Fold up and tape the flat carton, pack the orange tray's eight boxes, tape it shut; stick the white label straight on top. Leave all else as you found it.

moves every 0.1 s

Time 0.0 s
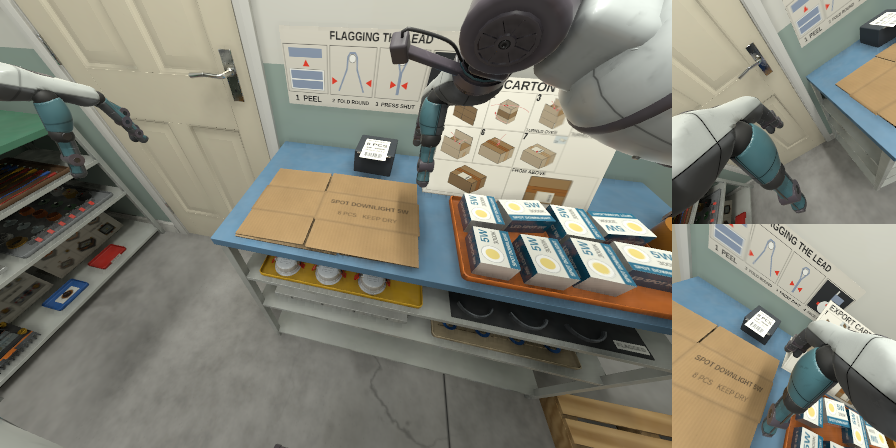C548 R542559345500600501522499597119t521486652i530630654m506630655e639533273 L379562354500600500478500402119t521513652i530370654m506370654e336577247 E514548

hold
E490500
E465500
E434501
E411501
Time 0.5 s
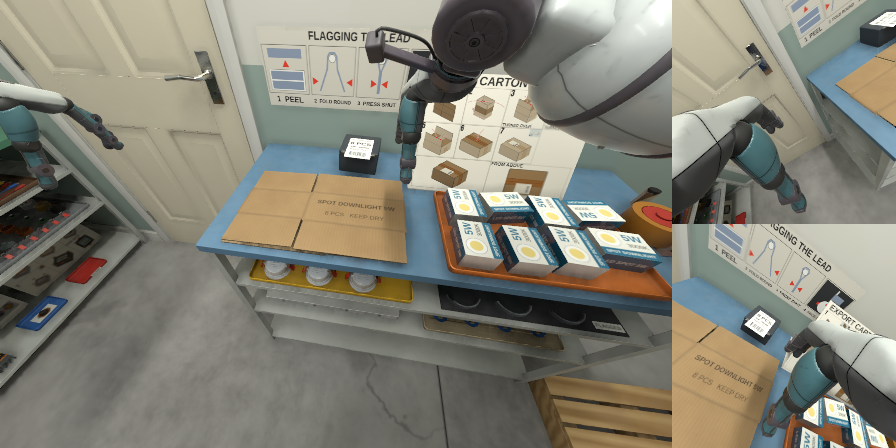C548 R529559349499600501512499599119t521486652i530630654m506630655e634533287 L366562340500600500489500401119t521513652i530370654m506370654e335577229 E508548

E409501
E431501
hold
hold
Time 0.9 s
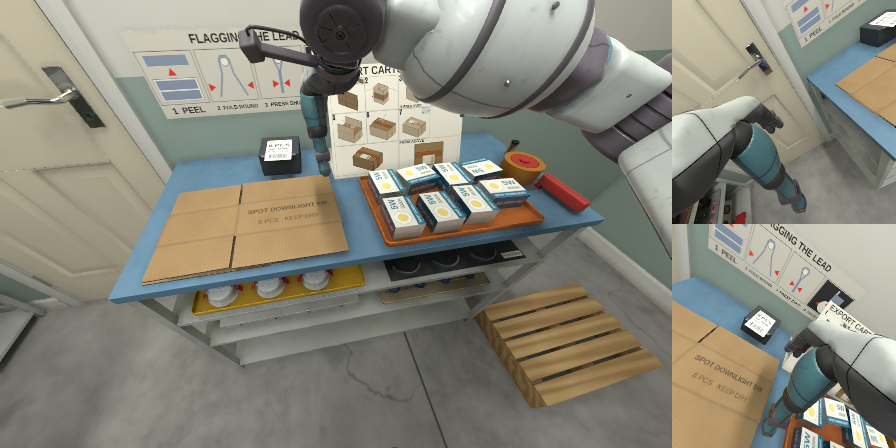C548 R489559351499600501480499598119t521486652i530630654m506630655e608532326 L337562292500600500521500402119t521513652i530370654m506370654e342577177 E489548

hold
hold
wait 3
R500498500 L500498500
R500493500e496508501 L500494500e500494500
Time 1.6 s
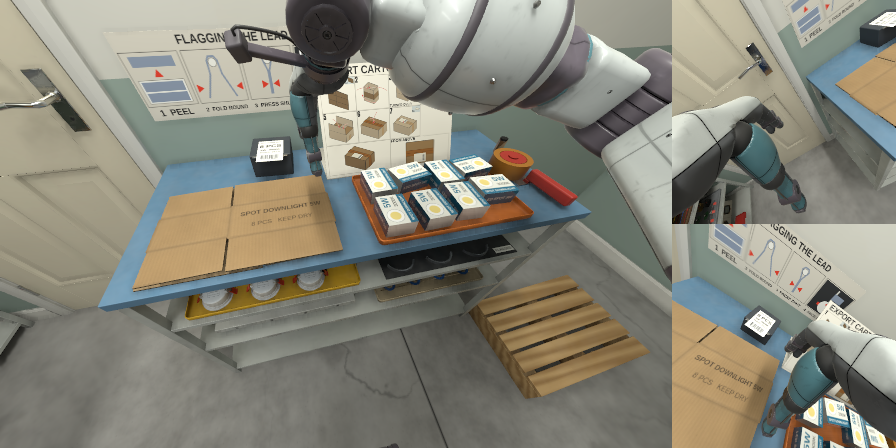C548 R487558351499600501478499598119t521486652i530630654m506630655e606532328 L336562289500600500522500403119t521513652i530370654m506370654e343577174 E488548

R500487499e493511501 L500488500e500489499
R500483499e492506500 L500482500e500483499
R500478500e492499499 L500477499e500478499
R500473500e492495499 L500472499e499474499
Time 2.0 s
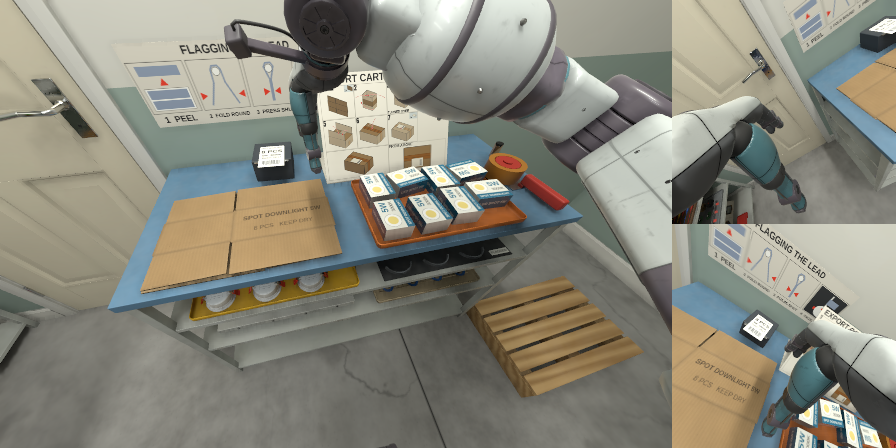C548 R487558353499600501478499598119t521486652i530630654m506630655e602541330 L336561290500600500522500403119t521513652i530370654m506370654e343577175 E488548

R500471500501500500500e492492499 L500471500501500500500e498472499
R500475500e493491499 L500475500e499475499
R500478500e494490499 L500478500e499478500
R500481500e495489498 L500481500e500481500
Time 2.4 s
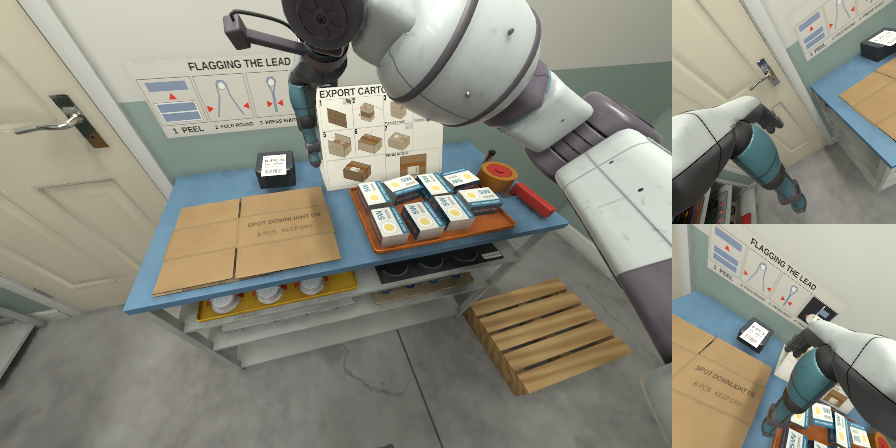C548 R486556355499600501478498598119t521486652i530630654m506630655e599547331 L335559292500600501522501403119t521513652i530370654m506370654e342575177 E488548

R500481500e496488498 L500480500e500480500
R500480500e496487498 L500480500e500479500
R500480500e496487498 L500480500e500479500
R499479500e495487498 L500479500e500479500
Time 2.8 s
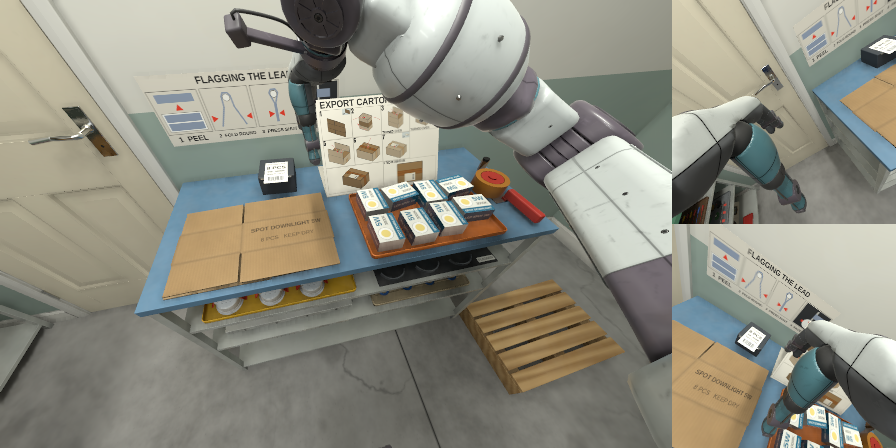C548 R486556357499600501478498598119t521486652i530630654m506630655e597550332 L335559294500600501522501403119t521513652i530370654m506370654e341575179 E488548

R499477500e495486498 L500477500e500477500
R500477500e496485497 L500476500e500476500
R501476499e496484497 L500476500e500475500
R500477500e496484497 L500477500e500476499
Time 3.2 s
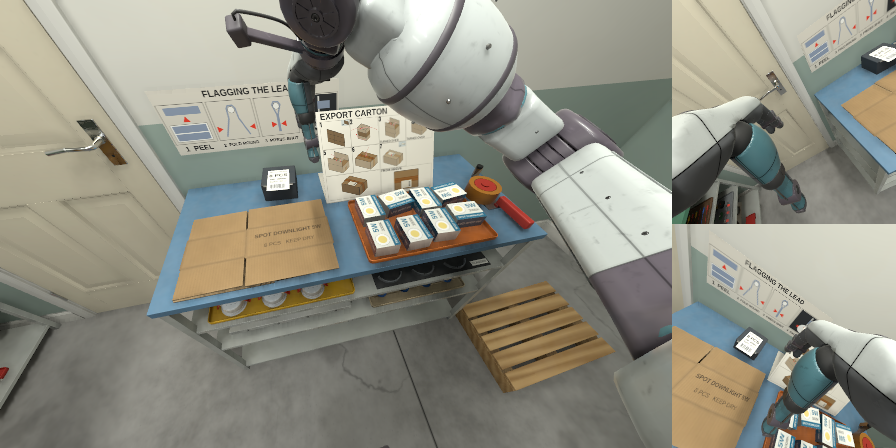C548 R485556359499600501478498598119t521486652i530630654m506630655e595554334 L334560297500600501522501403119t521513652i530370654m506370654e340575181 E488548

R500478500e496485497 L500477500e500477499
R500480500e496487496 L500480500e501479499
R500479500e495486495 L500479500e501478499
R500479500e495487494 L500479500e501477498
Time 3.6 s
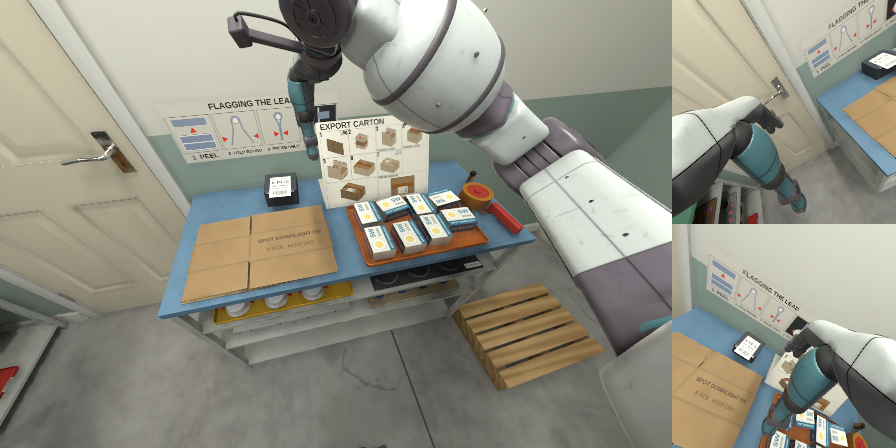C548 R484557362499600501478498598119t521486652i530630654m506630655e593558335 L334561300500600501522501403119t521513652i530370654m506370654e340576184 E488548

R500482500e495489493 L500481500e501477498
R500489500e497492492 L501488500e503482497
R500496500499500500500e495501494 L500495501499500500500e503489498
R500501501e494507497 L500500501e501495499
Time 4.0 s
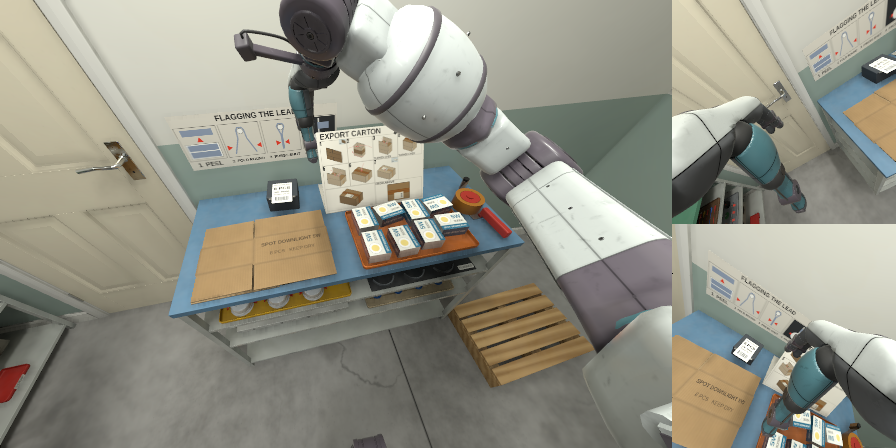C548 R484561366499600501478499598119t521486652i530630654m506630655e590565336 L333565304500600500522500403119t521513652i530370654m506370654e340578187 E488548

R499503501e495507500 L500502501
Re498501501
hold
hold
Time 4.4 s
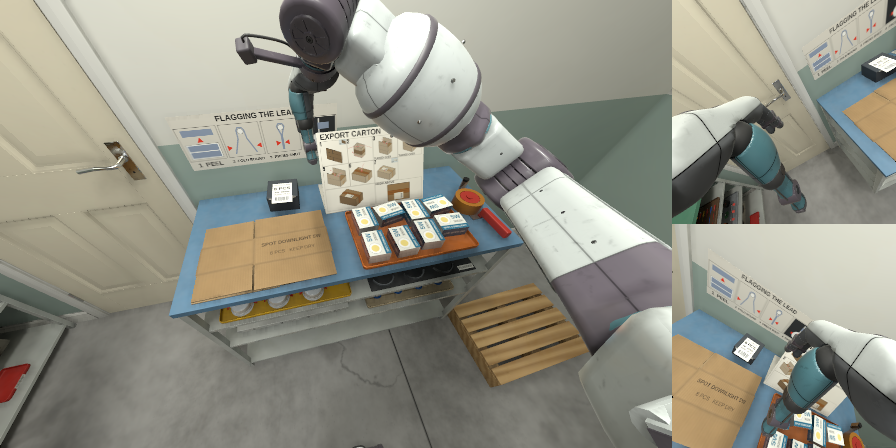C548 R483562366499600500478499598119t521486652i530630654m506630655e589567336 L333566304500600500522500403119t521513652i530370654m506370654e340578187 E488548

B498501500
B489506501
B475513503
B463519504
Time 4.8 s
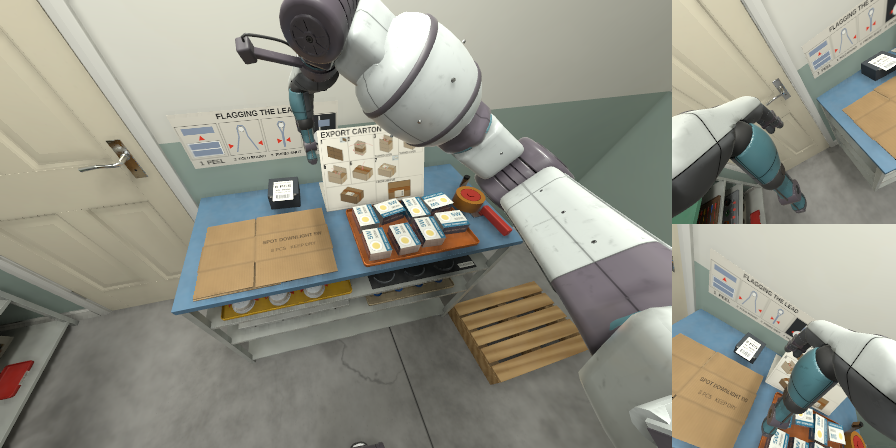C549 R483563366499600500478500598119t521486652i530630654m506630655e588566334 L333566303500600499522499403119t521513652i530370654m506370654e339577184 E488548

B457522504
B460521504
B471516503
B487507501
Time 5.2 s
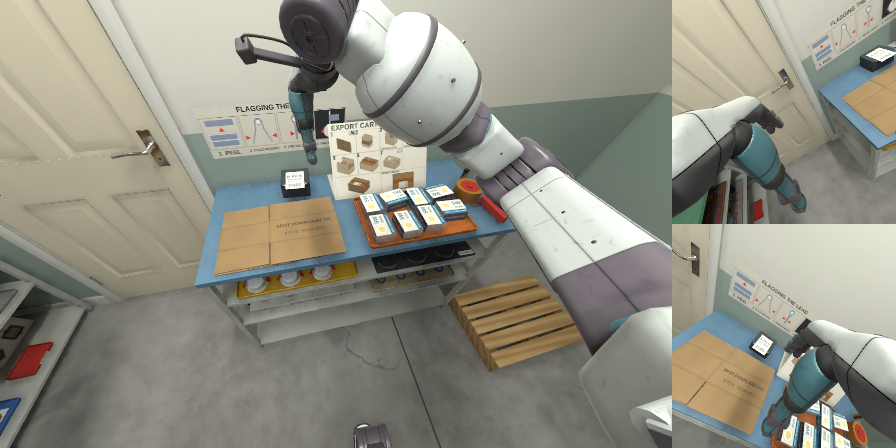C548 R483561367499600502478498598119t521486652i530630654m506630655e590567339 L333565304500600501522501403119t521514652i530370654m506370654e340578190 E488548

hold
R503504509499500500500
hold
hold
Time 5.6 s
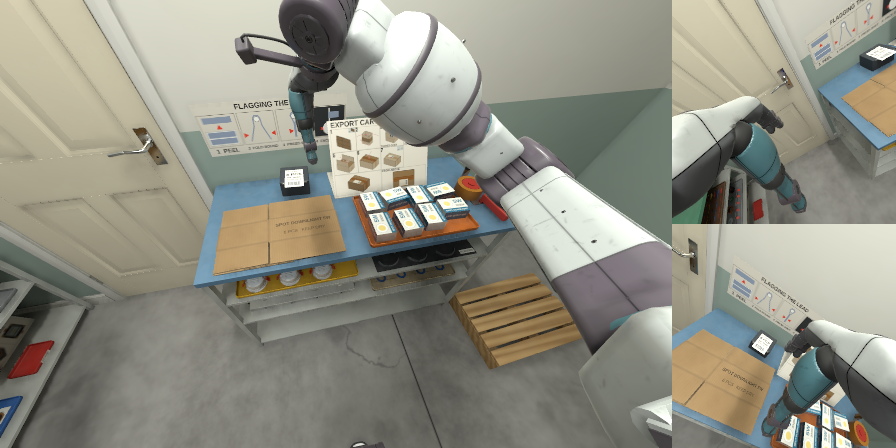C549 R483563366499600500478500598119t521486652i530630654m506630655e589566335 L333565304500600499522499403119t521514652i530370654m506370654e339577185 E488548

hold
R499499498
hold
hold
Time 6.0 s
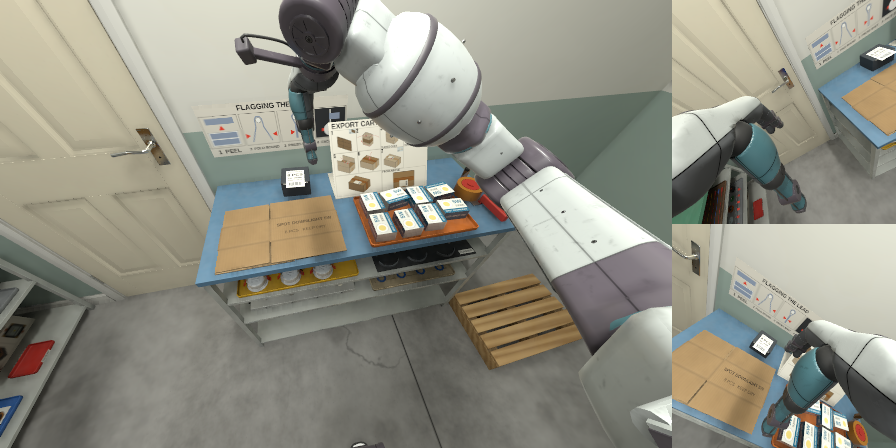C548 R484562366499600501478499598119t521486652i530630654m506630655e589567337 L333565304500600500522500403119t521514652i530370654m506370654e340578187 E488548

hold
hold
E507500
E525500
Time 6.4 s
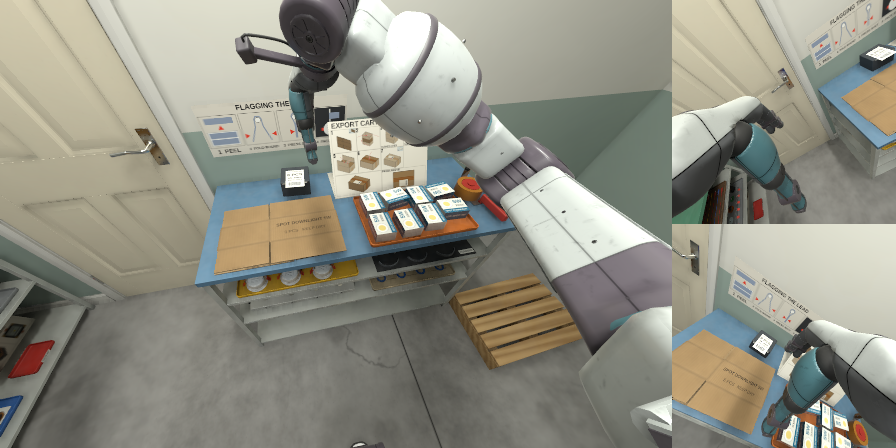C548 R484562366499600501478499598119t521486652i530630654m506630655e589567336 L333565304500600500522500403119t521514652i530370654m506370654e340578187 E488548

R500501501 E545500
E551500
E538500
hold
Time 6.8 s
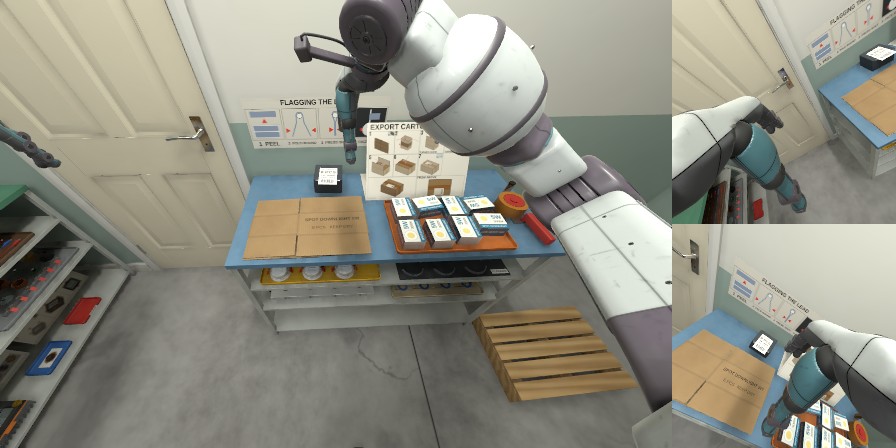C548 R509562367499600501496499600119t521486652i530630654m506630655e607567318 L350565333500600500505500400119t521514652i530370654m506370654e335578216 E498548

hold
hold
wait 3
Lt501500500i500499500
Lt525485503i501491497m500495500
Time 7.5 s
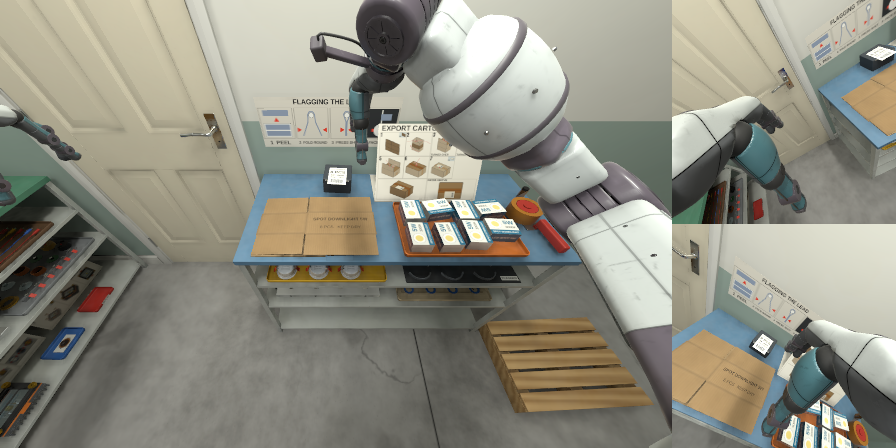C548 R513562367499600501499499600119t521486652i530630654m506630655e610567316 L353565337500600500502500400119t522514652i530370654m506370654e335578221 E500548

Lt562449494i504473486m500483497
Lt572414472i506463476m500465490
Lt542394448i506467475m501455480
Lt496408446m501461476
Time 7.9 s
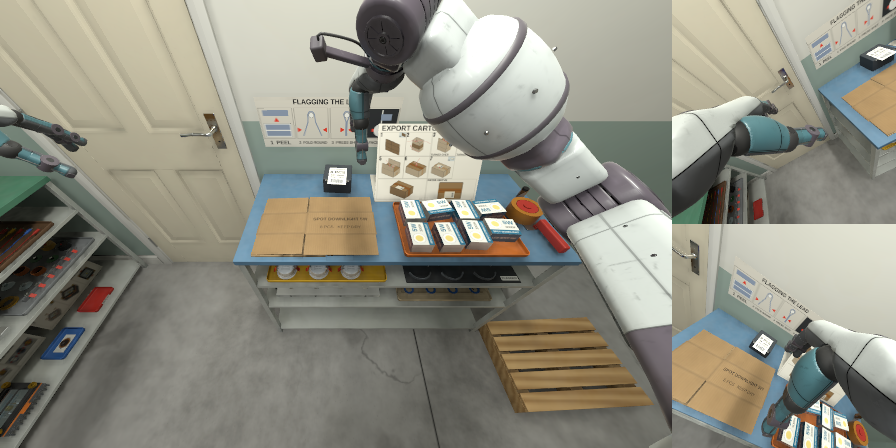C548 R513562367499600501499499600119t521486652i530630654m506630655e610567316 L353565337500600500502500400077t601431627i536334632m506333645e335578221 E500548

Lt476443465m500482486
Lt480476485i500497497m500494494
Lt495500502i495514512m499512510
Lt494518513i488550531m499560525
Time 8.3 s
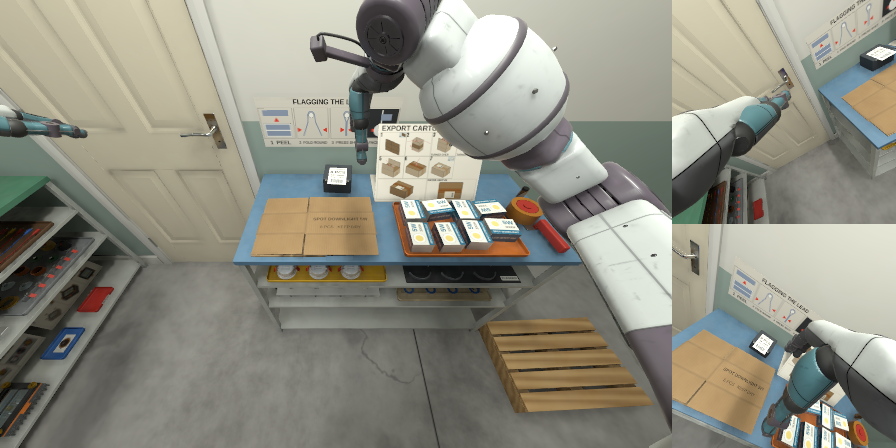C548 R513562367499600501499499600119t521486652i530630654m506630655e610567316 L353565337500600500502500400032t578376594i536329627m506317633e335578221 E500548

Lt484535517i489590532m500612502
Lt468548508i495594515m503611454
L500500500t460551493i500559501m503565444
Lt472536493i500523496m502518464
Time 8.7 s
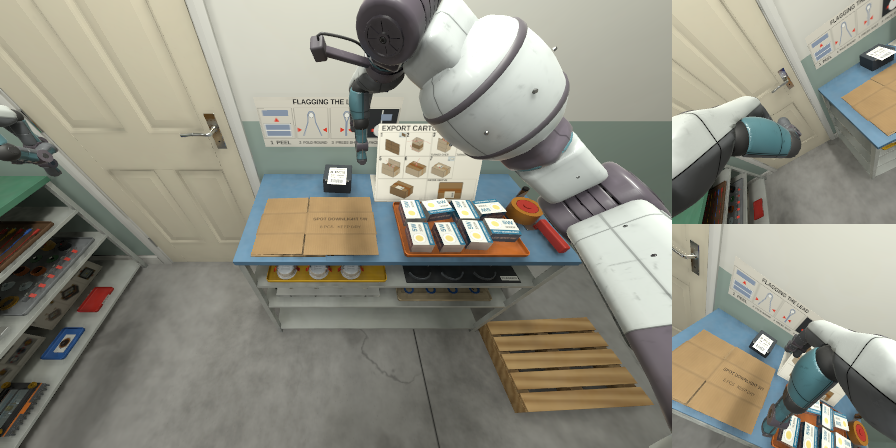C548 R513562367499600501499499600119t521486652i530630654m506630655e610567316 L353565337500600500502500400000t547425607i525430657m508443607e335578221 E500548

Lt484519493i500504499m501504489
Lt493503495i501505499m500501493
Rt501500500i500501500 Lt498501498m500500495
Rt525515503i501509497m500505500 Lt498501498
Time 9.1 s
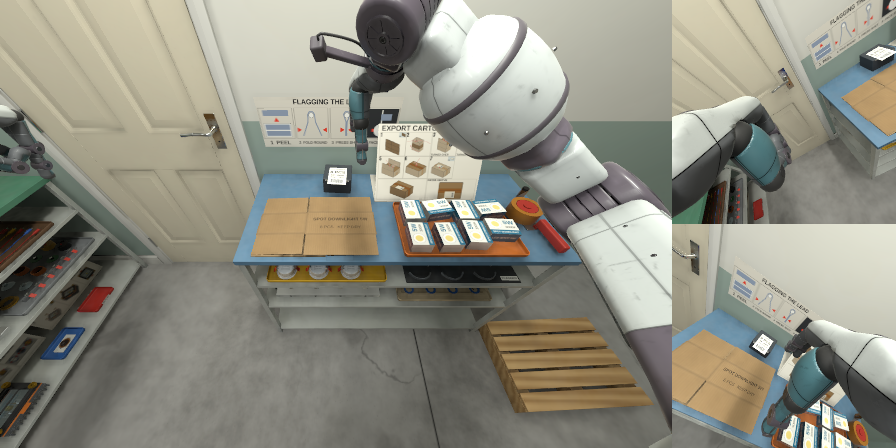C548 R513562367499600501499499600119t522486652i530630654m506630655e610567316 L353565337500600500502500400000t533445602i526437655m508446594e335578221 E500548

Rt562551494i504527486m500517496 Lt498501498
Rt572586472i506537476m500535490 Li500502499
Rt542606448i506533475m501545480 Lt499500499
Rt496593446m501533482
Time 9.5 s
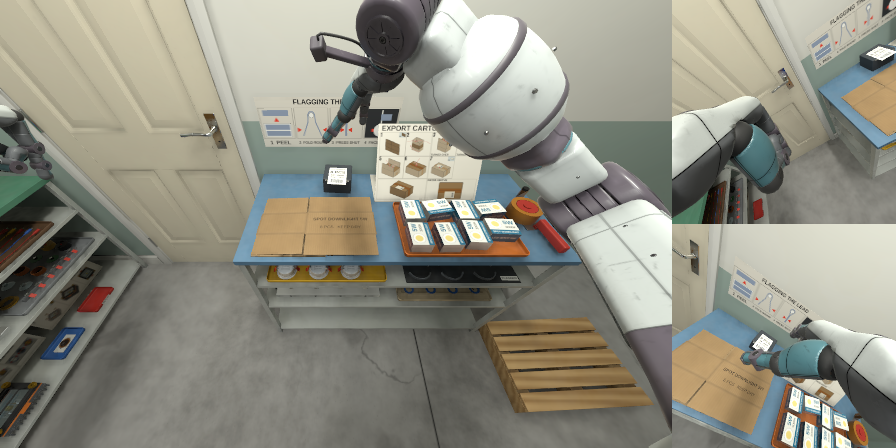C548 R513562367499600501499499600077t601569627i536666632m506667645e610567316 L353565337500600500502500400000t530445600i526440653m508446593e335578221 E500548

Rt476557464m500518486
Rt479524487i500503497m500507493
Rt492501502i495486512m499491507
Rt494482513i488450531m499441524
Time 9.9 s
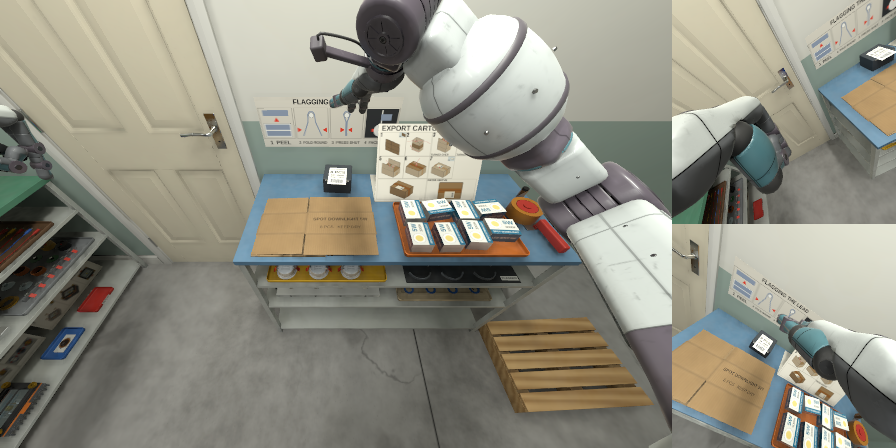C548 R513562367499600501499499600032t578625593i536671627m506682633e610567316 L353565337500600500502500400000t530445600i526440653m508446593e335578221 E500548

Rt484464517i489410532m500388501
Rt470450509i495408516m502392458
Rt461449494i500435499m504435440
Rt472465492
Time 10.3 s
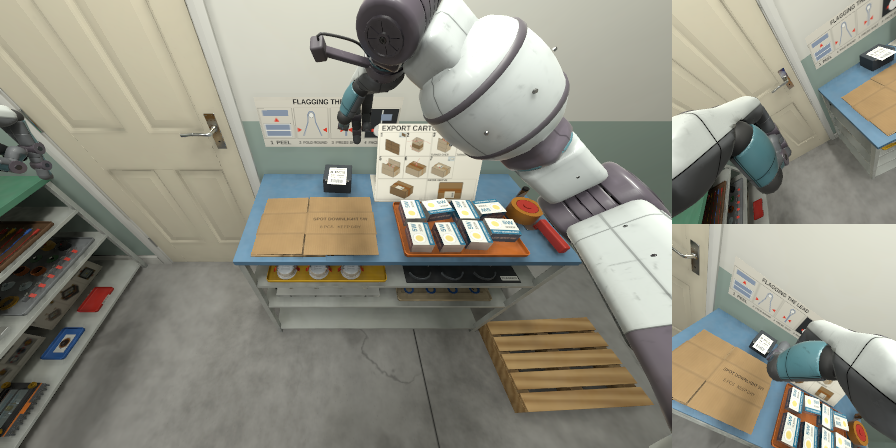C548 R513562367499600501499499600000t547575607i525569656m508558608e610567316 L353565337500600500502500400000t530445600i526440653m508446593e335578221 E500548

Rt486483494
Rt488494494i499503500m500499496
R499500502502499500500t489494497i499504500 L504500503501501500500
R497500510510495502500t490493497i499504499e514497493 L521500511505503499500
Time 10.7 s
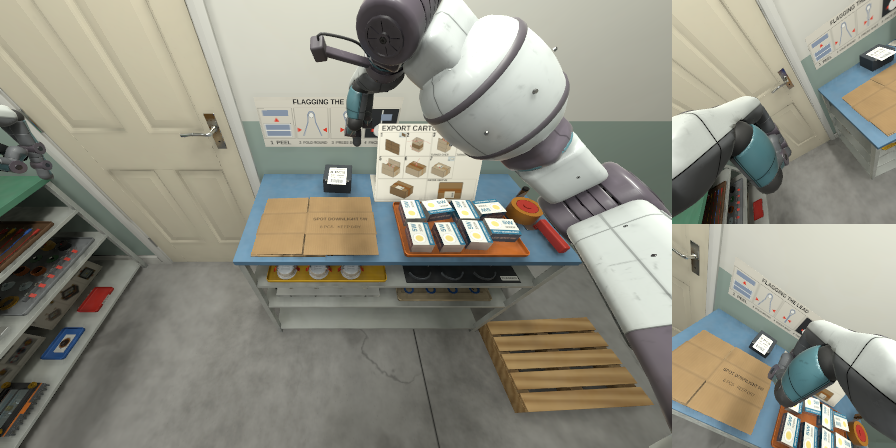C548 R513562367499600502498498600000t543561606i527554651m508554594e610567316 L353565337500600500501500400000t530445600i526440653m508446593e335578221 E500548

R495504518518492504500t490494498e522504486 L539500520509505498500
R495516521523490504500t491494497i498507500 L549501525511506497500
R495530521523489504500t496496497i499502500 L550500527512507497500
R496538516518491504500t496498497i499501501 L548503527513507497500
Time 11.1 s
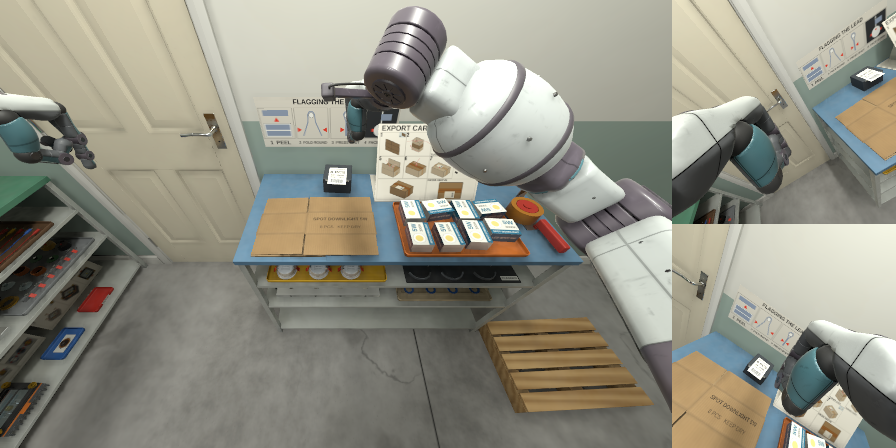C548 R510567376493596528486471595000t533554603i526560651m508554593e619572309 L370565348503599514494514401000t530445600i526440653m508446593e336579225 E500548

R496538511513494503500i499503502 L547506526513507497500
R497538508510495503500t498500498i500500501e514527477 L546513525512507497500
R497540507509496502500t499501499e512525477 L545519525512507497500
R499543507508496502500e510527477 L542524523511506497500
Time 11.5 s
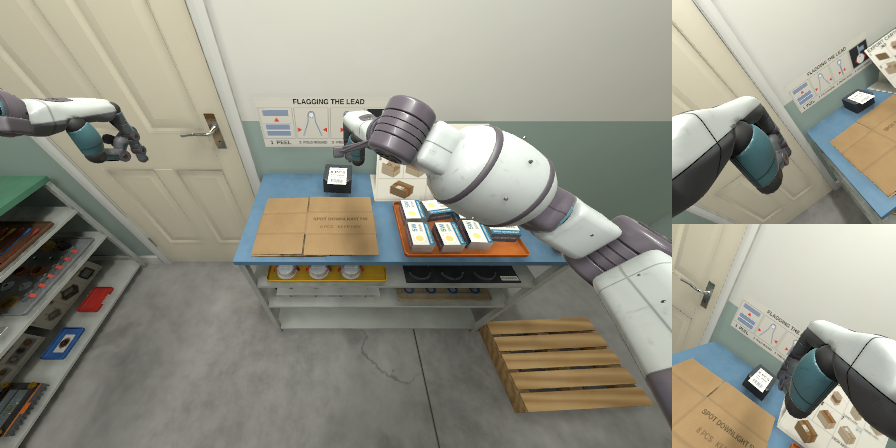C548 R509583381488590542480457588000t530554601i526560653m508554593e625584300 L389570359508595529485530406000t530445600i526440653m508446593e341588232 E500548

R498546507508496502500i500499500e508529477 L537527520510505497500
R499551507508497502500t500501499i500498500e507530475 L532531518509505497500
R498553507508497502500e505530475 L530531517508504498500
R498554506508496502500i500497499e503531474 L529535516508504498500
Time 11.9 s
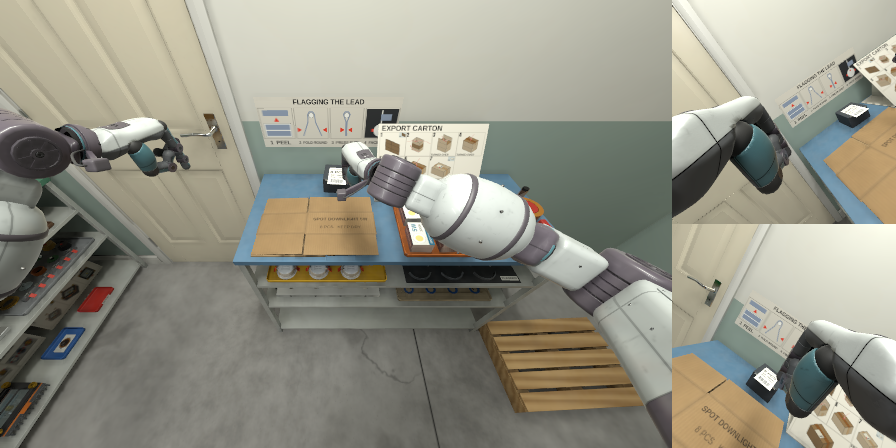C548 R508602385484585550478447582000t530555600i526558653m508554593e627595290 L403582368513591539480541411000t530445600i526440653m508446593e349602235 E500548

R498556507508496502500i500499500e500532475 L528538515508504498500
R498554507508497502500e497531475 L527541515507504498500
R498555507508497502500e494532475 L527544515507504498500
R498555507508496502500i500501500e492533475 L527546516507503498500
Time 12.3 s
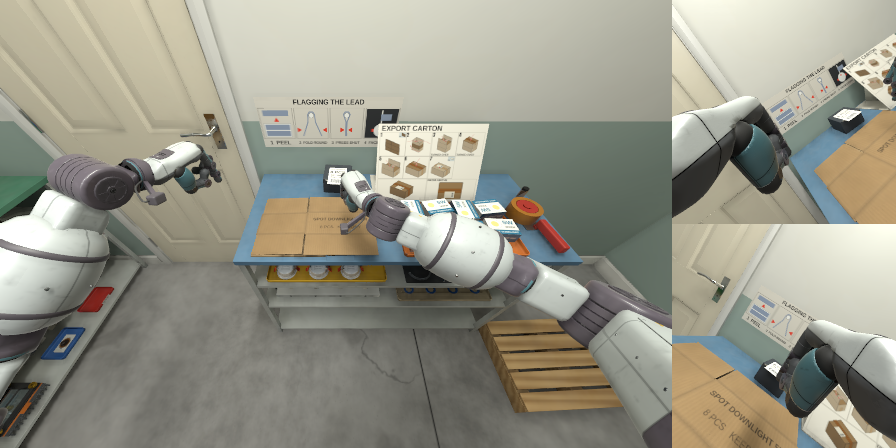C548 R506624388479579558475438575000t530555600i526559653m508554593e626608281 L415598375518586547476550417000t530445600i526440653m508446593e358616234 E500548

R499551506507497502500i500501500e490532477 L527547515507503498500
R500531504505498501500i500499500 L527546515507504498500
L526546515508504499500
R499500500i500499500 L526547515507503499500
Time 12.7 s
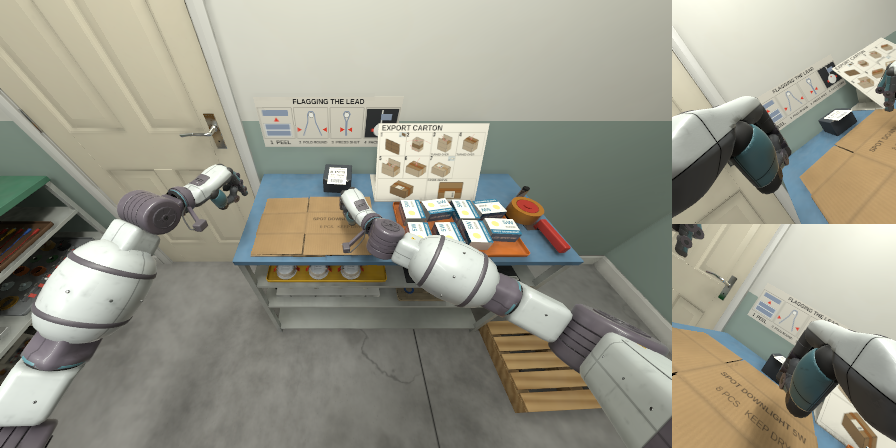C548 R506637390476574562473433569000t530555600i526559653m508554593e624616274 L426617381522581554472559424000t530445600i526440653m508446593e369627232 E500548

L526548515507503498500
Ri500501500 L527547515507504498500e520516501
L524543514506503498500
L514526509504502499500
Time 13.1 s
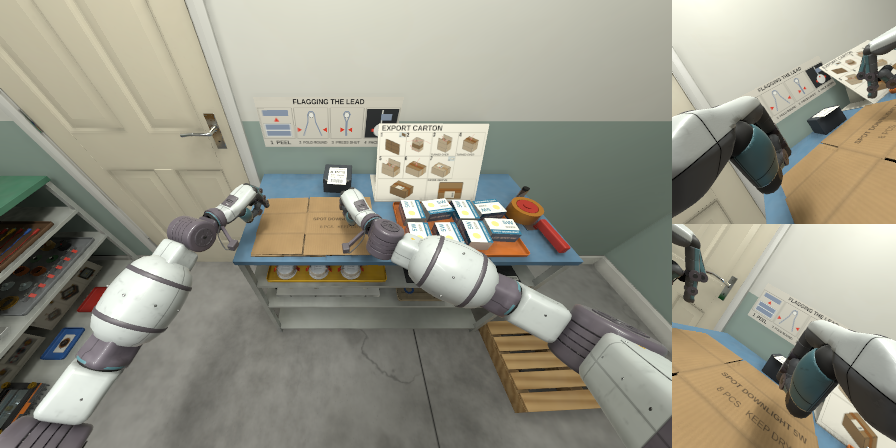C548 R506637390476574562473433569000t530554600i526560654m508554593e623616274 L437636388527575560470566431000t530445600i526440653m508446593e377634232 E500548

Ri500501500 L505509503
hold
hold
R501517501 L501515502
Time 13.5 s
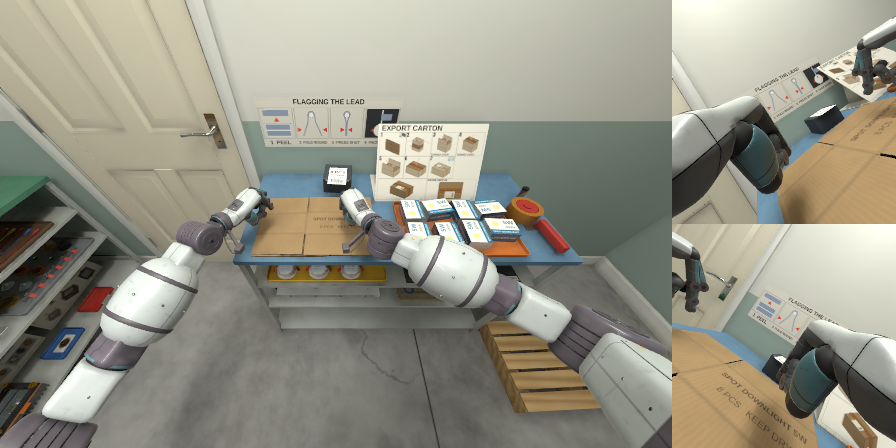C548 R506637390476574562473433569000t530554600i526560654m508554593e624616275 L439639389527574561470567432000t530445600i526440653m508446593e377634233 E500548

R502532503 L502531505
R502538503e491516489 L502537505
R502529503e492512491 L500529503
R501523501e493511492 L500524500
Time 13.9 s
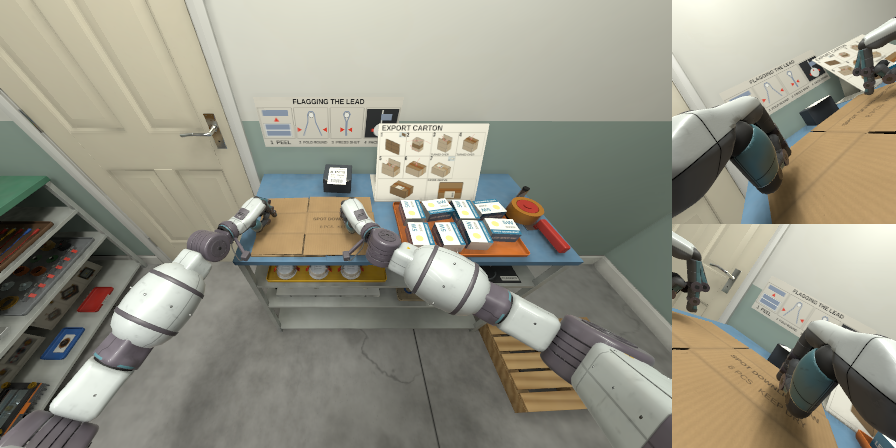C548 R507650391476574562473433569000t530554600i526560654m508554593e620622270 L439651390527574561470567432000t530445600i526440653m508446593e377634233 E500548

R500521498500501500500e493511492 L500521498
R500512495 L500512495
R500505490 L500504491i499496502
R500505484i500498500 L500503485
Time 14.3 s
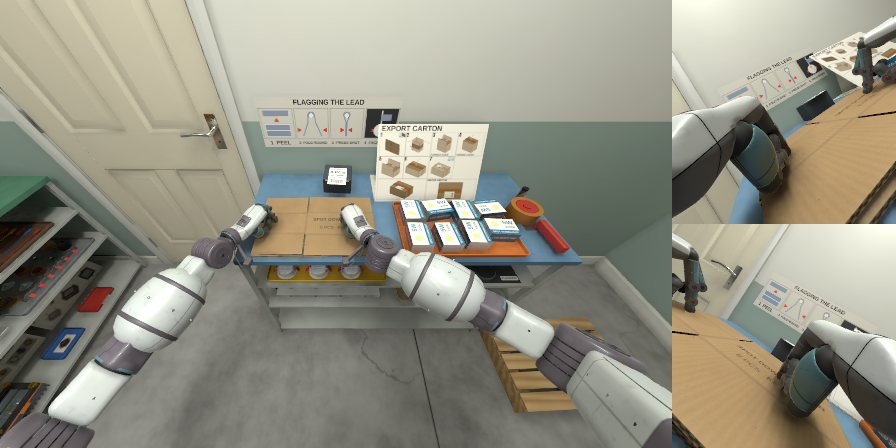C548 R507655390476574563474433569000t530554600i526562654m508554593e619625268 L439656389527574561470567432000t530445600i526439654m508446593e376634232 E500548

R500504480 L500501483
R500504482 L500500484i500501500
R500501487i500497499 L500497488i500502499
R500490493i501496499e507494501 L500486493i501505499
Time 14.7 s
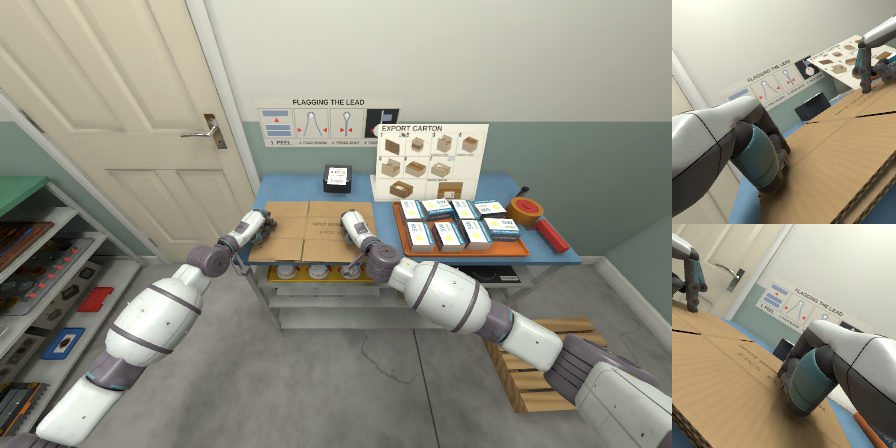C548 R507655383476574563474433569000t530555600i525564655m508554593e621626264 L439656382527574561470567432000t530445600i525435655m508446593e376635225 E500548

R501477497i501495499e510487508 L499473498500500499500i501505498
R510471499498501499500i501495498e516480510 L495472499498499495500i501506498
R521478497495502499500i500498499e522476507 L490482498495497491500i500502499
R534486496492504498500e528471503 L486492497493495488500
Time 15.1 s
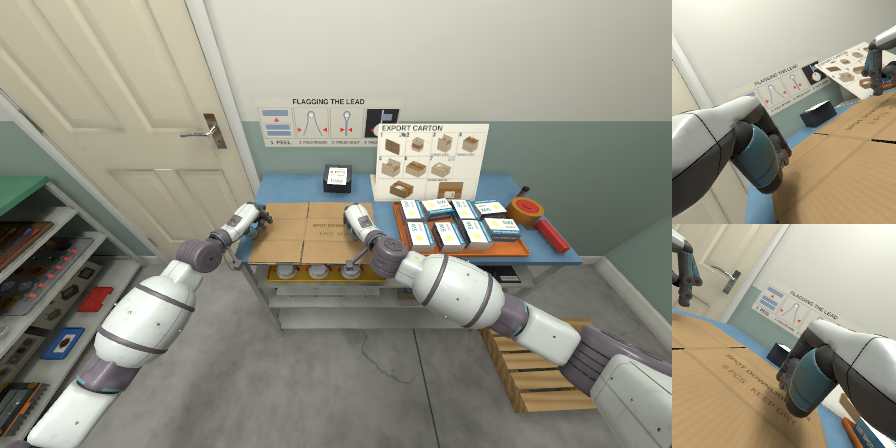C548 R511646381478576561474435572000t530555600i526558653m508554593e627619266 L437647380531574559475567430000t530445600i526442653m508446593e377635223 E500548

R543490495490505497500i500499500e532467499 L484496497492494486500i500498501
R548493494489505497500e533465496 L482498497492494484500i500499501
R549495494489505497500i500501500e532465494 L482500497492494484500
R549495494489505497500e530465494 L482501497491494484500
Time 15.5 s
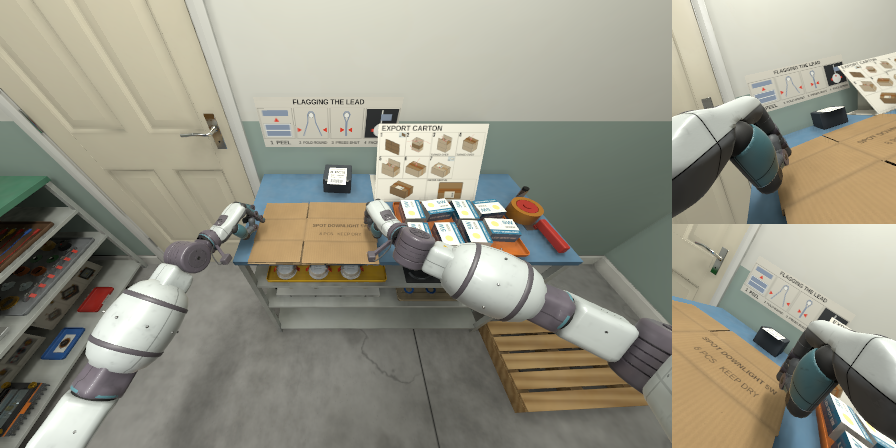C548 R530643378485585551478447582000t530555600i526559653m508554593e640606264 L431646379543573554496561421000t530445600i526440654m508446593e379637220 E500548

R546494495489505497500i500501500e526467494 L482500497491493484500
R529497496e516479496 L482501496491493484500
R511499499497501499500 L482501496492494484500
L481501497492494484500
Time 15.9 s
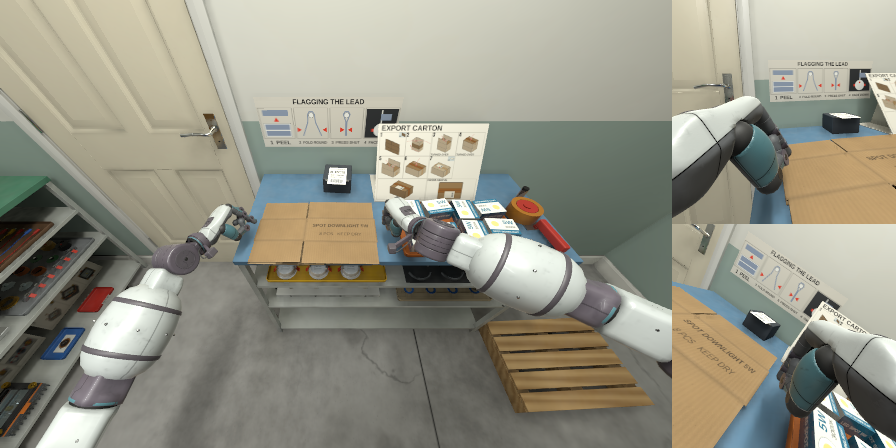C548 R543642377489590543480456588000t530555600i526560653m508554593e648596262 L424646377555567550517550415000t530446600i526440654m508446593e382640216 E500548

R499499501 L481500497492493484500
L482501496491493484500
L484501496492494485500
L490500498495496491500
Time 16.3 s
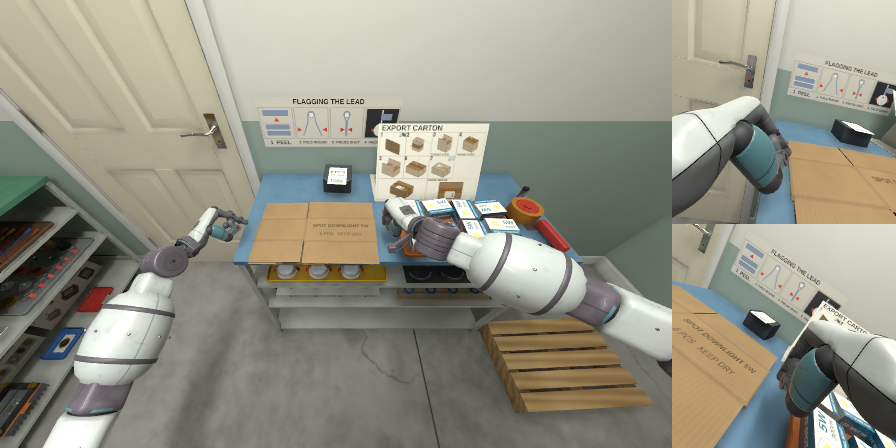C548 R543642377490590543480456588000t530555600i526560653m508554593e648596262 L418645375564560548533535412000t530446600i526440654m508446593e386642213 E500548

L496500499
hold
L500500500500500500500
hold
hold
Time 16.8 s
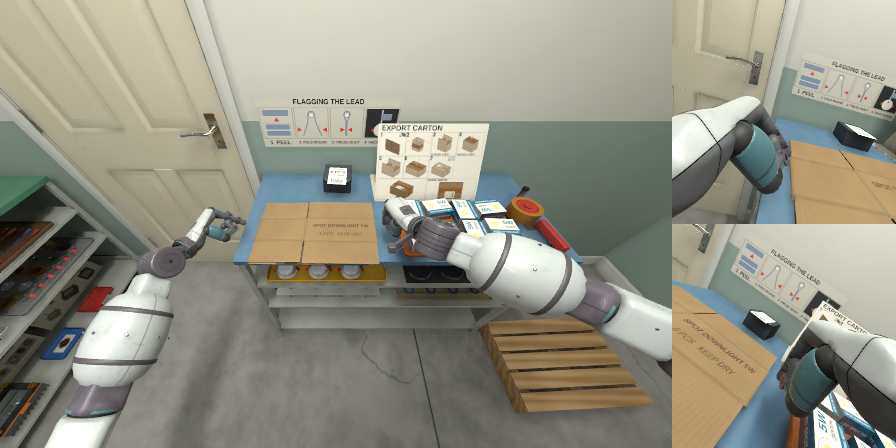C548 R543642377490590543480456588000t530555600i526560653m508554593e648596263 L416645375566558548537531412000t530446600i526440654m508446593e387643213 E500548

R499514497500501500500 L504513500500501500500
R498527494 L507526499
R497533493500501500500 L508532499500501500500e506503496
R498527496 L506526499e506503498
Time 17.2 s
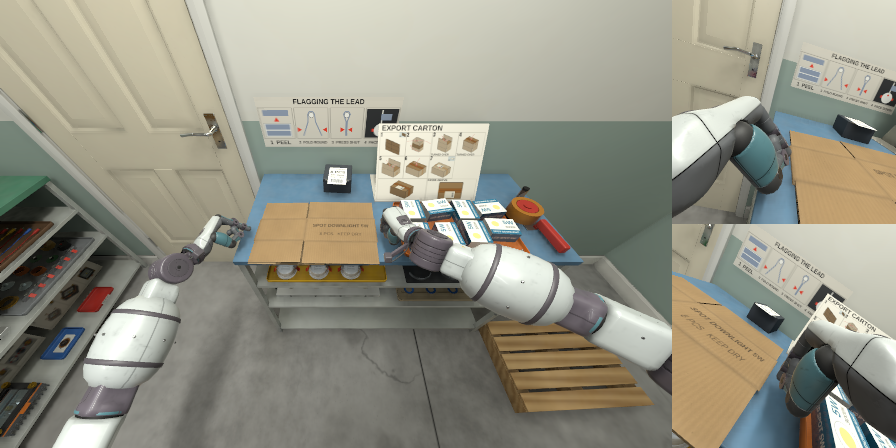C548 R542651375490590543481456588000t530555600i526560653m508554593e646601260 L419655375567558547536531412000t530446600i526440654m508446593e388644212 E500548

R497523497500501500500 L504522499e503501499
R498519498 L502518499e501501499
R499509500 L500509500e501500500
R500504500i499504502 Le501500500
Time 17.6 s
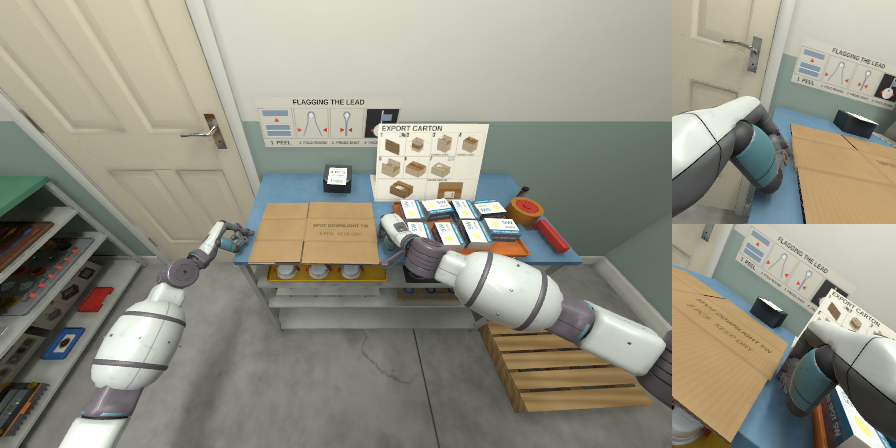C548 R541657375491590543482456588000t530555600i526560653m508554593e644605259 L419660375567557547536531412000t530446600i526440654m508446593e389644212 E500548

hold
Ri499503501
Ri500501500 L501503501
R498502501i500499500 L504504501i500502499
R495501501i500501500 L507505502
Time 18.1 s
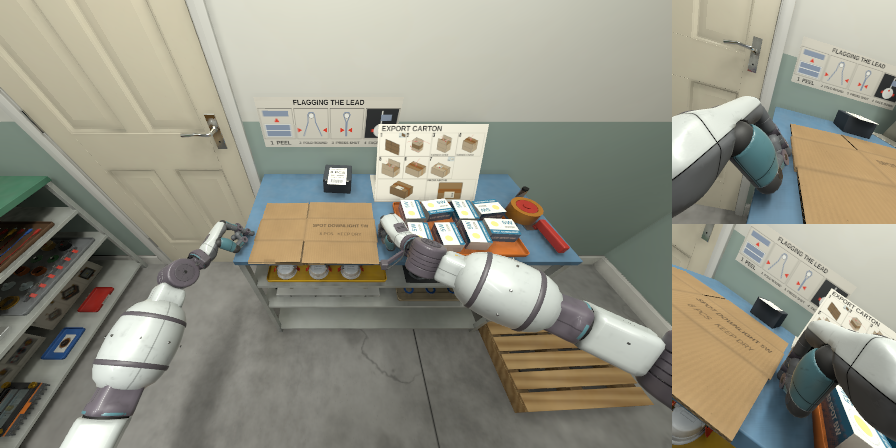C548 R541657375491590543482456588000t530555600i525562654m508554593e644605260 L420660375567557548536532412000t530446600i526439654m508446593e389644212 E500548

R491501501i500499500 L510506502
R489500501i501495498 L510507501i499500500
R488499501i501495498 L510508500
R487496500 L511509500
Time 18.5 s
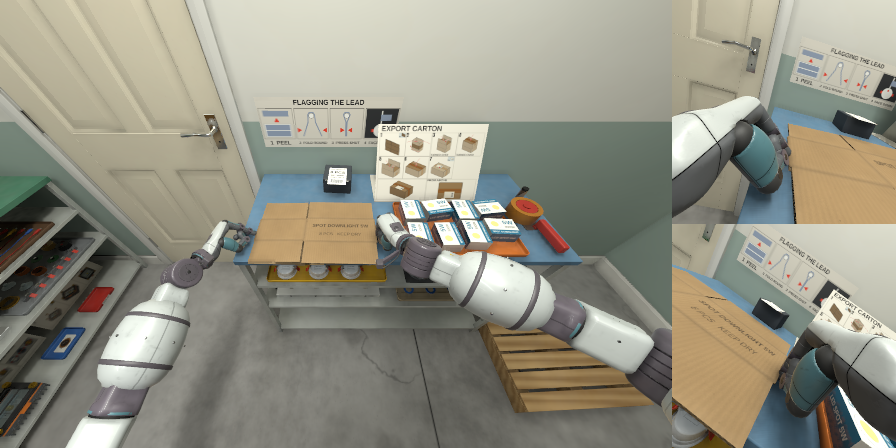C548 R538657375491590543482456588000t530555600i526559653m508554593e642607261 L421660375566557548536532412000t530446600i525438654m508446593e391645213 E500548

R486491500500499500500i501496499e496499509 L513509501i500503499
R485485500i500497499 L515510501i500504499
R483478500i500499500 L516509501i501510497
R482474500i500501500 Li502512496
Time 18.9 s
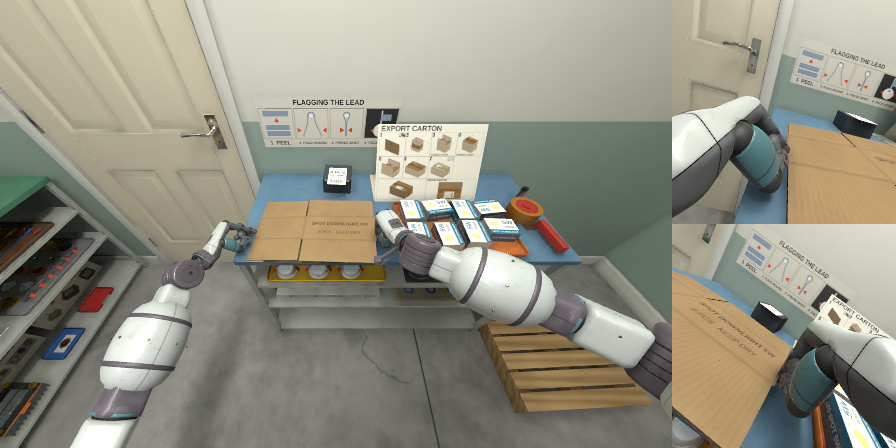C548 R537653375493590543482456588000t530554600i527555652m508554593e642605263 L422660375566557549537533413000t530446600i524432656m508446593e392646212 E500548

R480470501499497501500i499503501 L514510501i502514496
R478469501497495501500i500502500e499487518 L513510501i502516495
R475470501496492501500e499483522 L509508501i503517495
R472470502494489500500i500502500 L506506502i503518494
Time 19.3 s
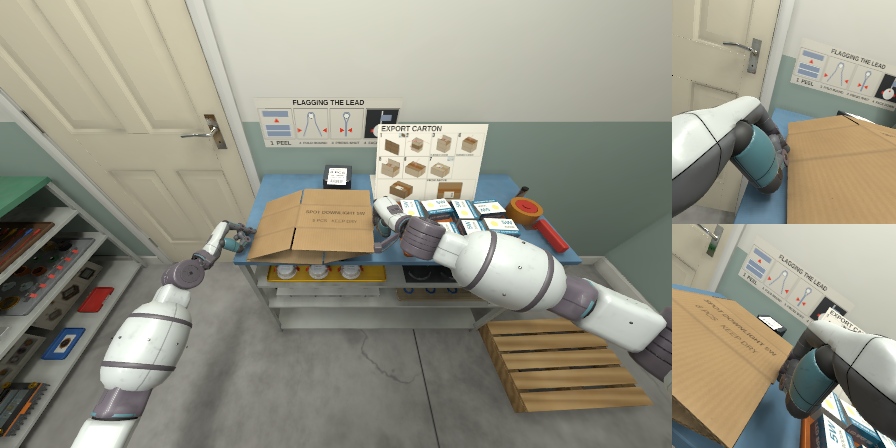C548 R533638375491591541478458588000t530553600i526558653m508554593e643599269 L421660375565557549537533413000t530446600i524432656m508446593e392646212 E500548

R468471503492483498500i500503501 L502504501i503518494
R463470503489478497500 L500502501i503519493
R464471505488475495500i499503501 L500501500
R465473504488474494500e487458543 Li502512495
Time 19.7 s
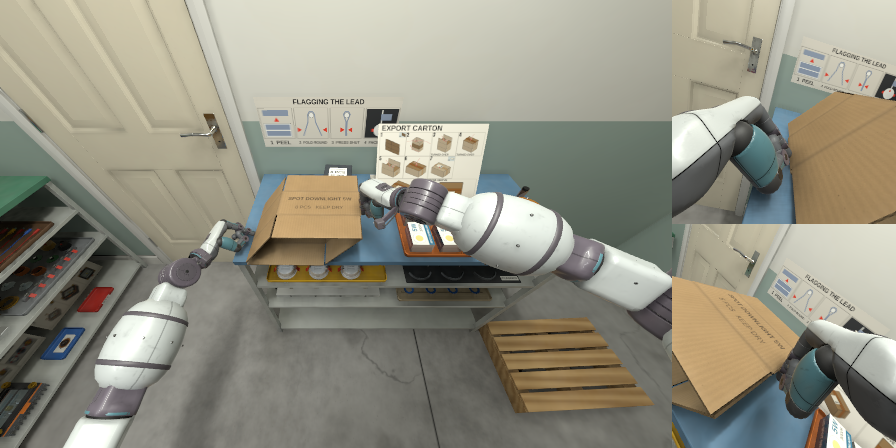C548 R521625375486596526452471583000t530554600i526559653m508554593e641586282 L420659375566558548536532412000t530446600i526443652m508446593e390645212 E500548

R464477504489473493500e481460544
R462480504489473493500 L504501500499501500500i501507497
R460484504490473492500
R458487504491474491500 L502500501500501499500i501504498
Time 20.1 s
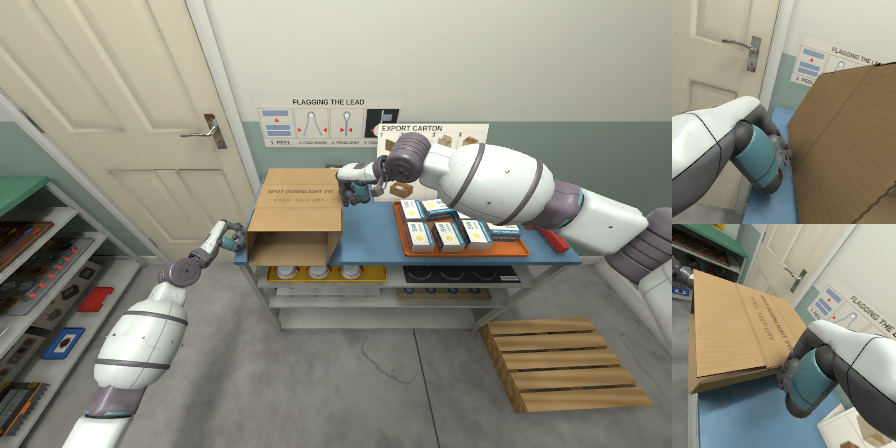C548 R507617376491599508423488563000t530554600i526560654m508554593e631572299 L420660375566558547536531412000t530446600i527447651m508446593e390645212 E500548

R457490503492476490500i500501500 L501500500500500497500i500503499
R457493502494478491500 L499499500500500496500i500501500
R457498501496481492500e452489534 L497500500500500495500i499500500
R458502501497485493500e453492529 L496499500500500495500i500502499
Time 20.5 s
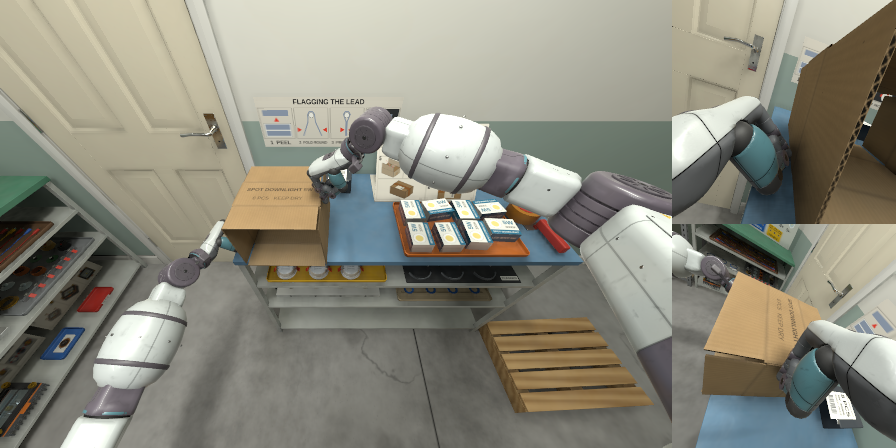C548 R490615376503600499407503536000t530554600i526559654m508554593e612567314 L420659375569554547537529412000t530447600i526443653m508446593e389644212 E500548

R460507501498490495500i499502501e457497523 L496500500499500495500i500503499
R461511501499494498500e462503516 L496499500500500495500
R465515501e468506512 L496499499i500502499
R469516500500499500500 L496499499500500498500
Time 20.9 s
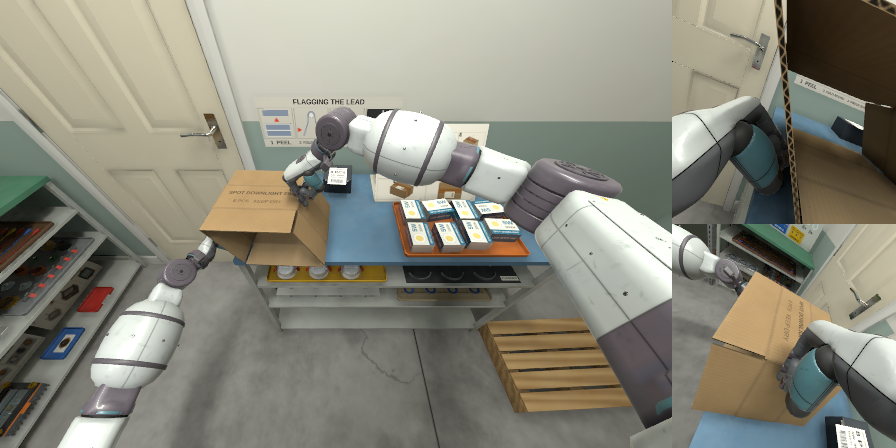C548 R474619377508600498404509526000t530555600i526560654m508554593e596567322 L419659375573550547539527412000t530447600i526443653m508446593e388644212 E500548

R476515499i500501500 L496500500i500501499
R482511500 L496500500
R489508500i500502501
R494507500i499505502 L499500500i500501500
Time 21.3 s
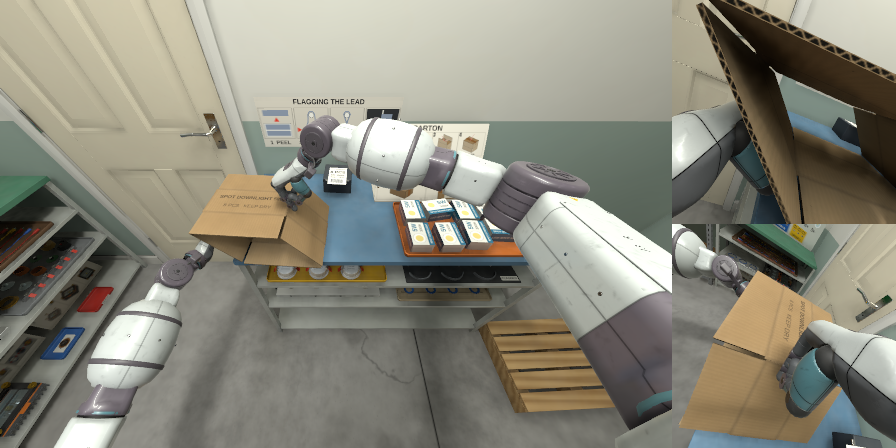C548 R466624376509600497404509526000t530555600i526560653m508554593e589570324 L417659375573549547539526412000t530447600i526442653m508446593e388643212 E500548

R497503500i499504501 Li499500500
Ri500500499 L500500500
hold
Ri499505501
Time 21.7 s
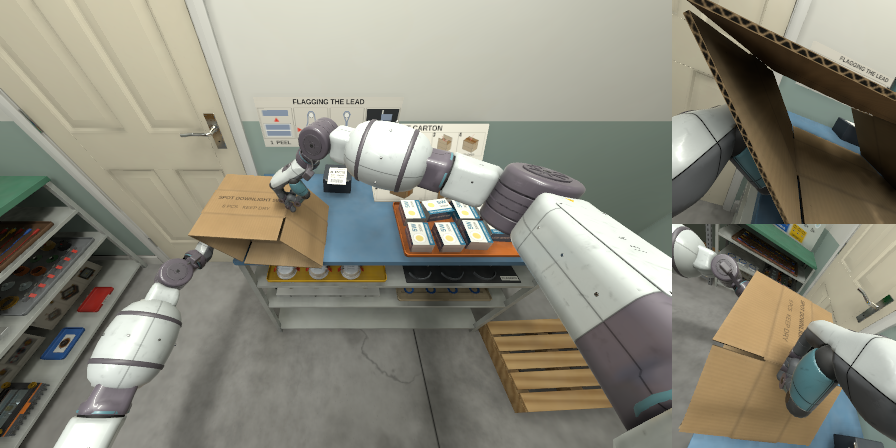C548 R466624376508600498404509526000t530555600i526560653m508554593e588570324 L417659375573549547539526412000t530446600i526441653m508446593e388643212 E500548

Ri499507502 Li499500500
Ri499505502
Ri501495499
Ri501492498 Lt500499499
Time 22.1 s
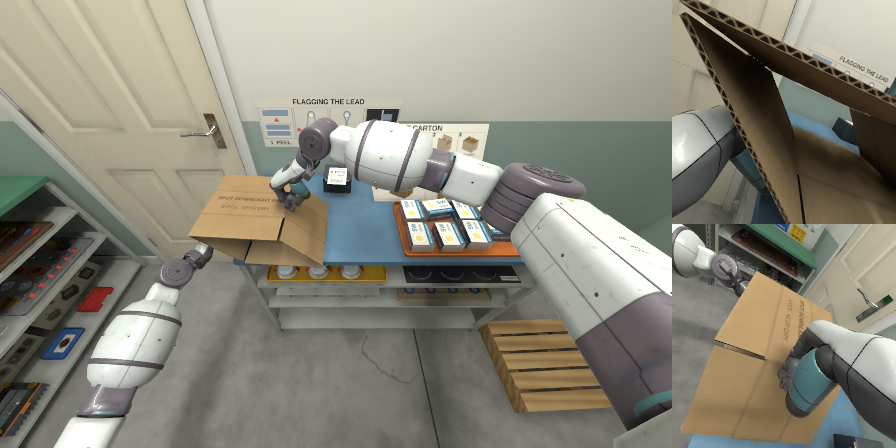C548 R466624377508600498404509526000t530555600i525563654m508554593e588570324 L417659375573549547539526412000t530446600i526440654m508446593e387643212 E500548

Ri501491497
Ri501496498 Lt500499500i500501500
Ri501495498
hold
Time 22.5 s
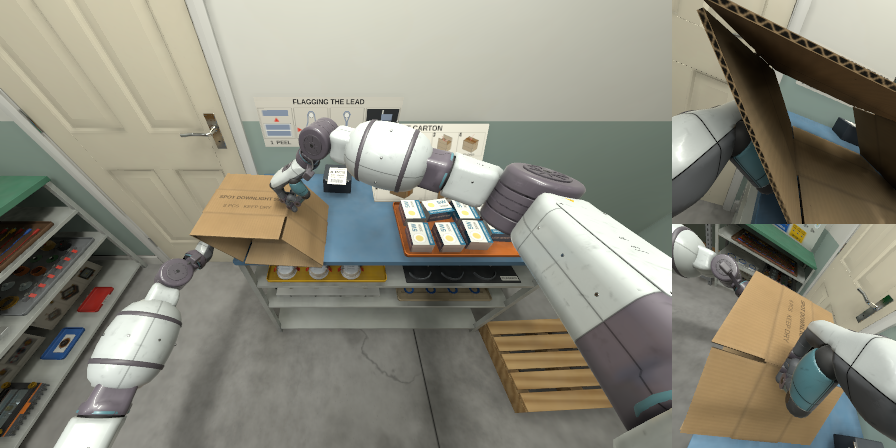C548 R466624377508600498404509526000t530555600i527554651m508554593e588571324 L417659375573549547539526412000t530445600i526441654m508446593e388643212 E500548

Ri500497499
Ri500497499 Li500501500
hold
hold
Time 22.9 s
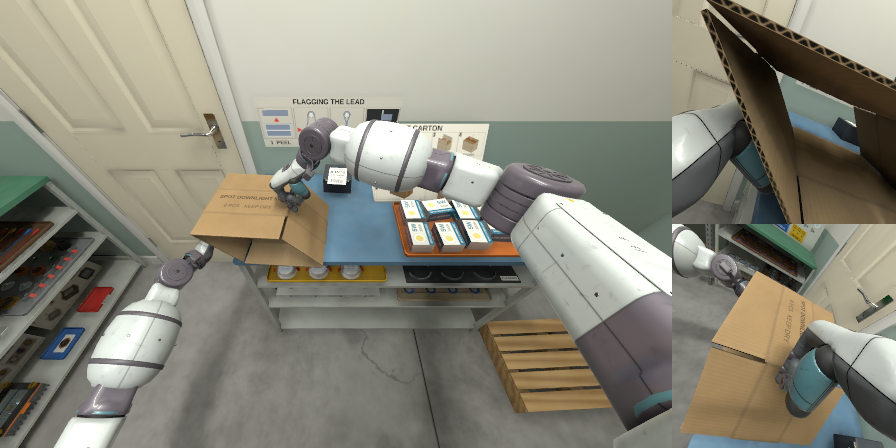C548 R466624376508600498404509526000t530554600i527552651m508554593e588571324 L417659375573549547539526412000t530445600i526440654m508446593e388643212 E500548

Ri500498499
hold
Ri500499499
hold
hold
hold
hold
hold
Ri500499500
hold
hold
hold
hold
hold
hold
Ri500499499
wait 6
Ri500499500
hold
hold
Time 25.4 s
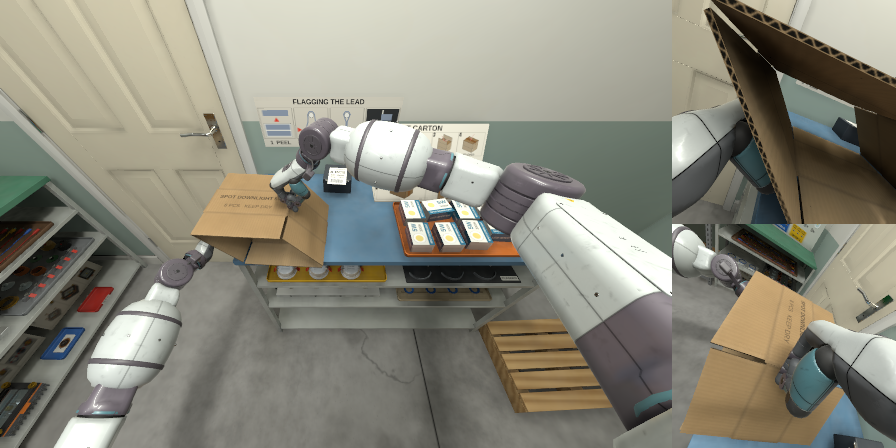C548 R466624376508600498404509526000t530555600i527551650m508554593e588571324 L417659375573549547539526412000t530446600i526440654m508446593e388643212 E500548

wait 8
Ri500499500
hold
Ri500499499
Ri500498499
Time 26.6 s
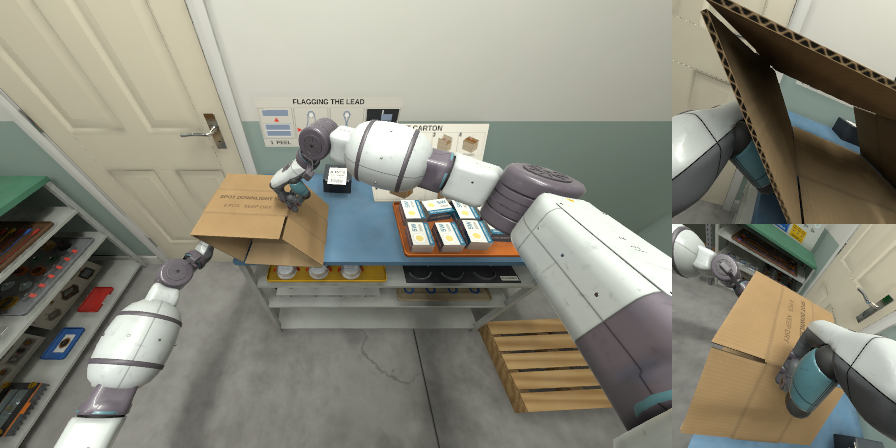C548 R466624376508600498404509526000t530554600i527552651m508554593e588571324 L417659375573549547539526412000t530446600i526440654m508446593e388643212 E500548

Ri500500499
Ri500501500
hold
hold
Ri500499500
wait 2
Ri500499499
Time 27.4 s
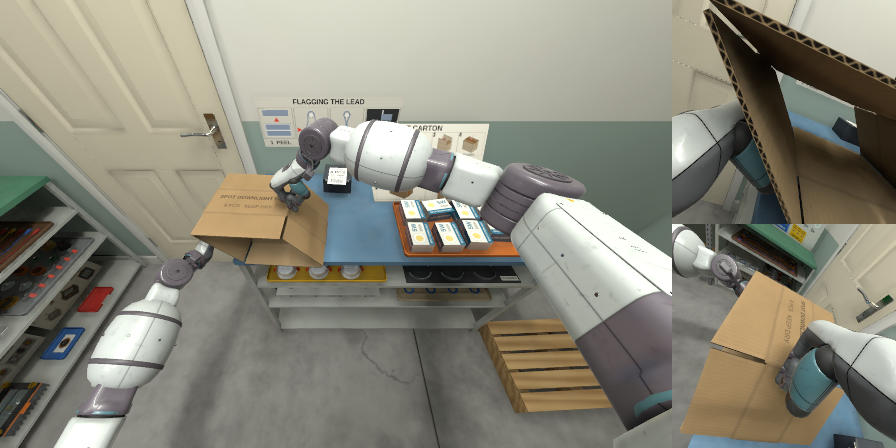C548 R466624377508600498404509526000t530555600i527551650m508554593e588571324 L417659375573549547539526412000t530446600i526440654m508446593e388643212 E500548

hold
hold
Ri500499500
hold
Ri500498500
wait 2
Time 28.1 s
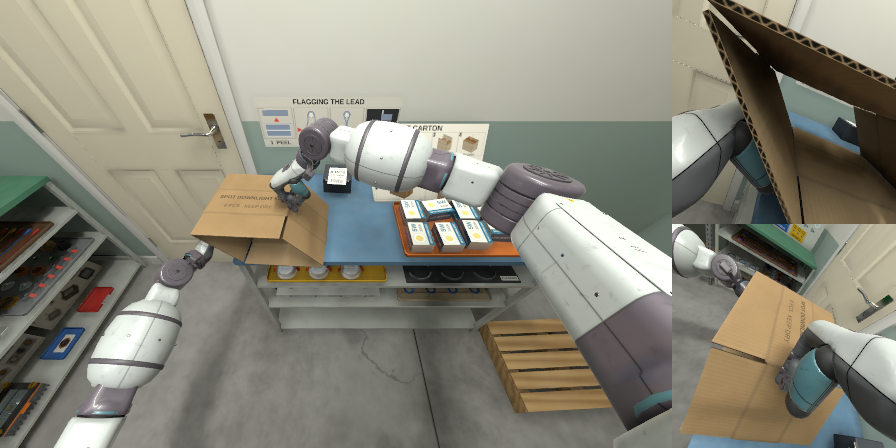C548 R466624376508600498404509526000t530554600i527552650m508554593e588571324 L417659375573549547539526412000t530446600i526440654m508446593e388643212 E500548

Ri501497498
Ri501497498
R507495499500502500500i500499499
R517488497500504500500
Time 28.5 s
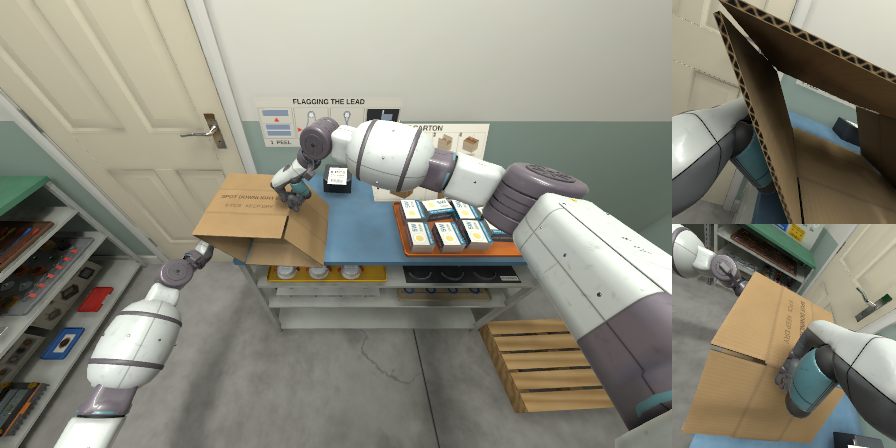C548 R468623376508600497404509528000t530555600i528550649m508554593e589570323 L417659375573549547539526412000t530446600i526440654m508446593e388643212 E500548

R530481497i499503502
R540479497500502500500i499507504e536488489 Li500501500
R547483497501505502500i499507503e545491483 Li500501500
R550489497501510504500i499505502e551497476 L499499500i500499500
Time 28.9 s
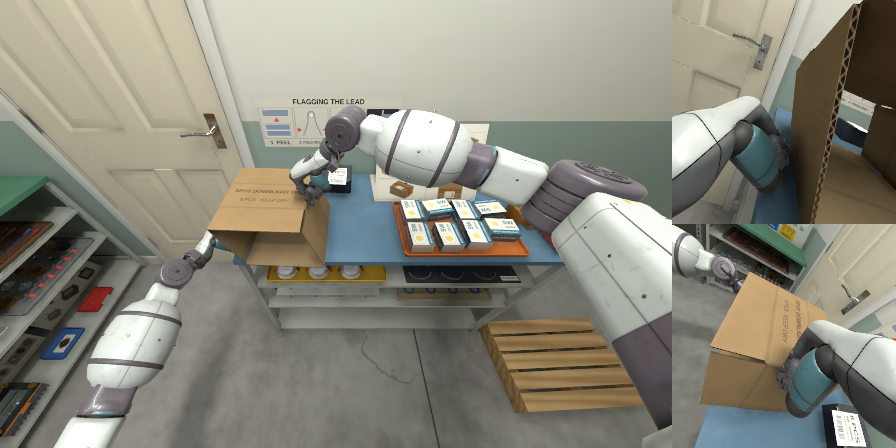C548 R484616375506600499406506534000t530555600i526558653m508554593e603566319 L417659375573549547539526412000t530446600i526440654m508446593e388643212 E500548

R551496497502516507500e554504469 L490492497i500501500
R548499497504519508500i500499500e553506464 L479481495i500501500
R541497490503514506500i500499500e545503467 L472475492
R533490484501506503500e535496474 L472473489
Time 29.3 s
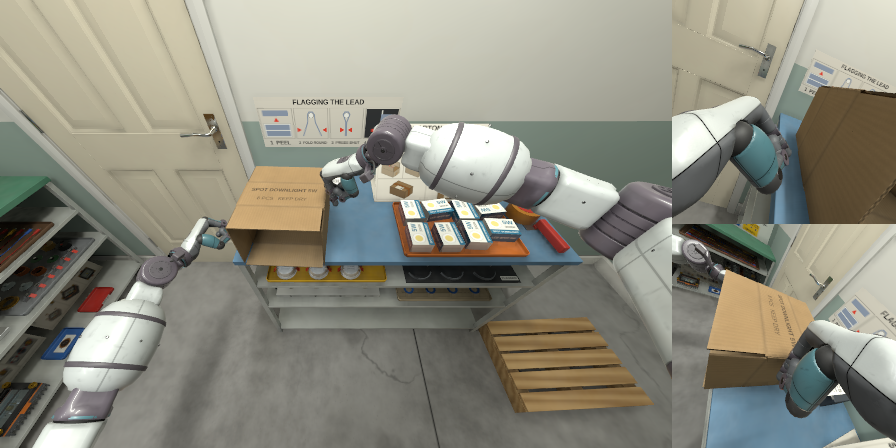C548 R502614373496600502415496553000t530555600i526560654m508554593e624568306 L408651372573549547539526412000t530446600i526440654m508446593e382640211 E500548

R529486482e529491479 L476476483
R528485482 L482477476
R520490487 L487478471500501500500
R509495494 L490478469
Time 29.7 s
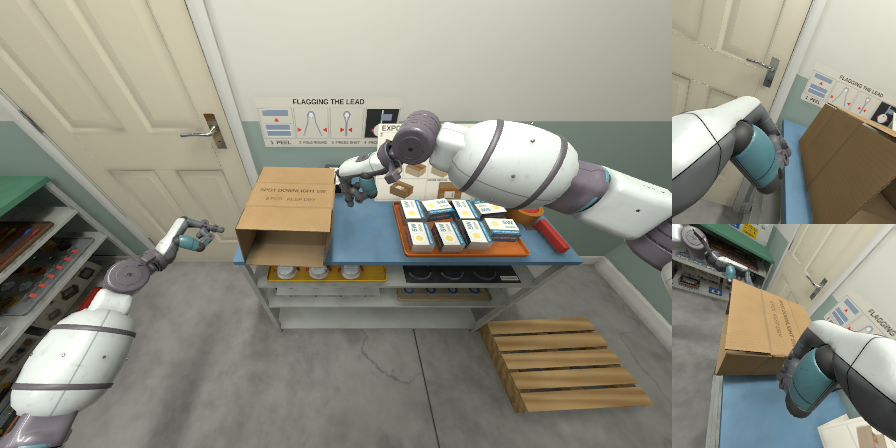C548 R511609367496600503415495553000t530554600i526560654m508554593e635565298 L401641362573550547539526412000t530446600i526440654m508446593e375635202 E500548

L493486478
L496495491
hold
hold
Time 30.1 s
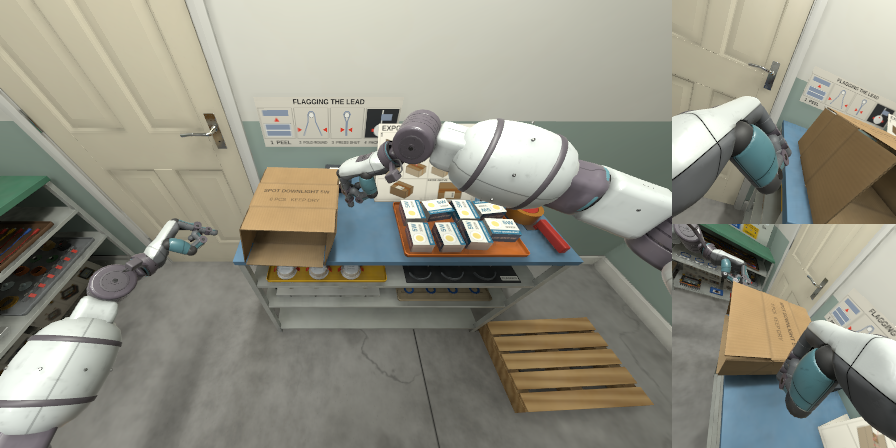C548 R511609366496600502415496553000t530554600i526560654m508554593e636565298 L400639358573550547539526412000t530446600i526440654m508446593e374632196 E500548

hold
R500500499
hold
hold
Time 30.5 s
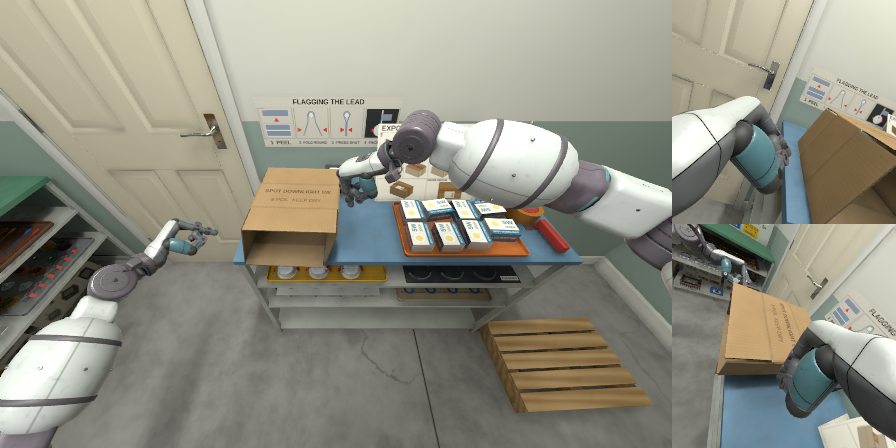C548 R511609366496600502415496553000t530554600i526560654m508554593e635565298 L400639358573549547539526412000t530446600i526440654m508446593e374632196 E500548

R500500500
hold
hold
R508509506503509503500 L512509517500501503500
R515518513506518507500 L524518534500502507500
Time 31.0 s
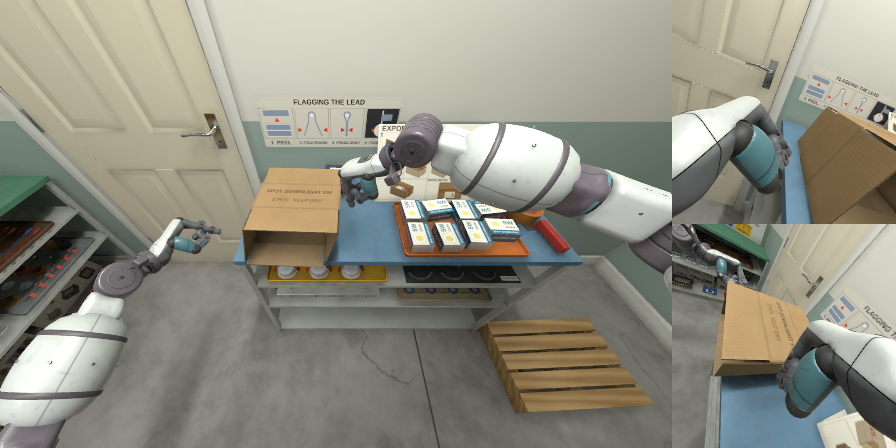C548 R513611368494600505420493559000t530554600i526560654m508554593e637565297 L403641363573551546537527411000t530446600i526440654m508446593e374633199 E500548

R517523516507521508500 L531524543500502508500
R510520514507519507500 L531524539500501508500
R496516509505512504500 L525523525e519514525
R484512503503505502500 L519521511501500503500e518512511
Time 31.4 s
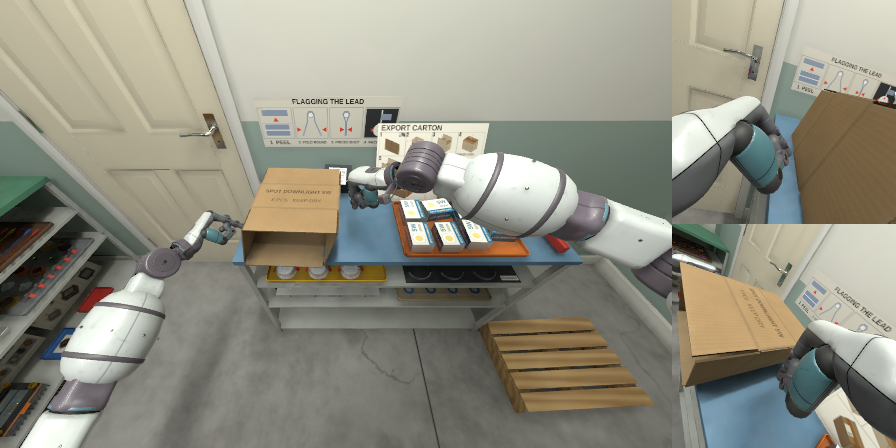C548 R514619373488598513435482574000t530554600i526560654m508554593e639573290 L414651375569557544533530410000t530446600i526440654m508446593e379638213 E500548

R484506500 L516523502
R491501500500499499500 L516521500
R486495502497491497500 L514517499
R474490504494482494500 L509511500
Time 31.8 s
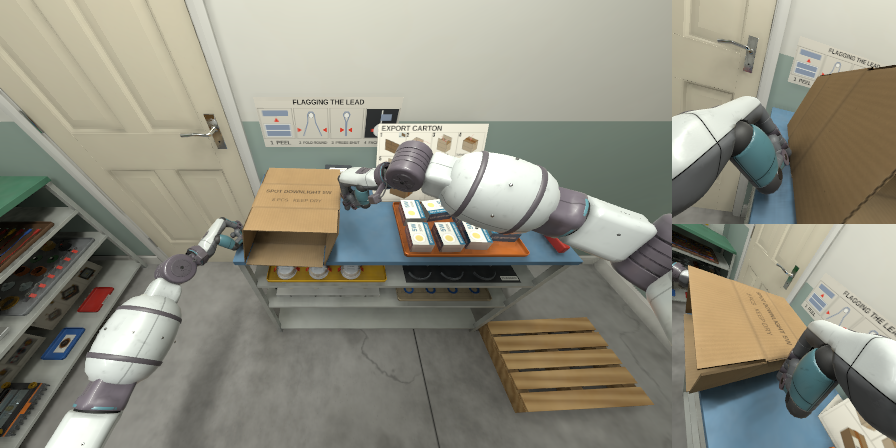C548 R508618374489599511429485569000t530554600i526560654m508554593e635574295 L420658376568558545532531411000t530446600i526440654m508446593e384641214 E500548

R465488506493477492500e466477539 L503506500499500499500
R461490505493477491500 L499503500499500498500
R461492503494479492500 L498500500500500497500
R461496502495482492500 L498499500500500496500
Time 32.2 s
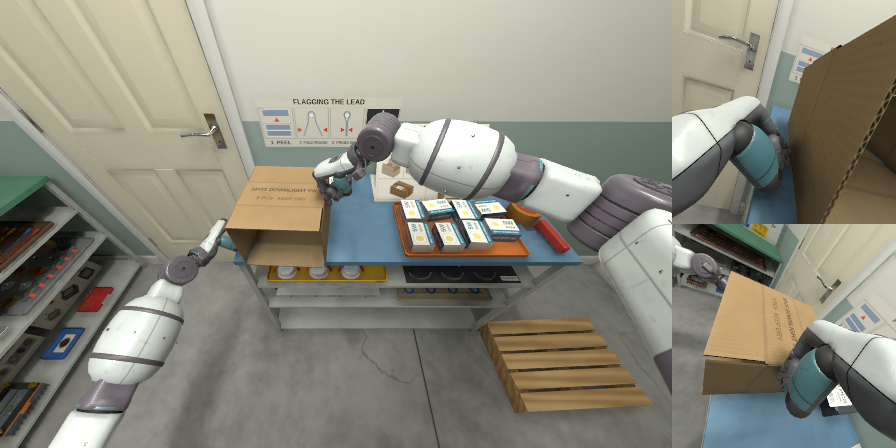C548 R494615374500600500410500545000t530554600i526560654m508554593e620567310 L420660375570556545533530411000t530446600i526440654m508446593e386642214 E500548

R463500502496485493500 L497499500500500496500
R463503503497488495500e458495525 L497499500500500495500
R464507502498492497500e463498519 L496499500500500495500
R465510502500495498500e466501515 L496499500500500496500
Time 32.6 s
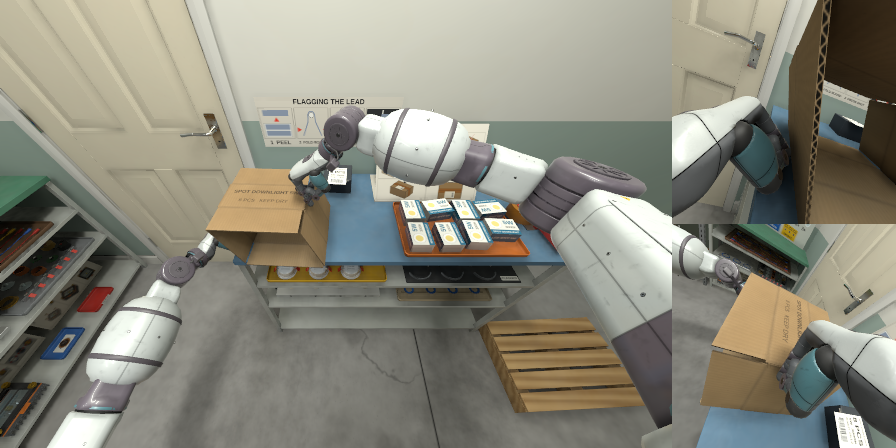C548 R479617375508600497405508530000t530554600i526560654m508554593e603565320 L419659375573551545535527411000t530446600i526440654m508446593e385642214 E500548

R467513501 L495498500500500497500
R470516501 L495499500
R477514501500500500500 L496499500500500499500
R484510500 L497499500
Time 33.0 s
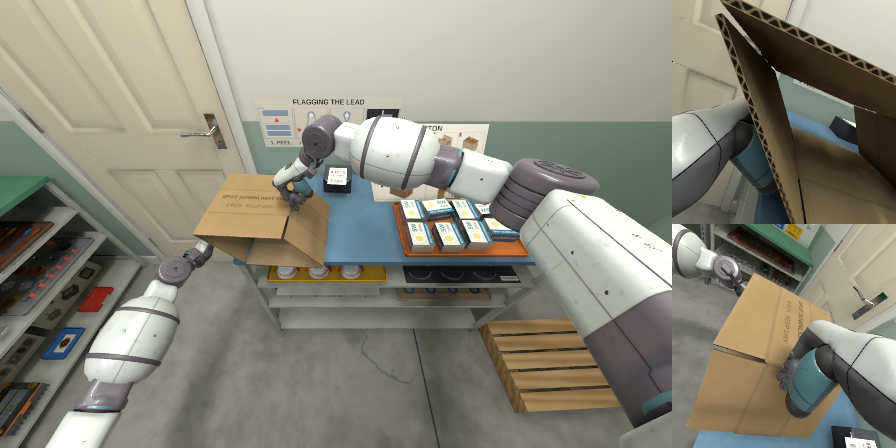C548 R468622376509600497405509529000t530554600i526559654m508554593e591568323 L417659376575550545536527411000t530446600i526440654m508446593e385641214 E500548

R489508500 L498500500
R492507500
R495504500i500501500
L499500500
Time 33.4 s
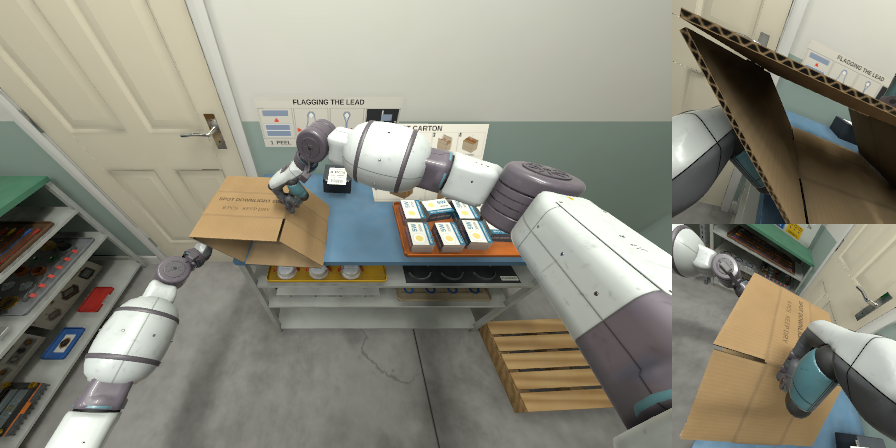C548 R464625376509600497405509529000t530554600i526559653m508554593e588570324 L417659376575549545536526411000t530446600i526440654m508446593e385641214 E500548

hold
hold
Ri500502501
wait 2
R500500501i499501500
hold
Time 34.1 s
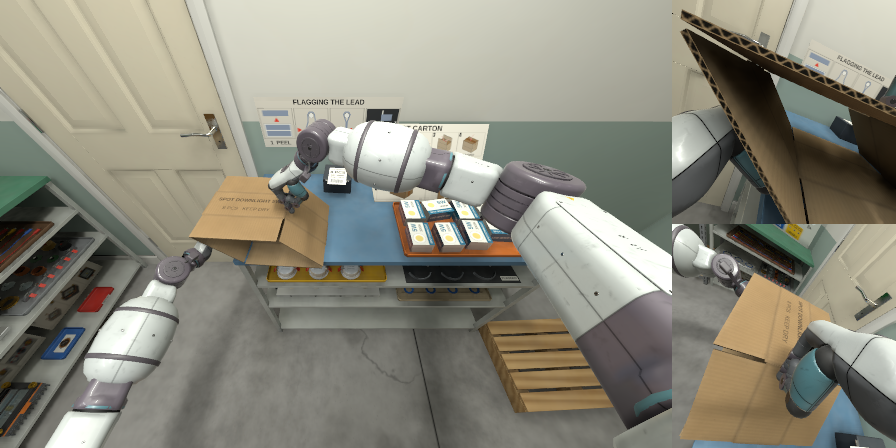C548 R465625376508600497405509529000t530554600i526560654m508554593e588570324 L416659376575549545536526411000t530446600i526440654m508446593e385641214 E500548

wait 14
Ri499502500
hold
hold
Ri499503500 Li500501499
hold
Ri499504501
Li500499500
Ri499504501
Ri499504501
hold
Ri499505501
Li500498500
hold
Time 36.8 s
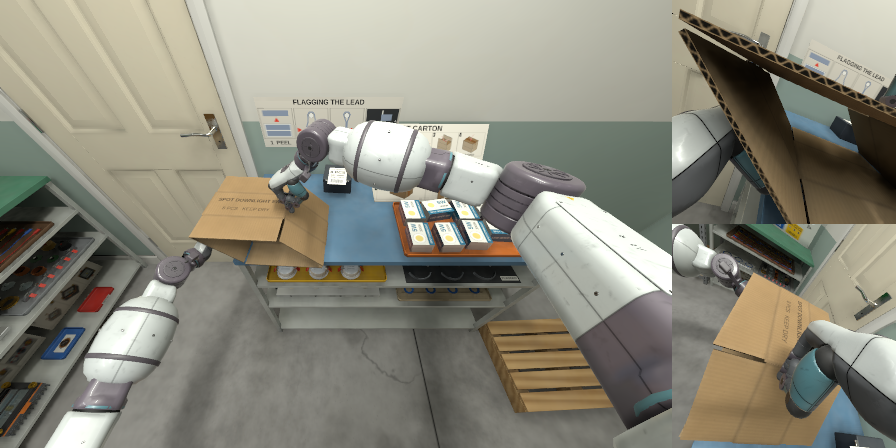C548 R465625376508600497405509529000t530554600i526561654m508554593e588570324 L416659376575549545536526411000t530446600i526440654m508446593e385641214 E500548

Ri499505501
Li499497500
hold
Ri499506501 Li499496501
hold
Li499496501
hold
Ri499506501
Li499496500
hold
Lt500499499
Ri499506501 Li499496501
hold
hold
Ri499506501 Lt500499499
Ri499507501
hold
hold
Lt501499500
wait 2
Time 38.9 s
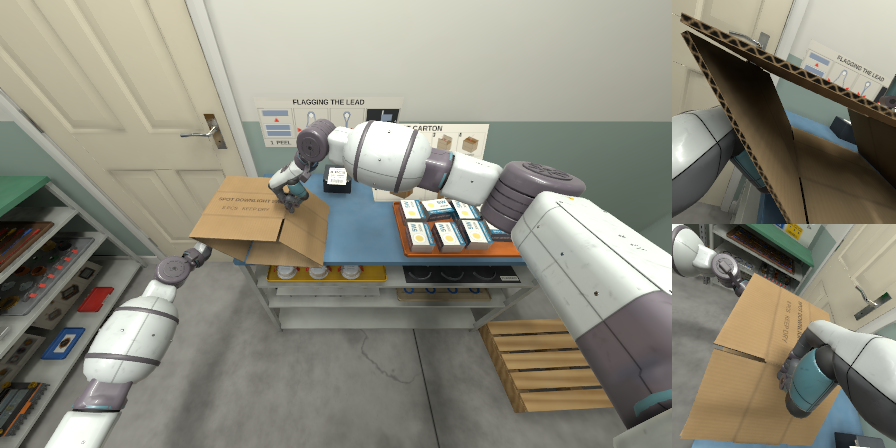C548 R465625376508600497405509529000t530554600i525562654m508554593e588570324 L416659376575549545536526410000t530445600i525438654m508446593e385641214 E500548

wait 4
Lt500499500i500498500
hold
hold
R500501500 Li499497500
hold
hold
hold
Lt499499500
hold
hold
R512492499
R524484498e523490495 Li499497500
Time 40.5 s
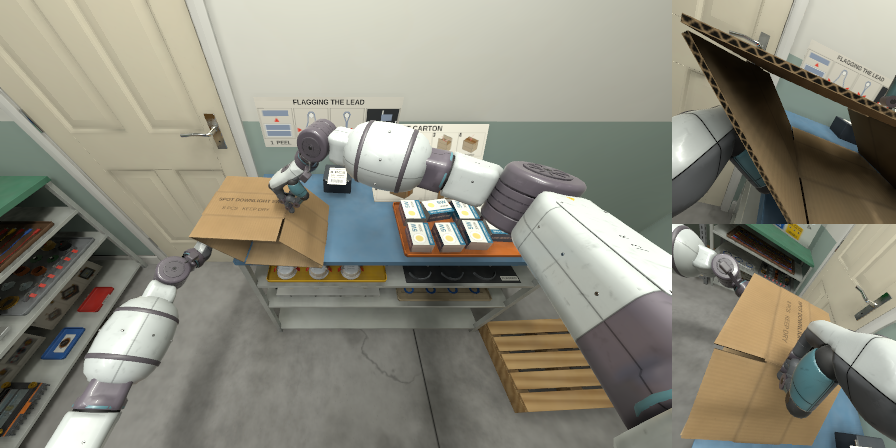C548 R466624376509600497405509529000t530555600i525563655m508554593e589569324 L417659376575549545536526410000t529445599i525438654m508446593e385641214 E500548

R537478498500501500500i499503501e533487491 L501499500t501500500i499496500
R543480497500502501500i500499500e538489487 Li500499500
R548484497501506503500i501497499e546494481 Li500501500
R550489497502511505500i501496499e551499475 L498499499
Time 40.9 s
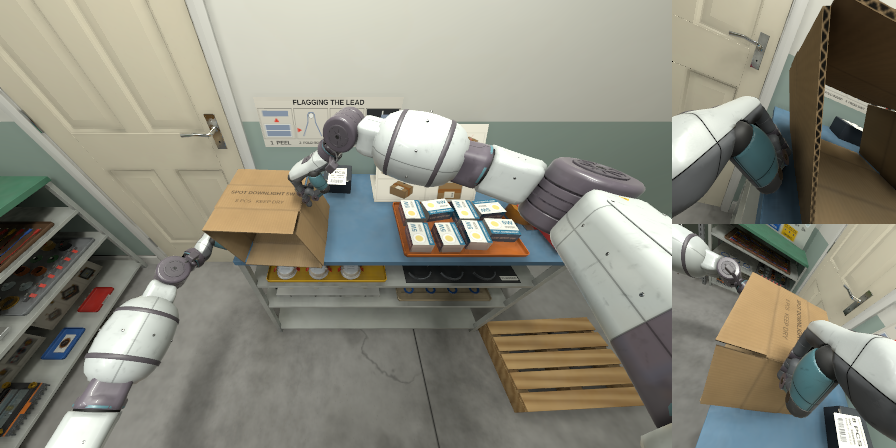C548 R480617375507600498405508531000t530555600i525563655m508554593e605565319 L416659376575549545536527411000t530445600i526439654m508446593e385642214 E500548

R550496497503517507500e554504468 L488490497i500501500
R547498496503519508500e551505465 L477479494
R539496489502512505500e542501469 L471474491
R532490484501505502500e533495476 L472474488
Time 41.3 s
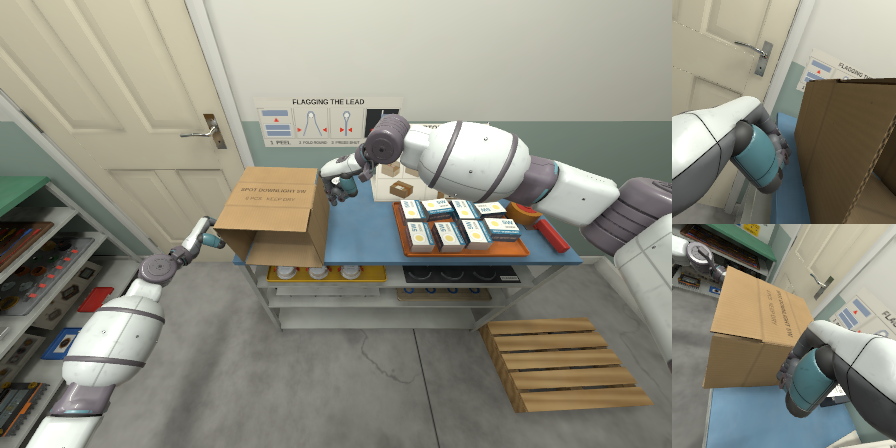C548 R501614373497600502415496552000t530555600i526561654m508554593e625566305 L409652373574549545536527411000t530445600i526440654m508446593e379638212 E500548

R528485481 L477476482
R527487482 L483478475
R518490488 L488478470
L490480469
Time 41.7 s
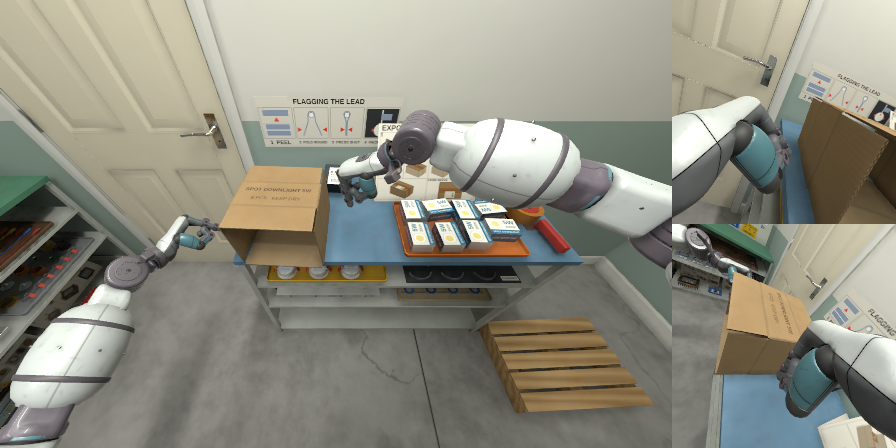C548 R512609366496600503416495553000t530555600i526561654m508554593e636563298 L401642364574549545536527411000t530445600i526440654m508446593e372632202 E500548

L493488480
hold
hold
hold
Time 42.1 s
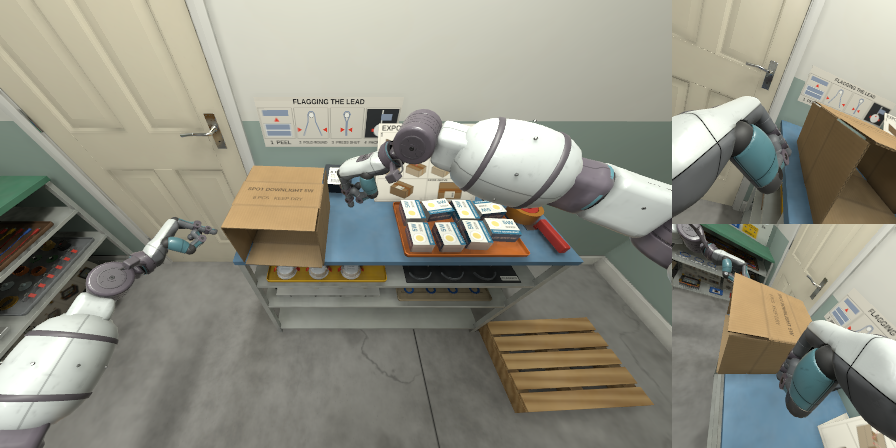C548 R512609366497600502415496553000t530555600i526561654m508554593e636563298 L400638358574549545536527411000t530445600i526440654m508446593e371630197 E500548

hold
hold
hold
R500500500 L500500500
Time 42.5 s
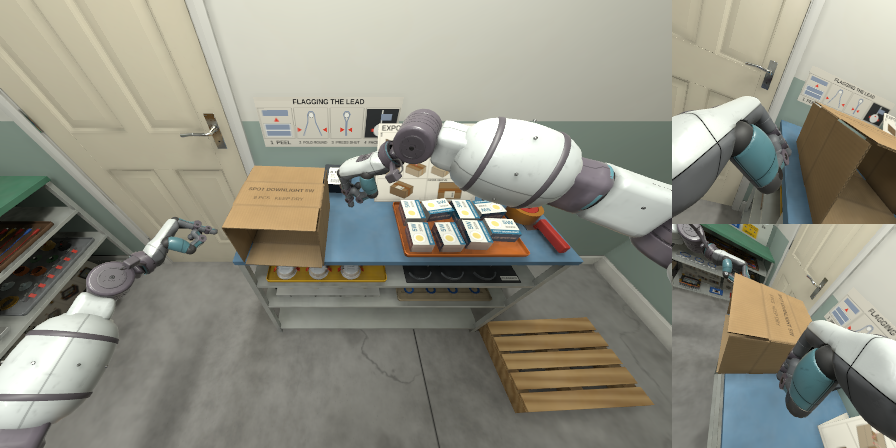C548 R512609366497600502415496553000t530555600i526561654m508554593e636563298 L400638359575549545536527411000t530445600i526440654m508446593e371630197 E500548

R500500500
hold
hold
Lt500500503i500497501m500500501
Lt499502520i498481504m500499513
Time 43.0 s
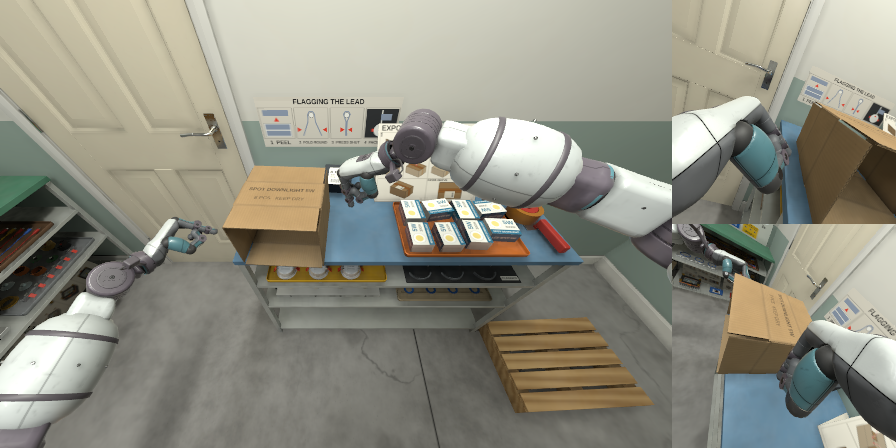C548 R512609366497600502415496553000t530555600i526561654m508554593e636563298 L400638359575549545536527411000t530445600i526439654m508446593e371630197 E500548

Lt495522546i497456504m498487538
Lt492556549i502444500m497452555
Lt494561531i504449496m498429545
Lt497544508i506468495m500439521
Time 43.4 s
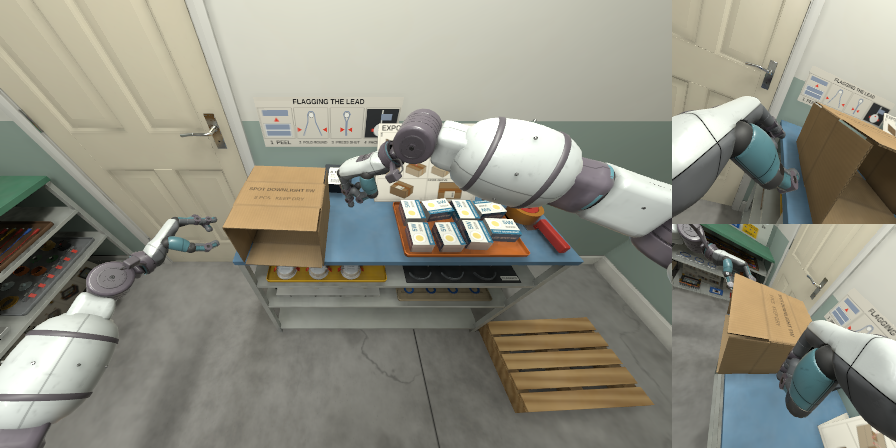C548 R512609366497600502415496553000t530555600i526561654m508554593e636563298 L400638359575549545536526411078t523493655i526387658m505403651e371630197 E500548

Lt499520498i504483496m501473503
Lt499509498m500490499
hold
Rt500500502i500501500 Lm500496500
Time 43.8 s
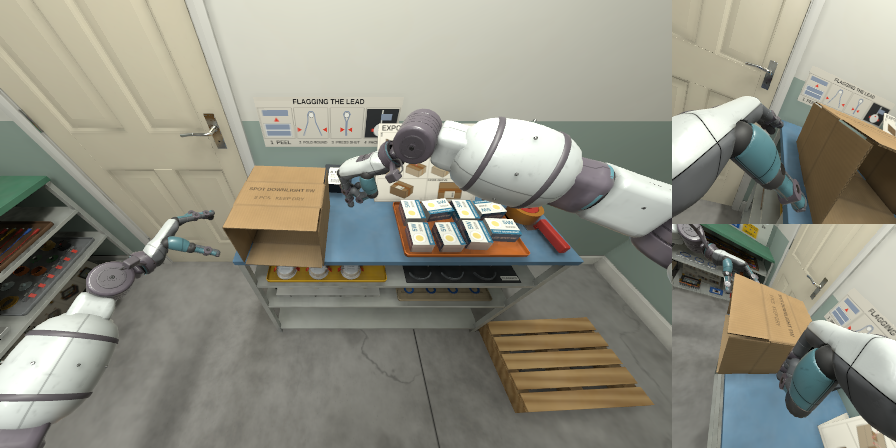C548 R512609366497600502415496553000t530555600i526561654m508554593e636563298 L400638359575549545536527411119t522513652i530370654m506371654e371630197 E500548

Rt499499519i498517504m500502510
Rt496480545i498539505m498511535
Rt493446550i501552502m497544555
Rt494439532i504546497m498570547
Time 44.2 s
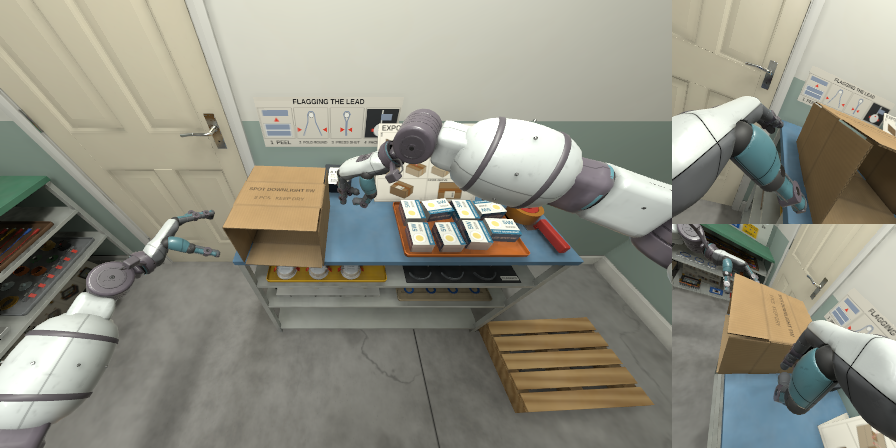C548 R512609366497600502415496553026t526535644i524597659m506566631e636563298 L400638359575549545536527411119t521514652i530370654m506370655e371630197 E500548

Rt496453509i505529496m500562524
Rt498477498i504518496m501534504
Rm500512499
hold
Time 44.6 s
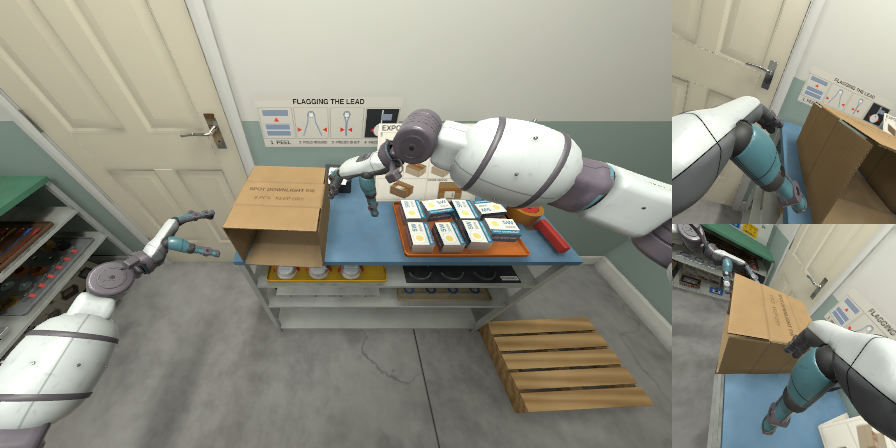C548 R512609366497600502415496553119t521487652i530628654m506628655e636563298 L400638359575549545536526411119t521514652i530370654m506370655e371630197 E500548

hold
R492495488510496496500t500503501i500497500m500496500 L500498490505503509500t500492502i500503501m500503500
R485490475520493493500t500507501i500494500m500492500 L500496479511505517500t500488502i500506501m500506500
R480486467525491491500t500510501i500492500m500489500 L500495472514507521500t500486501i500509501m500509500
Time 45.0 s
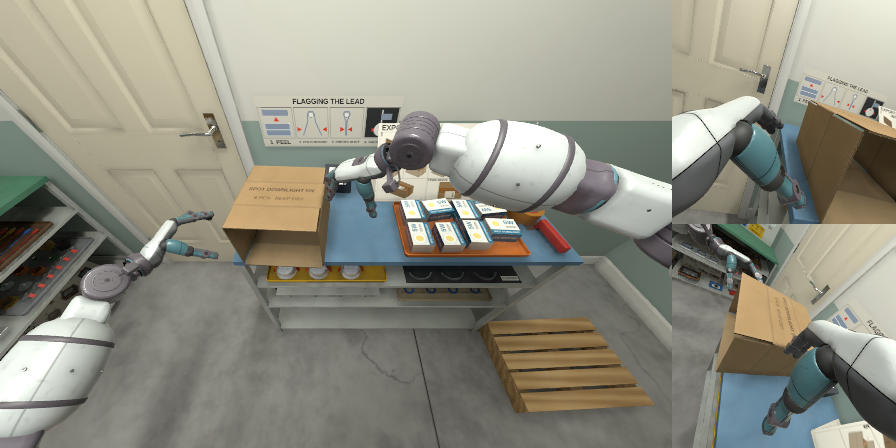C548 R509607361501599515413493548114t521490653i530623656m506626654e636562297 L399638354570555546529537412114t522507653i530374655m506373655e371630193 E500548

R480486467525491491500t500511500i500493499m500489500 L500495472514507521500t500488500i500510500m500511500
R480488469525491491500t500510500i500492499m500489500e494501505 L500495474514507521500t500491500i500510500m500511500
R481491472525492491500t500510500i500491500m500489500e491503507 L500497475514507521500t500491500i500510500m500511500
R482494473524492491500t500511500i500490500m500489500 L501496475514507521500t500490500i500510500m500511500
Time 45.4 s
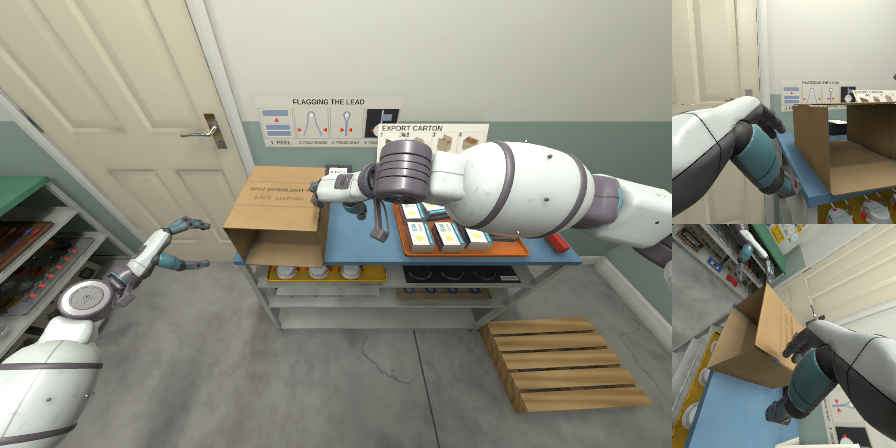C548 R502601351509586550407490534088t521503653i530612654m506611654e635563299 L399637344556565552506559419086t522493654i530387655m506387655e377632184 E500548

R483498472523492491500t500511500i500490500m500489500 L502496474514507522500t500489500i500511500m500511500
R484505471523492491500t500511500i500489500m500489500 L503496475514508522500t500490500i500511500m500511500
R484512471524492491500t500510500i500489500m500489500 L505496477515508523500t500491500i500511500m500511500
R484525471525492490500t500510500i500489500m500489500 L508496481516508524500t500492500i500511500m500511500
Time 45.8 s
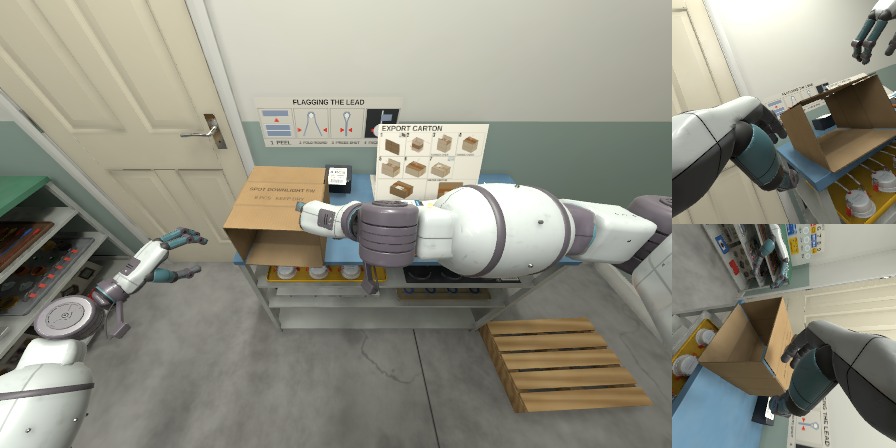C548 R495602340511564576402492520061t521517653i530599655m506597654e629572301 L400635334540569560477571434060t522481654i530401655m506401655e384635176 E500548

R485536471526491490500t500509500i500489500m500489500e484544495 L510495484516508524500t500492500i500511500m500511500
R486545472525491491500t500509500i500495500m500495500e487547488 L511496487514508522500t500492500i500506500m500505500
R489548478523492492500t500503500i500495500m500496500e491544483 L511496490512507520500t500498500i500506500m500505500
R493549494516495494500t500503500i500497500e495533484 L511495492512507519500t500497500m500504500
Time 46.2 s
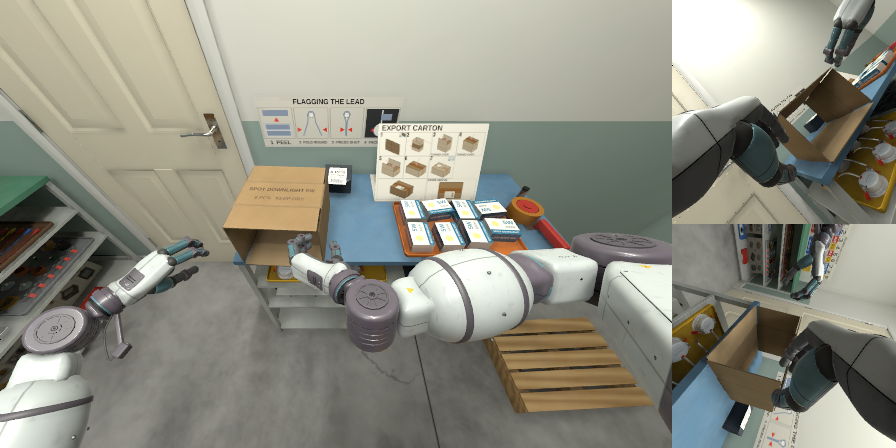C548 R489617330507533594400499507042t521527653i530589655m506588654e623590297 L403633329524566571447570453041t522473654i530411655m506410655e390637171 E500548

R497545509510497496500t500499500i500499500m500500501e499520488 L512496493512506519500t500497499i500504499m500502499
R499529512t501507499i500496499m500498500 L513497495513506519500t500489498i500508498m500504499
R500512506t500501500i500499500m500499500 L514497496513507520500t500499500i500501500m499500500
Rt500502500i500498500 L515496496513507520500i500497501m500500501
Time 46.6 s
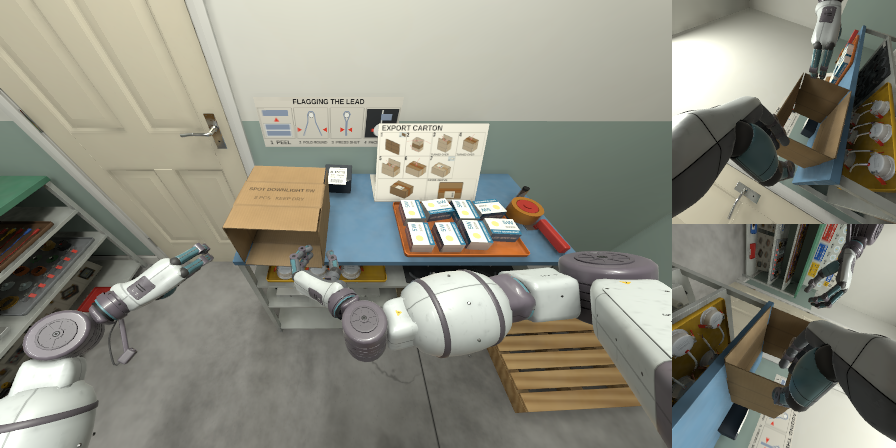C548 R488629333505524597400502505035t522530653i530585654m506586655e623596294 L408631327513557581425559470029t522466652i530418654m506414654e394638169 E500548

Ri500501501 L515496497513507521500
Ri500501500 L516496498514507521500i500498500
L516496498514507521500
L516497498513506520500
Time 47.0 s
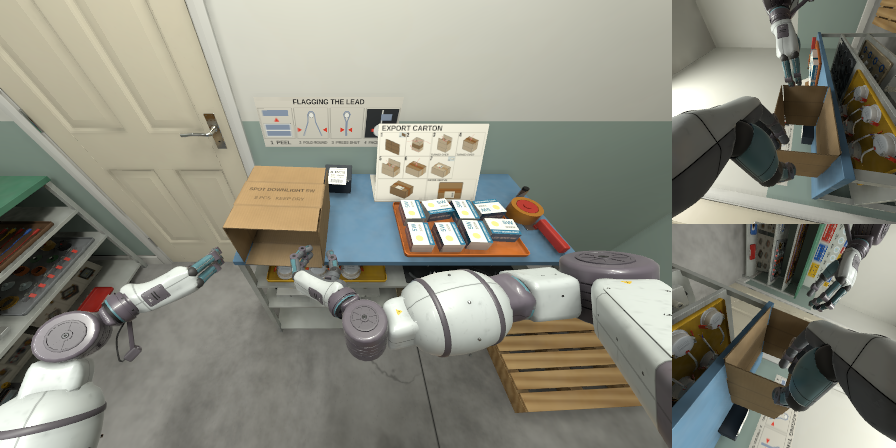C548 R488629333505524597400502505036t521529653i530586655m506586655e623596294 L414629326506544590408537488036t521470653i530414655m506413655e396639169 E500548

L514497499512506520500
L512498501511506517500
L511499505510505515500
L510503519508504513500
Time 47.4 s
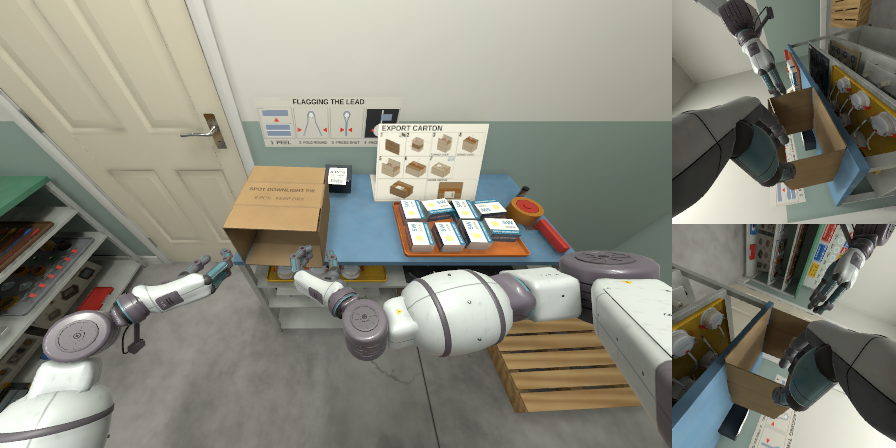C548 R488629333505524597400502505036t521529653i530586654m506586655e623596294 L419628327504531595401516499036t522470653i530414654m506413655e396639169 E500548

L509506530507504511500
L506505525504503507500
hold
hold
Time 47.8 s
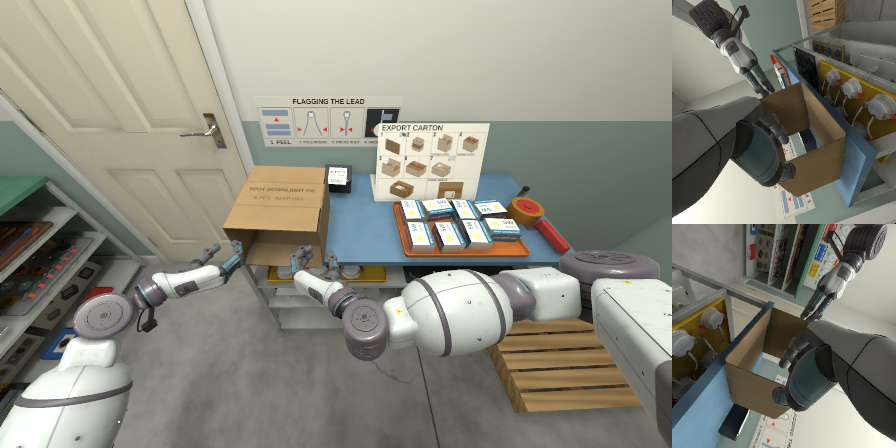C548 R488629333505524597400502505036t521529653i530586654m506586655e623595293 L422629336505524597400502505036t522470653i530414654m506413655e394641177 E500548

L500499498
hold
hold
R500501502 L500501501
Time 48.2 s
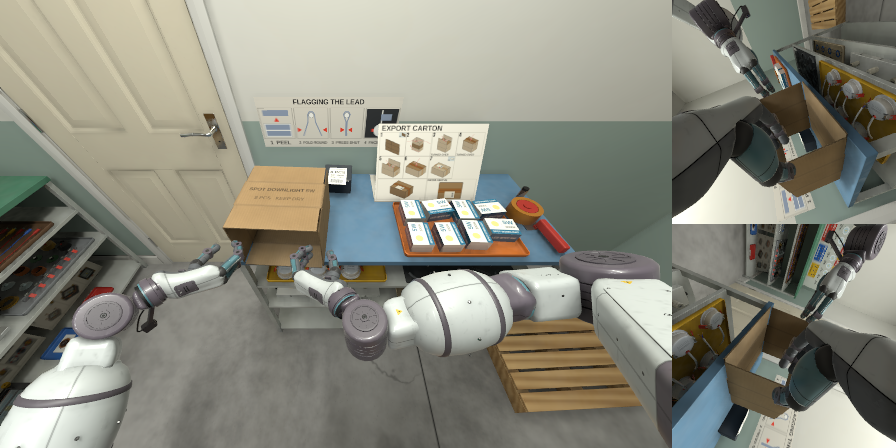C548 R488629333505524597400502505036t521529653i530586654m506586655e623595294 L422629336505524597400502504036t522470653i530414654m506413655e393641178 E500548

L500501501
hold
R499500500
hold
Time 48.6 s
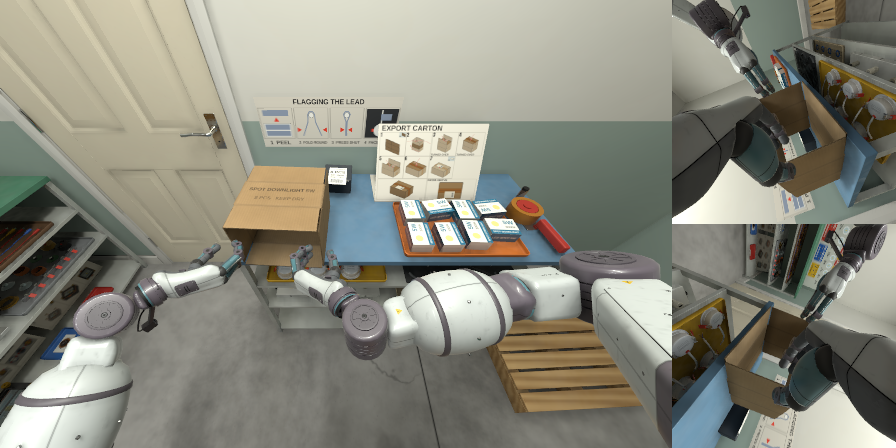C548 R488629333505524597400502505036t521529653i530586654m506586655e623595294 L422629336505524597400502504036t522470653i530414654m506413655e393641178 E500548

hold
R501503510t500503500i500497500m500496500 L500502510t500496500i500503500m500504500
R502506520t500507500i500493500m500493500 L501505519t500492500i500506500m500508500
R502507526t500510500i500490500m500495500 L502507525t500494500i500509500m500506500
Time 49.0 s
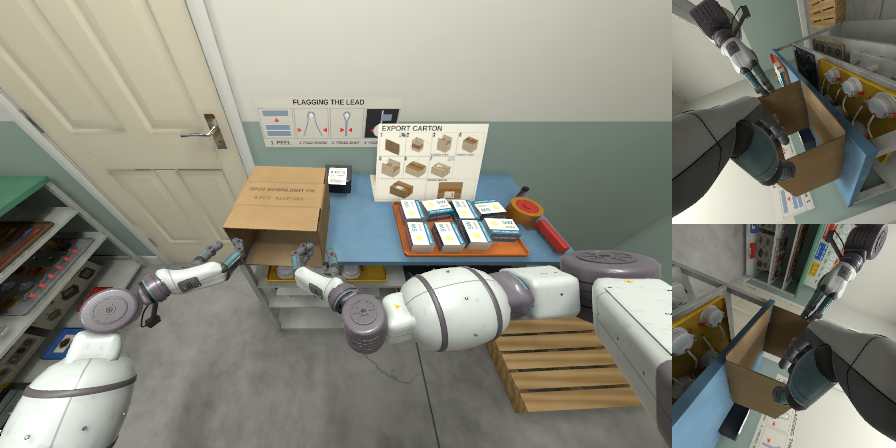C548 R488630337505524597400502505030t522532653i530583655m506582655e623595295 L422630340505524597400502505029t522467653i530417655m506417655e393642182 E500548

R502507525500499500500t500504500i500495500m500495500e502491503 L502508525t500495500i500505500m500506500
R502507524t500504500i500495500m500495500e502491504 L502507524t500496500i500505500m500505500
R502506523i500498500m500499500e501493503 L502506521t499500500i500501500m500501500
R501504514t501512497i500492498m500497499e501497502 L501504513t500493498i500506499m500503499
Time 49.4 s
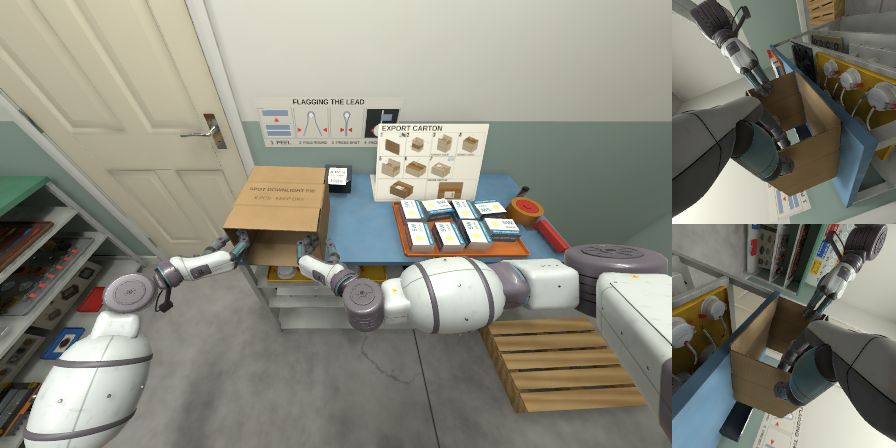C548 R489633346505524597400502504018t522538653i530577655m506577655e624592295 L423633349505524597400502505018t522462653i530423655m506423655e393644191 E500548

R501500506t500501500i500499500m500498500 Lt500499500i500501500m500501500
Rt500504499i500497499m500497499 Lt500495499i500502499m500503499
Rt501510497i500493498m500495498 Lt501490497i500506498m500504498
Rt499498501i500502501m500501500 Lt500501500i500499500m499500500
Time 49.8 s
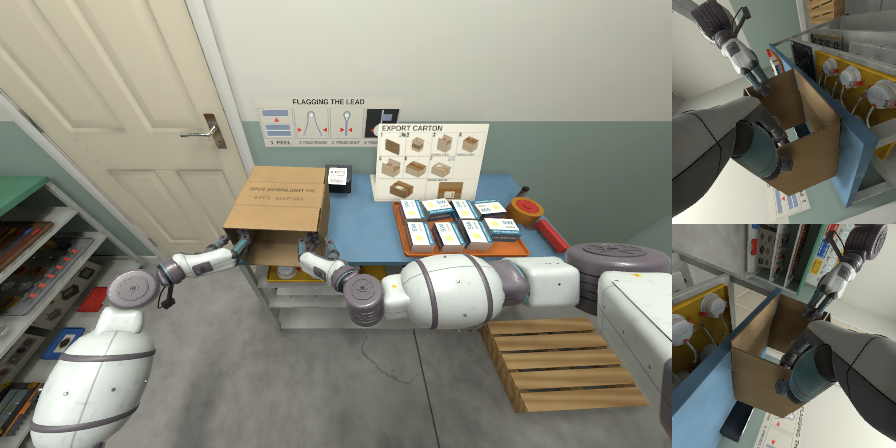C548 R489633349504524597400502504009t522544652i530572654m506575654e624592296 L423633351505524597400502504011t522458653i530426654m506425654e393644193 E500548

Rt499495502m500502501 Lm500498501
Rt499492502 Lt499506502m500498501
Rt500497500 Li500499501
Rt500499500
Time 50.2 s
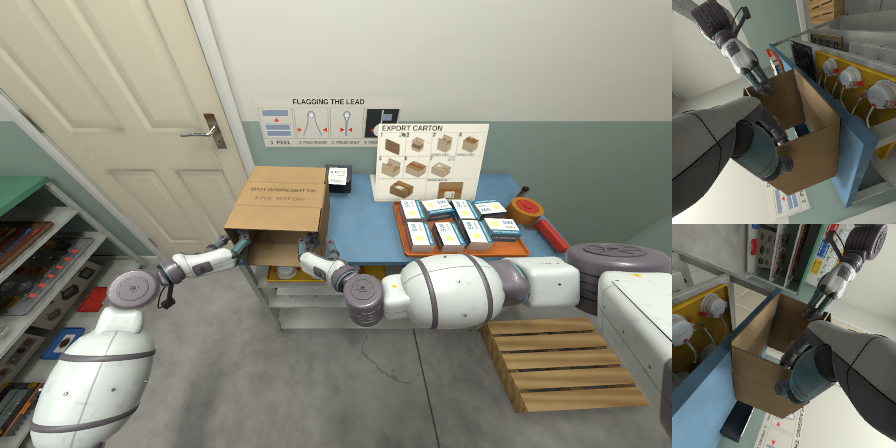C548 R489633348504524597400502504014t521541653i530575655m506575654e624592296 L423633351505524597400502504014t521460653i530425655m506425654e393644193 E500548

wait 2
Rt500503500i500495500m500497500 Lt500496500i500504500m500503500
Rt500505500i500494500m500495500 Lt500494500i500505500m500505500
Rt500505500i500493500 Li500506500
Rt500505500i500493499m500495500 Lt500495500i500506500m500505500
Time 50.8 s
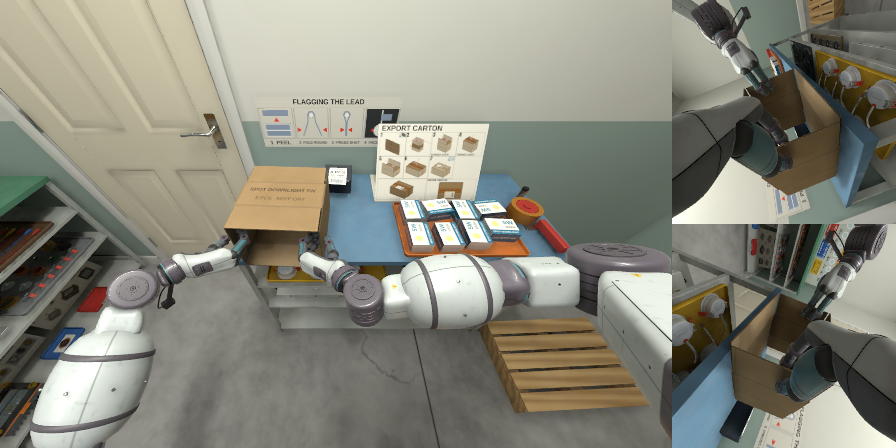C548 R489633348504524597400502504006t521545653i530570655m506571654e624592296 L423633351505524597400502504005t521455653i530430655m506429654e393644193 E500548

Rt500504500m500495500 Lt500495500i500506500m500505500
Rt500499500i500498500m500495500 Lt500495500i500503500m500505500
Rt500506498i500495498m500499499 Lt501494498i500505498m500501499
Rt502518493i499487495m500496497 Lt502482493i499512495m500505497
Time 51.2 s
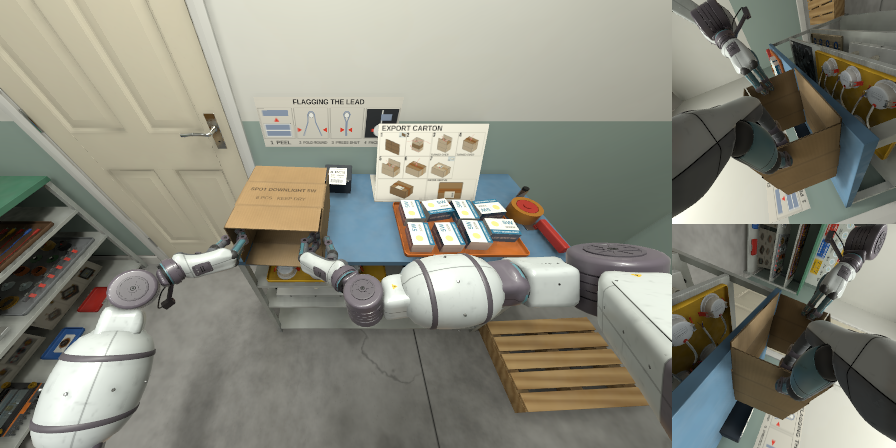C548 R489633348504524597400502504000t521546653i530566655m506567654e624592296 L423633351505524597400502504000t521453654i530433655m506432655e393644193 E500548

Rt503530488i499481492m500493496 Lt504471487i499520491m501509495
Rt504532486i499479490m501492496 Lt504468486i499521490m501510495
Rm501492496 Li499522490m501511495
Ri499478490 Lt504469486
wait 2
R500497500 L501497500
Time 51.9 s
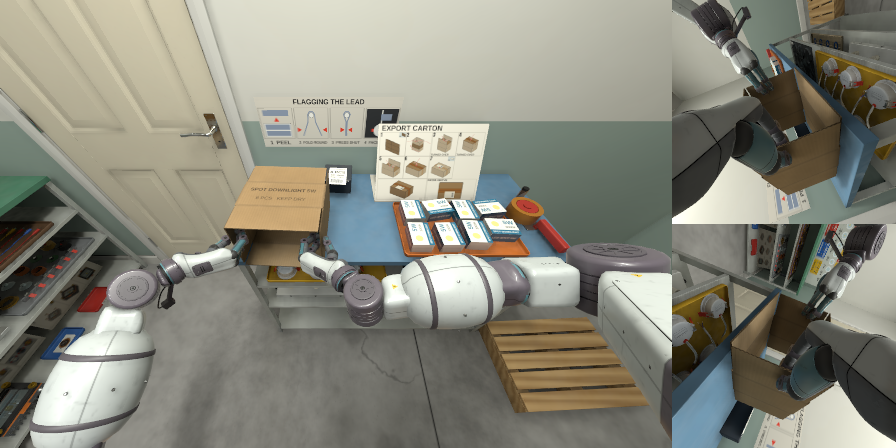C548 R489633348504524597400502504000t521548653i529566655m506566654e624592296 L423633351505524597400502505000t521451653i529434655m506433654e393644193 E500548

R500491500 L501491500
R500485501499500500500 L500485500499499500500
R500483501496500500500 L500483500496499500500
R501480503492499500500e503476510 L501479501492499501500
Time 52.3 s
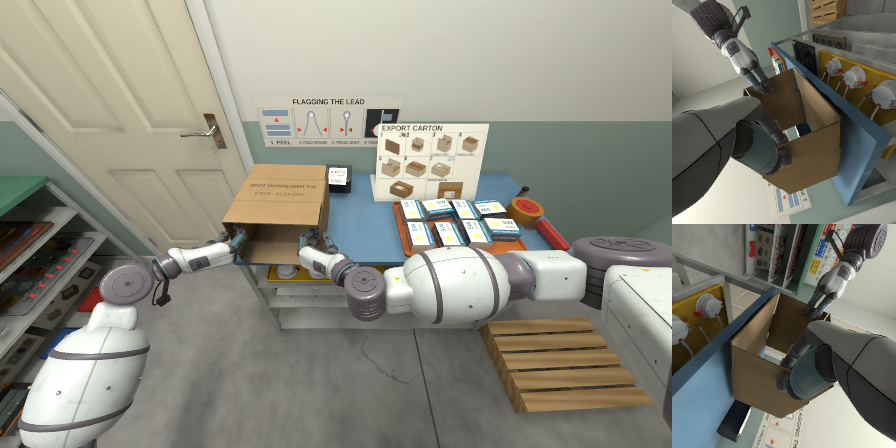C548 R489628349504528596400502504000t521548653i529566655m506567654e625589297 L423628351504528596400502503000t521451653i529434655m506433654e390643194 E500548

R501473506488499501500e505465514 L501472502489499501500
R501463511485499501500e506452517 L501464505485499501500
R500458514481498500500e505441519 L501459509481499500500
R500455517478498500500e504432519 L500456513478498500500
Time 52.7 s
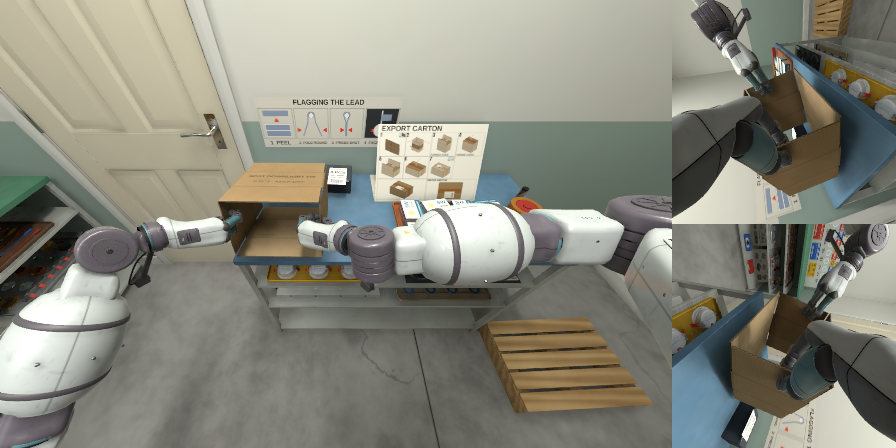C548 R489614353501549587400502500000t521548653i529566655m506567654e627571303 L424613353502549587400502501000t521451653i529434655m506433654e376636209 E500548

R499457520477498500500e501428517 L499459515477498501500
R499459523478498500500 L499461517478499501500e457450567
R498464524479498500500 L499465518480499500500e461445560
R498469523479498500500 L498470518481498500500
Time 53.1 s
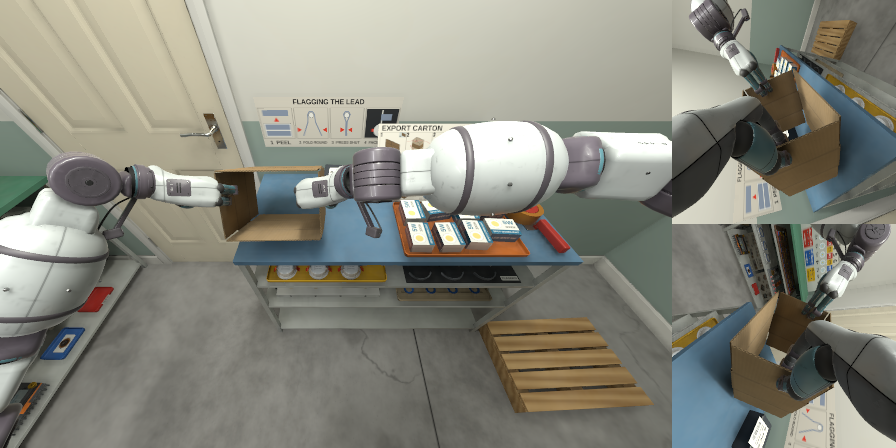C548 R489599361500573569400502497000t521548653i529566655m506567654e626543309 L423599359499573568400501497000t521451653i529434655m506433654e360617235 E500548

R498473525480498500500 L497474520481498499500
R498475527480498500500e486467508 L497476522481499499500
R497478530480499500500e485490510 L497479525480499499500
R496481533478498499500e479510515 L497481528479498500500
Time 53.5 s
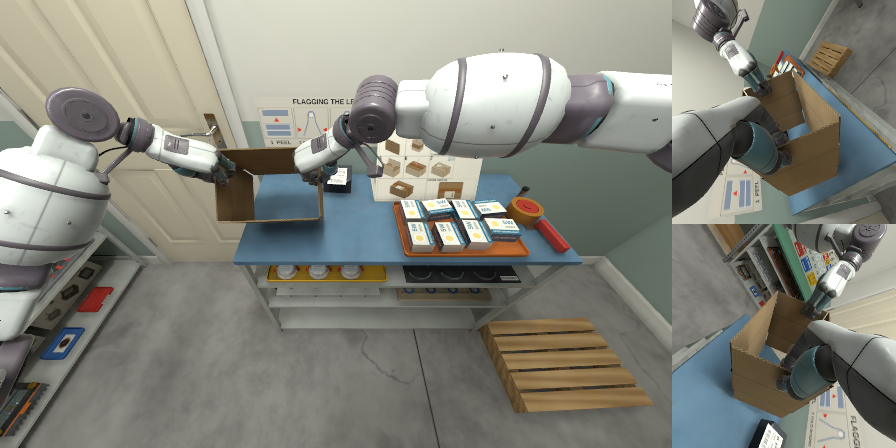C548 R487590371499589546400502494000t521548653i529566655m506567654e621530312 L421590368499589545400502494000t521451653i529434655m506433654e358604258 E500548

R495484535477498499500e472514519 L496483530478498500500
R495489536476498499500e464512522 L496489532477498499500
R494493537476498499500e460510522 L495493532477497499500
R494497536477498499500e454510523 L496497531478497499500e522473545
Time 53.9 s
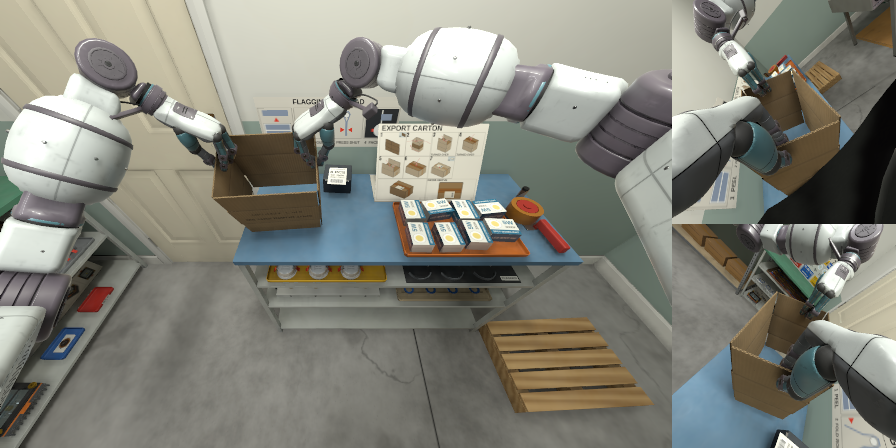C548 R485586384499599513400500490000t521548653i529566655m506567654e607535320 L419586379500599514400501490000t521451653i529434655m506433654e366593281 E500548

R494504533479498498500e451511522 L497502528479498499500e516468538
R495506529481498498500e451510519 L497506525481498499500e512467531
R495507525483498498500e452509516 L497508522483498500500e511469526
R497509520486499498500e457508513 L498509517486499500500e509475520
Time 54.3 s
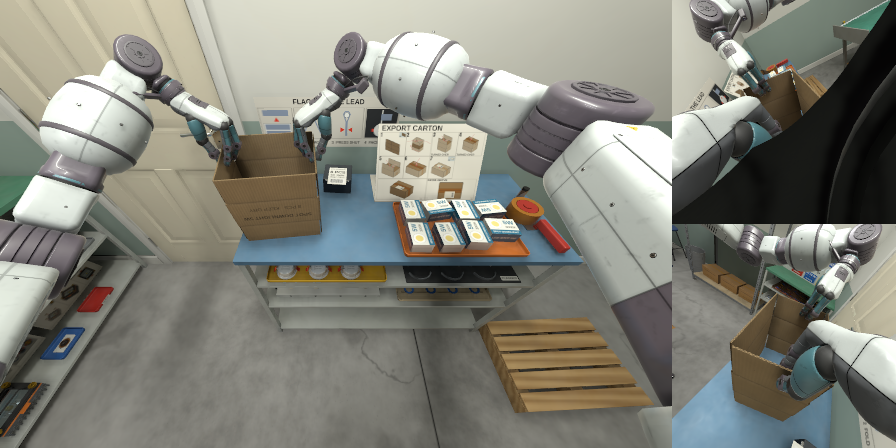C548 R484589395501599486401499487000t521548653i529566655m506566653e587540328 L418589387502599486401500488000t521451653i529434655m506433654e372580295 E500548

R498510515489499498500e463507509 L499509513489499499500e508481515
R499512510493499498500 L499510508493499499500e507490509
R499512505496500498500 L499511505496499500500e506498505
R499511502498500499500 L500511502e503502502
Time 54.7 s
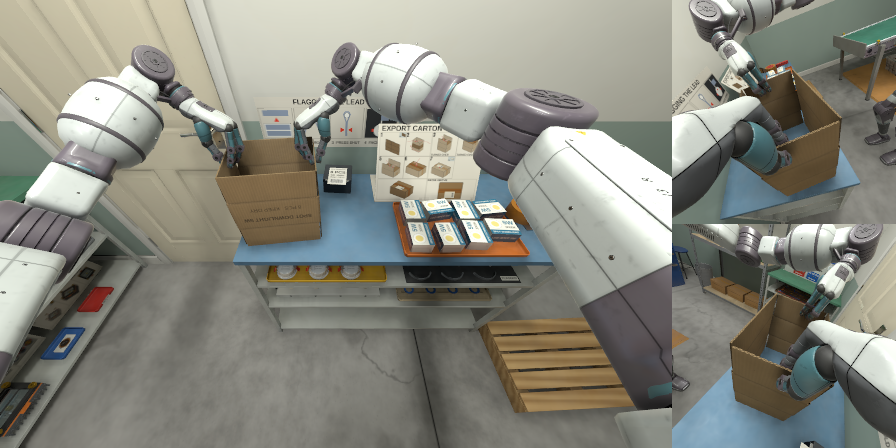C548 R483594398503597476401500487000t521548653i529566655m506566653e575543331 L417594390503597476401500486000t521451653i529434655m506433654e376575300 E500548

R500507501 L501507501
R500503500
R500502499501500499500 L500501499
R500502500
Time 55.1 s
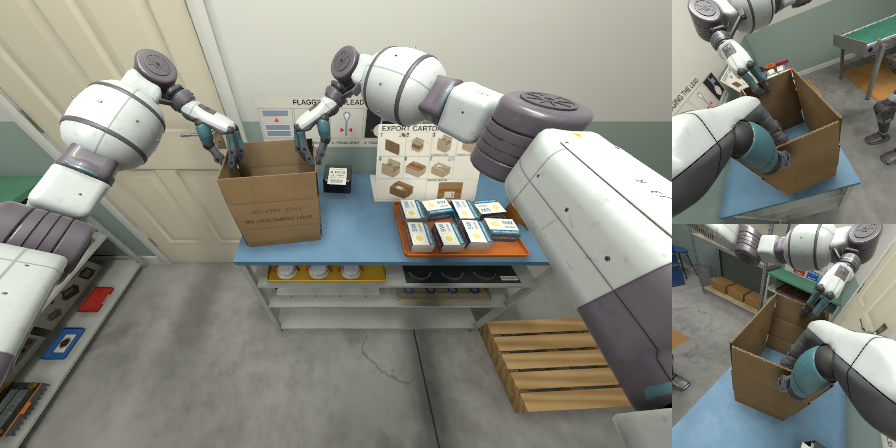C548 R483595398503597476401500487000t521548652i529566655m506566653e574544331 L417595391503597476401500486000t521451653i529434655m506433654e375576300 E500548

hold
Rt504528488m500493497 L500501501
Rt502514496i500489496m500497499
Rt501500500i500501500m501500500
Rt500499500m500501500
Ri500501500
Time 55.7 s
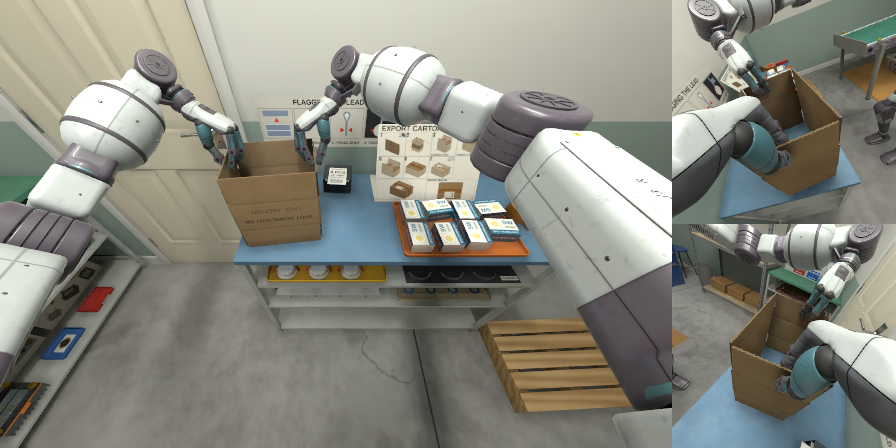C548 R483594399503597476401500487001t521546653i529568655m507568654e574544331 L417595391503597476401500486000t521451653i529434655m506433654e376576300 E500548

Rt500500499m500501500
Rt500499500i500501500m500502500
R500501500t500495500i500506500m500506500
Rt500490500i500512499m500509500
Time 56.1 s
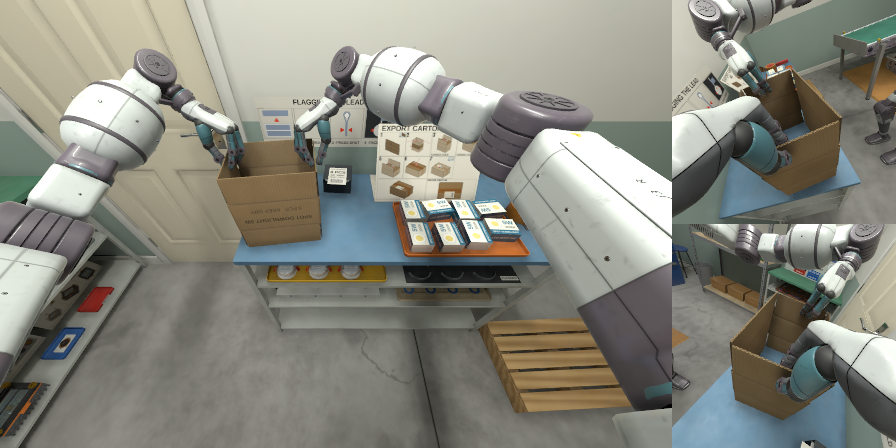C548 R483595399503597476401500487005t521545653i529569655m506570654e574544331 L417595391503597476401500486000t521451653i529434655m506433654e376576300 E500548

Rt500488500i501513499m500511500
Rt500488501i501512500m500512501
Rt500492500i501508500
Rt500496500m500505500
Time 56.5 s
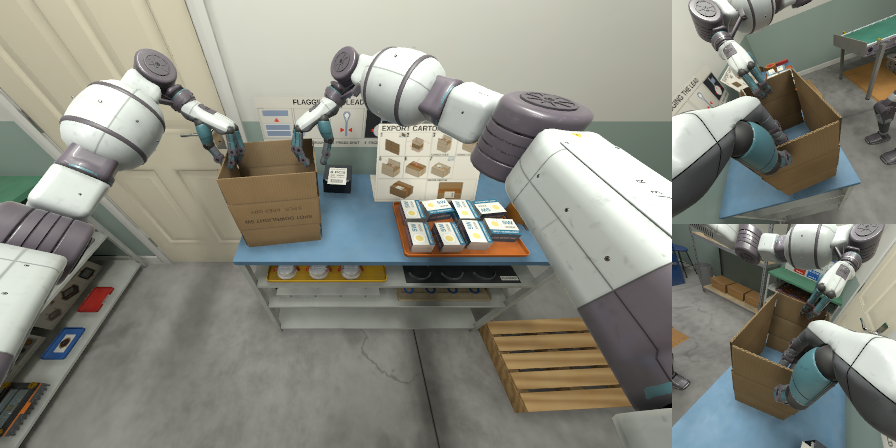C548 R483595398503597476401500487033t521531653i530584654m506584655e574544331 L417595391503597476401500486000t521451653i529434655m506433654e376576300 E500548

Ri500502500
hold
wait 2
R500490503
R499473507
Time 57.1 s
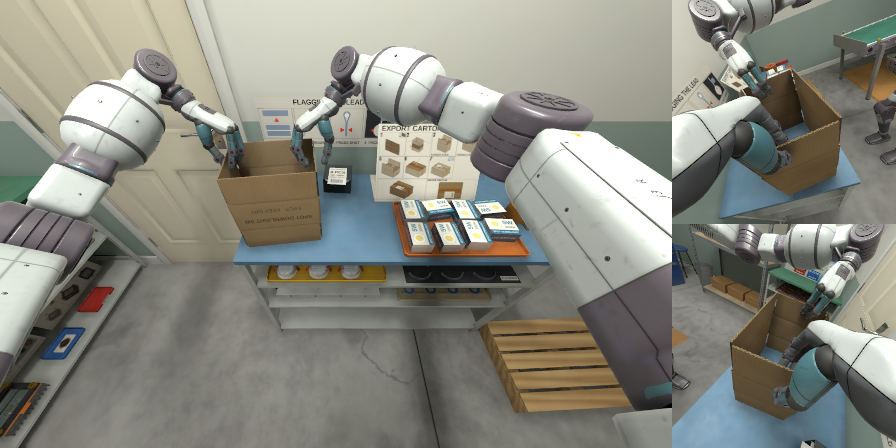C548 R483594399503597476401500487036t521529653i530586654m506586654e574544331 L417595391503597476401500486000t521451653i529434655m506433654e375576300 E500548

R498461509
R497460507500501500500e490478501
R494471495502504502500e512484498 L500500498500498500500
R488484479505508504500e539492493 L500498494500496500500
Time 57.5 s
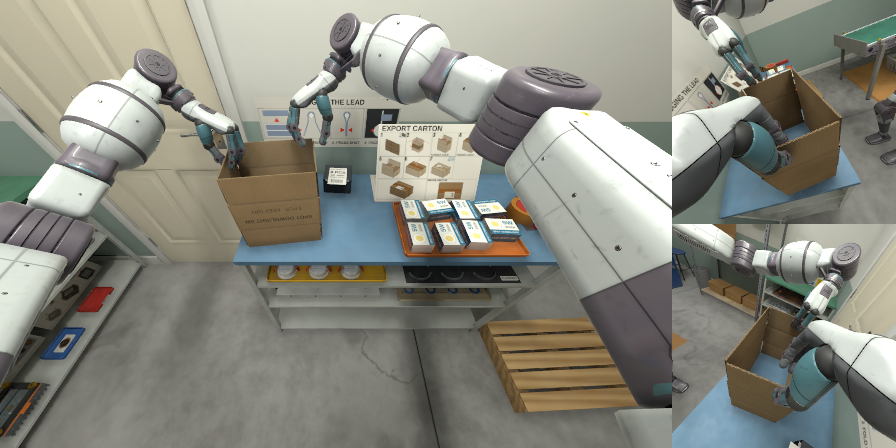C548 R481579401502597477401499489036t521529653i530586654m506586654e572536331 L418595391503597476401500486000t521451653i529434655m506433654e376576300 E500548

R486496465506511506500e555501488 L499498489500492500500
R483498457507513507500e557502485 L499498485500487500500
R481497454508514508500e553499483 L499498480500483499500
R480500452508514508500e547497483 L500500476500480499500
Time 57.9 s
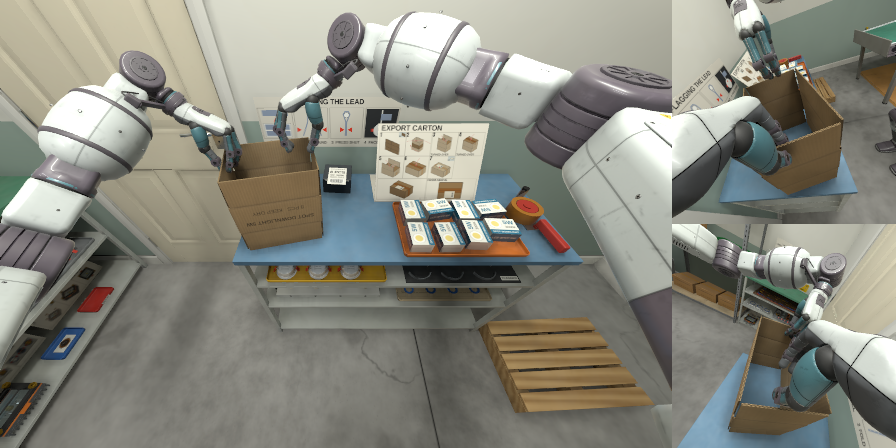C548 R474578385491599488401492506036t521530653i530586654m506586654e593535326 L417594385507597477405500469000t521451653i529434655m506433654e367579291 E500548

R480500453507514508500e540492483 L502499474500478499500
R480501454507513508500e532488485 L505500473500476499500
R481501455508513508500e526480486 L508499474500476499500
R482502456507513508500e519475488 L509500476500477499500
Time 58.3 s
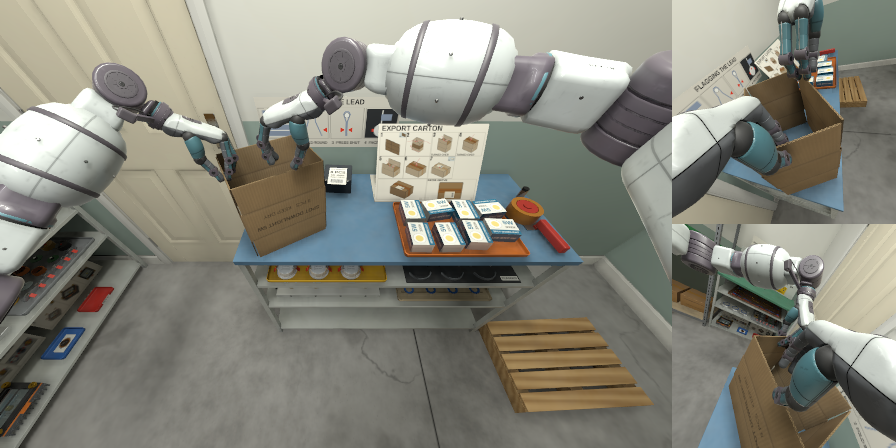C548 R466578367480598502405480523036t521530653i530586654m506586654e607529320 L420594375514597481420500440000t521451653i529434655m506433654e355583274 E500548

R484500462506510507500e512477491 L511499478500478499500
R491500478503505505500e506488495 L512500479500478499500
L514501480500478499500
L514501483500480499500
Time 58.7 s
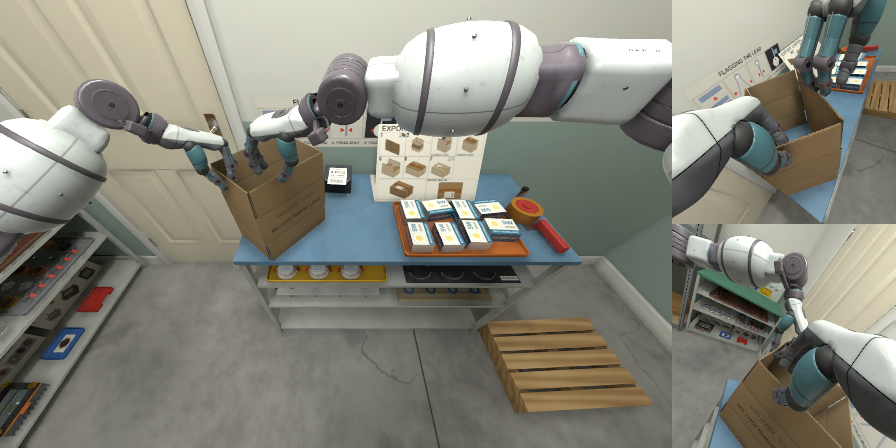C548 R461577358474596509409472530036t521530653i530586654m506586654e610523318 L425594367519597486442500418000t521451653i529434655m506433654e348581261 E500548

L514500487500483499500
L511500490500486499500
L509500492500489500500
L506500495500492500500
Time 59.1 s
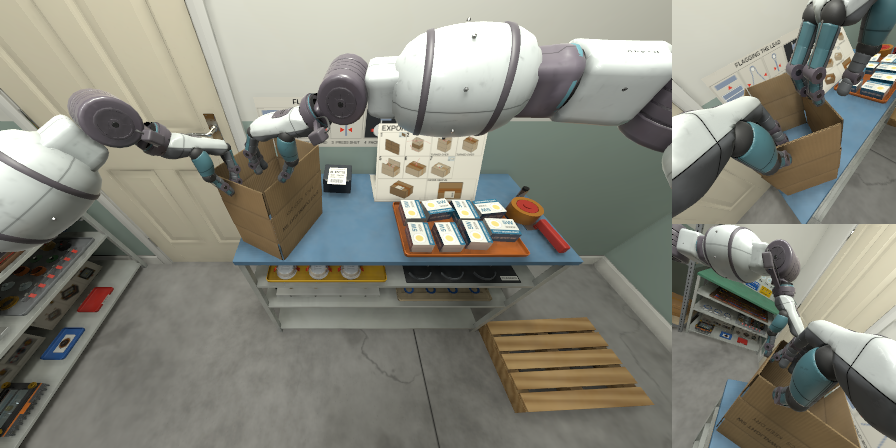C548 R461577358473596508409472530036t521530653i530586654m506586654e610523318 L430594362522597491459501409000t521451653i529434655m506433654e344580256 E500548

L504500497499495500500
L502503499t504469486m500511493
L501503500
L500503500
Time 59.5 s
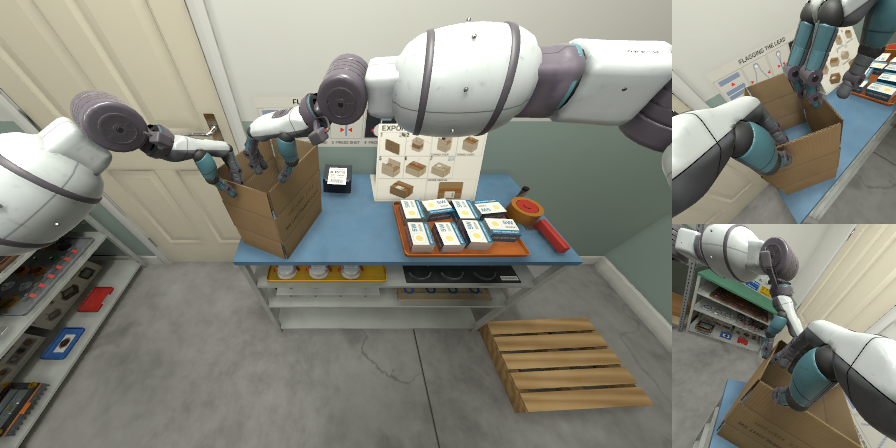C548 R461577358474596508409472530036t521530653i530586654m506586654e610523318 L431595361523597491465500406000t521451653i529434655m505433654e345580256 E500548

hold
hold
hold
R503515496
R506529492
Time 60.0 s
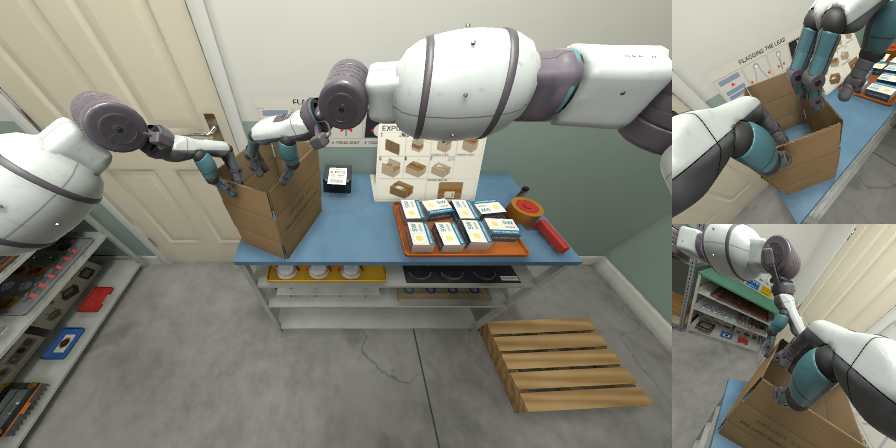C548 R462581357474596508409472530036t521530653i530586654m506586654e610524318 L431595361523597491465500406000t521451653i529434655m505433654e345580256 E500548

R507537492500499500500
R507531496e504514499
R510521496500500501500
R514509494501500502500
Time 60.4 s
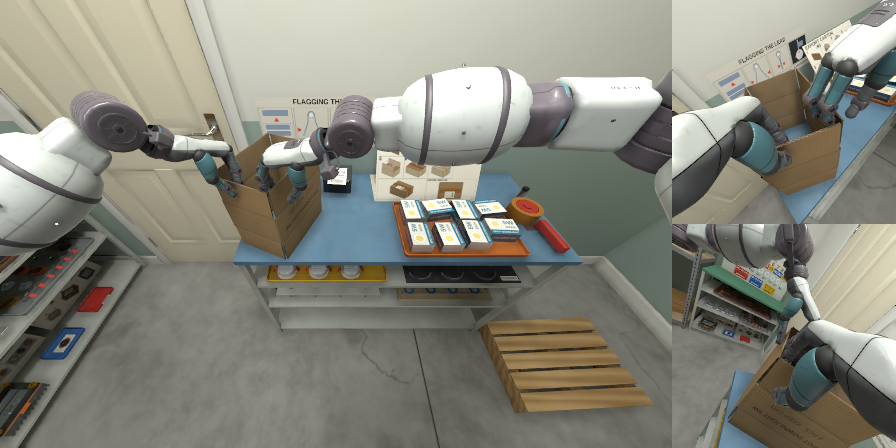C548 R466592354473596509409471529036t521530653i530586654m506586654e613530317 L431595361523597491465500406000t521451653i529434655m505433654e345580255 E500548

R517504492502500505500
R518504492503500507500
R519506492503500510500i500498500
R518508492503500511500i500496500
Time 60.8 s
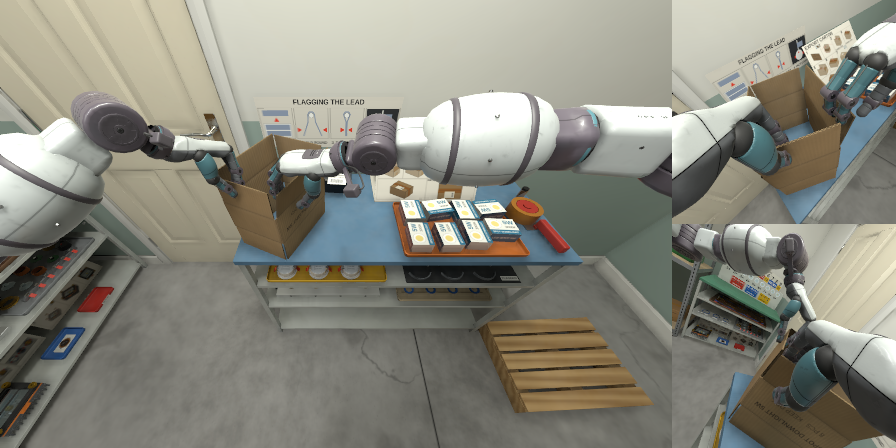C548 R472593351462592513413460528040t521529653i530591655m506588655e623537311 L432595361523597491465500406000t521451653i529434655m505433654e345581256 E500548

R516509494503500510500i500494499
R512509496502500507500i500492499
R508506497501500504500i500491499m499497500 Lt503470486m502511495
R506500498i500491498m499496499
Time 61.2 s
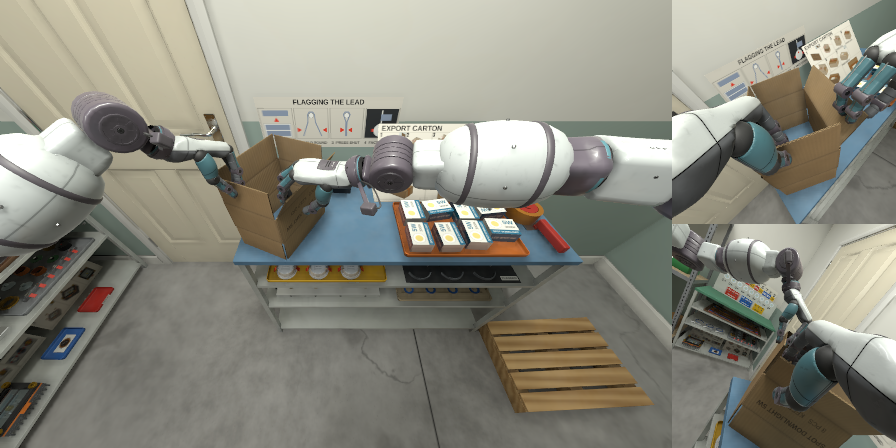C548 R476595349454587515417451527039t521529653i530590655m506588655e631545305 L432595361523597491465500406000t521451653i529434655m506433654e344581256 E500548

R506486499499500498500i500490498e504481497
R506473497498501496500m500496499e501468499
R500469492498506495500i500491498e498478501
R492476486497511494500m501500500
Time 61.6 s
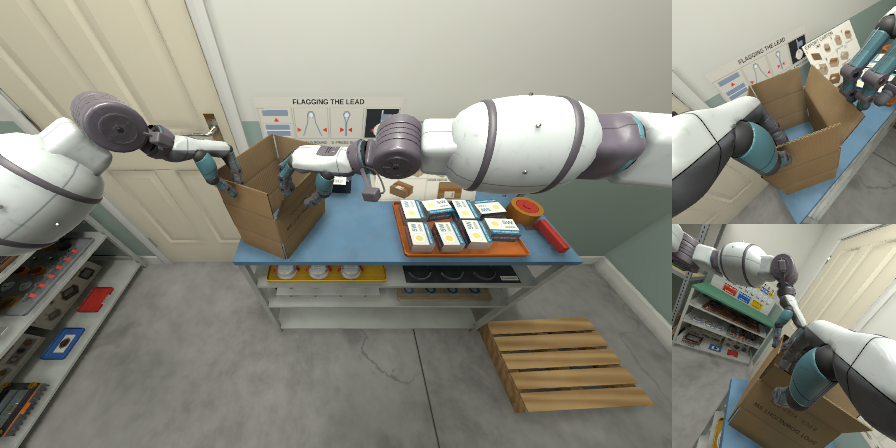C548 R477586347459590515416457532033t521529653i530581653m505585654e632537304 L431595361523597491465500406000t521451653i529434655m507433654e344581256 E500548

R484482484497517495500i500498500m501500500
R479485484497521495500i500504501m500502500
R477487483497523496500i500506501
R476486482498523496500
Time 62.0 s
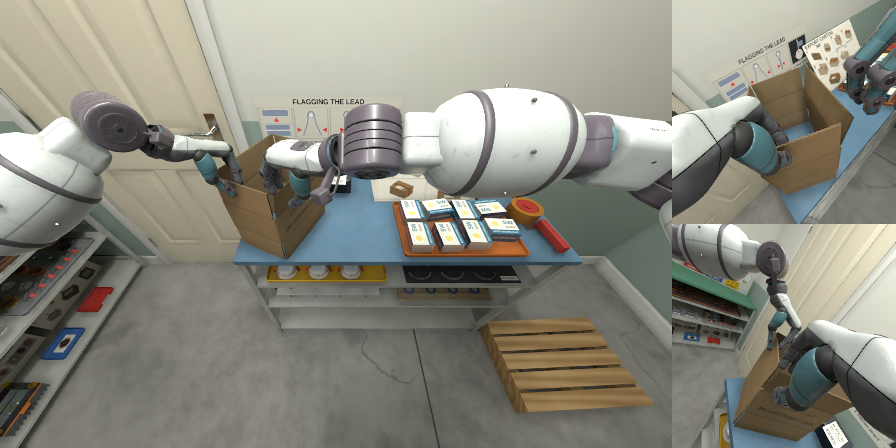C548 R470580340470593520426464557036t521530653i530585654m506586654e623543311 L431595361523597491465500406000t521451653i529434655m507433654e344580256 E500548

R476487481498523495500
R477488482498522495500e444485532
R485492488499515496500
hold
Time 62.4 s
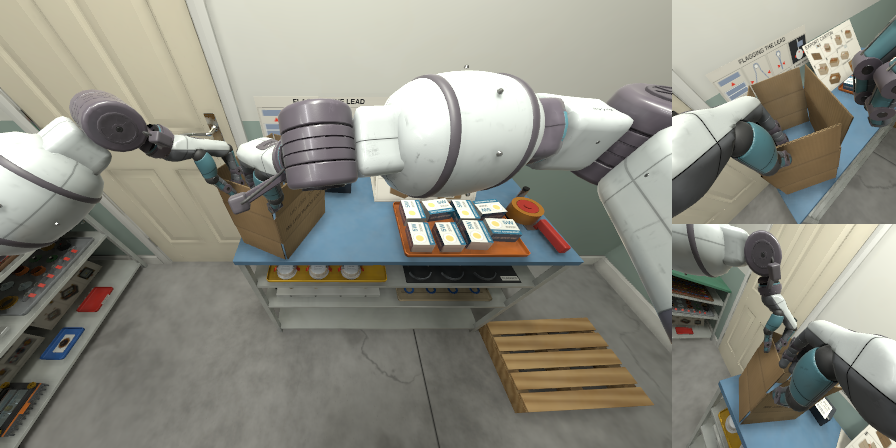C548 R463576334480595524442469575036t521530653i530586654m505586654e605539322 L432594361523597491465500406000t521451653i529434655m507433654e345580256 E500548

hold
R501500500
hold
L504501497
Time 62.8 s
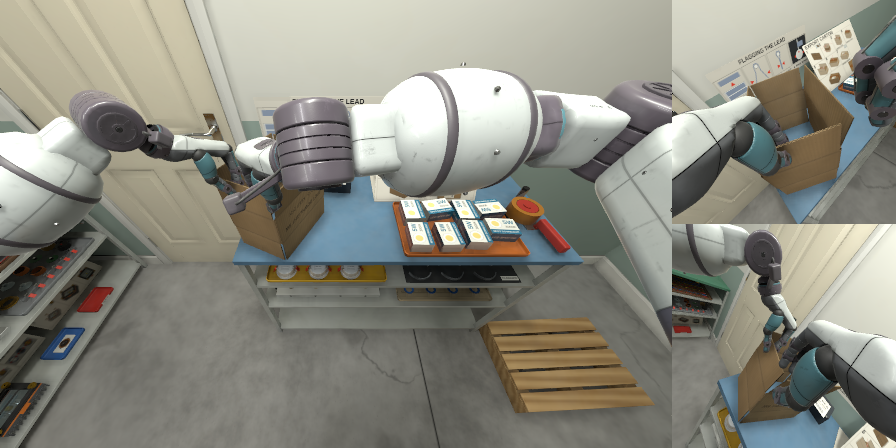C548 R463576334481595524441469575036t521530653i530586654m505586654e603539322 L431594361523597491465500406000t521451653i529434655m507433654e344580256 E500548

L510501494
L514501493
L514501493
L509501496
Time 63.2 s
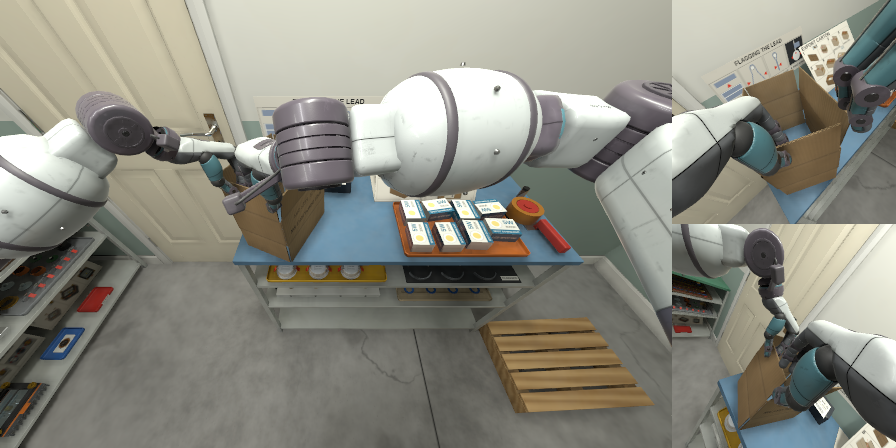C548 R463576334481595524441469575036t521530653i530586654m505586654e603538322 L436594358522597491465500406000t521451653i529434655m507433654e345581256 E500548

L504501498
hold
hold
L500500503
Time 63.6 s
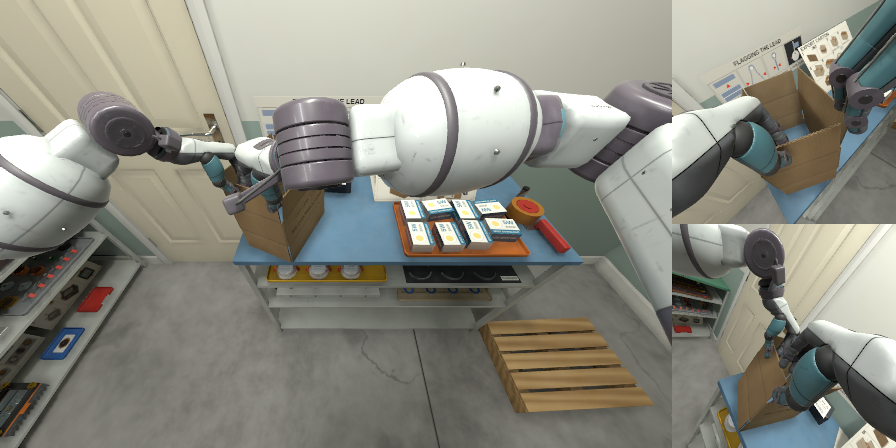C548 R463576334481595524441469575036t521530653i530586654m505586654e604538322 L437594358523597491465500406000t521451653i529434655m507433654e345581257 E500548

L501499507
L501499511
L501500514
L500501513t504470487
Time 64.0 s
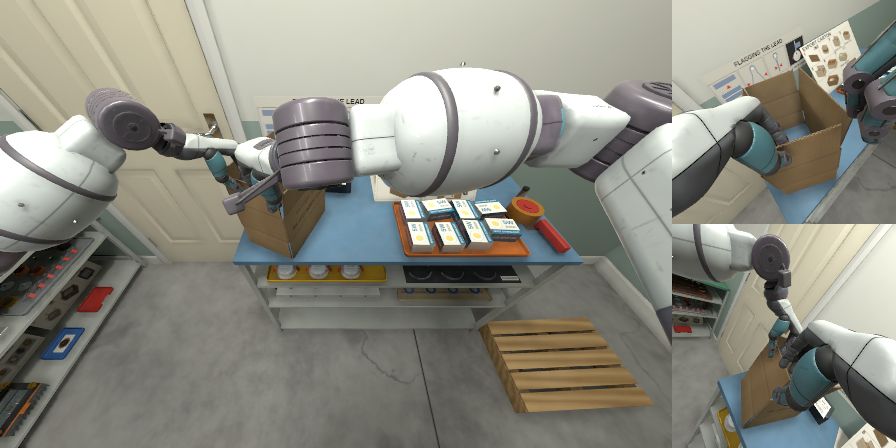C548 R463576334481595524441469575036t521530653i530586654m505586654e603538322 L437594362523597491465500406000t521451653i529434655m507433654e347583260 E500548

L501502509
L500501504
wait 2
L500501501
Lt503475490i500516493m500509495
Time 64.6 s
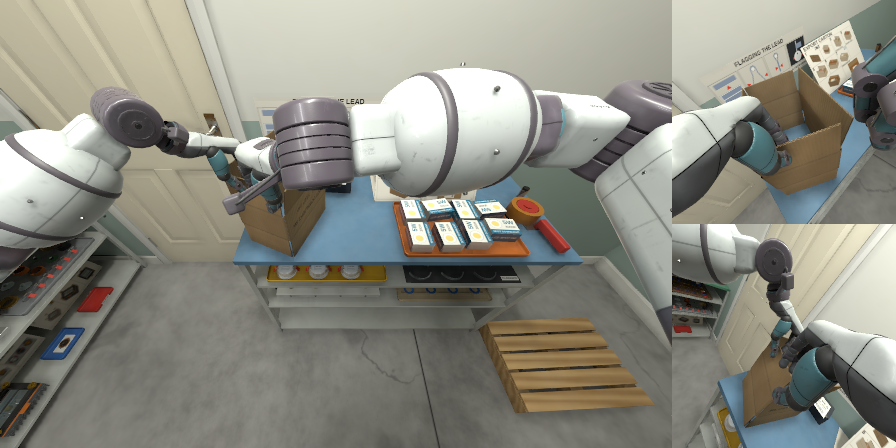C548 R463576334481595524441469575036t521530653i530586654m505586654e603538322 L437594365523597491465500406000t521451653i530434655m507433654e349583262 E500548

Lt502485495i500504497m500504497
Lt499516504i501467502m498477502
Lt500562497i503426491m498438496
Lt501583485i500412476m499420484
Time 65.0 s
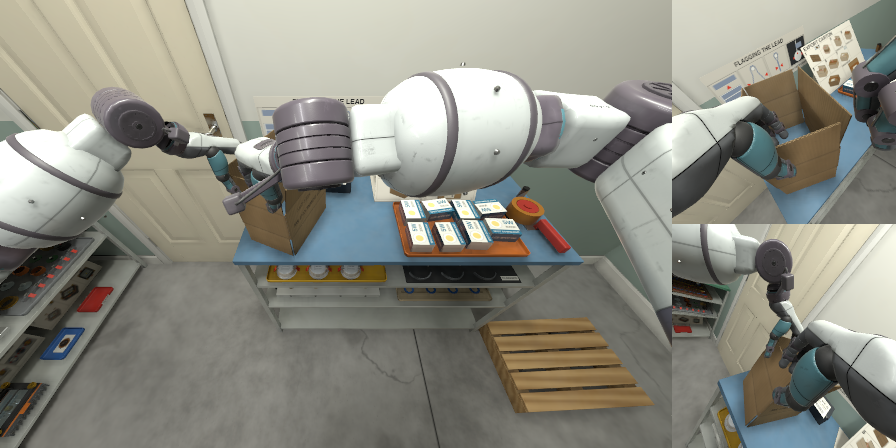C548 R463576334481595524441469575036t521530653i530586654m505586654e603538322 L437595365523597491465500406081t521487656i532382654m504391655e349583262 E500548

Lt500571477i498442476m501437479
Lt499538479
Lt501516488i499493494m501490493
Li500497497m500493495
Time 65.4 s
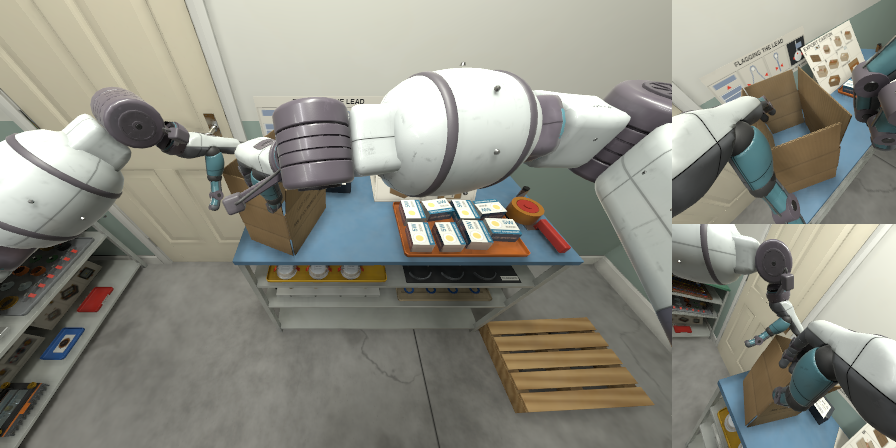C548 R463576334481595524441469575036t521530653i530586654m505586654e603538322 L437595365523597491465500406119t520542632i530341632m506344635e349584262 E500548

Rt500501500 Lt502499501i500502502m500499501
Rt500504500i500497500m500496500 L500487500t501490509i500507506m500504505e499492503
Rt500505500i500494500 L499469500t500487510i500510508m500510508
Ri500496500m500496500 L500458503t500486510i500511509m500511509
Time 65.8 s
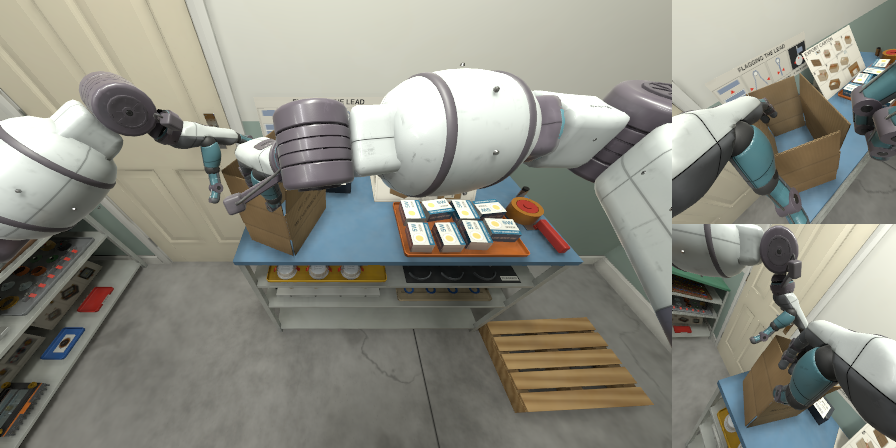C548 R463577334481595524441469575029t521534653i530582654m505583654e604539322 L437587365523597491465500406119t521533640i530349638m506349640e349581263 E500548

Rt500504500i500496500m500496500 L503462506500500501500i500511509m500511509
Rt500503500i500496500m500496500 L508470517499501503500i500507506m500505504
Rt500503500m500496500 L512481529499501505500t500497501m500505503
Rt500503500m500499500 L516492540498501507500t500503499m500502500
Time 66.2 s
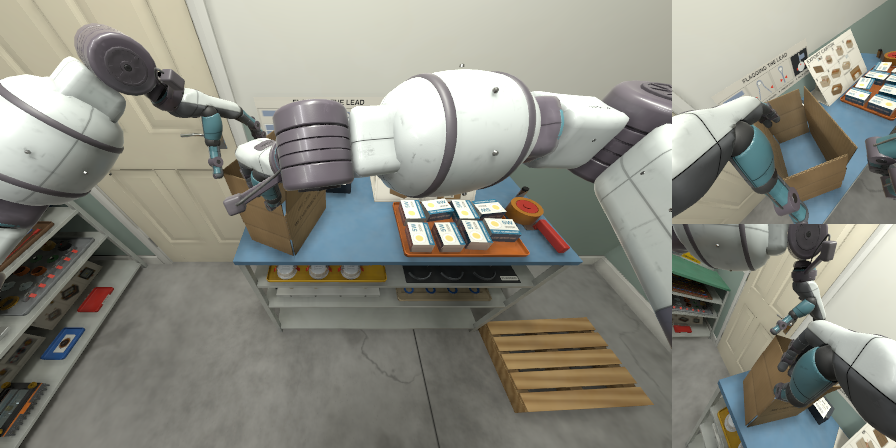C548 R463577334481595524441469575021t521537653i530578654m505578654e604539322 L440576373518598490464497407119t522525646i530357646m506357647e355578276 E500548

Rt500499500i500501500 L518497546498501508500t500502498i500506502m500505501
R492505504503505502500t500499500i500501500 L520499548499501509500t500506496i500502502m500501501
R479511507508511503500t501509498i500494499m500497499 L520500548499501509500t500501499i500501501
R469516509510515504500t502518495i500488497m501494498 L519501548499501509500t500496502i500498499m500498500
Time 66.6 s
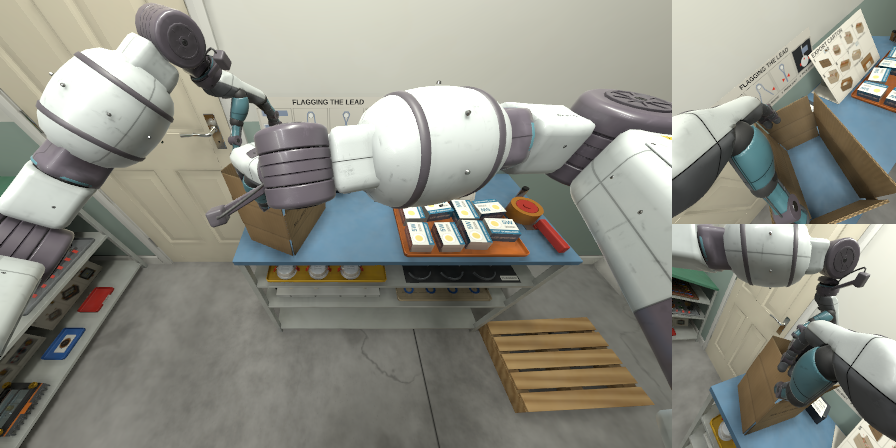C548 R458579336481593532450463578014t522542652i530575654m506577654e597542325 L447576393506599485463489408119t522529643i529360647m506359648e369574296 E500548

R465516510511517505500t500498500i500501500m500501500e439520518 L518501549500500508500t500488505i500506502m500503501
R466516510512517505500t499493502i500505501m500502501e436519515 L519501549500500508500t500499501i501500500m499500500
R467516509512517504500m500502502e436519512 L520501548500501509500t500498501i500501501m500501501
R468516510512517504500i500502501m500500501e435520508 L515500534500501507500t500503499i500497499m500498500
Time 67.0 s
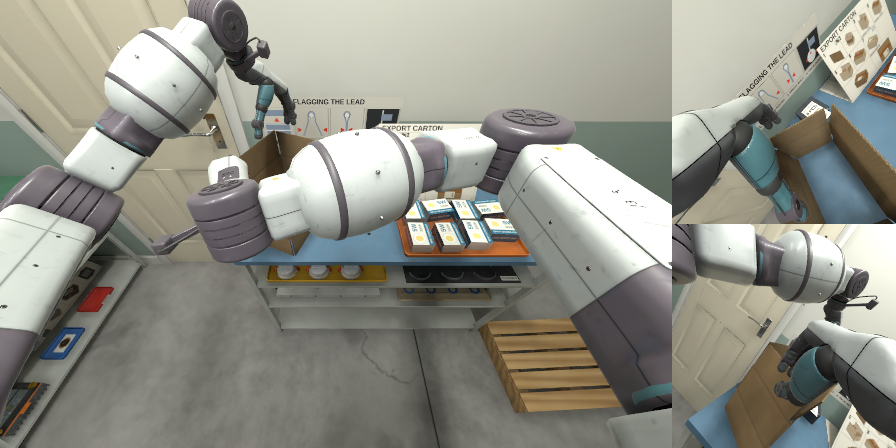C548 R445586341485586549472449581018t521539653i530577654m506578655e573550331 L455576412495598482463482409119t521523646i530361648m506360648e387567311 E500548

R468516510512517505500e434519504 L507500516
R475512506509513504500 Lt500502499
R486506501 L497501499502500500500
hold
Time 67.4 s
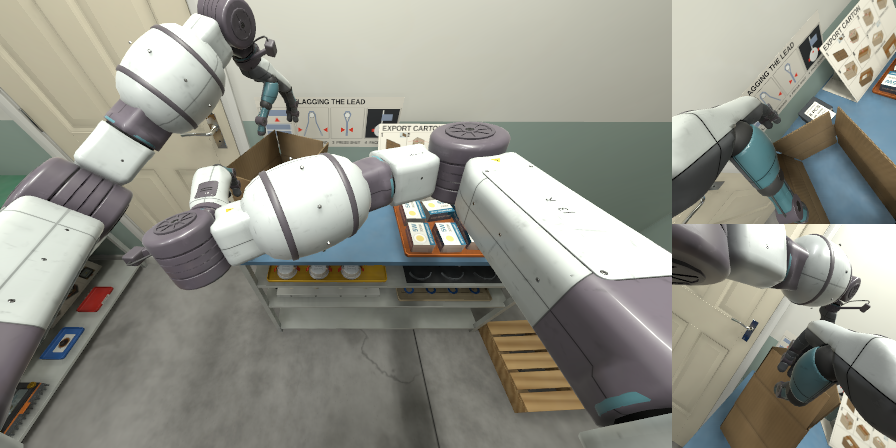C548 R437589344489580559486440579019t521538653i530578655m506578655e556556332 L455576414494598483464482408119t522525645i530360647m506359648e392565314 E500548

R502500500501500500500
hold
hold
hold
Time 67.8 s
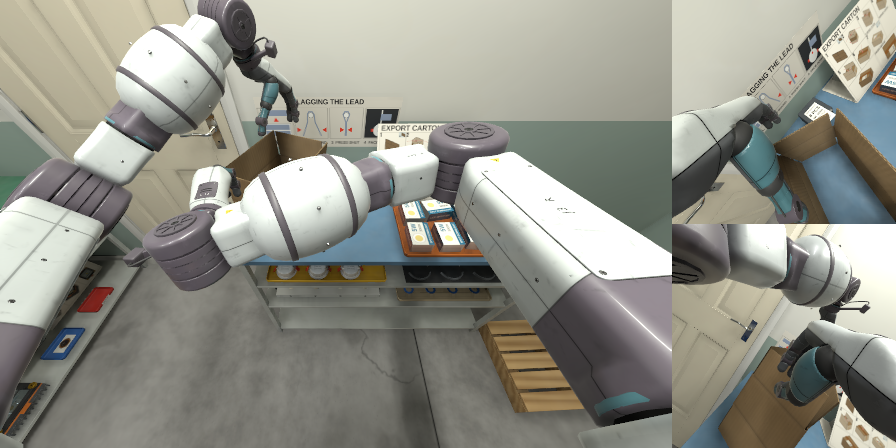C548 R437589344489580559486440579019t521538653i530578655m506578655e554556332 L455576414493598484464483408119t522525645i530360647m506359648e391565314 E500548

L498501500
hold
hold
hold
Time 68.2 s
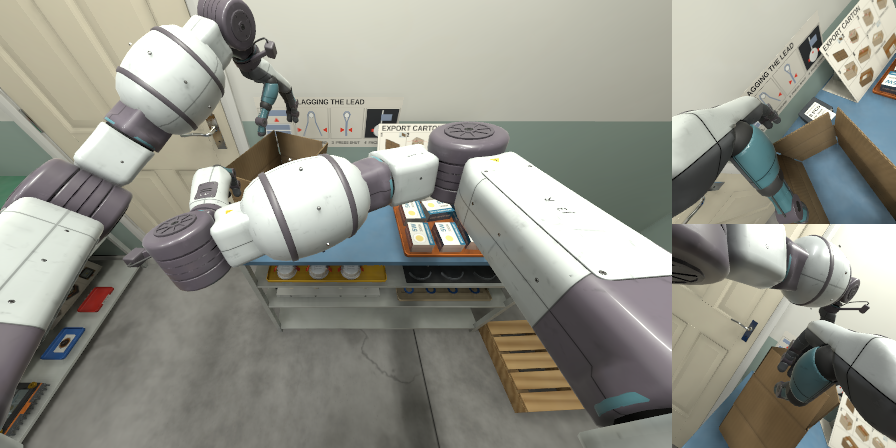C548 R437589344489580559486440579019t521538653i530578655m506578655e554556332 L455576414494598484464483408119t522525645i530360647m506359648e391565314 E500548

hold
R502504507 L499514501496500502500
R505507514 L499526500492500503500
R507510518e513501500 L499531496492500503500
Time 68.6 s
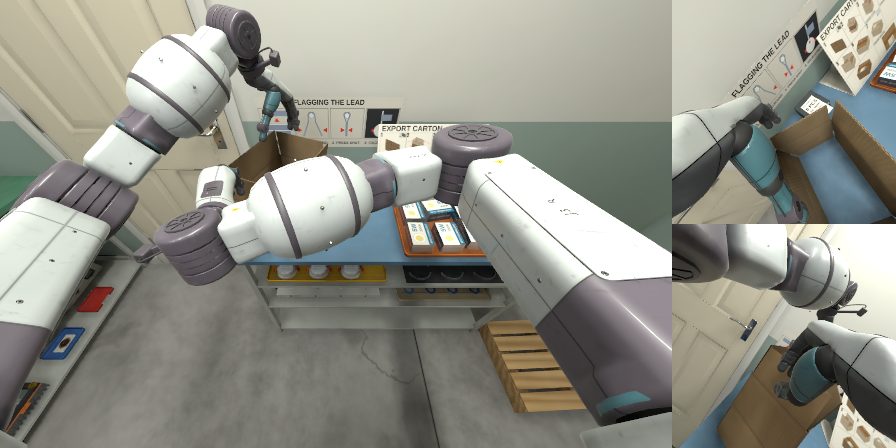C548 R438591348489580559486440579019t521538653i530577655m506578655e557556332 L455583414491597477464475410119t522525645i530360647m506358648e393566315 E500548

R508509519e513499500 L497523492495500502500
R507504518e513498500 L494512485
R507498517e514497499 L492503481e483504489
R507496518e514496499 L491501480
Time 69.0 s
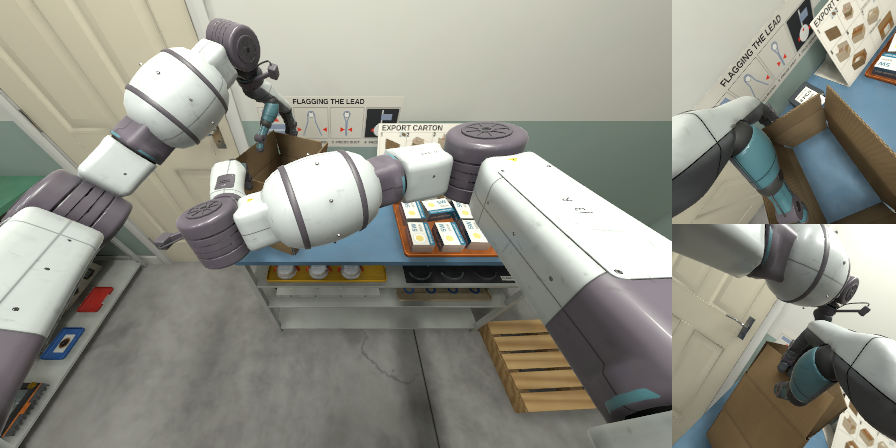C548 R441592355489580559486440578018t521538653i530577655m506576654e562556332 L452588407490596475465473411119t522525645i530358647m506358648e389569312 E500548

R509499521e515496499 L492504481m500501500
R510505522e515499499 L493510483
R511509523e516501498 L493513484m500502500
R512513521m500505502 L491517485501500499500i500505502
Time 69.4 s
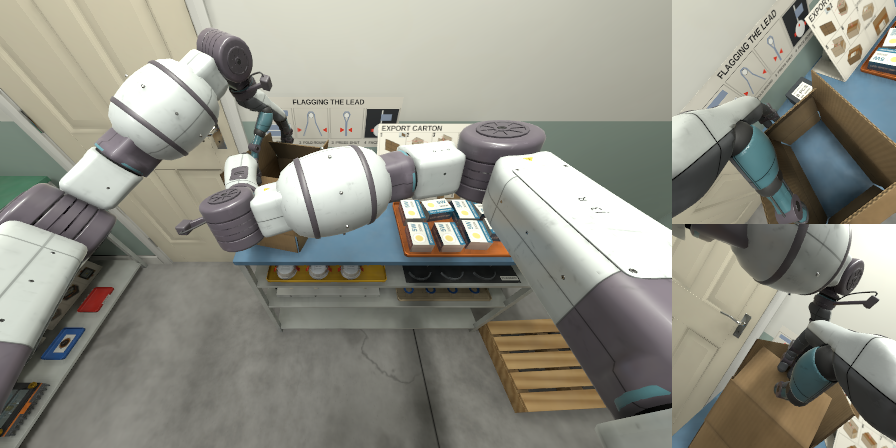C548 R445594364489580559486440579017t521538653i530577655m506573653e567555331 L449591401490597476464474410119t522525645i530356645m506358648e382572307 E500548

R512516518m500506502 L490519487502500499500
R511517513m500507502 L490522489503500498500i500506502
R510516510m499506502 L491523491505500498500i500505502
R508514508m499505502e509504498 L492525493507499497500i500505502m500501500
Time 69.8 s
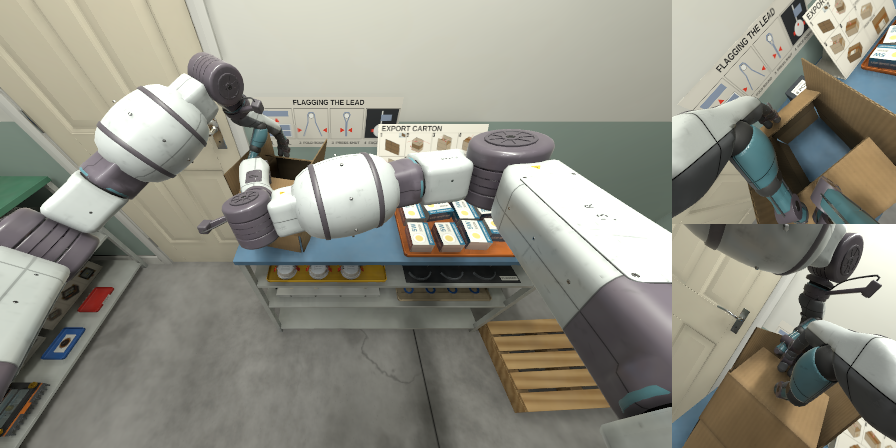C548 R449600368489580559486440578019t521539653i530577655m506579654e572558330 L446599397493599484463483408119t521525645i531359646m506359648e375578299 E500548

R506513506m499504502e506503499 L494525494508499496500i499504502
R504512506m500499500 L495524494509500495500
R503513506m500497499 L496524495509500496500m500502501
Rt498495501 L498522497508500497500
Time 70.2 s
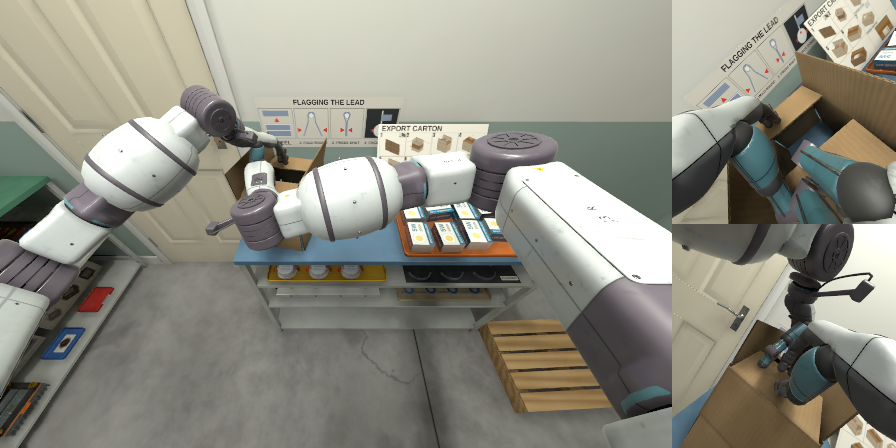C548 R450603370489580559486440579015t523543652i530577655m505579655e574559330 L445607395499600499463499407119t521525645i530361648m506357647e368586288 E500548

Rt497494502 L499520499506499497500i500501501
Rt497493502 L499515500
Rt497495501 L499512500i500499500m500503501
Li500498499m500503502
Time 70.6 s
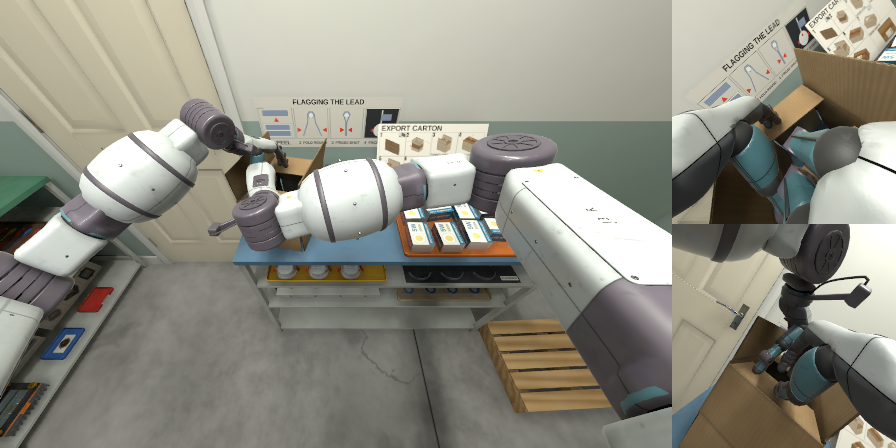C548 R451604370489580559486440579020t521537654i530577655m505578654e574560330 L445610394501600503464503407119t521525645i530362648m506358647e366589284 E500548

Li500498499
Li500498499
Rt500499500
R501497490498498499500t500496500i500503500m501503500 L499506500
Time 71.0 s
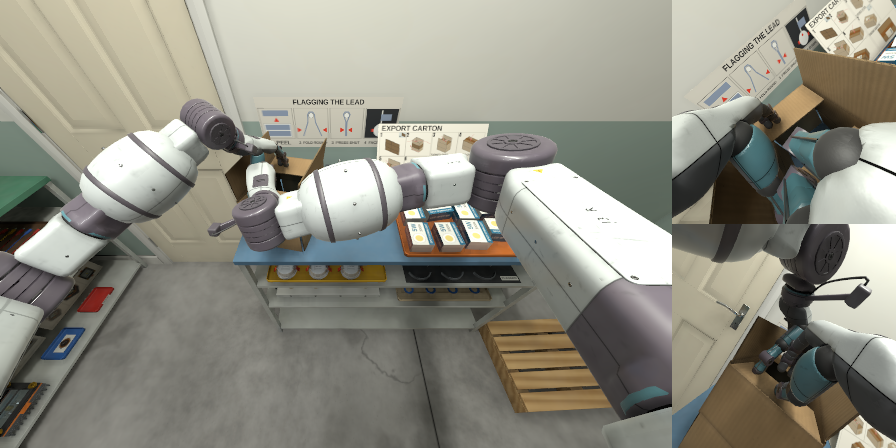C548 R451604370489580559486440579020t520537654i530578655m505578654e574560330 L445610395501600503464503407119t521525645i530360647m506358648e366589284 E500548

R504490472496494499500t501491500i500507500m501506500e512491499 L499507500t501499501m499503501
R506484457494491498500t501487500i500510500m500509500e517486499
R507482452493491498500t501489499i500511500m500511500e517484499
R511484455492491498500t501492500i500511500m500511500e521486497
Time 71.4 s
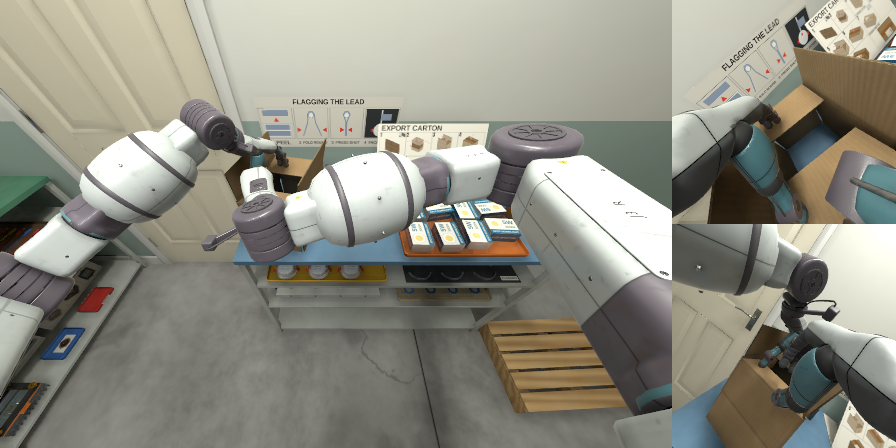C548 R453598352484585551475447581045t521524653i530589655m506589654e580555329 L445610394501600502464503407119t521525646i530359647m505359648e366589284 E500548

R520487462493490498500t501492500i500511500m500511500e531486493 L499506501
R533491469494490498500t500491500i500511500m500511500e546487487 Lm500503500
R546494477495490498500t500490500i500511500m500511500e562486479 L500506500500500500500
R554496482496489498500t500492500i500508500m500508500e574486470 L500505500
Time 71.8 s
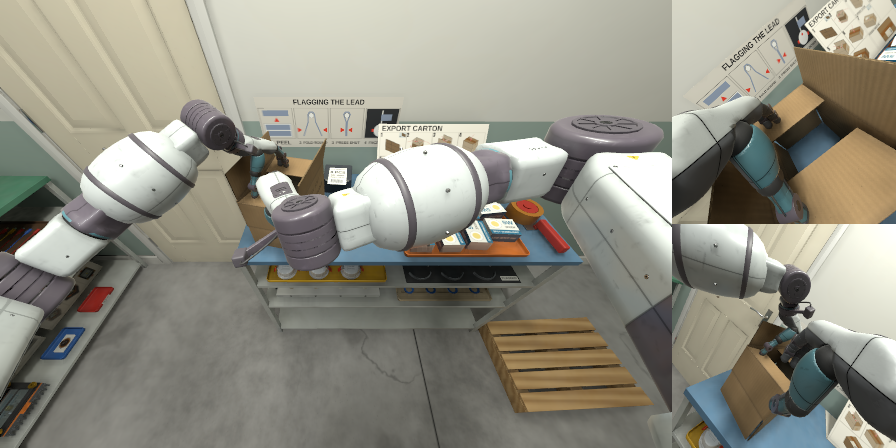C548 R468594340481588543462453580069t521514653i530603655m506603654e597550324 L445611394501600502463503407119t522525646i530359647m505359648e366589284 E500548

R557498483496489498500e579486462
R557497485496489499500m500502500e578486453
R555497487496490499500t500499500e576484447 Lm501502501
R549499498497490499500e564485447 Lt500498500
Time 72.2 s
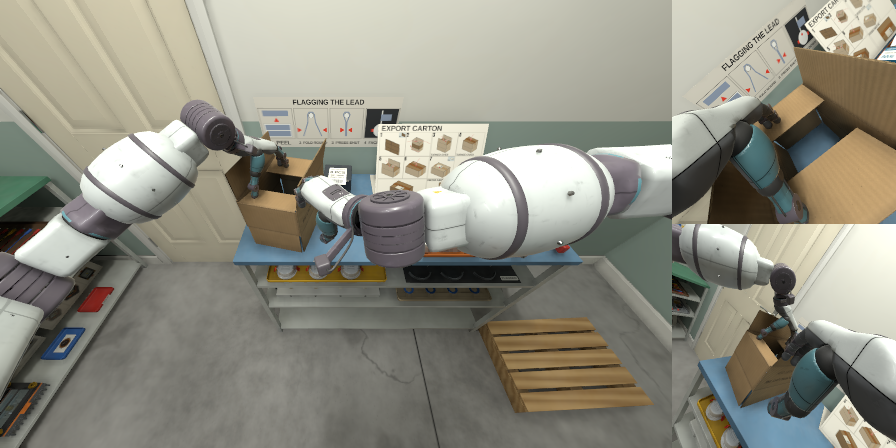C548 R490594333477590536449457575076t521510653i530606655m506606654e628544307 L445611395501600502463503407119t522525646i530359647m505359648e366589284 E500548

R538500516498492500500
R527502536500494501500
R518503550501495502500e518497480
R514504558502496503500e510498489
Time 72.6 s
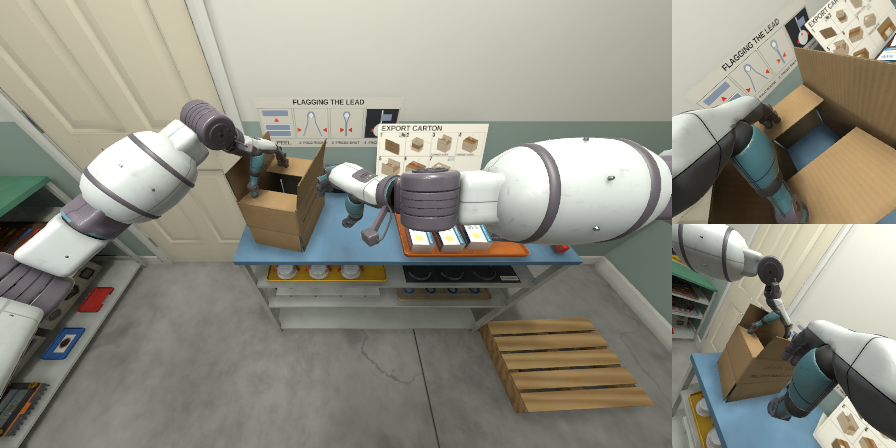C548 R500594348472590534443456570076t521510653i530606655m506606654e643541294 L445610394501600502463503407119t522525645i530359647m506359648e366589284 E500548

R513504560503496503500e506500494 Lm501502502
R512504558503496503500e501501499
R508503554504497503500e497501504
R497503544504498504500 Lm500502501
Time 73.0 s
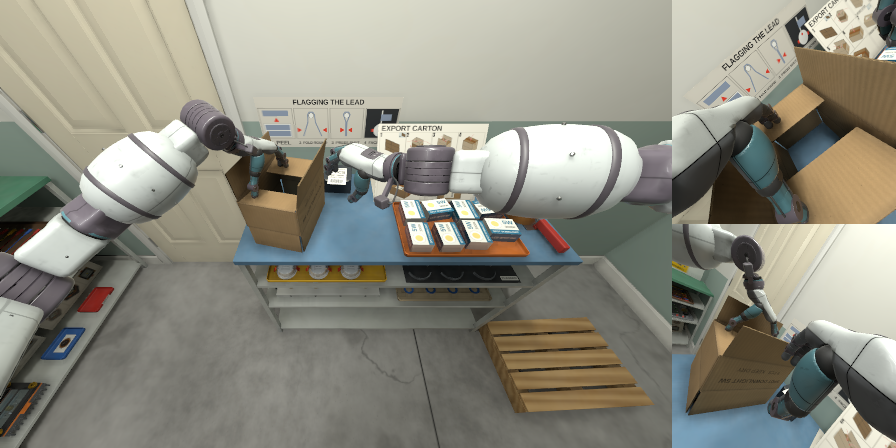C548 R504595371467587537442451564076t521510653i530606655m506606654e643541293 L445611394501600502464503407119t522525645i530359647m506359649e365589284 E500548

R481503529504499504500
R470502517504500503500 Lt499499501m500502500
R468501510503500502500
R472500508 Lm499501500
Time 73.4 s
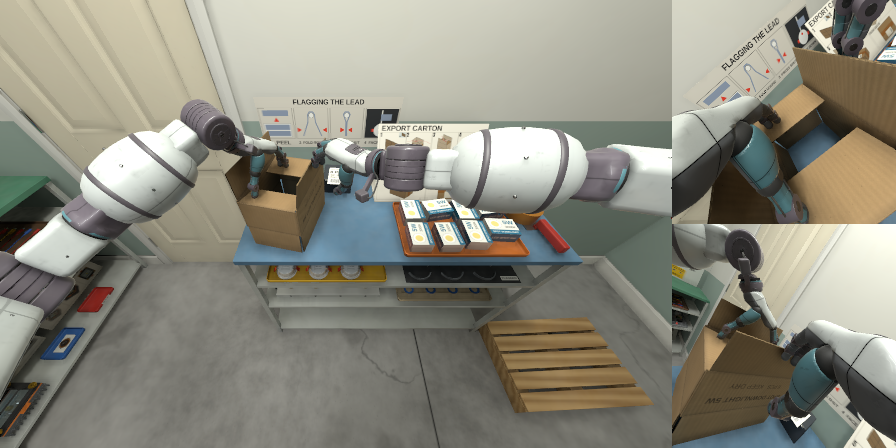C548 R494595377464584539443446562076t521510653i530606655m506606654e636547301 L445611394501600502464502407119t522525645i530359647m506360648e366589284 E500548

R478501506e483504515
R481501505e485503513
R482503504i501502500e485504512 Lm501500500
R481506505i501503500e485506512
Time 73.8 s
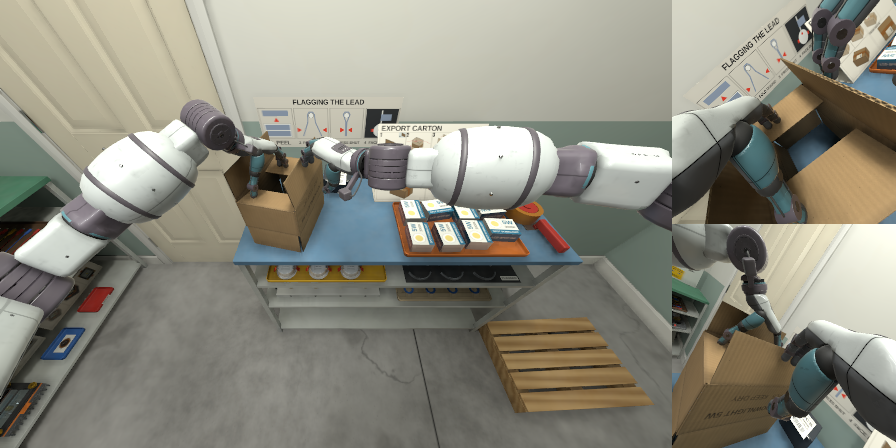C548 R485595379463584540443446562075t521510653i529604655m506606654e629548306 L445611395501600502464502407119t519525645i530359647m505360648e366589284 E500548

R481508505i501504500e485507511 Lt502498501m502500500
R482511504e485509511
R483513504i501505500e486510510 Lt505498501
R485516504e486512509
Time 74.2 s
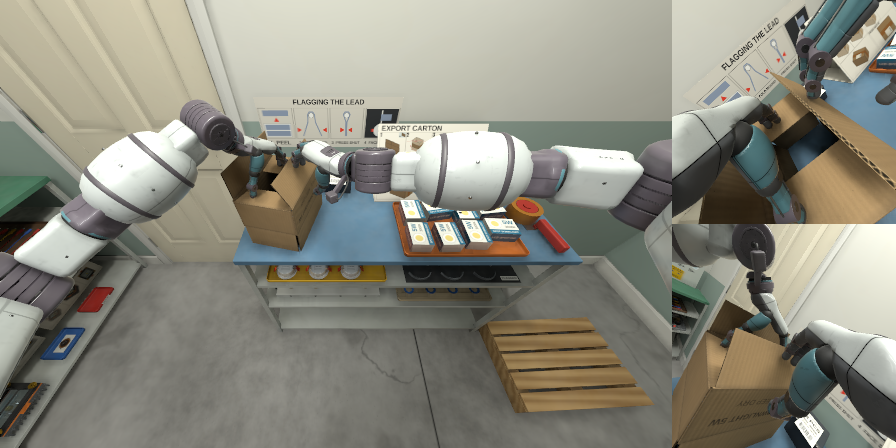C548 R479598381463584540444445562077t521510653i529608654m506606654e624552310 L444611394501600502463502407119t518525645i530359647m505359648e366589284 E500548

R486517505e488512507 Lt506498501
R489518504e488511506
R491519504i501499500e490510505 Lt505498501
R494519503i501498500e492510504 Lt505498501
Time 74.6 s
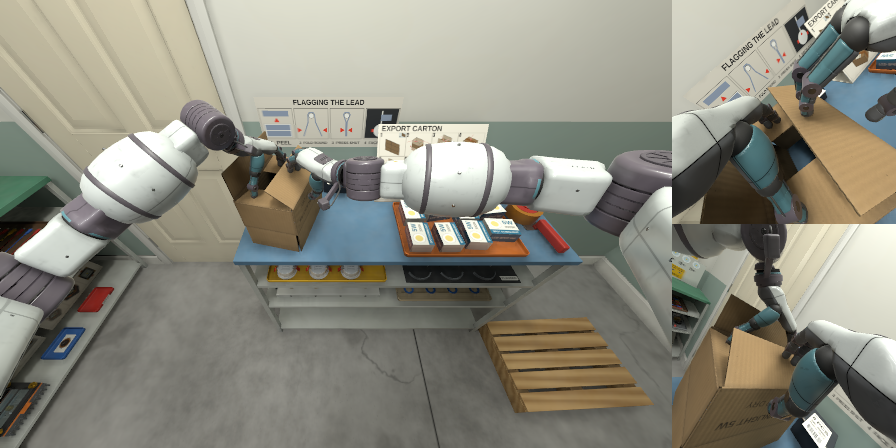C548 R474604382462583540444445561078t521510653i530610654m506606654e620557312 L445611395501600502463502407119t521525645i530359647m506359648e366589284 E500548

R495519502i500497500e493511503
R497518502i500495501e494509502 Lm500500501
R498517502i500494501
R500514501i500493501 L500498501
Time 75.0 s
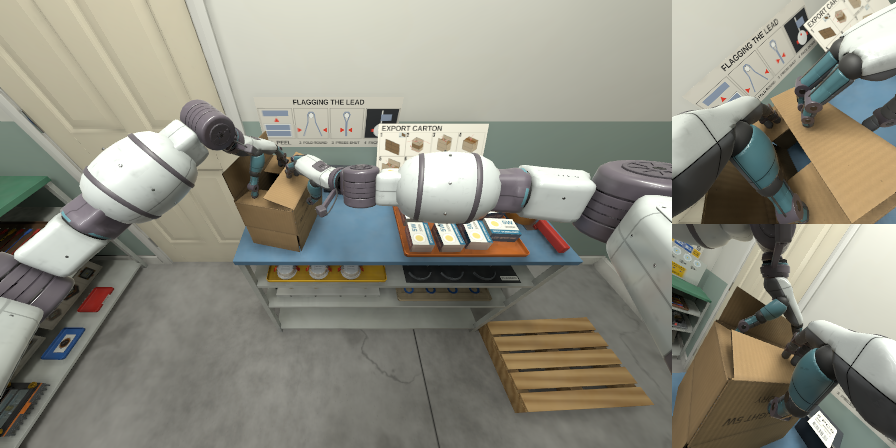C548 R473609382462583541444445561078t521510653i531609655m506607654e618561313 L445611394501600502463502407119t522524646i530359647m507358648e366589284 E500548

Ri499493500 L500486501
Ri499494500 L500481502t503499500m499501500
L499488502t501500500
Ri500495500 Lt498501500
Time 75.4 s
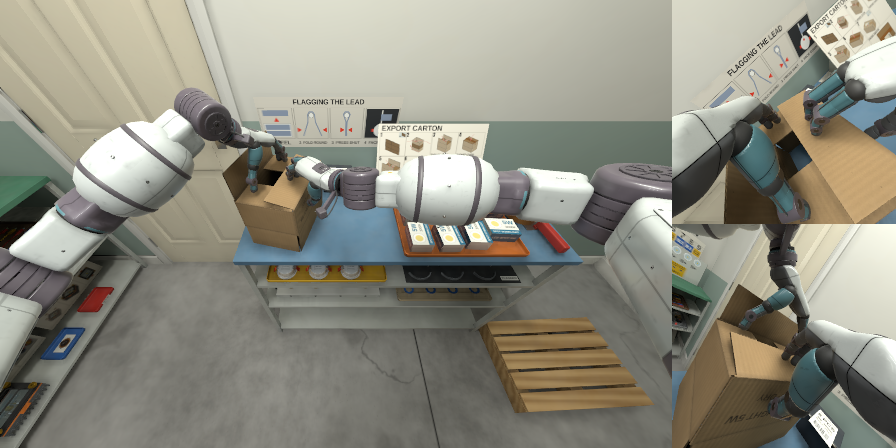C548 R473610382462583541444445561077t521510653i530607655m506607654e618562312 L445605394501600502463503407119t525523646i530359647m506359648e366587285 E500548

Lt497502500
Rm500499501 L500500501m500499500
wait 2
Rm499499500 L501500501
Ri499496500
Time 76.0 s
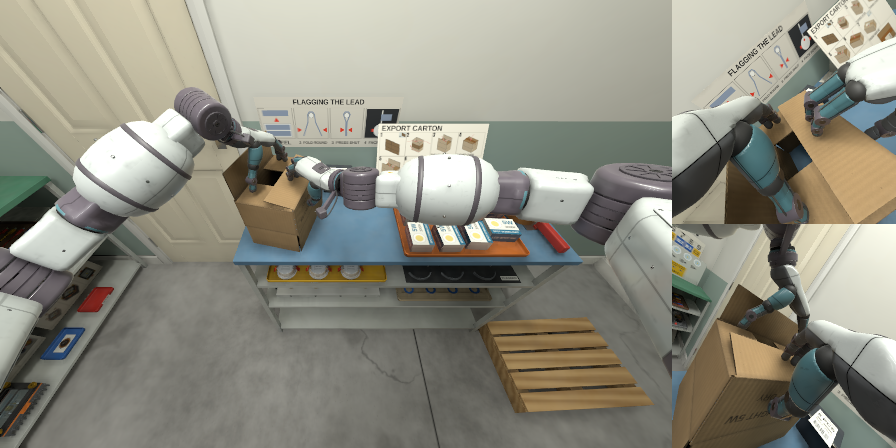C548 R473610382462583541444445561076t521510653i530606655m506607655e618562312 L445605395501600503464503407119t522525646i530359647m506359648e366587285 E500548

hold
L500501500
Rm500499500
Ri500497500 L500498500t500497501i500502501m500503501
L498482499t500493503i500506503m500506503e497489503
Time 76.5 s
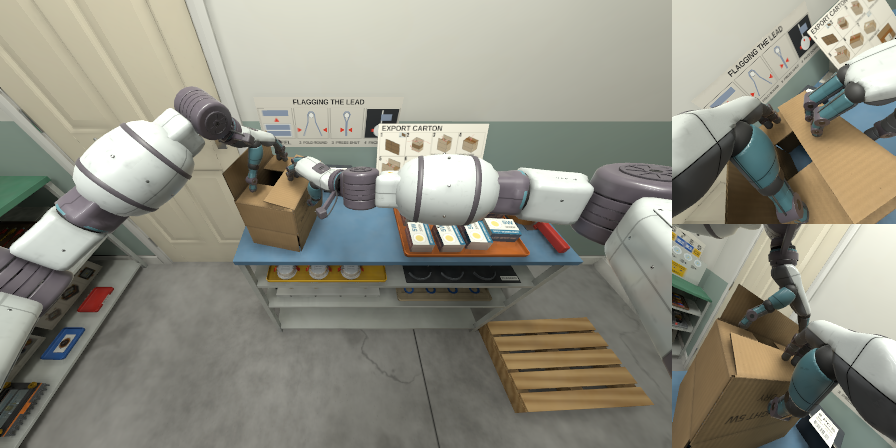C548 R473610382462583541443445561076t521510653i530605655m505606655e618562312 L445604394501600502464503407119t522524646i530360648m506360649e366587285 E500548

Rm501499500 L495464498t500490505i500509505m500509505
R501504501 L493453497500501500500t499490506i500510506m500511505
Ri500498500 L493456496500503500500t500491504i500510504m500511503
L491465496502510498500t500491502i500511502m500511501
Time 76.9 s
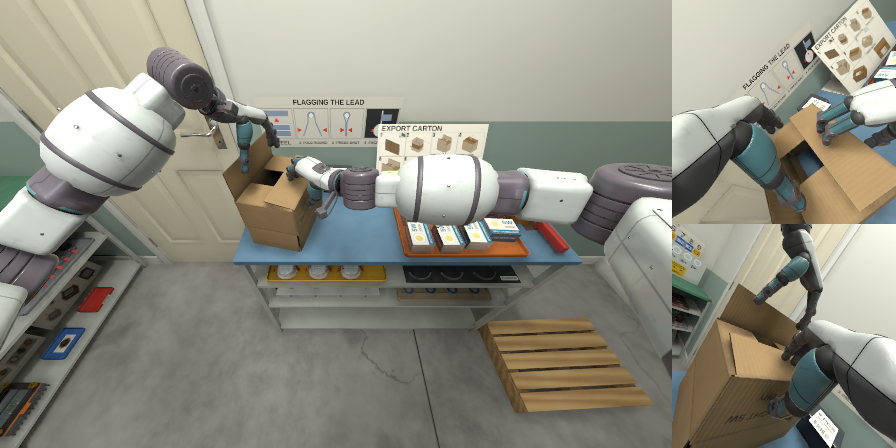C548 R473610382462583541443445561076t521510653i530605655m506607654e618562312 L442586393501600503461504408118t521512652i530373654m506373654e364579288 E500548

L490476495503518496500t500490501i500509501m500510500
L490487495503520496500t500494500i500508500m500510500
Ri500498500m500498500 L491493496502519496500t500496500i500508500m500511500
L493497496502519496500t500495500i500510500m500511500
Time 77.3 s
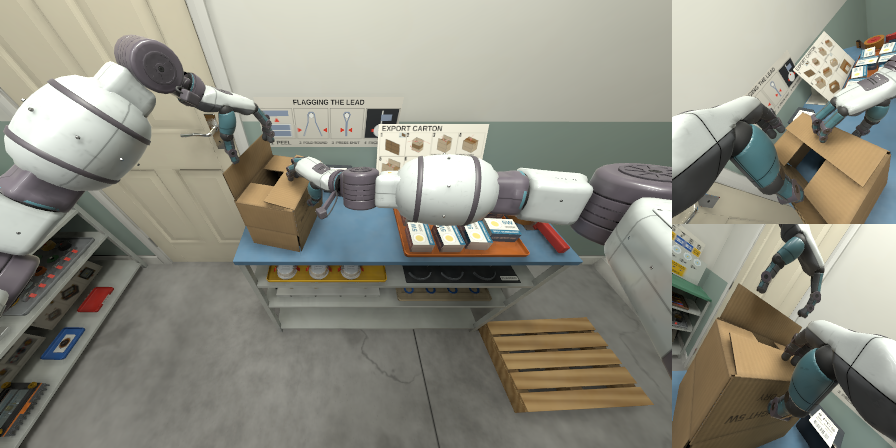C548 R473610382463583541443445561076t521510653i530605655m506607654e618562312 L440580391507600506440509421099t522504653i530384654m506385654e361578284 E500548

L493498496503520495500t500492500i500510500m500511500
L492498495503522495500t500490500i500511500m500505500
Ri500499500 L490499495503523495500t500489500i500506500m499505500
L490499495503524495500t500489500i500505500m499504500
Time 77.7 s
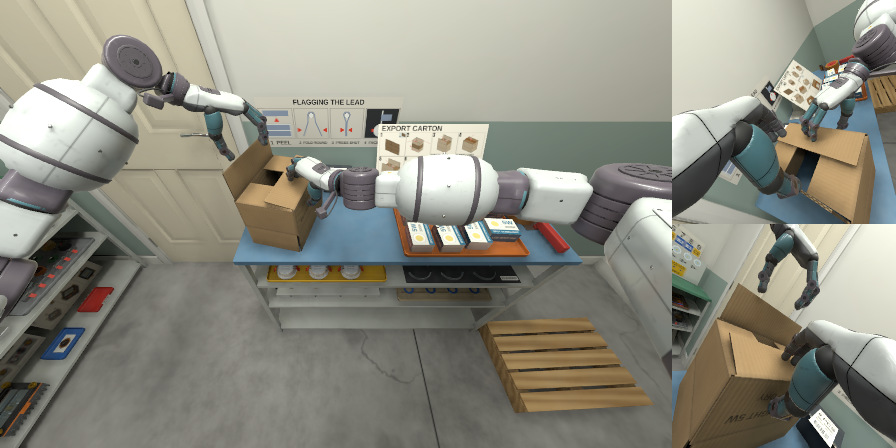C548 R473610382463583541443445561076t521510653i530605655m506607654e618562312 L436579388517598508417519447075t522491653i530396654m506396654e360579283 E500548

L491499496503524495500i500505500m500504500
L493501496503522495500t499500500i500501500m500501500
L494504497502521495500t500499500i500501500m500501500
L495513498502523493500i500499500
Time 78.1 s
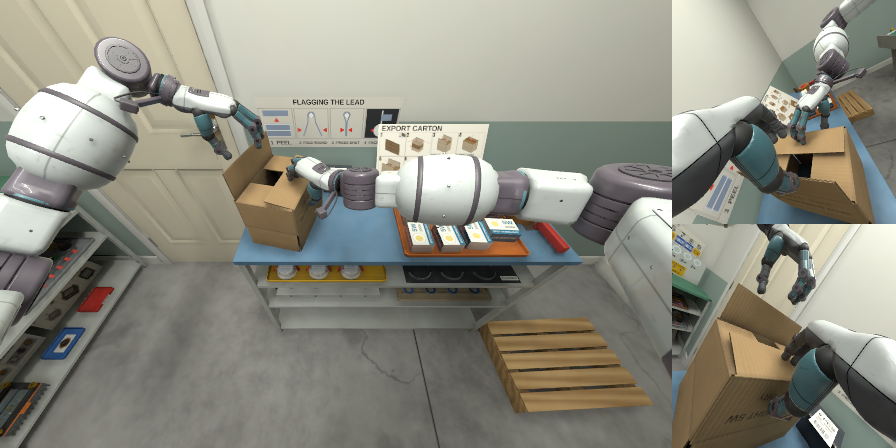C548 R473611382463583541443445561076t521510653i530606655m506607654e618562312 L434579386525596507407526473068t521487653i530399654m506398654e363582285 E500548

Ri500499500 L497519500502525491500
Rm500497500 L505518499501517492500e514510509
L513509497500507494500
L517504494499501496500
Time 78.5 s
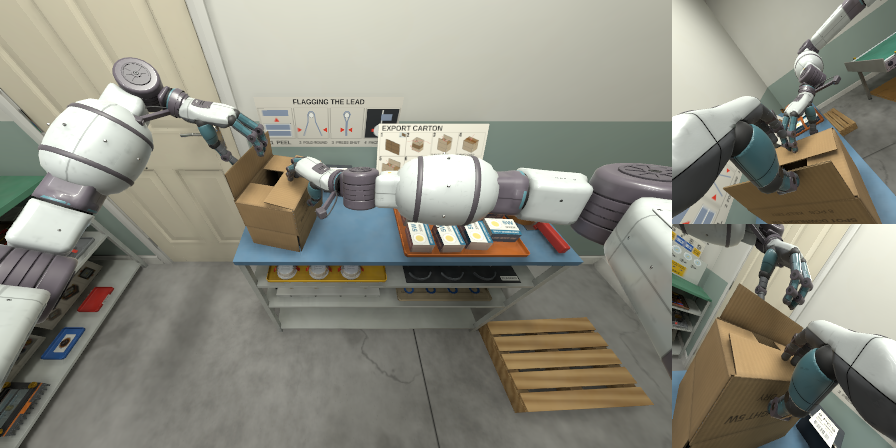C548 R473611382463583541443445561075t521510653i530605655m506606654e618562312 L436584385537593503407537496067t521486653i530399654m506399654e368586287 E500548

Ri499500500 L519505492499500496500t500499500
L519508490499500496500
Ri500501500 L518511487500500497500t501497500
Rm500500501 L516515484t502497501
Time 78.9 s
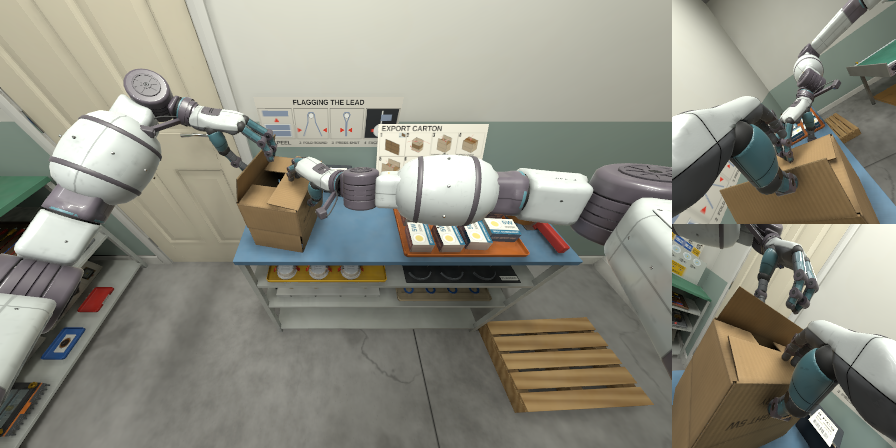C548 R473611382463583541444445561075t521509653i529605655m506604654e618562312 L444586380541591503409541496068t518487653i530399654m506399654e369591286 E500548

L514518481t503496501
Rm500501501 L513520481499500501500t505496501
L512522482499500504500
Rt502501500 L511523487499500508500t506497500
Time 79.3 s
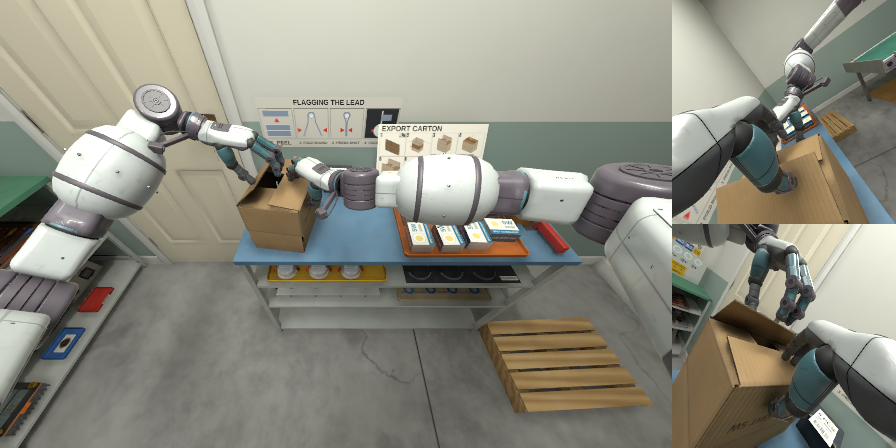C548 R473611382463584541443445561076t520509653i530606655m506606655e618562312 L449593373537593503407537496067t518486653i530399654m506399654e367594281 E500548

L509524491498500511500t507497500
L507524496498500512500t508498500
Rt503501500 L505524499499499514500e499492506
L504523501499499518500t507500501
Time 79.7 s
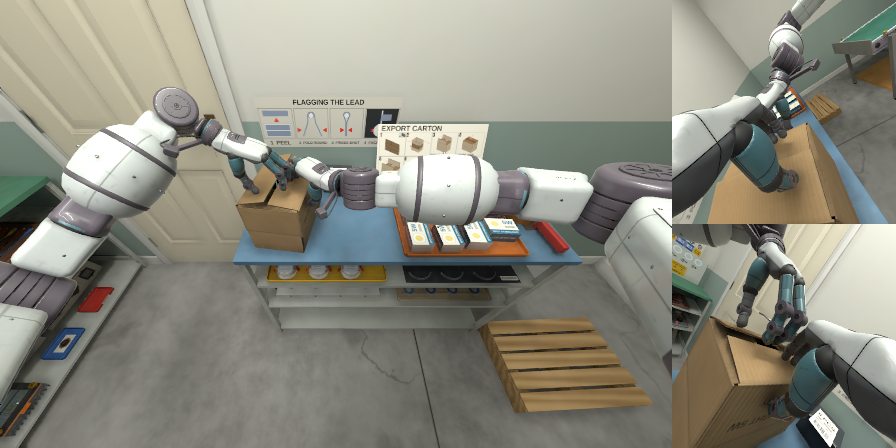C548 R473611382463584540443445561077t521510653i530606655m506607655e618562312 L450601372517598501402517496063t522482653i530399654m506399654e366592282 E500548

Rm500499500 L502520501499500521500t505501501
Rt502501500 L501515501499500515500t504503501
Rm499498500 L500510501499499507500t502505500
Rt500501500 Lt501505500
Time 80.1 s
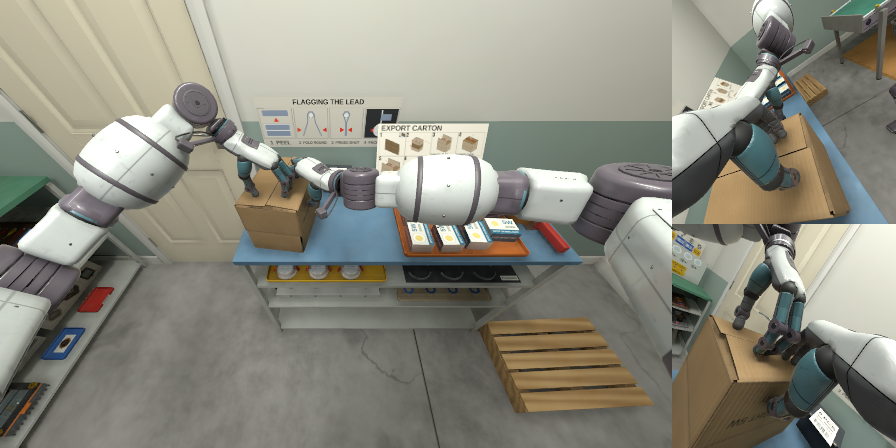C548 R473611382463584540443445561076t523510653i530606654m506608655e617562312 L450605372500600500400500496062t525481653i530399654m506400654e367588287 E500548

Rt499500500 L498506500t500506500
Rm500497499 Lt500506500m500498501
Rt499499500 Lt499506500
R504499501t499498500i500501500m500499499
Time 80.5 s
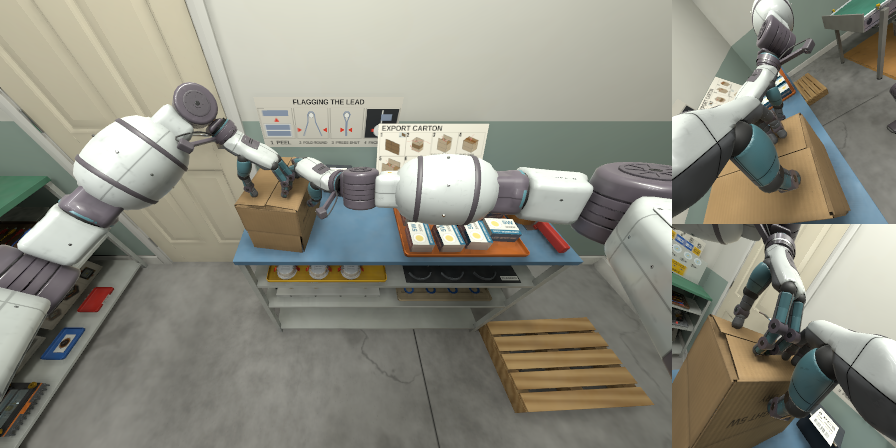C548 R473611382463584540443445562076t522510653i530606654m505607654e618562312 L450605372500600501400500495065t524485653i530399654m506400654e368588287 E500548

R523487501t499496500i500503500m500501500 L499507500t498505500
R544475500498501498500m500502500 L499509500m500497501
R558476499495502493500m500503500e538454478 Lt497504501
R561488497490502487500e530445481 Lm500496501
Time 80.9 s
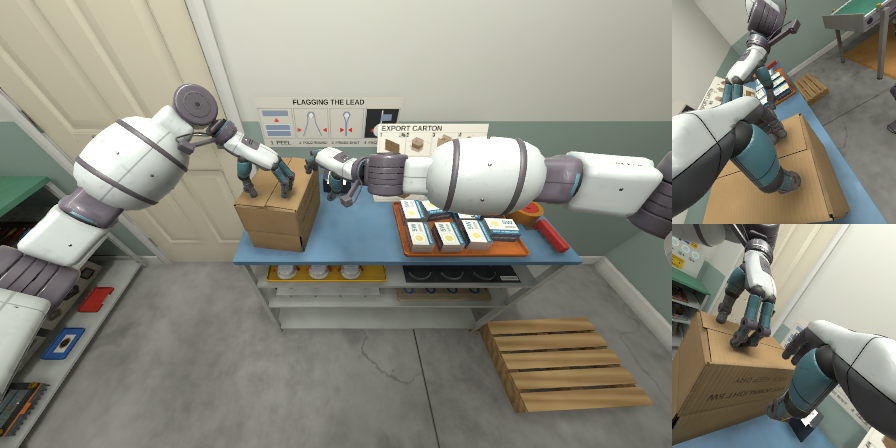C548 R491604382469587537441452565082t521507653i530609655m505609654e628552307 L450605372500600501400500495067t523487654i530399654m506400654e367588287 E500548

R563499497487503483500e524447482 Lt497503500
R560502497486503482500e519449483 Lt497502500m500496501
R541502497489502487500e509464490 Lm500496501
Lt496502500m500496501
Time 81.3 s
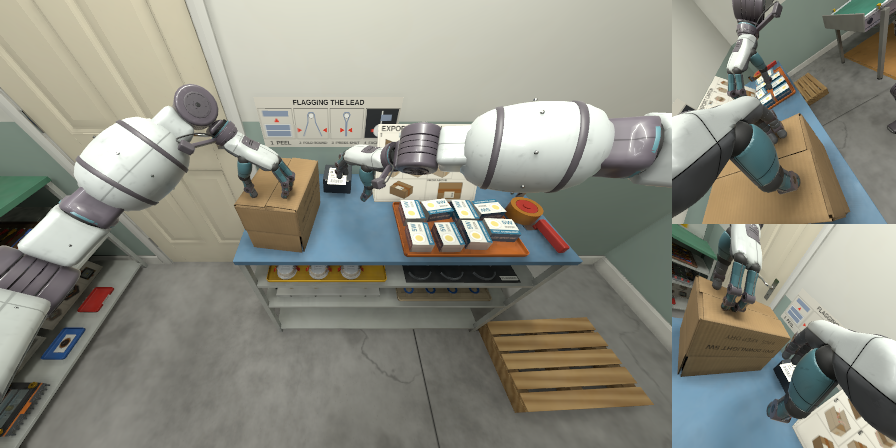C548 R512604380487596525437472572082t521506653i530609654m505609654e637534300 L450605372500600500400500495067t522487654i530398654m506399654e367588287 E500548

R502502500 Lt497502500m500497501
R499501502 Lt499497499i500503500m500501500
Lt500492499i500505500m500502500
Lt500490499i500507500m500503500
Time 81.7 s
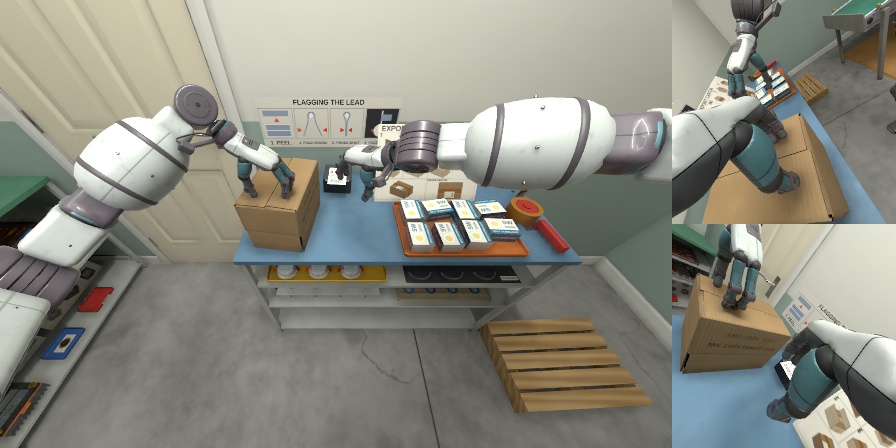C548 R513604380489596524436475573082t521506653i530609654m505609654e637533300 L450606372500600500400500495065t522486653i530400654m506399654e367588286 E500548

R506501501499500498500t500503500i500498500m501498501 Lt500491500i500505500
R528503499494501492500t500506500i500494500m501494501 Lt499494500i500503500m500501500
R552505497490501486500t500510500i500491500m500491500e510472486 Lt499497500i500501500m500499500
R564506496490499485500t500511500i500489500m500490500e516473479 Lt499499500i500501500
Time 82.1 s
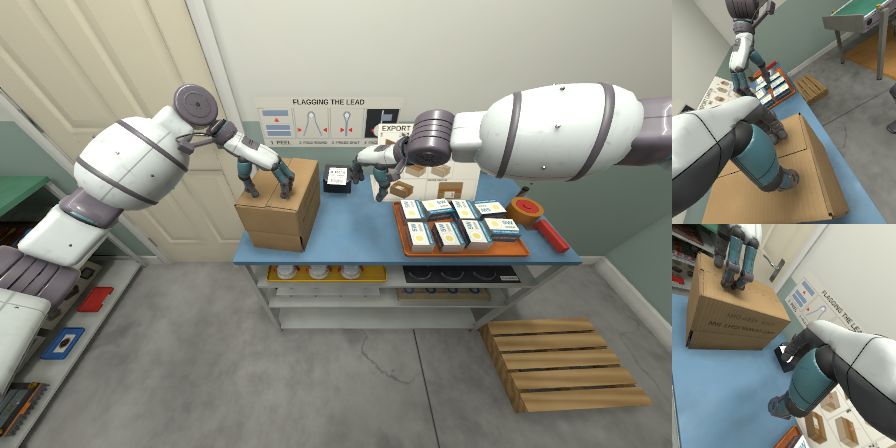C548 R527606379502599516435489575068t521514653i530602655m506602654e639527297 L450605372500600500400500495061t522482653i530401655m506401654e368588286 E500548

R567509496492497487500t500511500i500489500m500489500e521482474 Lt499500500i500499500
R567510497496494490500t500510500i500490500m500490500e525492469 Lt499501500m500499500
R567513496498490493500t500503500i500497500m500499500e528502465
R568514496501487496500t501513498i500491499m500496499e531510459
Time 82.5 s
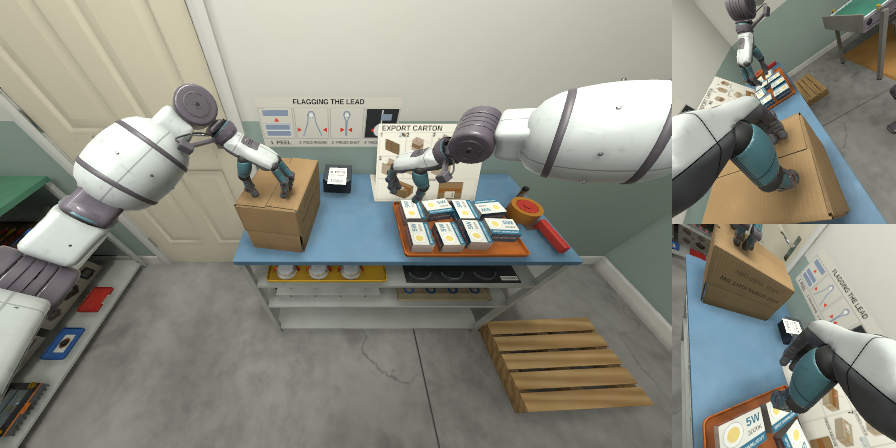C548 R555610377512598513426500567049t522524653i530592655m506594655e649523284 L450605372500600500400500495061t522482653i530401654m506400654e368588286 E500548

R566516496503485499500t500499500i500498500m500498500e531515456 Lt499502500m500499500
R559515497505485502500t499500500
R550514498506485504500t500506499i500496499m500497499e522527463 Li500498500
R546515498506485504500t500500501i500501500m500499500e520530464 L499507501
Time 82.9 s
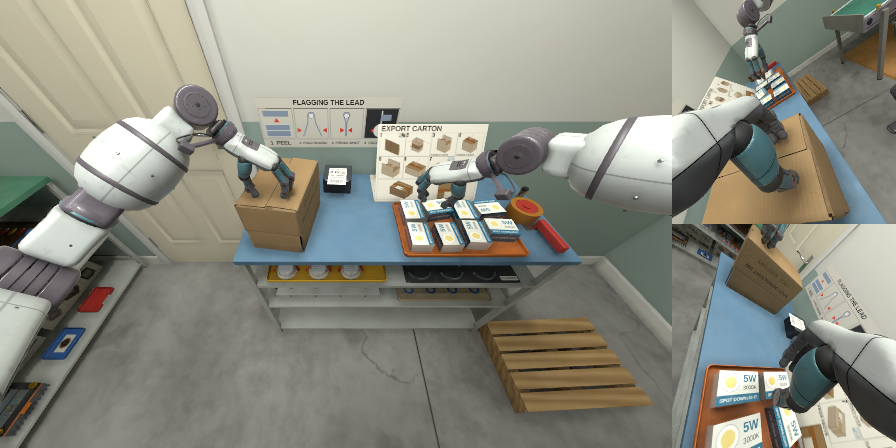C548 R578616376506597523414493550038t522530652i530587654m506589654e661532268 L450606372500600500400500495062t522483653i530401654m506400654e367588287 E500548

R546514498506485504500e516526467
R547513497506485504500t500495501m500501501e512521472
R551512497507485504500t500498500e510517474
R558514494507484503500e508516478
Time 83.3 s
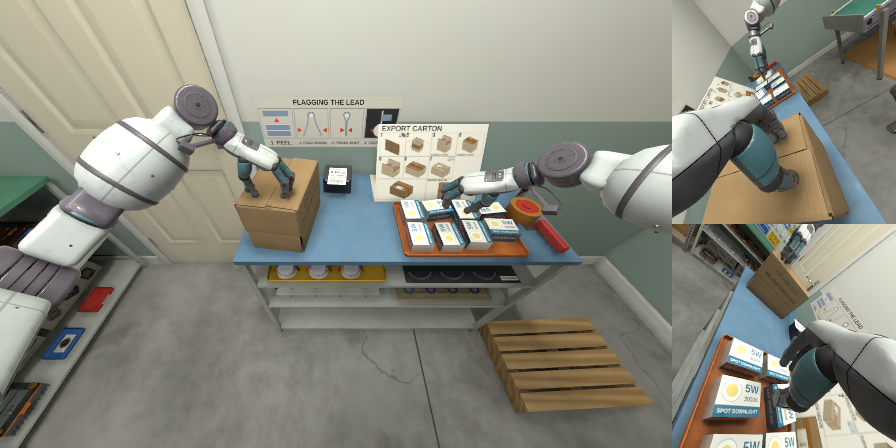C548 R598621375495595532406485530044t521526653i530590654m506590655e667541255 L450606372500600500400500495062t522483653i530401654m506400654e368588286 E500548

R564512492507484502500e507512479
R566510490506485500500e505508483
R566508488505487498500e504505485
R565505486503489496500e503501488
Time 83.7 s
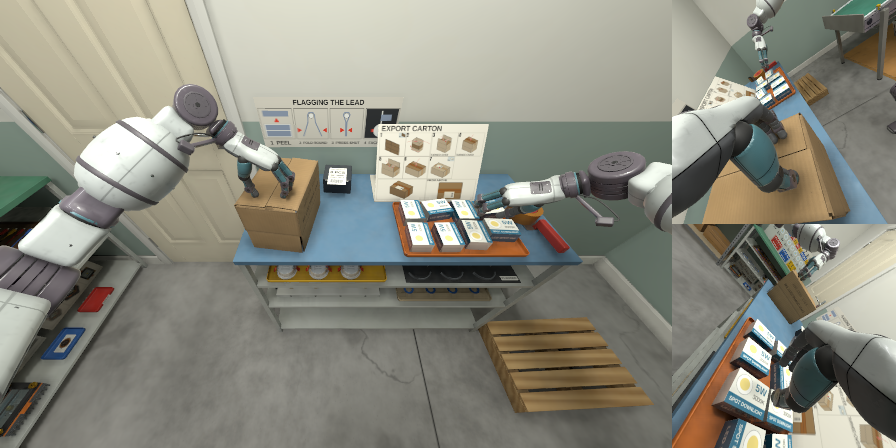C548 R625624371488591539402483509044t521525653i530590654m506590655e669545247 L450606372500600500400500495062t522483653i530401654m506400654e367588286 E500548

R566504483502492494500e504500486
R565501482502493493500e504499486
R564501481501494492500e503498487
R563501483501495491500e502497491
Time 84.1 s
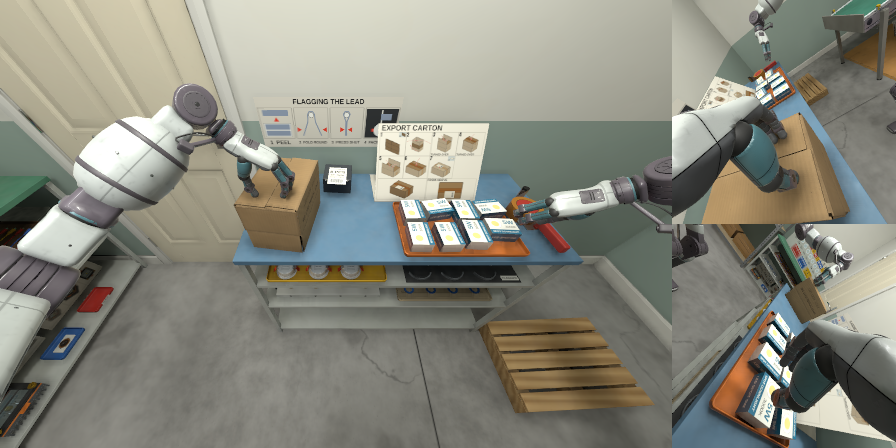C548 R652624363492591541400492499044t521525653i530590654m506590655e671544241 L450605372500600500400500495062t522483653i530401654m506400654e367588286 E500548

R562506488501496492500e500499499
R562514495500497494500e497504512
R560522503500498495500e494508526
R557529511e489512540
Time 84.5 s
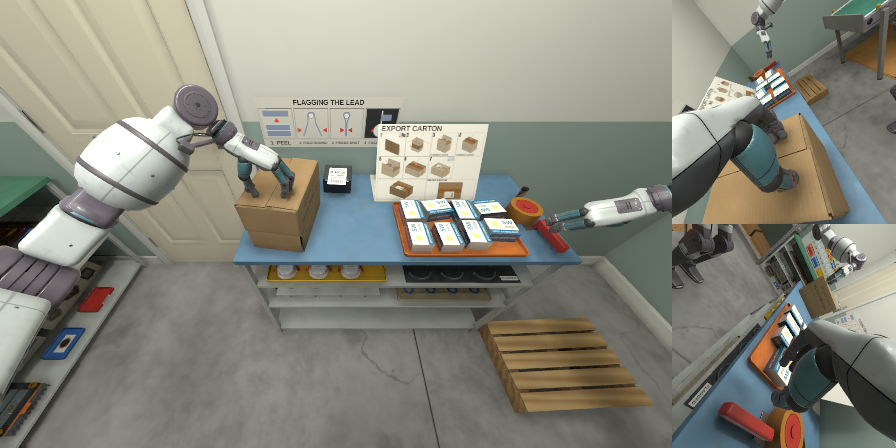C548 R678630362496590543400499495044t521525653i530590654m506590655e670546244 L450606372500600500400500495062t522483653i530401654m506400654e368588287 E500548

R547530514499500498500
R527520511
hold
hold
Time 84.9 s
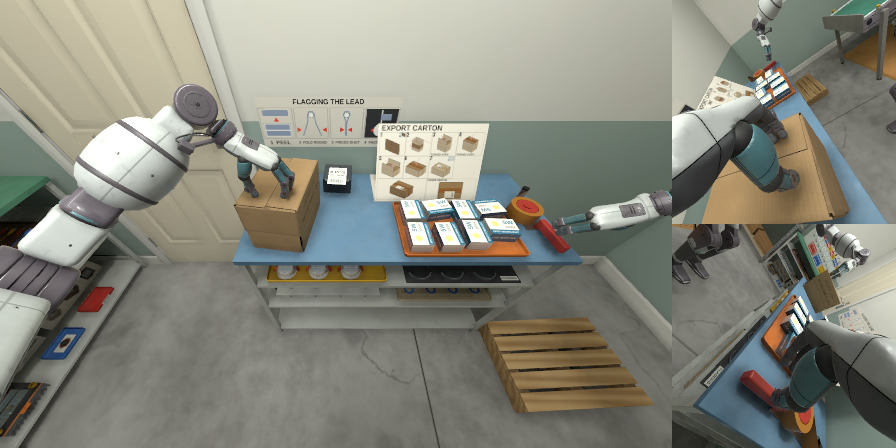C548 R688636365497590543400499495044t521525653i530590654m506590655e665551257 L450606372500600500400500495062t523483653i530401654m506400654e367588286 E500548

hold
hold
hold
R500502502
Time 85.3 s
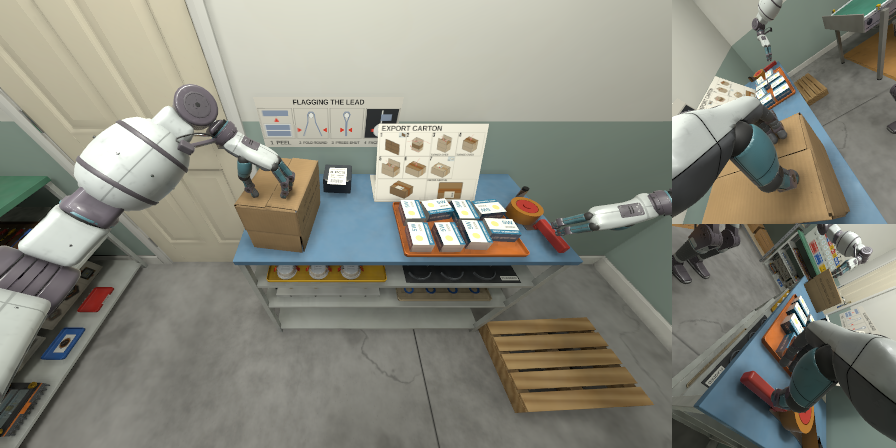C548 R688636365498591542400500495044t521525653i530590654m506590655e666550256 L450606372500600500400500495062t522483653i530401654m506400654e368588286 E500548

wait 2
R500501501
hold
Rt500502500m500499500
R504508504t500504500i500497500m500496500
R510518510t500506499m500498499e488520520
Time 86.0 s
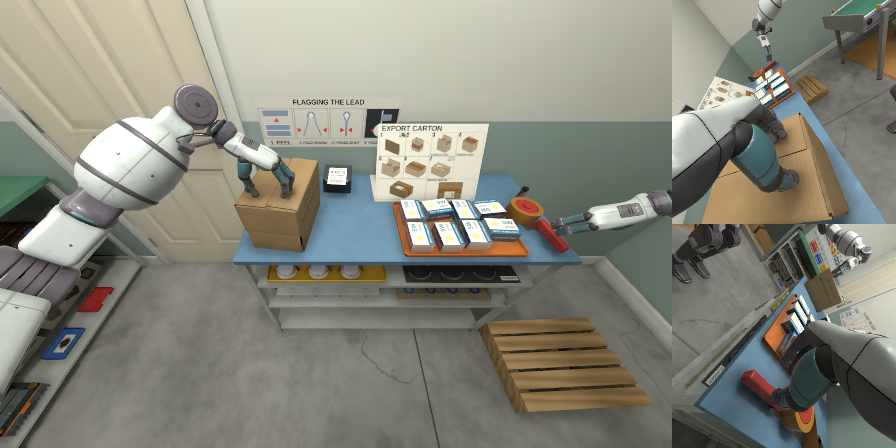C548 R689637366498591542400500495042t521527653i530589654m506589655e665551258 L450606372500600500400500495062t522483653i529400654m506399654e368588287 E500548

R510526513t500501500i500501500m500499500e484528528
R507528513t500501500i500499500m500499500e482529529
R503526513t500507499i500495500m500497500e482525527
R501524512t500499500i500501500m500499500e481524526
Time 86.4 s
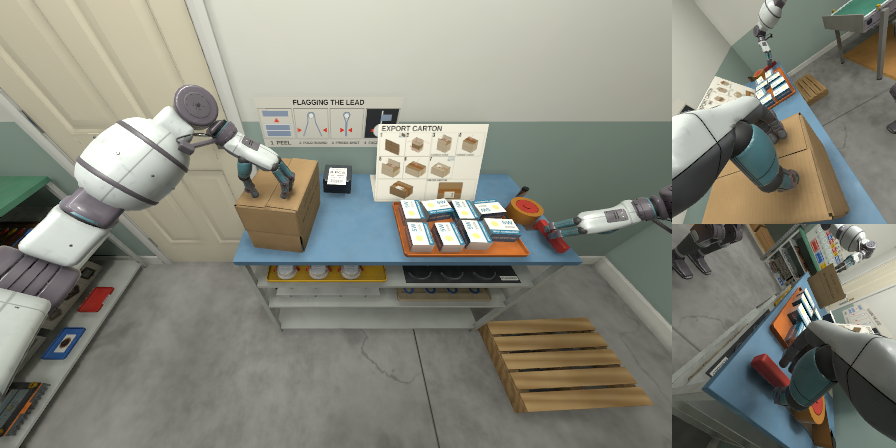C548 R692648370497591542400499495035t522531653i530586654m506586654e657563270 L450606372500600500400500495062t522483653i530401654m506400654e367588286 E500548

R499517509t500499500i501500500e486517518
R499508505i500501500
R500502501
hold
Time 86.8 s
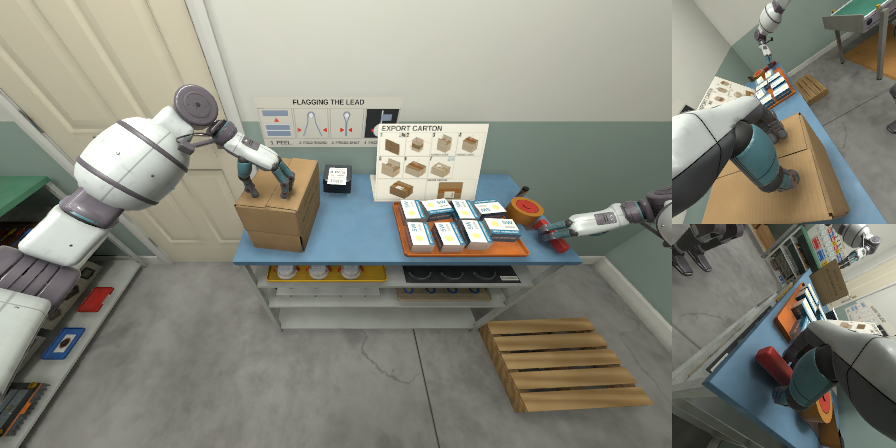C548 R691652373498591542400500495036t521530653i530587654m506586654e653567275 L450606372500600500400500495062t523483653i530400654m506400654e368588286 E500548

hold
hold
R500500501
R500499501
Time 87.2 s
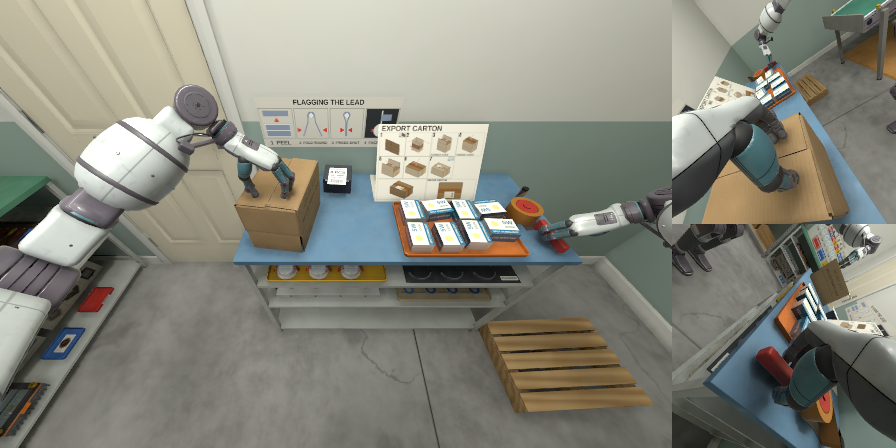C548 R692652373498591542400500495036t521530653i530586654m506586654e654567275 L450606372500600500400500495062t522483653i530400654m506400654e368588286 E500548

hold
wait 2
Rt500502500i500498500m500498500
Rt500506500i500495500m500494500
Rt500509500i500492500m500491500
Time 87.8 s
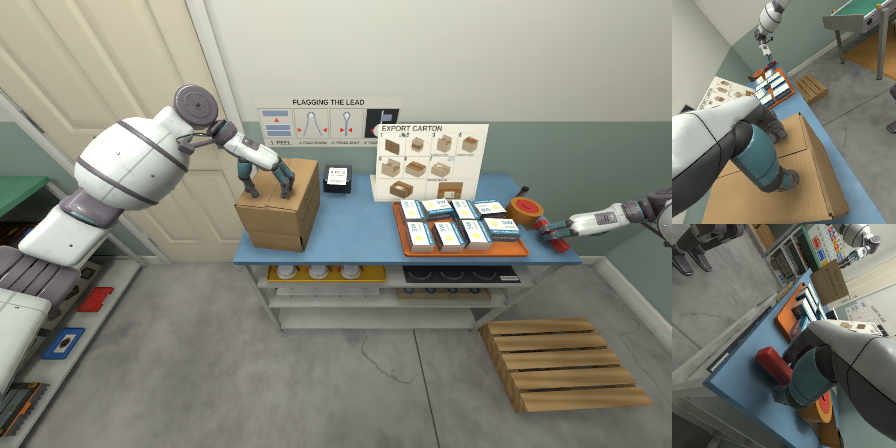C548 R692652373498591542400500495029t521534653i530583654m506583655e654567274 L450606372500600500400500495062t522483653i530400654m506400654e368588286 E500548

Rt500503500m499500500
Rt501505498i500497499m500500499
Rt502515495i500493497m500497498
Rt503526490i500486494m501492496
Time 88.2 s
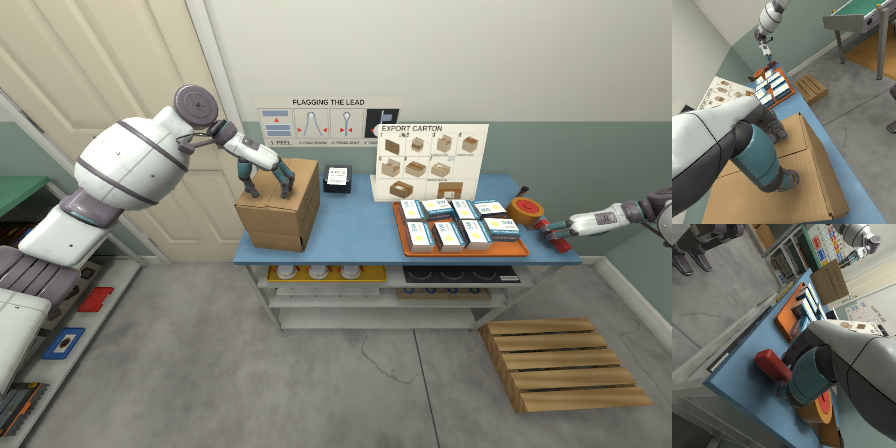C548 R692652373498591542400500495018t522541651i530579654m506580653e654567274 L450606372500600500400500495062t522483653i530400654m506400654e368588286 E500548

R499500500i500485494m500492497
Rt502524491i500482494m500491497
Rt502523492
Ri499481494m501491497
Rt502524491i499482494
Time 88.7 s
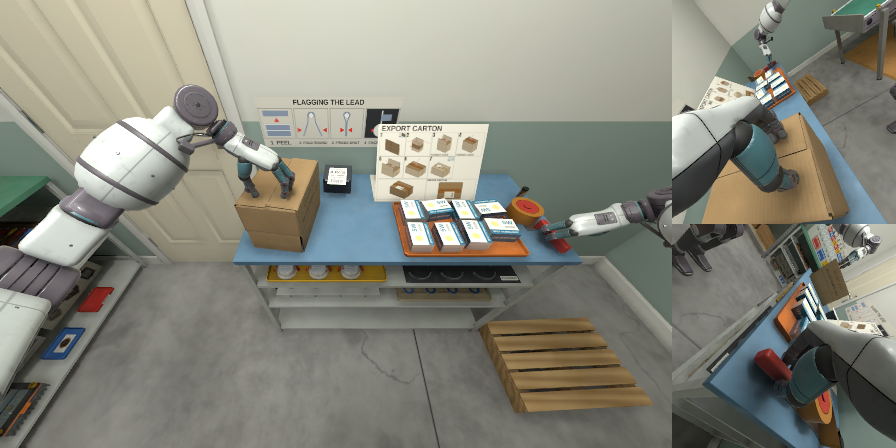C548 R691652372498591542400500495016t522542651i530578653m506579653e654567274 L450606372500600500400500495062t522483653i530400654m506400654e368588286 E500548

R500500498
R500501488
R500500477e522494462
R501500468500501500500
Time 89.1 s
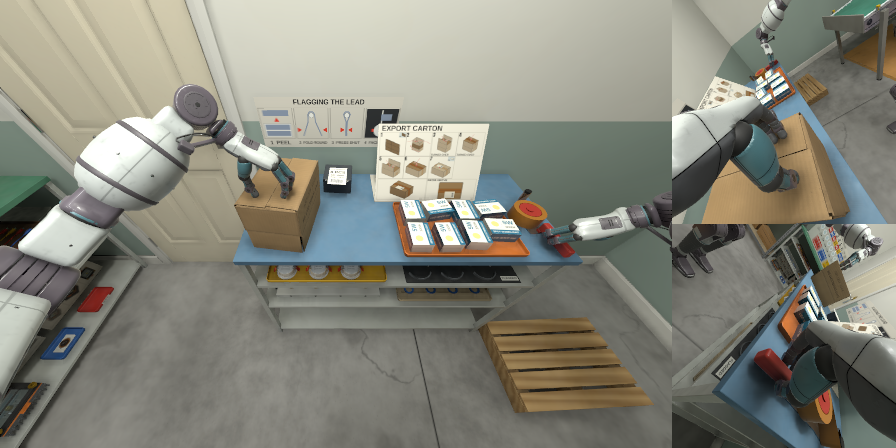C548 R691652366498591542400500495016t522542651i530578653m506579653e659565266 L450606372500600500400500495062t523483653i530400654m506400654e368588286 E500548

R501500464
R500499461500501500500
R499499460500502501500
R500500460
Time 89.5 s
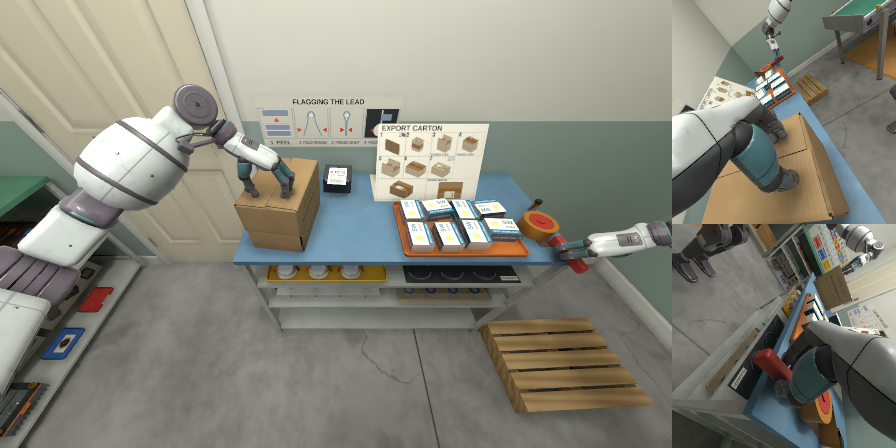C548 R692652351500591542400500498016t522542651i530578653m506579653e668559246 L450605372500600500400500495062t522483653i530400654m506400654e368588286 E500548

R500500463500501501500
R500499468
R500499475
R500500486
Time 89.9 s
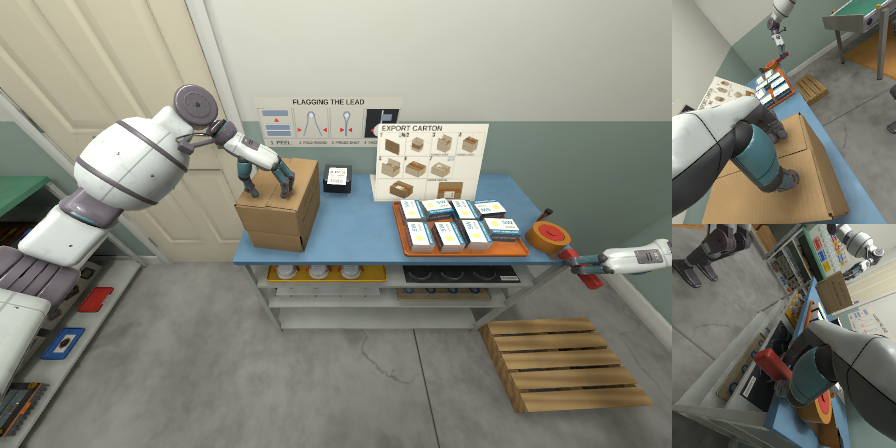C548 R692652339500591542400500499016t522542651i530578653m506579653e672553234 L450606372500600500400500495062t522483653i530401654m506400654e368588286 E500548

hold
R499500501
hold
Rt501516495i500488496m500494498
Rt500504499i500497499m500499499
Rt500499500i500501500m500501500
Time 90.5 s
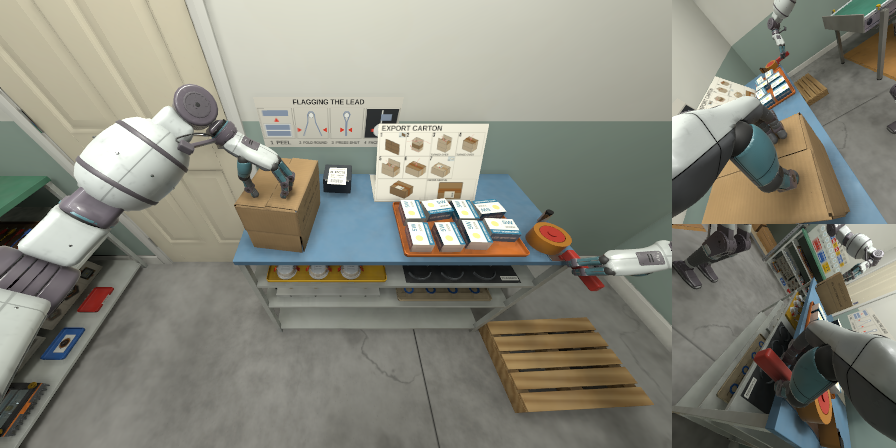C548 R692652338499591542400500499017t523541652i530578654m506579653e672553233 L450605372500600500400500495062t522483653i530401654m506400654e367588286 E500548

hold
Ri500501500m500501500
Rt500499500m500501500
Rt500497500i500503500m500504500
Rt499489500i500509500m500508500
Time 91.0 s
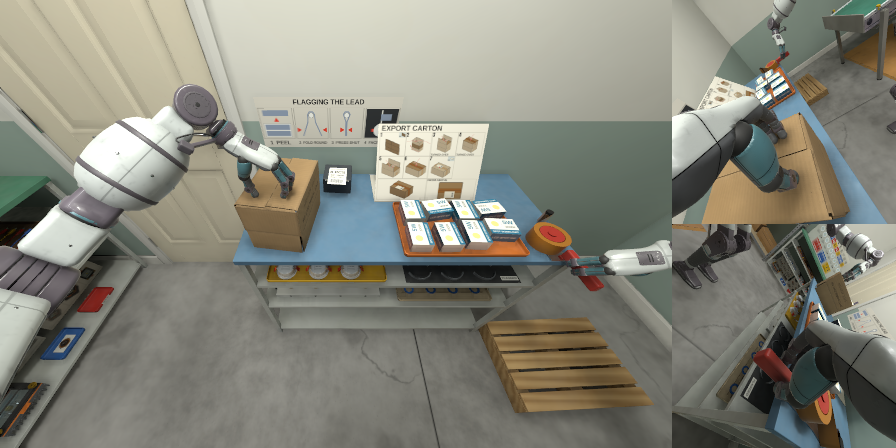C548 R692652338499591542400500499024t523538652i530582654m506583653e672553233 L450605372500600500400500495062t522483653i530400654m506400654e368588286 E500548

Rt499487501i500511501m500509501
Ri500507501
hold
Rt500498501
hold
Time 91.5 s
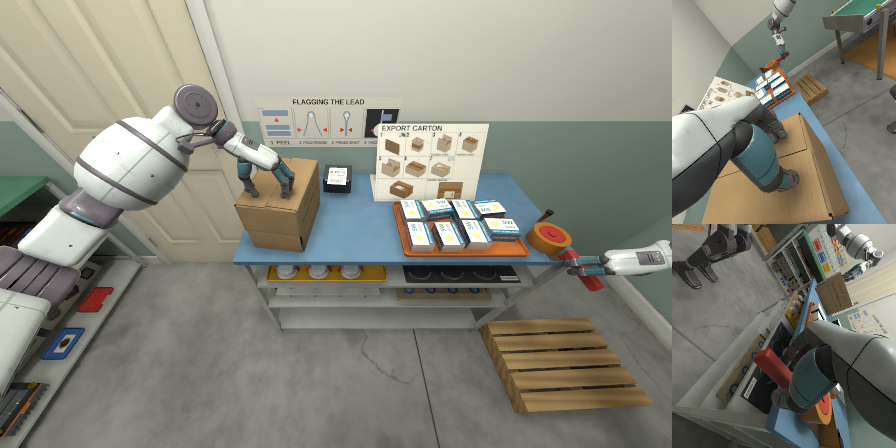C548 R692652338499591542400500499045t521525653i530591655m506590654e672553233 L450605372500600500400500495062t522483653i530400654m506400654e368588286 E500548

hold
R500501501498500500500
R500505501491500500500
R500508501485500500500
R501510502482499499500e492513534
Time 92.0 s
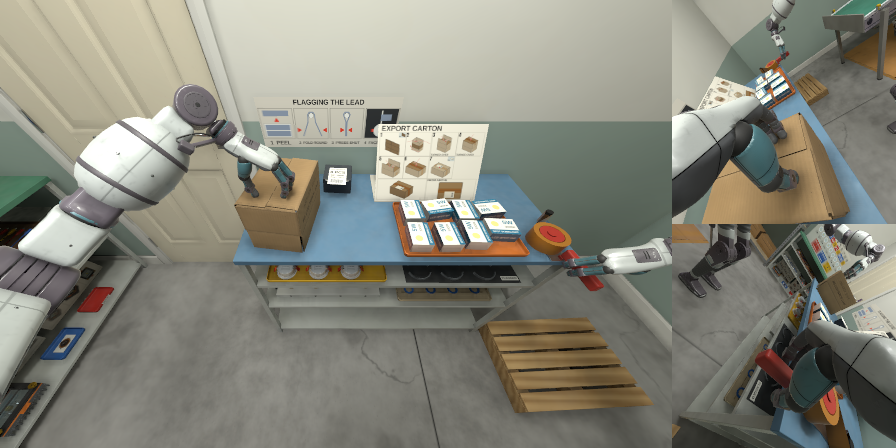C548 R692653338499595533400499499045t521525653i530591655m506591654e671556238 L450605372500600500400500495062t522483653i529400654m506400654e368588287 E500548

R502509502481499499500
R501509502483500499500
R501512501485500499500
R503517501487500499500
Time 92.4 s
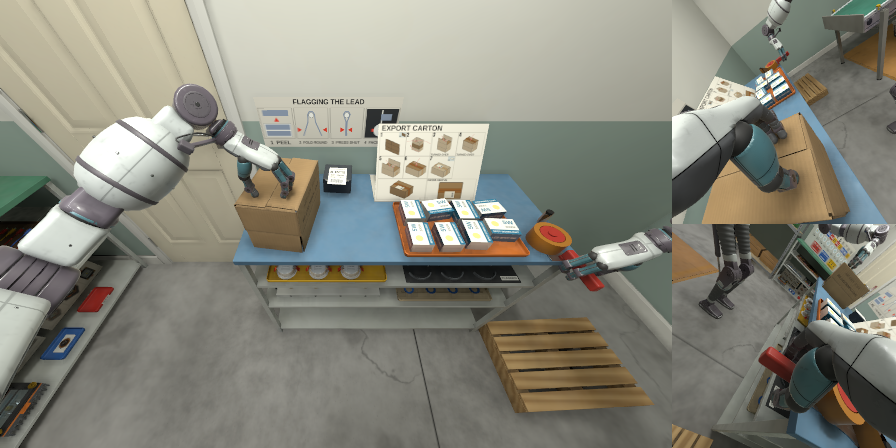C548 R692657337499599513400500498045t521525653i530591655m506591654e666561251 L450605372500600500400500495062t522483653i530400654m506400654e368588286 E500548

R505521501489500500500
R506525501493500500500
R506524501
R504516501
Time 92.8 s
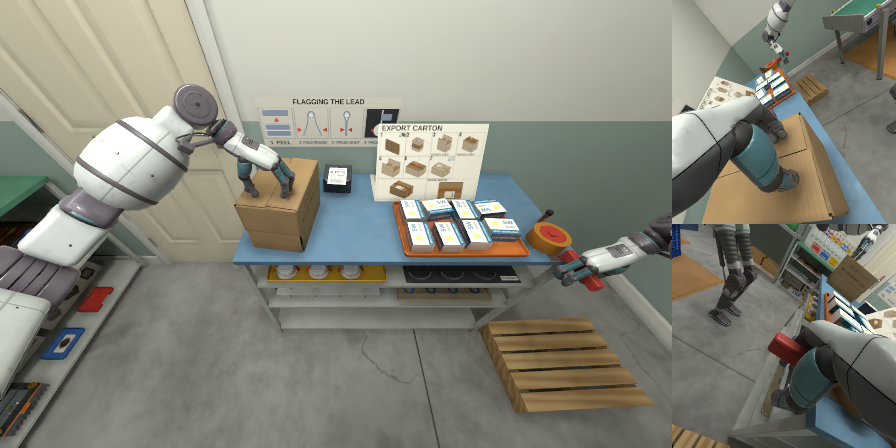C548 R695667337499600500400499498045t521525653i530591655m506591654e659570264 L450605372500600500400500495062t522483653i530400654m506400654e368588286 E500548

hold
hold
hold
hold
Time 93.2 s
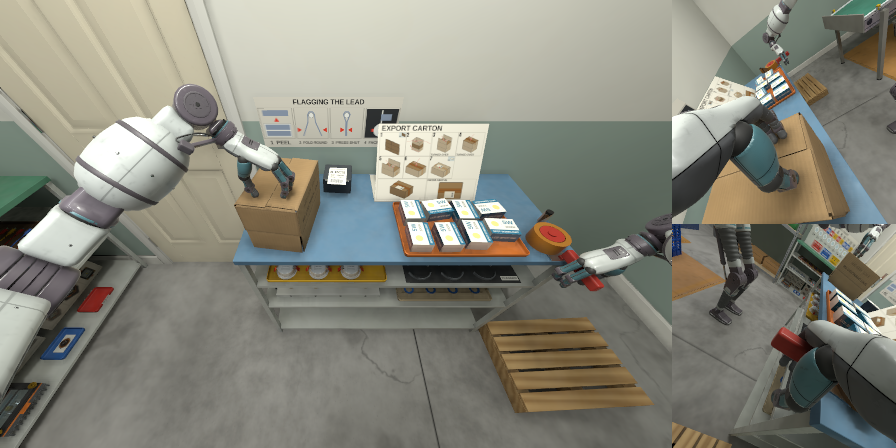C548 R695668337500600500400500498045t521525653i530591655m506591654e658571265 L450605372500600500400500495062t522483653i530400654m506400654e368588286 E500548

Rt504499500i500498500m500496500
Rt513498500i500492501m499492502
Rt513498500i501484496m500484494
Rt512498500i502483496m500484494
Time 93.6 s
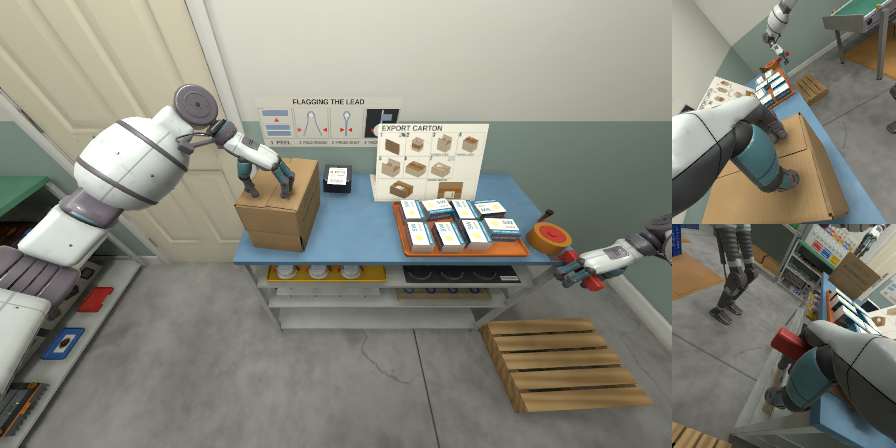C548 R695668337500600500400500498034t534523653i531578653m506578652e658571265 L450605372500600500400500495062t522483653i530400654m506400654e368588286 E500548

Rt511499499i502484495m501485493
Rt510499499i500485494m501486492
Rt509500499i499485493m501486491
Rt508500499i498486492m500487491
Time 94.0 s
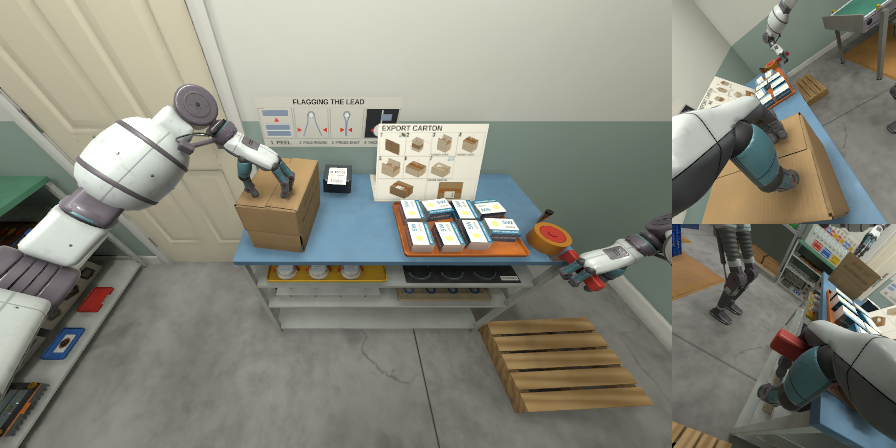C548 R695668337500600500400500498017t546522652i531559645m507560642e658571265 L450605372500600500400500495062t522483653i530400654m506400654e368588286 E500548

Rt507500499i497486491m500488490
Rt507500499i497487491m501488490
Rt507500499i498488490m501489489
Rt507500499i498488490m500490489
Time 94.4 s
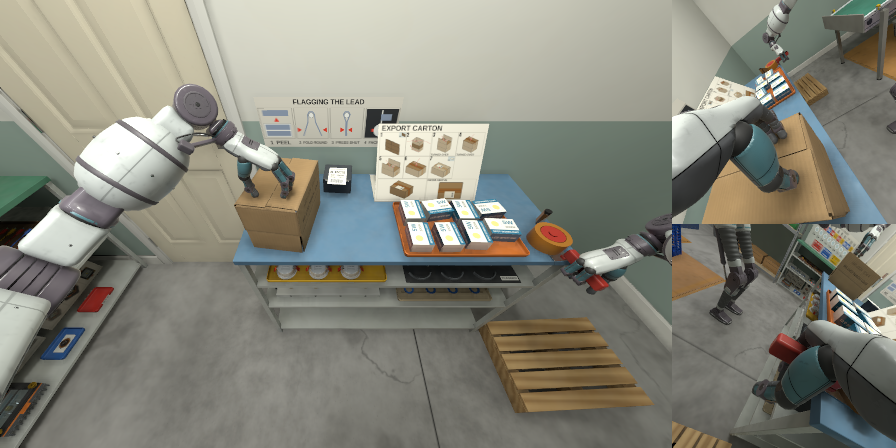C548 R695668337500600500400500498001t555522651i528543634m508545628e658571265 L450605372500600500400500495062t522483653i530400654m506400654e368588286 E500548

Rt507500499i500489489m500491488
Rt507500498i501491490m500492488
R500499500t506500498i502496494m500493488
Rt505500498i501498497m500496490
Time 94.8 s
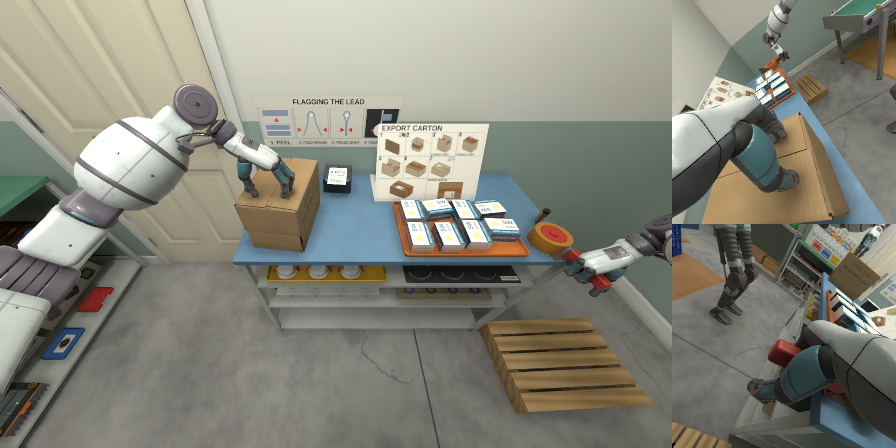C548 R695668337500600500400500498000t564522649i529533623m508534613e658571265 L450605372500600500400500495062t522483653i530400654m506400654e368588286 E500548

Rt502500499m500498492
R500500500m500500494
Rt501500500m500501495
Ri500499499m500501495
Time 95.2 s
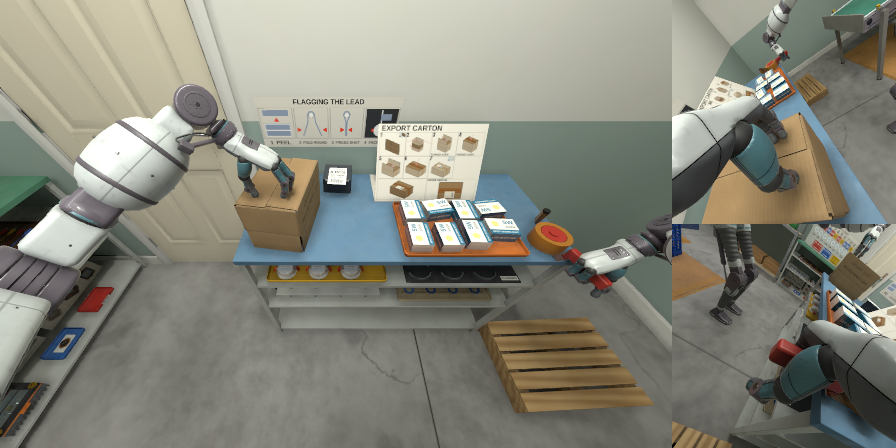C548 R695668337500600500400500498000t566522649i529533622m508534605e658571265 L450605372500600500400500495062t522483653i530400654m506400654e368588286 E500548

Ri499504500m500501495
Rt501500499i499505500m500501495
Rm500502495
Rt501500500i499502498m500502496
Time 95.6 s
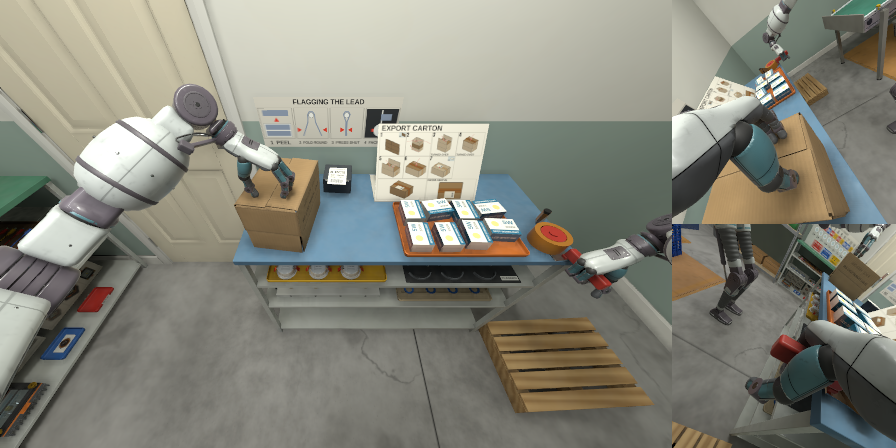C548 R695668336500600500400500498000t567522648i528537622m508536599e658571265 L450605372500600500400500495062t522483653i530400654m506400654e368588286 E500548

Ri500501496m499502495
Ri500500496m499502495
Rt501501500i500500496m499502495
Ri500500495m500502494
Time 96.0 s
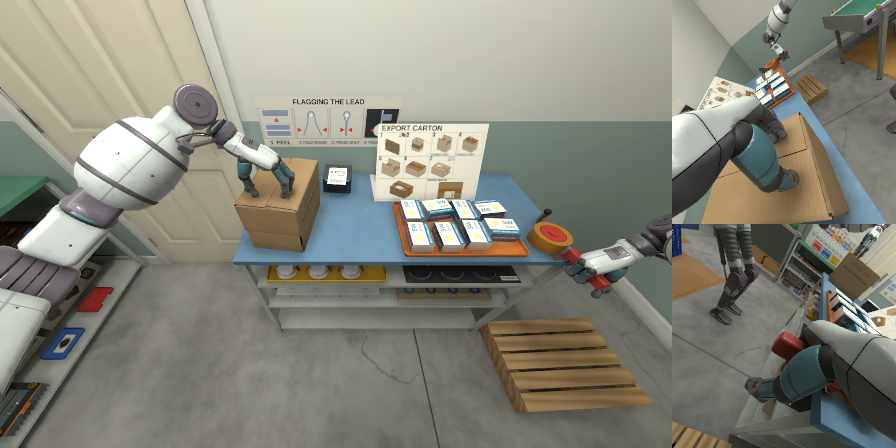C548 R695668336500600500400500498000t567522648i528537616m507539593e658571265 L450605372500600500400500495062t522483653i530400654m506400654e368588286 E500548

Ri500500495m501502494
Rt501500499i500500495m502502495
Ri500500495m503503496
Ri500499494m502503496
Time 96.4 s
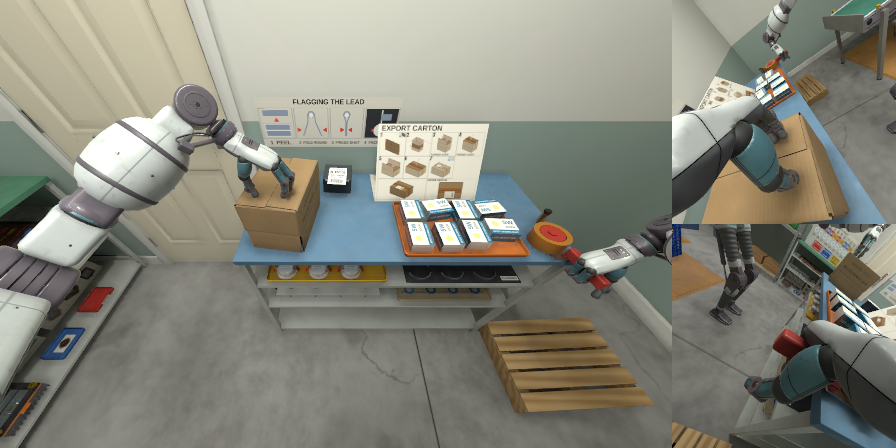C548 R695668337500600500400500498000t568522648i528538610m509542587e658571265 L450605372500600500400500495062t522483653i530400654m506400654e367588286 E500548

Rt501500500i499499494m500503497
Ri500500495m498504497
Rt501500500i500501495m497504498
Ri500501496m496504499
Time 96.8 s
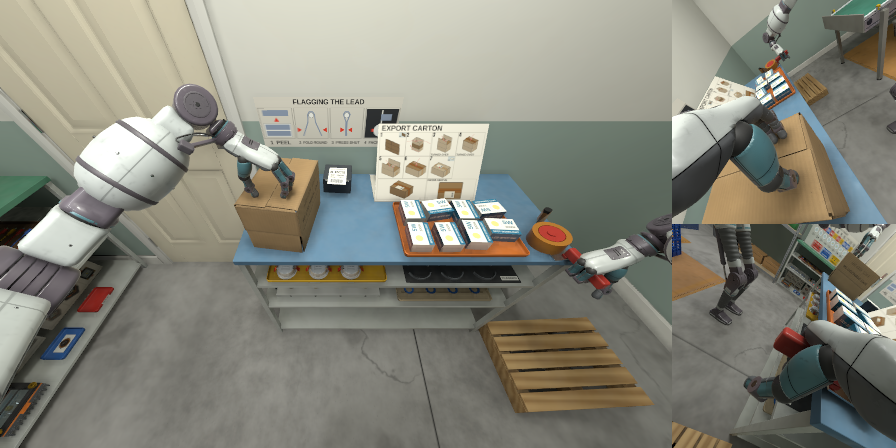C548 R696668336499600500400499498000t569522648i528538603m507546584e658571265 L450605372500600500400500495062t522483653i530401654m506400654e368588286 E500548

Ri500501496m497505499
Rt501500500i500501495
Ri501501495m502504498
Rt501500499i501500494m504503496
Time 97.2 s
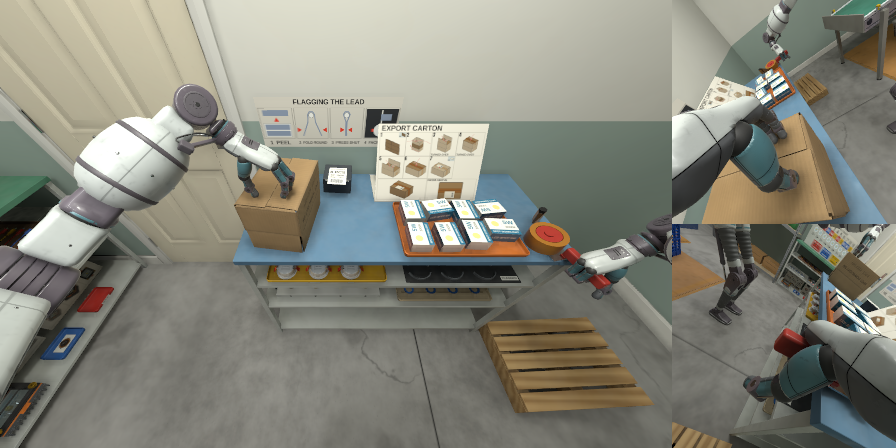C548 R695668337499600500400499498002t570522648i528540598m506549583e658571265 L450605372500600500400500495062t522483653i530400654m506400654e368588286 E500548

Rt503500499i501500494m504503496
Rt506500498i500500494m504502495
Rt508501497i500501494m503503495
Rt508501497i499501495m501503496
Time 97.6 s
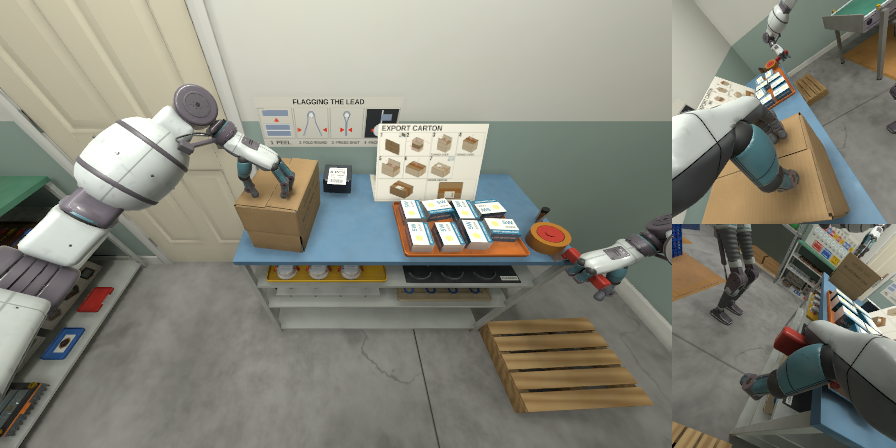C548 R695668336500600500400500498002t576522645i529541592m510549580e658571265 L450605372500600500400500495062t522483653i530400654m506400654e368588286 E500548

Rt508501496i499502495m499504497
Rt508501496i499502496m497504499
Rt509489494i500502499m496505500
Rt507503496i501501501m497506501
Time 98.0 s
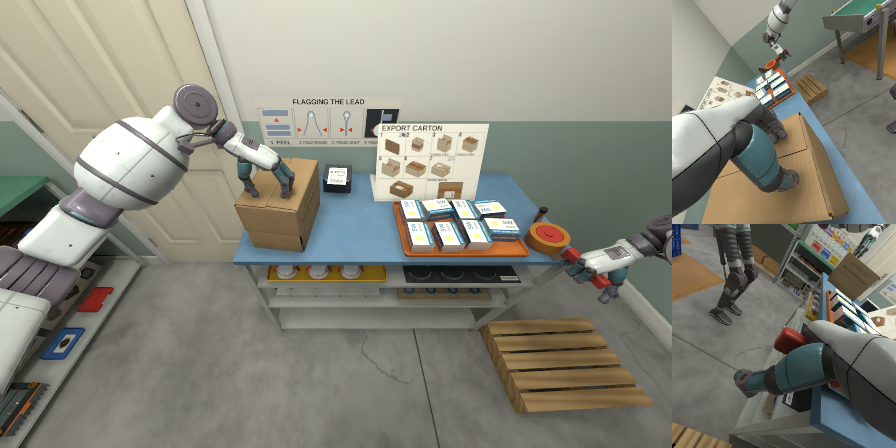C548 R695668337499600500400499498008t588519639i528544589m506550580e658571265 L450605372500600500400500495062t522483653i530400654m506400654e368588286 E500548

Rt501527497m498505502
Rt502527498i501499501m500504501
Rt500527496m502499501
Rt496528493i500501495m503498497
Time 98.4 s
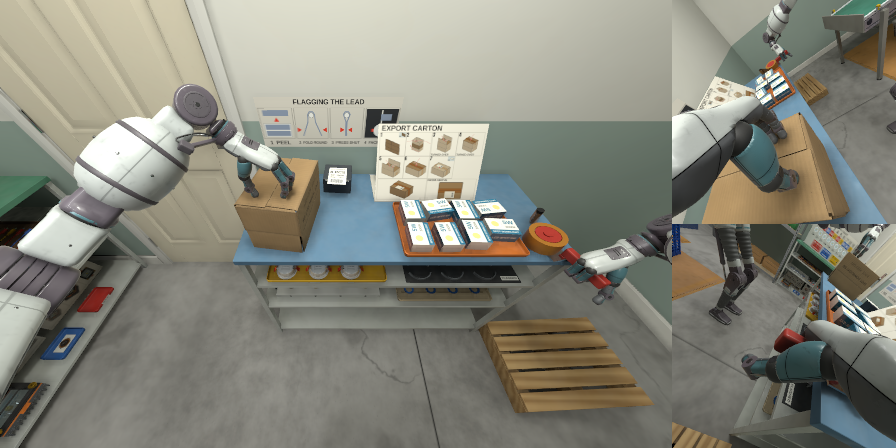C548 R695668337499600500400499498000t590550635i529544591m506551583e658571265 L450605372500600500400500495062t522483653i530400654m506400654e368588286 E500548

Rt495528492i500501494m504498494
Rt493527491m504499493
Rt492524490m503501492
Rt488521491m501502494
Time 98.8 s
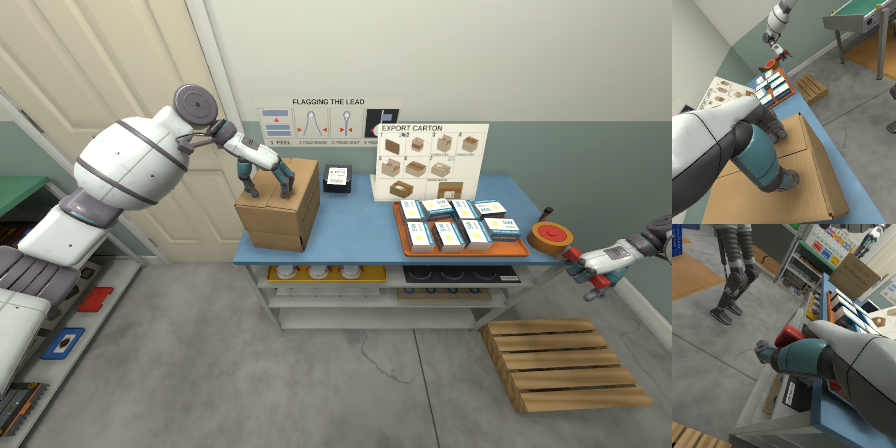C548 R695668336500600500400500497000t583580626i529545586m510548578e658571265 L450605372500600500400500495062t522483653i530400654m506400654e368588286 E500548

Rt485522490m498503497
Rt484521490m496505501
R500500501t484520489m496506503
R500496501m497506503
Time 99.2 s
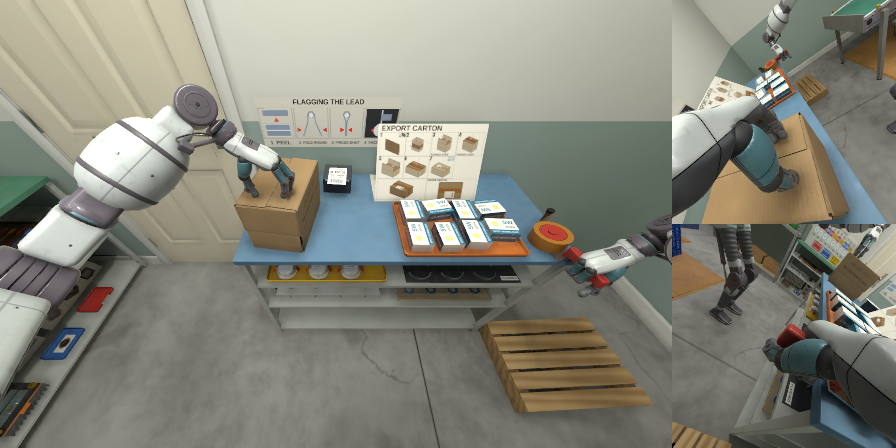C548 R696668337499600500400499498000t571590624i530547588m507551579e658571265 L450605372500600500400500495062t522483653i530400654m506400654e368588286 E500548

R499487501t489514491m498505504
R498473500500501500500
R494457500500504502500e517471473
R491445500501508504500e520466467
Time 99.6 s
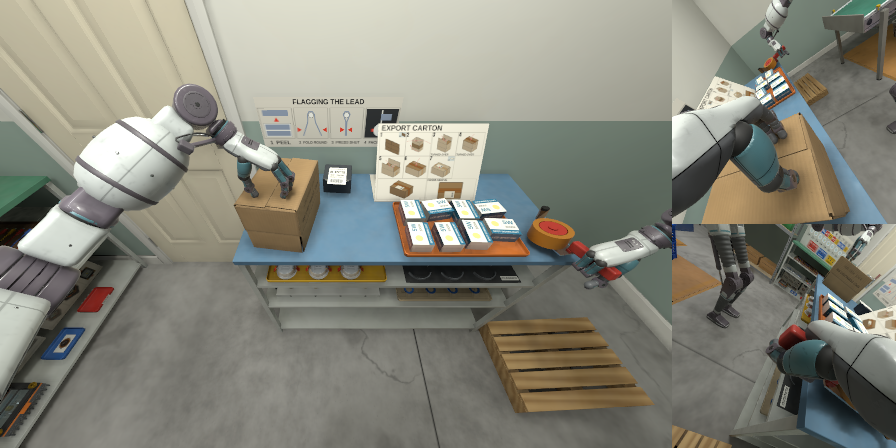C548 R694655336499600499400499502000t566592623i529548589m505553583e662564258 L450606372500600500400500495062t523483653i530401654m506400654e367588286 E500548

R488435501502510505500
R486432501502511506500
R484432502503512507500
R481436503502512507500
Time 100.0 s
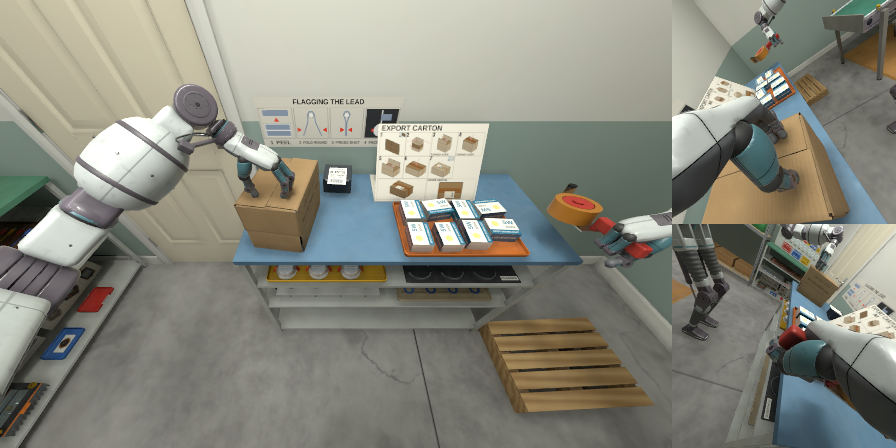C548 R689632337493600501401493516000t566592623i529548589m505553583e670551243 L450605372500600500400500495062t522483653i530401654m506400654e367588286 E500548

R475441506500511507500
R467446510499511506500
R461451514498511506500
R455455516497511506500
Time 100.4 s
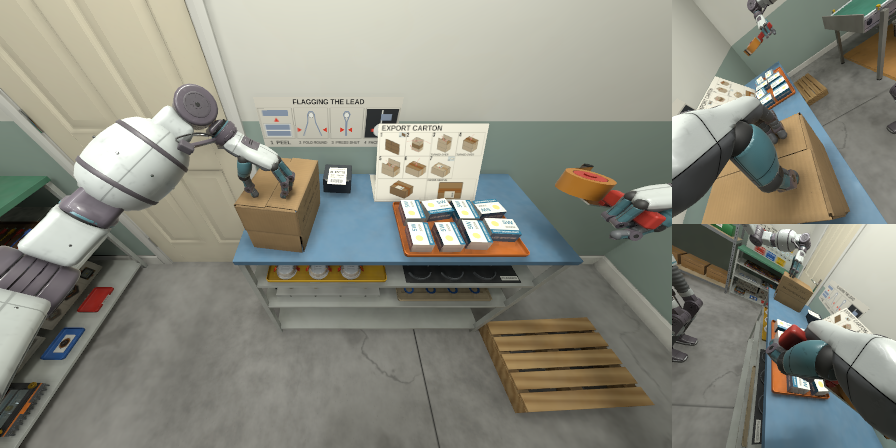C548 R674607340486599498407487534000t566592623i529548589m505553583e672545234 L450605372500600500400500495062t522483653i530401654m506400654e367588286 E500548

R451458518496511506500
R448460519495511505500
R447461520495511505500
R447461520496511505500e501492502
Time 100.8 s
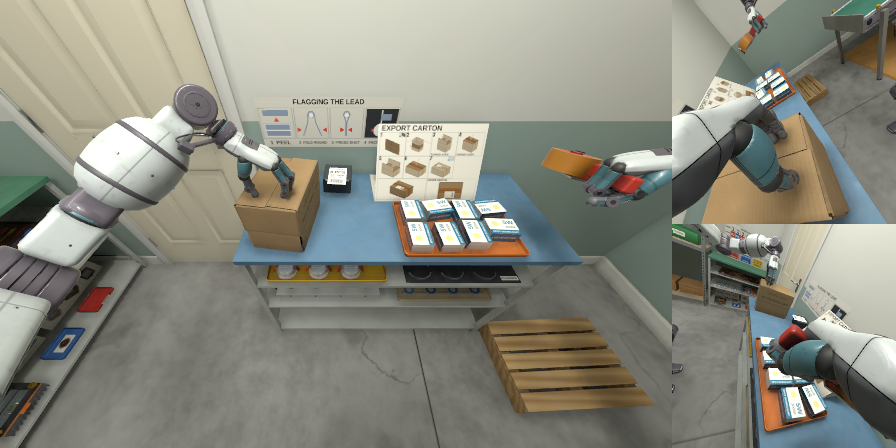C548 R652591347479597491414486549000t566592623i529548589m505553583e672543233 L450605372500600500400500495062t522483653i530401654m506400654e367588286 E500548

R447462520496511505500
R445460521495511505500
R444461521495511505500
R447462520496511505500
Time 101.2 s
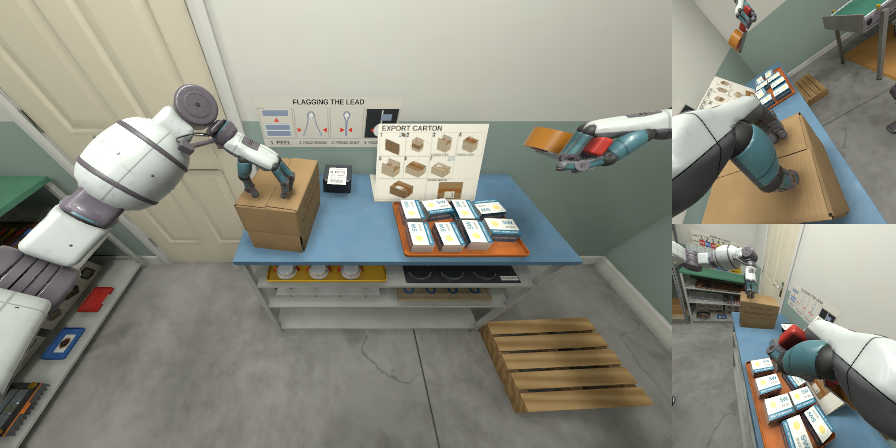C548 R630576354470594485424486563000t566592623i529548589m505553583e672542238 L450606372500600500400500495062t522483653i530401654m506400654e368588286 E500548

R448462519496511504500
R448462519496511504500
R448461520496511504500
R447462520495511504500
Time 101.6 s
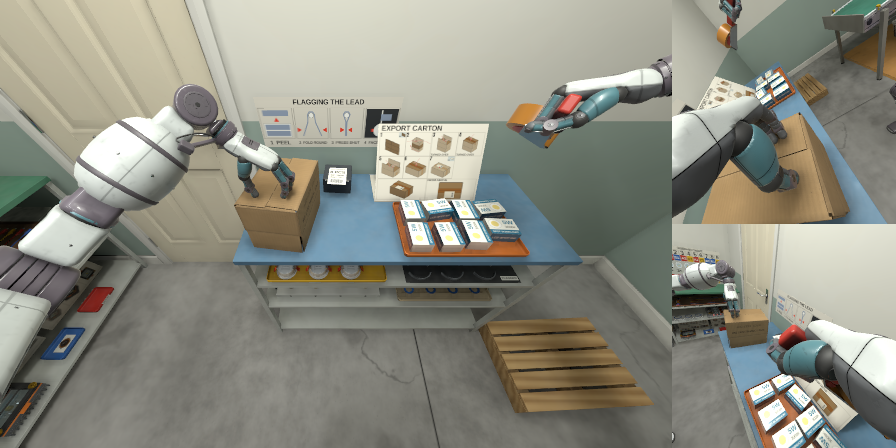C548 R608560362462591482435488576000t566592623i529548589m505553583e670541246 L450606372500600500400500495062t522483653i530401654m506400654e367588286 E500548

R447462520495511504500e493492523
R457470516497509503500
R477483508
R494496503
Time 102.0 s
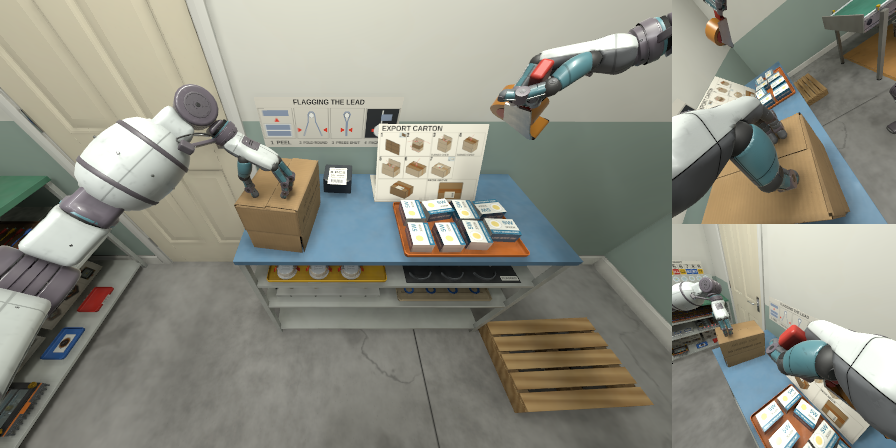C548 R593550366457588480443491582000t566592623i529548589m505553583e667538255 L450606372500600500400500495062t523483653i530400654m506399654e368588286 E500548

hold
hold
hold
hold
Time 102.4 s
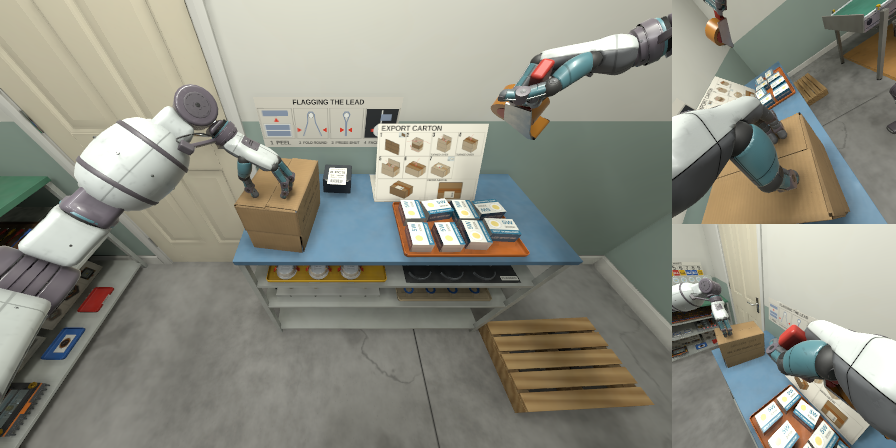C548 R594550366456588481444490582000t566592623i529548589m505553583e667539254 L450606372500600500400500495062t522483653i530400654m506400654e367588286 E500548

R499499501502500498500
hold
hold
R478488509500505501500
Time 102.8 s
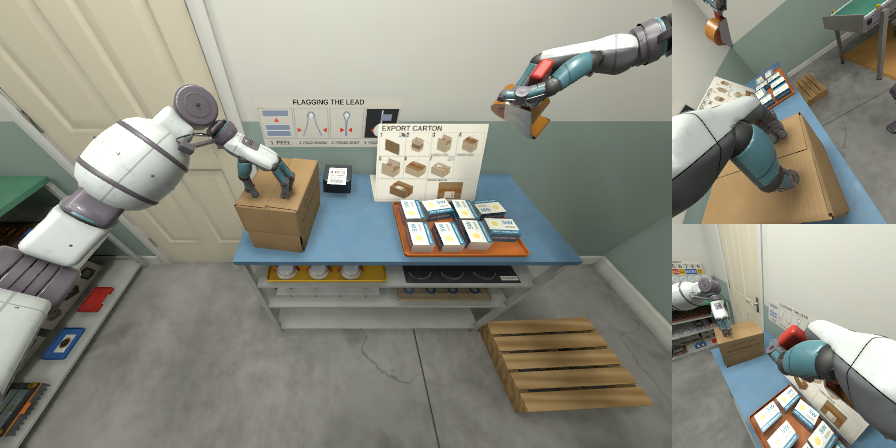C548 R593550367457588481444490582000t566592623i529548589m505553583e667539254 L450606372500600500400500495062t522483653i530401654m506400654e367588286 E500548

R457476517497509503500
R442472522496510505500e488492529
R441476523496510506500e487491529
R442482523497511507500e486493529
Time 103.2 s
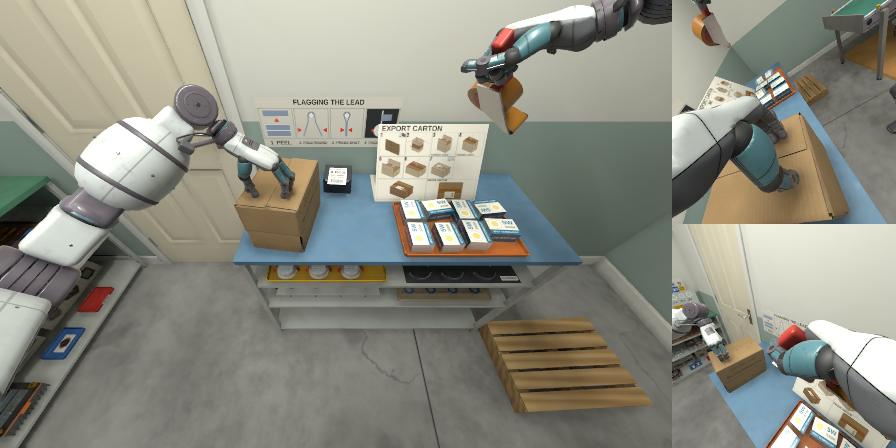C548 R571540375446582481457493590000t566592623i529548589m505553583e662536265 L450606372500600500400500495062t522483653i530400654m506399654e368588286 E500548

R443486523498511509500e485496529
R441491524498511510500e485497527
R440495525498511510500e484497527
R438498526499512511500e483499527
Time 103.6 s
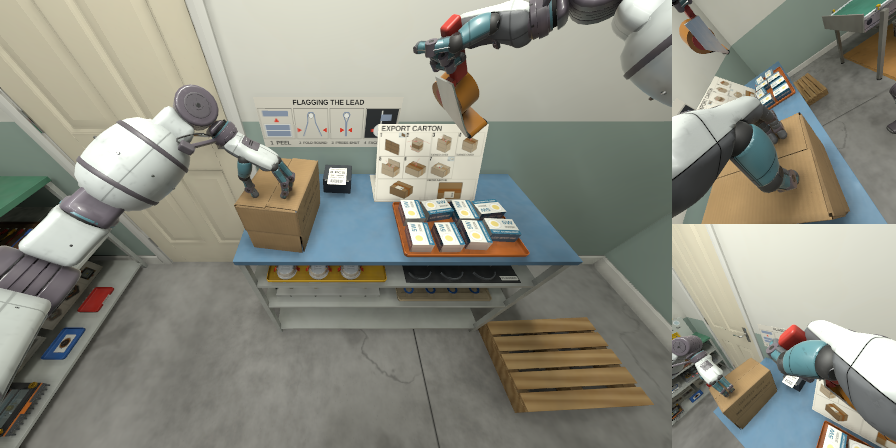C548 R546536385432572485472493596000t566592623i529548589m505553583e655535277 L450606372500600500400500495062t522483653i530401654m506400654e367588286 E500548

R438500527499512511500e480500530
R438501526499512512500e479498529
R438502526499512512500e476496531
R438500526499512512500e473494532
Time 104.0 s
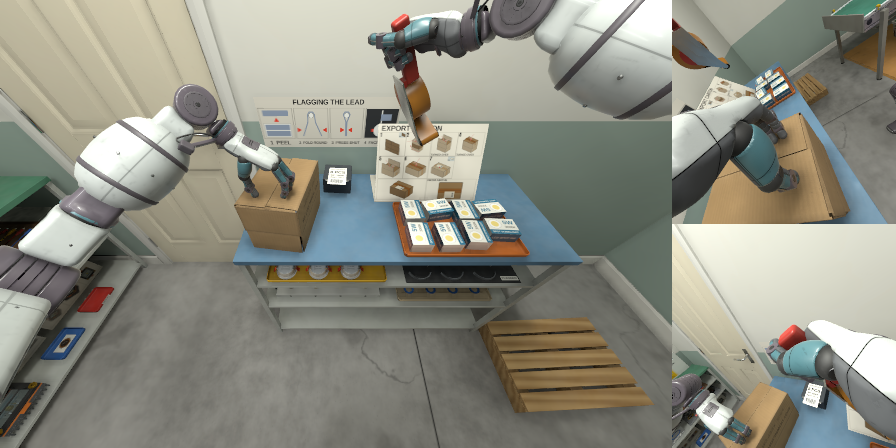C548 R520535395419558494489494599000t566592623i529548589m505553583e646534290 L450605372500600500400500495062t523483653i530401654m506400654e367588286 E500548

R437502526499511511500e469493534
R437500527499512511500e466493534
R437501526499512511500e463499535
R438502526499512512500e459509536
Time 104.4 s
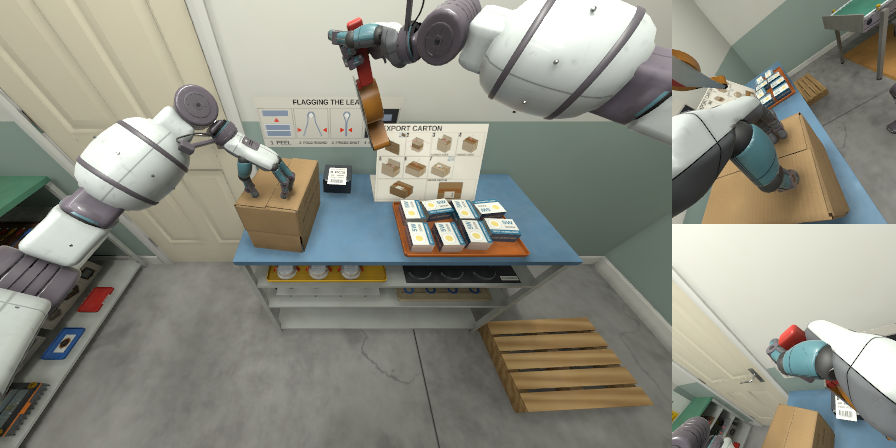C548 R494535406410543505504497600000t566592623i529548589m505553583e632533304 L450606372500600500400500495062t522483653i530400654m506399654e368588286 E500548

R437502526499512512500e454521537
R437500526499512512500e447531537
R436502526498512511500e441539536
R436501526498512512500e436541533
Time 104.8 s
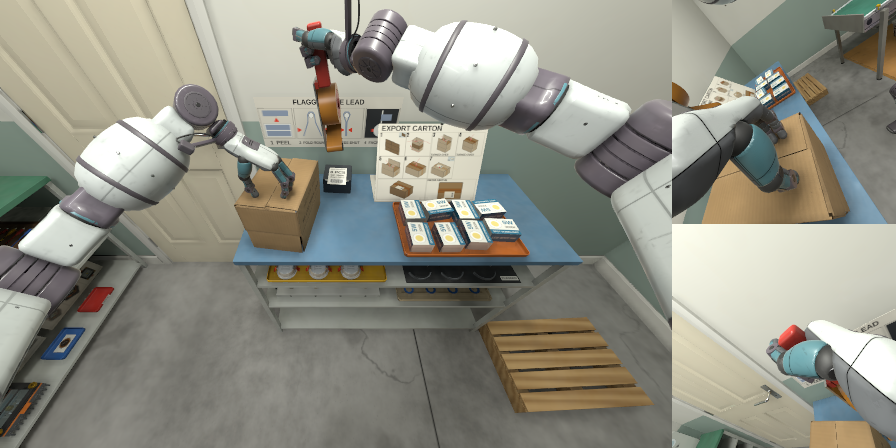C548 R469535416405528517519503598000t566592623i529548589m505553583e612543318 L450606372500600500400500495062t522483653i530400654m506399654e368588286 E500548

R436502526498512512500e431541529
R436501526498513512500e426539524
R440501524498512511500e426534518
R460502515499508507500e450522510
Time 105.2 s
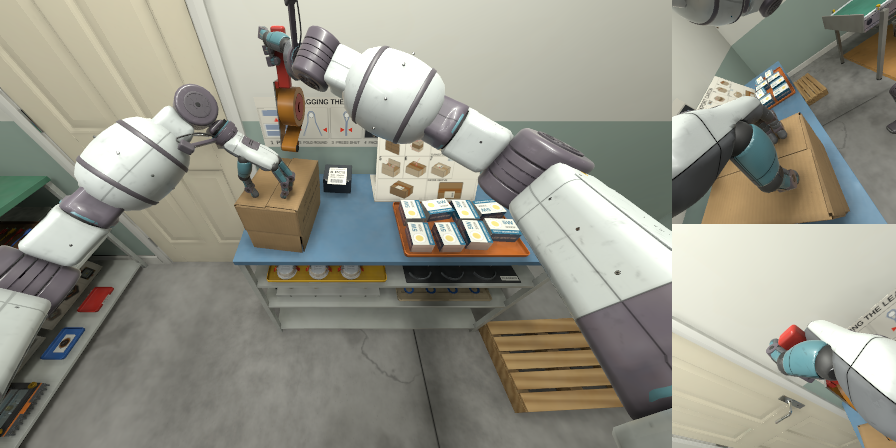C548 R444535426405513530531512594000t566592623i529548589m505553583e583558328 L450606372500600500400500495062t523483653i530400654m506399654e368588286 E500548

R484501506500504503500e479510503
Re496503500
hold
hold
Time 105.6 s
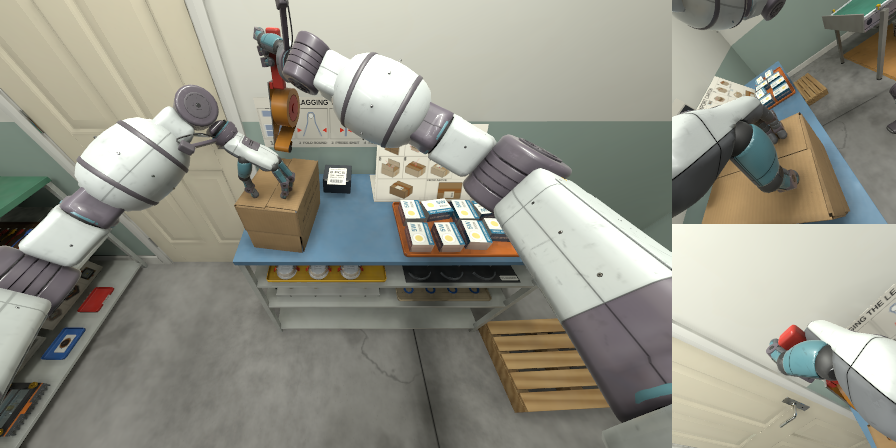C548 R443535427406511532533512594000t566592623i529548589m505553583e577561329 L450606372500600500400500495062t522483653i530401654m506400654e367588286 E500548

hold
R501509521501500498500e495496502
R505517541502499498500e490493504
R508524550502498497500e487492504 L500507501
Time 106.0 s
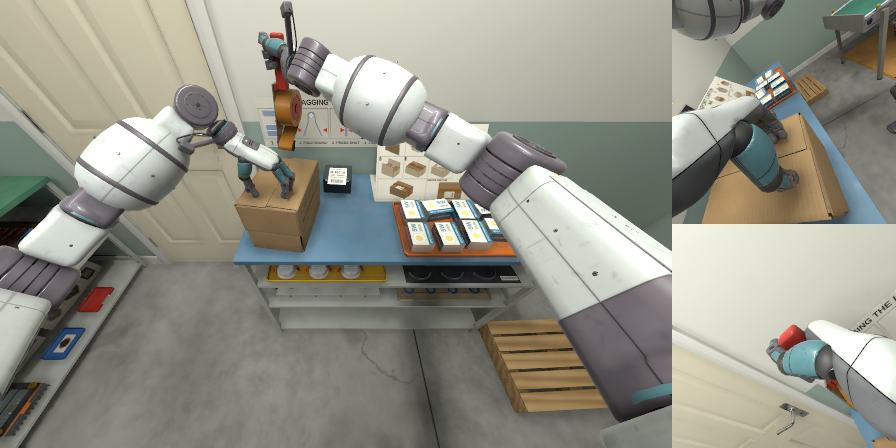C548 R443539437406512531532510594000t566592623i529548589m505552583e576560329 L450605372500600500400500495062t522483653i530400654m506399654e368588286 E500548

R508526544502498497500e487495503
R505533528501499498500e490506500
R503541513499500499500e494517498
R502541504495500500500e498516497
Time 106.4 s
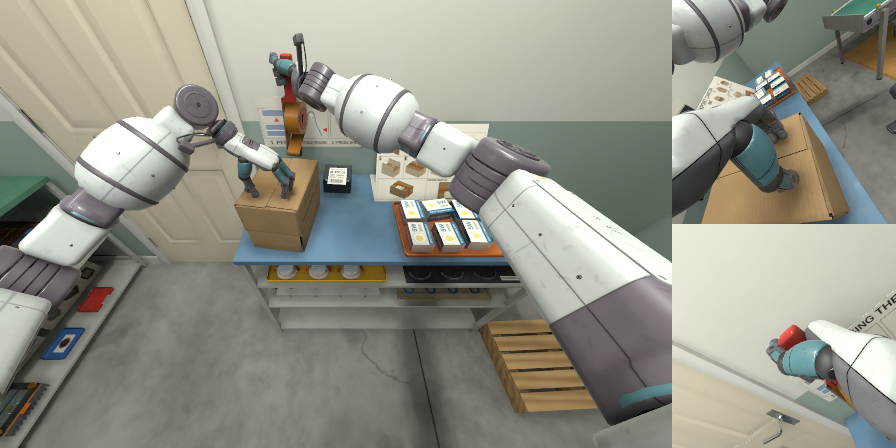C548 R445554447405513529530510595000t566592623i529548589m505553583e571562330 L450606372500600500400500495062t522483653i530401654m506399654e368588286 E500548

R503531503492501501500e500505499
R503520502487501501500e503489501
R503514500483500501500e504478503
R503508498481500502500e504474504
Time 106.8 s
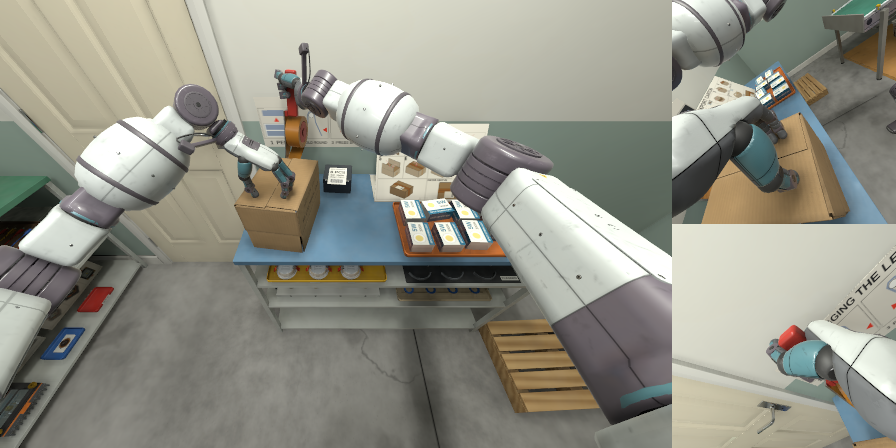C548 R446562447405514526530529591000t566592624i529548589m505554584e572561330 L450606372500600500400500495063t523483653i530401654m506400654e368588286 E500548

R503507497482500501500e503477503
R501505497487500500500e501485502
R499501498t495502495m503494496e499490501
R499493498t495500495m503494497e499490501
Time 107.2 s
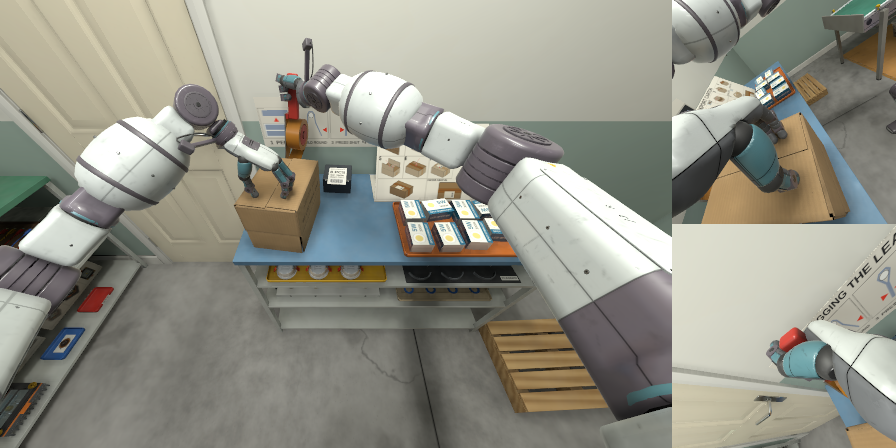C548 R447564447404516524528538588000t563590624i528546589m506553586e573556330 L450606372500600500400500495063t523483653i530401654m506400654e368588286 E500548

R499486498m503493497e499487502
R500481499t496503495m504496495e499485502
R499482500496501499500t495508494i501501496m504498493e499485501
R498484499502501498500t494510492m503500491e500491501
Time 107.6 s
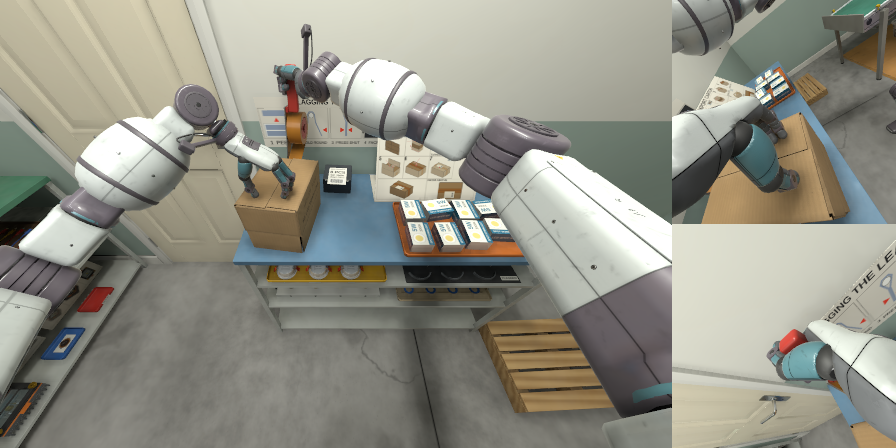C548 R447558446404516524528539588000t559589621i528545588m509550585e573553331 L450606372500600500400500495063t523483653i530400654m506399654e368588286 E500548

R496485496508502497500e502499500
R495487495512502497500e502506499
R495485495513501497500
R495486492512500497500
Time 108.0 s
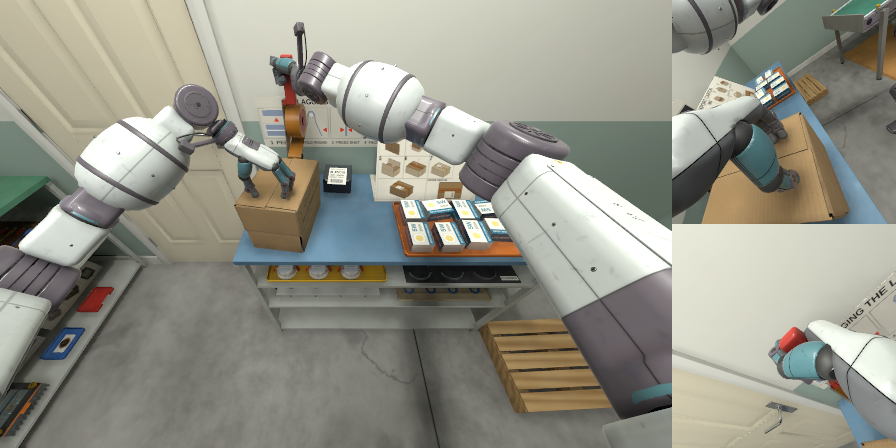C548 R445551444405515528530520593000t558593618i528545588m510549581e574555330 L450606372500600500400500495063t523483653i530400654m506399654e368588286 E500548

R496487489510500498500
R496487486508500498500
R496486483508500498500
R496486482507500499500
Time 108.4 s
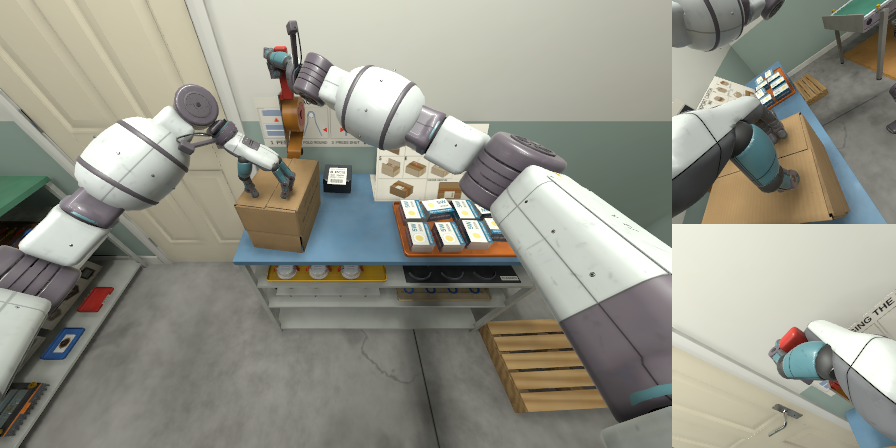C548 R444546439405514529531509595000t558593618i528545588m510549581e575560329 L450606372500600500400500495063t523483653i530400654m506399654e368588286 E500548

R497488483507500499500e506508497
R498492490
R499497497
hold
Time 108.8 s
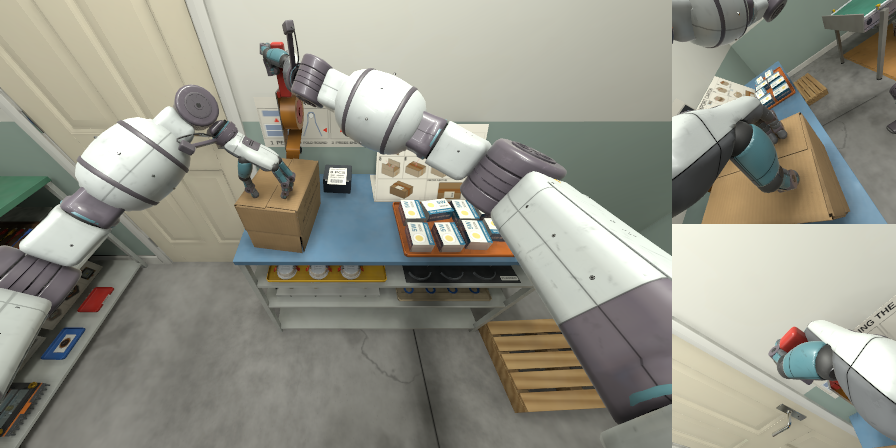C548 R443543434405512530531503595000t558593617i528545588m510548580e577562329 L450606372500600500400500495063t523483653i530400654m506399654e368588287 E500548

hold
R499503496505501500500
R499506491510503501500
R498510488510503501500
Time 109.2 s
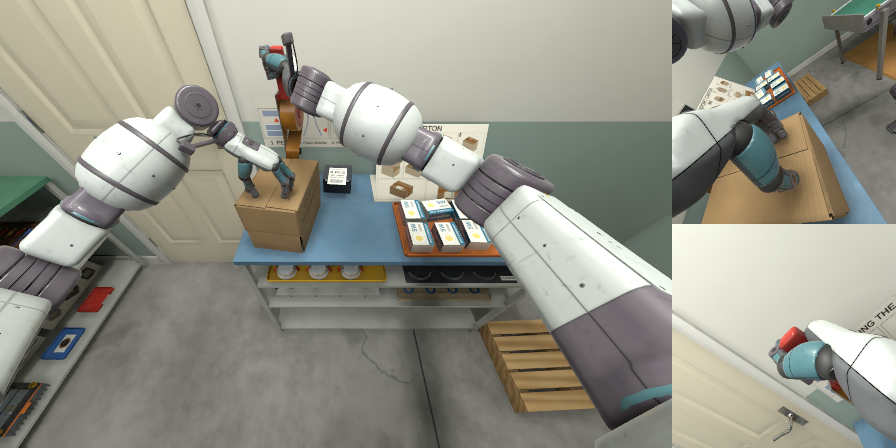C548 R443544432406508533533496594000t558594617i528546588m510548580e576569327 L450606372500600500400500495063t523483653i530400654m506399654e368588287 E500548

R499508490508502501500
R498508491506501501500
R498510491504501500500
R497506489503500499500e501512495
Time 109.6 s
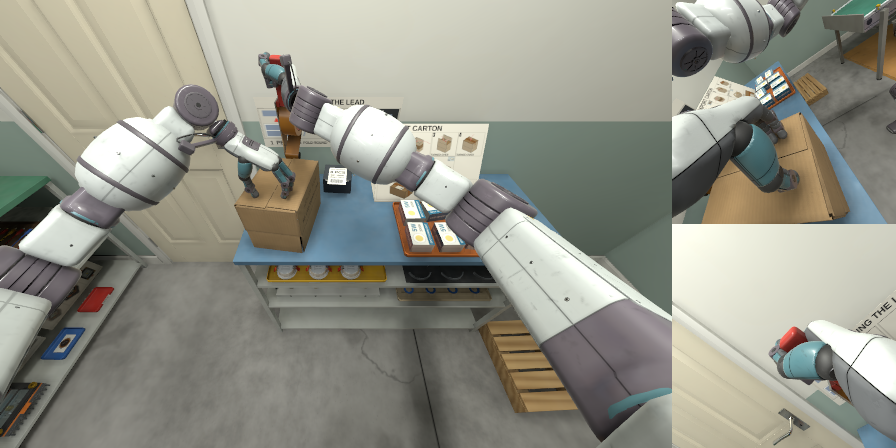C548 R443548427407505535535490593000t558594617i528546588m510548580e575581324 L450606372500600500400500495063t523483653i530400654m506399654e368588286 E500548

R496502486e503507497
R496500481502500499500t503506493m497502500e505507497
R495501476i501501496m496504501e506508496
R494500473m497505500e506507496
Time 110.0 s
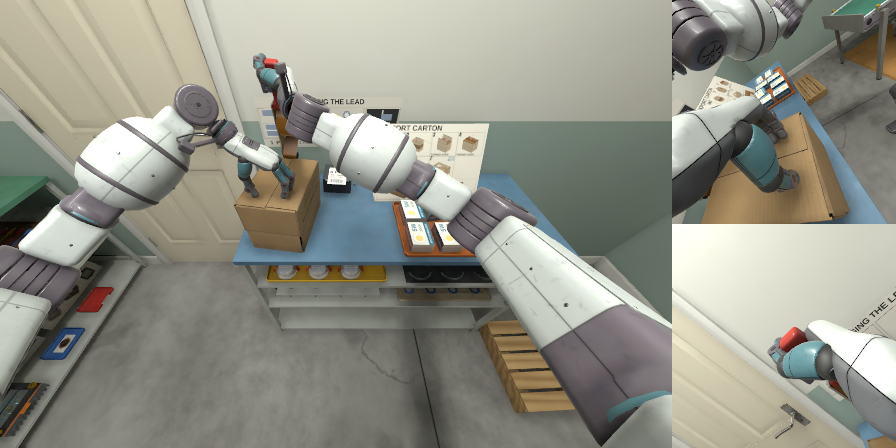C548 R441547420407504535535487593000t561594616i528546588m508550582e576584322 L450606372500600500400500495063t523483653i530400654m506399654e368588286 E500548

R494500470i500501495m497505499e505507495
R493502468m498503496e505508495
R493501467m500501493e505508496
R493503467e504508496
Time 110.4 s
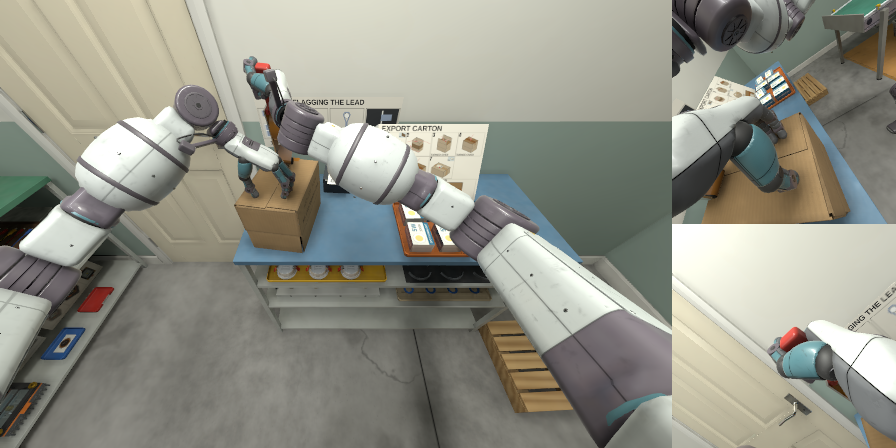C548 R439547405407504535534485593000t562594616i528546587m506552581e578588320 L450606372500600500400500495063t522483653i530400654m506399654e368588287 E500548

R493504468e502509495 L499504501
R493504468e501510495 L499496501
R493504470e500510495 L496488501
R496503481e499508496 L482484504t500502500m500499500
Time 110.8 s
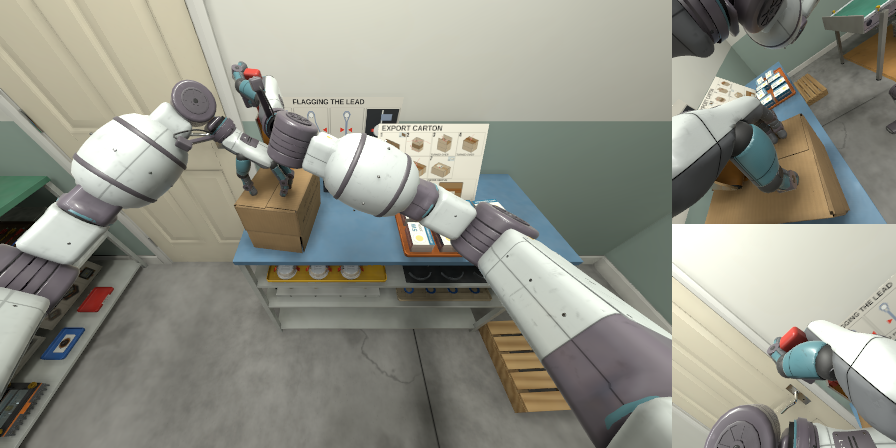C548 R437547393407506536534485593000t562594616i528546587m506551581e579591319 L450604372500600500400500495064t522484653i530399654m506399654e368587287 E500548

R498503493e499506497 L465487507500500499500
R499504500e499505498 L450497507500499495500t500501500
Re499503499 L444506506500498491500
L453515504501496484500
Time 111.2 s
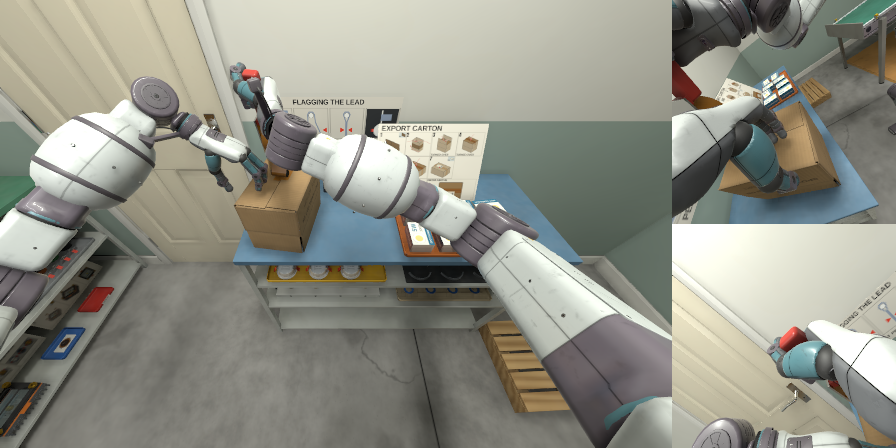C548 R437547391407506535534486593000t562594615i528546587m506551580e579591318 L429602374509600501401509493066t522485653i530399654m506399654e361585280 E500548

L469521503501495480500
L486524502501496485500
L497521502
L502513501
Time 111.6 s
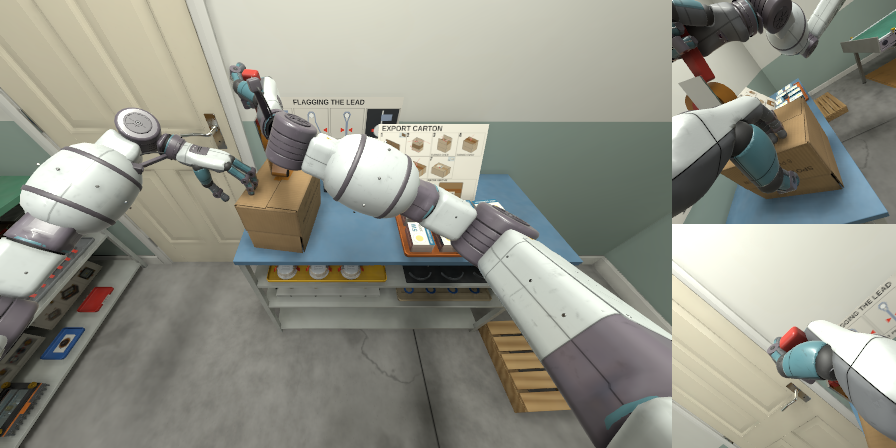C548 R436547391407506535534486593000t562594615i528546587m506551580e580591319 L425609375527596504404527489066t522485653i530399654m506398653e358592271 E500548

L501507500
hold
Lm500501501
R498504500 Lm500501502
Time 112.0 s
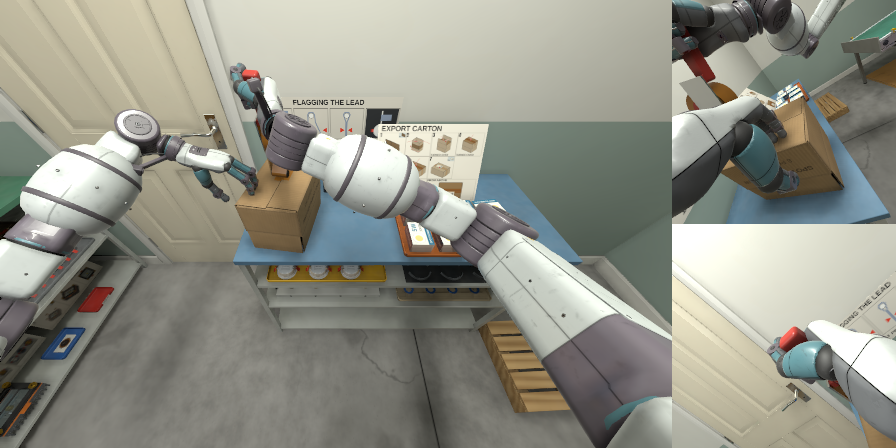C548 R436547391407506535534486593000t562594616i528546587m506551580e580591319 L424609375528596504405528489067t522485653i530398654m506398654e358592271 E500548

R496504487e498509497
R494504473e497512495 Lm499502502
R492504465e496514494
R492503464e494514494
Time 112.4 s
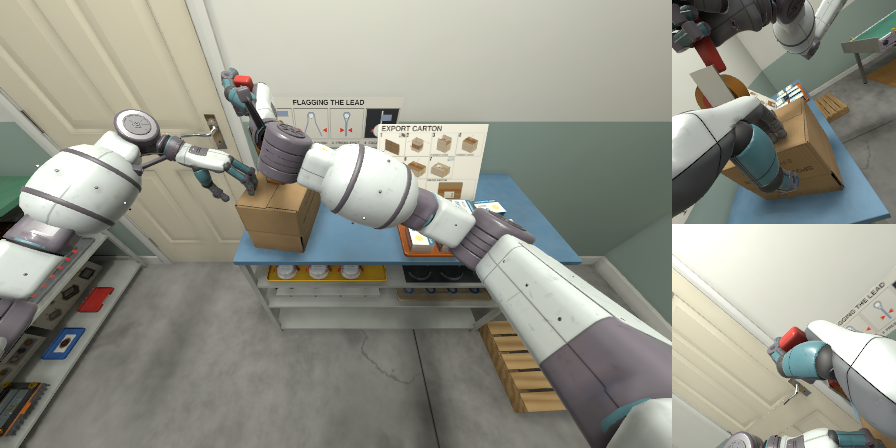C548 R435547380407506535534486593000t562594616i528546587m506551580e579594318 L424609375528596504405528490066t522485653i530399654m506398655e358592271 E500548

R492503464e493514495
R492503464e492513495 Lm500502501
R491504464500500501500e491513495
R491504462503500501500e491515494
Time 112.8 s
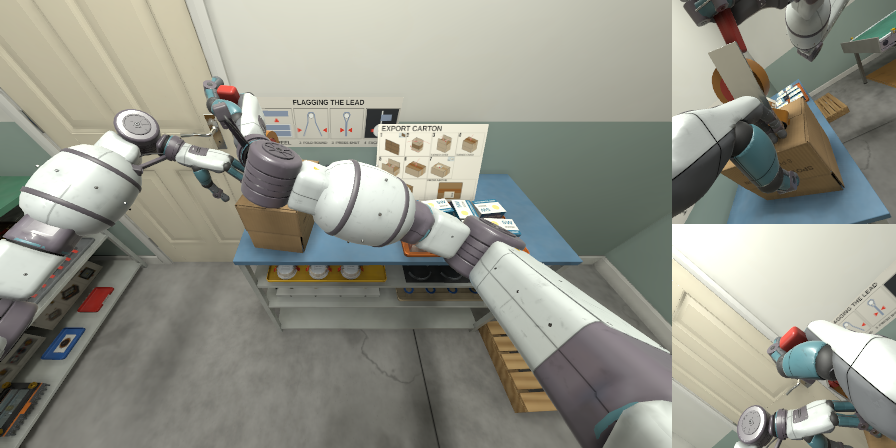C548 R432547364407505536535485593000t562594615i528546587m506551580e576598316 L424609375528596504405528490066t522485653i530399654m506398655e358592271 E500548

R490506455510499499500e493519491 Lm500503501
R489508449517499498500e495522488
R488509446522500497500e495522487
R488509446523500497500e495520487
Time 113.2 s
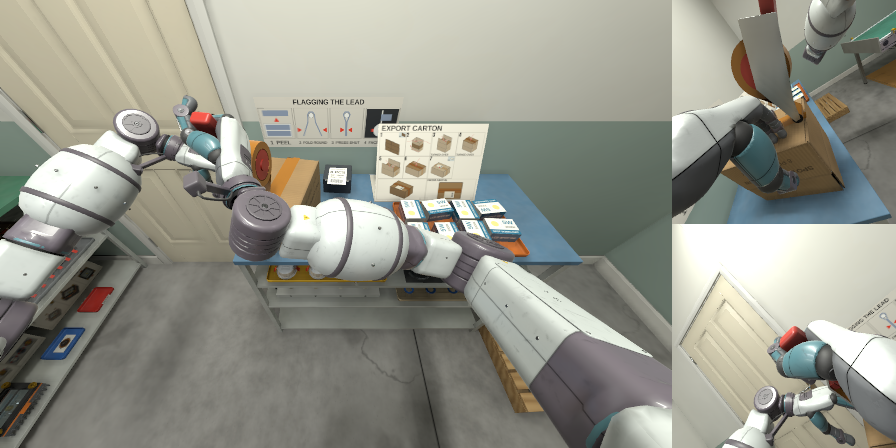C548 R428550342407500536534461586000t562594615i528546586m506550579e574605312 L424609375528596504405528490066t522485653i530399654m506398655e358592270 E500548

R488514448524499496500e498520487 Lm499503501
R488522450524499496500t502506493m502500502e501520486
R488530453524499496500m503500503e503519485
R488533456525498496500t502506493m503501504e504515487
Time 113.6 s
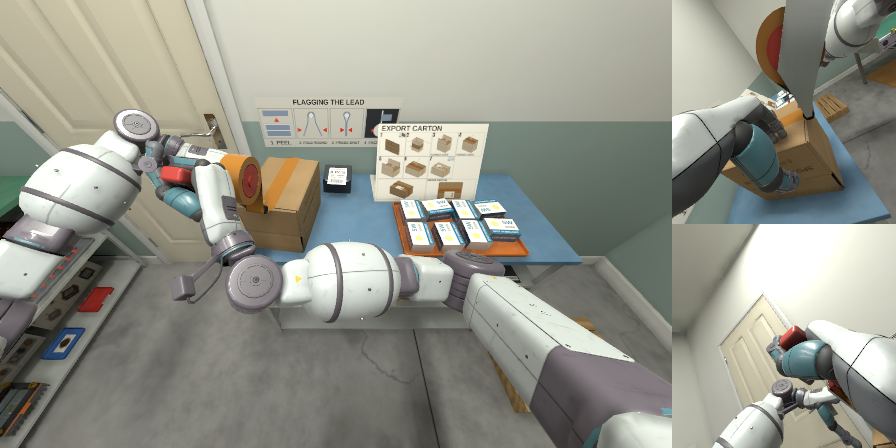C548 R424558322407492535531434568000t565595614i528546586m509548581e573614306 L425609375528596504405528490066t522485653i530399654m506398655e358592271 E500548

R489538461525498495500m502503503e506511489
R490541466526499494500t500506494m500505501e507506493
R492545473527499494500t499506494m498506501e508500498 Lm500503500
R493549480527498494500e507495503
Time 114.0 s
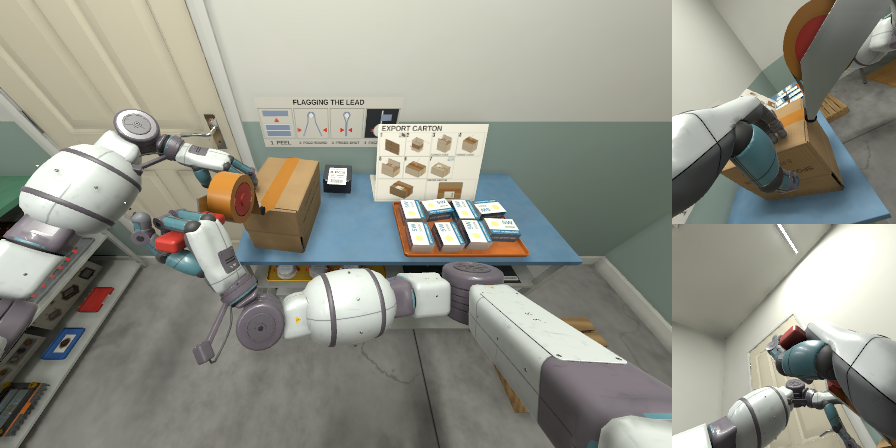C548 R421575308406486532527413541000t566595613i528547586m509549582e575618302 L425609375528596504405528490066t522485653i530399654m506398654e358592271 E500548

R494551484527498494500e504490507
R494551484528498494500e500487510
R494551484528499493500e496487511
R493551484528499493500e492488512
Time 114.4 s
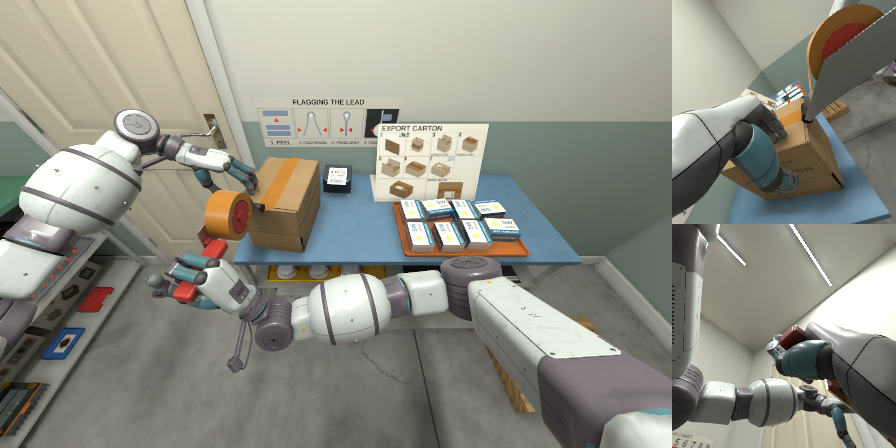C548 R419595300405481526521402507000t566595613i528547586m508549582e575615304 L425609375528596504405528490066t522485653i530399654m506398654e358592270 E500548

R493550484528499493500e489488512
R494547485526499493500e488489511
R496530492517499495500
R498513498508499496500 Lm499503501
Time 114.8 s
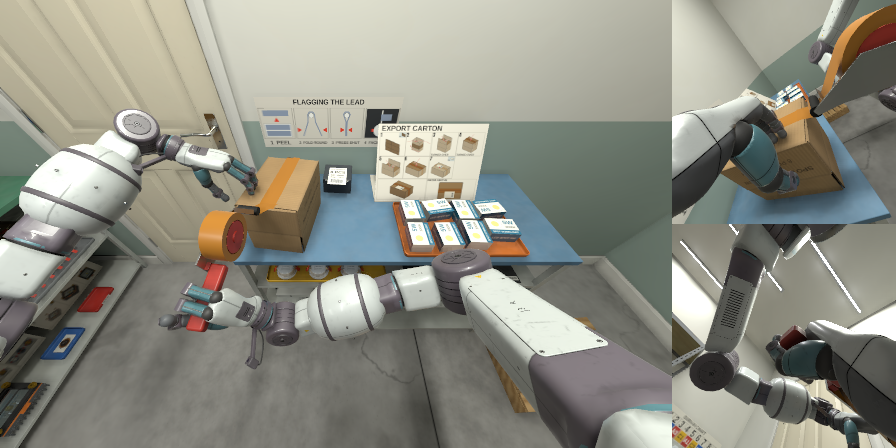C548 R418611294404480520516404479000t566595613i528547586m508549582e571613307 L425609375528596504405528490066t522485653i530399654m506398654e358592270 E500548

hold
hold
R504502507498502498500
R509503512494504498500 L500506501
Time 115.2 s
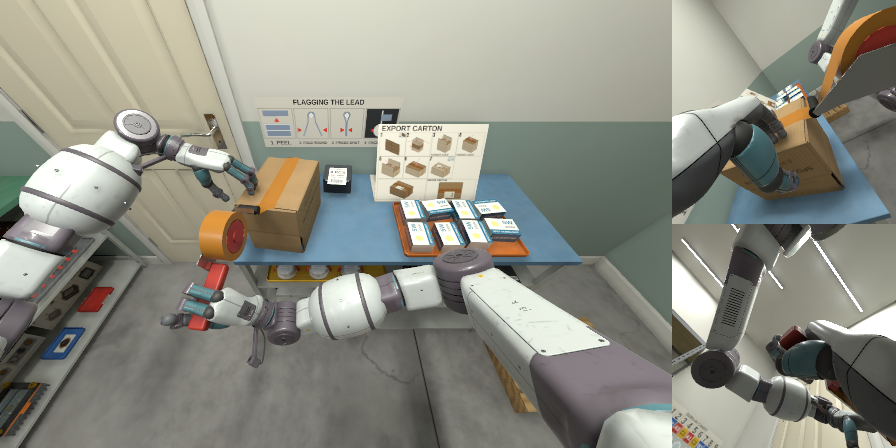C548 R418611295404481520515403480000t566595613i528547586m508549582e572613307 L425609375528596504405528490066t522485653i530399654m506399654e358592271 E500548

R511504515493505498500
R510503514494504498500 L501506501m500503501
R506503512497503499500
R503503511
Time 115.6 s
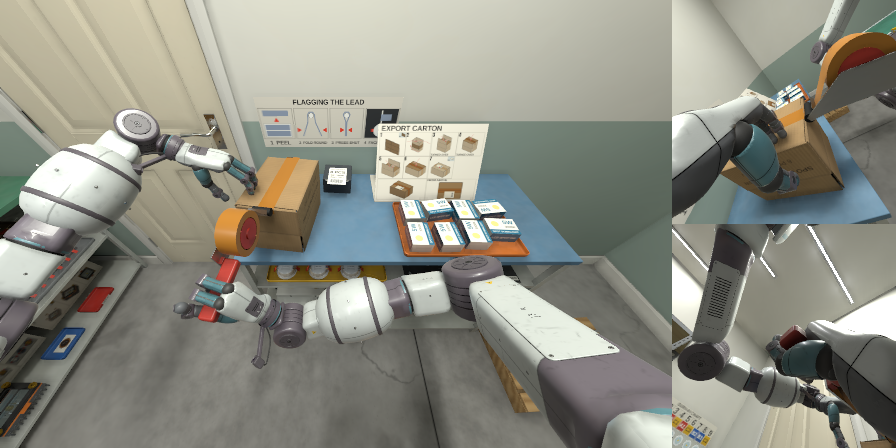C548 R422613301405484528513402489000t566595613i528547586m508550583e577615304 L424609375528596504405528490066t522485653i530399654m505399655e358592271 E500548

R501507509
R500510505
R500513503
R500513503
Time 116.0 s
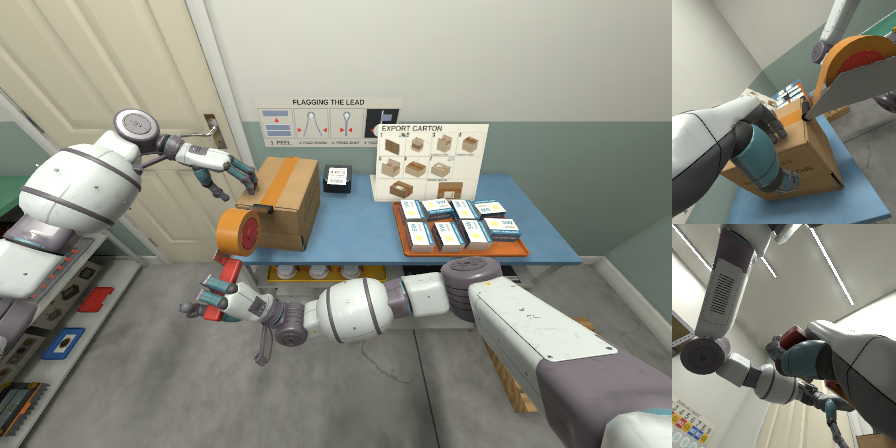C548 R422616302405484528513402487000t566594614i528547586m508551584e576616303 L424609375528596504405528489066t522485653i530399654m505398655e358592271 E500548

R499514502 Lm501503500
R499513502
R499509502t501507491m500498493 Lm502503500
R500505502
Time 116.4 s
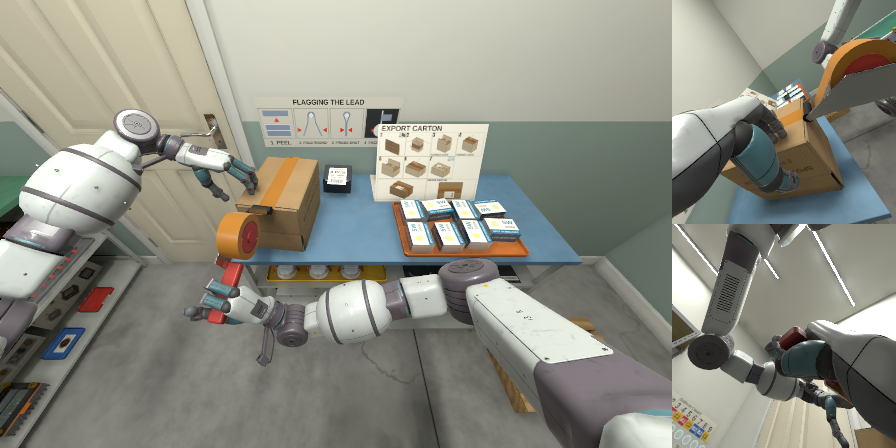C548 R422620302405484528512402485000t567594613i528547585m508551583e575617303 L424609375528596504405528489066t522485653i530399654m505398654e358592271 E500548

Rt501508492m499499493
Rt500508492m499499492
Rm499501492
R499494502497499501500t498508492m500503495 Lm501504501
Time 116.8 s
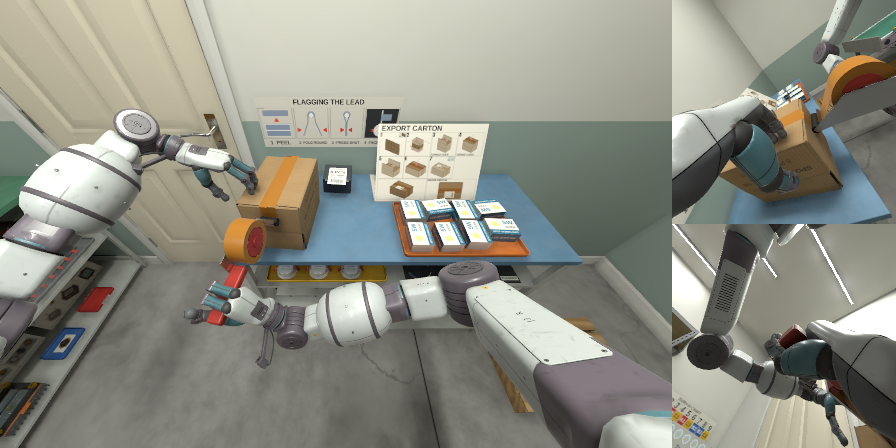C548 R422620302406484529513402488000t570595611i528546584m507548578e575618302 L424609375528596504405528489066t522485653i530399654m506398654e358592270 E500548

R499486500497500501500
R499482498497501502500 Lm501505501
R499482498498502502500 L501506499
R500488501499502501500
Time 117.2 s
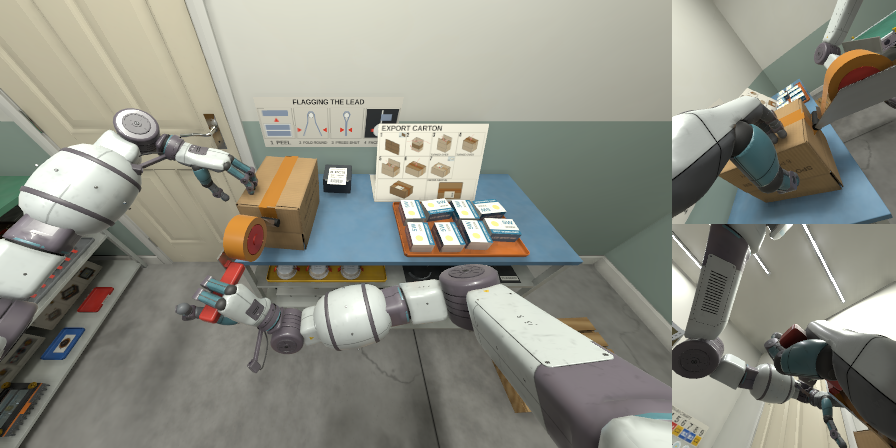C548 R422613302407482532517402493000t570595611i528546584m507548577e576619300 L424609375528596504405528489066t522485653i530399654m506399655e358592270 E500548

R501495507
R501503508 Lm500504500
R500509505
R499512502
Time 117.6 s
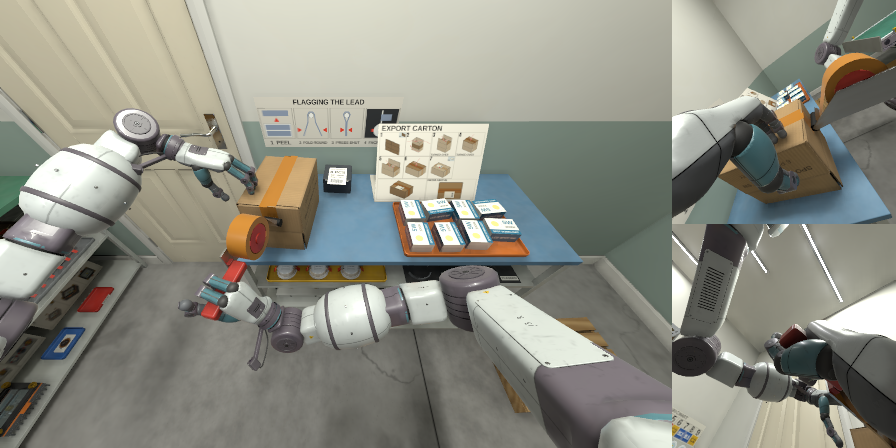C548 R422615303408482533517402493000t570595611i528546584m507548577e576620300 L424609375528596504405528489066t522485653i530399654m506399655e358592270 E500548

R499512502
R500512501501499499500 Lm501504500
R500513501
R499510501
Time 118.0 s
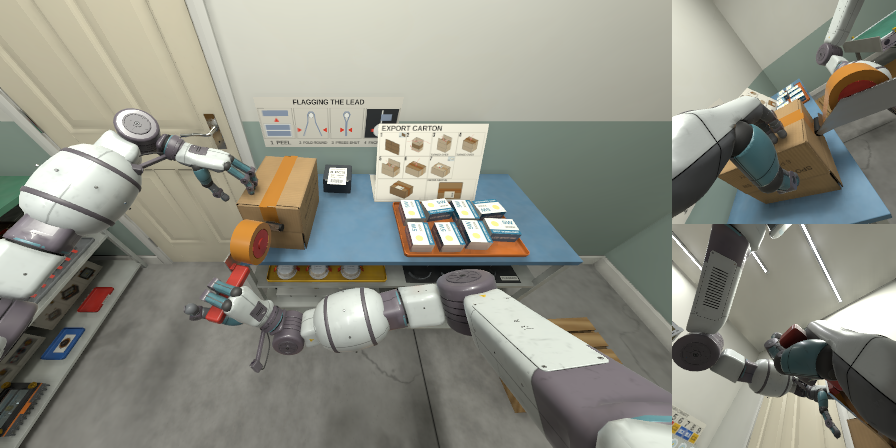C548 R423620303408481533517402493000t570595611i528546584m507548577e574622299 L425609375528596504405528489066t522485653i530399654m506399654e358592270 E500548

hold
hold
hold
R502479503491498500500e507496502
R504457506481497502500e513497499
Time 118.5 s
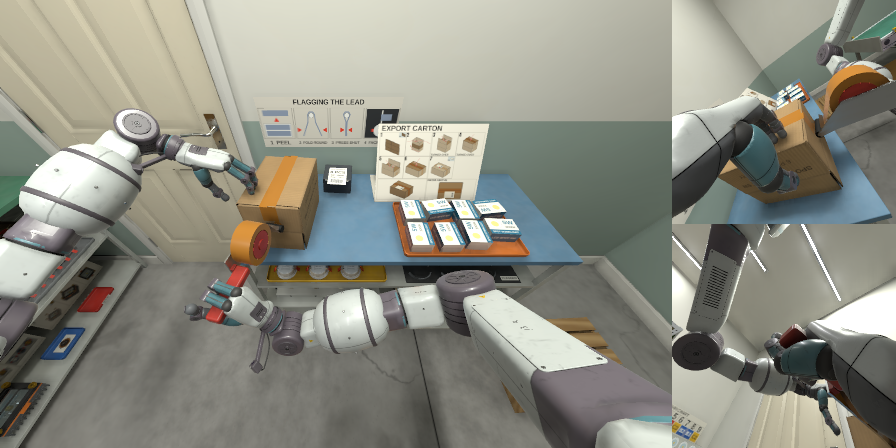C548 R423618304408482534518402498000t570595611i528546584m507548577e575622298 L425609375528596504405528489066t522485653i530399654m506399654e358592270 E500548

R505445506476496503500e515498498
R506446505475496503500e513500496
R506446505475497504500e509503495
R505445505475498504500e504503495 Lm501503500
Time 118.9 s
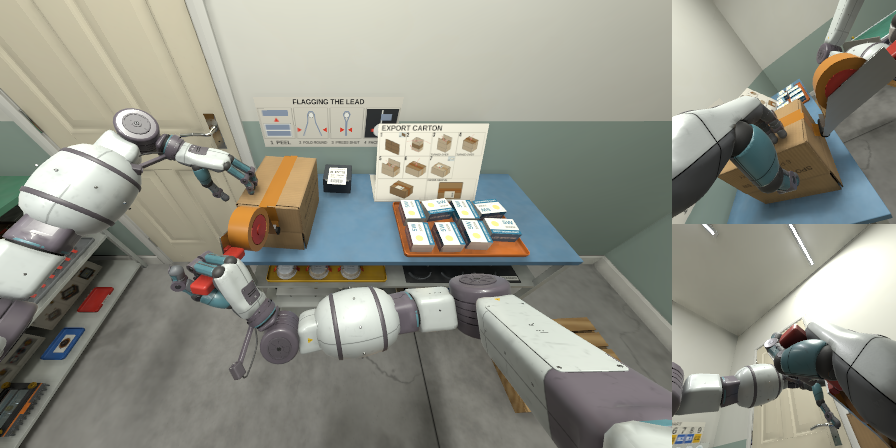C548 R424596306407490534523409535000t570595611i528546584m507548577e580622296 L424609375528596504405528489066t522485653i530399654m506399654e358592270 E500548

R505446505475498504500e499503496
R505446507475498504500e494501500
R506452514475498503500e491497505
R506459522475499503500e490493510
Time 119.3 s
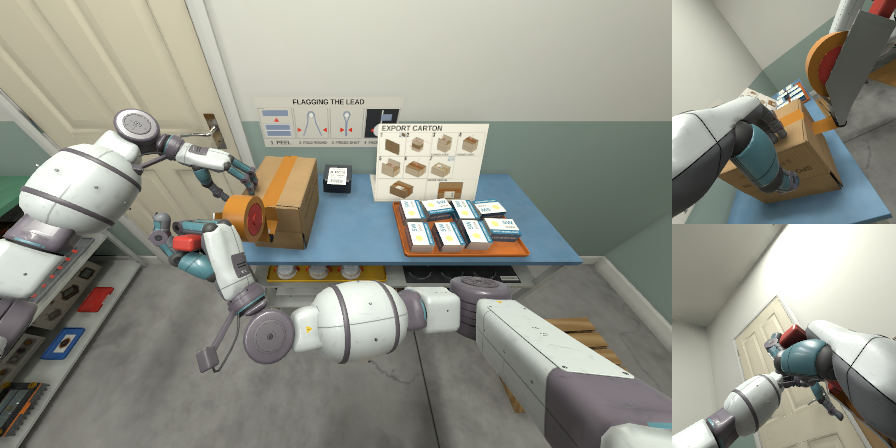C548 R427575310406497533526430567000t570595611i528546584m507548577e579623296 L424609375528596504405528489066t522485653i530399654m506399654e358592270 E500548

R506467534475500502500e491488514 Lm500504501
R505473543475501502500e492483517
R506477549475501502500e493479520
R506477550474501502500e493476522
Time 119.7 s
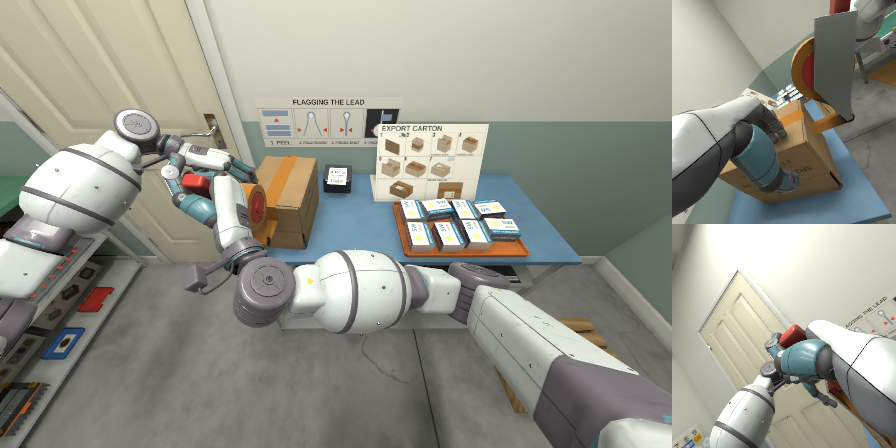C548 R428565323405503532528457586000t570595611i528546584m507548578e576617302 L424609375528596504405528489066t522485653i530399654m506399654e358592270 E500548

R506478550474501501500e493473524
R506476549474501501500e492470524
R506477550474501501500e492469524 Lm501503501
R506477550474501501500e492468523
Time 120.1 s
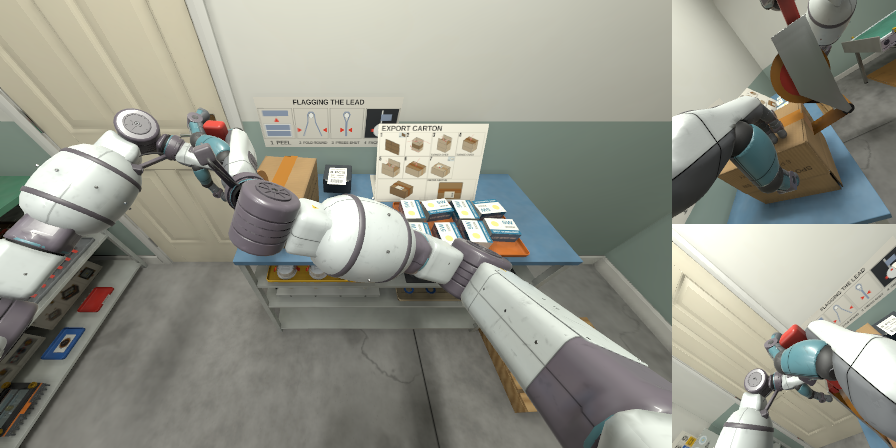C548 R431555346405512529528497596000t570595611i528546584m507549578e573607311 L424609375528596504405528489066t522485653i530399654m506399654e358592270 E500548

R508478549475500500500e494468522
R512479546477500499500e499468520
R525484538483497497500e517471513
R539489530491494495500t500509491m500502503e539475505
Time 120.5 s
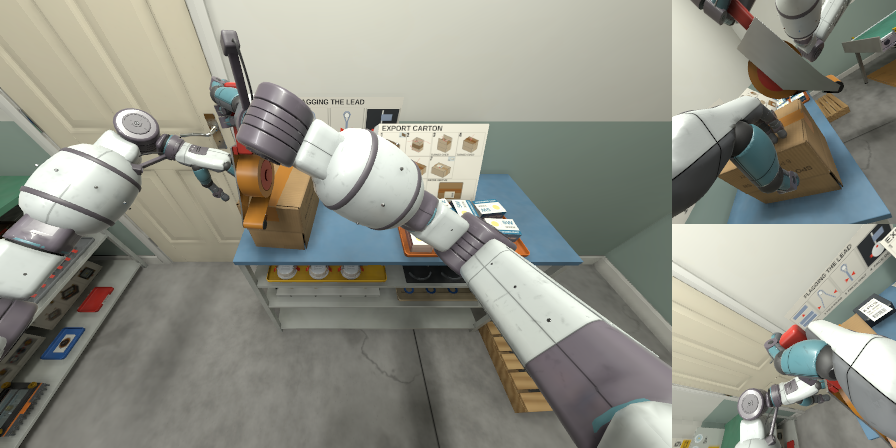C548 R436547364404519522526528592000t570595611i528546584m507549578e574596317 L425609375528596504405528489066t522485653i530399654m506398655e358592270 E500548

R556497522500491493500m501503505e562480493
R566501515507489491500m501504505e577482483 Lm500504500
R571504511510487490500t498509490m501505503e582480475
R570504509510486490500m500506500e580477471 Lm500504500
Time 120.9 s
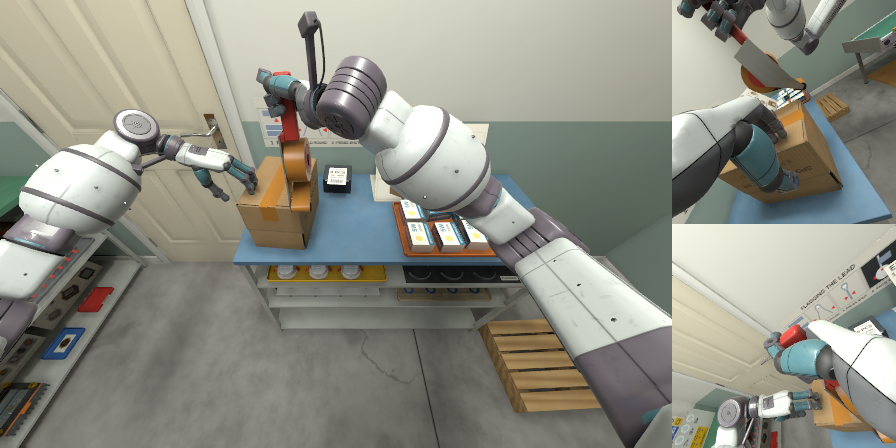C548 R460548370404528509515520597000t573595610i528547585m509550583e601589312 L424609375528596504405528489066t522485653i530399654m506399654e358592270 E500548

R569504510510486490500m499505499e575474467
R569504511510486490500e569472465
R570504511510486490500e563470463
R570504510510487491500e555472463
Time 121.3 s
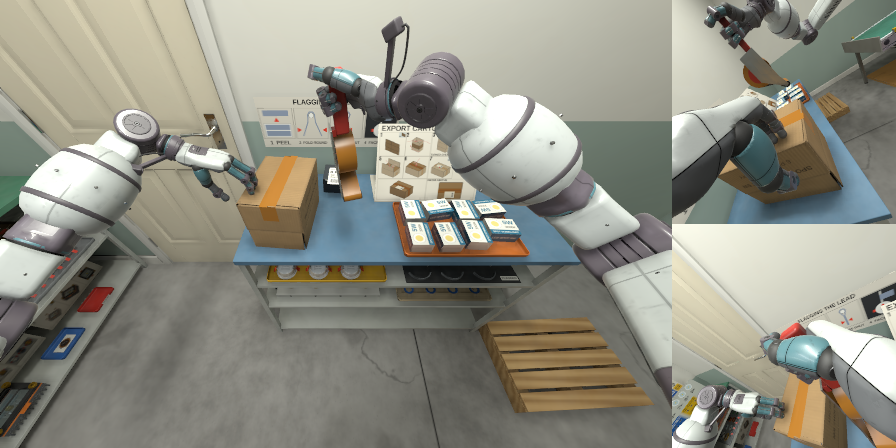C548 R488550374408539497498505600000t575592612i528548586m509549583e629579298 L424609375528596504405528489066t522485653i530399654m506399654e358592270 E500548

R570503510511487491500t486509497m498501496e546476464
R569505510511486490500m497502494 Lm501503500
R569504510510486490500
R564503509509487491500t490511492m498502495
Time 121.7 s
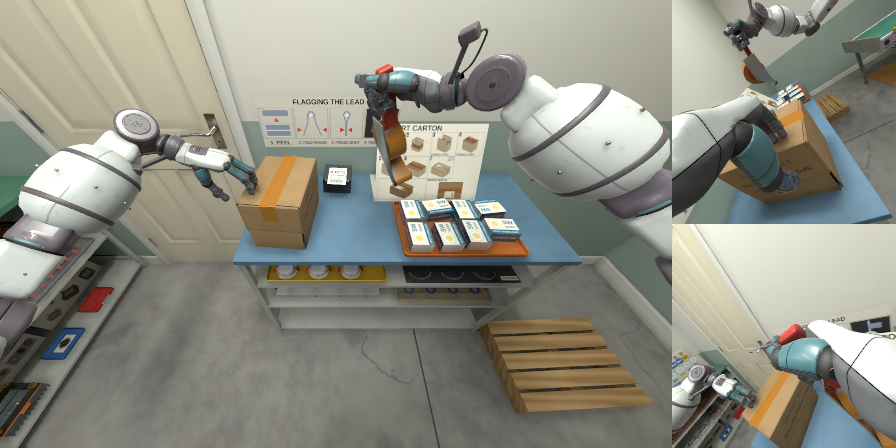C548 R517552378415551488480491598000t565594614i528547585m506549581e645572285 L424609375528596504405528489066t522485653i530399654m506399654e358592270 E500548

R542502506506491494500t497506494m500503495 Lm501503501
Rm502503496
R501502501501499498500
hold
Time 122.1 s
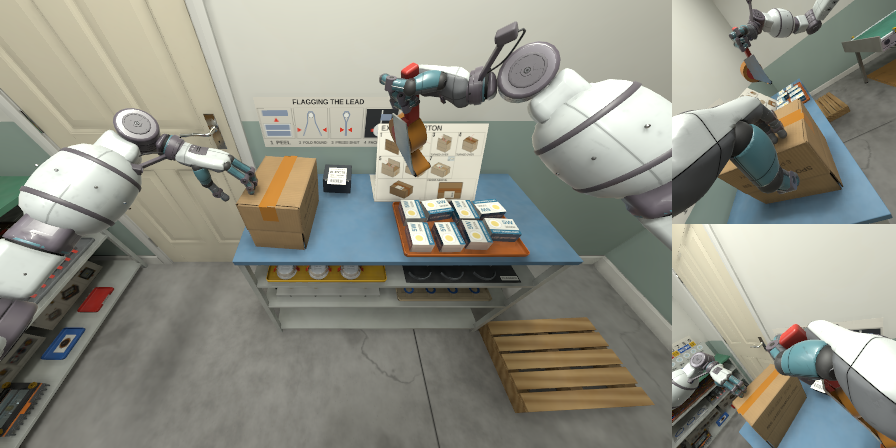C548 R527552379418555484473487595000t565596612i528546585m507549581e647572281 L424609375528596504405528489066t522485653i530399654m506399654e358592270 E500548

R504501501502499498500 Lm500502501
R527503503505495495500
R551506504508490492500
R565509503510488491500e512498483
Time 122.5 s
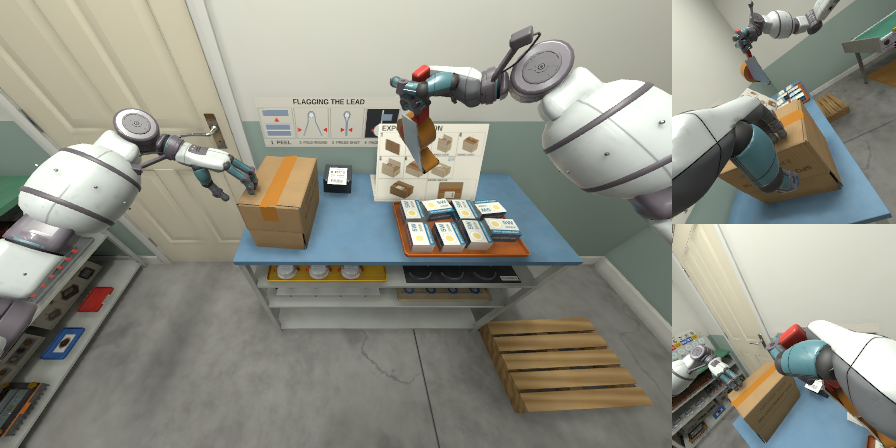C548 R538554380422560482466484593000t565596612i528547585m507549581e649572279 L425609375528596504405528489066t522485653i530399654m506398655e358592270 E500548

R565513500510488492500e511498483 Lm501504500
R563516497510488492500e511499482
R561520493509488491500e510500483
R560524489509489491500e512499481
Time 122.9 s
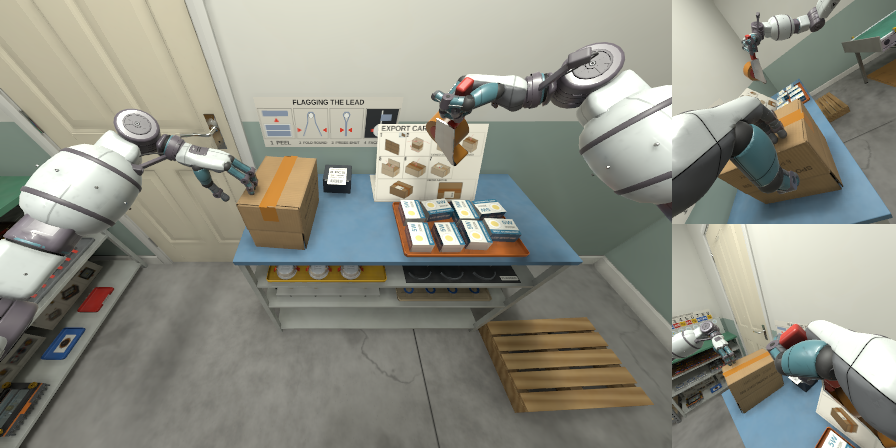C548 R564561378432570479450476583000t565596612i528547585m507549581e654572271 L424609375528596504405528489066t522485653i530399654m506399654e358592270 E500548

R559527486508489492500e512499479
R558530483508490492500e512498477
R557531482508490493500e511498477 Lm500503501
R556532481508490492500e511497477
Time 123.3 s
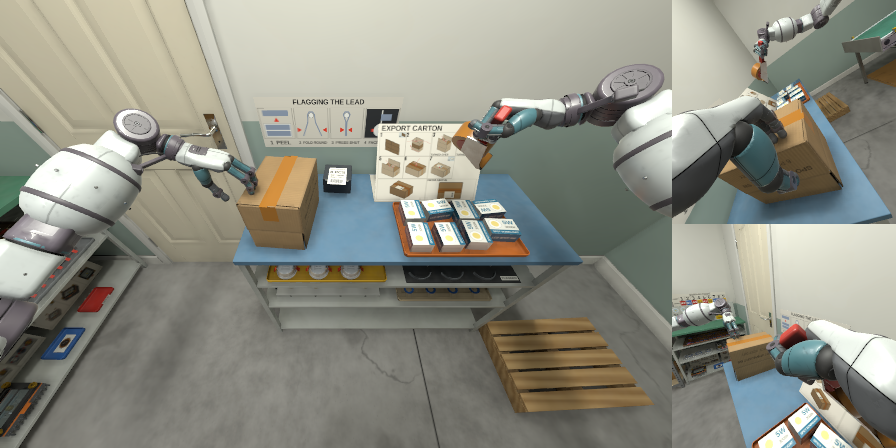C548 R588574372441578478437473573000t565596612i528547585m507549581e659572261 L424609375528596504405528489066t522485653i530399654m506399654e358592270 E500548

R556533480508490492500e510496479
R556533480508490492500e509496480
R556533481508490493500e508496482
R556534481507490493500e507496485
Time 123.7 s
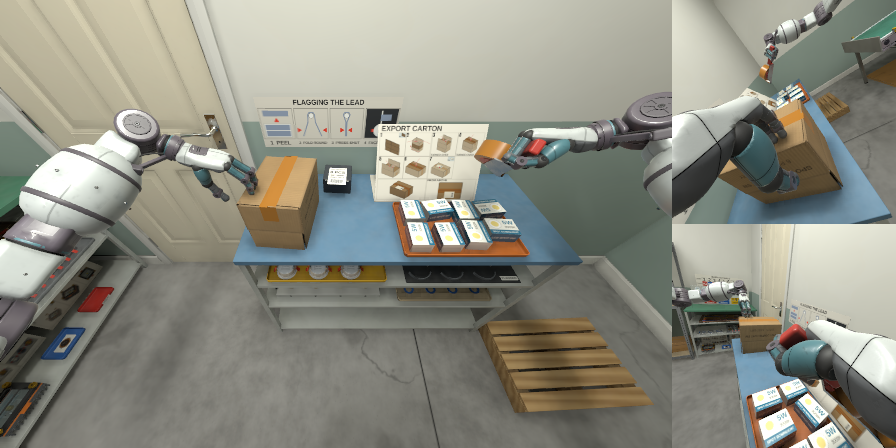C548 R611588364451585480426472561000t565596612i528547585m507549581e663571253 L424609375528596504405528489066t522485653i530399654m506398655e358592270 E500548

R556533480507490493500e506496486
R556532480508490492500e505496488
R556532480509490492500e504497489
R556532480508491492500e504497492
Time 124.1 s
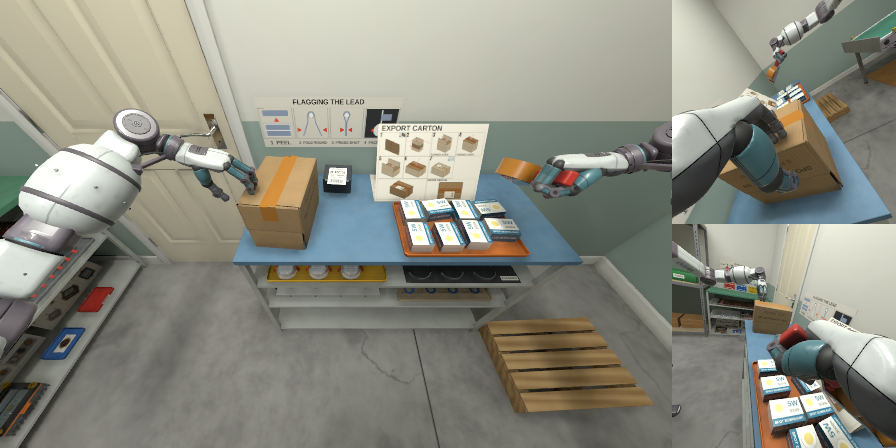C548 R635602356461590483416473548000t565596612i528547585m507549581e665570248 L424609375528596504405528489066t522485653i530399654m506399655e358592270 E500548

R556534480508491492500e503499494
R556534480508490493500e502498497
R556533480508490493500
R554533480508491492500 Lm501503500
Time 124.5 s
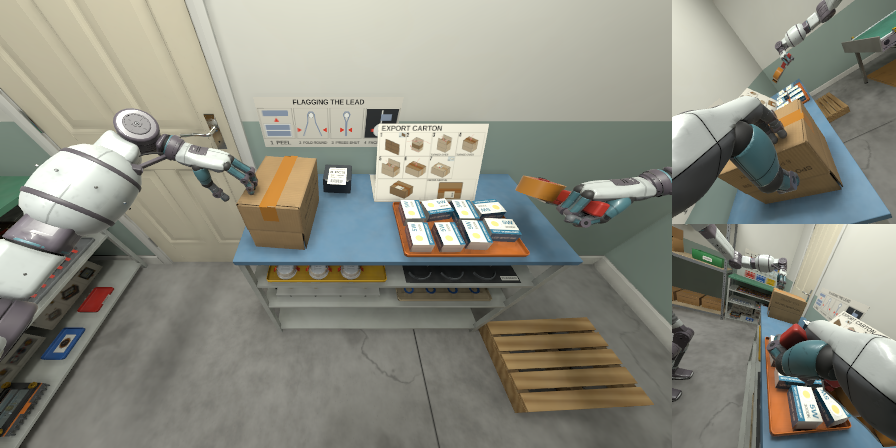C548 R658616348470595488409476534000t565596612i528547585m507549581e665570246 L424609375528596504405528489066t522485653i530399654m506399655e358592270 E500548

R552536481508491492500
R548540483509490492500
R544545484509489492500
R538551486510489491500 Lm500503500
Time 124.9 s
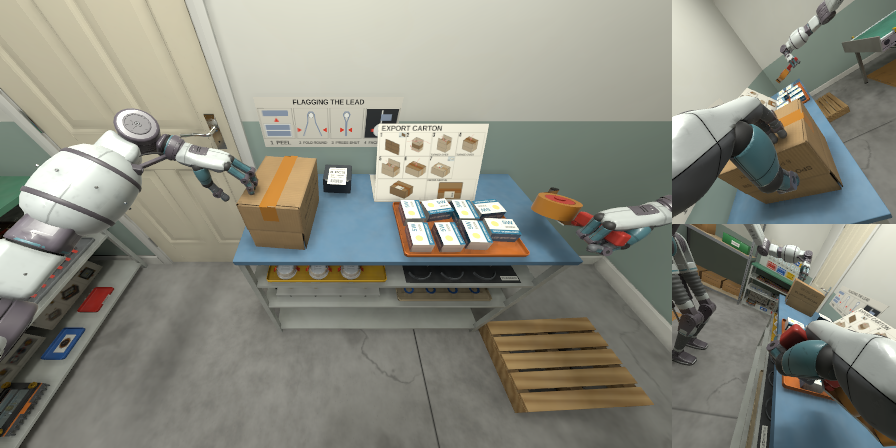C548 R679633342480598495404481519000t564596612i528547585m507549581e664574248 L424609375528596504405528489066t522485653i530399654m506399654e358592270 E500548

R534556487510488491500e493514512
R529559488510488491500e491515515
R525556490509490492500e490516516
R516546494506494494500e492514513 Lm501503501
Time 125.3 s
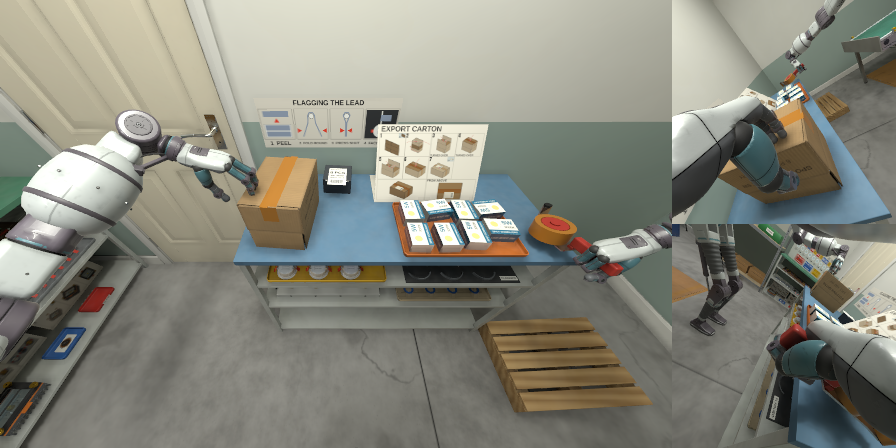C548 R692657338489599505401489502000t564596612i528547585m507549581e659581255 L424610375527596504404528489066t522485653i530399654m506399654e358592271 E500548

R507534497503497496500e494512512
R501526500e494510511
R500523499e493509513
R499517499e494508511
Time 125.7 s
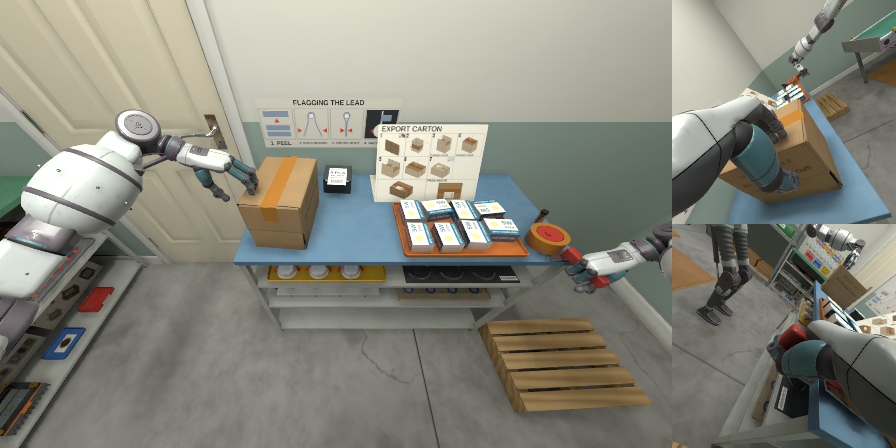C548 R694669337492599509400492498000t564595613i528546585m507549579e655585260 L425610375527596504405528489066t522485653i530399654m506398655e358592271 E500548

R500509500m500501501e498504507
Rm501501503e500501504
Rm501502505e499500506
Rm501504505e498500507 Lm501504500
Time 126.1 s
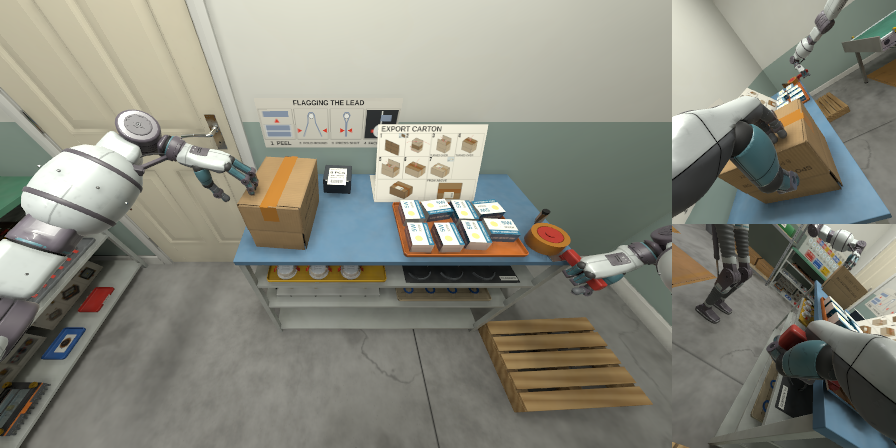C548 R694671337492599510400492498000t564595613i528547585m508549580e655586260 L424610375528596504405528489066t522485653i530399654m506398654e358592271 E500548

Rm501505504e498500508
Rm500506502e498500508
R498503500496500500500t499504496i500500498m500504500e498500508
R498503500t500501498i500500499m500501500e498500508
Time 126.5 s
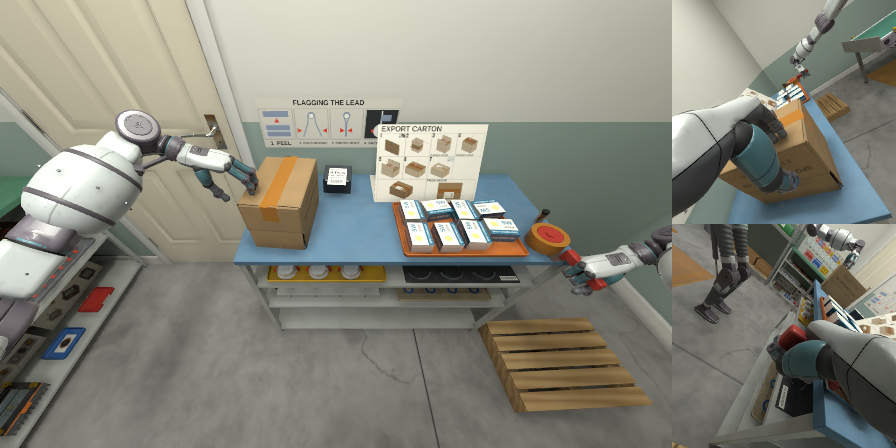C548 R694671337491599510400491499000t564595613i528547585m508550581e655585260 L424609375527596504405528489066t522485653i530399654m506398654e358592271 E500548

R499503500496500499500t500499500i500499500m500499501
Ri500501500m500500501 Lm500504501
Ri500501500m500501501
Rt500501499m500502501
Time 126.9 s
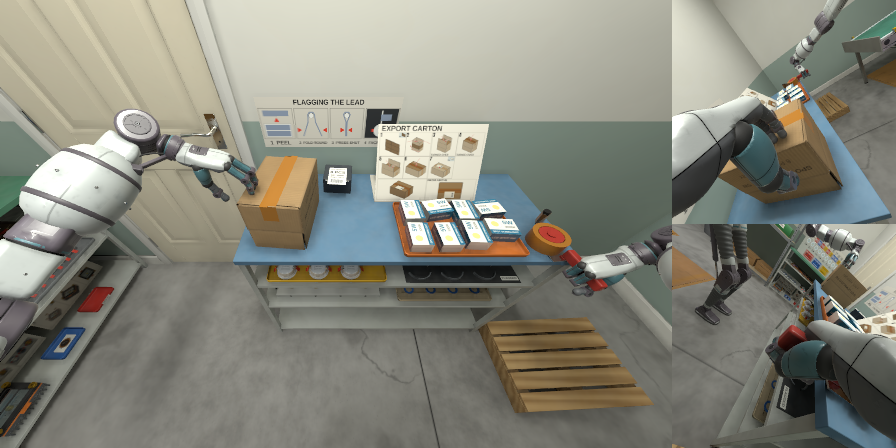C548 R694671337491599509400491499000t564592615i528547586m508549582e655585261 L425609375528596504405528489066t522485653i530399654m506398654e358592271 E500548

Rt498482516i501500522m500500521
Rt481451533i504522556m499522558
Rt464431535i502546560m498544565
Rt467452521i502541538m498546544
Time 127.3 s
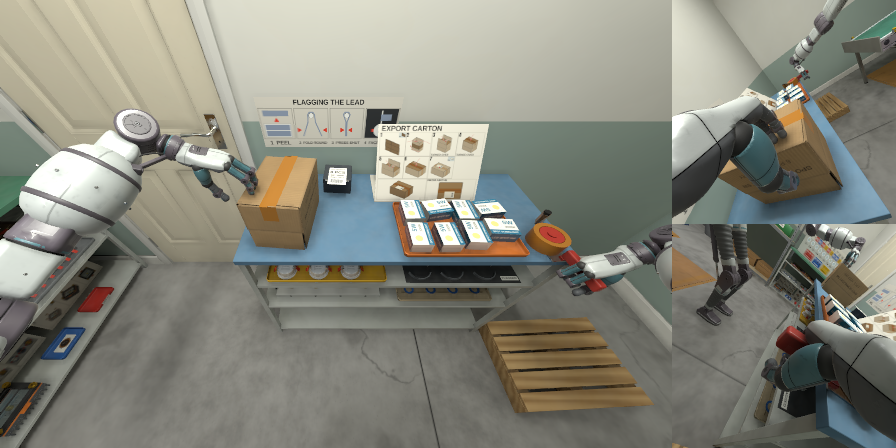C548 R694671337492599507400492499000t548549647i531566641m507566637e654585261 L424609375528596504405528489066t522485653i530399654m505399655e358592270 E500548

Rt483472506i499527511 Lm501504500
Rt490489501i499512504m500511504
Rt492493500
Rt493496500i500504502m500503502
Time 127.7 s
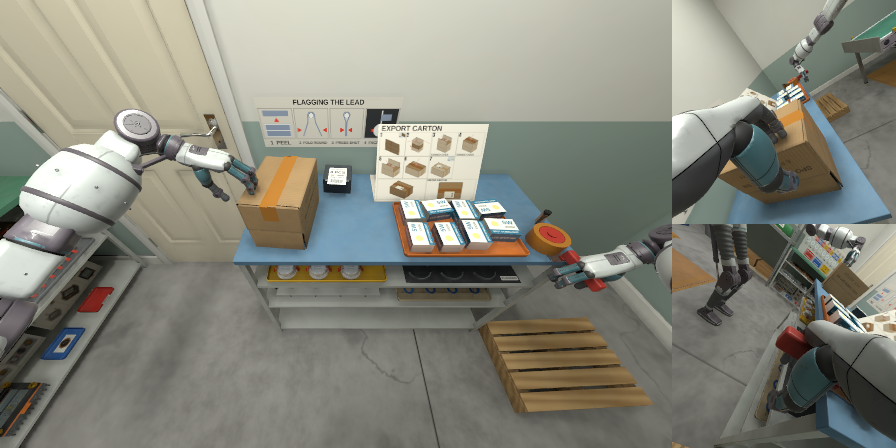C548 R694671337492599507400492499055t525520653i530596654m506596653e654585262 L424609375528596504405528489066t522485653i530399654m506399654e358592270 E500548

Ri500502501m500502501 Lm501504501
Rt498498500
Rt499499500m500501500
hold
hold
hold
Lm501504500
hold
R500500500
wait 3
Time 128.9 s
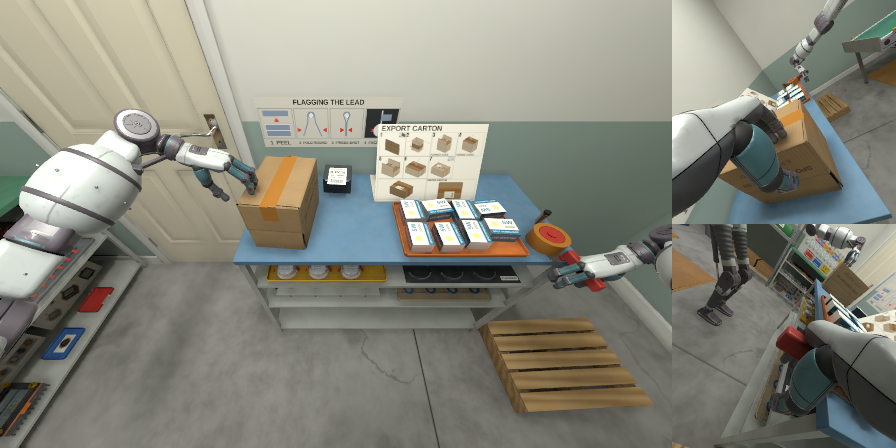C548 R694671336492599507400492499060t522518653i530598655m506598654e654585261 L424609375528596504405528489066t522485653i530399654m506399655e358592270 E500548

R500479501t500499500i500501500m500501500 Lt500498500i500501500m500502500
R500458501 Lt500493500i500504500m500503500
R501444499 Lt500487499i500508500m500505500
R498447499 Lt501485498i500510499m500506499
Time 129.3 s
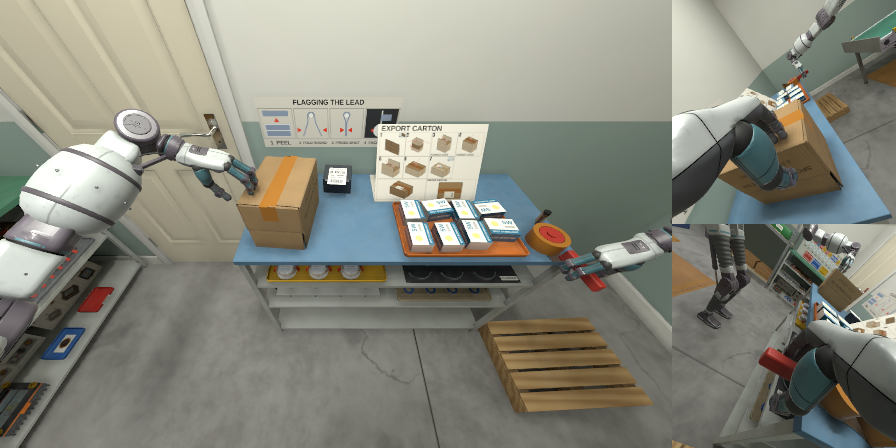C548 R694654337493599507400493499061t522517653i530599655m506599654e660580254 L425609375528596504405528489055t522476653i529402654m506400654e358592271 E500548

R491450502501500500500 Lt500504500i500499500m500502500
R481456506503500499500e517476470
R464462510507499498500e518472462 Li501497501
R449468512510499498500e517469459 Lm500501501
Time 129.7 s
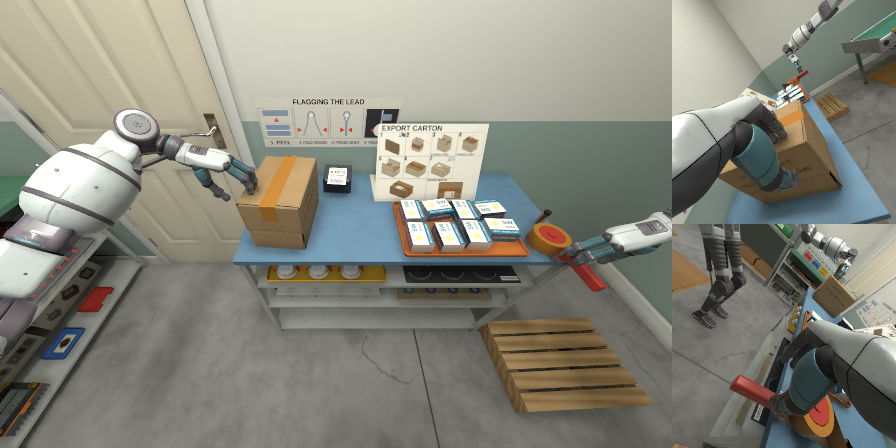C548 R683637339496599513400496498061t522517653i530599655m506599654e667570241 L424609375528596504405528489062t522482653i529401655m506399654e358592270 E500548

R440471514511499498500e514465462 Lt500502500i501499500
R438472515511499498500 Lm500503501
R438472516511499498500
R438475516511499499500
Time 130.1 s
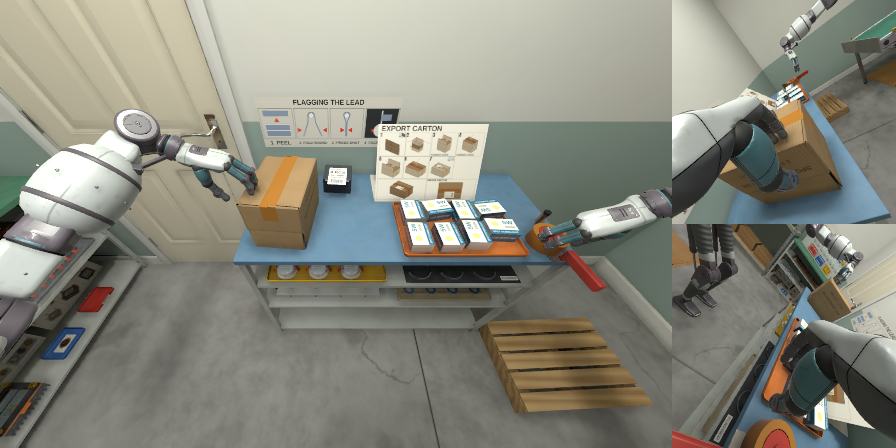C548 R658625346501596527400502497061t522517653i530599655m506599654e672556229 L424609375528596504405528489063t522483653i530400654m506399654e358592271 E500548

R439478516510499501500 Li500501500m500504501
R438484517508499503500
R438490519505499506500 Lm501504501
R437496520503498509500e494529516
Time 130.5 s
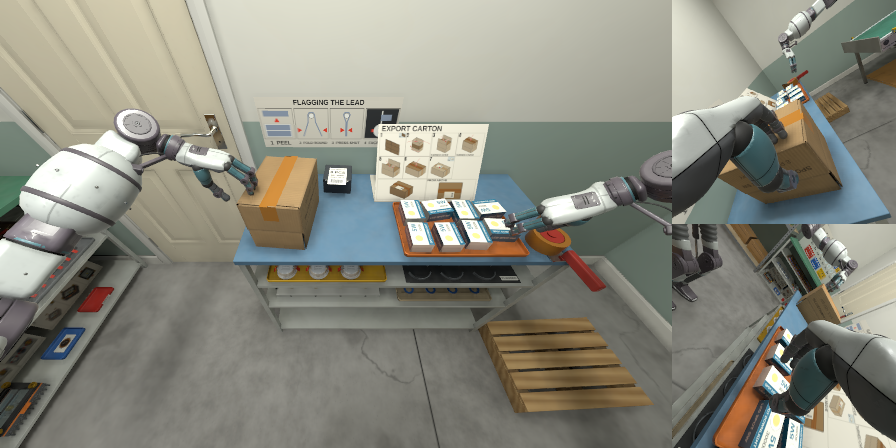C548 R633619353496593536400498496061t522517653i530599655m506599654e672555229 L425609375528596504405528489063t522483653i530401654m505399655e358592271 E500548

R437500521502498511500e491536521 Lm501505500
R437501522501498512500e488540525
R436503521500498512500e486541526
R436503521500498512500e483540528 L499505500
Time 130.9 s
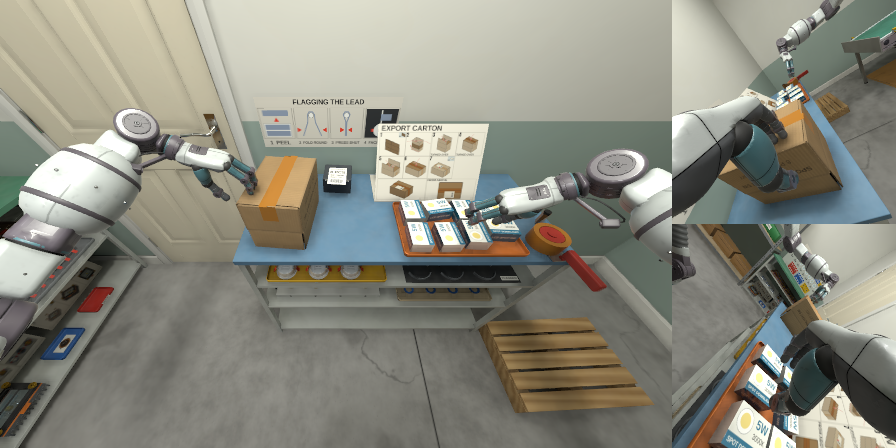C548 R606619360481591536402482493061t522517653i530599655m506599654e667570238 L424609375528596504405528489062t522483653i530401654m506400654e358592270 E500548

R436503521500498512500e481538528 L493497500500501501500
R436502521500498512500 L486489501503502500500m500505501
R436503520500498511500 L480489501508504497500m500502500
R437503519500498511500 L478494500513506494500m500498500
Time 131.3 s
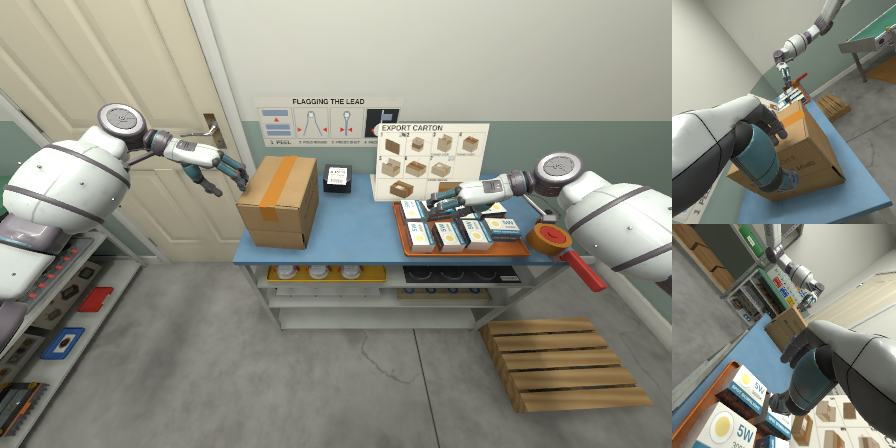C548 R579620368465587534406467490061t522517653i530599655m506599654e659586250 L419605375531595510405531496060t522483653i530401654m506404655e356591269 E500548

R437504518500498512500e472533529 L476502500515508492500m500497499e494506485
R436503519500499512500e470531529 L476505501516508492500
R437503520500499511500e467530529 L478506502516508492500m500498500
R437504520500498511500e464531529 L481509504515507492500
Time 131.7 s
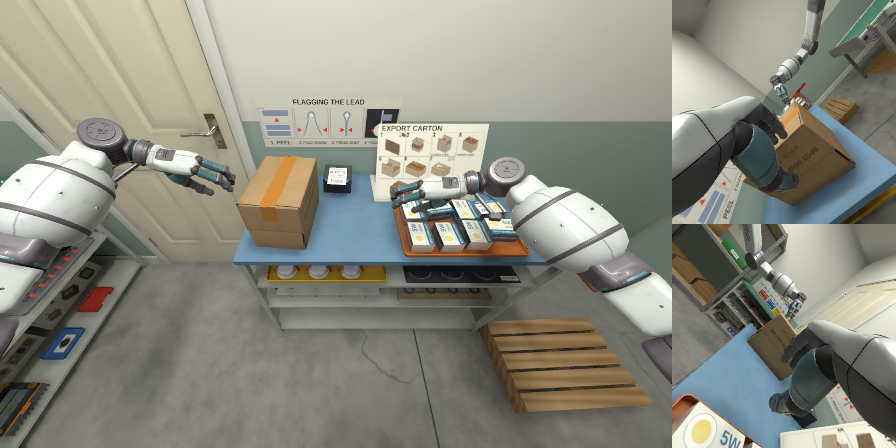C548 R552621376451581532413452488061t522517653i530599655m506599654e646600262 L410606376543586528410541515062t522483653i530401654m506401654e355594263 E500548

R437505520500498512500e462530528 L487515510514507492500
R437505520500499512500 L494523517513507493500
R437504520500499511500 L502529524512506494500
R437507519500499510500e455526524 L507533528511505495500
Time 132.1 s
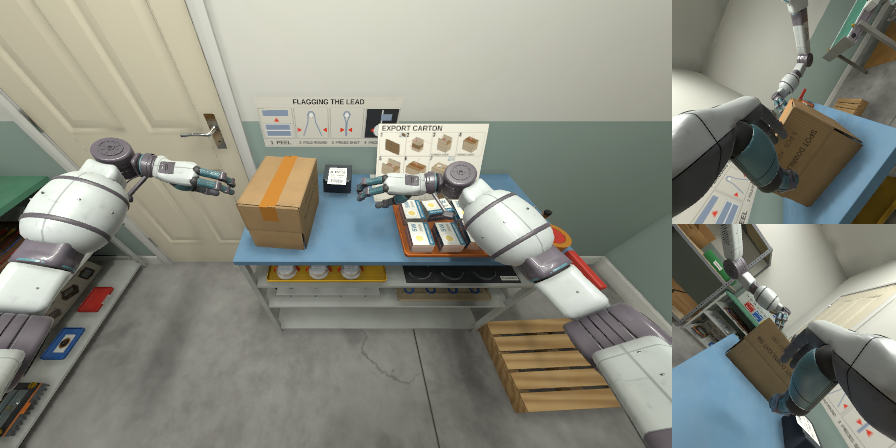C548 R525622384438572529422438487061t522517653i530599655m506599654e629611274 L408616384555575538416545531062t522483653i530401654m506401655e361601266 E500548

R439513517501499508500e456523522 L510535530510505495500
R440520514501500506500e456521518 L510535530510505496500
R442529510500500504500e457521514 L510536529510504496500
R447532507e461518510 L510532528510504496500
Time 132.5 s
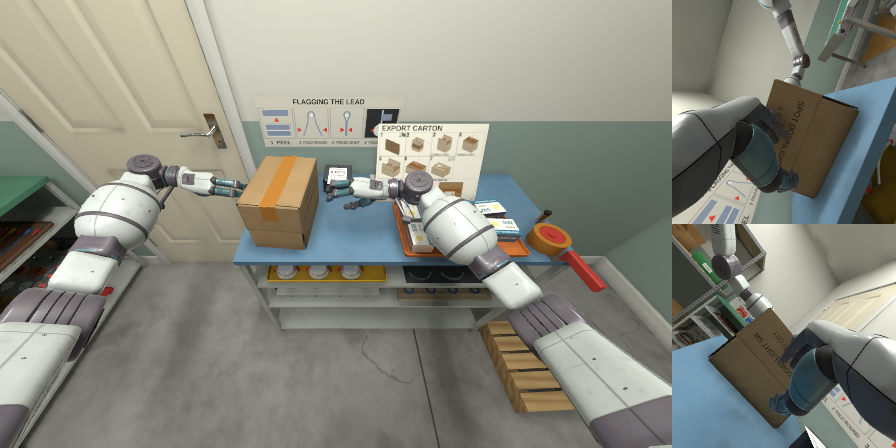C548 R500631389432567528428432486061t522517653i530599655m506599654e610620282 L412630396563564544423546544062t522483653i530401654m506401655e374606278 E500548

R467524503 L507522518
R488509501
hold
hold
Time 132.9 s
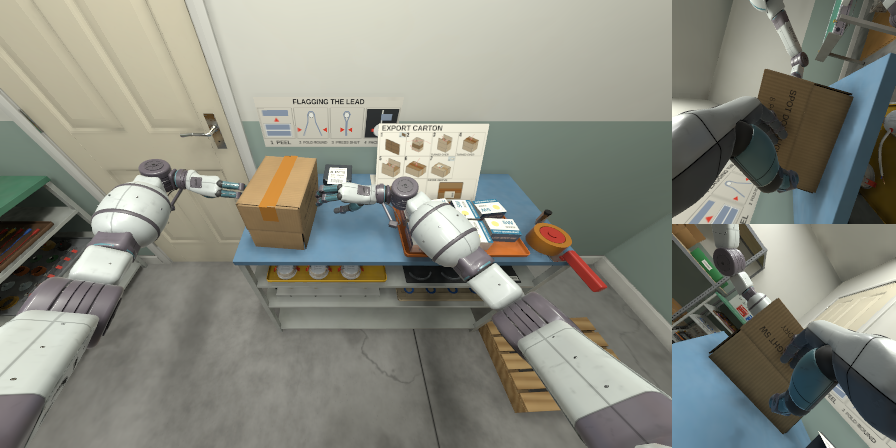C548 R494635390432567529428432486061t522517653i530599655m506599654e603623284 L414633399564562545424545546062t522483653i530401654m506401655e379606284 E500548

hold
L500502501500500500500
R500502501
L500500500
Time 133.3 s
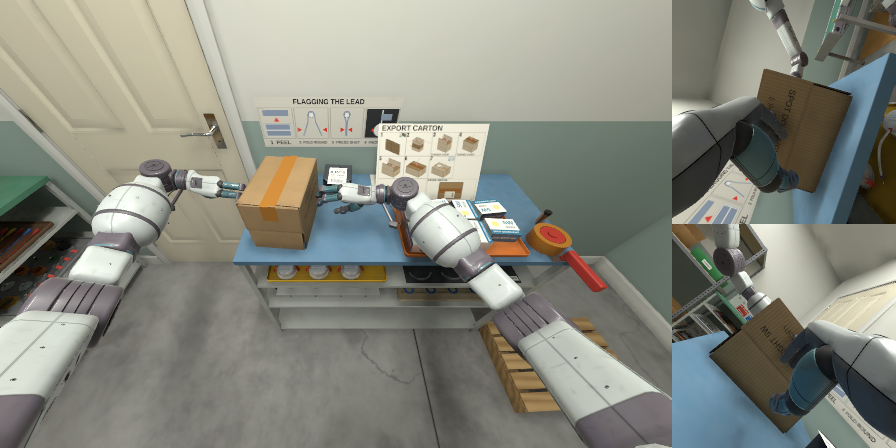C548 R494635389432567529427433486061t522517653i530599655m506599654e604623283 L414633399564562545424545546062t522483653i530401654m506401655e379606283 E500548

R501501500
hold
hold
hold
Re496504498
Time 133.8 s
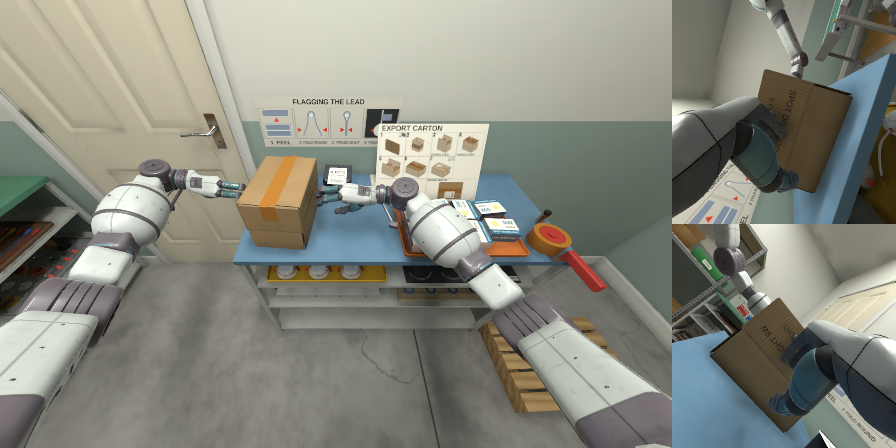C548 R494635390432567529427433486061t522517653i530599655m506599654e604623284 L414633399564562545424545546062t522483653i530401654m506401655e379606283 E500548

Re486512495
Re478519492
R499500500e474520491
Re472519491
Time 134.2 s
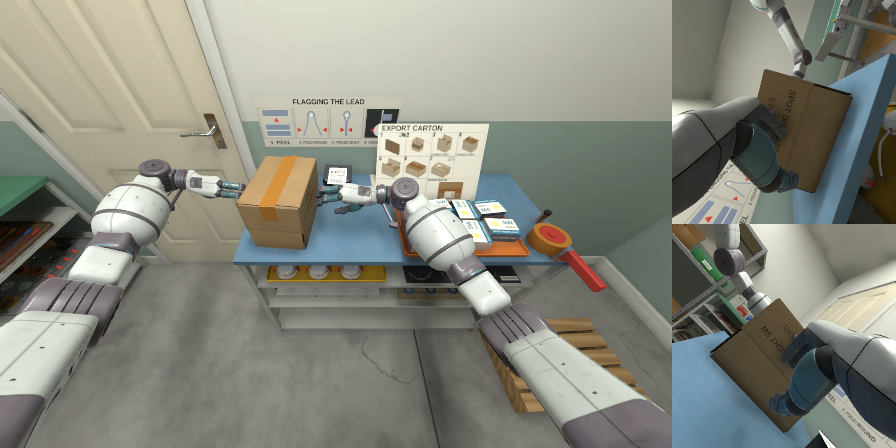C548 R494635390432567529428432486061t522517653i530599655m506599654e596629281 L414633399564562545424545546062t522483653i530401654m506401655e379606283 E500548

Re471518492
Re472516493
hold
Re492503498
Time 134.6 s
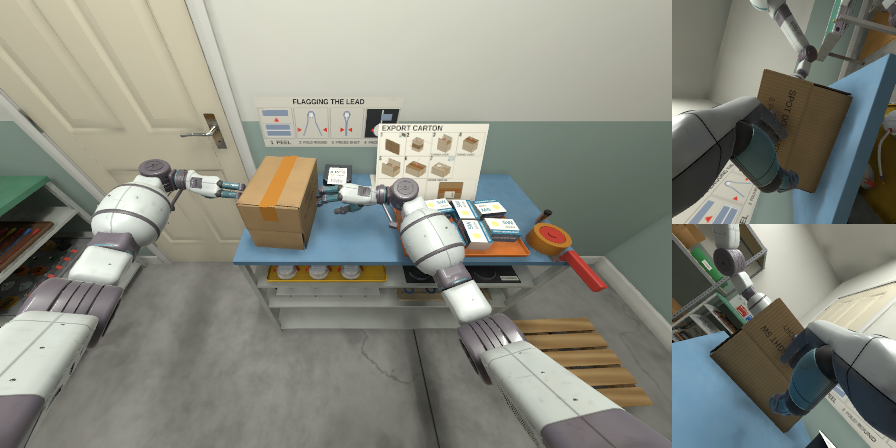C548 R494635390432567529428432486061t522517653i530599655m506599654e586636278 L414633399564562545424545546062t522483653i530401654m506401655e379606283 E500548

hold
hold
hold
R493500501 L505500500
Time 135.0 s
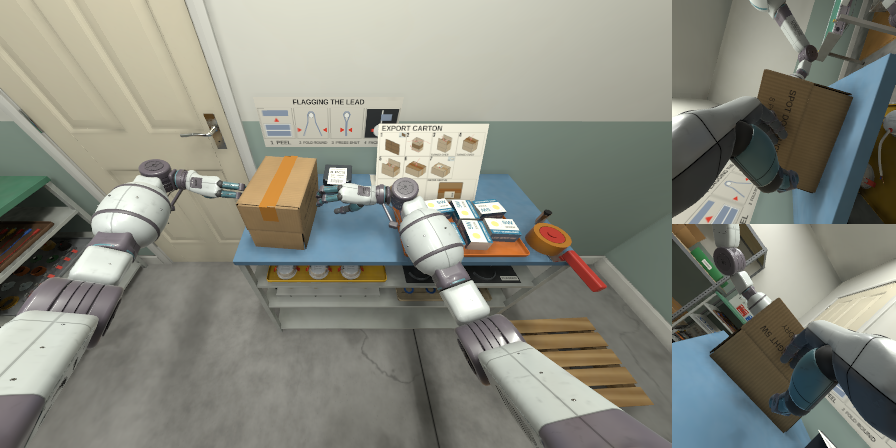C548 R494635390432567529427433486061t522517653i530599655m506599654e585636278 L414633399564562545424545546062t522483653i530401654m506401655e379606283 E500548

R486501502 L511500499
R481501502 L514501498
R483501502 L513501498
R489500502 L509500499
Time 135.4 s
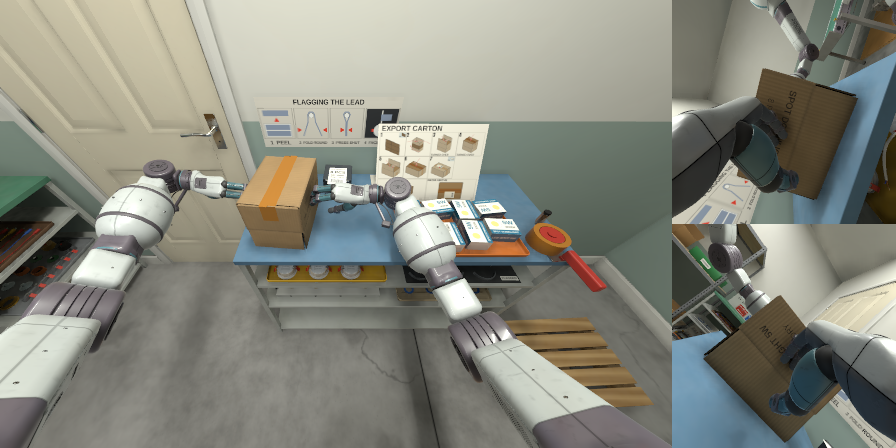C548 R488635391431567529428432486058t522517653i530598655m506594653e582636279 L418633399564562545424546546058t522483653i530401654m506408653e379608282 E500548

R492501501m500505501 L508501500
R494496501498500499500i500502500m500508502 L506496501498500501500m500490501
R494489500496500499500i500503500m500510502 L506489501496501501500m500487502
R494482499491499500500m499512502 L505483499491501500500m499485502
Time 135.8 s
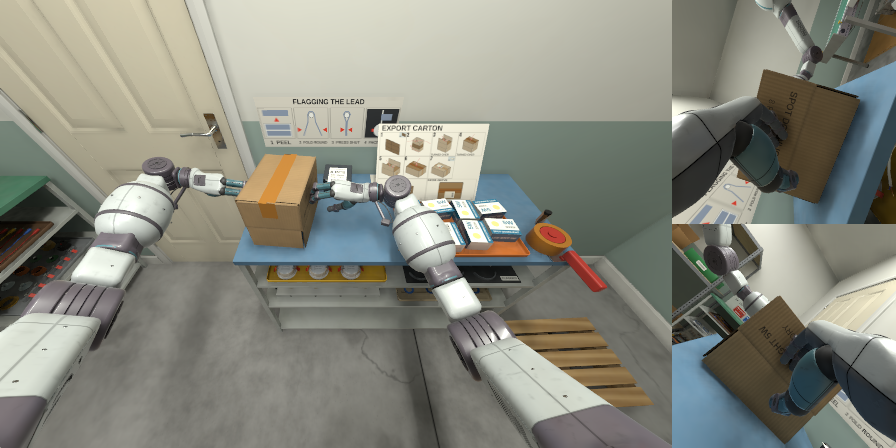C548 R488632390430567527429431489057t522517653i530597655m506592653e581636279 L418630398566563542425548545057t522483653i530402654m506410653e379607282 E500548

R495479497485498502500i500504500m499513502 L505481496485502499500m499483502
R495478496480497503500i499505500m499514502 L506482494479502497500i499498500m499482502e501486513
R494480495477497504500m499515502 L506483494476503496500i500499500m500483502e503486515
R493481495476498504500i500505500m500516502 L506486493475503496500m500483502
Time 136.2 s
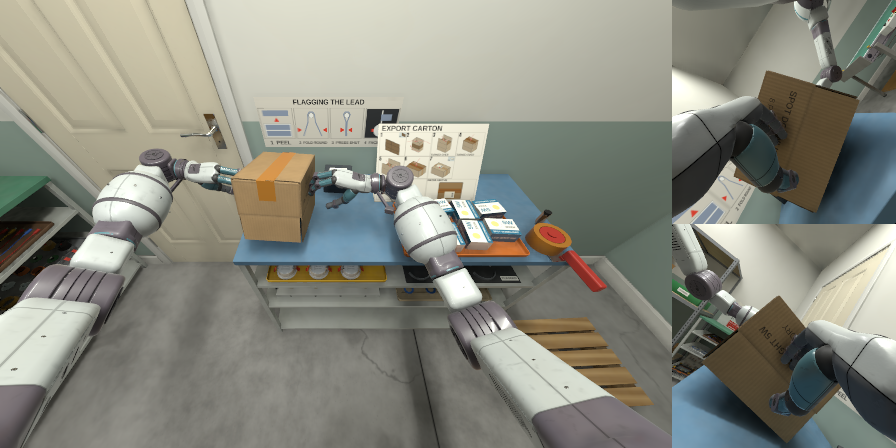C548 R488624388426567505434425507059t522517653i529598654m506595654e581632284 L418622395572567521431565530061t522483653i530401654m506403654e379602288 E500548

R493484494475498504500m500516501 L506489493475502496500m500484502
R493486493476499504500i501505500 L507491493474502496500
R493489492476500504500m500515501 L507495492474501496500
R493493491475500504500e502500499 L507499492474501496500
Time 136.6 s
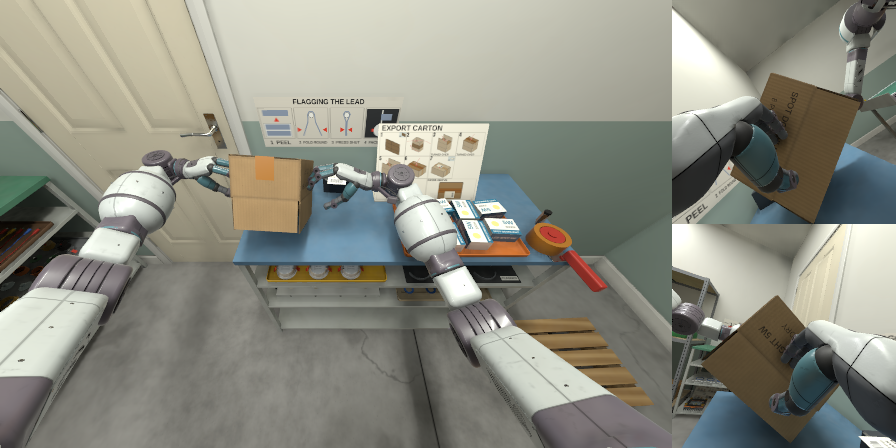C548 R487618384421559484440427533062t522517653i530599654m506600655e581632285 L418618391578562496438578505062t522483653i530401654m506400654e382600292 E500548

R493495491475500504500e503500498 L507501491475501496500
R493499491476501504500m499511501 L507503492475501495500
R492501490476502504500i500505501 L507505491474500495500
R492502490475502504500 L507505491474499495500
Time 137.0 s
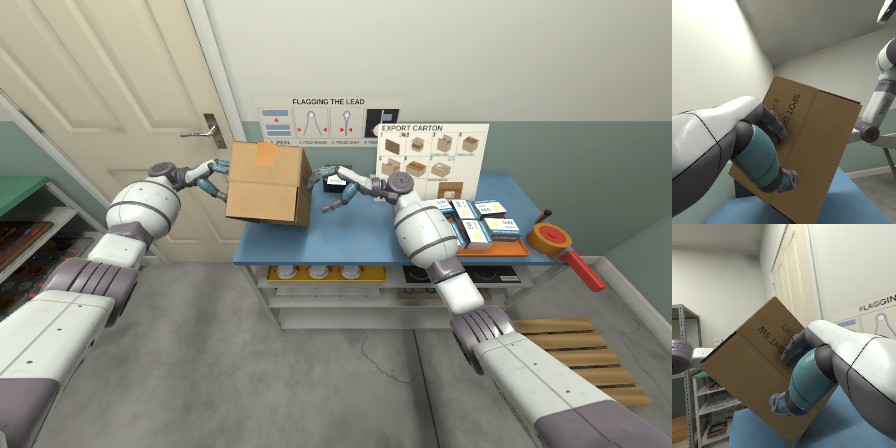C548 R486617380416544468446439558062t522517653i530598654m506601655e583634282 L419619387584549476446580475062t522483653i530402654m506400654e384602291 E500548

R492499490475502504500m499510501 L507504491475499496500
R492500491475503503500m499510501 L507504492475499496500i500497501m501488503e495512486
R492502490476504503500m499509501 L507506492475499496500e494512485
R491504490476505504500i501507501 L507505493475500498500e494509486
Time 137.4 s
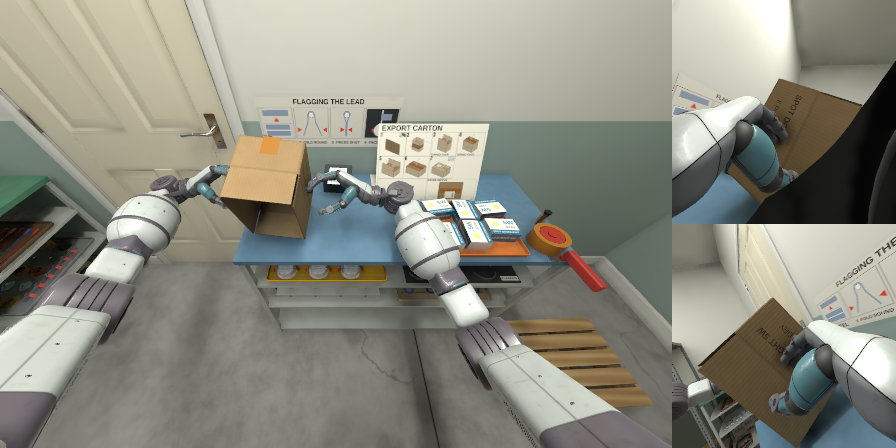C548 R485616376412526461453460579062t522517653i530597654m506601655e585637276 L419619384588532465453570446062t522483653i530402655m506399654e382607286 E500548

R490504490475505504500i501508501m499508501 L507504494475501500500i499497500
R490503491475506504500 L506503495475502502500i499496500m501489502
R490503492475506504500i500509500m499507501 L507504496475503502500m501490502
R490503492476507504500i500510500e514504485 L507502497476503502500i500496500
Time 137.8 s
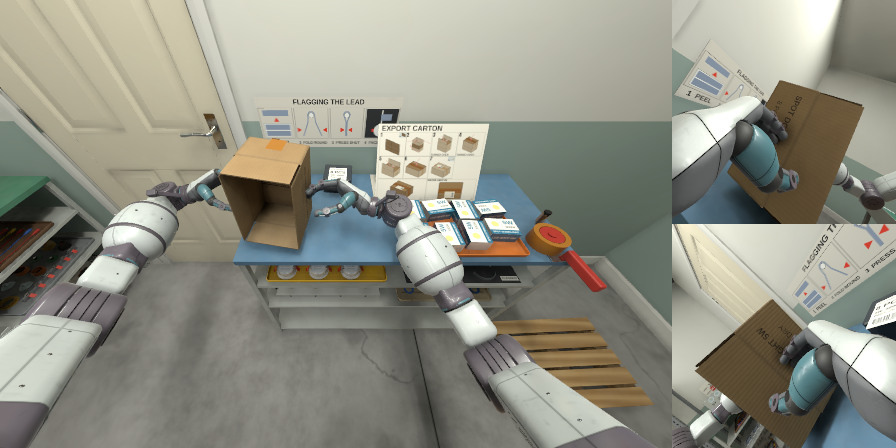C548 R484617374407507464464488592062t522517653i530596655m505602654e589641268 L418620382588519456452546425062t522483653i529402655m506400654e379609281 E500548

R490502492476507504500i500511500m499506501 L507501498476503503500m501490503
R490500492475507504500m500505501 L507498499476504504500i500496500
R489497493475506504500i500511501 L508495500475504504500i500496500e491491499
R489496495475506503500i500511501m500504501 L508495501476503504500i500496500m501490503e491490500
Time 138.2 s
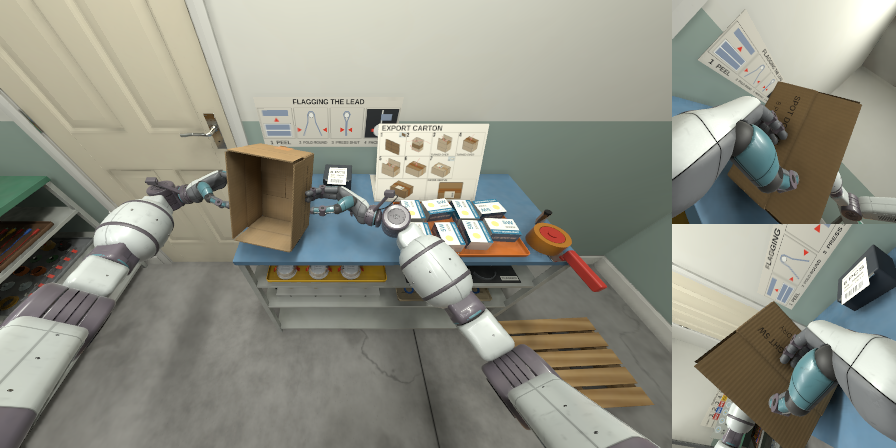C548 R483615372403490476475519595062t522517653i530598654m505602655e597640263 L418618383586506450450515415062t522484653i530402654m506400654e375606279 E500548

R489497496475507503500m500503501 L508496502476503504500e493490501
R490499497475507503500i499512500 L509497504476504505500i500495500e496490505
R490503497475506503500m500502501 L510500505476504505500e498490507
R490505498475505503500m500501500 L510504506476503506500
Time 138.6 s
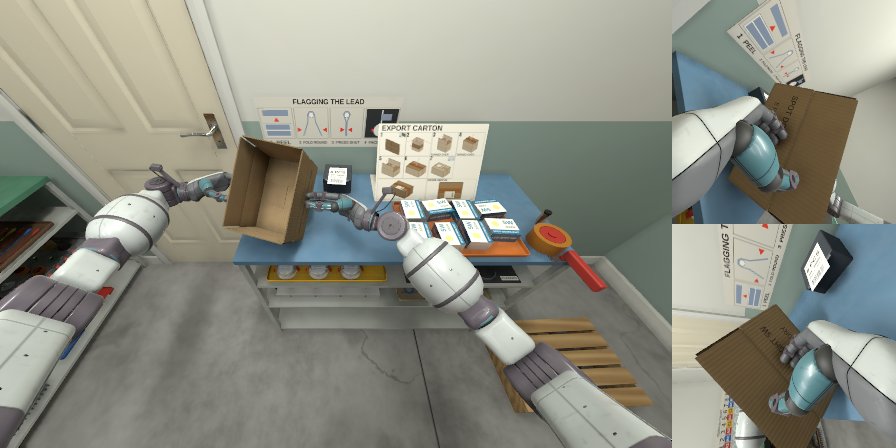C548 R482615373402480494485550585064t522517653i530600654m505603655e607636262 L418618385586495449449482416063t522484653i529400654m506401655e372602280 E500548

R489506500475505504500m500499500 L510505506477503506500
R489510501475505504500 L511508506477504507500i501497501
R490513502475505504500i499508501m500498500 L511511508477504507500i501498501
R491517503475504504500i499507501m500498500 L512516509477503507500
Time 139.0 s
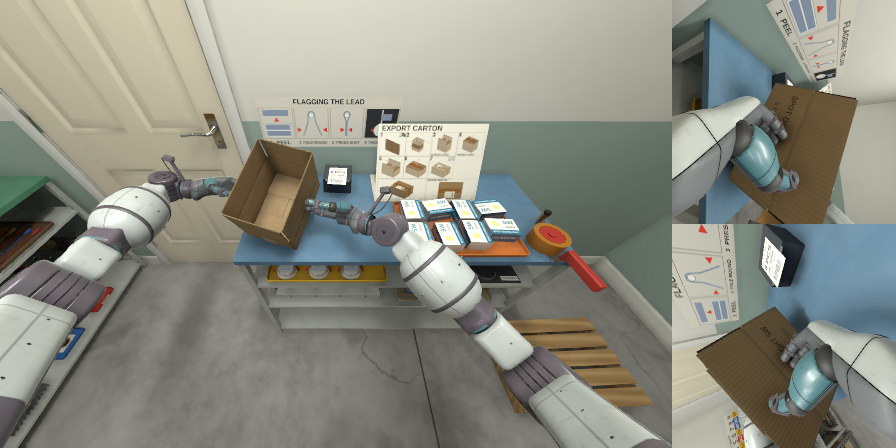C548 R481620375404476513490576565066t522517653i530604655m505602655e605637261 L419622389586487451451450428063t522484653i530400655m506400655e373597285 E500548

R491521504475503504500i499505501m500497500 L513520509477503507500
R491522504478502505500i499502500m500498499 L513521508479503507500i501498500
R491520504481501505500i499501500 L513520508483503506500i501499500
R491517503487499504500i499500500 L512517504489503504500m500490502
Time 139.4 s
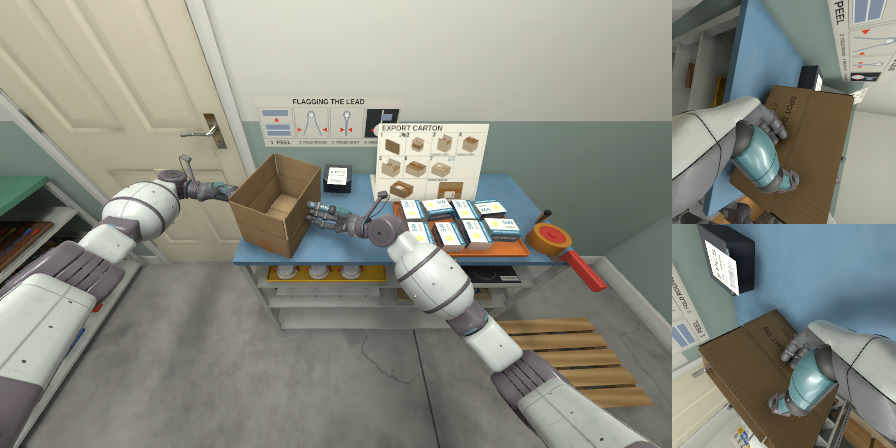C548 R481629377406478526490591540064t522517653i530602655m505600654e601640260 L420630393587483454458428446063t522484653i530399655m506400655e379594293 E500548

R492513502493498503500i498500500 L511513501494503501500i501500500
R492508500i498503500 L510508499
Ri498508501 L509503499499502498500m500491501
Ri499511501 Li500500501
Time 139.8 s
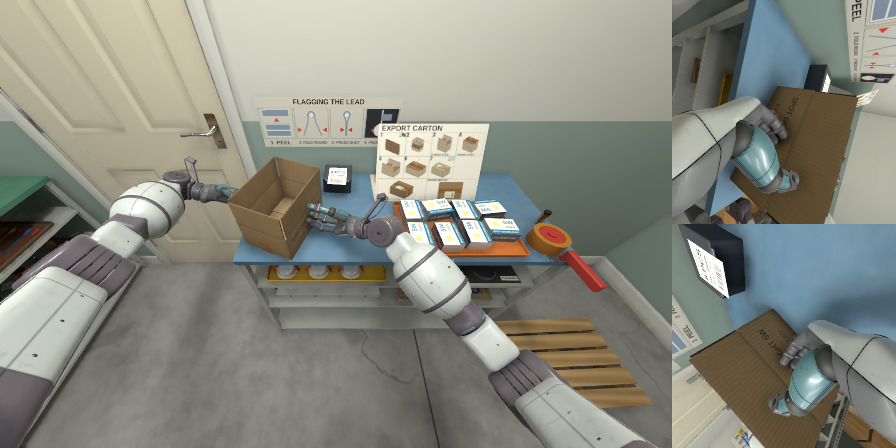C548 R481632378406478527489592537059t522517653i529594654m506599654e600640260 L420633394587483455458425448063t522484653i530400655m506400655e383594297 E500548

Ri499512501m500501501 Li500500501
R495501499t500499500i499514501m500502501 L506499497i499500500
R507500494t500495500i499519501m501506501 L494496490
R520499490500497500500t500492500i499524500m501511501 L481492483501502499500m500494501e480497487
R529493489505495497500t500490500i500518498m500511500 L473488483505504502500i500501500m499500500
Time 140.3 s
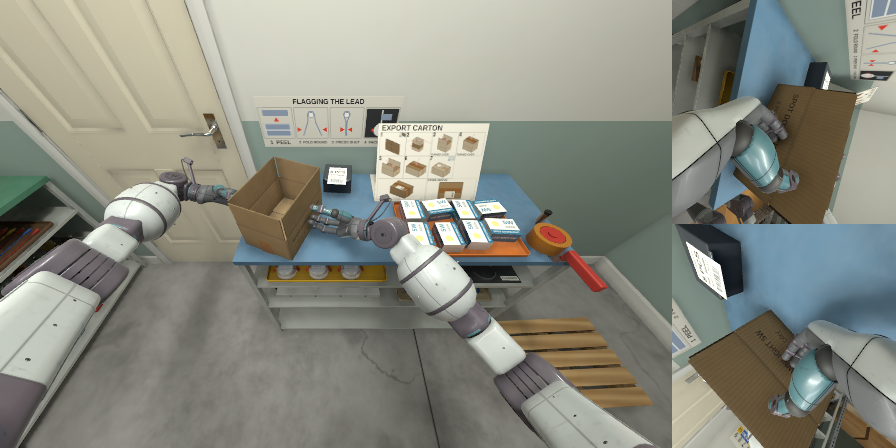C548 R484632375406478525488592537075t522513653i529612655m506605655e603640258 L417632390587482453457426449067t522484653i529400655m506392656e379594293 E500548

R530486490510493493500t500489500i501505499m500510499 L472485488510505506500m500507499
R527481492514491488500t500489500i501501500m499509499 L479487494514507509500m500508499
R525478495517489485500t500489500i501502501m500509500 L483488497517508511500
R523477496518488485500t500489500i500506501m500510500 L486487499519509512500
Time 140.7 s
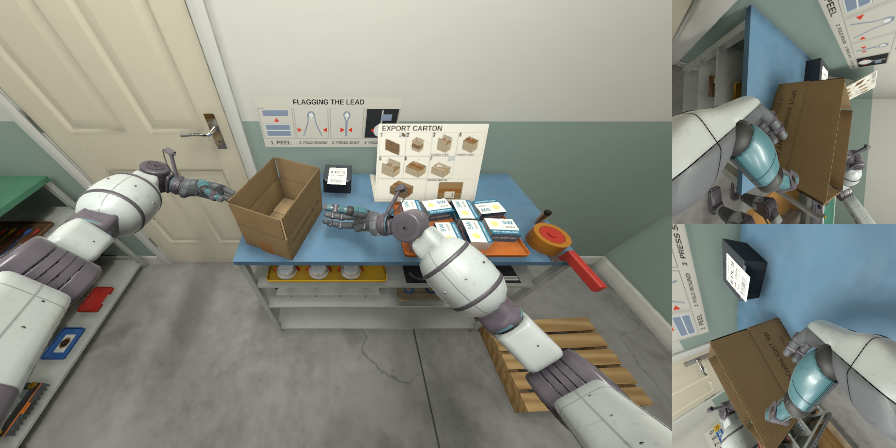C548 R496625371401490511497585553099t522499653i530619654m506617654e616632259 L408627386583502444461431439063t522484653i530401655m506400655e372588291 E500548

R525479495517488484500 L485486498520509513500
R529481495516488483500 L487484498520510513500
R535484496515488482500e534464509 L488485498521510513500e482481491
R543490499514487480500 L491485500521510513500e481481490
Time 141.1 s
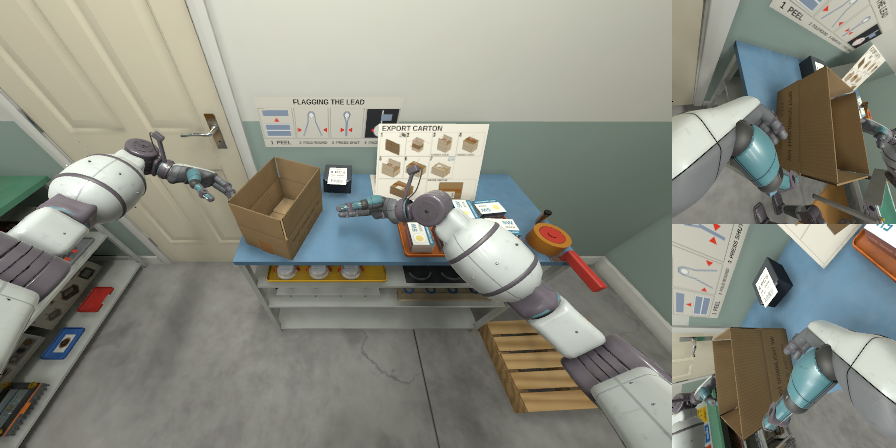C548 R507619369401513495505570571112t521492653i529624655m506624654e629619263 L402623385572533439463443426062t522484653i530401655m506400655e365581288 E500548

R551495501513488478500 L492484502522510513500
R555500501511488477500 L494484502521509513500
R555501501510489477500 L496483503520509513500
R555501501510489477500 L497484503519509513500
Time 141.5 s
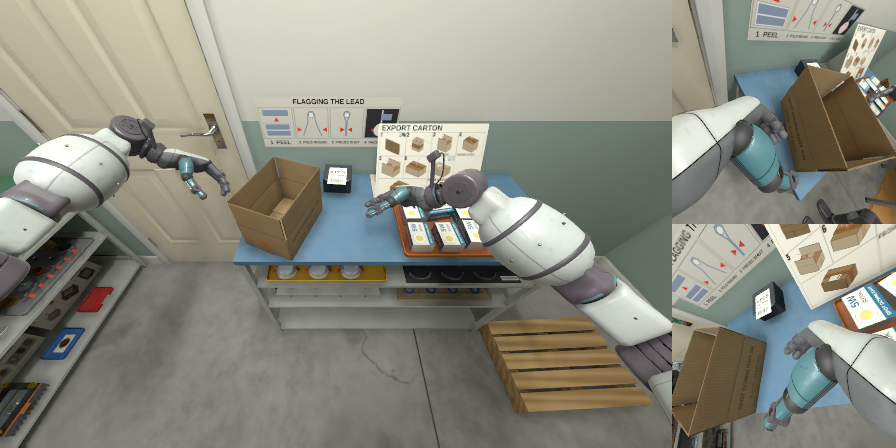C548 R527619369410541485512555582112t522492653i529624655m506624654e642604263 L399618386556560443463457418062t522484653i530401655m506400655e358574283 E500548

R554502500510489476500 L499485504519509512500
R555503501510489476500 L500484505520509512500
R554503501510489477500 L502484506520509512500
R553504500510490477500e519471490 L503484506520509512500
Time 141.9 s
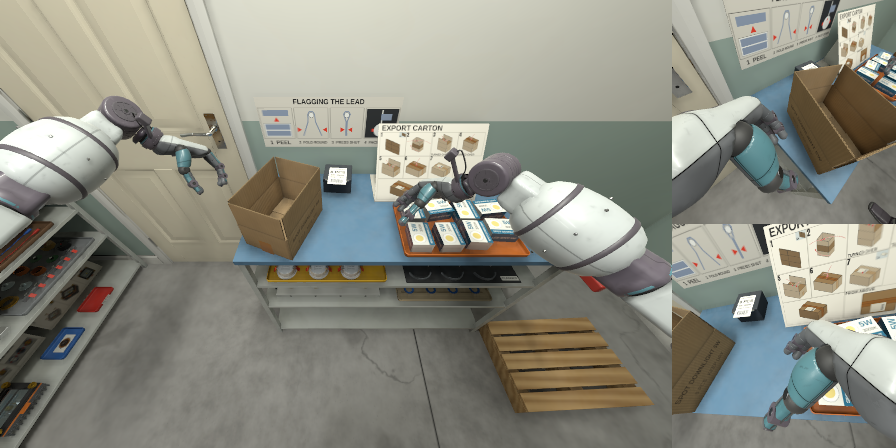C548 R553621369434573482514535592112t522492653i529624655m506624654e651592261 L397612389533585459457475413062t522484653i530401655m506400655e354570278 E500548

R553503499510490476500 L503484506520509512500
R553503499510489476500 L503484506521509512500
R552507499510489477500 L503486505520509512500e489493487
R549512499510490477500 L503486506520509513500e489491487
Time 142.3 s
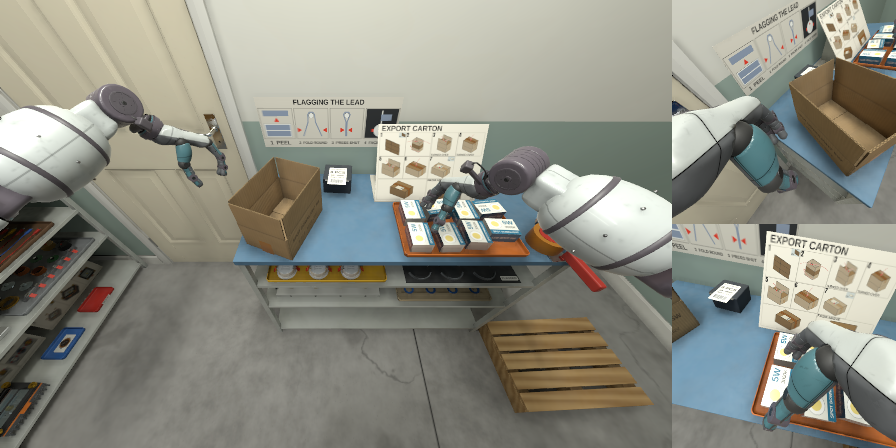C548 R576624370465593487509517598112t522492653i529624655m506624654e659582255 L398606393513598483449491415062t522484653i530401655m506400655e349567274 E500548

R545521498510490478500 L503486506519509512500
R538535498509490478500 L502491503512506507500
R532543498509491480500 L500497501505502502500
R518531499506495487500
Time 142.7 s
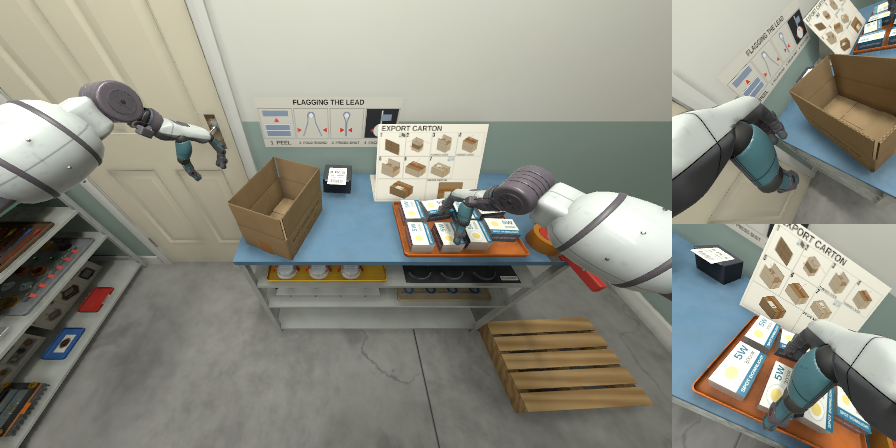C548 R594637370495600498498502600112t522492653i529624655m506624654e662579249 L398602395500600500442500418062t522484653i530401655m506400655e347565270 E500548

R507512500
hold
hold
hold
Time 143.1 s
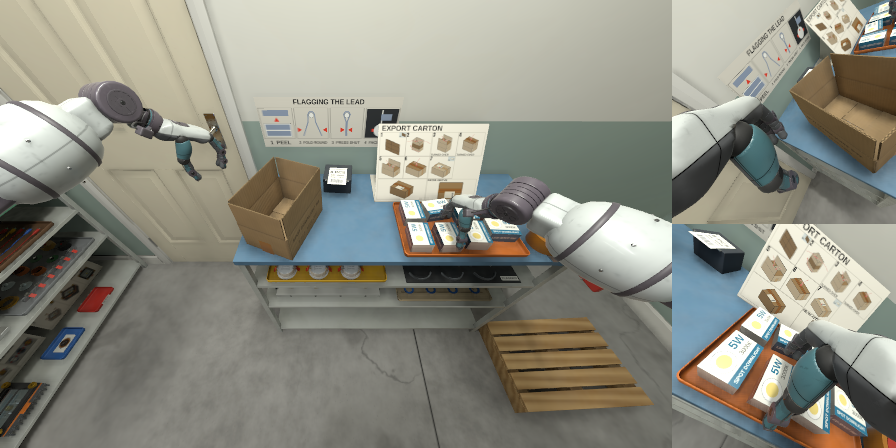C548 R596640369500600500496500600112t522492653i529624655m506624654e662579247 L398603395500600500442500418062t522484653i530401655m506400655e347565270 E500548

hold
R499500500
R499499499 L500501499
hold
hold
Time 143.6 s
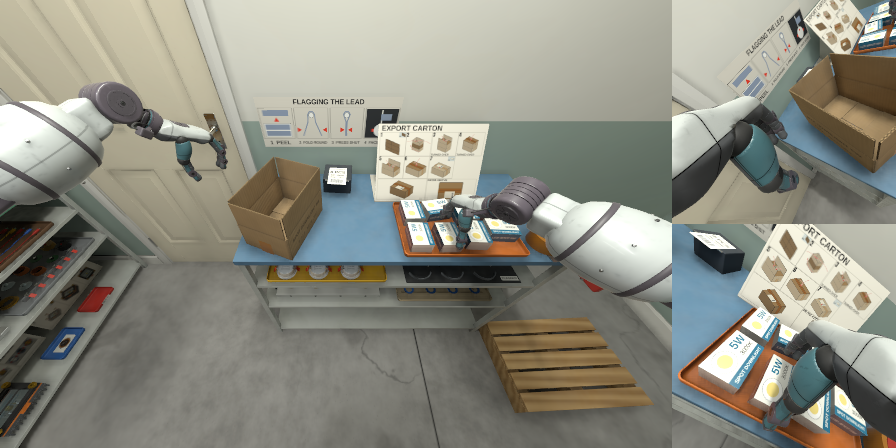C548 R596640369500600500497500600112t522492653i529624655m506624654e662579247 L398603395500600500442500418062t522484653i530401655m506400655e347565270 E500548

hold
hold
R501508501t500498499i500502499m500502500
R501516501
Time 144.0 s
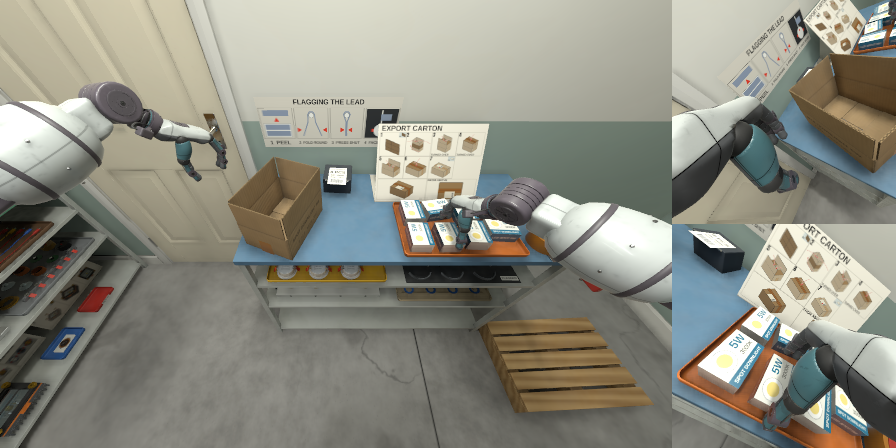C548 R596642369500600500497500600113t522491653i529625654m506625654e662579247 L398603395500600500442500418062t522484653i530401655m506400655e347565270 E500548

R500521500t500498500i500502500
R500518500
R500511500
hold
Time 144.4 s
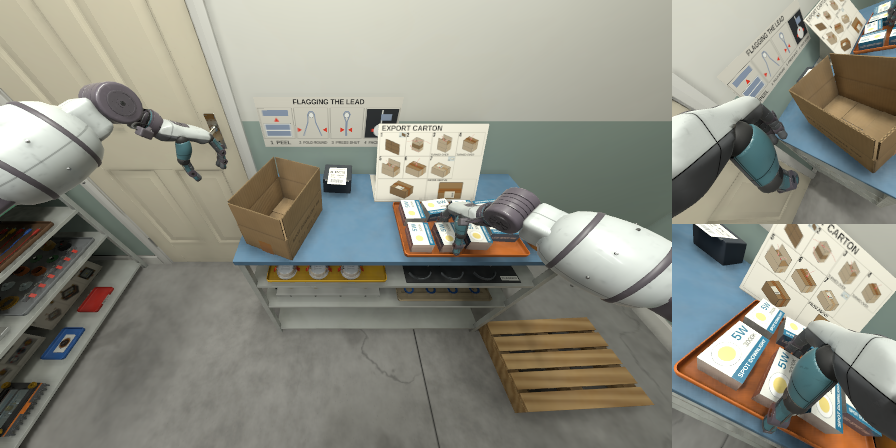C548 R596648369500600500497500600116t521490653i529626655m506626654e661582247 L398603395500600500442500418062t522484653i530401655m506400655e347565270 E500548

hold
hold
Rt500505500i500498500m500496500
Rt500508500i500495500m500493500
Rt500510500i500492500m500490500
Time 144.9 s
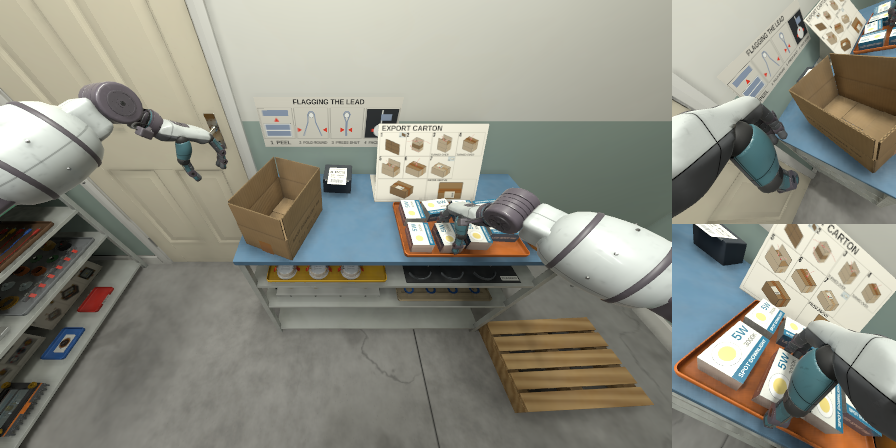C548 R596648369500600500497500600105t522496653i529622655m506621654e661582247 L398603395500600500442500418062t522484653i530401655m506400655e347565270 E500548

Rt500510500i500491500m500489500
Rt500506500i500490500m500489500
Rt500502500i500499500m500499500
Rt500516501i500496501m500498500
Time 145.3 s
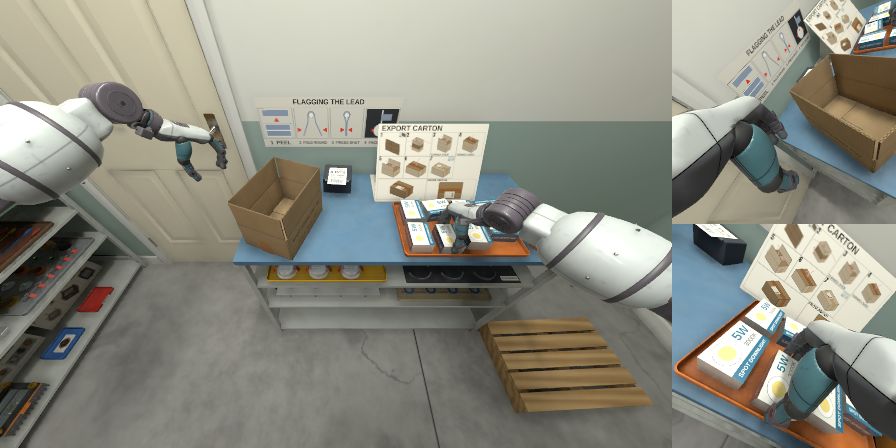C548 R596648369500600500497500600097t522499653i529616655m506615654e661582247 L398603395500600500442500418062t522484653i530401655m506400655e347565270 E500548

Rt500530500i500489501m500494500
Rt501538498i500479501m500488499
Rt501535498m500486499
Rt501535497i500477500m500485499
Rt501534498
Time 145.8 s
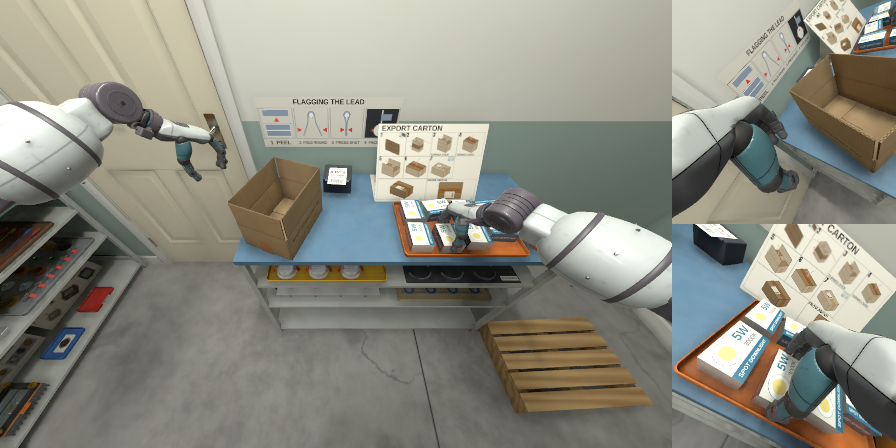C548 R596648369500600500497500600092t522504653i530616655m506616654e661582247 L398603395500600500442500418062t522484653i530401655m506400655e347565270 E500548

hold
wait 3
R500495500e501495502
R500486500e503491502
R500471501
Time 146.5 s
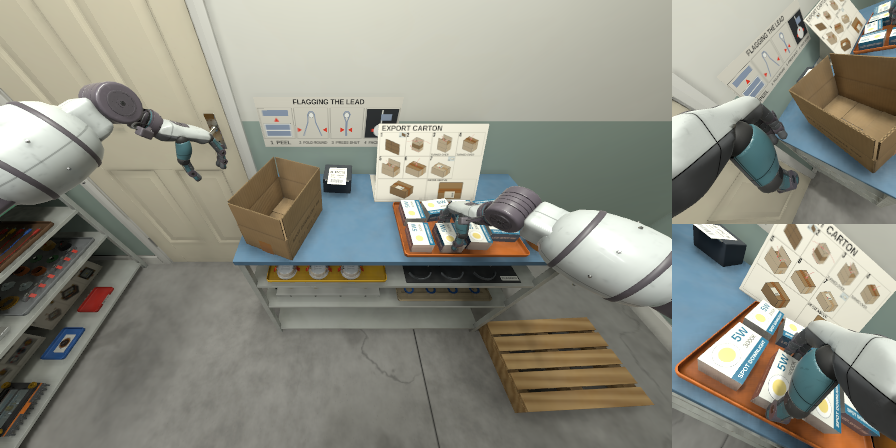C548 R596646369500600500497500600092t521503653i530615655m506616654e662580247 L398603395500600500442500418062t522484653i530401655m506400655e347565270 E500548

R500458500
R492451502500501500500
R480454504500502500500
R463464507499503500500
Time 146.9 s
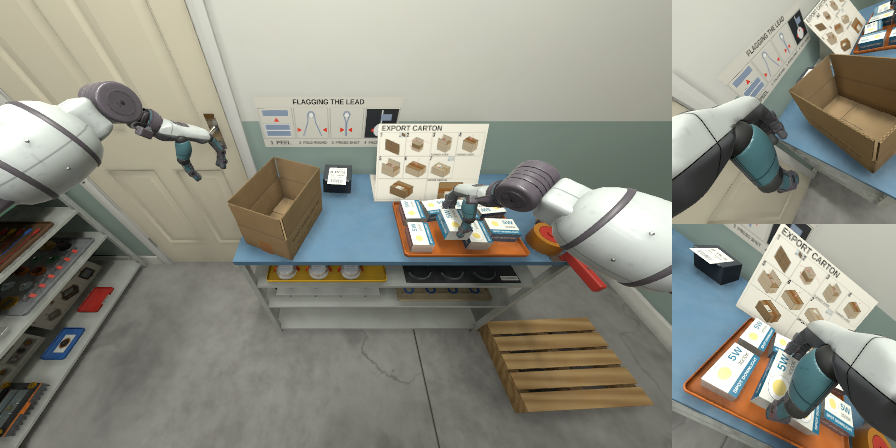C548 R594630370500600501498499600092t521503653i530615655m506616654e662577250 L398602395500600500442500418062t522484653i530401655m506400655e346565270 E500548

R449472511499504499500e478518540
R439477512499504499500
R437478513500505500500
R436478512500505500500t502535498
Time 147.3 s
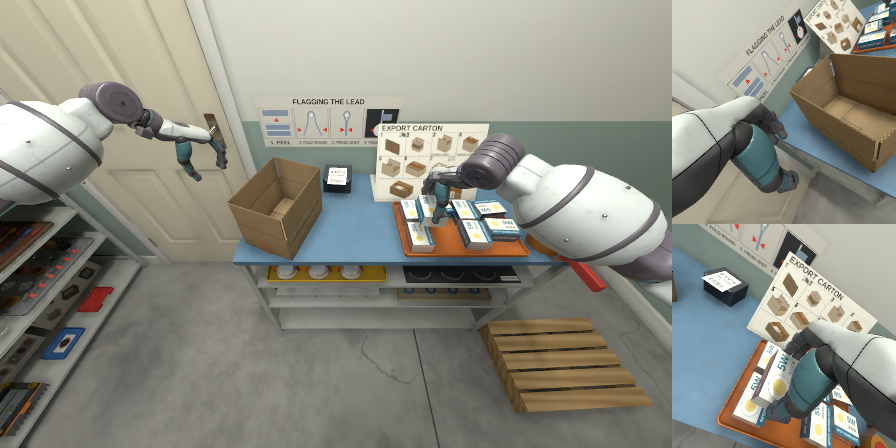C548 R570617374500600500504500600092t521503653i530615655m506616654e651585268 L398603395500600500442500418062t522484653i530401655m506400655e347565270 E500548

R437477511500505499500
R437477511500505499500e453511553 L500499500
R437479512500505500500e451506552
R437478513500505500500e448503550
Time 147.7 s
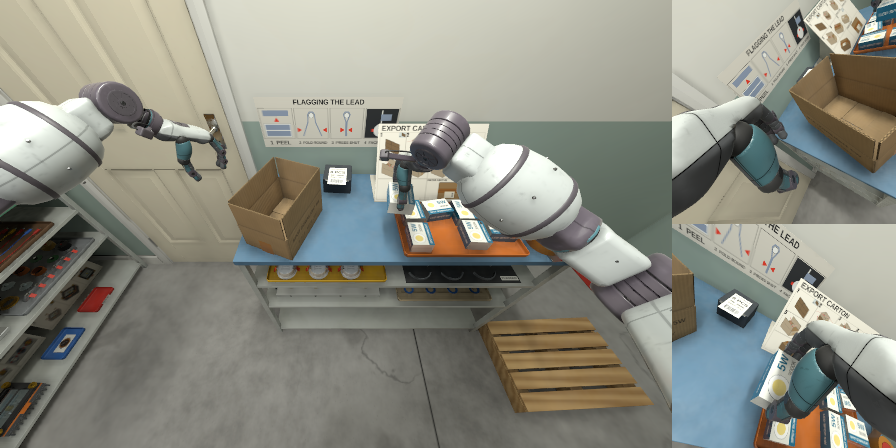C548 R544608379500600500512500599092t522503653i530615655m506616654e632591289 L398603395500600500442500418062t522484653i530401655m506400655e347565270 E500548

R437478512500505499500e445500548
R437477511500505499500e443496545
R438478511500505500500e442494542
R438479511500505500500e441492538
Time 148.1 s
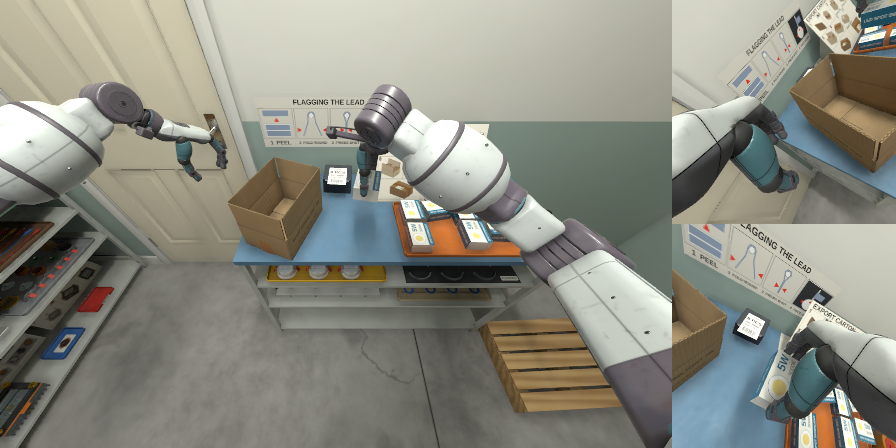C548 R518599383500600499519501598092t522503653i530615655m506616654e608590308 L398603395500600500442500418062t522484653i530401655m506400655e347565270 E500548

R438479512501504499500e440489535
R437482512501504499500e439487530
R437487512501504500500e439487526
R436491513501504500500e441483522
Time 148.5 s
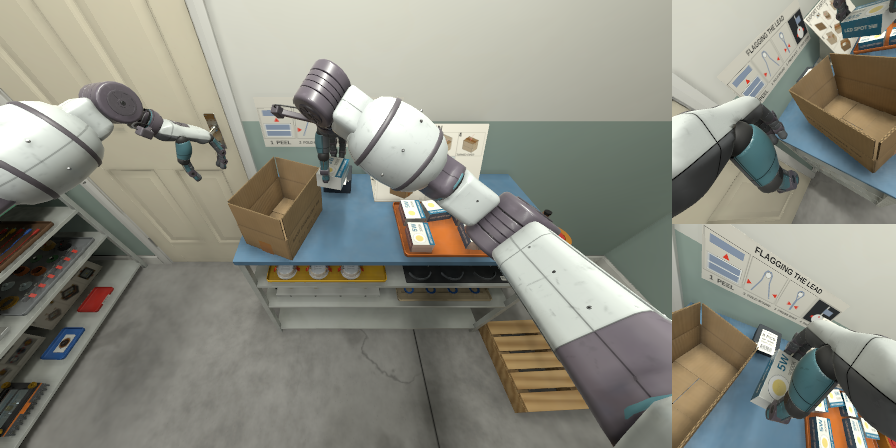C548 R493592388500600500526500597092t522503653i530615655m506616654e583585320 L398603395500600500442500418062t522484653i530401655m506400655e347565270 E500548

R436497513500504500500e450468522
R435501514501503500500e457450523
R436503515501503500500e459441521
R436505515501503501500e453445516
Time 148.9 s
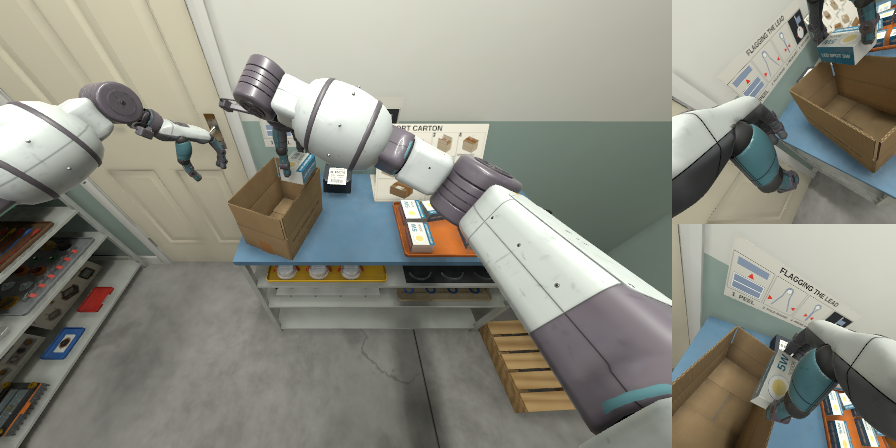C548 R466592393501600499531500595092t522503653i530615655m506616654e562567329 L398603395500600500442500418062t522484653i530401655m506400655e347565270 E500548

R436504515501503501500e444463508
R450504511501502501500e451484501
R474503505e475497499
hold
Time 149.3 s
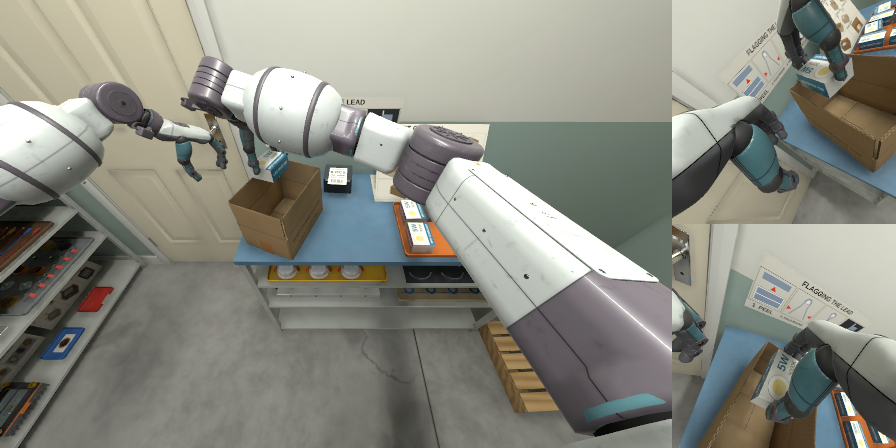C548 R446594397501600499534500594092t522503653i530615655m506616654e544557331 L398603395500600500442500418062t522484653i530401655m506400655e348565270 E500548

hold
hold
hold
R498500500
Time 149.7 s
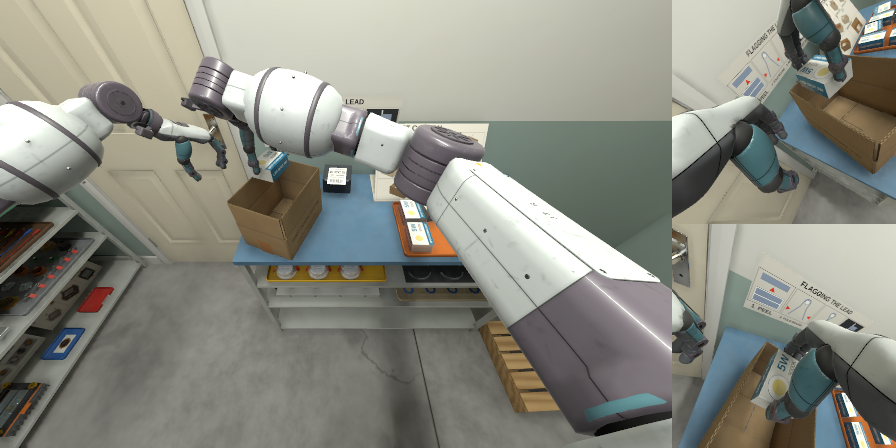C548 R446594398500600500534500594092t522503653i530615655m506616654e543557331 L398603395500600500442500418062t522484653i530401655m506400655e346565270 E500548

R497500500
hold
hold
hold
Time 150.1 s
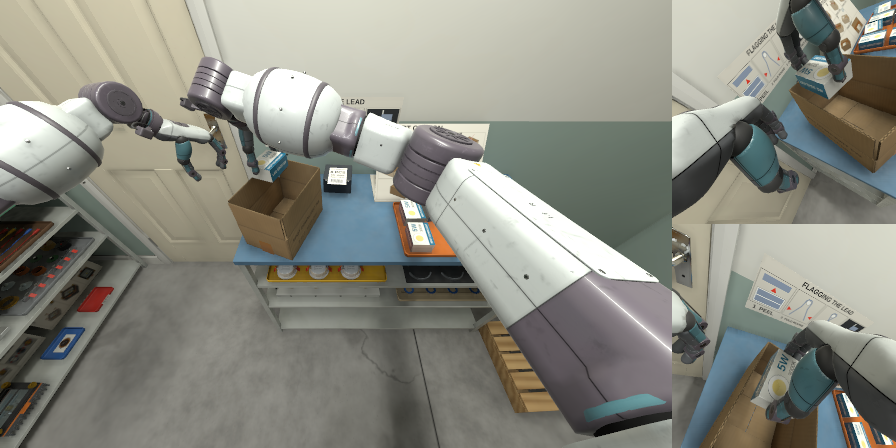C548 R446594398500600500534500594092t522503653i530615655m506616654e543557331 L398603395500600500442500418062t522484653i530401655m506400655e347565270 E500548

R499523502
R497547504
R496563504e497530494
R496560506e496526494
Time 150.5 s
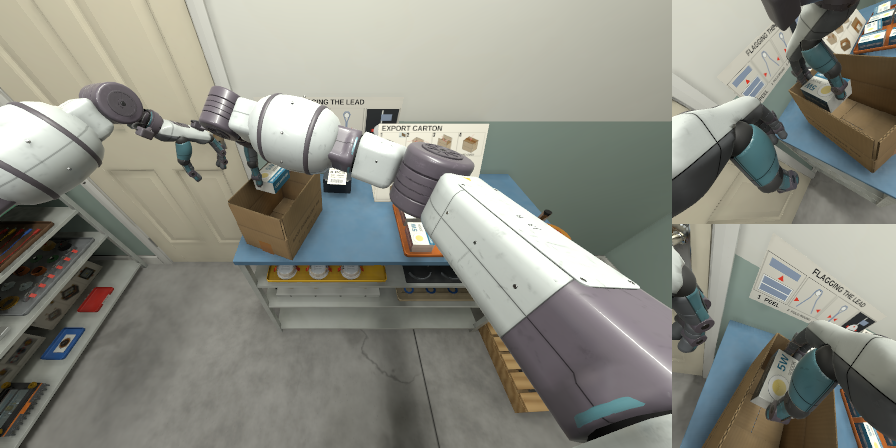C548 R445609399500600500533500594092t522503653i530615655m506616654e542565329 L398603395500600500442500418062t522484653i530401655m506400655e347565270 E500548

R496558505e495526493
R497559503e495520494
R497557503e494513495
R497554504501499501500e493514495
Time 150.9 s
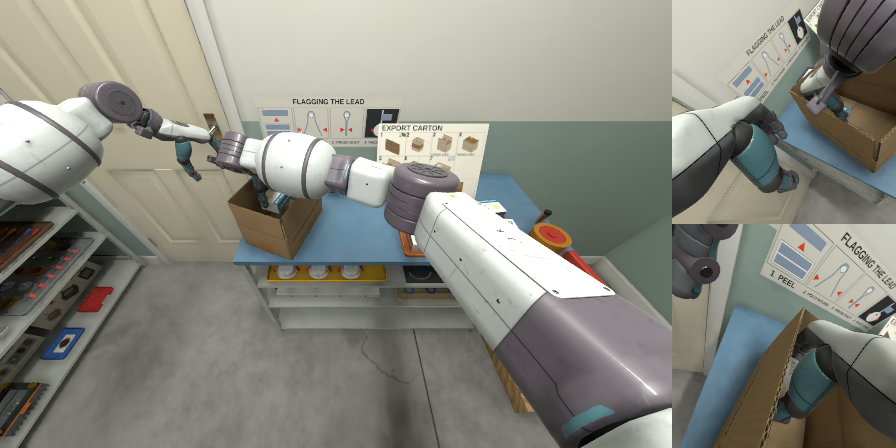C548 R443633401501600500534500594092t522503653i530615655m506616654e539573327 L398602395500600500442500418062t522484653i530401655m506400655e347565270 E500548

R498545502e494517494
R499533501e496515495
R500516500
R500506499500500500500
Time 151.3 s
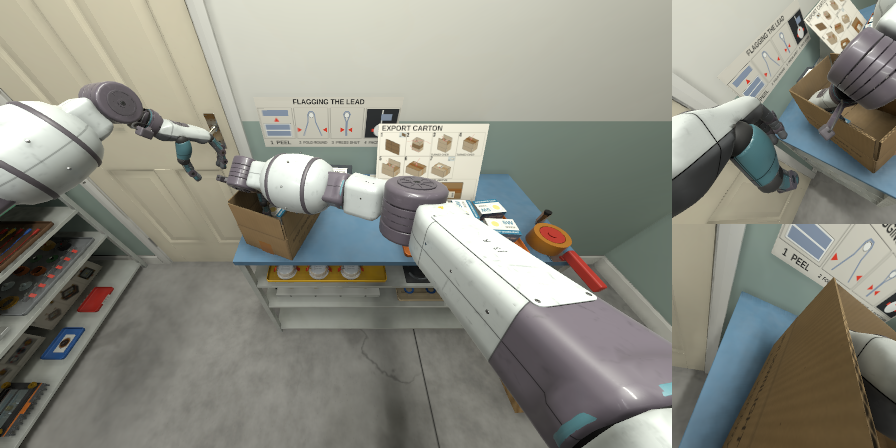C548 R443647402500600500533500595092t522503653i530615655m506615654e537578325 L398603395500600500442500418062t522484653i530401655m506400655e347565270 E500548

hold
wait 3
Rt501518500i499489501m500493500
Rt500501500i500499500m500499500
R500501500t500499500i500501500m500501500
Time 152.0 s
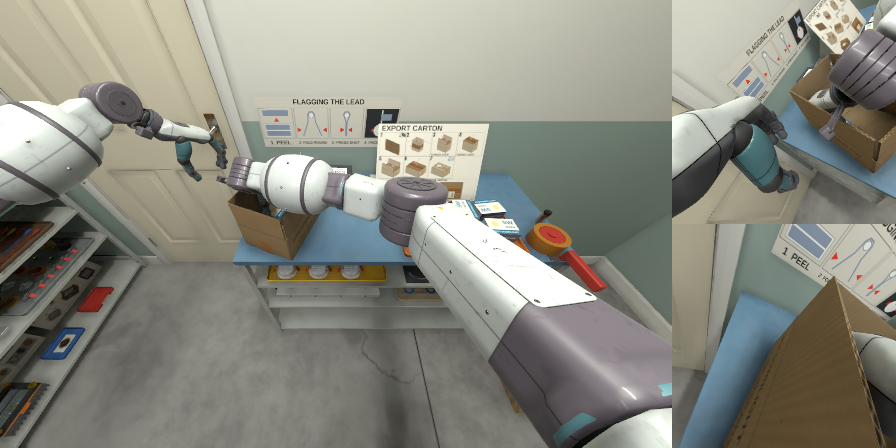C548 R443647402500600500533500595094t522502653i529616655m506616654e537578325 L398603395500600500442500418062t522484653i530401655m506400655e347565270 E500548

hold
Rt500501500i500501500m500501500
Rt500501500
Rt500496500i500504500m500504500
Rt500494500i500505500m500505500
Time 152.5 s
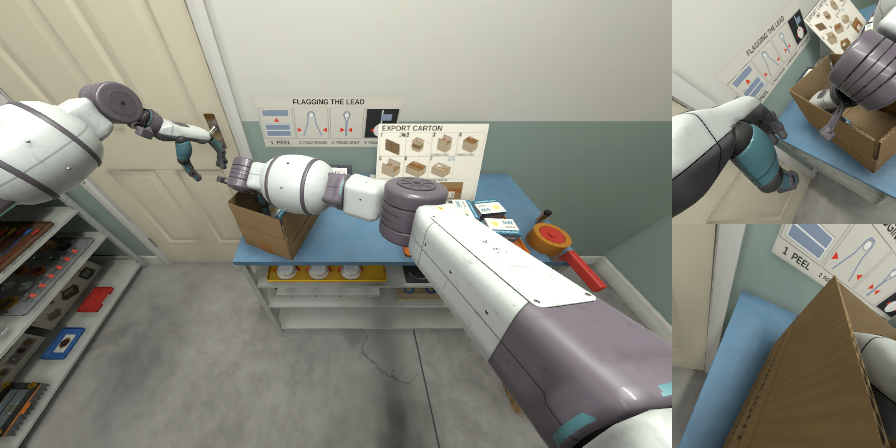C548 R443647402500600500533500595100t522499653i529619654m506619654e537579325 L398603395500600500442500418062t522484653i530401655m506400655e347565270 E500548

hold
Rt500499500i500499500m500500501
Rm500498500
Rm500498500
R500492500i500499500
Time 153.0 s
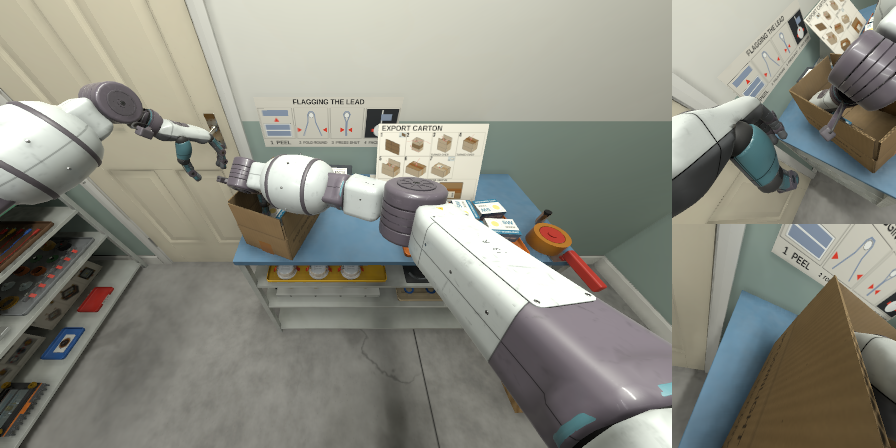C548 R443647401500600500533500594105t522495653i529621654m506621654e537579325 L398603395500600500442500418062t522484653i530401655m506400655e347565270 E500548

R500478500
R502462498
R506452494e514477508
R511444491e519473510
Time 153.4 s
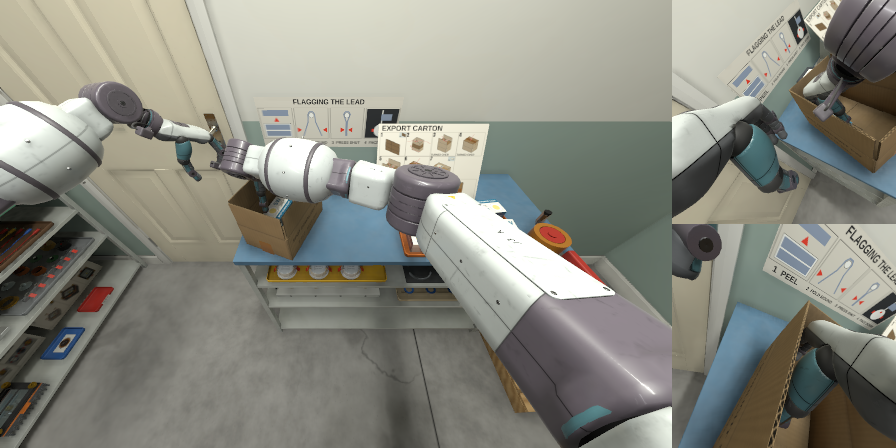C548 R444632400500600501533500595105t522495653i529620654m506621654e541573327 L398603395500600500442500418062t522484653i530401655m506400655e347565270 E500548

R513440487e521472509
R515439485e522473508
R516438485e520471507
R521444485e524475505
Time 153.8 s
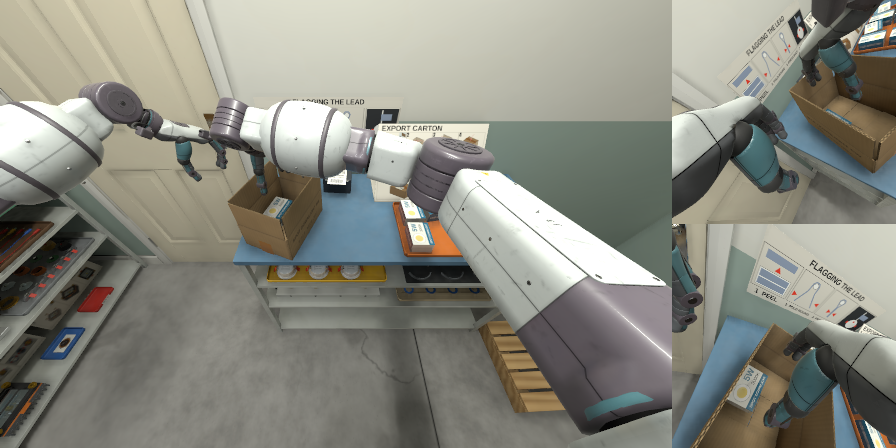C548 R450607394500600501533499594105t522495653i529620654m506621654e550562331 L398603395500600500442500418062t522484653i530401655m506400655e347565270 E500548

R529454485e531480503
R539469485499498499500e541488500
R551484486499497499500e553495497
R559495486499496500500e562501492
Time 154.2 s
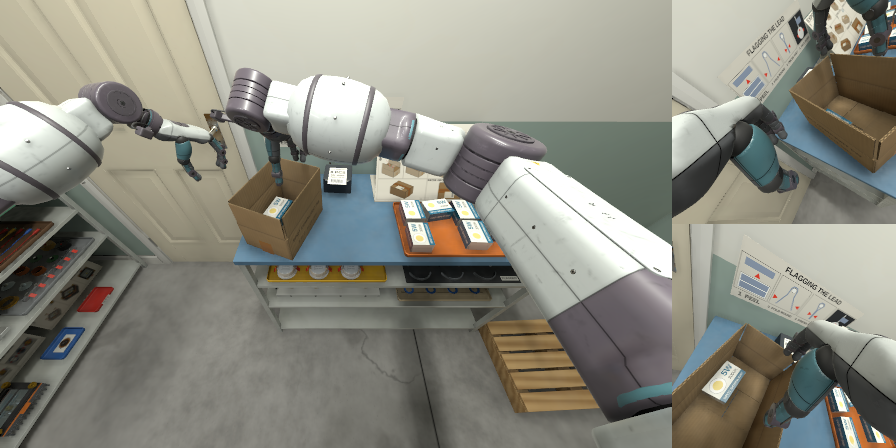C548 R468595388500600501530499595105t522495653i529620654m506621654e567556331 L398603395500600500442500418062t522484653i530401655m506400655e347565270 E500548

R564502485498496500500e566505487
R565506485498496500500e567505482
R565511486499496500500e566506478
R564516486499495500500e565508473
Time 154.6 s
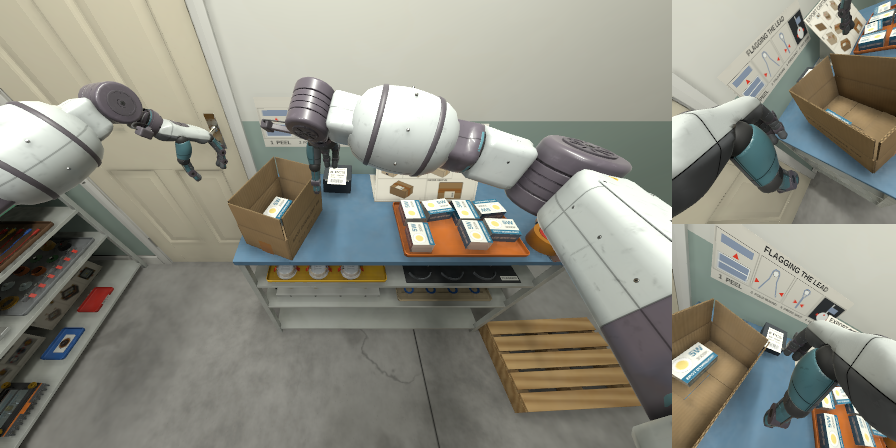C548 R494598382500600501524499597105t522495653i529620654m506621654e594558324 L398603395500600500442500418062t522484653i530401655m506400655e347565270 E500548

R563519487499495500500e563509469
R563521487499495500500e561508466
R562524487499495499500e559506463
R562523487499495500500e557505459
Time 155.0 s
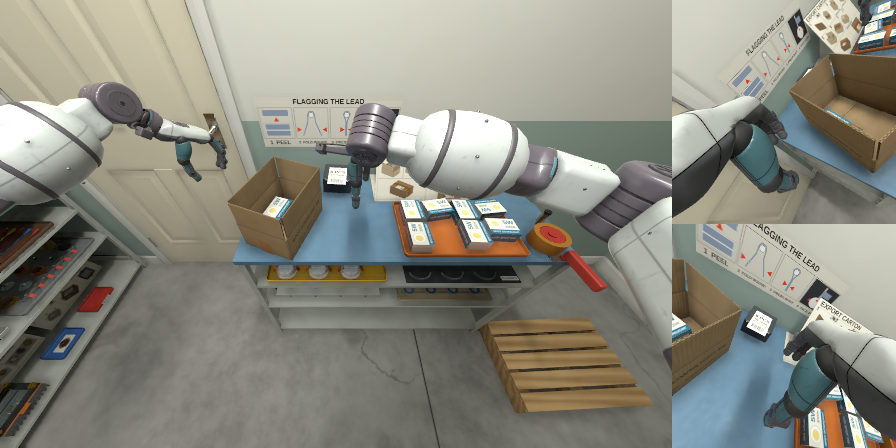C548 R519607377500600501516499599105t522495653i529620654m506621654e620562311 L398603395500600500442500418062t522484653i530401655m506400655e346565270 E500548

R561522488499494500500e554503455
R562524487499494500500e552503452
R562523488500495500500e548499450
R562524487499495500500e545498448
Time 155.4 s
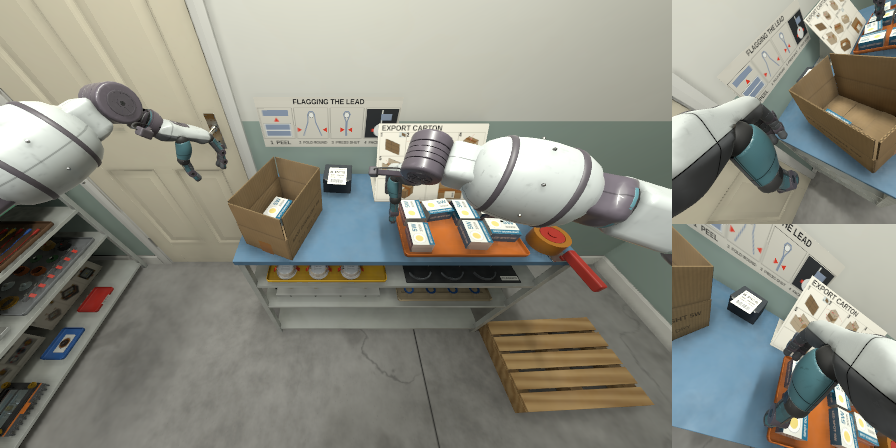C548 R545617372501600501508499600105t522495653i529620654m506621654e642563292 L398603395500600500442500418062t522484653i530401655m506400655e347565270 E500548

R561522488499495501500e541495447
R558524488500495501500e536495449
R552527489500496500500e529496455
R538531492500497500500e518500468
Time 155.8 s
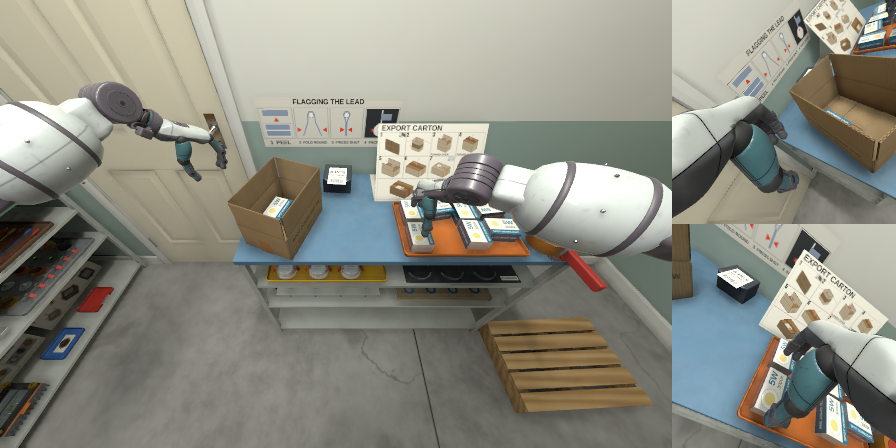C548 R568627368500600500501500600105t522495653i529620654m506621654e657561271 L398602395500600500442500418062t522484653i530401655m506400655e346565270 E500548

R520538496e507507483
R507534499e501510494
R501519500500500500500
hold
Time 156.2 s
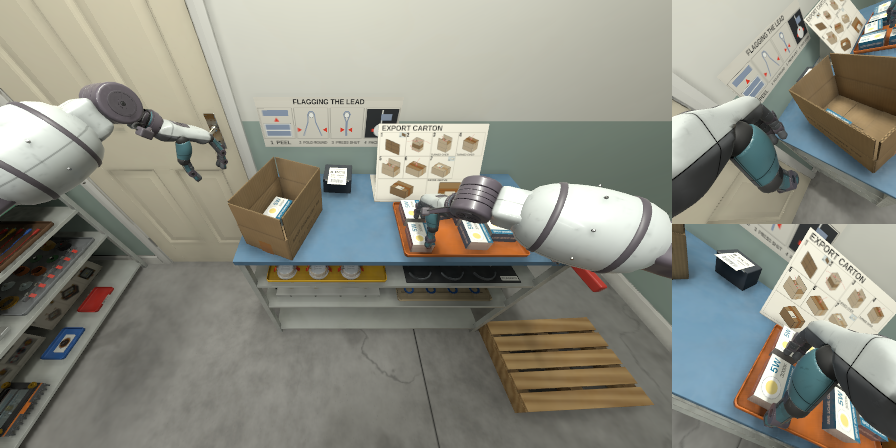C548 R571638367500600500500500600105t522495653i529620654m506621654e659564267 L398603395500600500442500418062t522484653i530401655m506400655e347565269 E500548

hold
hold
hold
hold
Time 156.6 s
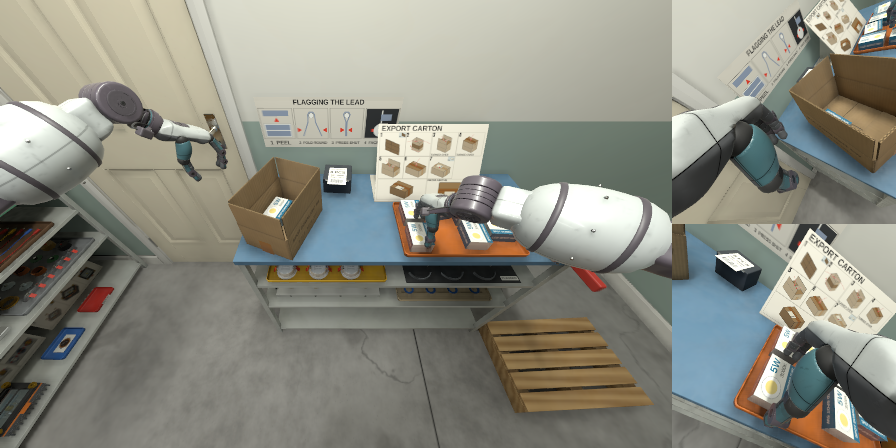C548 R571638367500600500501500600105t522495653i529620654m506621654e659564267 L398603395500600500442500418062t522484653i530401655m506400655e347565270 E500548

R501500501
hold
hold
R501499500
hold
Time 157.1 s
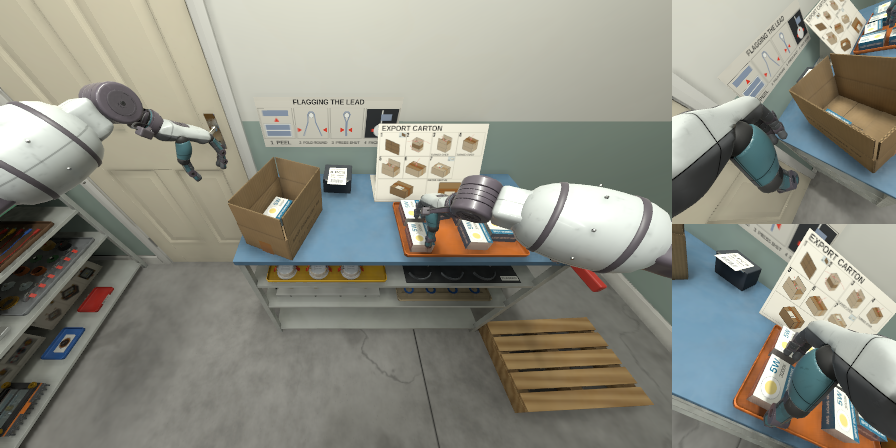C548 R571637367500600500501500600105t522495653i529620654m506621654e659564267 L398603395500600500442500418062t522484653i530401655m506400655e347565270 E500548

R500502500t500499500i500501500m500501500
R499512500t500496500i500504500m500504500
R499523500
R499527500t500498500
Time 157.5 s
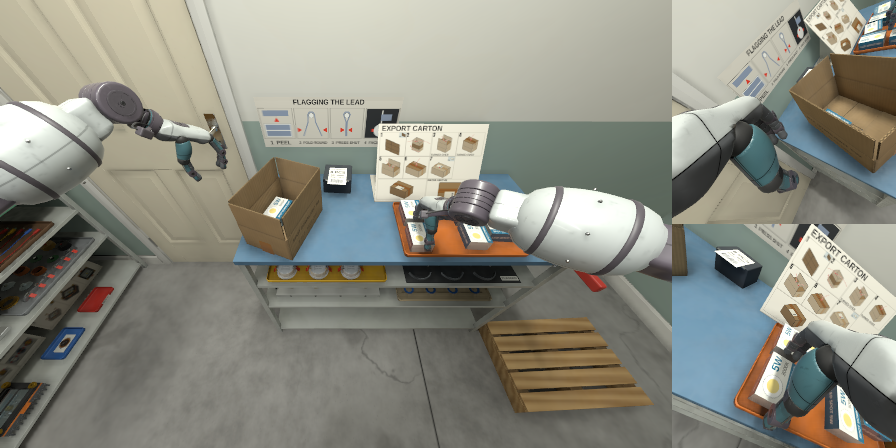C548 R571642367500600500501500600112t522492653i529624654m506624654e658565267 L398603395500600500442500418062t522484653i530401655m506400655e347565270 E500548

R499523500500499500500
R500513500
hold
R500500500
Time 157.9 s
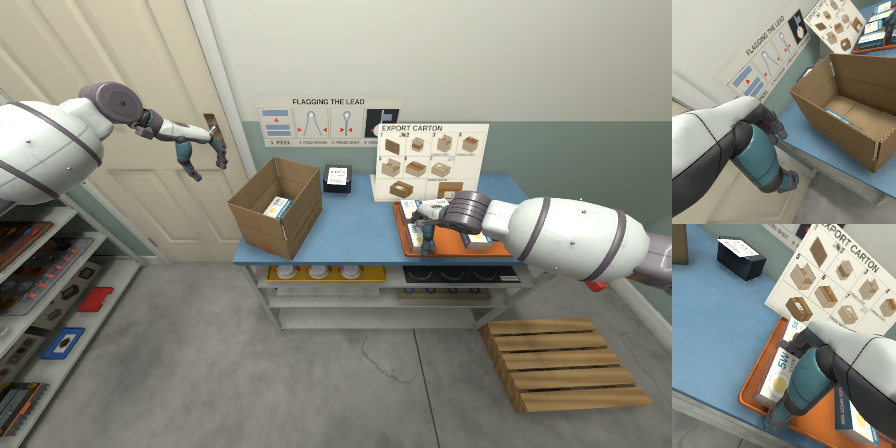C548 R571648367500600500500500600112t522492653i529624654m506625654e657568267 L398603395500600500442500418062t522484653i530401655m506400655e347565270 E500548

hold
R500500500
hold
R500500502t500504500i500496500m500496500
R500500505t500508500i500492500m500492500
R500500506t500510500i500490500m500490500
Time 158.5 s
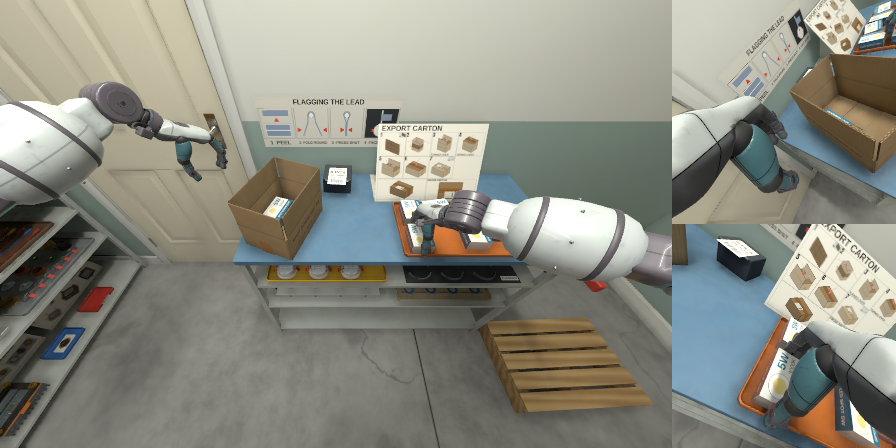C548 R571648368500600500500500600104t522496653i529620654m506621654e657568268 L398603395500600500442500418062t522484653i530401655m506400655e347565270 E500548

Rt500511500i501490500m500489500
Rt499500500i501500500m500499500
Rt500513501i500493501m500497500
Rt501527501i499485501m500493500
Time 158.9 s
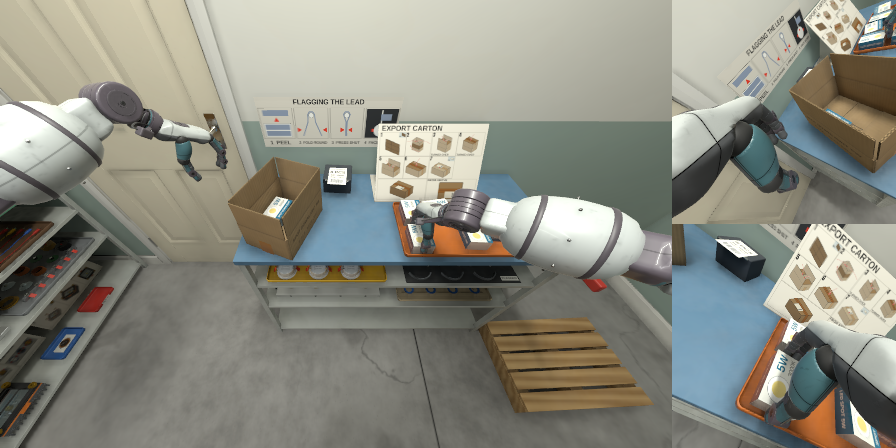C548 R571648369500600500500500600097t522498653i530616654m506616654e657568268 L398603395500600500442500418062t522484653i530401655m506400655e347565270 E500548

Rt502538499i499477501m500489500
R500494500m500488500
R500484500i500476500m500487499e502491501
R499470501e504485500
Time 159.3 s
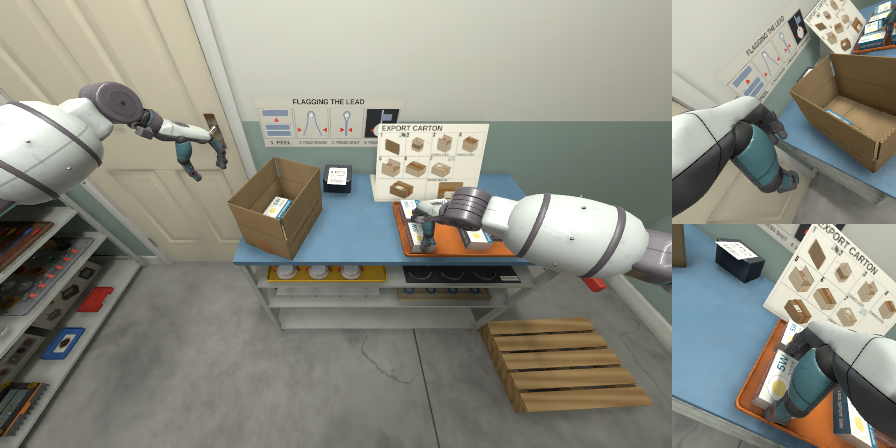C548 R571645369500600500500500600092t522502654i530614655m505615654e657567268 L398603395500600500442500418062t522484653i530401655m506400655e347565270 E500548

R498456500e504482500
R490449501500501500500e500485506
R475453503500503500500e492490519
R458461505499504500500
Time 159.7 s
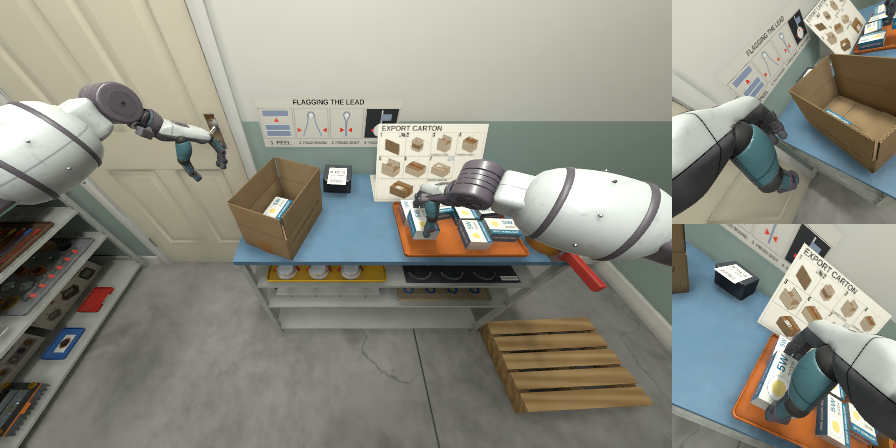C548 R567627370500600501502499600092t522502654i530614655m505615654e657561271 L398603395500600500442500418062t522484653i530401655m506400655e346565270 E500548

R444467507499505500500
R437471507500505499500e463504552
R435471507500506499500e457501555
R435470507500506499500e453499554
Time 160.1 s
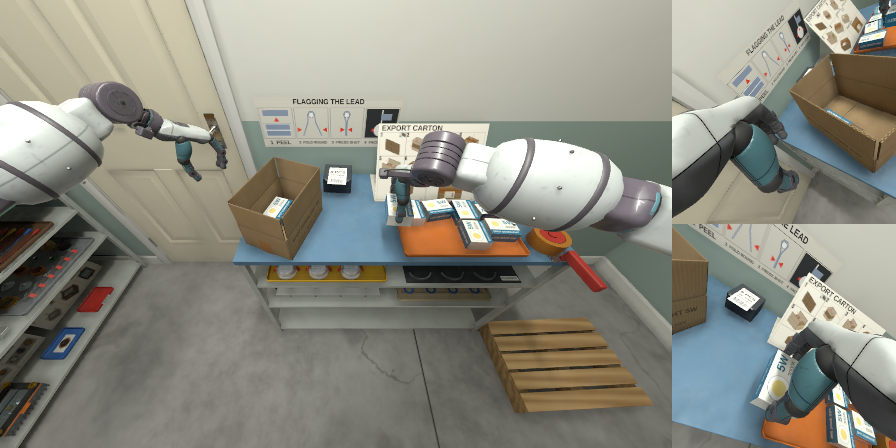C548 R546616371500600500508500600092t522502654i530614655m506615654e643562290 L398603395500600500442500418062t522484653i530401655m506400655e347565270 E500548

R435471507500506500500e448497552
R435471507500506500500e445495550
R436471507500506500500e442493547
R436472506500505499500e439492543
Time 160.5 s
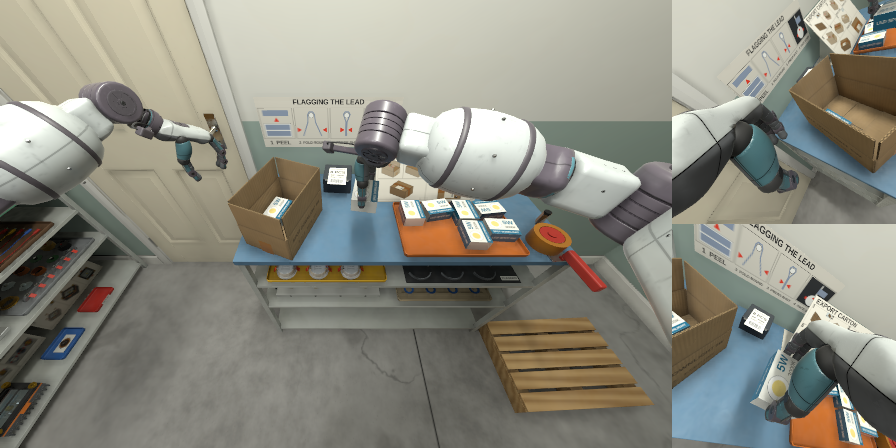C548 R516602374499600500518500598092t522502654i530614655m506615654e621560310 L398603395500600500442500418062t522484653i530401655m506400655e347565270 E500548

R436472507500505499500e437489539
R435475507500505500500e435489535
R435482507500505500500e433491530
R434488508501505500500e432493525
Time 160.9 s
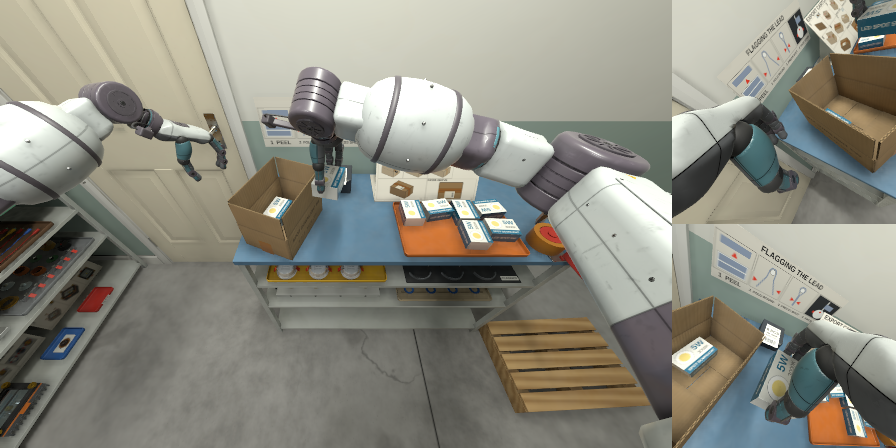C548 R490592377500600499526501597092t522502654i530614655m506615654e594556325 L398603395500600500442500418062t522484653i530401655m506400655e347565270 E500548

R433494508501504500500e431494520
R432500508501503500500e433484517
R431503509501502500500e434465514
R431505509501502500500e433467509
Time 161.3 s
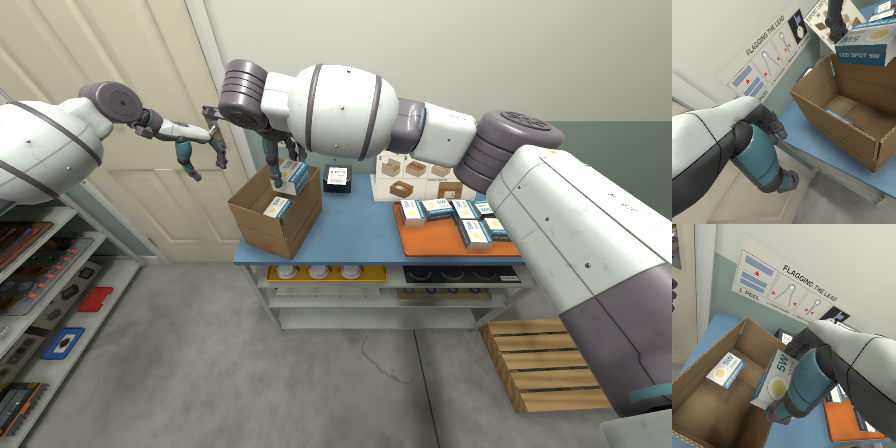C548 R462592380500600499531501595092t522502654i530614655m506615654e566549332 L398603395500600500442500418062t522484653i530401655m506400655e347565270 E500548

R431505509501503500500e430484503
R446505507e443498500
R473503504e473501499
hold
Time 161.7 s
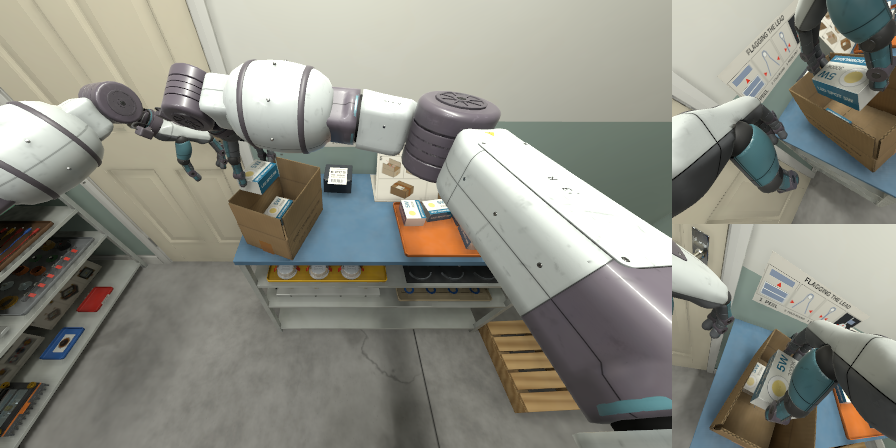C548 R441593383501600499533500594092t522502654i530614655m506615654e544544332 L398603395500600500442500418062t522484653i530401655m506400655e348565270 E500548

R504499501
hold
hold
R498500500
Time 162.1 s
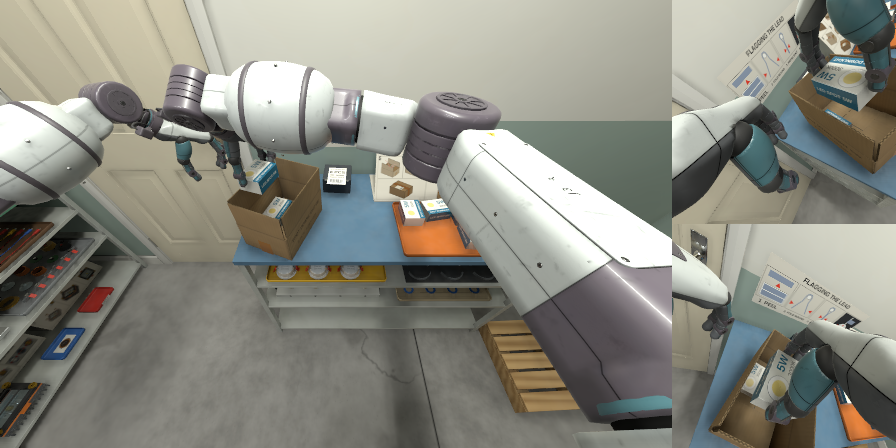C548 R441593383500600500533500594092t522502654i530614655m506615654e544545332 L398603395500600500442500418062t522484653i530401655m506400655e346565270 E500548

R497500500
hold
R500500499
hold
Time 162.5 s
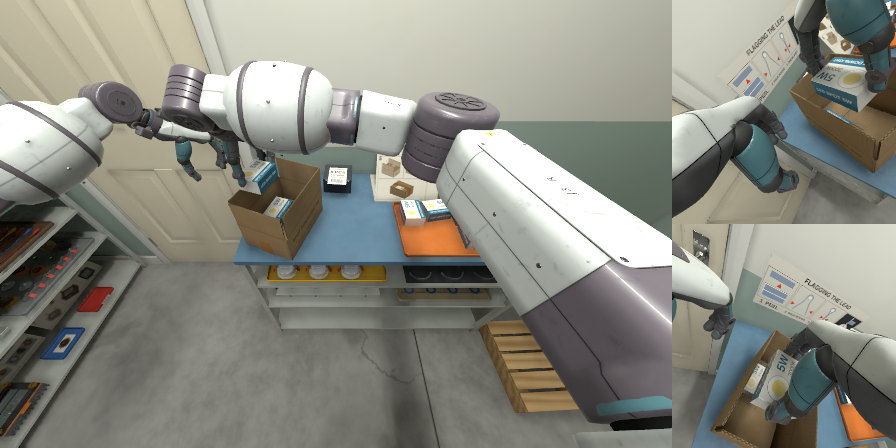C548 R440593383500600500533500594092t522502654i530614655m506615654e544545332 L398603395500600500442500418062t522484653i530401655m506400655e347565270 E500548

hold
R497520498496501502500
R493541496492501503500e496525498
R492554495489500504500e494532497
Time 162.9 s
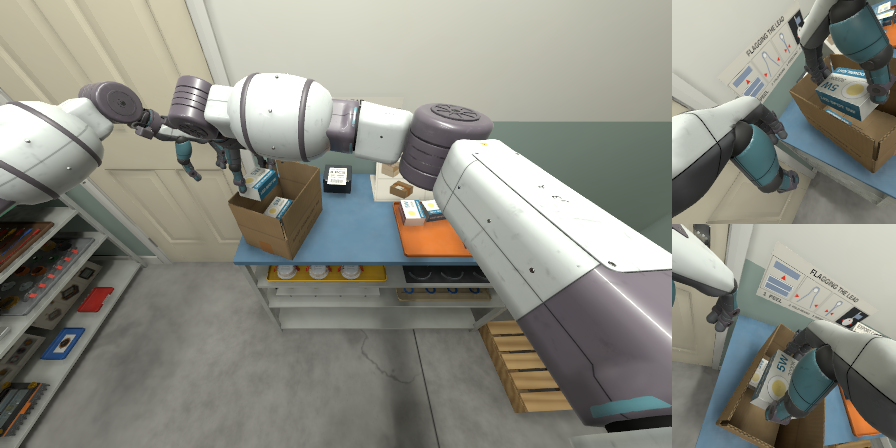C548 R439602382498600495534506594092t522502654i530614655m506615654e543550332 L398603395500600500442500418062t522484653i530401655m506400655e347565270 E500548

R492550496490500504500e495530496
R493550495490501504500e495531495
R493550494490501504500e494531494
R494546495493500503500e495528494
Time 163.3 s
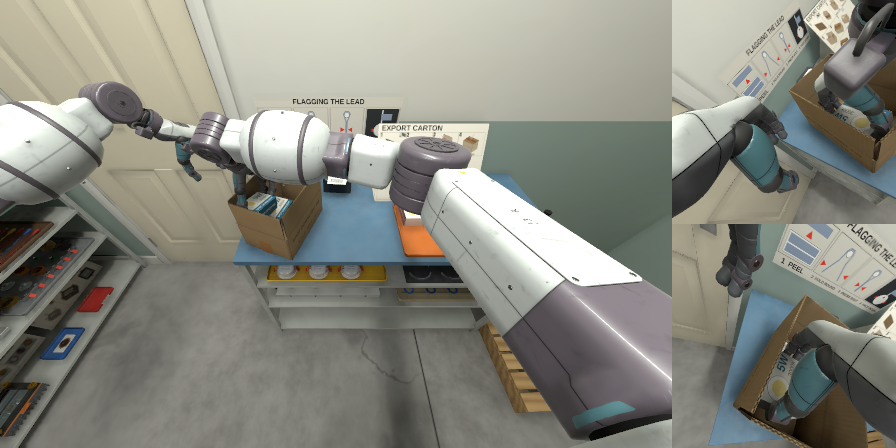C548 R435623379493598480534522592092t522502654i530614655m506615654e540563330 L398603395500600500442500418062t522484653i530401655m506400655e347565270 E500548

R496541498496500502500e496523494
R501533505e498516496
R505522513502500500500
R508511521504500499500i499477500m501488500
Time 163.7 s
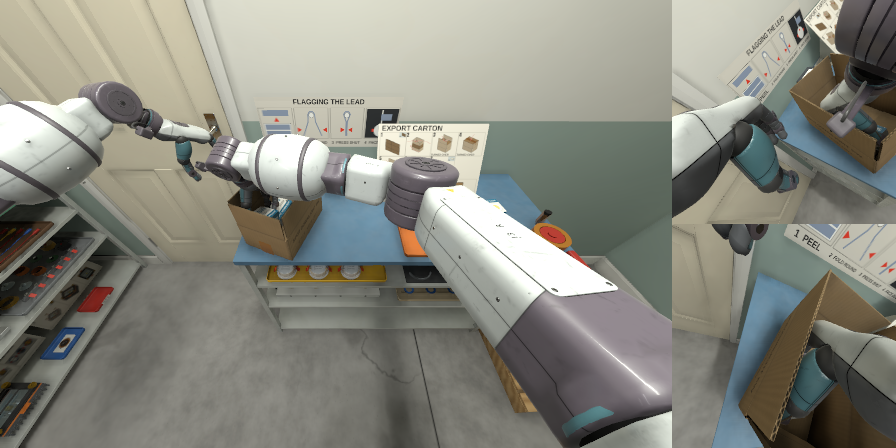C548 R435637381492597476533525591092t522502654i530614655m506615654e539570328 L398603395500600500442500418062t522484653i530401655m506400655e347565270 E500548

R509504525504500499500
R507501518503500499500
R503500505
R496500489
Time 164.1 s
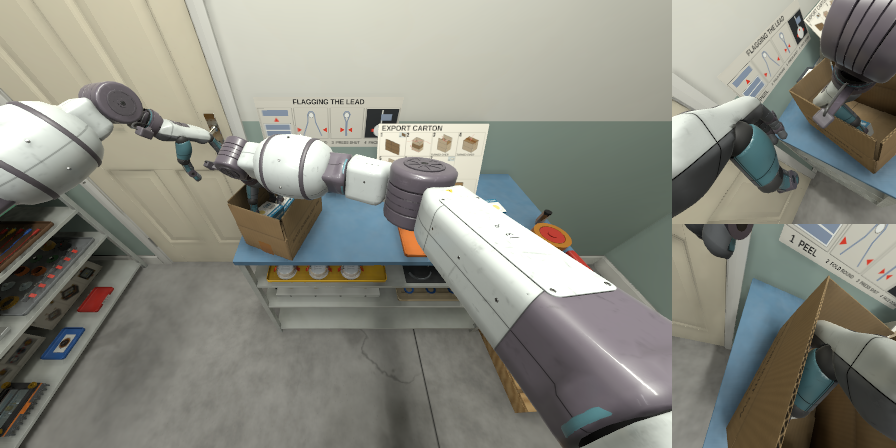C548 R438638388493598480533521592092t522502654i529614655m506615655e539570328 L398603395500600500442500418062t522484653i530401655m506400655e347565270 E500548

R493502480
R492508480502500500500e499504499
R495515486503500499500
R497519492506500498500
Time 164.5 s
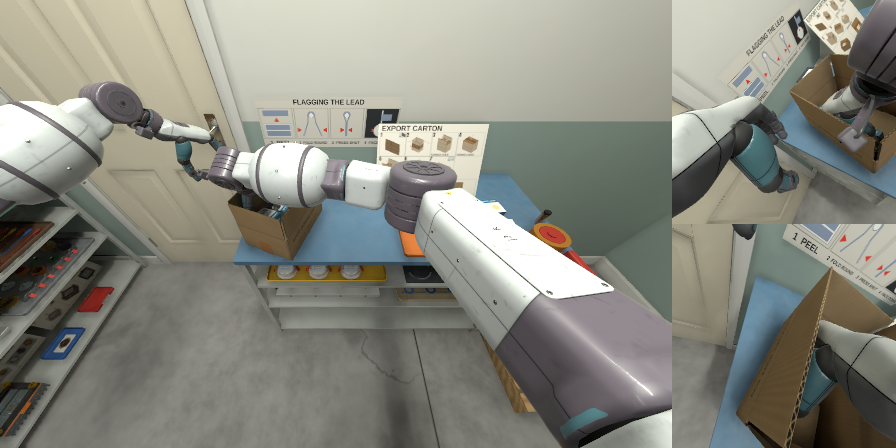C548 R435640382493598482533519592092t522502654i529614655m506615655e539572328 L398603395500600500442500418062t522484653i530401655m506400655e347565270 E500548

R499520496508500497500
R499513498
R500505499502500499500
hold
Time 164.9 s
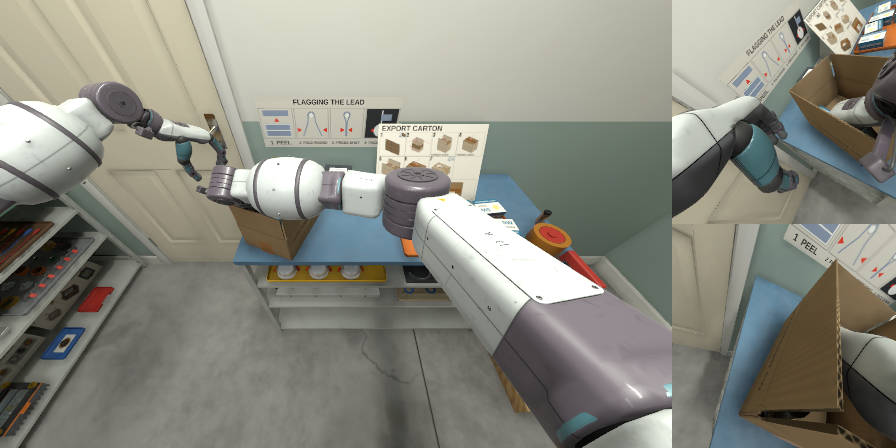C548 R435647380496599490534510593092t522502654i529614655m506614655e538574327 L398603395500600500442500418062t522484653i530401655m506400655e347565270 E500548

hold
R500499501
hold
R501499501
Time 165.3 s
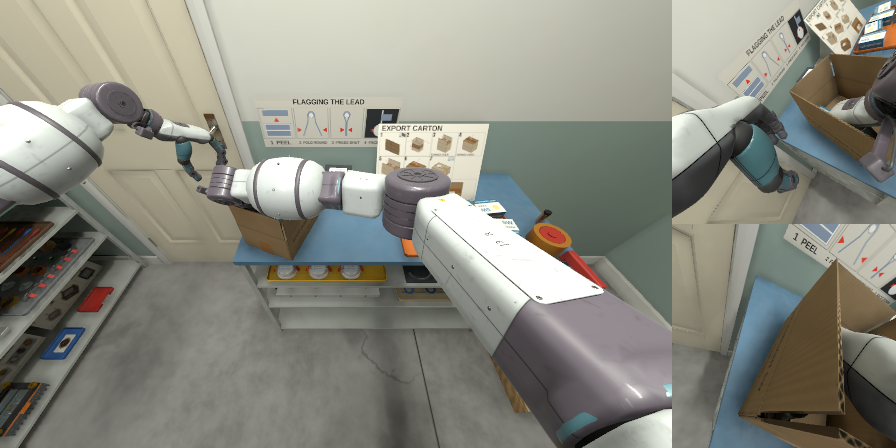C548 R435647380496599490534510593092t522502654i529614655m506615655e538574326 L398603395500600500442500418062t522484653i530401655m506400655e347565270 E500548

R501499501
hold
R501499500
hold
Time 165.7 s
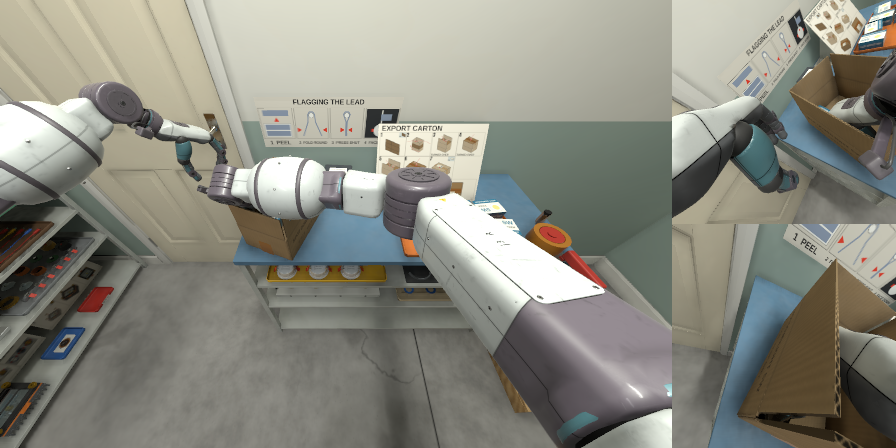C548 R435646380496599490534511593092t522502654i529614655m506615655e538574327 L398603395500600500442500418062t522484653i530401655m506400655e347565270 E500548

hold
Rt500520501i499487501m500494500
Rt500502500i500499500m500499500
Rt500499500i500501500m500501500
hold
Rt500501500i500501500m500501500
Rt500501500m500501500
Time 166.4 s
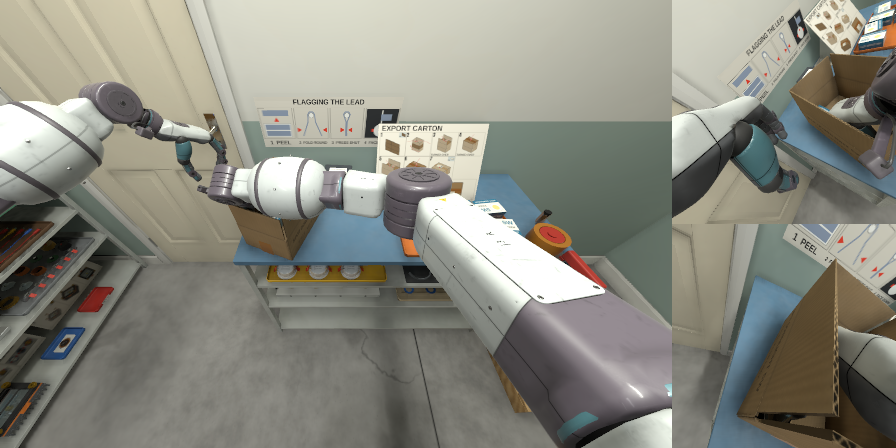C548 R435646380496599490534511593098t522498653i529616655m506616655e538574327 L398603395500600500442500418062t522484653i530401655m506400655e347565270 E500548

Rt500498500i500503500m500504500
hold
Rt500498501m500504500
hold
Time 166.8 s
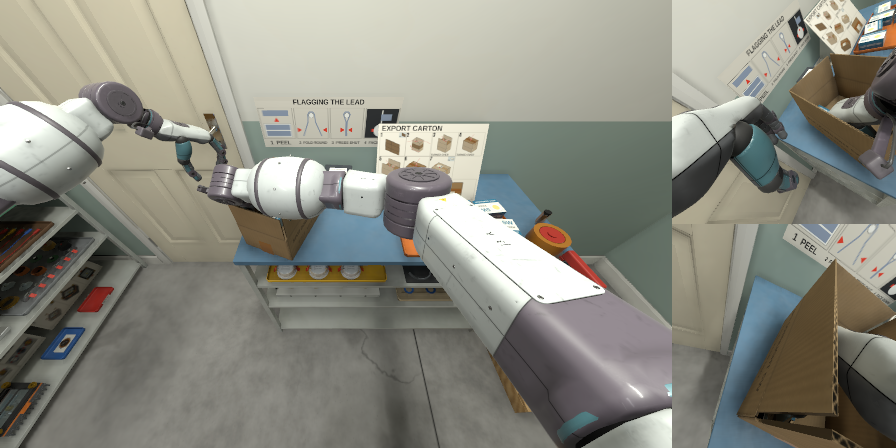C548 R435646380496599490534511593103t522496653i530619655m506620655e538574327 L398603395500600500442500418062t522484653i530401655m506400655e347565270 E500548

Rt500501500
Rm501501500
R500494500
R500480500e501488504
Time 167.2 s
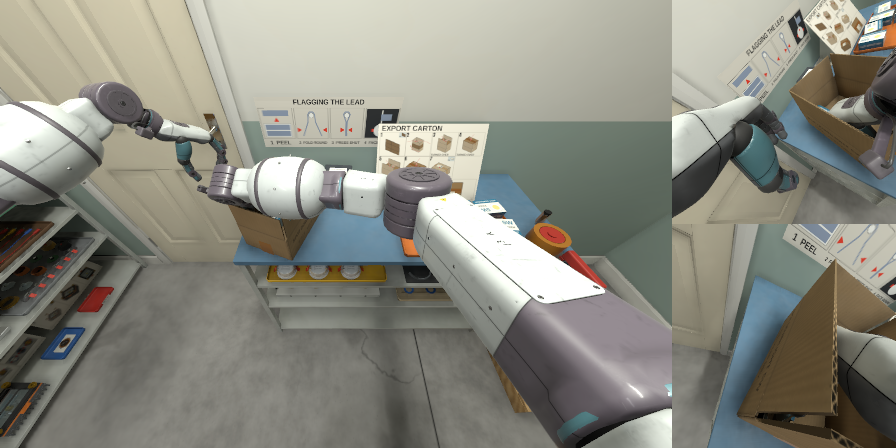C548 R435646380496599490534511593103t522497653i530619655m506621655e538574327 L398603395500600500442500418062t522484653i530401655m506400655e347565270 E500548

R503464502e505479507
R508453504502500499500t500499500m499499500e510474508
R515448506503500498500i500501500e516472508
R519442507503500498500e519468508
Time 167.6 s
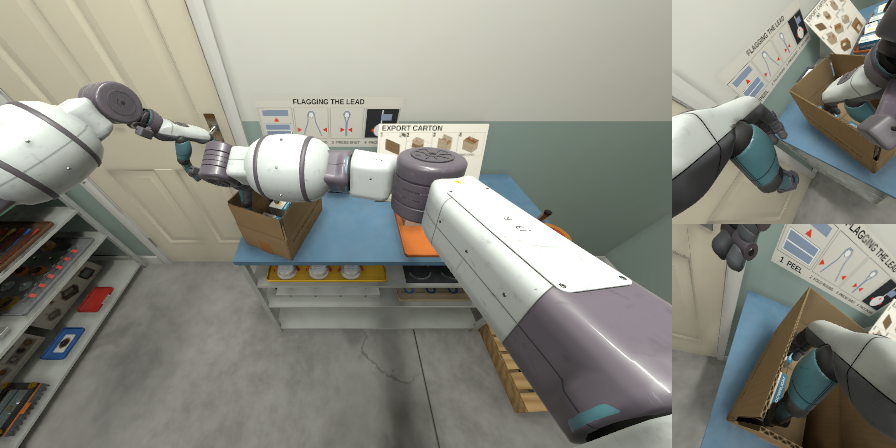C548 R439628382497600493534507594104t522496653i530620655m506621655e543564330 L398603395500600500442500418062t522484653i530401655m506400655e347565270 E500548

R523439509503500498500e522466507
R524440509503499498500e523467505
R528445509503499499500e526470504
R534455508502498499500e532475502
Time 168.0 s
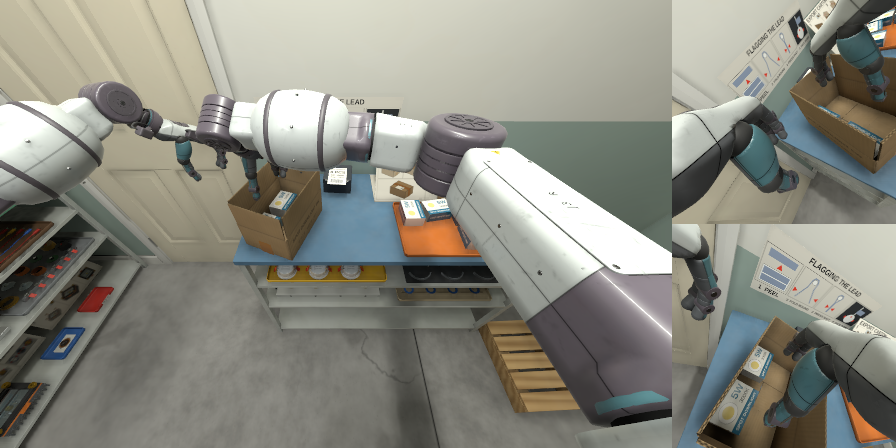C548 R447606385499600498533503594104t522496653i530620655m506620655e552551332 L398603395500600500442500418062t522484653i530401655m506400655e347565270 E500548

R543469508501498499500e541482500
R553482507501497499500e551489497
R560494506500496499500e559496493
R564500505500496500500e563500489
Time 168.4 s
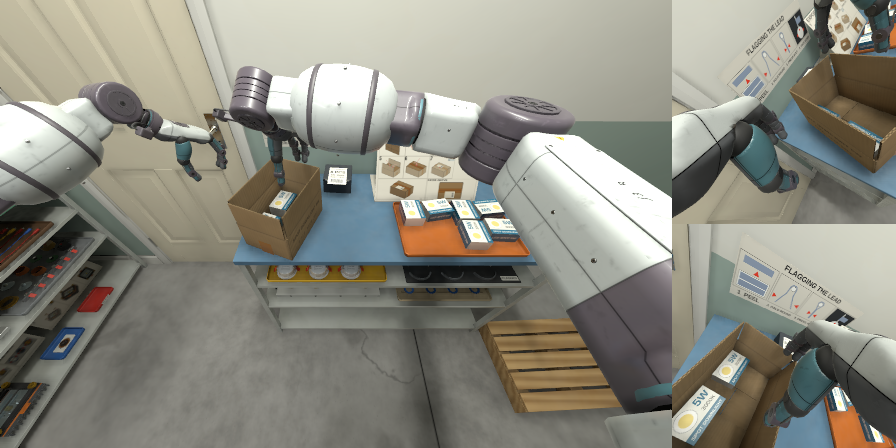C548 R469595388500600501529499596104t522496653i530620655m506620655e573546331 L398603395500600500442500418062t522484653i530401655m506400655e347565270 E500548

R565504505499496500500e563502485
R565509505499495500500e562505481
R564512506499495500500e560506478
R563517506499495500500e558507475
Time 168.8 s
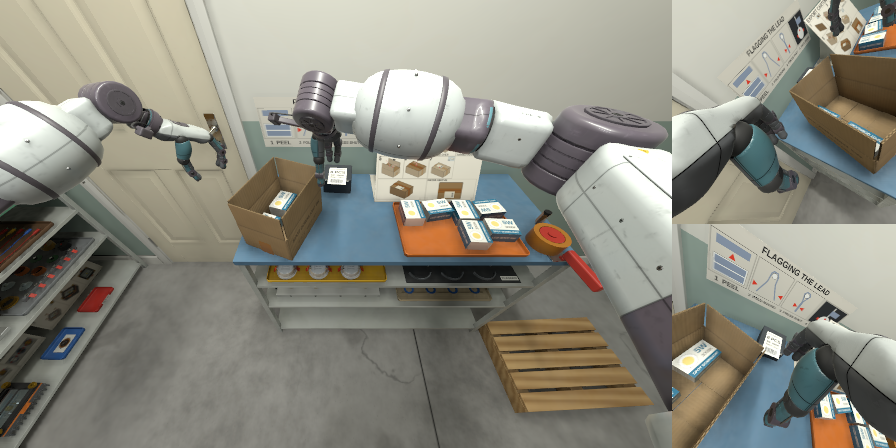C548 R496598391500600500522500597104t522496653i530620655m506620655e599547324 L398602395500600500442500418062t522484653i530401655m506400655e347565270 E500548

R563522506499494500500e555509473
R562522506500494500500e553509470
R562524506500494500500e550510468
R562523506500494500500e546508467
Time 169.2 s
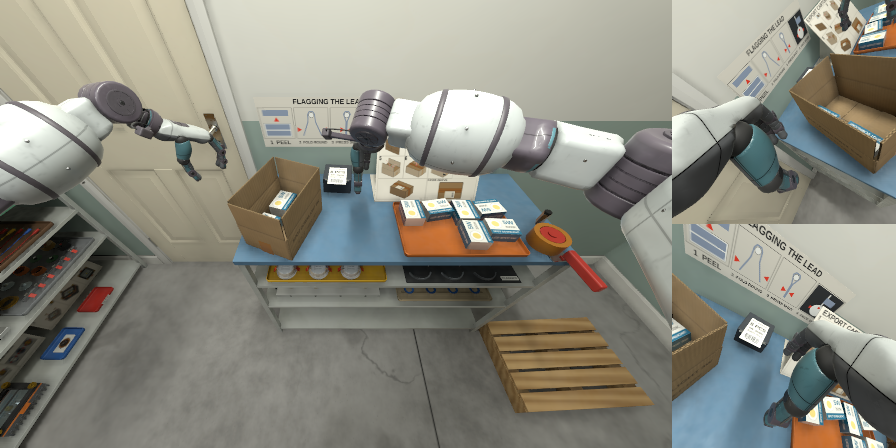C548 R521607394500600500514500599104t522496653i530620655m506620655e620551312 L398602395500600500442500418062t522484653i530401655m506400655e347565270 E500548

R562524506500494500500e543507466
R561524506500494501500e540506465
R562525506500494501500e537506465
R562525506500494501500e533505466
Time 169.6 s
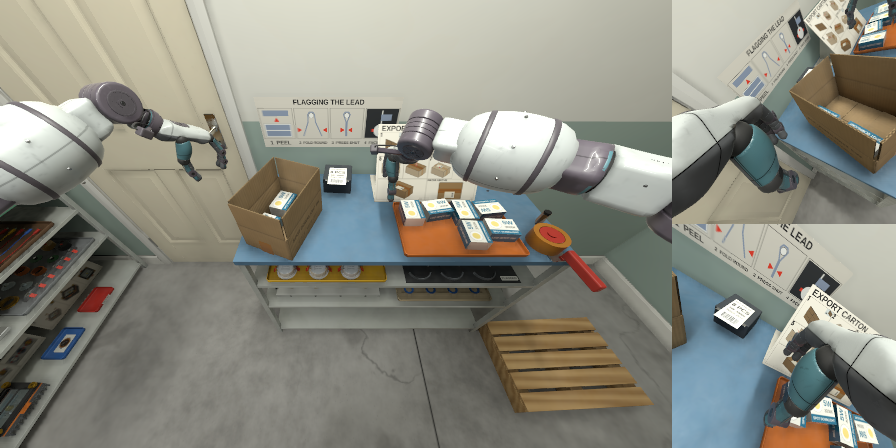C548 R547617397500600500505500600104t522496653i530620655m506620655e637554299 L398603395500600500442500418062t522484653i530401655m506400655e347565270 E500548

R559526506500494500500e529506468
R553526505500495500500e523505473
R540532503500496500500e515508481
R523537502e506512490
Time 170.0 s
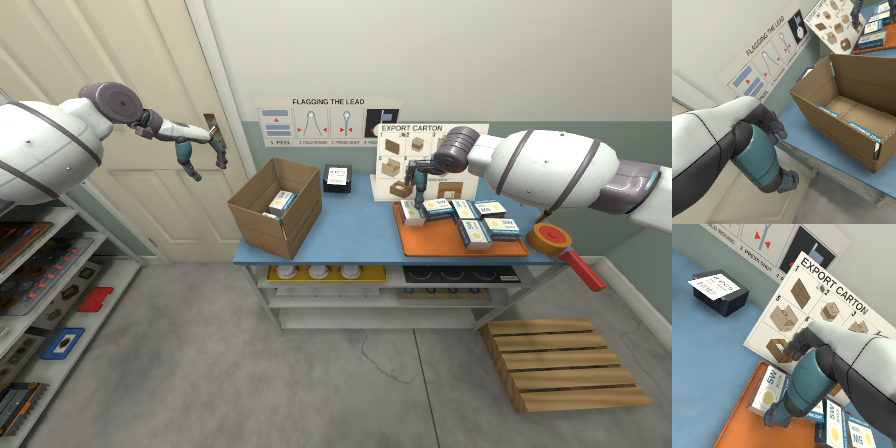C548 R568628399500600500497500600104t522496653i530620655m506620655e646556288 L398603395500600500442500418062t522484653i530401655m506400655e346565270 E500548

R508535501e500513497
R501520501
hold
hold
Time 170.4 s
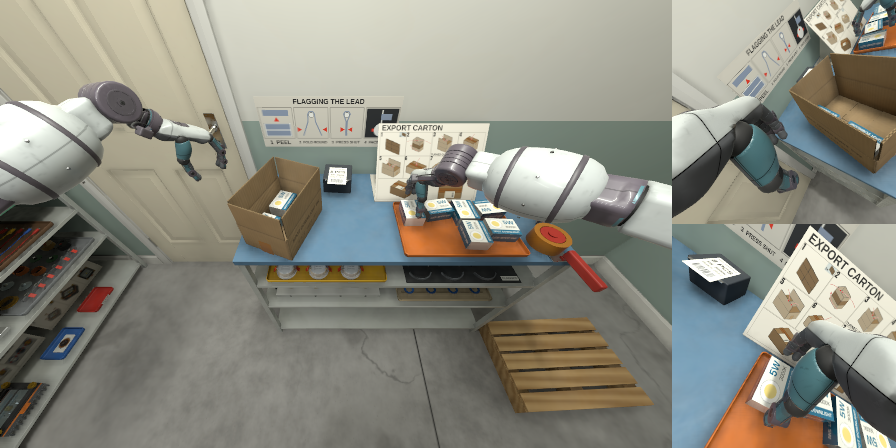C548 R571637399500600500497500600104t522496653i530620655m506620655e646559287 L398603395500600500442500418062t522484653i530401655m506400655e347565269 E500548

R500499499
hold
hold
R500501500
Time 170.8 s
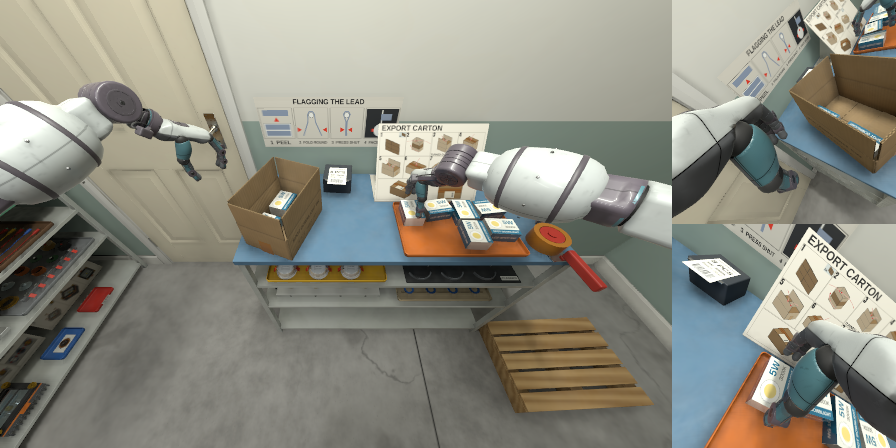C548 R571637399500600500497500600104t522496653i530620655m506620655e646559287 L398602395500600500442500418062t522484653i530401655m506400655e347565270 E500548

hold
hold
hold
R500511500t500496500i500503500m500504500
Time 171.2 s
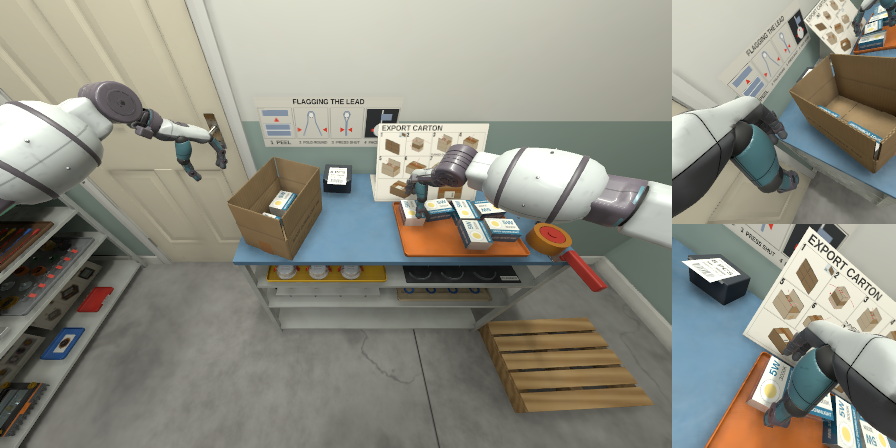C548 R571637399500600500497500600104t522496653i530620655m506620655e646559287 L398602395500600500442500418062t522484653i530401655m506400655e347565270 E500548

R501521501t500494499i500505500m500506499
R501527500t500495500i500505500
R500523500m500503500
R500514500
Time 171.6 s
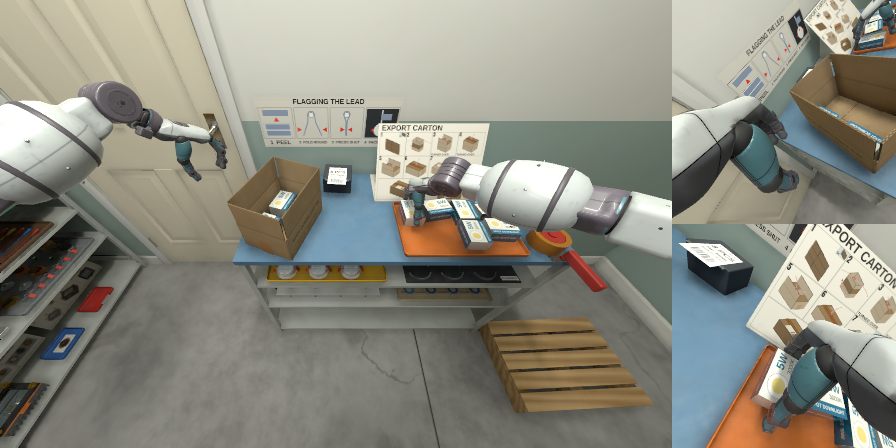C548 R571647399500600500497500600116t522490653i530626655m505627654e645563287 L398602395500600500442500418062t522484653i530401655m506400655e347565270 E500548

hold
R499499500
hold
hold
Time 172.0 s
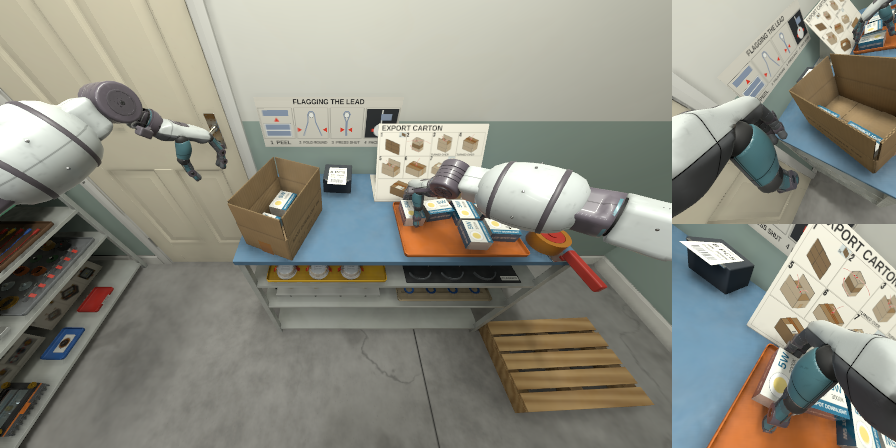C548 R571648399500600500497500600116t522490653i530626655m505627655e645564288 L398602395500600500442500418062t522484653i530401655m506400655e347565270 E500548

hold
Rt500504500i500497500m500497500
Rt500508500i500493500m500494500
Rt499510500i500491500m500491500
Rt499511500i500490500m500490500
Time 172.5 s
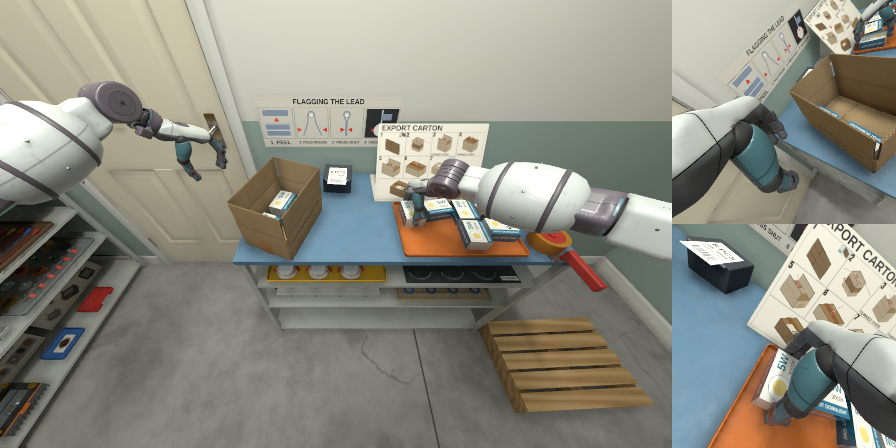C548 R571648399500600500497500600099t522499653i530618655m505619655e645564288 L398602395500600500442500418062t522484653i530401655m506400655e347565270 E500548

Rt500506500i500490500m500489500
Rt500506501i500498501m500499500
Rt501520501i500492501m500497500
Rt501535500i500484501m500494500
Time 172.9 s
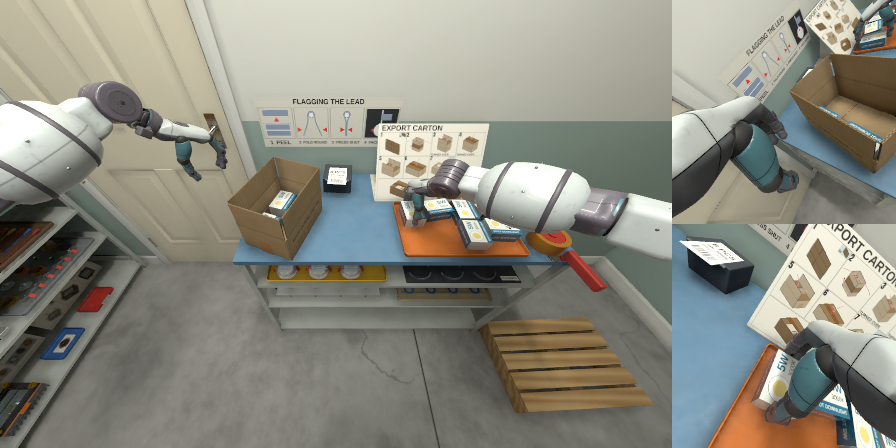C548 R571648399500600500497500600095t522502653i530616655m505617655e645564288 L398602395500600500442500418062t522484653i530401655m506400655e347565270 E500548

Rt501536499i500478501m501489500
Rt501535498i500477500m501488499
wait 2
Rt502534498
hold
R500495500
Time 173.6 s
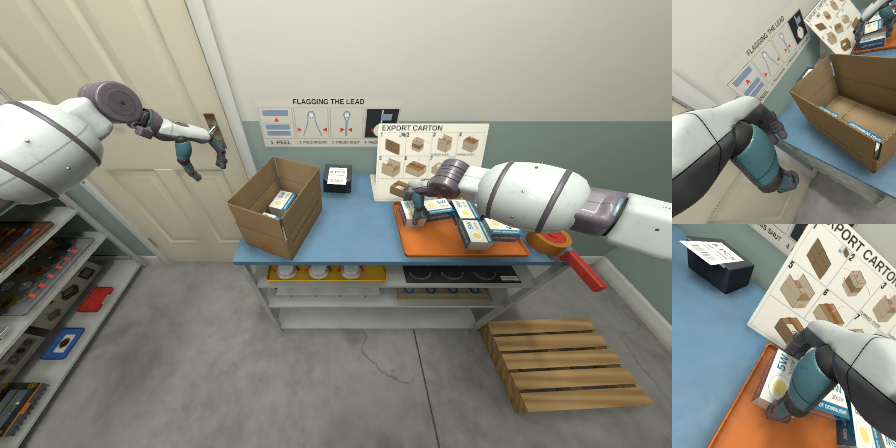C548 R571648399500600500497500600092t521504654i530615655m506617654e645564288 L398602395500600500442500418062t522484653i530401655m506400655e347565270 E500548

R500486500
R500472500e504485499
R499457500e506479498
R492450500500501500500e503479501
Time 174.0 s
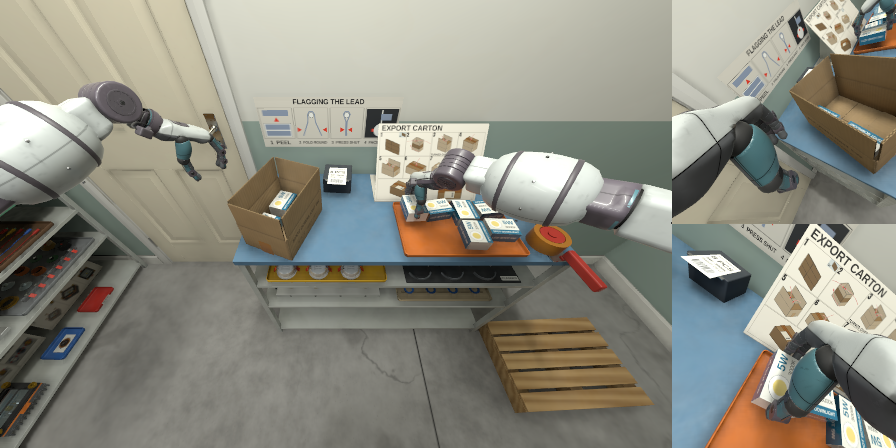C548 R571637399500600500497500600092t521504654i530615655m506617654e646559287 L398602395500600500442500418062t522484653i530401655m506400655e347565270 E500548

R480453498500502500500e497484508
R465460498499504500500e489489516
R451467497499505500500e479492526
R441469497500506500500e472492532
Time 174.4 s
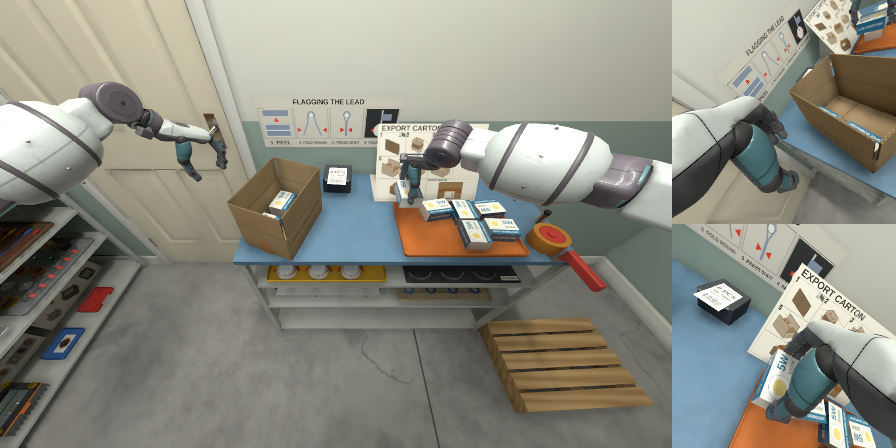C548 R558620398500600500502500600092t521504654i530615655m506617654e642554293 L398603395500600500442500418062t522484653i530401655m506400655e346565270 E500548

R438471496500507499500e467493535
R438471496500507499500e463493536
R439470497500506499500e461489535
R439471496500506500500e457489535
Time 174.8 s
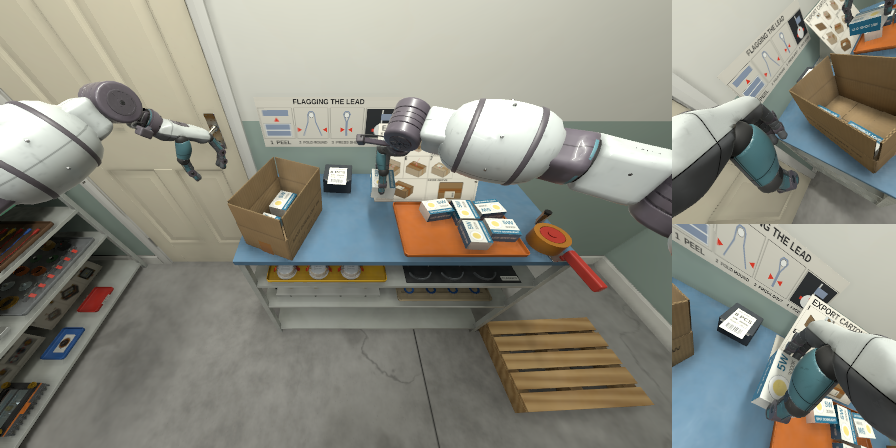C548 R533608396500600500511500599092t521504654i530615655m506617654e628551307 L398603395500600500442500418062t522484653i530401655m506400655e347565270 E500548

R439470496500506500500e453489534
R439472496499507500500t503534498m499488500e451489532
R440471496500507499500e448487530
R439477495500506499500e446489528
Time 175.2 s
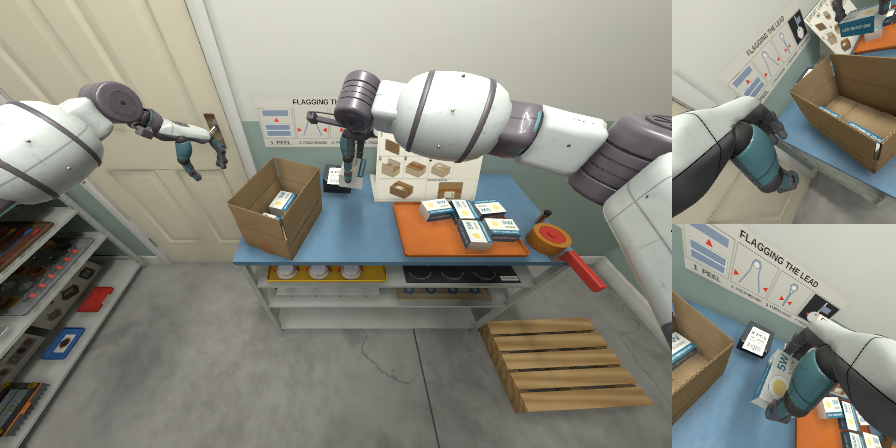C548 R508597394500600500521500598092t522503654i530615655m506616655e608546320 L398603395500600500442500418062t522484653i530401655m506400655e347565270 E500548

R438482496500505500500e443491526
R437488497500505500500e440494523
R435495497500505500500e437496520
R434502497500505499500e435499516
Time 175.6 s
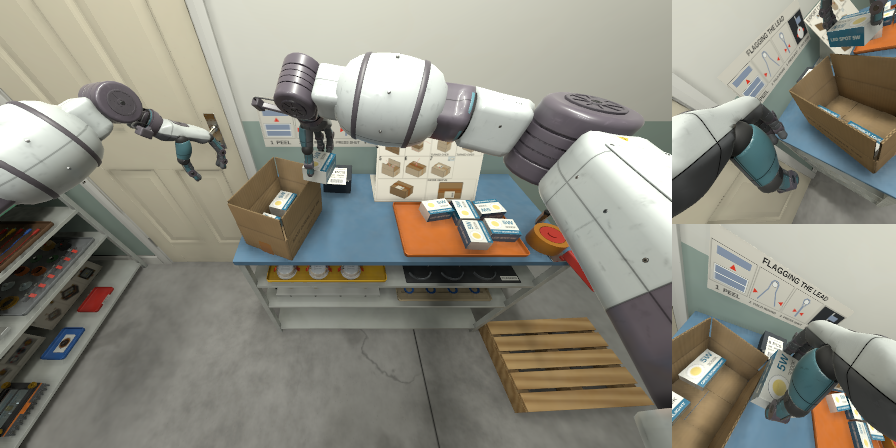C548 R482591392500600500529501596092t523503654i530615655m505616655e584543329 L398602395500600500442500418062t522484653i530401655m506400655e347565270 E500548

R434507497501504499500e434503513
R447505498501503500500e447502508
R473503498
R495499500
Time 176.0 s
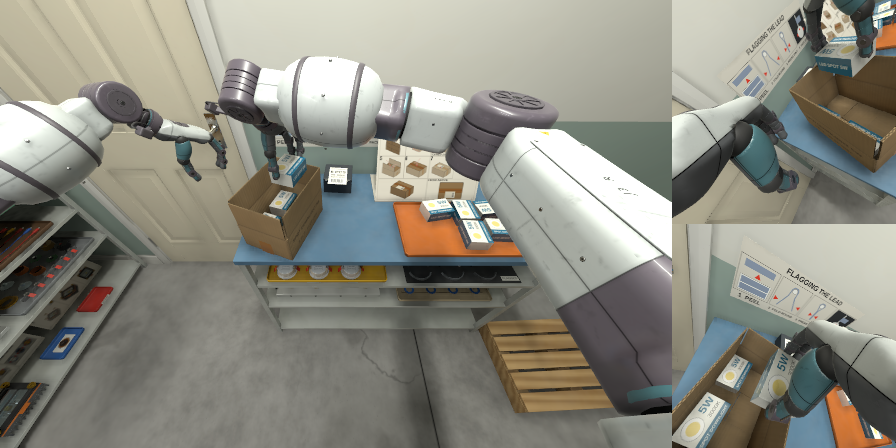C548 R462593391501600499533500594092t523503654i530615655m505616655e564544332 L398603395500600500442500418062t522484653i530401655m506400655e347565270 E500548

hold
hold
hold
Rt500534498m501489500
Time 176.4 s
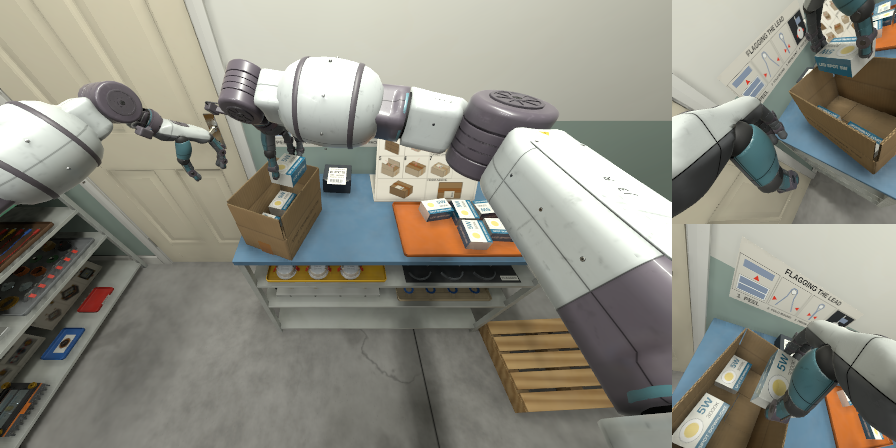C548 R462593391500600500533500594092t523503654i530615655m505616655e563544332 L398602395500600500442500418062t522484653i530401655m506400655e346565270 E500548

R498500501
hold
hold
hold
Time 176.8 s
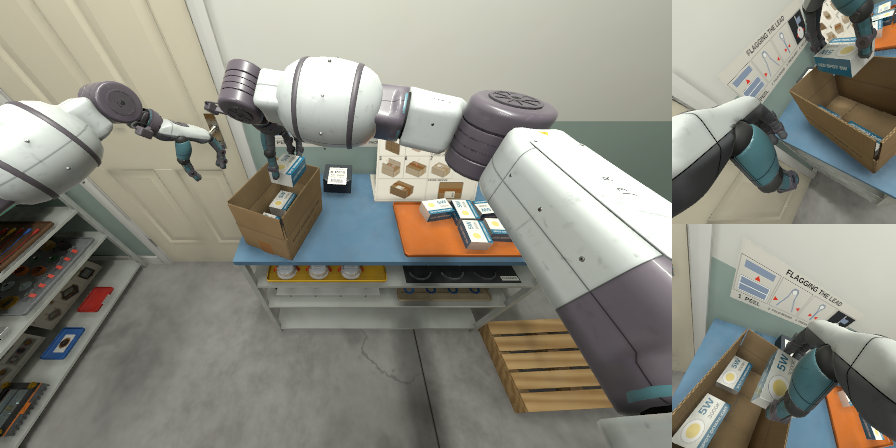C548 R461593391500600500533500594092t522504654i530615655m506617655e563544332 L398602395500600500442500418062t522484653i530401655m506400655e347565270 E500548

hold
R500524501500501500500
R500547502e498525498
R500563503500501500500e497532498
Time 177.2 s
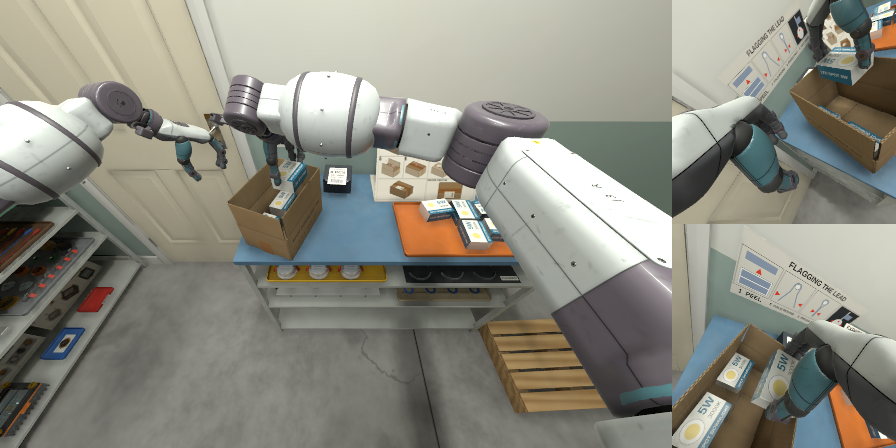C548 R461599392500600500534500594092t522504654i530615655m506617655e563550332 L398602395500600500442500418062t522484653i530401655m506400655e347565270 E500548

R500558504501501500500e496528497
R501560502500502500500e495531496
R500557503e495530495
R500558502e494530495
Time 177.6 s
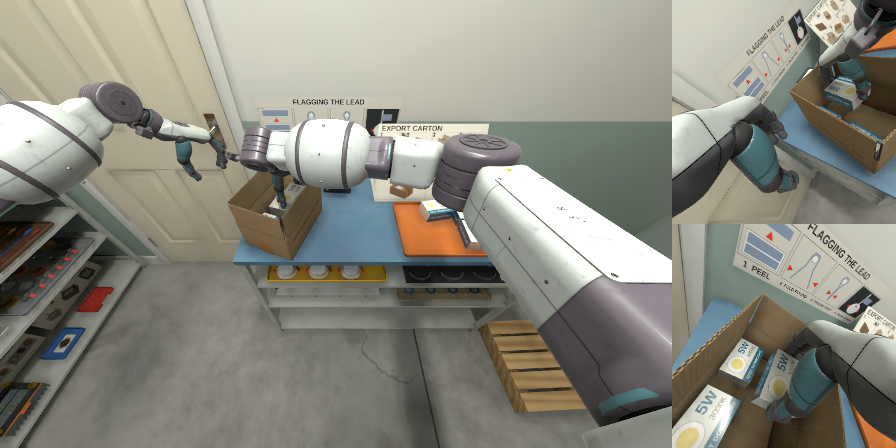C548 R461624393500600500536500593092t522504654i530615655m506617655e561562330 L398603395500600500442500418062t522484653i530401655m506400655e347565270 E500548

R501556502501501500500e494528495
R500544502e495522495
R500532501e496517496
R500516500e498508497
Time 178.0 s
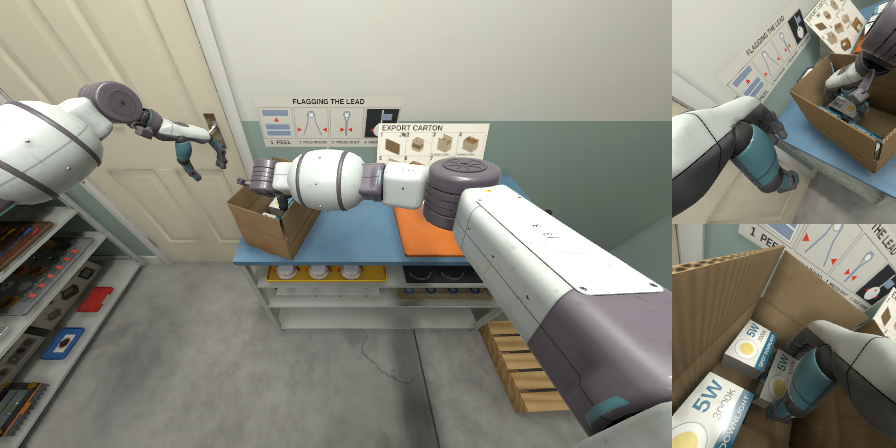C548 R461646394500600500536500593092t522504654i530615655m506617655e558571328 L398603395500600500442500418062t522484653i530401655m506400655e347565269 E500548

hold
Rt502534498
hold
hold
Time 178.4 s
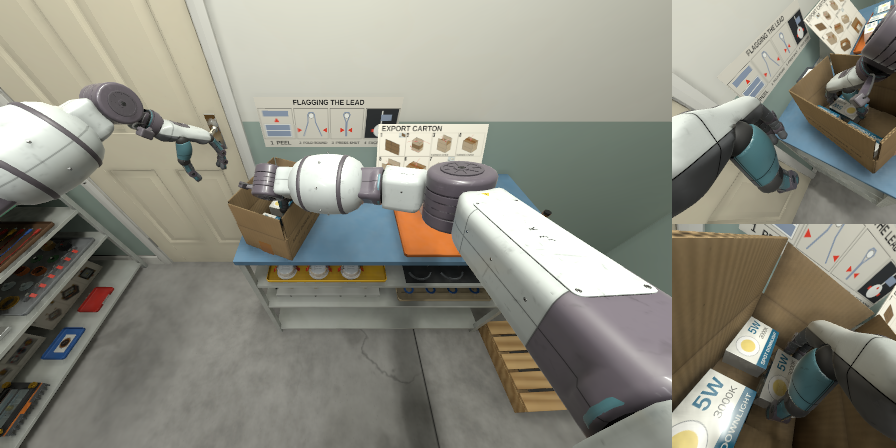C548 R461647394500600500536500593092t522504654i530615655m506617655e558572328 L398603395500600500442500418062t522484653i530401655m506400655e347565270 E500548

hold
R501500500
hold
R501500500
hold
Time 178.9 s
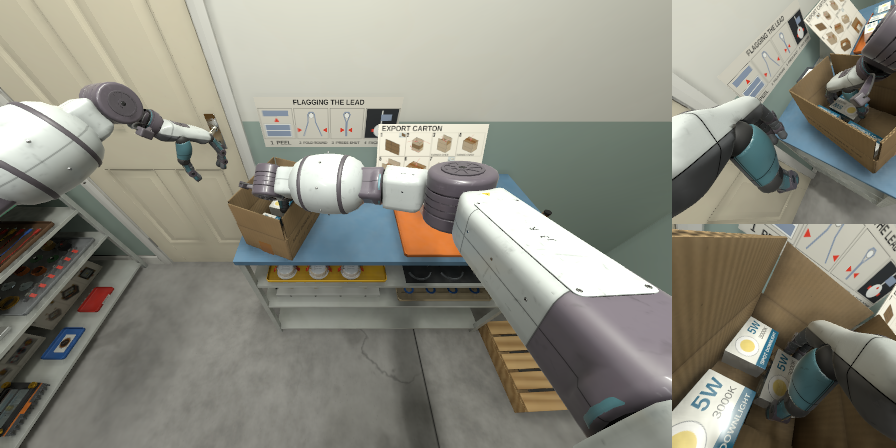C548 R462647394500600500537500593092t522504654i530615655m506617655e558572328 L398603395500600500442500418062t522484653i530401655m506400655e347565270 E500548

hold
Rt501517500i499489501m500494500
Rt499500500i500499500m500499500
Rt500499500i500501500m500501500
hold
Rt500501500i500501500m500501500
Rt500501500i500501500m500501500
Rt500498500i500503500m500504500
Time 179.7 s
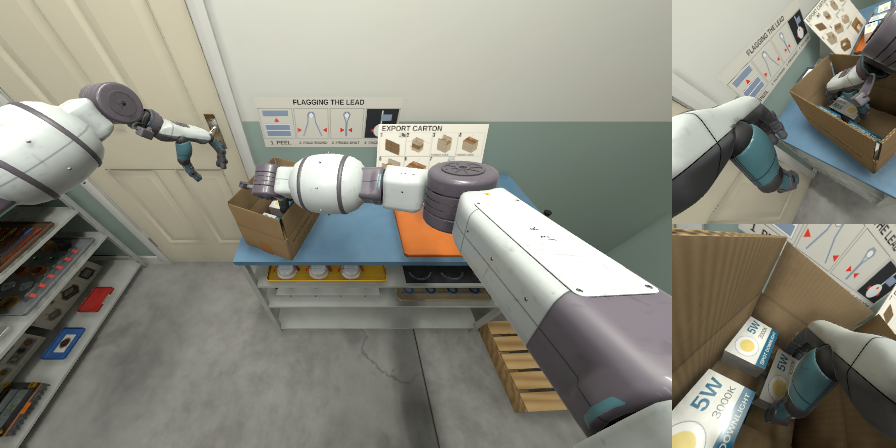C548 R462647394500600500536500593098t522500653i530618655m506619655e558572328 L398603395500600500442500418062t522484653i530401655m506400655e347565270 E500548

Ri500503500
Rt500498501m500502500
Ri500499500m500499500
Rt500499500i500499500
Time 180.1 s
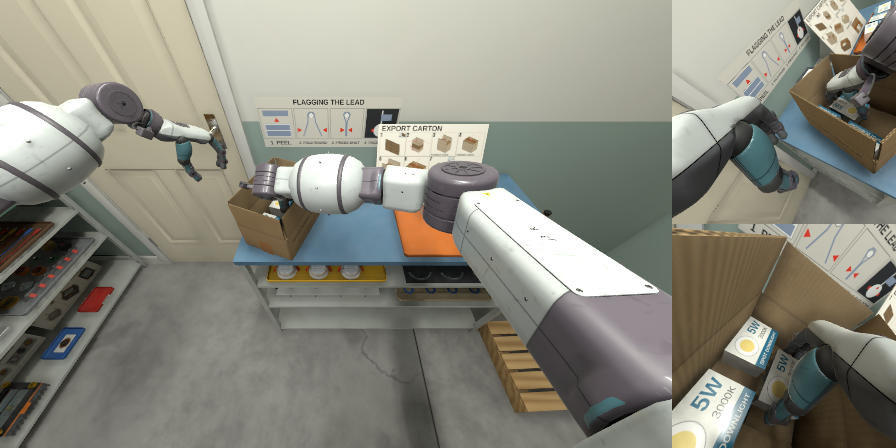C548 R462647394500600500536500593104t522497654i530621655m506622655e558572328 L398603395500600500442500418062t522484653i530401655m506400655e347565270 E500548

hold
R500492500
R500478500
R499460499e505480505
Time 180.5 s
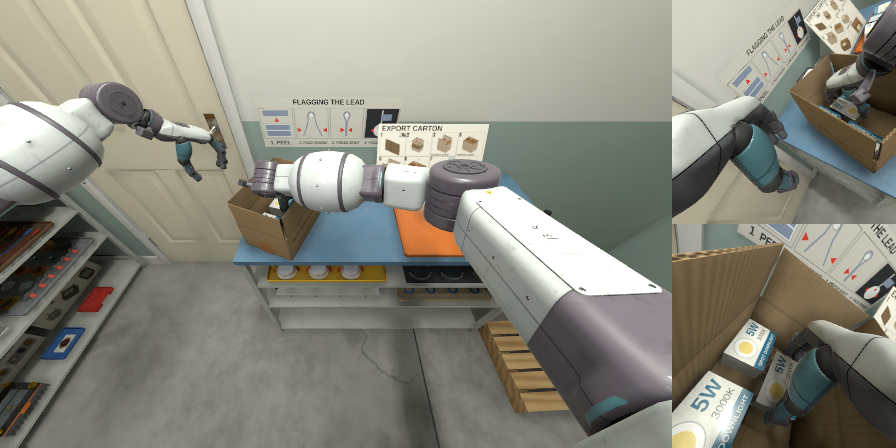C548 R462644394500600500536500593103t521497654i530620655m506621655e559570329 L398603395500600500442500418062t522484653i530401655m506400655e347565270 E500548

R498447496t500499500e505472507
R496438494499499500500e505468507
R495434493499498500500e503467506
R497433493e503466504
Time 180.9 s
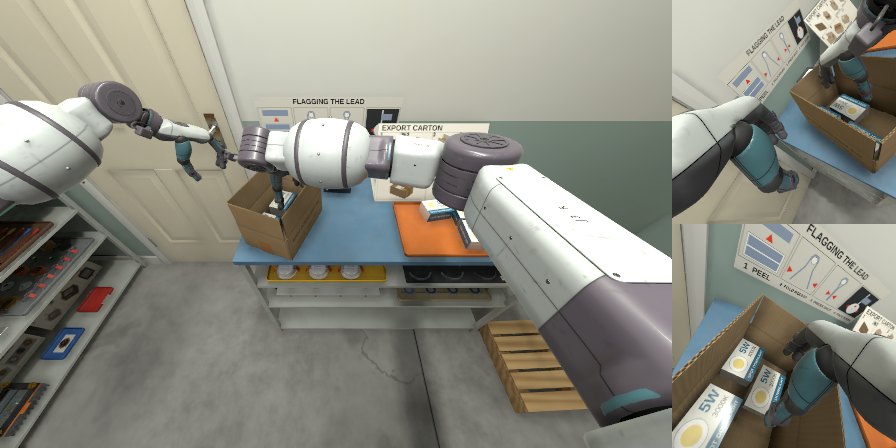C548 R460619392500600500535500594104t521496654i530620655m506621655e561558331 L398602395500600500442500418062t522484653i530401655m506400655e347565270 E500548

R500436492e505467503
R511447491499498500500e515472501
R525461489499497499500e529480499
R542477489500496499500e545488495
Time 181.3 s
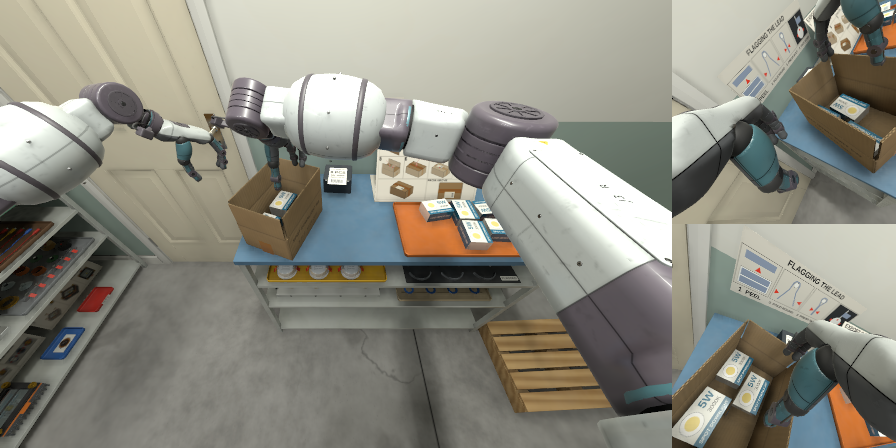C548 R465598388500600501533500595104t521496654i530620655m506621655e568547332 L398603395500600500442500418062t522484653i530401655m506400655e347565270 E500548

R557492488499496500500e559497489
R566502487499496500500e568501483
R569507487499496500500e570504478
R569512487499496500500e569506474
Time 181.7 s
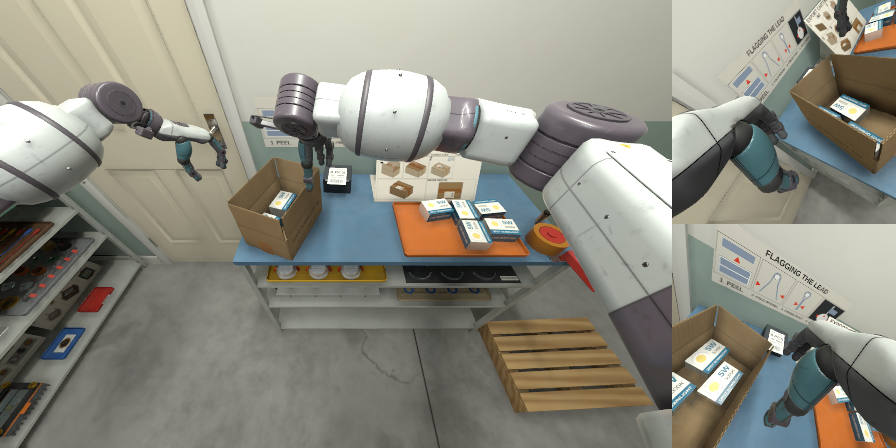C548 R489597383500600501527499596104t521496654i530620655m506621655e594547326 L398603395500600500442500418062t522484653i530401655m506400655e346565270 E500548

R568512489499496500500e567505470
R568514490499496500500e564505466
R568515490499497500500e561505462
R568516490499497500500e557505459
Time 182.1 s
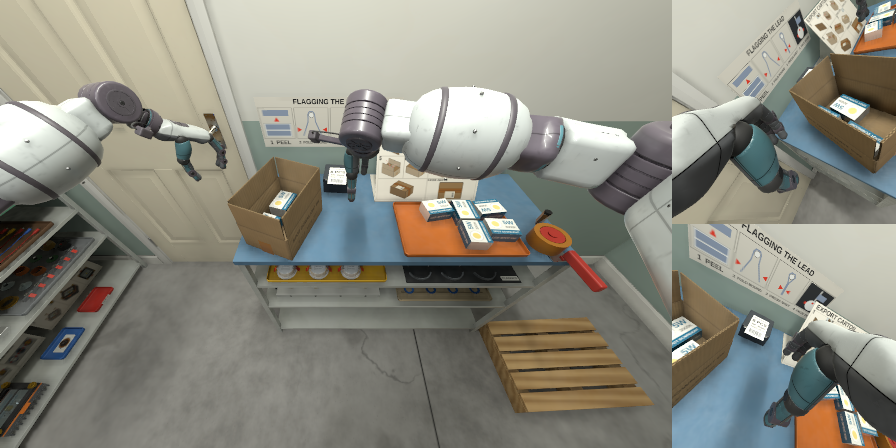C548 R517602379500600501522499598104t521496654i530620655m506621655e621549312 L398603395500600500442500418062t522484653i530401655m506400655e347565270 E500548

R567515489499497500500e556504455
R567516489499497500500e553503452
R567515490500497500500e550501449
R568515490500497500500e546500447
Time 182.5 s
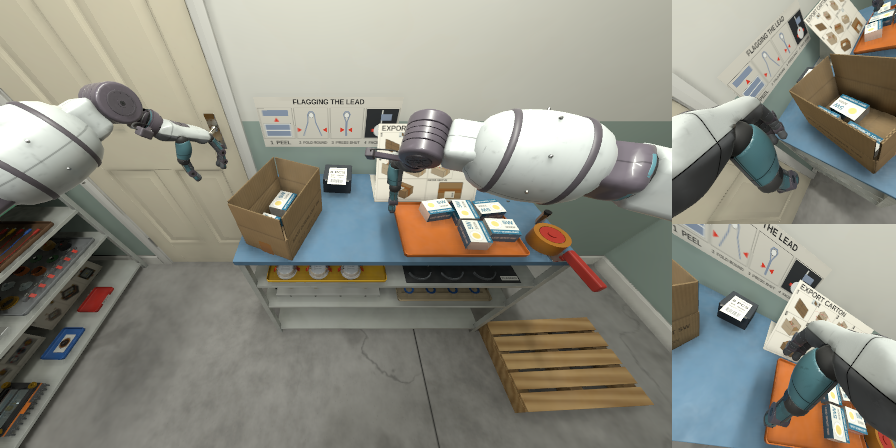C548 R545608375500600500517500599104t521496654i530620655m506621655e643550293 L398603395500600500442500418062t522484653i530401655m506400655e347565270 E500548

R568515489499497500500e542500445
R567515489499497500500e539497444
R567515490500497500500
R567516489500497500500
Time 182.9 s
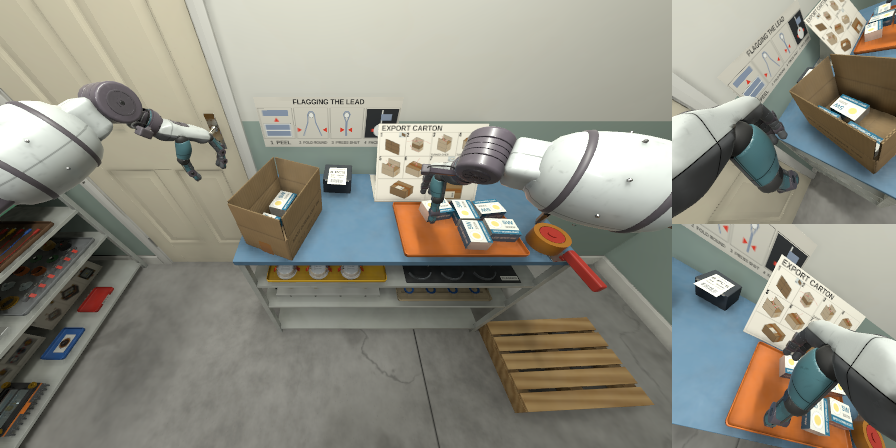C548 R573615371500600500512500599104t521496654i530620655m506621655e659549271 L398603395500600500442500418062t522484653i530401655m506400655e347565270 E500548

R567514490500497501500
R567515489500497501500
R568515489500497500500e517492452
R564517490500497500500e513492458
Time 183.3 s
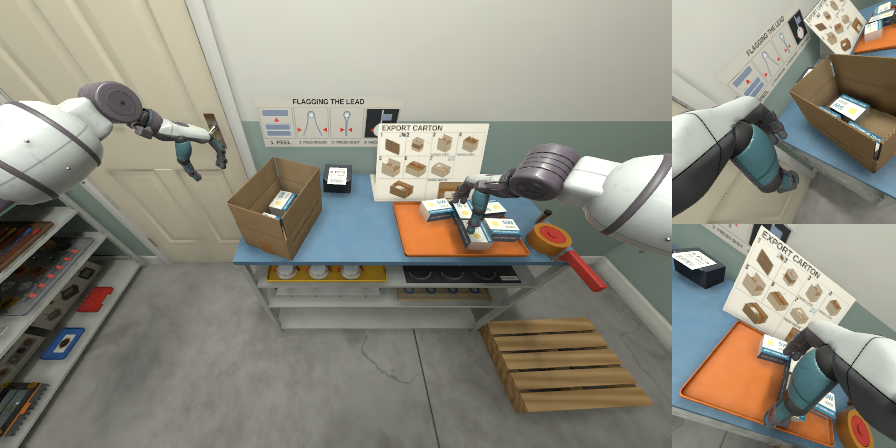C548 R601621366500600500507500600104t521496654i530620655m506621655e668547249 L398602395500600500442500418062t522484653i530401655m506400655e346565270 E500548

R559519492500497500500e510495464
R544528493500498500500e506498477
R524536496500499500500e502505491
R508532499e499506502
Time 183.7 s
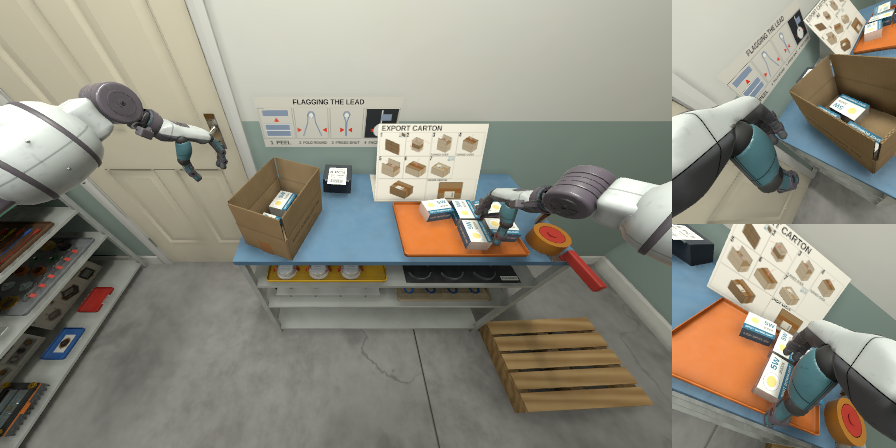C548 R619631364500600500504500600104t521496654i530620655m506621655e671547240 L398603395500600500442500418062t522484653i530401655m506400655e346565270 E500548

R501519500
hold
hold
hold
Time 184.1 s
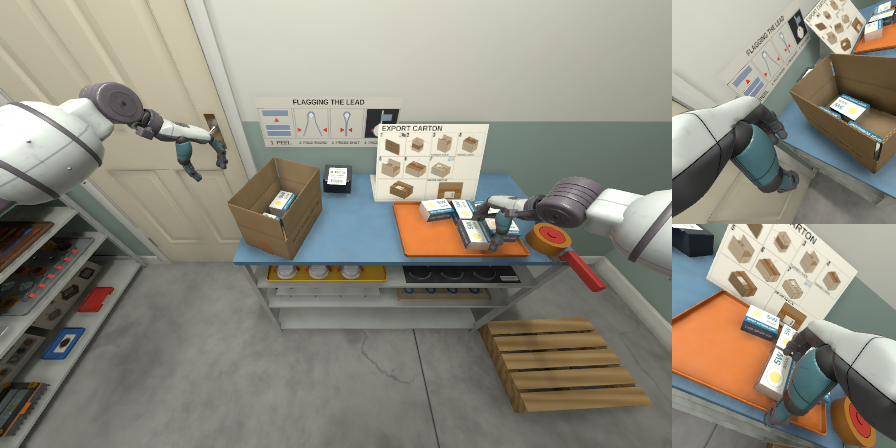C548 R620636364500600500504500600104t521496654i530620655m506621655e671548240 L398603395500600500442500418062t522484653i530401655m506400655e347565270 E500548

R500500500
R500501500
R500507500
R500514499
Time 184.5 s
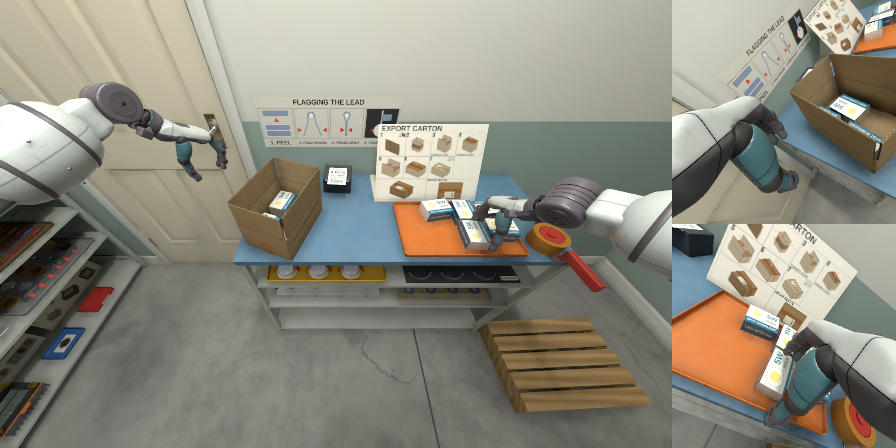C548 R620637364500600500504500600104t521496654i530620655m506621655e671548241 L398603395500600500442500418062t522484653i530401655m506400655e347565270 E500548

R500519499
R501518498
R501511495
R500504491
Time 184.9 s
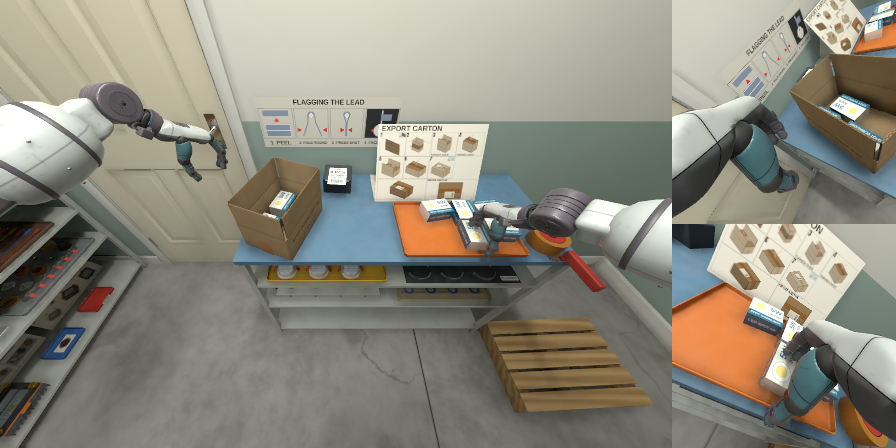C548 R620644364500600500504500600104t521496654i530620655m506621655e670550241 L398603395500600500442500418062t522484653i530401655m506400655e347565270 E500548

R500501488
R500499489
R500492494
R500485502
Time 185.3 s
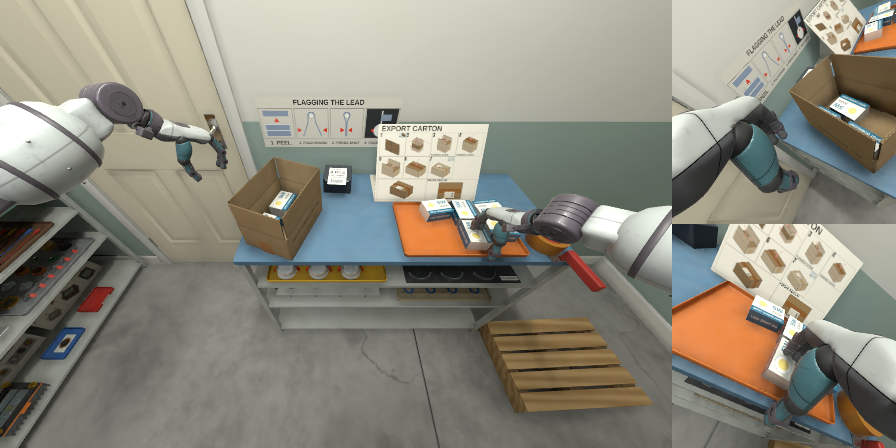C548 R620643359500600500504500600104t521496654i530620655m506621655e671549238 L398603395500600500442500418062t522484653i530401655m506400655e347565270 E500548

R501486517
R502493527
R502499522
hold
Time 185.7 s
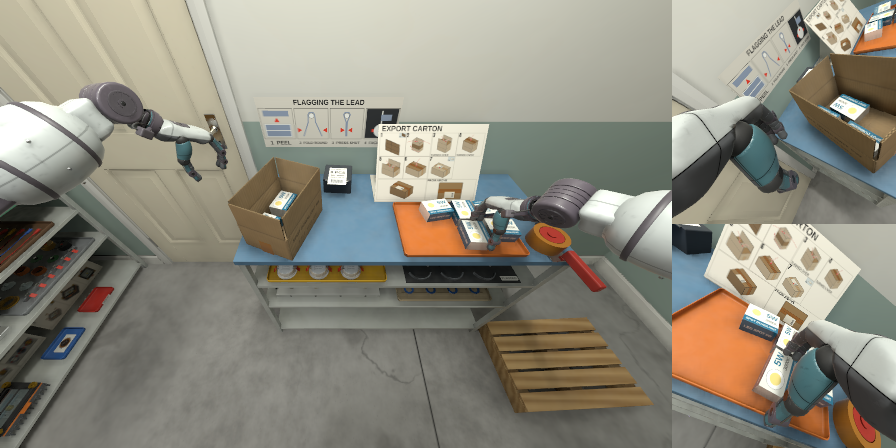C548 R620639367500600500504500600104t521496654i530620655m506621655e670550243 L398603395500600500442500418062t522484653i530401655m506400655e347565270 E500548

hold
hold
hold
hold
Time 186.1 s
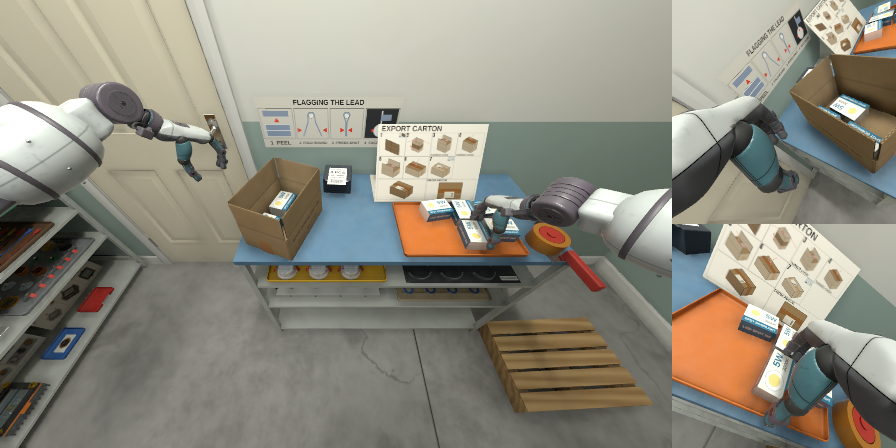C548 R620639367500600500504500600104t521496654i530620655m506621655e670550243 L398603395500600500442500418062t522484653i530401655m506400655e347565270 E500548

R499505494
R498510487
R499514488
R500515495
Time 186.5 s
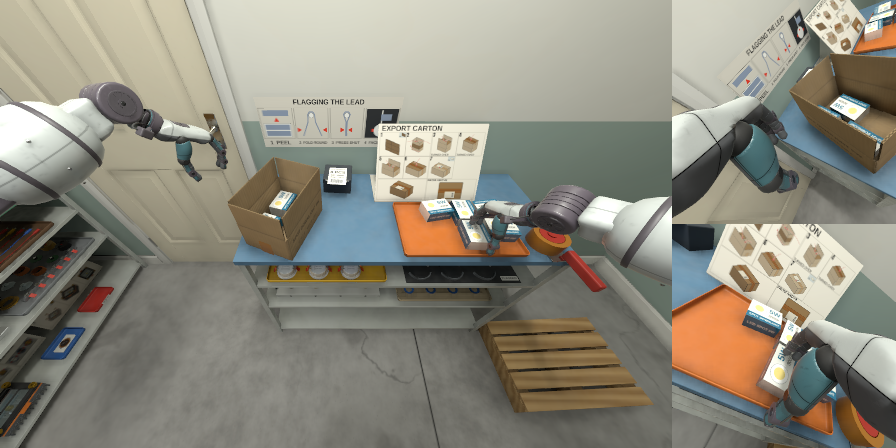C548 R620642364500600500504500600104t521496654i530620655m506621655e671550241 L398603395500600500442500418062t522484653i530401655m506400655e347565270 E500548

R500511500
hold
hold
Rm500501500
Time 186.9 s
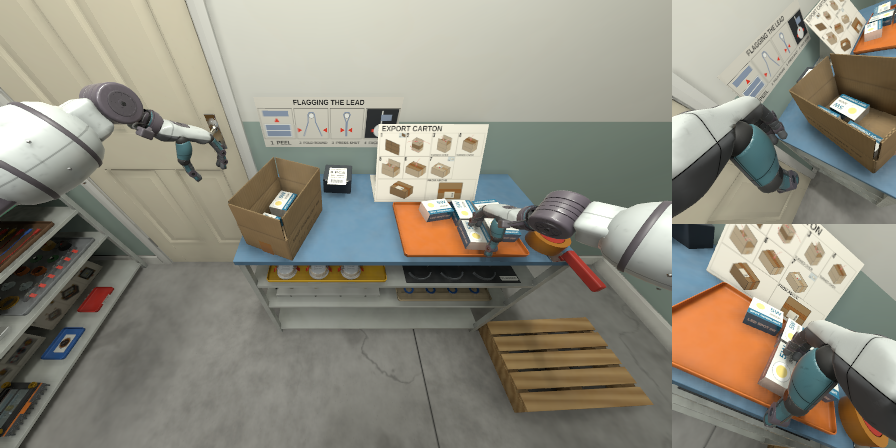C548 R620644364500600501504499600104t521496654i530620655m506620654e671551242 L398603395500600500442500418062t522484653i530401655m506400655e347565270 E500548

R500504499
R500504496
R500504492m500501501
R500503490
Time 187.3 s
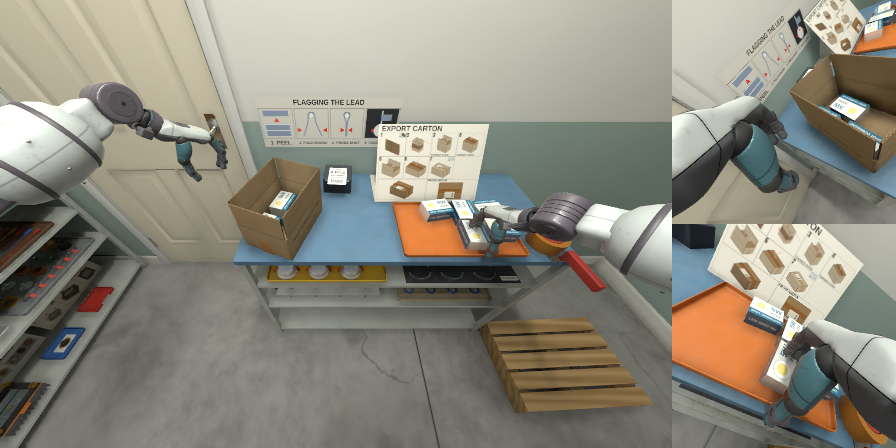C548 R620644362500600502504498600106t521496654i530620655m506625654e671550240 L398603395500600500442500418062t522484653i530401655m506400655e347565270 E500548

R500503489
R500503490m500495501
R500502493m500494501
R500496496m500493501
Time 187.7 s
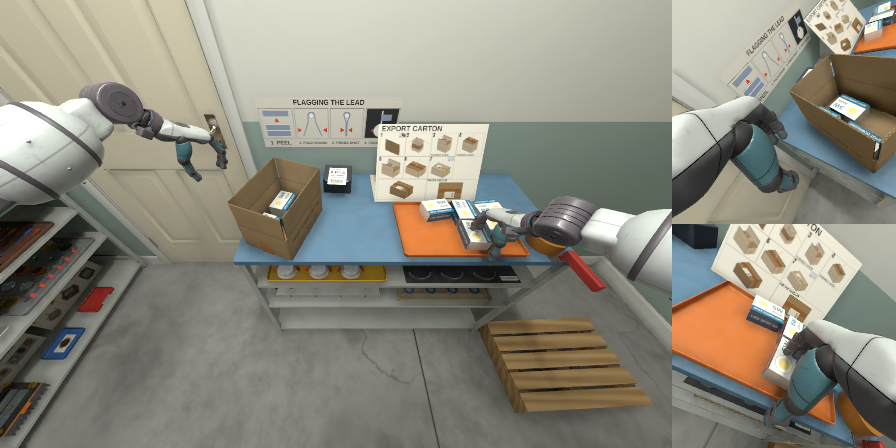C548 R620644359500600501504499600106t521496654i530620655m506624654e671550238 L398603395500600500442500418062t522484653i530401655m506400655e347565270 E500548

R500489499m500493501
R500486506m500497500
R501489513m500501500
R501496519e497501515
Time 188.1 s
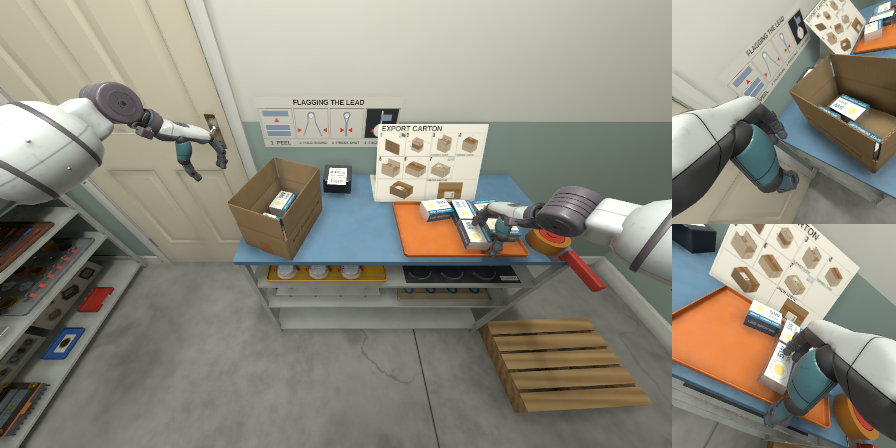C548 R620640362500600500504500600104t521496654i530620655m506619655e671549238 L398603395500600500442500418062t522484653i530401655m506400655e347565270 E500548

R502501522e496501519
R502502516
R501501507
hold
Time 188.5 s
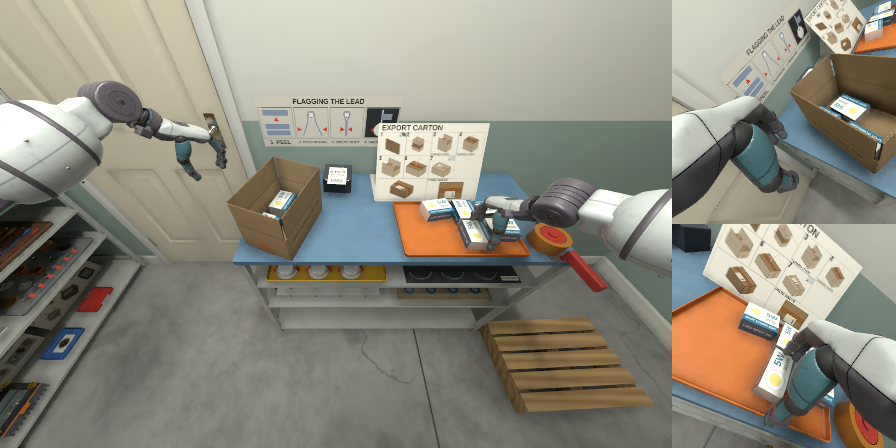C548 R620640367500600500504500600104t521496654i530620655m506620655e670549243 L398602395500600500442500418062t522484653i530401655m506400655e347565269 E500548

hold
hold
hold
R500503507t500496499i500504500m500504499
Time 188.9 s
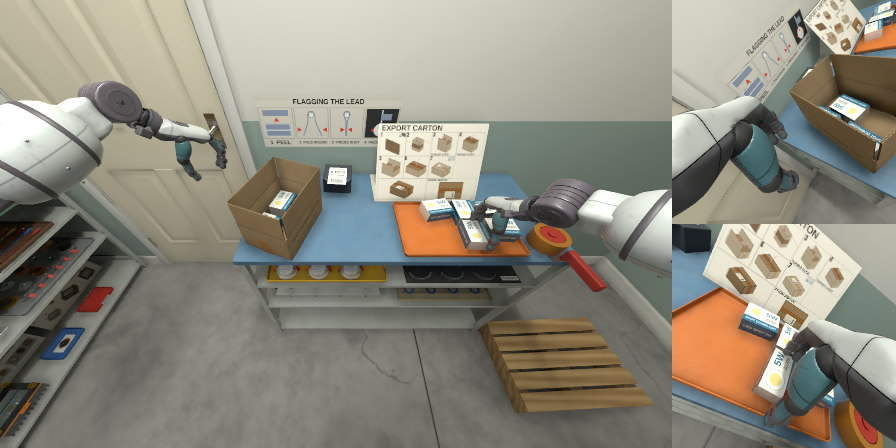C548 R620640367500600500504500600104t521496654i530620655m506620655e670549243 L398602395500600500442500418062t522484653i530401655m506400655e347565270 E500548

R501506511
R500512509t500497500
R500516503
R500513498
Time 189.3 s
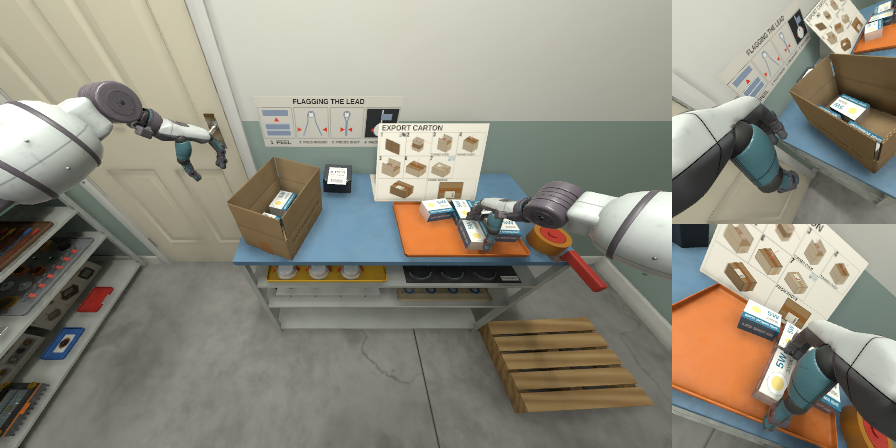C548 R620644370500600500504500600112t521492653i530624654m506624654e669551247 L398602395500600500442500418062t522484653i530401655m506400655e347565270 E500548

R500507496
R500508494i499500500m500500501
R501509494
R501511494i499498501
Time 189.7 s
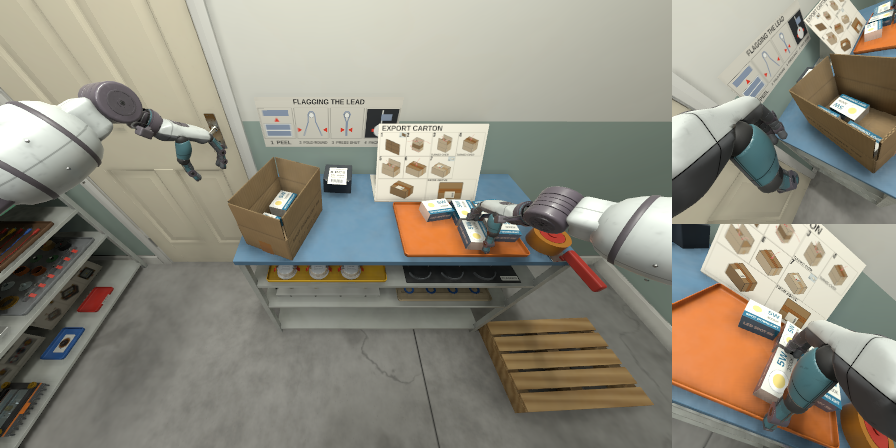C548 R621645369500600503504497600115t521492653i530627654m506627653e669551246 L398602395500600500442500418062t522484653i530401655m506400655e347565270 E500548

R501512494i500497501
R501512495i500496501m500495502
R501513496i500495501
Ri500494502m500493503
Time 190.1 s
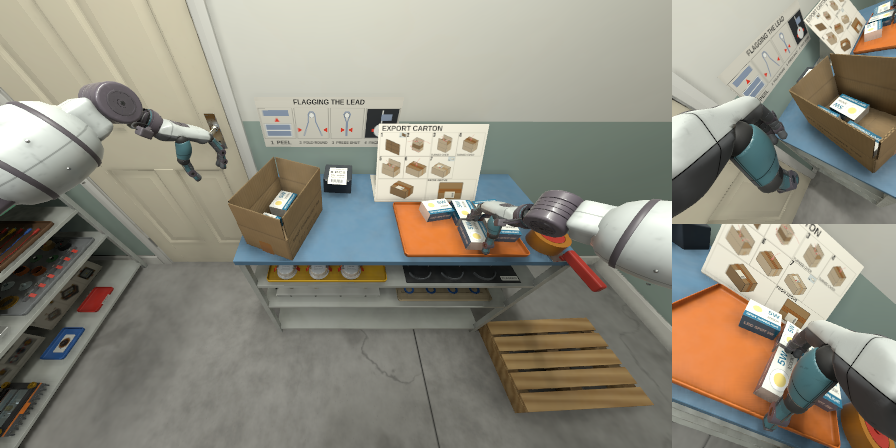C548 R621645369501600505504495600115t521492653i530627654m505629653e670551245 L398603395500600500442500418062t522484653i530401655m506400655e347565270 E500548

Rm500492503
Ri500494502m501491503
Ri500493501m501490502
R501512496
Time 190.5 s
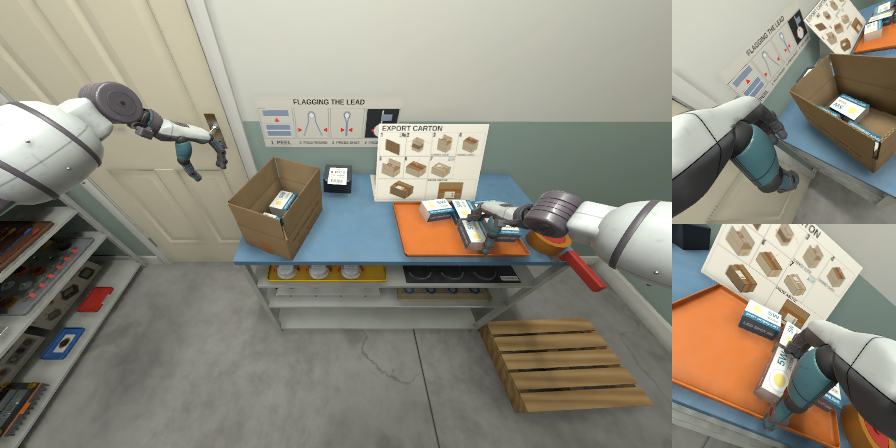C548 R621645369501600505504495600114t521492653i530625655m506628654e670551245 L398603395500600500442500418062t522484653i530401655m506400655e347565270 E500548

R501508495m500489502
R501505494i500495501
R501503494m500488502
R500502495
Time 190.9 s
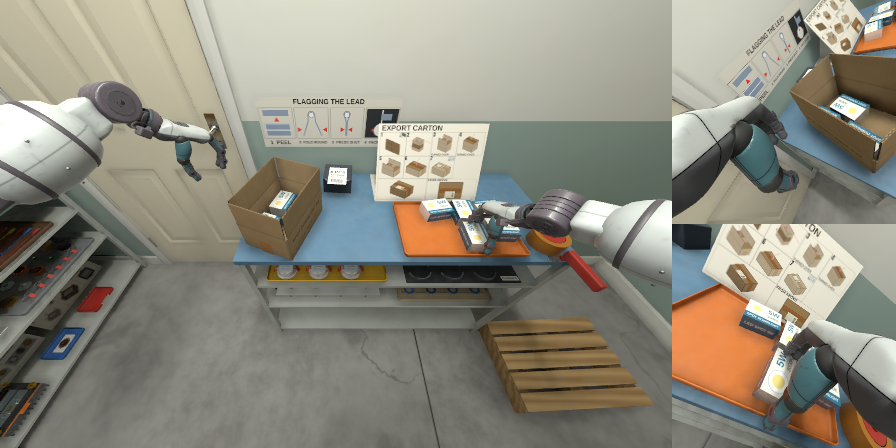C548 R621644367501600503504497600109t521492653i530620655m506623655e670551244 L398602395500600500442500418062t522484653i530401655m506400655e347565270 E500548

R500503496i500499500
Ri500501500
Ri500502500
R500504498i500503500m501495500
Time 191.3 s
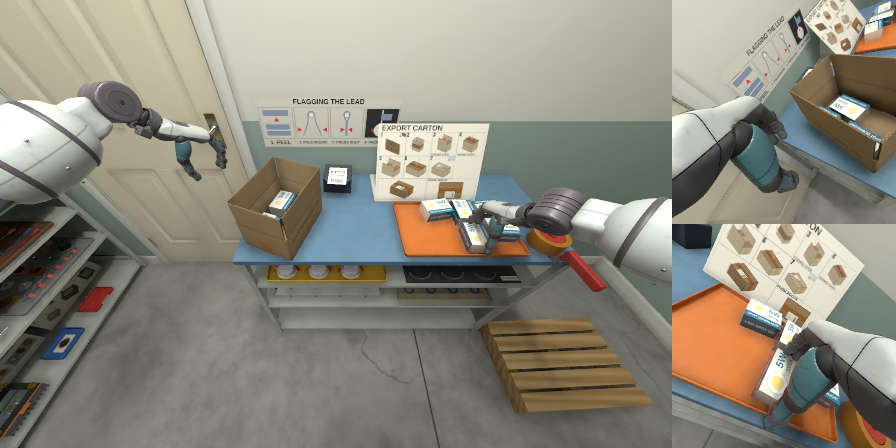C548 R620644367501600502504498600109t521492653i530621655m506622655e670551243 L398602395500600500442500418062t522484653i530401655m506400655e347565270 E500548

hold
Ri500502499m501496500
Rm500497500
R500504500i501502499m500498500
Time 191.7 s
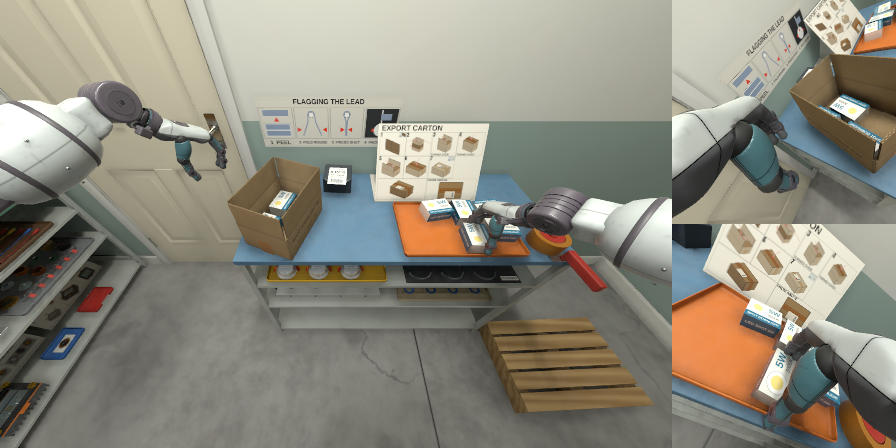C548 R620644367500600502504498600110t521492653i530623655m506621655e670551244 L398602395500600500442500418062t522484653i530401655m506400655e347565270 E500548

R500504502498501500500
R500507503498502500500m500499501
R500512502i500501500m500501501
R500515500i499500501
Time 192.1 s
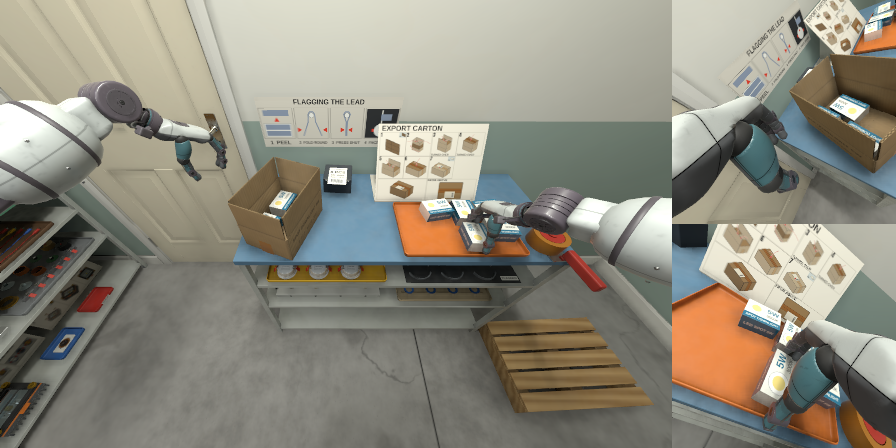C548 R620645369501600503506497600111t521492653i530625654m506621654e670551245 L398602395500600500442500418062t522484653i530401655m506400655e347565270 E500548

Rm500503501
Rm500502501
R501512498i500497500
hold
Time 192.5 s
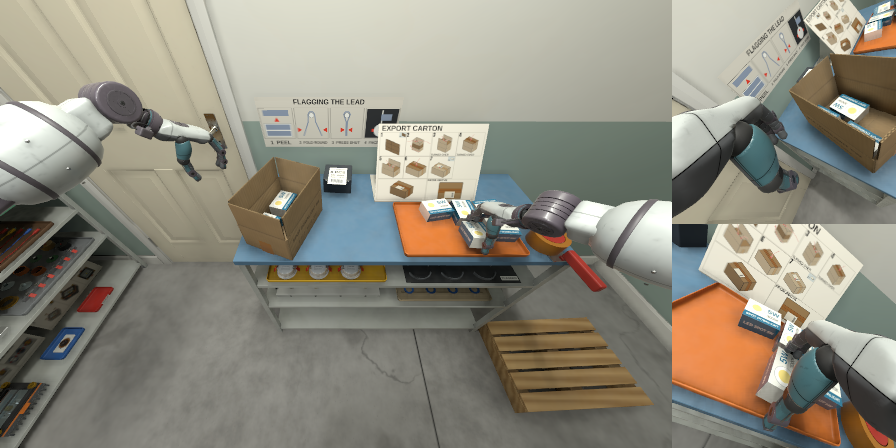C548 R620646369501600504506496600114t521492653i530628654m506625653e670552245 L398602395500600500442500418062t522484653i530401655m506400655e347565270 E500548

Ri500494500m501498502
hold
R501509497i500493501
R501506495495499501500i500494502
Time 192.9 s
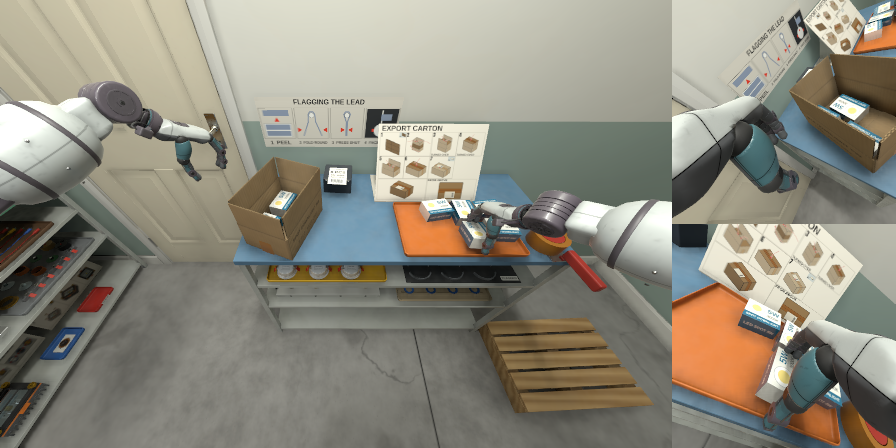C548 R620645368501600504506496600113t521492653i530625653m506625654e670552245 L398602395500600500442500418062t522484653i530401655m506400655e347565270 E500548

R501504494495498501500m500498502
R501502495i500495502m500498502
R501500496
R501497497m500501501
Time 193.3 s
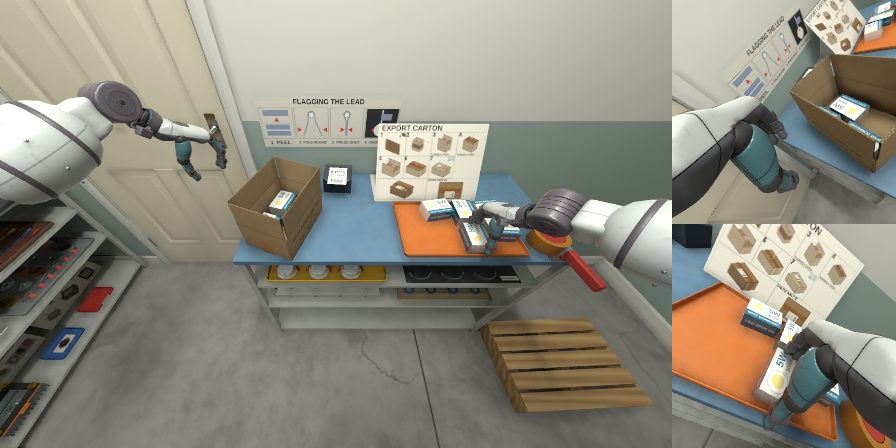C548 R620644366501600502504498600110t521492653i530622655m506624656e670551243 L398602395500600500442500418062t522484653i530401655m506400655e347565270 E500548

R500493499
R500489503i500499500
R500488505i500502500m500500499
R500492505i500504500
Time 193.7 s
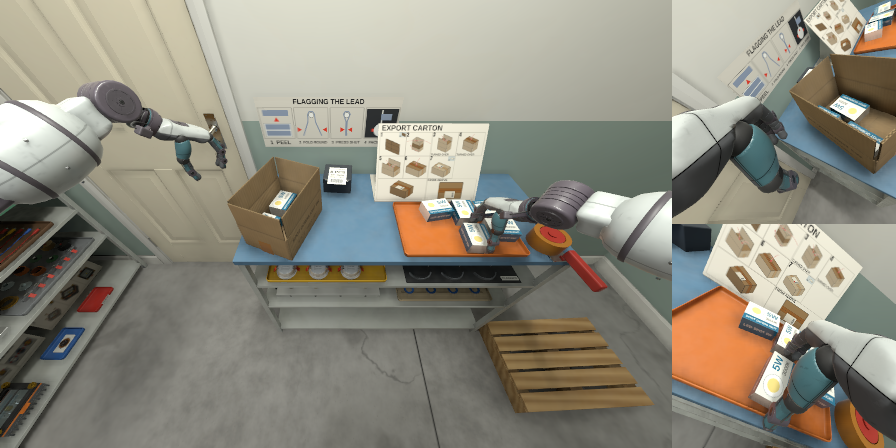C548 R620640367500600500504500600110t521492653i530622655m506623655e670550243 L398602395500600500442500418062t522484653i530401655m506400655e347565270 E500548

Rm500501499
Ri500501499
hold
Ri500501499
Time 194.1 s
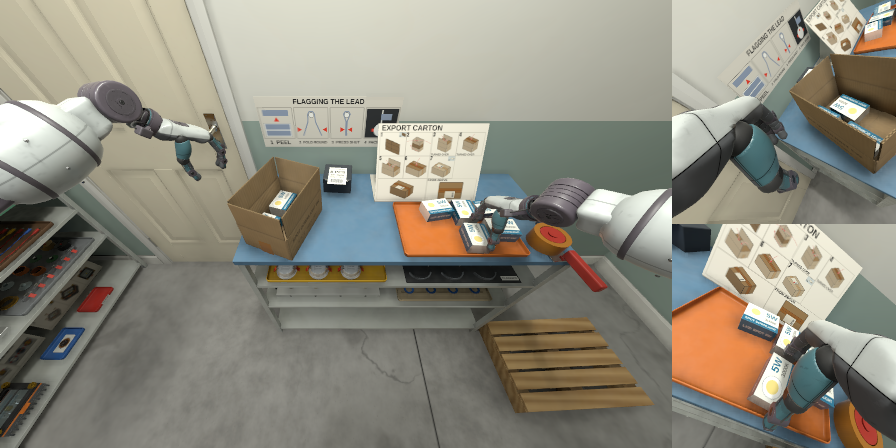C548 R620640367500600500504500600110t521492653i530620656m506624655e670550243 L398602395500600500442500418062t522484653i530401655m506400655e347565270 E500548

Ri500503499
R500504500i500505498
R500512500500501500500i500505498
R500518500e498502506
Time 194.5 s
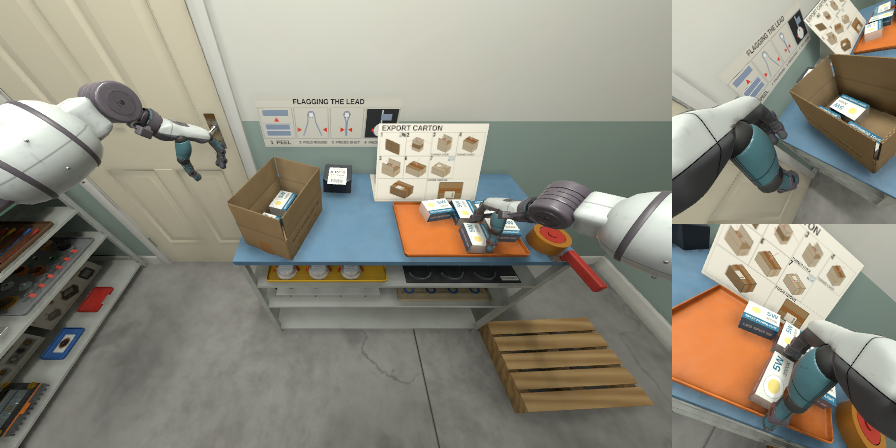C548 R620643368500600500505500600109t521492653i530619657m506624655e670550244 L398602395500600500442500418062t522484653i530401655m506400655e347565270 E500548

R500520500500501500500i500505498
R500516500
Ri501506498
Ri501505497m500499500
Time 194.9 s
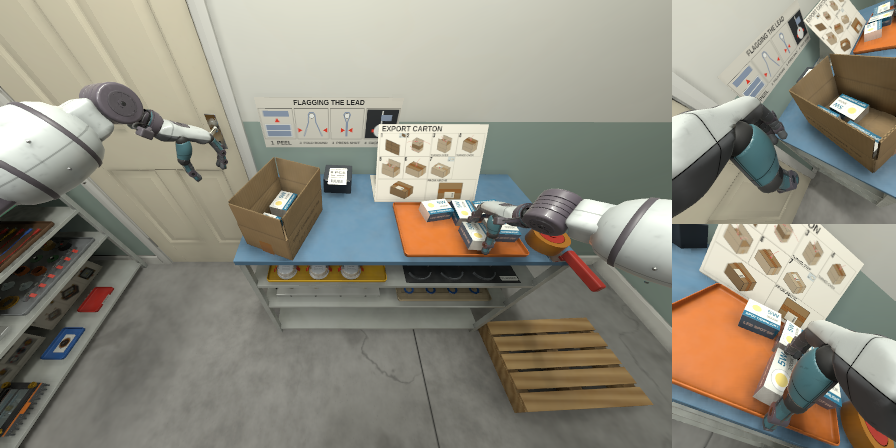C548 R621645369500600503505497600113t521492653i529624655m506626654e670551246 L398603395500600500442500418062t522484653i530401655m506400655e347565270 E500548

Ri502504497m500498500
Ri502502497m500496500
R500508498i501499499
R500501497i501498500m500494501
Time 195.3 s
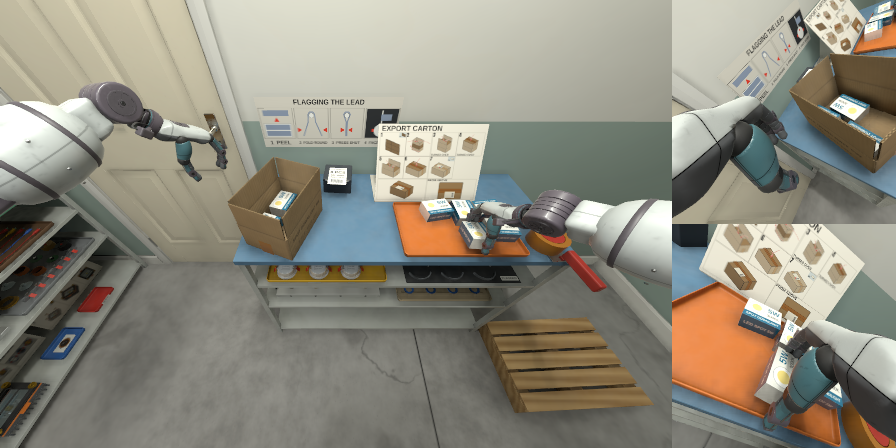C548 R620646369501600503505497600115t521492653i530628652m506627653e670551245 L398603395500600500442500418062t522484653i530401655m506400655e347565270 E500548

R500495498i501497501m500494502
R501496501i500497502m500495502
R501499504
R500507502i499498502m500502500
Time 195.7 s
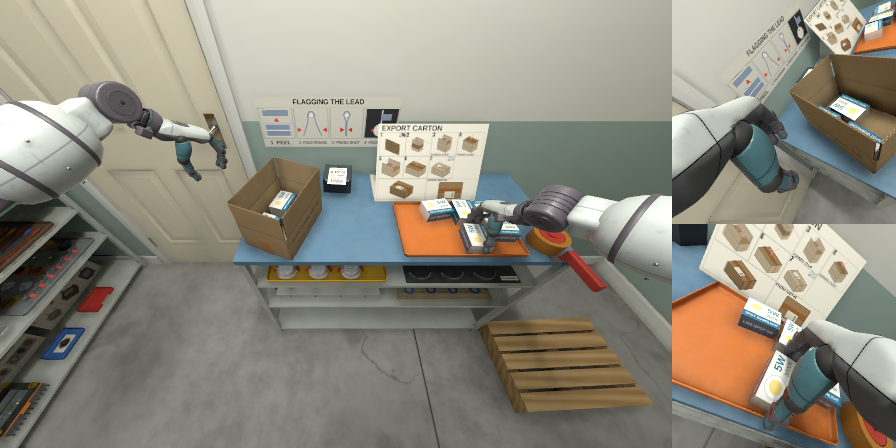C548 R620645369500600500505500600111t521492653i530625654m506621655e669551246 L398602395500600500442500418062t522484653i530401655m506400655e347565270 E500548

R500512500
R500510500
R500504500
hold
hold
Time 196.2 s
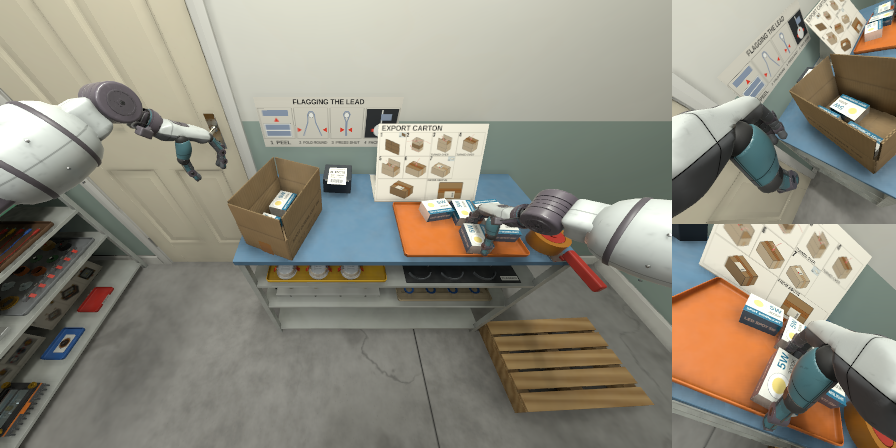C548 R620648369500600500505500600111t521492653i530624655m506624655e669552247 L398603395500600500442500418062t522484653i530401655m506400655e347565270 E500548

Rt500501500i500498500m500499500
Rt500505500i500495500m500495500
R500500501t500508500i500492500m500492500
Rt500510500i500490500m500490500
Rt500510500i500490500m500489500
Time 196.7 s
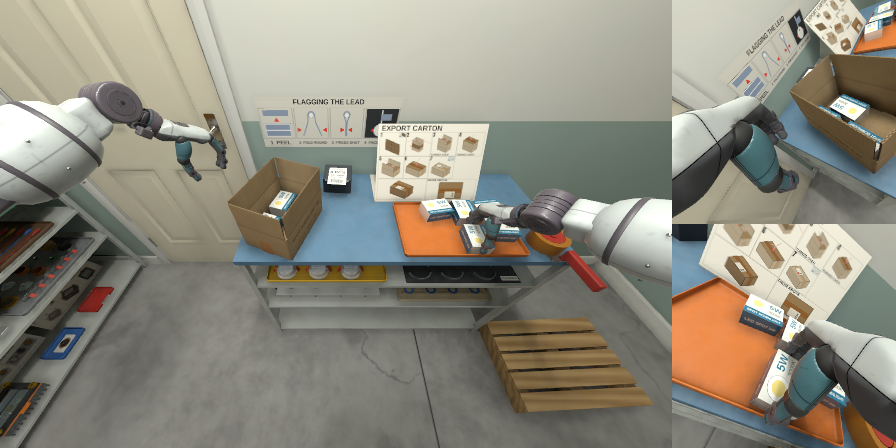C548 R620648369500600500505500600099t521498654i530617655m506618655e669552247 L398603395500600500442500418062t522484653i530401655m506400655e347565270 E500548

Rt500505501i500498501m500499500
Rt500519502i500491502m500497500
Rt501533500i500483501m500493499
Rt501534499i499479500m500490499
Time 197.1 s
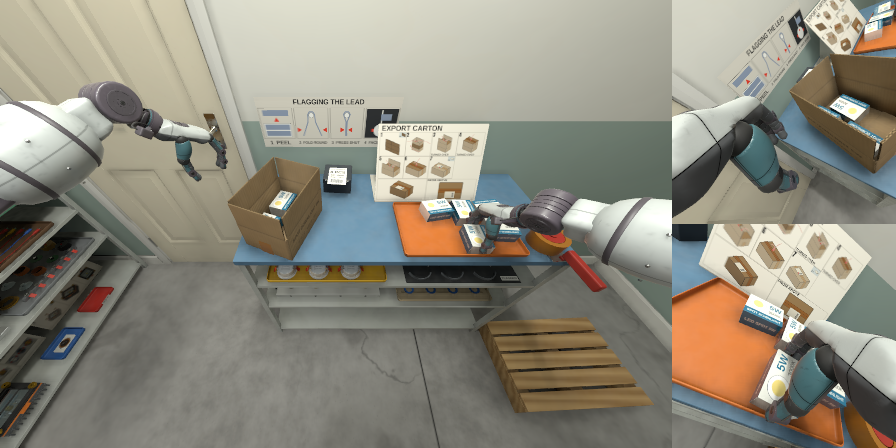C548 R620648369500600500505500600094t521501654i530616655m506616655e669552247 L398603395500600500442500418062t522484653i530401655m506400655e347565270 E500548

Ri499478500m500488499
Ri499477500
hold
Ri500478500
hold
R500498500
R500490500
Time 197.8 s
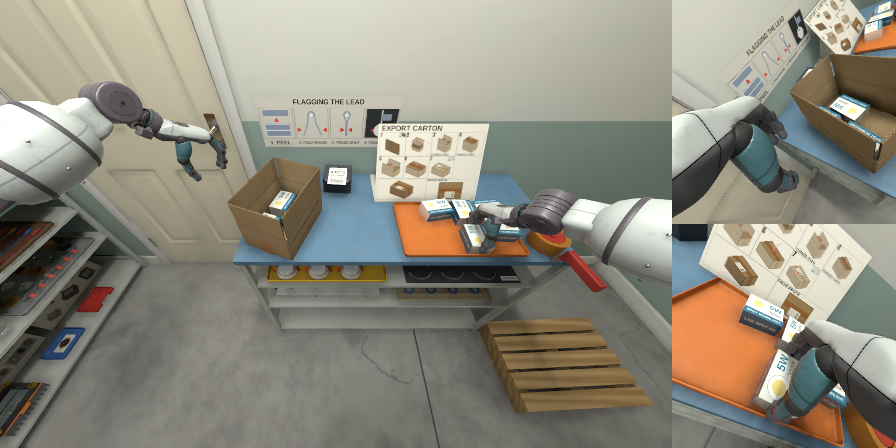C548 R620648369500600500505500600092t521503654i530615655m506615655e669552247 L398603395500600500442500418062t522484653i530401655m506400655e347565270 E500548

R500479500
R500464500
R496454500
R485454500500501500500
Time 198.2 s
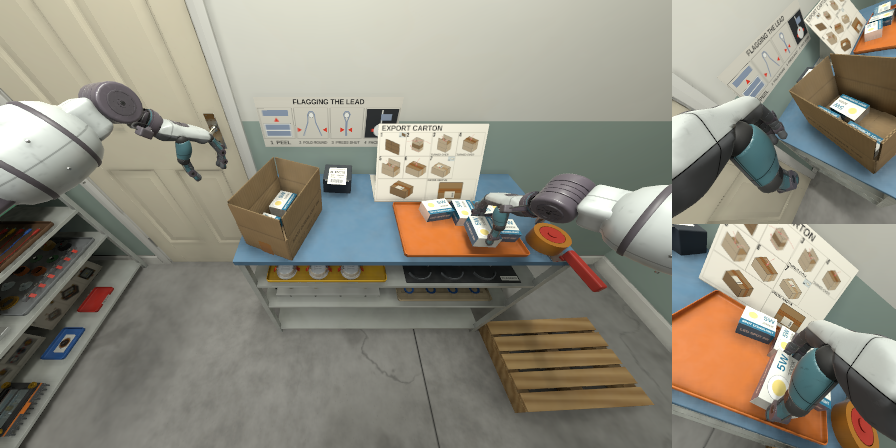C548 R620638369500600500506500600092t521503654i530615655m506615655e670549244 L398603395500600500442500418062t522484653i530401655m506400655e347565270 E500548

R471461501e499491507
R455472503500502500500
R443478505500503500500
R436483504499503500500
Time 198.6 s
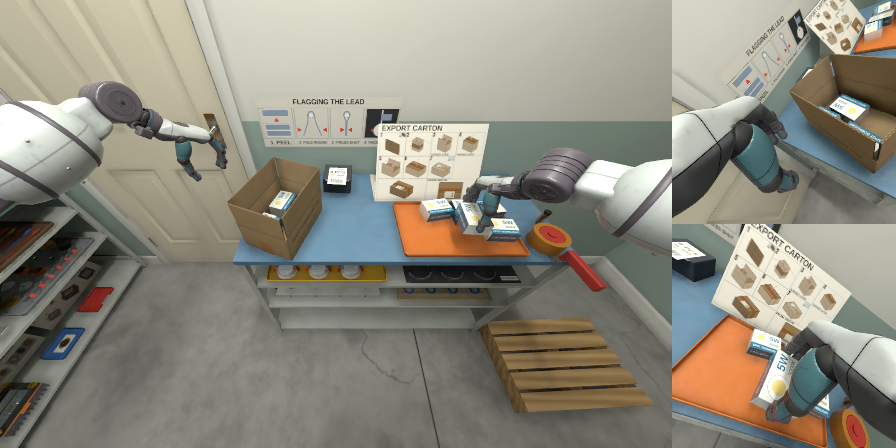C548 R603622369500600501509499600092t521503654i530614655m506615655e668547250 L398602395500600500442500418062t522484653i530401655m506400655e347565270 E500548

R435483504499503500500
R436482503500503500500e482503543
R437482503500503500500e479501545
R437482503500503500500e475499548
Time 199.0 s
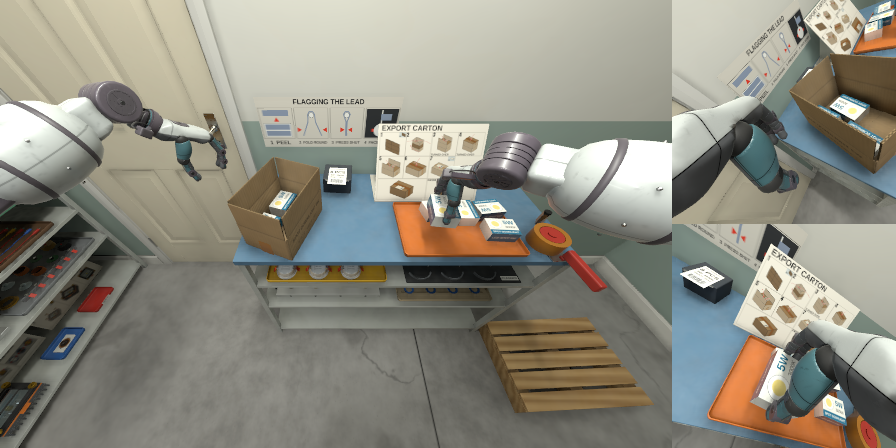C548 R577614371500600501513499599092t521503654i530614655m506615655e661549267 L398603395500600500442500418062t522484653i530401655m506400655e347565270 E500548

R436483503499503500500e471500550
R437483503500503499500t503532499e467500551
R436481504500503499500e464499551
R436483503500503500500e460498550
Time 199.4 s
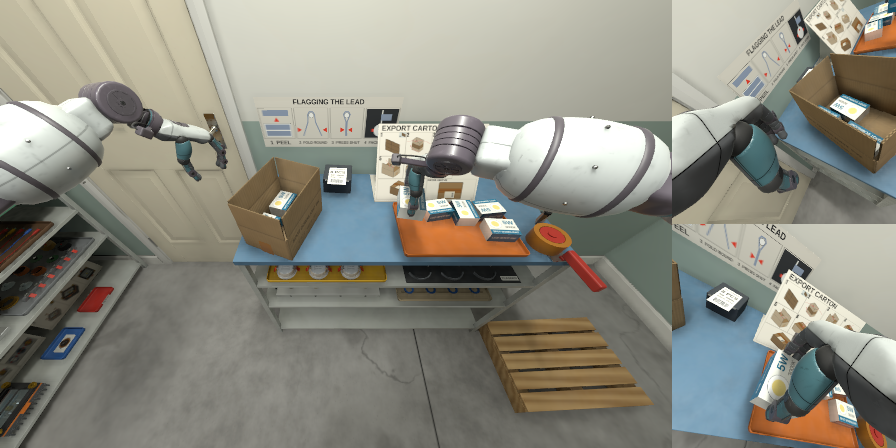C548 R551608371500600500518500598092t522503654i530615655m506615655e648549288 L398603395500600500442500418062t522484653i530401655m506400655e347565270 E500548

R436481504500503500500e458496548
R437482503500502500500e452496547
R437483503500502500500e451496544
R437482503500503500500e447494542
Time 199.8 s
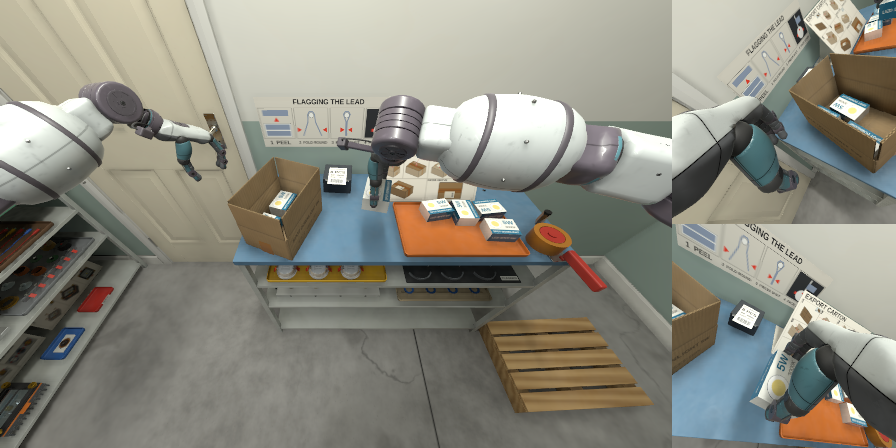C548 R528601372500600500521500598092t522503654i530615655m506615655e629548307 L398603395500600500442500418062t522484653i530401655m506400655e347565270 E500548

R437482503500503499500e443492540
R436483503500503499500e440493537
R437484504500503500500e440493532
R437487504500503500500e440494528
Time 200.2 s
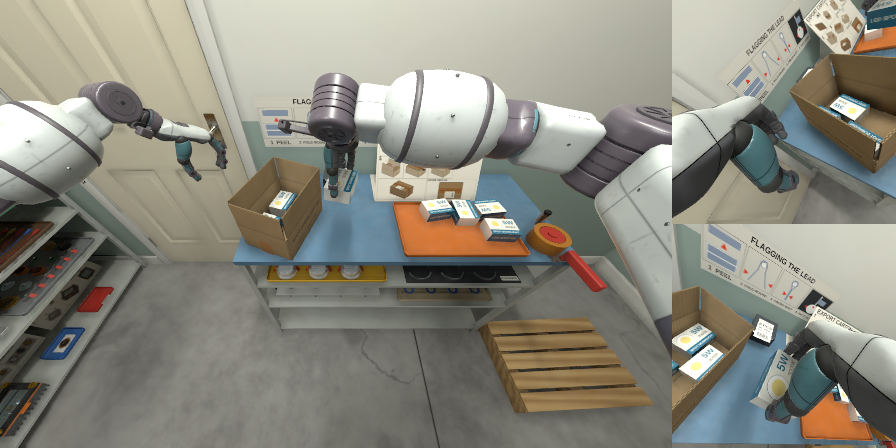C548 R499593374500600500526500596092t522503654i530615655m506615655e604545322 L398603395500600500442500418062t522484653i530401655m506400655e347565270 E500548

R437492504501503500500e438496524
R436497504501503500500e436499521
R435501506501503500500e434500517
R434506506500503500500e433502513
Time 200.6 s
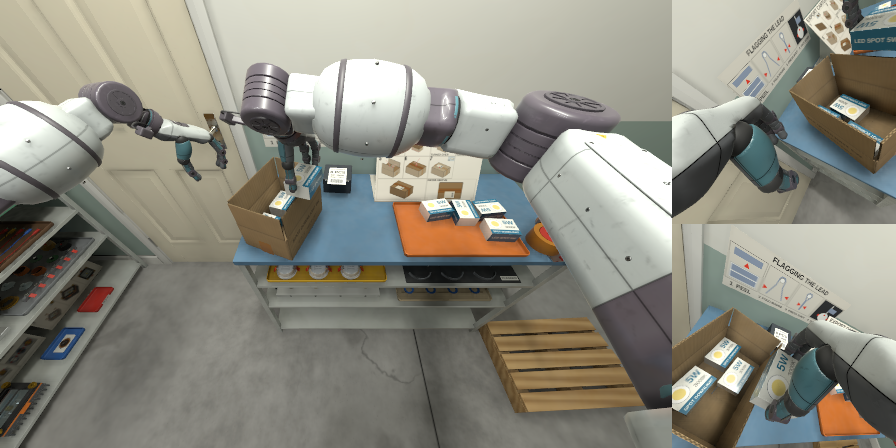C548 R472592375500600500531500595092t522503654i530615655m506615655e578544330 L398603395500600500442500418062t522484653i530401655m506400655e347565270 E500548

R440506506501503500500e438502509
R464505503e463502504
R488503501
Rt500532499
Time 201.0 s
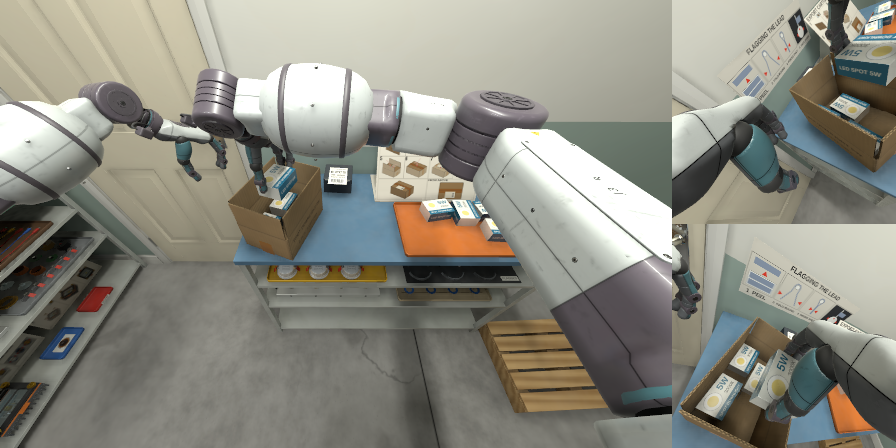C548 R456593377501600500534500594092t522502654i530615655m506615655e561544332 L398603395501600500442500418062t522484653i530401655m506400655e347565270 E500548

hold
R502500500500500501500
hold
R498513498497500501500
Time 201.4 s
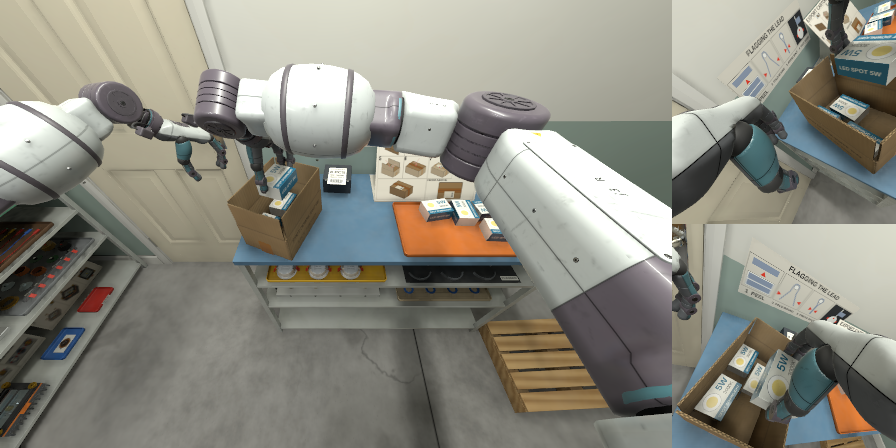C548 R456594377500600500534500594092t521503654i530614655m506615655e561545332 L398603395500600500442500418062t522484653i530401655m506400655e347565270 E500548

R498532495493500502500
R499548494490500503500e502530498
R499551494490500504500e503530497
R498551494490500504500e503531495
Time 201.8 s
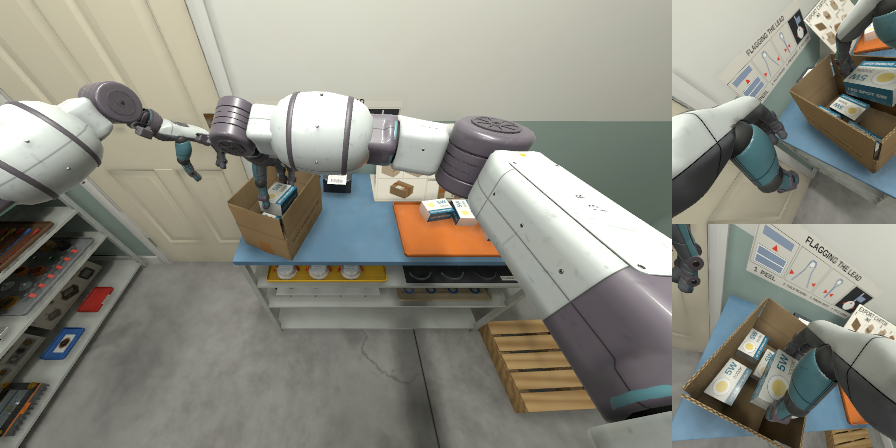C548 R455610374496599488533512593092t521503654i530614655m506615655e561555331 L398603395500600500442500418062t522484653i530401655m506400655e347565270 E500548

R497551493490500504500e502532494
R497548494492500504500e501530494
R499545495495500503500e501526495
R501535502
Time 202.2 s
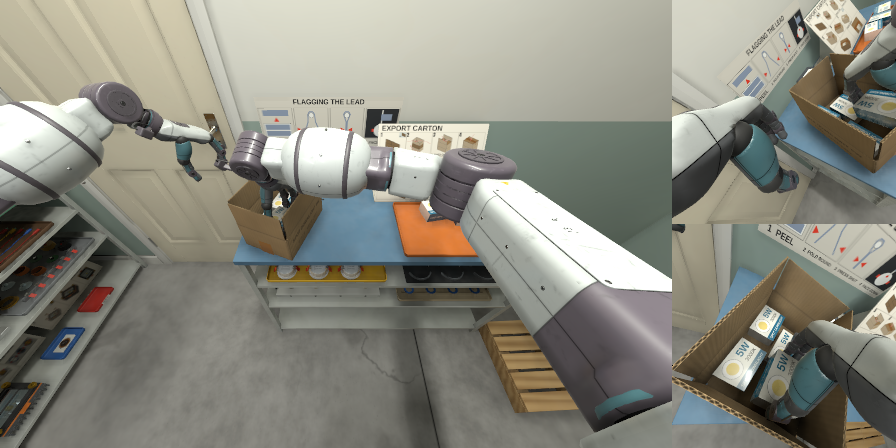C548 R454630371492597477532525591092t521503654i530614655m506615655e562567329 L398603395500600500442500418062t522484653i530401655m506400655e347565270 E500548

R504525510501500500500
R507515518503500499500
R509507524504501499500
R508502521
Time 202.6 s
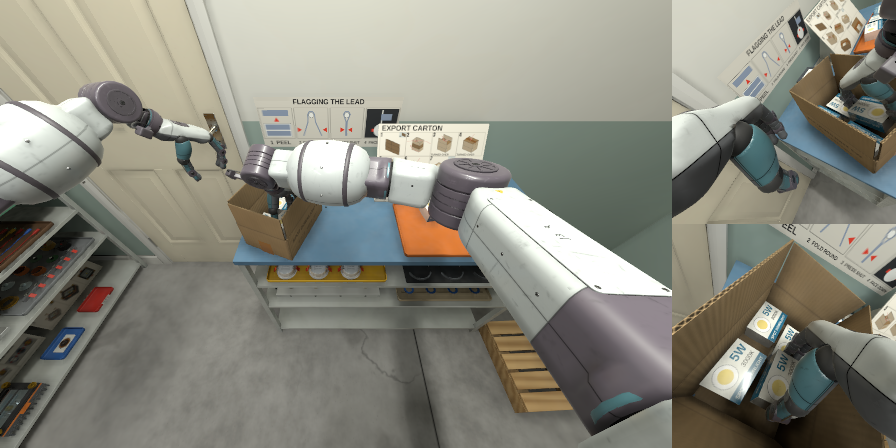C548 R457638378493598479533522592092t521503654i530614655m506615655e562570329 L398602395500600500442500418062t522484653i530401655m506400655e347565270 E500548

R504500511502500500500
R499500496
R494500482e499499500
R492505479501500499500
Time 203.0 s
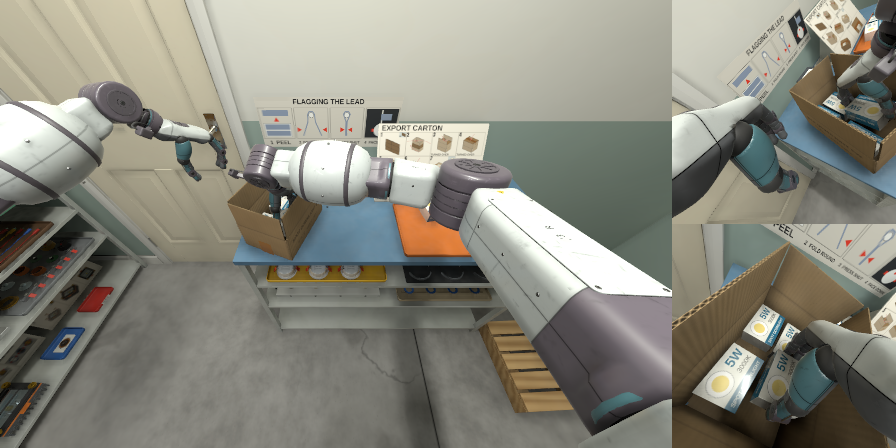C548 R457638378493598481533521592092t521503654i530614655m506615655e562571328 L398603395500600500442500418062t522484653i530401655m506400655e347565270 E500548

R493512484502500499500
R496520490504500498500
R498521494508500497500
R499515497507500497500
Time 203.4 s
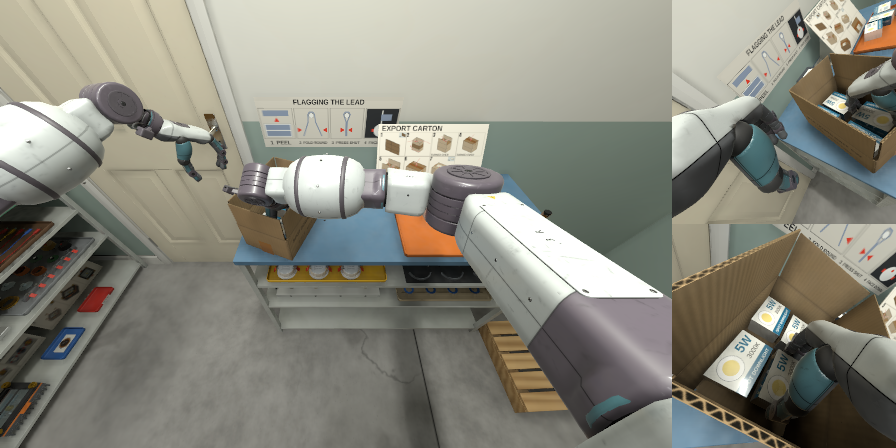C548 R455645373495599487533514593092t521503654i530614655m506615655e560574328 L398603395500600500442500418062t522484653i530401655m506400655e347565270 E500548

hold
R500503500
Rt502532499i499479500m500489500
Rt502530499i499480500m500490500
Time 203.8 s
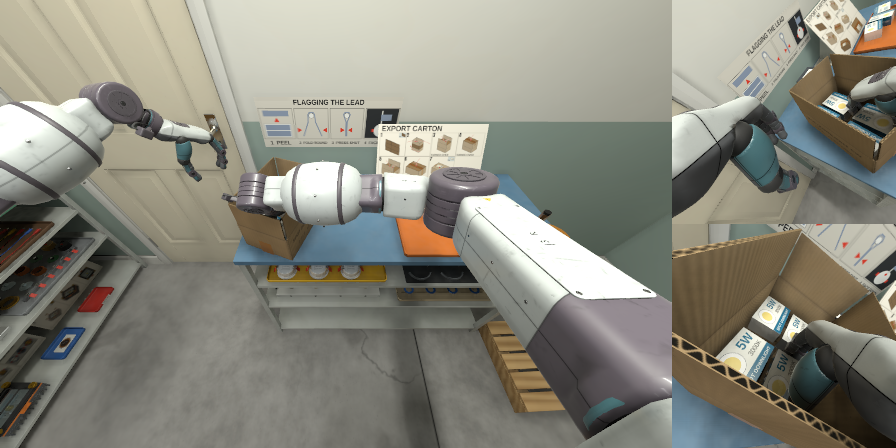C548 R455647373497600491534510594092t521502654i530614655m506615655e559575328 L398603395500600500442500418062t522484653i530401655m506400655e347565270 E500548

Rt501514501i500490501m500495500
Rt499500500i501500500m500500499
Rt499500500m500501500
Rt499500500i500501500m500501500
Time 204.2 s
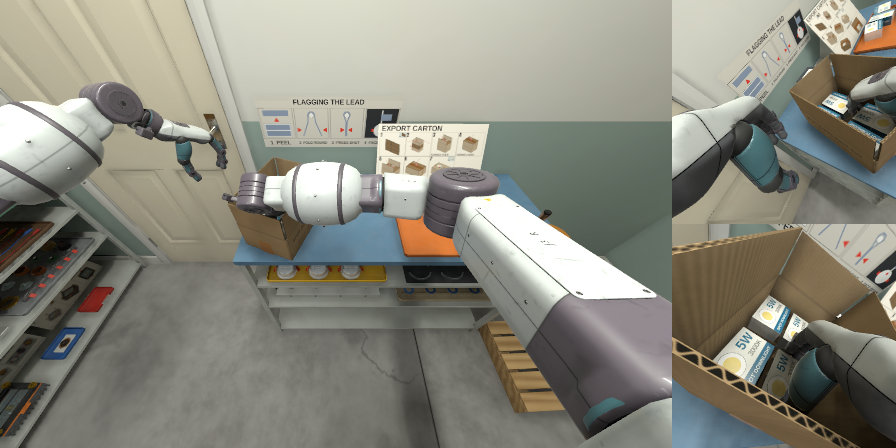C548 R455647373497599490534511594096t521500654i530616655m506616654e559575327 L398603395500600500442500418062t522484653i530401655m506400655e347565270 E500548

Rt500501500m500501500
Rt500500501i500501500m500501500
Rt500498501i500503501m500503500
Rm500503500
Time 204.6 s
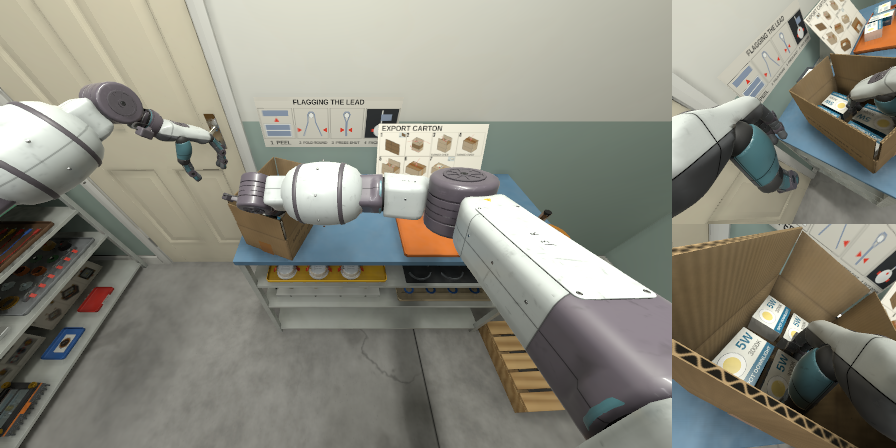C548 R455647373497599490534511594100t521498654i530619655m506618655e559575327 L398603395500600500442500418062t522484653i530401655m506400655e347565270 E500548

Ri500501500m500503500
Rm500503500
hold
hold
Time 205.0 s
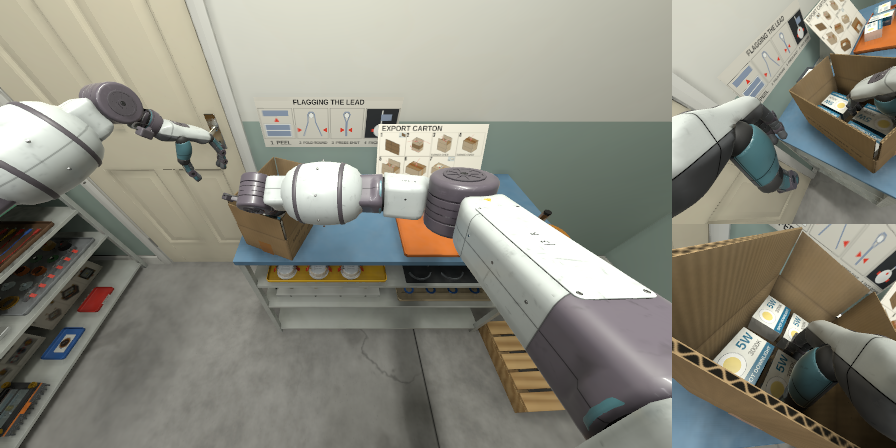C548 R455647373497599490534511594103t521497654i530619655m506620655e559575328 L398603395500600500442500418062t522484653i530401655m506400655e347565270 E500548

R500491500
R500477501e503486504
R501461504501500500500e503477506
R502451508502500499500t500499499i500501500e503472507
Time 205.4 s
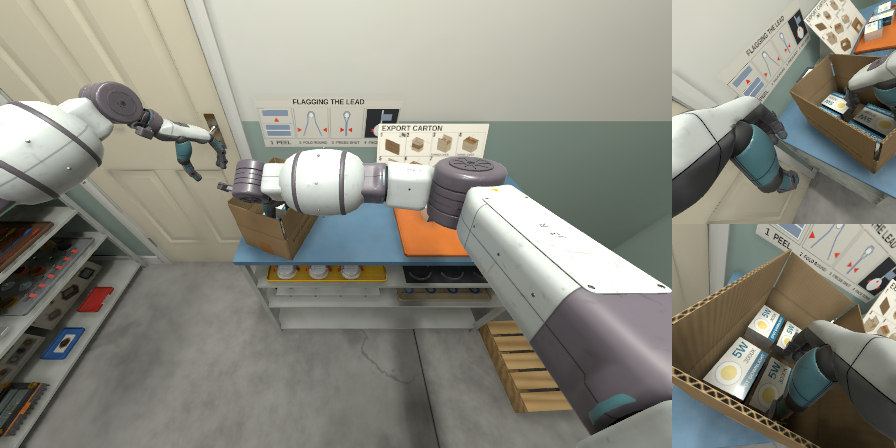C548 R455636374497600491534510594103t521497655i530619655m506622655e560570329 L398603395500600500442500418062t522484653i530401655m506400655e347565270 E500548

R503444512503500499500e502469507
R503440514503500498500t500498499e501466507
R504438517504500498500i500501500e501464506
R506440517504500498500e502465504
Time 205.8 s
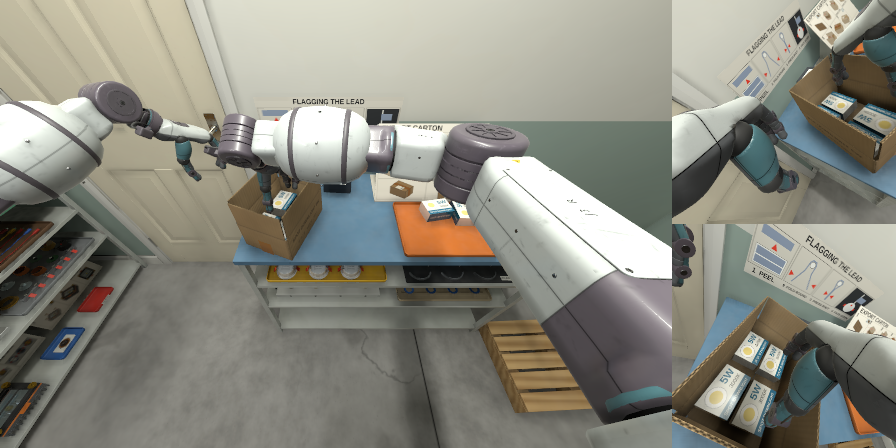C548 R457611380499600497534504594106t521495653i530621655m506622655e561556331 L398603395500600500442500418062t522484653i530401655m506400655e347565270 E500548

R513447515503499499500e510470502
R524458513502498499500e521476500
R539475510501497499500e536485497
R551487507501497500500e550492493
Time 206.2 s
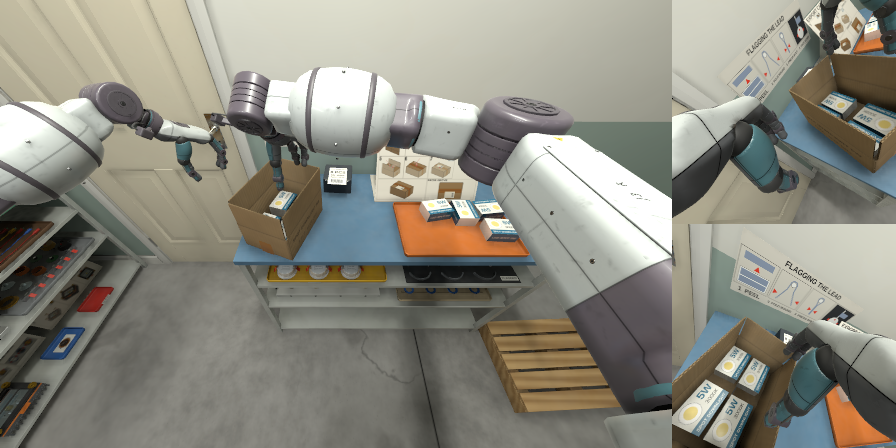C548 R468596385500600500531500595106t521495653i530621655m506622655e570546332 L398603395500600500442500418062t522484653i530401655m506400655e347565270 E500548

R561497506501496500500e559498488
R565504504500496500500e563502484
R566507504499496500500e562503480
R565510504499496500500e560505477
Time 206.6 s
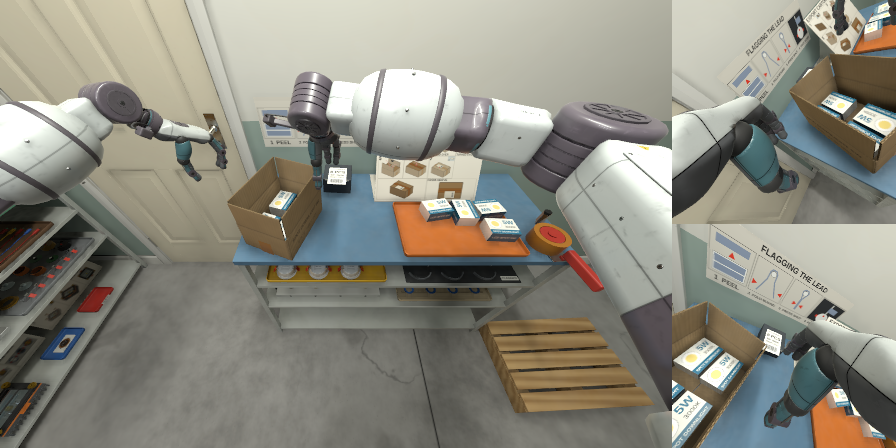C548 R495597387500600500525500597106t521495653i530621655m506622655e595546326 L398603395500600500442500418062t522484653i530401655m506400655e346565270 E500548

R564512506500496500500e557505474
R564515506500496500500e555506471
R564515506499497500500e552505469
R565515506499497500500e550505467
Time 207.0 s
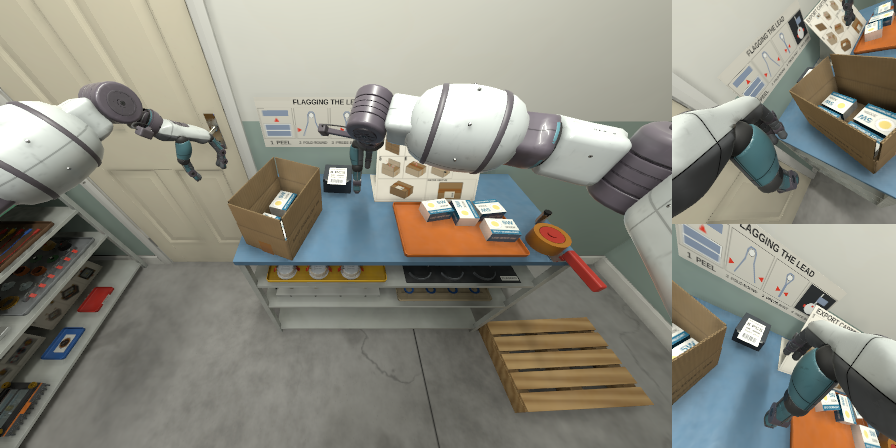C548 R521603390500600500520500598106t521495653i530621655m506622655e618548314 L398603395500600500442500418062t522484653i530401655m506400655e347565270 E500548

R564516506500497500500e547505466
R564515506500496500500e544504464
R564514506500496500500e540503464
R565515507500497501500e537502464
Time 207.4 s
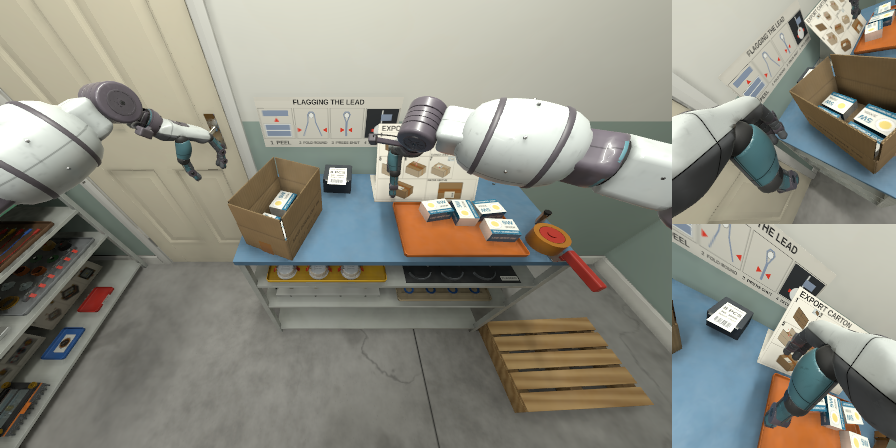C548 R548609393501600500514500599106t521495653i530621655m506622655e636550300 L398603395500600500442500418062t522484653i530401655m506400655e347565270 E500548

R565517506500497501500e534503464
R564515506500497500500e530502465
R564514506500497500500e527501466
R564516506500497500500e524501468
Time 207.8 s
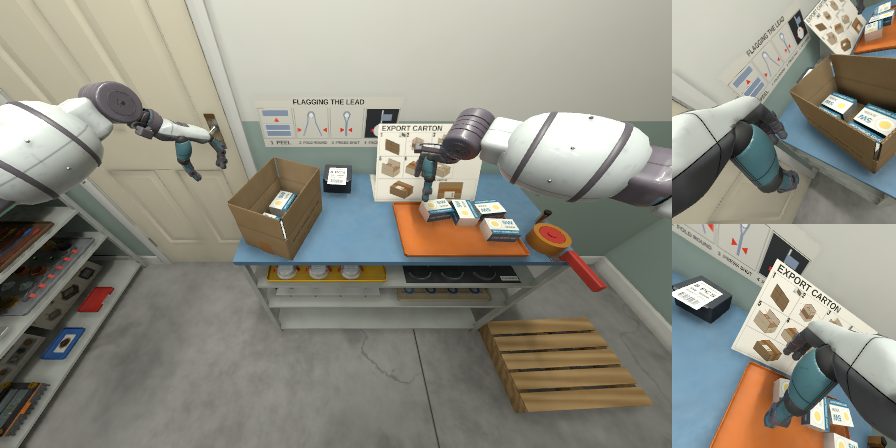C548 R574615396500600500510500600106t521495653i530621655m506622655e649550286 L398603395500600500442500418062t522484653i530401655m506400655e347565270 E500548

R564516506500496501500e521501470
R564515506500496500500e518501472
R565515506500497500500e516500474
R564516505500497500500e513500478
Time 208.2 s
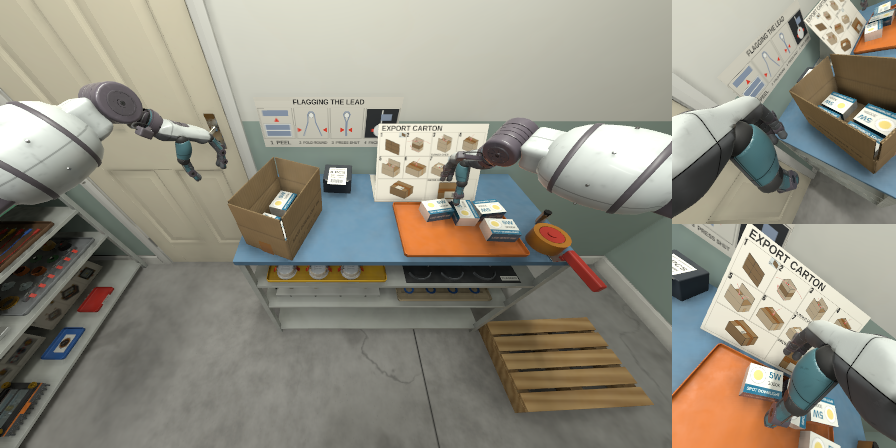C548 R601622398500600499504501600106t521495653i530621655m506622655e656551275 L398603395500600500442500418062t522484653i530401655m506400655e347565270 E500548

R560518505501497501500e511502480
R553519505501497501500e507503486
R538527504
R520536502
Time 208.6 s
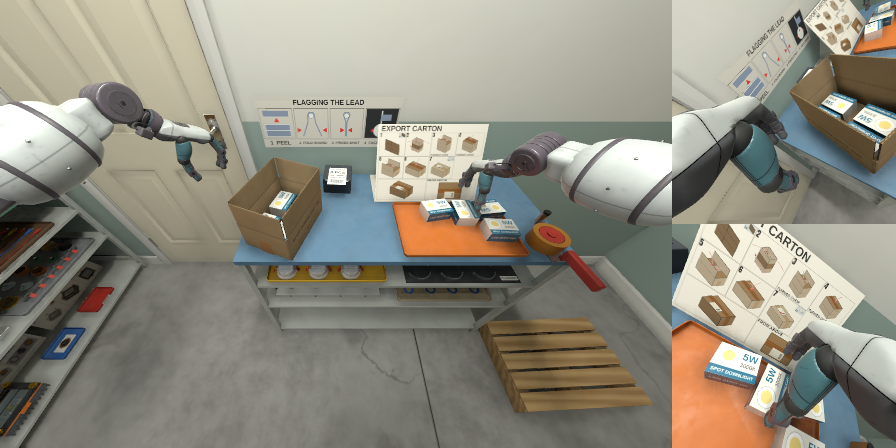C548 R620632401499600500501500600106t521495653i530621655m506622655e659552269 L398603395500600500442500418062t522484653i530401655m506400655e346565270 E500548

R505533501
R500517500
hold
hold
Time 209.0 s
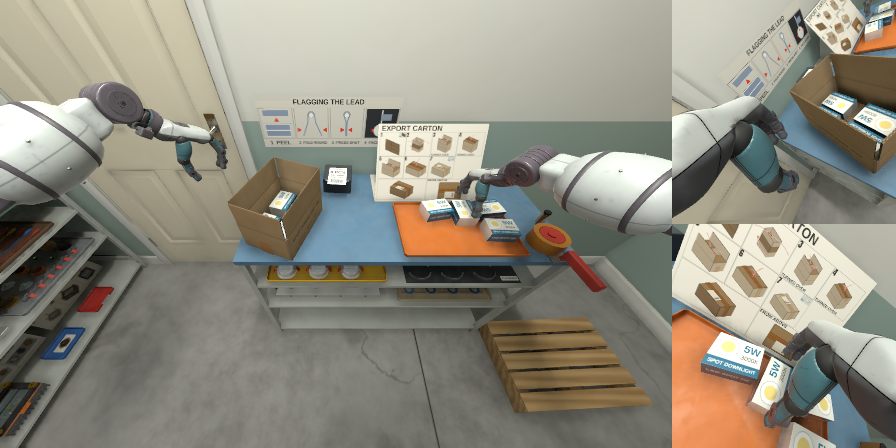C548 R621638401500600500501500600106t521495653i530621655m506622655e659555270 L398603395500600500442500418062t522484653i530401655m506400655e347565270 E500548

hold
hold
R501511501t501496500i500503500m500502500
R501521501t501494500i500505500m500505500
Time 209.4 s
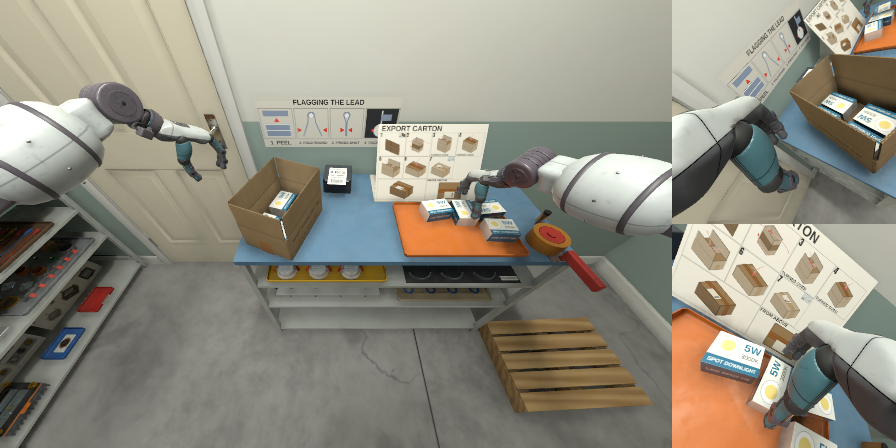C548 R621641401500600500501500600111t521492653i530624655m506623655e659556270 L398603395500600500442500418062t522484653i530401655m506400655e347565270 E500548

R501526500m500504500
R501522500t500499500
R500514500
hold
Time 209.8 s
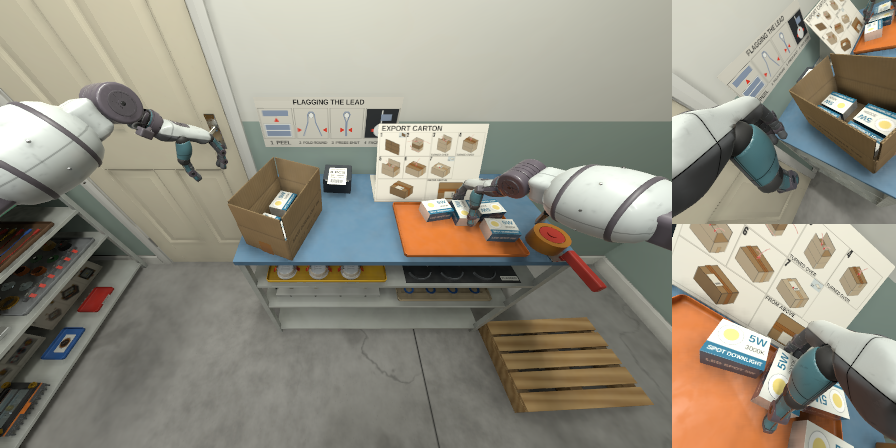C548 R621648401500600500501500600116t521490653i530626655m506626655e657559271 L398603395500600500442500418062t522484653i530401655m506400655e347565270 E500548

hold
hold
R500500498t500501500i500499500m500499500
R500500497t500505500i500495500m500495500
Rt500508500i500492500m500492500
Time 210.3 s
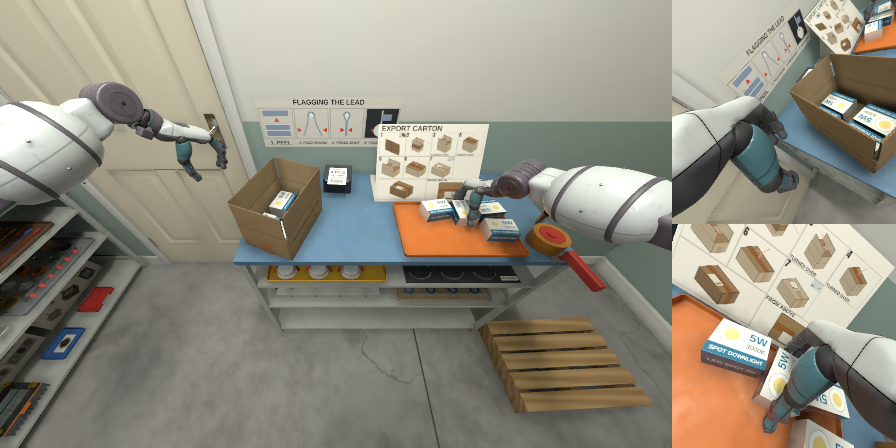C548 R621648400500600500501500600113t521491653i530624655m506624655e658559271 L398603395500600500442500418062t522484653i530401655m506400655e347565270 E500548

R500500499t500511501i500491500m500490500
Ri500490500m500489500e500497502
Rt500495499i500501500m500501500
Rt500504501i499494501m500498500
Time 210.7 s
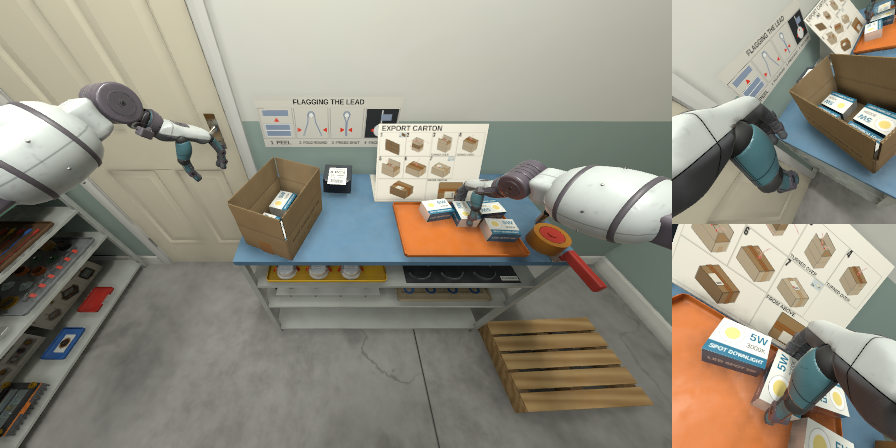C548 R621648400500600500501500600098t521497654i530616655m506616655e658558271 L398603395500600500442500418062t522484653i530401655m506400655e347565270 E500548

R500498500t500520503i499487501m500495500
R500490500t501535501i499477500m500487499
R500478500i500478500m500488499
R499462501t501530500i500478500m500488499
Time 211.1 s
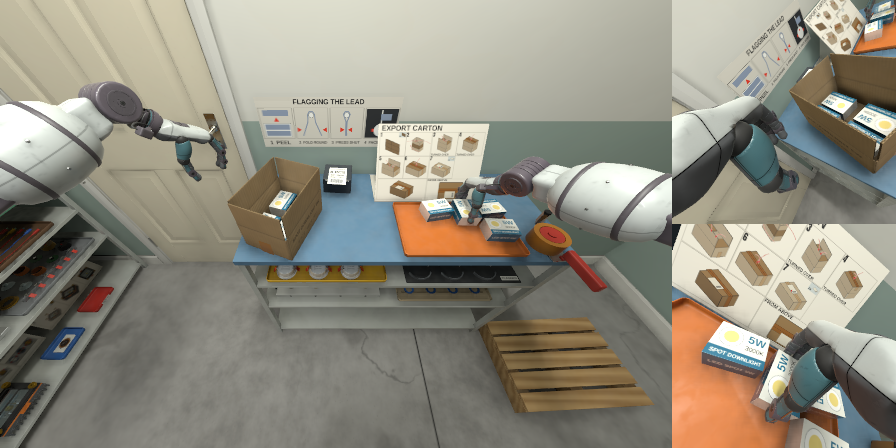C548 R621646400500600500501500600093t521501655i530614655m506615654e658557270 L398603395500600500442500418062t522484653i530401655m506400655e347565270 E500548

R495452500
R482452500e502484500
R467460500500502499500e498487507
R450471500499503499500e493492515
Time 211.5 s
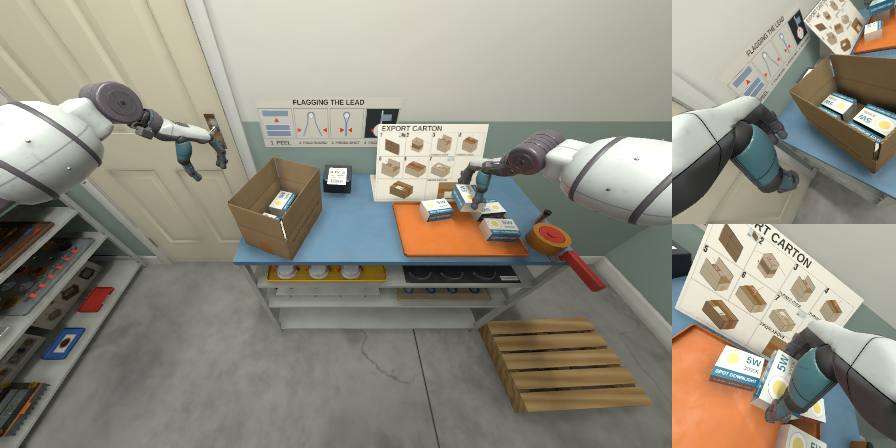C548 R616628400500600501501499600092t521501655i530613655m506614654e659552270 L398603395500600500442500418062t522484653i530401655m506400655e346565270 E500548

R439478500499504500500e488497522
R433480500500504500500e485498526
R432480500500504500500e482499529
R433481499499504500500e479498532
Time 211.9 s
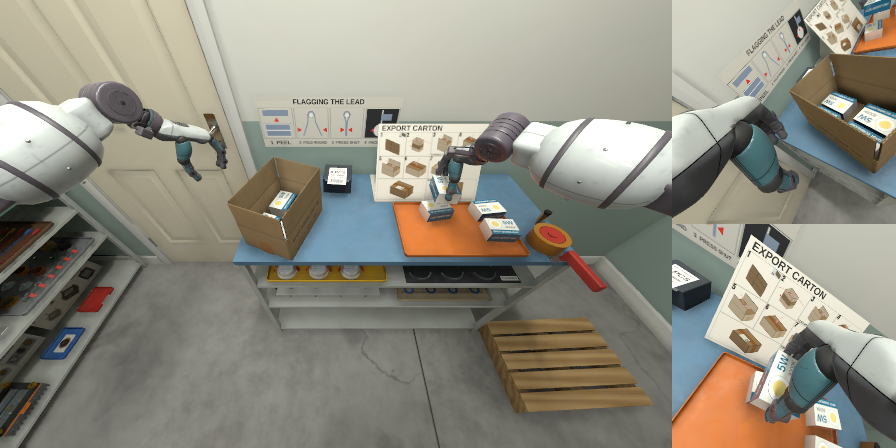C548 R588617399500600501508499600092t521501655i530613655m506614654e654551279 L398603395500600500442500418062t522484653i530401655m506400655e347565270 E500548

R434479499499504500500e476496534
R434480500500504499500e473496536
R433481499500503499500e469498537
R433480500500503500500e466496538
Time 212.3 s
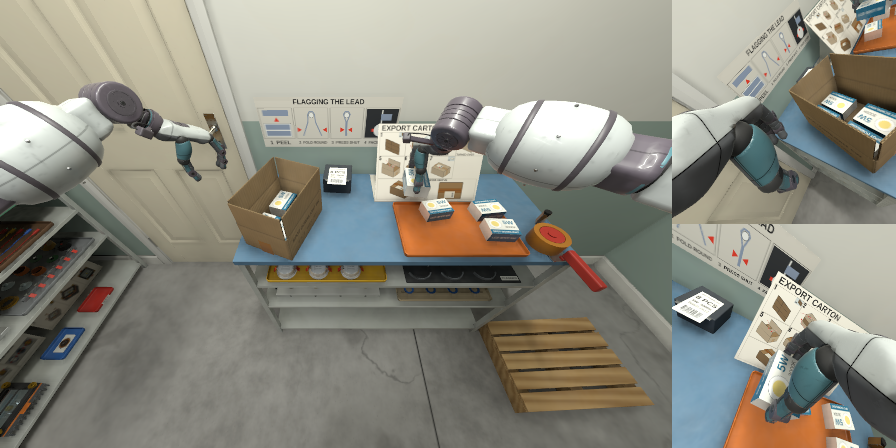C548 R561609398500600500514500599092t521501655i530613655m506614654e643549293 L398603395500600500442500418062t522484653i530401655m506400655e347565270 E500548

R433479500500504500500e463493538
R433481499500504500500e458494539
R433479499500504500500e456493537
R434479500500504500500e452492536
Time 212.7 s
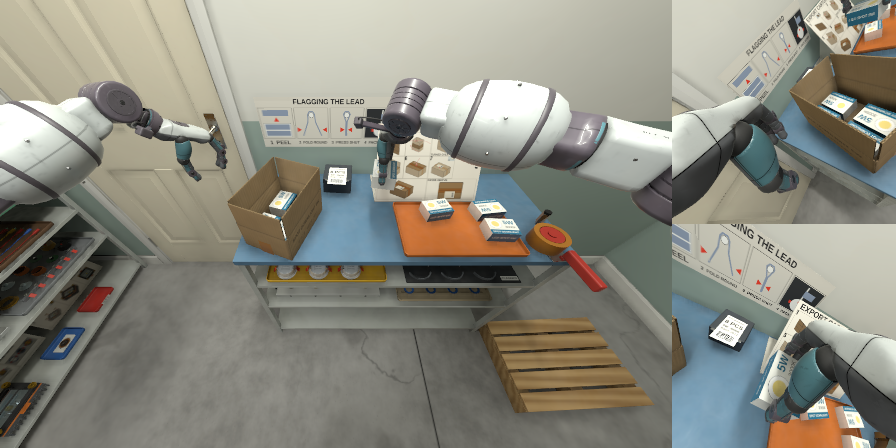C548 R533601398500600500519500598092t521501655i530613655m506614654e626547308 L398602395500600500442500418062t522484653i530401655m506400655e347565270 E500548

R434481499500504499500e448492535
R433481499500504499500e445491533
R433483499500503500500e444491530
R432487500500503500500e442492527
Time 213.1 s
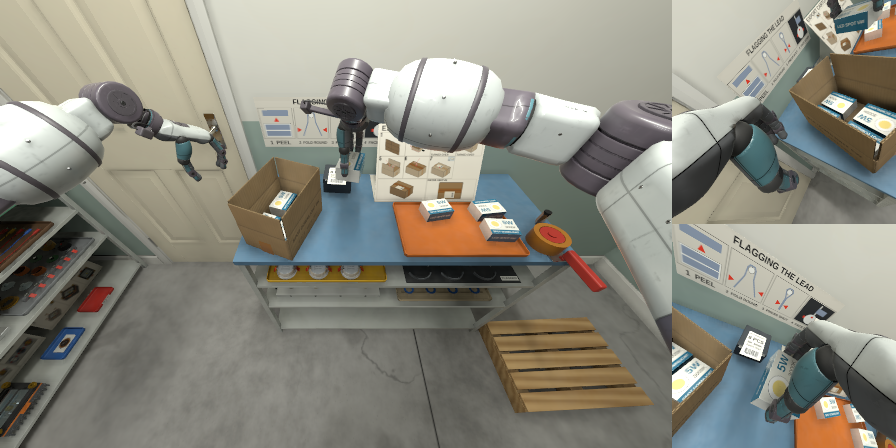C548 R506593397500600500525500597092t521501655i530613655m506614654e604543322 L398603395500600500442500418062t522484653i530401655m506400655e347565270 E500548

R432491500500503500500e439495524
R432495501500503500500e436497521
R432500501500503500500e435499517
R431504501501503500500e433501513
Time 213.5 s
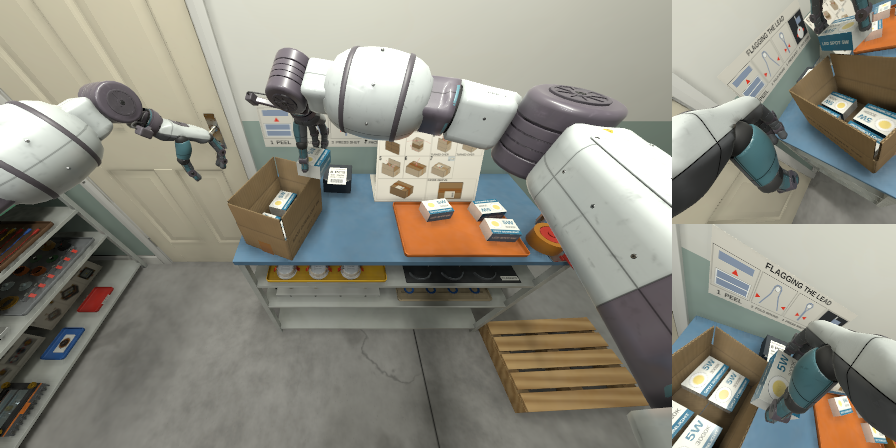C548 R478591397500600499530501595092t521501655i530613655m506614654e578542330 L398603395500600500442500418062t522484653i530401655m506400655e347565270 E500548

R431505501501502500500e432501509
R431506501501502500500e431502505
R436506501501502500500e434502502
R458503500
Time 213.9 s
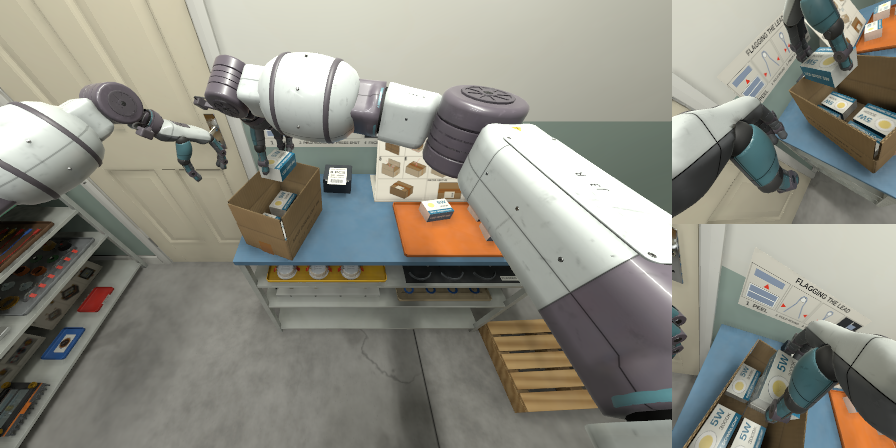C548 R450594398500600499533501594092t521501655i530613655m506614654e550543333 L398603395500600500442500418062t522484653i530401655m506400655e347565270 E500548

R485500500501501500500
hold
R504499501
R501504501
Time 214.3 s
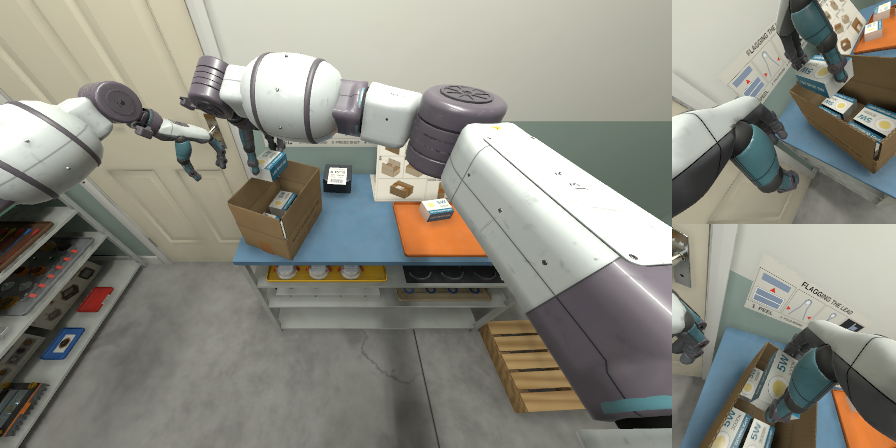C548 R446593398500600500534500594092t521501655i530613655m506614654e545542332 L398602395500600500442500418062t522484653i530401655m506400655e346565270 E500548

R497524503
R495547506e494524498
R495561507e491530497
R496560507501501500500e490530496
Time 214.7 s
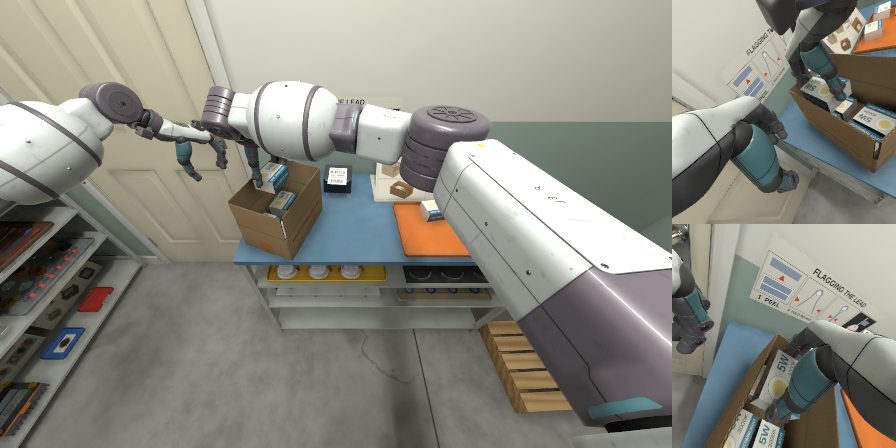C548 R444609400501600500534500594092t521501655i530613655m506614654e543551332 L398603395500600500442500418062t522484653i530401655m506400655e347565270 E500548

R496560506e489531495
R496557506e490530494
R497546503e492524495
R499533501e496517496
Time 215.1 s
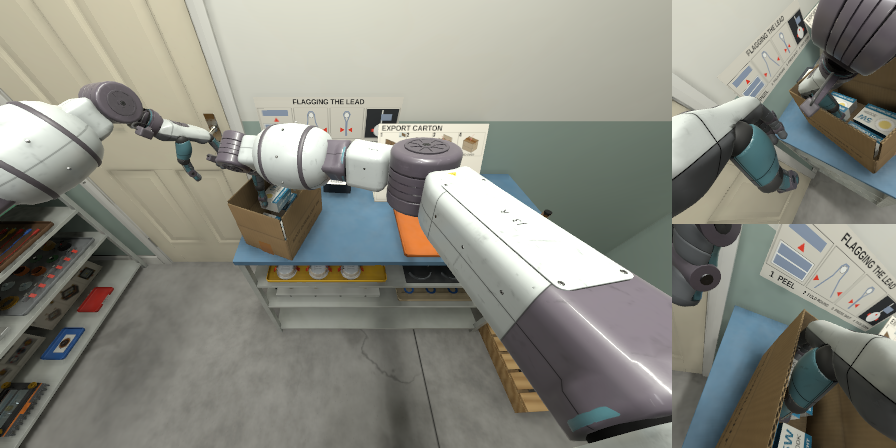C548 R443632402501600500535500594092t521501655i530613655m506614654e538563329 L398603395500600500442500418062t522484653i530401655m506400655e347565270 E500548

R500516500
R501505500
hold
hold
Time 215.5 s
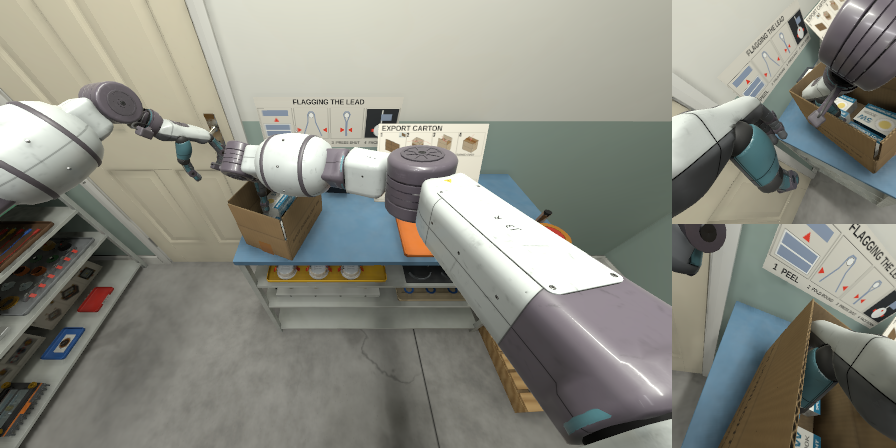C548 R443636402500600500535500594092t521501655i530613655m506614654e538565329 L398603395500600500442500418062t522484653i530401655m506400655e347565270 E500548

Rt501521501i500484500m500492500
Rt500507501i500495500m500497500
R500500500t500500501i500501500m500501500
hold
Rt500501500i500501500m500501500
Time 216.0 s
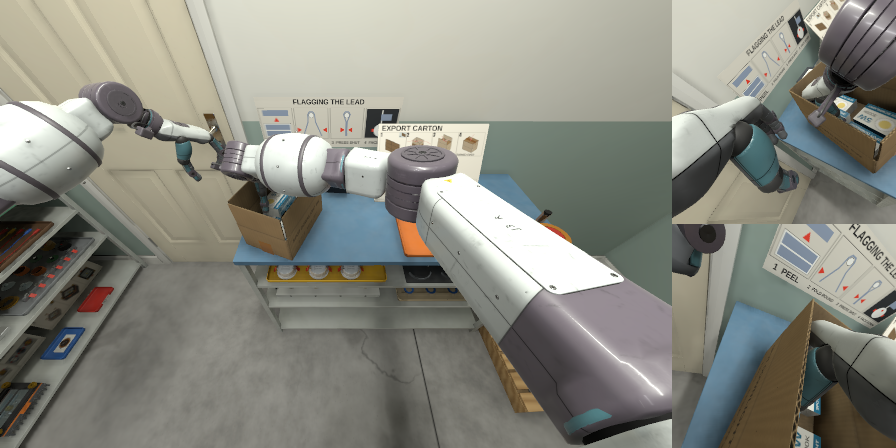C548 R443636402500600500535500594098t521497655i530615655m506616654e538565329 L398603395500600500442500418062t522484653i530401655m506400655e347565270 E500548

Rm500501500
Rt500499500i500502501m500503500
Ri500503501m500503500
Rt500499500
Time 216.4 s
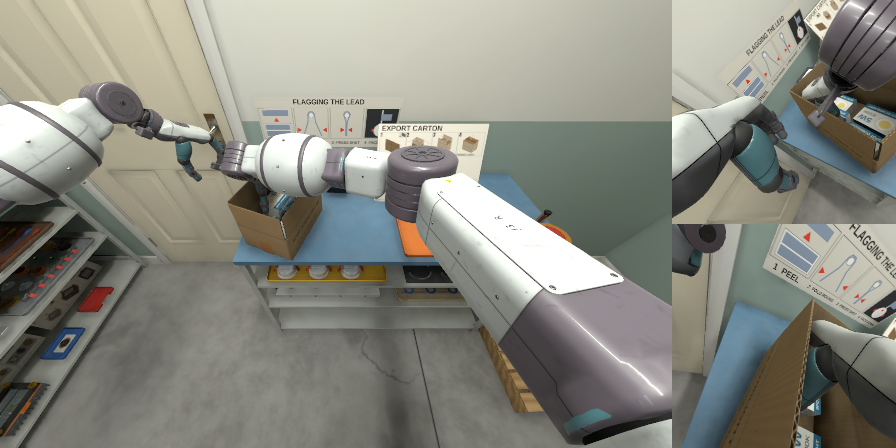C548 R443637402500600500535500594102t521496654i530618656m506619654e538565329 L398603395500600500442500418062t522484653i530401655m506400655e347565270 E500548

R500500500i500500499
Ri500499500
hold
R500498500
R500486500
R501470499
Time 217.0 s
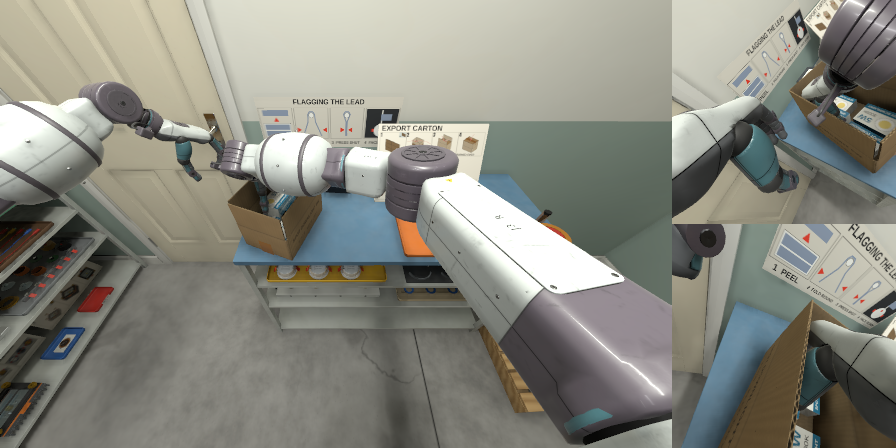C548 R443635402500600500535500594103t521496654i530618656m506619654e538564329 L398603395500600500442500418062t522484653i530401655m506400655e347565270 E500548

R505456495t500498499i500504499m500503500e512477506
R511450490t500497499m500504500e518472507
R515444485i500504499e525470506
R519442483499499500500e528471505
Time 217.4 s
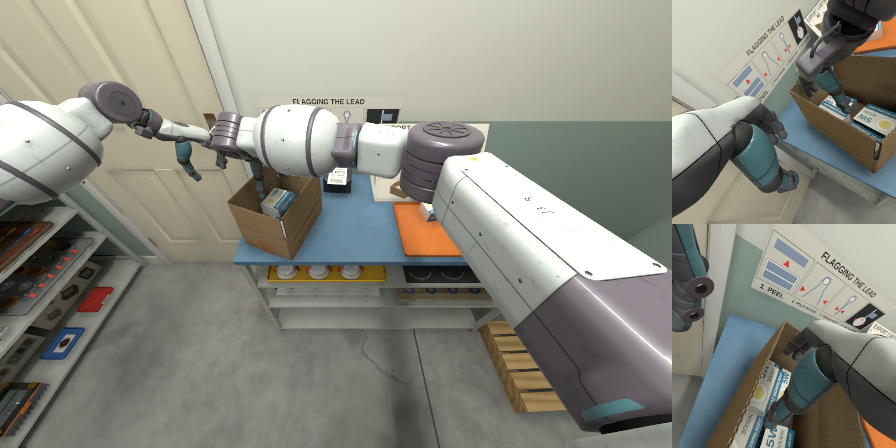C548 R447615398500600501535499594108t521494654i530622655m506623654e546554332 L398602395500600500442500418062t522484653i530401655m506400655e347565270 E500548

R525447483499500500500e531474503
R528457487499502500500i500501500e531478501
R520475492
hold
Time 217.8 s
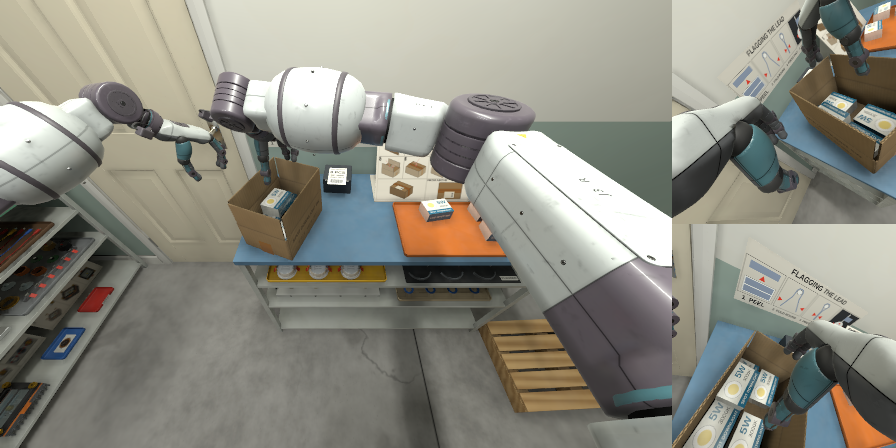C548 R456597393499600502536499593110t521493654i530623655m506623654e557545333 L398603395500600500442500418062t522484653i530401655m506400655e346565270 E500548

hold
hold
hold
R501499500
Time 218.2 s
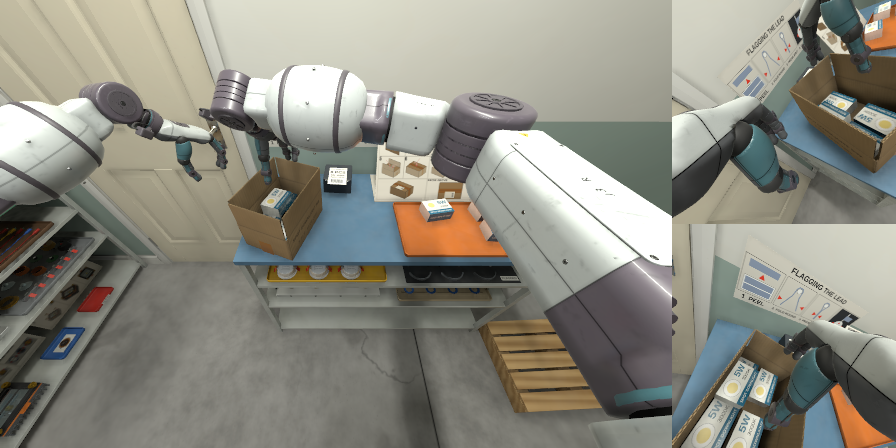C548 R456597393500600500536500593110t521493654i530623655m506623654e557545332 L398603395500600500442500418062t522484653i530401655m506400655e347565270 E500548

R502498500
hold
hold
R500500500
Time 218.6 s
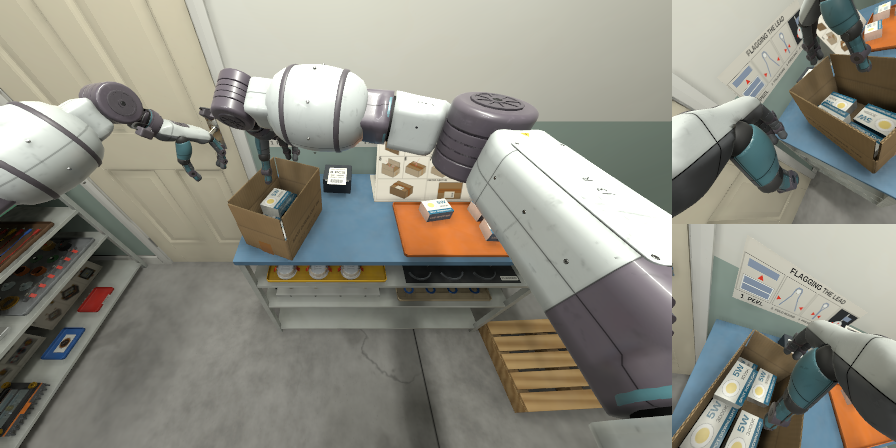C548 R457597393500600500536500593110t521493654i530623655m506623654e557545333 L398603395500600500442500418062t522484653i530401655m506400655e347565270 E500548

hold
hold
R522495499500504500500t501496499i500504500m500504500
R545491498500508500500t501493498i500505499m500507500
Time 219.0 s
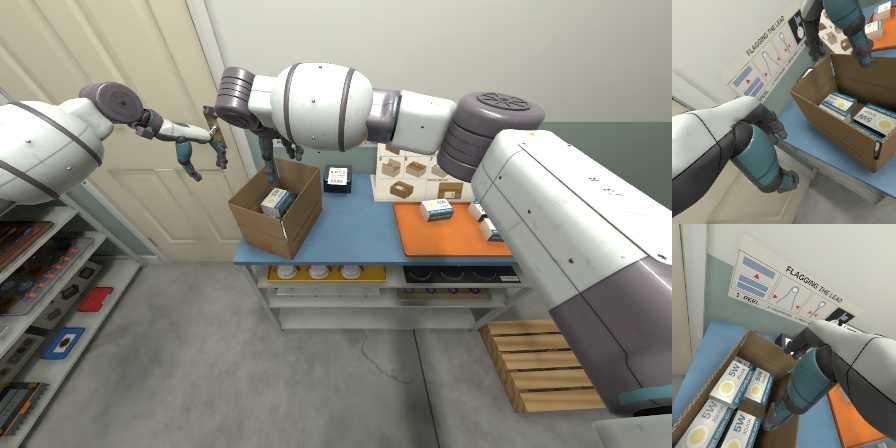C548 R462596393500600501539499592115t521491653i530627654m506625655e560545333 L398603395500600500442500418062t522484653i530401655m506400655e347565270 E500548

R562494500500510500500i500505499e546497496
R566500502499511500500e548499493
R567505503499512499500t500499500e547502491
R565507504499513499500e546504489
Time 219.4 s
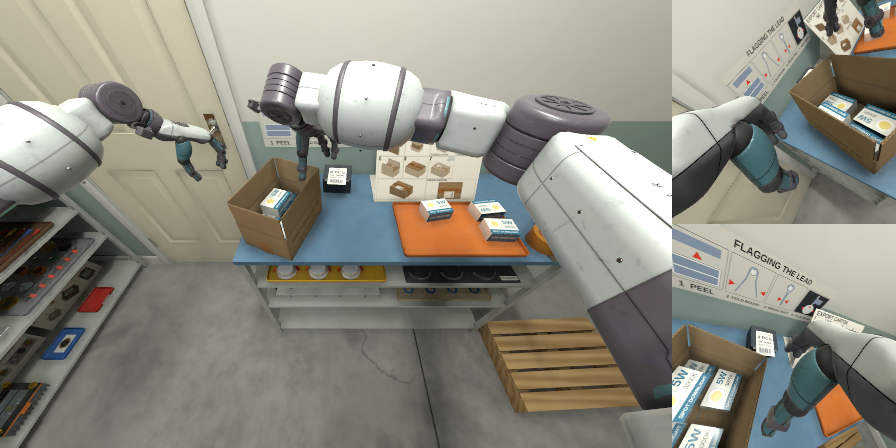C548 R488596394500600501553500585119t522486652i530629654m506630654e579545330 L398603395500600500442500418062t522484653i530401655m506400655e346565270 E500548

R565512504499513499500e544506488
R565514505499513499500e542508486
R565516505500514499500e540508485
R565517505500514500500e538508484
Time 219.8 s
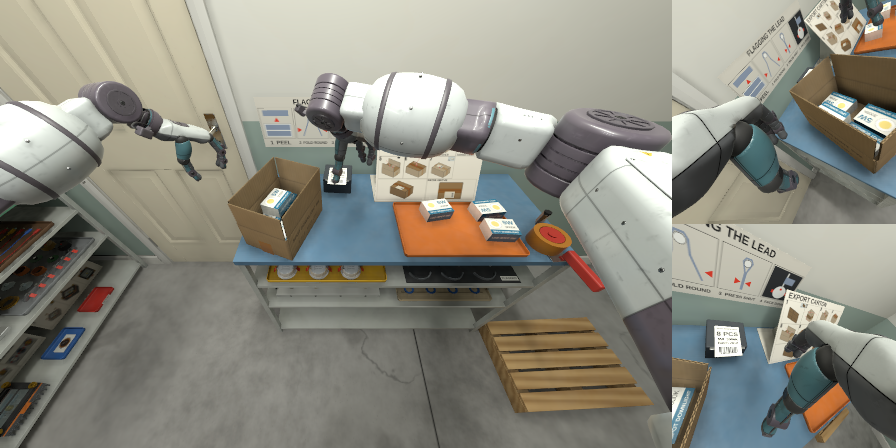C548 R515601396500600501569500573119t522486652i530629654m506630654e597548325 L398603395500600500442500418062t522484653i530401655m506400655e347565270 E500548

R564520505500514500500e536510483
R563519505500513499500e534509483
R563519505500514499500e531508483
R563520505499514499500e530508482
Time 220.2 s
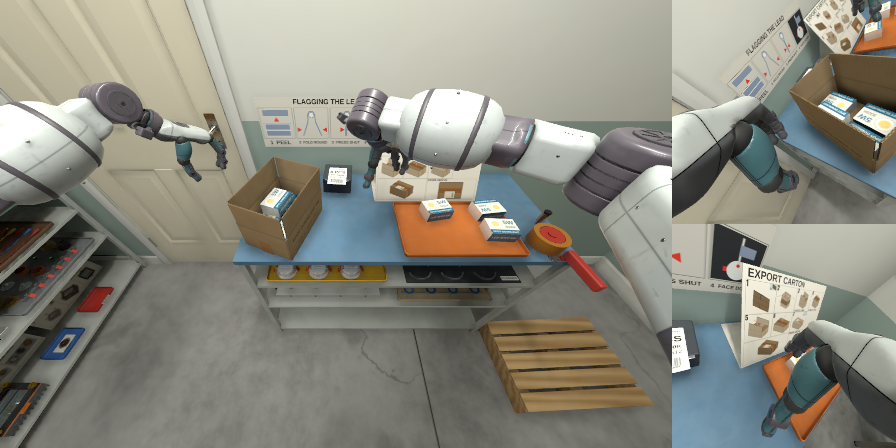C548 R541610398500600500582500558119t522486652i530629654m506630654e612552317 L398603395500600500442500418062t522484653i530401655m506400655e347565270 E500548

R563517506500514500500e528506482
R563518505500513500500e526506482
R563519505500513499500e525507482
R563518505500513499500e522506483
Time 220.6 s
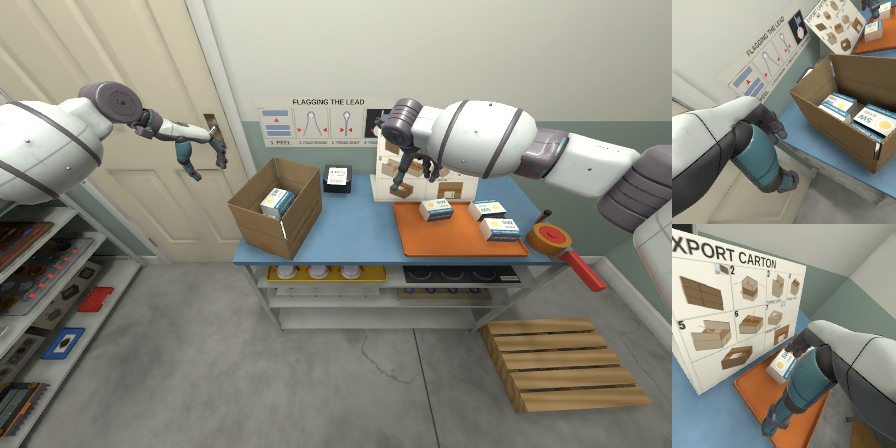C548 R567617401500600500591500541119t522486652i530629654m506630654e623554310 L398602395500600500442500418062t522484653i530401655m506400655e347565270 E500548

R563520505500514499500e520507484
R562518506500514500500e518506484
R556522504500512500500e514507487
R548525504501510499500e510508490
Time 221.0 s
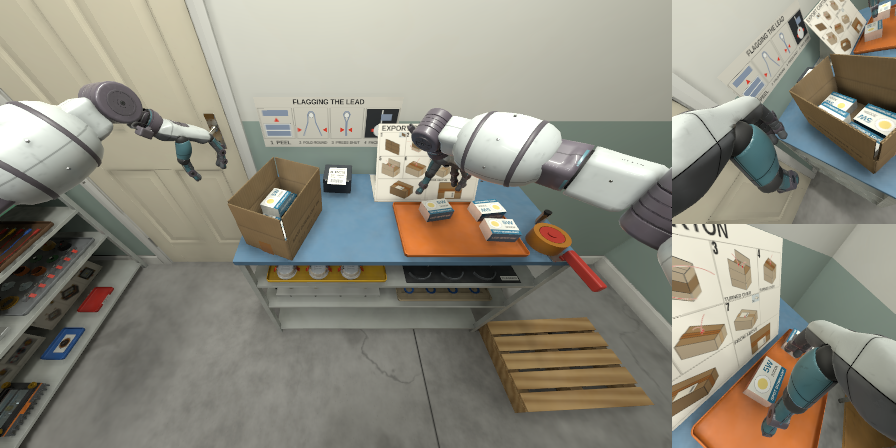C548 R592626403499600500597501524119t522486652i530629654m506630654e631557304 L398603395500600500442500418062t522484653i530401655m506400655e347565270 E500548

R530533502501507499500e503512495
R513537501
R502526500
hold
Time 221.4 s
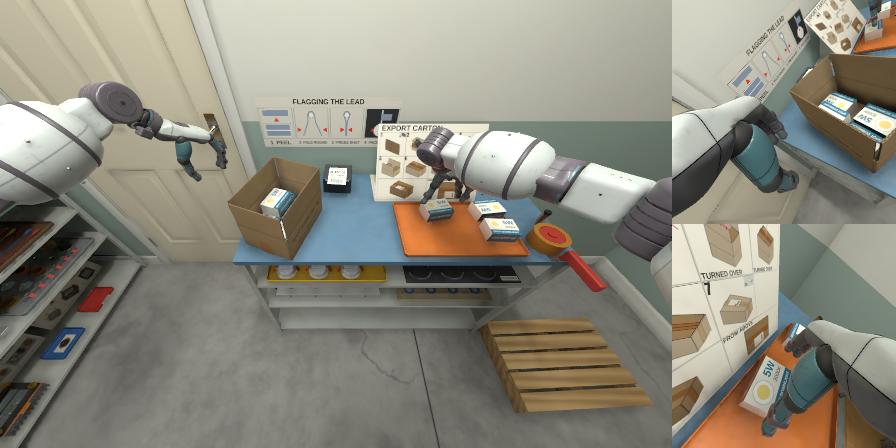C548 R598637404500600500598500520119t522486652i530629654m506630654e631562302 L398603395500600500442500418062t522484653i530401655m506400655e347565270 E500548

hold
hold
hold
hold
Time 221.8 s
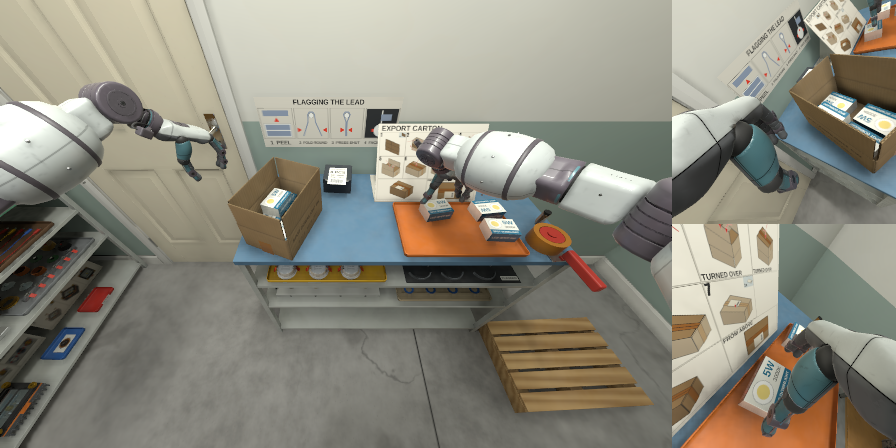C548 R598637404500600500598500520119t522486652i530629654m506630654e631562302 L398603395500600500442500418062t522484653i530401655m506400655e347565270 E500548

R499501501
R498502501
hold
hold
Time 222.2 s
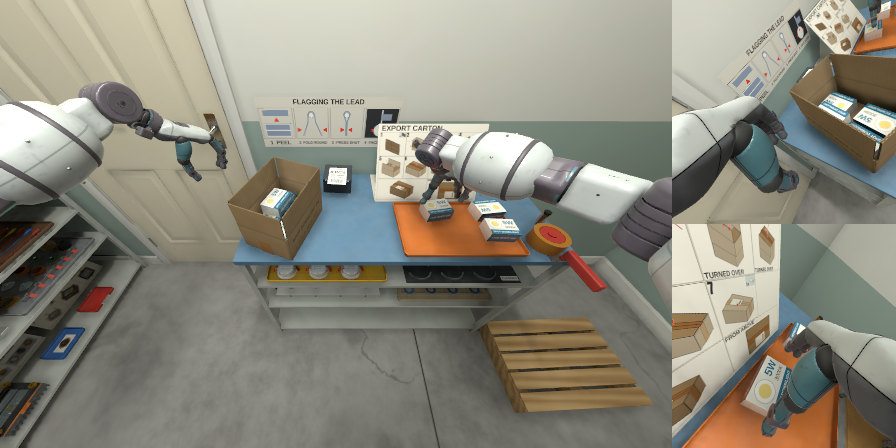C548 R597638404500600500598500520119t522486652i530629654m506630654e631563303 L398603395500600500442500418062t522484653i530401655m506400655e347565270 E500548

hold
R500510504t500503501i500497501m500496500
R499521507t500504501m500498500
R498528506t500514504i500490503m500495501
R499525503t500501500i500499500m500499500
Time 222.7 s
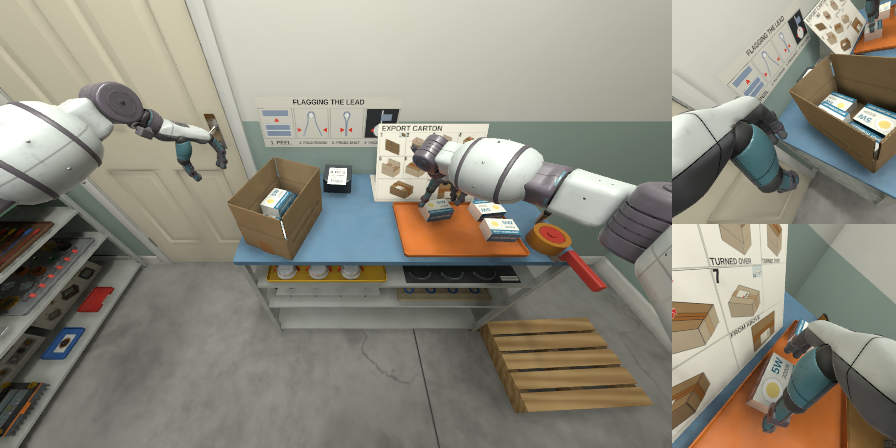C548 R597645406500600500598500520113t522492654i530625655m506627655e628566304 L398603395500600500442500418062t522484653i530401655m506400655e347565270 E500548

R500515501
R500506499
Ri500505499e500497501
Ri500506498
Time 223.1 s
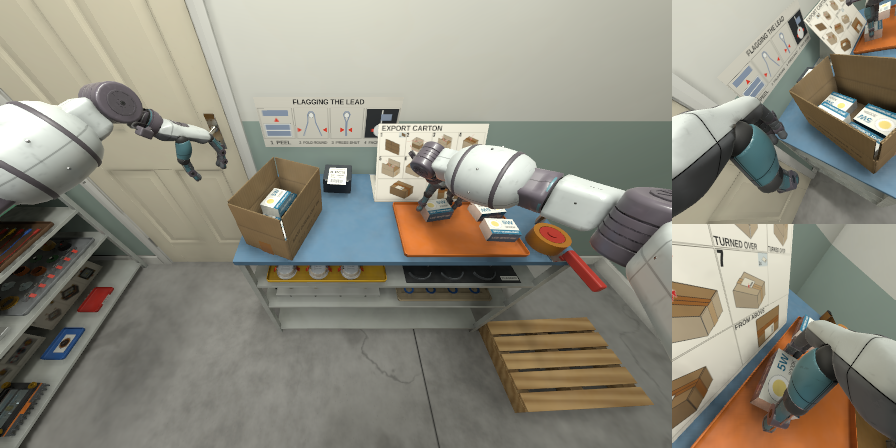C548 R597649406500600500598500520114t522490653i530622656m506626654e627568304 L398603395500600500442500418062t522484653i530401655m506400655e347565270 E500548

hold
Rt500504501i500501500m500498500
R499500500t500507500i500496500m500495500
R498499500t500510500i500492500m500492500
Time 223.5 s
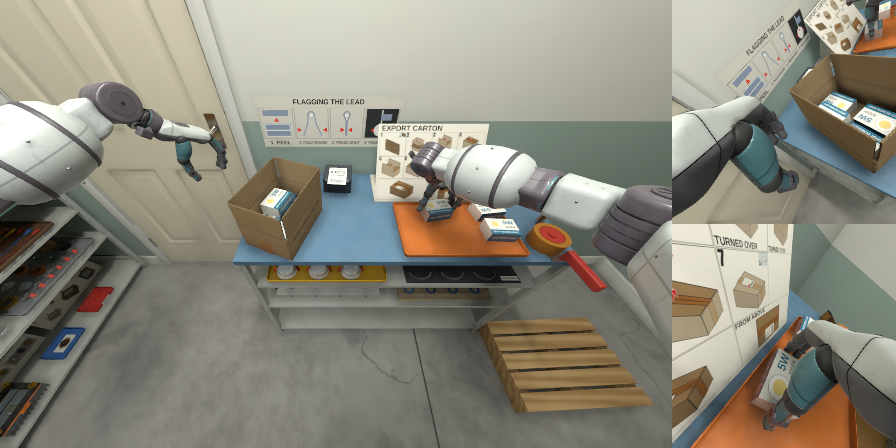C548 R596649406500600500598500520111t522494653i530626655m506624654e627567304 L398603395500600500442500418062t522484653i530401655m506400655e347565270 E500548

Rt500511500i500490500m500490500
R498500500t499510500i500490500m500489500
Rt499501500i500495500m501500500
Rt500514501i500494501m500497500
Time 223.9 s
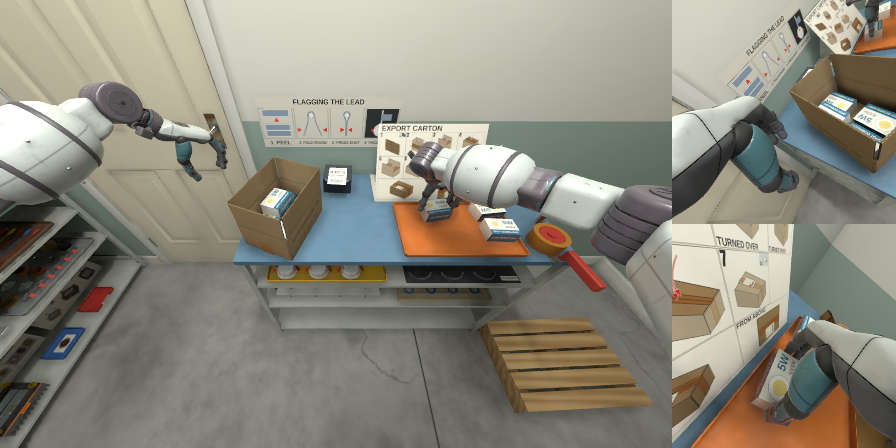C548 R596649406500600500598500520096t521500653i530616654m506617654e627567304 L398603395500600500442500418062t522484653i530401655m506400655e347565270 E500548

Rt501528500i500487501m500494500
R501498500t502539498i499479501m500489500
R501490500t502536498i499478501m500488500
R500479500t502535497i499476500m500486499
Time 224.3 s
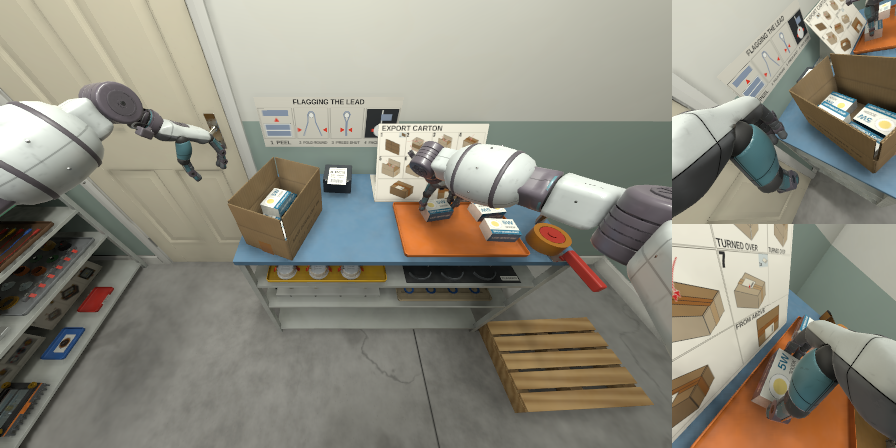C548 R596647406500600500598500520092t521504653i530617654m506617655e627567304 L398603395500600500442500418062t522484653i530401655m506400655e347565270 E500548

R499463500
R496452499500499500500e507478500
R484451498499496500500e503477503
R469459496499493500500e498482506
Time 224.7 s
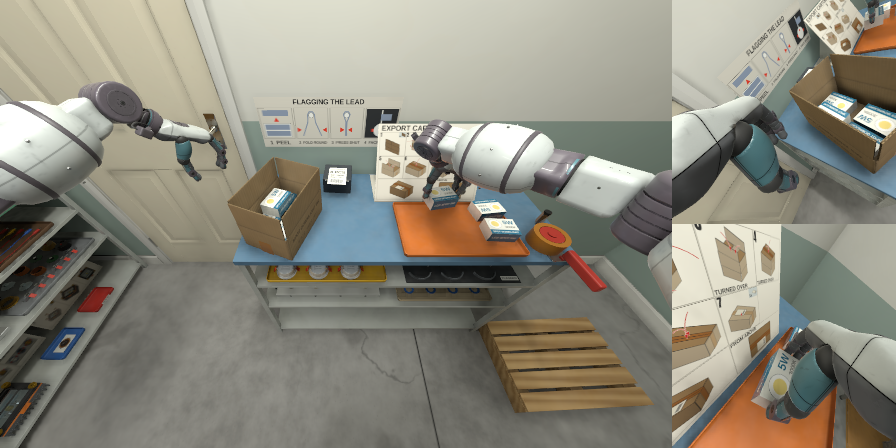C548 R593630406500600501598500522092t522504653i529616654m505617654e629559304 L398603395500600500442500418062t522484653i530401655m506400655e346565270 E500548

R453469494499489500500e492488509
R442474492500487500500e488491511
R437475492500486500500e484491514
R436477491499486500500e481492516
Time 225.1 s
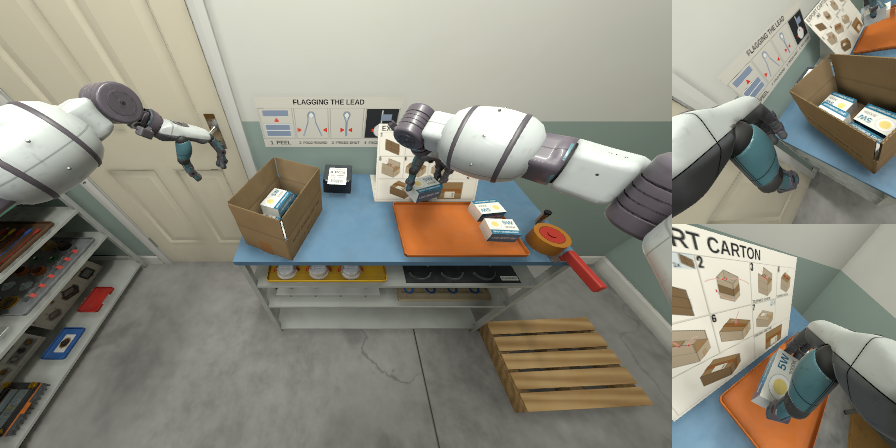C548 R571618402500600501592499538092t522504653i529616654m505616654e625555308 L398603395500600500442500418062t522484653i530401655m506400655e347565270 E500548

R436477491499485500500e479492517
R437476491499485500500e478491516
R437477491499485501500e475491517
R436477491500486501500e473490517
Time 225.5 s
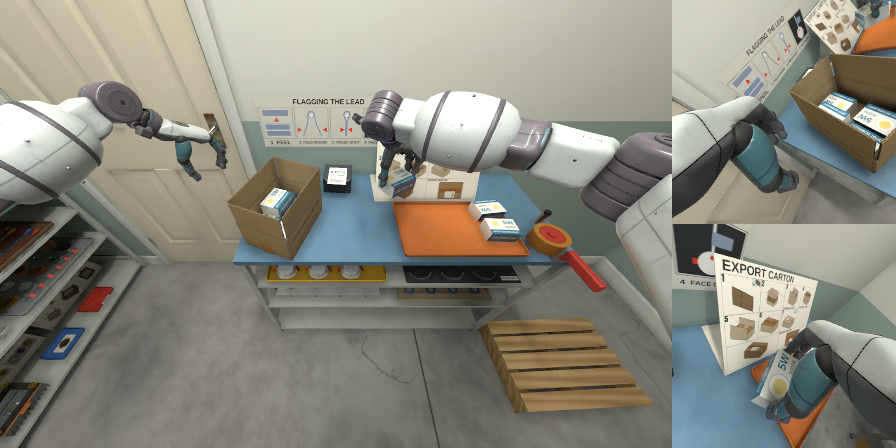C548 R545609398501600500582499557092t522504653i529616654m505616654e616551315 L398602395500600500442500418062t522484653i530401655m506400655e347565270 E500548

R436477491500486501500e470490518
R437477491500486500500e469489517
R437477491499485500500e467489517
R437477491499485501500e466489516
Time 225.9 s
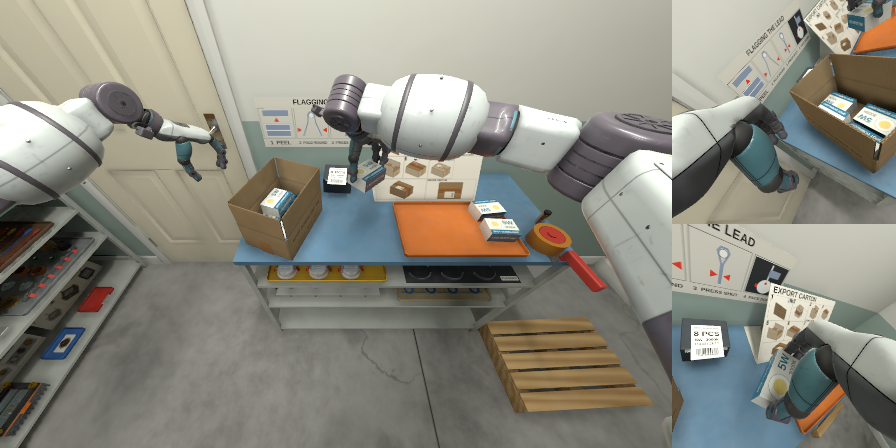C548 R519599394501600500569499573092t522504653i529616654m505616654e603547322 L398603395500600500442500418062t522484653i530401655m506400655e347565270 E500548

R437479491500486501500e465490515
R436481491500487501500e461490515
R435486491500488500500e457492514
R434491492500489500500e454495513
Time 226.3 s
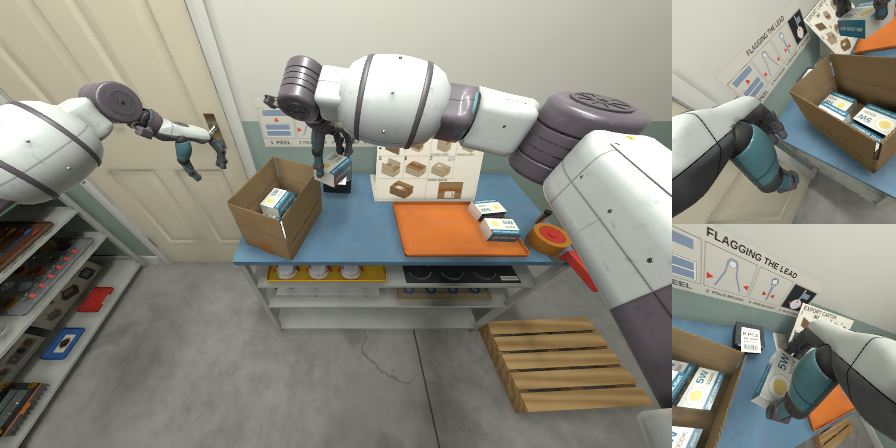C548 R492592390501600500554500584092t522504653i529616654m505616654e586543328 L398603395500600500442500418062t522484653i530401655m506400655e347565270 E500548

R434496493500490501500e451497511
R433502492500491501500e450501509
R433504492500492501500e447501507
R433505492501492500500e445502505
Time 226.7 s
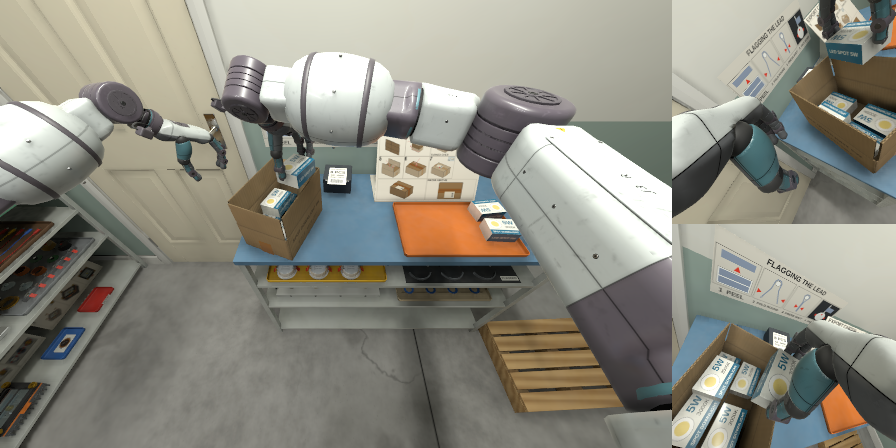C548 R465592386500600499542501591092t522504653i529616654m505616654e565543332 L398603395500600500442500418062t522484653i530401655m506400655e347565270 E500548

R433505492501493500500e444501502
R437505492501493501500e448501500
R459503495
hold
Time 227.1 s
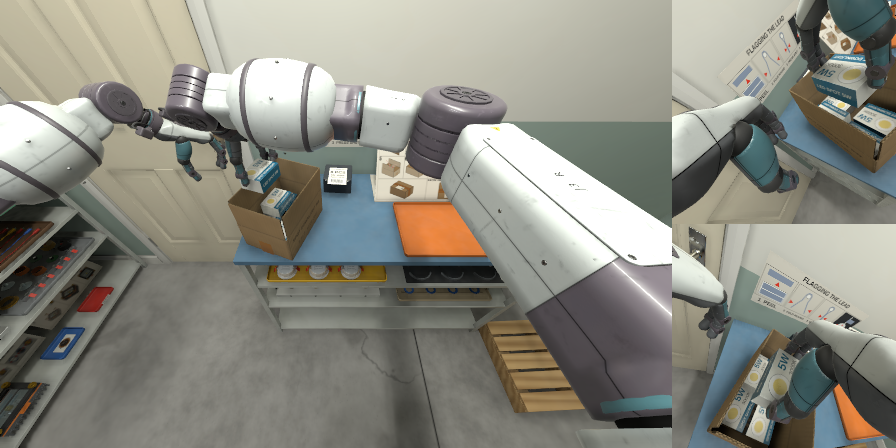C548 R441594383501600500533500594092t522504653i529616654m505616654e545543332 L398603395500600500442500418062t522484653i530401655m506400655e347565270 E500548

R501499501
R504499501500500501500
hold
R499503499499500500500
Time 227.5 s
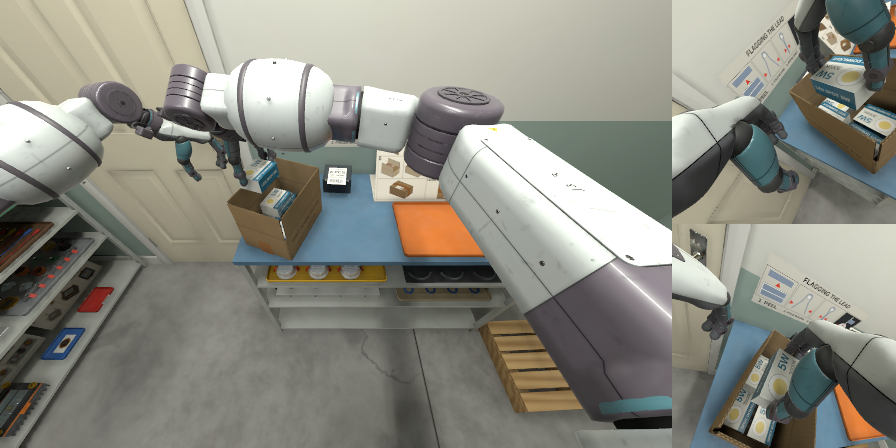C548 R441593383500600500534500594092t522504653i529616654m505616654e544543332 L398603395500600500442500418062t522484653i530401655m506400655e346565270 E500548

R494520497494500502500
R490539495489500504500
R489551494486500506500e493533497
R490550494486500506500e493531496
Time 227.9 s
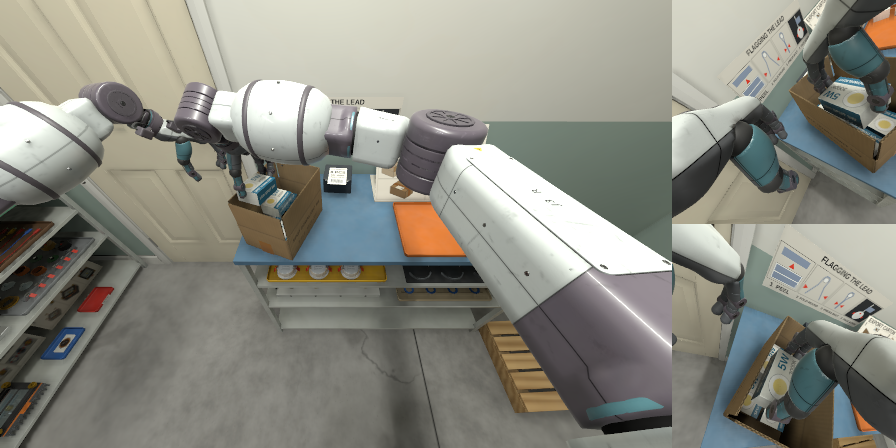C548 R437607381496599487533514593092t522504653i529616654m505616654e542552332 L398603395500600500442500418062t522484653i530401655m506400655e347565270 E500548

R493546495490501504500e495528496
R495542497494501503500e496525496
R499532504498500501500
R504520512501500500500
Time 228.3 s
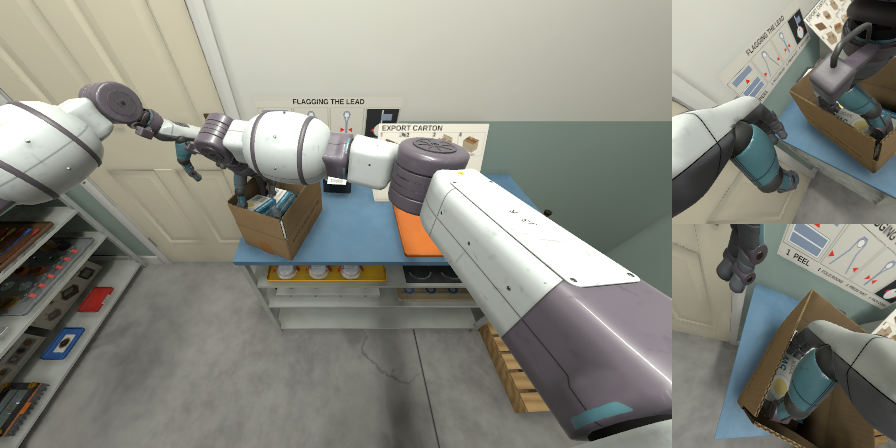C548 R435624380492597476533525591092t522504653i529616654m505616654e540562330 L398603395500600500442500418062t522484653i530401655m506400655e347565270 E500548

R508511520503500499500
R510505525504500499500
R507501518
R502501505502500500500
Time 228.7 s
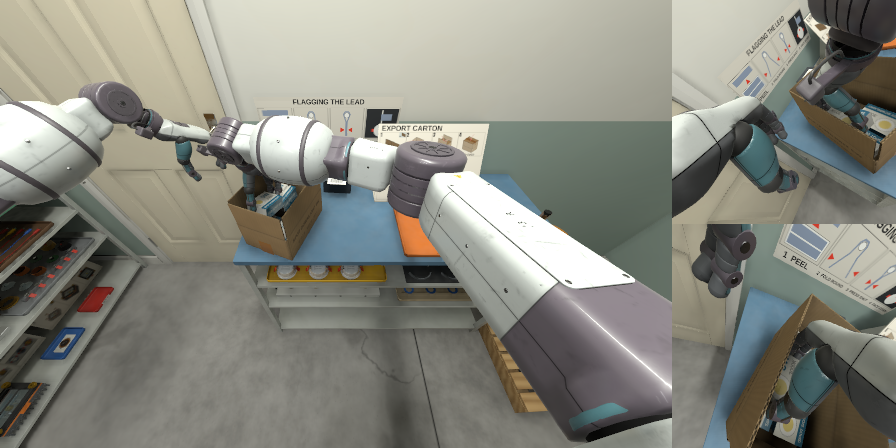C548 R438627388493598479533522592092t522504653i529616654m505616654e540563330 L398603395500600500442500418062t522484653i530401655m506400655e347565270 E500548

R495502487
R491505475502500500500e500503500
R492513477504500498500
R495521487508500497500
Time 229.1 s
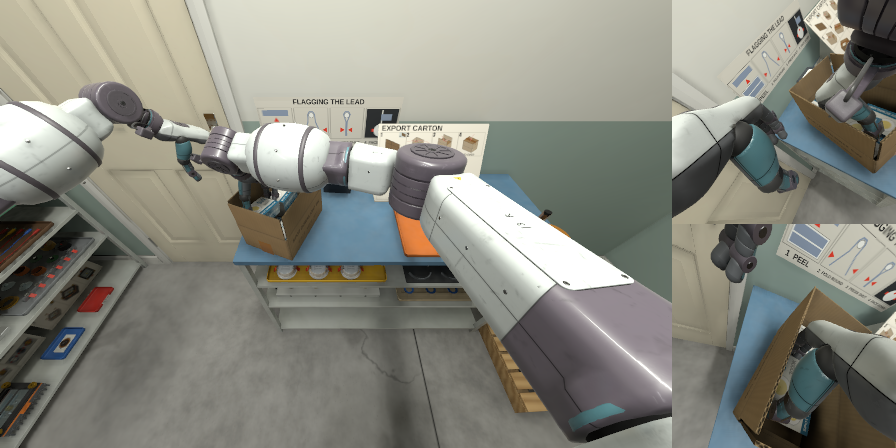C548 R436630382494598483533518593092t522504653i529616654m505616654e540564329 L398603395500600500442500418062t522484653i530401655m506400655e347565270 E500548

R497522493512500495500
R498517494514500494500e492510497
R498508496510500496500e494507497
Re498505499
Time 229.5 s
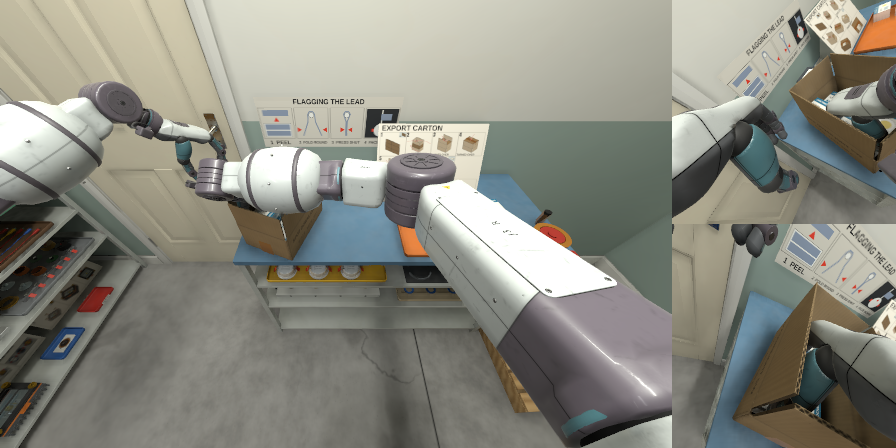C548 R435637380500600499534501594092t522504653i529616654m505616654e538568328 L398603395500600500442500418062t522484653i530401655m506400655e347565270 E500548

R500499500501500500500
hold
Rt501527499i500483501m500491500
Rt500509500i500494500m500497500
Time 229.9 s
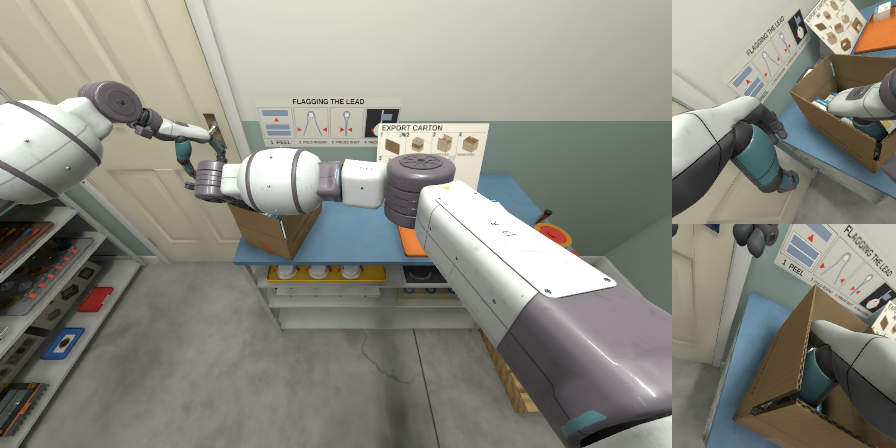C548 R435636380500600500534500594092t522504653i529616654m505616654e538568328 L398602395500600500442500418062t522484653i530401655m506400655e347565270 E500548

R500501499t500499500i500501500m500501500
hold
hold
Rt500501500i500500501m500501500
Rt500498500i500502500m500502500
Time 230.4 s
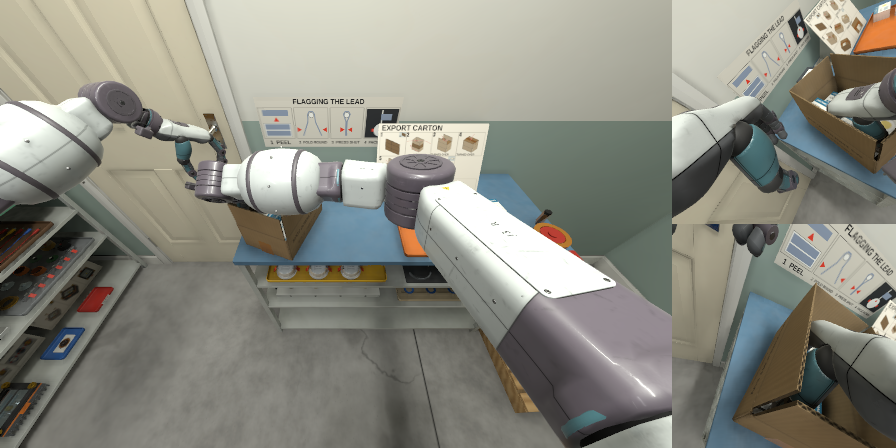C548 R435637379500600500534500594097t522501653i529618654m505619654e538568328 L398602395500600500442500418062t522484653i530401655m506400655e347565270 E500548

Rt500493500i500505500m500506500
Rt500491500i500505500m500506500
Ri500502500
Rt500494499i500498500m501502500
Ri500496500
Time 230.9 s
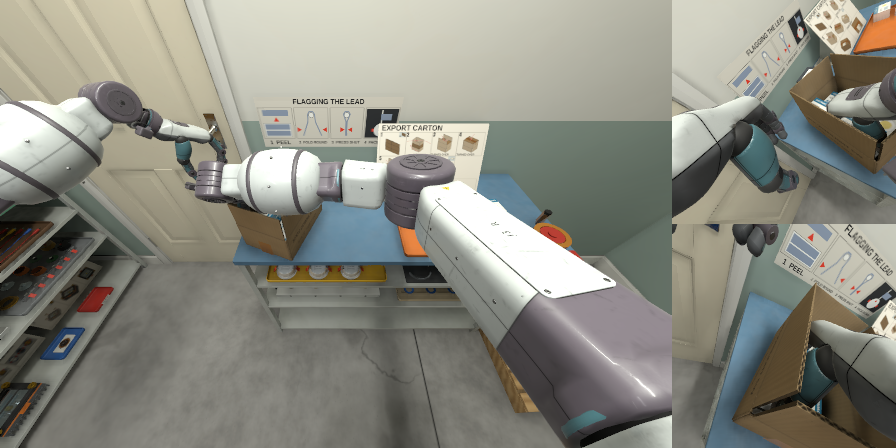C548 R435637380500600500534500594107t521496654i530622654m506625654e538568328 L398602395500600500442500418062t522484653i530401655m506400655e347565270 E500548

R500497500
R500484500
R501469500m500499500
R508455504m500498500e510475506
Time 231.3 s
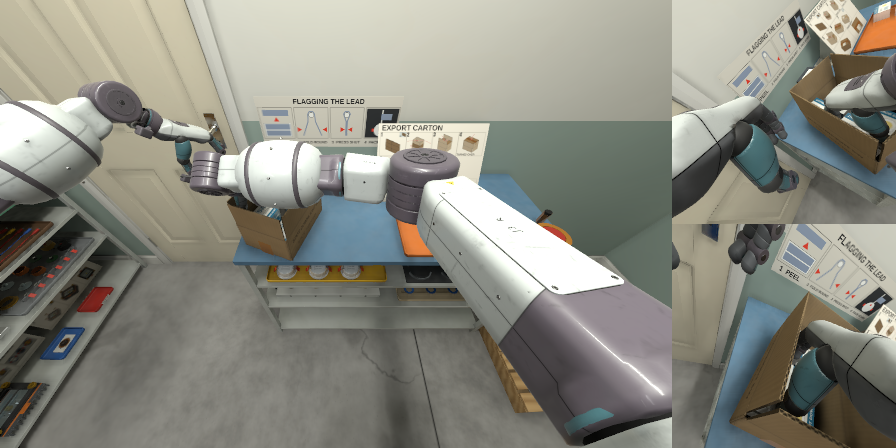C548 R435629379500600500534500594108t521494653i530620654m506625654e539566329 L398602395500600500442500418062t522484653i530401655m506400655e347565269 E500548

R518448508m500497500e518470507
R526443512t500501500m500497500e525468507
R530444512t500503500m500497500e528470506
R535448513499501499500e532472504
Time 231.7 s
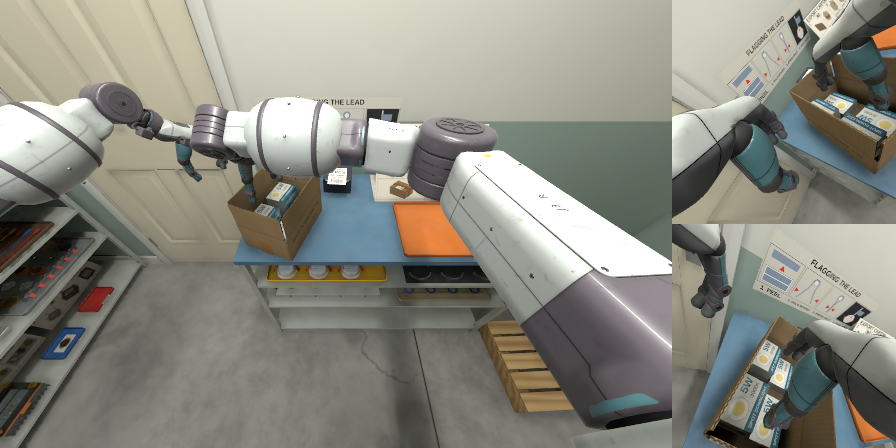C548 R446606384499600501534500594106t521494653i530620654m506621654e548554332 L398603395500600500442500418062t522484653i530401655m506400655e347565270 E500548

R541456512499503499500t500502500e535477502
R549471510499506500500e539486500
R557484507500509500500e544493498
R564495506500511499500e546499496
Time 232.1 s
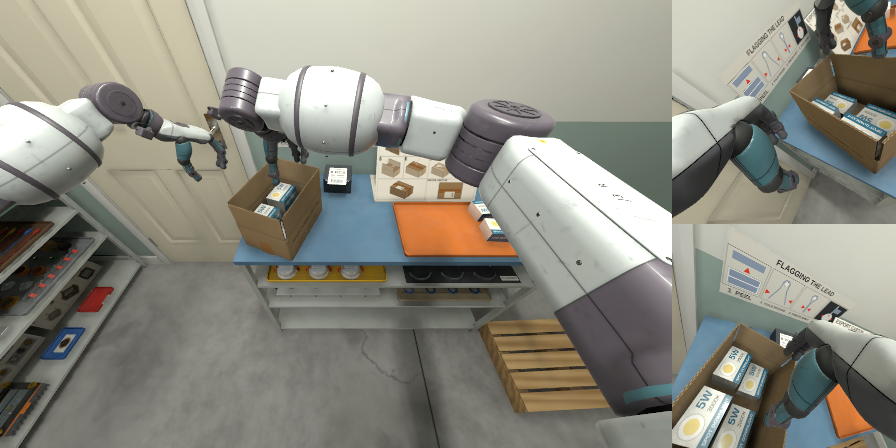C548 R467595388499600501543500590104t521496653i530620654m506621654e564547332 L398603395500600500442500418062t522484653i530401655m506400655e347565270 E500548

R567500505499512499500e548502493
R568504506499513500500e549502490
R569507506500513499500e549489489
R568510505499512499500e548487487
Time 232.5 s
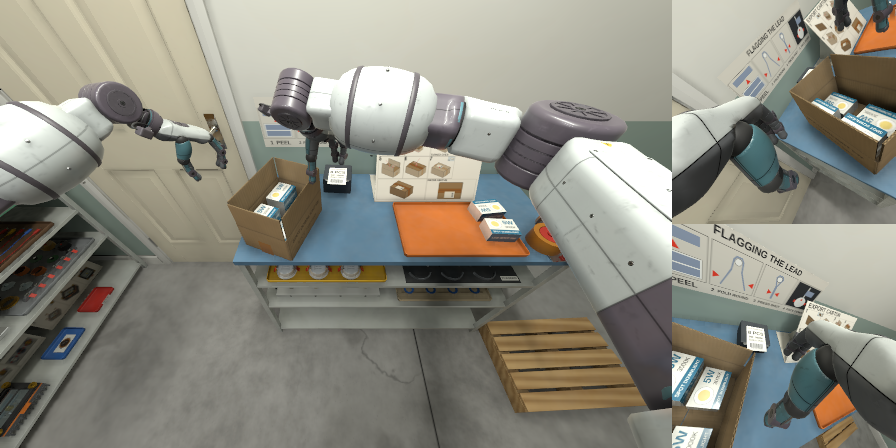C548 R495597391500600501558499581104t521496653i530620654m506621654e585546328 L398603395500600500442500418062t522484653i530401655m506400655e347565270 E500548

R568511505499511499500e547495485
R567511506499510500500e545503483
R567515507500510499500e543506481
R567513507500510499500e541505480
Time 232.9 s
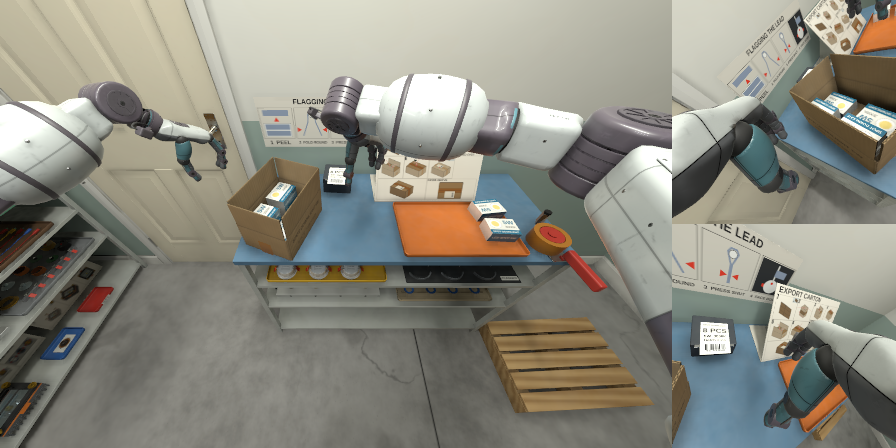C548 R523602393500600500569500572104t521496653i530620654m506621654e604546322 L398603395500600500442500418062t522484653i530401655m506400655e347565270 E500548

R567513506500510499500e539505479
R567514506499511500500e538506478
R567513507500511500500e535504477
R567513507500510500500e533504477
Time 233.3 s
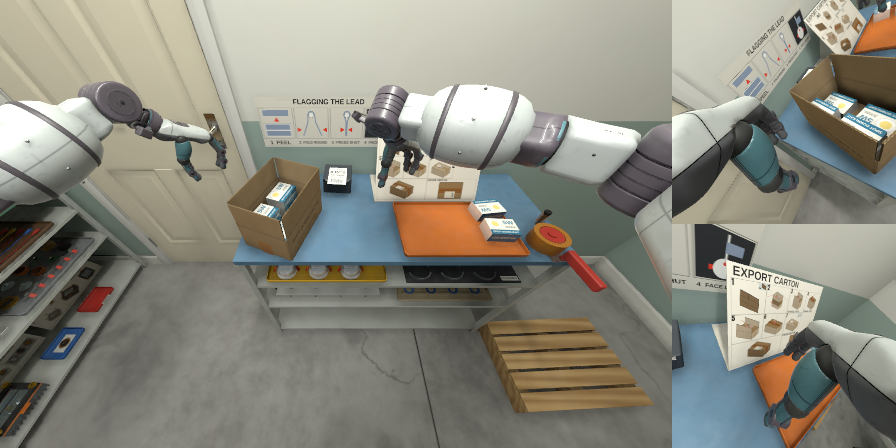C548 R551608396500600500579500561104t521496653i530620654m506621654e620548313 L398603395500600500442500418062t522484653i530401655m506400655e347565270 E500548

R567514506500510499500e531504477
R567514506500510499500e528504478
R566513507501510500500e526503478
R567513507500510500500e523503479
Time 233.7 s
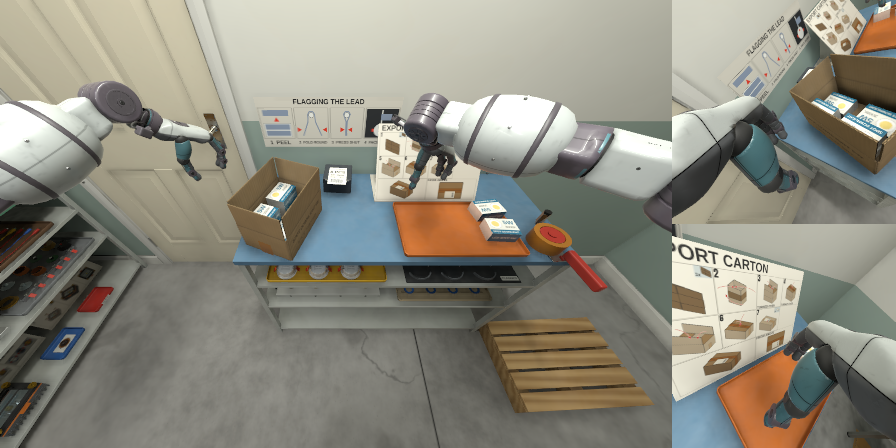C548 R578613399499600500587501549104t521496653i530620654m506621654e632549303 L398602395500600500442500418062t522484653i530401655m506400655e347565270 E500548

R567514506500510499500e521503480
R567513506500510499500e518503482
R567514506501510499500e516503483
R566513507501510500500e514503485
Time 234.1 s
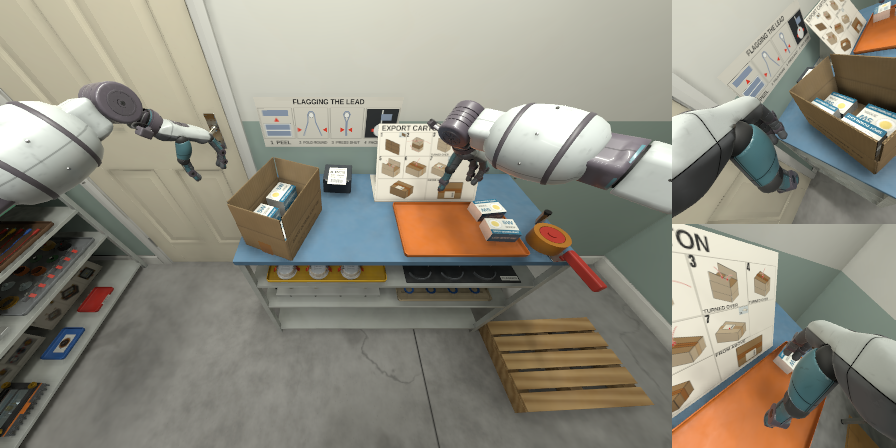C548 R606619402500600500593500536104t521496653i530620654m506621654e640551296 L398603395500600500442500418062t522484653i530401655m506400655e347565270 E500548

R566513506501510500500
R567515506500511500500
R566514507501510499500
R561517506501509499500
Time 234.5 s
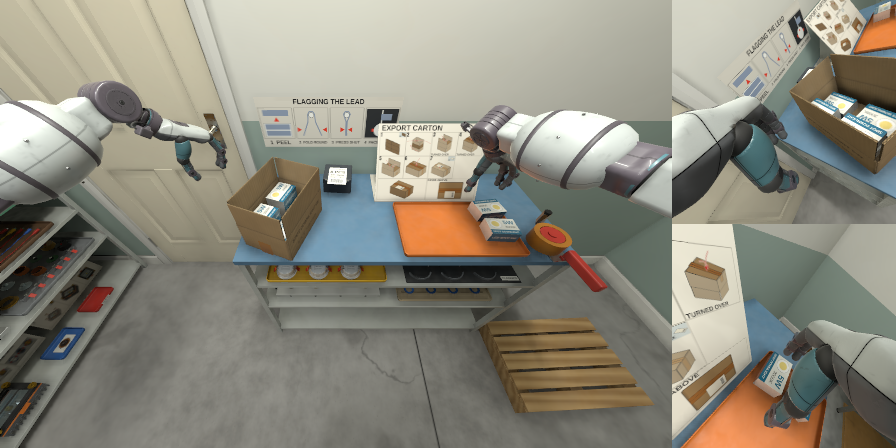C548 R630623405499600500597501523104t521496653i530620654m506621654e644553291 L398602395500600500442500418062t522484653i530401655m506400655e347565270 E500548

R552522504501508499500
R533530503501505499500
R514536502501502499500e495512503
R502527501
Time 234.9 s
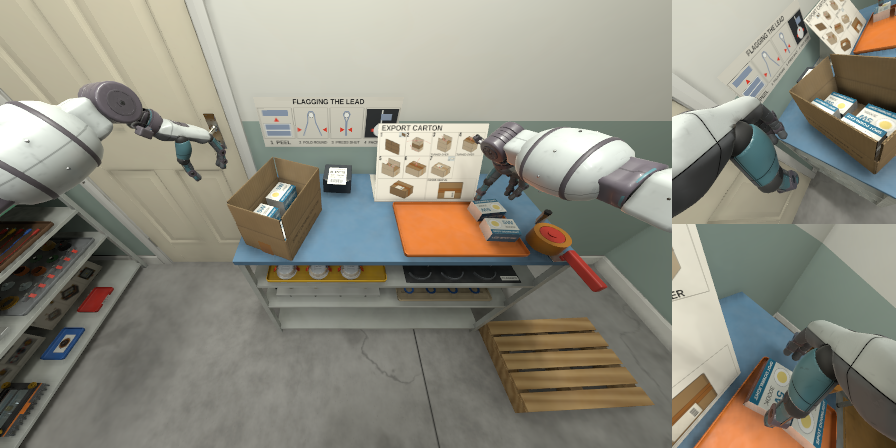C548 R646637406499600500599501516104t521496653i530620654m506621654e643558291 L398602395500600500442500418062t522484653i530401655m506400655e346565270 E500548

hold
hold
R499500499
hold
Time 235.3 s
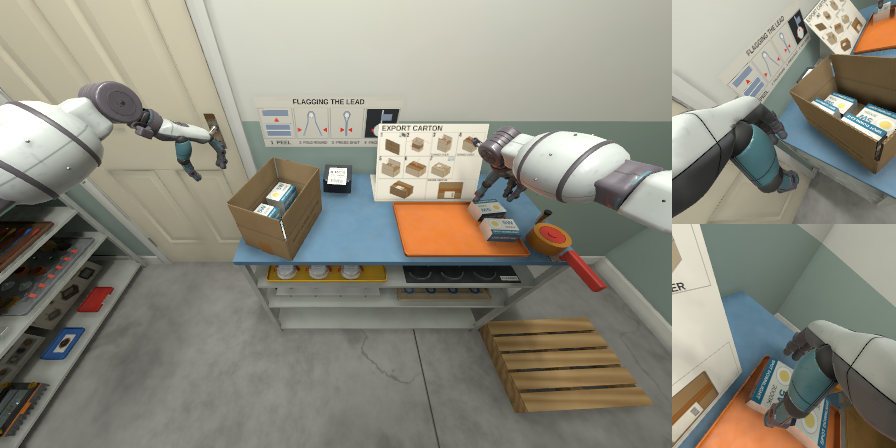C548 R646638407500600500599500516104t521496653i530620654m506621654e643559292 L398603395500600500442500418062t522484653i530401655m506400655e347565270 E500548

R500501500
R501506500t500498500i500503500m500502500
R501516499499501500500t500494500i500506500m500506500
R501523499i500504500
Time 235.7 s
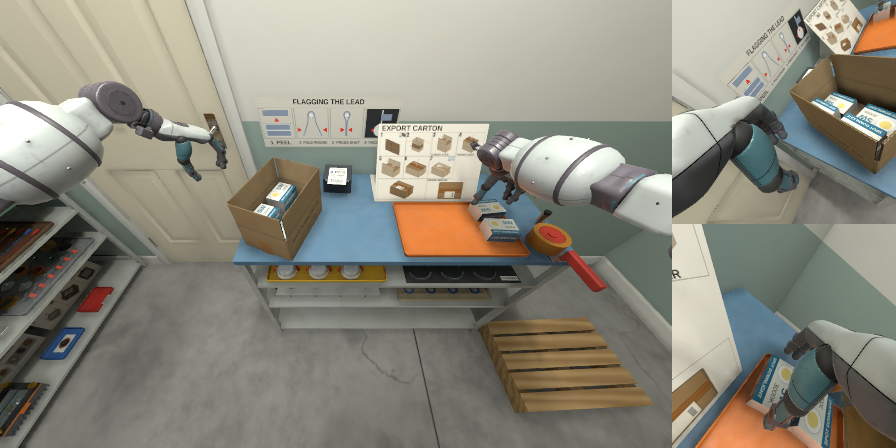C548 R646642406500600500599500515113t521491653i530625654m506624654e642560292 L398603395500600500442500418062t522484653i530401655m506400655e347565270 E500548

R501525500500501500500i500502500
R501519500
R500510500
hold
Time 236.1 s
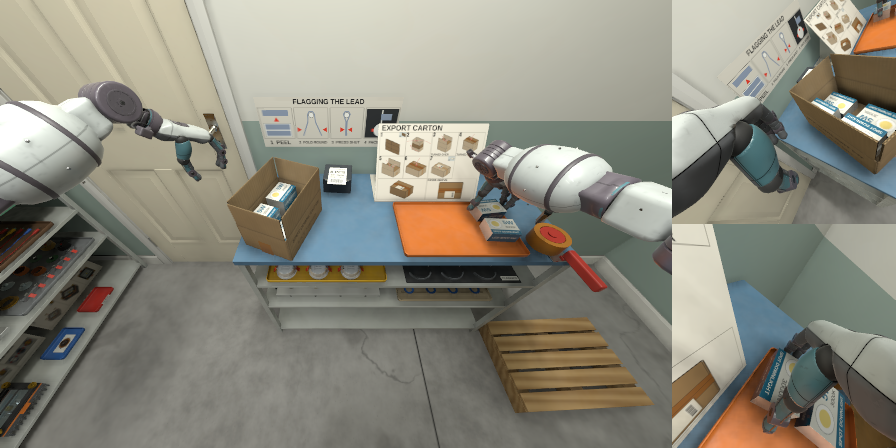C548 R646648406500600500599500514116t521490653i530626654m506626654e641564292 L398602395500600500442500418062t522484653i530401655m506400655e347565270 E500548

hold
hold
R499500499t500504500i500496500m500496500
R497500499t500508500i500492500m500493500
Rt500510500i500490500m500490500
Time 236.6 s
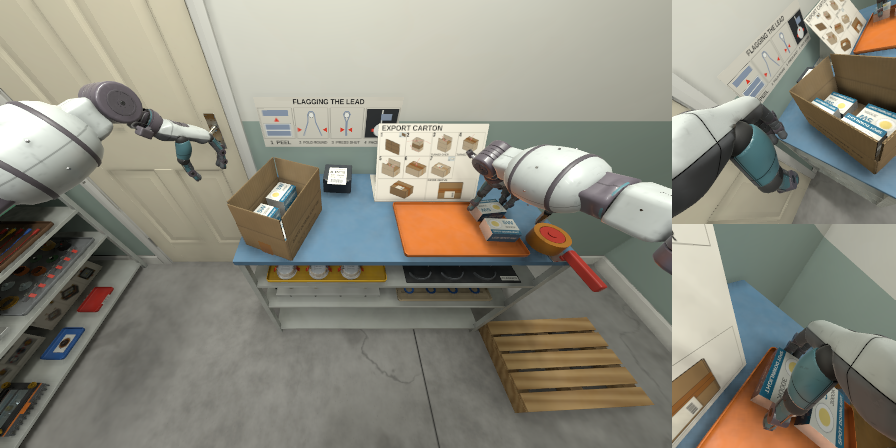C548 R645648406500600500599500514108t521494653i530621655m506623654e641564292 L398603395500600500442500418062t522484653i530401655m506400655e347565270 E500548

Rt500510500i501500500m500489500
Rt500506500i500504500m500489500
Rt500507501i500495501m500499500
Rt500520501i499483501m500495500
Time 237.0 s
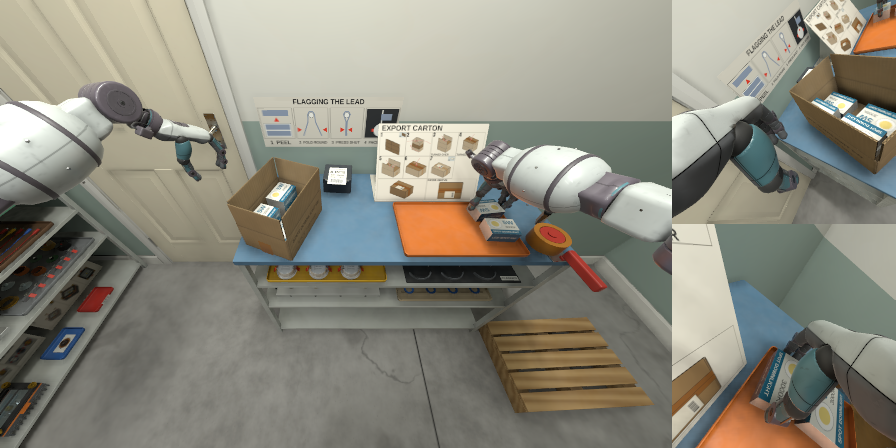C548 R645648406500600500599500514098t522499653i530619655m506616654e641564292 L398603395500600500442500418062t522484653i530401655m506400655e347565270 E500548

R500498500t500533500i500476501m500491500
R500490500t501535499i500477500m500488500
R500480500t501535499i500477500m500487500
R499464500t502534498e507482497
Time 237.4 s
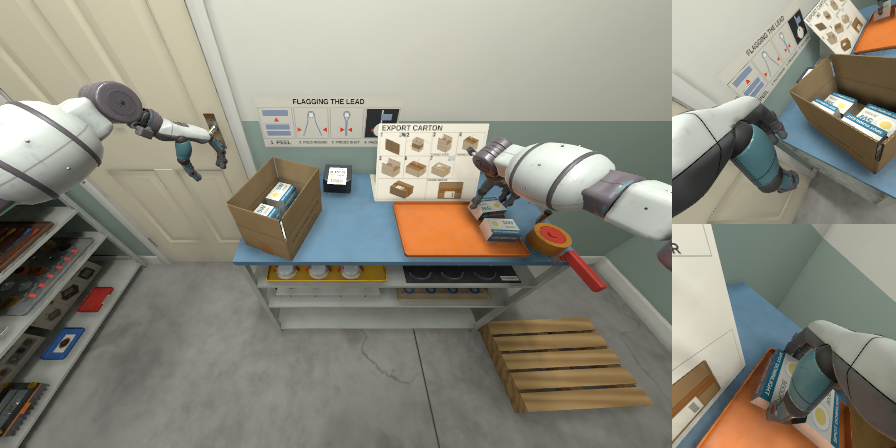C548 R645645406500600500599500514092t521502654i530614655m506615655e642563292 L398603395500600500442500418062t522484653i530401655m506400655e347565269 E500548

R496453500500499500500t502535498m500488499e508478497
R484452500500497500500e506480497
R470462498500495500500e503486499
R453472497499492500500e500490502
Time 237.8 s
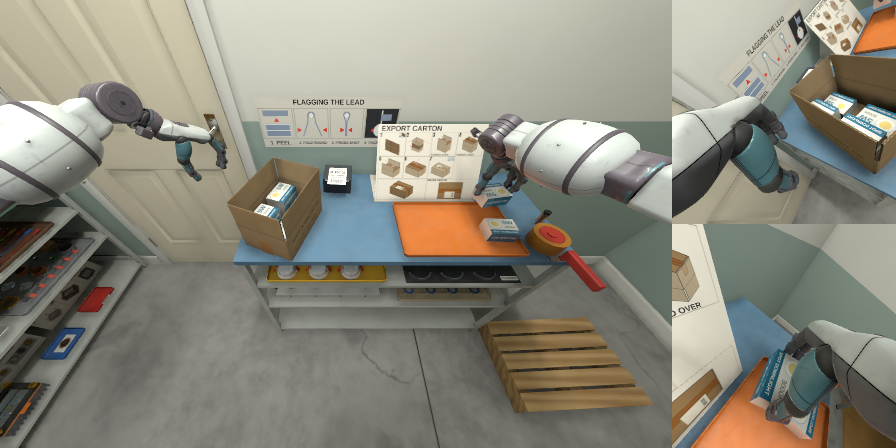C548 R641629406500600501599500517092t522502654i530614655m506615654e644555291 L398603395500600500442500418062t522484653i530401655m506400655e347565270 E500548

R441480496499490500500e497494505
R435484496499490501500e494496508
R434483496500490501500e491495511
R434484495499489501500e489495513
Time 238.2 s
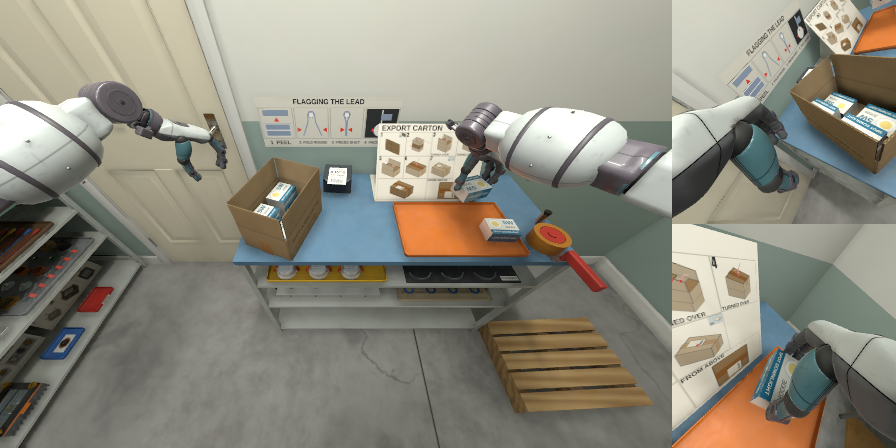C548 R614619403500600501595499532092t522503654i530614655m506615654e643553293 L398603395500600500442500418062t522484653i530401655m506400655e347565270 E500548

R434483495499489500500e487497514
R435483496499489500500e484496517
R434484496499489501500e482494519
R434484496499489501500e480495520
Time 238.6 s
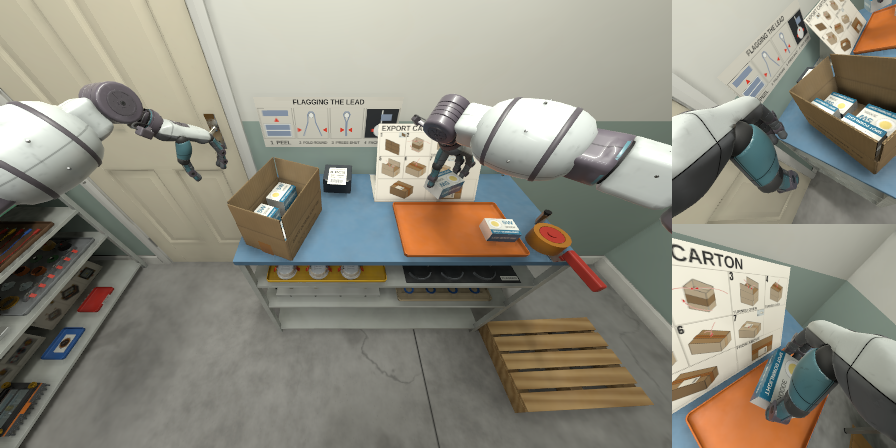C548 R587612401501600500589499546092t522503654i530614655m506615654e636551300 L398603395500600500442500418062t522484653i530401655m506400655e347565270 E500548

R435484495500489501500e478497520
R435483495500490501500e476496521
R435483495500490500500e473494522
R435485495499489500500e470495523
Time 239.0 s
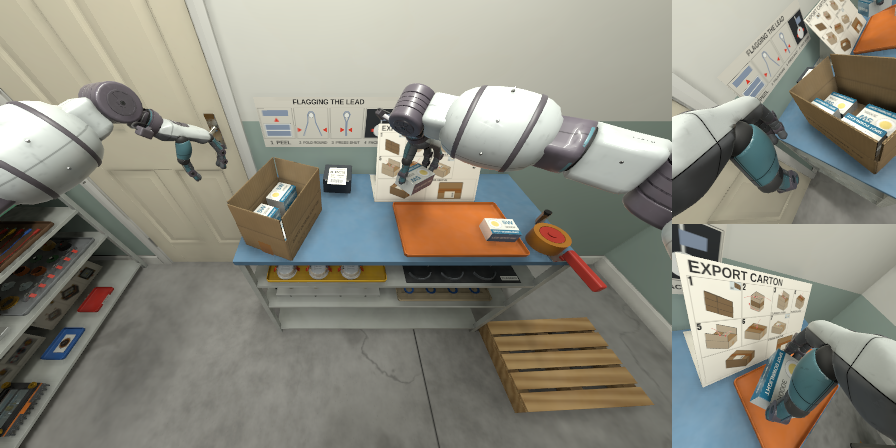C548 R560606399500600501581499559092t522503654i530614655m506615654e626549308 L398603395500600500442500418062t522484653i530401655m506400655e347565270 E500548

R435483496499489500500e468494523
R435484495499489501500e466494523
R435484495500489501500e465494522
R435483495500489501500e463493521
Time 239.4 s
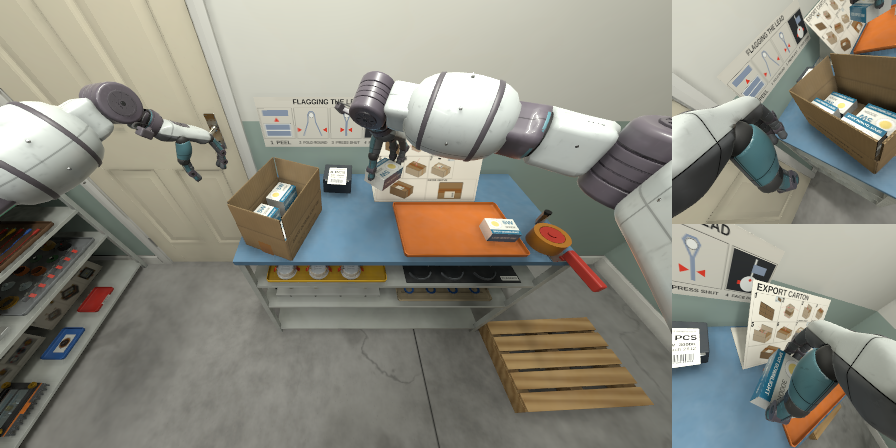C548 R536600397500600500572500570092t522503654i530614655m506615654e613547317 L398603395500600500442500418062t522484653i530401655m506400655e347565270 E500548

R435484495500490500500e460493521
R435484495500490500500e460492519
R435485495500489500500e458492518
R435488496500489501500e457494516
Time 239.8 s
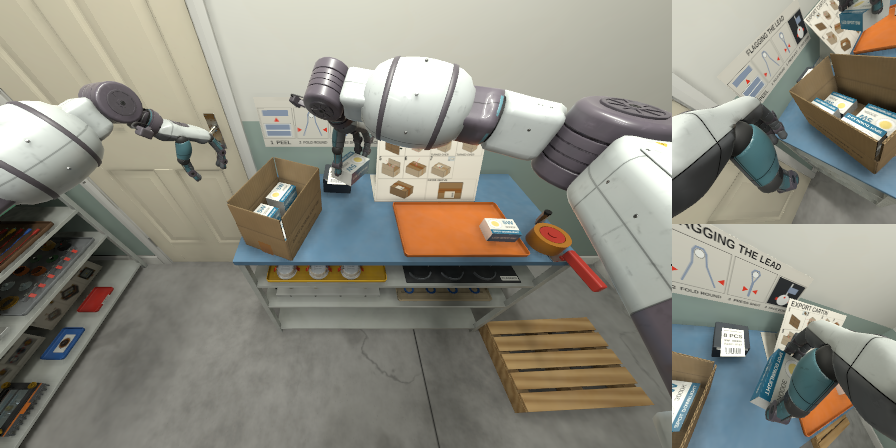C548 R506593394501600500559500581092t522503654i530614655m506615654e595543325 L398603395500600500442500418062t522484653i530401655m506400655e347565270 E500548

R435493496500488501500e456496514
R434497497500488501500e455498512
R433502497500487500500e453500511
R433506497501487500500e452502509
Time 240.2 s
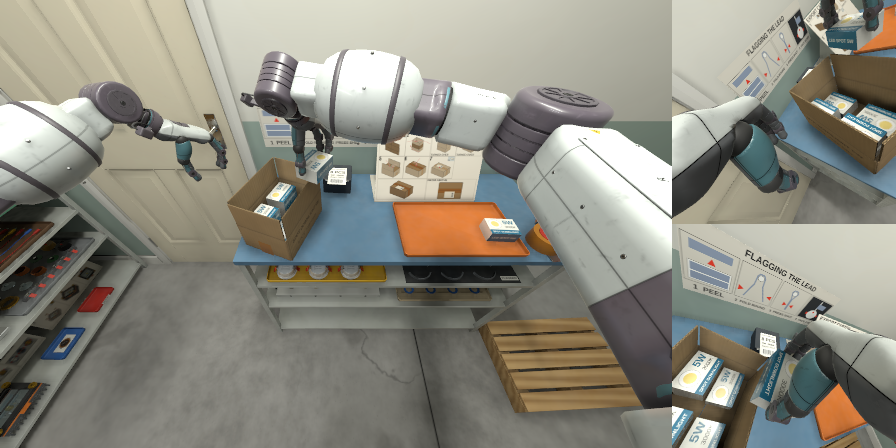C548 R479591392501600499544500590092t522503654i530614655m506615654e576542331 L398603395500600500442500418062t522484653i530401655m506400655e347565270 E500548

R438507498501488501500e456503506
R460504499501492501500e472502503
Re490502501
R501501500
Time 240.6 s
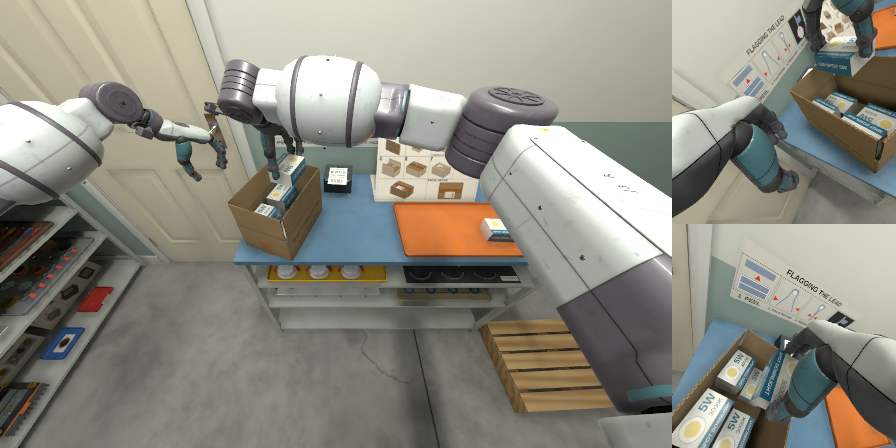C548 R462594391501600500533500594092t522503654i530614655m506615654e563543332 L398603395500600500442500418062t522484653i530401655m506400655e347565270 E500548

hold
R501500500500500501500
hold
hold
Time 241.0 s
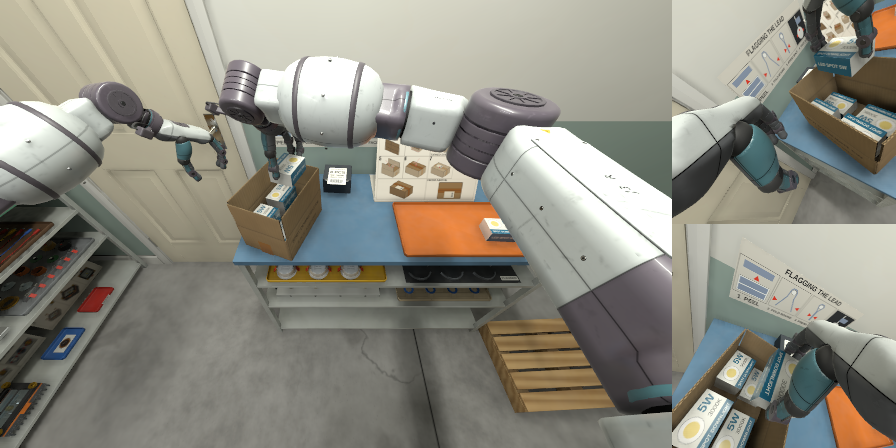C548 R462594392500600500533500594092t522503654i530614655m506615654e563543332 L398603395500600500442500418062t522484653i530401655m506400655e347565270 E500548

R499500500
R500499500
hold
hold
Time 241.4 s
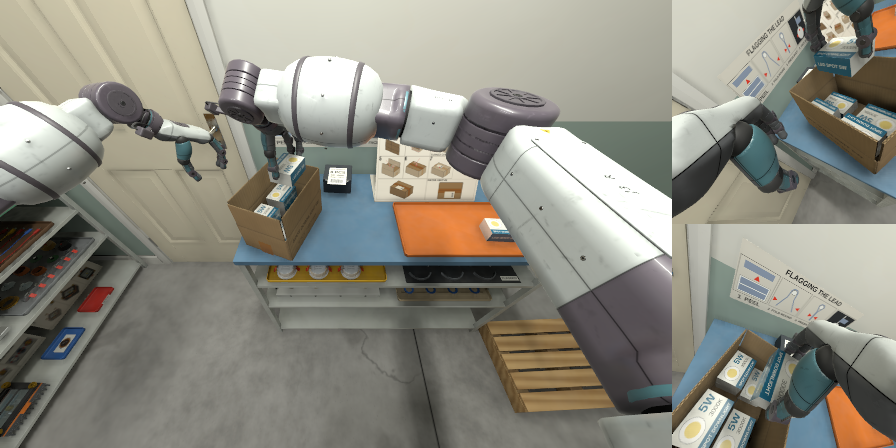C548 R461593392500600500533500594092t522503654i530614655m506615654e563543332 L398603395500600500442500418062t522484653i530401655m506400655e347565270 E500548

hold
R500524502
R500549503e498524499
R501565503e498533498
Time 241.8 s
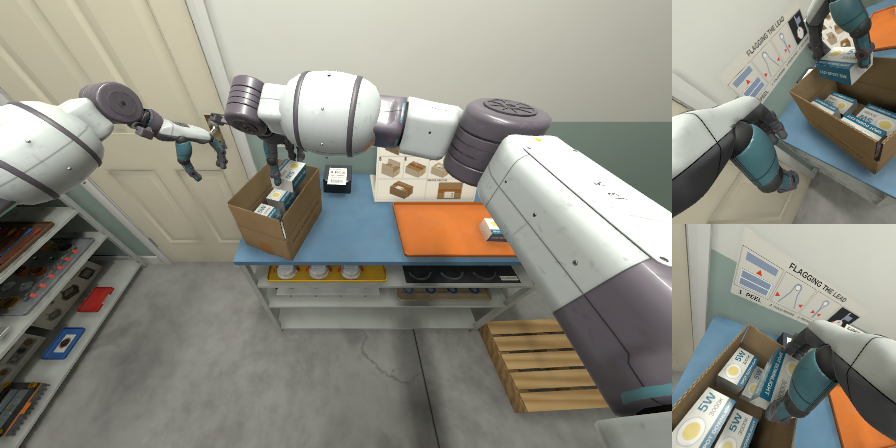C548 R461603392500600500533500594092t522503654i530614655m506615654e563548332 L398603395500600500442500418062t522484653i530401655m506400655e347565270 E500548

R500561504500501500500e497530497
R501560503e496531497
R501557502e495529496
R501546501e497524496
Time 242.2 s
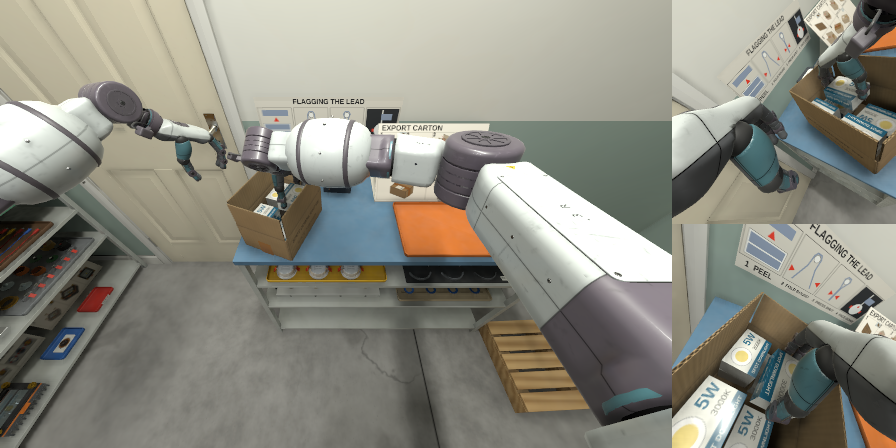C548 R462627394500600499534501594092t522503654i530614655m506615654e561560331 L398603395500600500442500418062t522484653i530401655m506400655e347565270 E500548

R500532501e497517497
R500518500e499509498
hold
hold
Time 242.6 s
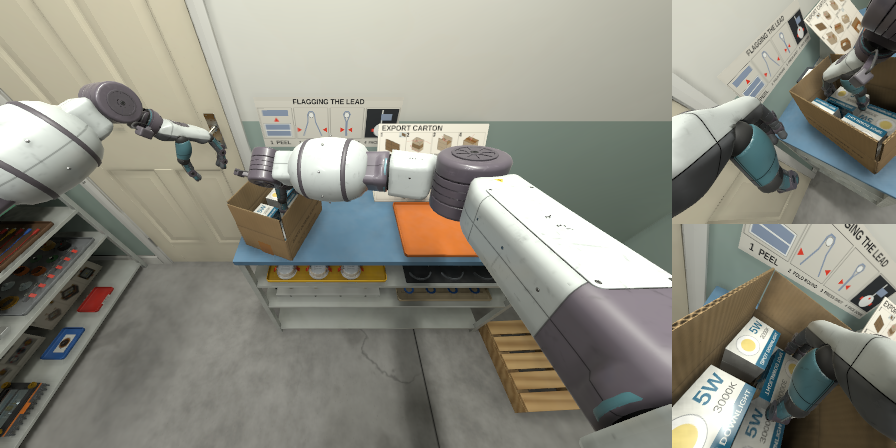C548 R462636394500600500534500594092t522503654i530614655m506615654e560565330 L398603395500600500442500418062t522484653i530401655m506400655e347565270 E500548

hold
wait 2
R501500500
hold
R501499500
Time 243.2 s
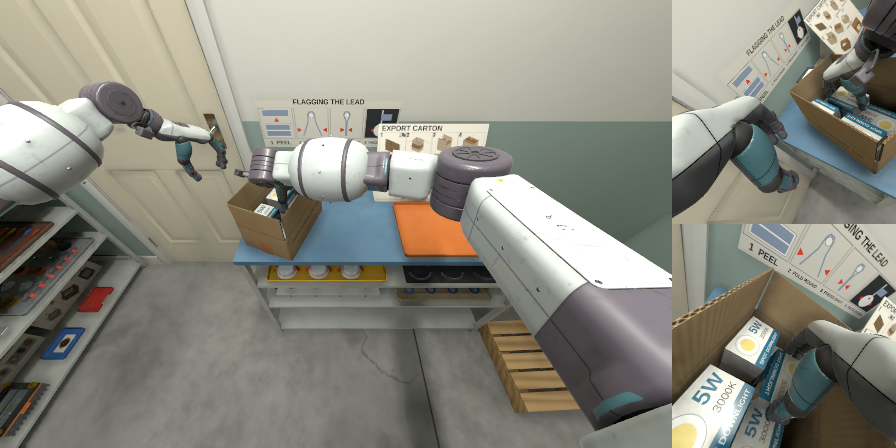C548 R462637394500600500534500594092t522503654i530614655m506615654e561565330 L398603395500600500442500418062t522484653i530401655m506400655e347565270 E500548

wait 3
R500500500t500517501i499489501m500494500
Rt500501500i500499500m500499500
Rt500499500i500501500m500501500
R500500500
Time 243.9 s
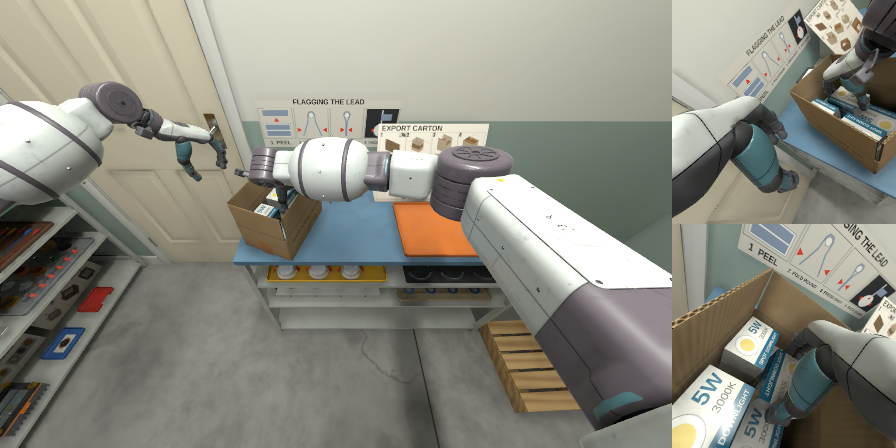C548 R462636394500600500534500594097t522499653i530616655m506617654e561565330 L398603395500600500442500418062t522484653i530401655m506400655e347565270 E500548

Rt500501500i500501500m500501500
Rt500501500m500501500
Rt500498500i500503500m500504500
Ri500503500
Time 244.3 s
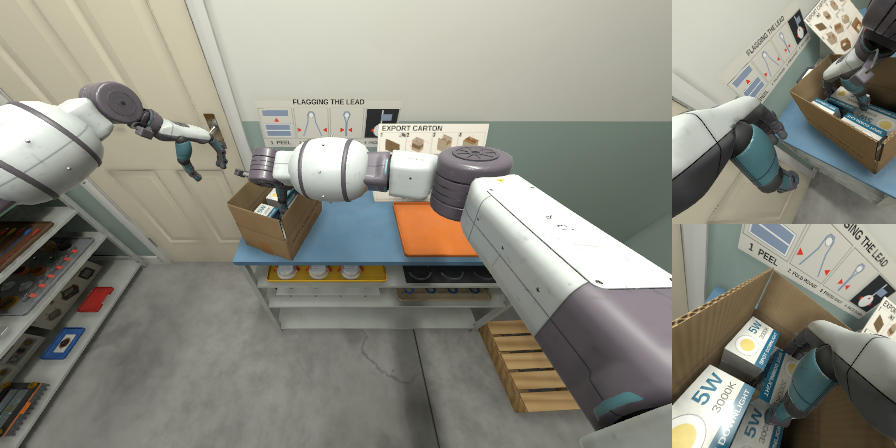C548 R462636394500600500534500594101t521498653i530619655m506620654e561565330 L398603395500600500442500418062t522484653i530401655m506400655e347565270 E500548

hold
Rt500499500
Rt500499500
hold
R500492500
R500478500
R499462499
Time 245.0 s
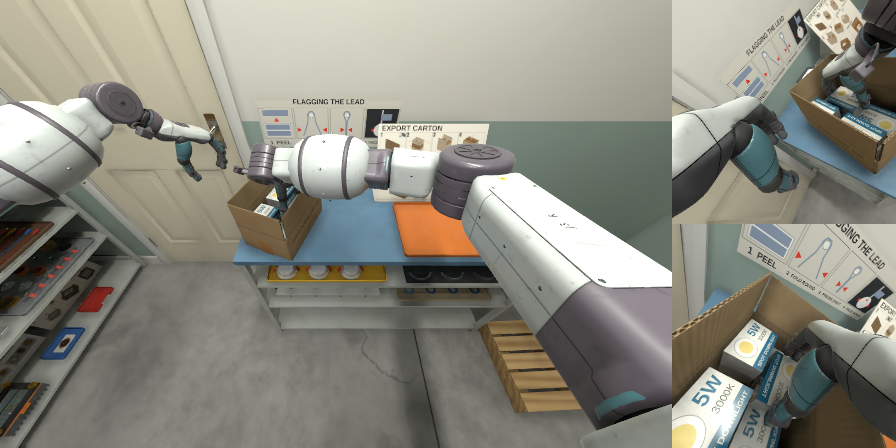C548 R462633394500600500534500594104t521496653i530620655m506621654e561564330 L398603395500600500442500418062t522484653i530401655m506400655e347565270 E500548

R497451496e502474504
R495443493500499500500e502468505
R495439491e501466504
R501444490499496500500e507471503
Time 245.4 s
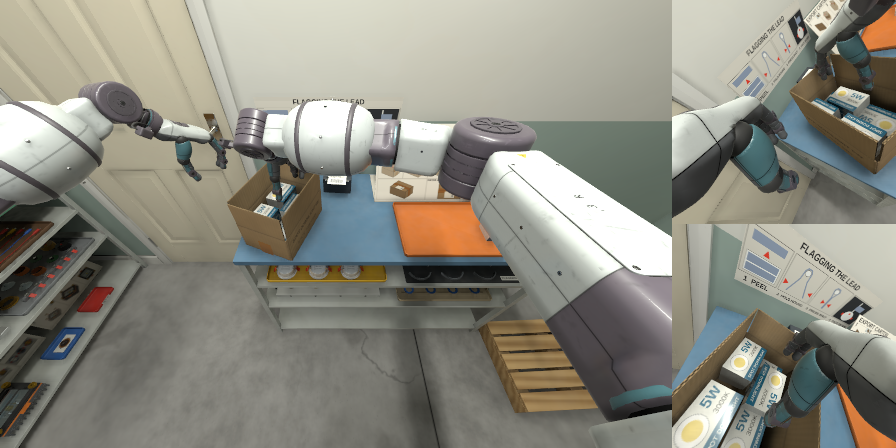C548 R461611391500600500533500594104t521496653i530620655m506621654e562552332 L398603395500600500442500418062t522484653i530401655m506400655e347565270 E500548

R510451491500492500500e520474500
R525467491499488500500e538483496
R540480493499483500500e555489491
R552493493499479500500e569497485
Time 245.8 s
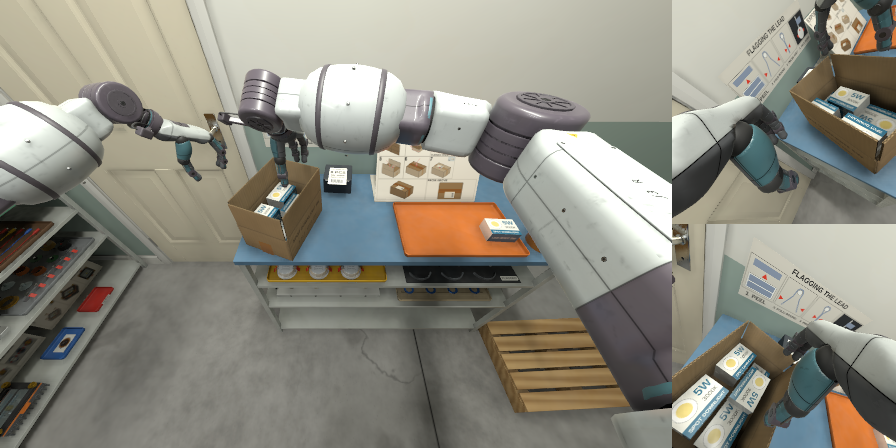C548 R469595388500600500517500598104t521496653i530620655m506621654e577544331 L398603395501600500442500418062t522484653i530401655m506400655e347565270 E500548

R560501494499477500500e577502478
R563505494499477501500e578504472
R565508495499478501500e576505466
R565511495499480501500e571507462
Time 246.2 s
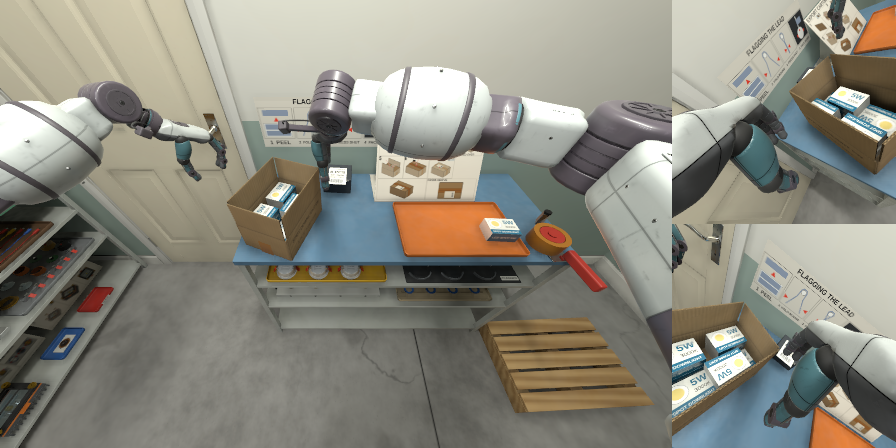C548 R494597385501600500485500599104t521496653i530620655m506621654e607545320 L398603395500600500442500418062t522484653i530401655m506400655e347565270 E500548

R566511496499481501500e564507460
R566514496499482501500e559506458
R567515496499483501500e555505456
R567514496499483501500e551504454
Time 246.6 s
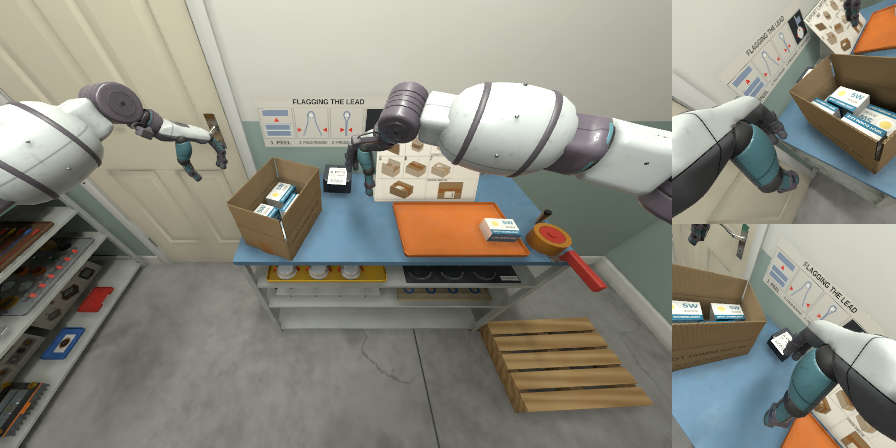C548 R521601384500600501460500592104t521496653i530620655m506621654e632547303 L398603395500600500442500418062t522484653i530401655m506400655e347565270 E500548

R567514496499483500500e544505455
R566513496499483500500e539502456
R566514496499484501500e534501458
R566516496499484501500e529503461
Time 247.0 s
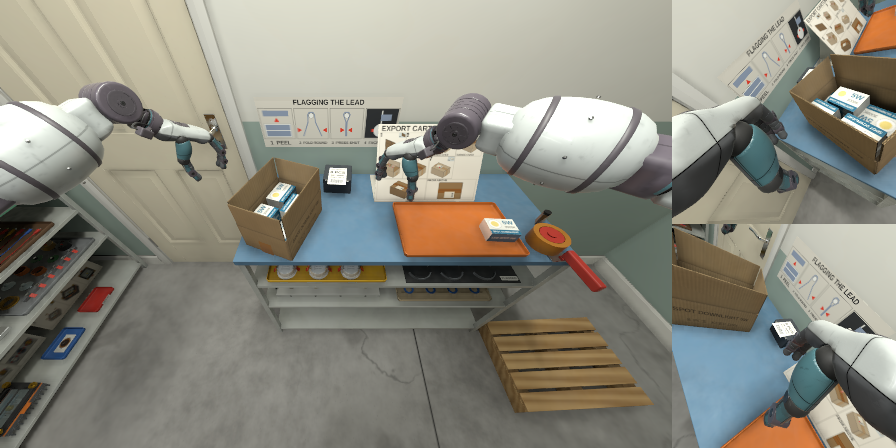C548 R548607382500600500440500580104t521496653i530620655m506621654e649548286 L398603395500600500442500418062t522484653i530401655m506400655e347565270 E500548

R567515497499483501500e524504465
R567513497499483501500e520504468
R566514496499483500500e516505472
R566513496500483500500e512505478
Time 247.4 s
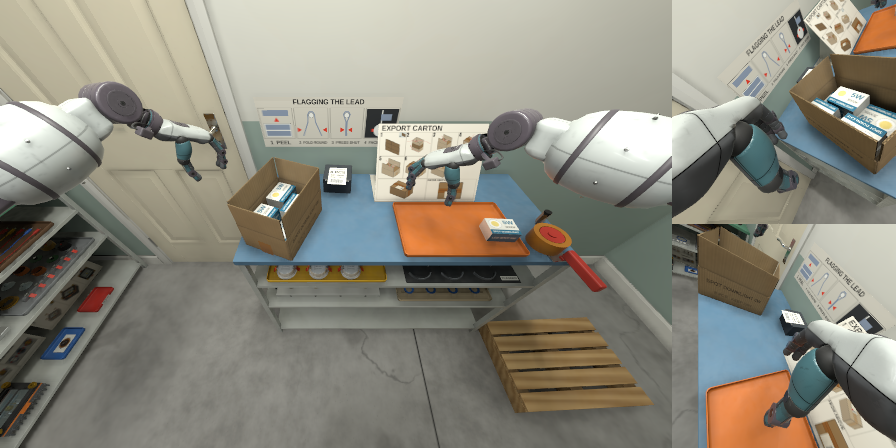C548 R571612381500600500424500565104t521496653i530620655m506621654e658550272 L398603395500600500442500418062t522484653i530401655m506400655e347565270 E500548

R566513496499483500500e509506482
R566514496499484500500e506506488
R565513497499484500500e503505493
R566515496499483500500e501506497
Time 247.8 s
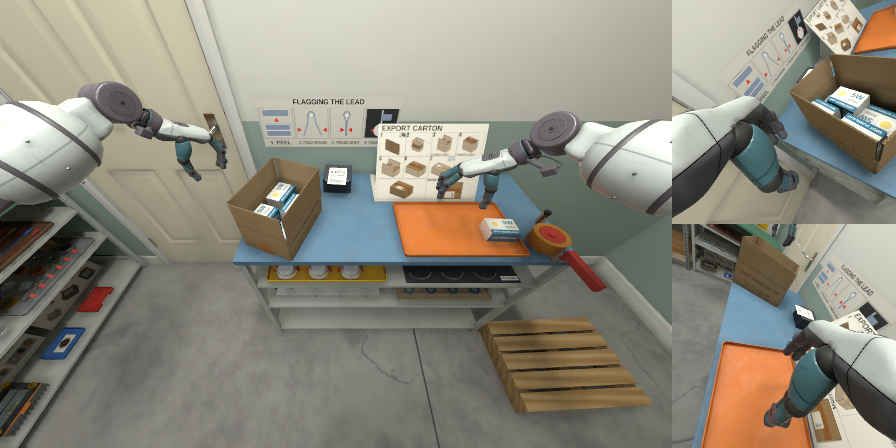C548 R602617380500600501410500543104t521496653i530620655m506621654e661552266 L398603395500600500442500418062t522484653i530401655m506400655e347565270 E500548

R566514496499483500500e498507503
R565514496499483500500e496506507
R565513497499484499500e493505512
R562516497499485499500e491506516
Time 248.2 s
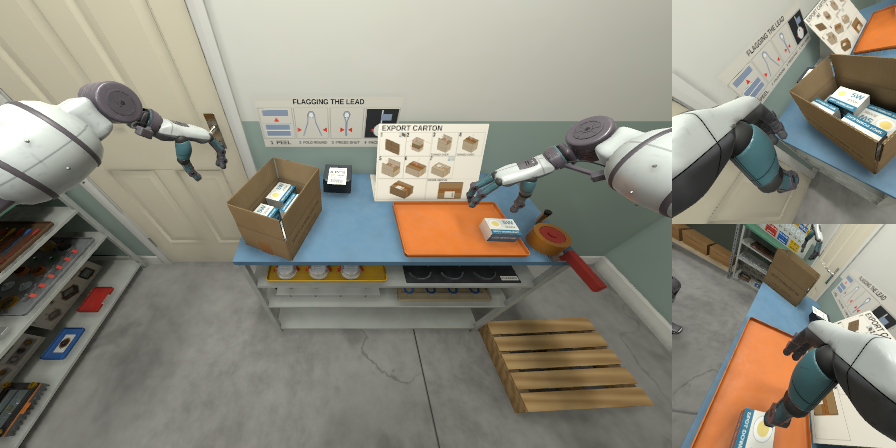C548 R625622378499600501403498522104t521496653i530620655m506621654e660554267 L398602395500600500442500418062t522484653i530401655m506400655e347565270 E500548

R555519497499486499500e489507519
R541528497499489498500
R522536499499494498500
R508533500
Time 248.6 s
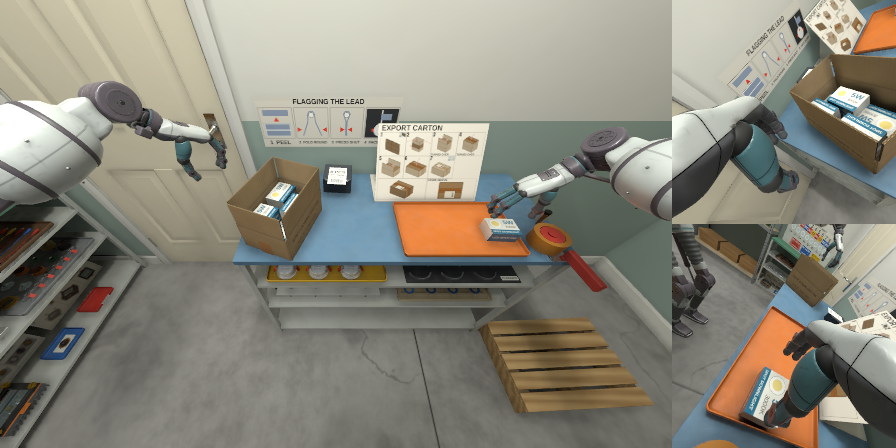C548 R646633377499600501400499504104t521496653i530620655m506621654e656558274 L398602395500600500442500418062t522484653i530401655m506400655e347565270 E500548

R501519500
hold
hold
hold
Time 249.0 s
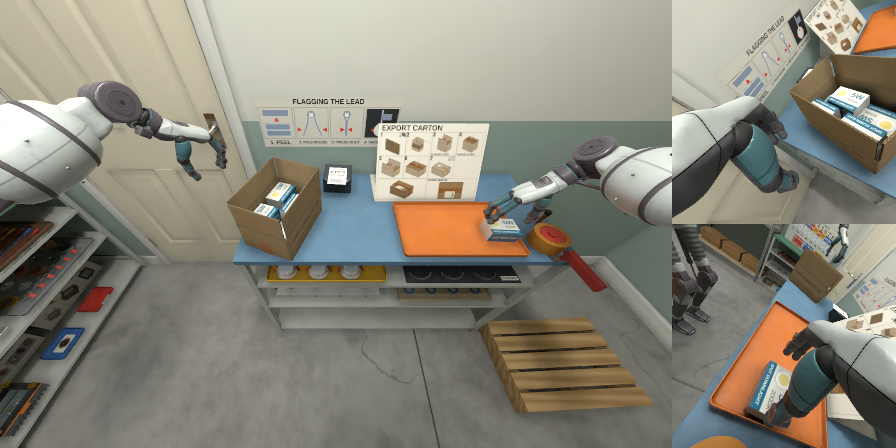C548 R647637377500600500400500504104t521496653i530620655m506621654e655560275 L398602395500600500442500418062t522484653i530401655m506400655e347565270 E500548

hold
R500501500
R500501500
hold
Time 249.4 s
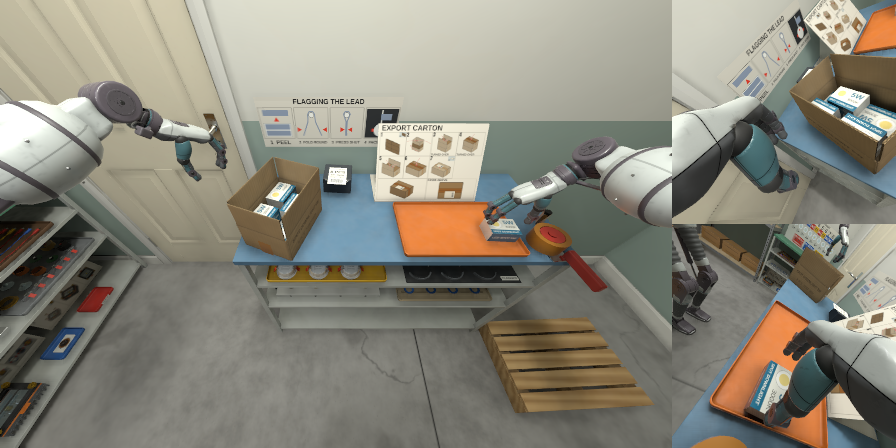C548 R647638377500600500400500504104t521496653i530620655m506621654e655560275 L398602395500600500442500418062t522484653i530401655m506400655e347565270 E500548

hold
R503511501t500498500i500502500m500501500
R505523503500501500500t500495500i500505500m500505500
R504529502t500494500i500505500
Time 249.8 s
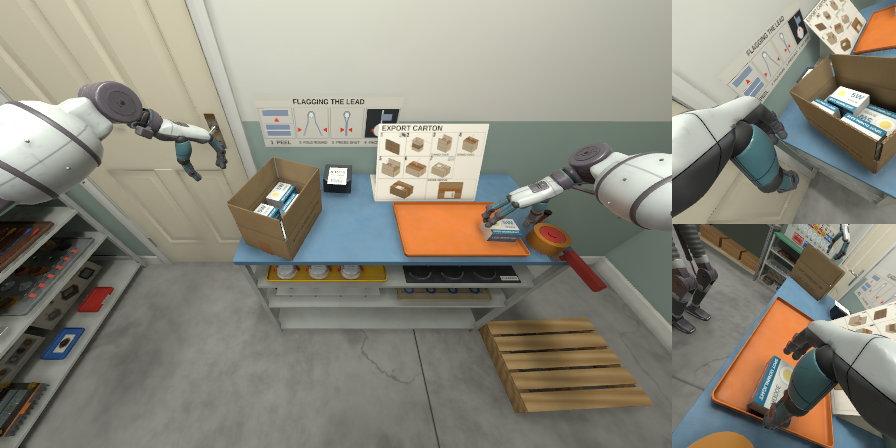C548 R648643378500600500400500505112t521492653i530624655m506624654e654563276 L398602395500600500442500418062t522484653i530401655m506400655e347565270 E500548

R502525501i500503500
R501515500
Re498499503
hold
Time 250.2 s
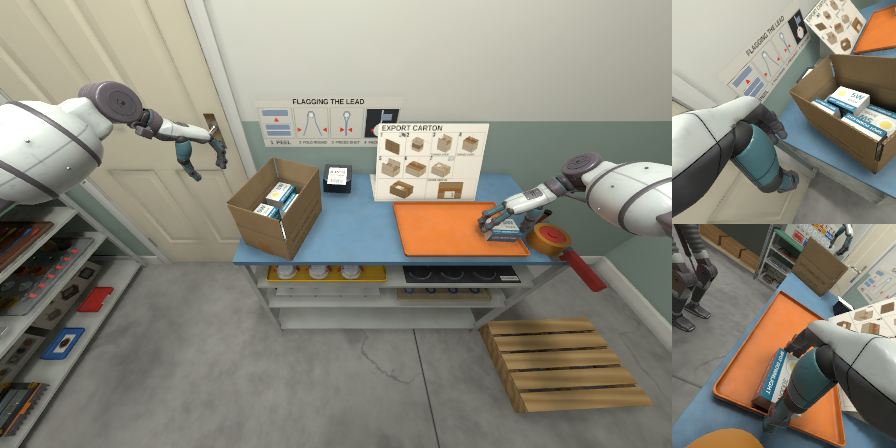C548 R648649378500600500400500505116t521490653i530626655m506626654e652566278 L398603395500600500442500418062t522484653i530401655m506400655e347565270 E500548

hold
R502502499t500503500i500499500m500498500
R503500500t500506500i500495500m500495500
R503500500t500509500i500492500m500491500
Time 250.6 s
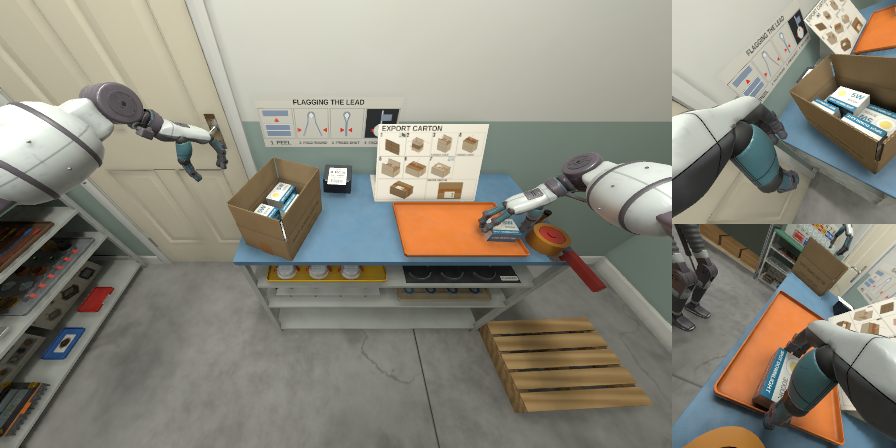C548 R649649378500600500400500505107t522494653i530622655m506622654e652565278 L398603395500600500442500418062t522484653i530401655m506400655e347565270 E500548

R501500500t500510500i500491500m500490500
Rt500510500i500490500m500489500
Rt500502500i500495500m500499500
Rt500514501i500495501m500497500
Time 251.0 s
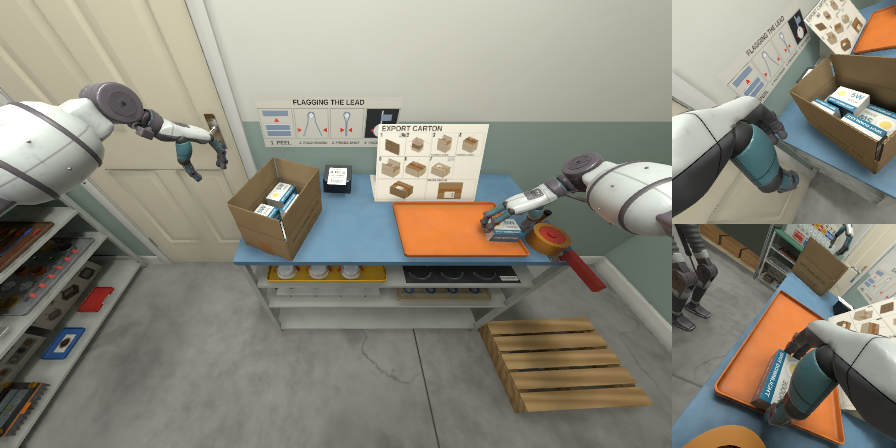C548 R649649378500600500400500505097t522498653i530615655m506616654e652565278 L398603395500600500442500418062t522484653i530401655m506400655e347565270 E500548

R500498500t501528501i500488502m500494500
R500489500t501538499i499480501m500489500
R500477500t501535499
R499462500t501534498i499477500m500486499
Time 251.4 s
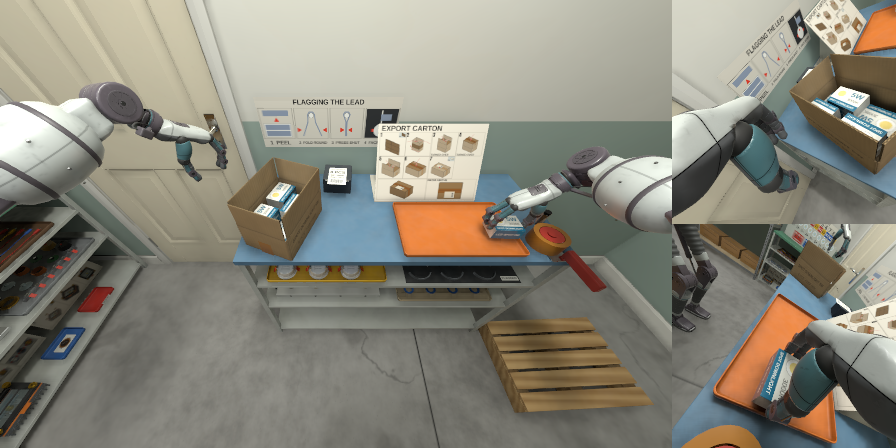C548 R649643378500600500400500505092t521503654i530616655m506616655e653564277 L398603395500600500442500418062t522484653i530401655m506400655e347565270 E500548

R495452500500501500500
R482453500500505500500e514479485
R465463500499509500500e514482481
R448474499499513500500e514487478
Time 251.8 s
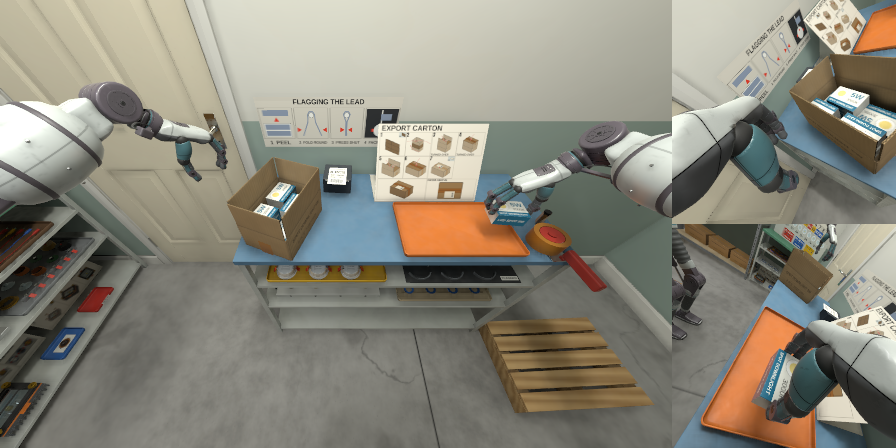C548 R639626378501600500401501514092t521503654i530615655m506616654e658556271 L398603395500600500442500418062t522484653i530401655m506400655e347565270 E500548

R437480500500516501500e512491478
R432484499500518501500e510492481
R431484500501518501500e507492487
R431484500501518501500e505493491
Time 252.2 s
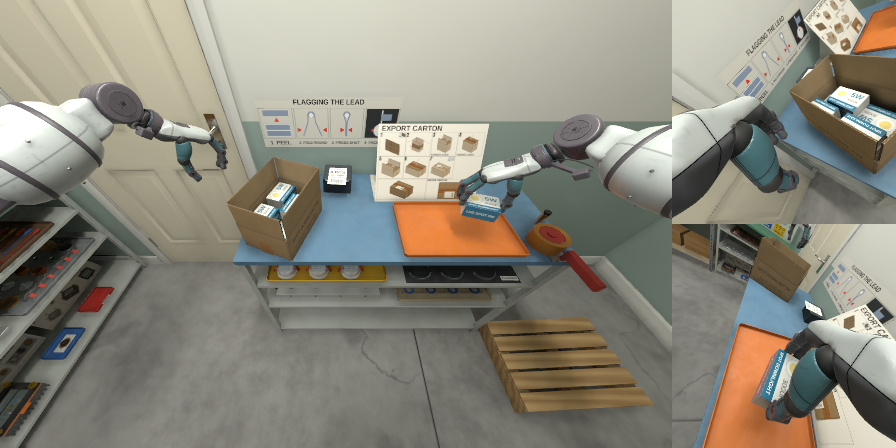C548 R612619378501600500408501538092t521503654i529615655m506616654e662552264 L398603395500600500442500418062t522484653i530401655m506400655e347565270 E500548

R431484500501518501500e502494497
R431485499500518501500e499493504
R431484500501518501500
R431484500501518501500
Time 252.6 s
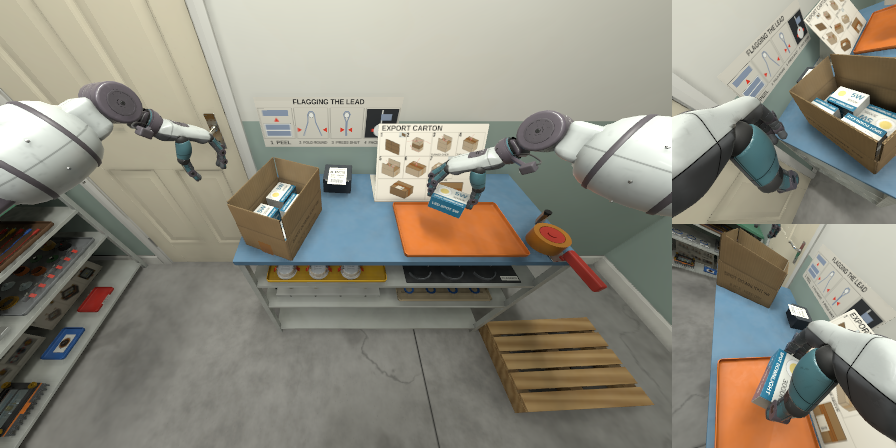C548 R584612377501600499420501560092t521503654i529615655m506616654e662549266 L398603395500600500442500418062t522484653i530401655m506400655e347565270 E500548

R431484500501518501500
R431484500501518500500
R430484500501518500500e482494532
R430483500501518500500e477494537
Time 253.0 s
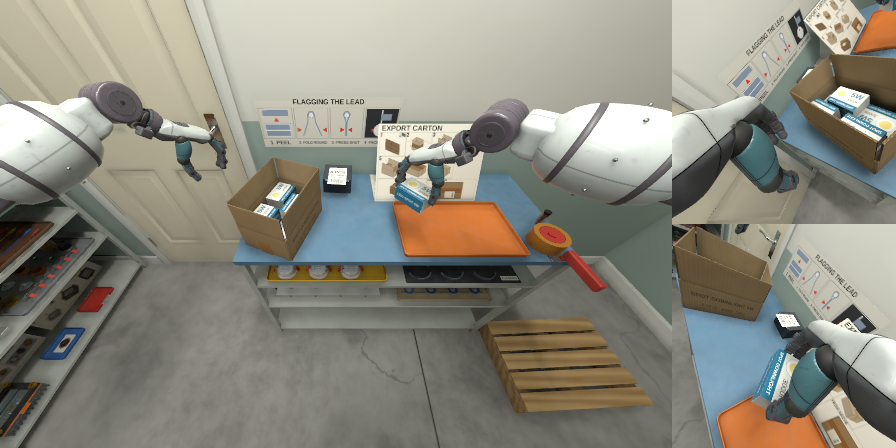C548 R555606377500600499439501579092t521503654i529615655m506616654e656547276 L398603395500600500442500418062t522484653i530401655m506400655e347565270 E500548

R431483500501518500500e472495541
R431484500501518500500e466497545
R431485500501518500500e460497548
R431483500501518500500e454495550
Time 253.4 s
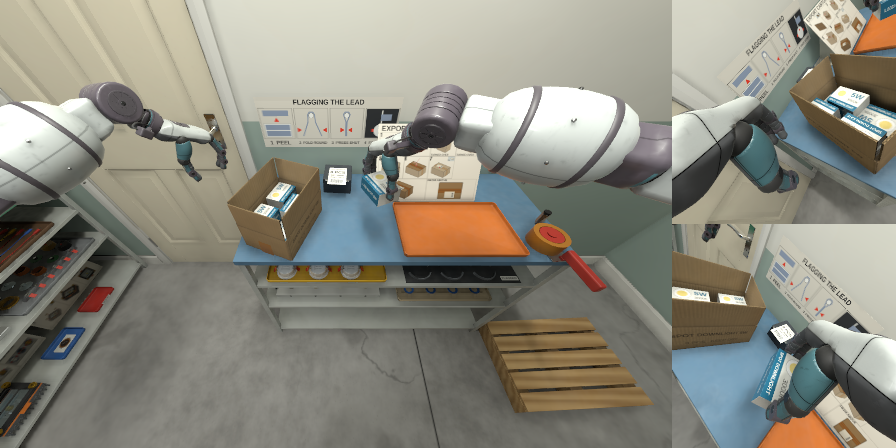C548 R527599376500600500461500592092t521503654i529615655m506616654e642546294 L398603395500600500442500418062t522484653i530401655m506400655e347565270 E500548

R431484500501518500500e447494550
R431484500500518499500e440493550
R431484500500518499500e433492548
R432488500500518499500e430493544
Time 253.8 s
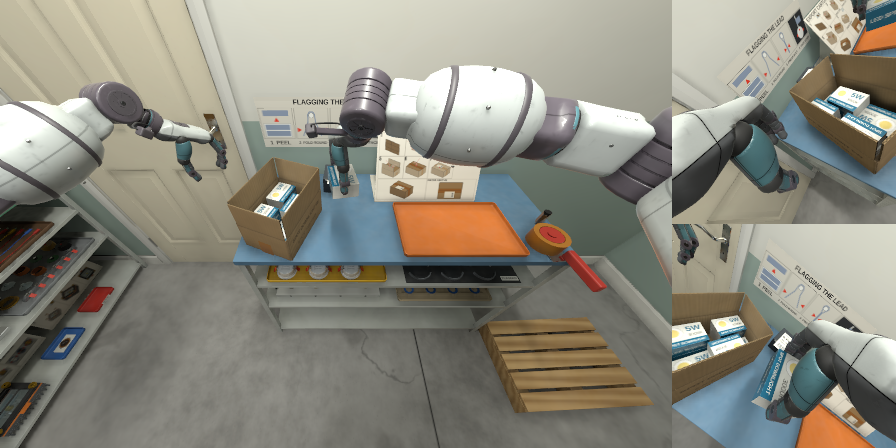C548 R499593376500600499486501599092t521503654i529615655m506616654e618543314 L398603395500600500442500418062t522484653i530401655m506400655e347565270 E500548

R432491500501519499500e425493540
R431496501501521499500e418495536
R429502501501522499500e412499530
R428506502500523499500e409502523
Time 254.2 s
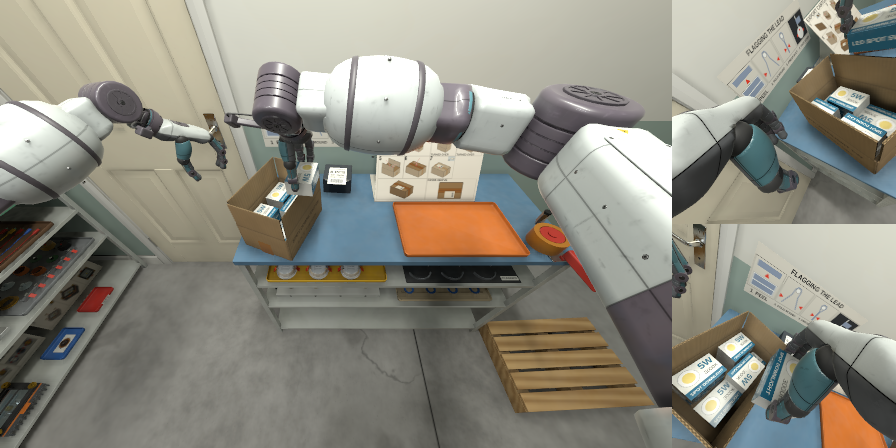C548 R471591376500600500516500599092t521503654i529615655m506616654e586541329 L398603395500600500442500418062t522484653i530401655m506400655e347565270 E500548

R433508502500522499500e412504516
R458507501500515499500e443504508
R484503500
R501499501
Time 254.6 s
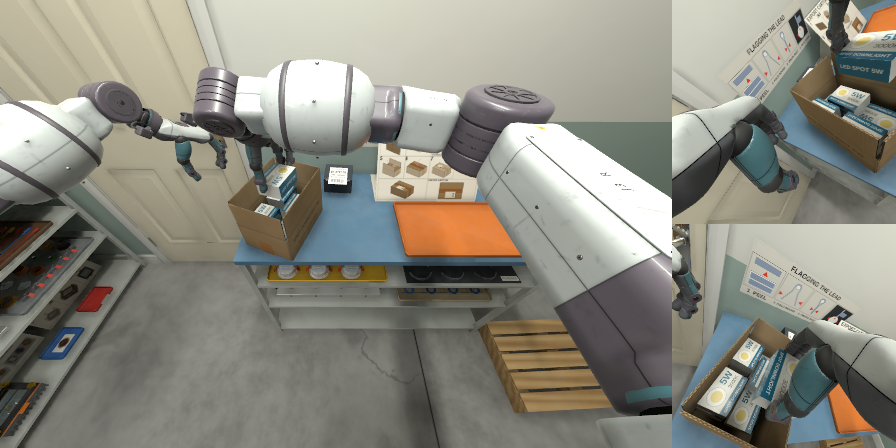C548 R456593376500600499533500594092t521503654i529615655m506616654e562542332 L398603395501600500442500418062t522484653i530401655m506400655e348565269 E500548

hold
hold
hold
hold
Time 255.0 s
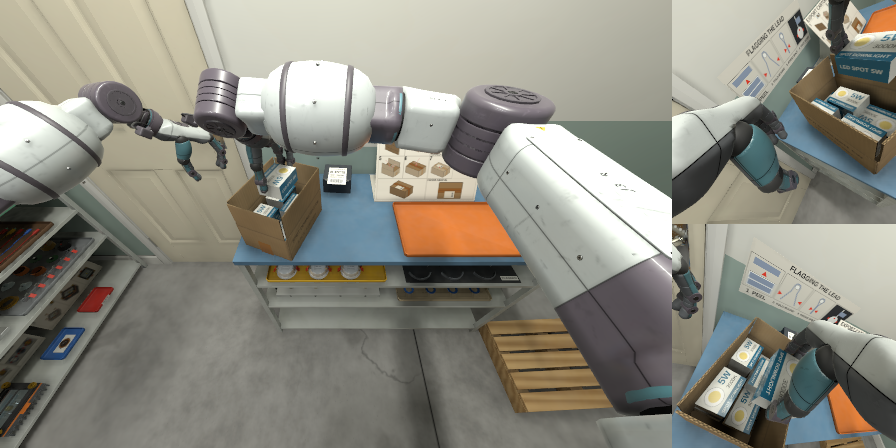C548 R456593376500600500533500594092t521503654i529615655m506616654e561542332 L398603395500600500442500418062t522484653i530401655m506400655e347565270 E500548

R498500501
hold
hold
hold
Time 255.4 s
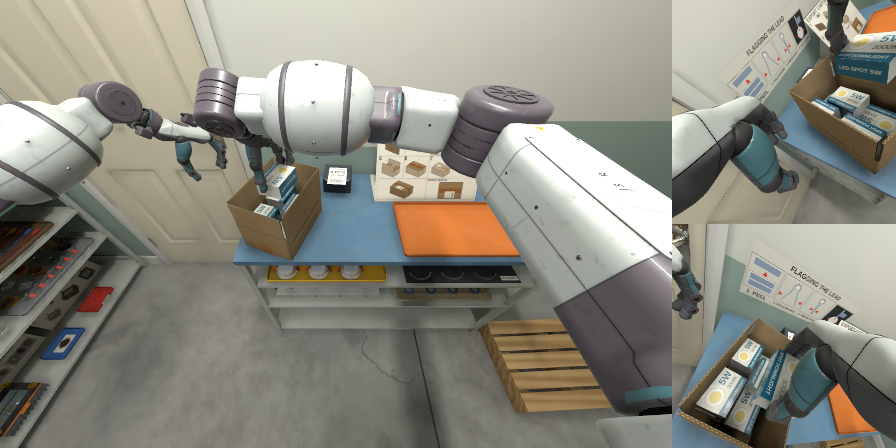C548 R456593377500600500533500594092t521503654i529615655m506616654e561542333 L398602395500600500442500418062t522484653i530401655m506400655e346565270 E500548

hold
R498520496495500502500
R496540492489500504500e502528498
R495553489485500506500e501536497
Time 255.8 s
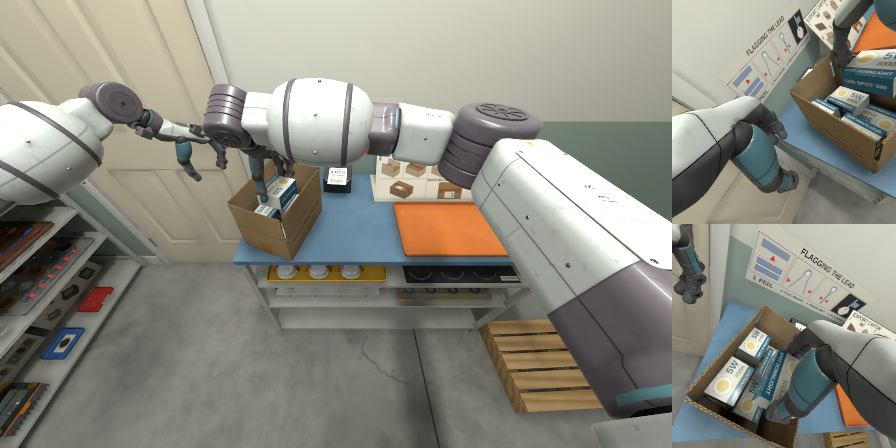C548 R455604374497599490533511594092t521503654i529615655m506616654e561549332 L398603395500600500442500418062t522484653i530401655m506400655e347565270 E500548

R495549491486501506500e501533496
R497547492489501504500e501531496
R498542496493500502500e500526496
R501532504498500501500e501517497
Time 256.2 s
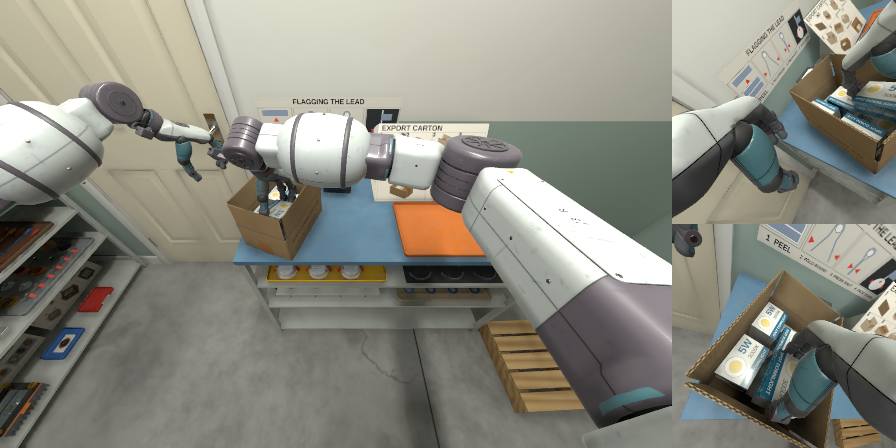C548 R453623371492597476532526591092t521503654i529615655m506616654e561561331 L398603395500600500442500418062t522484653i530401655m506400655e347565270 E500548

R504521513501500500500
R508511521504500499500
R510505524504500499500
R507501517
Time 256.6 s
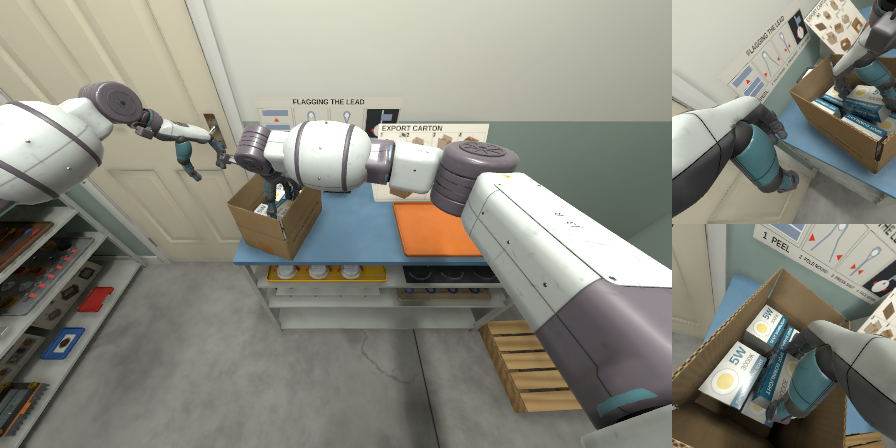C548 R456627380493598479533522592092t521503654i529615655m506616654e561563330 L398603395500600500442500418062t522484653i530401655m506400655e347565270 E500548

R502500505502500500500
R495502487
R491506475502500500500e498503500
R492514478504500498500
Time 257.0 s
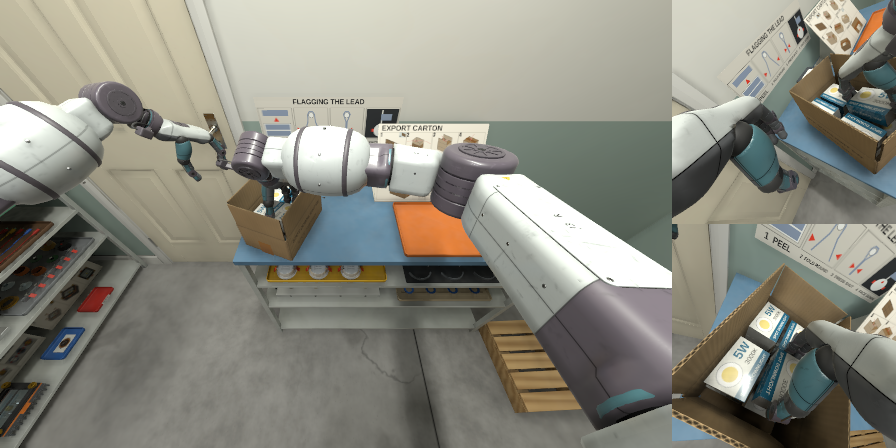C548 R454629374493598482532519593092t521503654i529615655m506616654e561564330 L398603395500600500442500418062t522484653i530401655m506400655e347565270 E500548

R495521488507500497500
R497522493512500495500
R498516493515500495500
R498507495511500496500
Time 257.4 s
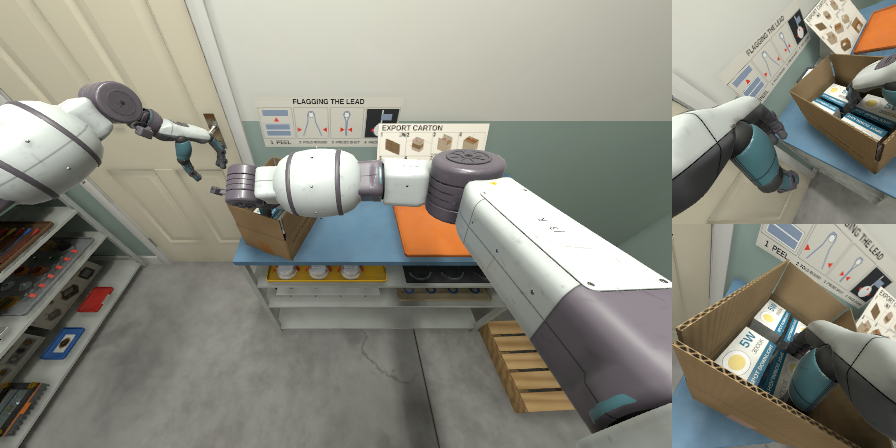C548 R454637372499600499533501594092t521503654i529615655m506616654e559567329 L398603395500600500442500418062t522484653i530401655m506400655e347565269 E500548

R499503498
hold
Rt500534498i500479501
hold
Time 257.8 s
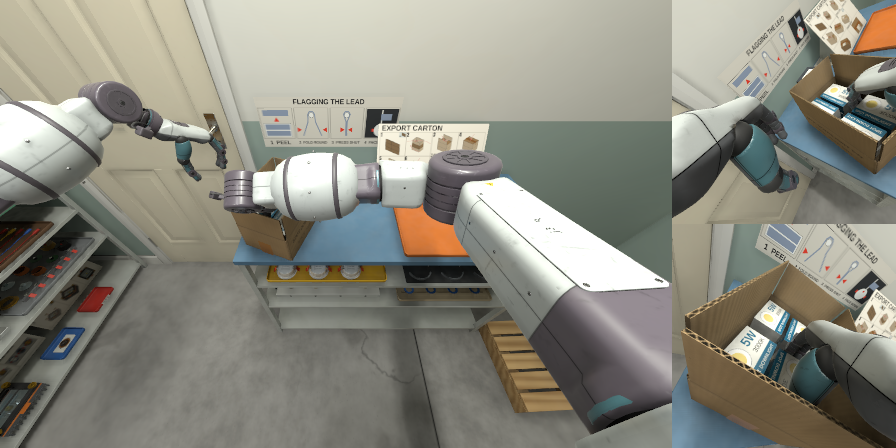C548 R453637372500600500533500594092t521503654i530615655m506616654e557567330 L398603395500600500442500418062t522484653i530401655m506400655e347565270 E500548

hold
R501499499
R501498499
hold
hold
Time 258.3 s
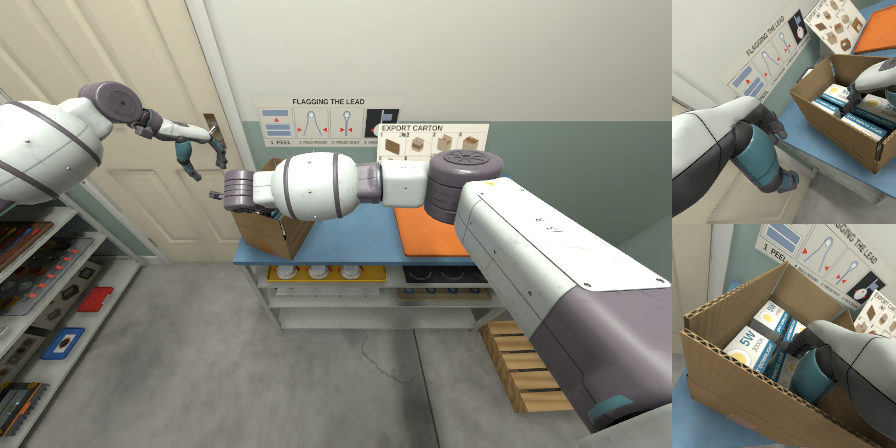C548 R454636371500600500533500594092t521503654i530615655m506616654e558567330 L398603395500600500442500418062t522484653i530401655m506400655e347565270 E500548

hold
Rt501525499i500484501m500491500 Lt500502501i500498500m500498500
Rt500509500i500495500m500497500 Lt500505501i500494500m500495500
Rt500499500i500501500m500501500 Lt500508500i500491500m500492500
Lt500510500i500490500m500490500
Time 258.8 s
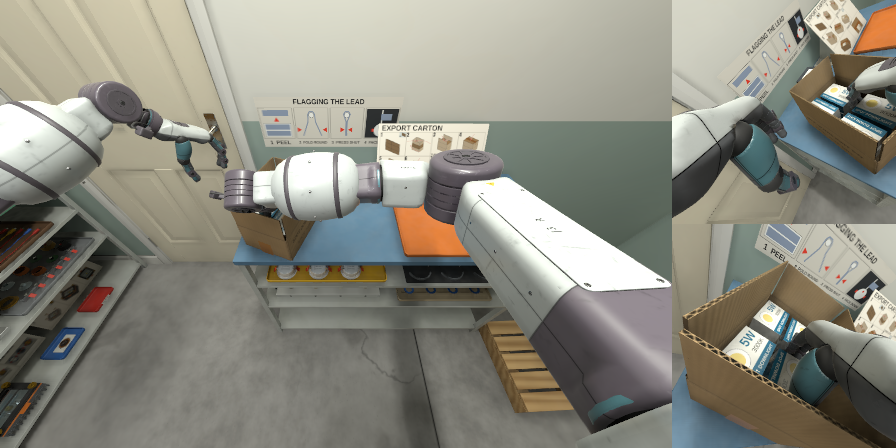C548 R454637371500600500533500594095t521502653i530617655m506617654e558567330 L398603395500600500442500418072t521488654i530395655m506396655e347565270 E500548

Lt500511500i500489500m500489500
Rt500500501i500500501m500501500 Lt500512500i500489500m500489500
Rt500498500i500502500m500502500 Lt500511500i500489500m500489500
Rt500496500i500503500m500504500 Lt500511499i500490499m500489499
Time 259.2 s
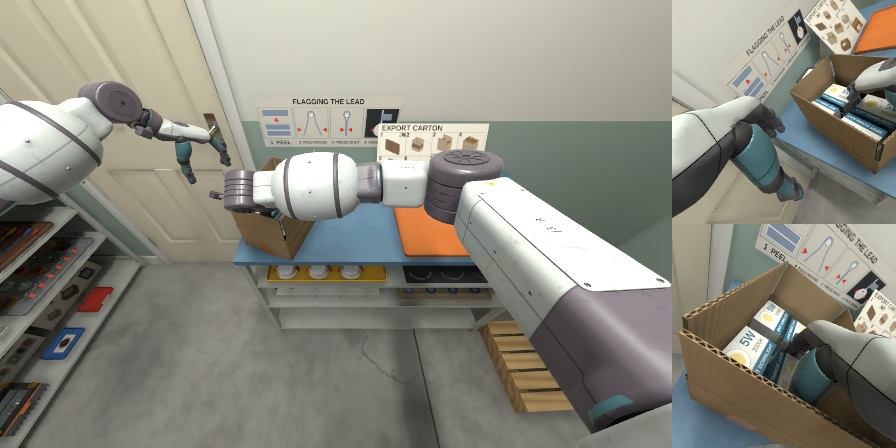C548 R454637371500600500533500594099t520500654i530619655m506619654e558567330 L398603395500600500442500418101t521503654i530381655m506382655e347565270 E500548

Rt500496500i500503500 Lt500510498i500491499m500489499
Rt500495500i500501500m500501500
Ri500499500 Lt500504499m500496500
Rt501497499i500497500
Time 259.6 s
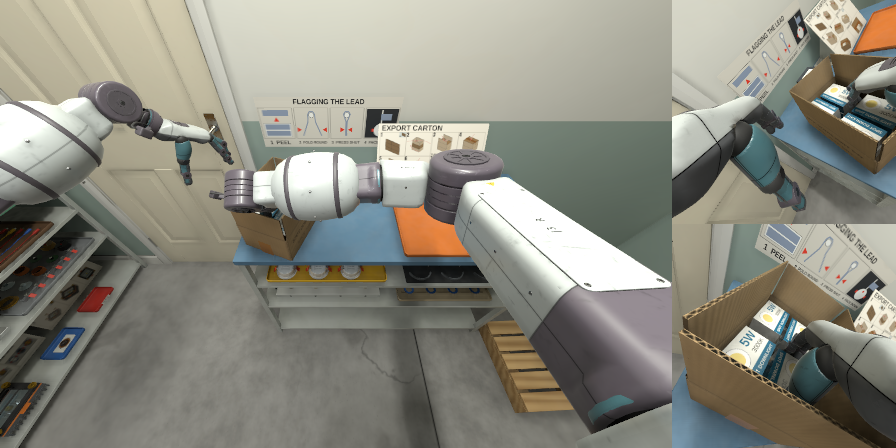C548 R454637371500600500533500594103t520498654i530620655m506622654e558567330 L398603395500600500442500418119t521513652i530372654m506371654e347565270 E500548

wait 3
R500500499
hold
hold
R500497499 L502500499500501500500
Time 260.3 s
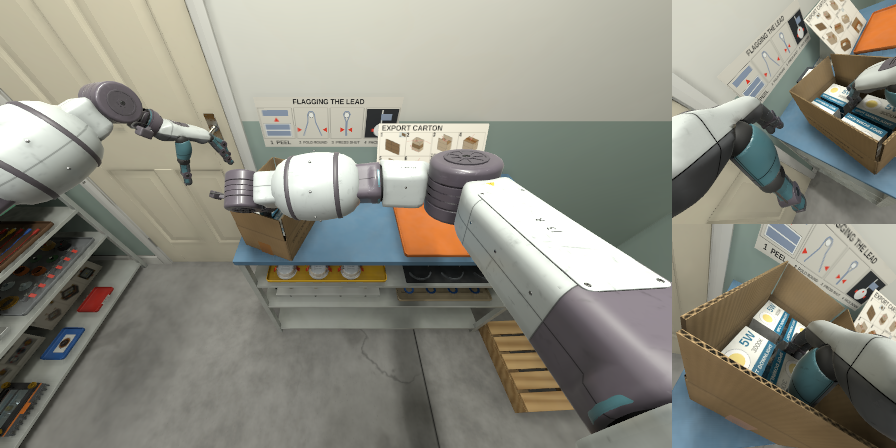C548 R454637371500600500533500594102t521498654i530619655m506622654e558567329 L398603395500600500442500418119t521513652i530372654m506370654e347565270 E500548

R500485499e501489502 L513499497500509500500
R500469500e503481504 L525499495500517500500
R502454503e505474504 L531498494500521500500
R506448505t499497499e507472504 L532500493500522501500
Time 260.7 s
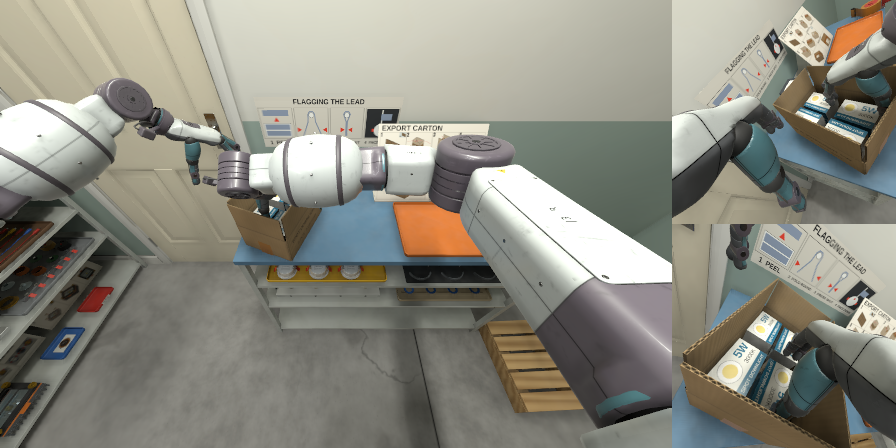C548 R454623372500600501533499594104t521495653i530619655m506622654e559561331 L408603393500600500425500434119t521513652i530372654m506370654e349567274 E500548

R507440507t500498500e508467504 L532498494500522500500
R507441505500499500500t500499500i500501500e509468503 L532500494499522500500
R503449495503496499500t501501500i500502499e508472502 L531499495499521500500
R498461481507493499500e505477501 L532498495500521500500
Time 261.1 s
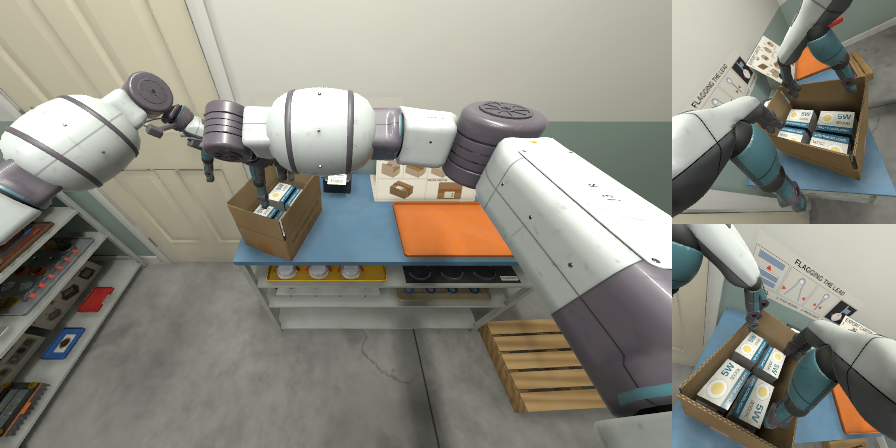C548 R456601372500600504530496595105t521495653i530620655m506622654e563548332 L421602391500600500408500461119t521513652i530372654m506370654e355569281 E500548

R490481462512490498500e500486501 L532499494500522500500
R484494447516487497500t500499500i500501500e493490501 L532498493500522500500
R480504437519484497500t500499500e485494501 L532498494499522500500
R479506435520483497500e476494501 L531498494499521500500
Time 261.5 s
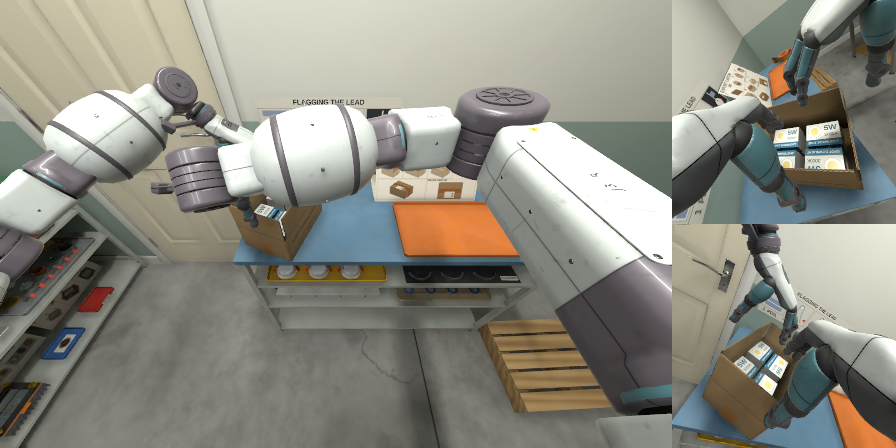C548 R450598351500596528511472595107t521494653i530621654m506622654e561543333 L434602389500600500400500492119t521513652i530372654m506370654e363570290 E500548

R480508435519483497500e469495501 L531499495500521500500
R481509439518484497500e465495501 L532500494500522500500
R487506460511490498500e473497500 L532499494499522501500
R495503485504496499500 L530498494499520501500
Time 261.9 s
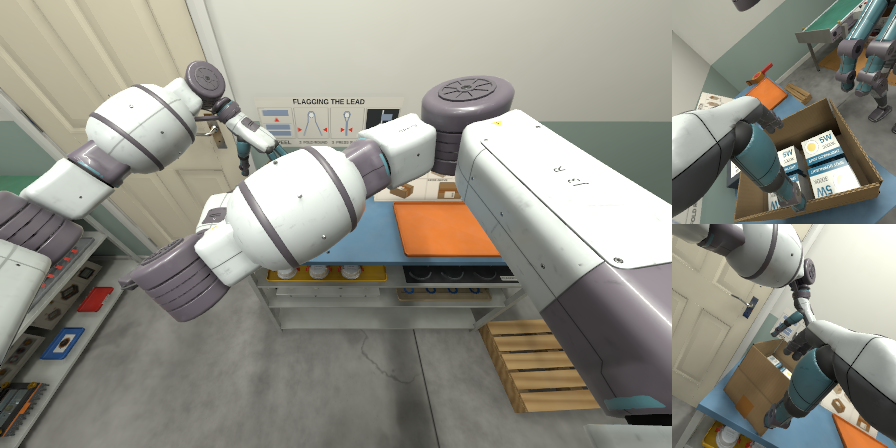C548 R444600331496588548493452588107t521494653i530621654m506622654e549540333 L448601386500600500403500523119t521513652i530372654m506370654e373571300 E500548

L520500497499512500500
L508500500500505500500
R499500500
hold
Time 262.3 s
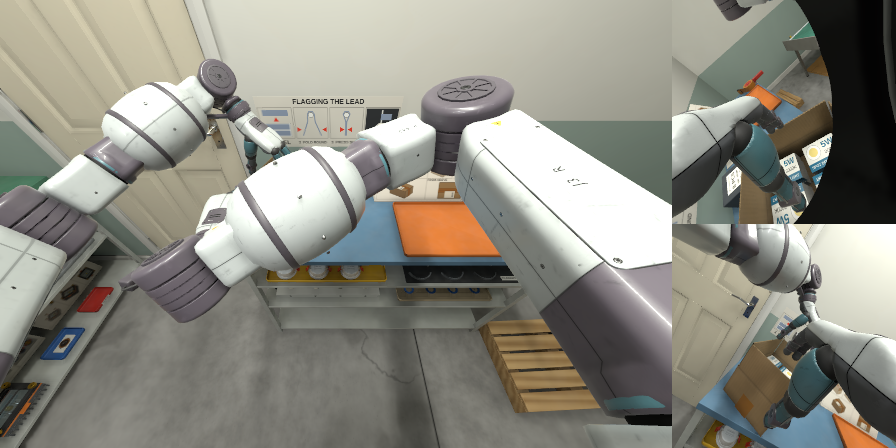C548 R444600331496588547493453588107t521494653i530621654m506622654e548540332 L451601386500600500405500530119t521513652i530372654m506370654e377571303 E500548

R499500499
hold
hold
R501501501
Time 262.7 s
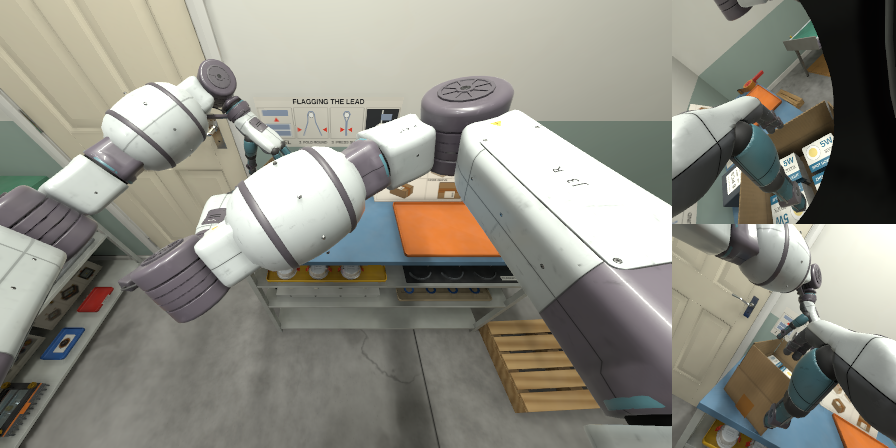C548 R444600331496588547493453588107t521494653i530621654m506622654e548541332 L451601386500600500405500530119t521513652i530372654m506370654e377571303 E500548

R500501500
hold
hold
hold
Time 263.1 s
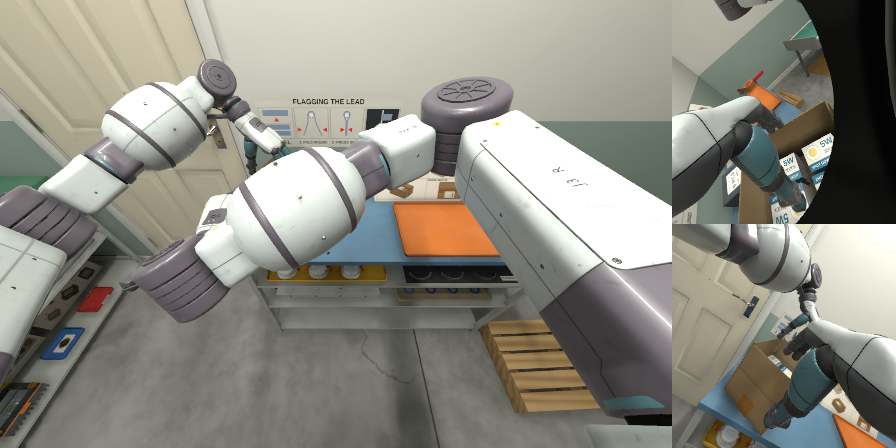C548 R444600331496588547493453588107t521494653i530621654m506622654e548541333 L451601386500600500405500530119t521513652i530372654m506370654e377571303 E500548

R497504502501499500500t500504500i500496500m500496500 L500515500i500499500
R494507505503498500500t500508500i500492500m500493500 L499530500t500504499i500496498m500496499
R493510506504497500500t500510500i500490500m500490500 L499538500t500508496i500492496m500493496
R493509507504497501500t500511500i500490500m500490500 L499533501t500511494i500487493m500490494e500511496
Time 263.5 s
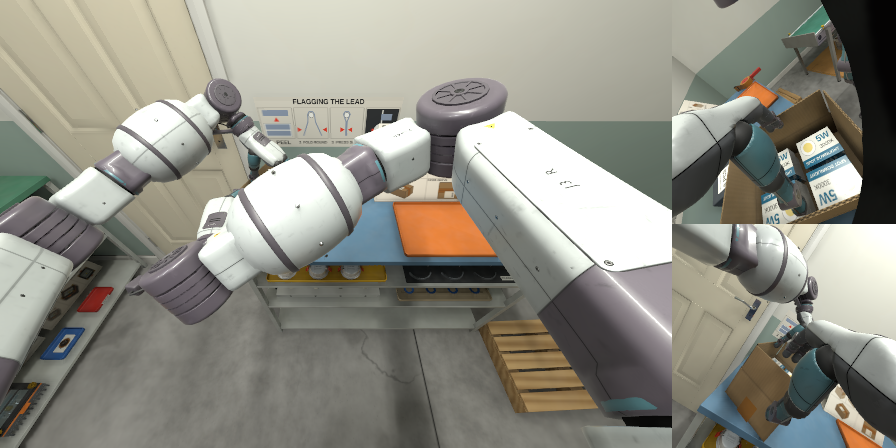C548 R442602333495587550490450586092t521502653i530613654m506615654e547541332 L450610386500600500405500530119t521517651i530371654m506367653e377575302 E500548

R493509506504497501500t500511500i500490500m500489500 L500528500t500512493i500485492m500489493e500508497
R493510506503497501500t500511500i500489500m500489500 L500523499t505512492i500485490m500487491
R493509506503496501500t500511500i500489500m500489500 L501516499t502514491i500490492m500486490
R493510506504496501500t500510500i500489500m500489500e497500500 L500513500t499516486i500488490m500485488
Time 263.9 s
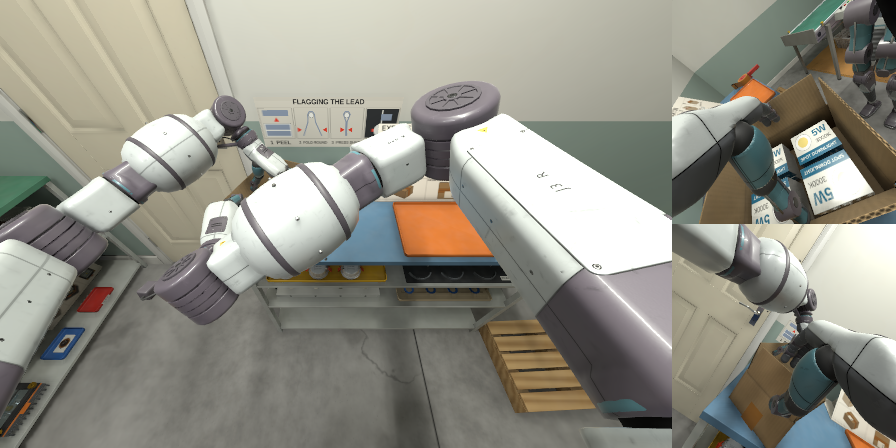C548 R438607336491584554486445583061t521517653i530598655m506599654e546543333 L451620386500600500405500530119t524530643i530355644m506353642e377578301 E500548

R493509506504497501500t500509500i500489500m500489500e494500499 L500512500t496516481i500489489m500483485
R493510506504497501500t500509500i500489500m500489500e495501499 L499512501t496517481i500488488m500482483
R492509506503497501500t500509500i500489500m500489500 L499510501t499515483i500491490m500484485
R494510506503497500500t500509500i500489500m500489500 L500510500t503515484i500491492m500487489
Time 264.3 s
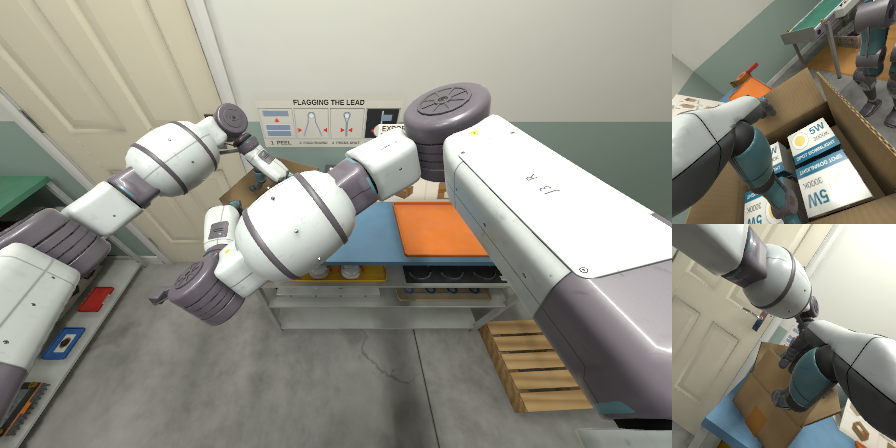C548 R435611339488581558484441579036t521528653i530584655m506585655e544543333 L450625386500600500404500530119t516539633i530344632m506337626e378580300 E500548

R496506504502498500500t500510500i500495500m500495500 L501508500t505514485i500492494m500491494
Rt500510500i500495500m500495500 Lt506514485m500493497
Rt500502499i500497499m500498499 Lt508513486i501494496m500494498
Rt501510497i500489497m500493498 Lt508512486m500495500
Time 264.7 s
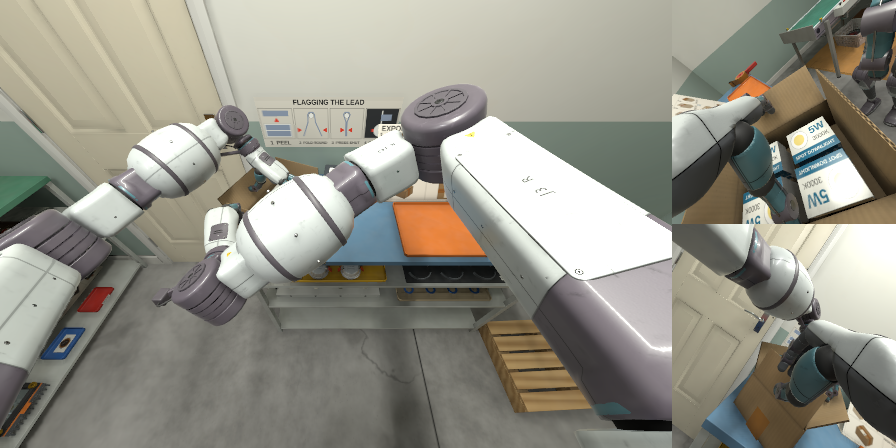C548 R435612339487580559483440578021t522537653i530577654m506579654e543544332 L450626386500600501405500530119t517544630i530340629m506333623e378581300 E500548

Rt500501500i500499500m500498500 Lt508512486m500497501
Rt500505499i500499500m500499500 Lt508511486m499499502
Rt501513496i500494498m500497499 Lt508511486i500498499m499501504
Rt499499501i500502501m500501501 Lt509511487i500499500m499503506
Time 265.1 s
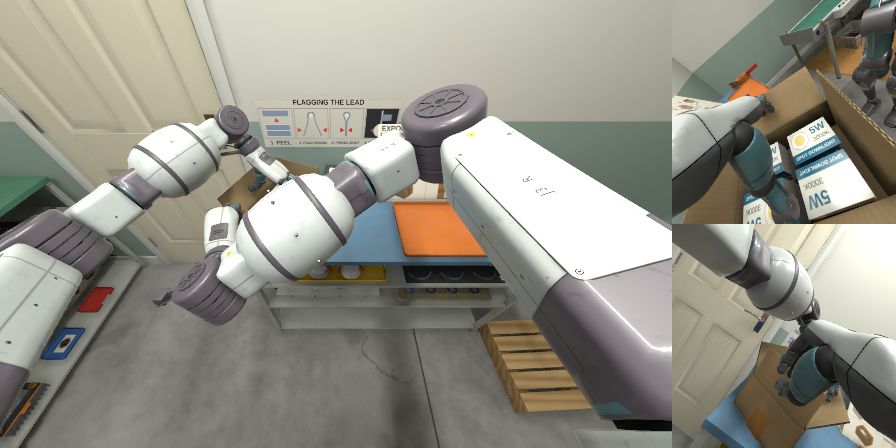C548 R435612340487580559483440578005t522547650i530571652m506575653e543544332 L451625386501600500405501531119t519544630i530337628m506334627e378581300 E500548

Rt500501500i500499500m500499500 Lm499504506
Rt499491503i500506502m500502501 Lt509511487i500500501m499504505
R499500501 Li500500501m500503503
Li500501502m500503502
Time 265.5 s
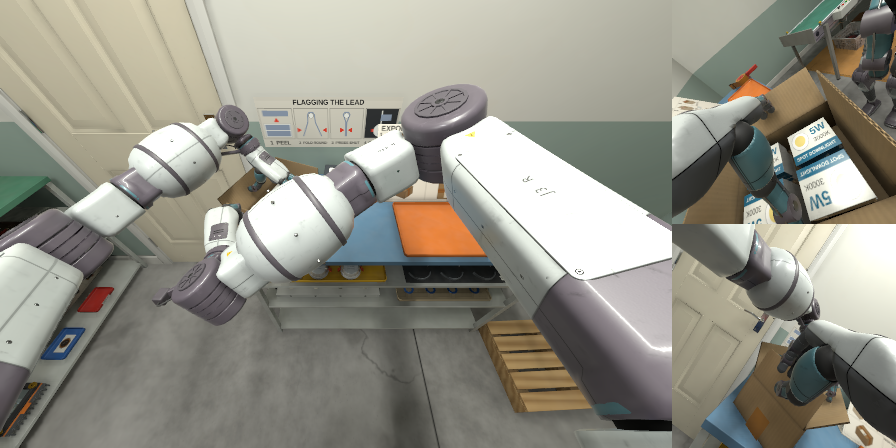C548 R434612340487580559483440578017t521539653i530576654m506577654e543544332 L451625386501600500405501531119t521545629i530338629m505339633e378581300 E500548

Lm500502500
Lt507510488i500502502m500501499
Lt507509488
Li500503502
L498496500
L498481500i500503501
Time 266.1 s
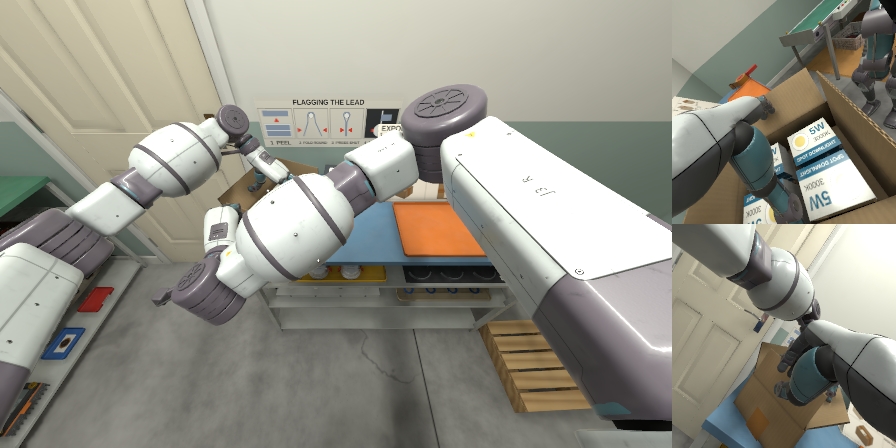C548 R434612340487580559483440578018t521539653i530577655m506577654e543544332 L451625386501600500405501531119t523545629i530340631m505340632e378580300 E500548

R499500501 L498468500
L498461500t504508489
L499464502500496501500t503508489i500498499
L500469505499491501500t502507490e496484503
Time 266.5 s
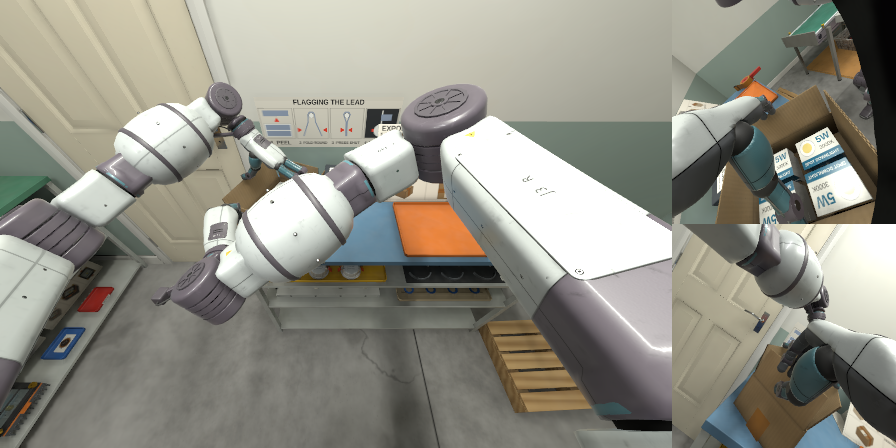C548 R434612340487580559483440578018t521539653i530577655m506577654e543544332 L450611386500600500404500529119t524546629i530341631m505340632e377575302 E500548

L501478508499486501500t499502497
L500486510499483502500t498500500
L500493511499480502500t498499501
L501495513499478502500
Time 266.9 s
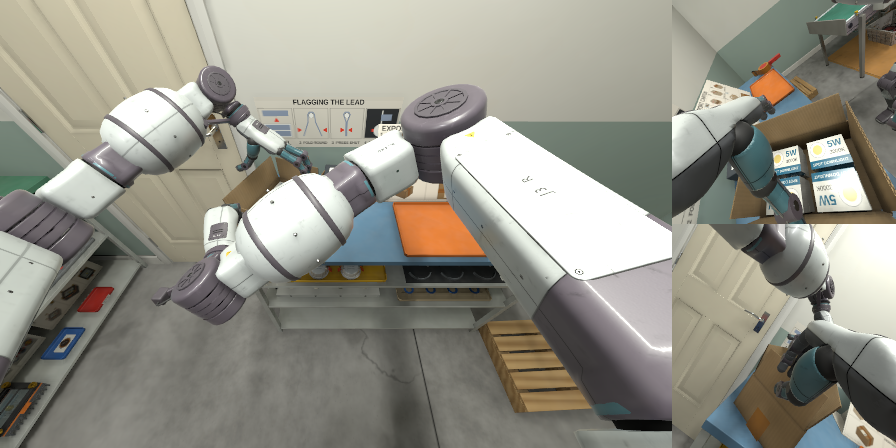C548 R434612340487580559483440578018t521539653i530577655m506577654e543544332 L450604390497600498400497505119t522545629i530341631m505340632e375571301 E500548

L500497514499476503500
L500497514499475503500
L500497514499474502500e493493497
L501497514499474502500
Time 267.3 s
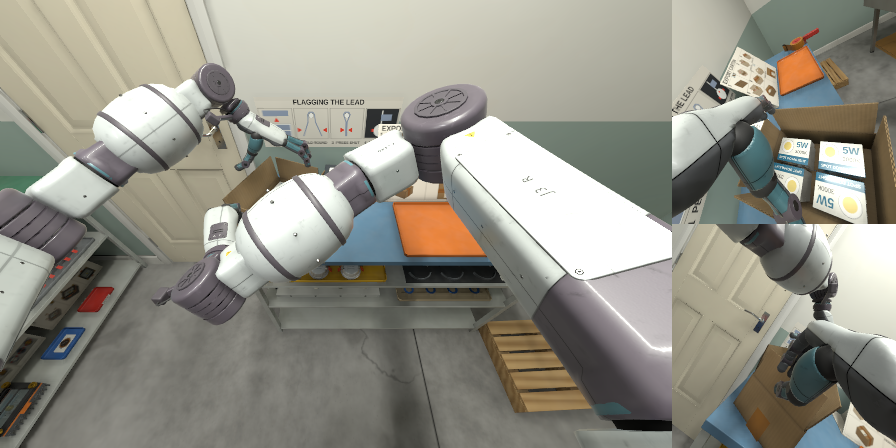C548 R434612340487580559483440578018t521539653i530577655m506577654e543544332 L450602395494600494405493470119t521545630i530341631m505340632e373569300 E500548

L500496515500474503500
L500497514500475503500
L500497514500475503500
L500497515500475503500
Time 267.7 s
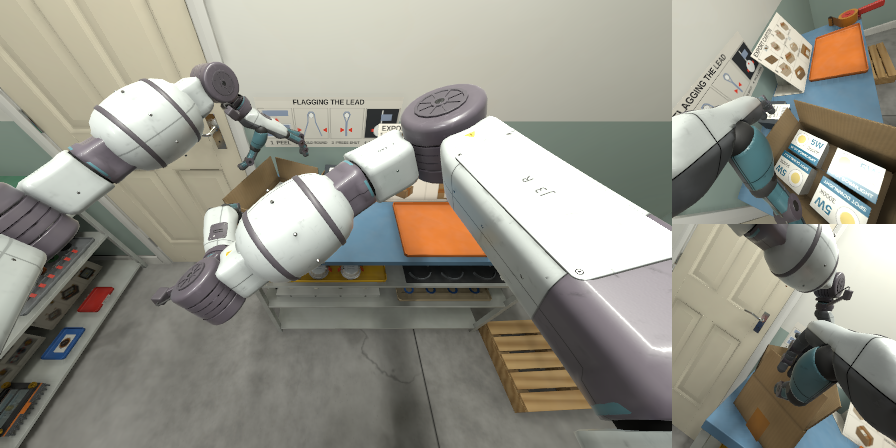C548 R434612340487580559483440578018t521539653i530577655m506577654e543544332 L450601401493599490422488438119t521545630i530341631m505340632e373567301 E500548

L500496515499474503500
L500497515499474503500e504491506
L501497515499475503500
L501496515500475503500
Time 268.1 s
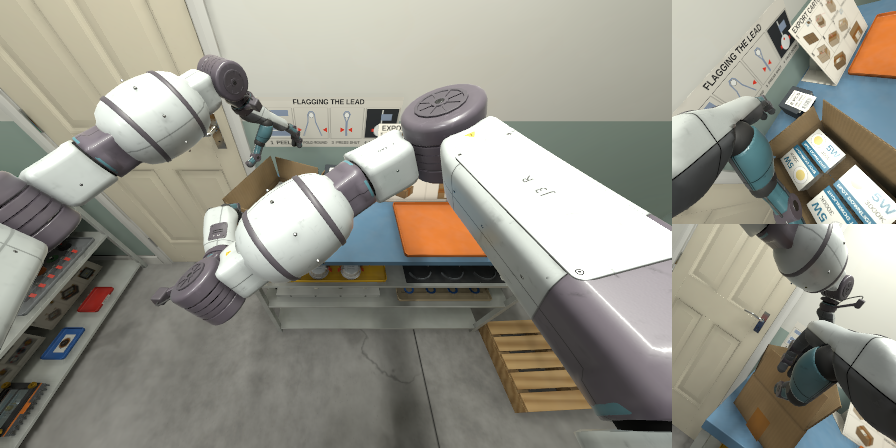C548 R434612340487580559483440578018t521539653i530577655m506577654e543544332 L450599407494599485450484415119t521545630i530341631m505340632e375563304 E500548

L501497511500480503500
hold
L500500501
hold
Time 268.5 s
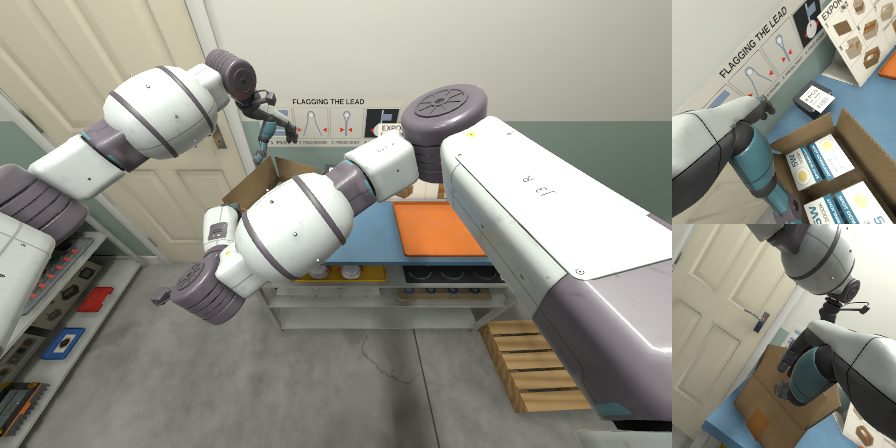C548 R434612340487580559483440578018t521539653i530577655m506577654e543544332 L450598410494598483467482407119t521545630i530341631m505340632e377562305 E500548

hold
R501504507 L501514500496501502500t500496503i500503504m500503504
R503508514500501500500e504501500 L501527499492501503500t500493507i500507507m500507507
R504511518500502500500e504502500 L500532495492501503500t500490510i500510509m500510509
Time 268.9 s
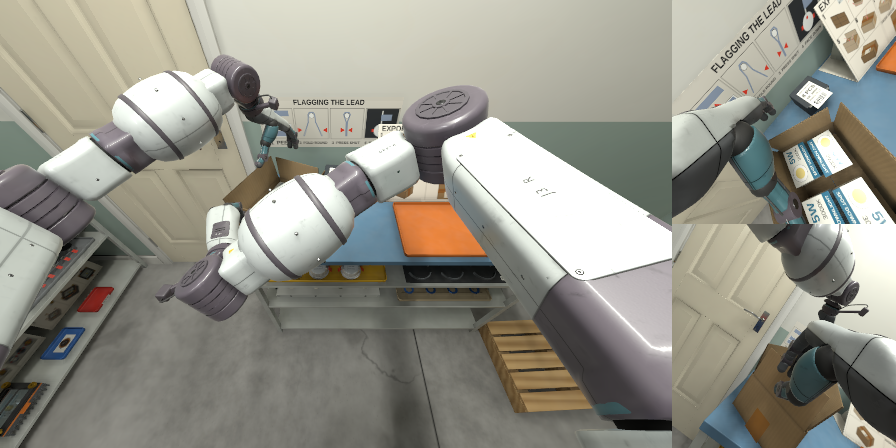C548 R435613343488580559483440578018t521539653i530577655m506577654e544544333 L450604410492597478466477409119t521542633i530343634m505343636e380564307 E500548

R503509518e505502500 L496523492495501502500t500489509i500511509m500511509
R504504518e509500501 L494512484t500489507i500511508m500511508
R505498517e512496501 L492504480t500491505i500505504m500505504
R507496519e513494501 L492501480t500494504i500505504m500505504
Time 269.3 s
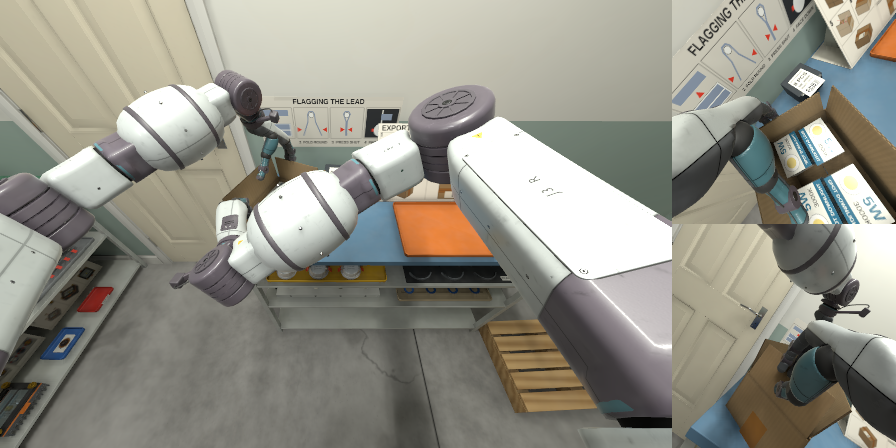C548 R437615350489580559484440578018t521539653i530577655m506576654e547544332 L448610404490596474466472410119t521528643i530356644m506355645e377566304 E500548

R509498521e515494501 L493504482t500499502i500501500m500501500
R510505522m500502501e514499501 L493511483t500501499i500507503m500505501
R511508523m500503501e514500500 L493513483t500503497i500506502
R512512521m500505502 L492517484501500499500t500506495i500502501m501502501
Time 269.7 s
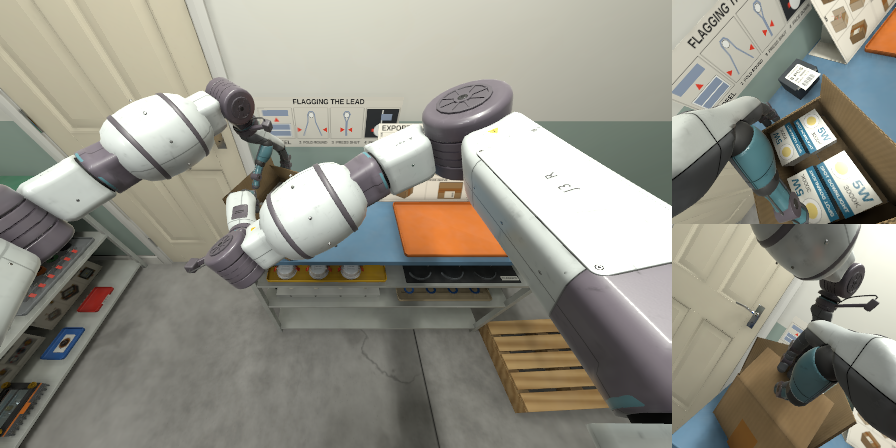C548 R440616358489580559484440578017t521539653i530577655m506574653e552543333 L445612397490596475466473410119t521527644i529358645m505356646e371567299 E500548

R513515518e518516499 L491519486502500499500t500506496
R512518513m499506503e520527498 L491523488503500498500
R511517510m499505502e517524498 L492523491505500498500m500501500
R508514507e510513499 L493524493507500497500t500499501i500505503m499505503
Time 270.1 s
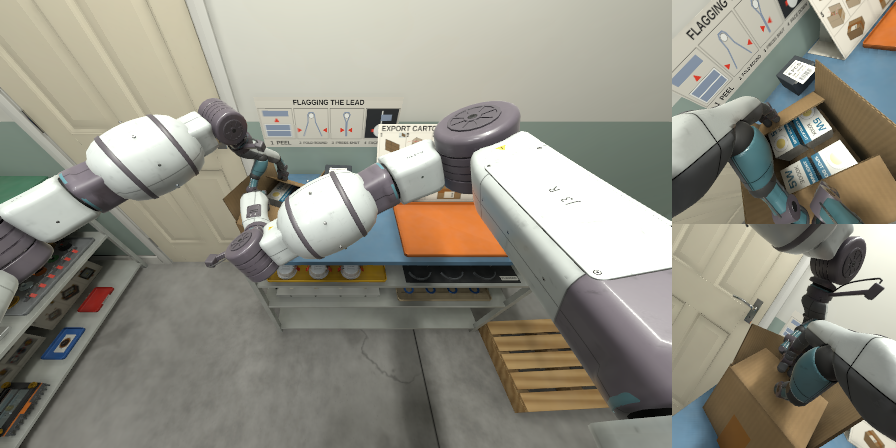C548 R444621364488580559484440578019t522539653i530577655m506579655e558550333 L442620393493598483465481408119t522530642i530358645m507356645e364571291 E500548

R506513506m500501500 L493525493508500496500t500497502i500506503
R504512506m500498499e505511498 L495525494509500495500t500496502i500506503m499505503e484510476
R503511506t497498501m500497499e506514498 L496524496509499495500t500494502i500504502m499505502
Rt496497501e504511498 L498523497508499496500t500494503i500503502
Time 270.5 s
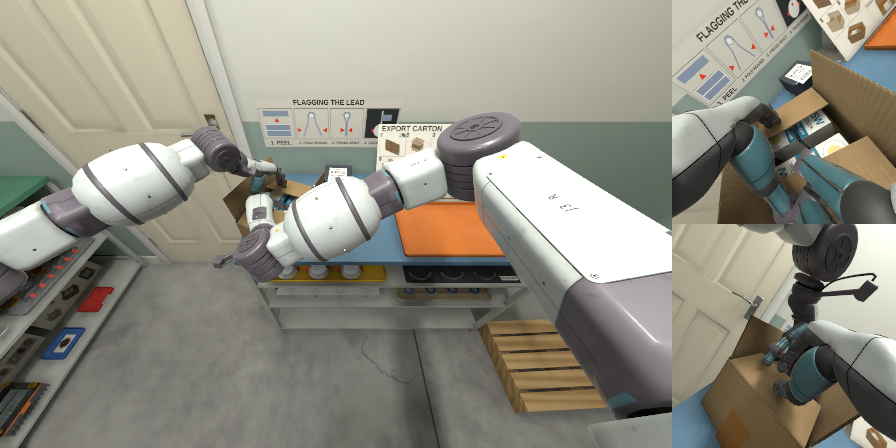C548 R446625366488580559484440578016t524541653i530577655m506579655e561554332 L441628391499600497464497407119t522526644i530363648m506358648e358576281 E500548

L499521497506500498500t500495502i500503501m500505501
R501503503t495494501 L499512499503500499500t500495502i500503501
Rt499499500 Lt499502500i500494497m500500501
Rt501500500 Lt499502500i500492497
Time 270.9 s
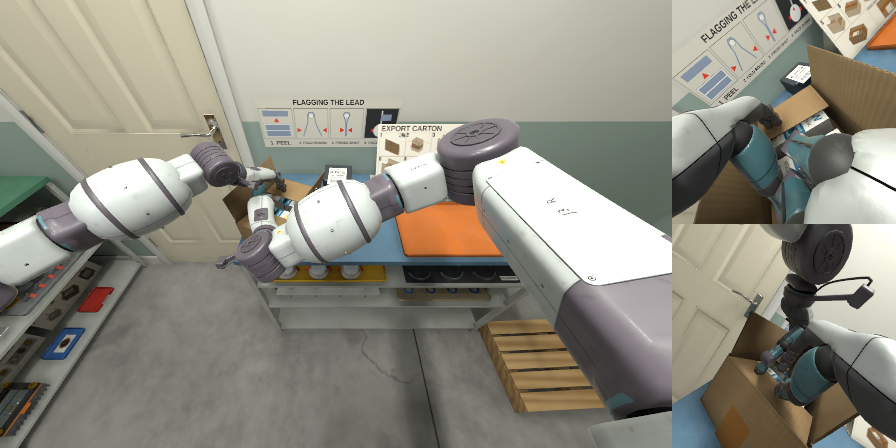C548 R446626366488580559484440578019t520537654i530577655m506577654e561556332 L440632390500600503464503407119t522523646i530365649m506360648e356578278 E500548

Rt502501500 L499507501
Lt499503500i500498500m500498500
Lt499503499i500501500
R499499496499500500500t500499500i500502500m500502500 Lm500498499
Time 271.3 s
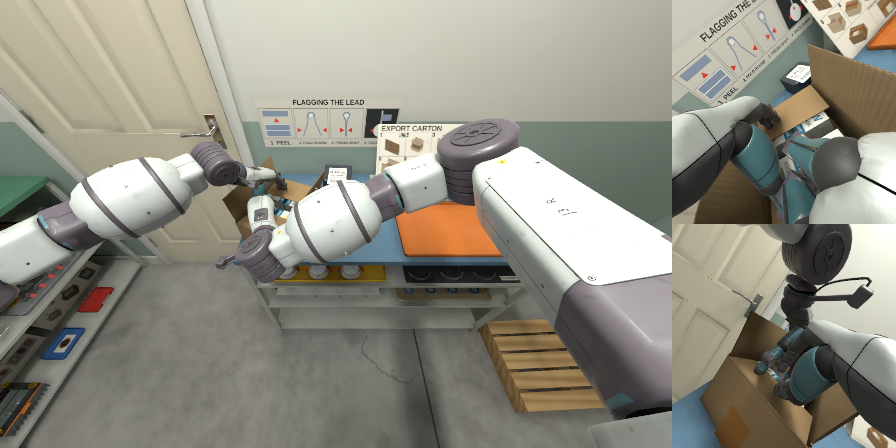C548 R446626366488580559484440578019t521538654i530577655m506577654e561556332 L440632390500600502465502407119t522524646i530359647m506360648e356578278 E500548

R496493480497500500500t500495500i500506500m500505500e498497501 L499507500m500498499
R494487464494499499500t500492500i500509500m500508500e495494501
R492483455493498498500t500490500i500510500m500510500e493493501 Lm500498500
R493483454493498498500t500489500i500511500m500511500e493494501 Lt499501499
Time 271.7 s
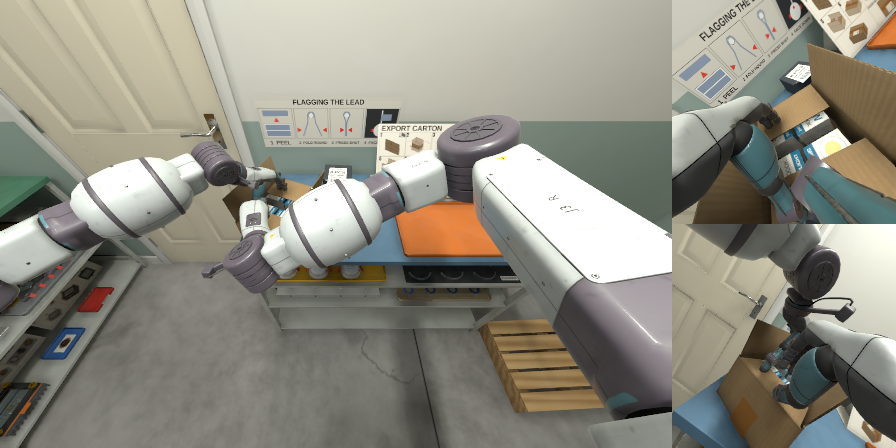C548 R444622353488584554482445582034t521531654i530586655m505585654e560554332 L441632390500600502465502407119t522525646i530360647m506359648e356578278 E500548

R500486457493497498500t500489500i500511500m500511500e498494501
R510488461494496498500t500488500i500511500m500511500e509492501
R527492468495493498500t500488500i500511500m500511500e529489499
R542495474496491499500t500489500i500510500m500510500e548486495 Lt500498500m500501500
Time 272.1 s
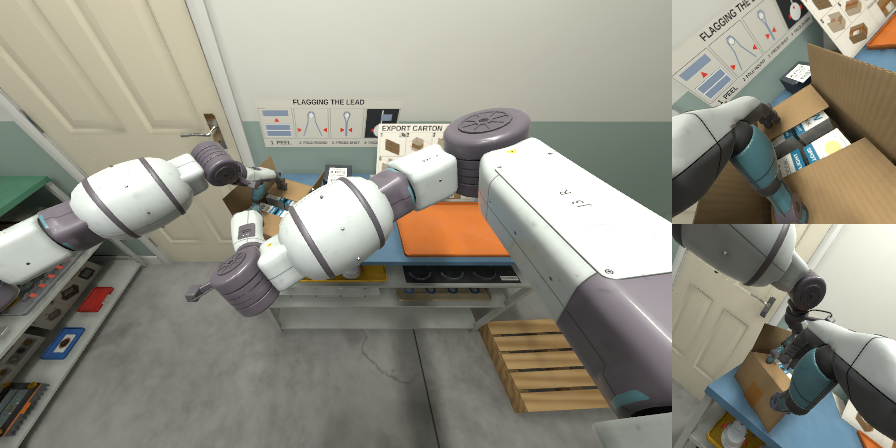C548 R449617336487588546476452584063t521517654i530600655m505600655e564551332 L441632390500600502465502407119t521525645i530360647m506358648e356578278 E500548

R551497478496491499500e560484492 Lt500495502i500502501m500502501
R553498478496490499500e563482487 Lt500491503i500504502m500504501
R552498477497490499500e565483483
R550498480497490499500e566483478 Li500503501m500504501
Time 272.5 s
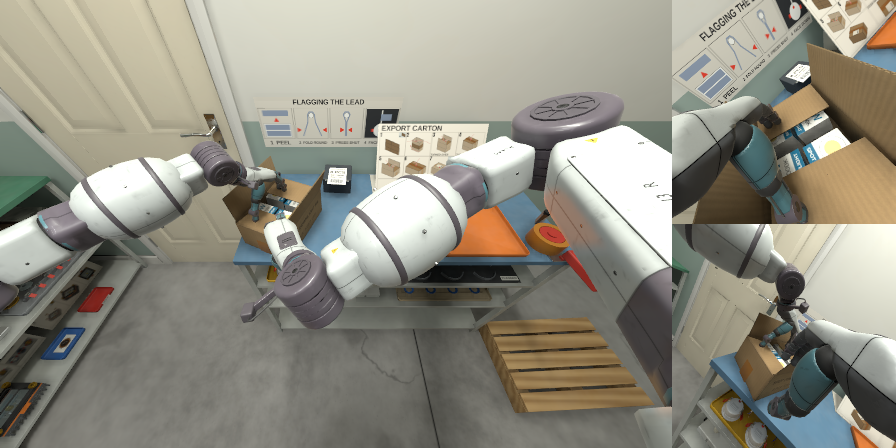C548 R467616328483589541465455582076t521510654i530606655m505606655e589544328 L440632390500600502465502407119t521525645i530362648m506358648e356578278 E500548

R547499489497491499500e565483474 Lt500493503i500501500
R542500503498492499500e563483471
R533501525500494500500e555485471 Lt500494502i500499500
R524502542501495501500e545487473 Lt500495502m500502501
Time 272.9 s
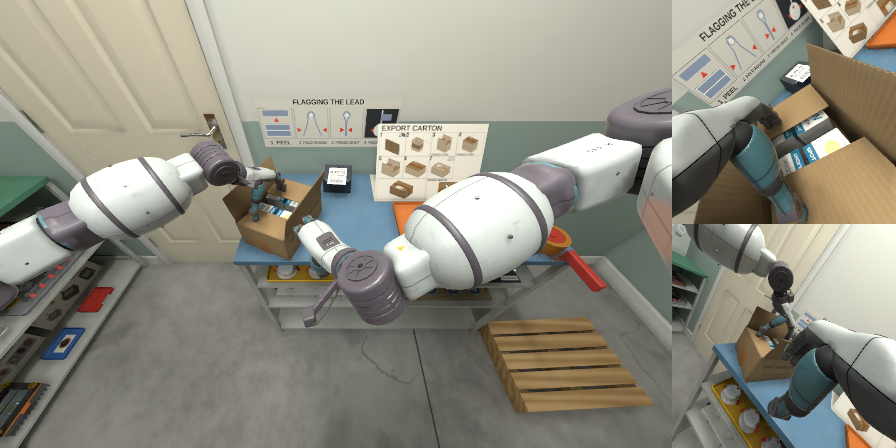C548 R486615327479590538455457578076t521510654i530606655m505606655e614538317 L440632390500600502464502407119t521523646i530364648m506359648e355578278 E500548

R520503552502496502500e536489476 Li500499500
R519504554502496502500e531494478 Lt500498501i500499500m500501501
R519504555503496503500e525497481 Li500498499
R517503553503496503500e519499485 Lt499499500
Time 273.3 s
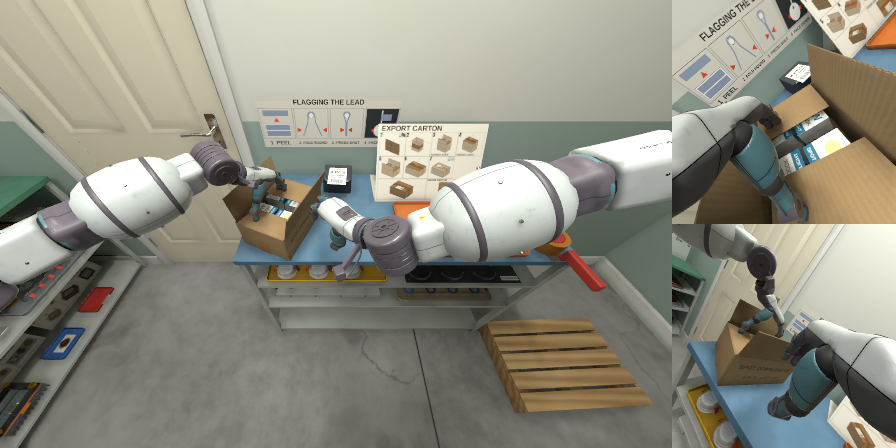C548 R494617349474588539451453574076t521510654i530606655m505606655e626535309 L440632390500600502464502407119t522523646i530362648m506360648e356578278 E500548

R508503546504497503500e509505493
R496502538504498503500 Lt499500500i500499500m500499500
R481502527504499503500
R471501519504500503500e477511518 Li500499500
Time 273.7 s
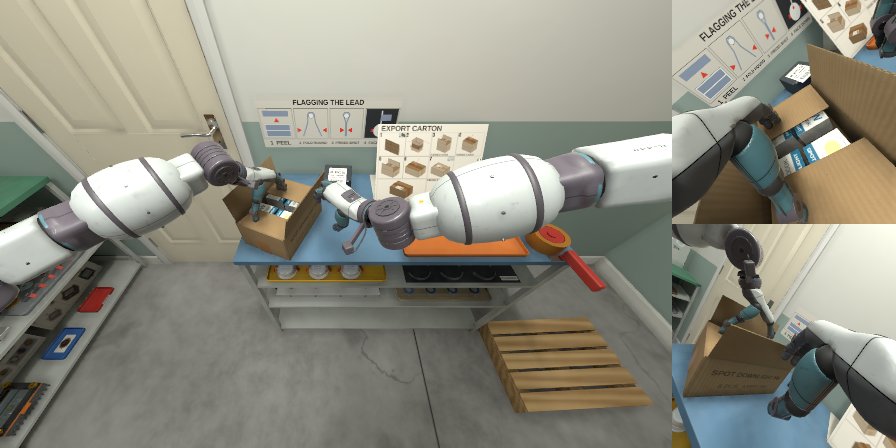C548 R493617364470585543451448570076t521510654i530606655m505606655e626538309 L440632390500600502464502407119t521524646i530361648m506360648e356578278 E500548

R469501512e474508519 L499507501
R473500510e477504516
R479500509e482503512
R482502507e483502511
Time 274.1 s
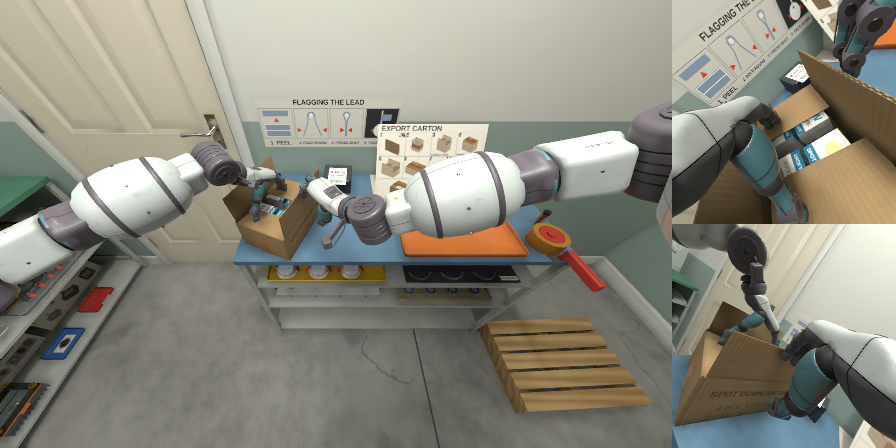C548 R482617369468584544452446569075t521510654i529605655m505606655e617539315 L441632390500600502464501407119t522524646i530360648m506360648e356578278 E500548

R483503507e483502510
R482505507i501502500
R481507507i501503500
R482509507
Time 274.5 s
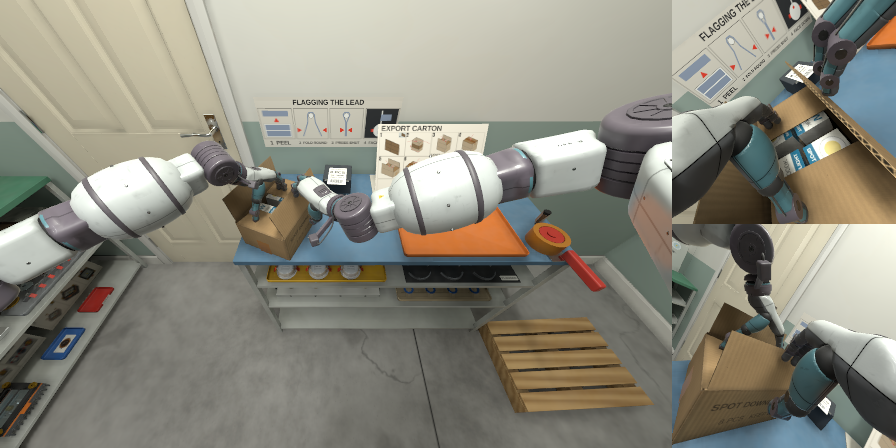C548 R475618371468584545452445569075t521510654i529604654m505606655e610541319 L440632390500600502465502407119t521524646i530360648m506360648e356578278 E500548

R483511507i501504500e483506509
R484513506i502505500
R485515506
R487516505
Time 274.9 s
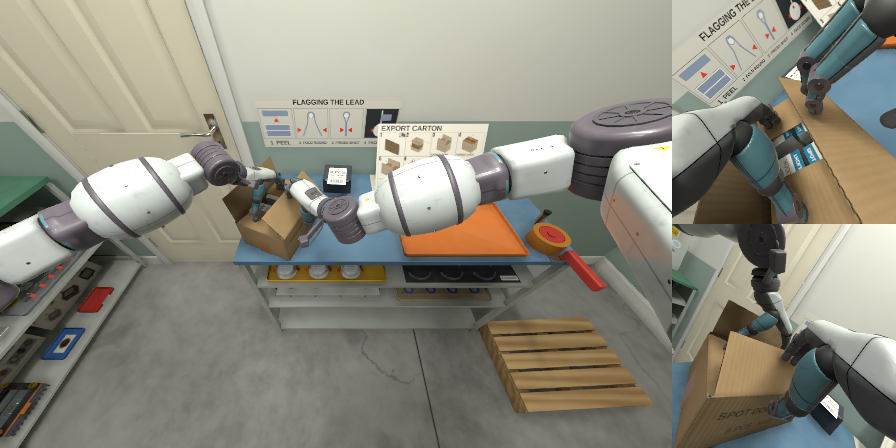C548 R469623373468584545452445569075t521510654i529605654m505606655e604545322 L440632390500600502465501407119t521524646i530360648m506360648e356578278 E500548

R489517504i502505501
R492518503e490509504
R494517503i502504500
R495517503i501502500
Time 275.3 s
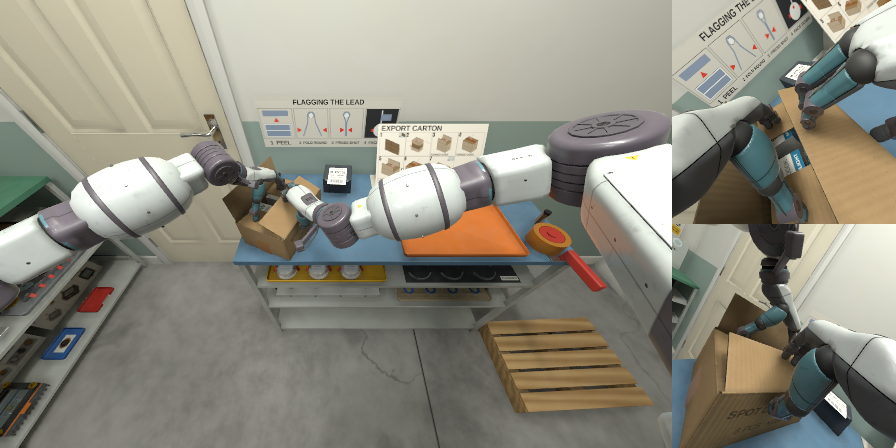C548 R467628374468583545452445568077t521510654i530609655m505606655e601549323 L440632390500600502465501407119t521524646i530360648m506360648e356578278 E500548

R497517502i501500500
R498514501i500499500 L499504501
R499510501t501505500i499497500m500497500 L499493501
Ri499496500 L499483501
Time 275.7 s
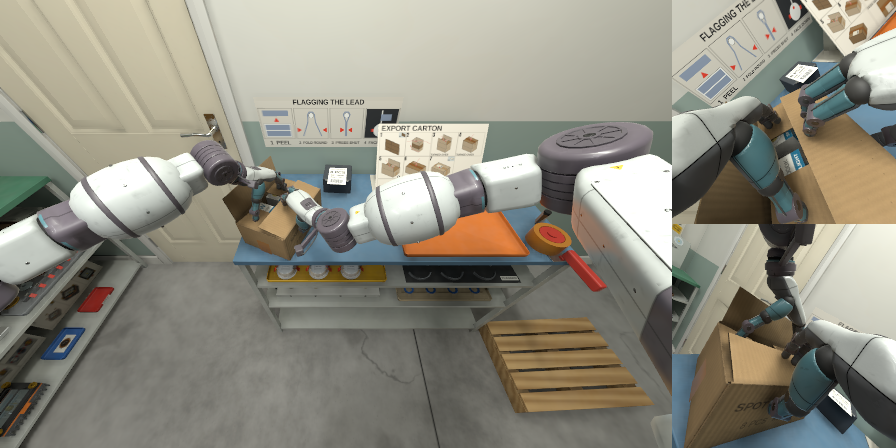C548 R466632374468583545452445568078t521510654i531609655m505607654e600553323 L440631390500600502464502407119t521523646i530360648m506359648e356577278 E500548

Ri499497500 L499485501
Lt500501499i500499499
hold
hold
hold
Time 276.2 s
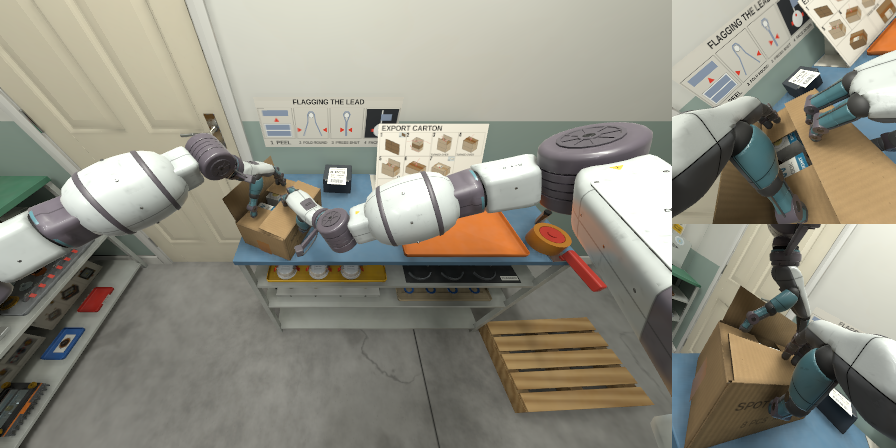C548 R466632374468583545452445568077t521510654i530608655m505607654e600553323 L440627390501600503464503407119t521524645i530359647m506359648e355576278 E500548

hold
hold
L499501502
hold
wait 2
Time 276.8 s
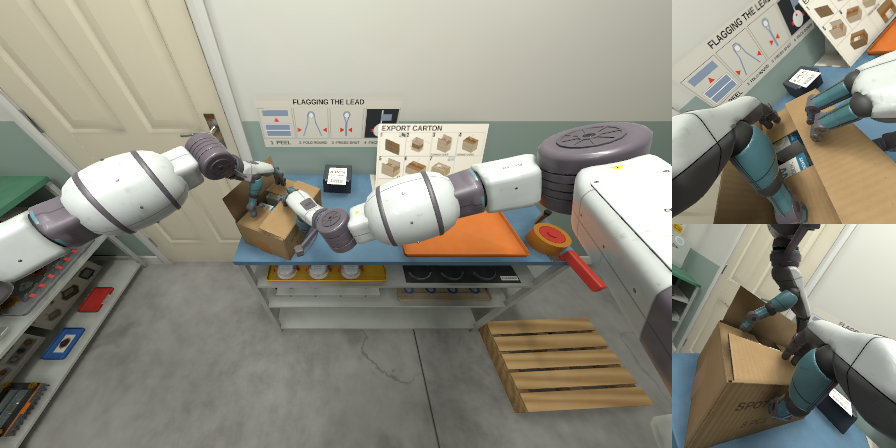C548 R466632374468583545452445568077t521510654i530608655m505607654e600553323 L440627390501600503464503407119t521524645i530359647m506359648e355576278 E500548

L498483499t500499501i500502501m500502501
L496464497t500496503i500505503m500506503
L494452497t500492505i500508505m500509505e493478500
L493456495500502500500t500490506i500510506m500510505
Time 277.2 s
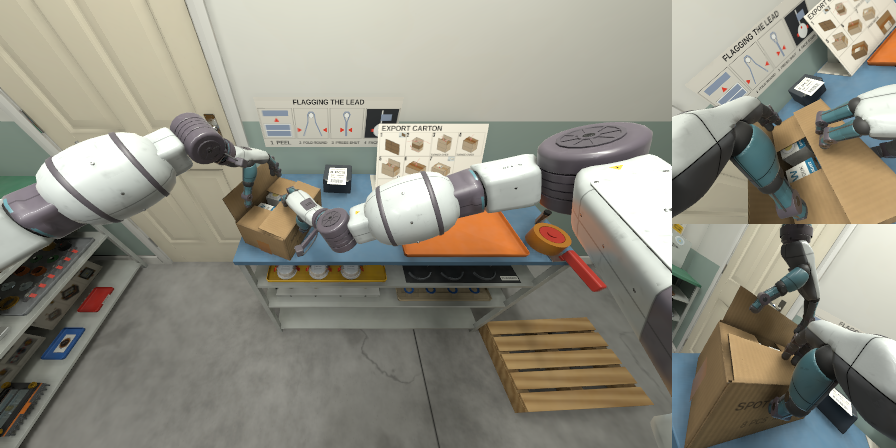C548 R466633374468583545452445568077t521510653i530608655m505607654e600553323 L439613389501600503464503407119t521519649i530365651m506366652e353572278 E500548

L491465495501511498500t500490505i500511505m500511503
Rt501505500i500498500 L490477495501519496500t501490503i500511503m500511501
L489486497502520496500t501489502i500510502m500510501
L491492498502518496500i500509500m500510500
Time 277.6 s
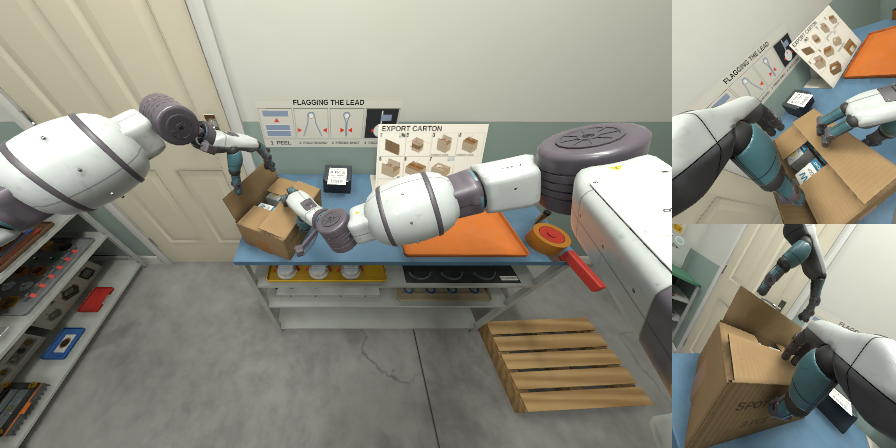C548 R466633375468583545452445568076t520511653i530607655m505607654e600553323 L435603387506600505443508418106t522506653i530379655m506380654e350567274 E500548

L492497498502518496500t500494500i500509500m500510500
L492497499502519496500t500493500i500510500m500511500
L492499498502521496500t500491500i500510500m500511500
L491499498502522495500t500490500i500510500m500511500
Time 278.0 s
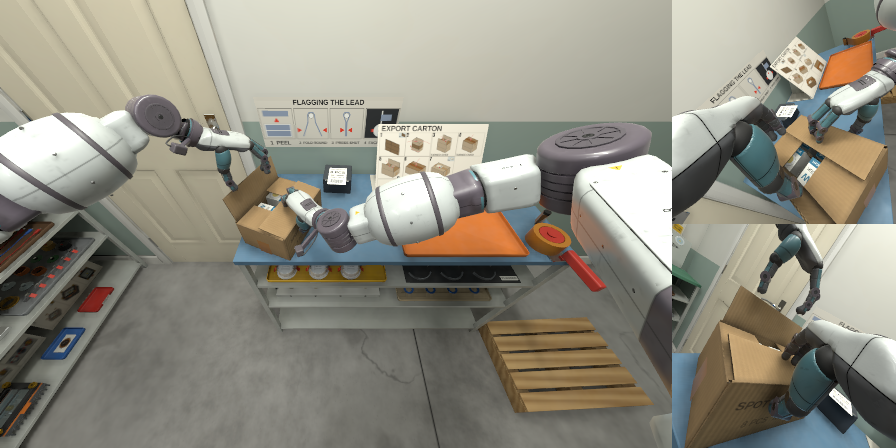C548 R466633374468583545452445568076t520511653i530607655m505607654e600553323 L433602386512599507423514438083t522497653i530392655m506394654e348568272 E500548

L491499497502523495500t500490500i500509500m500505500
L491499498503523495500t500490500i500504500m500503500e505506506
L491500498503524495500t500497500i500502500
L490500498502523495500t500497500i500501500
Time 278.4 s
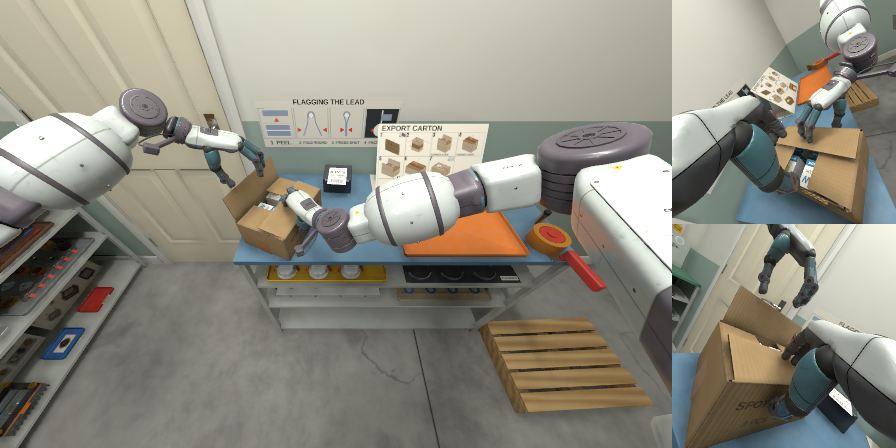C548 R466633374468583545452445568076t520511653i530607655m505607654e600553323 L429600384522597506408522467069t522487654i530398655m506398654e350570274 E500548

Rt501504500 L492501498501521496500i500502500m500501500
L493504499501520496500t500492500i500506500m500503500
Rt501503500i500499500 L495513500501523494500t500499500i500500499m500501500
L497521500501525492500i500498500
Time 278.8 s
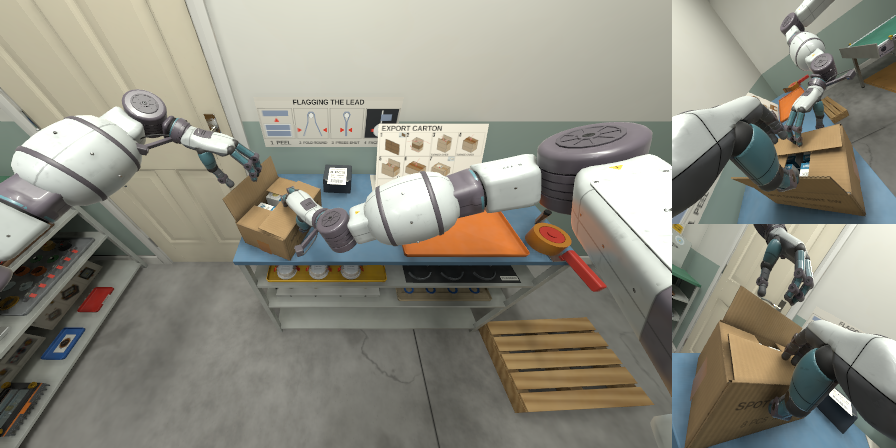C548 R466633374468583545452445568076t520511653i530607655m505607654e600553323 L427603383531595501405531498063t522483654i530401654m506400654e356574280 E500548

L506518498500517492500i500497500m500499500e518512516
Rt501503500 L514509495499507494500e507507505
Rt501502500 L519503491498501496500
Ri500501500 L522506488498500496500t500498500
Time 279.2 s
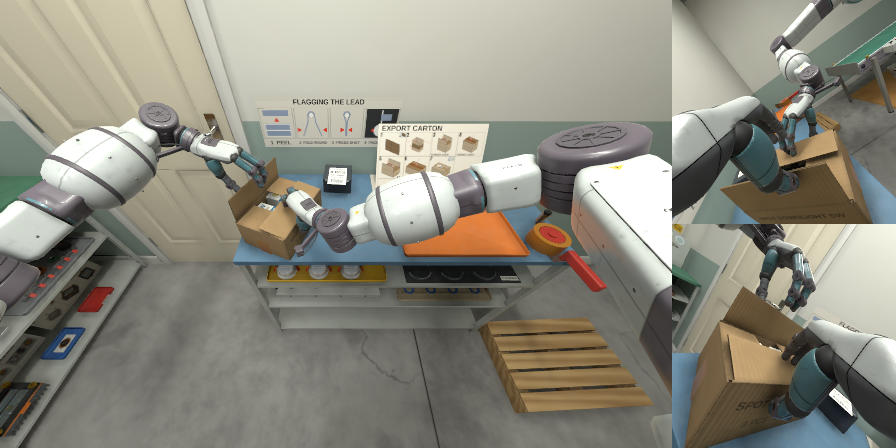C548 R466633374468584545452445568076t520510653i530607655m505607654e600553323 L433606380539592497408539507068t520487653i530399655m506399654e360579283 E500548

Rt501502500 L520508487499500496500
Rt501501500m500497500 L516511484
L513514481499500498500t503496500
L512517478499500499500t505496500
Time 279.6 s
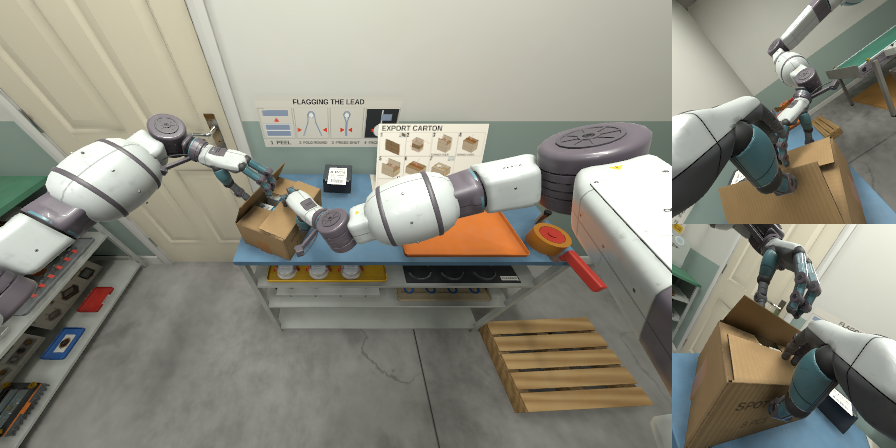C548 R466633374468583545452445568077t520510653i530607655m505607654e600553323 L439610374541591497409541508068t517487653i530399655m506399654e358582279 E500548

L510519479500500502500t506495500
L509521480500500505500t507495500
L508522485500499508500t508496500e494498492
L507524489500499510500t508496500e496496497
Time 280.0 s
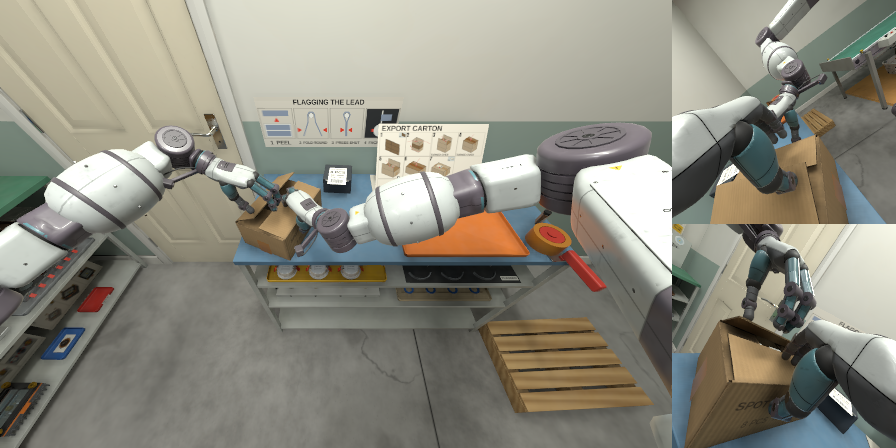C548 R466633375468583545452445568077t520510653i530607655m505607654e600553323 L442618367532595498406532508065t520484653i530399655m506399654e356583274 E500548

L505523495500499512500t507497501e499495502
L504524498500500514500t506499501
L503521501501500518500
L502520501502500521500t503504501
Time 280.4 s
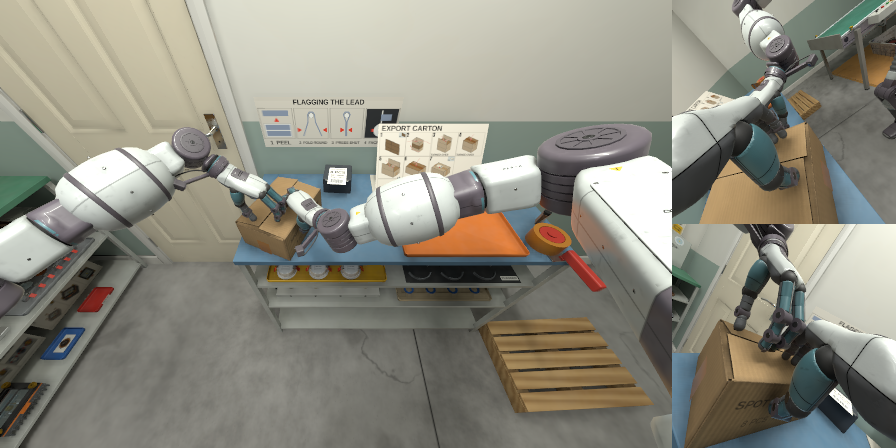C548 R466633375468583545452445568077t520510653i530607655m506607654e600554323 L443625366511599499401511509060t525479653i530399655m507400654e356580277 E500548

Rt501502500i500499500 L502515501501499516500t502505501m499499500
L500509501500499508500t500507501
Rm500497500 L498506501t499506500
Lt498506500m499498501
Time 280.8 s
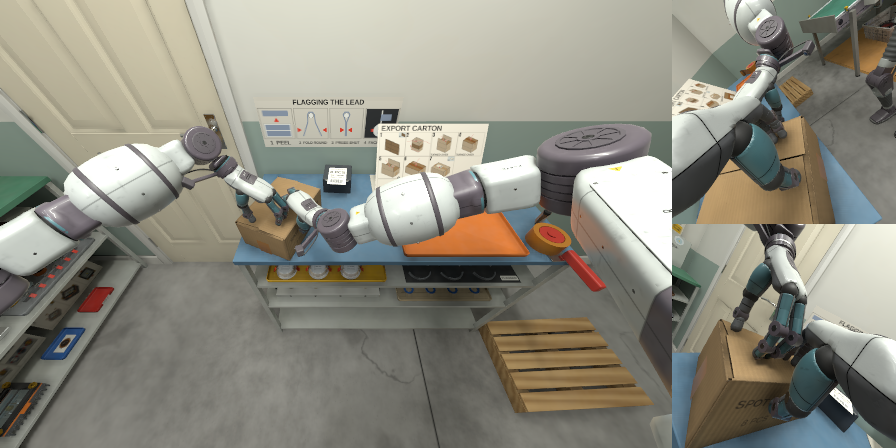C548 R466633375468584545452445568075t521511653i530607655m505605654e600554323 L443627366500600500400500509064t526483654i530399655m506399654e357579280 E500548

Lt497506500
Lt496506500
R503499500t501501500 L499506501
R522487500m500499500e519482493 L499508501t496504500
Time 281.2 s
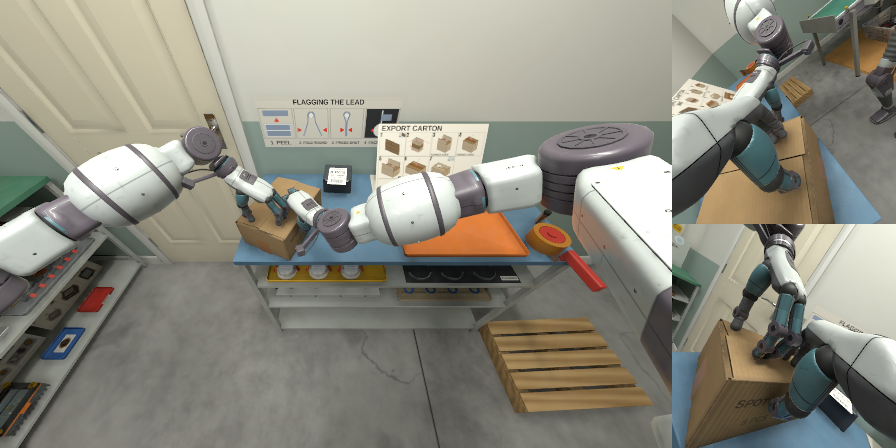C548 R467633374468584544452445568074t521511653i530607655m505604654e600553323 L443627366500600500400500508067t524486654i530399655m506399654e357579280 E500548

R543474501498502498500t500499500m500501500e537467485 L499510501
R558472501493506496500t500496500i500503500m500505500e541454481 L499509501t496503499
R561480498486511494500t500495500m500506500e534448482 Lt496502499
R561487498482514492500i500502500e523443484 Lt498498500i500502500m500501500
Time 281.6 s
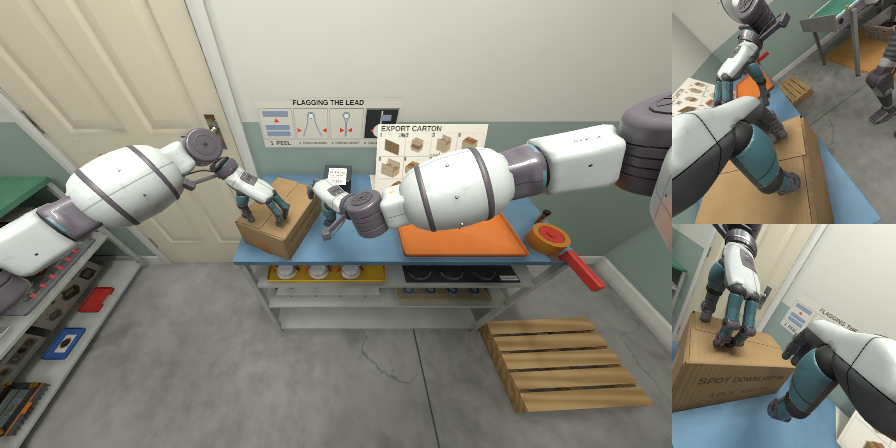C548 R490623374477590537457457579081t521508653i530609655m505609654e614538317 L443628367500600500400500508068t522488653i530400655m506399654e357579280 E500548

R556491498482515491500e515445486 Lt499492500i500503500m500501500
R537493499488510493500e506462491 Lt499491500i500504500m500502500
R515497500494504496500e500482497 Lt499493500i500503500
Lt499495500m500501500
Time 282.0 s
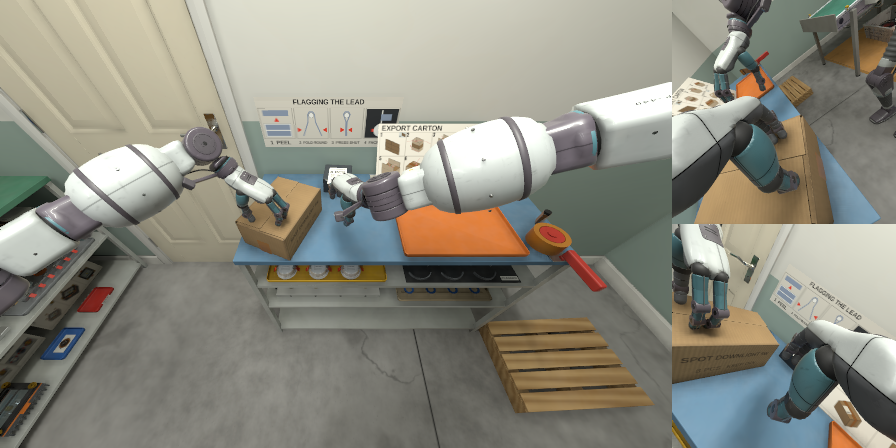C548 R503621373487596526464471589082t521507653i530609655m505610654e619523312 L443628366500600500400500508065t522485653i530400655m506400654e357579280 E500548

Lt499496500i500502500
R500501501 L499508501t499497500i500501500m500499500
Lt499498500
hold
R501502502 Lt499499500
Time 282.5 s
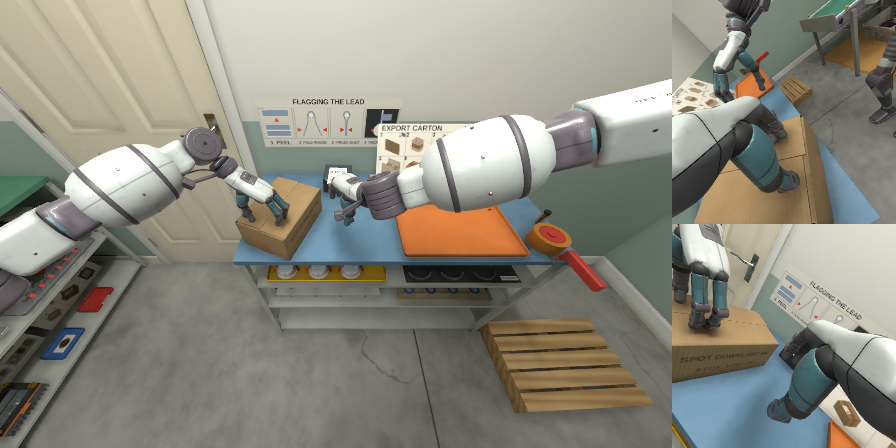C548 R503621373488596526464472589082t521507653i530609655m505610654e619522313 L443628366500600500400500508065t522485653i530400655m506400654e358579280 E500548

Li500501500
Li501500500
hold
hold
R524497500493506496500t500505500i500497500m500496500e510492491
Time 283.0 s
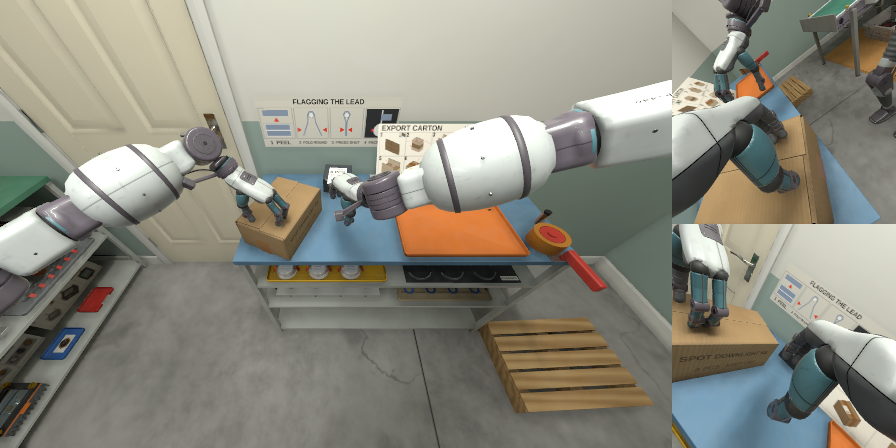C548 R504621373488596525464472589082t521507653i530609655m505610654e619522312 L443628366500600500400500508065t522485653i530399654m506400654e358579280 E500548

R549494499485512493500t500509500i500493500m500493500e522484481
R562491499483513492500t500511500i500490500m500490500e531487474 Lt499500500
R563495498484509492500t500511500i500489500m500489500e531491473 Li499500500
R563498499487503492500t500510500i500489500m500489500e534500470
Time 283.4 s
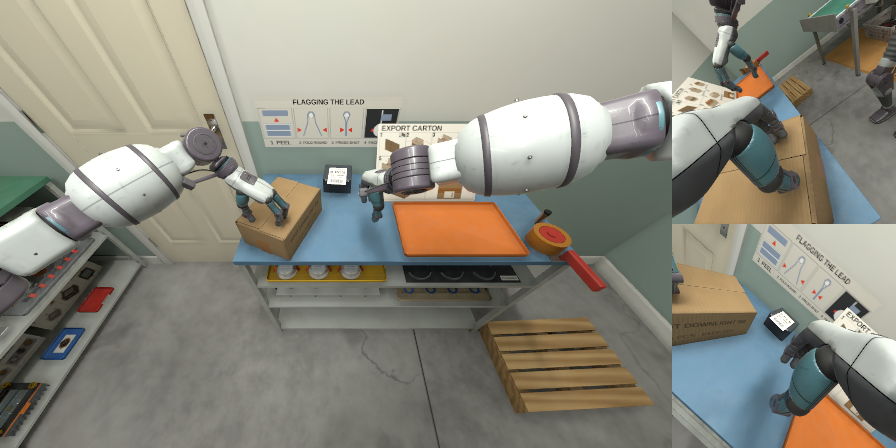C548 R530619371502600505477496597058t521519653i530597655m505597655e630518303 L443628366500600500400500508065t522485653i530399654m506400654e357579280 E500548

R561499500490499493500t500502500i500498500m500499500e535502467 Le499500498
R557503499493495495500t501512499i500492499m501496499e537514465
R552502501496491497500t500499500i500498500m500497500
R550508500497487498500t500501500i500497500m500496500
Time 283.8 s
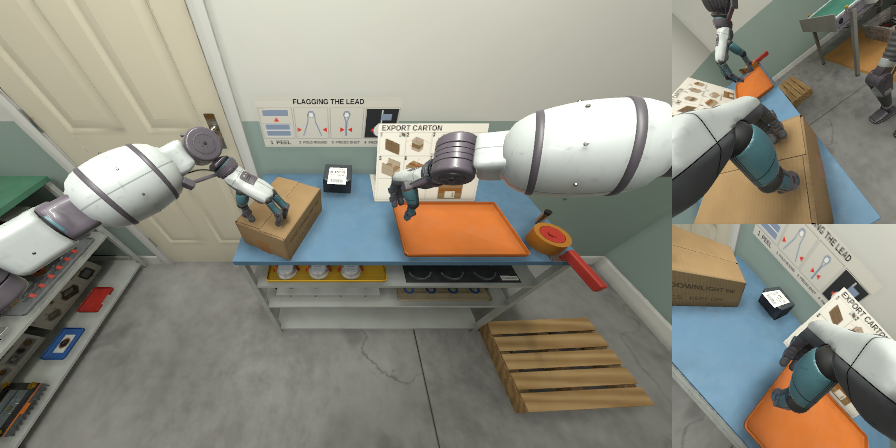C548 R553619371508600497468505594046t521525653i530591654m506592654e645522289 L443627366500600500400500508065t522485653i529399654m506400654e357578280 E500548

R548506502500484500500t500506500i500495500m500498500e530514462
R549509502502481501500t501518497i500488498m500495499e530518459
R549511502503479502500t500500501i500501500m500499500
R544511502503479502500t500493501m500501501
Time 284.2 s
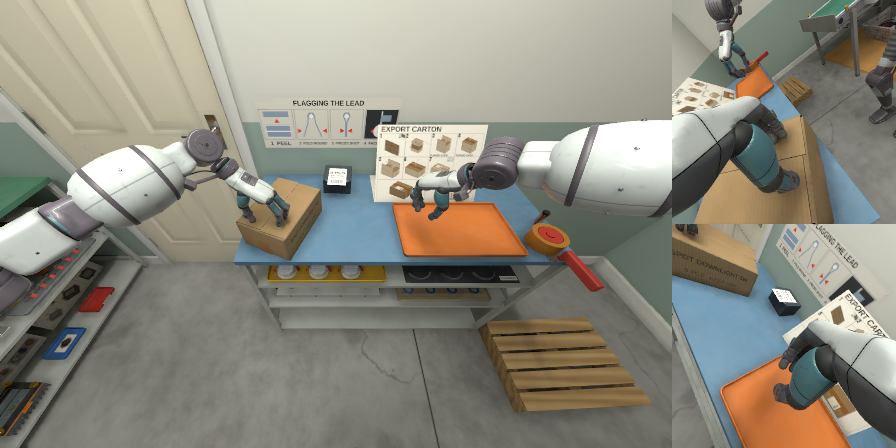C548 R573624372507600503443502582035t522532653i530586654m506589654e657529274 L443629367500600500400500508065t522485653i530399654m506400654e357579281 E500548

R537511501503481502500
R534508502504482502500m500501500e513515477
R535508502504482502500i500501500e513524476
R536508500504482502500t500499500e512530476
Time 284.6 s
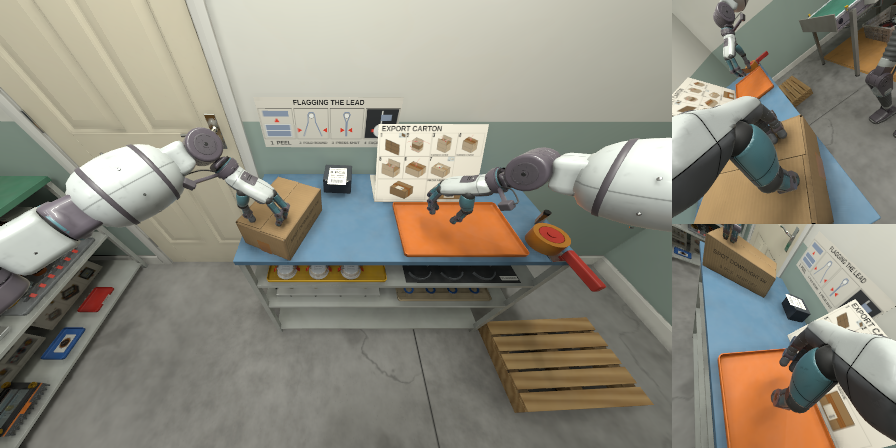C548 R587626373503599510424496565045t522525653i530591654m506591654e663535264 L443628367500600500400500508065t522485653i529399654m506400654e358579280 E500548

R539507498503481502500e510526478
R543508495503480502500
R546507493503480502500
R548505491503481502500
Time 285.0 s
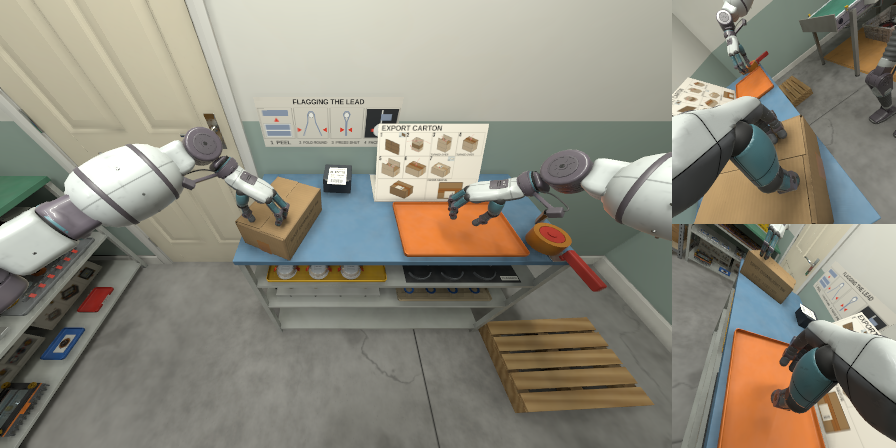C548 R605628370497599515409491541046t521525653i530591654m506591654e667543255 L443628366500600500400500508065t522485653i530399654m506400654e357578280 E500548

R550505486503481501500
R554503479502482499500
R556501473501484498500
R556498468500486498500
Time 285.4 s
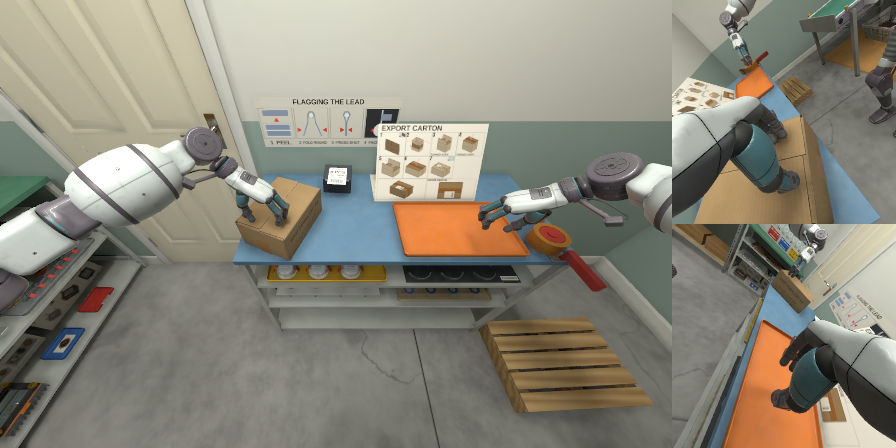C548 R628629361494598518402490518046t521525653i530591654m506591654e669545247 L443628366500600500400500508065t522485653i530399654m506400654e357578280 E500548

R555497464500488497500
R554495462499490496500
R554495460499491496500
R554495459499492496500
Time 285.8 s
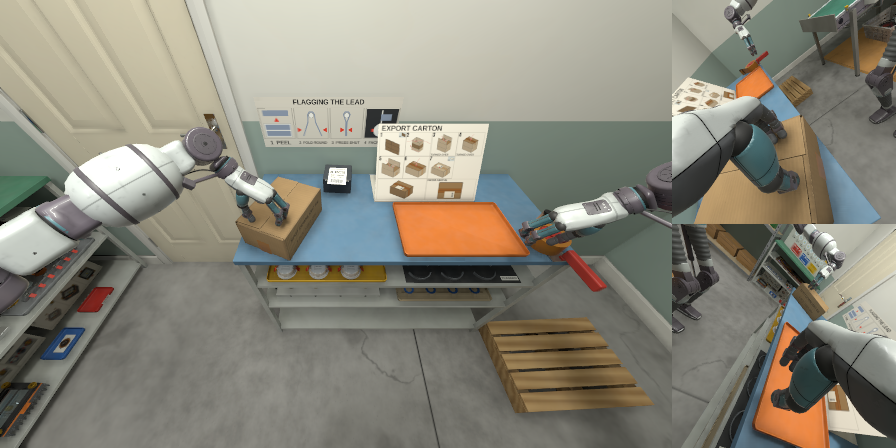C548 R650627345495598519400494504046t521525653i530591654m506591654e672544234 L443628366500600500400500508065t522485653i530399654m506400654e357578280 E500548

R554496461499492496500
R552497464498492496500
R553504473498493496500
R554512484498495497500
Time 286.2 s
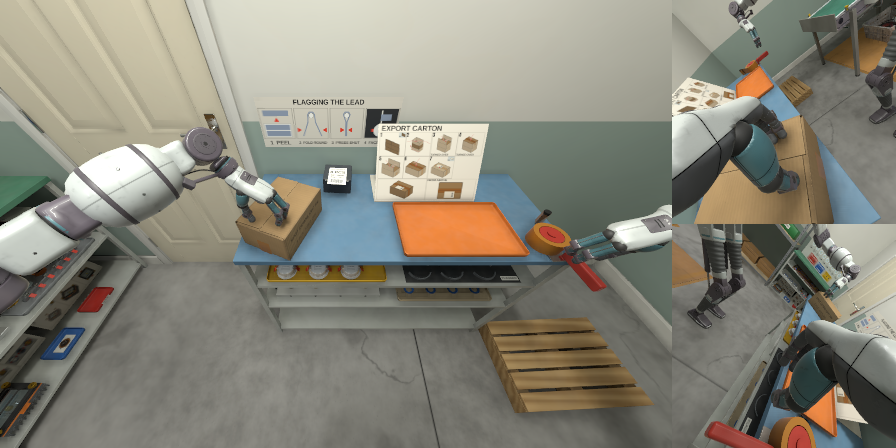C548 R673626332497598519400498494046t521525653i530591654m506591654e674543226 L443628367500600500400500508065t522485653i529399654m506400654e358578280 E500548

R556522498498497498500e497504525
R556531510e493509544
R544527514499499498500e492509543
R521517508
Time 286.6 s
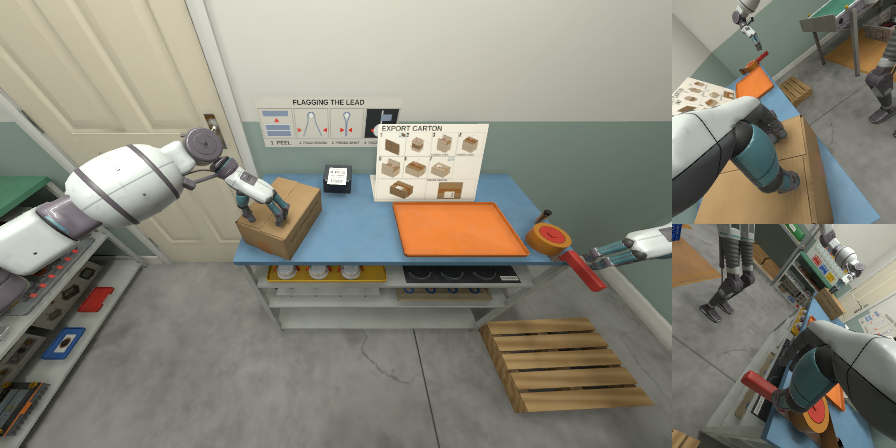C548 R691636334497598518400498492046t521525653i530591654m506591654e671546239 L443628366500600500400500508065t522485653i530399654m506400654e357578280 E500548

R505505503
hold
hold
R500515503496500499500
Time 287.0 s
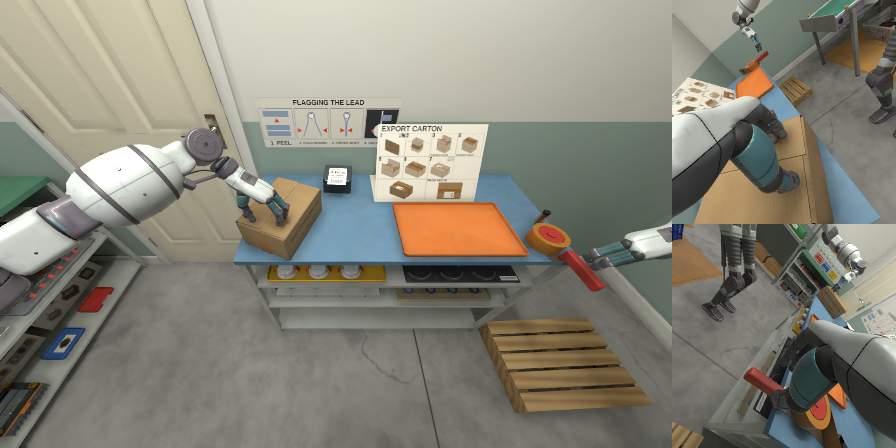C548 R693637335498598517400500492046t521525653i530591654m506591654e671547241 L443628367500600500400500508065t522485653i529399654m505400654e358579280 E500548

R501529505493500499500
R501536507492500499500
R501535507492501499500
R500534505492501499500e487518534
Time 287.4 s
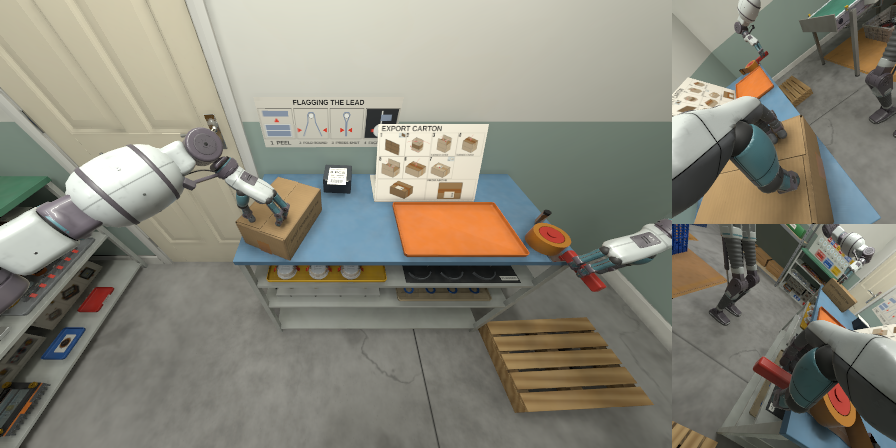C548 R693649336499600508400500492046t521525653i530591654m506591654e667553253 L443628366500600500400500508065t522485653i530399654m506400654e357578280 E500548

R501534505493500499500e484519535
R503531504495500499500
R505528503497500499500
R507526502
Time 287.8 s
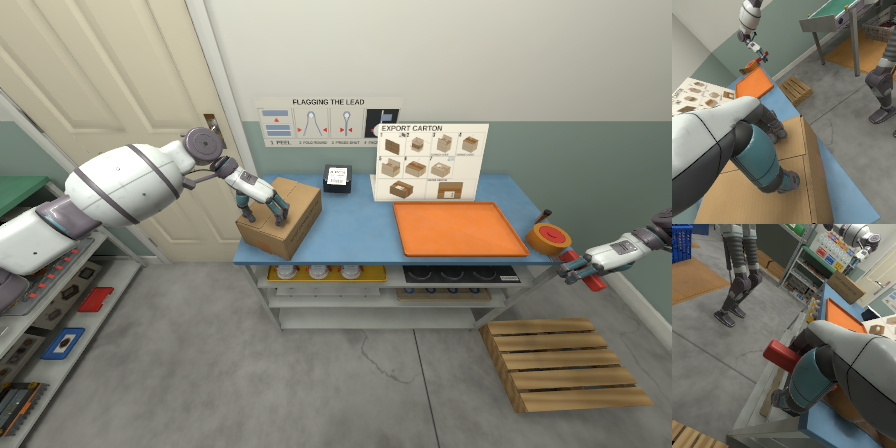C548 R695663337499600500400499493046t521525653i530591654m506591654e660561265 L443628366500600500400500508065t522485653i530399654m506400654e357578280 E500548

R507524501
R504516501
hold
hold
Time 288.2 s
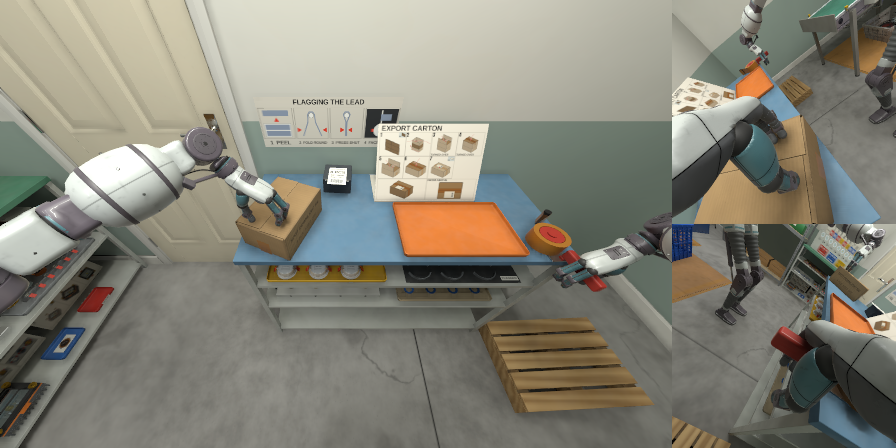C548 R696668337500600500400500493046t521525653i530591654m506591654e656568271 L443628366500600500400500508065t522485653i530399654m506400654e357578280 E500548

hold
hold
hold
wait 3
Rt513498500i501492501m500492502
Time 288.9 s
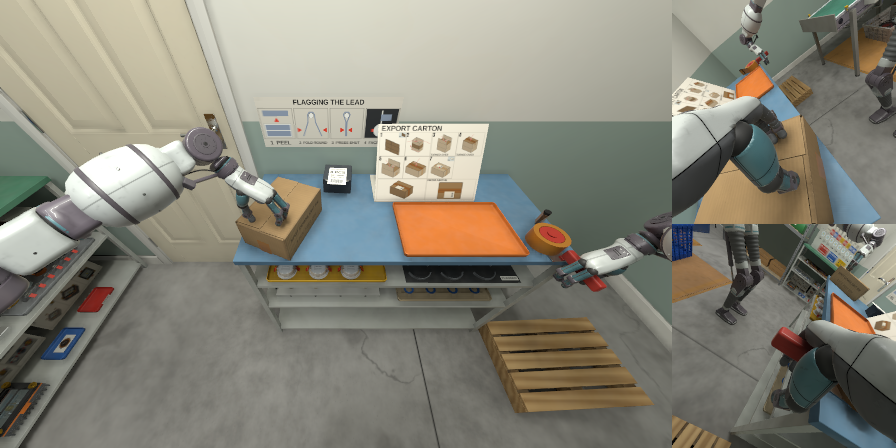C548 R697668337500600500400500493046t522525653i530591654m506591654e656568270 L443628366500600500400500508065t522485653i529399654m506400654e357578280 E500548

Ri501484496m500484494
Rt512499500i502484496m501484494
Rt511499499i502484495m501485493
Rt510499499i501485494m501486492
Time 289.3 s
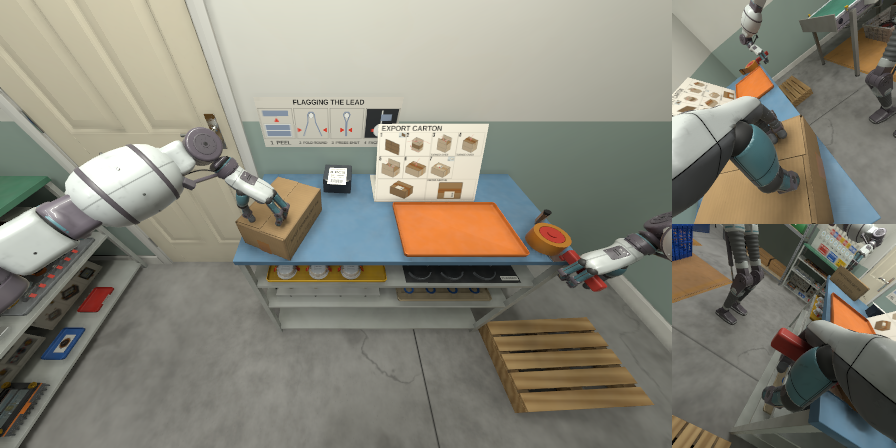C548 R697668337500600500400500493028t539523653i532571650m507571648e656568270 L443628366500600500400500508065t522485653i529399654m506400654e357578280 E500548

Rt509499499i500485493m501486491
Rt508500499i498486492m500487491
Rt508500499i497487491m500488490
Rt507500499i497487491m500488490
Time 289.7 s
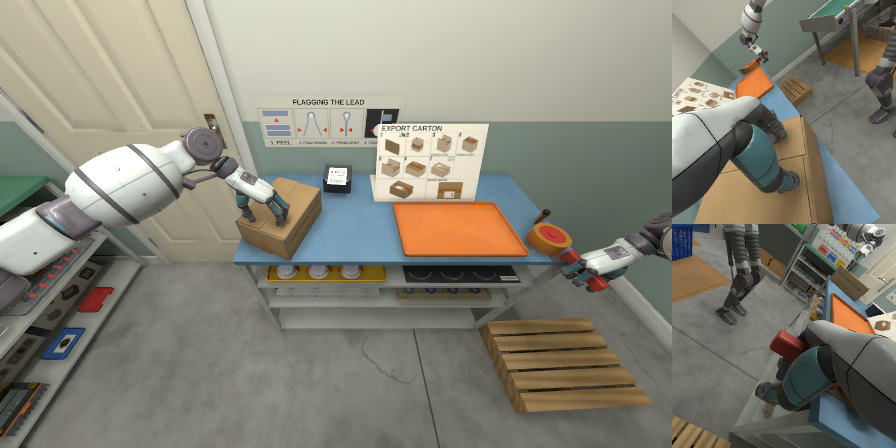C548 R697668337500600500400500493010t550522652i530552639m507553635e656568270 L443628366500600500400500508065t522485653i529399654m506400654e357578280 E500548

Rt507500499i498488490m500489489
Rt507500499i499488490m500490489
Rt507500499i501489489m500491488
Rt507500499i501494493m501498494
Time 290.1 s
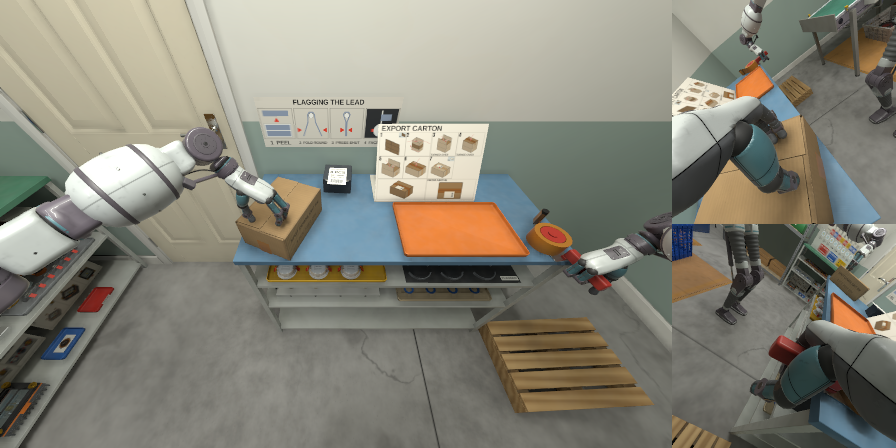C548 R696668337500600500400500493000t559522651i529537626m507541621e656568270 L443628366500600500400500508065t522485653i529399654m506400654e357578280 E500548

Rt506500498i500499496m501493489
Rt505500498m500493488
Rt502501499m500494488
Ri500500499m500498492
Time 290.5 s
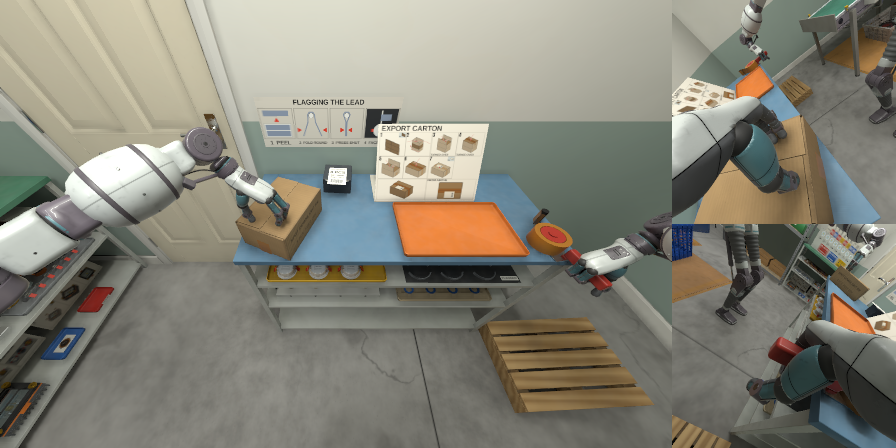C548 R696668337500600500400500493000t564522649i529538624m508534609e656568270 L443628366500600500400500508065t522485653i529399654m506400654e357578280 E500548

Rt501500500i500499498m500500494
Ri500499498m500500494
Rm500500494
Rt501500499m500501494
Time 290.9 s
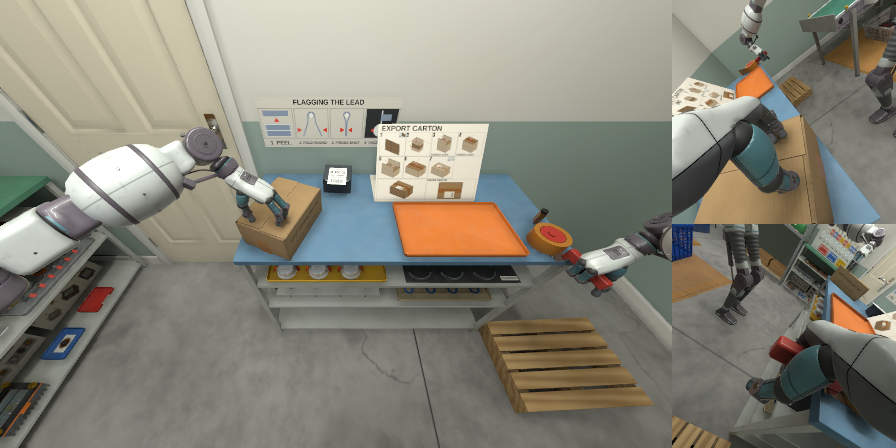C548 R696668337500600500400500493000t565522649i529537622m508535601e656568270 L443628366500600500400500508065t522485653i529399654m506400654e357578280 E500548

Rm500501495
Rm500502496
Rt501500500m500503497
Rm500504497
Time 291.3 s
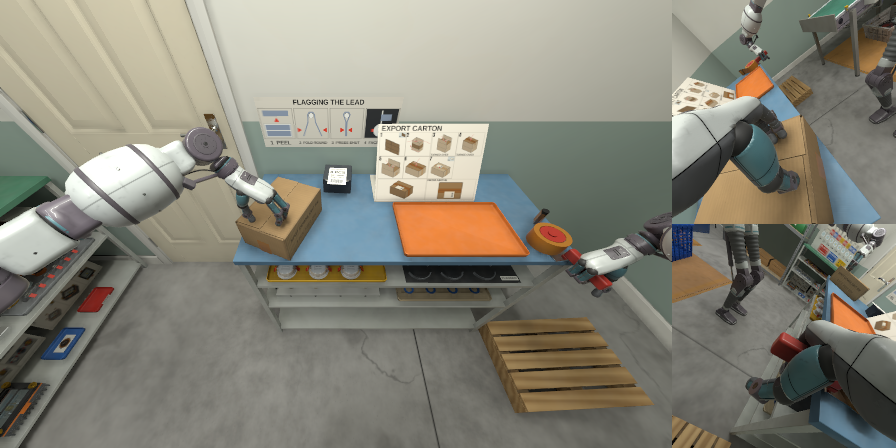C548 R696668337500600500400500493000t566522648i529537622m508538596e656568271 L443628366500600500400500508065t522485653i529399654m506400654e357578280 E500548

Rt501500500i500501497m500506500
Rt501500500i499500496m500503496
Ri498501496m500501494
Rt501500500i498500496m500500493
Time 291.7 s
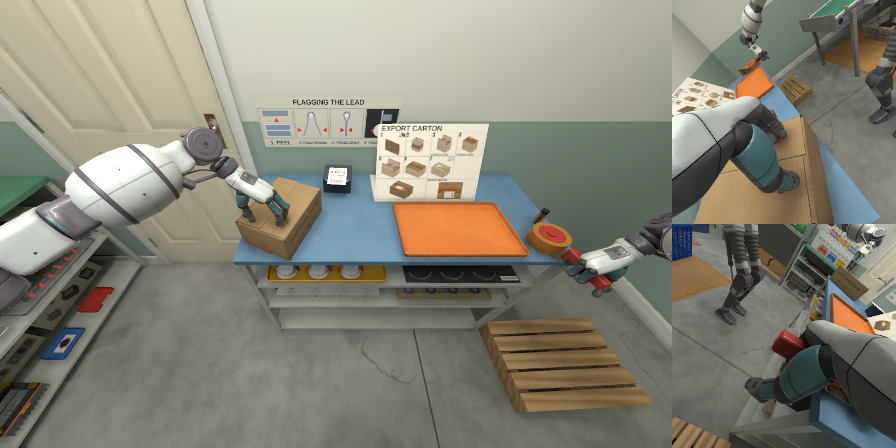C548 R696668337500600500400500493000t567522648i527538618m508541591e656568270 L443628366500600500400500508065t522485653i529399654m506400654e357578280 E500548

Ri498500496
Ri499500496m500500497
Rt501500500i499500497m500500497
Ri499500497m500501496
hold
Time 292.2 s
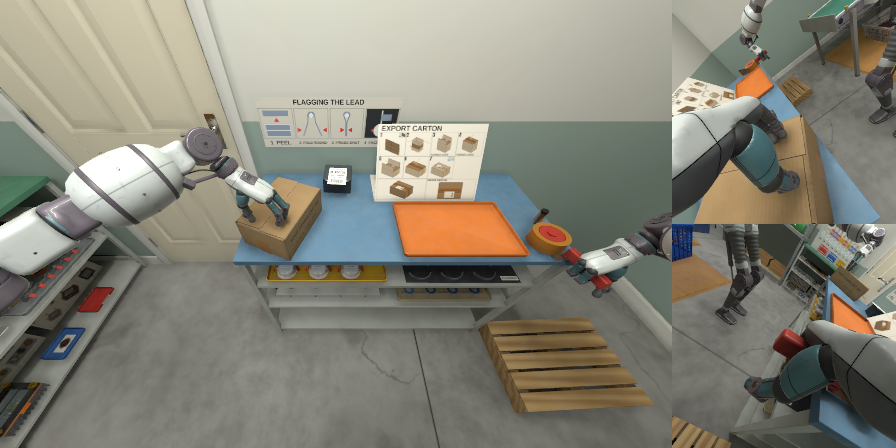C548 R696668337500600500400500493000t568522648i526538613m508542586e656568271 L443628366500600500400500508065t522485653i529399654m506400654e357578280 E500548

Rt501501500m499501497
Rt501501499
Rm500500498
hold
Ri501501498m500504498
Rt501500500i502500495m500505500
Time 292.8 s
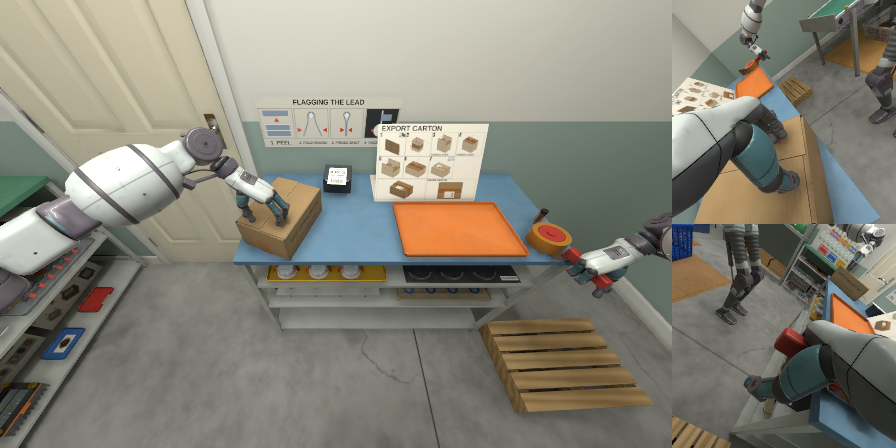C548 R696668337500600500400500493000t569523647i526538610m507544583e656568271 L443628366500600500400500508065t522485653i529399654m506400654e357578280 E500548

Ri502500495m501506502
Ri503499494m501506502
Rt501500500i503498493m501506501
Ri503497492m500505499
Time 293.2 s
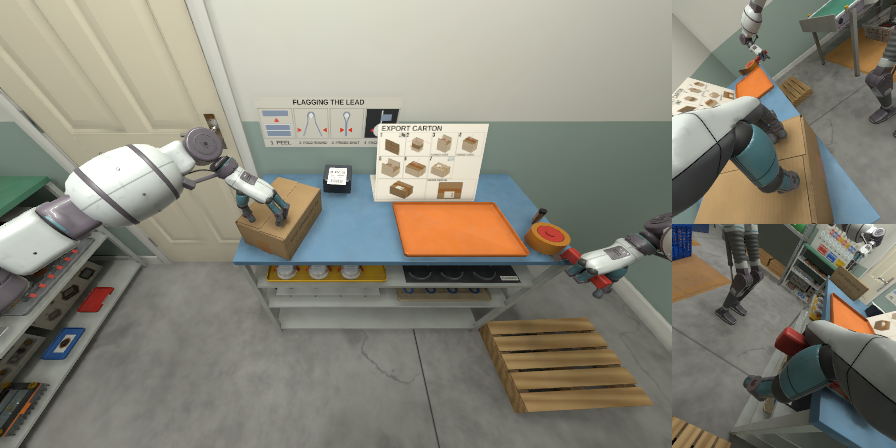C548 R696668337500600500400500493001t571523647i530539604m508549584e656568270 L443628366500600500400500508065t522485653i529399654m506400654e357578280 E500548

Ri502497491m500503497
Rt501500499i501497492m499502495
R499500501i500497494m499502494
Rm499502495
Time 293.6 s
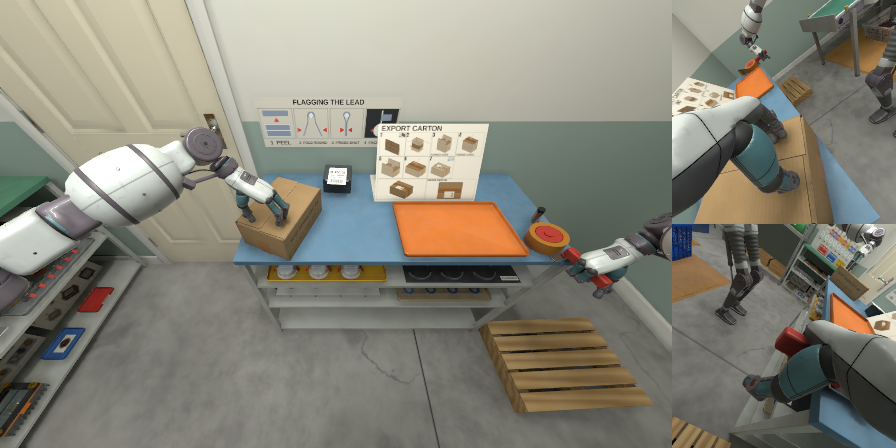C548 R696668337500600500400500493000t572523646i531537597m507549579e656568270 L443628366500600500400500508065t522485653i529399654m506400654e357578280 E500548

Rt502500500i500498497m500503497
R500500501t505500498i501499496m501504499
Rt507501497i501499495m502505501
Rt509491496i502498494m502506503
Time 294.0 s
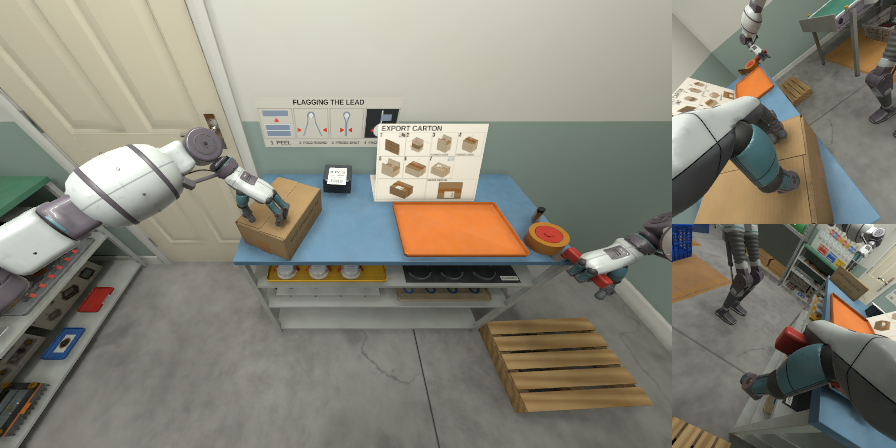C548 R696668337500600500400500493000t578523644i531537595m508550578e656568271 L443628366500600500400500508065t522485653i529399654m506400654e357578280 E500548

Rt508498496m502506504
Rt505518497
Rt503527497m501505504
Rt502527496m500505504
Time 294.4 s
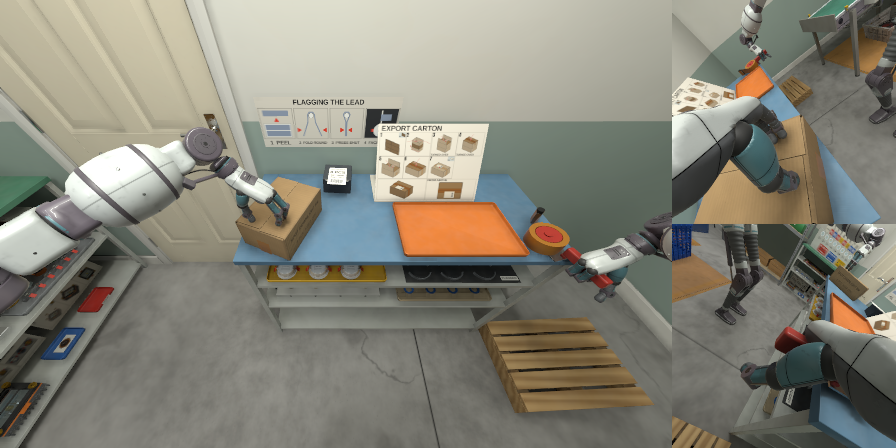C548 R696668337500600500400500493000t585539640i532538595m509550580e656568270 L443628366500600500400500508065t522485653i529399654m506400654e357578280 E500548

Rt498529493m499505504
Rt496528491m498505502
Rt495527490m498505501
Rt493525490m499505500
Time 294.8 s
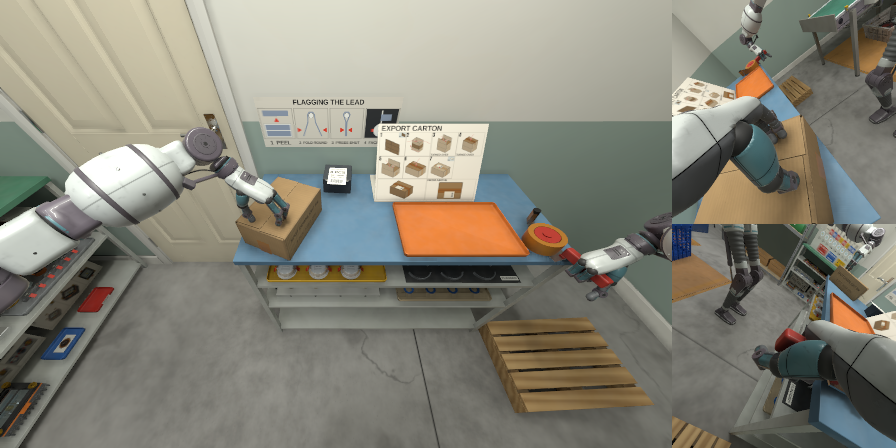C548 R696668337500600500400500493000t581572630i532538595m506550581e656568270 L443628366500600500400500508065t522485653i529399654m506400654e357578280 E500548

Rt491523490m501504499
Rt488522491m503503498
hold
hold
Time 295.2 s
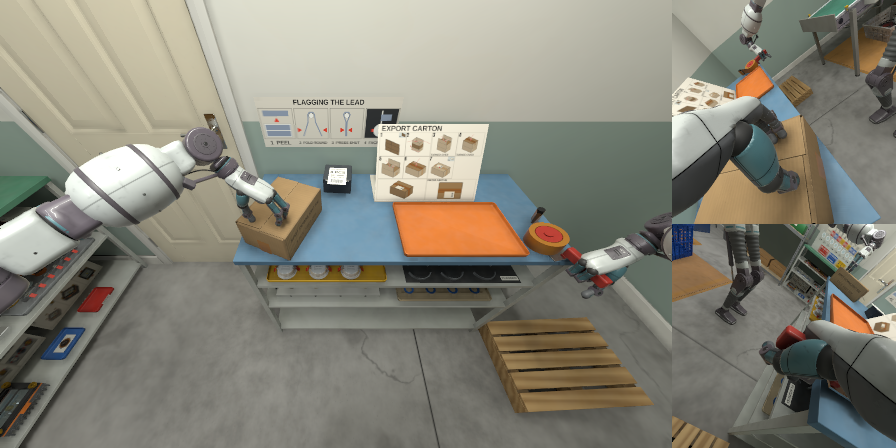C548 R696668337500600501400500492000t575583628i532538595m508550579e656568270 L443628366500600500400500508065t522485653i529399654m506400654e358578280 E500548

hold
hold
R500491501
R499480501499502500500
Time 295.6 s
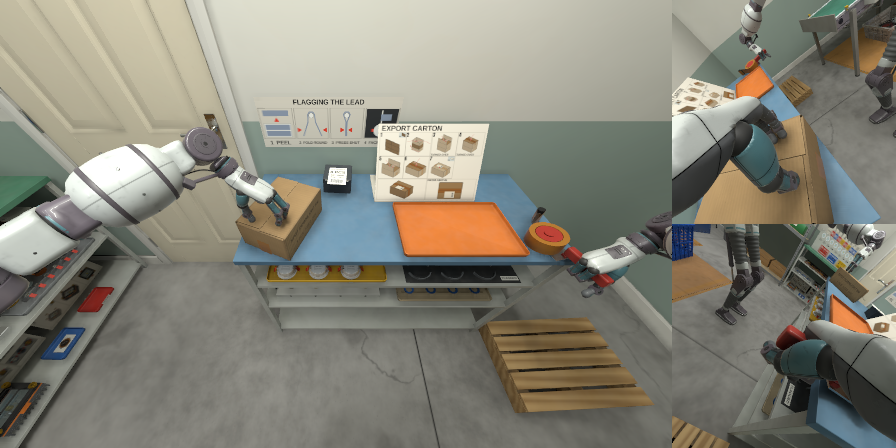C548 R696666337500600501400500492000t573585627i532538595m508550579e657567269 L443628366500600500400500508065t522485653i530399654m506400654e357578280 E500548

R496463501501505501500
R492449500503508503500
R489436500505511505500
R487432500506512506500
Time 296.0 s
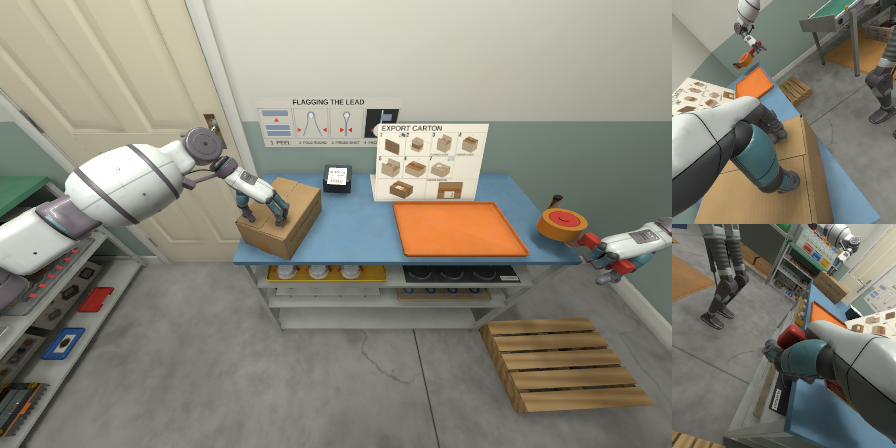C548 R693645337497600503400497505000t572587626i532538595m508550580e666554255 L443628366500600500400500508065t522485653i530400654m506400654e357578280 E500548

R485432501507513506500
R482436502506513506500
R475441505505513506500
R468446509503513506500
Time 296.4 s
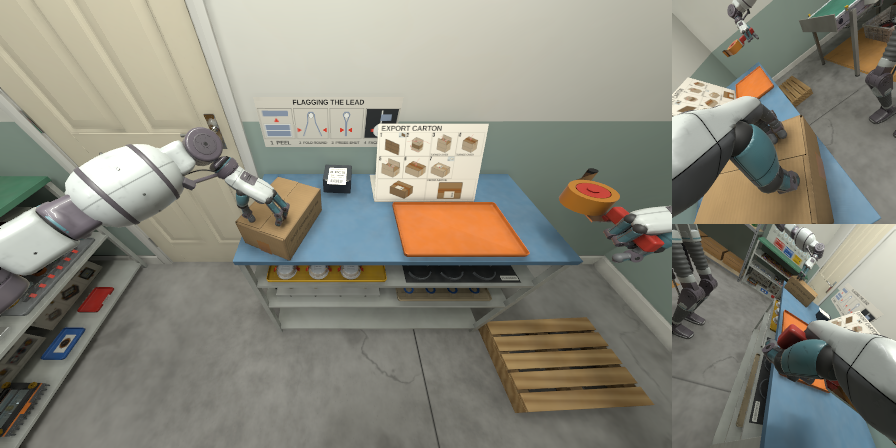C548 R684620338492599509403490523000t572588625i532538595m508550580e672545235 L443628366500600500400500508065t522485653i530400654m506400654e357578280 E500548

R460452513501513505500
R454458516499513505500
R448463519497512504500
R445466521496512504500
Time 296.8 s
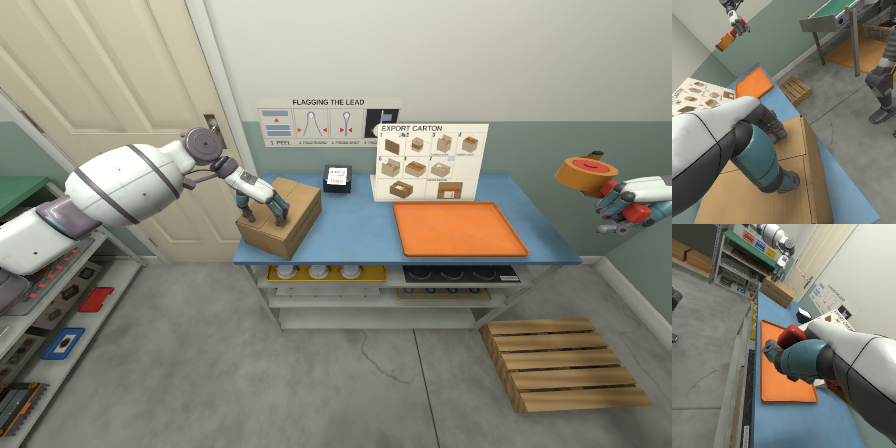C548 R665604344489599506409488541000t572588625i532538595m508550580e673542227 L443628366500600500400500508065t522485653i530399654m506400654e357578280 E500548

R443467523496513504500
R443468522496513503500
R442468522497513503500
R442468522497512503500
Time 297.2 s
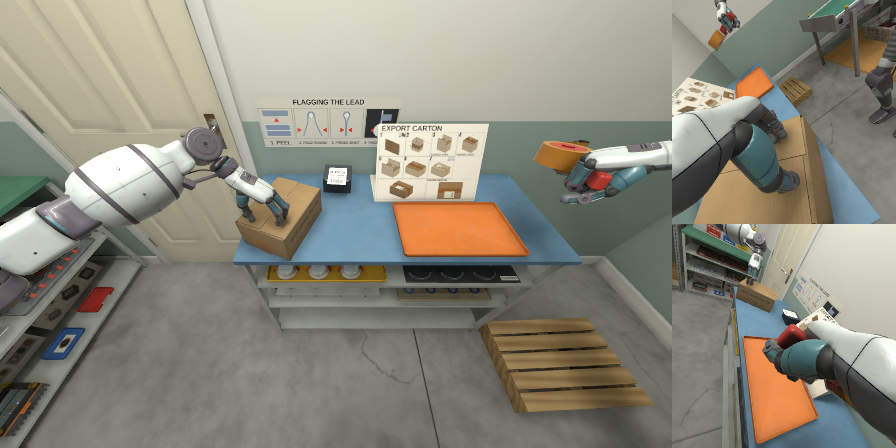C548 R641591352485599500419488558000t572588625i532538595m508550580e673541229 L443628366500600500400500508065t522485653i530399654m506400654e357578280 E500548

R443468522496512503500e499495513
R443468522496513503500e498494517
R442468523496513503500e497493520
R443469522496513502500e496493522
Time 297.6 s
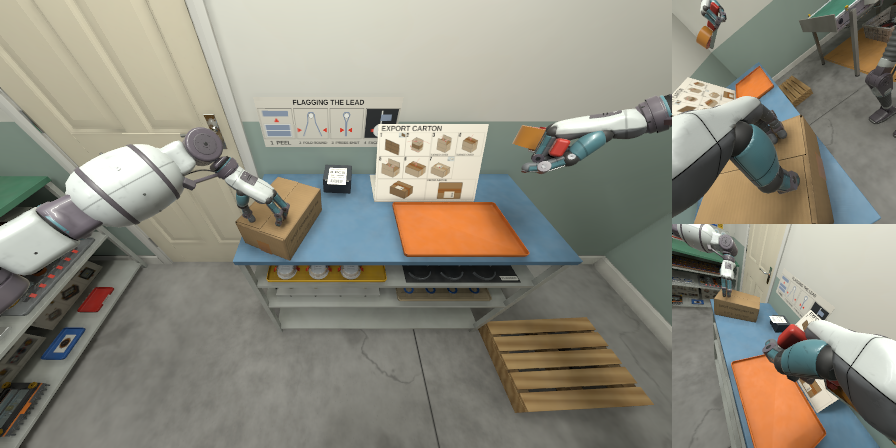C548 R617579360480598493431491572000t572588625i532538595m508550580e672539237 L443628366500600500400500508065t522485653i530399654m506400654e357578280 E500548

R443468522496513502500
R443469522496513502500
R443472522497512503500
R443473523497512504500
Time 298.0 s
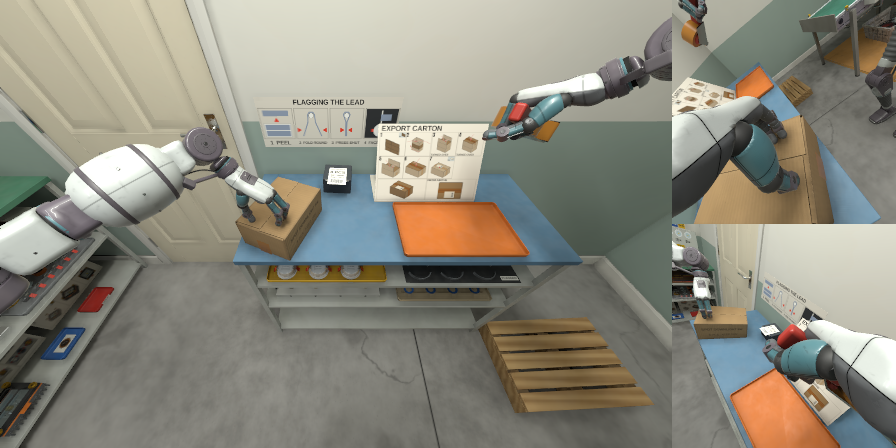C548 R594566368474596489446495584000t572588625i532538595m508550580e668536250 L443628366500600500400500508065t522485653i530399654m506400654e357578280 E500548

R443478523497513506500e489490531
R442481523498513507500e488489530
R442485523498513509500e488491528
R441488524499513510500e487493528
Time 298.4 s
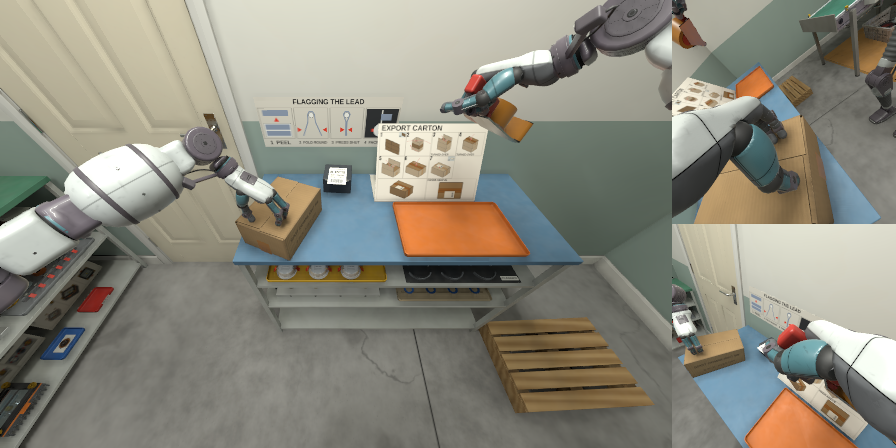C548 R569558376460591489463495593000t572588625i532538595m508550580e663531263 L443628366500600500400500508065t522485653i530399654m506400654e357578280 E500548

R442495525500513511500e486496528
R441497525500513513500e485498528
R441501525501514514500e484500528
R440502526501514515500e483499528
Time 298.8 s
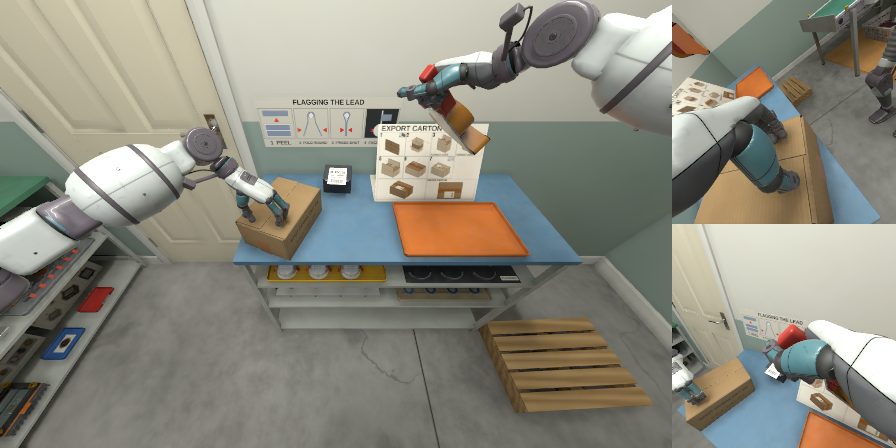C548 R544557386441581496482492598000t572588625i532538595m508550580e656531275 L443628366500600500400500508065t522485653i530399654m506400654e357578280 E500548

R440503526501514515500
R440503526501514515500
R439504525502514515500
R439503525502514515500
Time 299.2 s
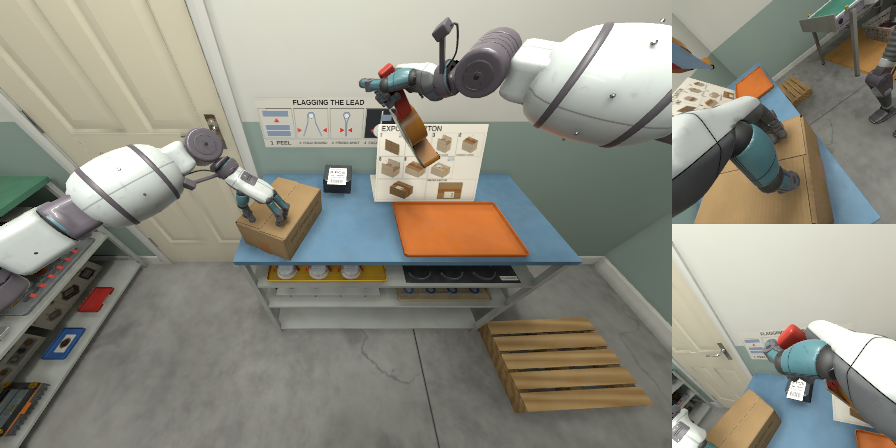C548 R518557397424565507502492600000t572588625i532538595m508550579e647532289 L443628367500600500400500508065t522485653i530399654m506400654e358579280 E500548

R438504525501514515500e467523539
R438503526501514515500e462534540
R438504525501514515500e456544540
R438503526501515516500e450550538
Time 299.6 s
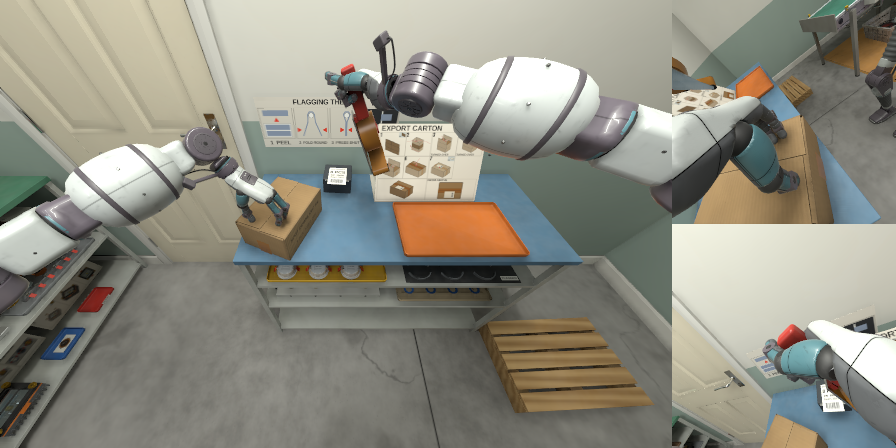C548 R492557406414546521521496598000t572588625i532538595m508550579e631544305 L443628366500600500400500508065t522485653i530399654m506400654e357578280 E500548

R438504526500515516500e443553536
R437504525500515516500e436553533
R437505525500515515500e430551530
R437505525501515515500e424548525
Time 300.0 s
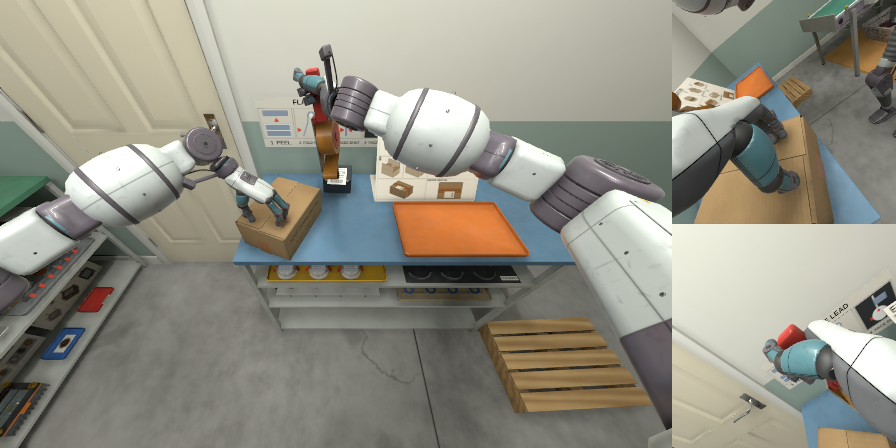C548 R466557416411526537539505592000t572588625i532538595m508550579e606564318 L443628366500600500400500508065t522485653i530399654m506400654e357578280 E500548

R436505525500515515500e418544520
R440504523500514515500e419537514
R461504515500510509500e445523508
R486503507
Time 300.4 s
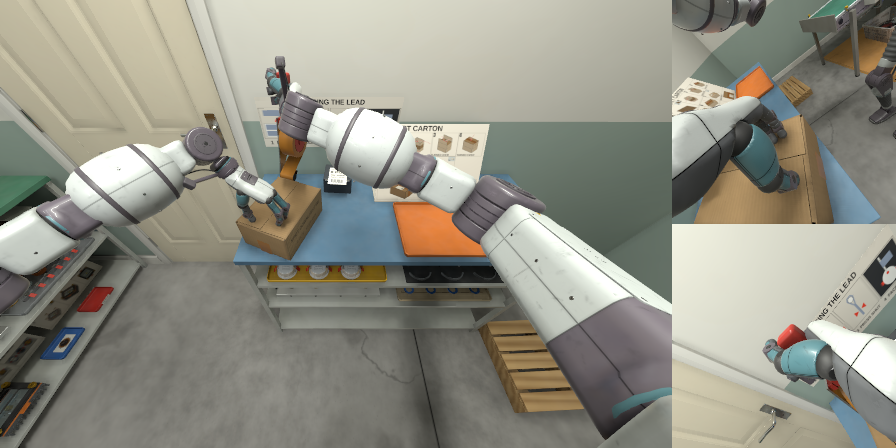C548 R447557424414511549551514585000t572588625i532538595m508550579e578578324 L443628366500600500400500508065t522484653i530398654m506399654e358578280 E500548

R502501503
hold
hold
hold
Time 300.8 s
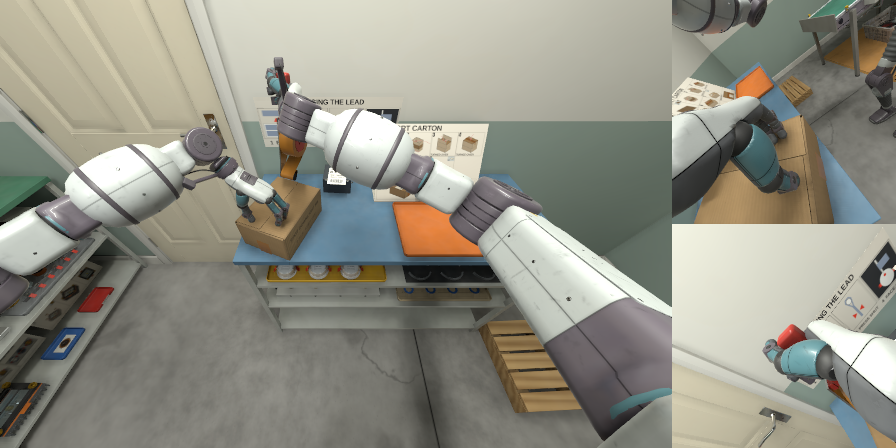C548 R447557424414511550551513585000t572588625i532538595m508550579e576579324 L443628366500600500400500508065t522485653i530400654m506400654e357578280 E500548

R498501501
R499502502
hold
hold
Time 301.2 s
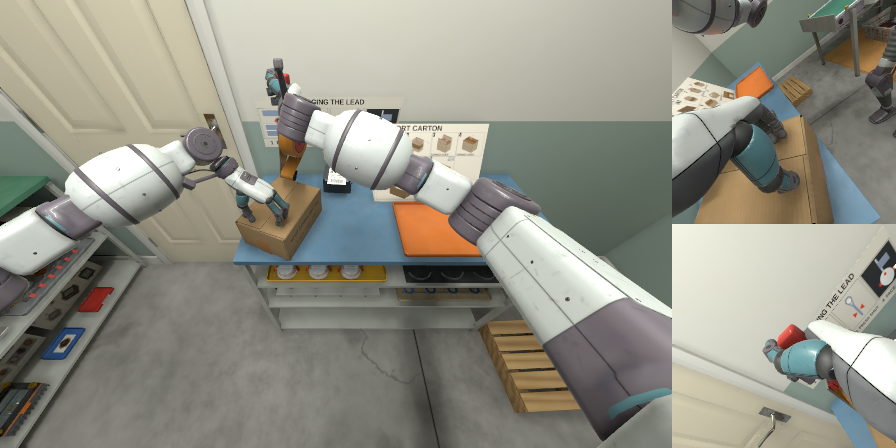C548 R446558425414511550552513585000t572588625i532538595m508550579e576580324 L443628366500600500400500508065t522485653i530399654m506399654e357578280 E500548

hold
R506507521502501498500e491516496 L499507501
R514515540503502497500e481529492 L499506501
R518525549503502497500e482526493
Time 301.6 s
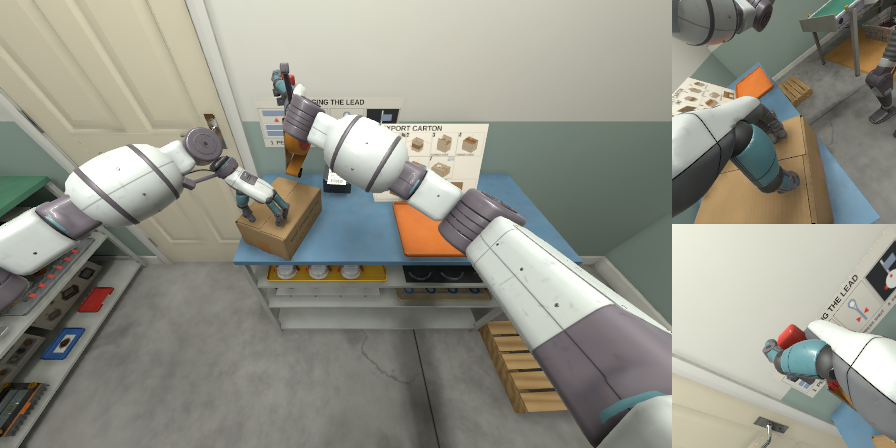C548 R450561435415511552553510584000t572588625i532538595m508550579e572585323 L443628366500600500400500508065t522485653i529399654m506399654e358578280 E500548

R516525544504502499500e487513496
R511534528e491513495
R506541513500501500500e493518492
R503543505496501501500e496517492
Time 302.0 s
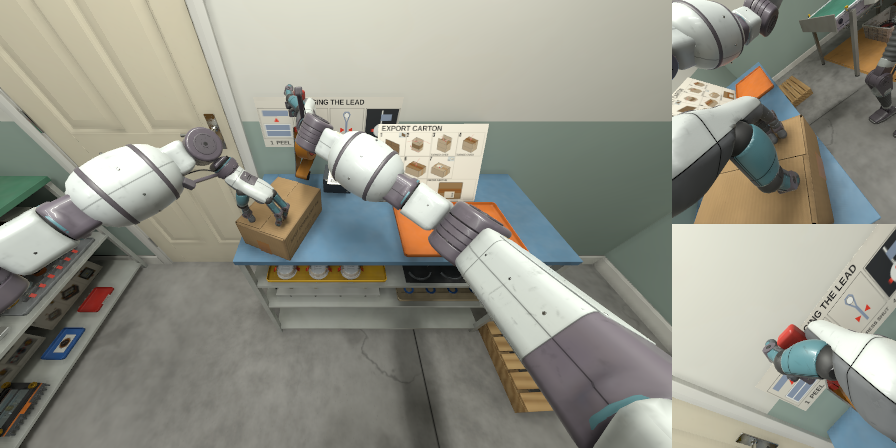C548 R454576445416510553554508584000t572588625i532538595m508550579e568592320 L443628366500600500400500508065t522485653i530399654m506399654e357578280 E500548

R502535503492501502500e498510496
R502523501487501504500e502499501
R502515499484501505500e505491504
R502508498482500506500e506486506
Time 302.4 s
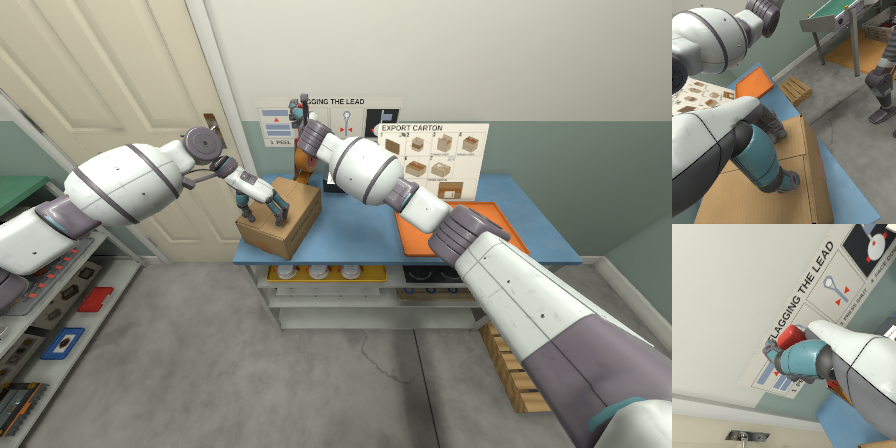C548 R455584445415512552553527580000t572587626i532538595m508551580e568594319 L443628366500600500400500508065t522485653i530399654m506399654e357578280 E500548

R501508497482500505500e505486505
R500506497487500503500t502510491m499498499e503490504
R498502497t502511491m499496497e501493503
R498495497m500495496e500493503
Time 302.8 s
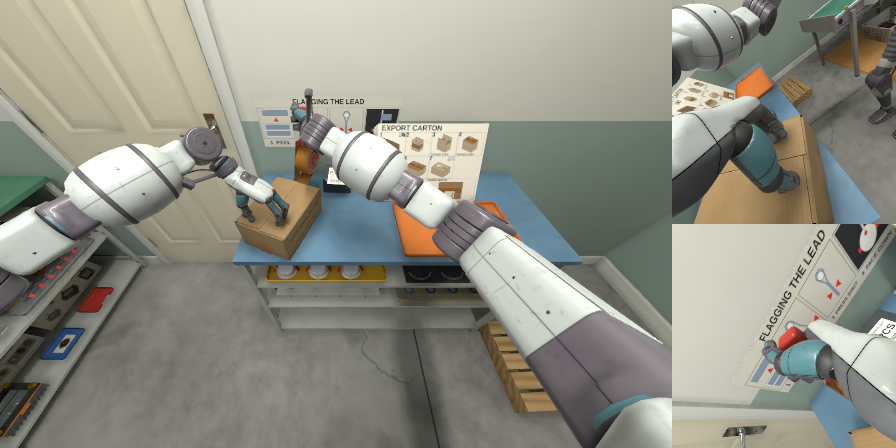C548 R456586444414515549551535578000t573586626i532538595m507551583e570591320 L443628366500600499400500508065t523485653i530399654m506400654e357578280 E500548

R497487498t500511491m501496494e499490504
R497481498m502498494e498487506
R497482498t500512491m503500492e498487506
R495483497498501500500e498492504
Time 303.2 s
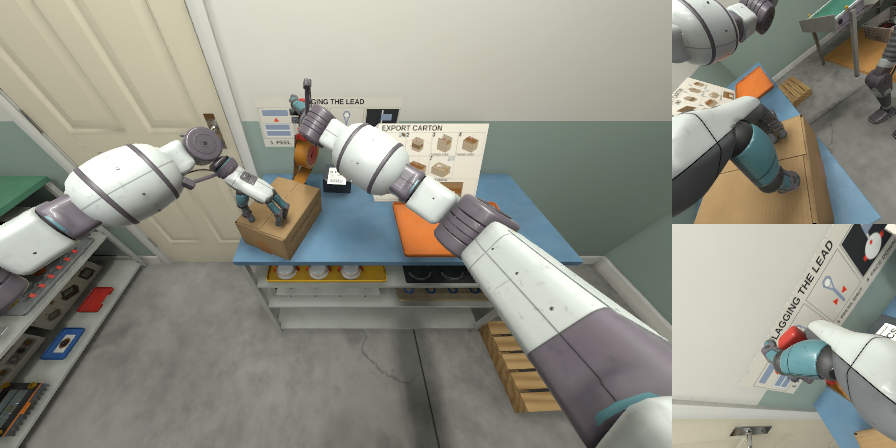C548 R456579444414515550551533579000t574586626i532537594m508550581e571588321 L443628366500600499400500508065t523485653i530399654m506400654e357578280 E500548

R493485495504501498500e497498501
R492487494507502496500e496502499
R492486495509502496500e495502499
R493487493508501497500e497503499
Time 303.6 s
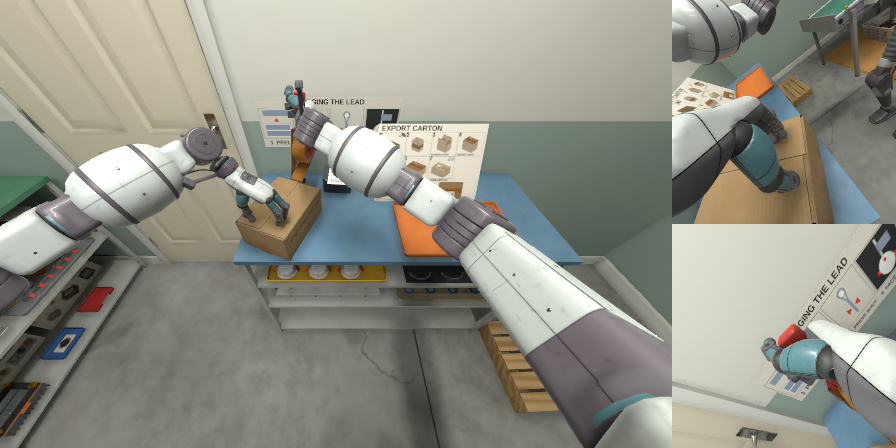C548 R453573442415512552553516583000t576587624i533537593m510548578e570589321 L443628366500600500400500508065t522485653i530399654m506399654e358578280 E500548

R493487490507501497500e499504498
R494486487506501497500e500504498
R493485485506500497500e501503498
R493486483506500497500e502503498
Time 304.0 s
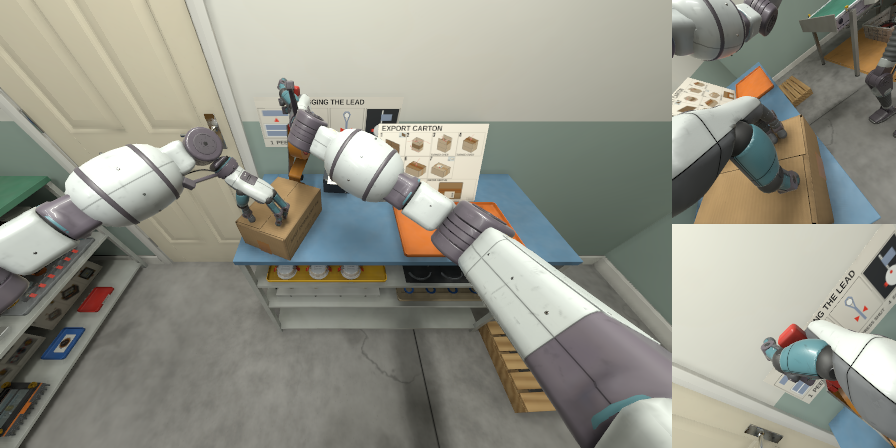C548 R451568436416510554554506584000t576588624i533536593m510547578e570591320 L443628366500600500400500508065t522485653i530399654m506399654e358578280 E500548

R493488484506500497500e502502499
R495493490504500498500e501501500
Re501500500
hold
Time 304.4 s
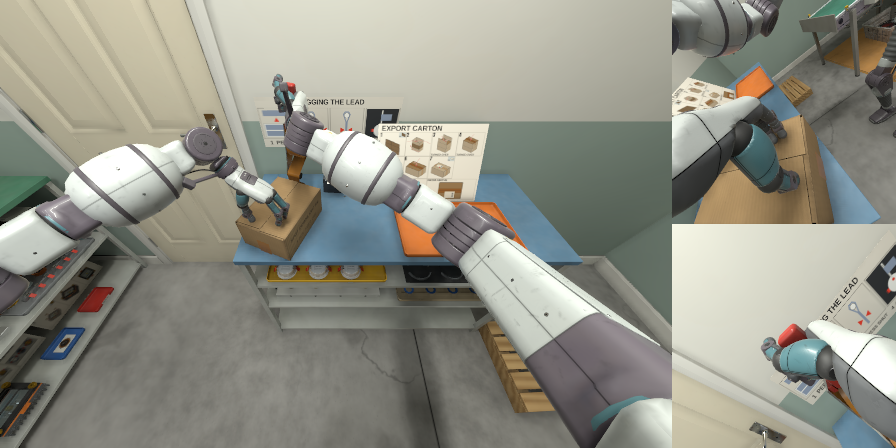C548 R449565433416509554555502584000t576588624i533536592m510547578e570592320 L443628366500600500400500508065t522485653i530399654m506399654e358578280 E500548

hold
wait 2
R500499500
R501499500
hold
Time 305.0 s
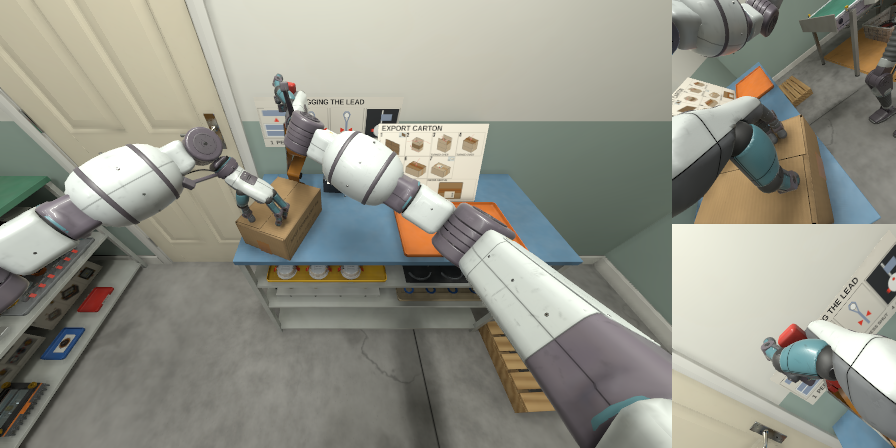C548 R449565433416508554554502584000t576588624i533536592m510547578e570592320 L443628366500600500400500508065t522485653i530399654m506399654e358578280 E500548

hold
hold
R497508493502500495500
R494515486503501492500e503506496
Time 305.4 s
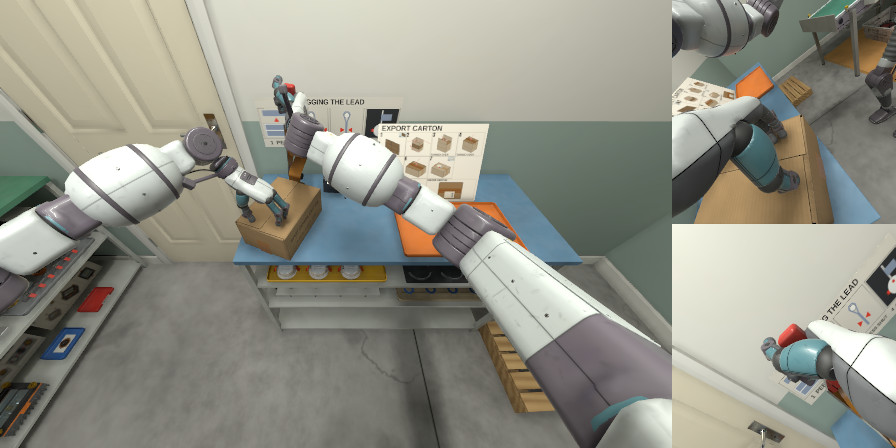C548 R449567431417511554555498584000t576588624i533536592m510547578e571593319 L443628366500600500400500508065t522485653i530399654m506399654e358578280 E500548

R494518485504501493500e502510494
R494513487504500496500e501510494
R494510487503500498500e501509495
R493507485e500508496
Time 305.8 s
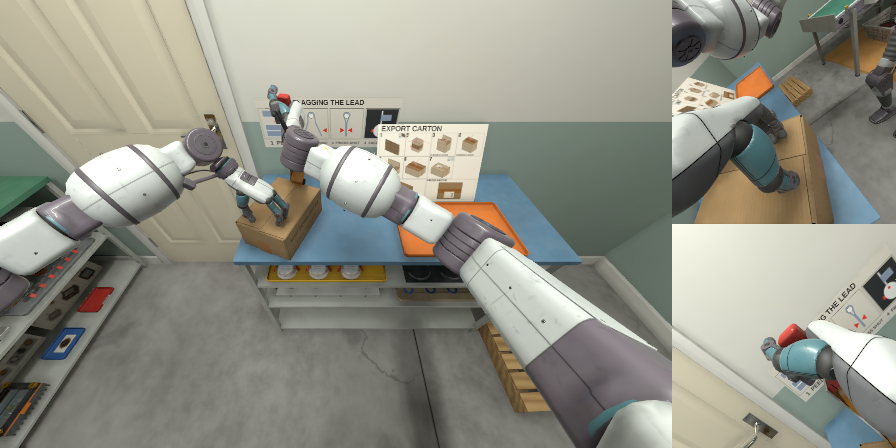C548 R447570425418512556555491583000t577588624i533536593m510547578e571597318 L443628367500600500400500508065t522485653i529399654m506399654e357579280 E500548

R491507482501500500500e499511495
R489506478e498512494
R487506473e497514493
R486506470e495515492
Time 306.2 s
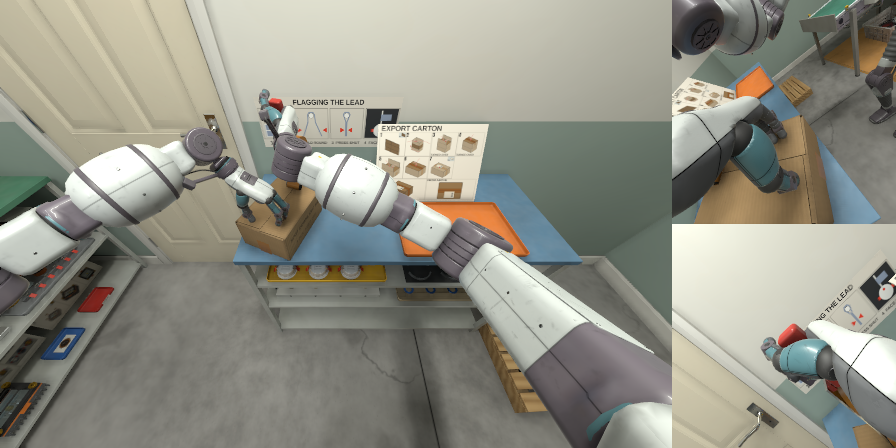C548 R443570414418512556555489583000t577588624i533536593m510547578e571599316 L443628367500600500400500508065t522485653i529399654m506400654e357578280 E500548

R485506468e494515492
R484506468e493514492
R484506467e492514492
R485506467e492515492 L499505501
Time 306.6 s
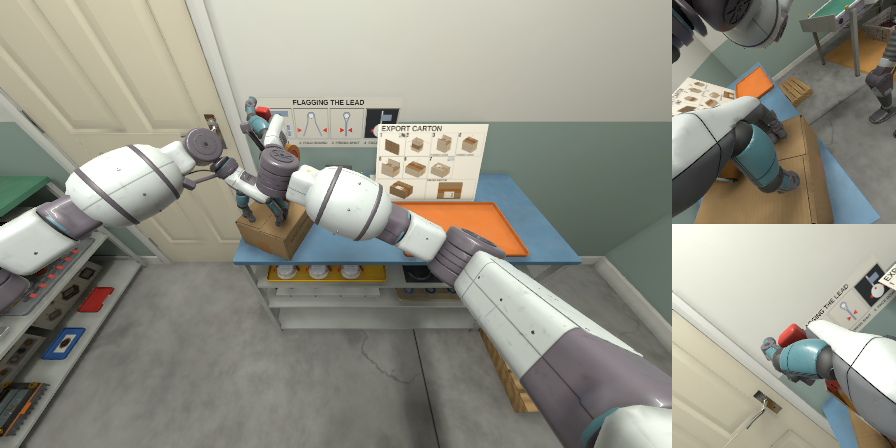C548 R437570400418513556555489583000t577588624i533536593m510547578e569603314 L443628367500600500400500508065t522485653i529399654m506400654e357579280 E500548

R485506467e491515492 L499497501
R486506470e491514492 L497488502
R490505480e493510494 L483484509
Re496507495 L467488515500500499500m500499500
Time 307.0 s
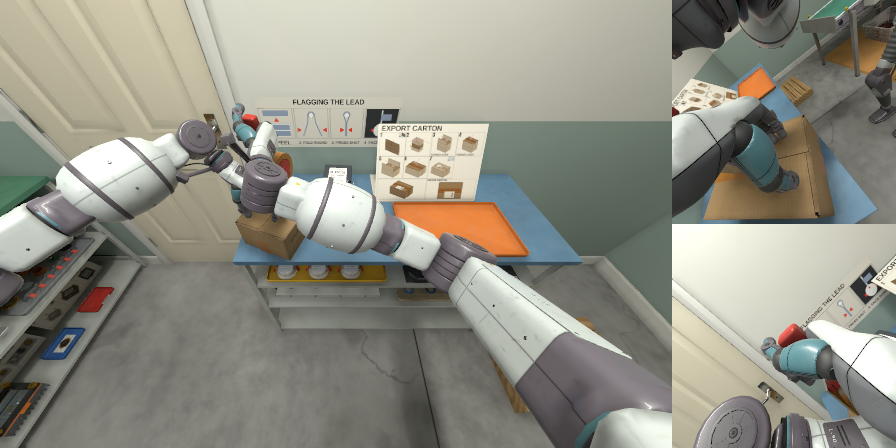C548 R433570389418513556555489583000t577588624i533536593m510547578e566607312 L438623368500600500400500508065t522485653i529399654m506399654e357577280 E500548

L451498523499500496500
L445505527499500491500
L455515522498500484500
L471522513498501480500
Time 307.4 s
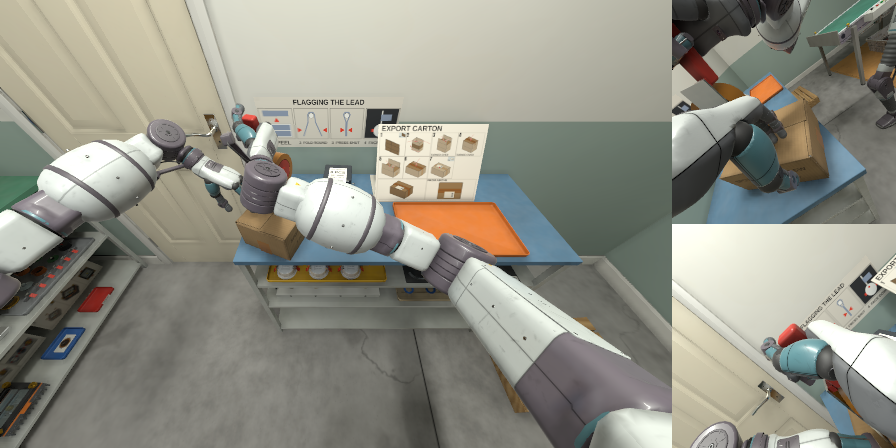C548 R433570390418513556555490583000t577588624i533536593m510547578e566607312 L420626376517599498402517508066t522485653i529399654m506398654e356578278 E500548

R499506501 L487525506499501486500
R499506499 L496522502500500494500e503509499
R494505487e496509495 L502513501
R490505477e492512493 Lm500500501
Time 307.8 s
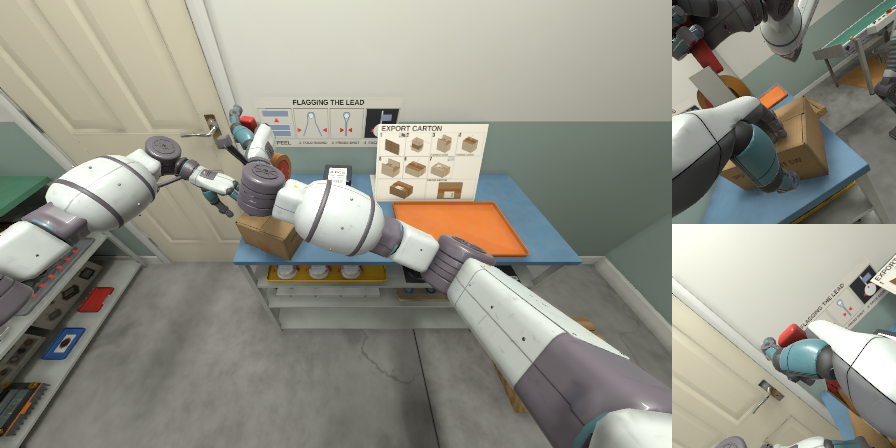C548 R432571388418513556555489583000t577588624i533536593m510547578e565607312 L418631377527596498404527509066t522485653i529399654m506398653e357583278 E500548

R490506481e493511494 L501507500
R495506494e496507496 L501507500499500502500
Re499505497 Li501500500m500500502
hold
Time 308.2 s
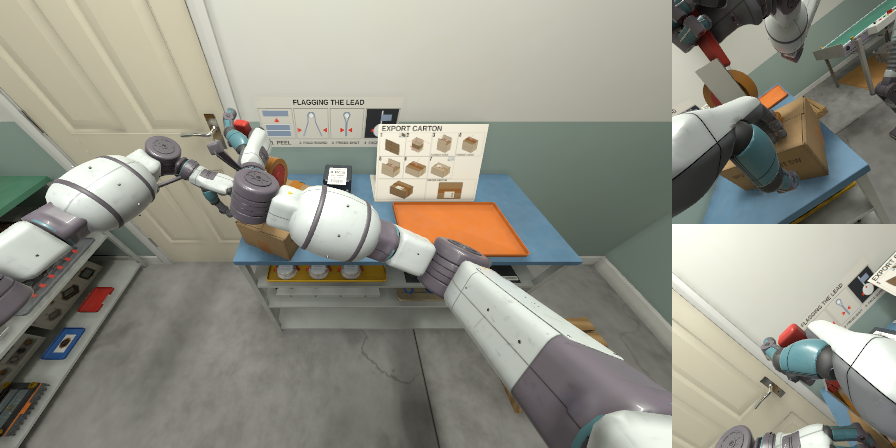C548 R430570383418513556555489583000t577588624i533536593m510547578e564609311 L418631377528596498404528509066t522485653i530399654m506399654e357583278 E500548

R498506499 L501507500
R493506488e495508495 Lm500500502
R488506475e490511493
R485506468e486513491
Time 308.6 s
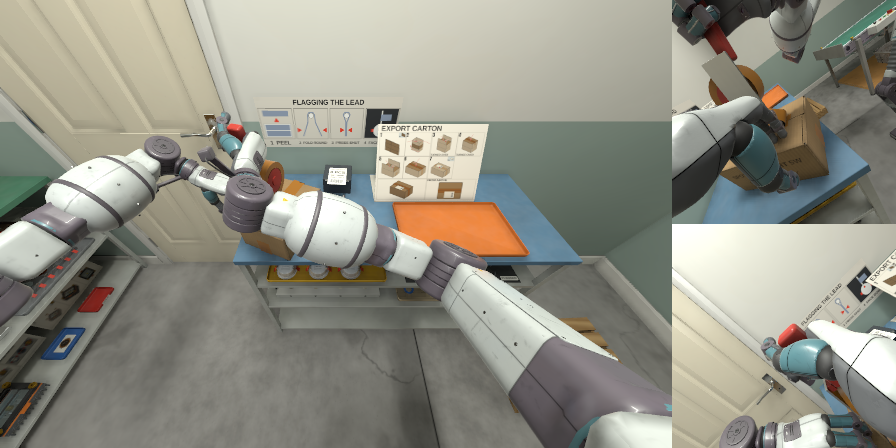C548 R428570375418512555554489583000t577588624i533536593m510547578e562610310 L418631377528596498404528509066t522485653i530399654m506399654e357583278 E500548

R484506466e484514491
R483506465502500501500e485514491
R482507462506500499500e486513491
R481509457512500497500e488511491
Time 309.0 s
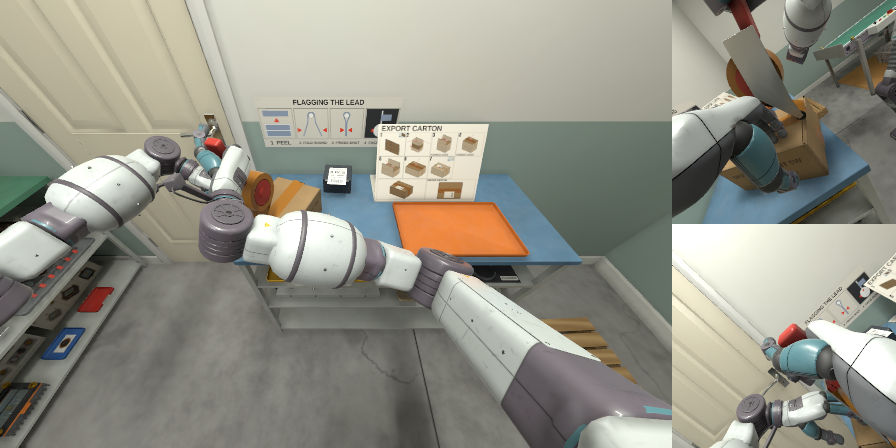C548 R422571360418511556554482582000t577588624i533536593m510547578e557614308 L418631378528596498404528509066t522485653i530399654m506399654e357583278 E500548

R479510452518500495500e489510492
R477508450522499494500e488508494
R477506450522499492500e488503498
R479515453522499491500e490502498
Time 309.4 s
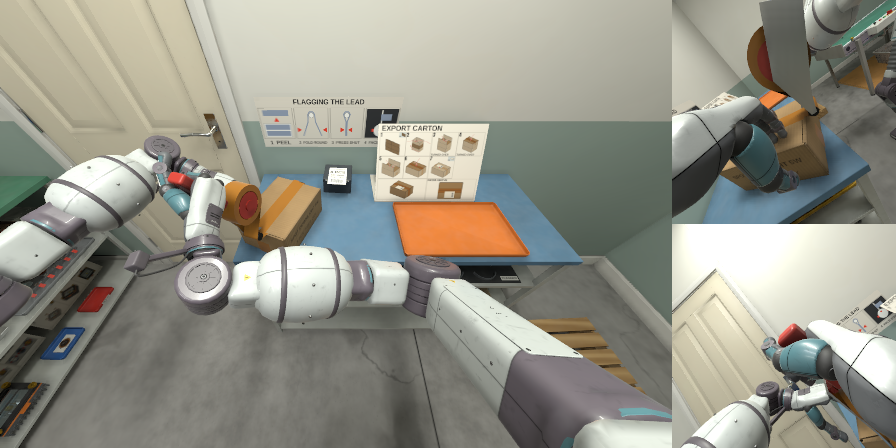C548 R413574339419503558551454573000t577588623i533536592m510547577e552617305 L418631377528596498404528509066t522485653i530399654m506398654e357583277 E500548

R480524456522499491500e491502497
R480531458523499491500e491502497
R480533460523499491500e490501499
R482537465523499490500e492499500
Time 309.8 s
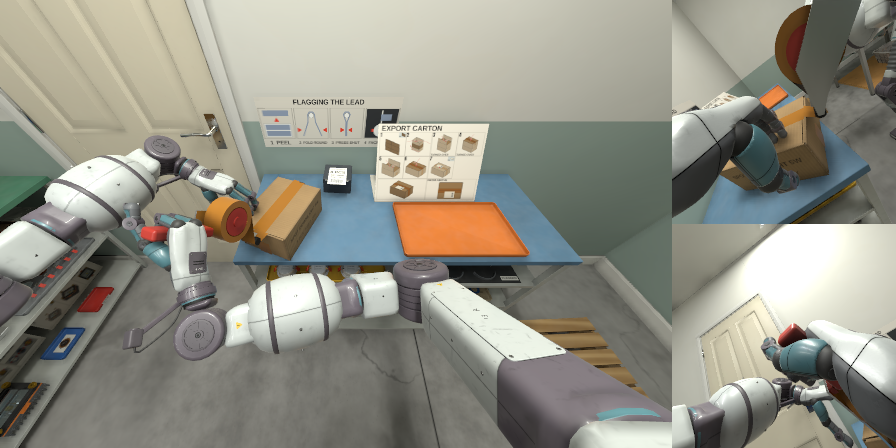C548 R406586322419493558544429554000t577588623i533536592m510546577e548618304 L418631377528596498404528509066t522485653i530399654m506398654e357582277 E500548

R485540471523499490500e494497502
R488543478524499489500e496494504 Lm500501501
R490546483524499489500e496494505
R491547486525499488500e494493505
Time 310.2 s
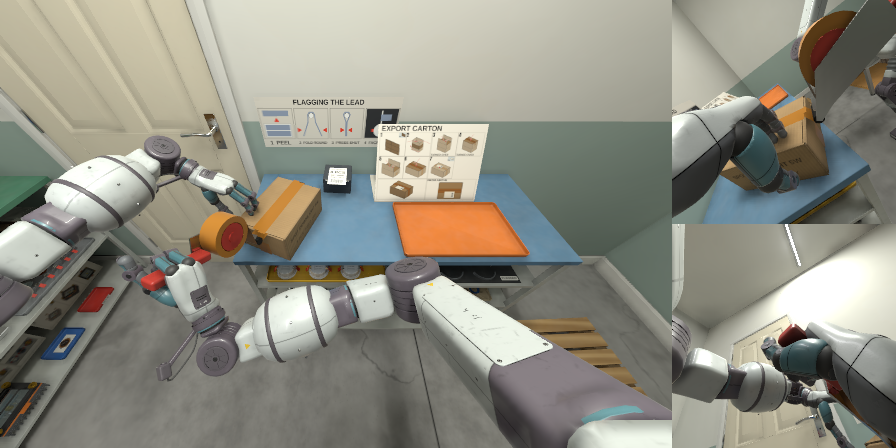C548 R401604312417485554534410527000t577588623i533536592m510546577e545618304 L418631377528596498404528509066t522485653i530399654m506398654e357583277 E500548

R491548486525499488500e492493505
R491547485525499488500e493501498
R491547485524499488500e496510491
R492547485524499488500e499516486
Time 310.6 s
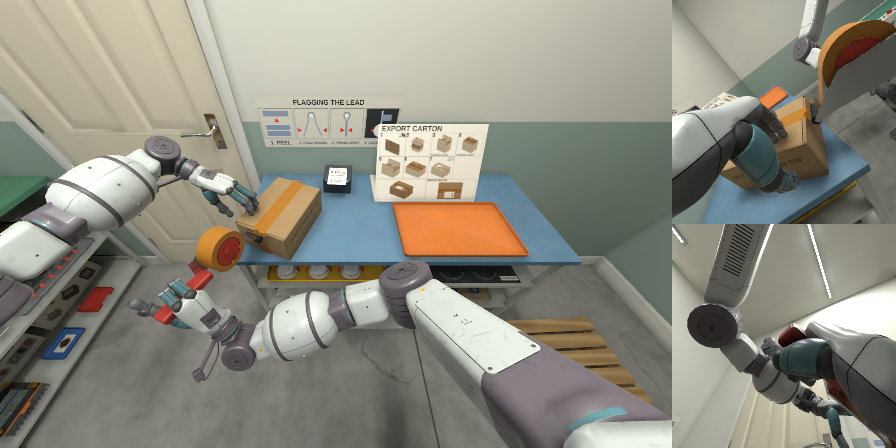C548 R398623305415479548521402495000t577588623i533536592m510546576e542620302 L418631377528596498404528509066t522485653i530399654m506398654e358583278 E500548

R492543487523499489500e499515487
R495529492515499492500e499509493
Lm499501501
R499501501502499497500
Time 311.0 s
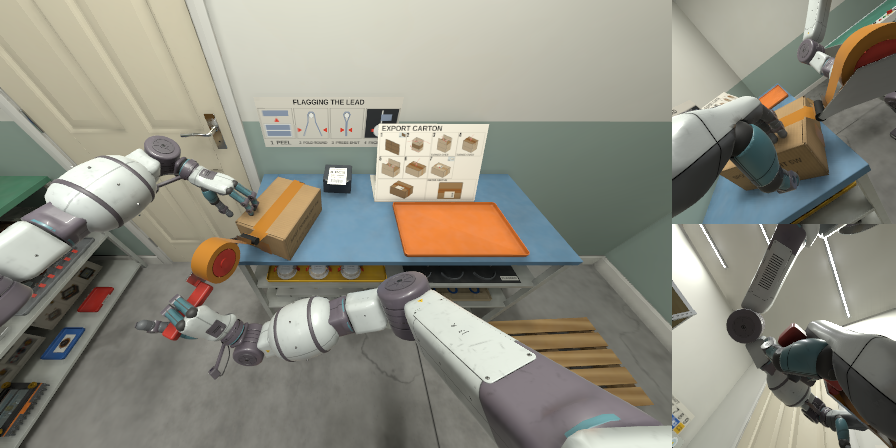C548 R396632302413477544515404478000t577588623i533536592m510546576e541624297 L418631377528596498404528509066t522485653i530399654m506398654e358583277 E500548

hold
R501500502
R507501508501499500500 L502507500
R513502514502499502500 L501506500
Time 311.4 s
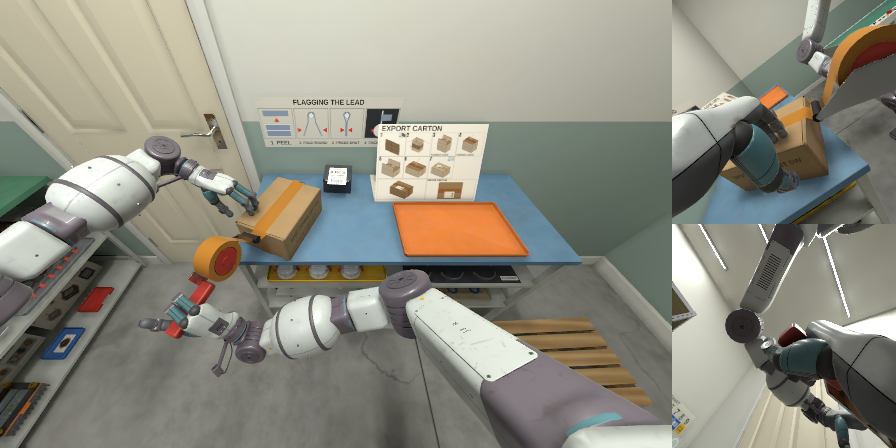C548 R398632304413476543516404478000t577588623i533536592m510546576e542624298 L418631377528596498404528509066t522485653i530399654m505398654e358583278 E500548

R513502517502499502500
R508503514501500501500
R503506509
R501511505 L501506499m502503501
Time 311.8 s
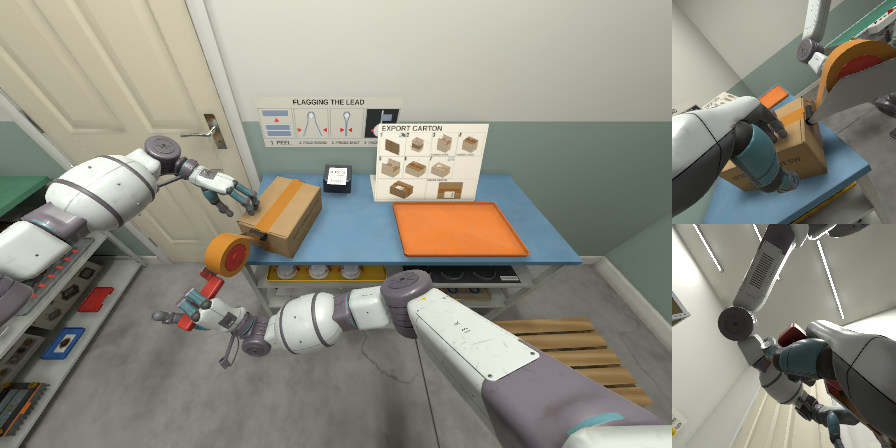C548 R401633307414473544519404478000t577588623i533536592m510546577e543624298 L418631378528596498404528509067t522485653i530399654m504396655e358583278 E500548

R501513504 Lm502504501
R501513504e499508492 Lm502505500
R501513504e500510490
R501513503e500509491 Lm502506500
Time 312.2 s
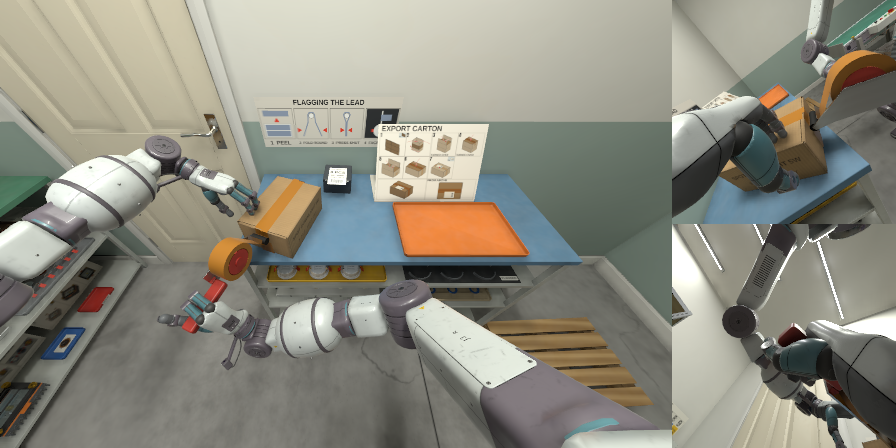C548 R401639308415473544519404477000t577588623i533536592m510546577e542628294 L418631378528596499404528508067t522485653i530399654m505397655e358583278 E500548

R501509503e499504497 Lm502506500
Re500500501 Lm502506500
hold
Lm501506500
R501497504499498499500
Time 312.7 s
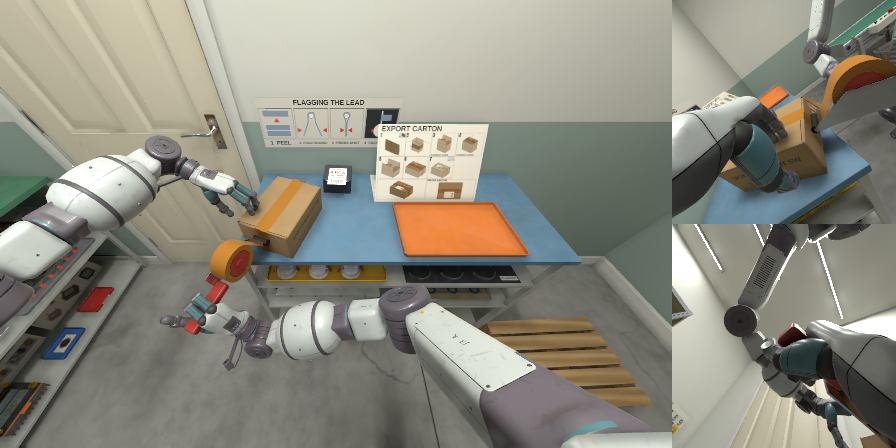C548 R401641308415473544519404478000t577588623i533536592m510546577e542629292 L418631378528596499404528508066t522485653i530399654m506397655e358583278 E500548

R502482505491498502500 Lm501507499
R504464508481498506500
R505454508476498508500t501510491m497505504
R506453508476498509500m496506503e514506496
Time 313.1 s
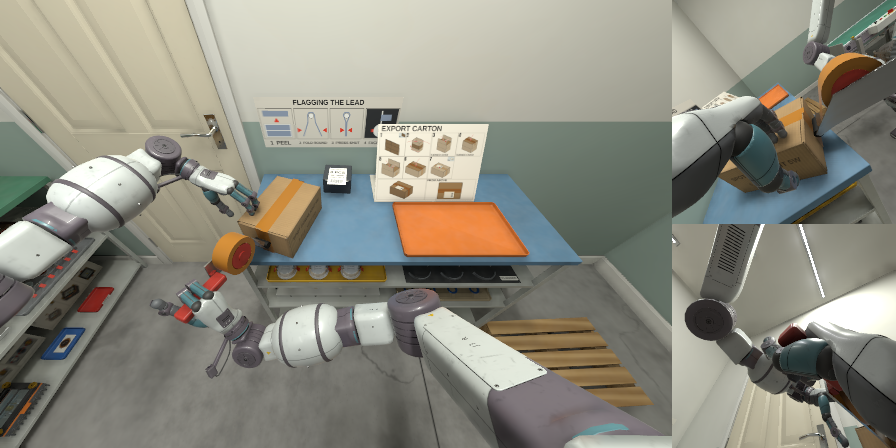C548 R402627310416478550528404505000t578589622i533536592m509546578e546631291 L418631378528596498404528509066t522485653i530399654m507399654e358583278 E500548

R505452506476498509500t500510491e511507494
R504452506476499508500m497507503e507508492 Lm500506500
R504451505476500508500t499510491m497507503e503509489
R505452505476500509500e499510487
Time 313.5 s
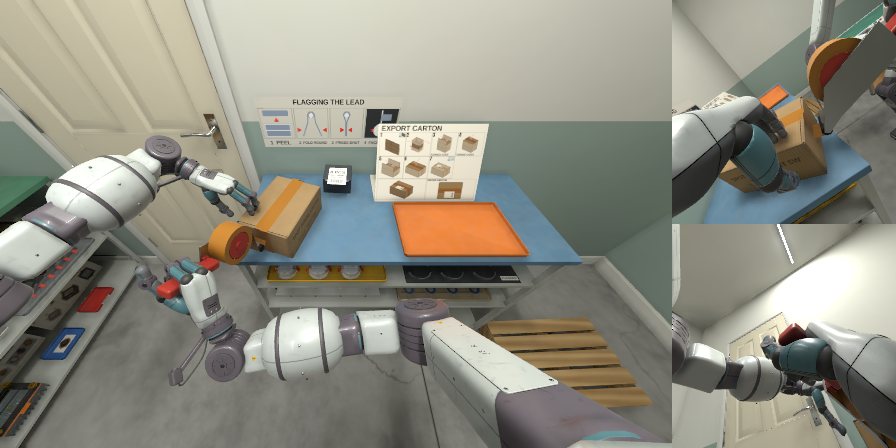C548 R404607313418486555540417538000t579589621i532537593m506547579e550634287 L418631378528596498404528509066t522485653i530399654m506398654e358583277 E500548

R506454507476500509500e495511486 Lm500506500
R507456511476500508500e492510486
R509461522475500508500e491507489
R513466533475501508500e491504494
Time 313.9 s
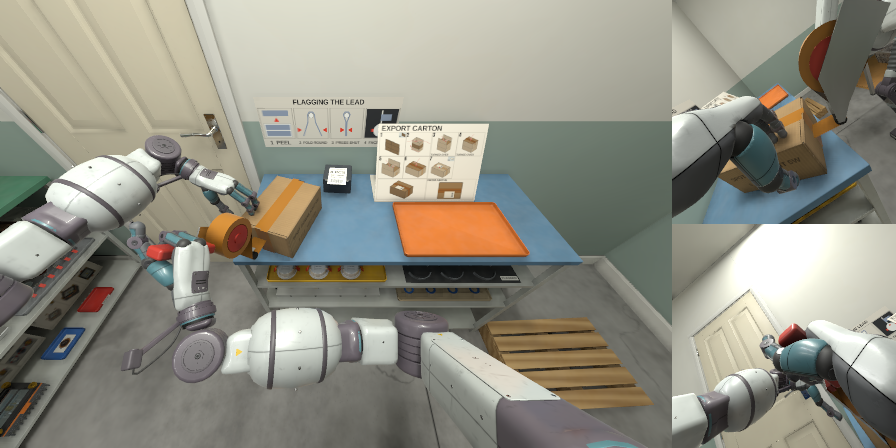C548 R408590320419496558549442565000t581588620i532537594m505548580e548638282 L418631378528596498404528509066t522485653i530399654m506398654e358583278 E500548

R515472541475501508500e492501498
R516474544475501508500e491499500
R517474545475501508500e488496503
R517474545475501508500e487492510
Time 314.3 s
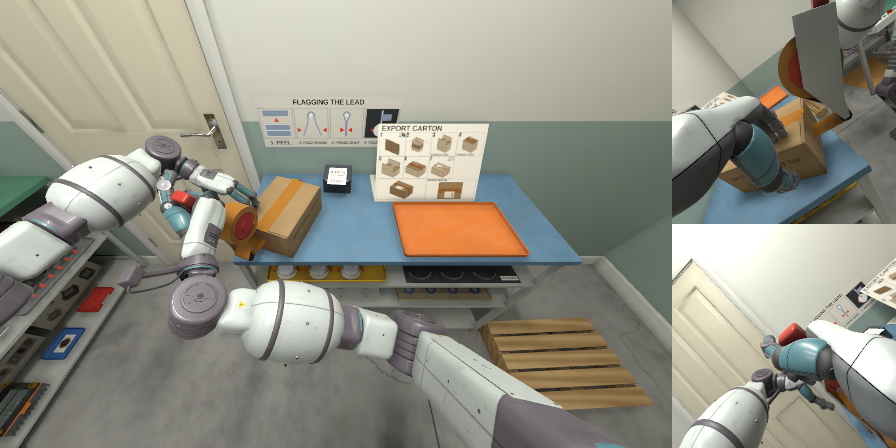C548 R415580338419506558555476580000t579589621i532537594m505548580e545638281 L418631377528596498404528509066t522485653i530399654m506398654e357583277 E500548

R517474546475501508500e492477529
R517474546475501507500e499463545 Lm500507501
R519475545476500506500e500466540
R523477541478499504500e500477525
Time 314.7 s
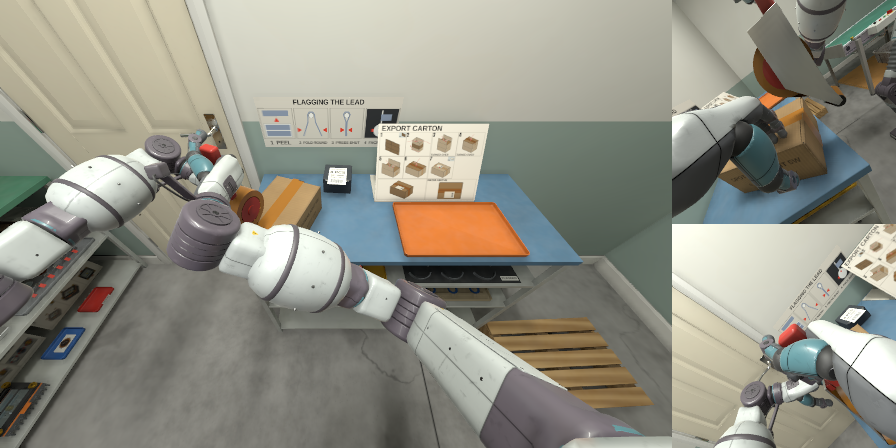C548 R422570356417516553555511583000t581588620i532537594m505549581e543627294 L418631377528596498404528509066t522485653i530399654m506399655e357582277 E500548

R534482534485497500500e517486517
R548485527493494496500e542487515
R562492520499491493500e568489511 Lm500507499
R569492514504488491500e581489503
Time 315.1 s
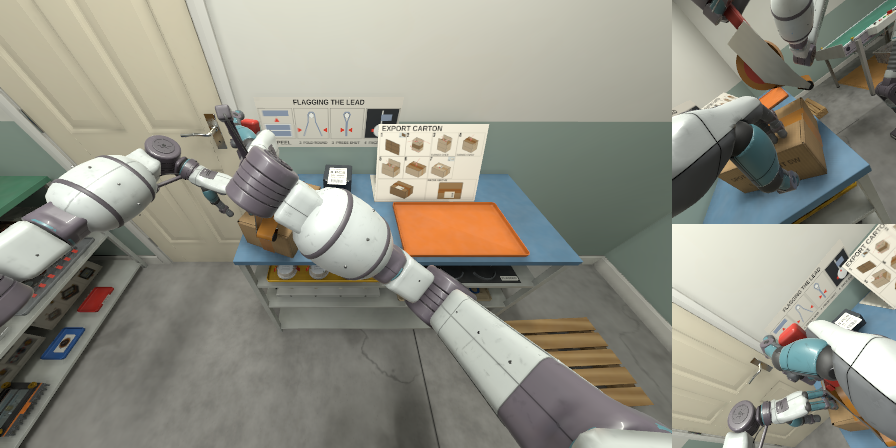C548 R442565366413524544548516587000t579589621i532537594m505549581e558623300 L419631377528596498404528509066t522485653i530399654m506399655e358583277 E500548

R571495512507487489500e586490494
R570496511507487489500e589484490
R570496511507487489500e592475488
R570495511507487490500e594466483
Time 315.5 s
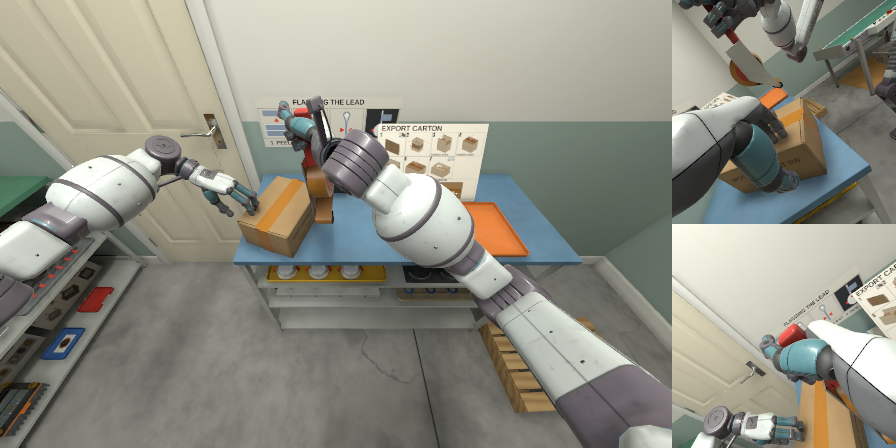C548 R467564369411531532535502594000t581588620i532538594m505549581e593616297 L418631377528596498404528509066t522485653i530399654m505399655e358583278 E500548

R571495511507487490500e592459478 Lm501506499
R571494511507486490500e588452473
R570495512506486489500e583446470
R570496512506487489500e575441467
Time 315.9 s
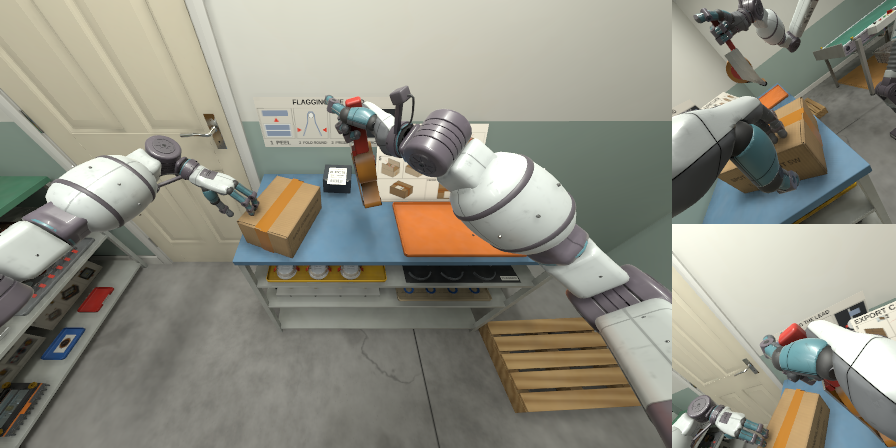C548 R499562374411542518514488598000t580589620i532538594m505549581e628599286 L418631377528596498404528509065t522485653i530399654m506399654e357583277 E500548

R570495511507487489500e567439464
R566495510507487490500e555443465
R544496508e532463478 Lm500506500
R518499505502497497500e513485491
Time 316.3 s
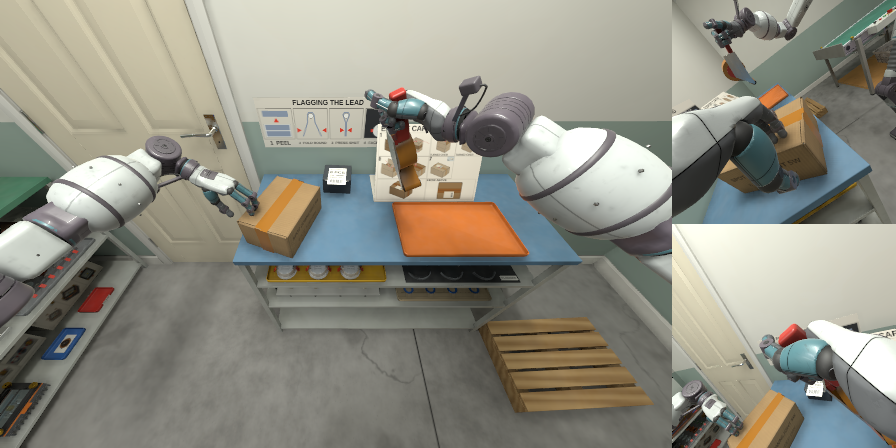C548 R521561377413549510500480598000t581588620i532538594m505549581e649578274 L418631378527596498404527509065t522485653i530399654m506400654e357583278 E500548

Re502497500
Lm500505501
R503500501500499498500 Lm500505501
R524499503502495495500
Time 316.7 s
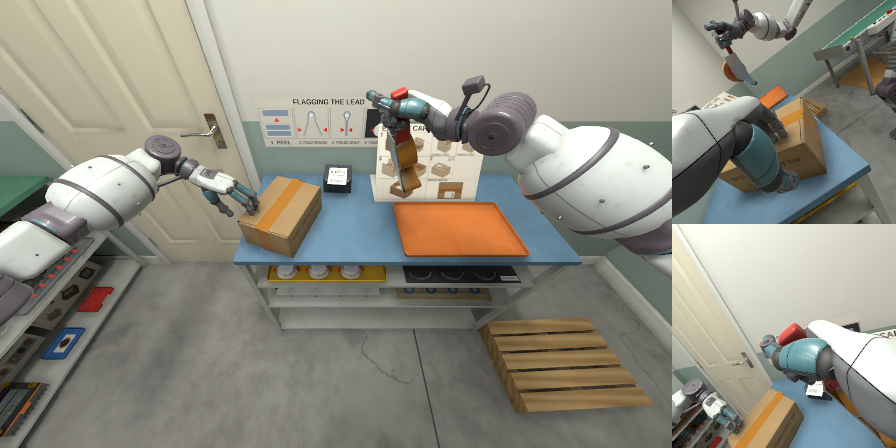C548 R521561377413549509499480598000t580589620i532538594m505549581e651577274 L419631377528596498404528509066t522485653i530399654m506398655e358583277 E500548

R546497507505492492500
R561497508507489491500 Lm501506500
R564500506507488491500 Lm501506500
R564504503508488491500
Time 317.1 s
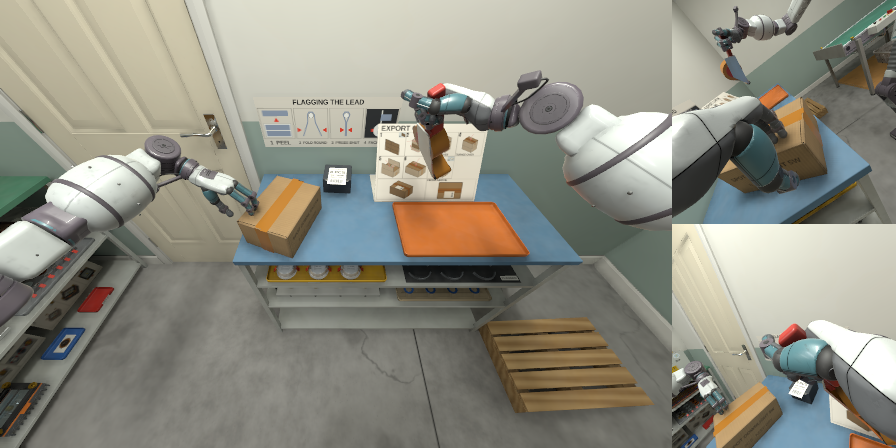C548 R546561379419558501482473594000t581588620i532538594m505549581e658570265 L418631377528596498404528509066t522485653i530399654m506399655e357583277 E500548

R563508500508488490500
R563513496508487490500
R561517492507487490500
R560523488507488490500e508499481
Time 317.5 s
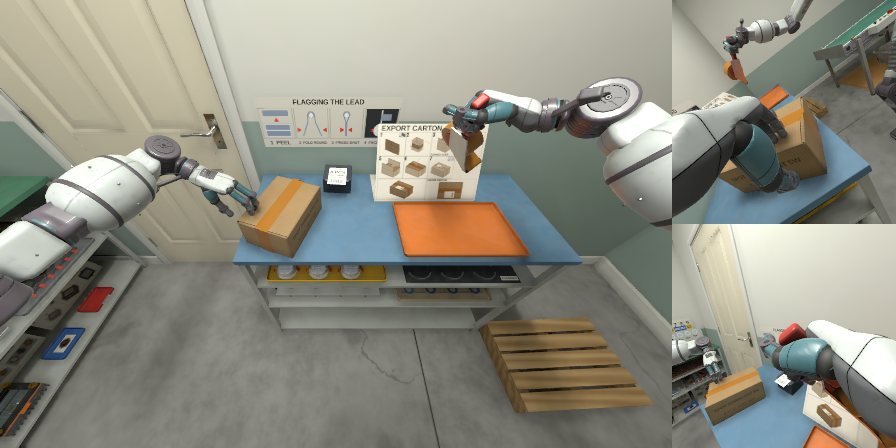C548 R572567377427568495463467587000t580589620i532538594m505548581e661571257 L418631377528596498404528509066t522485653i530399654m506399655e357583277 E500548

R559527485507488490500e508497480
R558530483508488490500e508497480 Lm500505499
R557532481508488491500e507497481
R556534480507488491500e506497482
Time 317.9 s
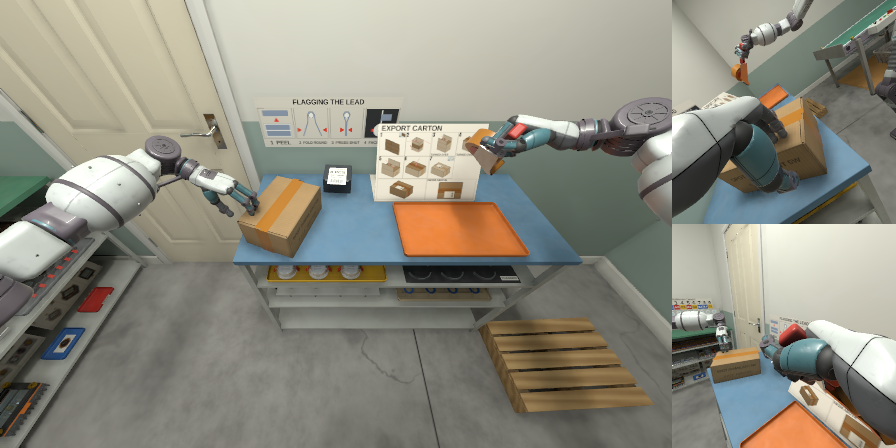C548 R593579371435575492448463577000t582588620i532538594m505549581e664571249 L418631377528596498404528509066t522485653i530399654m506399654e357583277 E500548

R557533480507489490500e505497486
R557534480507489490500e505496487
R557534479507488490500e504496489
R556533479508488490500e503497492 Lm500506501
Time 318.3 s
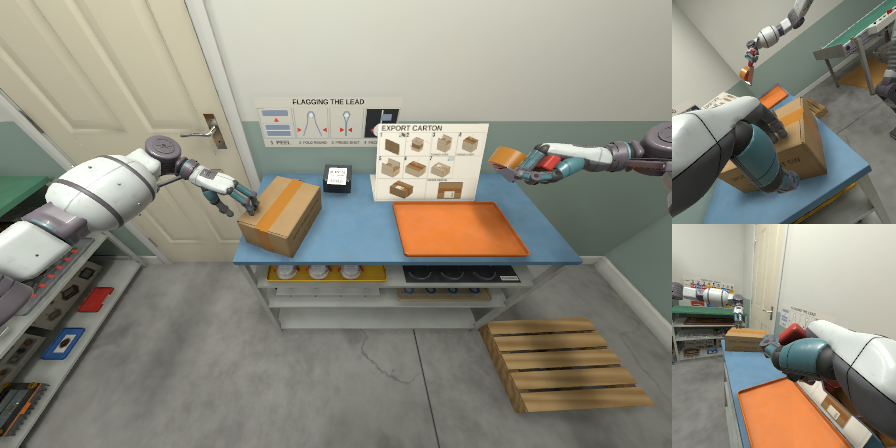C548 R620595361446584491432463563000t580589620i532538594m505549581e667569243 L418631377527596498404527509066t522485653i530399654m506399654e357583277 E500548

R556533479508488490500e502499494
R556534479507489490500e502498496
R556534479507489490500e501500499
R556533479507489490500e500501500
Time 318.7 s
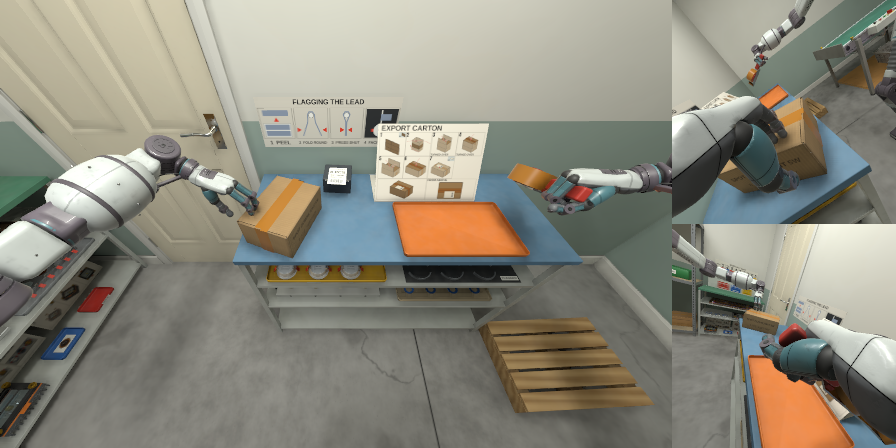C548 R643609353457590493419466548000t582589620i532538594m505549581e667569240 L418631377528596498404528509066t522485653i530399654m506399655e357583277 E500548

R557534479508488490500e499503503
R556534479508488490500e499503506 Lm500505500
R553536480507489490500e498505508
R550539481507489490500e496508510
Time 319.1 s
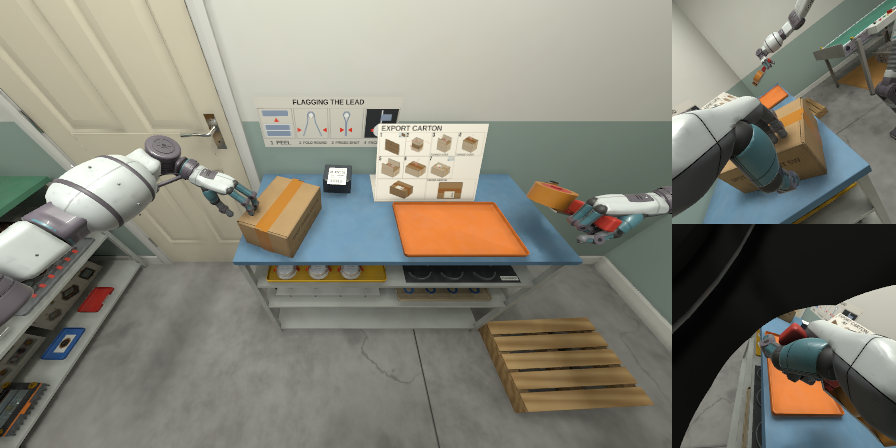C548 R667624345469595496409472532000t580589620i532538594m505549581e666571242 L418631377528596498404528509066t522485653i530399654m506399655e357583278 E500548

R546543483508489490500e495511512
R541549485508488489500e494512514
R535555486508488489500e493514515
R531559488508488489500e491516517
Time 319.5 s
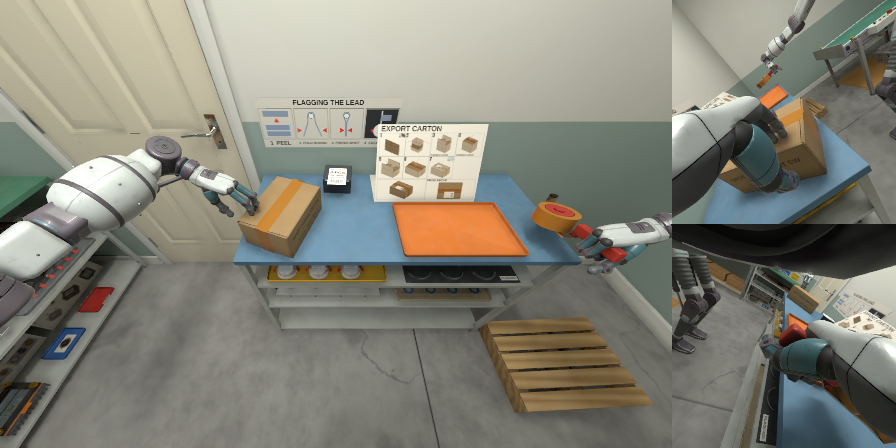C548 R682642340479598502403479516000t582589619i532538595m505549582e663577248 L418631378527596498404528509066t522485653i530399654m505399655e357583278 E500548

R528560489507488489500e490517519 Lm501505500
R520553492505491491500e490516518
R510539496503496494500e492513513
R503528499502499497500t499510492m503501499e493510511
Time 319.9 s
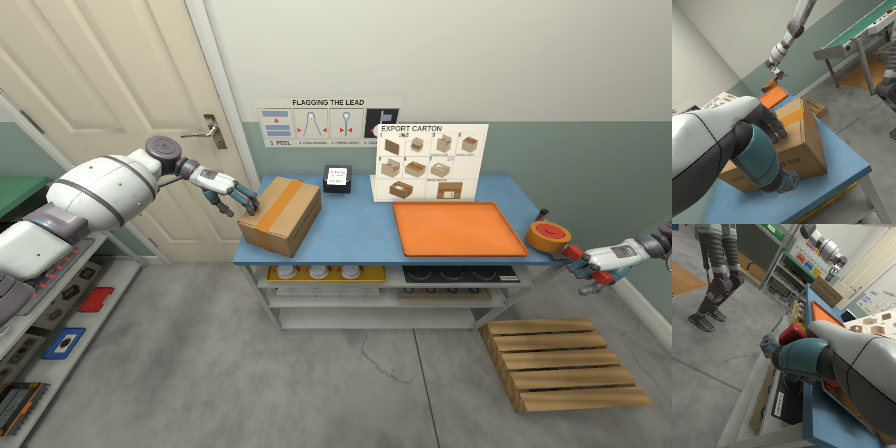C548 R691665337489599507401488503000t580589620i532538595m505549581e657584256 L418632378527596498404527509066t522485653i530399654m506399654e357583278 E500548

R500525500m504503498e493510512
R499521499t500511491m504504499e494509512 Lm500505500
R500513499t498511491m503506501e497505508
Rt495512492m502507503e499501506
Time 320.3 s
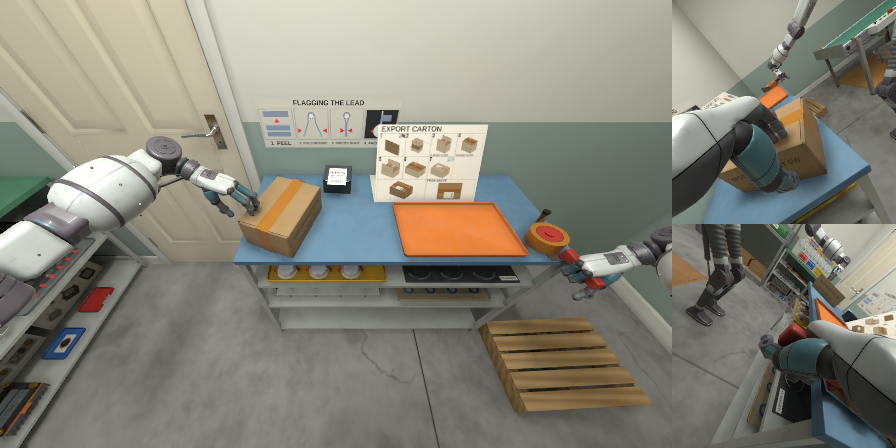C548 R691670338488599511401488502000t583587621i533537594m509548579e655587259 L418632378528596498404528509066t522485653i530399654m506398654e358583278 E500548

Rm501507503
hold
R498504499495500498500m499501501
R498505499494500499500t500505495i500499498m499501500
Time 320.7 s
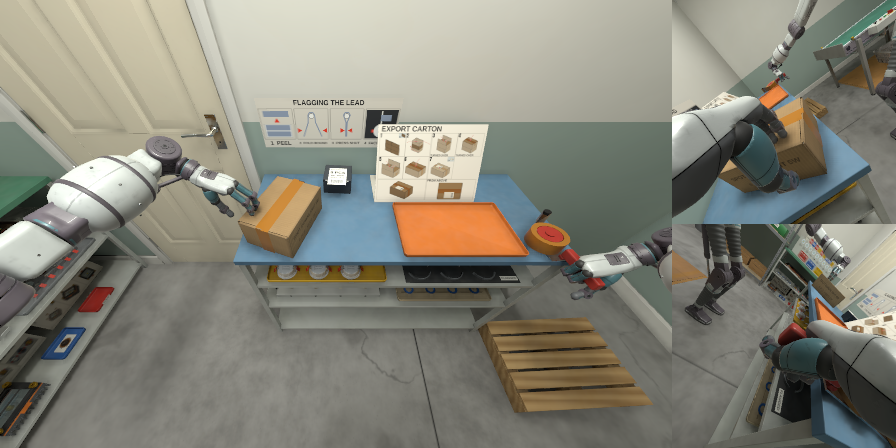C548 R691670338489599512401488501000t580588621i533538594m509548580e656586257 L419632378528596498404528509066t522485653i530399654m506398655e358583278 E500548

Rt501500500i500501500m500501500
Rt501500499
Rt501500499m501502501
R499503500t500501499i500499500
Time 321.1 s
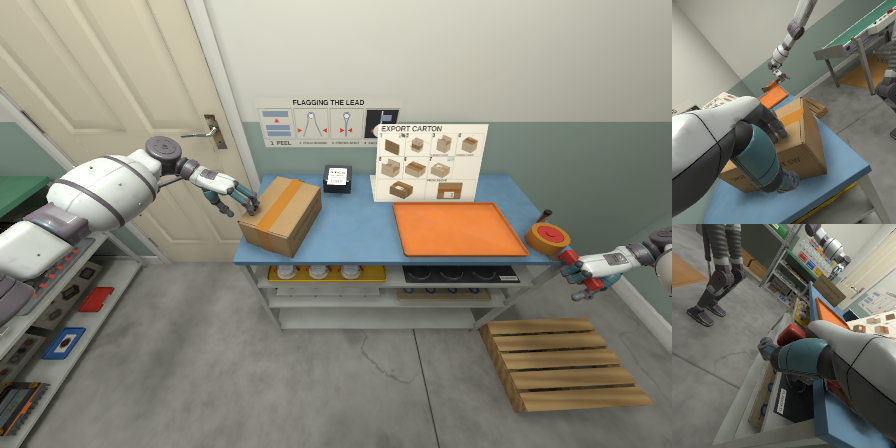C548 R691671338488599510401488502000t582584624i532540596m509548580e655587259 L418632378528596498404528509066t522485653i530399654m506398654e358583278 E500548

Rt498495503i499500508m500500508
Rt475465523i497519541m498508544
Rt453453528i497541553m497536568
Rt457454522i499562544m497550558
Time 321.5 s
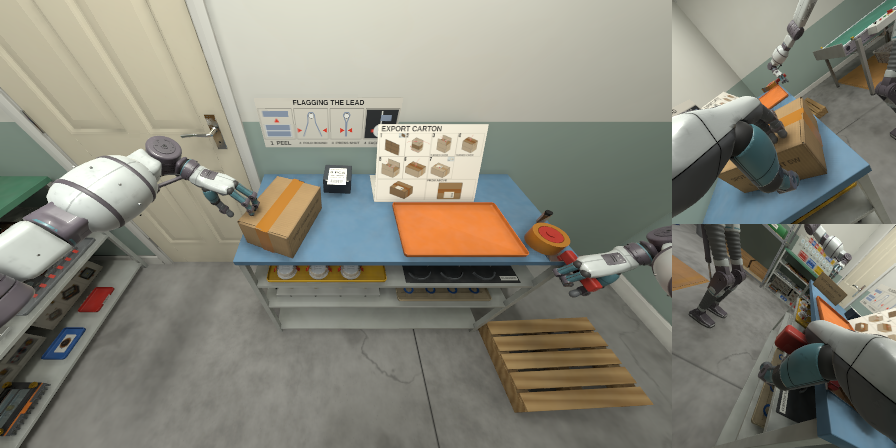C548 R691671337489599508401489502000t549546649i529567645m507565639e654587260 L418632378528596498404528509066t522485653i530399654m506398654e358583278 E500548

R499499501499500500500t471468509i500545518m499538528
Rt489479502i501524503m500523507
R500500500t489488500m500510502 Lm501506499
Rt491494499i500502500
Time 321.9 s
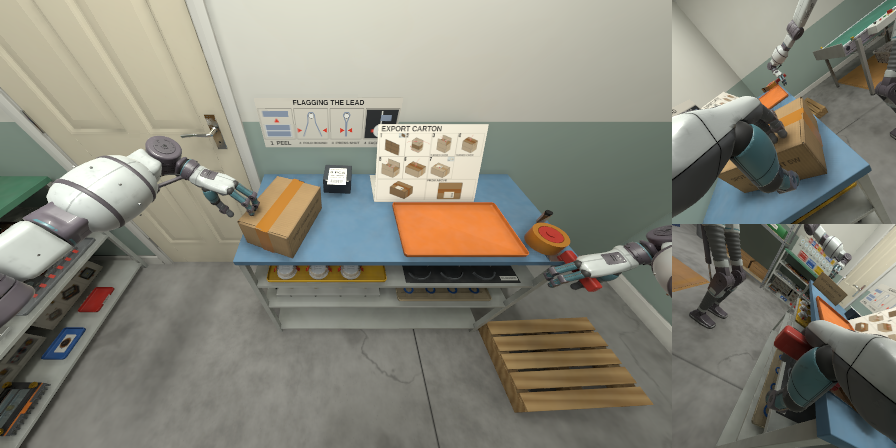C548 R691671337489599507401489502061t527520654i530603654m506599654e654587260 L418632378528596498404528509066t522485653i530399654m506399654e358583278 E500548

Rt492497499i500499500m500501500
Rm500499501
Ri500498500 Lm500505500
Ri500498500
Ri500497500
Lm500506501
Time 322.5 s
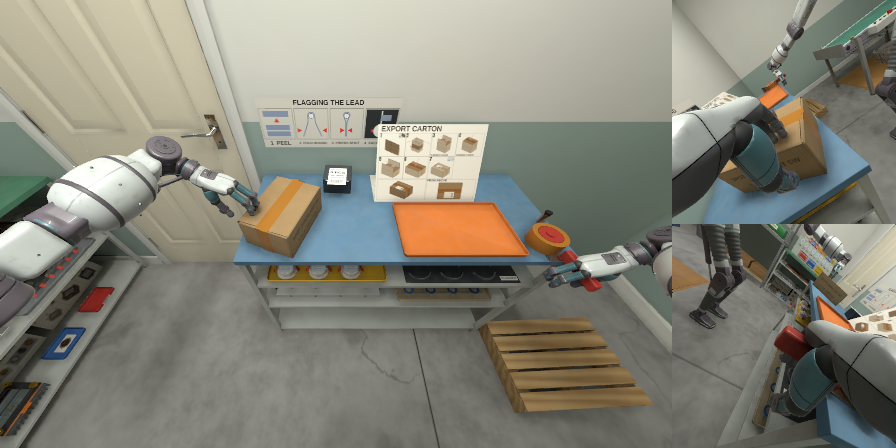C548 R691671337489599507401489502060t522518653i530599654m506598655e654587260 L418632378527596498404527509066t522485653i530399654m506399654e358583278 E500548

hold
hold
hold
R500490501507500498500t500502500i500498500m500497499e517493469
R500479500513499496500t500505500i500495500m500494499e528484444
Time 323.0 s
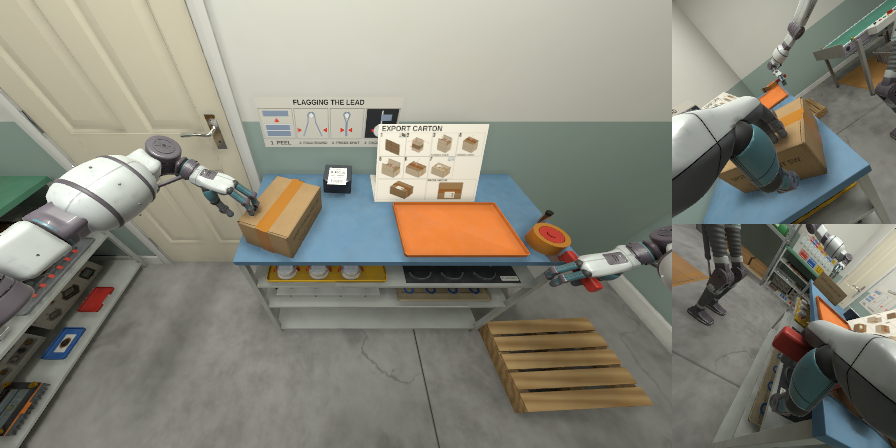C548 R691669337491599512400491502058t522519653i530598654m506597654e656585256 L418631377528596498404528509066t522485653i530399654m506398655e357582277 E500548

R499470497516499495500t500509500i500491500m500491500 Lm500506500
R497469499518499495500t500509500i500490500m500496500
R498470500518499495500t500503500i500496500m500496500
R498472500517499496500t500502500i500497500m500497500
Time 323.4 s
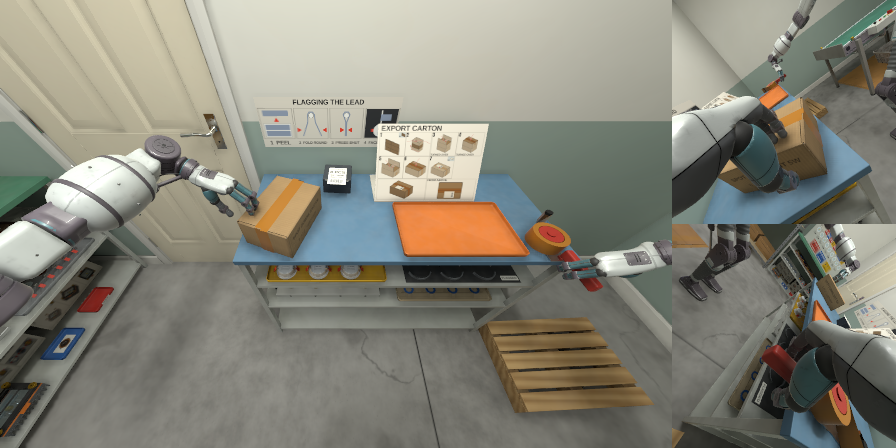C548 R691656338499594535400499499042t522527653i530589654m506590654e667574233 L418631377528596498404528509066t522485653i530399654m506399655e357583278 E500548

R498480500512499498500t500499500i500499500m499500500
Rt500508499i500493499m500498500 Lm501505500
R499499501t499500500i500499500
Rt500503500i500498500
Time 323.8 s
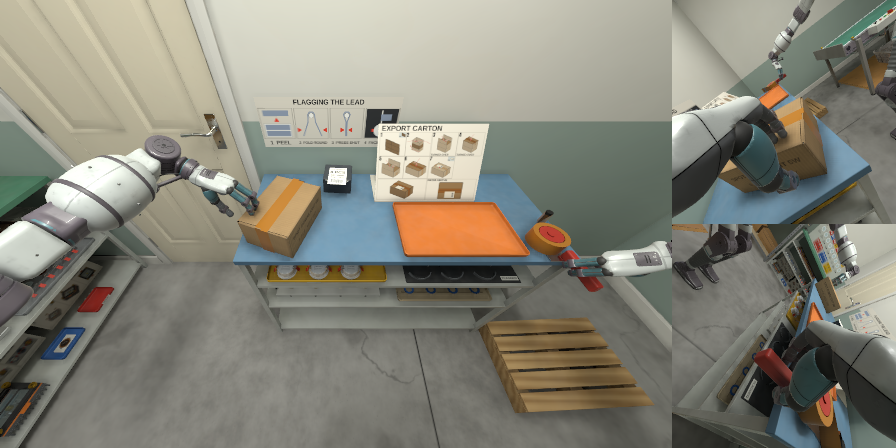C548 R690652338499591542400500498036t521530653i530585654m506588654e670567227 L418631377528596498404528509066t522485653i530399654m506399655e357583277 E500548

Rt500498501i500503501
hold
Lm500505499
R499499500
hold
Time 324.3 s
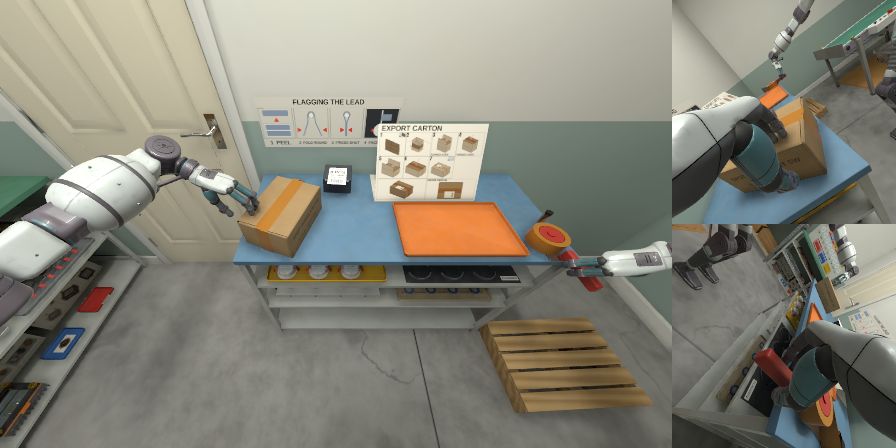C548 R690652338499591542400500498038t521529653i530587655m506587654e670567227 L418631377528596498404528509066t522485653i530399654m506398654e357583277 E500548

R500499500 Lm500505500
hold
hold
Rt500503500i500497500m500498501
Rt500507500i500493500m500495501
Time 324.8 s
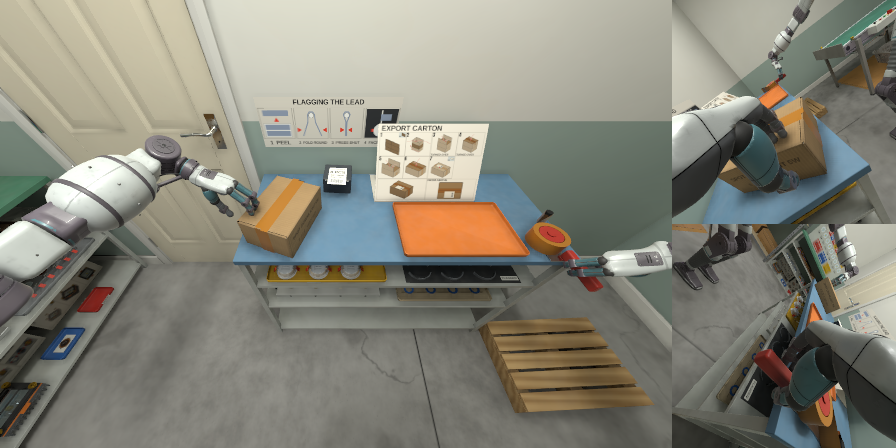C548 R690652338499591542400500498036t522530653i530586655m506586655e670567226 L418631377527596498404527509066t522485653i530399654m506398654e357583278 E500548

Rt500510500i500490500m500492500
Rt500505500i500494500 Lm501505501
Rt500504500i500494500m500494500
Rt500501499i500497499m500499499
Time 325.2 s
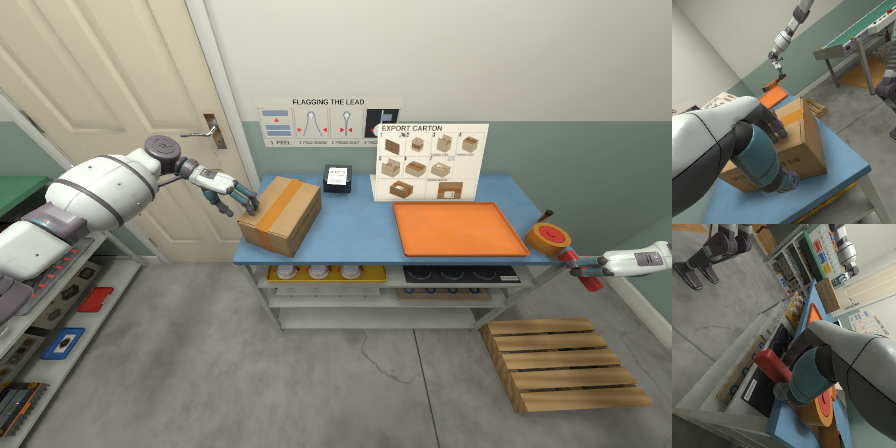C548 R690652338499591542400500498020t522537654i530577655m506578655e670567227 L418631377527596498404528509066t522485653i530399654m506398655e357583278 E500548

Rt501513496i500490497m500497498
Rt502524492i499484494m500494497
Rt503528490i499482493m500492497
Rt503528490i499481493
Rm500492497 Lm500505500
Rt503526491
R500500504t503525492i500482494m500493498
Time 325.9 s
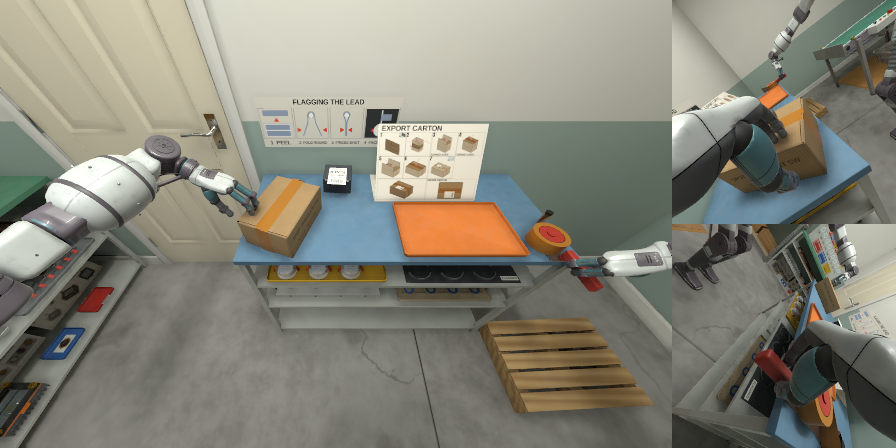C548 R690652338499591542400500498016t521540653i529576654m506577653e670567227 L418631377528596498404528509066t522485653i530399654m506399655e357583278 E500548

R500500513t503524492i500483494
R500500523500499500500t502522493i500484495m501494498
R499500532t502520494i500485495
R499500537500499499500t502518494i500486495m500495498
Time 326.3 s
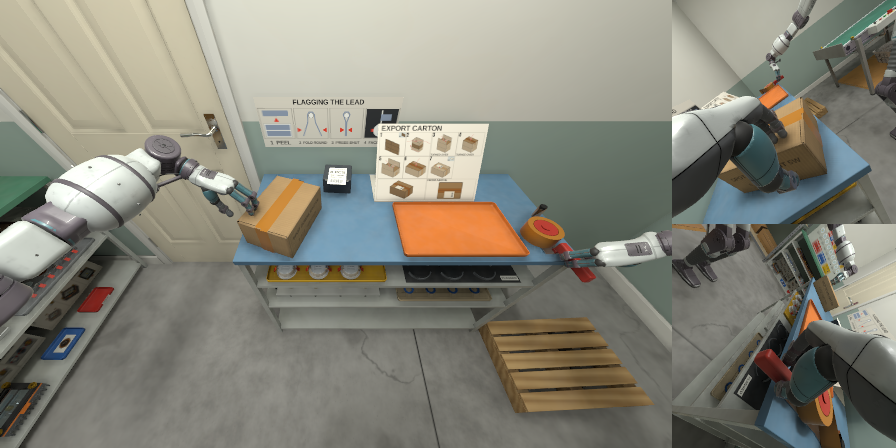C548 R691652347498591542400499497017t521540653i529576655m506577654e667575234 L418631377527596498404527509066t522485653i530399654m506399654e357583278 E500548

R499500541500499499500t502517495i500487496e483518545
R500500542500499499500t502516495i500488496m500496498e481513551
R500500541500499499500e479509553
R499501538500499499500e479504551
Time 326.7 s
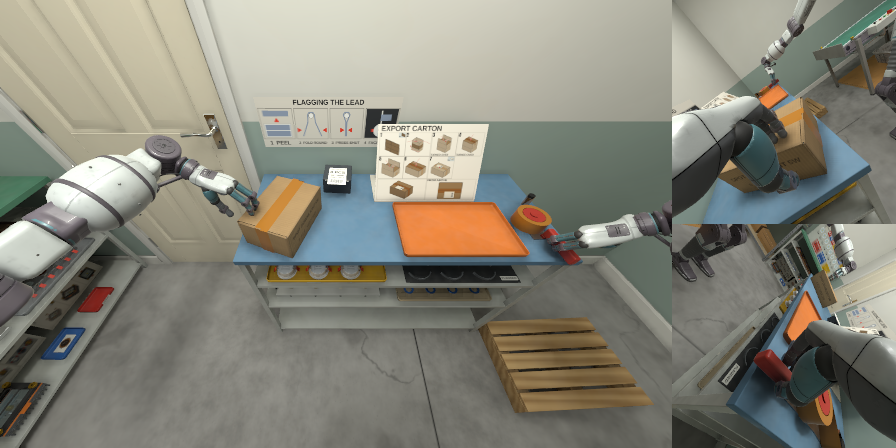C548 R691652363497591542400499495017t521539653i529576655m506577653e659581254 L418631378527596498404527509066t522485653i530399654m506399654e357583278 E500548

R499501534
R499500527500500499500t502518495i500487496
R499500516t502518494m500495498
hold
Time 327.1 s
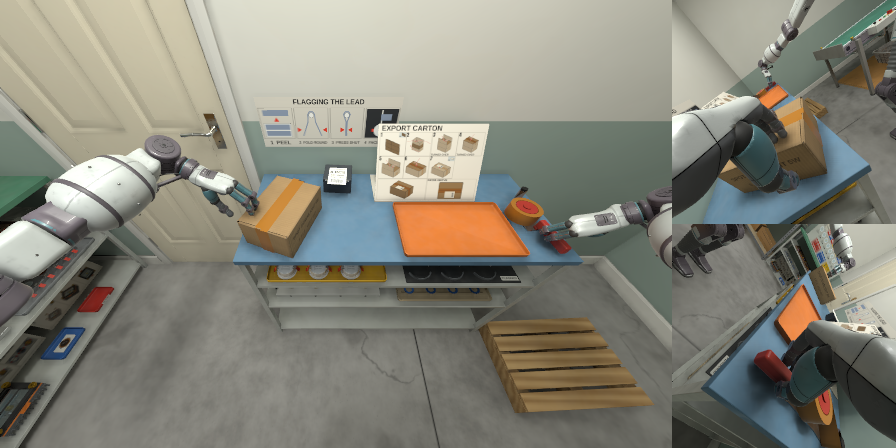C548 R690652372497591542400499494017t521539653i530576655m506577653e652580270 L418631377528596498404528509066t522485653i530399654m506398654e358582277 E500548

hold
hold
hold
hold
R501501502
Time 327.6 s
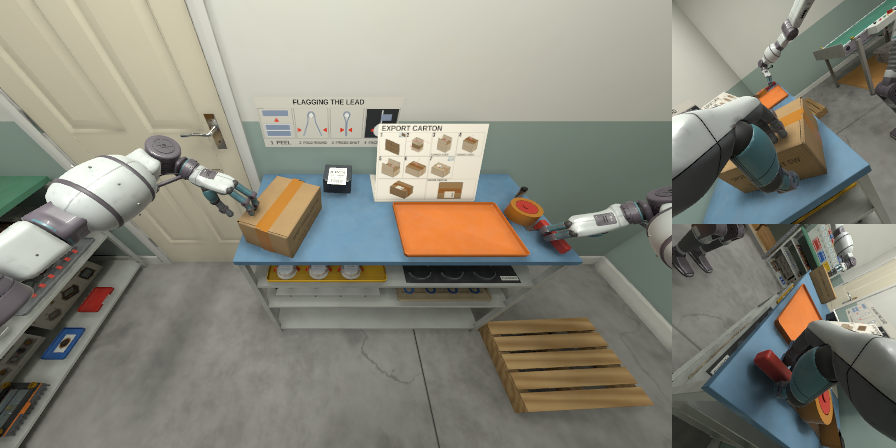C548 R690652372497591542400500494017t521540653i530576655m506577653e652580270 L418631377528596498404528509066t522485653i530399654m506398654e357583278 E500548

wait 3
Rt501512497i500491497m500496499
Rt500503500i500498500m500499500
Rt500499500i500501500m500501500
hold
Rt500500499i500501500m500501500
Rt500499500i500501500m500501500
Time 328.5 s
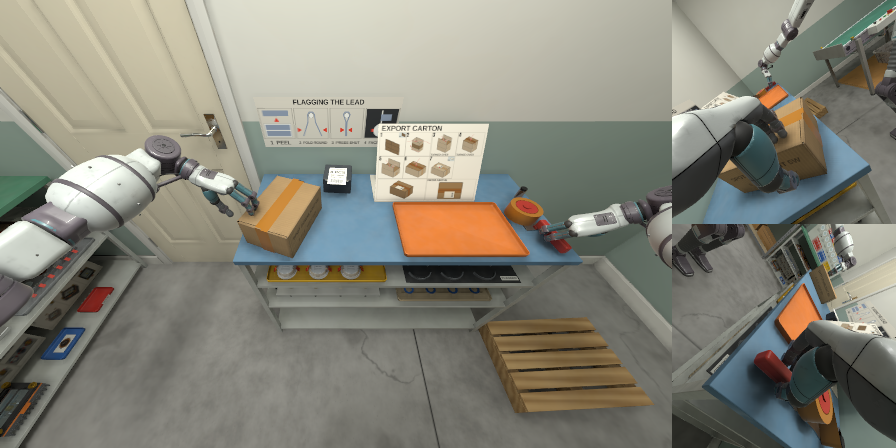C548 R691652372497591542400500494020t521537653i530578655m506578654e651580271 L418631377528596498404528509066t522485653i530399654m506398654e357583278 E500548

Rt500497500i500504500m500504500
Rt501493500i500509499m500507500
Ri500507499
Rt500496500i500503500m500503501
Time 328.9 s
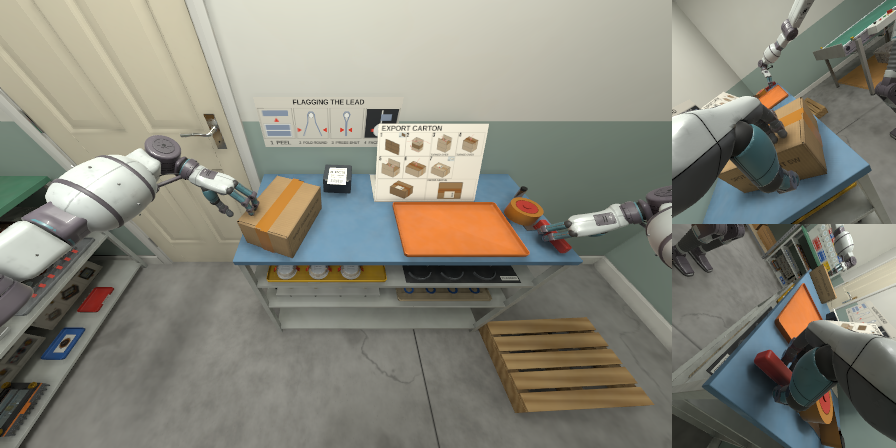C548 R691652372497591542400500494034t521531653i530586654m506585654e651580271 L418631377528596498404528509066t522485653i530399654m506399654e357583278 E500548

R500494498
R500477490
R499461483500501500500
R492457482499503502500
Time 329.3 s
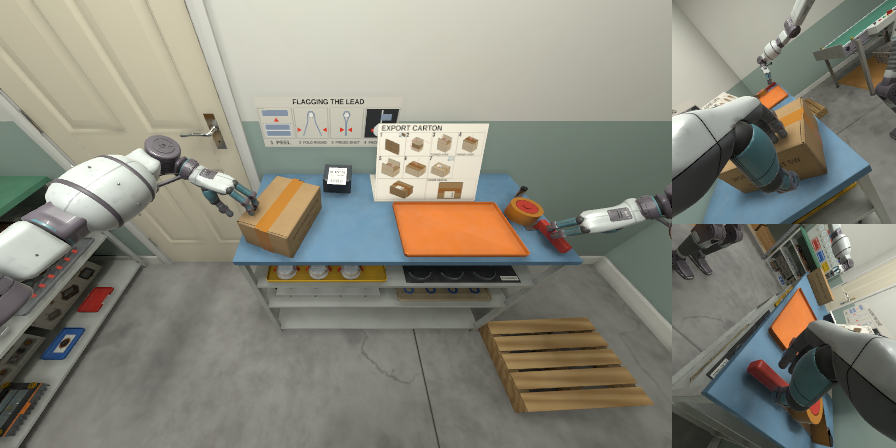C548 R690642368499591542400501496035t521530653i530585655m506585655e657578261 L418631377528596498404528509066t522485653i530399654m506399654e357583277 E500548

R480463488498507505500
R461474500496514508500e517490461
R446482508494520511500e514491464
R438486511494522513500e511492468
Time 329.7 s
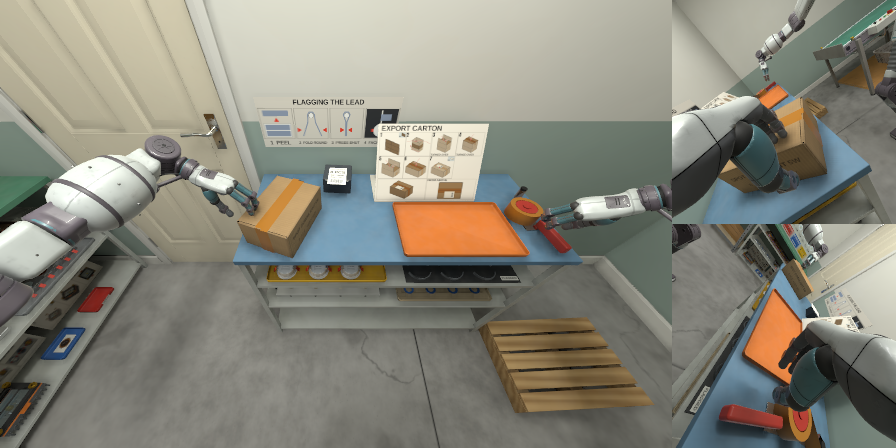C548 R674631367497593536402490518035t521530653i530585655m506585655e665574245 L418631377528596498404528509066t522485653i530399654m506399655e357583278 E500548

R437486512494523513500e509491473
R437486512494523514500e508489478
R437486513495523514500e507487483
R438487512495523513500e506487487
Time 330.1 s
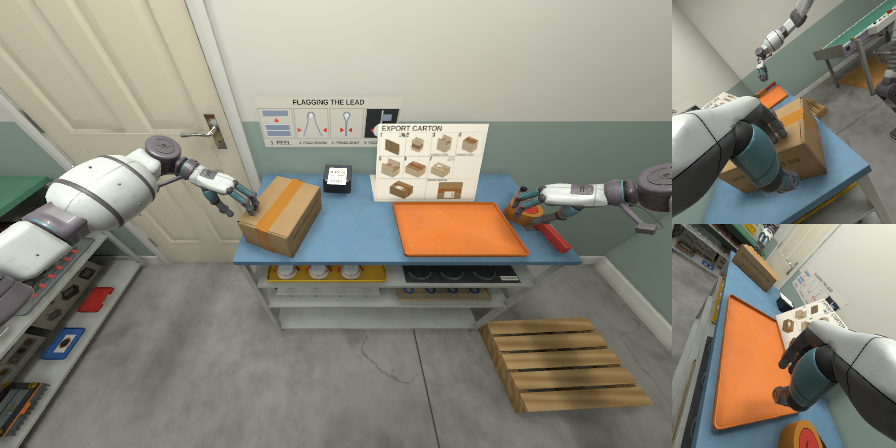C548 R648626371492595529416478550035t521530653i530585655m506585655e668569236 L418631378528596498404528509066t522485653i530399654m506399655e357583278 E500548

R438487513495523513500e505487491
R438488513495523513500
R439489513495522512500
R440490513496519511500 Lm501505500
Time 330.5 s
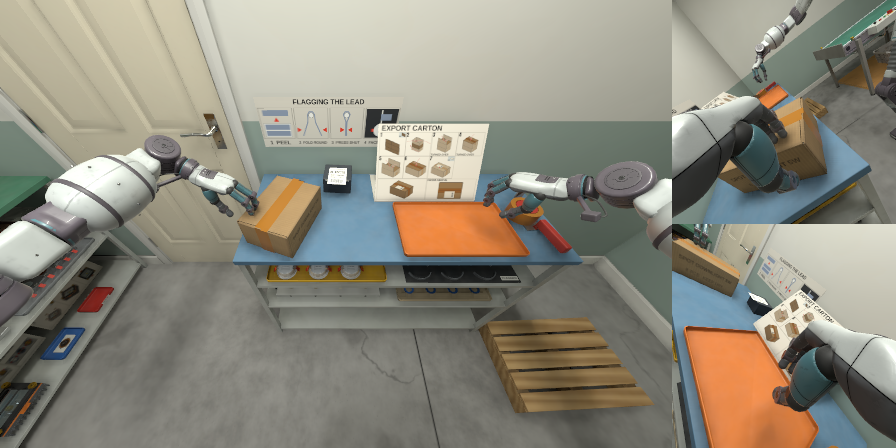C548 R623621376485596525440471575035t521530653i530585655m506585655e670565234 L418631377528596498404528509066t522485653i530399654m506399654e357583278 E500548

R442491513498517511500
R442493514499516510500
R442495515499515509500
R439496517501514509500
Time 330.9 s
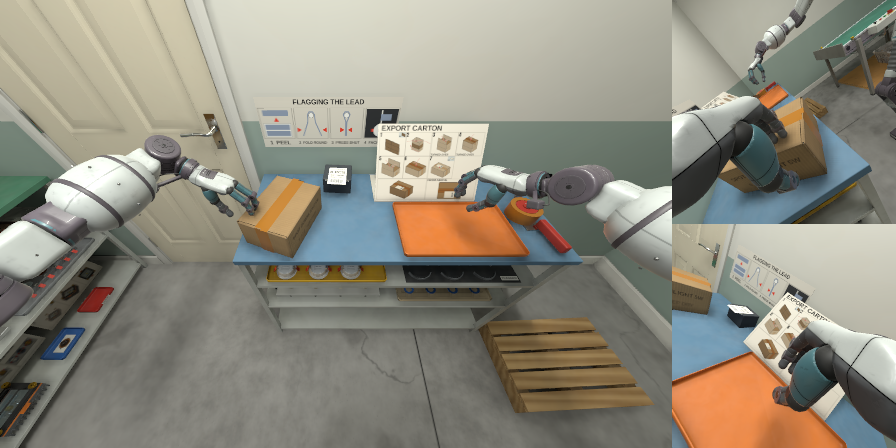C548 R602618380478594525460467586035t521530653i530585655m506585655e668568240 L418631377527596498404528509066t522485653i530399654m506399654e357583278 E500548

R437498519502513508500
R435499520503511508500
R434501522505510507500 Lm500505500
R434503522506508506500
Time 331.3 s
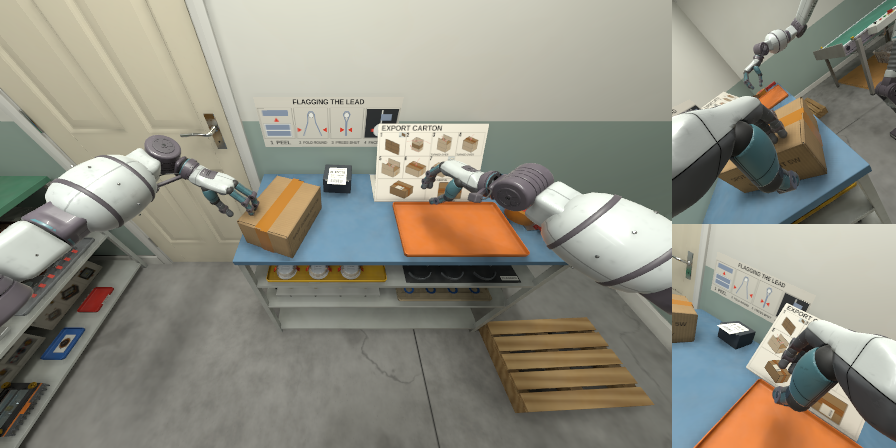C548 R573617389471590534479460589035t521530653i530585655m506585655e659586250 L418631377527596498404527509066t522485653i530399654m506399654e357582277 E500548

R434505523507506505500
R435506524509504504500
R435508525509504503500
R434509525509503503500
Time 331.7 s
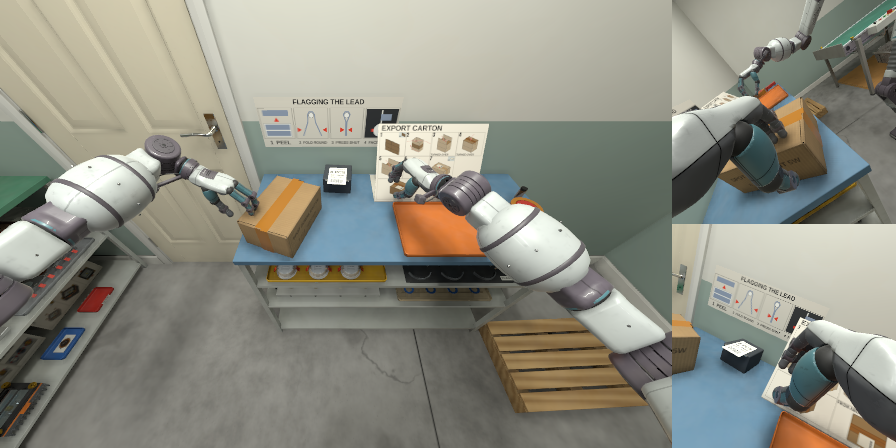C548 R546619398468584544487450585035t521530653i530585655m506585655e639609261 L418631377527596498404527509066t522485653i530399654m506399654e357582278 E500548

R433509525510503503500
R434509524510503503500e432547519
R434509524510503503500e430542516
R437509525509503503500e428537514
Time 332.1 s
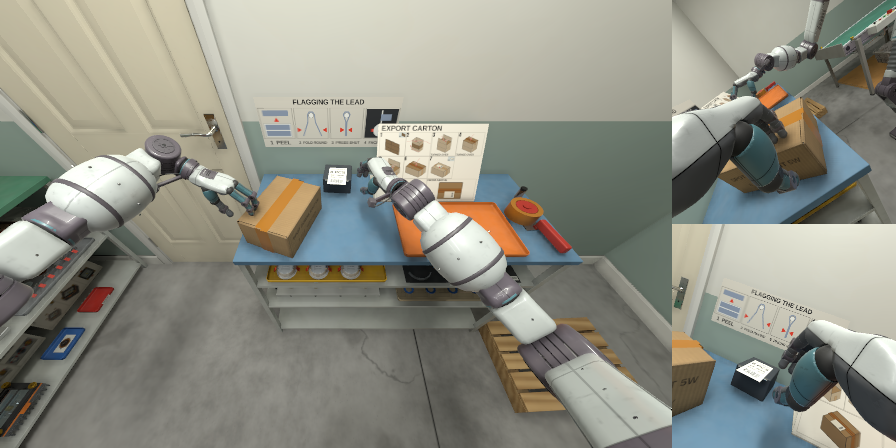C548 R520622408466576556492439579035t521530653i530585655m506585655e613628270 L418631377527596498404527509066t522485653i530399654m506399654e357583278 E500548

R440512527508504503500e425533512
R448517536506506504500
R455522544504507506500
R471518534502505505500 Lm501504500
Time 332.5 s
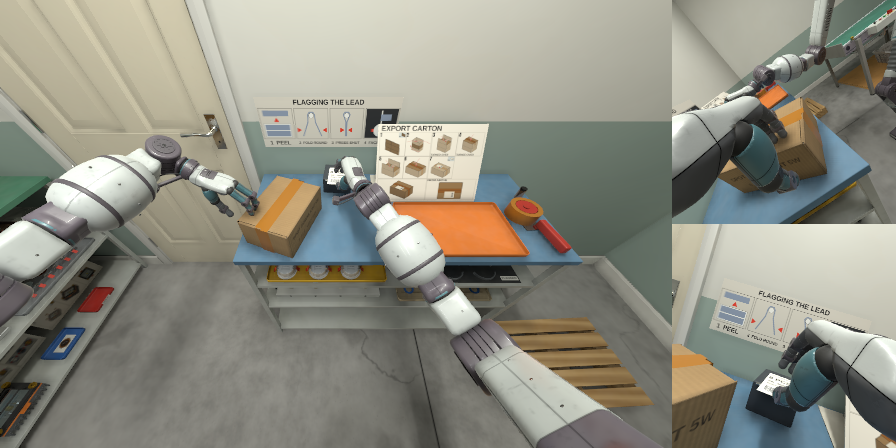C548 R502627421465570562501434575035t521530653i530585655m506585655e583638275 L418631378527596498404527509066t522485653i530399654m506399654e357583278 E500548

R487509515501503502500
hold
Lm500506500
R499502501
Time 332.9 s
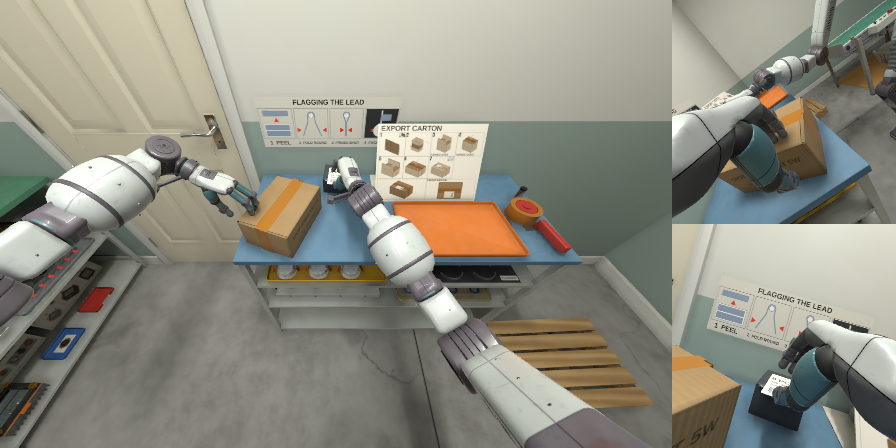C548 R499629424466569564504433574035t521530653i530585655m506585655e576640276 L418631378527596498404527509066t522485653i530399654m506399654e357583278 E500548

R499513501
R500525501
R500530502
R501526505
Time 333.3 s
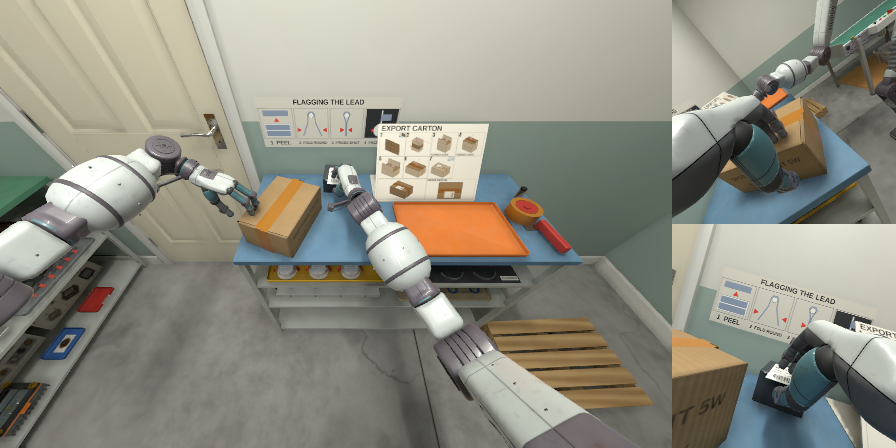C548 R499638425466569564504433574035t521530653i530585655m506585655e574642274 L418631377527596498404528509066t522485653i530399654m506399654e357583278 E500548

R501515511
R501507515
R500501512 Lm500505501
hold
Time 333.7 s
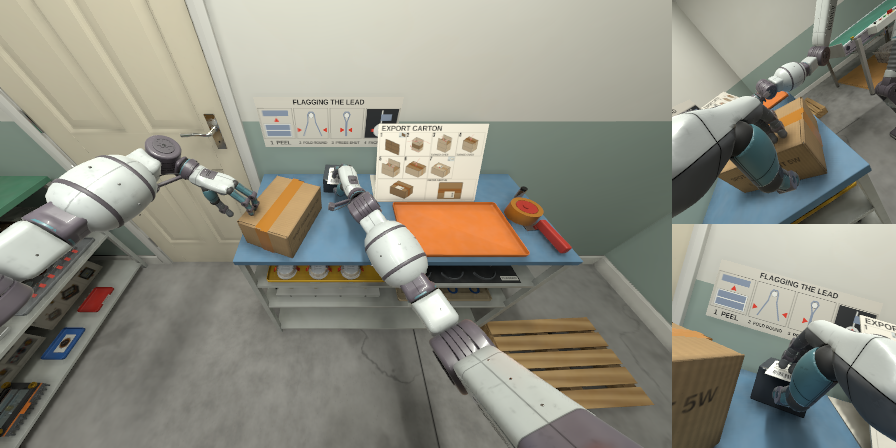C548 R499640429466569564504433574035t521530653i530585655m506586655e572641276 L418631377527596498404528509066t522485653i530399654m506398654e357583277 E500548

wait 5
R499502501m500499499
hold
R499502501 Lm500505500
hold
Rm500498500
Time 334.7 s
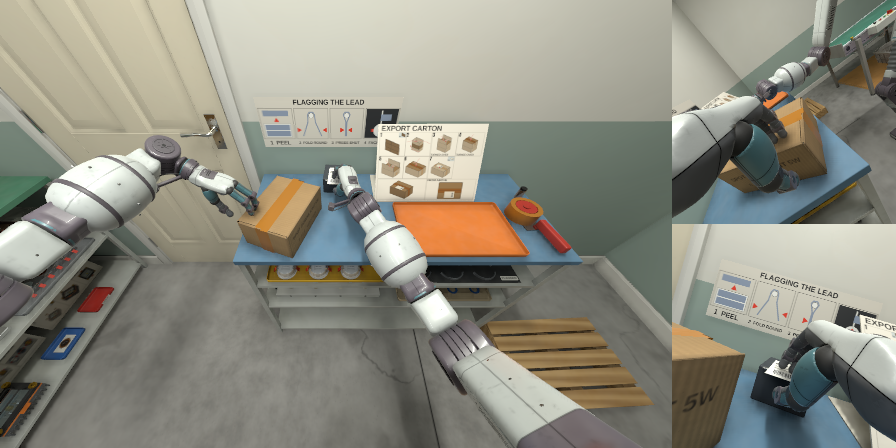C548 R499640429466569564504433574035t521530653i530585655m506586654e571641276 L418631377528596498404528509066t522485653i530399654m505399655e357583278 E500548

R499501501t500502500i500497500m500500501
R499500501t500504500i500495500m500501500 Lm501505499
R499499501i500495500
Rt500503501i500495500
R500498501t500503500i500495500
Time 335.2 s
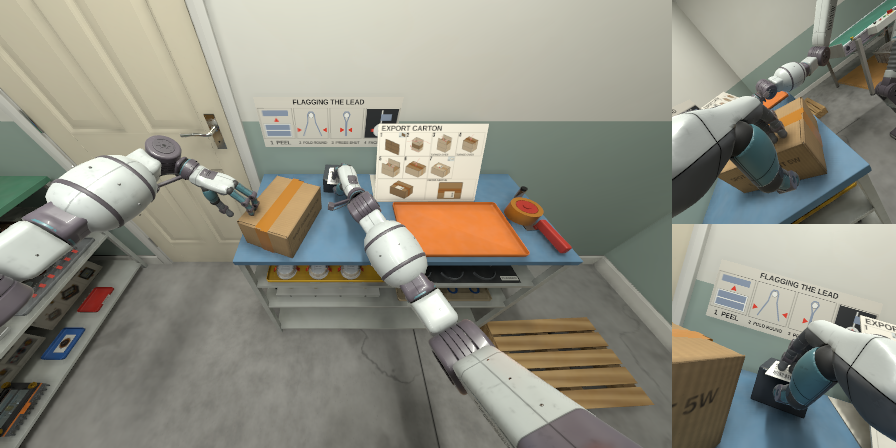C548 R499640429466569564504433574029t521534653i530579655m506587654e571641276 L418631377528596498404528509066t522485653i530399654m506399654e357583277 E500548

Rt500504500i500495500
Rt500505500i500495500
Ri500495500 Lm500505501
Rt500504500i500495500
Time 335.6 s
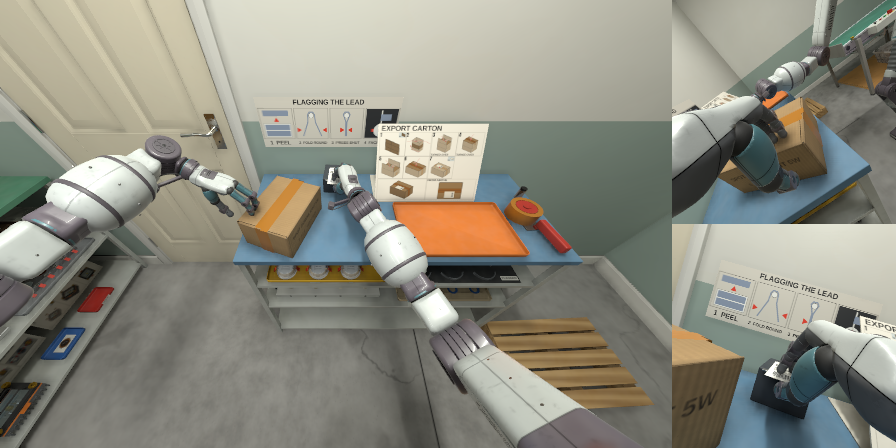C548 R499639429466569564504433574021t521539653i530573655m506587654e572641276 L418631377527596498404527509066t522485653i530399654m506399654e357583278 E500548

Rt500504500i500494500
Rt500504500i500494500
Rt500504500i500494500
Rt500502500i500498500
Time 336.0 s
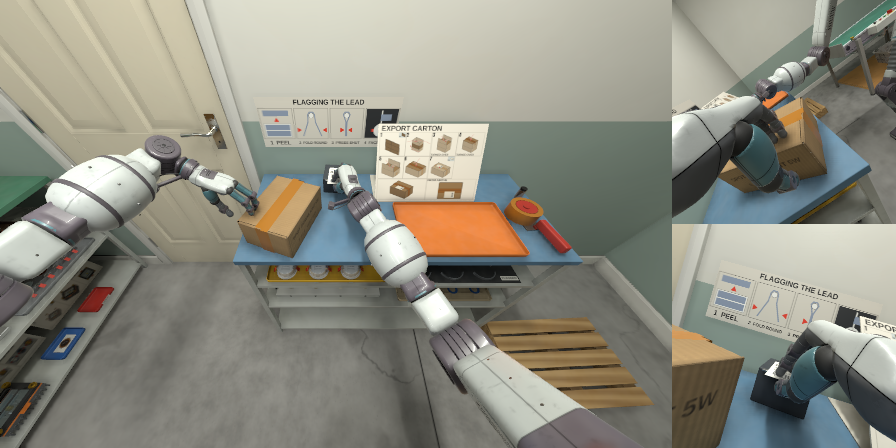C548 R499639429466569564504433574015t521542654i530567655m506587654e572641276 L418631377528596498404528509066t522485653i530399654m506399655e357583278 E500548

Rt500503499i500497499m500499500
Rt501507498i500495498m500498500 Lm501505500
Rt501509497i499493497m500497500
Rm500498499
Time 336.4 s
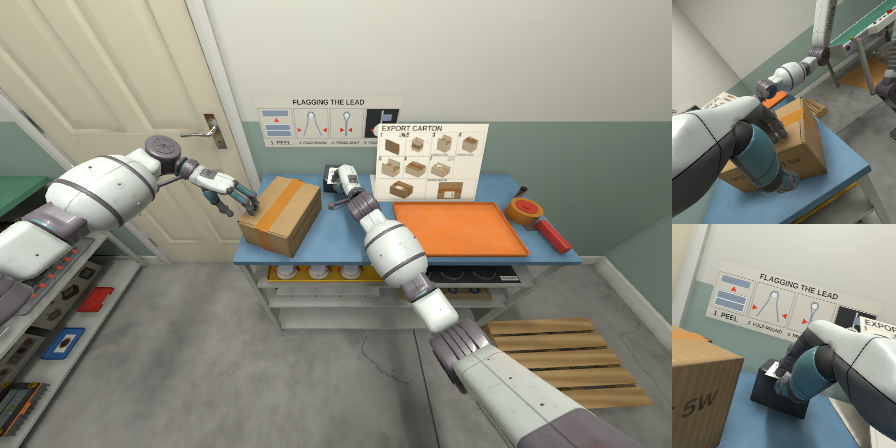C548 R499639429466569564504433574012t522544653i530566655m506585654e572641276 L418631378528596498404528509066t522485653i530399654m506399655e357583278 E500548

Rt500509497i499492497m500498499
R500501501
R500499499503500499500 L500500499t500497500i500503500m500505500
R499493494509500499500t501507498 L500487500t500493500i500507500m500507500
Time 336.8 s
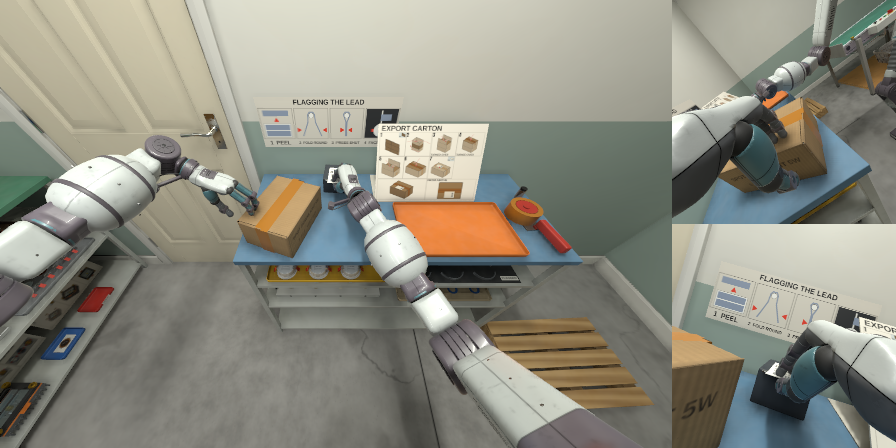C548 R499638429466568565504432573009t522546652i530567655m506584653e571641275 L418631377527596498404527509065t522484653i530399654m506399655e357582277 E500548

R499485489513500499500i500491497 L503474505500498503500t500490500i500510500m500510500
R499471484513500499500e491512480 L509465515500495503500t500489500i500511500m500510500
R499461482512500499500i500495498 L515465525500492505500t500490500i500511500m500510500
R499459483510500500500t500503500i500497499 L520468535500490506500t500491500i500511500m500510500
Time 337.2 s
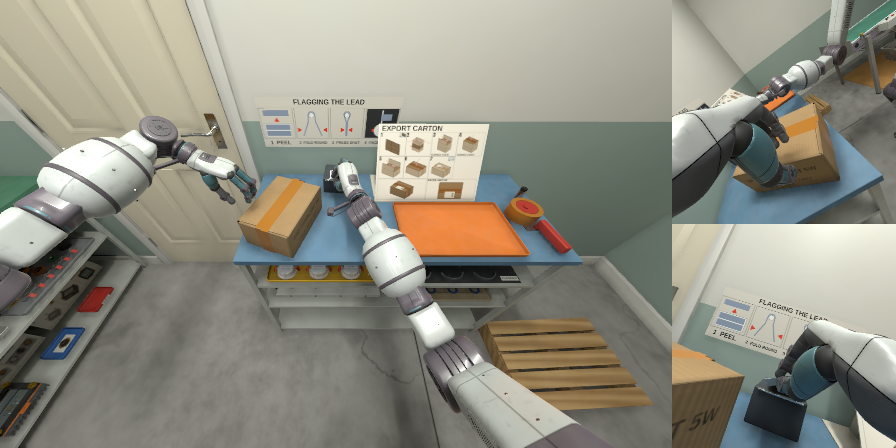C548 R499630425467557575503421562005t522548652i530563654m506583653e568646268 L420620381524597499403524504043t522474653i530411654m506411655e359578282 E500548

R496463482509501500500t500504499i500496498 L522471541500488507500t500490500i500511500m500511500e517482529
R491467480508502500500 L523471544500487506500t500490500i500511500m500511500e520480531
R483475474506503499500i499495498m500499500 L518475535500489505500t500489500i500505500m500505500
R474481467504504499500t501504499 L510486518501494503500t499496500i500505500m500505500
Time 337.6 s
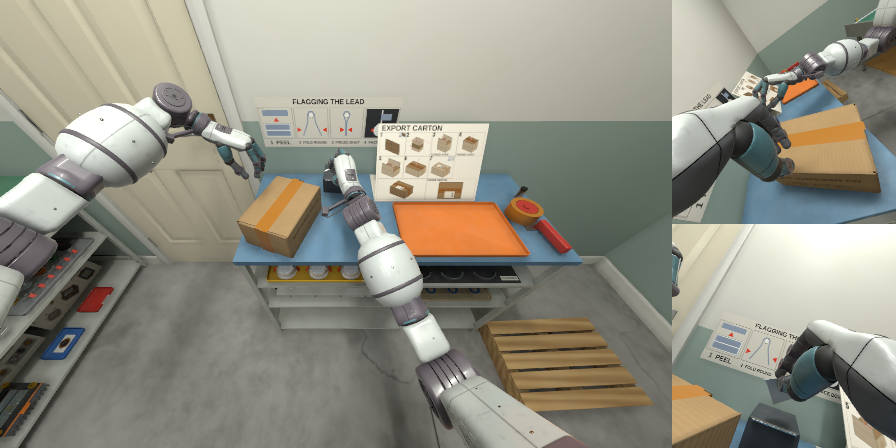C548 R495613415469548582504414551004t521549652i530563654m506583653e561649261 L429607399515599501402515486015t522460653i530425655m506425655e366571293 E500548

R467489462503506500500t501503499e449515464 Lt499496500
R461494459502507500500t502504499e448513462 Lt500496498i499505499m500503499
R459496458501508500500e458509465 L498500500t500499500i500501500m500501500
R461497459501508499500e470506471 Lt500499500
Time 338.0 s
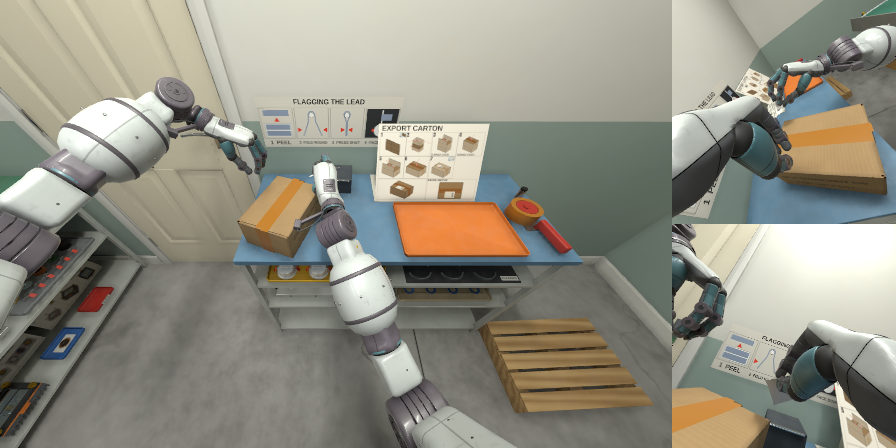C548 R482610399476546586508413548004t521548652i529563654m506583653e544654247 L430606401514599502402514485007t522456652i530429654m506428654e367570294 E500548

R462497459501508500500e481504477
R461498458501508500500e492502486
R459496458501508500500e500500496
R459497458501507499500e504499506
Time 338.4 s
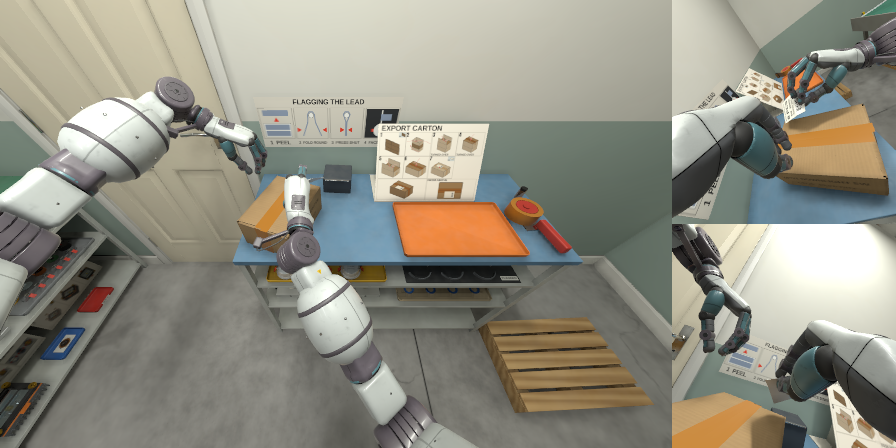C548 R466608382486544589513412546004t521548652i529563654m506582653e538656240 L430606401514599502402514485008t521456653i530428655m506427655e367570294 E500548

R467499466501506499500e505498510
R482501482e503499508 L500501500
Re501499505
hold
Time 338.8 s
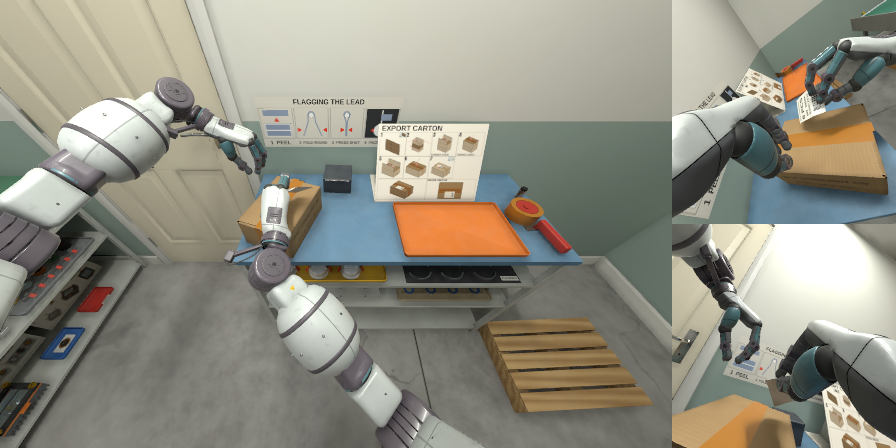C548 R458608372492543590515412544004t521548652i529563654m506582653e540655243 L430606401514599502402514485008t521456653i530428655m506427655e367570294 E500548

hold
hold
hold
R500500499 L500500499
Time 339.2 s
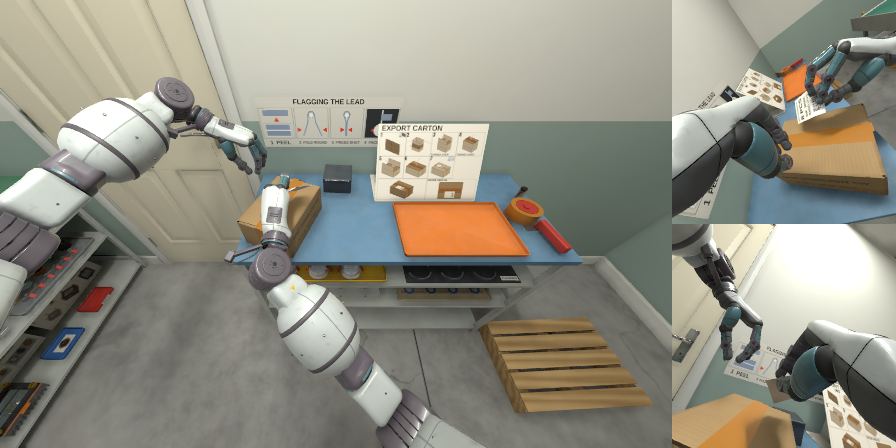C548 R458608372491543590515412544004t521548652i529563654m506582653e540655243 L430606401514599502402514485008t521456653i530428655m506427655e367570294 E500548

hold
hold
hold
R500504501502501507500e507499506
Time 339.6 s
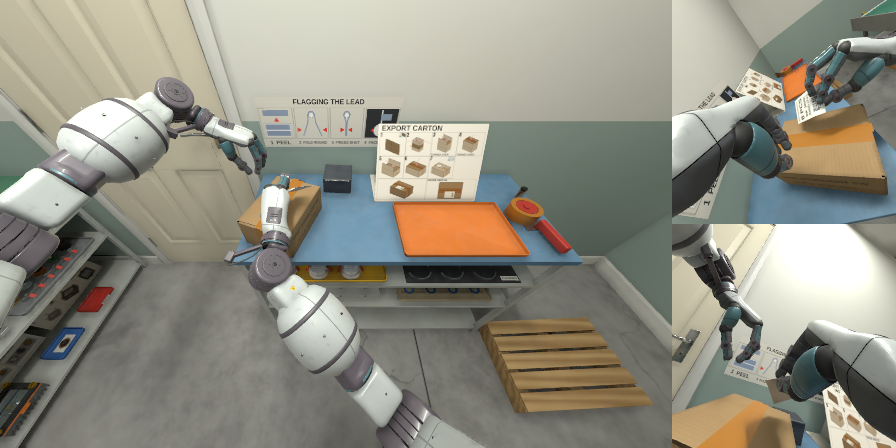C548 R458608372491543590516412544004t521548652i529563654m506582653e540655243 L430606400514599502402514485008t521456653i530428655m506427655e367570294 E500548

R501507503504501514500e513498512
R503509504506502518500e516497515
R503508504506502518500e513497515
R502508504506502518500e505498509
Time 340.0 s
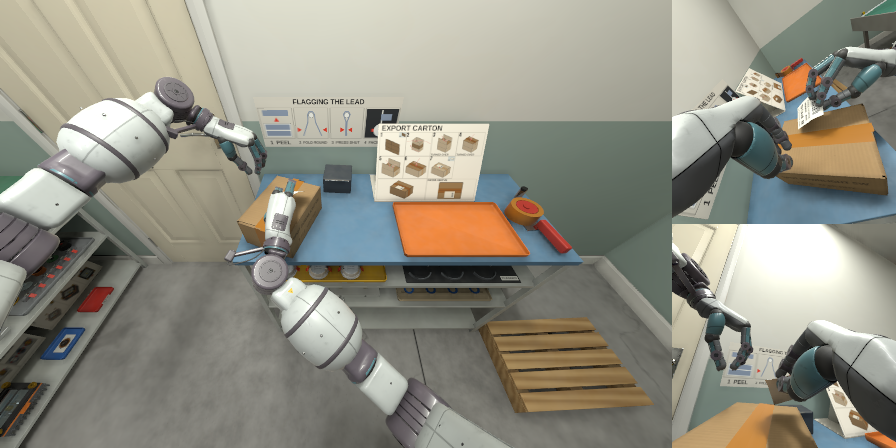C548 R458611374483533593539416537004t521548652i529563654m506582653e545654248 L430606400514599502402514485008t521456653i530428655m506427655e367570294 E500548

R501508504505501518500e497499502
R501508503505501518500e494499500
R501508503505502516500e498498506
R501505502503502510500e500498508
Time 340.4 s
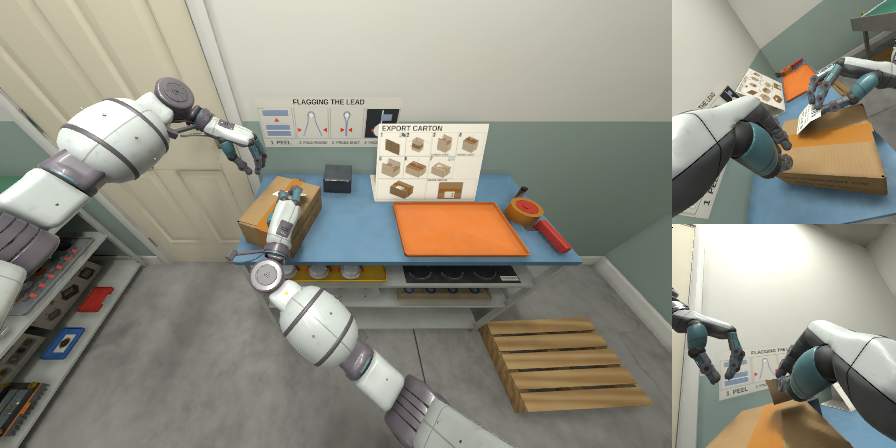C548 R458613375478522595558425531004t521548652i529563654m506582653e545654250 L430606400514599502402514485008t521456653i530428655m506427655e367570294 E500548

R500501502501501504500e500498504
hold
R500500500
L502501499
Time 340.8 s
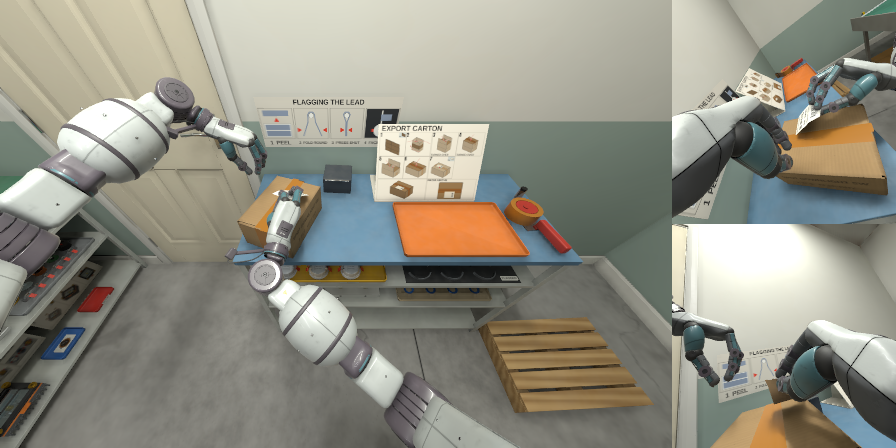C548 R458614376478521595560426530004t521548652i529563654m506582653e545653251 L430606401514599502402514485008t521456653i530428655m506427655e367571294 E500548

L517504496500502504500
L533509493499505507500
R501503500 L543511492499507509500
R501507500 L544511492500507509500e517498516
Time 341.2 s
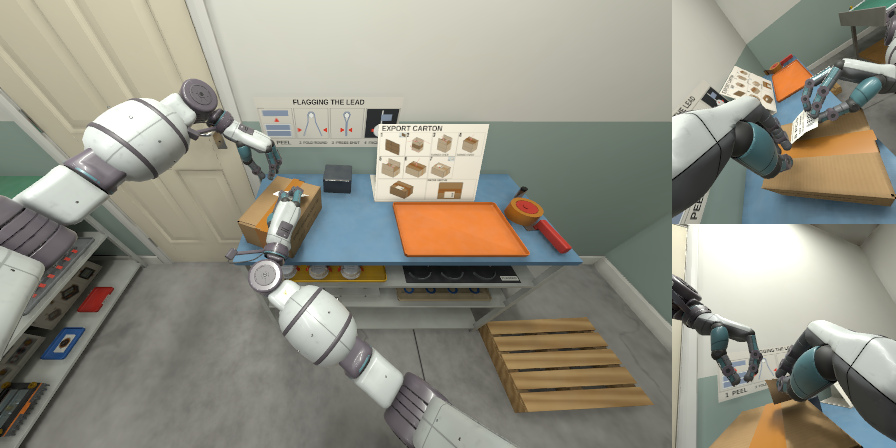C548 R459614375478521595560426530004t521548652i529563654m506582653e545653251 L441609398506600501401506490008t521456653i530428655m506428655e371571298 E500548

R501509499 L543510491500506510500e518497516
R500508499 L542512490500506509500e520498517
R500505499 L538513491500506508500
L531516493499505506500
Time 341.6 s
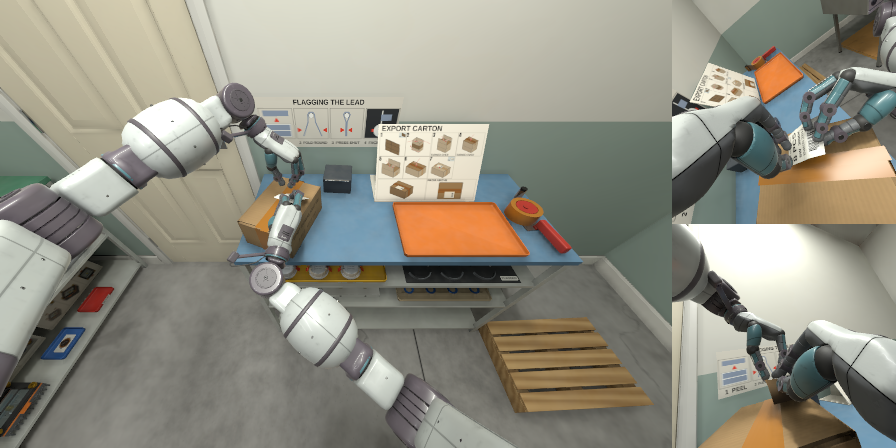C548 R459617375478521595560426530004t521548652i529563654m506582653e545654250 L457614395493600501400493499008t521456653i530428655m506428655e378570304 E500548

R500501500 L519521496499503504500
L507524498
L500523499
L498518499
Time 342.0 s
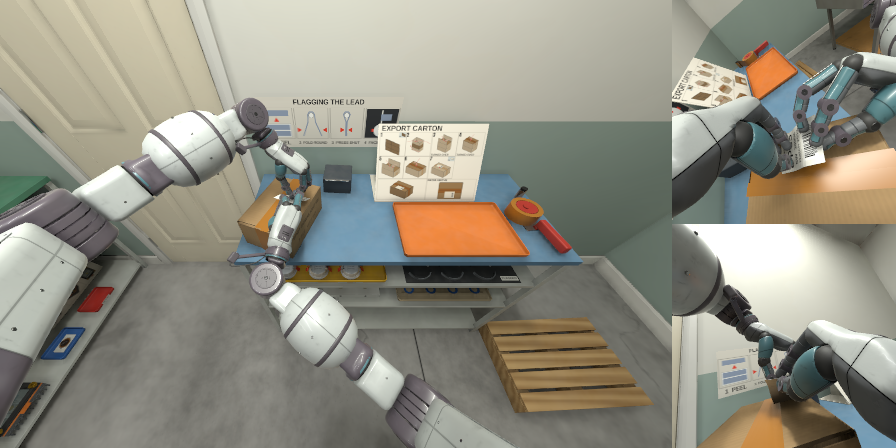C548 R459617375478521595560426530004t521548652i529563654m506582653e545654250 L462623394489599500401489502008t521456653i530428655m506428655e382574306 E500548

Ri500494498 L499515499
L500514499
L501509500
Rt502504499i500495498
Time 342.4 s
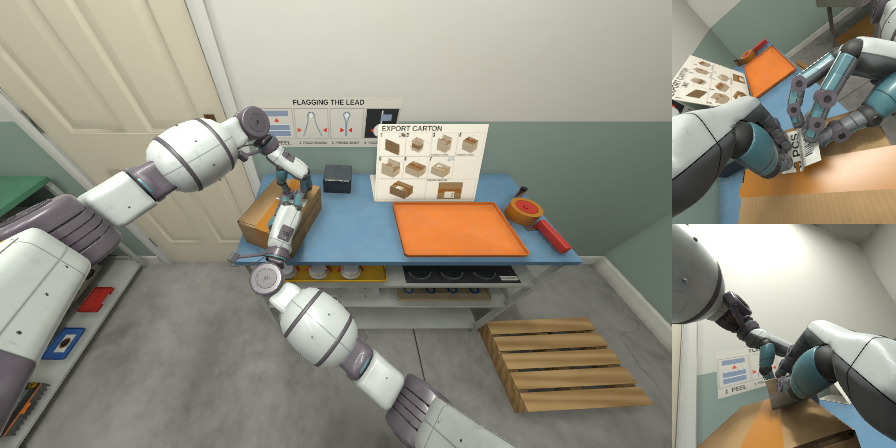C548 R459617375478521595560426530005t521548652i530563654m506582653e545654250 L462628394489599500401489502007t521456653i530430654m506428655e382576305 E500548

Rt502503499i500496498 L499503500
Rt502504499i500495498 Li499498501
Rt501502499i500497499 Li499497501
Rt500501500i500499500
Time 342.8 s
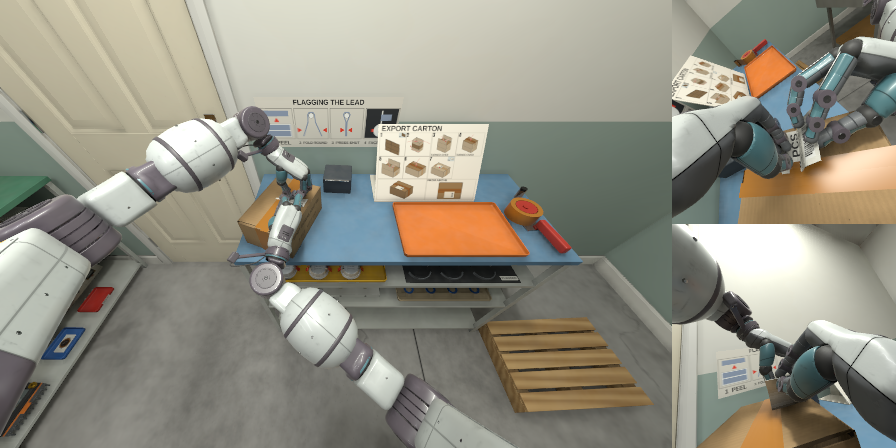C548 R459617375478521595560426530005t521547652i530563654m506582653e545654250 L462628394490599500401490502007t521456653i529430654m506428655e382576305 E500548

Rt500499500i499500500
Ri500501500m500501500 Li500496501
Rm500502500
Rt500499500i500502500
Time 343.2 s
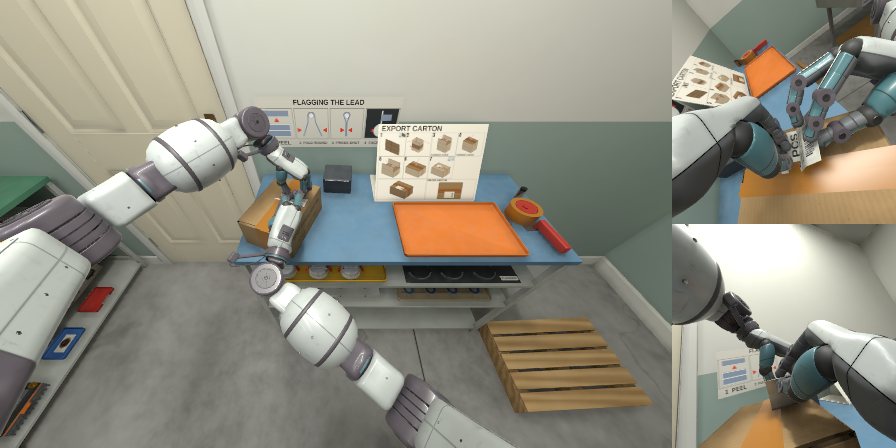C548 R459617375478521595560426530007t520546652i530564654m506584653e545654250 L462628394490599500401490502007t521456653i529429654m506428655e382577305 E500548

Rt500496500i500503500m500504500 Li500496501
Rt501489500i500509500m500507500 Li500495501
Rt501487501i500512500m500506501
Rt502487501i500513500
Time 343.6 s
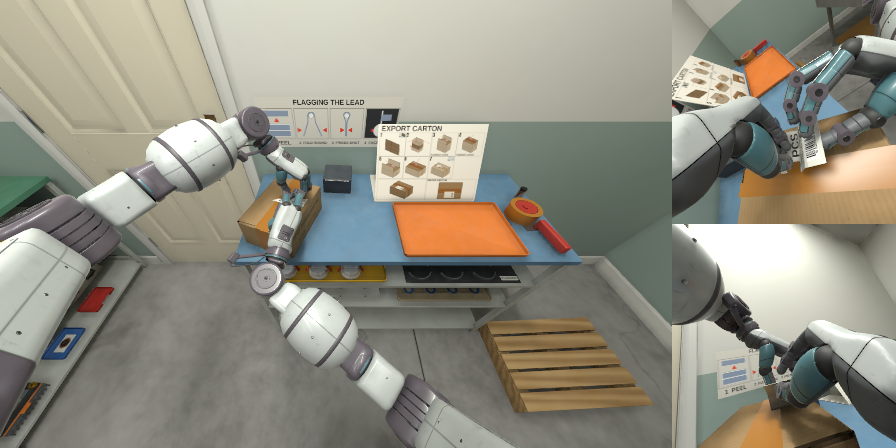C548 R459617375478521595560426530025t520537652i530574654m506590654e545654250 L462628394489599500401489502007t521456653i529429654m506428655e382577305 E500548

Rt502490501m500500501 Li501495502m499500500
Rt502493501i500505501
Rt502496501m500498500
Ri500501500m500498500 Li500494502
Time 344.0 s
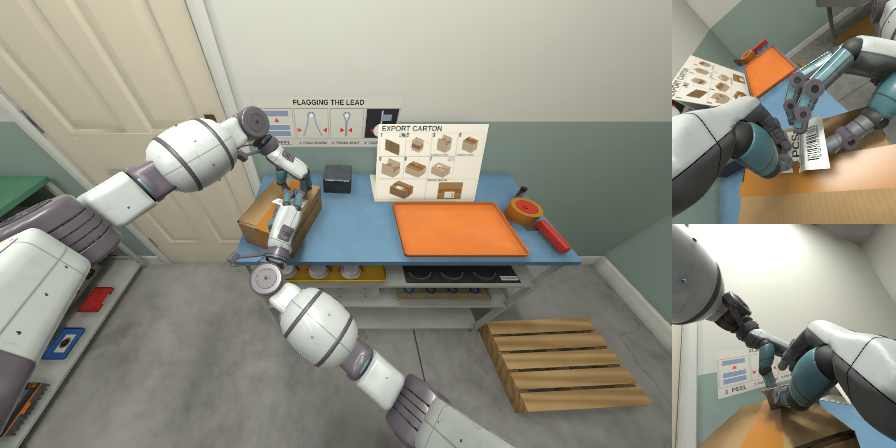C548 R459617375478521595560426530035t521530653i530581655m506589654e545654250 L462628394489599500401489502007t521456653i530429654m505428655e382576305 E500548

R499500499t502500501m500497500 Lm501500500
R495499490t501501501m500497500
R493498479t501502500m500497500
R498495472t500503500m500497500
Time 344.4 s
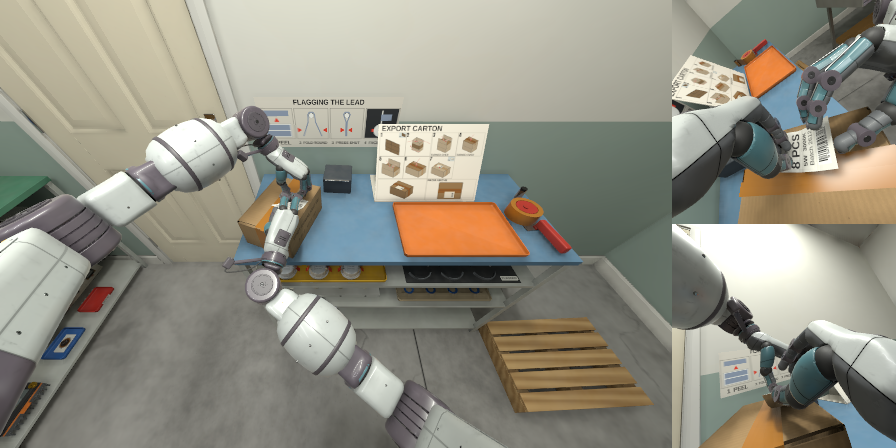C548 R457617369478521595560426530032t522531654i530581654m506586654e545654247 L462628394490599500401490502007t521456653i530429655m506428655e382576305 E500548

R508492471t499504499m500497500 Li500493502
R522488472m500497500
R533484473m500497500
R539482474e535505480
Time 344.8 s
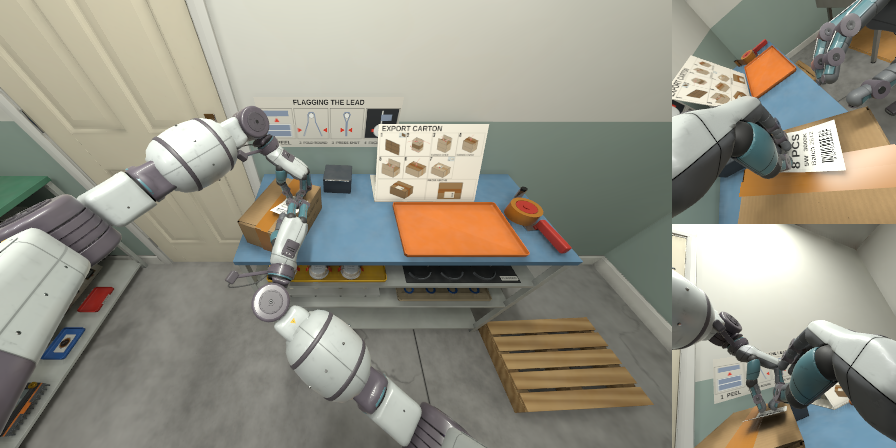C548 R467611357478522595560426531027t521534653i530581654m506582654e552657238 L462628394490599500401490502007t521456653i530429655m506428655e382576305 E500548

R540482473 Le498498500
R539482473
R539482473
R539482473 Li500493501
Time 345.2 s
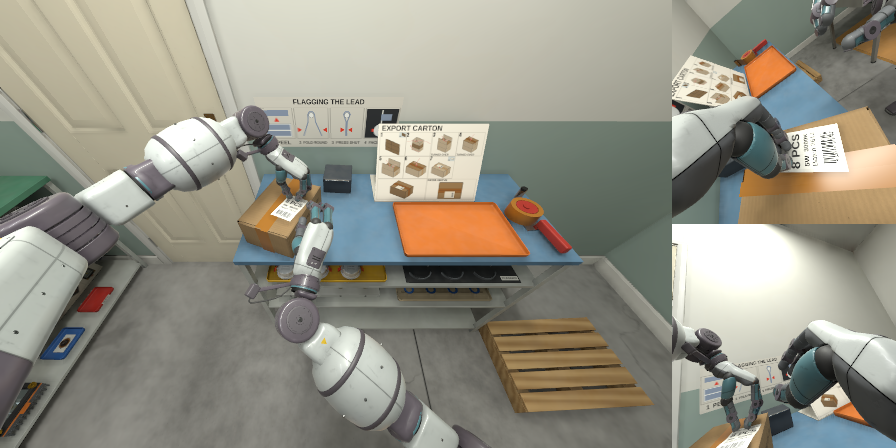C548 R483603346478522595560426531026t521535653i530581654m506581654e566658229 L462627394490599500401490502007t521456653i530429655m506428655e382575305 E500548

R537483475e534497480 Li500492501
R524490484
R509496495
R500501501500500500500
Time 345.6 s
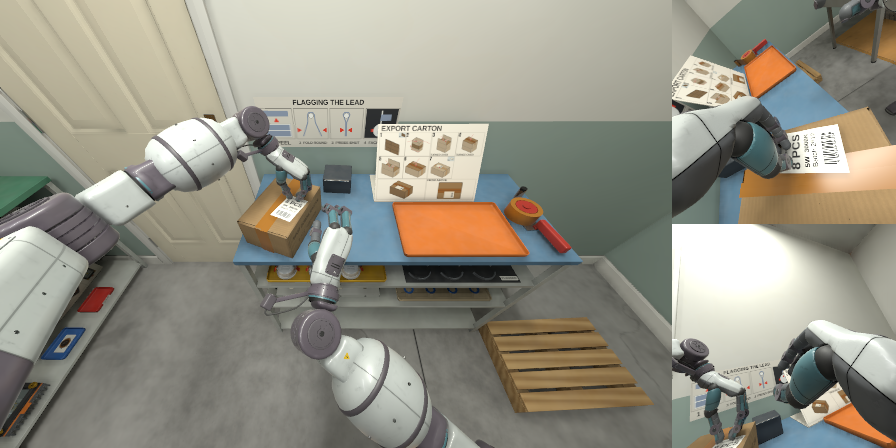C548 R492600340478521595560426531026t521535653i530581654m506581654e576658223 L461628394489599500401489502008t521456653i530426654m506428655e382575305 E500548

Li500495502
hold
Li500497502
hold
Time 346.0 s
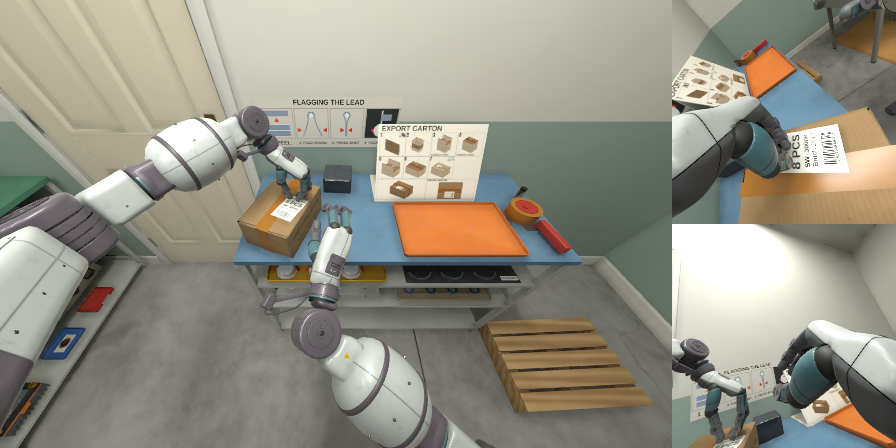C548 R492600340478521595560426531026t521535653i530581654m506581654e576658223 L462627394490599500401490502008t521456653i530427655m506428655e382575305 E500548

hold
R500500502 Li501497501
hold
hold
hold
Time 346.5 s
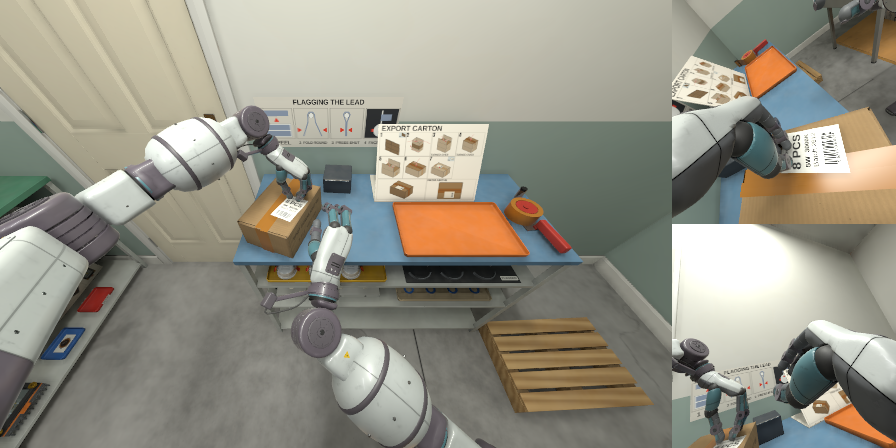C548 R492600341478521595560426531026t521535653i530581654m506581654e576657224 L462627394490599500401490502008t521456653i530427655m506428655e382575305 E500548

L499495498
L498488495i500497501
R500500500 L495486488i499500500
L492490480i499503499
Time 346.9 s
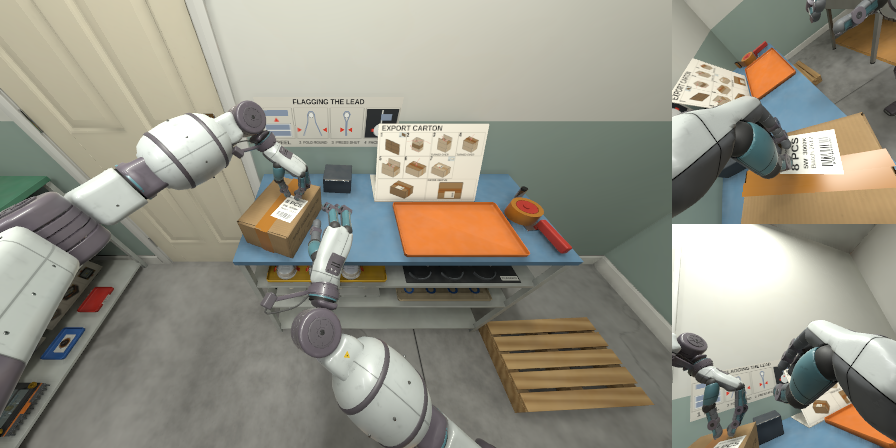C548 R492600340478521595560426531026t521535653i530581654m506581654e576657223 L460623390489599500401489502009t521456653i530425656m506428655e380574304 E500548

L490496473
L490498472
L493500481i500501499
hold
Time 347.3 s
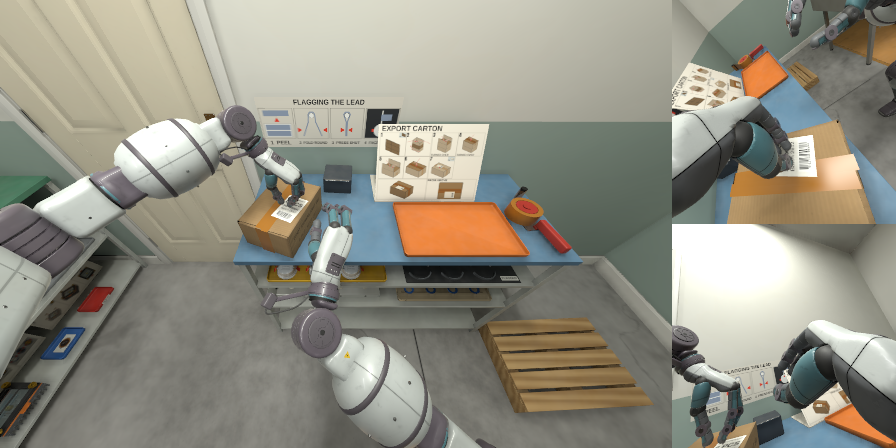C548 R492599340478521595560426531026t521535653i530581654m506581654e576657224 L457622381489599501401489502008t521456653i530428655m506428655e372575297 E500548

hold
hold
hold
hold
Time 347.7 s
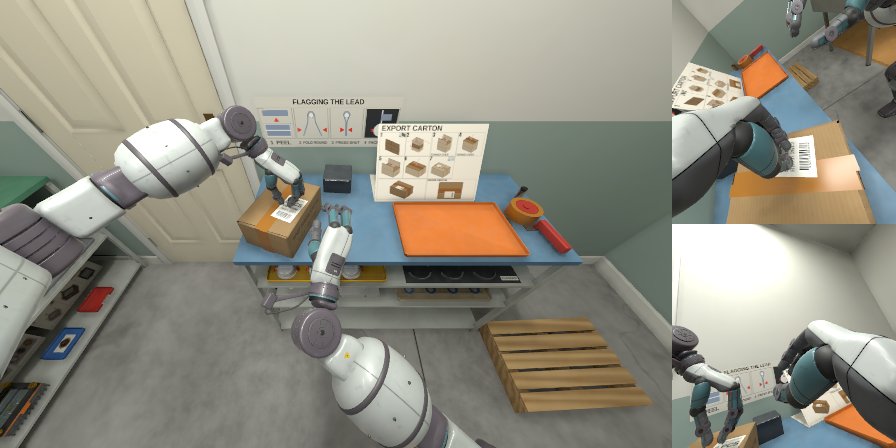C548 R492600340478521595560426531026t521535653i530581654m506581654e576657223 L457622381489599500401489502008t521456653i530428654m506428655e372575297 E500548

L489503489e487498489
L481507479e477498480
L481509477
L490508482
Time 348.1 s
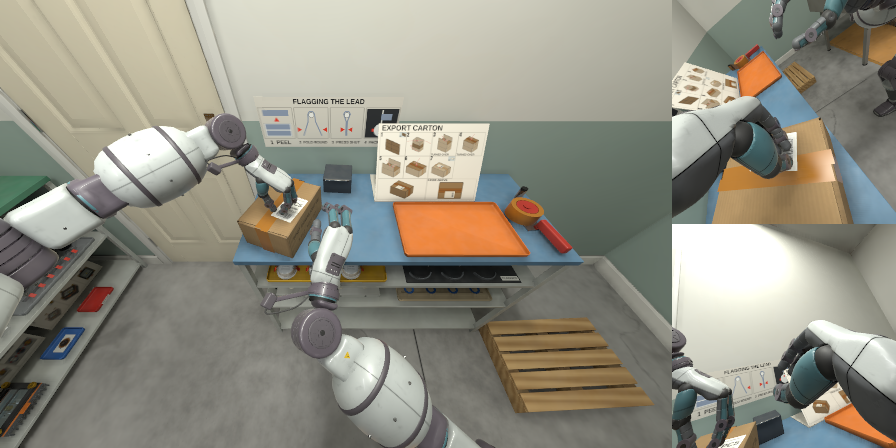C548 R492599340478521595560426531026t521535653i530581654m506581654e576657223 L452625374489599500401489502008t521456653i530428654m506428655e365574291 E500548

L498506491
L503504496
L506502499
L505501498
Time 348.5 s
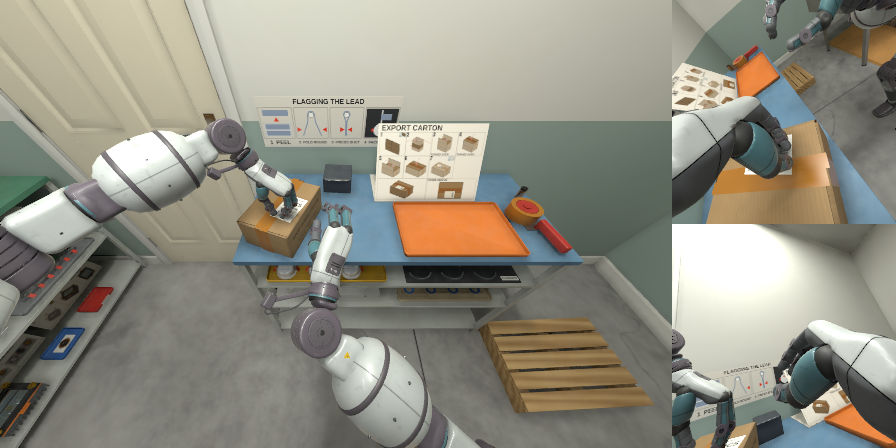C548 R492599340478521595560426531026t521535653i530581654m506581654e576657223 L453626372489599500401489502008t521456653i530428654m506428655e364575289 E500548

L505502498
L504502498
L505502498
L505501498
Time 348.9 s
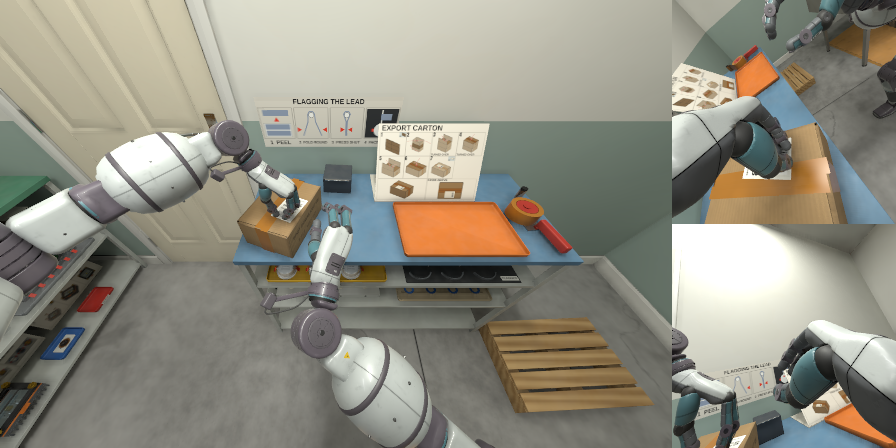C548 R492599340478521595560426531026t521535653i530581654m506581654e576657223 L455627371489599500401489502008t521456653i530428654m506428655e365575290 E500548

hold
L501500500
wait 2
L502501499
L503501499
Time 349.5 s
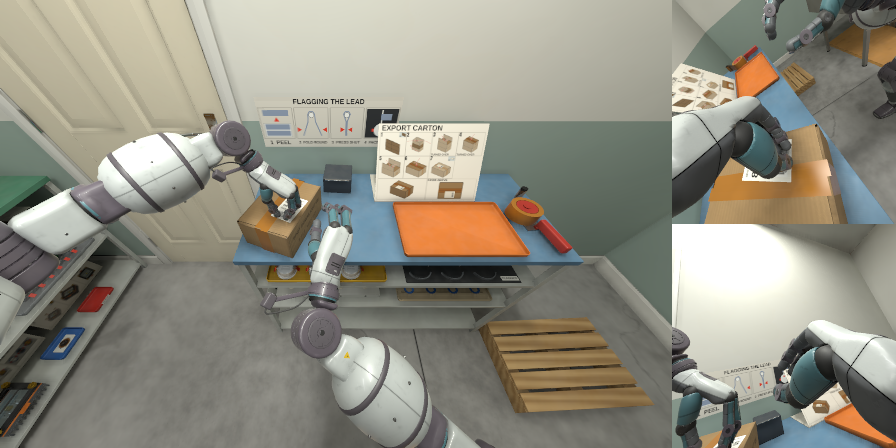C548 R492599340478521595560426531026t521535653i530581654m506581654e576657223 L455627371489599500401489502008t521456653i530428654m506428655e365576290 E500548

L504501498
L504500499
L505501498
L504501499
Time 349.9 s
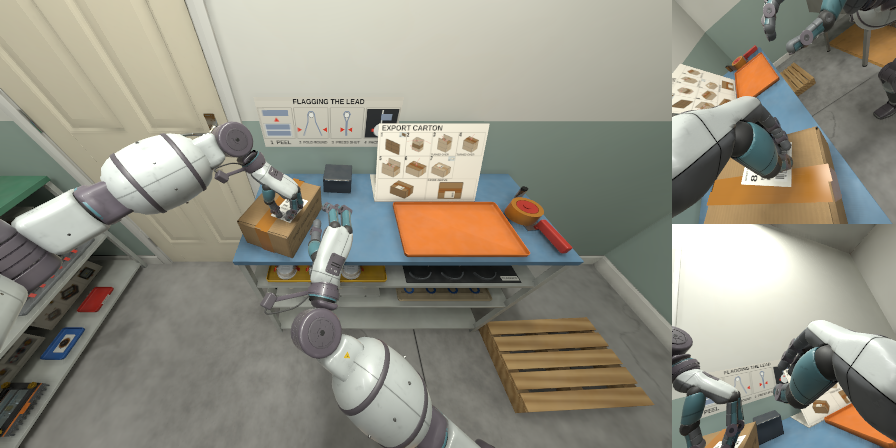C548 R492599340478521595560426531026t521535653i530581654m506581654e576657223 L457627370489599500401489502008t521456653i530428654m506428655e366576290 E500548

L503501499
hold
Li500499501
hold
L499500501
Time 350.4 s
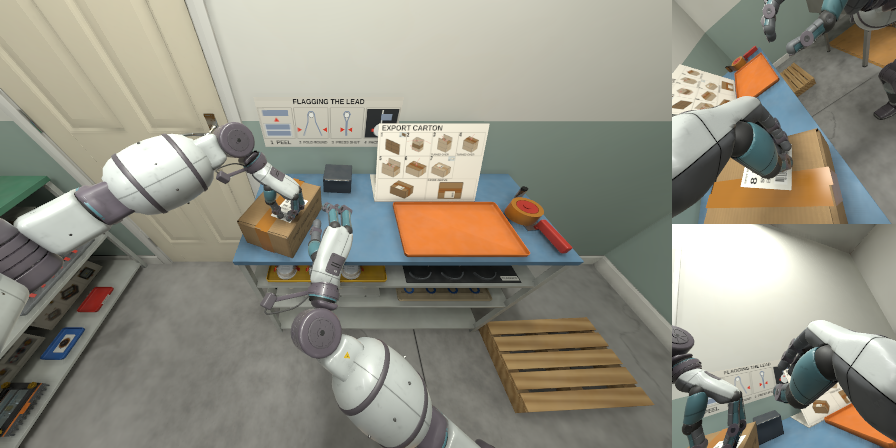C548 R492599340478521595560426531026t521535653i530581654m506581654e576657223 L458627370489599500401489502007t521456653i530429654m506428655e366576291 E500548

L494498503
L488497506i501498501
L484498508
L484501507i500500499
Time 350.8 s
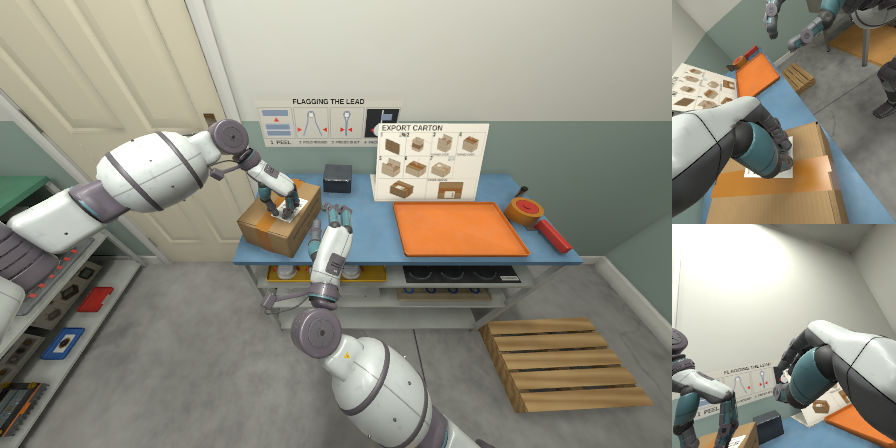C548 R492599340478521595560426531026t521535653i530581654m506581654e576657223 L453626372489599500401489502008t521456653i530427655m506428655e365576290 E500548

L490503505
L497503502
L503502499
L504502498i500500501
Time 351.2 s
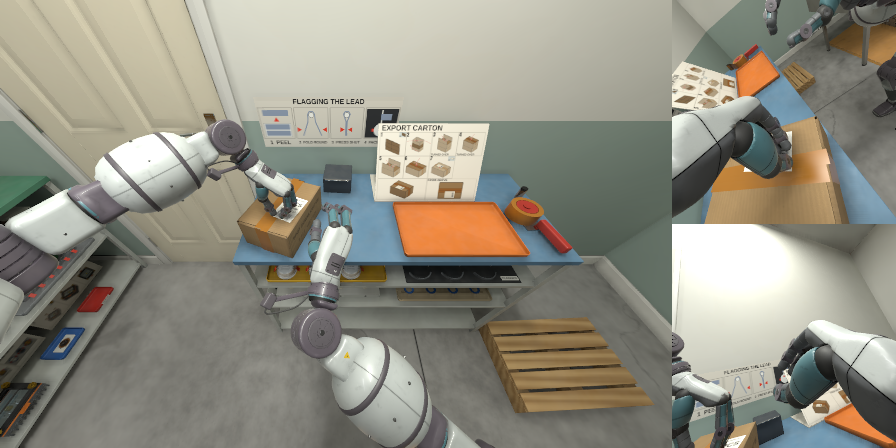C548 R492599340478521595560426531026t521535653i530581654m506581654e576657223 L452627373489599500401489502007t521456653i530429654m506428655e365576289 E500548

L505502498
L505502498
L505502498i500497501
L504503499i500496501
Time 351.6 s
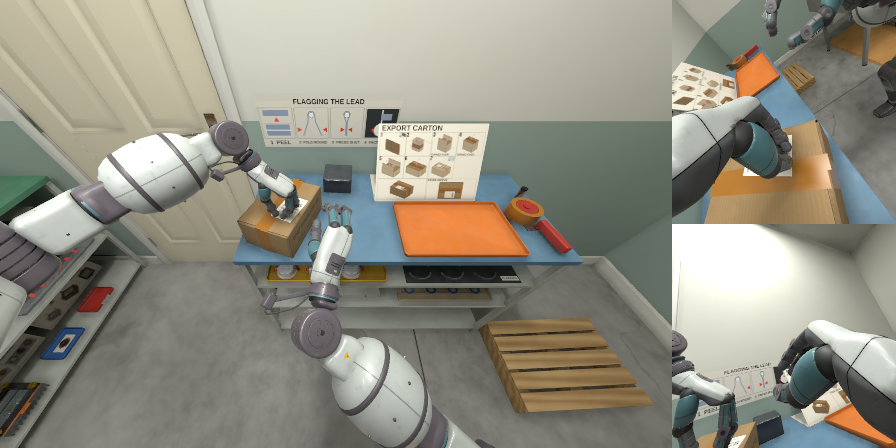C548 R492599340478521595560426531026t521535653i530581654m506581654e576657223 L454627372489599500401489502006t521456653i530431654m506428654e365576290 E500548

Li500495501
Li500494502m499499500
Li500493502
Li501493502m499498500
Li501492503m500498501
Li501492503
Li500491503
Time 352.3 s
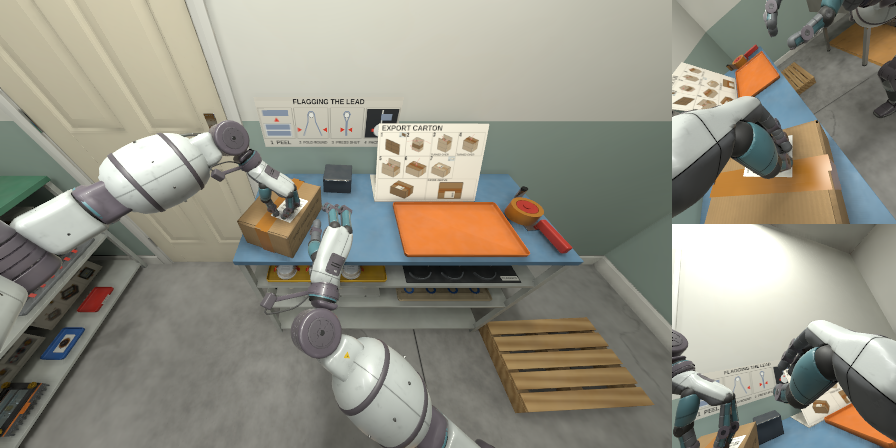C548 R492599340478521595560426531026t521535653i530581654m506581654e576657223 L454627373489599500401489502007t521456653i530431654m505427655e365576290 E500548

L502496501e500495501
L504489505i500490502e502493505
L508489516i500494501m500501500e511495512
L510498524i500503499e518500517
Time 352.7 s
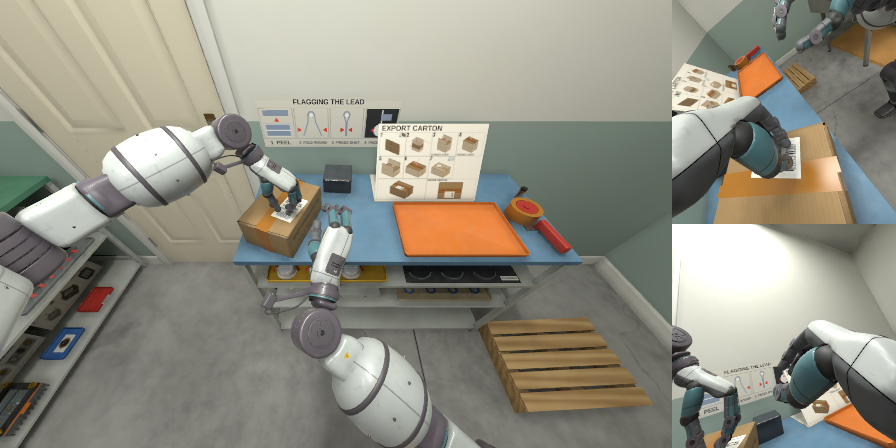C548 R492600340478521595560426531026t521535653i530581654m506581654e576658223 L456625377489599500401489502011t521456653i530421656m505427655e367575293 E500548

L508507521i500506498e516503513
L504515510e508506505
L501512502i500503499e502505500
L500505500e500502499
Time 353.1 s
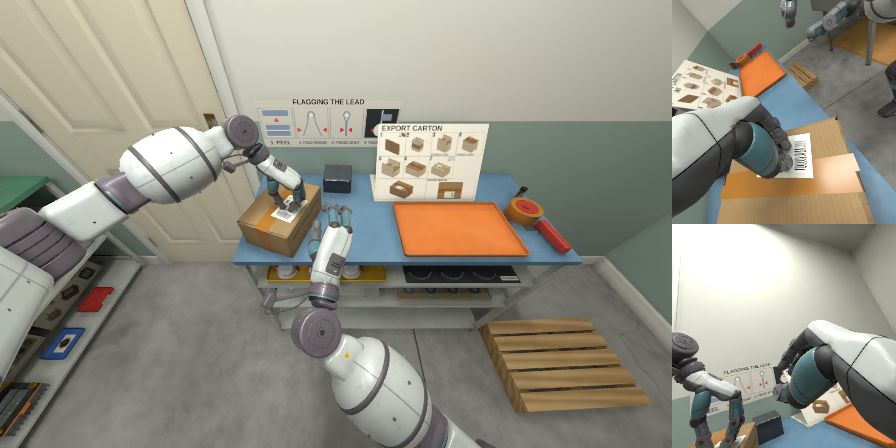C548 R492600340478521595560426531026t521535653i530581654m506581654e576657224 L458628381490599500401490502007t521456653i530428654m506428655e372576297 E500548

hold
hold
L499496502
L501489507i500499501
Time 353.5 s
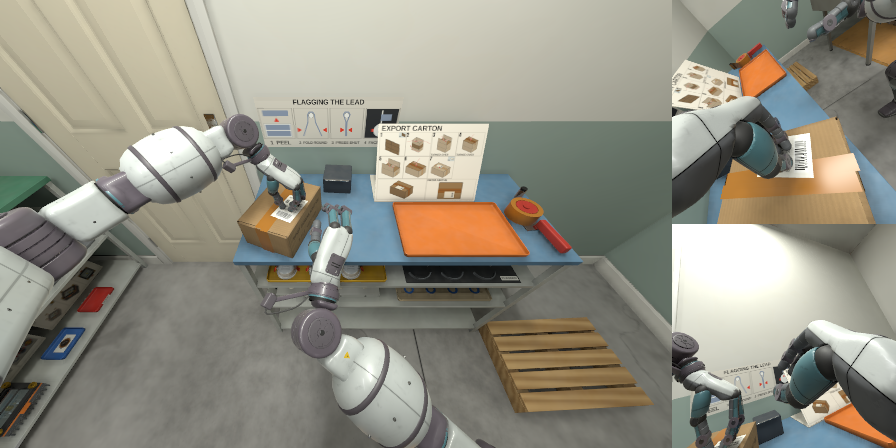C548 R492600340478522595560426531026t521535653i530581654m506581654e576657223 L458627381489599500401489502007t521456653i530428654m506428655e372576297 E500548

L506489517
L511496525
L510508520
L505514511
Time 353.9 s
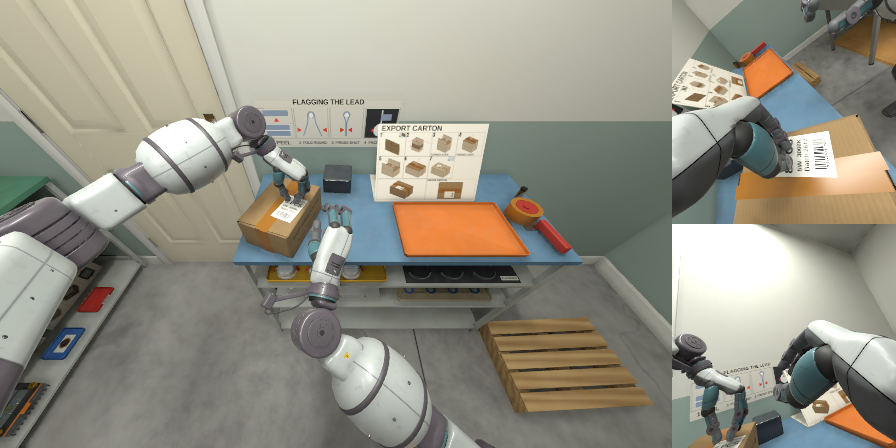C548 R492600340478522595560426531026t521535653i530581654m506581654e575657223 L461627389489599499401489502008t521456653i530428655m506428655e378576302 E500548

L500512503
hold
Li500499500
hold
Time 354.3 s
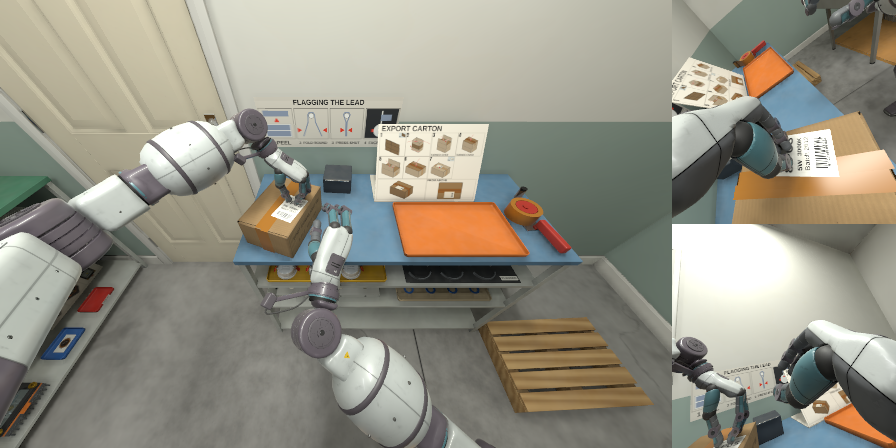C548 R492600340478521595560426531026t521535653i530581654m506581654e576657224 L461628390490599500401490502007t521456653i530428655m506428655e379577303 E500548

R500499498t500497500i500503500m500503500 L499502500t500502500i500498500m500498500
R500493484t500494500i500506500m500506500 L497489499t500505500i500493500m500495500e495492500
R500486468t500491500i500509500m500509500 L495474498t500508500i500489500m500492500e492486500
R500481458t500489500i500510500m500510500 L487464496501499499500t500510500i500488500m500490500e486484495
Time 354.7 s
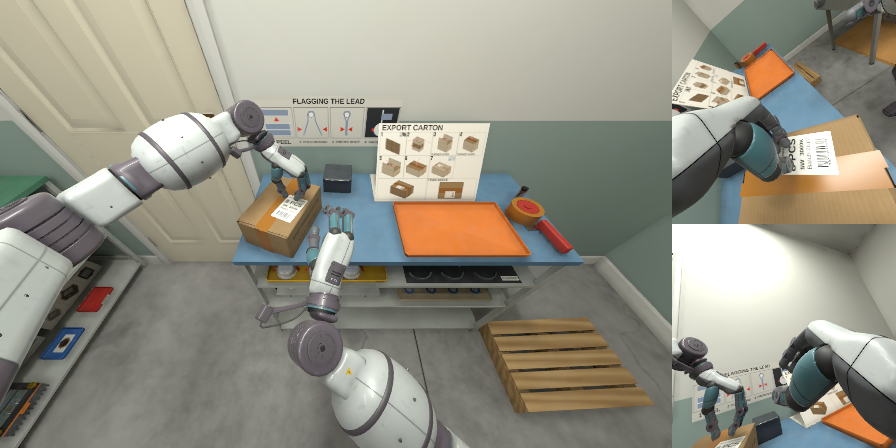C548 R492595331478522595560426531041t521527653i530589654m506589654e576658219 L460620389490599500401490502020t521462653i530420654m505422655e378573302 E500548

R500482459t500489500i500511500m500511500 L477468493501497497500t500511500i500490500m500489500e480488487
R500489475t500489500i500511500m500511500 L462475491500495495500t500512500i500491500m500489500e471492478
R499497491t500489500i500511500m500511500 L451481491500494494500t500512500i500491500m500489500e466494471
Rt500488500i500511500m500511500 L446484490500494494500t500512500i500490500m500489500e465495468
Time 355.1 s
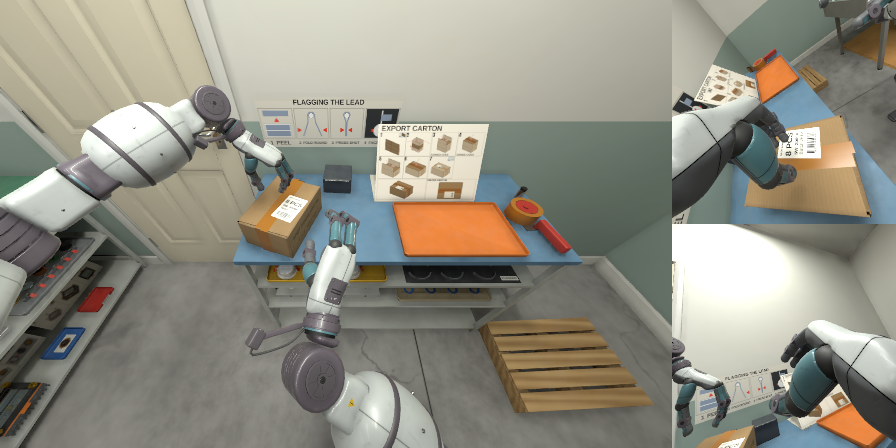C548 R492592323477522595560426531069t521514653i530603654m506603654e576658213 L444611386496600501400496495048t521476653i530408654m505408655e367570294 E500548

Rt500488500i500511500m500511500 L447482490500494494500t500511500i500489500m500489500e467493467
Rt500489500i500511500m500511500 L448482488500494494500t500511500i500489500m500489500e469493468
Rt500490500i500510500m500510500 L448482488500494494500t500511500i500489500m500489500e472492468
L448483489500494494500t500511500i500489500m500489500e474492468
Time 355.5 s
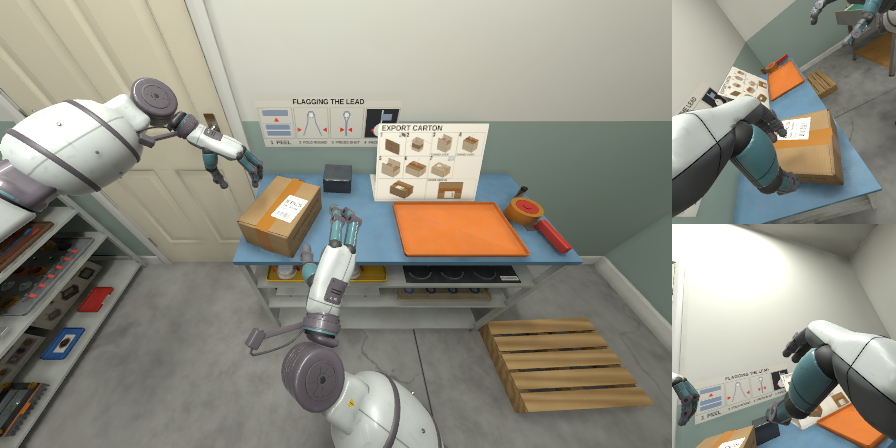C548 R492592323477521595560426531096t521500653i530617655m505616655e576658213 L423603380505600502401505486076t521490653i530394655m505393655e354567280 E500548

L447482490500494494500t501511500i500489500m500489500e476490468
L447484489499494494500t501511500i500490500m500490500e478491469
L451483490500494494500e482491472
L469490493t500504500e489494482
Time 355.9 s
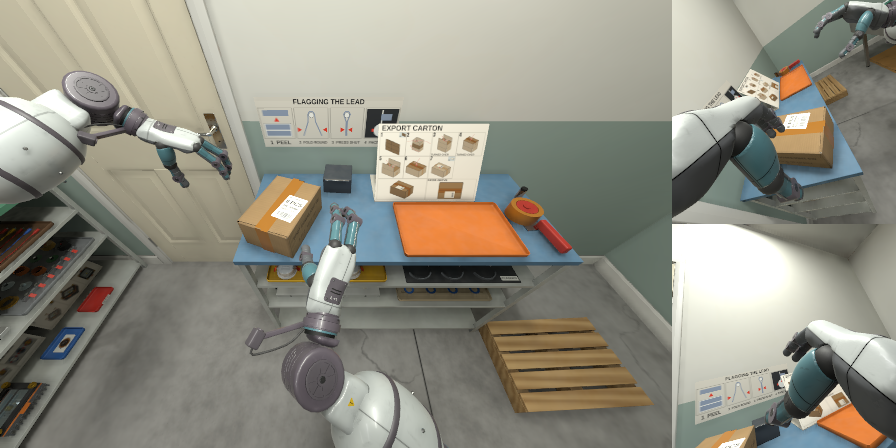C548 R492592323477521595560426531100t521498653i530618655m505618654e576658213 L403596376513599504403514478099t522502653i530382655m505382655e345563267 E500548

hold
hold
hold
hold
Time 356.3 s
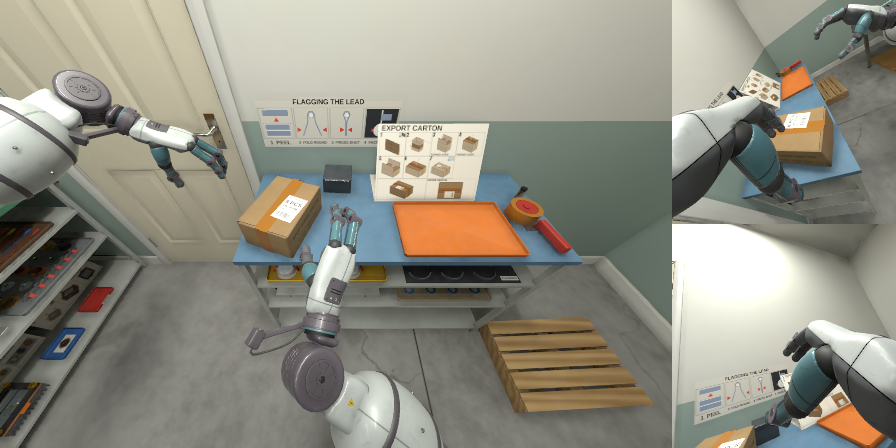C548 R492592323478521595560426531100t521498653i530618655m505618654e576658213 L402596375513599503403514478100t521503653i530382655m505382655e344562265 E500548

L499500500
R499499499
R499499499
R499500499
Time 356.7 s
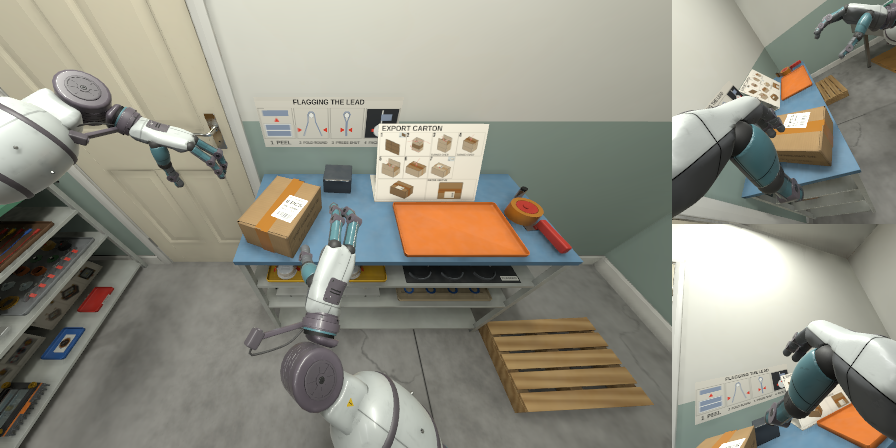C548 R492592323478521595560426531100t521498653i530618655m505618654e576658213 L402596376513599503403514478100t521503653i530382655m505382655e344562266 E500548

hold
hold
hold
hold
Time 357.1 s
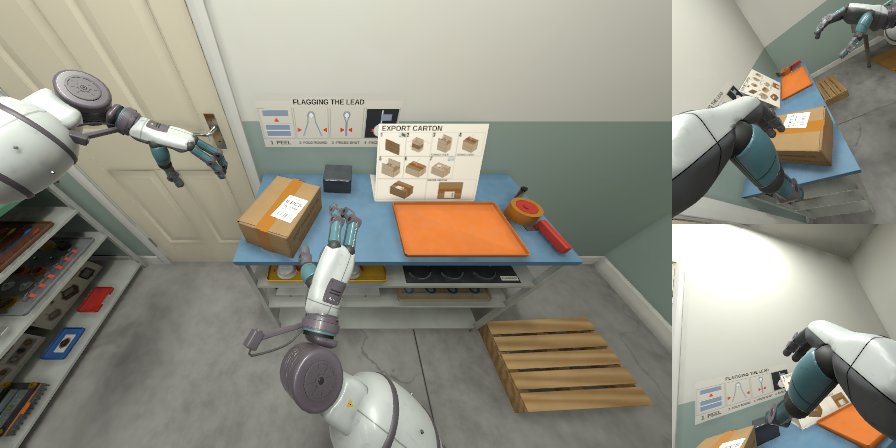C548 R492592322478521595560426531100t521498653i530618655m505618654e575658213 L402596376513599503403514478100t521503653i530382655m505382655e344563266 E500548

hold
hold
hold
hold
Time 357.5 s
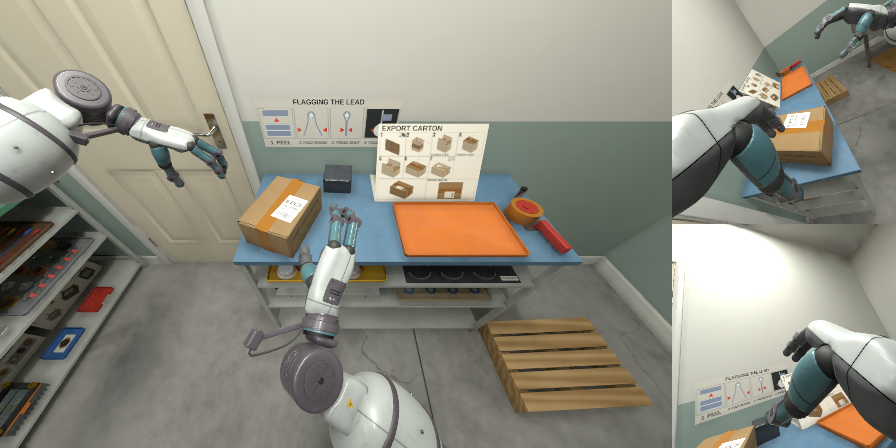C548 R492592322478521595560426531100t521498653i530618655m505618654e575658213 L402596376513599503403514478100t521503653i530382655m505382655e344563266 E500548

done
